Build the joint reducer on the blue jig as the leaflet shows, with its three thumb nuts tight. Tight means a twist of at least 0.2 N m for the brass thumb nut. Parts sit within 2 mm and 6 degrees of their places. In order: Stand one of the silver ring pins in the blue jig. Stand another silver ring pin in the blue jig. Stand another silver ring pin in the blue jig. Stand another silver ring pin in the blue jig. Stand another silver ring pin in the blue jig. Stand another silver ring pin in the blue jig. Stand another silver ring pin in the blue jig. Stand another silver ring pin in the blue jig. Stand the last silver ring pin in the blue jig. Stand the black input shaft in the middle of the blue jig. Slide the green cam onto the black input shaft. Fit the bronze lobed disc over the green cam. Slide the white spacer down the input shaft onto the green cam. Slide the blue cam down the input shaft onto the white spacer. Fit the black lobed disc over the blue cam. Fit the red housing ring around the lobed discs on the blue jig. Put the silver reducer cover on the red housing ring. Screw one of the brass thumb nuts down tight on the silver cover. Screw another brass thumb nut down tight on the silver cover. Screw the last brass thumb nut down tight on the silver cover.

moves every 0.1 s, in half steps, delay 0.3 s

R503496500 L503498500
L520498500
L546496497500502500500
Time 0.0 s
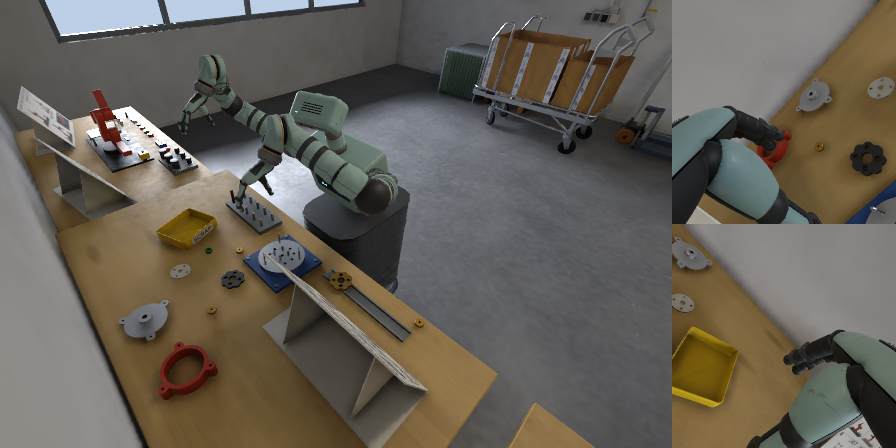C540 R388622521500600500427500432081t513490603i518589604m503589605e399627593 L450635437500600500573500568081t513510603i518411604m503410605e528620420

L572496495500506500500
L592496495500508500500
L601496493500508500500
L605496492502510499500
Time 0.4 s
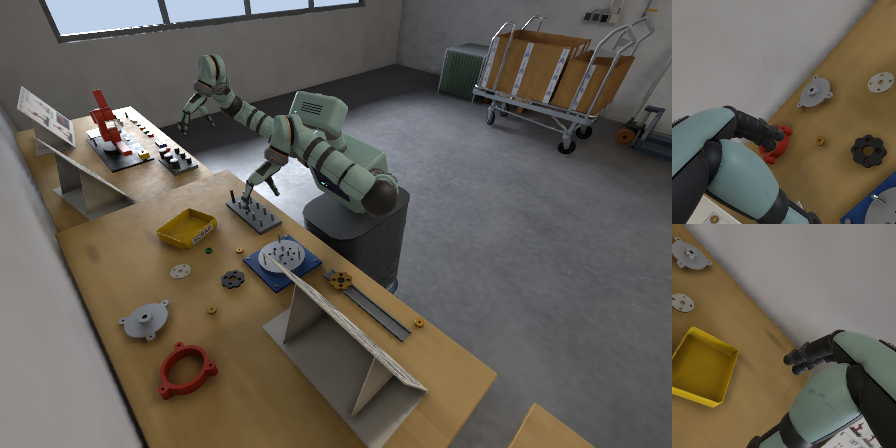C540 R388622521500600500427500432081t513490603i518589604m503589605e399627593 L458636436500600500575500567081t513510603i518411604m503410605e537620418

L607498491502510499500
L605500489500512497500
L601510480500512497500
L593522466500512497500
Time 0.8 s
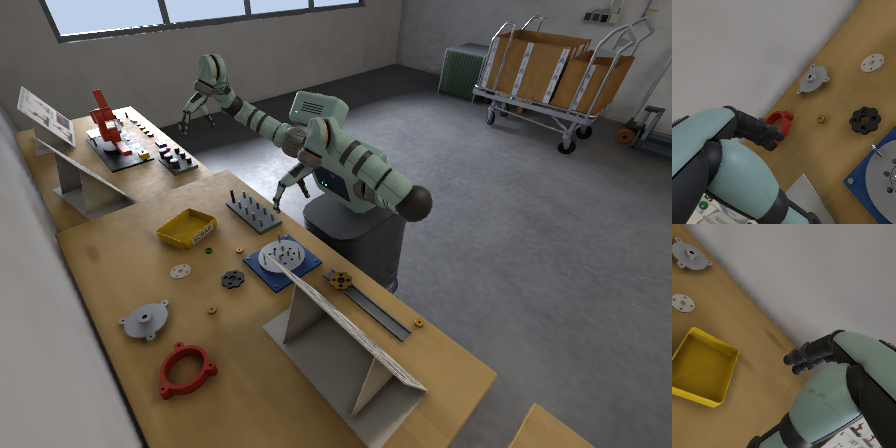C540 R388622521500600500427500432081t513490603i518589604m503589605e399627593 L480636434499600500579501561081t513510603i518411604m503410605e560624418

L579536452500514497500
L562548440502514499500
R501498502 L550554434502512499500
L542558430499510498500
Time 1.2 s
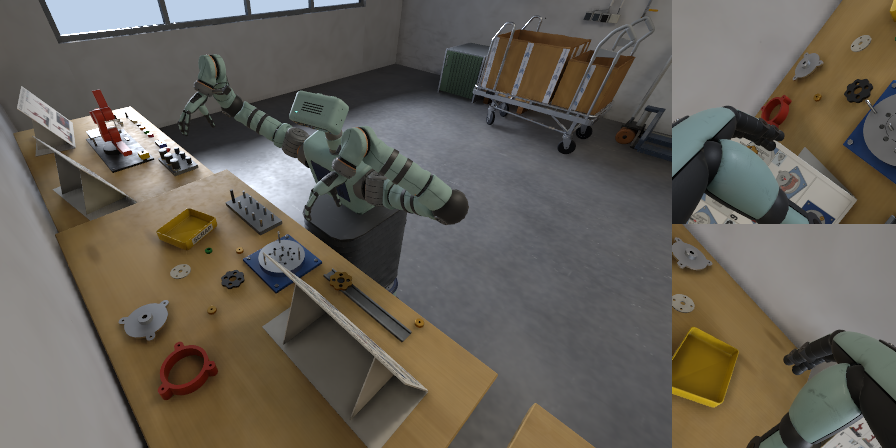C540 R388622521500600500427500432081t513490603i518589604m503589605e399628592 L498640429499600500584501554081t513510603i518411604m503410605e579630423

L539560429499510498500
L539560432500510500500
L537554436498508501500e517512515
L532548443497506500500
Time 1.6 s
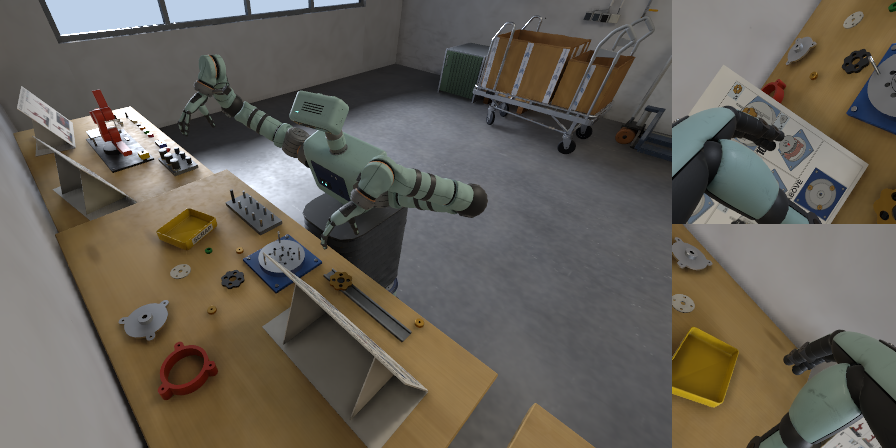C540 R388622521500600500427500432081t513490603i518589604m503589605e399628592 L509653414500600500589500546081t513510603i518411604m503410605e597634436

L526540455497506500500
L520532464
L514518476499502498500
L507506492
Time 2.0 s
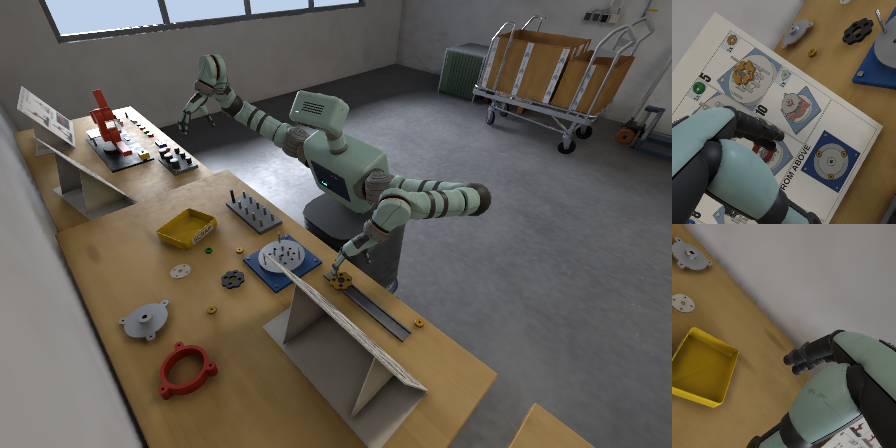C540 R388622521500600500427500432081t513490603i518589604m503589605e399627592 L516665400500600501591500541081t513510603i518411604m503410605e602636441

hold
hold
hold
L501496502
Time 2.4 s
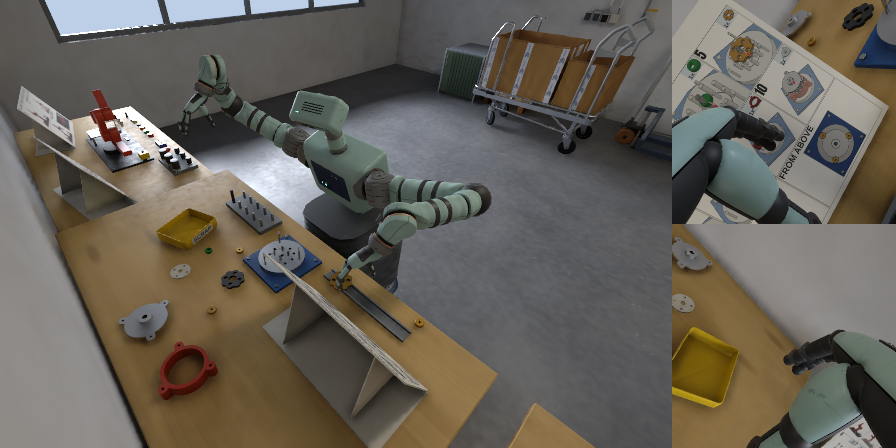C540 R388622521500600500427500432081t513490603i518589604m503589605e399627592 L518669395500600500592500539081t513510603i518411604m503410605e602636441

hold
L500492503
hold
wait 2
R502492503 L502492503
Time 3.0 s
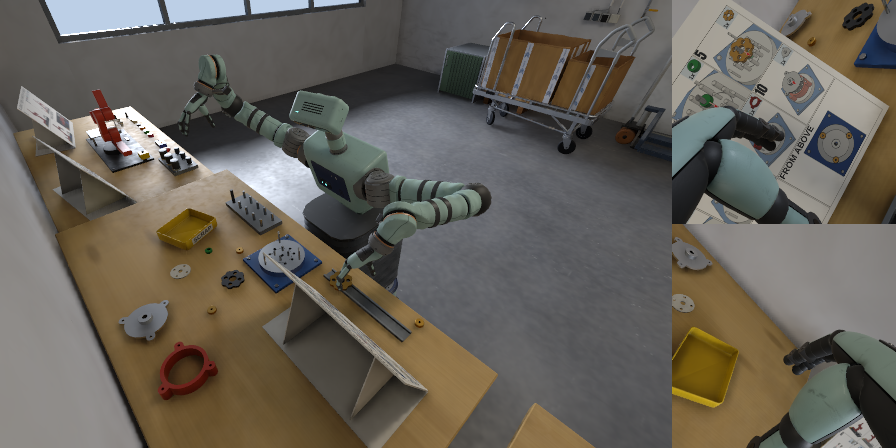C540 R388622521500600500427500432081t513490603i518589604m503589605e399627592 L518668395500600500592500539081t513510603i518411604m503410605e602636441

R504482505e506482505 L504482505e500476503
R505468506498500501500e513464513 L504468505500500503500e500450507
R506454508e517450515 L504456505e500434507
R506450508e515446509 L504448505498500501500e498434501
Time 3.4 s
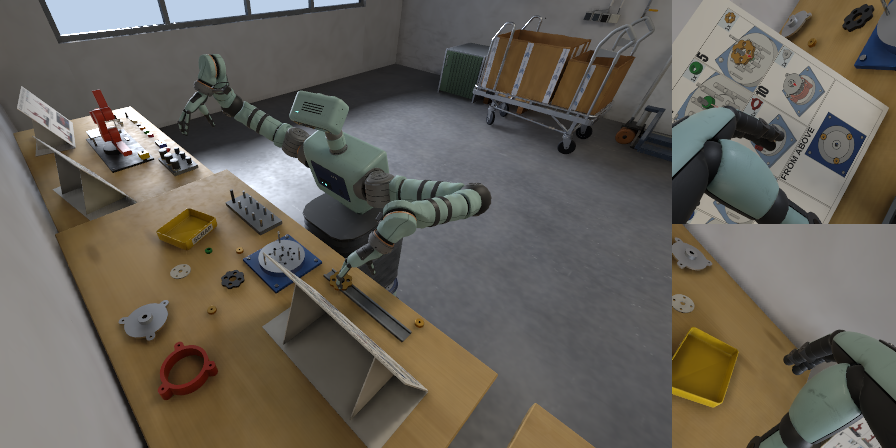C540 R388622521500600500427500432081t513490603i518589604m503589605e399627592 L518668395500600500592500539081t513510603i518411604m503410605e602636441

R504444505e512444503 L502442503e499436498
R500448500e512444503 L500448500e498440497
R500458500498500501500e512452506 L500460500e499448496
R500462500e509456506 L501462502e499454496
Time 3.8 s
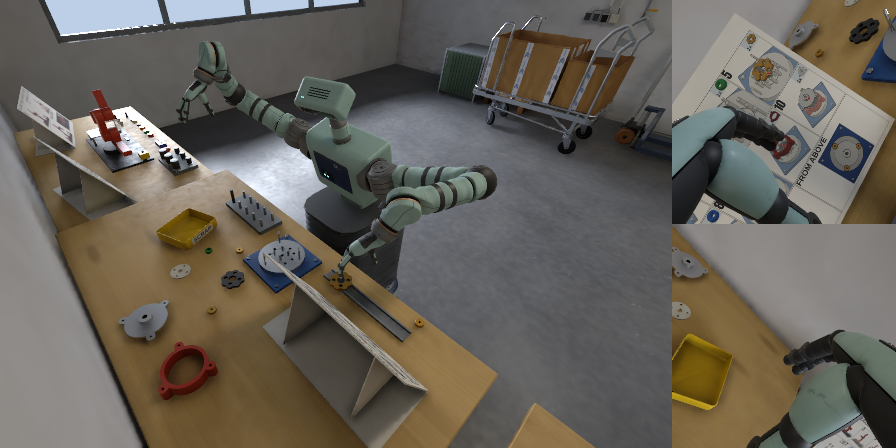C540 R389610522500600499427499432081t513490603i518589604m503589605e403614595 L519656396499600499592501539081t513510603i518411604m503410605e603620443

R501458502e510454503 L501458502e499454496
R501458502e510452503 L501456502e498456494
R501458502e510454503 L501456502e498458494
R500462503e508456501 L500460503e498460494
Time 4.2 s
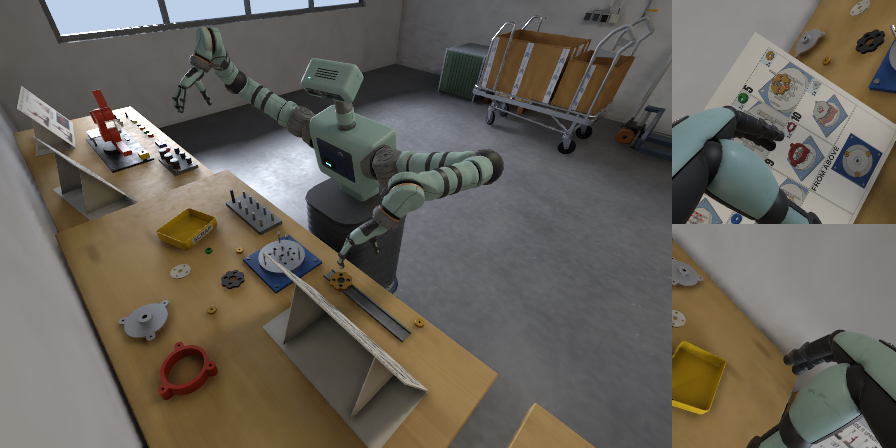C540 R389602522499600499427499432081t513490603i518589604m503589605e405605597 L519648396499600499592501539081t513510603i518411604m503410605e603611443

R500462503500500500500e508458501 L500462503e498462494
R500462500e507458500 L500462500e498464494
R500464500e507458500 L500462500e498464494
R500462500500500500500e508458501 L500462503e498466494
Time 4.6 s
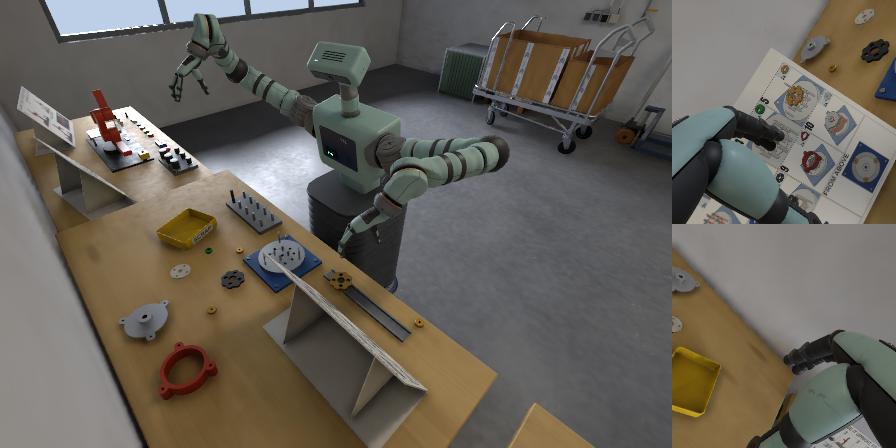C540 R389593522499600499427499432081t513490603i518589604m503589605e408595598 L519639396499600499592501539081t513510603i518411604m503410605e603602443

R498462501e507460500 L501462502e498468494
R498464501e504462499 L500462500e497470492
R498468501500500500500e506462501 L498468501502500499500e497468492
R498476501e505464504 L498476501e497470492
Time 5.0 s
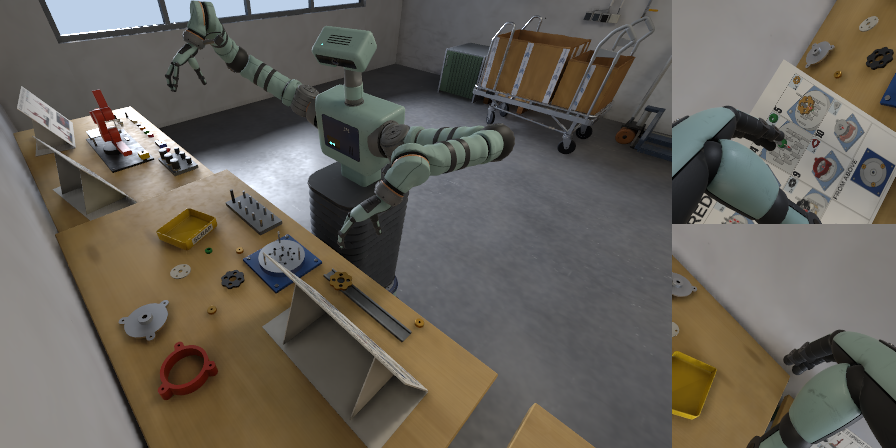C540 R389584522500600500427499432081t513490603i518589604m503589605e410583598 L519630396499600499592501539081t513510603i518411604m503410605e603592442

Re502480503 Le498484494
R500498500
R500498500500500500500
hold
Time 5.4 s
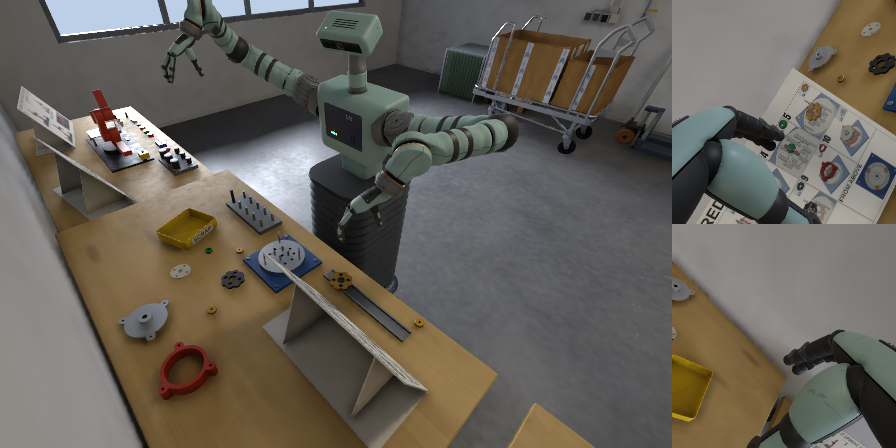C540 R388580521500600500427500432081t513490603i518589604m503589605e411576599 L519626395500600500592500539081t513510603i518411604m503410605e603586441

hold
hold
B499505500
B498517500
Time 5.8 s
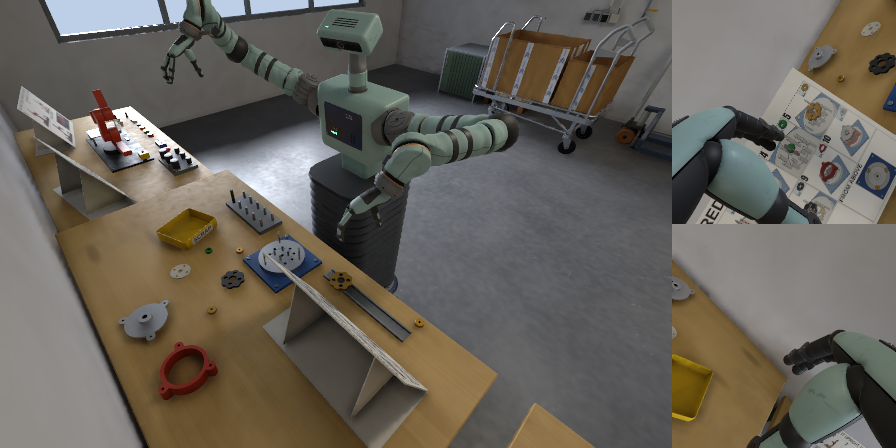C540 R388580521500600500427500432081t513490603i518589604m503589605e411577599 L518626395500600500592500539081t513510603i518411604m503410605e603586441

B496532500
B494544500
B493549500
B493548500
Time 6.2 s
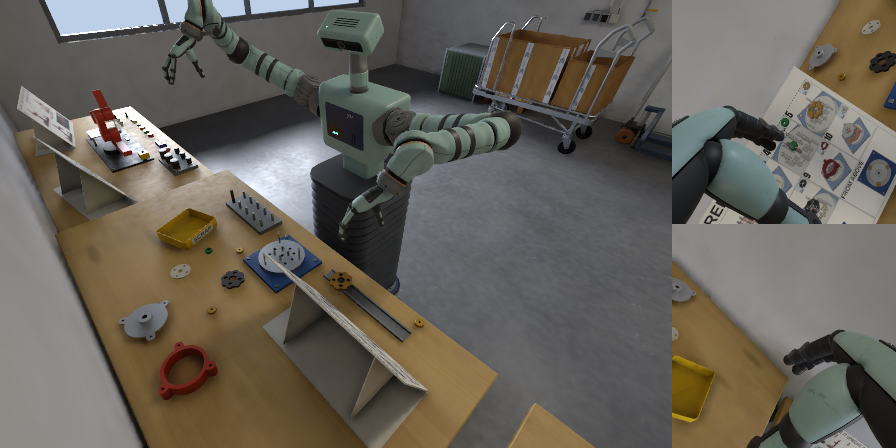C540 R390581520500600499427500432081t513490603i518589604m503589605e414577597 L520625394500600500592500539081t513510603i518411604m503410605e606586439

B494540500
B496527500
hold
hold
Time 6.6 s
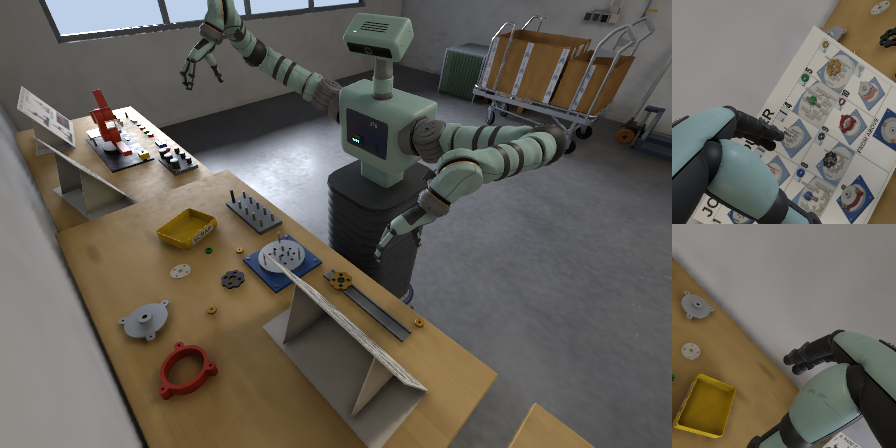C540 R410579503499600500427500432081t513490603i518589604m503589605e429576584 L540627378499600501592501539081t513510603i518411604m503410605e621586426

hold
hold
hold
hold
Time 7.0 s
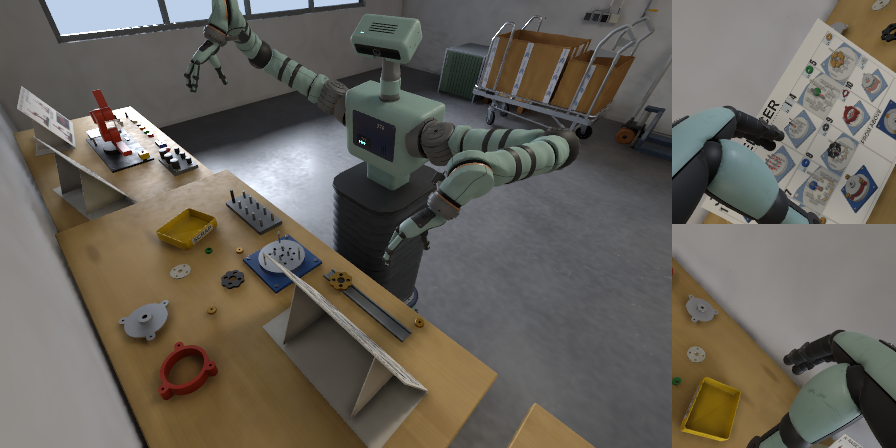C540 R411580503500600500427500432081t513490603i518589604m503589605e435577581 L541626377500600500592500539081t513510603i518411604m503410605e626586421

L508498497500500500500
L500496503
hold
hold
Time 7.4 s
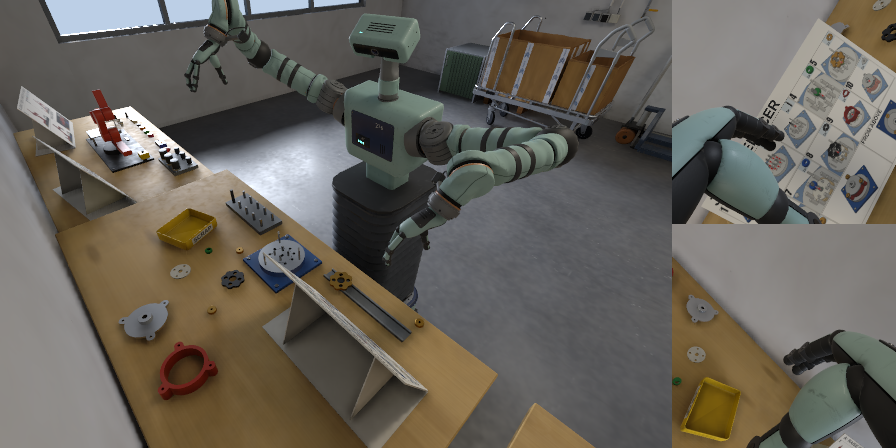C540 R412580501499600500427500432081t513490603i518589604m503589605e435577580 L543626376500600500592500539081t513510603i518411604m503410605e627586422

R508526507500496500500t500503501i500497501m500497500
R518556507500490500500t500508501i500491501m500491500
R524578505500484500500t500512501i500489501m500488500
R530590500499478498500t500512500i500488500m500488500
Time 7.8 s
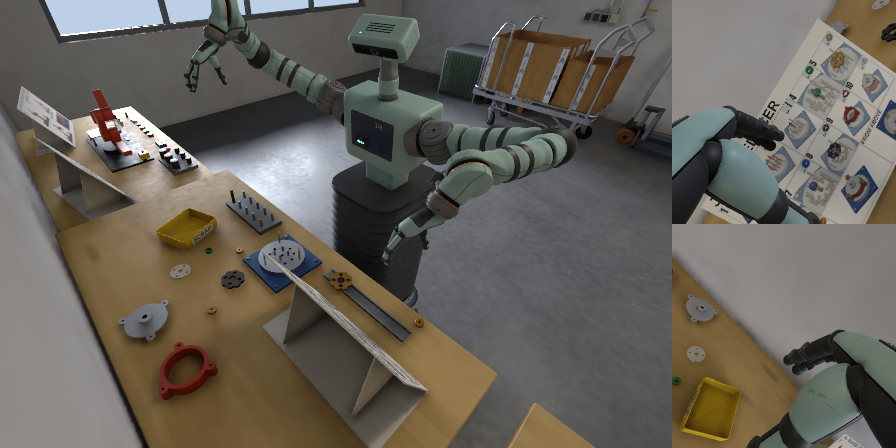C540 R412582502500600500428500431081t513490603i518589604m503589605e435578581 L542626376500600500592500539081t513510603i518411604m503410605e627586422

R533598497500474497500t500511500i500490500m500488500
R533600497502472499500t500511500i500489500m500488500
R535602496500468500500t500513500i500489500m500488500
R535602496499466498500t500512500i500489500m500488500
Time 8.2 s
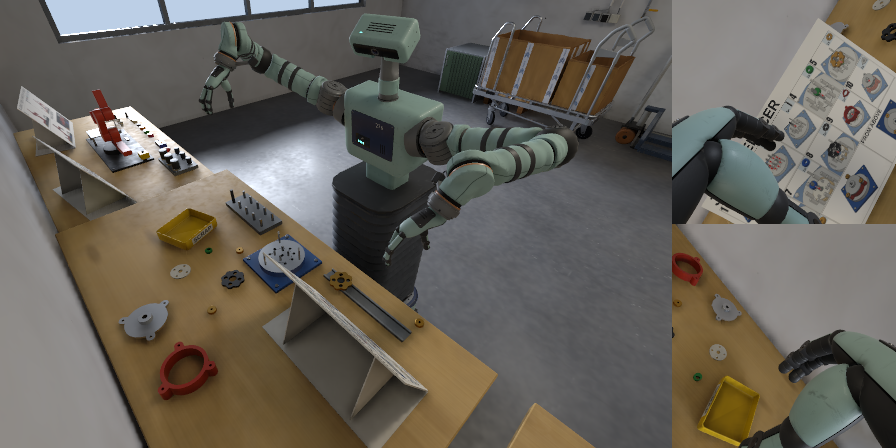C540 R418602502500600500439500421058t513504605i518574605m503575605e435585590 L542626376500600500592500539081t513510603i518411604m503410605e627586422

R535600496499464498500t500511500i500488500m500488500
R535600496499464498500t500509500i500494500m500495500
R535602496499464498500t500503500i500495500m500495500
R535602496500462500500m500499500
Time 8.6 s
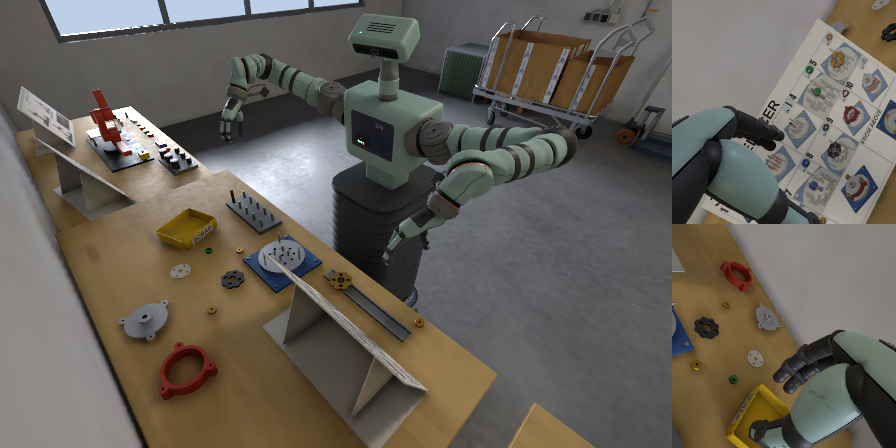C540 R426625500500600500461500408031t513517605i518561606m503560605e435592595 L542626376500600500592500539081t513510603i518411604m503410605e627586422

R535602496500464500500t501506498i500493498m500496499
R536602498499466498500t500502500i500499500m500499500
R536600498499466498500
R535600496500468500500
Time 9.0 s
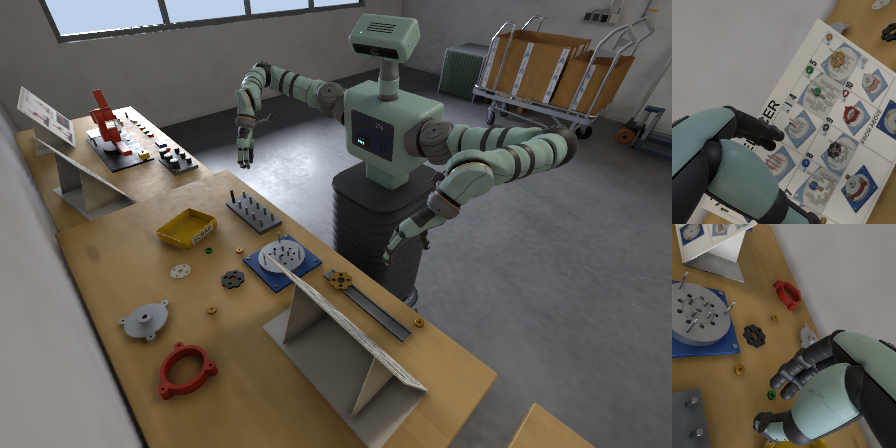C540 R432646499500600500485500401023t513521605i518556606m503556605e434598596 L542626376500600500592500539081t513510603i518411604m503410605e627586422

R532596496500474500500i500501500e490554480
R530590497500478500500
R526576498500482500500
R522564499500488500500
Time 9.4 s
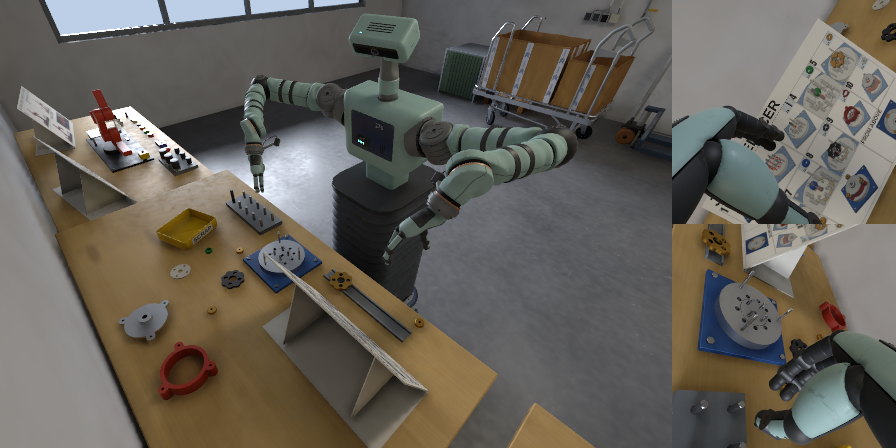C540 R441671498500600500512500401020t513523605i518555606m503555605e431613592 L542626376500600500592500539081t513510603i518411604m503410605e627586422

R514550499498494501500
R507536502498496501500
R502518503
R501504502
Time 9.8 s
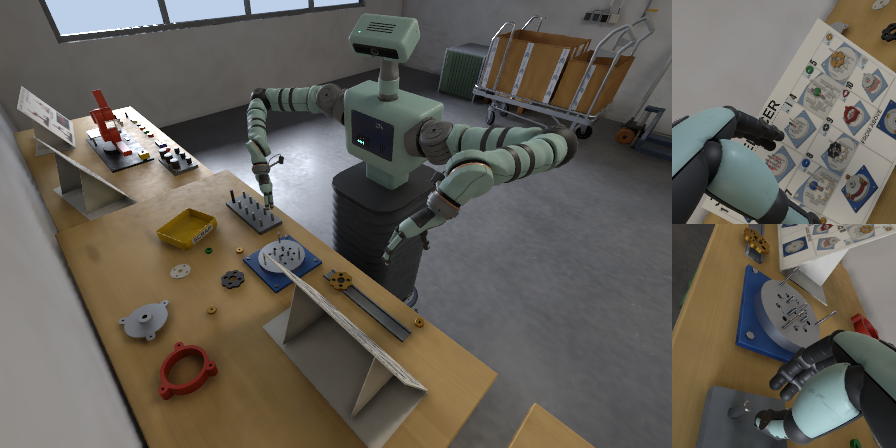C540 R445686497500600500521500402020t513523605i518556605m503555605e431621590 L542626376500600500592500539081t513510603i518411604m503410605e627586422

hold
hold
hold
hold
R501494502
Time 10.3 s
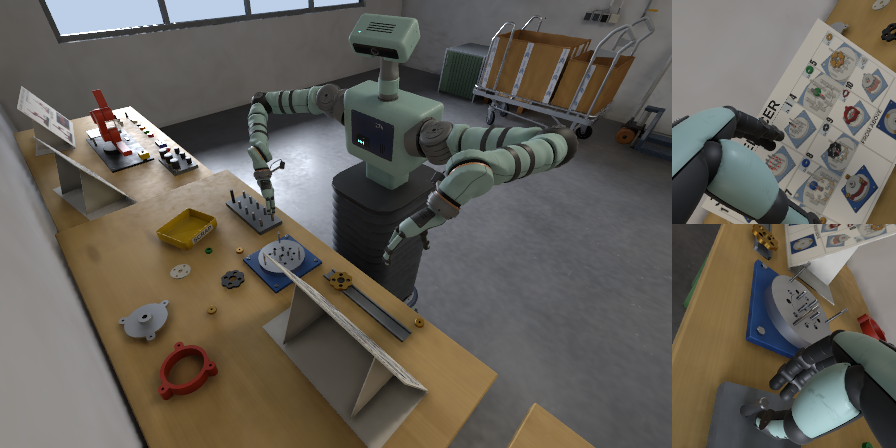C540 R445689497500600500523500403020t513523605i518556605m503555605e431625589 L542626376500600500592500539081t513510603i518411604m503410605e627586422

R502494503
hold
hold
hold
R500508500
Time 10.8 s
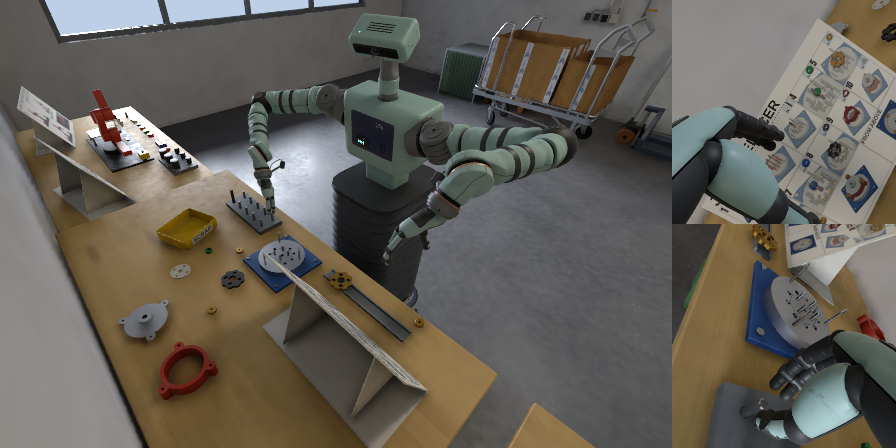C540 R446689497500600500523500403020t513523605i518556605m503555605e431624589 L542626376500600500592500539081t513510603i518411604m503410605e627586422

R502518499
R502520499
R501518502
R501514502
R501508502
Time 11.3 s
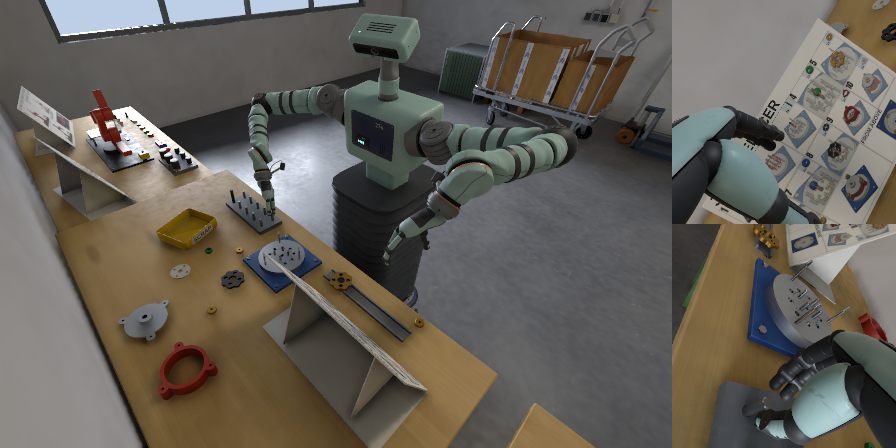C540 R446692497500600500523500403020t513523605i518556605m503555605e431627589 L542626376500600500592500539081t513510603i518411604m503410605e627586422

hold
R501500502
hold
hold
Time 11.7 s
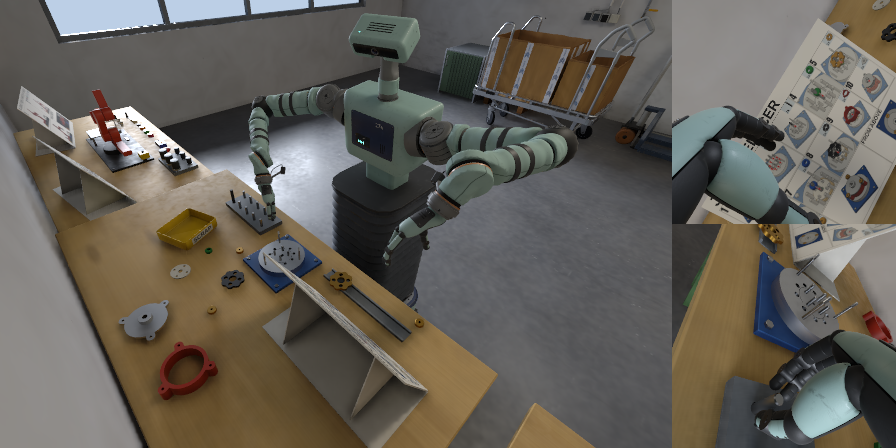C540 R446695497500600500523500403020t513523605i518556605m503555605e431628588 L542626376500600500592500539081t513510603i518411604m503410605e627586422

Rt500505500i500497500m500497500
Ri501497500m500496500
Rt500505500
Rt500506499i500497500m500496499
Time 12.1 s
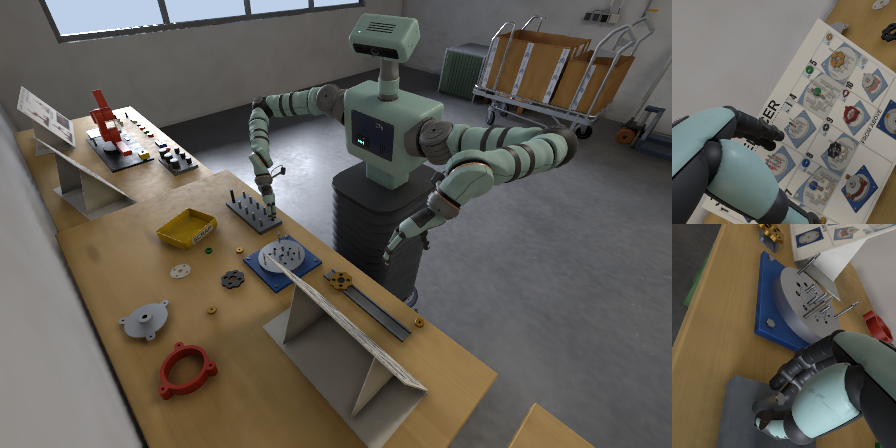C540 R446695497500600500523500403019t513524605i518555605m503555605e431628588 L542626376500600500592500539081t513510603i518411604m503410605e627586422

Rt501506499i500497500m500495499
Rt501506499
Rt501506499i500496499m500496498
Rt501505499i499496499m500495498
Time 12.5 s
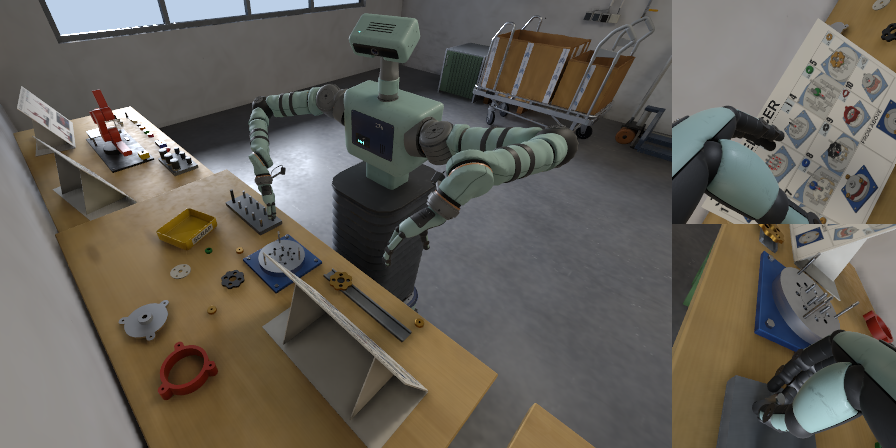C540 R446695497500600500523500403009t513529604i518552605m503551605e431628588 L542626376500600500592500539081t513510603i518411604m503410605e627586422

Rt500506499
Ri499496499m500496499
Rt499507498m500496498
Rt499509497
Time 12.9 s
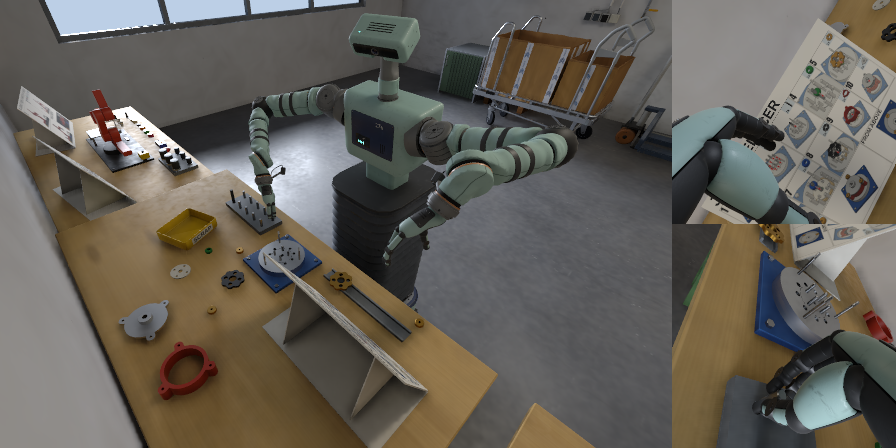C540 R446695497500600500523500403003t514533604i518550605m503546603e431628588 L542626376500600500592500539081t513510603i518411604m503410605e627586422

R500496503t499510497m501495498
R500490503t499510496
R501484502
R501476502
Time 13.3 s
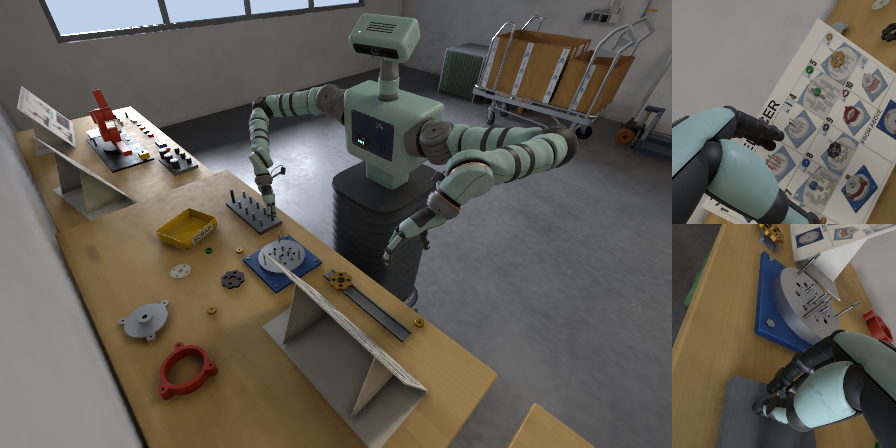C540 R446695497500600500523500403001t513534604i518550606m503544603e431628588 L542626376500600500592500539081t513510603i518411604m503410605e627586422

R501470502
R501470502
R501476502t498501499
R501484502t498502499
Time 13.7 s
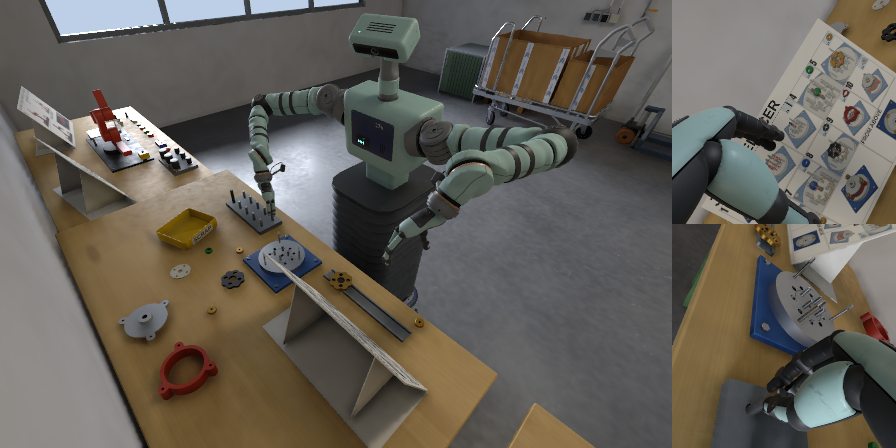C540 R446691497500600500523500403000t513536604i518552606m504542602e431626589 L542626376500600500592500539081t513510603i518411604m503410605e627586422

Rt498503499
Rt499506499
Rt499507498
R502496496t499508498
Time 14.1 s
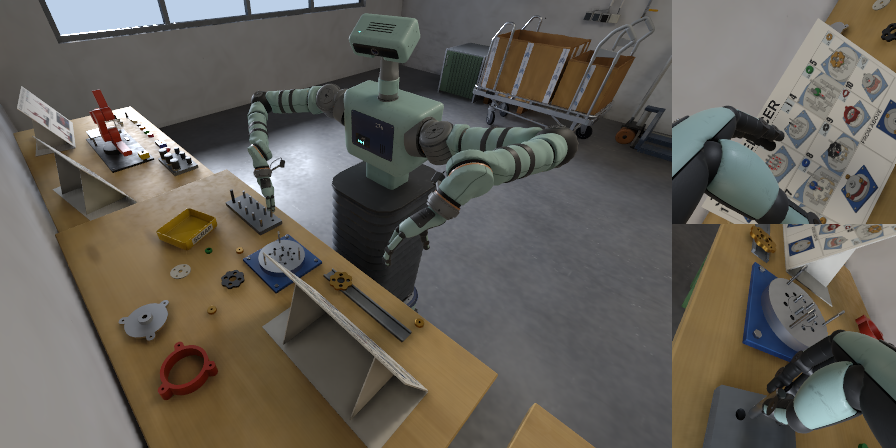C540 R446688497500600500523500403000t513534604i518551606m504541602e431624589 L542626376500600500592500539081t513510603i518411604m503410605e627586422

R505494466500506497500
R508490431499512496500
R508486408497518492500
R511484399496524491500
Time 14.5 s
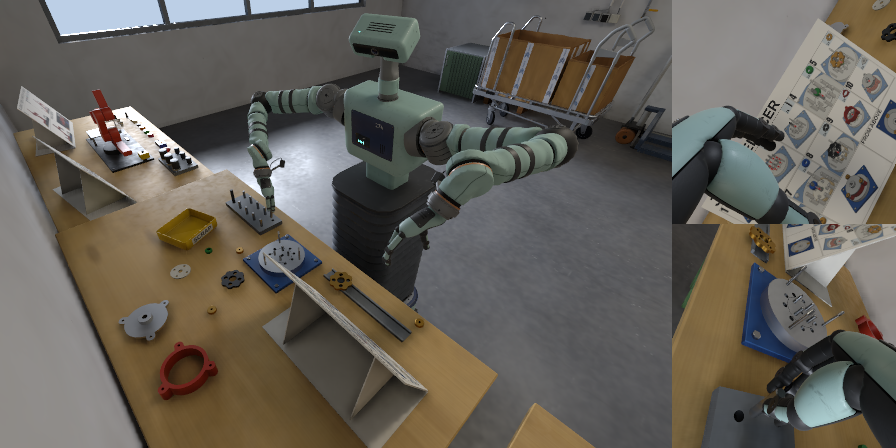C540 R446687494501600500521500402000t512535604i518551606m504541602e430625586 L542626376500600500592500539081t513510603i518411604m503410605e627586422

R511484396494526492500
R513484398491526492500
R511486406492524493500
R510488417494520495500
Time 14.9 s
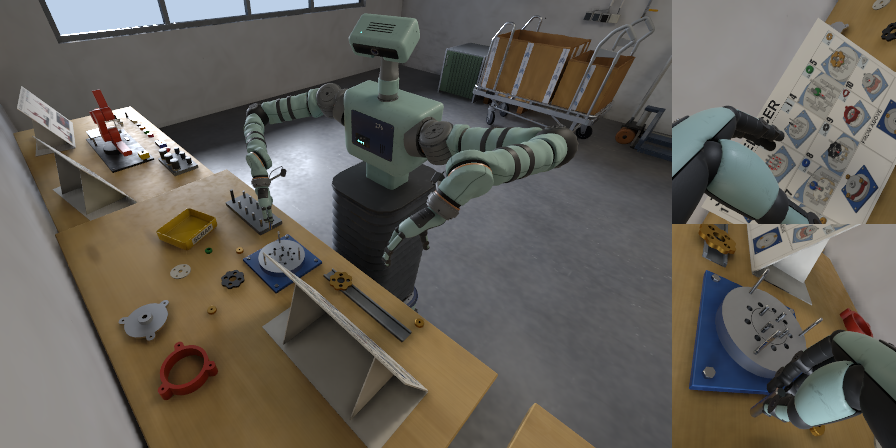C540 R448685472507600497505497400000t512535604i518551606m504541602e428632568 L542626376500600500592500539081t513510603i518411604m503410605e627586422

R507494430494514495500
R506502445495510496500
R504512469
R503520490
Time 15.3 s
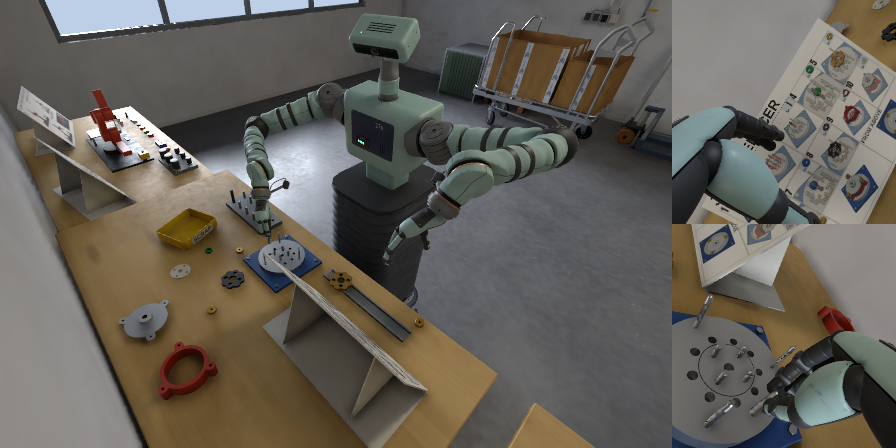C540 R450683454512599492491493401000t512535604i518551606m504541602e430636555 L542626376500600500592500539081t513510603i518411604m503410605e627586422

hold
R500502503
R500498503
hold
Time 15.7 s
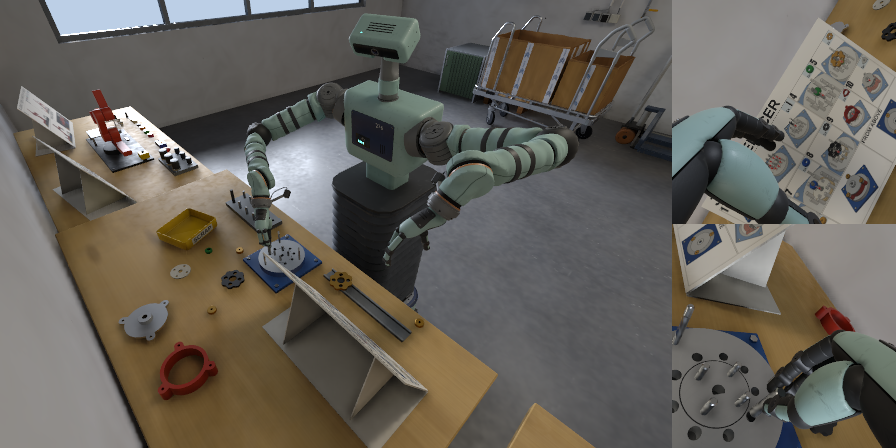C540 R451687448512599491488492401000t512535604i518551606m504541602e432639548 L542626376500600500592500539081t513510603i518411604m503410605e627586422

hold
R500496503504502499500
R500496503506502498500
R500496503
hold
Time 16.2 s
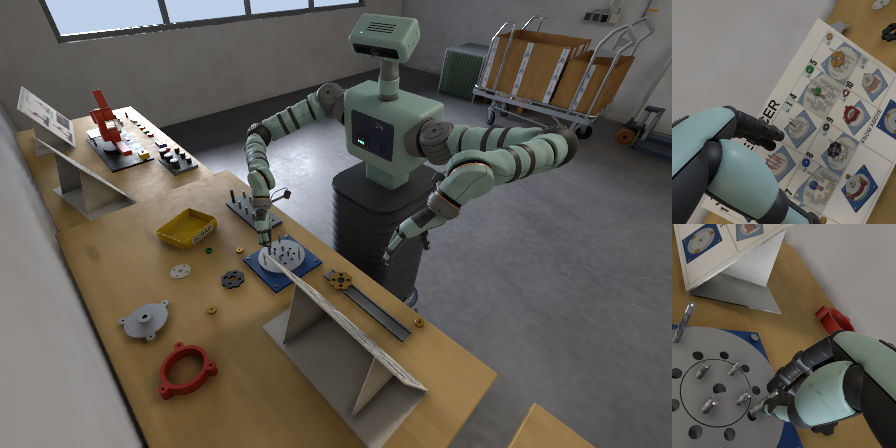C540 R451687448512599491488492401000t512535604i518551606m504541602e433639547 L542626376500600500592500539081t513510603i518411604m503410605e627586422

hold
hold
hold
R500498503
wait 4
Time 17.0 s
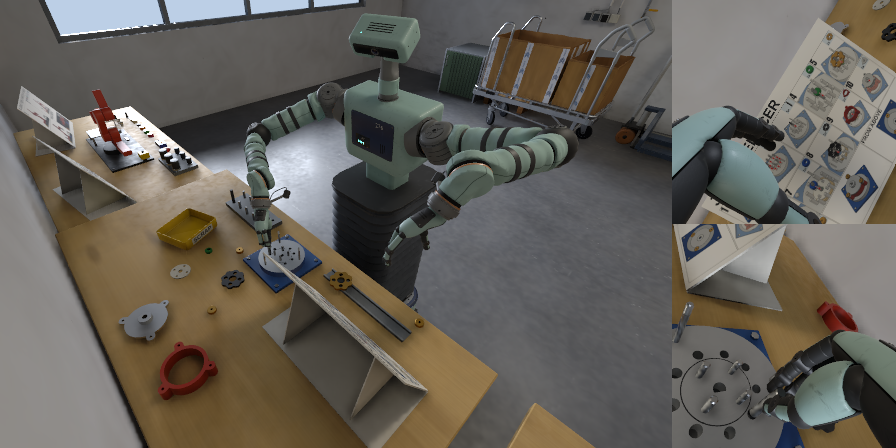C540 R451687448513599493487495401000t512535604i518551606m504541602e432639547 L542626376500600500592500539081t513510603i518411604m503410605e627586422

R500498503502500499500
R500500503
R500502503
hold
R501500504
hold
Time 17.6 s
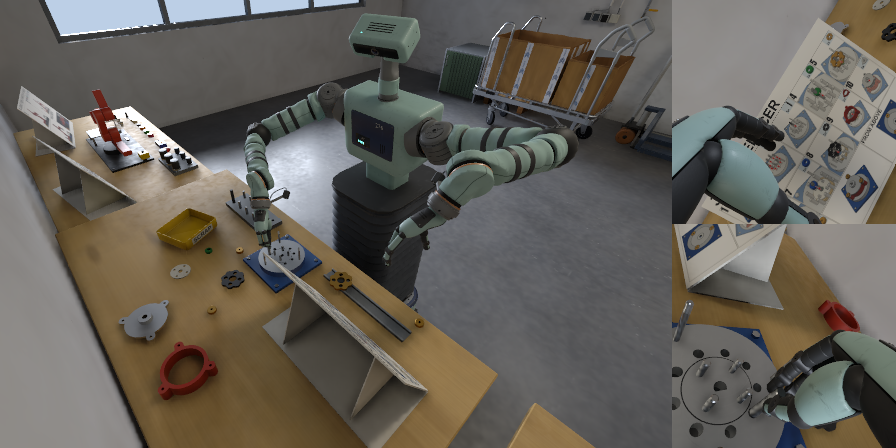C540 R451688448514599494487496401000t512535604i518551606m504541602e433639546 L542626376500600500592500539081t513510603i518411604m503410605e627586422

R501500502
R501502502
R500506503
R500508503
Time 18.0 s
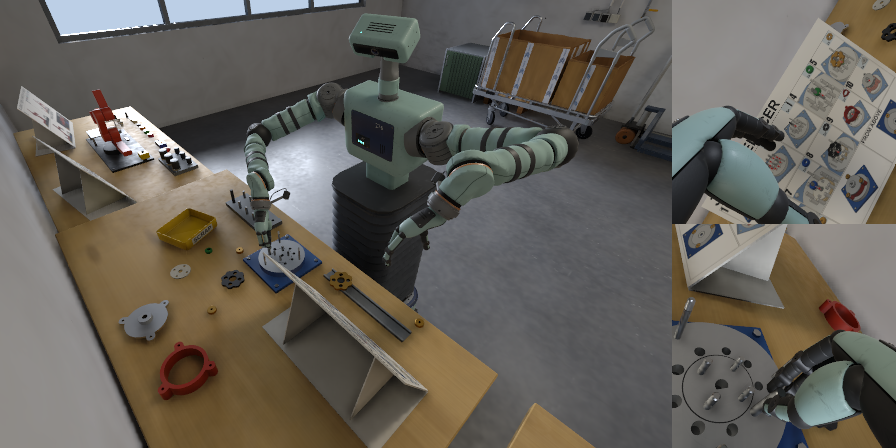C540 R451688448514599494487496401000t512535604i518551606m504541602e433639546 L542626376500600500592500539081t513510603i518411604m503410605e627586422

R500508503
R500506503
R501506504
hold
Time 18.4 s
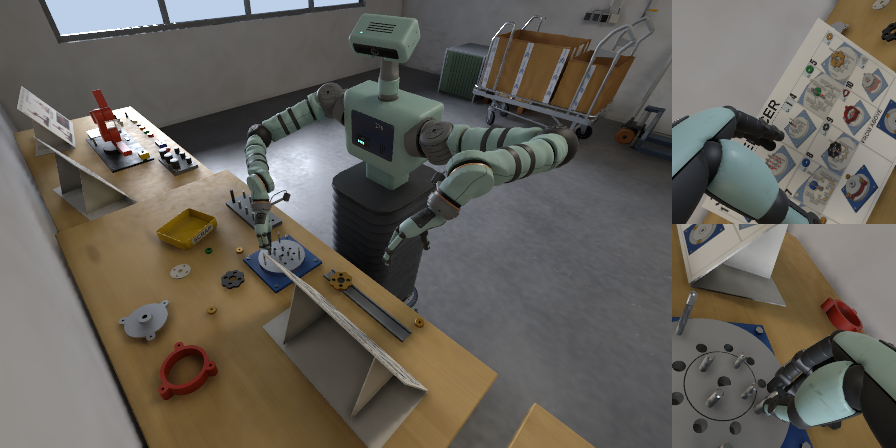C540 R451690448514599494487496401000t512535604i518551606m504541602e433641546 L542626376500600500592500539081t513510603i518411604m503410605e627586422

hold
hold
Rt499501499i500497499
Rt500499500i500499500m500499500
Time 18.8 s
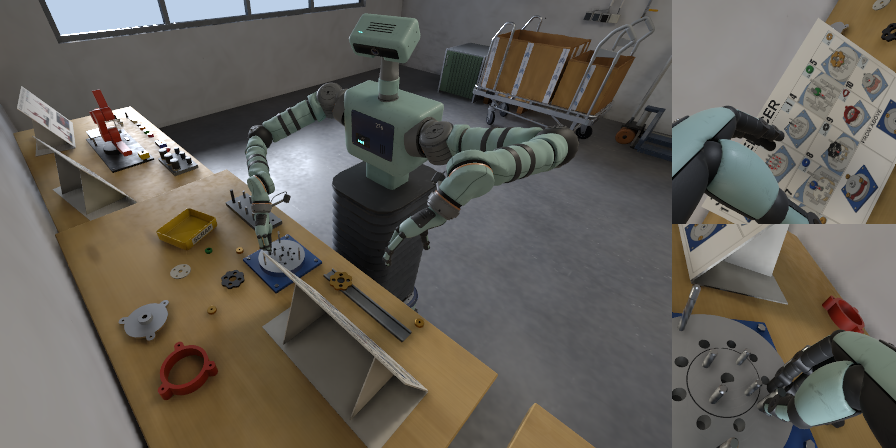C540 R451691448514599494487496401000t512535604i518551606m504541602e433641547 L542626376500600500592500539081t513510603i518411604m503410605e627586422

Ri500501500m500501500
R501498502t500499500i500502500m500502500
Rt500498500i500503500m500504500
Rt500497500i500503500m500504501
Rt500490500i499507499m500512502
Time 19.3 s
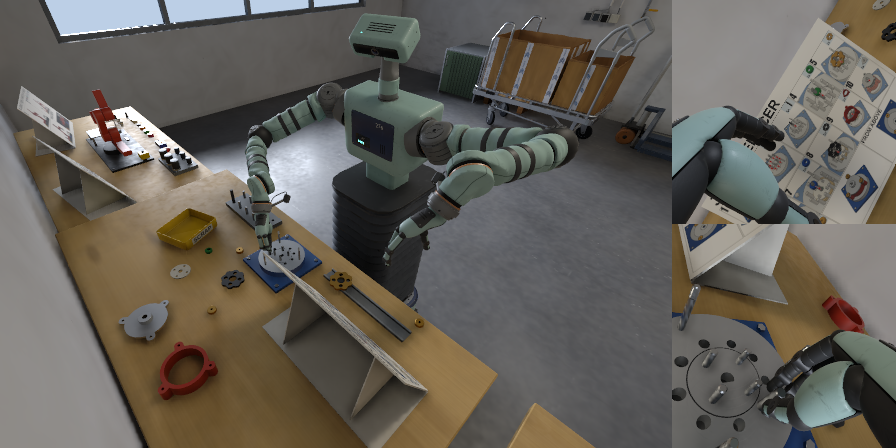C540 R451691448514599494487496401001t513534605i518553606m504541602e433641547 L542626376500600500592500539081t513510603i518411604m503410605e627586422

Ri499505499m500515503
Ri500502500m499515503
Ri500498500m499507502
Ri500496500m500499501
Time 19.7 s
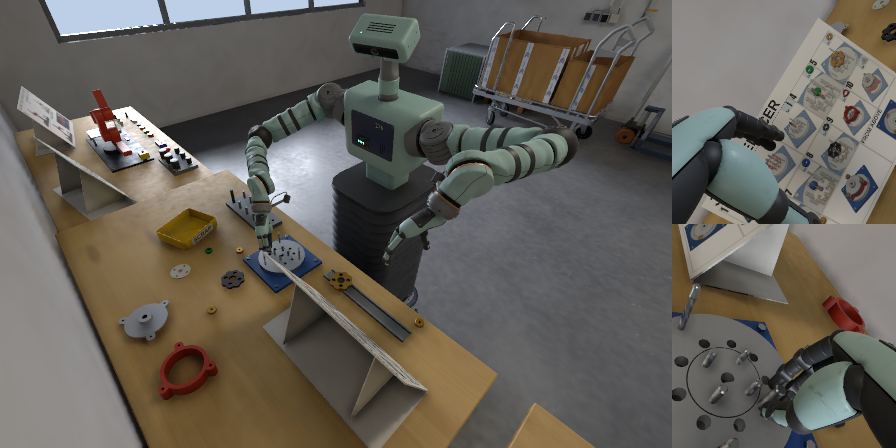C540 R451691448514599494487496401008t512530605i518556606m504546603e433641546 L542626376500600500592500539081t513510603i518411604m503410605e627586422

R500492503
R500472503
R497452510500502500500
R488450534501506502500
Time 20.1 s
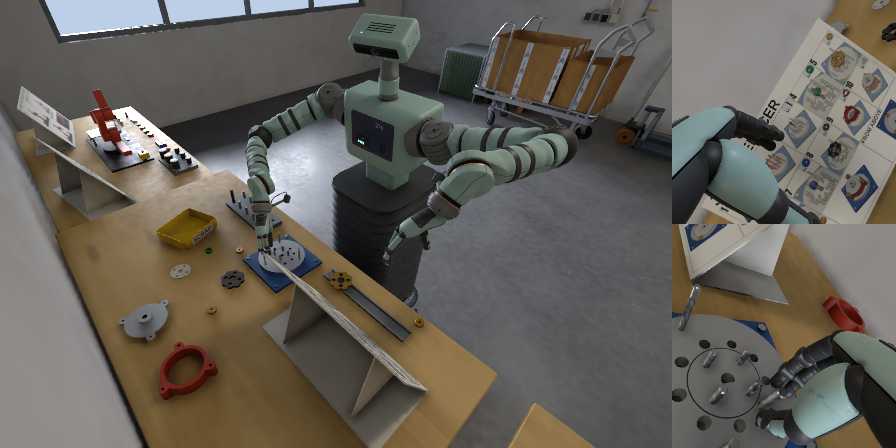C540 R451691448514599494487496401022t512524604i518557606m503559606e433641546 L542626376500600500592500539081t513510603i518411604m503410605e627586422

R480458563502512506500
R474472582503518508500
R469488591506522508500
R469496594509526508500
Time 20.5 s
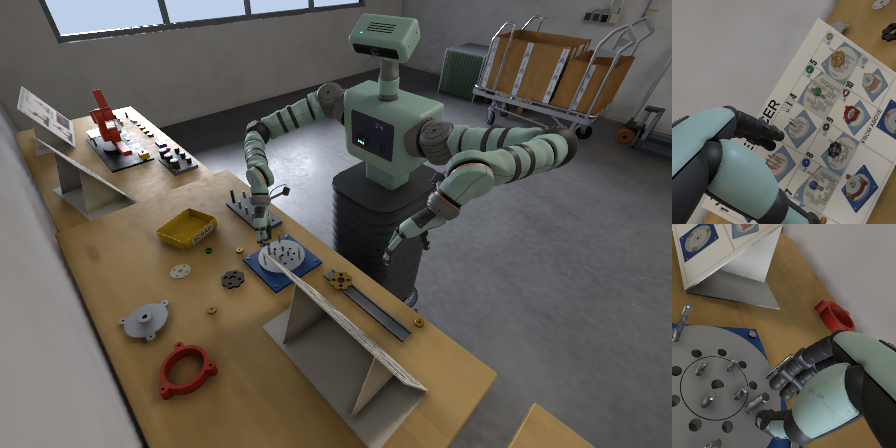C540 R450684451513599494485496401020t512523604i518556605m504556606e431637549 L542626376500600500592500539081t513510603i518411604m503410605e627586422

R469498591509526508500
R471502585508522507500
R475508577506518505500
R482520559505512504500
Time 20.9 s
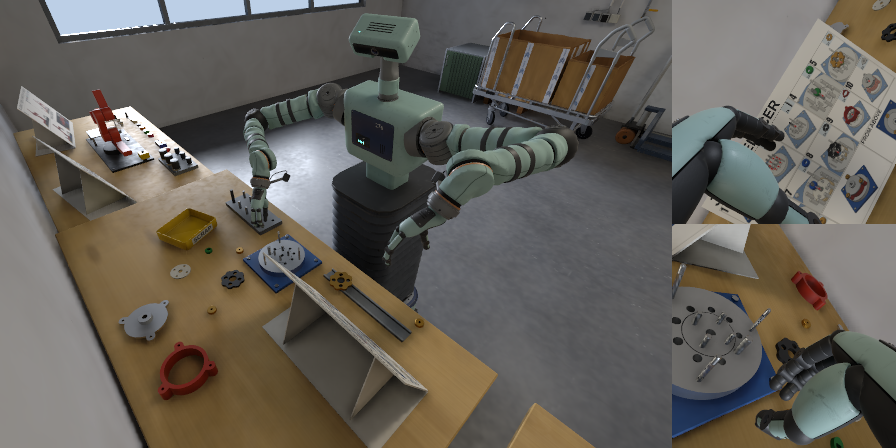C540 R442680472504600496467498406020t512523604i518555605m504556606e428631570 L542626376500600500592500539081t513510603i518411604m503410605e627586422

R486530541502508503500
R491534522
R499530508
R501518502
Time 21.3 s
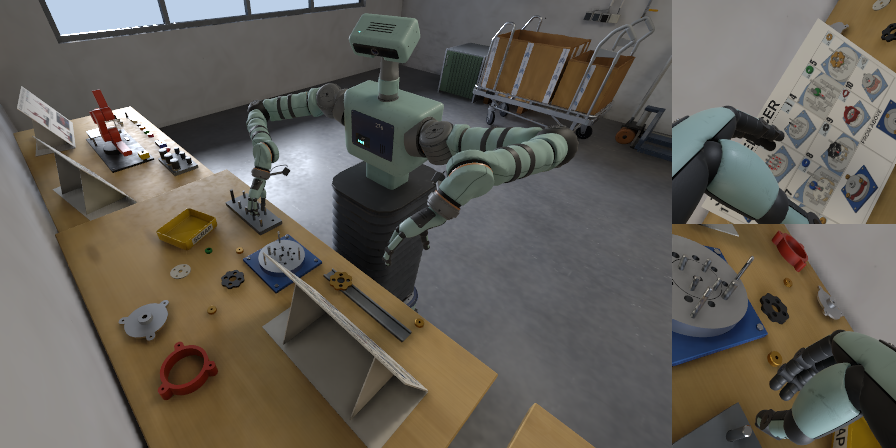C540 R438683486501600499457500410020t512523604i518555605m504556606e429629579 L542626376500600500592500539081t513510603i518411604m503410605e627586422

R501504502
hold
hold
hold
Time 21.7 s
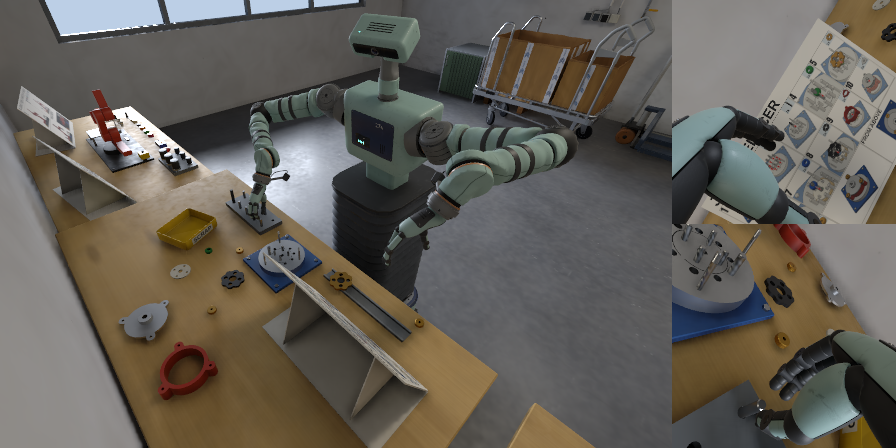C540 R436689488500600500455500411020t512523604i518555605m504556606e430632581 L542626376500600500592500539081t513510603i518411604m503410605e627586422

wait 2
R502498499
hold
R501496502
hold
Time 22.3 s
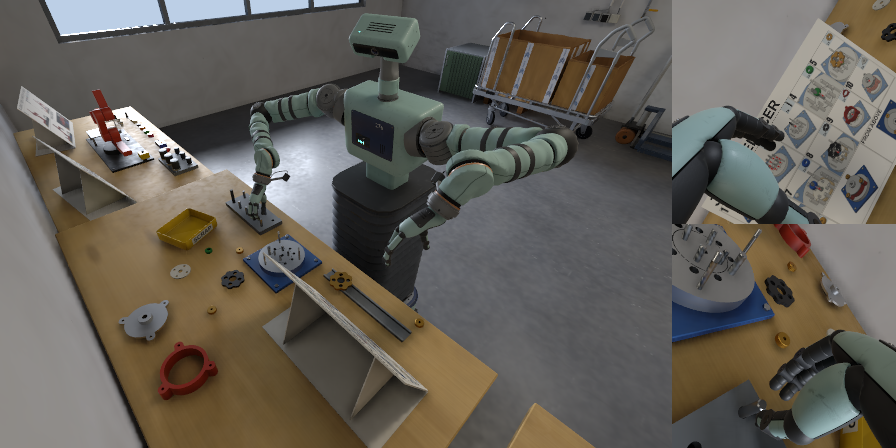C540 R436689488500600500455500411020t512523604i518555605m504556606e430632581 L542626376500600500592500539081t513510603i518411604m503410605e627586422

hold
R500508503
R500518503
R501520502
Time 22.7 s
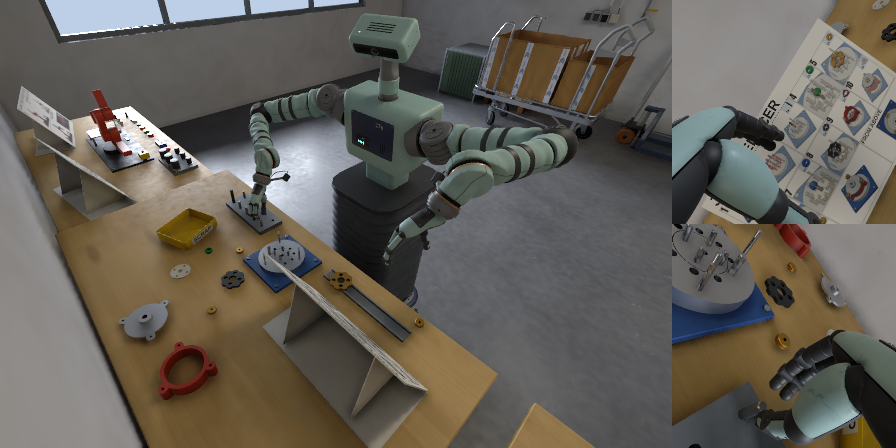C540 R437689488500600500455500411020t512523604i518555605m504556606e430632581 L542626376500600500592500539081t513510603i518411604m503410605e627586422

R502520503
R501514504
R501508502
hold
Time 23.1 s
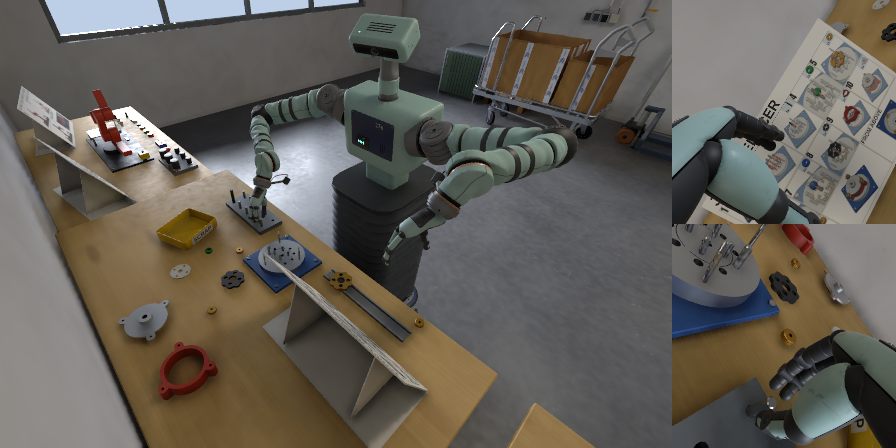C540 R437694488500600500455500411020t512523604i518555605m504556606e431635581 L542626376500600500592500539081t513510603i518411604m503410605e627586422

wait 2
Rt500504500i501497500m499496499
R500498503
Rt500505500
Rt501505500i500497500m500496500
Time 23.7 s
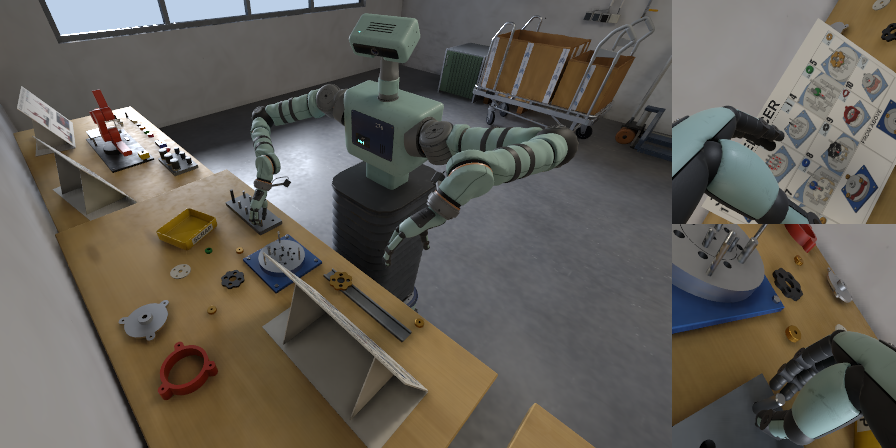C540 R437695488500600500455500411019t513524604i518555605m504555605e431636581 L542626376500600500592500539081t513510603i518411604m503410605e627586422

Rt501505500
Rt501506500i500497500m501496500
Rt501506499i500496499m501495498
Rt501506499i499496499m500495498
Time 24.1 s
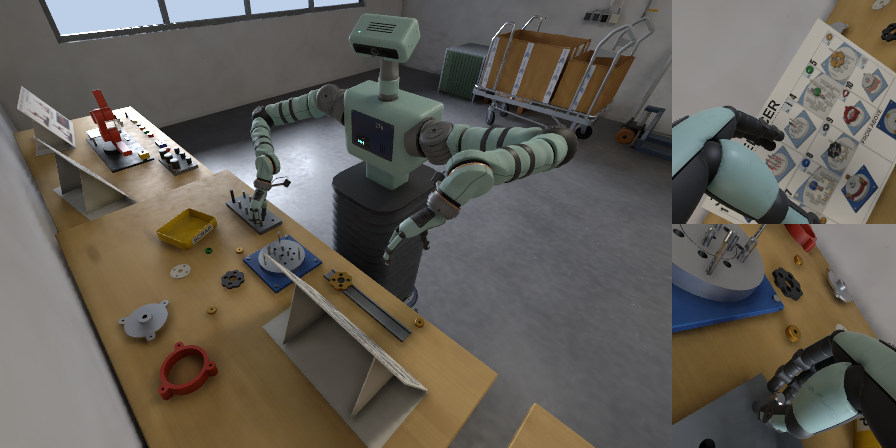C540 R436695488500600500455500411010t513529604i519552605m503551605e431636581 L542626376500600500592500539081t513510603i518411604m503410605e627586422

Rt501508497i499496499m500495498
Rt500509497i499496499m500496498
Rt500510497m500496498
Rm500496498
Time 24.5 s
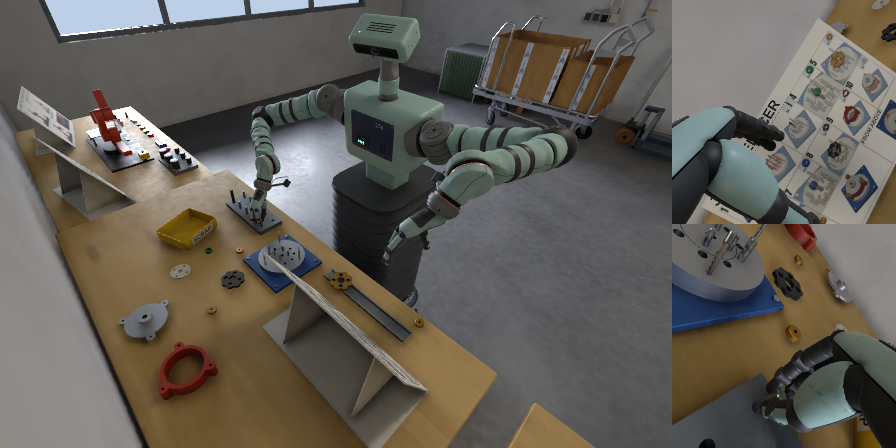C540 R437695488500600500455500411003t514533605i518550605m503546604e431636581 L542626376500600500592500539081t513510603i518411604m503410605e627586422

R501496502t499510497
R501490502m501496499
R501482502
R500476500
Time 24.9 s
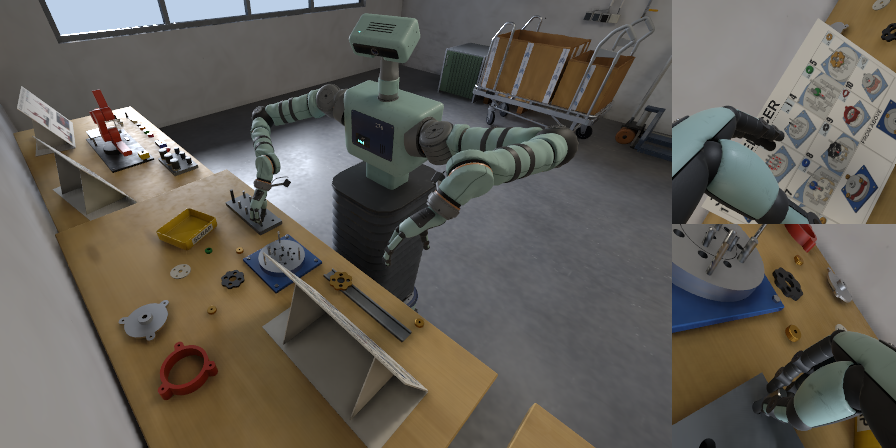C540 R437695488500600500455500411000t513535604i518551606m503543602e431636581 L542626376500600500592500539081t513510603i518411604m503410605e627586422

R498470501
R500470503t499501499m499501500e492476496
R502476503t498499499
R501484502t498499499m499502500
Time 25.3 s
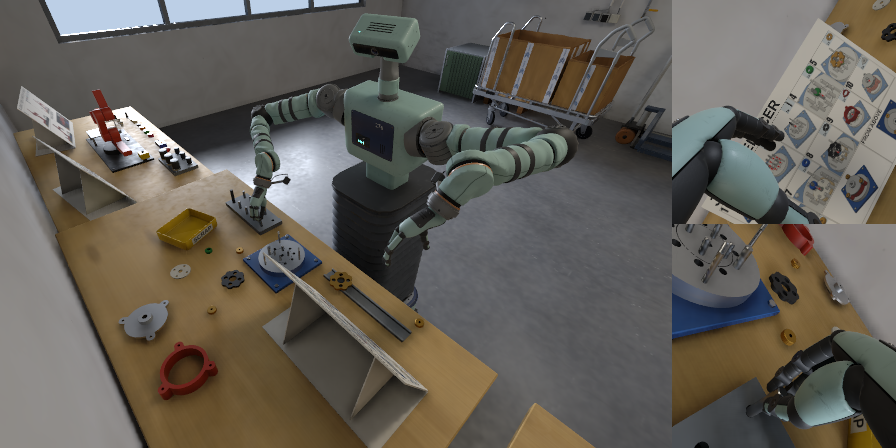C540 R436691488500600500455500411000t513536604i518552606m504541602e431634581 L542626376500600500592500539081t513510603i518411604m503410605e627586422

Rm500502500
Rt500504498m500503501
Rt501507498
R501492502
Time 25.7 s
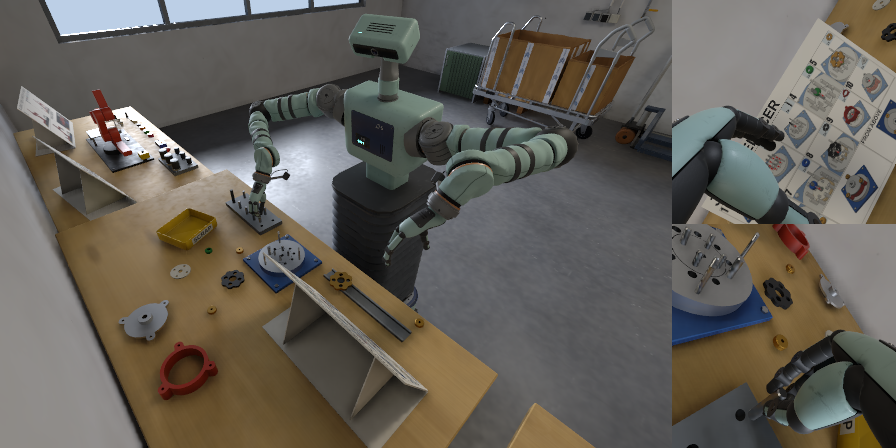C540 R437688488500600500455500411000t511533604i518550606m503542602e430631581 L542626376500600500592500539081t513510603i518411604m503410605e627586422

R501464502
R504432499t501502500i499496499m501499501
R518422484499494498500t501503500m501497500
R535428463496486498500t502504500
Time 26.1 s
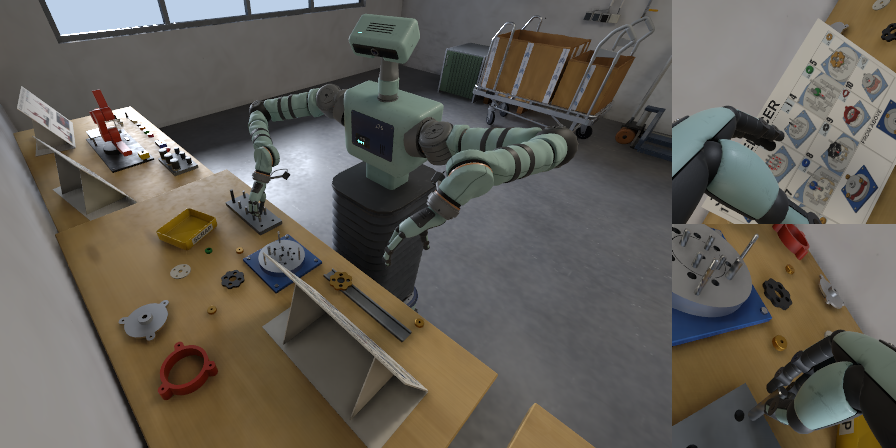C540 R437686488500600500455500411000t511535603i518551606m503543602e430630581 L542626376500600500592500539081t513510603i518411604m503410605e627586422

R553452445493478498500t502506499
R564476432489470496500t501508497m500499500
R567490426485464494500t501507497
R568498428487460492500
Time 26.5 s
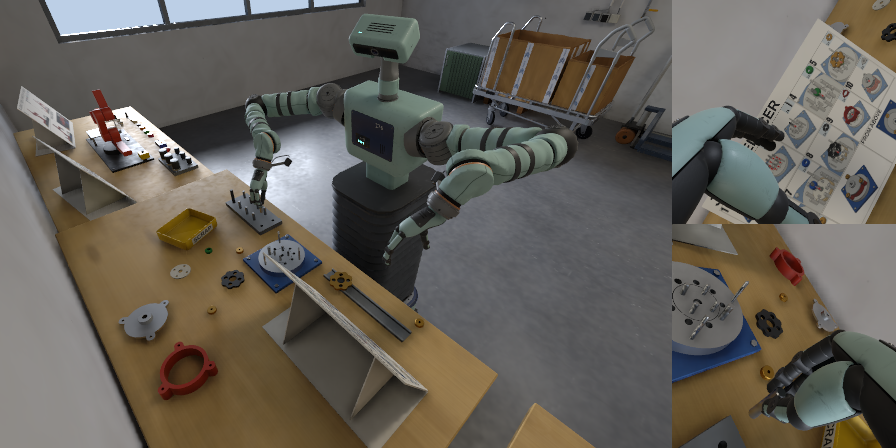C540 R442671482501600498462498408000t513534605i518551606m504541602e427623577 L542626376500600500592500539081t513510603i518411604m503410605e627586422

R568506431487462492500
R563514434487468492500
R549532448490476493500
R532550466494484495500
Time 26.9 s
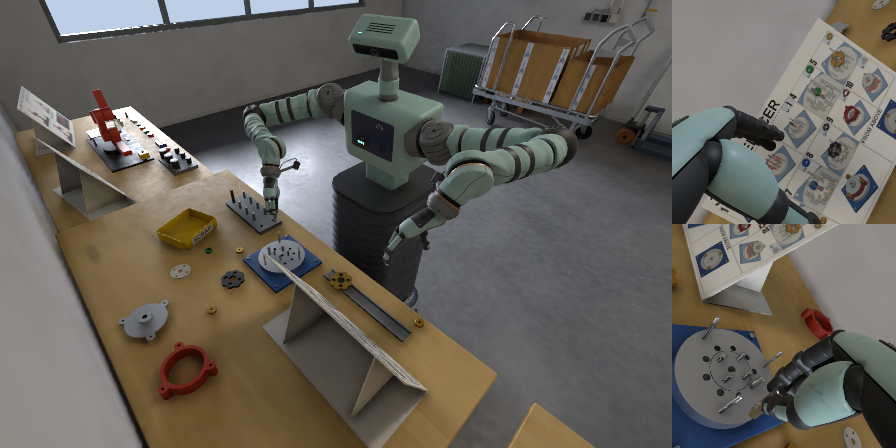C540 R457670465507599490488491401000t514535604i518552606m504541602e427629563 L542626376500600500592500539081t513510603i518411604m503410605e627586422

R516556485496492498500
R504552499
R501540504
R499526506
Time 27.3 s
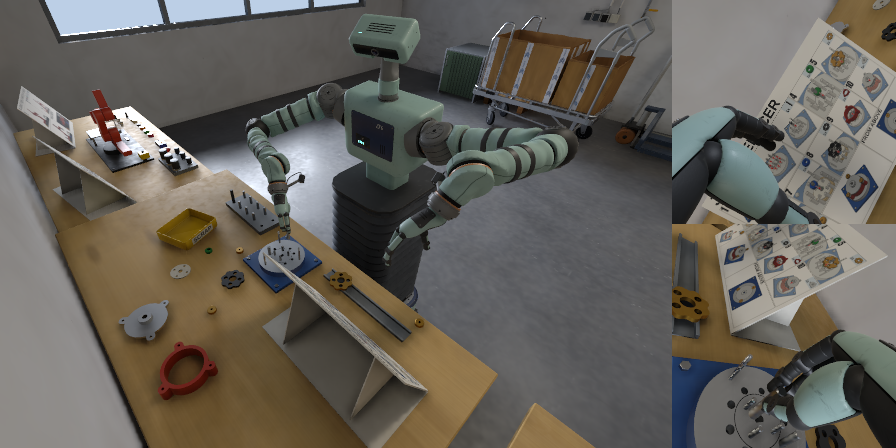C540 R467679455513598487504486401000t514535604i518552606m504541602e431637553 L542626376500600500592500539081t513510603i518411604m503410605e627586422

R501512504
hold
hold
R500498503
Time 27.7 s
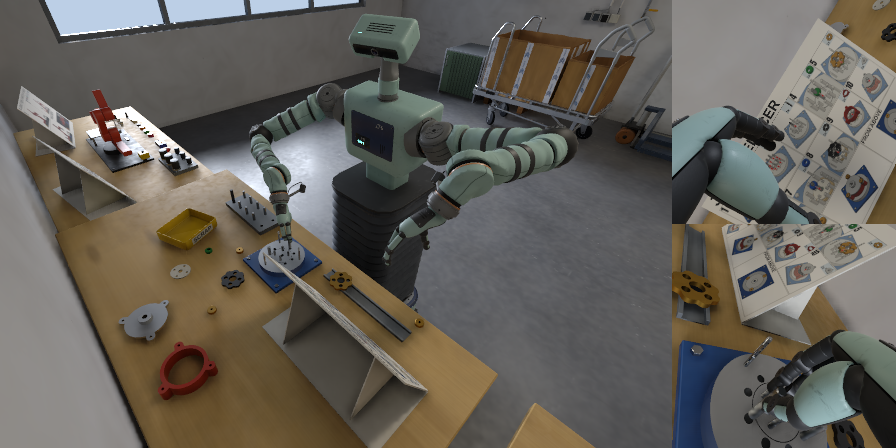C540 R467687455513598486504485401000t514535604i518552606m504541602e433644553 L542626376500600500592500539081t513510603i518411604m503410605e627586422

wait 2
R500498503502500499500
R498498504502502496500
R498500501
R500502503
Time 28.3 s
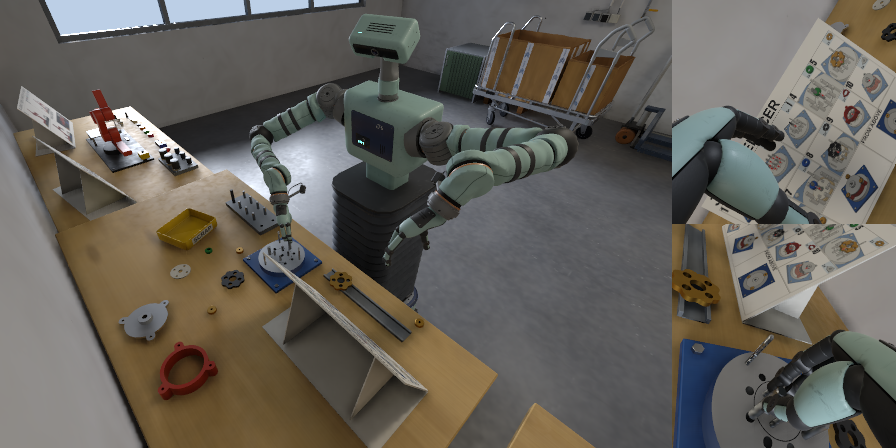C540 R467687455513598486504486401000t514535604i518552606m504541602e433644553 L542626376500600500592500539081t513510603i518411604m503410605e627586422

hold
R500500503
hold
R501500502
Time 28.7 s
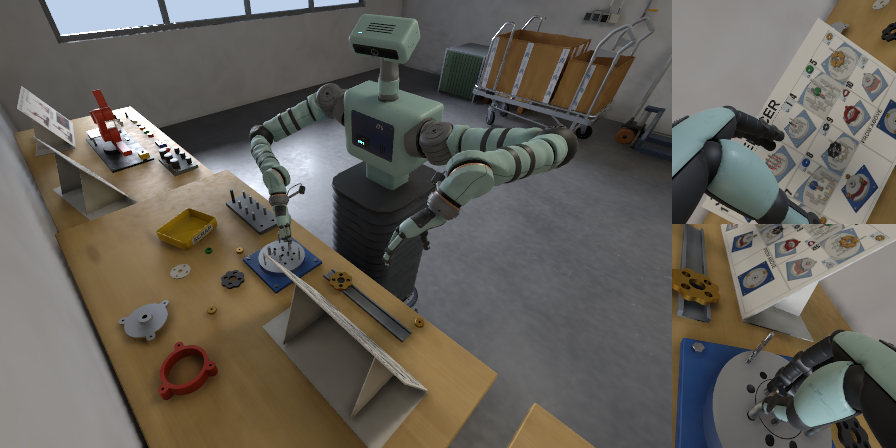C540 R466688455515598487503486401000t514535604i518552606m504540602e433644553 L542626376500600500592500539081t513510603i518411604m503410605e627586422

R502502503
R501506504
R500508503
R500508503
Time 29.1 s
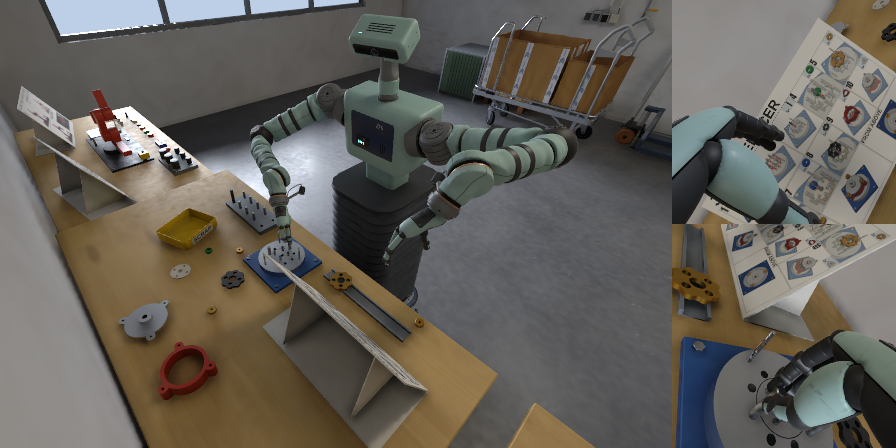C540 R466689455515598487503486401000t514535604i518552606m504540602e433644553 L542626376500600500592500539081t513510603i518411604m503410605e627586422

R500506503
R500506503
hold
hold
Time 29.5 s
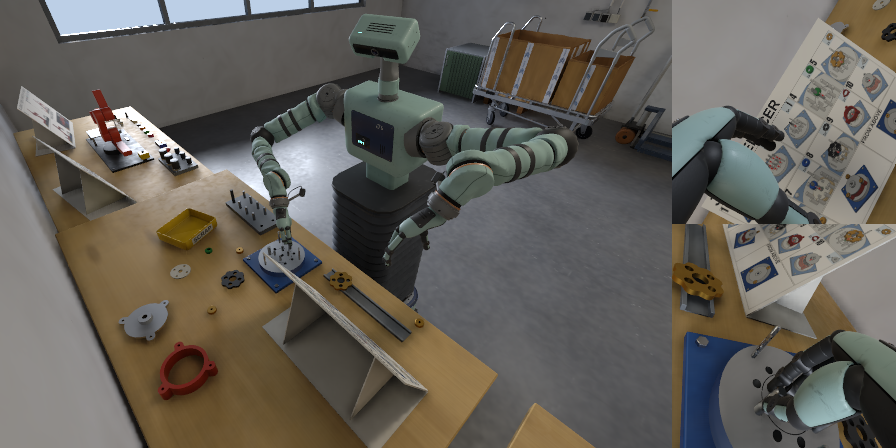C540 R466691455515598487503486401000t514535604i518552606m504540602e434646553 L542626376500600500592500539081t513510603i518411604m503410605e627586422

Rt500501500i500496499
Rt500501500i500499500
Rt500499500i500501500m500501500
Rm500502500
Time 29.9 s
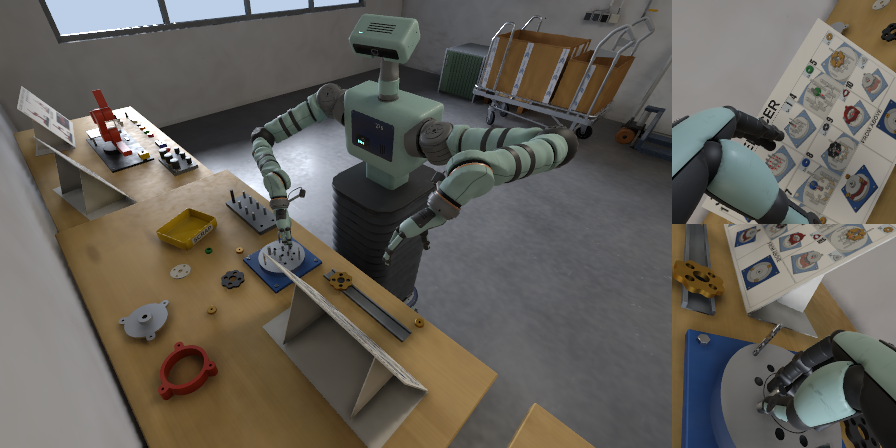C540 R466692455515598487503486401000t514535604i518552606m504540602e434646553 L542626376500600500592500539081t513510603i518411604m503410605e627586422

Rt500498499i500502499m500503500
Rt500497500i500502500m500504501
Rt500493500i500505499m500509501
Rt499491500i499506499m500512502
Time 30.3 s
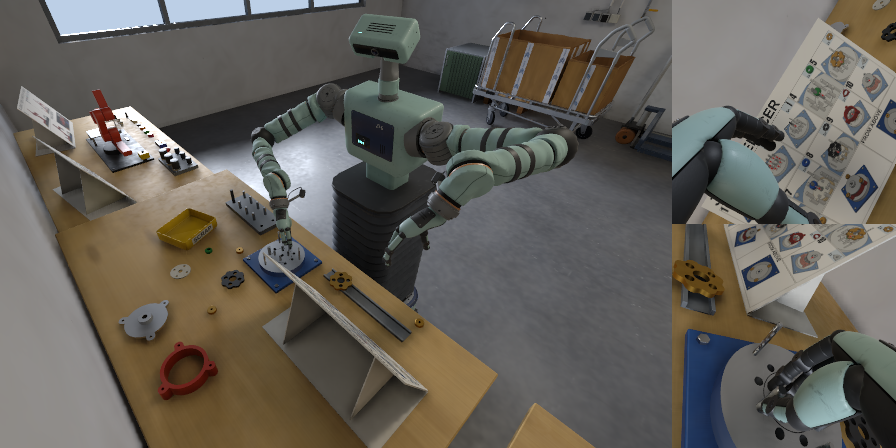C540 R466692455515598487503486401001t514534604i518554606m504541602e434646553 L542626376500600500592500539081t513510603i518411604m503410605e627586422

Rt499492500i500503499m500511502
Ri500499500
Ri500497500
R501492502i500497500
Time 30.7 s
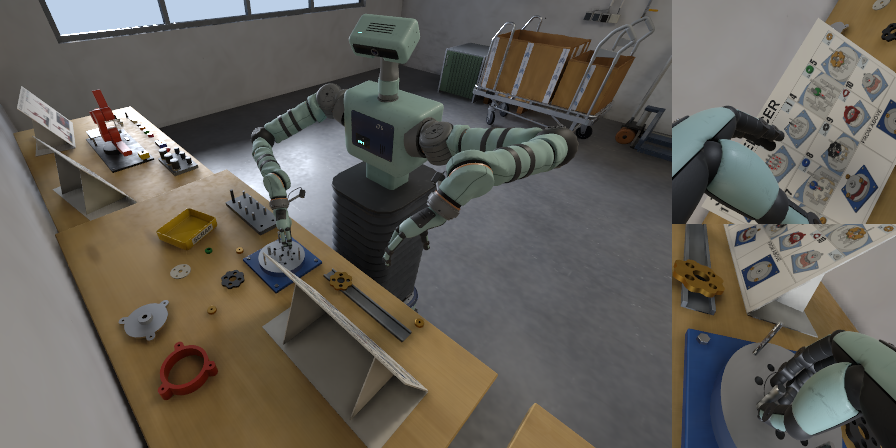C540 R466692455515598487503486401017t513526604i518559605m504553604e434646553 L542626376500600500592500539081t513510603i518411604m503410605e627586422

R500468503
R496444508
R484436532502502503500m499500501
R469442559504504505500
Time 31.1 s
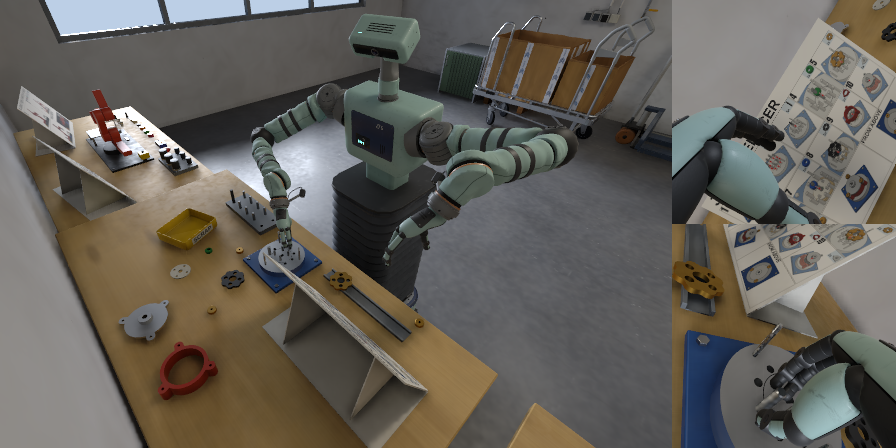C540 R467691455515598487503486401020t513524604i518556605m504555605e434646553 L542626376500600500592500539081t513510603i518411604m503410605e627586422

R458462580505506504500
R450484593508506507500
R445494597509508508500
R445498597510510507500
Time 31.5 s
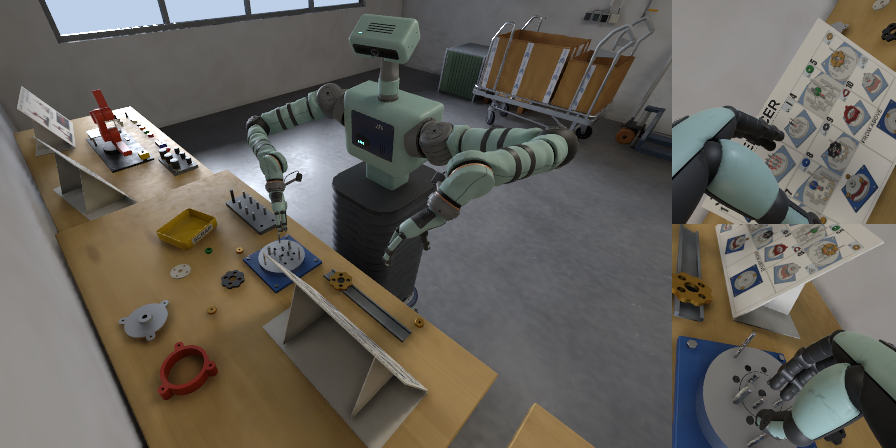C540 R461678463512599488501488401020t513524604i518556605m503556605e430637559 L542626376500600500592500539081t513510603i518411604m503410605e627586422

R447500595510510507500
R449500594510510507500
R450504590510508507500
R454512582508506507500
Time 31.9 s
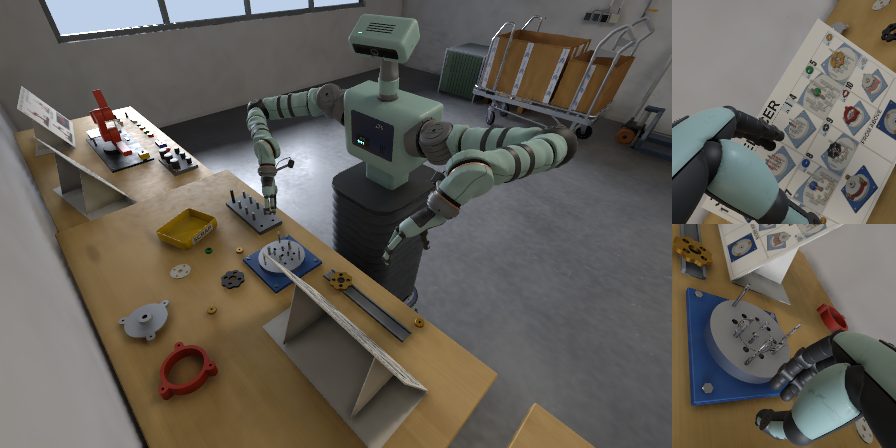C540 R448678487505600494494494400020t513524604i518556605m503555606e429625584 L542626376500600500592500539081t513510603i518411604m503410605e627586422

R466530561505504504500
R479544539504502502500
R490544517
R499536506
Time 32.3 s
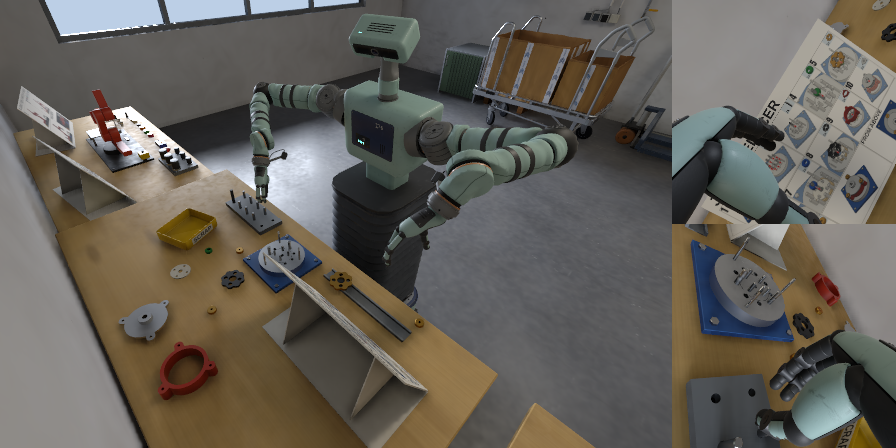C540 R438681504500600499489499401020t513524604i518556605m503555606e433617597 L542626376500600500592500539081t513510603i518411604m503410605e627586422

R501518502
R502504503
hold
hold
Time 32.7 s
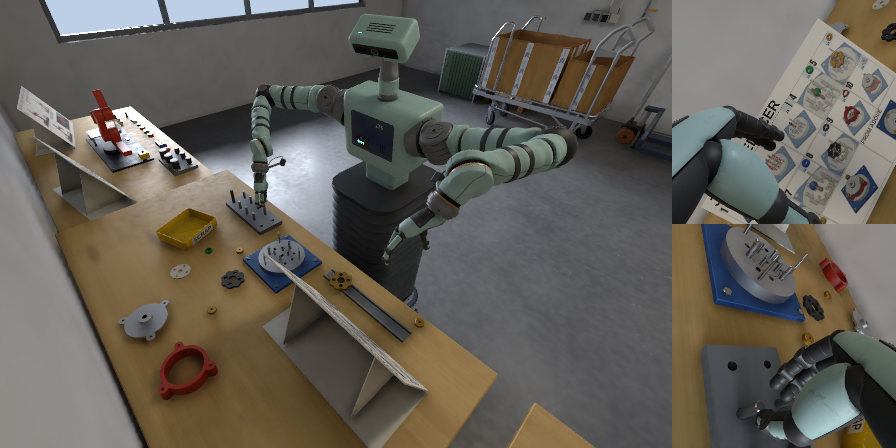C540 R437689506500600500489500401020t513524604i518556605m503555606e434621598 L542626376500600500592500539081t513510603i518411604m503410605e626586421

R500508500500502500500
R502518499
R501520502
R501518502
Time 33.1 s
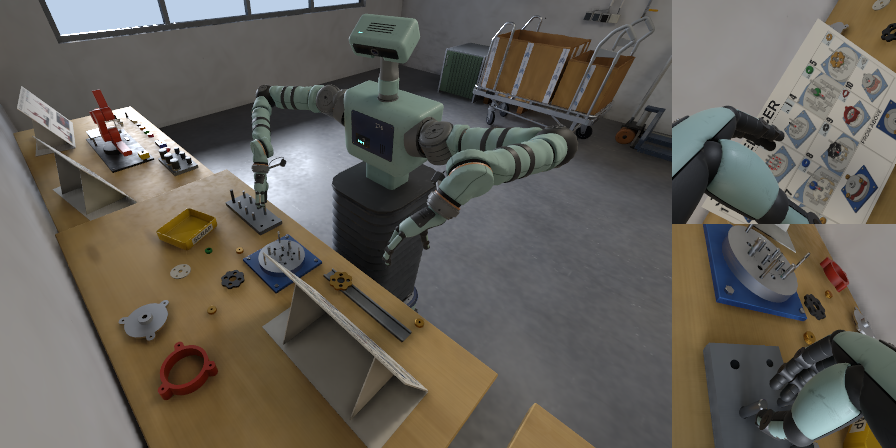C540 R437690506500600500488500401020t513524604i518556605m503555606e434621598 L542626376500600500592500539081t513510603i518411604m503410605e627586422

R501512502
R501508502
hold
hold
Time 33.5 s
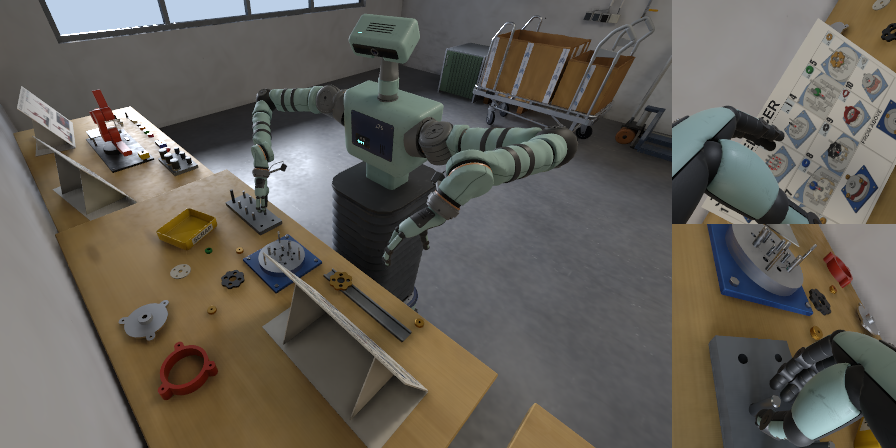C540 R437695506500600500488500401020t513524604i518556605m503555606e434624597 L542626376500600500592500539081t513510603i518411604m503410605e627586422

hold
Rt499503501i501497500m500496500
hold
Rm500496499
Rt501505500i500497500m500495499
Rt501506499
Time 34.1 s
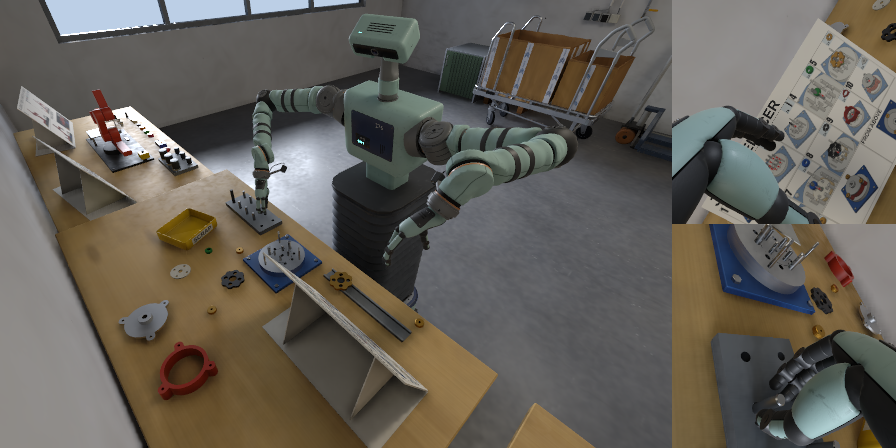C540 R437695506500600500488500401016t512525605i519554605m503553606e434625597 L542626376500600500592500539081t513510603i518411604m503410605e627586422

Rt501507499i500497500m500496499
Rt501507499i499497500m501495499
Ri499497499m501495498
Rt501506499i499496499m501495498
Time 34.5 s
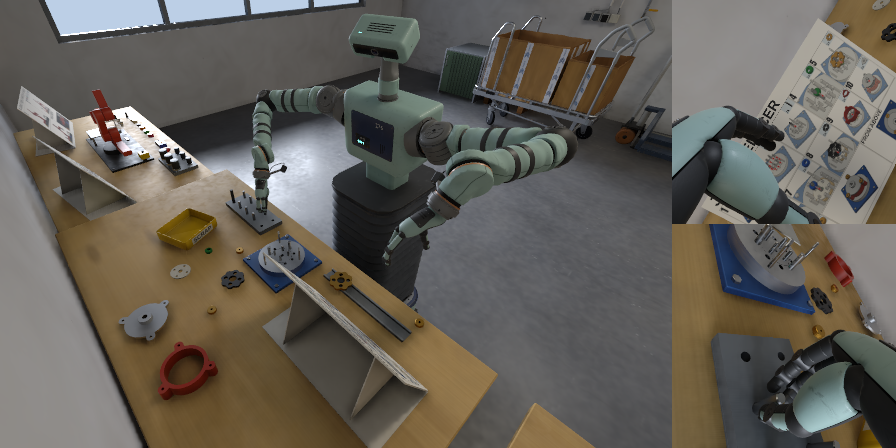C540 R437695506500600500488500401008t513530604i519551605m503549605e434625597 L542626376500600500592500539081t513510603i518411604m503410605e627586422

Rt501508498m500495497
Rt500509497m500495497
Rt499510497m500495497
Rm500495498
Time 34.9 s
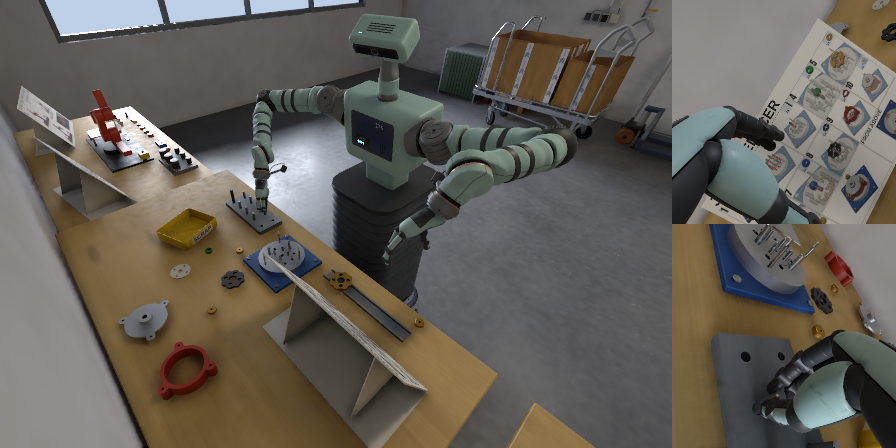C540 R437695506500600500488500401002t514533605i518550605m504545604e434625597 L542626376500600500592500539081t513510603i518411604m503410605e627586422

R501492502t499510496
R501484502
R500474500
R500470500
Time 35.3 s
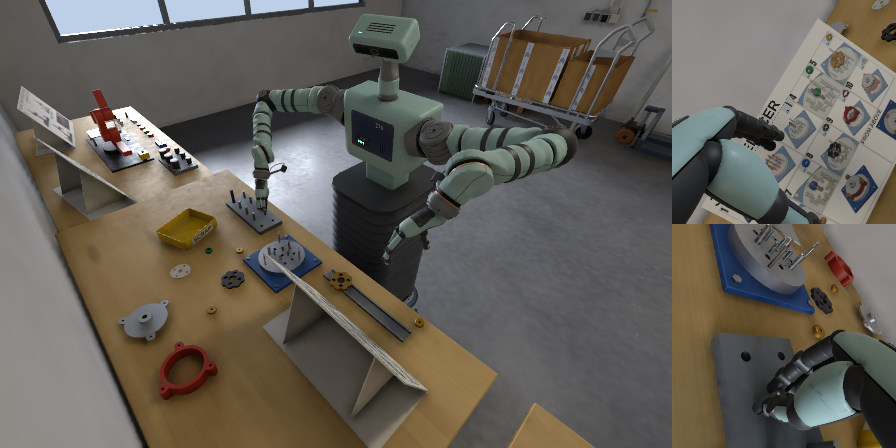C540 R437695506500600500488500401000t513535604i518551606m504541601e434625597 L542626376500600500592500539081t513510603i518411604m503410605e627586422

R501470502
R502474503t499501500m500502501
R501484502t499501499
R501494502
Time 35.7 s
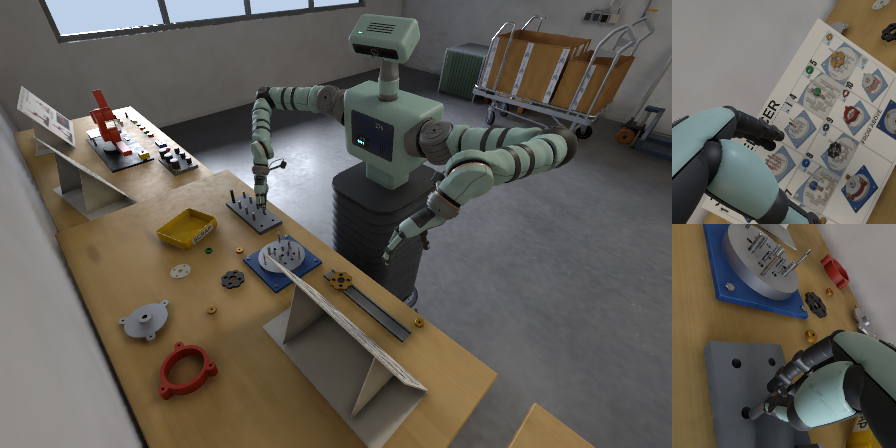C540 R437690506500600500488500401000t513536604i518552606m503540601e434622598 L542626376500600500592500539081t513510603i518411604m503410605e627586422

Rm500503502
Rt501504498m500504502
R501492502t501506498m500505502
R501462502
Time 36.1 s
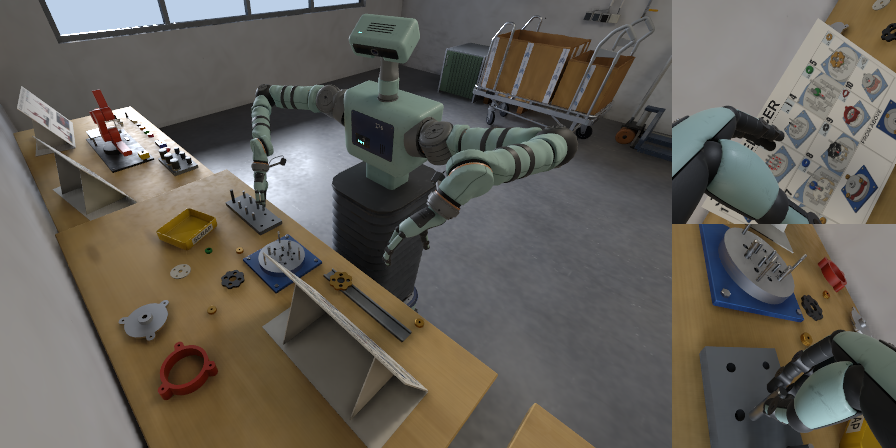C540 R437688506500600500488500401000t512535604i518551606m504541602e434620598 L542626376500600500592500539081t513510603i518411604m503410605e627586422

R504432495
R521430469497498500500
R538444438495494496500
R548466418494492495500
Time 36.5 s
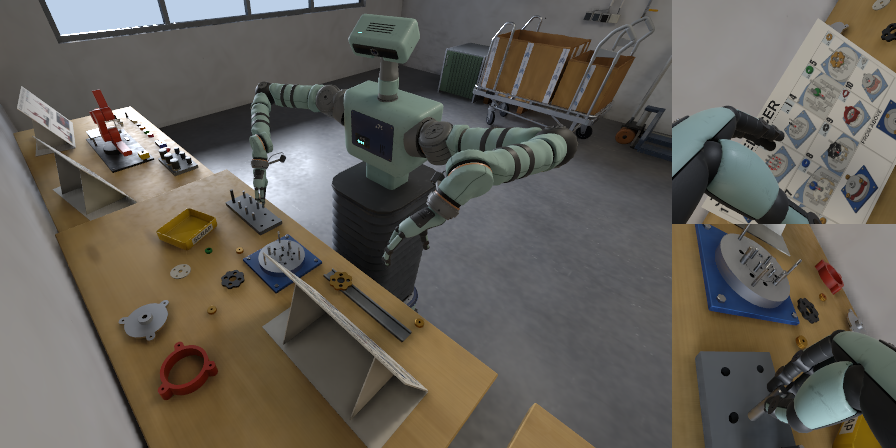C540 R437682506500600500488500401000t512536603i518552606m504543602e434618599 L542626376500600500592500539081t513510603i518411604m503410605e627586422

R554486412491492494500
R555494411490492493500
R555496410490490493500
R555498410488490494500
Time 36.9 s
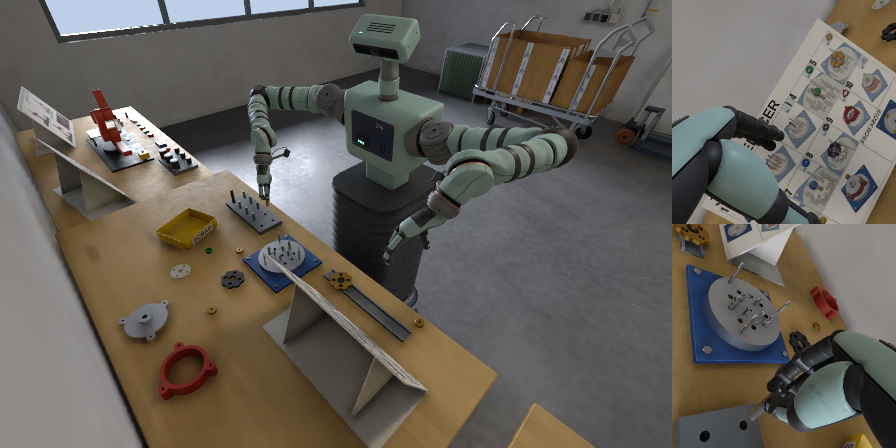C540 R446673491503600497492497400000t512536603i518552606m504543603e430619589 L542626376500600500592500539081t513510603i518411604m503410605e626586421

R555498410487492492500
R556500412488492491500
R553504415491492494500
R544518426492494496500
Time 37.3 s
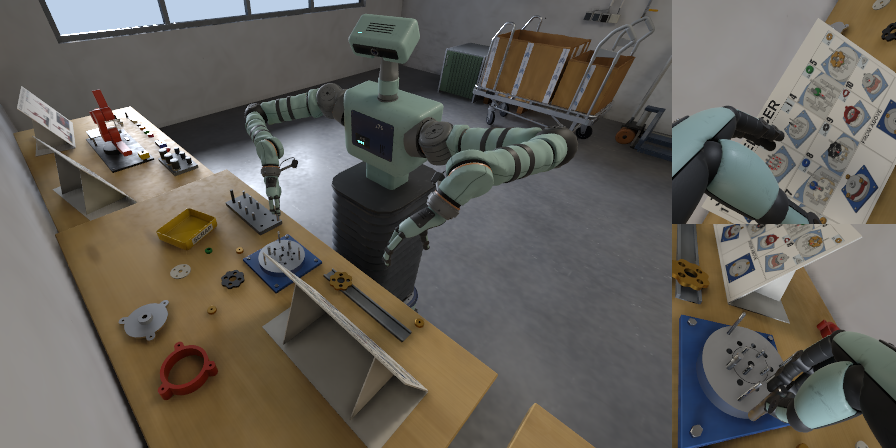C540 R458673470508599490499490401000t512536603i518552606m504544603e428629570 L542626376500600500592500539081t513510603i518411604m503410605e627586422

R535532441492496496500
R521544469
R507548492497498500500
R500542503
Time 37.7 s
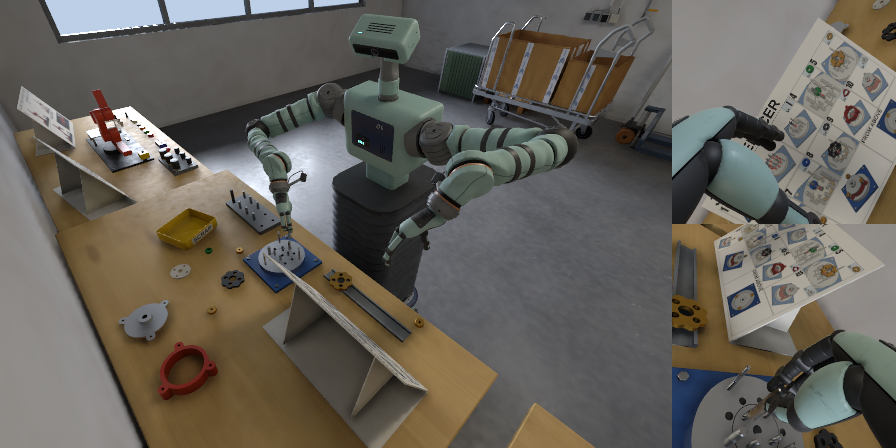C540 R469676452514598485503484401000t512536603i518552606m504544603e431637551 L542626376500600500592500539081t513510603i518411604m503410605e627586422

R500530503
R500516503
hold
hold
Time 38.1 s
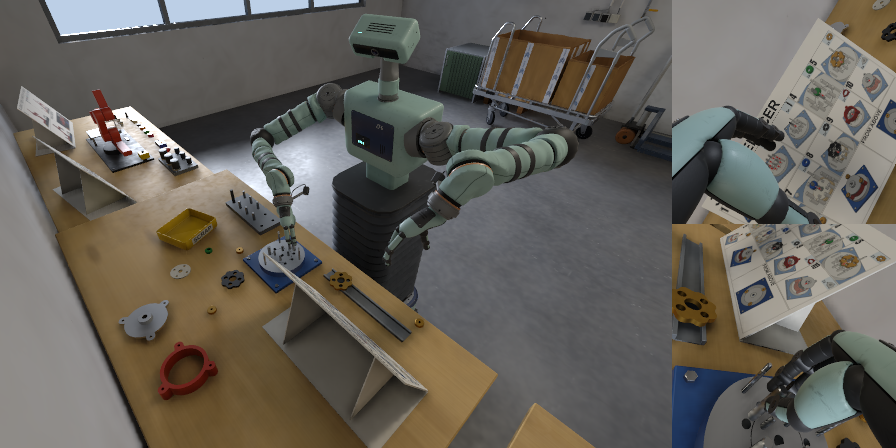C540 R471685449515598484505483402000t512536603i518552606m504544603e435645548 L542626376500600500592500539081t513510603i518411604m503410605e627586422

hold
R499496506491502502500
R499498508485504504500
R499498508490504503500
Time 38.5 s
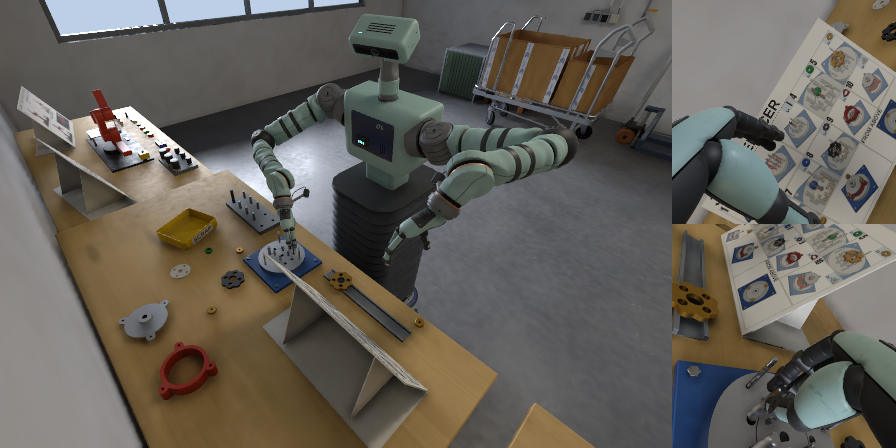C540 R471687449515598484505483402000t512536603i518552606m504544603e435646548 L542626376500600500592500539081t513510603i518411604m503410605e627586422

hold
hold
hold
R500500500
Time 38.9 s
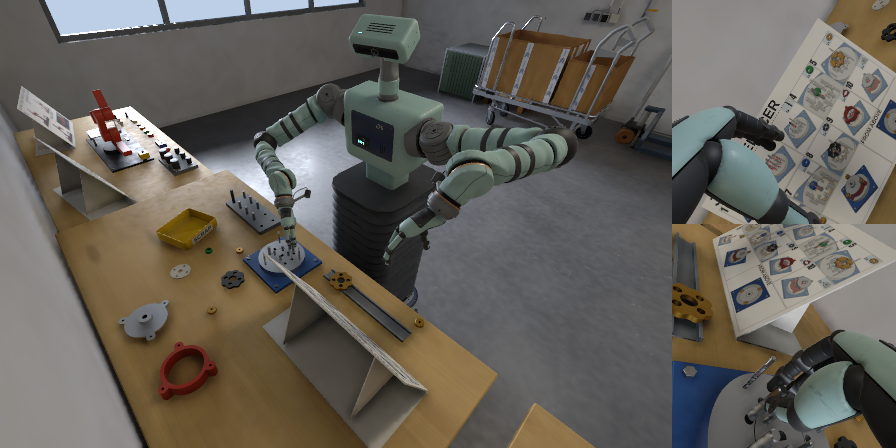C540 R470687450512596477503476403000t512536603i518552606m504544603e436650551 L542626376500600500592500539081t513510603i518411604m503410605e627586422

R500500503498502501500
R501500504
R500502503500502500500
R500502503
hold
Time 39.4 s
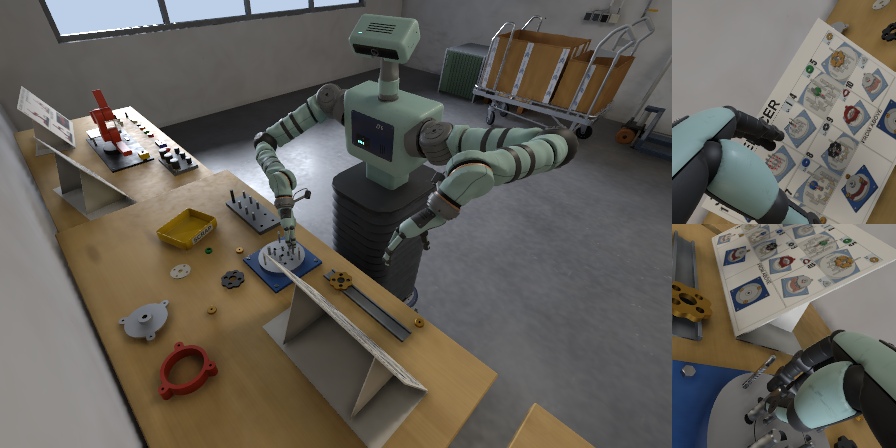C540 R470687450512596476502476403000t512536603i518552606m504544603e437650552 L542626376500600500592500539081t513510603i518411604m503410605e627586422

R501498502
R501500502
R501502502
R500504503
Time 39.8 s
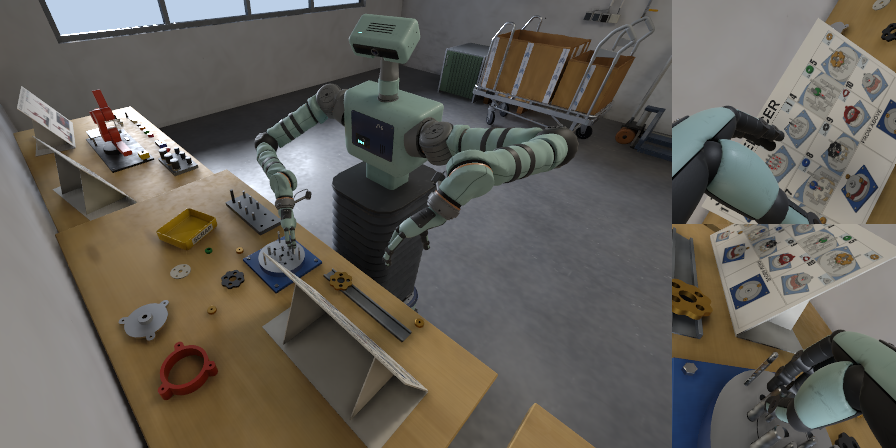C540 R470688450512596476501476403000t512536603i518552606m504544603e437651552 L542626376500600500592500539081t513510603i518411604m503410605e627586422

R500508503
R500508503
R501508502
R501506504
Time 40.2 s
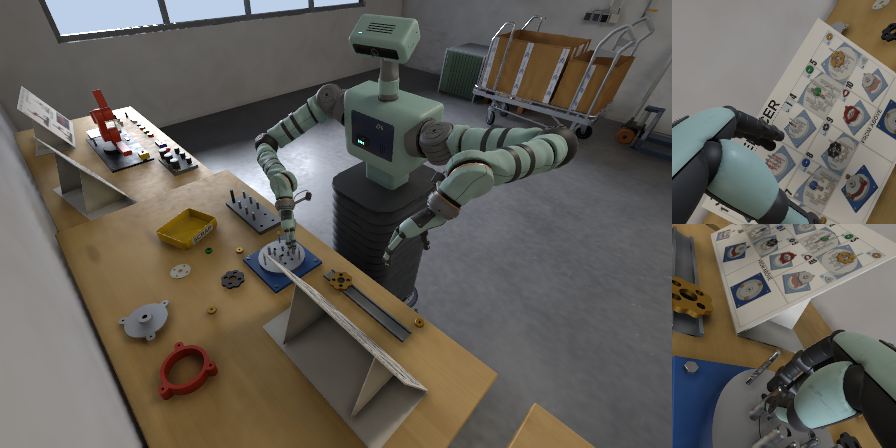C540 R470689450512596476501476403000t512536603i518552606m504544603e437651552 L542626376500600500592500539081t513510603i518411604m503410605e627586422

R501502504
R500500503
hold
hold
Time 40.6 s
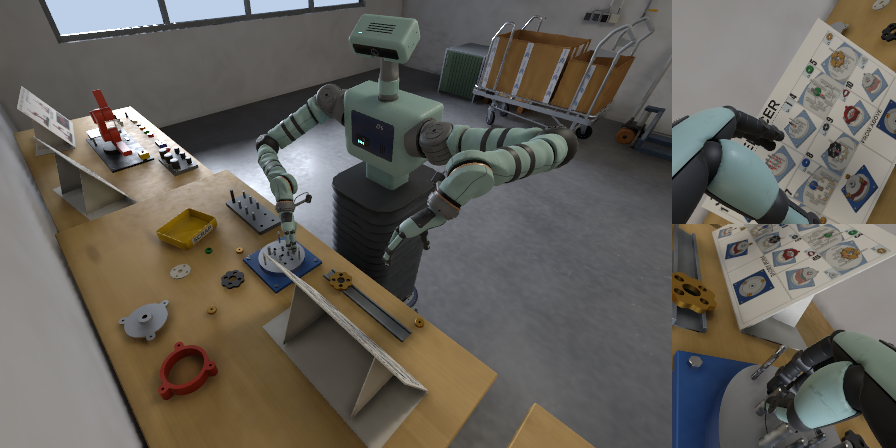C540 R470692450512596476501476403000t512536603i518552606m504544603e438653552 L542626376500600500592500539081t513510603i518411604m503410605e627586422

Rt500500501i500497499m500501500
Rt500499500i500499500m500499500
Ri500501500m500501500
Rt500499500i500502500m500503501
Rt500498500i500502500m500504501
Rt500497500i500503500m500504501
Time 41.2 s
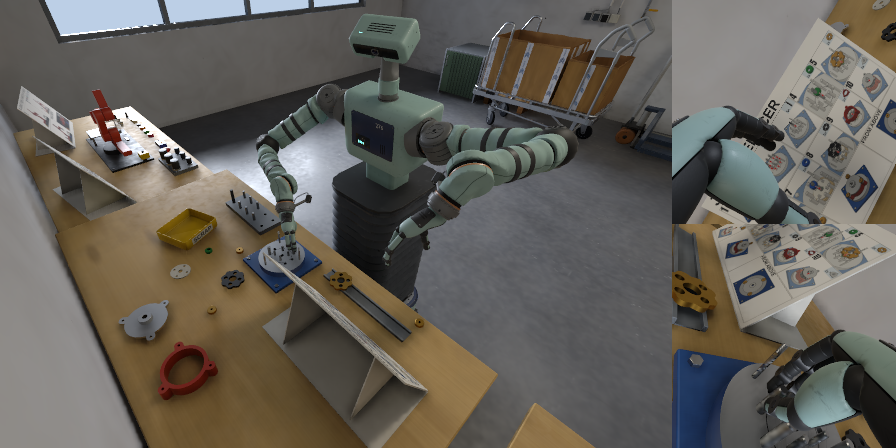C540 R470692450512596476501476403000t512536604i519553606m504543602e438653552 L542626376500600500592500539081t513510603i518411604m503410605e627586422

Rt500491500i499505499m500509501
Rt500491501i499503499m500511502
Rt500492501i499500499m500512502
Rt500495501i500498500m500506502
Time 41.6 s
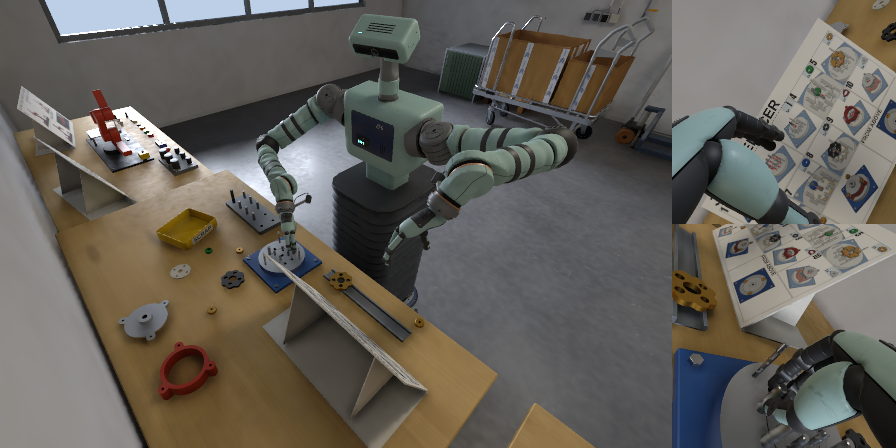C540 R470692450512596476501476403006t512533603i519556606m504547603e438653552 L542626376500600500592500539081t513510603i518411604m503410605e627586422

R500492503
R500470503i500498500m500498500
R496448505e481464495
R484438522503494500500e468444511
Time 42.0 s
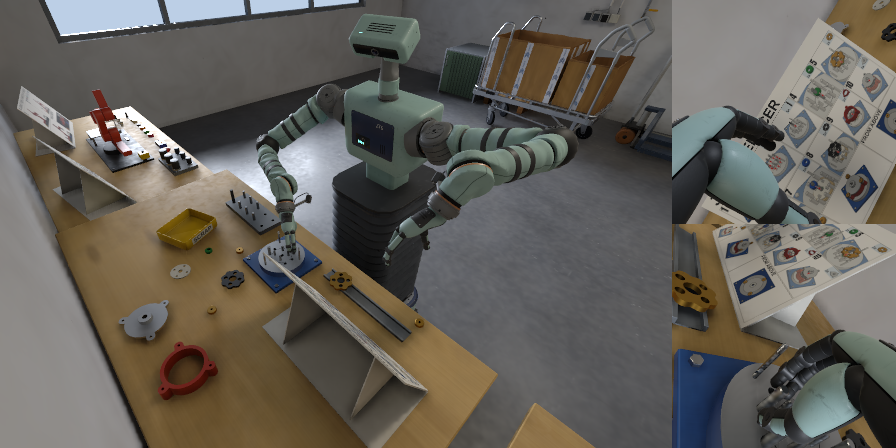C540 R470692450512596476501476403021t512524604i518557605m503558605e438653552 L542626376500600500592500539081t513510603i518411604m503410605e627586422

R464442542504490502500m500499500e463432533
R446460561506484505500e463426553
R436480574509478506500e469426561
R432490576512472506500e477432563
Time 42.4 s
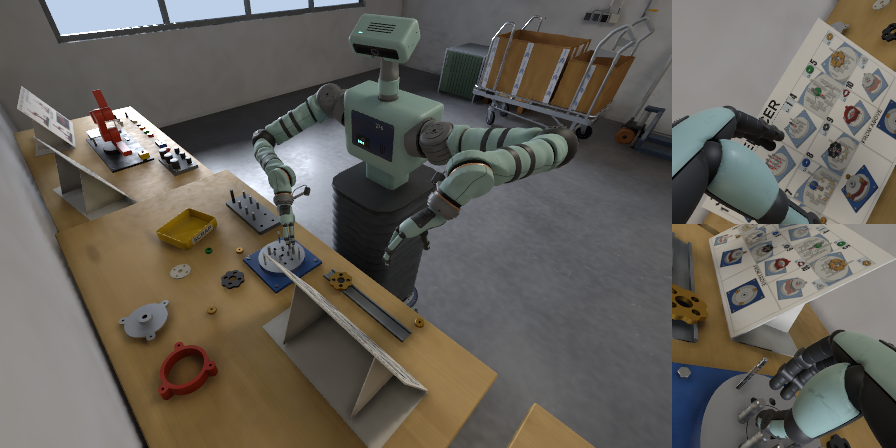C540 R468681453512597478504477403020t512524605i518556605m504556605e432642555 L542626376500600500592500539081t513510603i518411604m503410605e627586422

R431496578512470506500
R432496576512470509500
R432496576512470509500
R432498576510470510500
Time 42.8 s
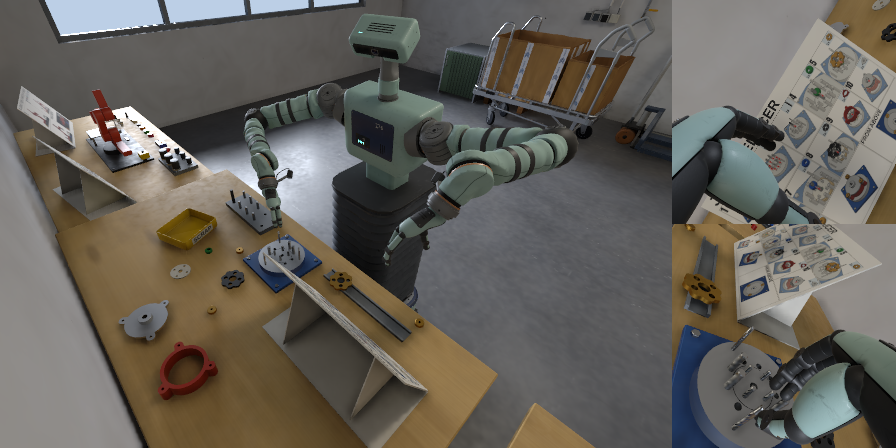C540 R454678468510599486522485404020t512524605i518556605m504556605e427628569 L542626376500600500592500539081t513510603i518411604m503410605e627586422

R435500577510472510500
R439506572509476508500
R446516564505482506500
R461530545504488505500
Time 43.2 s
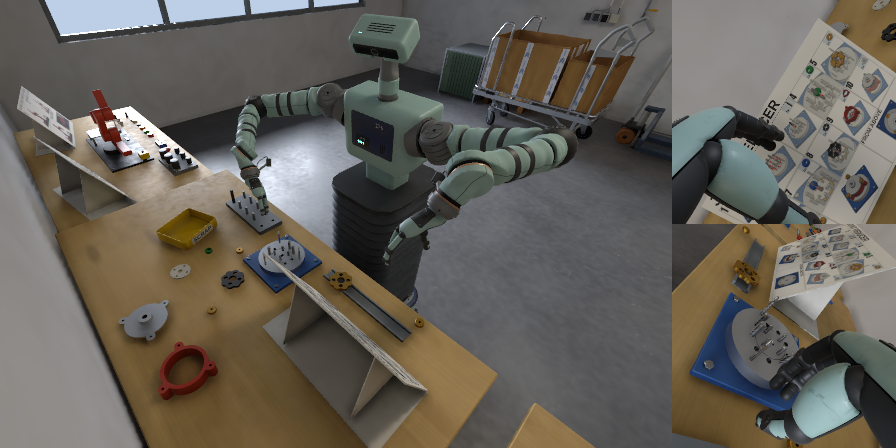C540 R439678485504600495543494410020t512524605i518555605m504556605e428622580 L542626376500600500592500539081t513510603i518411604m503410605e627586422

R478540527502494503500
R491540512501496502500
R498534504
R501518502501500502500
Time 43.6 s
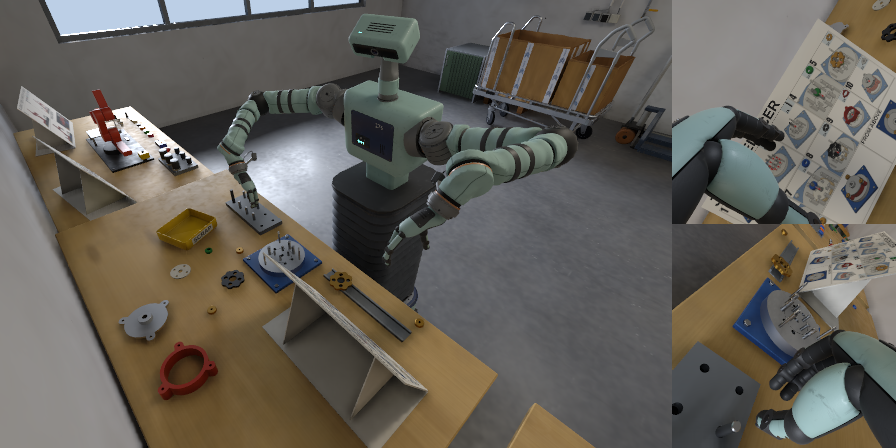C540 R429682496501600499554499416020t512524605i518556605m504556605e429622584 L542626376500600500592500539081t513510603i518411604m503410605e627586422

hold
hold
R501508502
R501518502
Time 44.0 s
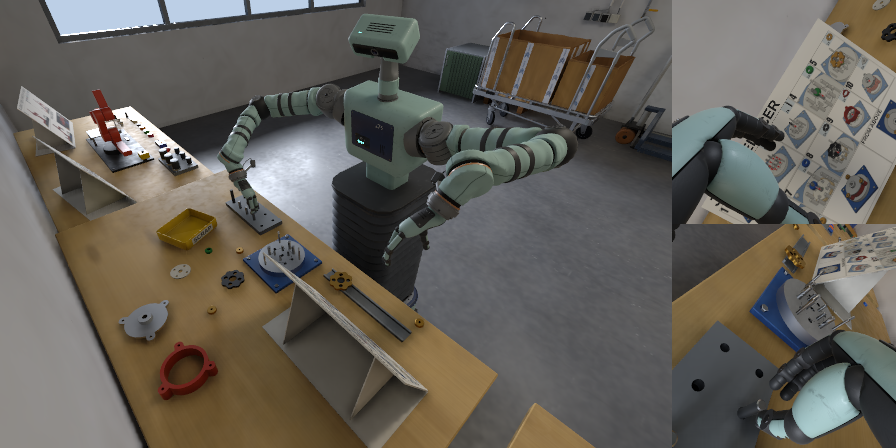C540 R428689497500600500555500416020t512524605i518556605m504556605e429626584 L542626376500600500592500539081t513510603i518411604m503410605e627586422

R501520502
R501518502
R501514502
R501508502
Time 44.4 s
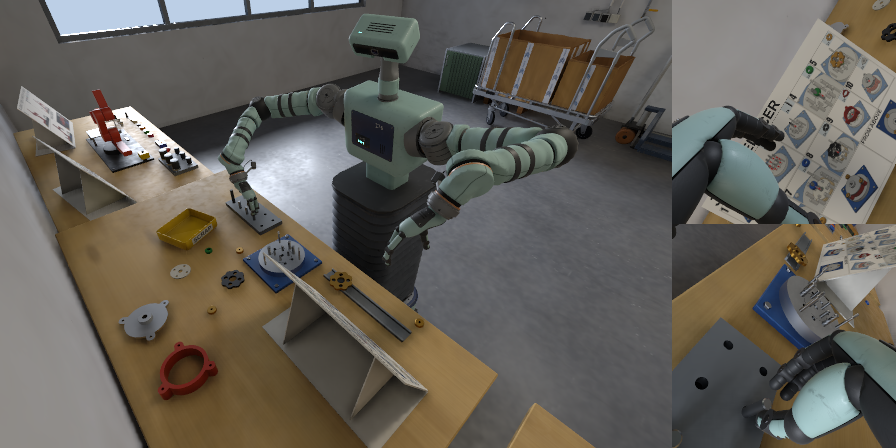C540 R428692497500600500555500416020t512524605i518556605m504556605e430628583 L542626376500600500592500539081t513510603i518411604m503410605e627586422

hold
hold
hold
R500498503t501505500i501497500m500497500
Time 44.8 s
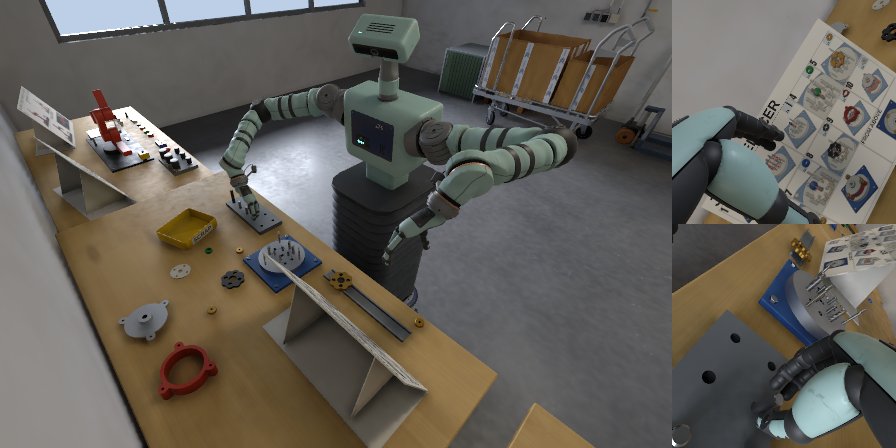C540 R428695497500600500555500416020t512524605i518556605m504556605e430630583 L542626376500600500592500539081t513510603i518411604m503410605e627586422

hold
Rt501505500m500496500
Rt501506499i500497500m500496499
Rt501506499m500496499
Rt501506499i499497500m500496499
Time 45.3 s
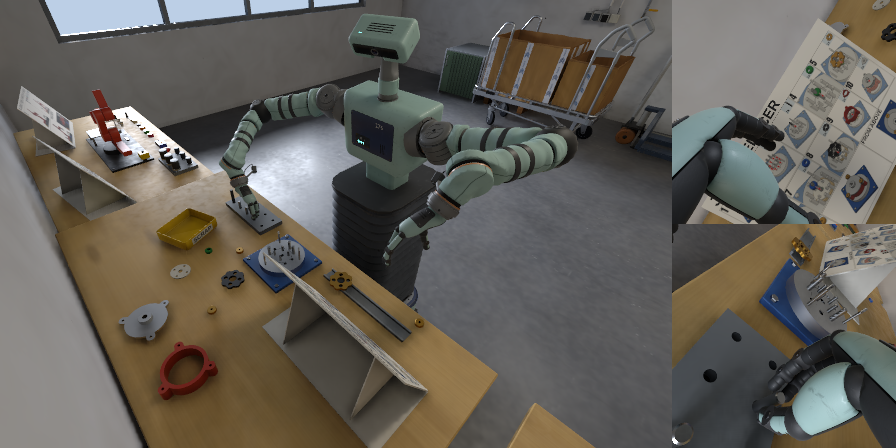C540 R428695497500600500555500416013t513527605i519553605m504553605e430630583 L542626376500600500592500539081t513510603i518411604m503410605e627586422

Rt501505499i499496499m500496499
Rt500505499m500496499
Rt500505499i500496499m500496499
Rt499506499i500496499m500496499
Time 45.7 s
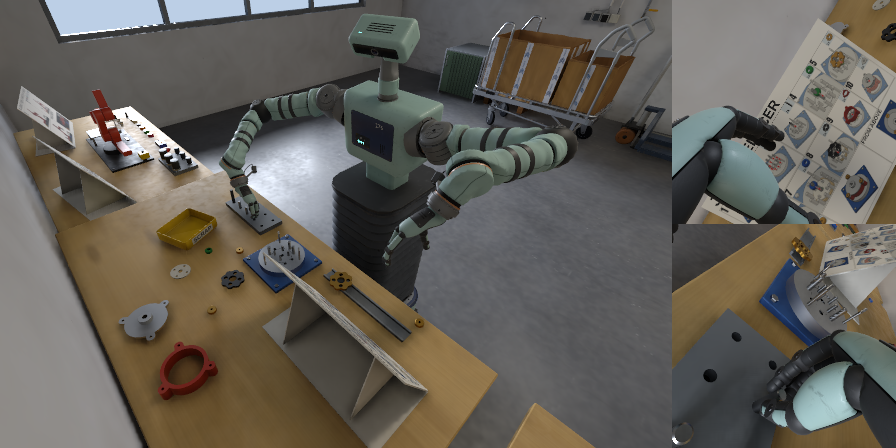C540 R428695497500600500555500416004t514533604i518551606m504548604e430630583 L542626376500600500592500539081t513510603i518411604m503410605e627586422

Rm500496499
Rt499507498m500496498
R501496502t499510497m500495498
R501490502
R501484502
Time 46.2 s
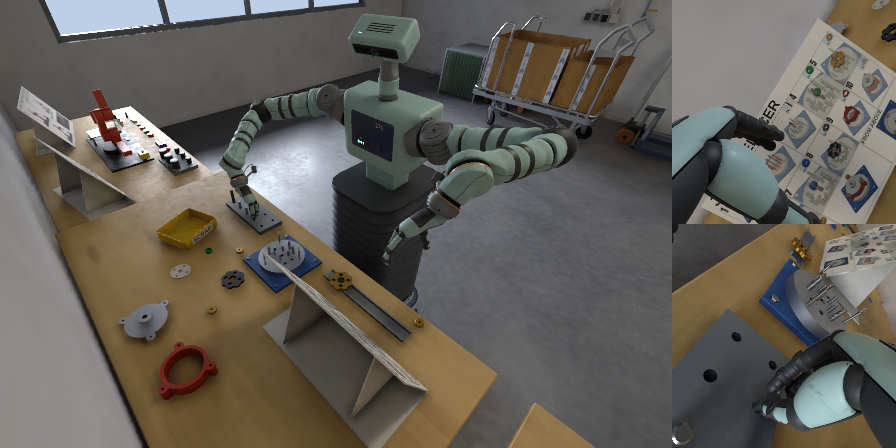C540 R428695497500600500555500416002t513534605i518550606m503545604e430630583 L542626376500600500592500539081t513510603i518411604m503410605e627586422

R501476502
R503470500
R503470500
R501474502
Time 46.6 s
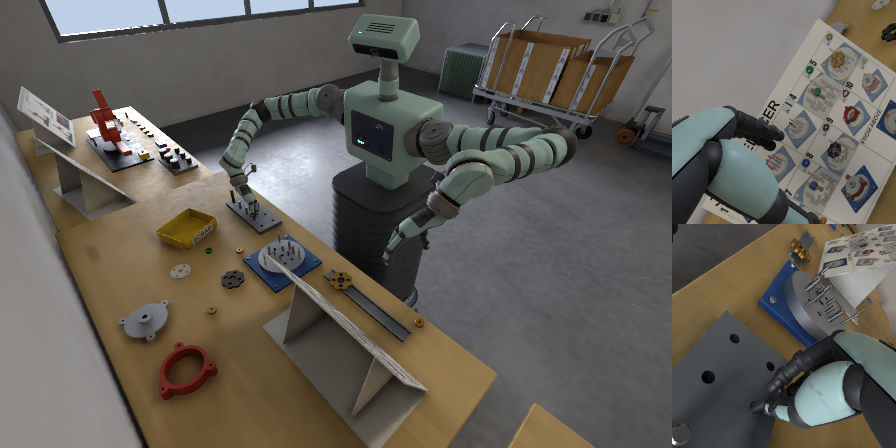C540 R428693497500600500555500416000t512536604i519552606m503542603e430628583 L542626376500600500592500539081t513510603i518411604m503410605e627586422

hold
R501494502
hold
hold
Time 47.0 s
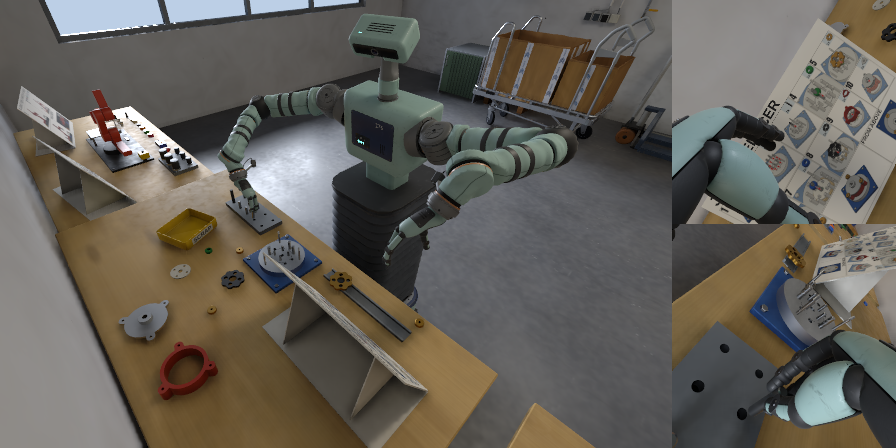C540 R428688497500600500555500416000t512536604i519552606m503542603e429626584 L542626376500600500592500539081t513510603i518411604m503410605e627586422

R503462498
R508430487
R521438454500494497500e487478460
R532462420499488496500e485502424
R541482401498484494500e489520403
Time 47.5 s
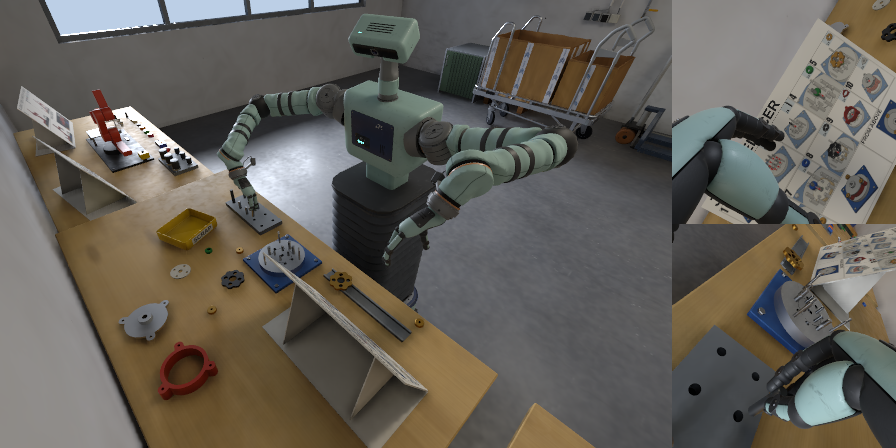C540 R428685497500600500555500416000t512536604i519552606m503542603e429624584 L542626376500600500592500539081t513510603i518411604m503410605e627586422

R541492399497480492500e497526397
R541496399497480492500e505524391 L501498502
R542498400497480492500
R543498402496480495500
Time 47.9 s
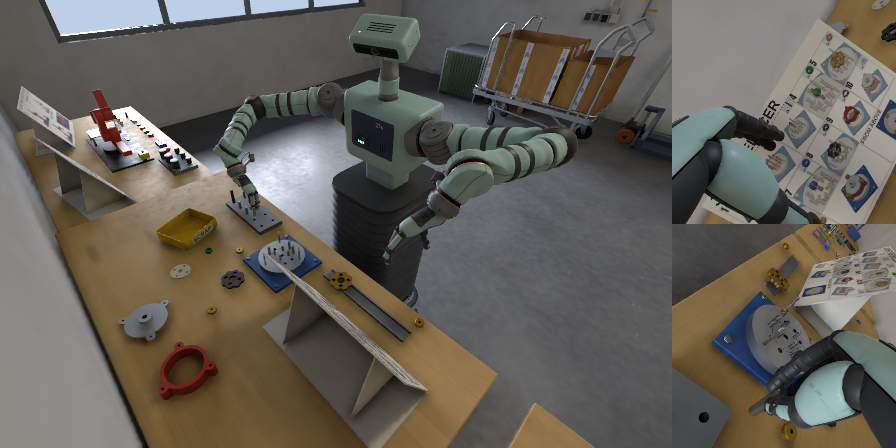C540 R435676479504600500563497422000t512536604i519552606m503542603e426625564 L542626376500600500592500539081t513510603i518411604m503410605e627586422

R542498403496480495500
R536504412496484495500
R533514425498488497500
R523530450499492498500
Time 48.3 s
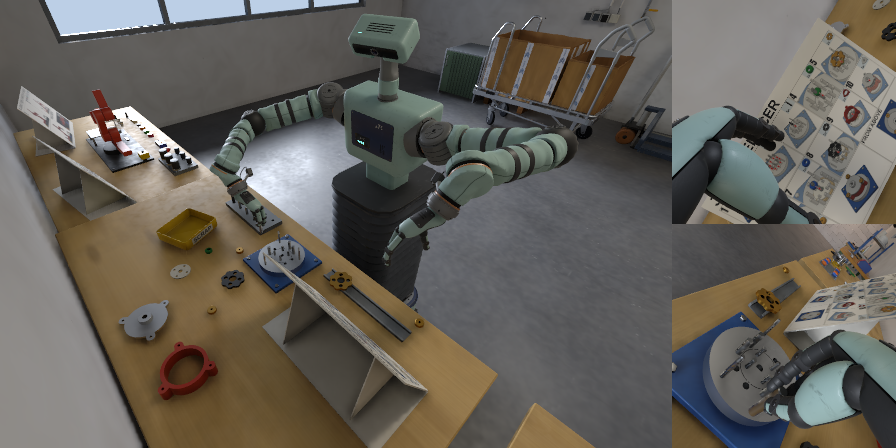C540 R444676456509600499574493433000t512536604i519552606m503542603e431629539 L542626376500600500592500539081t513510603i518411604m503410605e627586422

R510542477
R502540493
R498528501
R501514504
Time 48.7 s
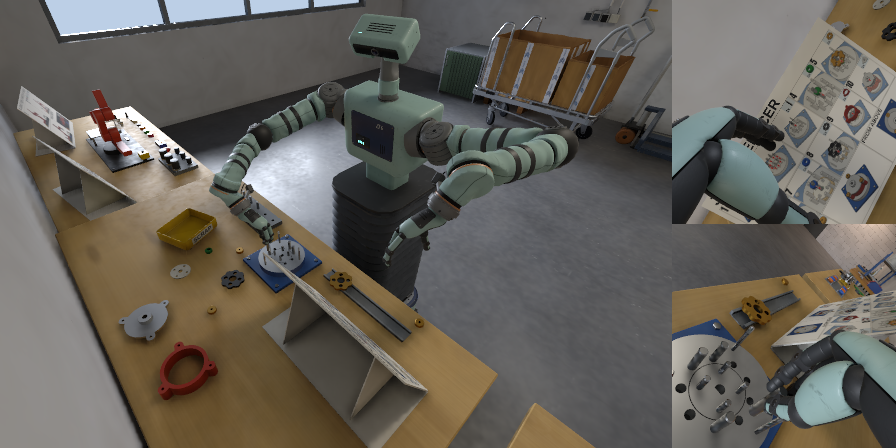C540 R451681441513599500579490440000t512536604i519552606m503542603e440633524 L542626376500600500592500539081t513510603i518411604m503410605e627586422

hold
hold
R500496503
hold
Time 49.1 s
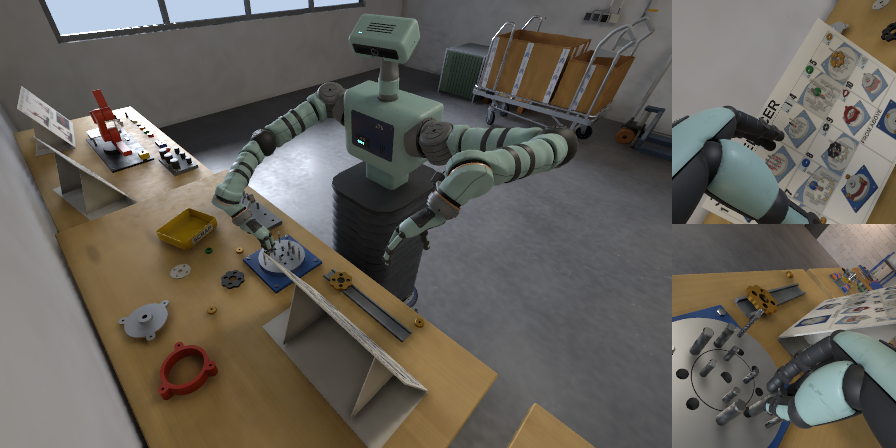C540 R451687441512599500579490440000t512536604i519552606m503542603e441635523 L542626376500600500592500539081t513510603i518411604m503410605e627586422

hold
hold
R499496506
hold
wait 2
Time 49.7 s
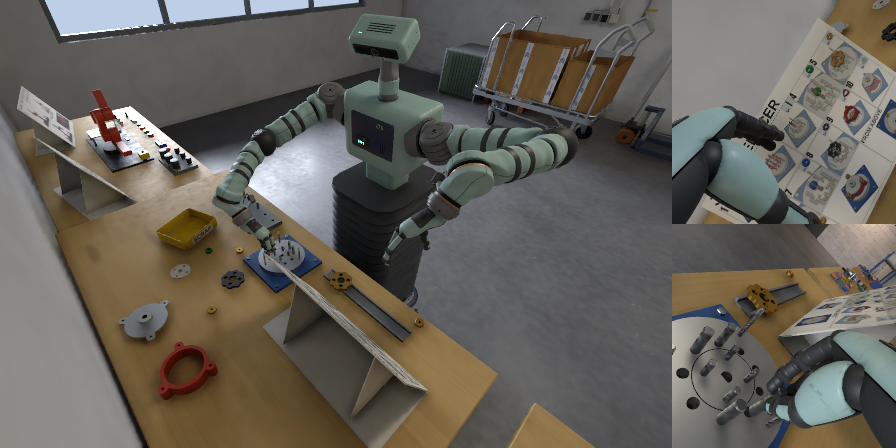C540 R451687441512599500579490440000t512536604i519552606m503542603e441635523 L542626376500600500592500539081t513510603i518411604m503410605e627586422

R502498503502500499500
hold
hold
R501496504
hold
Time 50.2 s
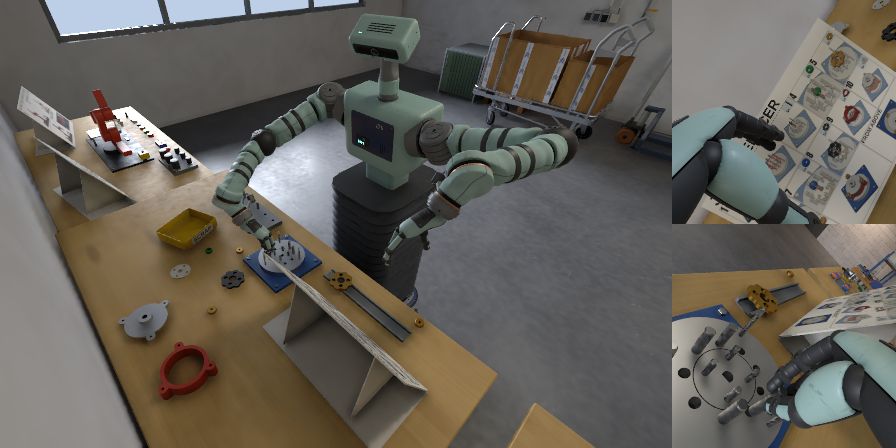C540 R451687441513599500579490440000t512536604i519552606m503542603e441635523 L542626376500600500592500539081t513510603i518411604m503410605e627586422

hold
hold
R501498504499502498500
R502500503
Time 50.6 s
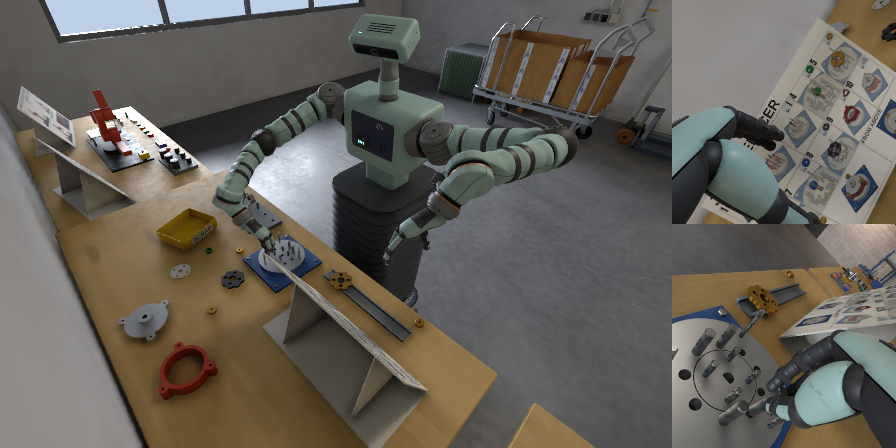C540 R451687441513599500579490440000t512536604i519552606m503542603e441635523 L542626376500600500592500539081t513510603i518411604m503410605e627586422

R502502503
R500502503
R500500503
hold
R502500503
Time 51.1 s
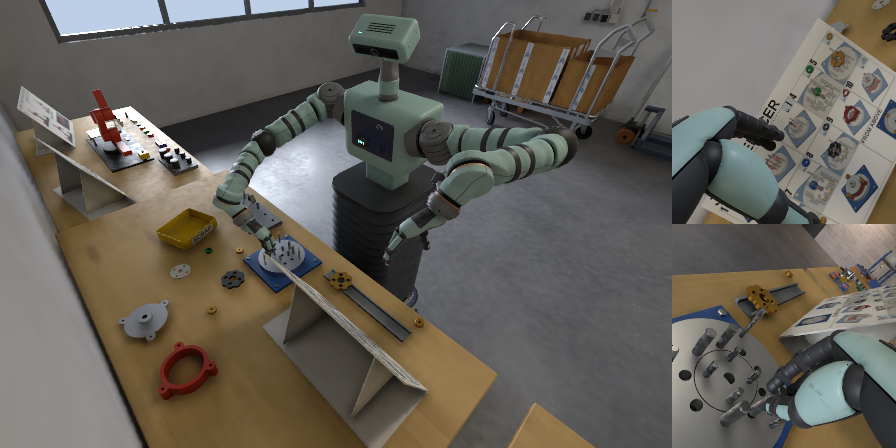C540 R451688441513599500578489439000t512536604i519552606m503542603e441636523 L542626376500600500592500539081t513510603i518411604m503410605e627586422

R501502504
R500504503
R500506503
R501508504
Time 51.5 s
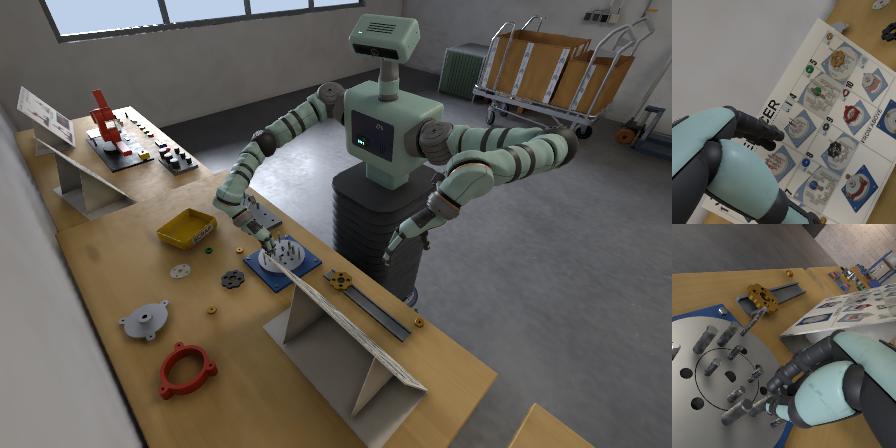C540 R451688441513599500579489439000t512536604i519552606m503542603e442636523 L542626376500600500592500539081t513510603i518411604m503410605e627586422

R502508503
R502506503
R500502503
hold
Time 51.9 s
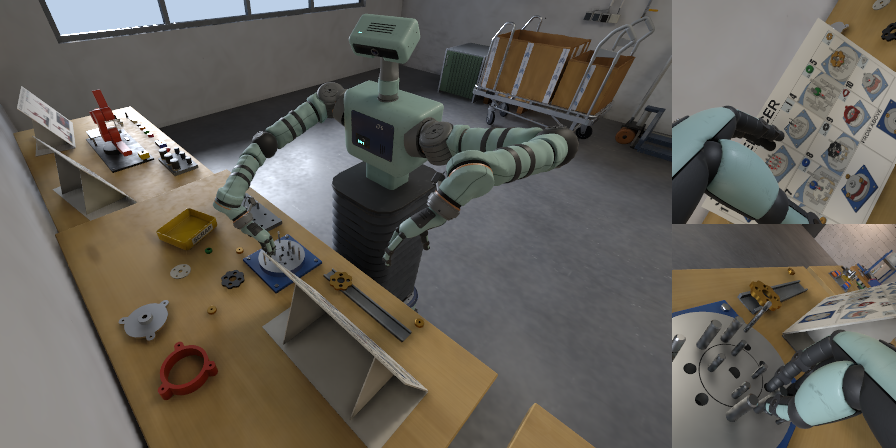C540 R451690441513599500578489439000t512536604i519552606m503542603e442637523 L542626376500600500592500539081t513510603i518411604m503410605e627586422

hold
Rt500500499i499496499m501500500
Rt500500499i500499500m501500500
Rt500499500i500501500m500501500
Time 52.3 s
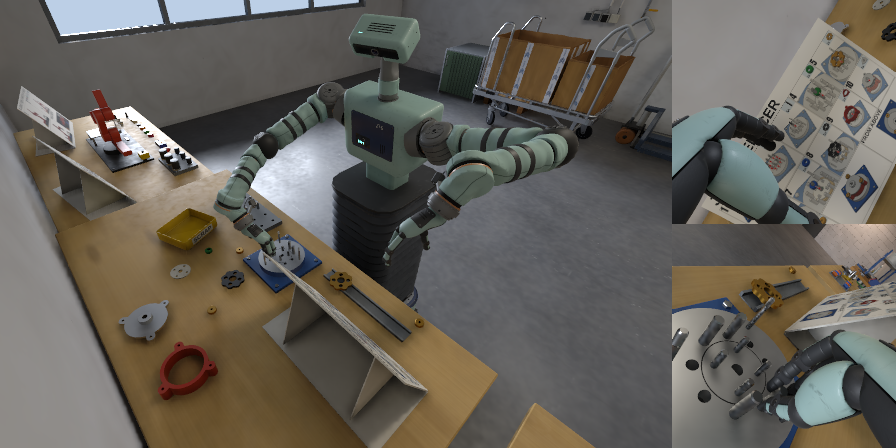C540 R451692441513599500579489439000t512536604i519552606m503542603e443638523 L542626376500600500592500539081t513510603i518411604m503410605e627586422

Ri500501500m500502500
Rt500499500i500502499m499503500
Rt500498500i500502499m499503500
Rt500492500i500505499m499507501
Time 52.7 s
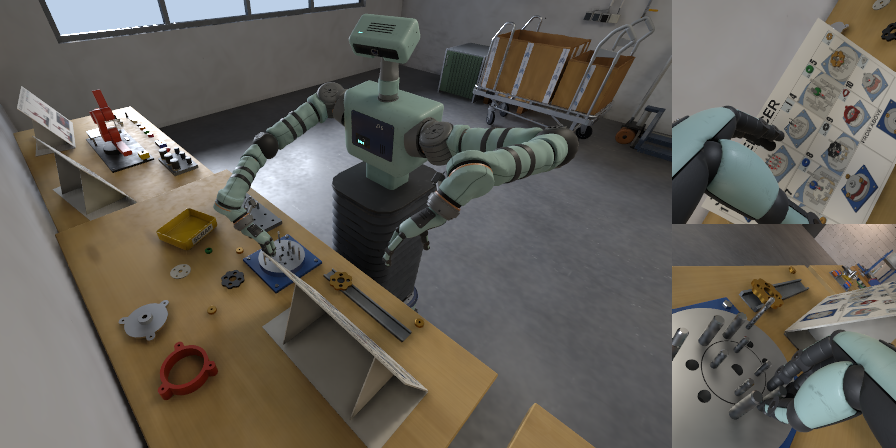C540 R451692441513599500579489439000t512535604i519553606m504542602e443638523 L542626376500600500592500539081t513510603i518411604m503410605e627586422

Rt500490501i499507500m500512503
Rt500491500i499504500
Ri499500500m501506501
Rt501497500i500496500m500502501
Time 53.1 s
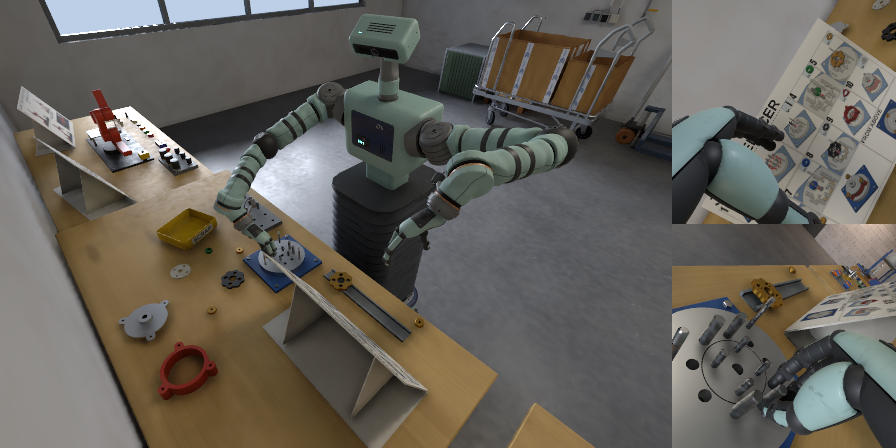C540 R451692441513599500578489439009t512531604i519557605m503547603e443638523 L542626376500600500592500539081t513510603i518411604m503410605e627586422

Ri500496500 E498501
E481512
E452531
E421552
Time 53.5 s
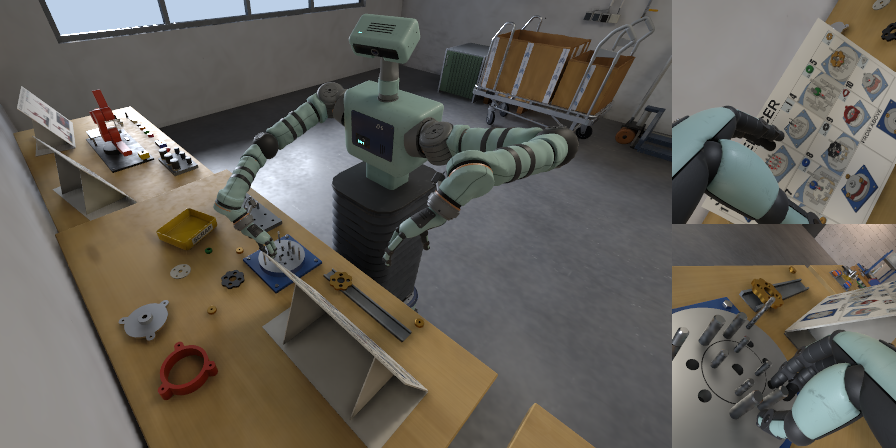C540 R451692441513599500578489439020t512524604i518558605m503556605e443638523 L542626376500600500592500539081t513510603i518411604m503410605e627586422

E400566
E398567
E416555
E448534
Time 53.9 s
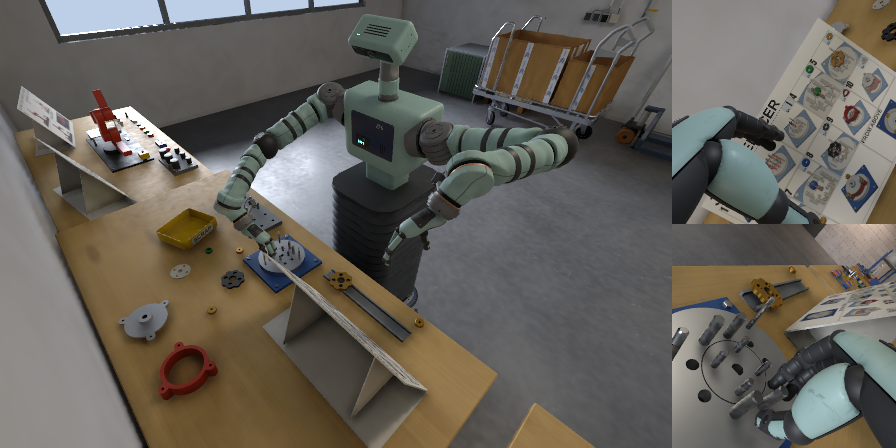C540 R451692441513599500578489439020t513523604i518556605m503556606e443638523 L542626376500600500592500539081t513510603i518411604m503410605e627586422

hold
hold
hold
hold
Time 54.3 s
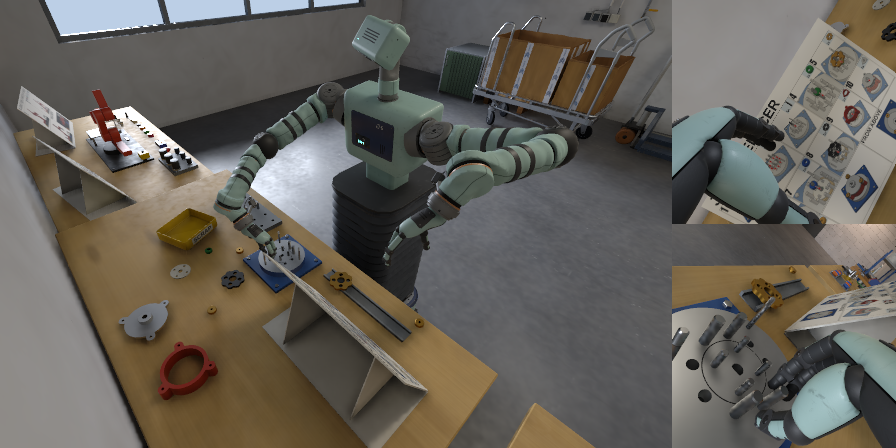C540 R451692441513599500578489439020t513523604i518556605m503556606e443638523 L542626376500600500592500539081t513510603i518411604m503410605e627586422

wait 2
R500468506e488480504
R497440514500502500500
R488444547499516502500
R477462583501532503500
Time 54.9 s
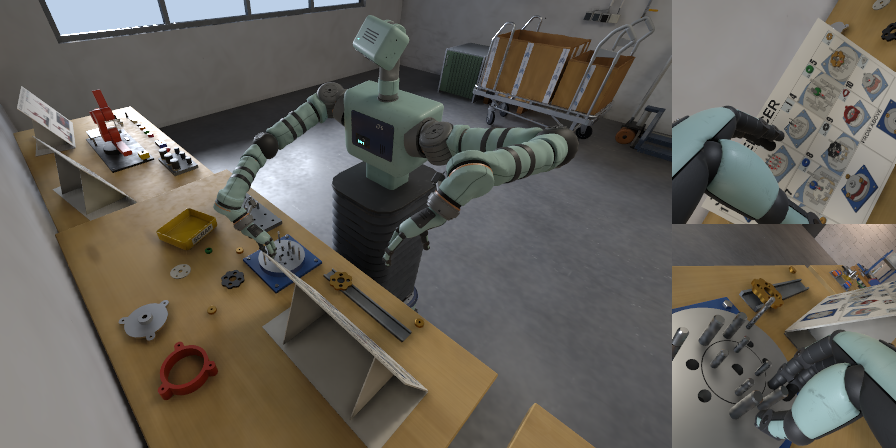C540 R451692441513599500579489439020t513523604i518556605m503556606e443638523 L542626376500600500592500539081t513510603i518411604m503410605e627586422

R471478600501542503500
R472490602501548503500
R474496595501552503500
R477498587503552503500
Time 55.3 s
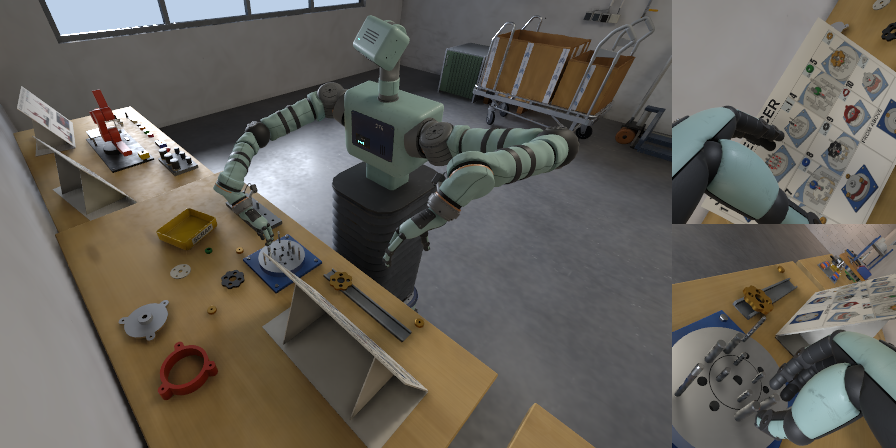C540 R447681453511599498567492427020t513523604i518556605m503556606e430631545 L542626376500600500592500539081t513510603i518411604m503410605e627586422

R479500584503552503500
R478498579503552503500
R478498579504550501500
R477498581504550501500
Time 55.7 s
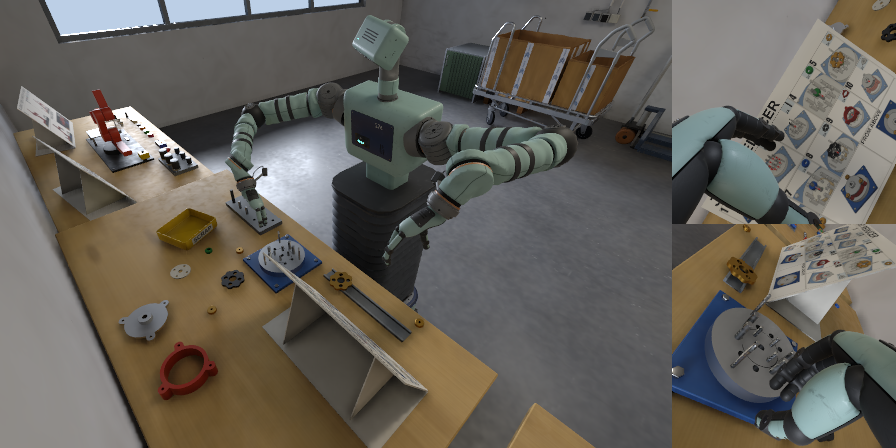C540 R442680471507600496539494408020t513523604i518556605m503556606e426626565 L542626376500600500592500539081t513510603i518411604m503410605e627586422

R478498586506552502500
R477498587506552502500
R475500589504548501500
R475504589504544501500
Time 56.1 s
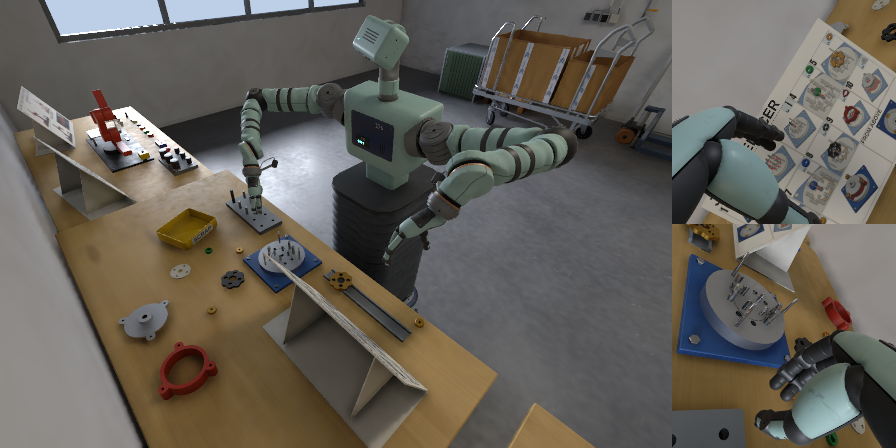C540 R436681491503600497495497400020t513523604i518556605m503556606e429616588 L542626376500600500592500539081t513510603i518411604m503410605e627586422

R479516575504534501500
R484528556504522501500
R492534529502512501500
R497534509
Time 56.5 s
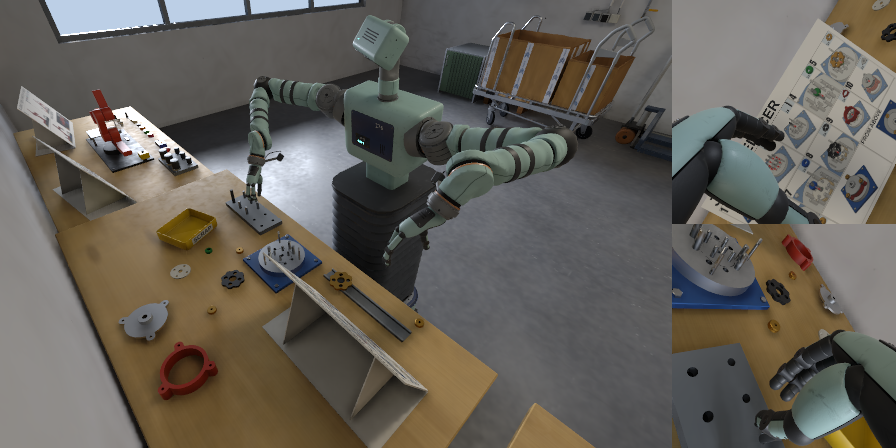C540 R431681508501600498464499407020t513523604i518556605m503556606e434611600 L542626376500600500592500539081t513510603i518411604m503410605e627586422

R499520502
hold
hold
hold
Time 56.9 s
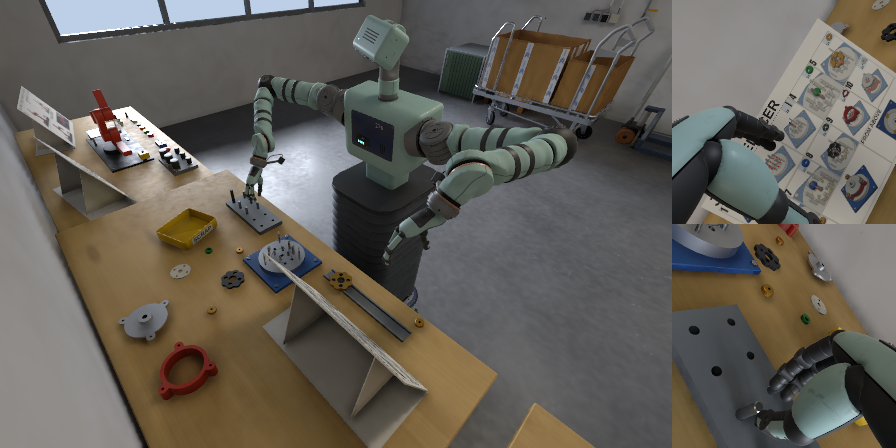C540 R429688515500600499454500411020t513523604i518556605m503556606e436613603 L542626376500600500592500539081t513510603i518411604m503410605e626586421

hold
R502498501
R503498499
hold
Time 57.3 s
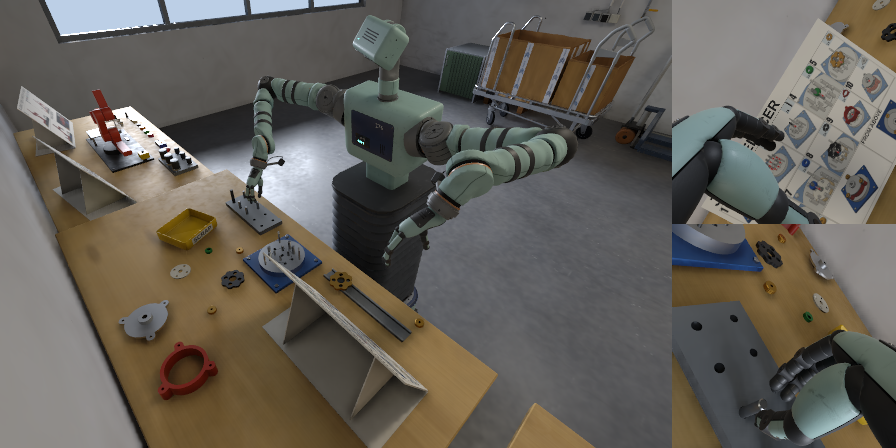C540 R429689515500600500454500411020t513523604i518556605m503556606e436613603 L542626376500600500592500539081t513510603i518411604m503410605e627586422

hold
hold
R501508503
R501520503
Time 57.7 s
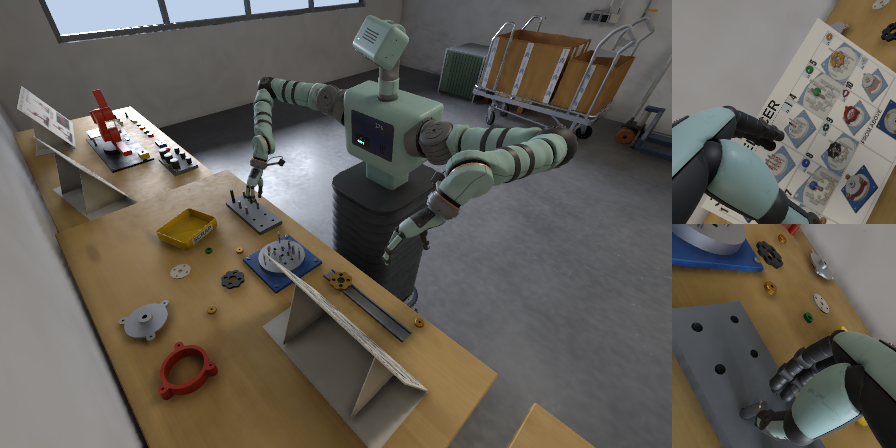C540 R429689515500600500454500411020t513523604i518556605m503556606e436614603 L542626376500600500592500539081t513510603i518411604m503410605e626586421

R499522502500498500500
R502518501
R502512501500500500500
R501506503
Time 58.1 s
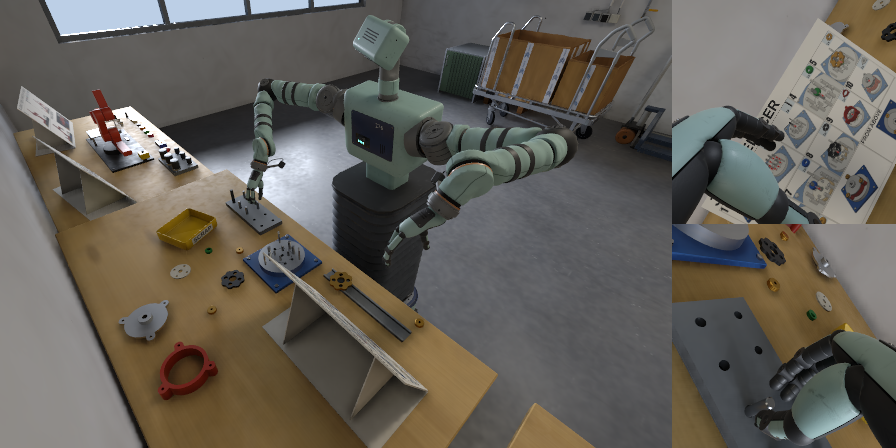C540 R429692515500600500455500411020t513523604i518556605m503556606e436615603 L542626376500600500592500539081t513510603i518411604m503410605e627586422

R501502503
hold
hold
Rt500504500i500497500m500497500
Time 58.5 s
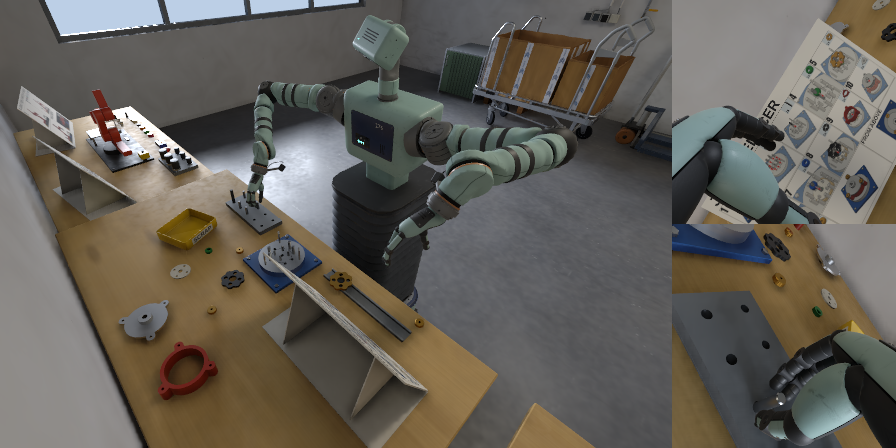C540 R429695515500600500455500411020t513523604i518556605m503556606e436618602 L542626376500600500592500539081t513510603i518411604m503410605e627586422

Ri501497500m500496499
Rt500504500
Rt500505500i500497500m500496499
Rt500505500m500496500
Rt500505500i500497500m500496500
Rt501506499i500496499m501496499
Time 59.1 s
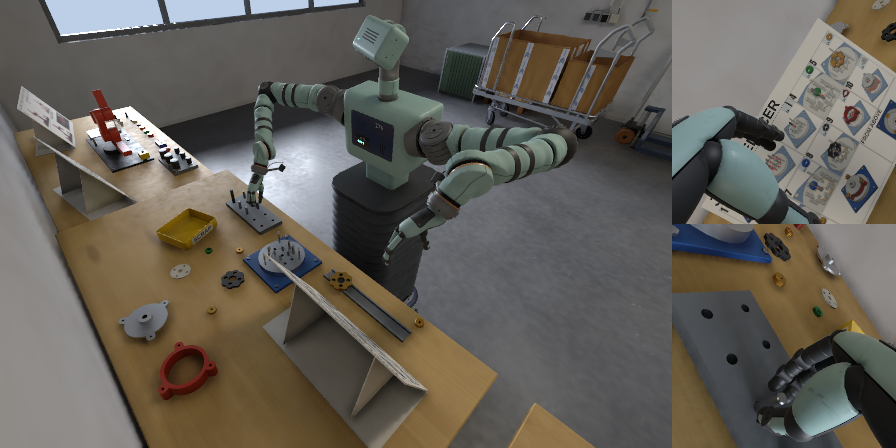C540 R429695515500600500455500411013t513527604i519553605m503552605e436618602 L542626376500600500592500539081t513510603i518411604m503410605e626586421

Rt501506499i500496499m501495498
Rt501507498i499496499m501495498
Rt501508498m500495498
Rt500509497m500495497
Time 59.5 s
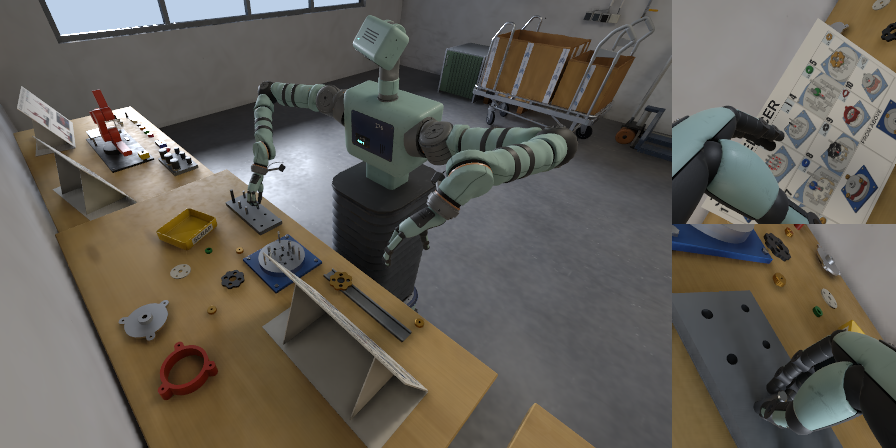C540 R429695515500600500455500411004t513532604i518550605m503548604e436618602 L542626376500600500592500539081t513510603i518411604m503410605e626586421

Rm500495497
R502496501t499510497m500495497
R500490500
R500484500t498510496m500496498
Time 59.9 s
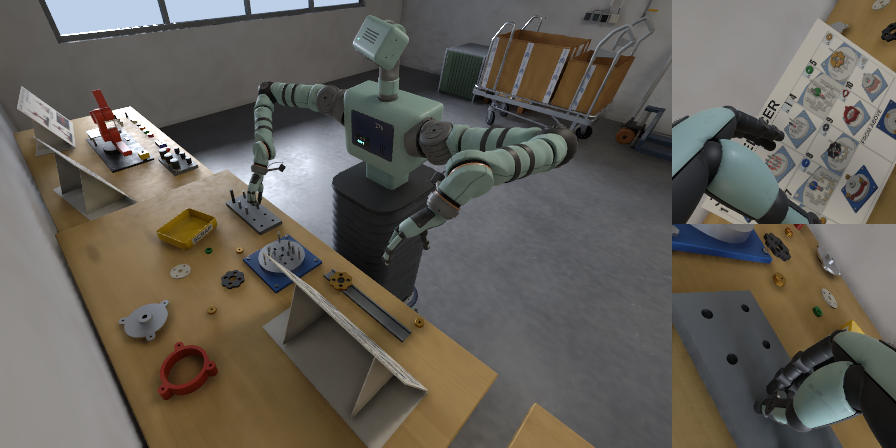C540 R429695515500600500455500411002t514533604i518550605m503546604e436618602 L542626376500600500592500539081t513510603i518411604m503410605e626586421

R501476503
R501470503
R501470503
R502476501
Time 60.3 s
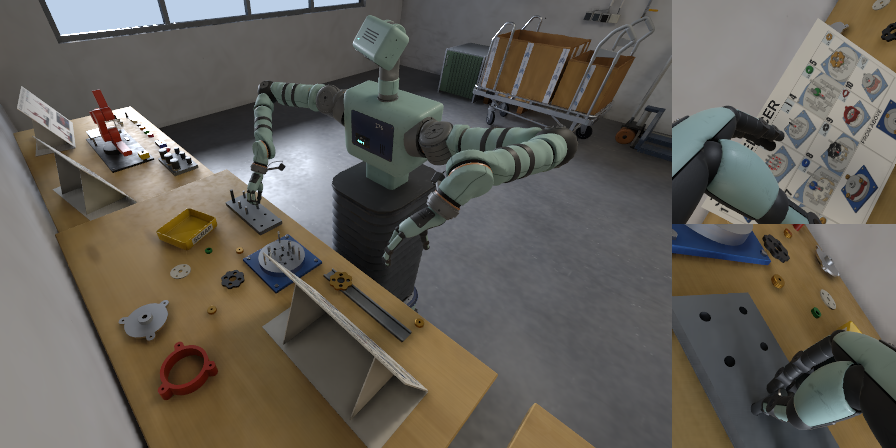C540 R429693515500600500455500411000t514536604i518551606m503543602e436616603 L542626376500600500592500539081t513510603i518411604m503410605e626586421

R499486502
hold
hold
hold
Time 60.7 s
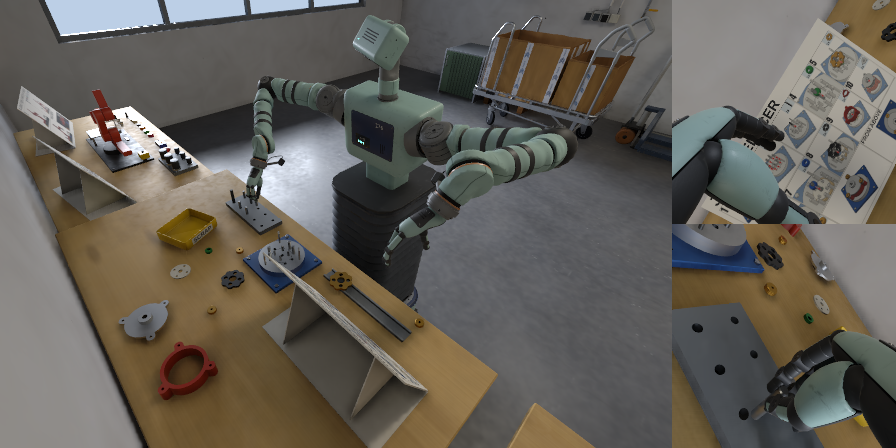C540 R429688515500600500455500411000t512537603i518552606m503542602e436613603 L542626376500600500592500539081t513510603i518411604m503410605e627586422

R502460501
R505426498
R517418476498502499500e497462490 Le498500499
R531426449498504499500e481488470
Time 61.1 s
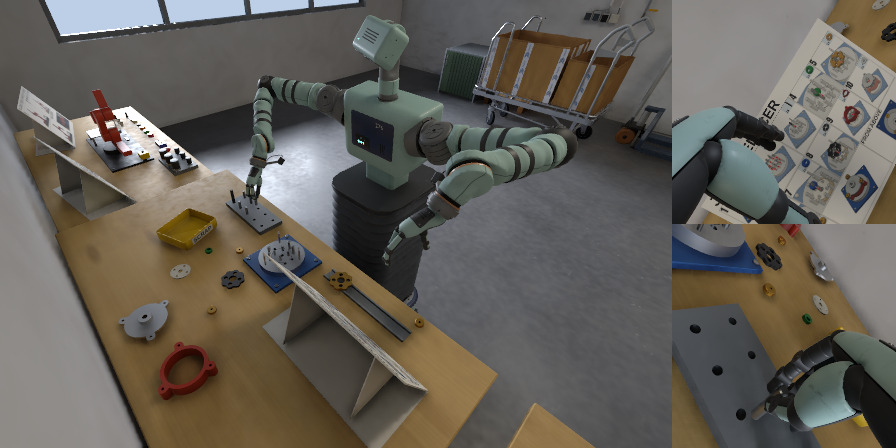C540 R429685515500600500455500411000t512537603i518552606m503542602e437610604 L542626376500600500592500539081t513510603i518411604m503410605e626586421

R543452428496506499500
R550480414494508498500
R554492409492508497500
R556496410490510499500
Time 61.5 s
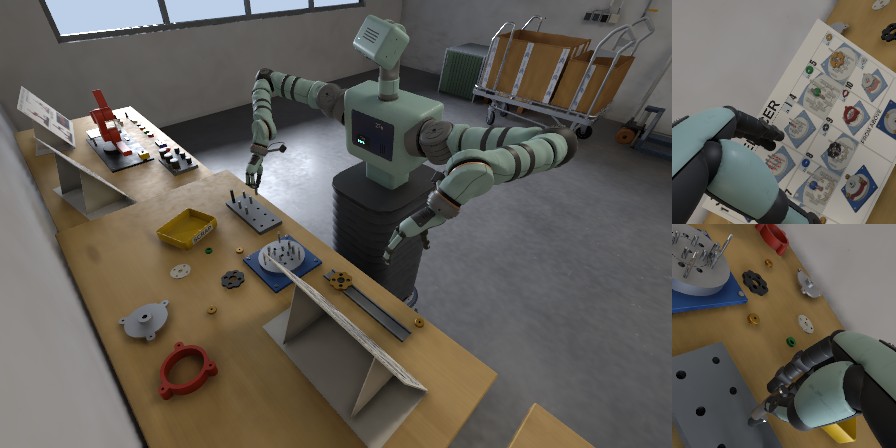C540 R433671507500600499453499412000t512537603i518552606m503542602e435606601 L542626376500600500592500539081t513510603i518411604m503410605e627586421

R558498410489510500500
R557498412489510500500
R555496411490512499500e501542386
R556496410490512499500e509536386
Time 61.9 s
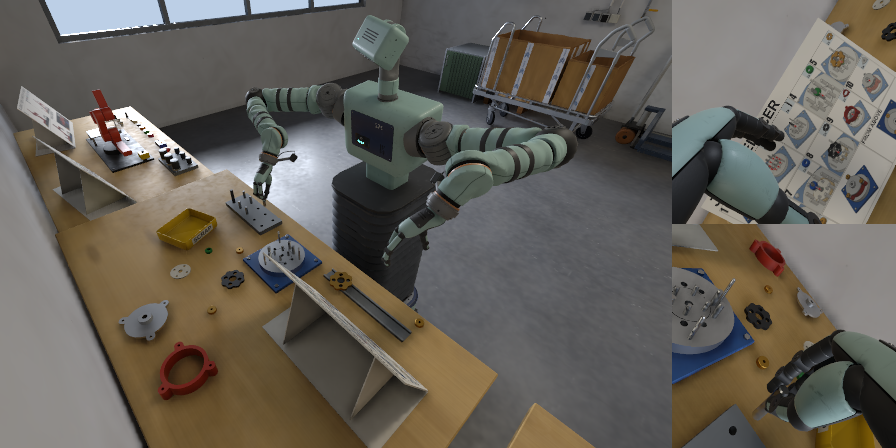C540 R447670484502600492446494416000t512537603i518552606m503542601e427621575 L542626376500600500592500539081t513510603i518411604m503410605e627586422

R556498410489510500500e519534388
R555500411489510500500e530532392
R554504413490510499500e538528399
R551510416492508499500
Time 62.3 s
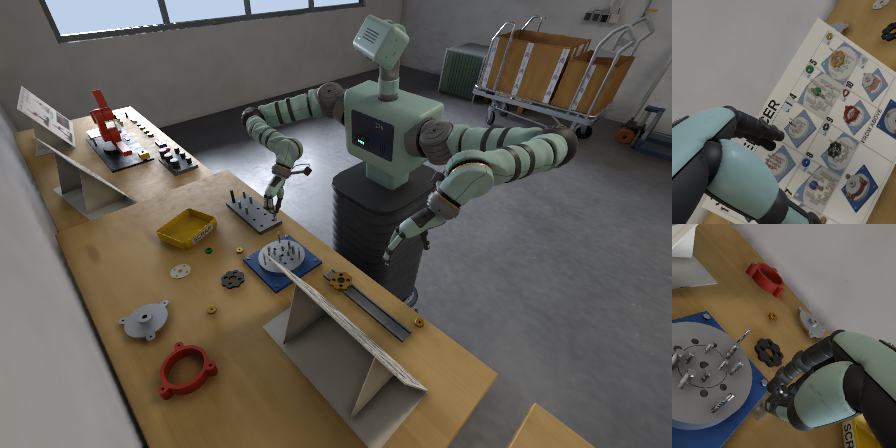C540 R459670463501599485439489422000t512537603i518552606m503542601e429630550 L542626376500600500592500539081t513510603i518411604m503410605e627586422

R540530436494506500500
R528550457494504500500
R514556479496502501500
R501554496
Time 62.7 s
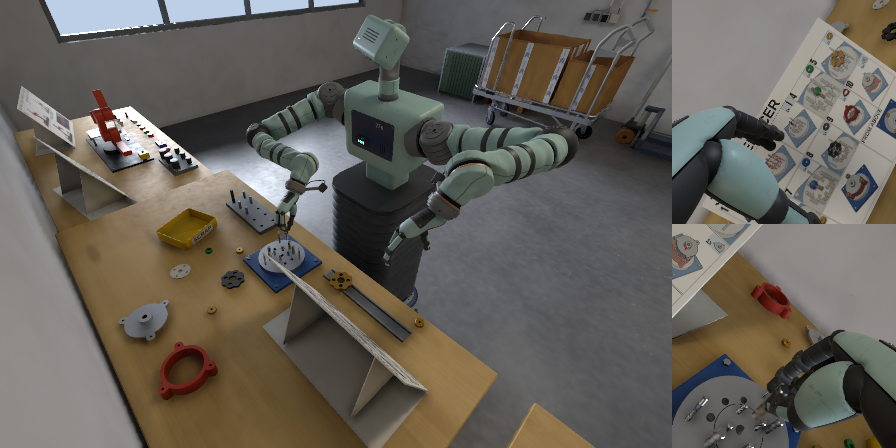C540 R470673445501598480434486426000t512537603i518552606m503542601e438636530 L542626376500600500592500539081t513510603i518411604m503410605e627586422

R499542504
R498530506e503510503
R499514504
hold
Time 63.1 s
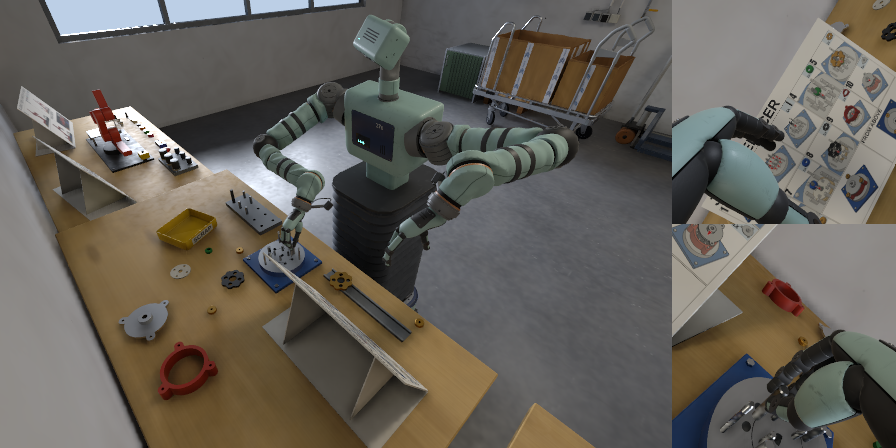C540 R471684442500598479433484427000t512537603i518552606m503542601e441642528 L542626376500600500592500539081t513510603i518411604m503410605e627586422

hold
hold
hold
hold
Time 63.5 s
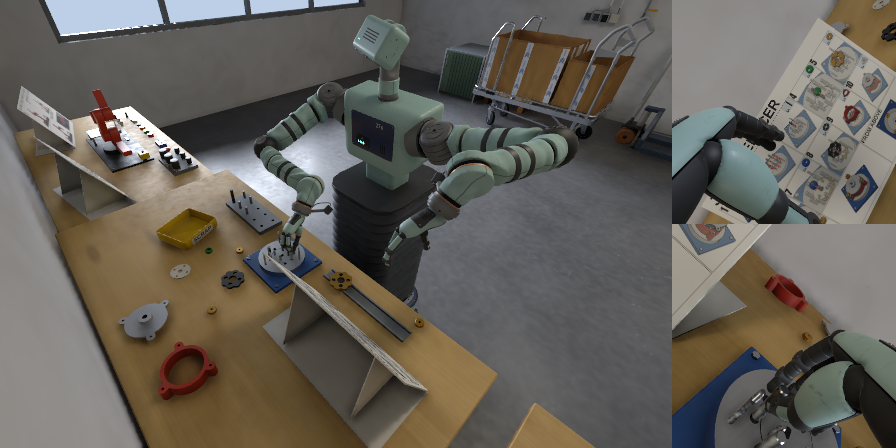C540 R471687442500598479433484427000t512537603i518552606m503542601e442643529 L542626376500600500592500539081t513510603i518411604m503410605e627586422

hold
R501496504t499497501m501500501
Rt499496502i499497499
Rt500496502m501499501
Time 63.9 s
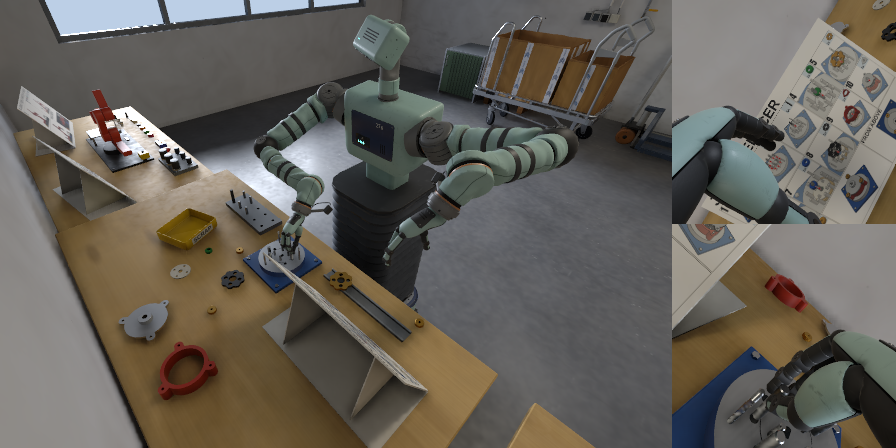C540 R471687442500598478433484427000t512538603i518551606m503542601e442643529 L542626376500600500592500539081t513510603i518411604m503410605e627586422

Rm501501501
Rt499501499m500503502
Rt499503499m500505503
Ri500496499
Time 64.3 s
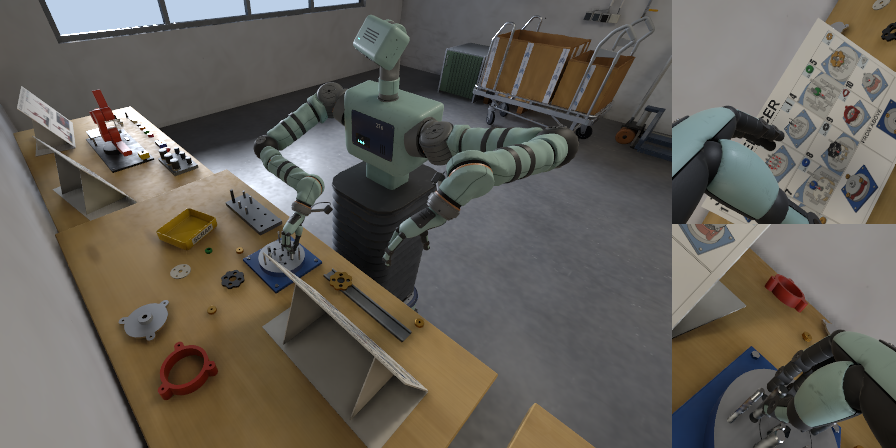C540 R471687442500598479433484427000t513534605i518552606m504539601e442643529 L542626376500600500592500539081t513510603i518411604m503410605e627586422

Rt499502499m499505502
Rm499504501
hold
Rm499504501
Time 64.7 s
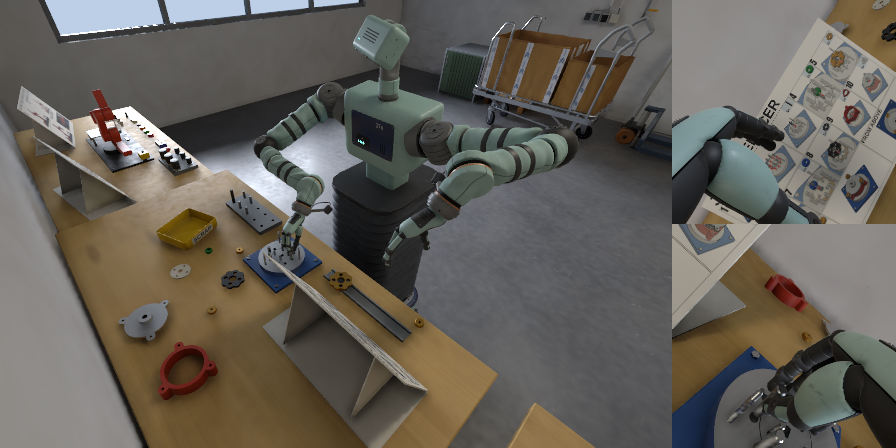C540 R471687442500598479433484427000t513535604i518553606m504540602e442643529 L542626376500600500592500539081t513510603i518411604m503410605e627586422

Rm500503501
hold
hold
hold
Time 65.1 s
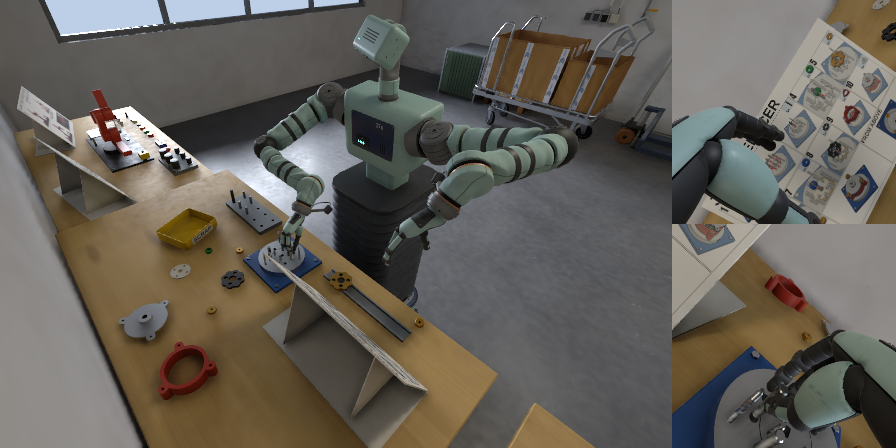C540 R471687442500598479433484427000t512536603i519552606m503543602e442643529 L542626376500600500592500539081t513510603i518411604m503410605e627586422

R499498504499502497500i499497499
R498498506499502496500
hold
hold
hold
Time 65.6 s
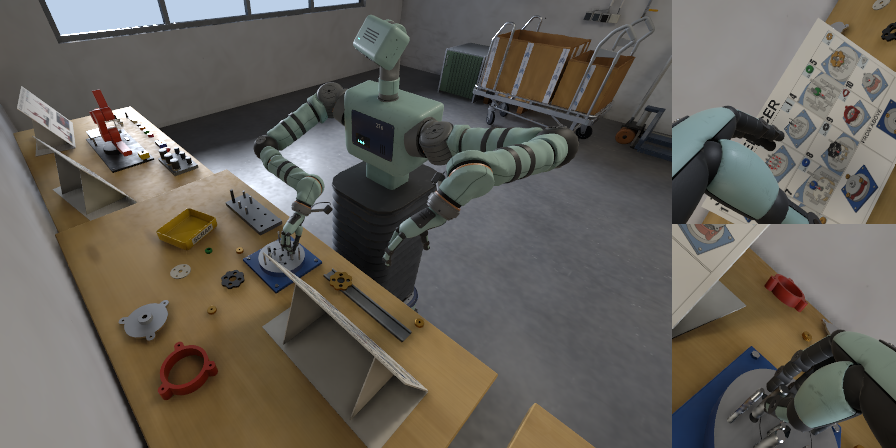C540 R471687442501598478433485428000t512536603i519552606m503543602e442643529 L542626376500600500592500539081t513510603i518411604m503410605e627586422

R501498503500502500500m500501501
hold
R501500504500502500500
R501502504m500502501
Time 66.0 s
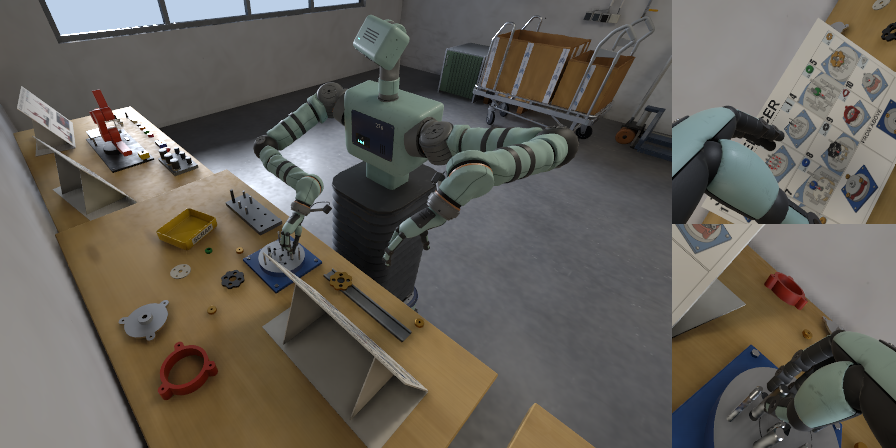C540 R471687442502598478432486428000t512536603i519553606m503543602e441644529 L542626376500600500592500539081t513510603i518411604m503410605e627586422

hold
R499500502
R499500502
R501500503
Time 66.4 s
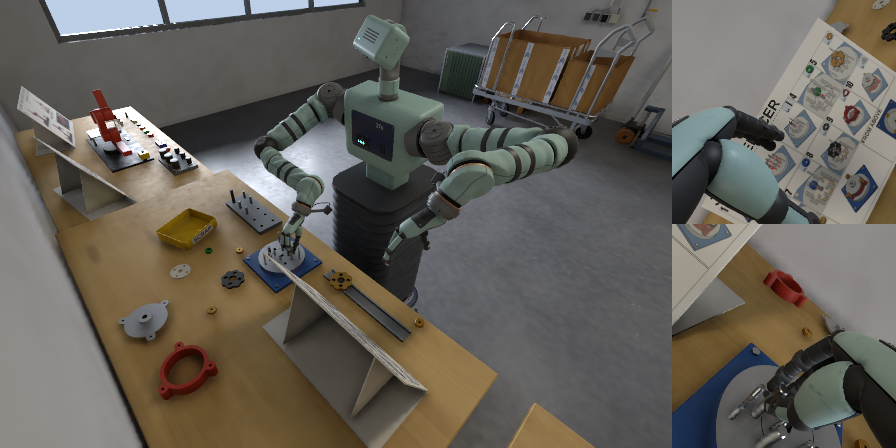C540 R471688443502598479431486429000t512536603i518553606m503542602e442644529 L542626376500600500592500539081t513510603i518411604m503410605e627586422

R501502503
R501506504
R499508504
R499508502
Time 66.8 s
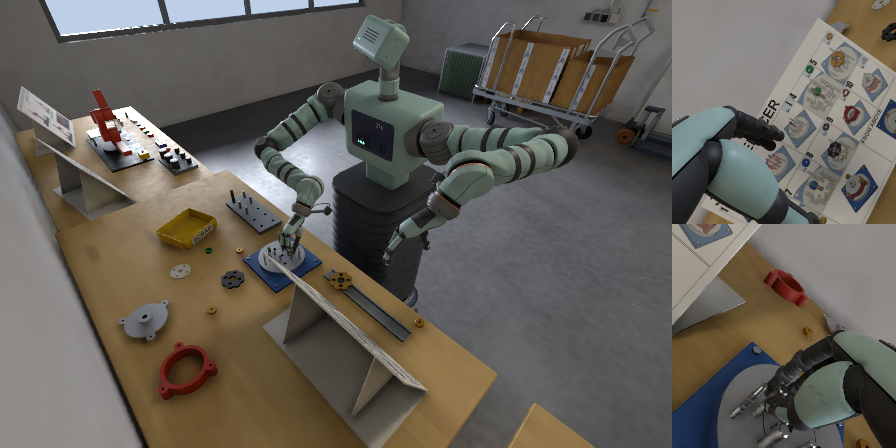C540 R471689443502598479431486429000t512536603i518553606m503542602e442645529 L542626376500600500592500539081t513510603i518411604m503410605e627586422

R501506503
R501504503
R501502503
hold
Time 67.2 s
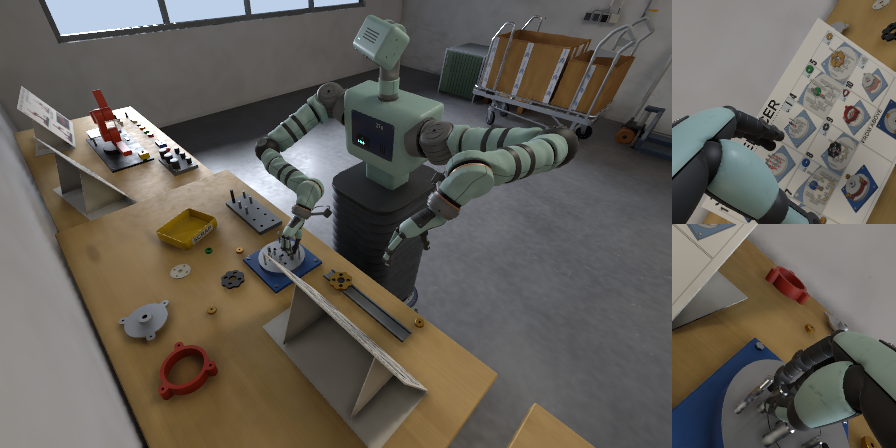C540 R471691443502598479431486429000t512536603i518553606m503543602e442645530 L542626376500600500592500539081t513510603i518411604m503410605e627586422

hold
hold
Ri500498500m500501501
Ri500499500m499500500
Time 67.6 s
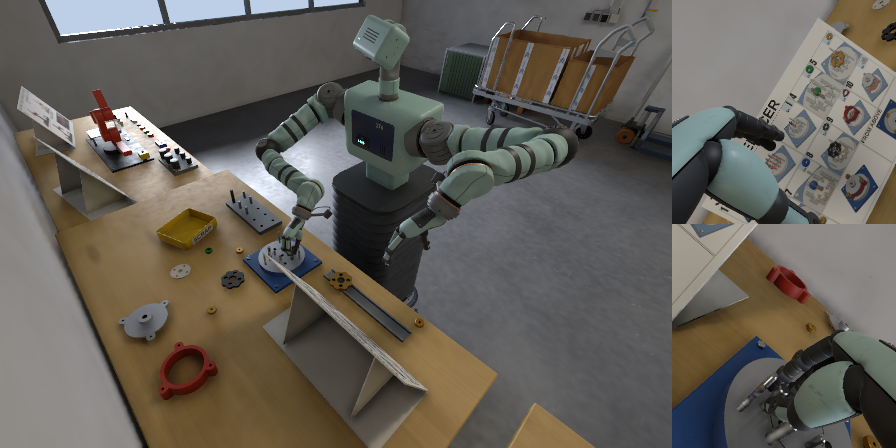C540 R471692443502598479431486429000t512536603i518553606m503543602e443646530 L542626376500600500592500539081t513510603i518411604m503410605e627586422

Rt500499500i500501500m500501500
Rt500498500i500502500m500502500
Rt500497500i500503499m500503500
Rt500496500i500503499m500504500
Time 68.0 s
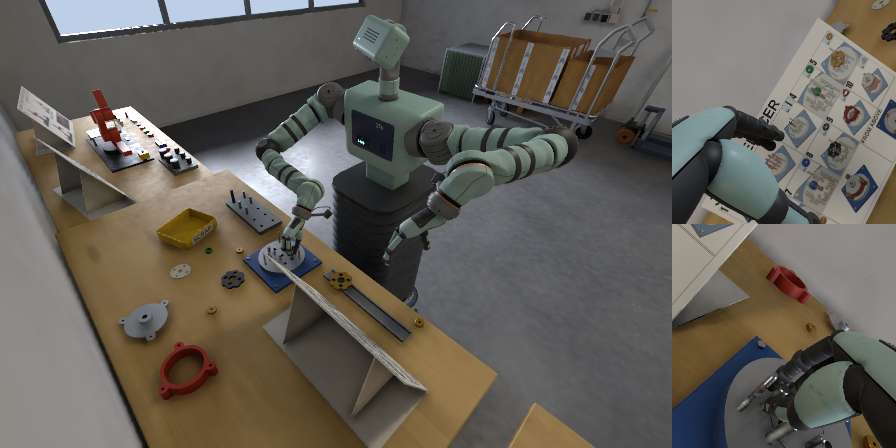C540 R471692443502598479431486429000t512536603i519553606m503542602e443646530 L542626376500600500592500539081t513510603i518411604m503410605e627586422

R499496502t500491501i499505499m500510502
Rt500491501m500513503
Rt500492501m500514504
Ri499499500m501511503
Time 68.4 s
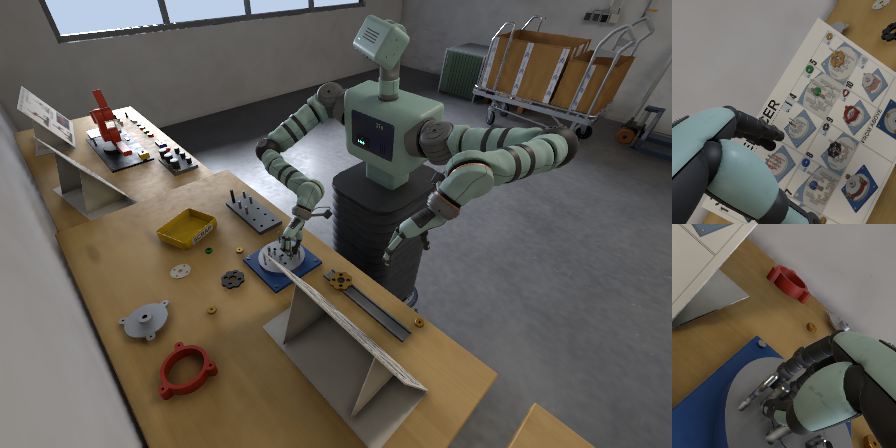C540 R471692443502598479431486429008t512532604i519557605m503547602e443646530 L542626376500600500592500539081t513510603i518411604m503410605e627586422

Ri500496500m501501501
R501492503i500496500m500497500
R501468504
R495444507e485472499
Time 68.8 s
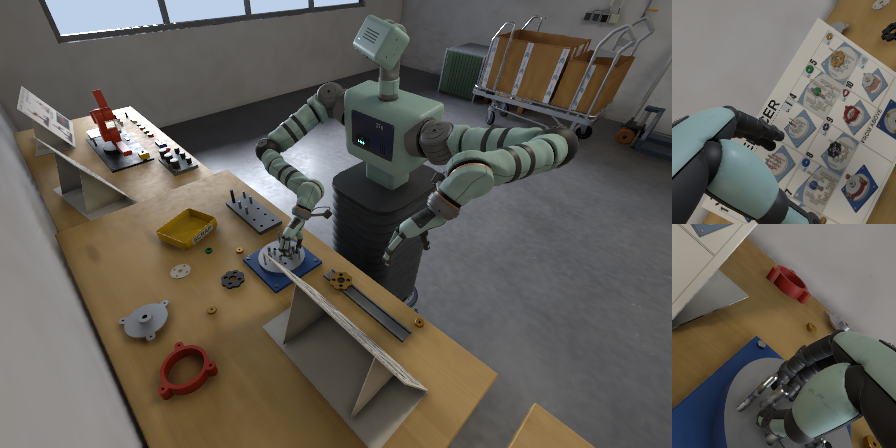C540 R471692443502598479431486429023t512524604i518558605m504560606e443646530 L542626376500600500592500539081t513510603i518411604m503410605e627586422

R479438529500496500500t501499500m500499500e467460520
R460442554504490501500
R443462571506484500500
R432484582506480500500
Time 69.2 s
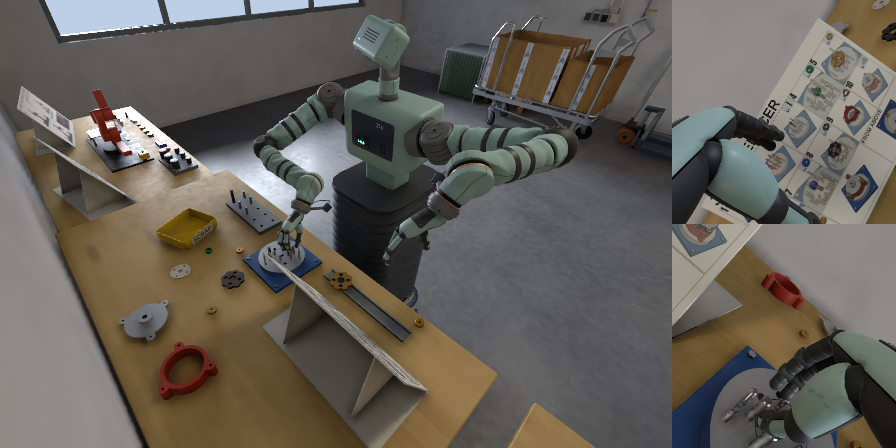C540 R469682445502598478432485428020t512524605i518556605m503556605e439641532 L542626376500600500592500539081t513510603i518411604m503410605e627586422

R430496588508476501500
R430498588510472501500
R431498586511470504500e481440608
R431498586511470504500
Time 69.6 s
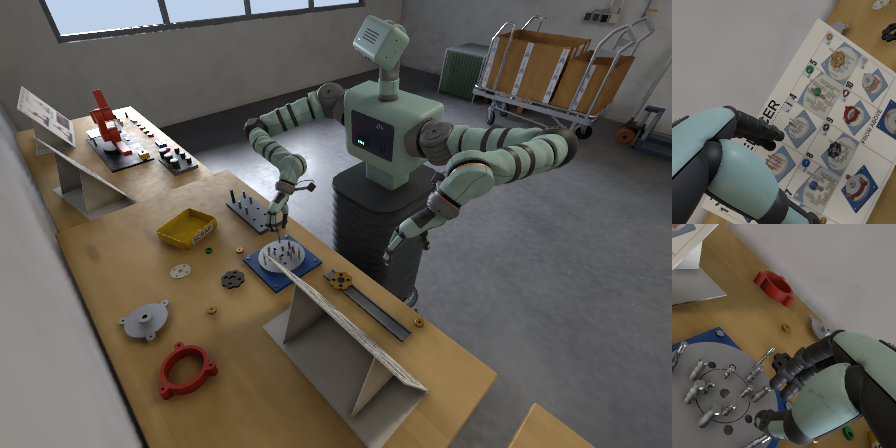C540 R458678459503598482442488420021t513523604i518556605m503556605e431634546 L542626376500600500592500539081t513510603i518411604m503410605e627586422

R431498586509472503500
R430498588509472503500
R430498588509472503500
R432498584508474503500
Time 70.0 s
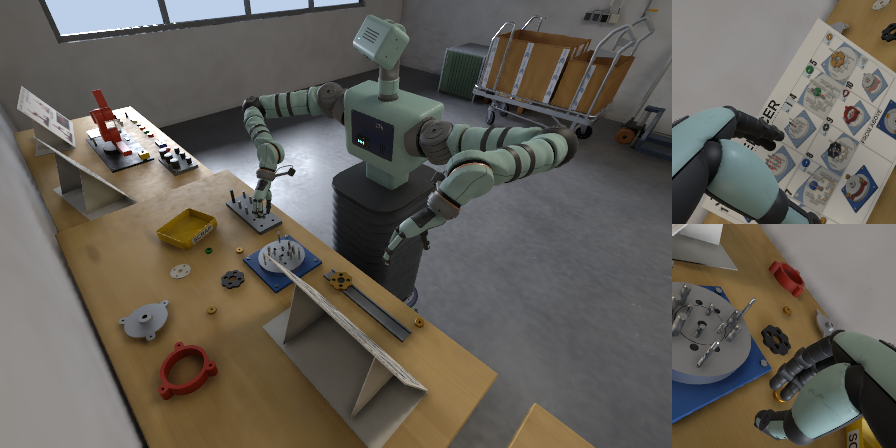C540 R441678480503600492463493407021t513523604i518556605m503556605e427620576 L542626376500600500592500539081t513510603i518411604m503410605e627586422

R437504580508480503500
R444512573505484504500
R457528555503488503500
R473542533504492501500
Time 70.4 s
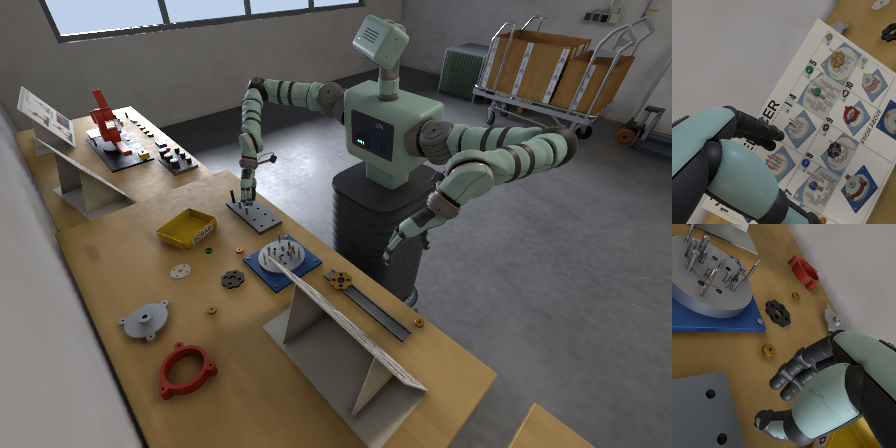C540 R426678498502600498482498402021t513523604i518556605m503556605e430608591 L542626376500600500592500539081t513510603i518411604m503410605e627586422

R488542515
R498536506
R501520503
hold
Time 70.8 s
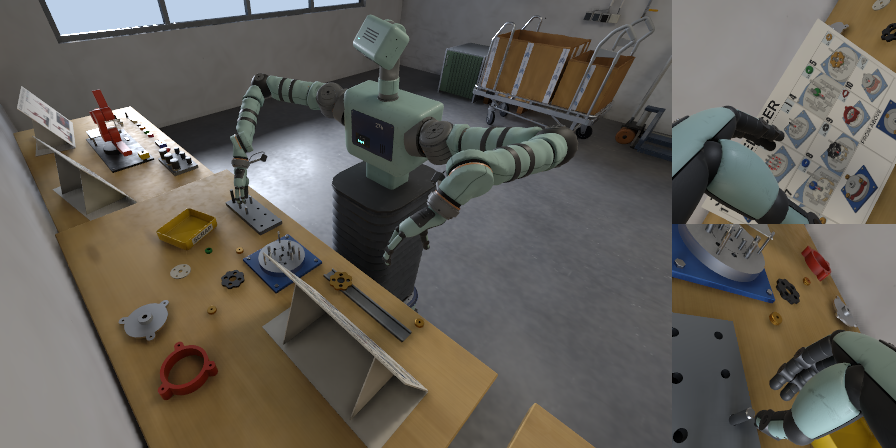C540 R419685506501600500488500401021t513523604i518556605m503556605e432608594 L542626376500600500592500539081t513510603i518411604m503410605e627586422

hold
hold
R502498501
R502504501
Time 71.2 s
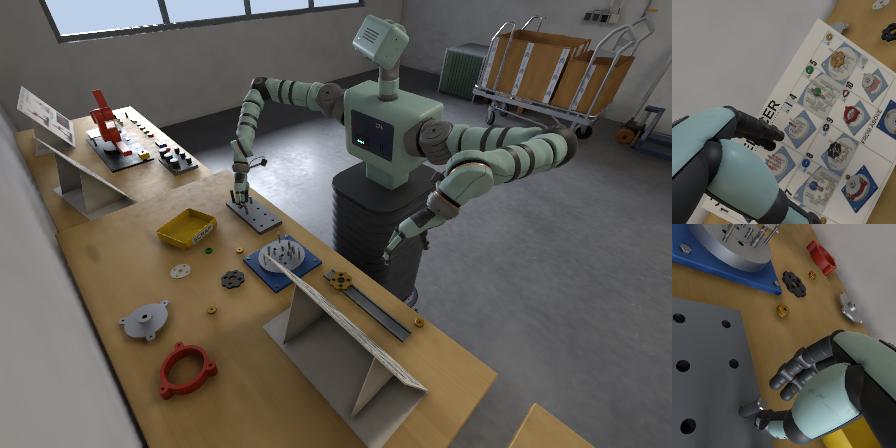C540 R419689507501600500488500401021t513523604i518556605m503556605e431611594 L542626376500600500592500539081t513510603i518411604m503410605e627586422

R504512501
R504518501
R502520501499500502500
R502516501
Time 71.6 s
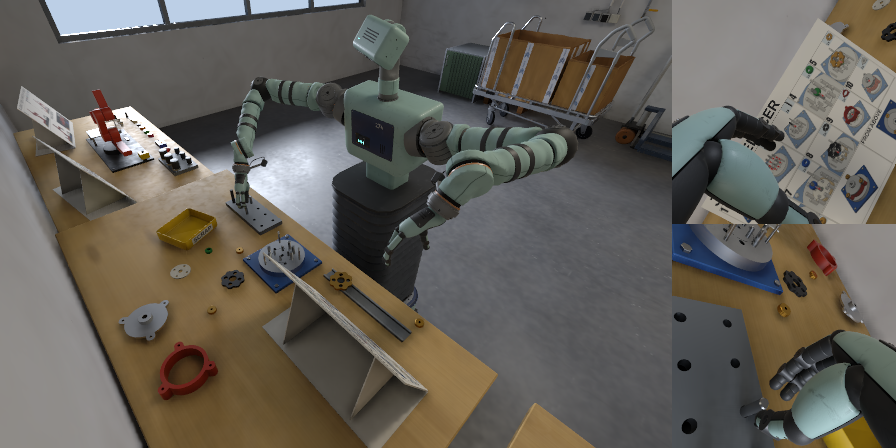C540 R419690507500600500488500401021t513523604i518556605m503556605e431611593 L542626376500600500592500539081t513510603i518411604m503410605e627586422

R501510503
R501504503
R502500501
hold
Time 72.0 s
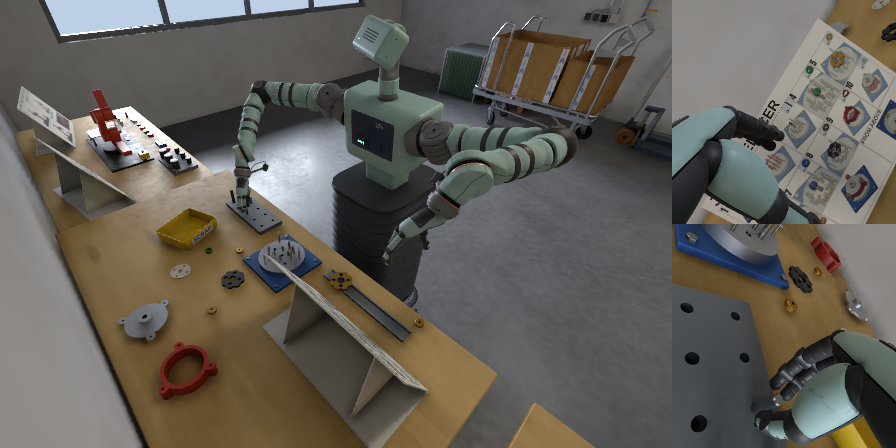C540 R420695507500600500488500401021t513523604i518556605m503556605e431615593 L542626376500600500592500539081t513510603i518411604m503410605e627586422

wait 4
R502498501
hold
hold
R502496501t500505500i500497500m500497500
Ri501497500m500496500
hold
Rt500505500i500497500m500496499
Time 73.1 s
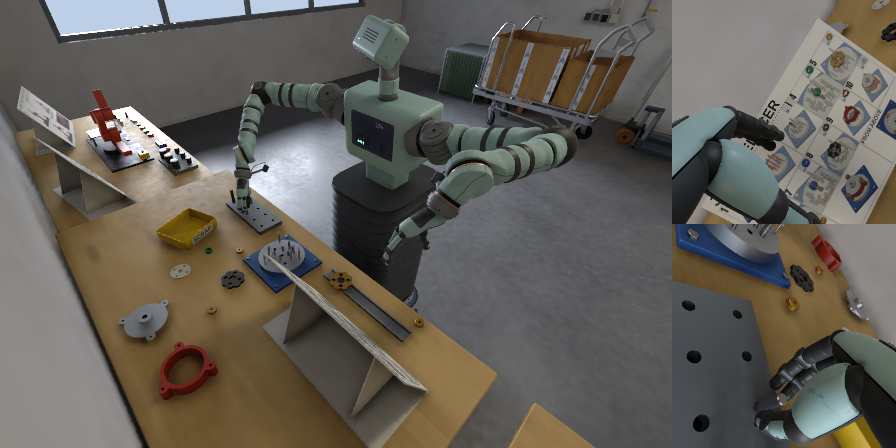C540 R420695506500600500488500401020t513523604i518556605m503556605e431615592 L542626376500600500592500539081t513510603i518411604m503410605e627586422

Rt500505500m500495499
Rt500506500i500497500
Rt501507499i500497500m500496499
Ri500496500m500495499
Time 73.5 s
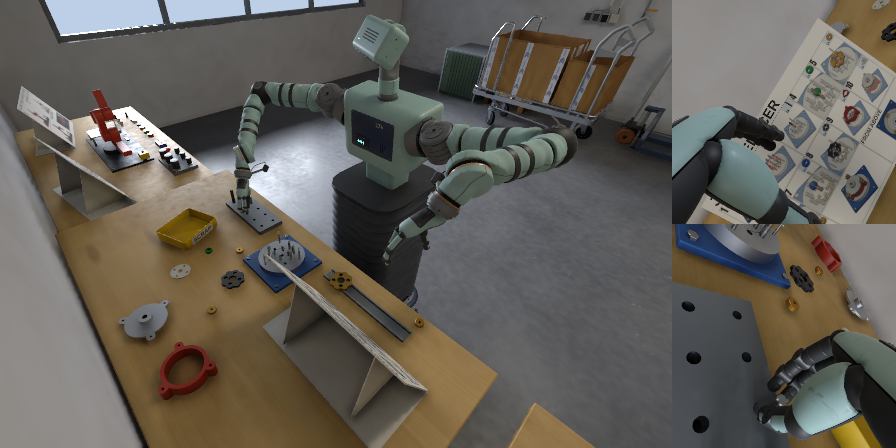C540 R420695506500600500488500401010t513529605i518552605m503551605e431615592 L542626376500600500592500539081t513510603i518411604m503410605e627586422

Rt501507498i499496499m500495498
Rt500508497i499494498m501495497
Rt500509497m501494497
Rt499510497
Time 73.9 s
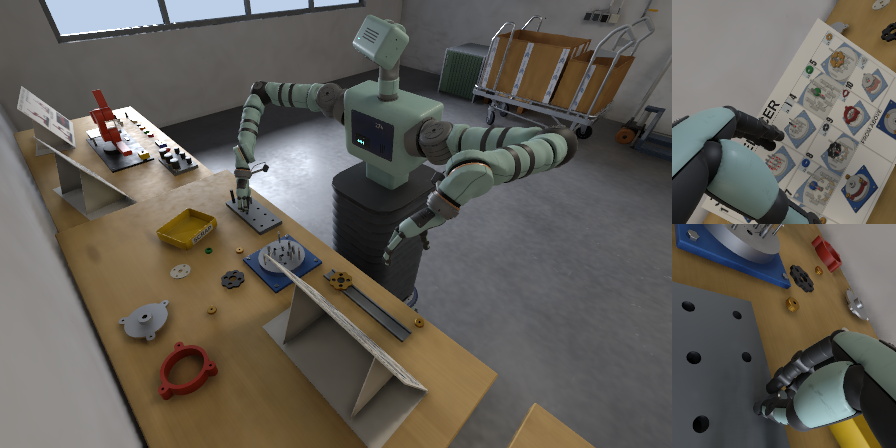C540 R420695506500600500488500401003t514533605i518550606m503547605e431615592 L542626376500600500592500539081t513510603i518411604m503410605e627586422

Rt499510496
R502490501m500496498
R502484501
R501476503
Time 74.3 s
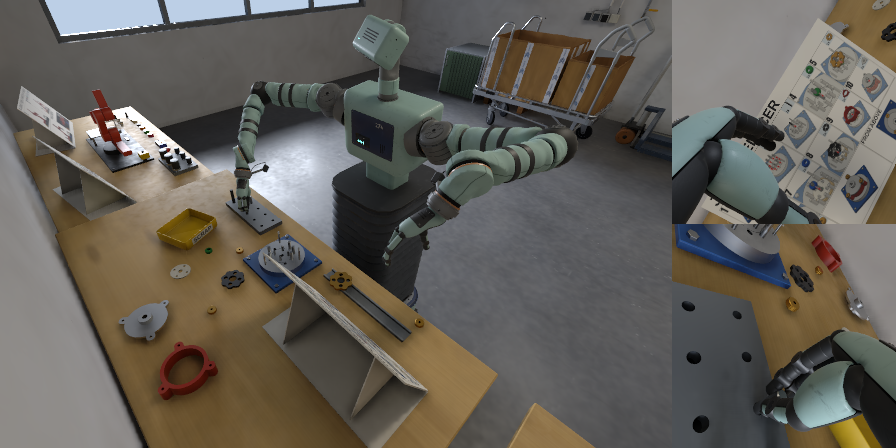C540 R420695506500600500488500401001t514533605i518549605m504545604e431615592 L542626376500600500592500539081t513510603i518411604m503410605e627586422

R501470503
R501470503
R502476501
R502486501
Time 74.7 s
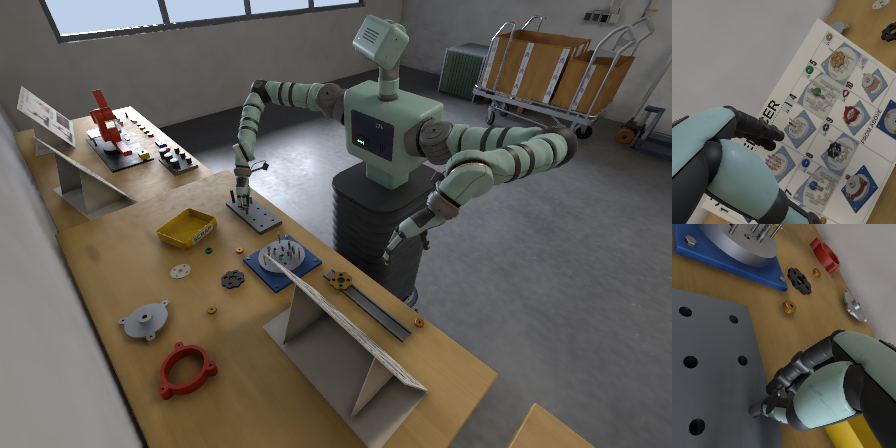C540 R420692506500600500488500401001t514534604i518549605m504545604e431612593 L542626376500600500592500539081t513510603i518411604m503410605e627586422

hold
R499496502
hold
hold
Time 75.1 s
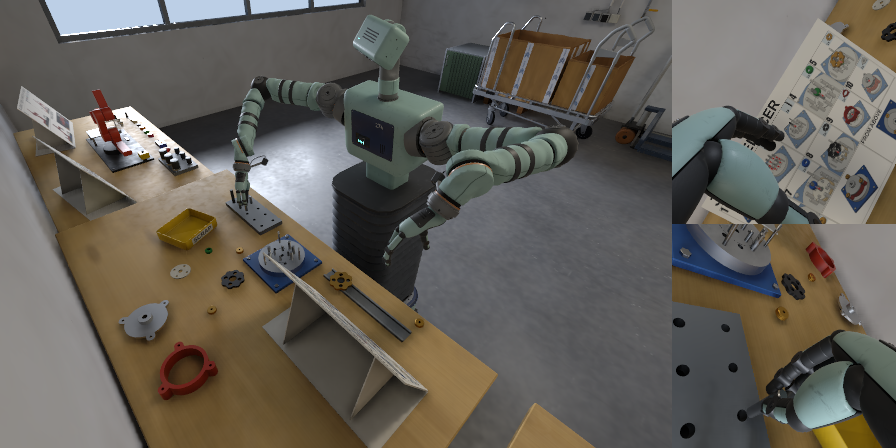C540 R420688506500600500488500401001t514534604i518549605m504545604e432611594 L542626376500600500592500539081t513510603i518411604m503410605e627586422

R507468492
R516442478498498499500
R534452453498496499500e489486473
R549474428498494499500
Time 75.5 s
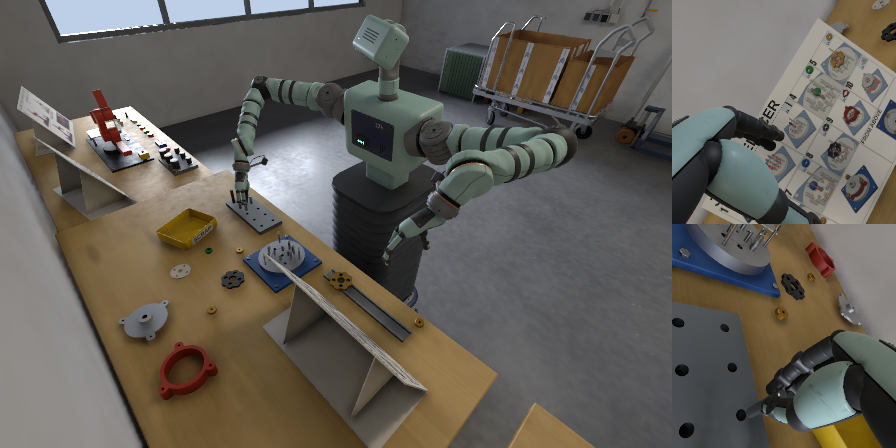C540 R420688506500600500488500401001t514534604i518549605m504545604e432611594 L542626376500600500592500539081t513510603i518411604m503410605e627586422

R556488416496492499500
R558494415496490499500
R558496417496488499500
R558496417494488498500
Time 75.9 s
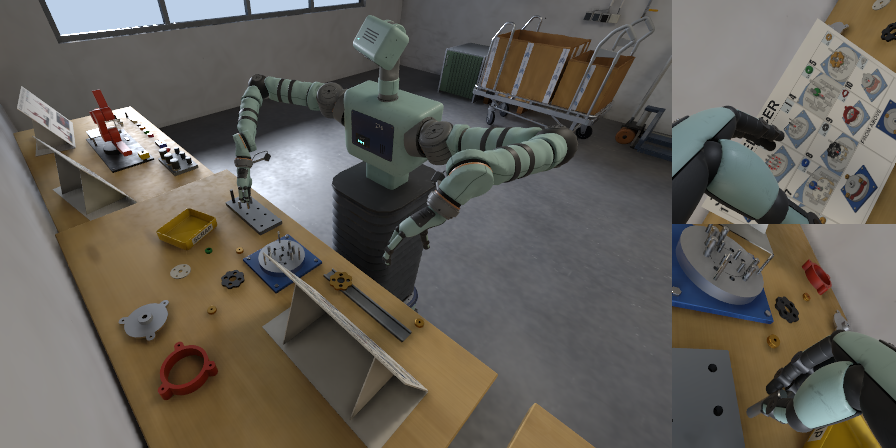C540 R428679494500600499491499400001t514534604i518549605m504545604e428610584 L542626376500600500592500539081t513510603i518411604m503410605e626586421

R559496417494488498500
R558496417494490500500
R558496417494490500500
R558496417494488498500
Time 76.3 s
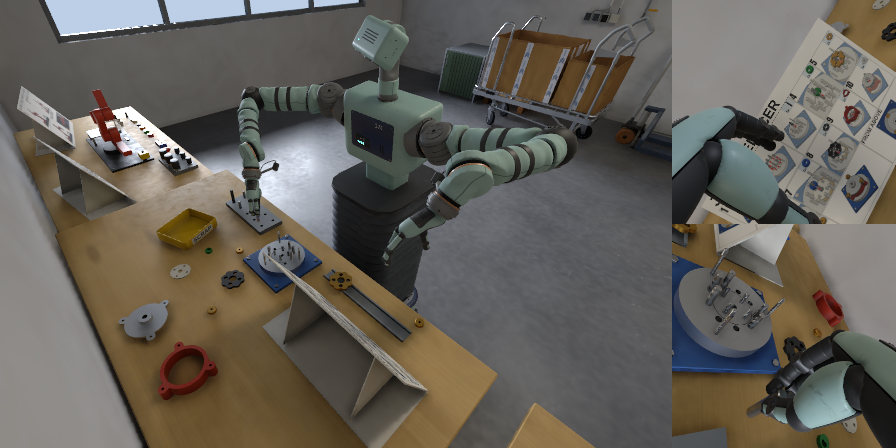C540 R439679477502600497499497400001t514534604i518549605m504545604e426616572 L542626376500600500592500539081t513510603i518411604m503410605e627586422

R555498418494490498500
R554498420496492499500
R549500428496492499500
R541506440496494501500
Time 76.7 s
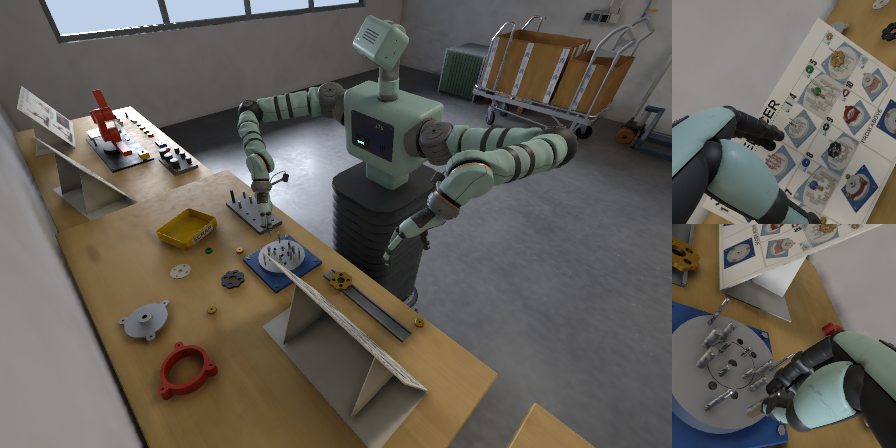C540 R453679455504600493508493401001t514534604i518549605m504545604e427622548 L542626376500600500592500539081t513510603i518411604m503410605e627586422

R530518458496496501500
R518528473
R508528490
R502522501
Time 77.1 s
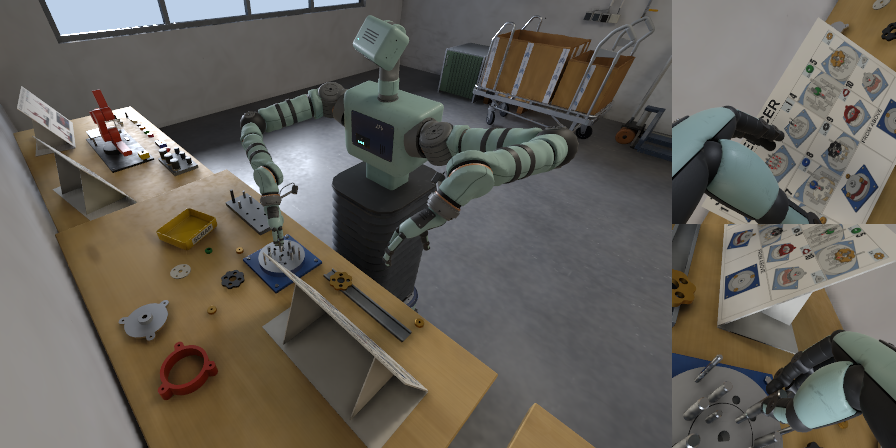C540 R463680440505600492514491401001t514534604i518549605m504545604e433626534 L542626376500600500592500539081t513510603i518411604m503410605e627586422

R501512504
hold
R501498503
hold
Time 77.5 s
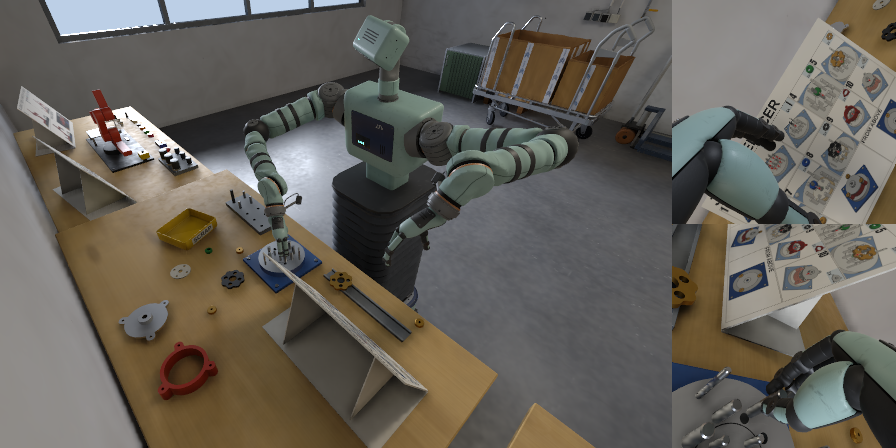C540 R465686437505599491514491401001t514534604i518549605m504545604e434630532 L542626376500600500592500539081t513510603i518411604m503410605e627586422

hold
R499498504498500499500
hold
R499498504
hold
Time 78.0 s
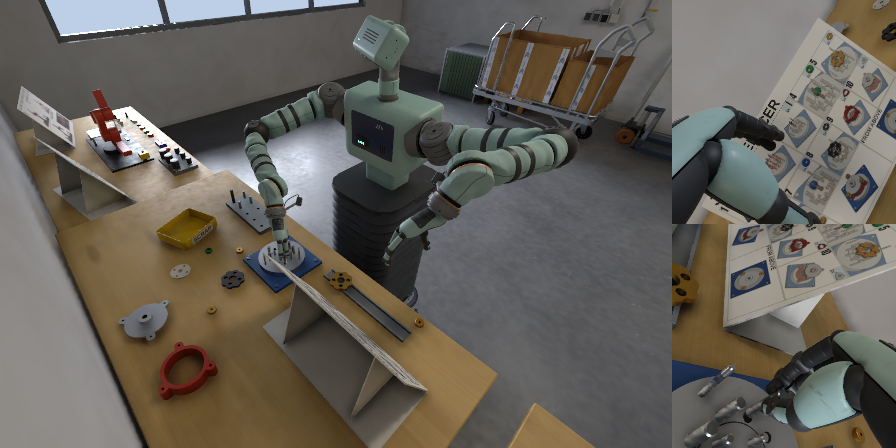C540 R465687437505599491514490401001t514534604i518549605m504545604e435630532 L542626376500600500592500539081t513510603i518411604m503410605e627586422

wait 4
R499496504
hold
R501496504
hold
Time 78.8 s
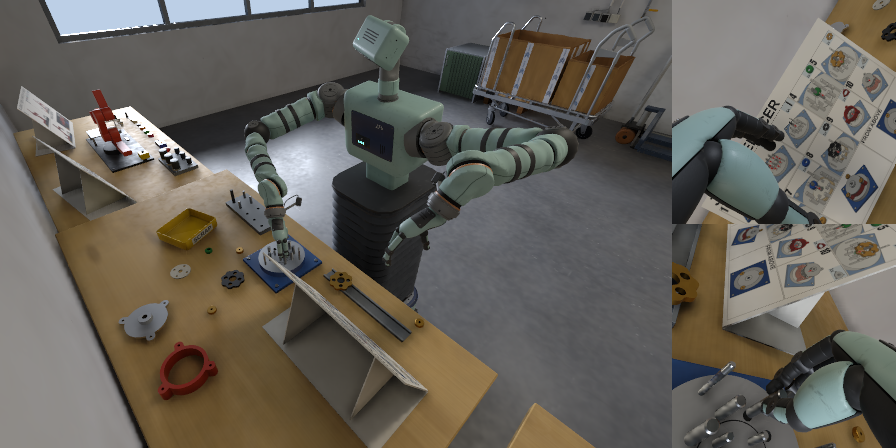C540 R465687437505599490514490402001t514534604i518549605m504545604e434631533 L542626376500600500592500539081t513510603i518411604m503410605e627586422

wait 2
R501500503
hold
R501502504
hold
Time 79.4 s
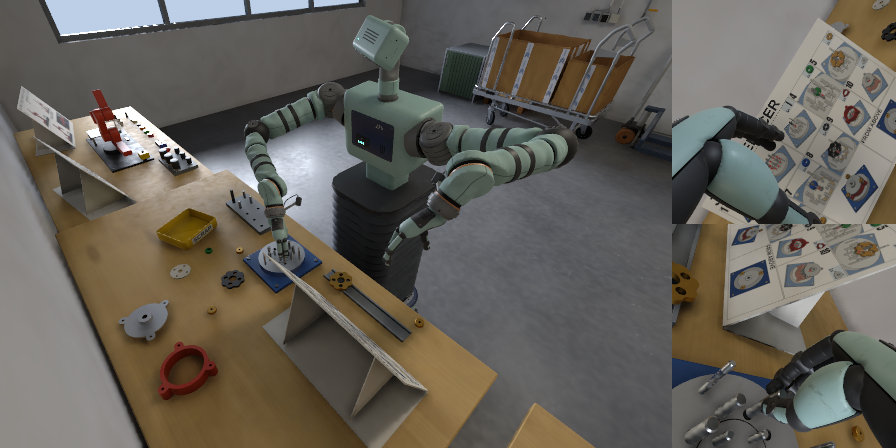C540 R465687437505599490514490402001t514534604i518549605m504545604e434631533 L542626376500600500592500539081t513510603i518411604m503410605e627586422

R499500502
R499500502
R501500503
R501502503
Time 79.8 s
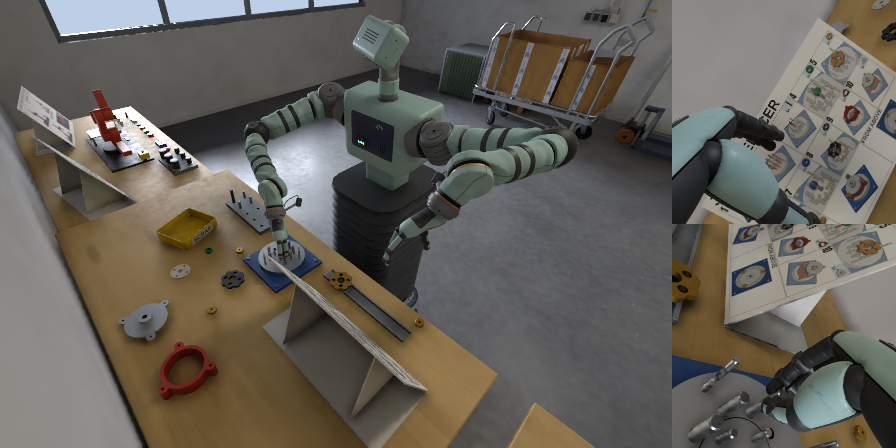C540 R465688438505599490514490402001t514534604i518549605m504545604e434631533 L542626376500600500592500539081t513510603i518411604m503410605e627586422

R501504503
R501506504
R501508504
R501508503
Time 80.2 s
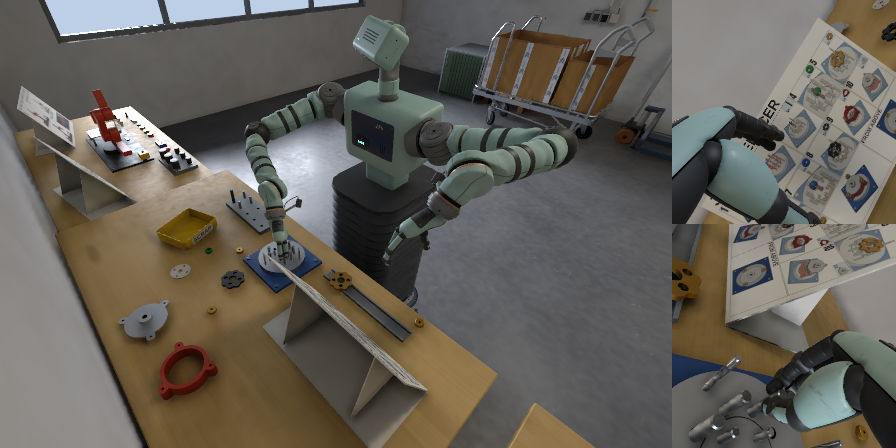C540 R465689437505599490514490402001t514534604i518549605m504545604e435632533 L542626376500600500592500539081t513510603i518411604m503410605e627586422

R501506503
R501502503
hold
hold
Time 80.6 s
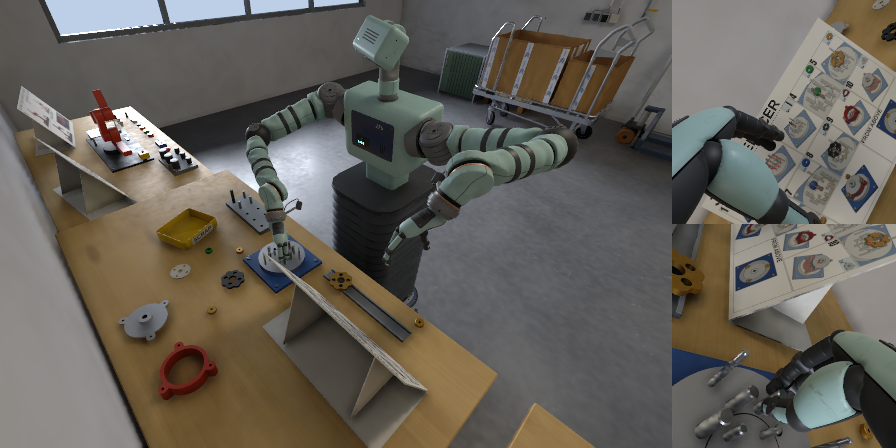C540 R465691437505599490514490402001t514534604i518549606m504545604e435634533 L542626376500600500592500539081t513510603i518411604m503410605e627586422

Rt499501500i500497499m500498499
Rt499500500i500499500m500499500
Rt500499500i500501500m500501500
R499498504t500499499i500502500m500502500
Rt500498500i500503500m500503500
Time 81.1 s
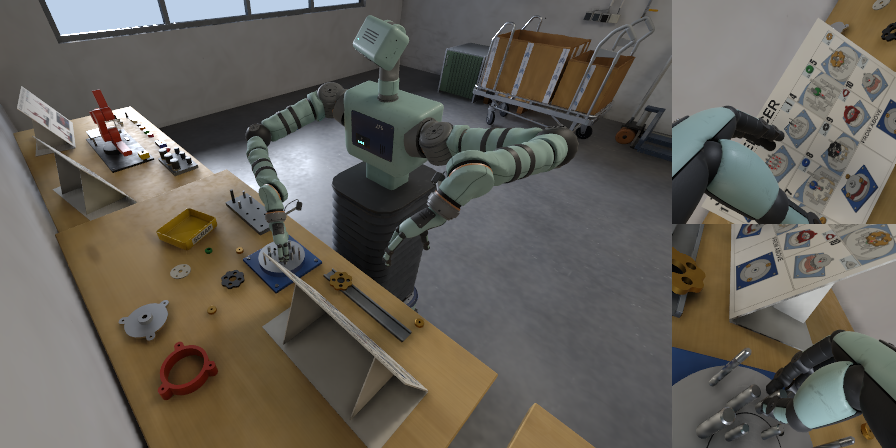C540 R465692437505599490514490402002t514533604i518549605m503545604e435634533 L542626376500600500592500539081t513510603i518411604m503410605e627586422

Rt500497500i500503500m500504500
Rt500492500i500507500m500509501
Rt499493500i499504500
Rt499494500i499502500m500505501
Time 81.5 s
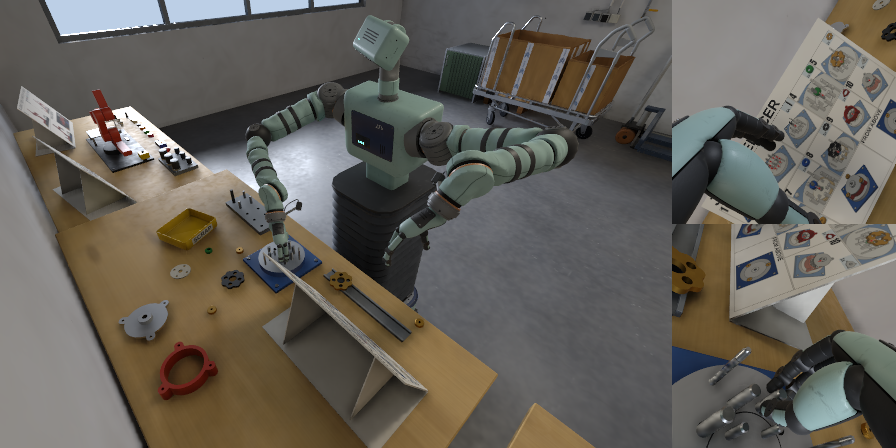C540 R465692438505599490514490402005t514532604i518552606m503547604e435634533 L542626376500600500592500539081t513510603i518411604m503410605e627586422

hold
R501492503
R501470503
R498446506e489464502
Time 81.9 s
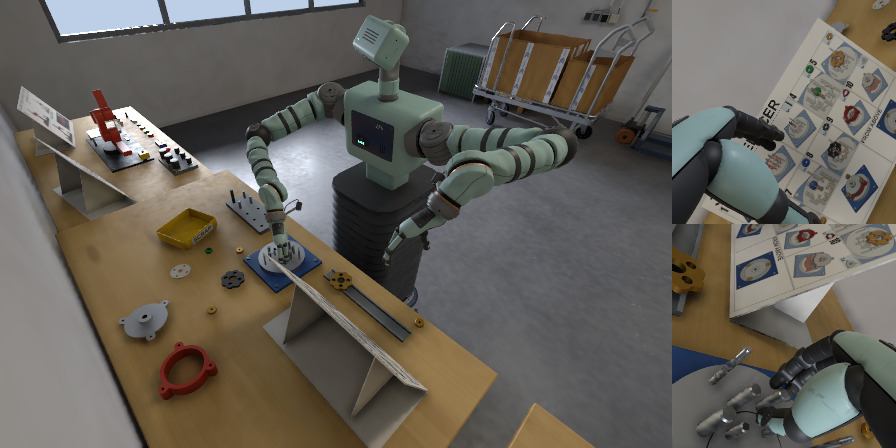C540 R465692438505599490514490402019t513524604i518556606m503555605e435634533 L542626376500600500592500539081t513510603i518411604m503410605e627586422

R488438528500506500500e479456522
R475442553500512500500
R465460575502516501500
R458482589504520499500
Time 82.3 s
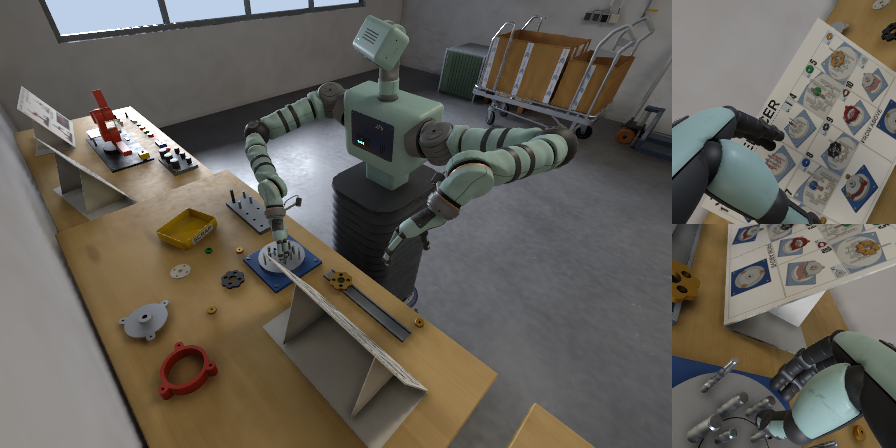C540 R464686438505599490514489402020t513523604i517556606m503555605e434630533 L542626376500600500592500539081t513510603i518411604m503410605e627586422

R454494594504526499500
R454498592504530501500
R454500592504532501500
R454500594504534499500
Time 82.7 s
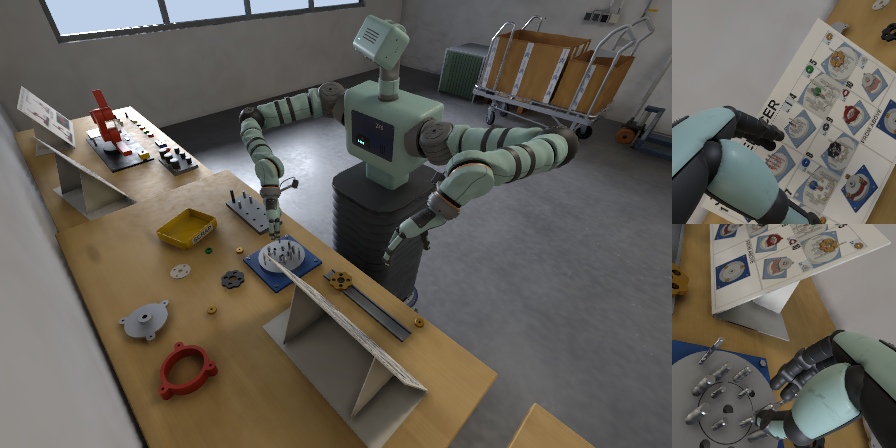C540 R457678452503600491502491400020t513523604i517556606m503555605e428623548 L542626376500600500592500539081t513510603i518411604m503410605e627586422

R454498594504534499500
R454500594506534500500
R454500594506536500500
R454500594505536498500
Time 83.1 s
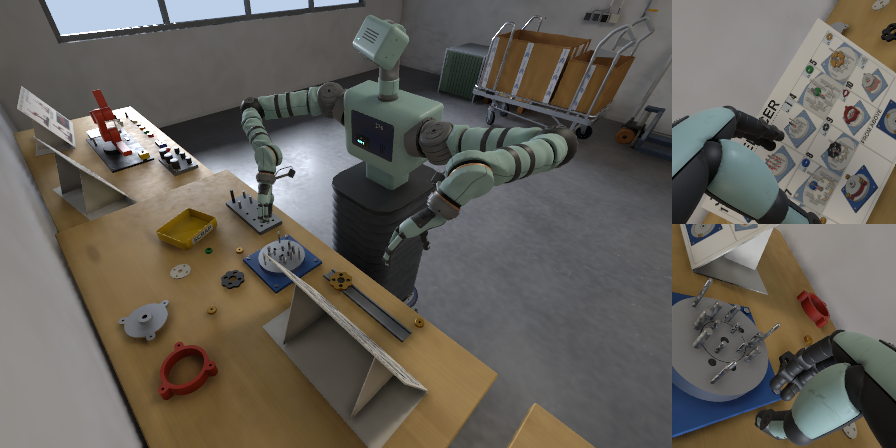C540 R446677475501600492475493403020t513523604i517556606m503555605e426620572 L542626376500600500592500539081t513510603i518411604m503410605e627586422

R454500594505534498500
R454498594506532500500
R452498593506530500500
R454502592504528499500
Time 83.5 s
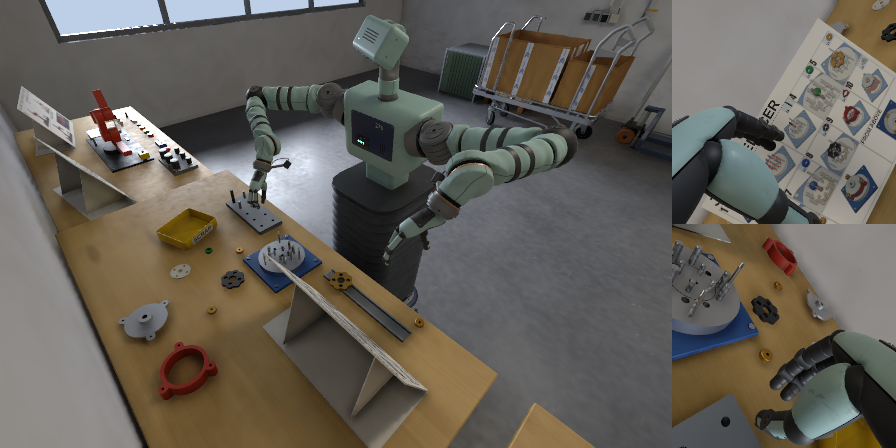C540 R437678492500600495453496412020t513523604i517556606m503555605e429616585 L542626376500600500592500539081t513510603i518411604m503410605e627586422

R457508584503524499500
R463514574503518499500
R475530551503512499500
R487542529502506501500
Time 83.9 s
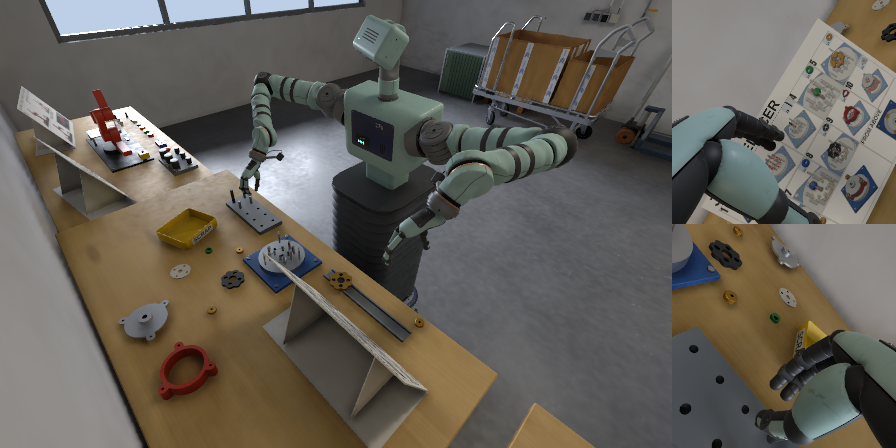C540 R425678515500600499433499426020t513523604i517556606m503555605e437605603 L542626376500600500592500539081t513510603i518411604m503410605e627586422

R495540513e495518496
R499532504500502500500e491516490
R500516500
R502504501
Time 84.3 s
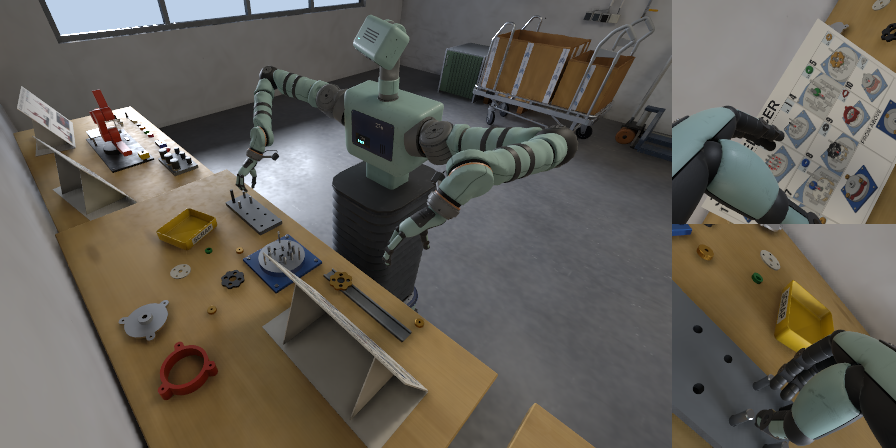C540 R420686524500600500427500431020t513523604i517556606m503555605e438606606 L542626376500600500592500539081t513510603i518411604m503410605e626586421

hold
hold
hold
hold
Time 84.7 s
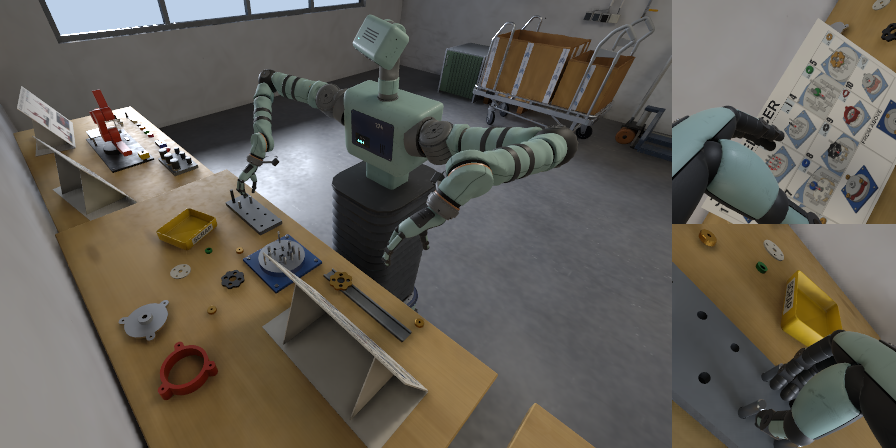C540 R420689524501600500427500432020t513523604i517556606m503555605e438607605 L542626376500600500592500539081t513510603i518411604m503410605e627586421

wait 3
R502508501
R502518501
R502520501
R502518501
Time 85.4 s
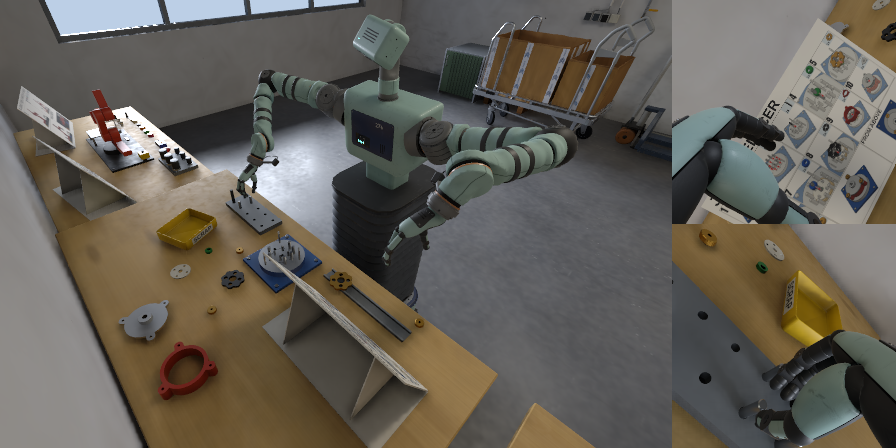C540 R420689524501600500427500432020t513523604i517556606m503555605e437607605 L542626376500600500592500539081t513510603i518411604m503410605e627586421

R500514500
R500508500
hold
R501498503
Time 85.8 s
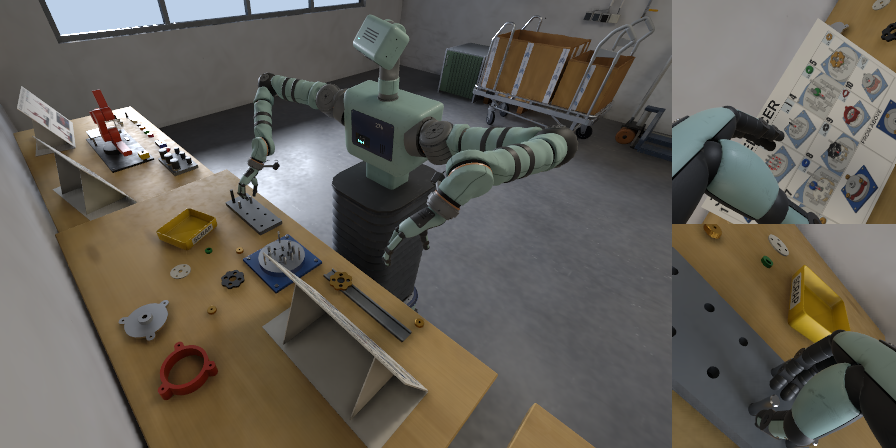C540 R420694524501600500427500432020t513523604i517556606m503555605e437611604 L542626376500600500592500539081t513510603i518411604m503410605e627586421

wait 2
Rt500504500i501497500m500497500
hold
Rm500497500
Rt500504500i500497500m500497500
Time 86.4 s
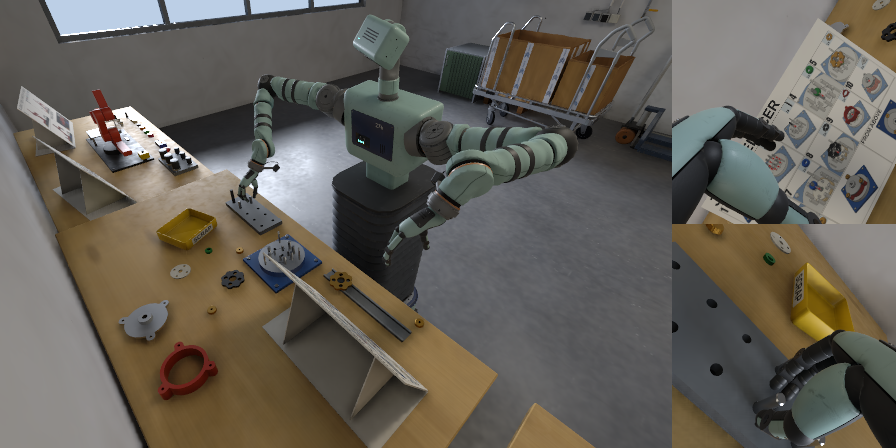C540 R420695524501600500427500432019t513524604i518556606m503555605e437612603 L542626376500600500592500539081t513510603i518411604m503410605e627586421

Rt500505500i500496500m500496500
hold
Rt501505500i500495499m500496499
Rt501506499i499494498m500495498
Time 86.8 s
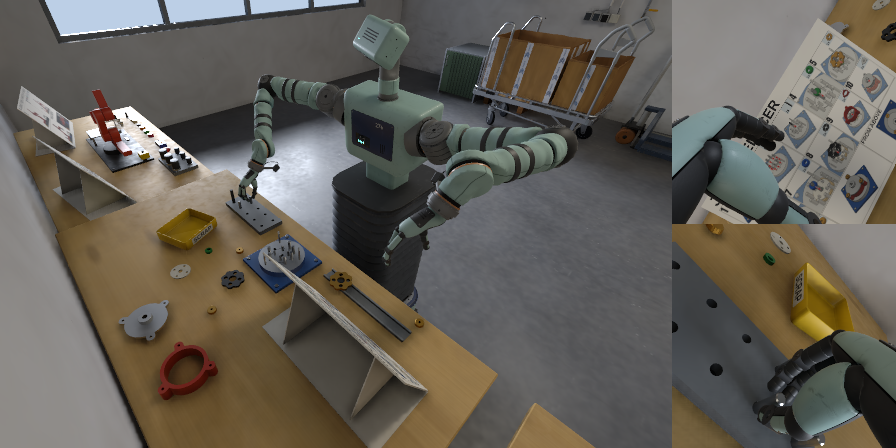C540 R420695524501600500427500432011t513528604i518552606m503552605e437612603 L542626376500600500592500539081t513510603i518411604m503410605e627586421

Rt501507498i499494498m500495498
Rt501509498i499494498m500496499
Rm501496499
Rt500509497m501496498
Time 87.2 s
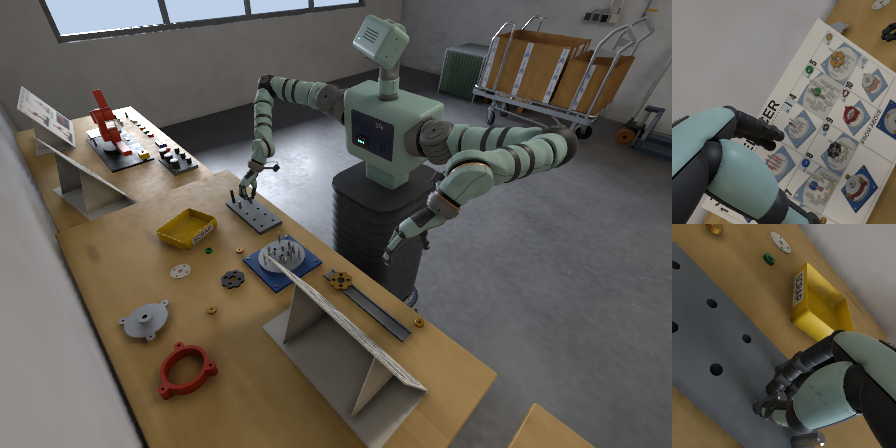C540 R420695524501600500427500432003t513532605i518549605m503547604e437612603 L542626376500600500592500539081t513510603i518411604m503410605e627586421

R502496501t500510497m501495497
R502490501
R502484501
R501476503
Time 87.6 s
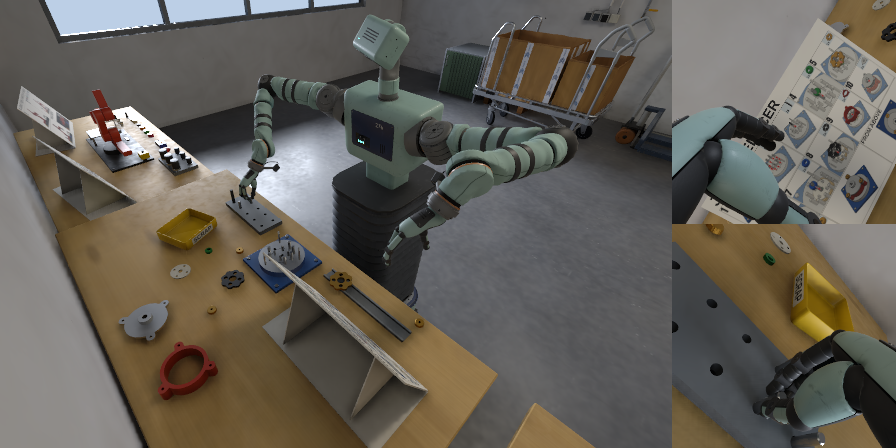C540 R420695524501600500427500432002t513532605i518548605m504546604e437612603 L542626376500600500592500539081t513510603i518411604m503410605e627586421

R501470503
R502470501
R502476501
R500486500
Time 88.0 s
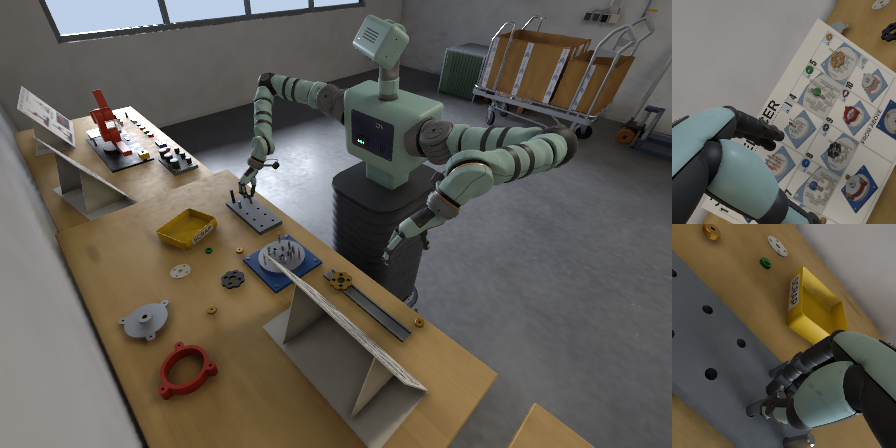C540 R420691524500600500427500432002t513532605i518548605m504545604e437609604 L542626376500600500592500539081t513510603i518411604m503410605e627586421

R499492502
R501496503
hold
hold
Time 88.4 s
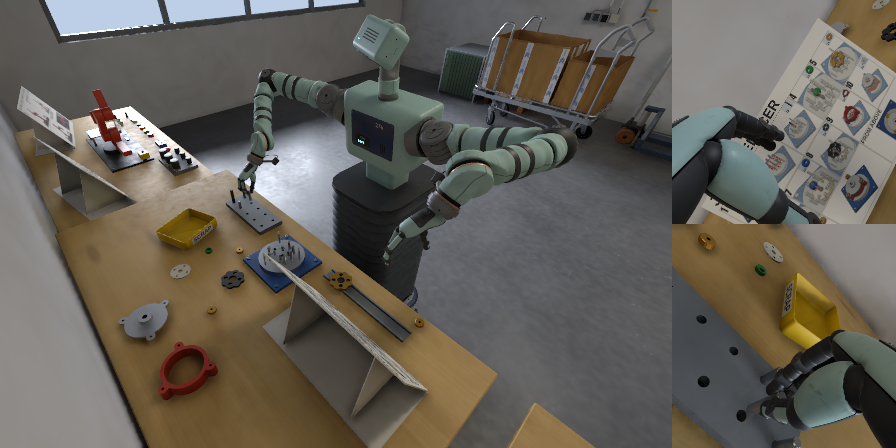C540 R420688524500600500427500432002t513532605i518548605m504545604e438607605 L542626376500600500592500539081t513510603i518411604m503410605e627586421

hold
R501464503
R503430497
R514418478
R529426455502504501500
R541452434502506501500
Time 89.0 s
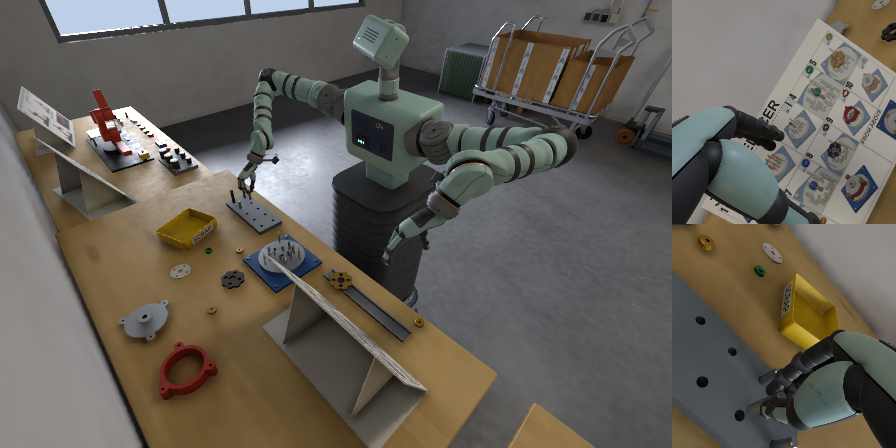C540 R420685524500600500427500432002t513532605i518548605m504545604e438605606 L542626376500600500592500539081t513510603i518411604m503410605e627586421

R551478418500508500500
R553492413498510499500e452550402
R553496413500510500500
R555496411499510502500
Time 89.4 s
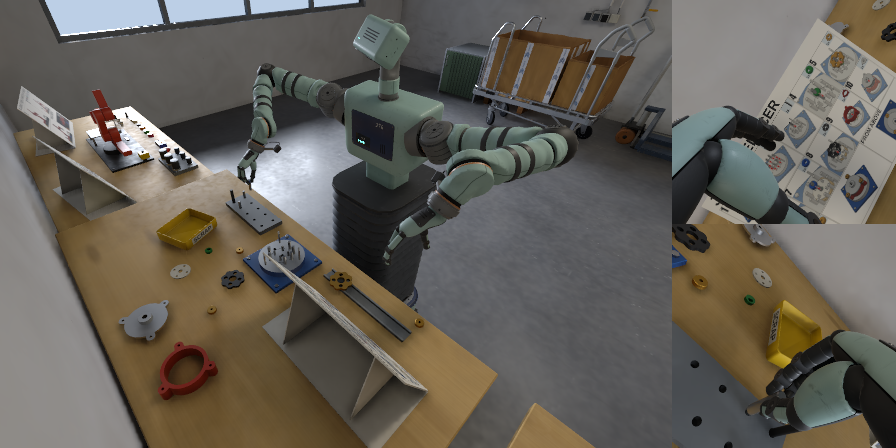C540 R426671515500600500425500434002t513533605i518548605m504545603e436603601 L542626376500600500592500539081t513510603i518411604m503410605e626586421

R557496412499510502500
R556498414500510500500
R554498413500512500500
R554498413497512501500
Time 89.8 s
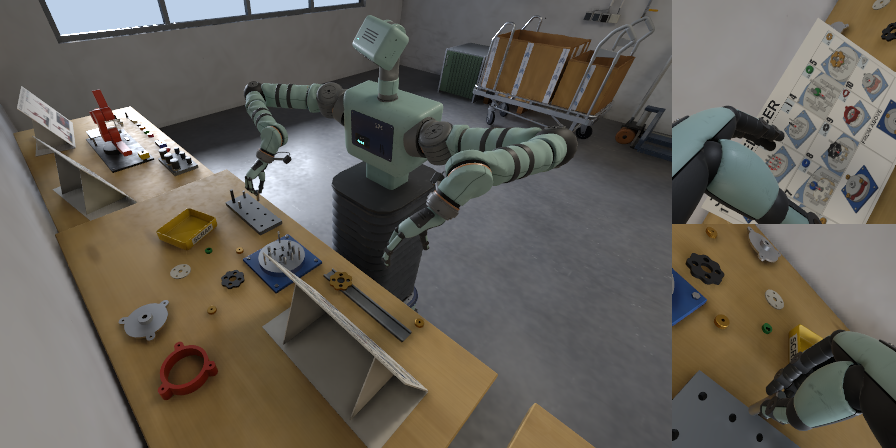C540 R437670495500600500420500440002t513533605i518548605m504545603e426613577 L542626376500600500592500539081t513510603i518411604m503410605e626586422

R553498413497510501500
R551504416500508500500
R549512422498508499500
R538532441
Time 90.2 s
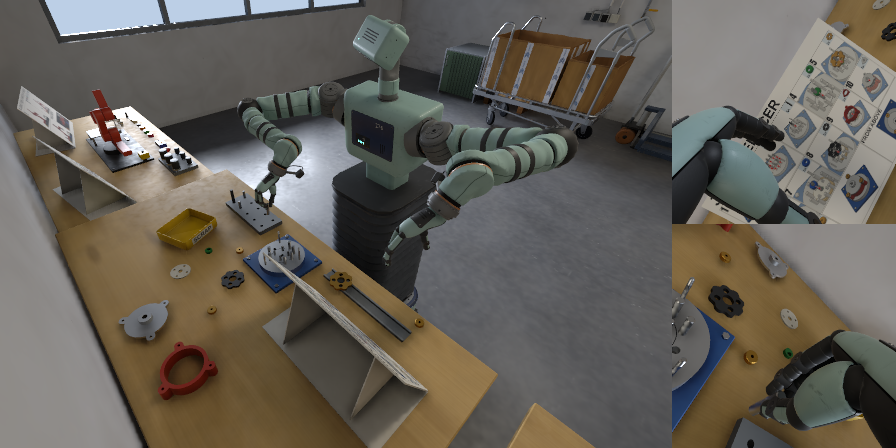C540 R449670475500600500415500447002t513533605i518548605m504545603e427618549 L542626376500600500592500539081t513510603i518411604m503410605e627586422

R525548465498502499500
R512554485498502499500
R501548498
R498538506
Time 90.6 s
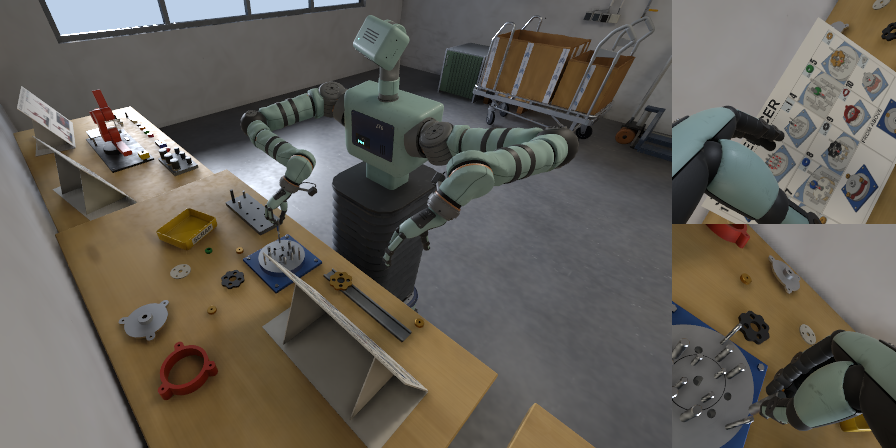C540 R459674458500600501412500452002t513533605i518548605m504545603e434622528 L542626376500600500592500539081t513510603i518411604m503410605e627586422

R500528506
R501512503
R499502502
hold
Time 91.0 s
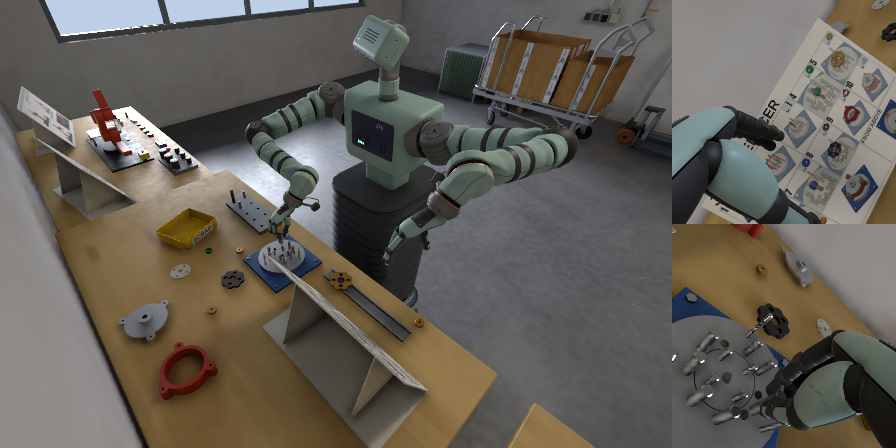C540 R461686455500600500412500453002t513532605i518548605m504545603e437630526 L542626376500600500592500539081t513510603i518411604m503410605e627586422

hold
hold
hold
R501496504
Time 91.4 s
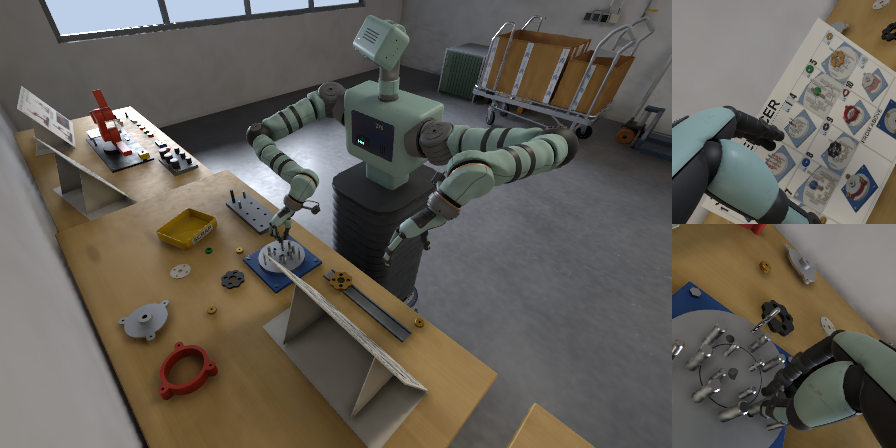C540 R461687455500600500412500453002t513532605i518548605m504545603e438631526 L542626376500600500592500539081t513510603i518411604m503410605e627586422

hold
R499496504
hold
hold
hold
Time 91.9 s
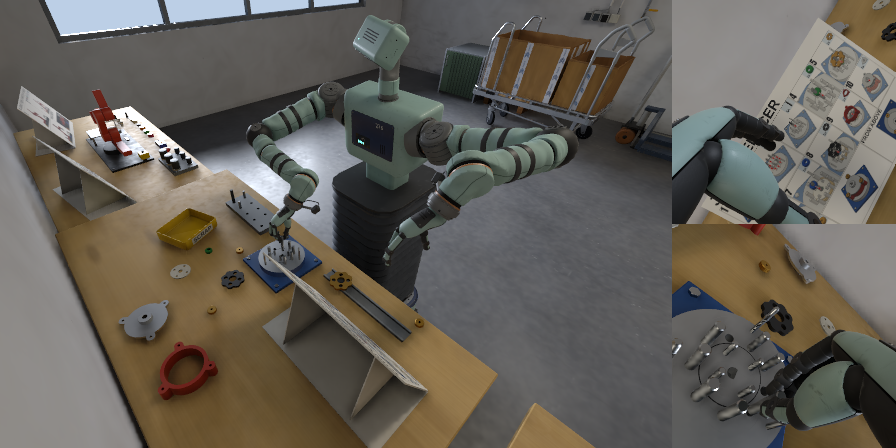C540 R461687456500600500412500453002t513532605i518548605m504545603e437630527 L542626376500600500592500539081t513510603i518411604m503410605e627586422

R501496504498500495500
R499496504496500492500
R499496504498500495500
R501496504499500497500
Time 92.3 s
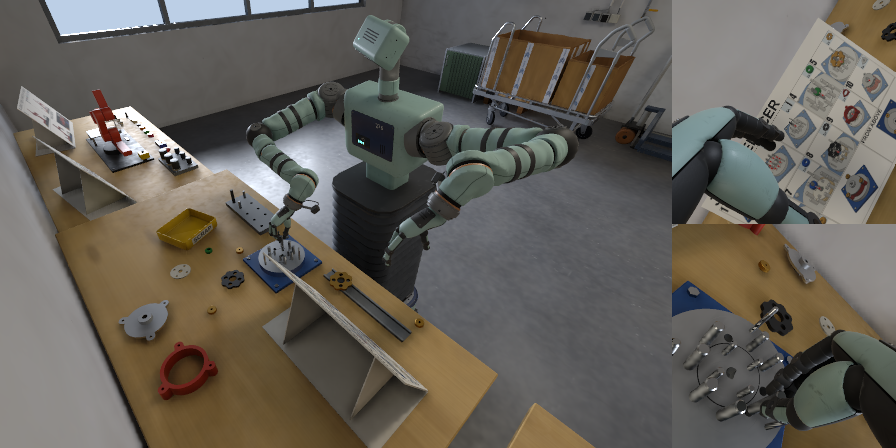C540 R461687456501600500412500453002t513532605i518548605m504545603e437630527 L542626376500600500592500539081t513510603i518411604m503410605e627586422

hold
hold
R499498502502500501500
R499500502501500503500
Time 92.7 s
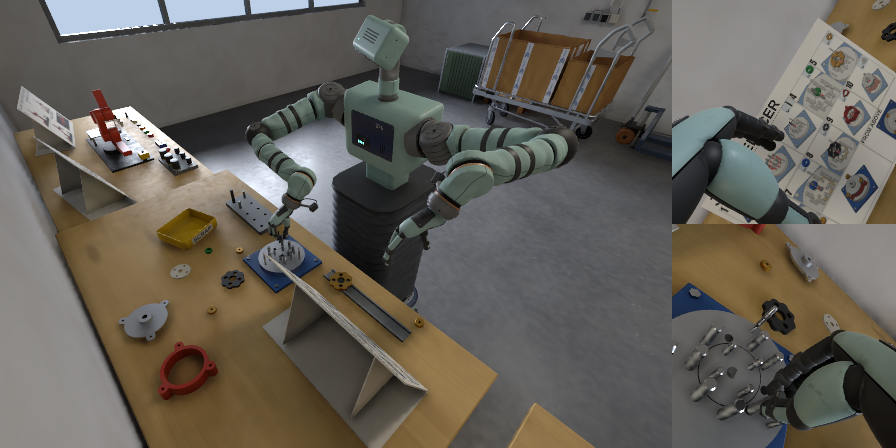C540 R461687456504600498412503453002t513532605i518548605m504545603e436631529 L542626376500600500592500539081t513510603i518411604m503410605e627586422

R501500503501500503500
R501502503
hold
R501500504
R501500503
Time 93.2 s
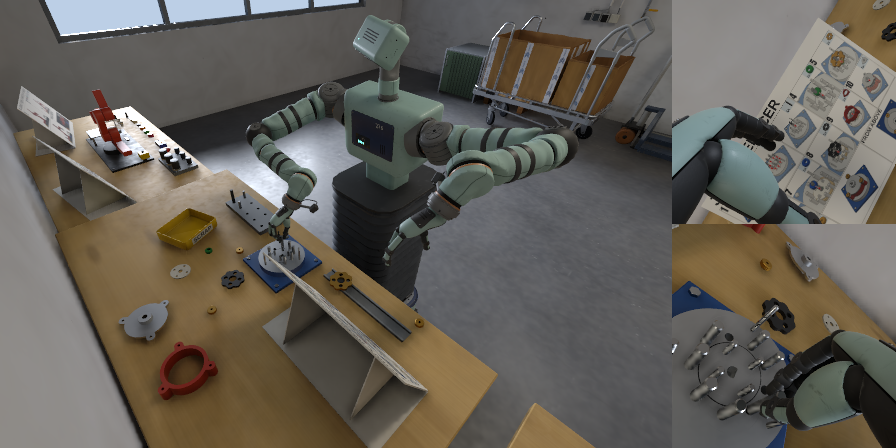C540 R461688456503600499412503453002t513532605i518548605m504545603e437631528 L542626376500600500592500539081t513510603i518411604m503410605e627586422

hold
R499502502
R499506504
R501508503
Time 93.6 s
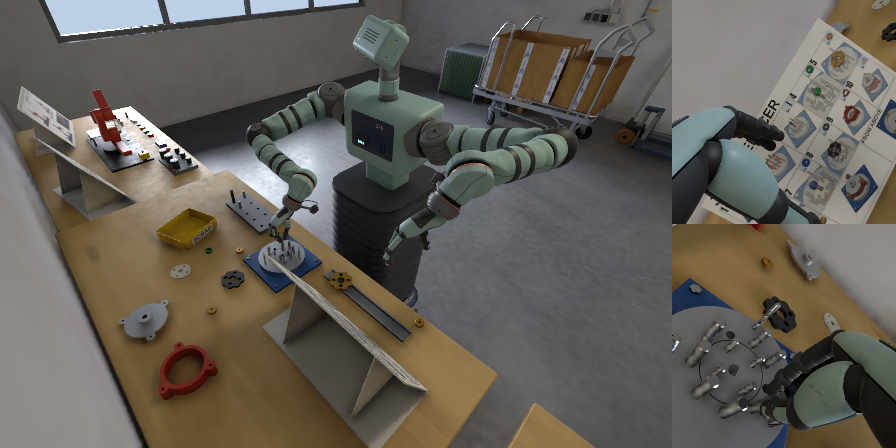C540 R461688456503600499412503453002t513532605i518548605m504545603e437631528 L542626376500600500592500539081t513510603i518411604m503410605e627586422

R501508503
R501508504
R499506504
R499502502
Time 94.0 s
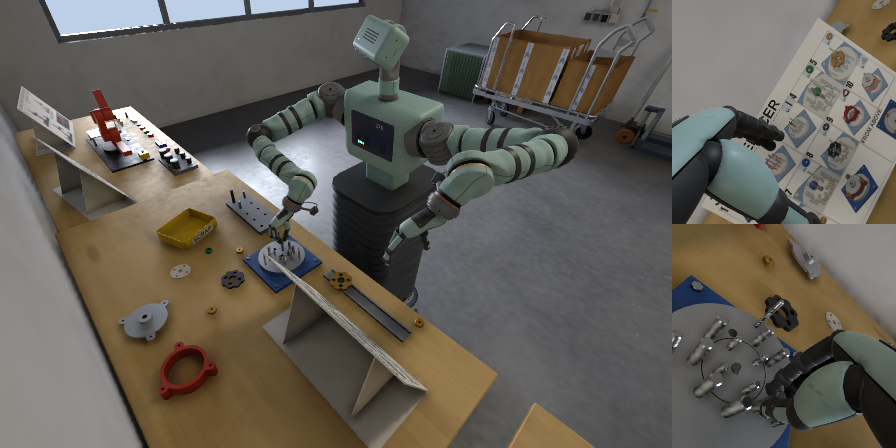C540 R461690456503600499412502453002t513532605i518548605m504545603e437633528 L542626376500600500592500539081t513510603i518411604m503410605e627586422

hold
hold
Rt499503499i500496499m500497499
Rt500501500i500499500m500499500
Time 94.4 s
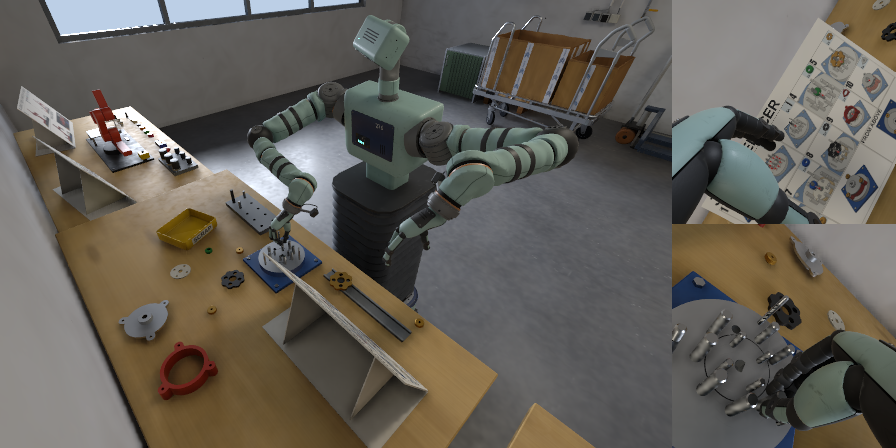C540 R461692456503600499412502453002t513532605i518548605m504545603e438633528 L542626376500600500592500539081t513510603i518411604m503410605e627586422

Rt500499500i500501500m500501500
Rt500499500i500502500m500502500
Rt500499500i500502500m500503500
Rt500498500i500503500m500503500
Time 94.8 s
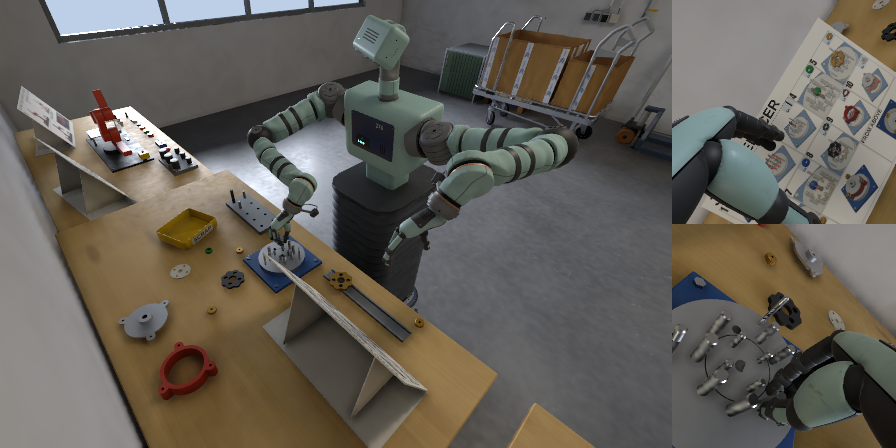C540 R461692456503600499412502453004t513531605i518549606m504545603e438633528 L542626376500600500592500539081t513510603i518411604m503410605e627586422

Rt500493500i500506500m500507501
Rt500492499i500506500m500508501
Rt500494499i500503500
Rm500503501
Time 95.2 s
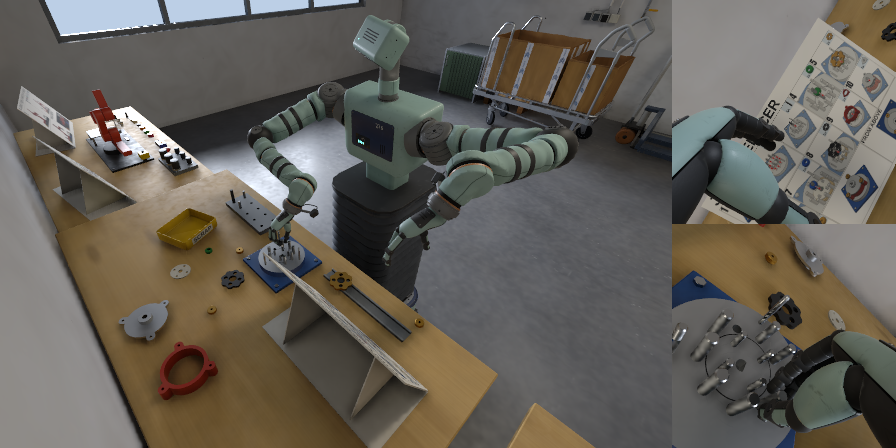C540 R461692456503600499412503453010t513528605i518552605m504549603e438634528 L542626376500600500592500539081t513510603i518411604m503410605e627586422

R501492503t499499500
R501468503
R495444507500498500500
R480438527500488500500m499500500
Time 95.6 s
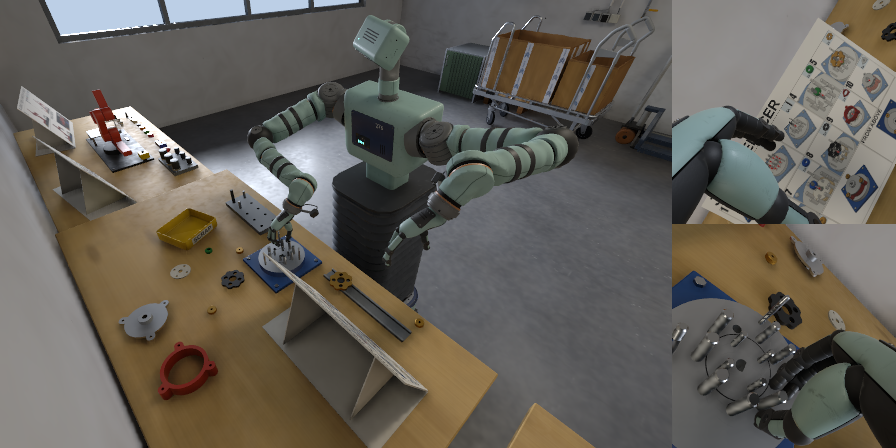C540 R461691456503600499412503453020t513523604i518556605m504555605e438633528 L542626376500600500592500539081t513510603i518411604m503410605e627586422

R462442548500474500500
R449462565500462500500
R445484572500454500500
R446494568500450500500e475480616
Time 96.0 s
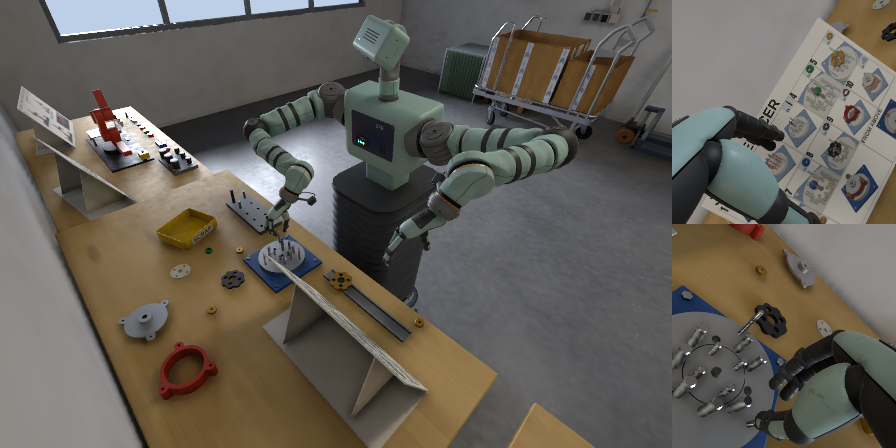C540 R456679461503600499417502444020t512522605i518555605m503555605e432626536 L542626376500600500592500539081t513510603i518411604m503410605e627586422

R451496561502450501500
R454498558502450501500
R455498554500450500500
R457498555498450499500
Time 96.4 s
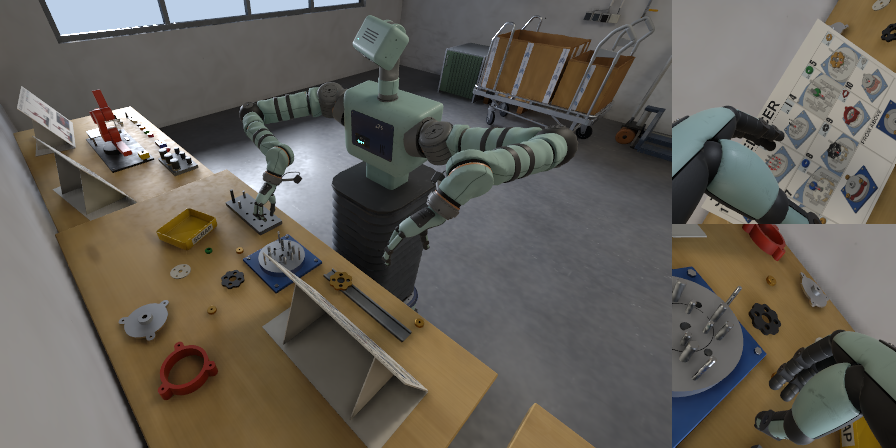C540 R446677474502600500439502421020t512523605i518555605m503555605e426623556 L542626376500600500592500539081t513510603i518411604m503410605e627586422

R457498555500450500500
R457498555500450500500
R457498555500450500500
R455498554500452500500
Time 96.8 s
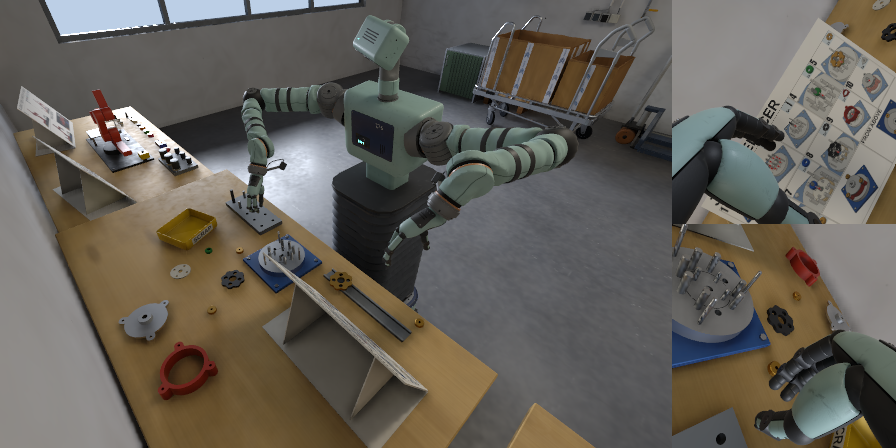C540 R436678485501600502473502404020t512522605i518555605m503555605e426617576 L542626376500600500592500539081t513510603i518411604m503410605e627586422

R453498555500452500500
R451498559498450499500
R450500563498450499500
R449506565500452500500
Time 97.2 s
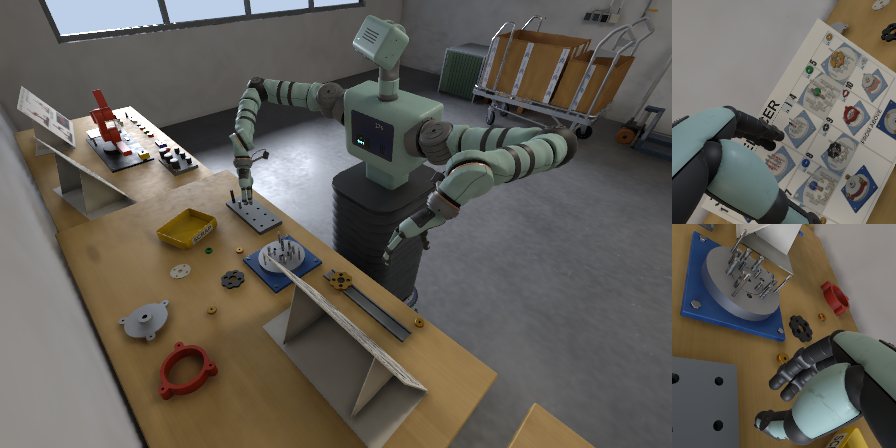C540 R425677499500600501514501401020t512523605i518555605m503555605e430610589 L542626376500600500592500539081t513510603i518411604m503410605e627586422

R450514563500456500500
R462530546500468500500
R479544529500482500500
R493544514502492501500
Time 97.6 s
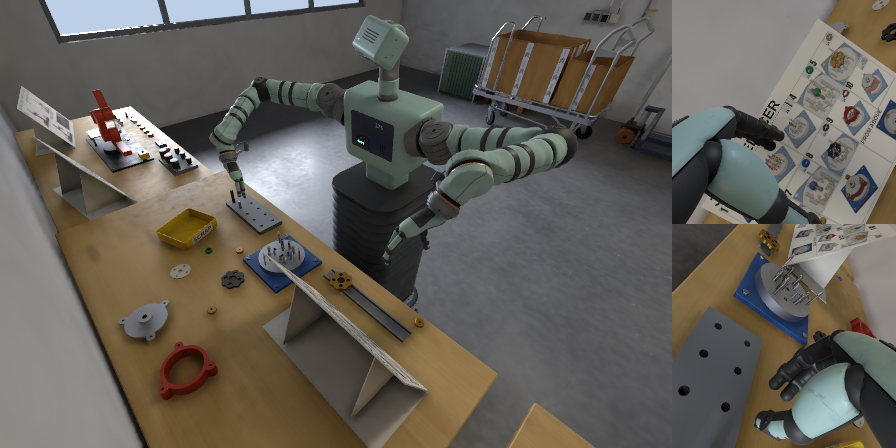C540 R413679512500600500548500412020t512522605i518555605m503555605e431613593 L542626376500600500592500539081t513510603i518411604m503410605e627586422

R500536506
R502518501
R502504501
hold
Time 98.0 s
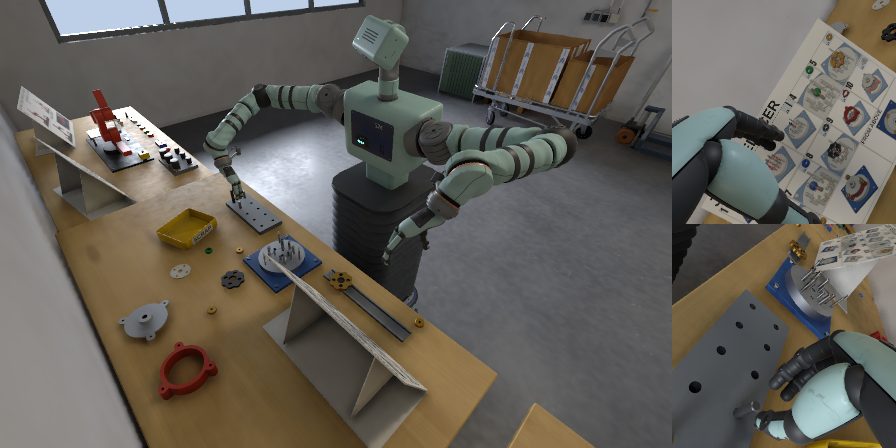C540 R410687516500600500555500416020t512522605i518555605m503555605e431618592 L542626376500600500592500539081t513510603i518411604m503410605e627586422

hold
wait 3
R503498499
Re498494495
hold
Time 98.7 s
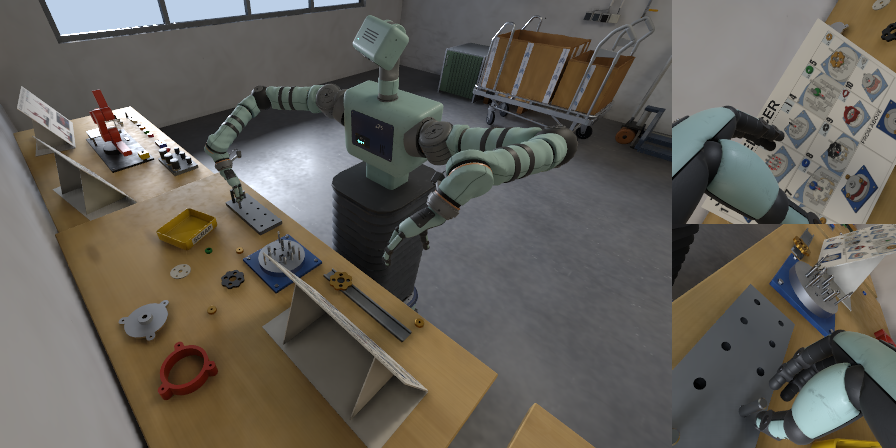C540 R410689516500600500555500416020t512522605i518555605m503555605e431619591 L542626376500600500592500539081t513510603i518411604m503410605e627586422

hold
hold
R503506503
R503516503
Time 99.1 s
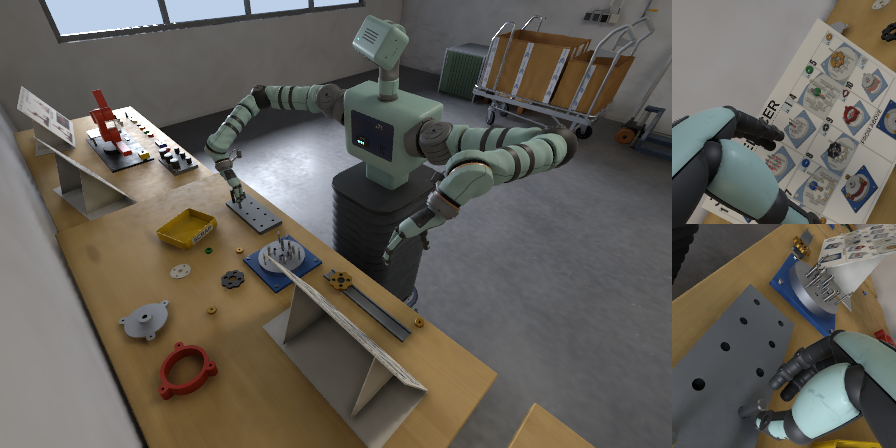C540 R411689515500600500555500416020t512522605i518555605m503555605e431618591 L542626376500600500592500539081t513510603i518411604m503410605e627586422

R501520503
R502518501
R502514501
R501508503
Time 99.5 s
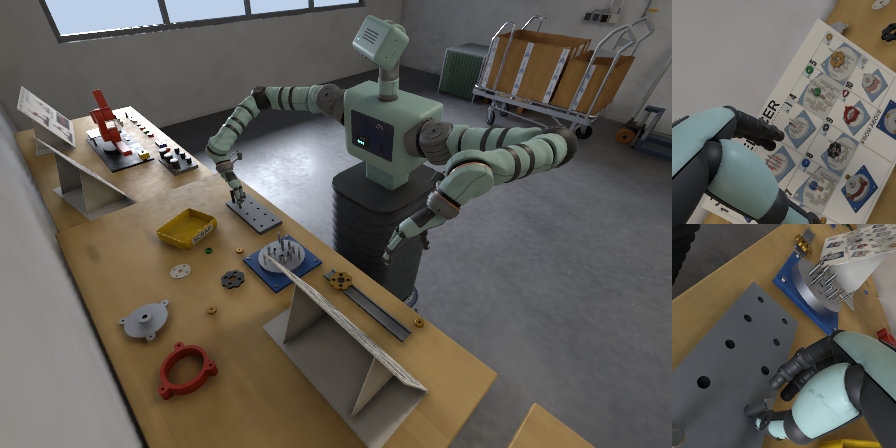C540 R411693516500600500555500416020t512522605i518555605m503555605e431620590 L542626376500600500592500539081t513510603i518411604m503410605e627586422

R501502503
hold
hold
Rt500505500i500497500m500497500
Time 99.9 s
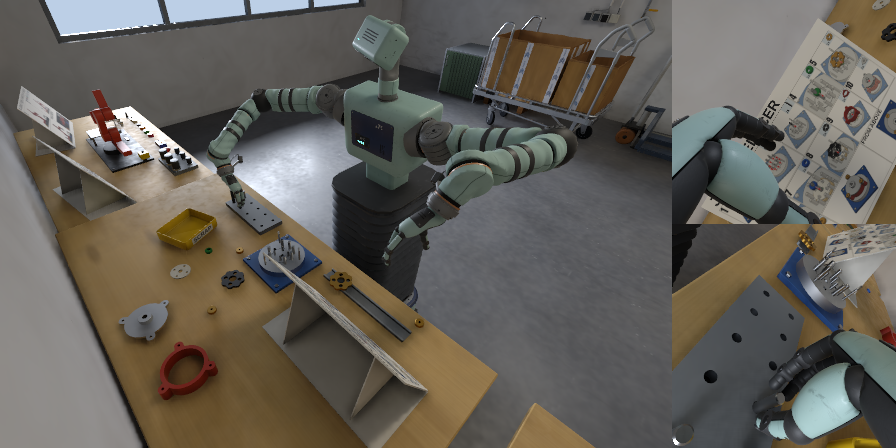C540 R411695516500600500555500416020t512522605i518555605m503555605e431622590 L542626376500600500592500539081t513510603i518411604m503410605e627586422

hold
Rt500505500m500497500
Rt501506500i500497500m500496500
Rt501506500i500497500
Rt501507499i500497500m500496499
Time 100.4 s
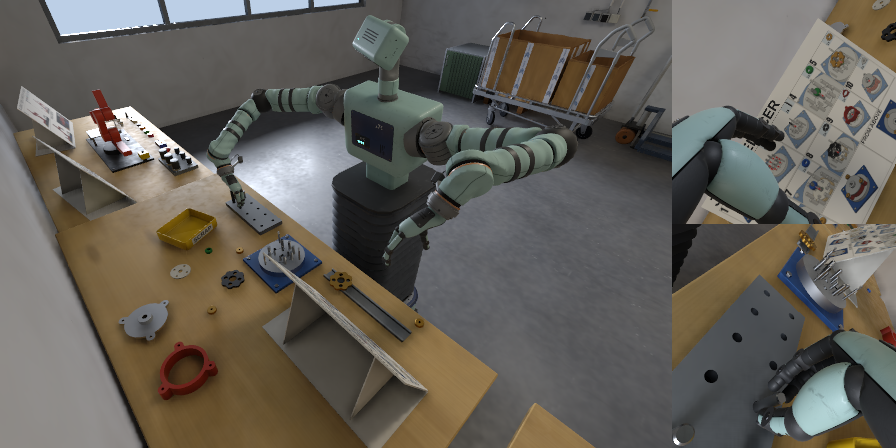C540 R411695516500600500555500416014t512526605i518553605m503553605e431622590 L542626376500600500592500539081t513510603i518411604m503410605e627586422

Rt501506499i500496499m500495499
Rt501507498i500495499
Rt501507498i499494499m501496499
Rt500508497i499495498m501495497
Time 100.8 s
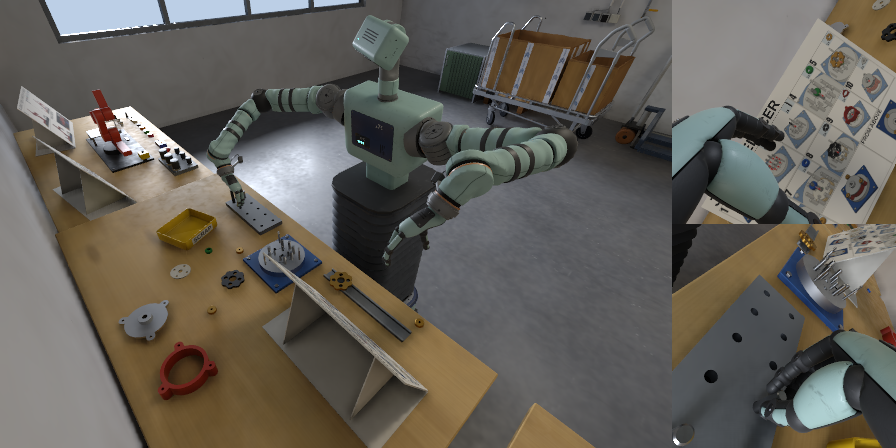C540 R411695516500600500555500416004t513533605i518550606m503548604e431622590 L542626376500600500592500539081t513510603i518411604m503410605e627586422

Rt500509497m501494497
Rt499510497
R502496501m500495497
R502490501
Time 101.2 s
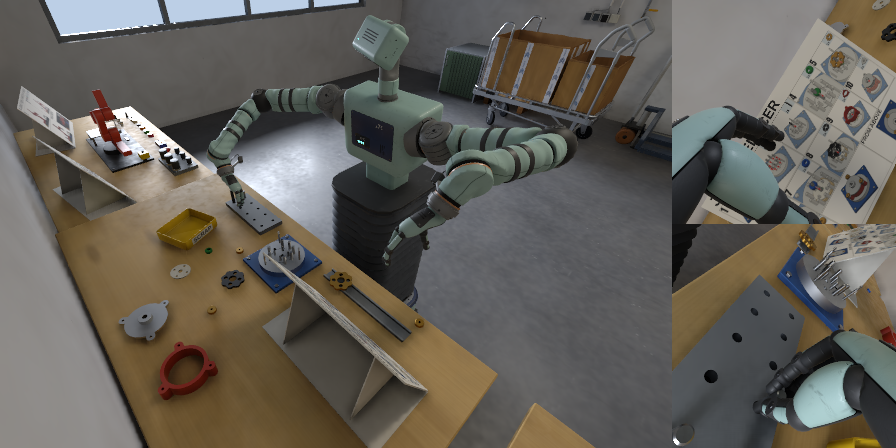C540 R411695516500600500555500416001t514534604i518550605m504545604e431622590 L542626376500600500592500539081t513510603i518411604m503410605e627586422

R502484501
R502476501
R501470503
R501470503
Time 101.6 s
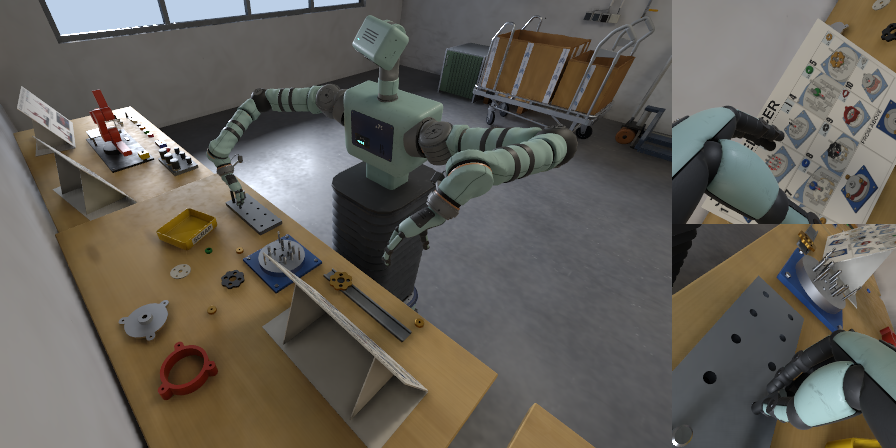C540 R411694516500600500555500416000t513535604i518551605m503543602e431621590 L542626376500600500592500539081t513510603i518411604m503410605e627586422

R502474501
hold
hold
R502496501
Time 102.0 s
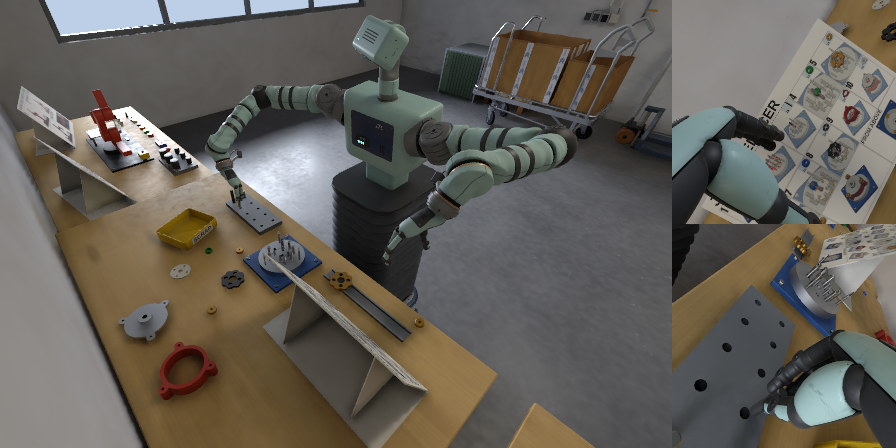C540 R411689516500600500555501416000t513535604i518551605m504542602e431618591 L542626376500600500592500539081t513510603i518411604m503410605e627586422

hold
R503496497
R520494475498496499500
R537492450499494497500
R548490432501492498500
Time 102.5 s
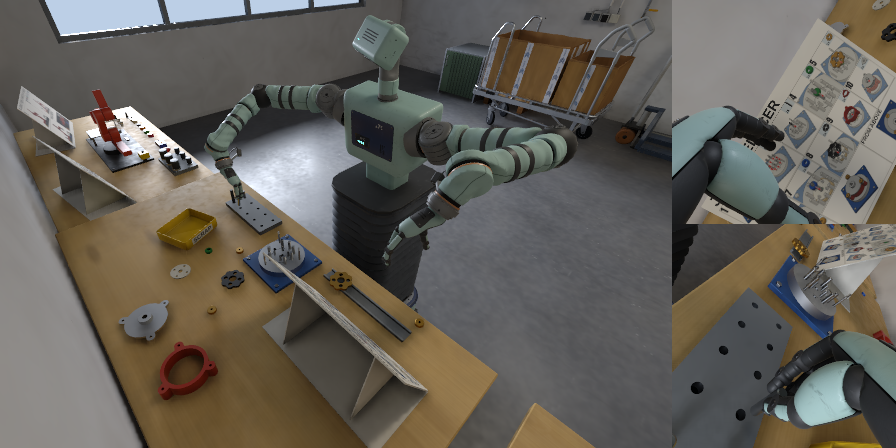C540 R411688516500600500555500416000t513535604i518551605m504542602e431618591 L542626376500600500592500539081t513510603i518411604m503410605e627586422

R553488423501488496500e484506443
R556488420501486496500
R556488420501486496500
R556488420500484494500
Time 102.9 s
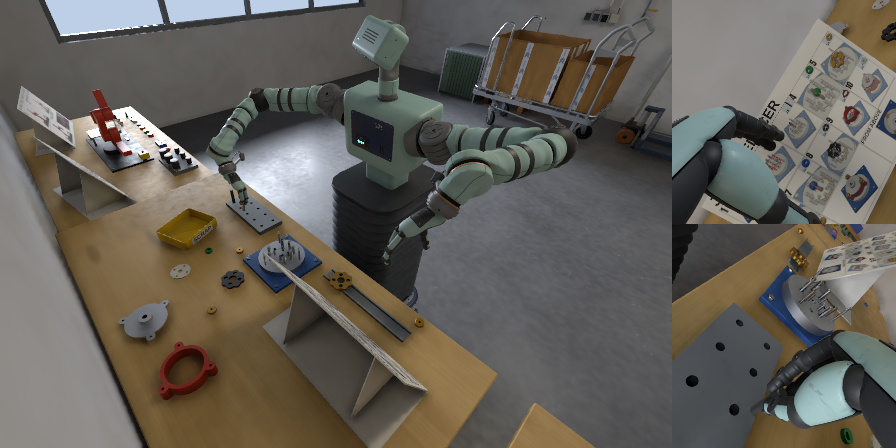C540 R421686501502600501560499420000t513535604i518551605m504542602e428620582 L542626376500600500592500539081t513510603i518411604m503410605e627586422

R556488422500484494500
R556488422501484496500
R556488420501484496500
R556488422501486496500e510506412
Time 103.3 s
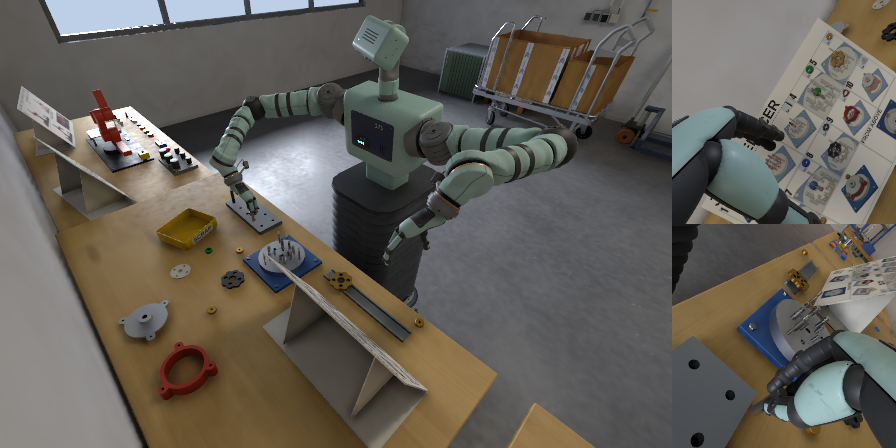C540 R431685485506600502568498427000t513535604i518551605m504542602e426622570 L542626376500600500592500539081t513510603i518411604m503410605e627586422

R554490426501488496500e515502416
R547490434499490497500
R542494443499492497500
R533500455500494500500
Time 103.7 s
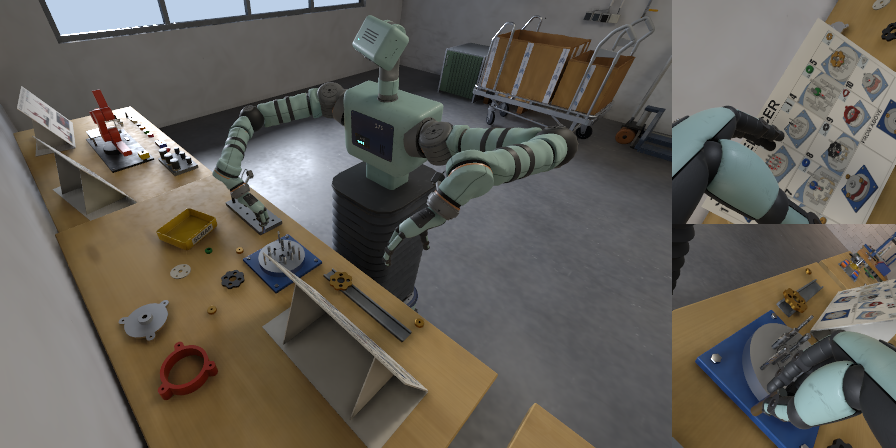C540 R445683466509599506577497436000t513535604i518551605m504542602e428625547 L542626376500600500592500539081t513510603i518411604m503410605e627586422

R525508466500496500500
R515514482
R506518496
hold
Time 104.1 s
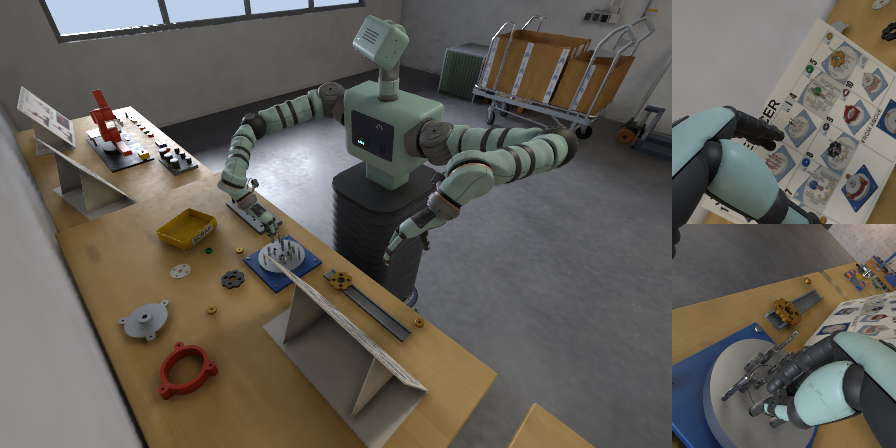C540 R452683455509599507580496440000t513535604i518551605m504542602e431626537 L542626376500600500592500539081t513510603i518411604m503410605e627586422

hold
R501498504
hold
hold
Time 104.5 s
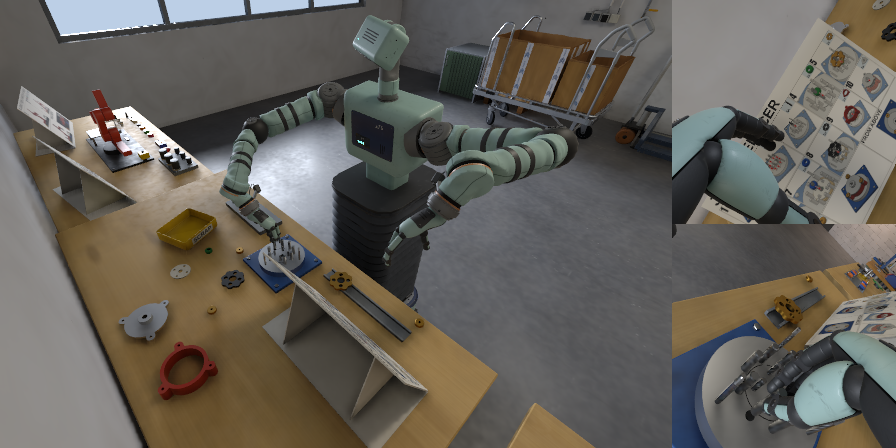C540 R453686454510599506580496440000t513535604i518551605m504542602e433629534 L542626376500600500592500539081t513510603i518411604m503410605e627586422

hold
hold
R499496504
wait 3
R501500503502500501500
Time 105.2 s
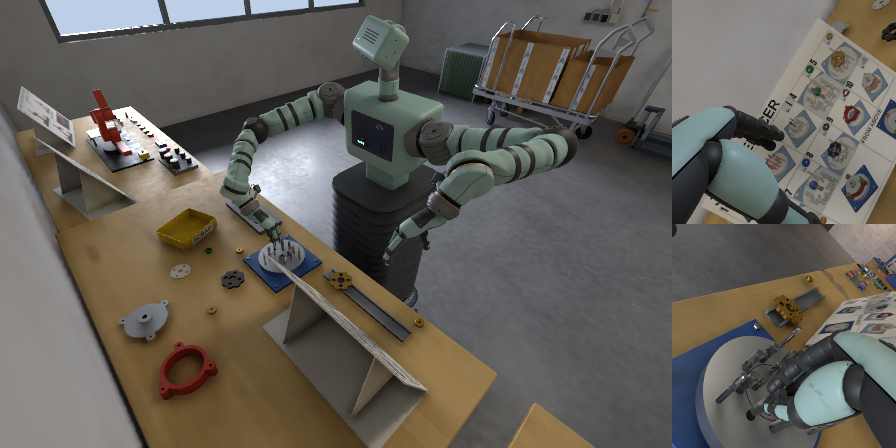C540 R453686454510599506580496440000t513535604i518551605m504542602e433629534 L542626376500600500592500539081t513510603i518411604m503410605e627586422

R499504502
R499504502
R501502503
R501500504
R499500504
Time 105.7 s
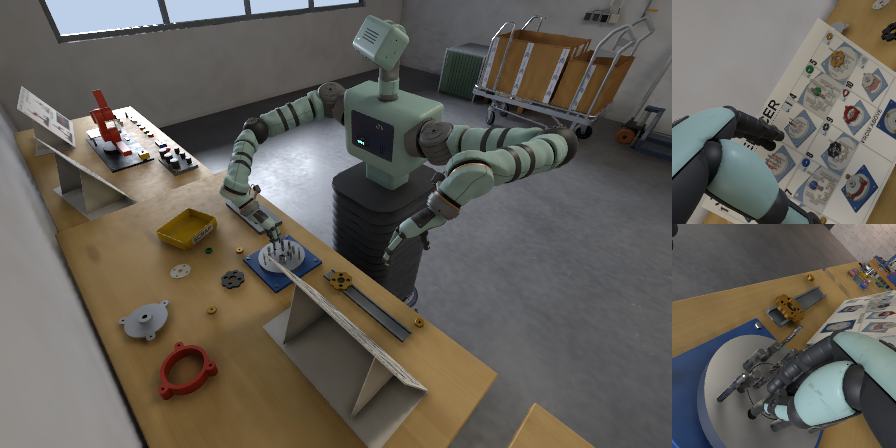C540 R453687454509599507580497440000t513535604i518551605m504542602e434629533 L542626376500600500592500539081t513510603i518411604m503410605e627586422

R499500502
hold
R501502503
R501504503
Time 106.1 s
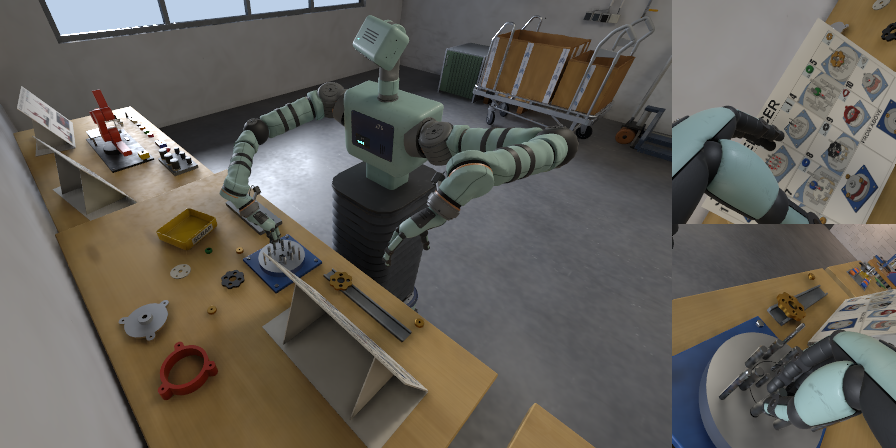C540 R453688454509599507580497440000t513535604i518551605m504542602e434630533 L542626376500600500592500539081t513510603i518411604m503410605e627586422

R501506504
R499508504
R499508502
R501506503
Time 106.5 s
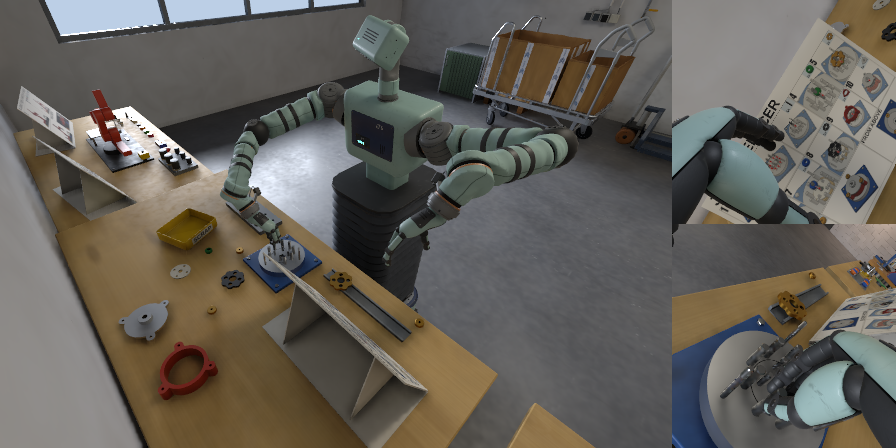C540 R453689454509599507580497440000t513535604i518551605m504542602e434631533 L542626376500600500592500539081t513510603i518411604m503410605e627586422

R501502503
hold
hold
Rt499501499i500495498
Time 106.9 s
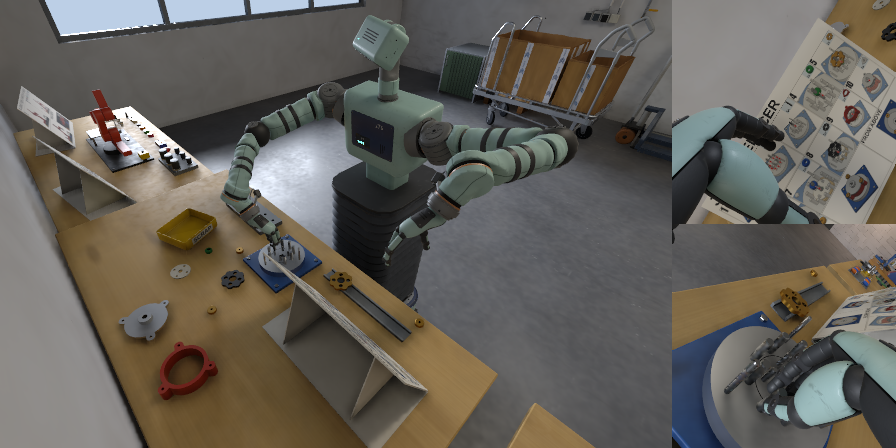C540 R453691454509599507580497440000t513535604i518551605m504542601e435632533 L542626376500600500592500539081t513510603i518411604m503410605e627586422

Ri500498500m500499500
Rt500499500i500501500m500501500
Ri500502500m500502500
Rt500499500i500502500m500503500
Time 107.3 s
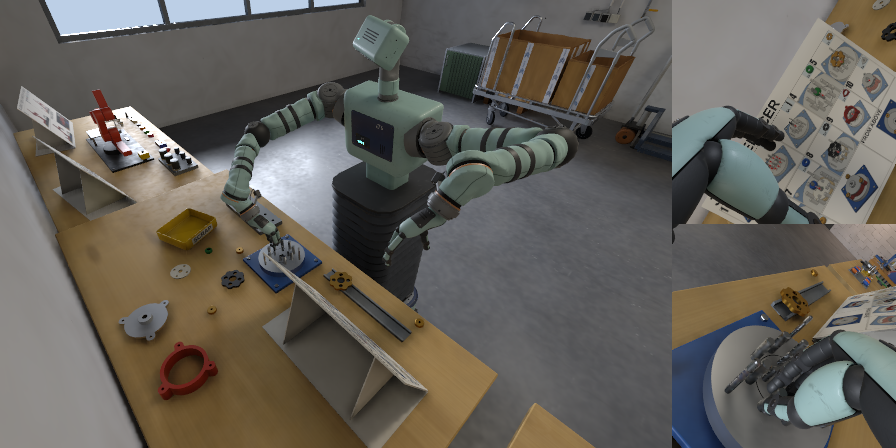C540 R453691454509599507580497440000t513534604i518550605m504542601e435632533 L542626376500600500592500539081t513510603i518411604m503410605e627586422

Rt500498500i500503500m500503501
Rt500493500i499506500m500508502
Rt500491500i499507500m500513503
Rt500492500i499504500m500515503
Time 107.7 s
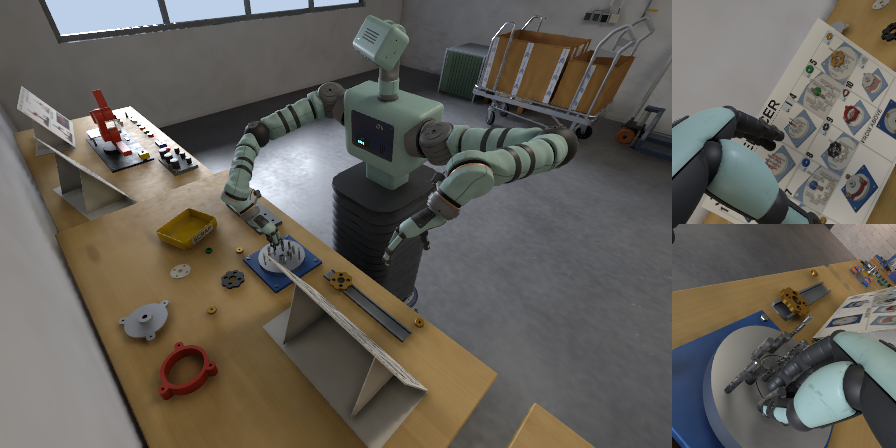C540 R453691454509599507580497440002t513533604i519553606m504543601e435632533 L542626376500600500592500539081t513510603i518411604m503410605e627586422

Ri500499500m500508502
Ri500496500m500500501
R501492504
R500468506t500499500
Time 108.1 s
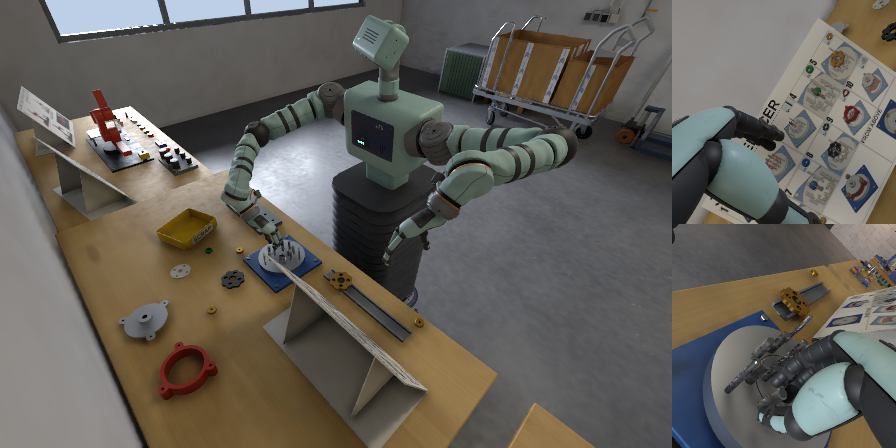C540 R453691454509599507580497440021t513525604i518559606m503557604e435632533 L542626376500600500592500539081t513510603i518411604m503410605e627586422

R495446513500502500500m500499500e485464512
R478446543500508500500
R462460576499514502500
R453478596497518501500
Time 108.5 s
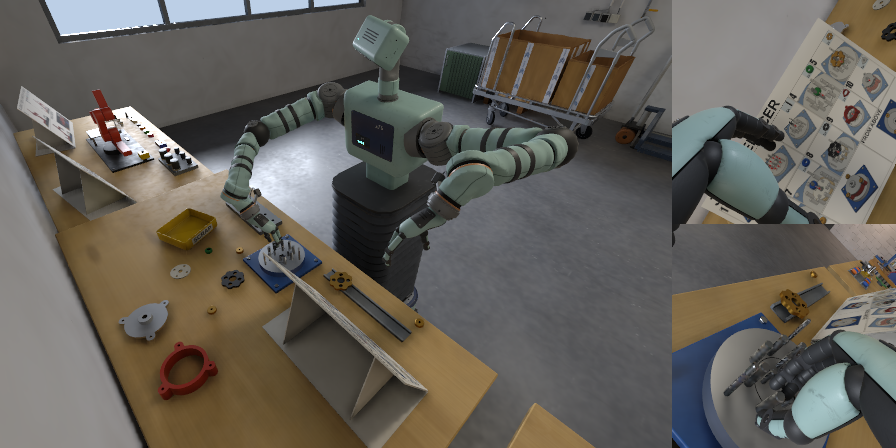C540 R453689454509599507580497440019t513524604i518556606m503556605e434630533 L542626376500600500592500539081t513510603i518411604m503410605e627586422

R448492603497522501500
R448498603499526502500
R448500603499528504500e497474609
R450498603499528504500
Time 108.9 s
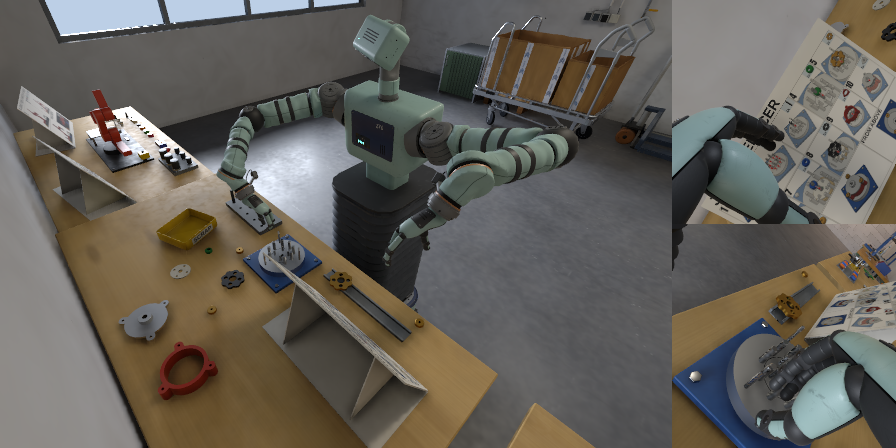C540 R444680470508600504573497431020t513523604i518555606m504555605e426622557 L542626376500600500592500539081t513510603i518411604m503410605e627586422

R451498601501530504500
R451498601501530504500
R451500601499530504500
R449498601499528504500
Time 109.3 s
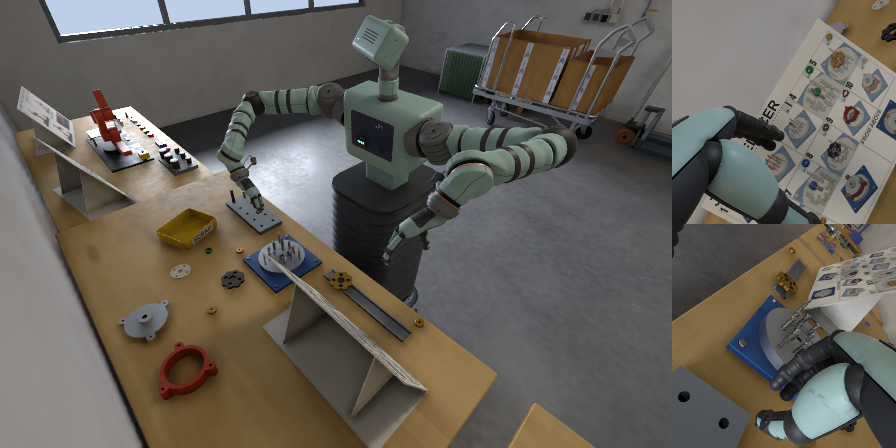C540 R434680490506600502559498419020t513523604i518555606m504555605e426618576 L542626376500600500592500539081t513510603i518411604m503410605e627586422

R450498599501526504500
R454500594501522503500
R456504586501518503500
R464516570501514503500
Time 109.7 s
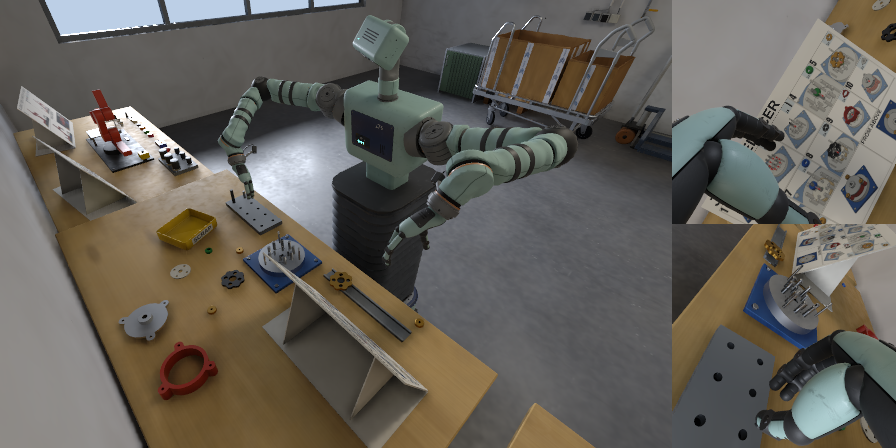C540 R421680514502600499536499407020t513523604i518555606m504555605e435608600 L542626376500600500592500539081t513510603i518411604m503410605e627586422

R475528553501510503500
R487534529e501506503
R499532510500502500500e494514494
R502518501e496508494
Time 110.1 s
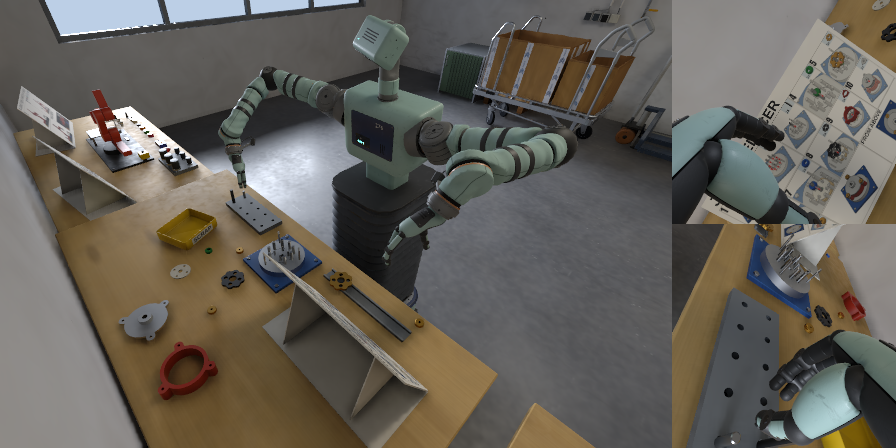C540 R413683531500600500524500403020t513523604i518555606m504555605e439605607 L542626376500600500592500539081t513510603i518411604m503410605e627586421

R502504501e497504497
hold
hold
hold
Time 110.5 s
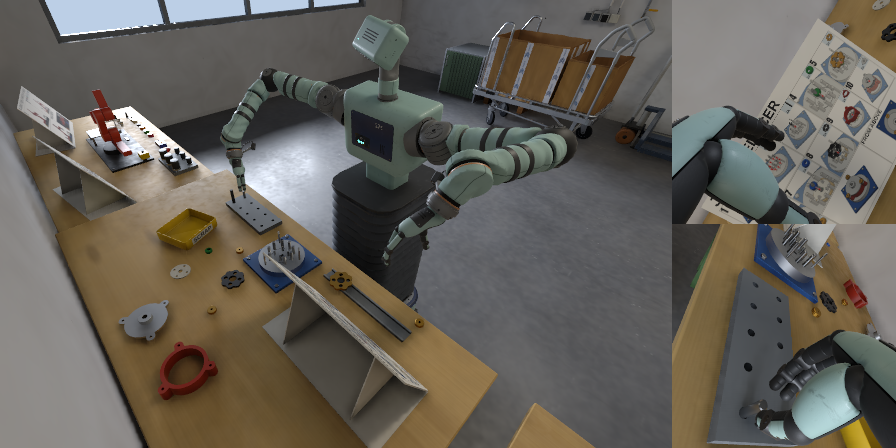C540 R412689534500600500522500403020t513523604i518555606m504555605e439607606 L542626376500600500592500539081t513510603i518411604m503410605e626586421

hold
R501498498
hold
hold
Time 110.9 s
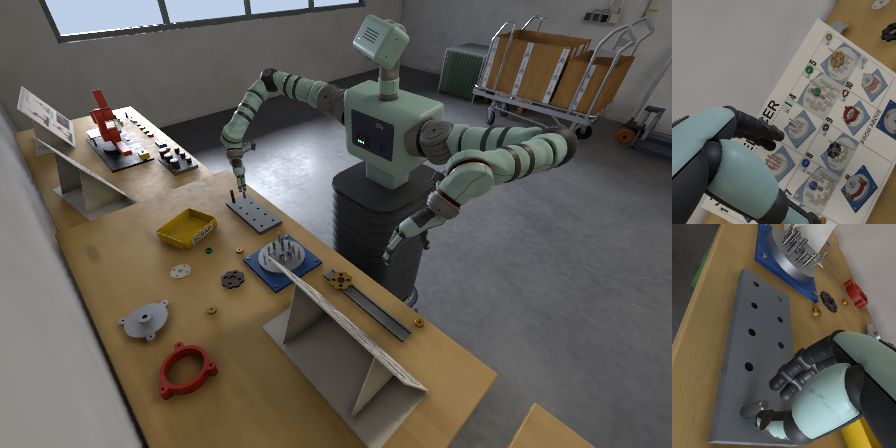C540 R412689534500600500522500403020t513523604i518555606m504555605e439607606 L542626376500600500592500539081t513510603i518411604m503410605e627586421

hold
R502506501
R502518501
R501520503
R501518503
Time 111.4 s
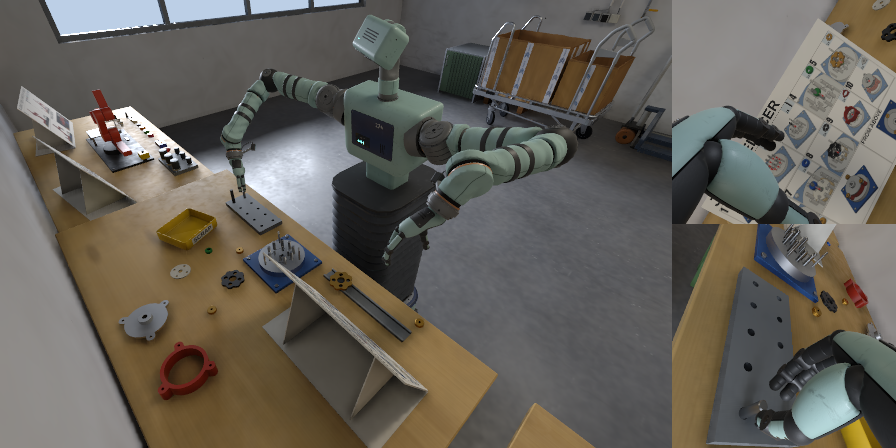C540 R412690533500600500522500403020t513523604i518555606m504555605e438607606 L542626376500600500592500539081t513510603i518411604m503410605e627586422

R502514501
R502508501
hold
hold
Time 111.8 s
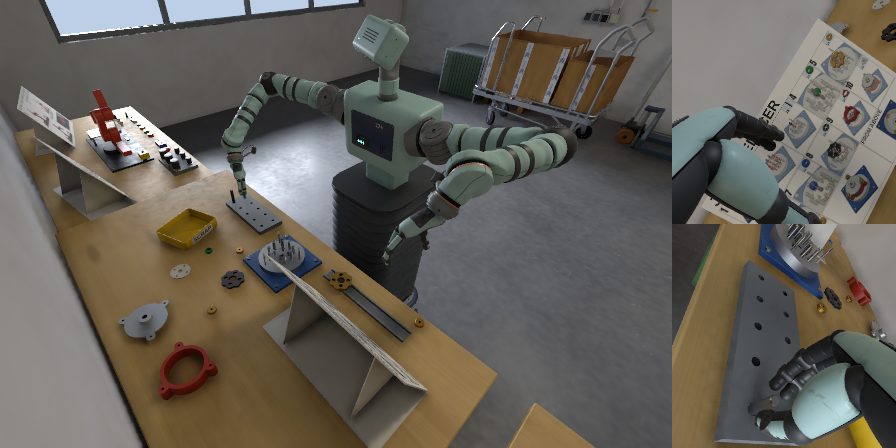C540 R412694533500600500522500403020t513523604i518555606m504555605e438610605 L542626376500600500592500539081t513510603i518411604m503410605e627586421

hold
Rt500504500i501497500m500497500
hold
Rt500504500m500497500
Rt500505500i500496500m500496500
Rt500505500m500496499
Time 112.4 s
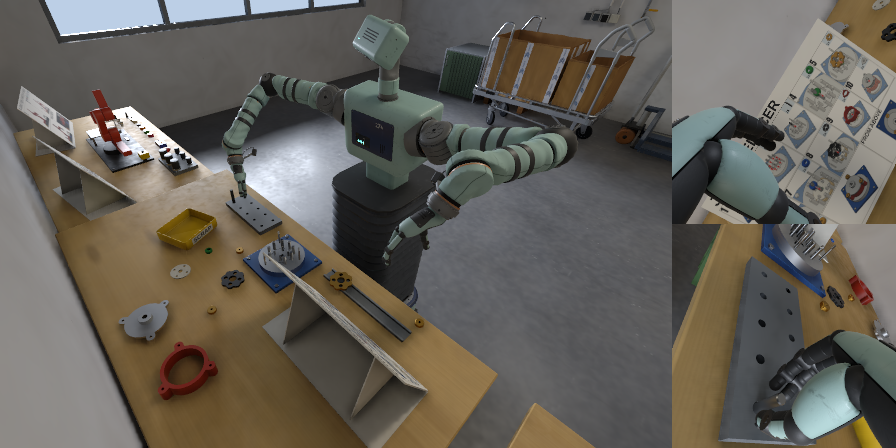C540 R412695533500600500522500403017t513525604i518554606m504554605e438611605 L542626376500600500592500539081t513510603i518411604m503410605e627586421

Rt501505500i500496499m500496499
Rt501506499i499495498m500495498
Rt501506499i499495498
Rt501508498m500496499
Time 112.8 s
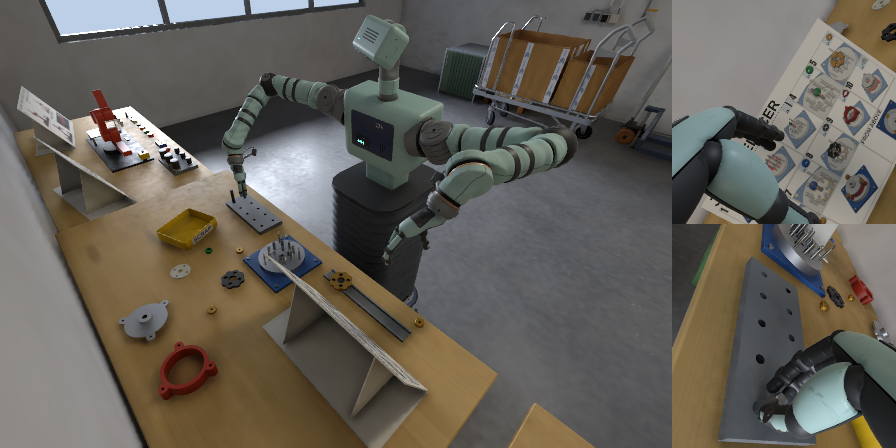C540 R412695533500600500522500403007t513530604i518550606m504550605e438611605 L542626376500600500592500539081t513510603i518411604m503410605e627586421

Rt501508498m500496499
Rt500509497i500497500
Rt500510497m500496499
Rt499510497i501497500m501495498
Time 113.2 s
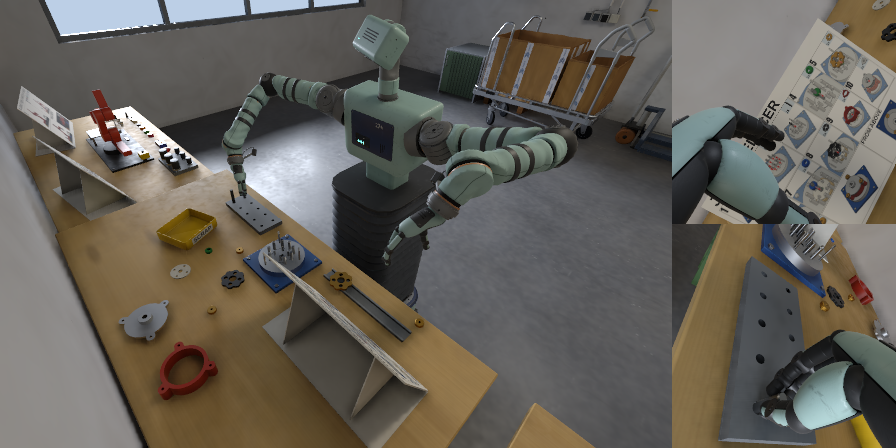C540 R412695533500600500522500403003t513532605i518548605m503547604e438611605 L542626376500600500592500539081t513510603i518411604m503410605e627586421

R502490501t499510496i500495498m501494497
R502484501
R501476503
R501470503t498503499
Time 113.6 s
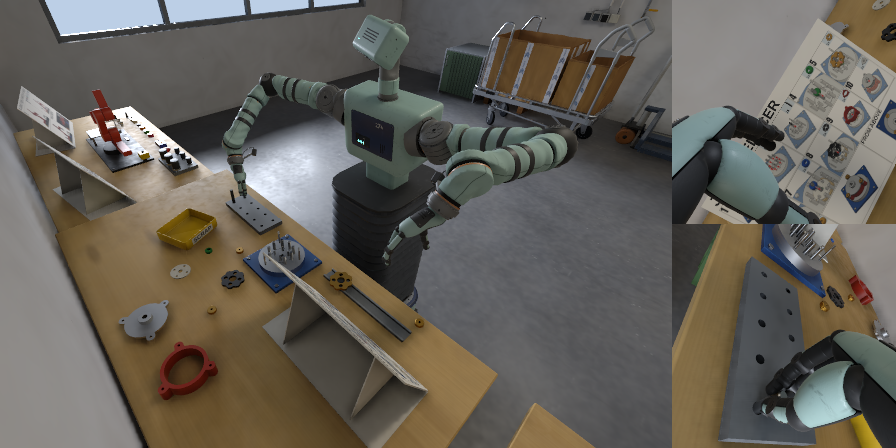C540 R412695533500600500522500403001t514534604i519549606m503547605e438610605 L542626376500600500592500539081t513510603i518411604m503410605e627586421

R502470501500498500500t498506498
R502474501t498508497
Rt498510497
R502494501t498511496
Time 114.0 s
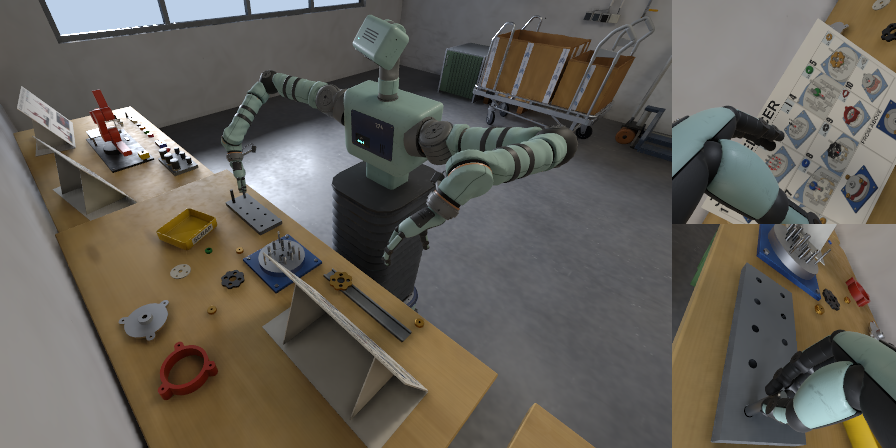C540 R412690533500600500522500403002t514533604i519548605m504546604e439607606 L542626376500600500592500539081t513510603i518411604m503410605e627586421

Rt498512496m500497499
hold
R502490501
R503462497
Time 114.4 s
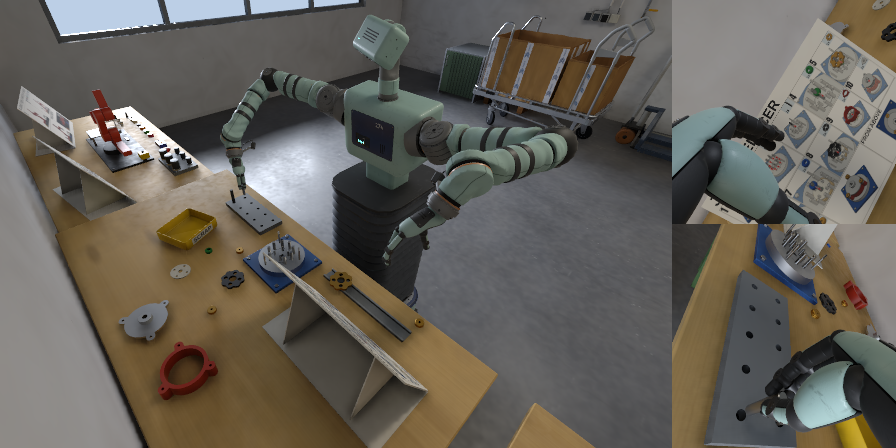C540 R412688533500600500523500403001t513533604i519548605m504546604e439606607 L542626376500600500592500539081t513510603i518411604m503410605e627586421

R509436486
R524442456
R538462424
R545480405498498499500
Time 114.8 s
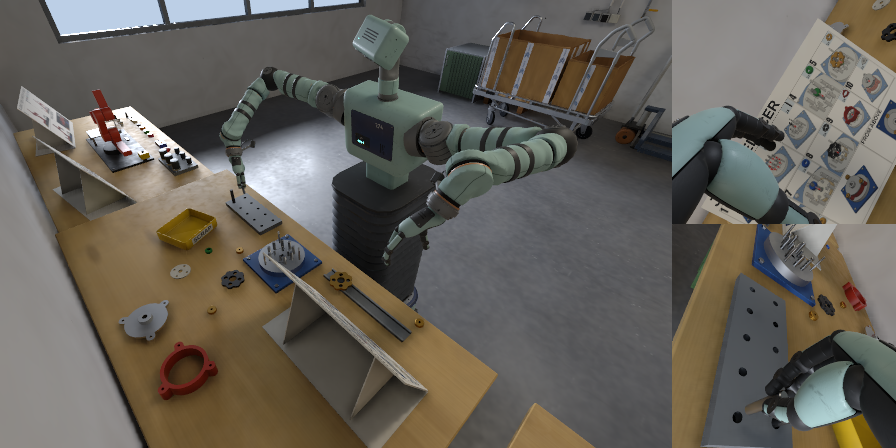C540 R412684533500600500523500403001t513535604i519548605m503548605e439604607 L542626376500600500592500539081t513510603i518411604m503410605e627586421

R548492402497496501500e466524447
R550496403
R550496403497498501500
R549496405497498501500
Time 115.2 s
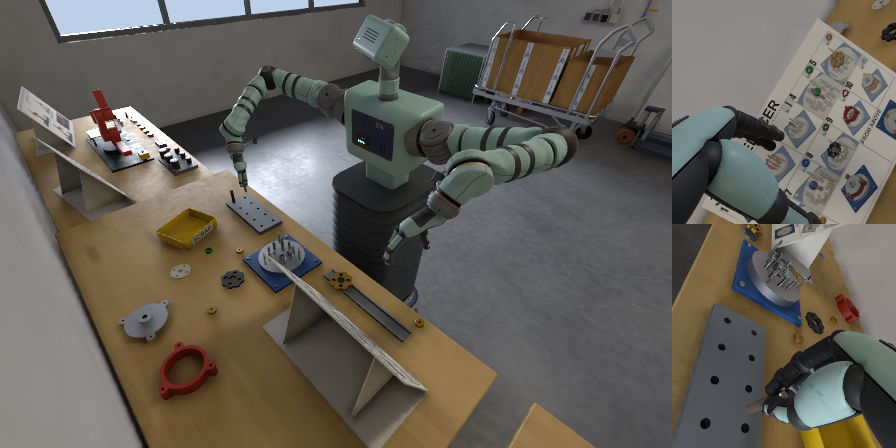C540 R420676515500600500524500403001t513535604i519548605m503548605e435606599 L542626376500600500592500539081t513510603i518411604m503410605e626586421

R551496406497498501500
R549496405496496501500
R549498405
R549498405497498501500
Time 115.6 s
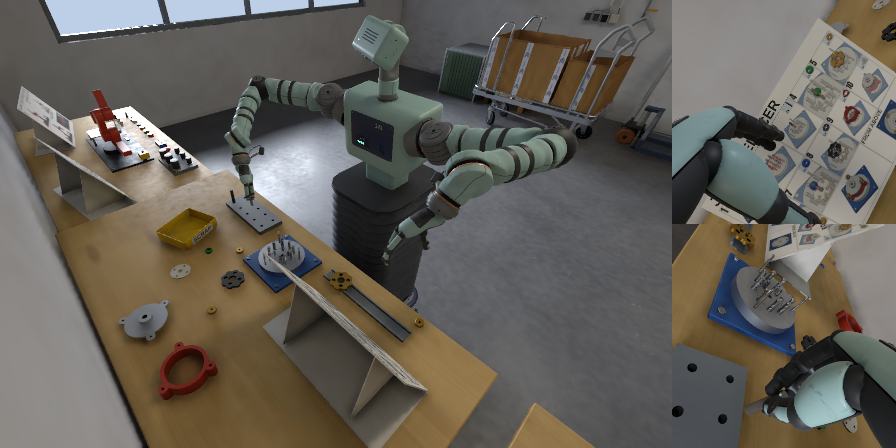C540 R431676494499600499526499403001t513535604i519548605m503548605e428612583 L542626376500600500592500539081t513510603i518411604m503410605e627586422

R547498404497498501500e495512401
R547498404497496501500e502512399
R549496405
R548498407497498501500
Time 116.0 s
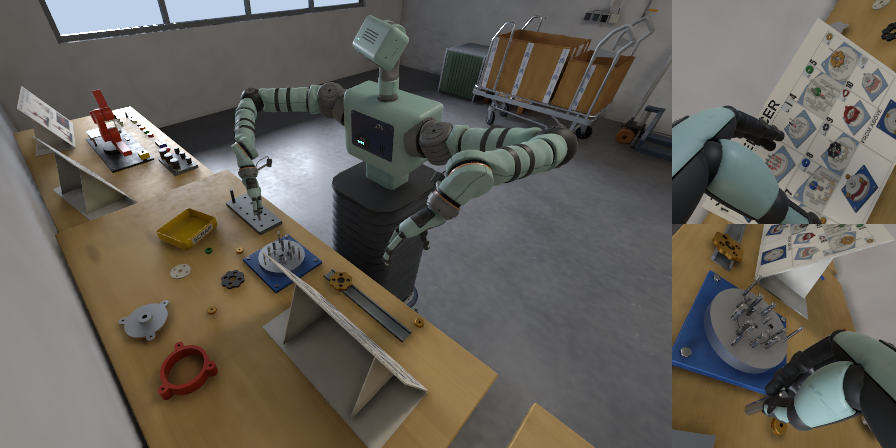C540 R441676472499600498528498404001t513535604i519548605m503548605e425616563 L542626376500600500592500539081t513510603i518411604m503410605e627586422

R546500408
R542508417497498501500
R535516432
R522530457
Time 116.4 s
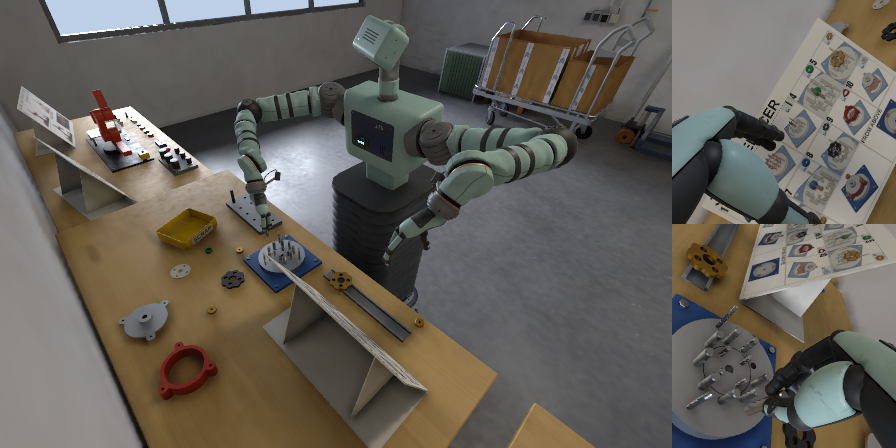C540 R450676453498600497530498405001t512535604i519548605m503548605e427618546 L542626376500600500592500539081t513510603i518411604m503410605e627586422

R509542480
R501540496
R499528504
R501514504
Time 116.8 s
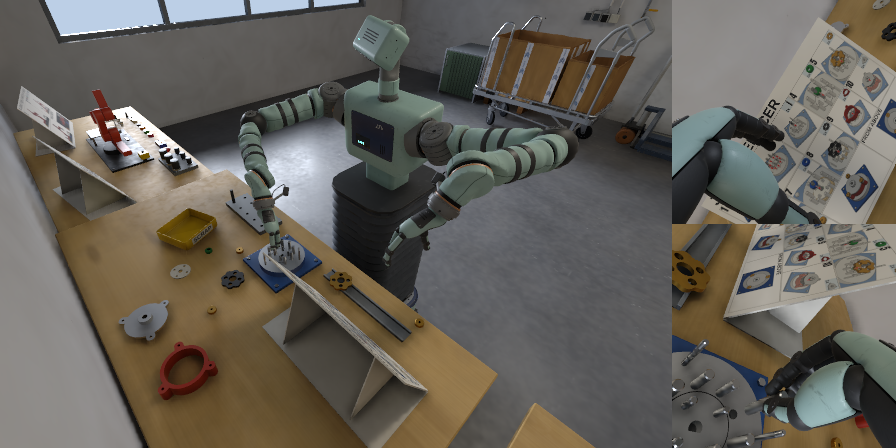C540 R458681437498600497531498405001t512535604i519548605m503548605e434624530 L542626376500600500592500539081t513510603i518411604m503410605e627586422

R501502503498500499500
R499496502
hold
R499498504497500501500
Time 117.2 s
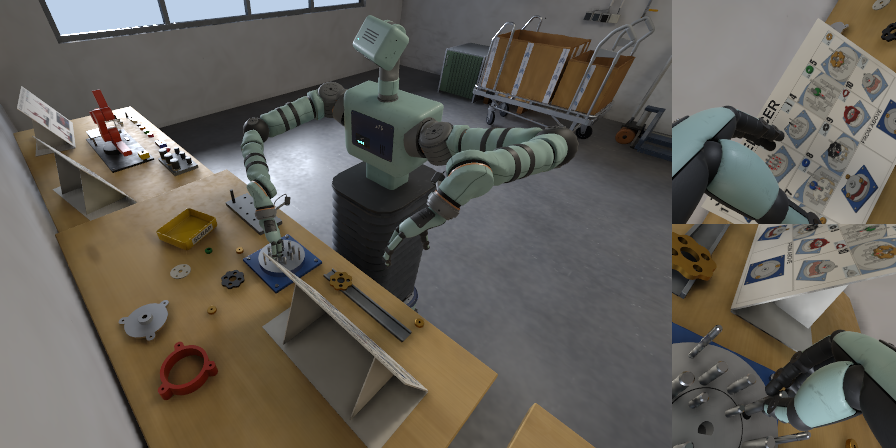C540 R458687436498600496531497405001t512535604i519548605m503548605e435627530 L542626376500600500592500539081t513510603i518411604m503410605e627586422

R497498508492500504500
R496496511488500504500
R499496510490500503500
hold
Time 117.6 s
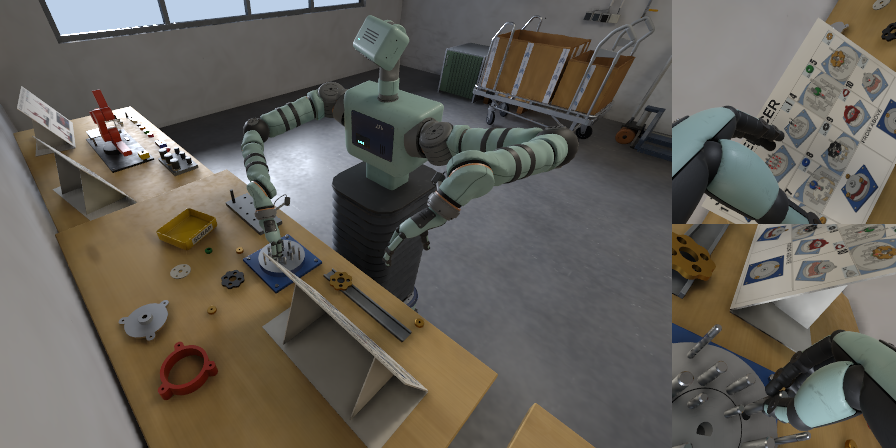C540 R458687436497600494531495405001t512535604i519548605m503548605e434628531 L542626376500600500592500539081t513510603i518411604m503410605e627586422

hold
hold
hold
R501498503498500499500
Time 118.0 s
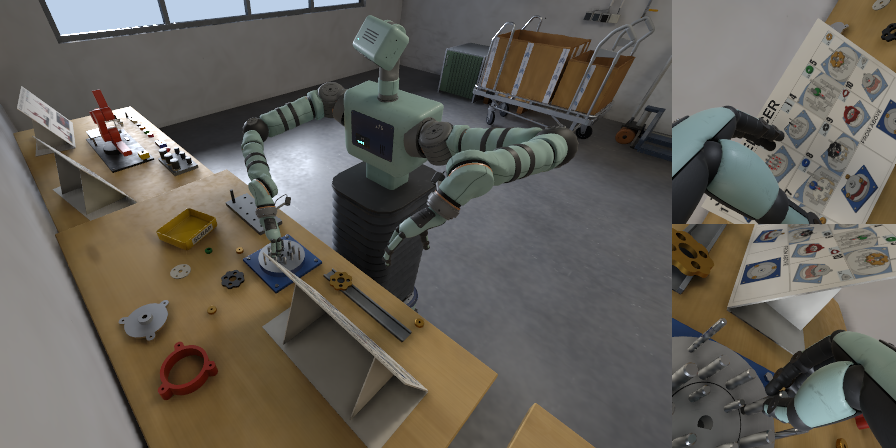C540 R458687437495599489532491406001t512535604i519548605m503548605e434629533 L542626376500600500592500539081t513510603i518411604m503410605e627586422

hold
hold
hold
hold
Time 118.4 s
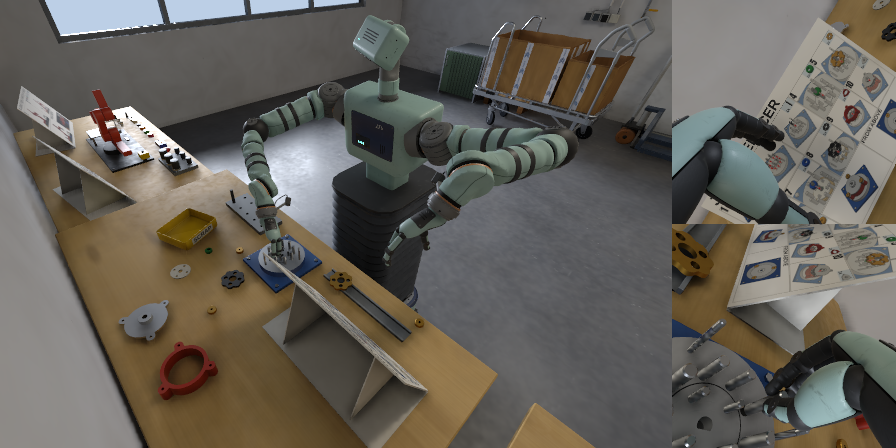C540 R458687437496599489532491406001t512535604i519548605m503548605e434629533 L542626376500600500592500539081t513510603i518411604m503410605e627586422

hold
hold
R501496504
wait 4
R501498503500498500500
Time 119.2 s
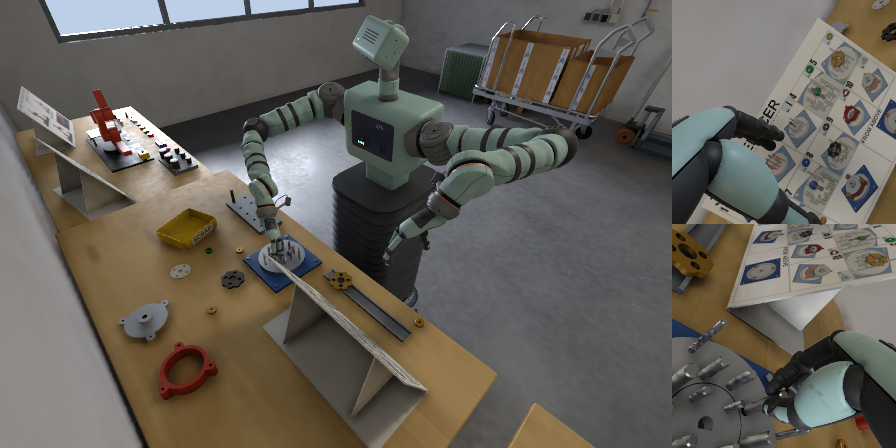C540 R458687437496599488532490406001t512535604i519548605m503548605e433629533 L542626376500600500592500539081t513510603i518411604m503410605e627586422

R501500503
R501502503
R501502504
hold
R499500502
R501500503
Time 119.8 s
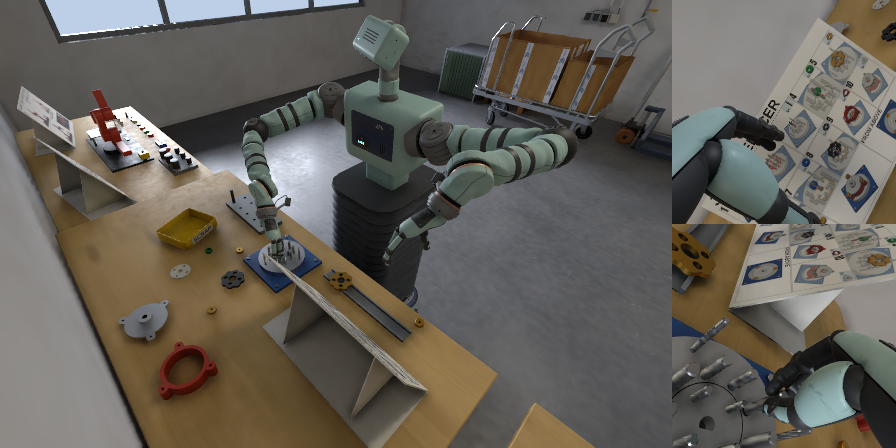C540 R458688437496599488532490406001t512535604i519548605m503548605e434629533 L542626376500600500592500539081t513510603i518411604m503410605e627586422

R501502503
R499504504
R501508504
R501508503
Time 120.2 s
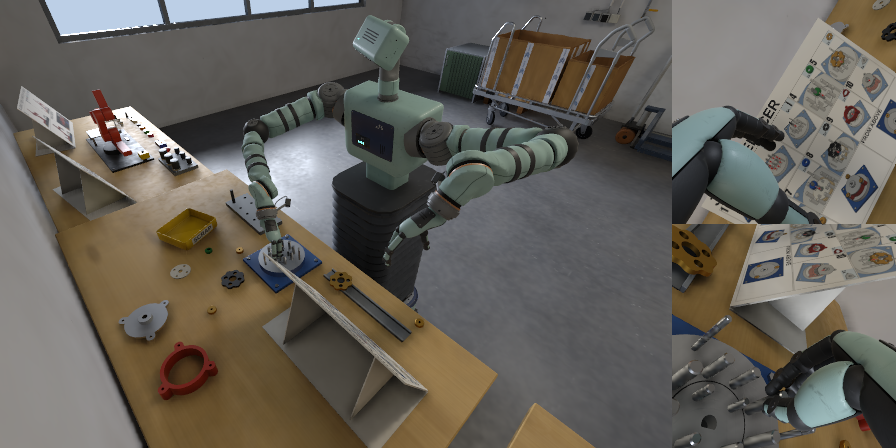C540 R458688437496599488532490406001t512535604i519548605m503548605e434630533 L542626376500600500592500539081t513510603i518411604m503410605e627586422

R501506503
R501506503
hold
hold
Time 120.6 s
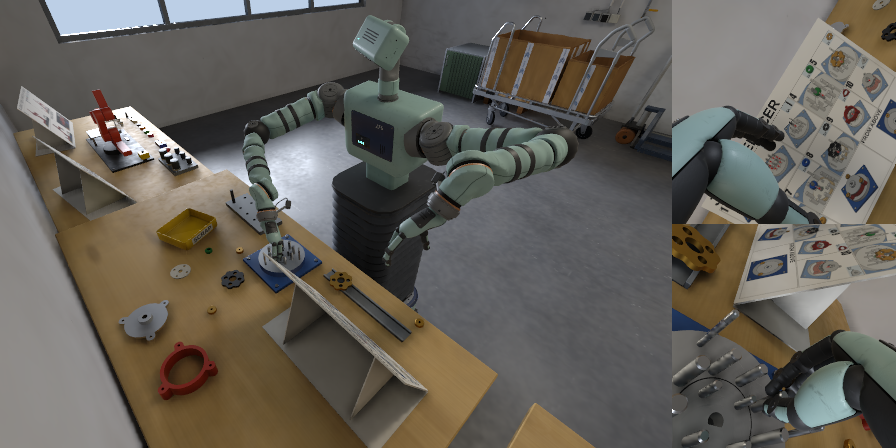C540 R458691437496599489532490406001t512535604i519548605m503548605e434631533 L542626376500600500592500539081t513510603i518411604m503410605e627586422

Rt499502499i499497499m500496498
Rt500501500i500499500m500499500
Rt500499500i500501500m500501500
Ri500502500m500502500
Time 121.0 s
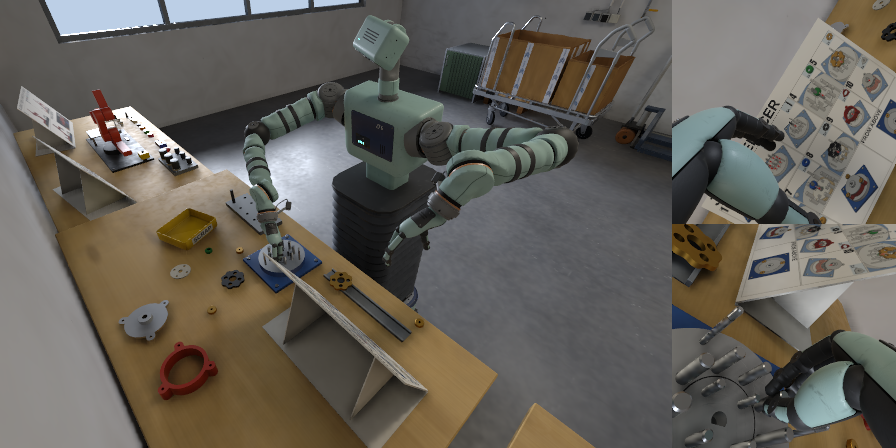C540 R458691437496599488532490406001t512535604i519548605m503548605e434632533 L542626376500600500592500539081t513510603i518411604m503410605e627586422

Rt500499500i500502500m500502500
Rt500498500i500503500m500503500
Rt500492500i500506500m500506500
Rt500491500i500508500m500507500
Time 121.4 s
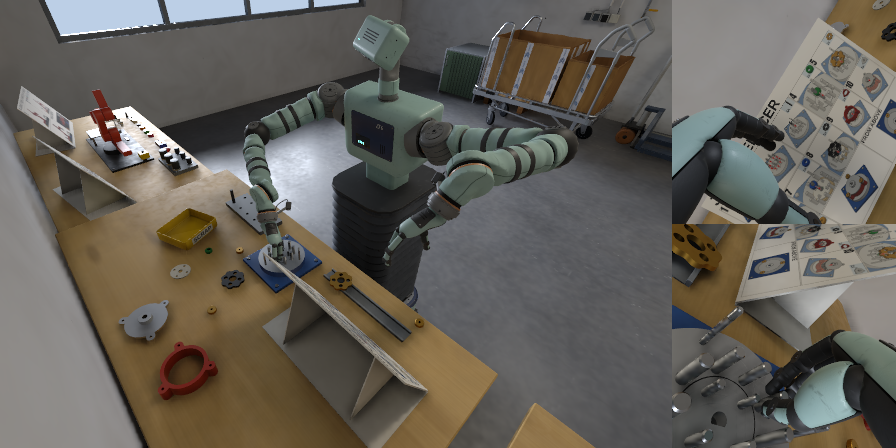C540 R458692437496599488532490406005t512533604i519550605m503550605e434632533 L542626376500600500592500539081t513510603i518411604m503410605e627586422

Ri499505500m500504500
Ri499501500
R499492504t500497500i499500500
R498468506
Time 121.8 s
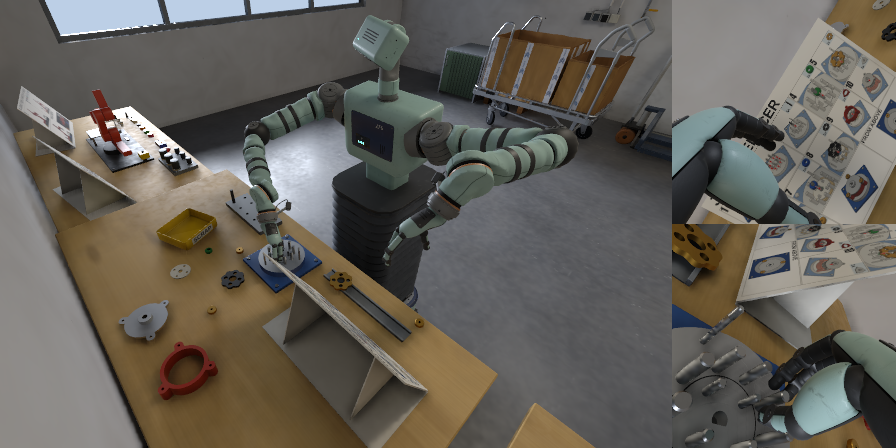C540 R458692437496599488532490406018t512526605i519556605m503556605e435632533 L542626376500600500592500539081t513510603i518411604m503410605e627586422

R493444513
R477446541501498498500m500501500
R458458570
R445474589503496499500
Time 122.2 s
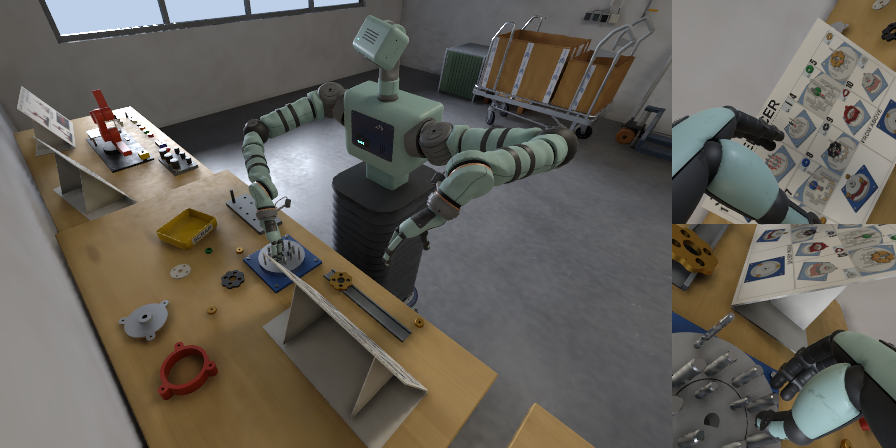C540 R457687438496599488532490406021t512523604i518557605m503556605e434630533 L542626376500600500592500539081t513510603i518411604m503410605e627586422

R440490595504494499500
R440496595505492498500
R440496595505492498500e491482584
R440496595505492498500
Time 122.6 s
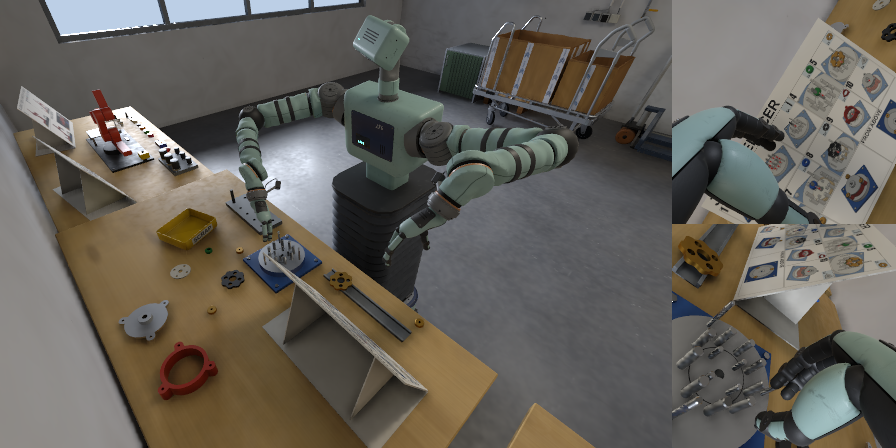C540 R446680455496599489535491407022t512522605i518557605m503557605e427623552 L542626376500600500592500539081t513510603i518411604m503410605e627586422

R440496595507492498500
R440496595507492498500
R440496595505492498500
R440498595504490499500
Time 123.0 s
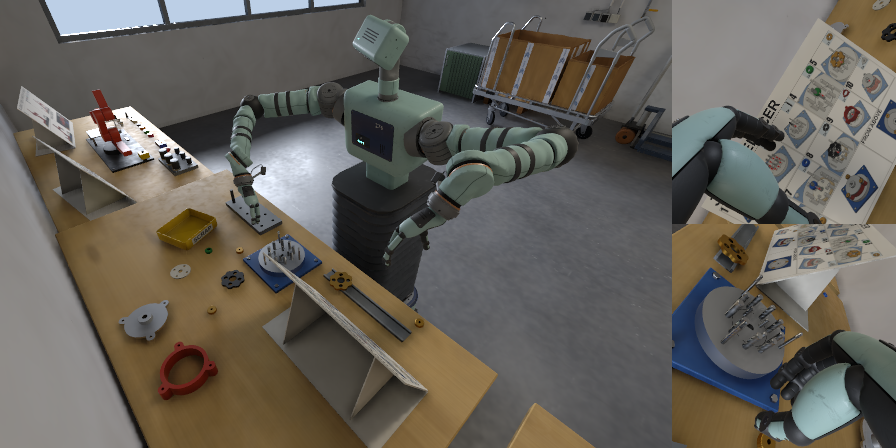C540 R435679473498600492540493408022t512522605i518557605m503557605e426620566 L542626376500600500592500539081t513510603i518411604m503410605e627586422

R438498595504490499500
R438496595505492498500
R440496595506494500500e512482543
R444496590504494499500e511482534
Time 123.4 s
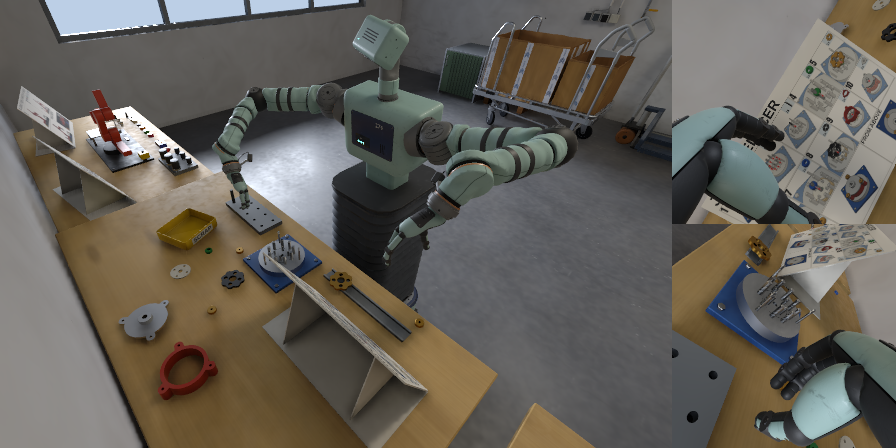C540 R420679496499600496546497411022t512522605i518557605m503557605e428617585 L542626376500600500592500539081t513510603i518411604m503410605e627586422

R449496584504494499500
R455498573
R464504559503498499500
R475512540
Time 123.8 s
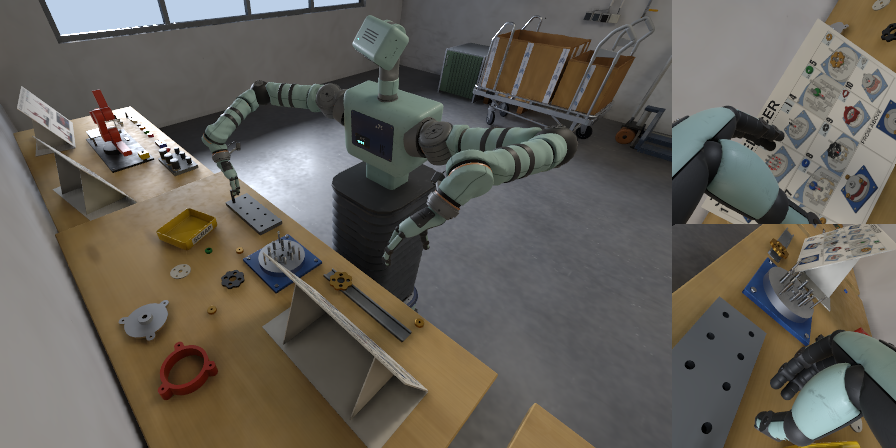C540 R409678514500600498550498413022t512522605i518557605m503557605e431614592 L542626376500600500592500539081t513510603i518411604m503410605e627586422

R487518523502498501500
R497512509
hold
R501498503
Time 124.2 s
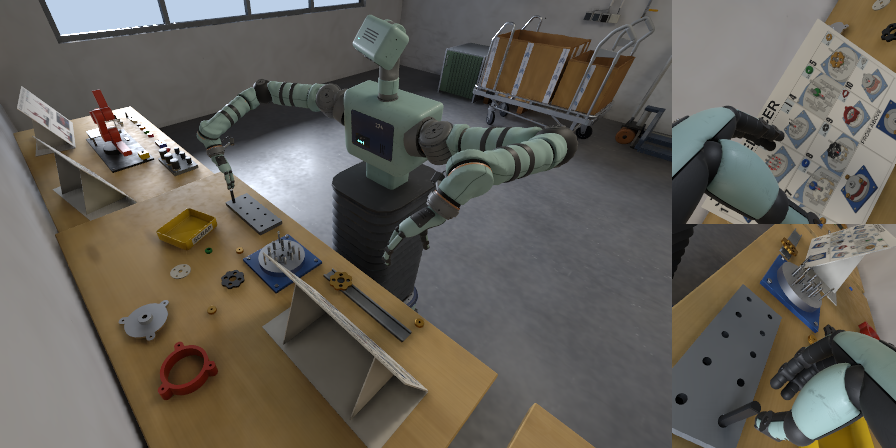C540 R402681525501600499551499414022t512522605i518557605m503557605e432614595 L542626376500600500592500539081t513510603i518411604m503410605e627586422

hold
R502500501500496500500
R505514498500478500500
R508530494499460502500
R506534496499470502500
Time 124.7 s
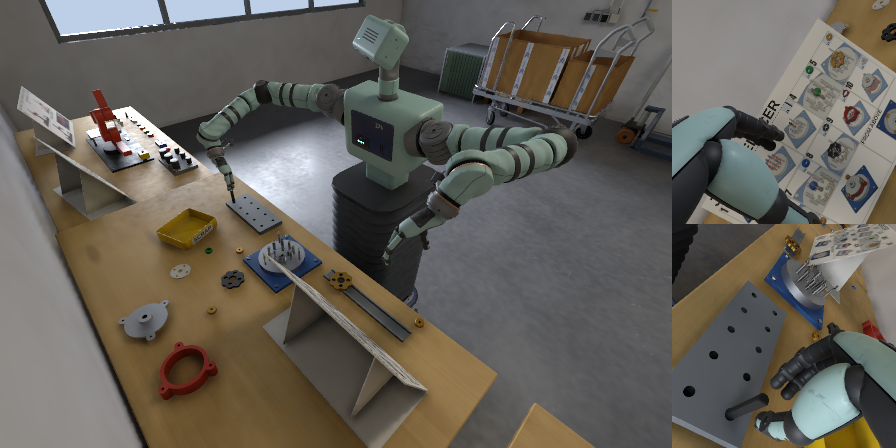C540 R401682526500600500552500414022t512522605i518557605m503557605e432615595 L542626376500600500592500539081t513510603i518411604m503410605e627586422

R503530499
R501522503
R503516503
hold
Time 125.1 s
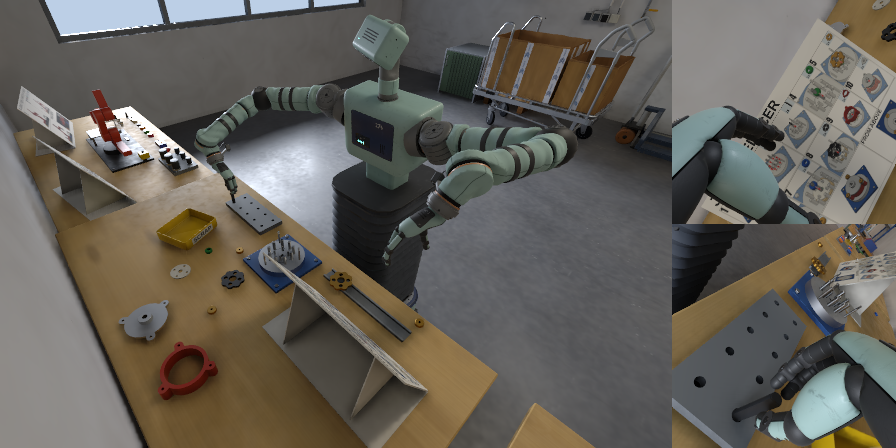C540 R402688525500600499568500427022t512522605i518557605m503557605e431621590 L542626376500600500592500539081t513510603i518411604m503410605e627586422

hold
hold
hold
hold
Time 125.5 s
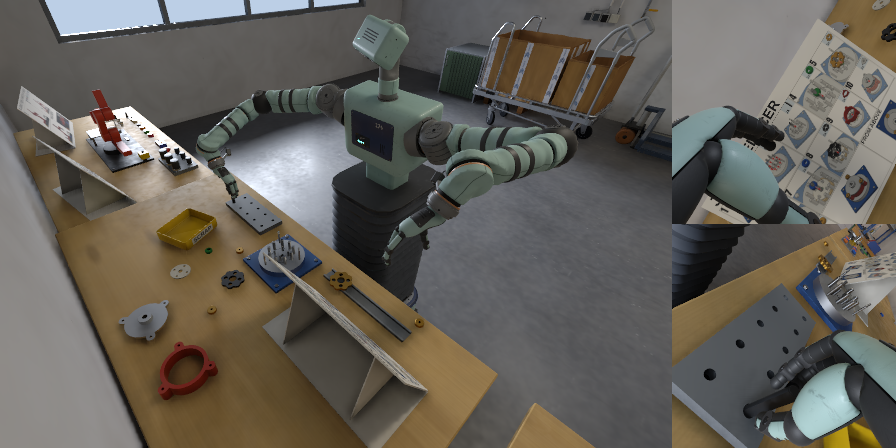C540 R402692525500600500568500427022t512522605i518557605m503557605e431623590 L542626376500600500592500539081t513510603i518411604m503410605e627586422

R502496501
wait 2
Rt501505500i500497500m500497500
Rt500504500i501497500
R502498501t500505500m500497500
Rt500505500i501497500m500496500
Rt501505500i500497500m500496500
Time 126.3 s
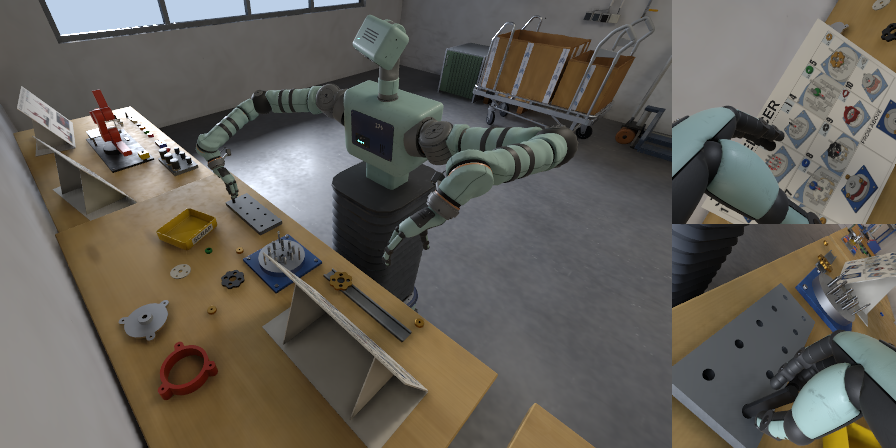C540 R402692525500600500568500427019t513524605i518556605m503556605e431623589 L542626376500600500592500539081t513510603i518411604m503410605e627586422

Rt501506499m500496499
Rt501506499i500497500m500495499
Rt501506499i500497500m500495499
Ri500497500m501496499
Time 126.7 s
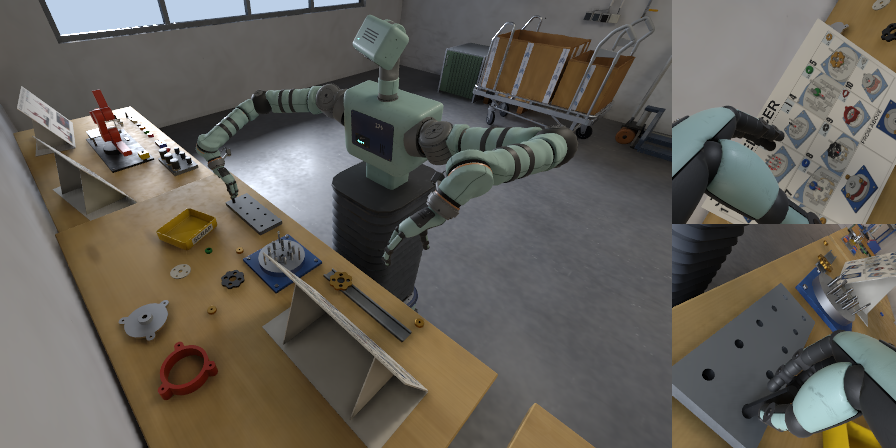C540 R402692524500600500568500427008t513530604i518552605m503551605e431623589 L542626376500600500592500539081t513510603i518411604m503410605e627586422

Rt500506499i499496499m501495498
Rt500507499i499495499m501495498
Rt500508498m500495497
Rt499509497m500495497
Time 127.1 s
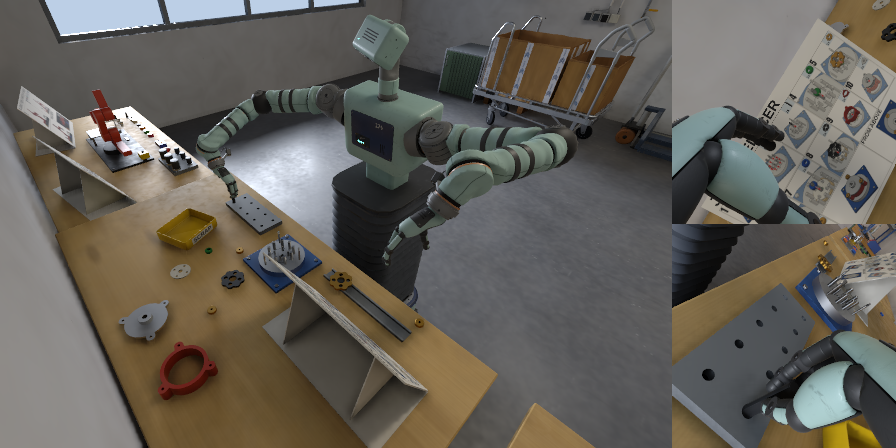C540 R402692524500600500568500427003t514534604i519551606m503547604e431623589 L542626376500600500592500539081t513510603i518411604m503410605e627586422

R502490501t499507498m500495497
R502484501t498505497m500495497
R500476500
R499470502
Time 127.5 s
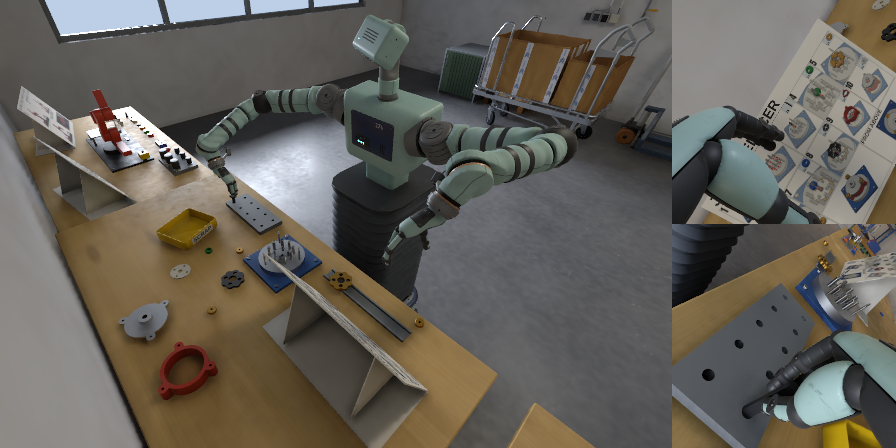C540 R402691524500600500568500427000t514535605i518551606m504544603e431623590 L542626376500600500592500539081t513510603i518411604m503410605e627586422

R501470503e496480499
R504474501
R502484501
hold
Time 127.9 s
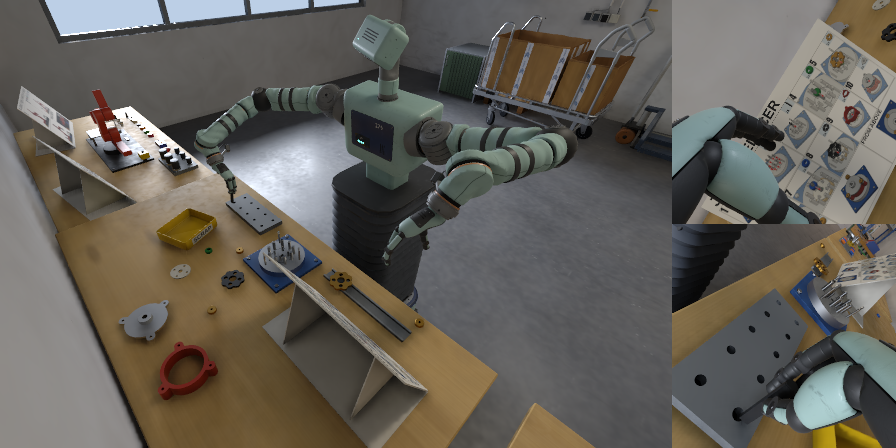C540 R402687524500600500568500427000t513534604i518550606m503542601e431621590 L542626376500600500592500539081t513510603i518411604m503410605e627586422

hold
hold
R505460498
R513430488
R534438459501500498500
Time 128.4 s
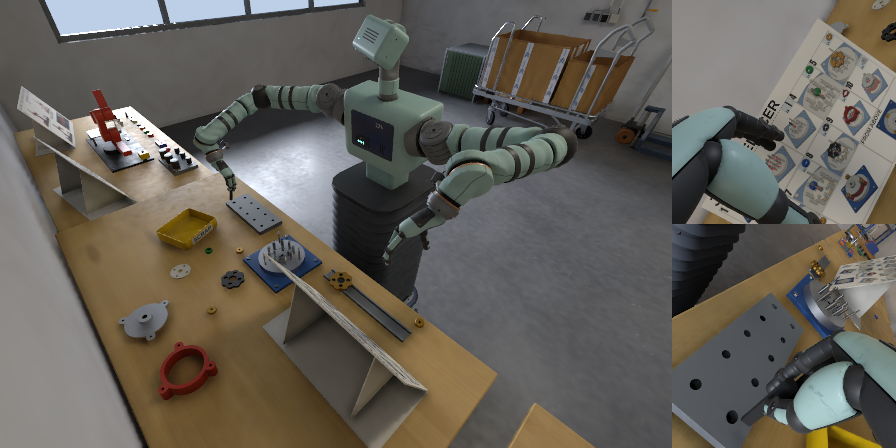C540 R402684524500600500568500427000t512534604i518550606m503541601e431618591 L542626376500600500592500539081t513510603i518411604m503410605e627586422

R555460428502500494500
R565482415502500494500
R566494411500500494500
R566496411500500494500e485512446
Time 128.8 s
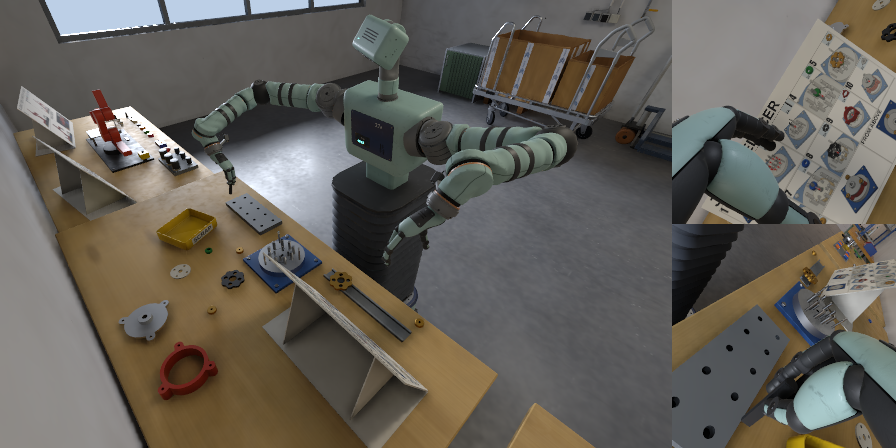C540 R407673518500600500568500427000t512534604i518550606m503541601e430614589 L542626377500600500592500539081t513510603i518411604m503410605e627586422

R565496413500500494500e487512440
R566496415499502491500e489518435
R567496414499502491500e493516432
R567498414501500492500
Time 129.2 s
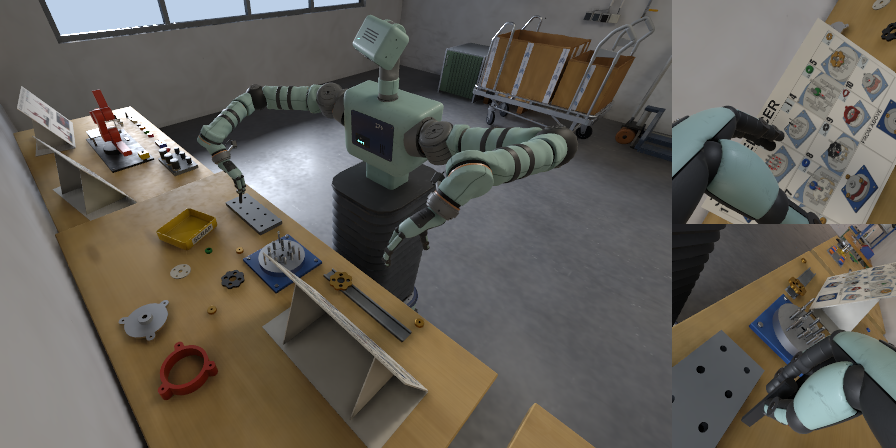C540 R422672498505600502568498427000t512534604i518550606m503541601e427617577 L542626376500600500592500539081t513510603i518411604m503410605e627586422

R565498413500500494500
R565498413498502493500
R565498413498502493500
R565498415500502494500e515510416
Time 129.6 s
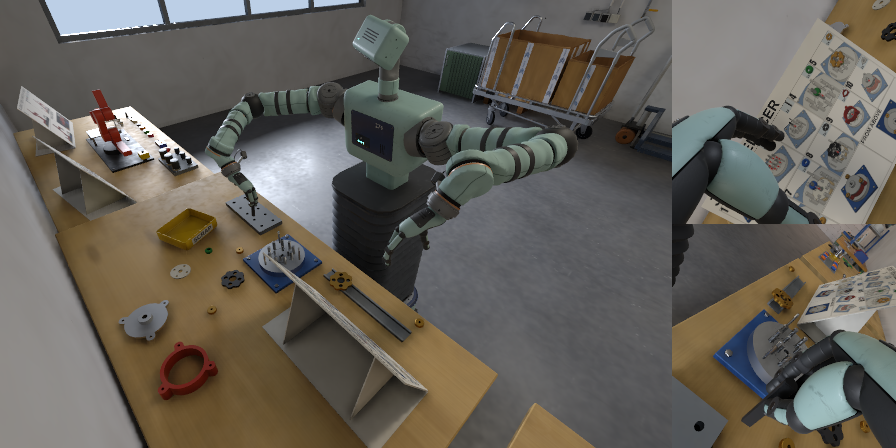C540 R436672478511599503568495426000t512534604i518550606m503541601e426620561 L542626376500600500592500539081t513510603i518411604m503410605e627586422

R564498417500502494500e520506414
R559506424
R549516435499500497500
R532530458
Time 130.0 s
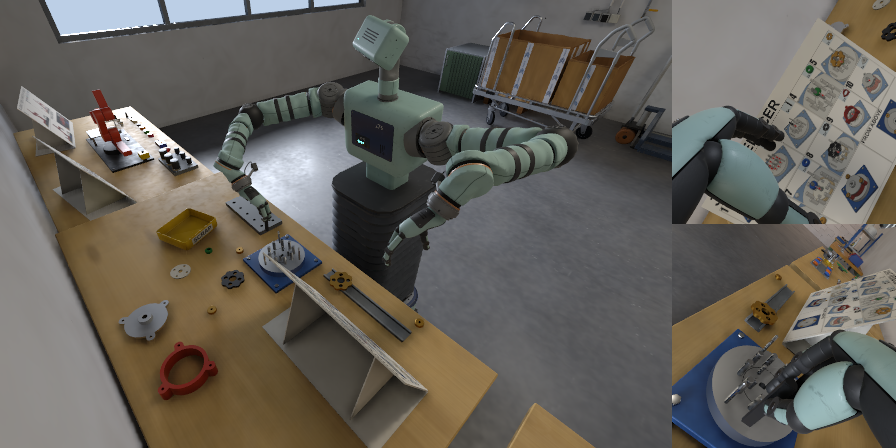C540 R451672459517599504566492426000t512534604i518550606m503541601e429622543 L542626376500600500592500539081t513510603i518411604m503410605e627586422

R516540480
R506538496
R501528503
R499514504
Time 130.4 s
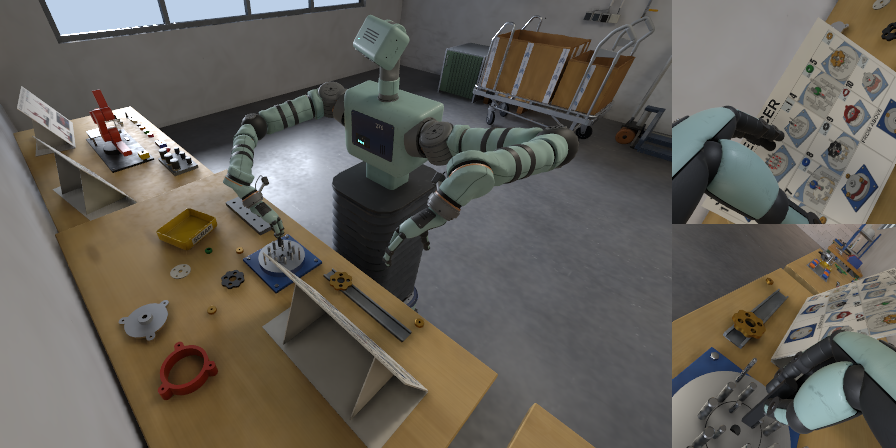C540 R460678446519598504566491426000t512534604i518550606m503541601e434627532 L542626376500600500592500539081t513510603i518411604m503410605e627586422

hold
hold
hold
hold
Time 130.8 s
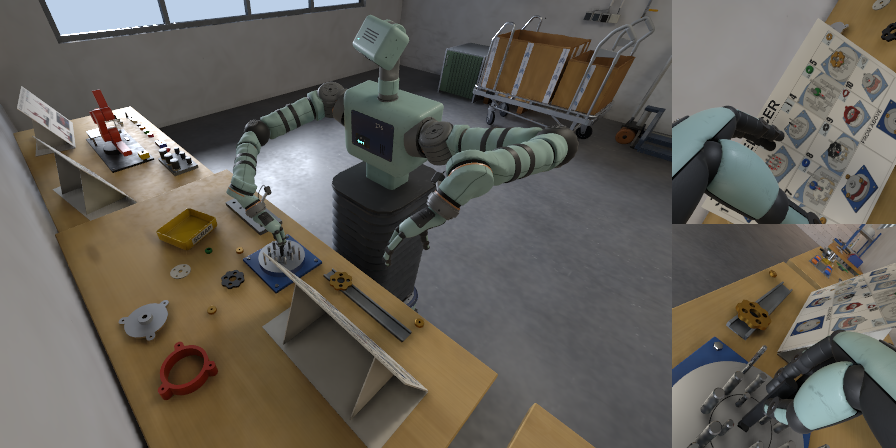C540 R460683446519598504566490426000t512534604i518550606m503541601e435630531 L542626376500600500592500539081t513510603i518411604m503410605e627586422

hold
hold
R501496504
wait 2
R499500504501504498500
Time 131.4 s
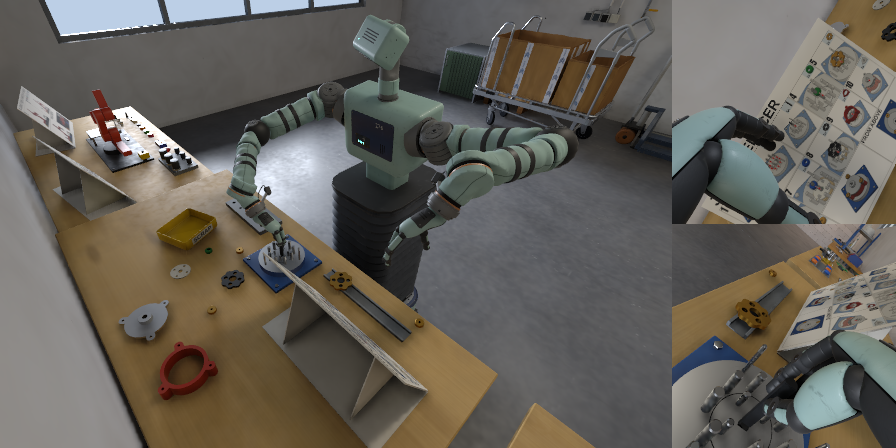C540 R460683446518598504566490426000t512534604i518550606m503541601e435630532 L542626376500600500592500539081t513510603i518411604m503410605e627586422

R499502504501508496500
R499502502
R499502502
hold
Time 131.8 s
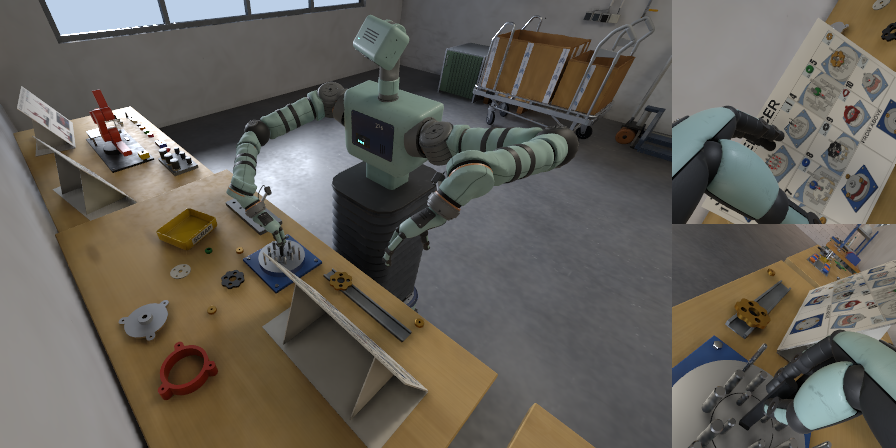C540 R460684446520598504564490424000t512534604i518550606m503541601e435630532 L542626376500600500592500539081t513510603i518411604m503410605e627586422

R501500504
R501500503
R501500503
R501502503
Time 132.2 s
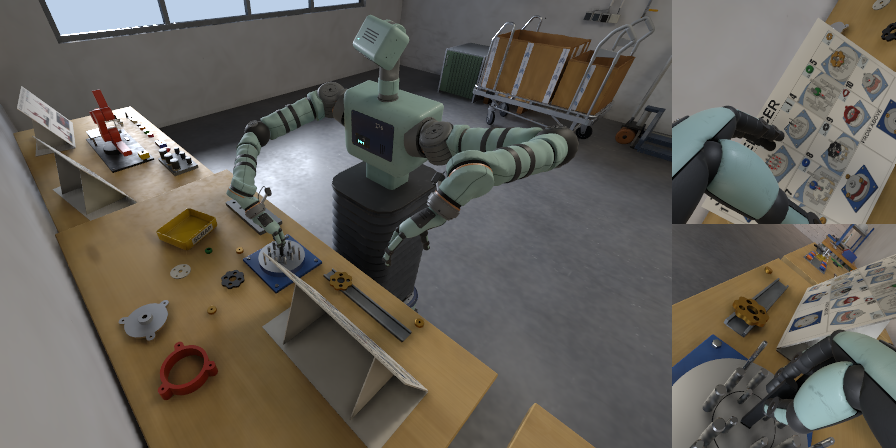C540 R460685446520598504563490423000t512534604i518550606m503541601e435631532 L542626376500600500592500539081t513510603i518411604m503410605e627586422

R501504504
R499506504
R499508502
R501508503
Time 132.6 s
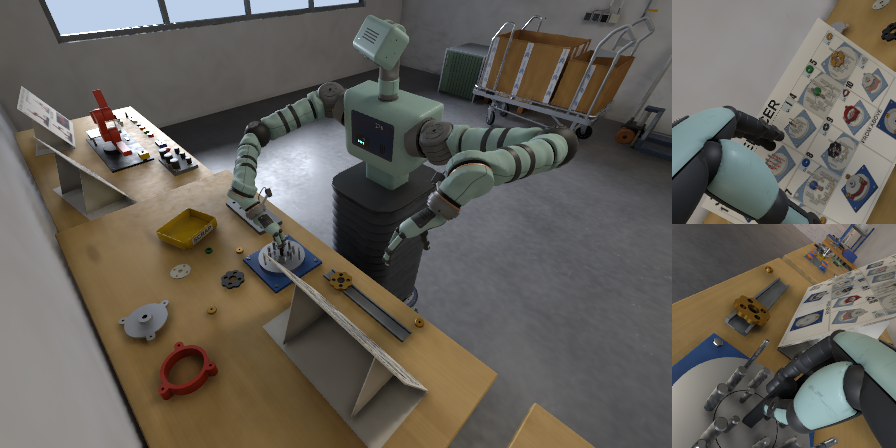C540 R460686446520598504563490423000t512534604i518550606m503541601e435631532 L542626376500600500592500539081t513510603i518411604m503410605e627586422

R501506503
hold
hold
R501498504t500502500i500497499m500501501
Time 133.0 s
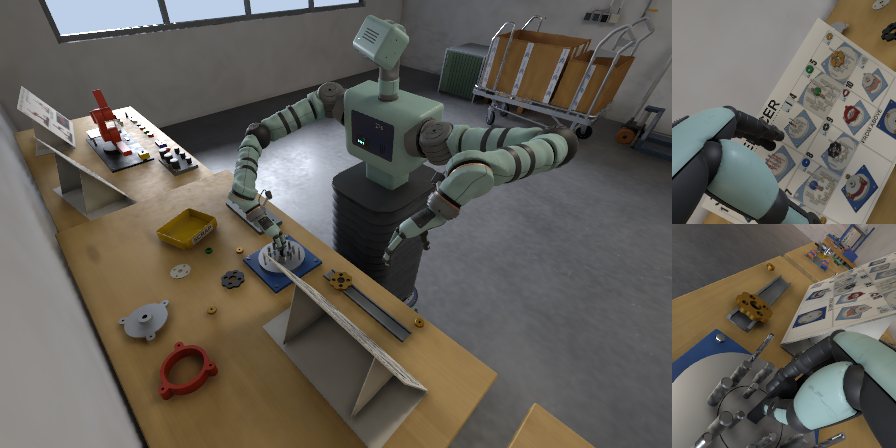C540 R460688446520598504563490423000t512534604i518550606m503540601e436633532 L542626376500600500592500539081t513510603i518411604m503410605e627586422

Rt500501500i500499500
Rt500499500i500501500m500501500
Ri500501500m500501500
Rt500498500i500502500m500502500
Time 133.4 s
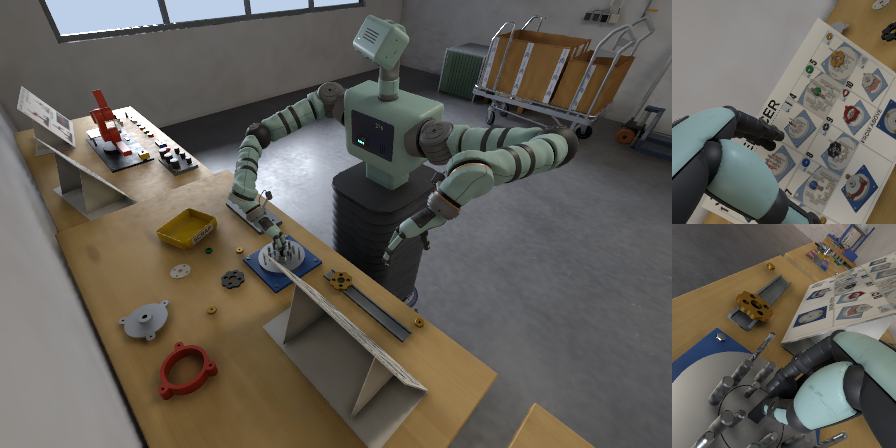C540 R460688446520598504563490423000t512534604i518551606m503541601e436633532 L542626376500600500592500539081t513510603i518411604m503410605e627586422

Rt500497500i500502500m500503501
Rt500493500i500505499m499508501
Rt500491500i499505499m500512503
Ri499503499m500511503
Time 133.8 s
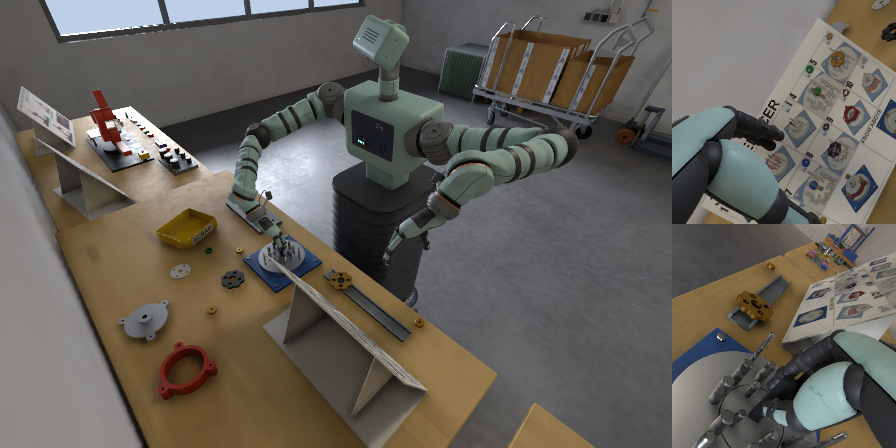C540 R460688446520598504563490423003t512532604i518553606m503542601e436633532 L542626376500600500592500539081t513510603i518411604m503410605e627586422

Rt500495501
Rm500504502
hold
R499488502
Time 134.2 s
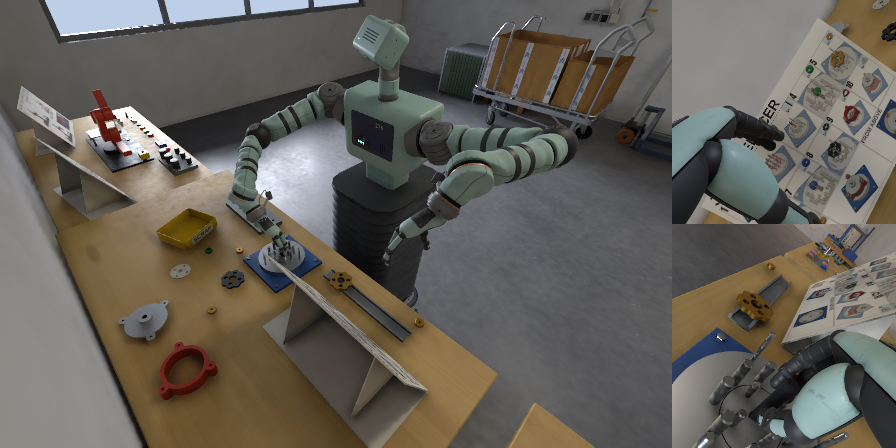C540 R460688446520598504563490423019t512524604i518557605m503554604e436633532 L542626376500600500592500539081t513510603i518411604m503410605e627586422

R499464502e492474497
R506444508
R517440519
R530452530
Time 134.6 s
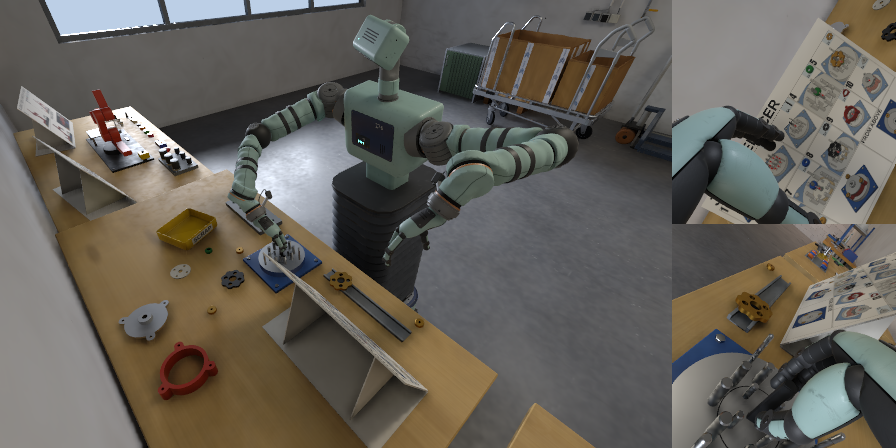C540 R460685446520598504563490423021t512522605i517557605m503556605e435631532 L542626376500600500592500539081t513510603i518411604m503410605e627586422

R540474542
R547490547
R544496543
R533498533
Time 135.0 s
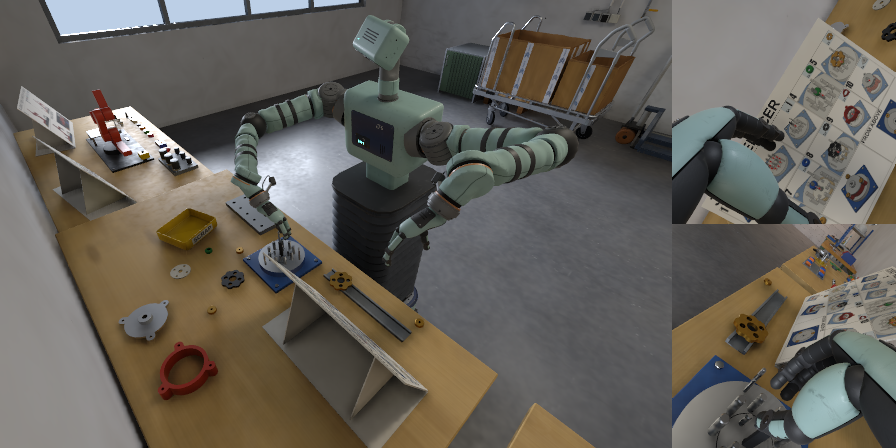C540 R465676450520598503563490423021t512523605i517557605m503556605e432625536 L542626376500600500592500539081t513510603i518411604m503410605e627586422

R515500516
R504498506
hold
hold
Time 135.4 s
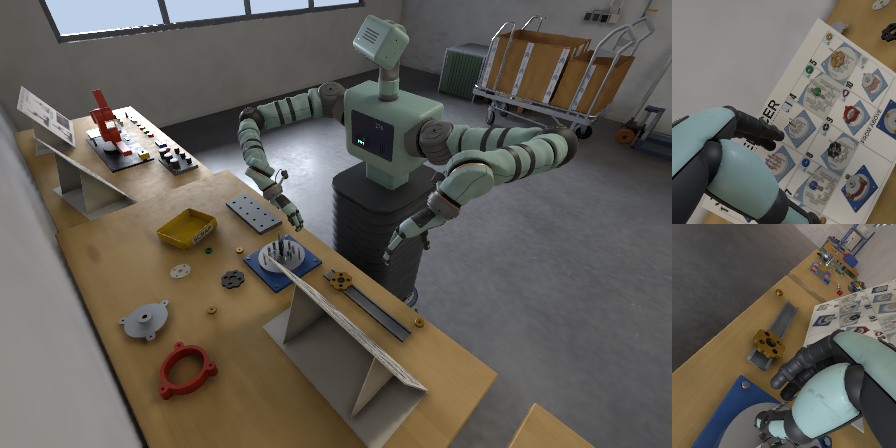C540 R473675458520598503563490423021t512523605i517557605m503556605e429623542 L542626376500600500592500539081t513510603i518411604m503410605e627586422

B502500503
B509499515
B520497532
B530496547
B535496557
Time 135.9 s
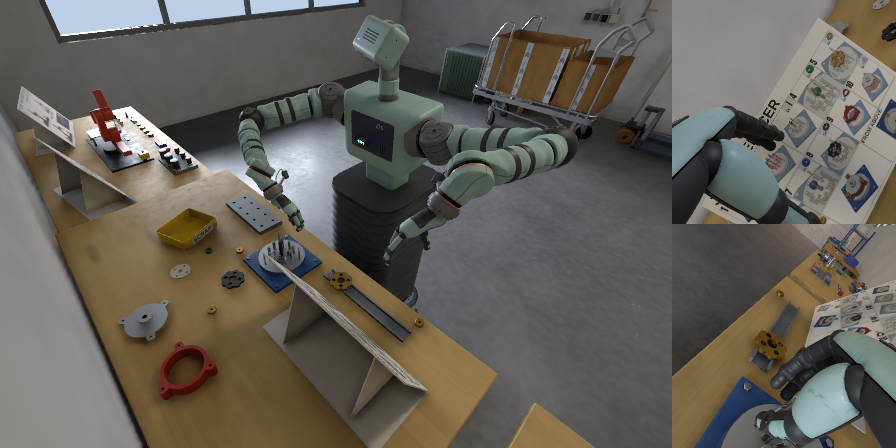C540 R473675457520598504564490424021t512523605i517557605m503556605e428623539 L543626376500600500592500540081t513510603i518411604m503410605e627586422

B537496559
B534496554
B526497542
B515498525
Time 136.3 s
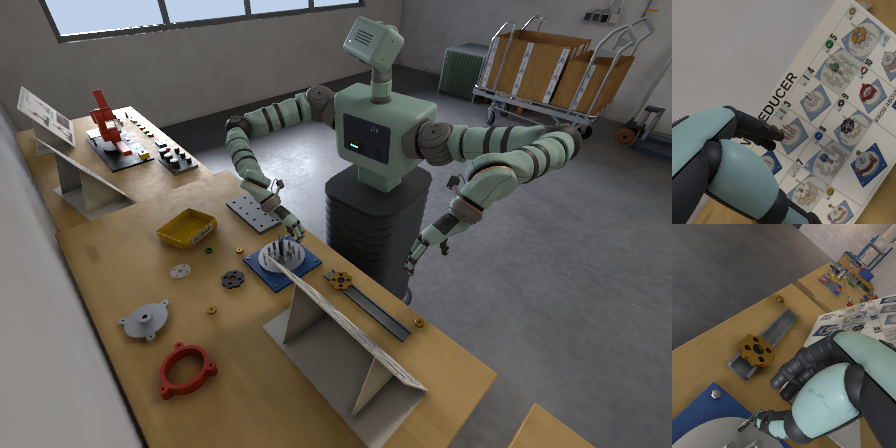C540 R474676441520598506573490433021t512523605i517557605m503556605e419623518 L553626369500600500586500551081t513510603i518411604m503410605e631586425

hold
hold
hold
hold
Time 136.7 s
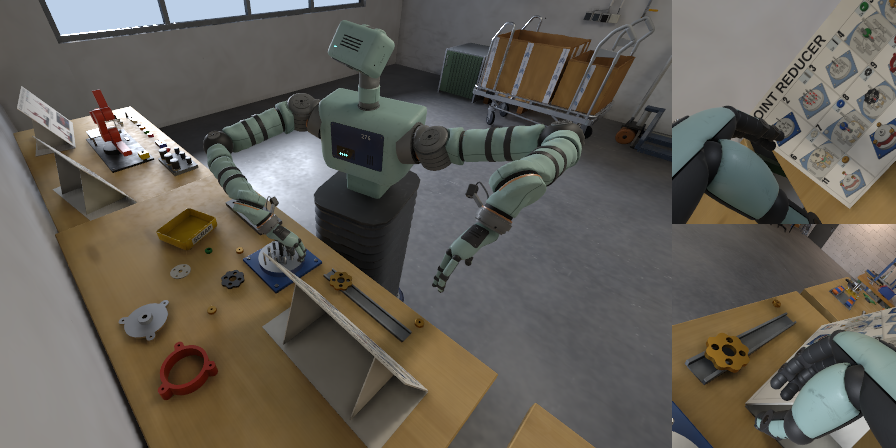C540 R476676424519598509581490442021t512523605i517557605m503556605e412623495 L564626362500600500579500562081t513510603i518411604m503410605e635586430

hold
hold
hold
hold
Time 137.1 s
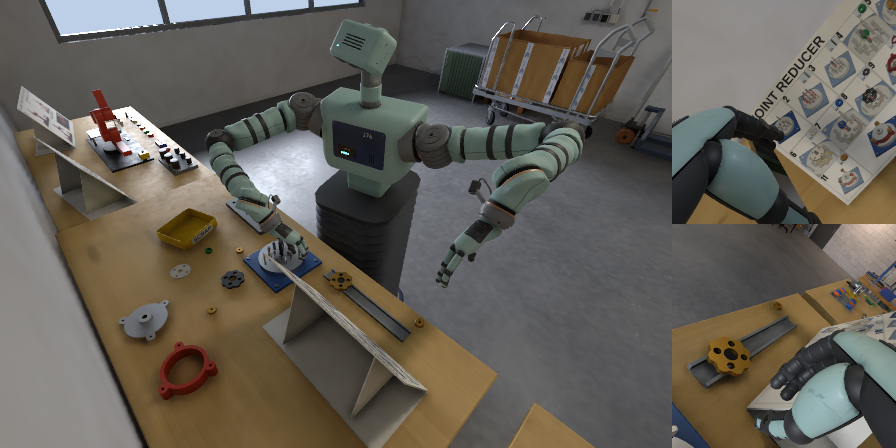C540 R477675425518598509581490443021t512523605i517557605m503556605e412623494 L565626364500600500578500562081t513510603i518411604m503410605e634586429

hold
Rt500497500i500504501m500498499
Rt500488501i499514502m501488490
Rt500476501i497525501m501482476
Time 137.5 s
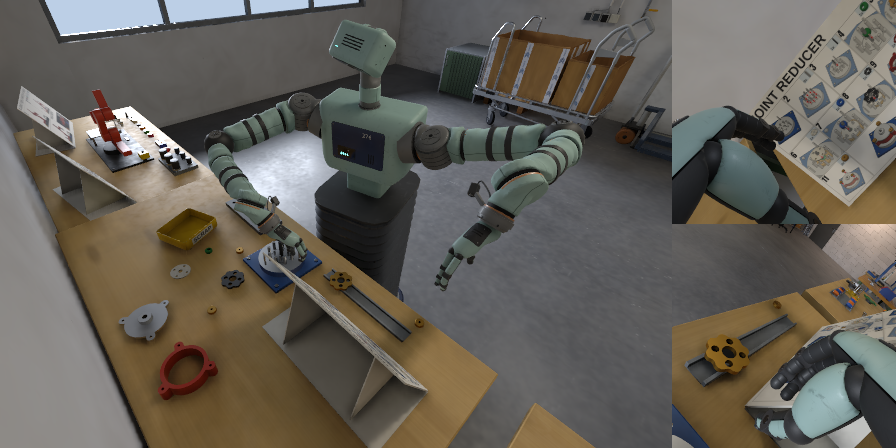C540 R477676424519598509581490442021t512523605i517557605m503556605e412623494 L565626363500600500578500562081t513510603i518411604m503410605e635586430

Rt501471499i496527498m501484465
Rt501477497m501493471
Ri498509497m501498481 L499496504
hold
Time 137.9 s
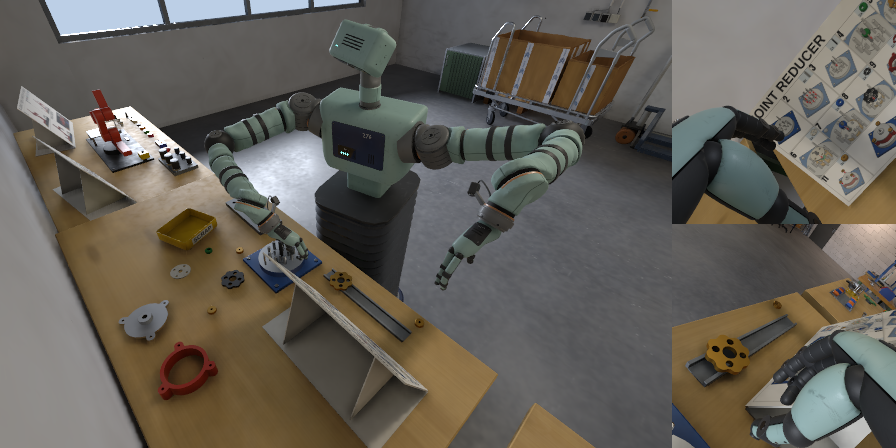C540 R477676424519598509581490442033t512512606i517570607m504545595e412623494 L565626363500600500579500562081t513510603i518411604m503410605e634586429

Rm500499496
hold
Rm500500499
hold
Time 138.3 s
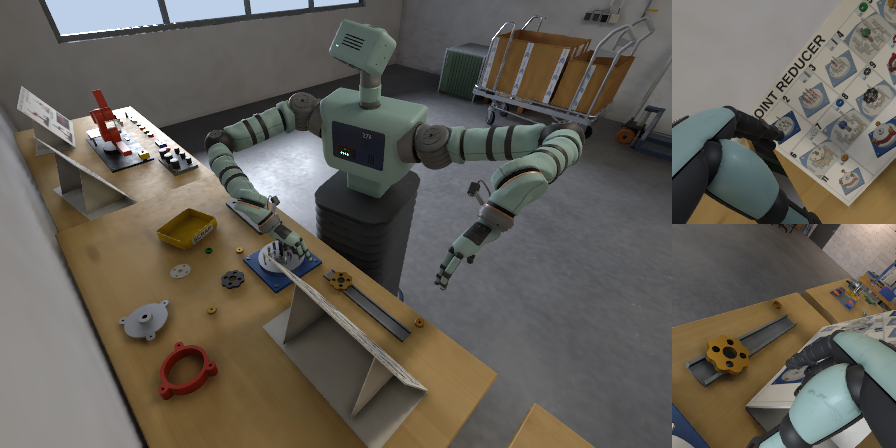C540 R477676425519598509581490442059t513490603i513587605m505537564e412623494 L565626363500600500579500562081t513510603i518411604m503410605e634586429

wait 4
R469496503500498500500t500509502i500495501
R436496504499496502500t500515502i500489501
R415498507501492503500t500515501i500488500
R402498505502490501500t500511500
R397498504503488502500t500508499i500493499
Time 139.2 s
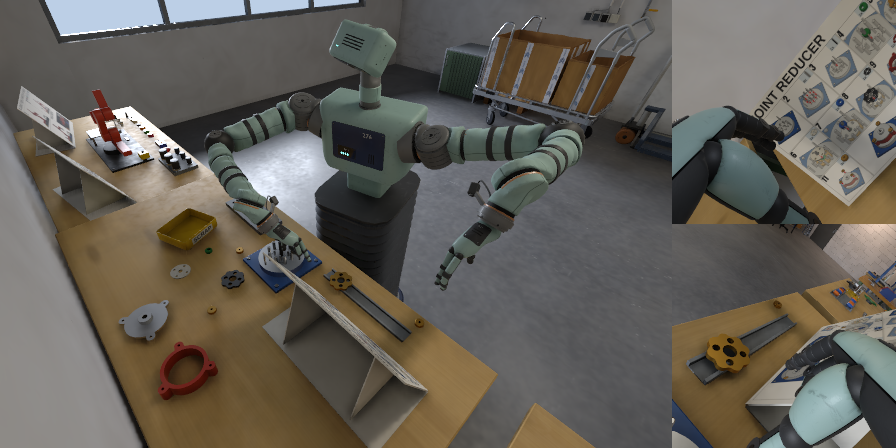C540 R474675424518598509581490443058t513491604i513586605m505537563e412623495 L565626363500600500579500562081t513510603i518411604m503410605e634586429

R394498505503488502500t500510500i500490500
R395500507502486504500t500503500i500496500
R396504513504484505500t501517498i501483498m500500498
R400512525504484505500t500502500i500497500m500500499
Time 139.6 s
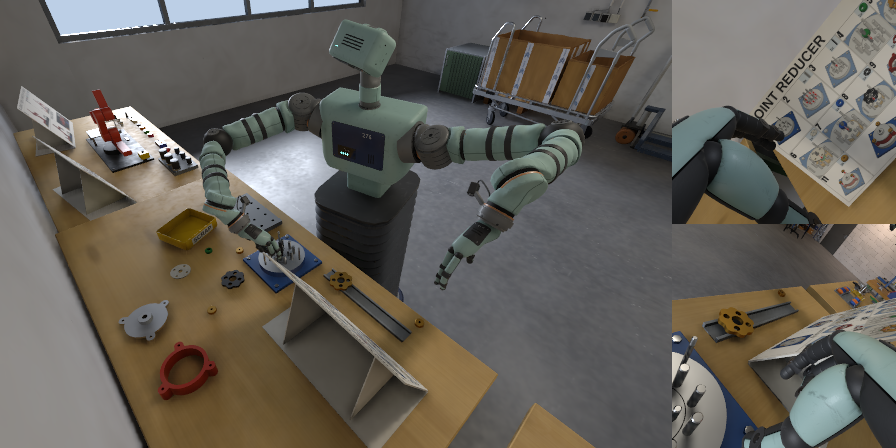C540 R450675425516598512586492450034t513508605i513571605m505537563e409624500 L564626363500600500579500562081t513510603i518411604m503410605e634586429

R404522540502484504500t499503500i499497500m500500501e503522502
R414530554502484504500t500506499i500494499m500500501e501530513
R423538566504484505500t499500500i499500500
R429540570504484505500
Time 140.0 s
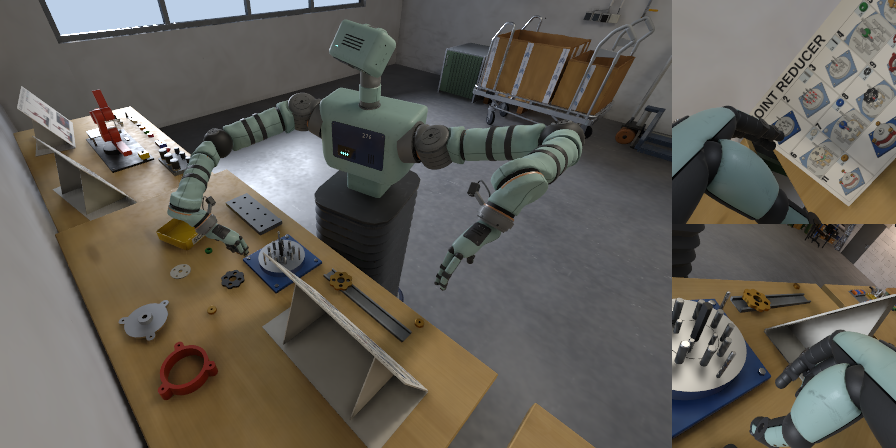C540 R430677428513598515591494459017t514518604i514559605m505537561e410625500 L565626363500600500578500562081t513510603i518411604m503410605e634586429

R432542570504486505500
R434540566504488505500e500526517
R439536563502490504500e501524513
R448534554502492504500
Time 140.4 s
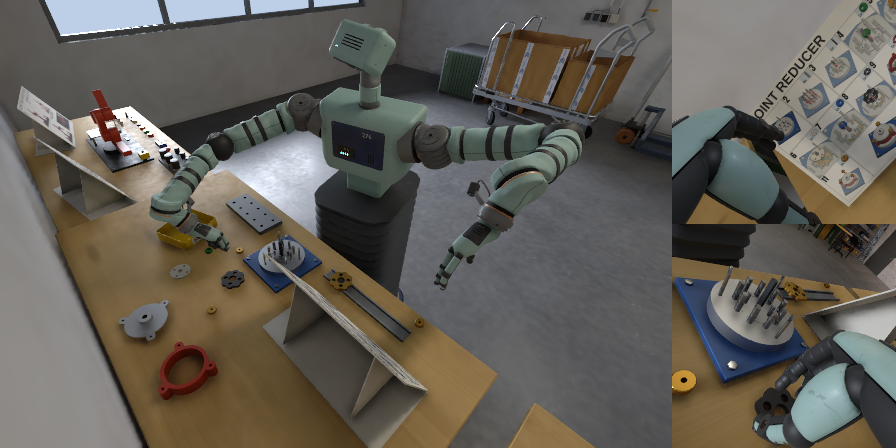C540 R413685441509598517595496470017t513519604i513560605m505537562e409630505 L564626363500600500579500562081t513510603i518411604m503410605e634586429

R459530542502494504500
R475530529e511524491
R489528516502498501500
R497516508
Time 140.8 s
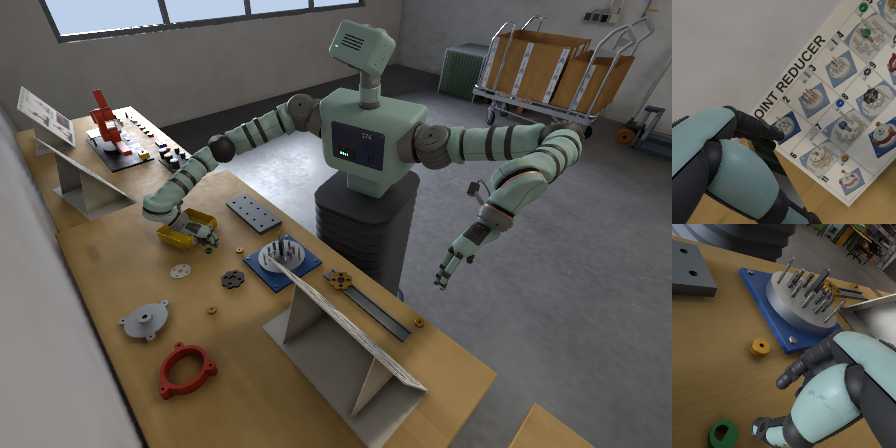C540 R398695455506598519597499477019t512517604i513561605m505537562e409635509 L564626363500600500578500562081t513510603i518411604m503410605e634586429

hold
R501498503
hold
hold
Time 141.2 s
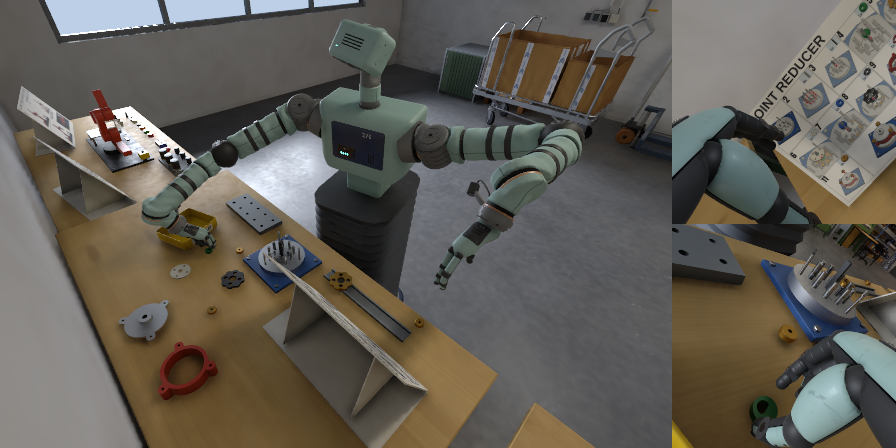C540 R395700458505598520598499479019t512517604i513561605m505537562e410638507 L564626363500600500578500562081t513510603i518411604m503410605e634586429

R502504501
R502512501
R502512501499500502500
R503510502
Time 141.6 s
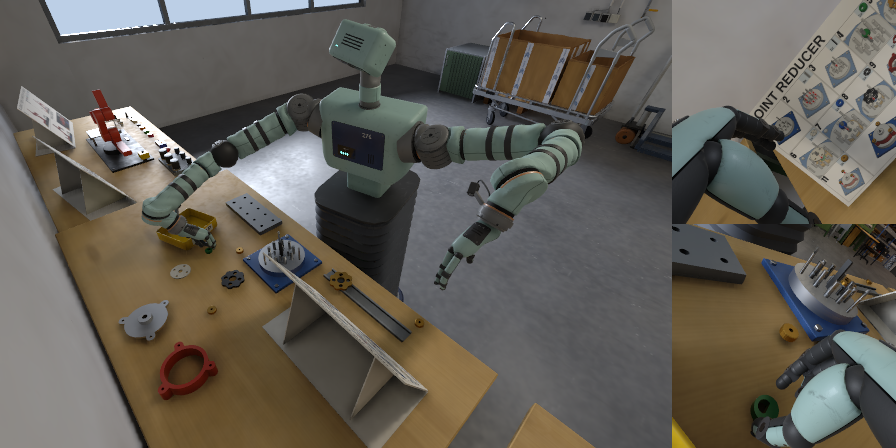C540 R395700458505598520598500479019t512517604i513561605m505537562e410638507 L564626364500600500579500562081t513510603i518411604m503410605e634586429

R502508504
R501506503
hold
hold
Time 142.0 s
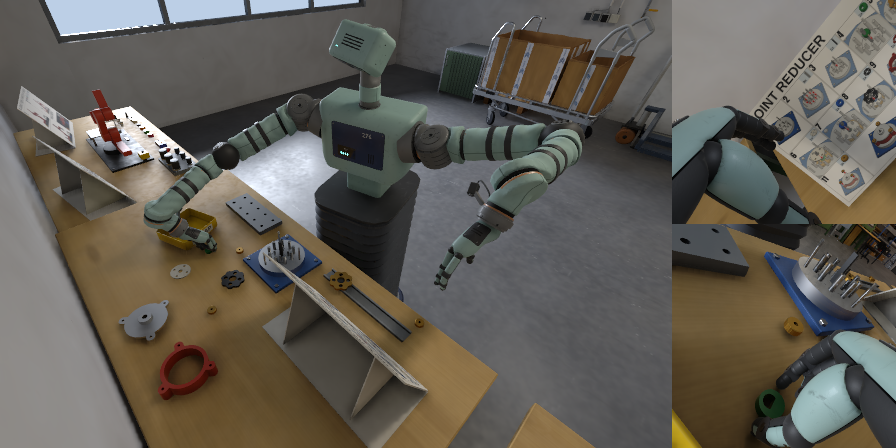C540 R395704458504598520598500479019t512517604i513561605m505537562e411640506 L564626363500600500579500562081t513510603i518411604m503410605e634586429

Ri500501500
hold
Rt500503500i500498500
Rt500505500i500496500
hold
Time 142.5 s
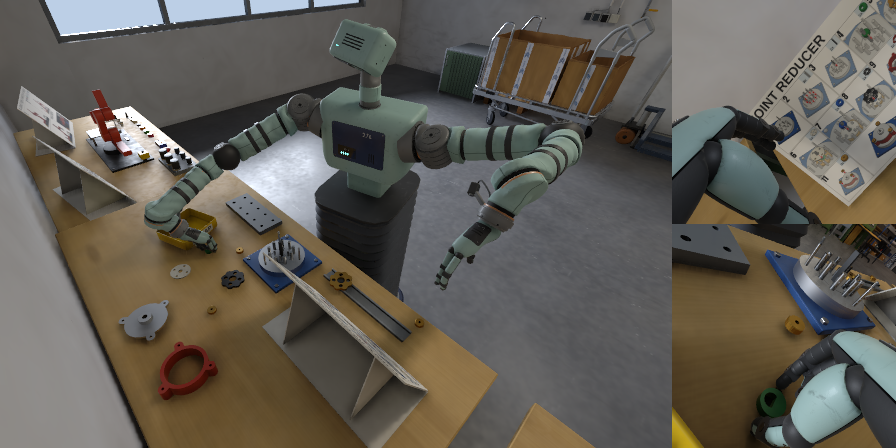C540 R395704458504598520598501479019t513517604i513561605m505537562e412640506 L565626363500600500579500562081t513510603i518411604m503410605e634586429

Ri500496500
Rt500505500i500496500
Rt499506500i500496500
Ri500495500
Rt499507499i500495500
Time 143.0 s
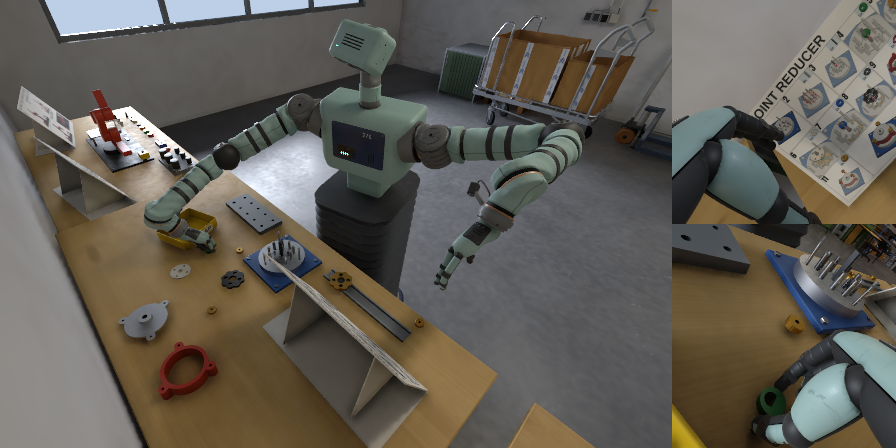C540 R395704458504598520598501479016t513518605i513557605m505537562e412640506 L565626363500600500579500562081t513510603i518411604m503410605e634586429

Rt499508499i500495500
Rt500506499i501498499
Rt500511498i501493498m500500498
Rt501516496i502488496m500500497
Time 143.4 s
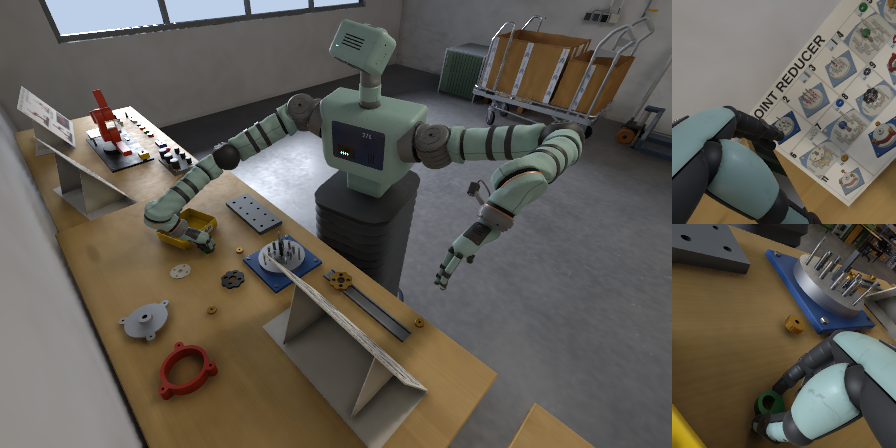C540 R395704458503598520598501479013t513519605i513553606m505537562e412640506 L565626364500600500578500562081t513510603i518411604m503410605e634586429

Rt501517495i502487495
Rt501518495m500500497
Ri502487496m500500497
hold
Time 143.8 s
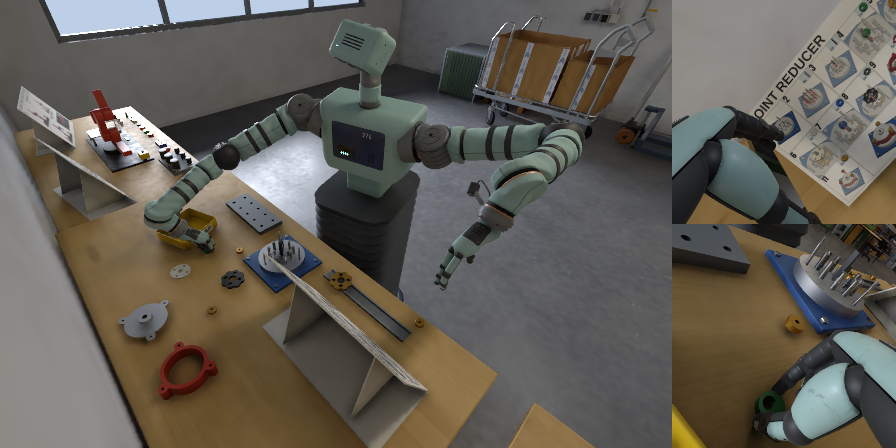C540 R395704458504598520598501479011t513520605i513552605m505537560e412640506 L565626363500600500579500562081t513510603i518411604m503410605e634586429

R502500504m500500497
R502498504
R503496502
R503492502t501516496m500500498
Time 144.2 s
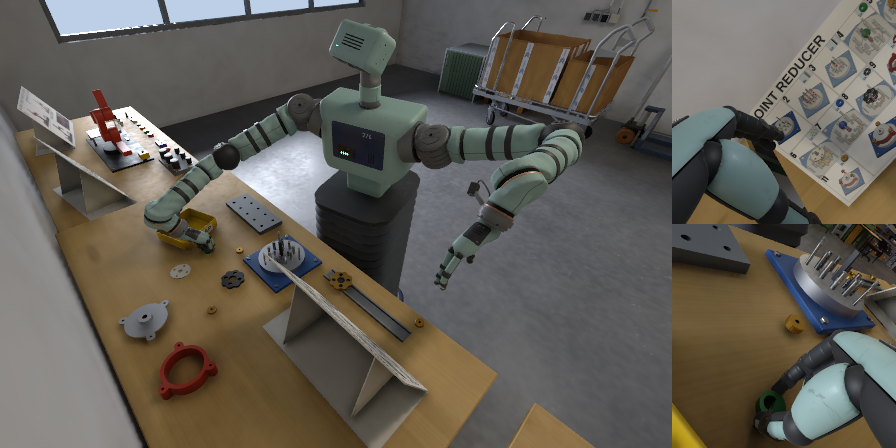C540 R395704458504598520598501479011t513521605i513552605m505537557e412640506 L565626363500600500579500562081t513510603i518411604m503410605e634586429

R501484503
R501478503
R502474504t501515496i502486495m500501498
R502474504
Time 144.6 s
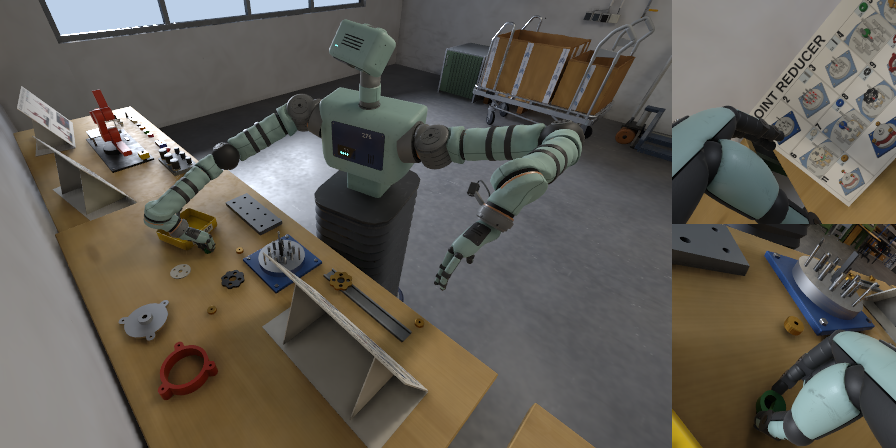C540 R395703458504598520598500479010t513522605i513553606m505537555e411639506 L564626363500600500578500562081t513510603i518411604m503410605e634586429

hold
R501494503
R501496503
hold
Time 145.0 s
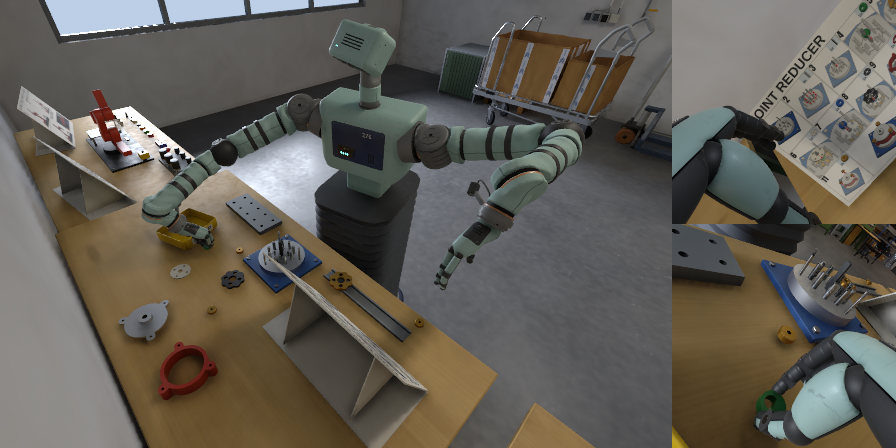C540 R395698458504598520598500479011t513522605i513553606m505538553e410637509 L565626364500600500579500562081t513510603i518411604m503410605e634586429

R506494502500504500500
R529486496500518500500
R552478492498536499500
R561474493498546499500
R559474492498548499500
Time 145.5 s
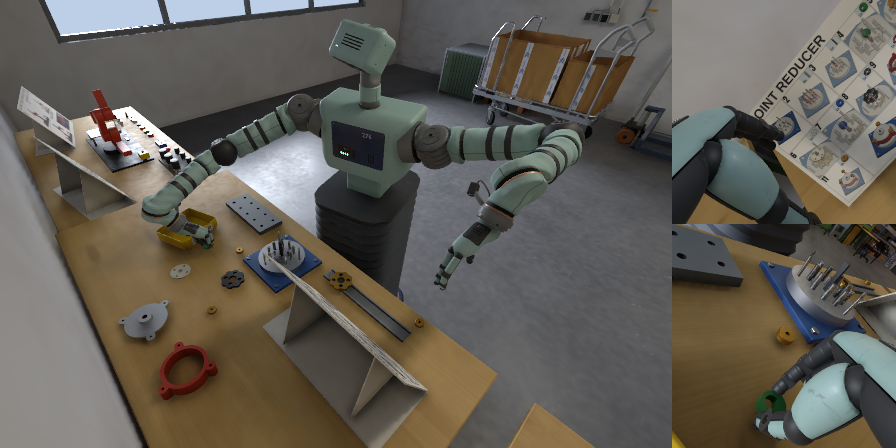C540 R396698458505598520597500476011t513522605i513553605m505538553e408637513 L564626363500600500579500562081t513510603i518411604m503410605e634586429

R553476493499550497500
R549478493498550496500
R546480493498550499500
R545480495498550499500e493480549
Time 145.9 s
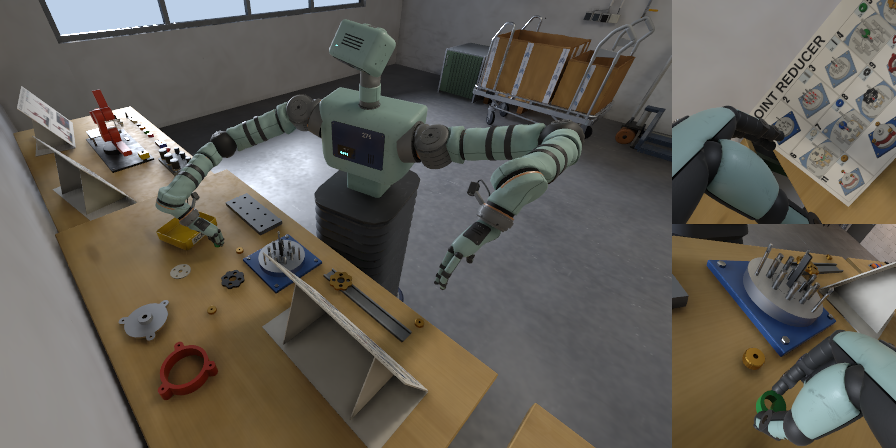C540 R408693456509598518586501449011t513522605i513553605m505538553e405637525 L564626364500600500579500562081t513510603i518411604m503410605e634586429

R542482495498550499500
R542482495498550499500
R542480495498550499500
R542482495498550499500
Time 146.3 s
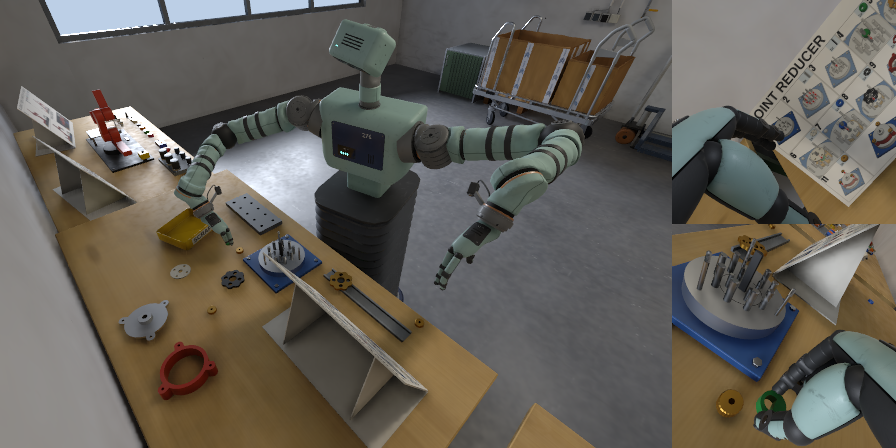C540 R418689454515598513561501421011t513522605i513553605m505538553e404634536 L564626363500600500579500562081t513510603i518411604m503410605e634586429

R542482495498550499500
R542482495498550499500
R542482495498550499500
R545480495500548500500
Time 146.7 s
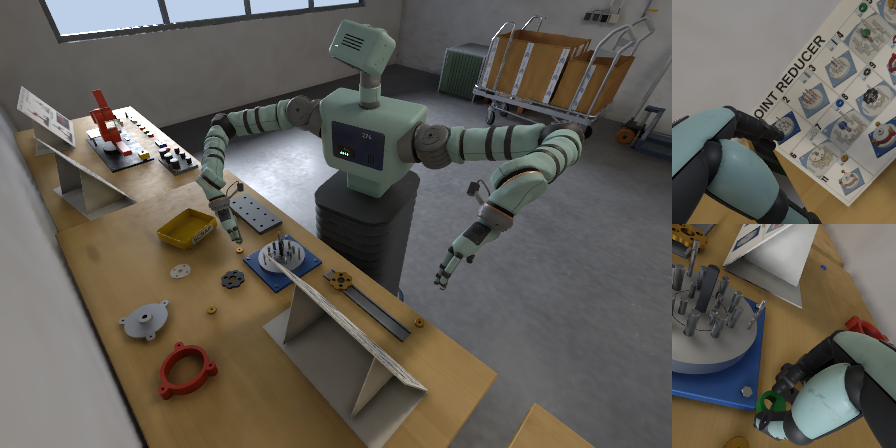C540 R428686452519598505522500403011t513522605i513553605m505538553e403627543 L564626364500600500579500562081t513510603i518411604m503410605e634586429

R545480495500550500500
R543480494499550502500
R546480493499550502500
R552480492500552500500
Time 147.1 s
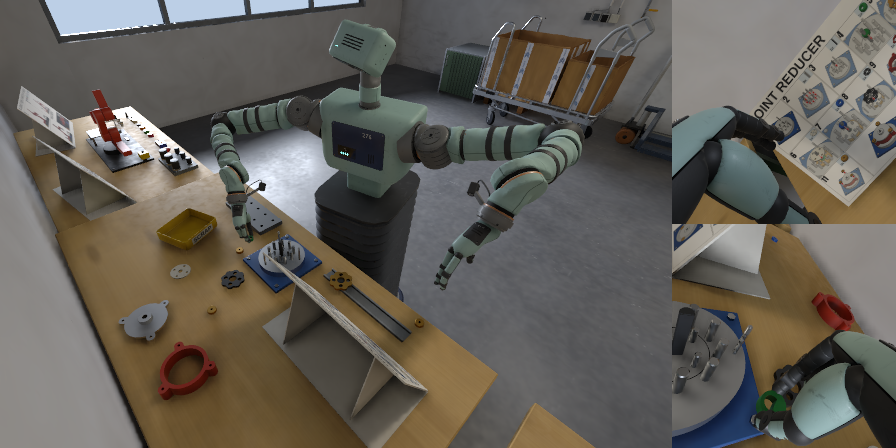C540 R437682450519598498490500400011t513522605i513553605m505538553e403628543 L564626363500600500578500562081t513510603i518411604m503410605e634586429

R555478492500550500500
R557478491500548500500
R559486492502542501500
R552494492502532501500
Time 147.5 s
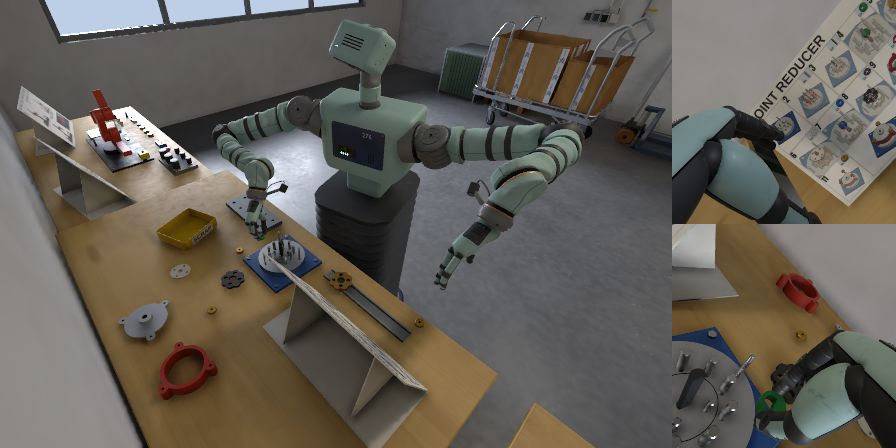C540 R447679448517598491453500412011t513522605i513553605m505538553e405637533 L564626364500600500578500562081t513510603i518411604m503410605e634586429

R532506496502516501500
R512518501
hold
hold
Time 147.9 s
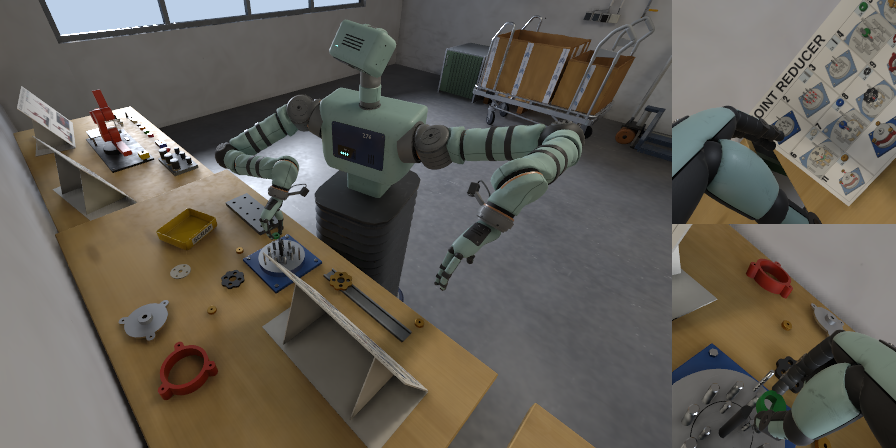C540 R459676446513598485427499431011t513522605i513553605m505538553e412646512 L565626363500600500578500562081t513510603i518411604m503410605e634586429

R499500504
hold
hold
R499500502499504502500
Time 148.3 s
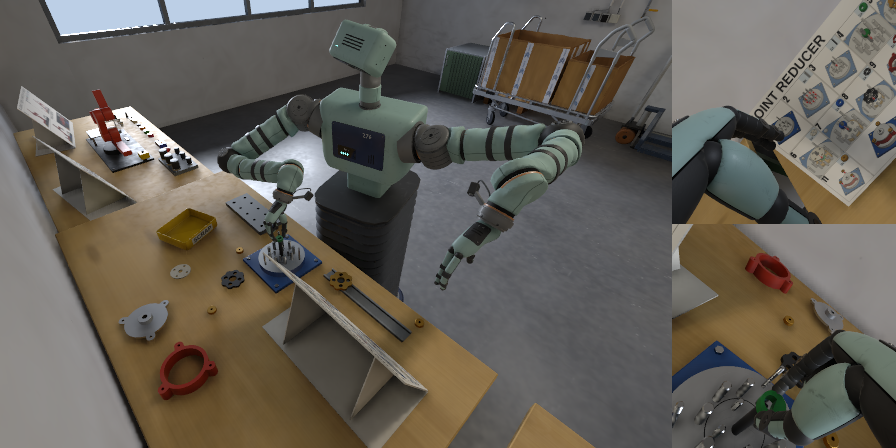C540 R460678446512598486427499432011t513522605i513553605m505538553e412647512 L565626364500600500579500562081t513510603i518411604m503410605e634586429

R499502502498508503500
R501502503499506502500
R501504503
R499504502
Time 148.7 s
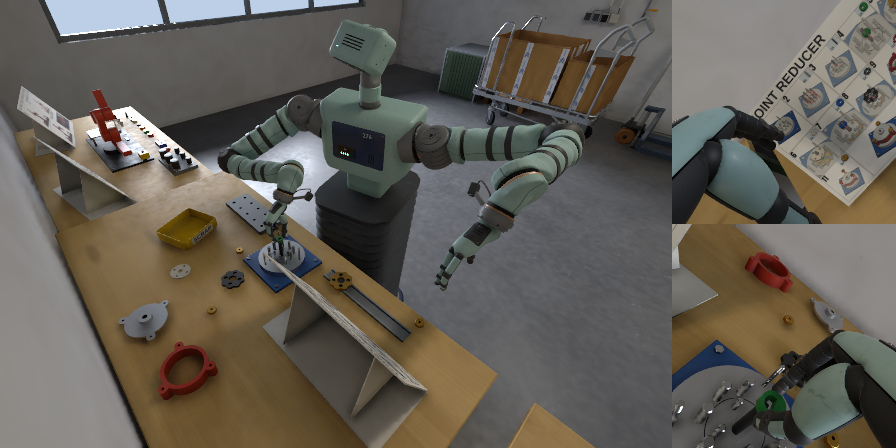C540 R460679446511598486426499432011t513522605i513553605m505538553e413647512 L565626363500600500578500562081t513510603i518411604m503410605e634586429

R499502502
R501502503t502514496
R501502503
hold
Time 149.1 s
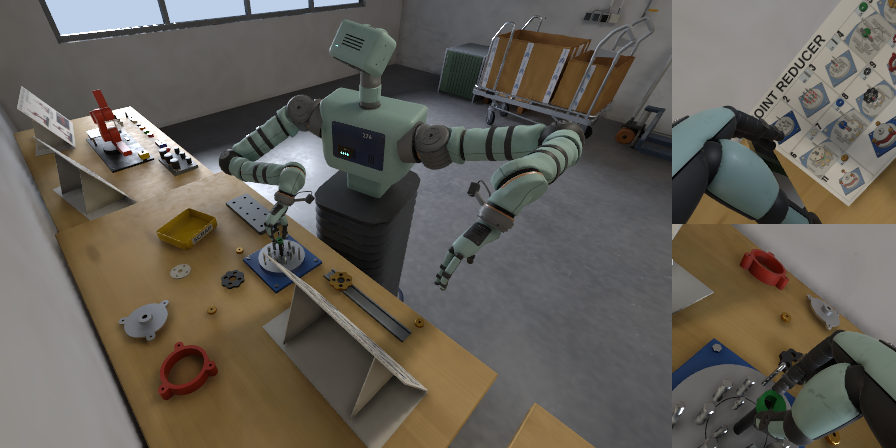C540 R460680445510598485425498434011t513522605i513553605m505538553e414649512 L565626363500600500579500562081t513510603i518411604m503410605e634586429

hold
hold
R499512504500498500500
R499526504500496500500
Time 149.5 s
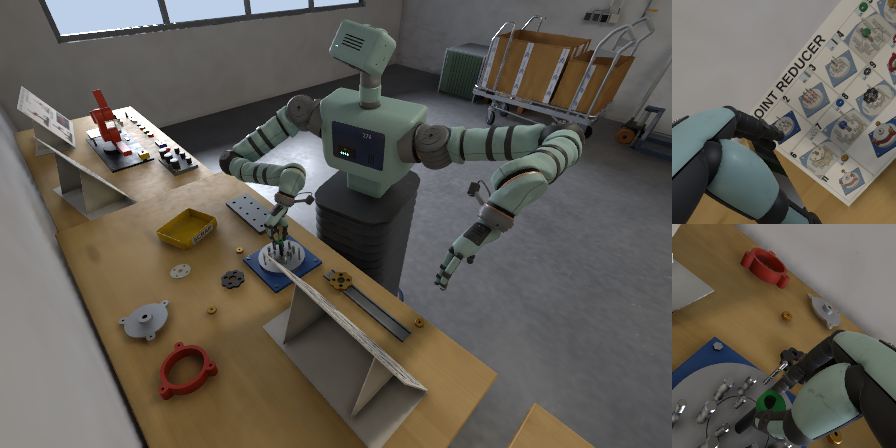C540 R460681445510598485425498434011t514522605i513552605m505538553e414649512 L565626363500600500579500562081t513510603i518411604m503410605e634586429

R498530503
R499530502
R501526503500498500500
R501520503
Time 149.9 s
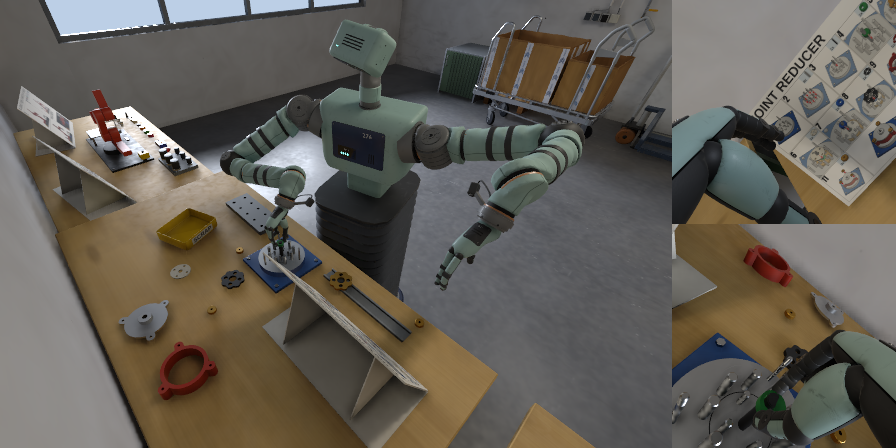C540 R460685446511598485426498433011t514522605i513552605m505538553e414651514 L565626363500600500579500562081t513510603i518411604m503410605e634586429

R501514503
R501508503
R499504502
R499502502
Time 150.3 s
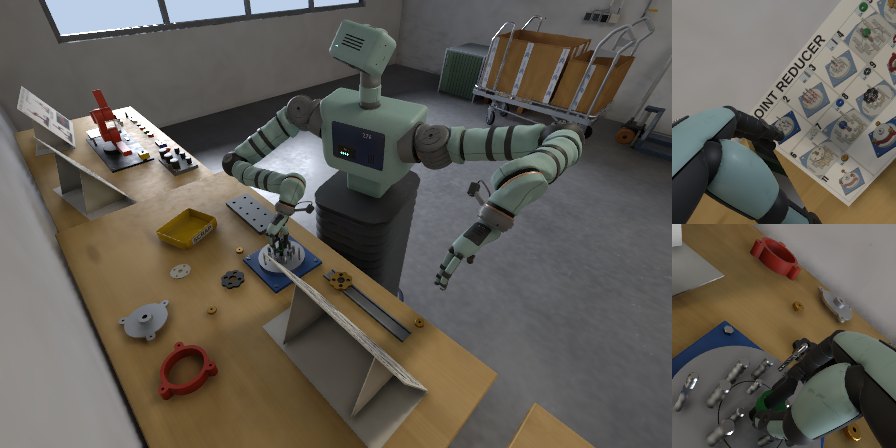C540 R460691446511598486426498432011t514522605i513552605m505538553e415653516 L565626363500600500578500562081t513510603i518411604m503410605e634586429

R501500503498500499500
hold
Rt500514496i502485494
hold
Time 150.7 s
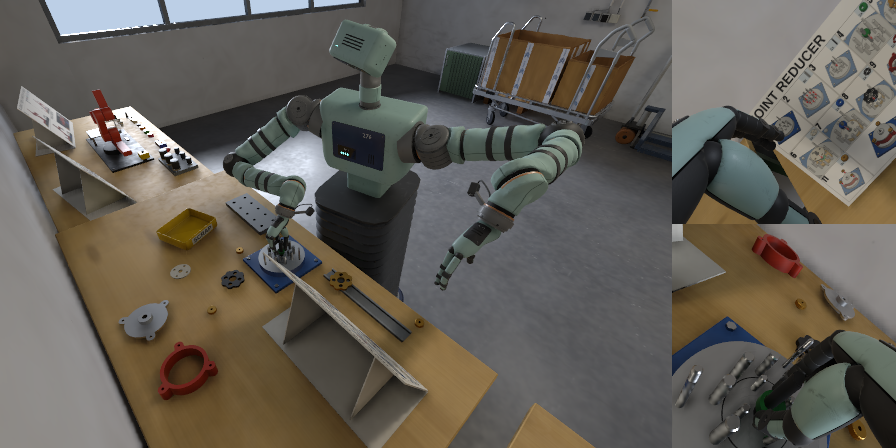C540 R460692445511598486426498432011t514522605i513552605m505538553e415653516 L565626363500600500579500562081t513510603i518411604m503410605e634586429

Rt500511497i502489496
Rt500504499i500497499
Rt501500500i500501500
Rt501499500i500502500
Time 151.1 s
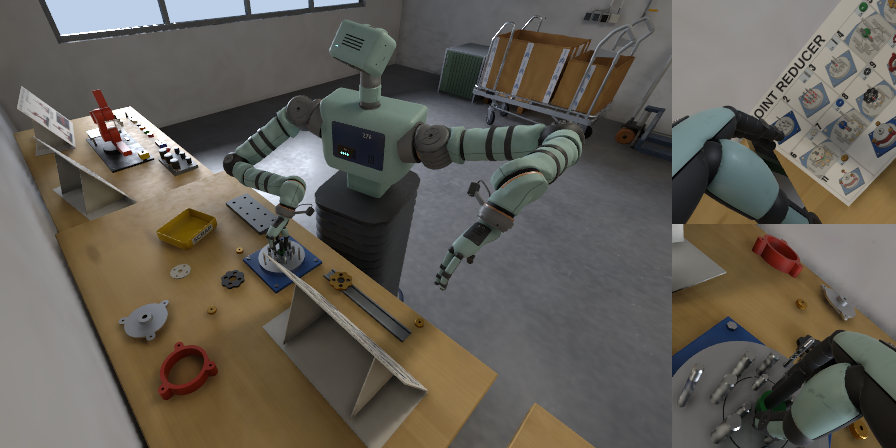C540 R460692445511598485426498432011t514521605i513552605m505538553e415653516 L565626363500600500579500562081t513510603i518411604m503410605e634586429

Rt501499500i500502500
Rt500498500i500502500
Rt500496500i500503500
Rt499498500i500504500m500499503
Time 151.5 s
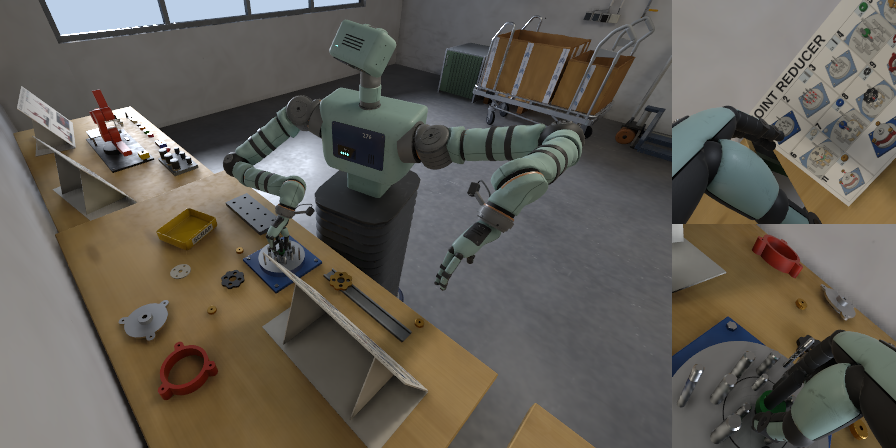C540 R460692445511598485426498432014t514520605i513554605m505538553e415653516 L565626363500600500579500562081t513510603i518411604m503410605e634586429

Rt499500500m500500505
Rt499502500m500500505
Rm500500505
Rm500500502
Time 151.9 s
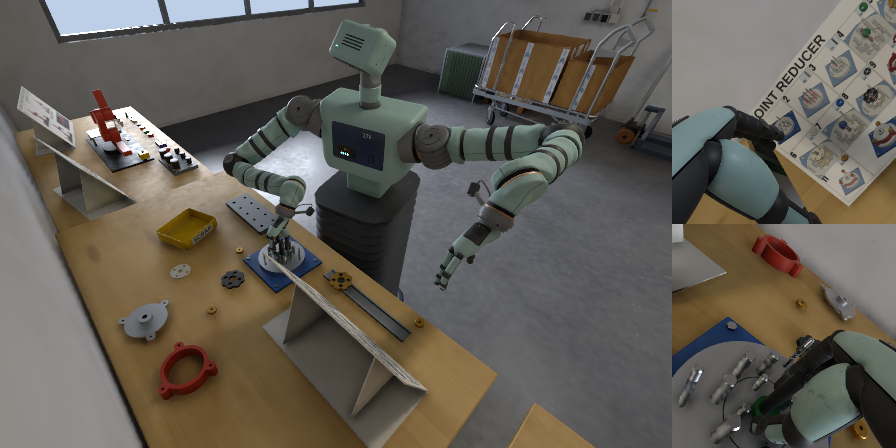C540 R460692445511598485426498432018t514517605i513558605m505537554e415653516 L565626363500600500579500562081t513510603i518411604m503410605e634586429

Rm500500502
Rm500500502
hold
R498494503m500500502
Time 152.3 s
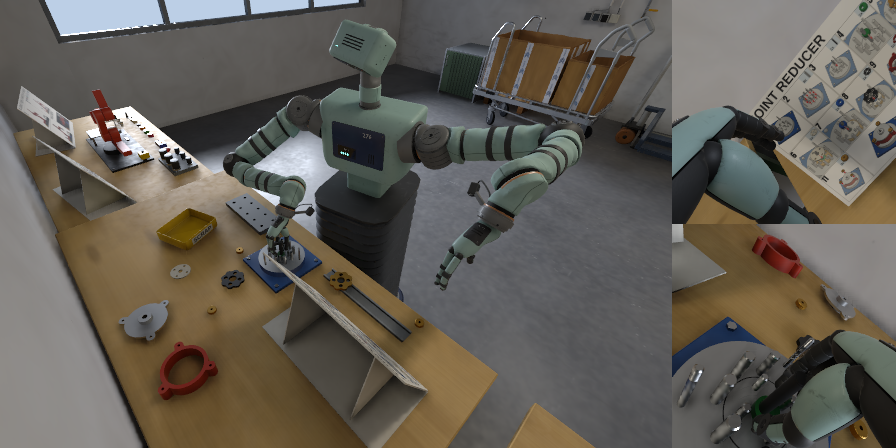C540 R460692445511598485426498432017t513519605i513559605m505537560e415653516 L565626363500600500579500562081t513510603i518411604m503410605e634586429

R498480503
R501462503m500500501
R501448503
R499440502
R499444502m500500501
R501452503
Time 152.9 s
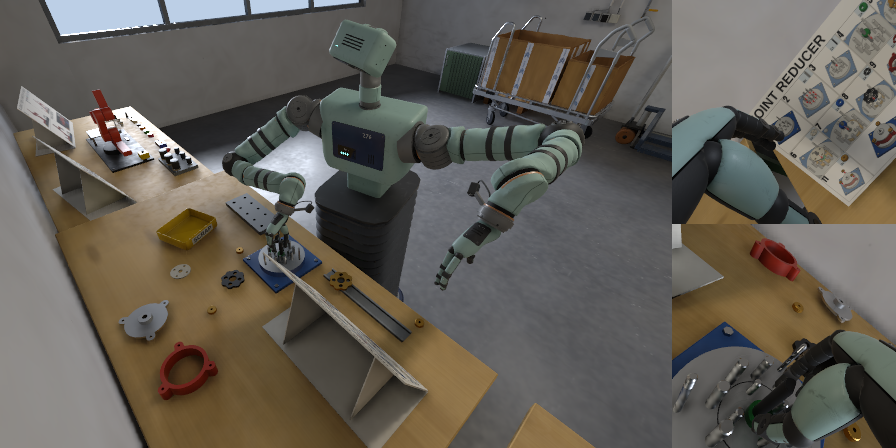C540 R460688446511598485426498432017t513519605i513559605m505537561e415652516 L565626363500600500579500562081t513510603i518411604m503410605e634586429

R501470503
hold
hold
hold
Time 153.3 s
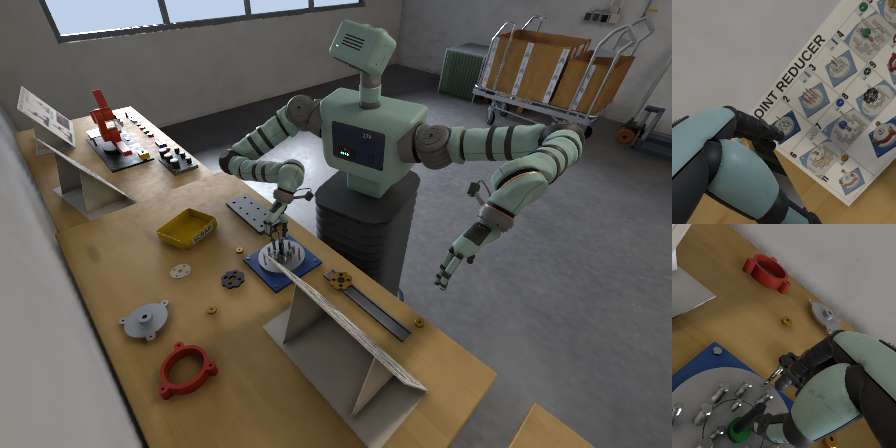C540 R460676446511598485426498432017t513519605i513559605m505537562e413647512 L565626363500600500579500562081t513510603i518411604m503410605e634586429

hold
R522506493502496501500t500498500i500503500
R545516480503492502500t500492500i500508500
R565522470505488503500t500487500i500513500
R578524464504484505500t500483500i500517500
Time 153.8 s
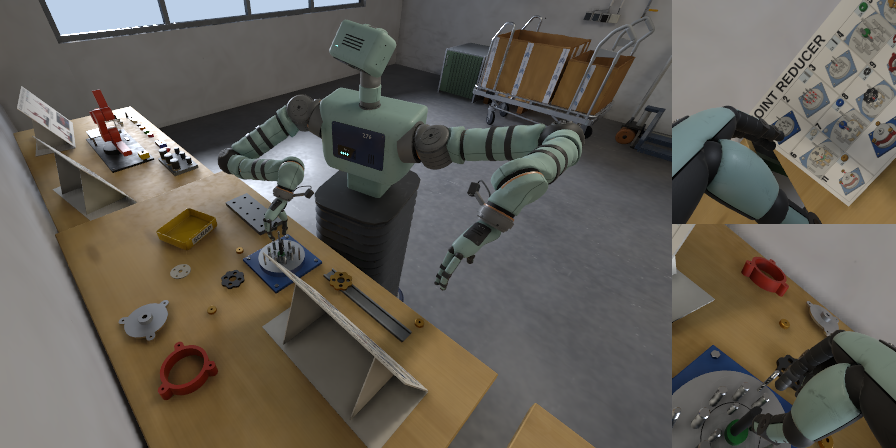C540 R462676445511598486427498431017t513519605i513560605m505537562e414648510 L565626364500600500578500562081t513510603i518411604m503410605e634586429

R585526462505480506500t500481500i500518500e558516431
R587528463505478506500t500483499i500516499e561510433
R587528463505478506500e564508440
R587528463505478506500e566506444
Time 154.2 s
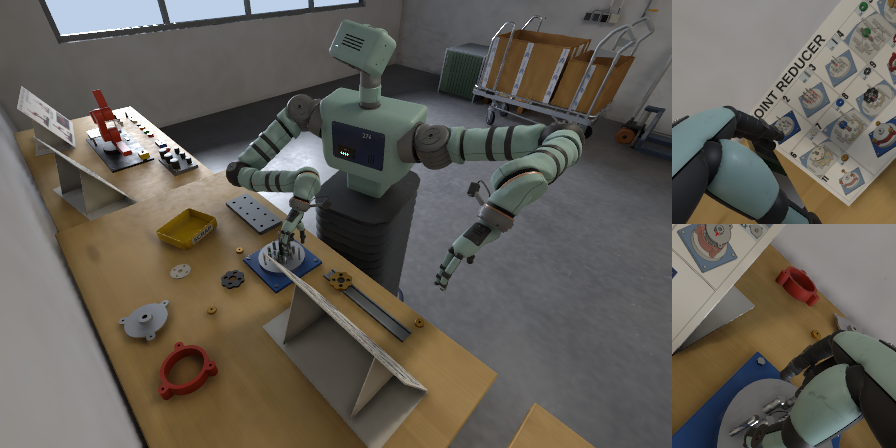C540 R478683437508599491436499424043t513502605i513578606m505537563e426653495 L565626363500600500578500562081t513510603i518411604m503410605e634586429

R581526464504478505500e564502450
R573524468502482504500e559500458
R563522473501486503500e552498468
R549520478501490503500e544498475
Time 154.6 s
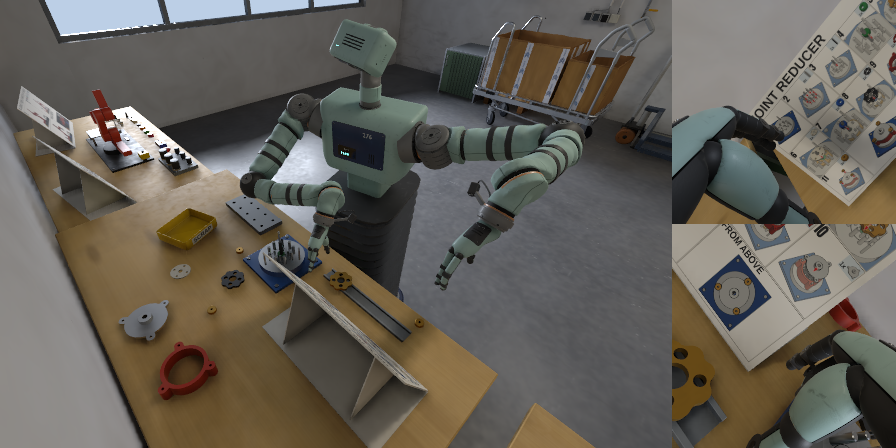C540 R495689429504600497447499415058t513492604i513587604m505537563e437654485 L565626363500600500578500562081t513510603i518411604m503410605e634586429

R531522487e529502486
R515524496498498499500
R506512499498498499500
R501502503
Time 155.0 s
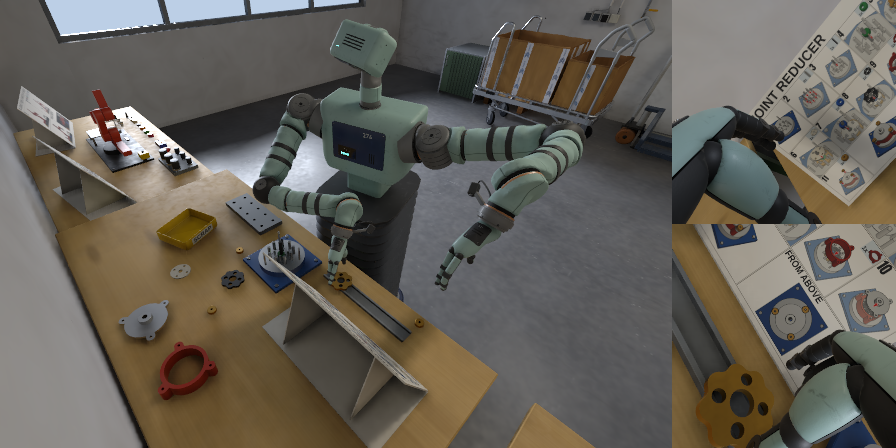C540 R507694423500600499455499411058t513491604i513587604m505537563e449654478 L565626363500600500578500562081t513510603i518411604m503410605e634586429

hold
hold
R499504502
R501512503
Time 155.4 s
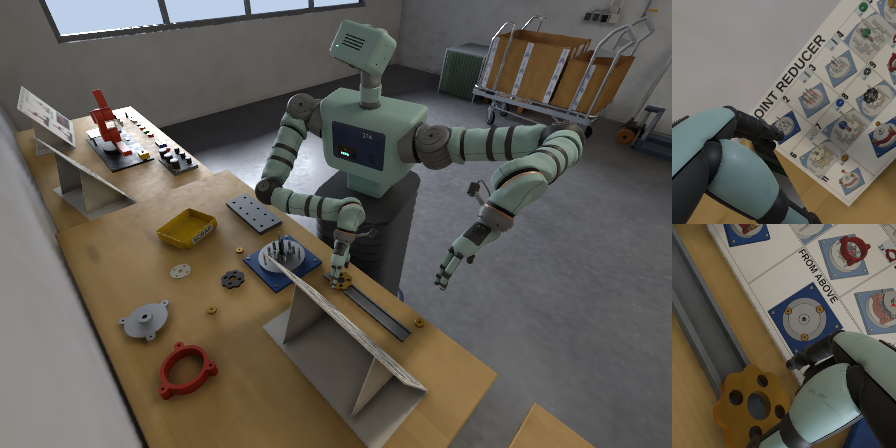C540 R509697423501600499456499410058t513491604i513587604m505537563e450655477 L565626363500600500579500562081t513510603i518411604m503410605e634586429

R501516503
R501514503
R501508503
R498504503
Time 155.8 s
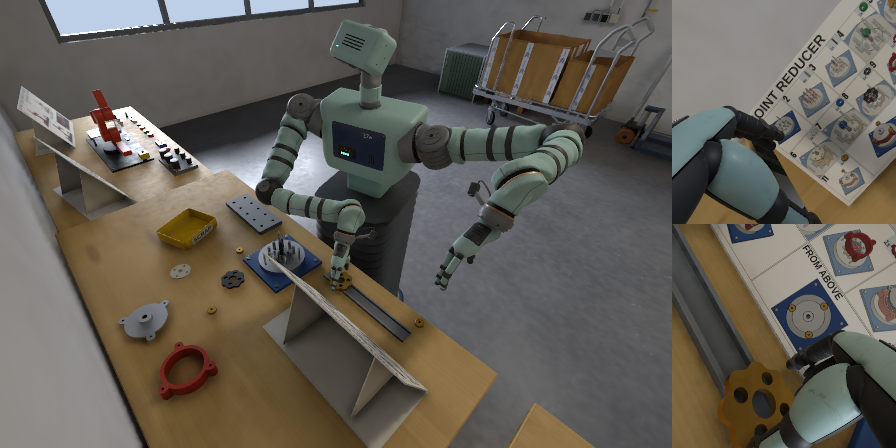C540 R509700423501600499456499410058t513491604i513587604m505537563e451655477 L565626363500600500578500562081t513510603i518411604m503410605e634586429

hold
R499498502
hold
hold
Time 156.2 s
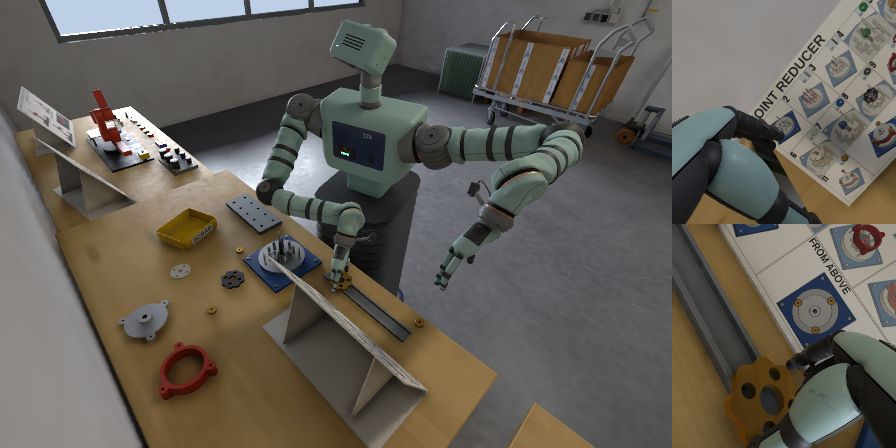C540 R509702423501600499456499410058t513491604i513587604m505537563e451656478 L565626363500600500579500562081t513510603i518411604m503410605e634586429

Rt500505501i500497501
Rt500507501i500495501
hold
Rt500501500i500496500
Rt500498500i500496500
Ri500496500
Rt500506501i500496501m500500499
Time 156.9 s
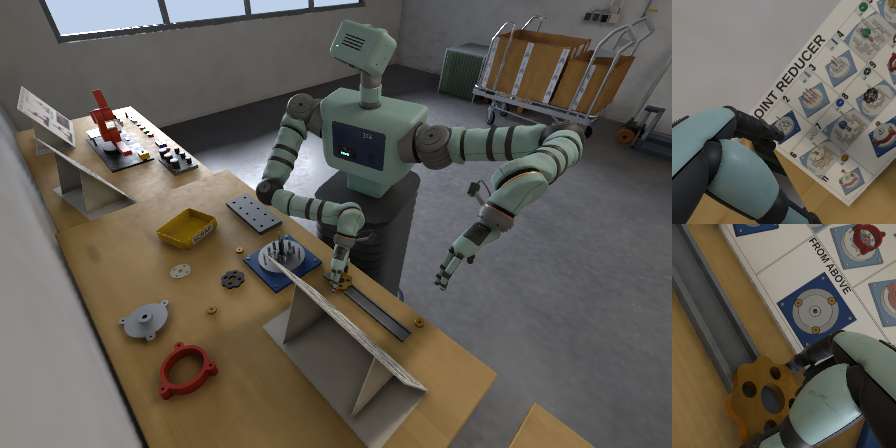C540 R509702423501600499456499410050t513497605i513582606m505537563e451656478 L565626363500600500579500562081t513510603i518411604m503410605e634586429

Rt500513501i500491501m500500497
Rt500518501i500486501
Rt500515501i500485501m500500497
Rt500515501i501484501m500500497
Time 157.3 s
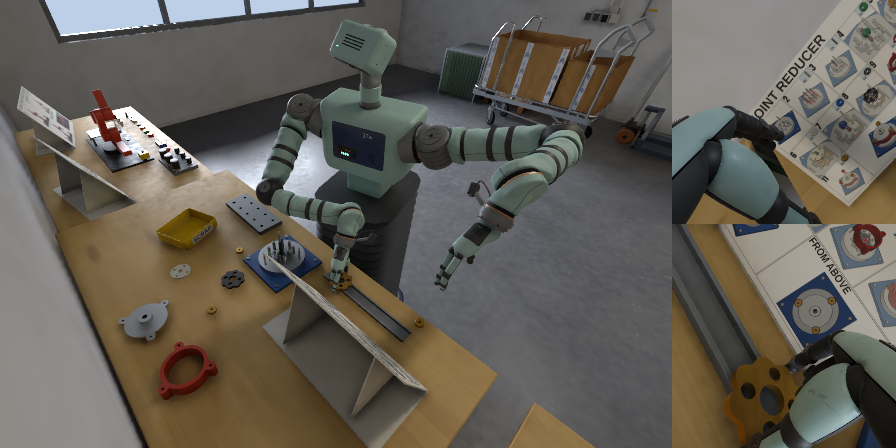C540 R509702423501600499456499410049t513497605i513580606m505537562e451656478 L565626363500600500579500562081t513510603i518411604m503410605e634586429

hold
Rm500500497
hold
R501496503
Rt501515501m500500498
hold
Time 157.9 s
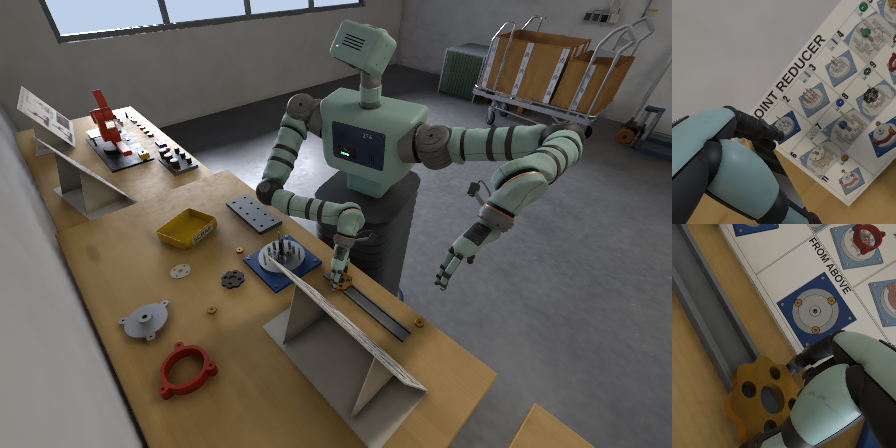C540 R509702423501600498456499410047t512498605i513579606m506537557e451656478 L565626363500600500579500562081t513510603i518411604m503410605e634586429

R501494503
Rm500501498
hold
R498494503
R498492503
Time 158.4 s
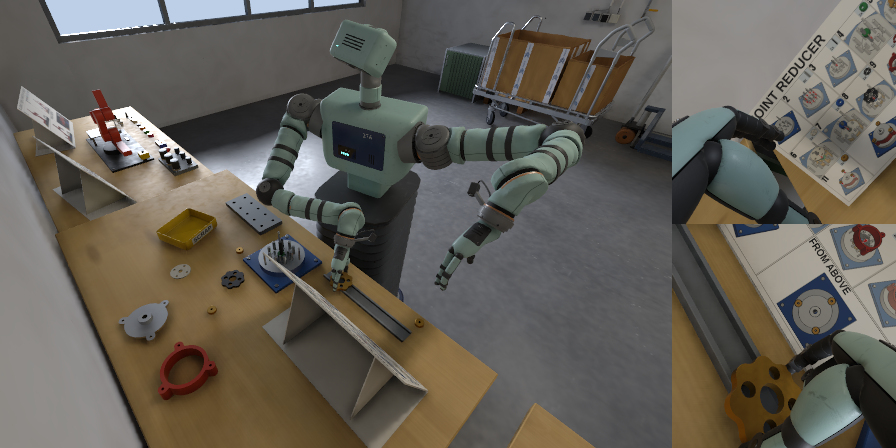C540 R509702423501600499456499410047t513498605i513579606m506537554e451656478 L565626363500600500579500562081t513510603i518411604m503410605e634586429

R499492502
R499486502
R501478503
R501474503
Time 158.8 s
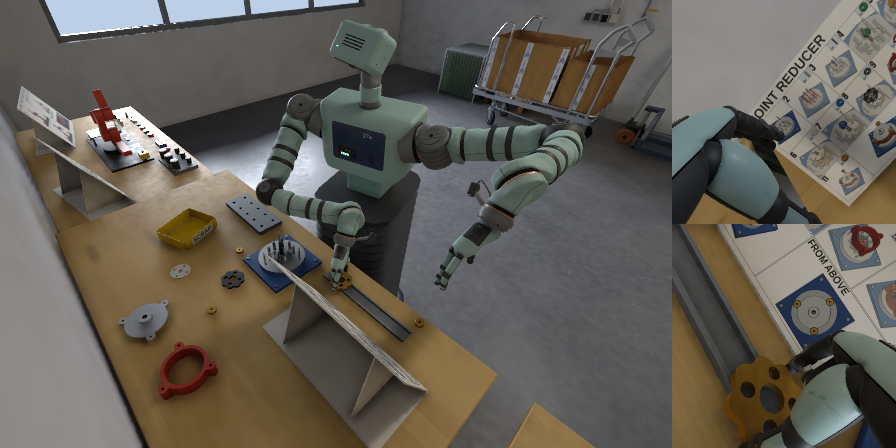C540 R509701423501600498456499410047t513498605i513579606m506538553e451656478 L565626363500600500579500562081t513510603i518411604m503410605e634586429

R501472503
R499480504
hold
R499496502
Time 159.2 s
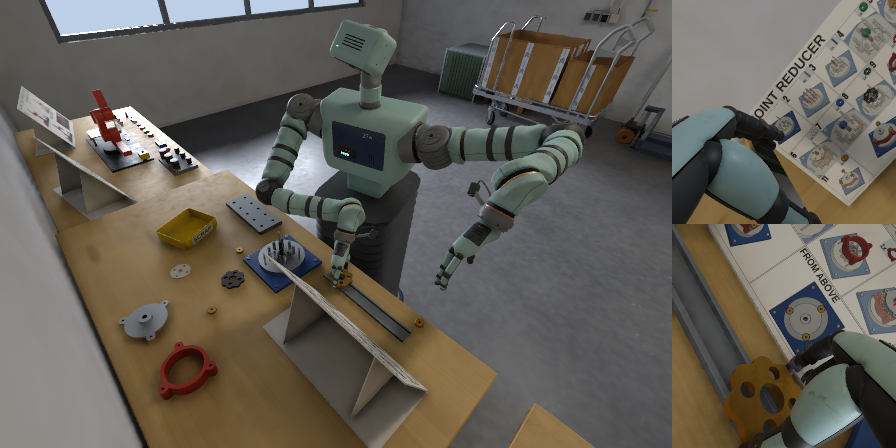C540 R509697423501600499456499410047t513498605i513579606m506538553e451655477 L565626363500600500579500562081t513510603i518411604m503410605e634586429

hold
R498490503
R490464508e488486496
R475438515e474480499
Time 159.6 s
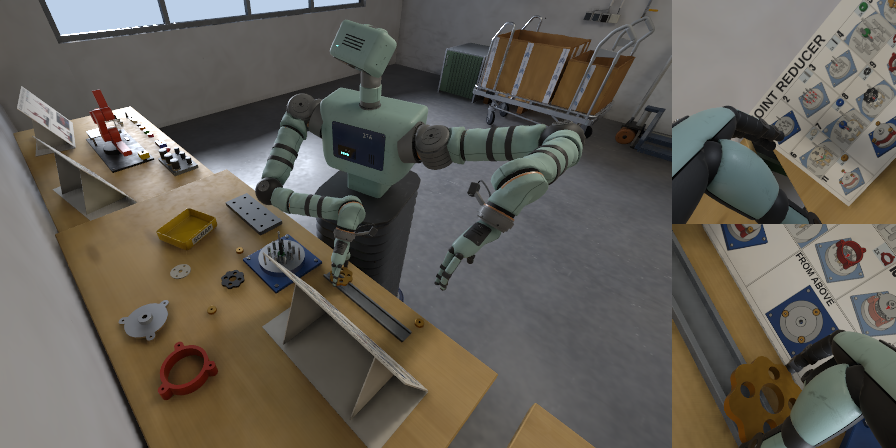C540 R509696423501600499456499410047t513498605i513579606m506538553e451655477 L565626363500600500578500562081t513510603i518411604m503410605e634586429

R445440530498500499500e447484517
R417454542e423488537
R404464548498502499500e413486552
R400468550
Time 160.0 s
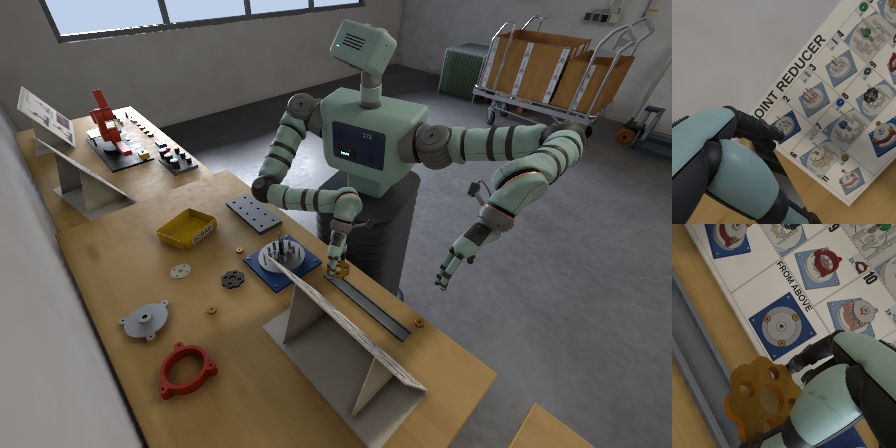C540 R502686426502600498456499410047t513498605i513579606m506538553e444652479 L565626363500600500579500562081t513510603i518411604m503410605e634586429

R401472551501500498500
R405474549
R410476545500500500500
R418480541
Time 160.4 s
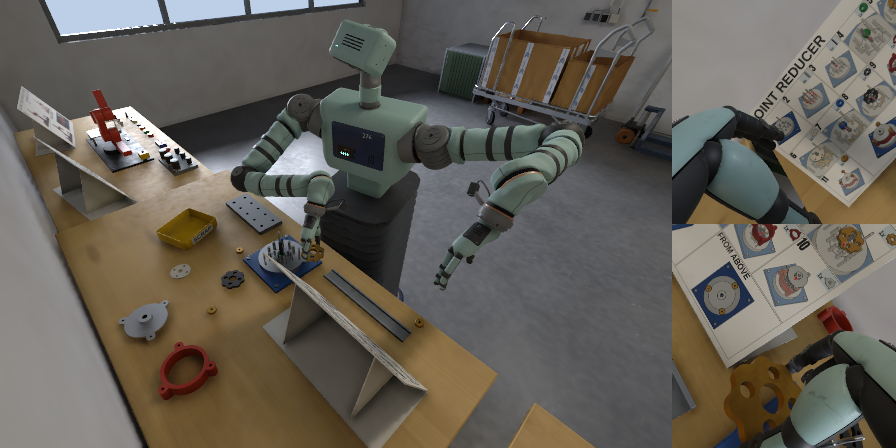C540 R481680436503600497456499410047t513498605i513579606m506538553e424649493 L564626363500600500579500562081t513510603i518411604m503410605e634586429

R430486534500500500500
R445496530
R467510519
R487518508
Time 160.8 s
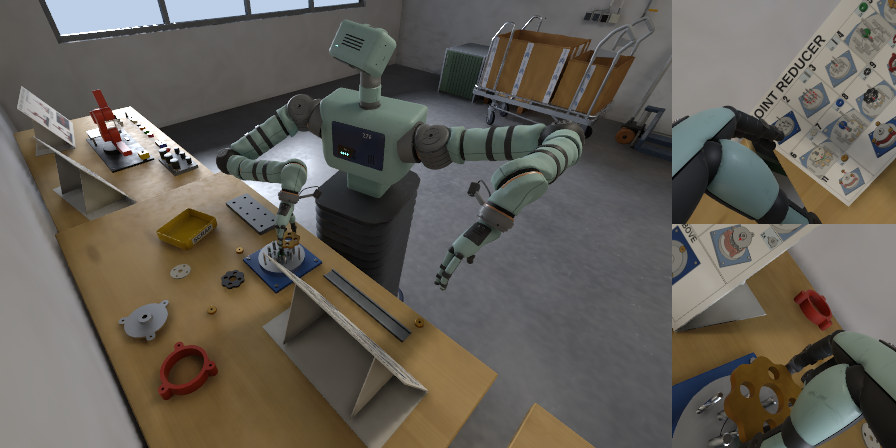C540 R464676444504600496456499410047t513498605i513579606m506538553e411643510 L565626363500600500579500562081t513510603i518411604m503410605e634586429

R498512503
hold
hold
hold
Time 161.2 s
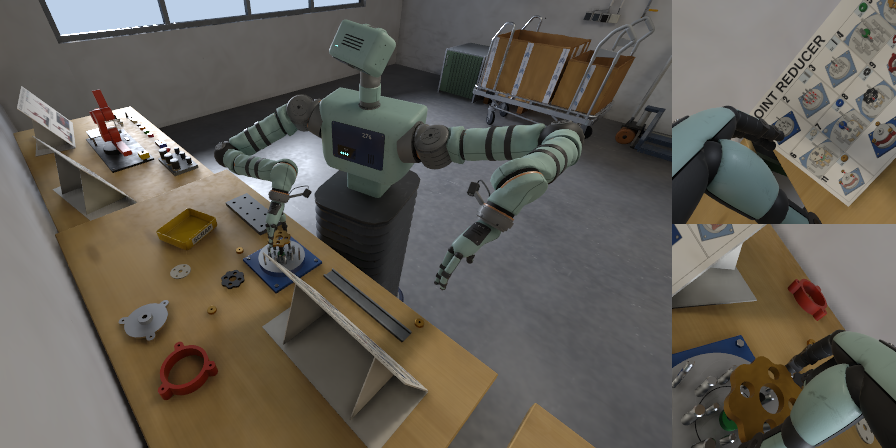C540 R459679447504600497456499410047t513498605i513579606m506538553e410643516 L565626363500600500578500562081t513510603i518411604m503410605e634586429

R499512502498500499500
R499526502497500498500
R498526503
R498520503
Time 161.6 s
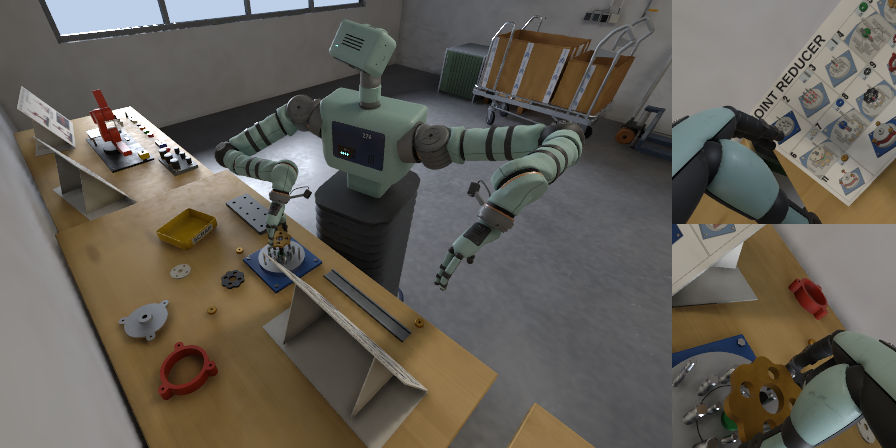C540 R459681446504600496456499410047t513498605i513579606m506538553e410645517 L565626363500600500579500562081t513510603i518411604m503410605e634586429

R501514503
R501510503
R501506503
R499502502
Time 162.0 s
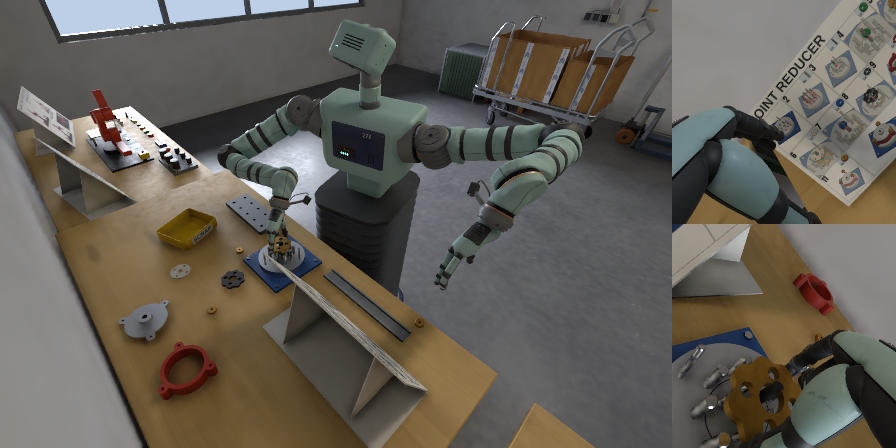C540 R459686446505600495456498410047t513498605i513579606m506538553e411647519 L565626363500600500579500562081t513510603i518411604m503410605e634586429

R499500502
R501502503
R501502503
R501502503
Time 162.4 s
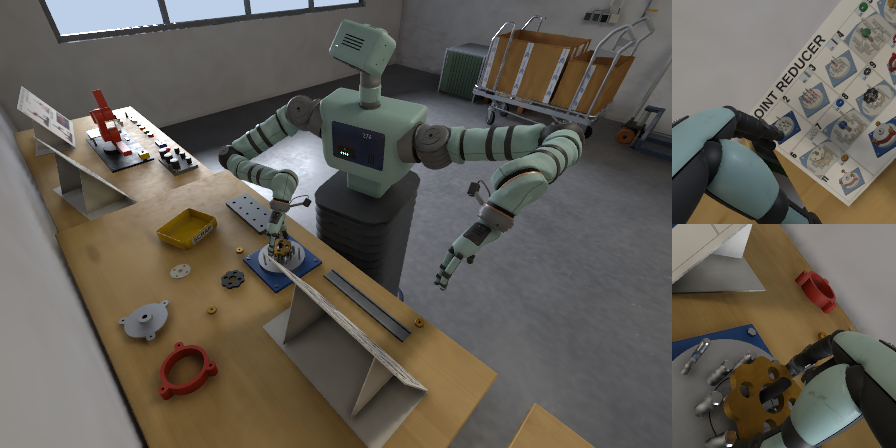C540 R459688446505600495456498410047t513498605i513579606m506538553e411648520 L565626363500600500579500562081t513510603i518411604m503410605e634586429

hold
hold
hold
R499500502e498494499
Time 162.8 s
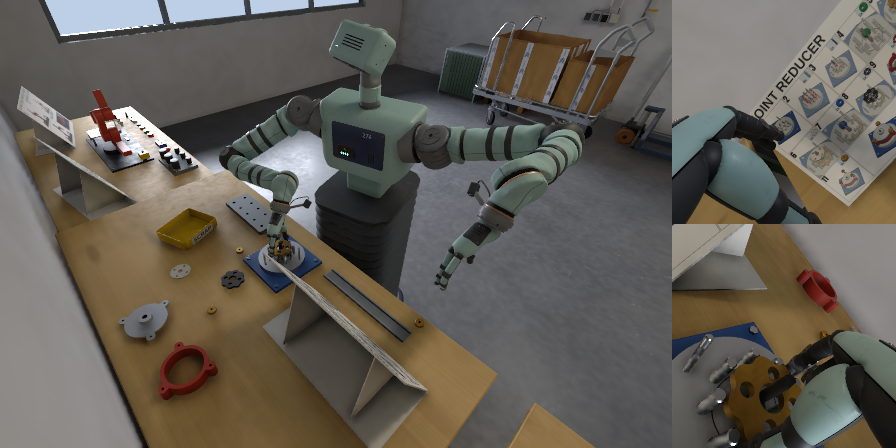C540 R459689446505600495456498410047t513498605i513579606m506538553e412649520 L565626363500600500579500562081t513510603i518411604m503410605e634586429

R499504502499500497500e497496501
R501504503e499500502
R501502503
R501500503
R501502503
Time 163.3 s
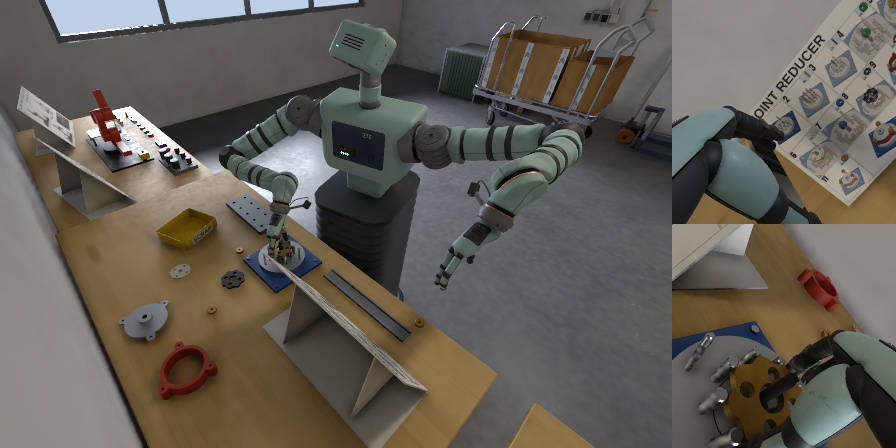C540 R459690446506600495456498410047t513498605i513579606m506538553e411649520 L565626363500600500579500562081t513510603i518411604m503410605e634586429

R499506502
R499508502
R501506503
R501502503
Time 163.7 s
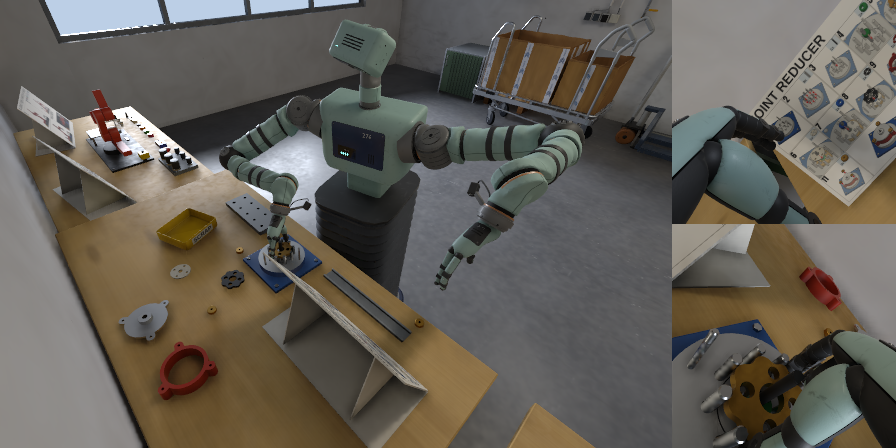C540 R459691446506600495456498410047t513498605i513579606m506538553e411649520 L565626363500600500579500562081t513510603i518411604m503410605e634586429

R499500502
R499500502
R501500503
hold
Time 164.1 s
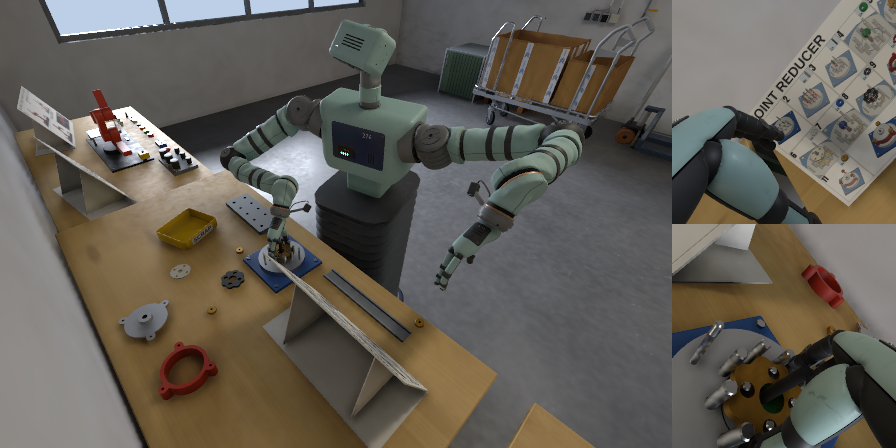C540 R459693446506600495456499410047t513498605i513579606m506538553e412650521 L565626363500600500579500562081t513510603i518411604m503410605e634586429

hold
R498498503
hold
R499498502
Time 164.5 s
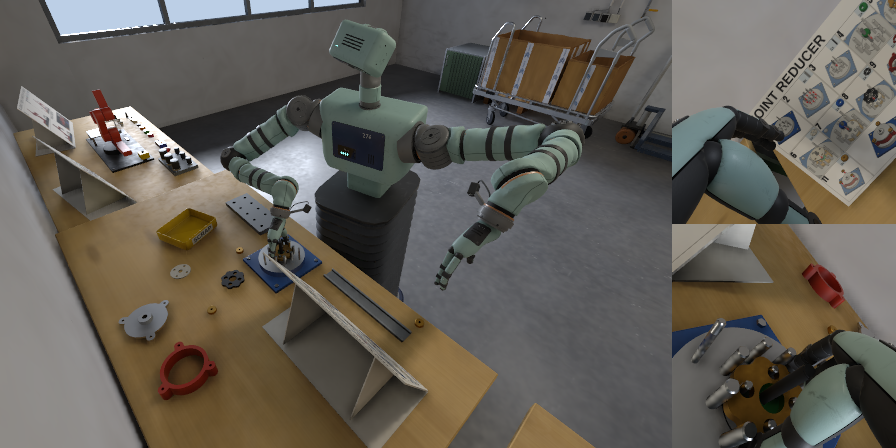C540 R459694446506600495456498410047t513498605i513579606m506538553e412651521 L565626363500600500579500562081t513510603i518411604m503410605e634586429

R500496500
R503496499
R502498501
R499500504
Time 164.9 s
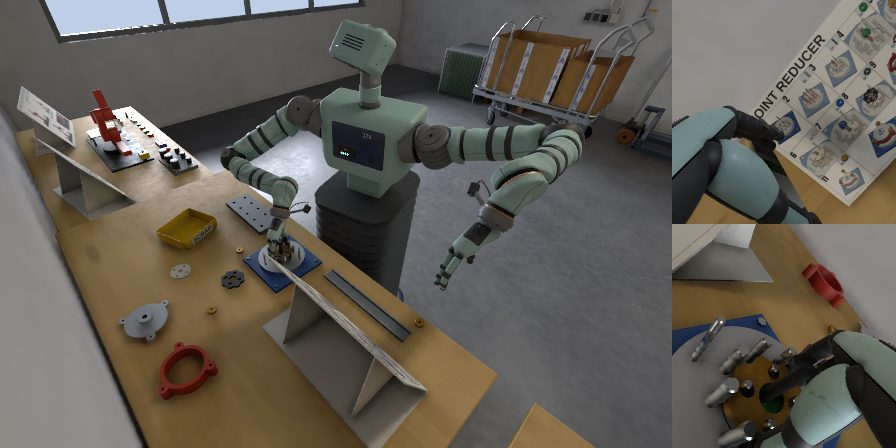C540 R459694446506600495456499410047t513498605i513579606m506538553e412651521 L565626363500600500578500562081t513510603i518411604m503410605e634586429

hold
R499500502
R499502502
R501502503
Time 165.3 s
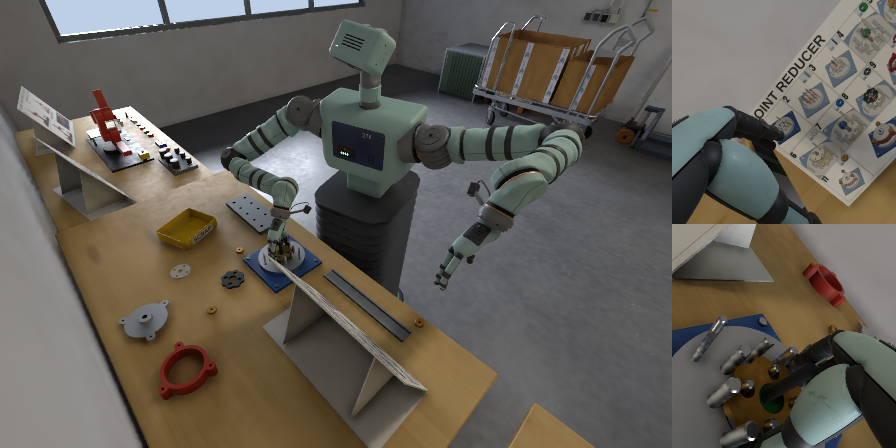C540 R459695446506600495456498410047t513498605i513579606m506538553e412651521 L565626363500600500579500562081t513510603i518411604m503410605e634586429

hold
R501502503
hold
hold
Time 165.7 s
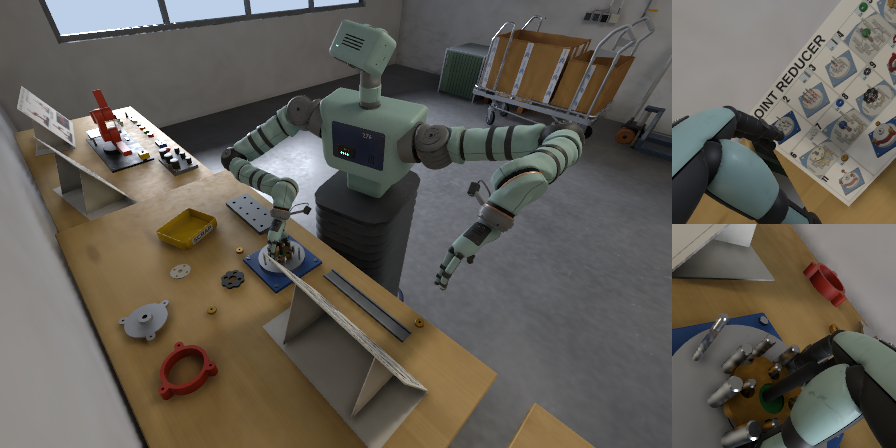C540 R459695446506600496456499410047t513498605i513579606m506538553e412651521 L565626363500600500579500562081t513510603i518411604m503410605e634586429

hold
Rt500508501i500492501
R499500504t500501500i500500501
R499498504t500499500i500501500
Rt500498500i500501500
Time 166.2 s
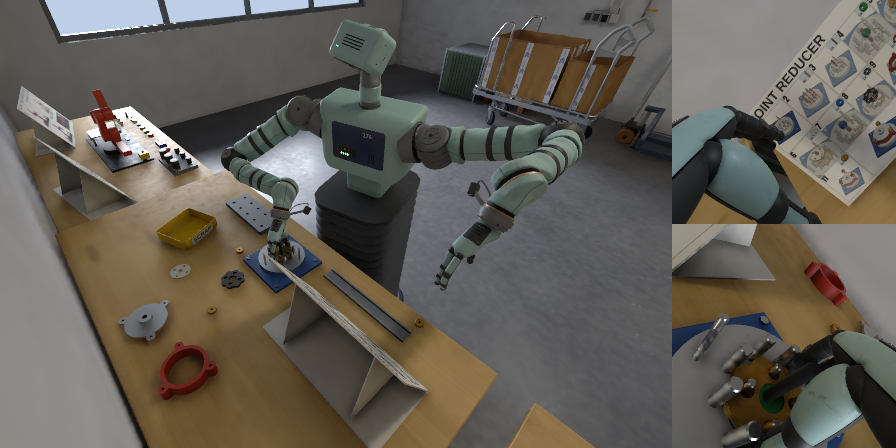C540 R459695446506600496456499410048t513498605i513579606m506538553e412651521 L565626363500600500578500562081t513510603i518411604m503410605e634586429

Rt500497500i500501500
Ri500502500
Rt500498500
Rt500498500
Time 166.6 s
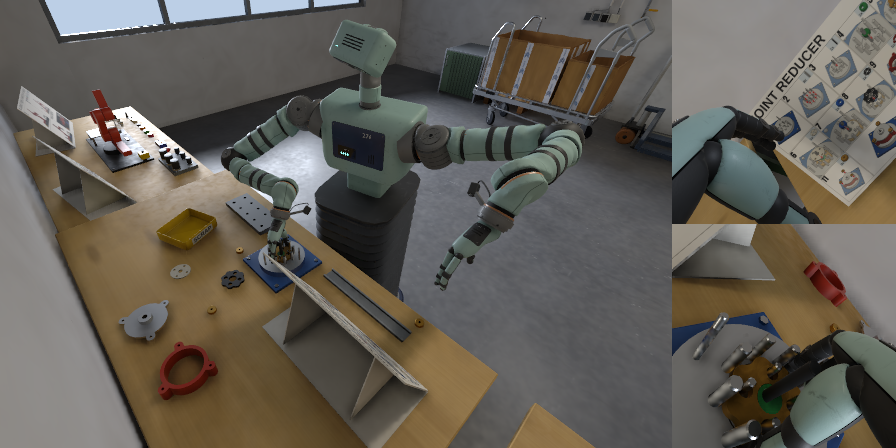C540 R459695446506600496456499410051t513496605i513581606m506538553e412651521 L565626363500600500579500562081t513510603i518411604m503410605e634586429

hold
hold
Rt500497499i500501500
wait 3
R499476502t500501500
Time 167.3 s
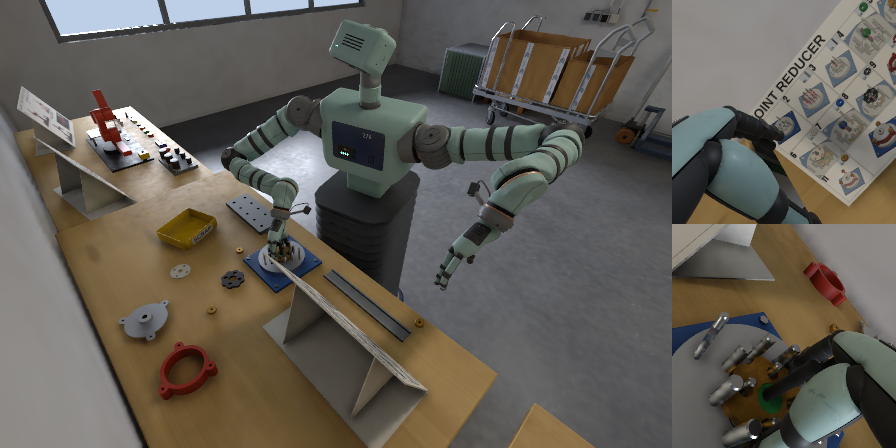C540 R459695446506600495456499410055t513493604i512583606m506538553e412651522 L565626363500600500579500562081t513510603i518411604m503410605e634586429

R499452502
R501436503i500502499m500499504
R501426503i500503499m500500505
R501430503t500499500m500500505e485458475
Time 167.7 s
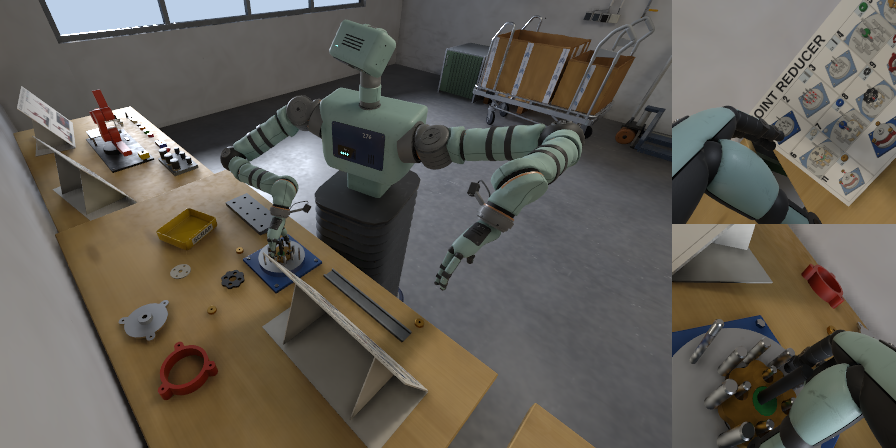C540 R459692446506600495456498410056t513492604i512583606m506538553e412650521 L565626363500600500579500562081t513510603i518411604m503410605e634586429

R501442503m500500505e488462479
R499464502i500503499m500499504
Rm500499504
hold
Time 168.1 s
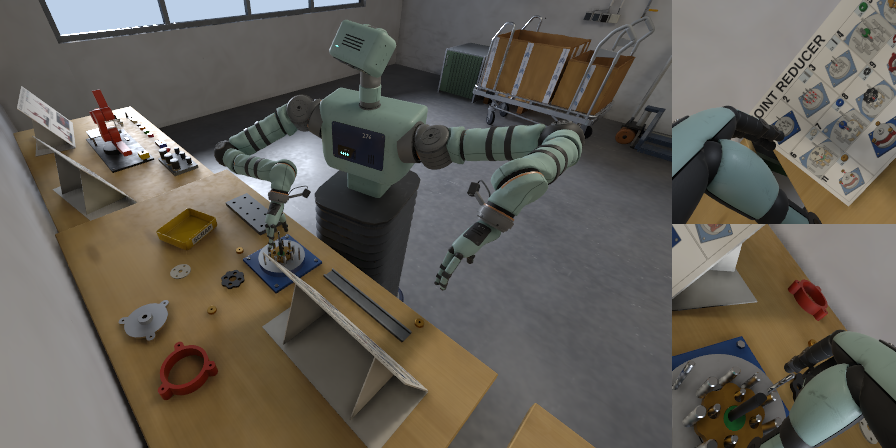C540 R459677447506600495456498410057t513492604i512584605m506538558e409642517 L565626363500600500579500562081t513510603i518411604m503410605e634586429

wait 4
R500498500
hold
R501498503
hold
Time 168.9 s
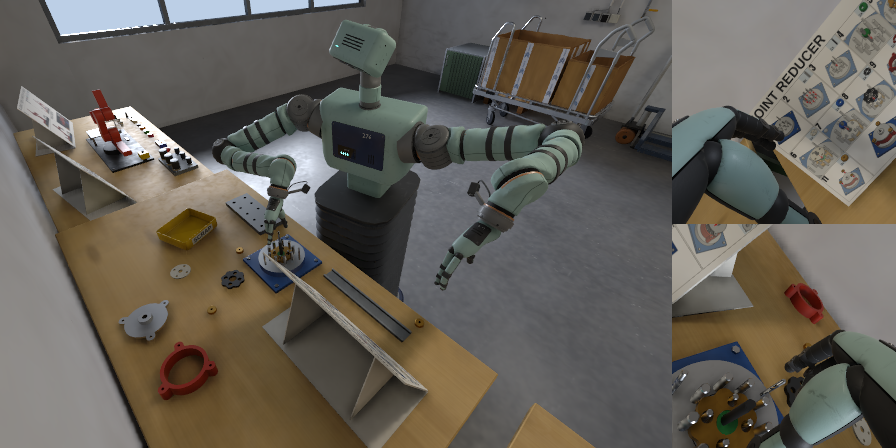C540 R459675446506600495456498410056t513492604i512584605m506537562e408641516 L565626363500600500578500562081t513510603i518411604m503410605e634586429

hold
Ri500503499
Rt500499500i500504499
Rt500498500
Ri500504499
hold
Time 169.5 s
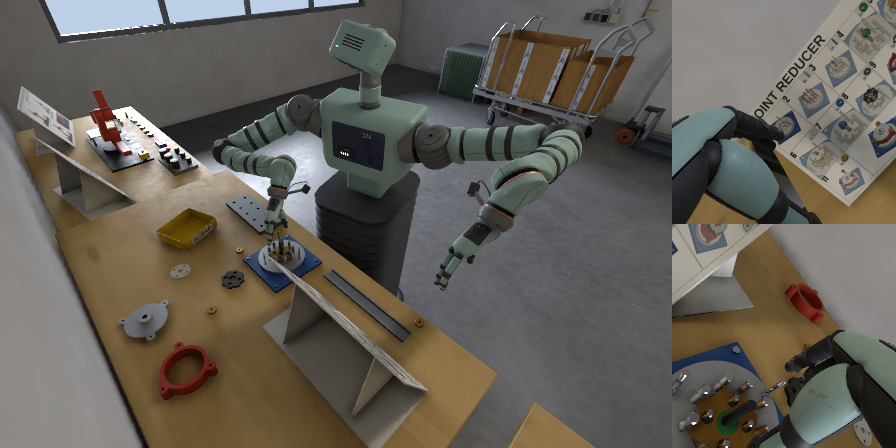C540 R459675446506600495456498410057t513491604i512585605m506537562e408641516 L565626363500600500579500562081t513510603i518411604m503410605e634586429

hold
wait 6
R472504498500498500500t500508500i500495501
R442512492501496503500t500512497i500490498
R421518487501492503500t500515491i500488493
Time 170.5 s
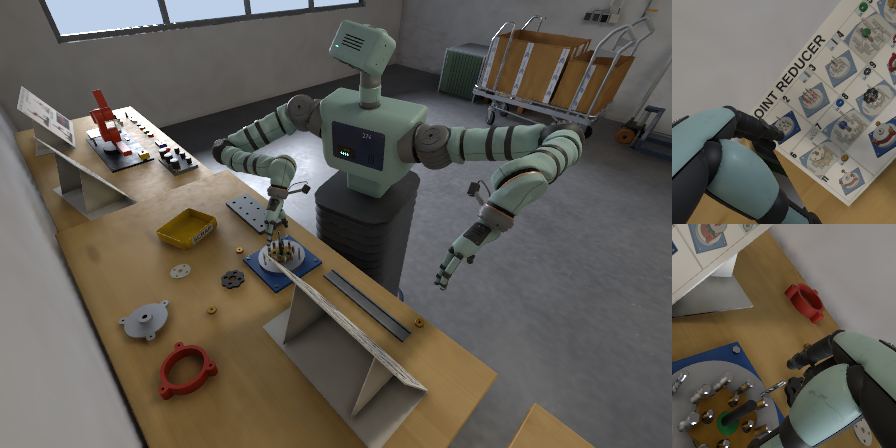C540 R459675446506600495456498410060t513490603i512588604m506537562e408641516 L565626363500600500579500562081t513510603i518411604m503410605e634586429

R408522485502490501500t500513487i500490489
R400524482499490502500t500511490i500491488
R397526480499488502500t501511494i501491492
R397524480501486503500t500509498i501490496
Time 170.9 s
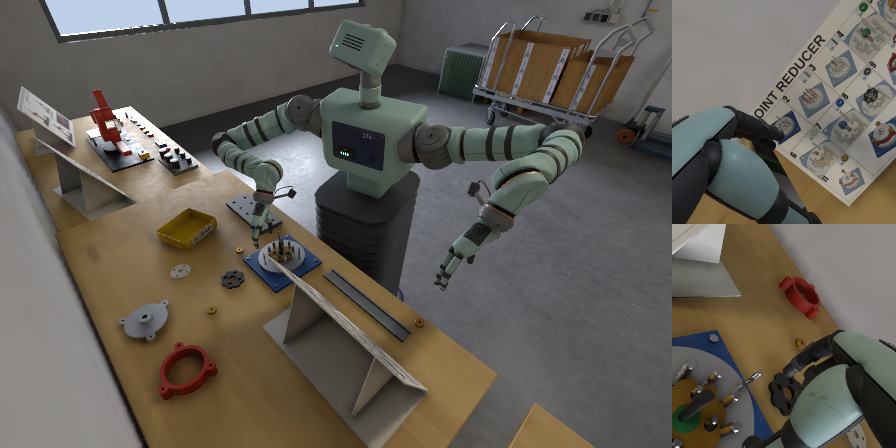C540 R446679444505600497460499408039t513504599i512575601m506537562e406638523 L565626363500600500579500562081t513510603i518411604m503410605e634586429

R396524481501486503500t500502499i501498498
R397524480501486503500t500510497i501490497m500500498
R399524481499486504500t500501500i500497500m499500500
R399526481499486504500
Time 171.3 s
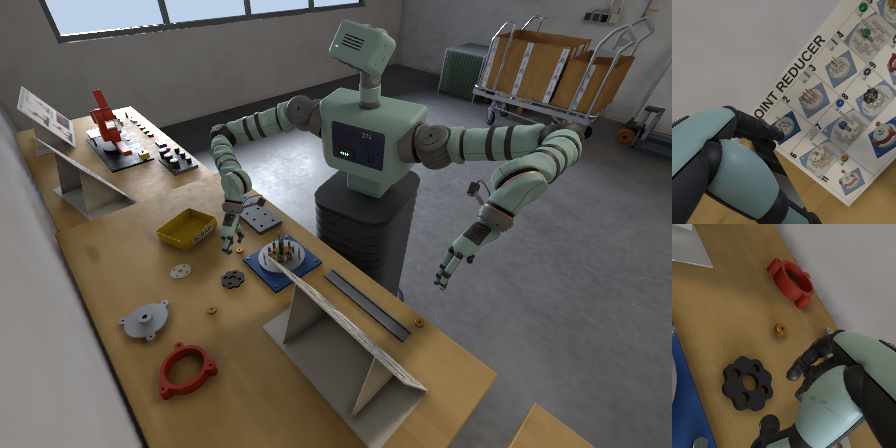C540 R423685439504600498469500405022t514516591i513564592m506537562e404634531 L565626363500600500578500562081t513510603i518411604m503410605e634586429

R399524481501486503500t500498501i500498501m500500501
R403522481501488503500i500501500
R412522483499490504500i500501500
R425522485499492502500
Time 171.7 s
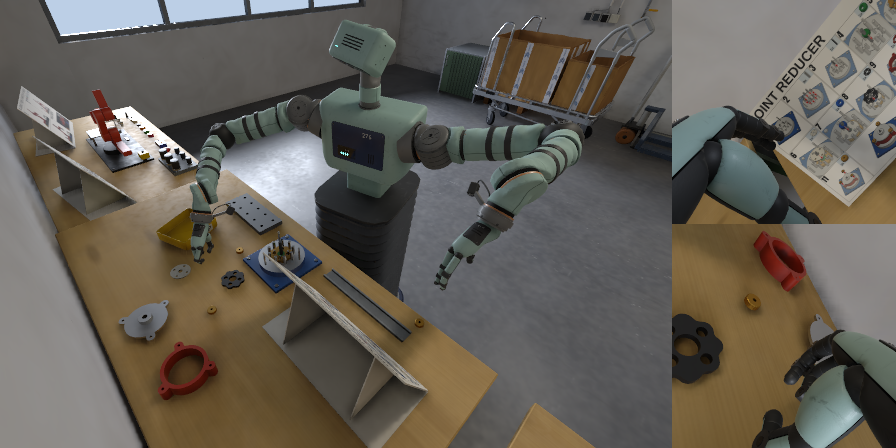C540 R398692434502600500481500402018t513518591i514560591m505537562e404633529 L564626363500600500578500562081t513510603i518411604m503410605e634586429

R440522488499496502500
R462522491501498503500
R482524495
R494514498
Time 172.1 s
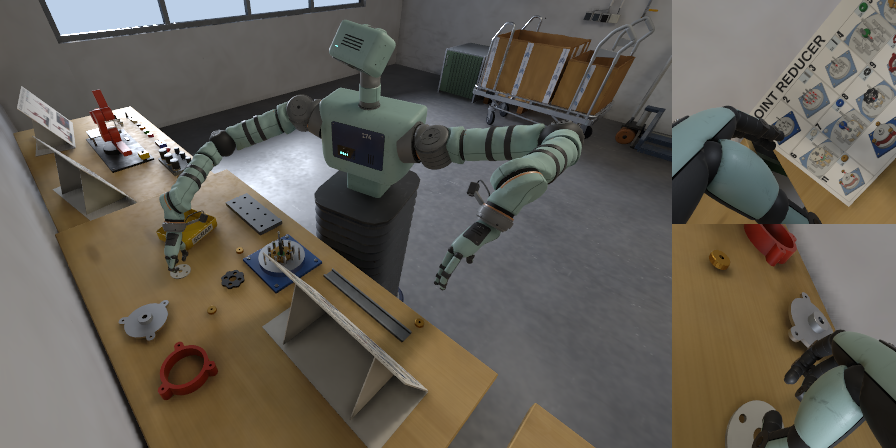C540 R382697430501600500487500401018t513518591i514560591m505537562e405636523 L564626363500600500578500562081t513510603i518411604m503410605e634586429

hold
hold
R502498504
hold
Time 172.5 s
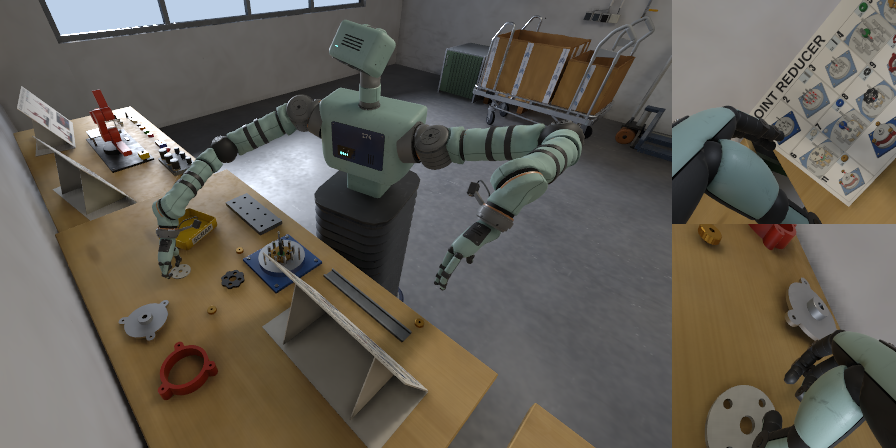C540 R378701429500600500488500401018t513518591i514561591m505537562e407639517 L564626363500600500579500562081t513510603i518411604m503410605e634586429

R502504501500498500500
R502516501498496499500
R502522501498496499500
R501522503
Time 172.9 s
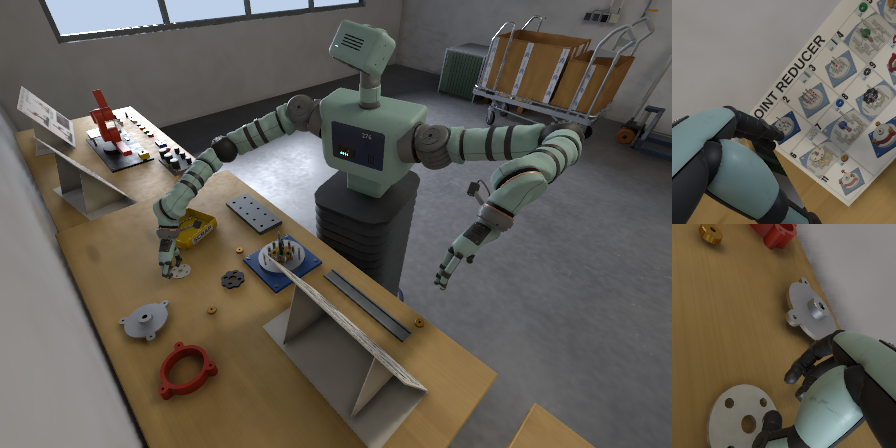C540 R378701429500600500488500401018t513518591i514561591m505537562e407639518 L564626363500600500578500562081t513510603i518411604m503410605e634586429

R503518502
R502512501
R501508503
R501506503
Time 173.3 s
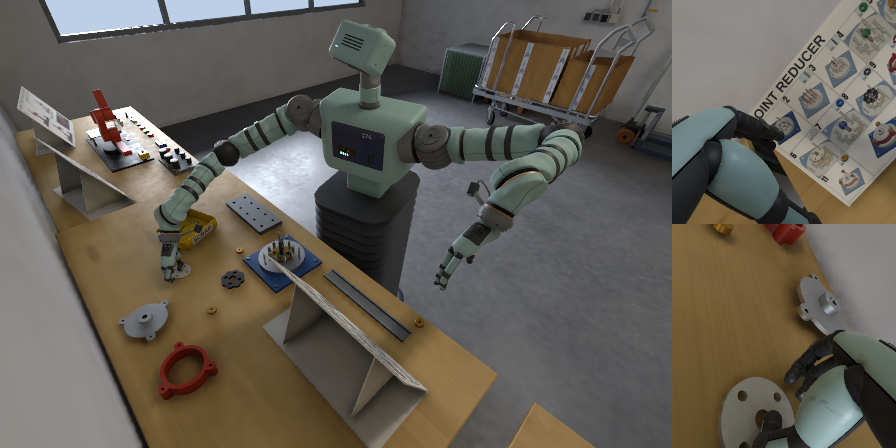C540 R378707429501600500490500401018t513518590i514561591m505537562e409642516 L564626363500600500579500562081t513510603i518411604m503410605e634586429

Rt501499501
hold
Rt501498501
Rt501504501i500495500
hold
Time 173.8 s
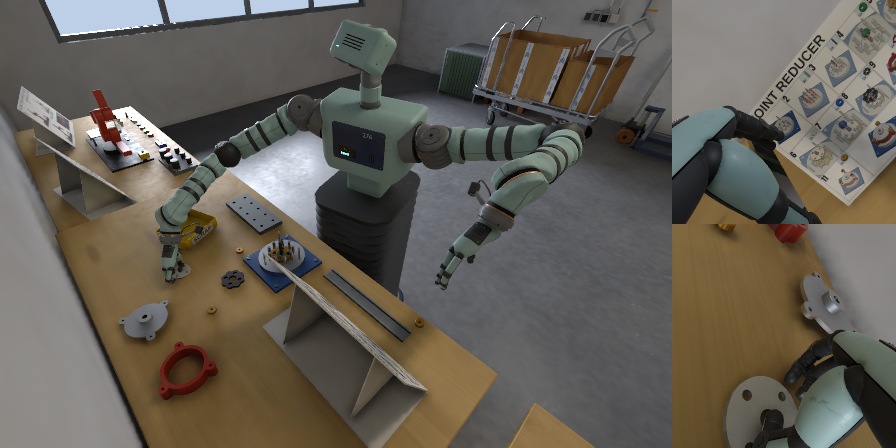C540 R378707429500600500490500401017t514519590i514561591m505537562e410643515 L565626364500600500579500562081t513510603i518411604m503410605e634586429

hold
Rt500498501i501495501
Ri501495500
Ri501495500
Rt500501500i500499499
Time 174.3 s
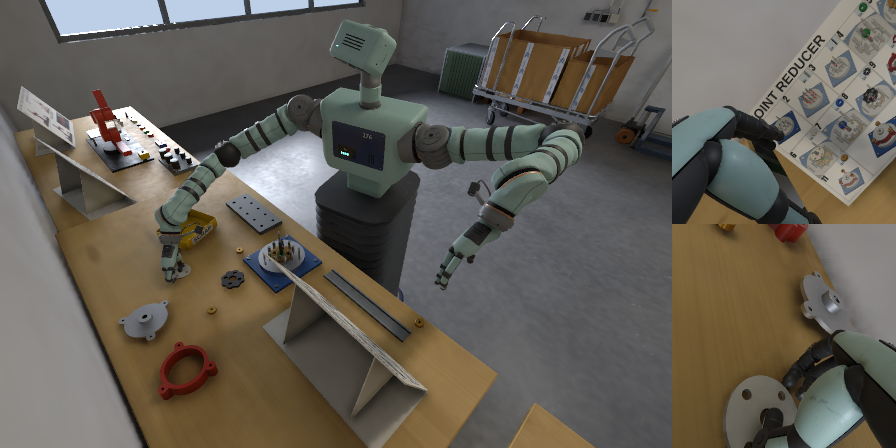C540 R378707430500600500490500401013t514520590i514556591m505537562e410643515 L565626364500600500579500562081t513510603i518411604m503410605e634586429

Rt501504500i500498499m500500498
Rt501507499i501496497m500500497
hold
Rm500500497
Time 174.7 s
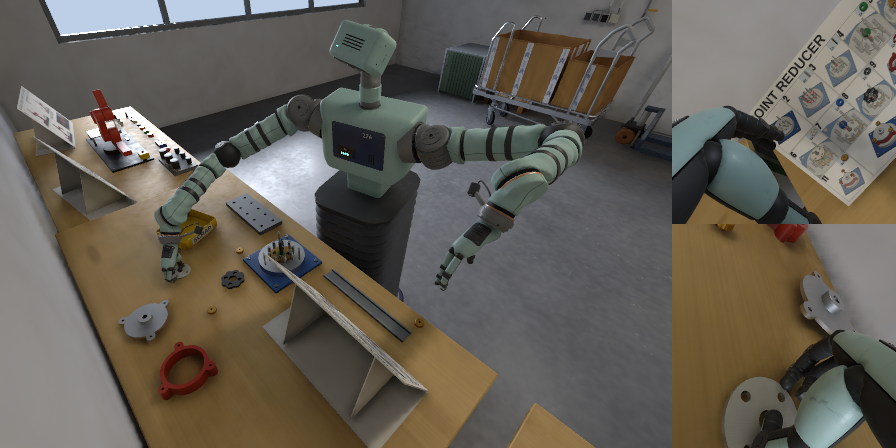C540 R378707429500600500490500401013t514519590i515553592m505537562e409643515 L565626363500600500578500562081t513510603i518411604m503410605e634586429

Rm500500497
hold
hold
Rm500500497
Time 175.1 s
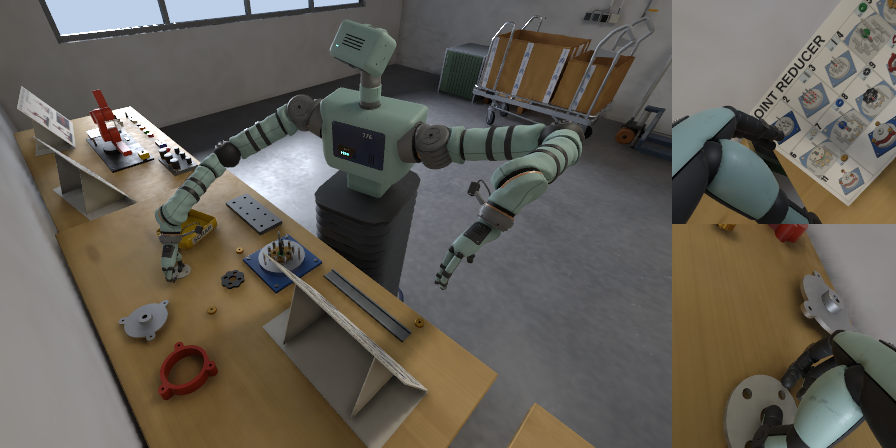C540 R378707429500600500490500401012t515522590i515555592m505537558e410643515 L565626364500600500579500562081t513510603i518411604m503410605e634586429

hold
R501502503
Rm500501498
hold
R501500503
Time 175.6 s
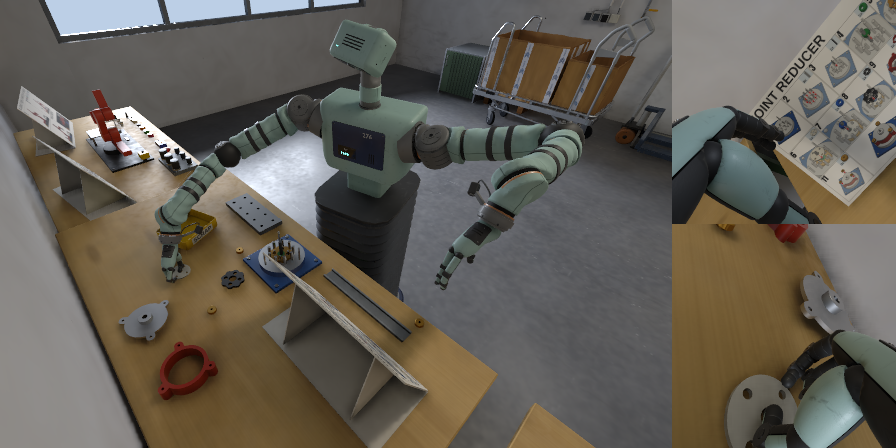C540 R378707429500600500490500401011t515522590i515555592m505537555e409643515 L565626364500600500579500562081t513510603i518411604m503410605e634586429

hold
hold
hold
R501498503
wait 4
R501496503
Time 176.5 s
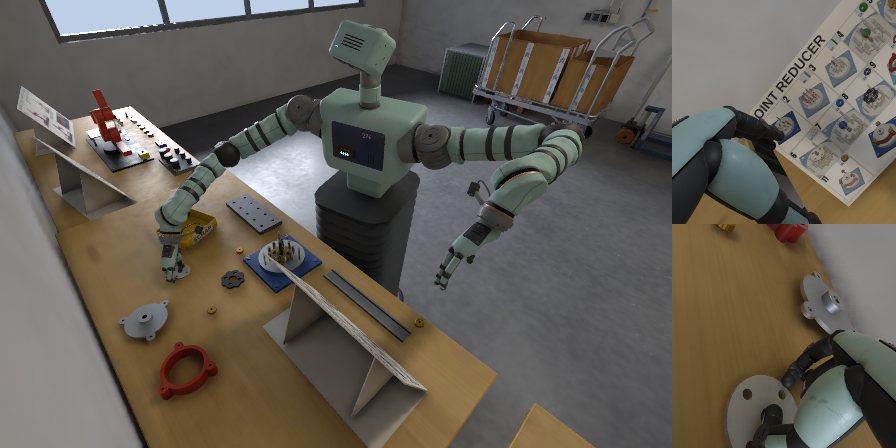C540 R378707429500600500490500401012t515522590i515555592m505538553e409643516 L565626363500600500578500562081t513510603i518411604m503410605e634586429

hold
R500494500
R502490501
R502486501
R501480503
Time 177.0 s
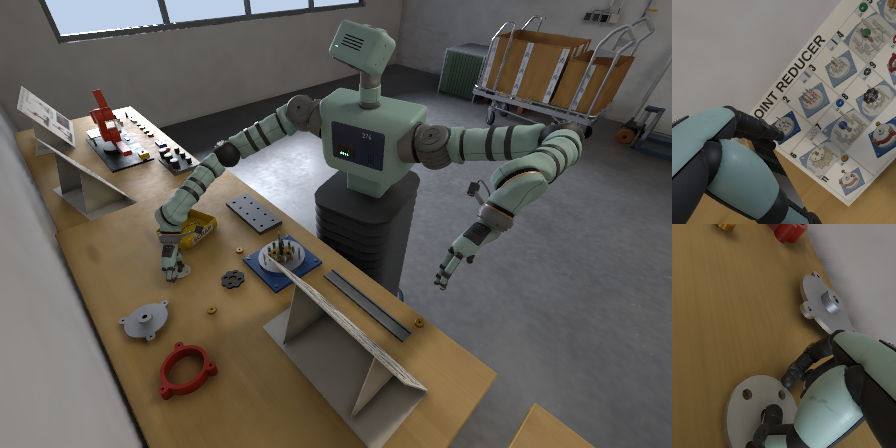C540 R378707429500600500490500401012t515522591i515555592m505538553e409642516 L564626363500600500578500562081t513510603i518411604m503410605e634586429

R501474503
R502478501
hold
R501496503
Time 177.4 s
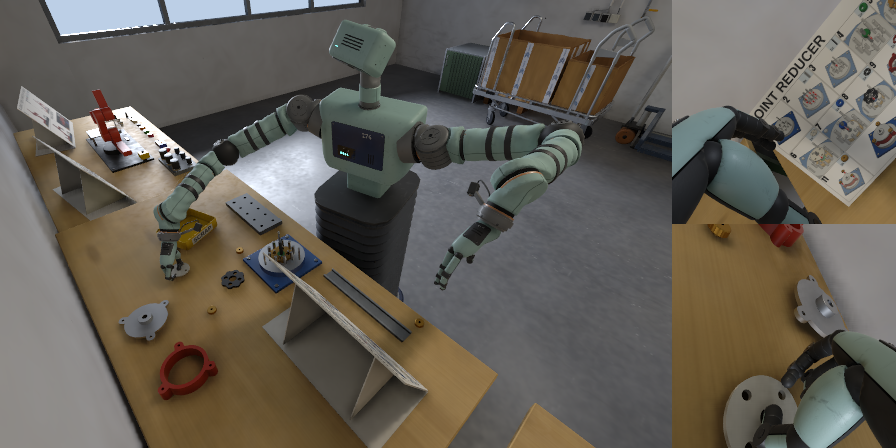C540 R378703429500600500490500401012t515522591i515555592m505538553e408641517 L564626363500600500579500562081t513510603i518411604m503410605e634586429

hold
hold
R502476501
R502454501
R503438502
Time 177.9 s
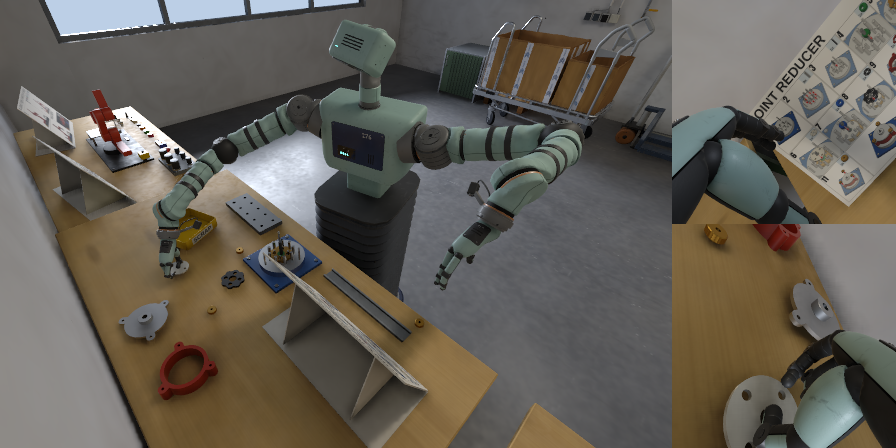C540 R378702429500600500490500401012t515522591i515555592m505538553e408640517 L564626363500600500579500562081t513510603i518411604m503410605e634586429

R505430503
R520434502t498503498e486460512
R542442500500498500500
R559460499500496500500
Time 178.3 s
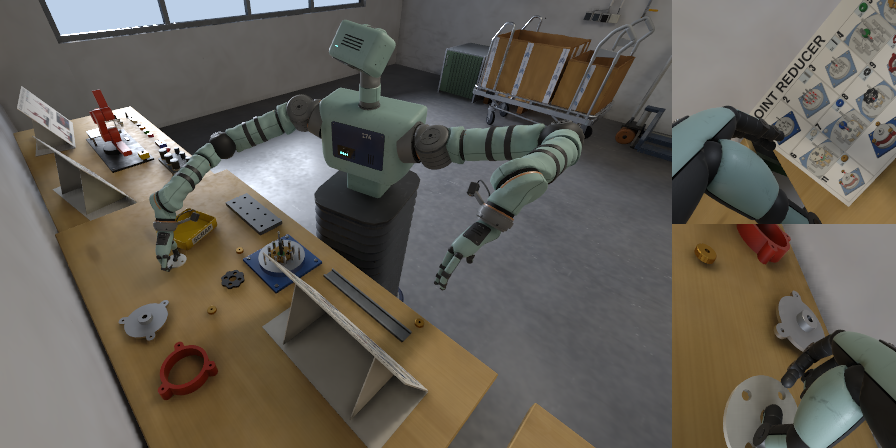C540 R378692429500600500490500401012t515522591i515555591m505538553e406636519 L564626363500600500579500562081t513510603i518411604m503410605e634586429

R569476499501496498500
R573488497501496498500
R574494498501494498500
R574498498501494498500
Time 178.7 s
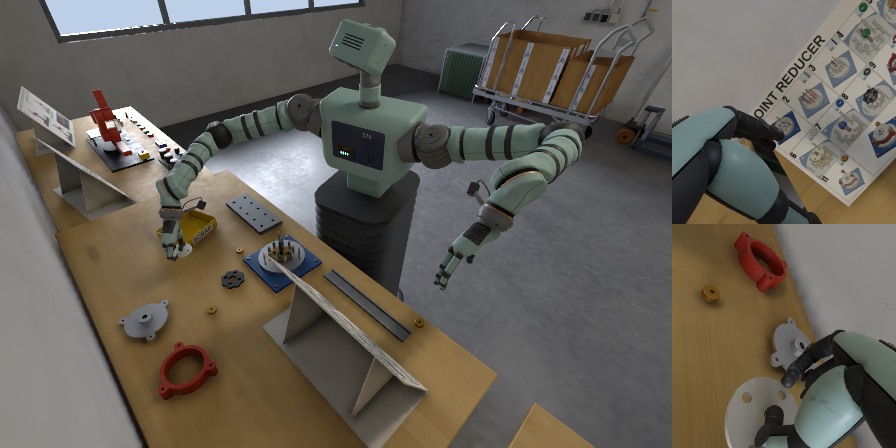C540 R390681429500600500492500400012t514522591i515555592m505538553e403628524 L565626364500600500579500562081t513510603i518411604m503410605e634586429

R574498498501494498500
R574498498501494498500
R574498498500494500500
R574498498500494500500
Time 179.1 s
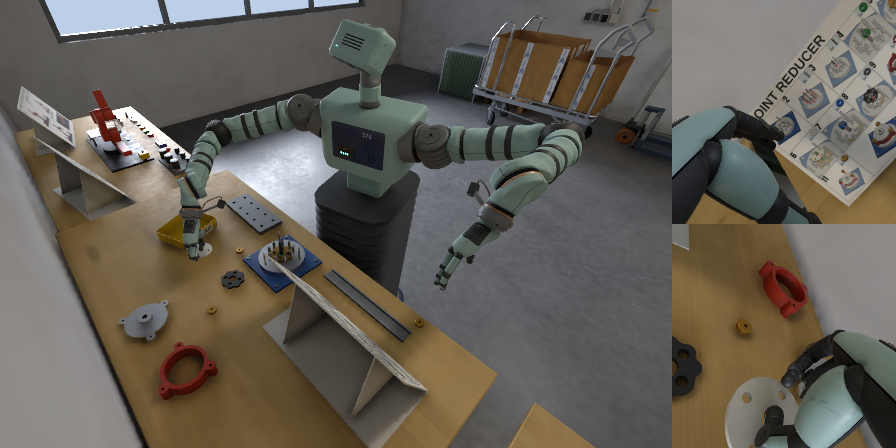C540 R404681428500600500495500400012t514522591i515555592m505538553e403628524 L564626363500600500579500562081t513510603i518411604m503410605e634586429

R574496498499494497500
R574496498499494497500
R574498498500492500500t500503497i500494498
R574498498500492500500
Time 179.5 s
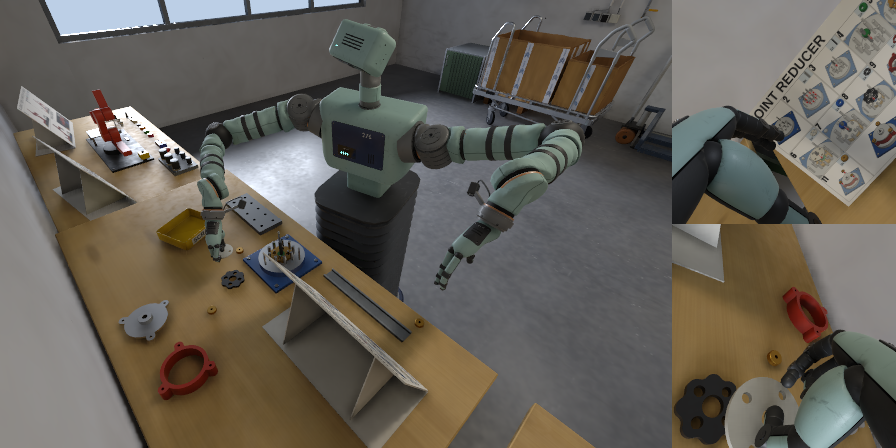C540 R423681427500600500500500400012t514522591i515555592m505538553e404630521 L565626363500600500578500562081t513510603i518411604m503410605e634586429

R573498500501494498500
R573496500501494498500
R574496498501492498500
R574498498501492498500
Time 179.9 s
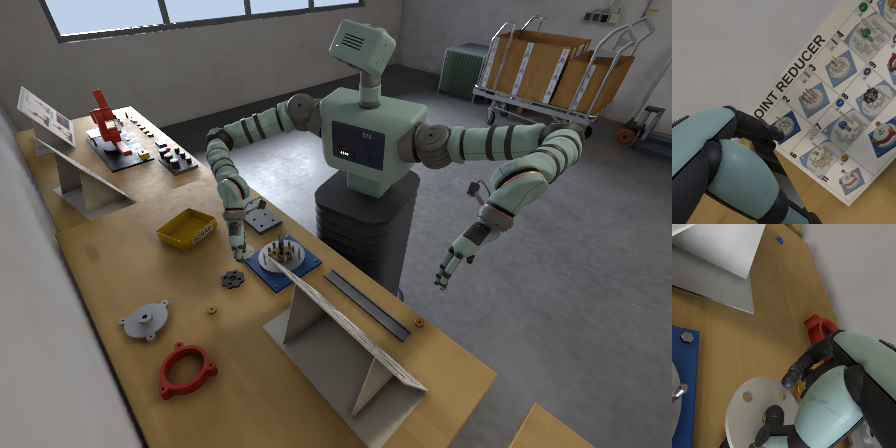C540 R437681426500600500504500400012t514522590i514555592m505538553e405632518 L565626363500600500578500562081t513510603i518411604m503410605e634586429

R574498498500494500500
R572498499500494500500
R572498499500492500500
R573496500501494498500
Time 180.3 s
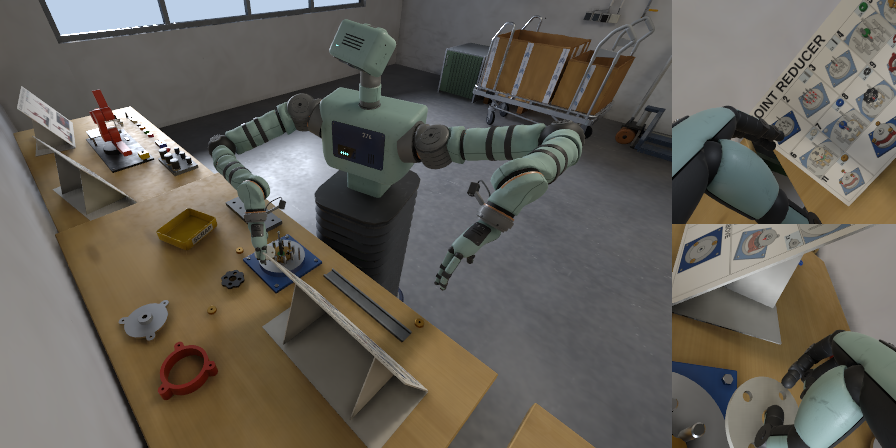C540 R456681425501600501510501401012t514522590i514555592m505538553e409635508 L565626363500600500578500562081t513510603i518411604m503410605e634586429

R573496500501494498500
R574496498498494499500t500502498i501495498
R574496498498494499500t500500499i501497499
R573498500500494500500m500500501
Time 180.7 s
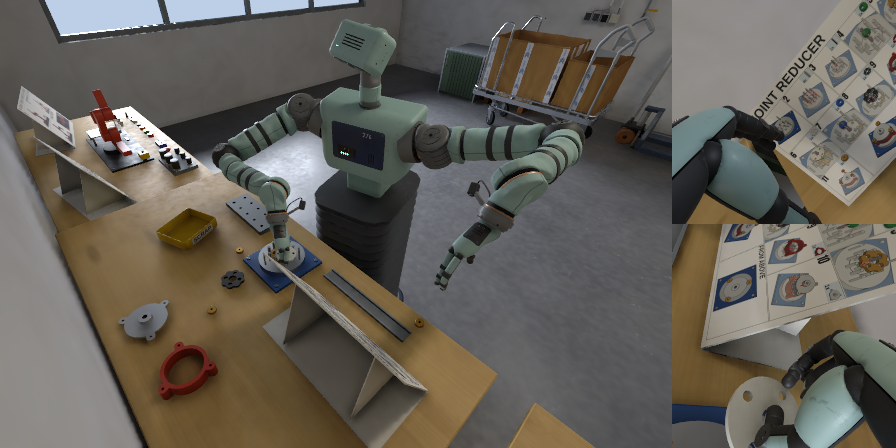C540 R470681425501600502514502401012t514522590i514555592m505538553e413638501 L565626363500600500578500562081t513510603i518411604m503410605e634586429

R572498499500494500500m500499502
R572500499i500497499
R572504499501496498500
R568516501
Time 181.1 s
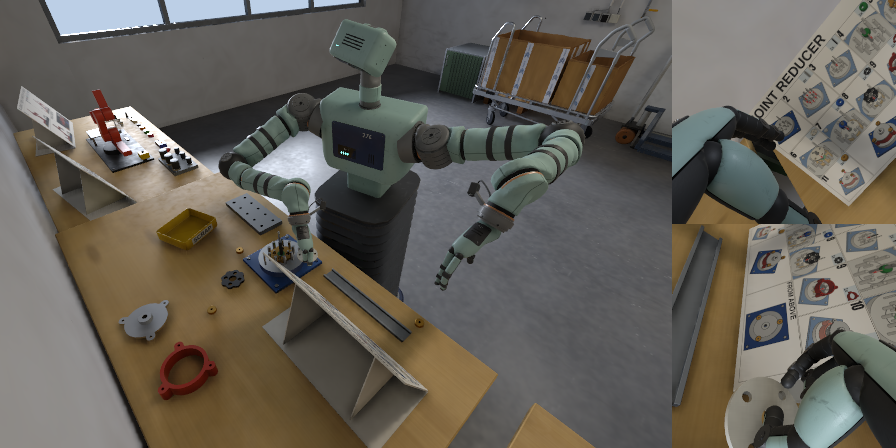C540 R488681424501600502519502402012t514522590i515555592m505538554e423641489 L565626363500600500578500562081t513510603i518411604m503410605e634586429

R560530501498496499500
R539548500m500500501
R520558502500498500500t500502499i501497499
R507556505i501496498m500501499
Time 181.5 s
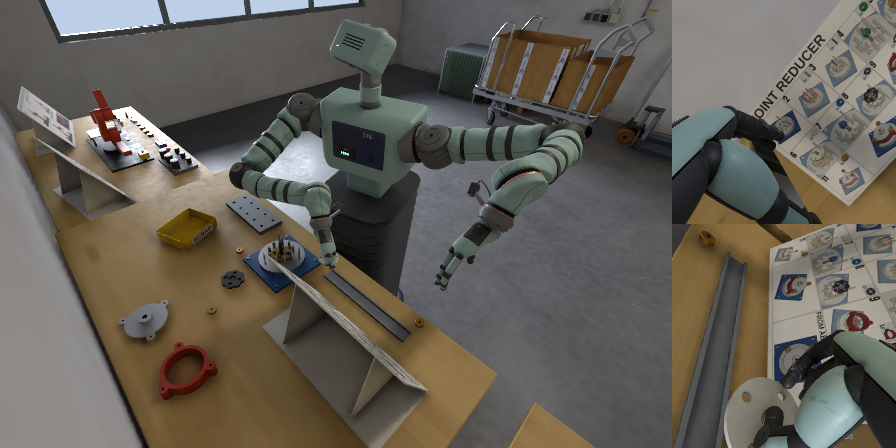C540 R503686423501600502522502402012t514522590i514555592m505537555e433646482 L565626363500600500578500562081t513510603i518411604m503410605e634586429

R499548504t500503498i501495498
R498534503i501496498m500500498
R499522502t499500499i500498499m500500499
R501510503m500500501
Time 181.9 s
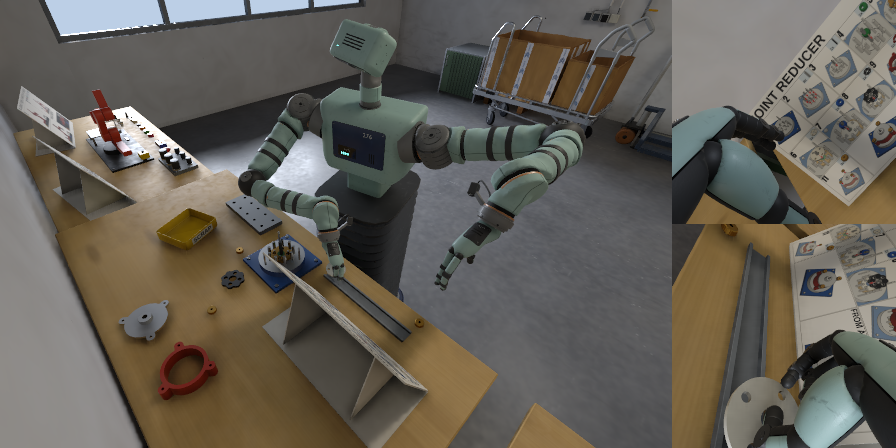C540 R506698423501600503523503403012t514522590i515555592m505538555e437653484 L565626363500600500579500562081t513510603i518411604m503410605e634586429

Ri500497499
Rt500502499i500496499
hold
R499498502
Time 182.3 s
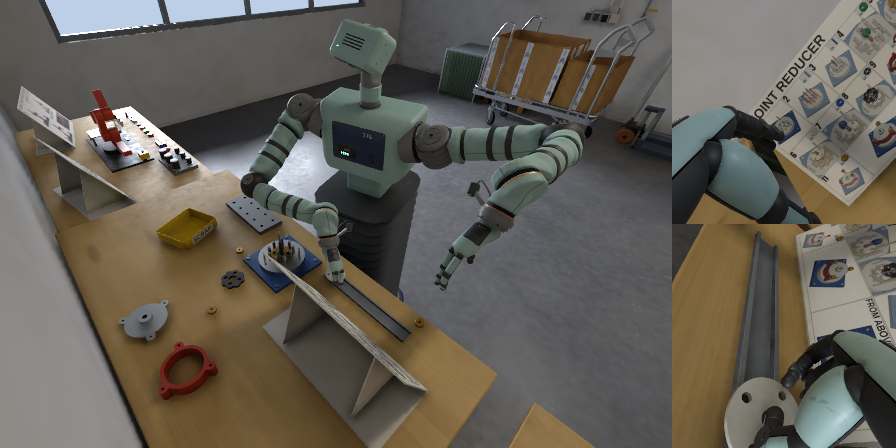C540 R506702423501600503523502403012t514521590i515555592m505538555e437654485 L565626363500600500578500562081t513510603i518411604m503410605e634586429

R502502501497500501500
R503506502493500503500
R502508501
R501506503
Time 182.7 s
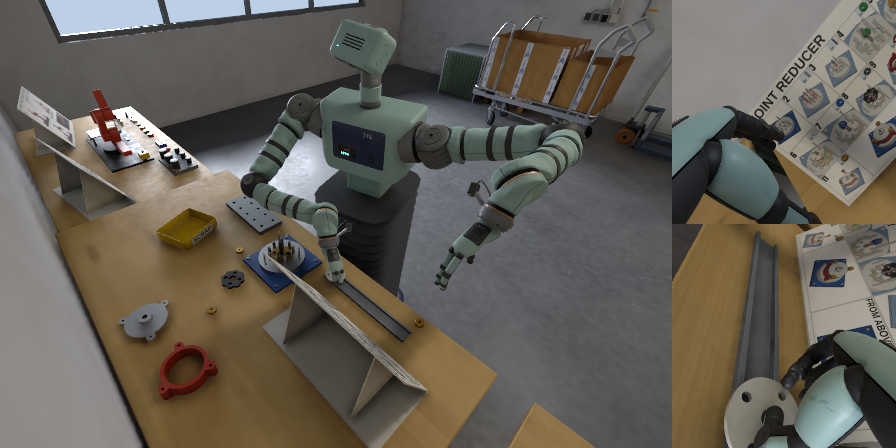C540 R506702423501600502523502403012t514522590i514555592m505538555e437654485 L565626363500600500578500562081t513510603i518411604m503410605e634586429

R498506503
R499504502
hold
Rt500503499i501495499
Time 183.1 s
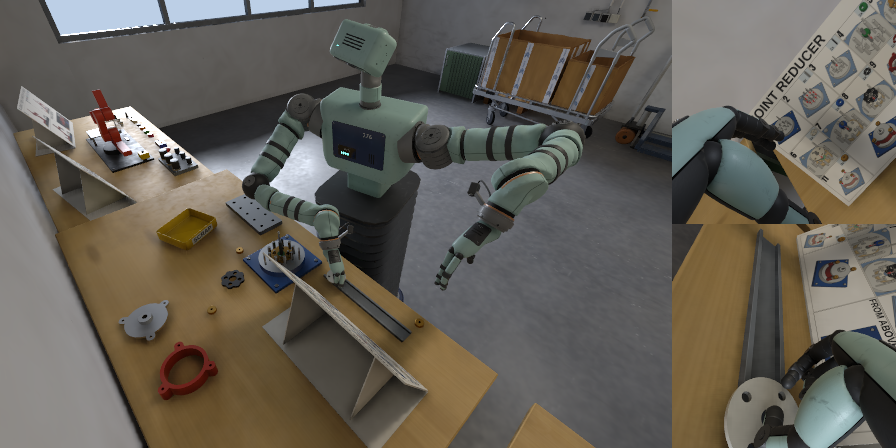C540 R506704423500600500523500403012t514522590i514555592m505538555e438656486 L565626363500600500578500562081t513510603i518411604m503410605e634586429

Rt500503498
Rt500504498i501494498m500500499
Rt500503498i501495498
Rt500501499i500498499
Rt500499500i500501500m500500501
Rt500498500m500500501
R499500504t500497500i500502500
Rt499497500i499503500
Rt499495501i499504500
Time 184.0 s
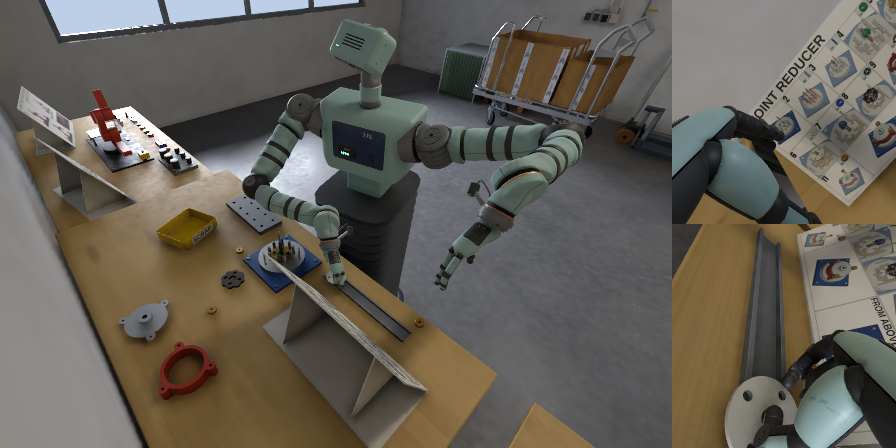C540 R506704422500600500523500403013t514521590i515555592m505538555e438656486 L565626363500600500579500562081t513510603i518411604m503410605e634586429

Rt499495501
Rt500495501i500502500
hold
hold
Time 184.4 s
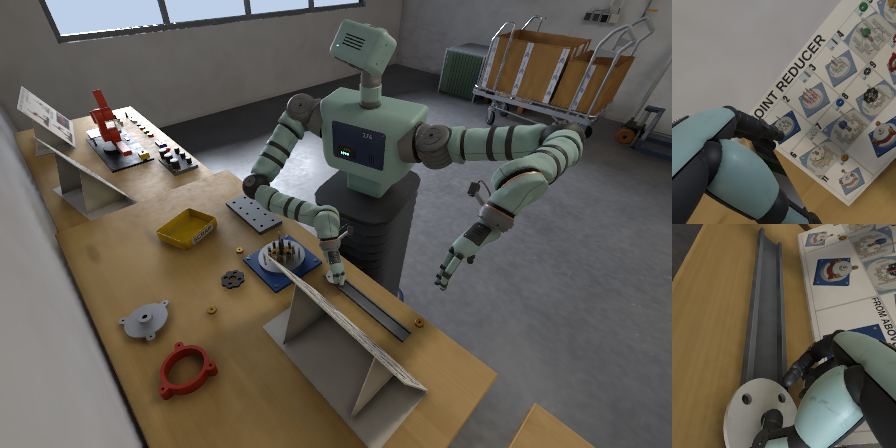C540 R507705423500600500523500403018t513518590i514559592m505538555e438656486 L565626363500600500579500562081t513510603i518411604m503410605e634586429

hold
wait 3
R498470503e492482490 L484514520500502500500
R491440506 L467534538500504500500
R466430518500498500500t500503500i500501500m500499503 L455548551500506500500
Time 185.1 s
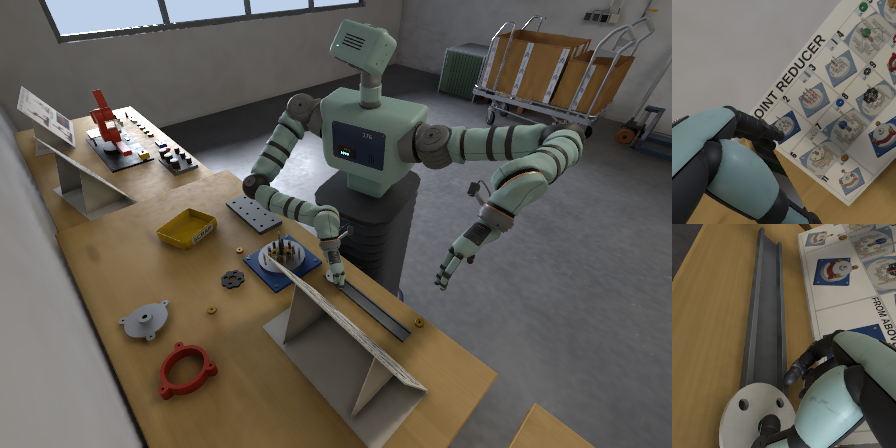C540 R507705423500600500523500403021t513515590i514560592m505538555e438656486 L565626363500600500579500562081t513510603i518411604m503410605e634586429

R440432534500496500500m500499504 L446556560500508500500
R422440543500496500500m500500505 L443560565502510501500
R412448546500494500500m500500504 L442564567502512501500
R409452547500494500500m500500503 L442564567502512501500
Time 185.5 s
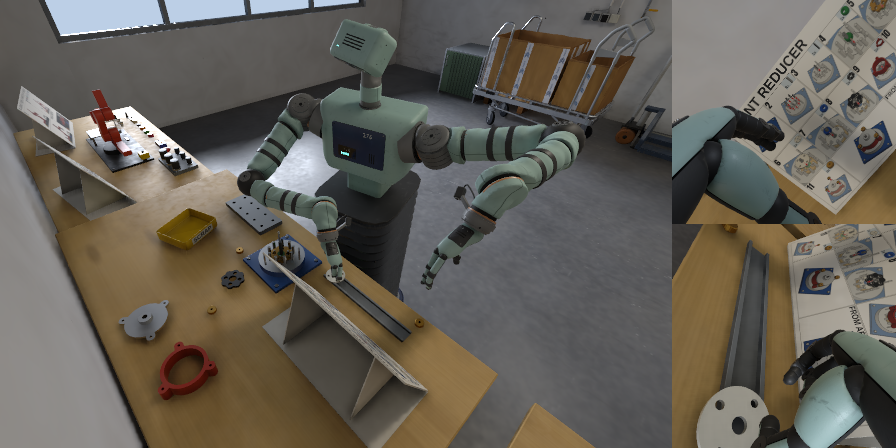C540 R501693425500600500524500403021t514516591i514560592m505537557e429649487 L557635371500600500581500559081t513510603i518411604m503410605e634587428

R409454547502494501500 L441564564502512501500
R409454547503492499500m500500501 L441564564501514503500
R408454548503492499500 L443564565501514503500
R410454549502492501500 L443564565500514500500
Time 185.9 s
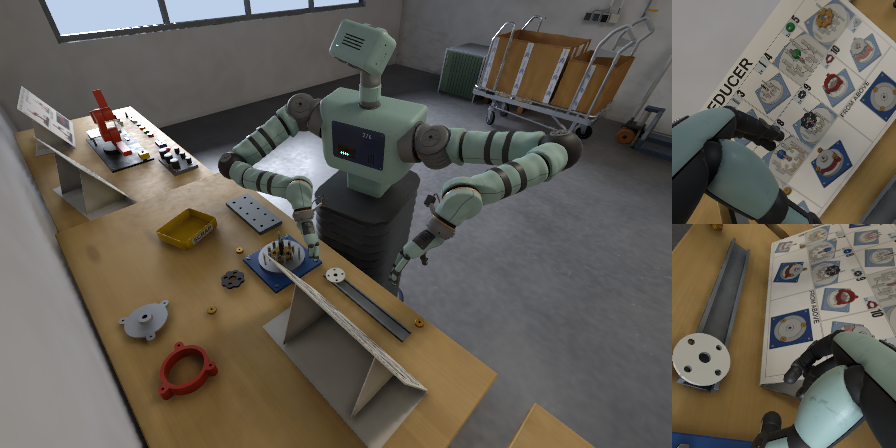C540 R485683433500600499527499404019t514518591i514561592m505537561e416641498 L546648384500600501585500553081t513510603i518411604m503410605e632591424

R410454549500492500500 L443564565500514500500
R408454548501492498500 L443564565502514501500
R408454545502492501500 L443564565502514501500
R409454547502492501500 L443564565500512500500
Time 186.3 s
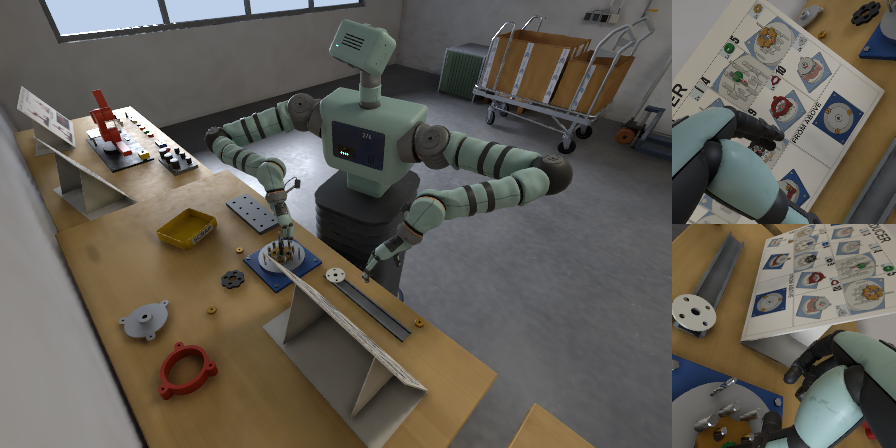C540 R465673443500600499533500406019t514518591i514561592m505537562e404628517 L533663397499600502590500544081t513510603i518411604m503410605e626603414

R409454547501492498500 L444564563500512500500e435584474
R409452547500492500500 L446562560502510501500e435580484
R409452547500492500500 L451558556502508501500
R409454546500494500500 L460550547499506502500
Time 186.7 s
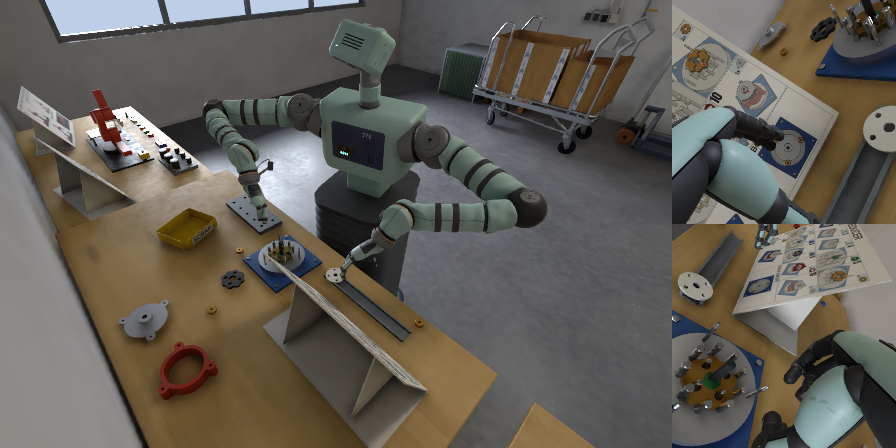C540 R443663455500600500539500408019t514518591i514561592m505537562e401608544 L518680413500600503594500534081t513510603i518411604m503410605e611626405

R413454544500494500500 L468542539499506502500
R421458540 L480536525
R432464535502496501500 L491532513
R443470529 L498518506
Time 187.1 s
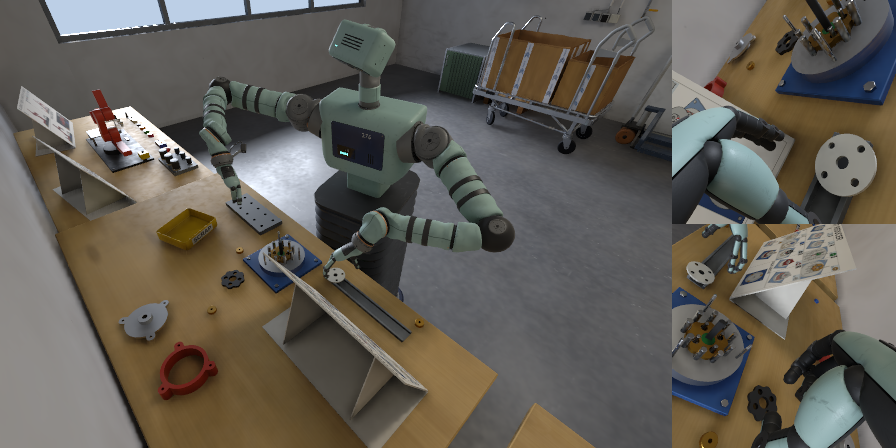C540 R423653465500600499544499410019t514518591i514561592m505537562e406597558 L508692424499600503596500528081t513510603i518411604m503410605e599641405

R457476524500498500500
R478484514
hold
hold
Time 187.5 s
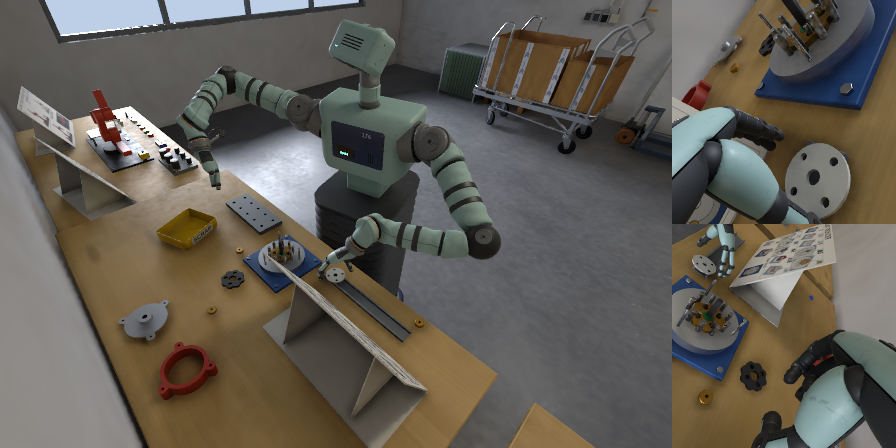C540 R408646472500600499547499412019t514518591i514561592m505537562e409593563 L505698427499600503596500527081t513510603i518411604m503410605e598645406

hold
hold
L503498499
hold
R504496501 L503498499
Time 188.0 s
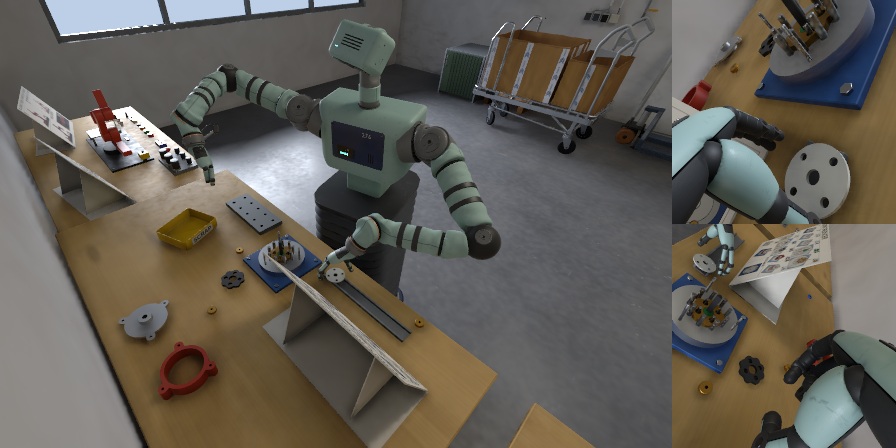C540 R407645473500600499547499412019t514518591i514561592m505537562e409592563 L505698427499600503596500527081t513510603i518411604m503410605e598645406

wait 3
Lm500501500
Li498500500m500513500
Li497500500m500540488
Li496500500m501547471
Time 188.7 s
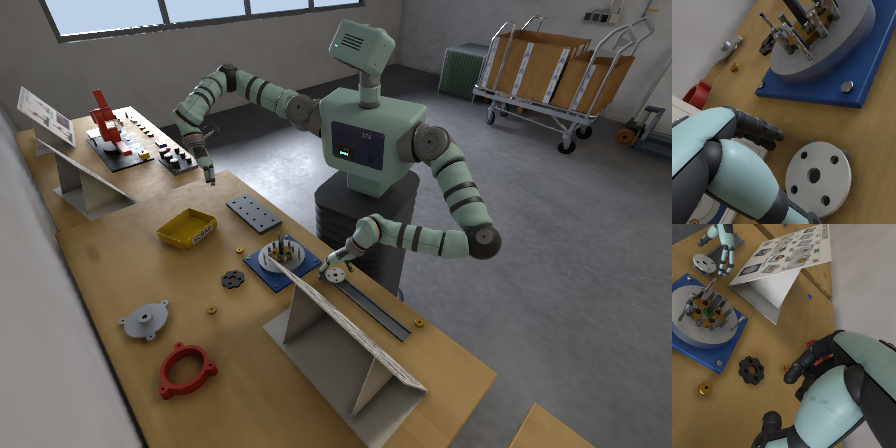C540 R407645473500600499547499412019t514518591i514561592m505537562e409592563 L506698427499600503596500527081t513510603i518411604m503411605e598645406

Li497500500m502537460
Li498500500m502517468
hold
hold
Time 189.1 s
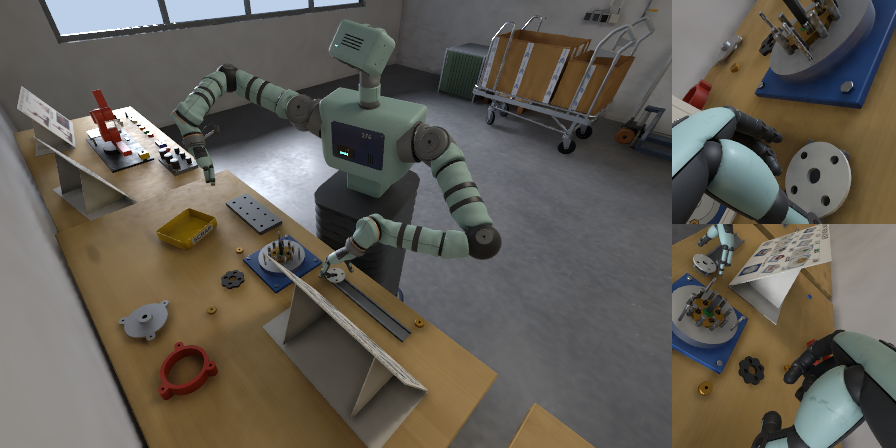C540 R407645473500600499547499412019t514518591i514561592m505537562e409592563 L506698427499600503596500527063t513510603i514411604m504458580e598645406

hold
L501504506500502500500t500496501i500505501m500500499
L500512510
L502514508500502500500t500495501
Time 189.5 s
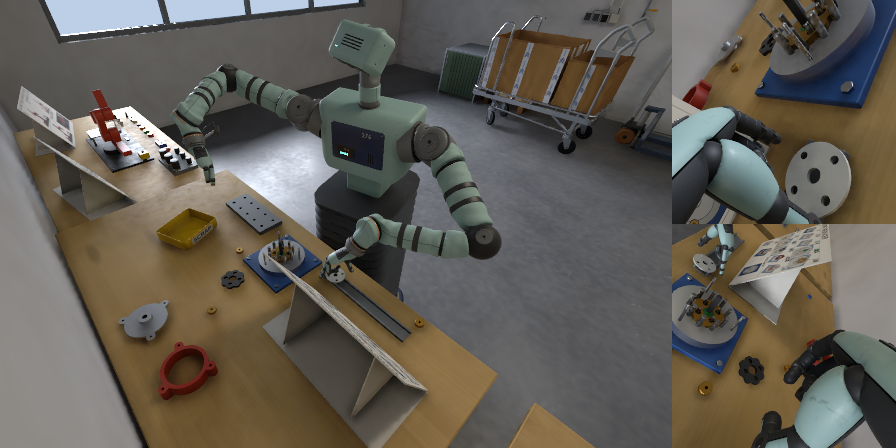C540 R407645473500600499547499412019t514518591i514561592m505537562e409592563 L506698427499600503596500527061t513510603i513411604m505464563e598645406

L502512504t500496501i500503501
L502508501t500492501i500507501m500500499
L502504501t500499500i500503500m499500500
Lt500496501i500505501m500500499
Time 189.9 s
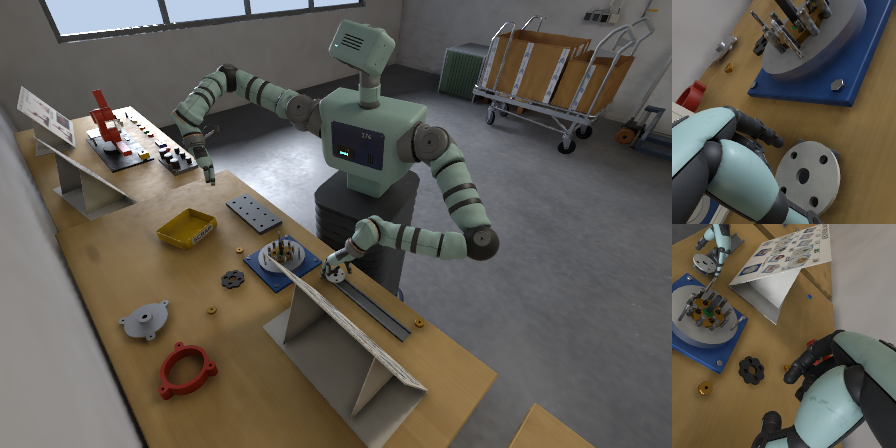C540 R407645473500600499547499412019t514518591i514561592m505537562e409592563 L505701428499600503597500525053t513506604i513416605m505463562e598646407

Lt500502499i500497499m500500501
L502498501
hold
Lt499499500i499502500
Lt499494500i499506500
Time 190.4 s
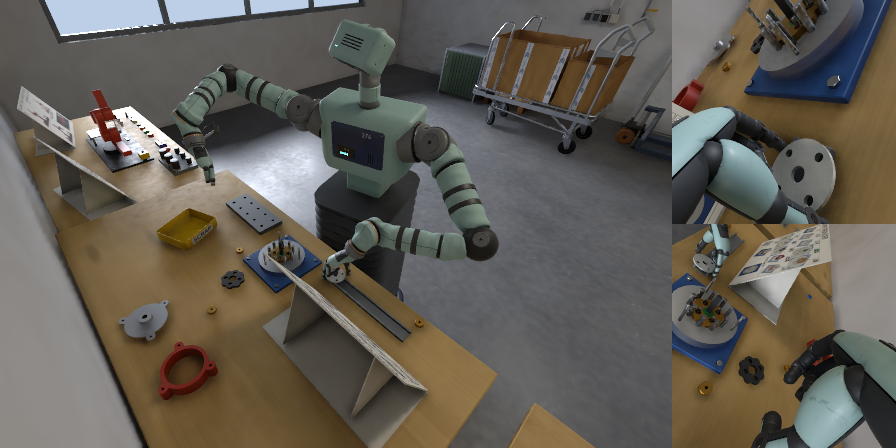C540 R407645473500600499547499412019t514518591i514561592m505537562e409592563 L505702428499600503597500525047t513502605i513421606m505463562e598647407

Lt500494500i500506500
Li500505500
Lt500496500i500506500
Lt500495500i500506500
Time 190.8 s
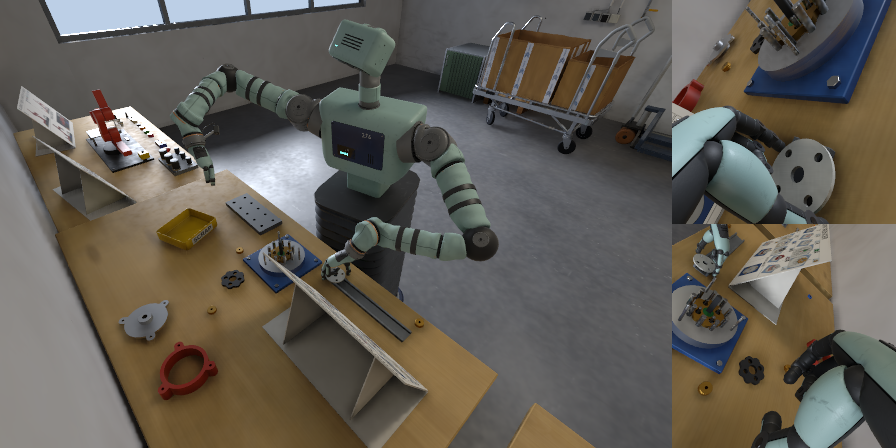C540 R407645473500600499547499412019t514518591i514561592m505537562e409592563 L505702428499600503597500525042t512498605i513424605m505463563e598647407

Lt500498500i500502500
Lt500494500i500505500m500500499
Lt501490500i501510500m500500497
Lt501488500i501512500
Lt501487500i501513500m500500497
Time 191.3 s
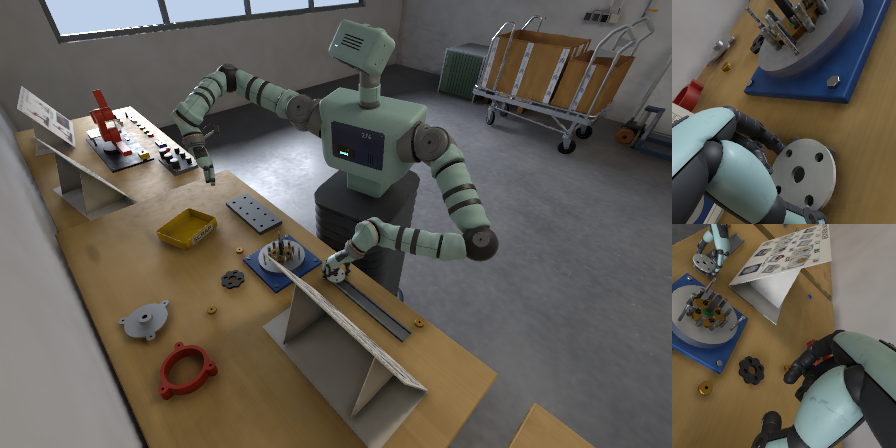C540 R407645473500600499547499412019t514518591i514561592m505537562e409592563 L505702428499600503597500525039t513497604i513426605m505463563e598647407

Lt500487500m500500497
hold
L502494501m500500497
L502492501
L503492499
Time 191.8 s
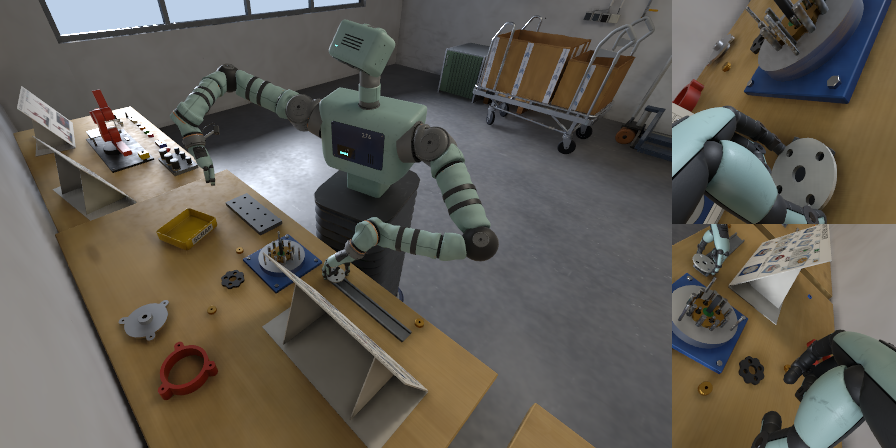C540 R407645473500600499547499412019t514518591i514561592m505537562e409592563 L505702428499600503597500525038t513496605i513428605m505463558e598647407

L503486499m500500498
L503478502
L503476502
L502476501m500499498
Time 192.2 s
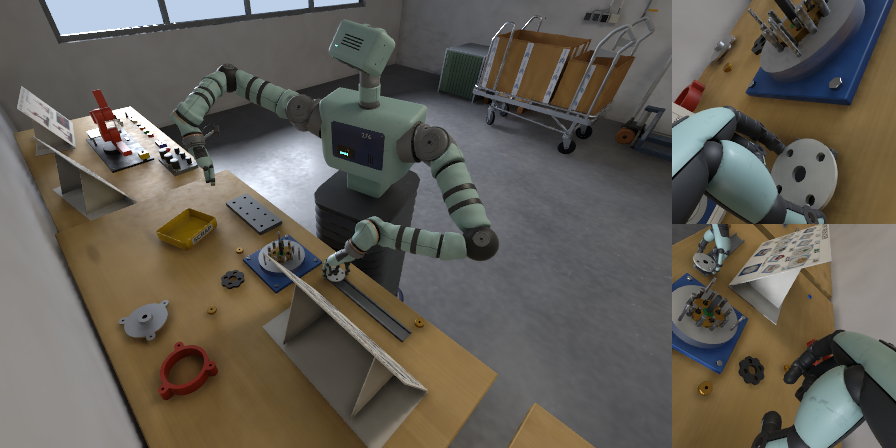C540 R407645473500600499547499412019t514518591i514561592m505537562e409592563 L505701428499600503597500525038t512496605i513428605m505463556e598647407

L502482501
hold
hold
hold
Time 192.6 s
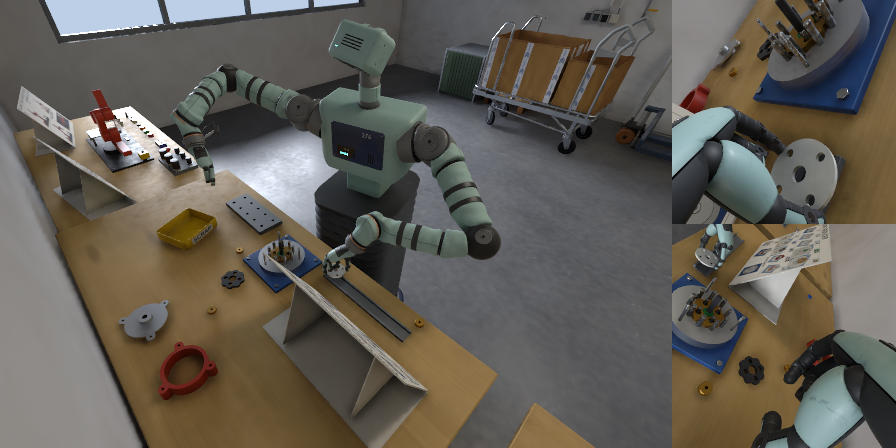C540 R407645473500600499547499412019t514518591i514561592m505537562e409592563 L505696428499600503597500525038t512496605i513428605m505462554e598644406

L499464502
L489432505
L460432516500506500500
L430446527502510501500
L414460533502512501500
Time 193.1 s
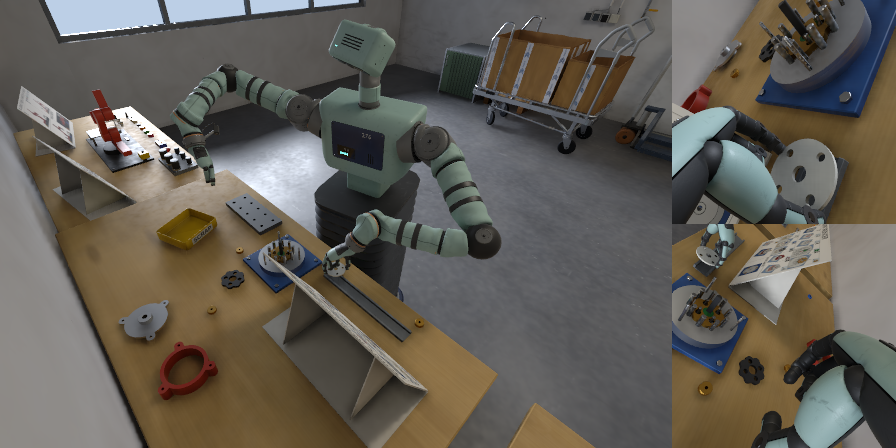C540 R407645473500600499547499412019t514518591i514561592m505537562e409592563 L505691428499600503597500525038t512496605i513428605m505462553e596641404

L407468535502514501500
L407474535502516501500
L410476535503516502500
L419480532503514502500
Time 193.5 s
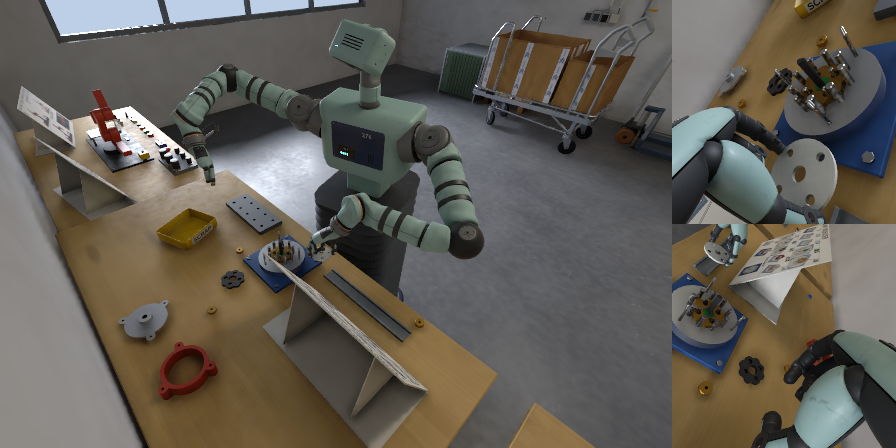C540 R407645473500600499547500412019t514518591i514561592m505537562e409592563 L489681434499600504598500518038t512496605i513428605m505462553e575639400

L429484529501510503500
L440492524501506503500
L453500519501504503500
L474512509
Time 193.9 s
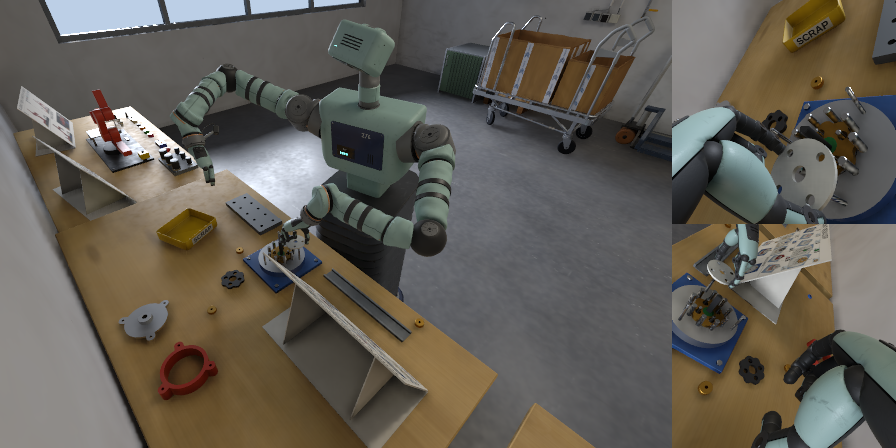C540 R407645473500600499547499412019t514518591i514561592m505537562e409592563 L471677440500600506600499508038t512496605i513428605m505462553e559637402

L493518503
L503512499
Lt502487499
hold
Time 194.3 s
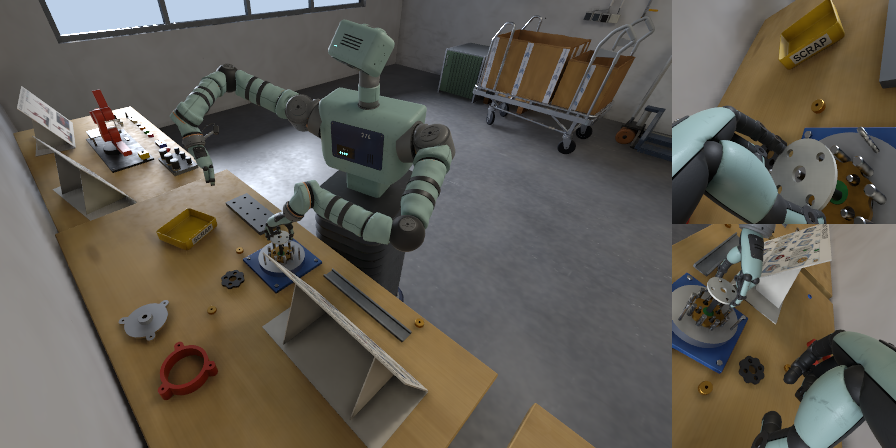C540 R407645473500600499547499412019t514518591i514561592m505537562e409592563 L460678444500600506600500504038t512496605i513428605m505462553e549639406

L503498502
L503498502500502500500
L502500501
L502502501
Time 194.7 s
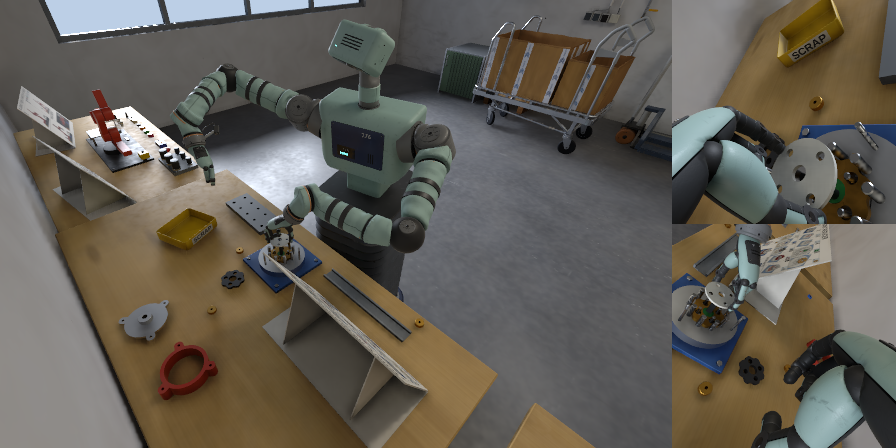C540 R407645473500600499547499412019t514518591i514561592m505537562e409592563 L460680444499600506600501505038t514495604i513427605m505462553e549639406

L503502502499502502500
L504502501t500488500
L503502499500500500500
L502502501
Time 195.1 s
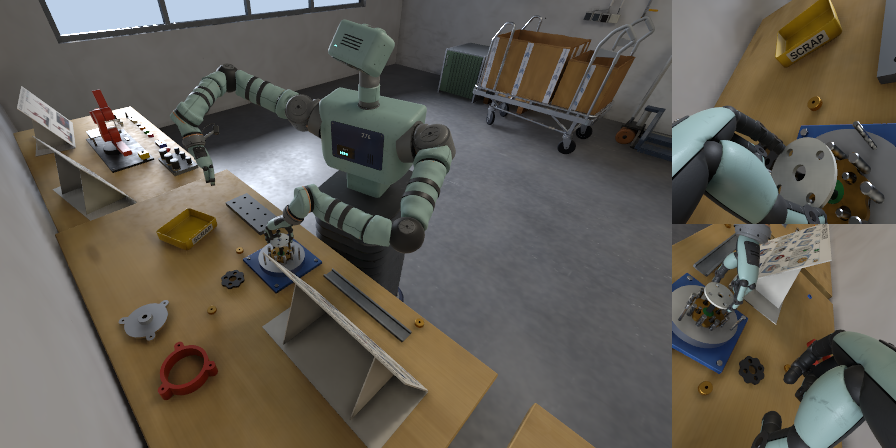C540 R407645473500600499547499412019t514518591i514561592m505537562e409592563 L460681444499600506600501503038t514495604i513427605m505462553e549640406

L502502501
hold
L503500499
hold
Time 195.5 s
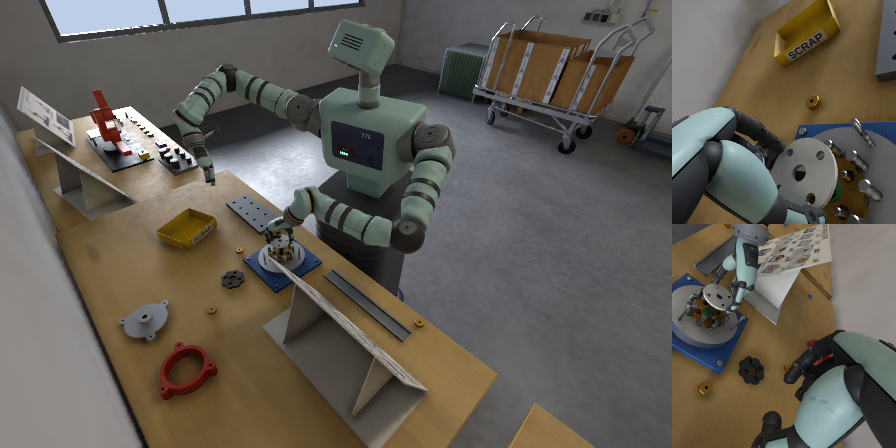C540 R407645473500600499547499412019t514518591i514561592m505537562e409592563 L460682444499600506600501503038t514495604i513428605m505462553e549641407

hold
L503496502
hold
L502500501
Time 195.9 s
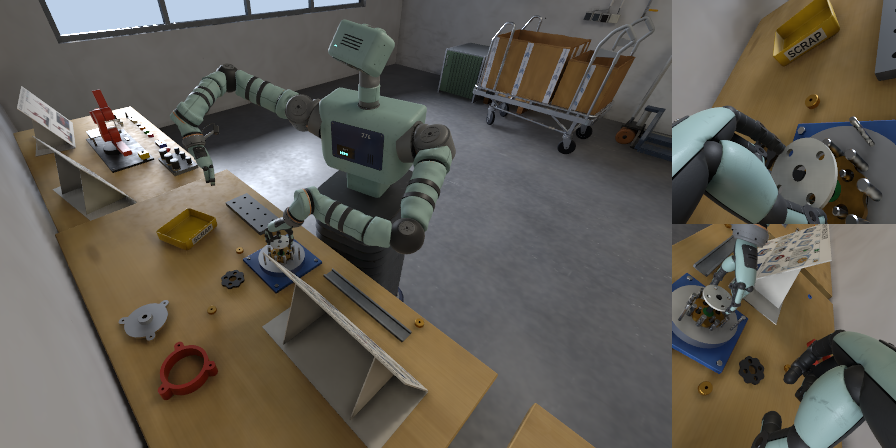C540 R407645473500600499547499412019t514518591i514561592m505537562e409592563 L460682444499600506600501503038t514495604i513428605m505462553e550641407

L503512499
L504524501500502500500
L504530501t499488500
L503528499
L502520501
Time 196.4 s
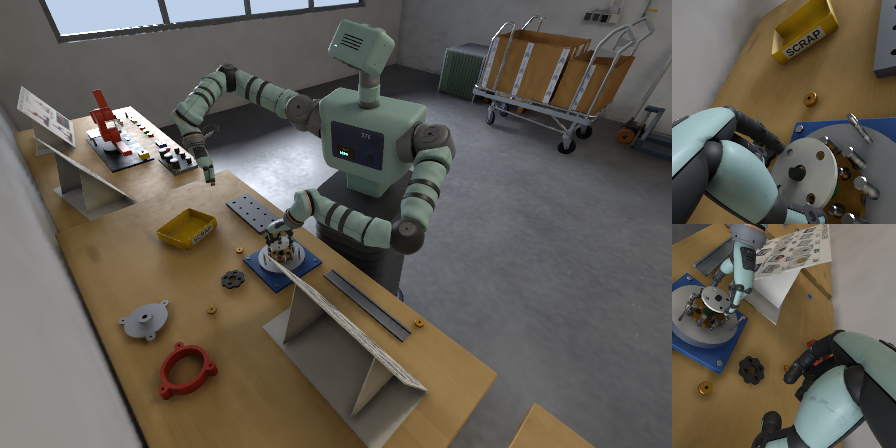C540 R407645473500600499547499412019t514518591i514561592m505537562e409592563 L460684444499600506600501503038t514495604i513428605m505462553e550642407

L502512501
L502506501
L503502502
L504502501
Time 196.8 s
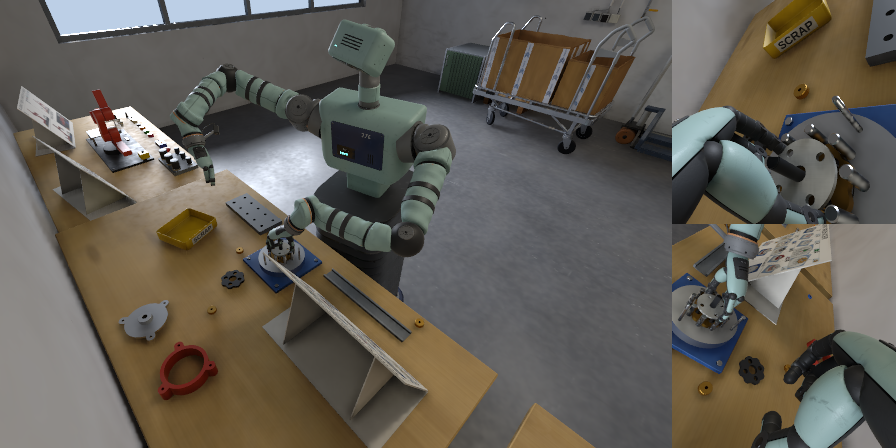C540 R407645473500600499547499412019t514518591i514561592m505537562e409592563 L460691444499600506600501502038t512495605i513428605m505462553e551646409

L503502499
L502504501
L502504501
hold
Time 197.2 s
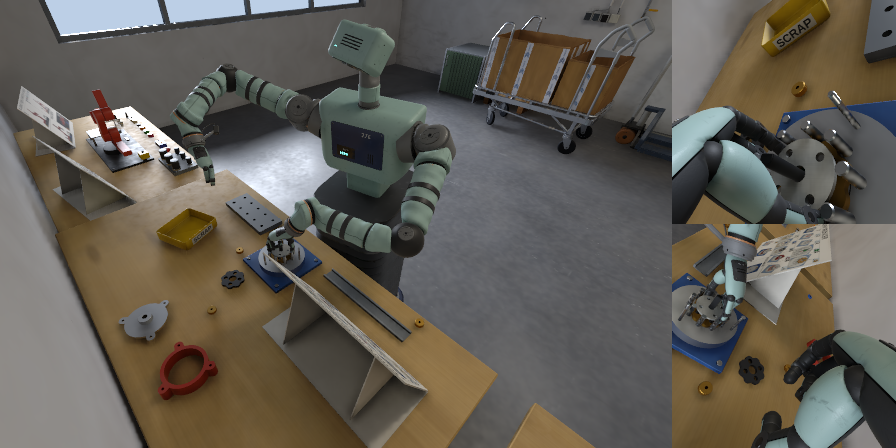C540 R407645473500600499547499412019t514518591i514561592m505537562e409592563 L460692444499600506600501502038t512495605i513428605m505462553e551646409

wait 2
Lt500494500i500506500
Lt500499500i500500501
Lt500501500i500499500
Lt500502500i500499500
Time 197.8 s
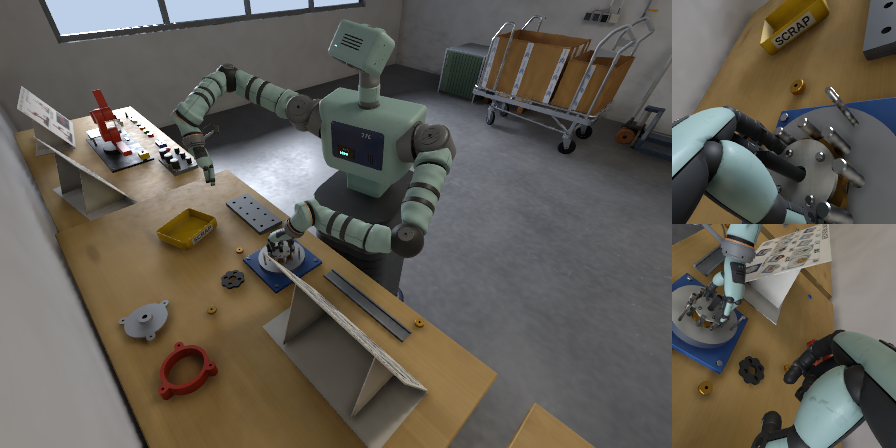C540 R407645473500600499547499412019t514518591i514561592m505537562e409592563 L460693444499600506600501502038t512496605i513428605m505462553e551647409

Lt500502500i500498499
Lt500503500i500497500
Lt500506500i500493500m500501503
Lt500504500m500501506
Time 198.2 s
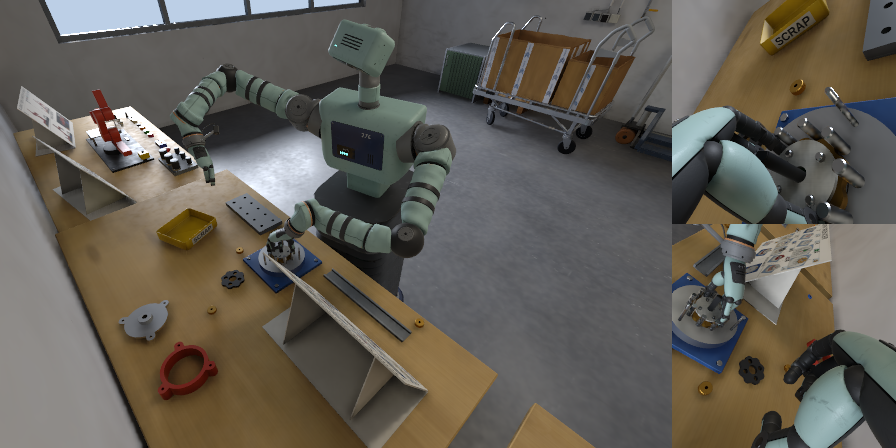C540 R407645473500600499547499412019t514518591i514561592m505537562e409592563 L460693444499600506600501502041t512498604i512426606m505462553e551647409

Lm500501506
Lm500500505
Lm500500504
hold
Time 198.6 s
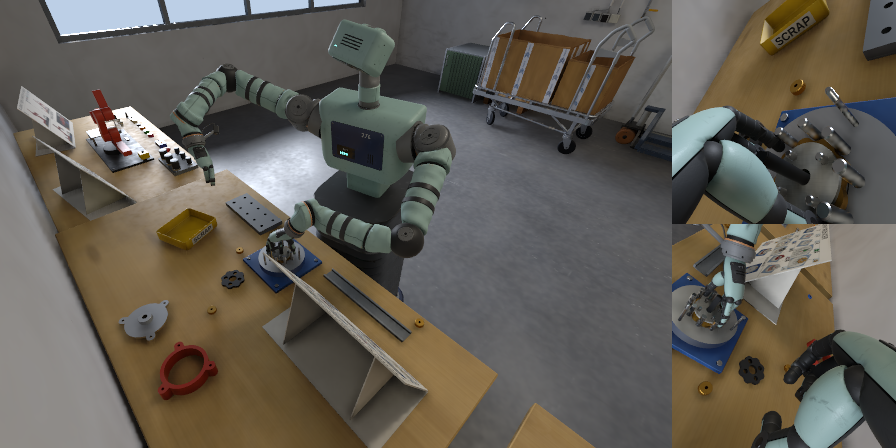C540 R407645473500600499547499412019t514518591i514561592m505537562e409592563 L460693444499600506600501502049t512503604i512420606m505463556e551647409

hold
L503472502
L503444502
L503422499
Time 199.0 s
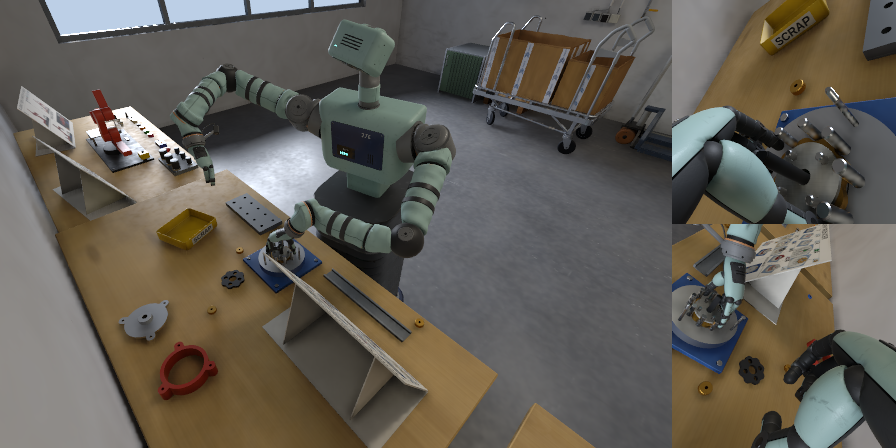C540 R407645473500600499547499412019t514518591i514561592m505537562e409592563 L460693444499600506600501502049t512503604i512419605m505464561e551647409

L503408499
L503400502
L502398501
L503398499
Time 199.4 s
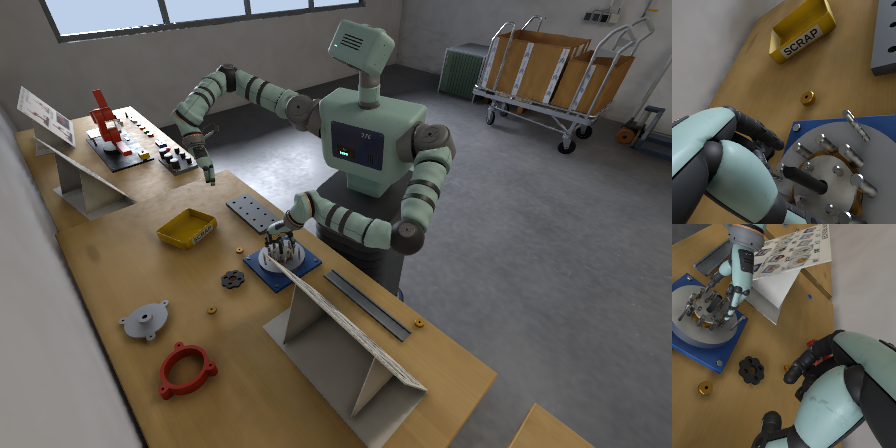C540 R407645473500600499547499412019t514518591i514561592m505537562e409592563 L460682444499600506600501502049t512503604i512419605m505464562e550641407

L503402499
L504412501
L503422502
L502436501
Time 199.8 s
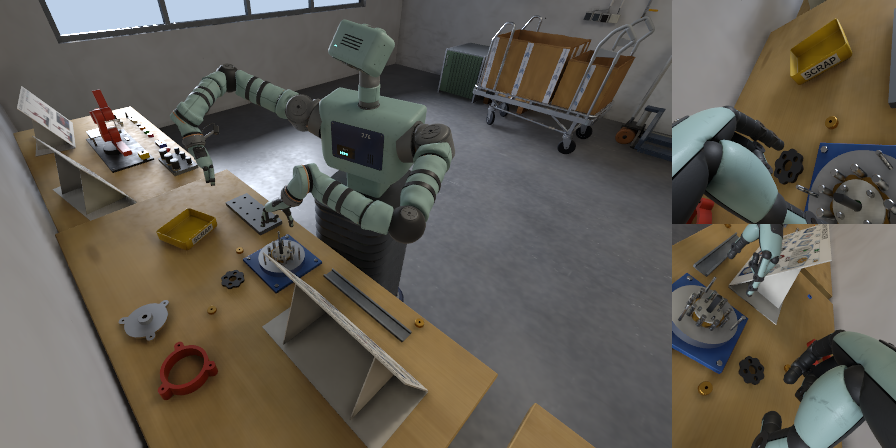C540 R407645473500600499547499412019t514518591i514561592m505537562e409592563 L460661444499600506600501502049t512503604i512419605m505464562e547626403

L503450499
L504470501
hold
hold
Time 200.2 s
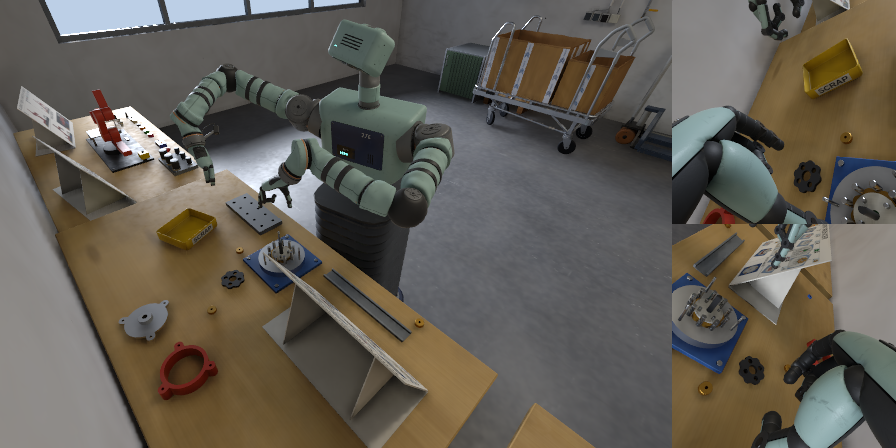C540 R407645473500600499547499412019t514518591i514561592m505537562e409592563 L460644444499600506600501502049t512503604i512419605m505464562e545614402

hold
L502498501 B500502497
B499509490
B498519479
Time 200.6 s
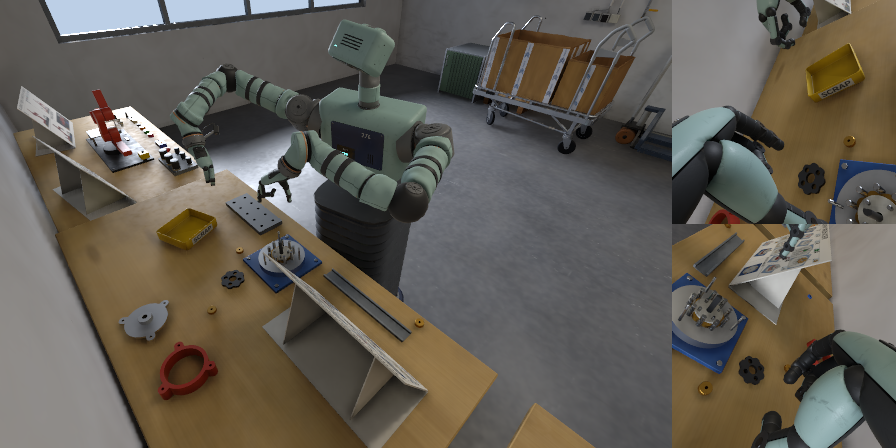C540 R407645473500600499547499412019t514518591i514561592m505537562e409592563 L461641444499600506600501502049t512503604i512419605m505464562e545611402

R511494498502500501500 B496528467
B496537456
B495545447
B495552439
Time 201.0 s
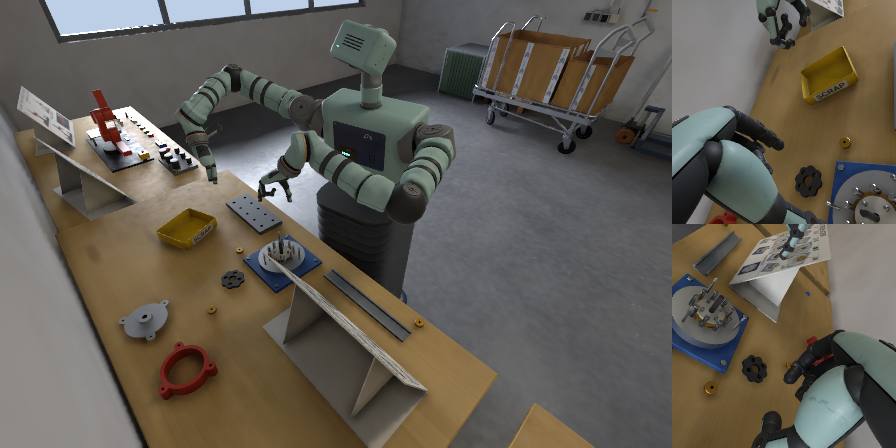C540 R409646477500600499543499410019t514518591i514561592m505537562e415592565 L461641446500600506600500497049t512503604i512419605m505464562e545611399

B495558432
B495562427
B495564425
B495566423
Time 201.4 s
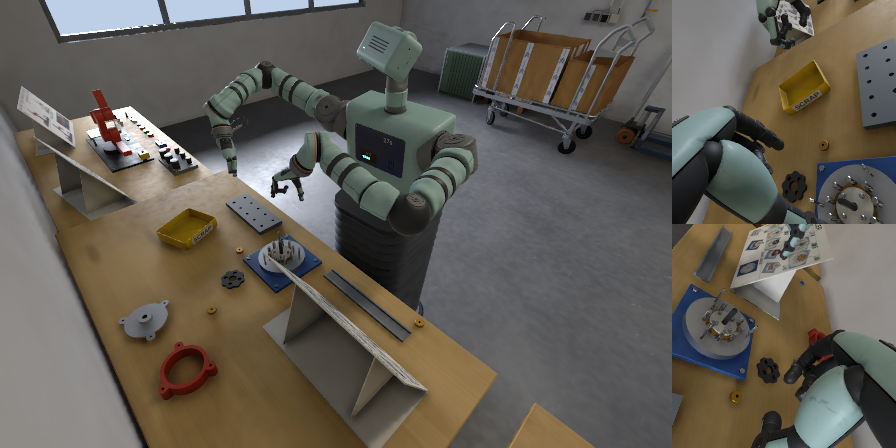C540 R424645488500600500527500404019t514518591i514561592m505537562e441593574 L470641449500600506598501480049t512503604i512419605m505464562e545611390

B494565424
B494563426
B495560430
B495555436
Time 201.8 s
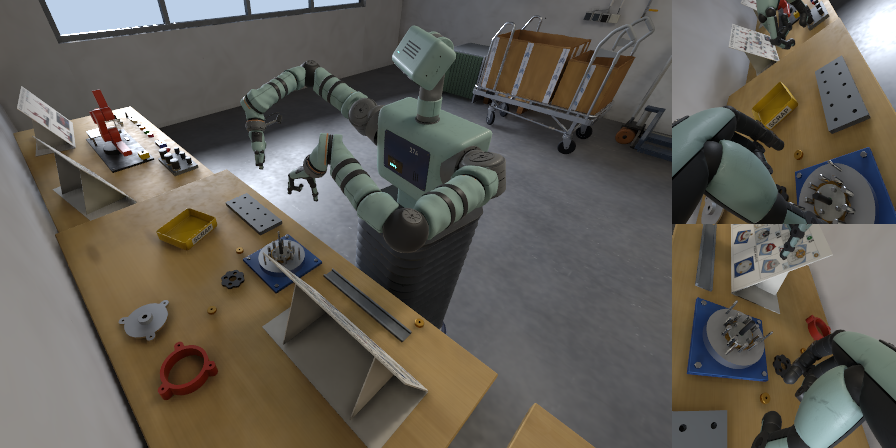C540 R446645500500600500504500400019t514518591i514561592m505537562e481593580 L482641451502600506591501458049t512503604i512419605m505464562e540611377

B496548444
B496540453
B496532462
R501498506 B497523473
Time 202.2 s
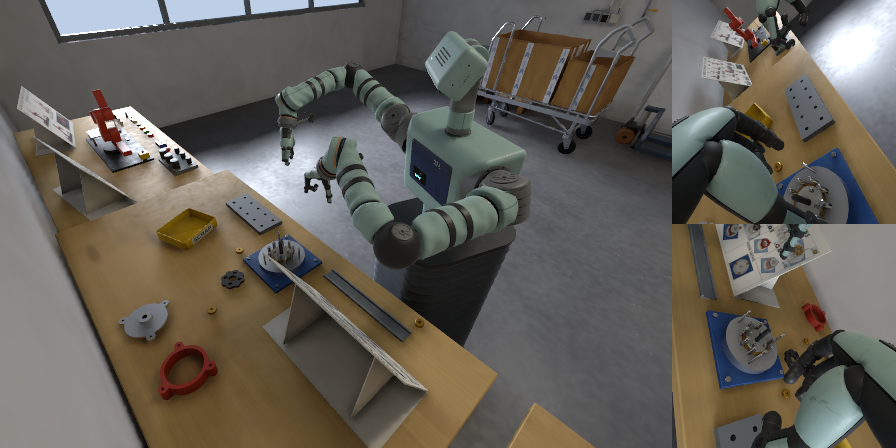C540 R469645506500600500481500402019t514518591i514561592m505537562e527593575 L493641450503600505579501439049t512503604i512419605m505464562e532611364

B499513485
hold
hold
hold
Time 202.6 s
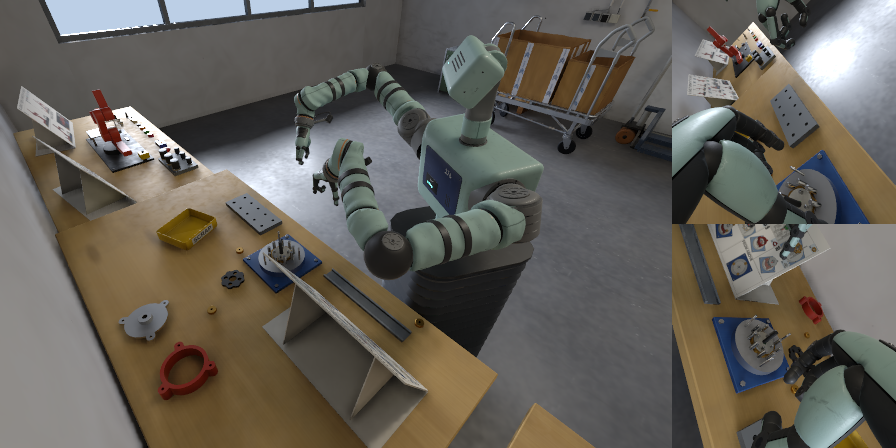C540 R478645506500600500473500404019t514518591i514561592m505537562e542593570 L497640449503600505574501432049t512503604i512419605m505464562e528611360

hold
hold
hold
hold
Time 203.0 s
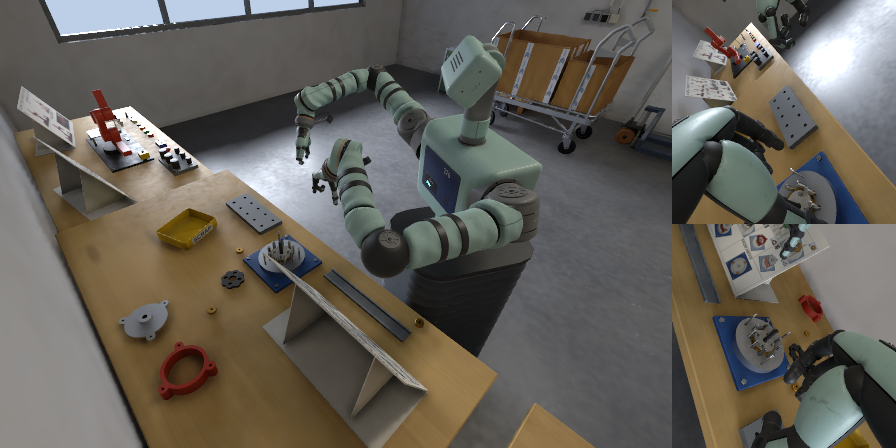C540 R477645508500600500473500404019t514518591i514561592m505537562e542592570 L497641450504600505574500432049t512503604i512419605m505464562e528611360

hold
hold
L502496500
R504500497
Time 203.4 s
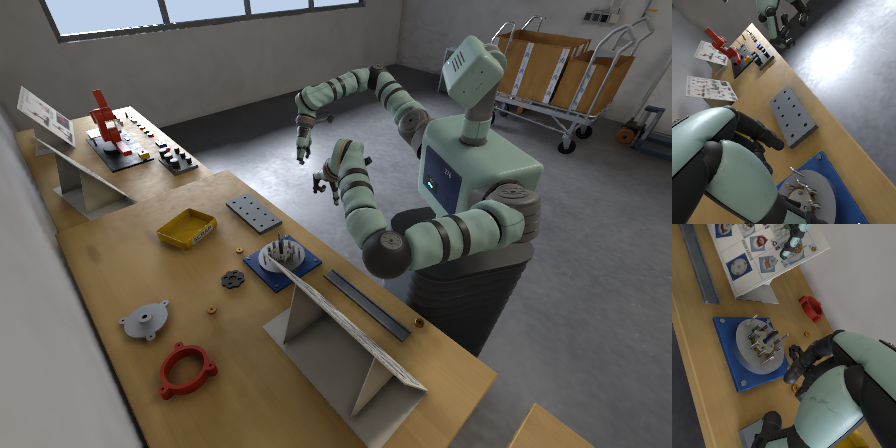C540 R478645507500600500473500404019t514518591i514561592m505537562e542592570 L497641449504600505574501432049t512503604i512419605m505464562e528611360

R504508497e496516501 Le496504501
R502514498e496524499 L504496497e494506501
R502520498e496526499 Le490508502
R502522498e498524498 L502494500e490508502
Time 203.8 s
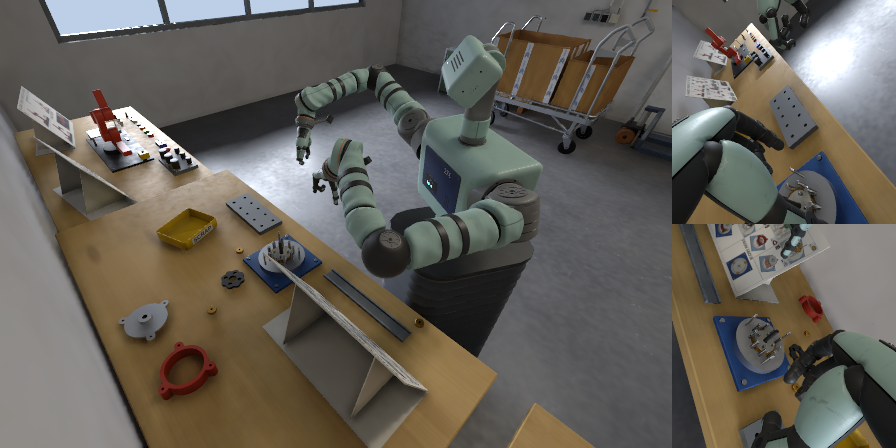C540 R478646507500600500473500404019t514518591i514561592m505537562e542594571 L497641450504600505574501432049t512503604i512419605m505464562e528611360

R502528500e496526499 Le490510502
R502530500500500500500e495526497 L504494497e490508500
R504534497e495528495 Le488510500
R504538497e497530494 Le486514502
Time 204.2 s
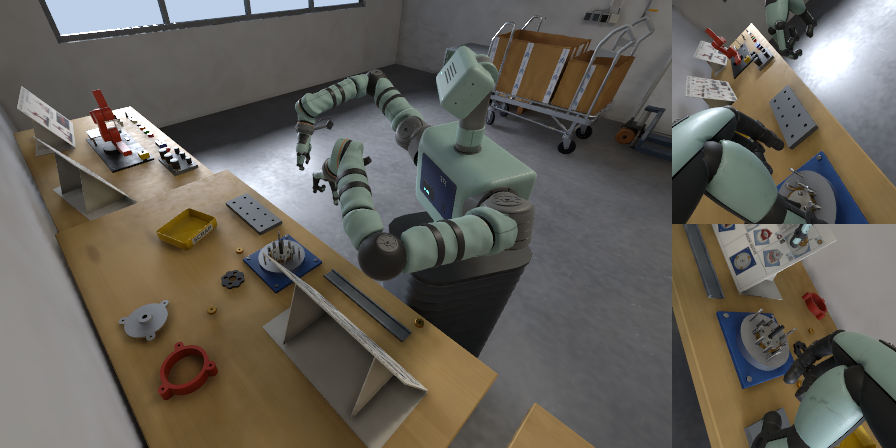C540 R477653507500600500473500404019t514518591i514561592m505537562e541599570 L497641450504600505574501432049t512503604i512419605m505464562e526613360

R502538500e497526494 Le486512502
R502538500e495524493 Le486512502
R504536497500500500500e496522490 Le486512502
R504536499e498522488 Le486516504
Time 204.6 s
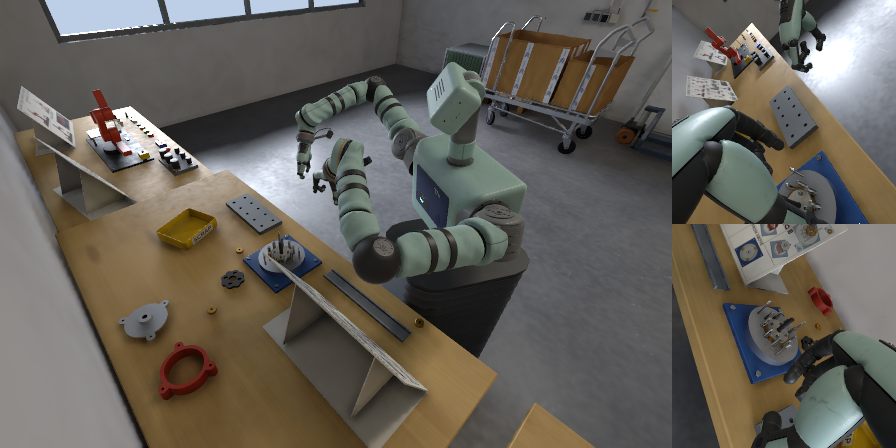C540 R477661507500600500472500404019t514518591i514561592m505537562e541603570 L497641449504600505574501432049t512503604i512419605m505464562e524615360

R504534499e498520488 Le486516504
R504528499e498520488 Le486516504
R504526499e498522488 Le488516504
R504522499e499522492 L504498499e490514503
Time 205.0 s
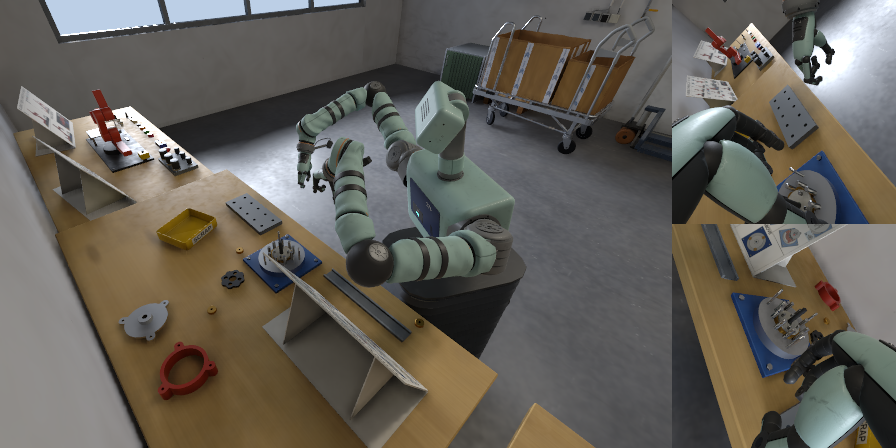C540 R477670507500600500473500404019t514518591i514561592m505537562e541607567 L497640449504600505574501432049t512503604i512419605m505464562e521618360

R504518499e497520494 Le492512503
R504512499e498516498 L504498497
R506506499e496514501 L502500498
Re496512503
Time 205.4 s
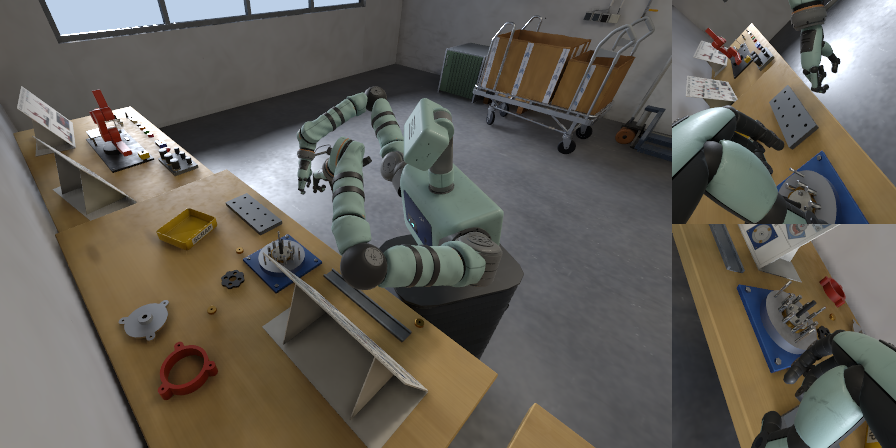C540 R477676507500600500473500404019t514518591i514561592m505537562e542611564 L497640450504600505574501432049t512503604i512419605m505464562e518621361

hold
hold
hold
hold
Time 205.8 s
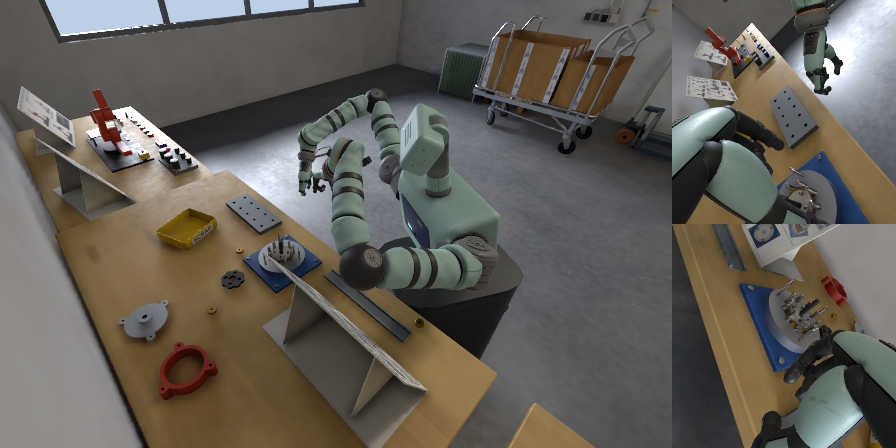C540 R478677507500600500472500404019t514518591i514561592m505537562e543612564 L497640449503600505574501432049t512503604i512419605m505464562e518621361

E512494
E538480
E571463
E601447
L504498498 E617439
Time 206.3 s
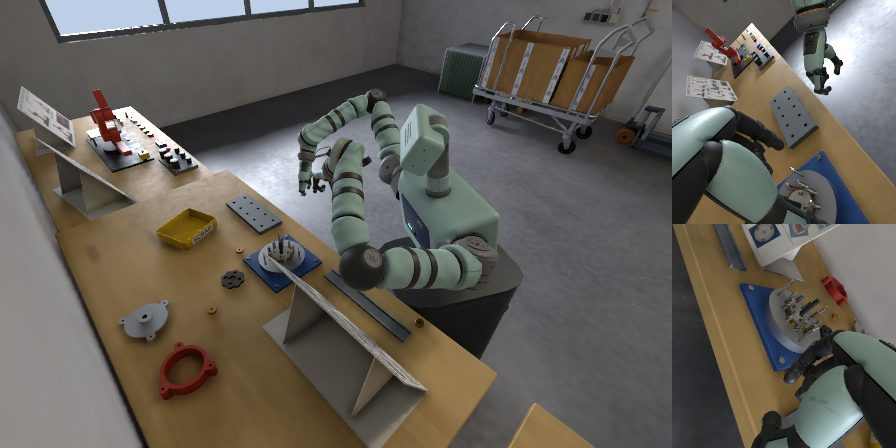C540 R478677507500600500473500404019t514518591i514561592m505537562e543612564 L497641449504600505574501432049t512503604i512419605m505464562e518621361

R502498500500500502500 E617439
E599449
E566466
hold
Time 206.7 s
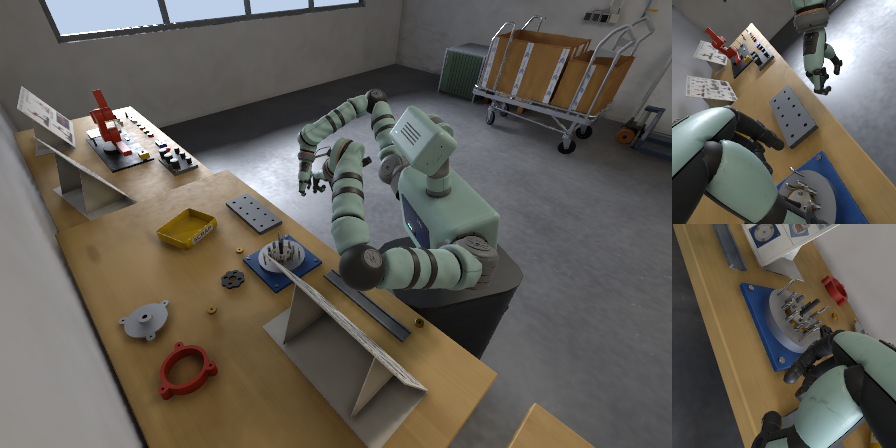C540 R478678507500600500473500404019t514518591i514561592m505537562e543612564 L497641449504600505574501432049t512503604i512419605m505464562e518621361

hold
hold
hold
R504496498
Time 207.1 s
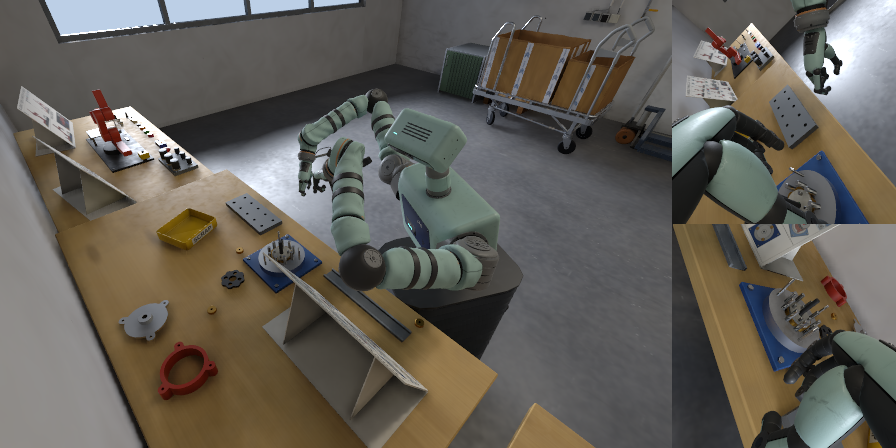C540 R478678507500600500473500404019t514518591i514561592m505537562e543612564 L497641449504600505574501432049t512503604i512419605m505464562e518621361

hold
L503496499t500499500
L499476502500502500500t500493500i500506500
L494450506t500488500i500511500
L493440481t500488500i500511500
L496444443500496500500t500489500i500510500
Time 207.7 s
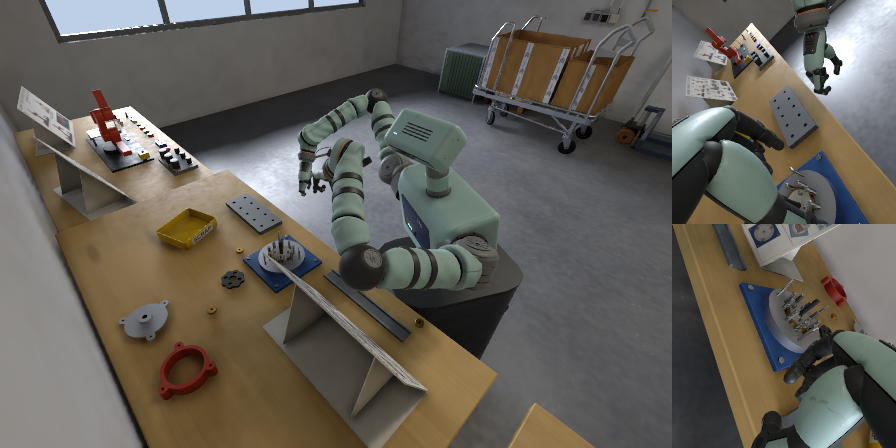C540 R478677507500600500473500404019t514518591i514561592m505537562e543612564 L497640450504600505573501432049t512502604i512419605m505464562e518620362

L498460411500492500500t500490500i500510500
L498480394503490499500t501495500i501506500
L498494389503490499500t500503500i500501500e539522418
L497498391501488498500t500499500i500502500e542528425
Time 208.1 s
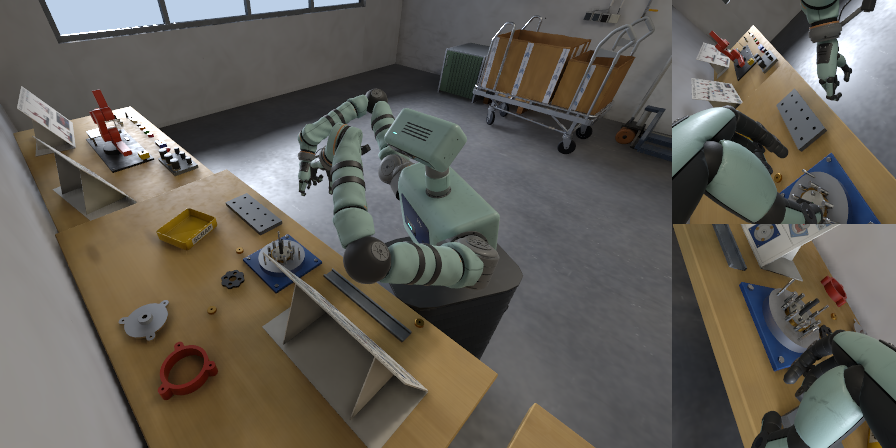C540 R478678507500600500473500404019t514518591i514561592m505537562e543612564 L495630445504600505574500432031t512490605i512431606m505464562e521616359

L497498391499486497500t500492499i501511498
L497498391499486497500t500500499i500502500
L498500389499484497500t500498500
L499500387502484497500
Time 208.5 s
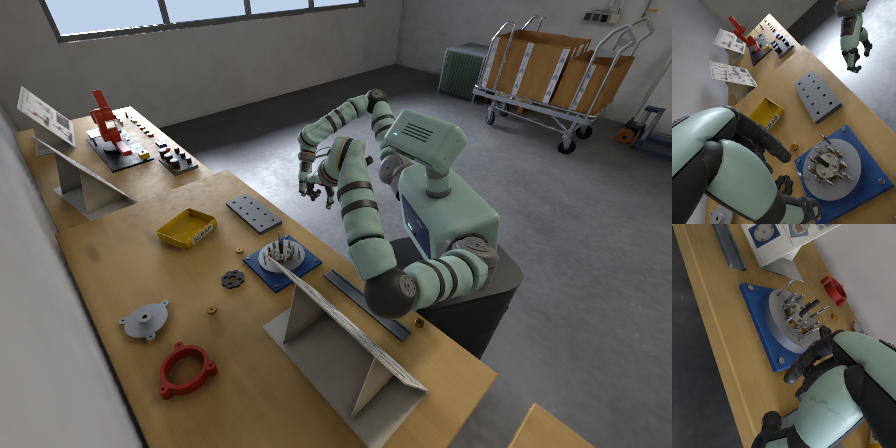C540 R478677507500600500473500404019t514518591i514561592m505537562e543612564 L494627421504600507579502439025t513487605i513436606m505464562e530619341

L498498389502484497500i500499500
L496498388501482498500
L498498389501482498500
L497500391501482498500e548520469
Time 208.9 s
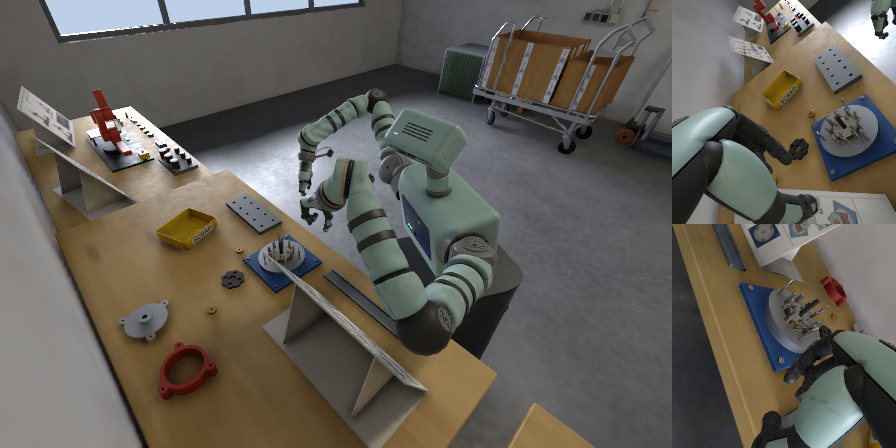C540 R478677507500600500473500404019t514518591i514561592m505537562e543612564 L493627395505599510586501449020t513484604i513438606m505464562e547624325

L497500391501482498500e547516476
L497500391501482498500e546508480
L497498391501482498500
L498498389501480498500
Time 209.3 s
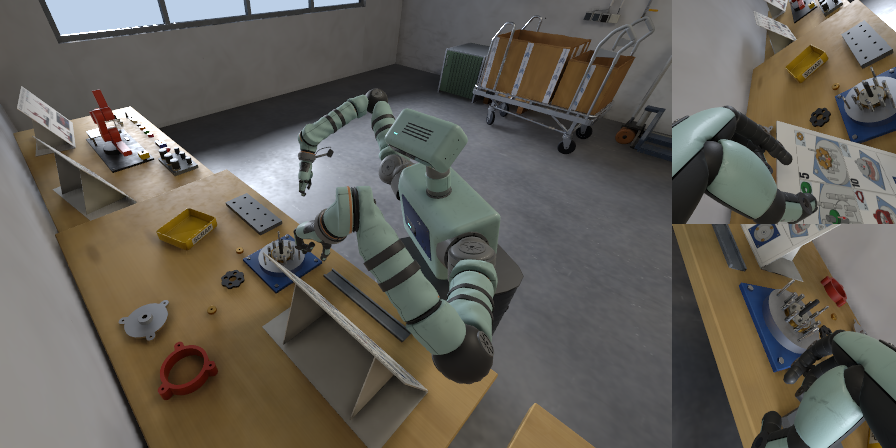C540 R478677507499600500473500404019t514518591i514561592m505537562e543612564 L492627371504599512592501461019t513483605i513439605m505464562e560627317

L497500391501480498500
L497498391501482498500
R502498501 L497498391503484499500
L499500392503482499500
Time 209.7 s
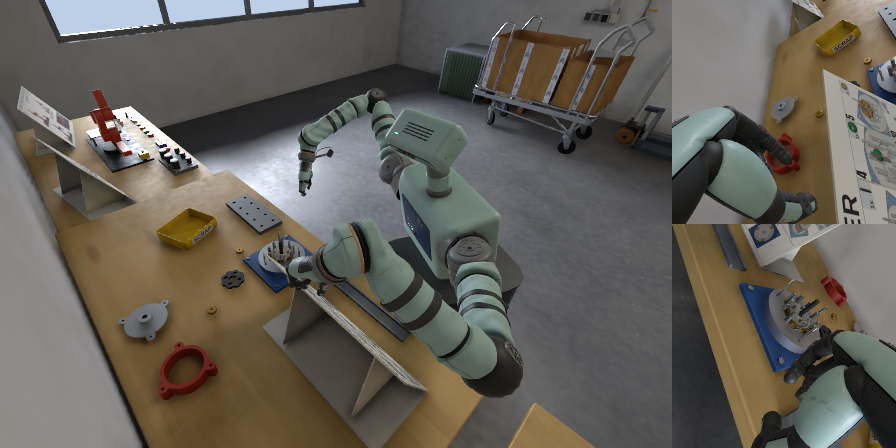C540 R478677507499600500473500404019t514518591i514561592m505537562e543612564 L491627346503599515597501474019t513483605i513439605m505464562e569628314

L499500392501482498500
L498500394500484500500
L496510395500484500500
L498528401500486500500
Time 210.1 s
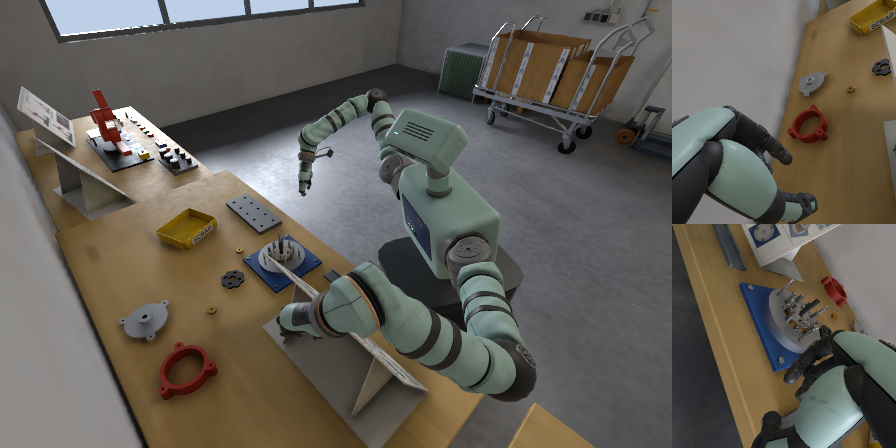C540 R478677507500600500473500404019t514518591i514561592m505537562e543612564 L490628325502598518599500485019t513483605i513439605m505464562e571628314

L497556424500486500500
L499582454500486500500
L501598477500488500500
L503604492500490500500
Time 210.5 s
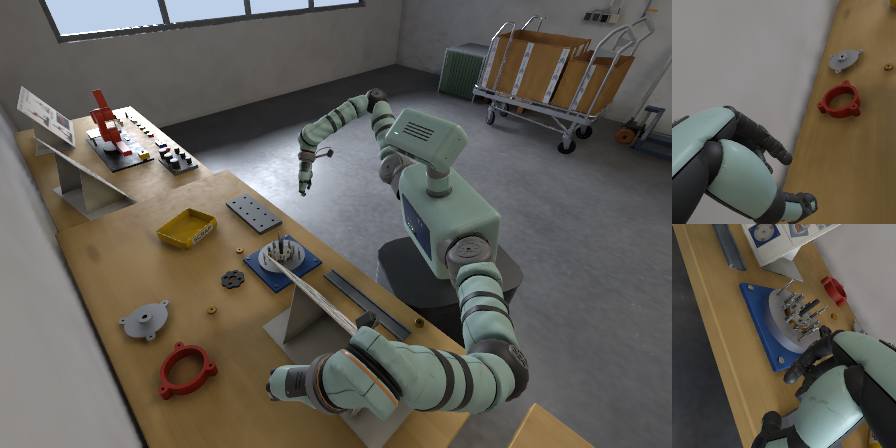C540 R478677507499600500473500404019t514518591i514561592m505537562e543612564 L489632300500598521600500497019t513483605i513439605m505464562e568631314

L503604499500494500500
L503606502
L501606503
L502604501
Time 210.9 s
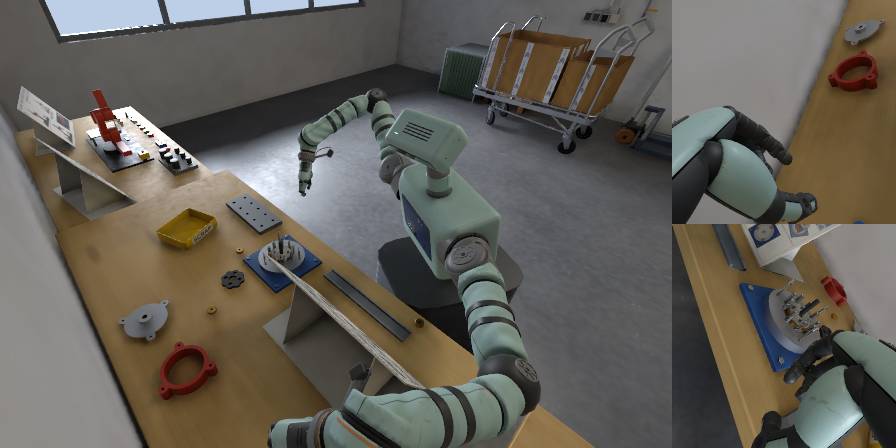C540 R478677507499600500473500404019t514518591i514561592m505537562e543612564 L489655296499598521600500506019t513483605i513439605m505464562e578638311

L503600502
L503592502
L502580501
L502568501
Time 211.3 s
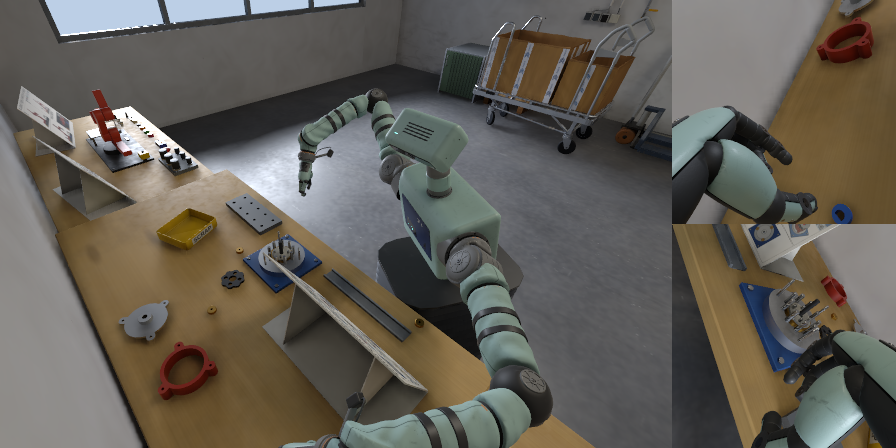C540 R478677507500600500473500404019t514518591i514561592m505537562e543612564 L489678296499598521600500506019t513483605i513439605m505464562e582645310

L502552501e493520500
L502540501
L503522502
L503506502
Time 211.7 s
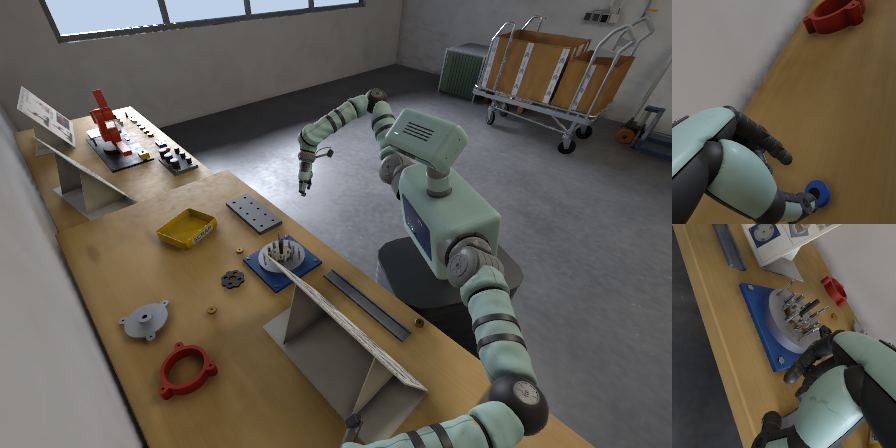C540 R478677507500600500473500404019t514518591i514561592m505537562e543612564 L489696296499598521600500506019t513483605i513439605m505464562e582651310

hold
hold
hold
hold
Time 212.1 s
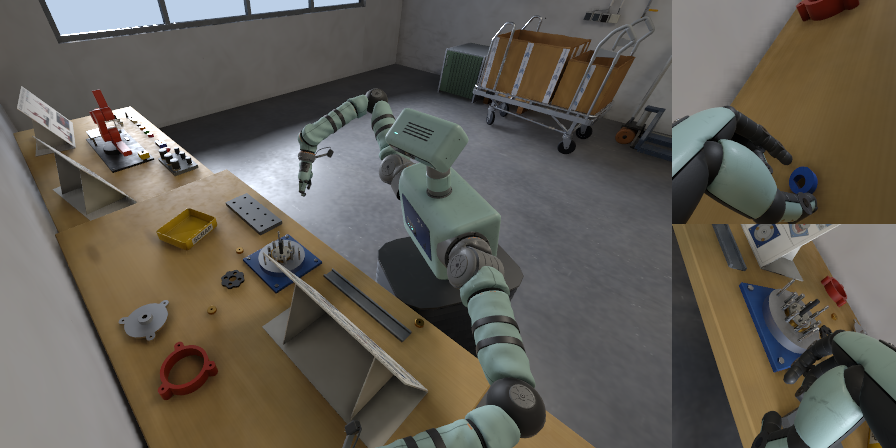C540 R478677507500600500473500404019t514518591i514561592m505537562e543612564 L489701296499598521600500506019t513483605i513439605m505464562e582652310

L502496504
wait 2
L499502502500510500500
L494508501500518500500
L497512501500514500500
L500510500
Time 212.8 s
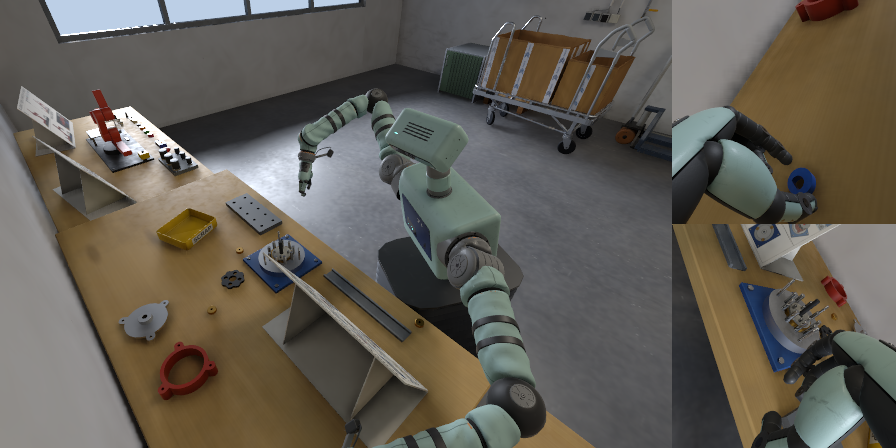C540 R478677507500600500473500404019t514518591i514561592m505537562e543612564 L489701296499598521600500506019t513483605i513439605m505464562e582652310

L502506501
L503502502
hold
hold
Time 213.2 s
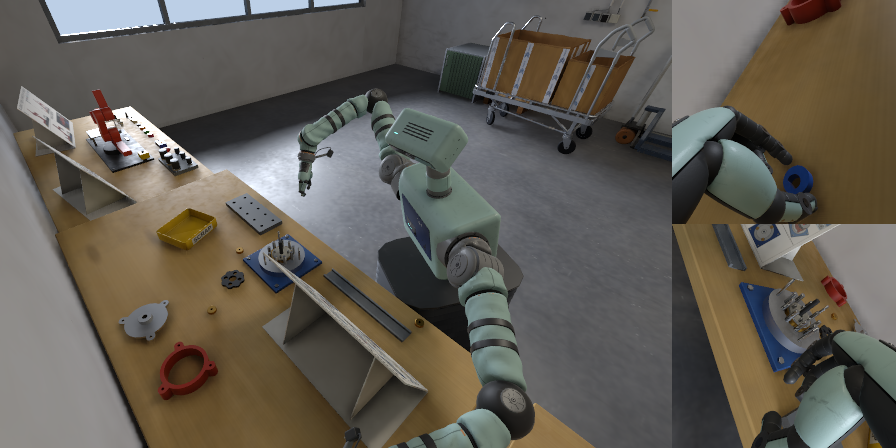C540 R478677507500600500473500404019t514518591i514561592m505537562e543612564 L488704296501598521600500497019t513483605i513439605m505464562e579656310

hold
Lt501495500i500505500
hold
Li500505500
Lt500495500i500505500
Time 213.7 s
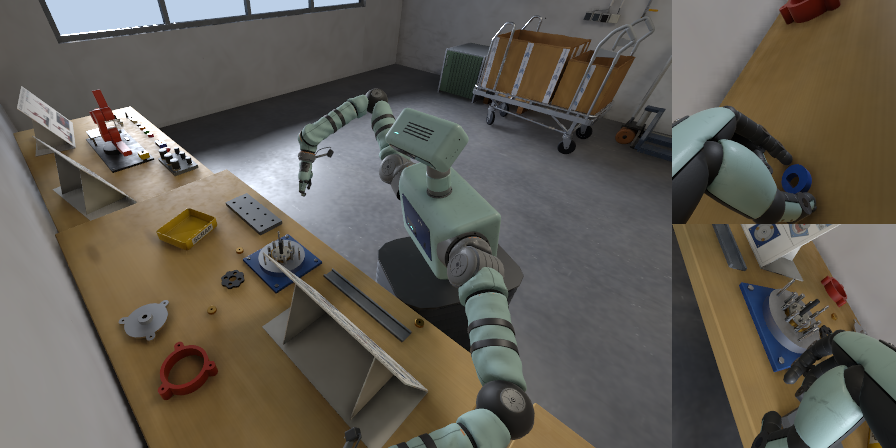C540 R478677507500600500473500404019t514518591i514561592m505537562e543612564 L488704296501598521600500497019t512482604i513439605m505464562e579656310

Lt500495500i500505500
Lt500495500i500506500
L500502500t500497499i500503499
Lt501492498i501507498m500500499
Lt501486496i502511496m500500497
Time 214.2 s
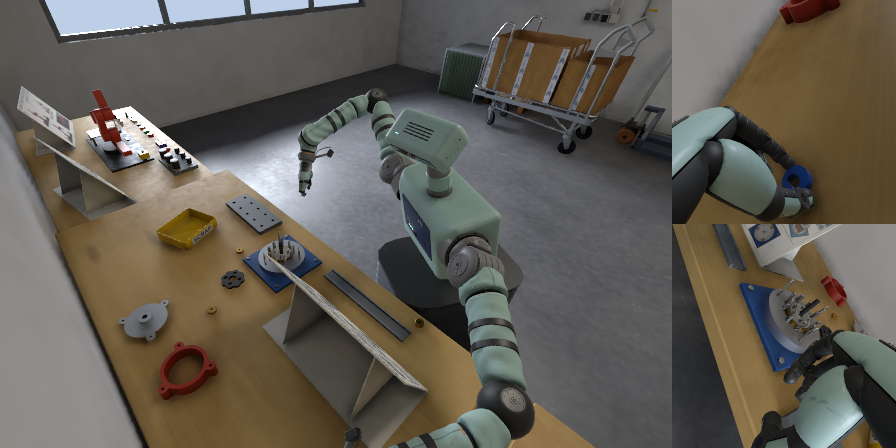C540 R478677507499600500473500404019t514518591i514561592m505537562e543612564 L488703296501598521600500497012t513479605i513445606m505464562e579656310

L502500501t501484496i502513496
Lm500500497
L502488501m500500497
L502472501
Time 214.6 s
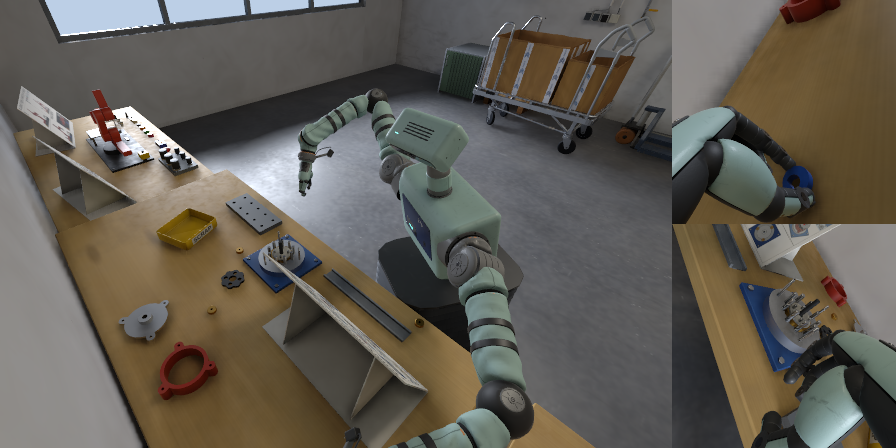C540 R478677507500600500473500404019t514518591i514561592m505537562e543612564 L488704296501598521600500497011t513478605i513447605m505463560e579656310

L502448501t500489497i501509497m500500497
L502426501t500493498i501506498
L503416502m500500498
L503414502m500499498
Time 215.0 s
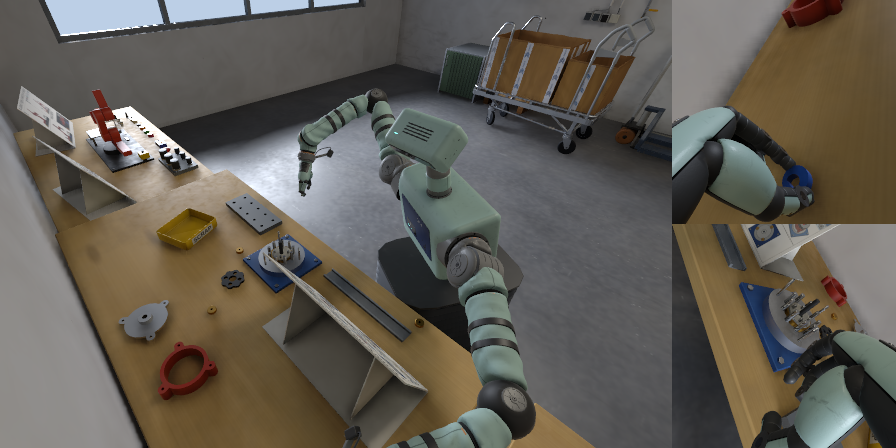C540 R478677507500600500473500404019t514518591i514561592m505537562e543612564 L488698296501598521600500497010t513478605i513447605m505463557e579653310

L502422501m500499499
L502434501
L502454501
hold
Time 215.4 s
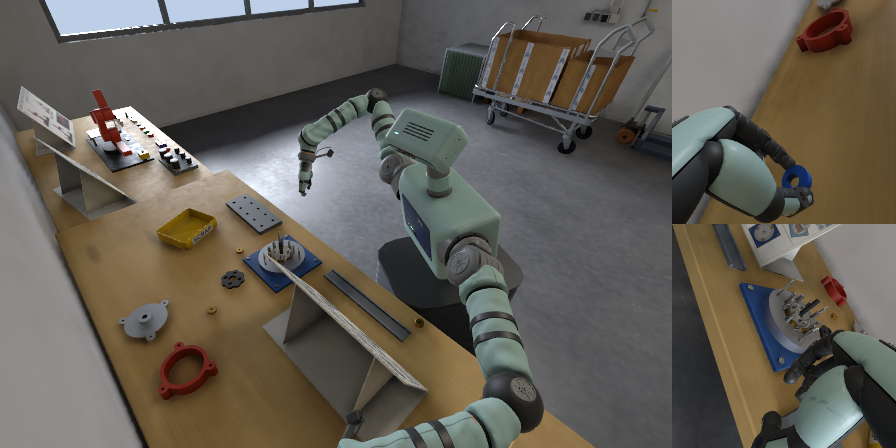C540 R478677507499600500473500404019t514518591i514561592m505537562e543612564 L488682296501598521600500497011t513478604i513446605m505463554e579648310

L502494501
hold
hold
R503492502 L504492500
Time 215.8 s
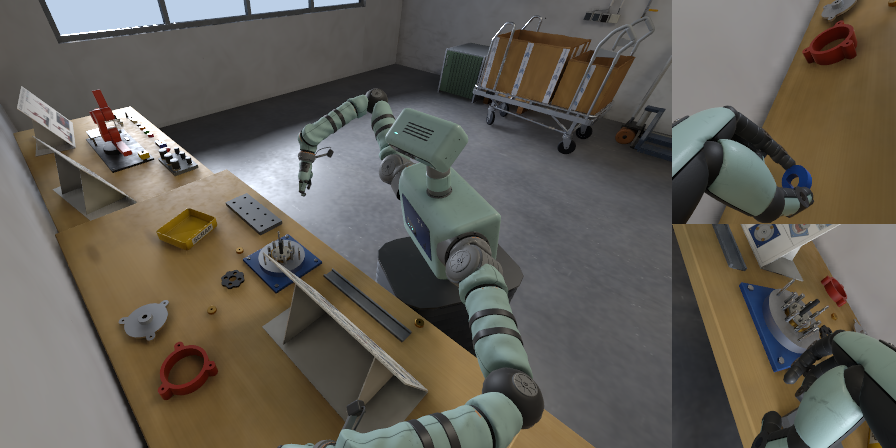C540 R478677507500600500473500404019t514518591i514561592m505537562e543612564 L488675296501598521600500497011t513478604i513446605m505462554e578644310

R503480502e498498506 L504478500499500502500e499492502
R503466502e497488512 L503462502e497482505
R505454503499500502500e497478515 L505450503e493474507
R505446503e498476513 L505444503e490470508
R504448501e495480511 L503448502499500502500e489472510
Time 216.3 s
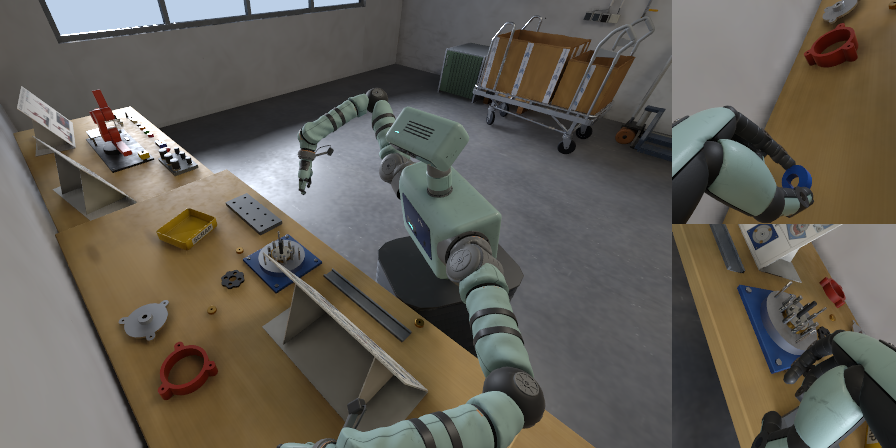C540 R478675507500600500473500404019t514518591i514561592m505537562e543612565 L488672296500598521600500497011t513478604i513446605m505462554e579643310

R502458501e493482510 L502456501e490472508
R500460500e493480510 L500460500e489470510
R502458501e495480508 L499458502e488468511
R503458502e495480508 L502458501e489466510
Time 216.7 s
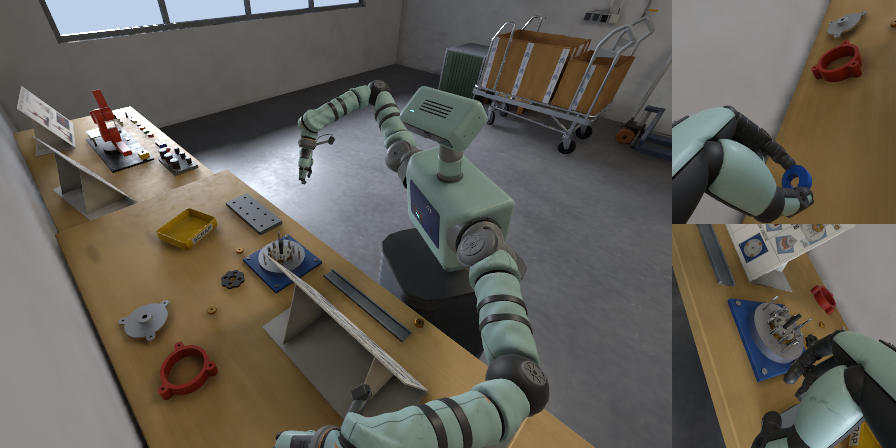C540 R479663507499600500472499404019t514518591i514561592m505537562e544606567 L489660296499598521600502497011t513478604i513446605m505462554e578636312

R503460502e493484507 L503462502e491466511
R502460501e493484507 L502462501e491466511
R500460500e493486507 L500460500e487466513
R499462502e491486506 L500460500499498497500e487464513
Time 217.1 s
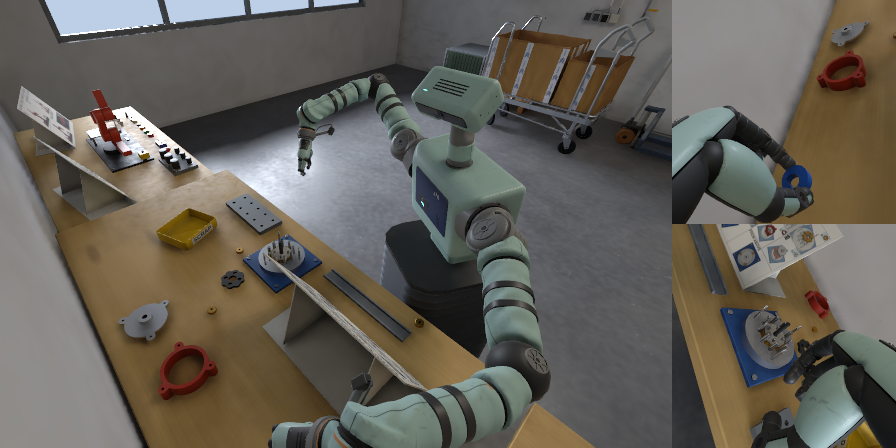C540 R478655507499600500473499404019t514518591i514561592m505537562e544600569 L489652296499598521600501497011t513478604i513446605m505462554e576629314

R501466503e492488504 L501466503t501492498e487468513
R502478501501500498500e492494504 L501478503t501493499e490478512
Re492504502 L502492501
hold
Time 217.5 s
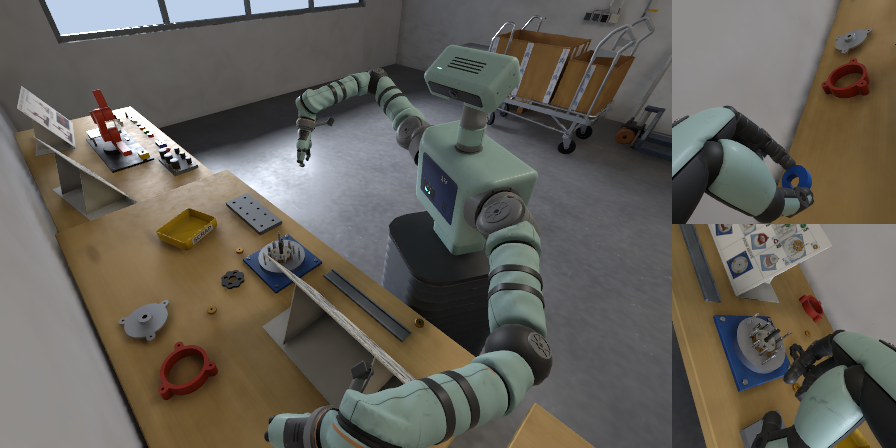C540 R478646507499600500473499404019t514518591i514561592m505537562e542595571 L488643296500598521600500498011t513478604i513446605m505462554e574619317

hold
L500492500
hold
B500500499
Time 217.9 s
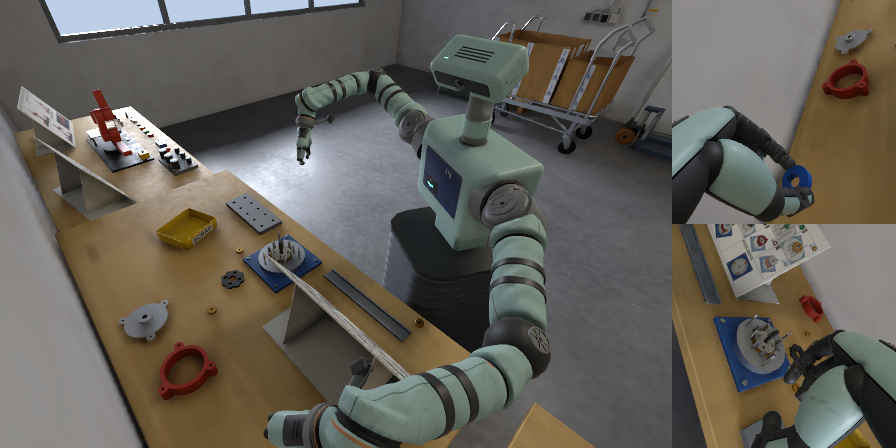C540 R478645507500600500472500404019t514518591i514561592m505537562e542596571 L488643296501598521600500498011t513478605i513446605m505462554e573619317

R503496502 B500500492
B501501480
B502501466
B503501453
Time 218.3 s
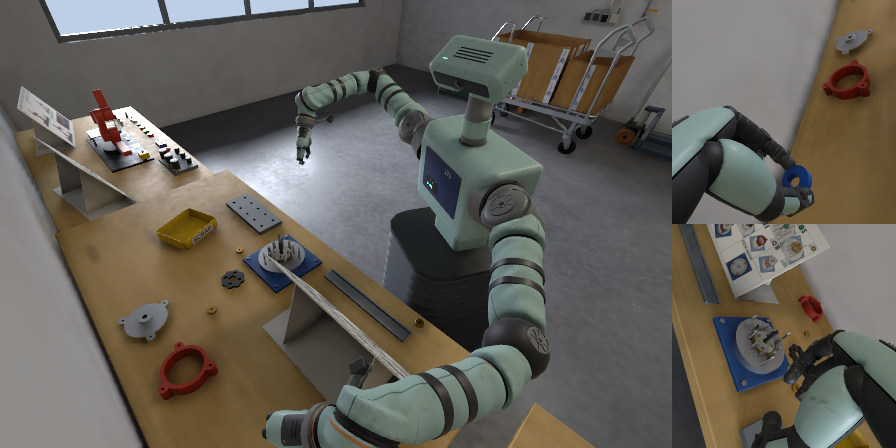C540 R478645507500600500472500404019t514518591i514561592m505537562e542595571 L488643296500598521600500497011t513478605i513446605m505462554e573619317

B503501443
B504501435
B504501430
B504501428
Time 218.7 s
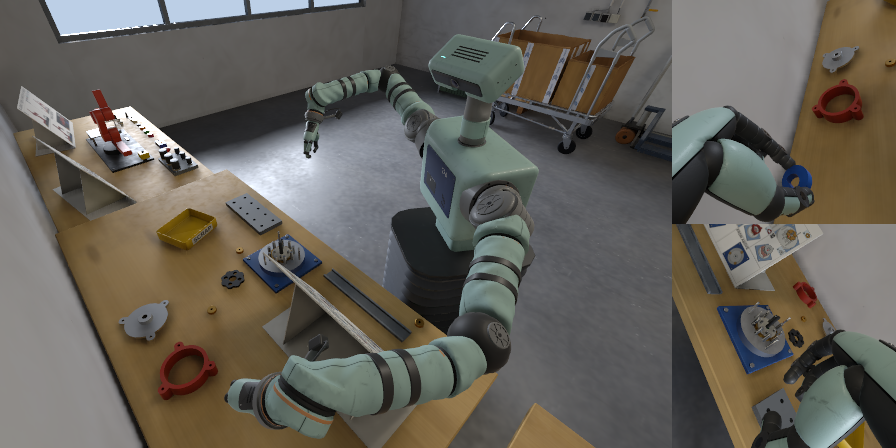C540 R486645523500600500459500409019t514518591i514561592m505537562e559596577 L466643313503598520599500483011t513478605i513446605m505462554e553619322

B504502429
B504502434
B503501442
B503501452
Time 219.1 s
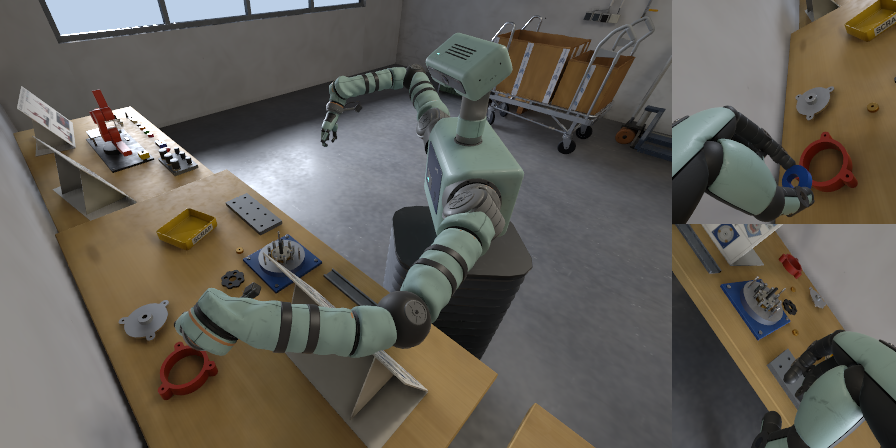C540 R503645544500600500440500420019t514518591i514561592m505537562e586595582 L438643344508598519593500462011t513478605i513446605m505462554e526618333

B502501463
B501500477
hold
hold
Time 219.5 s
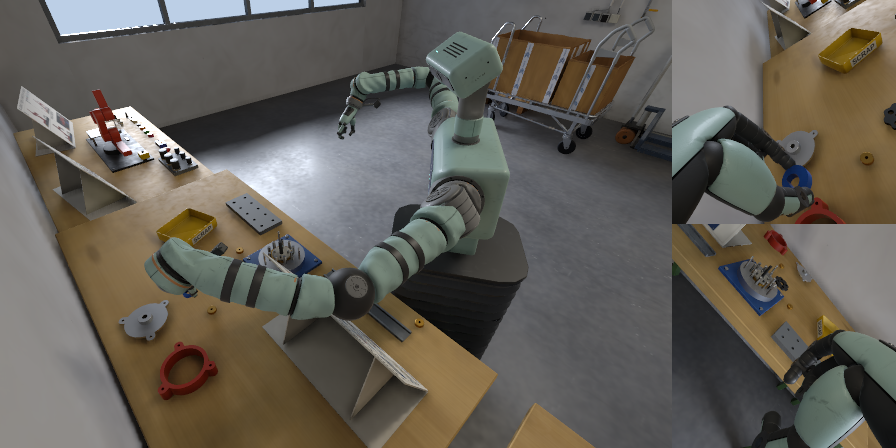C540 R518645557500600500429500430019t514518591i514561592m505537562e605595581 L423643368511598518586500449011t513478605i513446605m505462554e508618345

hold
hold
hold
hold
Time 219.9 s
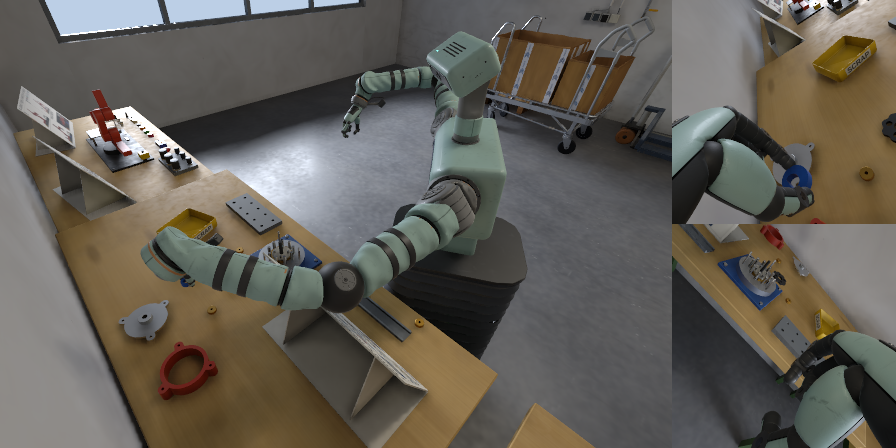C540 R520645558500600500428500431019t514518591i514561592m505537562e607595581 L422643371511598518585500448011t513478605i513446605m505462554e506618346

hold
L504496506500502500500
L502496540500514500500
L502496578500528500500
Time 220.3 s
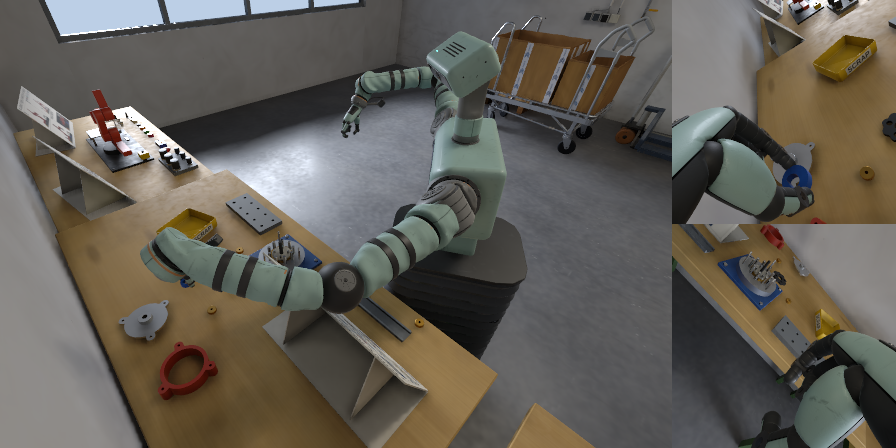C540 R519645558500600500428500431019t514518591i514561592m505537562e607595581 L422643371511598518585500448011t513478605i513446605m505462554e506618346

L505496594500538500500
L507496595500546500500
L509496589500548500500
L509498581500548500500
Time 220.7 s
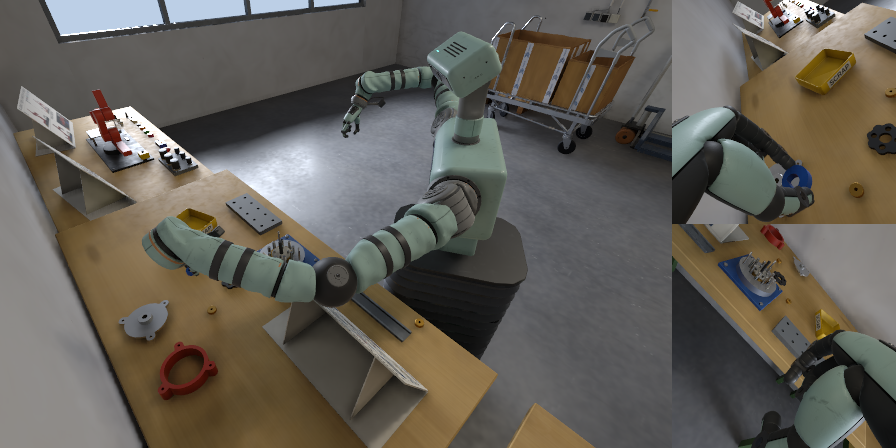C540 R519645558500600500428500431019t514518591i514561592m505537562e607595581 L422643385514598515574500433011t513478605i513446605m505462554e501619353

L514502573500548500500
L520506567500548500500t501492498
L527512562500548500500t501493498
L531518558500548500500
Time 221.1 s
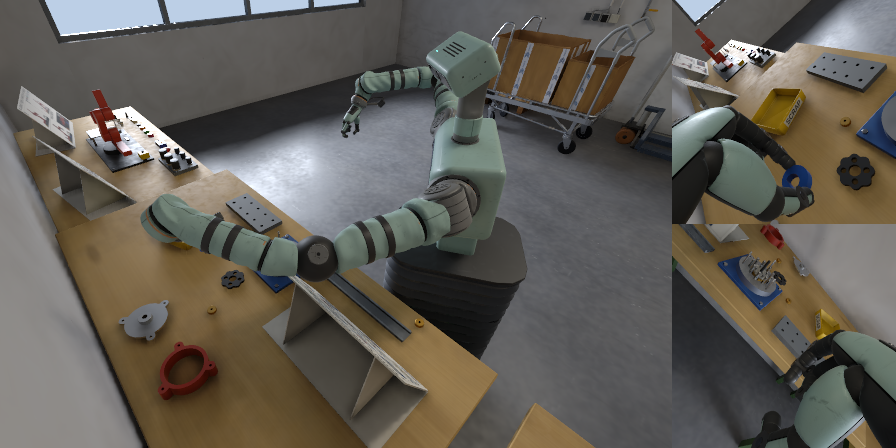C540 R519645558500600500428500431019t514518591i514561592m505537562e607595581 L424643403519598509544500410011t513478605i513446605m505462554e494618368

L535522552500548500500
L539524546500548500500
L542528542500548500500
L544530539500548500500t501491498i501508498
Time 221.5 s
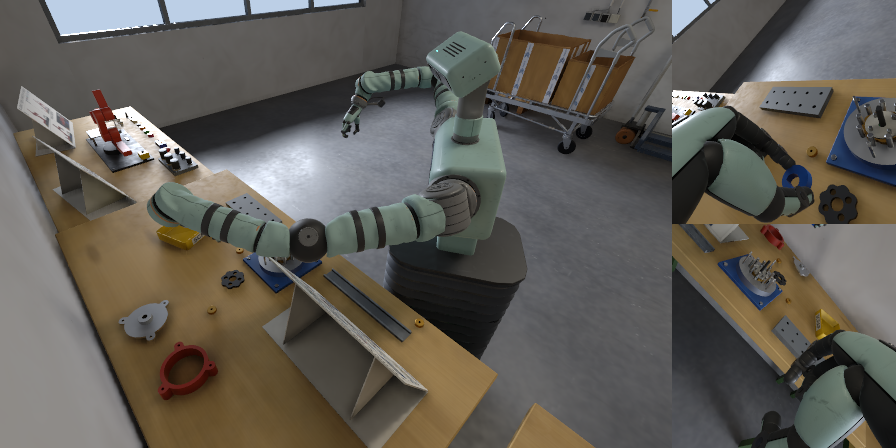C540 R519645558500600500428500431019t514518591i514561592m505537562e607595581 L430648416520598501509500400011t513478604i513446605m505462554e490619379

L546532539500548500500t501490498i501509498m500500499
L548532539500548500500t501489497i501511497
L548532541500548500500t501488497i501512496
L550536543500548498500t501487497i502514496m500500499
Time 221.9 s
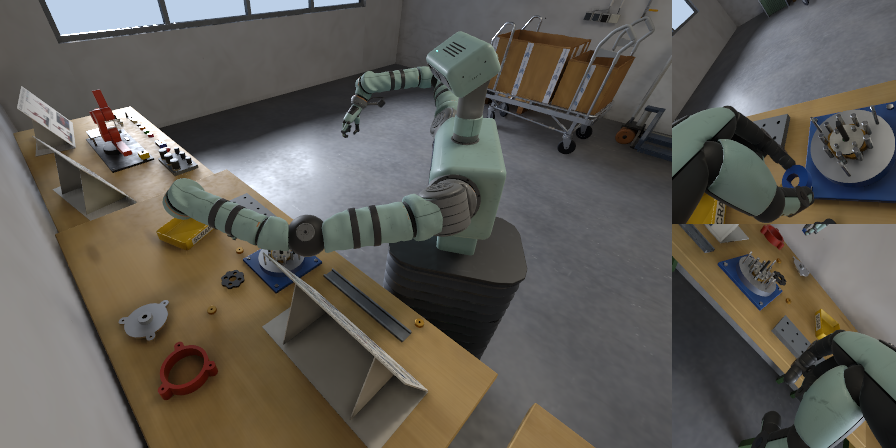C540 R519645558500600500428500431019t514518591i514561592m505537562e607595581 L439655425519598494472499404011t513477604i513446605m505462554e490623386

L554538545502546498500t501488497i502512496
L556540545500546500500t501489497i502510497
L554540543500542500500t501491498i502509498
L550538541500536500500t501489497i502510497e505518526
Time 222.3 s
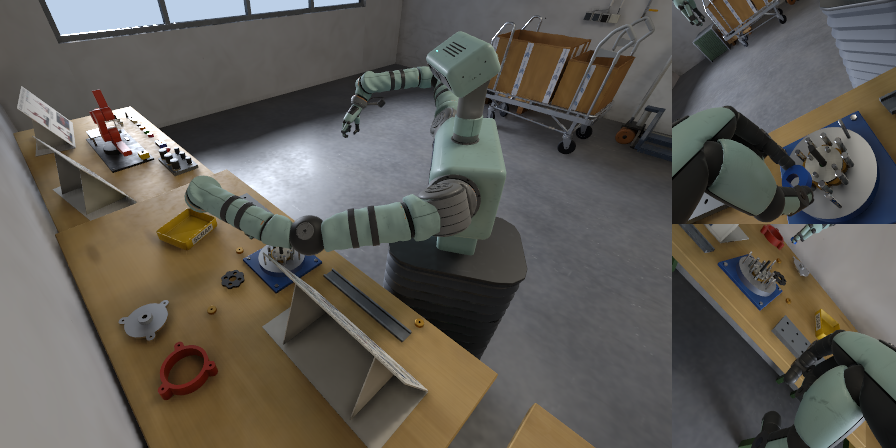C540 R519645558500600500428500431019t514518591i514561592m505537562e607595581 L448663433516598488443499418010t513477604i513446605m506462553e490627390

L540536532500526500500t501491498i501509498e505514522
L529532524502518498500t501489498i501511497
L517528511t501491498i501510497
L508524500500502500500t500494499i500507498
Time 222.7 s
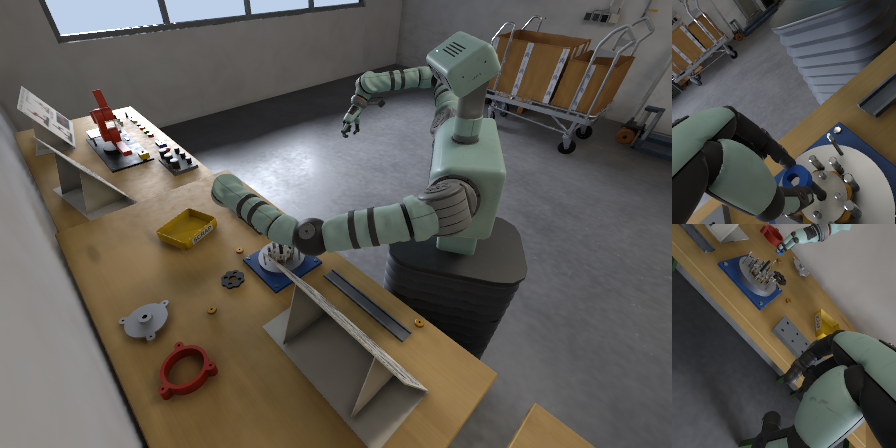C540 R519645558500600500428500431019t514518591i514561592m505537562e607595581 L459673444511598483420499440011t513477604i513446606m506462553e492634396

L502512498m500500501
Li501507498
L502496496m500500502
hold
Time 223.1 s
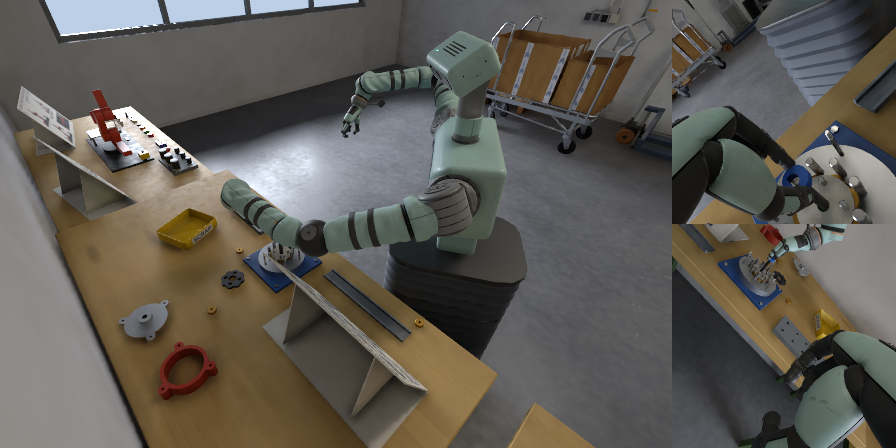C540 R519645558500600500428500431019t514518591i514561592m505537562e607595581 L461678446511598483417500444011t513478605i513446606m506462553e493637399

hold
hold
hold
hold
L500498496
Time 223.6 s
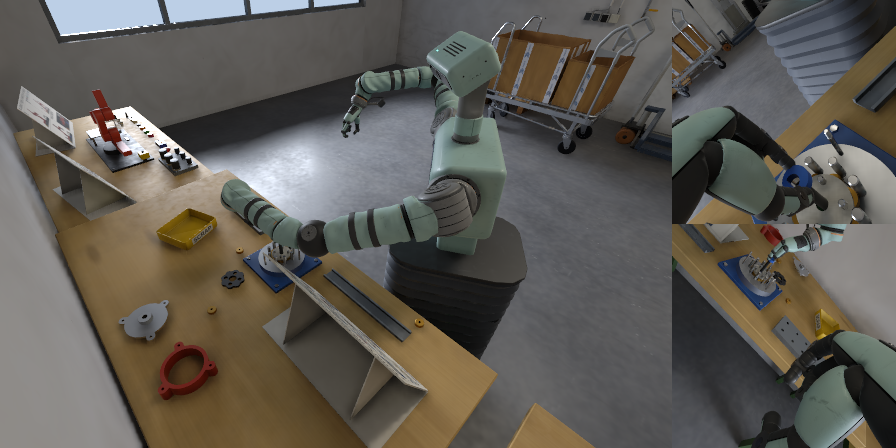C540 R519645558500600500428500431019t514518591i514561592m505537562e607595581 L461678445511598483417500444011t513478605i513446605m506462555e493637399

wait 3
L504498498
L506502498
L504502496
L502502496
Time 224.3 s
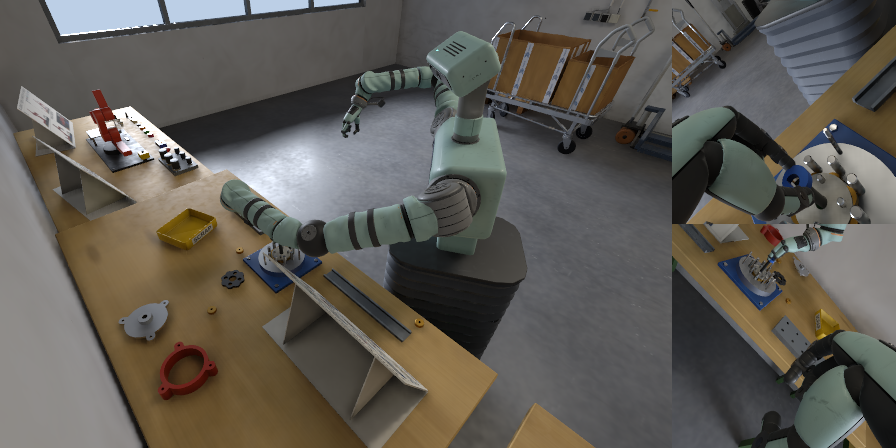C540 R519645558500600500428500431019t514518591i514561592m505537562e607595581 L461679445511598483417500443011t513478605i513446605m506462555e493637399

L502502498
L502502498
L502502498
hold
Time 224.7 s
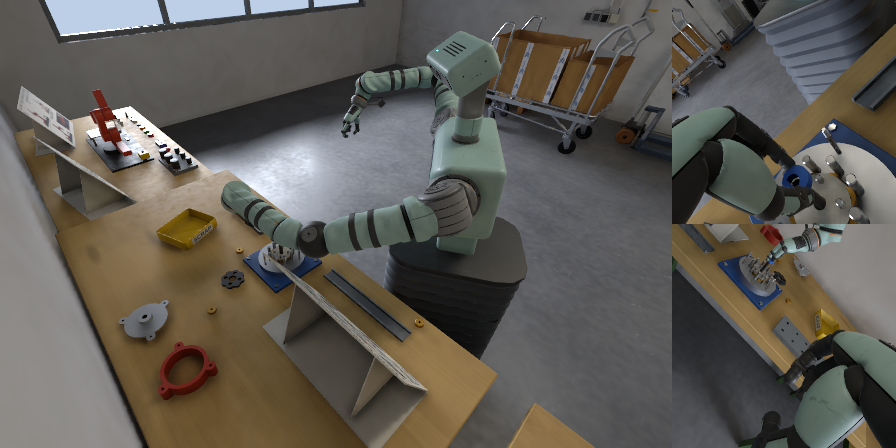C540 R519645558500600500428500431019t514518591i514561592m505537562e607595581 L461680445511598483417500444011t513478605i513446605m506462555e493638398

hold
L502498496
hold
hold
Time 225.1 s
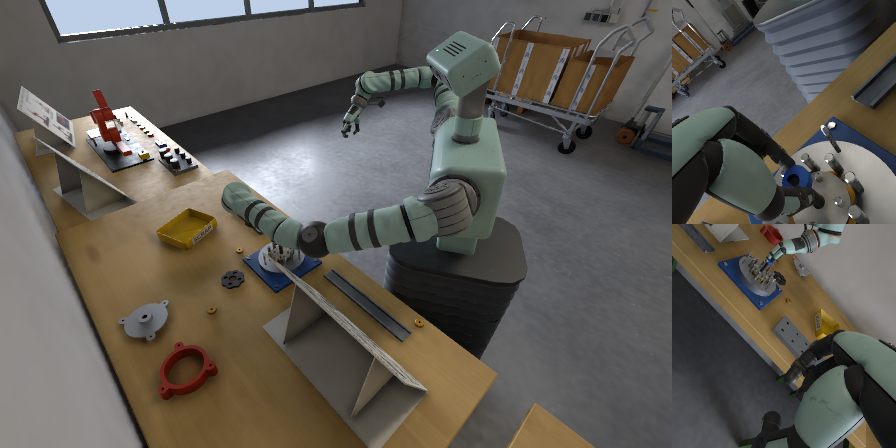C540 R519645558500600500428500431019t514518591i514561592m505537562e607595581 L461681445511598483417500444011t513478605i513446605m506462555e493638399

L502512498
L502526498500502502500
L502530498500504502500
L502528498
L502522498500502500500
L502514496500502500500
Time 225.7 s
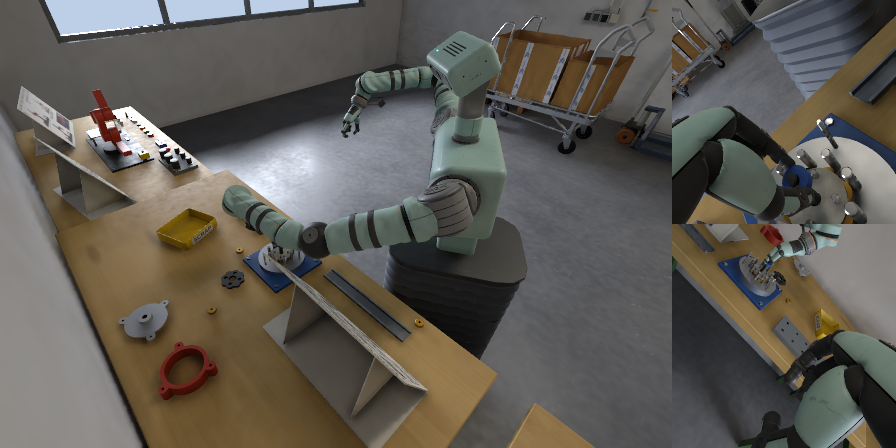C540 R519645558500600500428500431019t514518591i514561592m505537562e607595581 L461685445511598483417499444011t513478605i513446605m506462555e494640401

L502508496
L502506498
hold
L502498496500502502500
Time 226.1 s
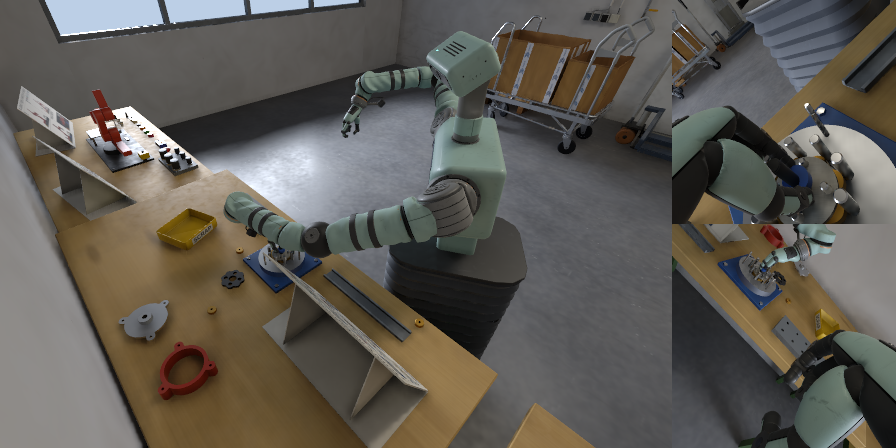C540 R519645558500600500428500431019t514518591i514561592m505537562e607595581 L461690445511598483416499446011t513478605i513446605m506462555e495642403

hold
hold
Lt500494499i501505499
Lt500498500i500502500
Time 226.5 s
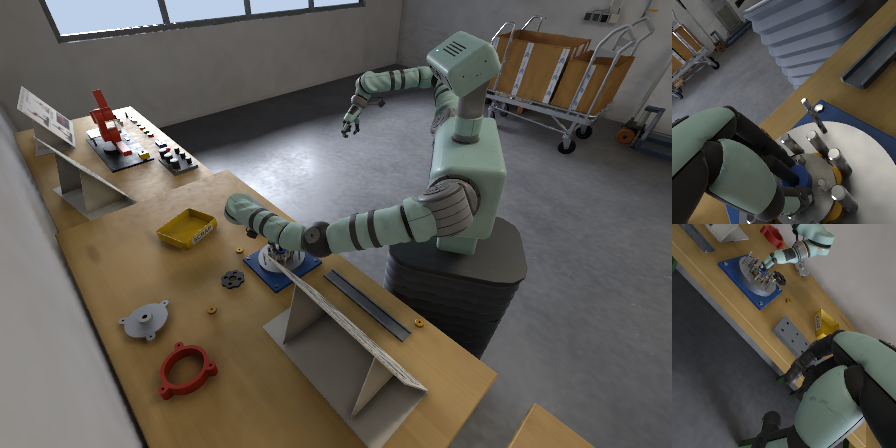C540 R519645558500600500428500431019t514518591i514561592m505537562e607595581 L461691445510598482416499447011t513478605i513446605m506462555e495642403

Lt500501500i500499500
Li500499500
Lt500502500i500498500
Lt500503500i500498500
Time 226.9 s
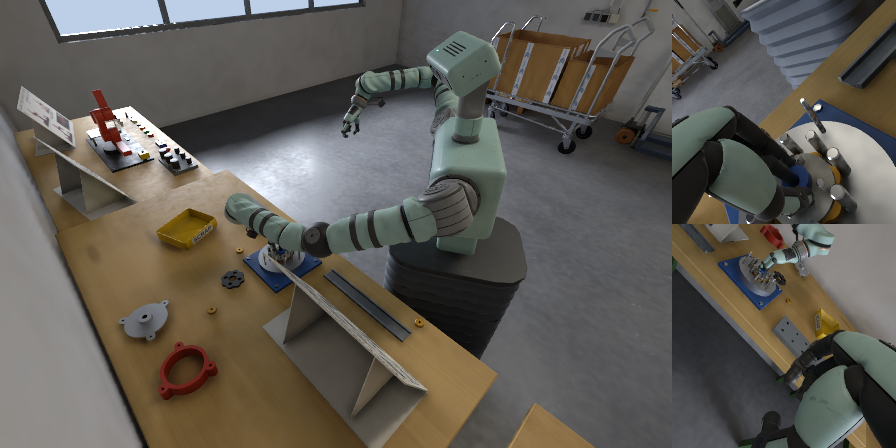C540 R519645558500600500428500431019t514518591i514561592m505537562e607595581 L461691445510598482416499447012t513478605i513446606m506462555e495642403

Lt500503500i500497500
Lt500501500m500500502
Lm500500505
Lm500501506
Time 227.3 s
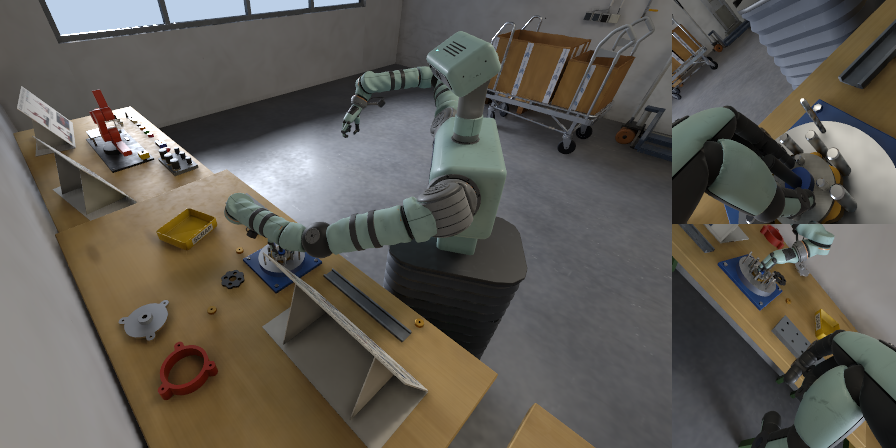C540 R519645558500600500428500431019t514518591i514561592m505537562e607595581 L461691445510598482416499446015t513481605i513443606m506462555e495642403

Lm500500502
Lm500500502
Lm500500502
hold
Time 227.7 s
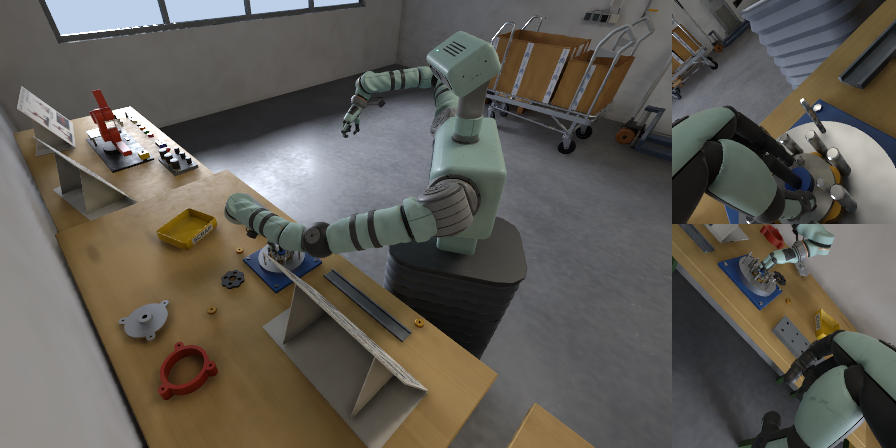C540 R519645558500600500428500431019t514518591i514561592m505537562e607595581 L461691445510598482416499446017t513481605i513441606m506463560e495642403

hold
L504470498
L504442498
L502428498
L502424496
L502432496m500500501
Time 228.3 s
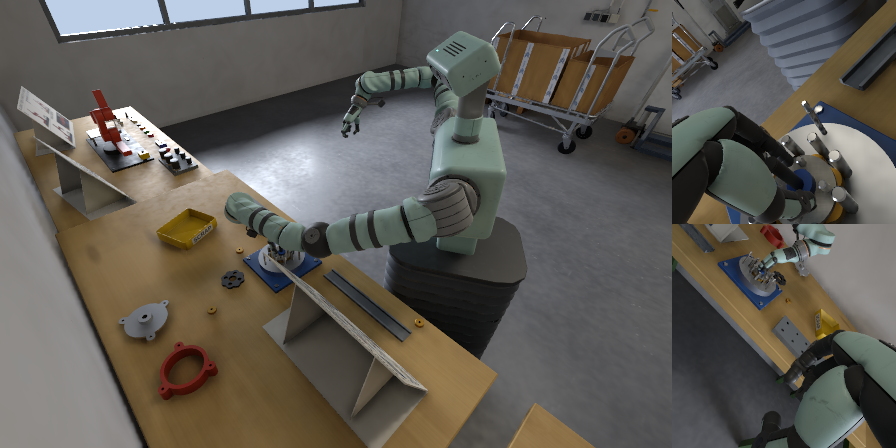C540 R519645558500600500428500431019t514518591i514561592m505537562e607595581 L461688445510598482416499446017t513481605i513441606m506463562e495641402

L502444498
L502468498
hold
L502496496
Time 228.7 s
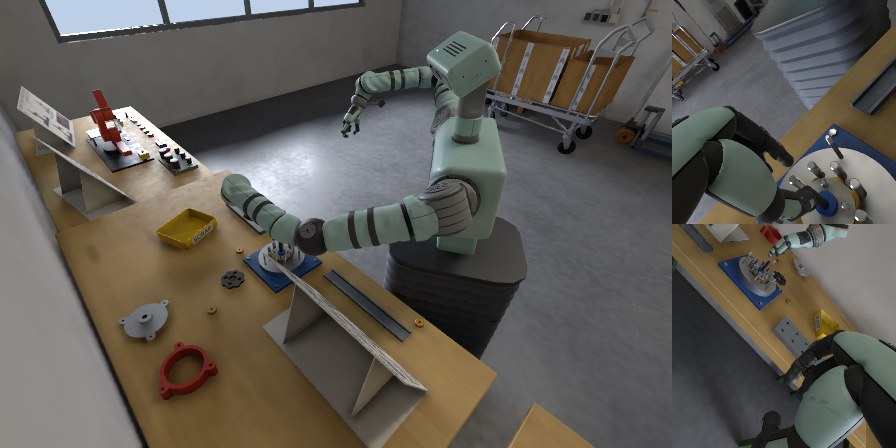C540 R519645558500600500428500431019t514518591i514561592m505537562e607595581 L461673445509598482416498447017t513481605i513441606m506463562e492634397

hold
hold
L502498498 B501497505
B503491513
B505484522
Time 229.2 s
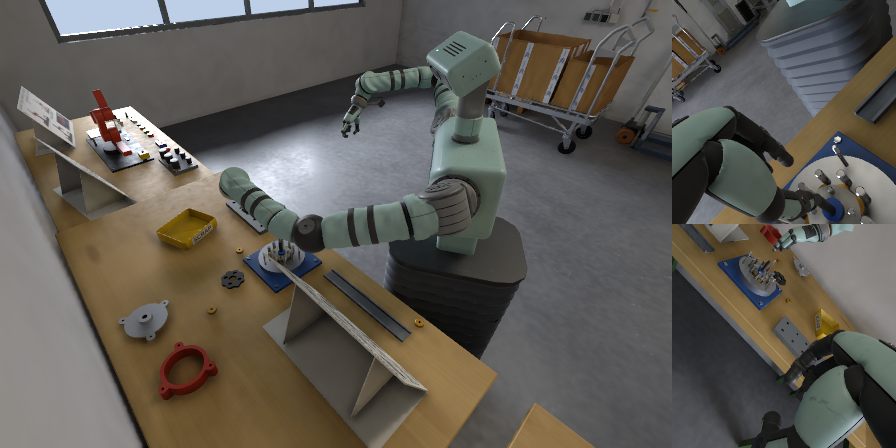C540 R519645558500600500428500431019t514518591i514561592m505537562e607595581 L461669445510598482416499446017t513481605i513441606m506463563e491631397

B507477531
B509471540
B511466548
B514462555
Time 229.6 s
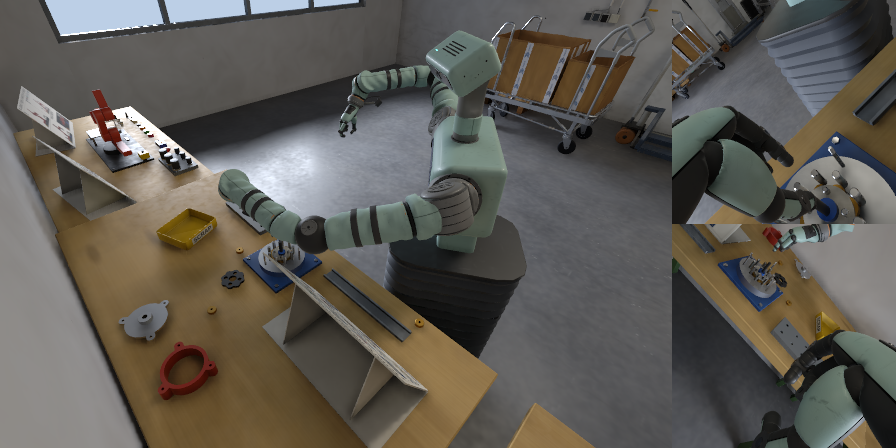C540 R514645559500600500431500427019t514518591i514561592m505537562e598595589 L461670443511598483418499442017t513481605i513441606m506463563e494631397

B516457561
B517453567
L500498500501500498500 B518450572
B519447575
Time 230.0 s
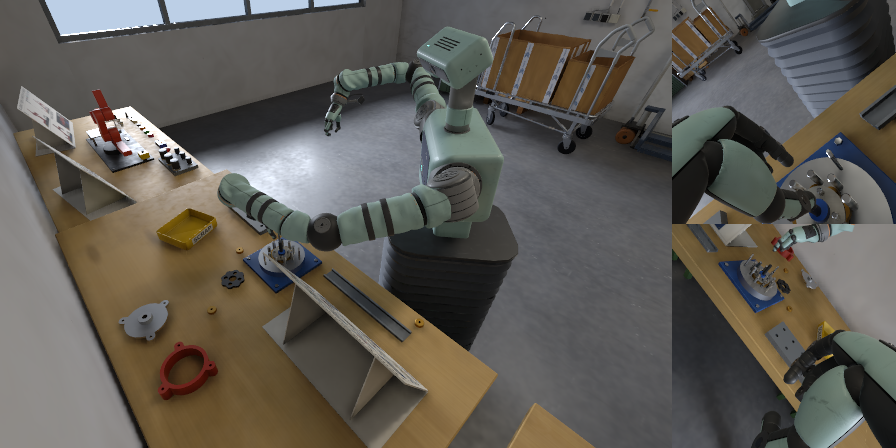C540 R496645562500600500443500418019t514518591i514561592m505537562e573596605 L462669440513598485428499430017t513481605i513441606m506463563e502631399

B520445578
L502498501 B521445580
B521444580
B521444579
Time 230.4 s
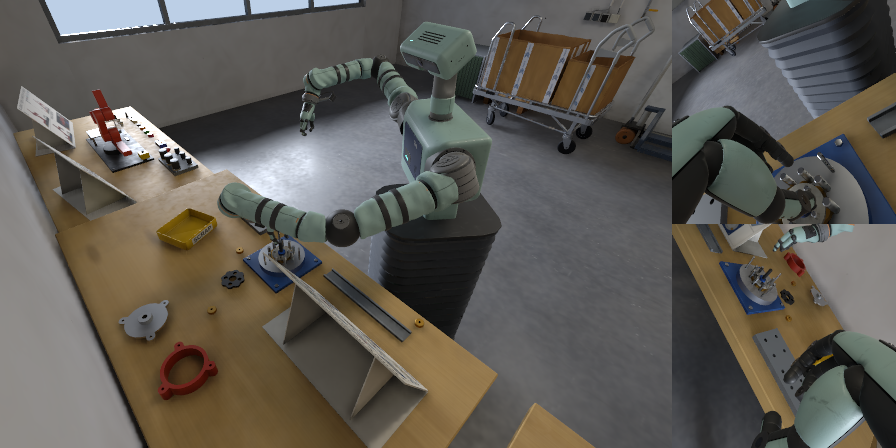C540 R474645562500600500460500408019t514518591i514561592m505537562e545596617 L464669435516598488443499418017t513481605i513441606m506463563e510631403

B520446578
B519448575
B518451570
B517454566
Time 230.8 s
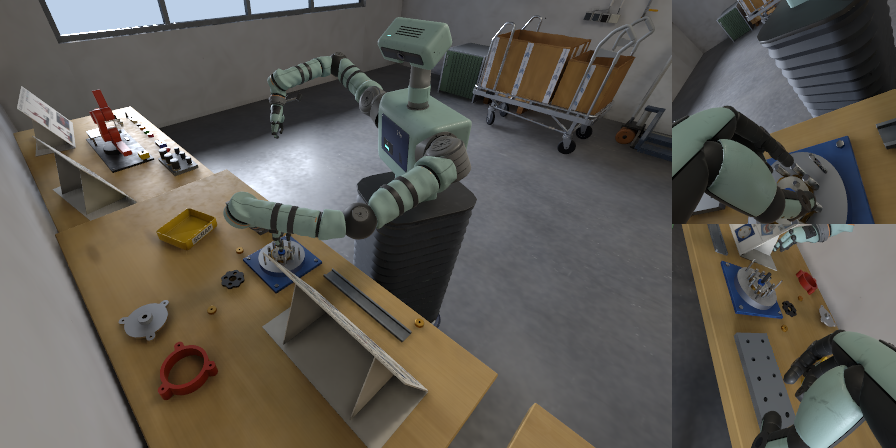C540 R446645555500600500484500401019t514518591i514561592m505537562e502596626 L467670430519598492465499406017t513481605i513441606m506463563e520631410

B515458560
B513463553
B511468545
B509473537
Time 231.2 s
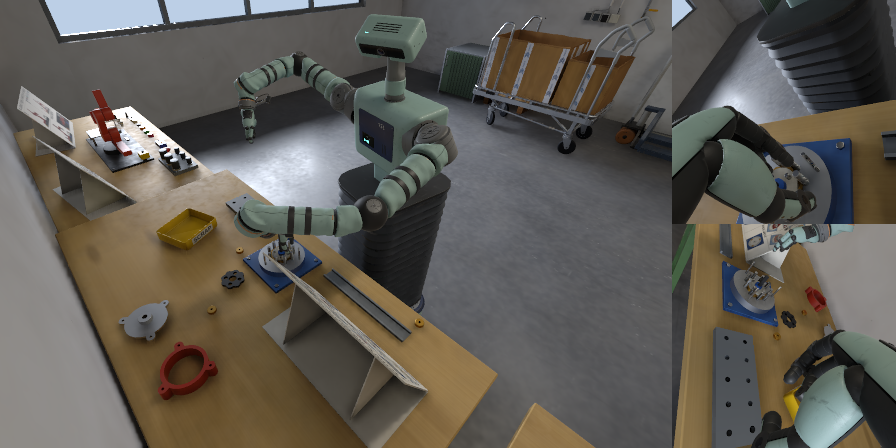C540 R423645544500600500506500400019t514518591i514561592m505537562e463595625 L472669426520598497486499401017t513481605i513441606m506463563e528631417

B506480529
B504486520
B502492510
hold
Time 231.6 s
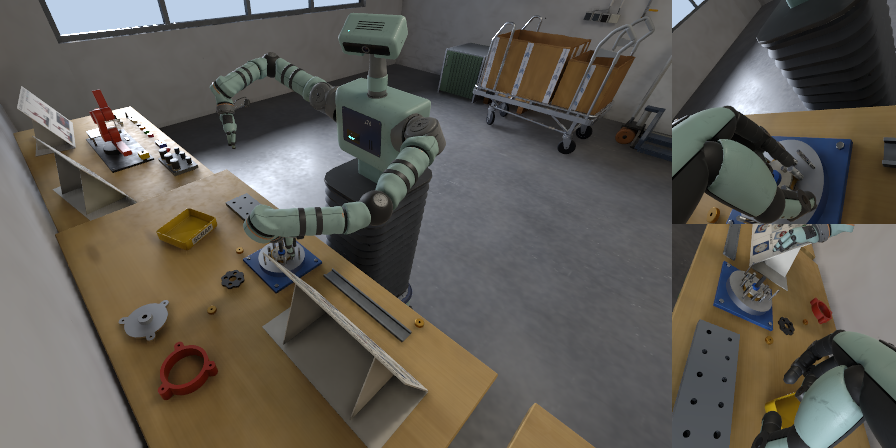C540 R409645533500600500521500402019t514518591i514561592m505537562e434595619 L475670424520598500501499400017t513481605i513441606m506463563e532631424

hold
hold
hold
hold
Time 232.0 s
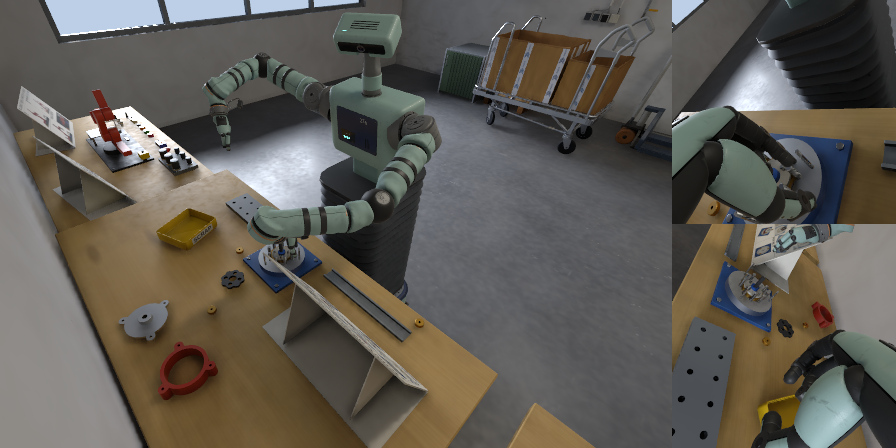C540 R407645531500600500524500403019t514518591i514561592m505537562e431595618 L476670424520598500504499400017t513481605i513441606m506463563e533631425

L471496508501482502500i500499500
L441494512500464504500t500506500i500493500
L439496508498454505500t500512500i500488500
L448496504498450505500t500517499i500484499
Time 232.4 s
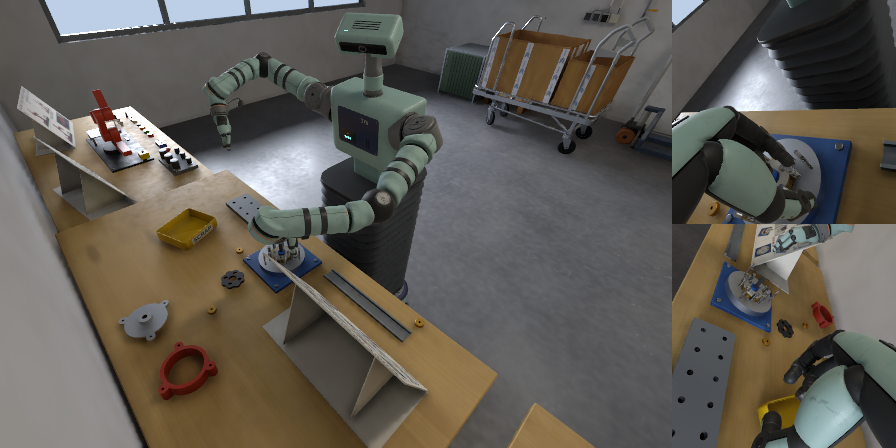C540 R407645531500600500524500403019t514518591i514561592m505537562e431595618 L476670424520598500504499400017t513481605i513441606m506463563e532631425

L457496499498448505500t500518499i500482499
L461498498498448505500t500518499i500482499
L463498498496446506500t500513499
L464496500496446506500
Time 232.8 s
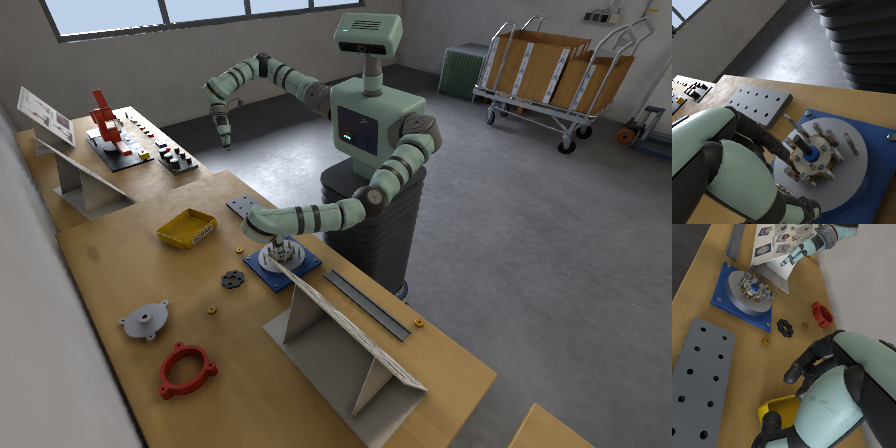C540 R407645531500600500524500403019t514518591i514561592m505537562e431595618 L462669426517598506535500406032t513491605i513430606m506463563e527632429

L466496499498448505500
L466496499496448506500
L466498499496448504500
L468498498496448504500
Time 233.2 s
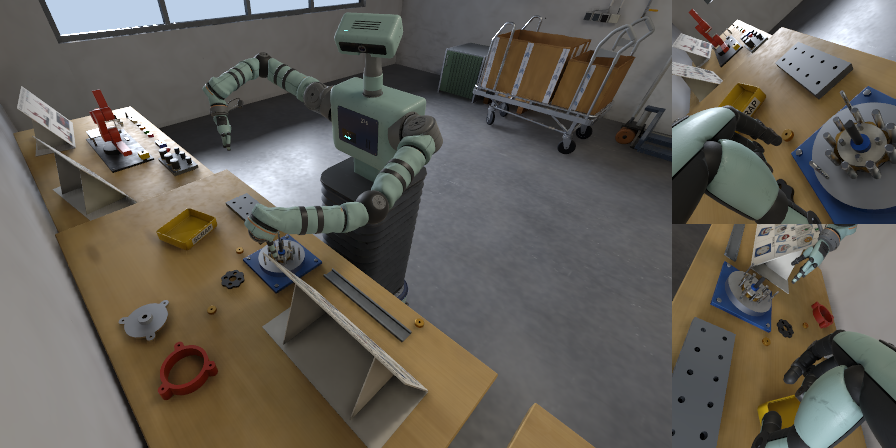C540 R407645531500600500524500403019t514518591i514561592m505537562e431595618 L453669426511599510569499427058t513509604i513413604m506463563e530635428

L469496500496446504500
L467496501497446504500
L467498501496448502500
L465498502495448503500
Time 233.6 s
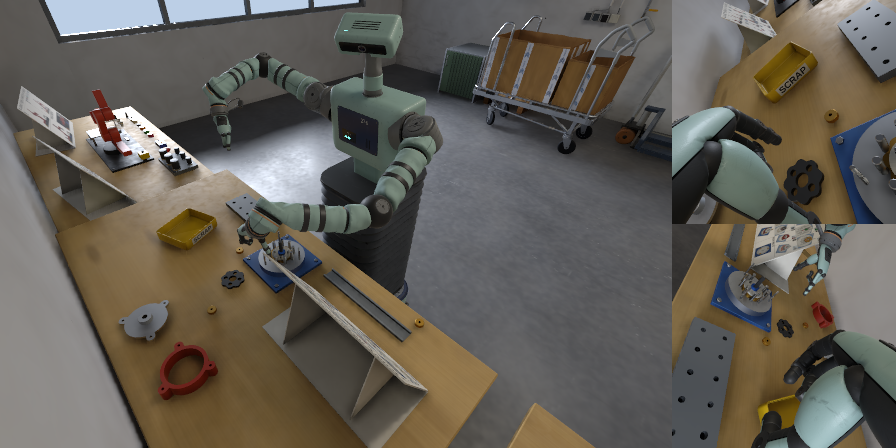C540 R407645531500600500524500403019t514518591i514561592m505537562e431595618 L445669425505599510591499459059t513509604i513412604m506463563e532638428

L464502500495448503500
L464506500495448503500
L464510500494448501500
L465518502496448500500
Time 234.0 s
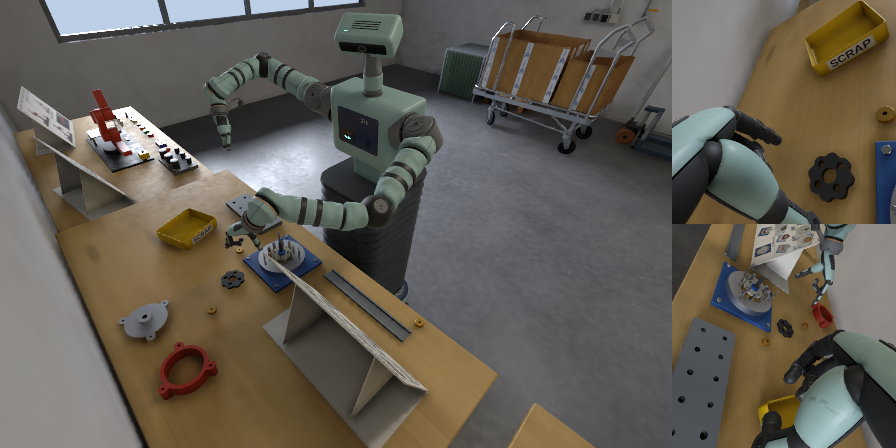C540 R407645531500600500524500403019t514518591i514561592m505537562e431595618 L436670425500600508600500503059t513509604i513412604m506463563e530638429

L470532502496446500500
L474546502495448498500
L483562502496462500500
L494576501496476500500
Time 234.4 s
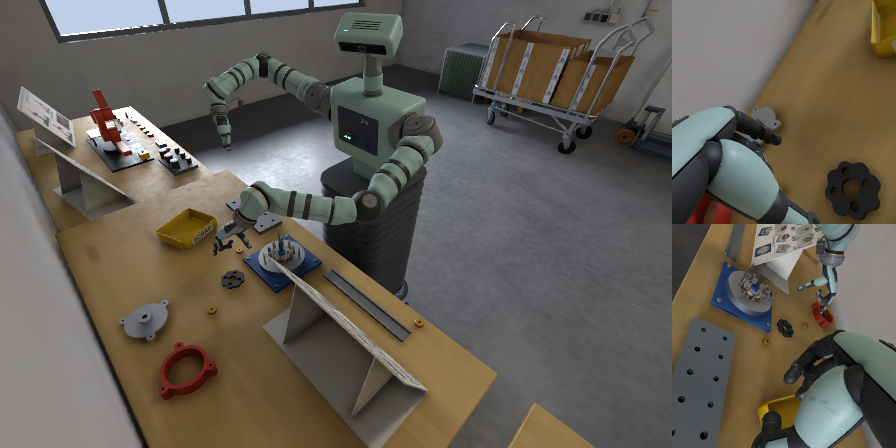C540 R407645531500600500524500403019t514518591i514561592m505537562e431595618 L427674425498600504591500541059t513509604i513412604m506463563e522638435

L500576500
L504568500498496501500
L504554500
L504538500
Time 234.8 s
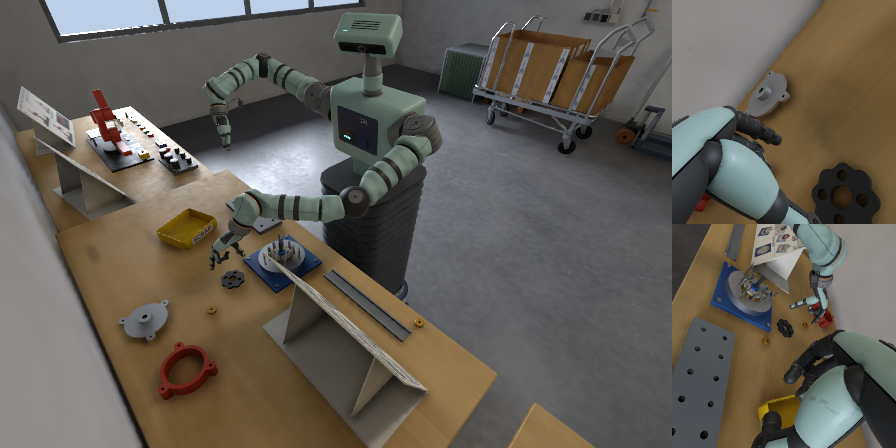C540 R407645531500600500524500403019t514518591i514561592m505537562e431595618 L423686425499600502579500561059t513509604i513412604m506463563e518640442

L504520500
hold
hold
hold
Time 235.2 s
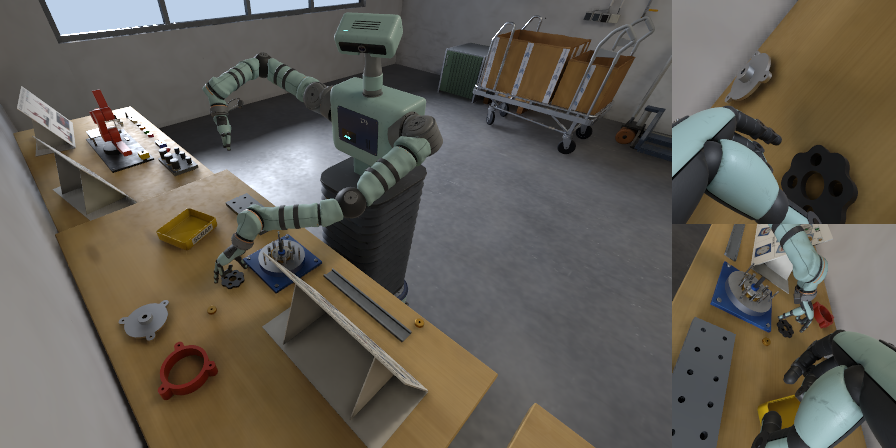C540 R407645531500600500524500403019t514518591i514561592m505537562e431595618 L423699425498600501578501563059t513509604i513412604m506463563e516644446

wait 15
L504504500
L505510502
L505512502
L504510500
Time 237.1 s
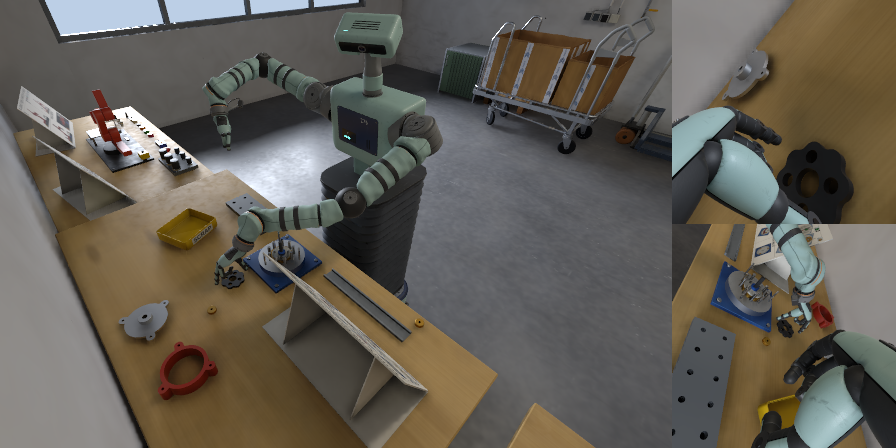C540 R407645531500600500524500403019t514518591i514561592m505537562e431595618 L423700425498600501578501563059t513509604i513412604m506463563e516644447

L503508501
L503504501
hold
hold
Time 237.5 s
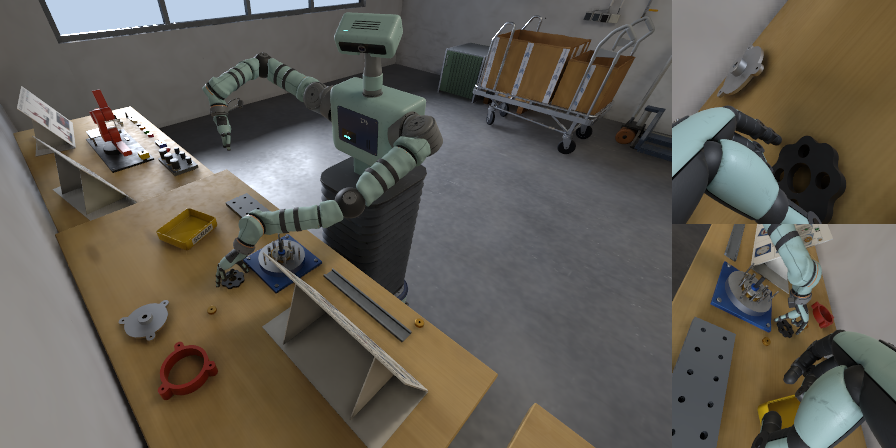C540 R407645531500600500524500403019t514518591i514561592m505537562e431595618 L424704425498600501578501563059t513509604i513412604m506463563e516645448

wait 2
Lt500493501i500508501
Lt500492501i500509501
hold
Lt500495500i500506500
Lt500496501i500505501
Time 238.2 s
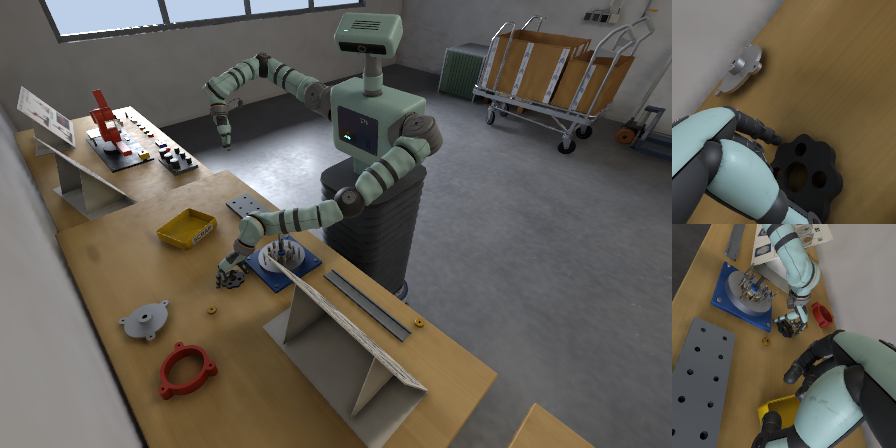C540 R407645531500600500524500403019t514518591i514561592m505537562e431595618 L424704425498600501578501563055t513507604i513416605m506463563e515645449

Lt500490502i500510502m500500498
Lt501484502i501516501m500500497
Lt501483502i501516501
Li501516500m500500497
Lm500500497
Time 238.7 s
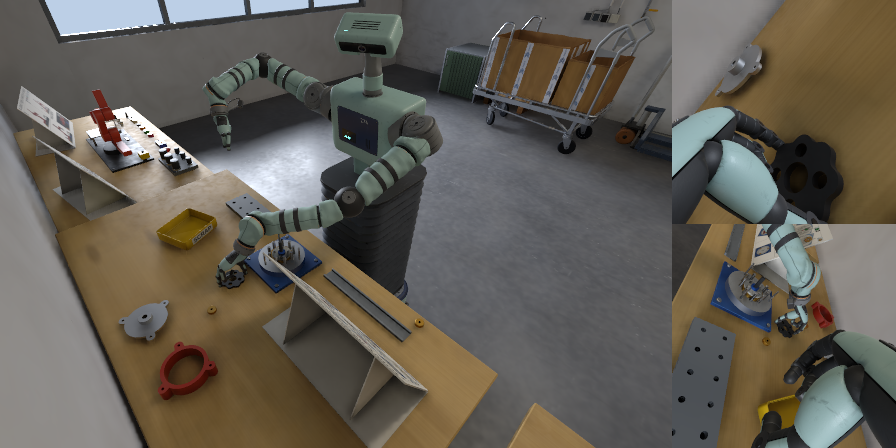C540 R407645531500600500524500403019t514518591i514561592m505537562e431595618 L424704425498600501578501563049t512504604i513421605m506463562e515645449

L504498500
Lm500500497
hold
L504496500
Lt500484501m500500498
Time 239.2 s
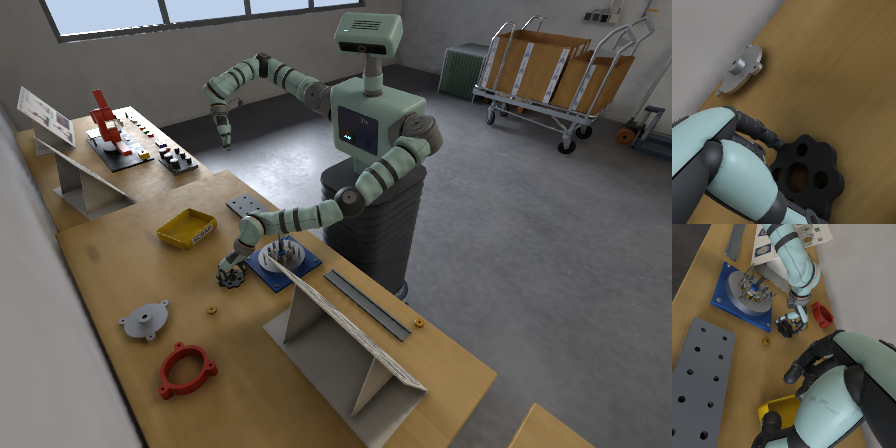C540 R407645531500600500524500403019t514518591i514561592m505537562e431595618 L424704425498600501578501563048t513503605i513422605m506463556e515645448

L503496501
L503494501
Lm500499498
L504490500
L504482500
L504476500
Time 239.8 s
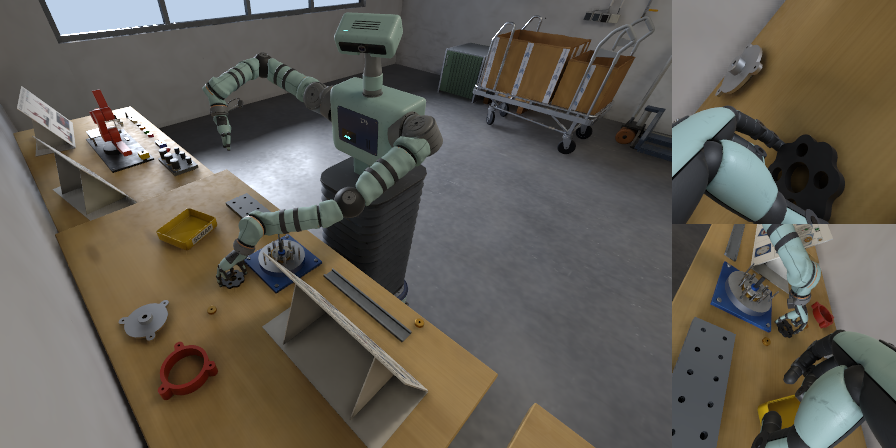C540 R407645531500600500524500403019t514518591i514561592m505537562e431595618 L424704425498600501578501563048t513503605i513422605m506463554e516645448

L503472501
L503472501
hold
L504492500
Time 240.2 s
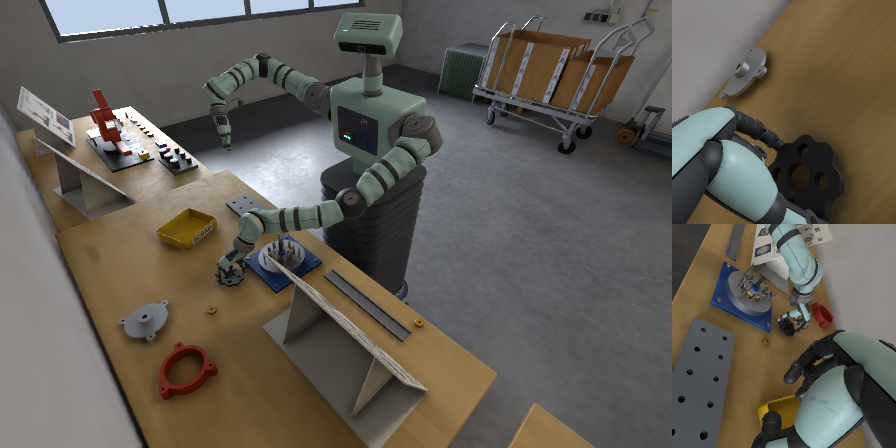C540 R407645531500600500524500403019t514518591i514561592m505537562e431595618 L424701425498600501578501563048t512503605i513422605m506462553e516645447

hold
hold
L505462502
L509430504500498500500e508482476
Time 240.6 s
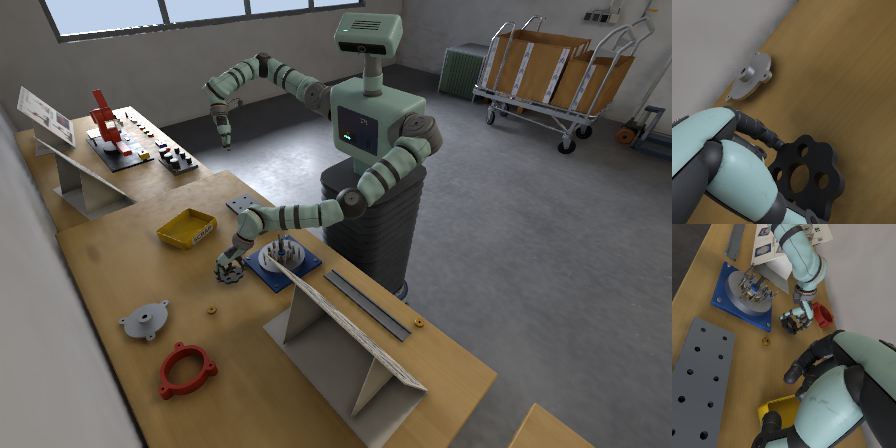C540 R407645531500600500524500403019t514518591i514561592m505537562e431595618 L424698425498600501578501563048t512503605i513422605m506462553e517644446

L530422514e528492461
L554428527501498502500e545508457
L574444535503496501500
L586460542502494499500
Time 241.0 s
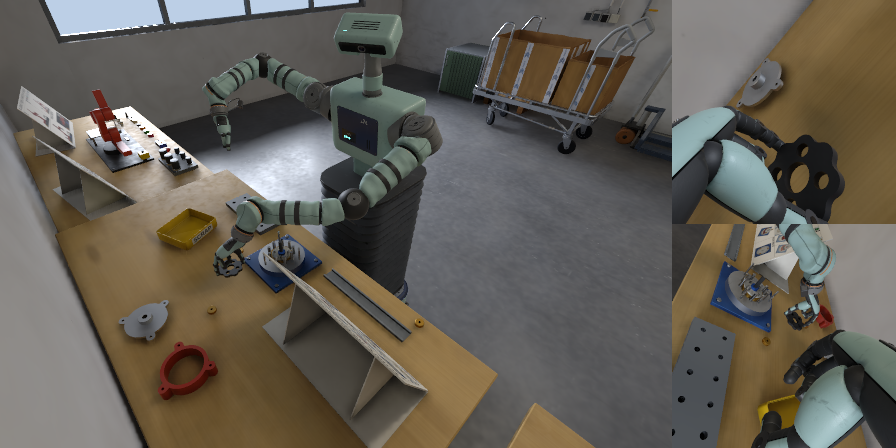C540 R407645531500600500524500403019t514518591i514561592m505537562e431595618 L425689426498600501577501563048t512503605i513422605m506462553e518643443

L590472544502494499500
L585476544502494499500
L578480539
L569484535502496499500e538516490
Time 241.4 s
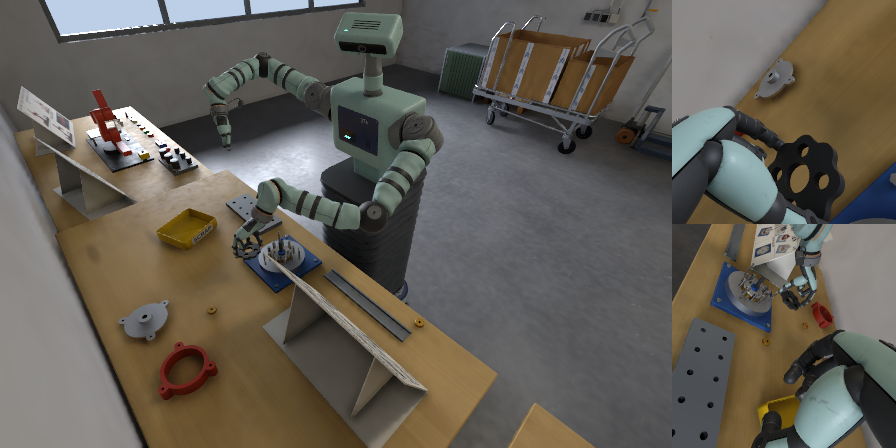C540 R407645531500600500524500403019t514518591i514561592m505537562e431595618 L443678435496600501575502566048t512503605i513422605m506462553e534650433

L559492528
L548500523
L529510512t502484501
L512518505
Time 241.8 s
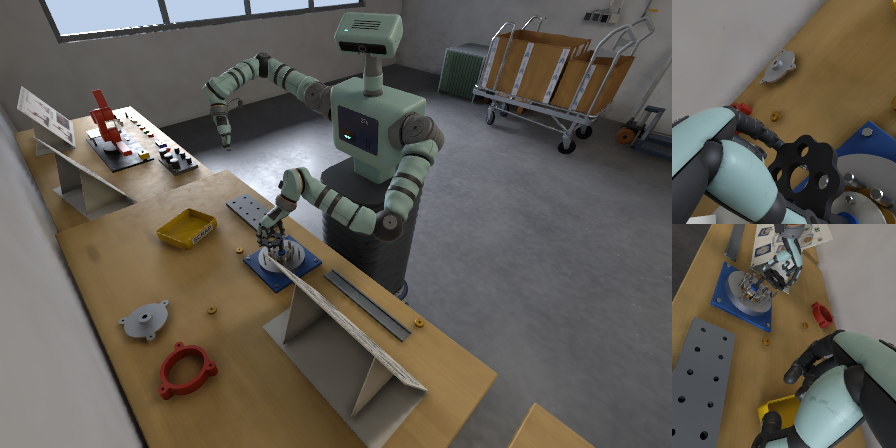C540 R407645531500600500524500403019t514518591i514561592m505537562e431595618 L458675443496600502573502568048t512503605i513422605m506462553e544654431

L504512503
hold
hold
hold
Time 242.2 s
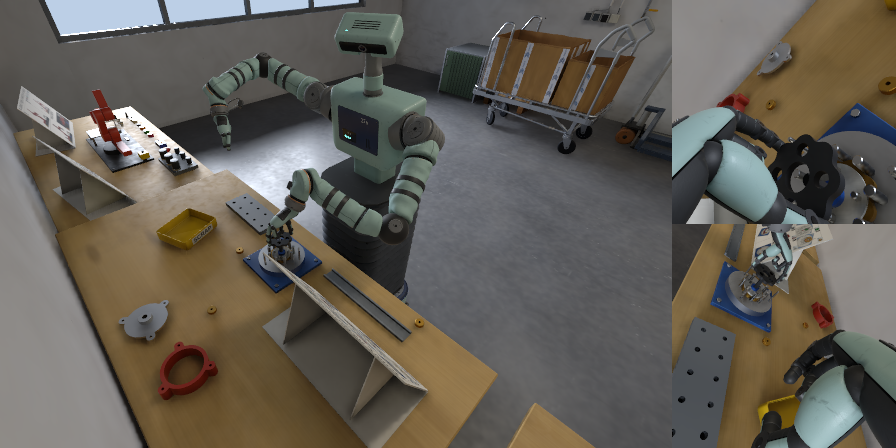C540 R407645531500600500524500403019t514518591i514561592m505537562e431595618 L461679445496600502573501568048t513502605i513422605m506462553e546656432

L504510498
L503524496
L504526498
L504522500
L503516501
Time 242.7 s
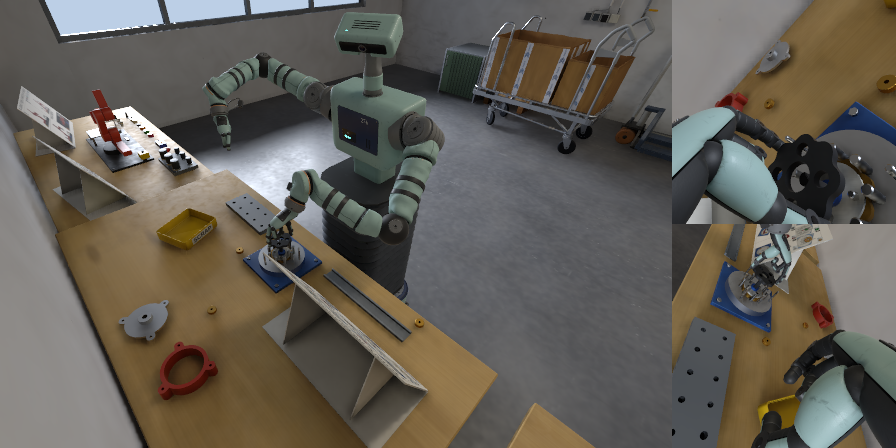C540 R407645531500600500524500403019t514518591i514561592m505537562e431595618 L461681445497600502573501568048t513502605i513422605m506462553e547658432

L503510501
L502504499
L504502498
L504502500t499484501
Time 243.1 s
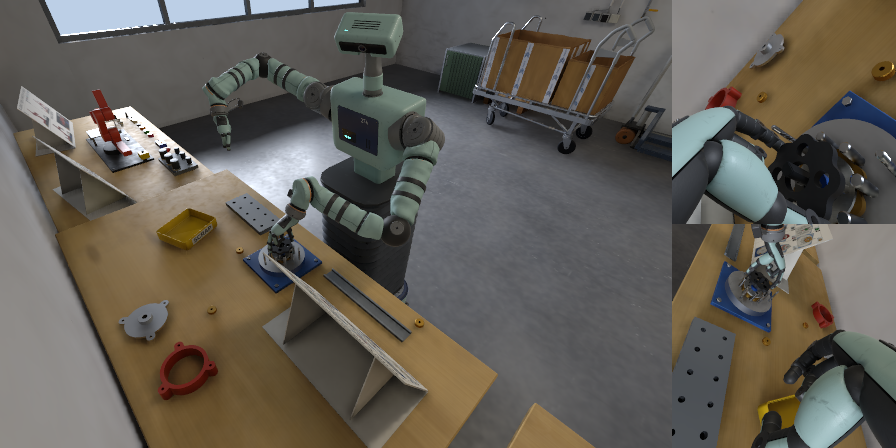C540 R407645531500600500524500403019t514518591i514561592m505537562e431595618 L461686444497600502573501568048t513502605i513422605m506462553e548659433

L503502501
L503502501
L503502501
hold
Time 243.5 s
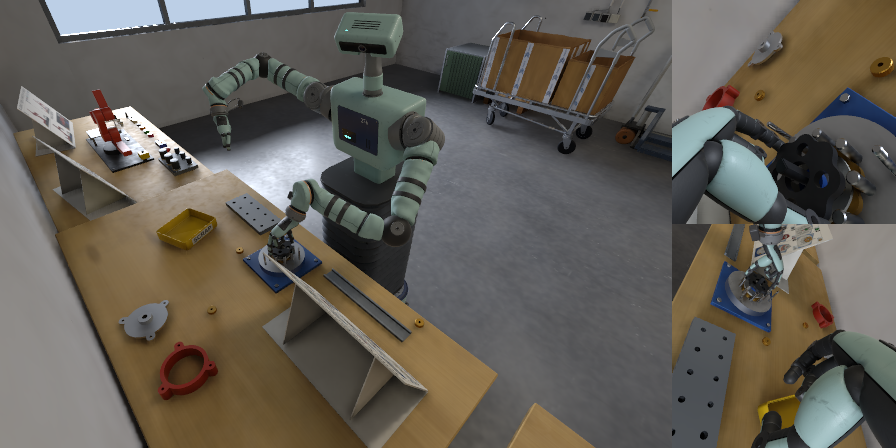C540 R407645531500600500524500403019t514518591i514561592m505537562e431595618 L461688444497600502573501568048t513502605i513422605m506462553e549659433

L502498499
hold
hold
L503500501
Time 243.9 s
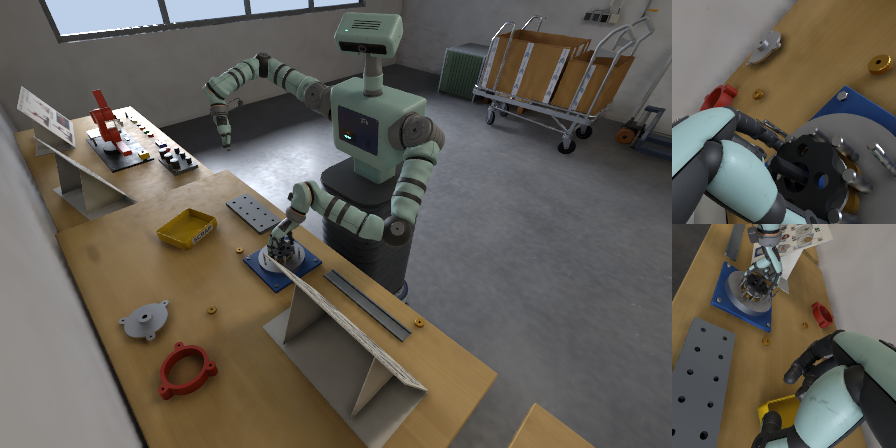C540 R407645531500600500524500403019t514518591i514561592m505537562e431595618 L461689444497600502573501568048t512502605i513422605m506462553e549660433

L503504501503498501500
Lt501484501
hold
L503498501
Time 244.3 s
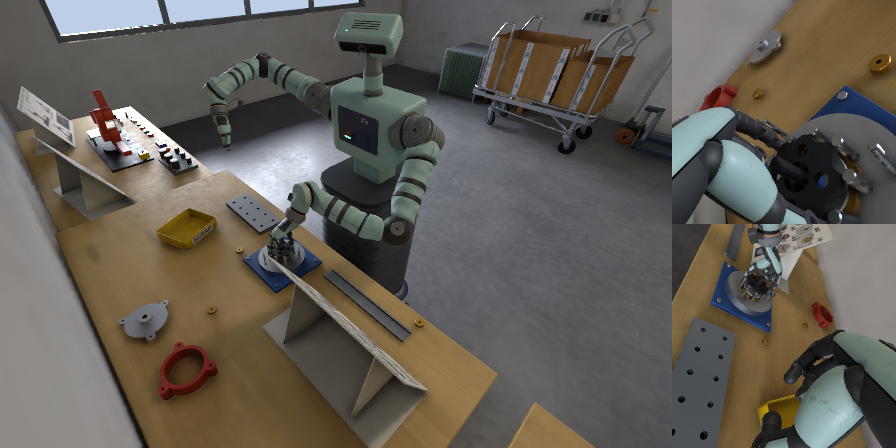C540 R407645531500600500524500403019t514518591i514561592m505537562e431595618 L461689444497600502573501568048t512502605i513422605m506462553e549660433

L503500501
hold
hold
hold
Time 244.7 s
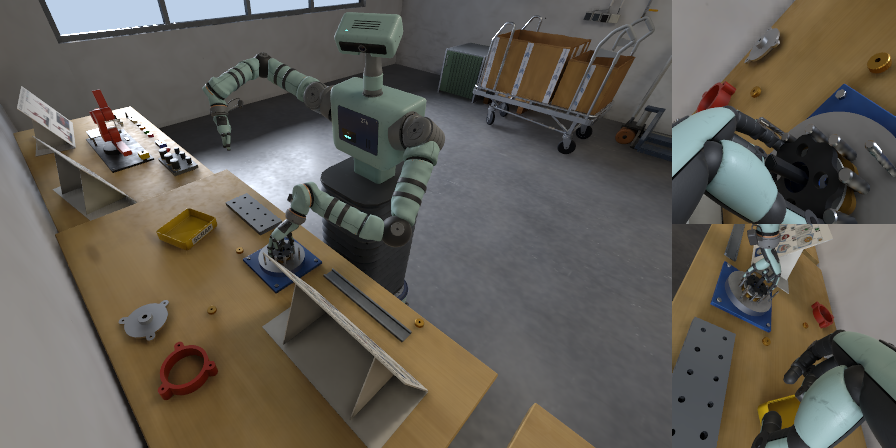C540 R407645531500600500524500403019t514518591i514561592m505537562e431595618 L461690445496600503572500569048t512502605i513422605m506462553e549660434

L502498499
hold
L504498498
hold
L505496502
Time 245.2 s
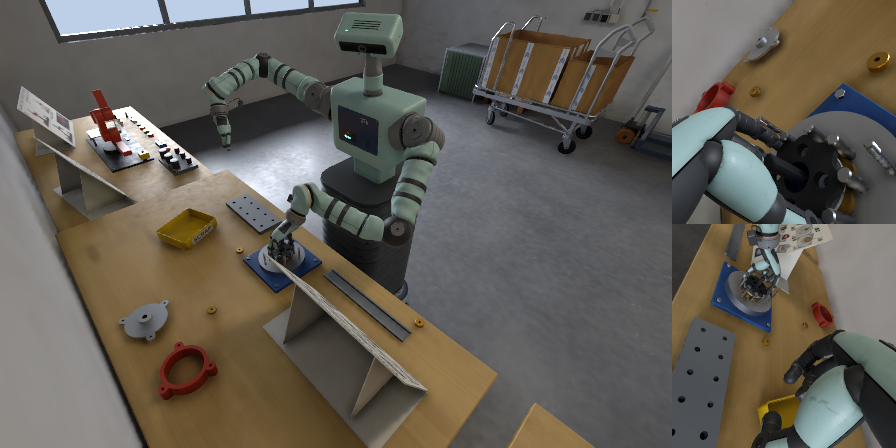C540 R407645531500600500524500403019t514518591i514561592m505537562e431595618 L461691445496600503572500569048t512502605i513422605m506462553e549661434

L504496503t502484501
L503498501
L502500499
L502502499
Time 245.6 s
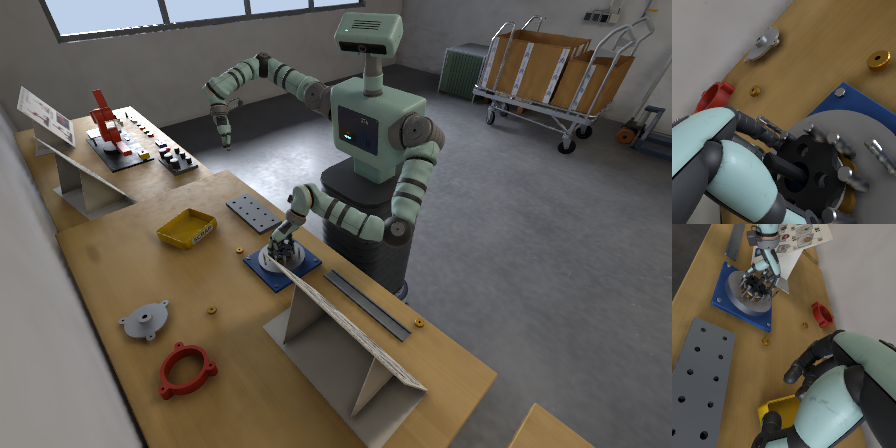C540 R407645531500600500524500403019t514518591i514561592m505537562e431595618 L461691444496600503572500569048t512502605i513422605m506462553e549661434

hold
L503500501
L503500501
L503500501
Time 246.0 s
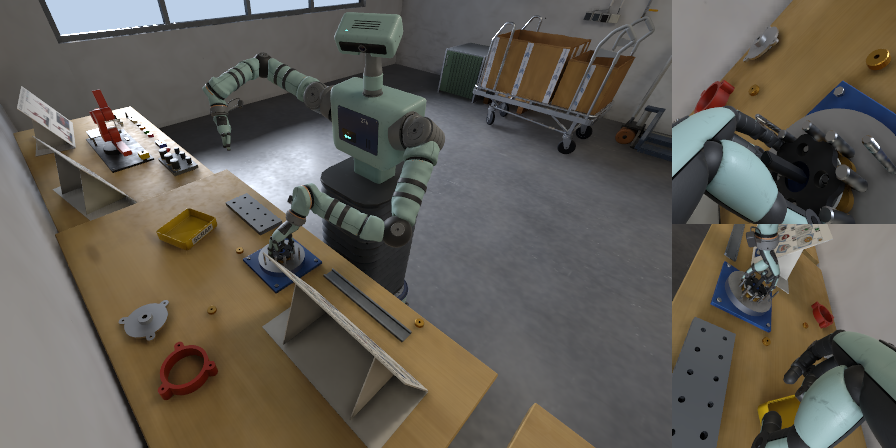C540 R407645531500600500524500403019t514518591i514561592m505537562e431595618 L461692444496600503572501569048t513502605i513422605m506462553e550661434

hold
hold
Lt500488501i500512501
Lt500496501i500504501
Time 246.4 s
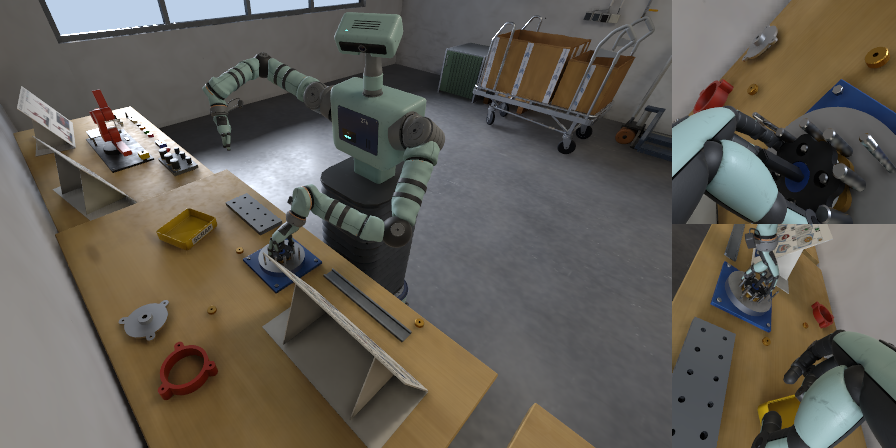C540 R407645531500600500524500403019t514518591i514561592m505537562e431595618 L461692444496600503572501569048t513502605i513422605m506462553e550661434

Lt500501500i500499500
Lt500501500i500499500
Lt500502500i500499500
Lt500502500i500498500
Lt500503499i500497500
Lt500502500i500497500
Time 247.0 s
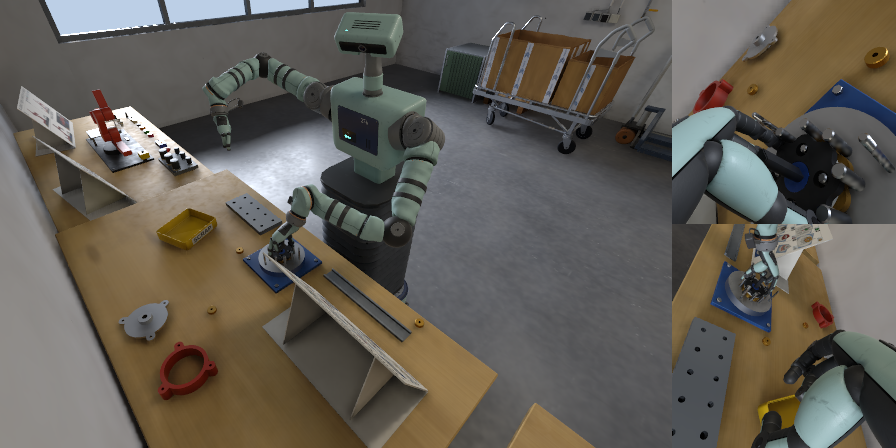C540 R407645531500600500524500403019t514518591i514561592m505537562e431595618 L461692445496600503572501569051t513504605i513420605m506462553e550661434

Lt500501500i500497500m500501504
Lm500500505
Lm500500505
Lm500500505
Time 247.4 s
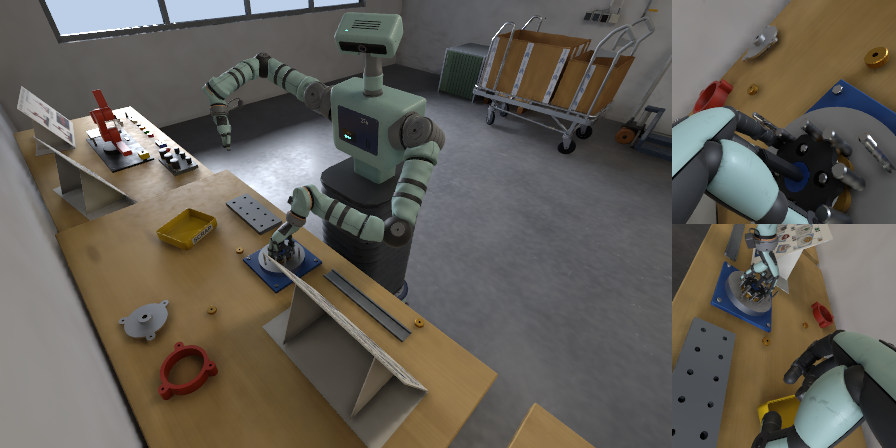C540 R407645531500600500524500403019t514518591i514561592m505537562e431595618 L461692445496600503572501569056t513507604i513416605m506462553e550661434

Lm500501503
hold
hold
R503478501 L512476494
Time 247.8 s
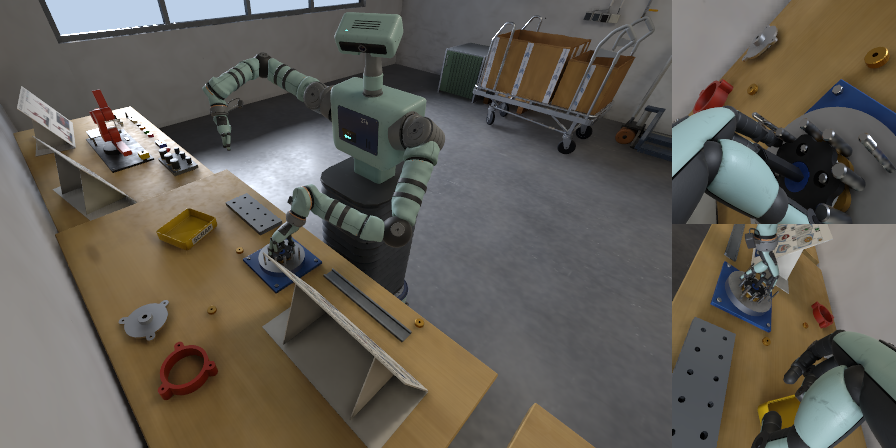C540 R407645531500600500524500403019t514518591i514561592m505537562e431595618 L461692445496600503572501569056t513507604i513415605m506463558e550661434

R503460501 L525452487500502500500
R504452500 L547442474498504501500m500500501e535476467
R504450500 L566444462499508498500m500500502
R504454500 L577444457499510498500
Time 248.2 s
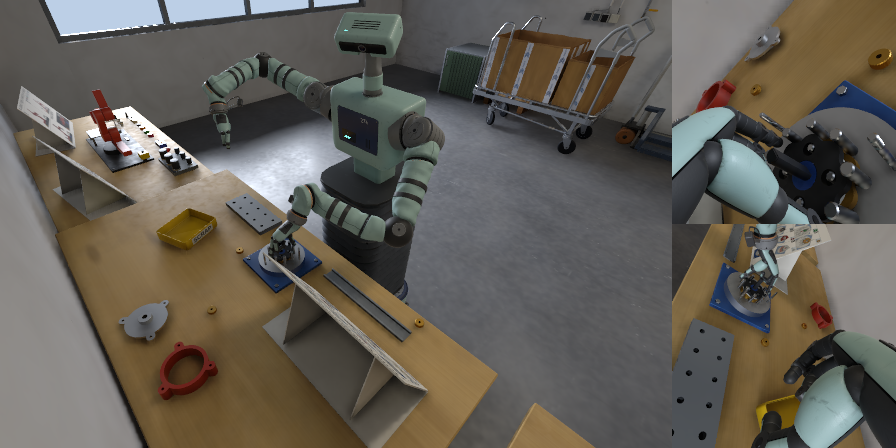C540 R407642531500600500524500403019t514518591i514561592m505537562e431595618 L463689444496600503573501569055t513507604i513415605m506463560e550661433

R504462500 L582444454499512498500
R504478500 L582446454499514498500
R503490501 L580446455499514498500
L580446455498514496500
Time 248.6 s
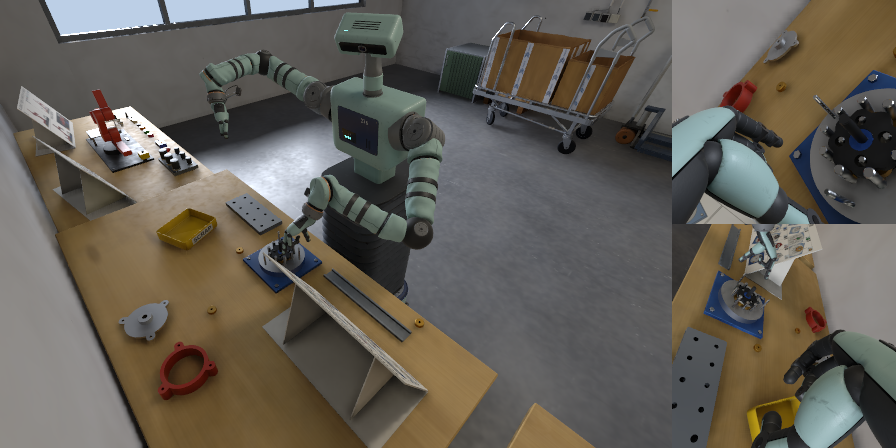C540 R407633531500600500524500403019t514518591i514561592m505537562e432593618 L477677435496600502577501564055t513507604i513415605m506463562e562655425

L582446454498514496500
L582446454501514497500
R503498501 L582446454501514497500e589442507
L581446457499514498500
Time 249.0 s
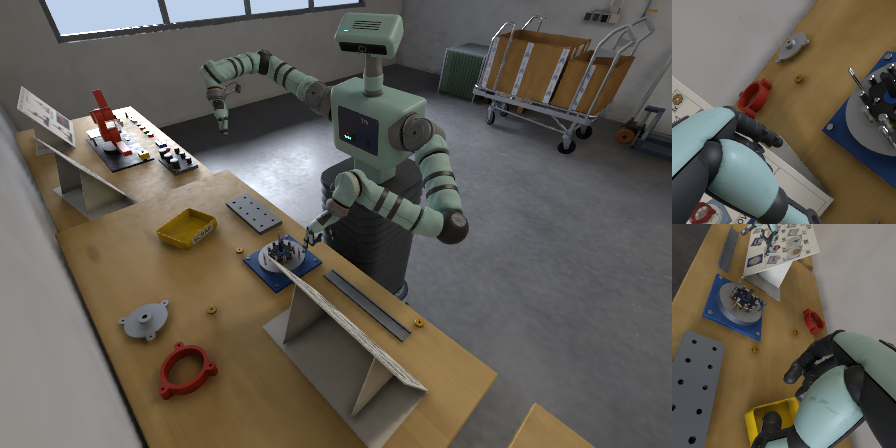C540 R407631531500600500524500403019t514518591i514561592m505537562e432592618 L496664424498600501584501554055t513507604i513415605m506463562e587641419

L578448458499512498500
L570452460499510498500
L561458465499508498500e555464524
L553464471499506498500e538480521
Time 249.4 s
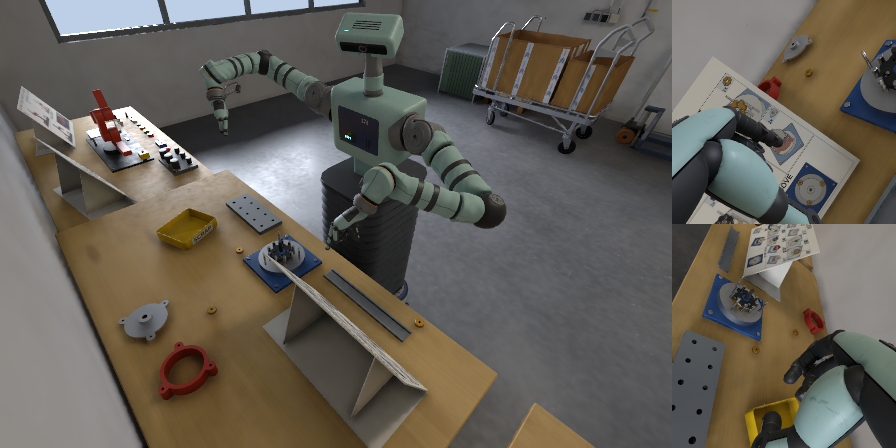C540 R407631531500600500524500403019t514518591i514561592m505537562e431593617 L514653415499600501589500545055t513507604i513415605m506463562e607628422

L542472477e529486517
L524484486
hold
L503496501
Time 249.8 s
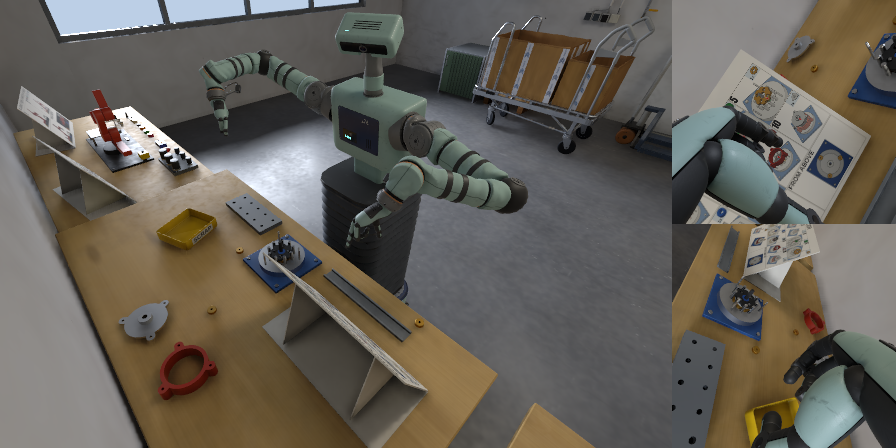C540 R407631531500600500524500403019t514518591i514561592m505537562e431593617 L524646409499600500591500541055t513507604i513415605m506463562e615623426

hold
hold
hold
hold
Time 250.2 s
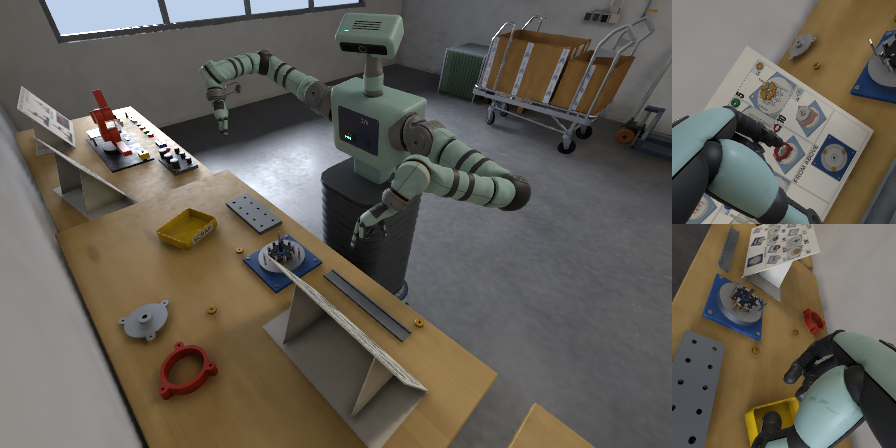C540 R407631530500600500524500403019t514518591i514561592m505537562e431593617 L526645407500600500591500541055t513507604i513415605m506463562e617621427

R502496504 L501498502
hold
R501498502
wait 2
B501500502
B503501509
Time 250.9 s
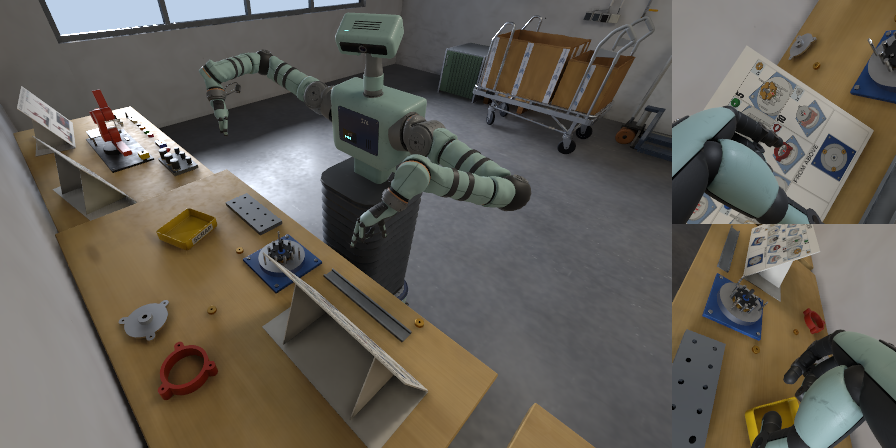C540 R407631531500600500524500403019t514518591i514561592m505537562e432593617 L526645407500600500591500541055t513507604i513415605m506463562e617621427

B505503518
B508506527
B510508536
B513509545
B515510553
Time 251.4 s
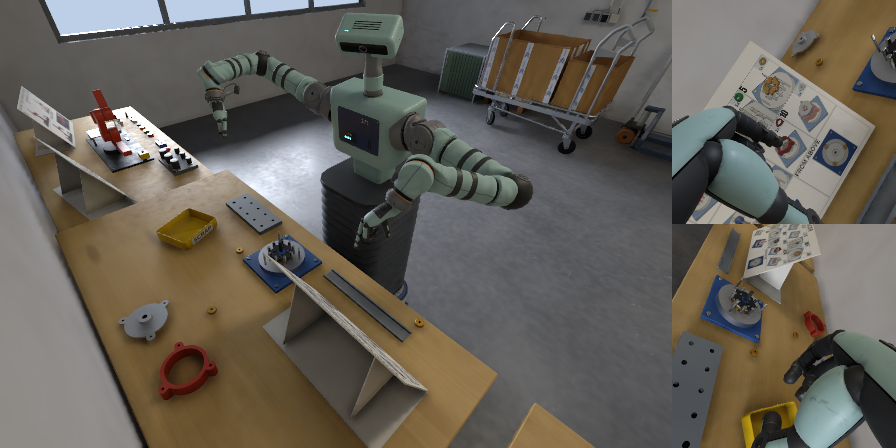C540 R407631526500600500526500404019t514518591i514561592m505537562e429593613 L529645406500600500590500544055t513507604i513415605m506463562e620621428

L503498501 B517512559
B519513565
B520514570
B521516575
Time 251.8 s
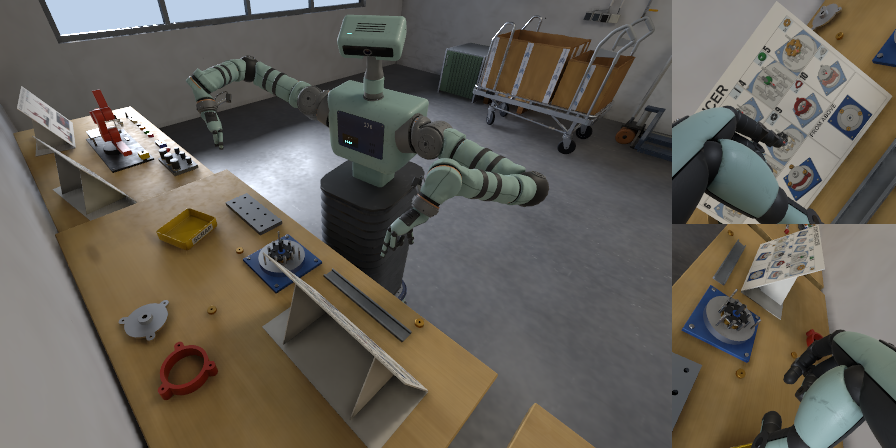C540 R409631497500600500541500409019t514518591i514561592m505537562e416593583 L549645398500600500582500557055t513507604i513415605m506463562e637621435

B522517578
B522517579
B522517580
B522516580
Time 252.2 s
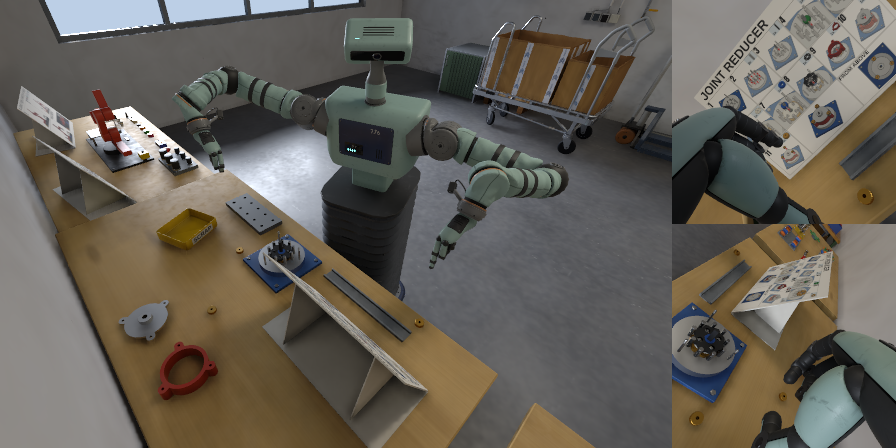C540 R420631459500600500560500420019t514518591i514561592m505537562e408593542 L578645392500600500567500574055t513507604i513415605m506463562e657621448

B522516578
B521516575
B520515572
B519513567
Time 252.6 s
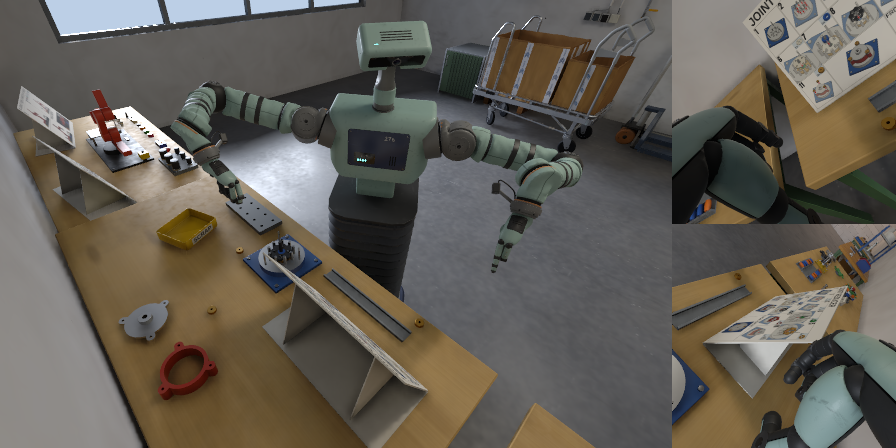C540 R443631420500600500578500437019t514518591i514561592m505537562e410593498 L611645394500600500547500588055t513507604i513415605m506463562e674621467

B518512561
B516511553
B513510546
B511508538
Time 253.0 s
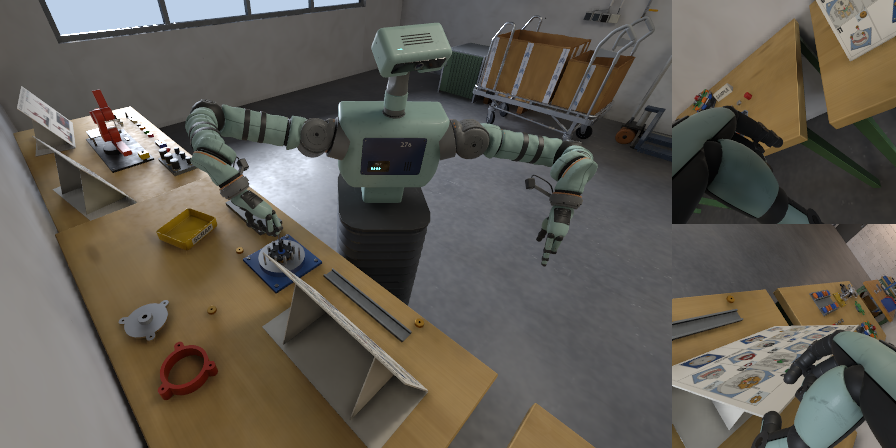C540 R469631391500600500589500455019t514518591i514561592m505537562e420593462 L640645401500600500527500596055t513507604i513415605m506463562e685621486

B508505529
B505504520
B503502511
hold
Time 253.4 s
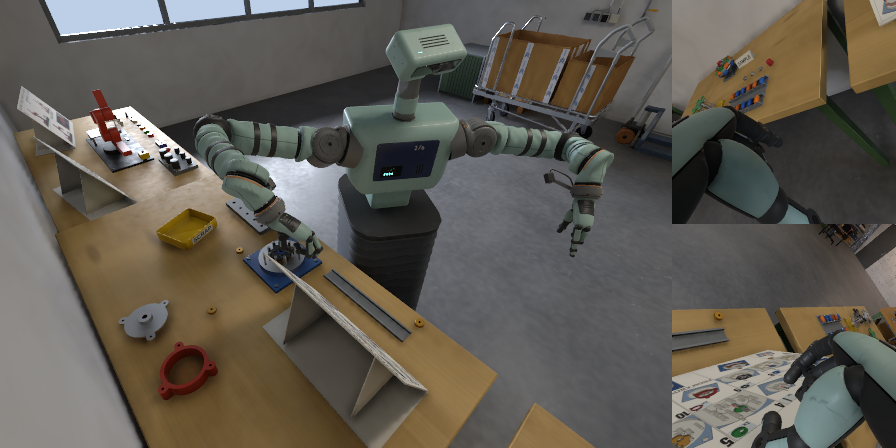C540 R489631376500600500595500467019t514518591i514561592m505537562e429592442 L656645409499600500514500599055t513507604i513415605m506463562e689621498

hold
hold
hold
hold
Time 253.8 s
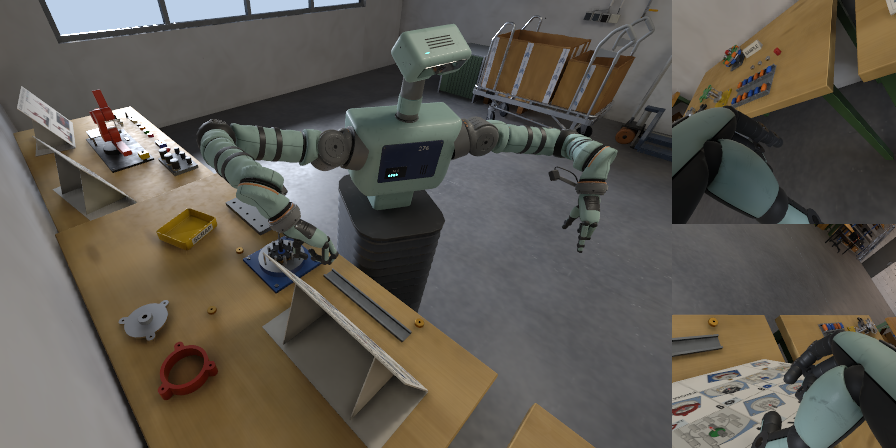C540 R493631373500600500595500470019t514518591i514561592m505537562e431592439 L660645412500600500511500599055t513507604i513415605m506463562e690621500

hold
Rt501499503i500503504m500500504
Rt501491510i501512511m499503519
Rt502480513i503522512m499521536
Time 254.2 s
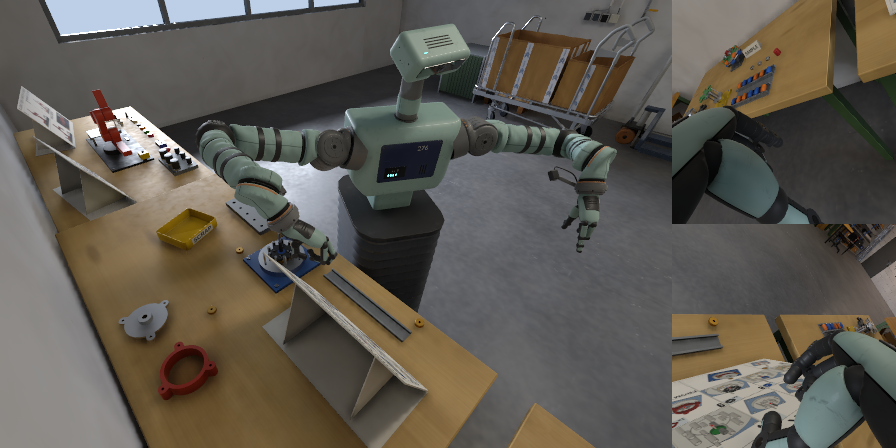C540 R493631373500600500595500470019t514518591i514561592m505537562e431593439 L659645411500600500512500599055t513507604i513415605m506463562e690621500

Rt501476510i504523508m500541537
Rt499481503i505513502m501549524
Rt498490499i504505500m501533508
Rt498495499i502503500m501519501
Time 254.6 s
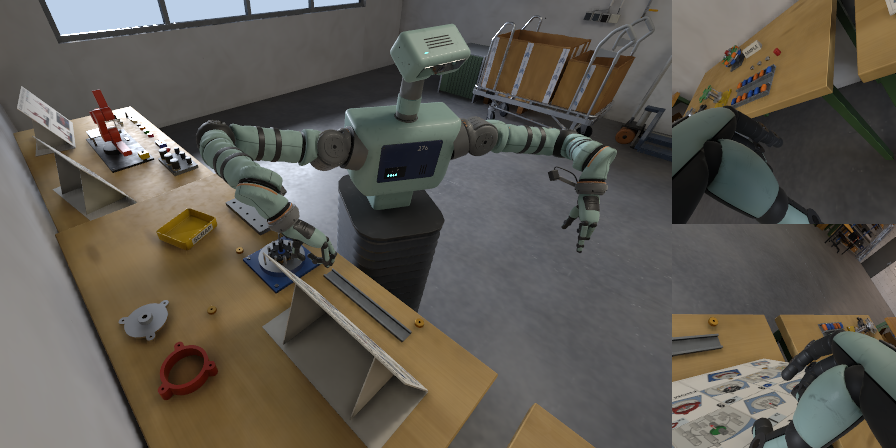C540 R493631373500600500595500470044t515505602i515578604m504545590e431593439 L659645411500600500512500599055t513507604i513415605m506463562e690621500

hold
hold
hold
E498500
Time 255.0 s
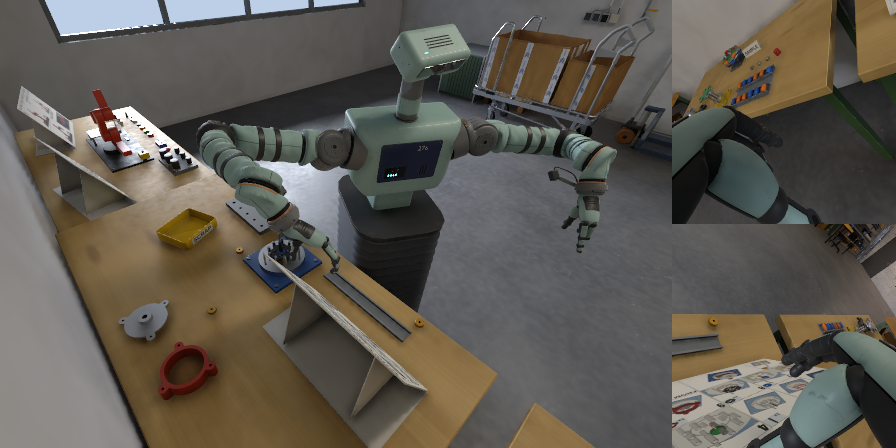C540 R493631373500600500595500470081t513491603i520588605m505586605e431593439 L659645411500600500512500599055t513507604i513415605m506463562e690621500

E485502
E461506
E431510
E401515
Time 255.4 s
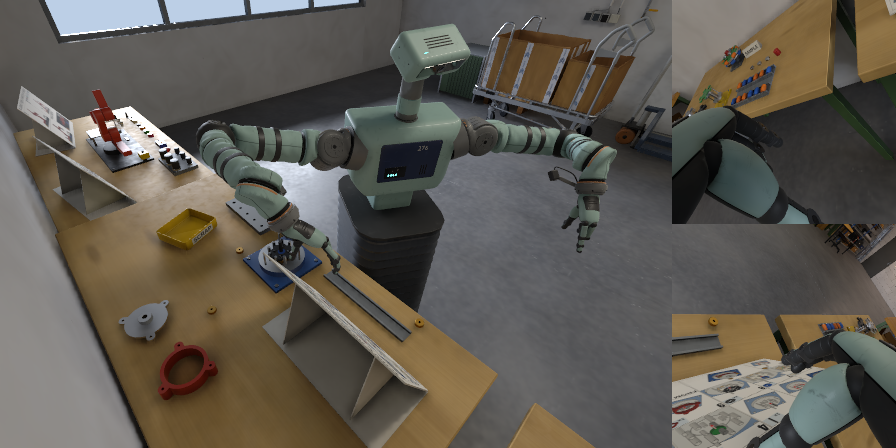C540 R493631373500600500595500470081t513489603i520587605m506590605e431593439 L659645411500600500512500599055t513507604i513415605m506463562e690621500

E375518
E356521
E344523
E340524
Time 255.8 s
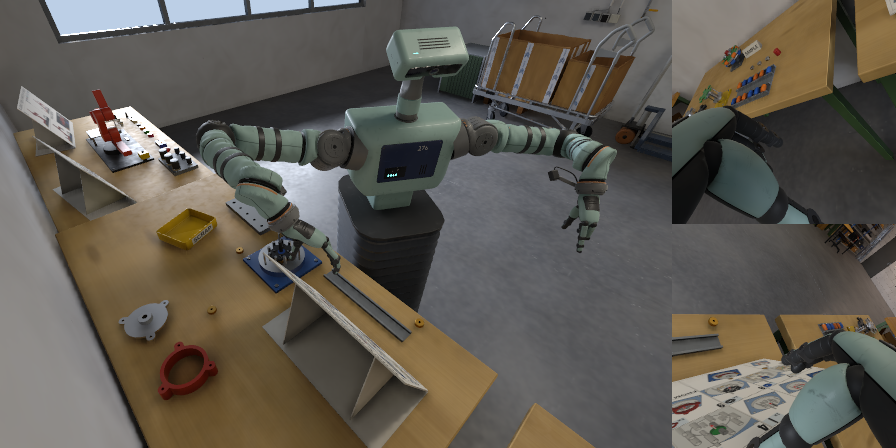C540 R493631373500600500595500470081t513489603i520587605m506590605e431593439 L659645411500600500512500599055t513507604i513415605m506463562e690621500

E345524
E357522
E377518
E404514
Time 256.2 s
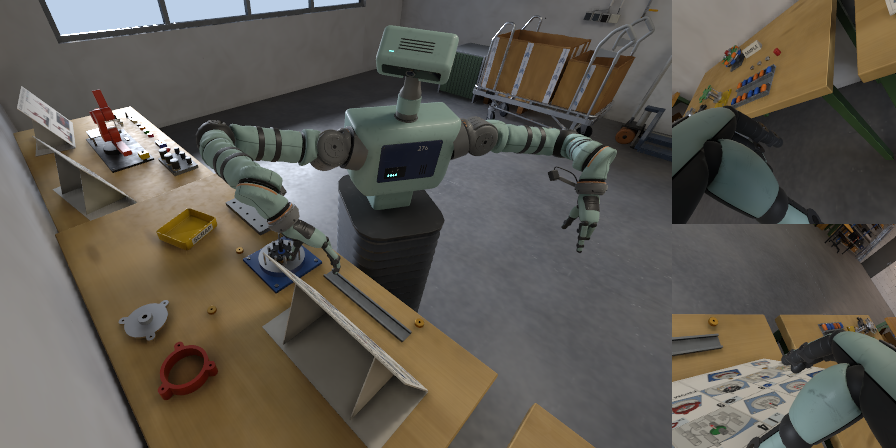C540 R493631373500600500595500470081t513489603i520587605m506590605e431593439 L659645411500600500512500599055t513507604i513415605m506463562e690621500

E436510
hold
hold
hold
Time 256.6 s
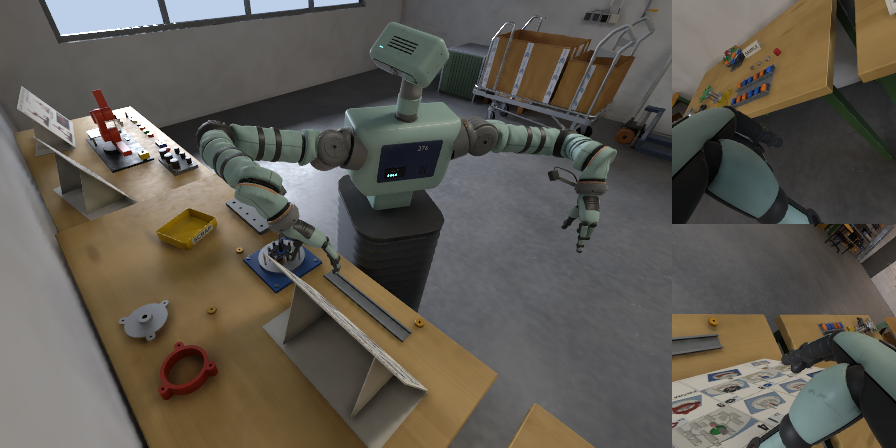C540 R493631373500600500595500470081t513489603i520587605m506590605e431593439 L659645411500600500512500599055t513507604i513415605m506463562e690621500

hold
hold
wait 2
R476498490500508500500t500505501i500495500m500495499
R450500478500516500500t500510501i500490500m500489499
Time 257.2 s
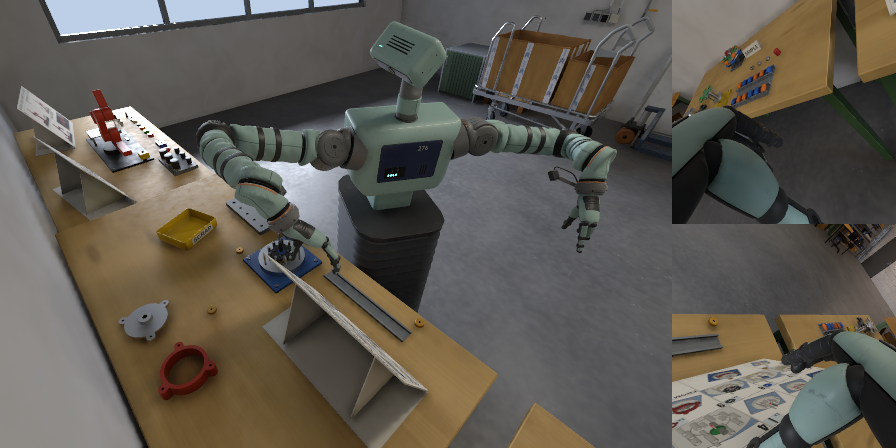C540 R493631373500600500595500470081t513489603i520587605m506590605e431593439 L659645411500600500512500599055t513507604i513415605m506463562e690621500

R430500470500524500500t500513501i501490500m500488500
R414502465499532502500t500513500i501493499m500487500
R405502465499540502500t500512500i500493499m500487501
R405502465499546502500i500494500m500492500
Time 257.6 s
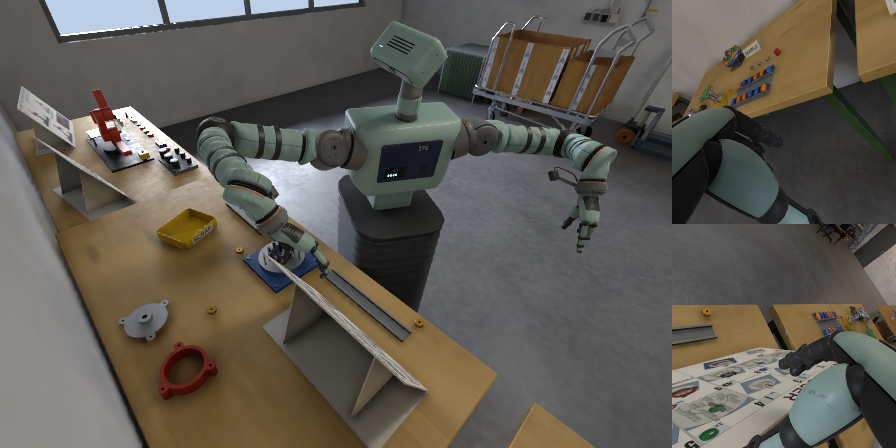C540 R485631370500600500593500462072t513496604i519579607m506583605e431591441 L659645411500600500512500599055t513507604i513415605m506463562e690621500

R407502466499550502500t500512500i500493500m500495500
R411502466500550500500t500502500i500499500
R414502468499550502500t500502500i500495500m500497500
R416502469499550502500t501514497i499492499m500491498
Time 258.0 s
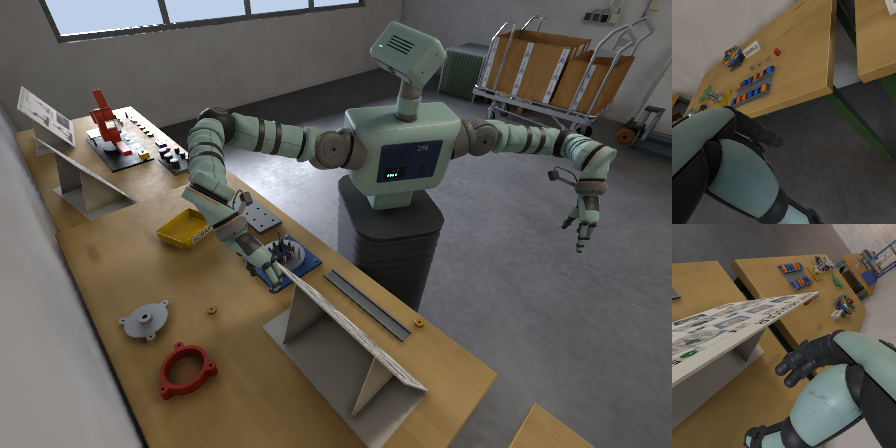C540 R462633360500600500573500432047t513511605i520570605m505569605e431586446 L659645411500600500512500599055t513507604i513415605m506463562e690621500

R418500470499550502500t500501500i500498500m500498500
R419502468499550502500t500507499i500496499m500496499
R419502468499552502500t499493501i501502500m500503501
R419502468499552502500
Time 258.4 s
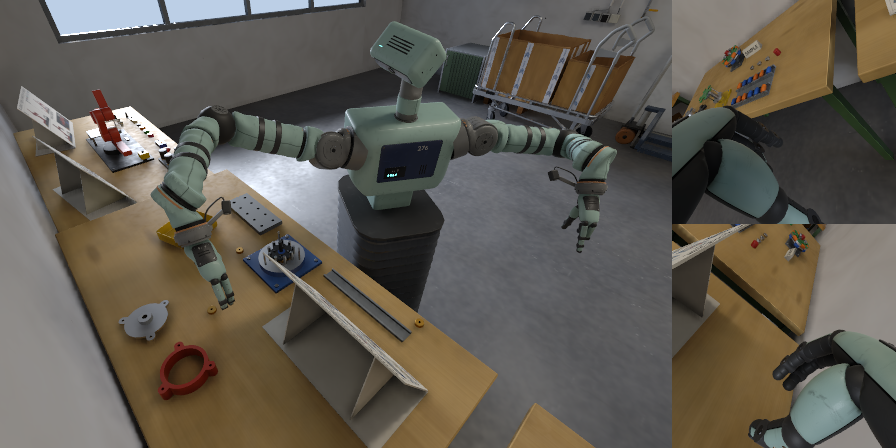C540 R444634353500600501543500410031t514520604i519564605m505563604e431587445 L659645411500600500512500599055t513507604i513415605m506463562e690621500

R417502467499550502500
R416504469499550502500
R414516468498550503500
R417532467498550503500
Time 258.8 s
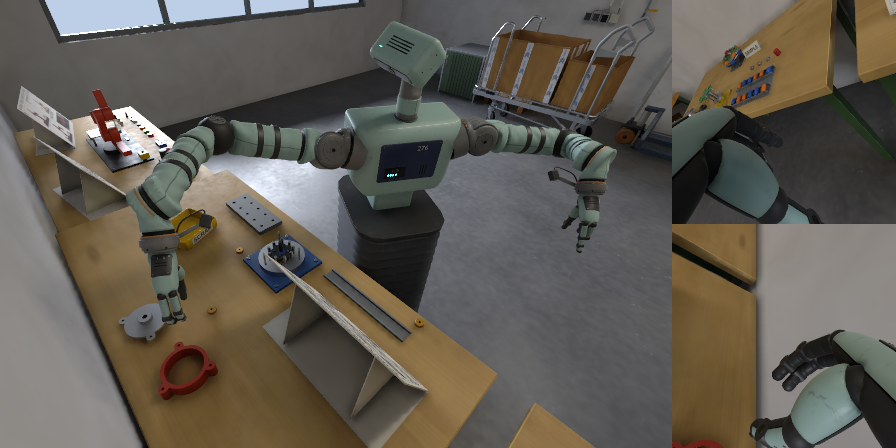C540 R428635346501600501511501401038t513515604i520565605m506565605e430591442 L659645411500600500512500599055t513507604i513415605m506463562e690621500

R436558474499546502500
R461582484499542502500
R482596494498534503500
R496602500498526503500
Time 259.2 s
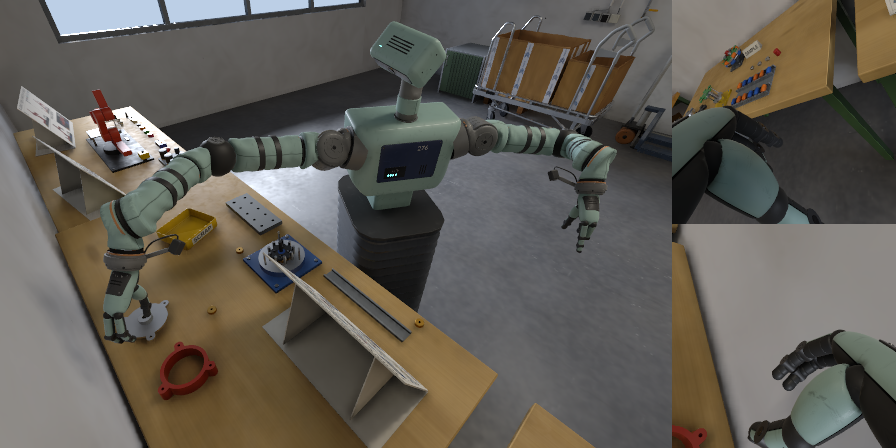C540 R408643339501600501471501404040t512513604i520566605m506566605e432603432 L659645411500600500512500599055t513507604i513415605m506463562e690621500

R501602503499514502500
R502602501
R502594501e509542489
R502586501
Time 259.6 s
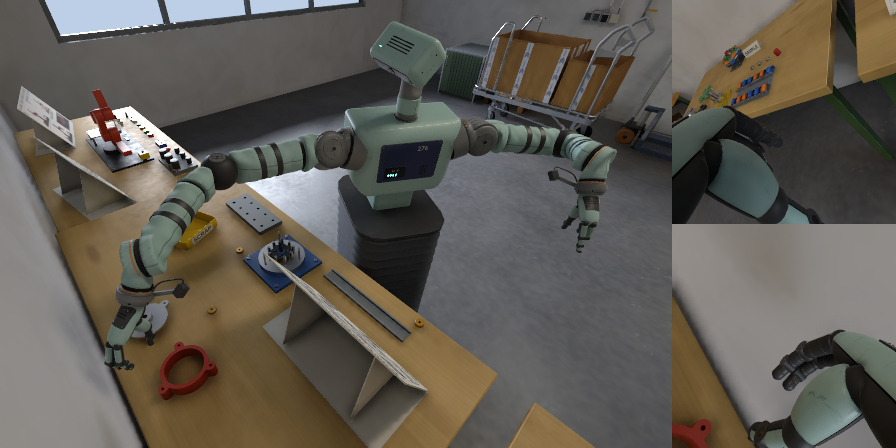C540 R406662338500600500453500412040t512513604i520566605m506566605e432609430 L659645411500600500512500599055t513507604i513415605m506463562e690621500

R501574503
R501562503
R501546503
R501532503
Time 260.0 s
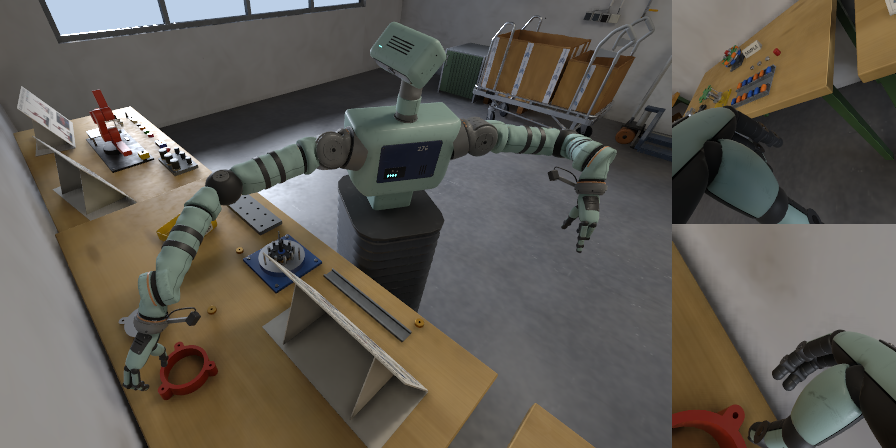C540 R406685337500600500453500412040t512513604i520566605m506566605e434621427 L659645411500600500512500599055t513507604i513415605m506463562e690622500

R501516503
hold
hold
hold
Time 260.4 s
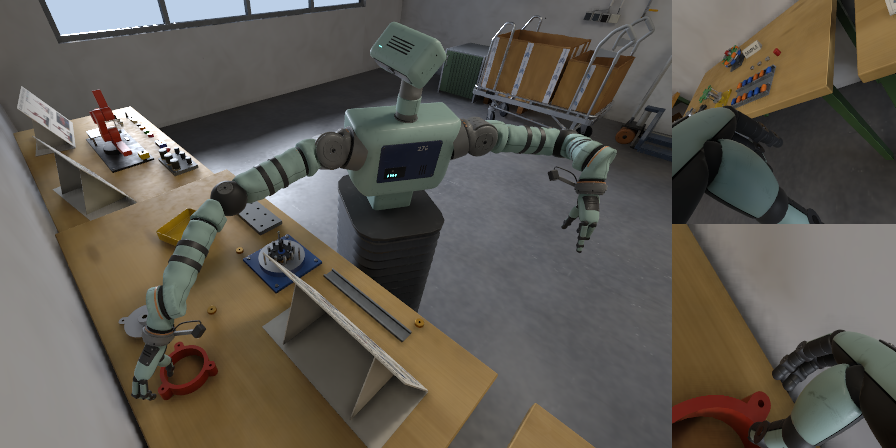C540 R406694338500600500453500412040t512513604i520566605m506566605e436627426 L659645411500600500512500599055t513507604i513415605m506463562e690621500

hold
R502496501
R503494499
hold
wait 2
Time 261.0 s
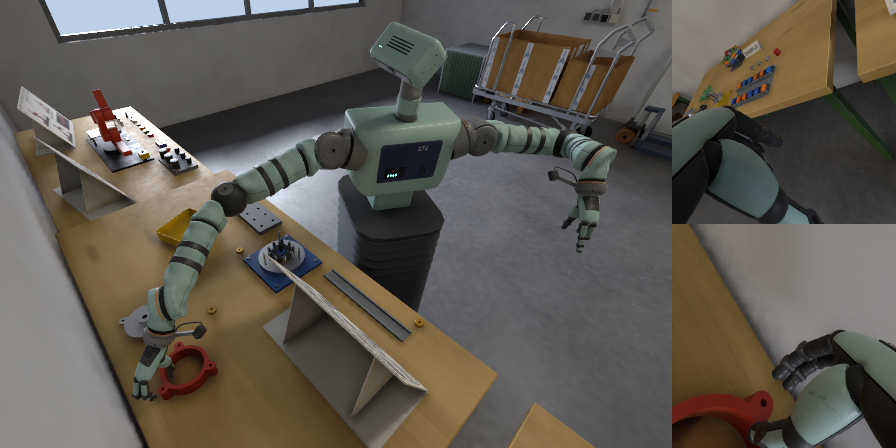C540 R406693337500600500453500412040t512513604i520566605m506566605e436627425 L659645411500600500512500599055t513507604i513415605m506463562e690621500

R501506503
R500516504500502500500
R501518503
R501516503
R501510503
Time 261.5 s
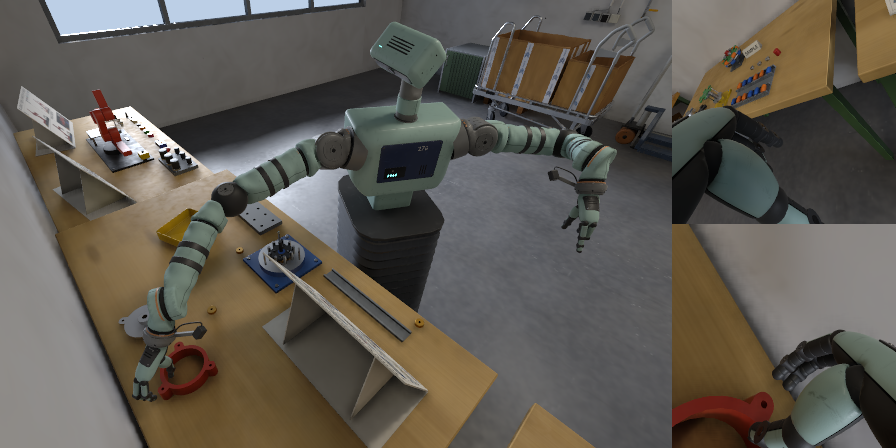C540 R406694337500600500453500412040t512513604i520566605m506566605e436627425 L659645411500600500512500599055t513507604i513415605m506463562e690621500

R501506503
hold
hold
hold
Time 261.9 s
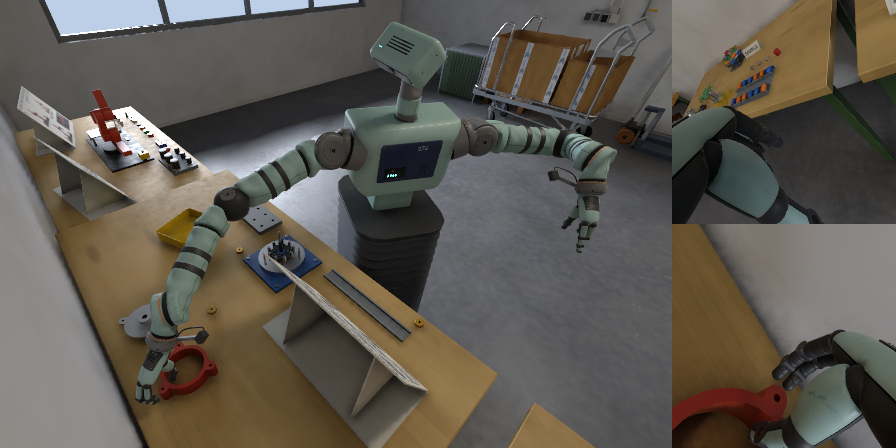C540 R406698337500600500452500412040t512513604i520566605m506566605e438630424 L659645411500600500512500599055t513507604i513415605m506463562e690621500

Rt500506500i500495500m500495500
hold
Rt500506500m500495500
Rt500505500i500496500m500495500
Rt500504500i500496500m500495500
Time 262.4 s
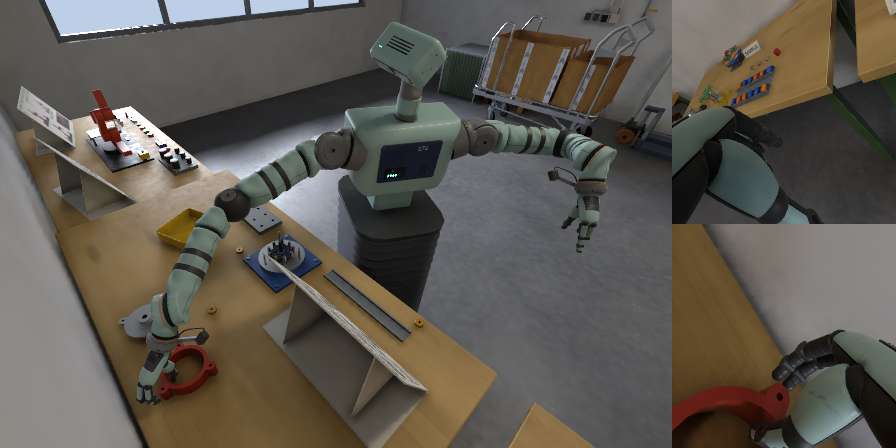C540 R406699337500600500452500412036t513515605i520563605m505564605e438630424 L659645411500600500512500599055t513507604i513415605m506463562e690621500

Rt500504500i500496500m500495500
Rt500504500i500496500m500495500
Rt500499500i500496500m500495500
Rt500499500i500496500m500500499
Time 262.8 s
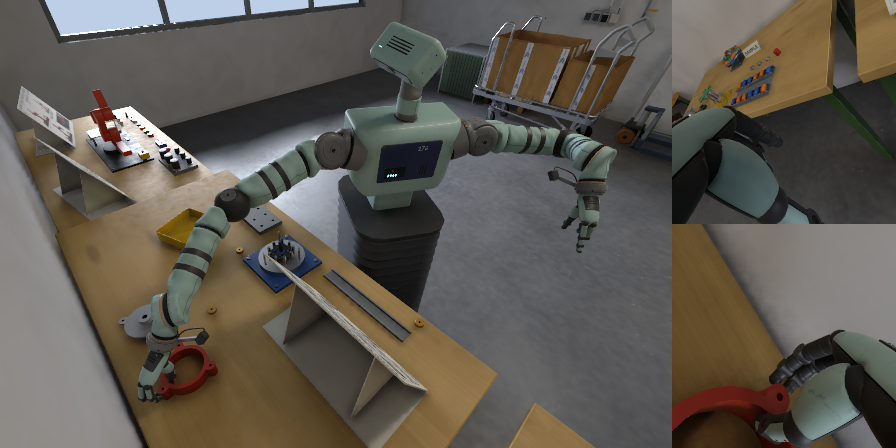C540 R406699337500600500452500412024t513521605i520558605m505557605e438630424 L659645411500600500512500599055t513507604i513415605m506463562e690621500

Rt500502499i499500500m500499499
Rt501518495i499495498m499493497
Rt503530489i498489496m499486495
Rt503529489i498488496
Rt503527489i498488496m500486494
hold
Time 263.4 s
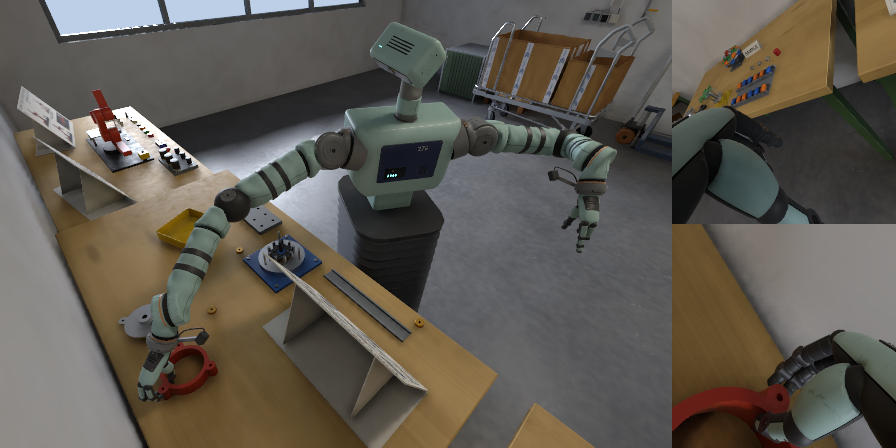C540 R406699337500600500452500412019t513523604i520555605m505555605e438630424 L659645411500600500512500599055t513507604i513415605m506463562e690621500

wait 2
R502492501
R502482501
R501468503
R501454503t503528488i498487496m499485494
R501442503t503532485i498485495m499484492
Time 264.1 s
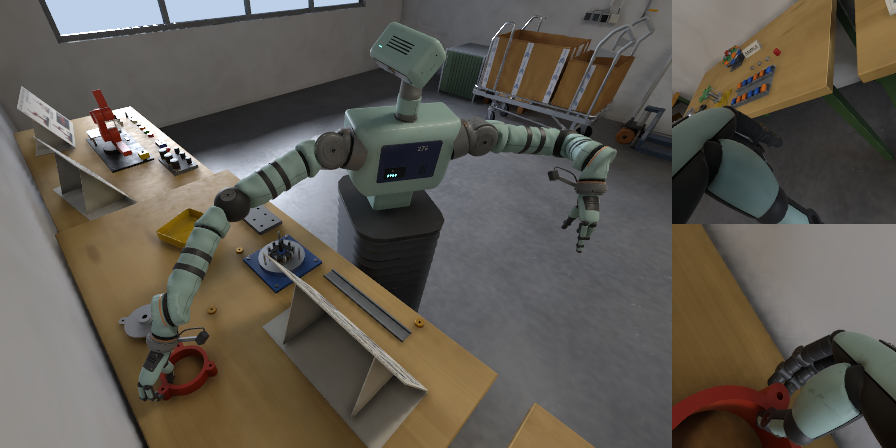C540 R406698337500600500452500412018t513524604i520555605m506555605e437629425 L659645411500600500512500599055t513507604i513415605m506463562e690621500

R502434504t504535482i498484494m498482491
R502434504t504537481i497483494m498481491
R502444504
R502454504m502483492
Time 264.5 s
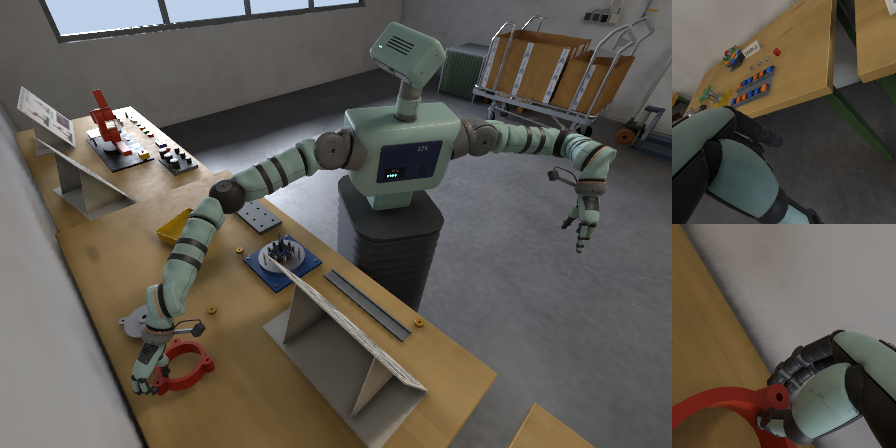C540 R406689337500600500452499412018t513524604i521554605m506554605e435625426 L659645411500600500512500599055t513507604i513415605m506463562e690621500

R501470503i496480492m504487493
hold
hold
hold
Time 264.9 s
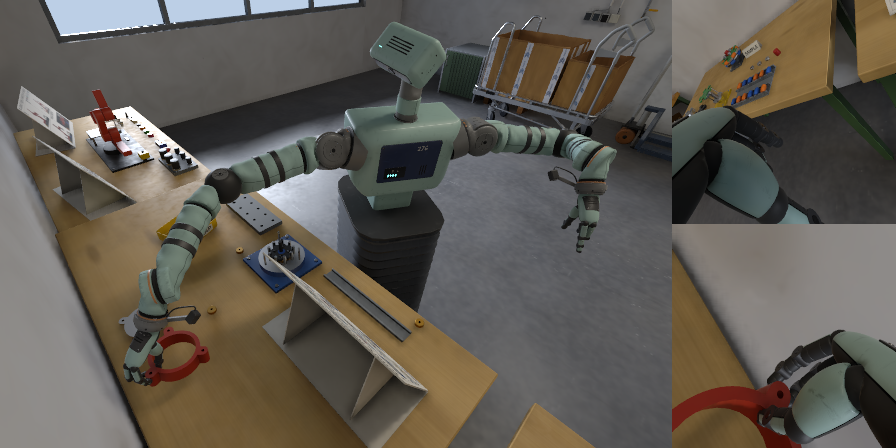C540 R406679337500600500452499412015t513526604i520556605m501550604e433618429 L659645411500600500512500599055t513507604i513415605m506463562e690621500

Rt501535481i497477491m499488494
Rt502534482m498493497
Rt504533482m498496498
Rt509530483i498483492m498491495
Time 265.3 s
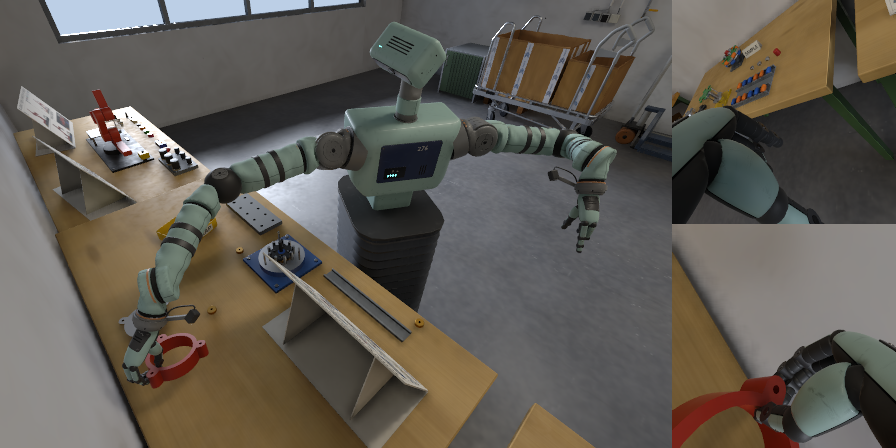C540 R406679337500600500452500412012t515527604i519557605m506545601e433618429 L659645411500600500512500599055t513507604i513415605m506463562e690621500

Rt508528484i498485494m499488494
Ri498487494m499486493
Rt502527484
hold
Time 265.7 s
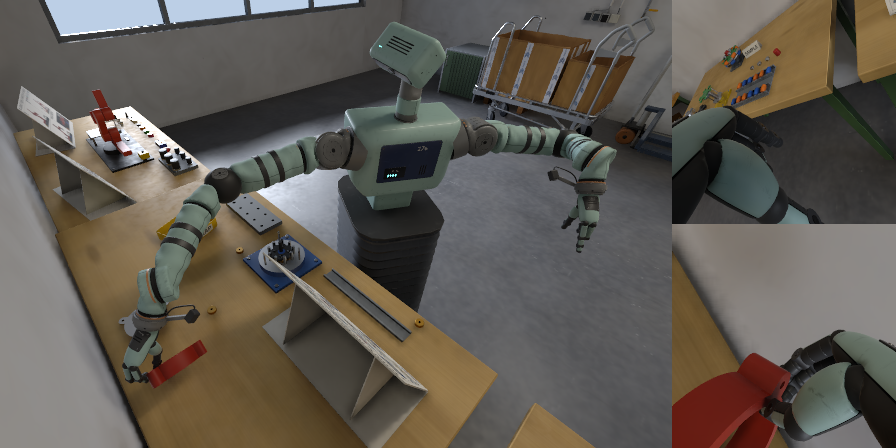C540 R406679337500600500452500412006t517532602i519550603m505550604e433618429 L659645411500600500512500599055t513507604i513415605m506463562e690621500

hold
hold
hold
hold
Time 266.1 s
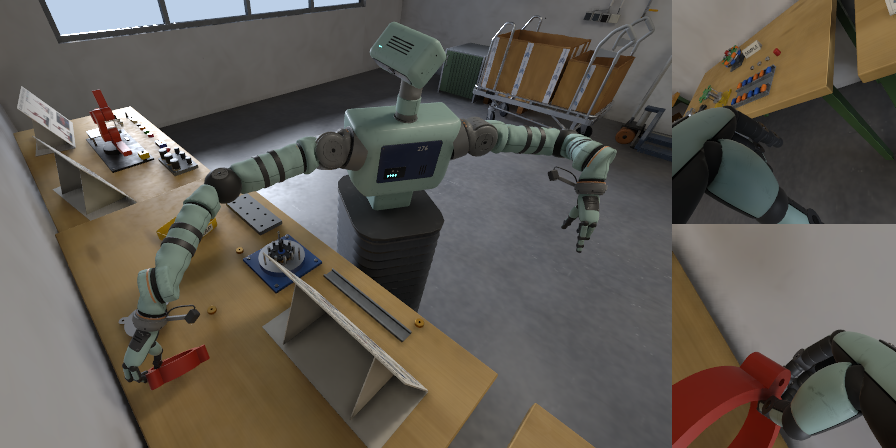C540 R406679337500600500452500412005t518532602i518550603m503549603e433618428 L659645411500600500512500599055t513507604i513415605m506463562e690621500

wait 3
R505494512
R507496520
R509496528
R509500536
R511504541
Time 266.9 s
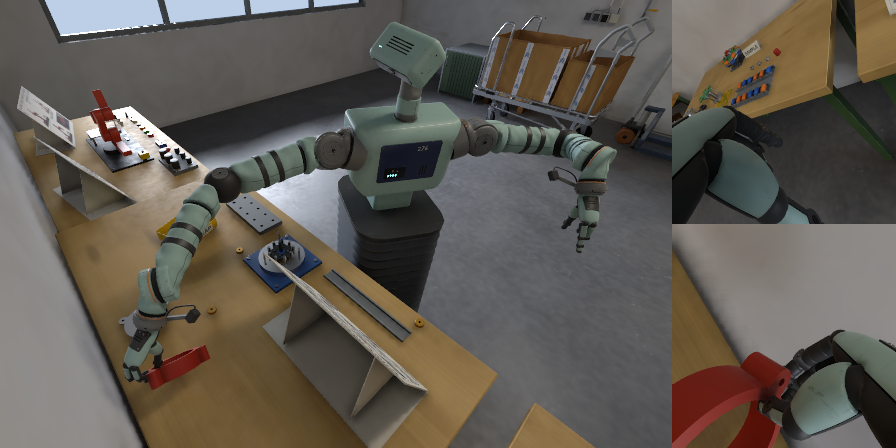C540 R406679339500600500452500412005t518532602i518550603m502549603e432617430 L659645411500600500512500599055t513507604i513415605m506463562e690621500

R511506544
R511506537
R510508527
R509508508
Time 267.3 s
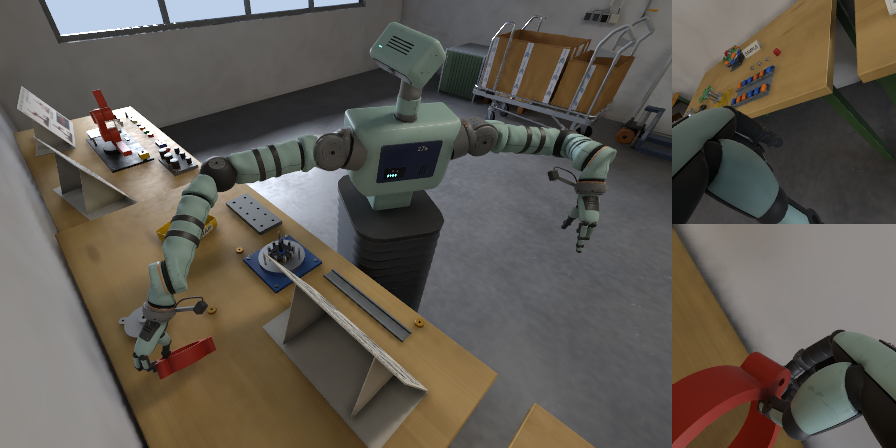C540 R408680345499600500452499412005t518532602i518550603m502549603e429613435 L659645411500600500512500599055t513507604i513415605m506463562e690621500

R511508493
R514510485
R515512483501500498500
R515516483t499527484
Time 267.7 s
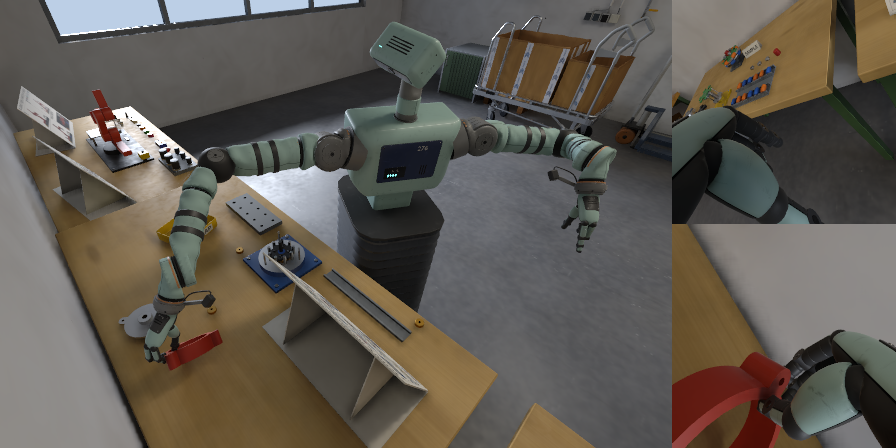C540 R410683349499600500452499412005t518532602i518550603m502548603e428611438 L659645411500600500512500599055t513507604i513415605m506463562e690621500

R515516483t497527484
R511516486t496527484e510520483
R511516486t495527483e511518481
R512518488
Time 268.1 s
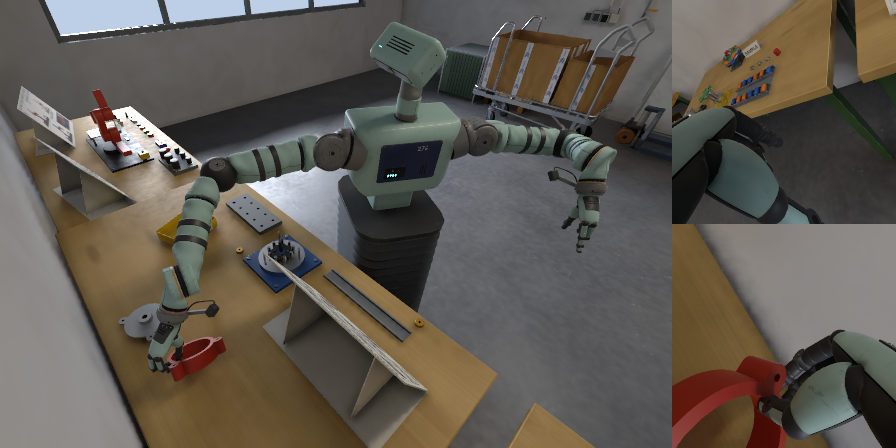C540 R412687345500600501452500412004t518532602i518550603m502548602e430617434 L659645411500600500512500599055t513507604i513415605m506463562e690622500

R511518490
R510518492
R507516492
R505514496
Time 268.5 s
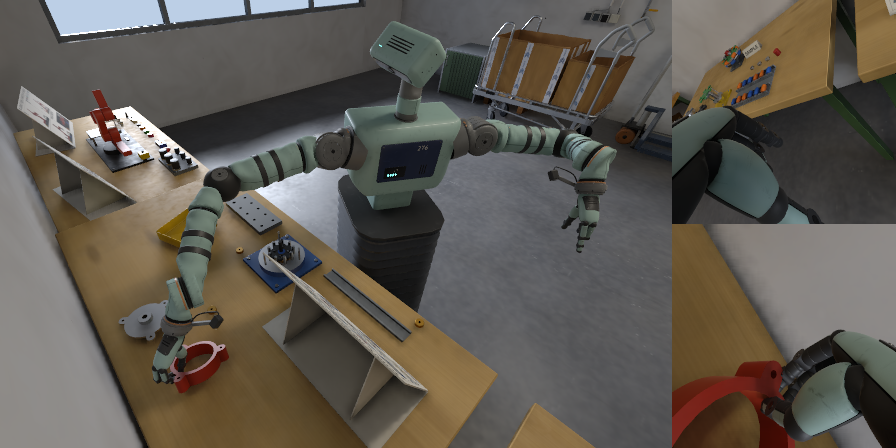C540 R415692342500600501452501412003t514533601i517550603m502549602e432621430 L659645411500600500512500599055t513507604i513415605m506463562e690621500

R505512496
R504510498
R503508499
R502504501
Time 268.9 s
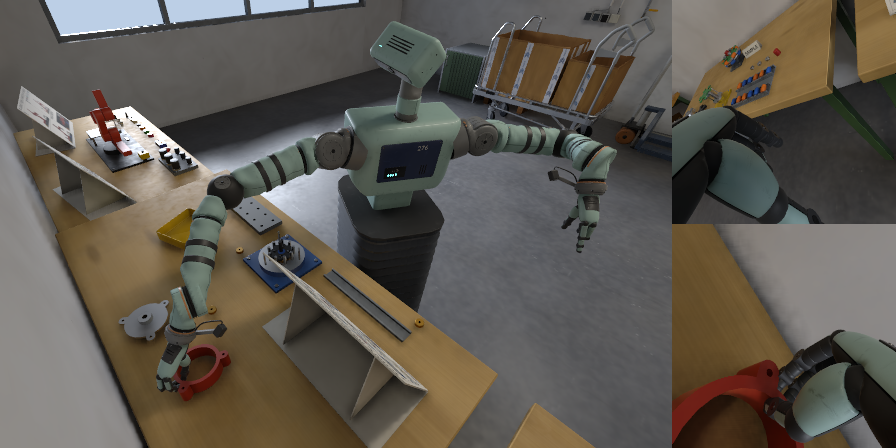C540 R416697340500600501452500412003t513534601i517550603m502549602e434625428 L659645411500600500512500599055t513507604i513415605m506463562e690621500

hold
hold
hold
R501496503498500499500
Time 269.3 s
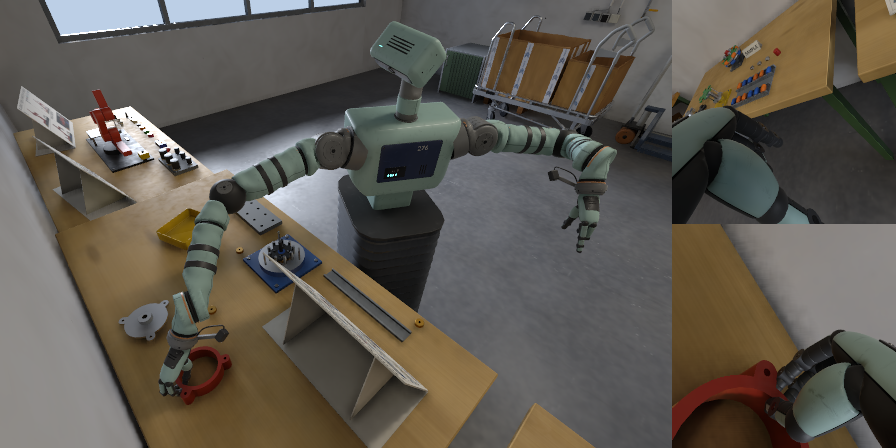C540 R416699339500600501452500412002t513534601i517550603m502549602e435626428 L659645411500600500512500599055t513507604i513415605m506463562e690621500

Rt502513494i500493498m501494498
Rt501500500i500499500m500499500
Rt500499500i500501500m500501500
Rt499499500i500501500m500501500
Rt499499500i500502500m500502500
Rt499497500i500503500m500503500
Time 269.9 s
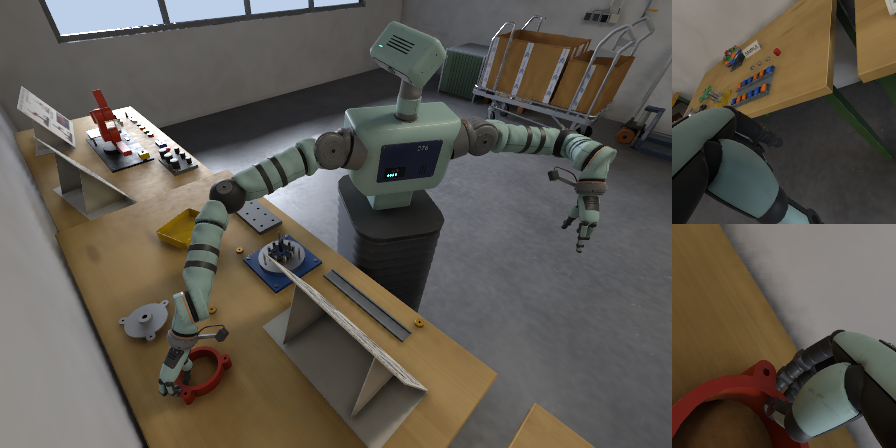C540 R416699339500600500452500412006t514532601i517551604m502550603e435626428 L659645411500600500512500599055t513507604i513415605m506463562e690621500

Rt499486502i501512501m500511501
R502496501t499483503i502518501m501513502
Ri502516501m502511502
Rt500492501i502506500
Rt501496500i501498500m502502500
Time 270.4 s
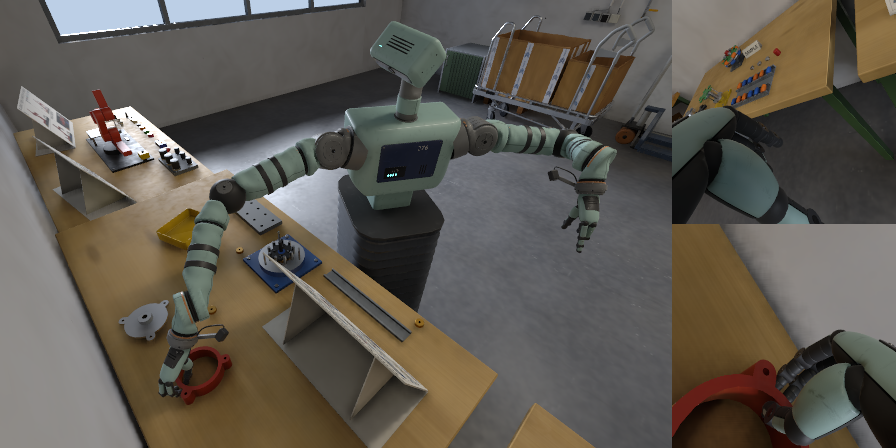C540 R416699339500600500452500412014t513528602i517555604m502554603e435626428 L659645411500600500512500599055t513507604i513415605m506463562e690621500

hold
hold
hold
hold
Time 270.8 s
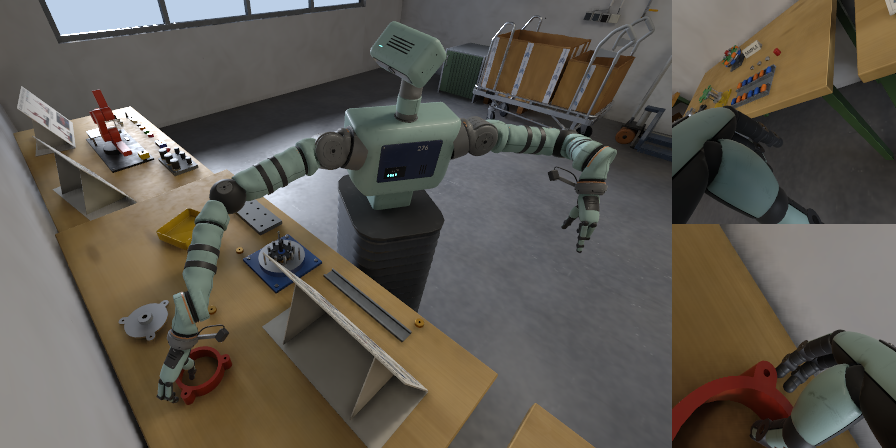C540 R416699339500600500452500412039t512514604i520567605m505565605e435626428 L659645411500600500512500599055t513507604i513415605m506463562e690621500

hold
hold
R499496502
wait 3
R503476499500490500500
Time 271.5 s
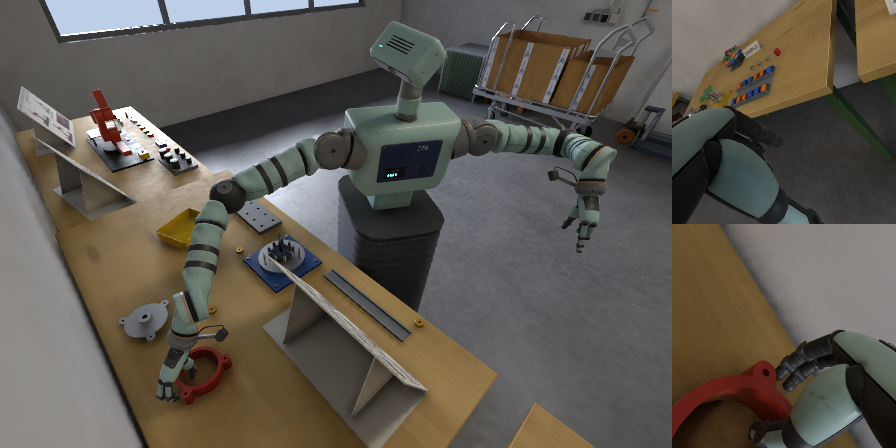C540 R416699339500600500452500412039t513514604i520566605m505565605e435626428 L659645411500600500512500599055t513507604i513415605m506463562e690621500

R508456495500478500500
R513458489499466502500
R515474486500456500500
R513494487500462500500
R512510488500476500500
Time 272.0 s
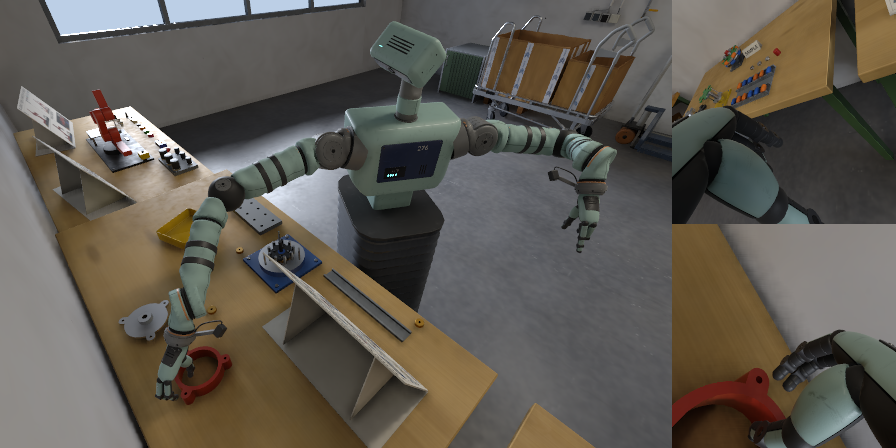C540 R417694338500600500459500409039t513513604i520566605m505565605e434624428 L659645411500600500512500599055t513507604i513415605m506463562e690621500

R506510494
R502502501500498500500
hold
hold
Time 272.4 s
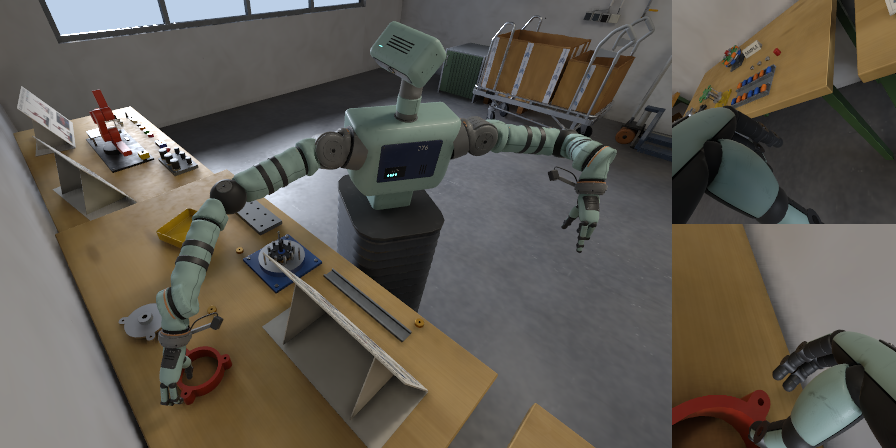C540 R420693335500600500484500401039t513513604i520566605m505565605e435627427 L659645411500600500512500599055t513507604i513415605m506463562e690621500

R501504503
R501514503
R502518501
R499514502
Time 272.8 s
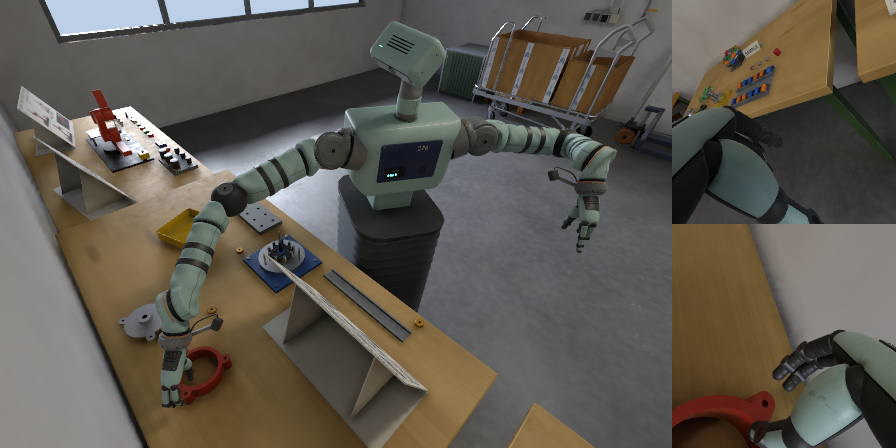C540 R420694335500600500485500401039t513513604i520566605m505565605e436628426 L659645411500600500512500599055t513507604i513415605m506463562e690621500

R501510503
R501506503
hold
hold
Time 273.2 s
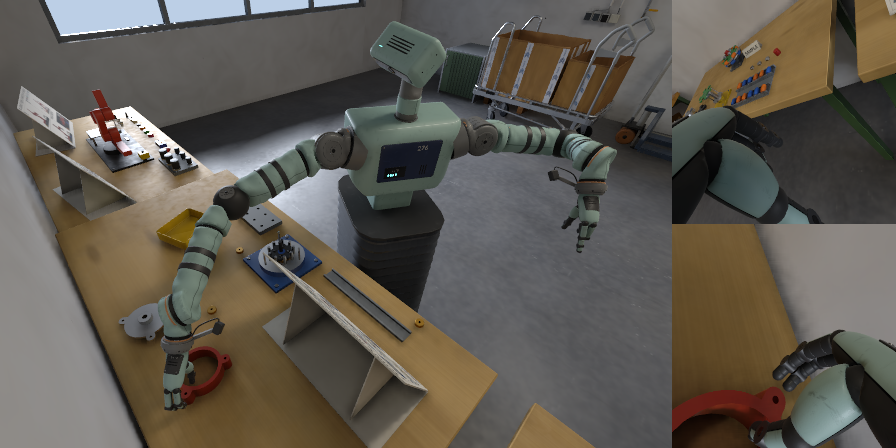C540 R420698335500600500485500401039t513513604i520566605m505565605e437630426 L659645411500600500512500599055t513507604i513415605m506463562e690621500

hold
Rt500505500i500495500m500496500
hold
Rm500496500
Rt500504500i500496500m500496500
Ri500496500m500496500
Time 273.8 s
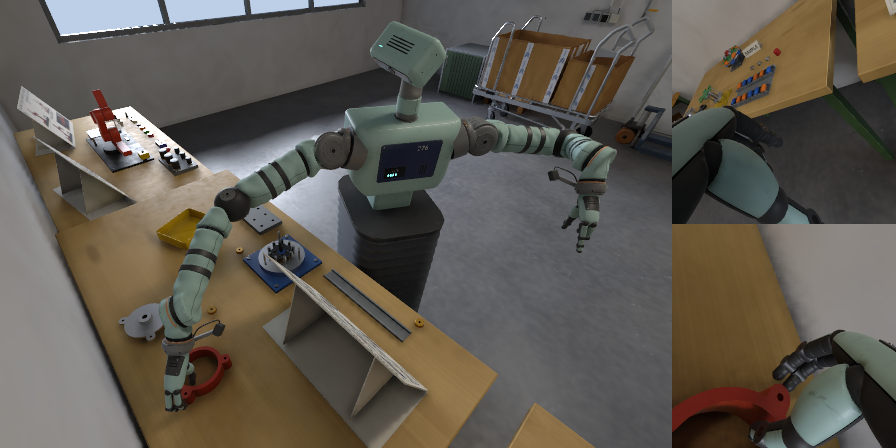C540 R420699335500600500485500401038t513514604i520565605m505565605e437631425 L659645411500600500512500599055t513507604i513415605m506463562e690621500

Rt500503500i500496500m500496500
Rt500503500i500496500m500496500
Rt500503500i500496500m500496500
Rt500503500i500496500m500496500
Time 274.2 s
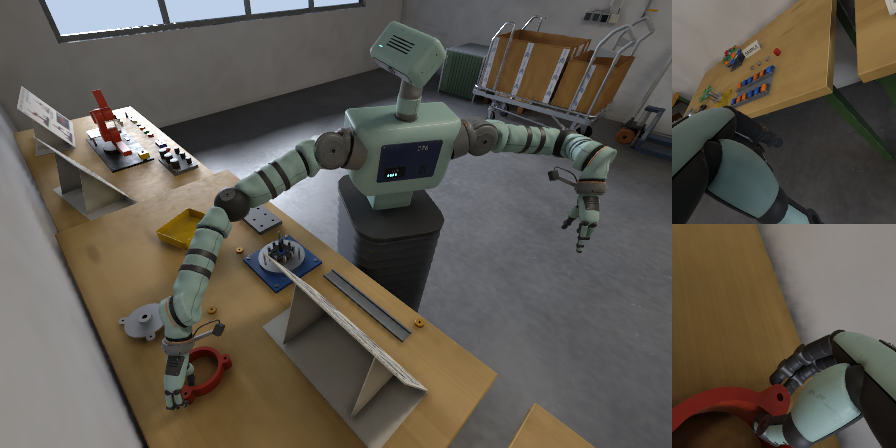C540 R420699335500600500485500401025t513520604i520558605m505558605e437631425 L659645411500600500512500599055t513507604i513415605m506463562e690621500

Rt500499500i500499500m500501500
Rt501513496i499494498m500494497
Rt503528489i498487495m500488494
Rt504537482i497482493m499482492
Rt504535483
Rt505535483i498481493m499482492
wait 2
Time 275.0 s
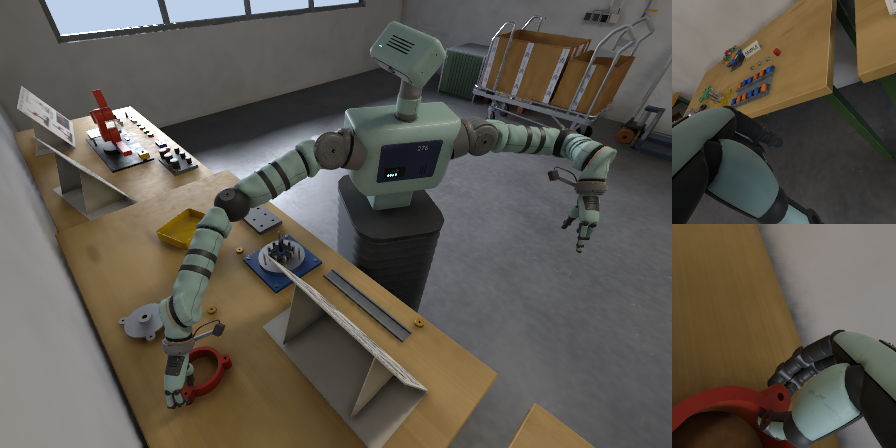C540 R420699335500600500485500401018t512524604i519554605m504554604e437631425 L659645411500600500512500599055t513507604i513415605m506463562e690621500

hold
Rt504532485i495487494m499483492
R501494503t503525490i495491496m500486494
R501492503t504525490
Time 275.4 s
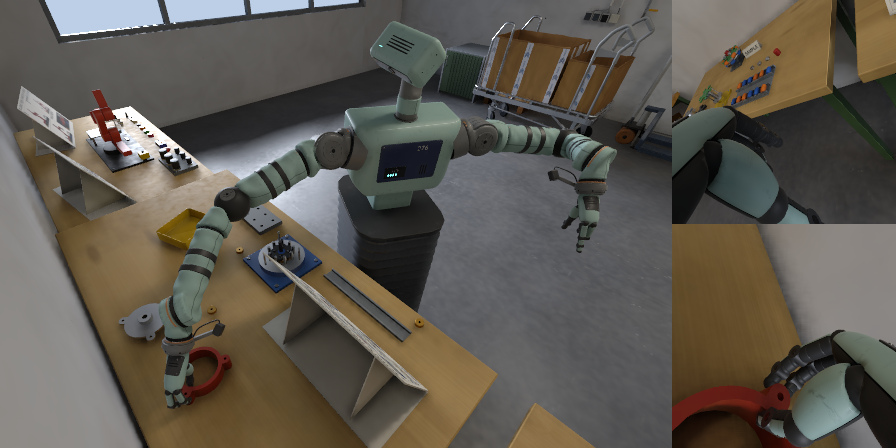C540 R420699335500600500485500401016t513524604i523551605m505555605e437631426 L659645411500600500512500599055t513507604i513415605m506463562e690621500

R502490501t505528488i496489496m501484493
R502484501m500485493
R501480503t504525490i497489496m499486493
R502474504t504528487i496487495m499484492
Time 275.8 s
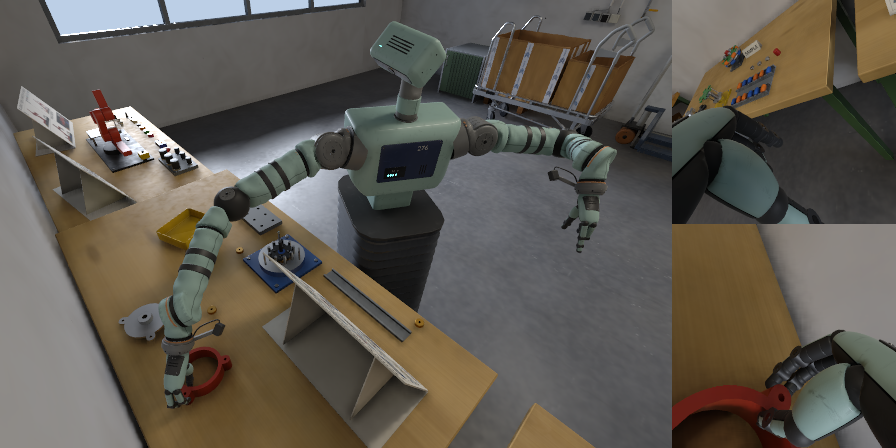C540 R420699335500600500485500401017t512524604i521552605m505555605e437630426 L659645411500600500512500599055t513507604i513415605m506463562e690621500

R502466504t504532485i496485494m499482491
R501456503t504535482i496484493m500481491
R502450504
R502444504
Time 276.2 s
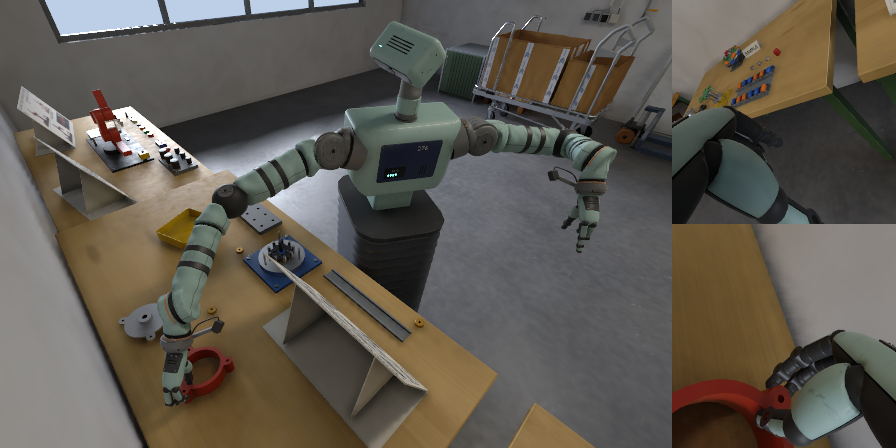C540 R420695335500600500485500401017t514524604i521552605m504555605e436629426 L659645411500600500512500599055t513507604i513415605m506463562e690621500

R501442503m497480490
R502448501t506536481i499489495
R503458502t504531483i499486494m496484492
R501472503i499483492m498487494
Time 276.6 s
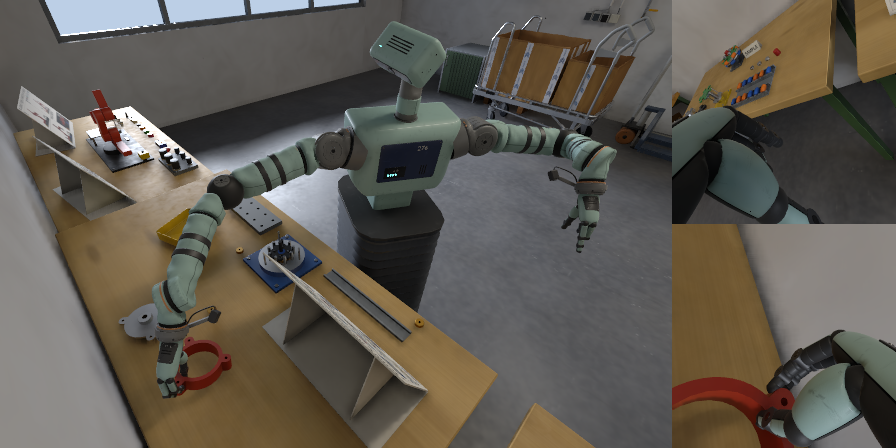C540 R420685335499600500485500401014t513524604i518547603m509555605e434623428 L659645411500600500512500599055t513507604i513415605m506463562e690621500

R501488503i498482492
Rm499489495
hold
Rt504532482
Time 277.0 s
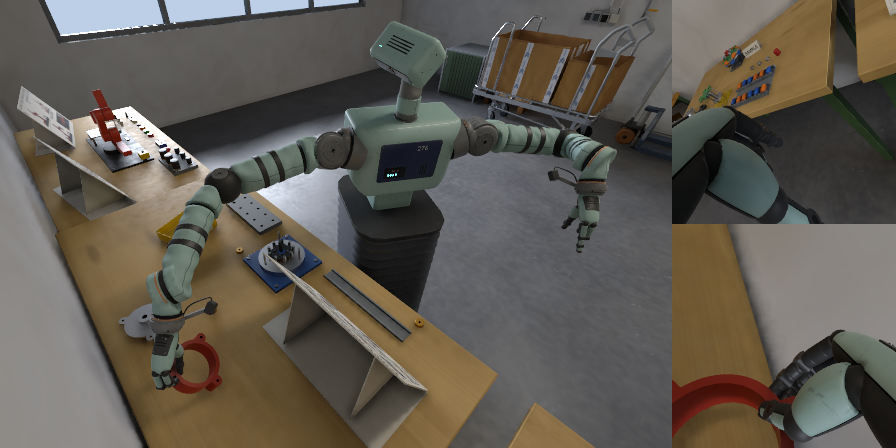C540 R420679335500600500485500401005t515529603i516547603m503547603e433619429 L659645411500600500512500599055t513507604i513415605m506463562e690621500

hold
Rt504532482
hold
hold
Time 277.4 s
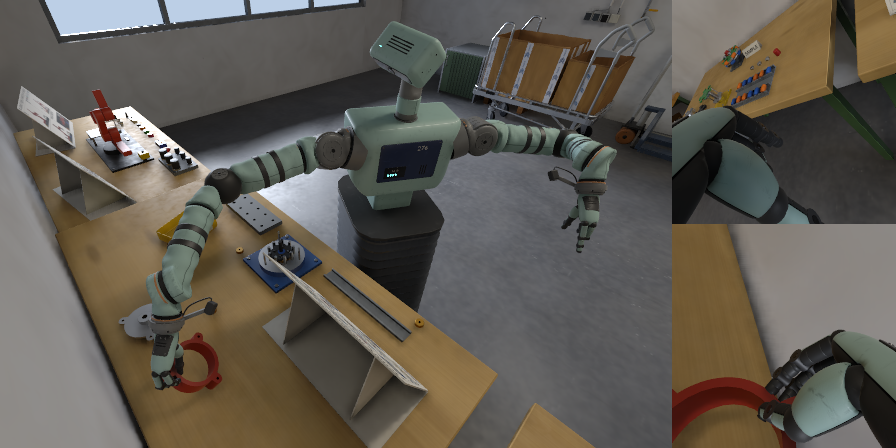C540 R420679335500600500485500401005t514529603i519546604m504547603e433619429 L659645411500600500512500599055t513507604i513415605m506463562e690621500

Rt503533481
hold
hold
hold
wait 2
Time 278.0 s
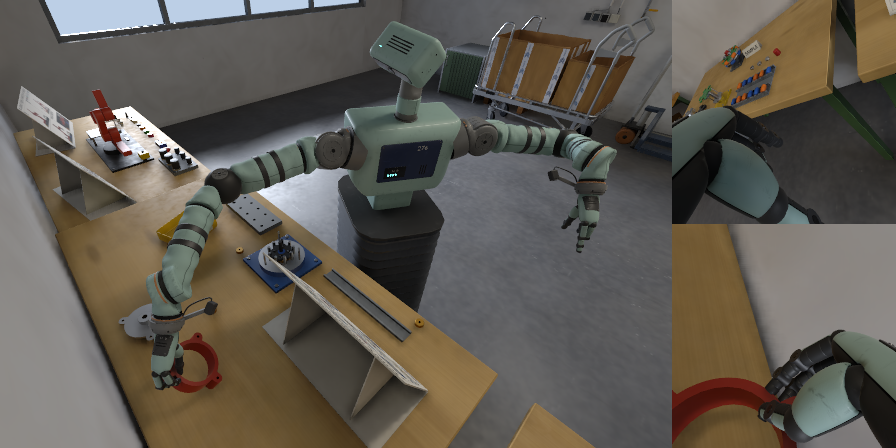C540 R420679335500600500485500401005t514529603i519546603m504547603e433619429 L659645411500600500512500599055t513507604i513415605m506463562e690621500

hold
R502492504
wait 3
R504496509
R504498516
R504500525
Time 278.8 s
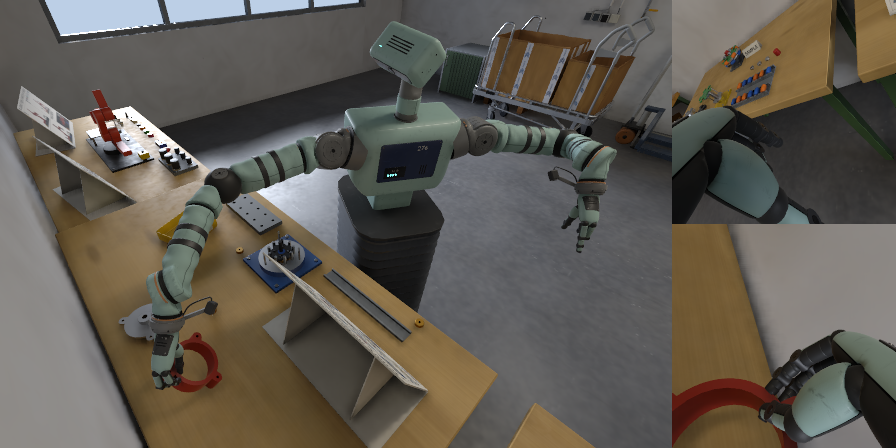C540 R420679335500600500485500401005t514529603i519546603m504547603e433619429 L659645411500600500512500599055t513507604i513415605m506463562e690621500

R505502531
R506506534
R507508532
R504508525
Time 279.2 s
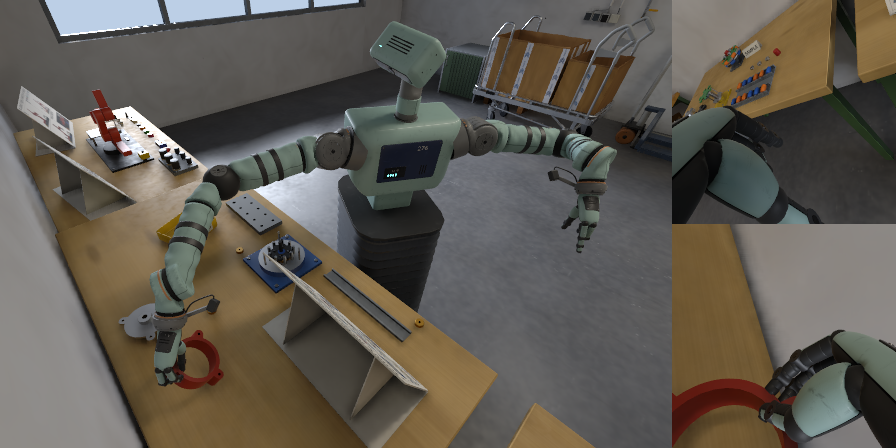C540 R420680339499600500485500401005t514529603i519546603m504547603e431616433 L659645411500600500512500599055t513507604i513415605m506463562e690621500

R501506517
R495506509
R486508504
R481512500
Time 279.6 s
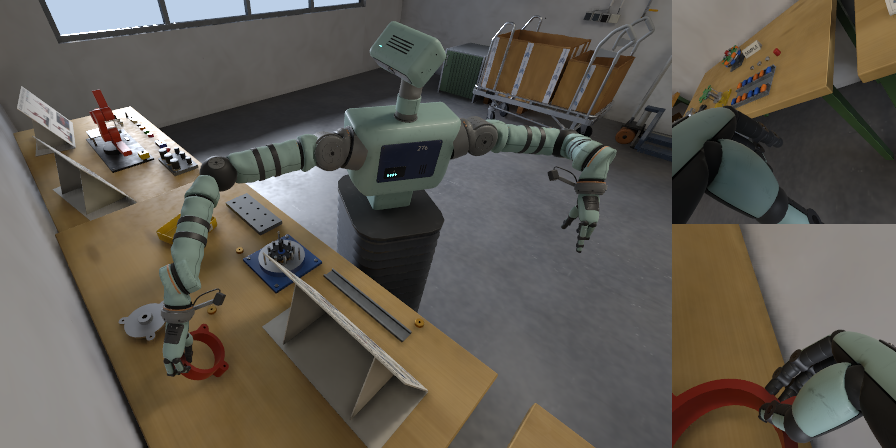C540 R421683344500600500485500401005t513529603i519546603m504547603e429614436 L659645411500600500512500599055t513507604i513415605m506463562e690621500

R481514500
R481516500502498501500
R481518500
R482520499
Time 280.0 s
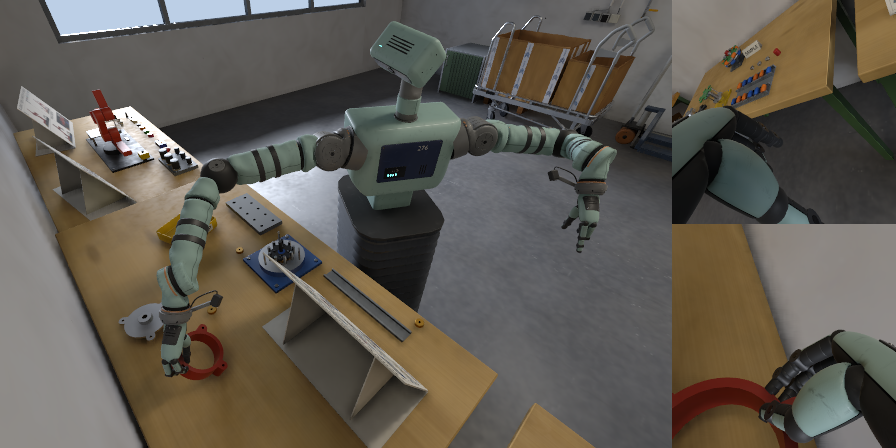C540 R418686344500600500485500401005t513529603i520546603m504547604e429618436 L659645411500600500512500599055t513507604i513415605m506463562e690621500

R485520498
R488518500
R490516501
R490516501
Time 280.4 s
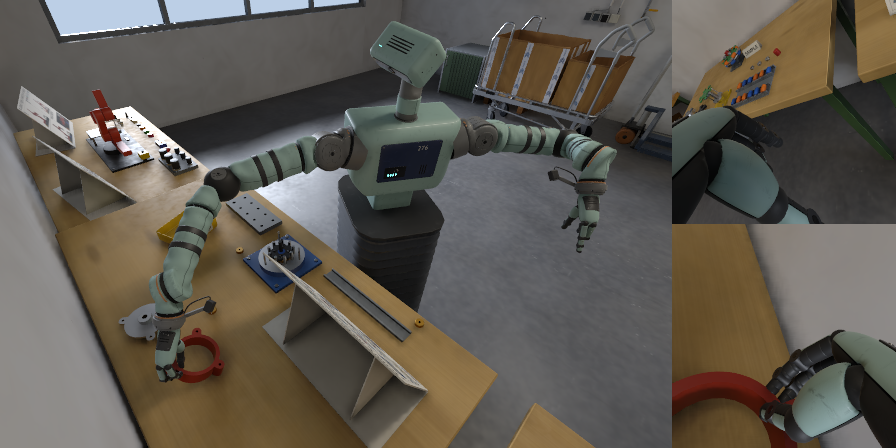C540 R414690344500600500486501401005t513529603i520546603m504548604e431622434 L659645411500600500512500599055t513507604i513415605m506463562e690621500

R492514502
R495512501
R496508502
R499502502
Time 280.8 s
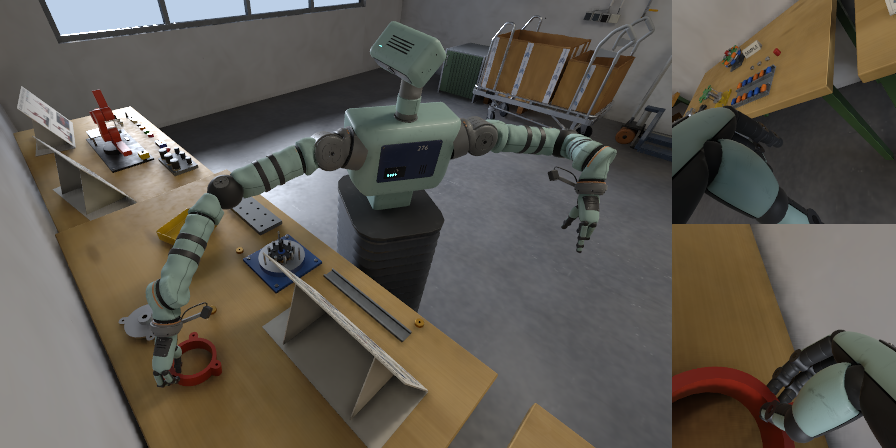C540 R412695343500600501486501401005t513529603i520546603m504548604e432627433 L659645411500600500512500599055t513507604i513415605m506463562e690621500

hold
hold
R499498502499500502500t504525488i497487494m500491495
Rt501509497i499496498m500497498
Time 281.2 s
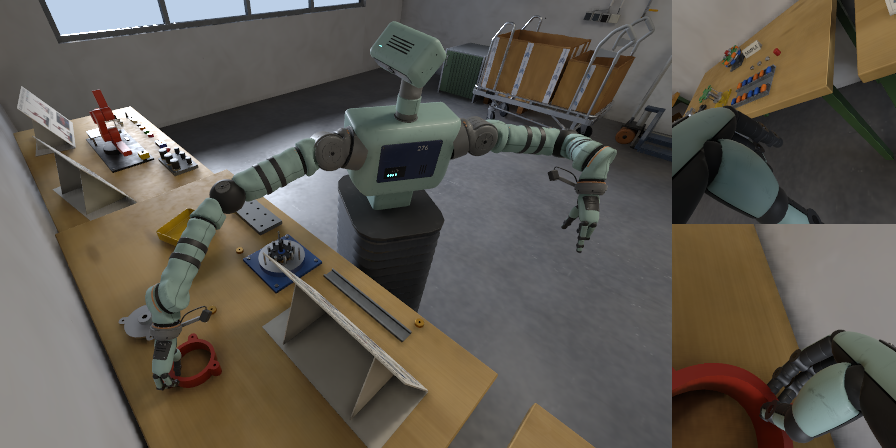C540 R411698343500600500486501401005t513530603i520546603m504548604e433629432 L659645411500600500512500599055t513507604i513415605m506463562e690621500

Rt500499500i501500500m500501500
Rt500498500i501501500m500502500
R501496503t500498500i501501500m500502500
Rt500498500i500502500m500503500
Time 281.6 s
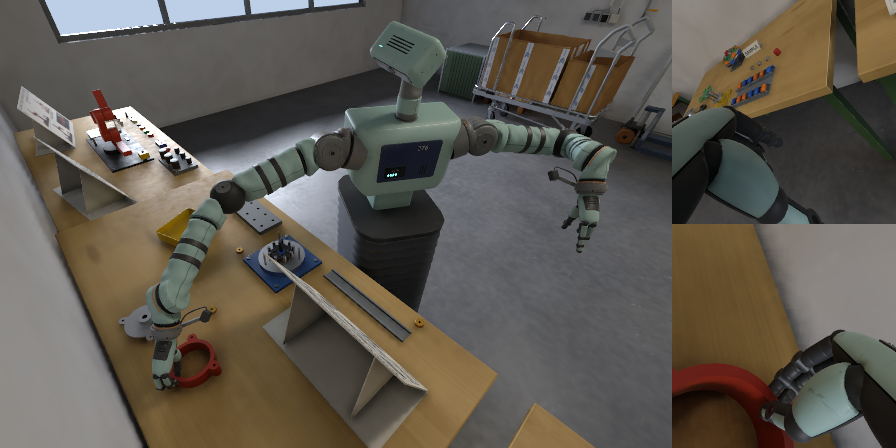C540 R411698343500600500486500401005t513529603i518547604m504548604e433629432 L659645411500600500512500599055t513507604i513415605m506463562e690621500

Rt500494500i501506500m500507500
Rt499489501i501515501m500514501
Rt499489501
Ri500509501m501508501
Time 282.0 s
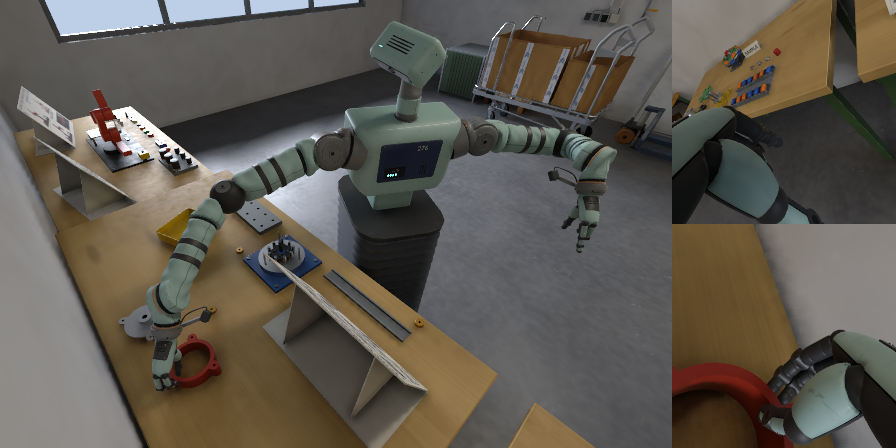C540 R410698343500600500486500401010t513527603i520549604m504550604e433629432 L659645411500600500512500599055t513507604i513415605m506463562e690621500

hold
hold
hold
hold
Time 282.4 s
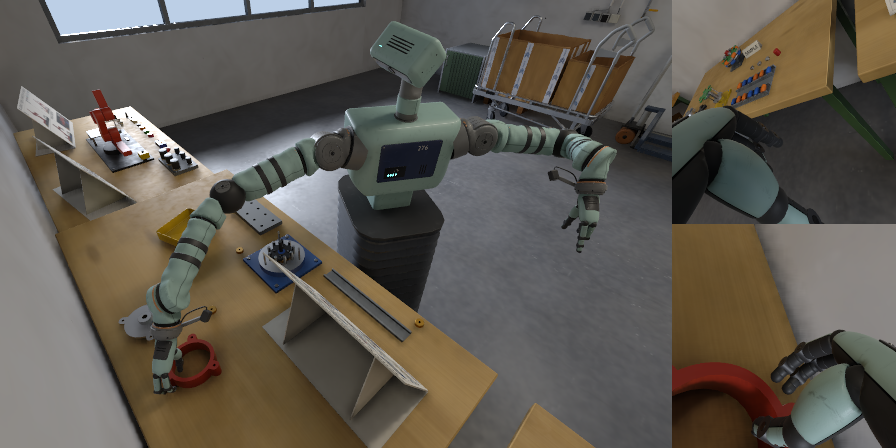C540 R410698343500600500486500401034t512516604i520563605m505563605e433629432 L659645411500600500512500599055t513507604i513415605m506463562e690621500

hold
R501470503e494476503
R501444503e488456505
R501440503
R501446503
R501466503
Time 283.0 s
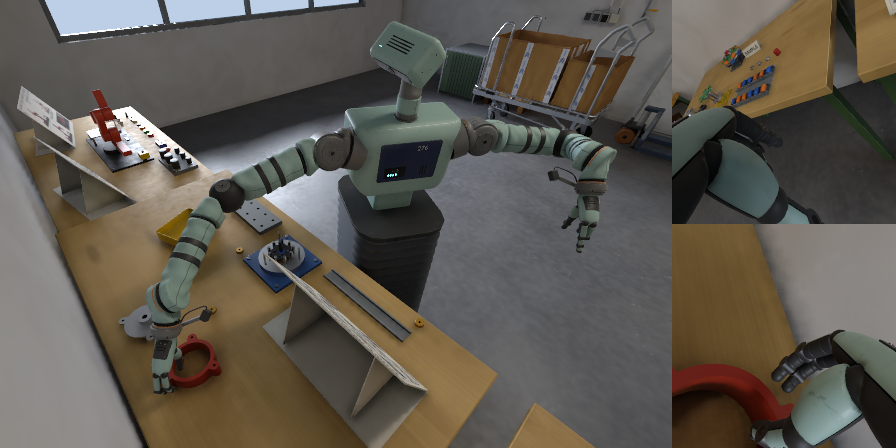C540 R410694343499600500486500401036t512515604i520564605m505564605e432624433 L659645411500600500512500599055t513507604i513415605m506463562e690621500

hold
hold
hold
hold
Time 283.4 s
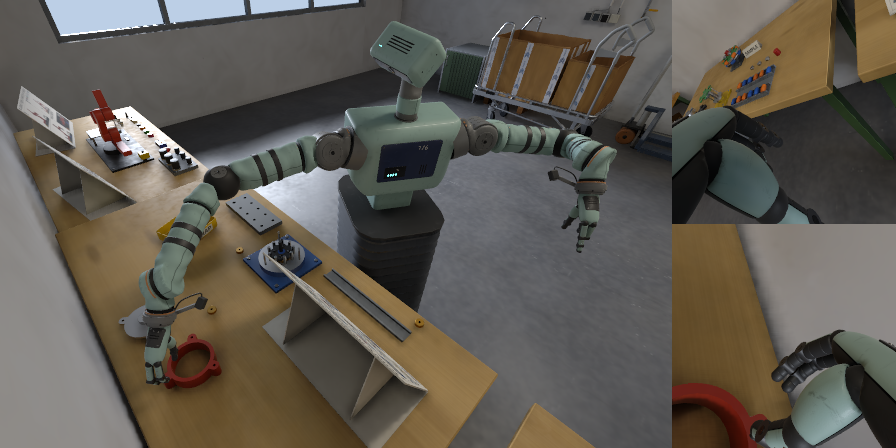C540 R411686343499600500486500401036t512515604i520564605m505564605e430619434 L659645411500600500512500599055t513507604i513415605m506463562e690621500

R501494503
L501504503e501476505
R501494503e497504501 L501512503e503460511
Re496506502 L501520503e501466510
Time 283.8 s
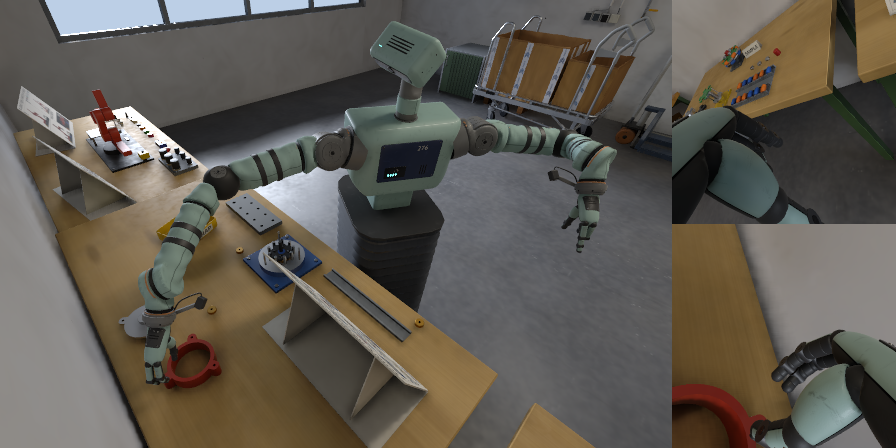C540 R410686343500600500486500401036t512515604i520564605m505564605e430619434 L659645411500600500512500599055t513507604i513415605m506463562e690621500

Re496504500 L502526501e499482506
Re496504502 L502530501e498494503
Re496506502 L502534501e499508502
Re497504501 L501532503500500500500e498516499
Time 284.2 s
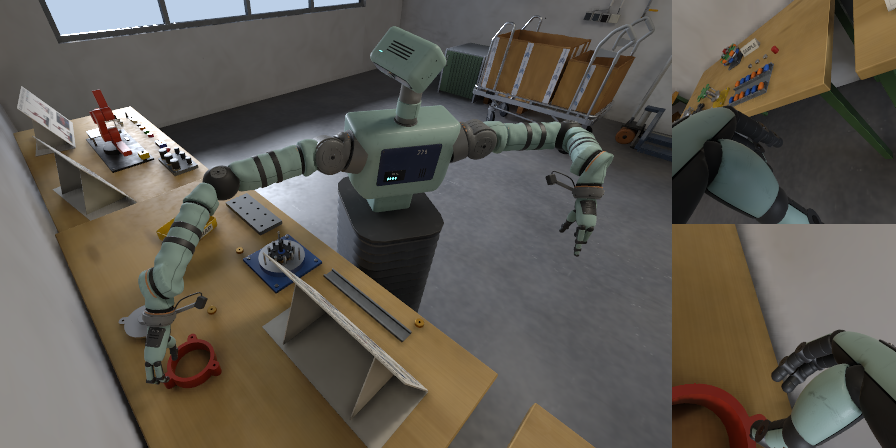C540 R410685343499600500486500401036t512515604i520564605m505564605e430620434 L659649411500600500512500599055t513507604i513415605m506463562e690616502

Re500506500 L501532503e501536498
R502496501e501504498 L501526503e501540498
Re501504498 L501518503e501530498
R499496502e501504498 L501510505e500516500
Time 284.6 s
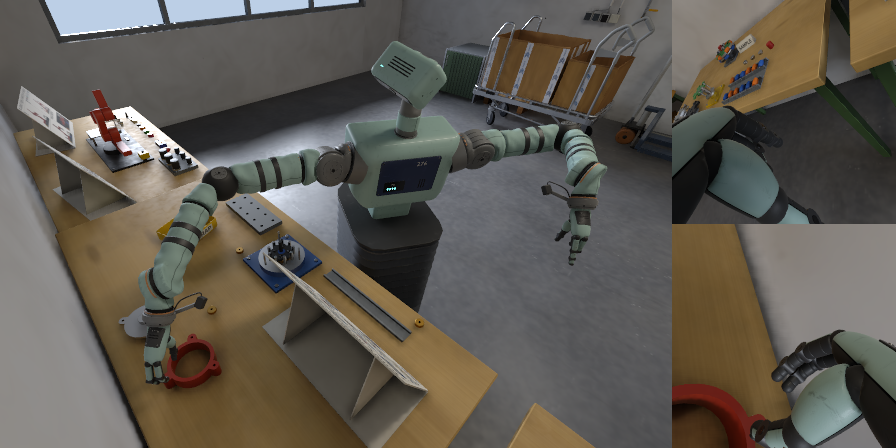C540 R410686343499600500486500401036t512515604i520564605m505564605e429621435 L659658411500600500512500599055t513507604i513415605m506463562e690619502

Le499500502
L500498504
R501496503
L501498503
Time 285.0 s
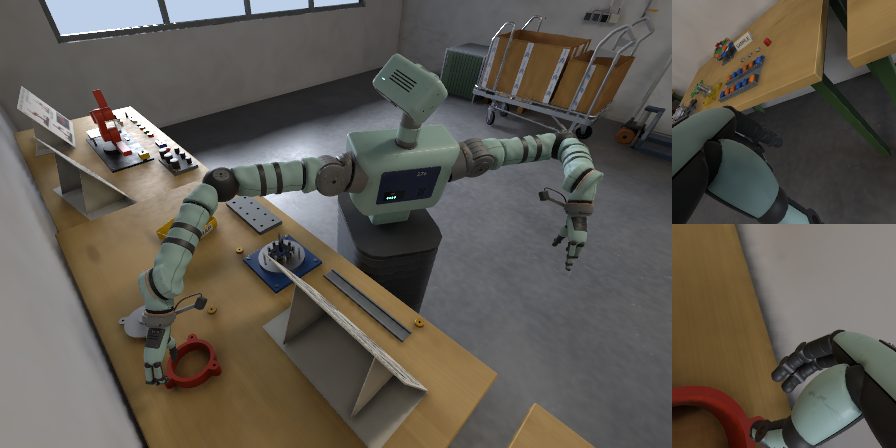C540 R410686343499600500486500401036t512515604i520564605m505564605e429621434 L659661411500600500512500599055t513507604i513415605m506463562e690624502

hold
R503498502t500502500i500498500m500497500
R512506500513490498500t501504500m500497499
R524514495527478498500t502516497i499493499m500492498
R529520494534472497500t500502500i500499500m500498500
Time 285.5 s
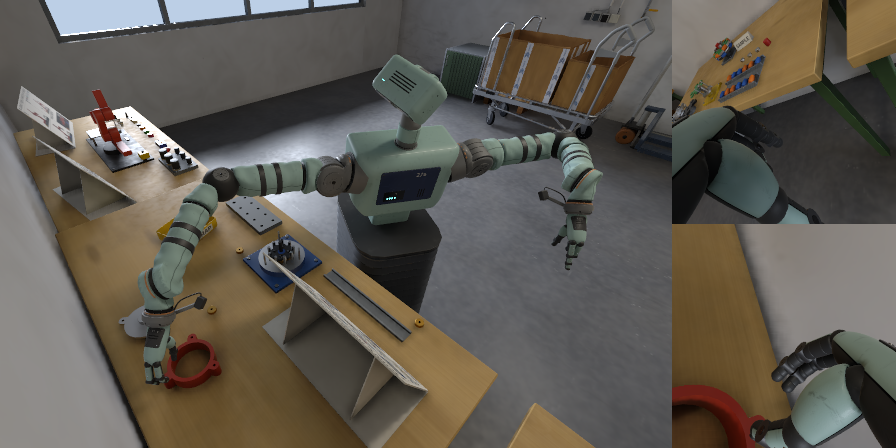C540 R410685343500600500486500401036t512515604i520564605m505564605e429621434 L659661411500600500512500599055t513507604i513415605m506463562e690623503

R527520493535472500500t501512497i499493499m500493498
R521522496527478502500t499494502i500502501m500503501
R514524499516486500500
R506516501507494500500t499492502
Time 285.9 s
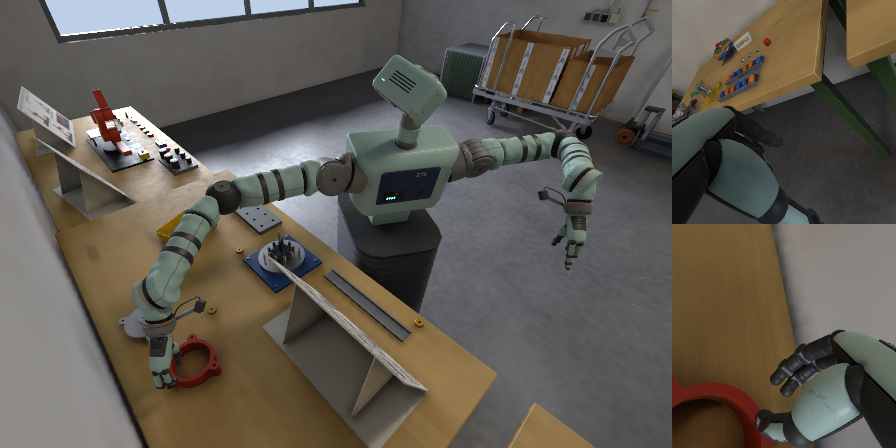C540 R415689342500598520502520402023t513523603i520559605m505558605e434632424 L659661411500600500512500599055t513507604i513415605m506463562e690623503

hold
hold
hold
hold
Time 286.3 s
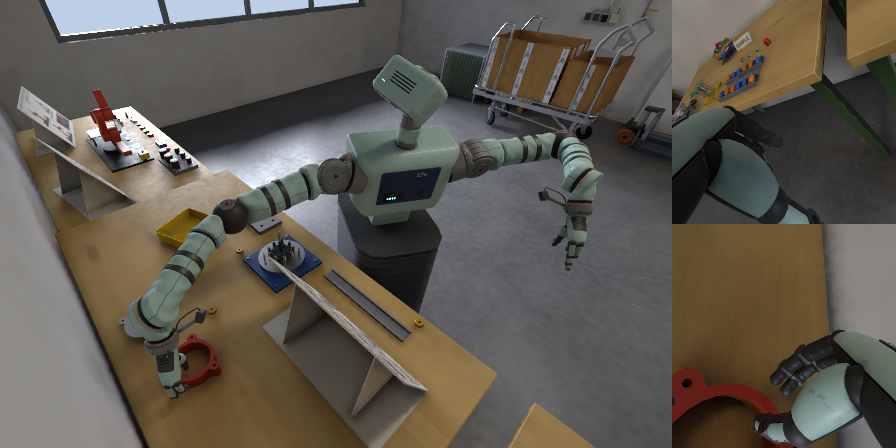C540 R417694342497595531511531405029t512519605i520560606m505560605e437636419 L659661411500600500512500599055t513507604i513415605m506463562e690624503

hold
R501498503
R499498502
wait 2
R502510504501500503500
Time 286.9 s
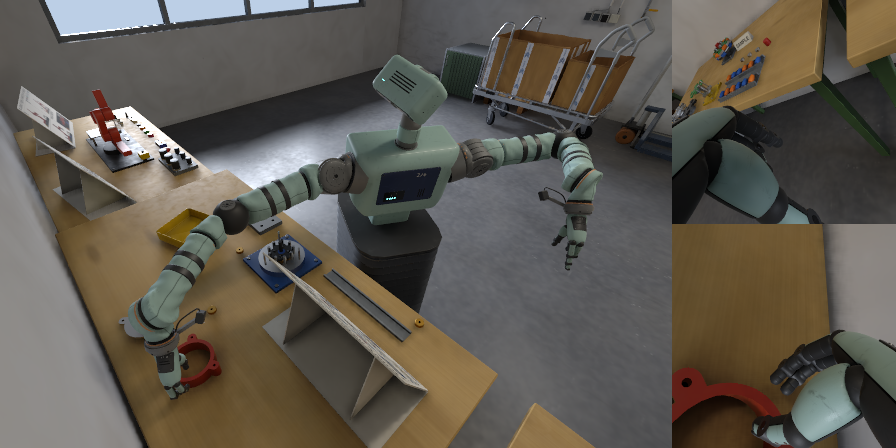C540 R417694342497595530511531405030t512518605i520561606m505561605e437636419 L659661411500600500512500599055t513507604i513415605m506463562e690624503

R501522505
R500524504
R499520502
R501516503
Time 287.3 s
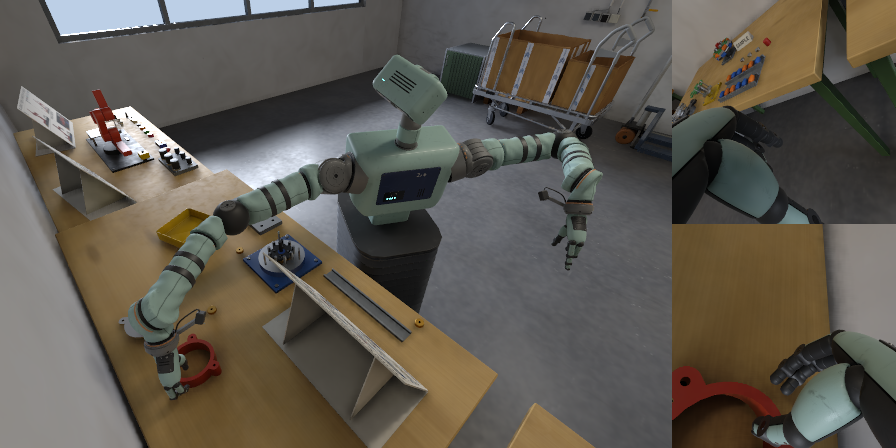C540 R417696342496595531510531406030t512518605i520561606m505561605e437637419 L659661411500600500512500599055t513507604i513415605m506463562e690624503

R501510503
hold
hold
hold
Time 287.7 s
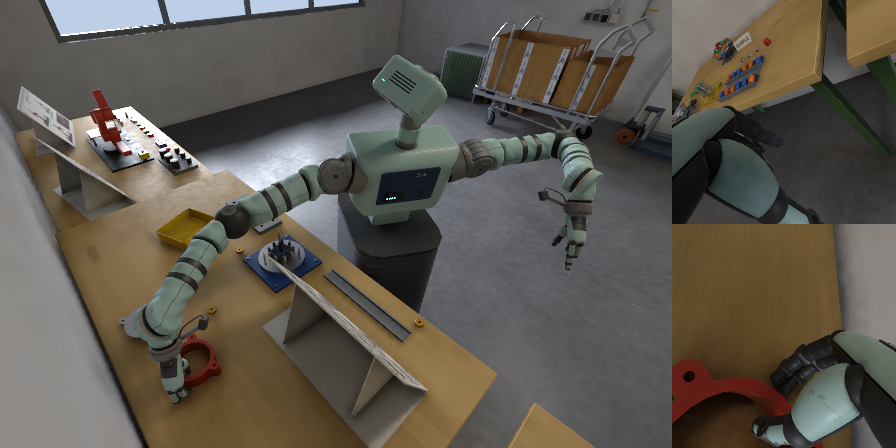C540 R417700342496595531510531406030t512518605i520561606m505561605e438639418 L659661411500600500512500599055t513507604i513415605m506463562e690624503

Rt500507500i500494500m500495500
hold
Rt500507500i500494500m500495500
Rt500505500i500494500m500495500
Rt500505500i500494500m500495500
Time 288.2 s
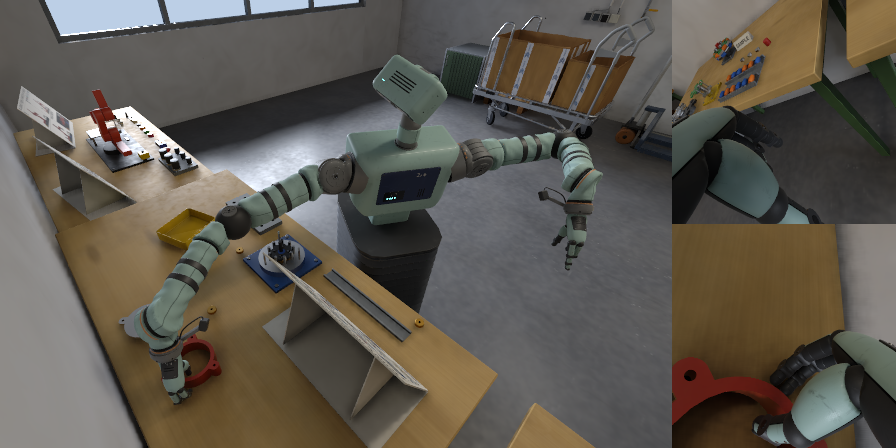C540 R417701342496595531510531406025t512520605i520558606m505559605e438640418 L659661411500600500512500599055t513507604i513415605m506463562e690624503

Rt500505500i500494500m500495500
Rt500506500i500493500m500495500
Rt500506500m500495500
Ri500499499m500495500
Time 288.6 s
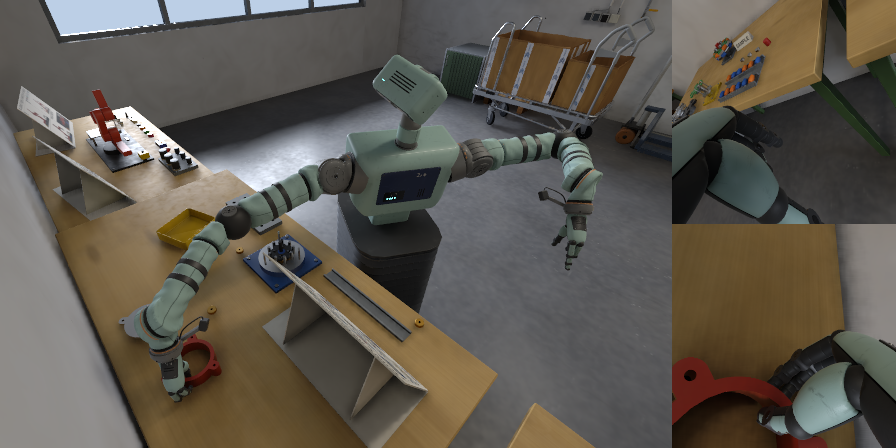C540 R417701342496595531510531406012t512527605i520551606m505552605e438640418 L659661411500600500512500599055t513507604i513415605m506463562e690624503

Rt500504499i500495499m500499500
Rt502518493i498489496m499493496
Rt504531484i496481492m499487492
Rt506539475i494477488m499482488
Rt506538476m499482489
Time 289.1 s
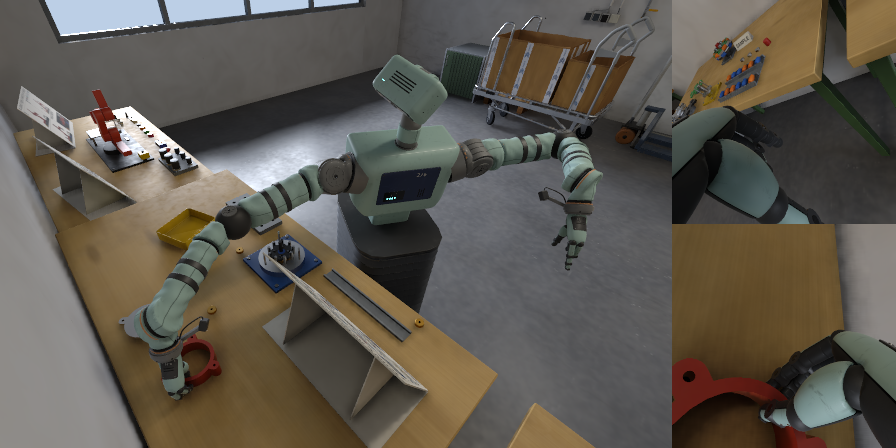C540 R417701342496595531510531405006t513530606i521549607m505549606e438640418 L659661411500600500512500599055t513507604i513415605m506463562e690624503

hold
Ri495479489
Ri495480490
hold
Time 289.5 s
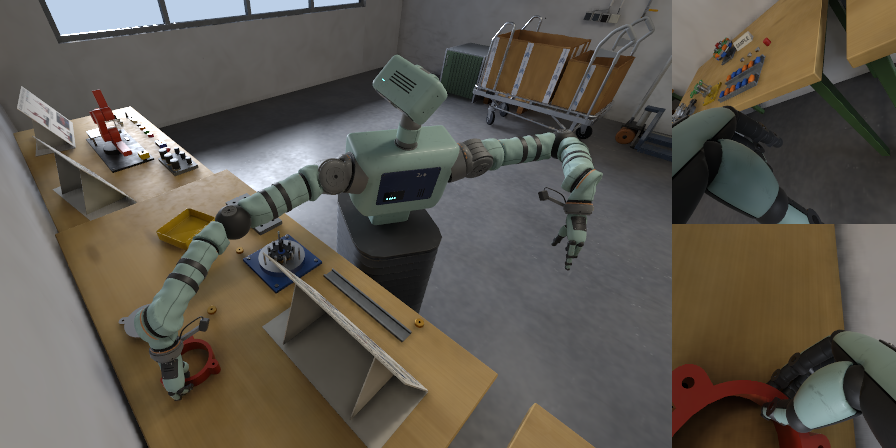C540 R417701342496595530510531405003t512532605i520546606m505548605e438640418 L659661411500600500512500599055t513507604i513415605m506463562e690624503

hold
hold
Rt508536477
hold
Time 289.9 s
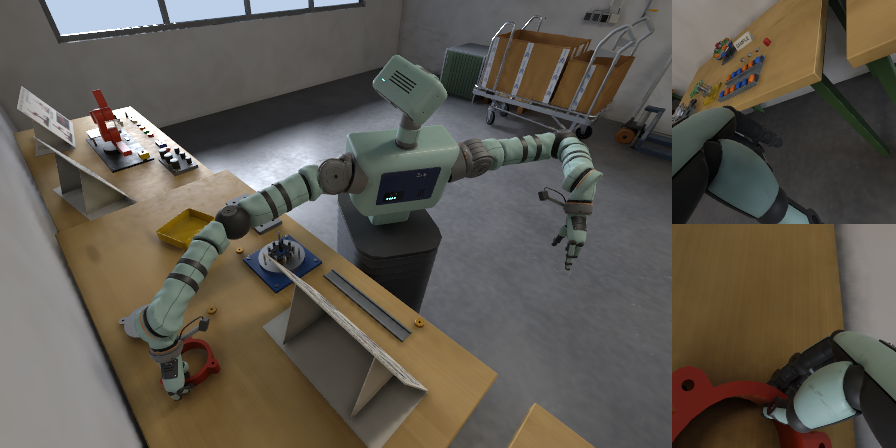C540 R417701342496595530510531405003t512532605i520547606m505548605e438640418 L659661411500600500512500599055t513507604i513415605m506463562e690624503

hold
hold
hold
hold
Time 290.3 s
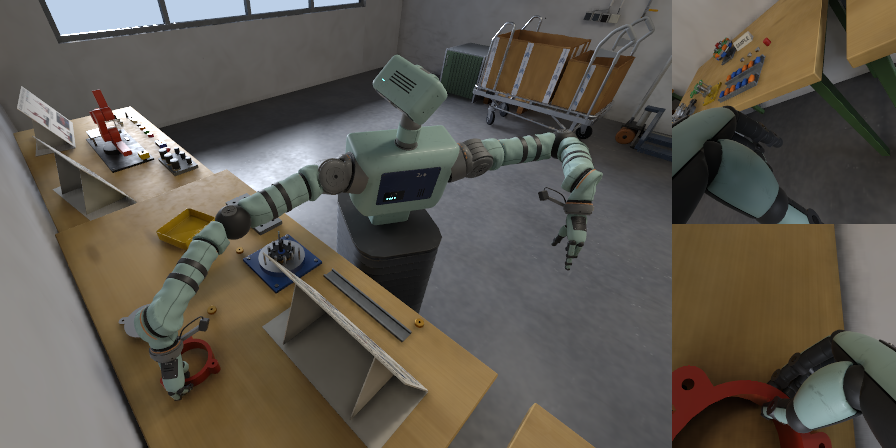C540 R417701342496595530510531405003t512532605i520547606m505548605e438640418 L659661411500600500512500599055t513507604i513415605m506463562e690624503

hold
hold
hold
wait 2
R502496504
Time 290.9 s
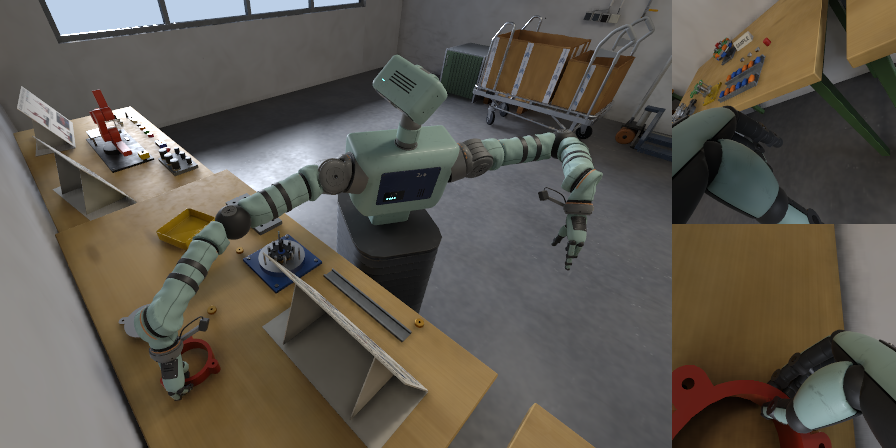C540 R417701342496595530511531405003t512532604i520547606m505548605e438640418 L659661411500600500512500599055t513507604i513415605m506463562e690624503

hold
hold
R502494504
R503492502
R503488502
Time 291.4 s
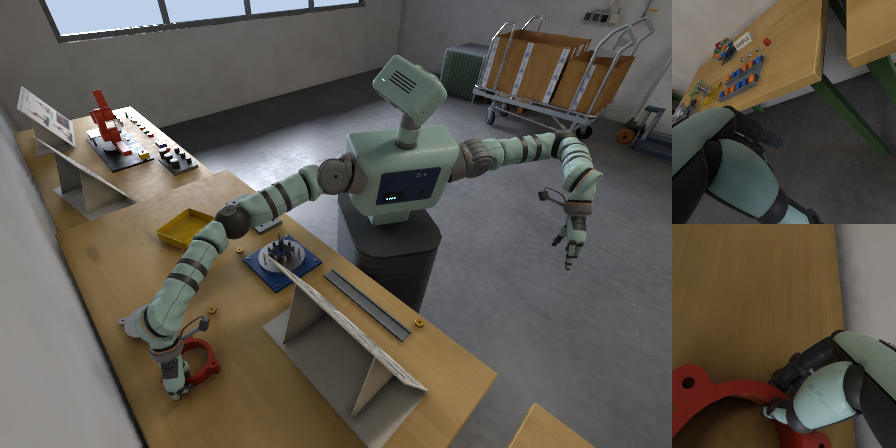C540 R417701342496595530510531405003t513532604i520547606m505548605e438640419 L659661411500600500512500599055t513507604i513415605m506463562e690624503

R501484503
R501480503
R502478504
R502476504
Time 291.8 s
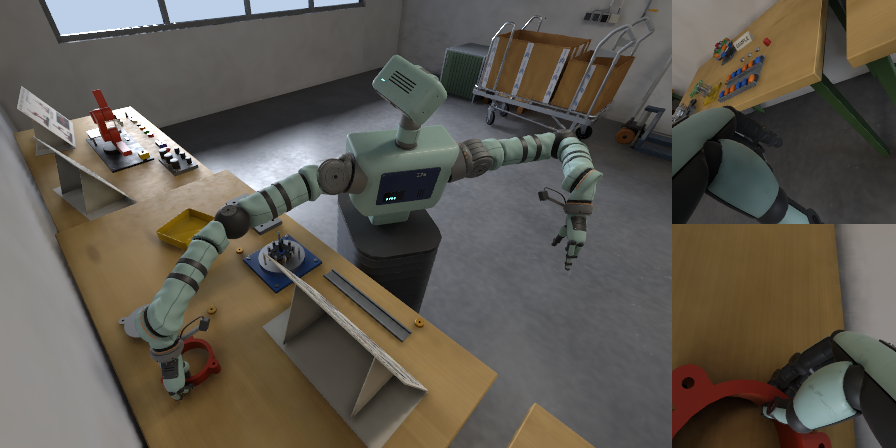C540 R417700342496595530510531405003t513532604i520547606m505548605e437639419 L659661411500600501512499599055t513507604i513415605m506463562e690624503

R501472503
R501472503
R502476504
R502482504
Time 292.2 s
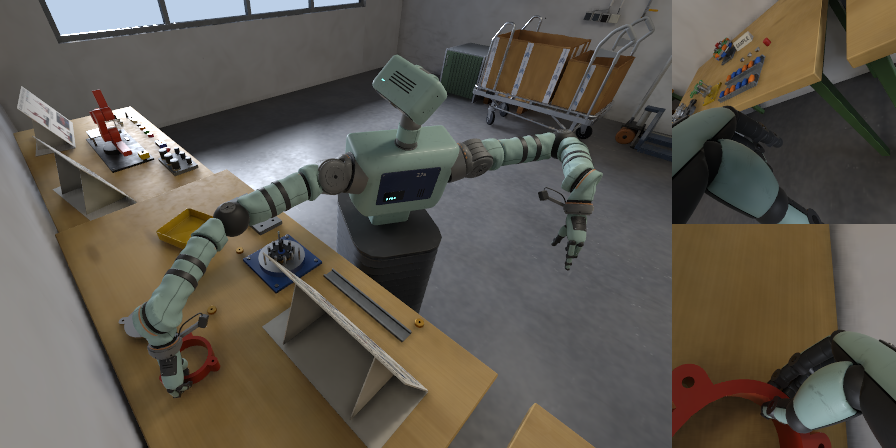C540 R417697342496595530510531405003t513532604i520547606m505548605e437638419 L659661411500600501512500599055t513507604i513415605m506463562e690624503

hold
hold
hold
R501482503
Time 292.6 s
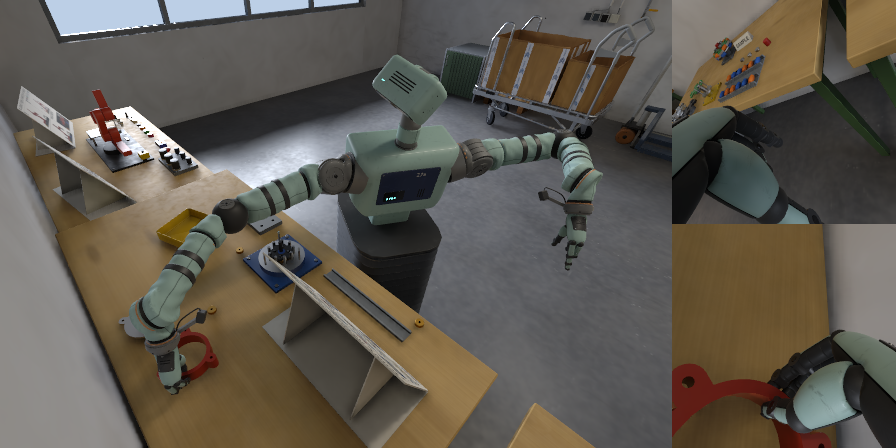C540 R417693342496595530510531405003t513532604i520547606m505548605e436636420 L659661411500600501512500599055t513507604i513415605m506463562e690624503

R501468503
R503458502
R502452504
R502450504
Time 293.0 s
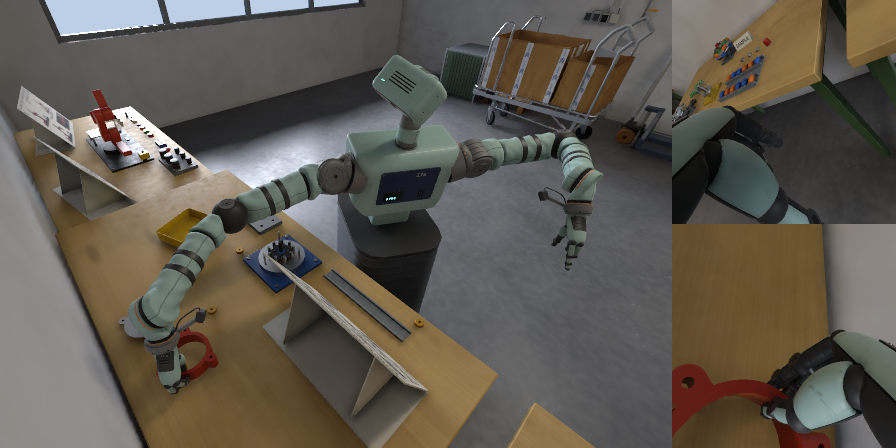C540 R417692342496595530510531405003t513532604i520547606m505548605e436634420 L659661411500600501512499599055t513507604i513415605m506463562e690624503

R502456504
R502470504
hold
hold
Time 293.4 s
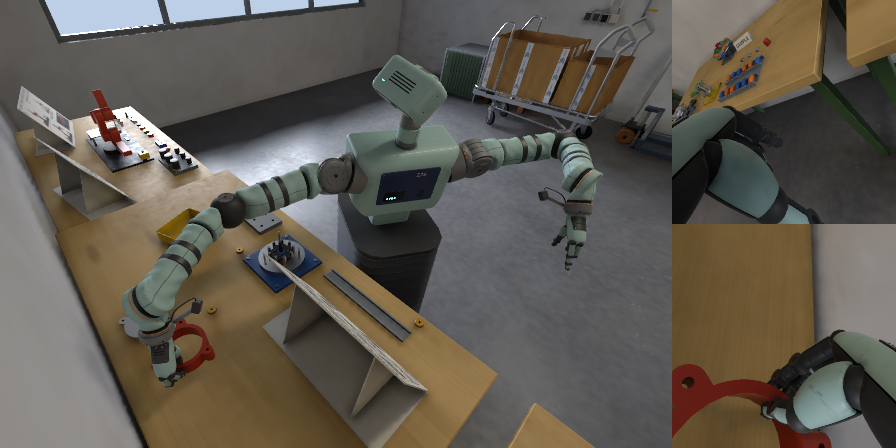C540 R417683342496595530510531405003t513532604i520547606m505548605e436630420 L659661411500600501512500599055t513507604i513415605m506463562e690624503

hold
B499499497
B496497487
B492493473
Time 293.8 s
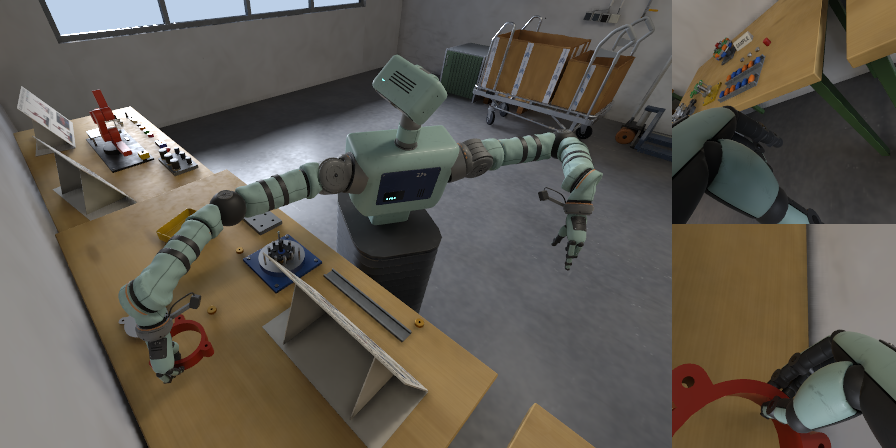C540 R417681342496595530510531405003t513532604i520547606m505548605e436630420 L659661411500600501512500599055t513507604i513415605m506463562e690624503

R497494505 B487489459
R494496506501498498500 B483486447
B480484438
B478483432
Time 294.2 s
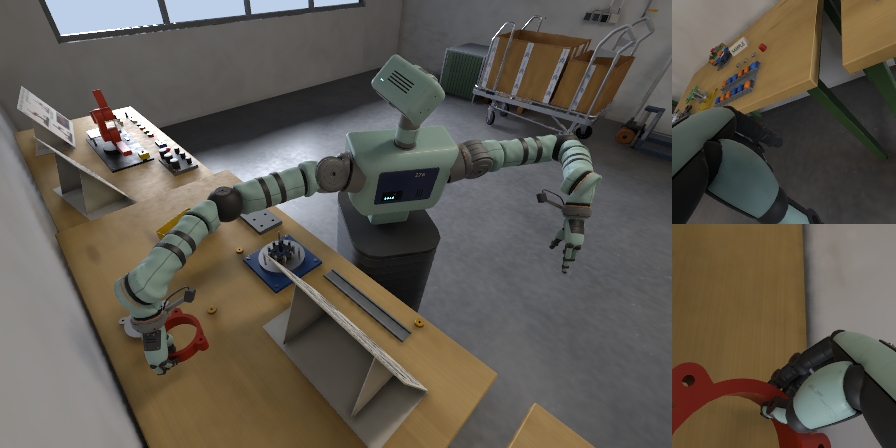C540 R410681349497595531506531405003t513532604i520547606m505548605e431630427 L654662408499600501516499599055t513507604i513415605m506463562e688624498

B477483428
B477482428
B478483431
B480485438
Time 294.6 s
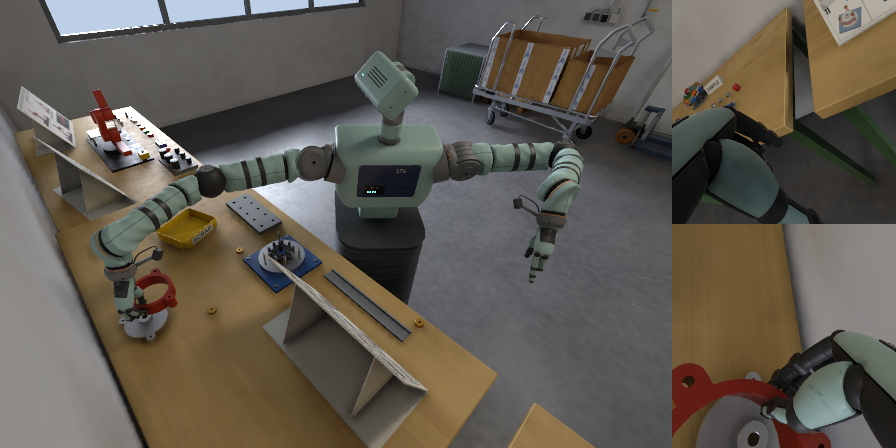C540 R377681385504595531490531405003t513532604i520547606m505548605e413630457 L628661399500600501533499594055t513507604i513415605m506463562e679624481

B483486447
B486489458
B491493471
B496497486
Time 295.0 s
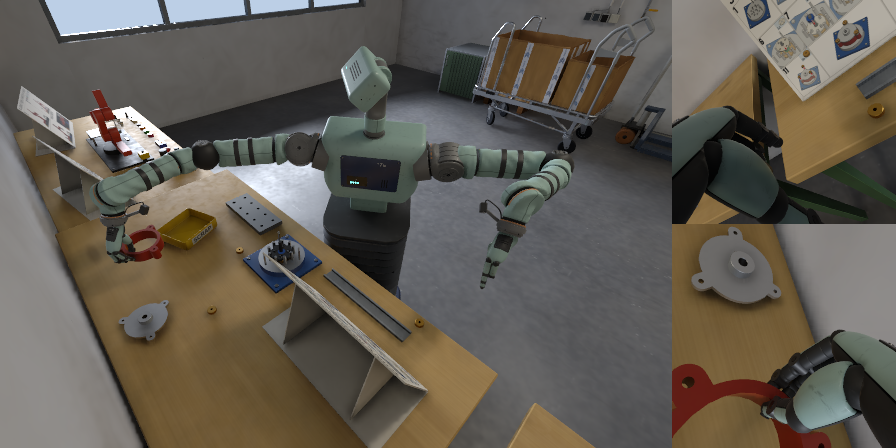C540 R350681432510595529471531409003t513532604i520547606m505548605e400630495 L598661394500600501552499585055t513507604i513415605m506463562e665624463

hold
hold
hold
hold
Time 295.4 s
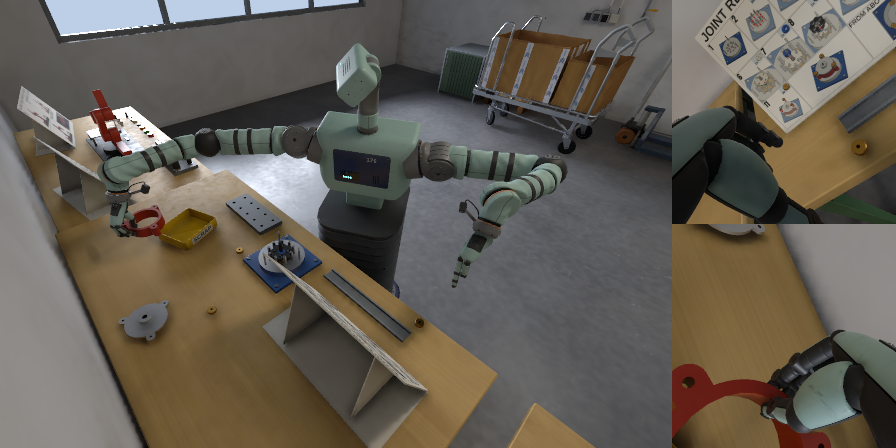C540 R341681455513595528463531412003t513532604i520547606m505548605e397630512 L585661393500600500560500580055t513507604i513415605m506463562e658624456

R532480496500498500500
R568470485
R594474481500494500500
R610482481500492500500
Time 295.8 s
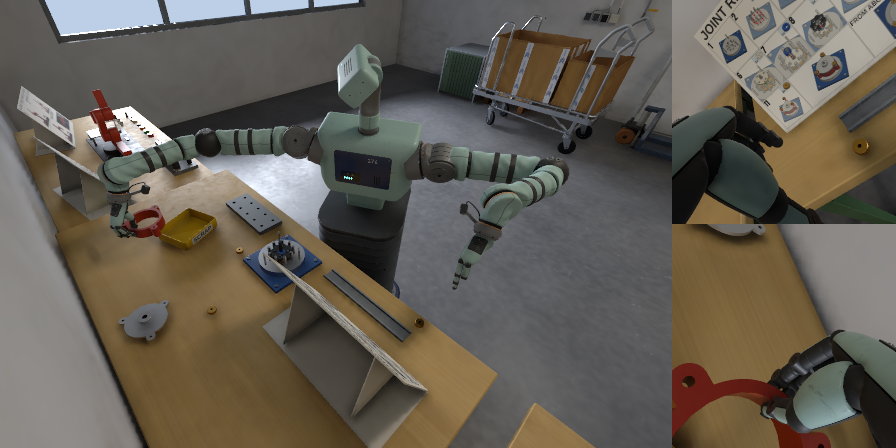C540 R342680454512595528463531413003t513532604i520547606m505548605e397629515 L585661393500600501560499580055t513507604i513415605m506463562e658624456

R614490483500492498500
R614492485500490498500
R612492485500488498500
R612490483498488498500
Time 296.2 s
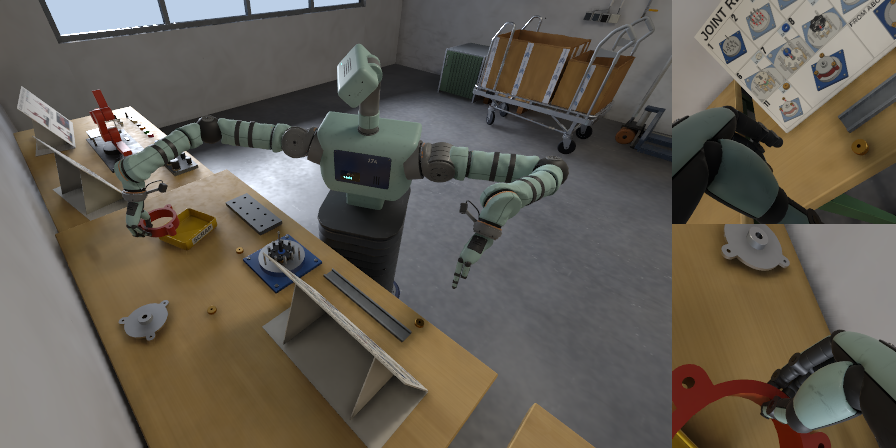C540 R363677450509596528466530411003t513532604i520547606m505548605e398619524 L585661393500600501560499580055t513507604i513415605m506463562e658623456

R612490483498488498500
R614490483500488498500
R612490483500488498500
R612490483498488498500
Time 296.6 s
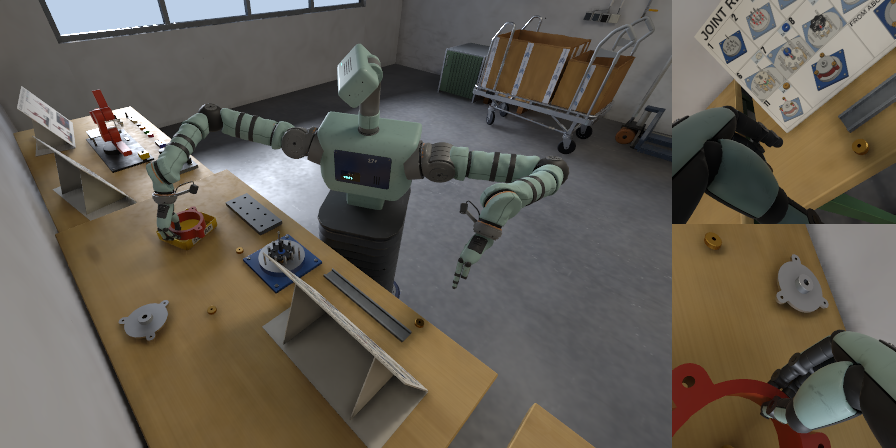C540 R384676446507596528473528408003t513532604i520547606m505548605e400613527 L585661393500600501560499580055t513507604i513415605m506463562e658623456

R612492483498488498500
R610492483500488498500
R610490483500488498500
R610490483498488498500
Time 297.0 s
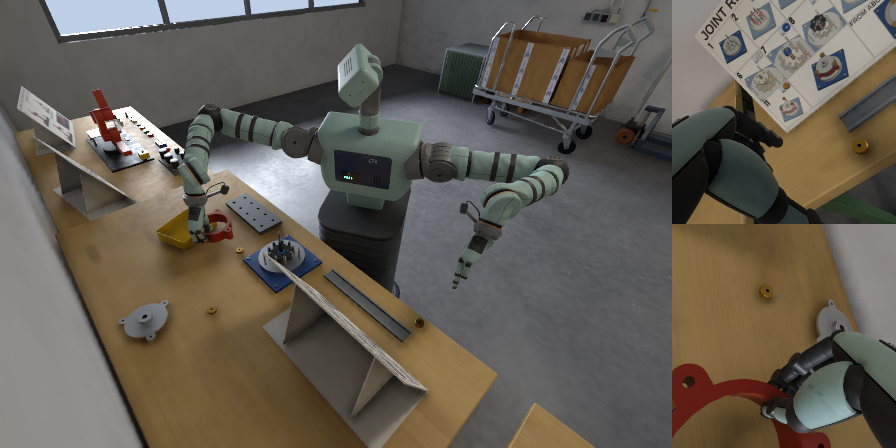C540 R408675442505596527481527406003t513532604i520547606m505548605e399615525 L585661393500600501560499580055t513507604i513415605m506463562e658623456

R610492483498488498500
R608492483500490498500
R598492485500492498500
R586496487500494498500
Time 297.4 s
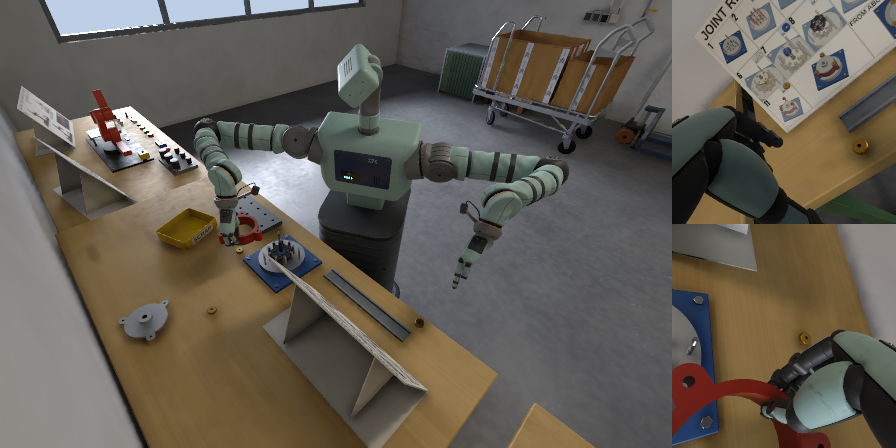C540 R435674437503597526491526404003t513532604i520547606m505548605e397627510 L585661393500600501560499580055t513507604i513415605m506463562e658623456

R572500491500496498500
R556506495500496500500
R532514496
R512518500
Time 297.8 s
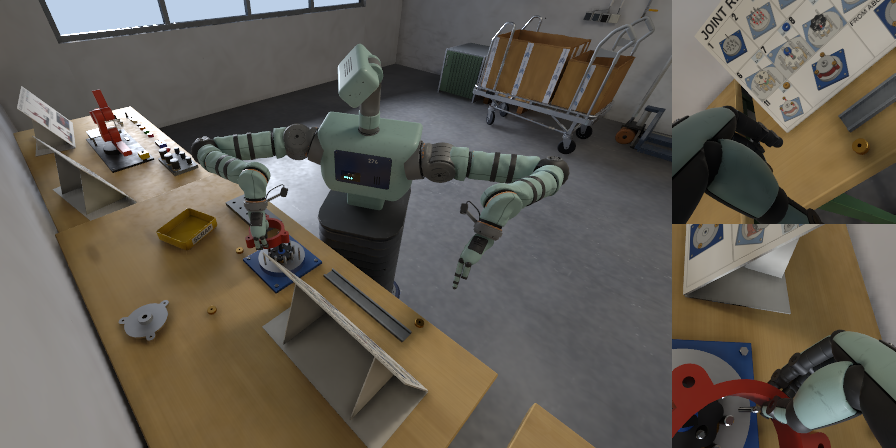C540 R456674434502597525497525403003t513532604i520547606m505548605e400633493 L585661393500600501560499580055t513507604i513415605m506463562e658624456

R502512504
hold
hold
hold
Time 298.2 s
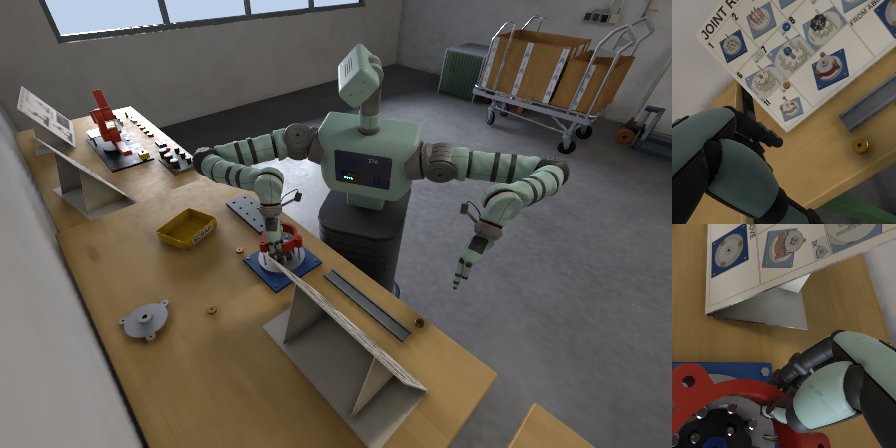C540 R462678433501597525498525403003t513532604i520547606m505548605e401636489 L585661393500600501560500580055t513507604i513415605m506463562e658624456

hold
hold
R498496502
R496496502
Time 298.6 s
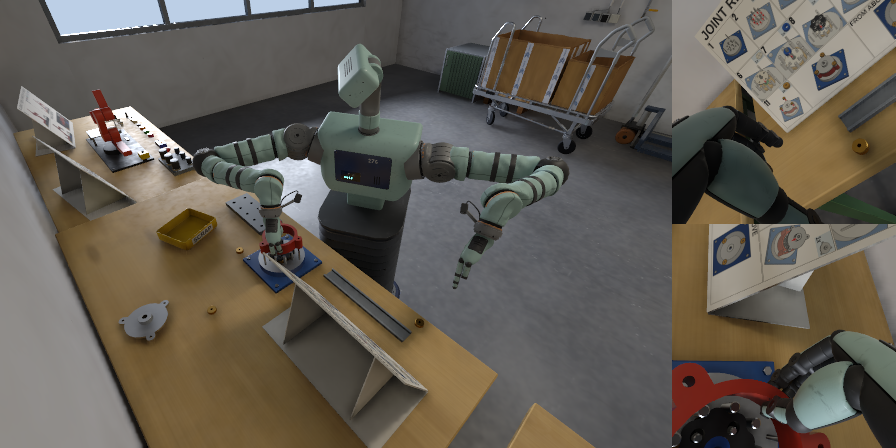C540 R462678433502597525498525403003t513532604i520547606m505548605e401636489 L585661393500600501560500580055t513507604i513415605m506463562e658624456

hold
hold
R500498502502500502500
R500502502502498504500
R500502502
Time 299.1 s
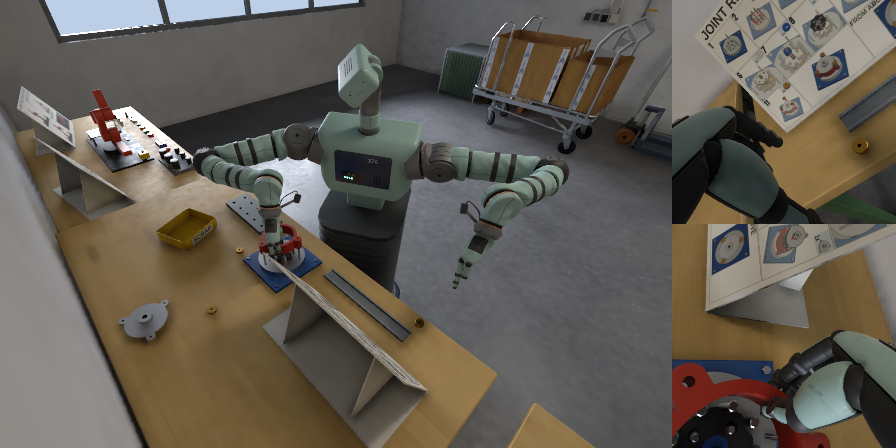C540 R461678433502597525498525403003t513532604i520547606m505548605e401636490 L585661393500600501560500580055t513507604i513415605m506463562e658624456

R500500502
R500500504
R498502504
R498502502
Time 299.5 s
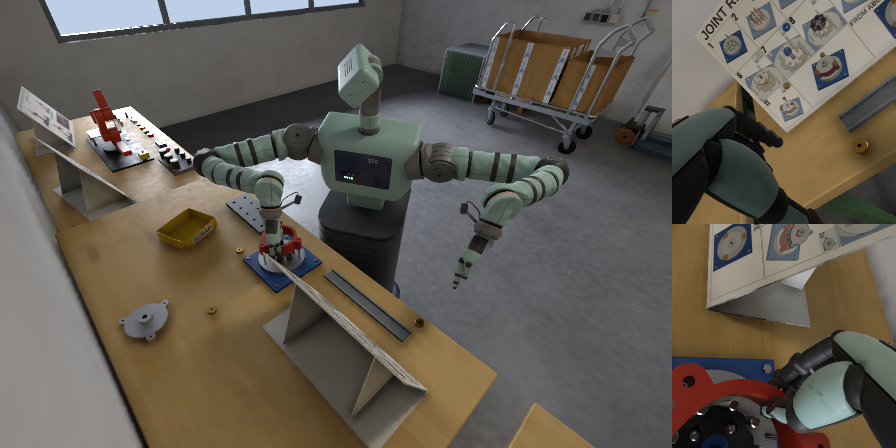C540 R461679433500597525498525403003t513532604i520547606m505548605e401637489 L585661393500600501560500580055t513507604i513415605m506463562e658624456

R500504502
hold
R498500504
hold
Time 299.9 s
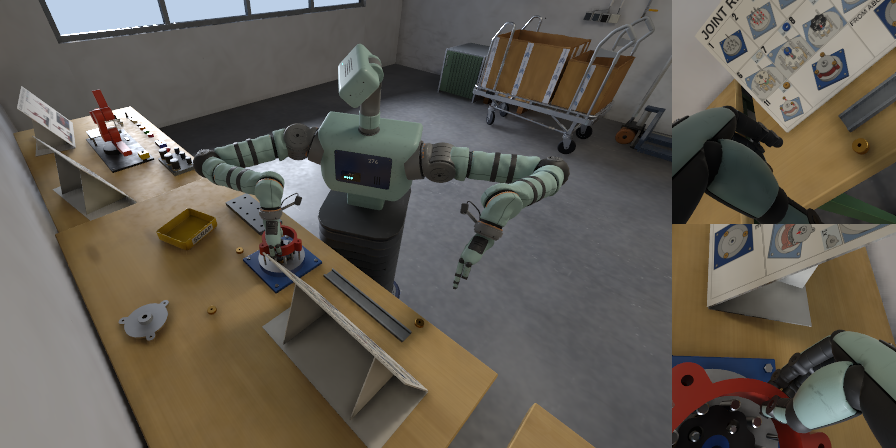C540 R461680433500597525498525403003t514532605i520547606m505548605e402638489 L586661393500600501560500580055t513507604i513415605m506463562e658624456

hold
R496500504500500490500
R494502506498500480500
R496502506
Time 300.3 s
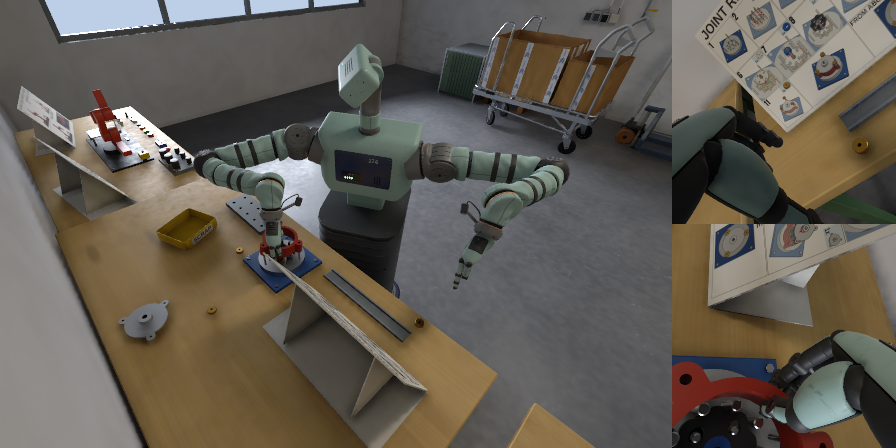C540 R461681433499597525498525403003t514532605i520547606m505548605e402638489 L586661393500600501560500580055t513507604i513415605m506463562e658624456

R500500508
R500500508502500498500
hold
R498500506
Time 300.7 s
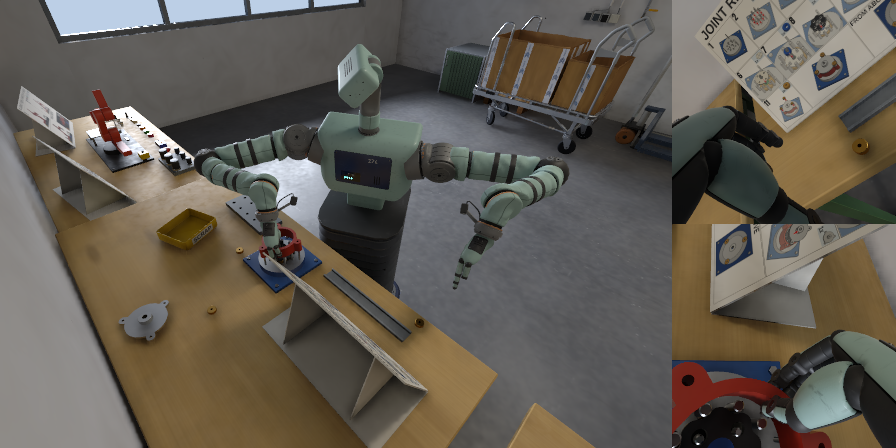C540 R461682433508597524501524403003t514533604i520547606m505548605e400640494 L585661393500600501560500580055t513507604i513415605m506463562e658624456

R496500504
R498500500
R500500498
R502500500
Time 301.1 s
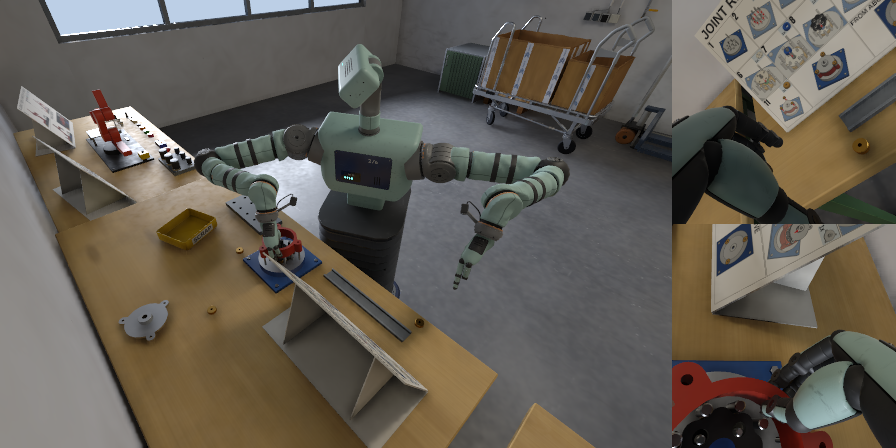C540 R461682433509597524501524403003t514533604i520547606m505548605e400640495 L586661393500600501560500580055t513507604i513415605m506463562e658624456

R504500504
R504500508
R500498508
R498500508
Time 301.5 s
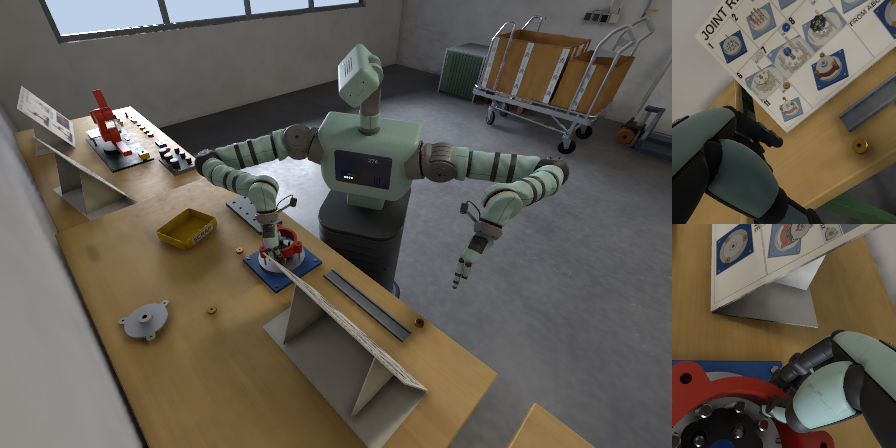C540 R461683433508597524501524403002t514533604i520547606m504548605e400640494 L585661393500600501560500580055t513507604i513415605m506463562e658624456

R496500506
R496502506
R498502504
R500504504
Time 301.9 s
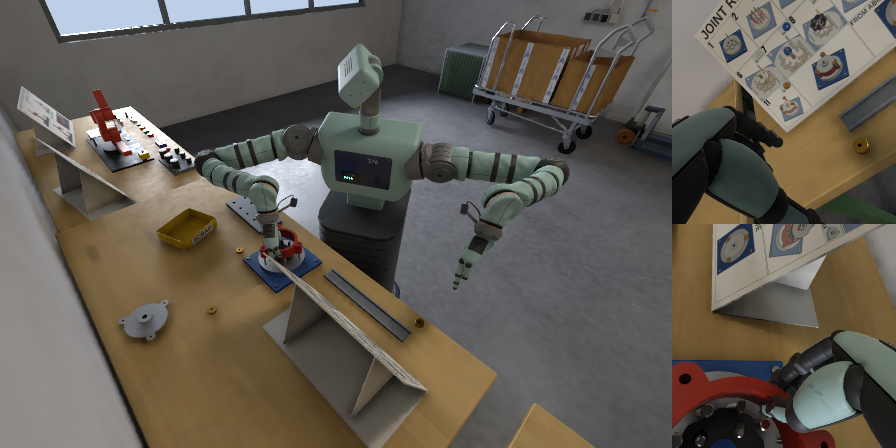C540 R461683433508597524501524403002t514533604i520547606m504548605e400640494 L586661393500600501560500580055t513507604i513415605m506463562e658624456

R498506504
hold
hold
hold
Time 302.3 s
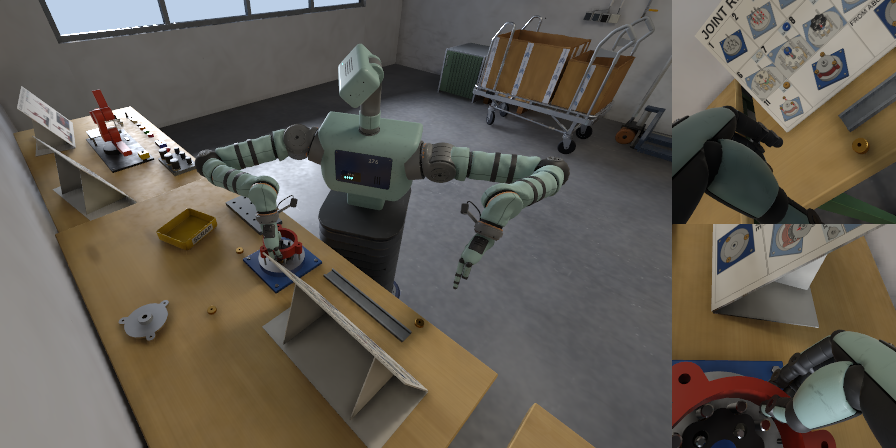C540 R461683433508597524501524403002t514533604i520547606m505548604e400641494 L586661393500600501560500580055t513507604i513415605m506463562e658624456

R498498506500500496500
R496492506498500494500
R496488504498500492500
R496484504498500492500
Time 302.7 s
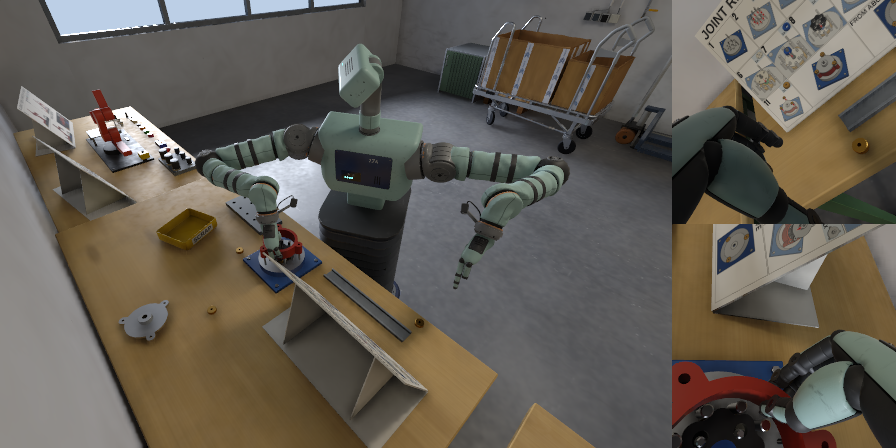C540 R461683433509597524501524403002t514533604i520547606m505548604e400641495 L586661393500600501560500580055t513507604i513415605m506463562e658624456

R498488504
R500492504500500498500
hold
R500496502
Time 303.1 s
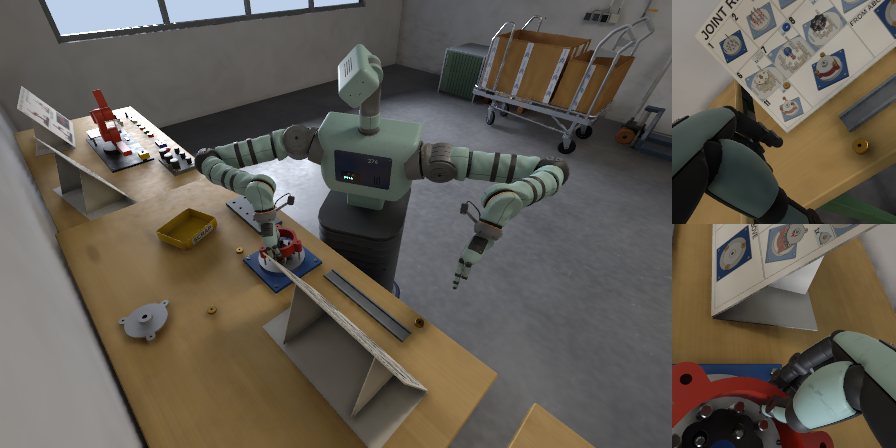C540 R460682433513597522502522402003t514533604i520547606m505548605e399640497 L585661393500600501560500580055t513507604i513415605m506463562e658624456

R500496502502500502500
R502498502506500510500
R504500500508500516500
R502500504506500512500
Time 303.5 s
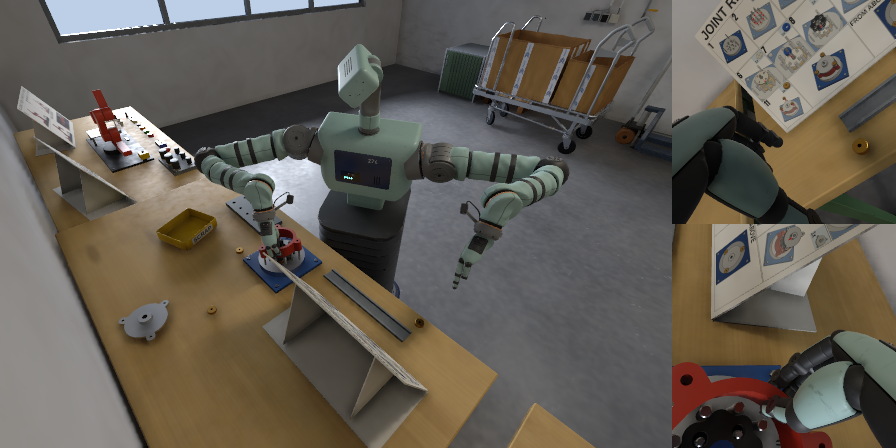C540 R460682433514597522502522402003t514533604i520547606m505548605e399640497 L585661393500600501560500580055t513507604i513415605m506463562e658624456

R500498508
R500498508
hold
R496500504
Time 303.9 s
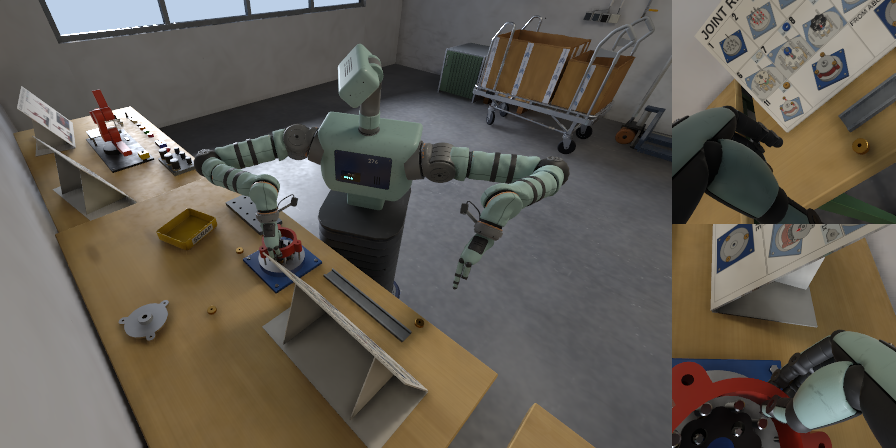C540 R461682433506597525500525403003t514533604i520547606m505549605e400639493 L585661393500600501560500580055t513507604i513415605m506463562e658624456

R494500502
R496500498
R500500496
R504500500
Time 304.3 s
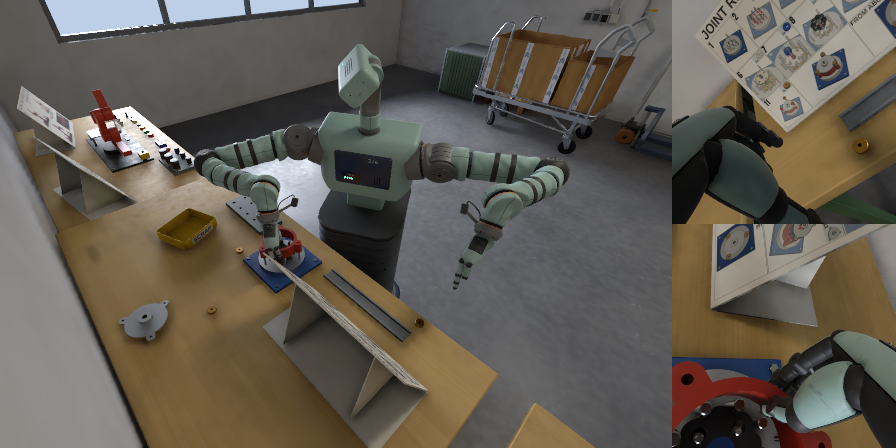C540 R461683433506597525500525403003t514533604i520547606m505548605e400639493 L586661393500600501560500580055t513507604i513415605m506463562e658624457

R506498504
R504498506
R500496510
R496496508
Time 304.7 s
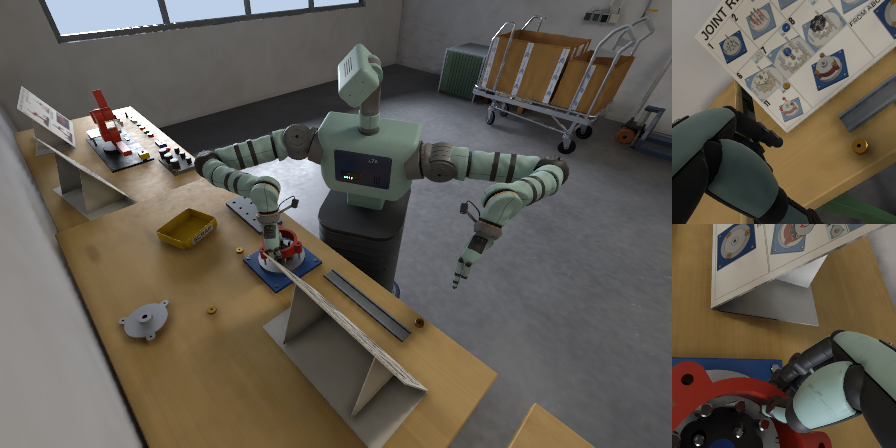C540 R461684433506597525500525403003t514533604i520547606m505548605e401640492 L585661393500600501560500580055t513507604i513415605m506463562e658624456

R494498504
R496498502
R500500502
hold
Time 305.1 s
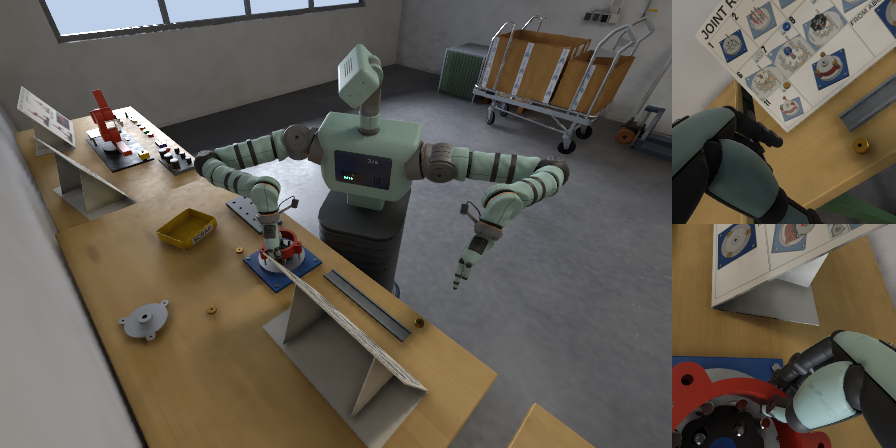C540 R461684433506597525500525403003t514533604i520547606m505549605e400640493 L586661393500600501560500580055t513507604i513415605m506463562e658624456

R500500502
hold
hold
hold
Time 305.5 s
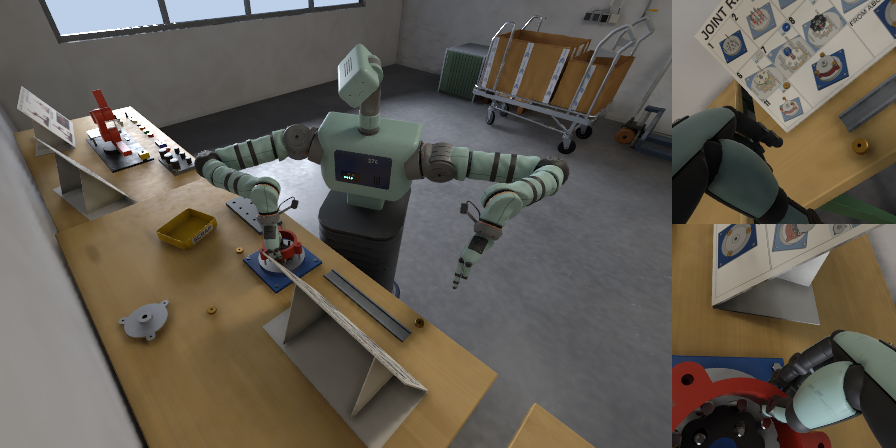C540 R461684433506597525500525403003t514533604i520547606m505548605e401640493 L585661393500600501560500580055t513507604i513415605m506463562e658624456

R500508502500500502500
R502520504500500506500
R502518504
R500510502502500502500e504518496
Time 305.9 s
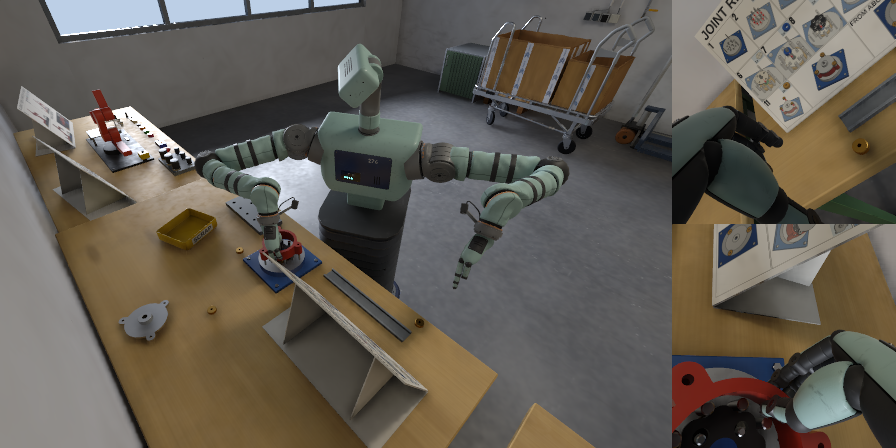C540 R461686433505597525500525403003t514533604i520547606m505548605e401641493 L585661393500600501560500580055t513507604i513415605m506463562e658624456

R500506502e502518500
R500504504e502508500
Re500502500
hold
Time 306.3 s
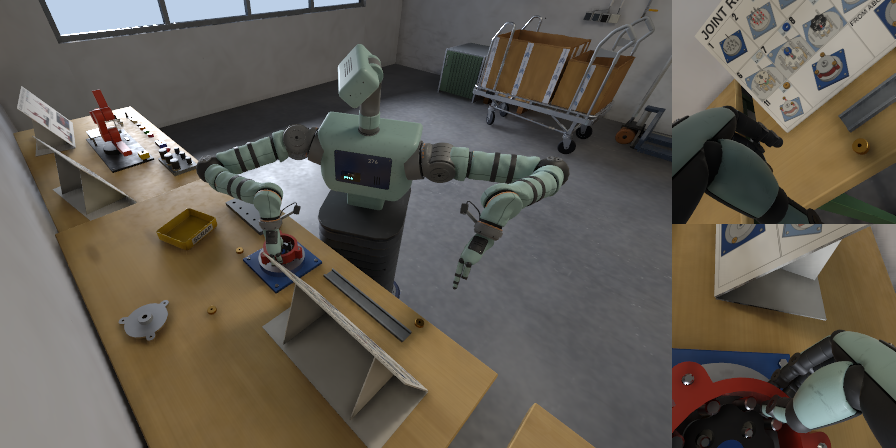C540 R461690433503597525500525403003t514533604i520547606m505548605e402645492 L585661393500600501560500580055t513507604i513415605m506463562e658624456

hold
R500496502
R500498502500500500500t505528485i496484493m500486493
Rt502510496i499494498m500495498
Rt500499500i501500500m499500500
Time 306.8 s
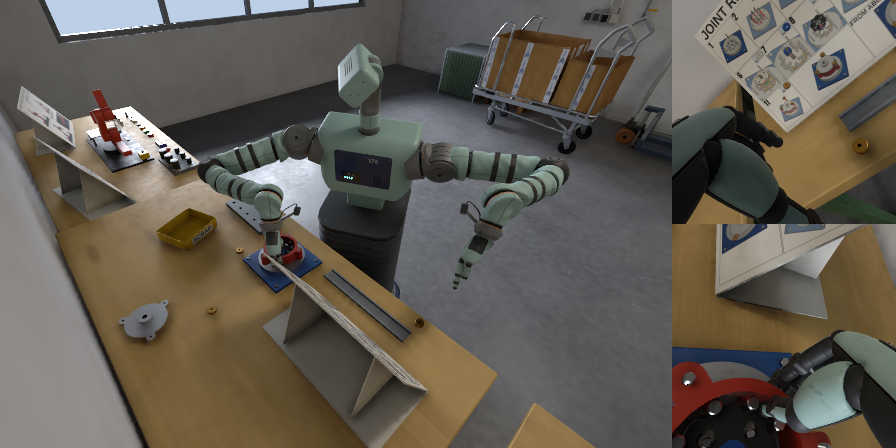C540 R461690433503597525499525403003t514533604i520547606m505548605e402645492 L585661393500600501560500580055t513507604i513415605m506463562e658624456

Ri504501500m497501500
Rt500499500i501502500m499502500
Rt500499499i500502499m500503499
Rt499494499i500506499m500506499
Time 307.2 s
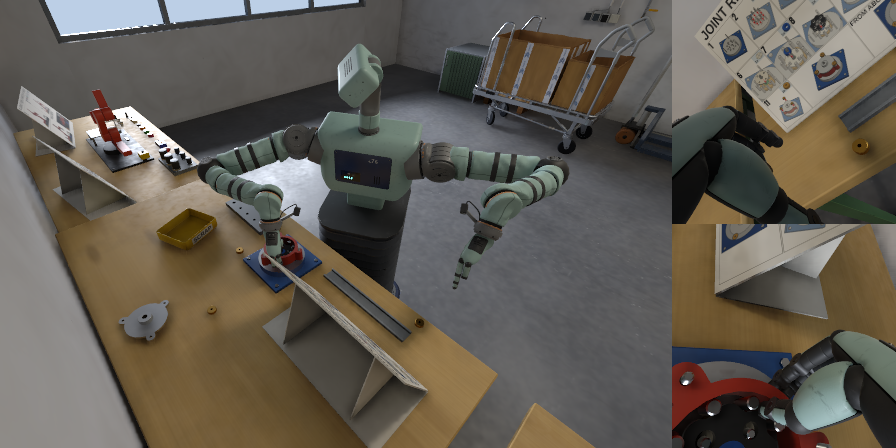C540 R461690433503597525499525403007t514530605i520549607m505550606e402646492 L585661393500600501560500580055t513507604i513415605m506463562e658624456

Rt499494500m500506500
Rt499496500i500503499m500503500
Rm501499501
Ri500499500
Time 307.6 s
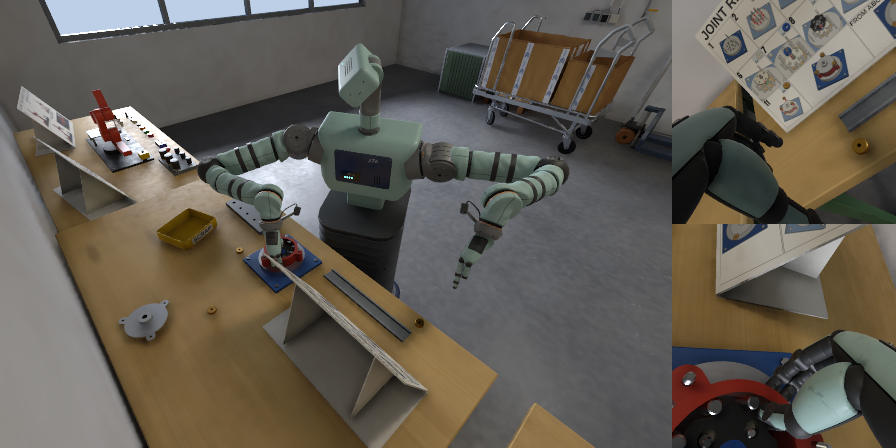C540 R461690433503597525499525403015t514527604i520554606m505555605e402646492 L585661393500600501560500580055t513507604i513415605m506463562e658623456

hold
hold
hold
R500482502
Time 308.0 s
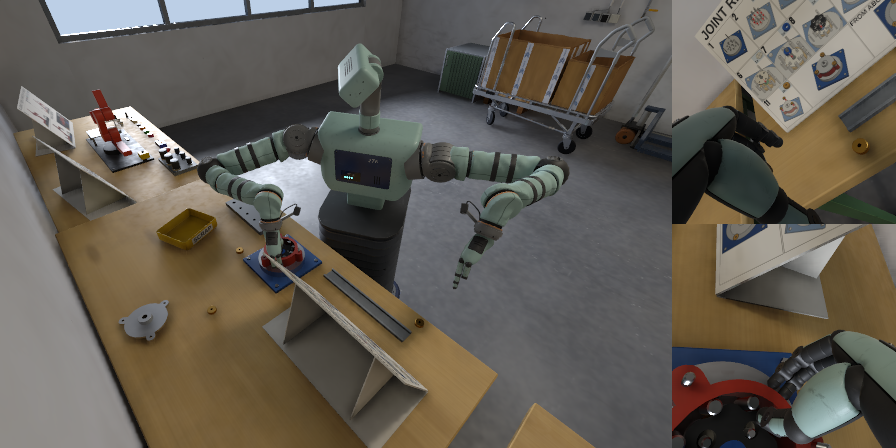C540 R461690433503597525499525403016t513525604i520554605m506554606e402646492 L585661393500600501560500580055t513507604i513415605m506463562e658623456

R500466504
R500454504
R500446502
R500448502
R500458502
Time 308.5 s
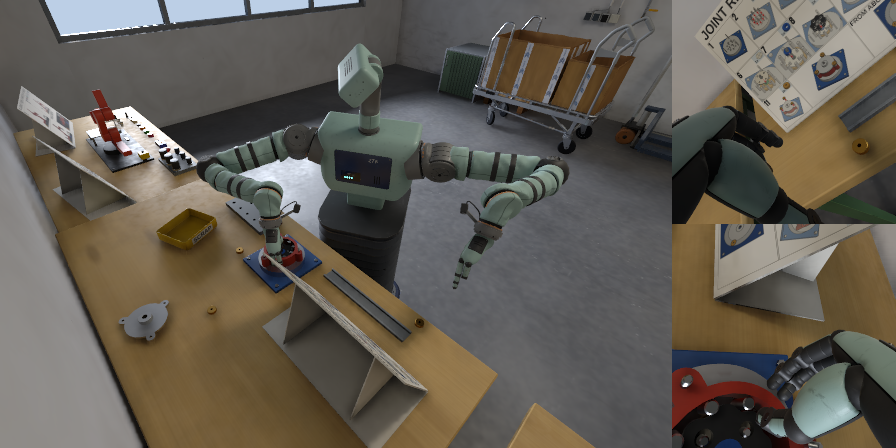C540 R461686433503597525500525403016t513525604i520554605m506554606e401641492 L585661393500600501560500580055t513507604i513415605m506463562e658623456

R500474500
hold
hold
hold
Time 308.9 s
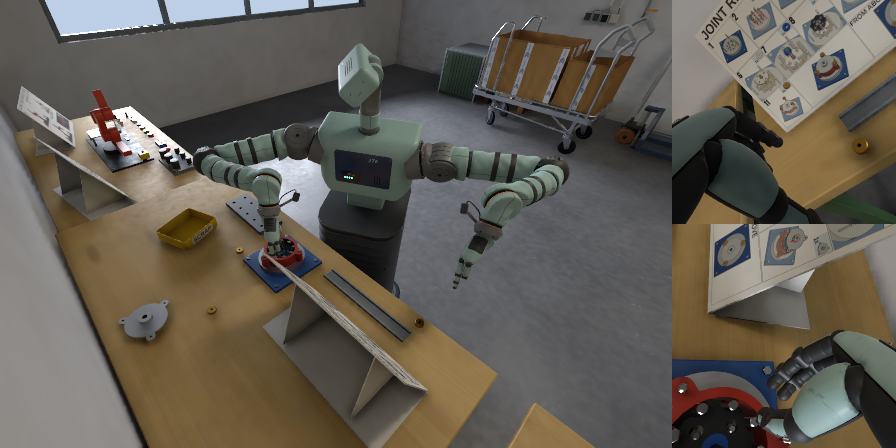C540 R461676433503597525499525403016t513525604i520554605m506554606e401635490 L585661393500600501560500580055t513507604i513415605m506463562e658623456

R472502490498504500500t500494500i500506500m500506499
R444506473496508500500t500488500i500511500m500511499
R424510463494514500500t500484500i500516500m500516500
R412514457494520502500
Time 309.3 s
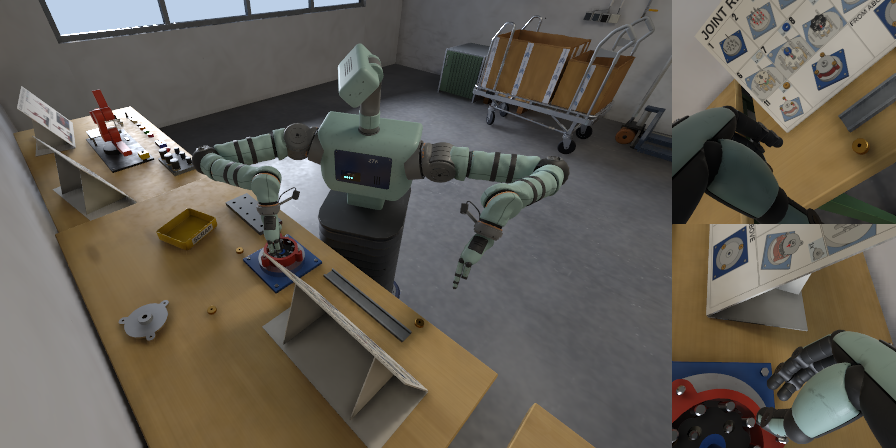C540 R460676433503597525499525403016t513525604i520554605m506554606e401635490 L585661393500600501560500580055t513507604i513415605m506463562e658623456

R407514455492524504500
R405512453490526504500
R403514451490528504500
R403514451490530504500
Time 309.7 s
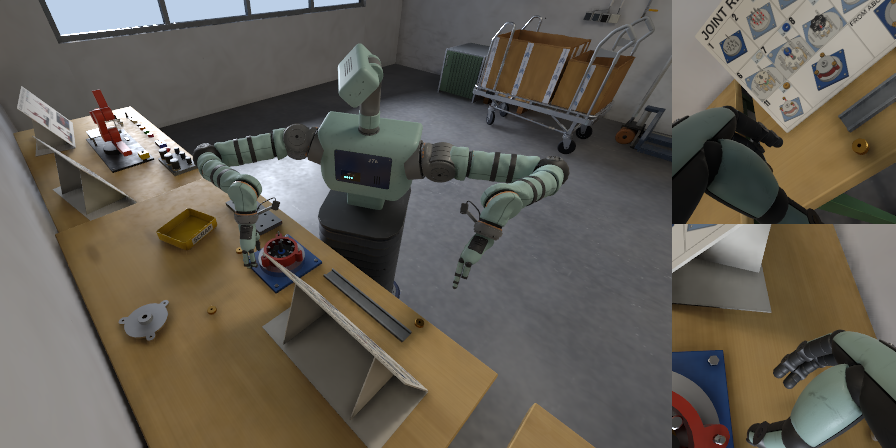C540 R440679422506598520485521403048t513510604i520570605m506570606e399636497 L585661393500600501560500580055t513507604i513415605m506463562e658623456

R405514451490532506500
R405514451490532508500
R403512451490532508500
R405512451490532508500
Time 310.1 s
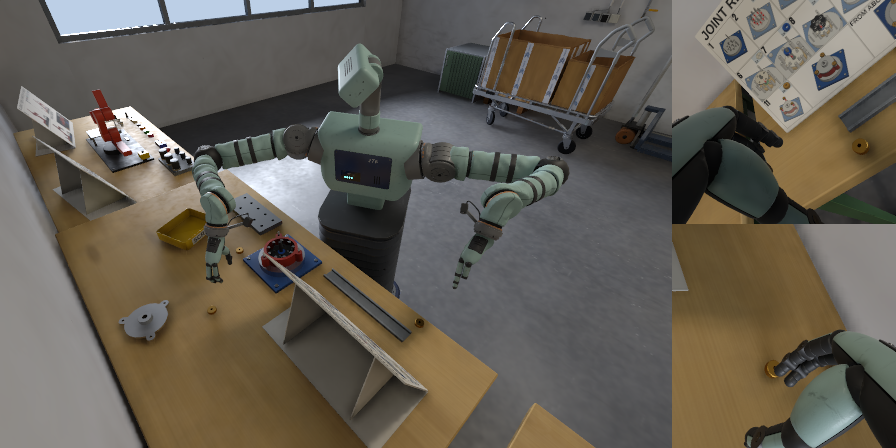C540 R419683411507599513463515408050t513508604i520571605m506571606e399639497 L585661393500600501560500580055t513507604i513415605m506463562e658623456

R407514451490530508500
R407514453492528508500
R411512453492524508500
R416512457494522508500
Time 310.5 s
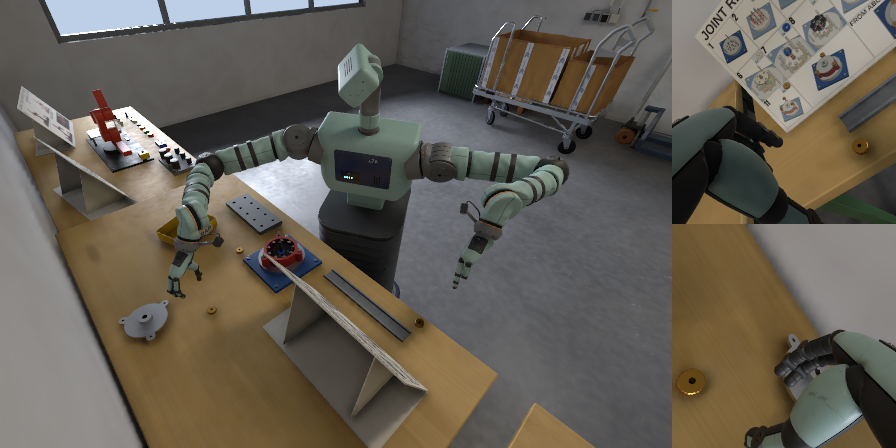C540 R400686401506600506444508417050t513508604i520571605m506571606e401642493 L585661393500600501560500580055t513507604i513415605m506463562e658624456

R428514463496516508500
R442514469496512506500
R462518480496508504500
R480520490
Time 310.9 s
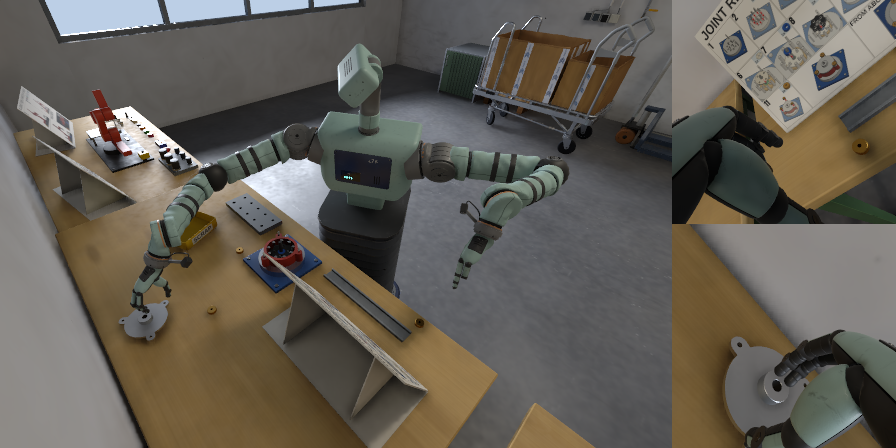C540 R379690389502600502430503429050t513508604i520571605m506571606e407646479 L585661393500600501560500580055t513507604i513415605m506463562e658624456

R492512496498502504500
hold
hold
hold
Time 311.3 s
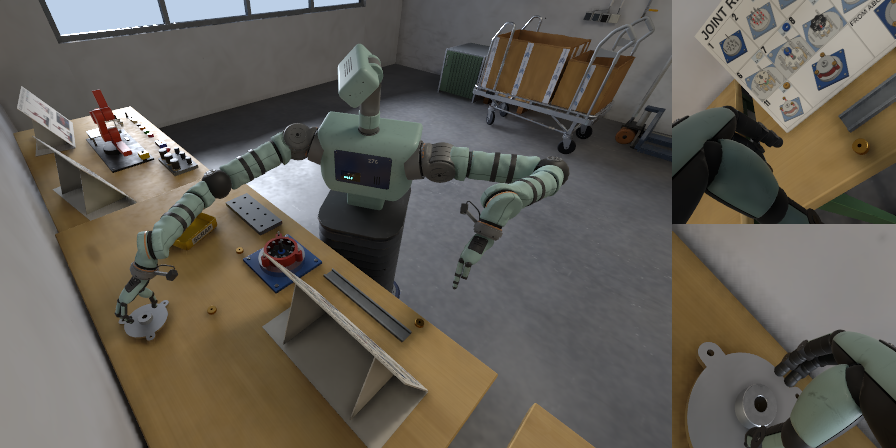C540 R373694386501600500427501431050t513508604i520571605m506571606e411647474 L585661393500600501560500580055t513507604i513415605m506463562e658624457

hold
hold
R502506502
R502514502
R502518502
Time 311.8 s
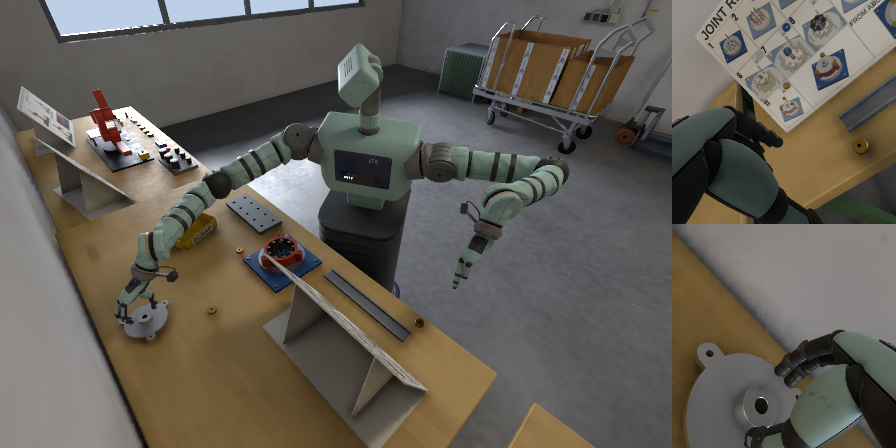C540 R373694386500600500427500432050t513508604i520571605m506571606e411647474 L585661393500600501560500580055t513507604i513415605m506463562e658624457

R502516502
R502510502
R500506504
hold
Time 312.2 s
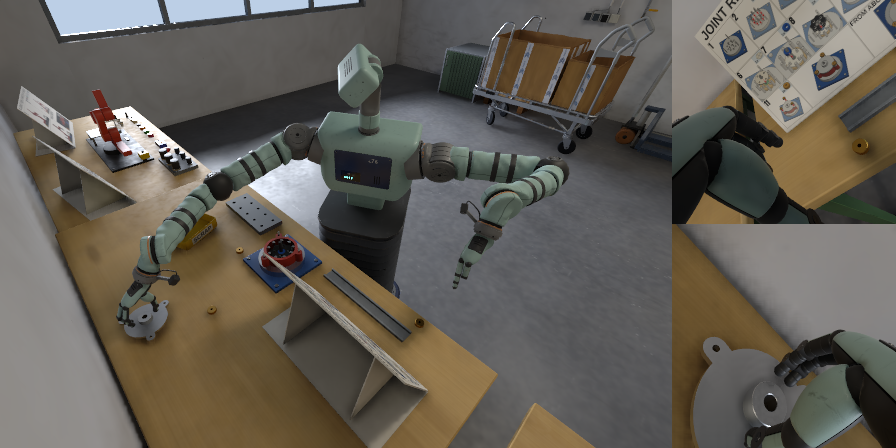C540 R373698386500600500427500432050t513508604i520571605m506571606e412648474 L585661393500600501560500580055t513507604i513415605m506463562e658624457

hold
hold
Rt500504500i500497500m500497500
Rt500506500i500495500m500495500
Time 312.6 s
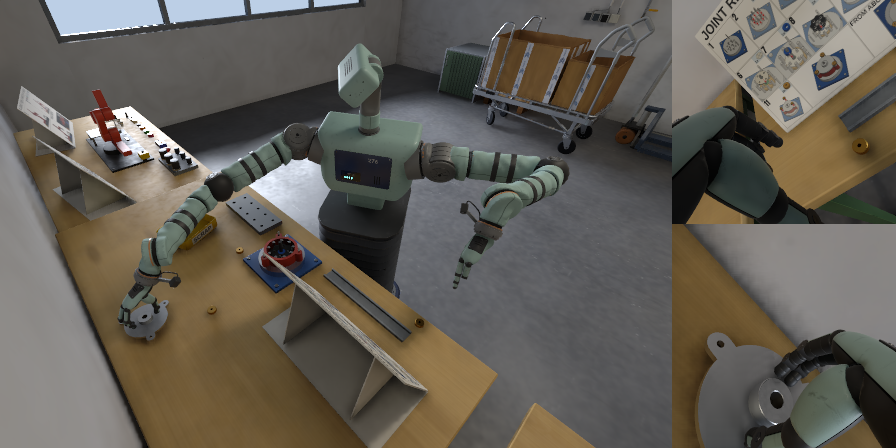C540 R373699386500600500427500432050t513508604i520571605m506571605e412649473 L585661393500600501560500580055t513507604i513415605m506463562e658624457

Ri500495500
Rt500505500i500495500m500495500
Rt500504500i500495500m500495500
Rt500504500i500495500m500495500
Ri500495500m500495500
Rt500498500i500495500m500495500
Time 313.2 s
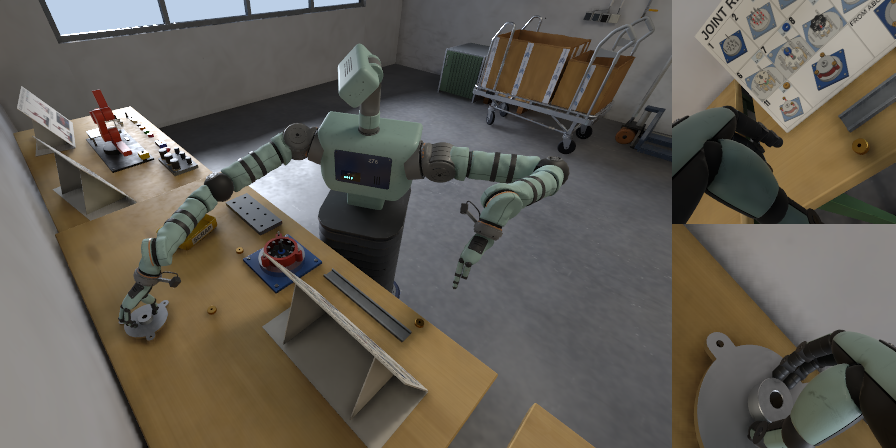C540 R373699386500600500427500432040t513514604i520566605m506567605e412649473 L585661393500600501560500580055t513507604i513415605m506463562e658624456

Ri500495500m500495500
Ri500494500m500495500
Ri500494500m500495500
Ri500499500m500495500
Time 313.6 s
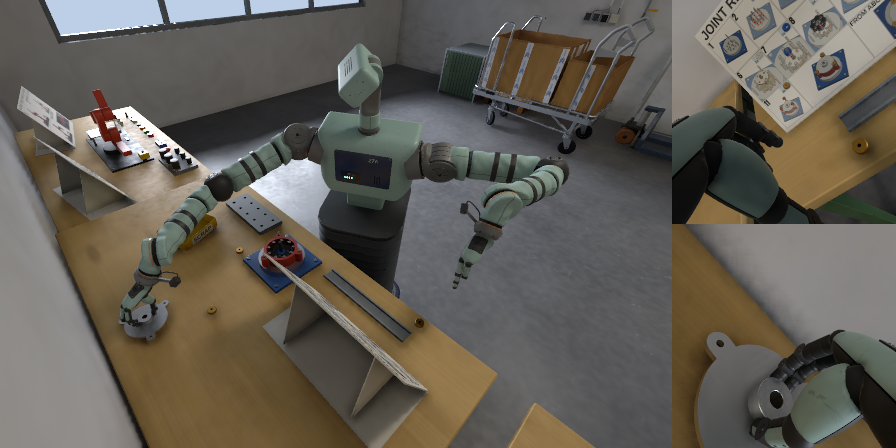C540 R373699386500600500427500432033t513515604i520560606m506560605e412649473 L585661393500600501560500580055t513507604i513415605m506463562e658624456

Rt500504500i500497499m500499499
Rt500511499i499495498m499497498
R502498502t501517497i499492497m499494497
R502494502t501517497i499491498m499493498
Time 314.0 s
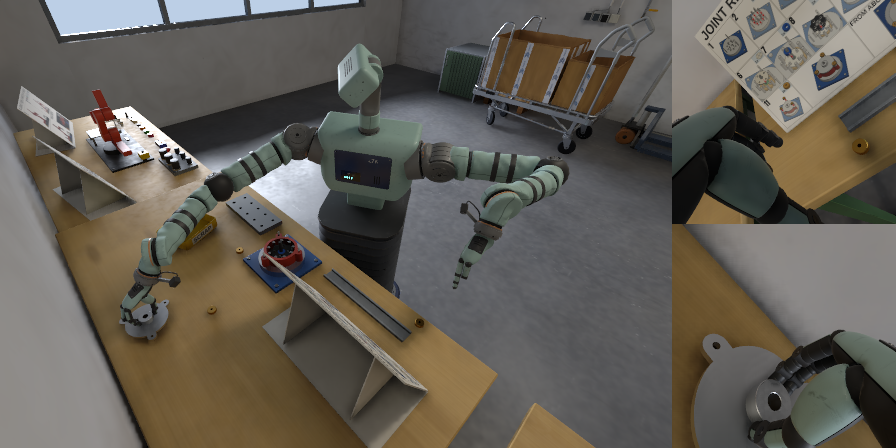C540 R373699386500600500427500432031t513513604i520557606m506556606e412649473 L585661393500600501560500580055t513507604i513415605m506463562e658624456

R500484502t502517497i499491498m500493498
R500470502i498490498m500493498
R502452504
R502440504
R502436504
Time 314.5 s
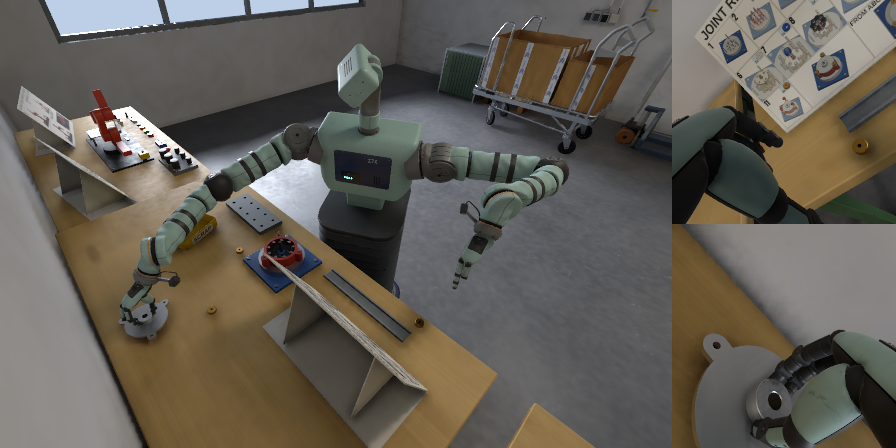C540 R373697386500600500427500432027t513516604i521556606m505556605e411648474 L585661393500600501560499580055t513507604i513415605m506463562e658624457

R502438502
R500446502
R502454502
R502472502
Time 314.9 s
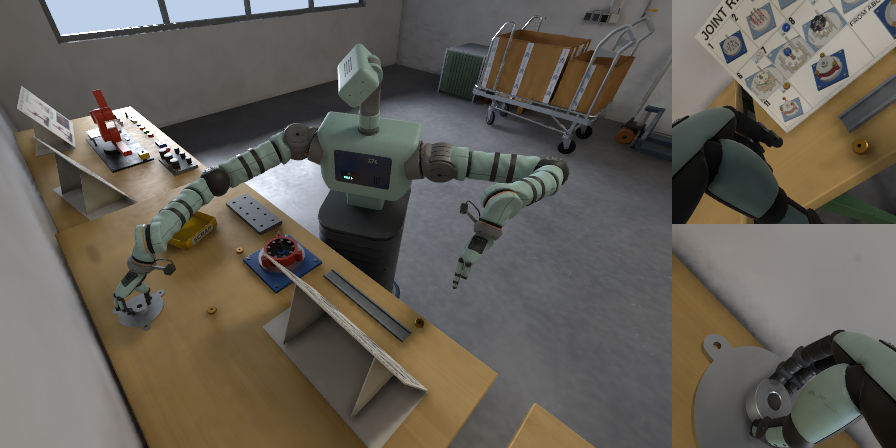C540 R373686386500600500427500432027t513516605i520556606m505555605e410645475 L585661393500600501560500580055t513507604i513415605m506463562e658624457

hold
R502494502
hold
hold
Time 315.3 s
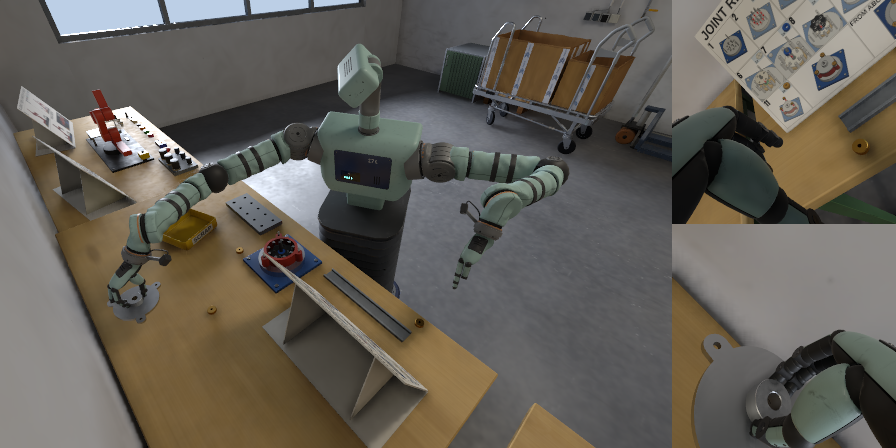C540 R373679386500600500427500432027t513516605i520556606m505555605e409641474 L585661393500600501560500580055t513507604i513415605m506463562e658624457

hold
hold
R502494504
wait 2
R502496504 B500500499
B498500493
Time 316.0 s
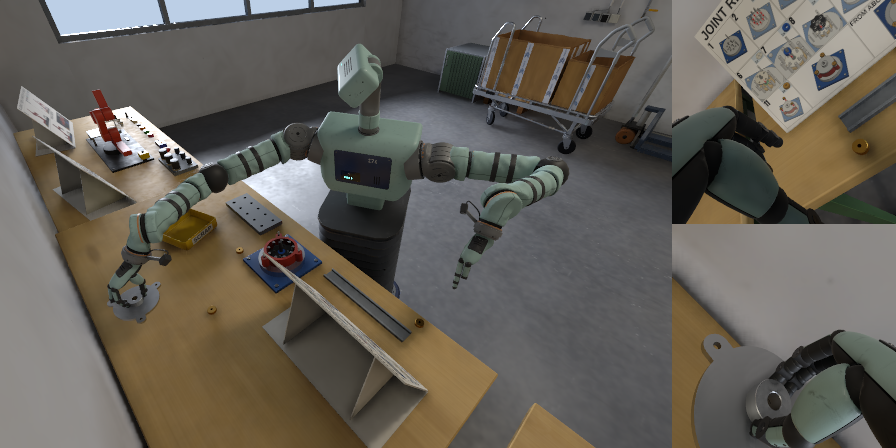C540 R373679386500600500427500432027t513516605i520556606m505555605e409641474 L585661393500600501560500580055t513507604i513415605m506463562e658624457

Rt500517496i499490497 B496501483
B493501472
B490501461
B488502452
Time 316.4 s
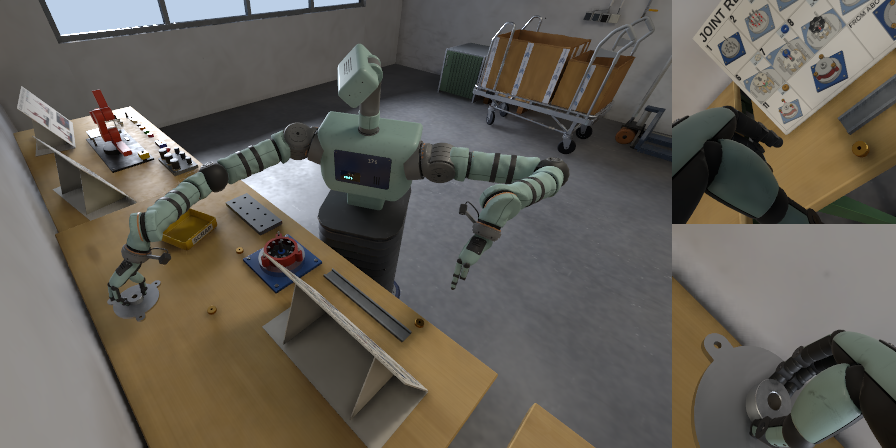C540 R372679389500600500426500433027t513516605i520556606m505555605e409641476 L584661392500600501561499579055t513507604i513415605m506463562e657624456

B486503443
B484503435
B483504429
B482504426
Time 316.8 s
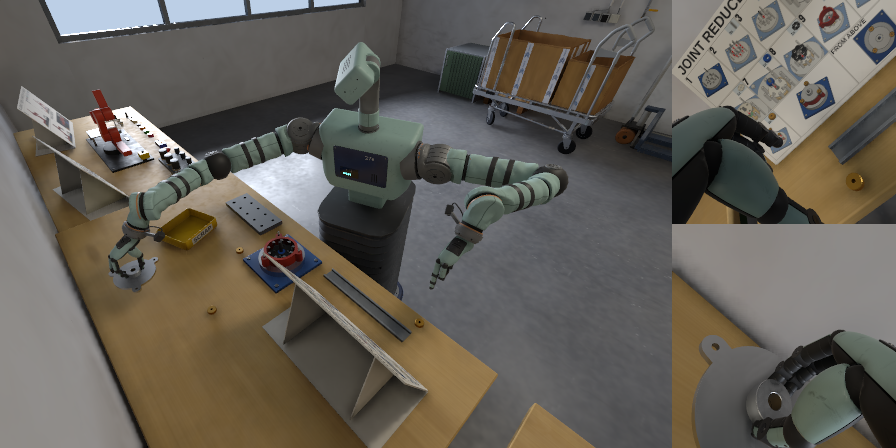C540 R357679420500600500417500445027t512516604i520556606m505555605e407641502 L567661391500600501572499569055t513507604i513415605m506463562e649624442

B481504424
Rt503516496 B481504423
B482504425
B483504429
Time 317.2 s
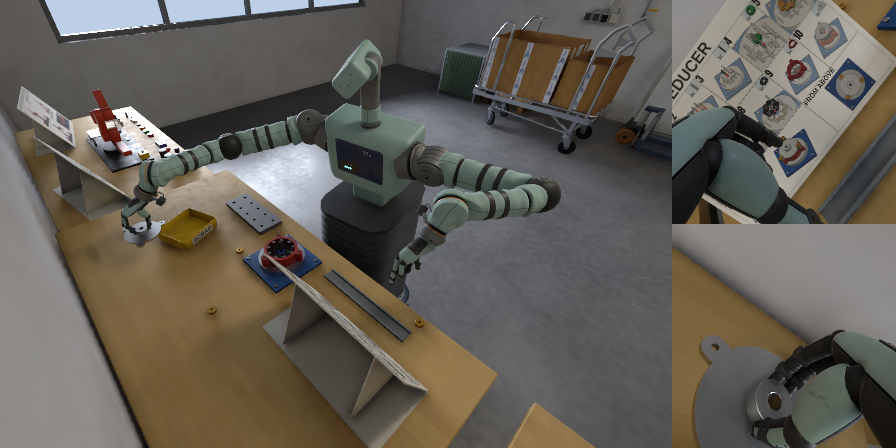C540 R345679463500600500407500462027t511516604i520556606m505555605e409641528 L546661393500600501584499554055t513507604i513415605m506463562e638624429

B484503436
B485502442
B488502451
B490502461
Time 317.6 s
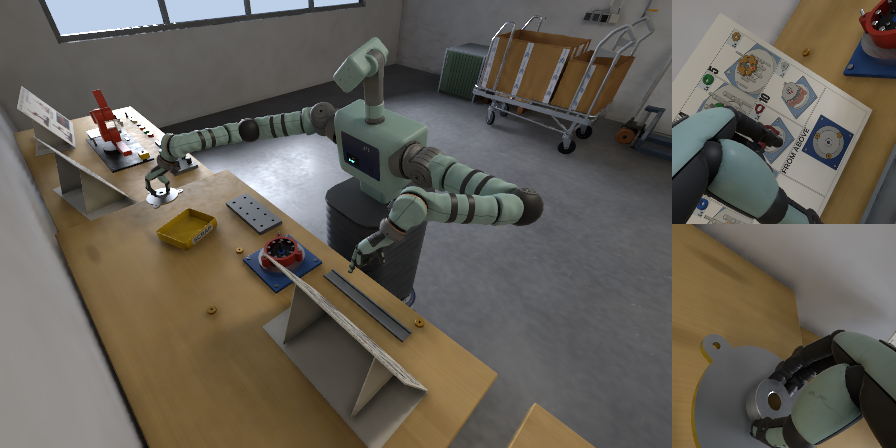C540 R343679518500600500401500486027t513516604i520556606m505555605e423641570 L520661402500600500595499531055t513507604i513415605m506463562e616624412

B493501472
B496501483
hold
hold
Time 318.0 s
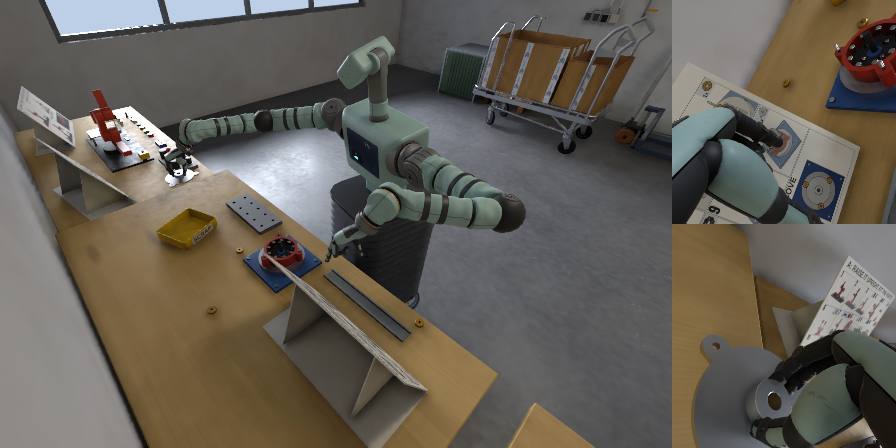C540 R347679546500600500400500498027t513516604i520556606m505555605e433641588 L509661409500600500598500519055t513507604i513415605m506463562e605623407

hold
hold
hold
E503499
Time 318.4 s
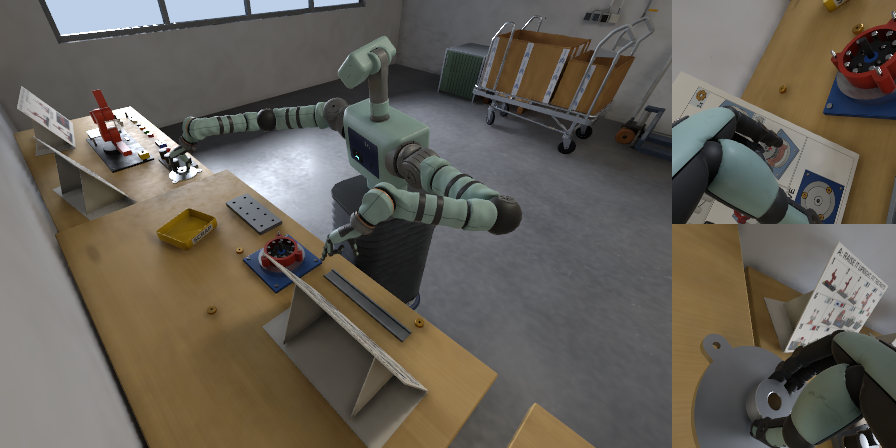C540 R347679548500600500400500499027t513516604i520556606m505555605e434641589 L507661409500600500598499518055t513507604i513415605m506463562e604624407

E517498
E543495
E574492
E605489
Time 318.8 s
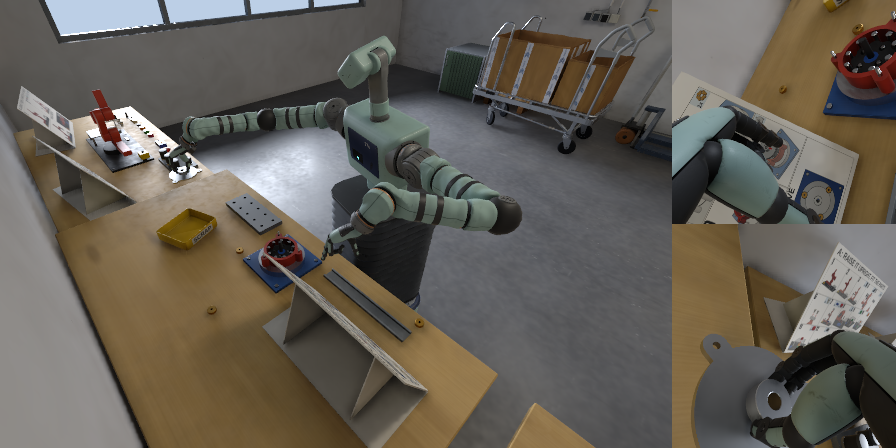C540 R348679548500600500400500499027t513516604i520556606m505555605e434641589 L507661409500600500598500518055t513507604i513415605m506463562e604624407

E630487
E648485
E657484
E657484
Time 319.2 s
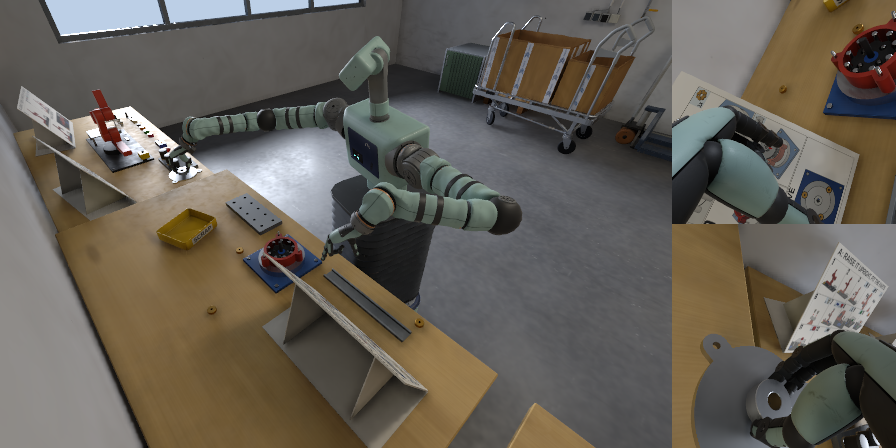C540 R347679548500600500400500499027t513516604i520556606m505555605e434641589 L507661409500600500598500518055t513507604i513415605m506463562e604624407

E649485
E632487
E608490
E577493
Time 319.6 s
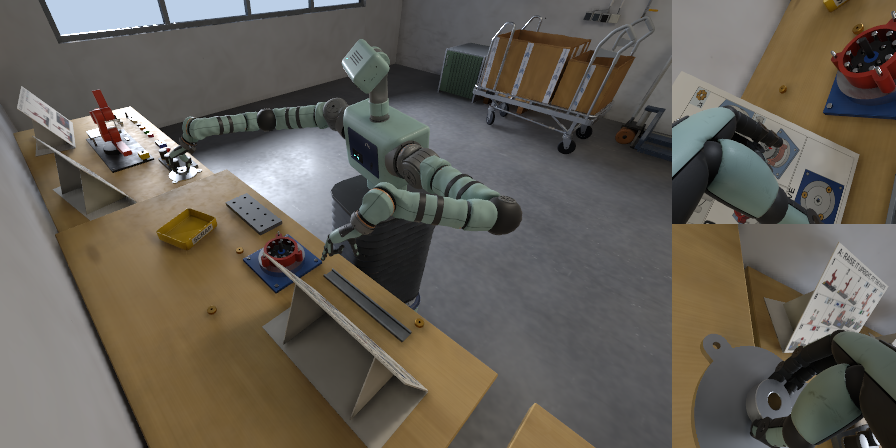C540 R347679548500600500400500499027t513516604i520556606m505555605e434641589 L507661409500600500598500518055t513507604i513415605m506463562e604624407

E544496
hold
hold
Rt501517496m500495498
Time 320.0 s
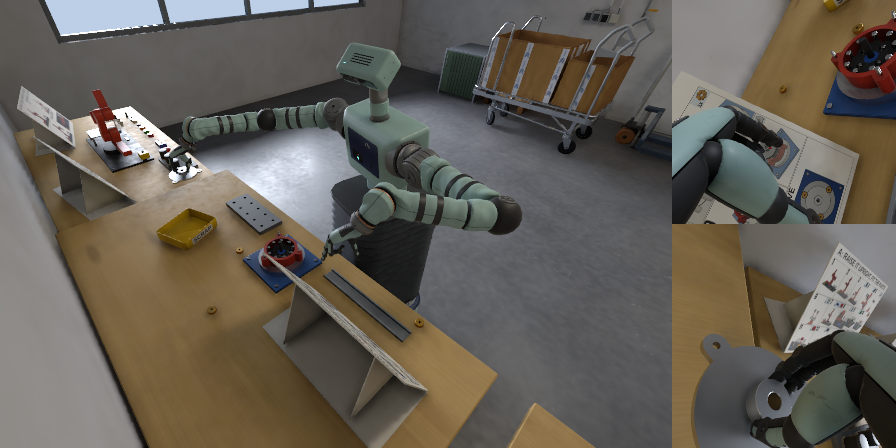C540 R347679548500600500400500499027t513516604i520556606m505555605e434641589 L507661409500600500598500518055t513507604i513415605m506463562e604624407

hold
hold
hold
R532490495500498500500
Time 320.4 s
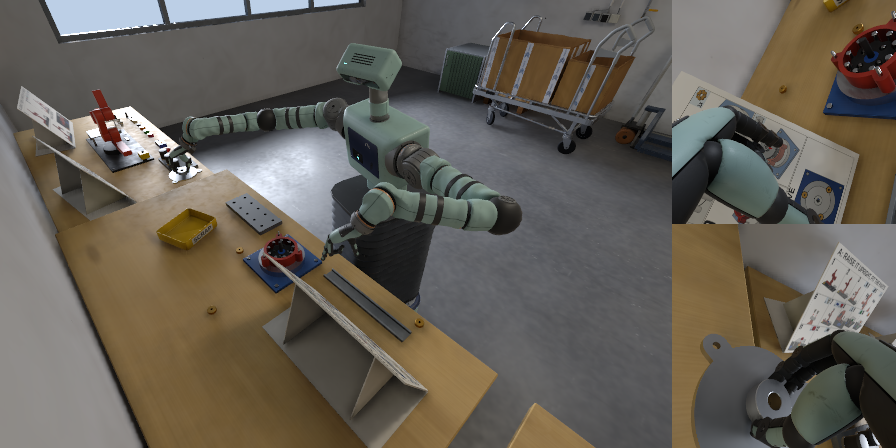C540 R347679548500600500400500499027t512516604i520556606m505555605e434641589 L507661409500600500598500518055t513507604i513415605m506463562e604624407

R562488485500494500500
R576486463500486500500
R580486438500480500500
R581488426499476499500
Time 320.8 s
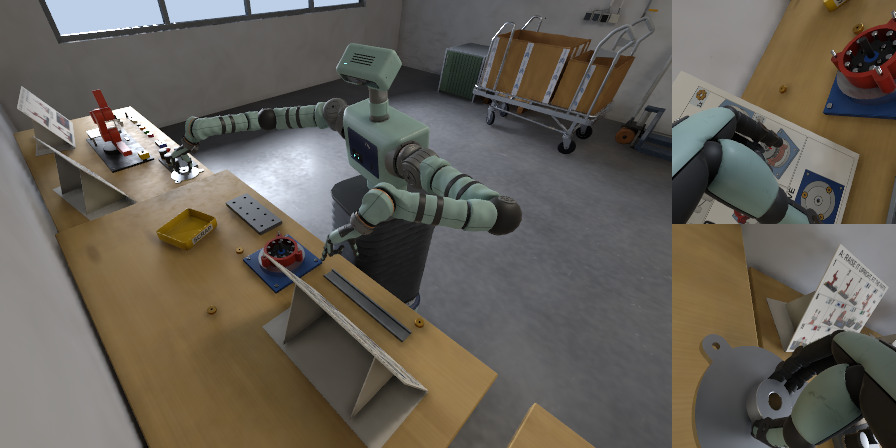C540 R352679547500600500400500498027t512516604i520556606m505556605e434642592 L507661409500600500598499518055t513507604i513415605m506463562e604624407

R581488423499472499500
R581488423499470499500
R580488424499468499500
R580488424499466499500
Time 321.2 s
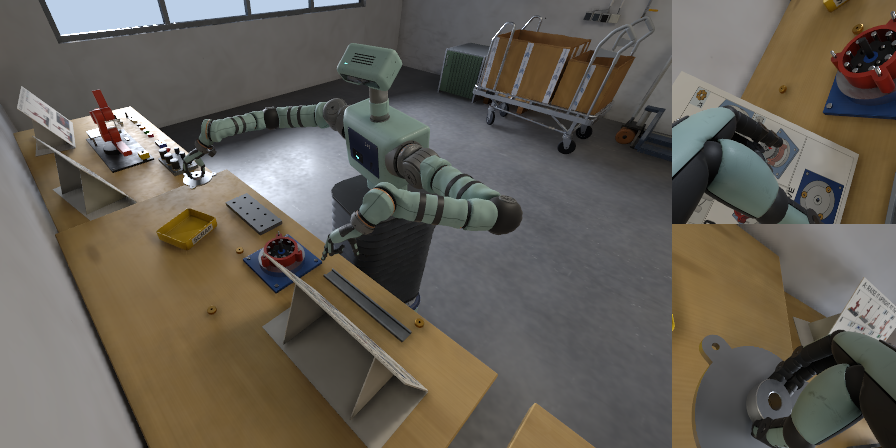C540 R371677532499600500402499480027t512516604i520556606m505556605e437643598 L507661409500600500598499518055t513507604i513415605m506463562e604624407

R581486426499466499500t503517496i498490497m500494498
R583486424500464497500
R581488423500464497500
R580488424499464499500
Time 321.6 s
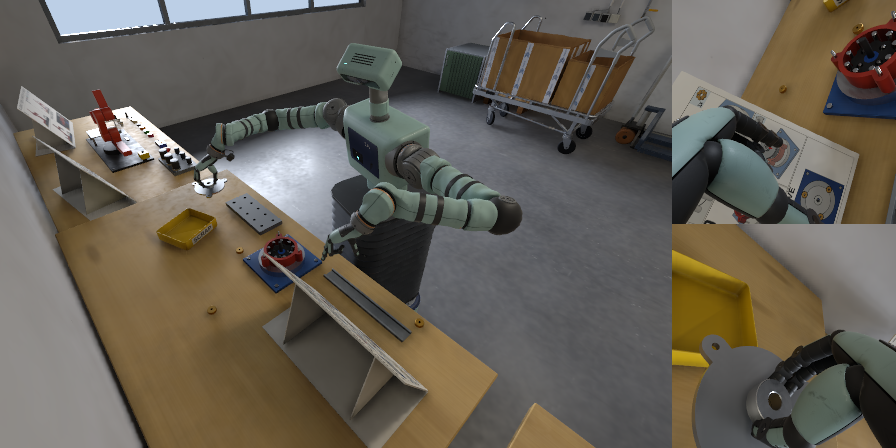C540 R388675515499600499410499457027t512516604i520556606m505556605e436645595 L507661409500600500598500518055t513507604i513415605m506463562e604624407

R581488426499462499500
R580486427499462499500
R579486426500462500500
R579488426500464500500
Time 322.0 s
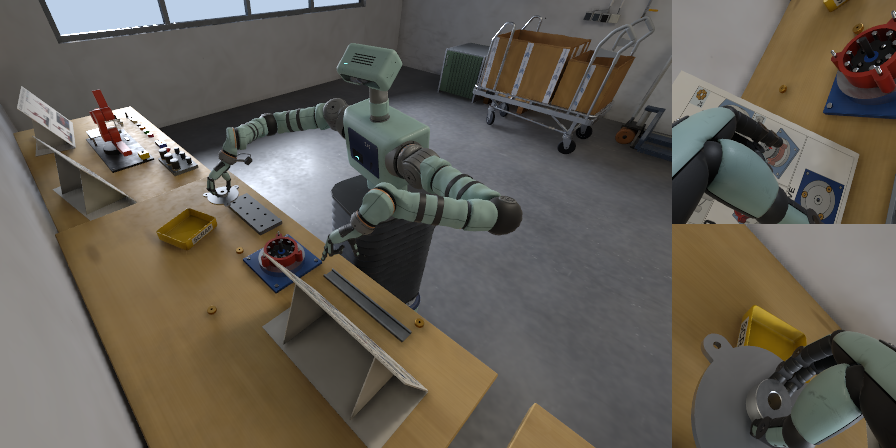C540 R406674498500600499425500434027t513516604i520556606m505556605e434646586 L507661409500600500598500518055t513507604i513415605m506463562e604624407

R580488427499466499500
R580488427499466499500
R579488429499466499500
R579488429499468499500
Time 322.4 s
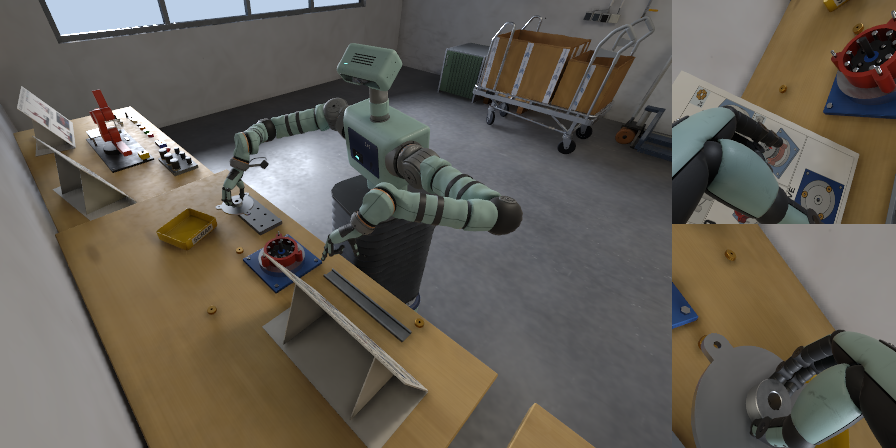C540 R421672483500600500443500418027t513516604i520556606m505555605e434647577 L508661409500600500598500518055t513507604i513415605m506463562e604624407

R579488429497470500500
R579488429497474500500
R576488431499476499500
R570490437499480499500
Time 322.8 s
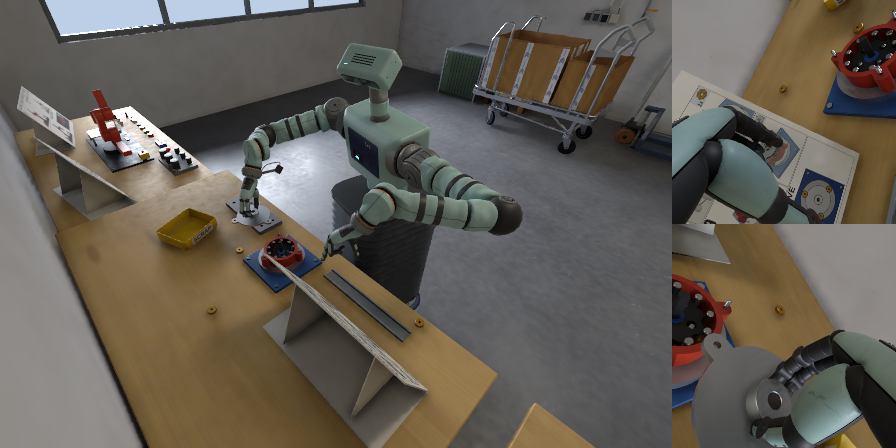C540 R440671465501600500468500405027t513516604i520556606m505555605e436647558 L508661409500600500598500518055t513507604i513415605m506463562e604624407

R562492446499484499500
R549498456499488501500
R538506467499492501500
R522514483499496499500
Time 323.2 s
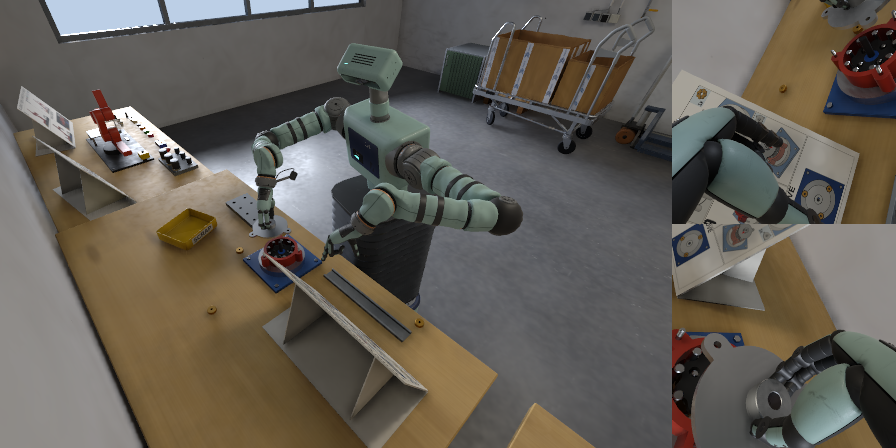C540 R455670450502600500483500401027t513516604i520556606m505555605e441646542 L508661409500600500598500518055t513507604i513415605m506463562e604623407

R508516497
R501510504
hold
hold
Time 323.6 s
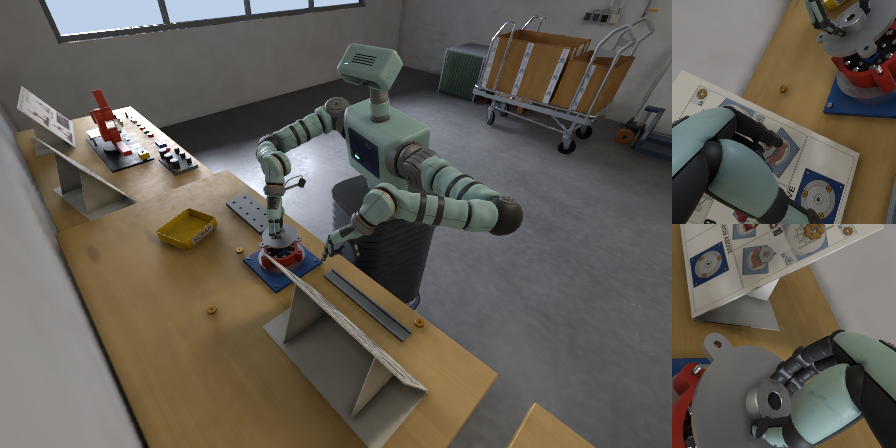C540 R461673445502600500487500401027t513516604i520556606m505555605e444647537 L508661409500600501598500518055t513507604i513415605m506463562e604623407

hold
hold
R500494503
R497494503t501517496
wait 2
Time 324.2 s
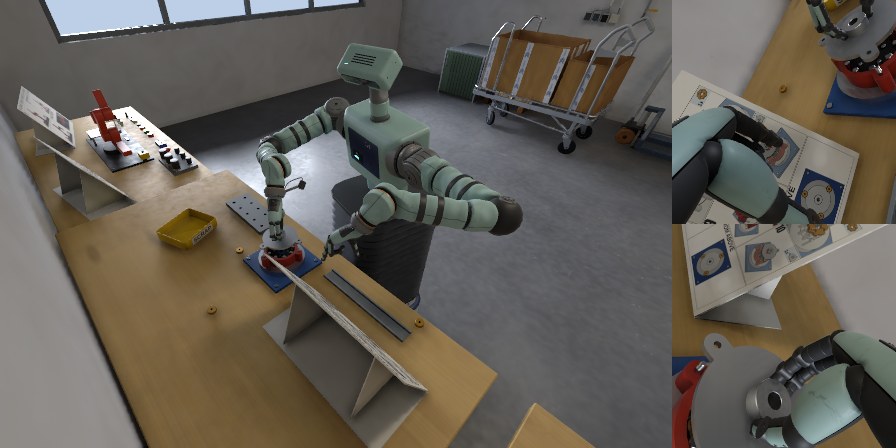C540 R461674445502600500487500401027t513516604i520556606m505555605e444648538 L508661409500600501598500518055t513507604i513415605m506463562e604623407

hold
R501498504499500501500
R500500506497500503500
R500500506
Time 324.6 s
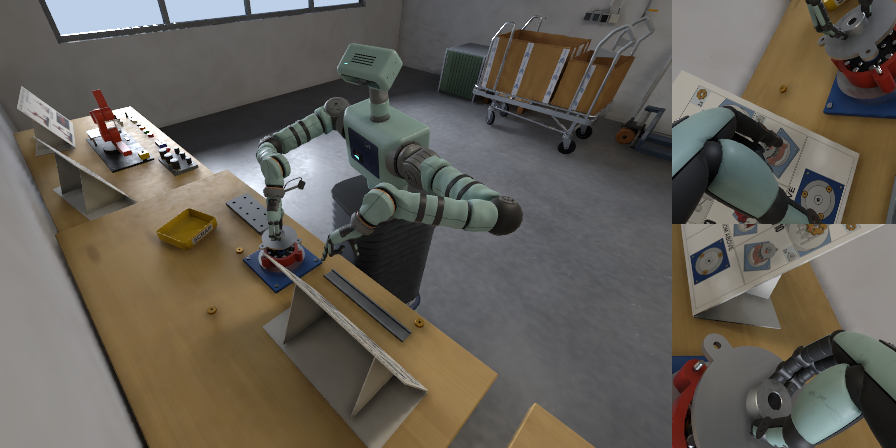C540 R460674445502600500487500401027t513516604i520556606m505556605e444648538 L508661409500600500598500518055t513507604i513415605m506463562e604623407

R501500504
R500500503
R501502501
R503508503
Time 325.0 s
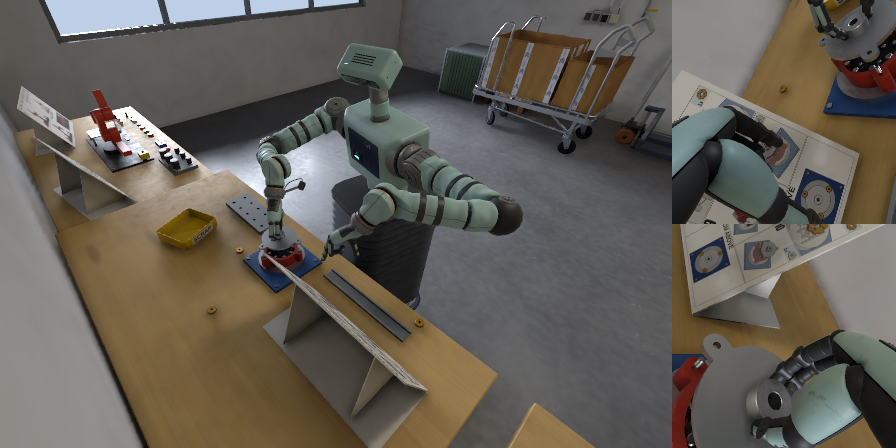C540 R460675445501600498487498401027t513516604i520556606m505556605e444649539 L508661409500600501598500518055t513507604i513415605m506463562e604623407

R501512504
R501510504
R500506503
R500504503
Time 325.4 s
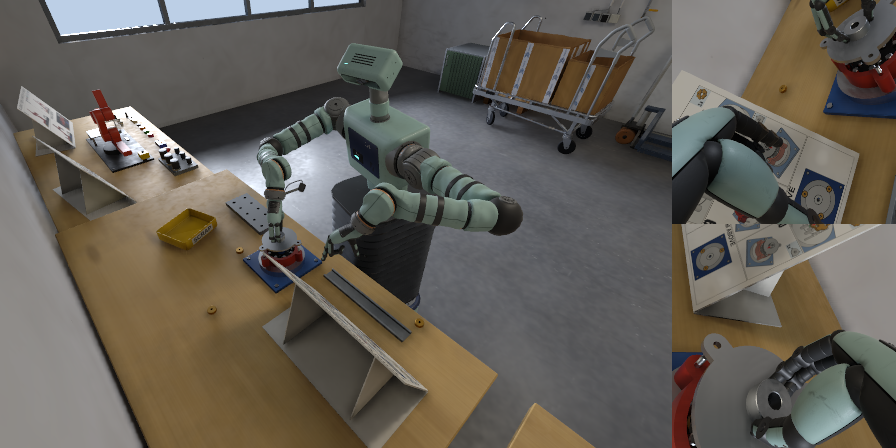C540 R460677445500600498487499401027t513516604i520556606m505556605e444650539 L508661409500600501598500518055t513507604i513415605m506463562e604623407

R503502503
hold
hold
R500494503
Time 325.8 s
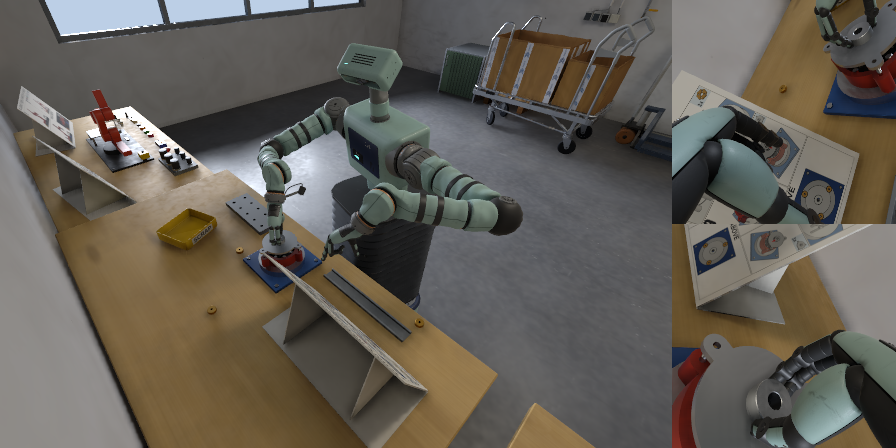C540 R460680445501600498487499401027t513516604i520556606m505556605e444652539 L508661409500600500598500518055t513507604i513415605m506463562e604623407

hold
hold
R501496504
R501500504
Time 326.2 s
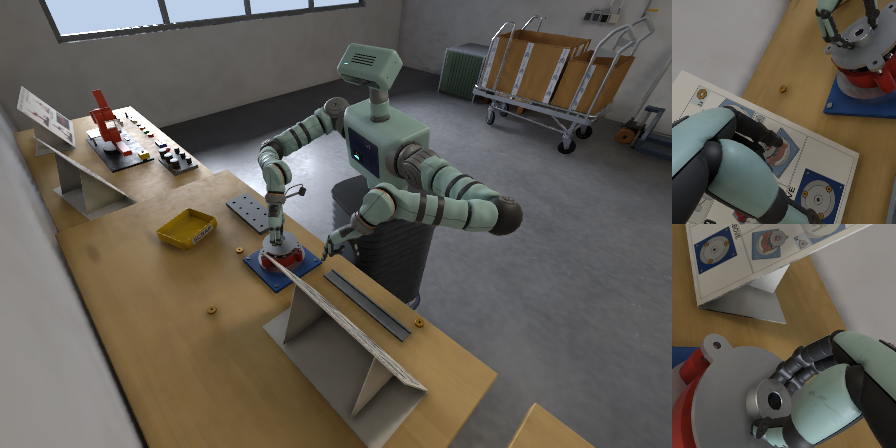C540 R460680445501600498487499401027t513516604i520556606m505556605e444652539 L508661409500600501598500518055t513507604i513415605m506463562e604623407

R500500503
R501500501
R501506501
R501512504
R500508506
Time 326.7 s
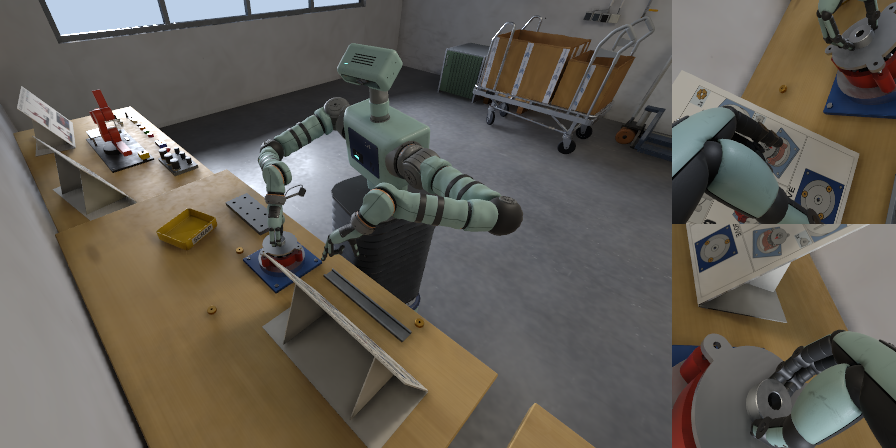C540 R460681445501600498487499401027t513516604i520556606m505556605e445653539 L508661409500600500598500518055t513507604i513415605m506463562e604623407

R500500506
R501498504
hold
R500496503
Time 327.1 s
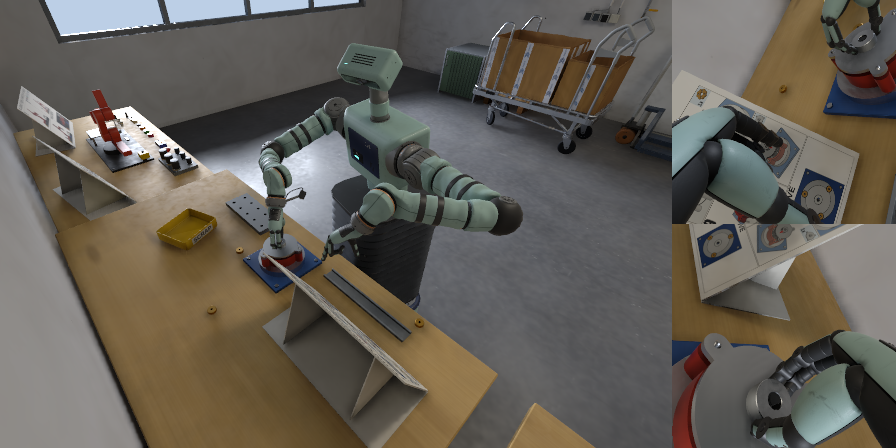C540 R460683445501600498487498401027t513516604i520556606m505556605e445654540 L508661409500600501598500518055t513507604i513415605m506463562e604623407

R499496501
R500498500
hold
R501498501
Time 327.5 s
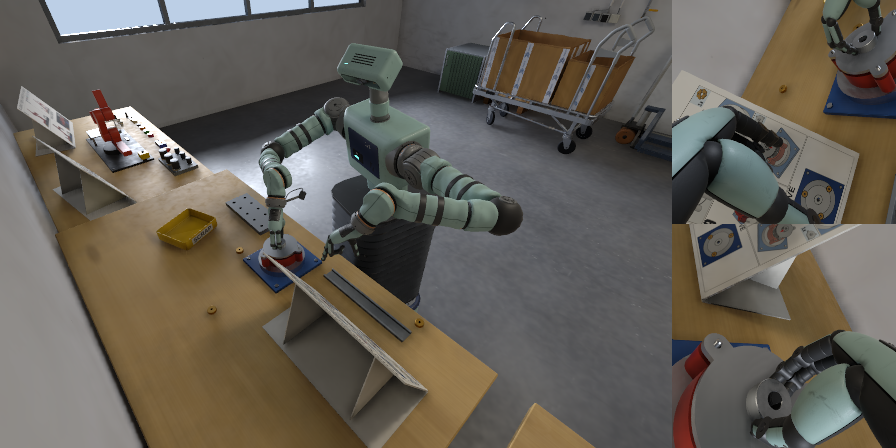C540 R460684445501600498487498401027t513516604i520556606m505556605e445654540 L508661409500600500598500518055t513507604i513415605m506463562e604623407

R503500503
Rt500517496m500495499
hold
R500500503
R500500503
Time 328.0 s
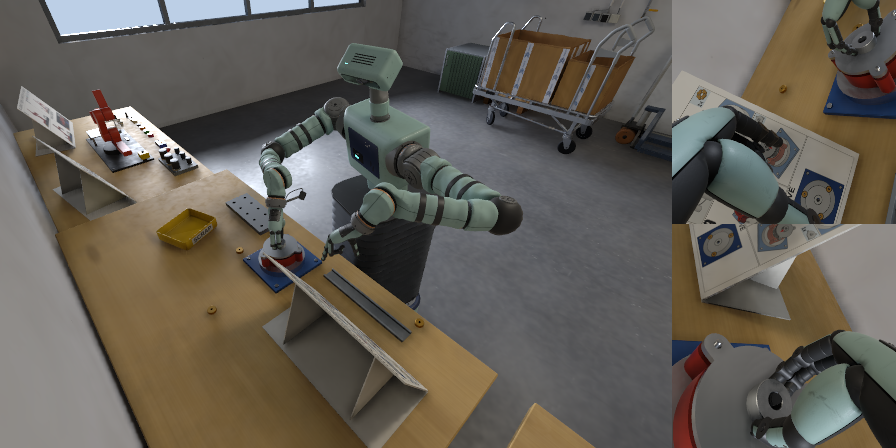C540 R460684445501600499487499401027t512516604i520556606m505555605e445654540 L508661409500600500598500518055t513507604i513415605m506463562e604623407

R501498504
hold
R500496503
hold
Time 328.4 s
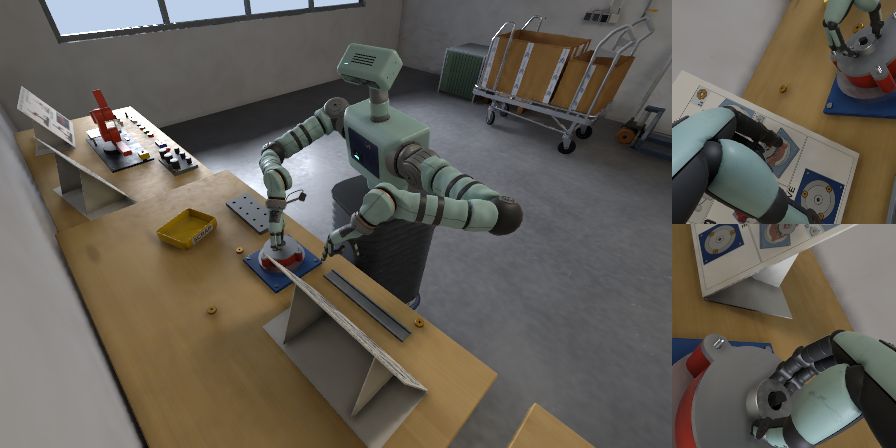C540 R460685445501600498487498401027t512516604i520556606m505556606e445655540 L508661409500600500598500518055t513507604i513415605m506463562e604623407

R500498503t501513497i499492498m500496498
Rt500504499i500497499m500499499
Rt500499500i500501500m500501500
Rt500499500i500501500m500501500
Rt500498500i500502500m500502500
Rt500498500i500502500m500503500
Rt500495500i499507500m500508500
Rt500491500i500510500m500511500
Rt500490500
hold
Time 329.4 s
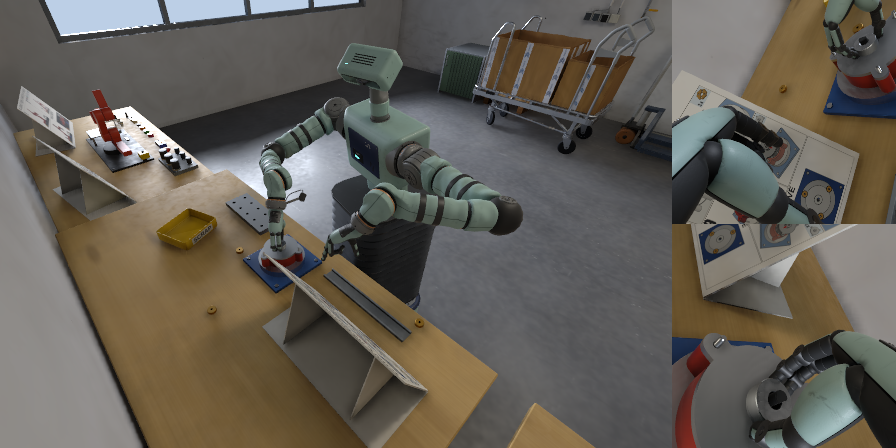C540 R460685445501600498487499401033t512514604i520559606m505559605e445655540 L508661409500600500598500518055t513507604i513415605m506463562e604623407

Rt500499500
Rt501504500
Rt501506500
Ri500499500m500499500
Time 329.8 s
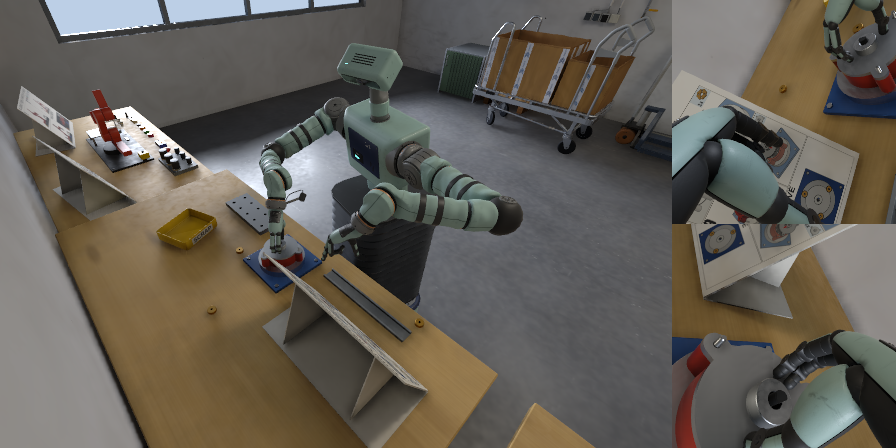C540 R460685445501600498487499401051t512505604i520568606m505568605e445655540 L508661409500600500598500518055t513507604i513415605m506463562e604623407

Rt500510499i499495499m500495499
Rt501515499i499492499m500493499
Rt500499500i500501500m500501500
R501494501
R501478501t499493501
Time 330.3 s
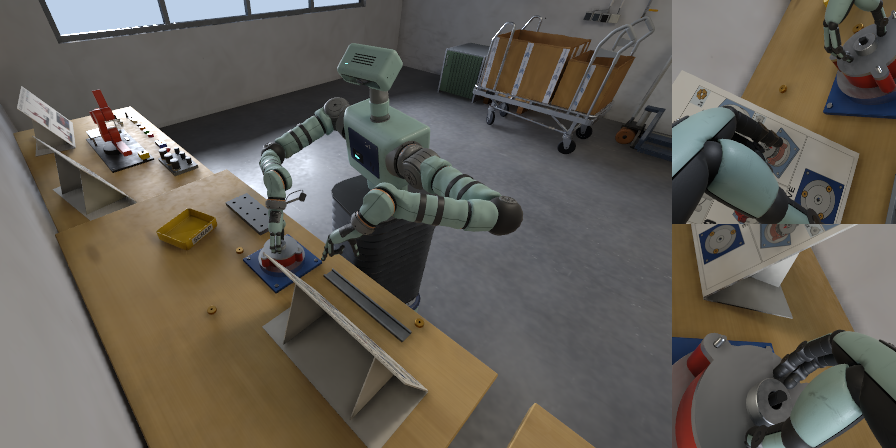C540 R460685445501600498487499401044t513510604i520567605m505567605e445655540 L508661409500600500598500518055t513507604i513415605m506463562e604623407

R500460503
R501452504t500499500
R501456504
R501474504
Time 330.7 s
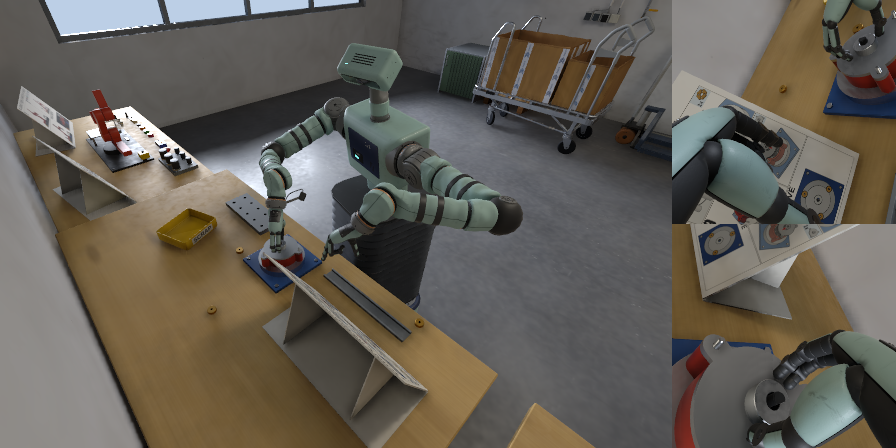C540 R460684445500600498487498401045t513511604i520568605m505568605e445654539 L508661409500600500598500518055t513507604i513415605m506463562e604623407

R501490501
R501496501
hold
hold
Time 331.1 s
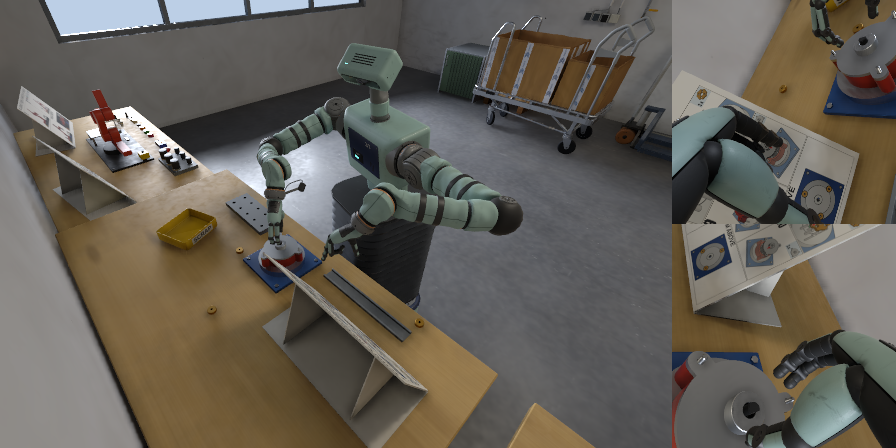C540 R460676445501600498487498401046t513510604i520568605m505568605e444649539 L508661409500600500598500518055t513507604i513415605m506463562e604623407

B500505508
B500514521
B500524536
B500533549
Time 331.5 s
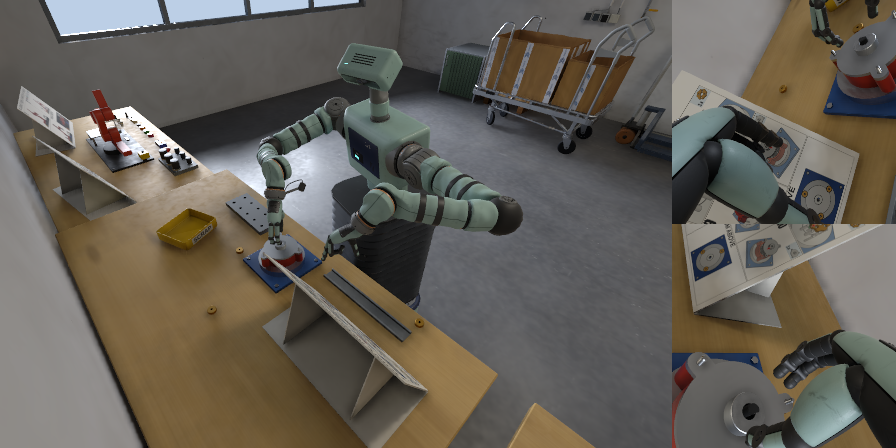C540 R461676444501600498488498401046t513510604i520568605m505568605e444649537 L509661408501600500598499519055t513507604i513415605m506463562e605623406

B500540559
B499544566
B498547570
B498547571
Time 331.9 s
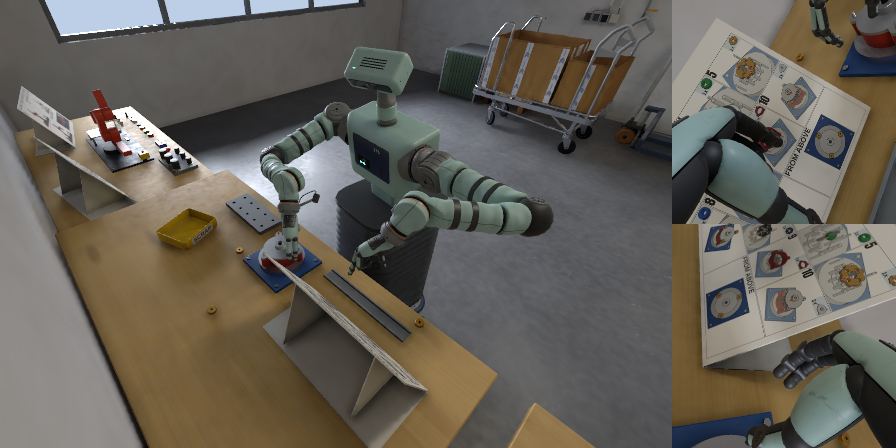C540 R478676424501600498500498400046t513510604i520568605m505568605e449649519 L529661394500600500595499530055t513507604i513415605m506463562e622624404

B499544567
B499540560
B500533550
B500524537
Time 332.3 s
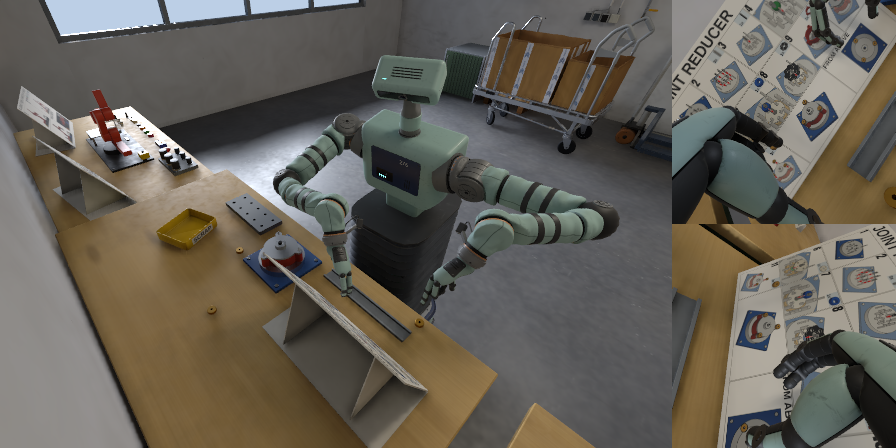C540 R515676393501600499521499402046t513510604i520568605m505568605e465649481 L572662375500600501587500550055t513507604i513415605m506463562e658624404

B500515522
hold
hold
hold
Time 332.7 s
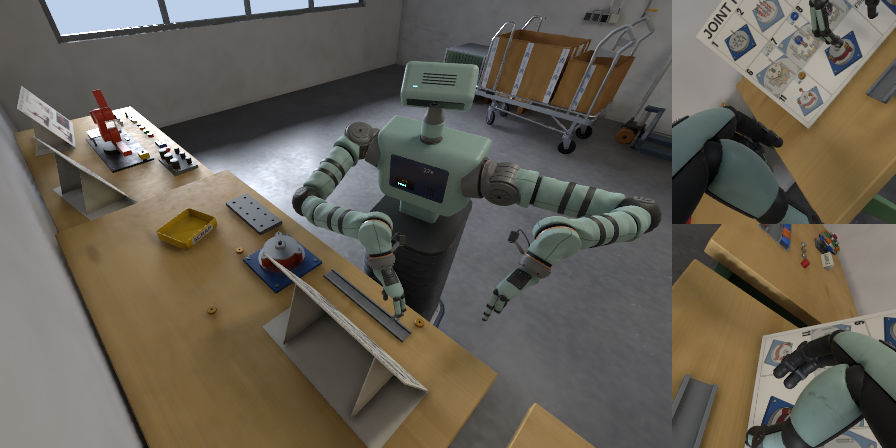C540 R542676378501600499535499406046t513510604i520568605m505568605e484649454 L601662367500600501579500561055t513507604i513415605m506463562e687623410

hold
hold
hold
hold
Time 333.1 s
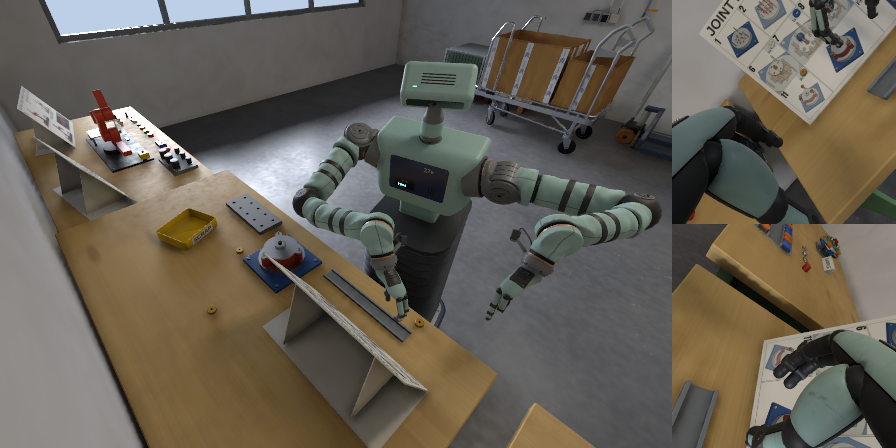C540 R541676378501600499535498406046t513510604i520568605m505568605e484649453 L600661368500600500579499562055t513507604i513415605m506463562e687623410

hold
hold
hold
R483498518t500504500i500496500m500496500
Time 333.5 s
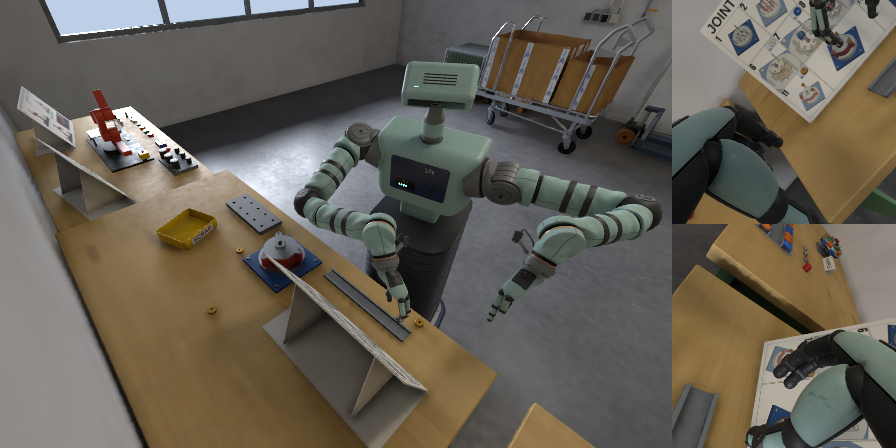C540 R542676378501600499535499406046t513510604i520568605m505568605e484649453 L601661368500600501579500562055t513507604i513415605m506463562e687623410

R462498533t501511499i500495499m500495499
R438496548t500502500i500498500m500498500
R418496558t500509499i500496499m500496499
R408498561500502500500t499498501i500500501m500500501
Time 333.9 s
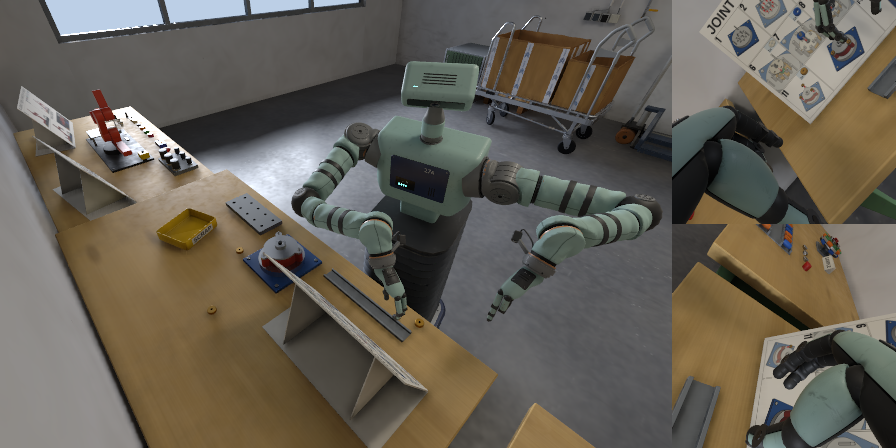C540 R539676380501600499535498406043t513511604i520567605m505567605e483650454 L601661368500600501579500562055t513507604i513415605m506463562e687623410

R407500562
R407498562503502501500
R409498563503504501500t500498500i500501500
R409498563e456500586
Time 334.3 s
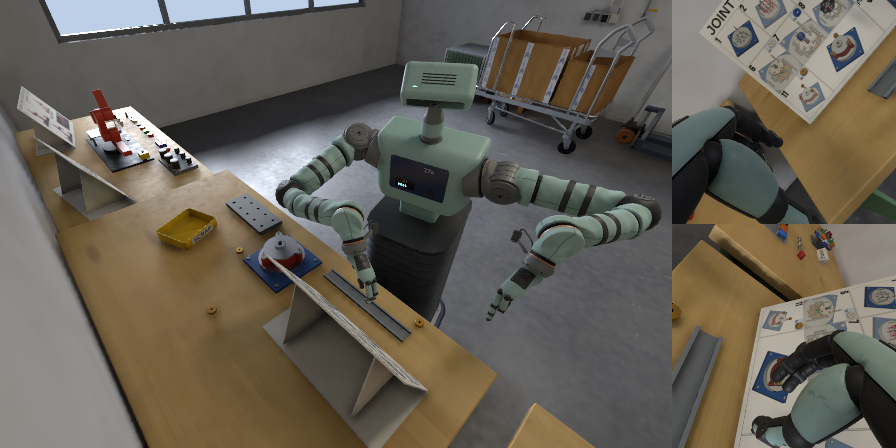C540 R522676392501600498534497406034t513517604i520564605m505564605e469651467 L601661368500600501579500561055t513507604i513415605m506463562e687623410

R407498564502504499500
R405498564
R405498562503504501500
R407498562503504501500
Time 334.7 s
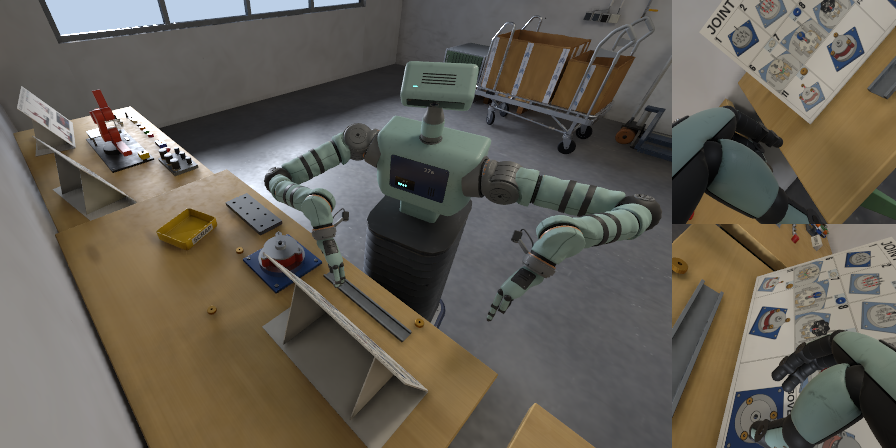C540 R499676407501600498531498405038t512514605i520565606m505564606e455651491 L601661368500600501579500562055t513507604i513415605m506463562e687624410

R408498561
R408498561502504499500e493486582
R407500564
R407500564501504502500
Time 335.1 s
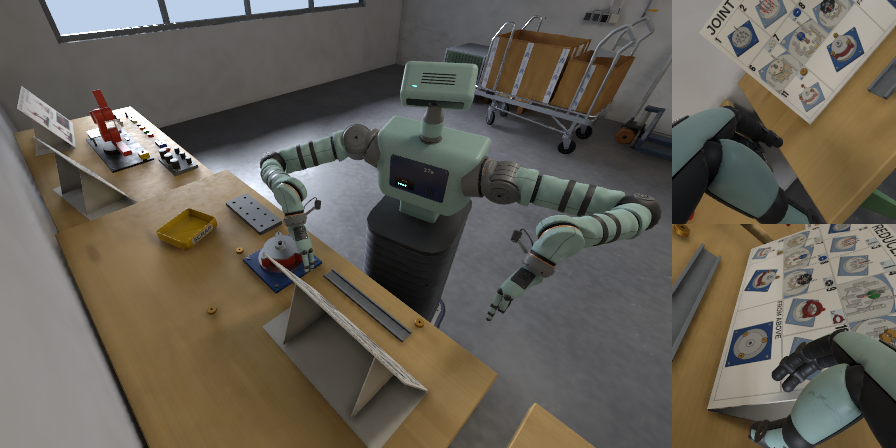C540 R479676420501600499529499404038t512514605i520565606m505564606e450646511 L601661368500600501579500561055t513507604i513415605m506463562e687624410

R408498561501504502500
R410498561
R410498561503504501500
R408498561
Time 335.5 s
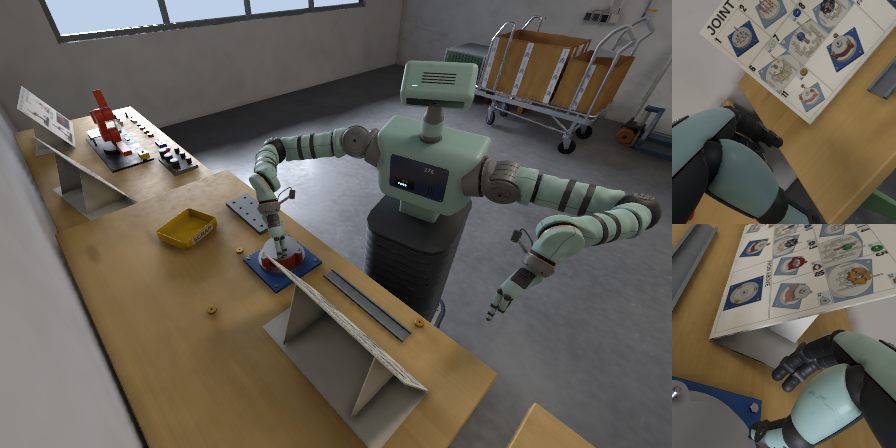C540 R461676432501600499526499404038t512514605i520565606m505564606e450643525 L601661368500600501579500561055t513507604i513415605m506463562e687623410

R411500563
R411506563501502502500
R415516557501504502500
R433542545
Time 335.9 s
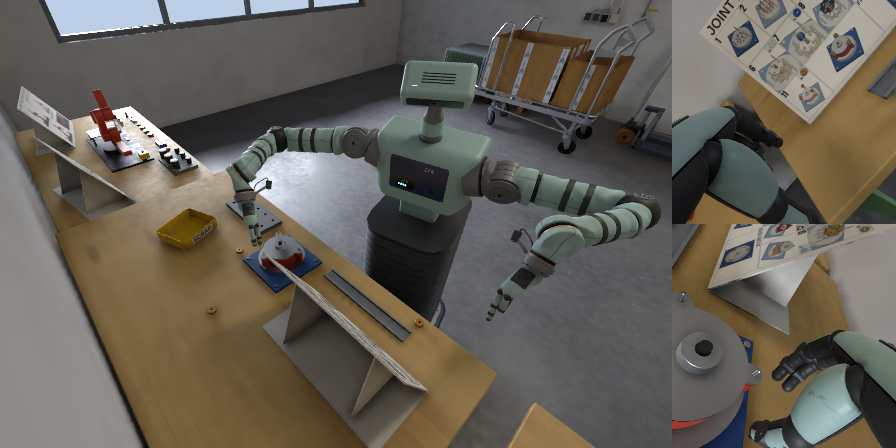C540 R440676445500600499525499403038t512514605i520565606m505564606e451638536 L601661368500600501579500561055t513507604i513415605m506463562e687623410

R455564531
R478570518
R496564506
R503552501
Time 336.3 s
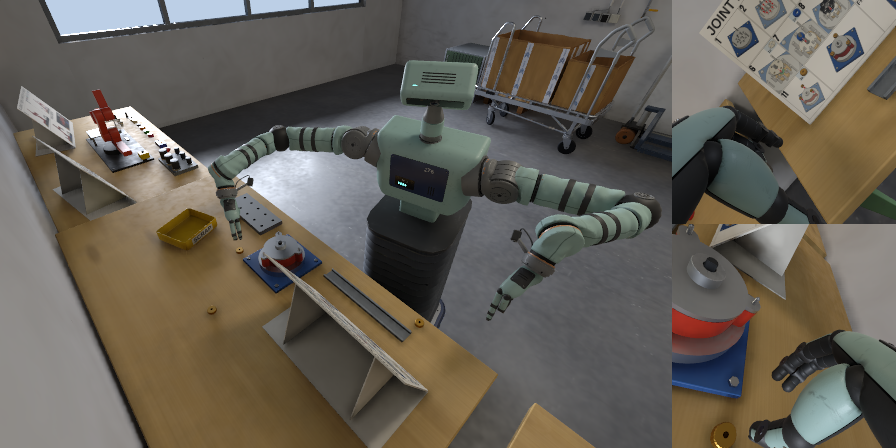C540 R423685457500600499523499403038t512514605i520565606m505564606e453641541 L601661368500600501579500562055t513507604i513415605m506463562e687623410

R504538501
R503518501500502500500
hold
hold
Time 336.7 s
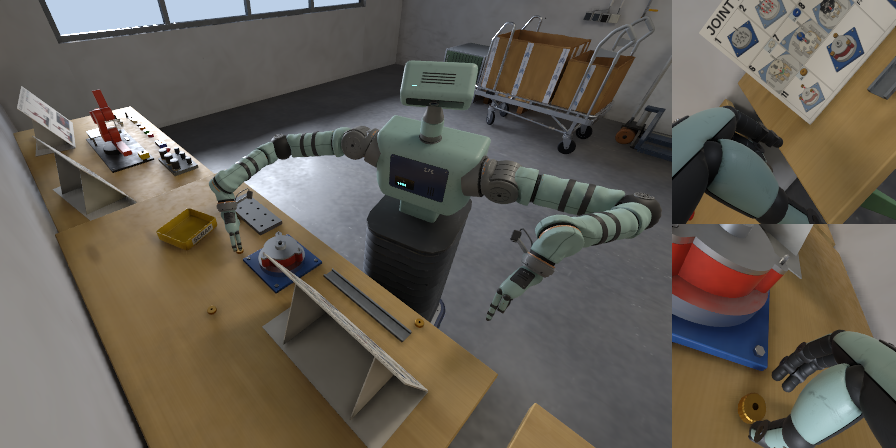C540 R422697458500600500523500403038t512514605i520565606m505564606e454647540 L600661368500600501579500562055t513507604i513415605m506463562e687623410

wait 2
R502498499
R504498499
R504496499
hold
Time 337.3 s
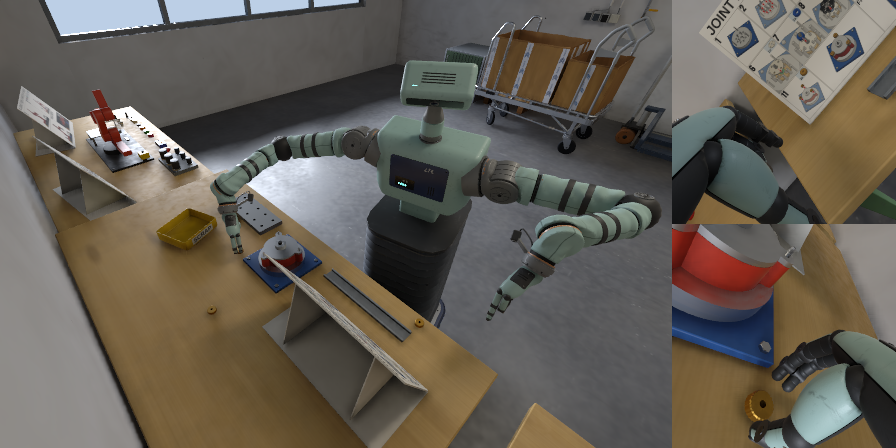C540 R422699457500600500522500403038t512514605i520565606m505564606e454649540 L601661368500600501579500562055t513507604i513415605m506463562e687623410

hold
hold
R501506502
R501514502
R501514502
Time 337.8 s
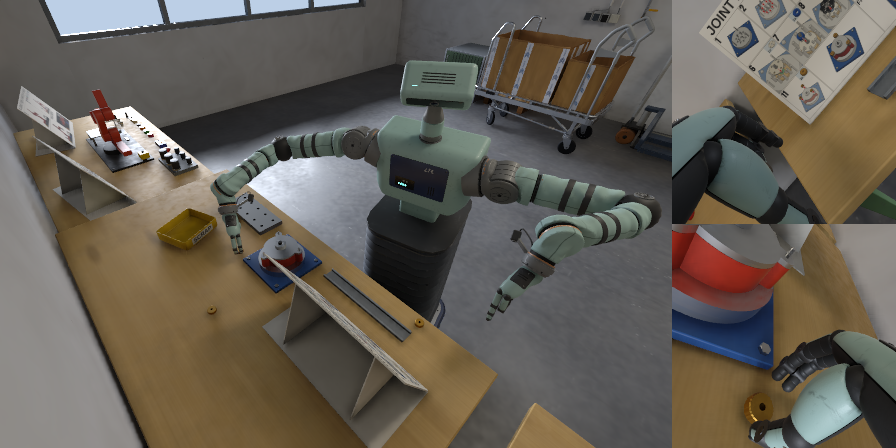C540 R422699457500600500522500403038t512514605i520565606m505564606e454649540 L601661368500600501579500562055t513507604i513415605m506463562e687623410

R501512502
R503510501
R503506501
hold
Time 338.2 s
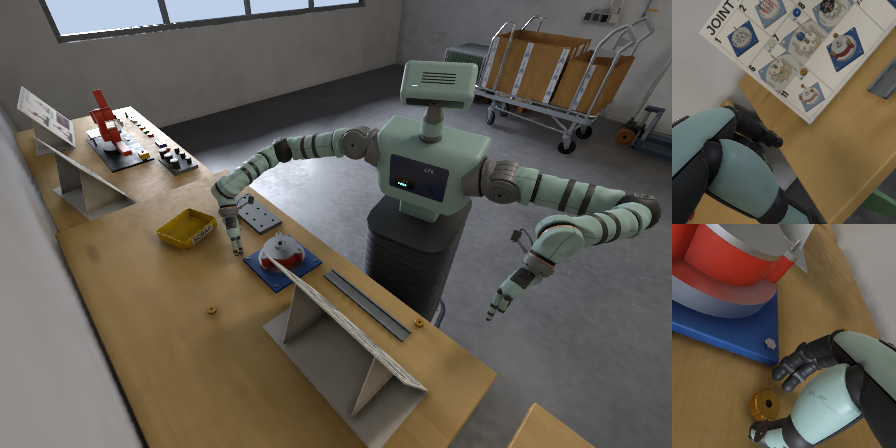C540 R422702457500600500522500403038t512514605i520565606m505564606e455651539 L600661368500600501579500562055t513507604i513415605m506463562e687623410

hold
hold
Rt500506500i500494500m500494500
hold
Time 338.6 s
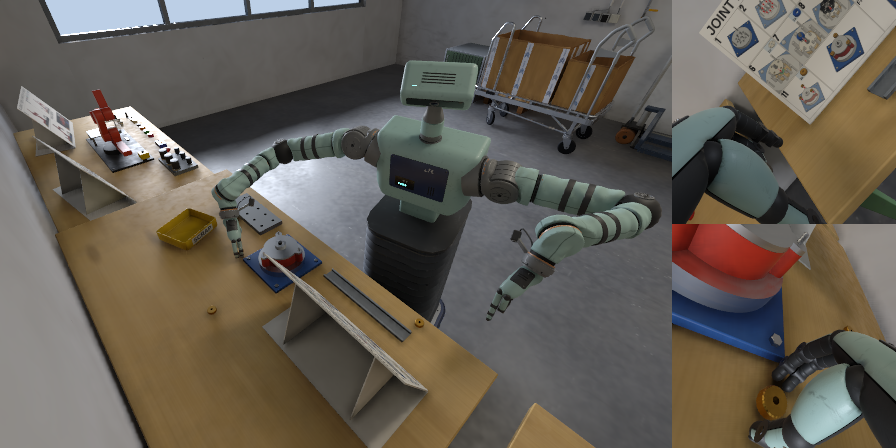C540 R422703457500600500522500403038t512514605i520565606m505564606e455652539 L601661368500600501579500562055t513507604i513415605m506463562e687623410

Ri500494500m500494500
Rt500505500i500494500m500494500
Rt500504500i500494500m500494500
Rt500505500i500494500m500494500
Rt500503500i500493500
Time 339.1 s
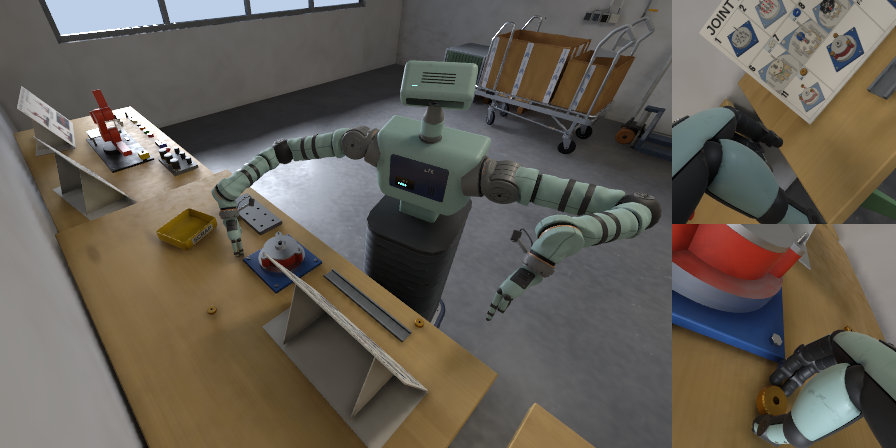C540 R422703457500600500522500403026t513520605i520558606m505558606e455652539 L601661368500600501579500562055t513507604i513415605m506463562e687623410

Rt500503499i500498499m500498499
Rt501508498i499497498m500497498
Rt501512497i499496498m500496498
Rt501511497
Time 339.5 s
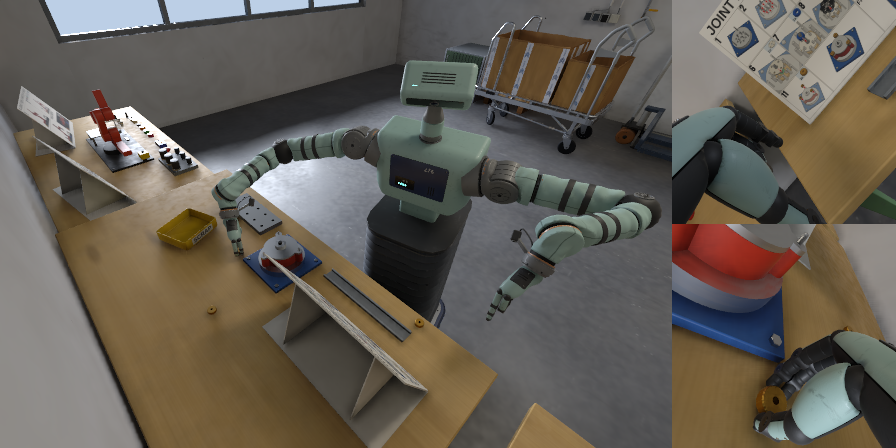C540 R422703457500600500522500403020t512521605i521553606m505554606e455652539 L601661368500600501579500562055t513507604i513415605m506463562e687623410

Ri499494499m500495498
hold
hold
hold
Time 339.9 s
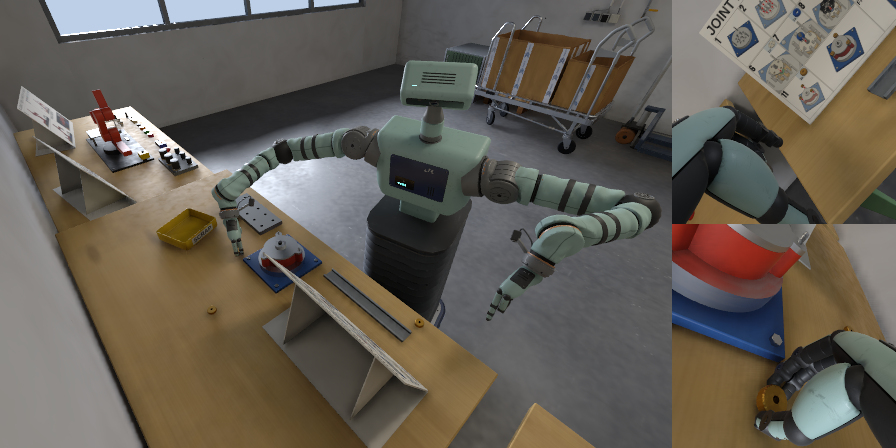C540 R422703457500600500522500403019t513523604i520554605m505554605e455652539 L600661368500600501579500562055t513507604i513415605m506463562e687623410

R501494502
R501492502
R503490501
R503484501
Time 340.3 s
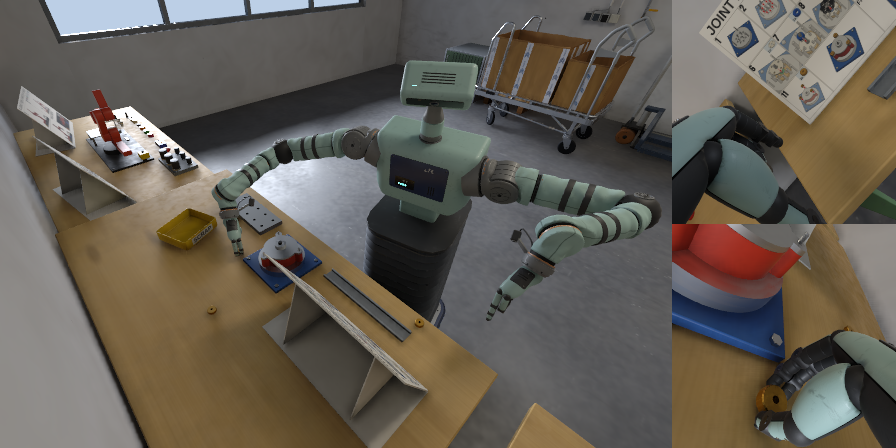C540 R422703457500600500522500403019t513522604i520554606m506553605e455652539 L601661368500600501579500562055t513507604i513415605m506463562e687623410

R501478502
R501474502
R503474501
R503482501
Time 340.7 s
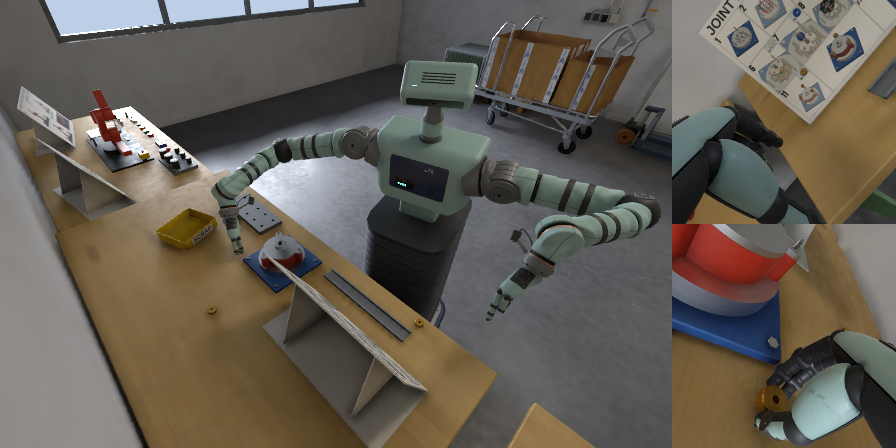C540 R422701457500600500522500403019t513522604i520554606m506553605e455651540 L600661368500600501579500562055t513507604i513415605m506463562e687623410

hold
hold
hold
R524478482500484500500
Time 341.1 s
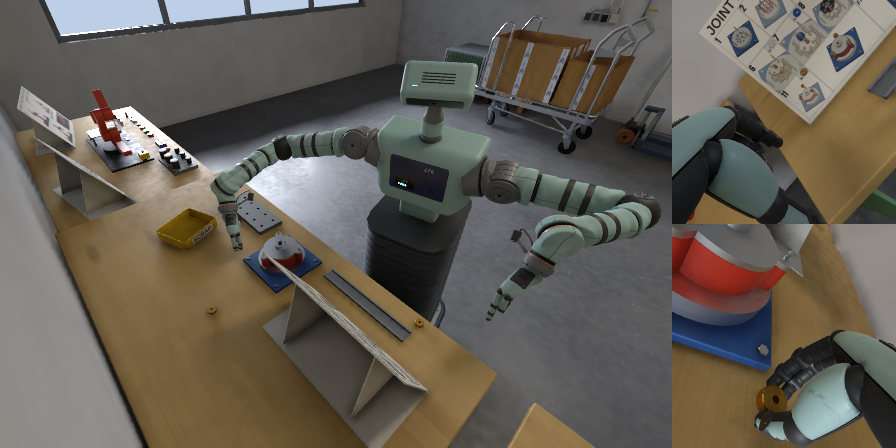C540 R422697457500600500522500403019t513522604i520554606m506553605e454648540 L601661368500600501579500562055t513507604i513415605m506463562e687623410

R547460464500468500500
R553456457502458499500
R552456458501452497500
R550458461501450497500
R549458463500450500500
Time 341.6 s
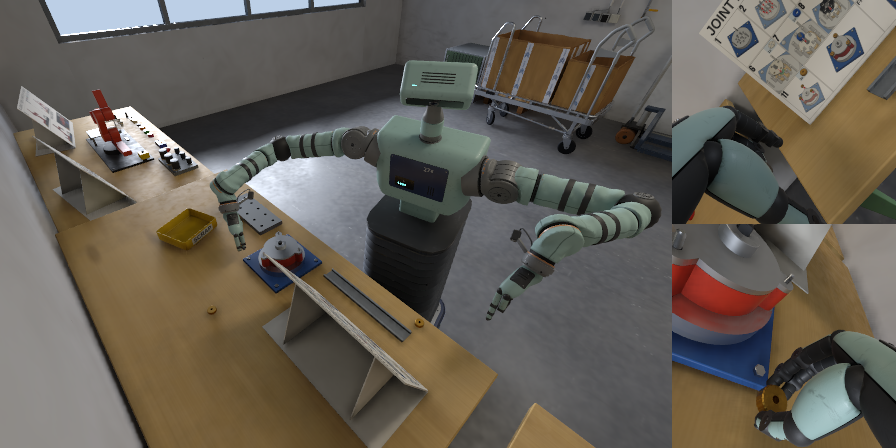C540 R429692452500600500538500407019t513522604i520554606m506553605e453648534 L600661368500600500579500562055t513507604i513415605m506463562e687623410

R550458461500450500500
R550460461501454497500
R547466464501464497500
R540478468500476500500
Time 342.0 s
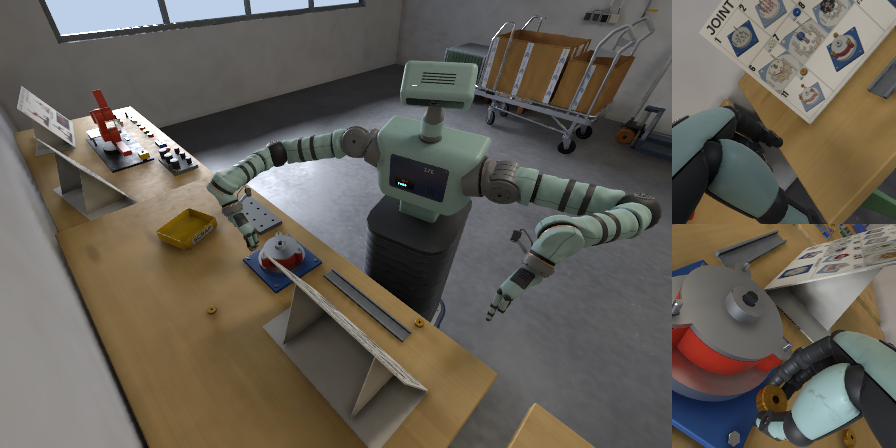C540 R438685444500600501566500425019t513522604i520554606m506553605e451647525 L600661368500600501579499562055t513507604i513415605m506463562e687623410

R525498481500488500500
R511514496
R503512501
hold
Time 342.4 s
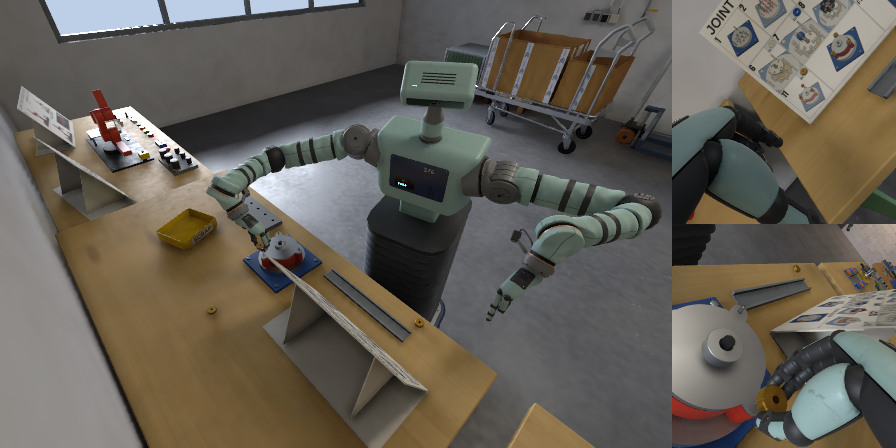C540 R449678435500600502585501447019t513522604i520554606m506553605e450646512 L601661368500600501579500562055t513507604i513415605m506463562e687623410

hold
hold
R501500502499500498500
R498502501501500497500
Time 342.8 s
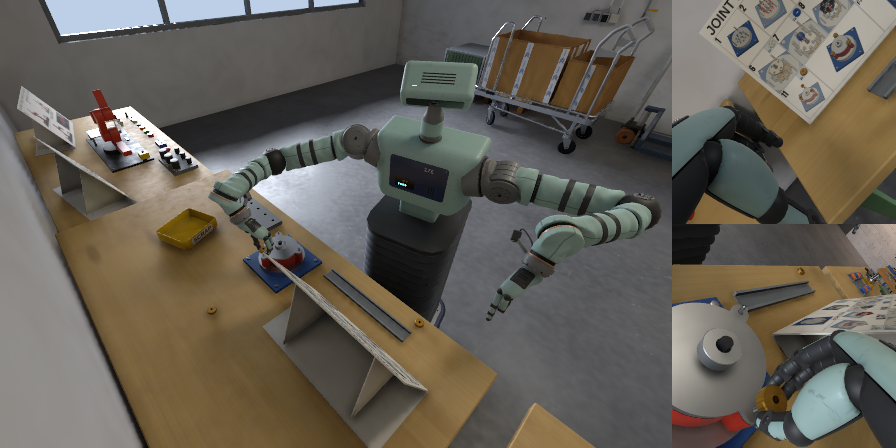C540 R449681435501600502585500447019t513522604i520554606m506553605e450647512 L601661368500600501579500562055t513507604i513415605m506463562e687623410

R498502501
R501502502
R503502503
R503502501
R501504502
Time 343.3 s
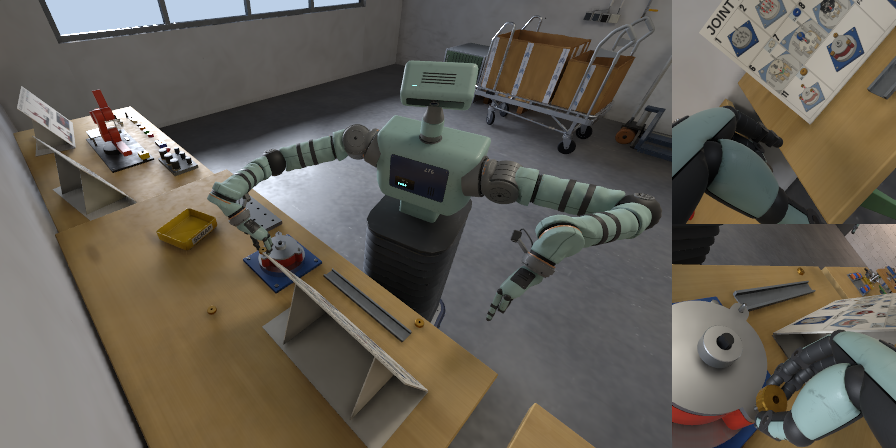C540 R449682434502600503585500447019t513522604i520554606m506553605e450648511 L601661368500600501579500562055t513507604i513415605m506463562e687623410

R501506502
R501504502
R501502502
hold
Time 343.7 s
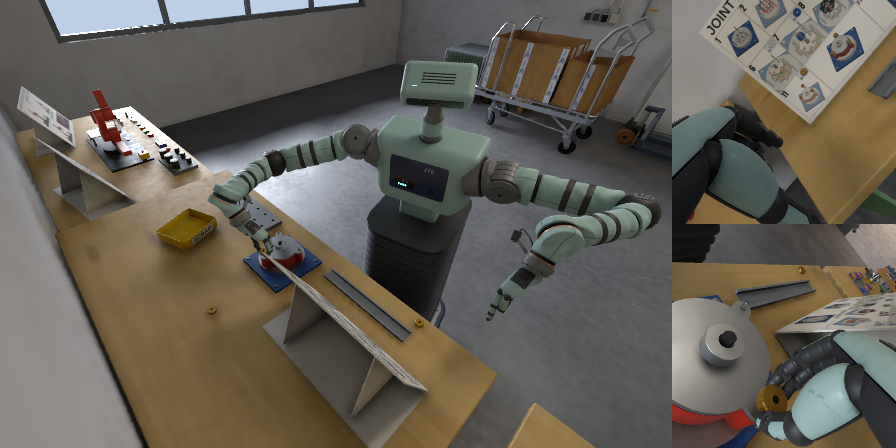C540 R449683435502600503585500447019t513522604i520554606m506553605e451648511 L601661368500600501579500562055t513507604i513415605m506463562e687623410

hold
hold
R501498502500532500500
R501498502500566500500
R499498504498580501500
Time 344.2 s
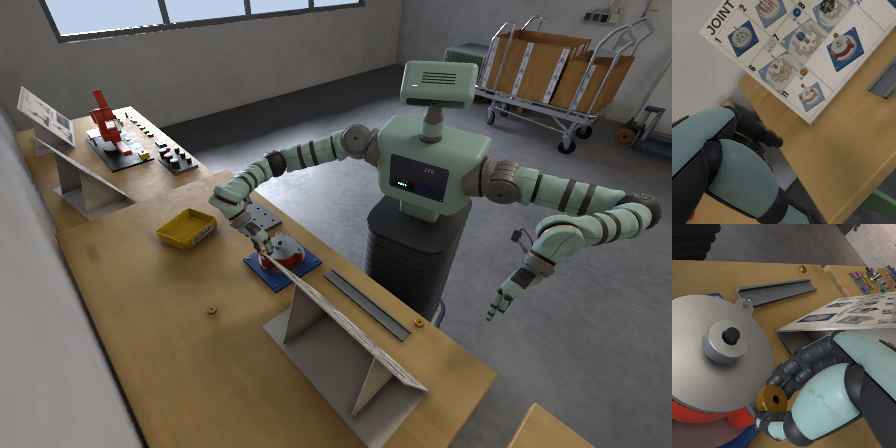C540 R449684435502600503585500447019t513522604i520554606m506553605e451649511 L601661368500600501579500562055t513507604i513415605m506463562e687623410

R499498503498582501500
R501498502500580500500
R501498502498580501500e502484544
R501498502498580501500
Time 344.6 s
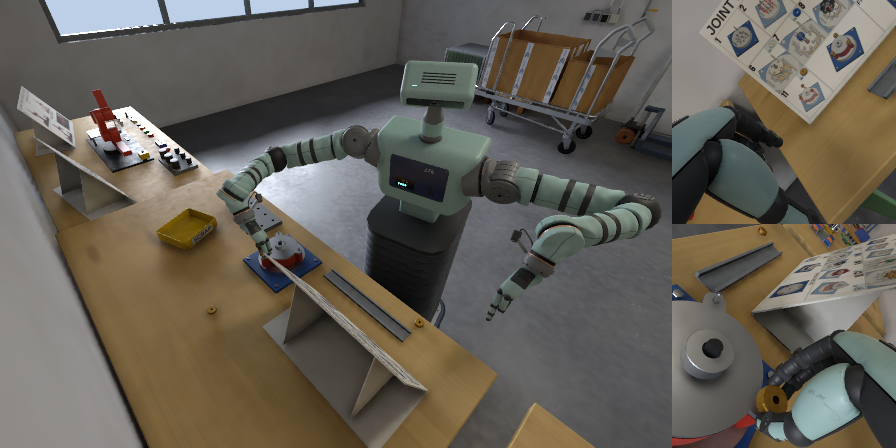C540 R449684435503600502558500418019t512522604i520553606m506553605e451649521 L601661368500600501579500561055t513507604i513415605m506463562e687623410

R501498502497574499500
R501498502497546499500t502510498m499497499
hold
hold
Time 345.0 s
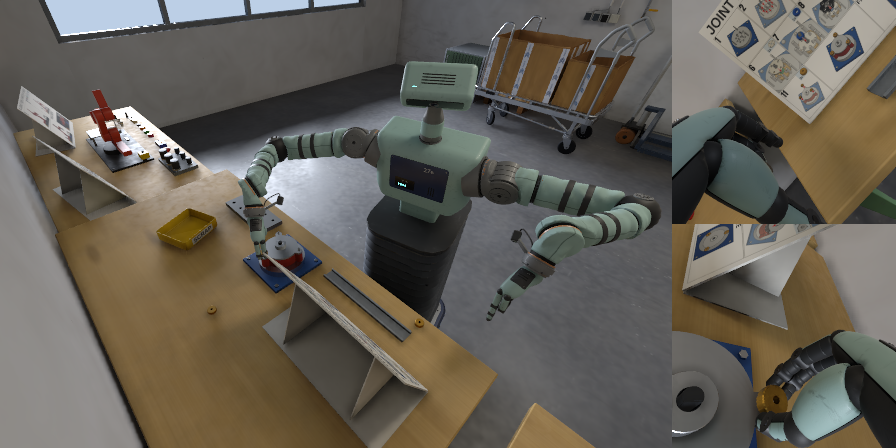C540 R449684435503600500493500400019t512522604i520553606m506553605e451643532 L601661368500600501579500562055t513507604i513415605m506463562e687624410

hold
R501498502501500504500t501505499i500497499m500498500
R500498500502500508500t500500499i500499500m501500500
R501498497t500499500i500501500m500501500
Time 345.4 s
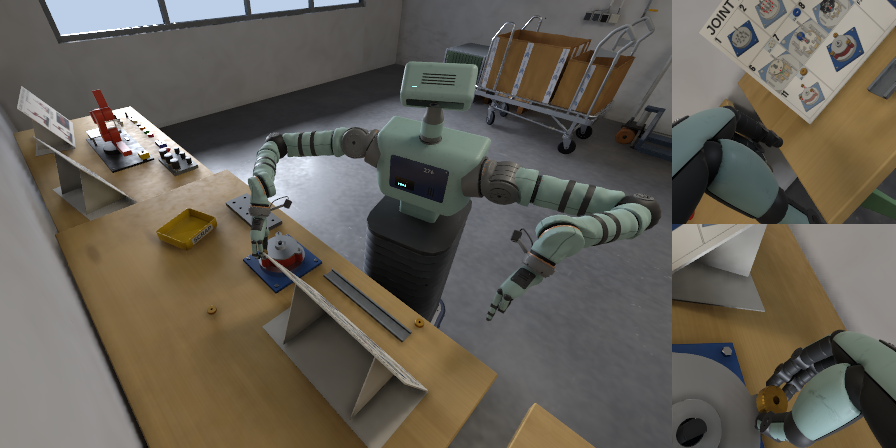C540 R449684435503600499480499402019t512522604i520553606m505553605e451642532 L601661368500600501579500562055t513507604i513415605m506463562e687624410

R500500494t500499500i500502500m500502500
R497500490t500499500i500503500m500503500
R498500488t500499500i500504500m500504500
R499500485t501495500i500510500m500509500
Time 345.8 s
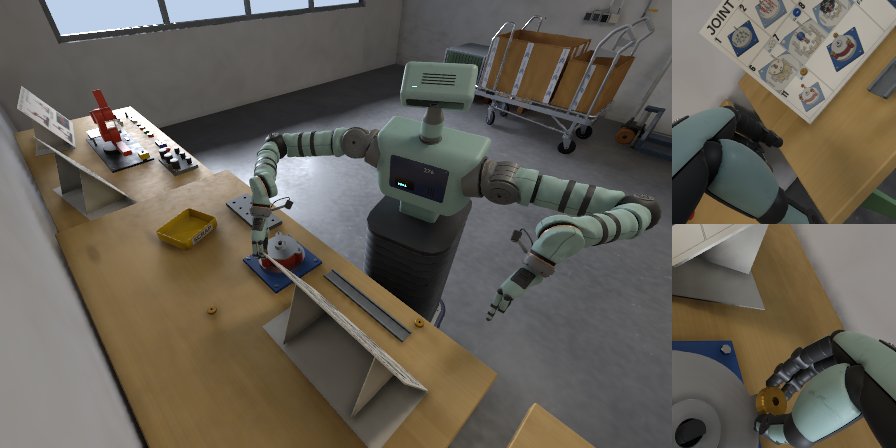C540 R449684434500600500480500402021t512520604i520553606m505553605e451642531 L601661368500600501579500562055t513507604i513415605m506463562e687624410

R497500484500500500500t502491500i500514500m500514500
R497502484t502487499i500518500m500517500
R499502485t503487499i500514500m500515500
R508500485t503490499
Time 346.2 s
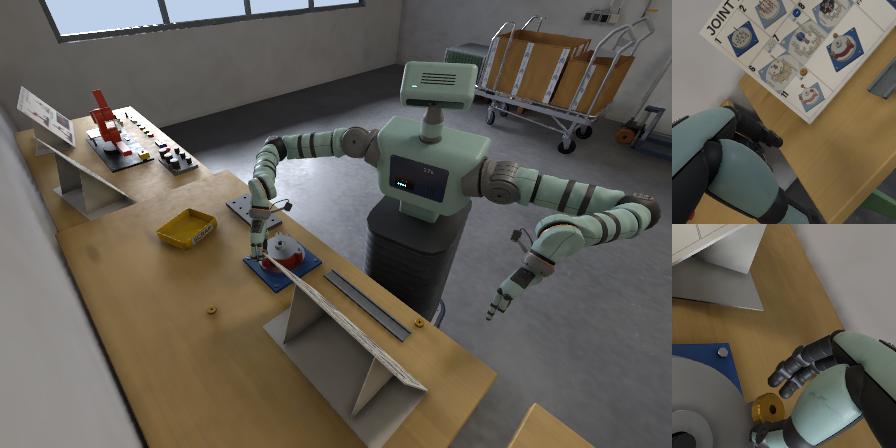C540 R448684432500600500480500402035t511511605i520558606m505558605e450644528 L601661368500600500579500562055t513507604i513415605m506463562e687624410

R515498482
R514496479
R508496479t500501500
R498496480t499504501
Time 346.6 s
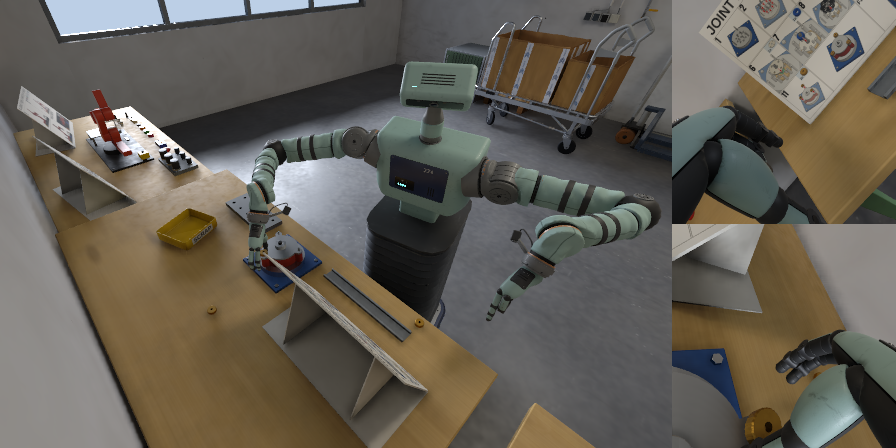C540 R448685428500600500480500402069t513495604i520576606m505576605e450646525 L600661368500600501579500562055t513507604i513415605m506463562e687624410

R488498483t498506501
R481498487t496507501
R475498495t493508501
R473498507t491508501
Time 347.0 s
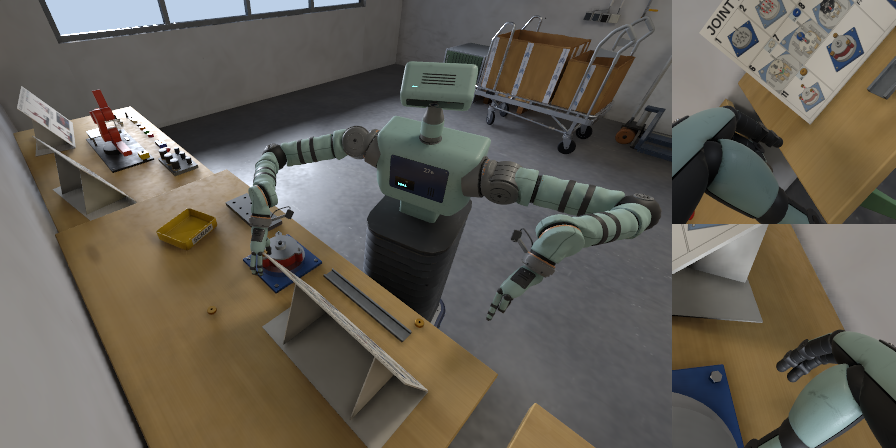C540 R450685424500600500480500402073t517492603i520577606m505577605e450648520 L601661368500600500579500562055t513507604i513415605m506463562e687624410

R473498515t487507501
R478500524t484503500
R486502530t485497499
R499500530t489492499
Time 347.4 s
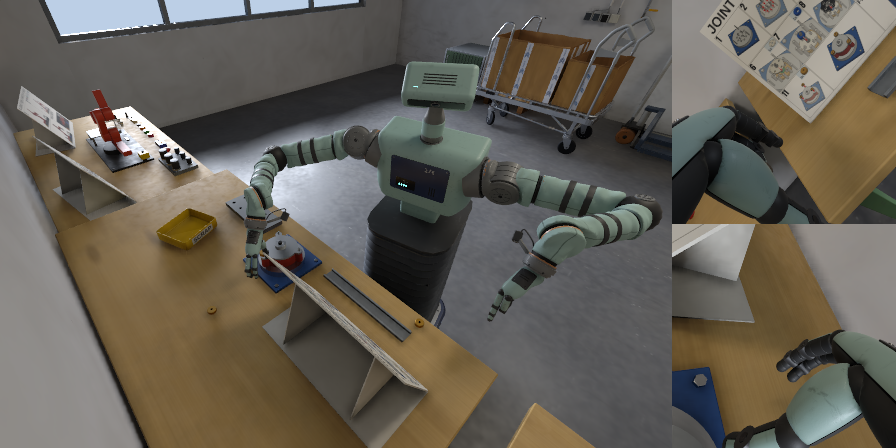C540 R446685422500600500479500402062t524503605i520577606m505578605e450648519 L601662367500600501579500562055t513507604i513415605m506463562e687624410

R512498525t495490499
R520496517t503494500
R523496507t507496500
R522498497t508498500
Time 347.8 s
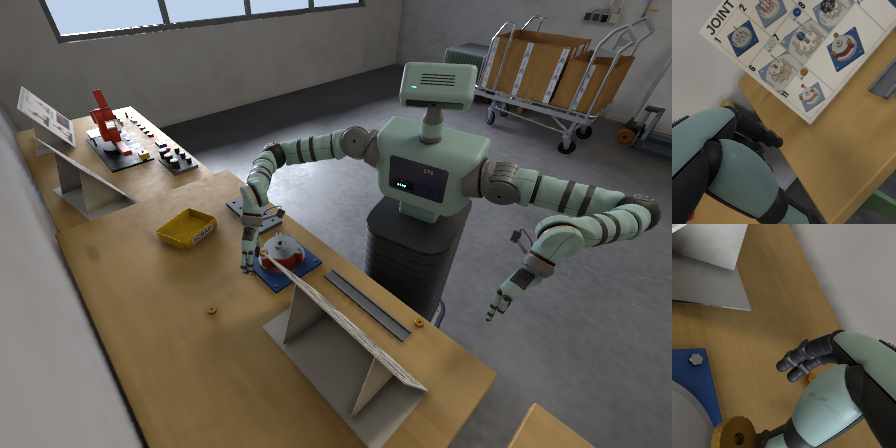C540 R444685426500600500480500402060t507505604i520577606m505578605e450646523 L600661368500600501579500561055t513507604i513415605m506463562e687624410

R520498489t509500501
R517496482t510503501
R511496475t509506501
R498496475t505508501
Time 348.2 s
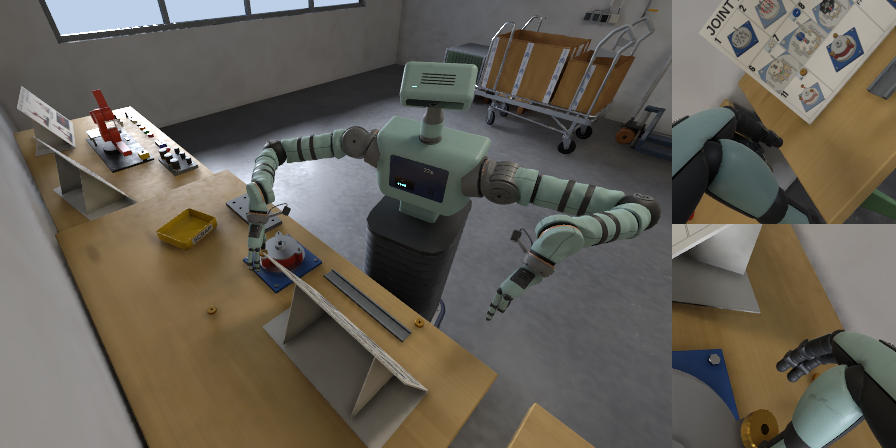C540 R448685428500600500480500402069t506496603i520577606m505578605e450646525 L600661368500600501579500561055t513507604i513415605m506463562e687624410

R489498478t501508501
R481498487t497507501
R479498499t495504501
R477496507t494502501
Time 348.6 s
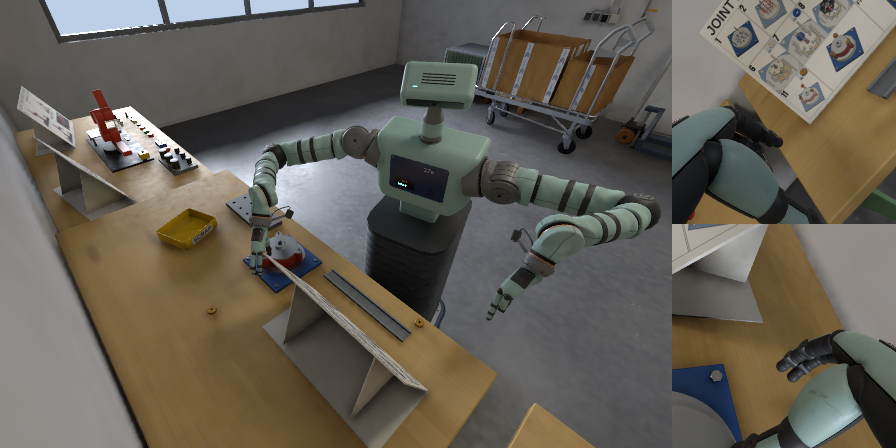C540 R450685424500600500480500402069t519496604i520577606m505578605e450648520 L601661368500600501579500562055t513507604i513415605m506463562e687624410

R478498516t492500500
R484498522t491497499
R492500526t492493499
R503498528t494490499
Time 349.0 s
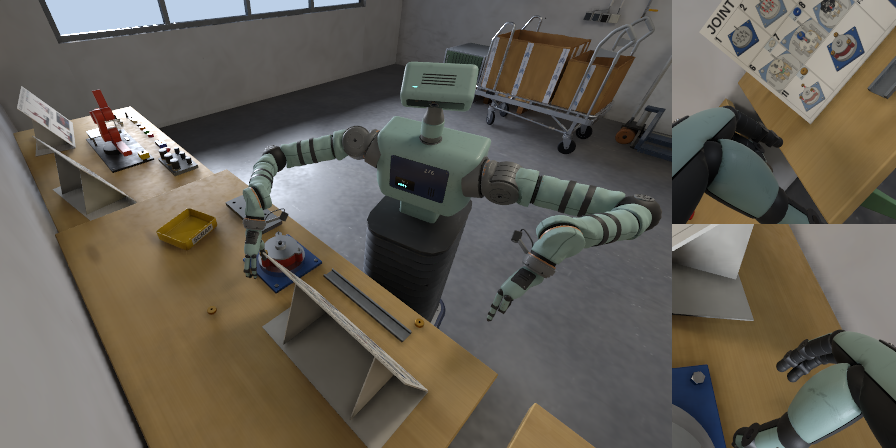C540 R445685422500600500480500402059t519506606i520577606m505578605e450647519 L601661368500600501579500562055t513507604i513415605m506463562e687624410

R512498525t498488499
R520498517t501489498
R524496509t504491498
R516496505t506494499
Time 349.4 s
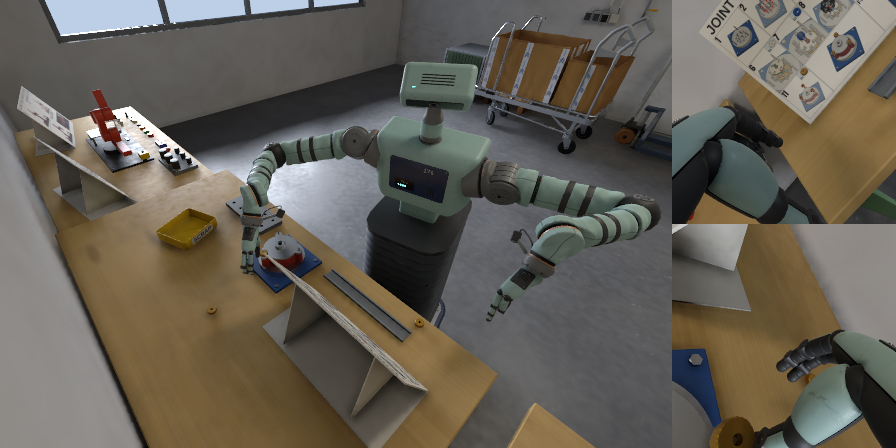C540 R444685427500600500480500402060t508505605i520577606m505578605e450646524 L600661368500600501579500561055t513507604i513415605m506463562e687624410

Rt507498500
Rt504502501
R501498502t501506501
Rt500507501
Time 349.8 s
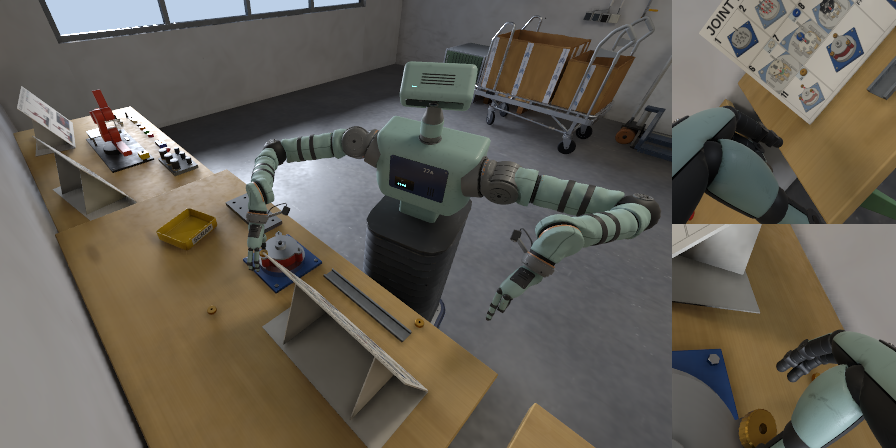C540 R448685428500600500480500402070t511494603i520577606m505578605e450645525 L601661368500600501579500562055t513507604i513415605m506463562e687624410

Rt500507501
R505498496t501507501
R513498489
R516496484t502508501
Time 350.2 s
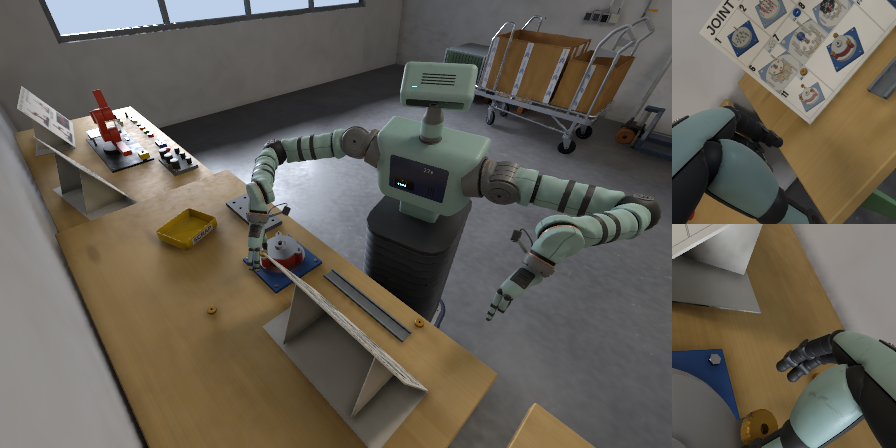C540 R448685429500600500480500402068t512497604i520577606m505578605e450645525 L601661368500600500579500562055t513507604i513415605m506463562e687624410

R512498477
R505498475t501511501
R494498477t498512501
R484498482t496510501
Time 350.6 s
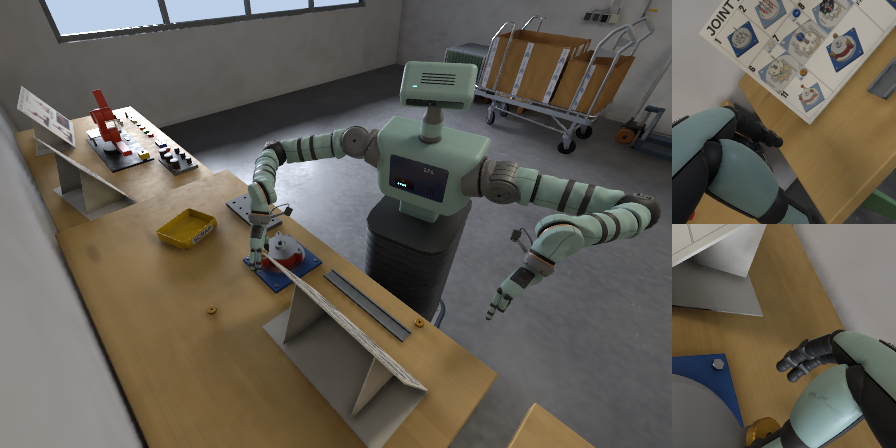C540 R449685427500600500480500402069t513495604i520577606m505578605e450646523 L601661368500600500579500561055t513507604i513415605m506463562e687624410

R479496492t495506501
R478496503t497499500
R480496511t499495500
R487496517t500494499
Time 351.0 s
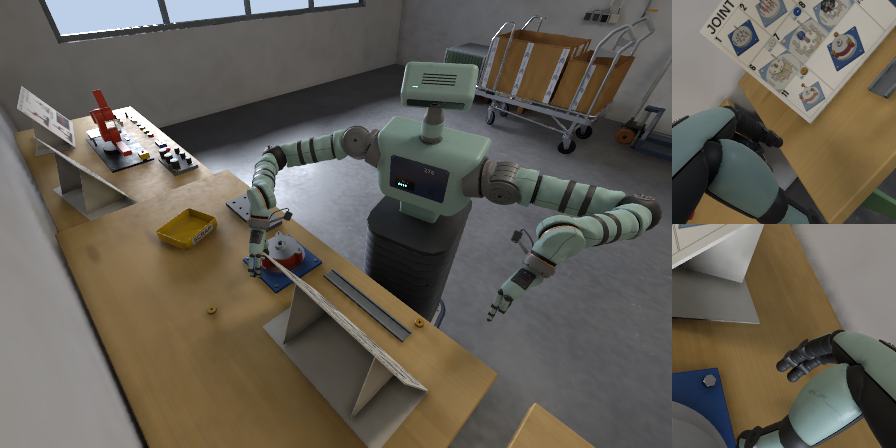C540 R449685422500600500480500402059t515505605i520577606m505578605e450648518 L601661367500600501579500562055t513507604i513415605m506463562e687624410

R490498522t500494499
R498498526t500492499
R509498527t500489499
R518498522t502489499
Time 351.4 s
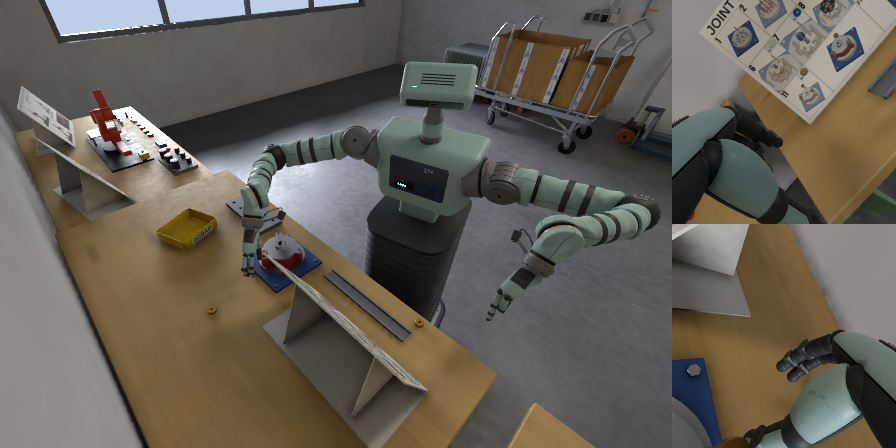C540 R444685423500600500480500402057t513508605i520577606m505578605e450647521 L601661368500600501579500562055t513507604i513415605m506463562e687624410

R523498513t504489499
R527498504t506493499
R527496493t507497500
R520496485t507501500
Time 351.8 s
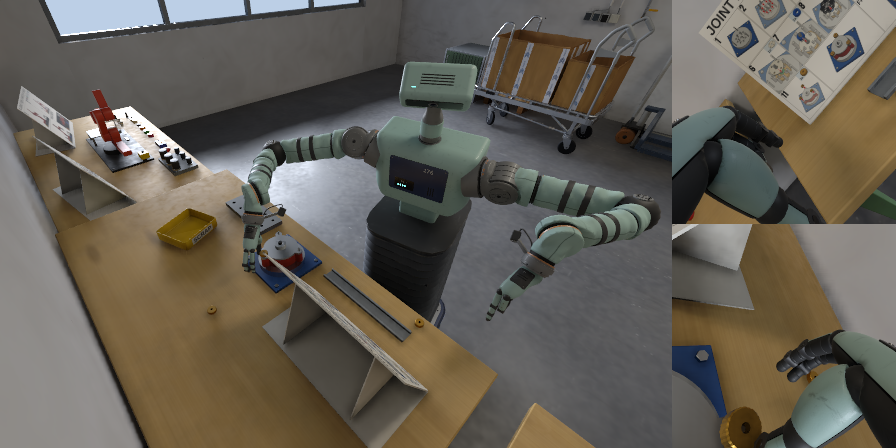C540 R445685428500600500480500402063t508502604i520577606m505578605e450645524 L600661368500600501579500561055t513507604i513415605m506463562e687624410

R512498479t504503501
R503498478t503505501
R493498479t500506501
R486496483t498508501
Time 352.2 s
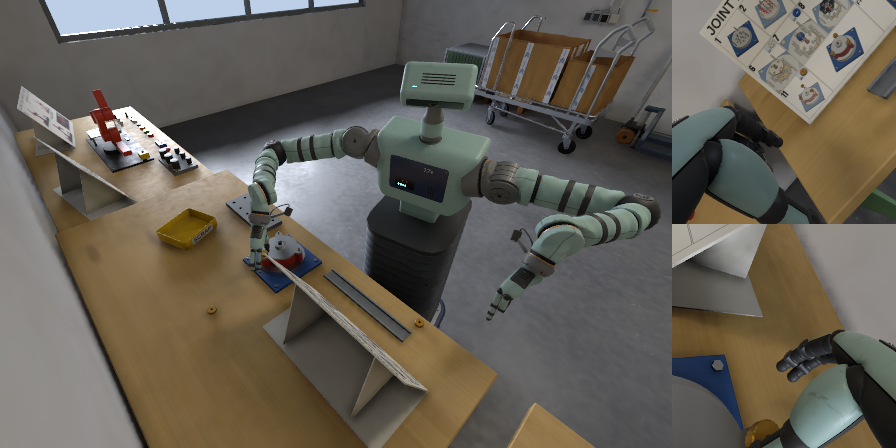C540 R450685426500600500480500402071t515494603i520577606m505578605e450646522 L601661368500600501579500562055t513507604i513415605m506463562e687624410

R480496492t495508501
R477498501t493507501
R476498510t491505500
R479498519t490502500
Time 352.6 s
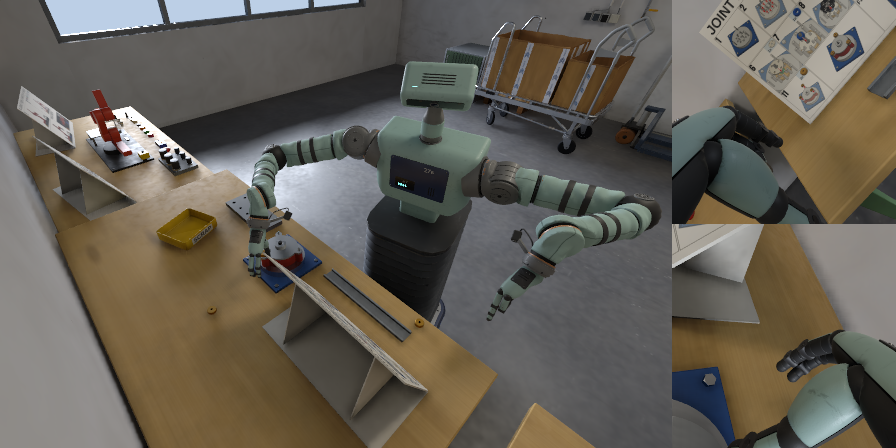C540 R449685422500600500480500402068t520497604i520577606m505578605e450647519 L601661368500600501579500562055t513507604i513415605m506463562e687624410

R487500525t490498499
R497500528t492494499e502502520
R508498525t496492499
R517498520t500491499
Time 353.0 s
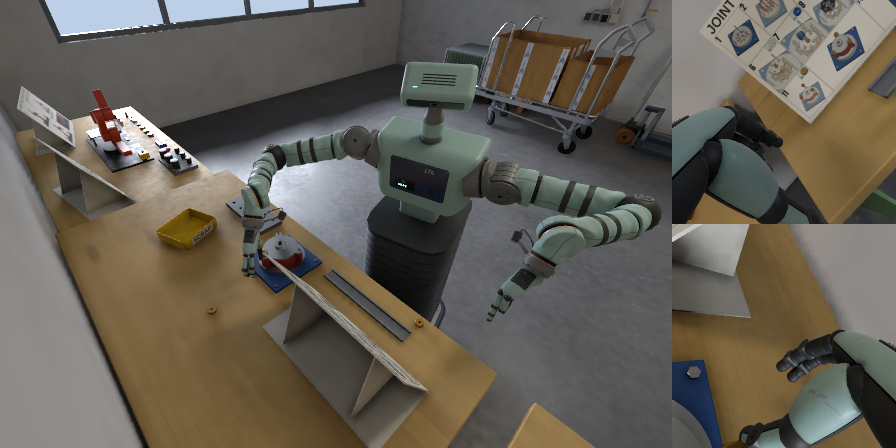C540 R444685423500600500480500402056t514509605i520577606m505578605e450646521 L601661368500600501579500562055t513507604i513415605m506463562e687624410

R521496512t502493500
R525496505t505494500
R528496495t507496501
R523496486t509499501
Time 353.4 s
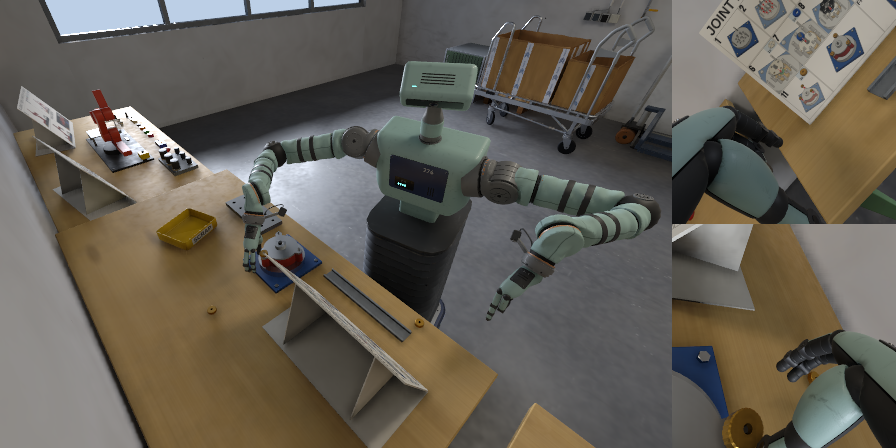C540 R445685428500600500480500402061t505504604i520577606m505578605e450646524 L600661368500600501579500561055t513507604i513415605m506463562e687624410

R516496478t510502501
R506496473t508506501
R493498473t504508501
R483498480t501508501
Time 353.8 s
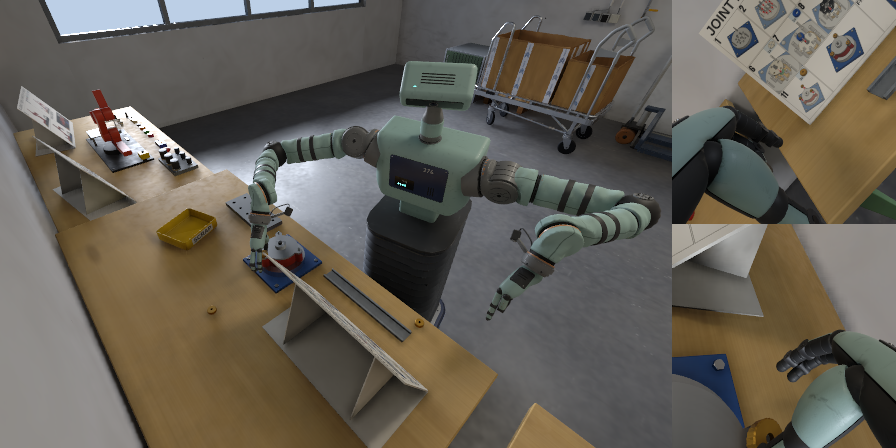C540 R450685427500600500480500402072t510493603i520577606m505578605e450647522 L600661368500600500579500561055t513507604i513415605m506463562e687623410

R476496491t499506501
R473496502t497504500
R477496512t496500500
R481498521t495498500
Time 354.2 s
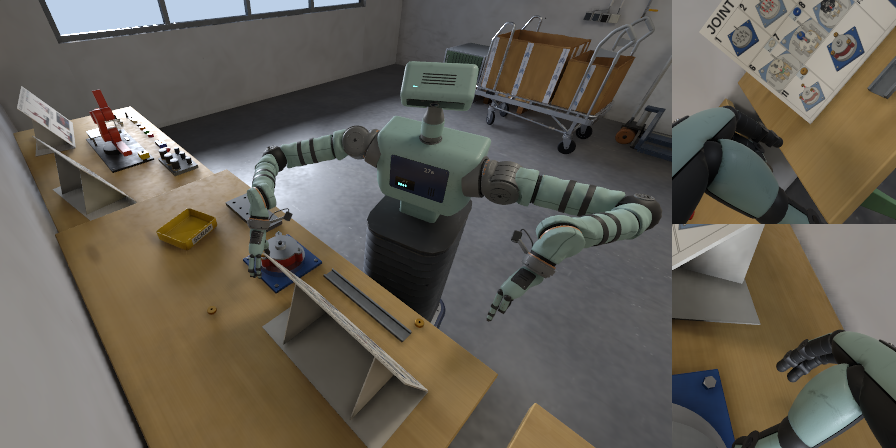C540 R449685421500600500480500402065t518500604i520577606m505578605e450648518 L601661367500600501579500562055t513507604i513415605m506463562e687623410

R489498525t496496500
R499498528t496494499
R509498529t498493499
R521498525t500492499
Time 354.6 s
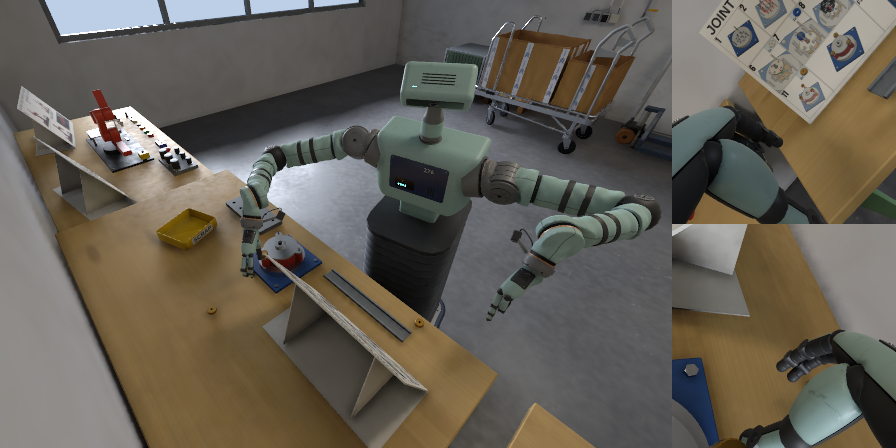C540 R444685423500600500480500402059t515506605i520577606m505578605e450648519 L601661368500600501579500562055t513507604i513415605m506463562e687624410

R526496517t502493499
R523496507t504494500
Rt504498500
Rt503500500
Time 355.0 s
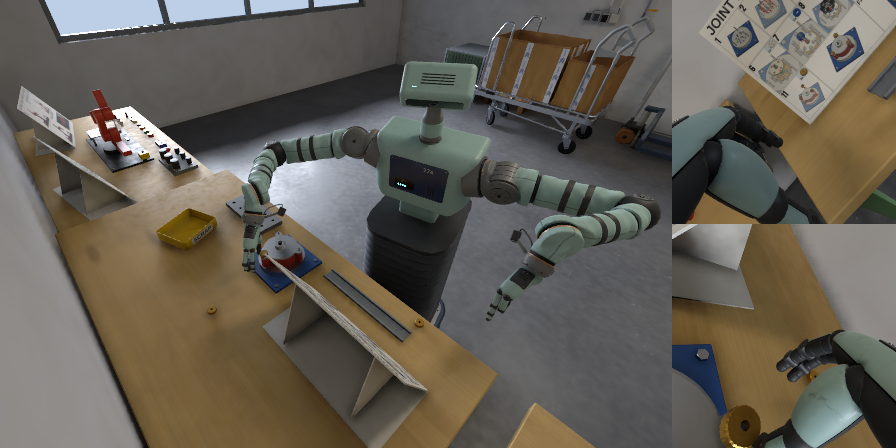C540 R445685428500600500480500402062t508503604i520577606m505578605e450646525 L600661368500600501579500562055t513507604i513415605m506463562e687624410

Rt503502500
Rt503503500
R508496499
R518496492t502504501
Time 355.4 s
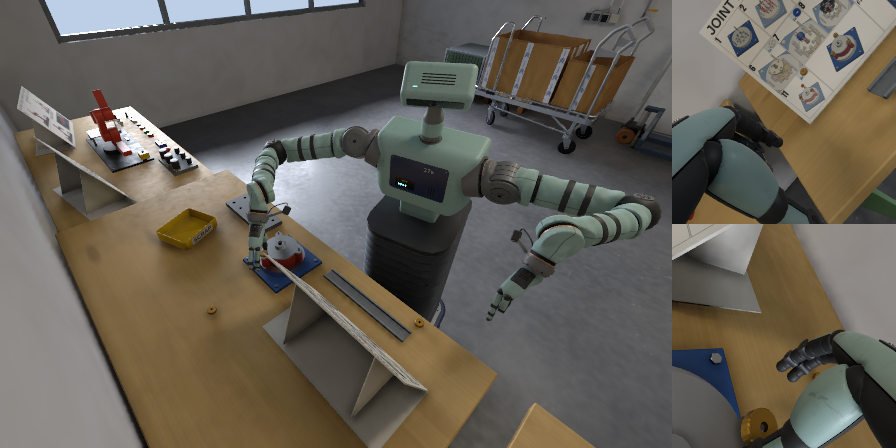C540 R448685429500600500480500402068t512496604i520577606m505578605e450645525 L601661368500600501579500562055t513507604i513415605m506463562e687624410

R520498483
R513498477t500504501
R503498476t500506501
R493496477t499505501
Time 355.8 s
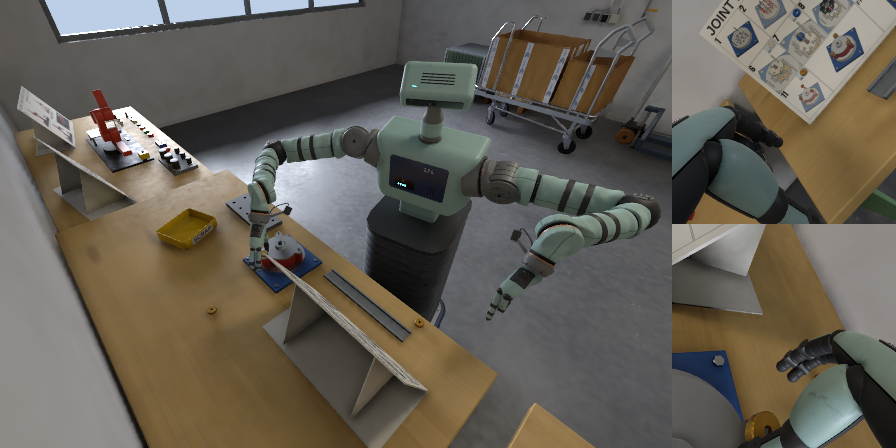C540 R450685428500600500480500402067t514497604i520577606m505578605e450646523 L601661368500600500579500562055t513507604i513415605m506463562e687623410

R484496482t498505500
R476498491t497503500
R473498502t496501500
R477496512t498498500
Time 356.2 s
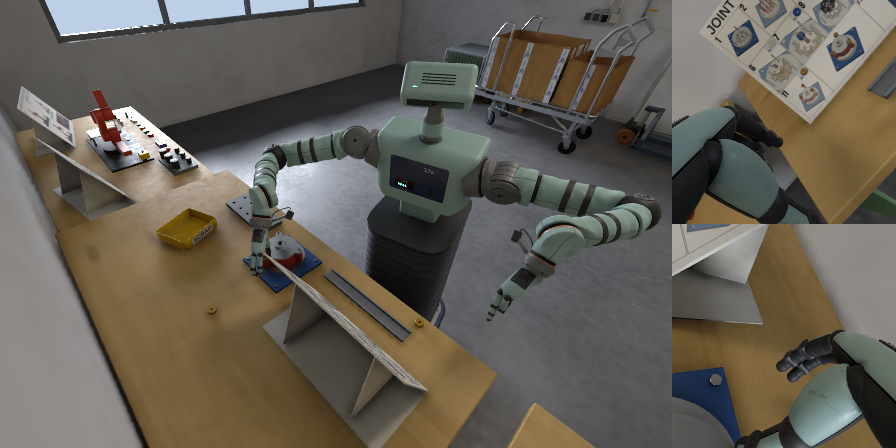C540 R450685423500600500480500402064t516501605i520577606m505578605e450648519 L601661368500600501579500562055t513507604i513415605m506463562e687623410

R481496521
R490498526t499496499
R500498527t499494499
R509498529t500492499
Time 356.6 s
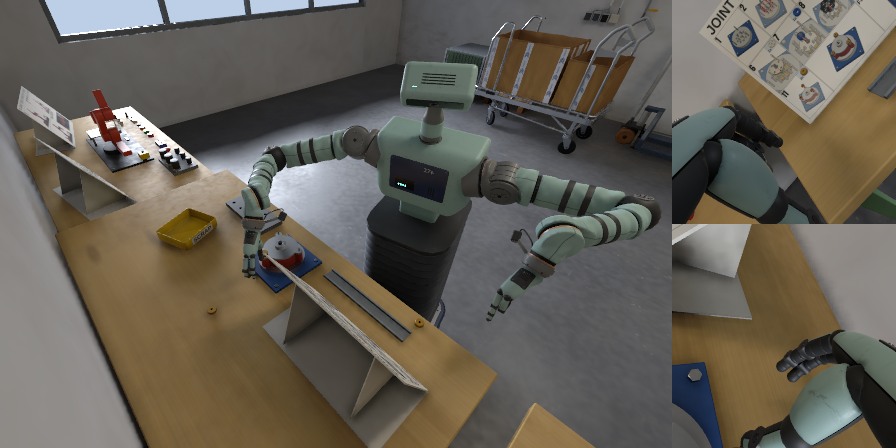C540 R444685422500600500480500402060t513505605i520577606m505578605e450647520 L601661368500600501579500562055t513507604i513415605m506463562e687624410

R520498523t502491499
R526498515
R528496503t504495500
R527496493t505499500
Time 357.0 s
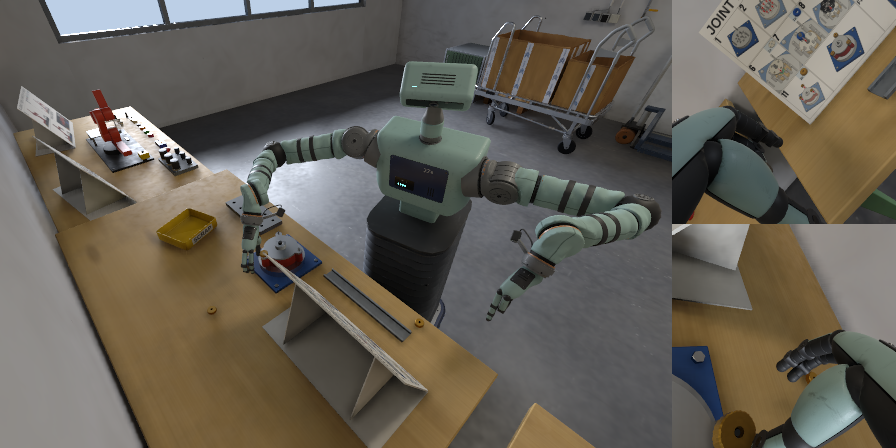C540 R444685427500600500480500402060t510504605i520577606m505578605e450646524 L600661368500600501579500562055t513507604i513415605m506463562e687624410

R520496483
R513498477t502503501
R503498476t500504501
R493496477t498505501
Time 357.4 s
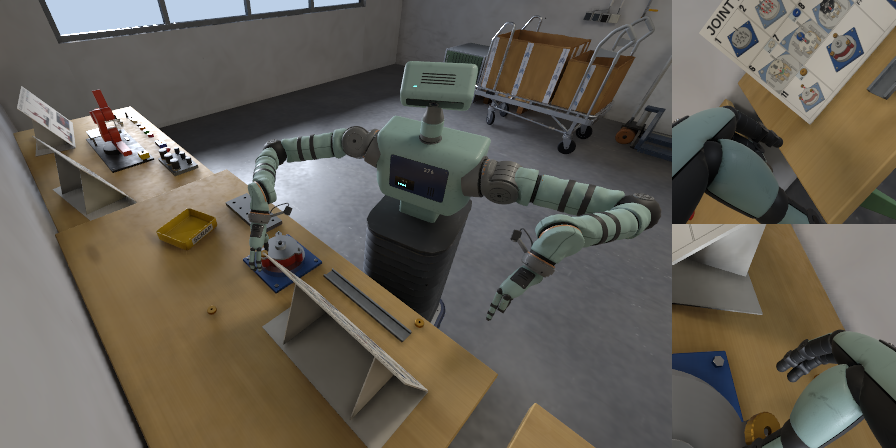C540 R449685428500600500480500402069t512496604i520577606m505578605e450646525 L601661368500600501579500562055t513507604i513415605m506463562e687624410

R484498484t497505500
R476498491t496505500
R471498501t494505500
R470498512t492503500
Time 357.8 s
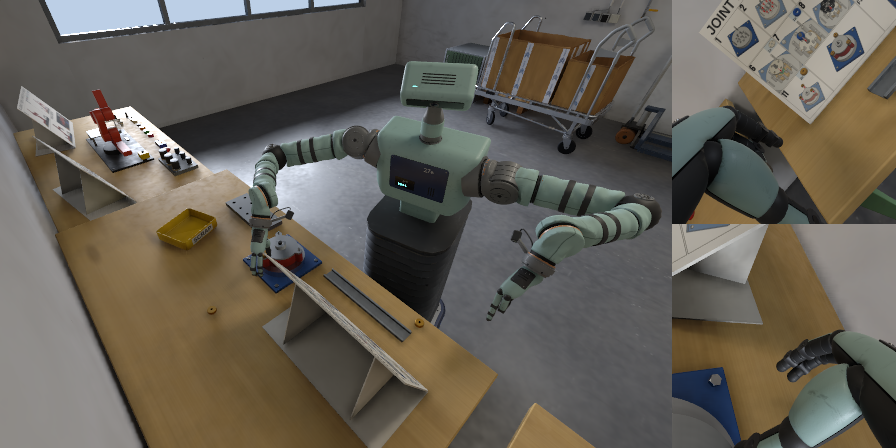C540 R450685422500600500480500402066t516498605i520577606m505578605e450648518 L601661368500600501579500562055t513507604i513415605m506463562e687624410

R478498522t493500500
R488498527t496498500
R501496529t500497500
R511496526t502497500
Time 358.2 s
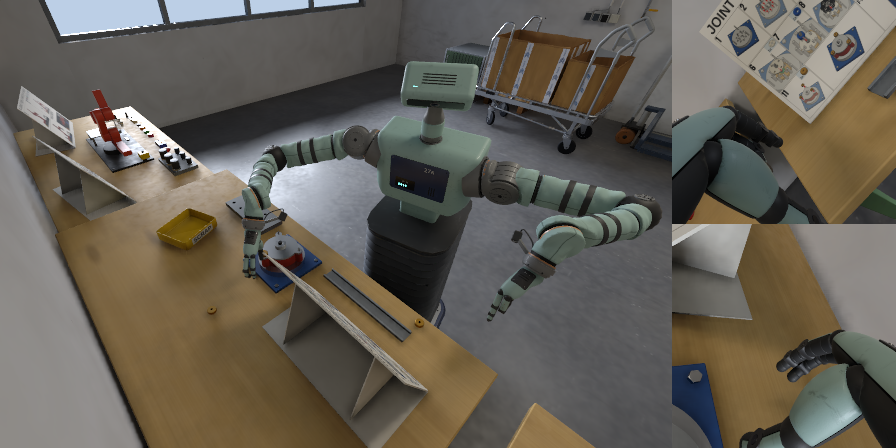C540 R445685422500600500480500402060t513505605i520577606m505578605e450647518 L601661368500600501579500562055t513507604i513415605m506463562e687624410

R519498519t503497500
R525498513t504497500
R523498507t506496500
Rt509498500
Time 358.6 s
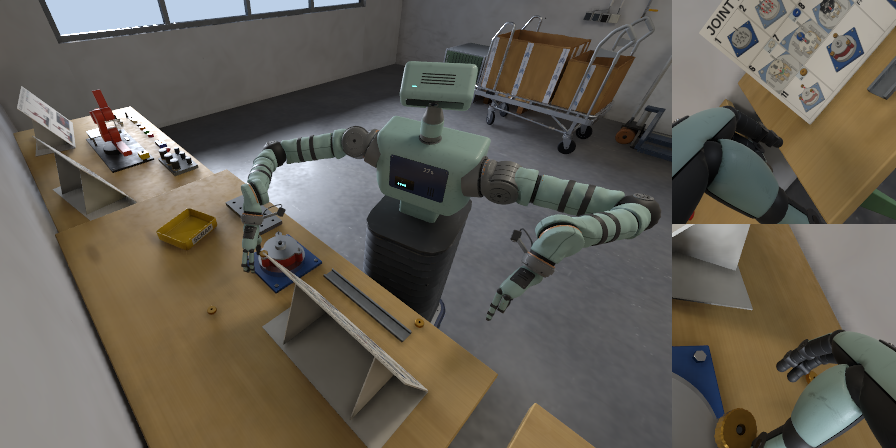C540 R444685427500600500480500402061t509503605i520577606m505578605e450646524 L601661368500600501579500562055t513507604i513415605m506463562e687624410

hold
Rt505502500
Rt503503500
R501496502t501504500
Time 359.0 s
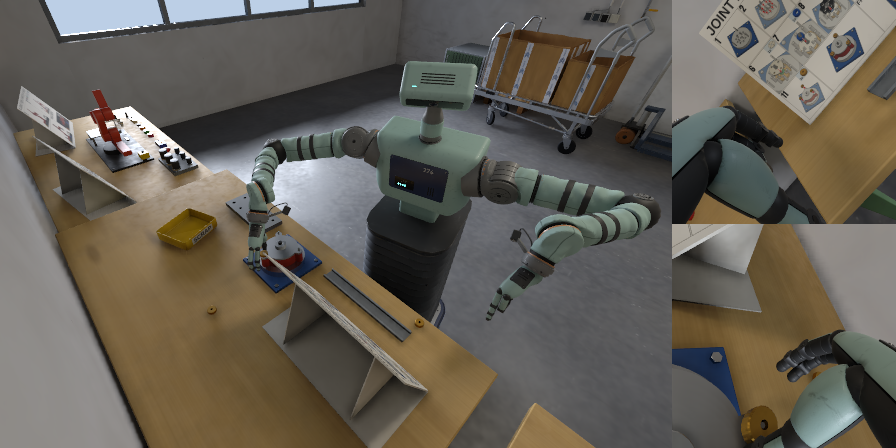C540 R448685429500600500480500402067t512498604i520577606m505578605e450645526 L601661368500600500579500562055t513507604i513415605m506463562e687624410

R501496504t499503501i500499500m500497500
R502496508t498502501i500494500m500492500
R504496513t497502501i500490500m500488500
R503496516t498501500i500491500m500488500
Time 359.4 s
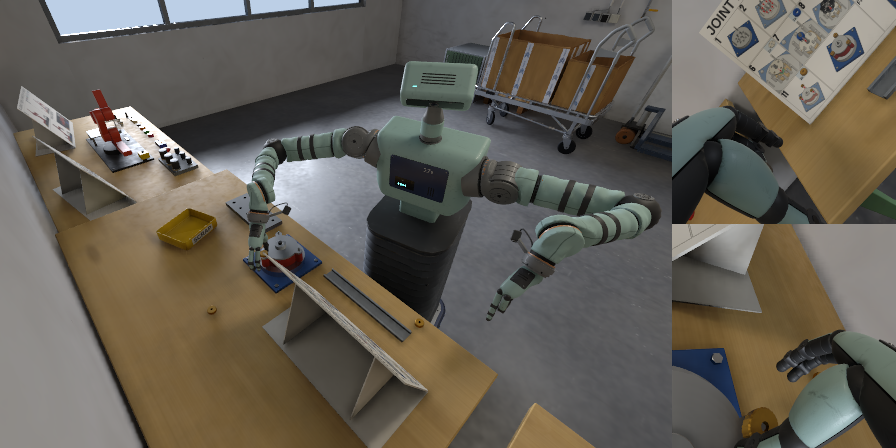C540 R448685429500600500480500402066t516499604i520577606m505577605e450645526 L601661368500600500579500562055t513507604i513415605m506463562e687624410

R503494516t499499500i500490500m500495500
R503494516i500495500m500495500
R503496516t499500500i500499500m500499500
R505496515t500512500i499496498m500494498
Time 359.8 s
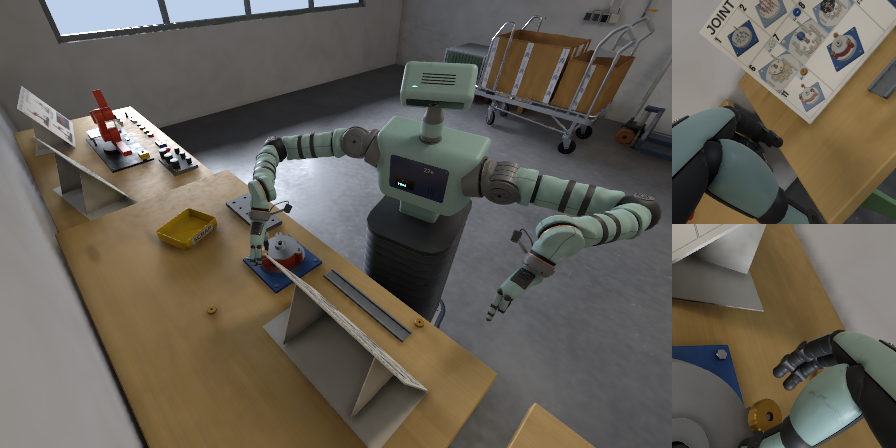C540 R448685431500600500480500402053t513501605i520568606m505565605e450644528 L601661368500600501579500562055t513507604i513415605m506463562e687624410

R504496513500494500500t500501500i500498500m500498500e502502508
R502496508500462500500t500504500i500498500e503510501
R501498504500434500500t500506500e501516489
R500496500500450500500t500509499
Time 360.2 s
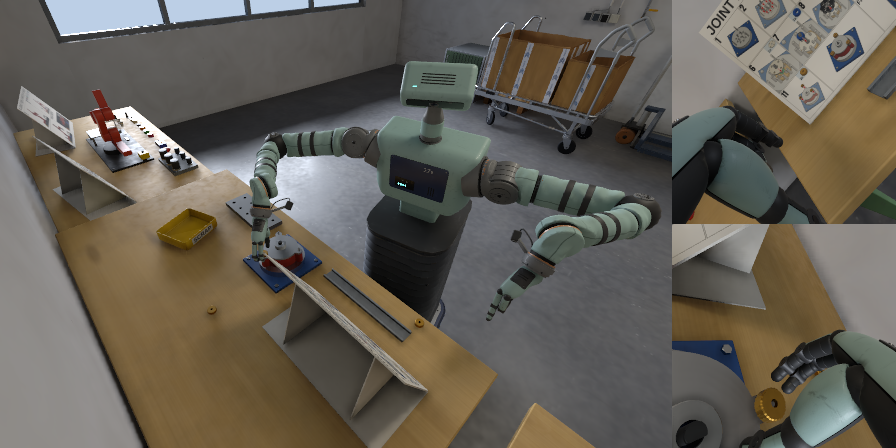C540 R449684434500600500481500402045t513505605i520562605m505561605e451642531 L601661368500600501579500562055t513507604i513415605m506463562e687624410

R500496500t500510500
Rt500507499i499496499m500497499
R501498504500500500500t501521495i499488497m500489496
Rt500503500i500501500m500501500
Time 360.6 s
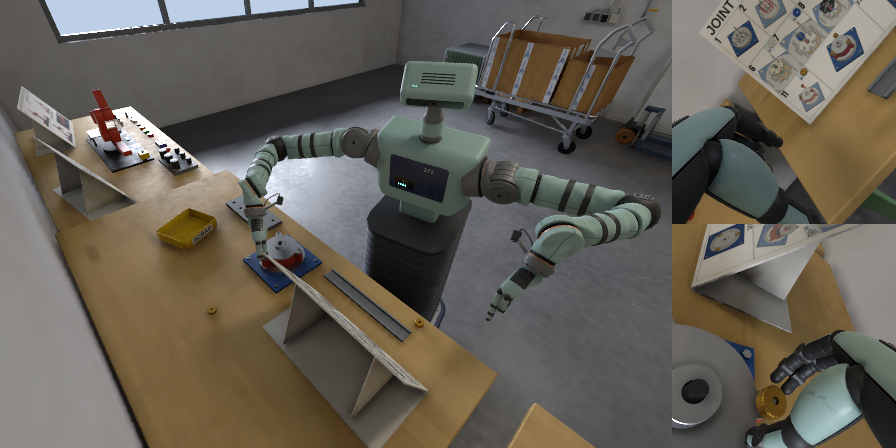C540 R449684435500600500515500401038t513511605i520562606m505561605e451644530 L600661368500600501579500562055t513507604i513415605m506463562e687623410

hold
Rt500494502i500507501m500507502
Ri500503501m500503501
hold
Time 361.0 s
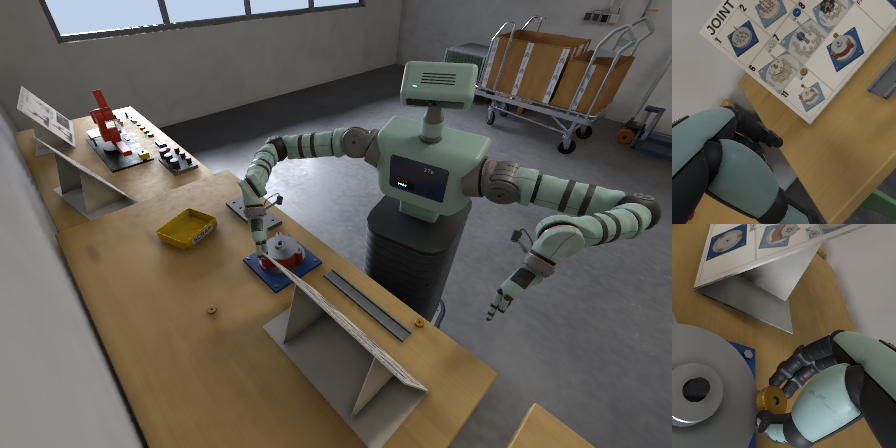C540 R449684435500600500515500401027t513520604i520559605m505559605e451644530 L601661368500600501579500562055t513507604i513415605m506463562e687623410

R501498502i500499500
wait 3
R501496502t500507500i500495500m500494500
hold
Rt500507500i500495500m500494500
R501496502500504500500t500506500i500494500m500494500
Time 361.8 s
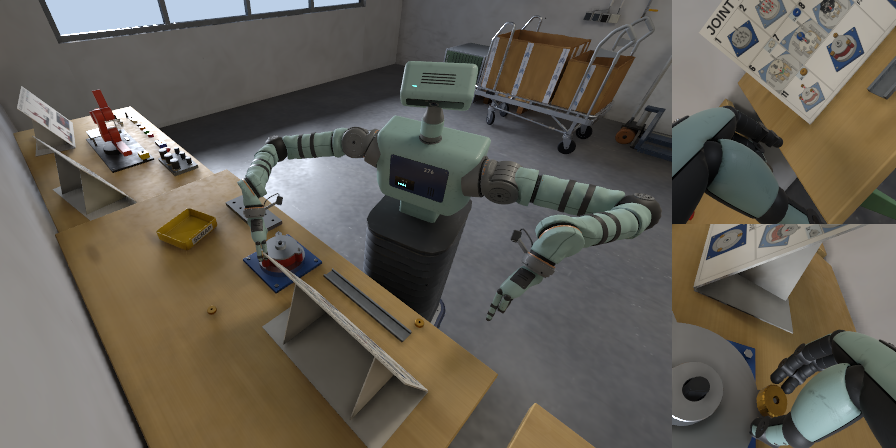C540 R449685435500600500515500401031t513518605i520561605m505561606e451644530 L601661368500600501579500562055t513507604i513415605m506463562e687623410

R501496502500526500500t500501500i500494500m500494500
R501496502500550500500t500503499i500498499m500498499
R501498502500558500500t502518494i499492497m500493496
R501498504500560500500t505534485i498486494m499486492
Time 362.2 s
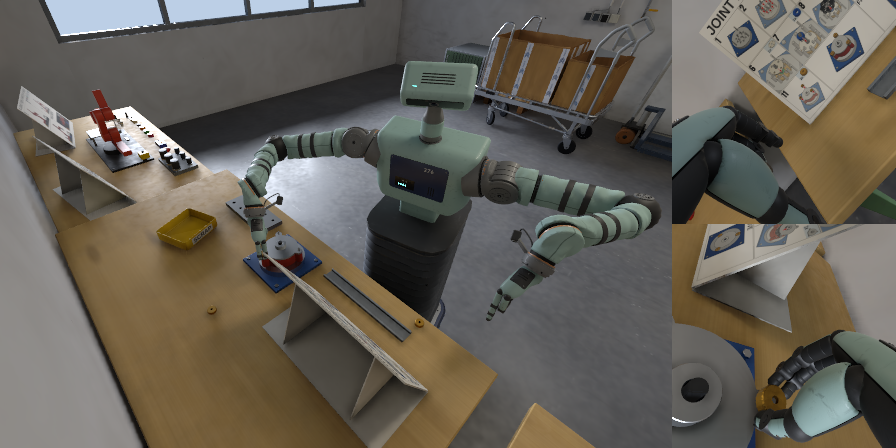C540 R449684435500600500511500401020t513523605i520556606m505555606e451644530 L601661368500600501579500562055t513507604i513415605m506463562e687623410

R503496503498562501500t508542477i497480492m499481490
R503496501498562501500t508540477
R502494499500560500500i496479491
R502494499500560500500
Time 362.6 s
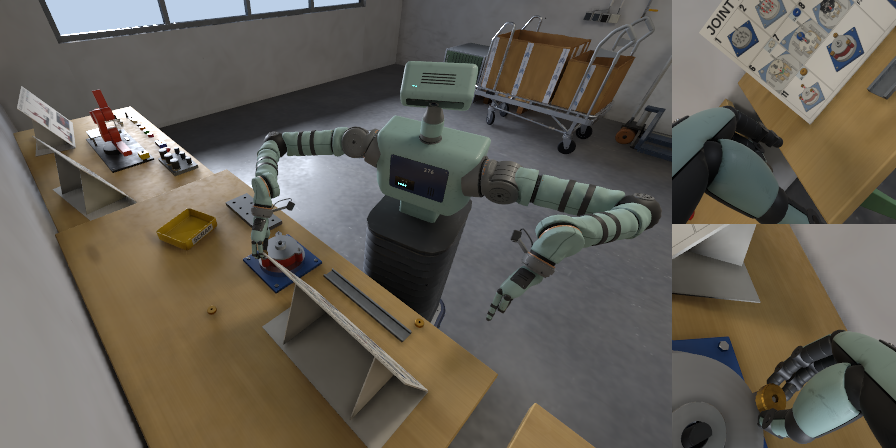C540 R449685435500600501467501406016t511526604i521554605m505554605e451641531 L601661368500600501579500562055t513507604i513415605m506463562e687623410

R502496499501562502500m500481490
R503494497501562502500
R503494497500560500500t515534480i490480491m501485492
R501492497500556500500
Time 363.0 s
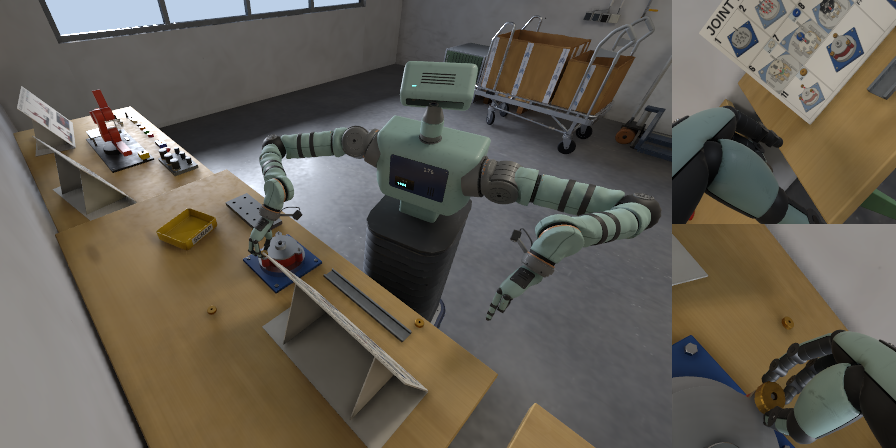C540 R449685436500600500424500435008t506530602i527551604m503550604e450643524 L600661368500600500579500562055t513507604i513415605m506463562e687623410

R501492497501534502500t519533480i491479490
R501492497501512502500
Rt512534480i500479491
hold
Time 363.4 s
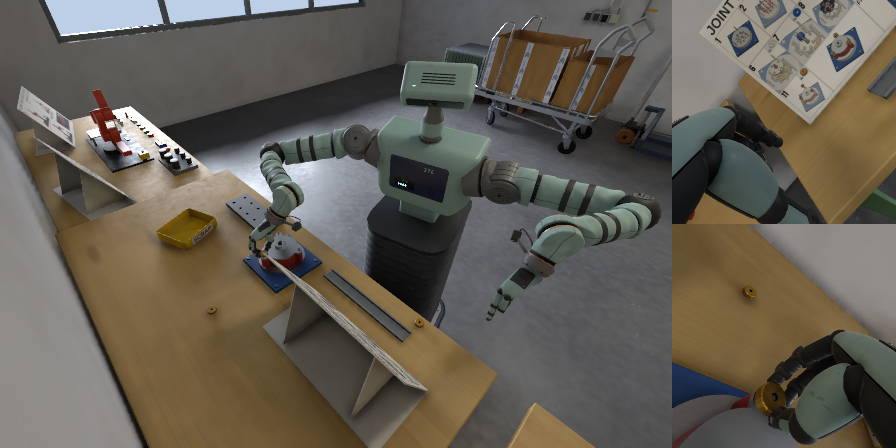C540 R449685436500600500406500466009t505530602i518554605m503549604e449644517 L601661368500600500579500562055t513507604i513415605m506463562e687623410

Rt509526488i496485495m500491495
Rt506503500i493497499m500499500
Rt502486506i495506501m500502501
Rt503485506i498506501m500502501
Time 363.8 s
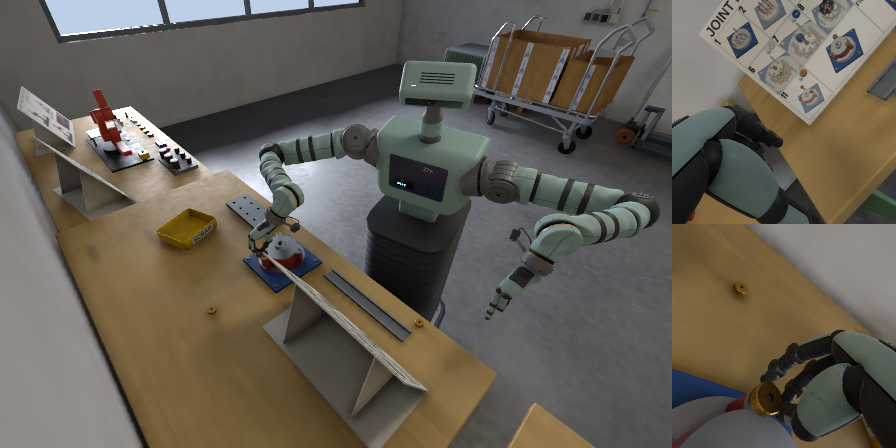C540 R448685436499600499405499469000t503544597i526548604m504547603e449643515 L600661368500600500579499562055t513507604i513415605m506463562e687623410

Rt504485505i500505501m500502500
Rt504485504i500504500m500502499
Rt506481504i500506500m500505499
Rt508476505i499508500m501511500
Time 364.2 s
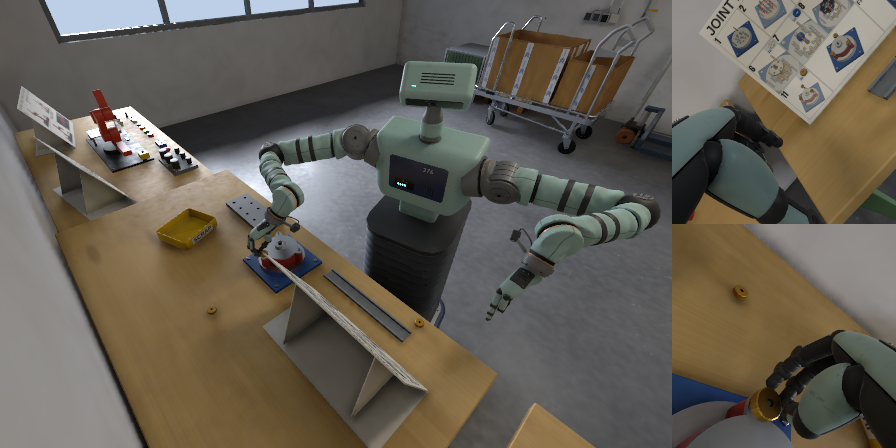C540 R448684435499600499405499469001t502539599i521555605m504551605e449643515 L601661368500600500579500562055t513507604i513415605m506463562e687623410

Rt511474505i499505500m501513501
Rt514477503i499502500m501507501
Rt507493501m501501501
Rt501504500
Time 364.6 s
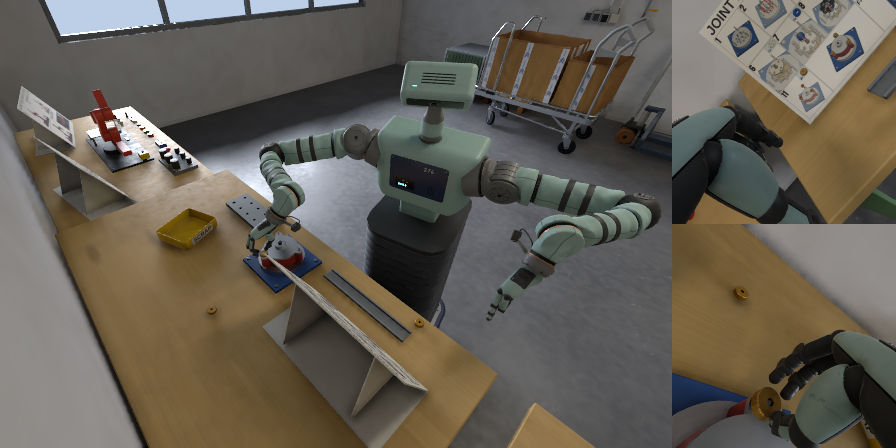C540 R449684435499600500405499469024t506523602i521561605m504558604e449643515 L601661368500600501579500562055t513507604i513415605m506463562e687623410

Rt497508500
hold
Rt499504500
hold
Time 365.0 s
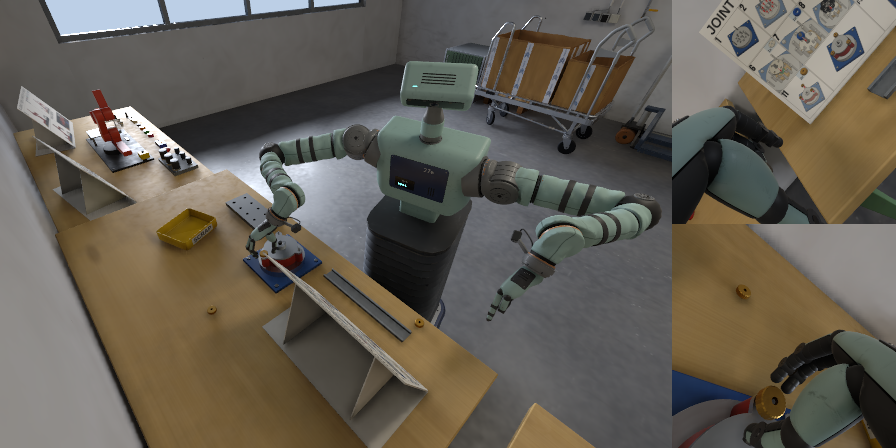C540 R449684435499600500405499468038t514512604i520562605m506562605e449643514 L601661368500600501579500562055t513507604i513415605m506463562e687623410

R501498502500494500500
R501498502501460497500
R501498504501424497500
R499498504500408500500
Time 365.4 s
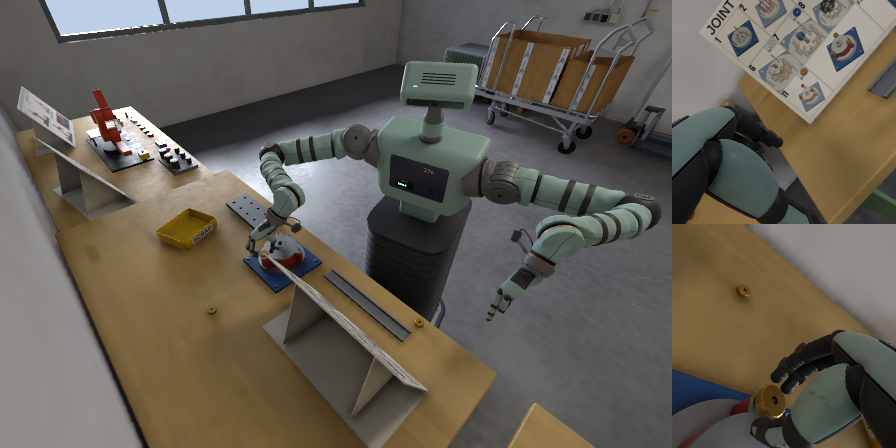C540 R449684435499600500406499467033t513517604i520562605m506561605e449643515 L601661368500600501579500562055t513507604i513415605m506463562e687623410

R499496503498404501500
R500496500497404499500e506494544
R500496500497412499500
R498496501496444499500
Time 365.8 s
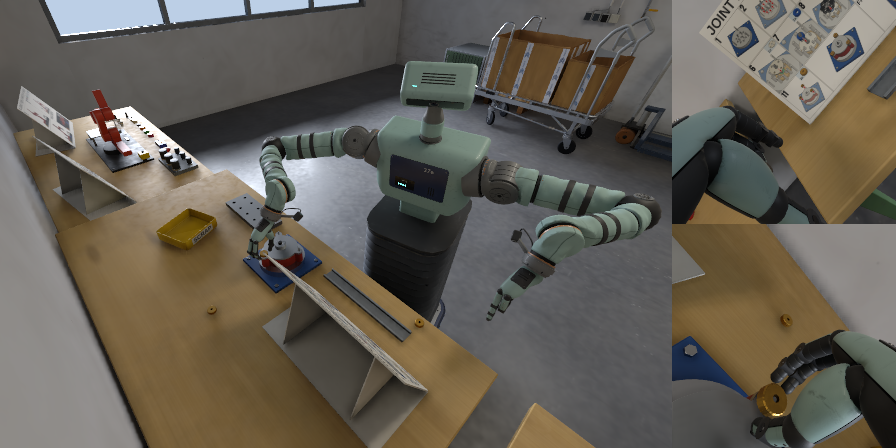C540 R449685435500600502437501422032t513517604i520562605m506561605e450642525 L601661368500600501579500562055t513507604i513415605m506463562e687624410

hold
R501496502
R501496502500500500500
hold
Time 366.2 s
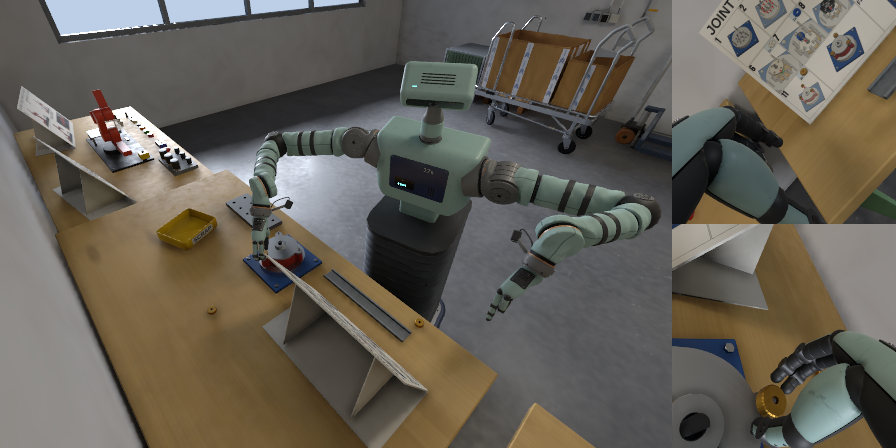C540 R449684435500600500483500401032t513517604i520562605m506561605e451641532 L601661368500600501579500562055t513507604i513415605m506463562e687623410

Rt500502500i500497500m500497500
Rt500504500i500495500m500495500
R503496501t500504500i500495500m500495500
Rt500504500i500495500m500495500
Rt500504500i500495500m500495500
R501498502t500504500i500495500m500499500
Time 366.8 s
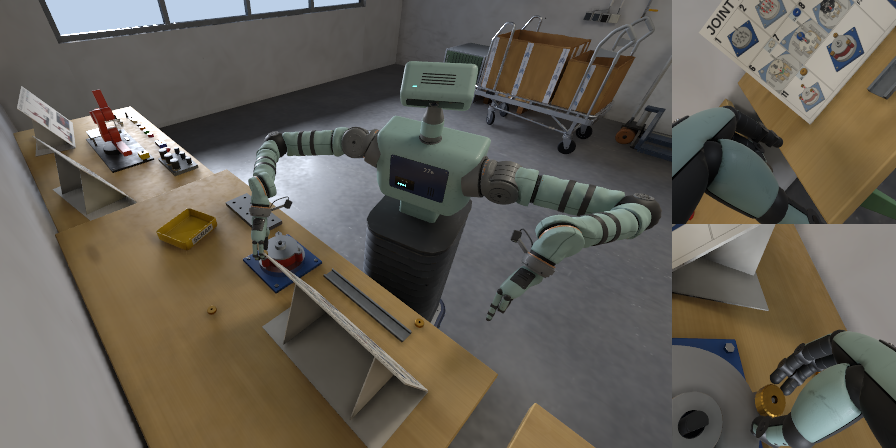C540 R449684435500600500484500401029t513518604i520560605m506559605e451641532 L601661368500600501579500562055t513507604i513415605m506463562e687624410

Rt500502500i499500500
Rt501514496i499493498m499492497
Rt503528488i498486494m499485493
Rt503528488i498485494m499484493
Rt503528488i497485495m499484493
hold
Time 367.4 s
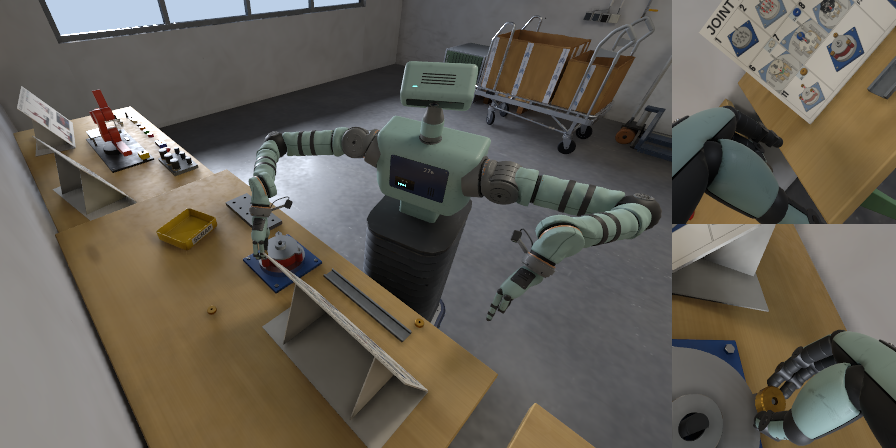C540 R449684435500600500484500401019t513523604i520554605m505555605e451641532 L601661368500600501579500562055t513507604i513415605m506463562e687624410

R501496502500504500500t503529487
R501496502500520500500i498484494
R501498502500538500500t503530486m501484492
R501498502500546500500i497483493
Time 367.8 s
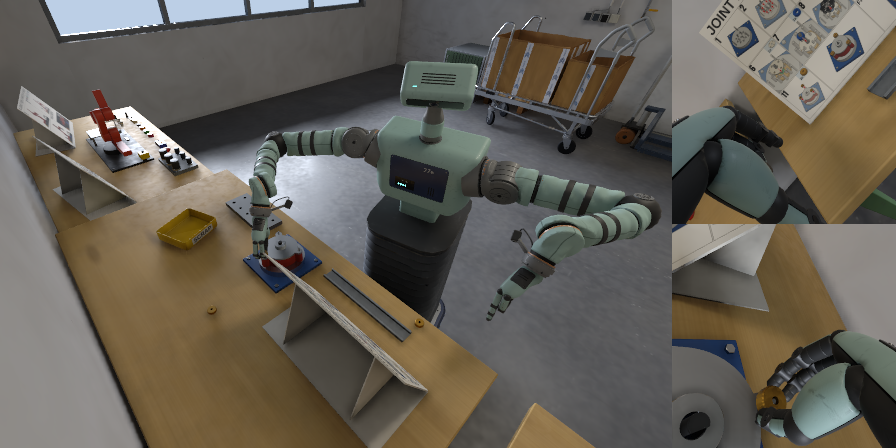C540 R449684435500600500482500402016t513525604i520554605m504553605e451641532 L601661368500600501579500562055t513507604i513415605m506463562e687623410

R501496502500548500500t504533484i496483493m500482491
R501496502500546500500t505536481i496481492m498480490
R501498502500546500500t506537480
R501498502500548500500t507537479
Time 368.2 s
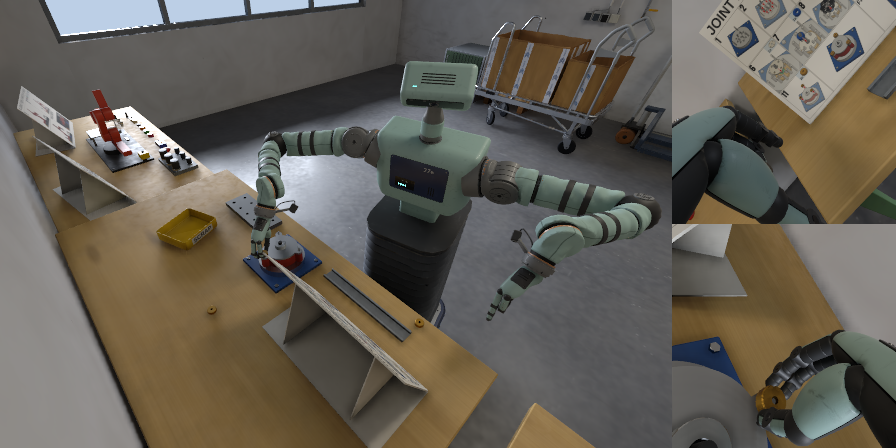C540 R449684435500600500456500410017t512525604i521553605m506554605e450641531 L601661368500600501579500562055t513507604i513415605m506463562e687623410

R501496502500548500500t508537479m496479489
R501496502500546500500
R501498502500546500500
R501496502500548500500t512537479m495477488
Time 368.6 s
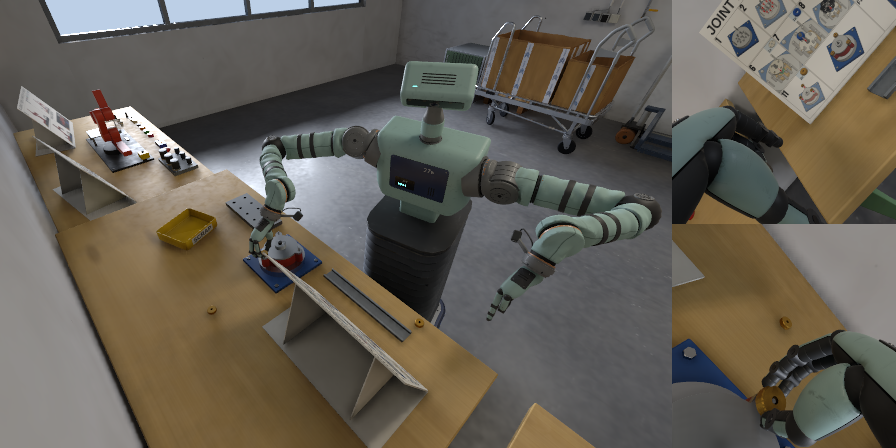C540 R449684435500600500427500431015t509525604i524550604m509555606e450642526 L601661368500600501579500562055t513507604i513415605m506463562e687623410

R501496502500544500500
R499496503500526500500t514536479i492484492
hold
R499496504501502497500
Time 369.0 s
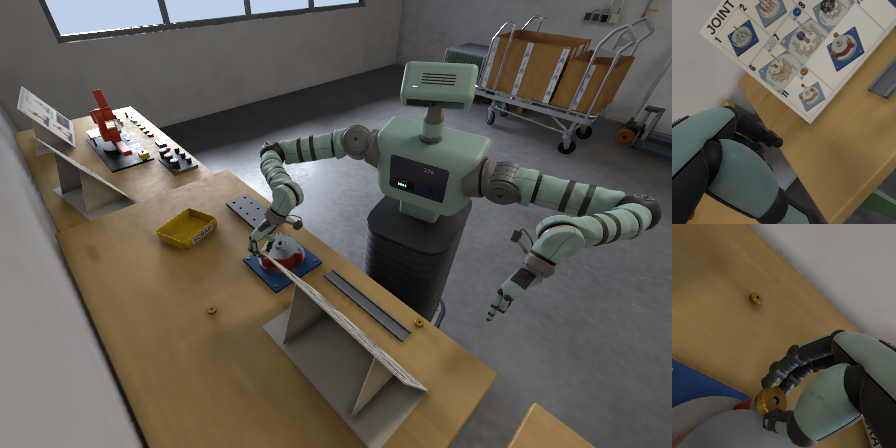C540 R449684435499600500407499464014t508526603i524549604m507555606e449644516 L601661368500600501579500562055t513507604i513415605m506463562e687624410

Rt513537479i497479491m499479489
R501496502500500500500
hold
hold
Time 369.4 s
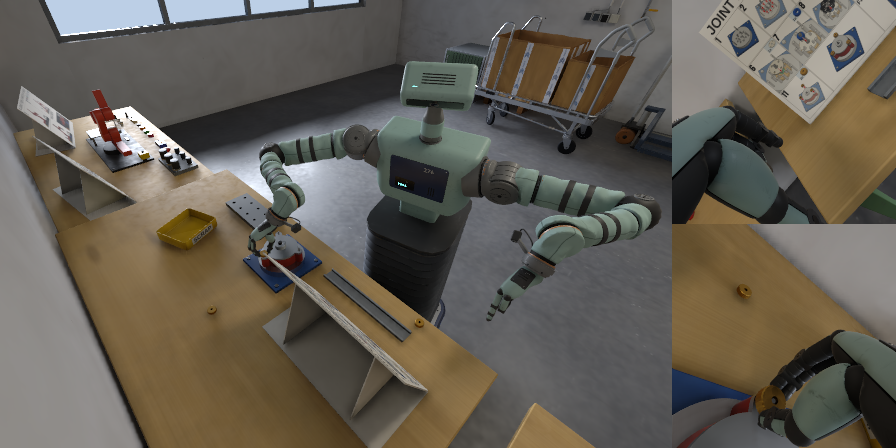C540 R449684435500600500405500468017t513525604i516554605m505553605e449643515 L600661368500600501579500562055t513507604i513415605m506463562e687624410

Rt503530487i503482493m501487493
Rt500511497i501494499m501496498
Rt499499500i499500500m500501500
Rt500499500i498501500m499502500
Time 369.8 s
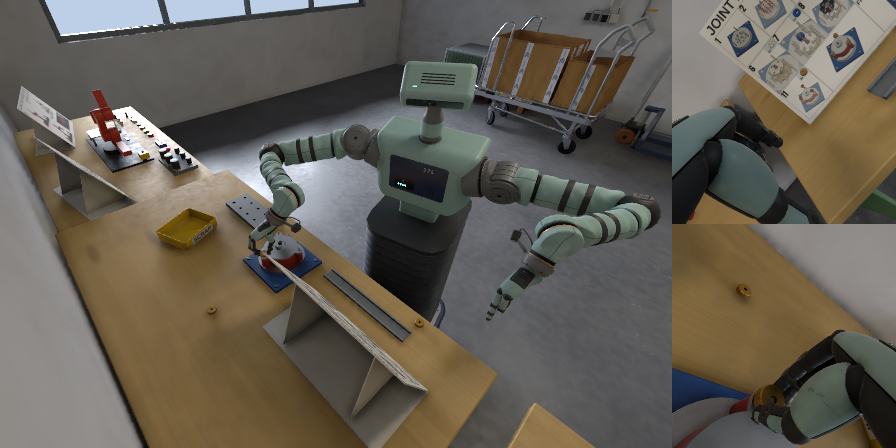C540 R449684435499600500405500468016t517524604i514554605m503551605e449643515 L600661368500600500579500561055t513507604i513415605m506463562e687624410

Rt500499500i499502500m499502500
Rt501499500i499502500m500502500
Rt500494500i500506500m500507500
Rt498493500i501507500m501509500
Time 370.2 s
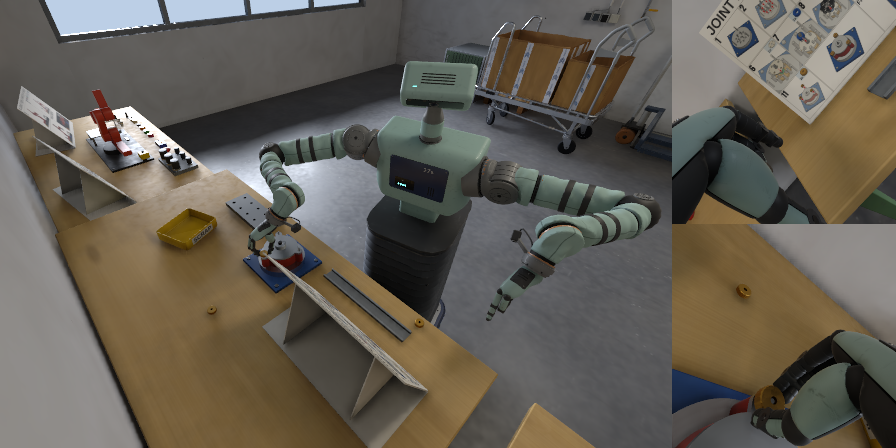C540 R449684435500600500405500468021t516522604i514557606m503554605e449643514 L601661368500600501579500562055t513507604i513415605m506463562e687623410

Rt497495500i503505500m502508500
Rt497499500i504500500m502503500
R501498502500494500500
R501498504500466500500i503498500
R501498504499434498500i503499500
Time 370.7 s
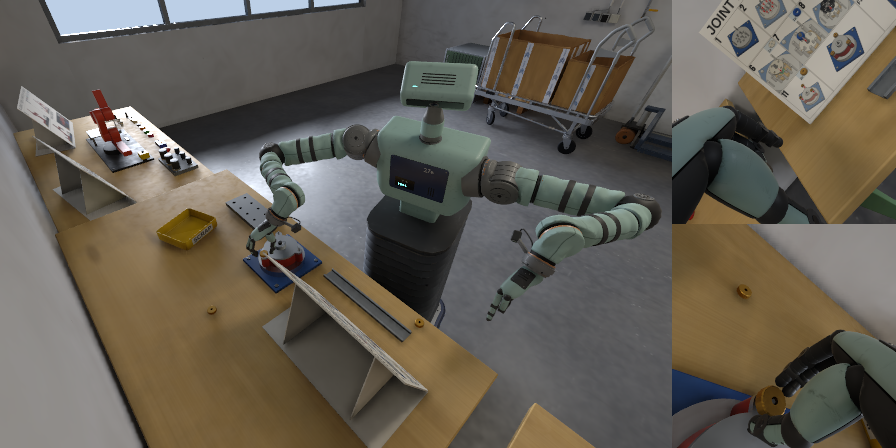C540 R449684435500600500405500468034t515516604i515563606m503561605e449643514 L601661368500600501579500562055t513507604i513415605m506463562e687624410

R501498502499418498500
R499496503498416501500
R499496503498416501500
R500496500497422499500
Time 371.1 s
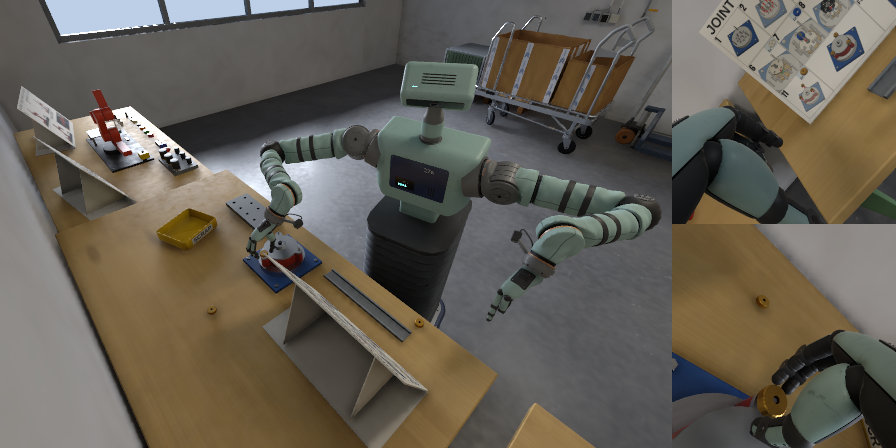C540 R449684435500600501417501445033t513517604i519562606m505562605e449643521 L601661368500600501579500561055t513507604i513415605m506463562e687624410

R500496500497452499500
R498496501498482501500
hold
hold
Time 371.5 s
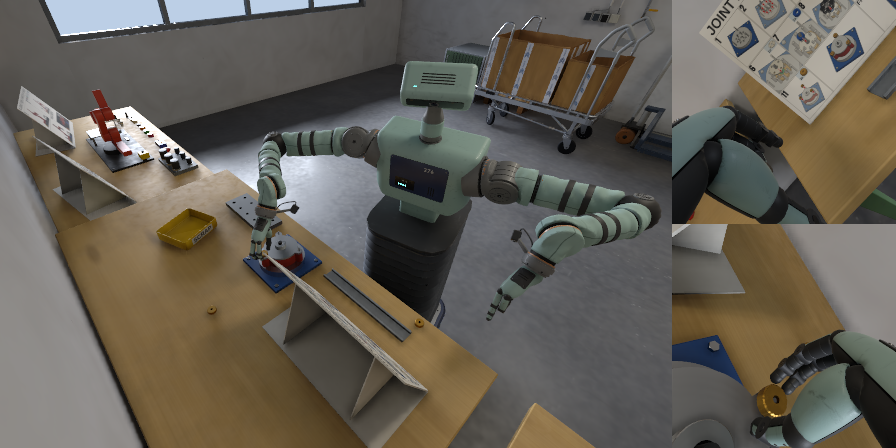C540 R449684435500600501464500407032t513517604i520561606m505562605e450640531 L601661368500600501579500562055t513507604i513415605m506463562e687624410

Rt500503500i500496500m501497500
R501496504t500505500i500494500m501495500
Ri500494500m500495500
R503498503t500505500i500494500m500495500
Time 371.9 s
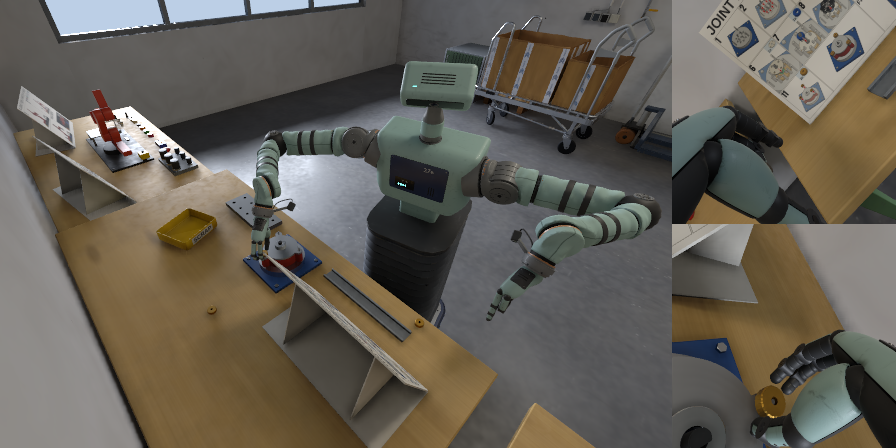C540 R449684435499600500472500404031t513517604i520561606m505561605e450640531 L601661368500600501579500562055t513507604i513415605m506463562e687624410

Rt500504500i500494500m500495500
Rt500504500i500499500m500495500
Rt500507498i499494498m500496498
Rt502522492i498487495m499490495
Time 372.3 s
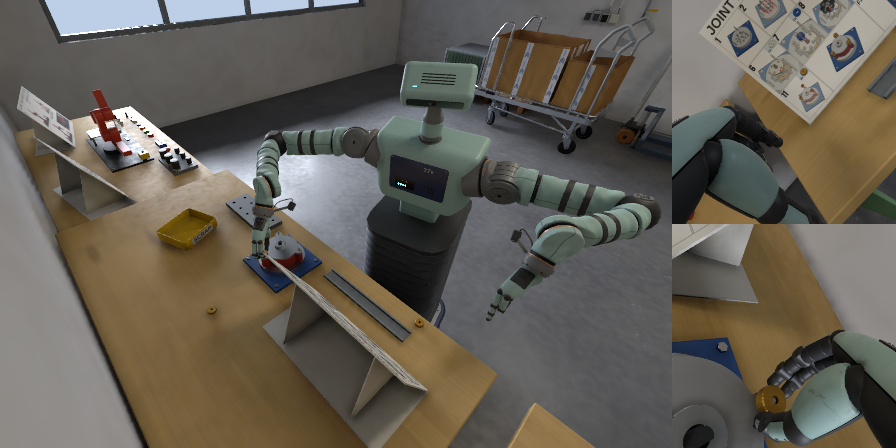C540 R449684435499600500471500404020t513522605i521555606m506556606e450640532 L601661368500600501579500562055t513507604i513415605m506463562e687624410

Rt504535483i497480492m499483491
Rt505538479i496478490m499481490
Rm499480490
R501496502i494479491
R503496501500502500500t503537479i491481492
R499496503500518500500m498479489
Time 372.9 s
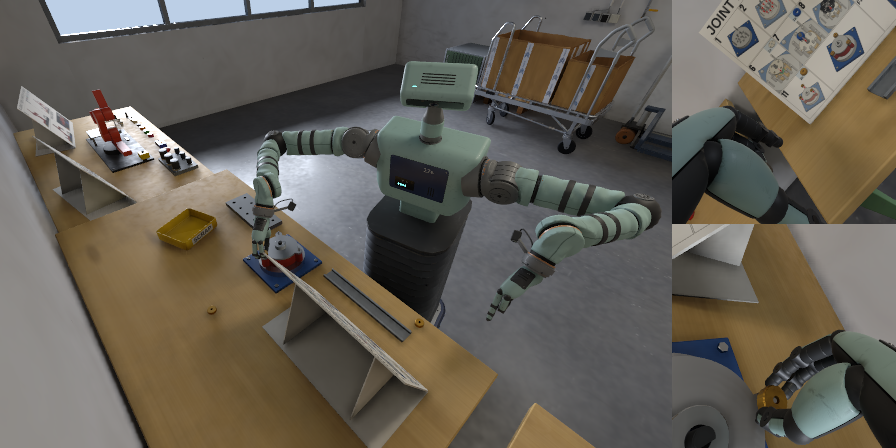C540 R449684435499600500471500404016t514525604i523552605m506555605e450640532 L601661368500600501579500562055t513507604i513415605m506463562e687624410

R497496503500534500500
R497496503500540500500
R495496504500542500500
R495496504500544500500t510537479i497480491
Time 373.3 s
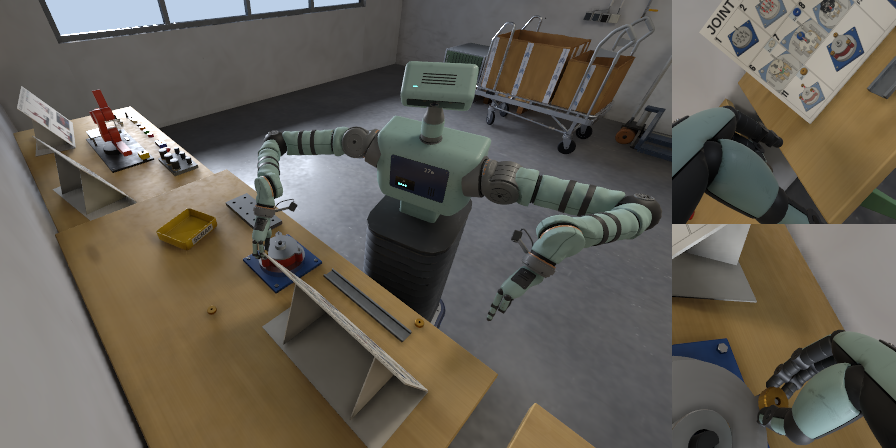C540 R450684435500600500466500406015t512526604i520552605m505555605e450640531 L601661368500600501579500562055t513507604i513415605m506463562e687624410

R496496506501544502500
R496496506500544500500
R497496505500544500500t513537479i492486493m496476488
R499496504502542499500
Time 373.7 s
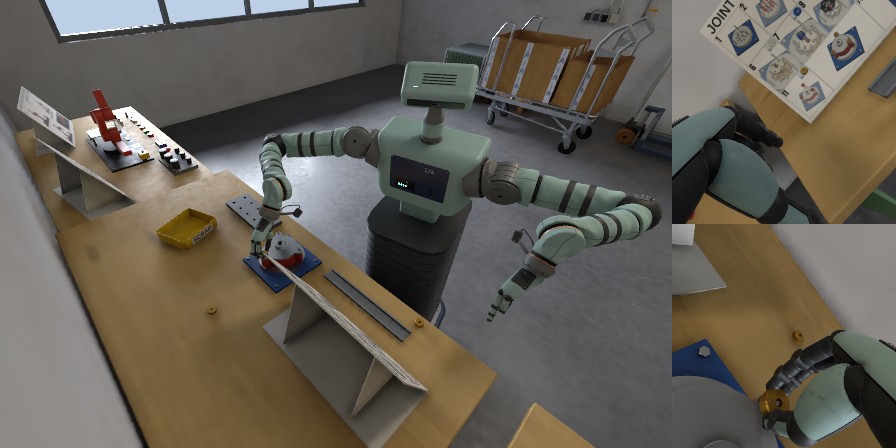C540 R450684435500600500436500423014t507526603i523548605m508556605e450642526 L601661368500600501579500562055t513507604i513415605m506463562e687624410

R497496503503542501500t515533483m497478489
R496496506501544502500t517536480i495481491m499476488
R496496508500540500500t518536479
R495496510500526500500m500477488
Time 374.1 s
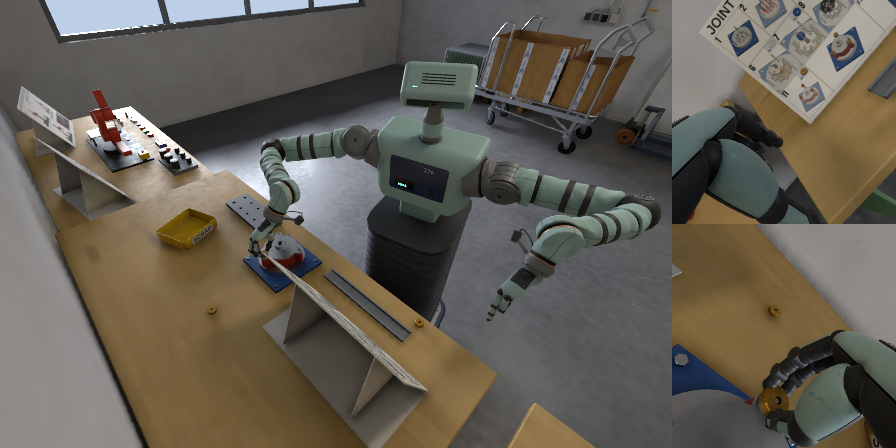C540 R450684435500600500417500444014t506527603i521550605m505556605e449643521 L601661368500600501579500562055t513507604i513415605m506463562e687624410

Ri493482491
hold
Rt517536479i491480490
R497496505t514529486i493483492m499482491
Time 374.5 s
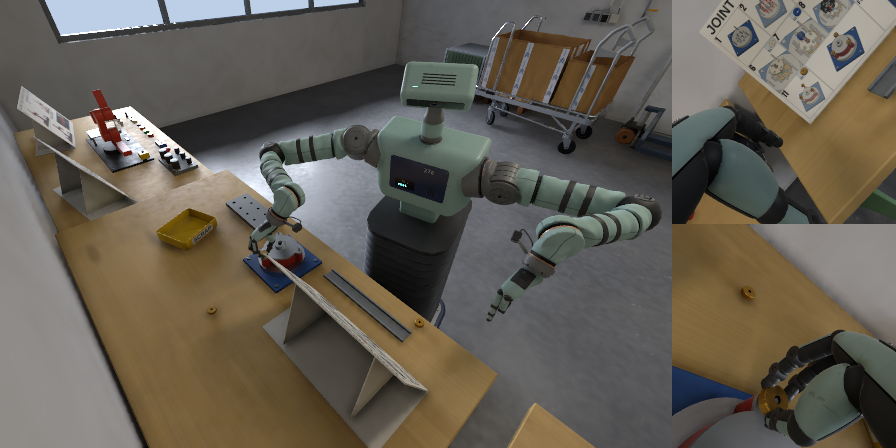C540 R450684435500600499405500468012t507527603i525548605m505554605e449643515 L601661368500600501579500561055t513507604i513415605m506463562e687624410

Rt506511497i498494498m500493498
Rt500499500i501500500m499500500
Ri502500500m500501500
Rt501499500i500501500m500502500
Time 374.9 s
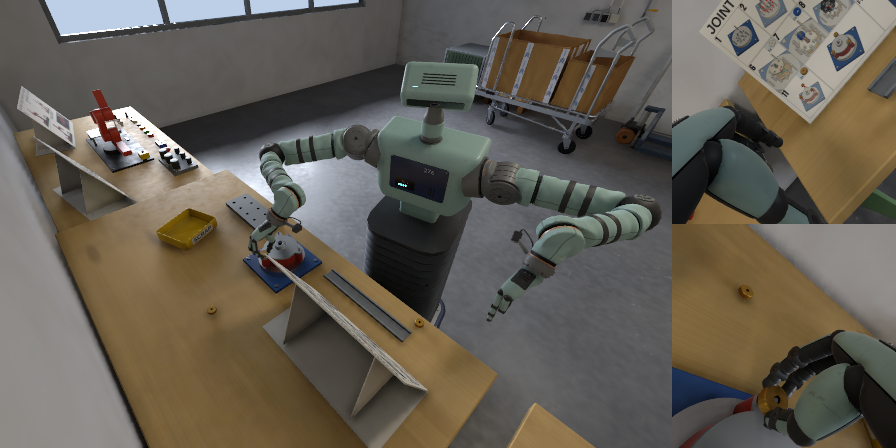C540 R450684435500600500405500468013t507527603i523550605m506555606e449643515 L601661368500600501579500562055t513507604i513415605m506463562e687624410

Rt501499499i500502499m501502499
Rt502495500i500506499m500505500
Rt504491500i499510499m500508499
Rt505492501i496510500m500505500
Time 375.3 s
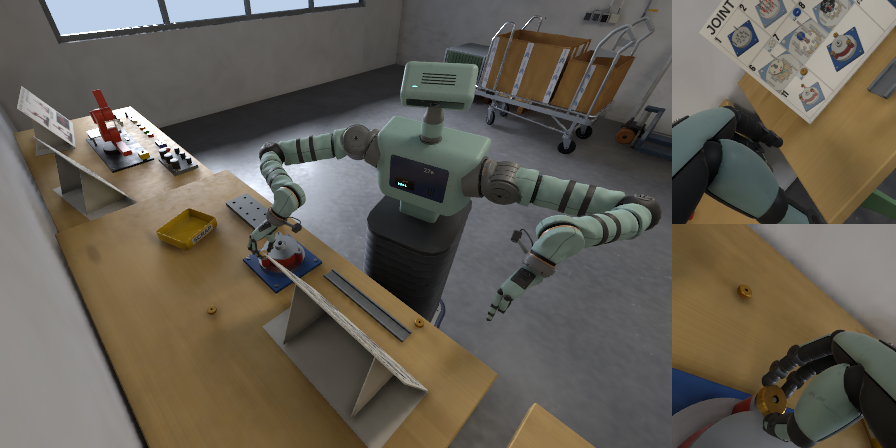C540 R449684435500600500405500468018t507524603i525553606m505557606e449643515 L601661368500600501579500562055t513507604i513415605m506463562e687624410

Rt504496501i497505501m500501500
R501496502500494500500i496500501
R501496502500464500500
R501498502500434500500
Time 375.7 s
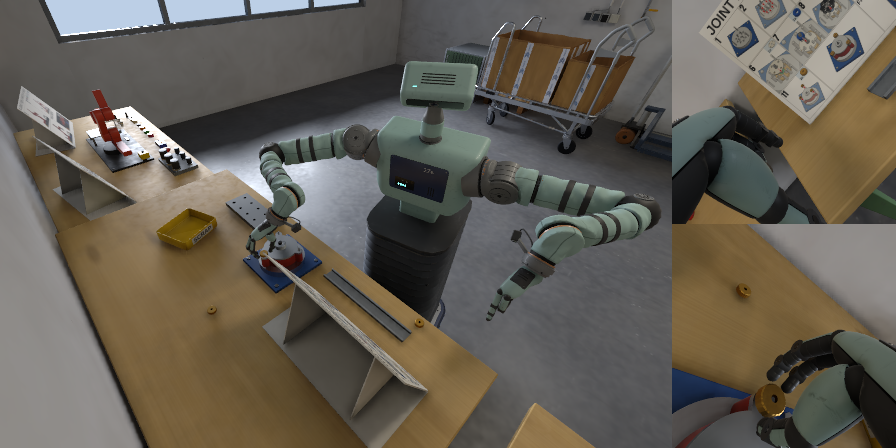C540 R449684435500600500405500468032t510518603i524561605m506563605e449643515 L601661368500600501579500561055t513507604i513415605m506463562e687624410

R501498502500420500500e505500559
R501498502499416498500
R501498502499414498500
R501496502498420501500
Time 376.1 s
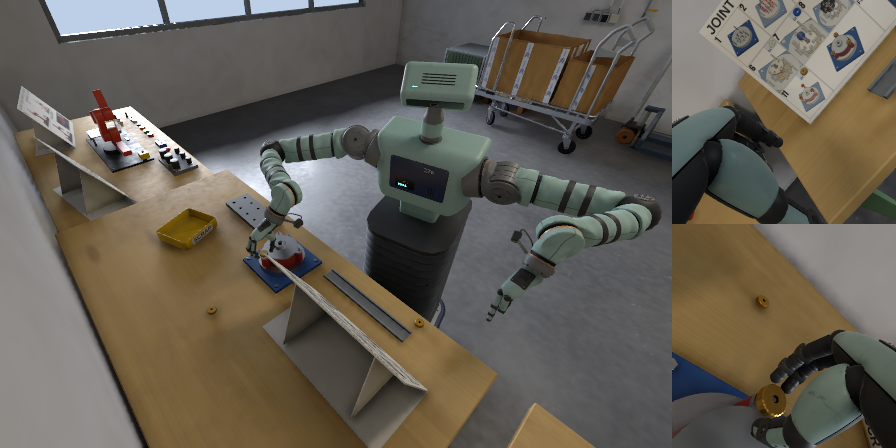C540 R449684435500600501421500439033t512517604i520562606m506562605e450643524 L601661368500600501579500561055t513507604i513415605m506463562e687624410

R498496501498452501500
R498496501497484499500
hold
hold
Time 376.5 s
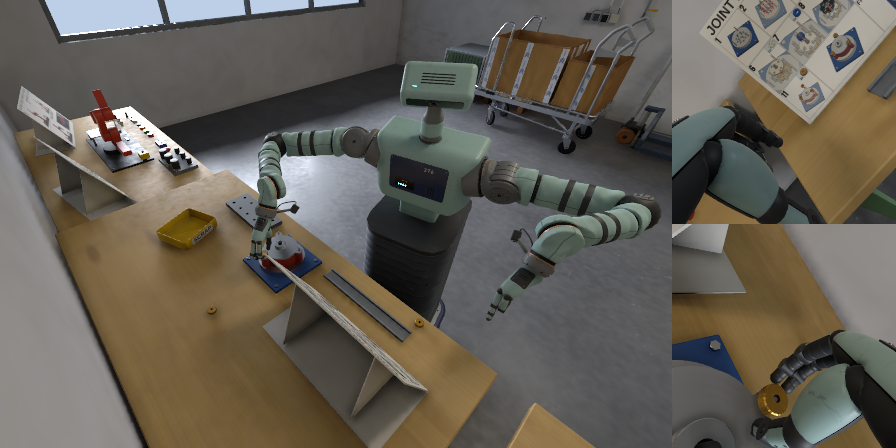C540 R449684435499600501464501407033t512517604i520562606m506562605e450641531 L601661368500600501579500562055t513507604i513415605m506463562e687623410

Rt500502500i500496500m500497500
Rt500505500i500494500m500495500
Ri500494500m500495500
R503498501i500494500m500494500
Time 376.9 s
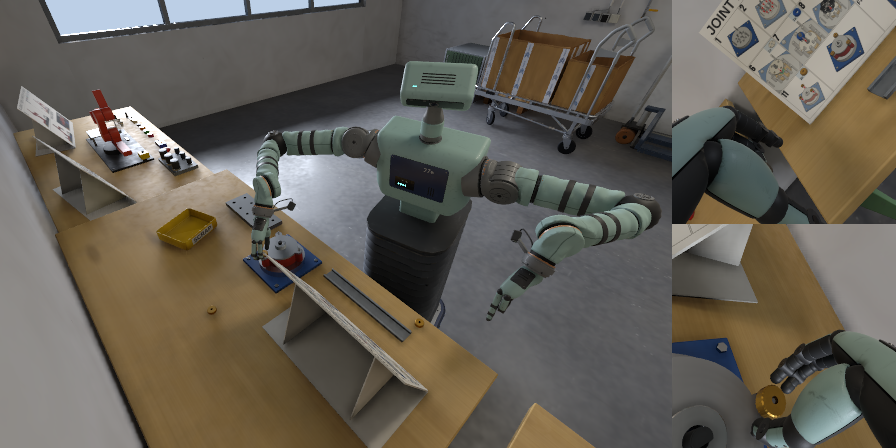C540 R449684435500600500471500404033t512517604i520561606m506562605e450640532 L601661368500600501579500562055t513507604i513415605m506463562e687623410

Rt500504501i500494500m500494500
Ri500499500m500494500
Rt500502500i500500499m500500499
R501498504t502515495i499490496m499492496
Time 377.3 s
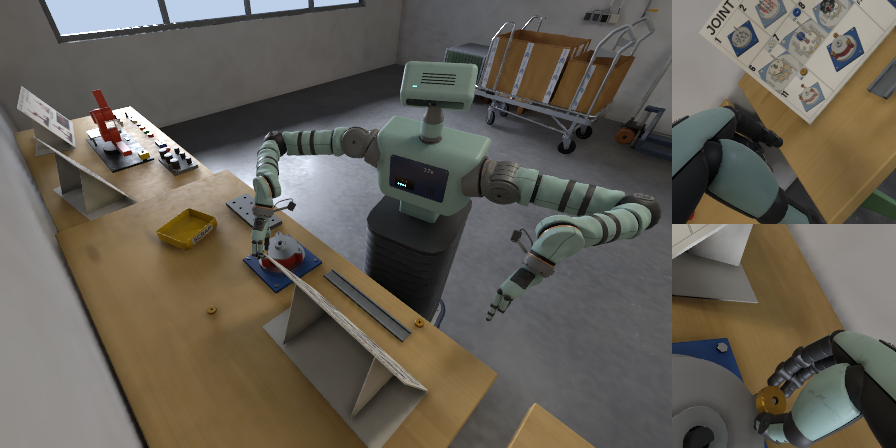C540 R449684435500600500471500404022t512521604i520555606m506556606e450640532 L601661368500600501579500562055t513507604i513415605m506463562e687623410

R501498504500502500500t504529487i497482493m499485492
R501496502500516500500t504533483i497479492m499482491
R501496502500532500500t504532484i496479492
R501496502500540500500t505533484i496479492m499482492
R501496502500542500500t508536481i496478491m498480490
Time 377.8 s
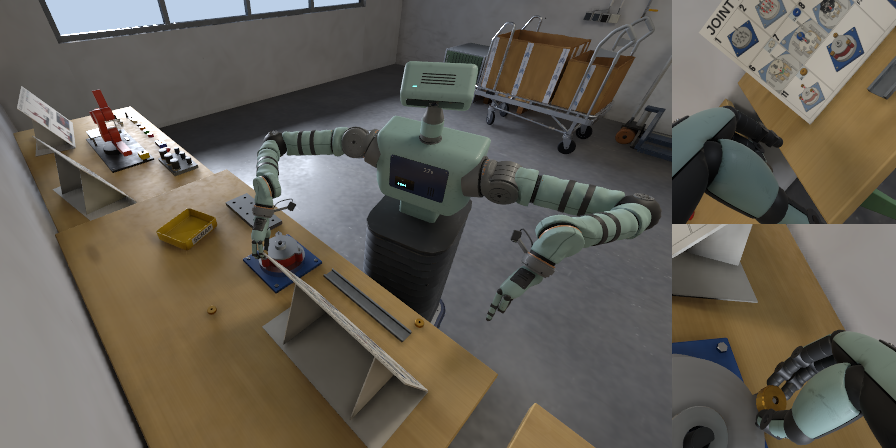C540 R449684435500600500469500405017t512525604i520554605m505554605e450640531 L601661368500600501579500562055t513507604i513415605m506463562e687624410

R501496504500542500500t510537480i499477490
R499496504500542500500
R498496507500544500500t514537480
R500496506503544501500
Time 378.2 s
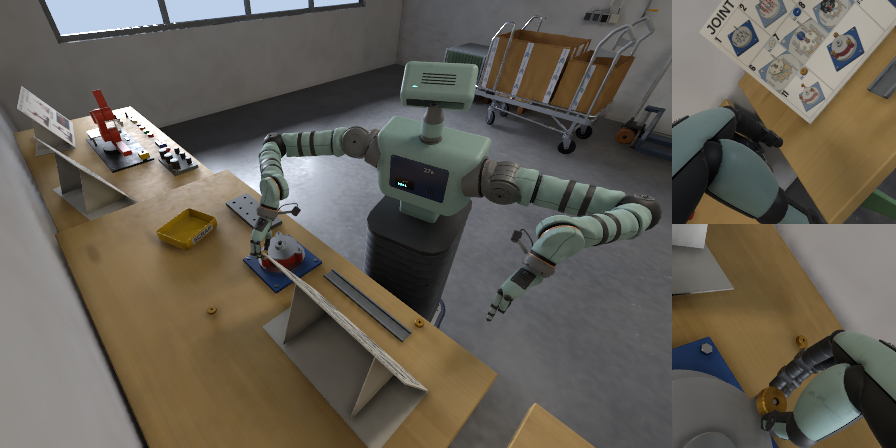C540 R449684435500600500442500418016t506525603i516553605m506554605e450642528 L601661368500600501579500562055t513507604i513415605m506463562e687623410

R500496506503544501500
R501496504500542500500t517535481
R501494504500542500500
R500494506502540499500t520534481m501481490
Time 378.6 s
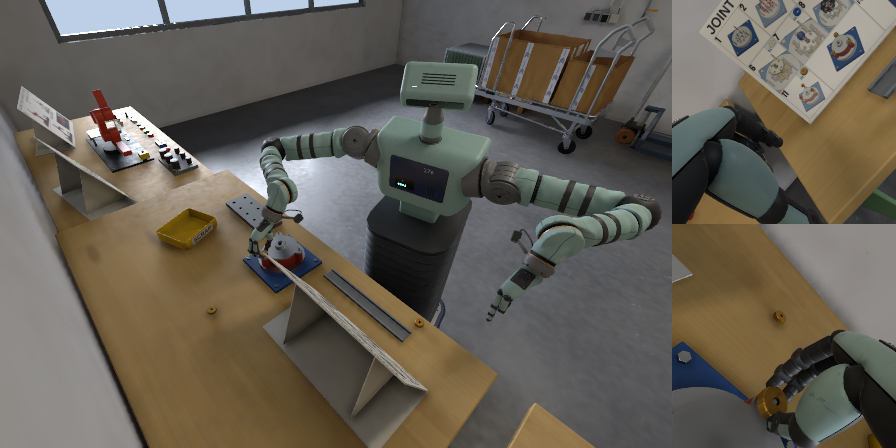C540 R449685435500600500422500438013t504527602i520552605m503553605e449643523 L601661368500600501579500562055t513507604i513415605m506463562e687624410

R500494506502526499500
Rt522534481i495478490
hold
Rt523535479i495478489
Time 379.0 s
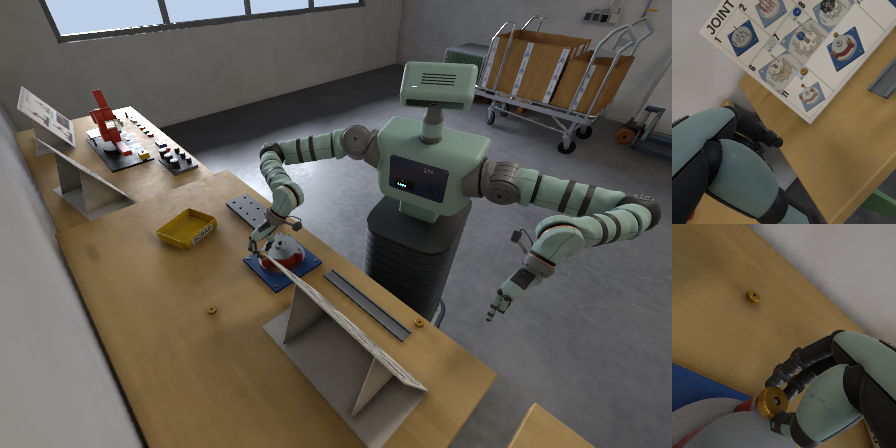C540 R449685435500600499406500466011t502528602i521551605m503552605e449643515 L600661367500600501579499562055t513507604i513415605m506463562e687624410

Rt516528487i494482492m502486493
Rt506510498i497494498m501496498
Rt499499500i499500500m500501500
Rt499498500i498501500m499502500
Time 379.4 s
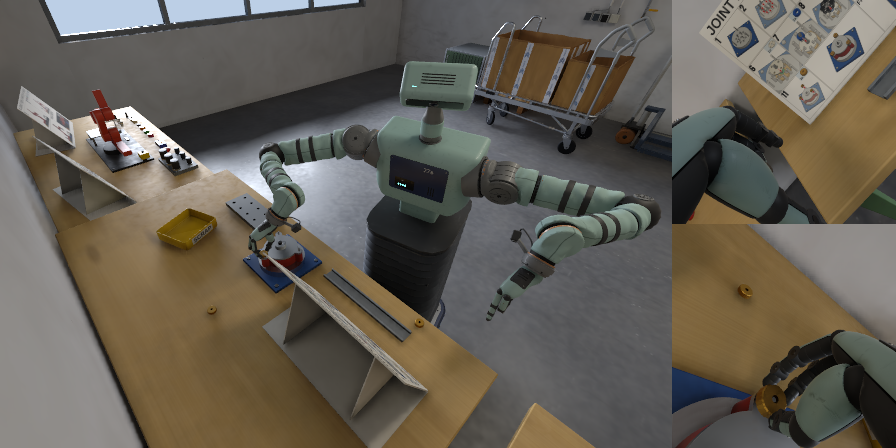C540 R449685435500600499406500467011t504528602i523552605m502551604e449643515 L600661368500600501579500562055t513507604i513415605m506463562e687624410

R503496501t499498500i499502500m499502500
R501496502500502500500t500498500i499502500m499502500
Rt502494500i500506499m500505500
Rt507489501i499510499m501510500
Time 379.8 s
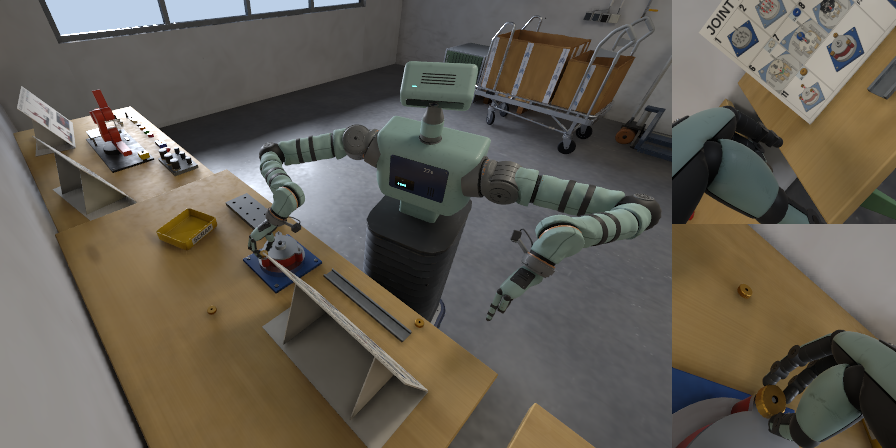C540 R449684435500600500405500468015t502526602i524553606m502554605e449643515 L601661368500600501579500562055t513507604i513415605m506463562e687624410

Rt508491501i497510499m502508500
R501498502t507495501i497505500m503504500
Rt505499501
Ri499499501
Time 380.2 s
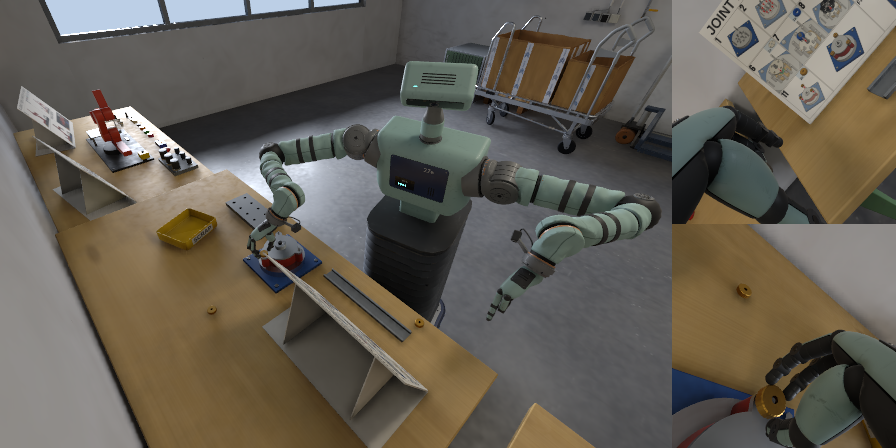C540 R449684435500600500405500468025t504521603i524558605m502559605e449643515 L601661368500600501579500562055t513507604i513415605m506463562e687624410

hold
hold
R494478494500498500500t501498500i499501500m500502500
R483462480500494500500
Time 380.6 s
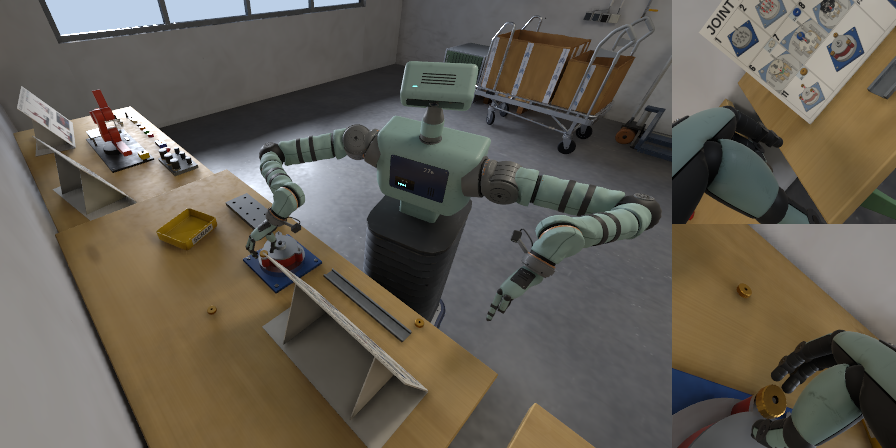C540 R449684435500600500405500468035t512516604i521563605m505563605e449643515 L601661368500600501579500562055t513507604i513415605m506463562e687623410

R464468459500482500500
R447484439500470500500i500501500
R439494429498460501500
R436498426498454501500
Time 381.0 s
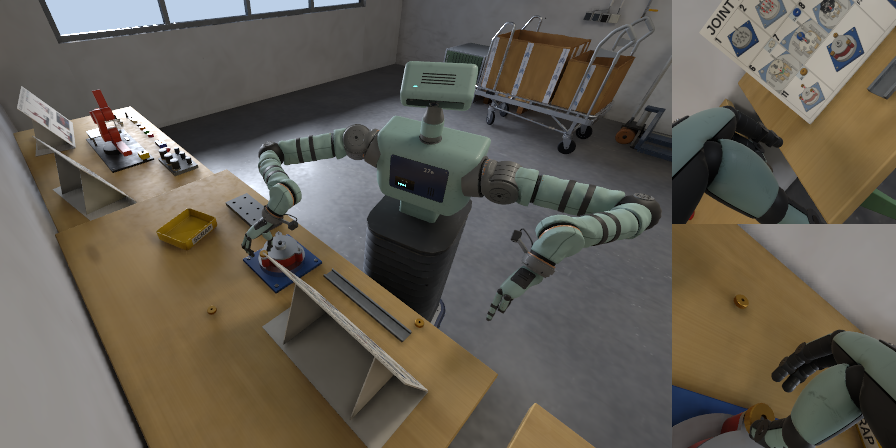C540 R446680432500600500406500465037t513514604i520564605m505564605e449642513 L601661368500600501579500562055t513507604i513415605m506463562e687623410

R437500428498452501500
R439500429496452501500
R439506429497452503500
R439514429497454503500
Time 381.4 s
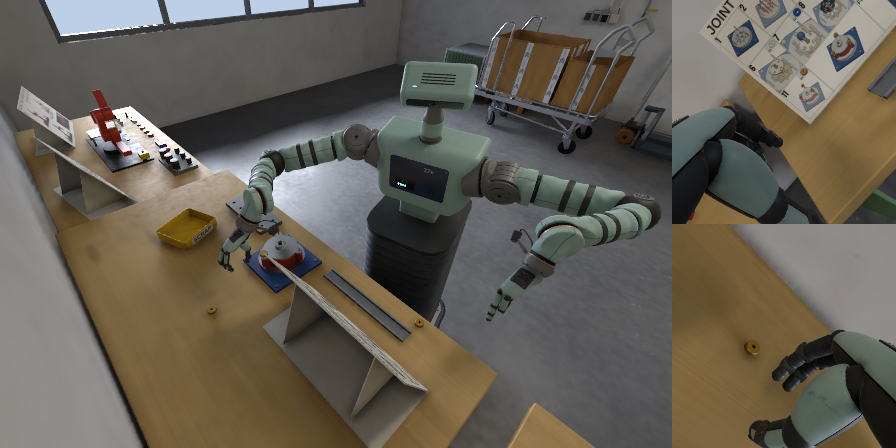C540 R431679414501600502424502434038t513514604i520565605m505565605e451646503 L601661368500600500579500562055t513507604i513415605m506463562e687624410

R449532441496464501500
R463550457496474501500
R481558479497486503500
R494556496
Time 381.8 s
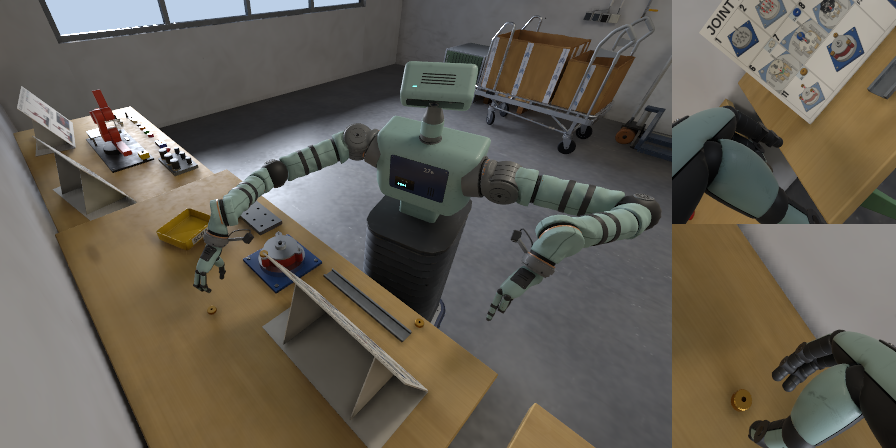C540 R420682400501600501447502415038t513514604i520565605m505565605e454647491 L601661368500600500579500562055t513507604i513415605m506463562e687624410

R501548502
R501536504
R503520501
R501504502
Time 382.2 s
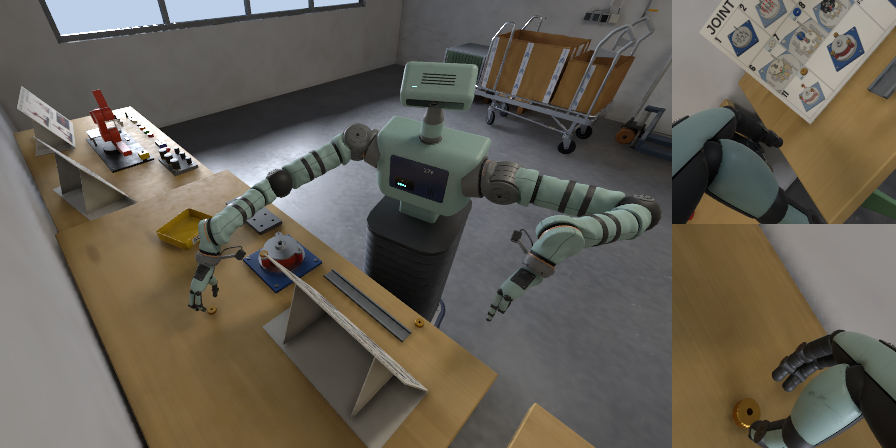C540 R416695396500600500455500411038t513514604i520565605m505565605e459650482 L601661368500600501579500562055t513507604i513415605m506463562e687624410

hold
hold
hold
hold
hold
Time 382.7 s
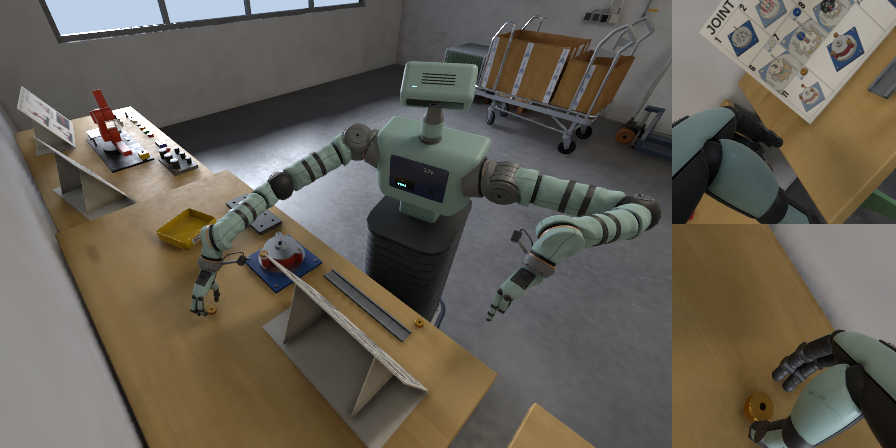C540 R416699396500600500455500411038t513514604i520565605m505565605e460653482 L601661368500600501579500562055t513507604i513415605m506463562e687624410

R503496503
hold
R501496504
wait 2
R501504502
R501512502
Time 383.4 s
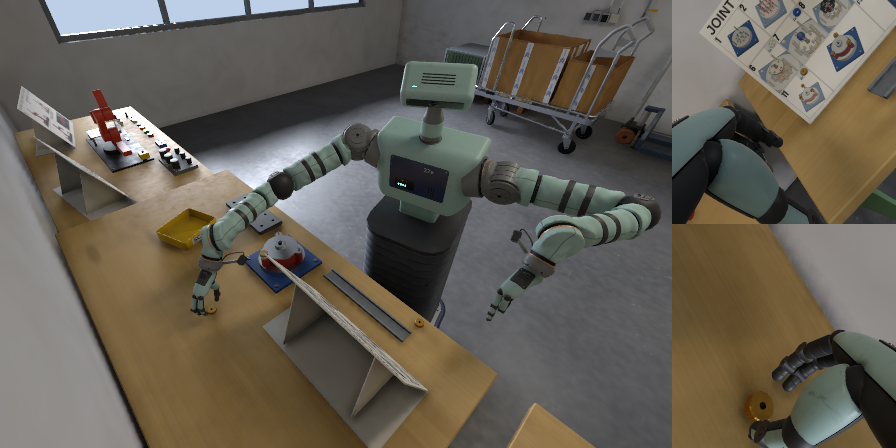C540 R416698396500600500455500411038t513514604i520565605m505565605e459653482 L601661368500600501579500562055t513507604i513415605m506463562e687624410

R501516502
R501514502500500500500
R501508504
R501504504
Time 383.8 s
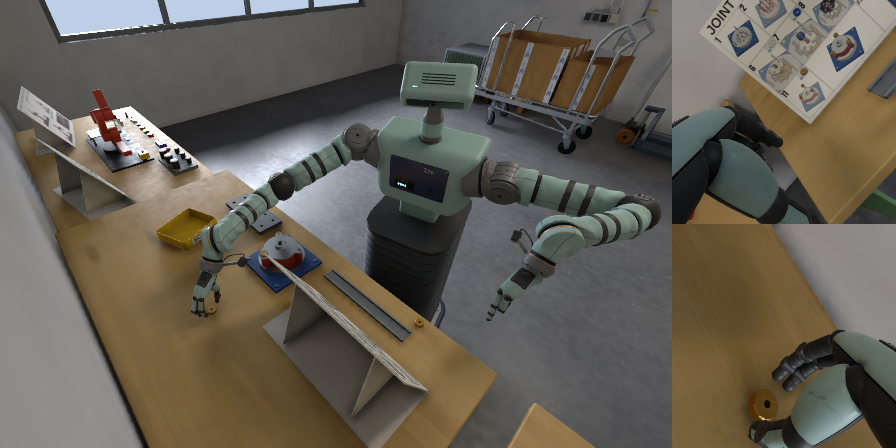C540 R416701395500600500455500411038t513514604i520565605m505565605e460654481 L601661368500600501579500562055t513507604i513415605m506463562e687624410

hold
hold
hold
Rt500505500i500495500m500495500
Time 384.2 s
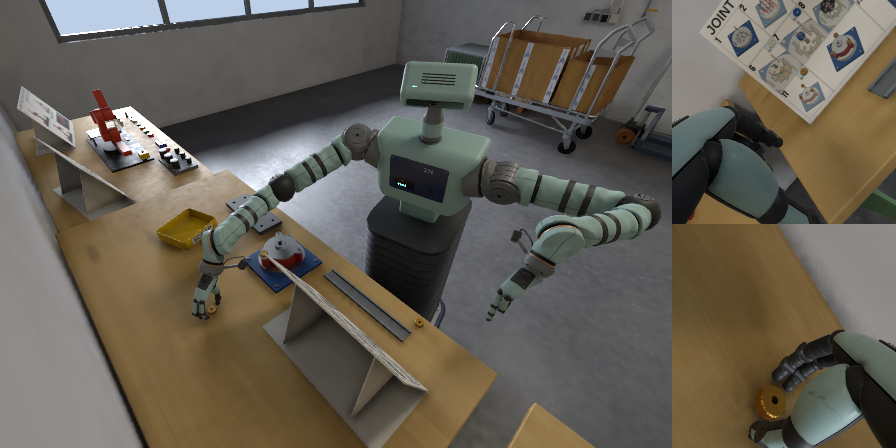C540 R416703396500600500455500411038t513514604i520565605m505565605e461654481 L601661368500600501579500562055t513507604i513415605m506463562e687624410

hold
Ri500495500m500495500
Rt500504500i500495500m500495500
Rt500504500i500495500m500495500
Ri500494500m500495500
Rt500504500i500494500m500495500
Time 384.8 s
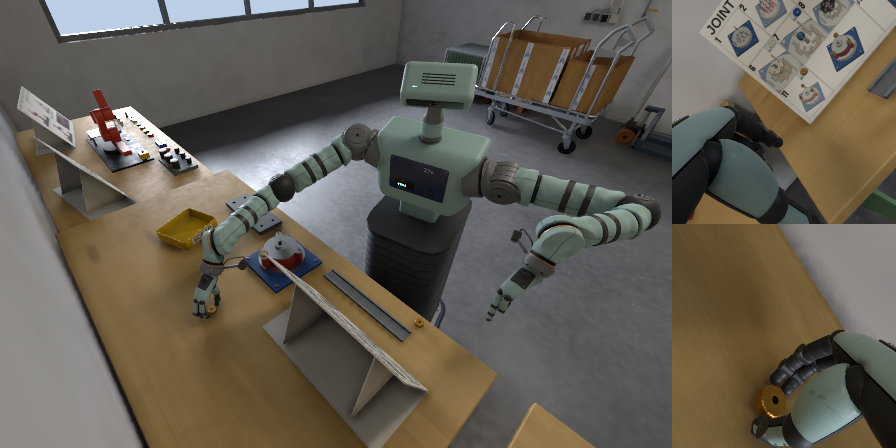C540 R416703396500600500455500411029t513518604i520560605m505560605e461654481 L601661368500600501579500562055t513507604i513415605m506463562e687624410

Rt500504500i500496500m500495500
Rt500501500i500498500m500499500
Rt500505499i499497499m500499499
Rt501509498i499495498m500497498
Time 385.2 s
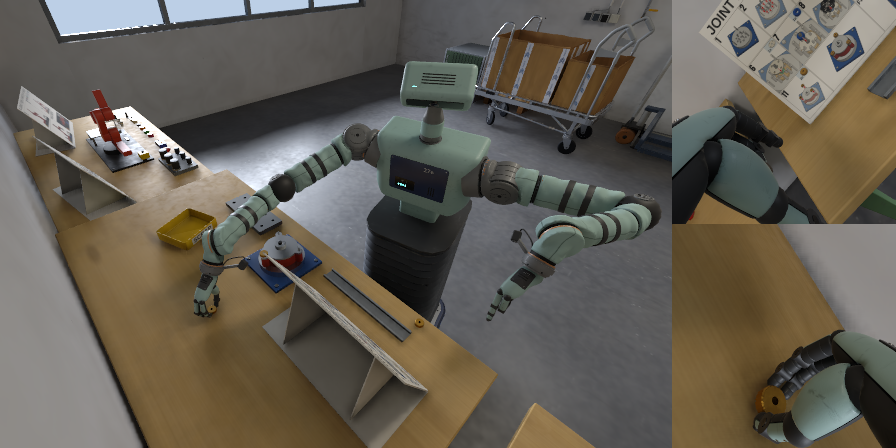C540 R416703396500600500455500411021t513521604i520555606m505555605e461654481 L601661368500600501579500562055t513507604i513415605m506463562e687624410

Rt501510497m500496498
Rt501511497i499494498m500495498
hold
hold
R501492502
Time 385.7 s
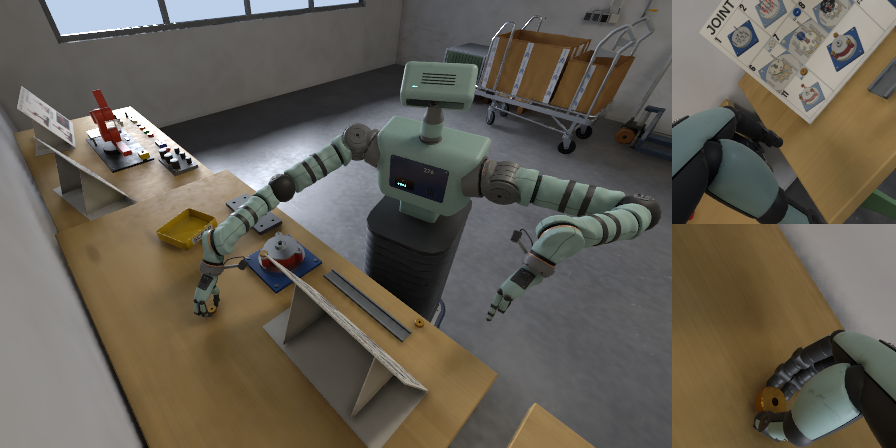C540 R416703396500600500455500411019t513522604i520553605m505554605e461654481 L601661368500600501579500562055t513507604i513415605m506463562e687624410

R501490502
R501488504
R503482503
R501476504
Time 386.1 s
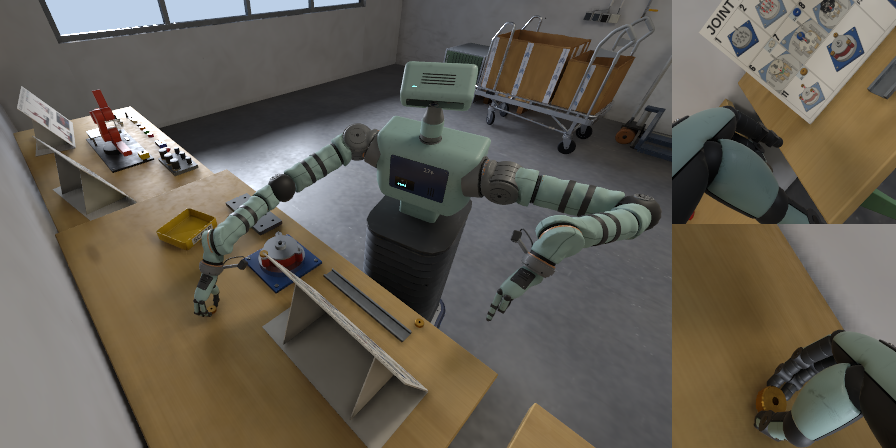C540 R416703396500600500455500411019t513522604i520553605m505554605e461654481 L601661368500600501579500562055t513507604i513415605m506463562e687624410

R501472502
R501476502
hold
R501494504
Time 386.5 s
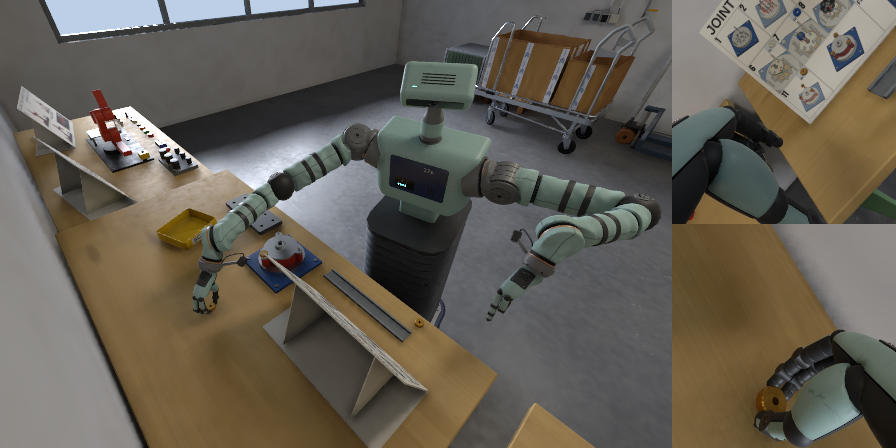C540 R416698395500600500455500411019t513522604i520553605m505554605e460653482 L601661368500600501579500562055t513507604i513415605m506463562e687624410

hold
hold
R517472513500492500500
R536448528500482500500
R554452543500466500500
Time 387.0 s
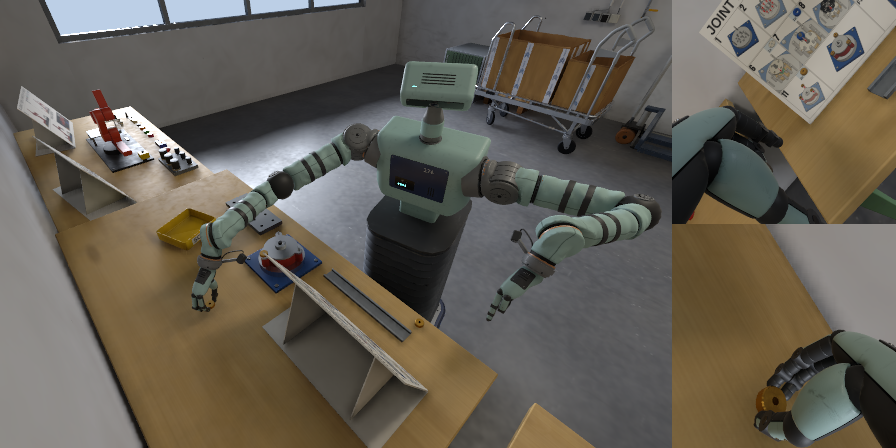C540 R416697396500600500455500411019t513522604i520553605m505554605e459652482 L601661368500600501579500562055t513507604i513415605m506463562e687624410

R566466554499454498500
R566476554501448497500
R562482547501446497500
R558484544501446497500
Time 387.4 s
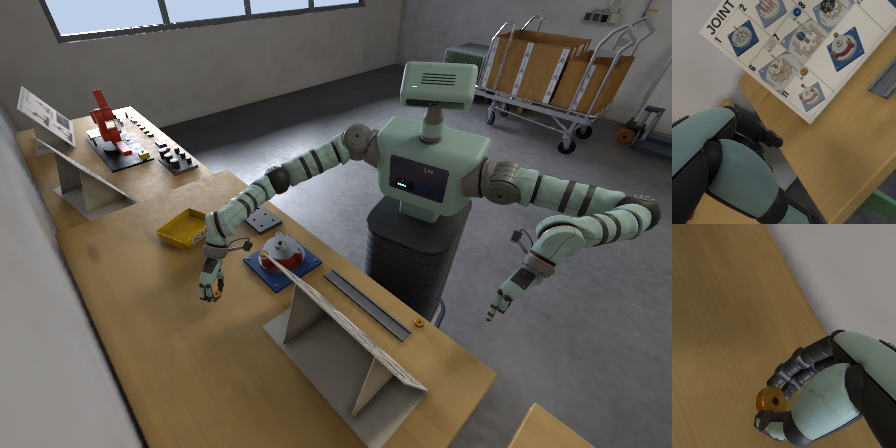C540 R423690401499600500468500405019t513522604i520553605m505554605e455652492 L601661368500600501579500561055t513507604i513415605m506463562e687624410

R554484543501446497500
R553484542501446497500
R551482540501448497500
R551484540502448499500
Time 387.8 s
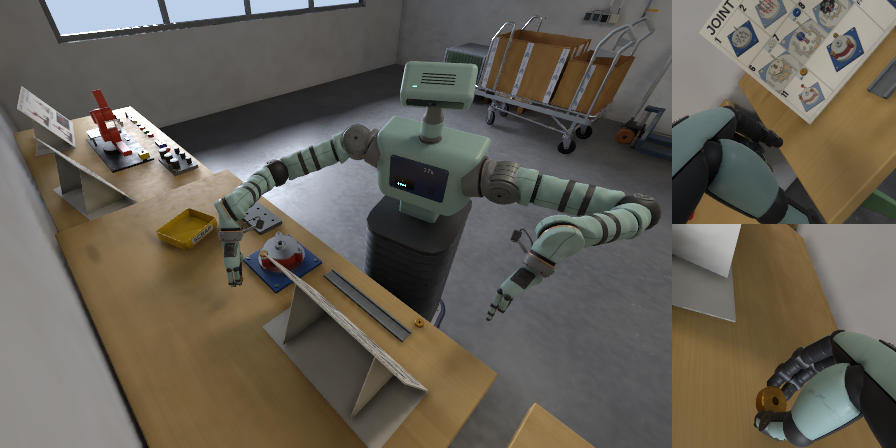C540 R436686411499600500507500400019t513522604i520553605m505554605e453653504 L601661368500600501579500562055t513507604i513415605m506463562e687624410

R551484540502446499500
R553484542501446497500
R554484543501446497500
R557484545502446499500
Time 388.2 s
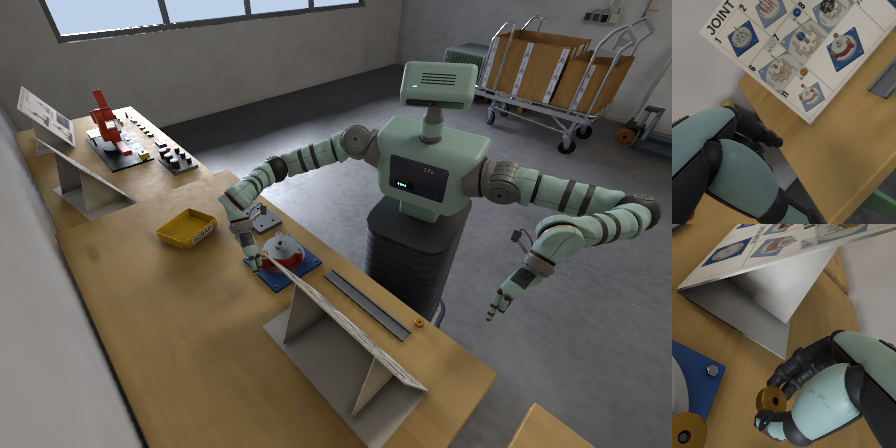C540 R449682421499600500549501413019t513522604i520553605m505554605e452652509 L601661368500600501579500562055t513507604i513415605m506463562e687624410

R559482546502446499500
R564482549501448497500
R564484549501452497500
R558490544502462499500t500510498i500494499
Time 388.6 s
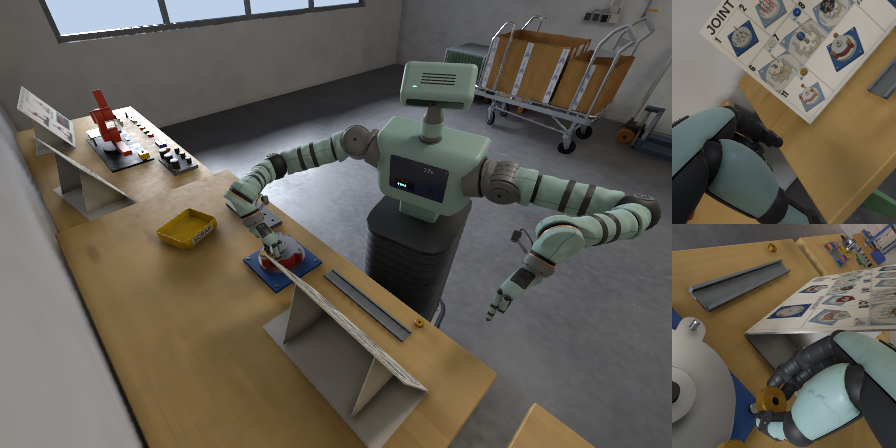C540 R459680428498600500576501435019t513522604i520553605m505554605e451651512 L601661368500600501579500562055t513507604i513415605m506463562e687624410

R548498537502472499500
R529510524501484497500
R512520511
R503514503
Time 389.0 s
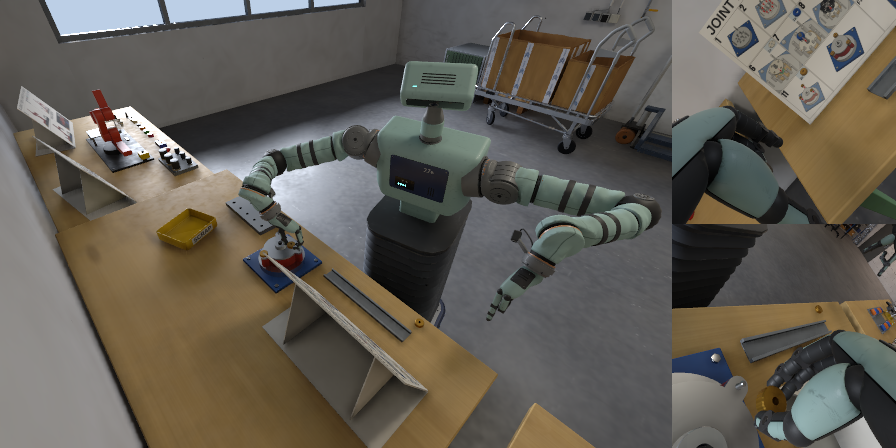C540 R472677438498600500594502465019t513522604i520553605m505554605e451649514 L601661368500600501579500562055t513507604i513415605m506463562e687624410

hold
hold
hold
R501498502501500497500
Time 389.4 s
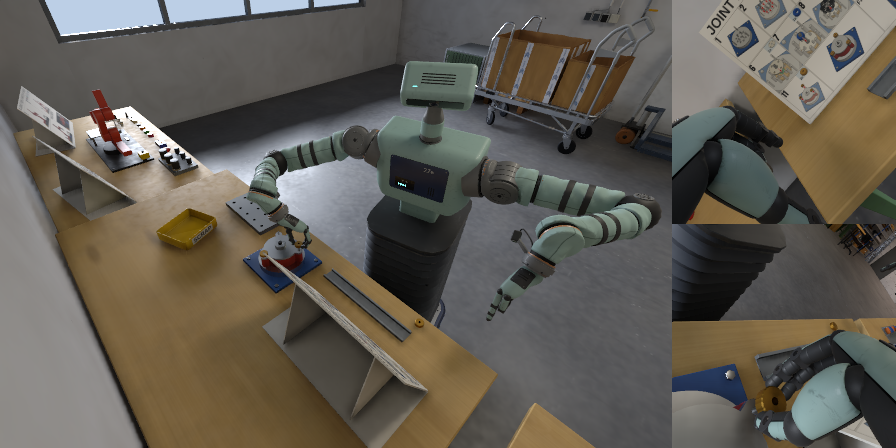C540 R476681441499600500596501471019t513522604i521553606m505554605e451651516 L601661368500600501579500562055t513507604i513415605m506463562e687623410

R498502501503500497500
hold
R501502502
R503502503
R501502504
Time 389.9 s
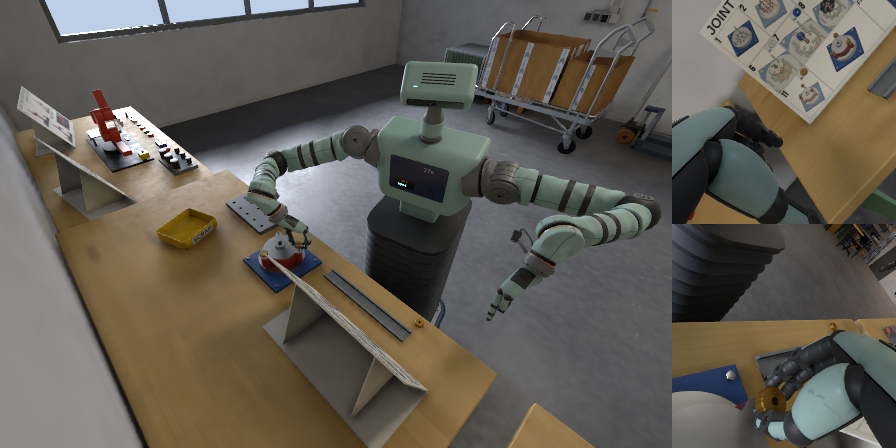C540 R476681441501600501596500471019t512522604i521553606m505554605e451651515 L601661368500600501579500562055t513507604i513415605m506463562e687624410

R501504502
R501506502
R501504502
R501502502t502510498m500495499
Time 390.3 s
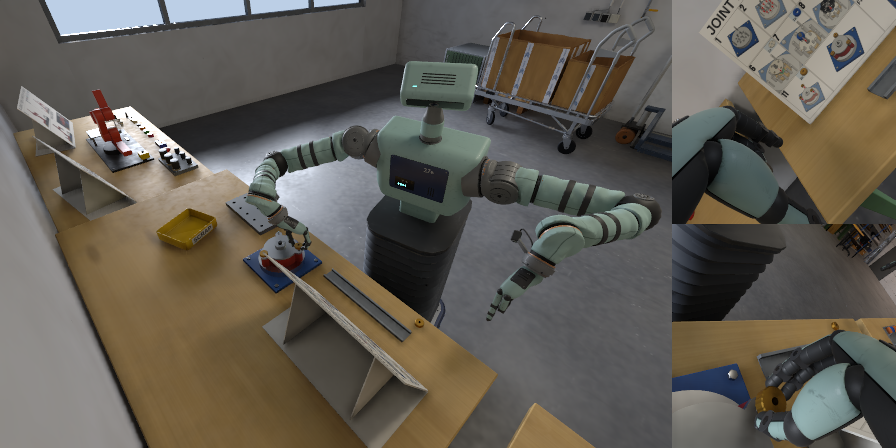C540 R476682441501600502596500471019t512522604i521553606m505554605e451652515 L601661368500600501579500562055t513507604i513415605m506463562e687624410

hold
hold
R501498502500538500500
R501498502500578500500
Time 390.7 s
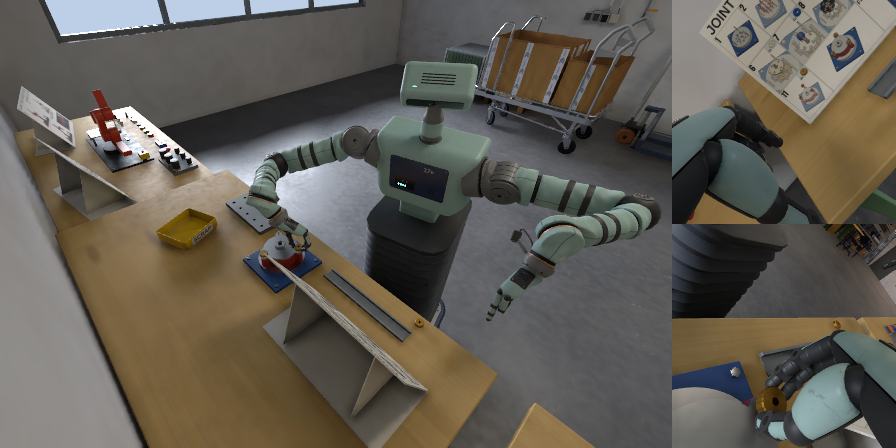C540 R476684441501600502596500471019t512522604i521553606m505554605e451653515 L601661368500600501579500562055t513507604i513415605m506463562e687624410

R499498503500590500500e506502570
R499498503498592501500
R499498503498592501500
R499498503497586499500e504484539
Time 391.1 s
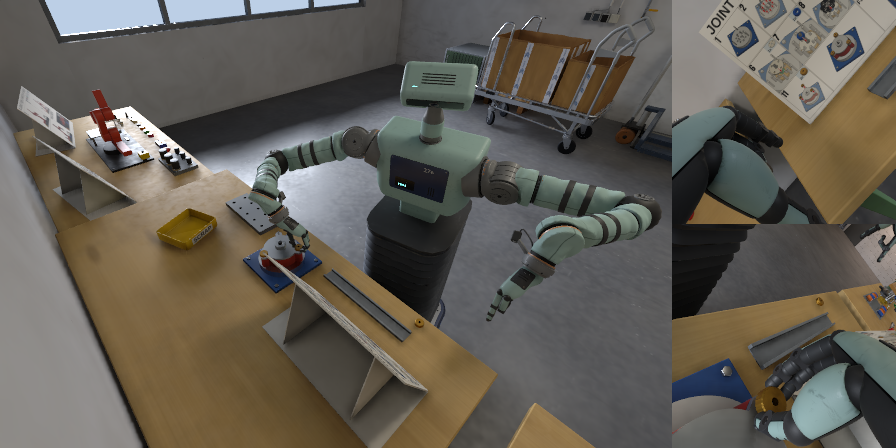C540 R476684441501600502579500438019t512522605i521552606m506554606e452653525 L601661368500600501579500561055t513507604i513415605m506463562e687624410

R501498502497554499500
R501498502
Rt503509498
Rt503507498i498496498m500496498
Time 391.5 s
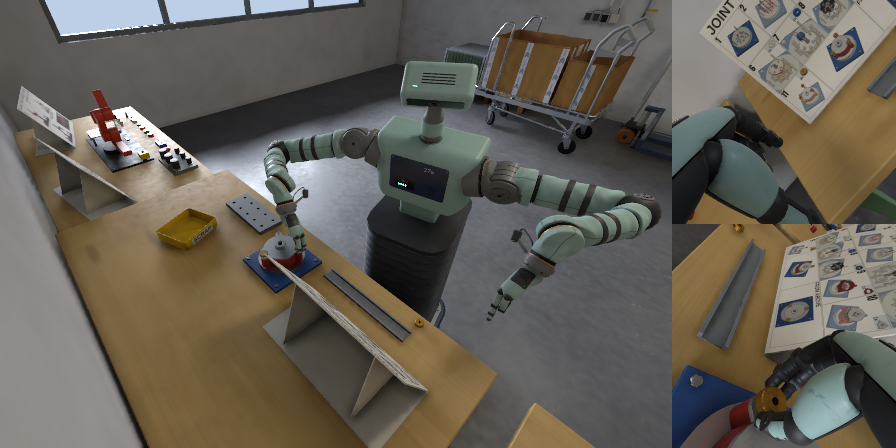C540 R476684441502600501531500405019t513522605i521552606m506554606e453650533 L601661368500600501579500562055t513507604i513415605m506463562e687623410

Rt502506499i499497499m500497499
R501498502501500502500t500502500i500499500m500499500
R501498502501502504500t499500500i501500500m500501500
R502498499t499499500i500501500m500502500
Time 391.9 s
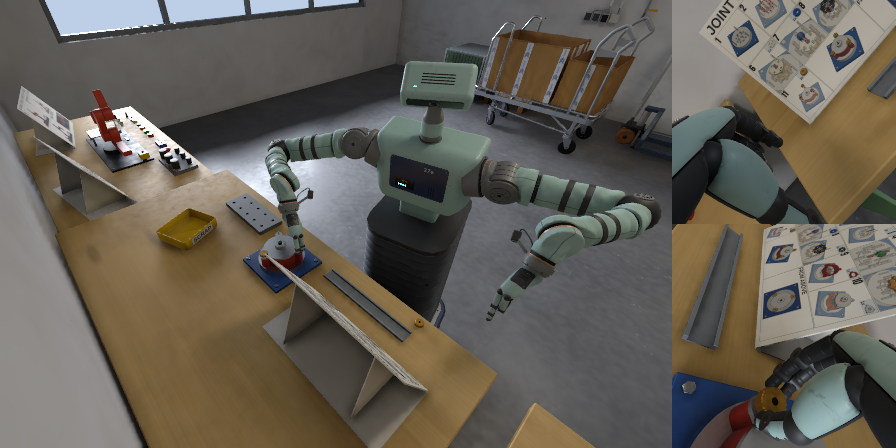C540 R476684441502600500523499403019t513522605i521552606m506554605e453649534 L601661368500600501579500562055t513507604i513415605m506463562e687623410

R503500495t500498500i500502500m500502500
R503502491t500498500i500503500m500503500
R505502488t500496500i500507500m500506500
R504500486t500492499i500512500m500511500
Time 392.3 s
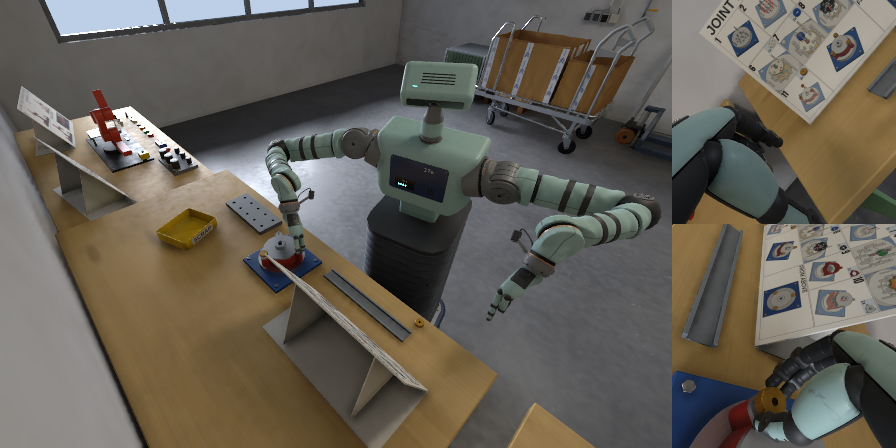C540 R476684440500600500523500403022t513520605i521553606m506555606e453650533 L601661368500600501579500562055t513507604i513415605m506463562e687623410

R504500486t500487499i499516500m500515500
R504502486t500483498i499518499m500517499
R505502488t500485498
R513500489t500491499
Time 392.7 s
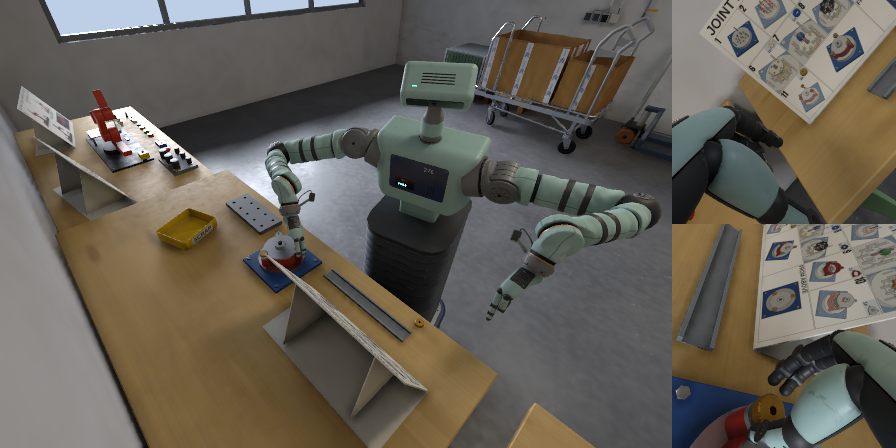C540 R476684438500600501523501403042t513509605i521563606m506563606e452651529 L601661368500600500579500562055t513507604i513415605m506463562e687623410

R522498491t500502500i500502500m500502500
R522496489498500501500t500507501
R516496484t500508501
R506498479t499508501
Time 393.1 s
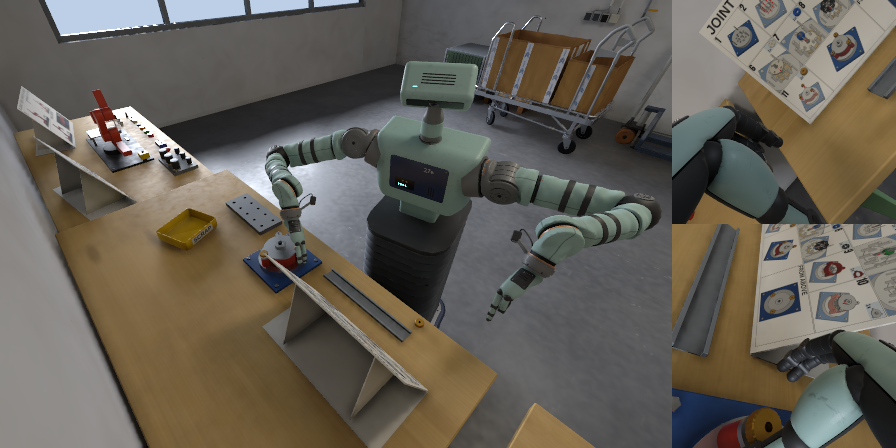C540 R478685435500600501523501403071t513494603i520577605m506577605e452653527 L601661368500600501579500562055t513507604i513415605m506463562e687623410

R496498476t498508501
R488498481t496507501
R481498487t493506500
R475498495t492503500
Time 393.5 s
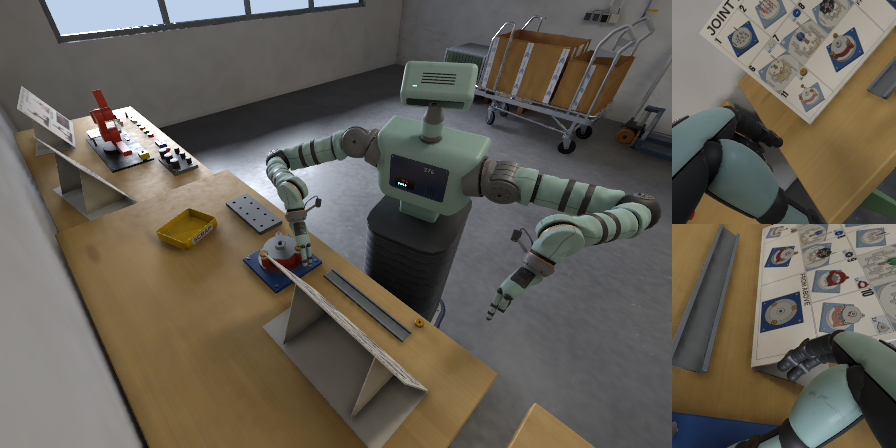C540 R481685431500600500522500403067t517498604i520578605m506578605e452655521 L601661368500600500579500562055t513507604i513415605m506463562e687623410

R474498504t492500499
R477498514t493497499
R484498522t495494499
R492498526t498492500
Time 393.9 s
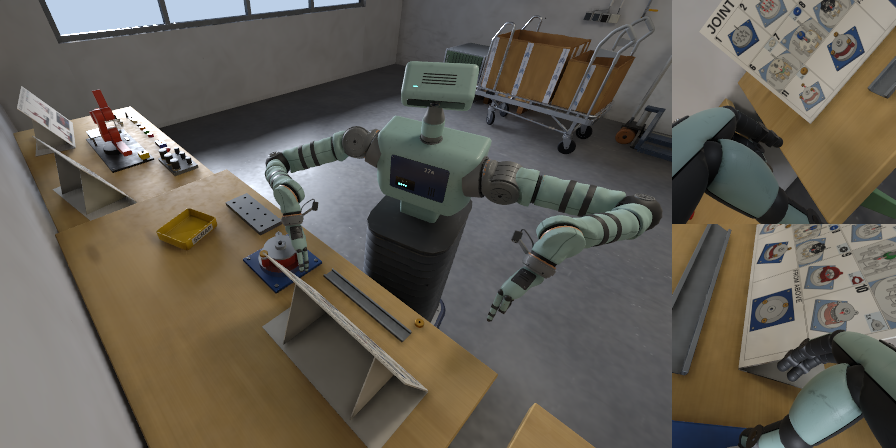C540 R478685428500600500522500403058t514508605i520578605m506578605e452654520 L601661367500600501579500562055t513507604i513415605m506463562e687623410

R500498527t501491500
R510498524t503491500
R517498520t506492500
R524496509t508495500
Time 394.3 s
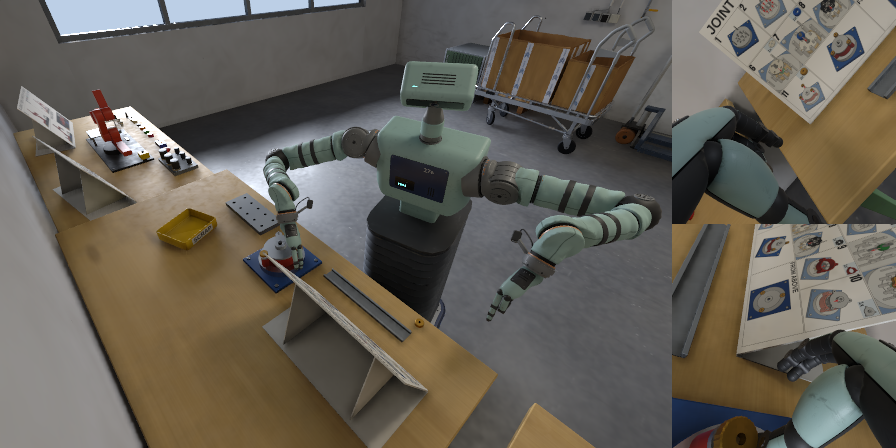C540 R475685431500600500523500403058t507507604i520578605m506578605e452653524 L601661368500600501579500562055t513507604i513415605m506463562e687624410

R525496500t509498500
R522496491t509502501
R517496482t507504501
R510498478t504506501e503516470
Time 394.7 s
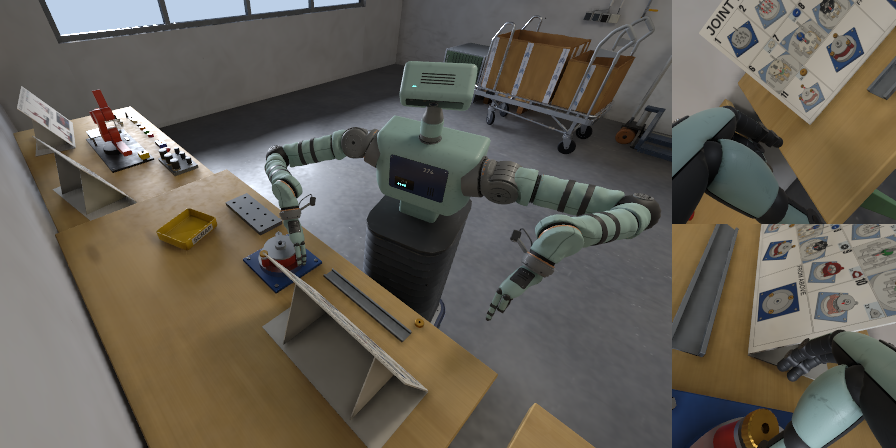C540 R478685435500600500523500403070t508495603i520578605m506578605e452652526 L600661368500600500579500561055t513507604i513415605m506463562e687623410

R499498477t501508501e502516474
R489496480t498508501
R483498487t495508501
R475498495t493506500
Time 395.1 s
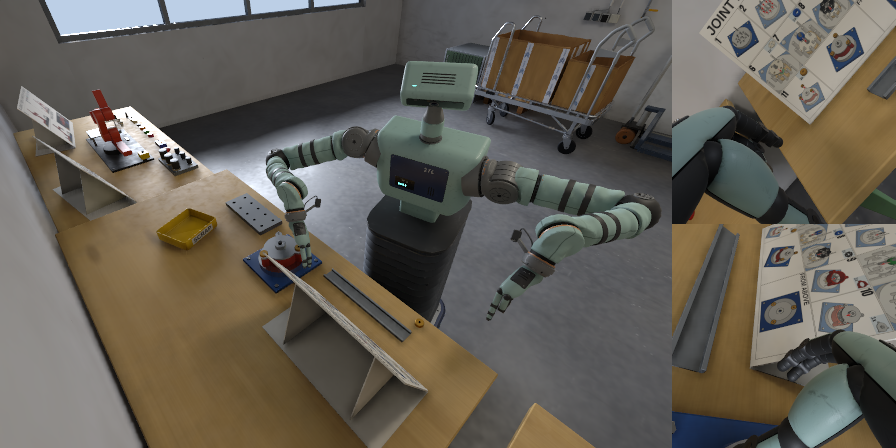C540 R481685431500600500523500403071t518494604i520578605m506578605e452654522 L601661368500600500579500562055t513507604i513415605m506463562e687623410

R474498504t491503500
R477498514t491499499
R482498523t492495499
R490498526t494492499
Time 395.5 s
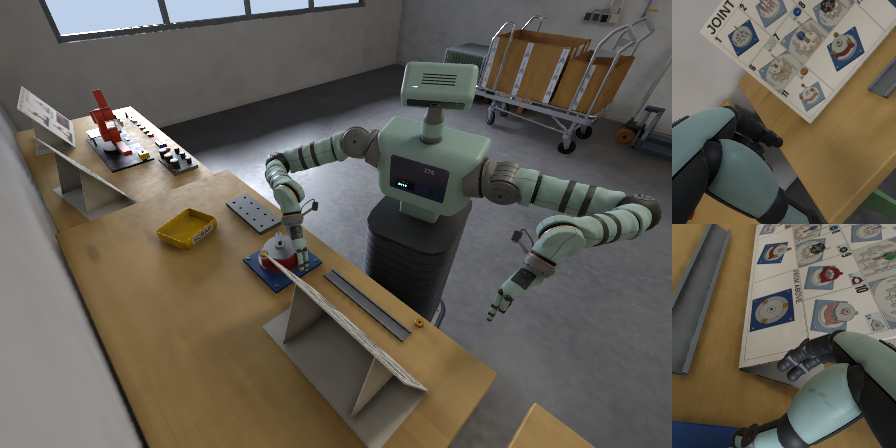C540 R478685428500600500522500403058t519507605i520578605m506578605e452655520 L601661368500600501579500562055t513507604i513415605m506463562e687624410

R501500529t497489499
R512498525t501489500
R517498520t504490500
Rt507493500
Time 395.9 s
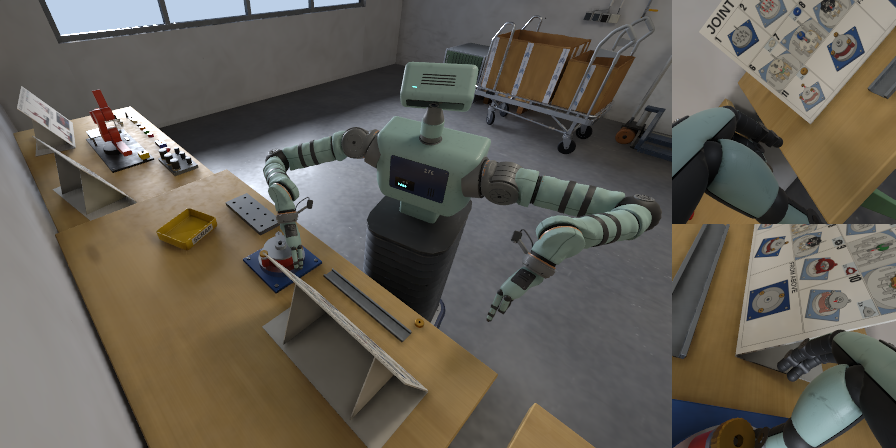C540 R475685431500600500523500403056t508509604i520578605m506578605e452653524 L601661367500600501579500562055t513507604i513415605m506463562e687624410

R506498504t509497501
Rt508501501
Rt506503501
Rt504504501
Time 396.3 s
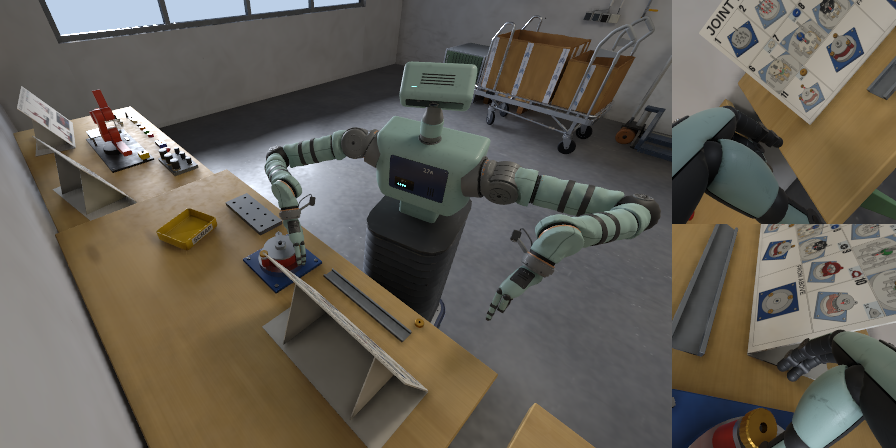C540 R477685435500600500523500403069t507496603i520578605m506578605e452653527 L600661368500600501579500561055t513507604i513415605m506463562e687624410

R501496502t503505500
R506496500t502506500
R516496499t501506500
R523496493t500506501
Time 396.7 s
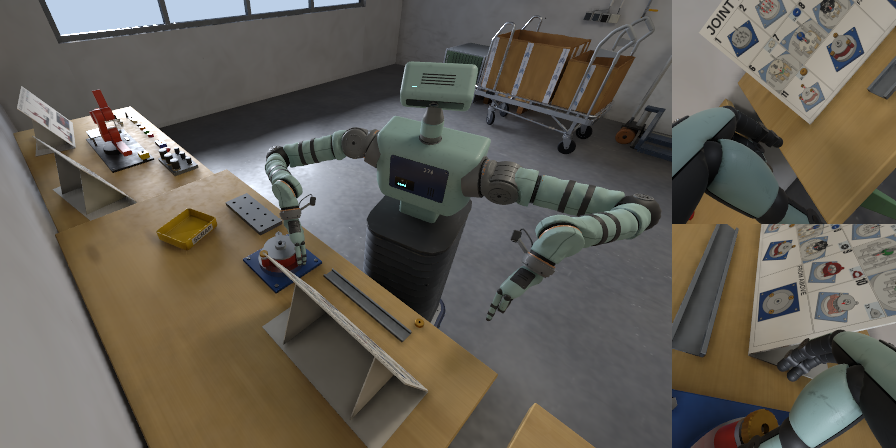C540 R477685435500600500523500403069t514496604i520578605m506578605e452652527 L601661368500600501579500562055t513507604i513415605m506463562e687624410

R520496485t500507501
R512496479t499507501
R503498478t498508501
R493498479t496508500
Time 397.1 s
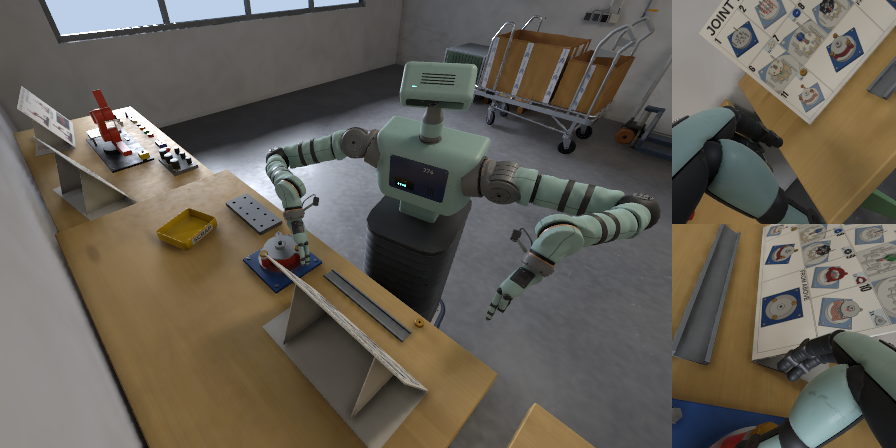C540 R481685433500600500523500403068t516497604i520578605m506578605e452653524 L601661368500600500579500562055t513507604i513415605m506463562e687624410

R484498484t495506500
R478496490t494503500
R477498499t493500500
R478498509t493497500
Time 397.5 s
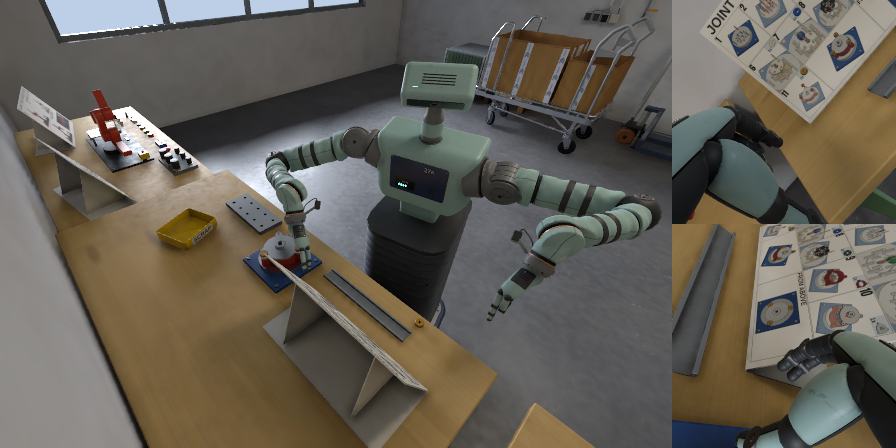C540 R480685429500600500522500403061t517505605i520578605m506578605e452655521 L601661368500600501579500562055t513507604i513415605m506463562e687624410

R482498516t496495499
R488498523t498493499
R496498527t500491499
R506496525t502490500e504502518
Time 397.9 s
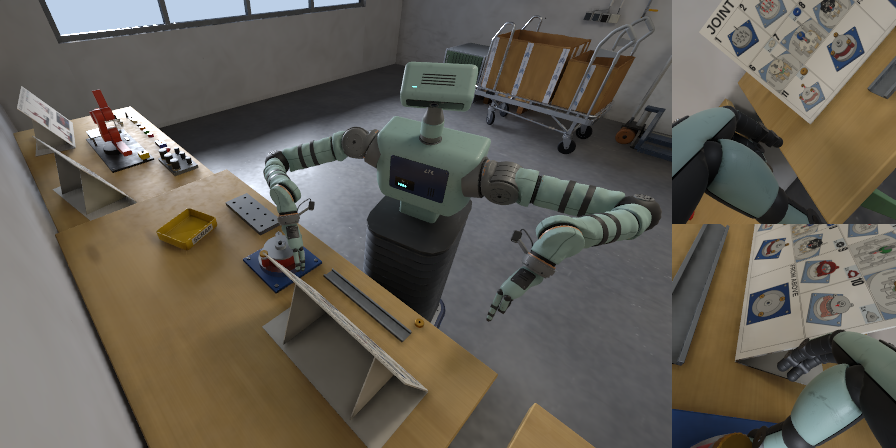C540 R476685429500600500523500403056t510509605i520578605m506578605e452654522 L601661368500600501579500562055t513507604i513415605m506463562e687624410

R516496522t504491500
R521496514500500500500t506493500
R525498505t508497500
R525498494t509500500
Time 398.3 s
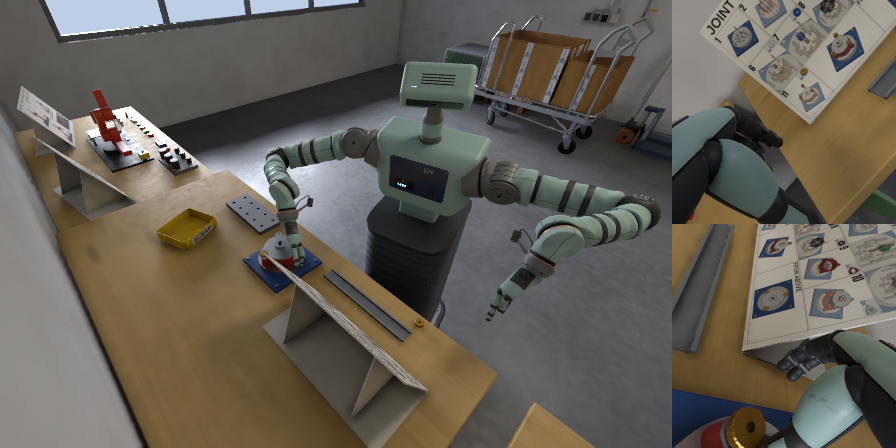C540 R475685433500600500523500403064t506502604i520578605m506578605e452653526 L600661368500600501579500562055t513507604i513415605m506463562e687624410

R521496487t508503501
R513496481t506505501
R505498475t502506501
R495498478t499508501
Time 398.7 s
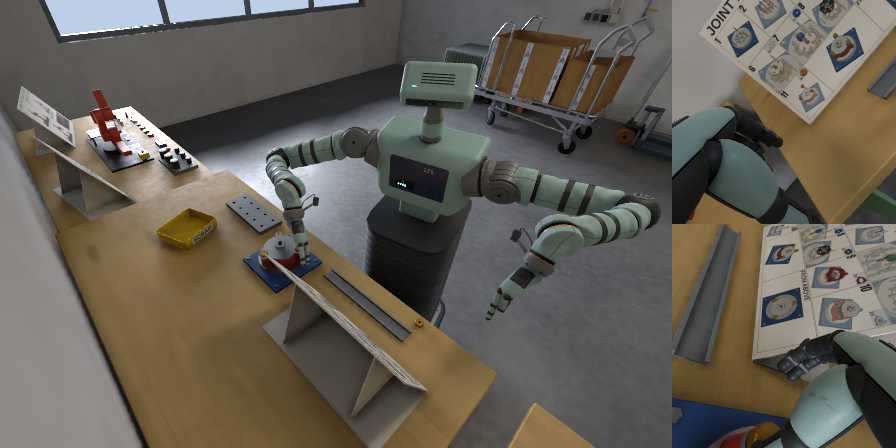C540 R480685434500600500523500403071t513494604i520578605m506578605e452654526 L601661368500600500579500561055t513507604i513415605m506463562e687624410

R486498483t496508501
R480496490t494507500
R475498500t492505500
R475498508t490501500
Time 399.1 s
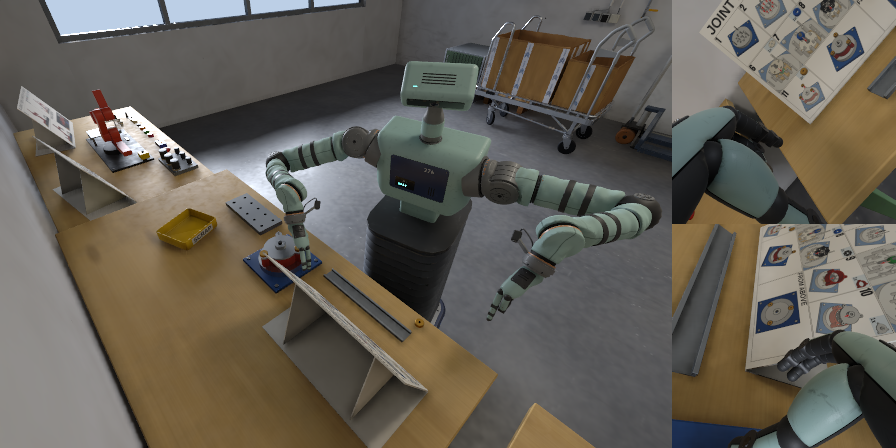C540 R481685429500600500523500403067t521498604i520578605m506578605e452655520 L601661368500600501579500562055t513507604i513415605m506463562e687623410

R478498518t490497500
R487498523t492494500
R497498528t495491499
R507500527t499490499
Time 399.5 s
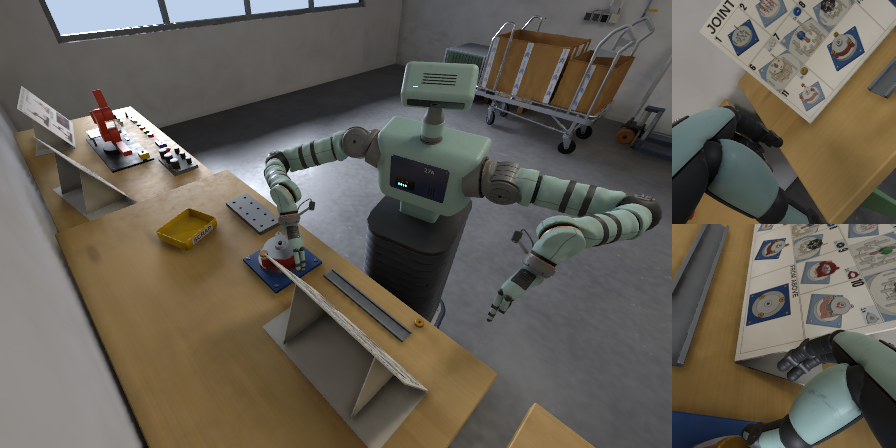C540 R476685429500600500523500403056t515510605i520578605m506578605e452654520 L601661367500600501579500562055t513507604i513415605m506463562e687623410

R516498522t502490499
R522496516t506491500
R526496508t508494500
R527498498t509498501
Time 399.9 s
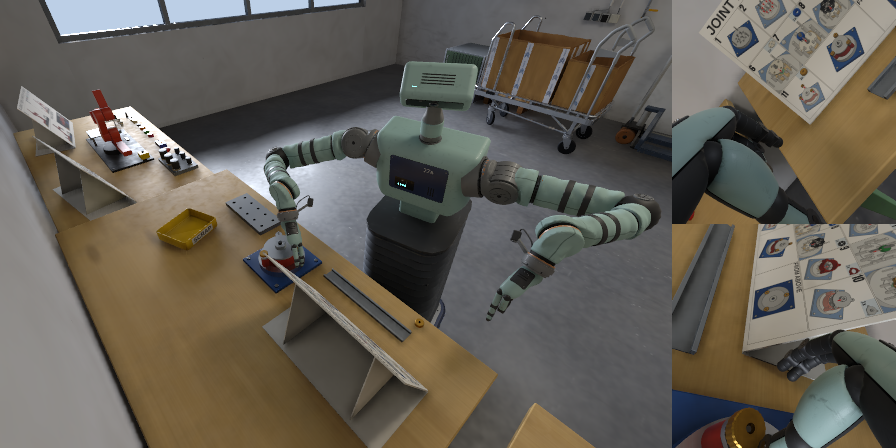C540 R476685434500600500523500403064t504502603i520578605m506578605e452652526 L600661368500600501579500562055t513507604i513415605m506463562e687624410

R523498486t509502501
R516496478t507504501
R504496473t504506501
R494498477t501506501
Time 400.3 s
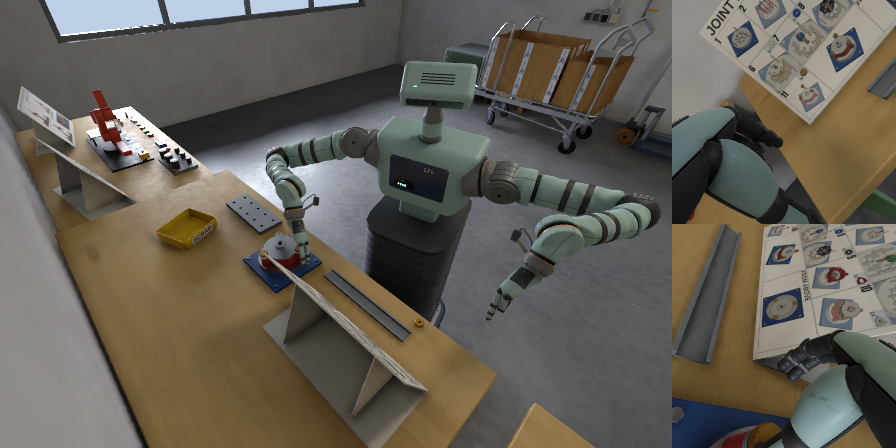C540 R481685434500600500523500403071t513494604i520578605m506578605e452653524 L601661368500600500579500562055t513507604i513415605m506463562e687623410

R484498482t498506500
R476498491t496505500
R473498500t493503500
R474498511t493500500
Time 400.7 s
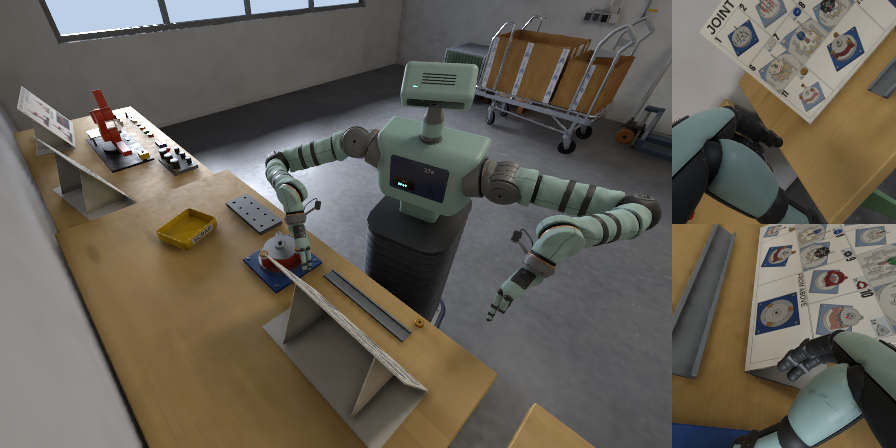C540 R480685428500600500523500403065t520501605i520578605m506578605e452654519 L601661368500600501579500562055t513507604i513415605m506463562e687623410

R477498520t494497500e502500520
R486498528t495494499
R497498530t497492499
R507498529t499491499
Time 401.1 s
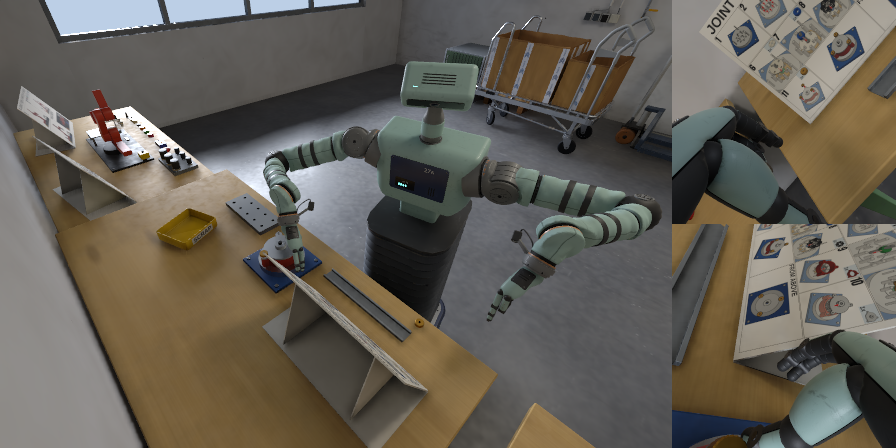C540 R476685428500600500523500403058t514507605i520578605m506578605e452654520 L601661368500600501579500562055t513507604i513415605m506463562e687624410

R517498526t501492500
R518496517t504494500
R511496507t505497500
Rt505500500
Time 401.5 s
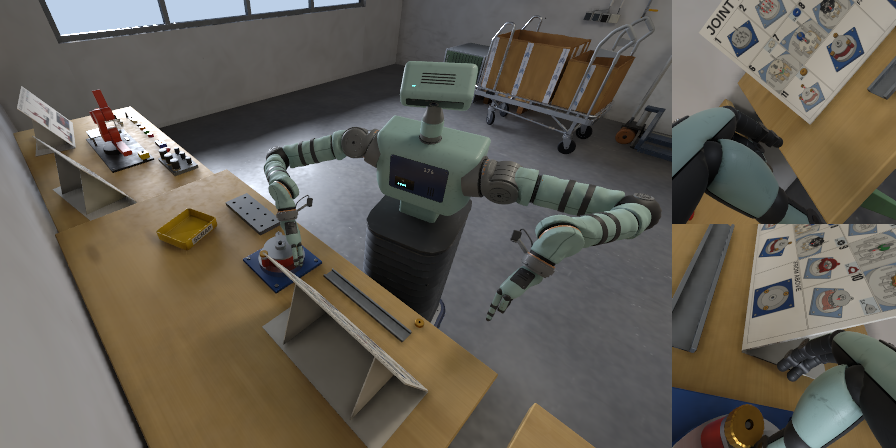C540 R476685434500600500523500403066t508500604i520578605m506578605e452652527 L600661368500600501579500561055t513507604i513415605m506463562e687623410

Rt503502500
R501498502t501504501
hold
R503498503t500504501
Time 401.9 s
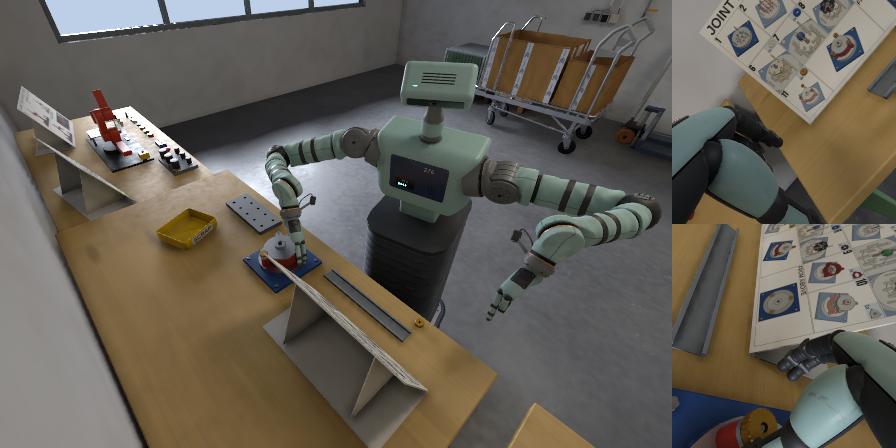C540 R477685435500600500523500403068t513497604i520578605m506578605e452652528 L601661368500600501579500562055t513507604i513415605m506463562e687623410

R513498500t500504500
R522498497t500505500
R523496488
R519496481t502507501
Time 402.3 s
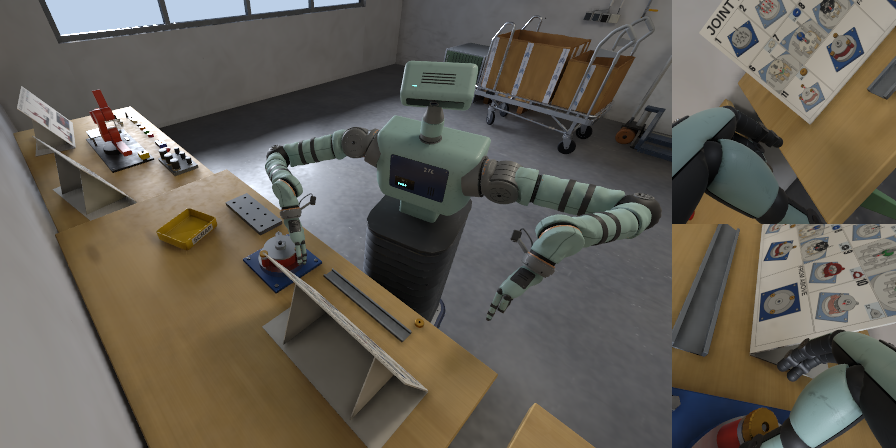C540 R478685435500600500523500403067t512498604i520578605m506578605e452652527 L601661368500600501579500562055t513507604i513415605m506463562e687623410

R510496474t501508501
R499496471
R488498477t497506500
R481498485t497503500
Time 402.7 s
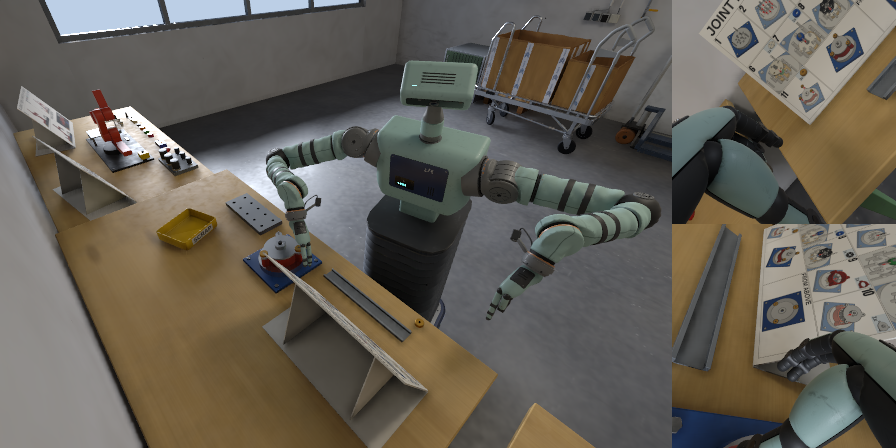C540 R482685433500600500523500403066t515500604i520578605m506578605e452654524 L601661368500600500579500562055t513507604i513415605m506463562e687623410

R476496497t498499500
R475496506t500496500
R478496516t500495500
R484498522t500495499
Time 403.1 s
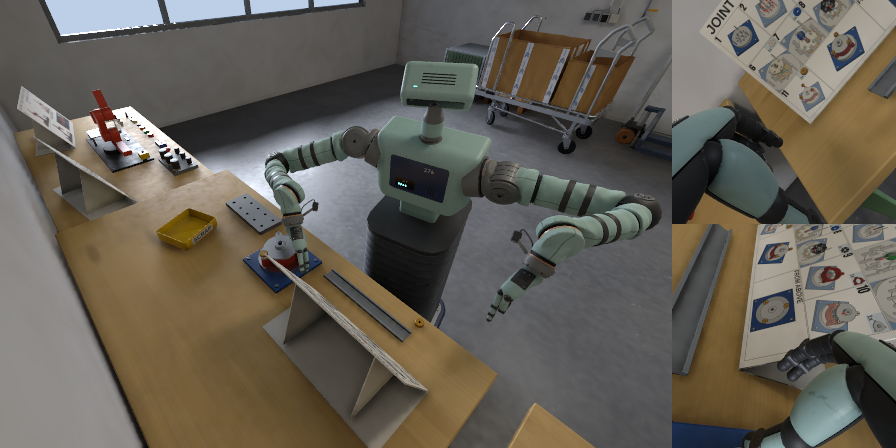C540 R478685428500600500523500403059t513506605i520578605m506578605e452654519 L601661368500600501579500562055t513507604i513415605m506463562e687623410

R492498528t500492499
R500500534t500488499
R512498530t502489499
R521498525t505487499e502504512
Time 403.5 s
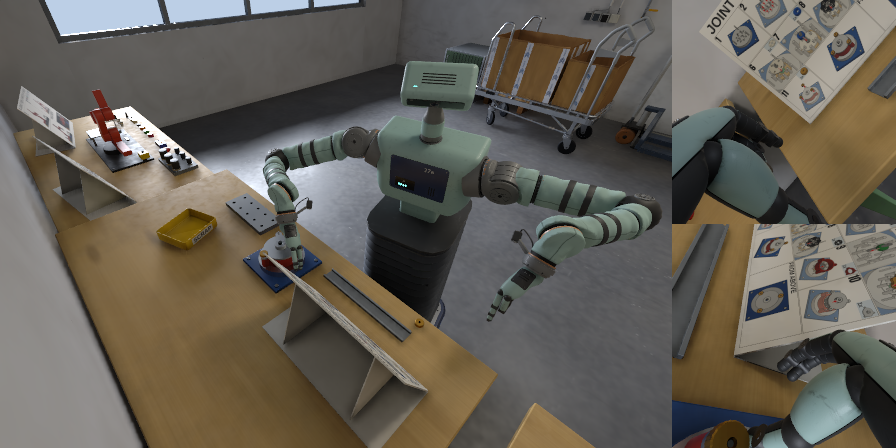C540 R474685431500600500523500403059t511507605i520578605m506578605e452652524 L601662367500600501579500562055t513507604i513415605m506463562e687623410

Rt508490499
R508498504t505497500
Rt500503501
Rt498506501
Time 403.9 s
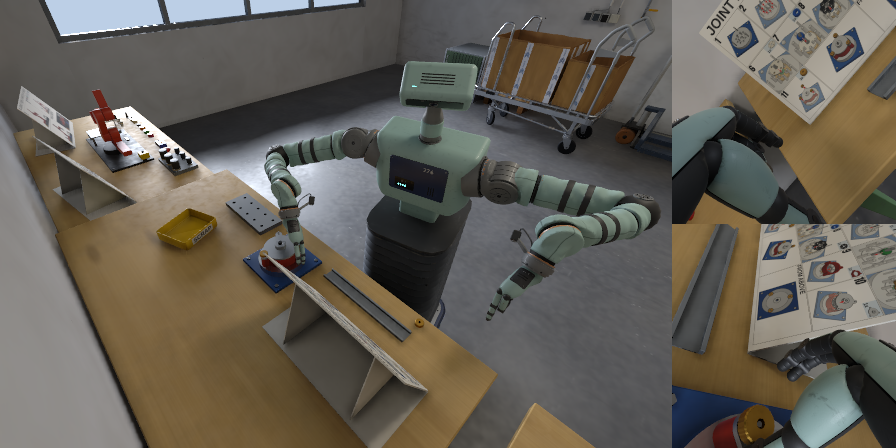C540 R477685436500600500523500403069t513496604i520578605m506578605e452652528 L601661368500600500579500561055t513507604i513415605m506463562e687624410

hold
hold
R499496509t499500500i500494500m500494500
R497496516i500488500m500489500
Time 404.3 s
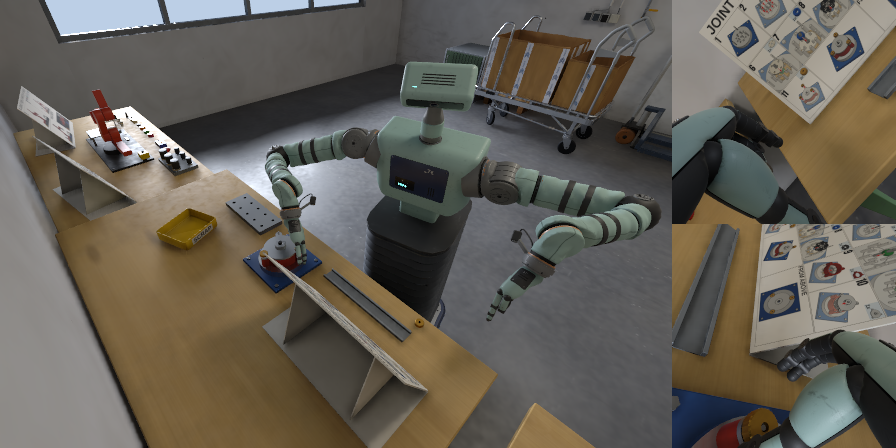C540 R477685435500600500523500403067t513498604i520578605m506578605e452652528 L601661368500600501579500562055t513507604i513415605m506463562e687624410

R497496516i500488500m500488500
R497494516t500501500
R497494516t501514501m499497500
R499496515t500503500i500498500m500498500
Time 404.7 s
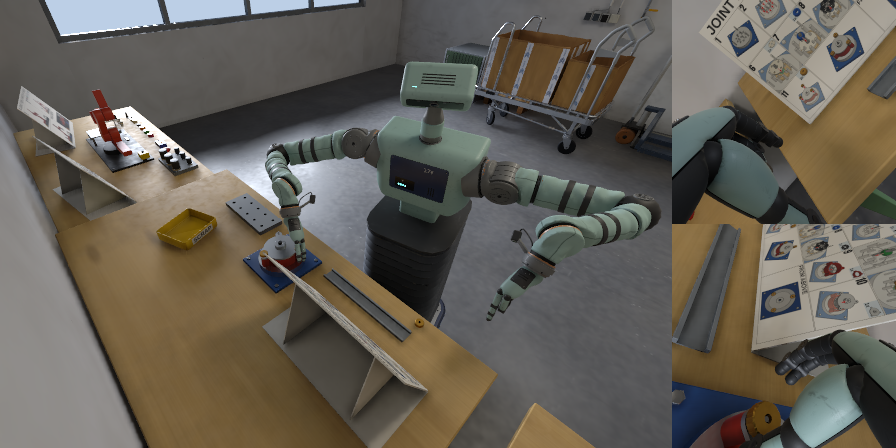C540 R477685437500600500523500403059t512499604i520570605m506571605e452651529 L601661368500600501579500562055t513507604i513415605m506463562e687624410

R499496515t500506500i500497500m500496500
R498496513500494500500t500507499i500497500
R499498509500462500500t500511500
R499498503500426500500t500504500i500498500e499516471
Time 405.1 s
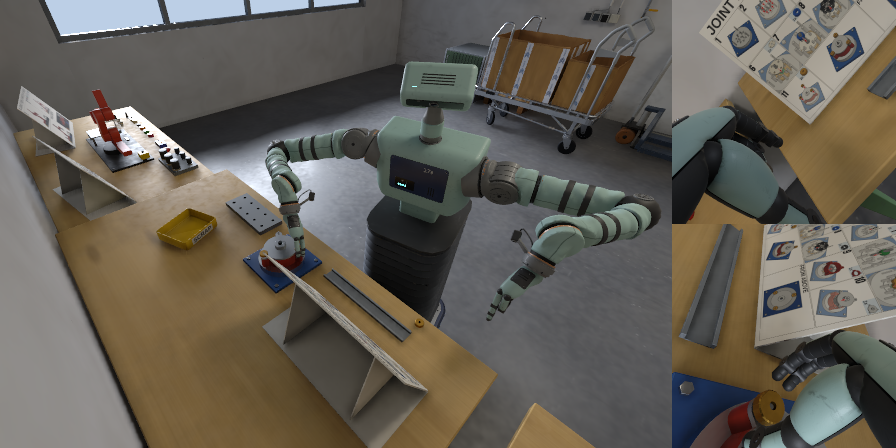C540 R476684440500600500523500403047t513505605i520564605m505565605e452650533 L601661368500600501579500562055t513507604i513415605m506463562e687624410

R500496500500412500500t501518497i499490498m499491497
R502496499500408500500t500502500i499500500m499500500
R503498501500408500500t500507499i500498500m500498500
R501496502500414500500t499496501i501505501m501505502
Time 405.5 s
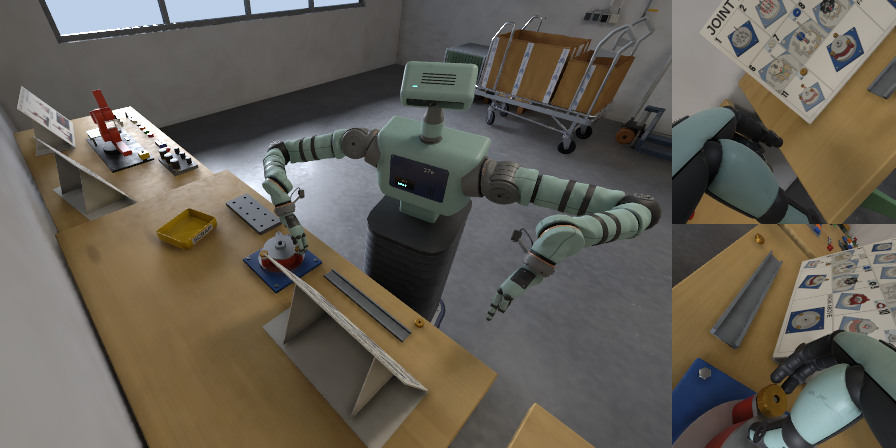C540 R476684441500600500557500418036t513513605i520561605m506561605e452650532 L601661368500600500579500562055t513507604i513415605m506463562e687624410

R501496502500446500500
hold
R501498504503498501500t500499500i500501500m500501500
hold
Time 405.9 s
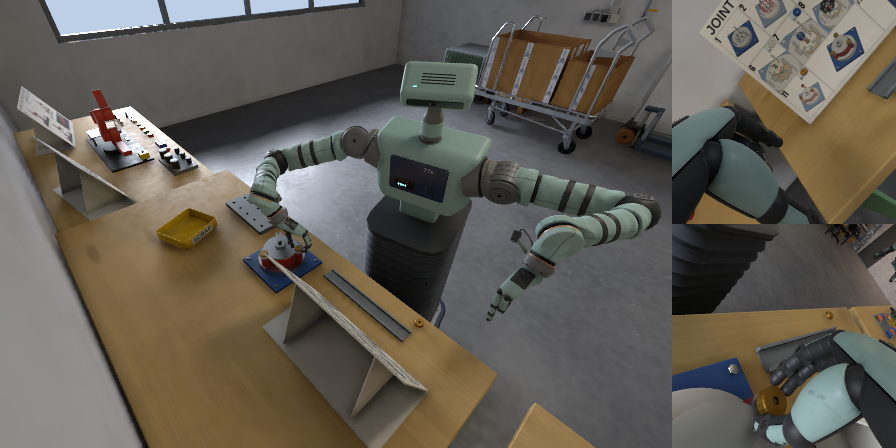C540 R476684441500600499595499468029t513519604i520560605m505560605e451652519 L601661368500600501579500562055t513507604i513415605m506463562e687623410

hold
hold
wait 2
R500498500
hold
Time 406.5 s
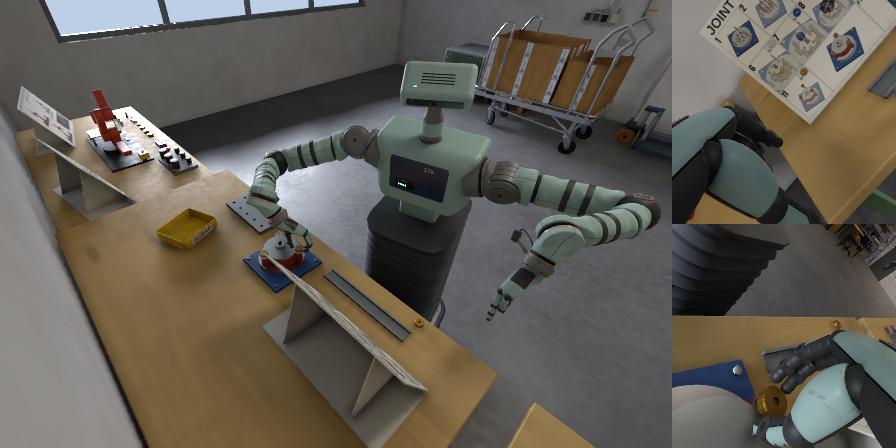C540 R476684441500600500596500471032t513517604i520562605m506562605e451651517 L601661368500600501579500562055t513507604i513415605m506463562e687623410

R501498502
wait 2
Rt500505500i500495500m500494500
hold
Rt500505500i500495500
Rt500504500i500495500m500494500
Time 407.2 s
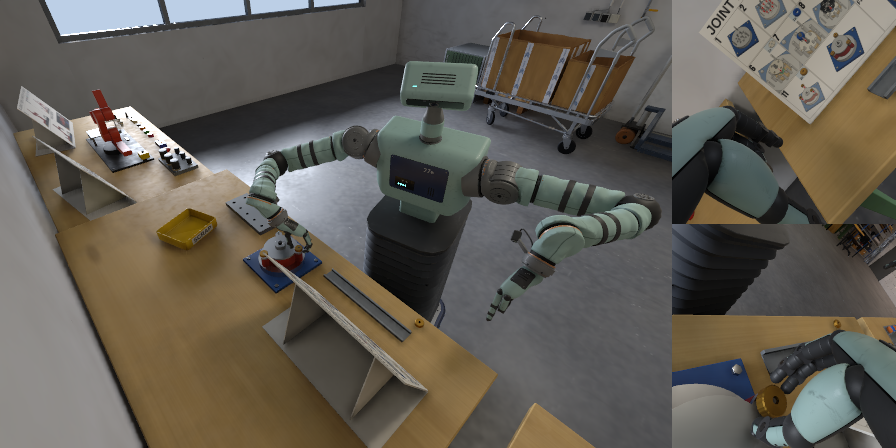C540 R476684441500600500596500471032t513517604i520562605m506562605e451652516 L601661368500600501579500562055t513507604i513415605m506463562e687623410

Rt500504500i500495500m500494500
Rt500499500i500494500m500499500
Rt501508498i499496499m499495498
Rt502524491i498490496m499488494
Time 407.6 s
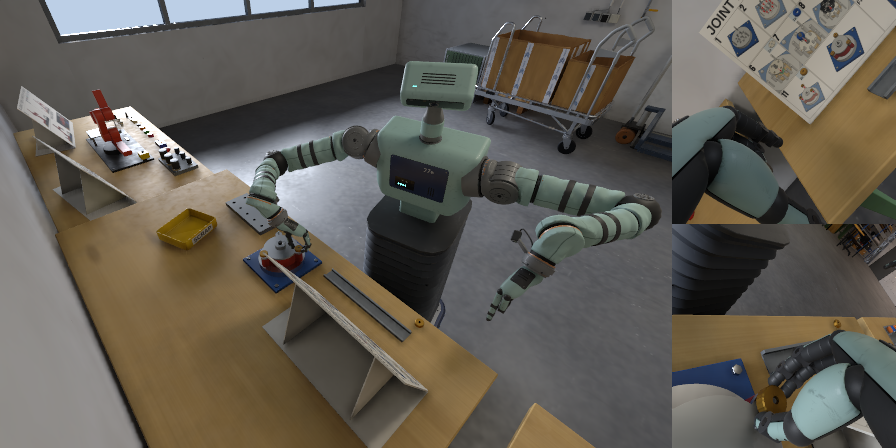C540 R476684441500600500596500471021t513522605i520555606m506555606e451652516 L601661368500600501579500562055t513507604i513415605m506463562e687623410

R499498503500514500500t503531487i497487494m499485492
R501496502500538500500t503529488m499486493e503508528
R501496502498556501500t503530487i498485494m499483492
R500496500498562501500t505533484i498483494m499481491
R497496499500562500500t507537481i497482493m499479490
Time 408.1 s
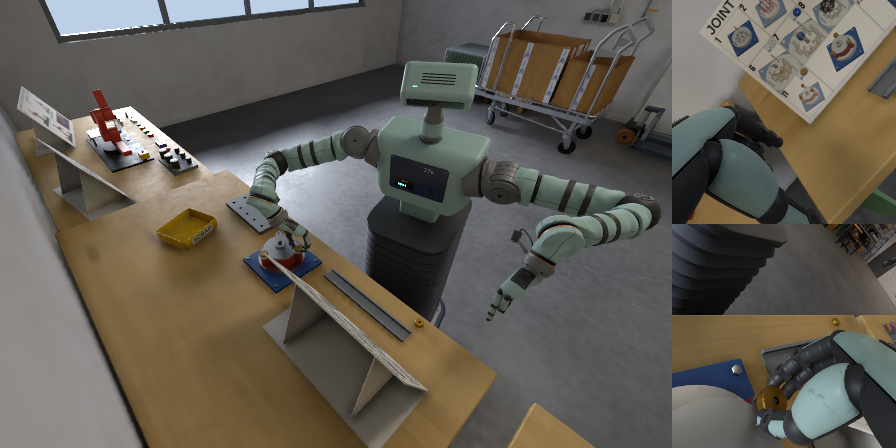C540 R476685441500600500594500467017t513524604i520553605m505554605e451652517 L601661368500600501579500562055t513507604i513415605m506463562e687623410

R497496499500562500500t509538479m499478489
R500496500498562501500i495482492
R498496501498560501500m496478488e504490530
R496496501500562500500
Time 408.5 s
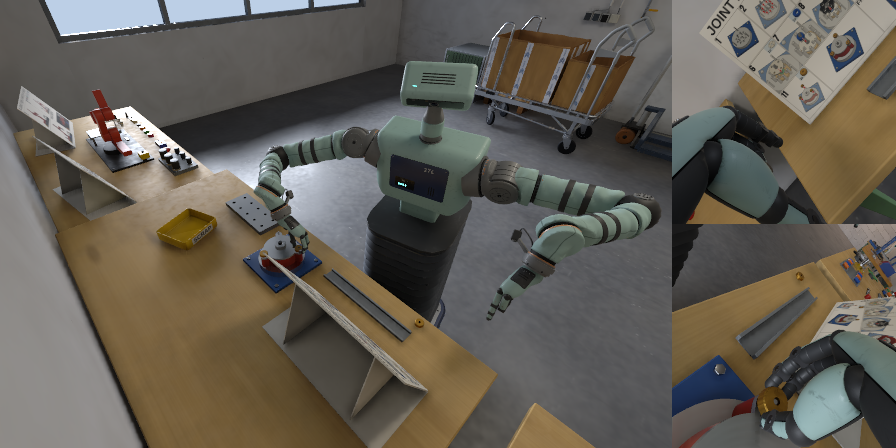C540 R476684441500600501567501426015t508525604i522552605m507555606e452650529 L601661368500600501579500562055t513507604i513415605m506463562e687623410

R496496501500562500500t514537479
R496496501500562500500
R499496504498562501500t517537479i498480491e499500498
R499496504498548501500
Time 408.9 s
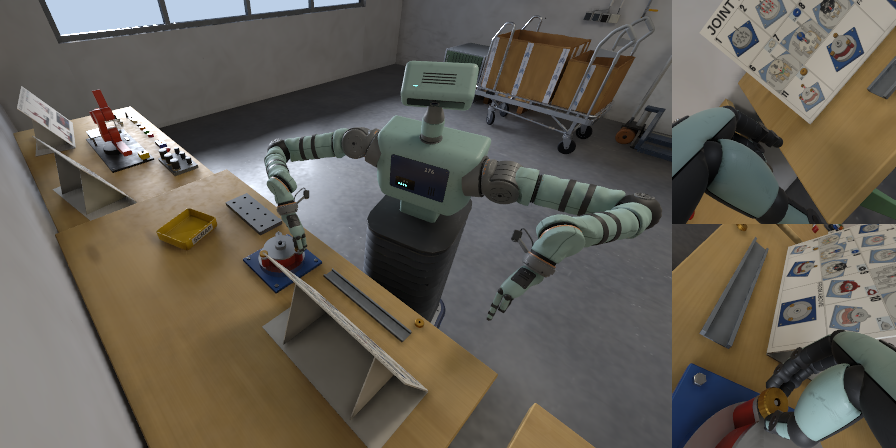C540 R476685441500600501527501404015t505526603i519552605m508554605e452647534 L601661368500600501579500562055t513507604i513415605m506463562e687623410

R499494504500524500500
Rt520536480m495478488
hold
Rt521535479i493481491m495478487
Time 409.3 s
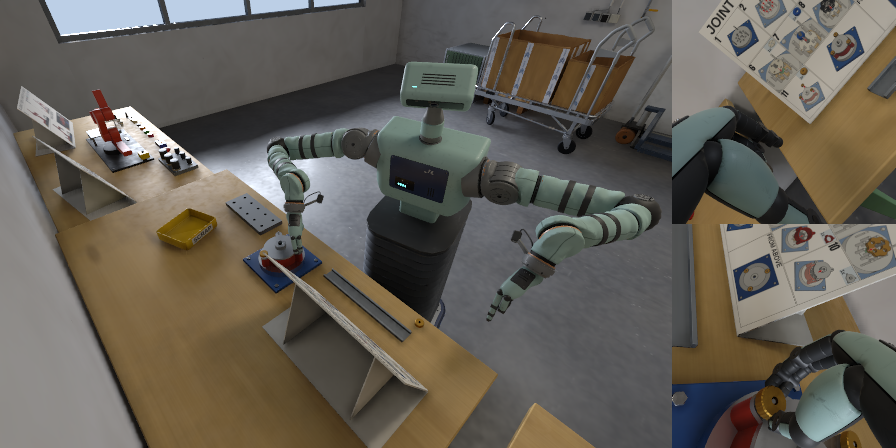C540 R475685441500600500489500401012t504528602i523551605m509553605e452647534 L601661368500600501579500562055t513507604i513415605m506463562e687624410

R505494503t512519493i495489496m499490495
Rt499499500i499499500m503502501
Rt499498500i500499500m502504501
Rt499498499i500500499m501504500
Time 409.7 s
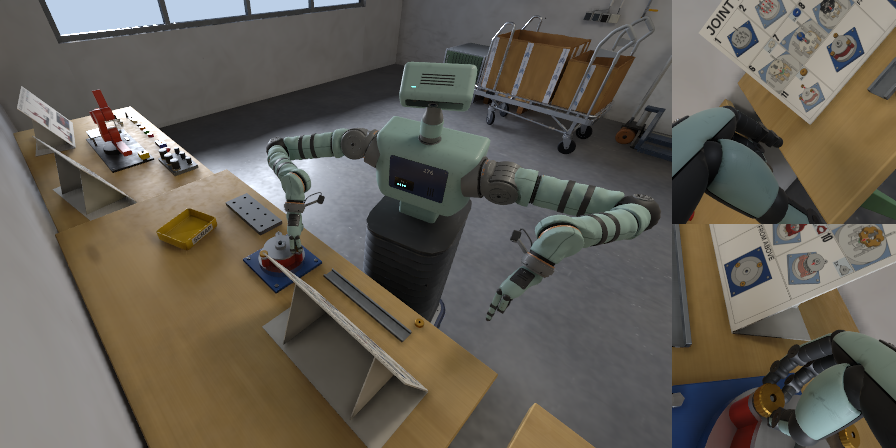C540 R475685441500600500488500401010t505529602i524552605m506551605e452647534 L600661368500600501579499561055t513507604i513415605m506463562e687624410

Rt500498499i500501499m501503499
Rt501497500i500502499m501503499
Rt505491501i499509500m501508499
Rt508489502i498508501m500509500
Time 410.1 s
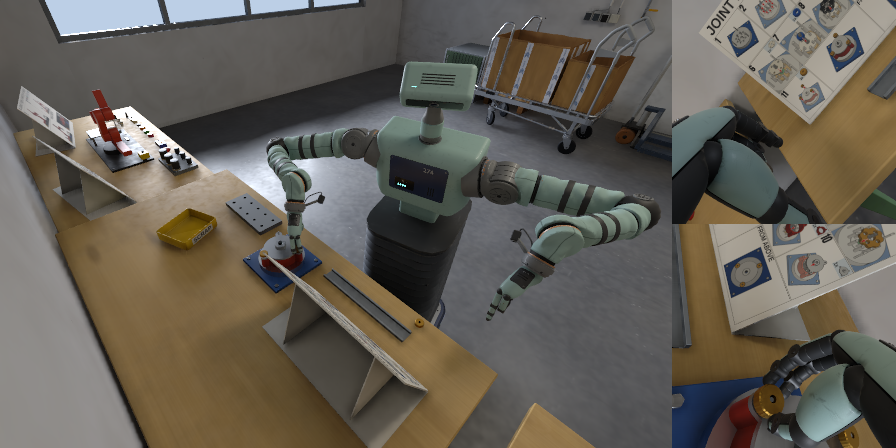C540 R475684441500600500488500401015t503526602i525553605m507555606e452647534 L601661368500600501579500562055t513507604i513415605m506463562e687624410

Rt508493502m498505500
Rt505498501i497502500m498500500
R501498502500478500500m498498500
R501498504500440500500i498500500
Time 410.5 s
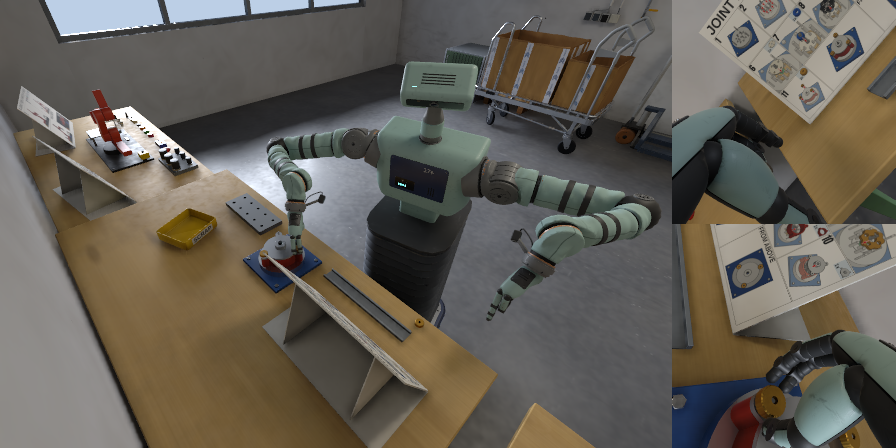C540 R476684441500600500488500401030t507519603i524560605m508562605e452647534 L601661368500600501579500562055t513507604i513415605m506463562e687624410

R499498503500414500500e501506496
R498498501500406500500
R500496500500406500500
R503496501500406500500e497524444
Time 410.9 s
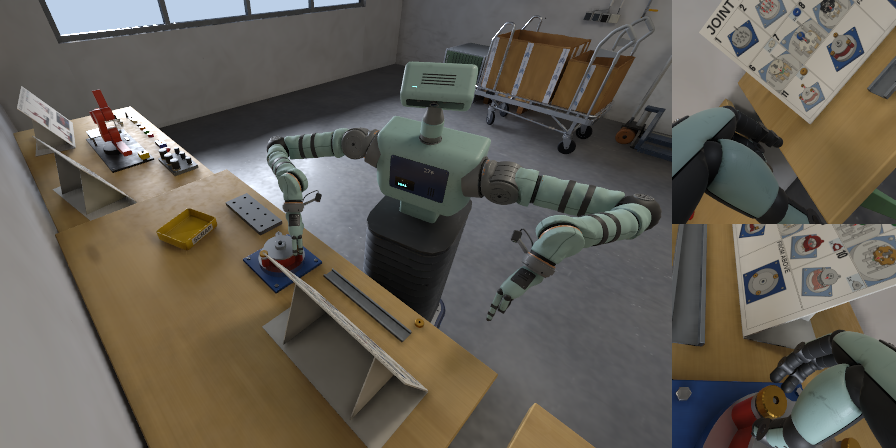C540 R476684441500600501518501402033t512517604i521562605m506562605e452647534 L601661368500600501579500562055t513507604i513415605m506463562e687624410

R503496501499426498500
R503496501499464498500
hold
hold
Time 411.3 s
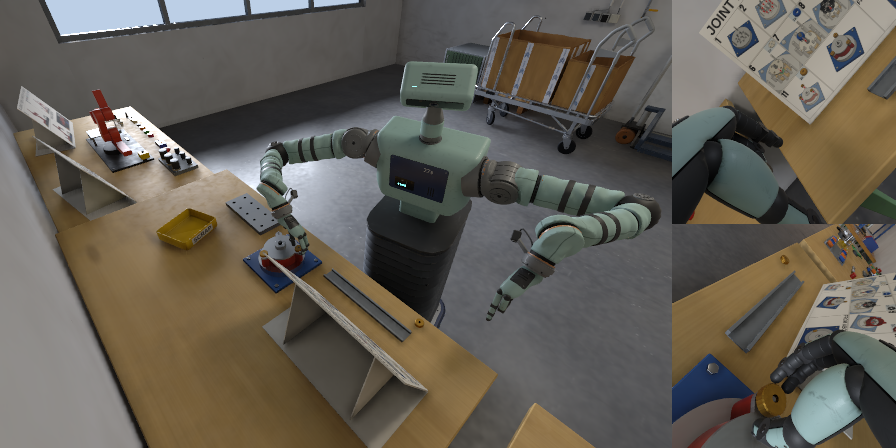C540 R475684441499600500572501431033t512517604i520562605m506562605e452650527 L601661368500600501579500562055t513507604i513415605m506463562e687624410

hold
Rt501504500i500495500m500496500
R498500501
Ri500495500m500496500
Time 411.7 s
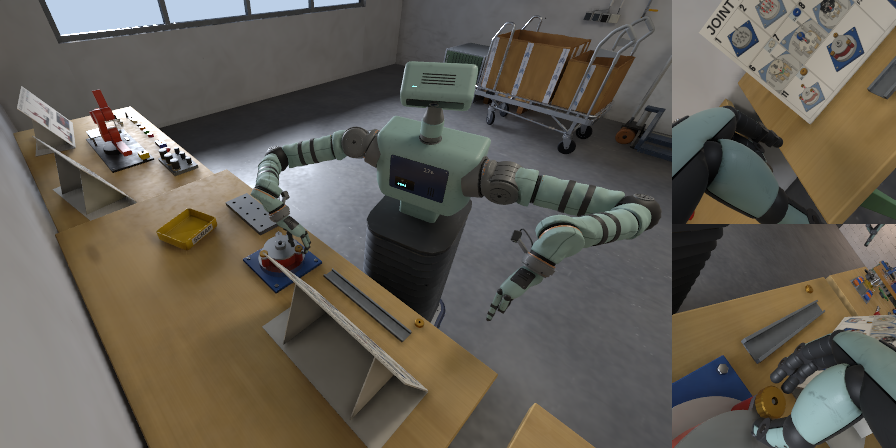C540 R476684441500600500582500443033t512517604i520562605m506562605e451651524 L601661368500600500579500562055t513507604i513415605m506463562e687624410

Rt500503500i500495500m500496500
Rt500503500i500495500m500496500
Ri500497500m500496500
Rt500499500i499500499m500496500
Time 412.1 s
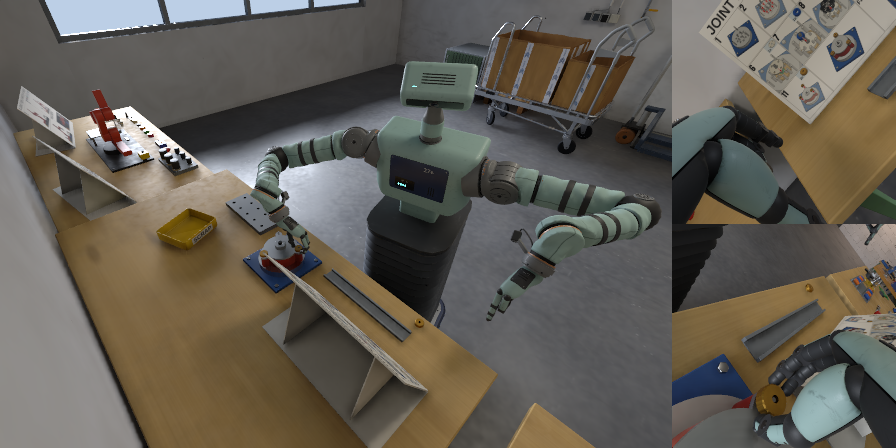C540 R475685441500600500582500443025t513520604i520557605m505558605e451651524 L601661368500600501579500562055t513507604i513415605m506463562e687624410

Rt501506499i499495499m500498499
Rt502522493i498487496m499491496
Rt503529489i498483495m499487494
hold
Rt503528488i497483494m500487494
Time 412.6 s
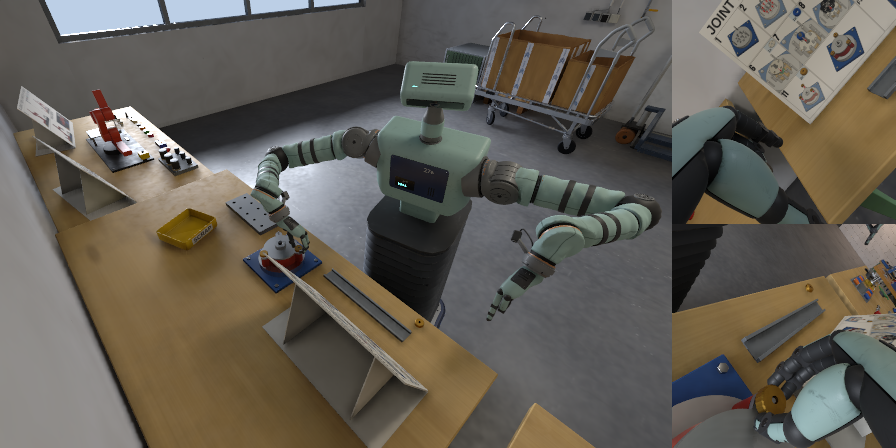C540 R476684441500600500582500443020t513522604i520555605m506555605e451651524 L601661368500600501579500562055t513507604i513415605m506463562e687624410

R501496502500510500500t503531486i496482493m500485493
R501496502500530500500t503534483i496480492m499483492
R501496502500542500500t504537480i495478490m498481491
R499498503500546500500i495479491
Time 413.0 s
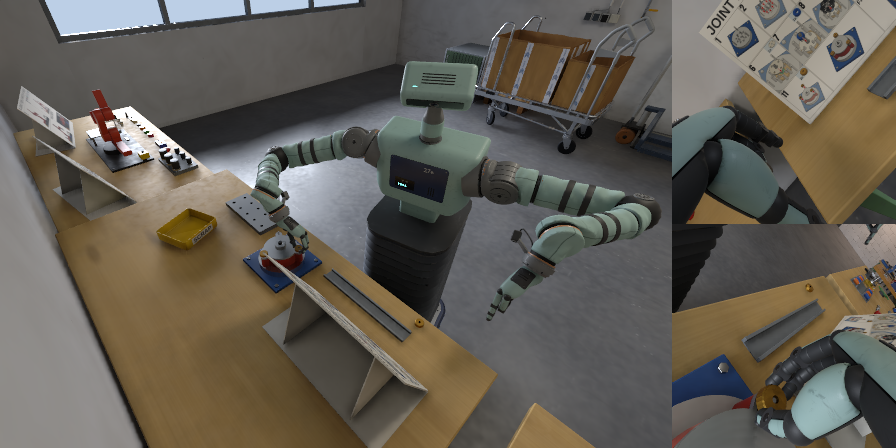C540 R475685441500600500581500442017t514524604i521553606m506554604e451651524 L601661368500600501579500562055t513507604i513415605m506463562e687624410

R501498502500548500500
R503496503500548500500m504487493
R503496501498546501500
R503496501498546501500t510532483
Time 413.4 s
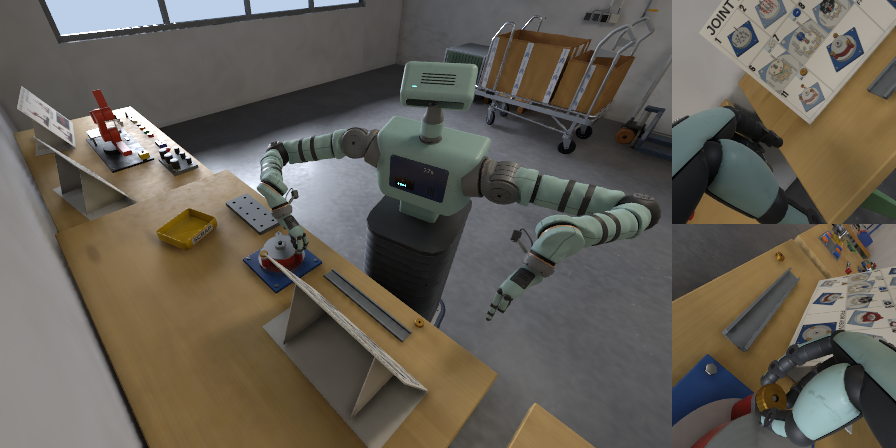C540 R475685441500600500555500417011t510526603i526550605m500549603e452649531 L600661368500600501579500562055t513507604i513415605m506463562e687624410

R503496501500546500500t511533482i490481490m502484491e501494508
R503496501500546500500t513531484
R500496500500548500500t514532483i490481490m500481490
R500496500502548499500t516533481i490480489m498479489
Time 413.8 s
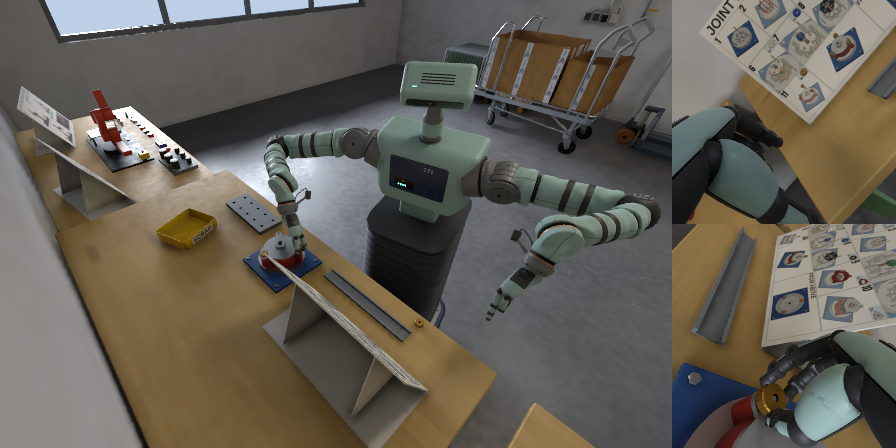C540 R475685441500600500523500403011t506528602i526549605m504554605e452646535 L601661368500600501579500562055t513507604i513415605m506463562e687624410

R498496501500538500500t518533481
Rt519533481
R494496500501506502500
Rt521534480
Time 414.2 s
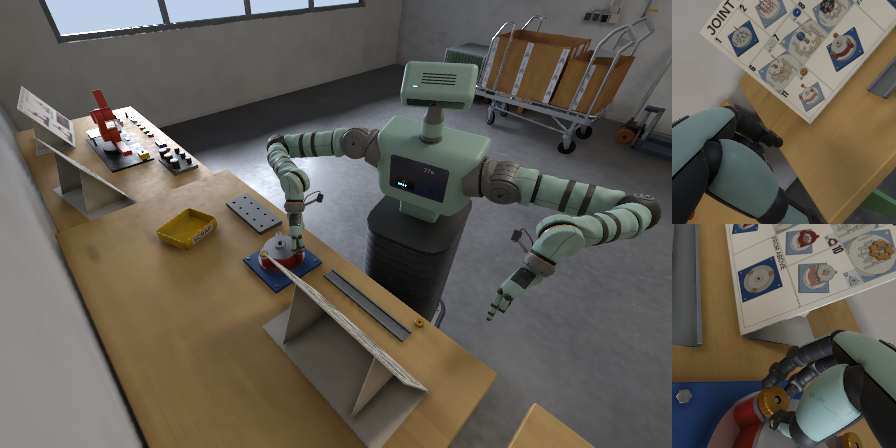C540 R476685441500600499491499400011t503528602i523549604m503554604e452645534 L601661368500600501579500562055t513507604i513415605m506463562e687623410

hold
Rt513519493i495489495m501489495
Rt499500500i500499500m500499500
Rt499499500i500501500m500501500
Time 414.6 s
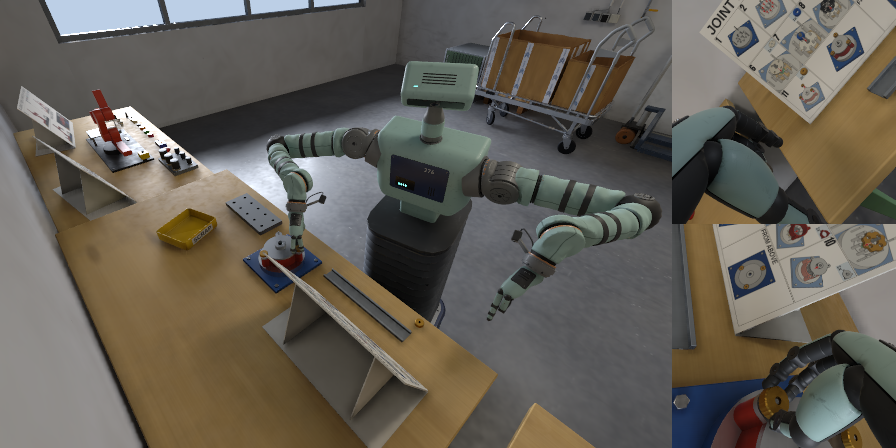C540 R476685441500600499489499401011t503528602i523549604m503554604e452645534 L601661368500600501579500562055t513507604i513415605m506463562e687623410

R494496502t500499500i500502500m500502500
Rt501499500i499502500m500502500
Rt501498499i499501499m500503500
Rt505491501i500509500m501509501
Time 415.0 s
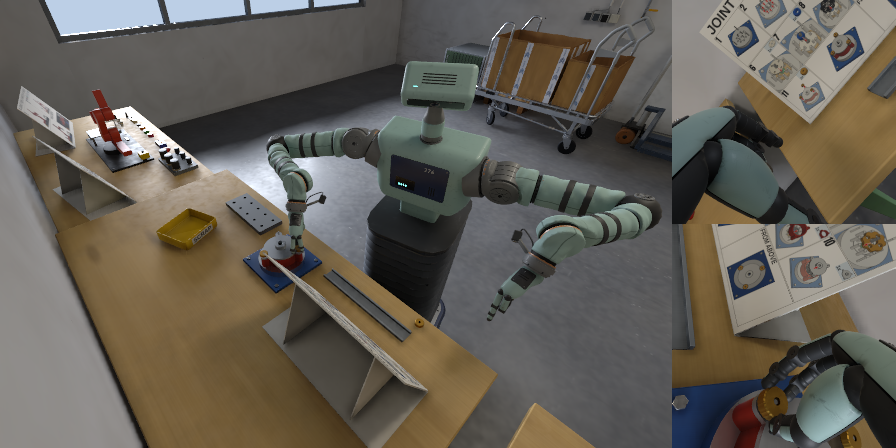C540 R476684441500600499489499401015t502525602i525551605m502555605e452645534 L601661368500600501579500562055t513507604i513415605m506463562e687623410

Rt507492502i498511500m502507501
Rt508494502i496510500m502504500
Ri496503500m502499500
R501498502500480500500t504500501
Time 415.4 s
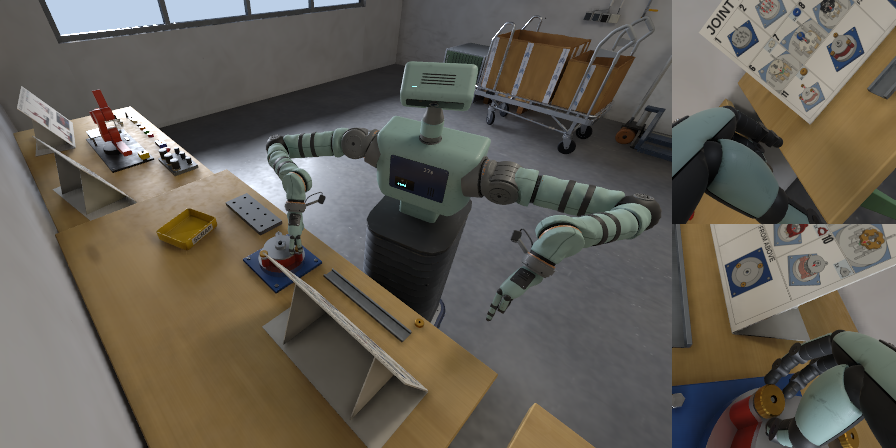C540 R475684441499600500488500401029t506519603i524559605m503562605e452645534 L601661368500600501579500562055t513507604i513415605m506463562e687624410

R501498502502446499500m501499500e502502506
R501498502502424499500
R501498502499418498500
R500496500499416498500e497522472
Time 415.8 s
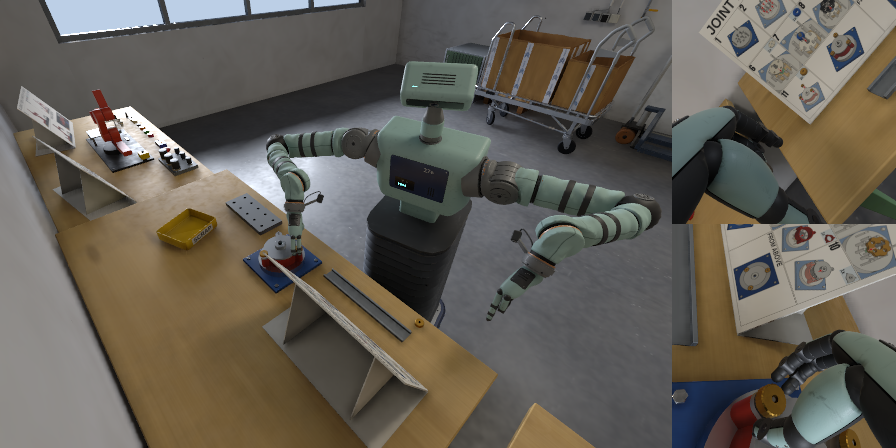C540 R475685441499600500500500400033t512517604i520562605m505562605e452645534 L601661368500600501579500562055t513507604i513415605m506463562e687624410

R500496500500416500500
R502496499498434501500
R503496501500468500500
hold
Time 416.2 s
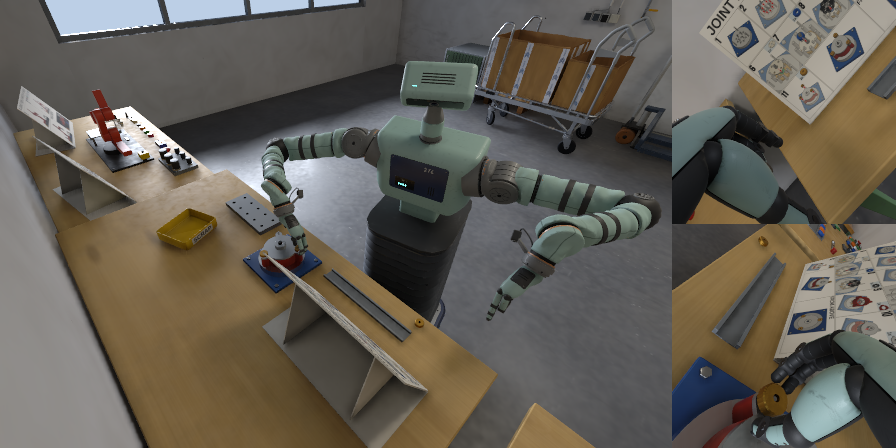C540 R475685441500600500559500419032t512517605i520562605m505561605e452647532 L601661368500600500579500562055t513507604i513415605m506463562e687623410

R501498504500500500500
hold
hold
Rt500506499i500496500m500495500
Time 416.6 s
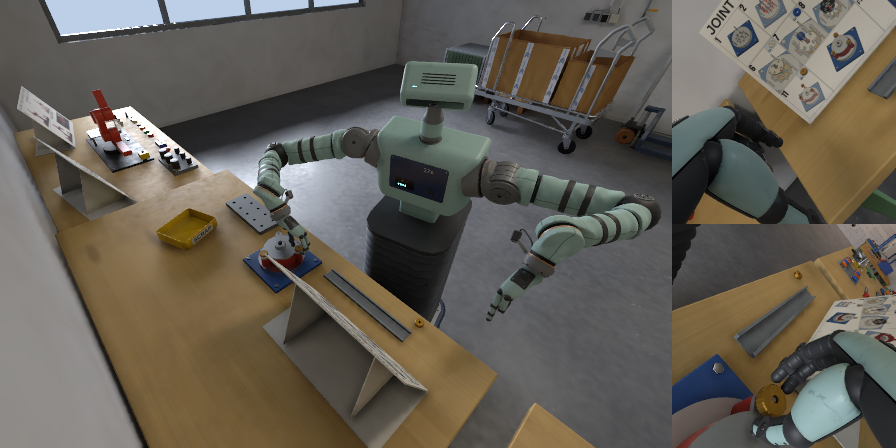C540 R475684441500600500575500434032t512517605i520562605m505561605e451649527 L601661368500600501579500562055t513507604i513415605m506463562e687624410

R500496500
Rt500505500m500495500
Rt500504500i500496500m500495500
Rt500498500m500495500
Ri500496500m500495500
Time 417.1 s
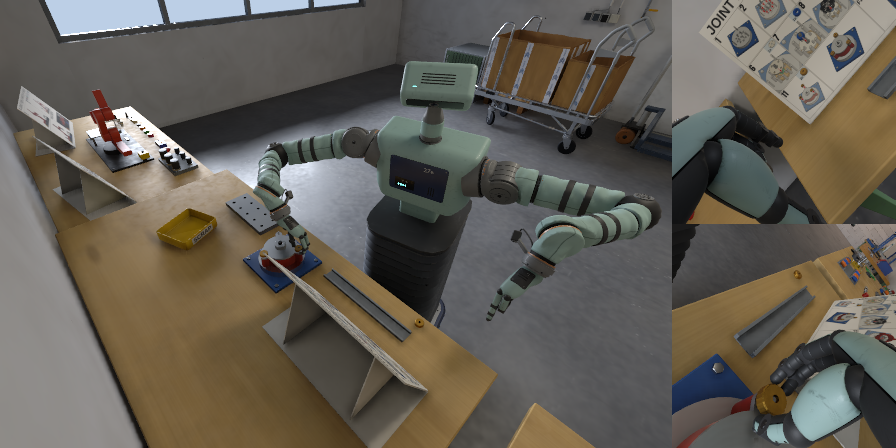C540 R475684441500600500575500434024t512522604i520559605m505557605e451649526 L601661368500600501579500562055t513507604i513415605m506463562e687623410

Ri500498501m500500499
Rt502516496i499494499m499493497
R501498504500510500500t504531488i498487495m499486493
R501498504500526500500t504535484i498484493m499483492
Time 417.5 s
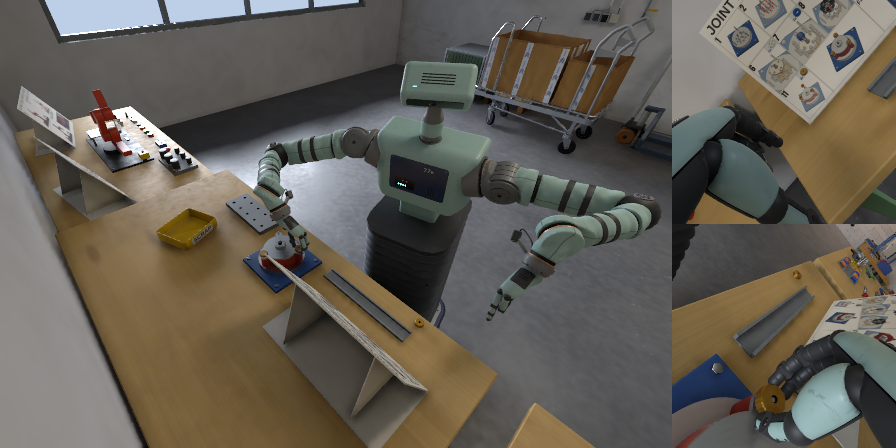C540 R475684441500600500575500434022t512521604i520556605m506554606e451649526 L601661368500600501579500562055t513507604i513415605m506463562e687624410

R501496502500538500500t504528489i498488495m500487494
R501496502500542500500t507530487i498486495m499484493
R501496502500542500500t509533483i497485494m499482491
R501496502498542501500t511537480i497483493m499480489
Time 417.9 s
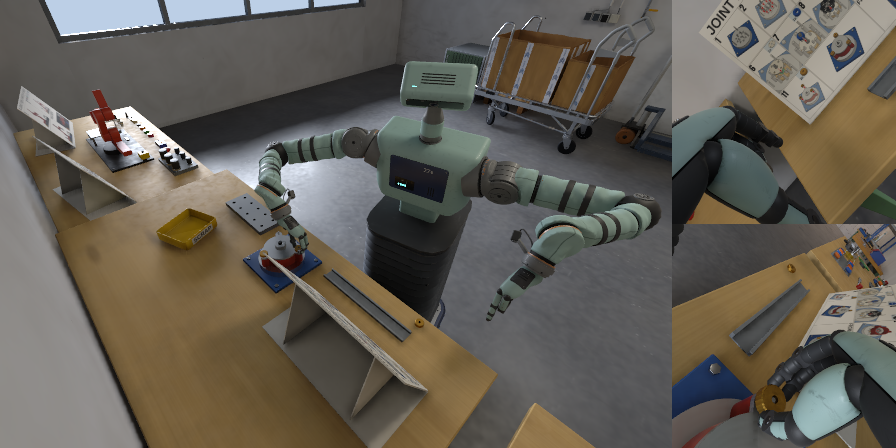C540 R475685441500600500566500425016t509525603i520554605m505553605e451648529 L600661368500600501579500562055t513507604i513415605m506463562e687624410

R501496502498542501500
R501496502500542500500t514535481e501494510
R500496500500542500500t516534481
R500496500501544502500
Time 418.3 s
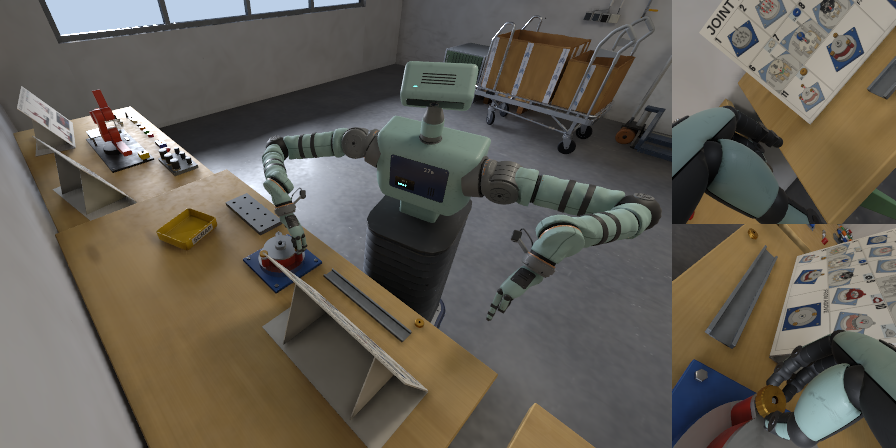C540 R476685441500600500538500408013t505527603i521553604m503552605e452644534 L601661368500600501579500562055t513507604i513415605m506463562e687623410

R498494501501544502500t519533481i495483492
R498494501500544500500
R508496504499534498500t514532482i496480492m501486493
Rt512526485m501491496
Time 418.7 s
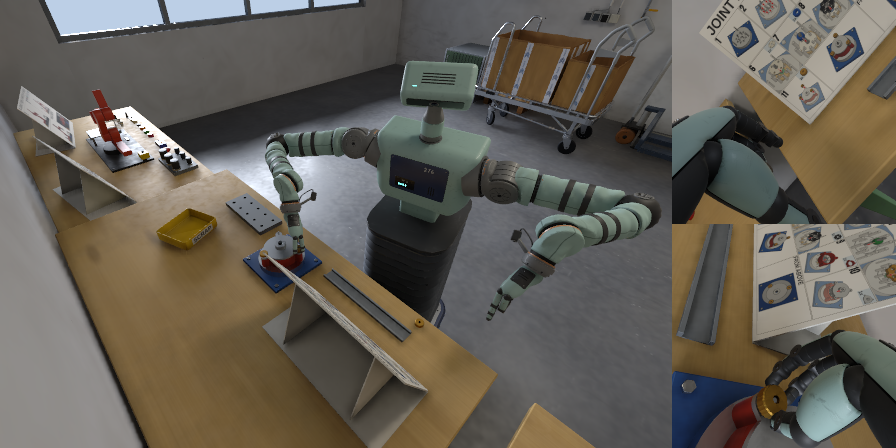C540 R475685441500600500508500400010t502530601i522553604m502551604e452643534 L601661368500600501579500562055t513507604i513415605m506463562e687623410

R512498505t511525486m500489495
Rt511525485m499487494
Rt511526485i490481493m499485492
Rt510522488i490483494m498487493
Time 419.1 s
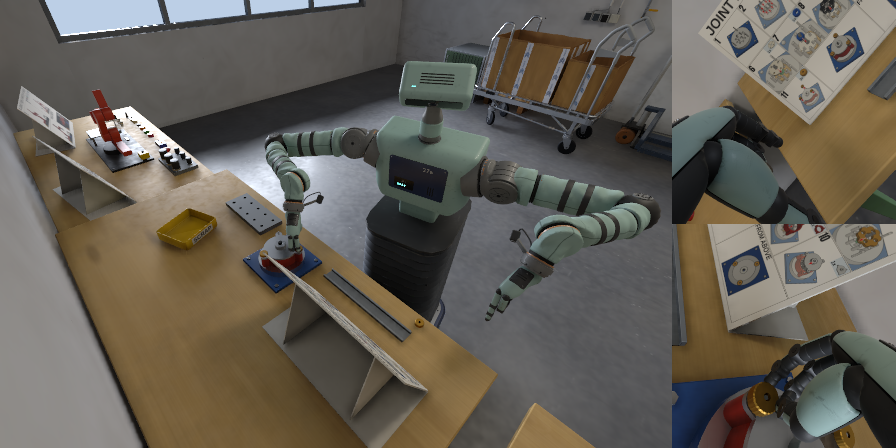C540 R474684441499600500488500401000t506539599i526551604m505544602e451643534 L600661368500600501579499562055t513507604i513415605m506463562e687624410

Rt508506498i494491497m499498498
Rt506485504i501504499m500511501
Rt505478505i502509500m500516502
Rt506474505i501509500
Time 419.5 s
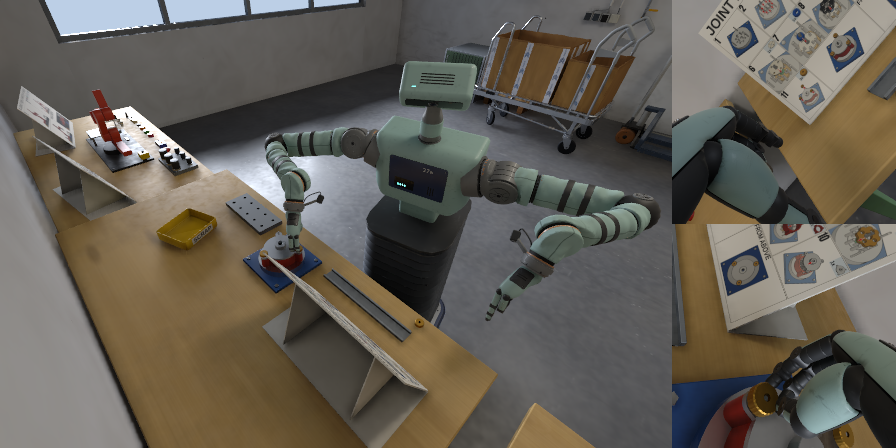C540 R474684441499600500488500401000t506540600i518553606m505545604e451643534 L600661368500600501579499562055t513507604i513415605m506463562e687624410

Rt509473504
Rt512475503i500502500m500503500
Rt509486501
R498500501500500500500t501501501i500499500
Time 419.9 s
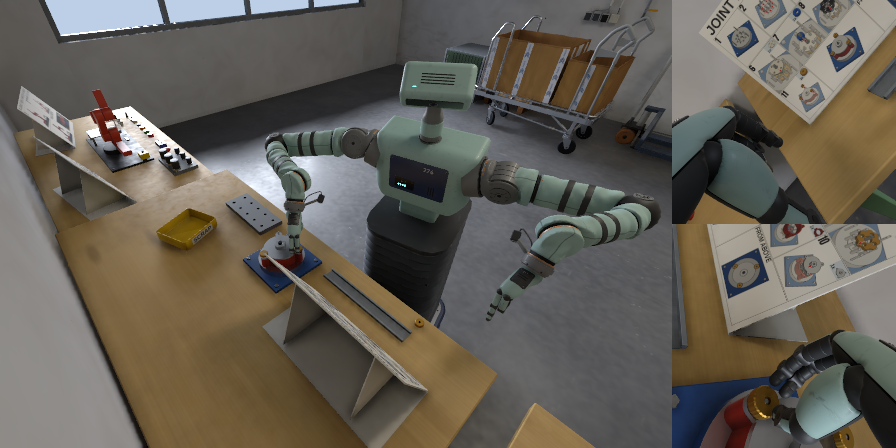C540 R475683441499600499488499401021t506527602i520561605m506560606e451643534 L601661368500600501579500562055t513507604i513415605m506463562e687624410

Rt498507500
R501496504500482500500t497508500
R503496503500446500500t498505500e502500506
R501498502500424500500t499503500
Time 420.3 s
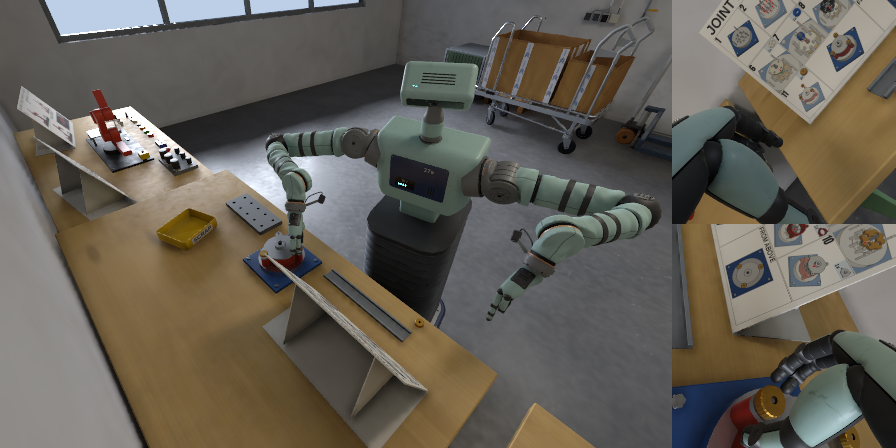C540 R475684441500600500488500401040t515510605i520562605m506562606e451644534 L601661368500600501579500562055t513507604i513415605m506463562e687623410

R499498503500418500500
R500496500500416500500e498524469
R500498500500416500500
R503498501499434498500
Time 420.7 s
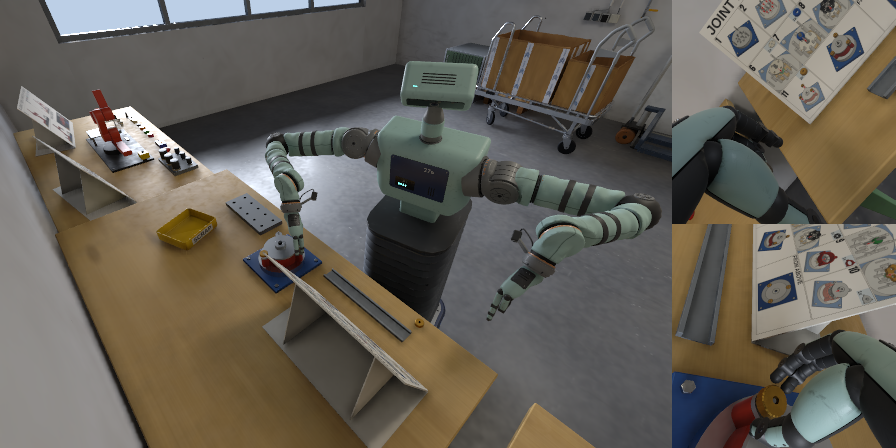C540 R476684441500600500522500403033t513516605i520562605m506562606e452643534 L601661368500600501579500562055t513507604i513415605m506463562e687623410

R503496501500468500500
hold
hold
hold
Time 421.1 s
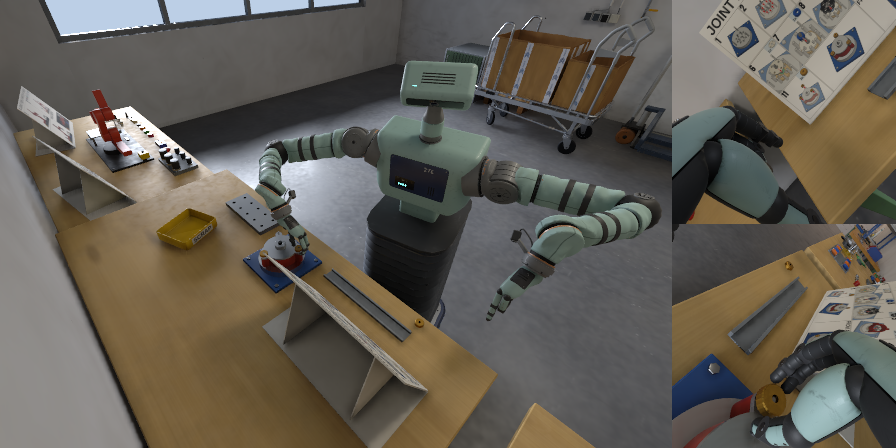C540 R476684441500600500574499433032t513517605i520562605m506562606e451648527 L600661368500600501579500562055t513507604i513415605m506463562e687623410

Rt500505500i500494500m500494500
R499498503
Rt500505500i500494500m500494500
Rt500505500i500494500m500494500
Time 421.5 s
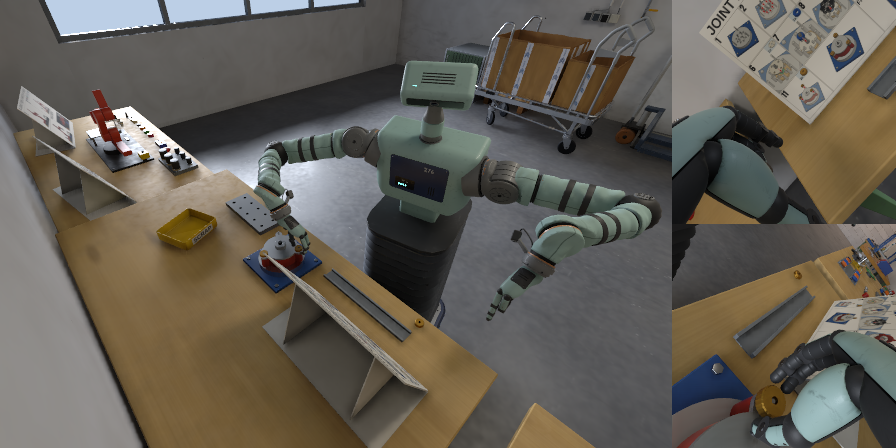C540 R476684441500600500575500434032t513517605i520561605m506562606e451648527 L601661368500600501579500562055t513507604i513415605m506463562e687623410

Rt500505500i500499500m500494500
Rt500501499i499498499m500499499
Rt501515495i498491497m499492496
Rt503529487i497484494m499486492
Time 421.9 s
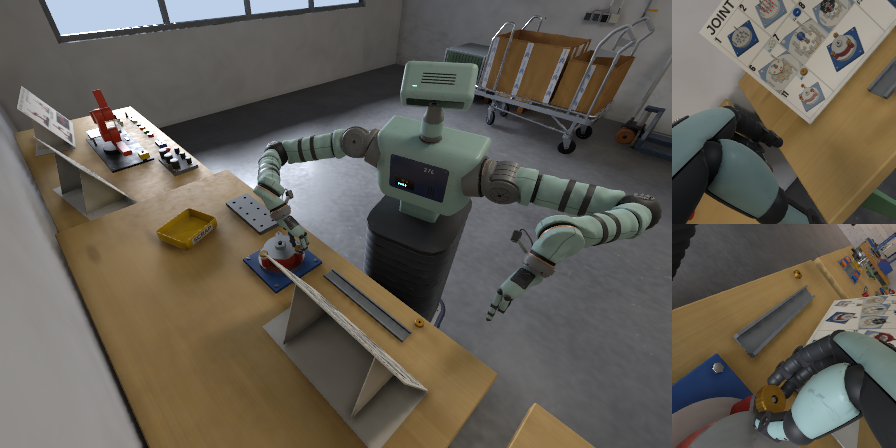C540 R475684441500600500575500433021t513522605i521556606m506555606e451648527 L601661368500600501579500562055t513507604i513415605m506463562e687623410

hold
Rt504528488i498484494m499486493
Ri498483494
hold
R501496502500510500500m500486494
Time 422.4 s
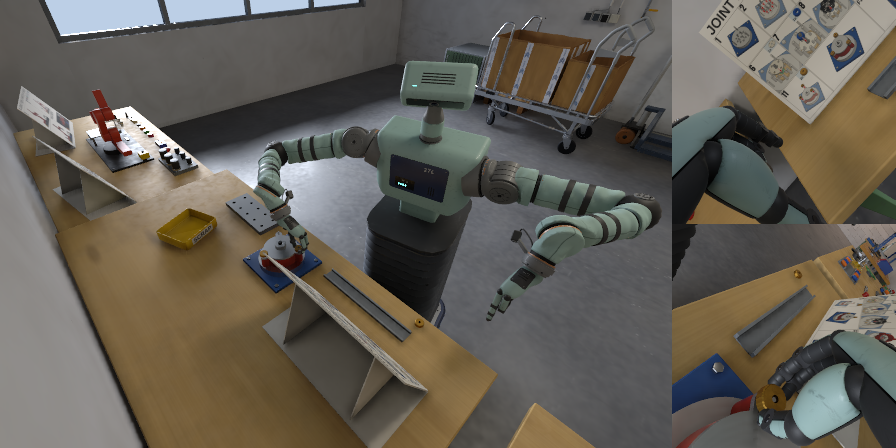C540 R475684441500600500575500434017t512525604i520555605m505554605e451648527 L601661368500600501579500562055t513507604i513415605m506463562e687623410

R501496502500526500500t505528487
R501496502500538500500t505529487i498483494m500485494
R501496502500542500500t507533484i497481493m499483492
R501498502500542500500t509536481i497480492m499481490
R499498503500542500500t511537479i496480491m499480489
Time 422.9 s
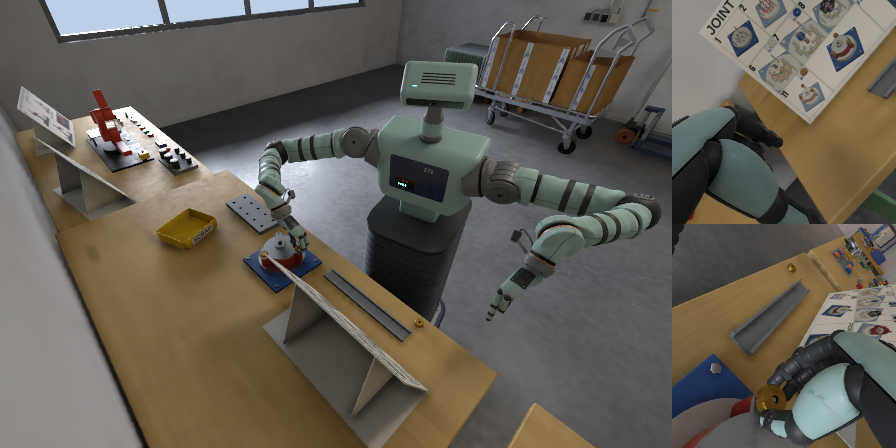C540 R475684441500600500568500427016t511525604i520554605m505554605e451647528 L601661368500600501579500562055t513507604i513415605m506463562e687623410

R499496503500542500500t513536480m501481490
R503496503498542501500i493480491
R506494506498542501500
R507494508500542500500t516532482i494477490
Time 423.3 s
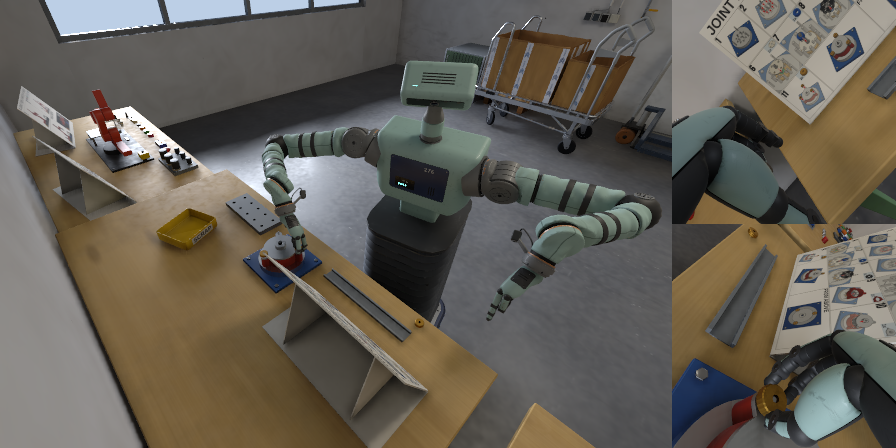C540 R475685441500600500542500409012t507527603i524552605m504552605e451644533 L601661368500600501579500562055t513507604i513415605m506463562e687623410

R509494508500542500500e499506498
R508494506500540500500t518529483i495477489m495482489
R508494506500532500500t513529484i495481492m495484491
hold
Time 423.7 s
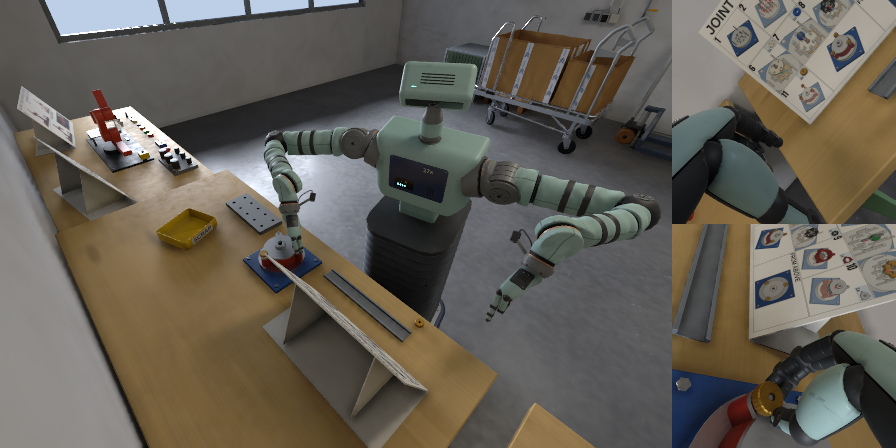C540 R474685441500600500511500401008t504532601i522553605m509551605e451641535 L600661368500600501579499562055t513507604i513415605m506463562e687624410

R508492506t514530483i496477490m499483491
hold
Rt512517490m499482491
Rt512513493i497481492m500484492
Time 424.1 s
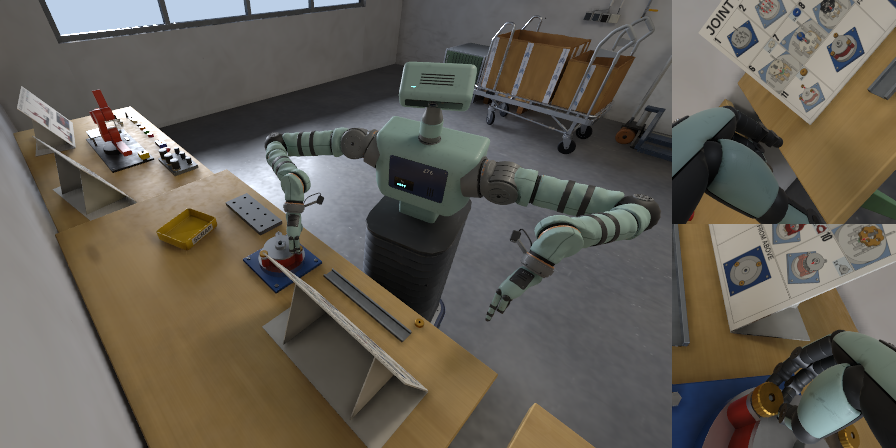C540 R474685441500600499488499401000t502538599i521552605m505548603e451643534 L600661368500600501579499562055t513507604i513415605m506463562e687624410

Rt508497502i499493497m500495497
Rt503477507i500508500m501509500
Rt502470508i499513501m501513501
R506498511502500499500t504466508i500513500m501512501
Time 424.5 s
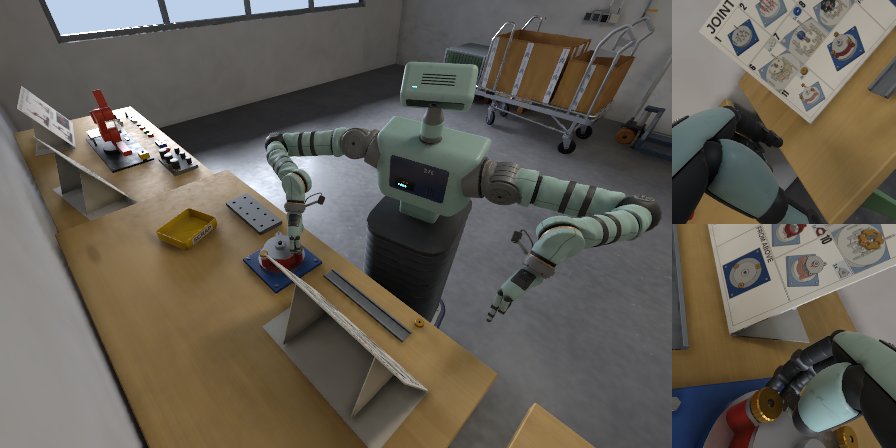C540 R475684440500600499488499401000t504546596i521550605m504549605e451642534 L601662367500600501579499562055t513507604i513415605m506463562e687624410

Rt507464507i499509500
Rt512466504i498503500
Rt510487501i499500500
Rt504503501
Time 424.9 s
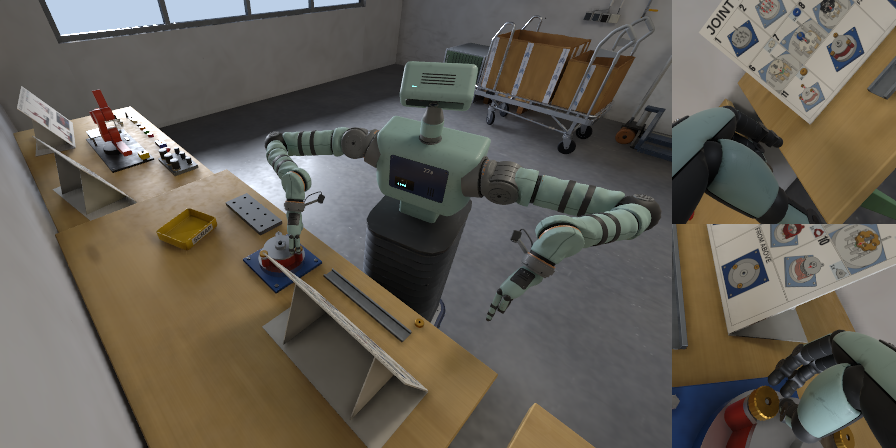C540 R475684441500600499488499401013t503534599i521560605m505560605e451642534 L601661368500600501579500562055t513507604i513415605m506463562e687624410

Rt500510501
Rt498509500
hold
hold
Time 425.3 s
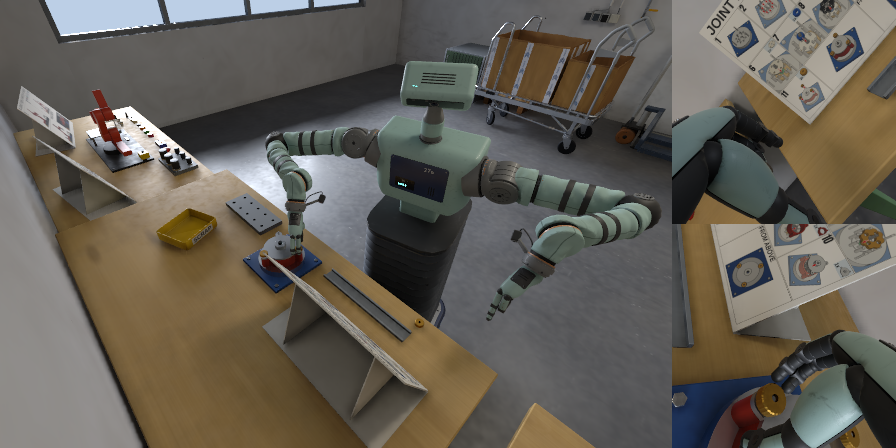C540 R475684441500600500488500401044t515506604i520563605m505563606e451642534 L601661368500600501579500561055t513507604i513415605m506463562e687623410

hold
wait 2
R502498499500462500500t500501500i500499500m500498499
R502498499500426500500t500509499i499496500m500495499
R500498500500414500500t500502500i500499500m500498500e499510492
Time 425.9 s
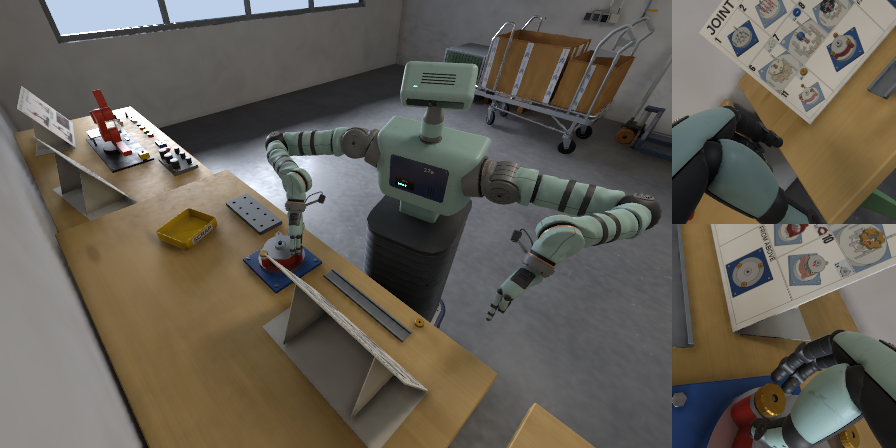C540 R475684441500600500488500401035t513515604i520563605m505563606e451642534 L601661368500600501579500562055t513507604i513415605m506463562e687623410

R500496500499418498500t500509498i499495499m500496499
R502496499497450499500t499497500i500501500m500502500
R503496501498482501500
Rt499495501m500503501
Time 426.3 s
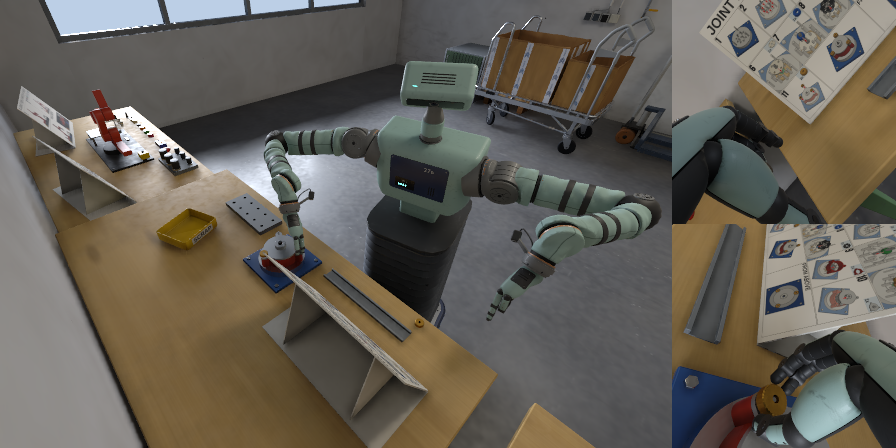C540 R476685441499600501539501408028t513520604i520561605m505560605e451643532 L601661368500600501579500562055t513507604i513415605m506463562e687623410

R501496502
Rt500502500i500498500m500498500
Rt500505500i500495500m500495500
Rm500495500
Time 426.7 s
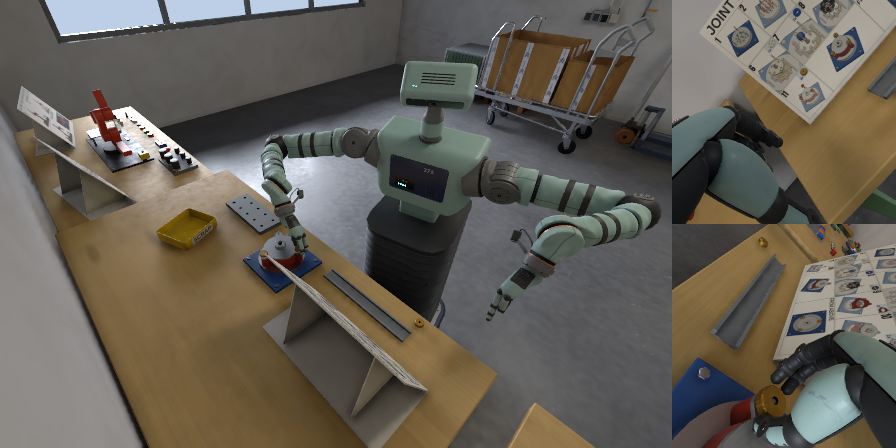C540 R476684441500600500552500415031t513518604i520561605m505561605e451644532 L601661368500600501579500562055t513507604i513415605m506463562e687623410

Rt500504500i500495500m500495500
Rt500504500i500495500m500495500
Rt500499500i500495500m500495500
Rt501500500i500499500m500499500
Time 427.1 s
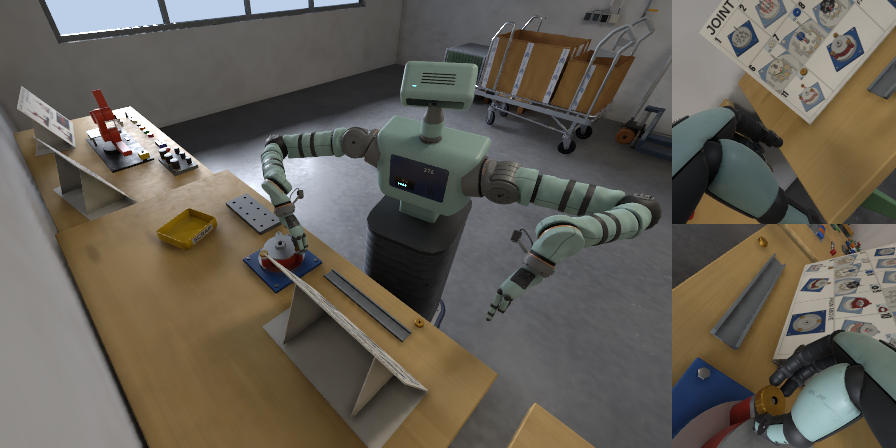C540 R476684441500600500552500415025t513520604i520558605m505558605e451644532 L601661368500600501579500562055t513507604i513415605m506463562e687623410

Rt501516496i499493498m500493497
R501498504500504500500t503531487i498486494m499487493
R499498504500518500500t505540479i497481492m499482490
R501498502500534500500i497481492m499482490
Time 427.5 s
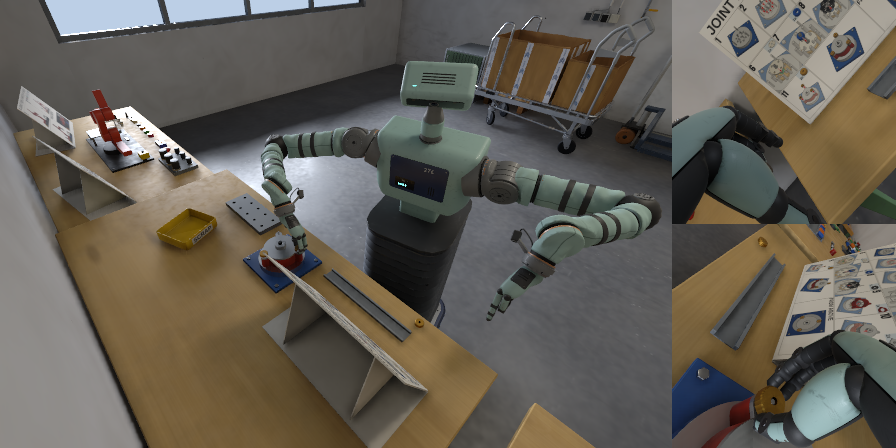C540 R476684441500600500552500415022t513520605i520554606m505554606e451644532 L601661368500600501579500562055t513507604i513415605m506463562e687623410

R500496500500542500500i497480492m499480490
R498496501500544500500
R498498501500544500500
R498498501500544500500
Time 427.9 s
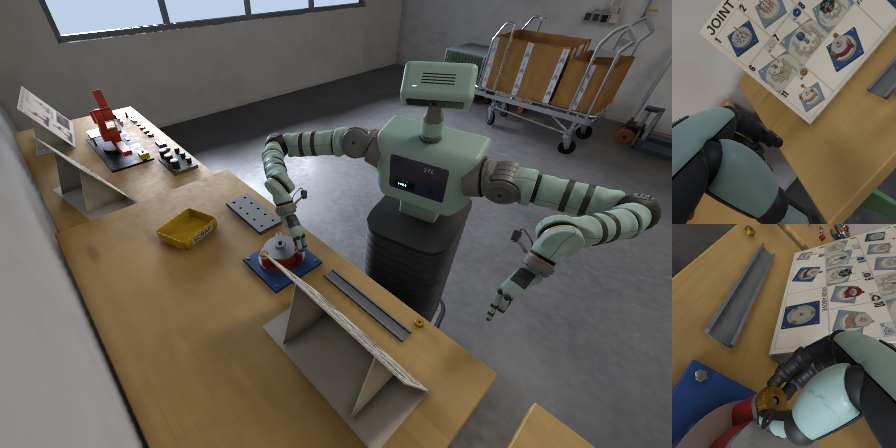C540 R476685441500600500540500408017t511525604i519553605m505554605e451642533 L601661368500600501579500562055t513507604i513415605m506463562e687623410

R497496503500544500500t513538479i497483492m494479488
R494496502500542500500
R494496502498526501500t517537480m494477488
hold
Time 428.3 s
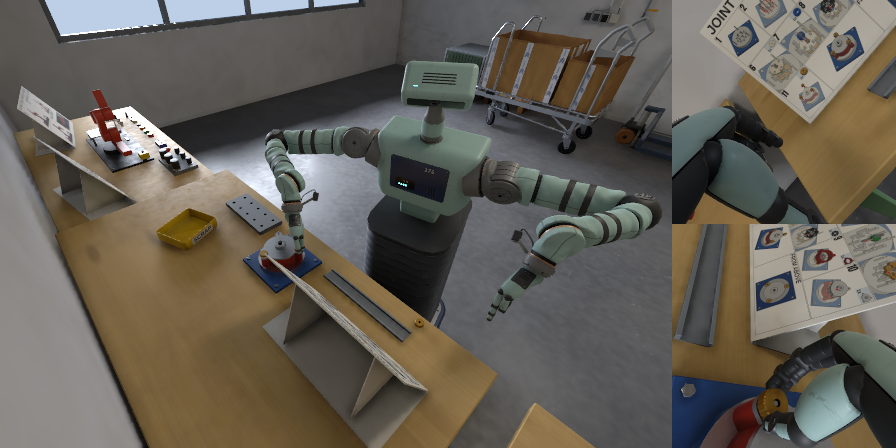C540 R476685441500600500508500400015t505525603i520550605m510554605e451640534 L601661368500600501579500562055t513507604i513415605m506463562e687623410

R494496502501502502500t519537479i495486493
hold
Rt520537479i494485493
R496496501500502500500t516529487i495487495m499483492
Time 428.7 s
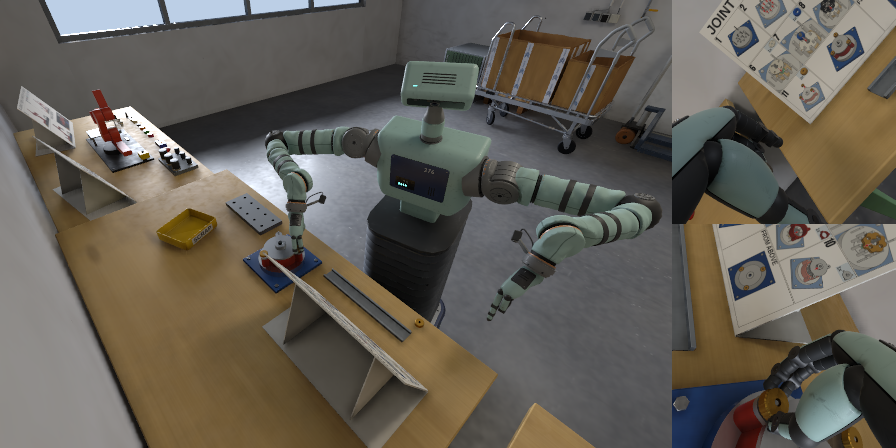C540 R476685441500600499489499401013t504526603i522549604m506555605e451641534 L601661368500600501579500562055t513507604i513415605m506463562e687623410

Rt506511498i498495499m500494498
Rt498500499i502498499m500502500
Rt498499499i501499499m499503500
Rt499499499i501500499m499503500
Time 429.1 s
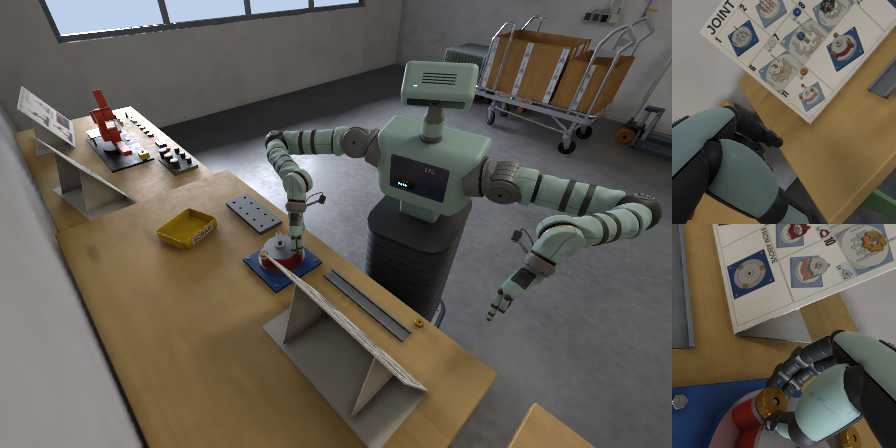C540 R476685441500600500489500401014t506526603i520552605m506553605e451641534 L601661368500600501579500562055t513507604i513415605m506463562e687623410

Rt500499500i501501499m500503500
Rt502494500i501504500m500506500
Rt506491501i500509500m500507500
Rt507493501i498509501m500505500
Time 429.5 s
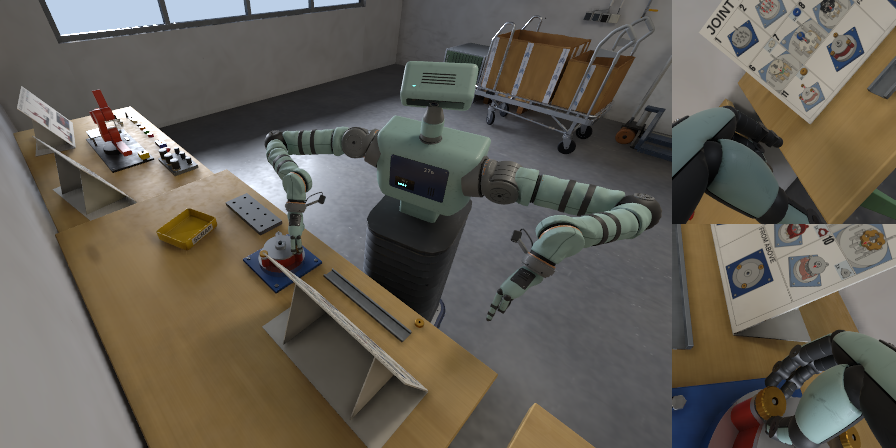C540 R476684441500600500488500401018t504524603i523553605m506556605e451641534 L601661368500600501579500562055t513507604i513415605m506463562e687623410

hold
Rt504499501i497502501
Rt502500501
hold
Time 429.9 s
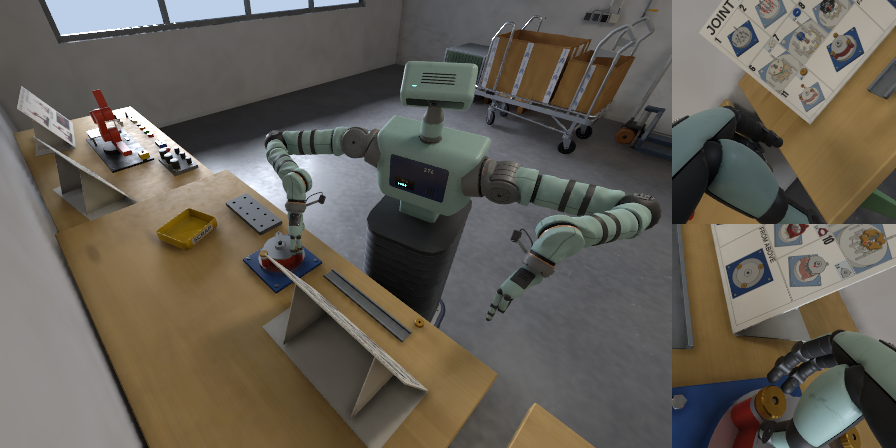C540 R476684441500600500488500401034t509516604i522561605m506563605e451641534 L601661368500600501579500562055t513507604i513415605m506463562e687623410

hold
R513478496500498500500t501498500i500502500m500502500
R529464484500496500500
R555478468500488500500
R578498454500480500500e499554412
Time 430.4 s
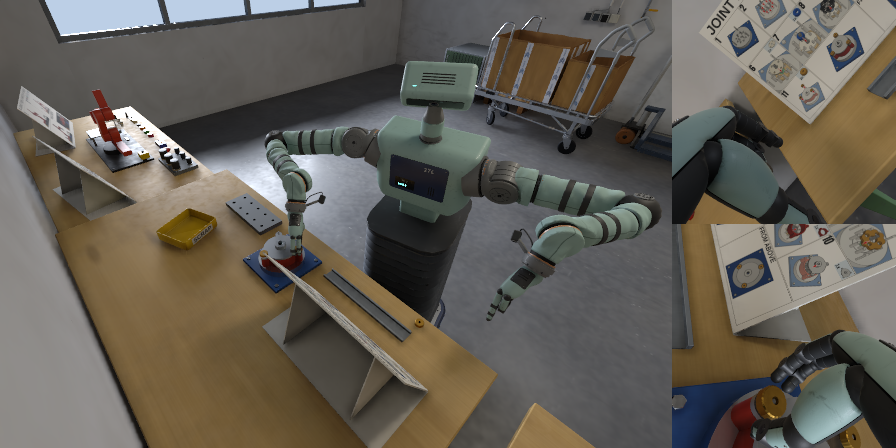C540 R476684441500600500488500401035t512516605i520562606m506563605e451641534 L601661368500600501579500562055t513507604i513415605m506463562e687623410

R588508446500476500500
R590512446500472500500
R590512446500468500500
R592514447497466499500
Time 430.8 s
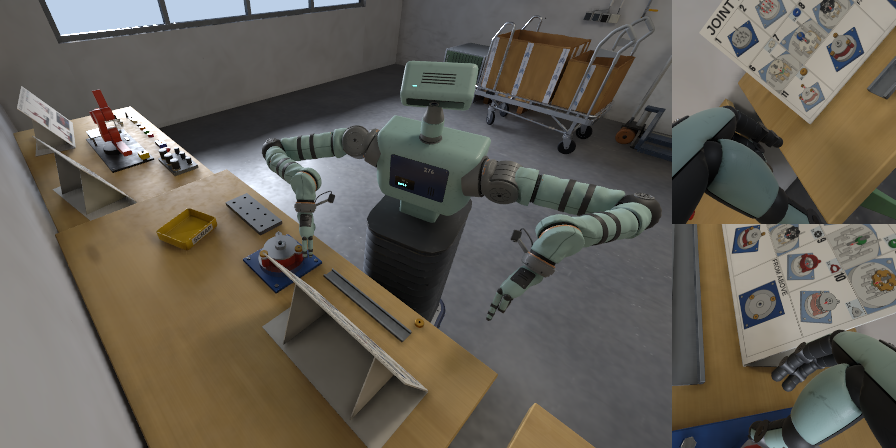C540 R489681433500600500499500400038t513514604i520564606m506565605e450649515 L601661368500600501579499562055t513507604i513415605m506463562e687624410

R592514447497464499500
R590514446500462500500
R590514446499462498500e551530416
R590514446499462498500e556530421
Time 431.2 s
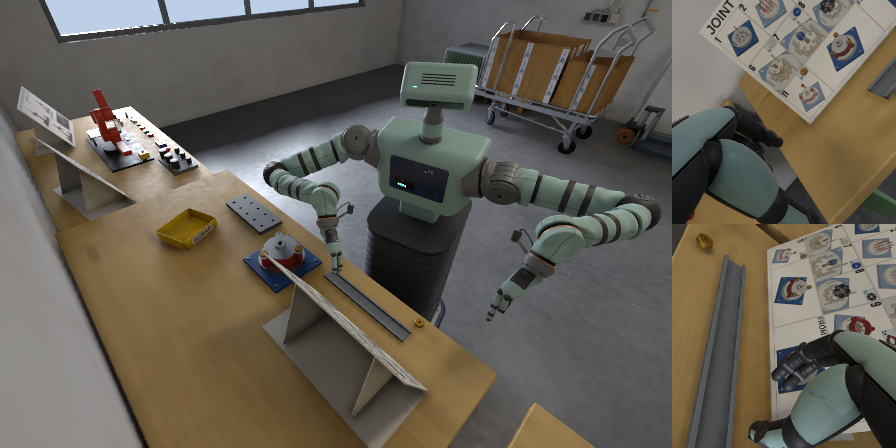C540 R509685420500600500524500403039t513514604i520564606m506565605e456657494 L601661368500600501579500562055t513507604i513415605m506463562e687624410

R590514446497462499500
R590514446497464499500
R590514446497466499500
R588514446497468499500
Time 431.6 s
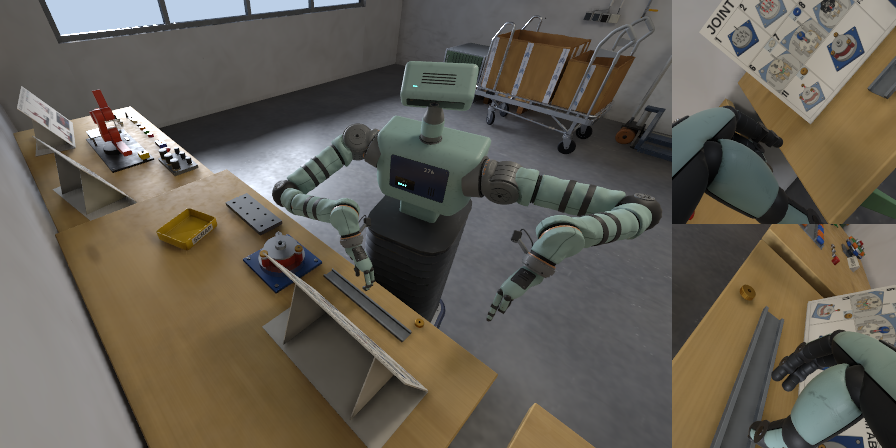C540 R529688407499600501551501414039t513514604i520564606m506565605e468662475 L601661368500600501579500562055t513507604i513415605m506463562e687623410

R583512450497472499500
R576512454497476499500
R565512460497482497500
R553514468497488497500
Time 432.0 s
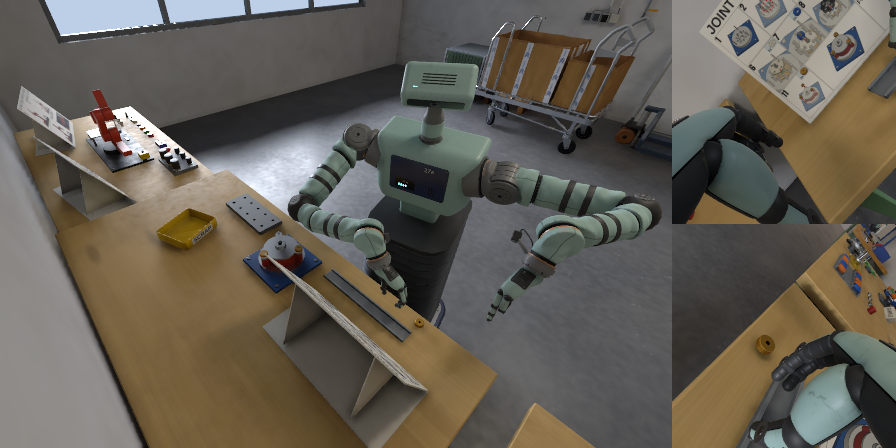C540 R547692396499600501569501428039t513514604i520564606m506565605e480663463 L601661368500600501579500562055t513507604i513415605m506463562e687623410

R534520481499494498500
R515522489499498498500
R503514497
hold
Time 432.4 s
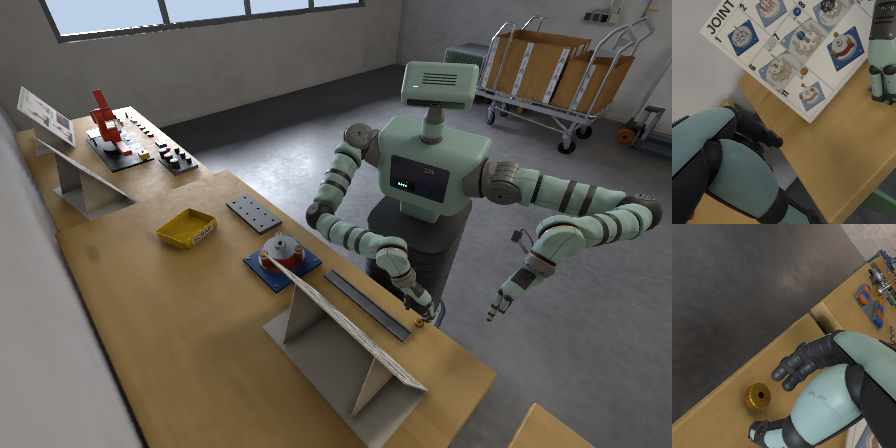C540 R562695387499600501579501439039t513514604i520564606m506565605e494662453 L601661368500600501579500562055t513507604i513415605m506463562e687623410

hold
hold
hold
hold
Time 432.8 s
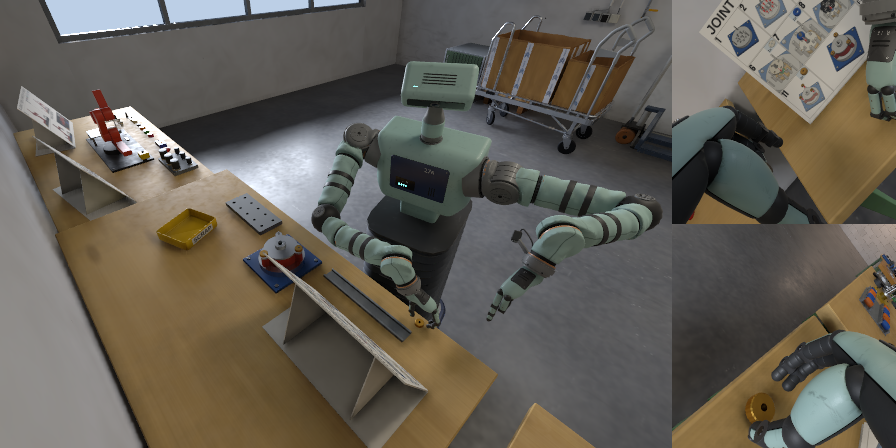C540 R564699386500600500580500440039t513514604i520564606m506565605e497664453 L601661368500600501579500562055t513507604i513415605m506463562e687623410

R499496503
hold
R499496503
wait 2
R499504503
R499512503
R499514503
R499512503498500501500
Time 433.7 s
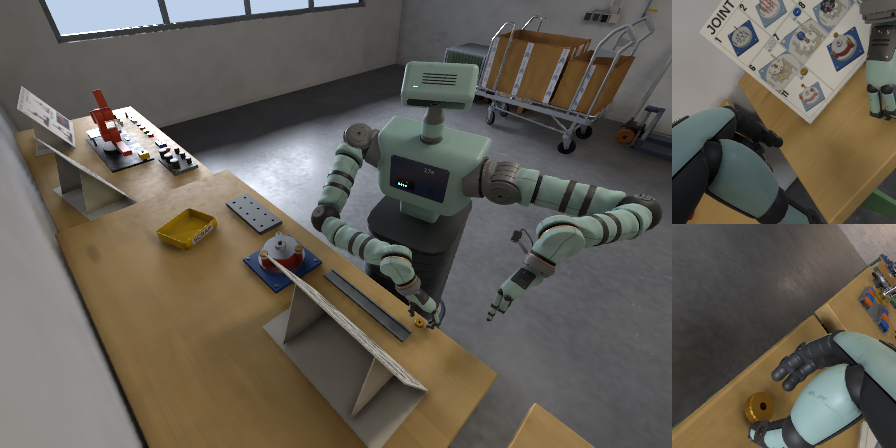C540 R564699386500600500580500440039t513514604i520564606m506565605e497664453 L601661368500600501579500562055t513507604i513415605m506463562e687623410

R499510503
R499506503
hold
hold
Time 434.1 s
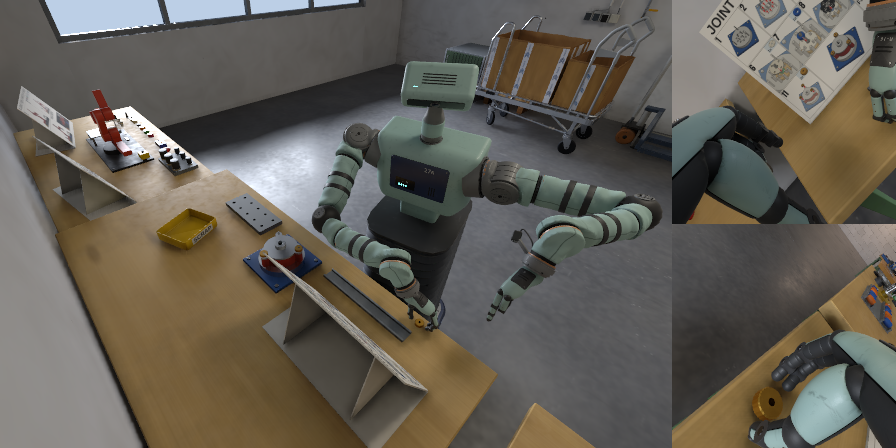C540 R564702385500600500580500440039t513514604i520564606m506565605e497665454 L601661368500600501579500562055t513507604i513415605m506463562e687623410

hold
Rt500506500i500494500m500495500
hold
Ri500494500
Rt500505500i500494500m500495500
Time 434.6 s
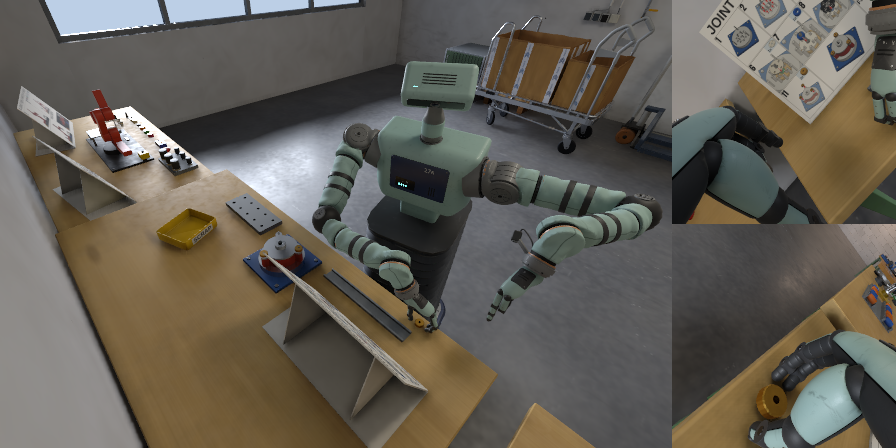C540 R564703385500600500580500440038t513514604i520564606m506565605e498666454 L601661368500600501579500562055t513507604i513415605m506463562e687623410

Rt500504500i500494500m500495500
Rt500504500i500494500m500495500
Rt500504500m500495500
Rt500499500i500499499m500495500
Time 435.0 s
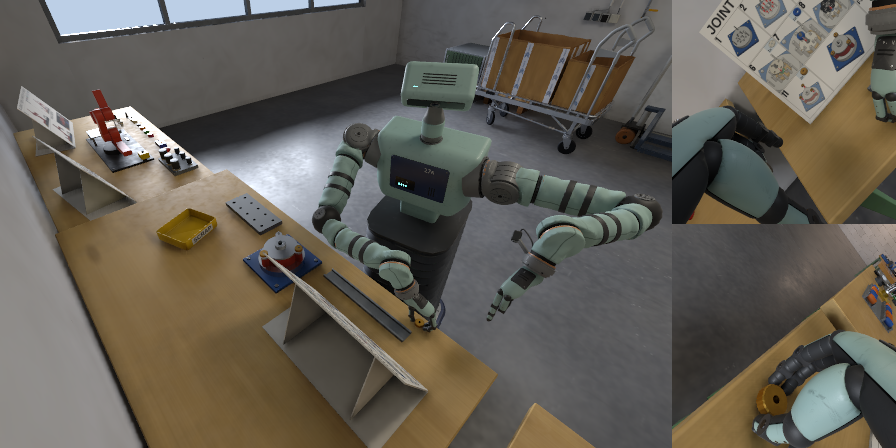C540 R564703385500600500580500440023t513521605i520556606m506558605e498666454 L601661368500600501579500562055t513507604i513415605m506463562e687623410

Rm500495500
Rt500504499i499496499m500499500
Rt501511498i499494499m500499499
hold
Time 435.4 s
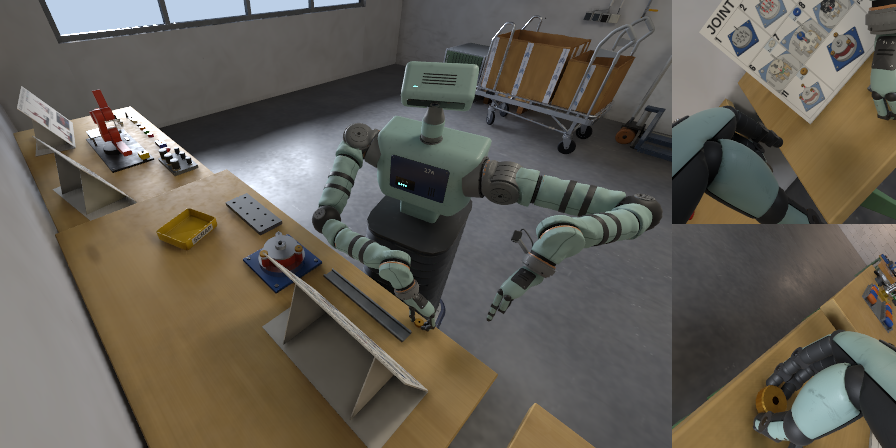C540 R564703385500600500580500440021t513520605i520554606m506553605e498666454 L601661368500600501579500562055t513507604i513415605m506463562e687623410

Rt501509498
hold
R501496502i499494499m499498499
R501494502
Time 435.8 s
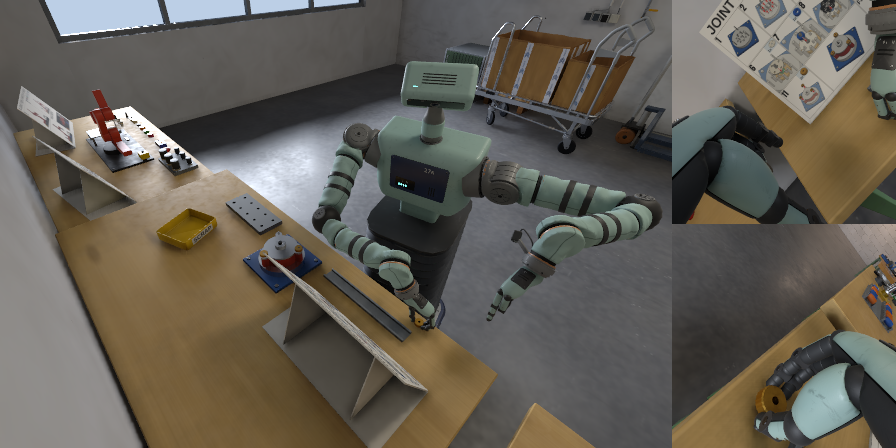C540 R564703385500600500580500440019t512522605i520553606m506553605e498666454 L601661368500600501579500562055t513507604i513415605m506463562e687623410

R499492503t501509498
R499486503i499493498
R499480503m500498499
R499476503
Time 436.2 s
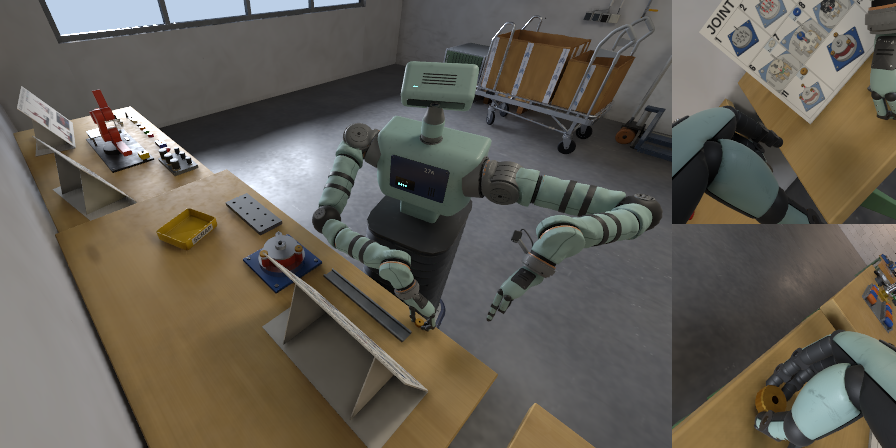C540 R564703385500600500580500440019t512522604i520553606m505553605e498666454 L601661368500600501579500562055t513507604i513415605m506463562e687623410

R501472502
R501478504t502509498
R499488504
hold
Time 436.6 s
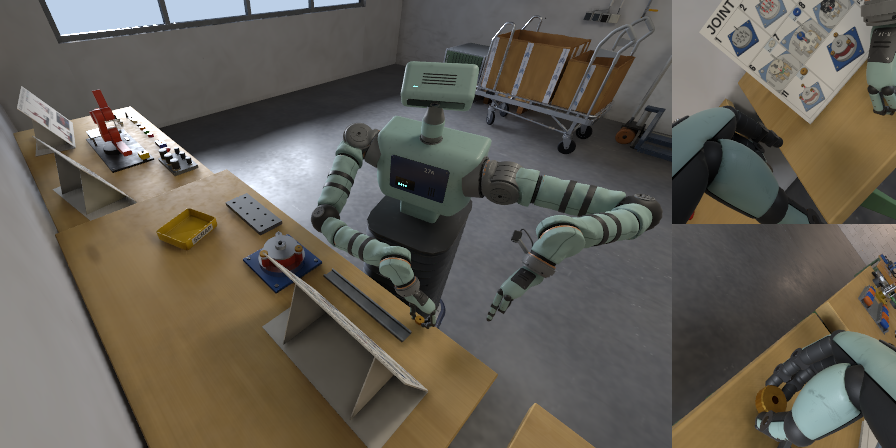C540 R564698385500600500580500440018t512522604i521553606m505553605e497663453 L601661368500600501579500562055t513507604i513415605m506463562e687623410

Rt502510498i498492497m500497499
hold
R482490504500498500500e495502504
R449478504
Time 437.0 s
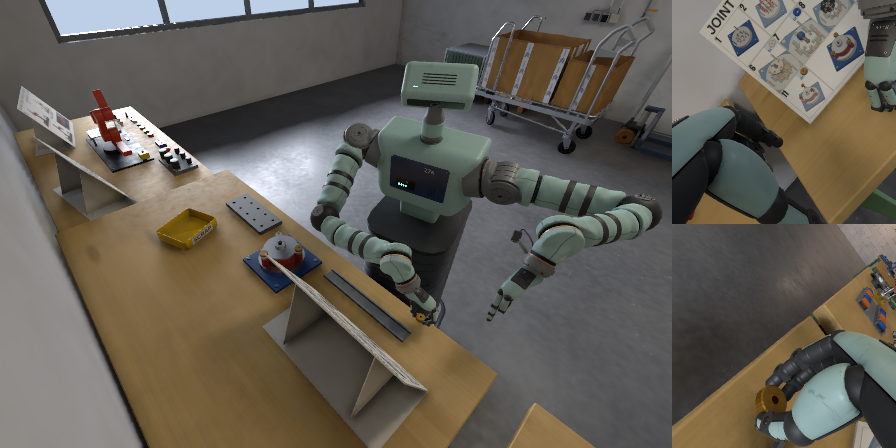C540 R564697385500600500580500440018t512522604i520553606m505553605e496663453 L601661368500600501579500562055t513507604i513415605m506463562e687623410

R418468508500496500500
R402462509502494499500
R397458508502494499500
R397458508502494499500
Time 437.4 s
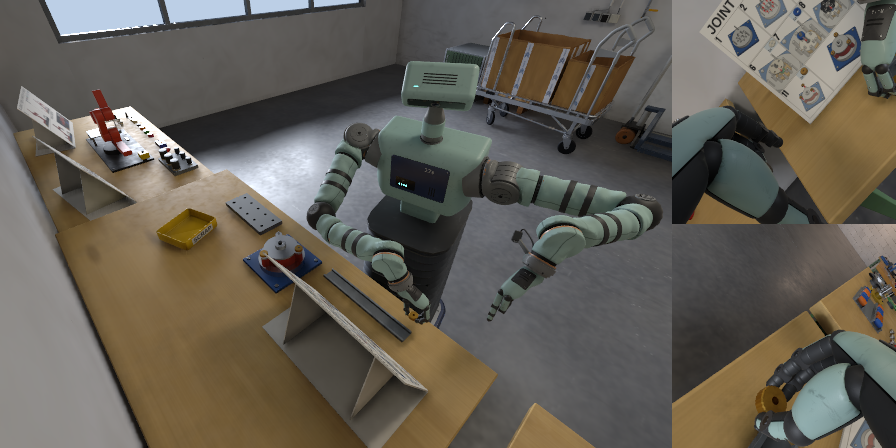C540 R554694386500600500581500441018t512522605i520553606m505552605e490662455 L601661368500600501579500561055t513507604i513415605m506463562e687623410

R397458506502492499500
R395458507500492500500
R394458511500492500500
R397460519502492499500
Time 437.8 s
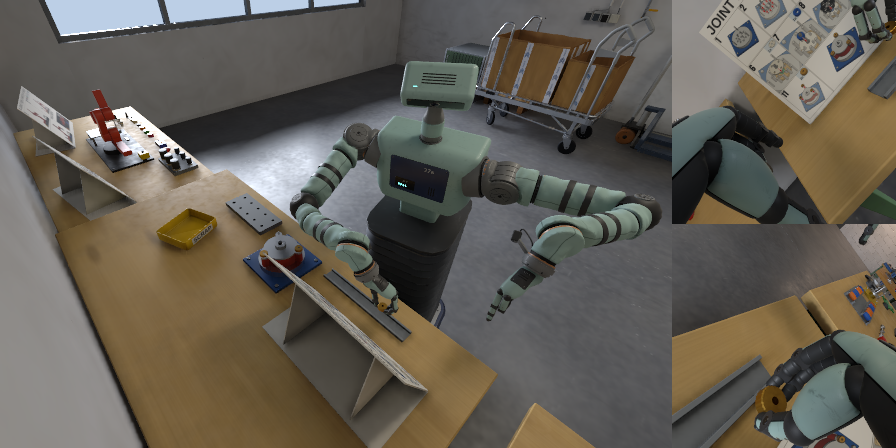C540 R531685387501600501584500446018t512522605i520553606m505552605e478656461 L601661368500600501579500562055t513507604i513415605m506463562e687623410

R401466532502492499500
R407474551502490499500
R416482571502490499500
R427490585502490499500m500499500
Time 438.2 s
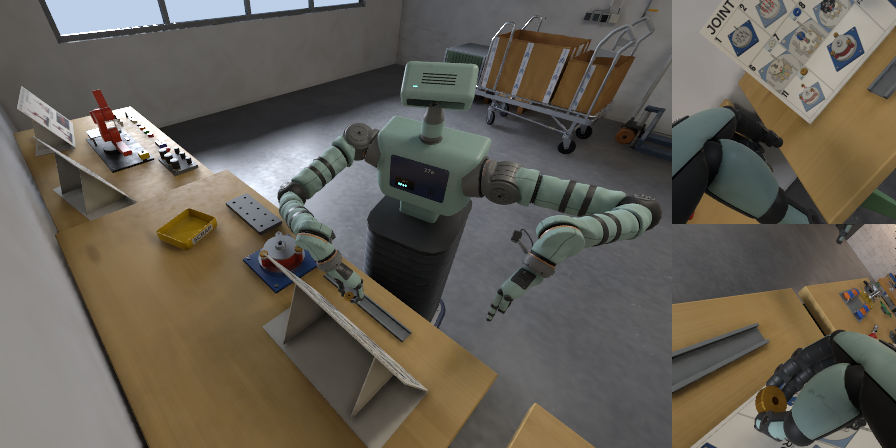C540 R511678390501600501587499450018t512522605i520553606m505552605e471652466 L601661368500600501579500562055t513507604i513415605m506463562e687623410

R433496593502490499500
R438496594504490499500e465502579
R438498594504490499500
R438500594504490499500
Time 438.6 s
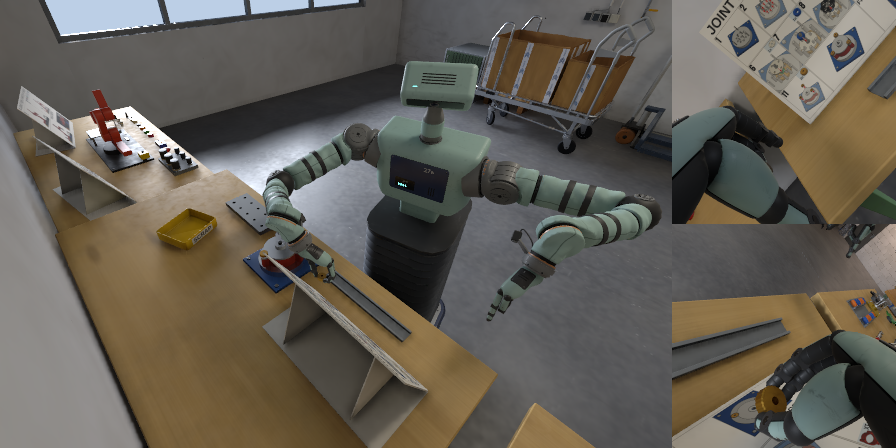C540 R492675408501600501590499457018t512522605i520553606m505553605e457650484 L601661368500600501579500561055t513507604i513415605m506463562e687624410

R439498596504492501500
R439498596503492501500
R440498595502492499500
R440498593504492499500
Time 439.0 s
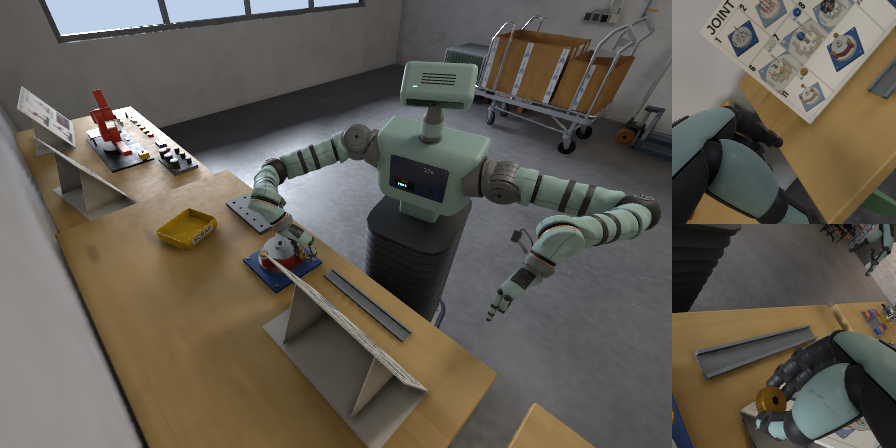C540 R478675428501600502593499463018t512522605i520553606m505553605e451649504 L601661368500600501579500561055t513507604i513415605m506463562e687624410

R442498588504492499500
R448500580
R455504569502496499500
R464510558
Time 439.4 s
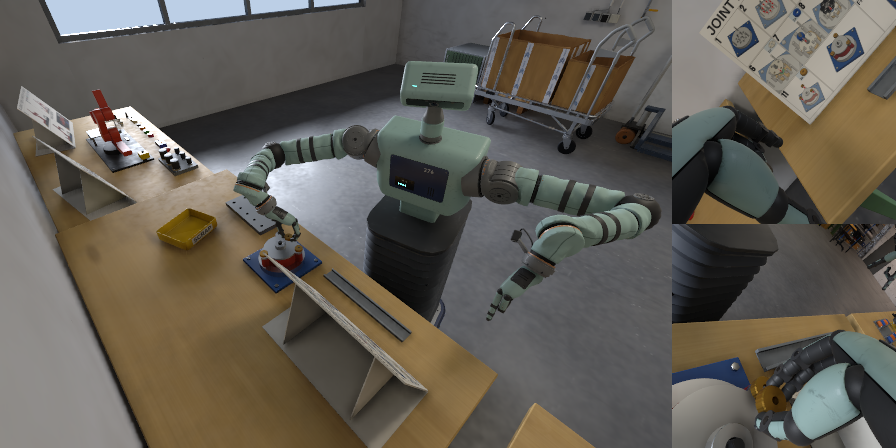C540 R465675448502600503595499469018t512522605i520553606m505553605e449643522 L601661368500600501579500562055t513507604i513415605m506463562e687624410

R477516539503498501500
R489520518
R498518507
hold
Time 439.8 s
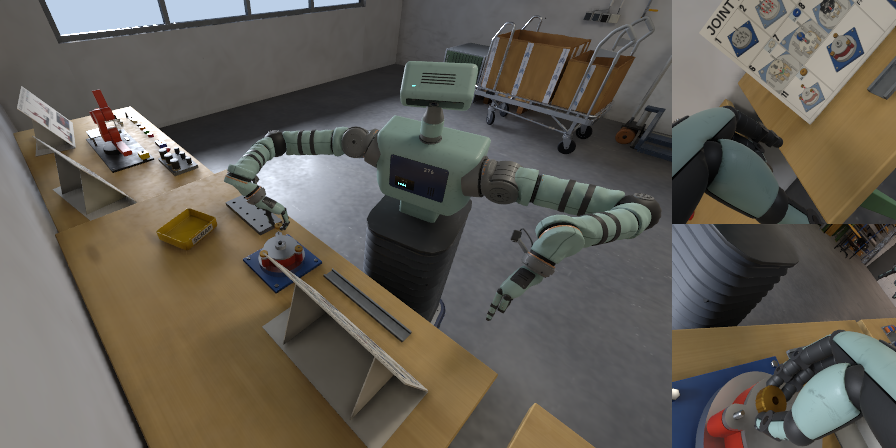C540 R457678460502600503596499471018t512522605i520553606m505553605e451640533 L601661368500600501579500562055t513507604i513415605m506463562e687623410

hold
hold
hold
hold
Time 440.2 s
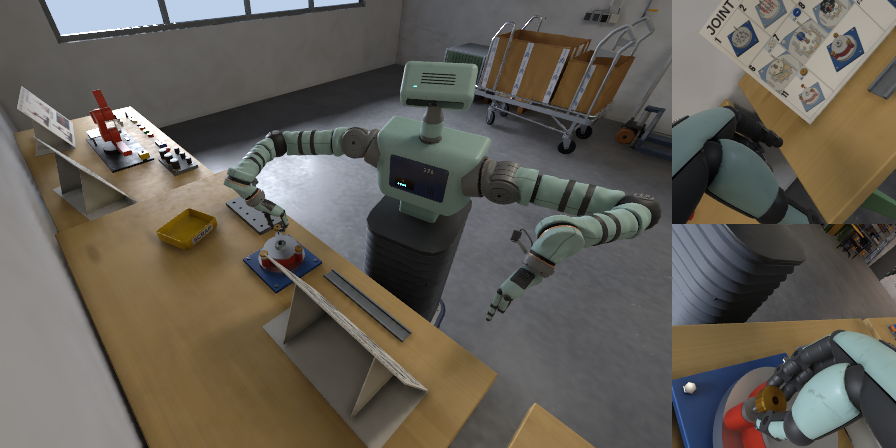C540 R457680461502600504596500471018t512522605i520553606m505553605e451641533 L601661368500600501579500562055t513507604i513415605m506463562e687623410

R503498501
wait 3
R503500501496500499500e502512499
R503502501494500500500e503516503
R501502502
R501502502
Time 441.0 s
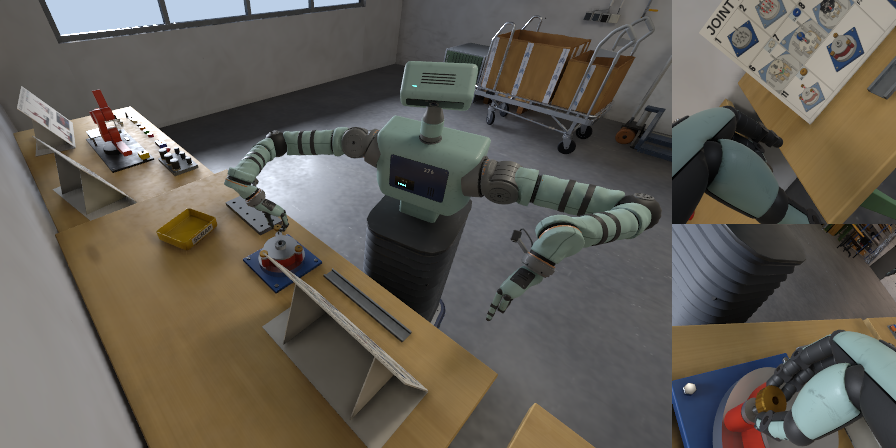C540 R457680461502600503596499471018t512522605i520553606m505553605e451641533 L601661368500600501579500562055t513507604i513415605m506463562e687623410

R503502501
R503502501
R501502502
R501504502
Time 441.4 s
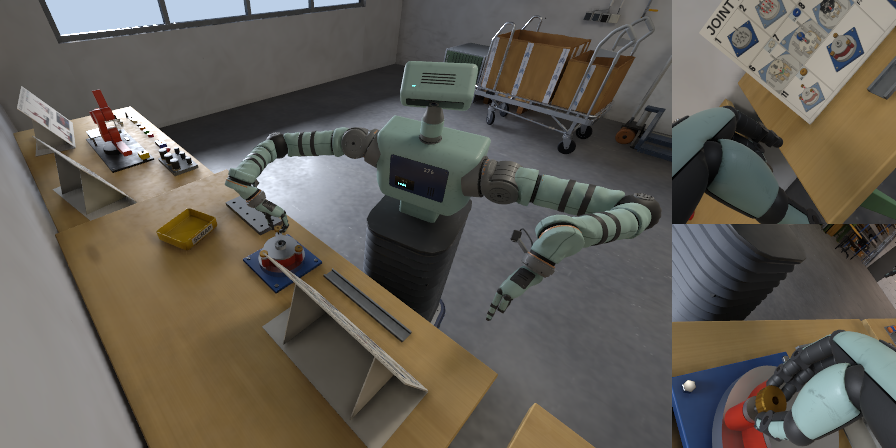C540 R457682461502600501596499471018t512522605i520553606m505553605e451643534 L601661368500600501579500562055t513507604i513415605m506463562e687623410

R501504502
R501504502
hold
hold
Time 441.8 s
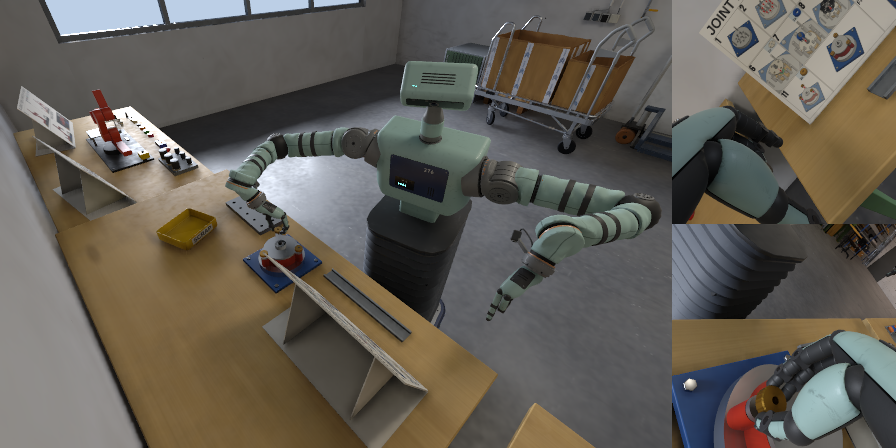C540 R457683461502600501596499471018t512522605i520553606m505553605e452644534 L601661368500600501579500562055t513507604i513415605m506463562e687623410

hold
R501498502500538500500
R501498502500578500500
R501496502498590501500
R501496502498592501500
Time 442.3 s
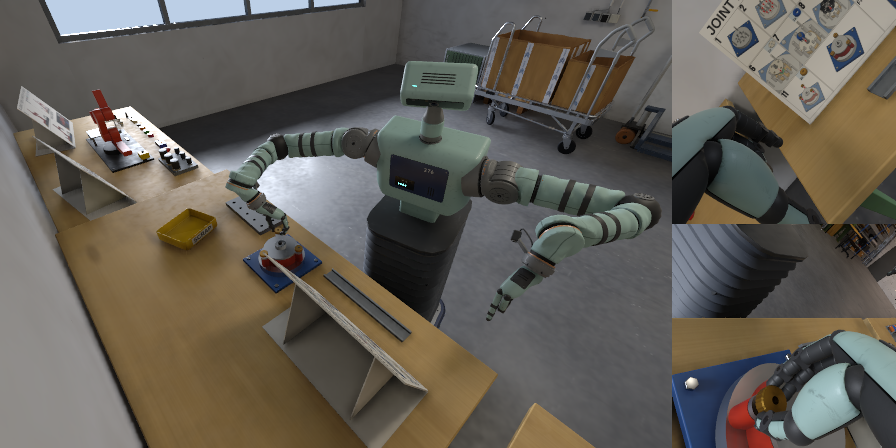C540 R457684461502600501594499467018t512522605i520553606m505553605e452644537 L601661368500600501579500562055t513507604i513415605m506463562e687623410

R500498500500592500500e522456562
R498498501500592500500
R498498501499592503500e517426532
R501498502499592503500e513428513
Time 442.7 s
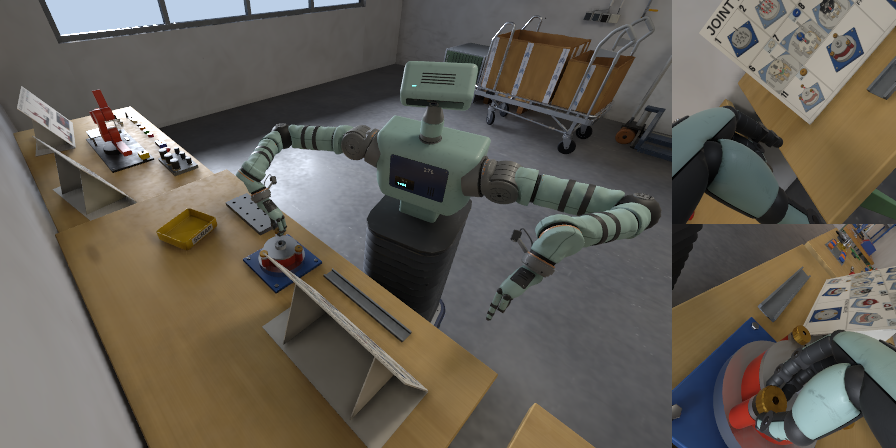C540 R457684461502600500552499415018t511522605i520553606m505553605e457636551 L601661368500600500579500561055t513507604i513415605m506463562e687624410

R501498504498590501500
R503498501499590498500
R501498502498592501500e486508475
R499496503499586503500
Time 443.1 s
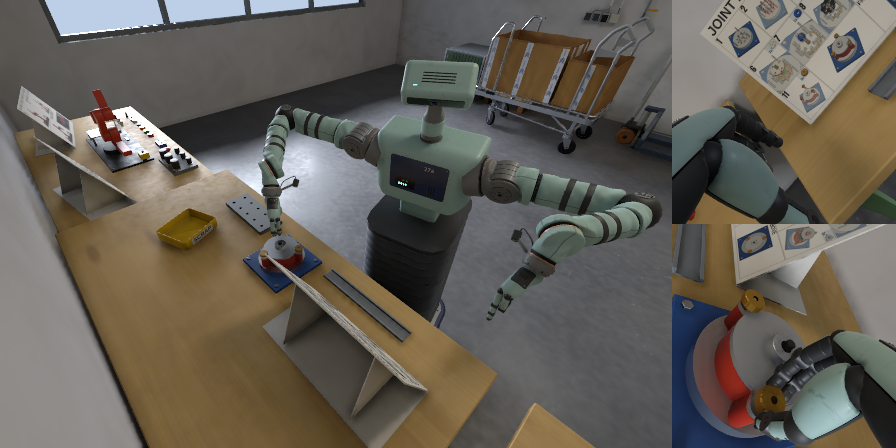C540 R457684461501600500485500401018t512522605i520553606m505553605e459621555 L601661368500600501579500562055t513507604i513415605m506463562e687623410

R500496500498554501500
R500496500
R501496502501504502500
hold
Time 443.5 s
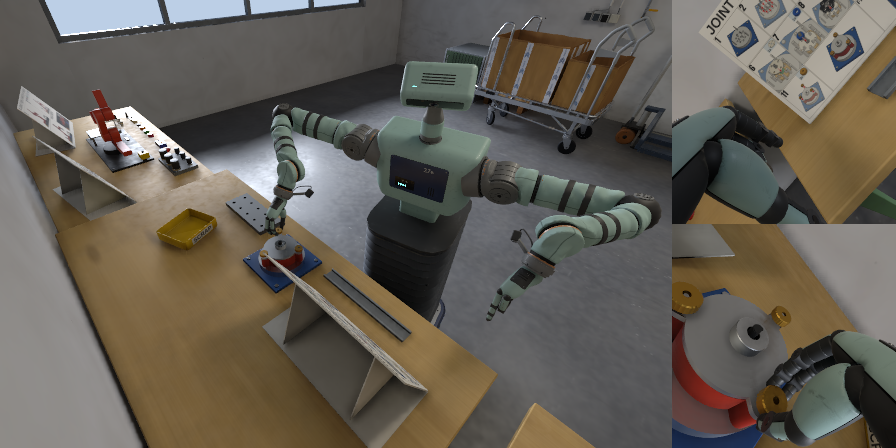C540 R457684461501600498430499429018t511522605i520552605m505553605e456626550 L601661368500600501579500562055t513507604i513415605m506463562e687624410

hold
R500496500502500499500t503508499i499495499m500499500
R498496501504500499500t501503500i500498500
R497498499t500499500i500501500m500501500
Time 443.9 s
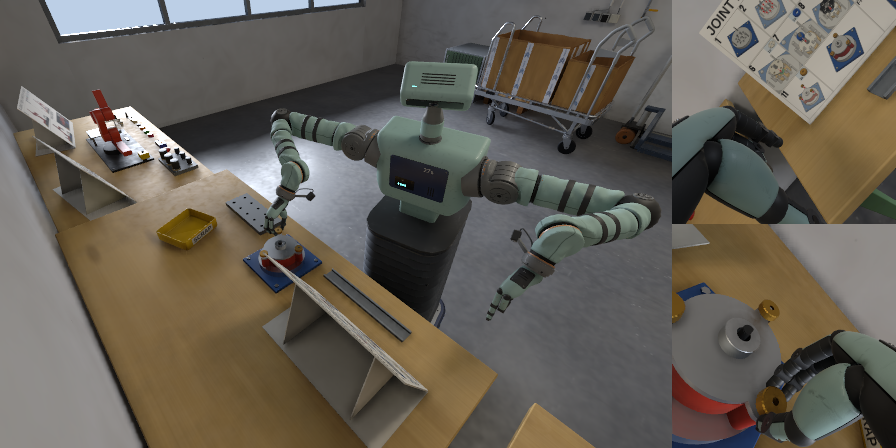C540 R457684461500600498427499432018t510522605i520552605m505553605e456626549 L601661368500600500579500562055t513507604i513415605m506463562e687624410

R495500497i500502500m500502500
R492500494t500499500i500503500m500503500
R491500490t501500500i500503500m500503500
R489500491t501499499i500507500m500506500
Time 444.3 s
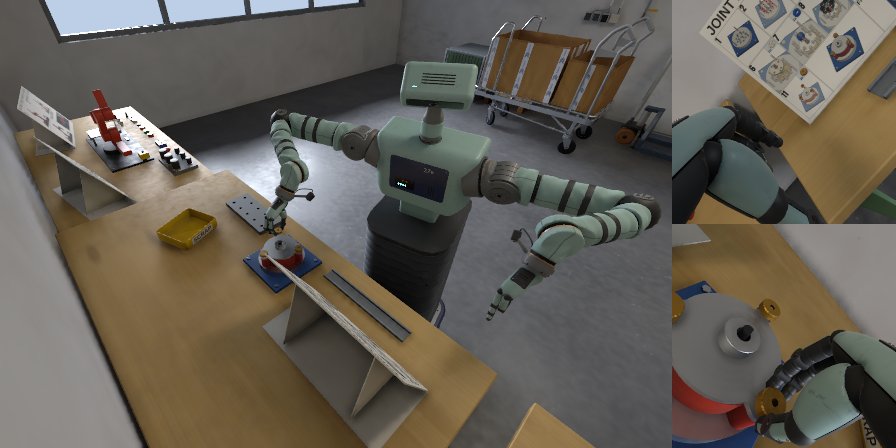C540 R456684460501600500427500432021t510519605i520552606m505553605e456628548 L601661368500600501579500562055t513507604i513415605m506463562e687623410

R487502492t503496499i500512500m500511500
R489504491t504493499i500516500m500516500
R491502490t505489499i500518500m500518500
R493500483t505492499
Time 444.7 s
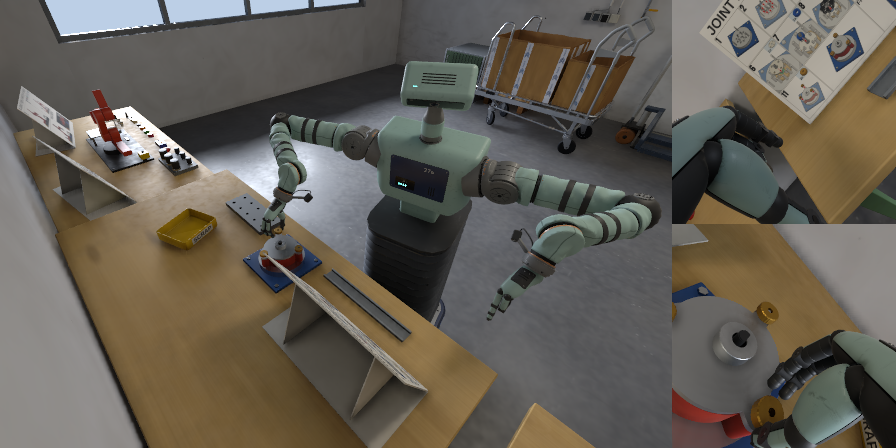C540 R454684459501600500427500432036t509509605i520558606m505558605e455631547 L601661368500600500579500562055t513507604i513415605m506463562e687623410

R499500477
R498500475t505499500
R493498477t504502501
R484498484t501504501
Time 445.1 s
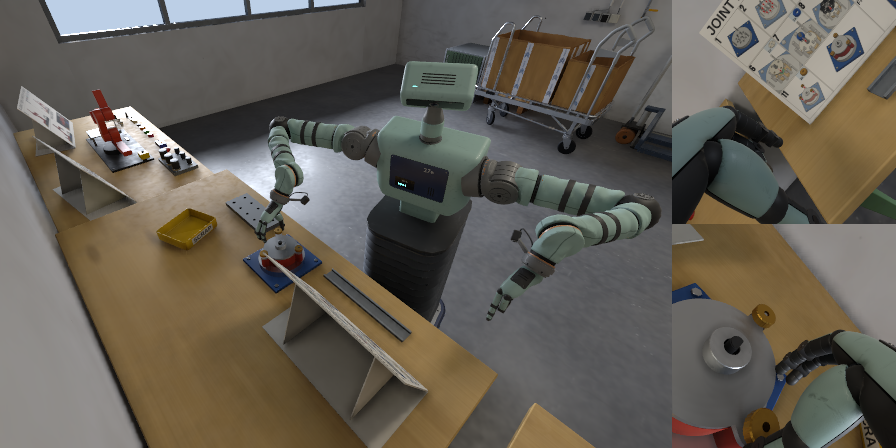C540 R453685455501600500427501432069t512495603i520577606m505576605e454635544 L601661368500600500579500562055t513507604i513415605m506463562e687623410

R479498492t499506501
R480498502t496506501
R480496511t494506501
R483498518t492505501
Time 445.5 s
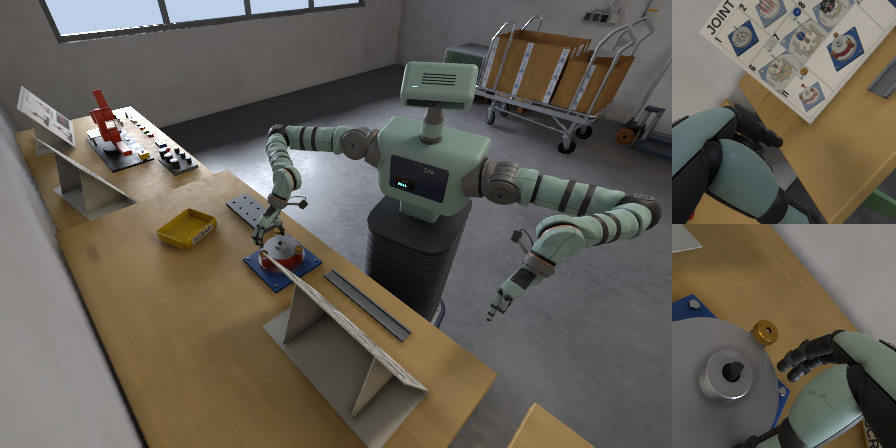C540 R450685451501600500427501432070t519495604i520578606m505578605e453639541 L601661368500600501579500562055t513507604i513415605m506463562e687624410

R487500525t490503500
R497500528t488499499
R509498529t489495499
R519498521t493492499
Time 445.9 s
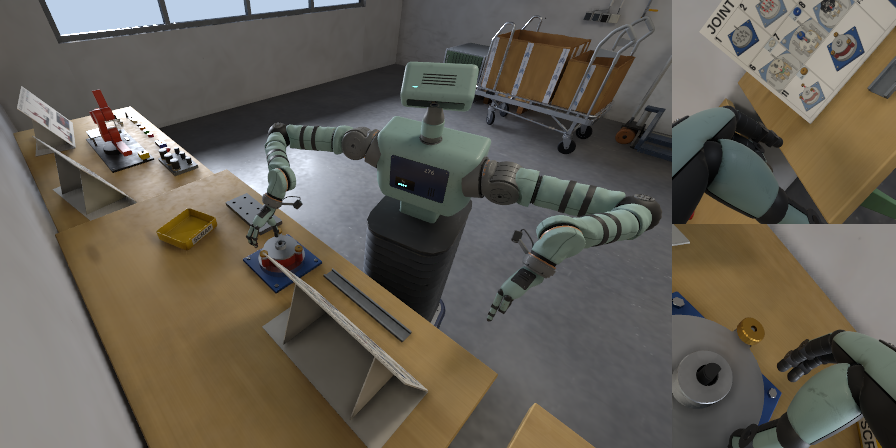C540 R447685452500600500426500432060t520505605i520578606m505578605e454635544 L601661368500600501579500562055t513507604i513415605m506463562e687624410

R525498513t497491499
R524496503t501492499
R521496493t503494499
R517498486t505497500
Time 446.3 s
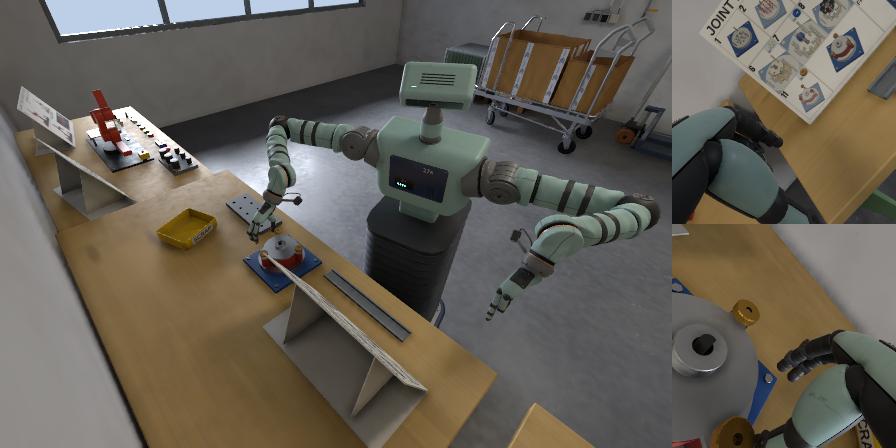C540 R448685457500600500427500432062t507503604i520578606m505578605e455631547 L600661368500600500579500561055t513507604i513415605m506463562e687624410

R511498482500500500500t507500501
R503498478t508502501
R493498477t509505501
R483498480t506508501
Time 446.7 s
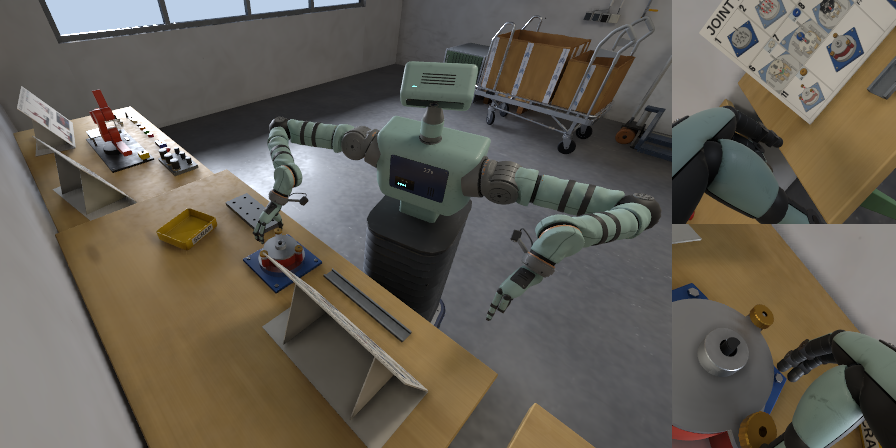C540 R452685456500600500427500432070t505496603i520578606m505578605e454634545 L601661368500600500579500561055t513507604i513415605m506463562e687623410

R477498488t502508501
R475496502t498507501
R476496512
R481498521t493504500
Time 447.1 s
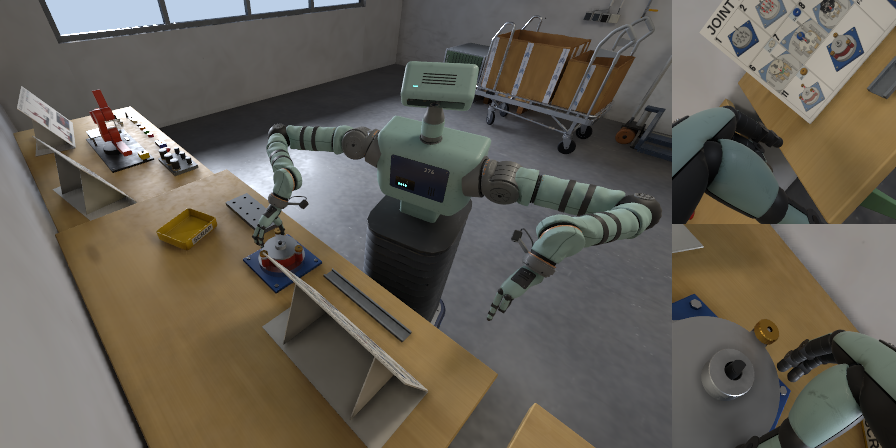C540 R451685451500600500427501432068t518497604i520578606m505578605e453639540 L601661368500600501579500562055t513507604i513415605m506463562e687623410

R490498526t491502500
R499500528t490498500
R508500525t491494499
R517498520t494491499
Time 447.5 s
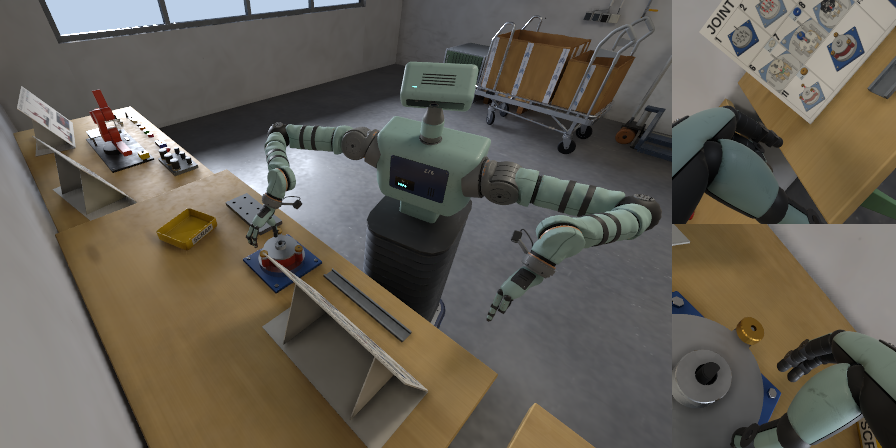C540 R447685452500600500427500432060t520505605i520578606m505578605e453636543 L601661368500600501579500562055t513507604i513415605m506463562e687624410

R523498513t497489499
R525498505t501489499
R524496496t504491499
R515496495t506493500
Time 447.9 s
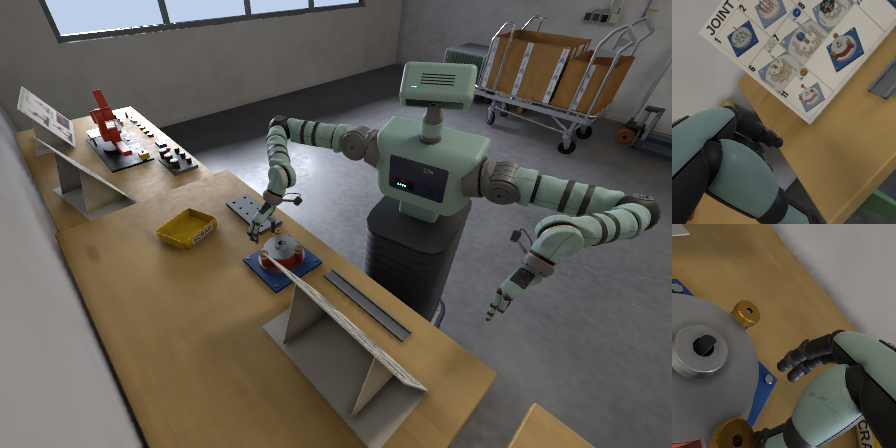C540 R448685457500600500427500432059t507506604i520578606m505578605e455631547 L600661368500600501579500561055t513507604i513415605m506463562e687624410

Rt508497500
Rt507500501
Rt506503501
R502498499t504504501
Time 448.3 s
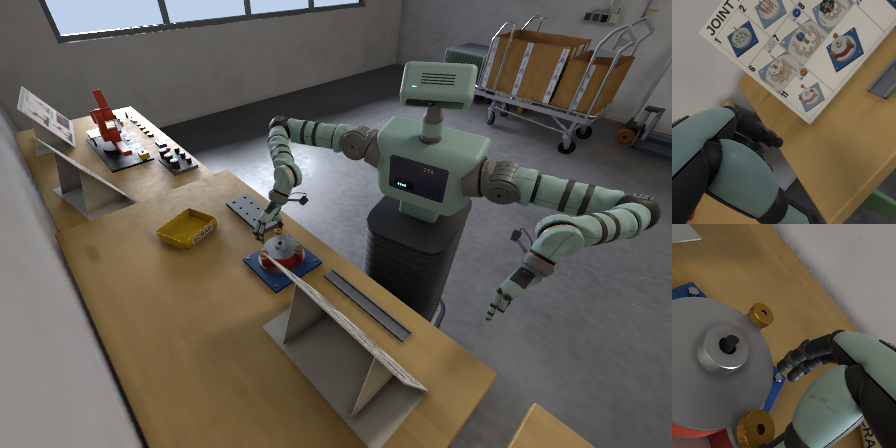C540 R452685456500600500427500432071t509494603i520578606m505578605e454632546 L601661368500600501579500562055t513507604i513415605m506463562e687624410

R504498492t503505501
R505498484t502506501
R501498479t502507501
R493498479t501509501
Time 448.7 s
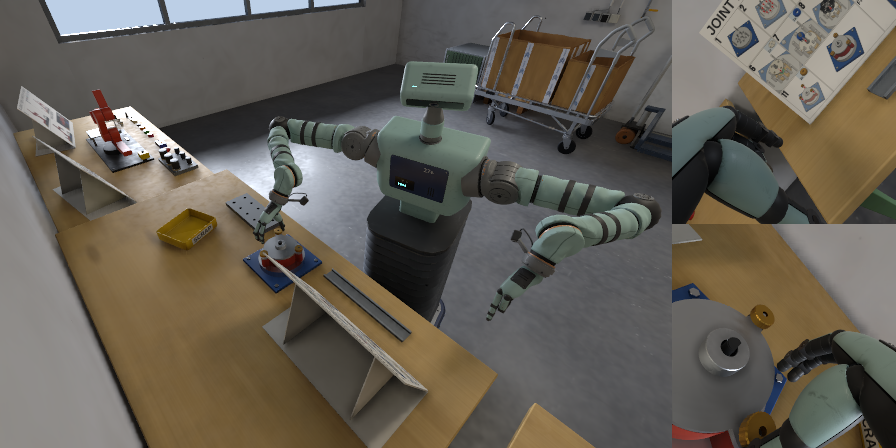C540 R452685456500600500427500432071t514494604i520578606m505578605e454633546 L601661368500600500579500562055t513507604i513415605m506463562e687624410

R484496484t500510501
R479496492t498509501
R475498502t496508501
R478498509t495505500
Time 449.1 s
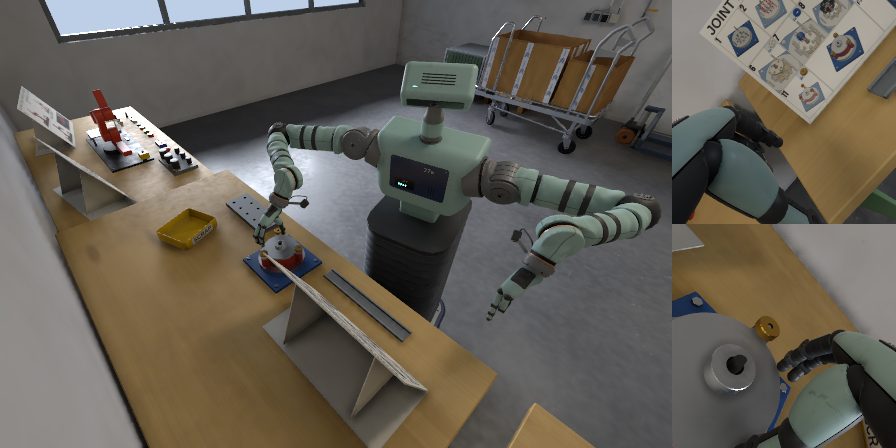C540 R452685452500600500427500432070t517496604i520578606m505578605e453638542 L601661368500600501579500562055t513507604i513415605m506463562e687623410

R483498518t493502500
R491498524t496498500
R500498525t496495500e507484523
R508496525t498493500
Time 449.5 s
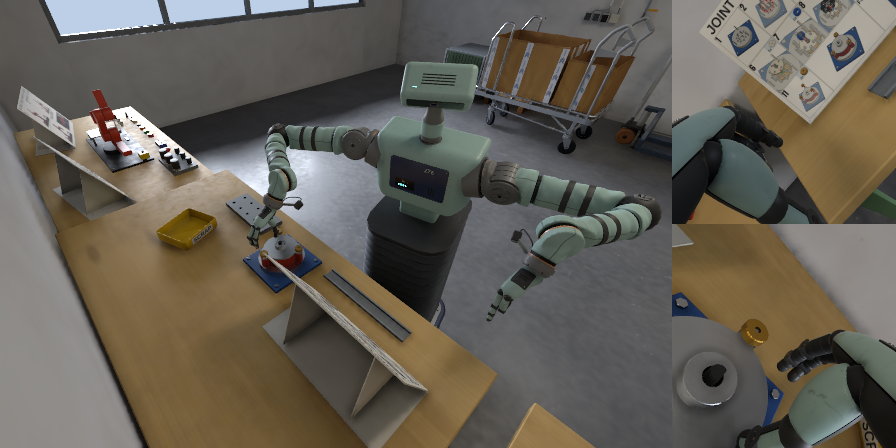C540 R447685452500600500427500432059t515506605i520578606m505578605e453636543 L601661368500600501579500562055t513507604i513415605m506463562e687624410

R516496518t499492499
R525498511t501491499
R526498502t503491499
R525496494t506491499
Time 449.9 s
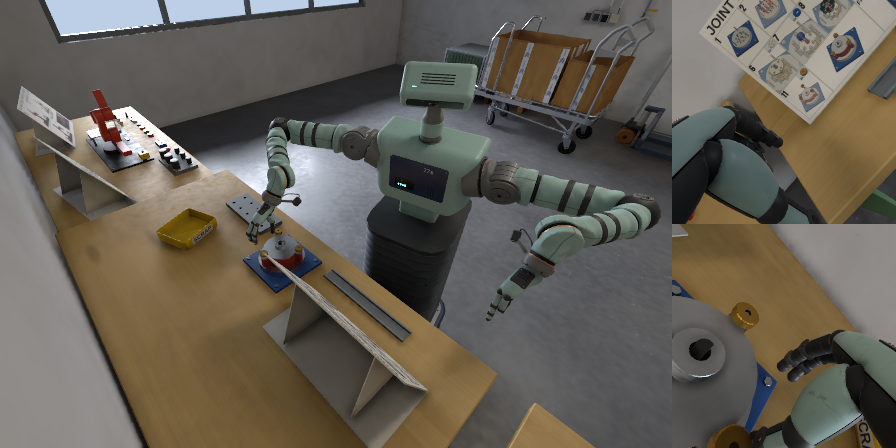C540 R447685456500600500427500432059t510506605i520578606m505578605e455632547 L600661368500600501579500562055t513507604i513415605m506463562e687623410

R520496485t508494500
R512496479t509498500
R501496479t508502501
R493498479t506505501
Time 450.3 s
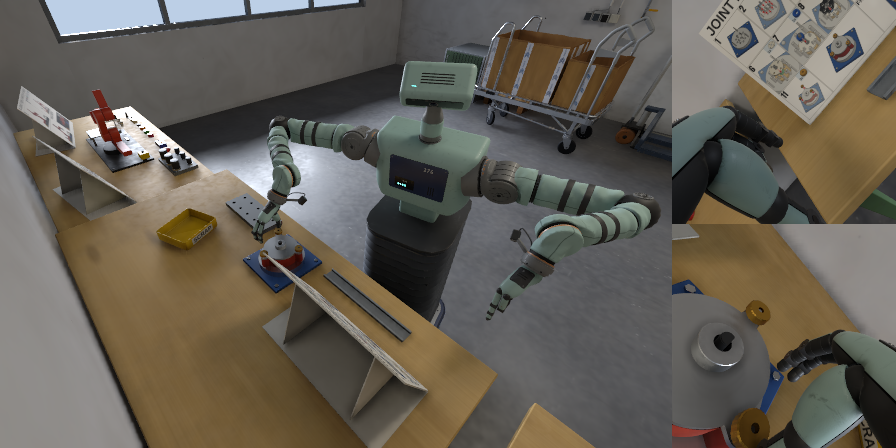C540 R452685456500600500427500432070t508495603i520578606m505578605e454634545 L600661368500600500579500561055t513507604i513415605m506463562e687623410

R486498483t503507501
R480496490t500508501
R477496501t497507501
R478496511t495506501
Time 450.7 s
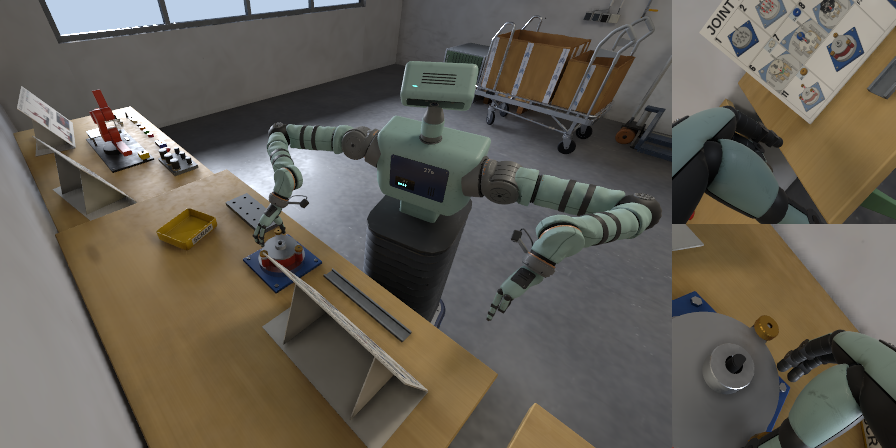C540 R452685452500600500427500432072t517493604i520578606m505578605e453639541 L601661368500600501579500562055t513507604i513415605m506463562e687623410

R483498518t493504500
R489500525t491502500
R498500528t490498499
R509500527t491495499
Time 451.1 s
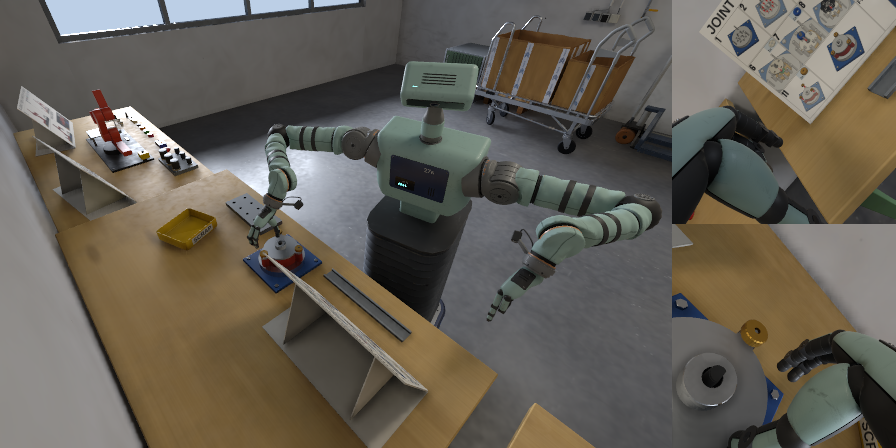C540 R447685451500600500426500432062t521503605i520578606m505578605e453637543 L601661368500600501579500562055t513507604i513415605m506463562e687624410

R519498519t493492499
R525498513t497490499
R527498504t500490499
R523496494t503491500
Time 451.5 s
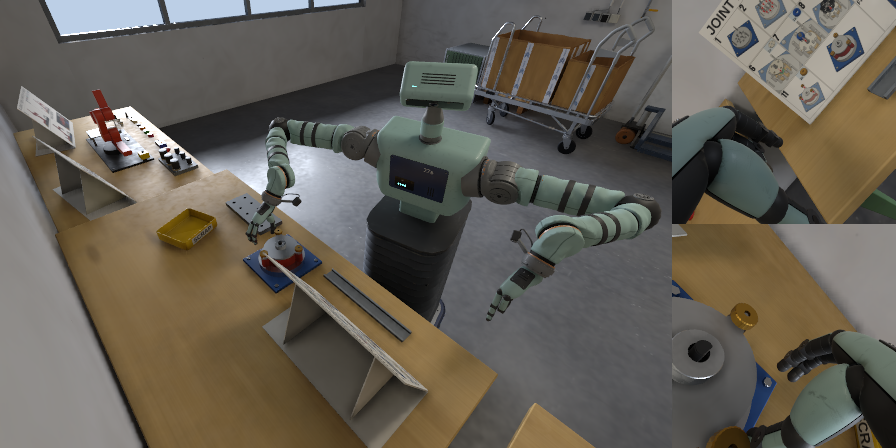C540 R447685456500600500427500432057t510508604i520578606m505578605e455632547 L600661368500600501579500561055t513507604i513415605m506463562e687624410

R520496485t506493500
R517496480t508497501
R507496477t509501501
R496498474t509504501
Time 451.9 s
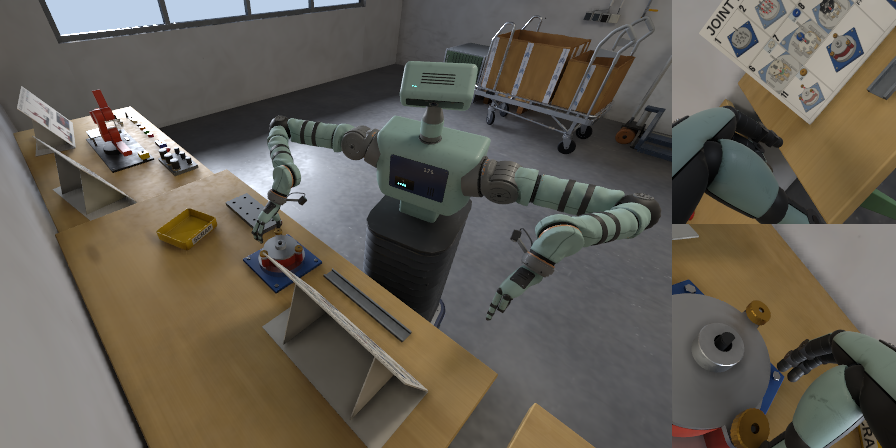C540 R451685456500600500427500432068t505497603i520578606m505578605e454634545 L600661368500600500579500561055t513507604i513415605m506463562e687623410

R483498480t506507501
R475498489t503508501
R475496502t500506501
R477496512t498505501
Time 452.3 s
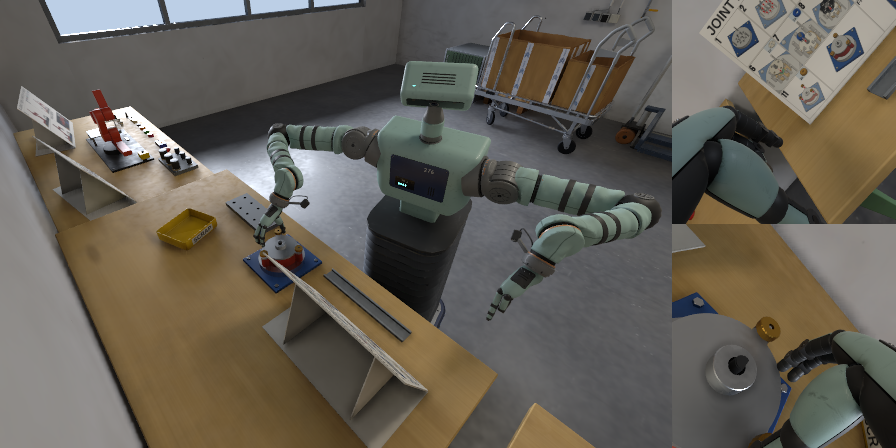C540 R453685452500600500427500432073t514493603i520578606m505578605e453638541 L601661368500600500579500562055t513507604i513415605m506463562e687623410

R481496521t494504501
R488498527t492502500
R499498530t493499500
R509498529t494497499
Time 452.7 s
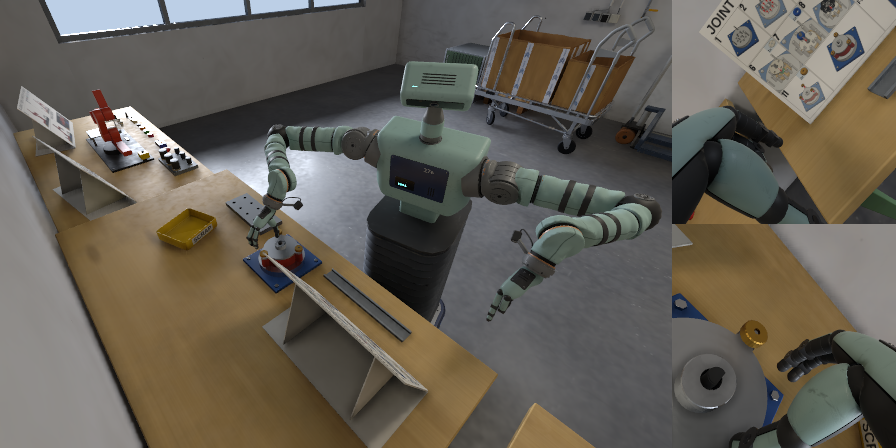C540 R447685451500600500427500432065t520501605i520578606m505578605e453638541 L601661368500600501579500562055t513507604i513415605m506463562e687623410

R519498521t496495499
R527498512t499495499
R528498501t501496499
R525498494t503496500
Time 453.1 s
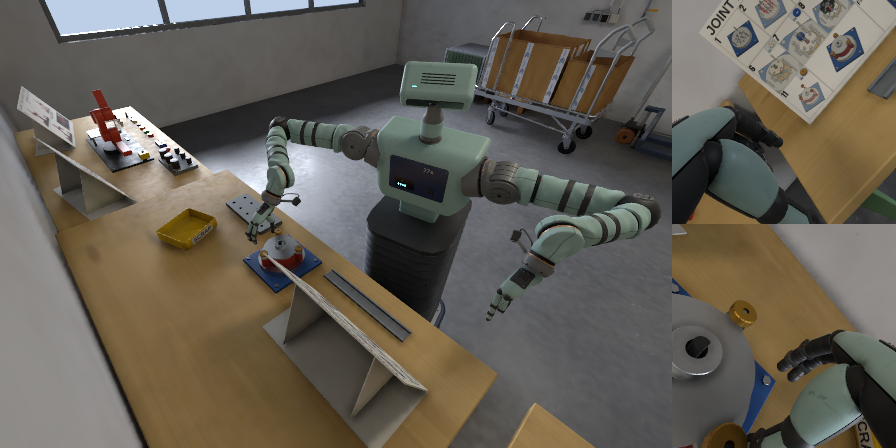C540 R447685457500600500427500432061t510504605i520578606m505578605e455631547 L600661368500600501579500562055t513507604i513415605m506463562e687623410

R517496494t505497500
Rt507499501
Rt507501501
Rt505502501
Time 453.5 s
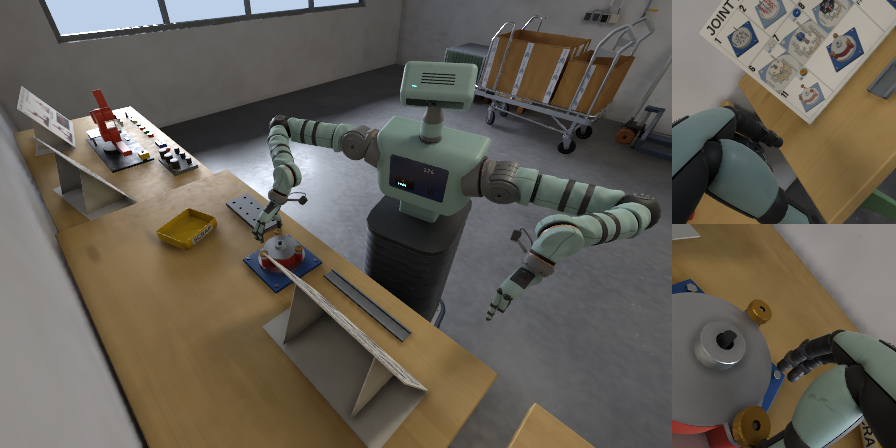C540 R452685457500600500427500432067t507498604i520578606m505578605e454632546 L600661368500600500579500562055t513507604i513415605m506463562e687623410

R502498499t503503501
R505498490t502503500
R508496480t501504500
R503496476
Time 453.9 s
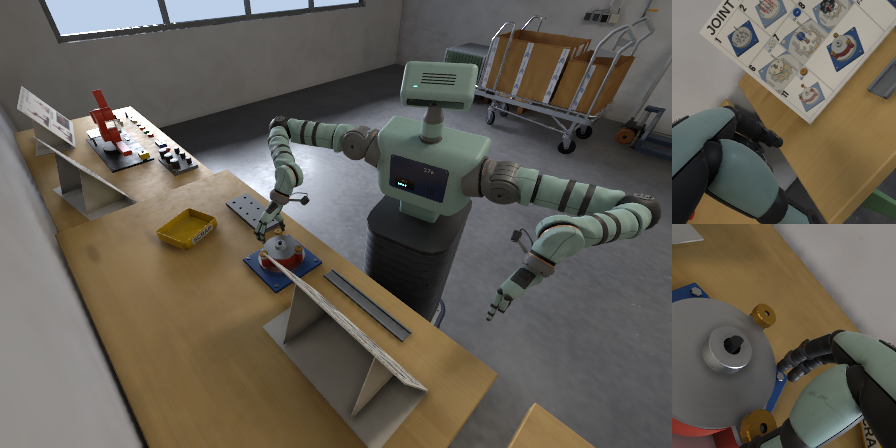C540 R452685457500600500427500432068t514497604i520578606m505578605e454633546 L601661368500600501579500562055t513507604i513415605m506463562e687623410

R492498475t500505501
R482498483
R479496492t498503501
R476496504t498500500
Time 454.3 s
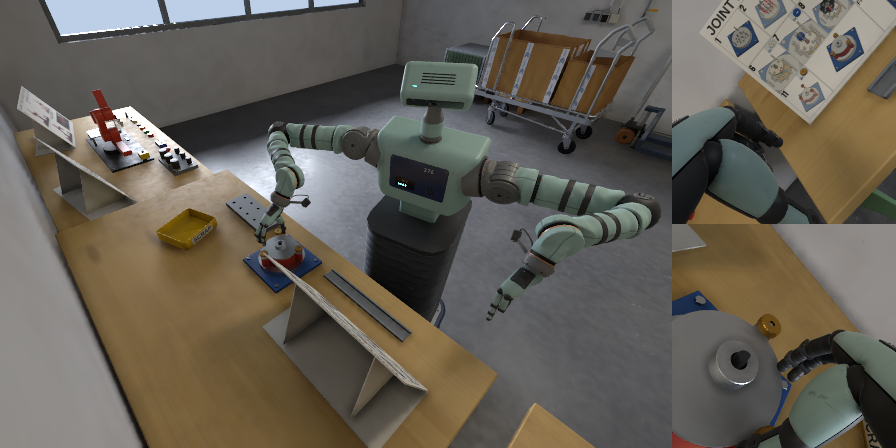C540 R453685452500600500427500432066t515499604i520578606m505578605e453638541 L601661368500600501579500562055t513507604i513415605m506463562e687623410

R477496512t497500500
R481498521t494499499
R488498527t494498499
R499498530t495496499e509484527
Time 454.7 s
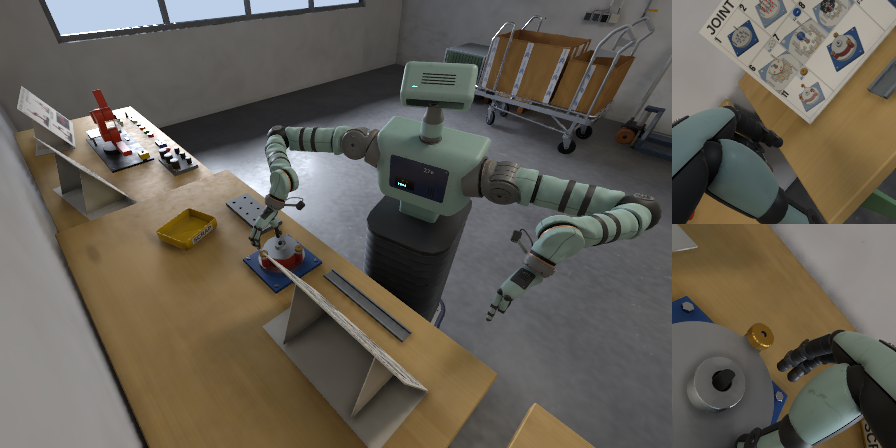C540 R449685450501600500427500432063t518502605i520578606m505578605e453639541 L601661368500600501579500562055t513507604i513415605m506463562e687623410

R509498529t495494499e508482525
R520498523t497493499
R528498514t499492499
R528498501t501495499
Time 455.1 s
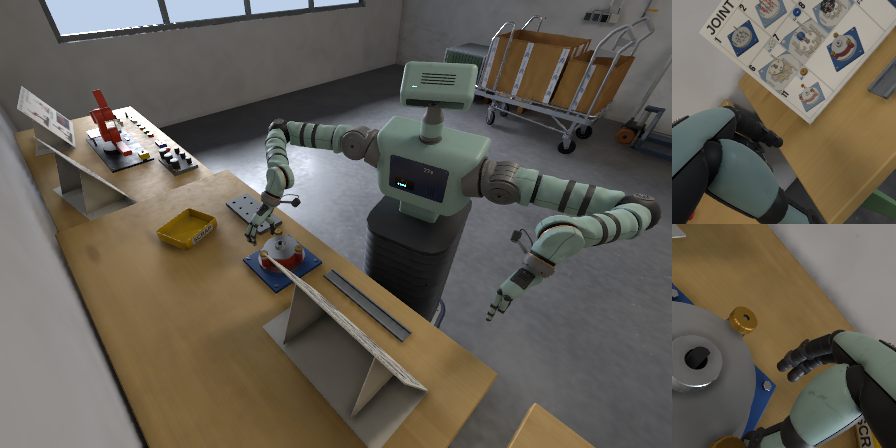C540 R446685455500600500427500432059t512506605i520578606m505578605e454634545 L600661368500600501579500562055t513507604i513415605m506463562e687624410

R525498494t503496500
R515496495t504499500
R506496498t505500501
Rt503503501
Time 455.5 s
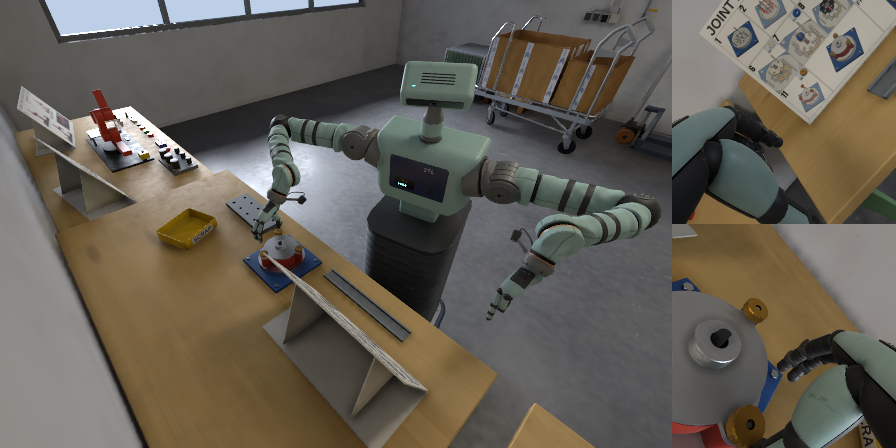C540 R451685458500600500427500432067t508498604i520578606m505578605e455632547 L601661368500600500579500562055t513507604i513415605m506463562e687623410

Rt501504501
hold
Rt501504501
Rt501505500
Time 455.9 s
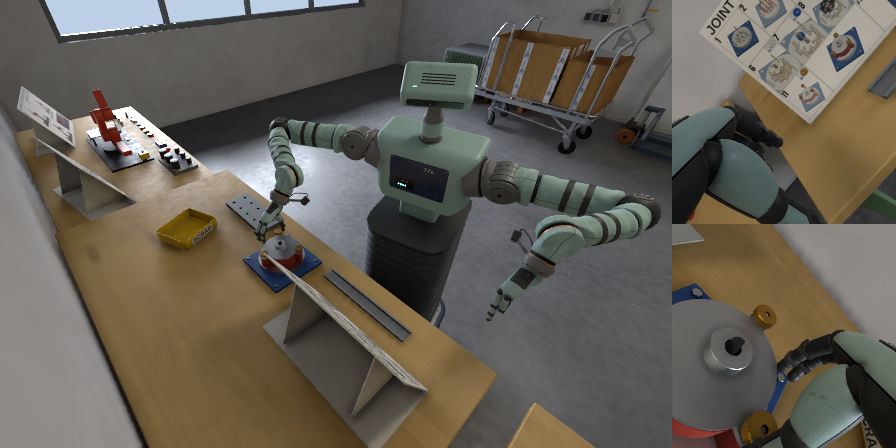C540 R453685457500600500427500432068t512497604i520578606m505578605e454634546 L601661368500600501579500562055t513507604i513415605m506463562e687623410

hold
hold
Rt500505501
hold
Rt500506501
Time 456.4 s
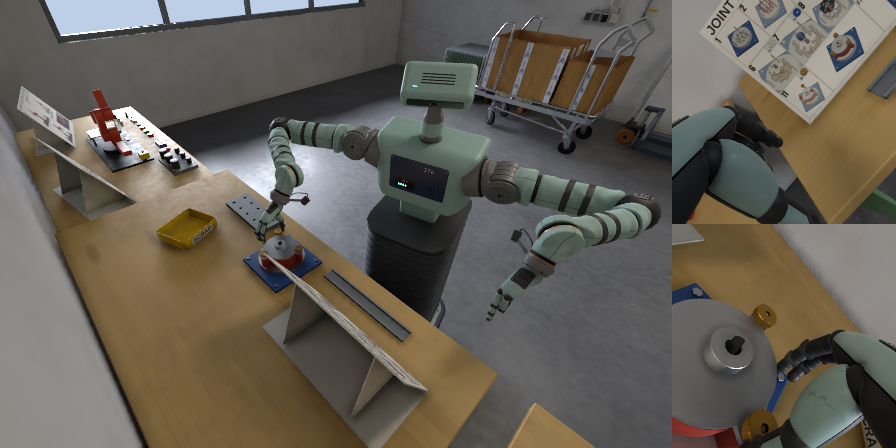C540 R453685457500600500427500432066t513499604i520578606m505578605e454634546 L601661368500600501579500562055t513507604i513415605m506463562e687623410

hold
hold
Rt501507500
hold
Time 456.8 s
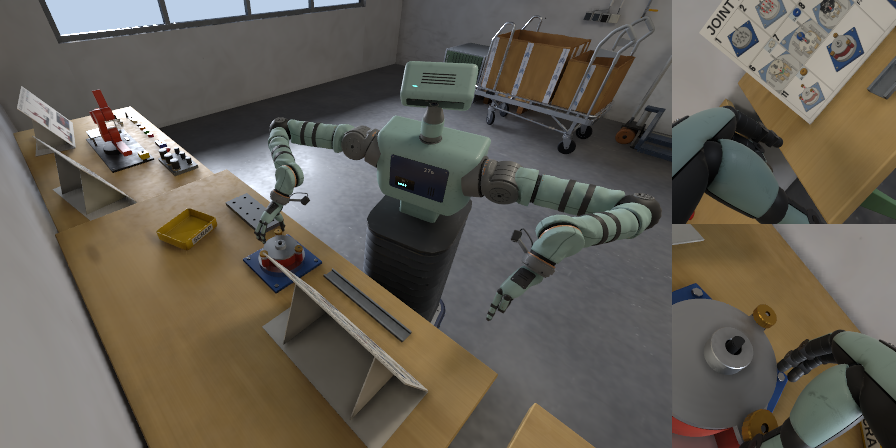C540 R453685457500600500427500432066t513499604i520578606m505578605e454634546 L601661368500600501579500562055t513507604i513415605m506463562e687623410

hold
Rt500507501
hold
Rt500508501
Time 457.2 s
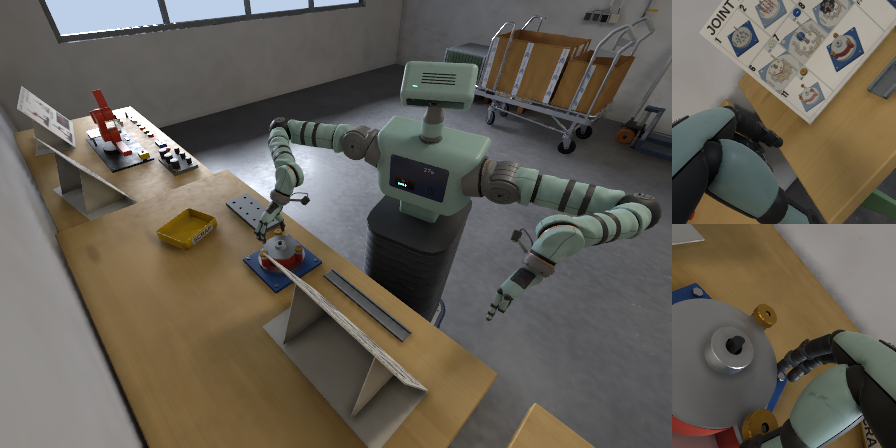C540 R453685457500600500427500432066t513499604i520578606m505578605e454634546 L601661368500600501579500562055t513507604i513415605m506463562e687623410

hold
hold
R504496505t500504501i500499500m500497500
R509496510t500502500i500493500m500492500
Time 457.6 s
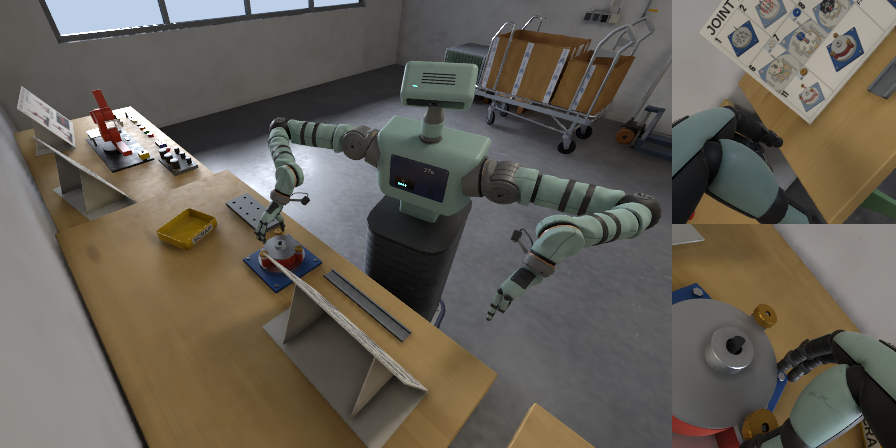C540 R453685457500600500427500432066t513500604i520578606m505578605e454634546 L601661368500600501579500562055t513507604i513415605m506463562e687623410

R511496513t500499500i500489500m500488500
R513494513i500490500m500488500
R513494513i500490500m500495500
R510496511i500495500m500495500
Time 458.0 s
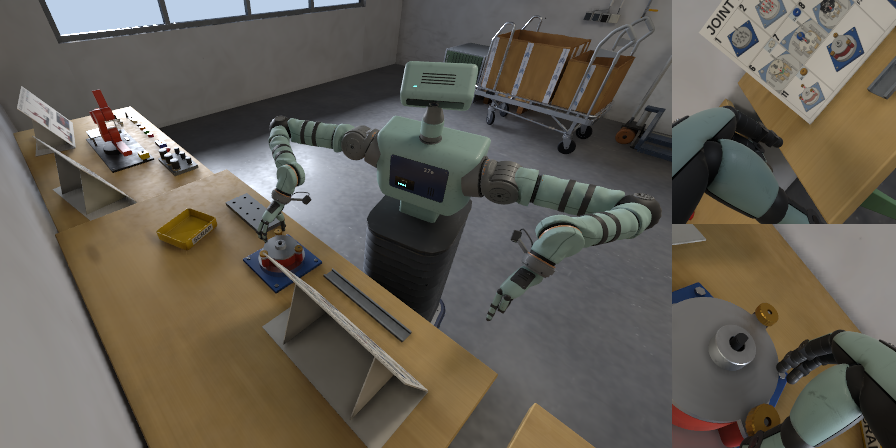C540 R454685458500600500427500432059t513502605i520574606m505573605e455632547 L601661368500600501579500562055t513507604i513415605m506463562e687623410

R510496511t500501500i500499500m500499500
R508496510500494500500t501513500i500496499m500494499
R504498507500462500500t500501500i500498500m500498500
R502498506502426499500t500505500i500498500e522432529
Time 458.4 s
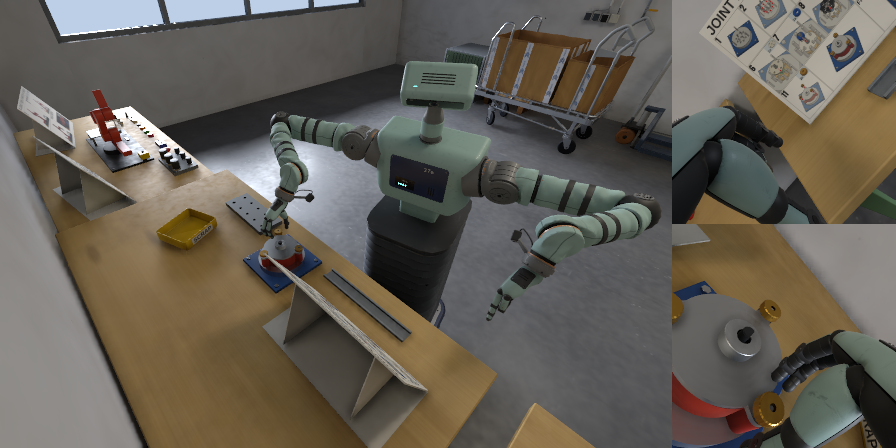C540 R456684460500600500427500432051t512500605i520563606m505564605e455629548 L601661368500600501579500562055t513507604i513415605m506463562e687623410

R503498503502410499500t500506499
R500496500497414499500t500511500e511474509
R497494499496448499500t500504500i500498500m500499500
R497494499496482501500t501517497i499491498m500492497
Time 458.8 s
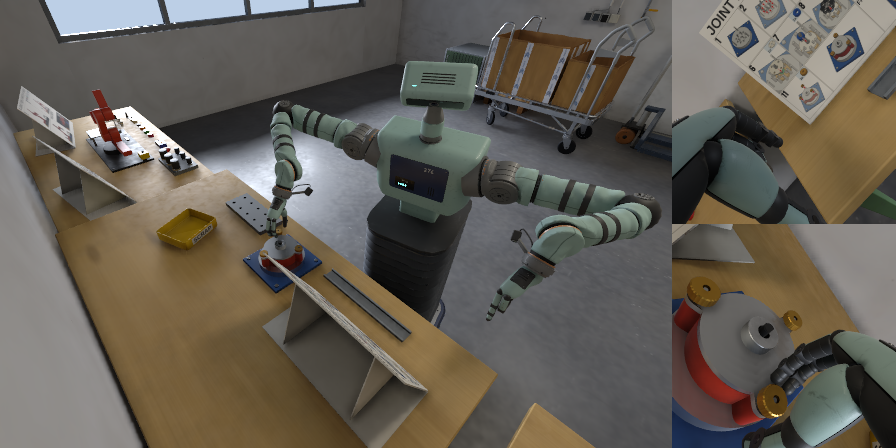C540 R458685461500600502465502406042t513507605i520562606m505561605e459617553 L601661368500600501579500561055t513507604i513415605m506463562e687623410

Rt500502500i500501500m500501500
Rt500502500i500503500
hold
hold
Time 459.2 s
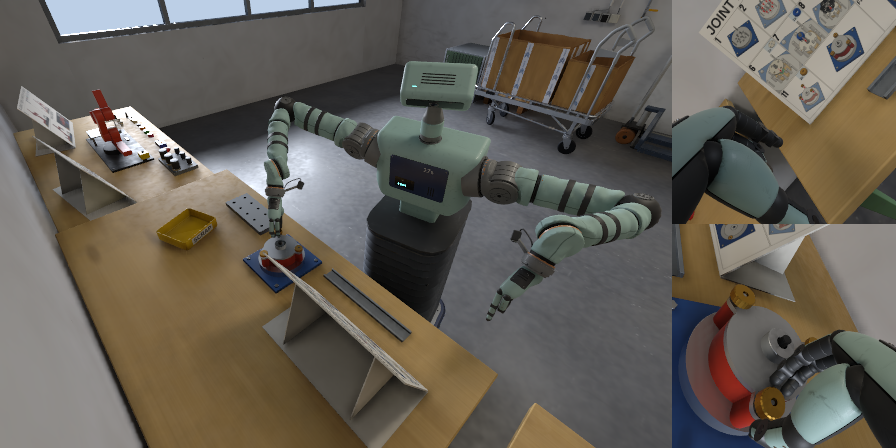C540 R457684461499600500488500401024t513520604i519556605m505557604e460617554 L600661368500600501579499562055t513507604i513415605m506463562e687623410

R501498504t500505500i500495500m500495500
R501500504i500495500m500495500
Ri500495500m500495500
R501496504500504500500t500504500i500495500m500495500
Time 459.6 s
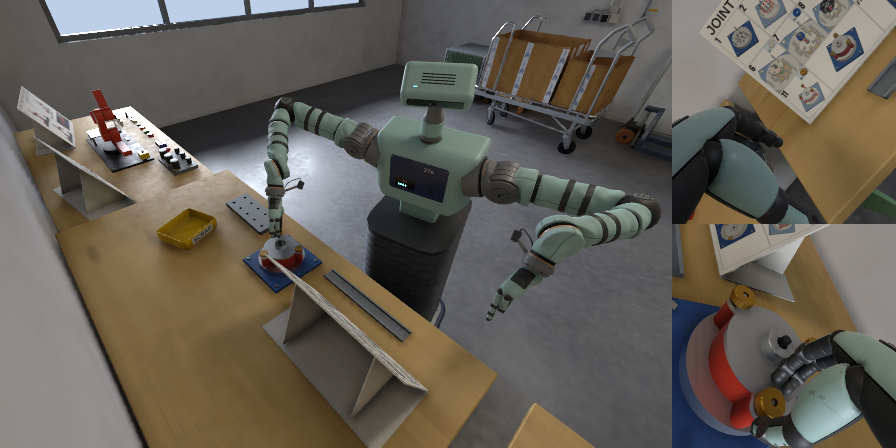C540 R457684461500600500488500401032t513517604i520562605m505562605e460617554 L601661368500600501579500562055t513507604i513415605m506463562e687623410

R501496504502526499500t500501500i500495500m500495500
R501498504502548499500t500499500i500499500m500497500
R501498504500558500500t501514496i499493498m500494497e493494485
R501496504498562501500t503530488i498486495m500487494
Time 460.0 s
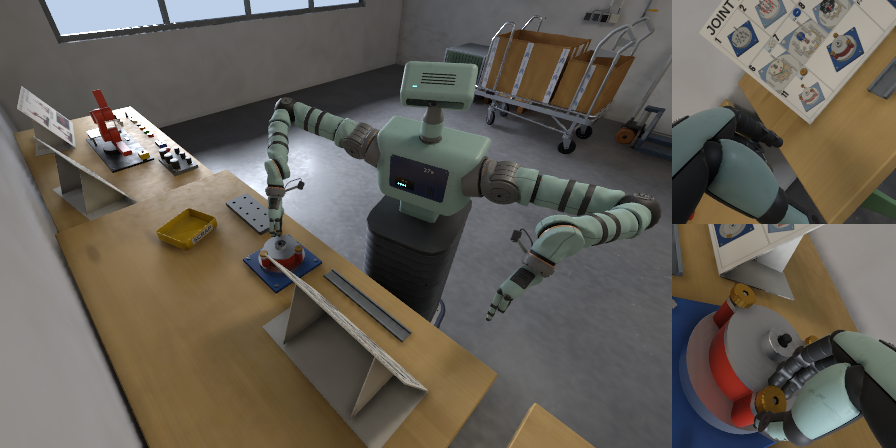C540 R457684461500600500479500402021t513522605i520556606m505555606e460617554 L601661368500600501579500562055t513507604i513415605m506463562e687623410

R499496504498562501500t505539479i497480491m499481489
R501496502500562500500t506537480m499481490
R501496502501562502500t506537480i497478491m499480490
R501494502501560502500m502482491
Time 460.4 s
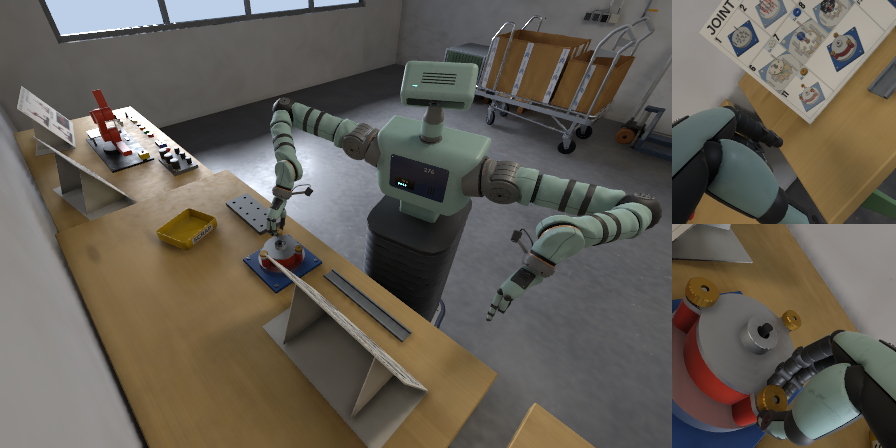C540 R457685461501600500439500421016t512525604i520555605m505554605e458620551 L601661368500600501579500562055t513507604i513415605m506463562e687623410

R503494501500560500500
R504496501500560500500t508537479i491482492m498481490
R502494499501560502500t513533481i489482492m504488494
R501494496501556502500t515533481i488475488m503489495
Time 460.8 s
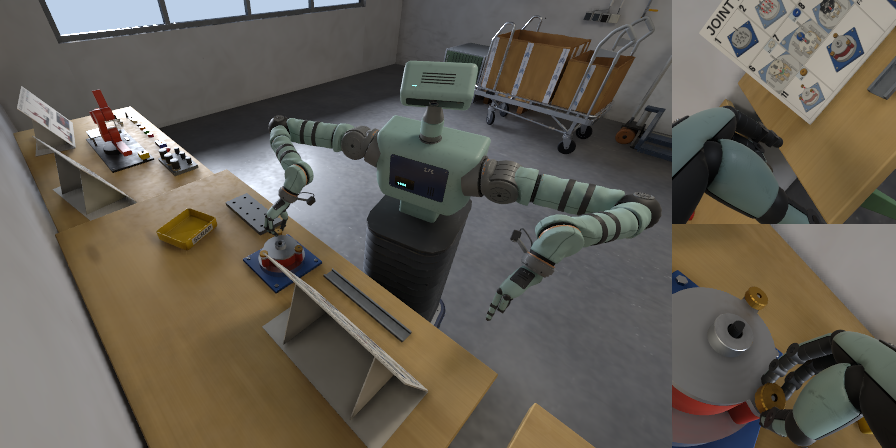C540 R457685462501600500410500457008t506529603i528550604m501548603e453634542 L600661368500600500579500561055t513507604i513415605m506463562e687623410

R499494492500534500500t512531482i491475490m501487493
R503494489500512500500i496474489
hold
hold
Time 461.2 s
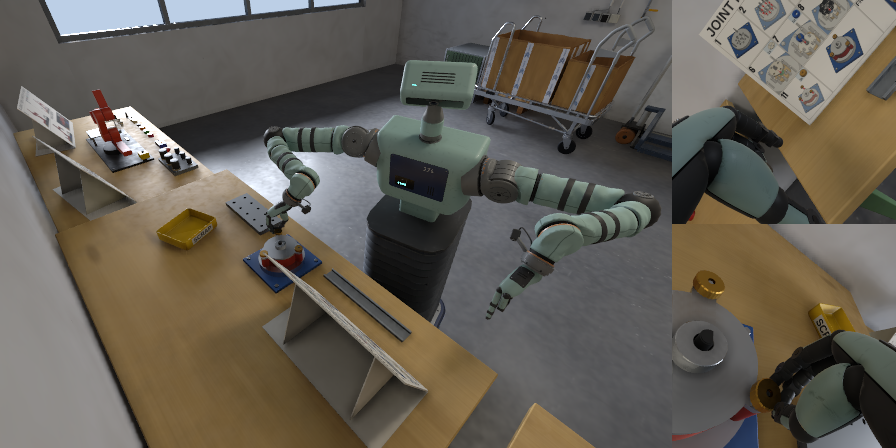C540 R457685463499600500400499492002t505535601i520554606m505544602e451637533 L600661369500600500579500561055t513507604i513415605m506463562e687623410

Rt514529484i496479491m500487493
Rt513519491i496484493m500493496
Rt510498501i499498498m501507501
Rt508476506i503510500m501515502
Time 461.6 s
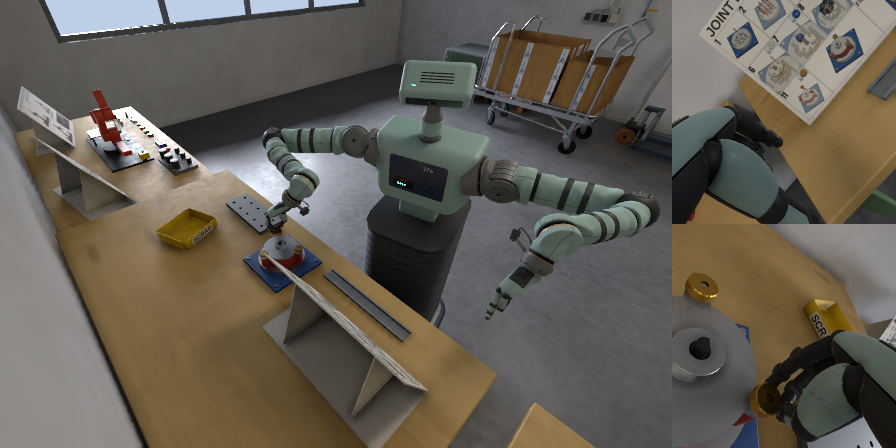C540 R456685462499600500400499495000t502537600i520552606m504544602e450637531 L600661368500600500579500562055t513507604i513415605m506463562e687623410

Rt509471508i502512501m501515502
Rt511467507i501512501
Rt514470505i501505500
Rt515475502i500501500m500501500
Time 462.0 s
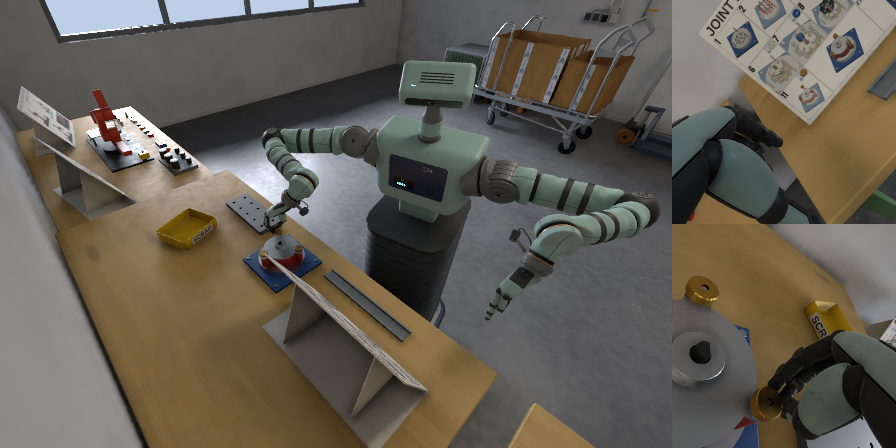C540 R456684462499600500400499495010t502535599i519557605m505557605e450637531 L600661368500600500579500562055t513507604i513415605m506463562e687623410

Rt503497501i500499500
Rt498507500
Rt495510500
Rt497507500
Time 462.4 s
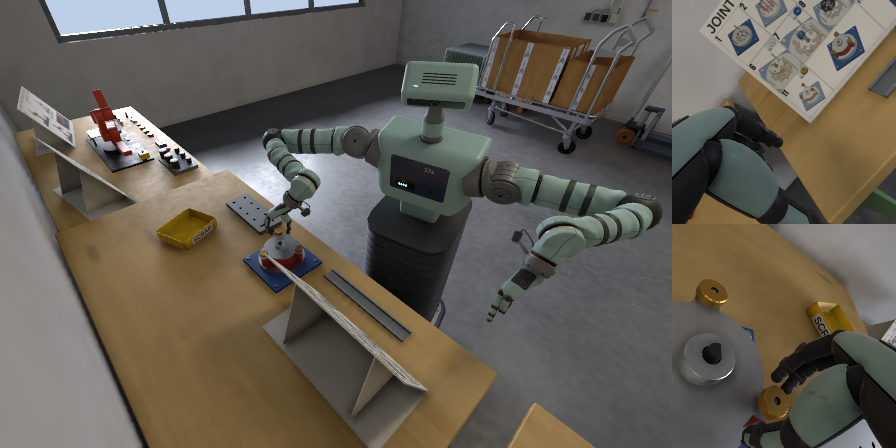C540 R457684460499600500400499494043t517507604i520563605m505562605e450637530 L601662367500600501579499562055t513507604i513415605m506463562e687623410

R501498502499494498500
R501500502501462497500
R501500504501428497500
R501496504498412501500e526468586
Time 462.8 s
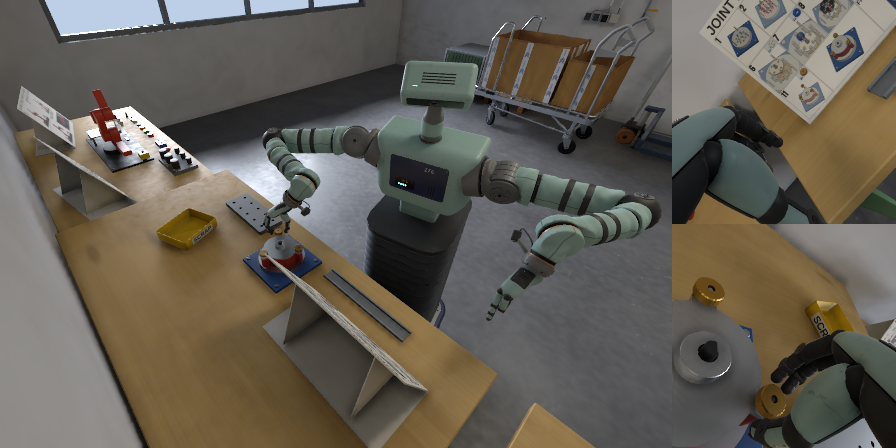C540 R457684461500600500400500493033t513516605i520562605m505562605e450637531 L601661368500600501579500562055t513507604i513415605m506463562e687623410

R501494504498408501500
R501496502498406501500e532426565
R499496498498412501500
R501496497498446501500
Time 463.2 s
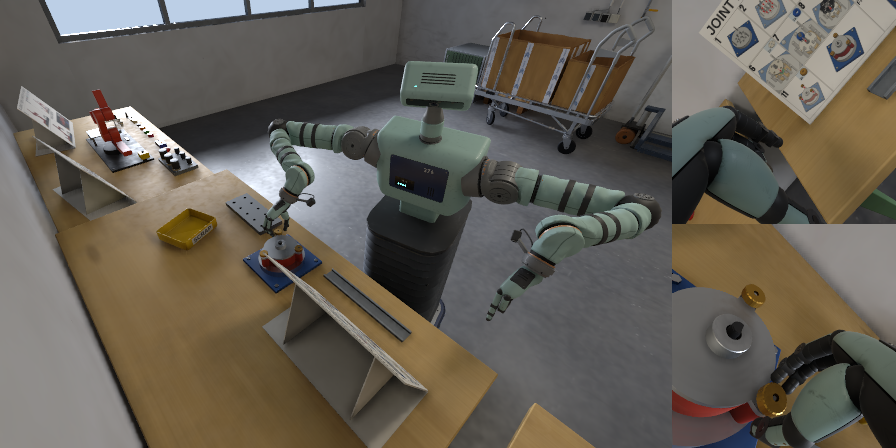C540 R457685462501600501417501445033t513517605i520562605m505562605e454634544 L601661368500600501579500561055t513507604i513415605m506463562e687623410

R501496497497480499500
hold
hold
R499496504t500503500i500497500m500497500
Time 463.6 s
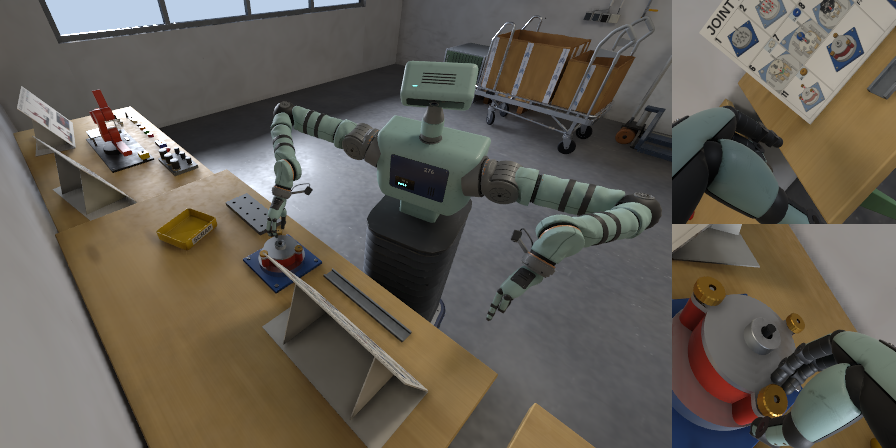C540 R457684461500600501455500411033t513517605i520562605m505562605e459621553 L601661368500600501579500562055t513507604i513415605m506463562e687623410

Rt500506500i500495500m500495500
Ri500495500m500495500
R499498503500504500500t500506500i500495500m500495500
R499496503498520501500t500505500i500495500m500495500
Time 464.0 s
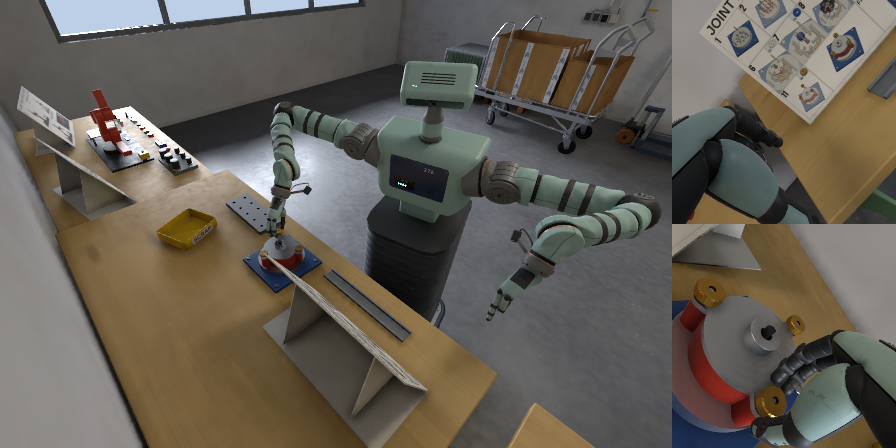C540 R457684461500600500455500411028t513519605i520560605m505559605e459621554 L601661368500600501579500562055t513507604i513415605m506463562e687623410

R501496504498536501500t500500499i500495500m500495500
R503498503500544500500i500500499m500495500
R501498502500546500500t501510497i499495498m500496498
R501496504500544500500t503527491i498488496m500489494
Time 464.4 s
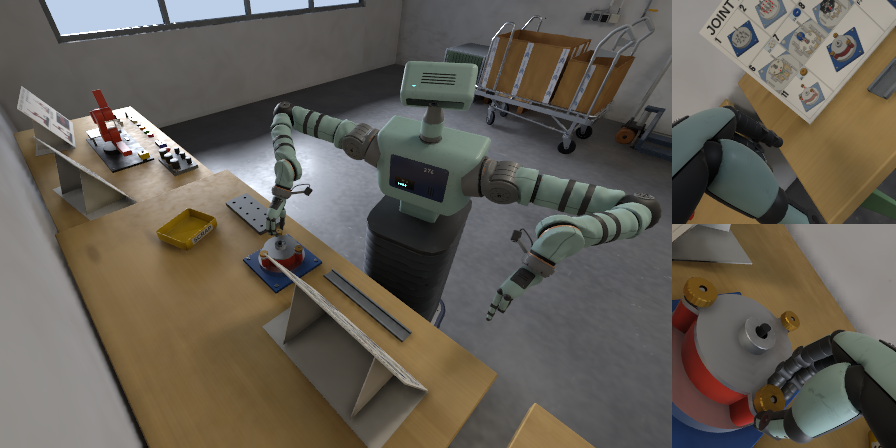C540 R457684461500600500446500416020t513522605i520556606m505555606e459622553 L601661368500600501579500562055t513507604i513415605m506463562e687623410

R501496504500544500500t506540481i497481493m499482490
R501496504501546502500t505534485i497484495m499483492
R501496502503546501500t506530487i497486495m499484492
R499498503502546499500i497485495
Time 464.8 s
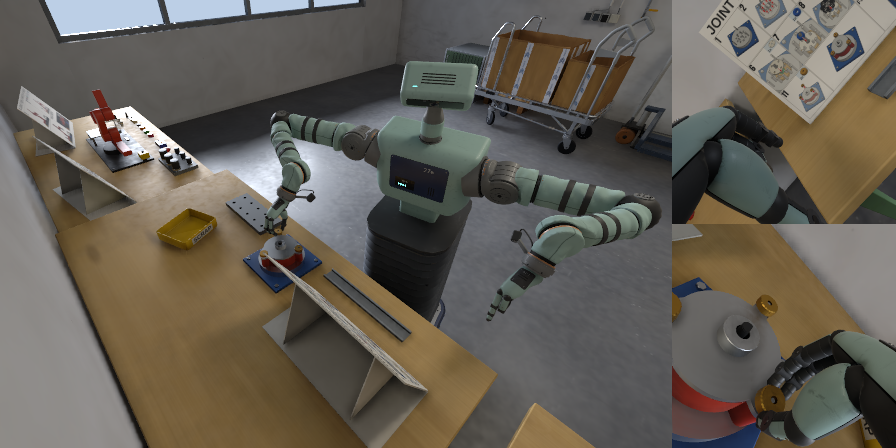C540 R457684461500600499421500439018t512524604i520554605m506555606e456628549 L601661368500600501579500562055t513507604i513415605m506463562e687623410

R499498504500546500500
R499496504500546500500t509533484i497483494m498482491
R499496504500542500500t510536481i496482492m497480489
R499496504501526502500t511539478i495480491m497478488
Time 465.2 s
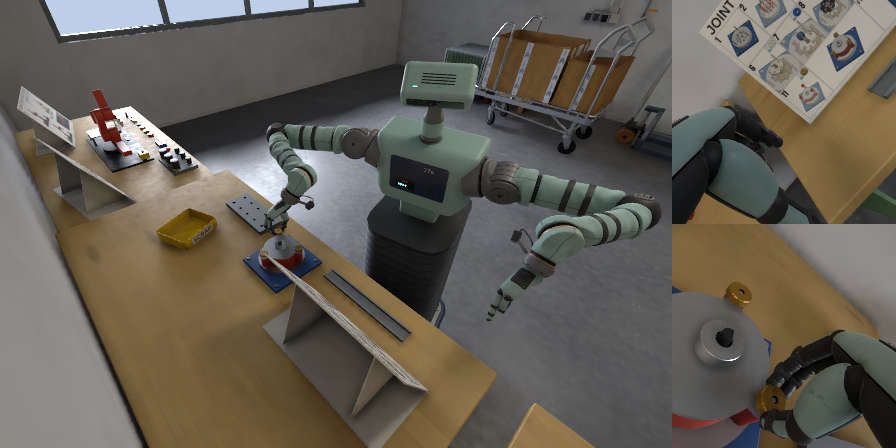C540 R457684461500600500403500474017t509525604i521554605m507555605e452637537 L601661368500600501579500562055t513507604i513415605m506463562e687623410

R499496504500510500500t512539478
Rt513537480i495482493m495479489
Rt513538479i496481492
Rt510530486i497485494m499486492
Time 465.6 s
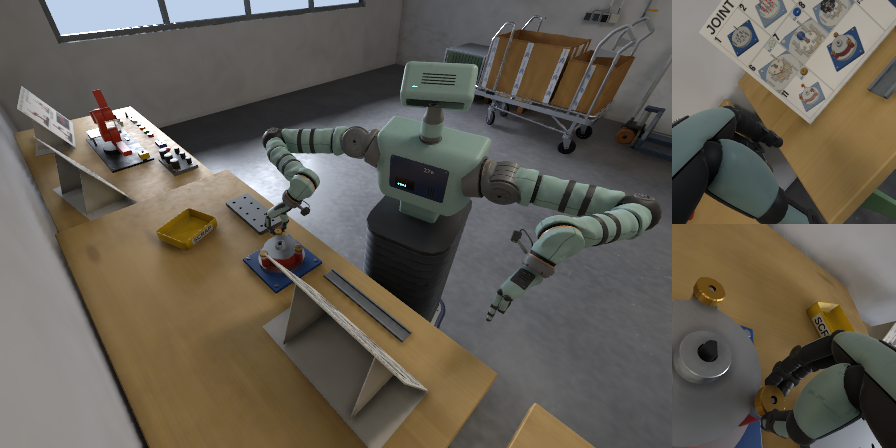C540 R457684461499600500400500494016t508525604i521553605m508554605e450637531 L601661368500600501579500562055t513507604i513415605m506463562e687623410

Rt502511497i499494498m501496498
Rt499499500i501500500m503503501
Rt498499500i501500500m501504501
Rt499498500i500501500m501504501
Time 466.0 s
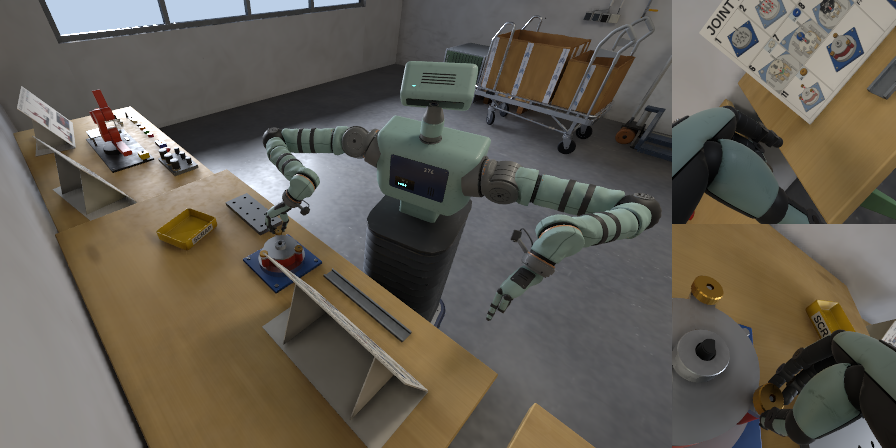C540 R457684462500600500400500494015t510525604i519554605m504551604e450637531 L601661368500600501579500562055t513507604i513415605m506463562e687623410

Rt500498500i500502500m501503500
Rt501494500i500506500m501506500
Rt503493500i500508500m500506500
Rt503495500i500505500m499505500
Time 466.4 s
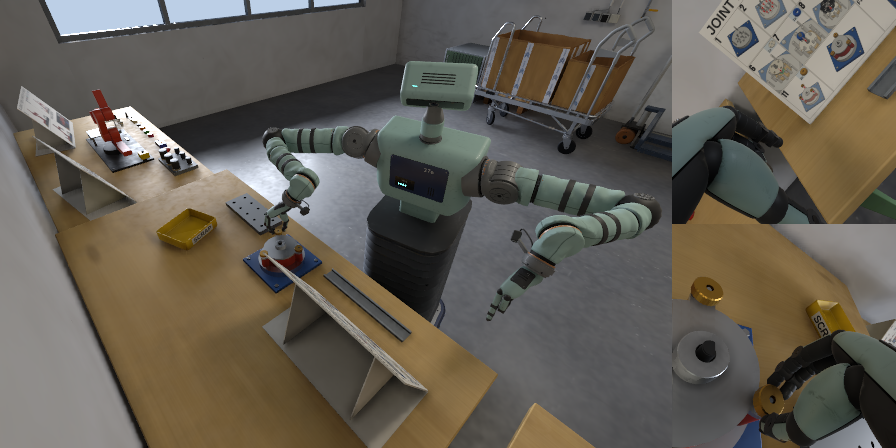C540 R457684461500600500400500494021t508522604i520556606m506555605e450637531 L601661368500600501579500562055t513507604i513415605m506463562e687623410

Rt503498500i500501500
R503498501500494500500t502500500
R503500501499458498500
R501500504499418498500t501501500e524492587
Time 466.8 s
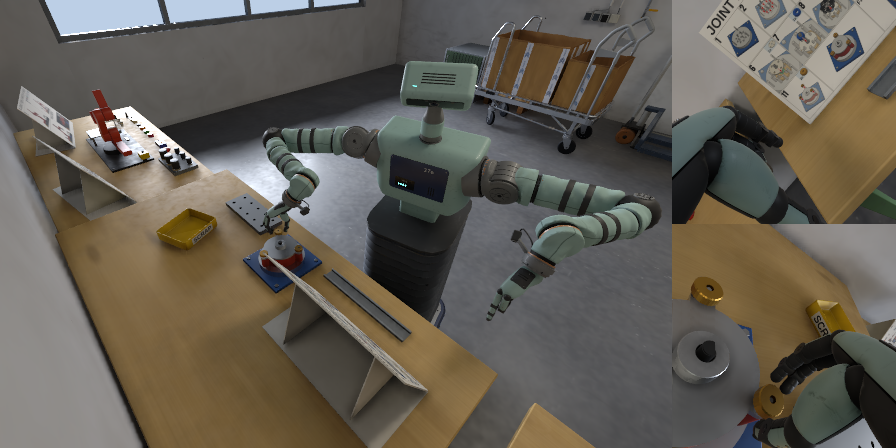C540 R457684461500600500400500494033t511516604i520562606m506561605e450637531 L601661368500600501579500562055t513507604i513415605m506463562e687623410

R499498504498398501500
R499494503499400503500
R500494500499436503500
R501496497498476501500
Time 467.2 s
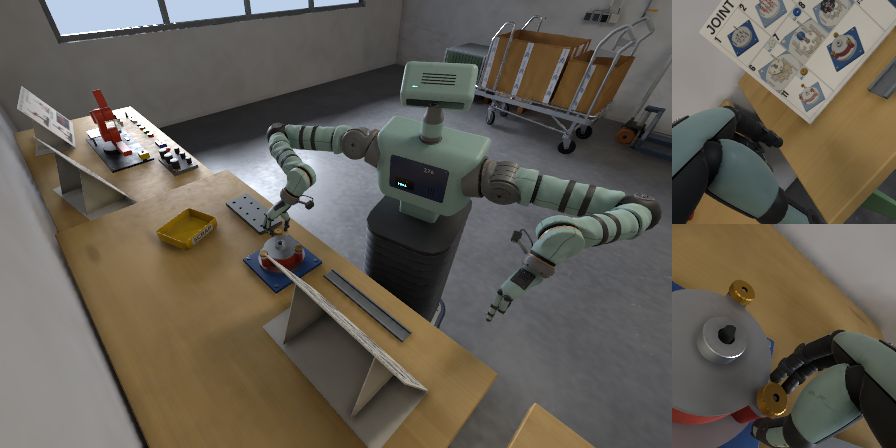C540 R457685462501600501416501446032t512517604i520561606m506562605e454633546 L601661368500600501579500561055t513507604i513415605m506463562e687623410

hold
hold
Rt500503500i500496500m500497500
Rt500505500i500494500m500495500
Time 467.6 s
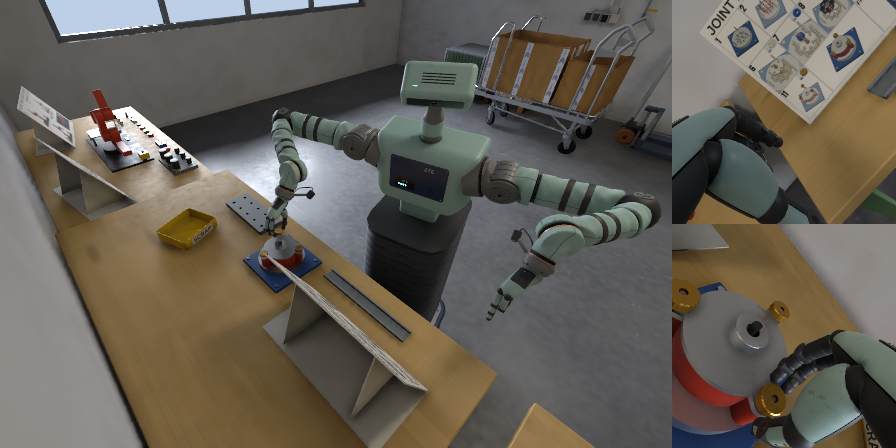C540 R457684461500600501434500425032t512517604i520561606m506562605e457627551 L601661368500600501579500562055t513507604i513415605m506463562e687623410

R501496502t500505500i500494500m500495500
Rt500505500i500494500m500495500
Rt500504500i500494500m500495500
Rt500499500i499499500m500495500
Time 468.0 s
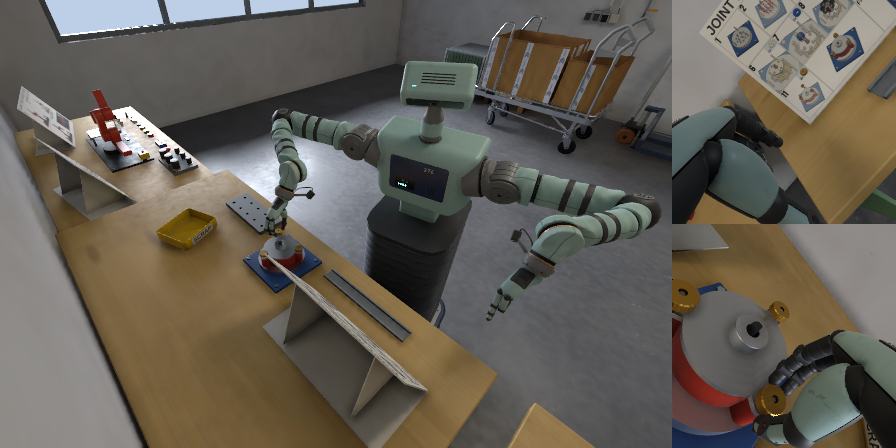C540 R457684461500600500434500425024t513521604i520557606m506558605e457627551 L601661368500600501579500562055t513507604i513415605m506463562e687623410

Rt500499500m500497500
Rt502516495i498490497m499494497
R501498504500502500500t503530488i498482494m499487493
R501496504500516500500t503530488i498482494m499486493
R503496501498534501500i497482493
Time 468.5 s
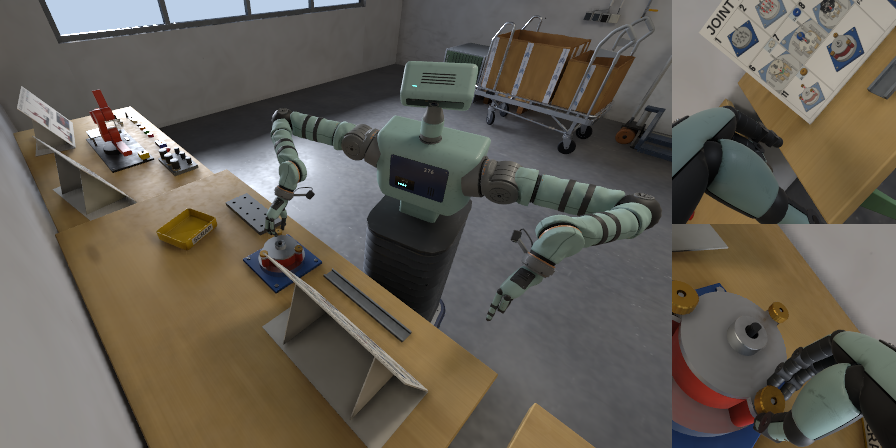C540 R457684461500600500434500425020t513522604i520554606m506554606e457627551 L601661368500600501579500562055t513507604i513415605m506463562e687623410

R503496501498542501500t505530487i496482493m499486494
R503496501500542500500t507534484i495481492m499484492
R501496504502542499500t509536481i495479491m499482491
R501496504500542500500t511538479i495478490m499481490
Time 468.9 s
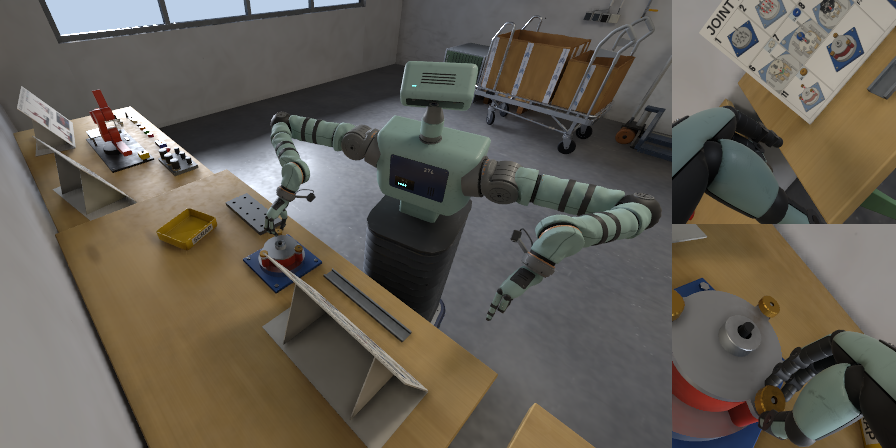C540 R457684461500600499422500437016t510524604i521552606m505553605e456630549 L601661368500600501579500562055t513507604i513415605m506463562e687623410

R501496504501542502500t513537480
R501496504500542500500t514537480
R503496501500542500500m495479489
R503496501502540499500t516537479
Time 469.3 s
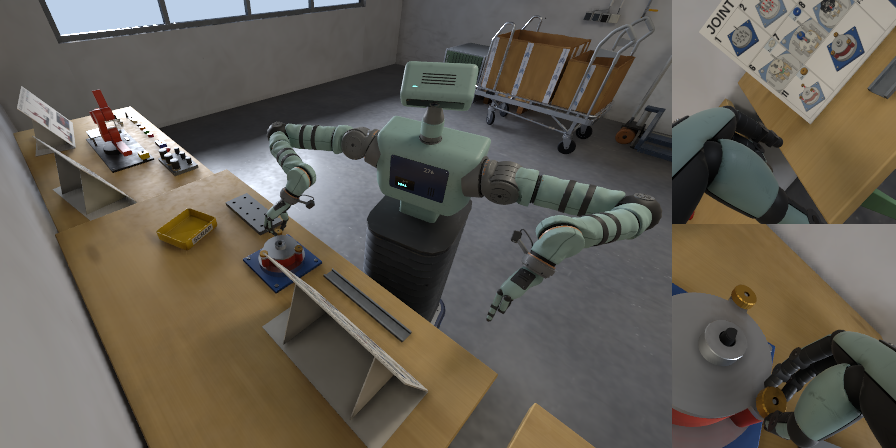C540 R457684461500600499406500465014t506526603i523551605m507554605e453636541 L601661368500600501579499562055t513507604i513415605m506463562e687623410

R503496503502524499500
R501494504500508500500
Rt519535480i492479489
hold
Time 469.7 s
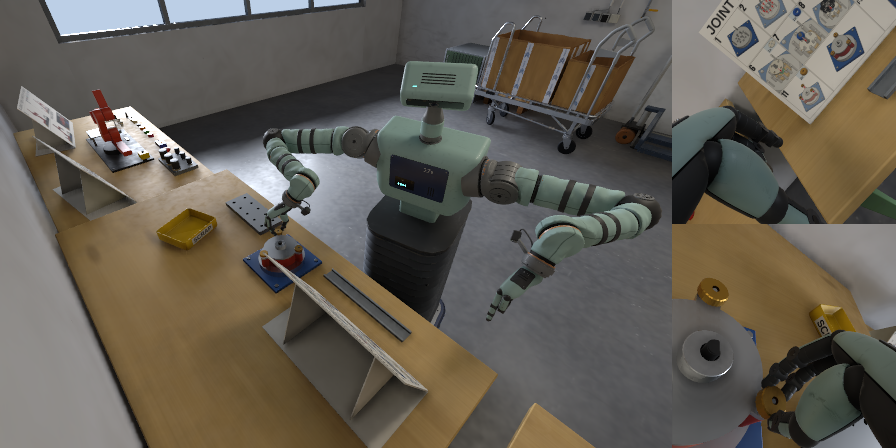C540 R457685461500600500400500493011t504528602i524549605m504552605e450638532 L601661368500600501579499562055t513507604i513415605m506463562e687623410

Rt516528487i493481491m501486492
Rt506510498i499493498m501495498
R501494502t499500499i503497499m501501500
Rt498500499i508497499m500503500
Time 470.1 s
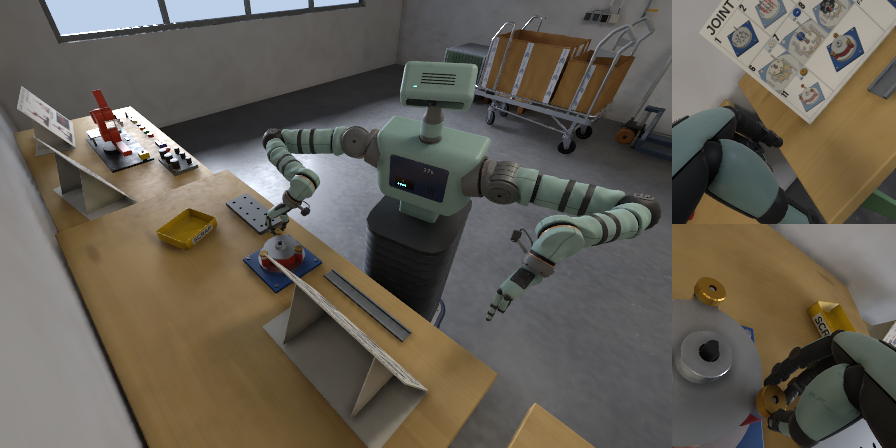C540 R457685461500600500400500494012t504528603i520553606m502551605e450638531 L601661368500600501579500562055t513507604i513415605m506463562e687623410

Rt498500499i503498499m500504501
Rt500499499i501500499m500503500
Rt502495500i500506499m500506500
Rt506489502i499511500m501512500
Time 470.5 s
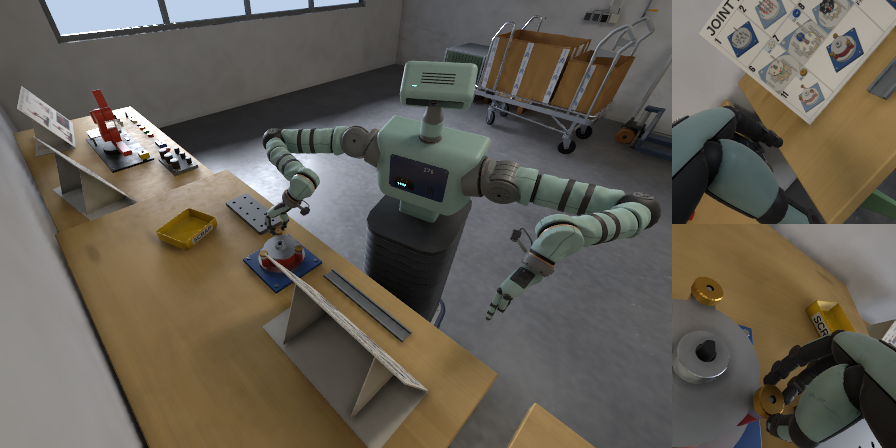C540 R457684461500600500400500494015t503526602i524553606m503552605e450638531 L600661368500600500579500562055t513507604i513415605m506463562e687623410

Rt509489502i498509500m502511500
Rt507494502i497505501m502505501
Ri497501500m502500500
Rt502501500m501498500
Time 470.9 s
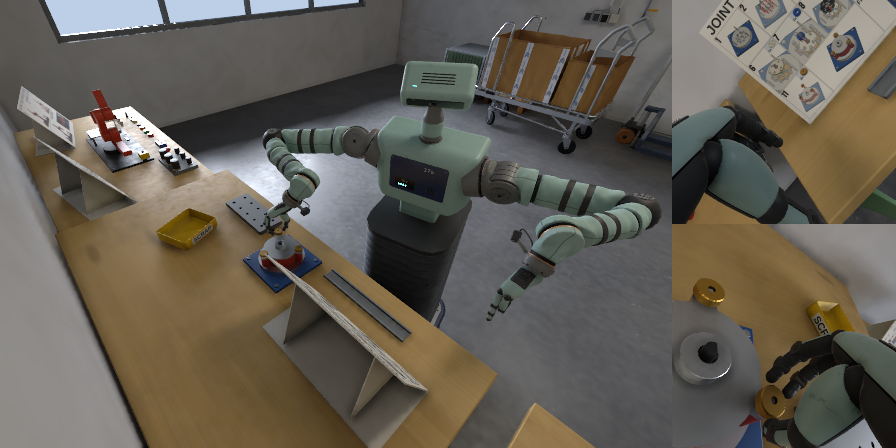C540 R457684461500600500400500494029t507519603i524560605m503561605e450637531 L601661368500600501579500562055t513507604i513415605m506463562e687623410

hold
Ri499500500
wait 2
R501498502500472500500t500502500i500499500m500499500
R501500502499444498500t501509499i499496500m500496499e517512558
R501500504499434498500t500503500i500499500m500499500
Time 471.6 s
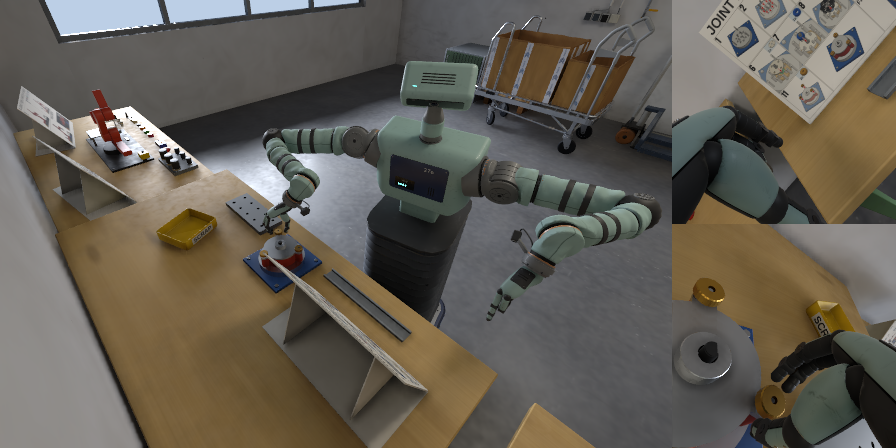C540 R457684461500600500400500494035t513516604i520563605m505563605e450637531 L601661368500600501579500562055t513507604i513415605m506463562e687623410

R501498504498432501500t501510498i499495499m500495499
R501496502498432501500t499496501i500501500m500501501
R500496500498436501500
R499494498498460501500t499493501
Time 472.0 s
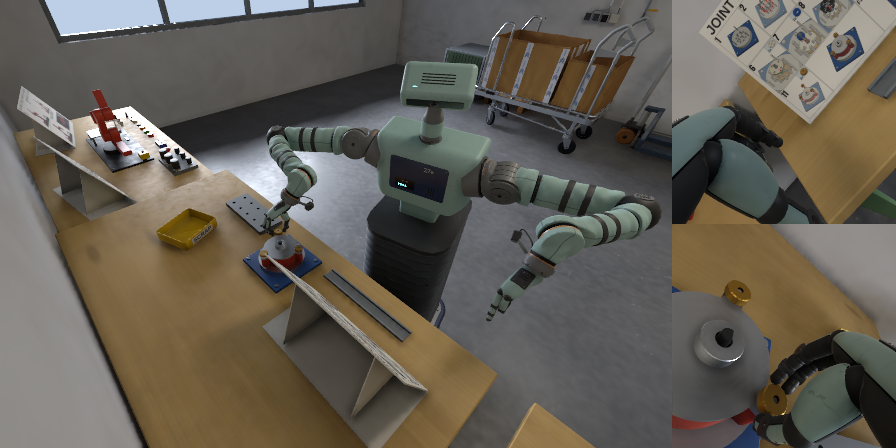C540 R457685461501600501410501457027t513521604i520560605m505561605e454636544 L601661368500600501579500562055t513507604i513415605m506463562e687623410

Rt500497500
hold
R501498502
hold
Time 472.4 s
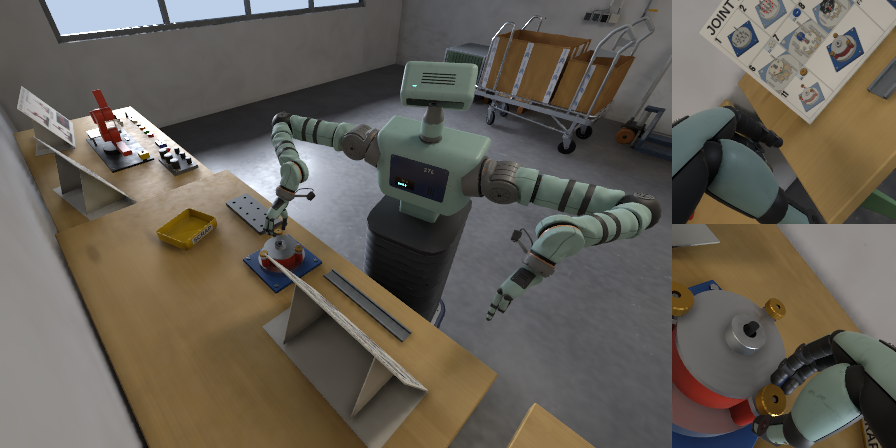C540 R457684461500600500431500427031t512518605i520561605m505561605e456630551 L601661368500600501579500562055t513507604i513415605m506463562e687623410

hold
R501498504
hold
R501498504
hold
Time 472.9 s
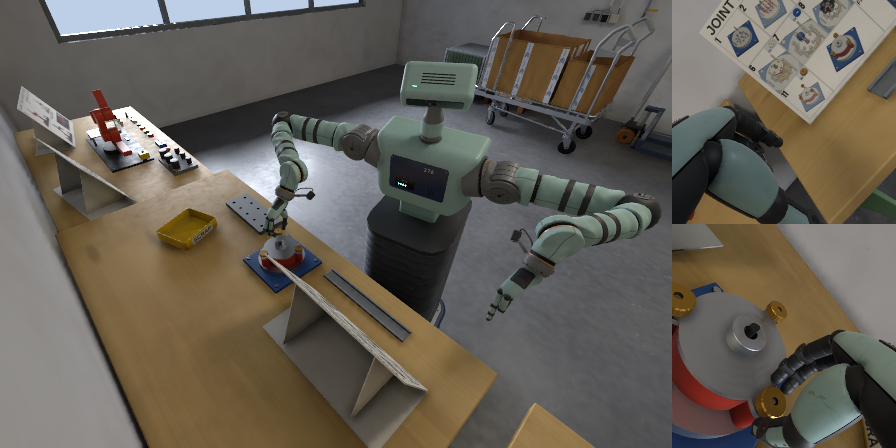C540 R457684461500600500432500427032t513517604i520561605m505561606e457630551 L601661368500600501579500562055t513507604i513415605m506463562e687623410

hold
Rt500503500i500498500m500497500
Rt500505500i500496500m500494500
Ri500496500
Rt500504500i500496500m500494500
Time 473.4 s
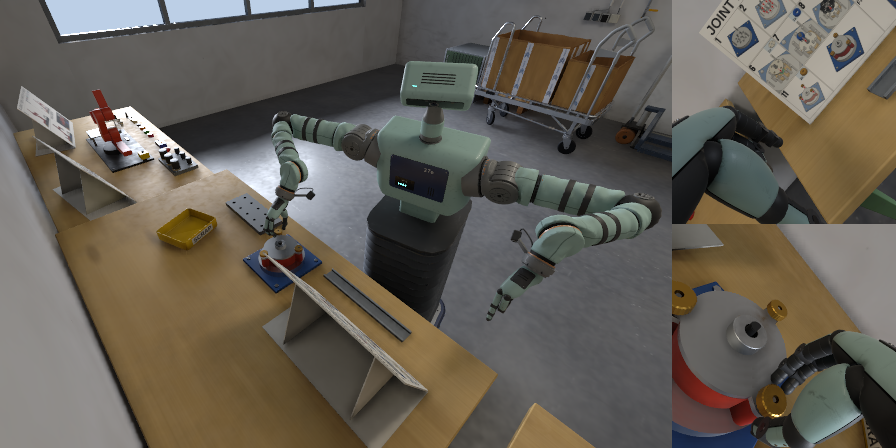C540 R457684461500600500432500427032t513517604i520561605m505561606e457630551 L601661368500600501579500562055t513507604i513415605m506463562e687623410

Rt500504500i500496500m500499499
Rt500504500i500495500
Rt500506499i500497499m500495498
Rt502520493i499491497m499487496
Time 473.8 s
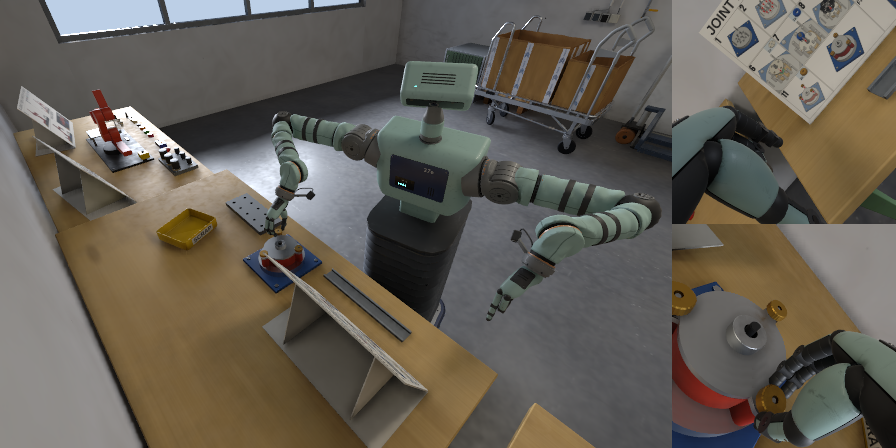C540 R457684461500600500432500427021t513522604i520556605m505556606e457630551 L601661368500600501579500562055t513507604i513415605m506463562e687623410

R501498502500502500500t503528488i498486495m499483494
R501498502500516500500
R501496502500532500500t503528488i498485495
R501496502500540500500
R501496502501540502500
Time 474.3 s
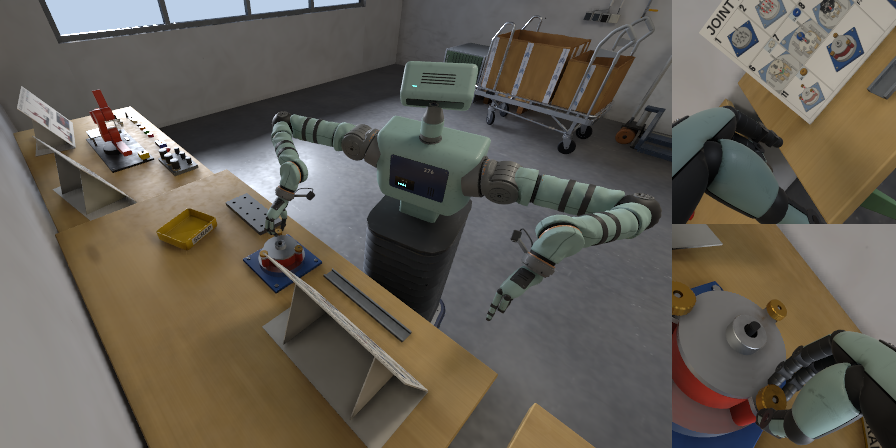C540 R457685461500600500430500429017t513525604i520555605m505553605e457630551 L601661368500600501579500562055t513507604i513415605m506463562e687623410

R501496502501540502500t506529487i497485495m499485493
R501496502500540500500t508530486m499484492
R501496504500540500500t510533483i497484494m499482491
R501496504500540500500t512536480i497482492m500480490
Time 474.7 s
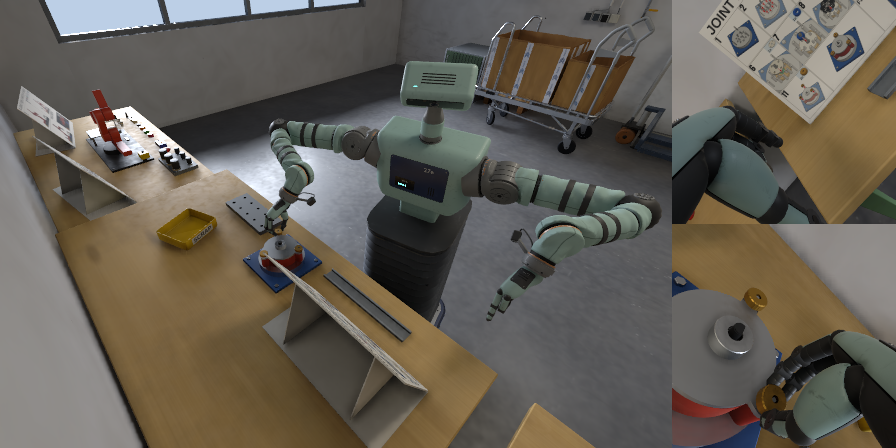C540 R457685461500600500411500455015t508525604i521554605m505553605e453636543 L601661368500600501579500562055t513507604i513415605m506463562e687623410

R501496502500542500500t513536480i496481492
R498496501500538500500t513536479i494478490
R501496497500524500500t513536479i493477490m500483491
hold
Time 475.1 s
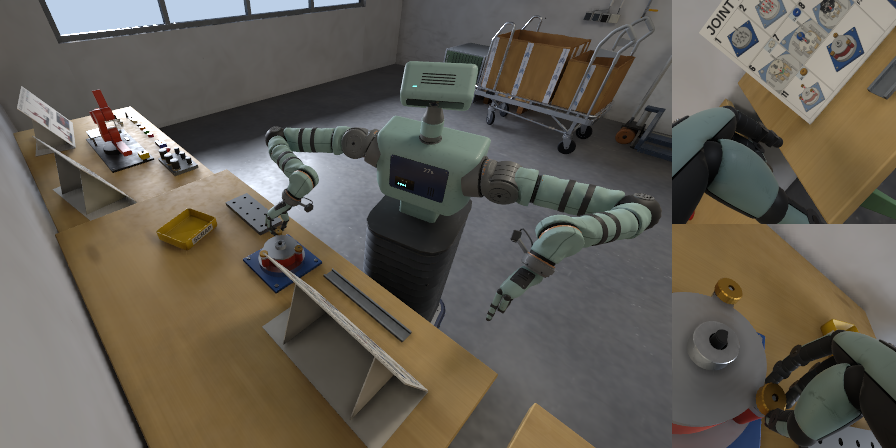C540 R457685462500600500401500484011t507528603i523554605m504549604e451638534 L600661368500600500579500561055t513507604i513415605m506463562e687623410

hold
Rt515535479i490478489
Rt512528487i491482492m498487493
Rt505510497i496494498m499495498
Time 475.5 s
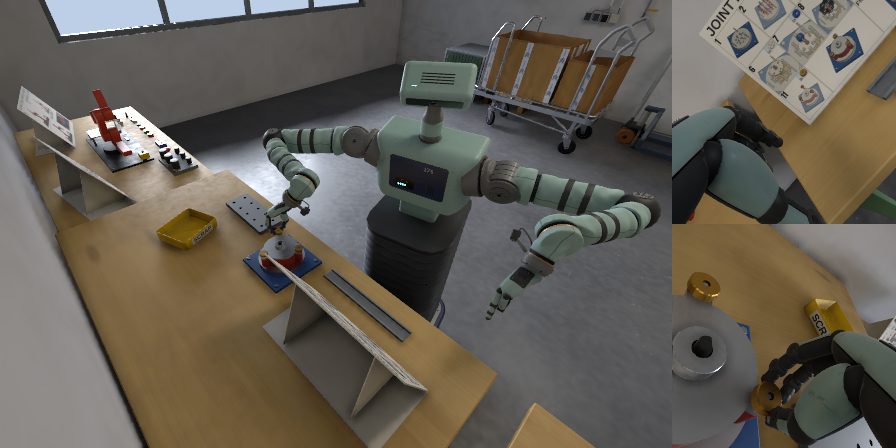C540 R457685462499600500400499495009t507529603i526552605m507549604e450638531 L600661368500600500579500561055t513507604i513415605m506463562e687623410

Rt500499500i501500500m500501500
Rt500499500i501501500m500502500
Rt501499500i501502500m501502500
Rt502499500i501502500m501502500
Rt504495500i499505500m501506500
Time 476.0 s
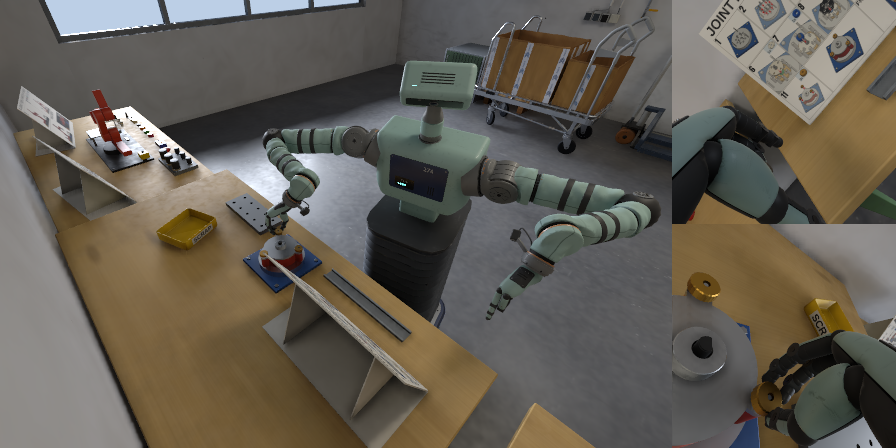C540 R457685462499600500400499495012t506527603i526553605m506550605e450638531 L600661368500600500579500562055t513507604i513415605m506463562e687623410

Rt506489501i498509500m500512500
Rt508488501i496507500m499512500
Rt507491501m498508500
Rt503498500i496501500m499501500
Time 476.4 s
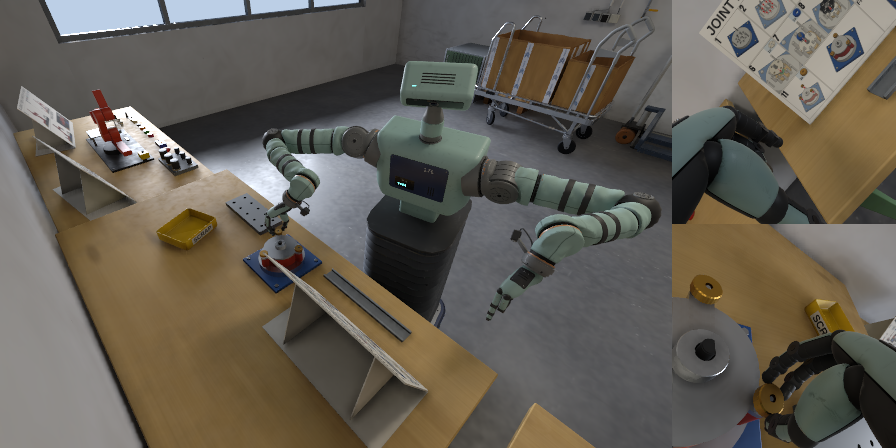C540 R457684462499600500400499495018t506524603i527555605m507554605e450638531 L601661368500600500579500562055t513507604i513415605m506463562e687623410

Rt500501500
Rt499502500i497500500m500498500
hold
Rm500499500
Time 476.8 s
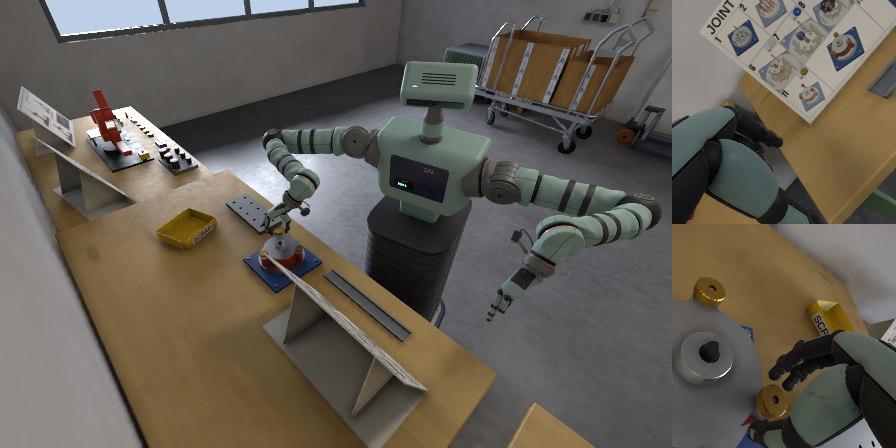C540 R457684461500600500400500495038t514513604i523562605m505565605e450638531 L601661368500600501579500562055t513507604i513415605m506463562e687623410

hold
hold
R500480500500480500500
R501466497500460500500e507494535
R502464499500452500500e510492545
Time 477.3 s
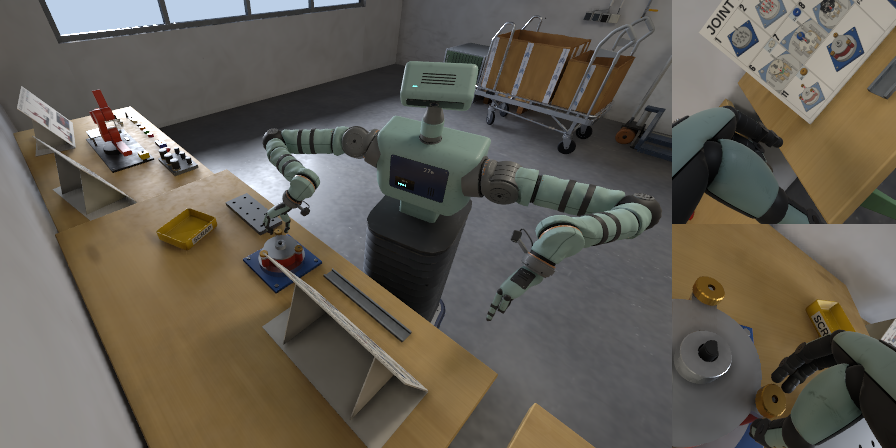C540 R457684461500600500400500495035t513515604i520562605m506563605e450638531 L601661368500600501579500562055t513507604i513415605m506463562e687623410

R502468499500450500500
R502472499499450498500
R499474498500452500500
R499474498498452501500e517490539
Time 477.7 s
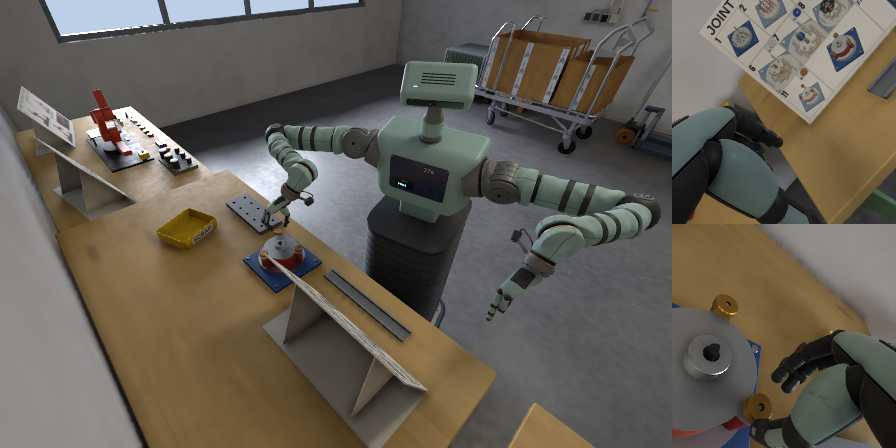C540 R457678461500600500408500462035t513515604i520562605m506563605e452635540 L601661368500600501579500562055t513507604i513415605m506463562e687624410

R502474499498450501500e517506541
R502474499500450500500e514520531
R500474500500452500500e511530522
R500474500500452500500e509532514
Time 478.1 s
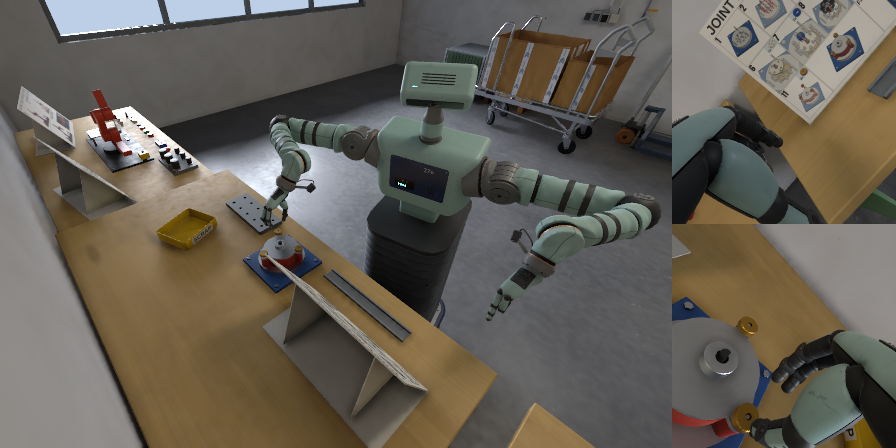C540 R457672460500600500428500431035t513515604i520562605m506563605e456632549 L601661368500600501579500562055t513507604i513415605m506463562e687623410

R501470497500452500500e504526507
R501466497500452500500
R502466499500456500500
R500476500500472500500
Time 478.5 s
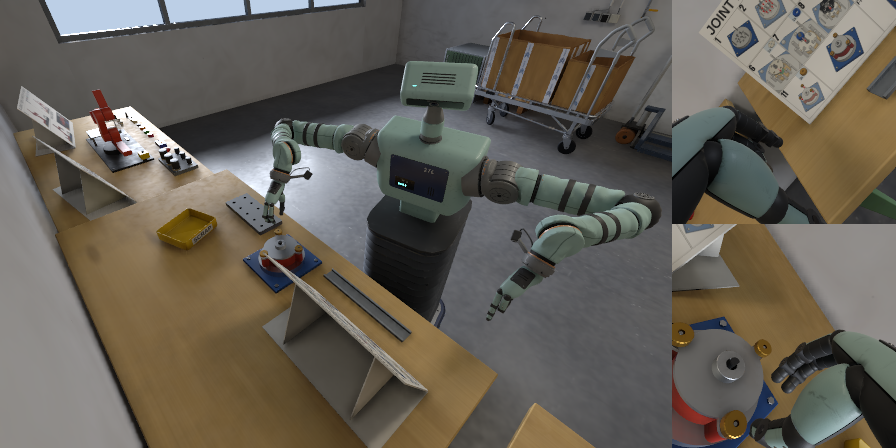C540 R457667459500600500458500409035t513515604i520562605m506563605e458638553 L601661368500600501579500562055t513507604i513415605m506463562e687623410

R501490502
hold
hold
hold
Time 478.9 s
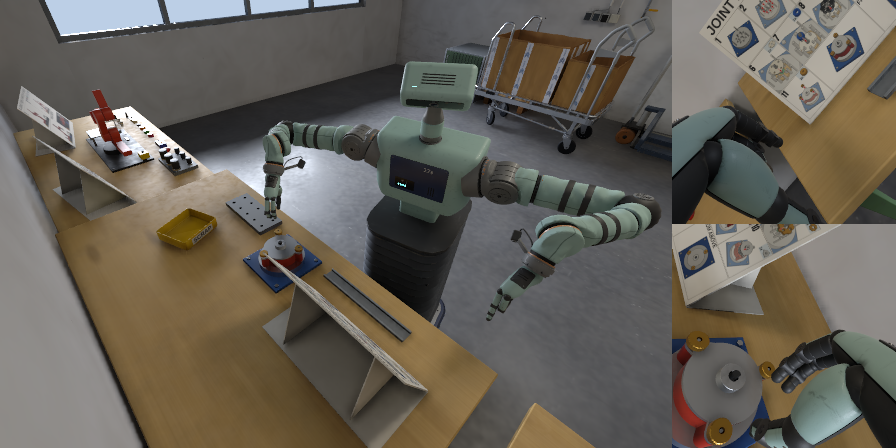C540 R457662459500600500479500402035t513515604i520562605m506563605e458639552 L601661368500600501579500562055t513507604i513415605m506463562e687623410

hold
hold
hold
hold
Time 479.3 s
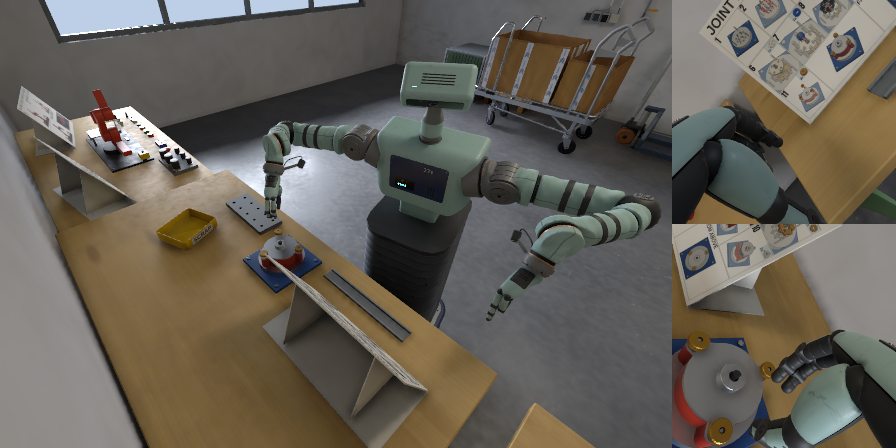C540 R457662459500600500478500402035t513515604i520562605m506563605e458639552 L601661368500600501579500562055t513507604i513415605m506463562e687623410

hold
hold
hold
hold
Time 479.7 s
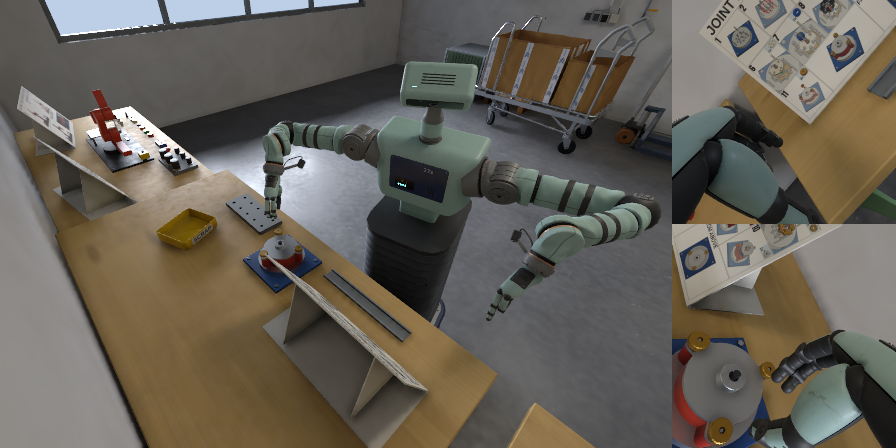C540 R457662459500600500478500402035t513515604i520562605m506563605e458639552 L601661368500600501579500562055t513507604i513415605m506463562e687623410

done
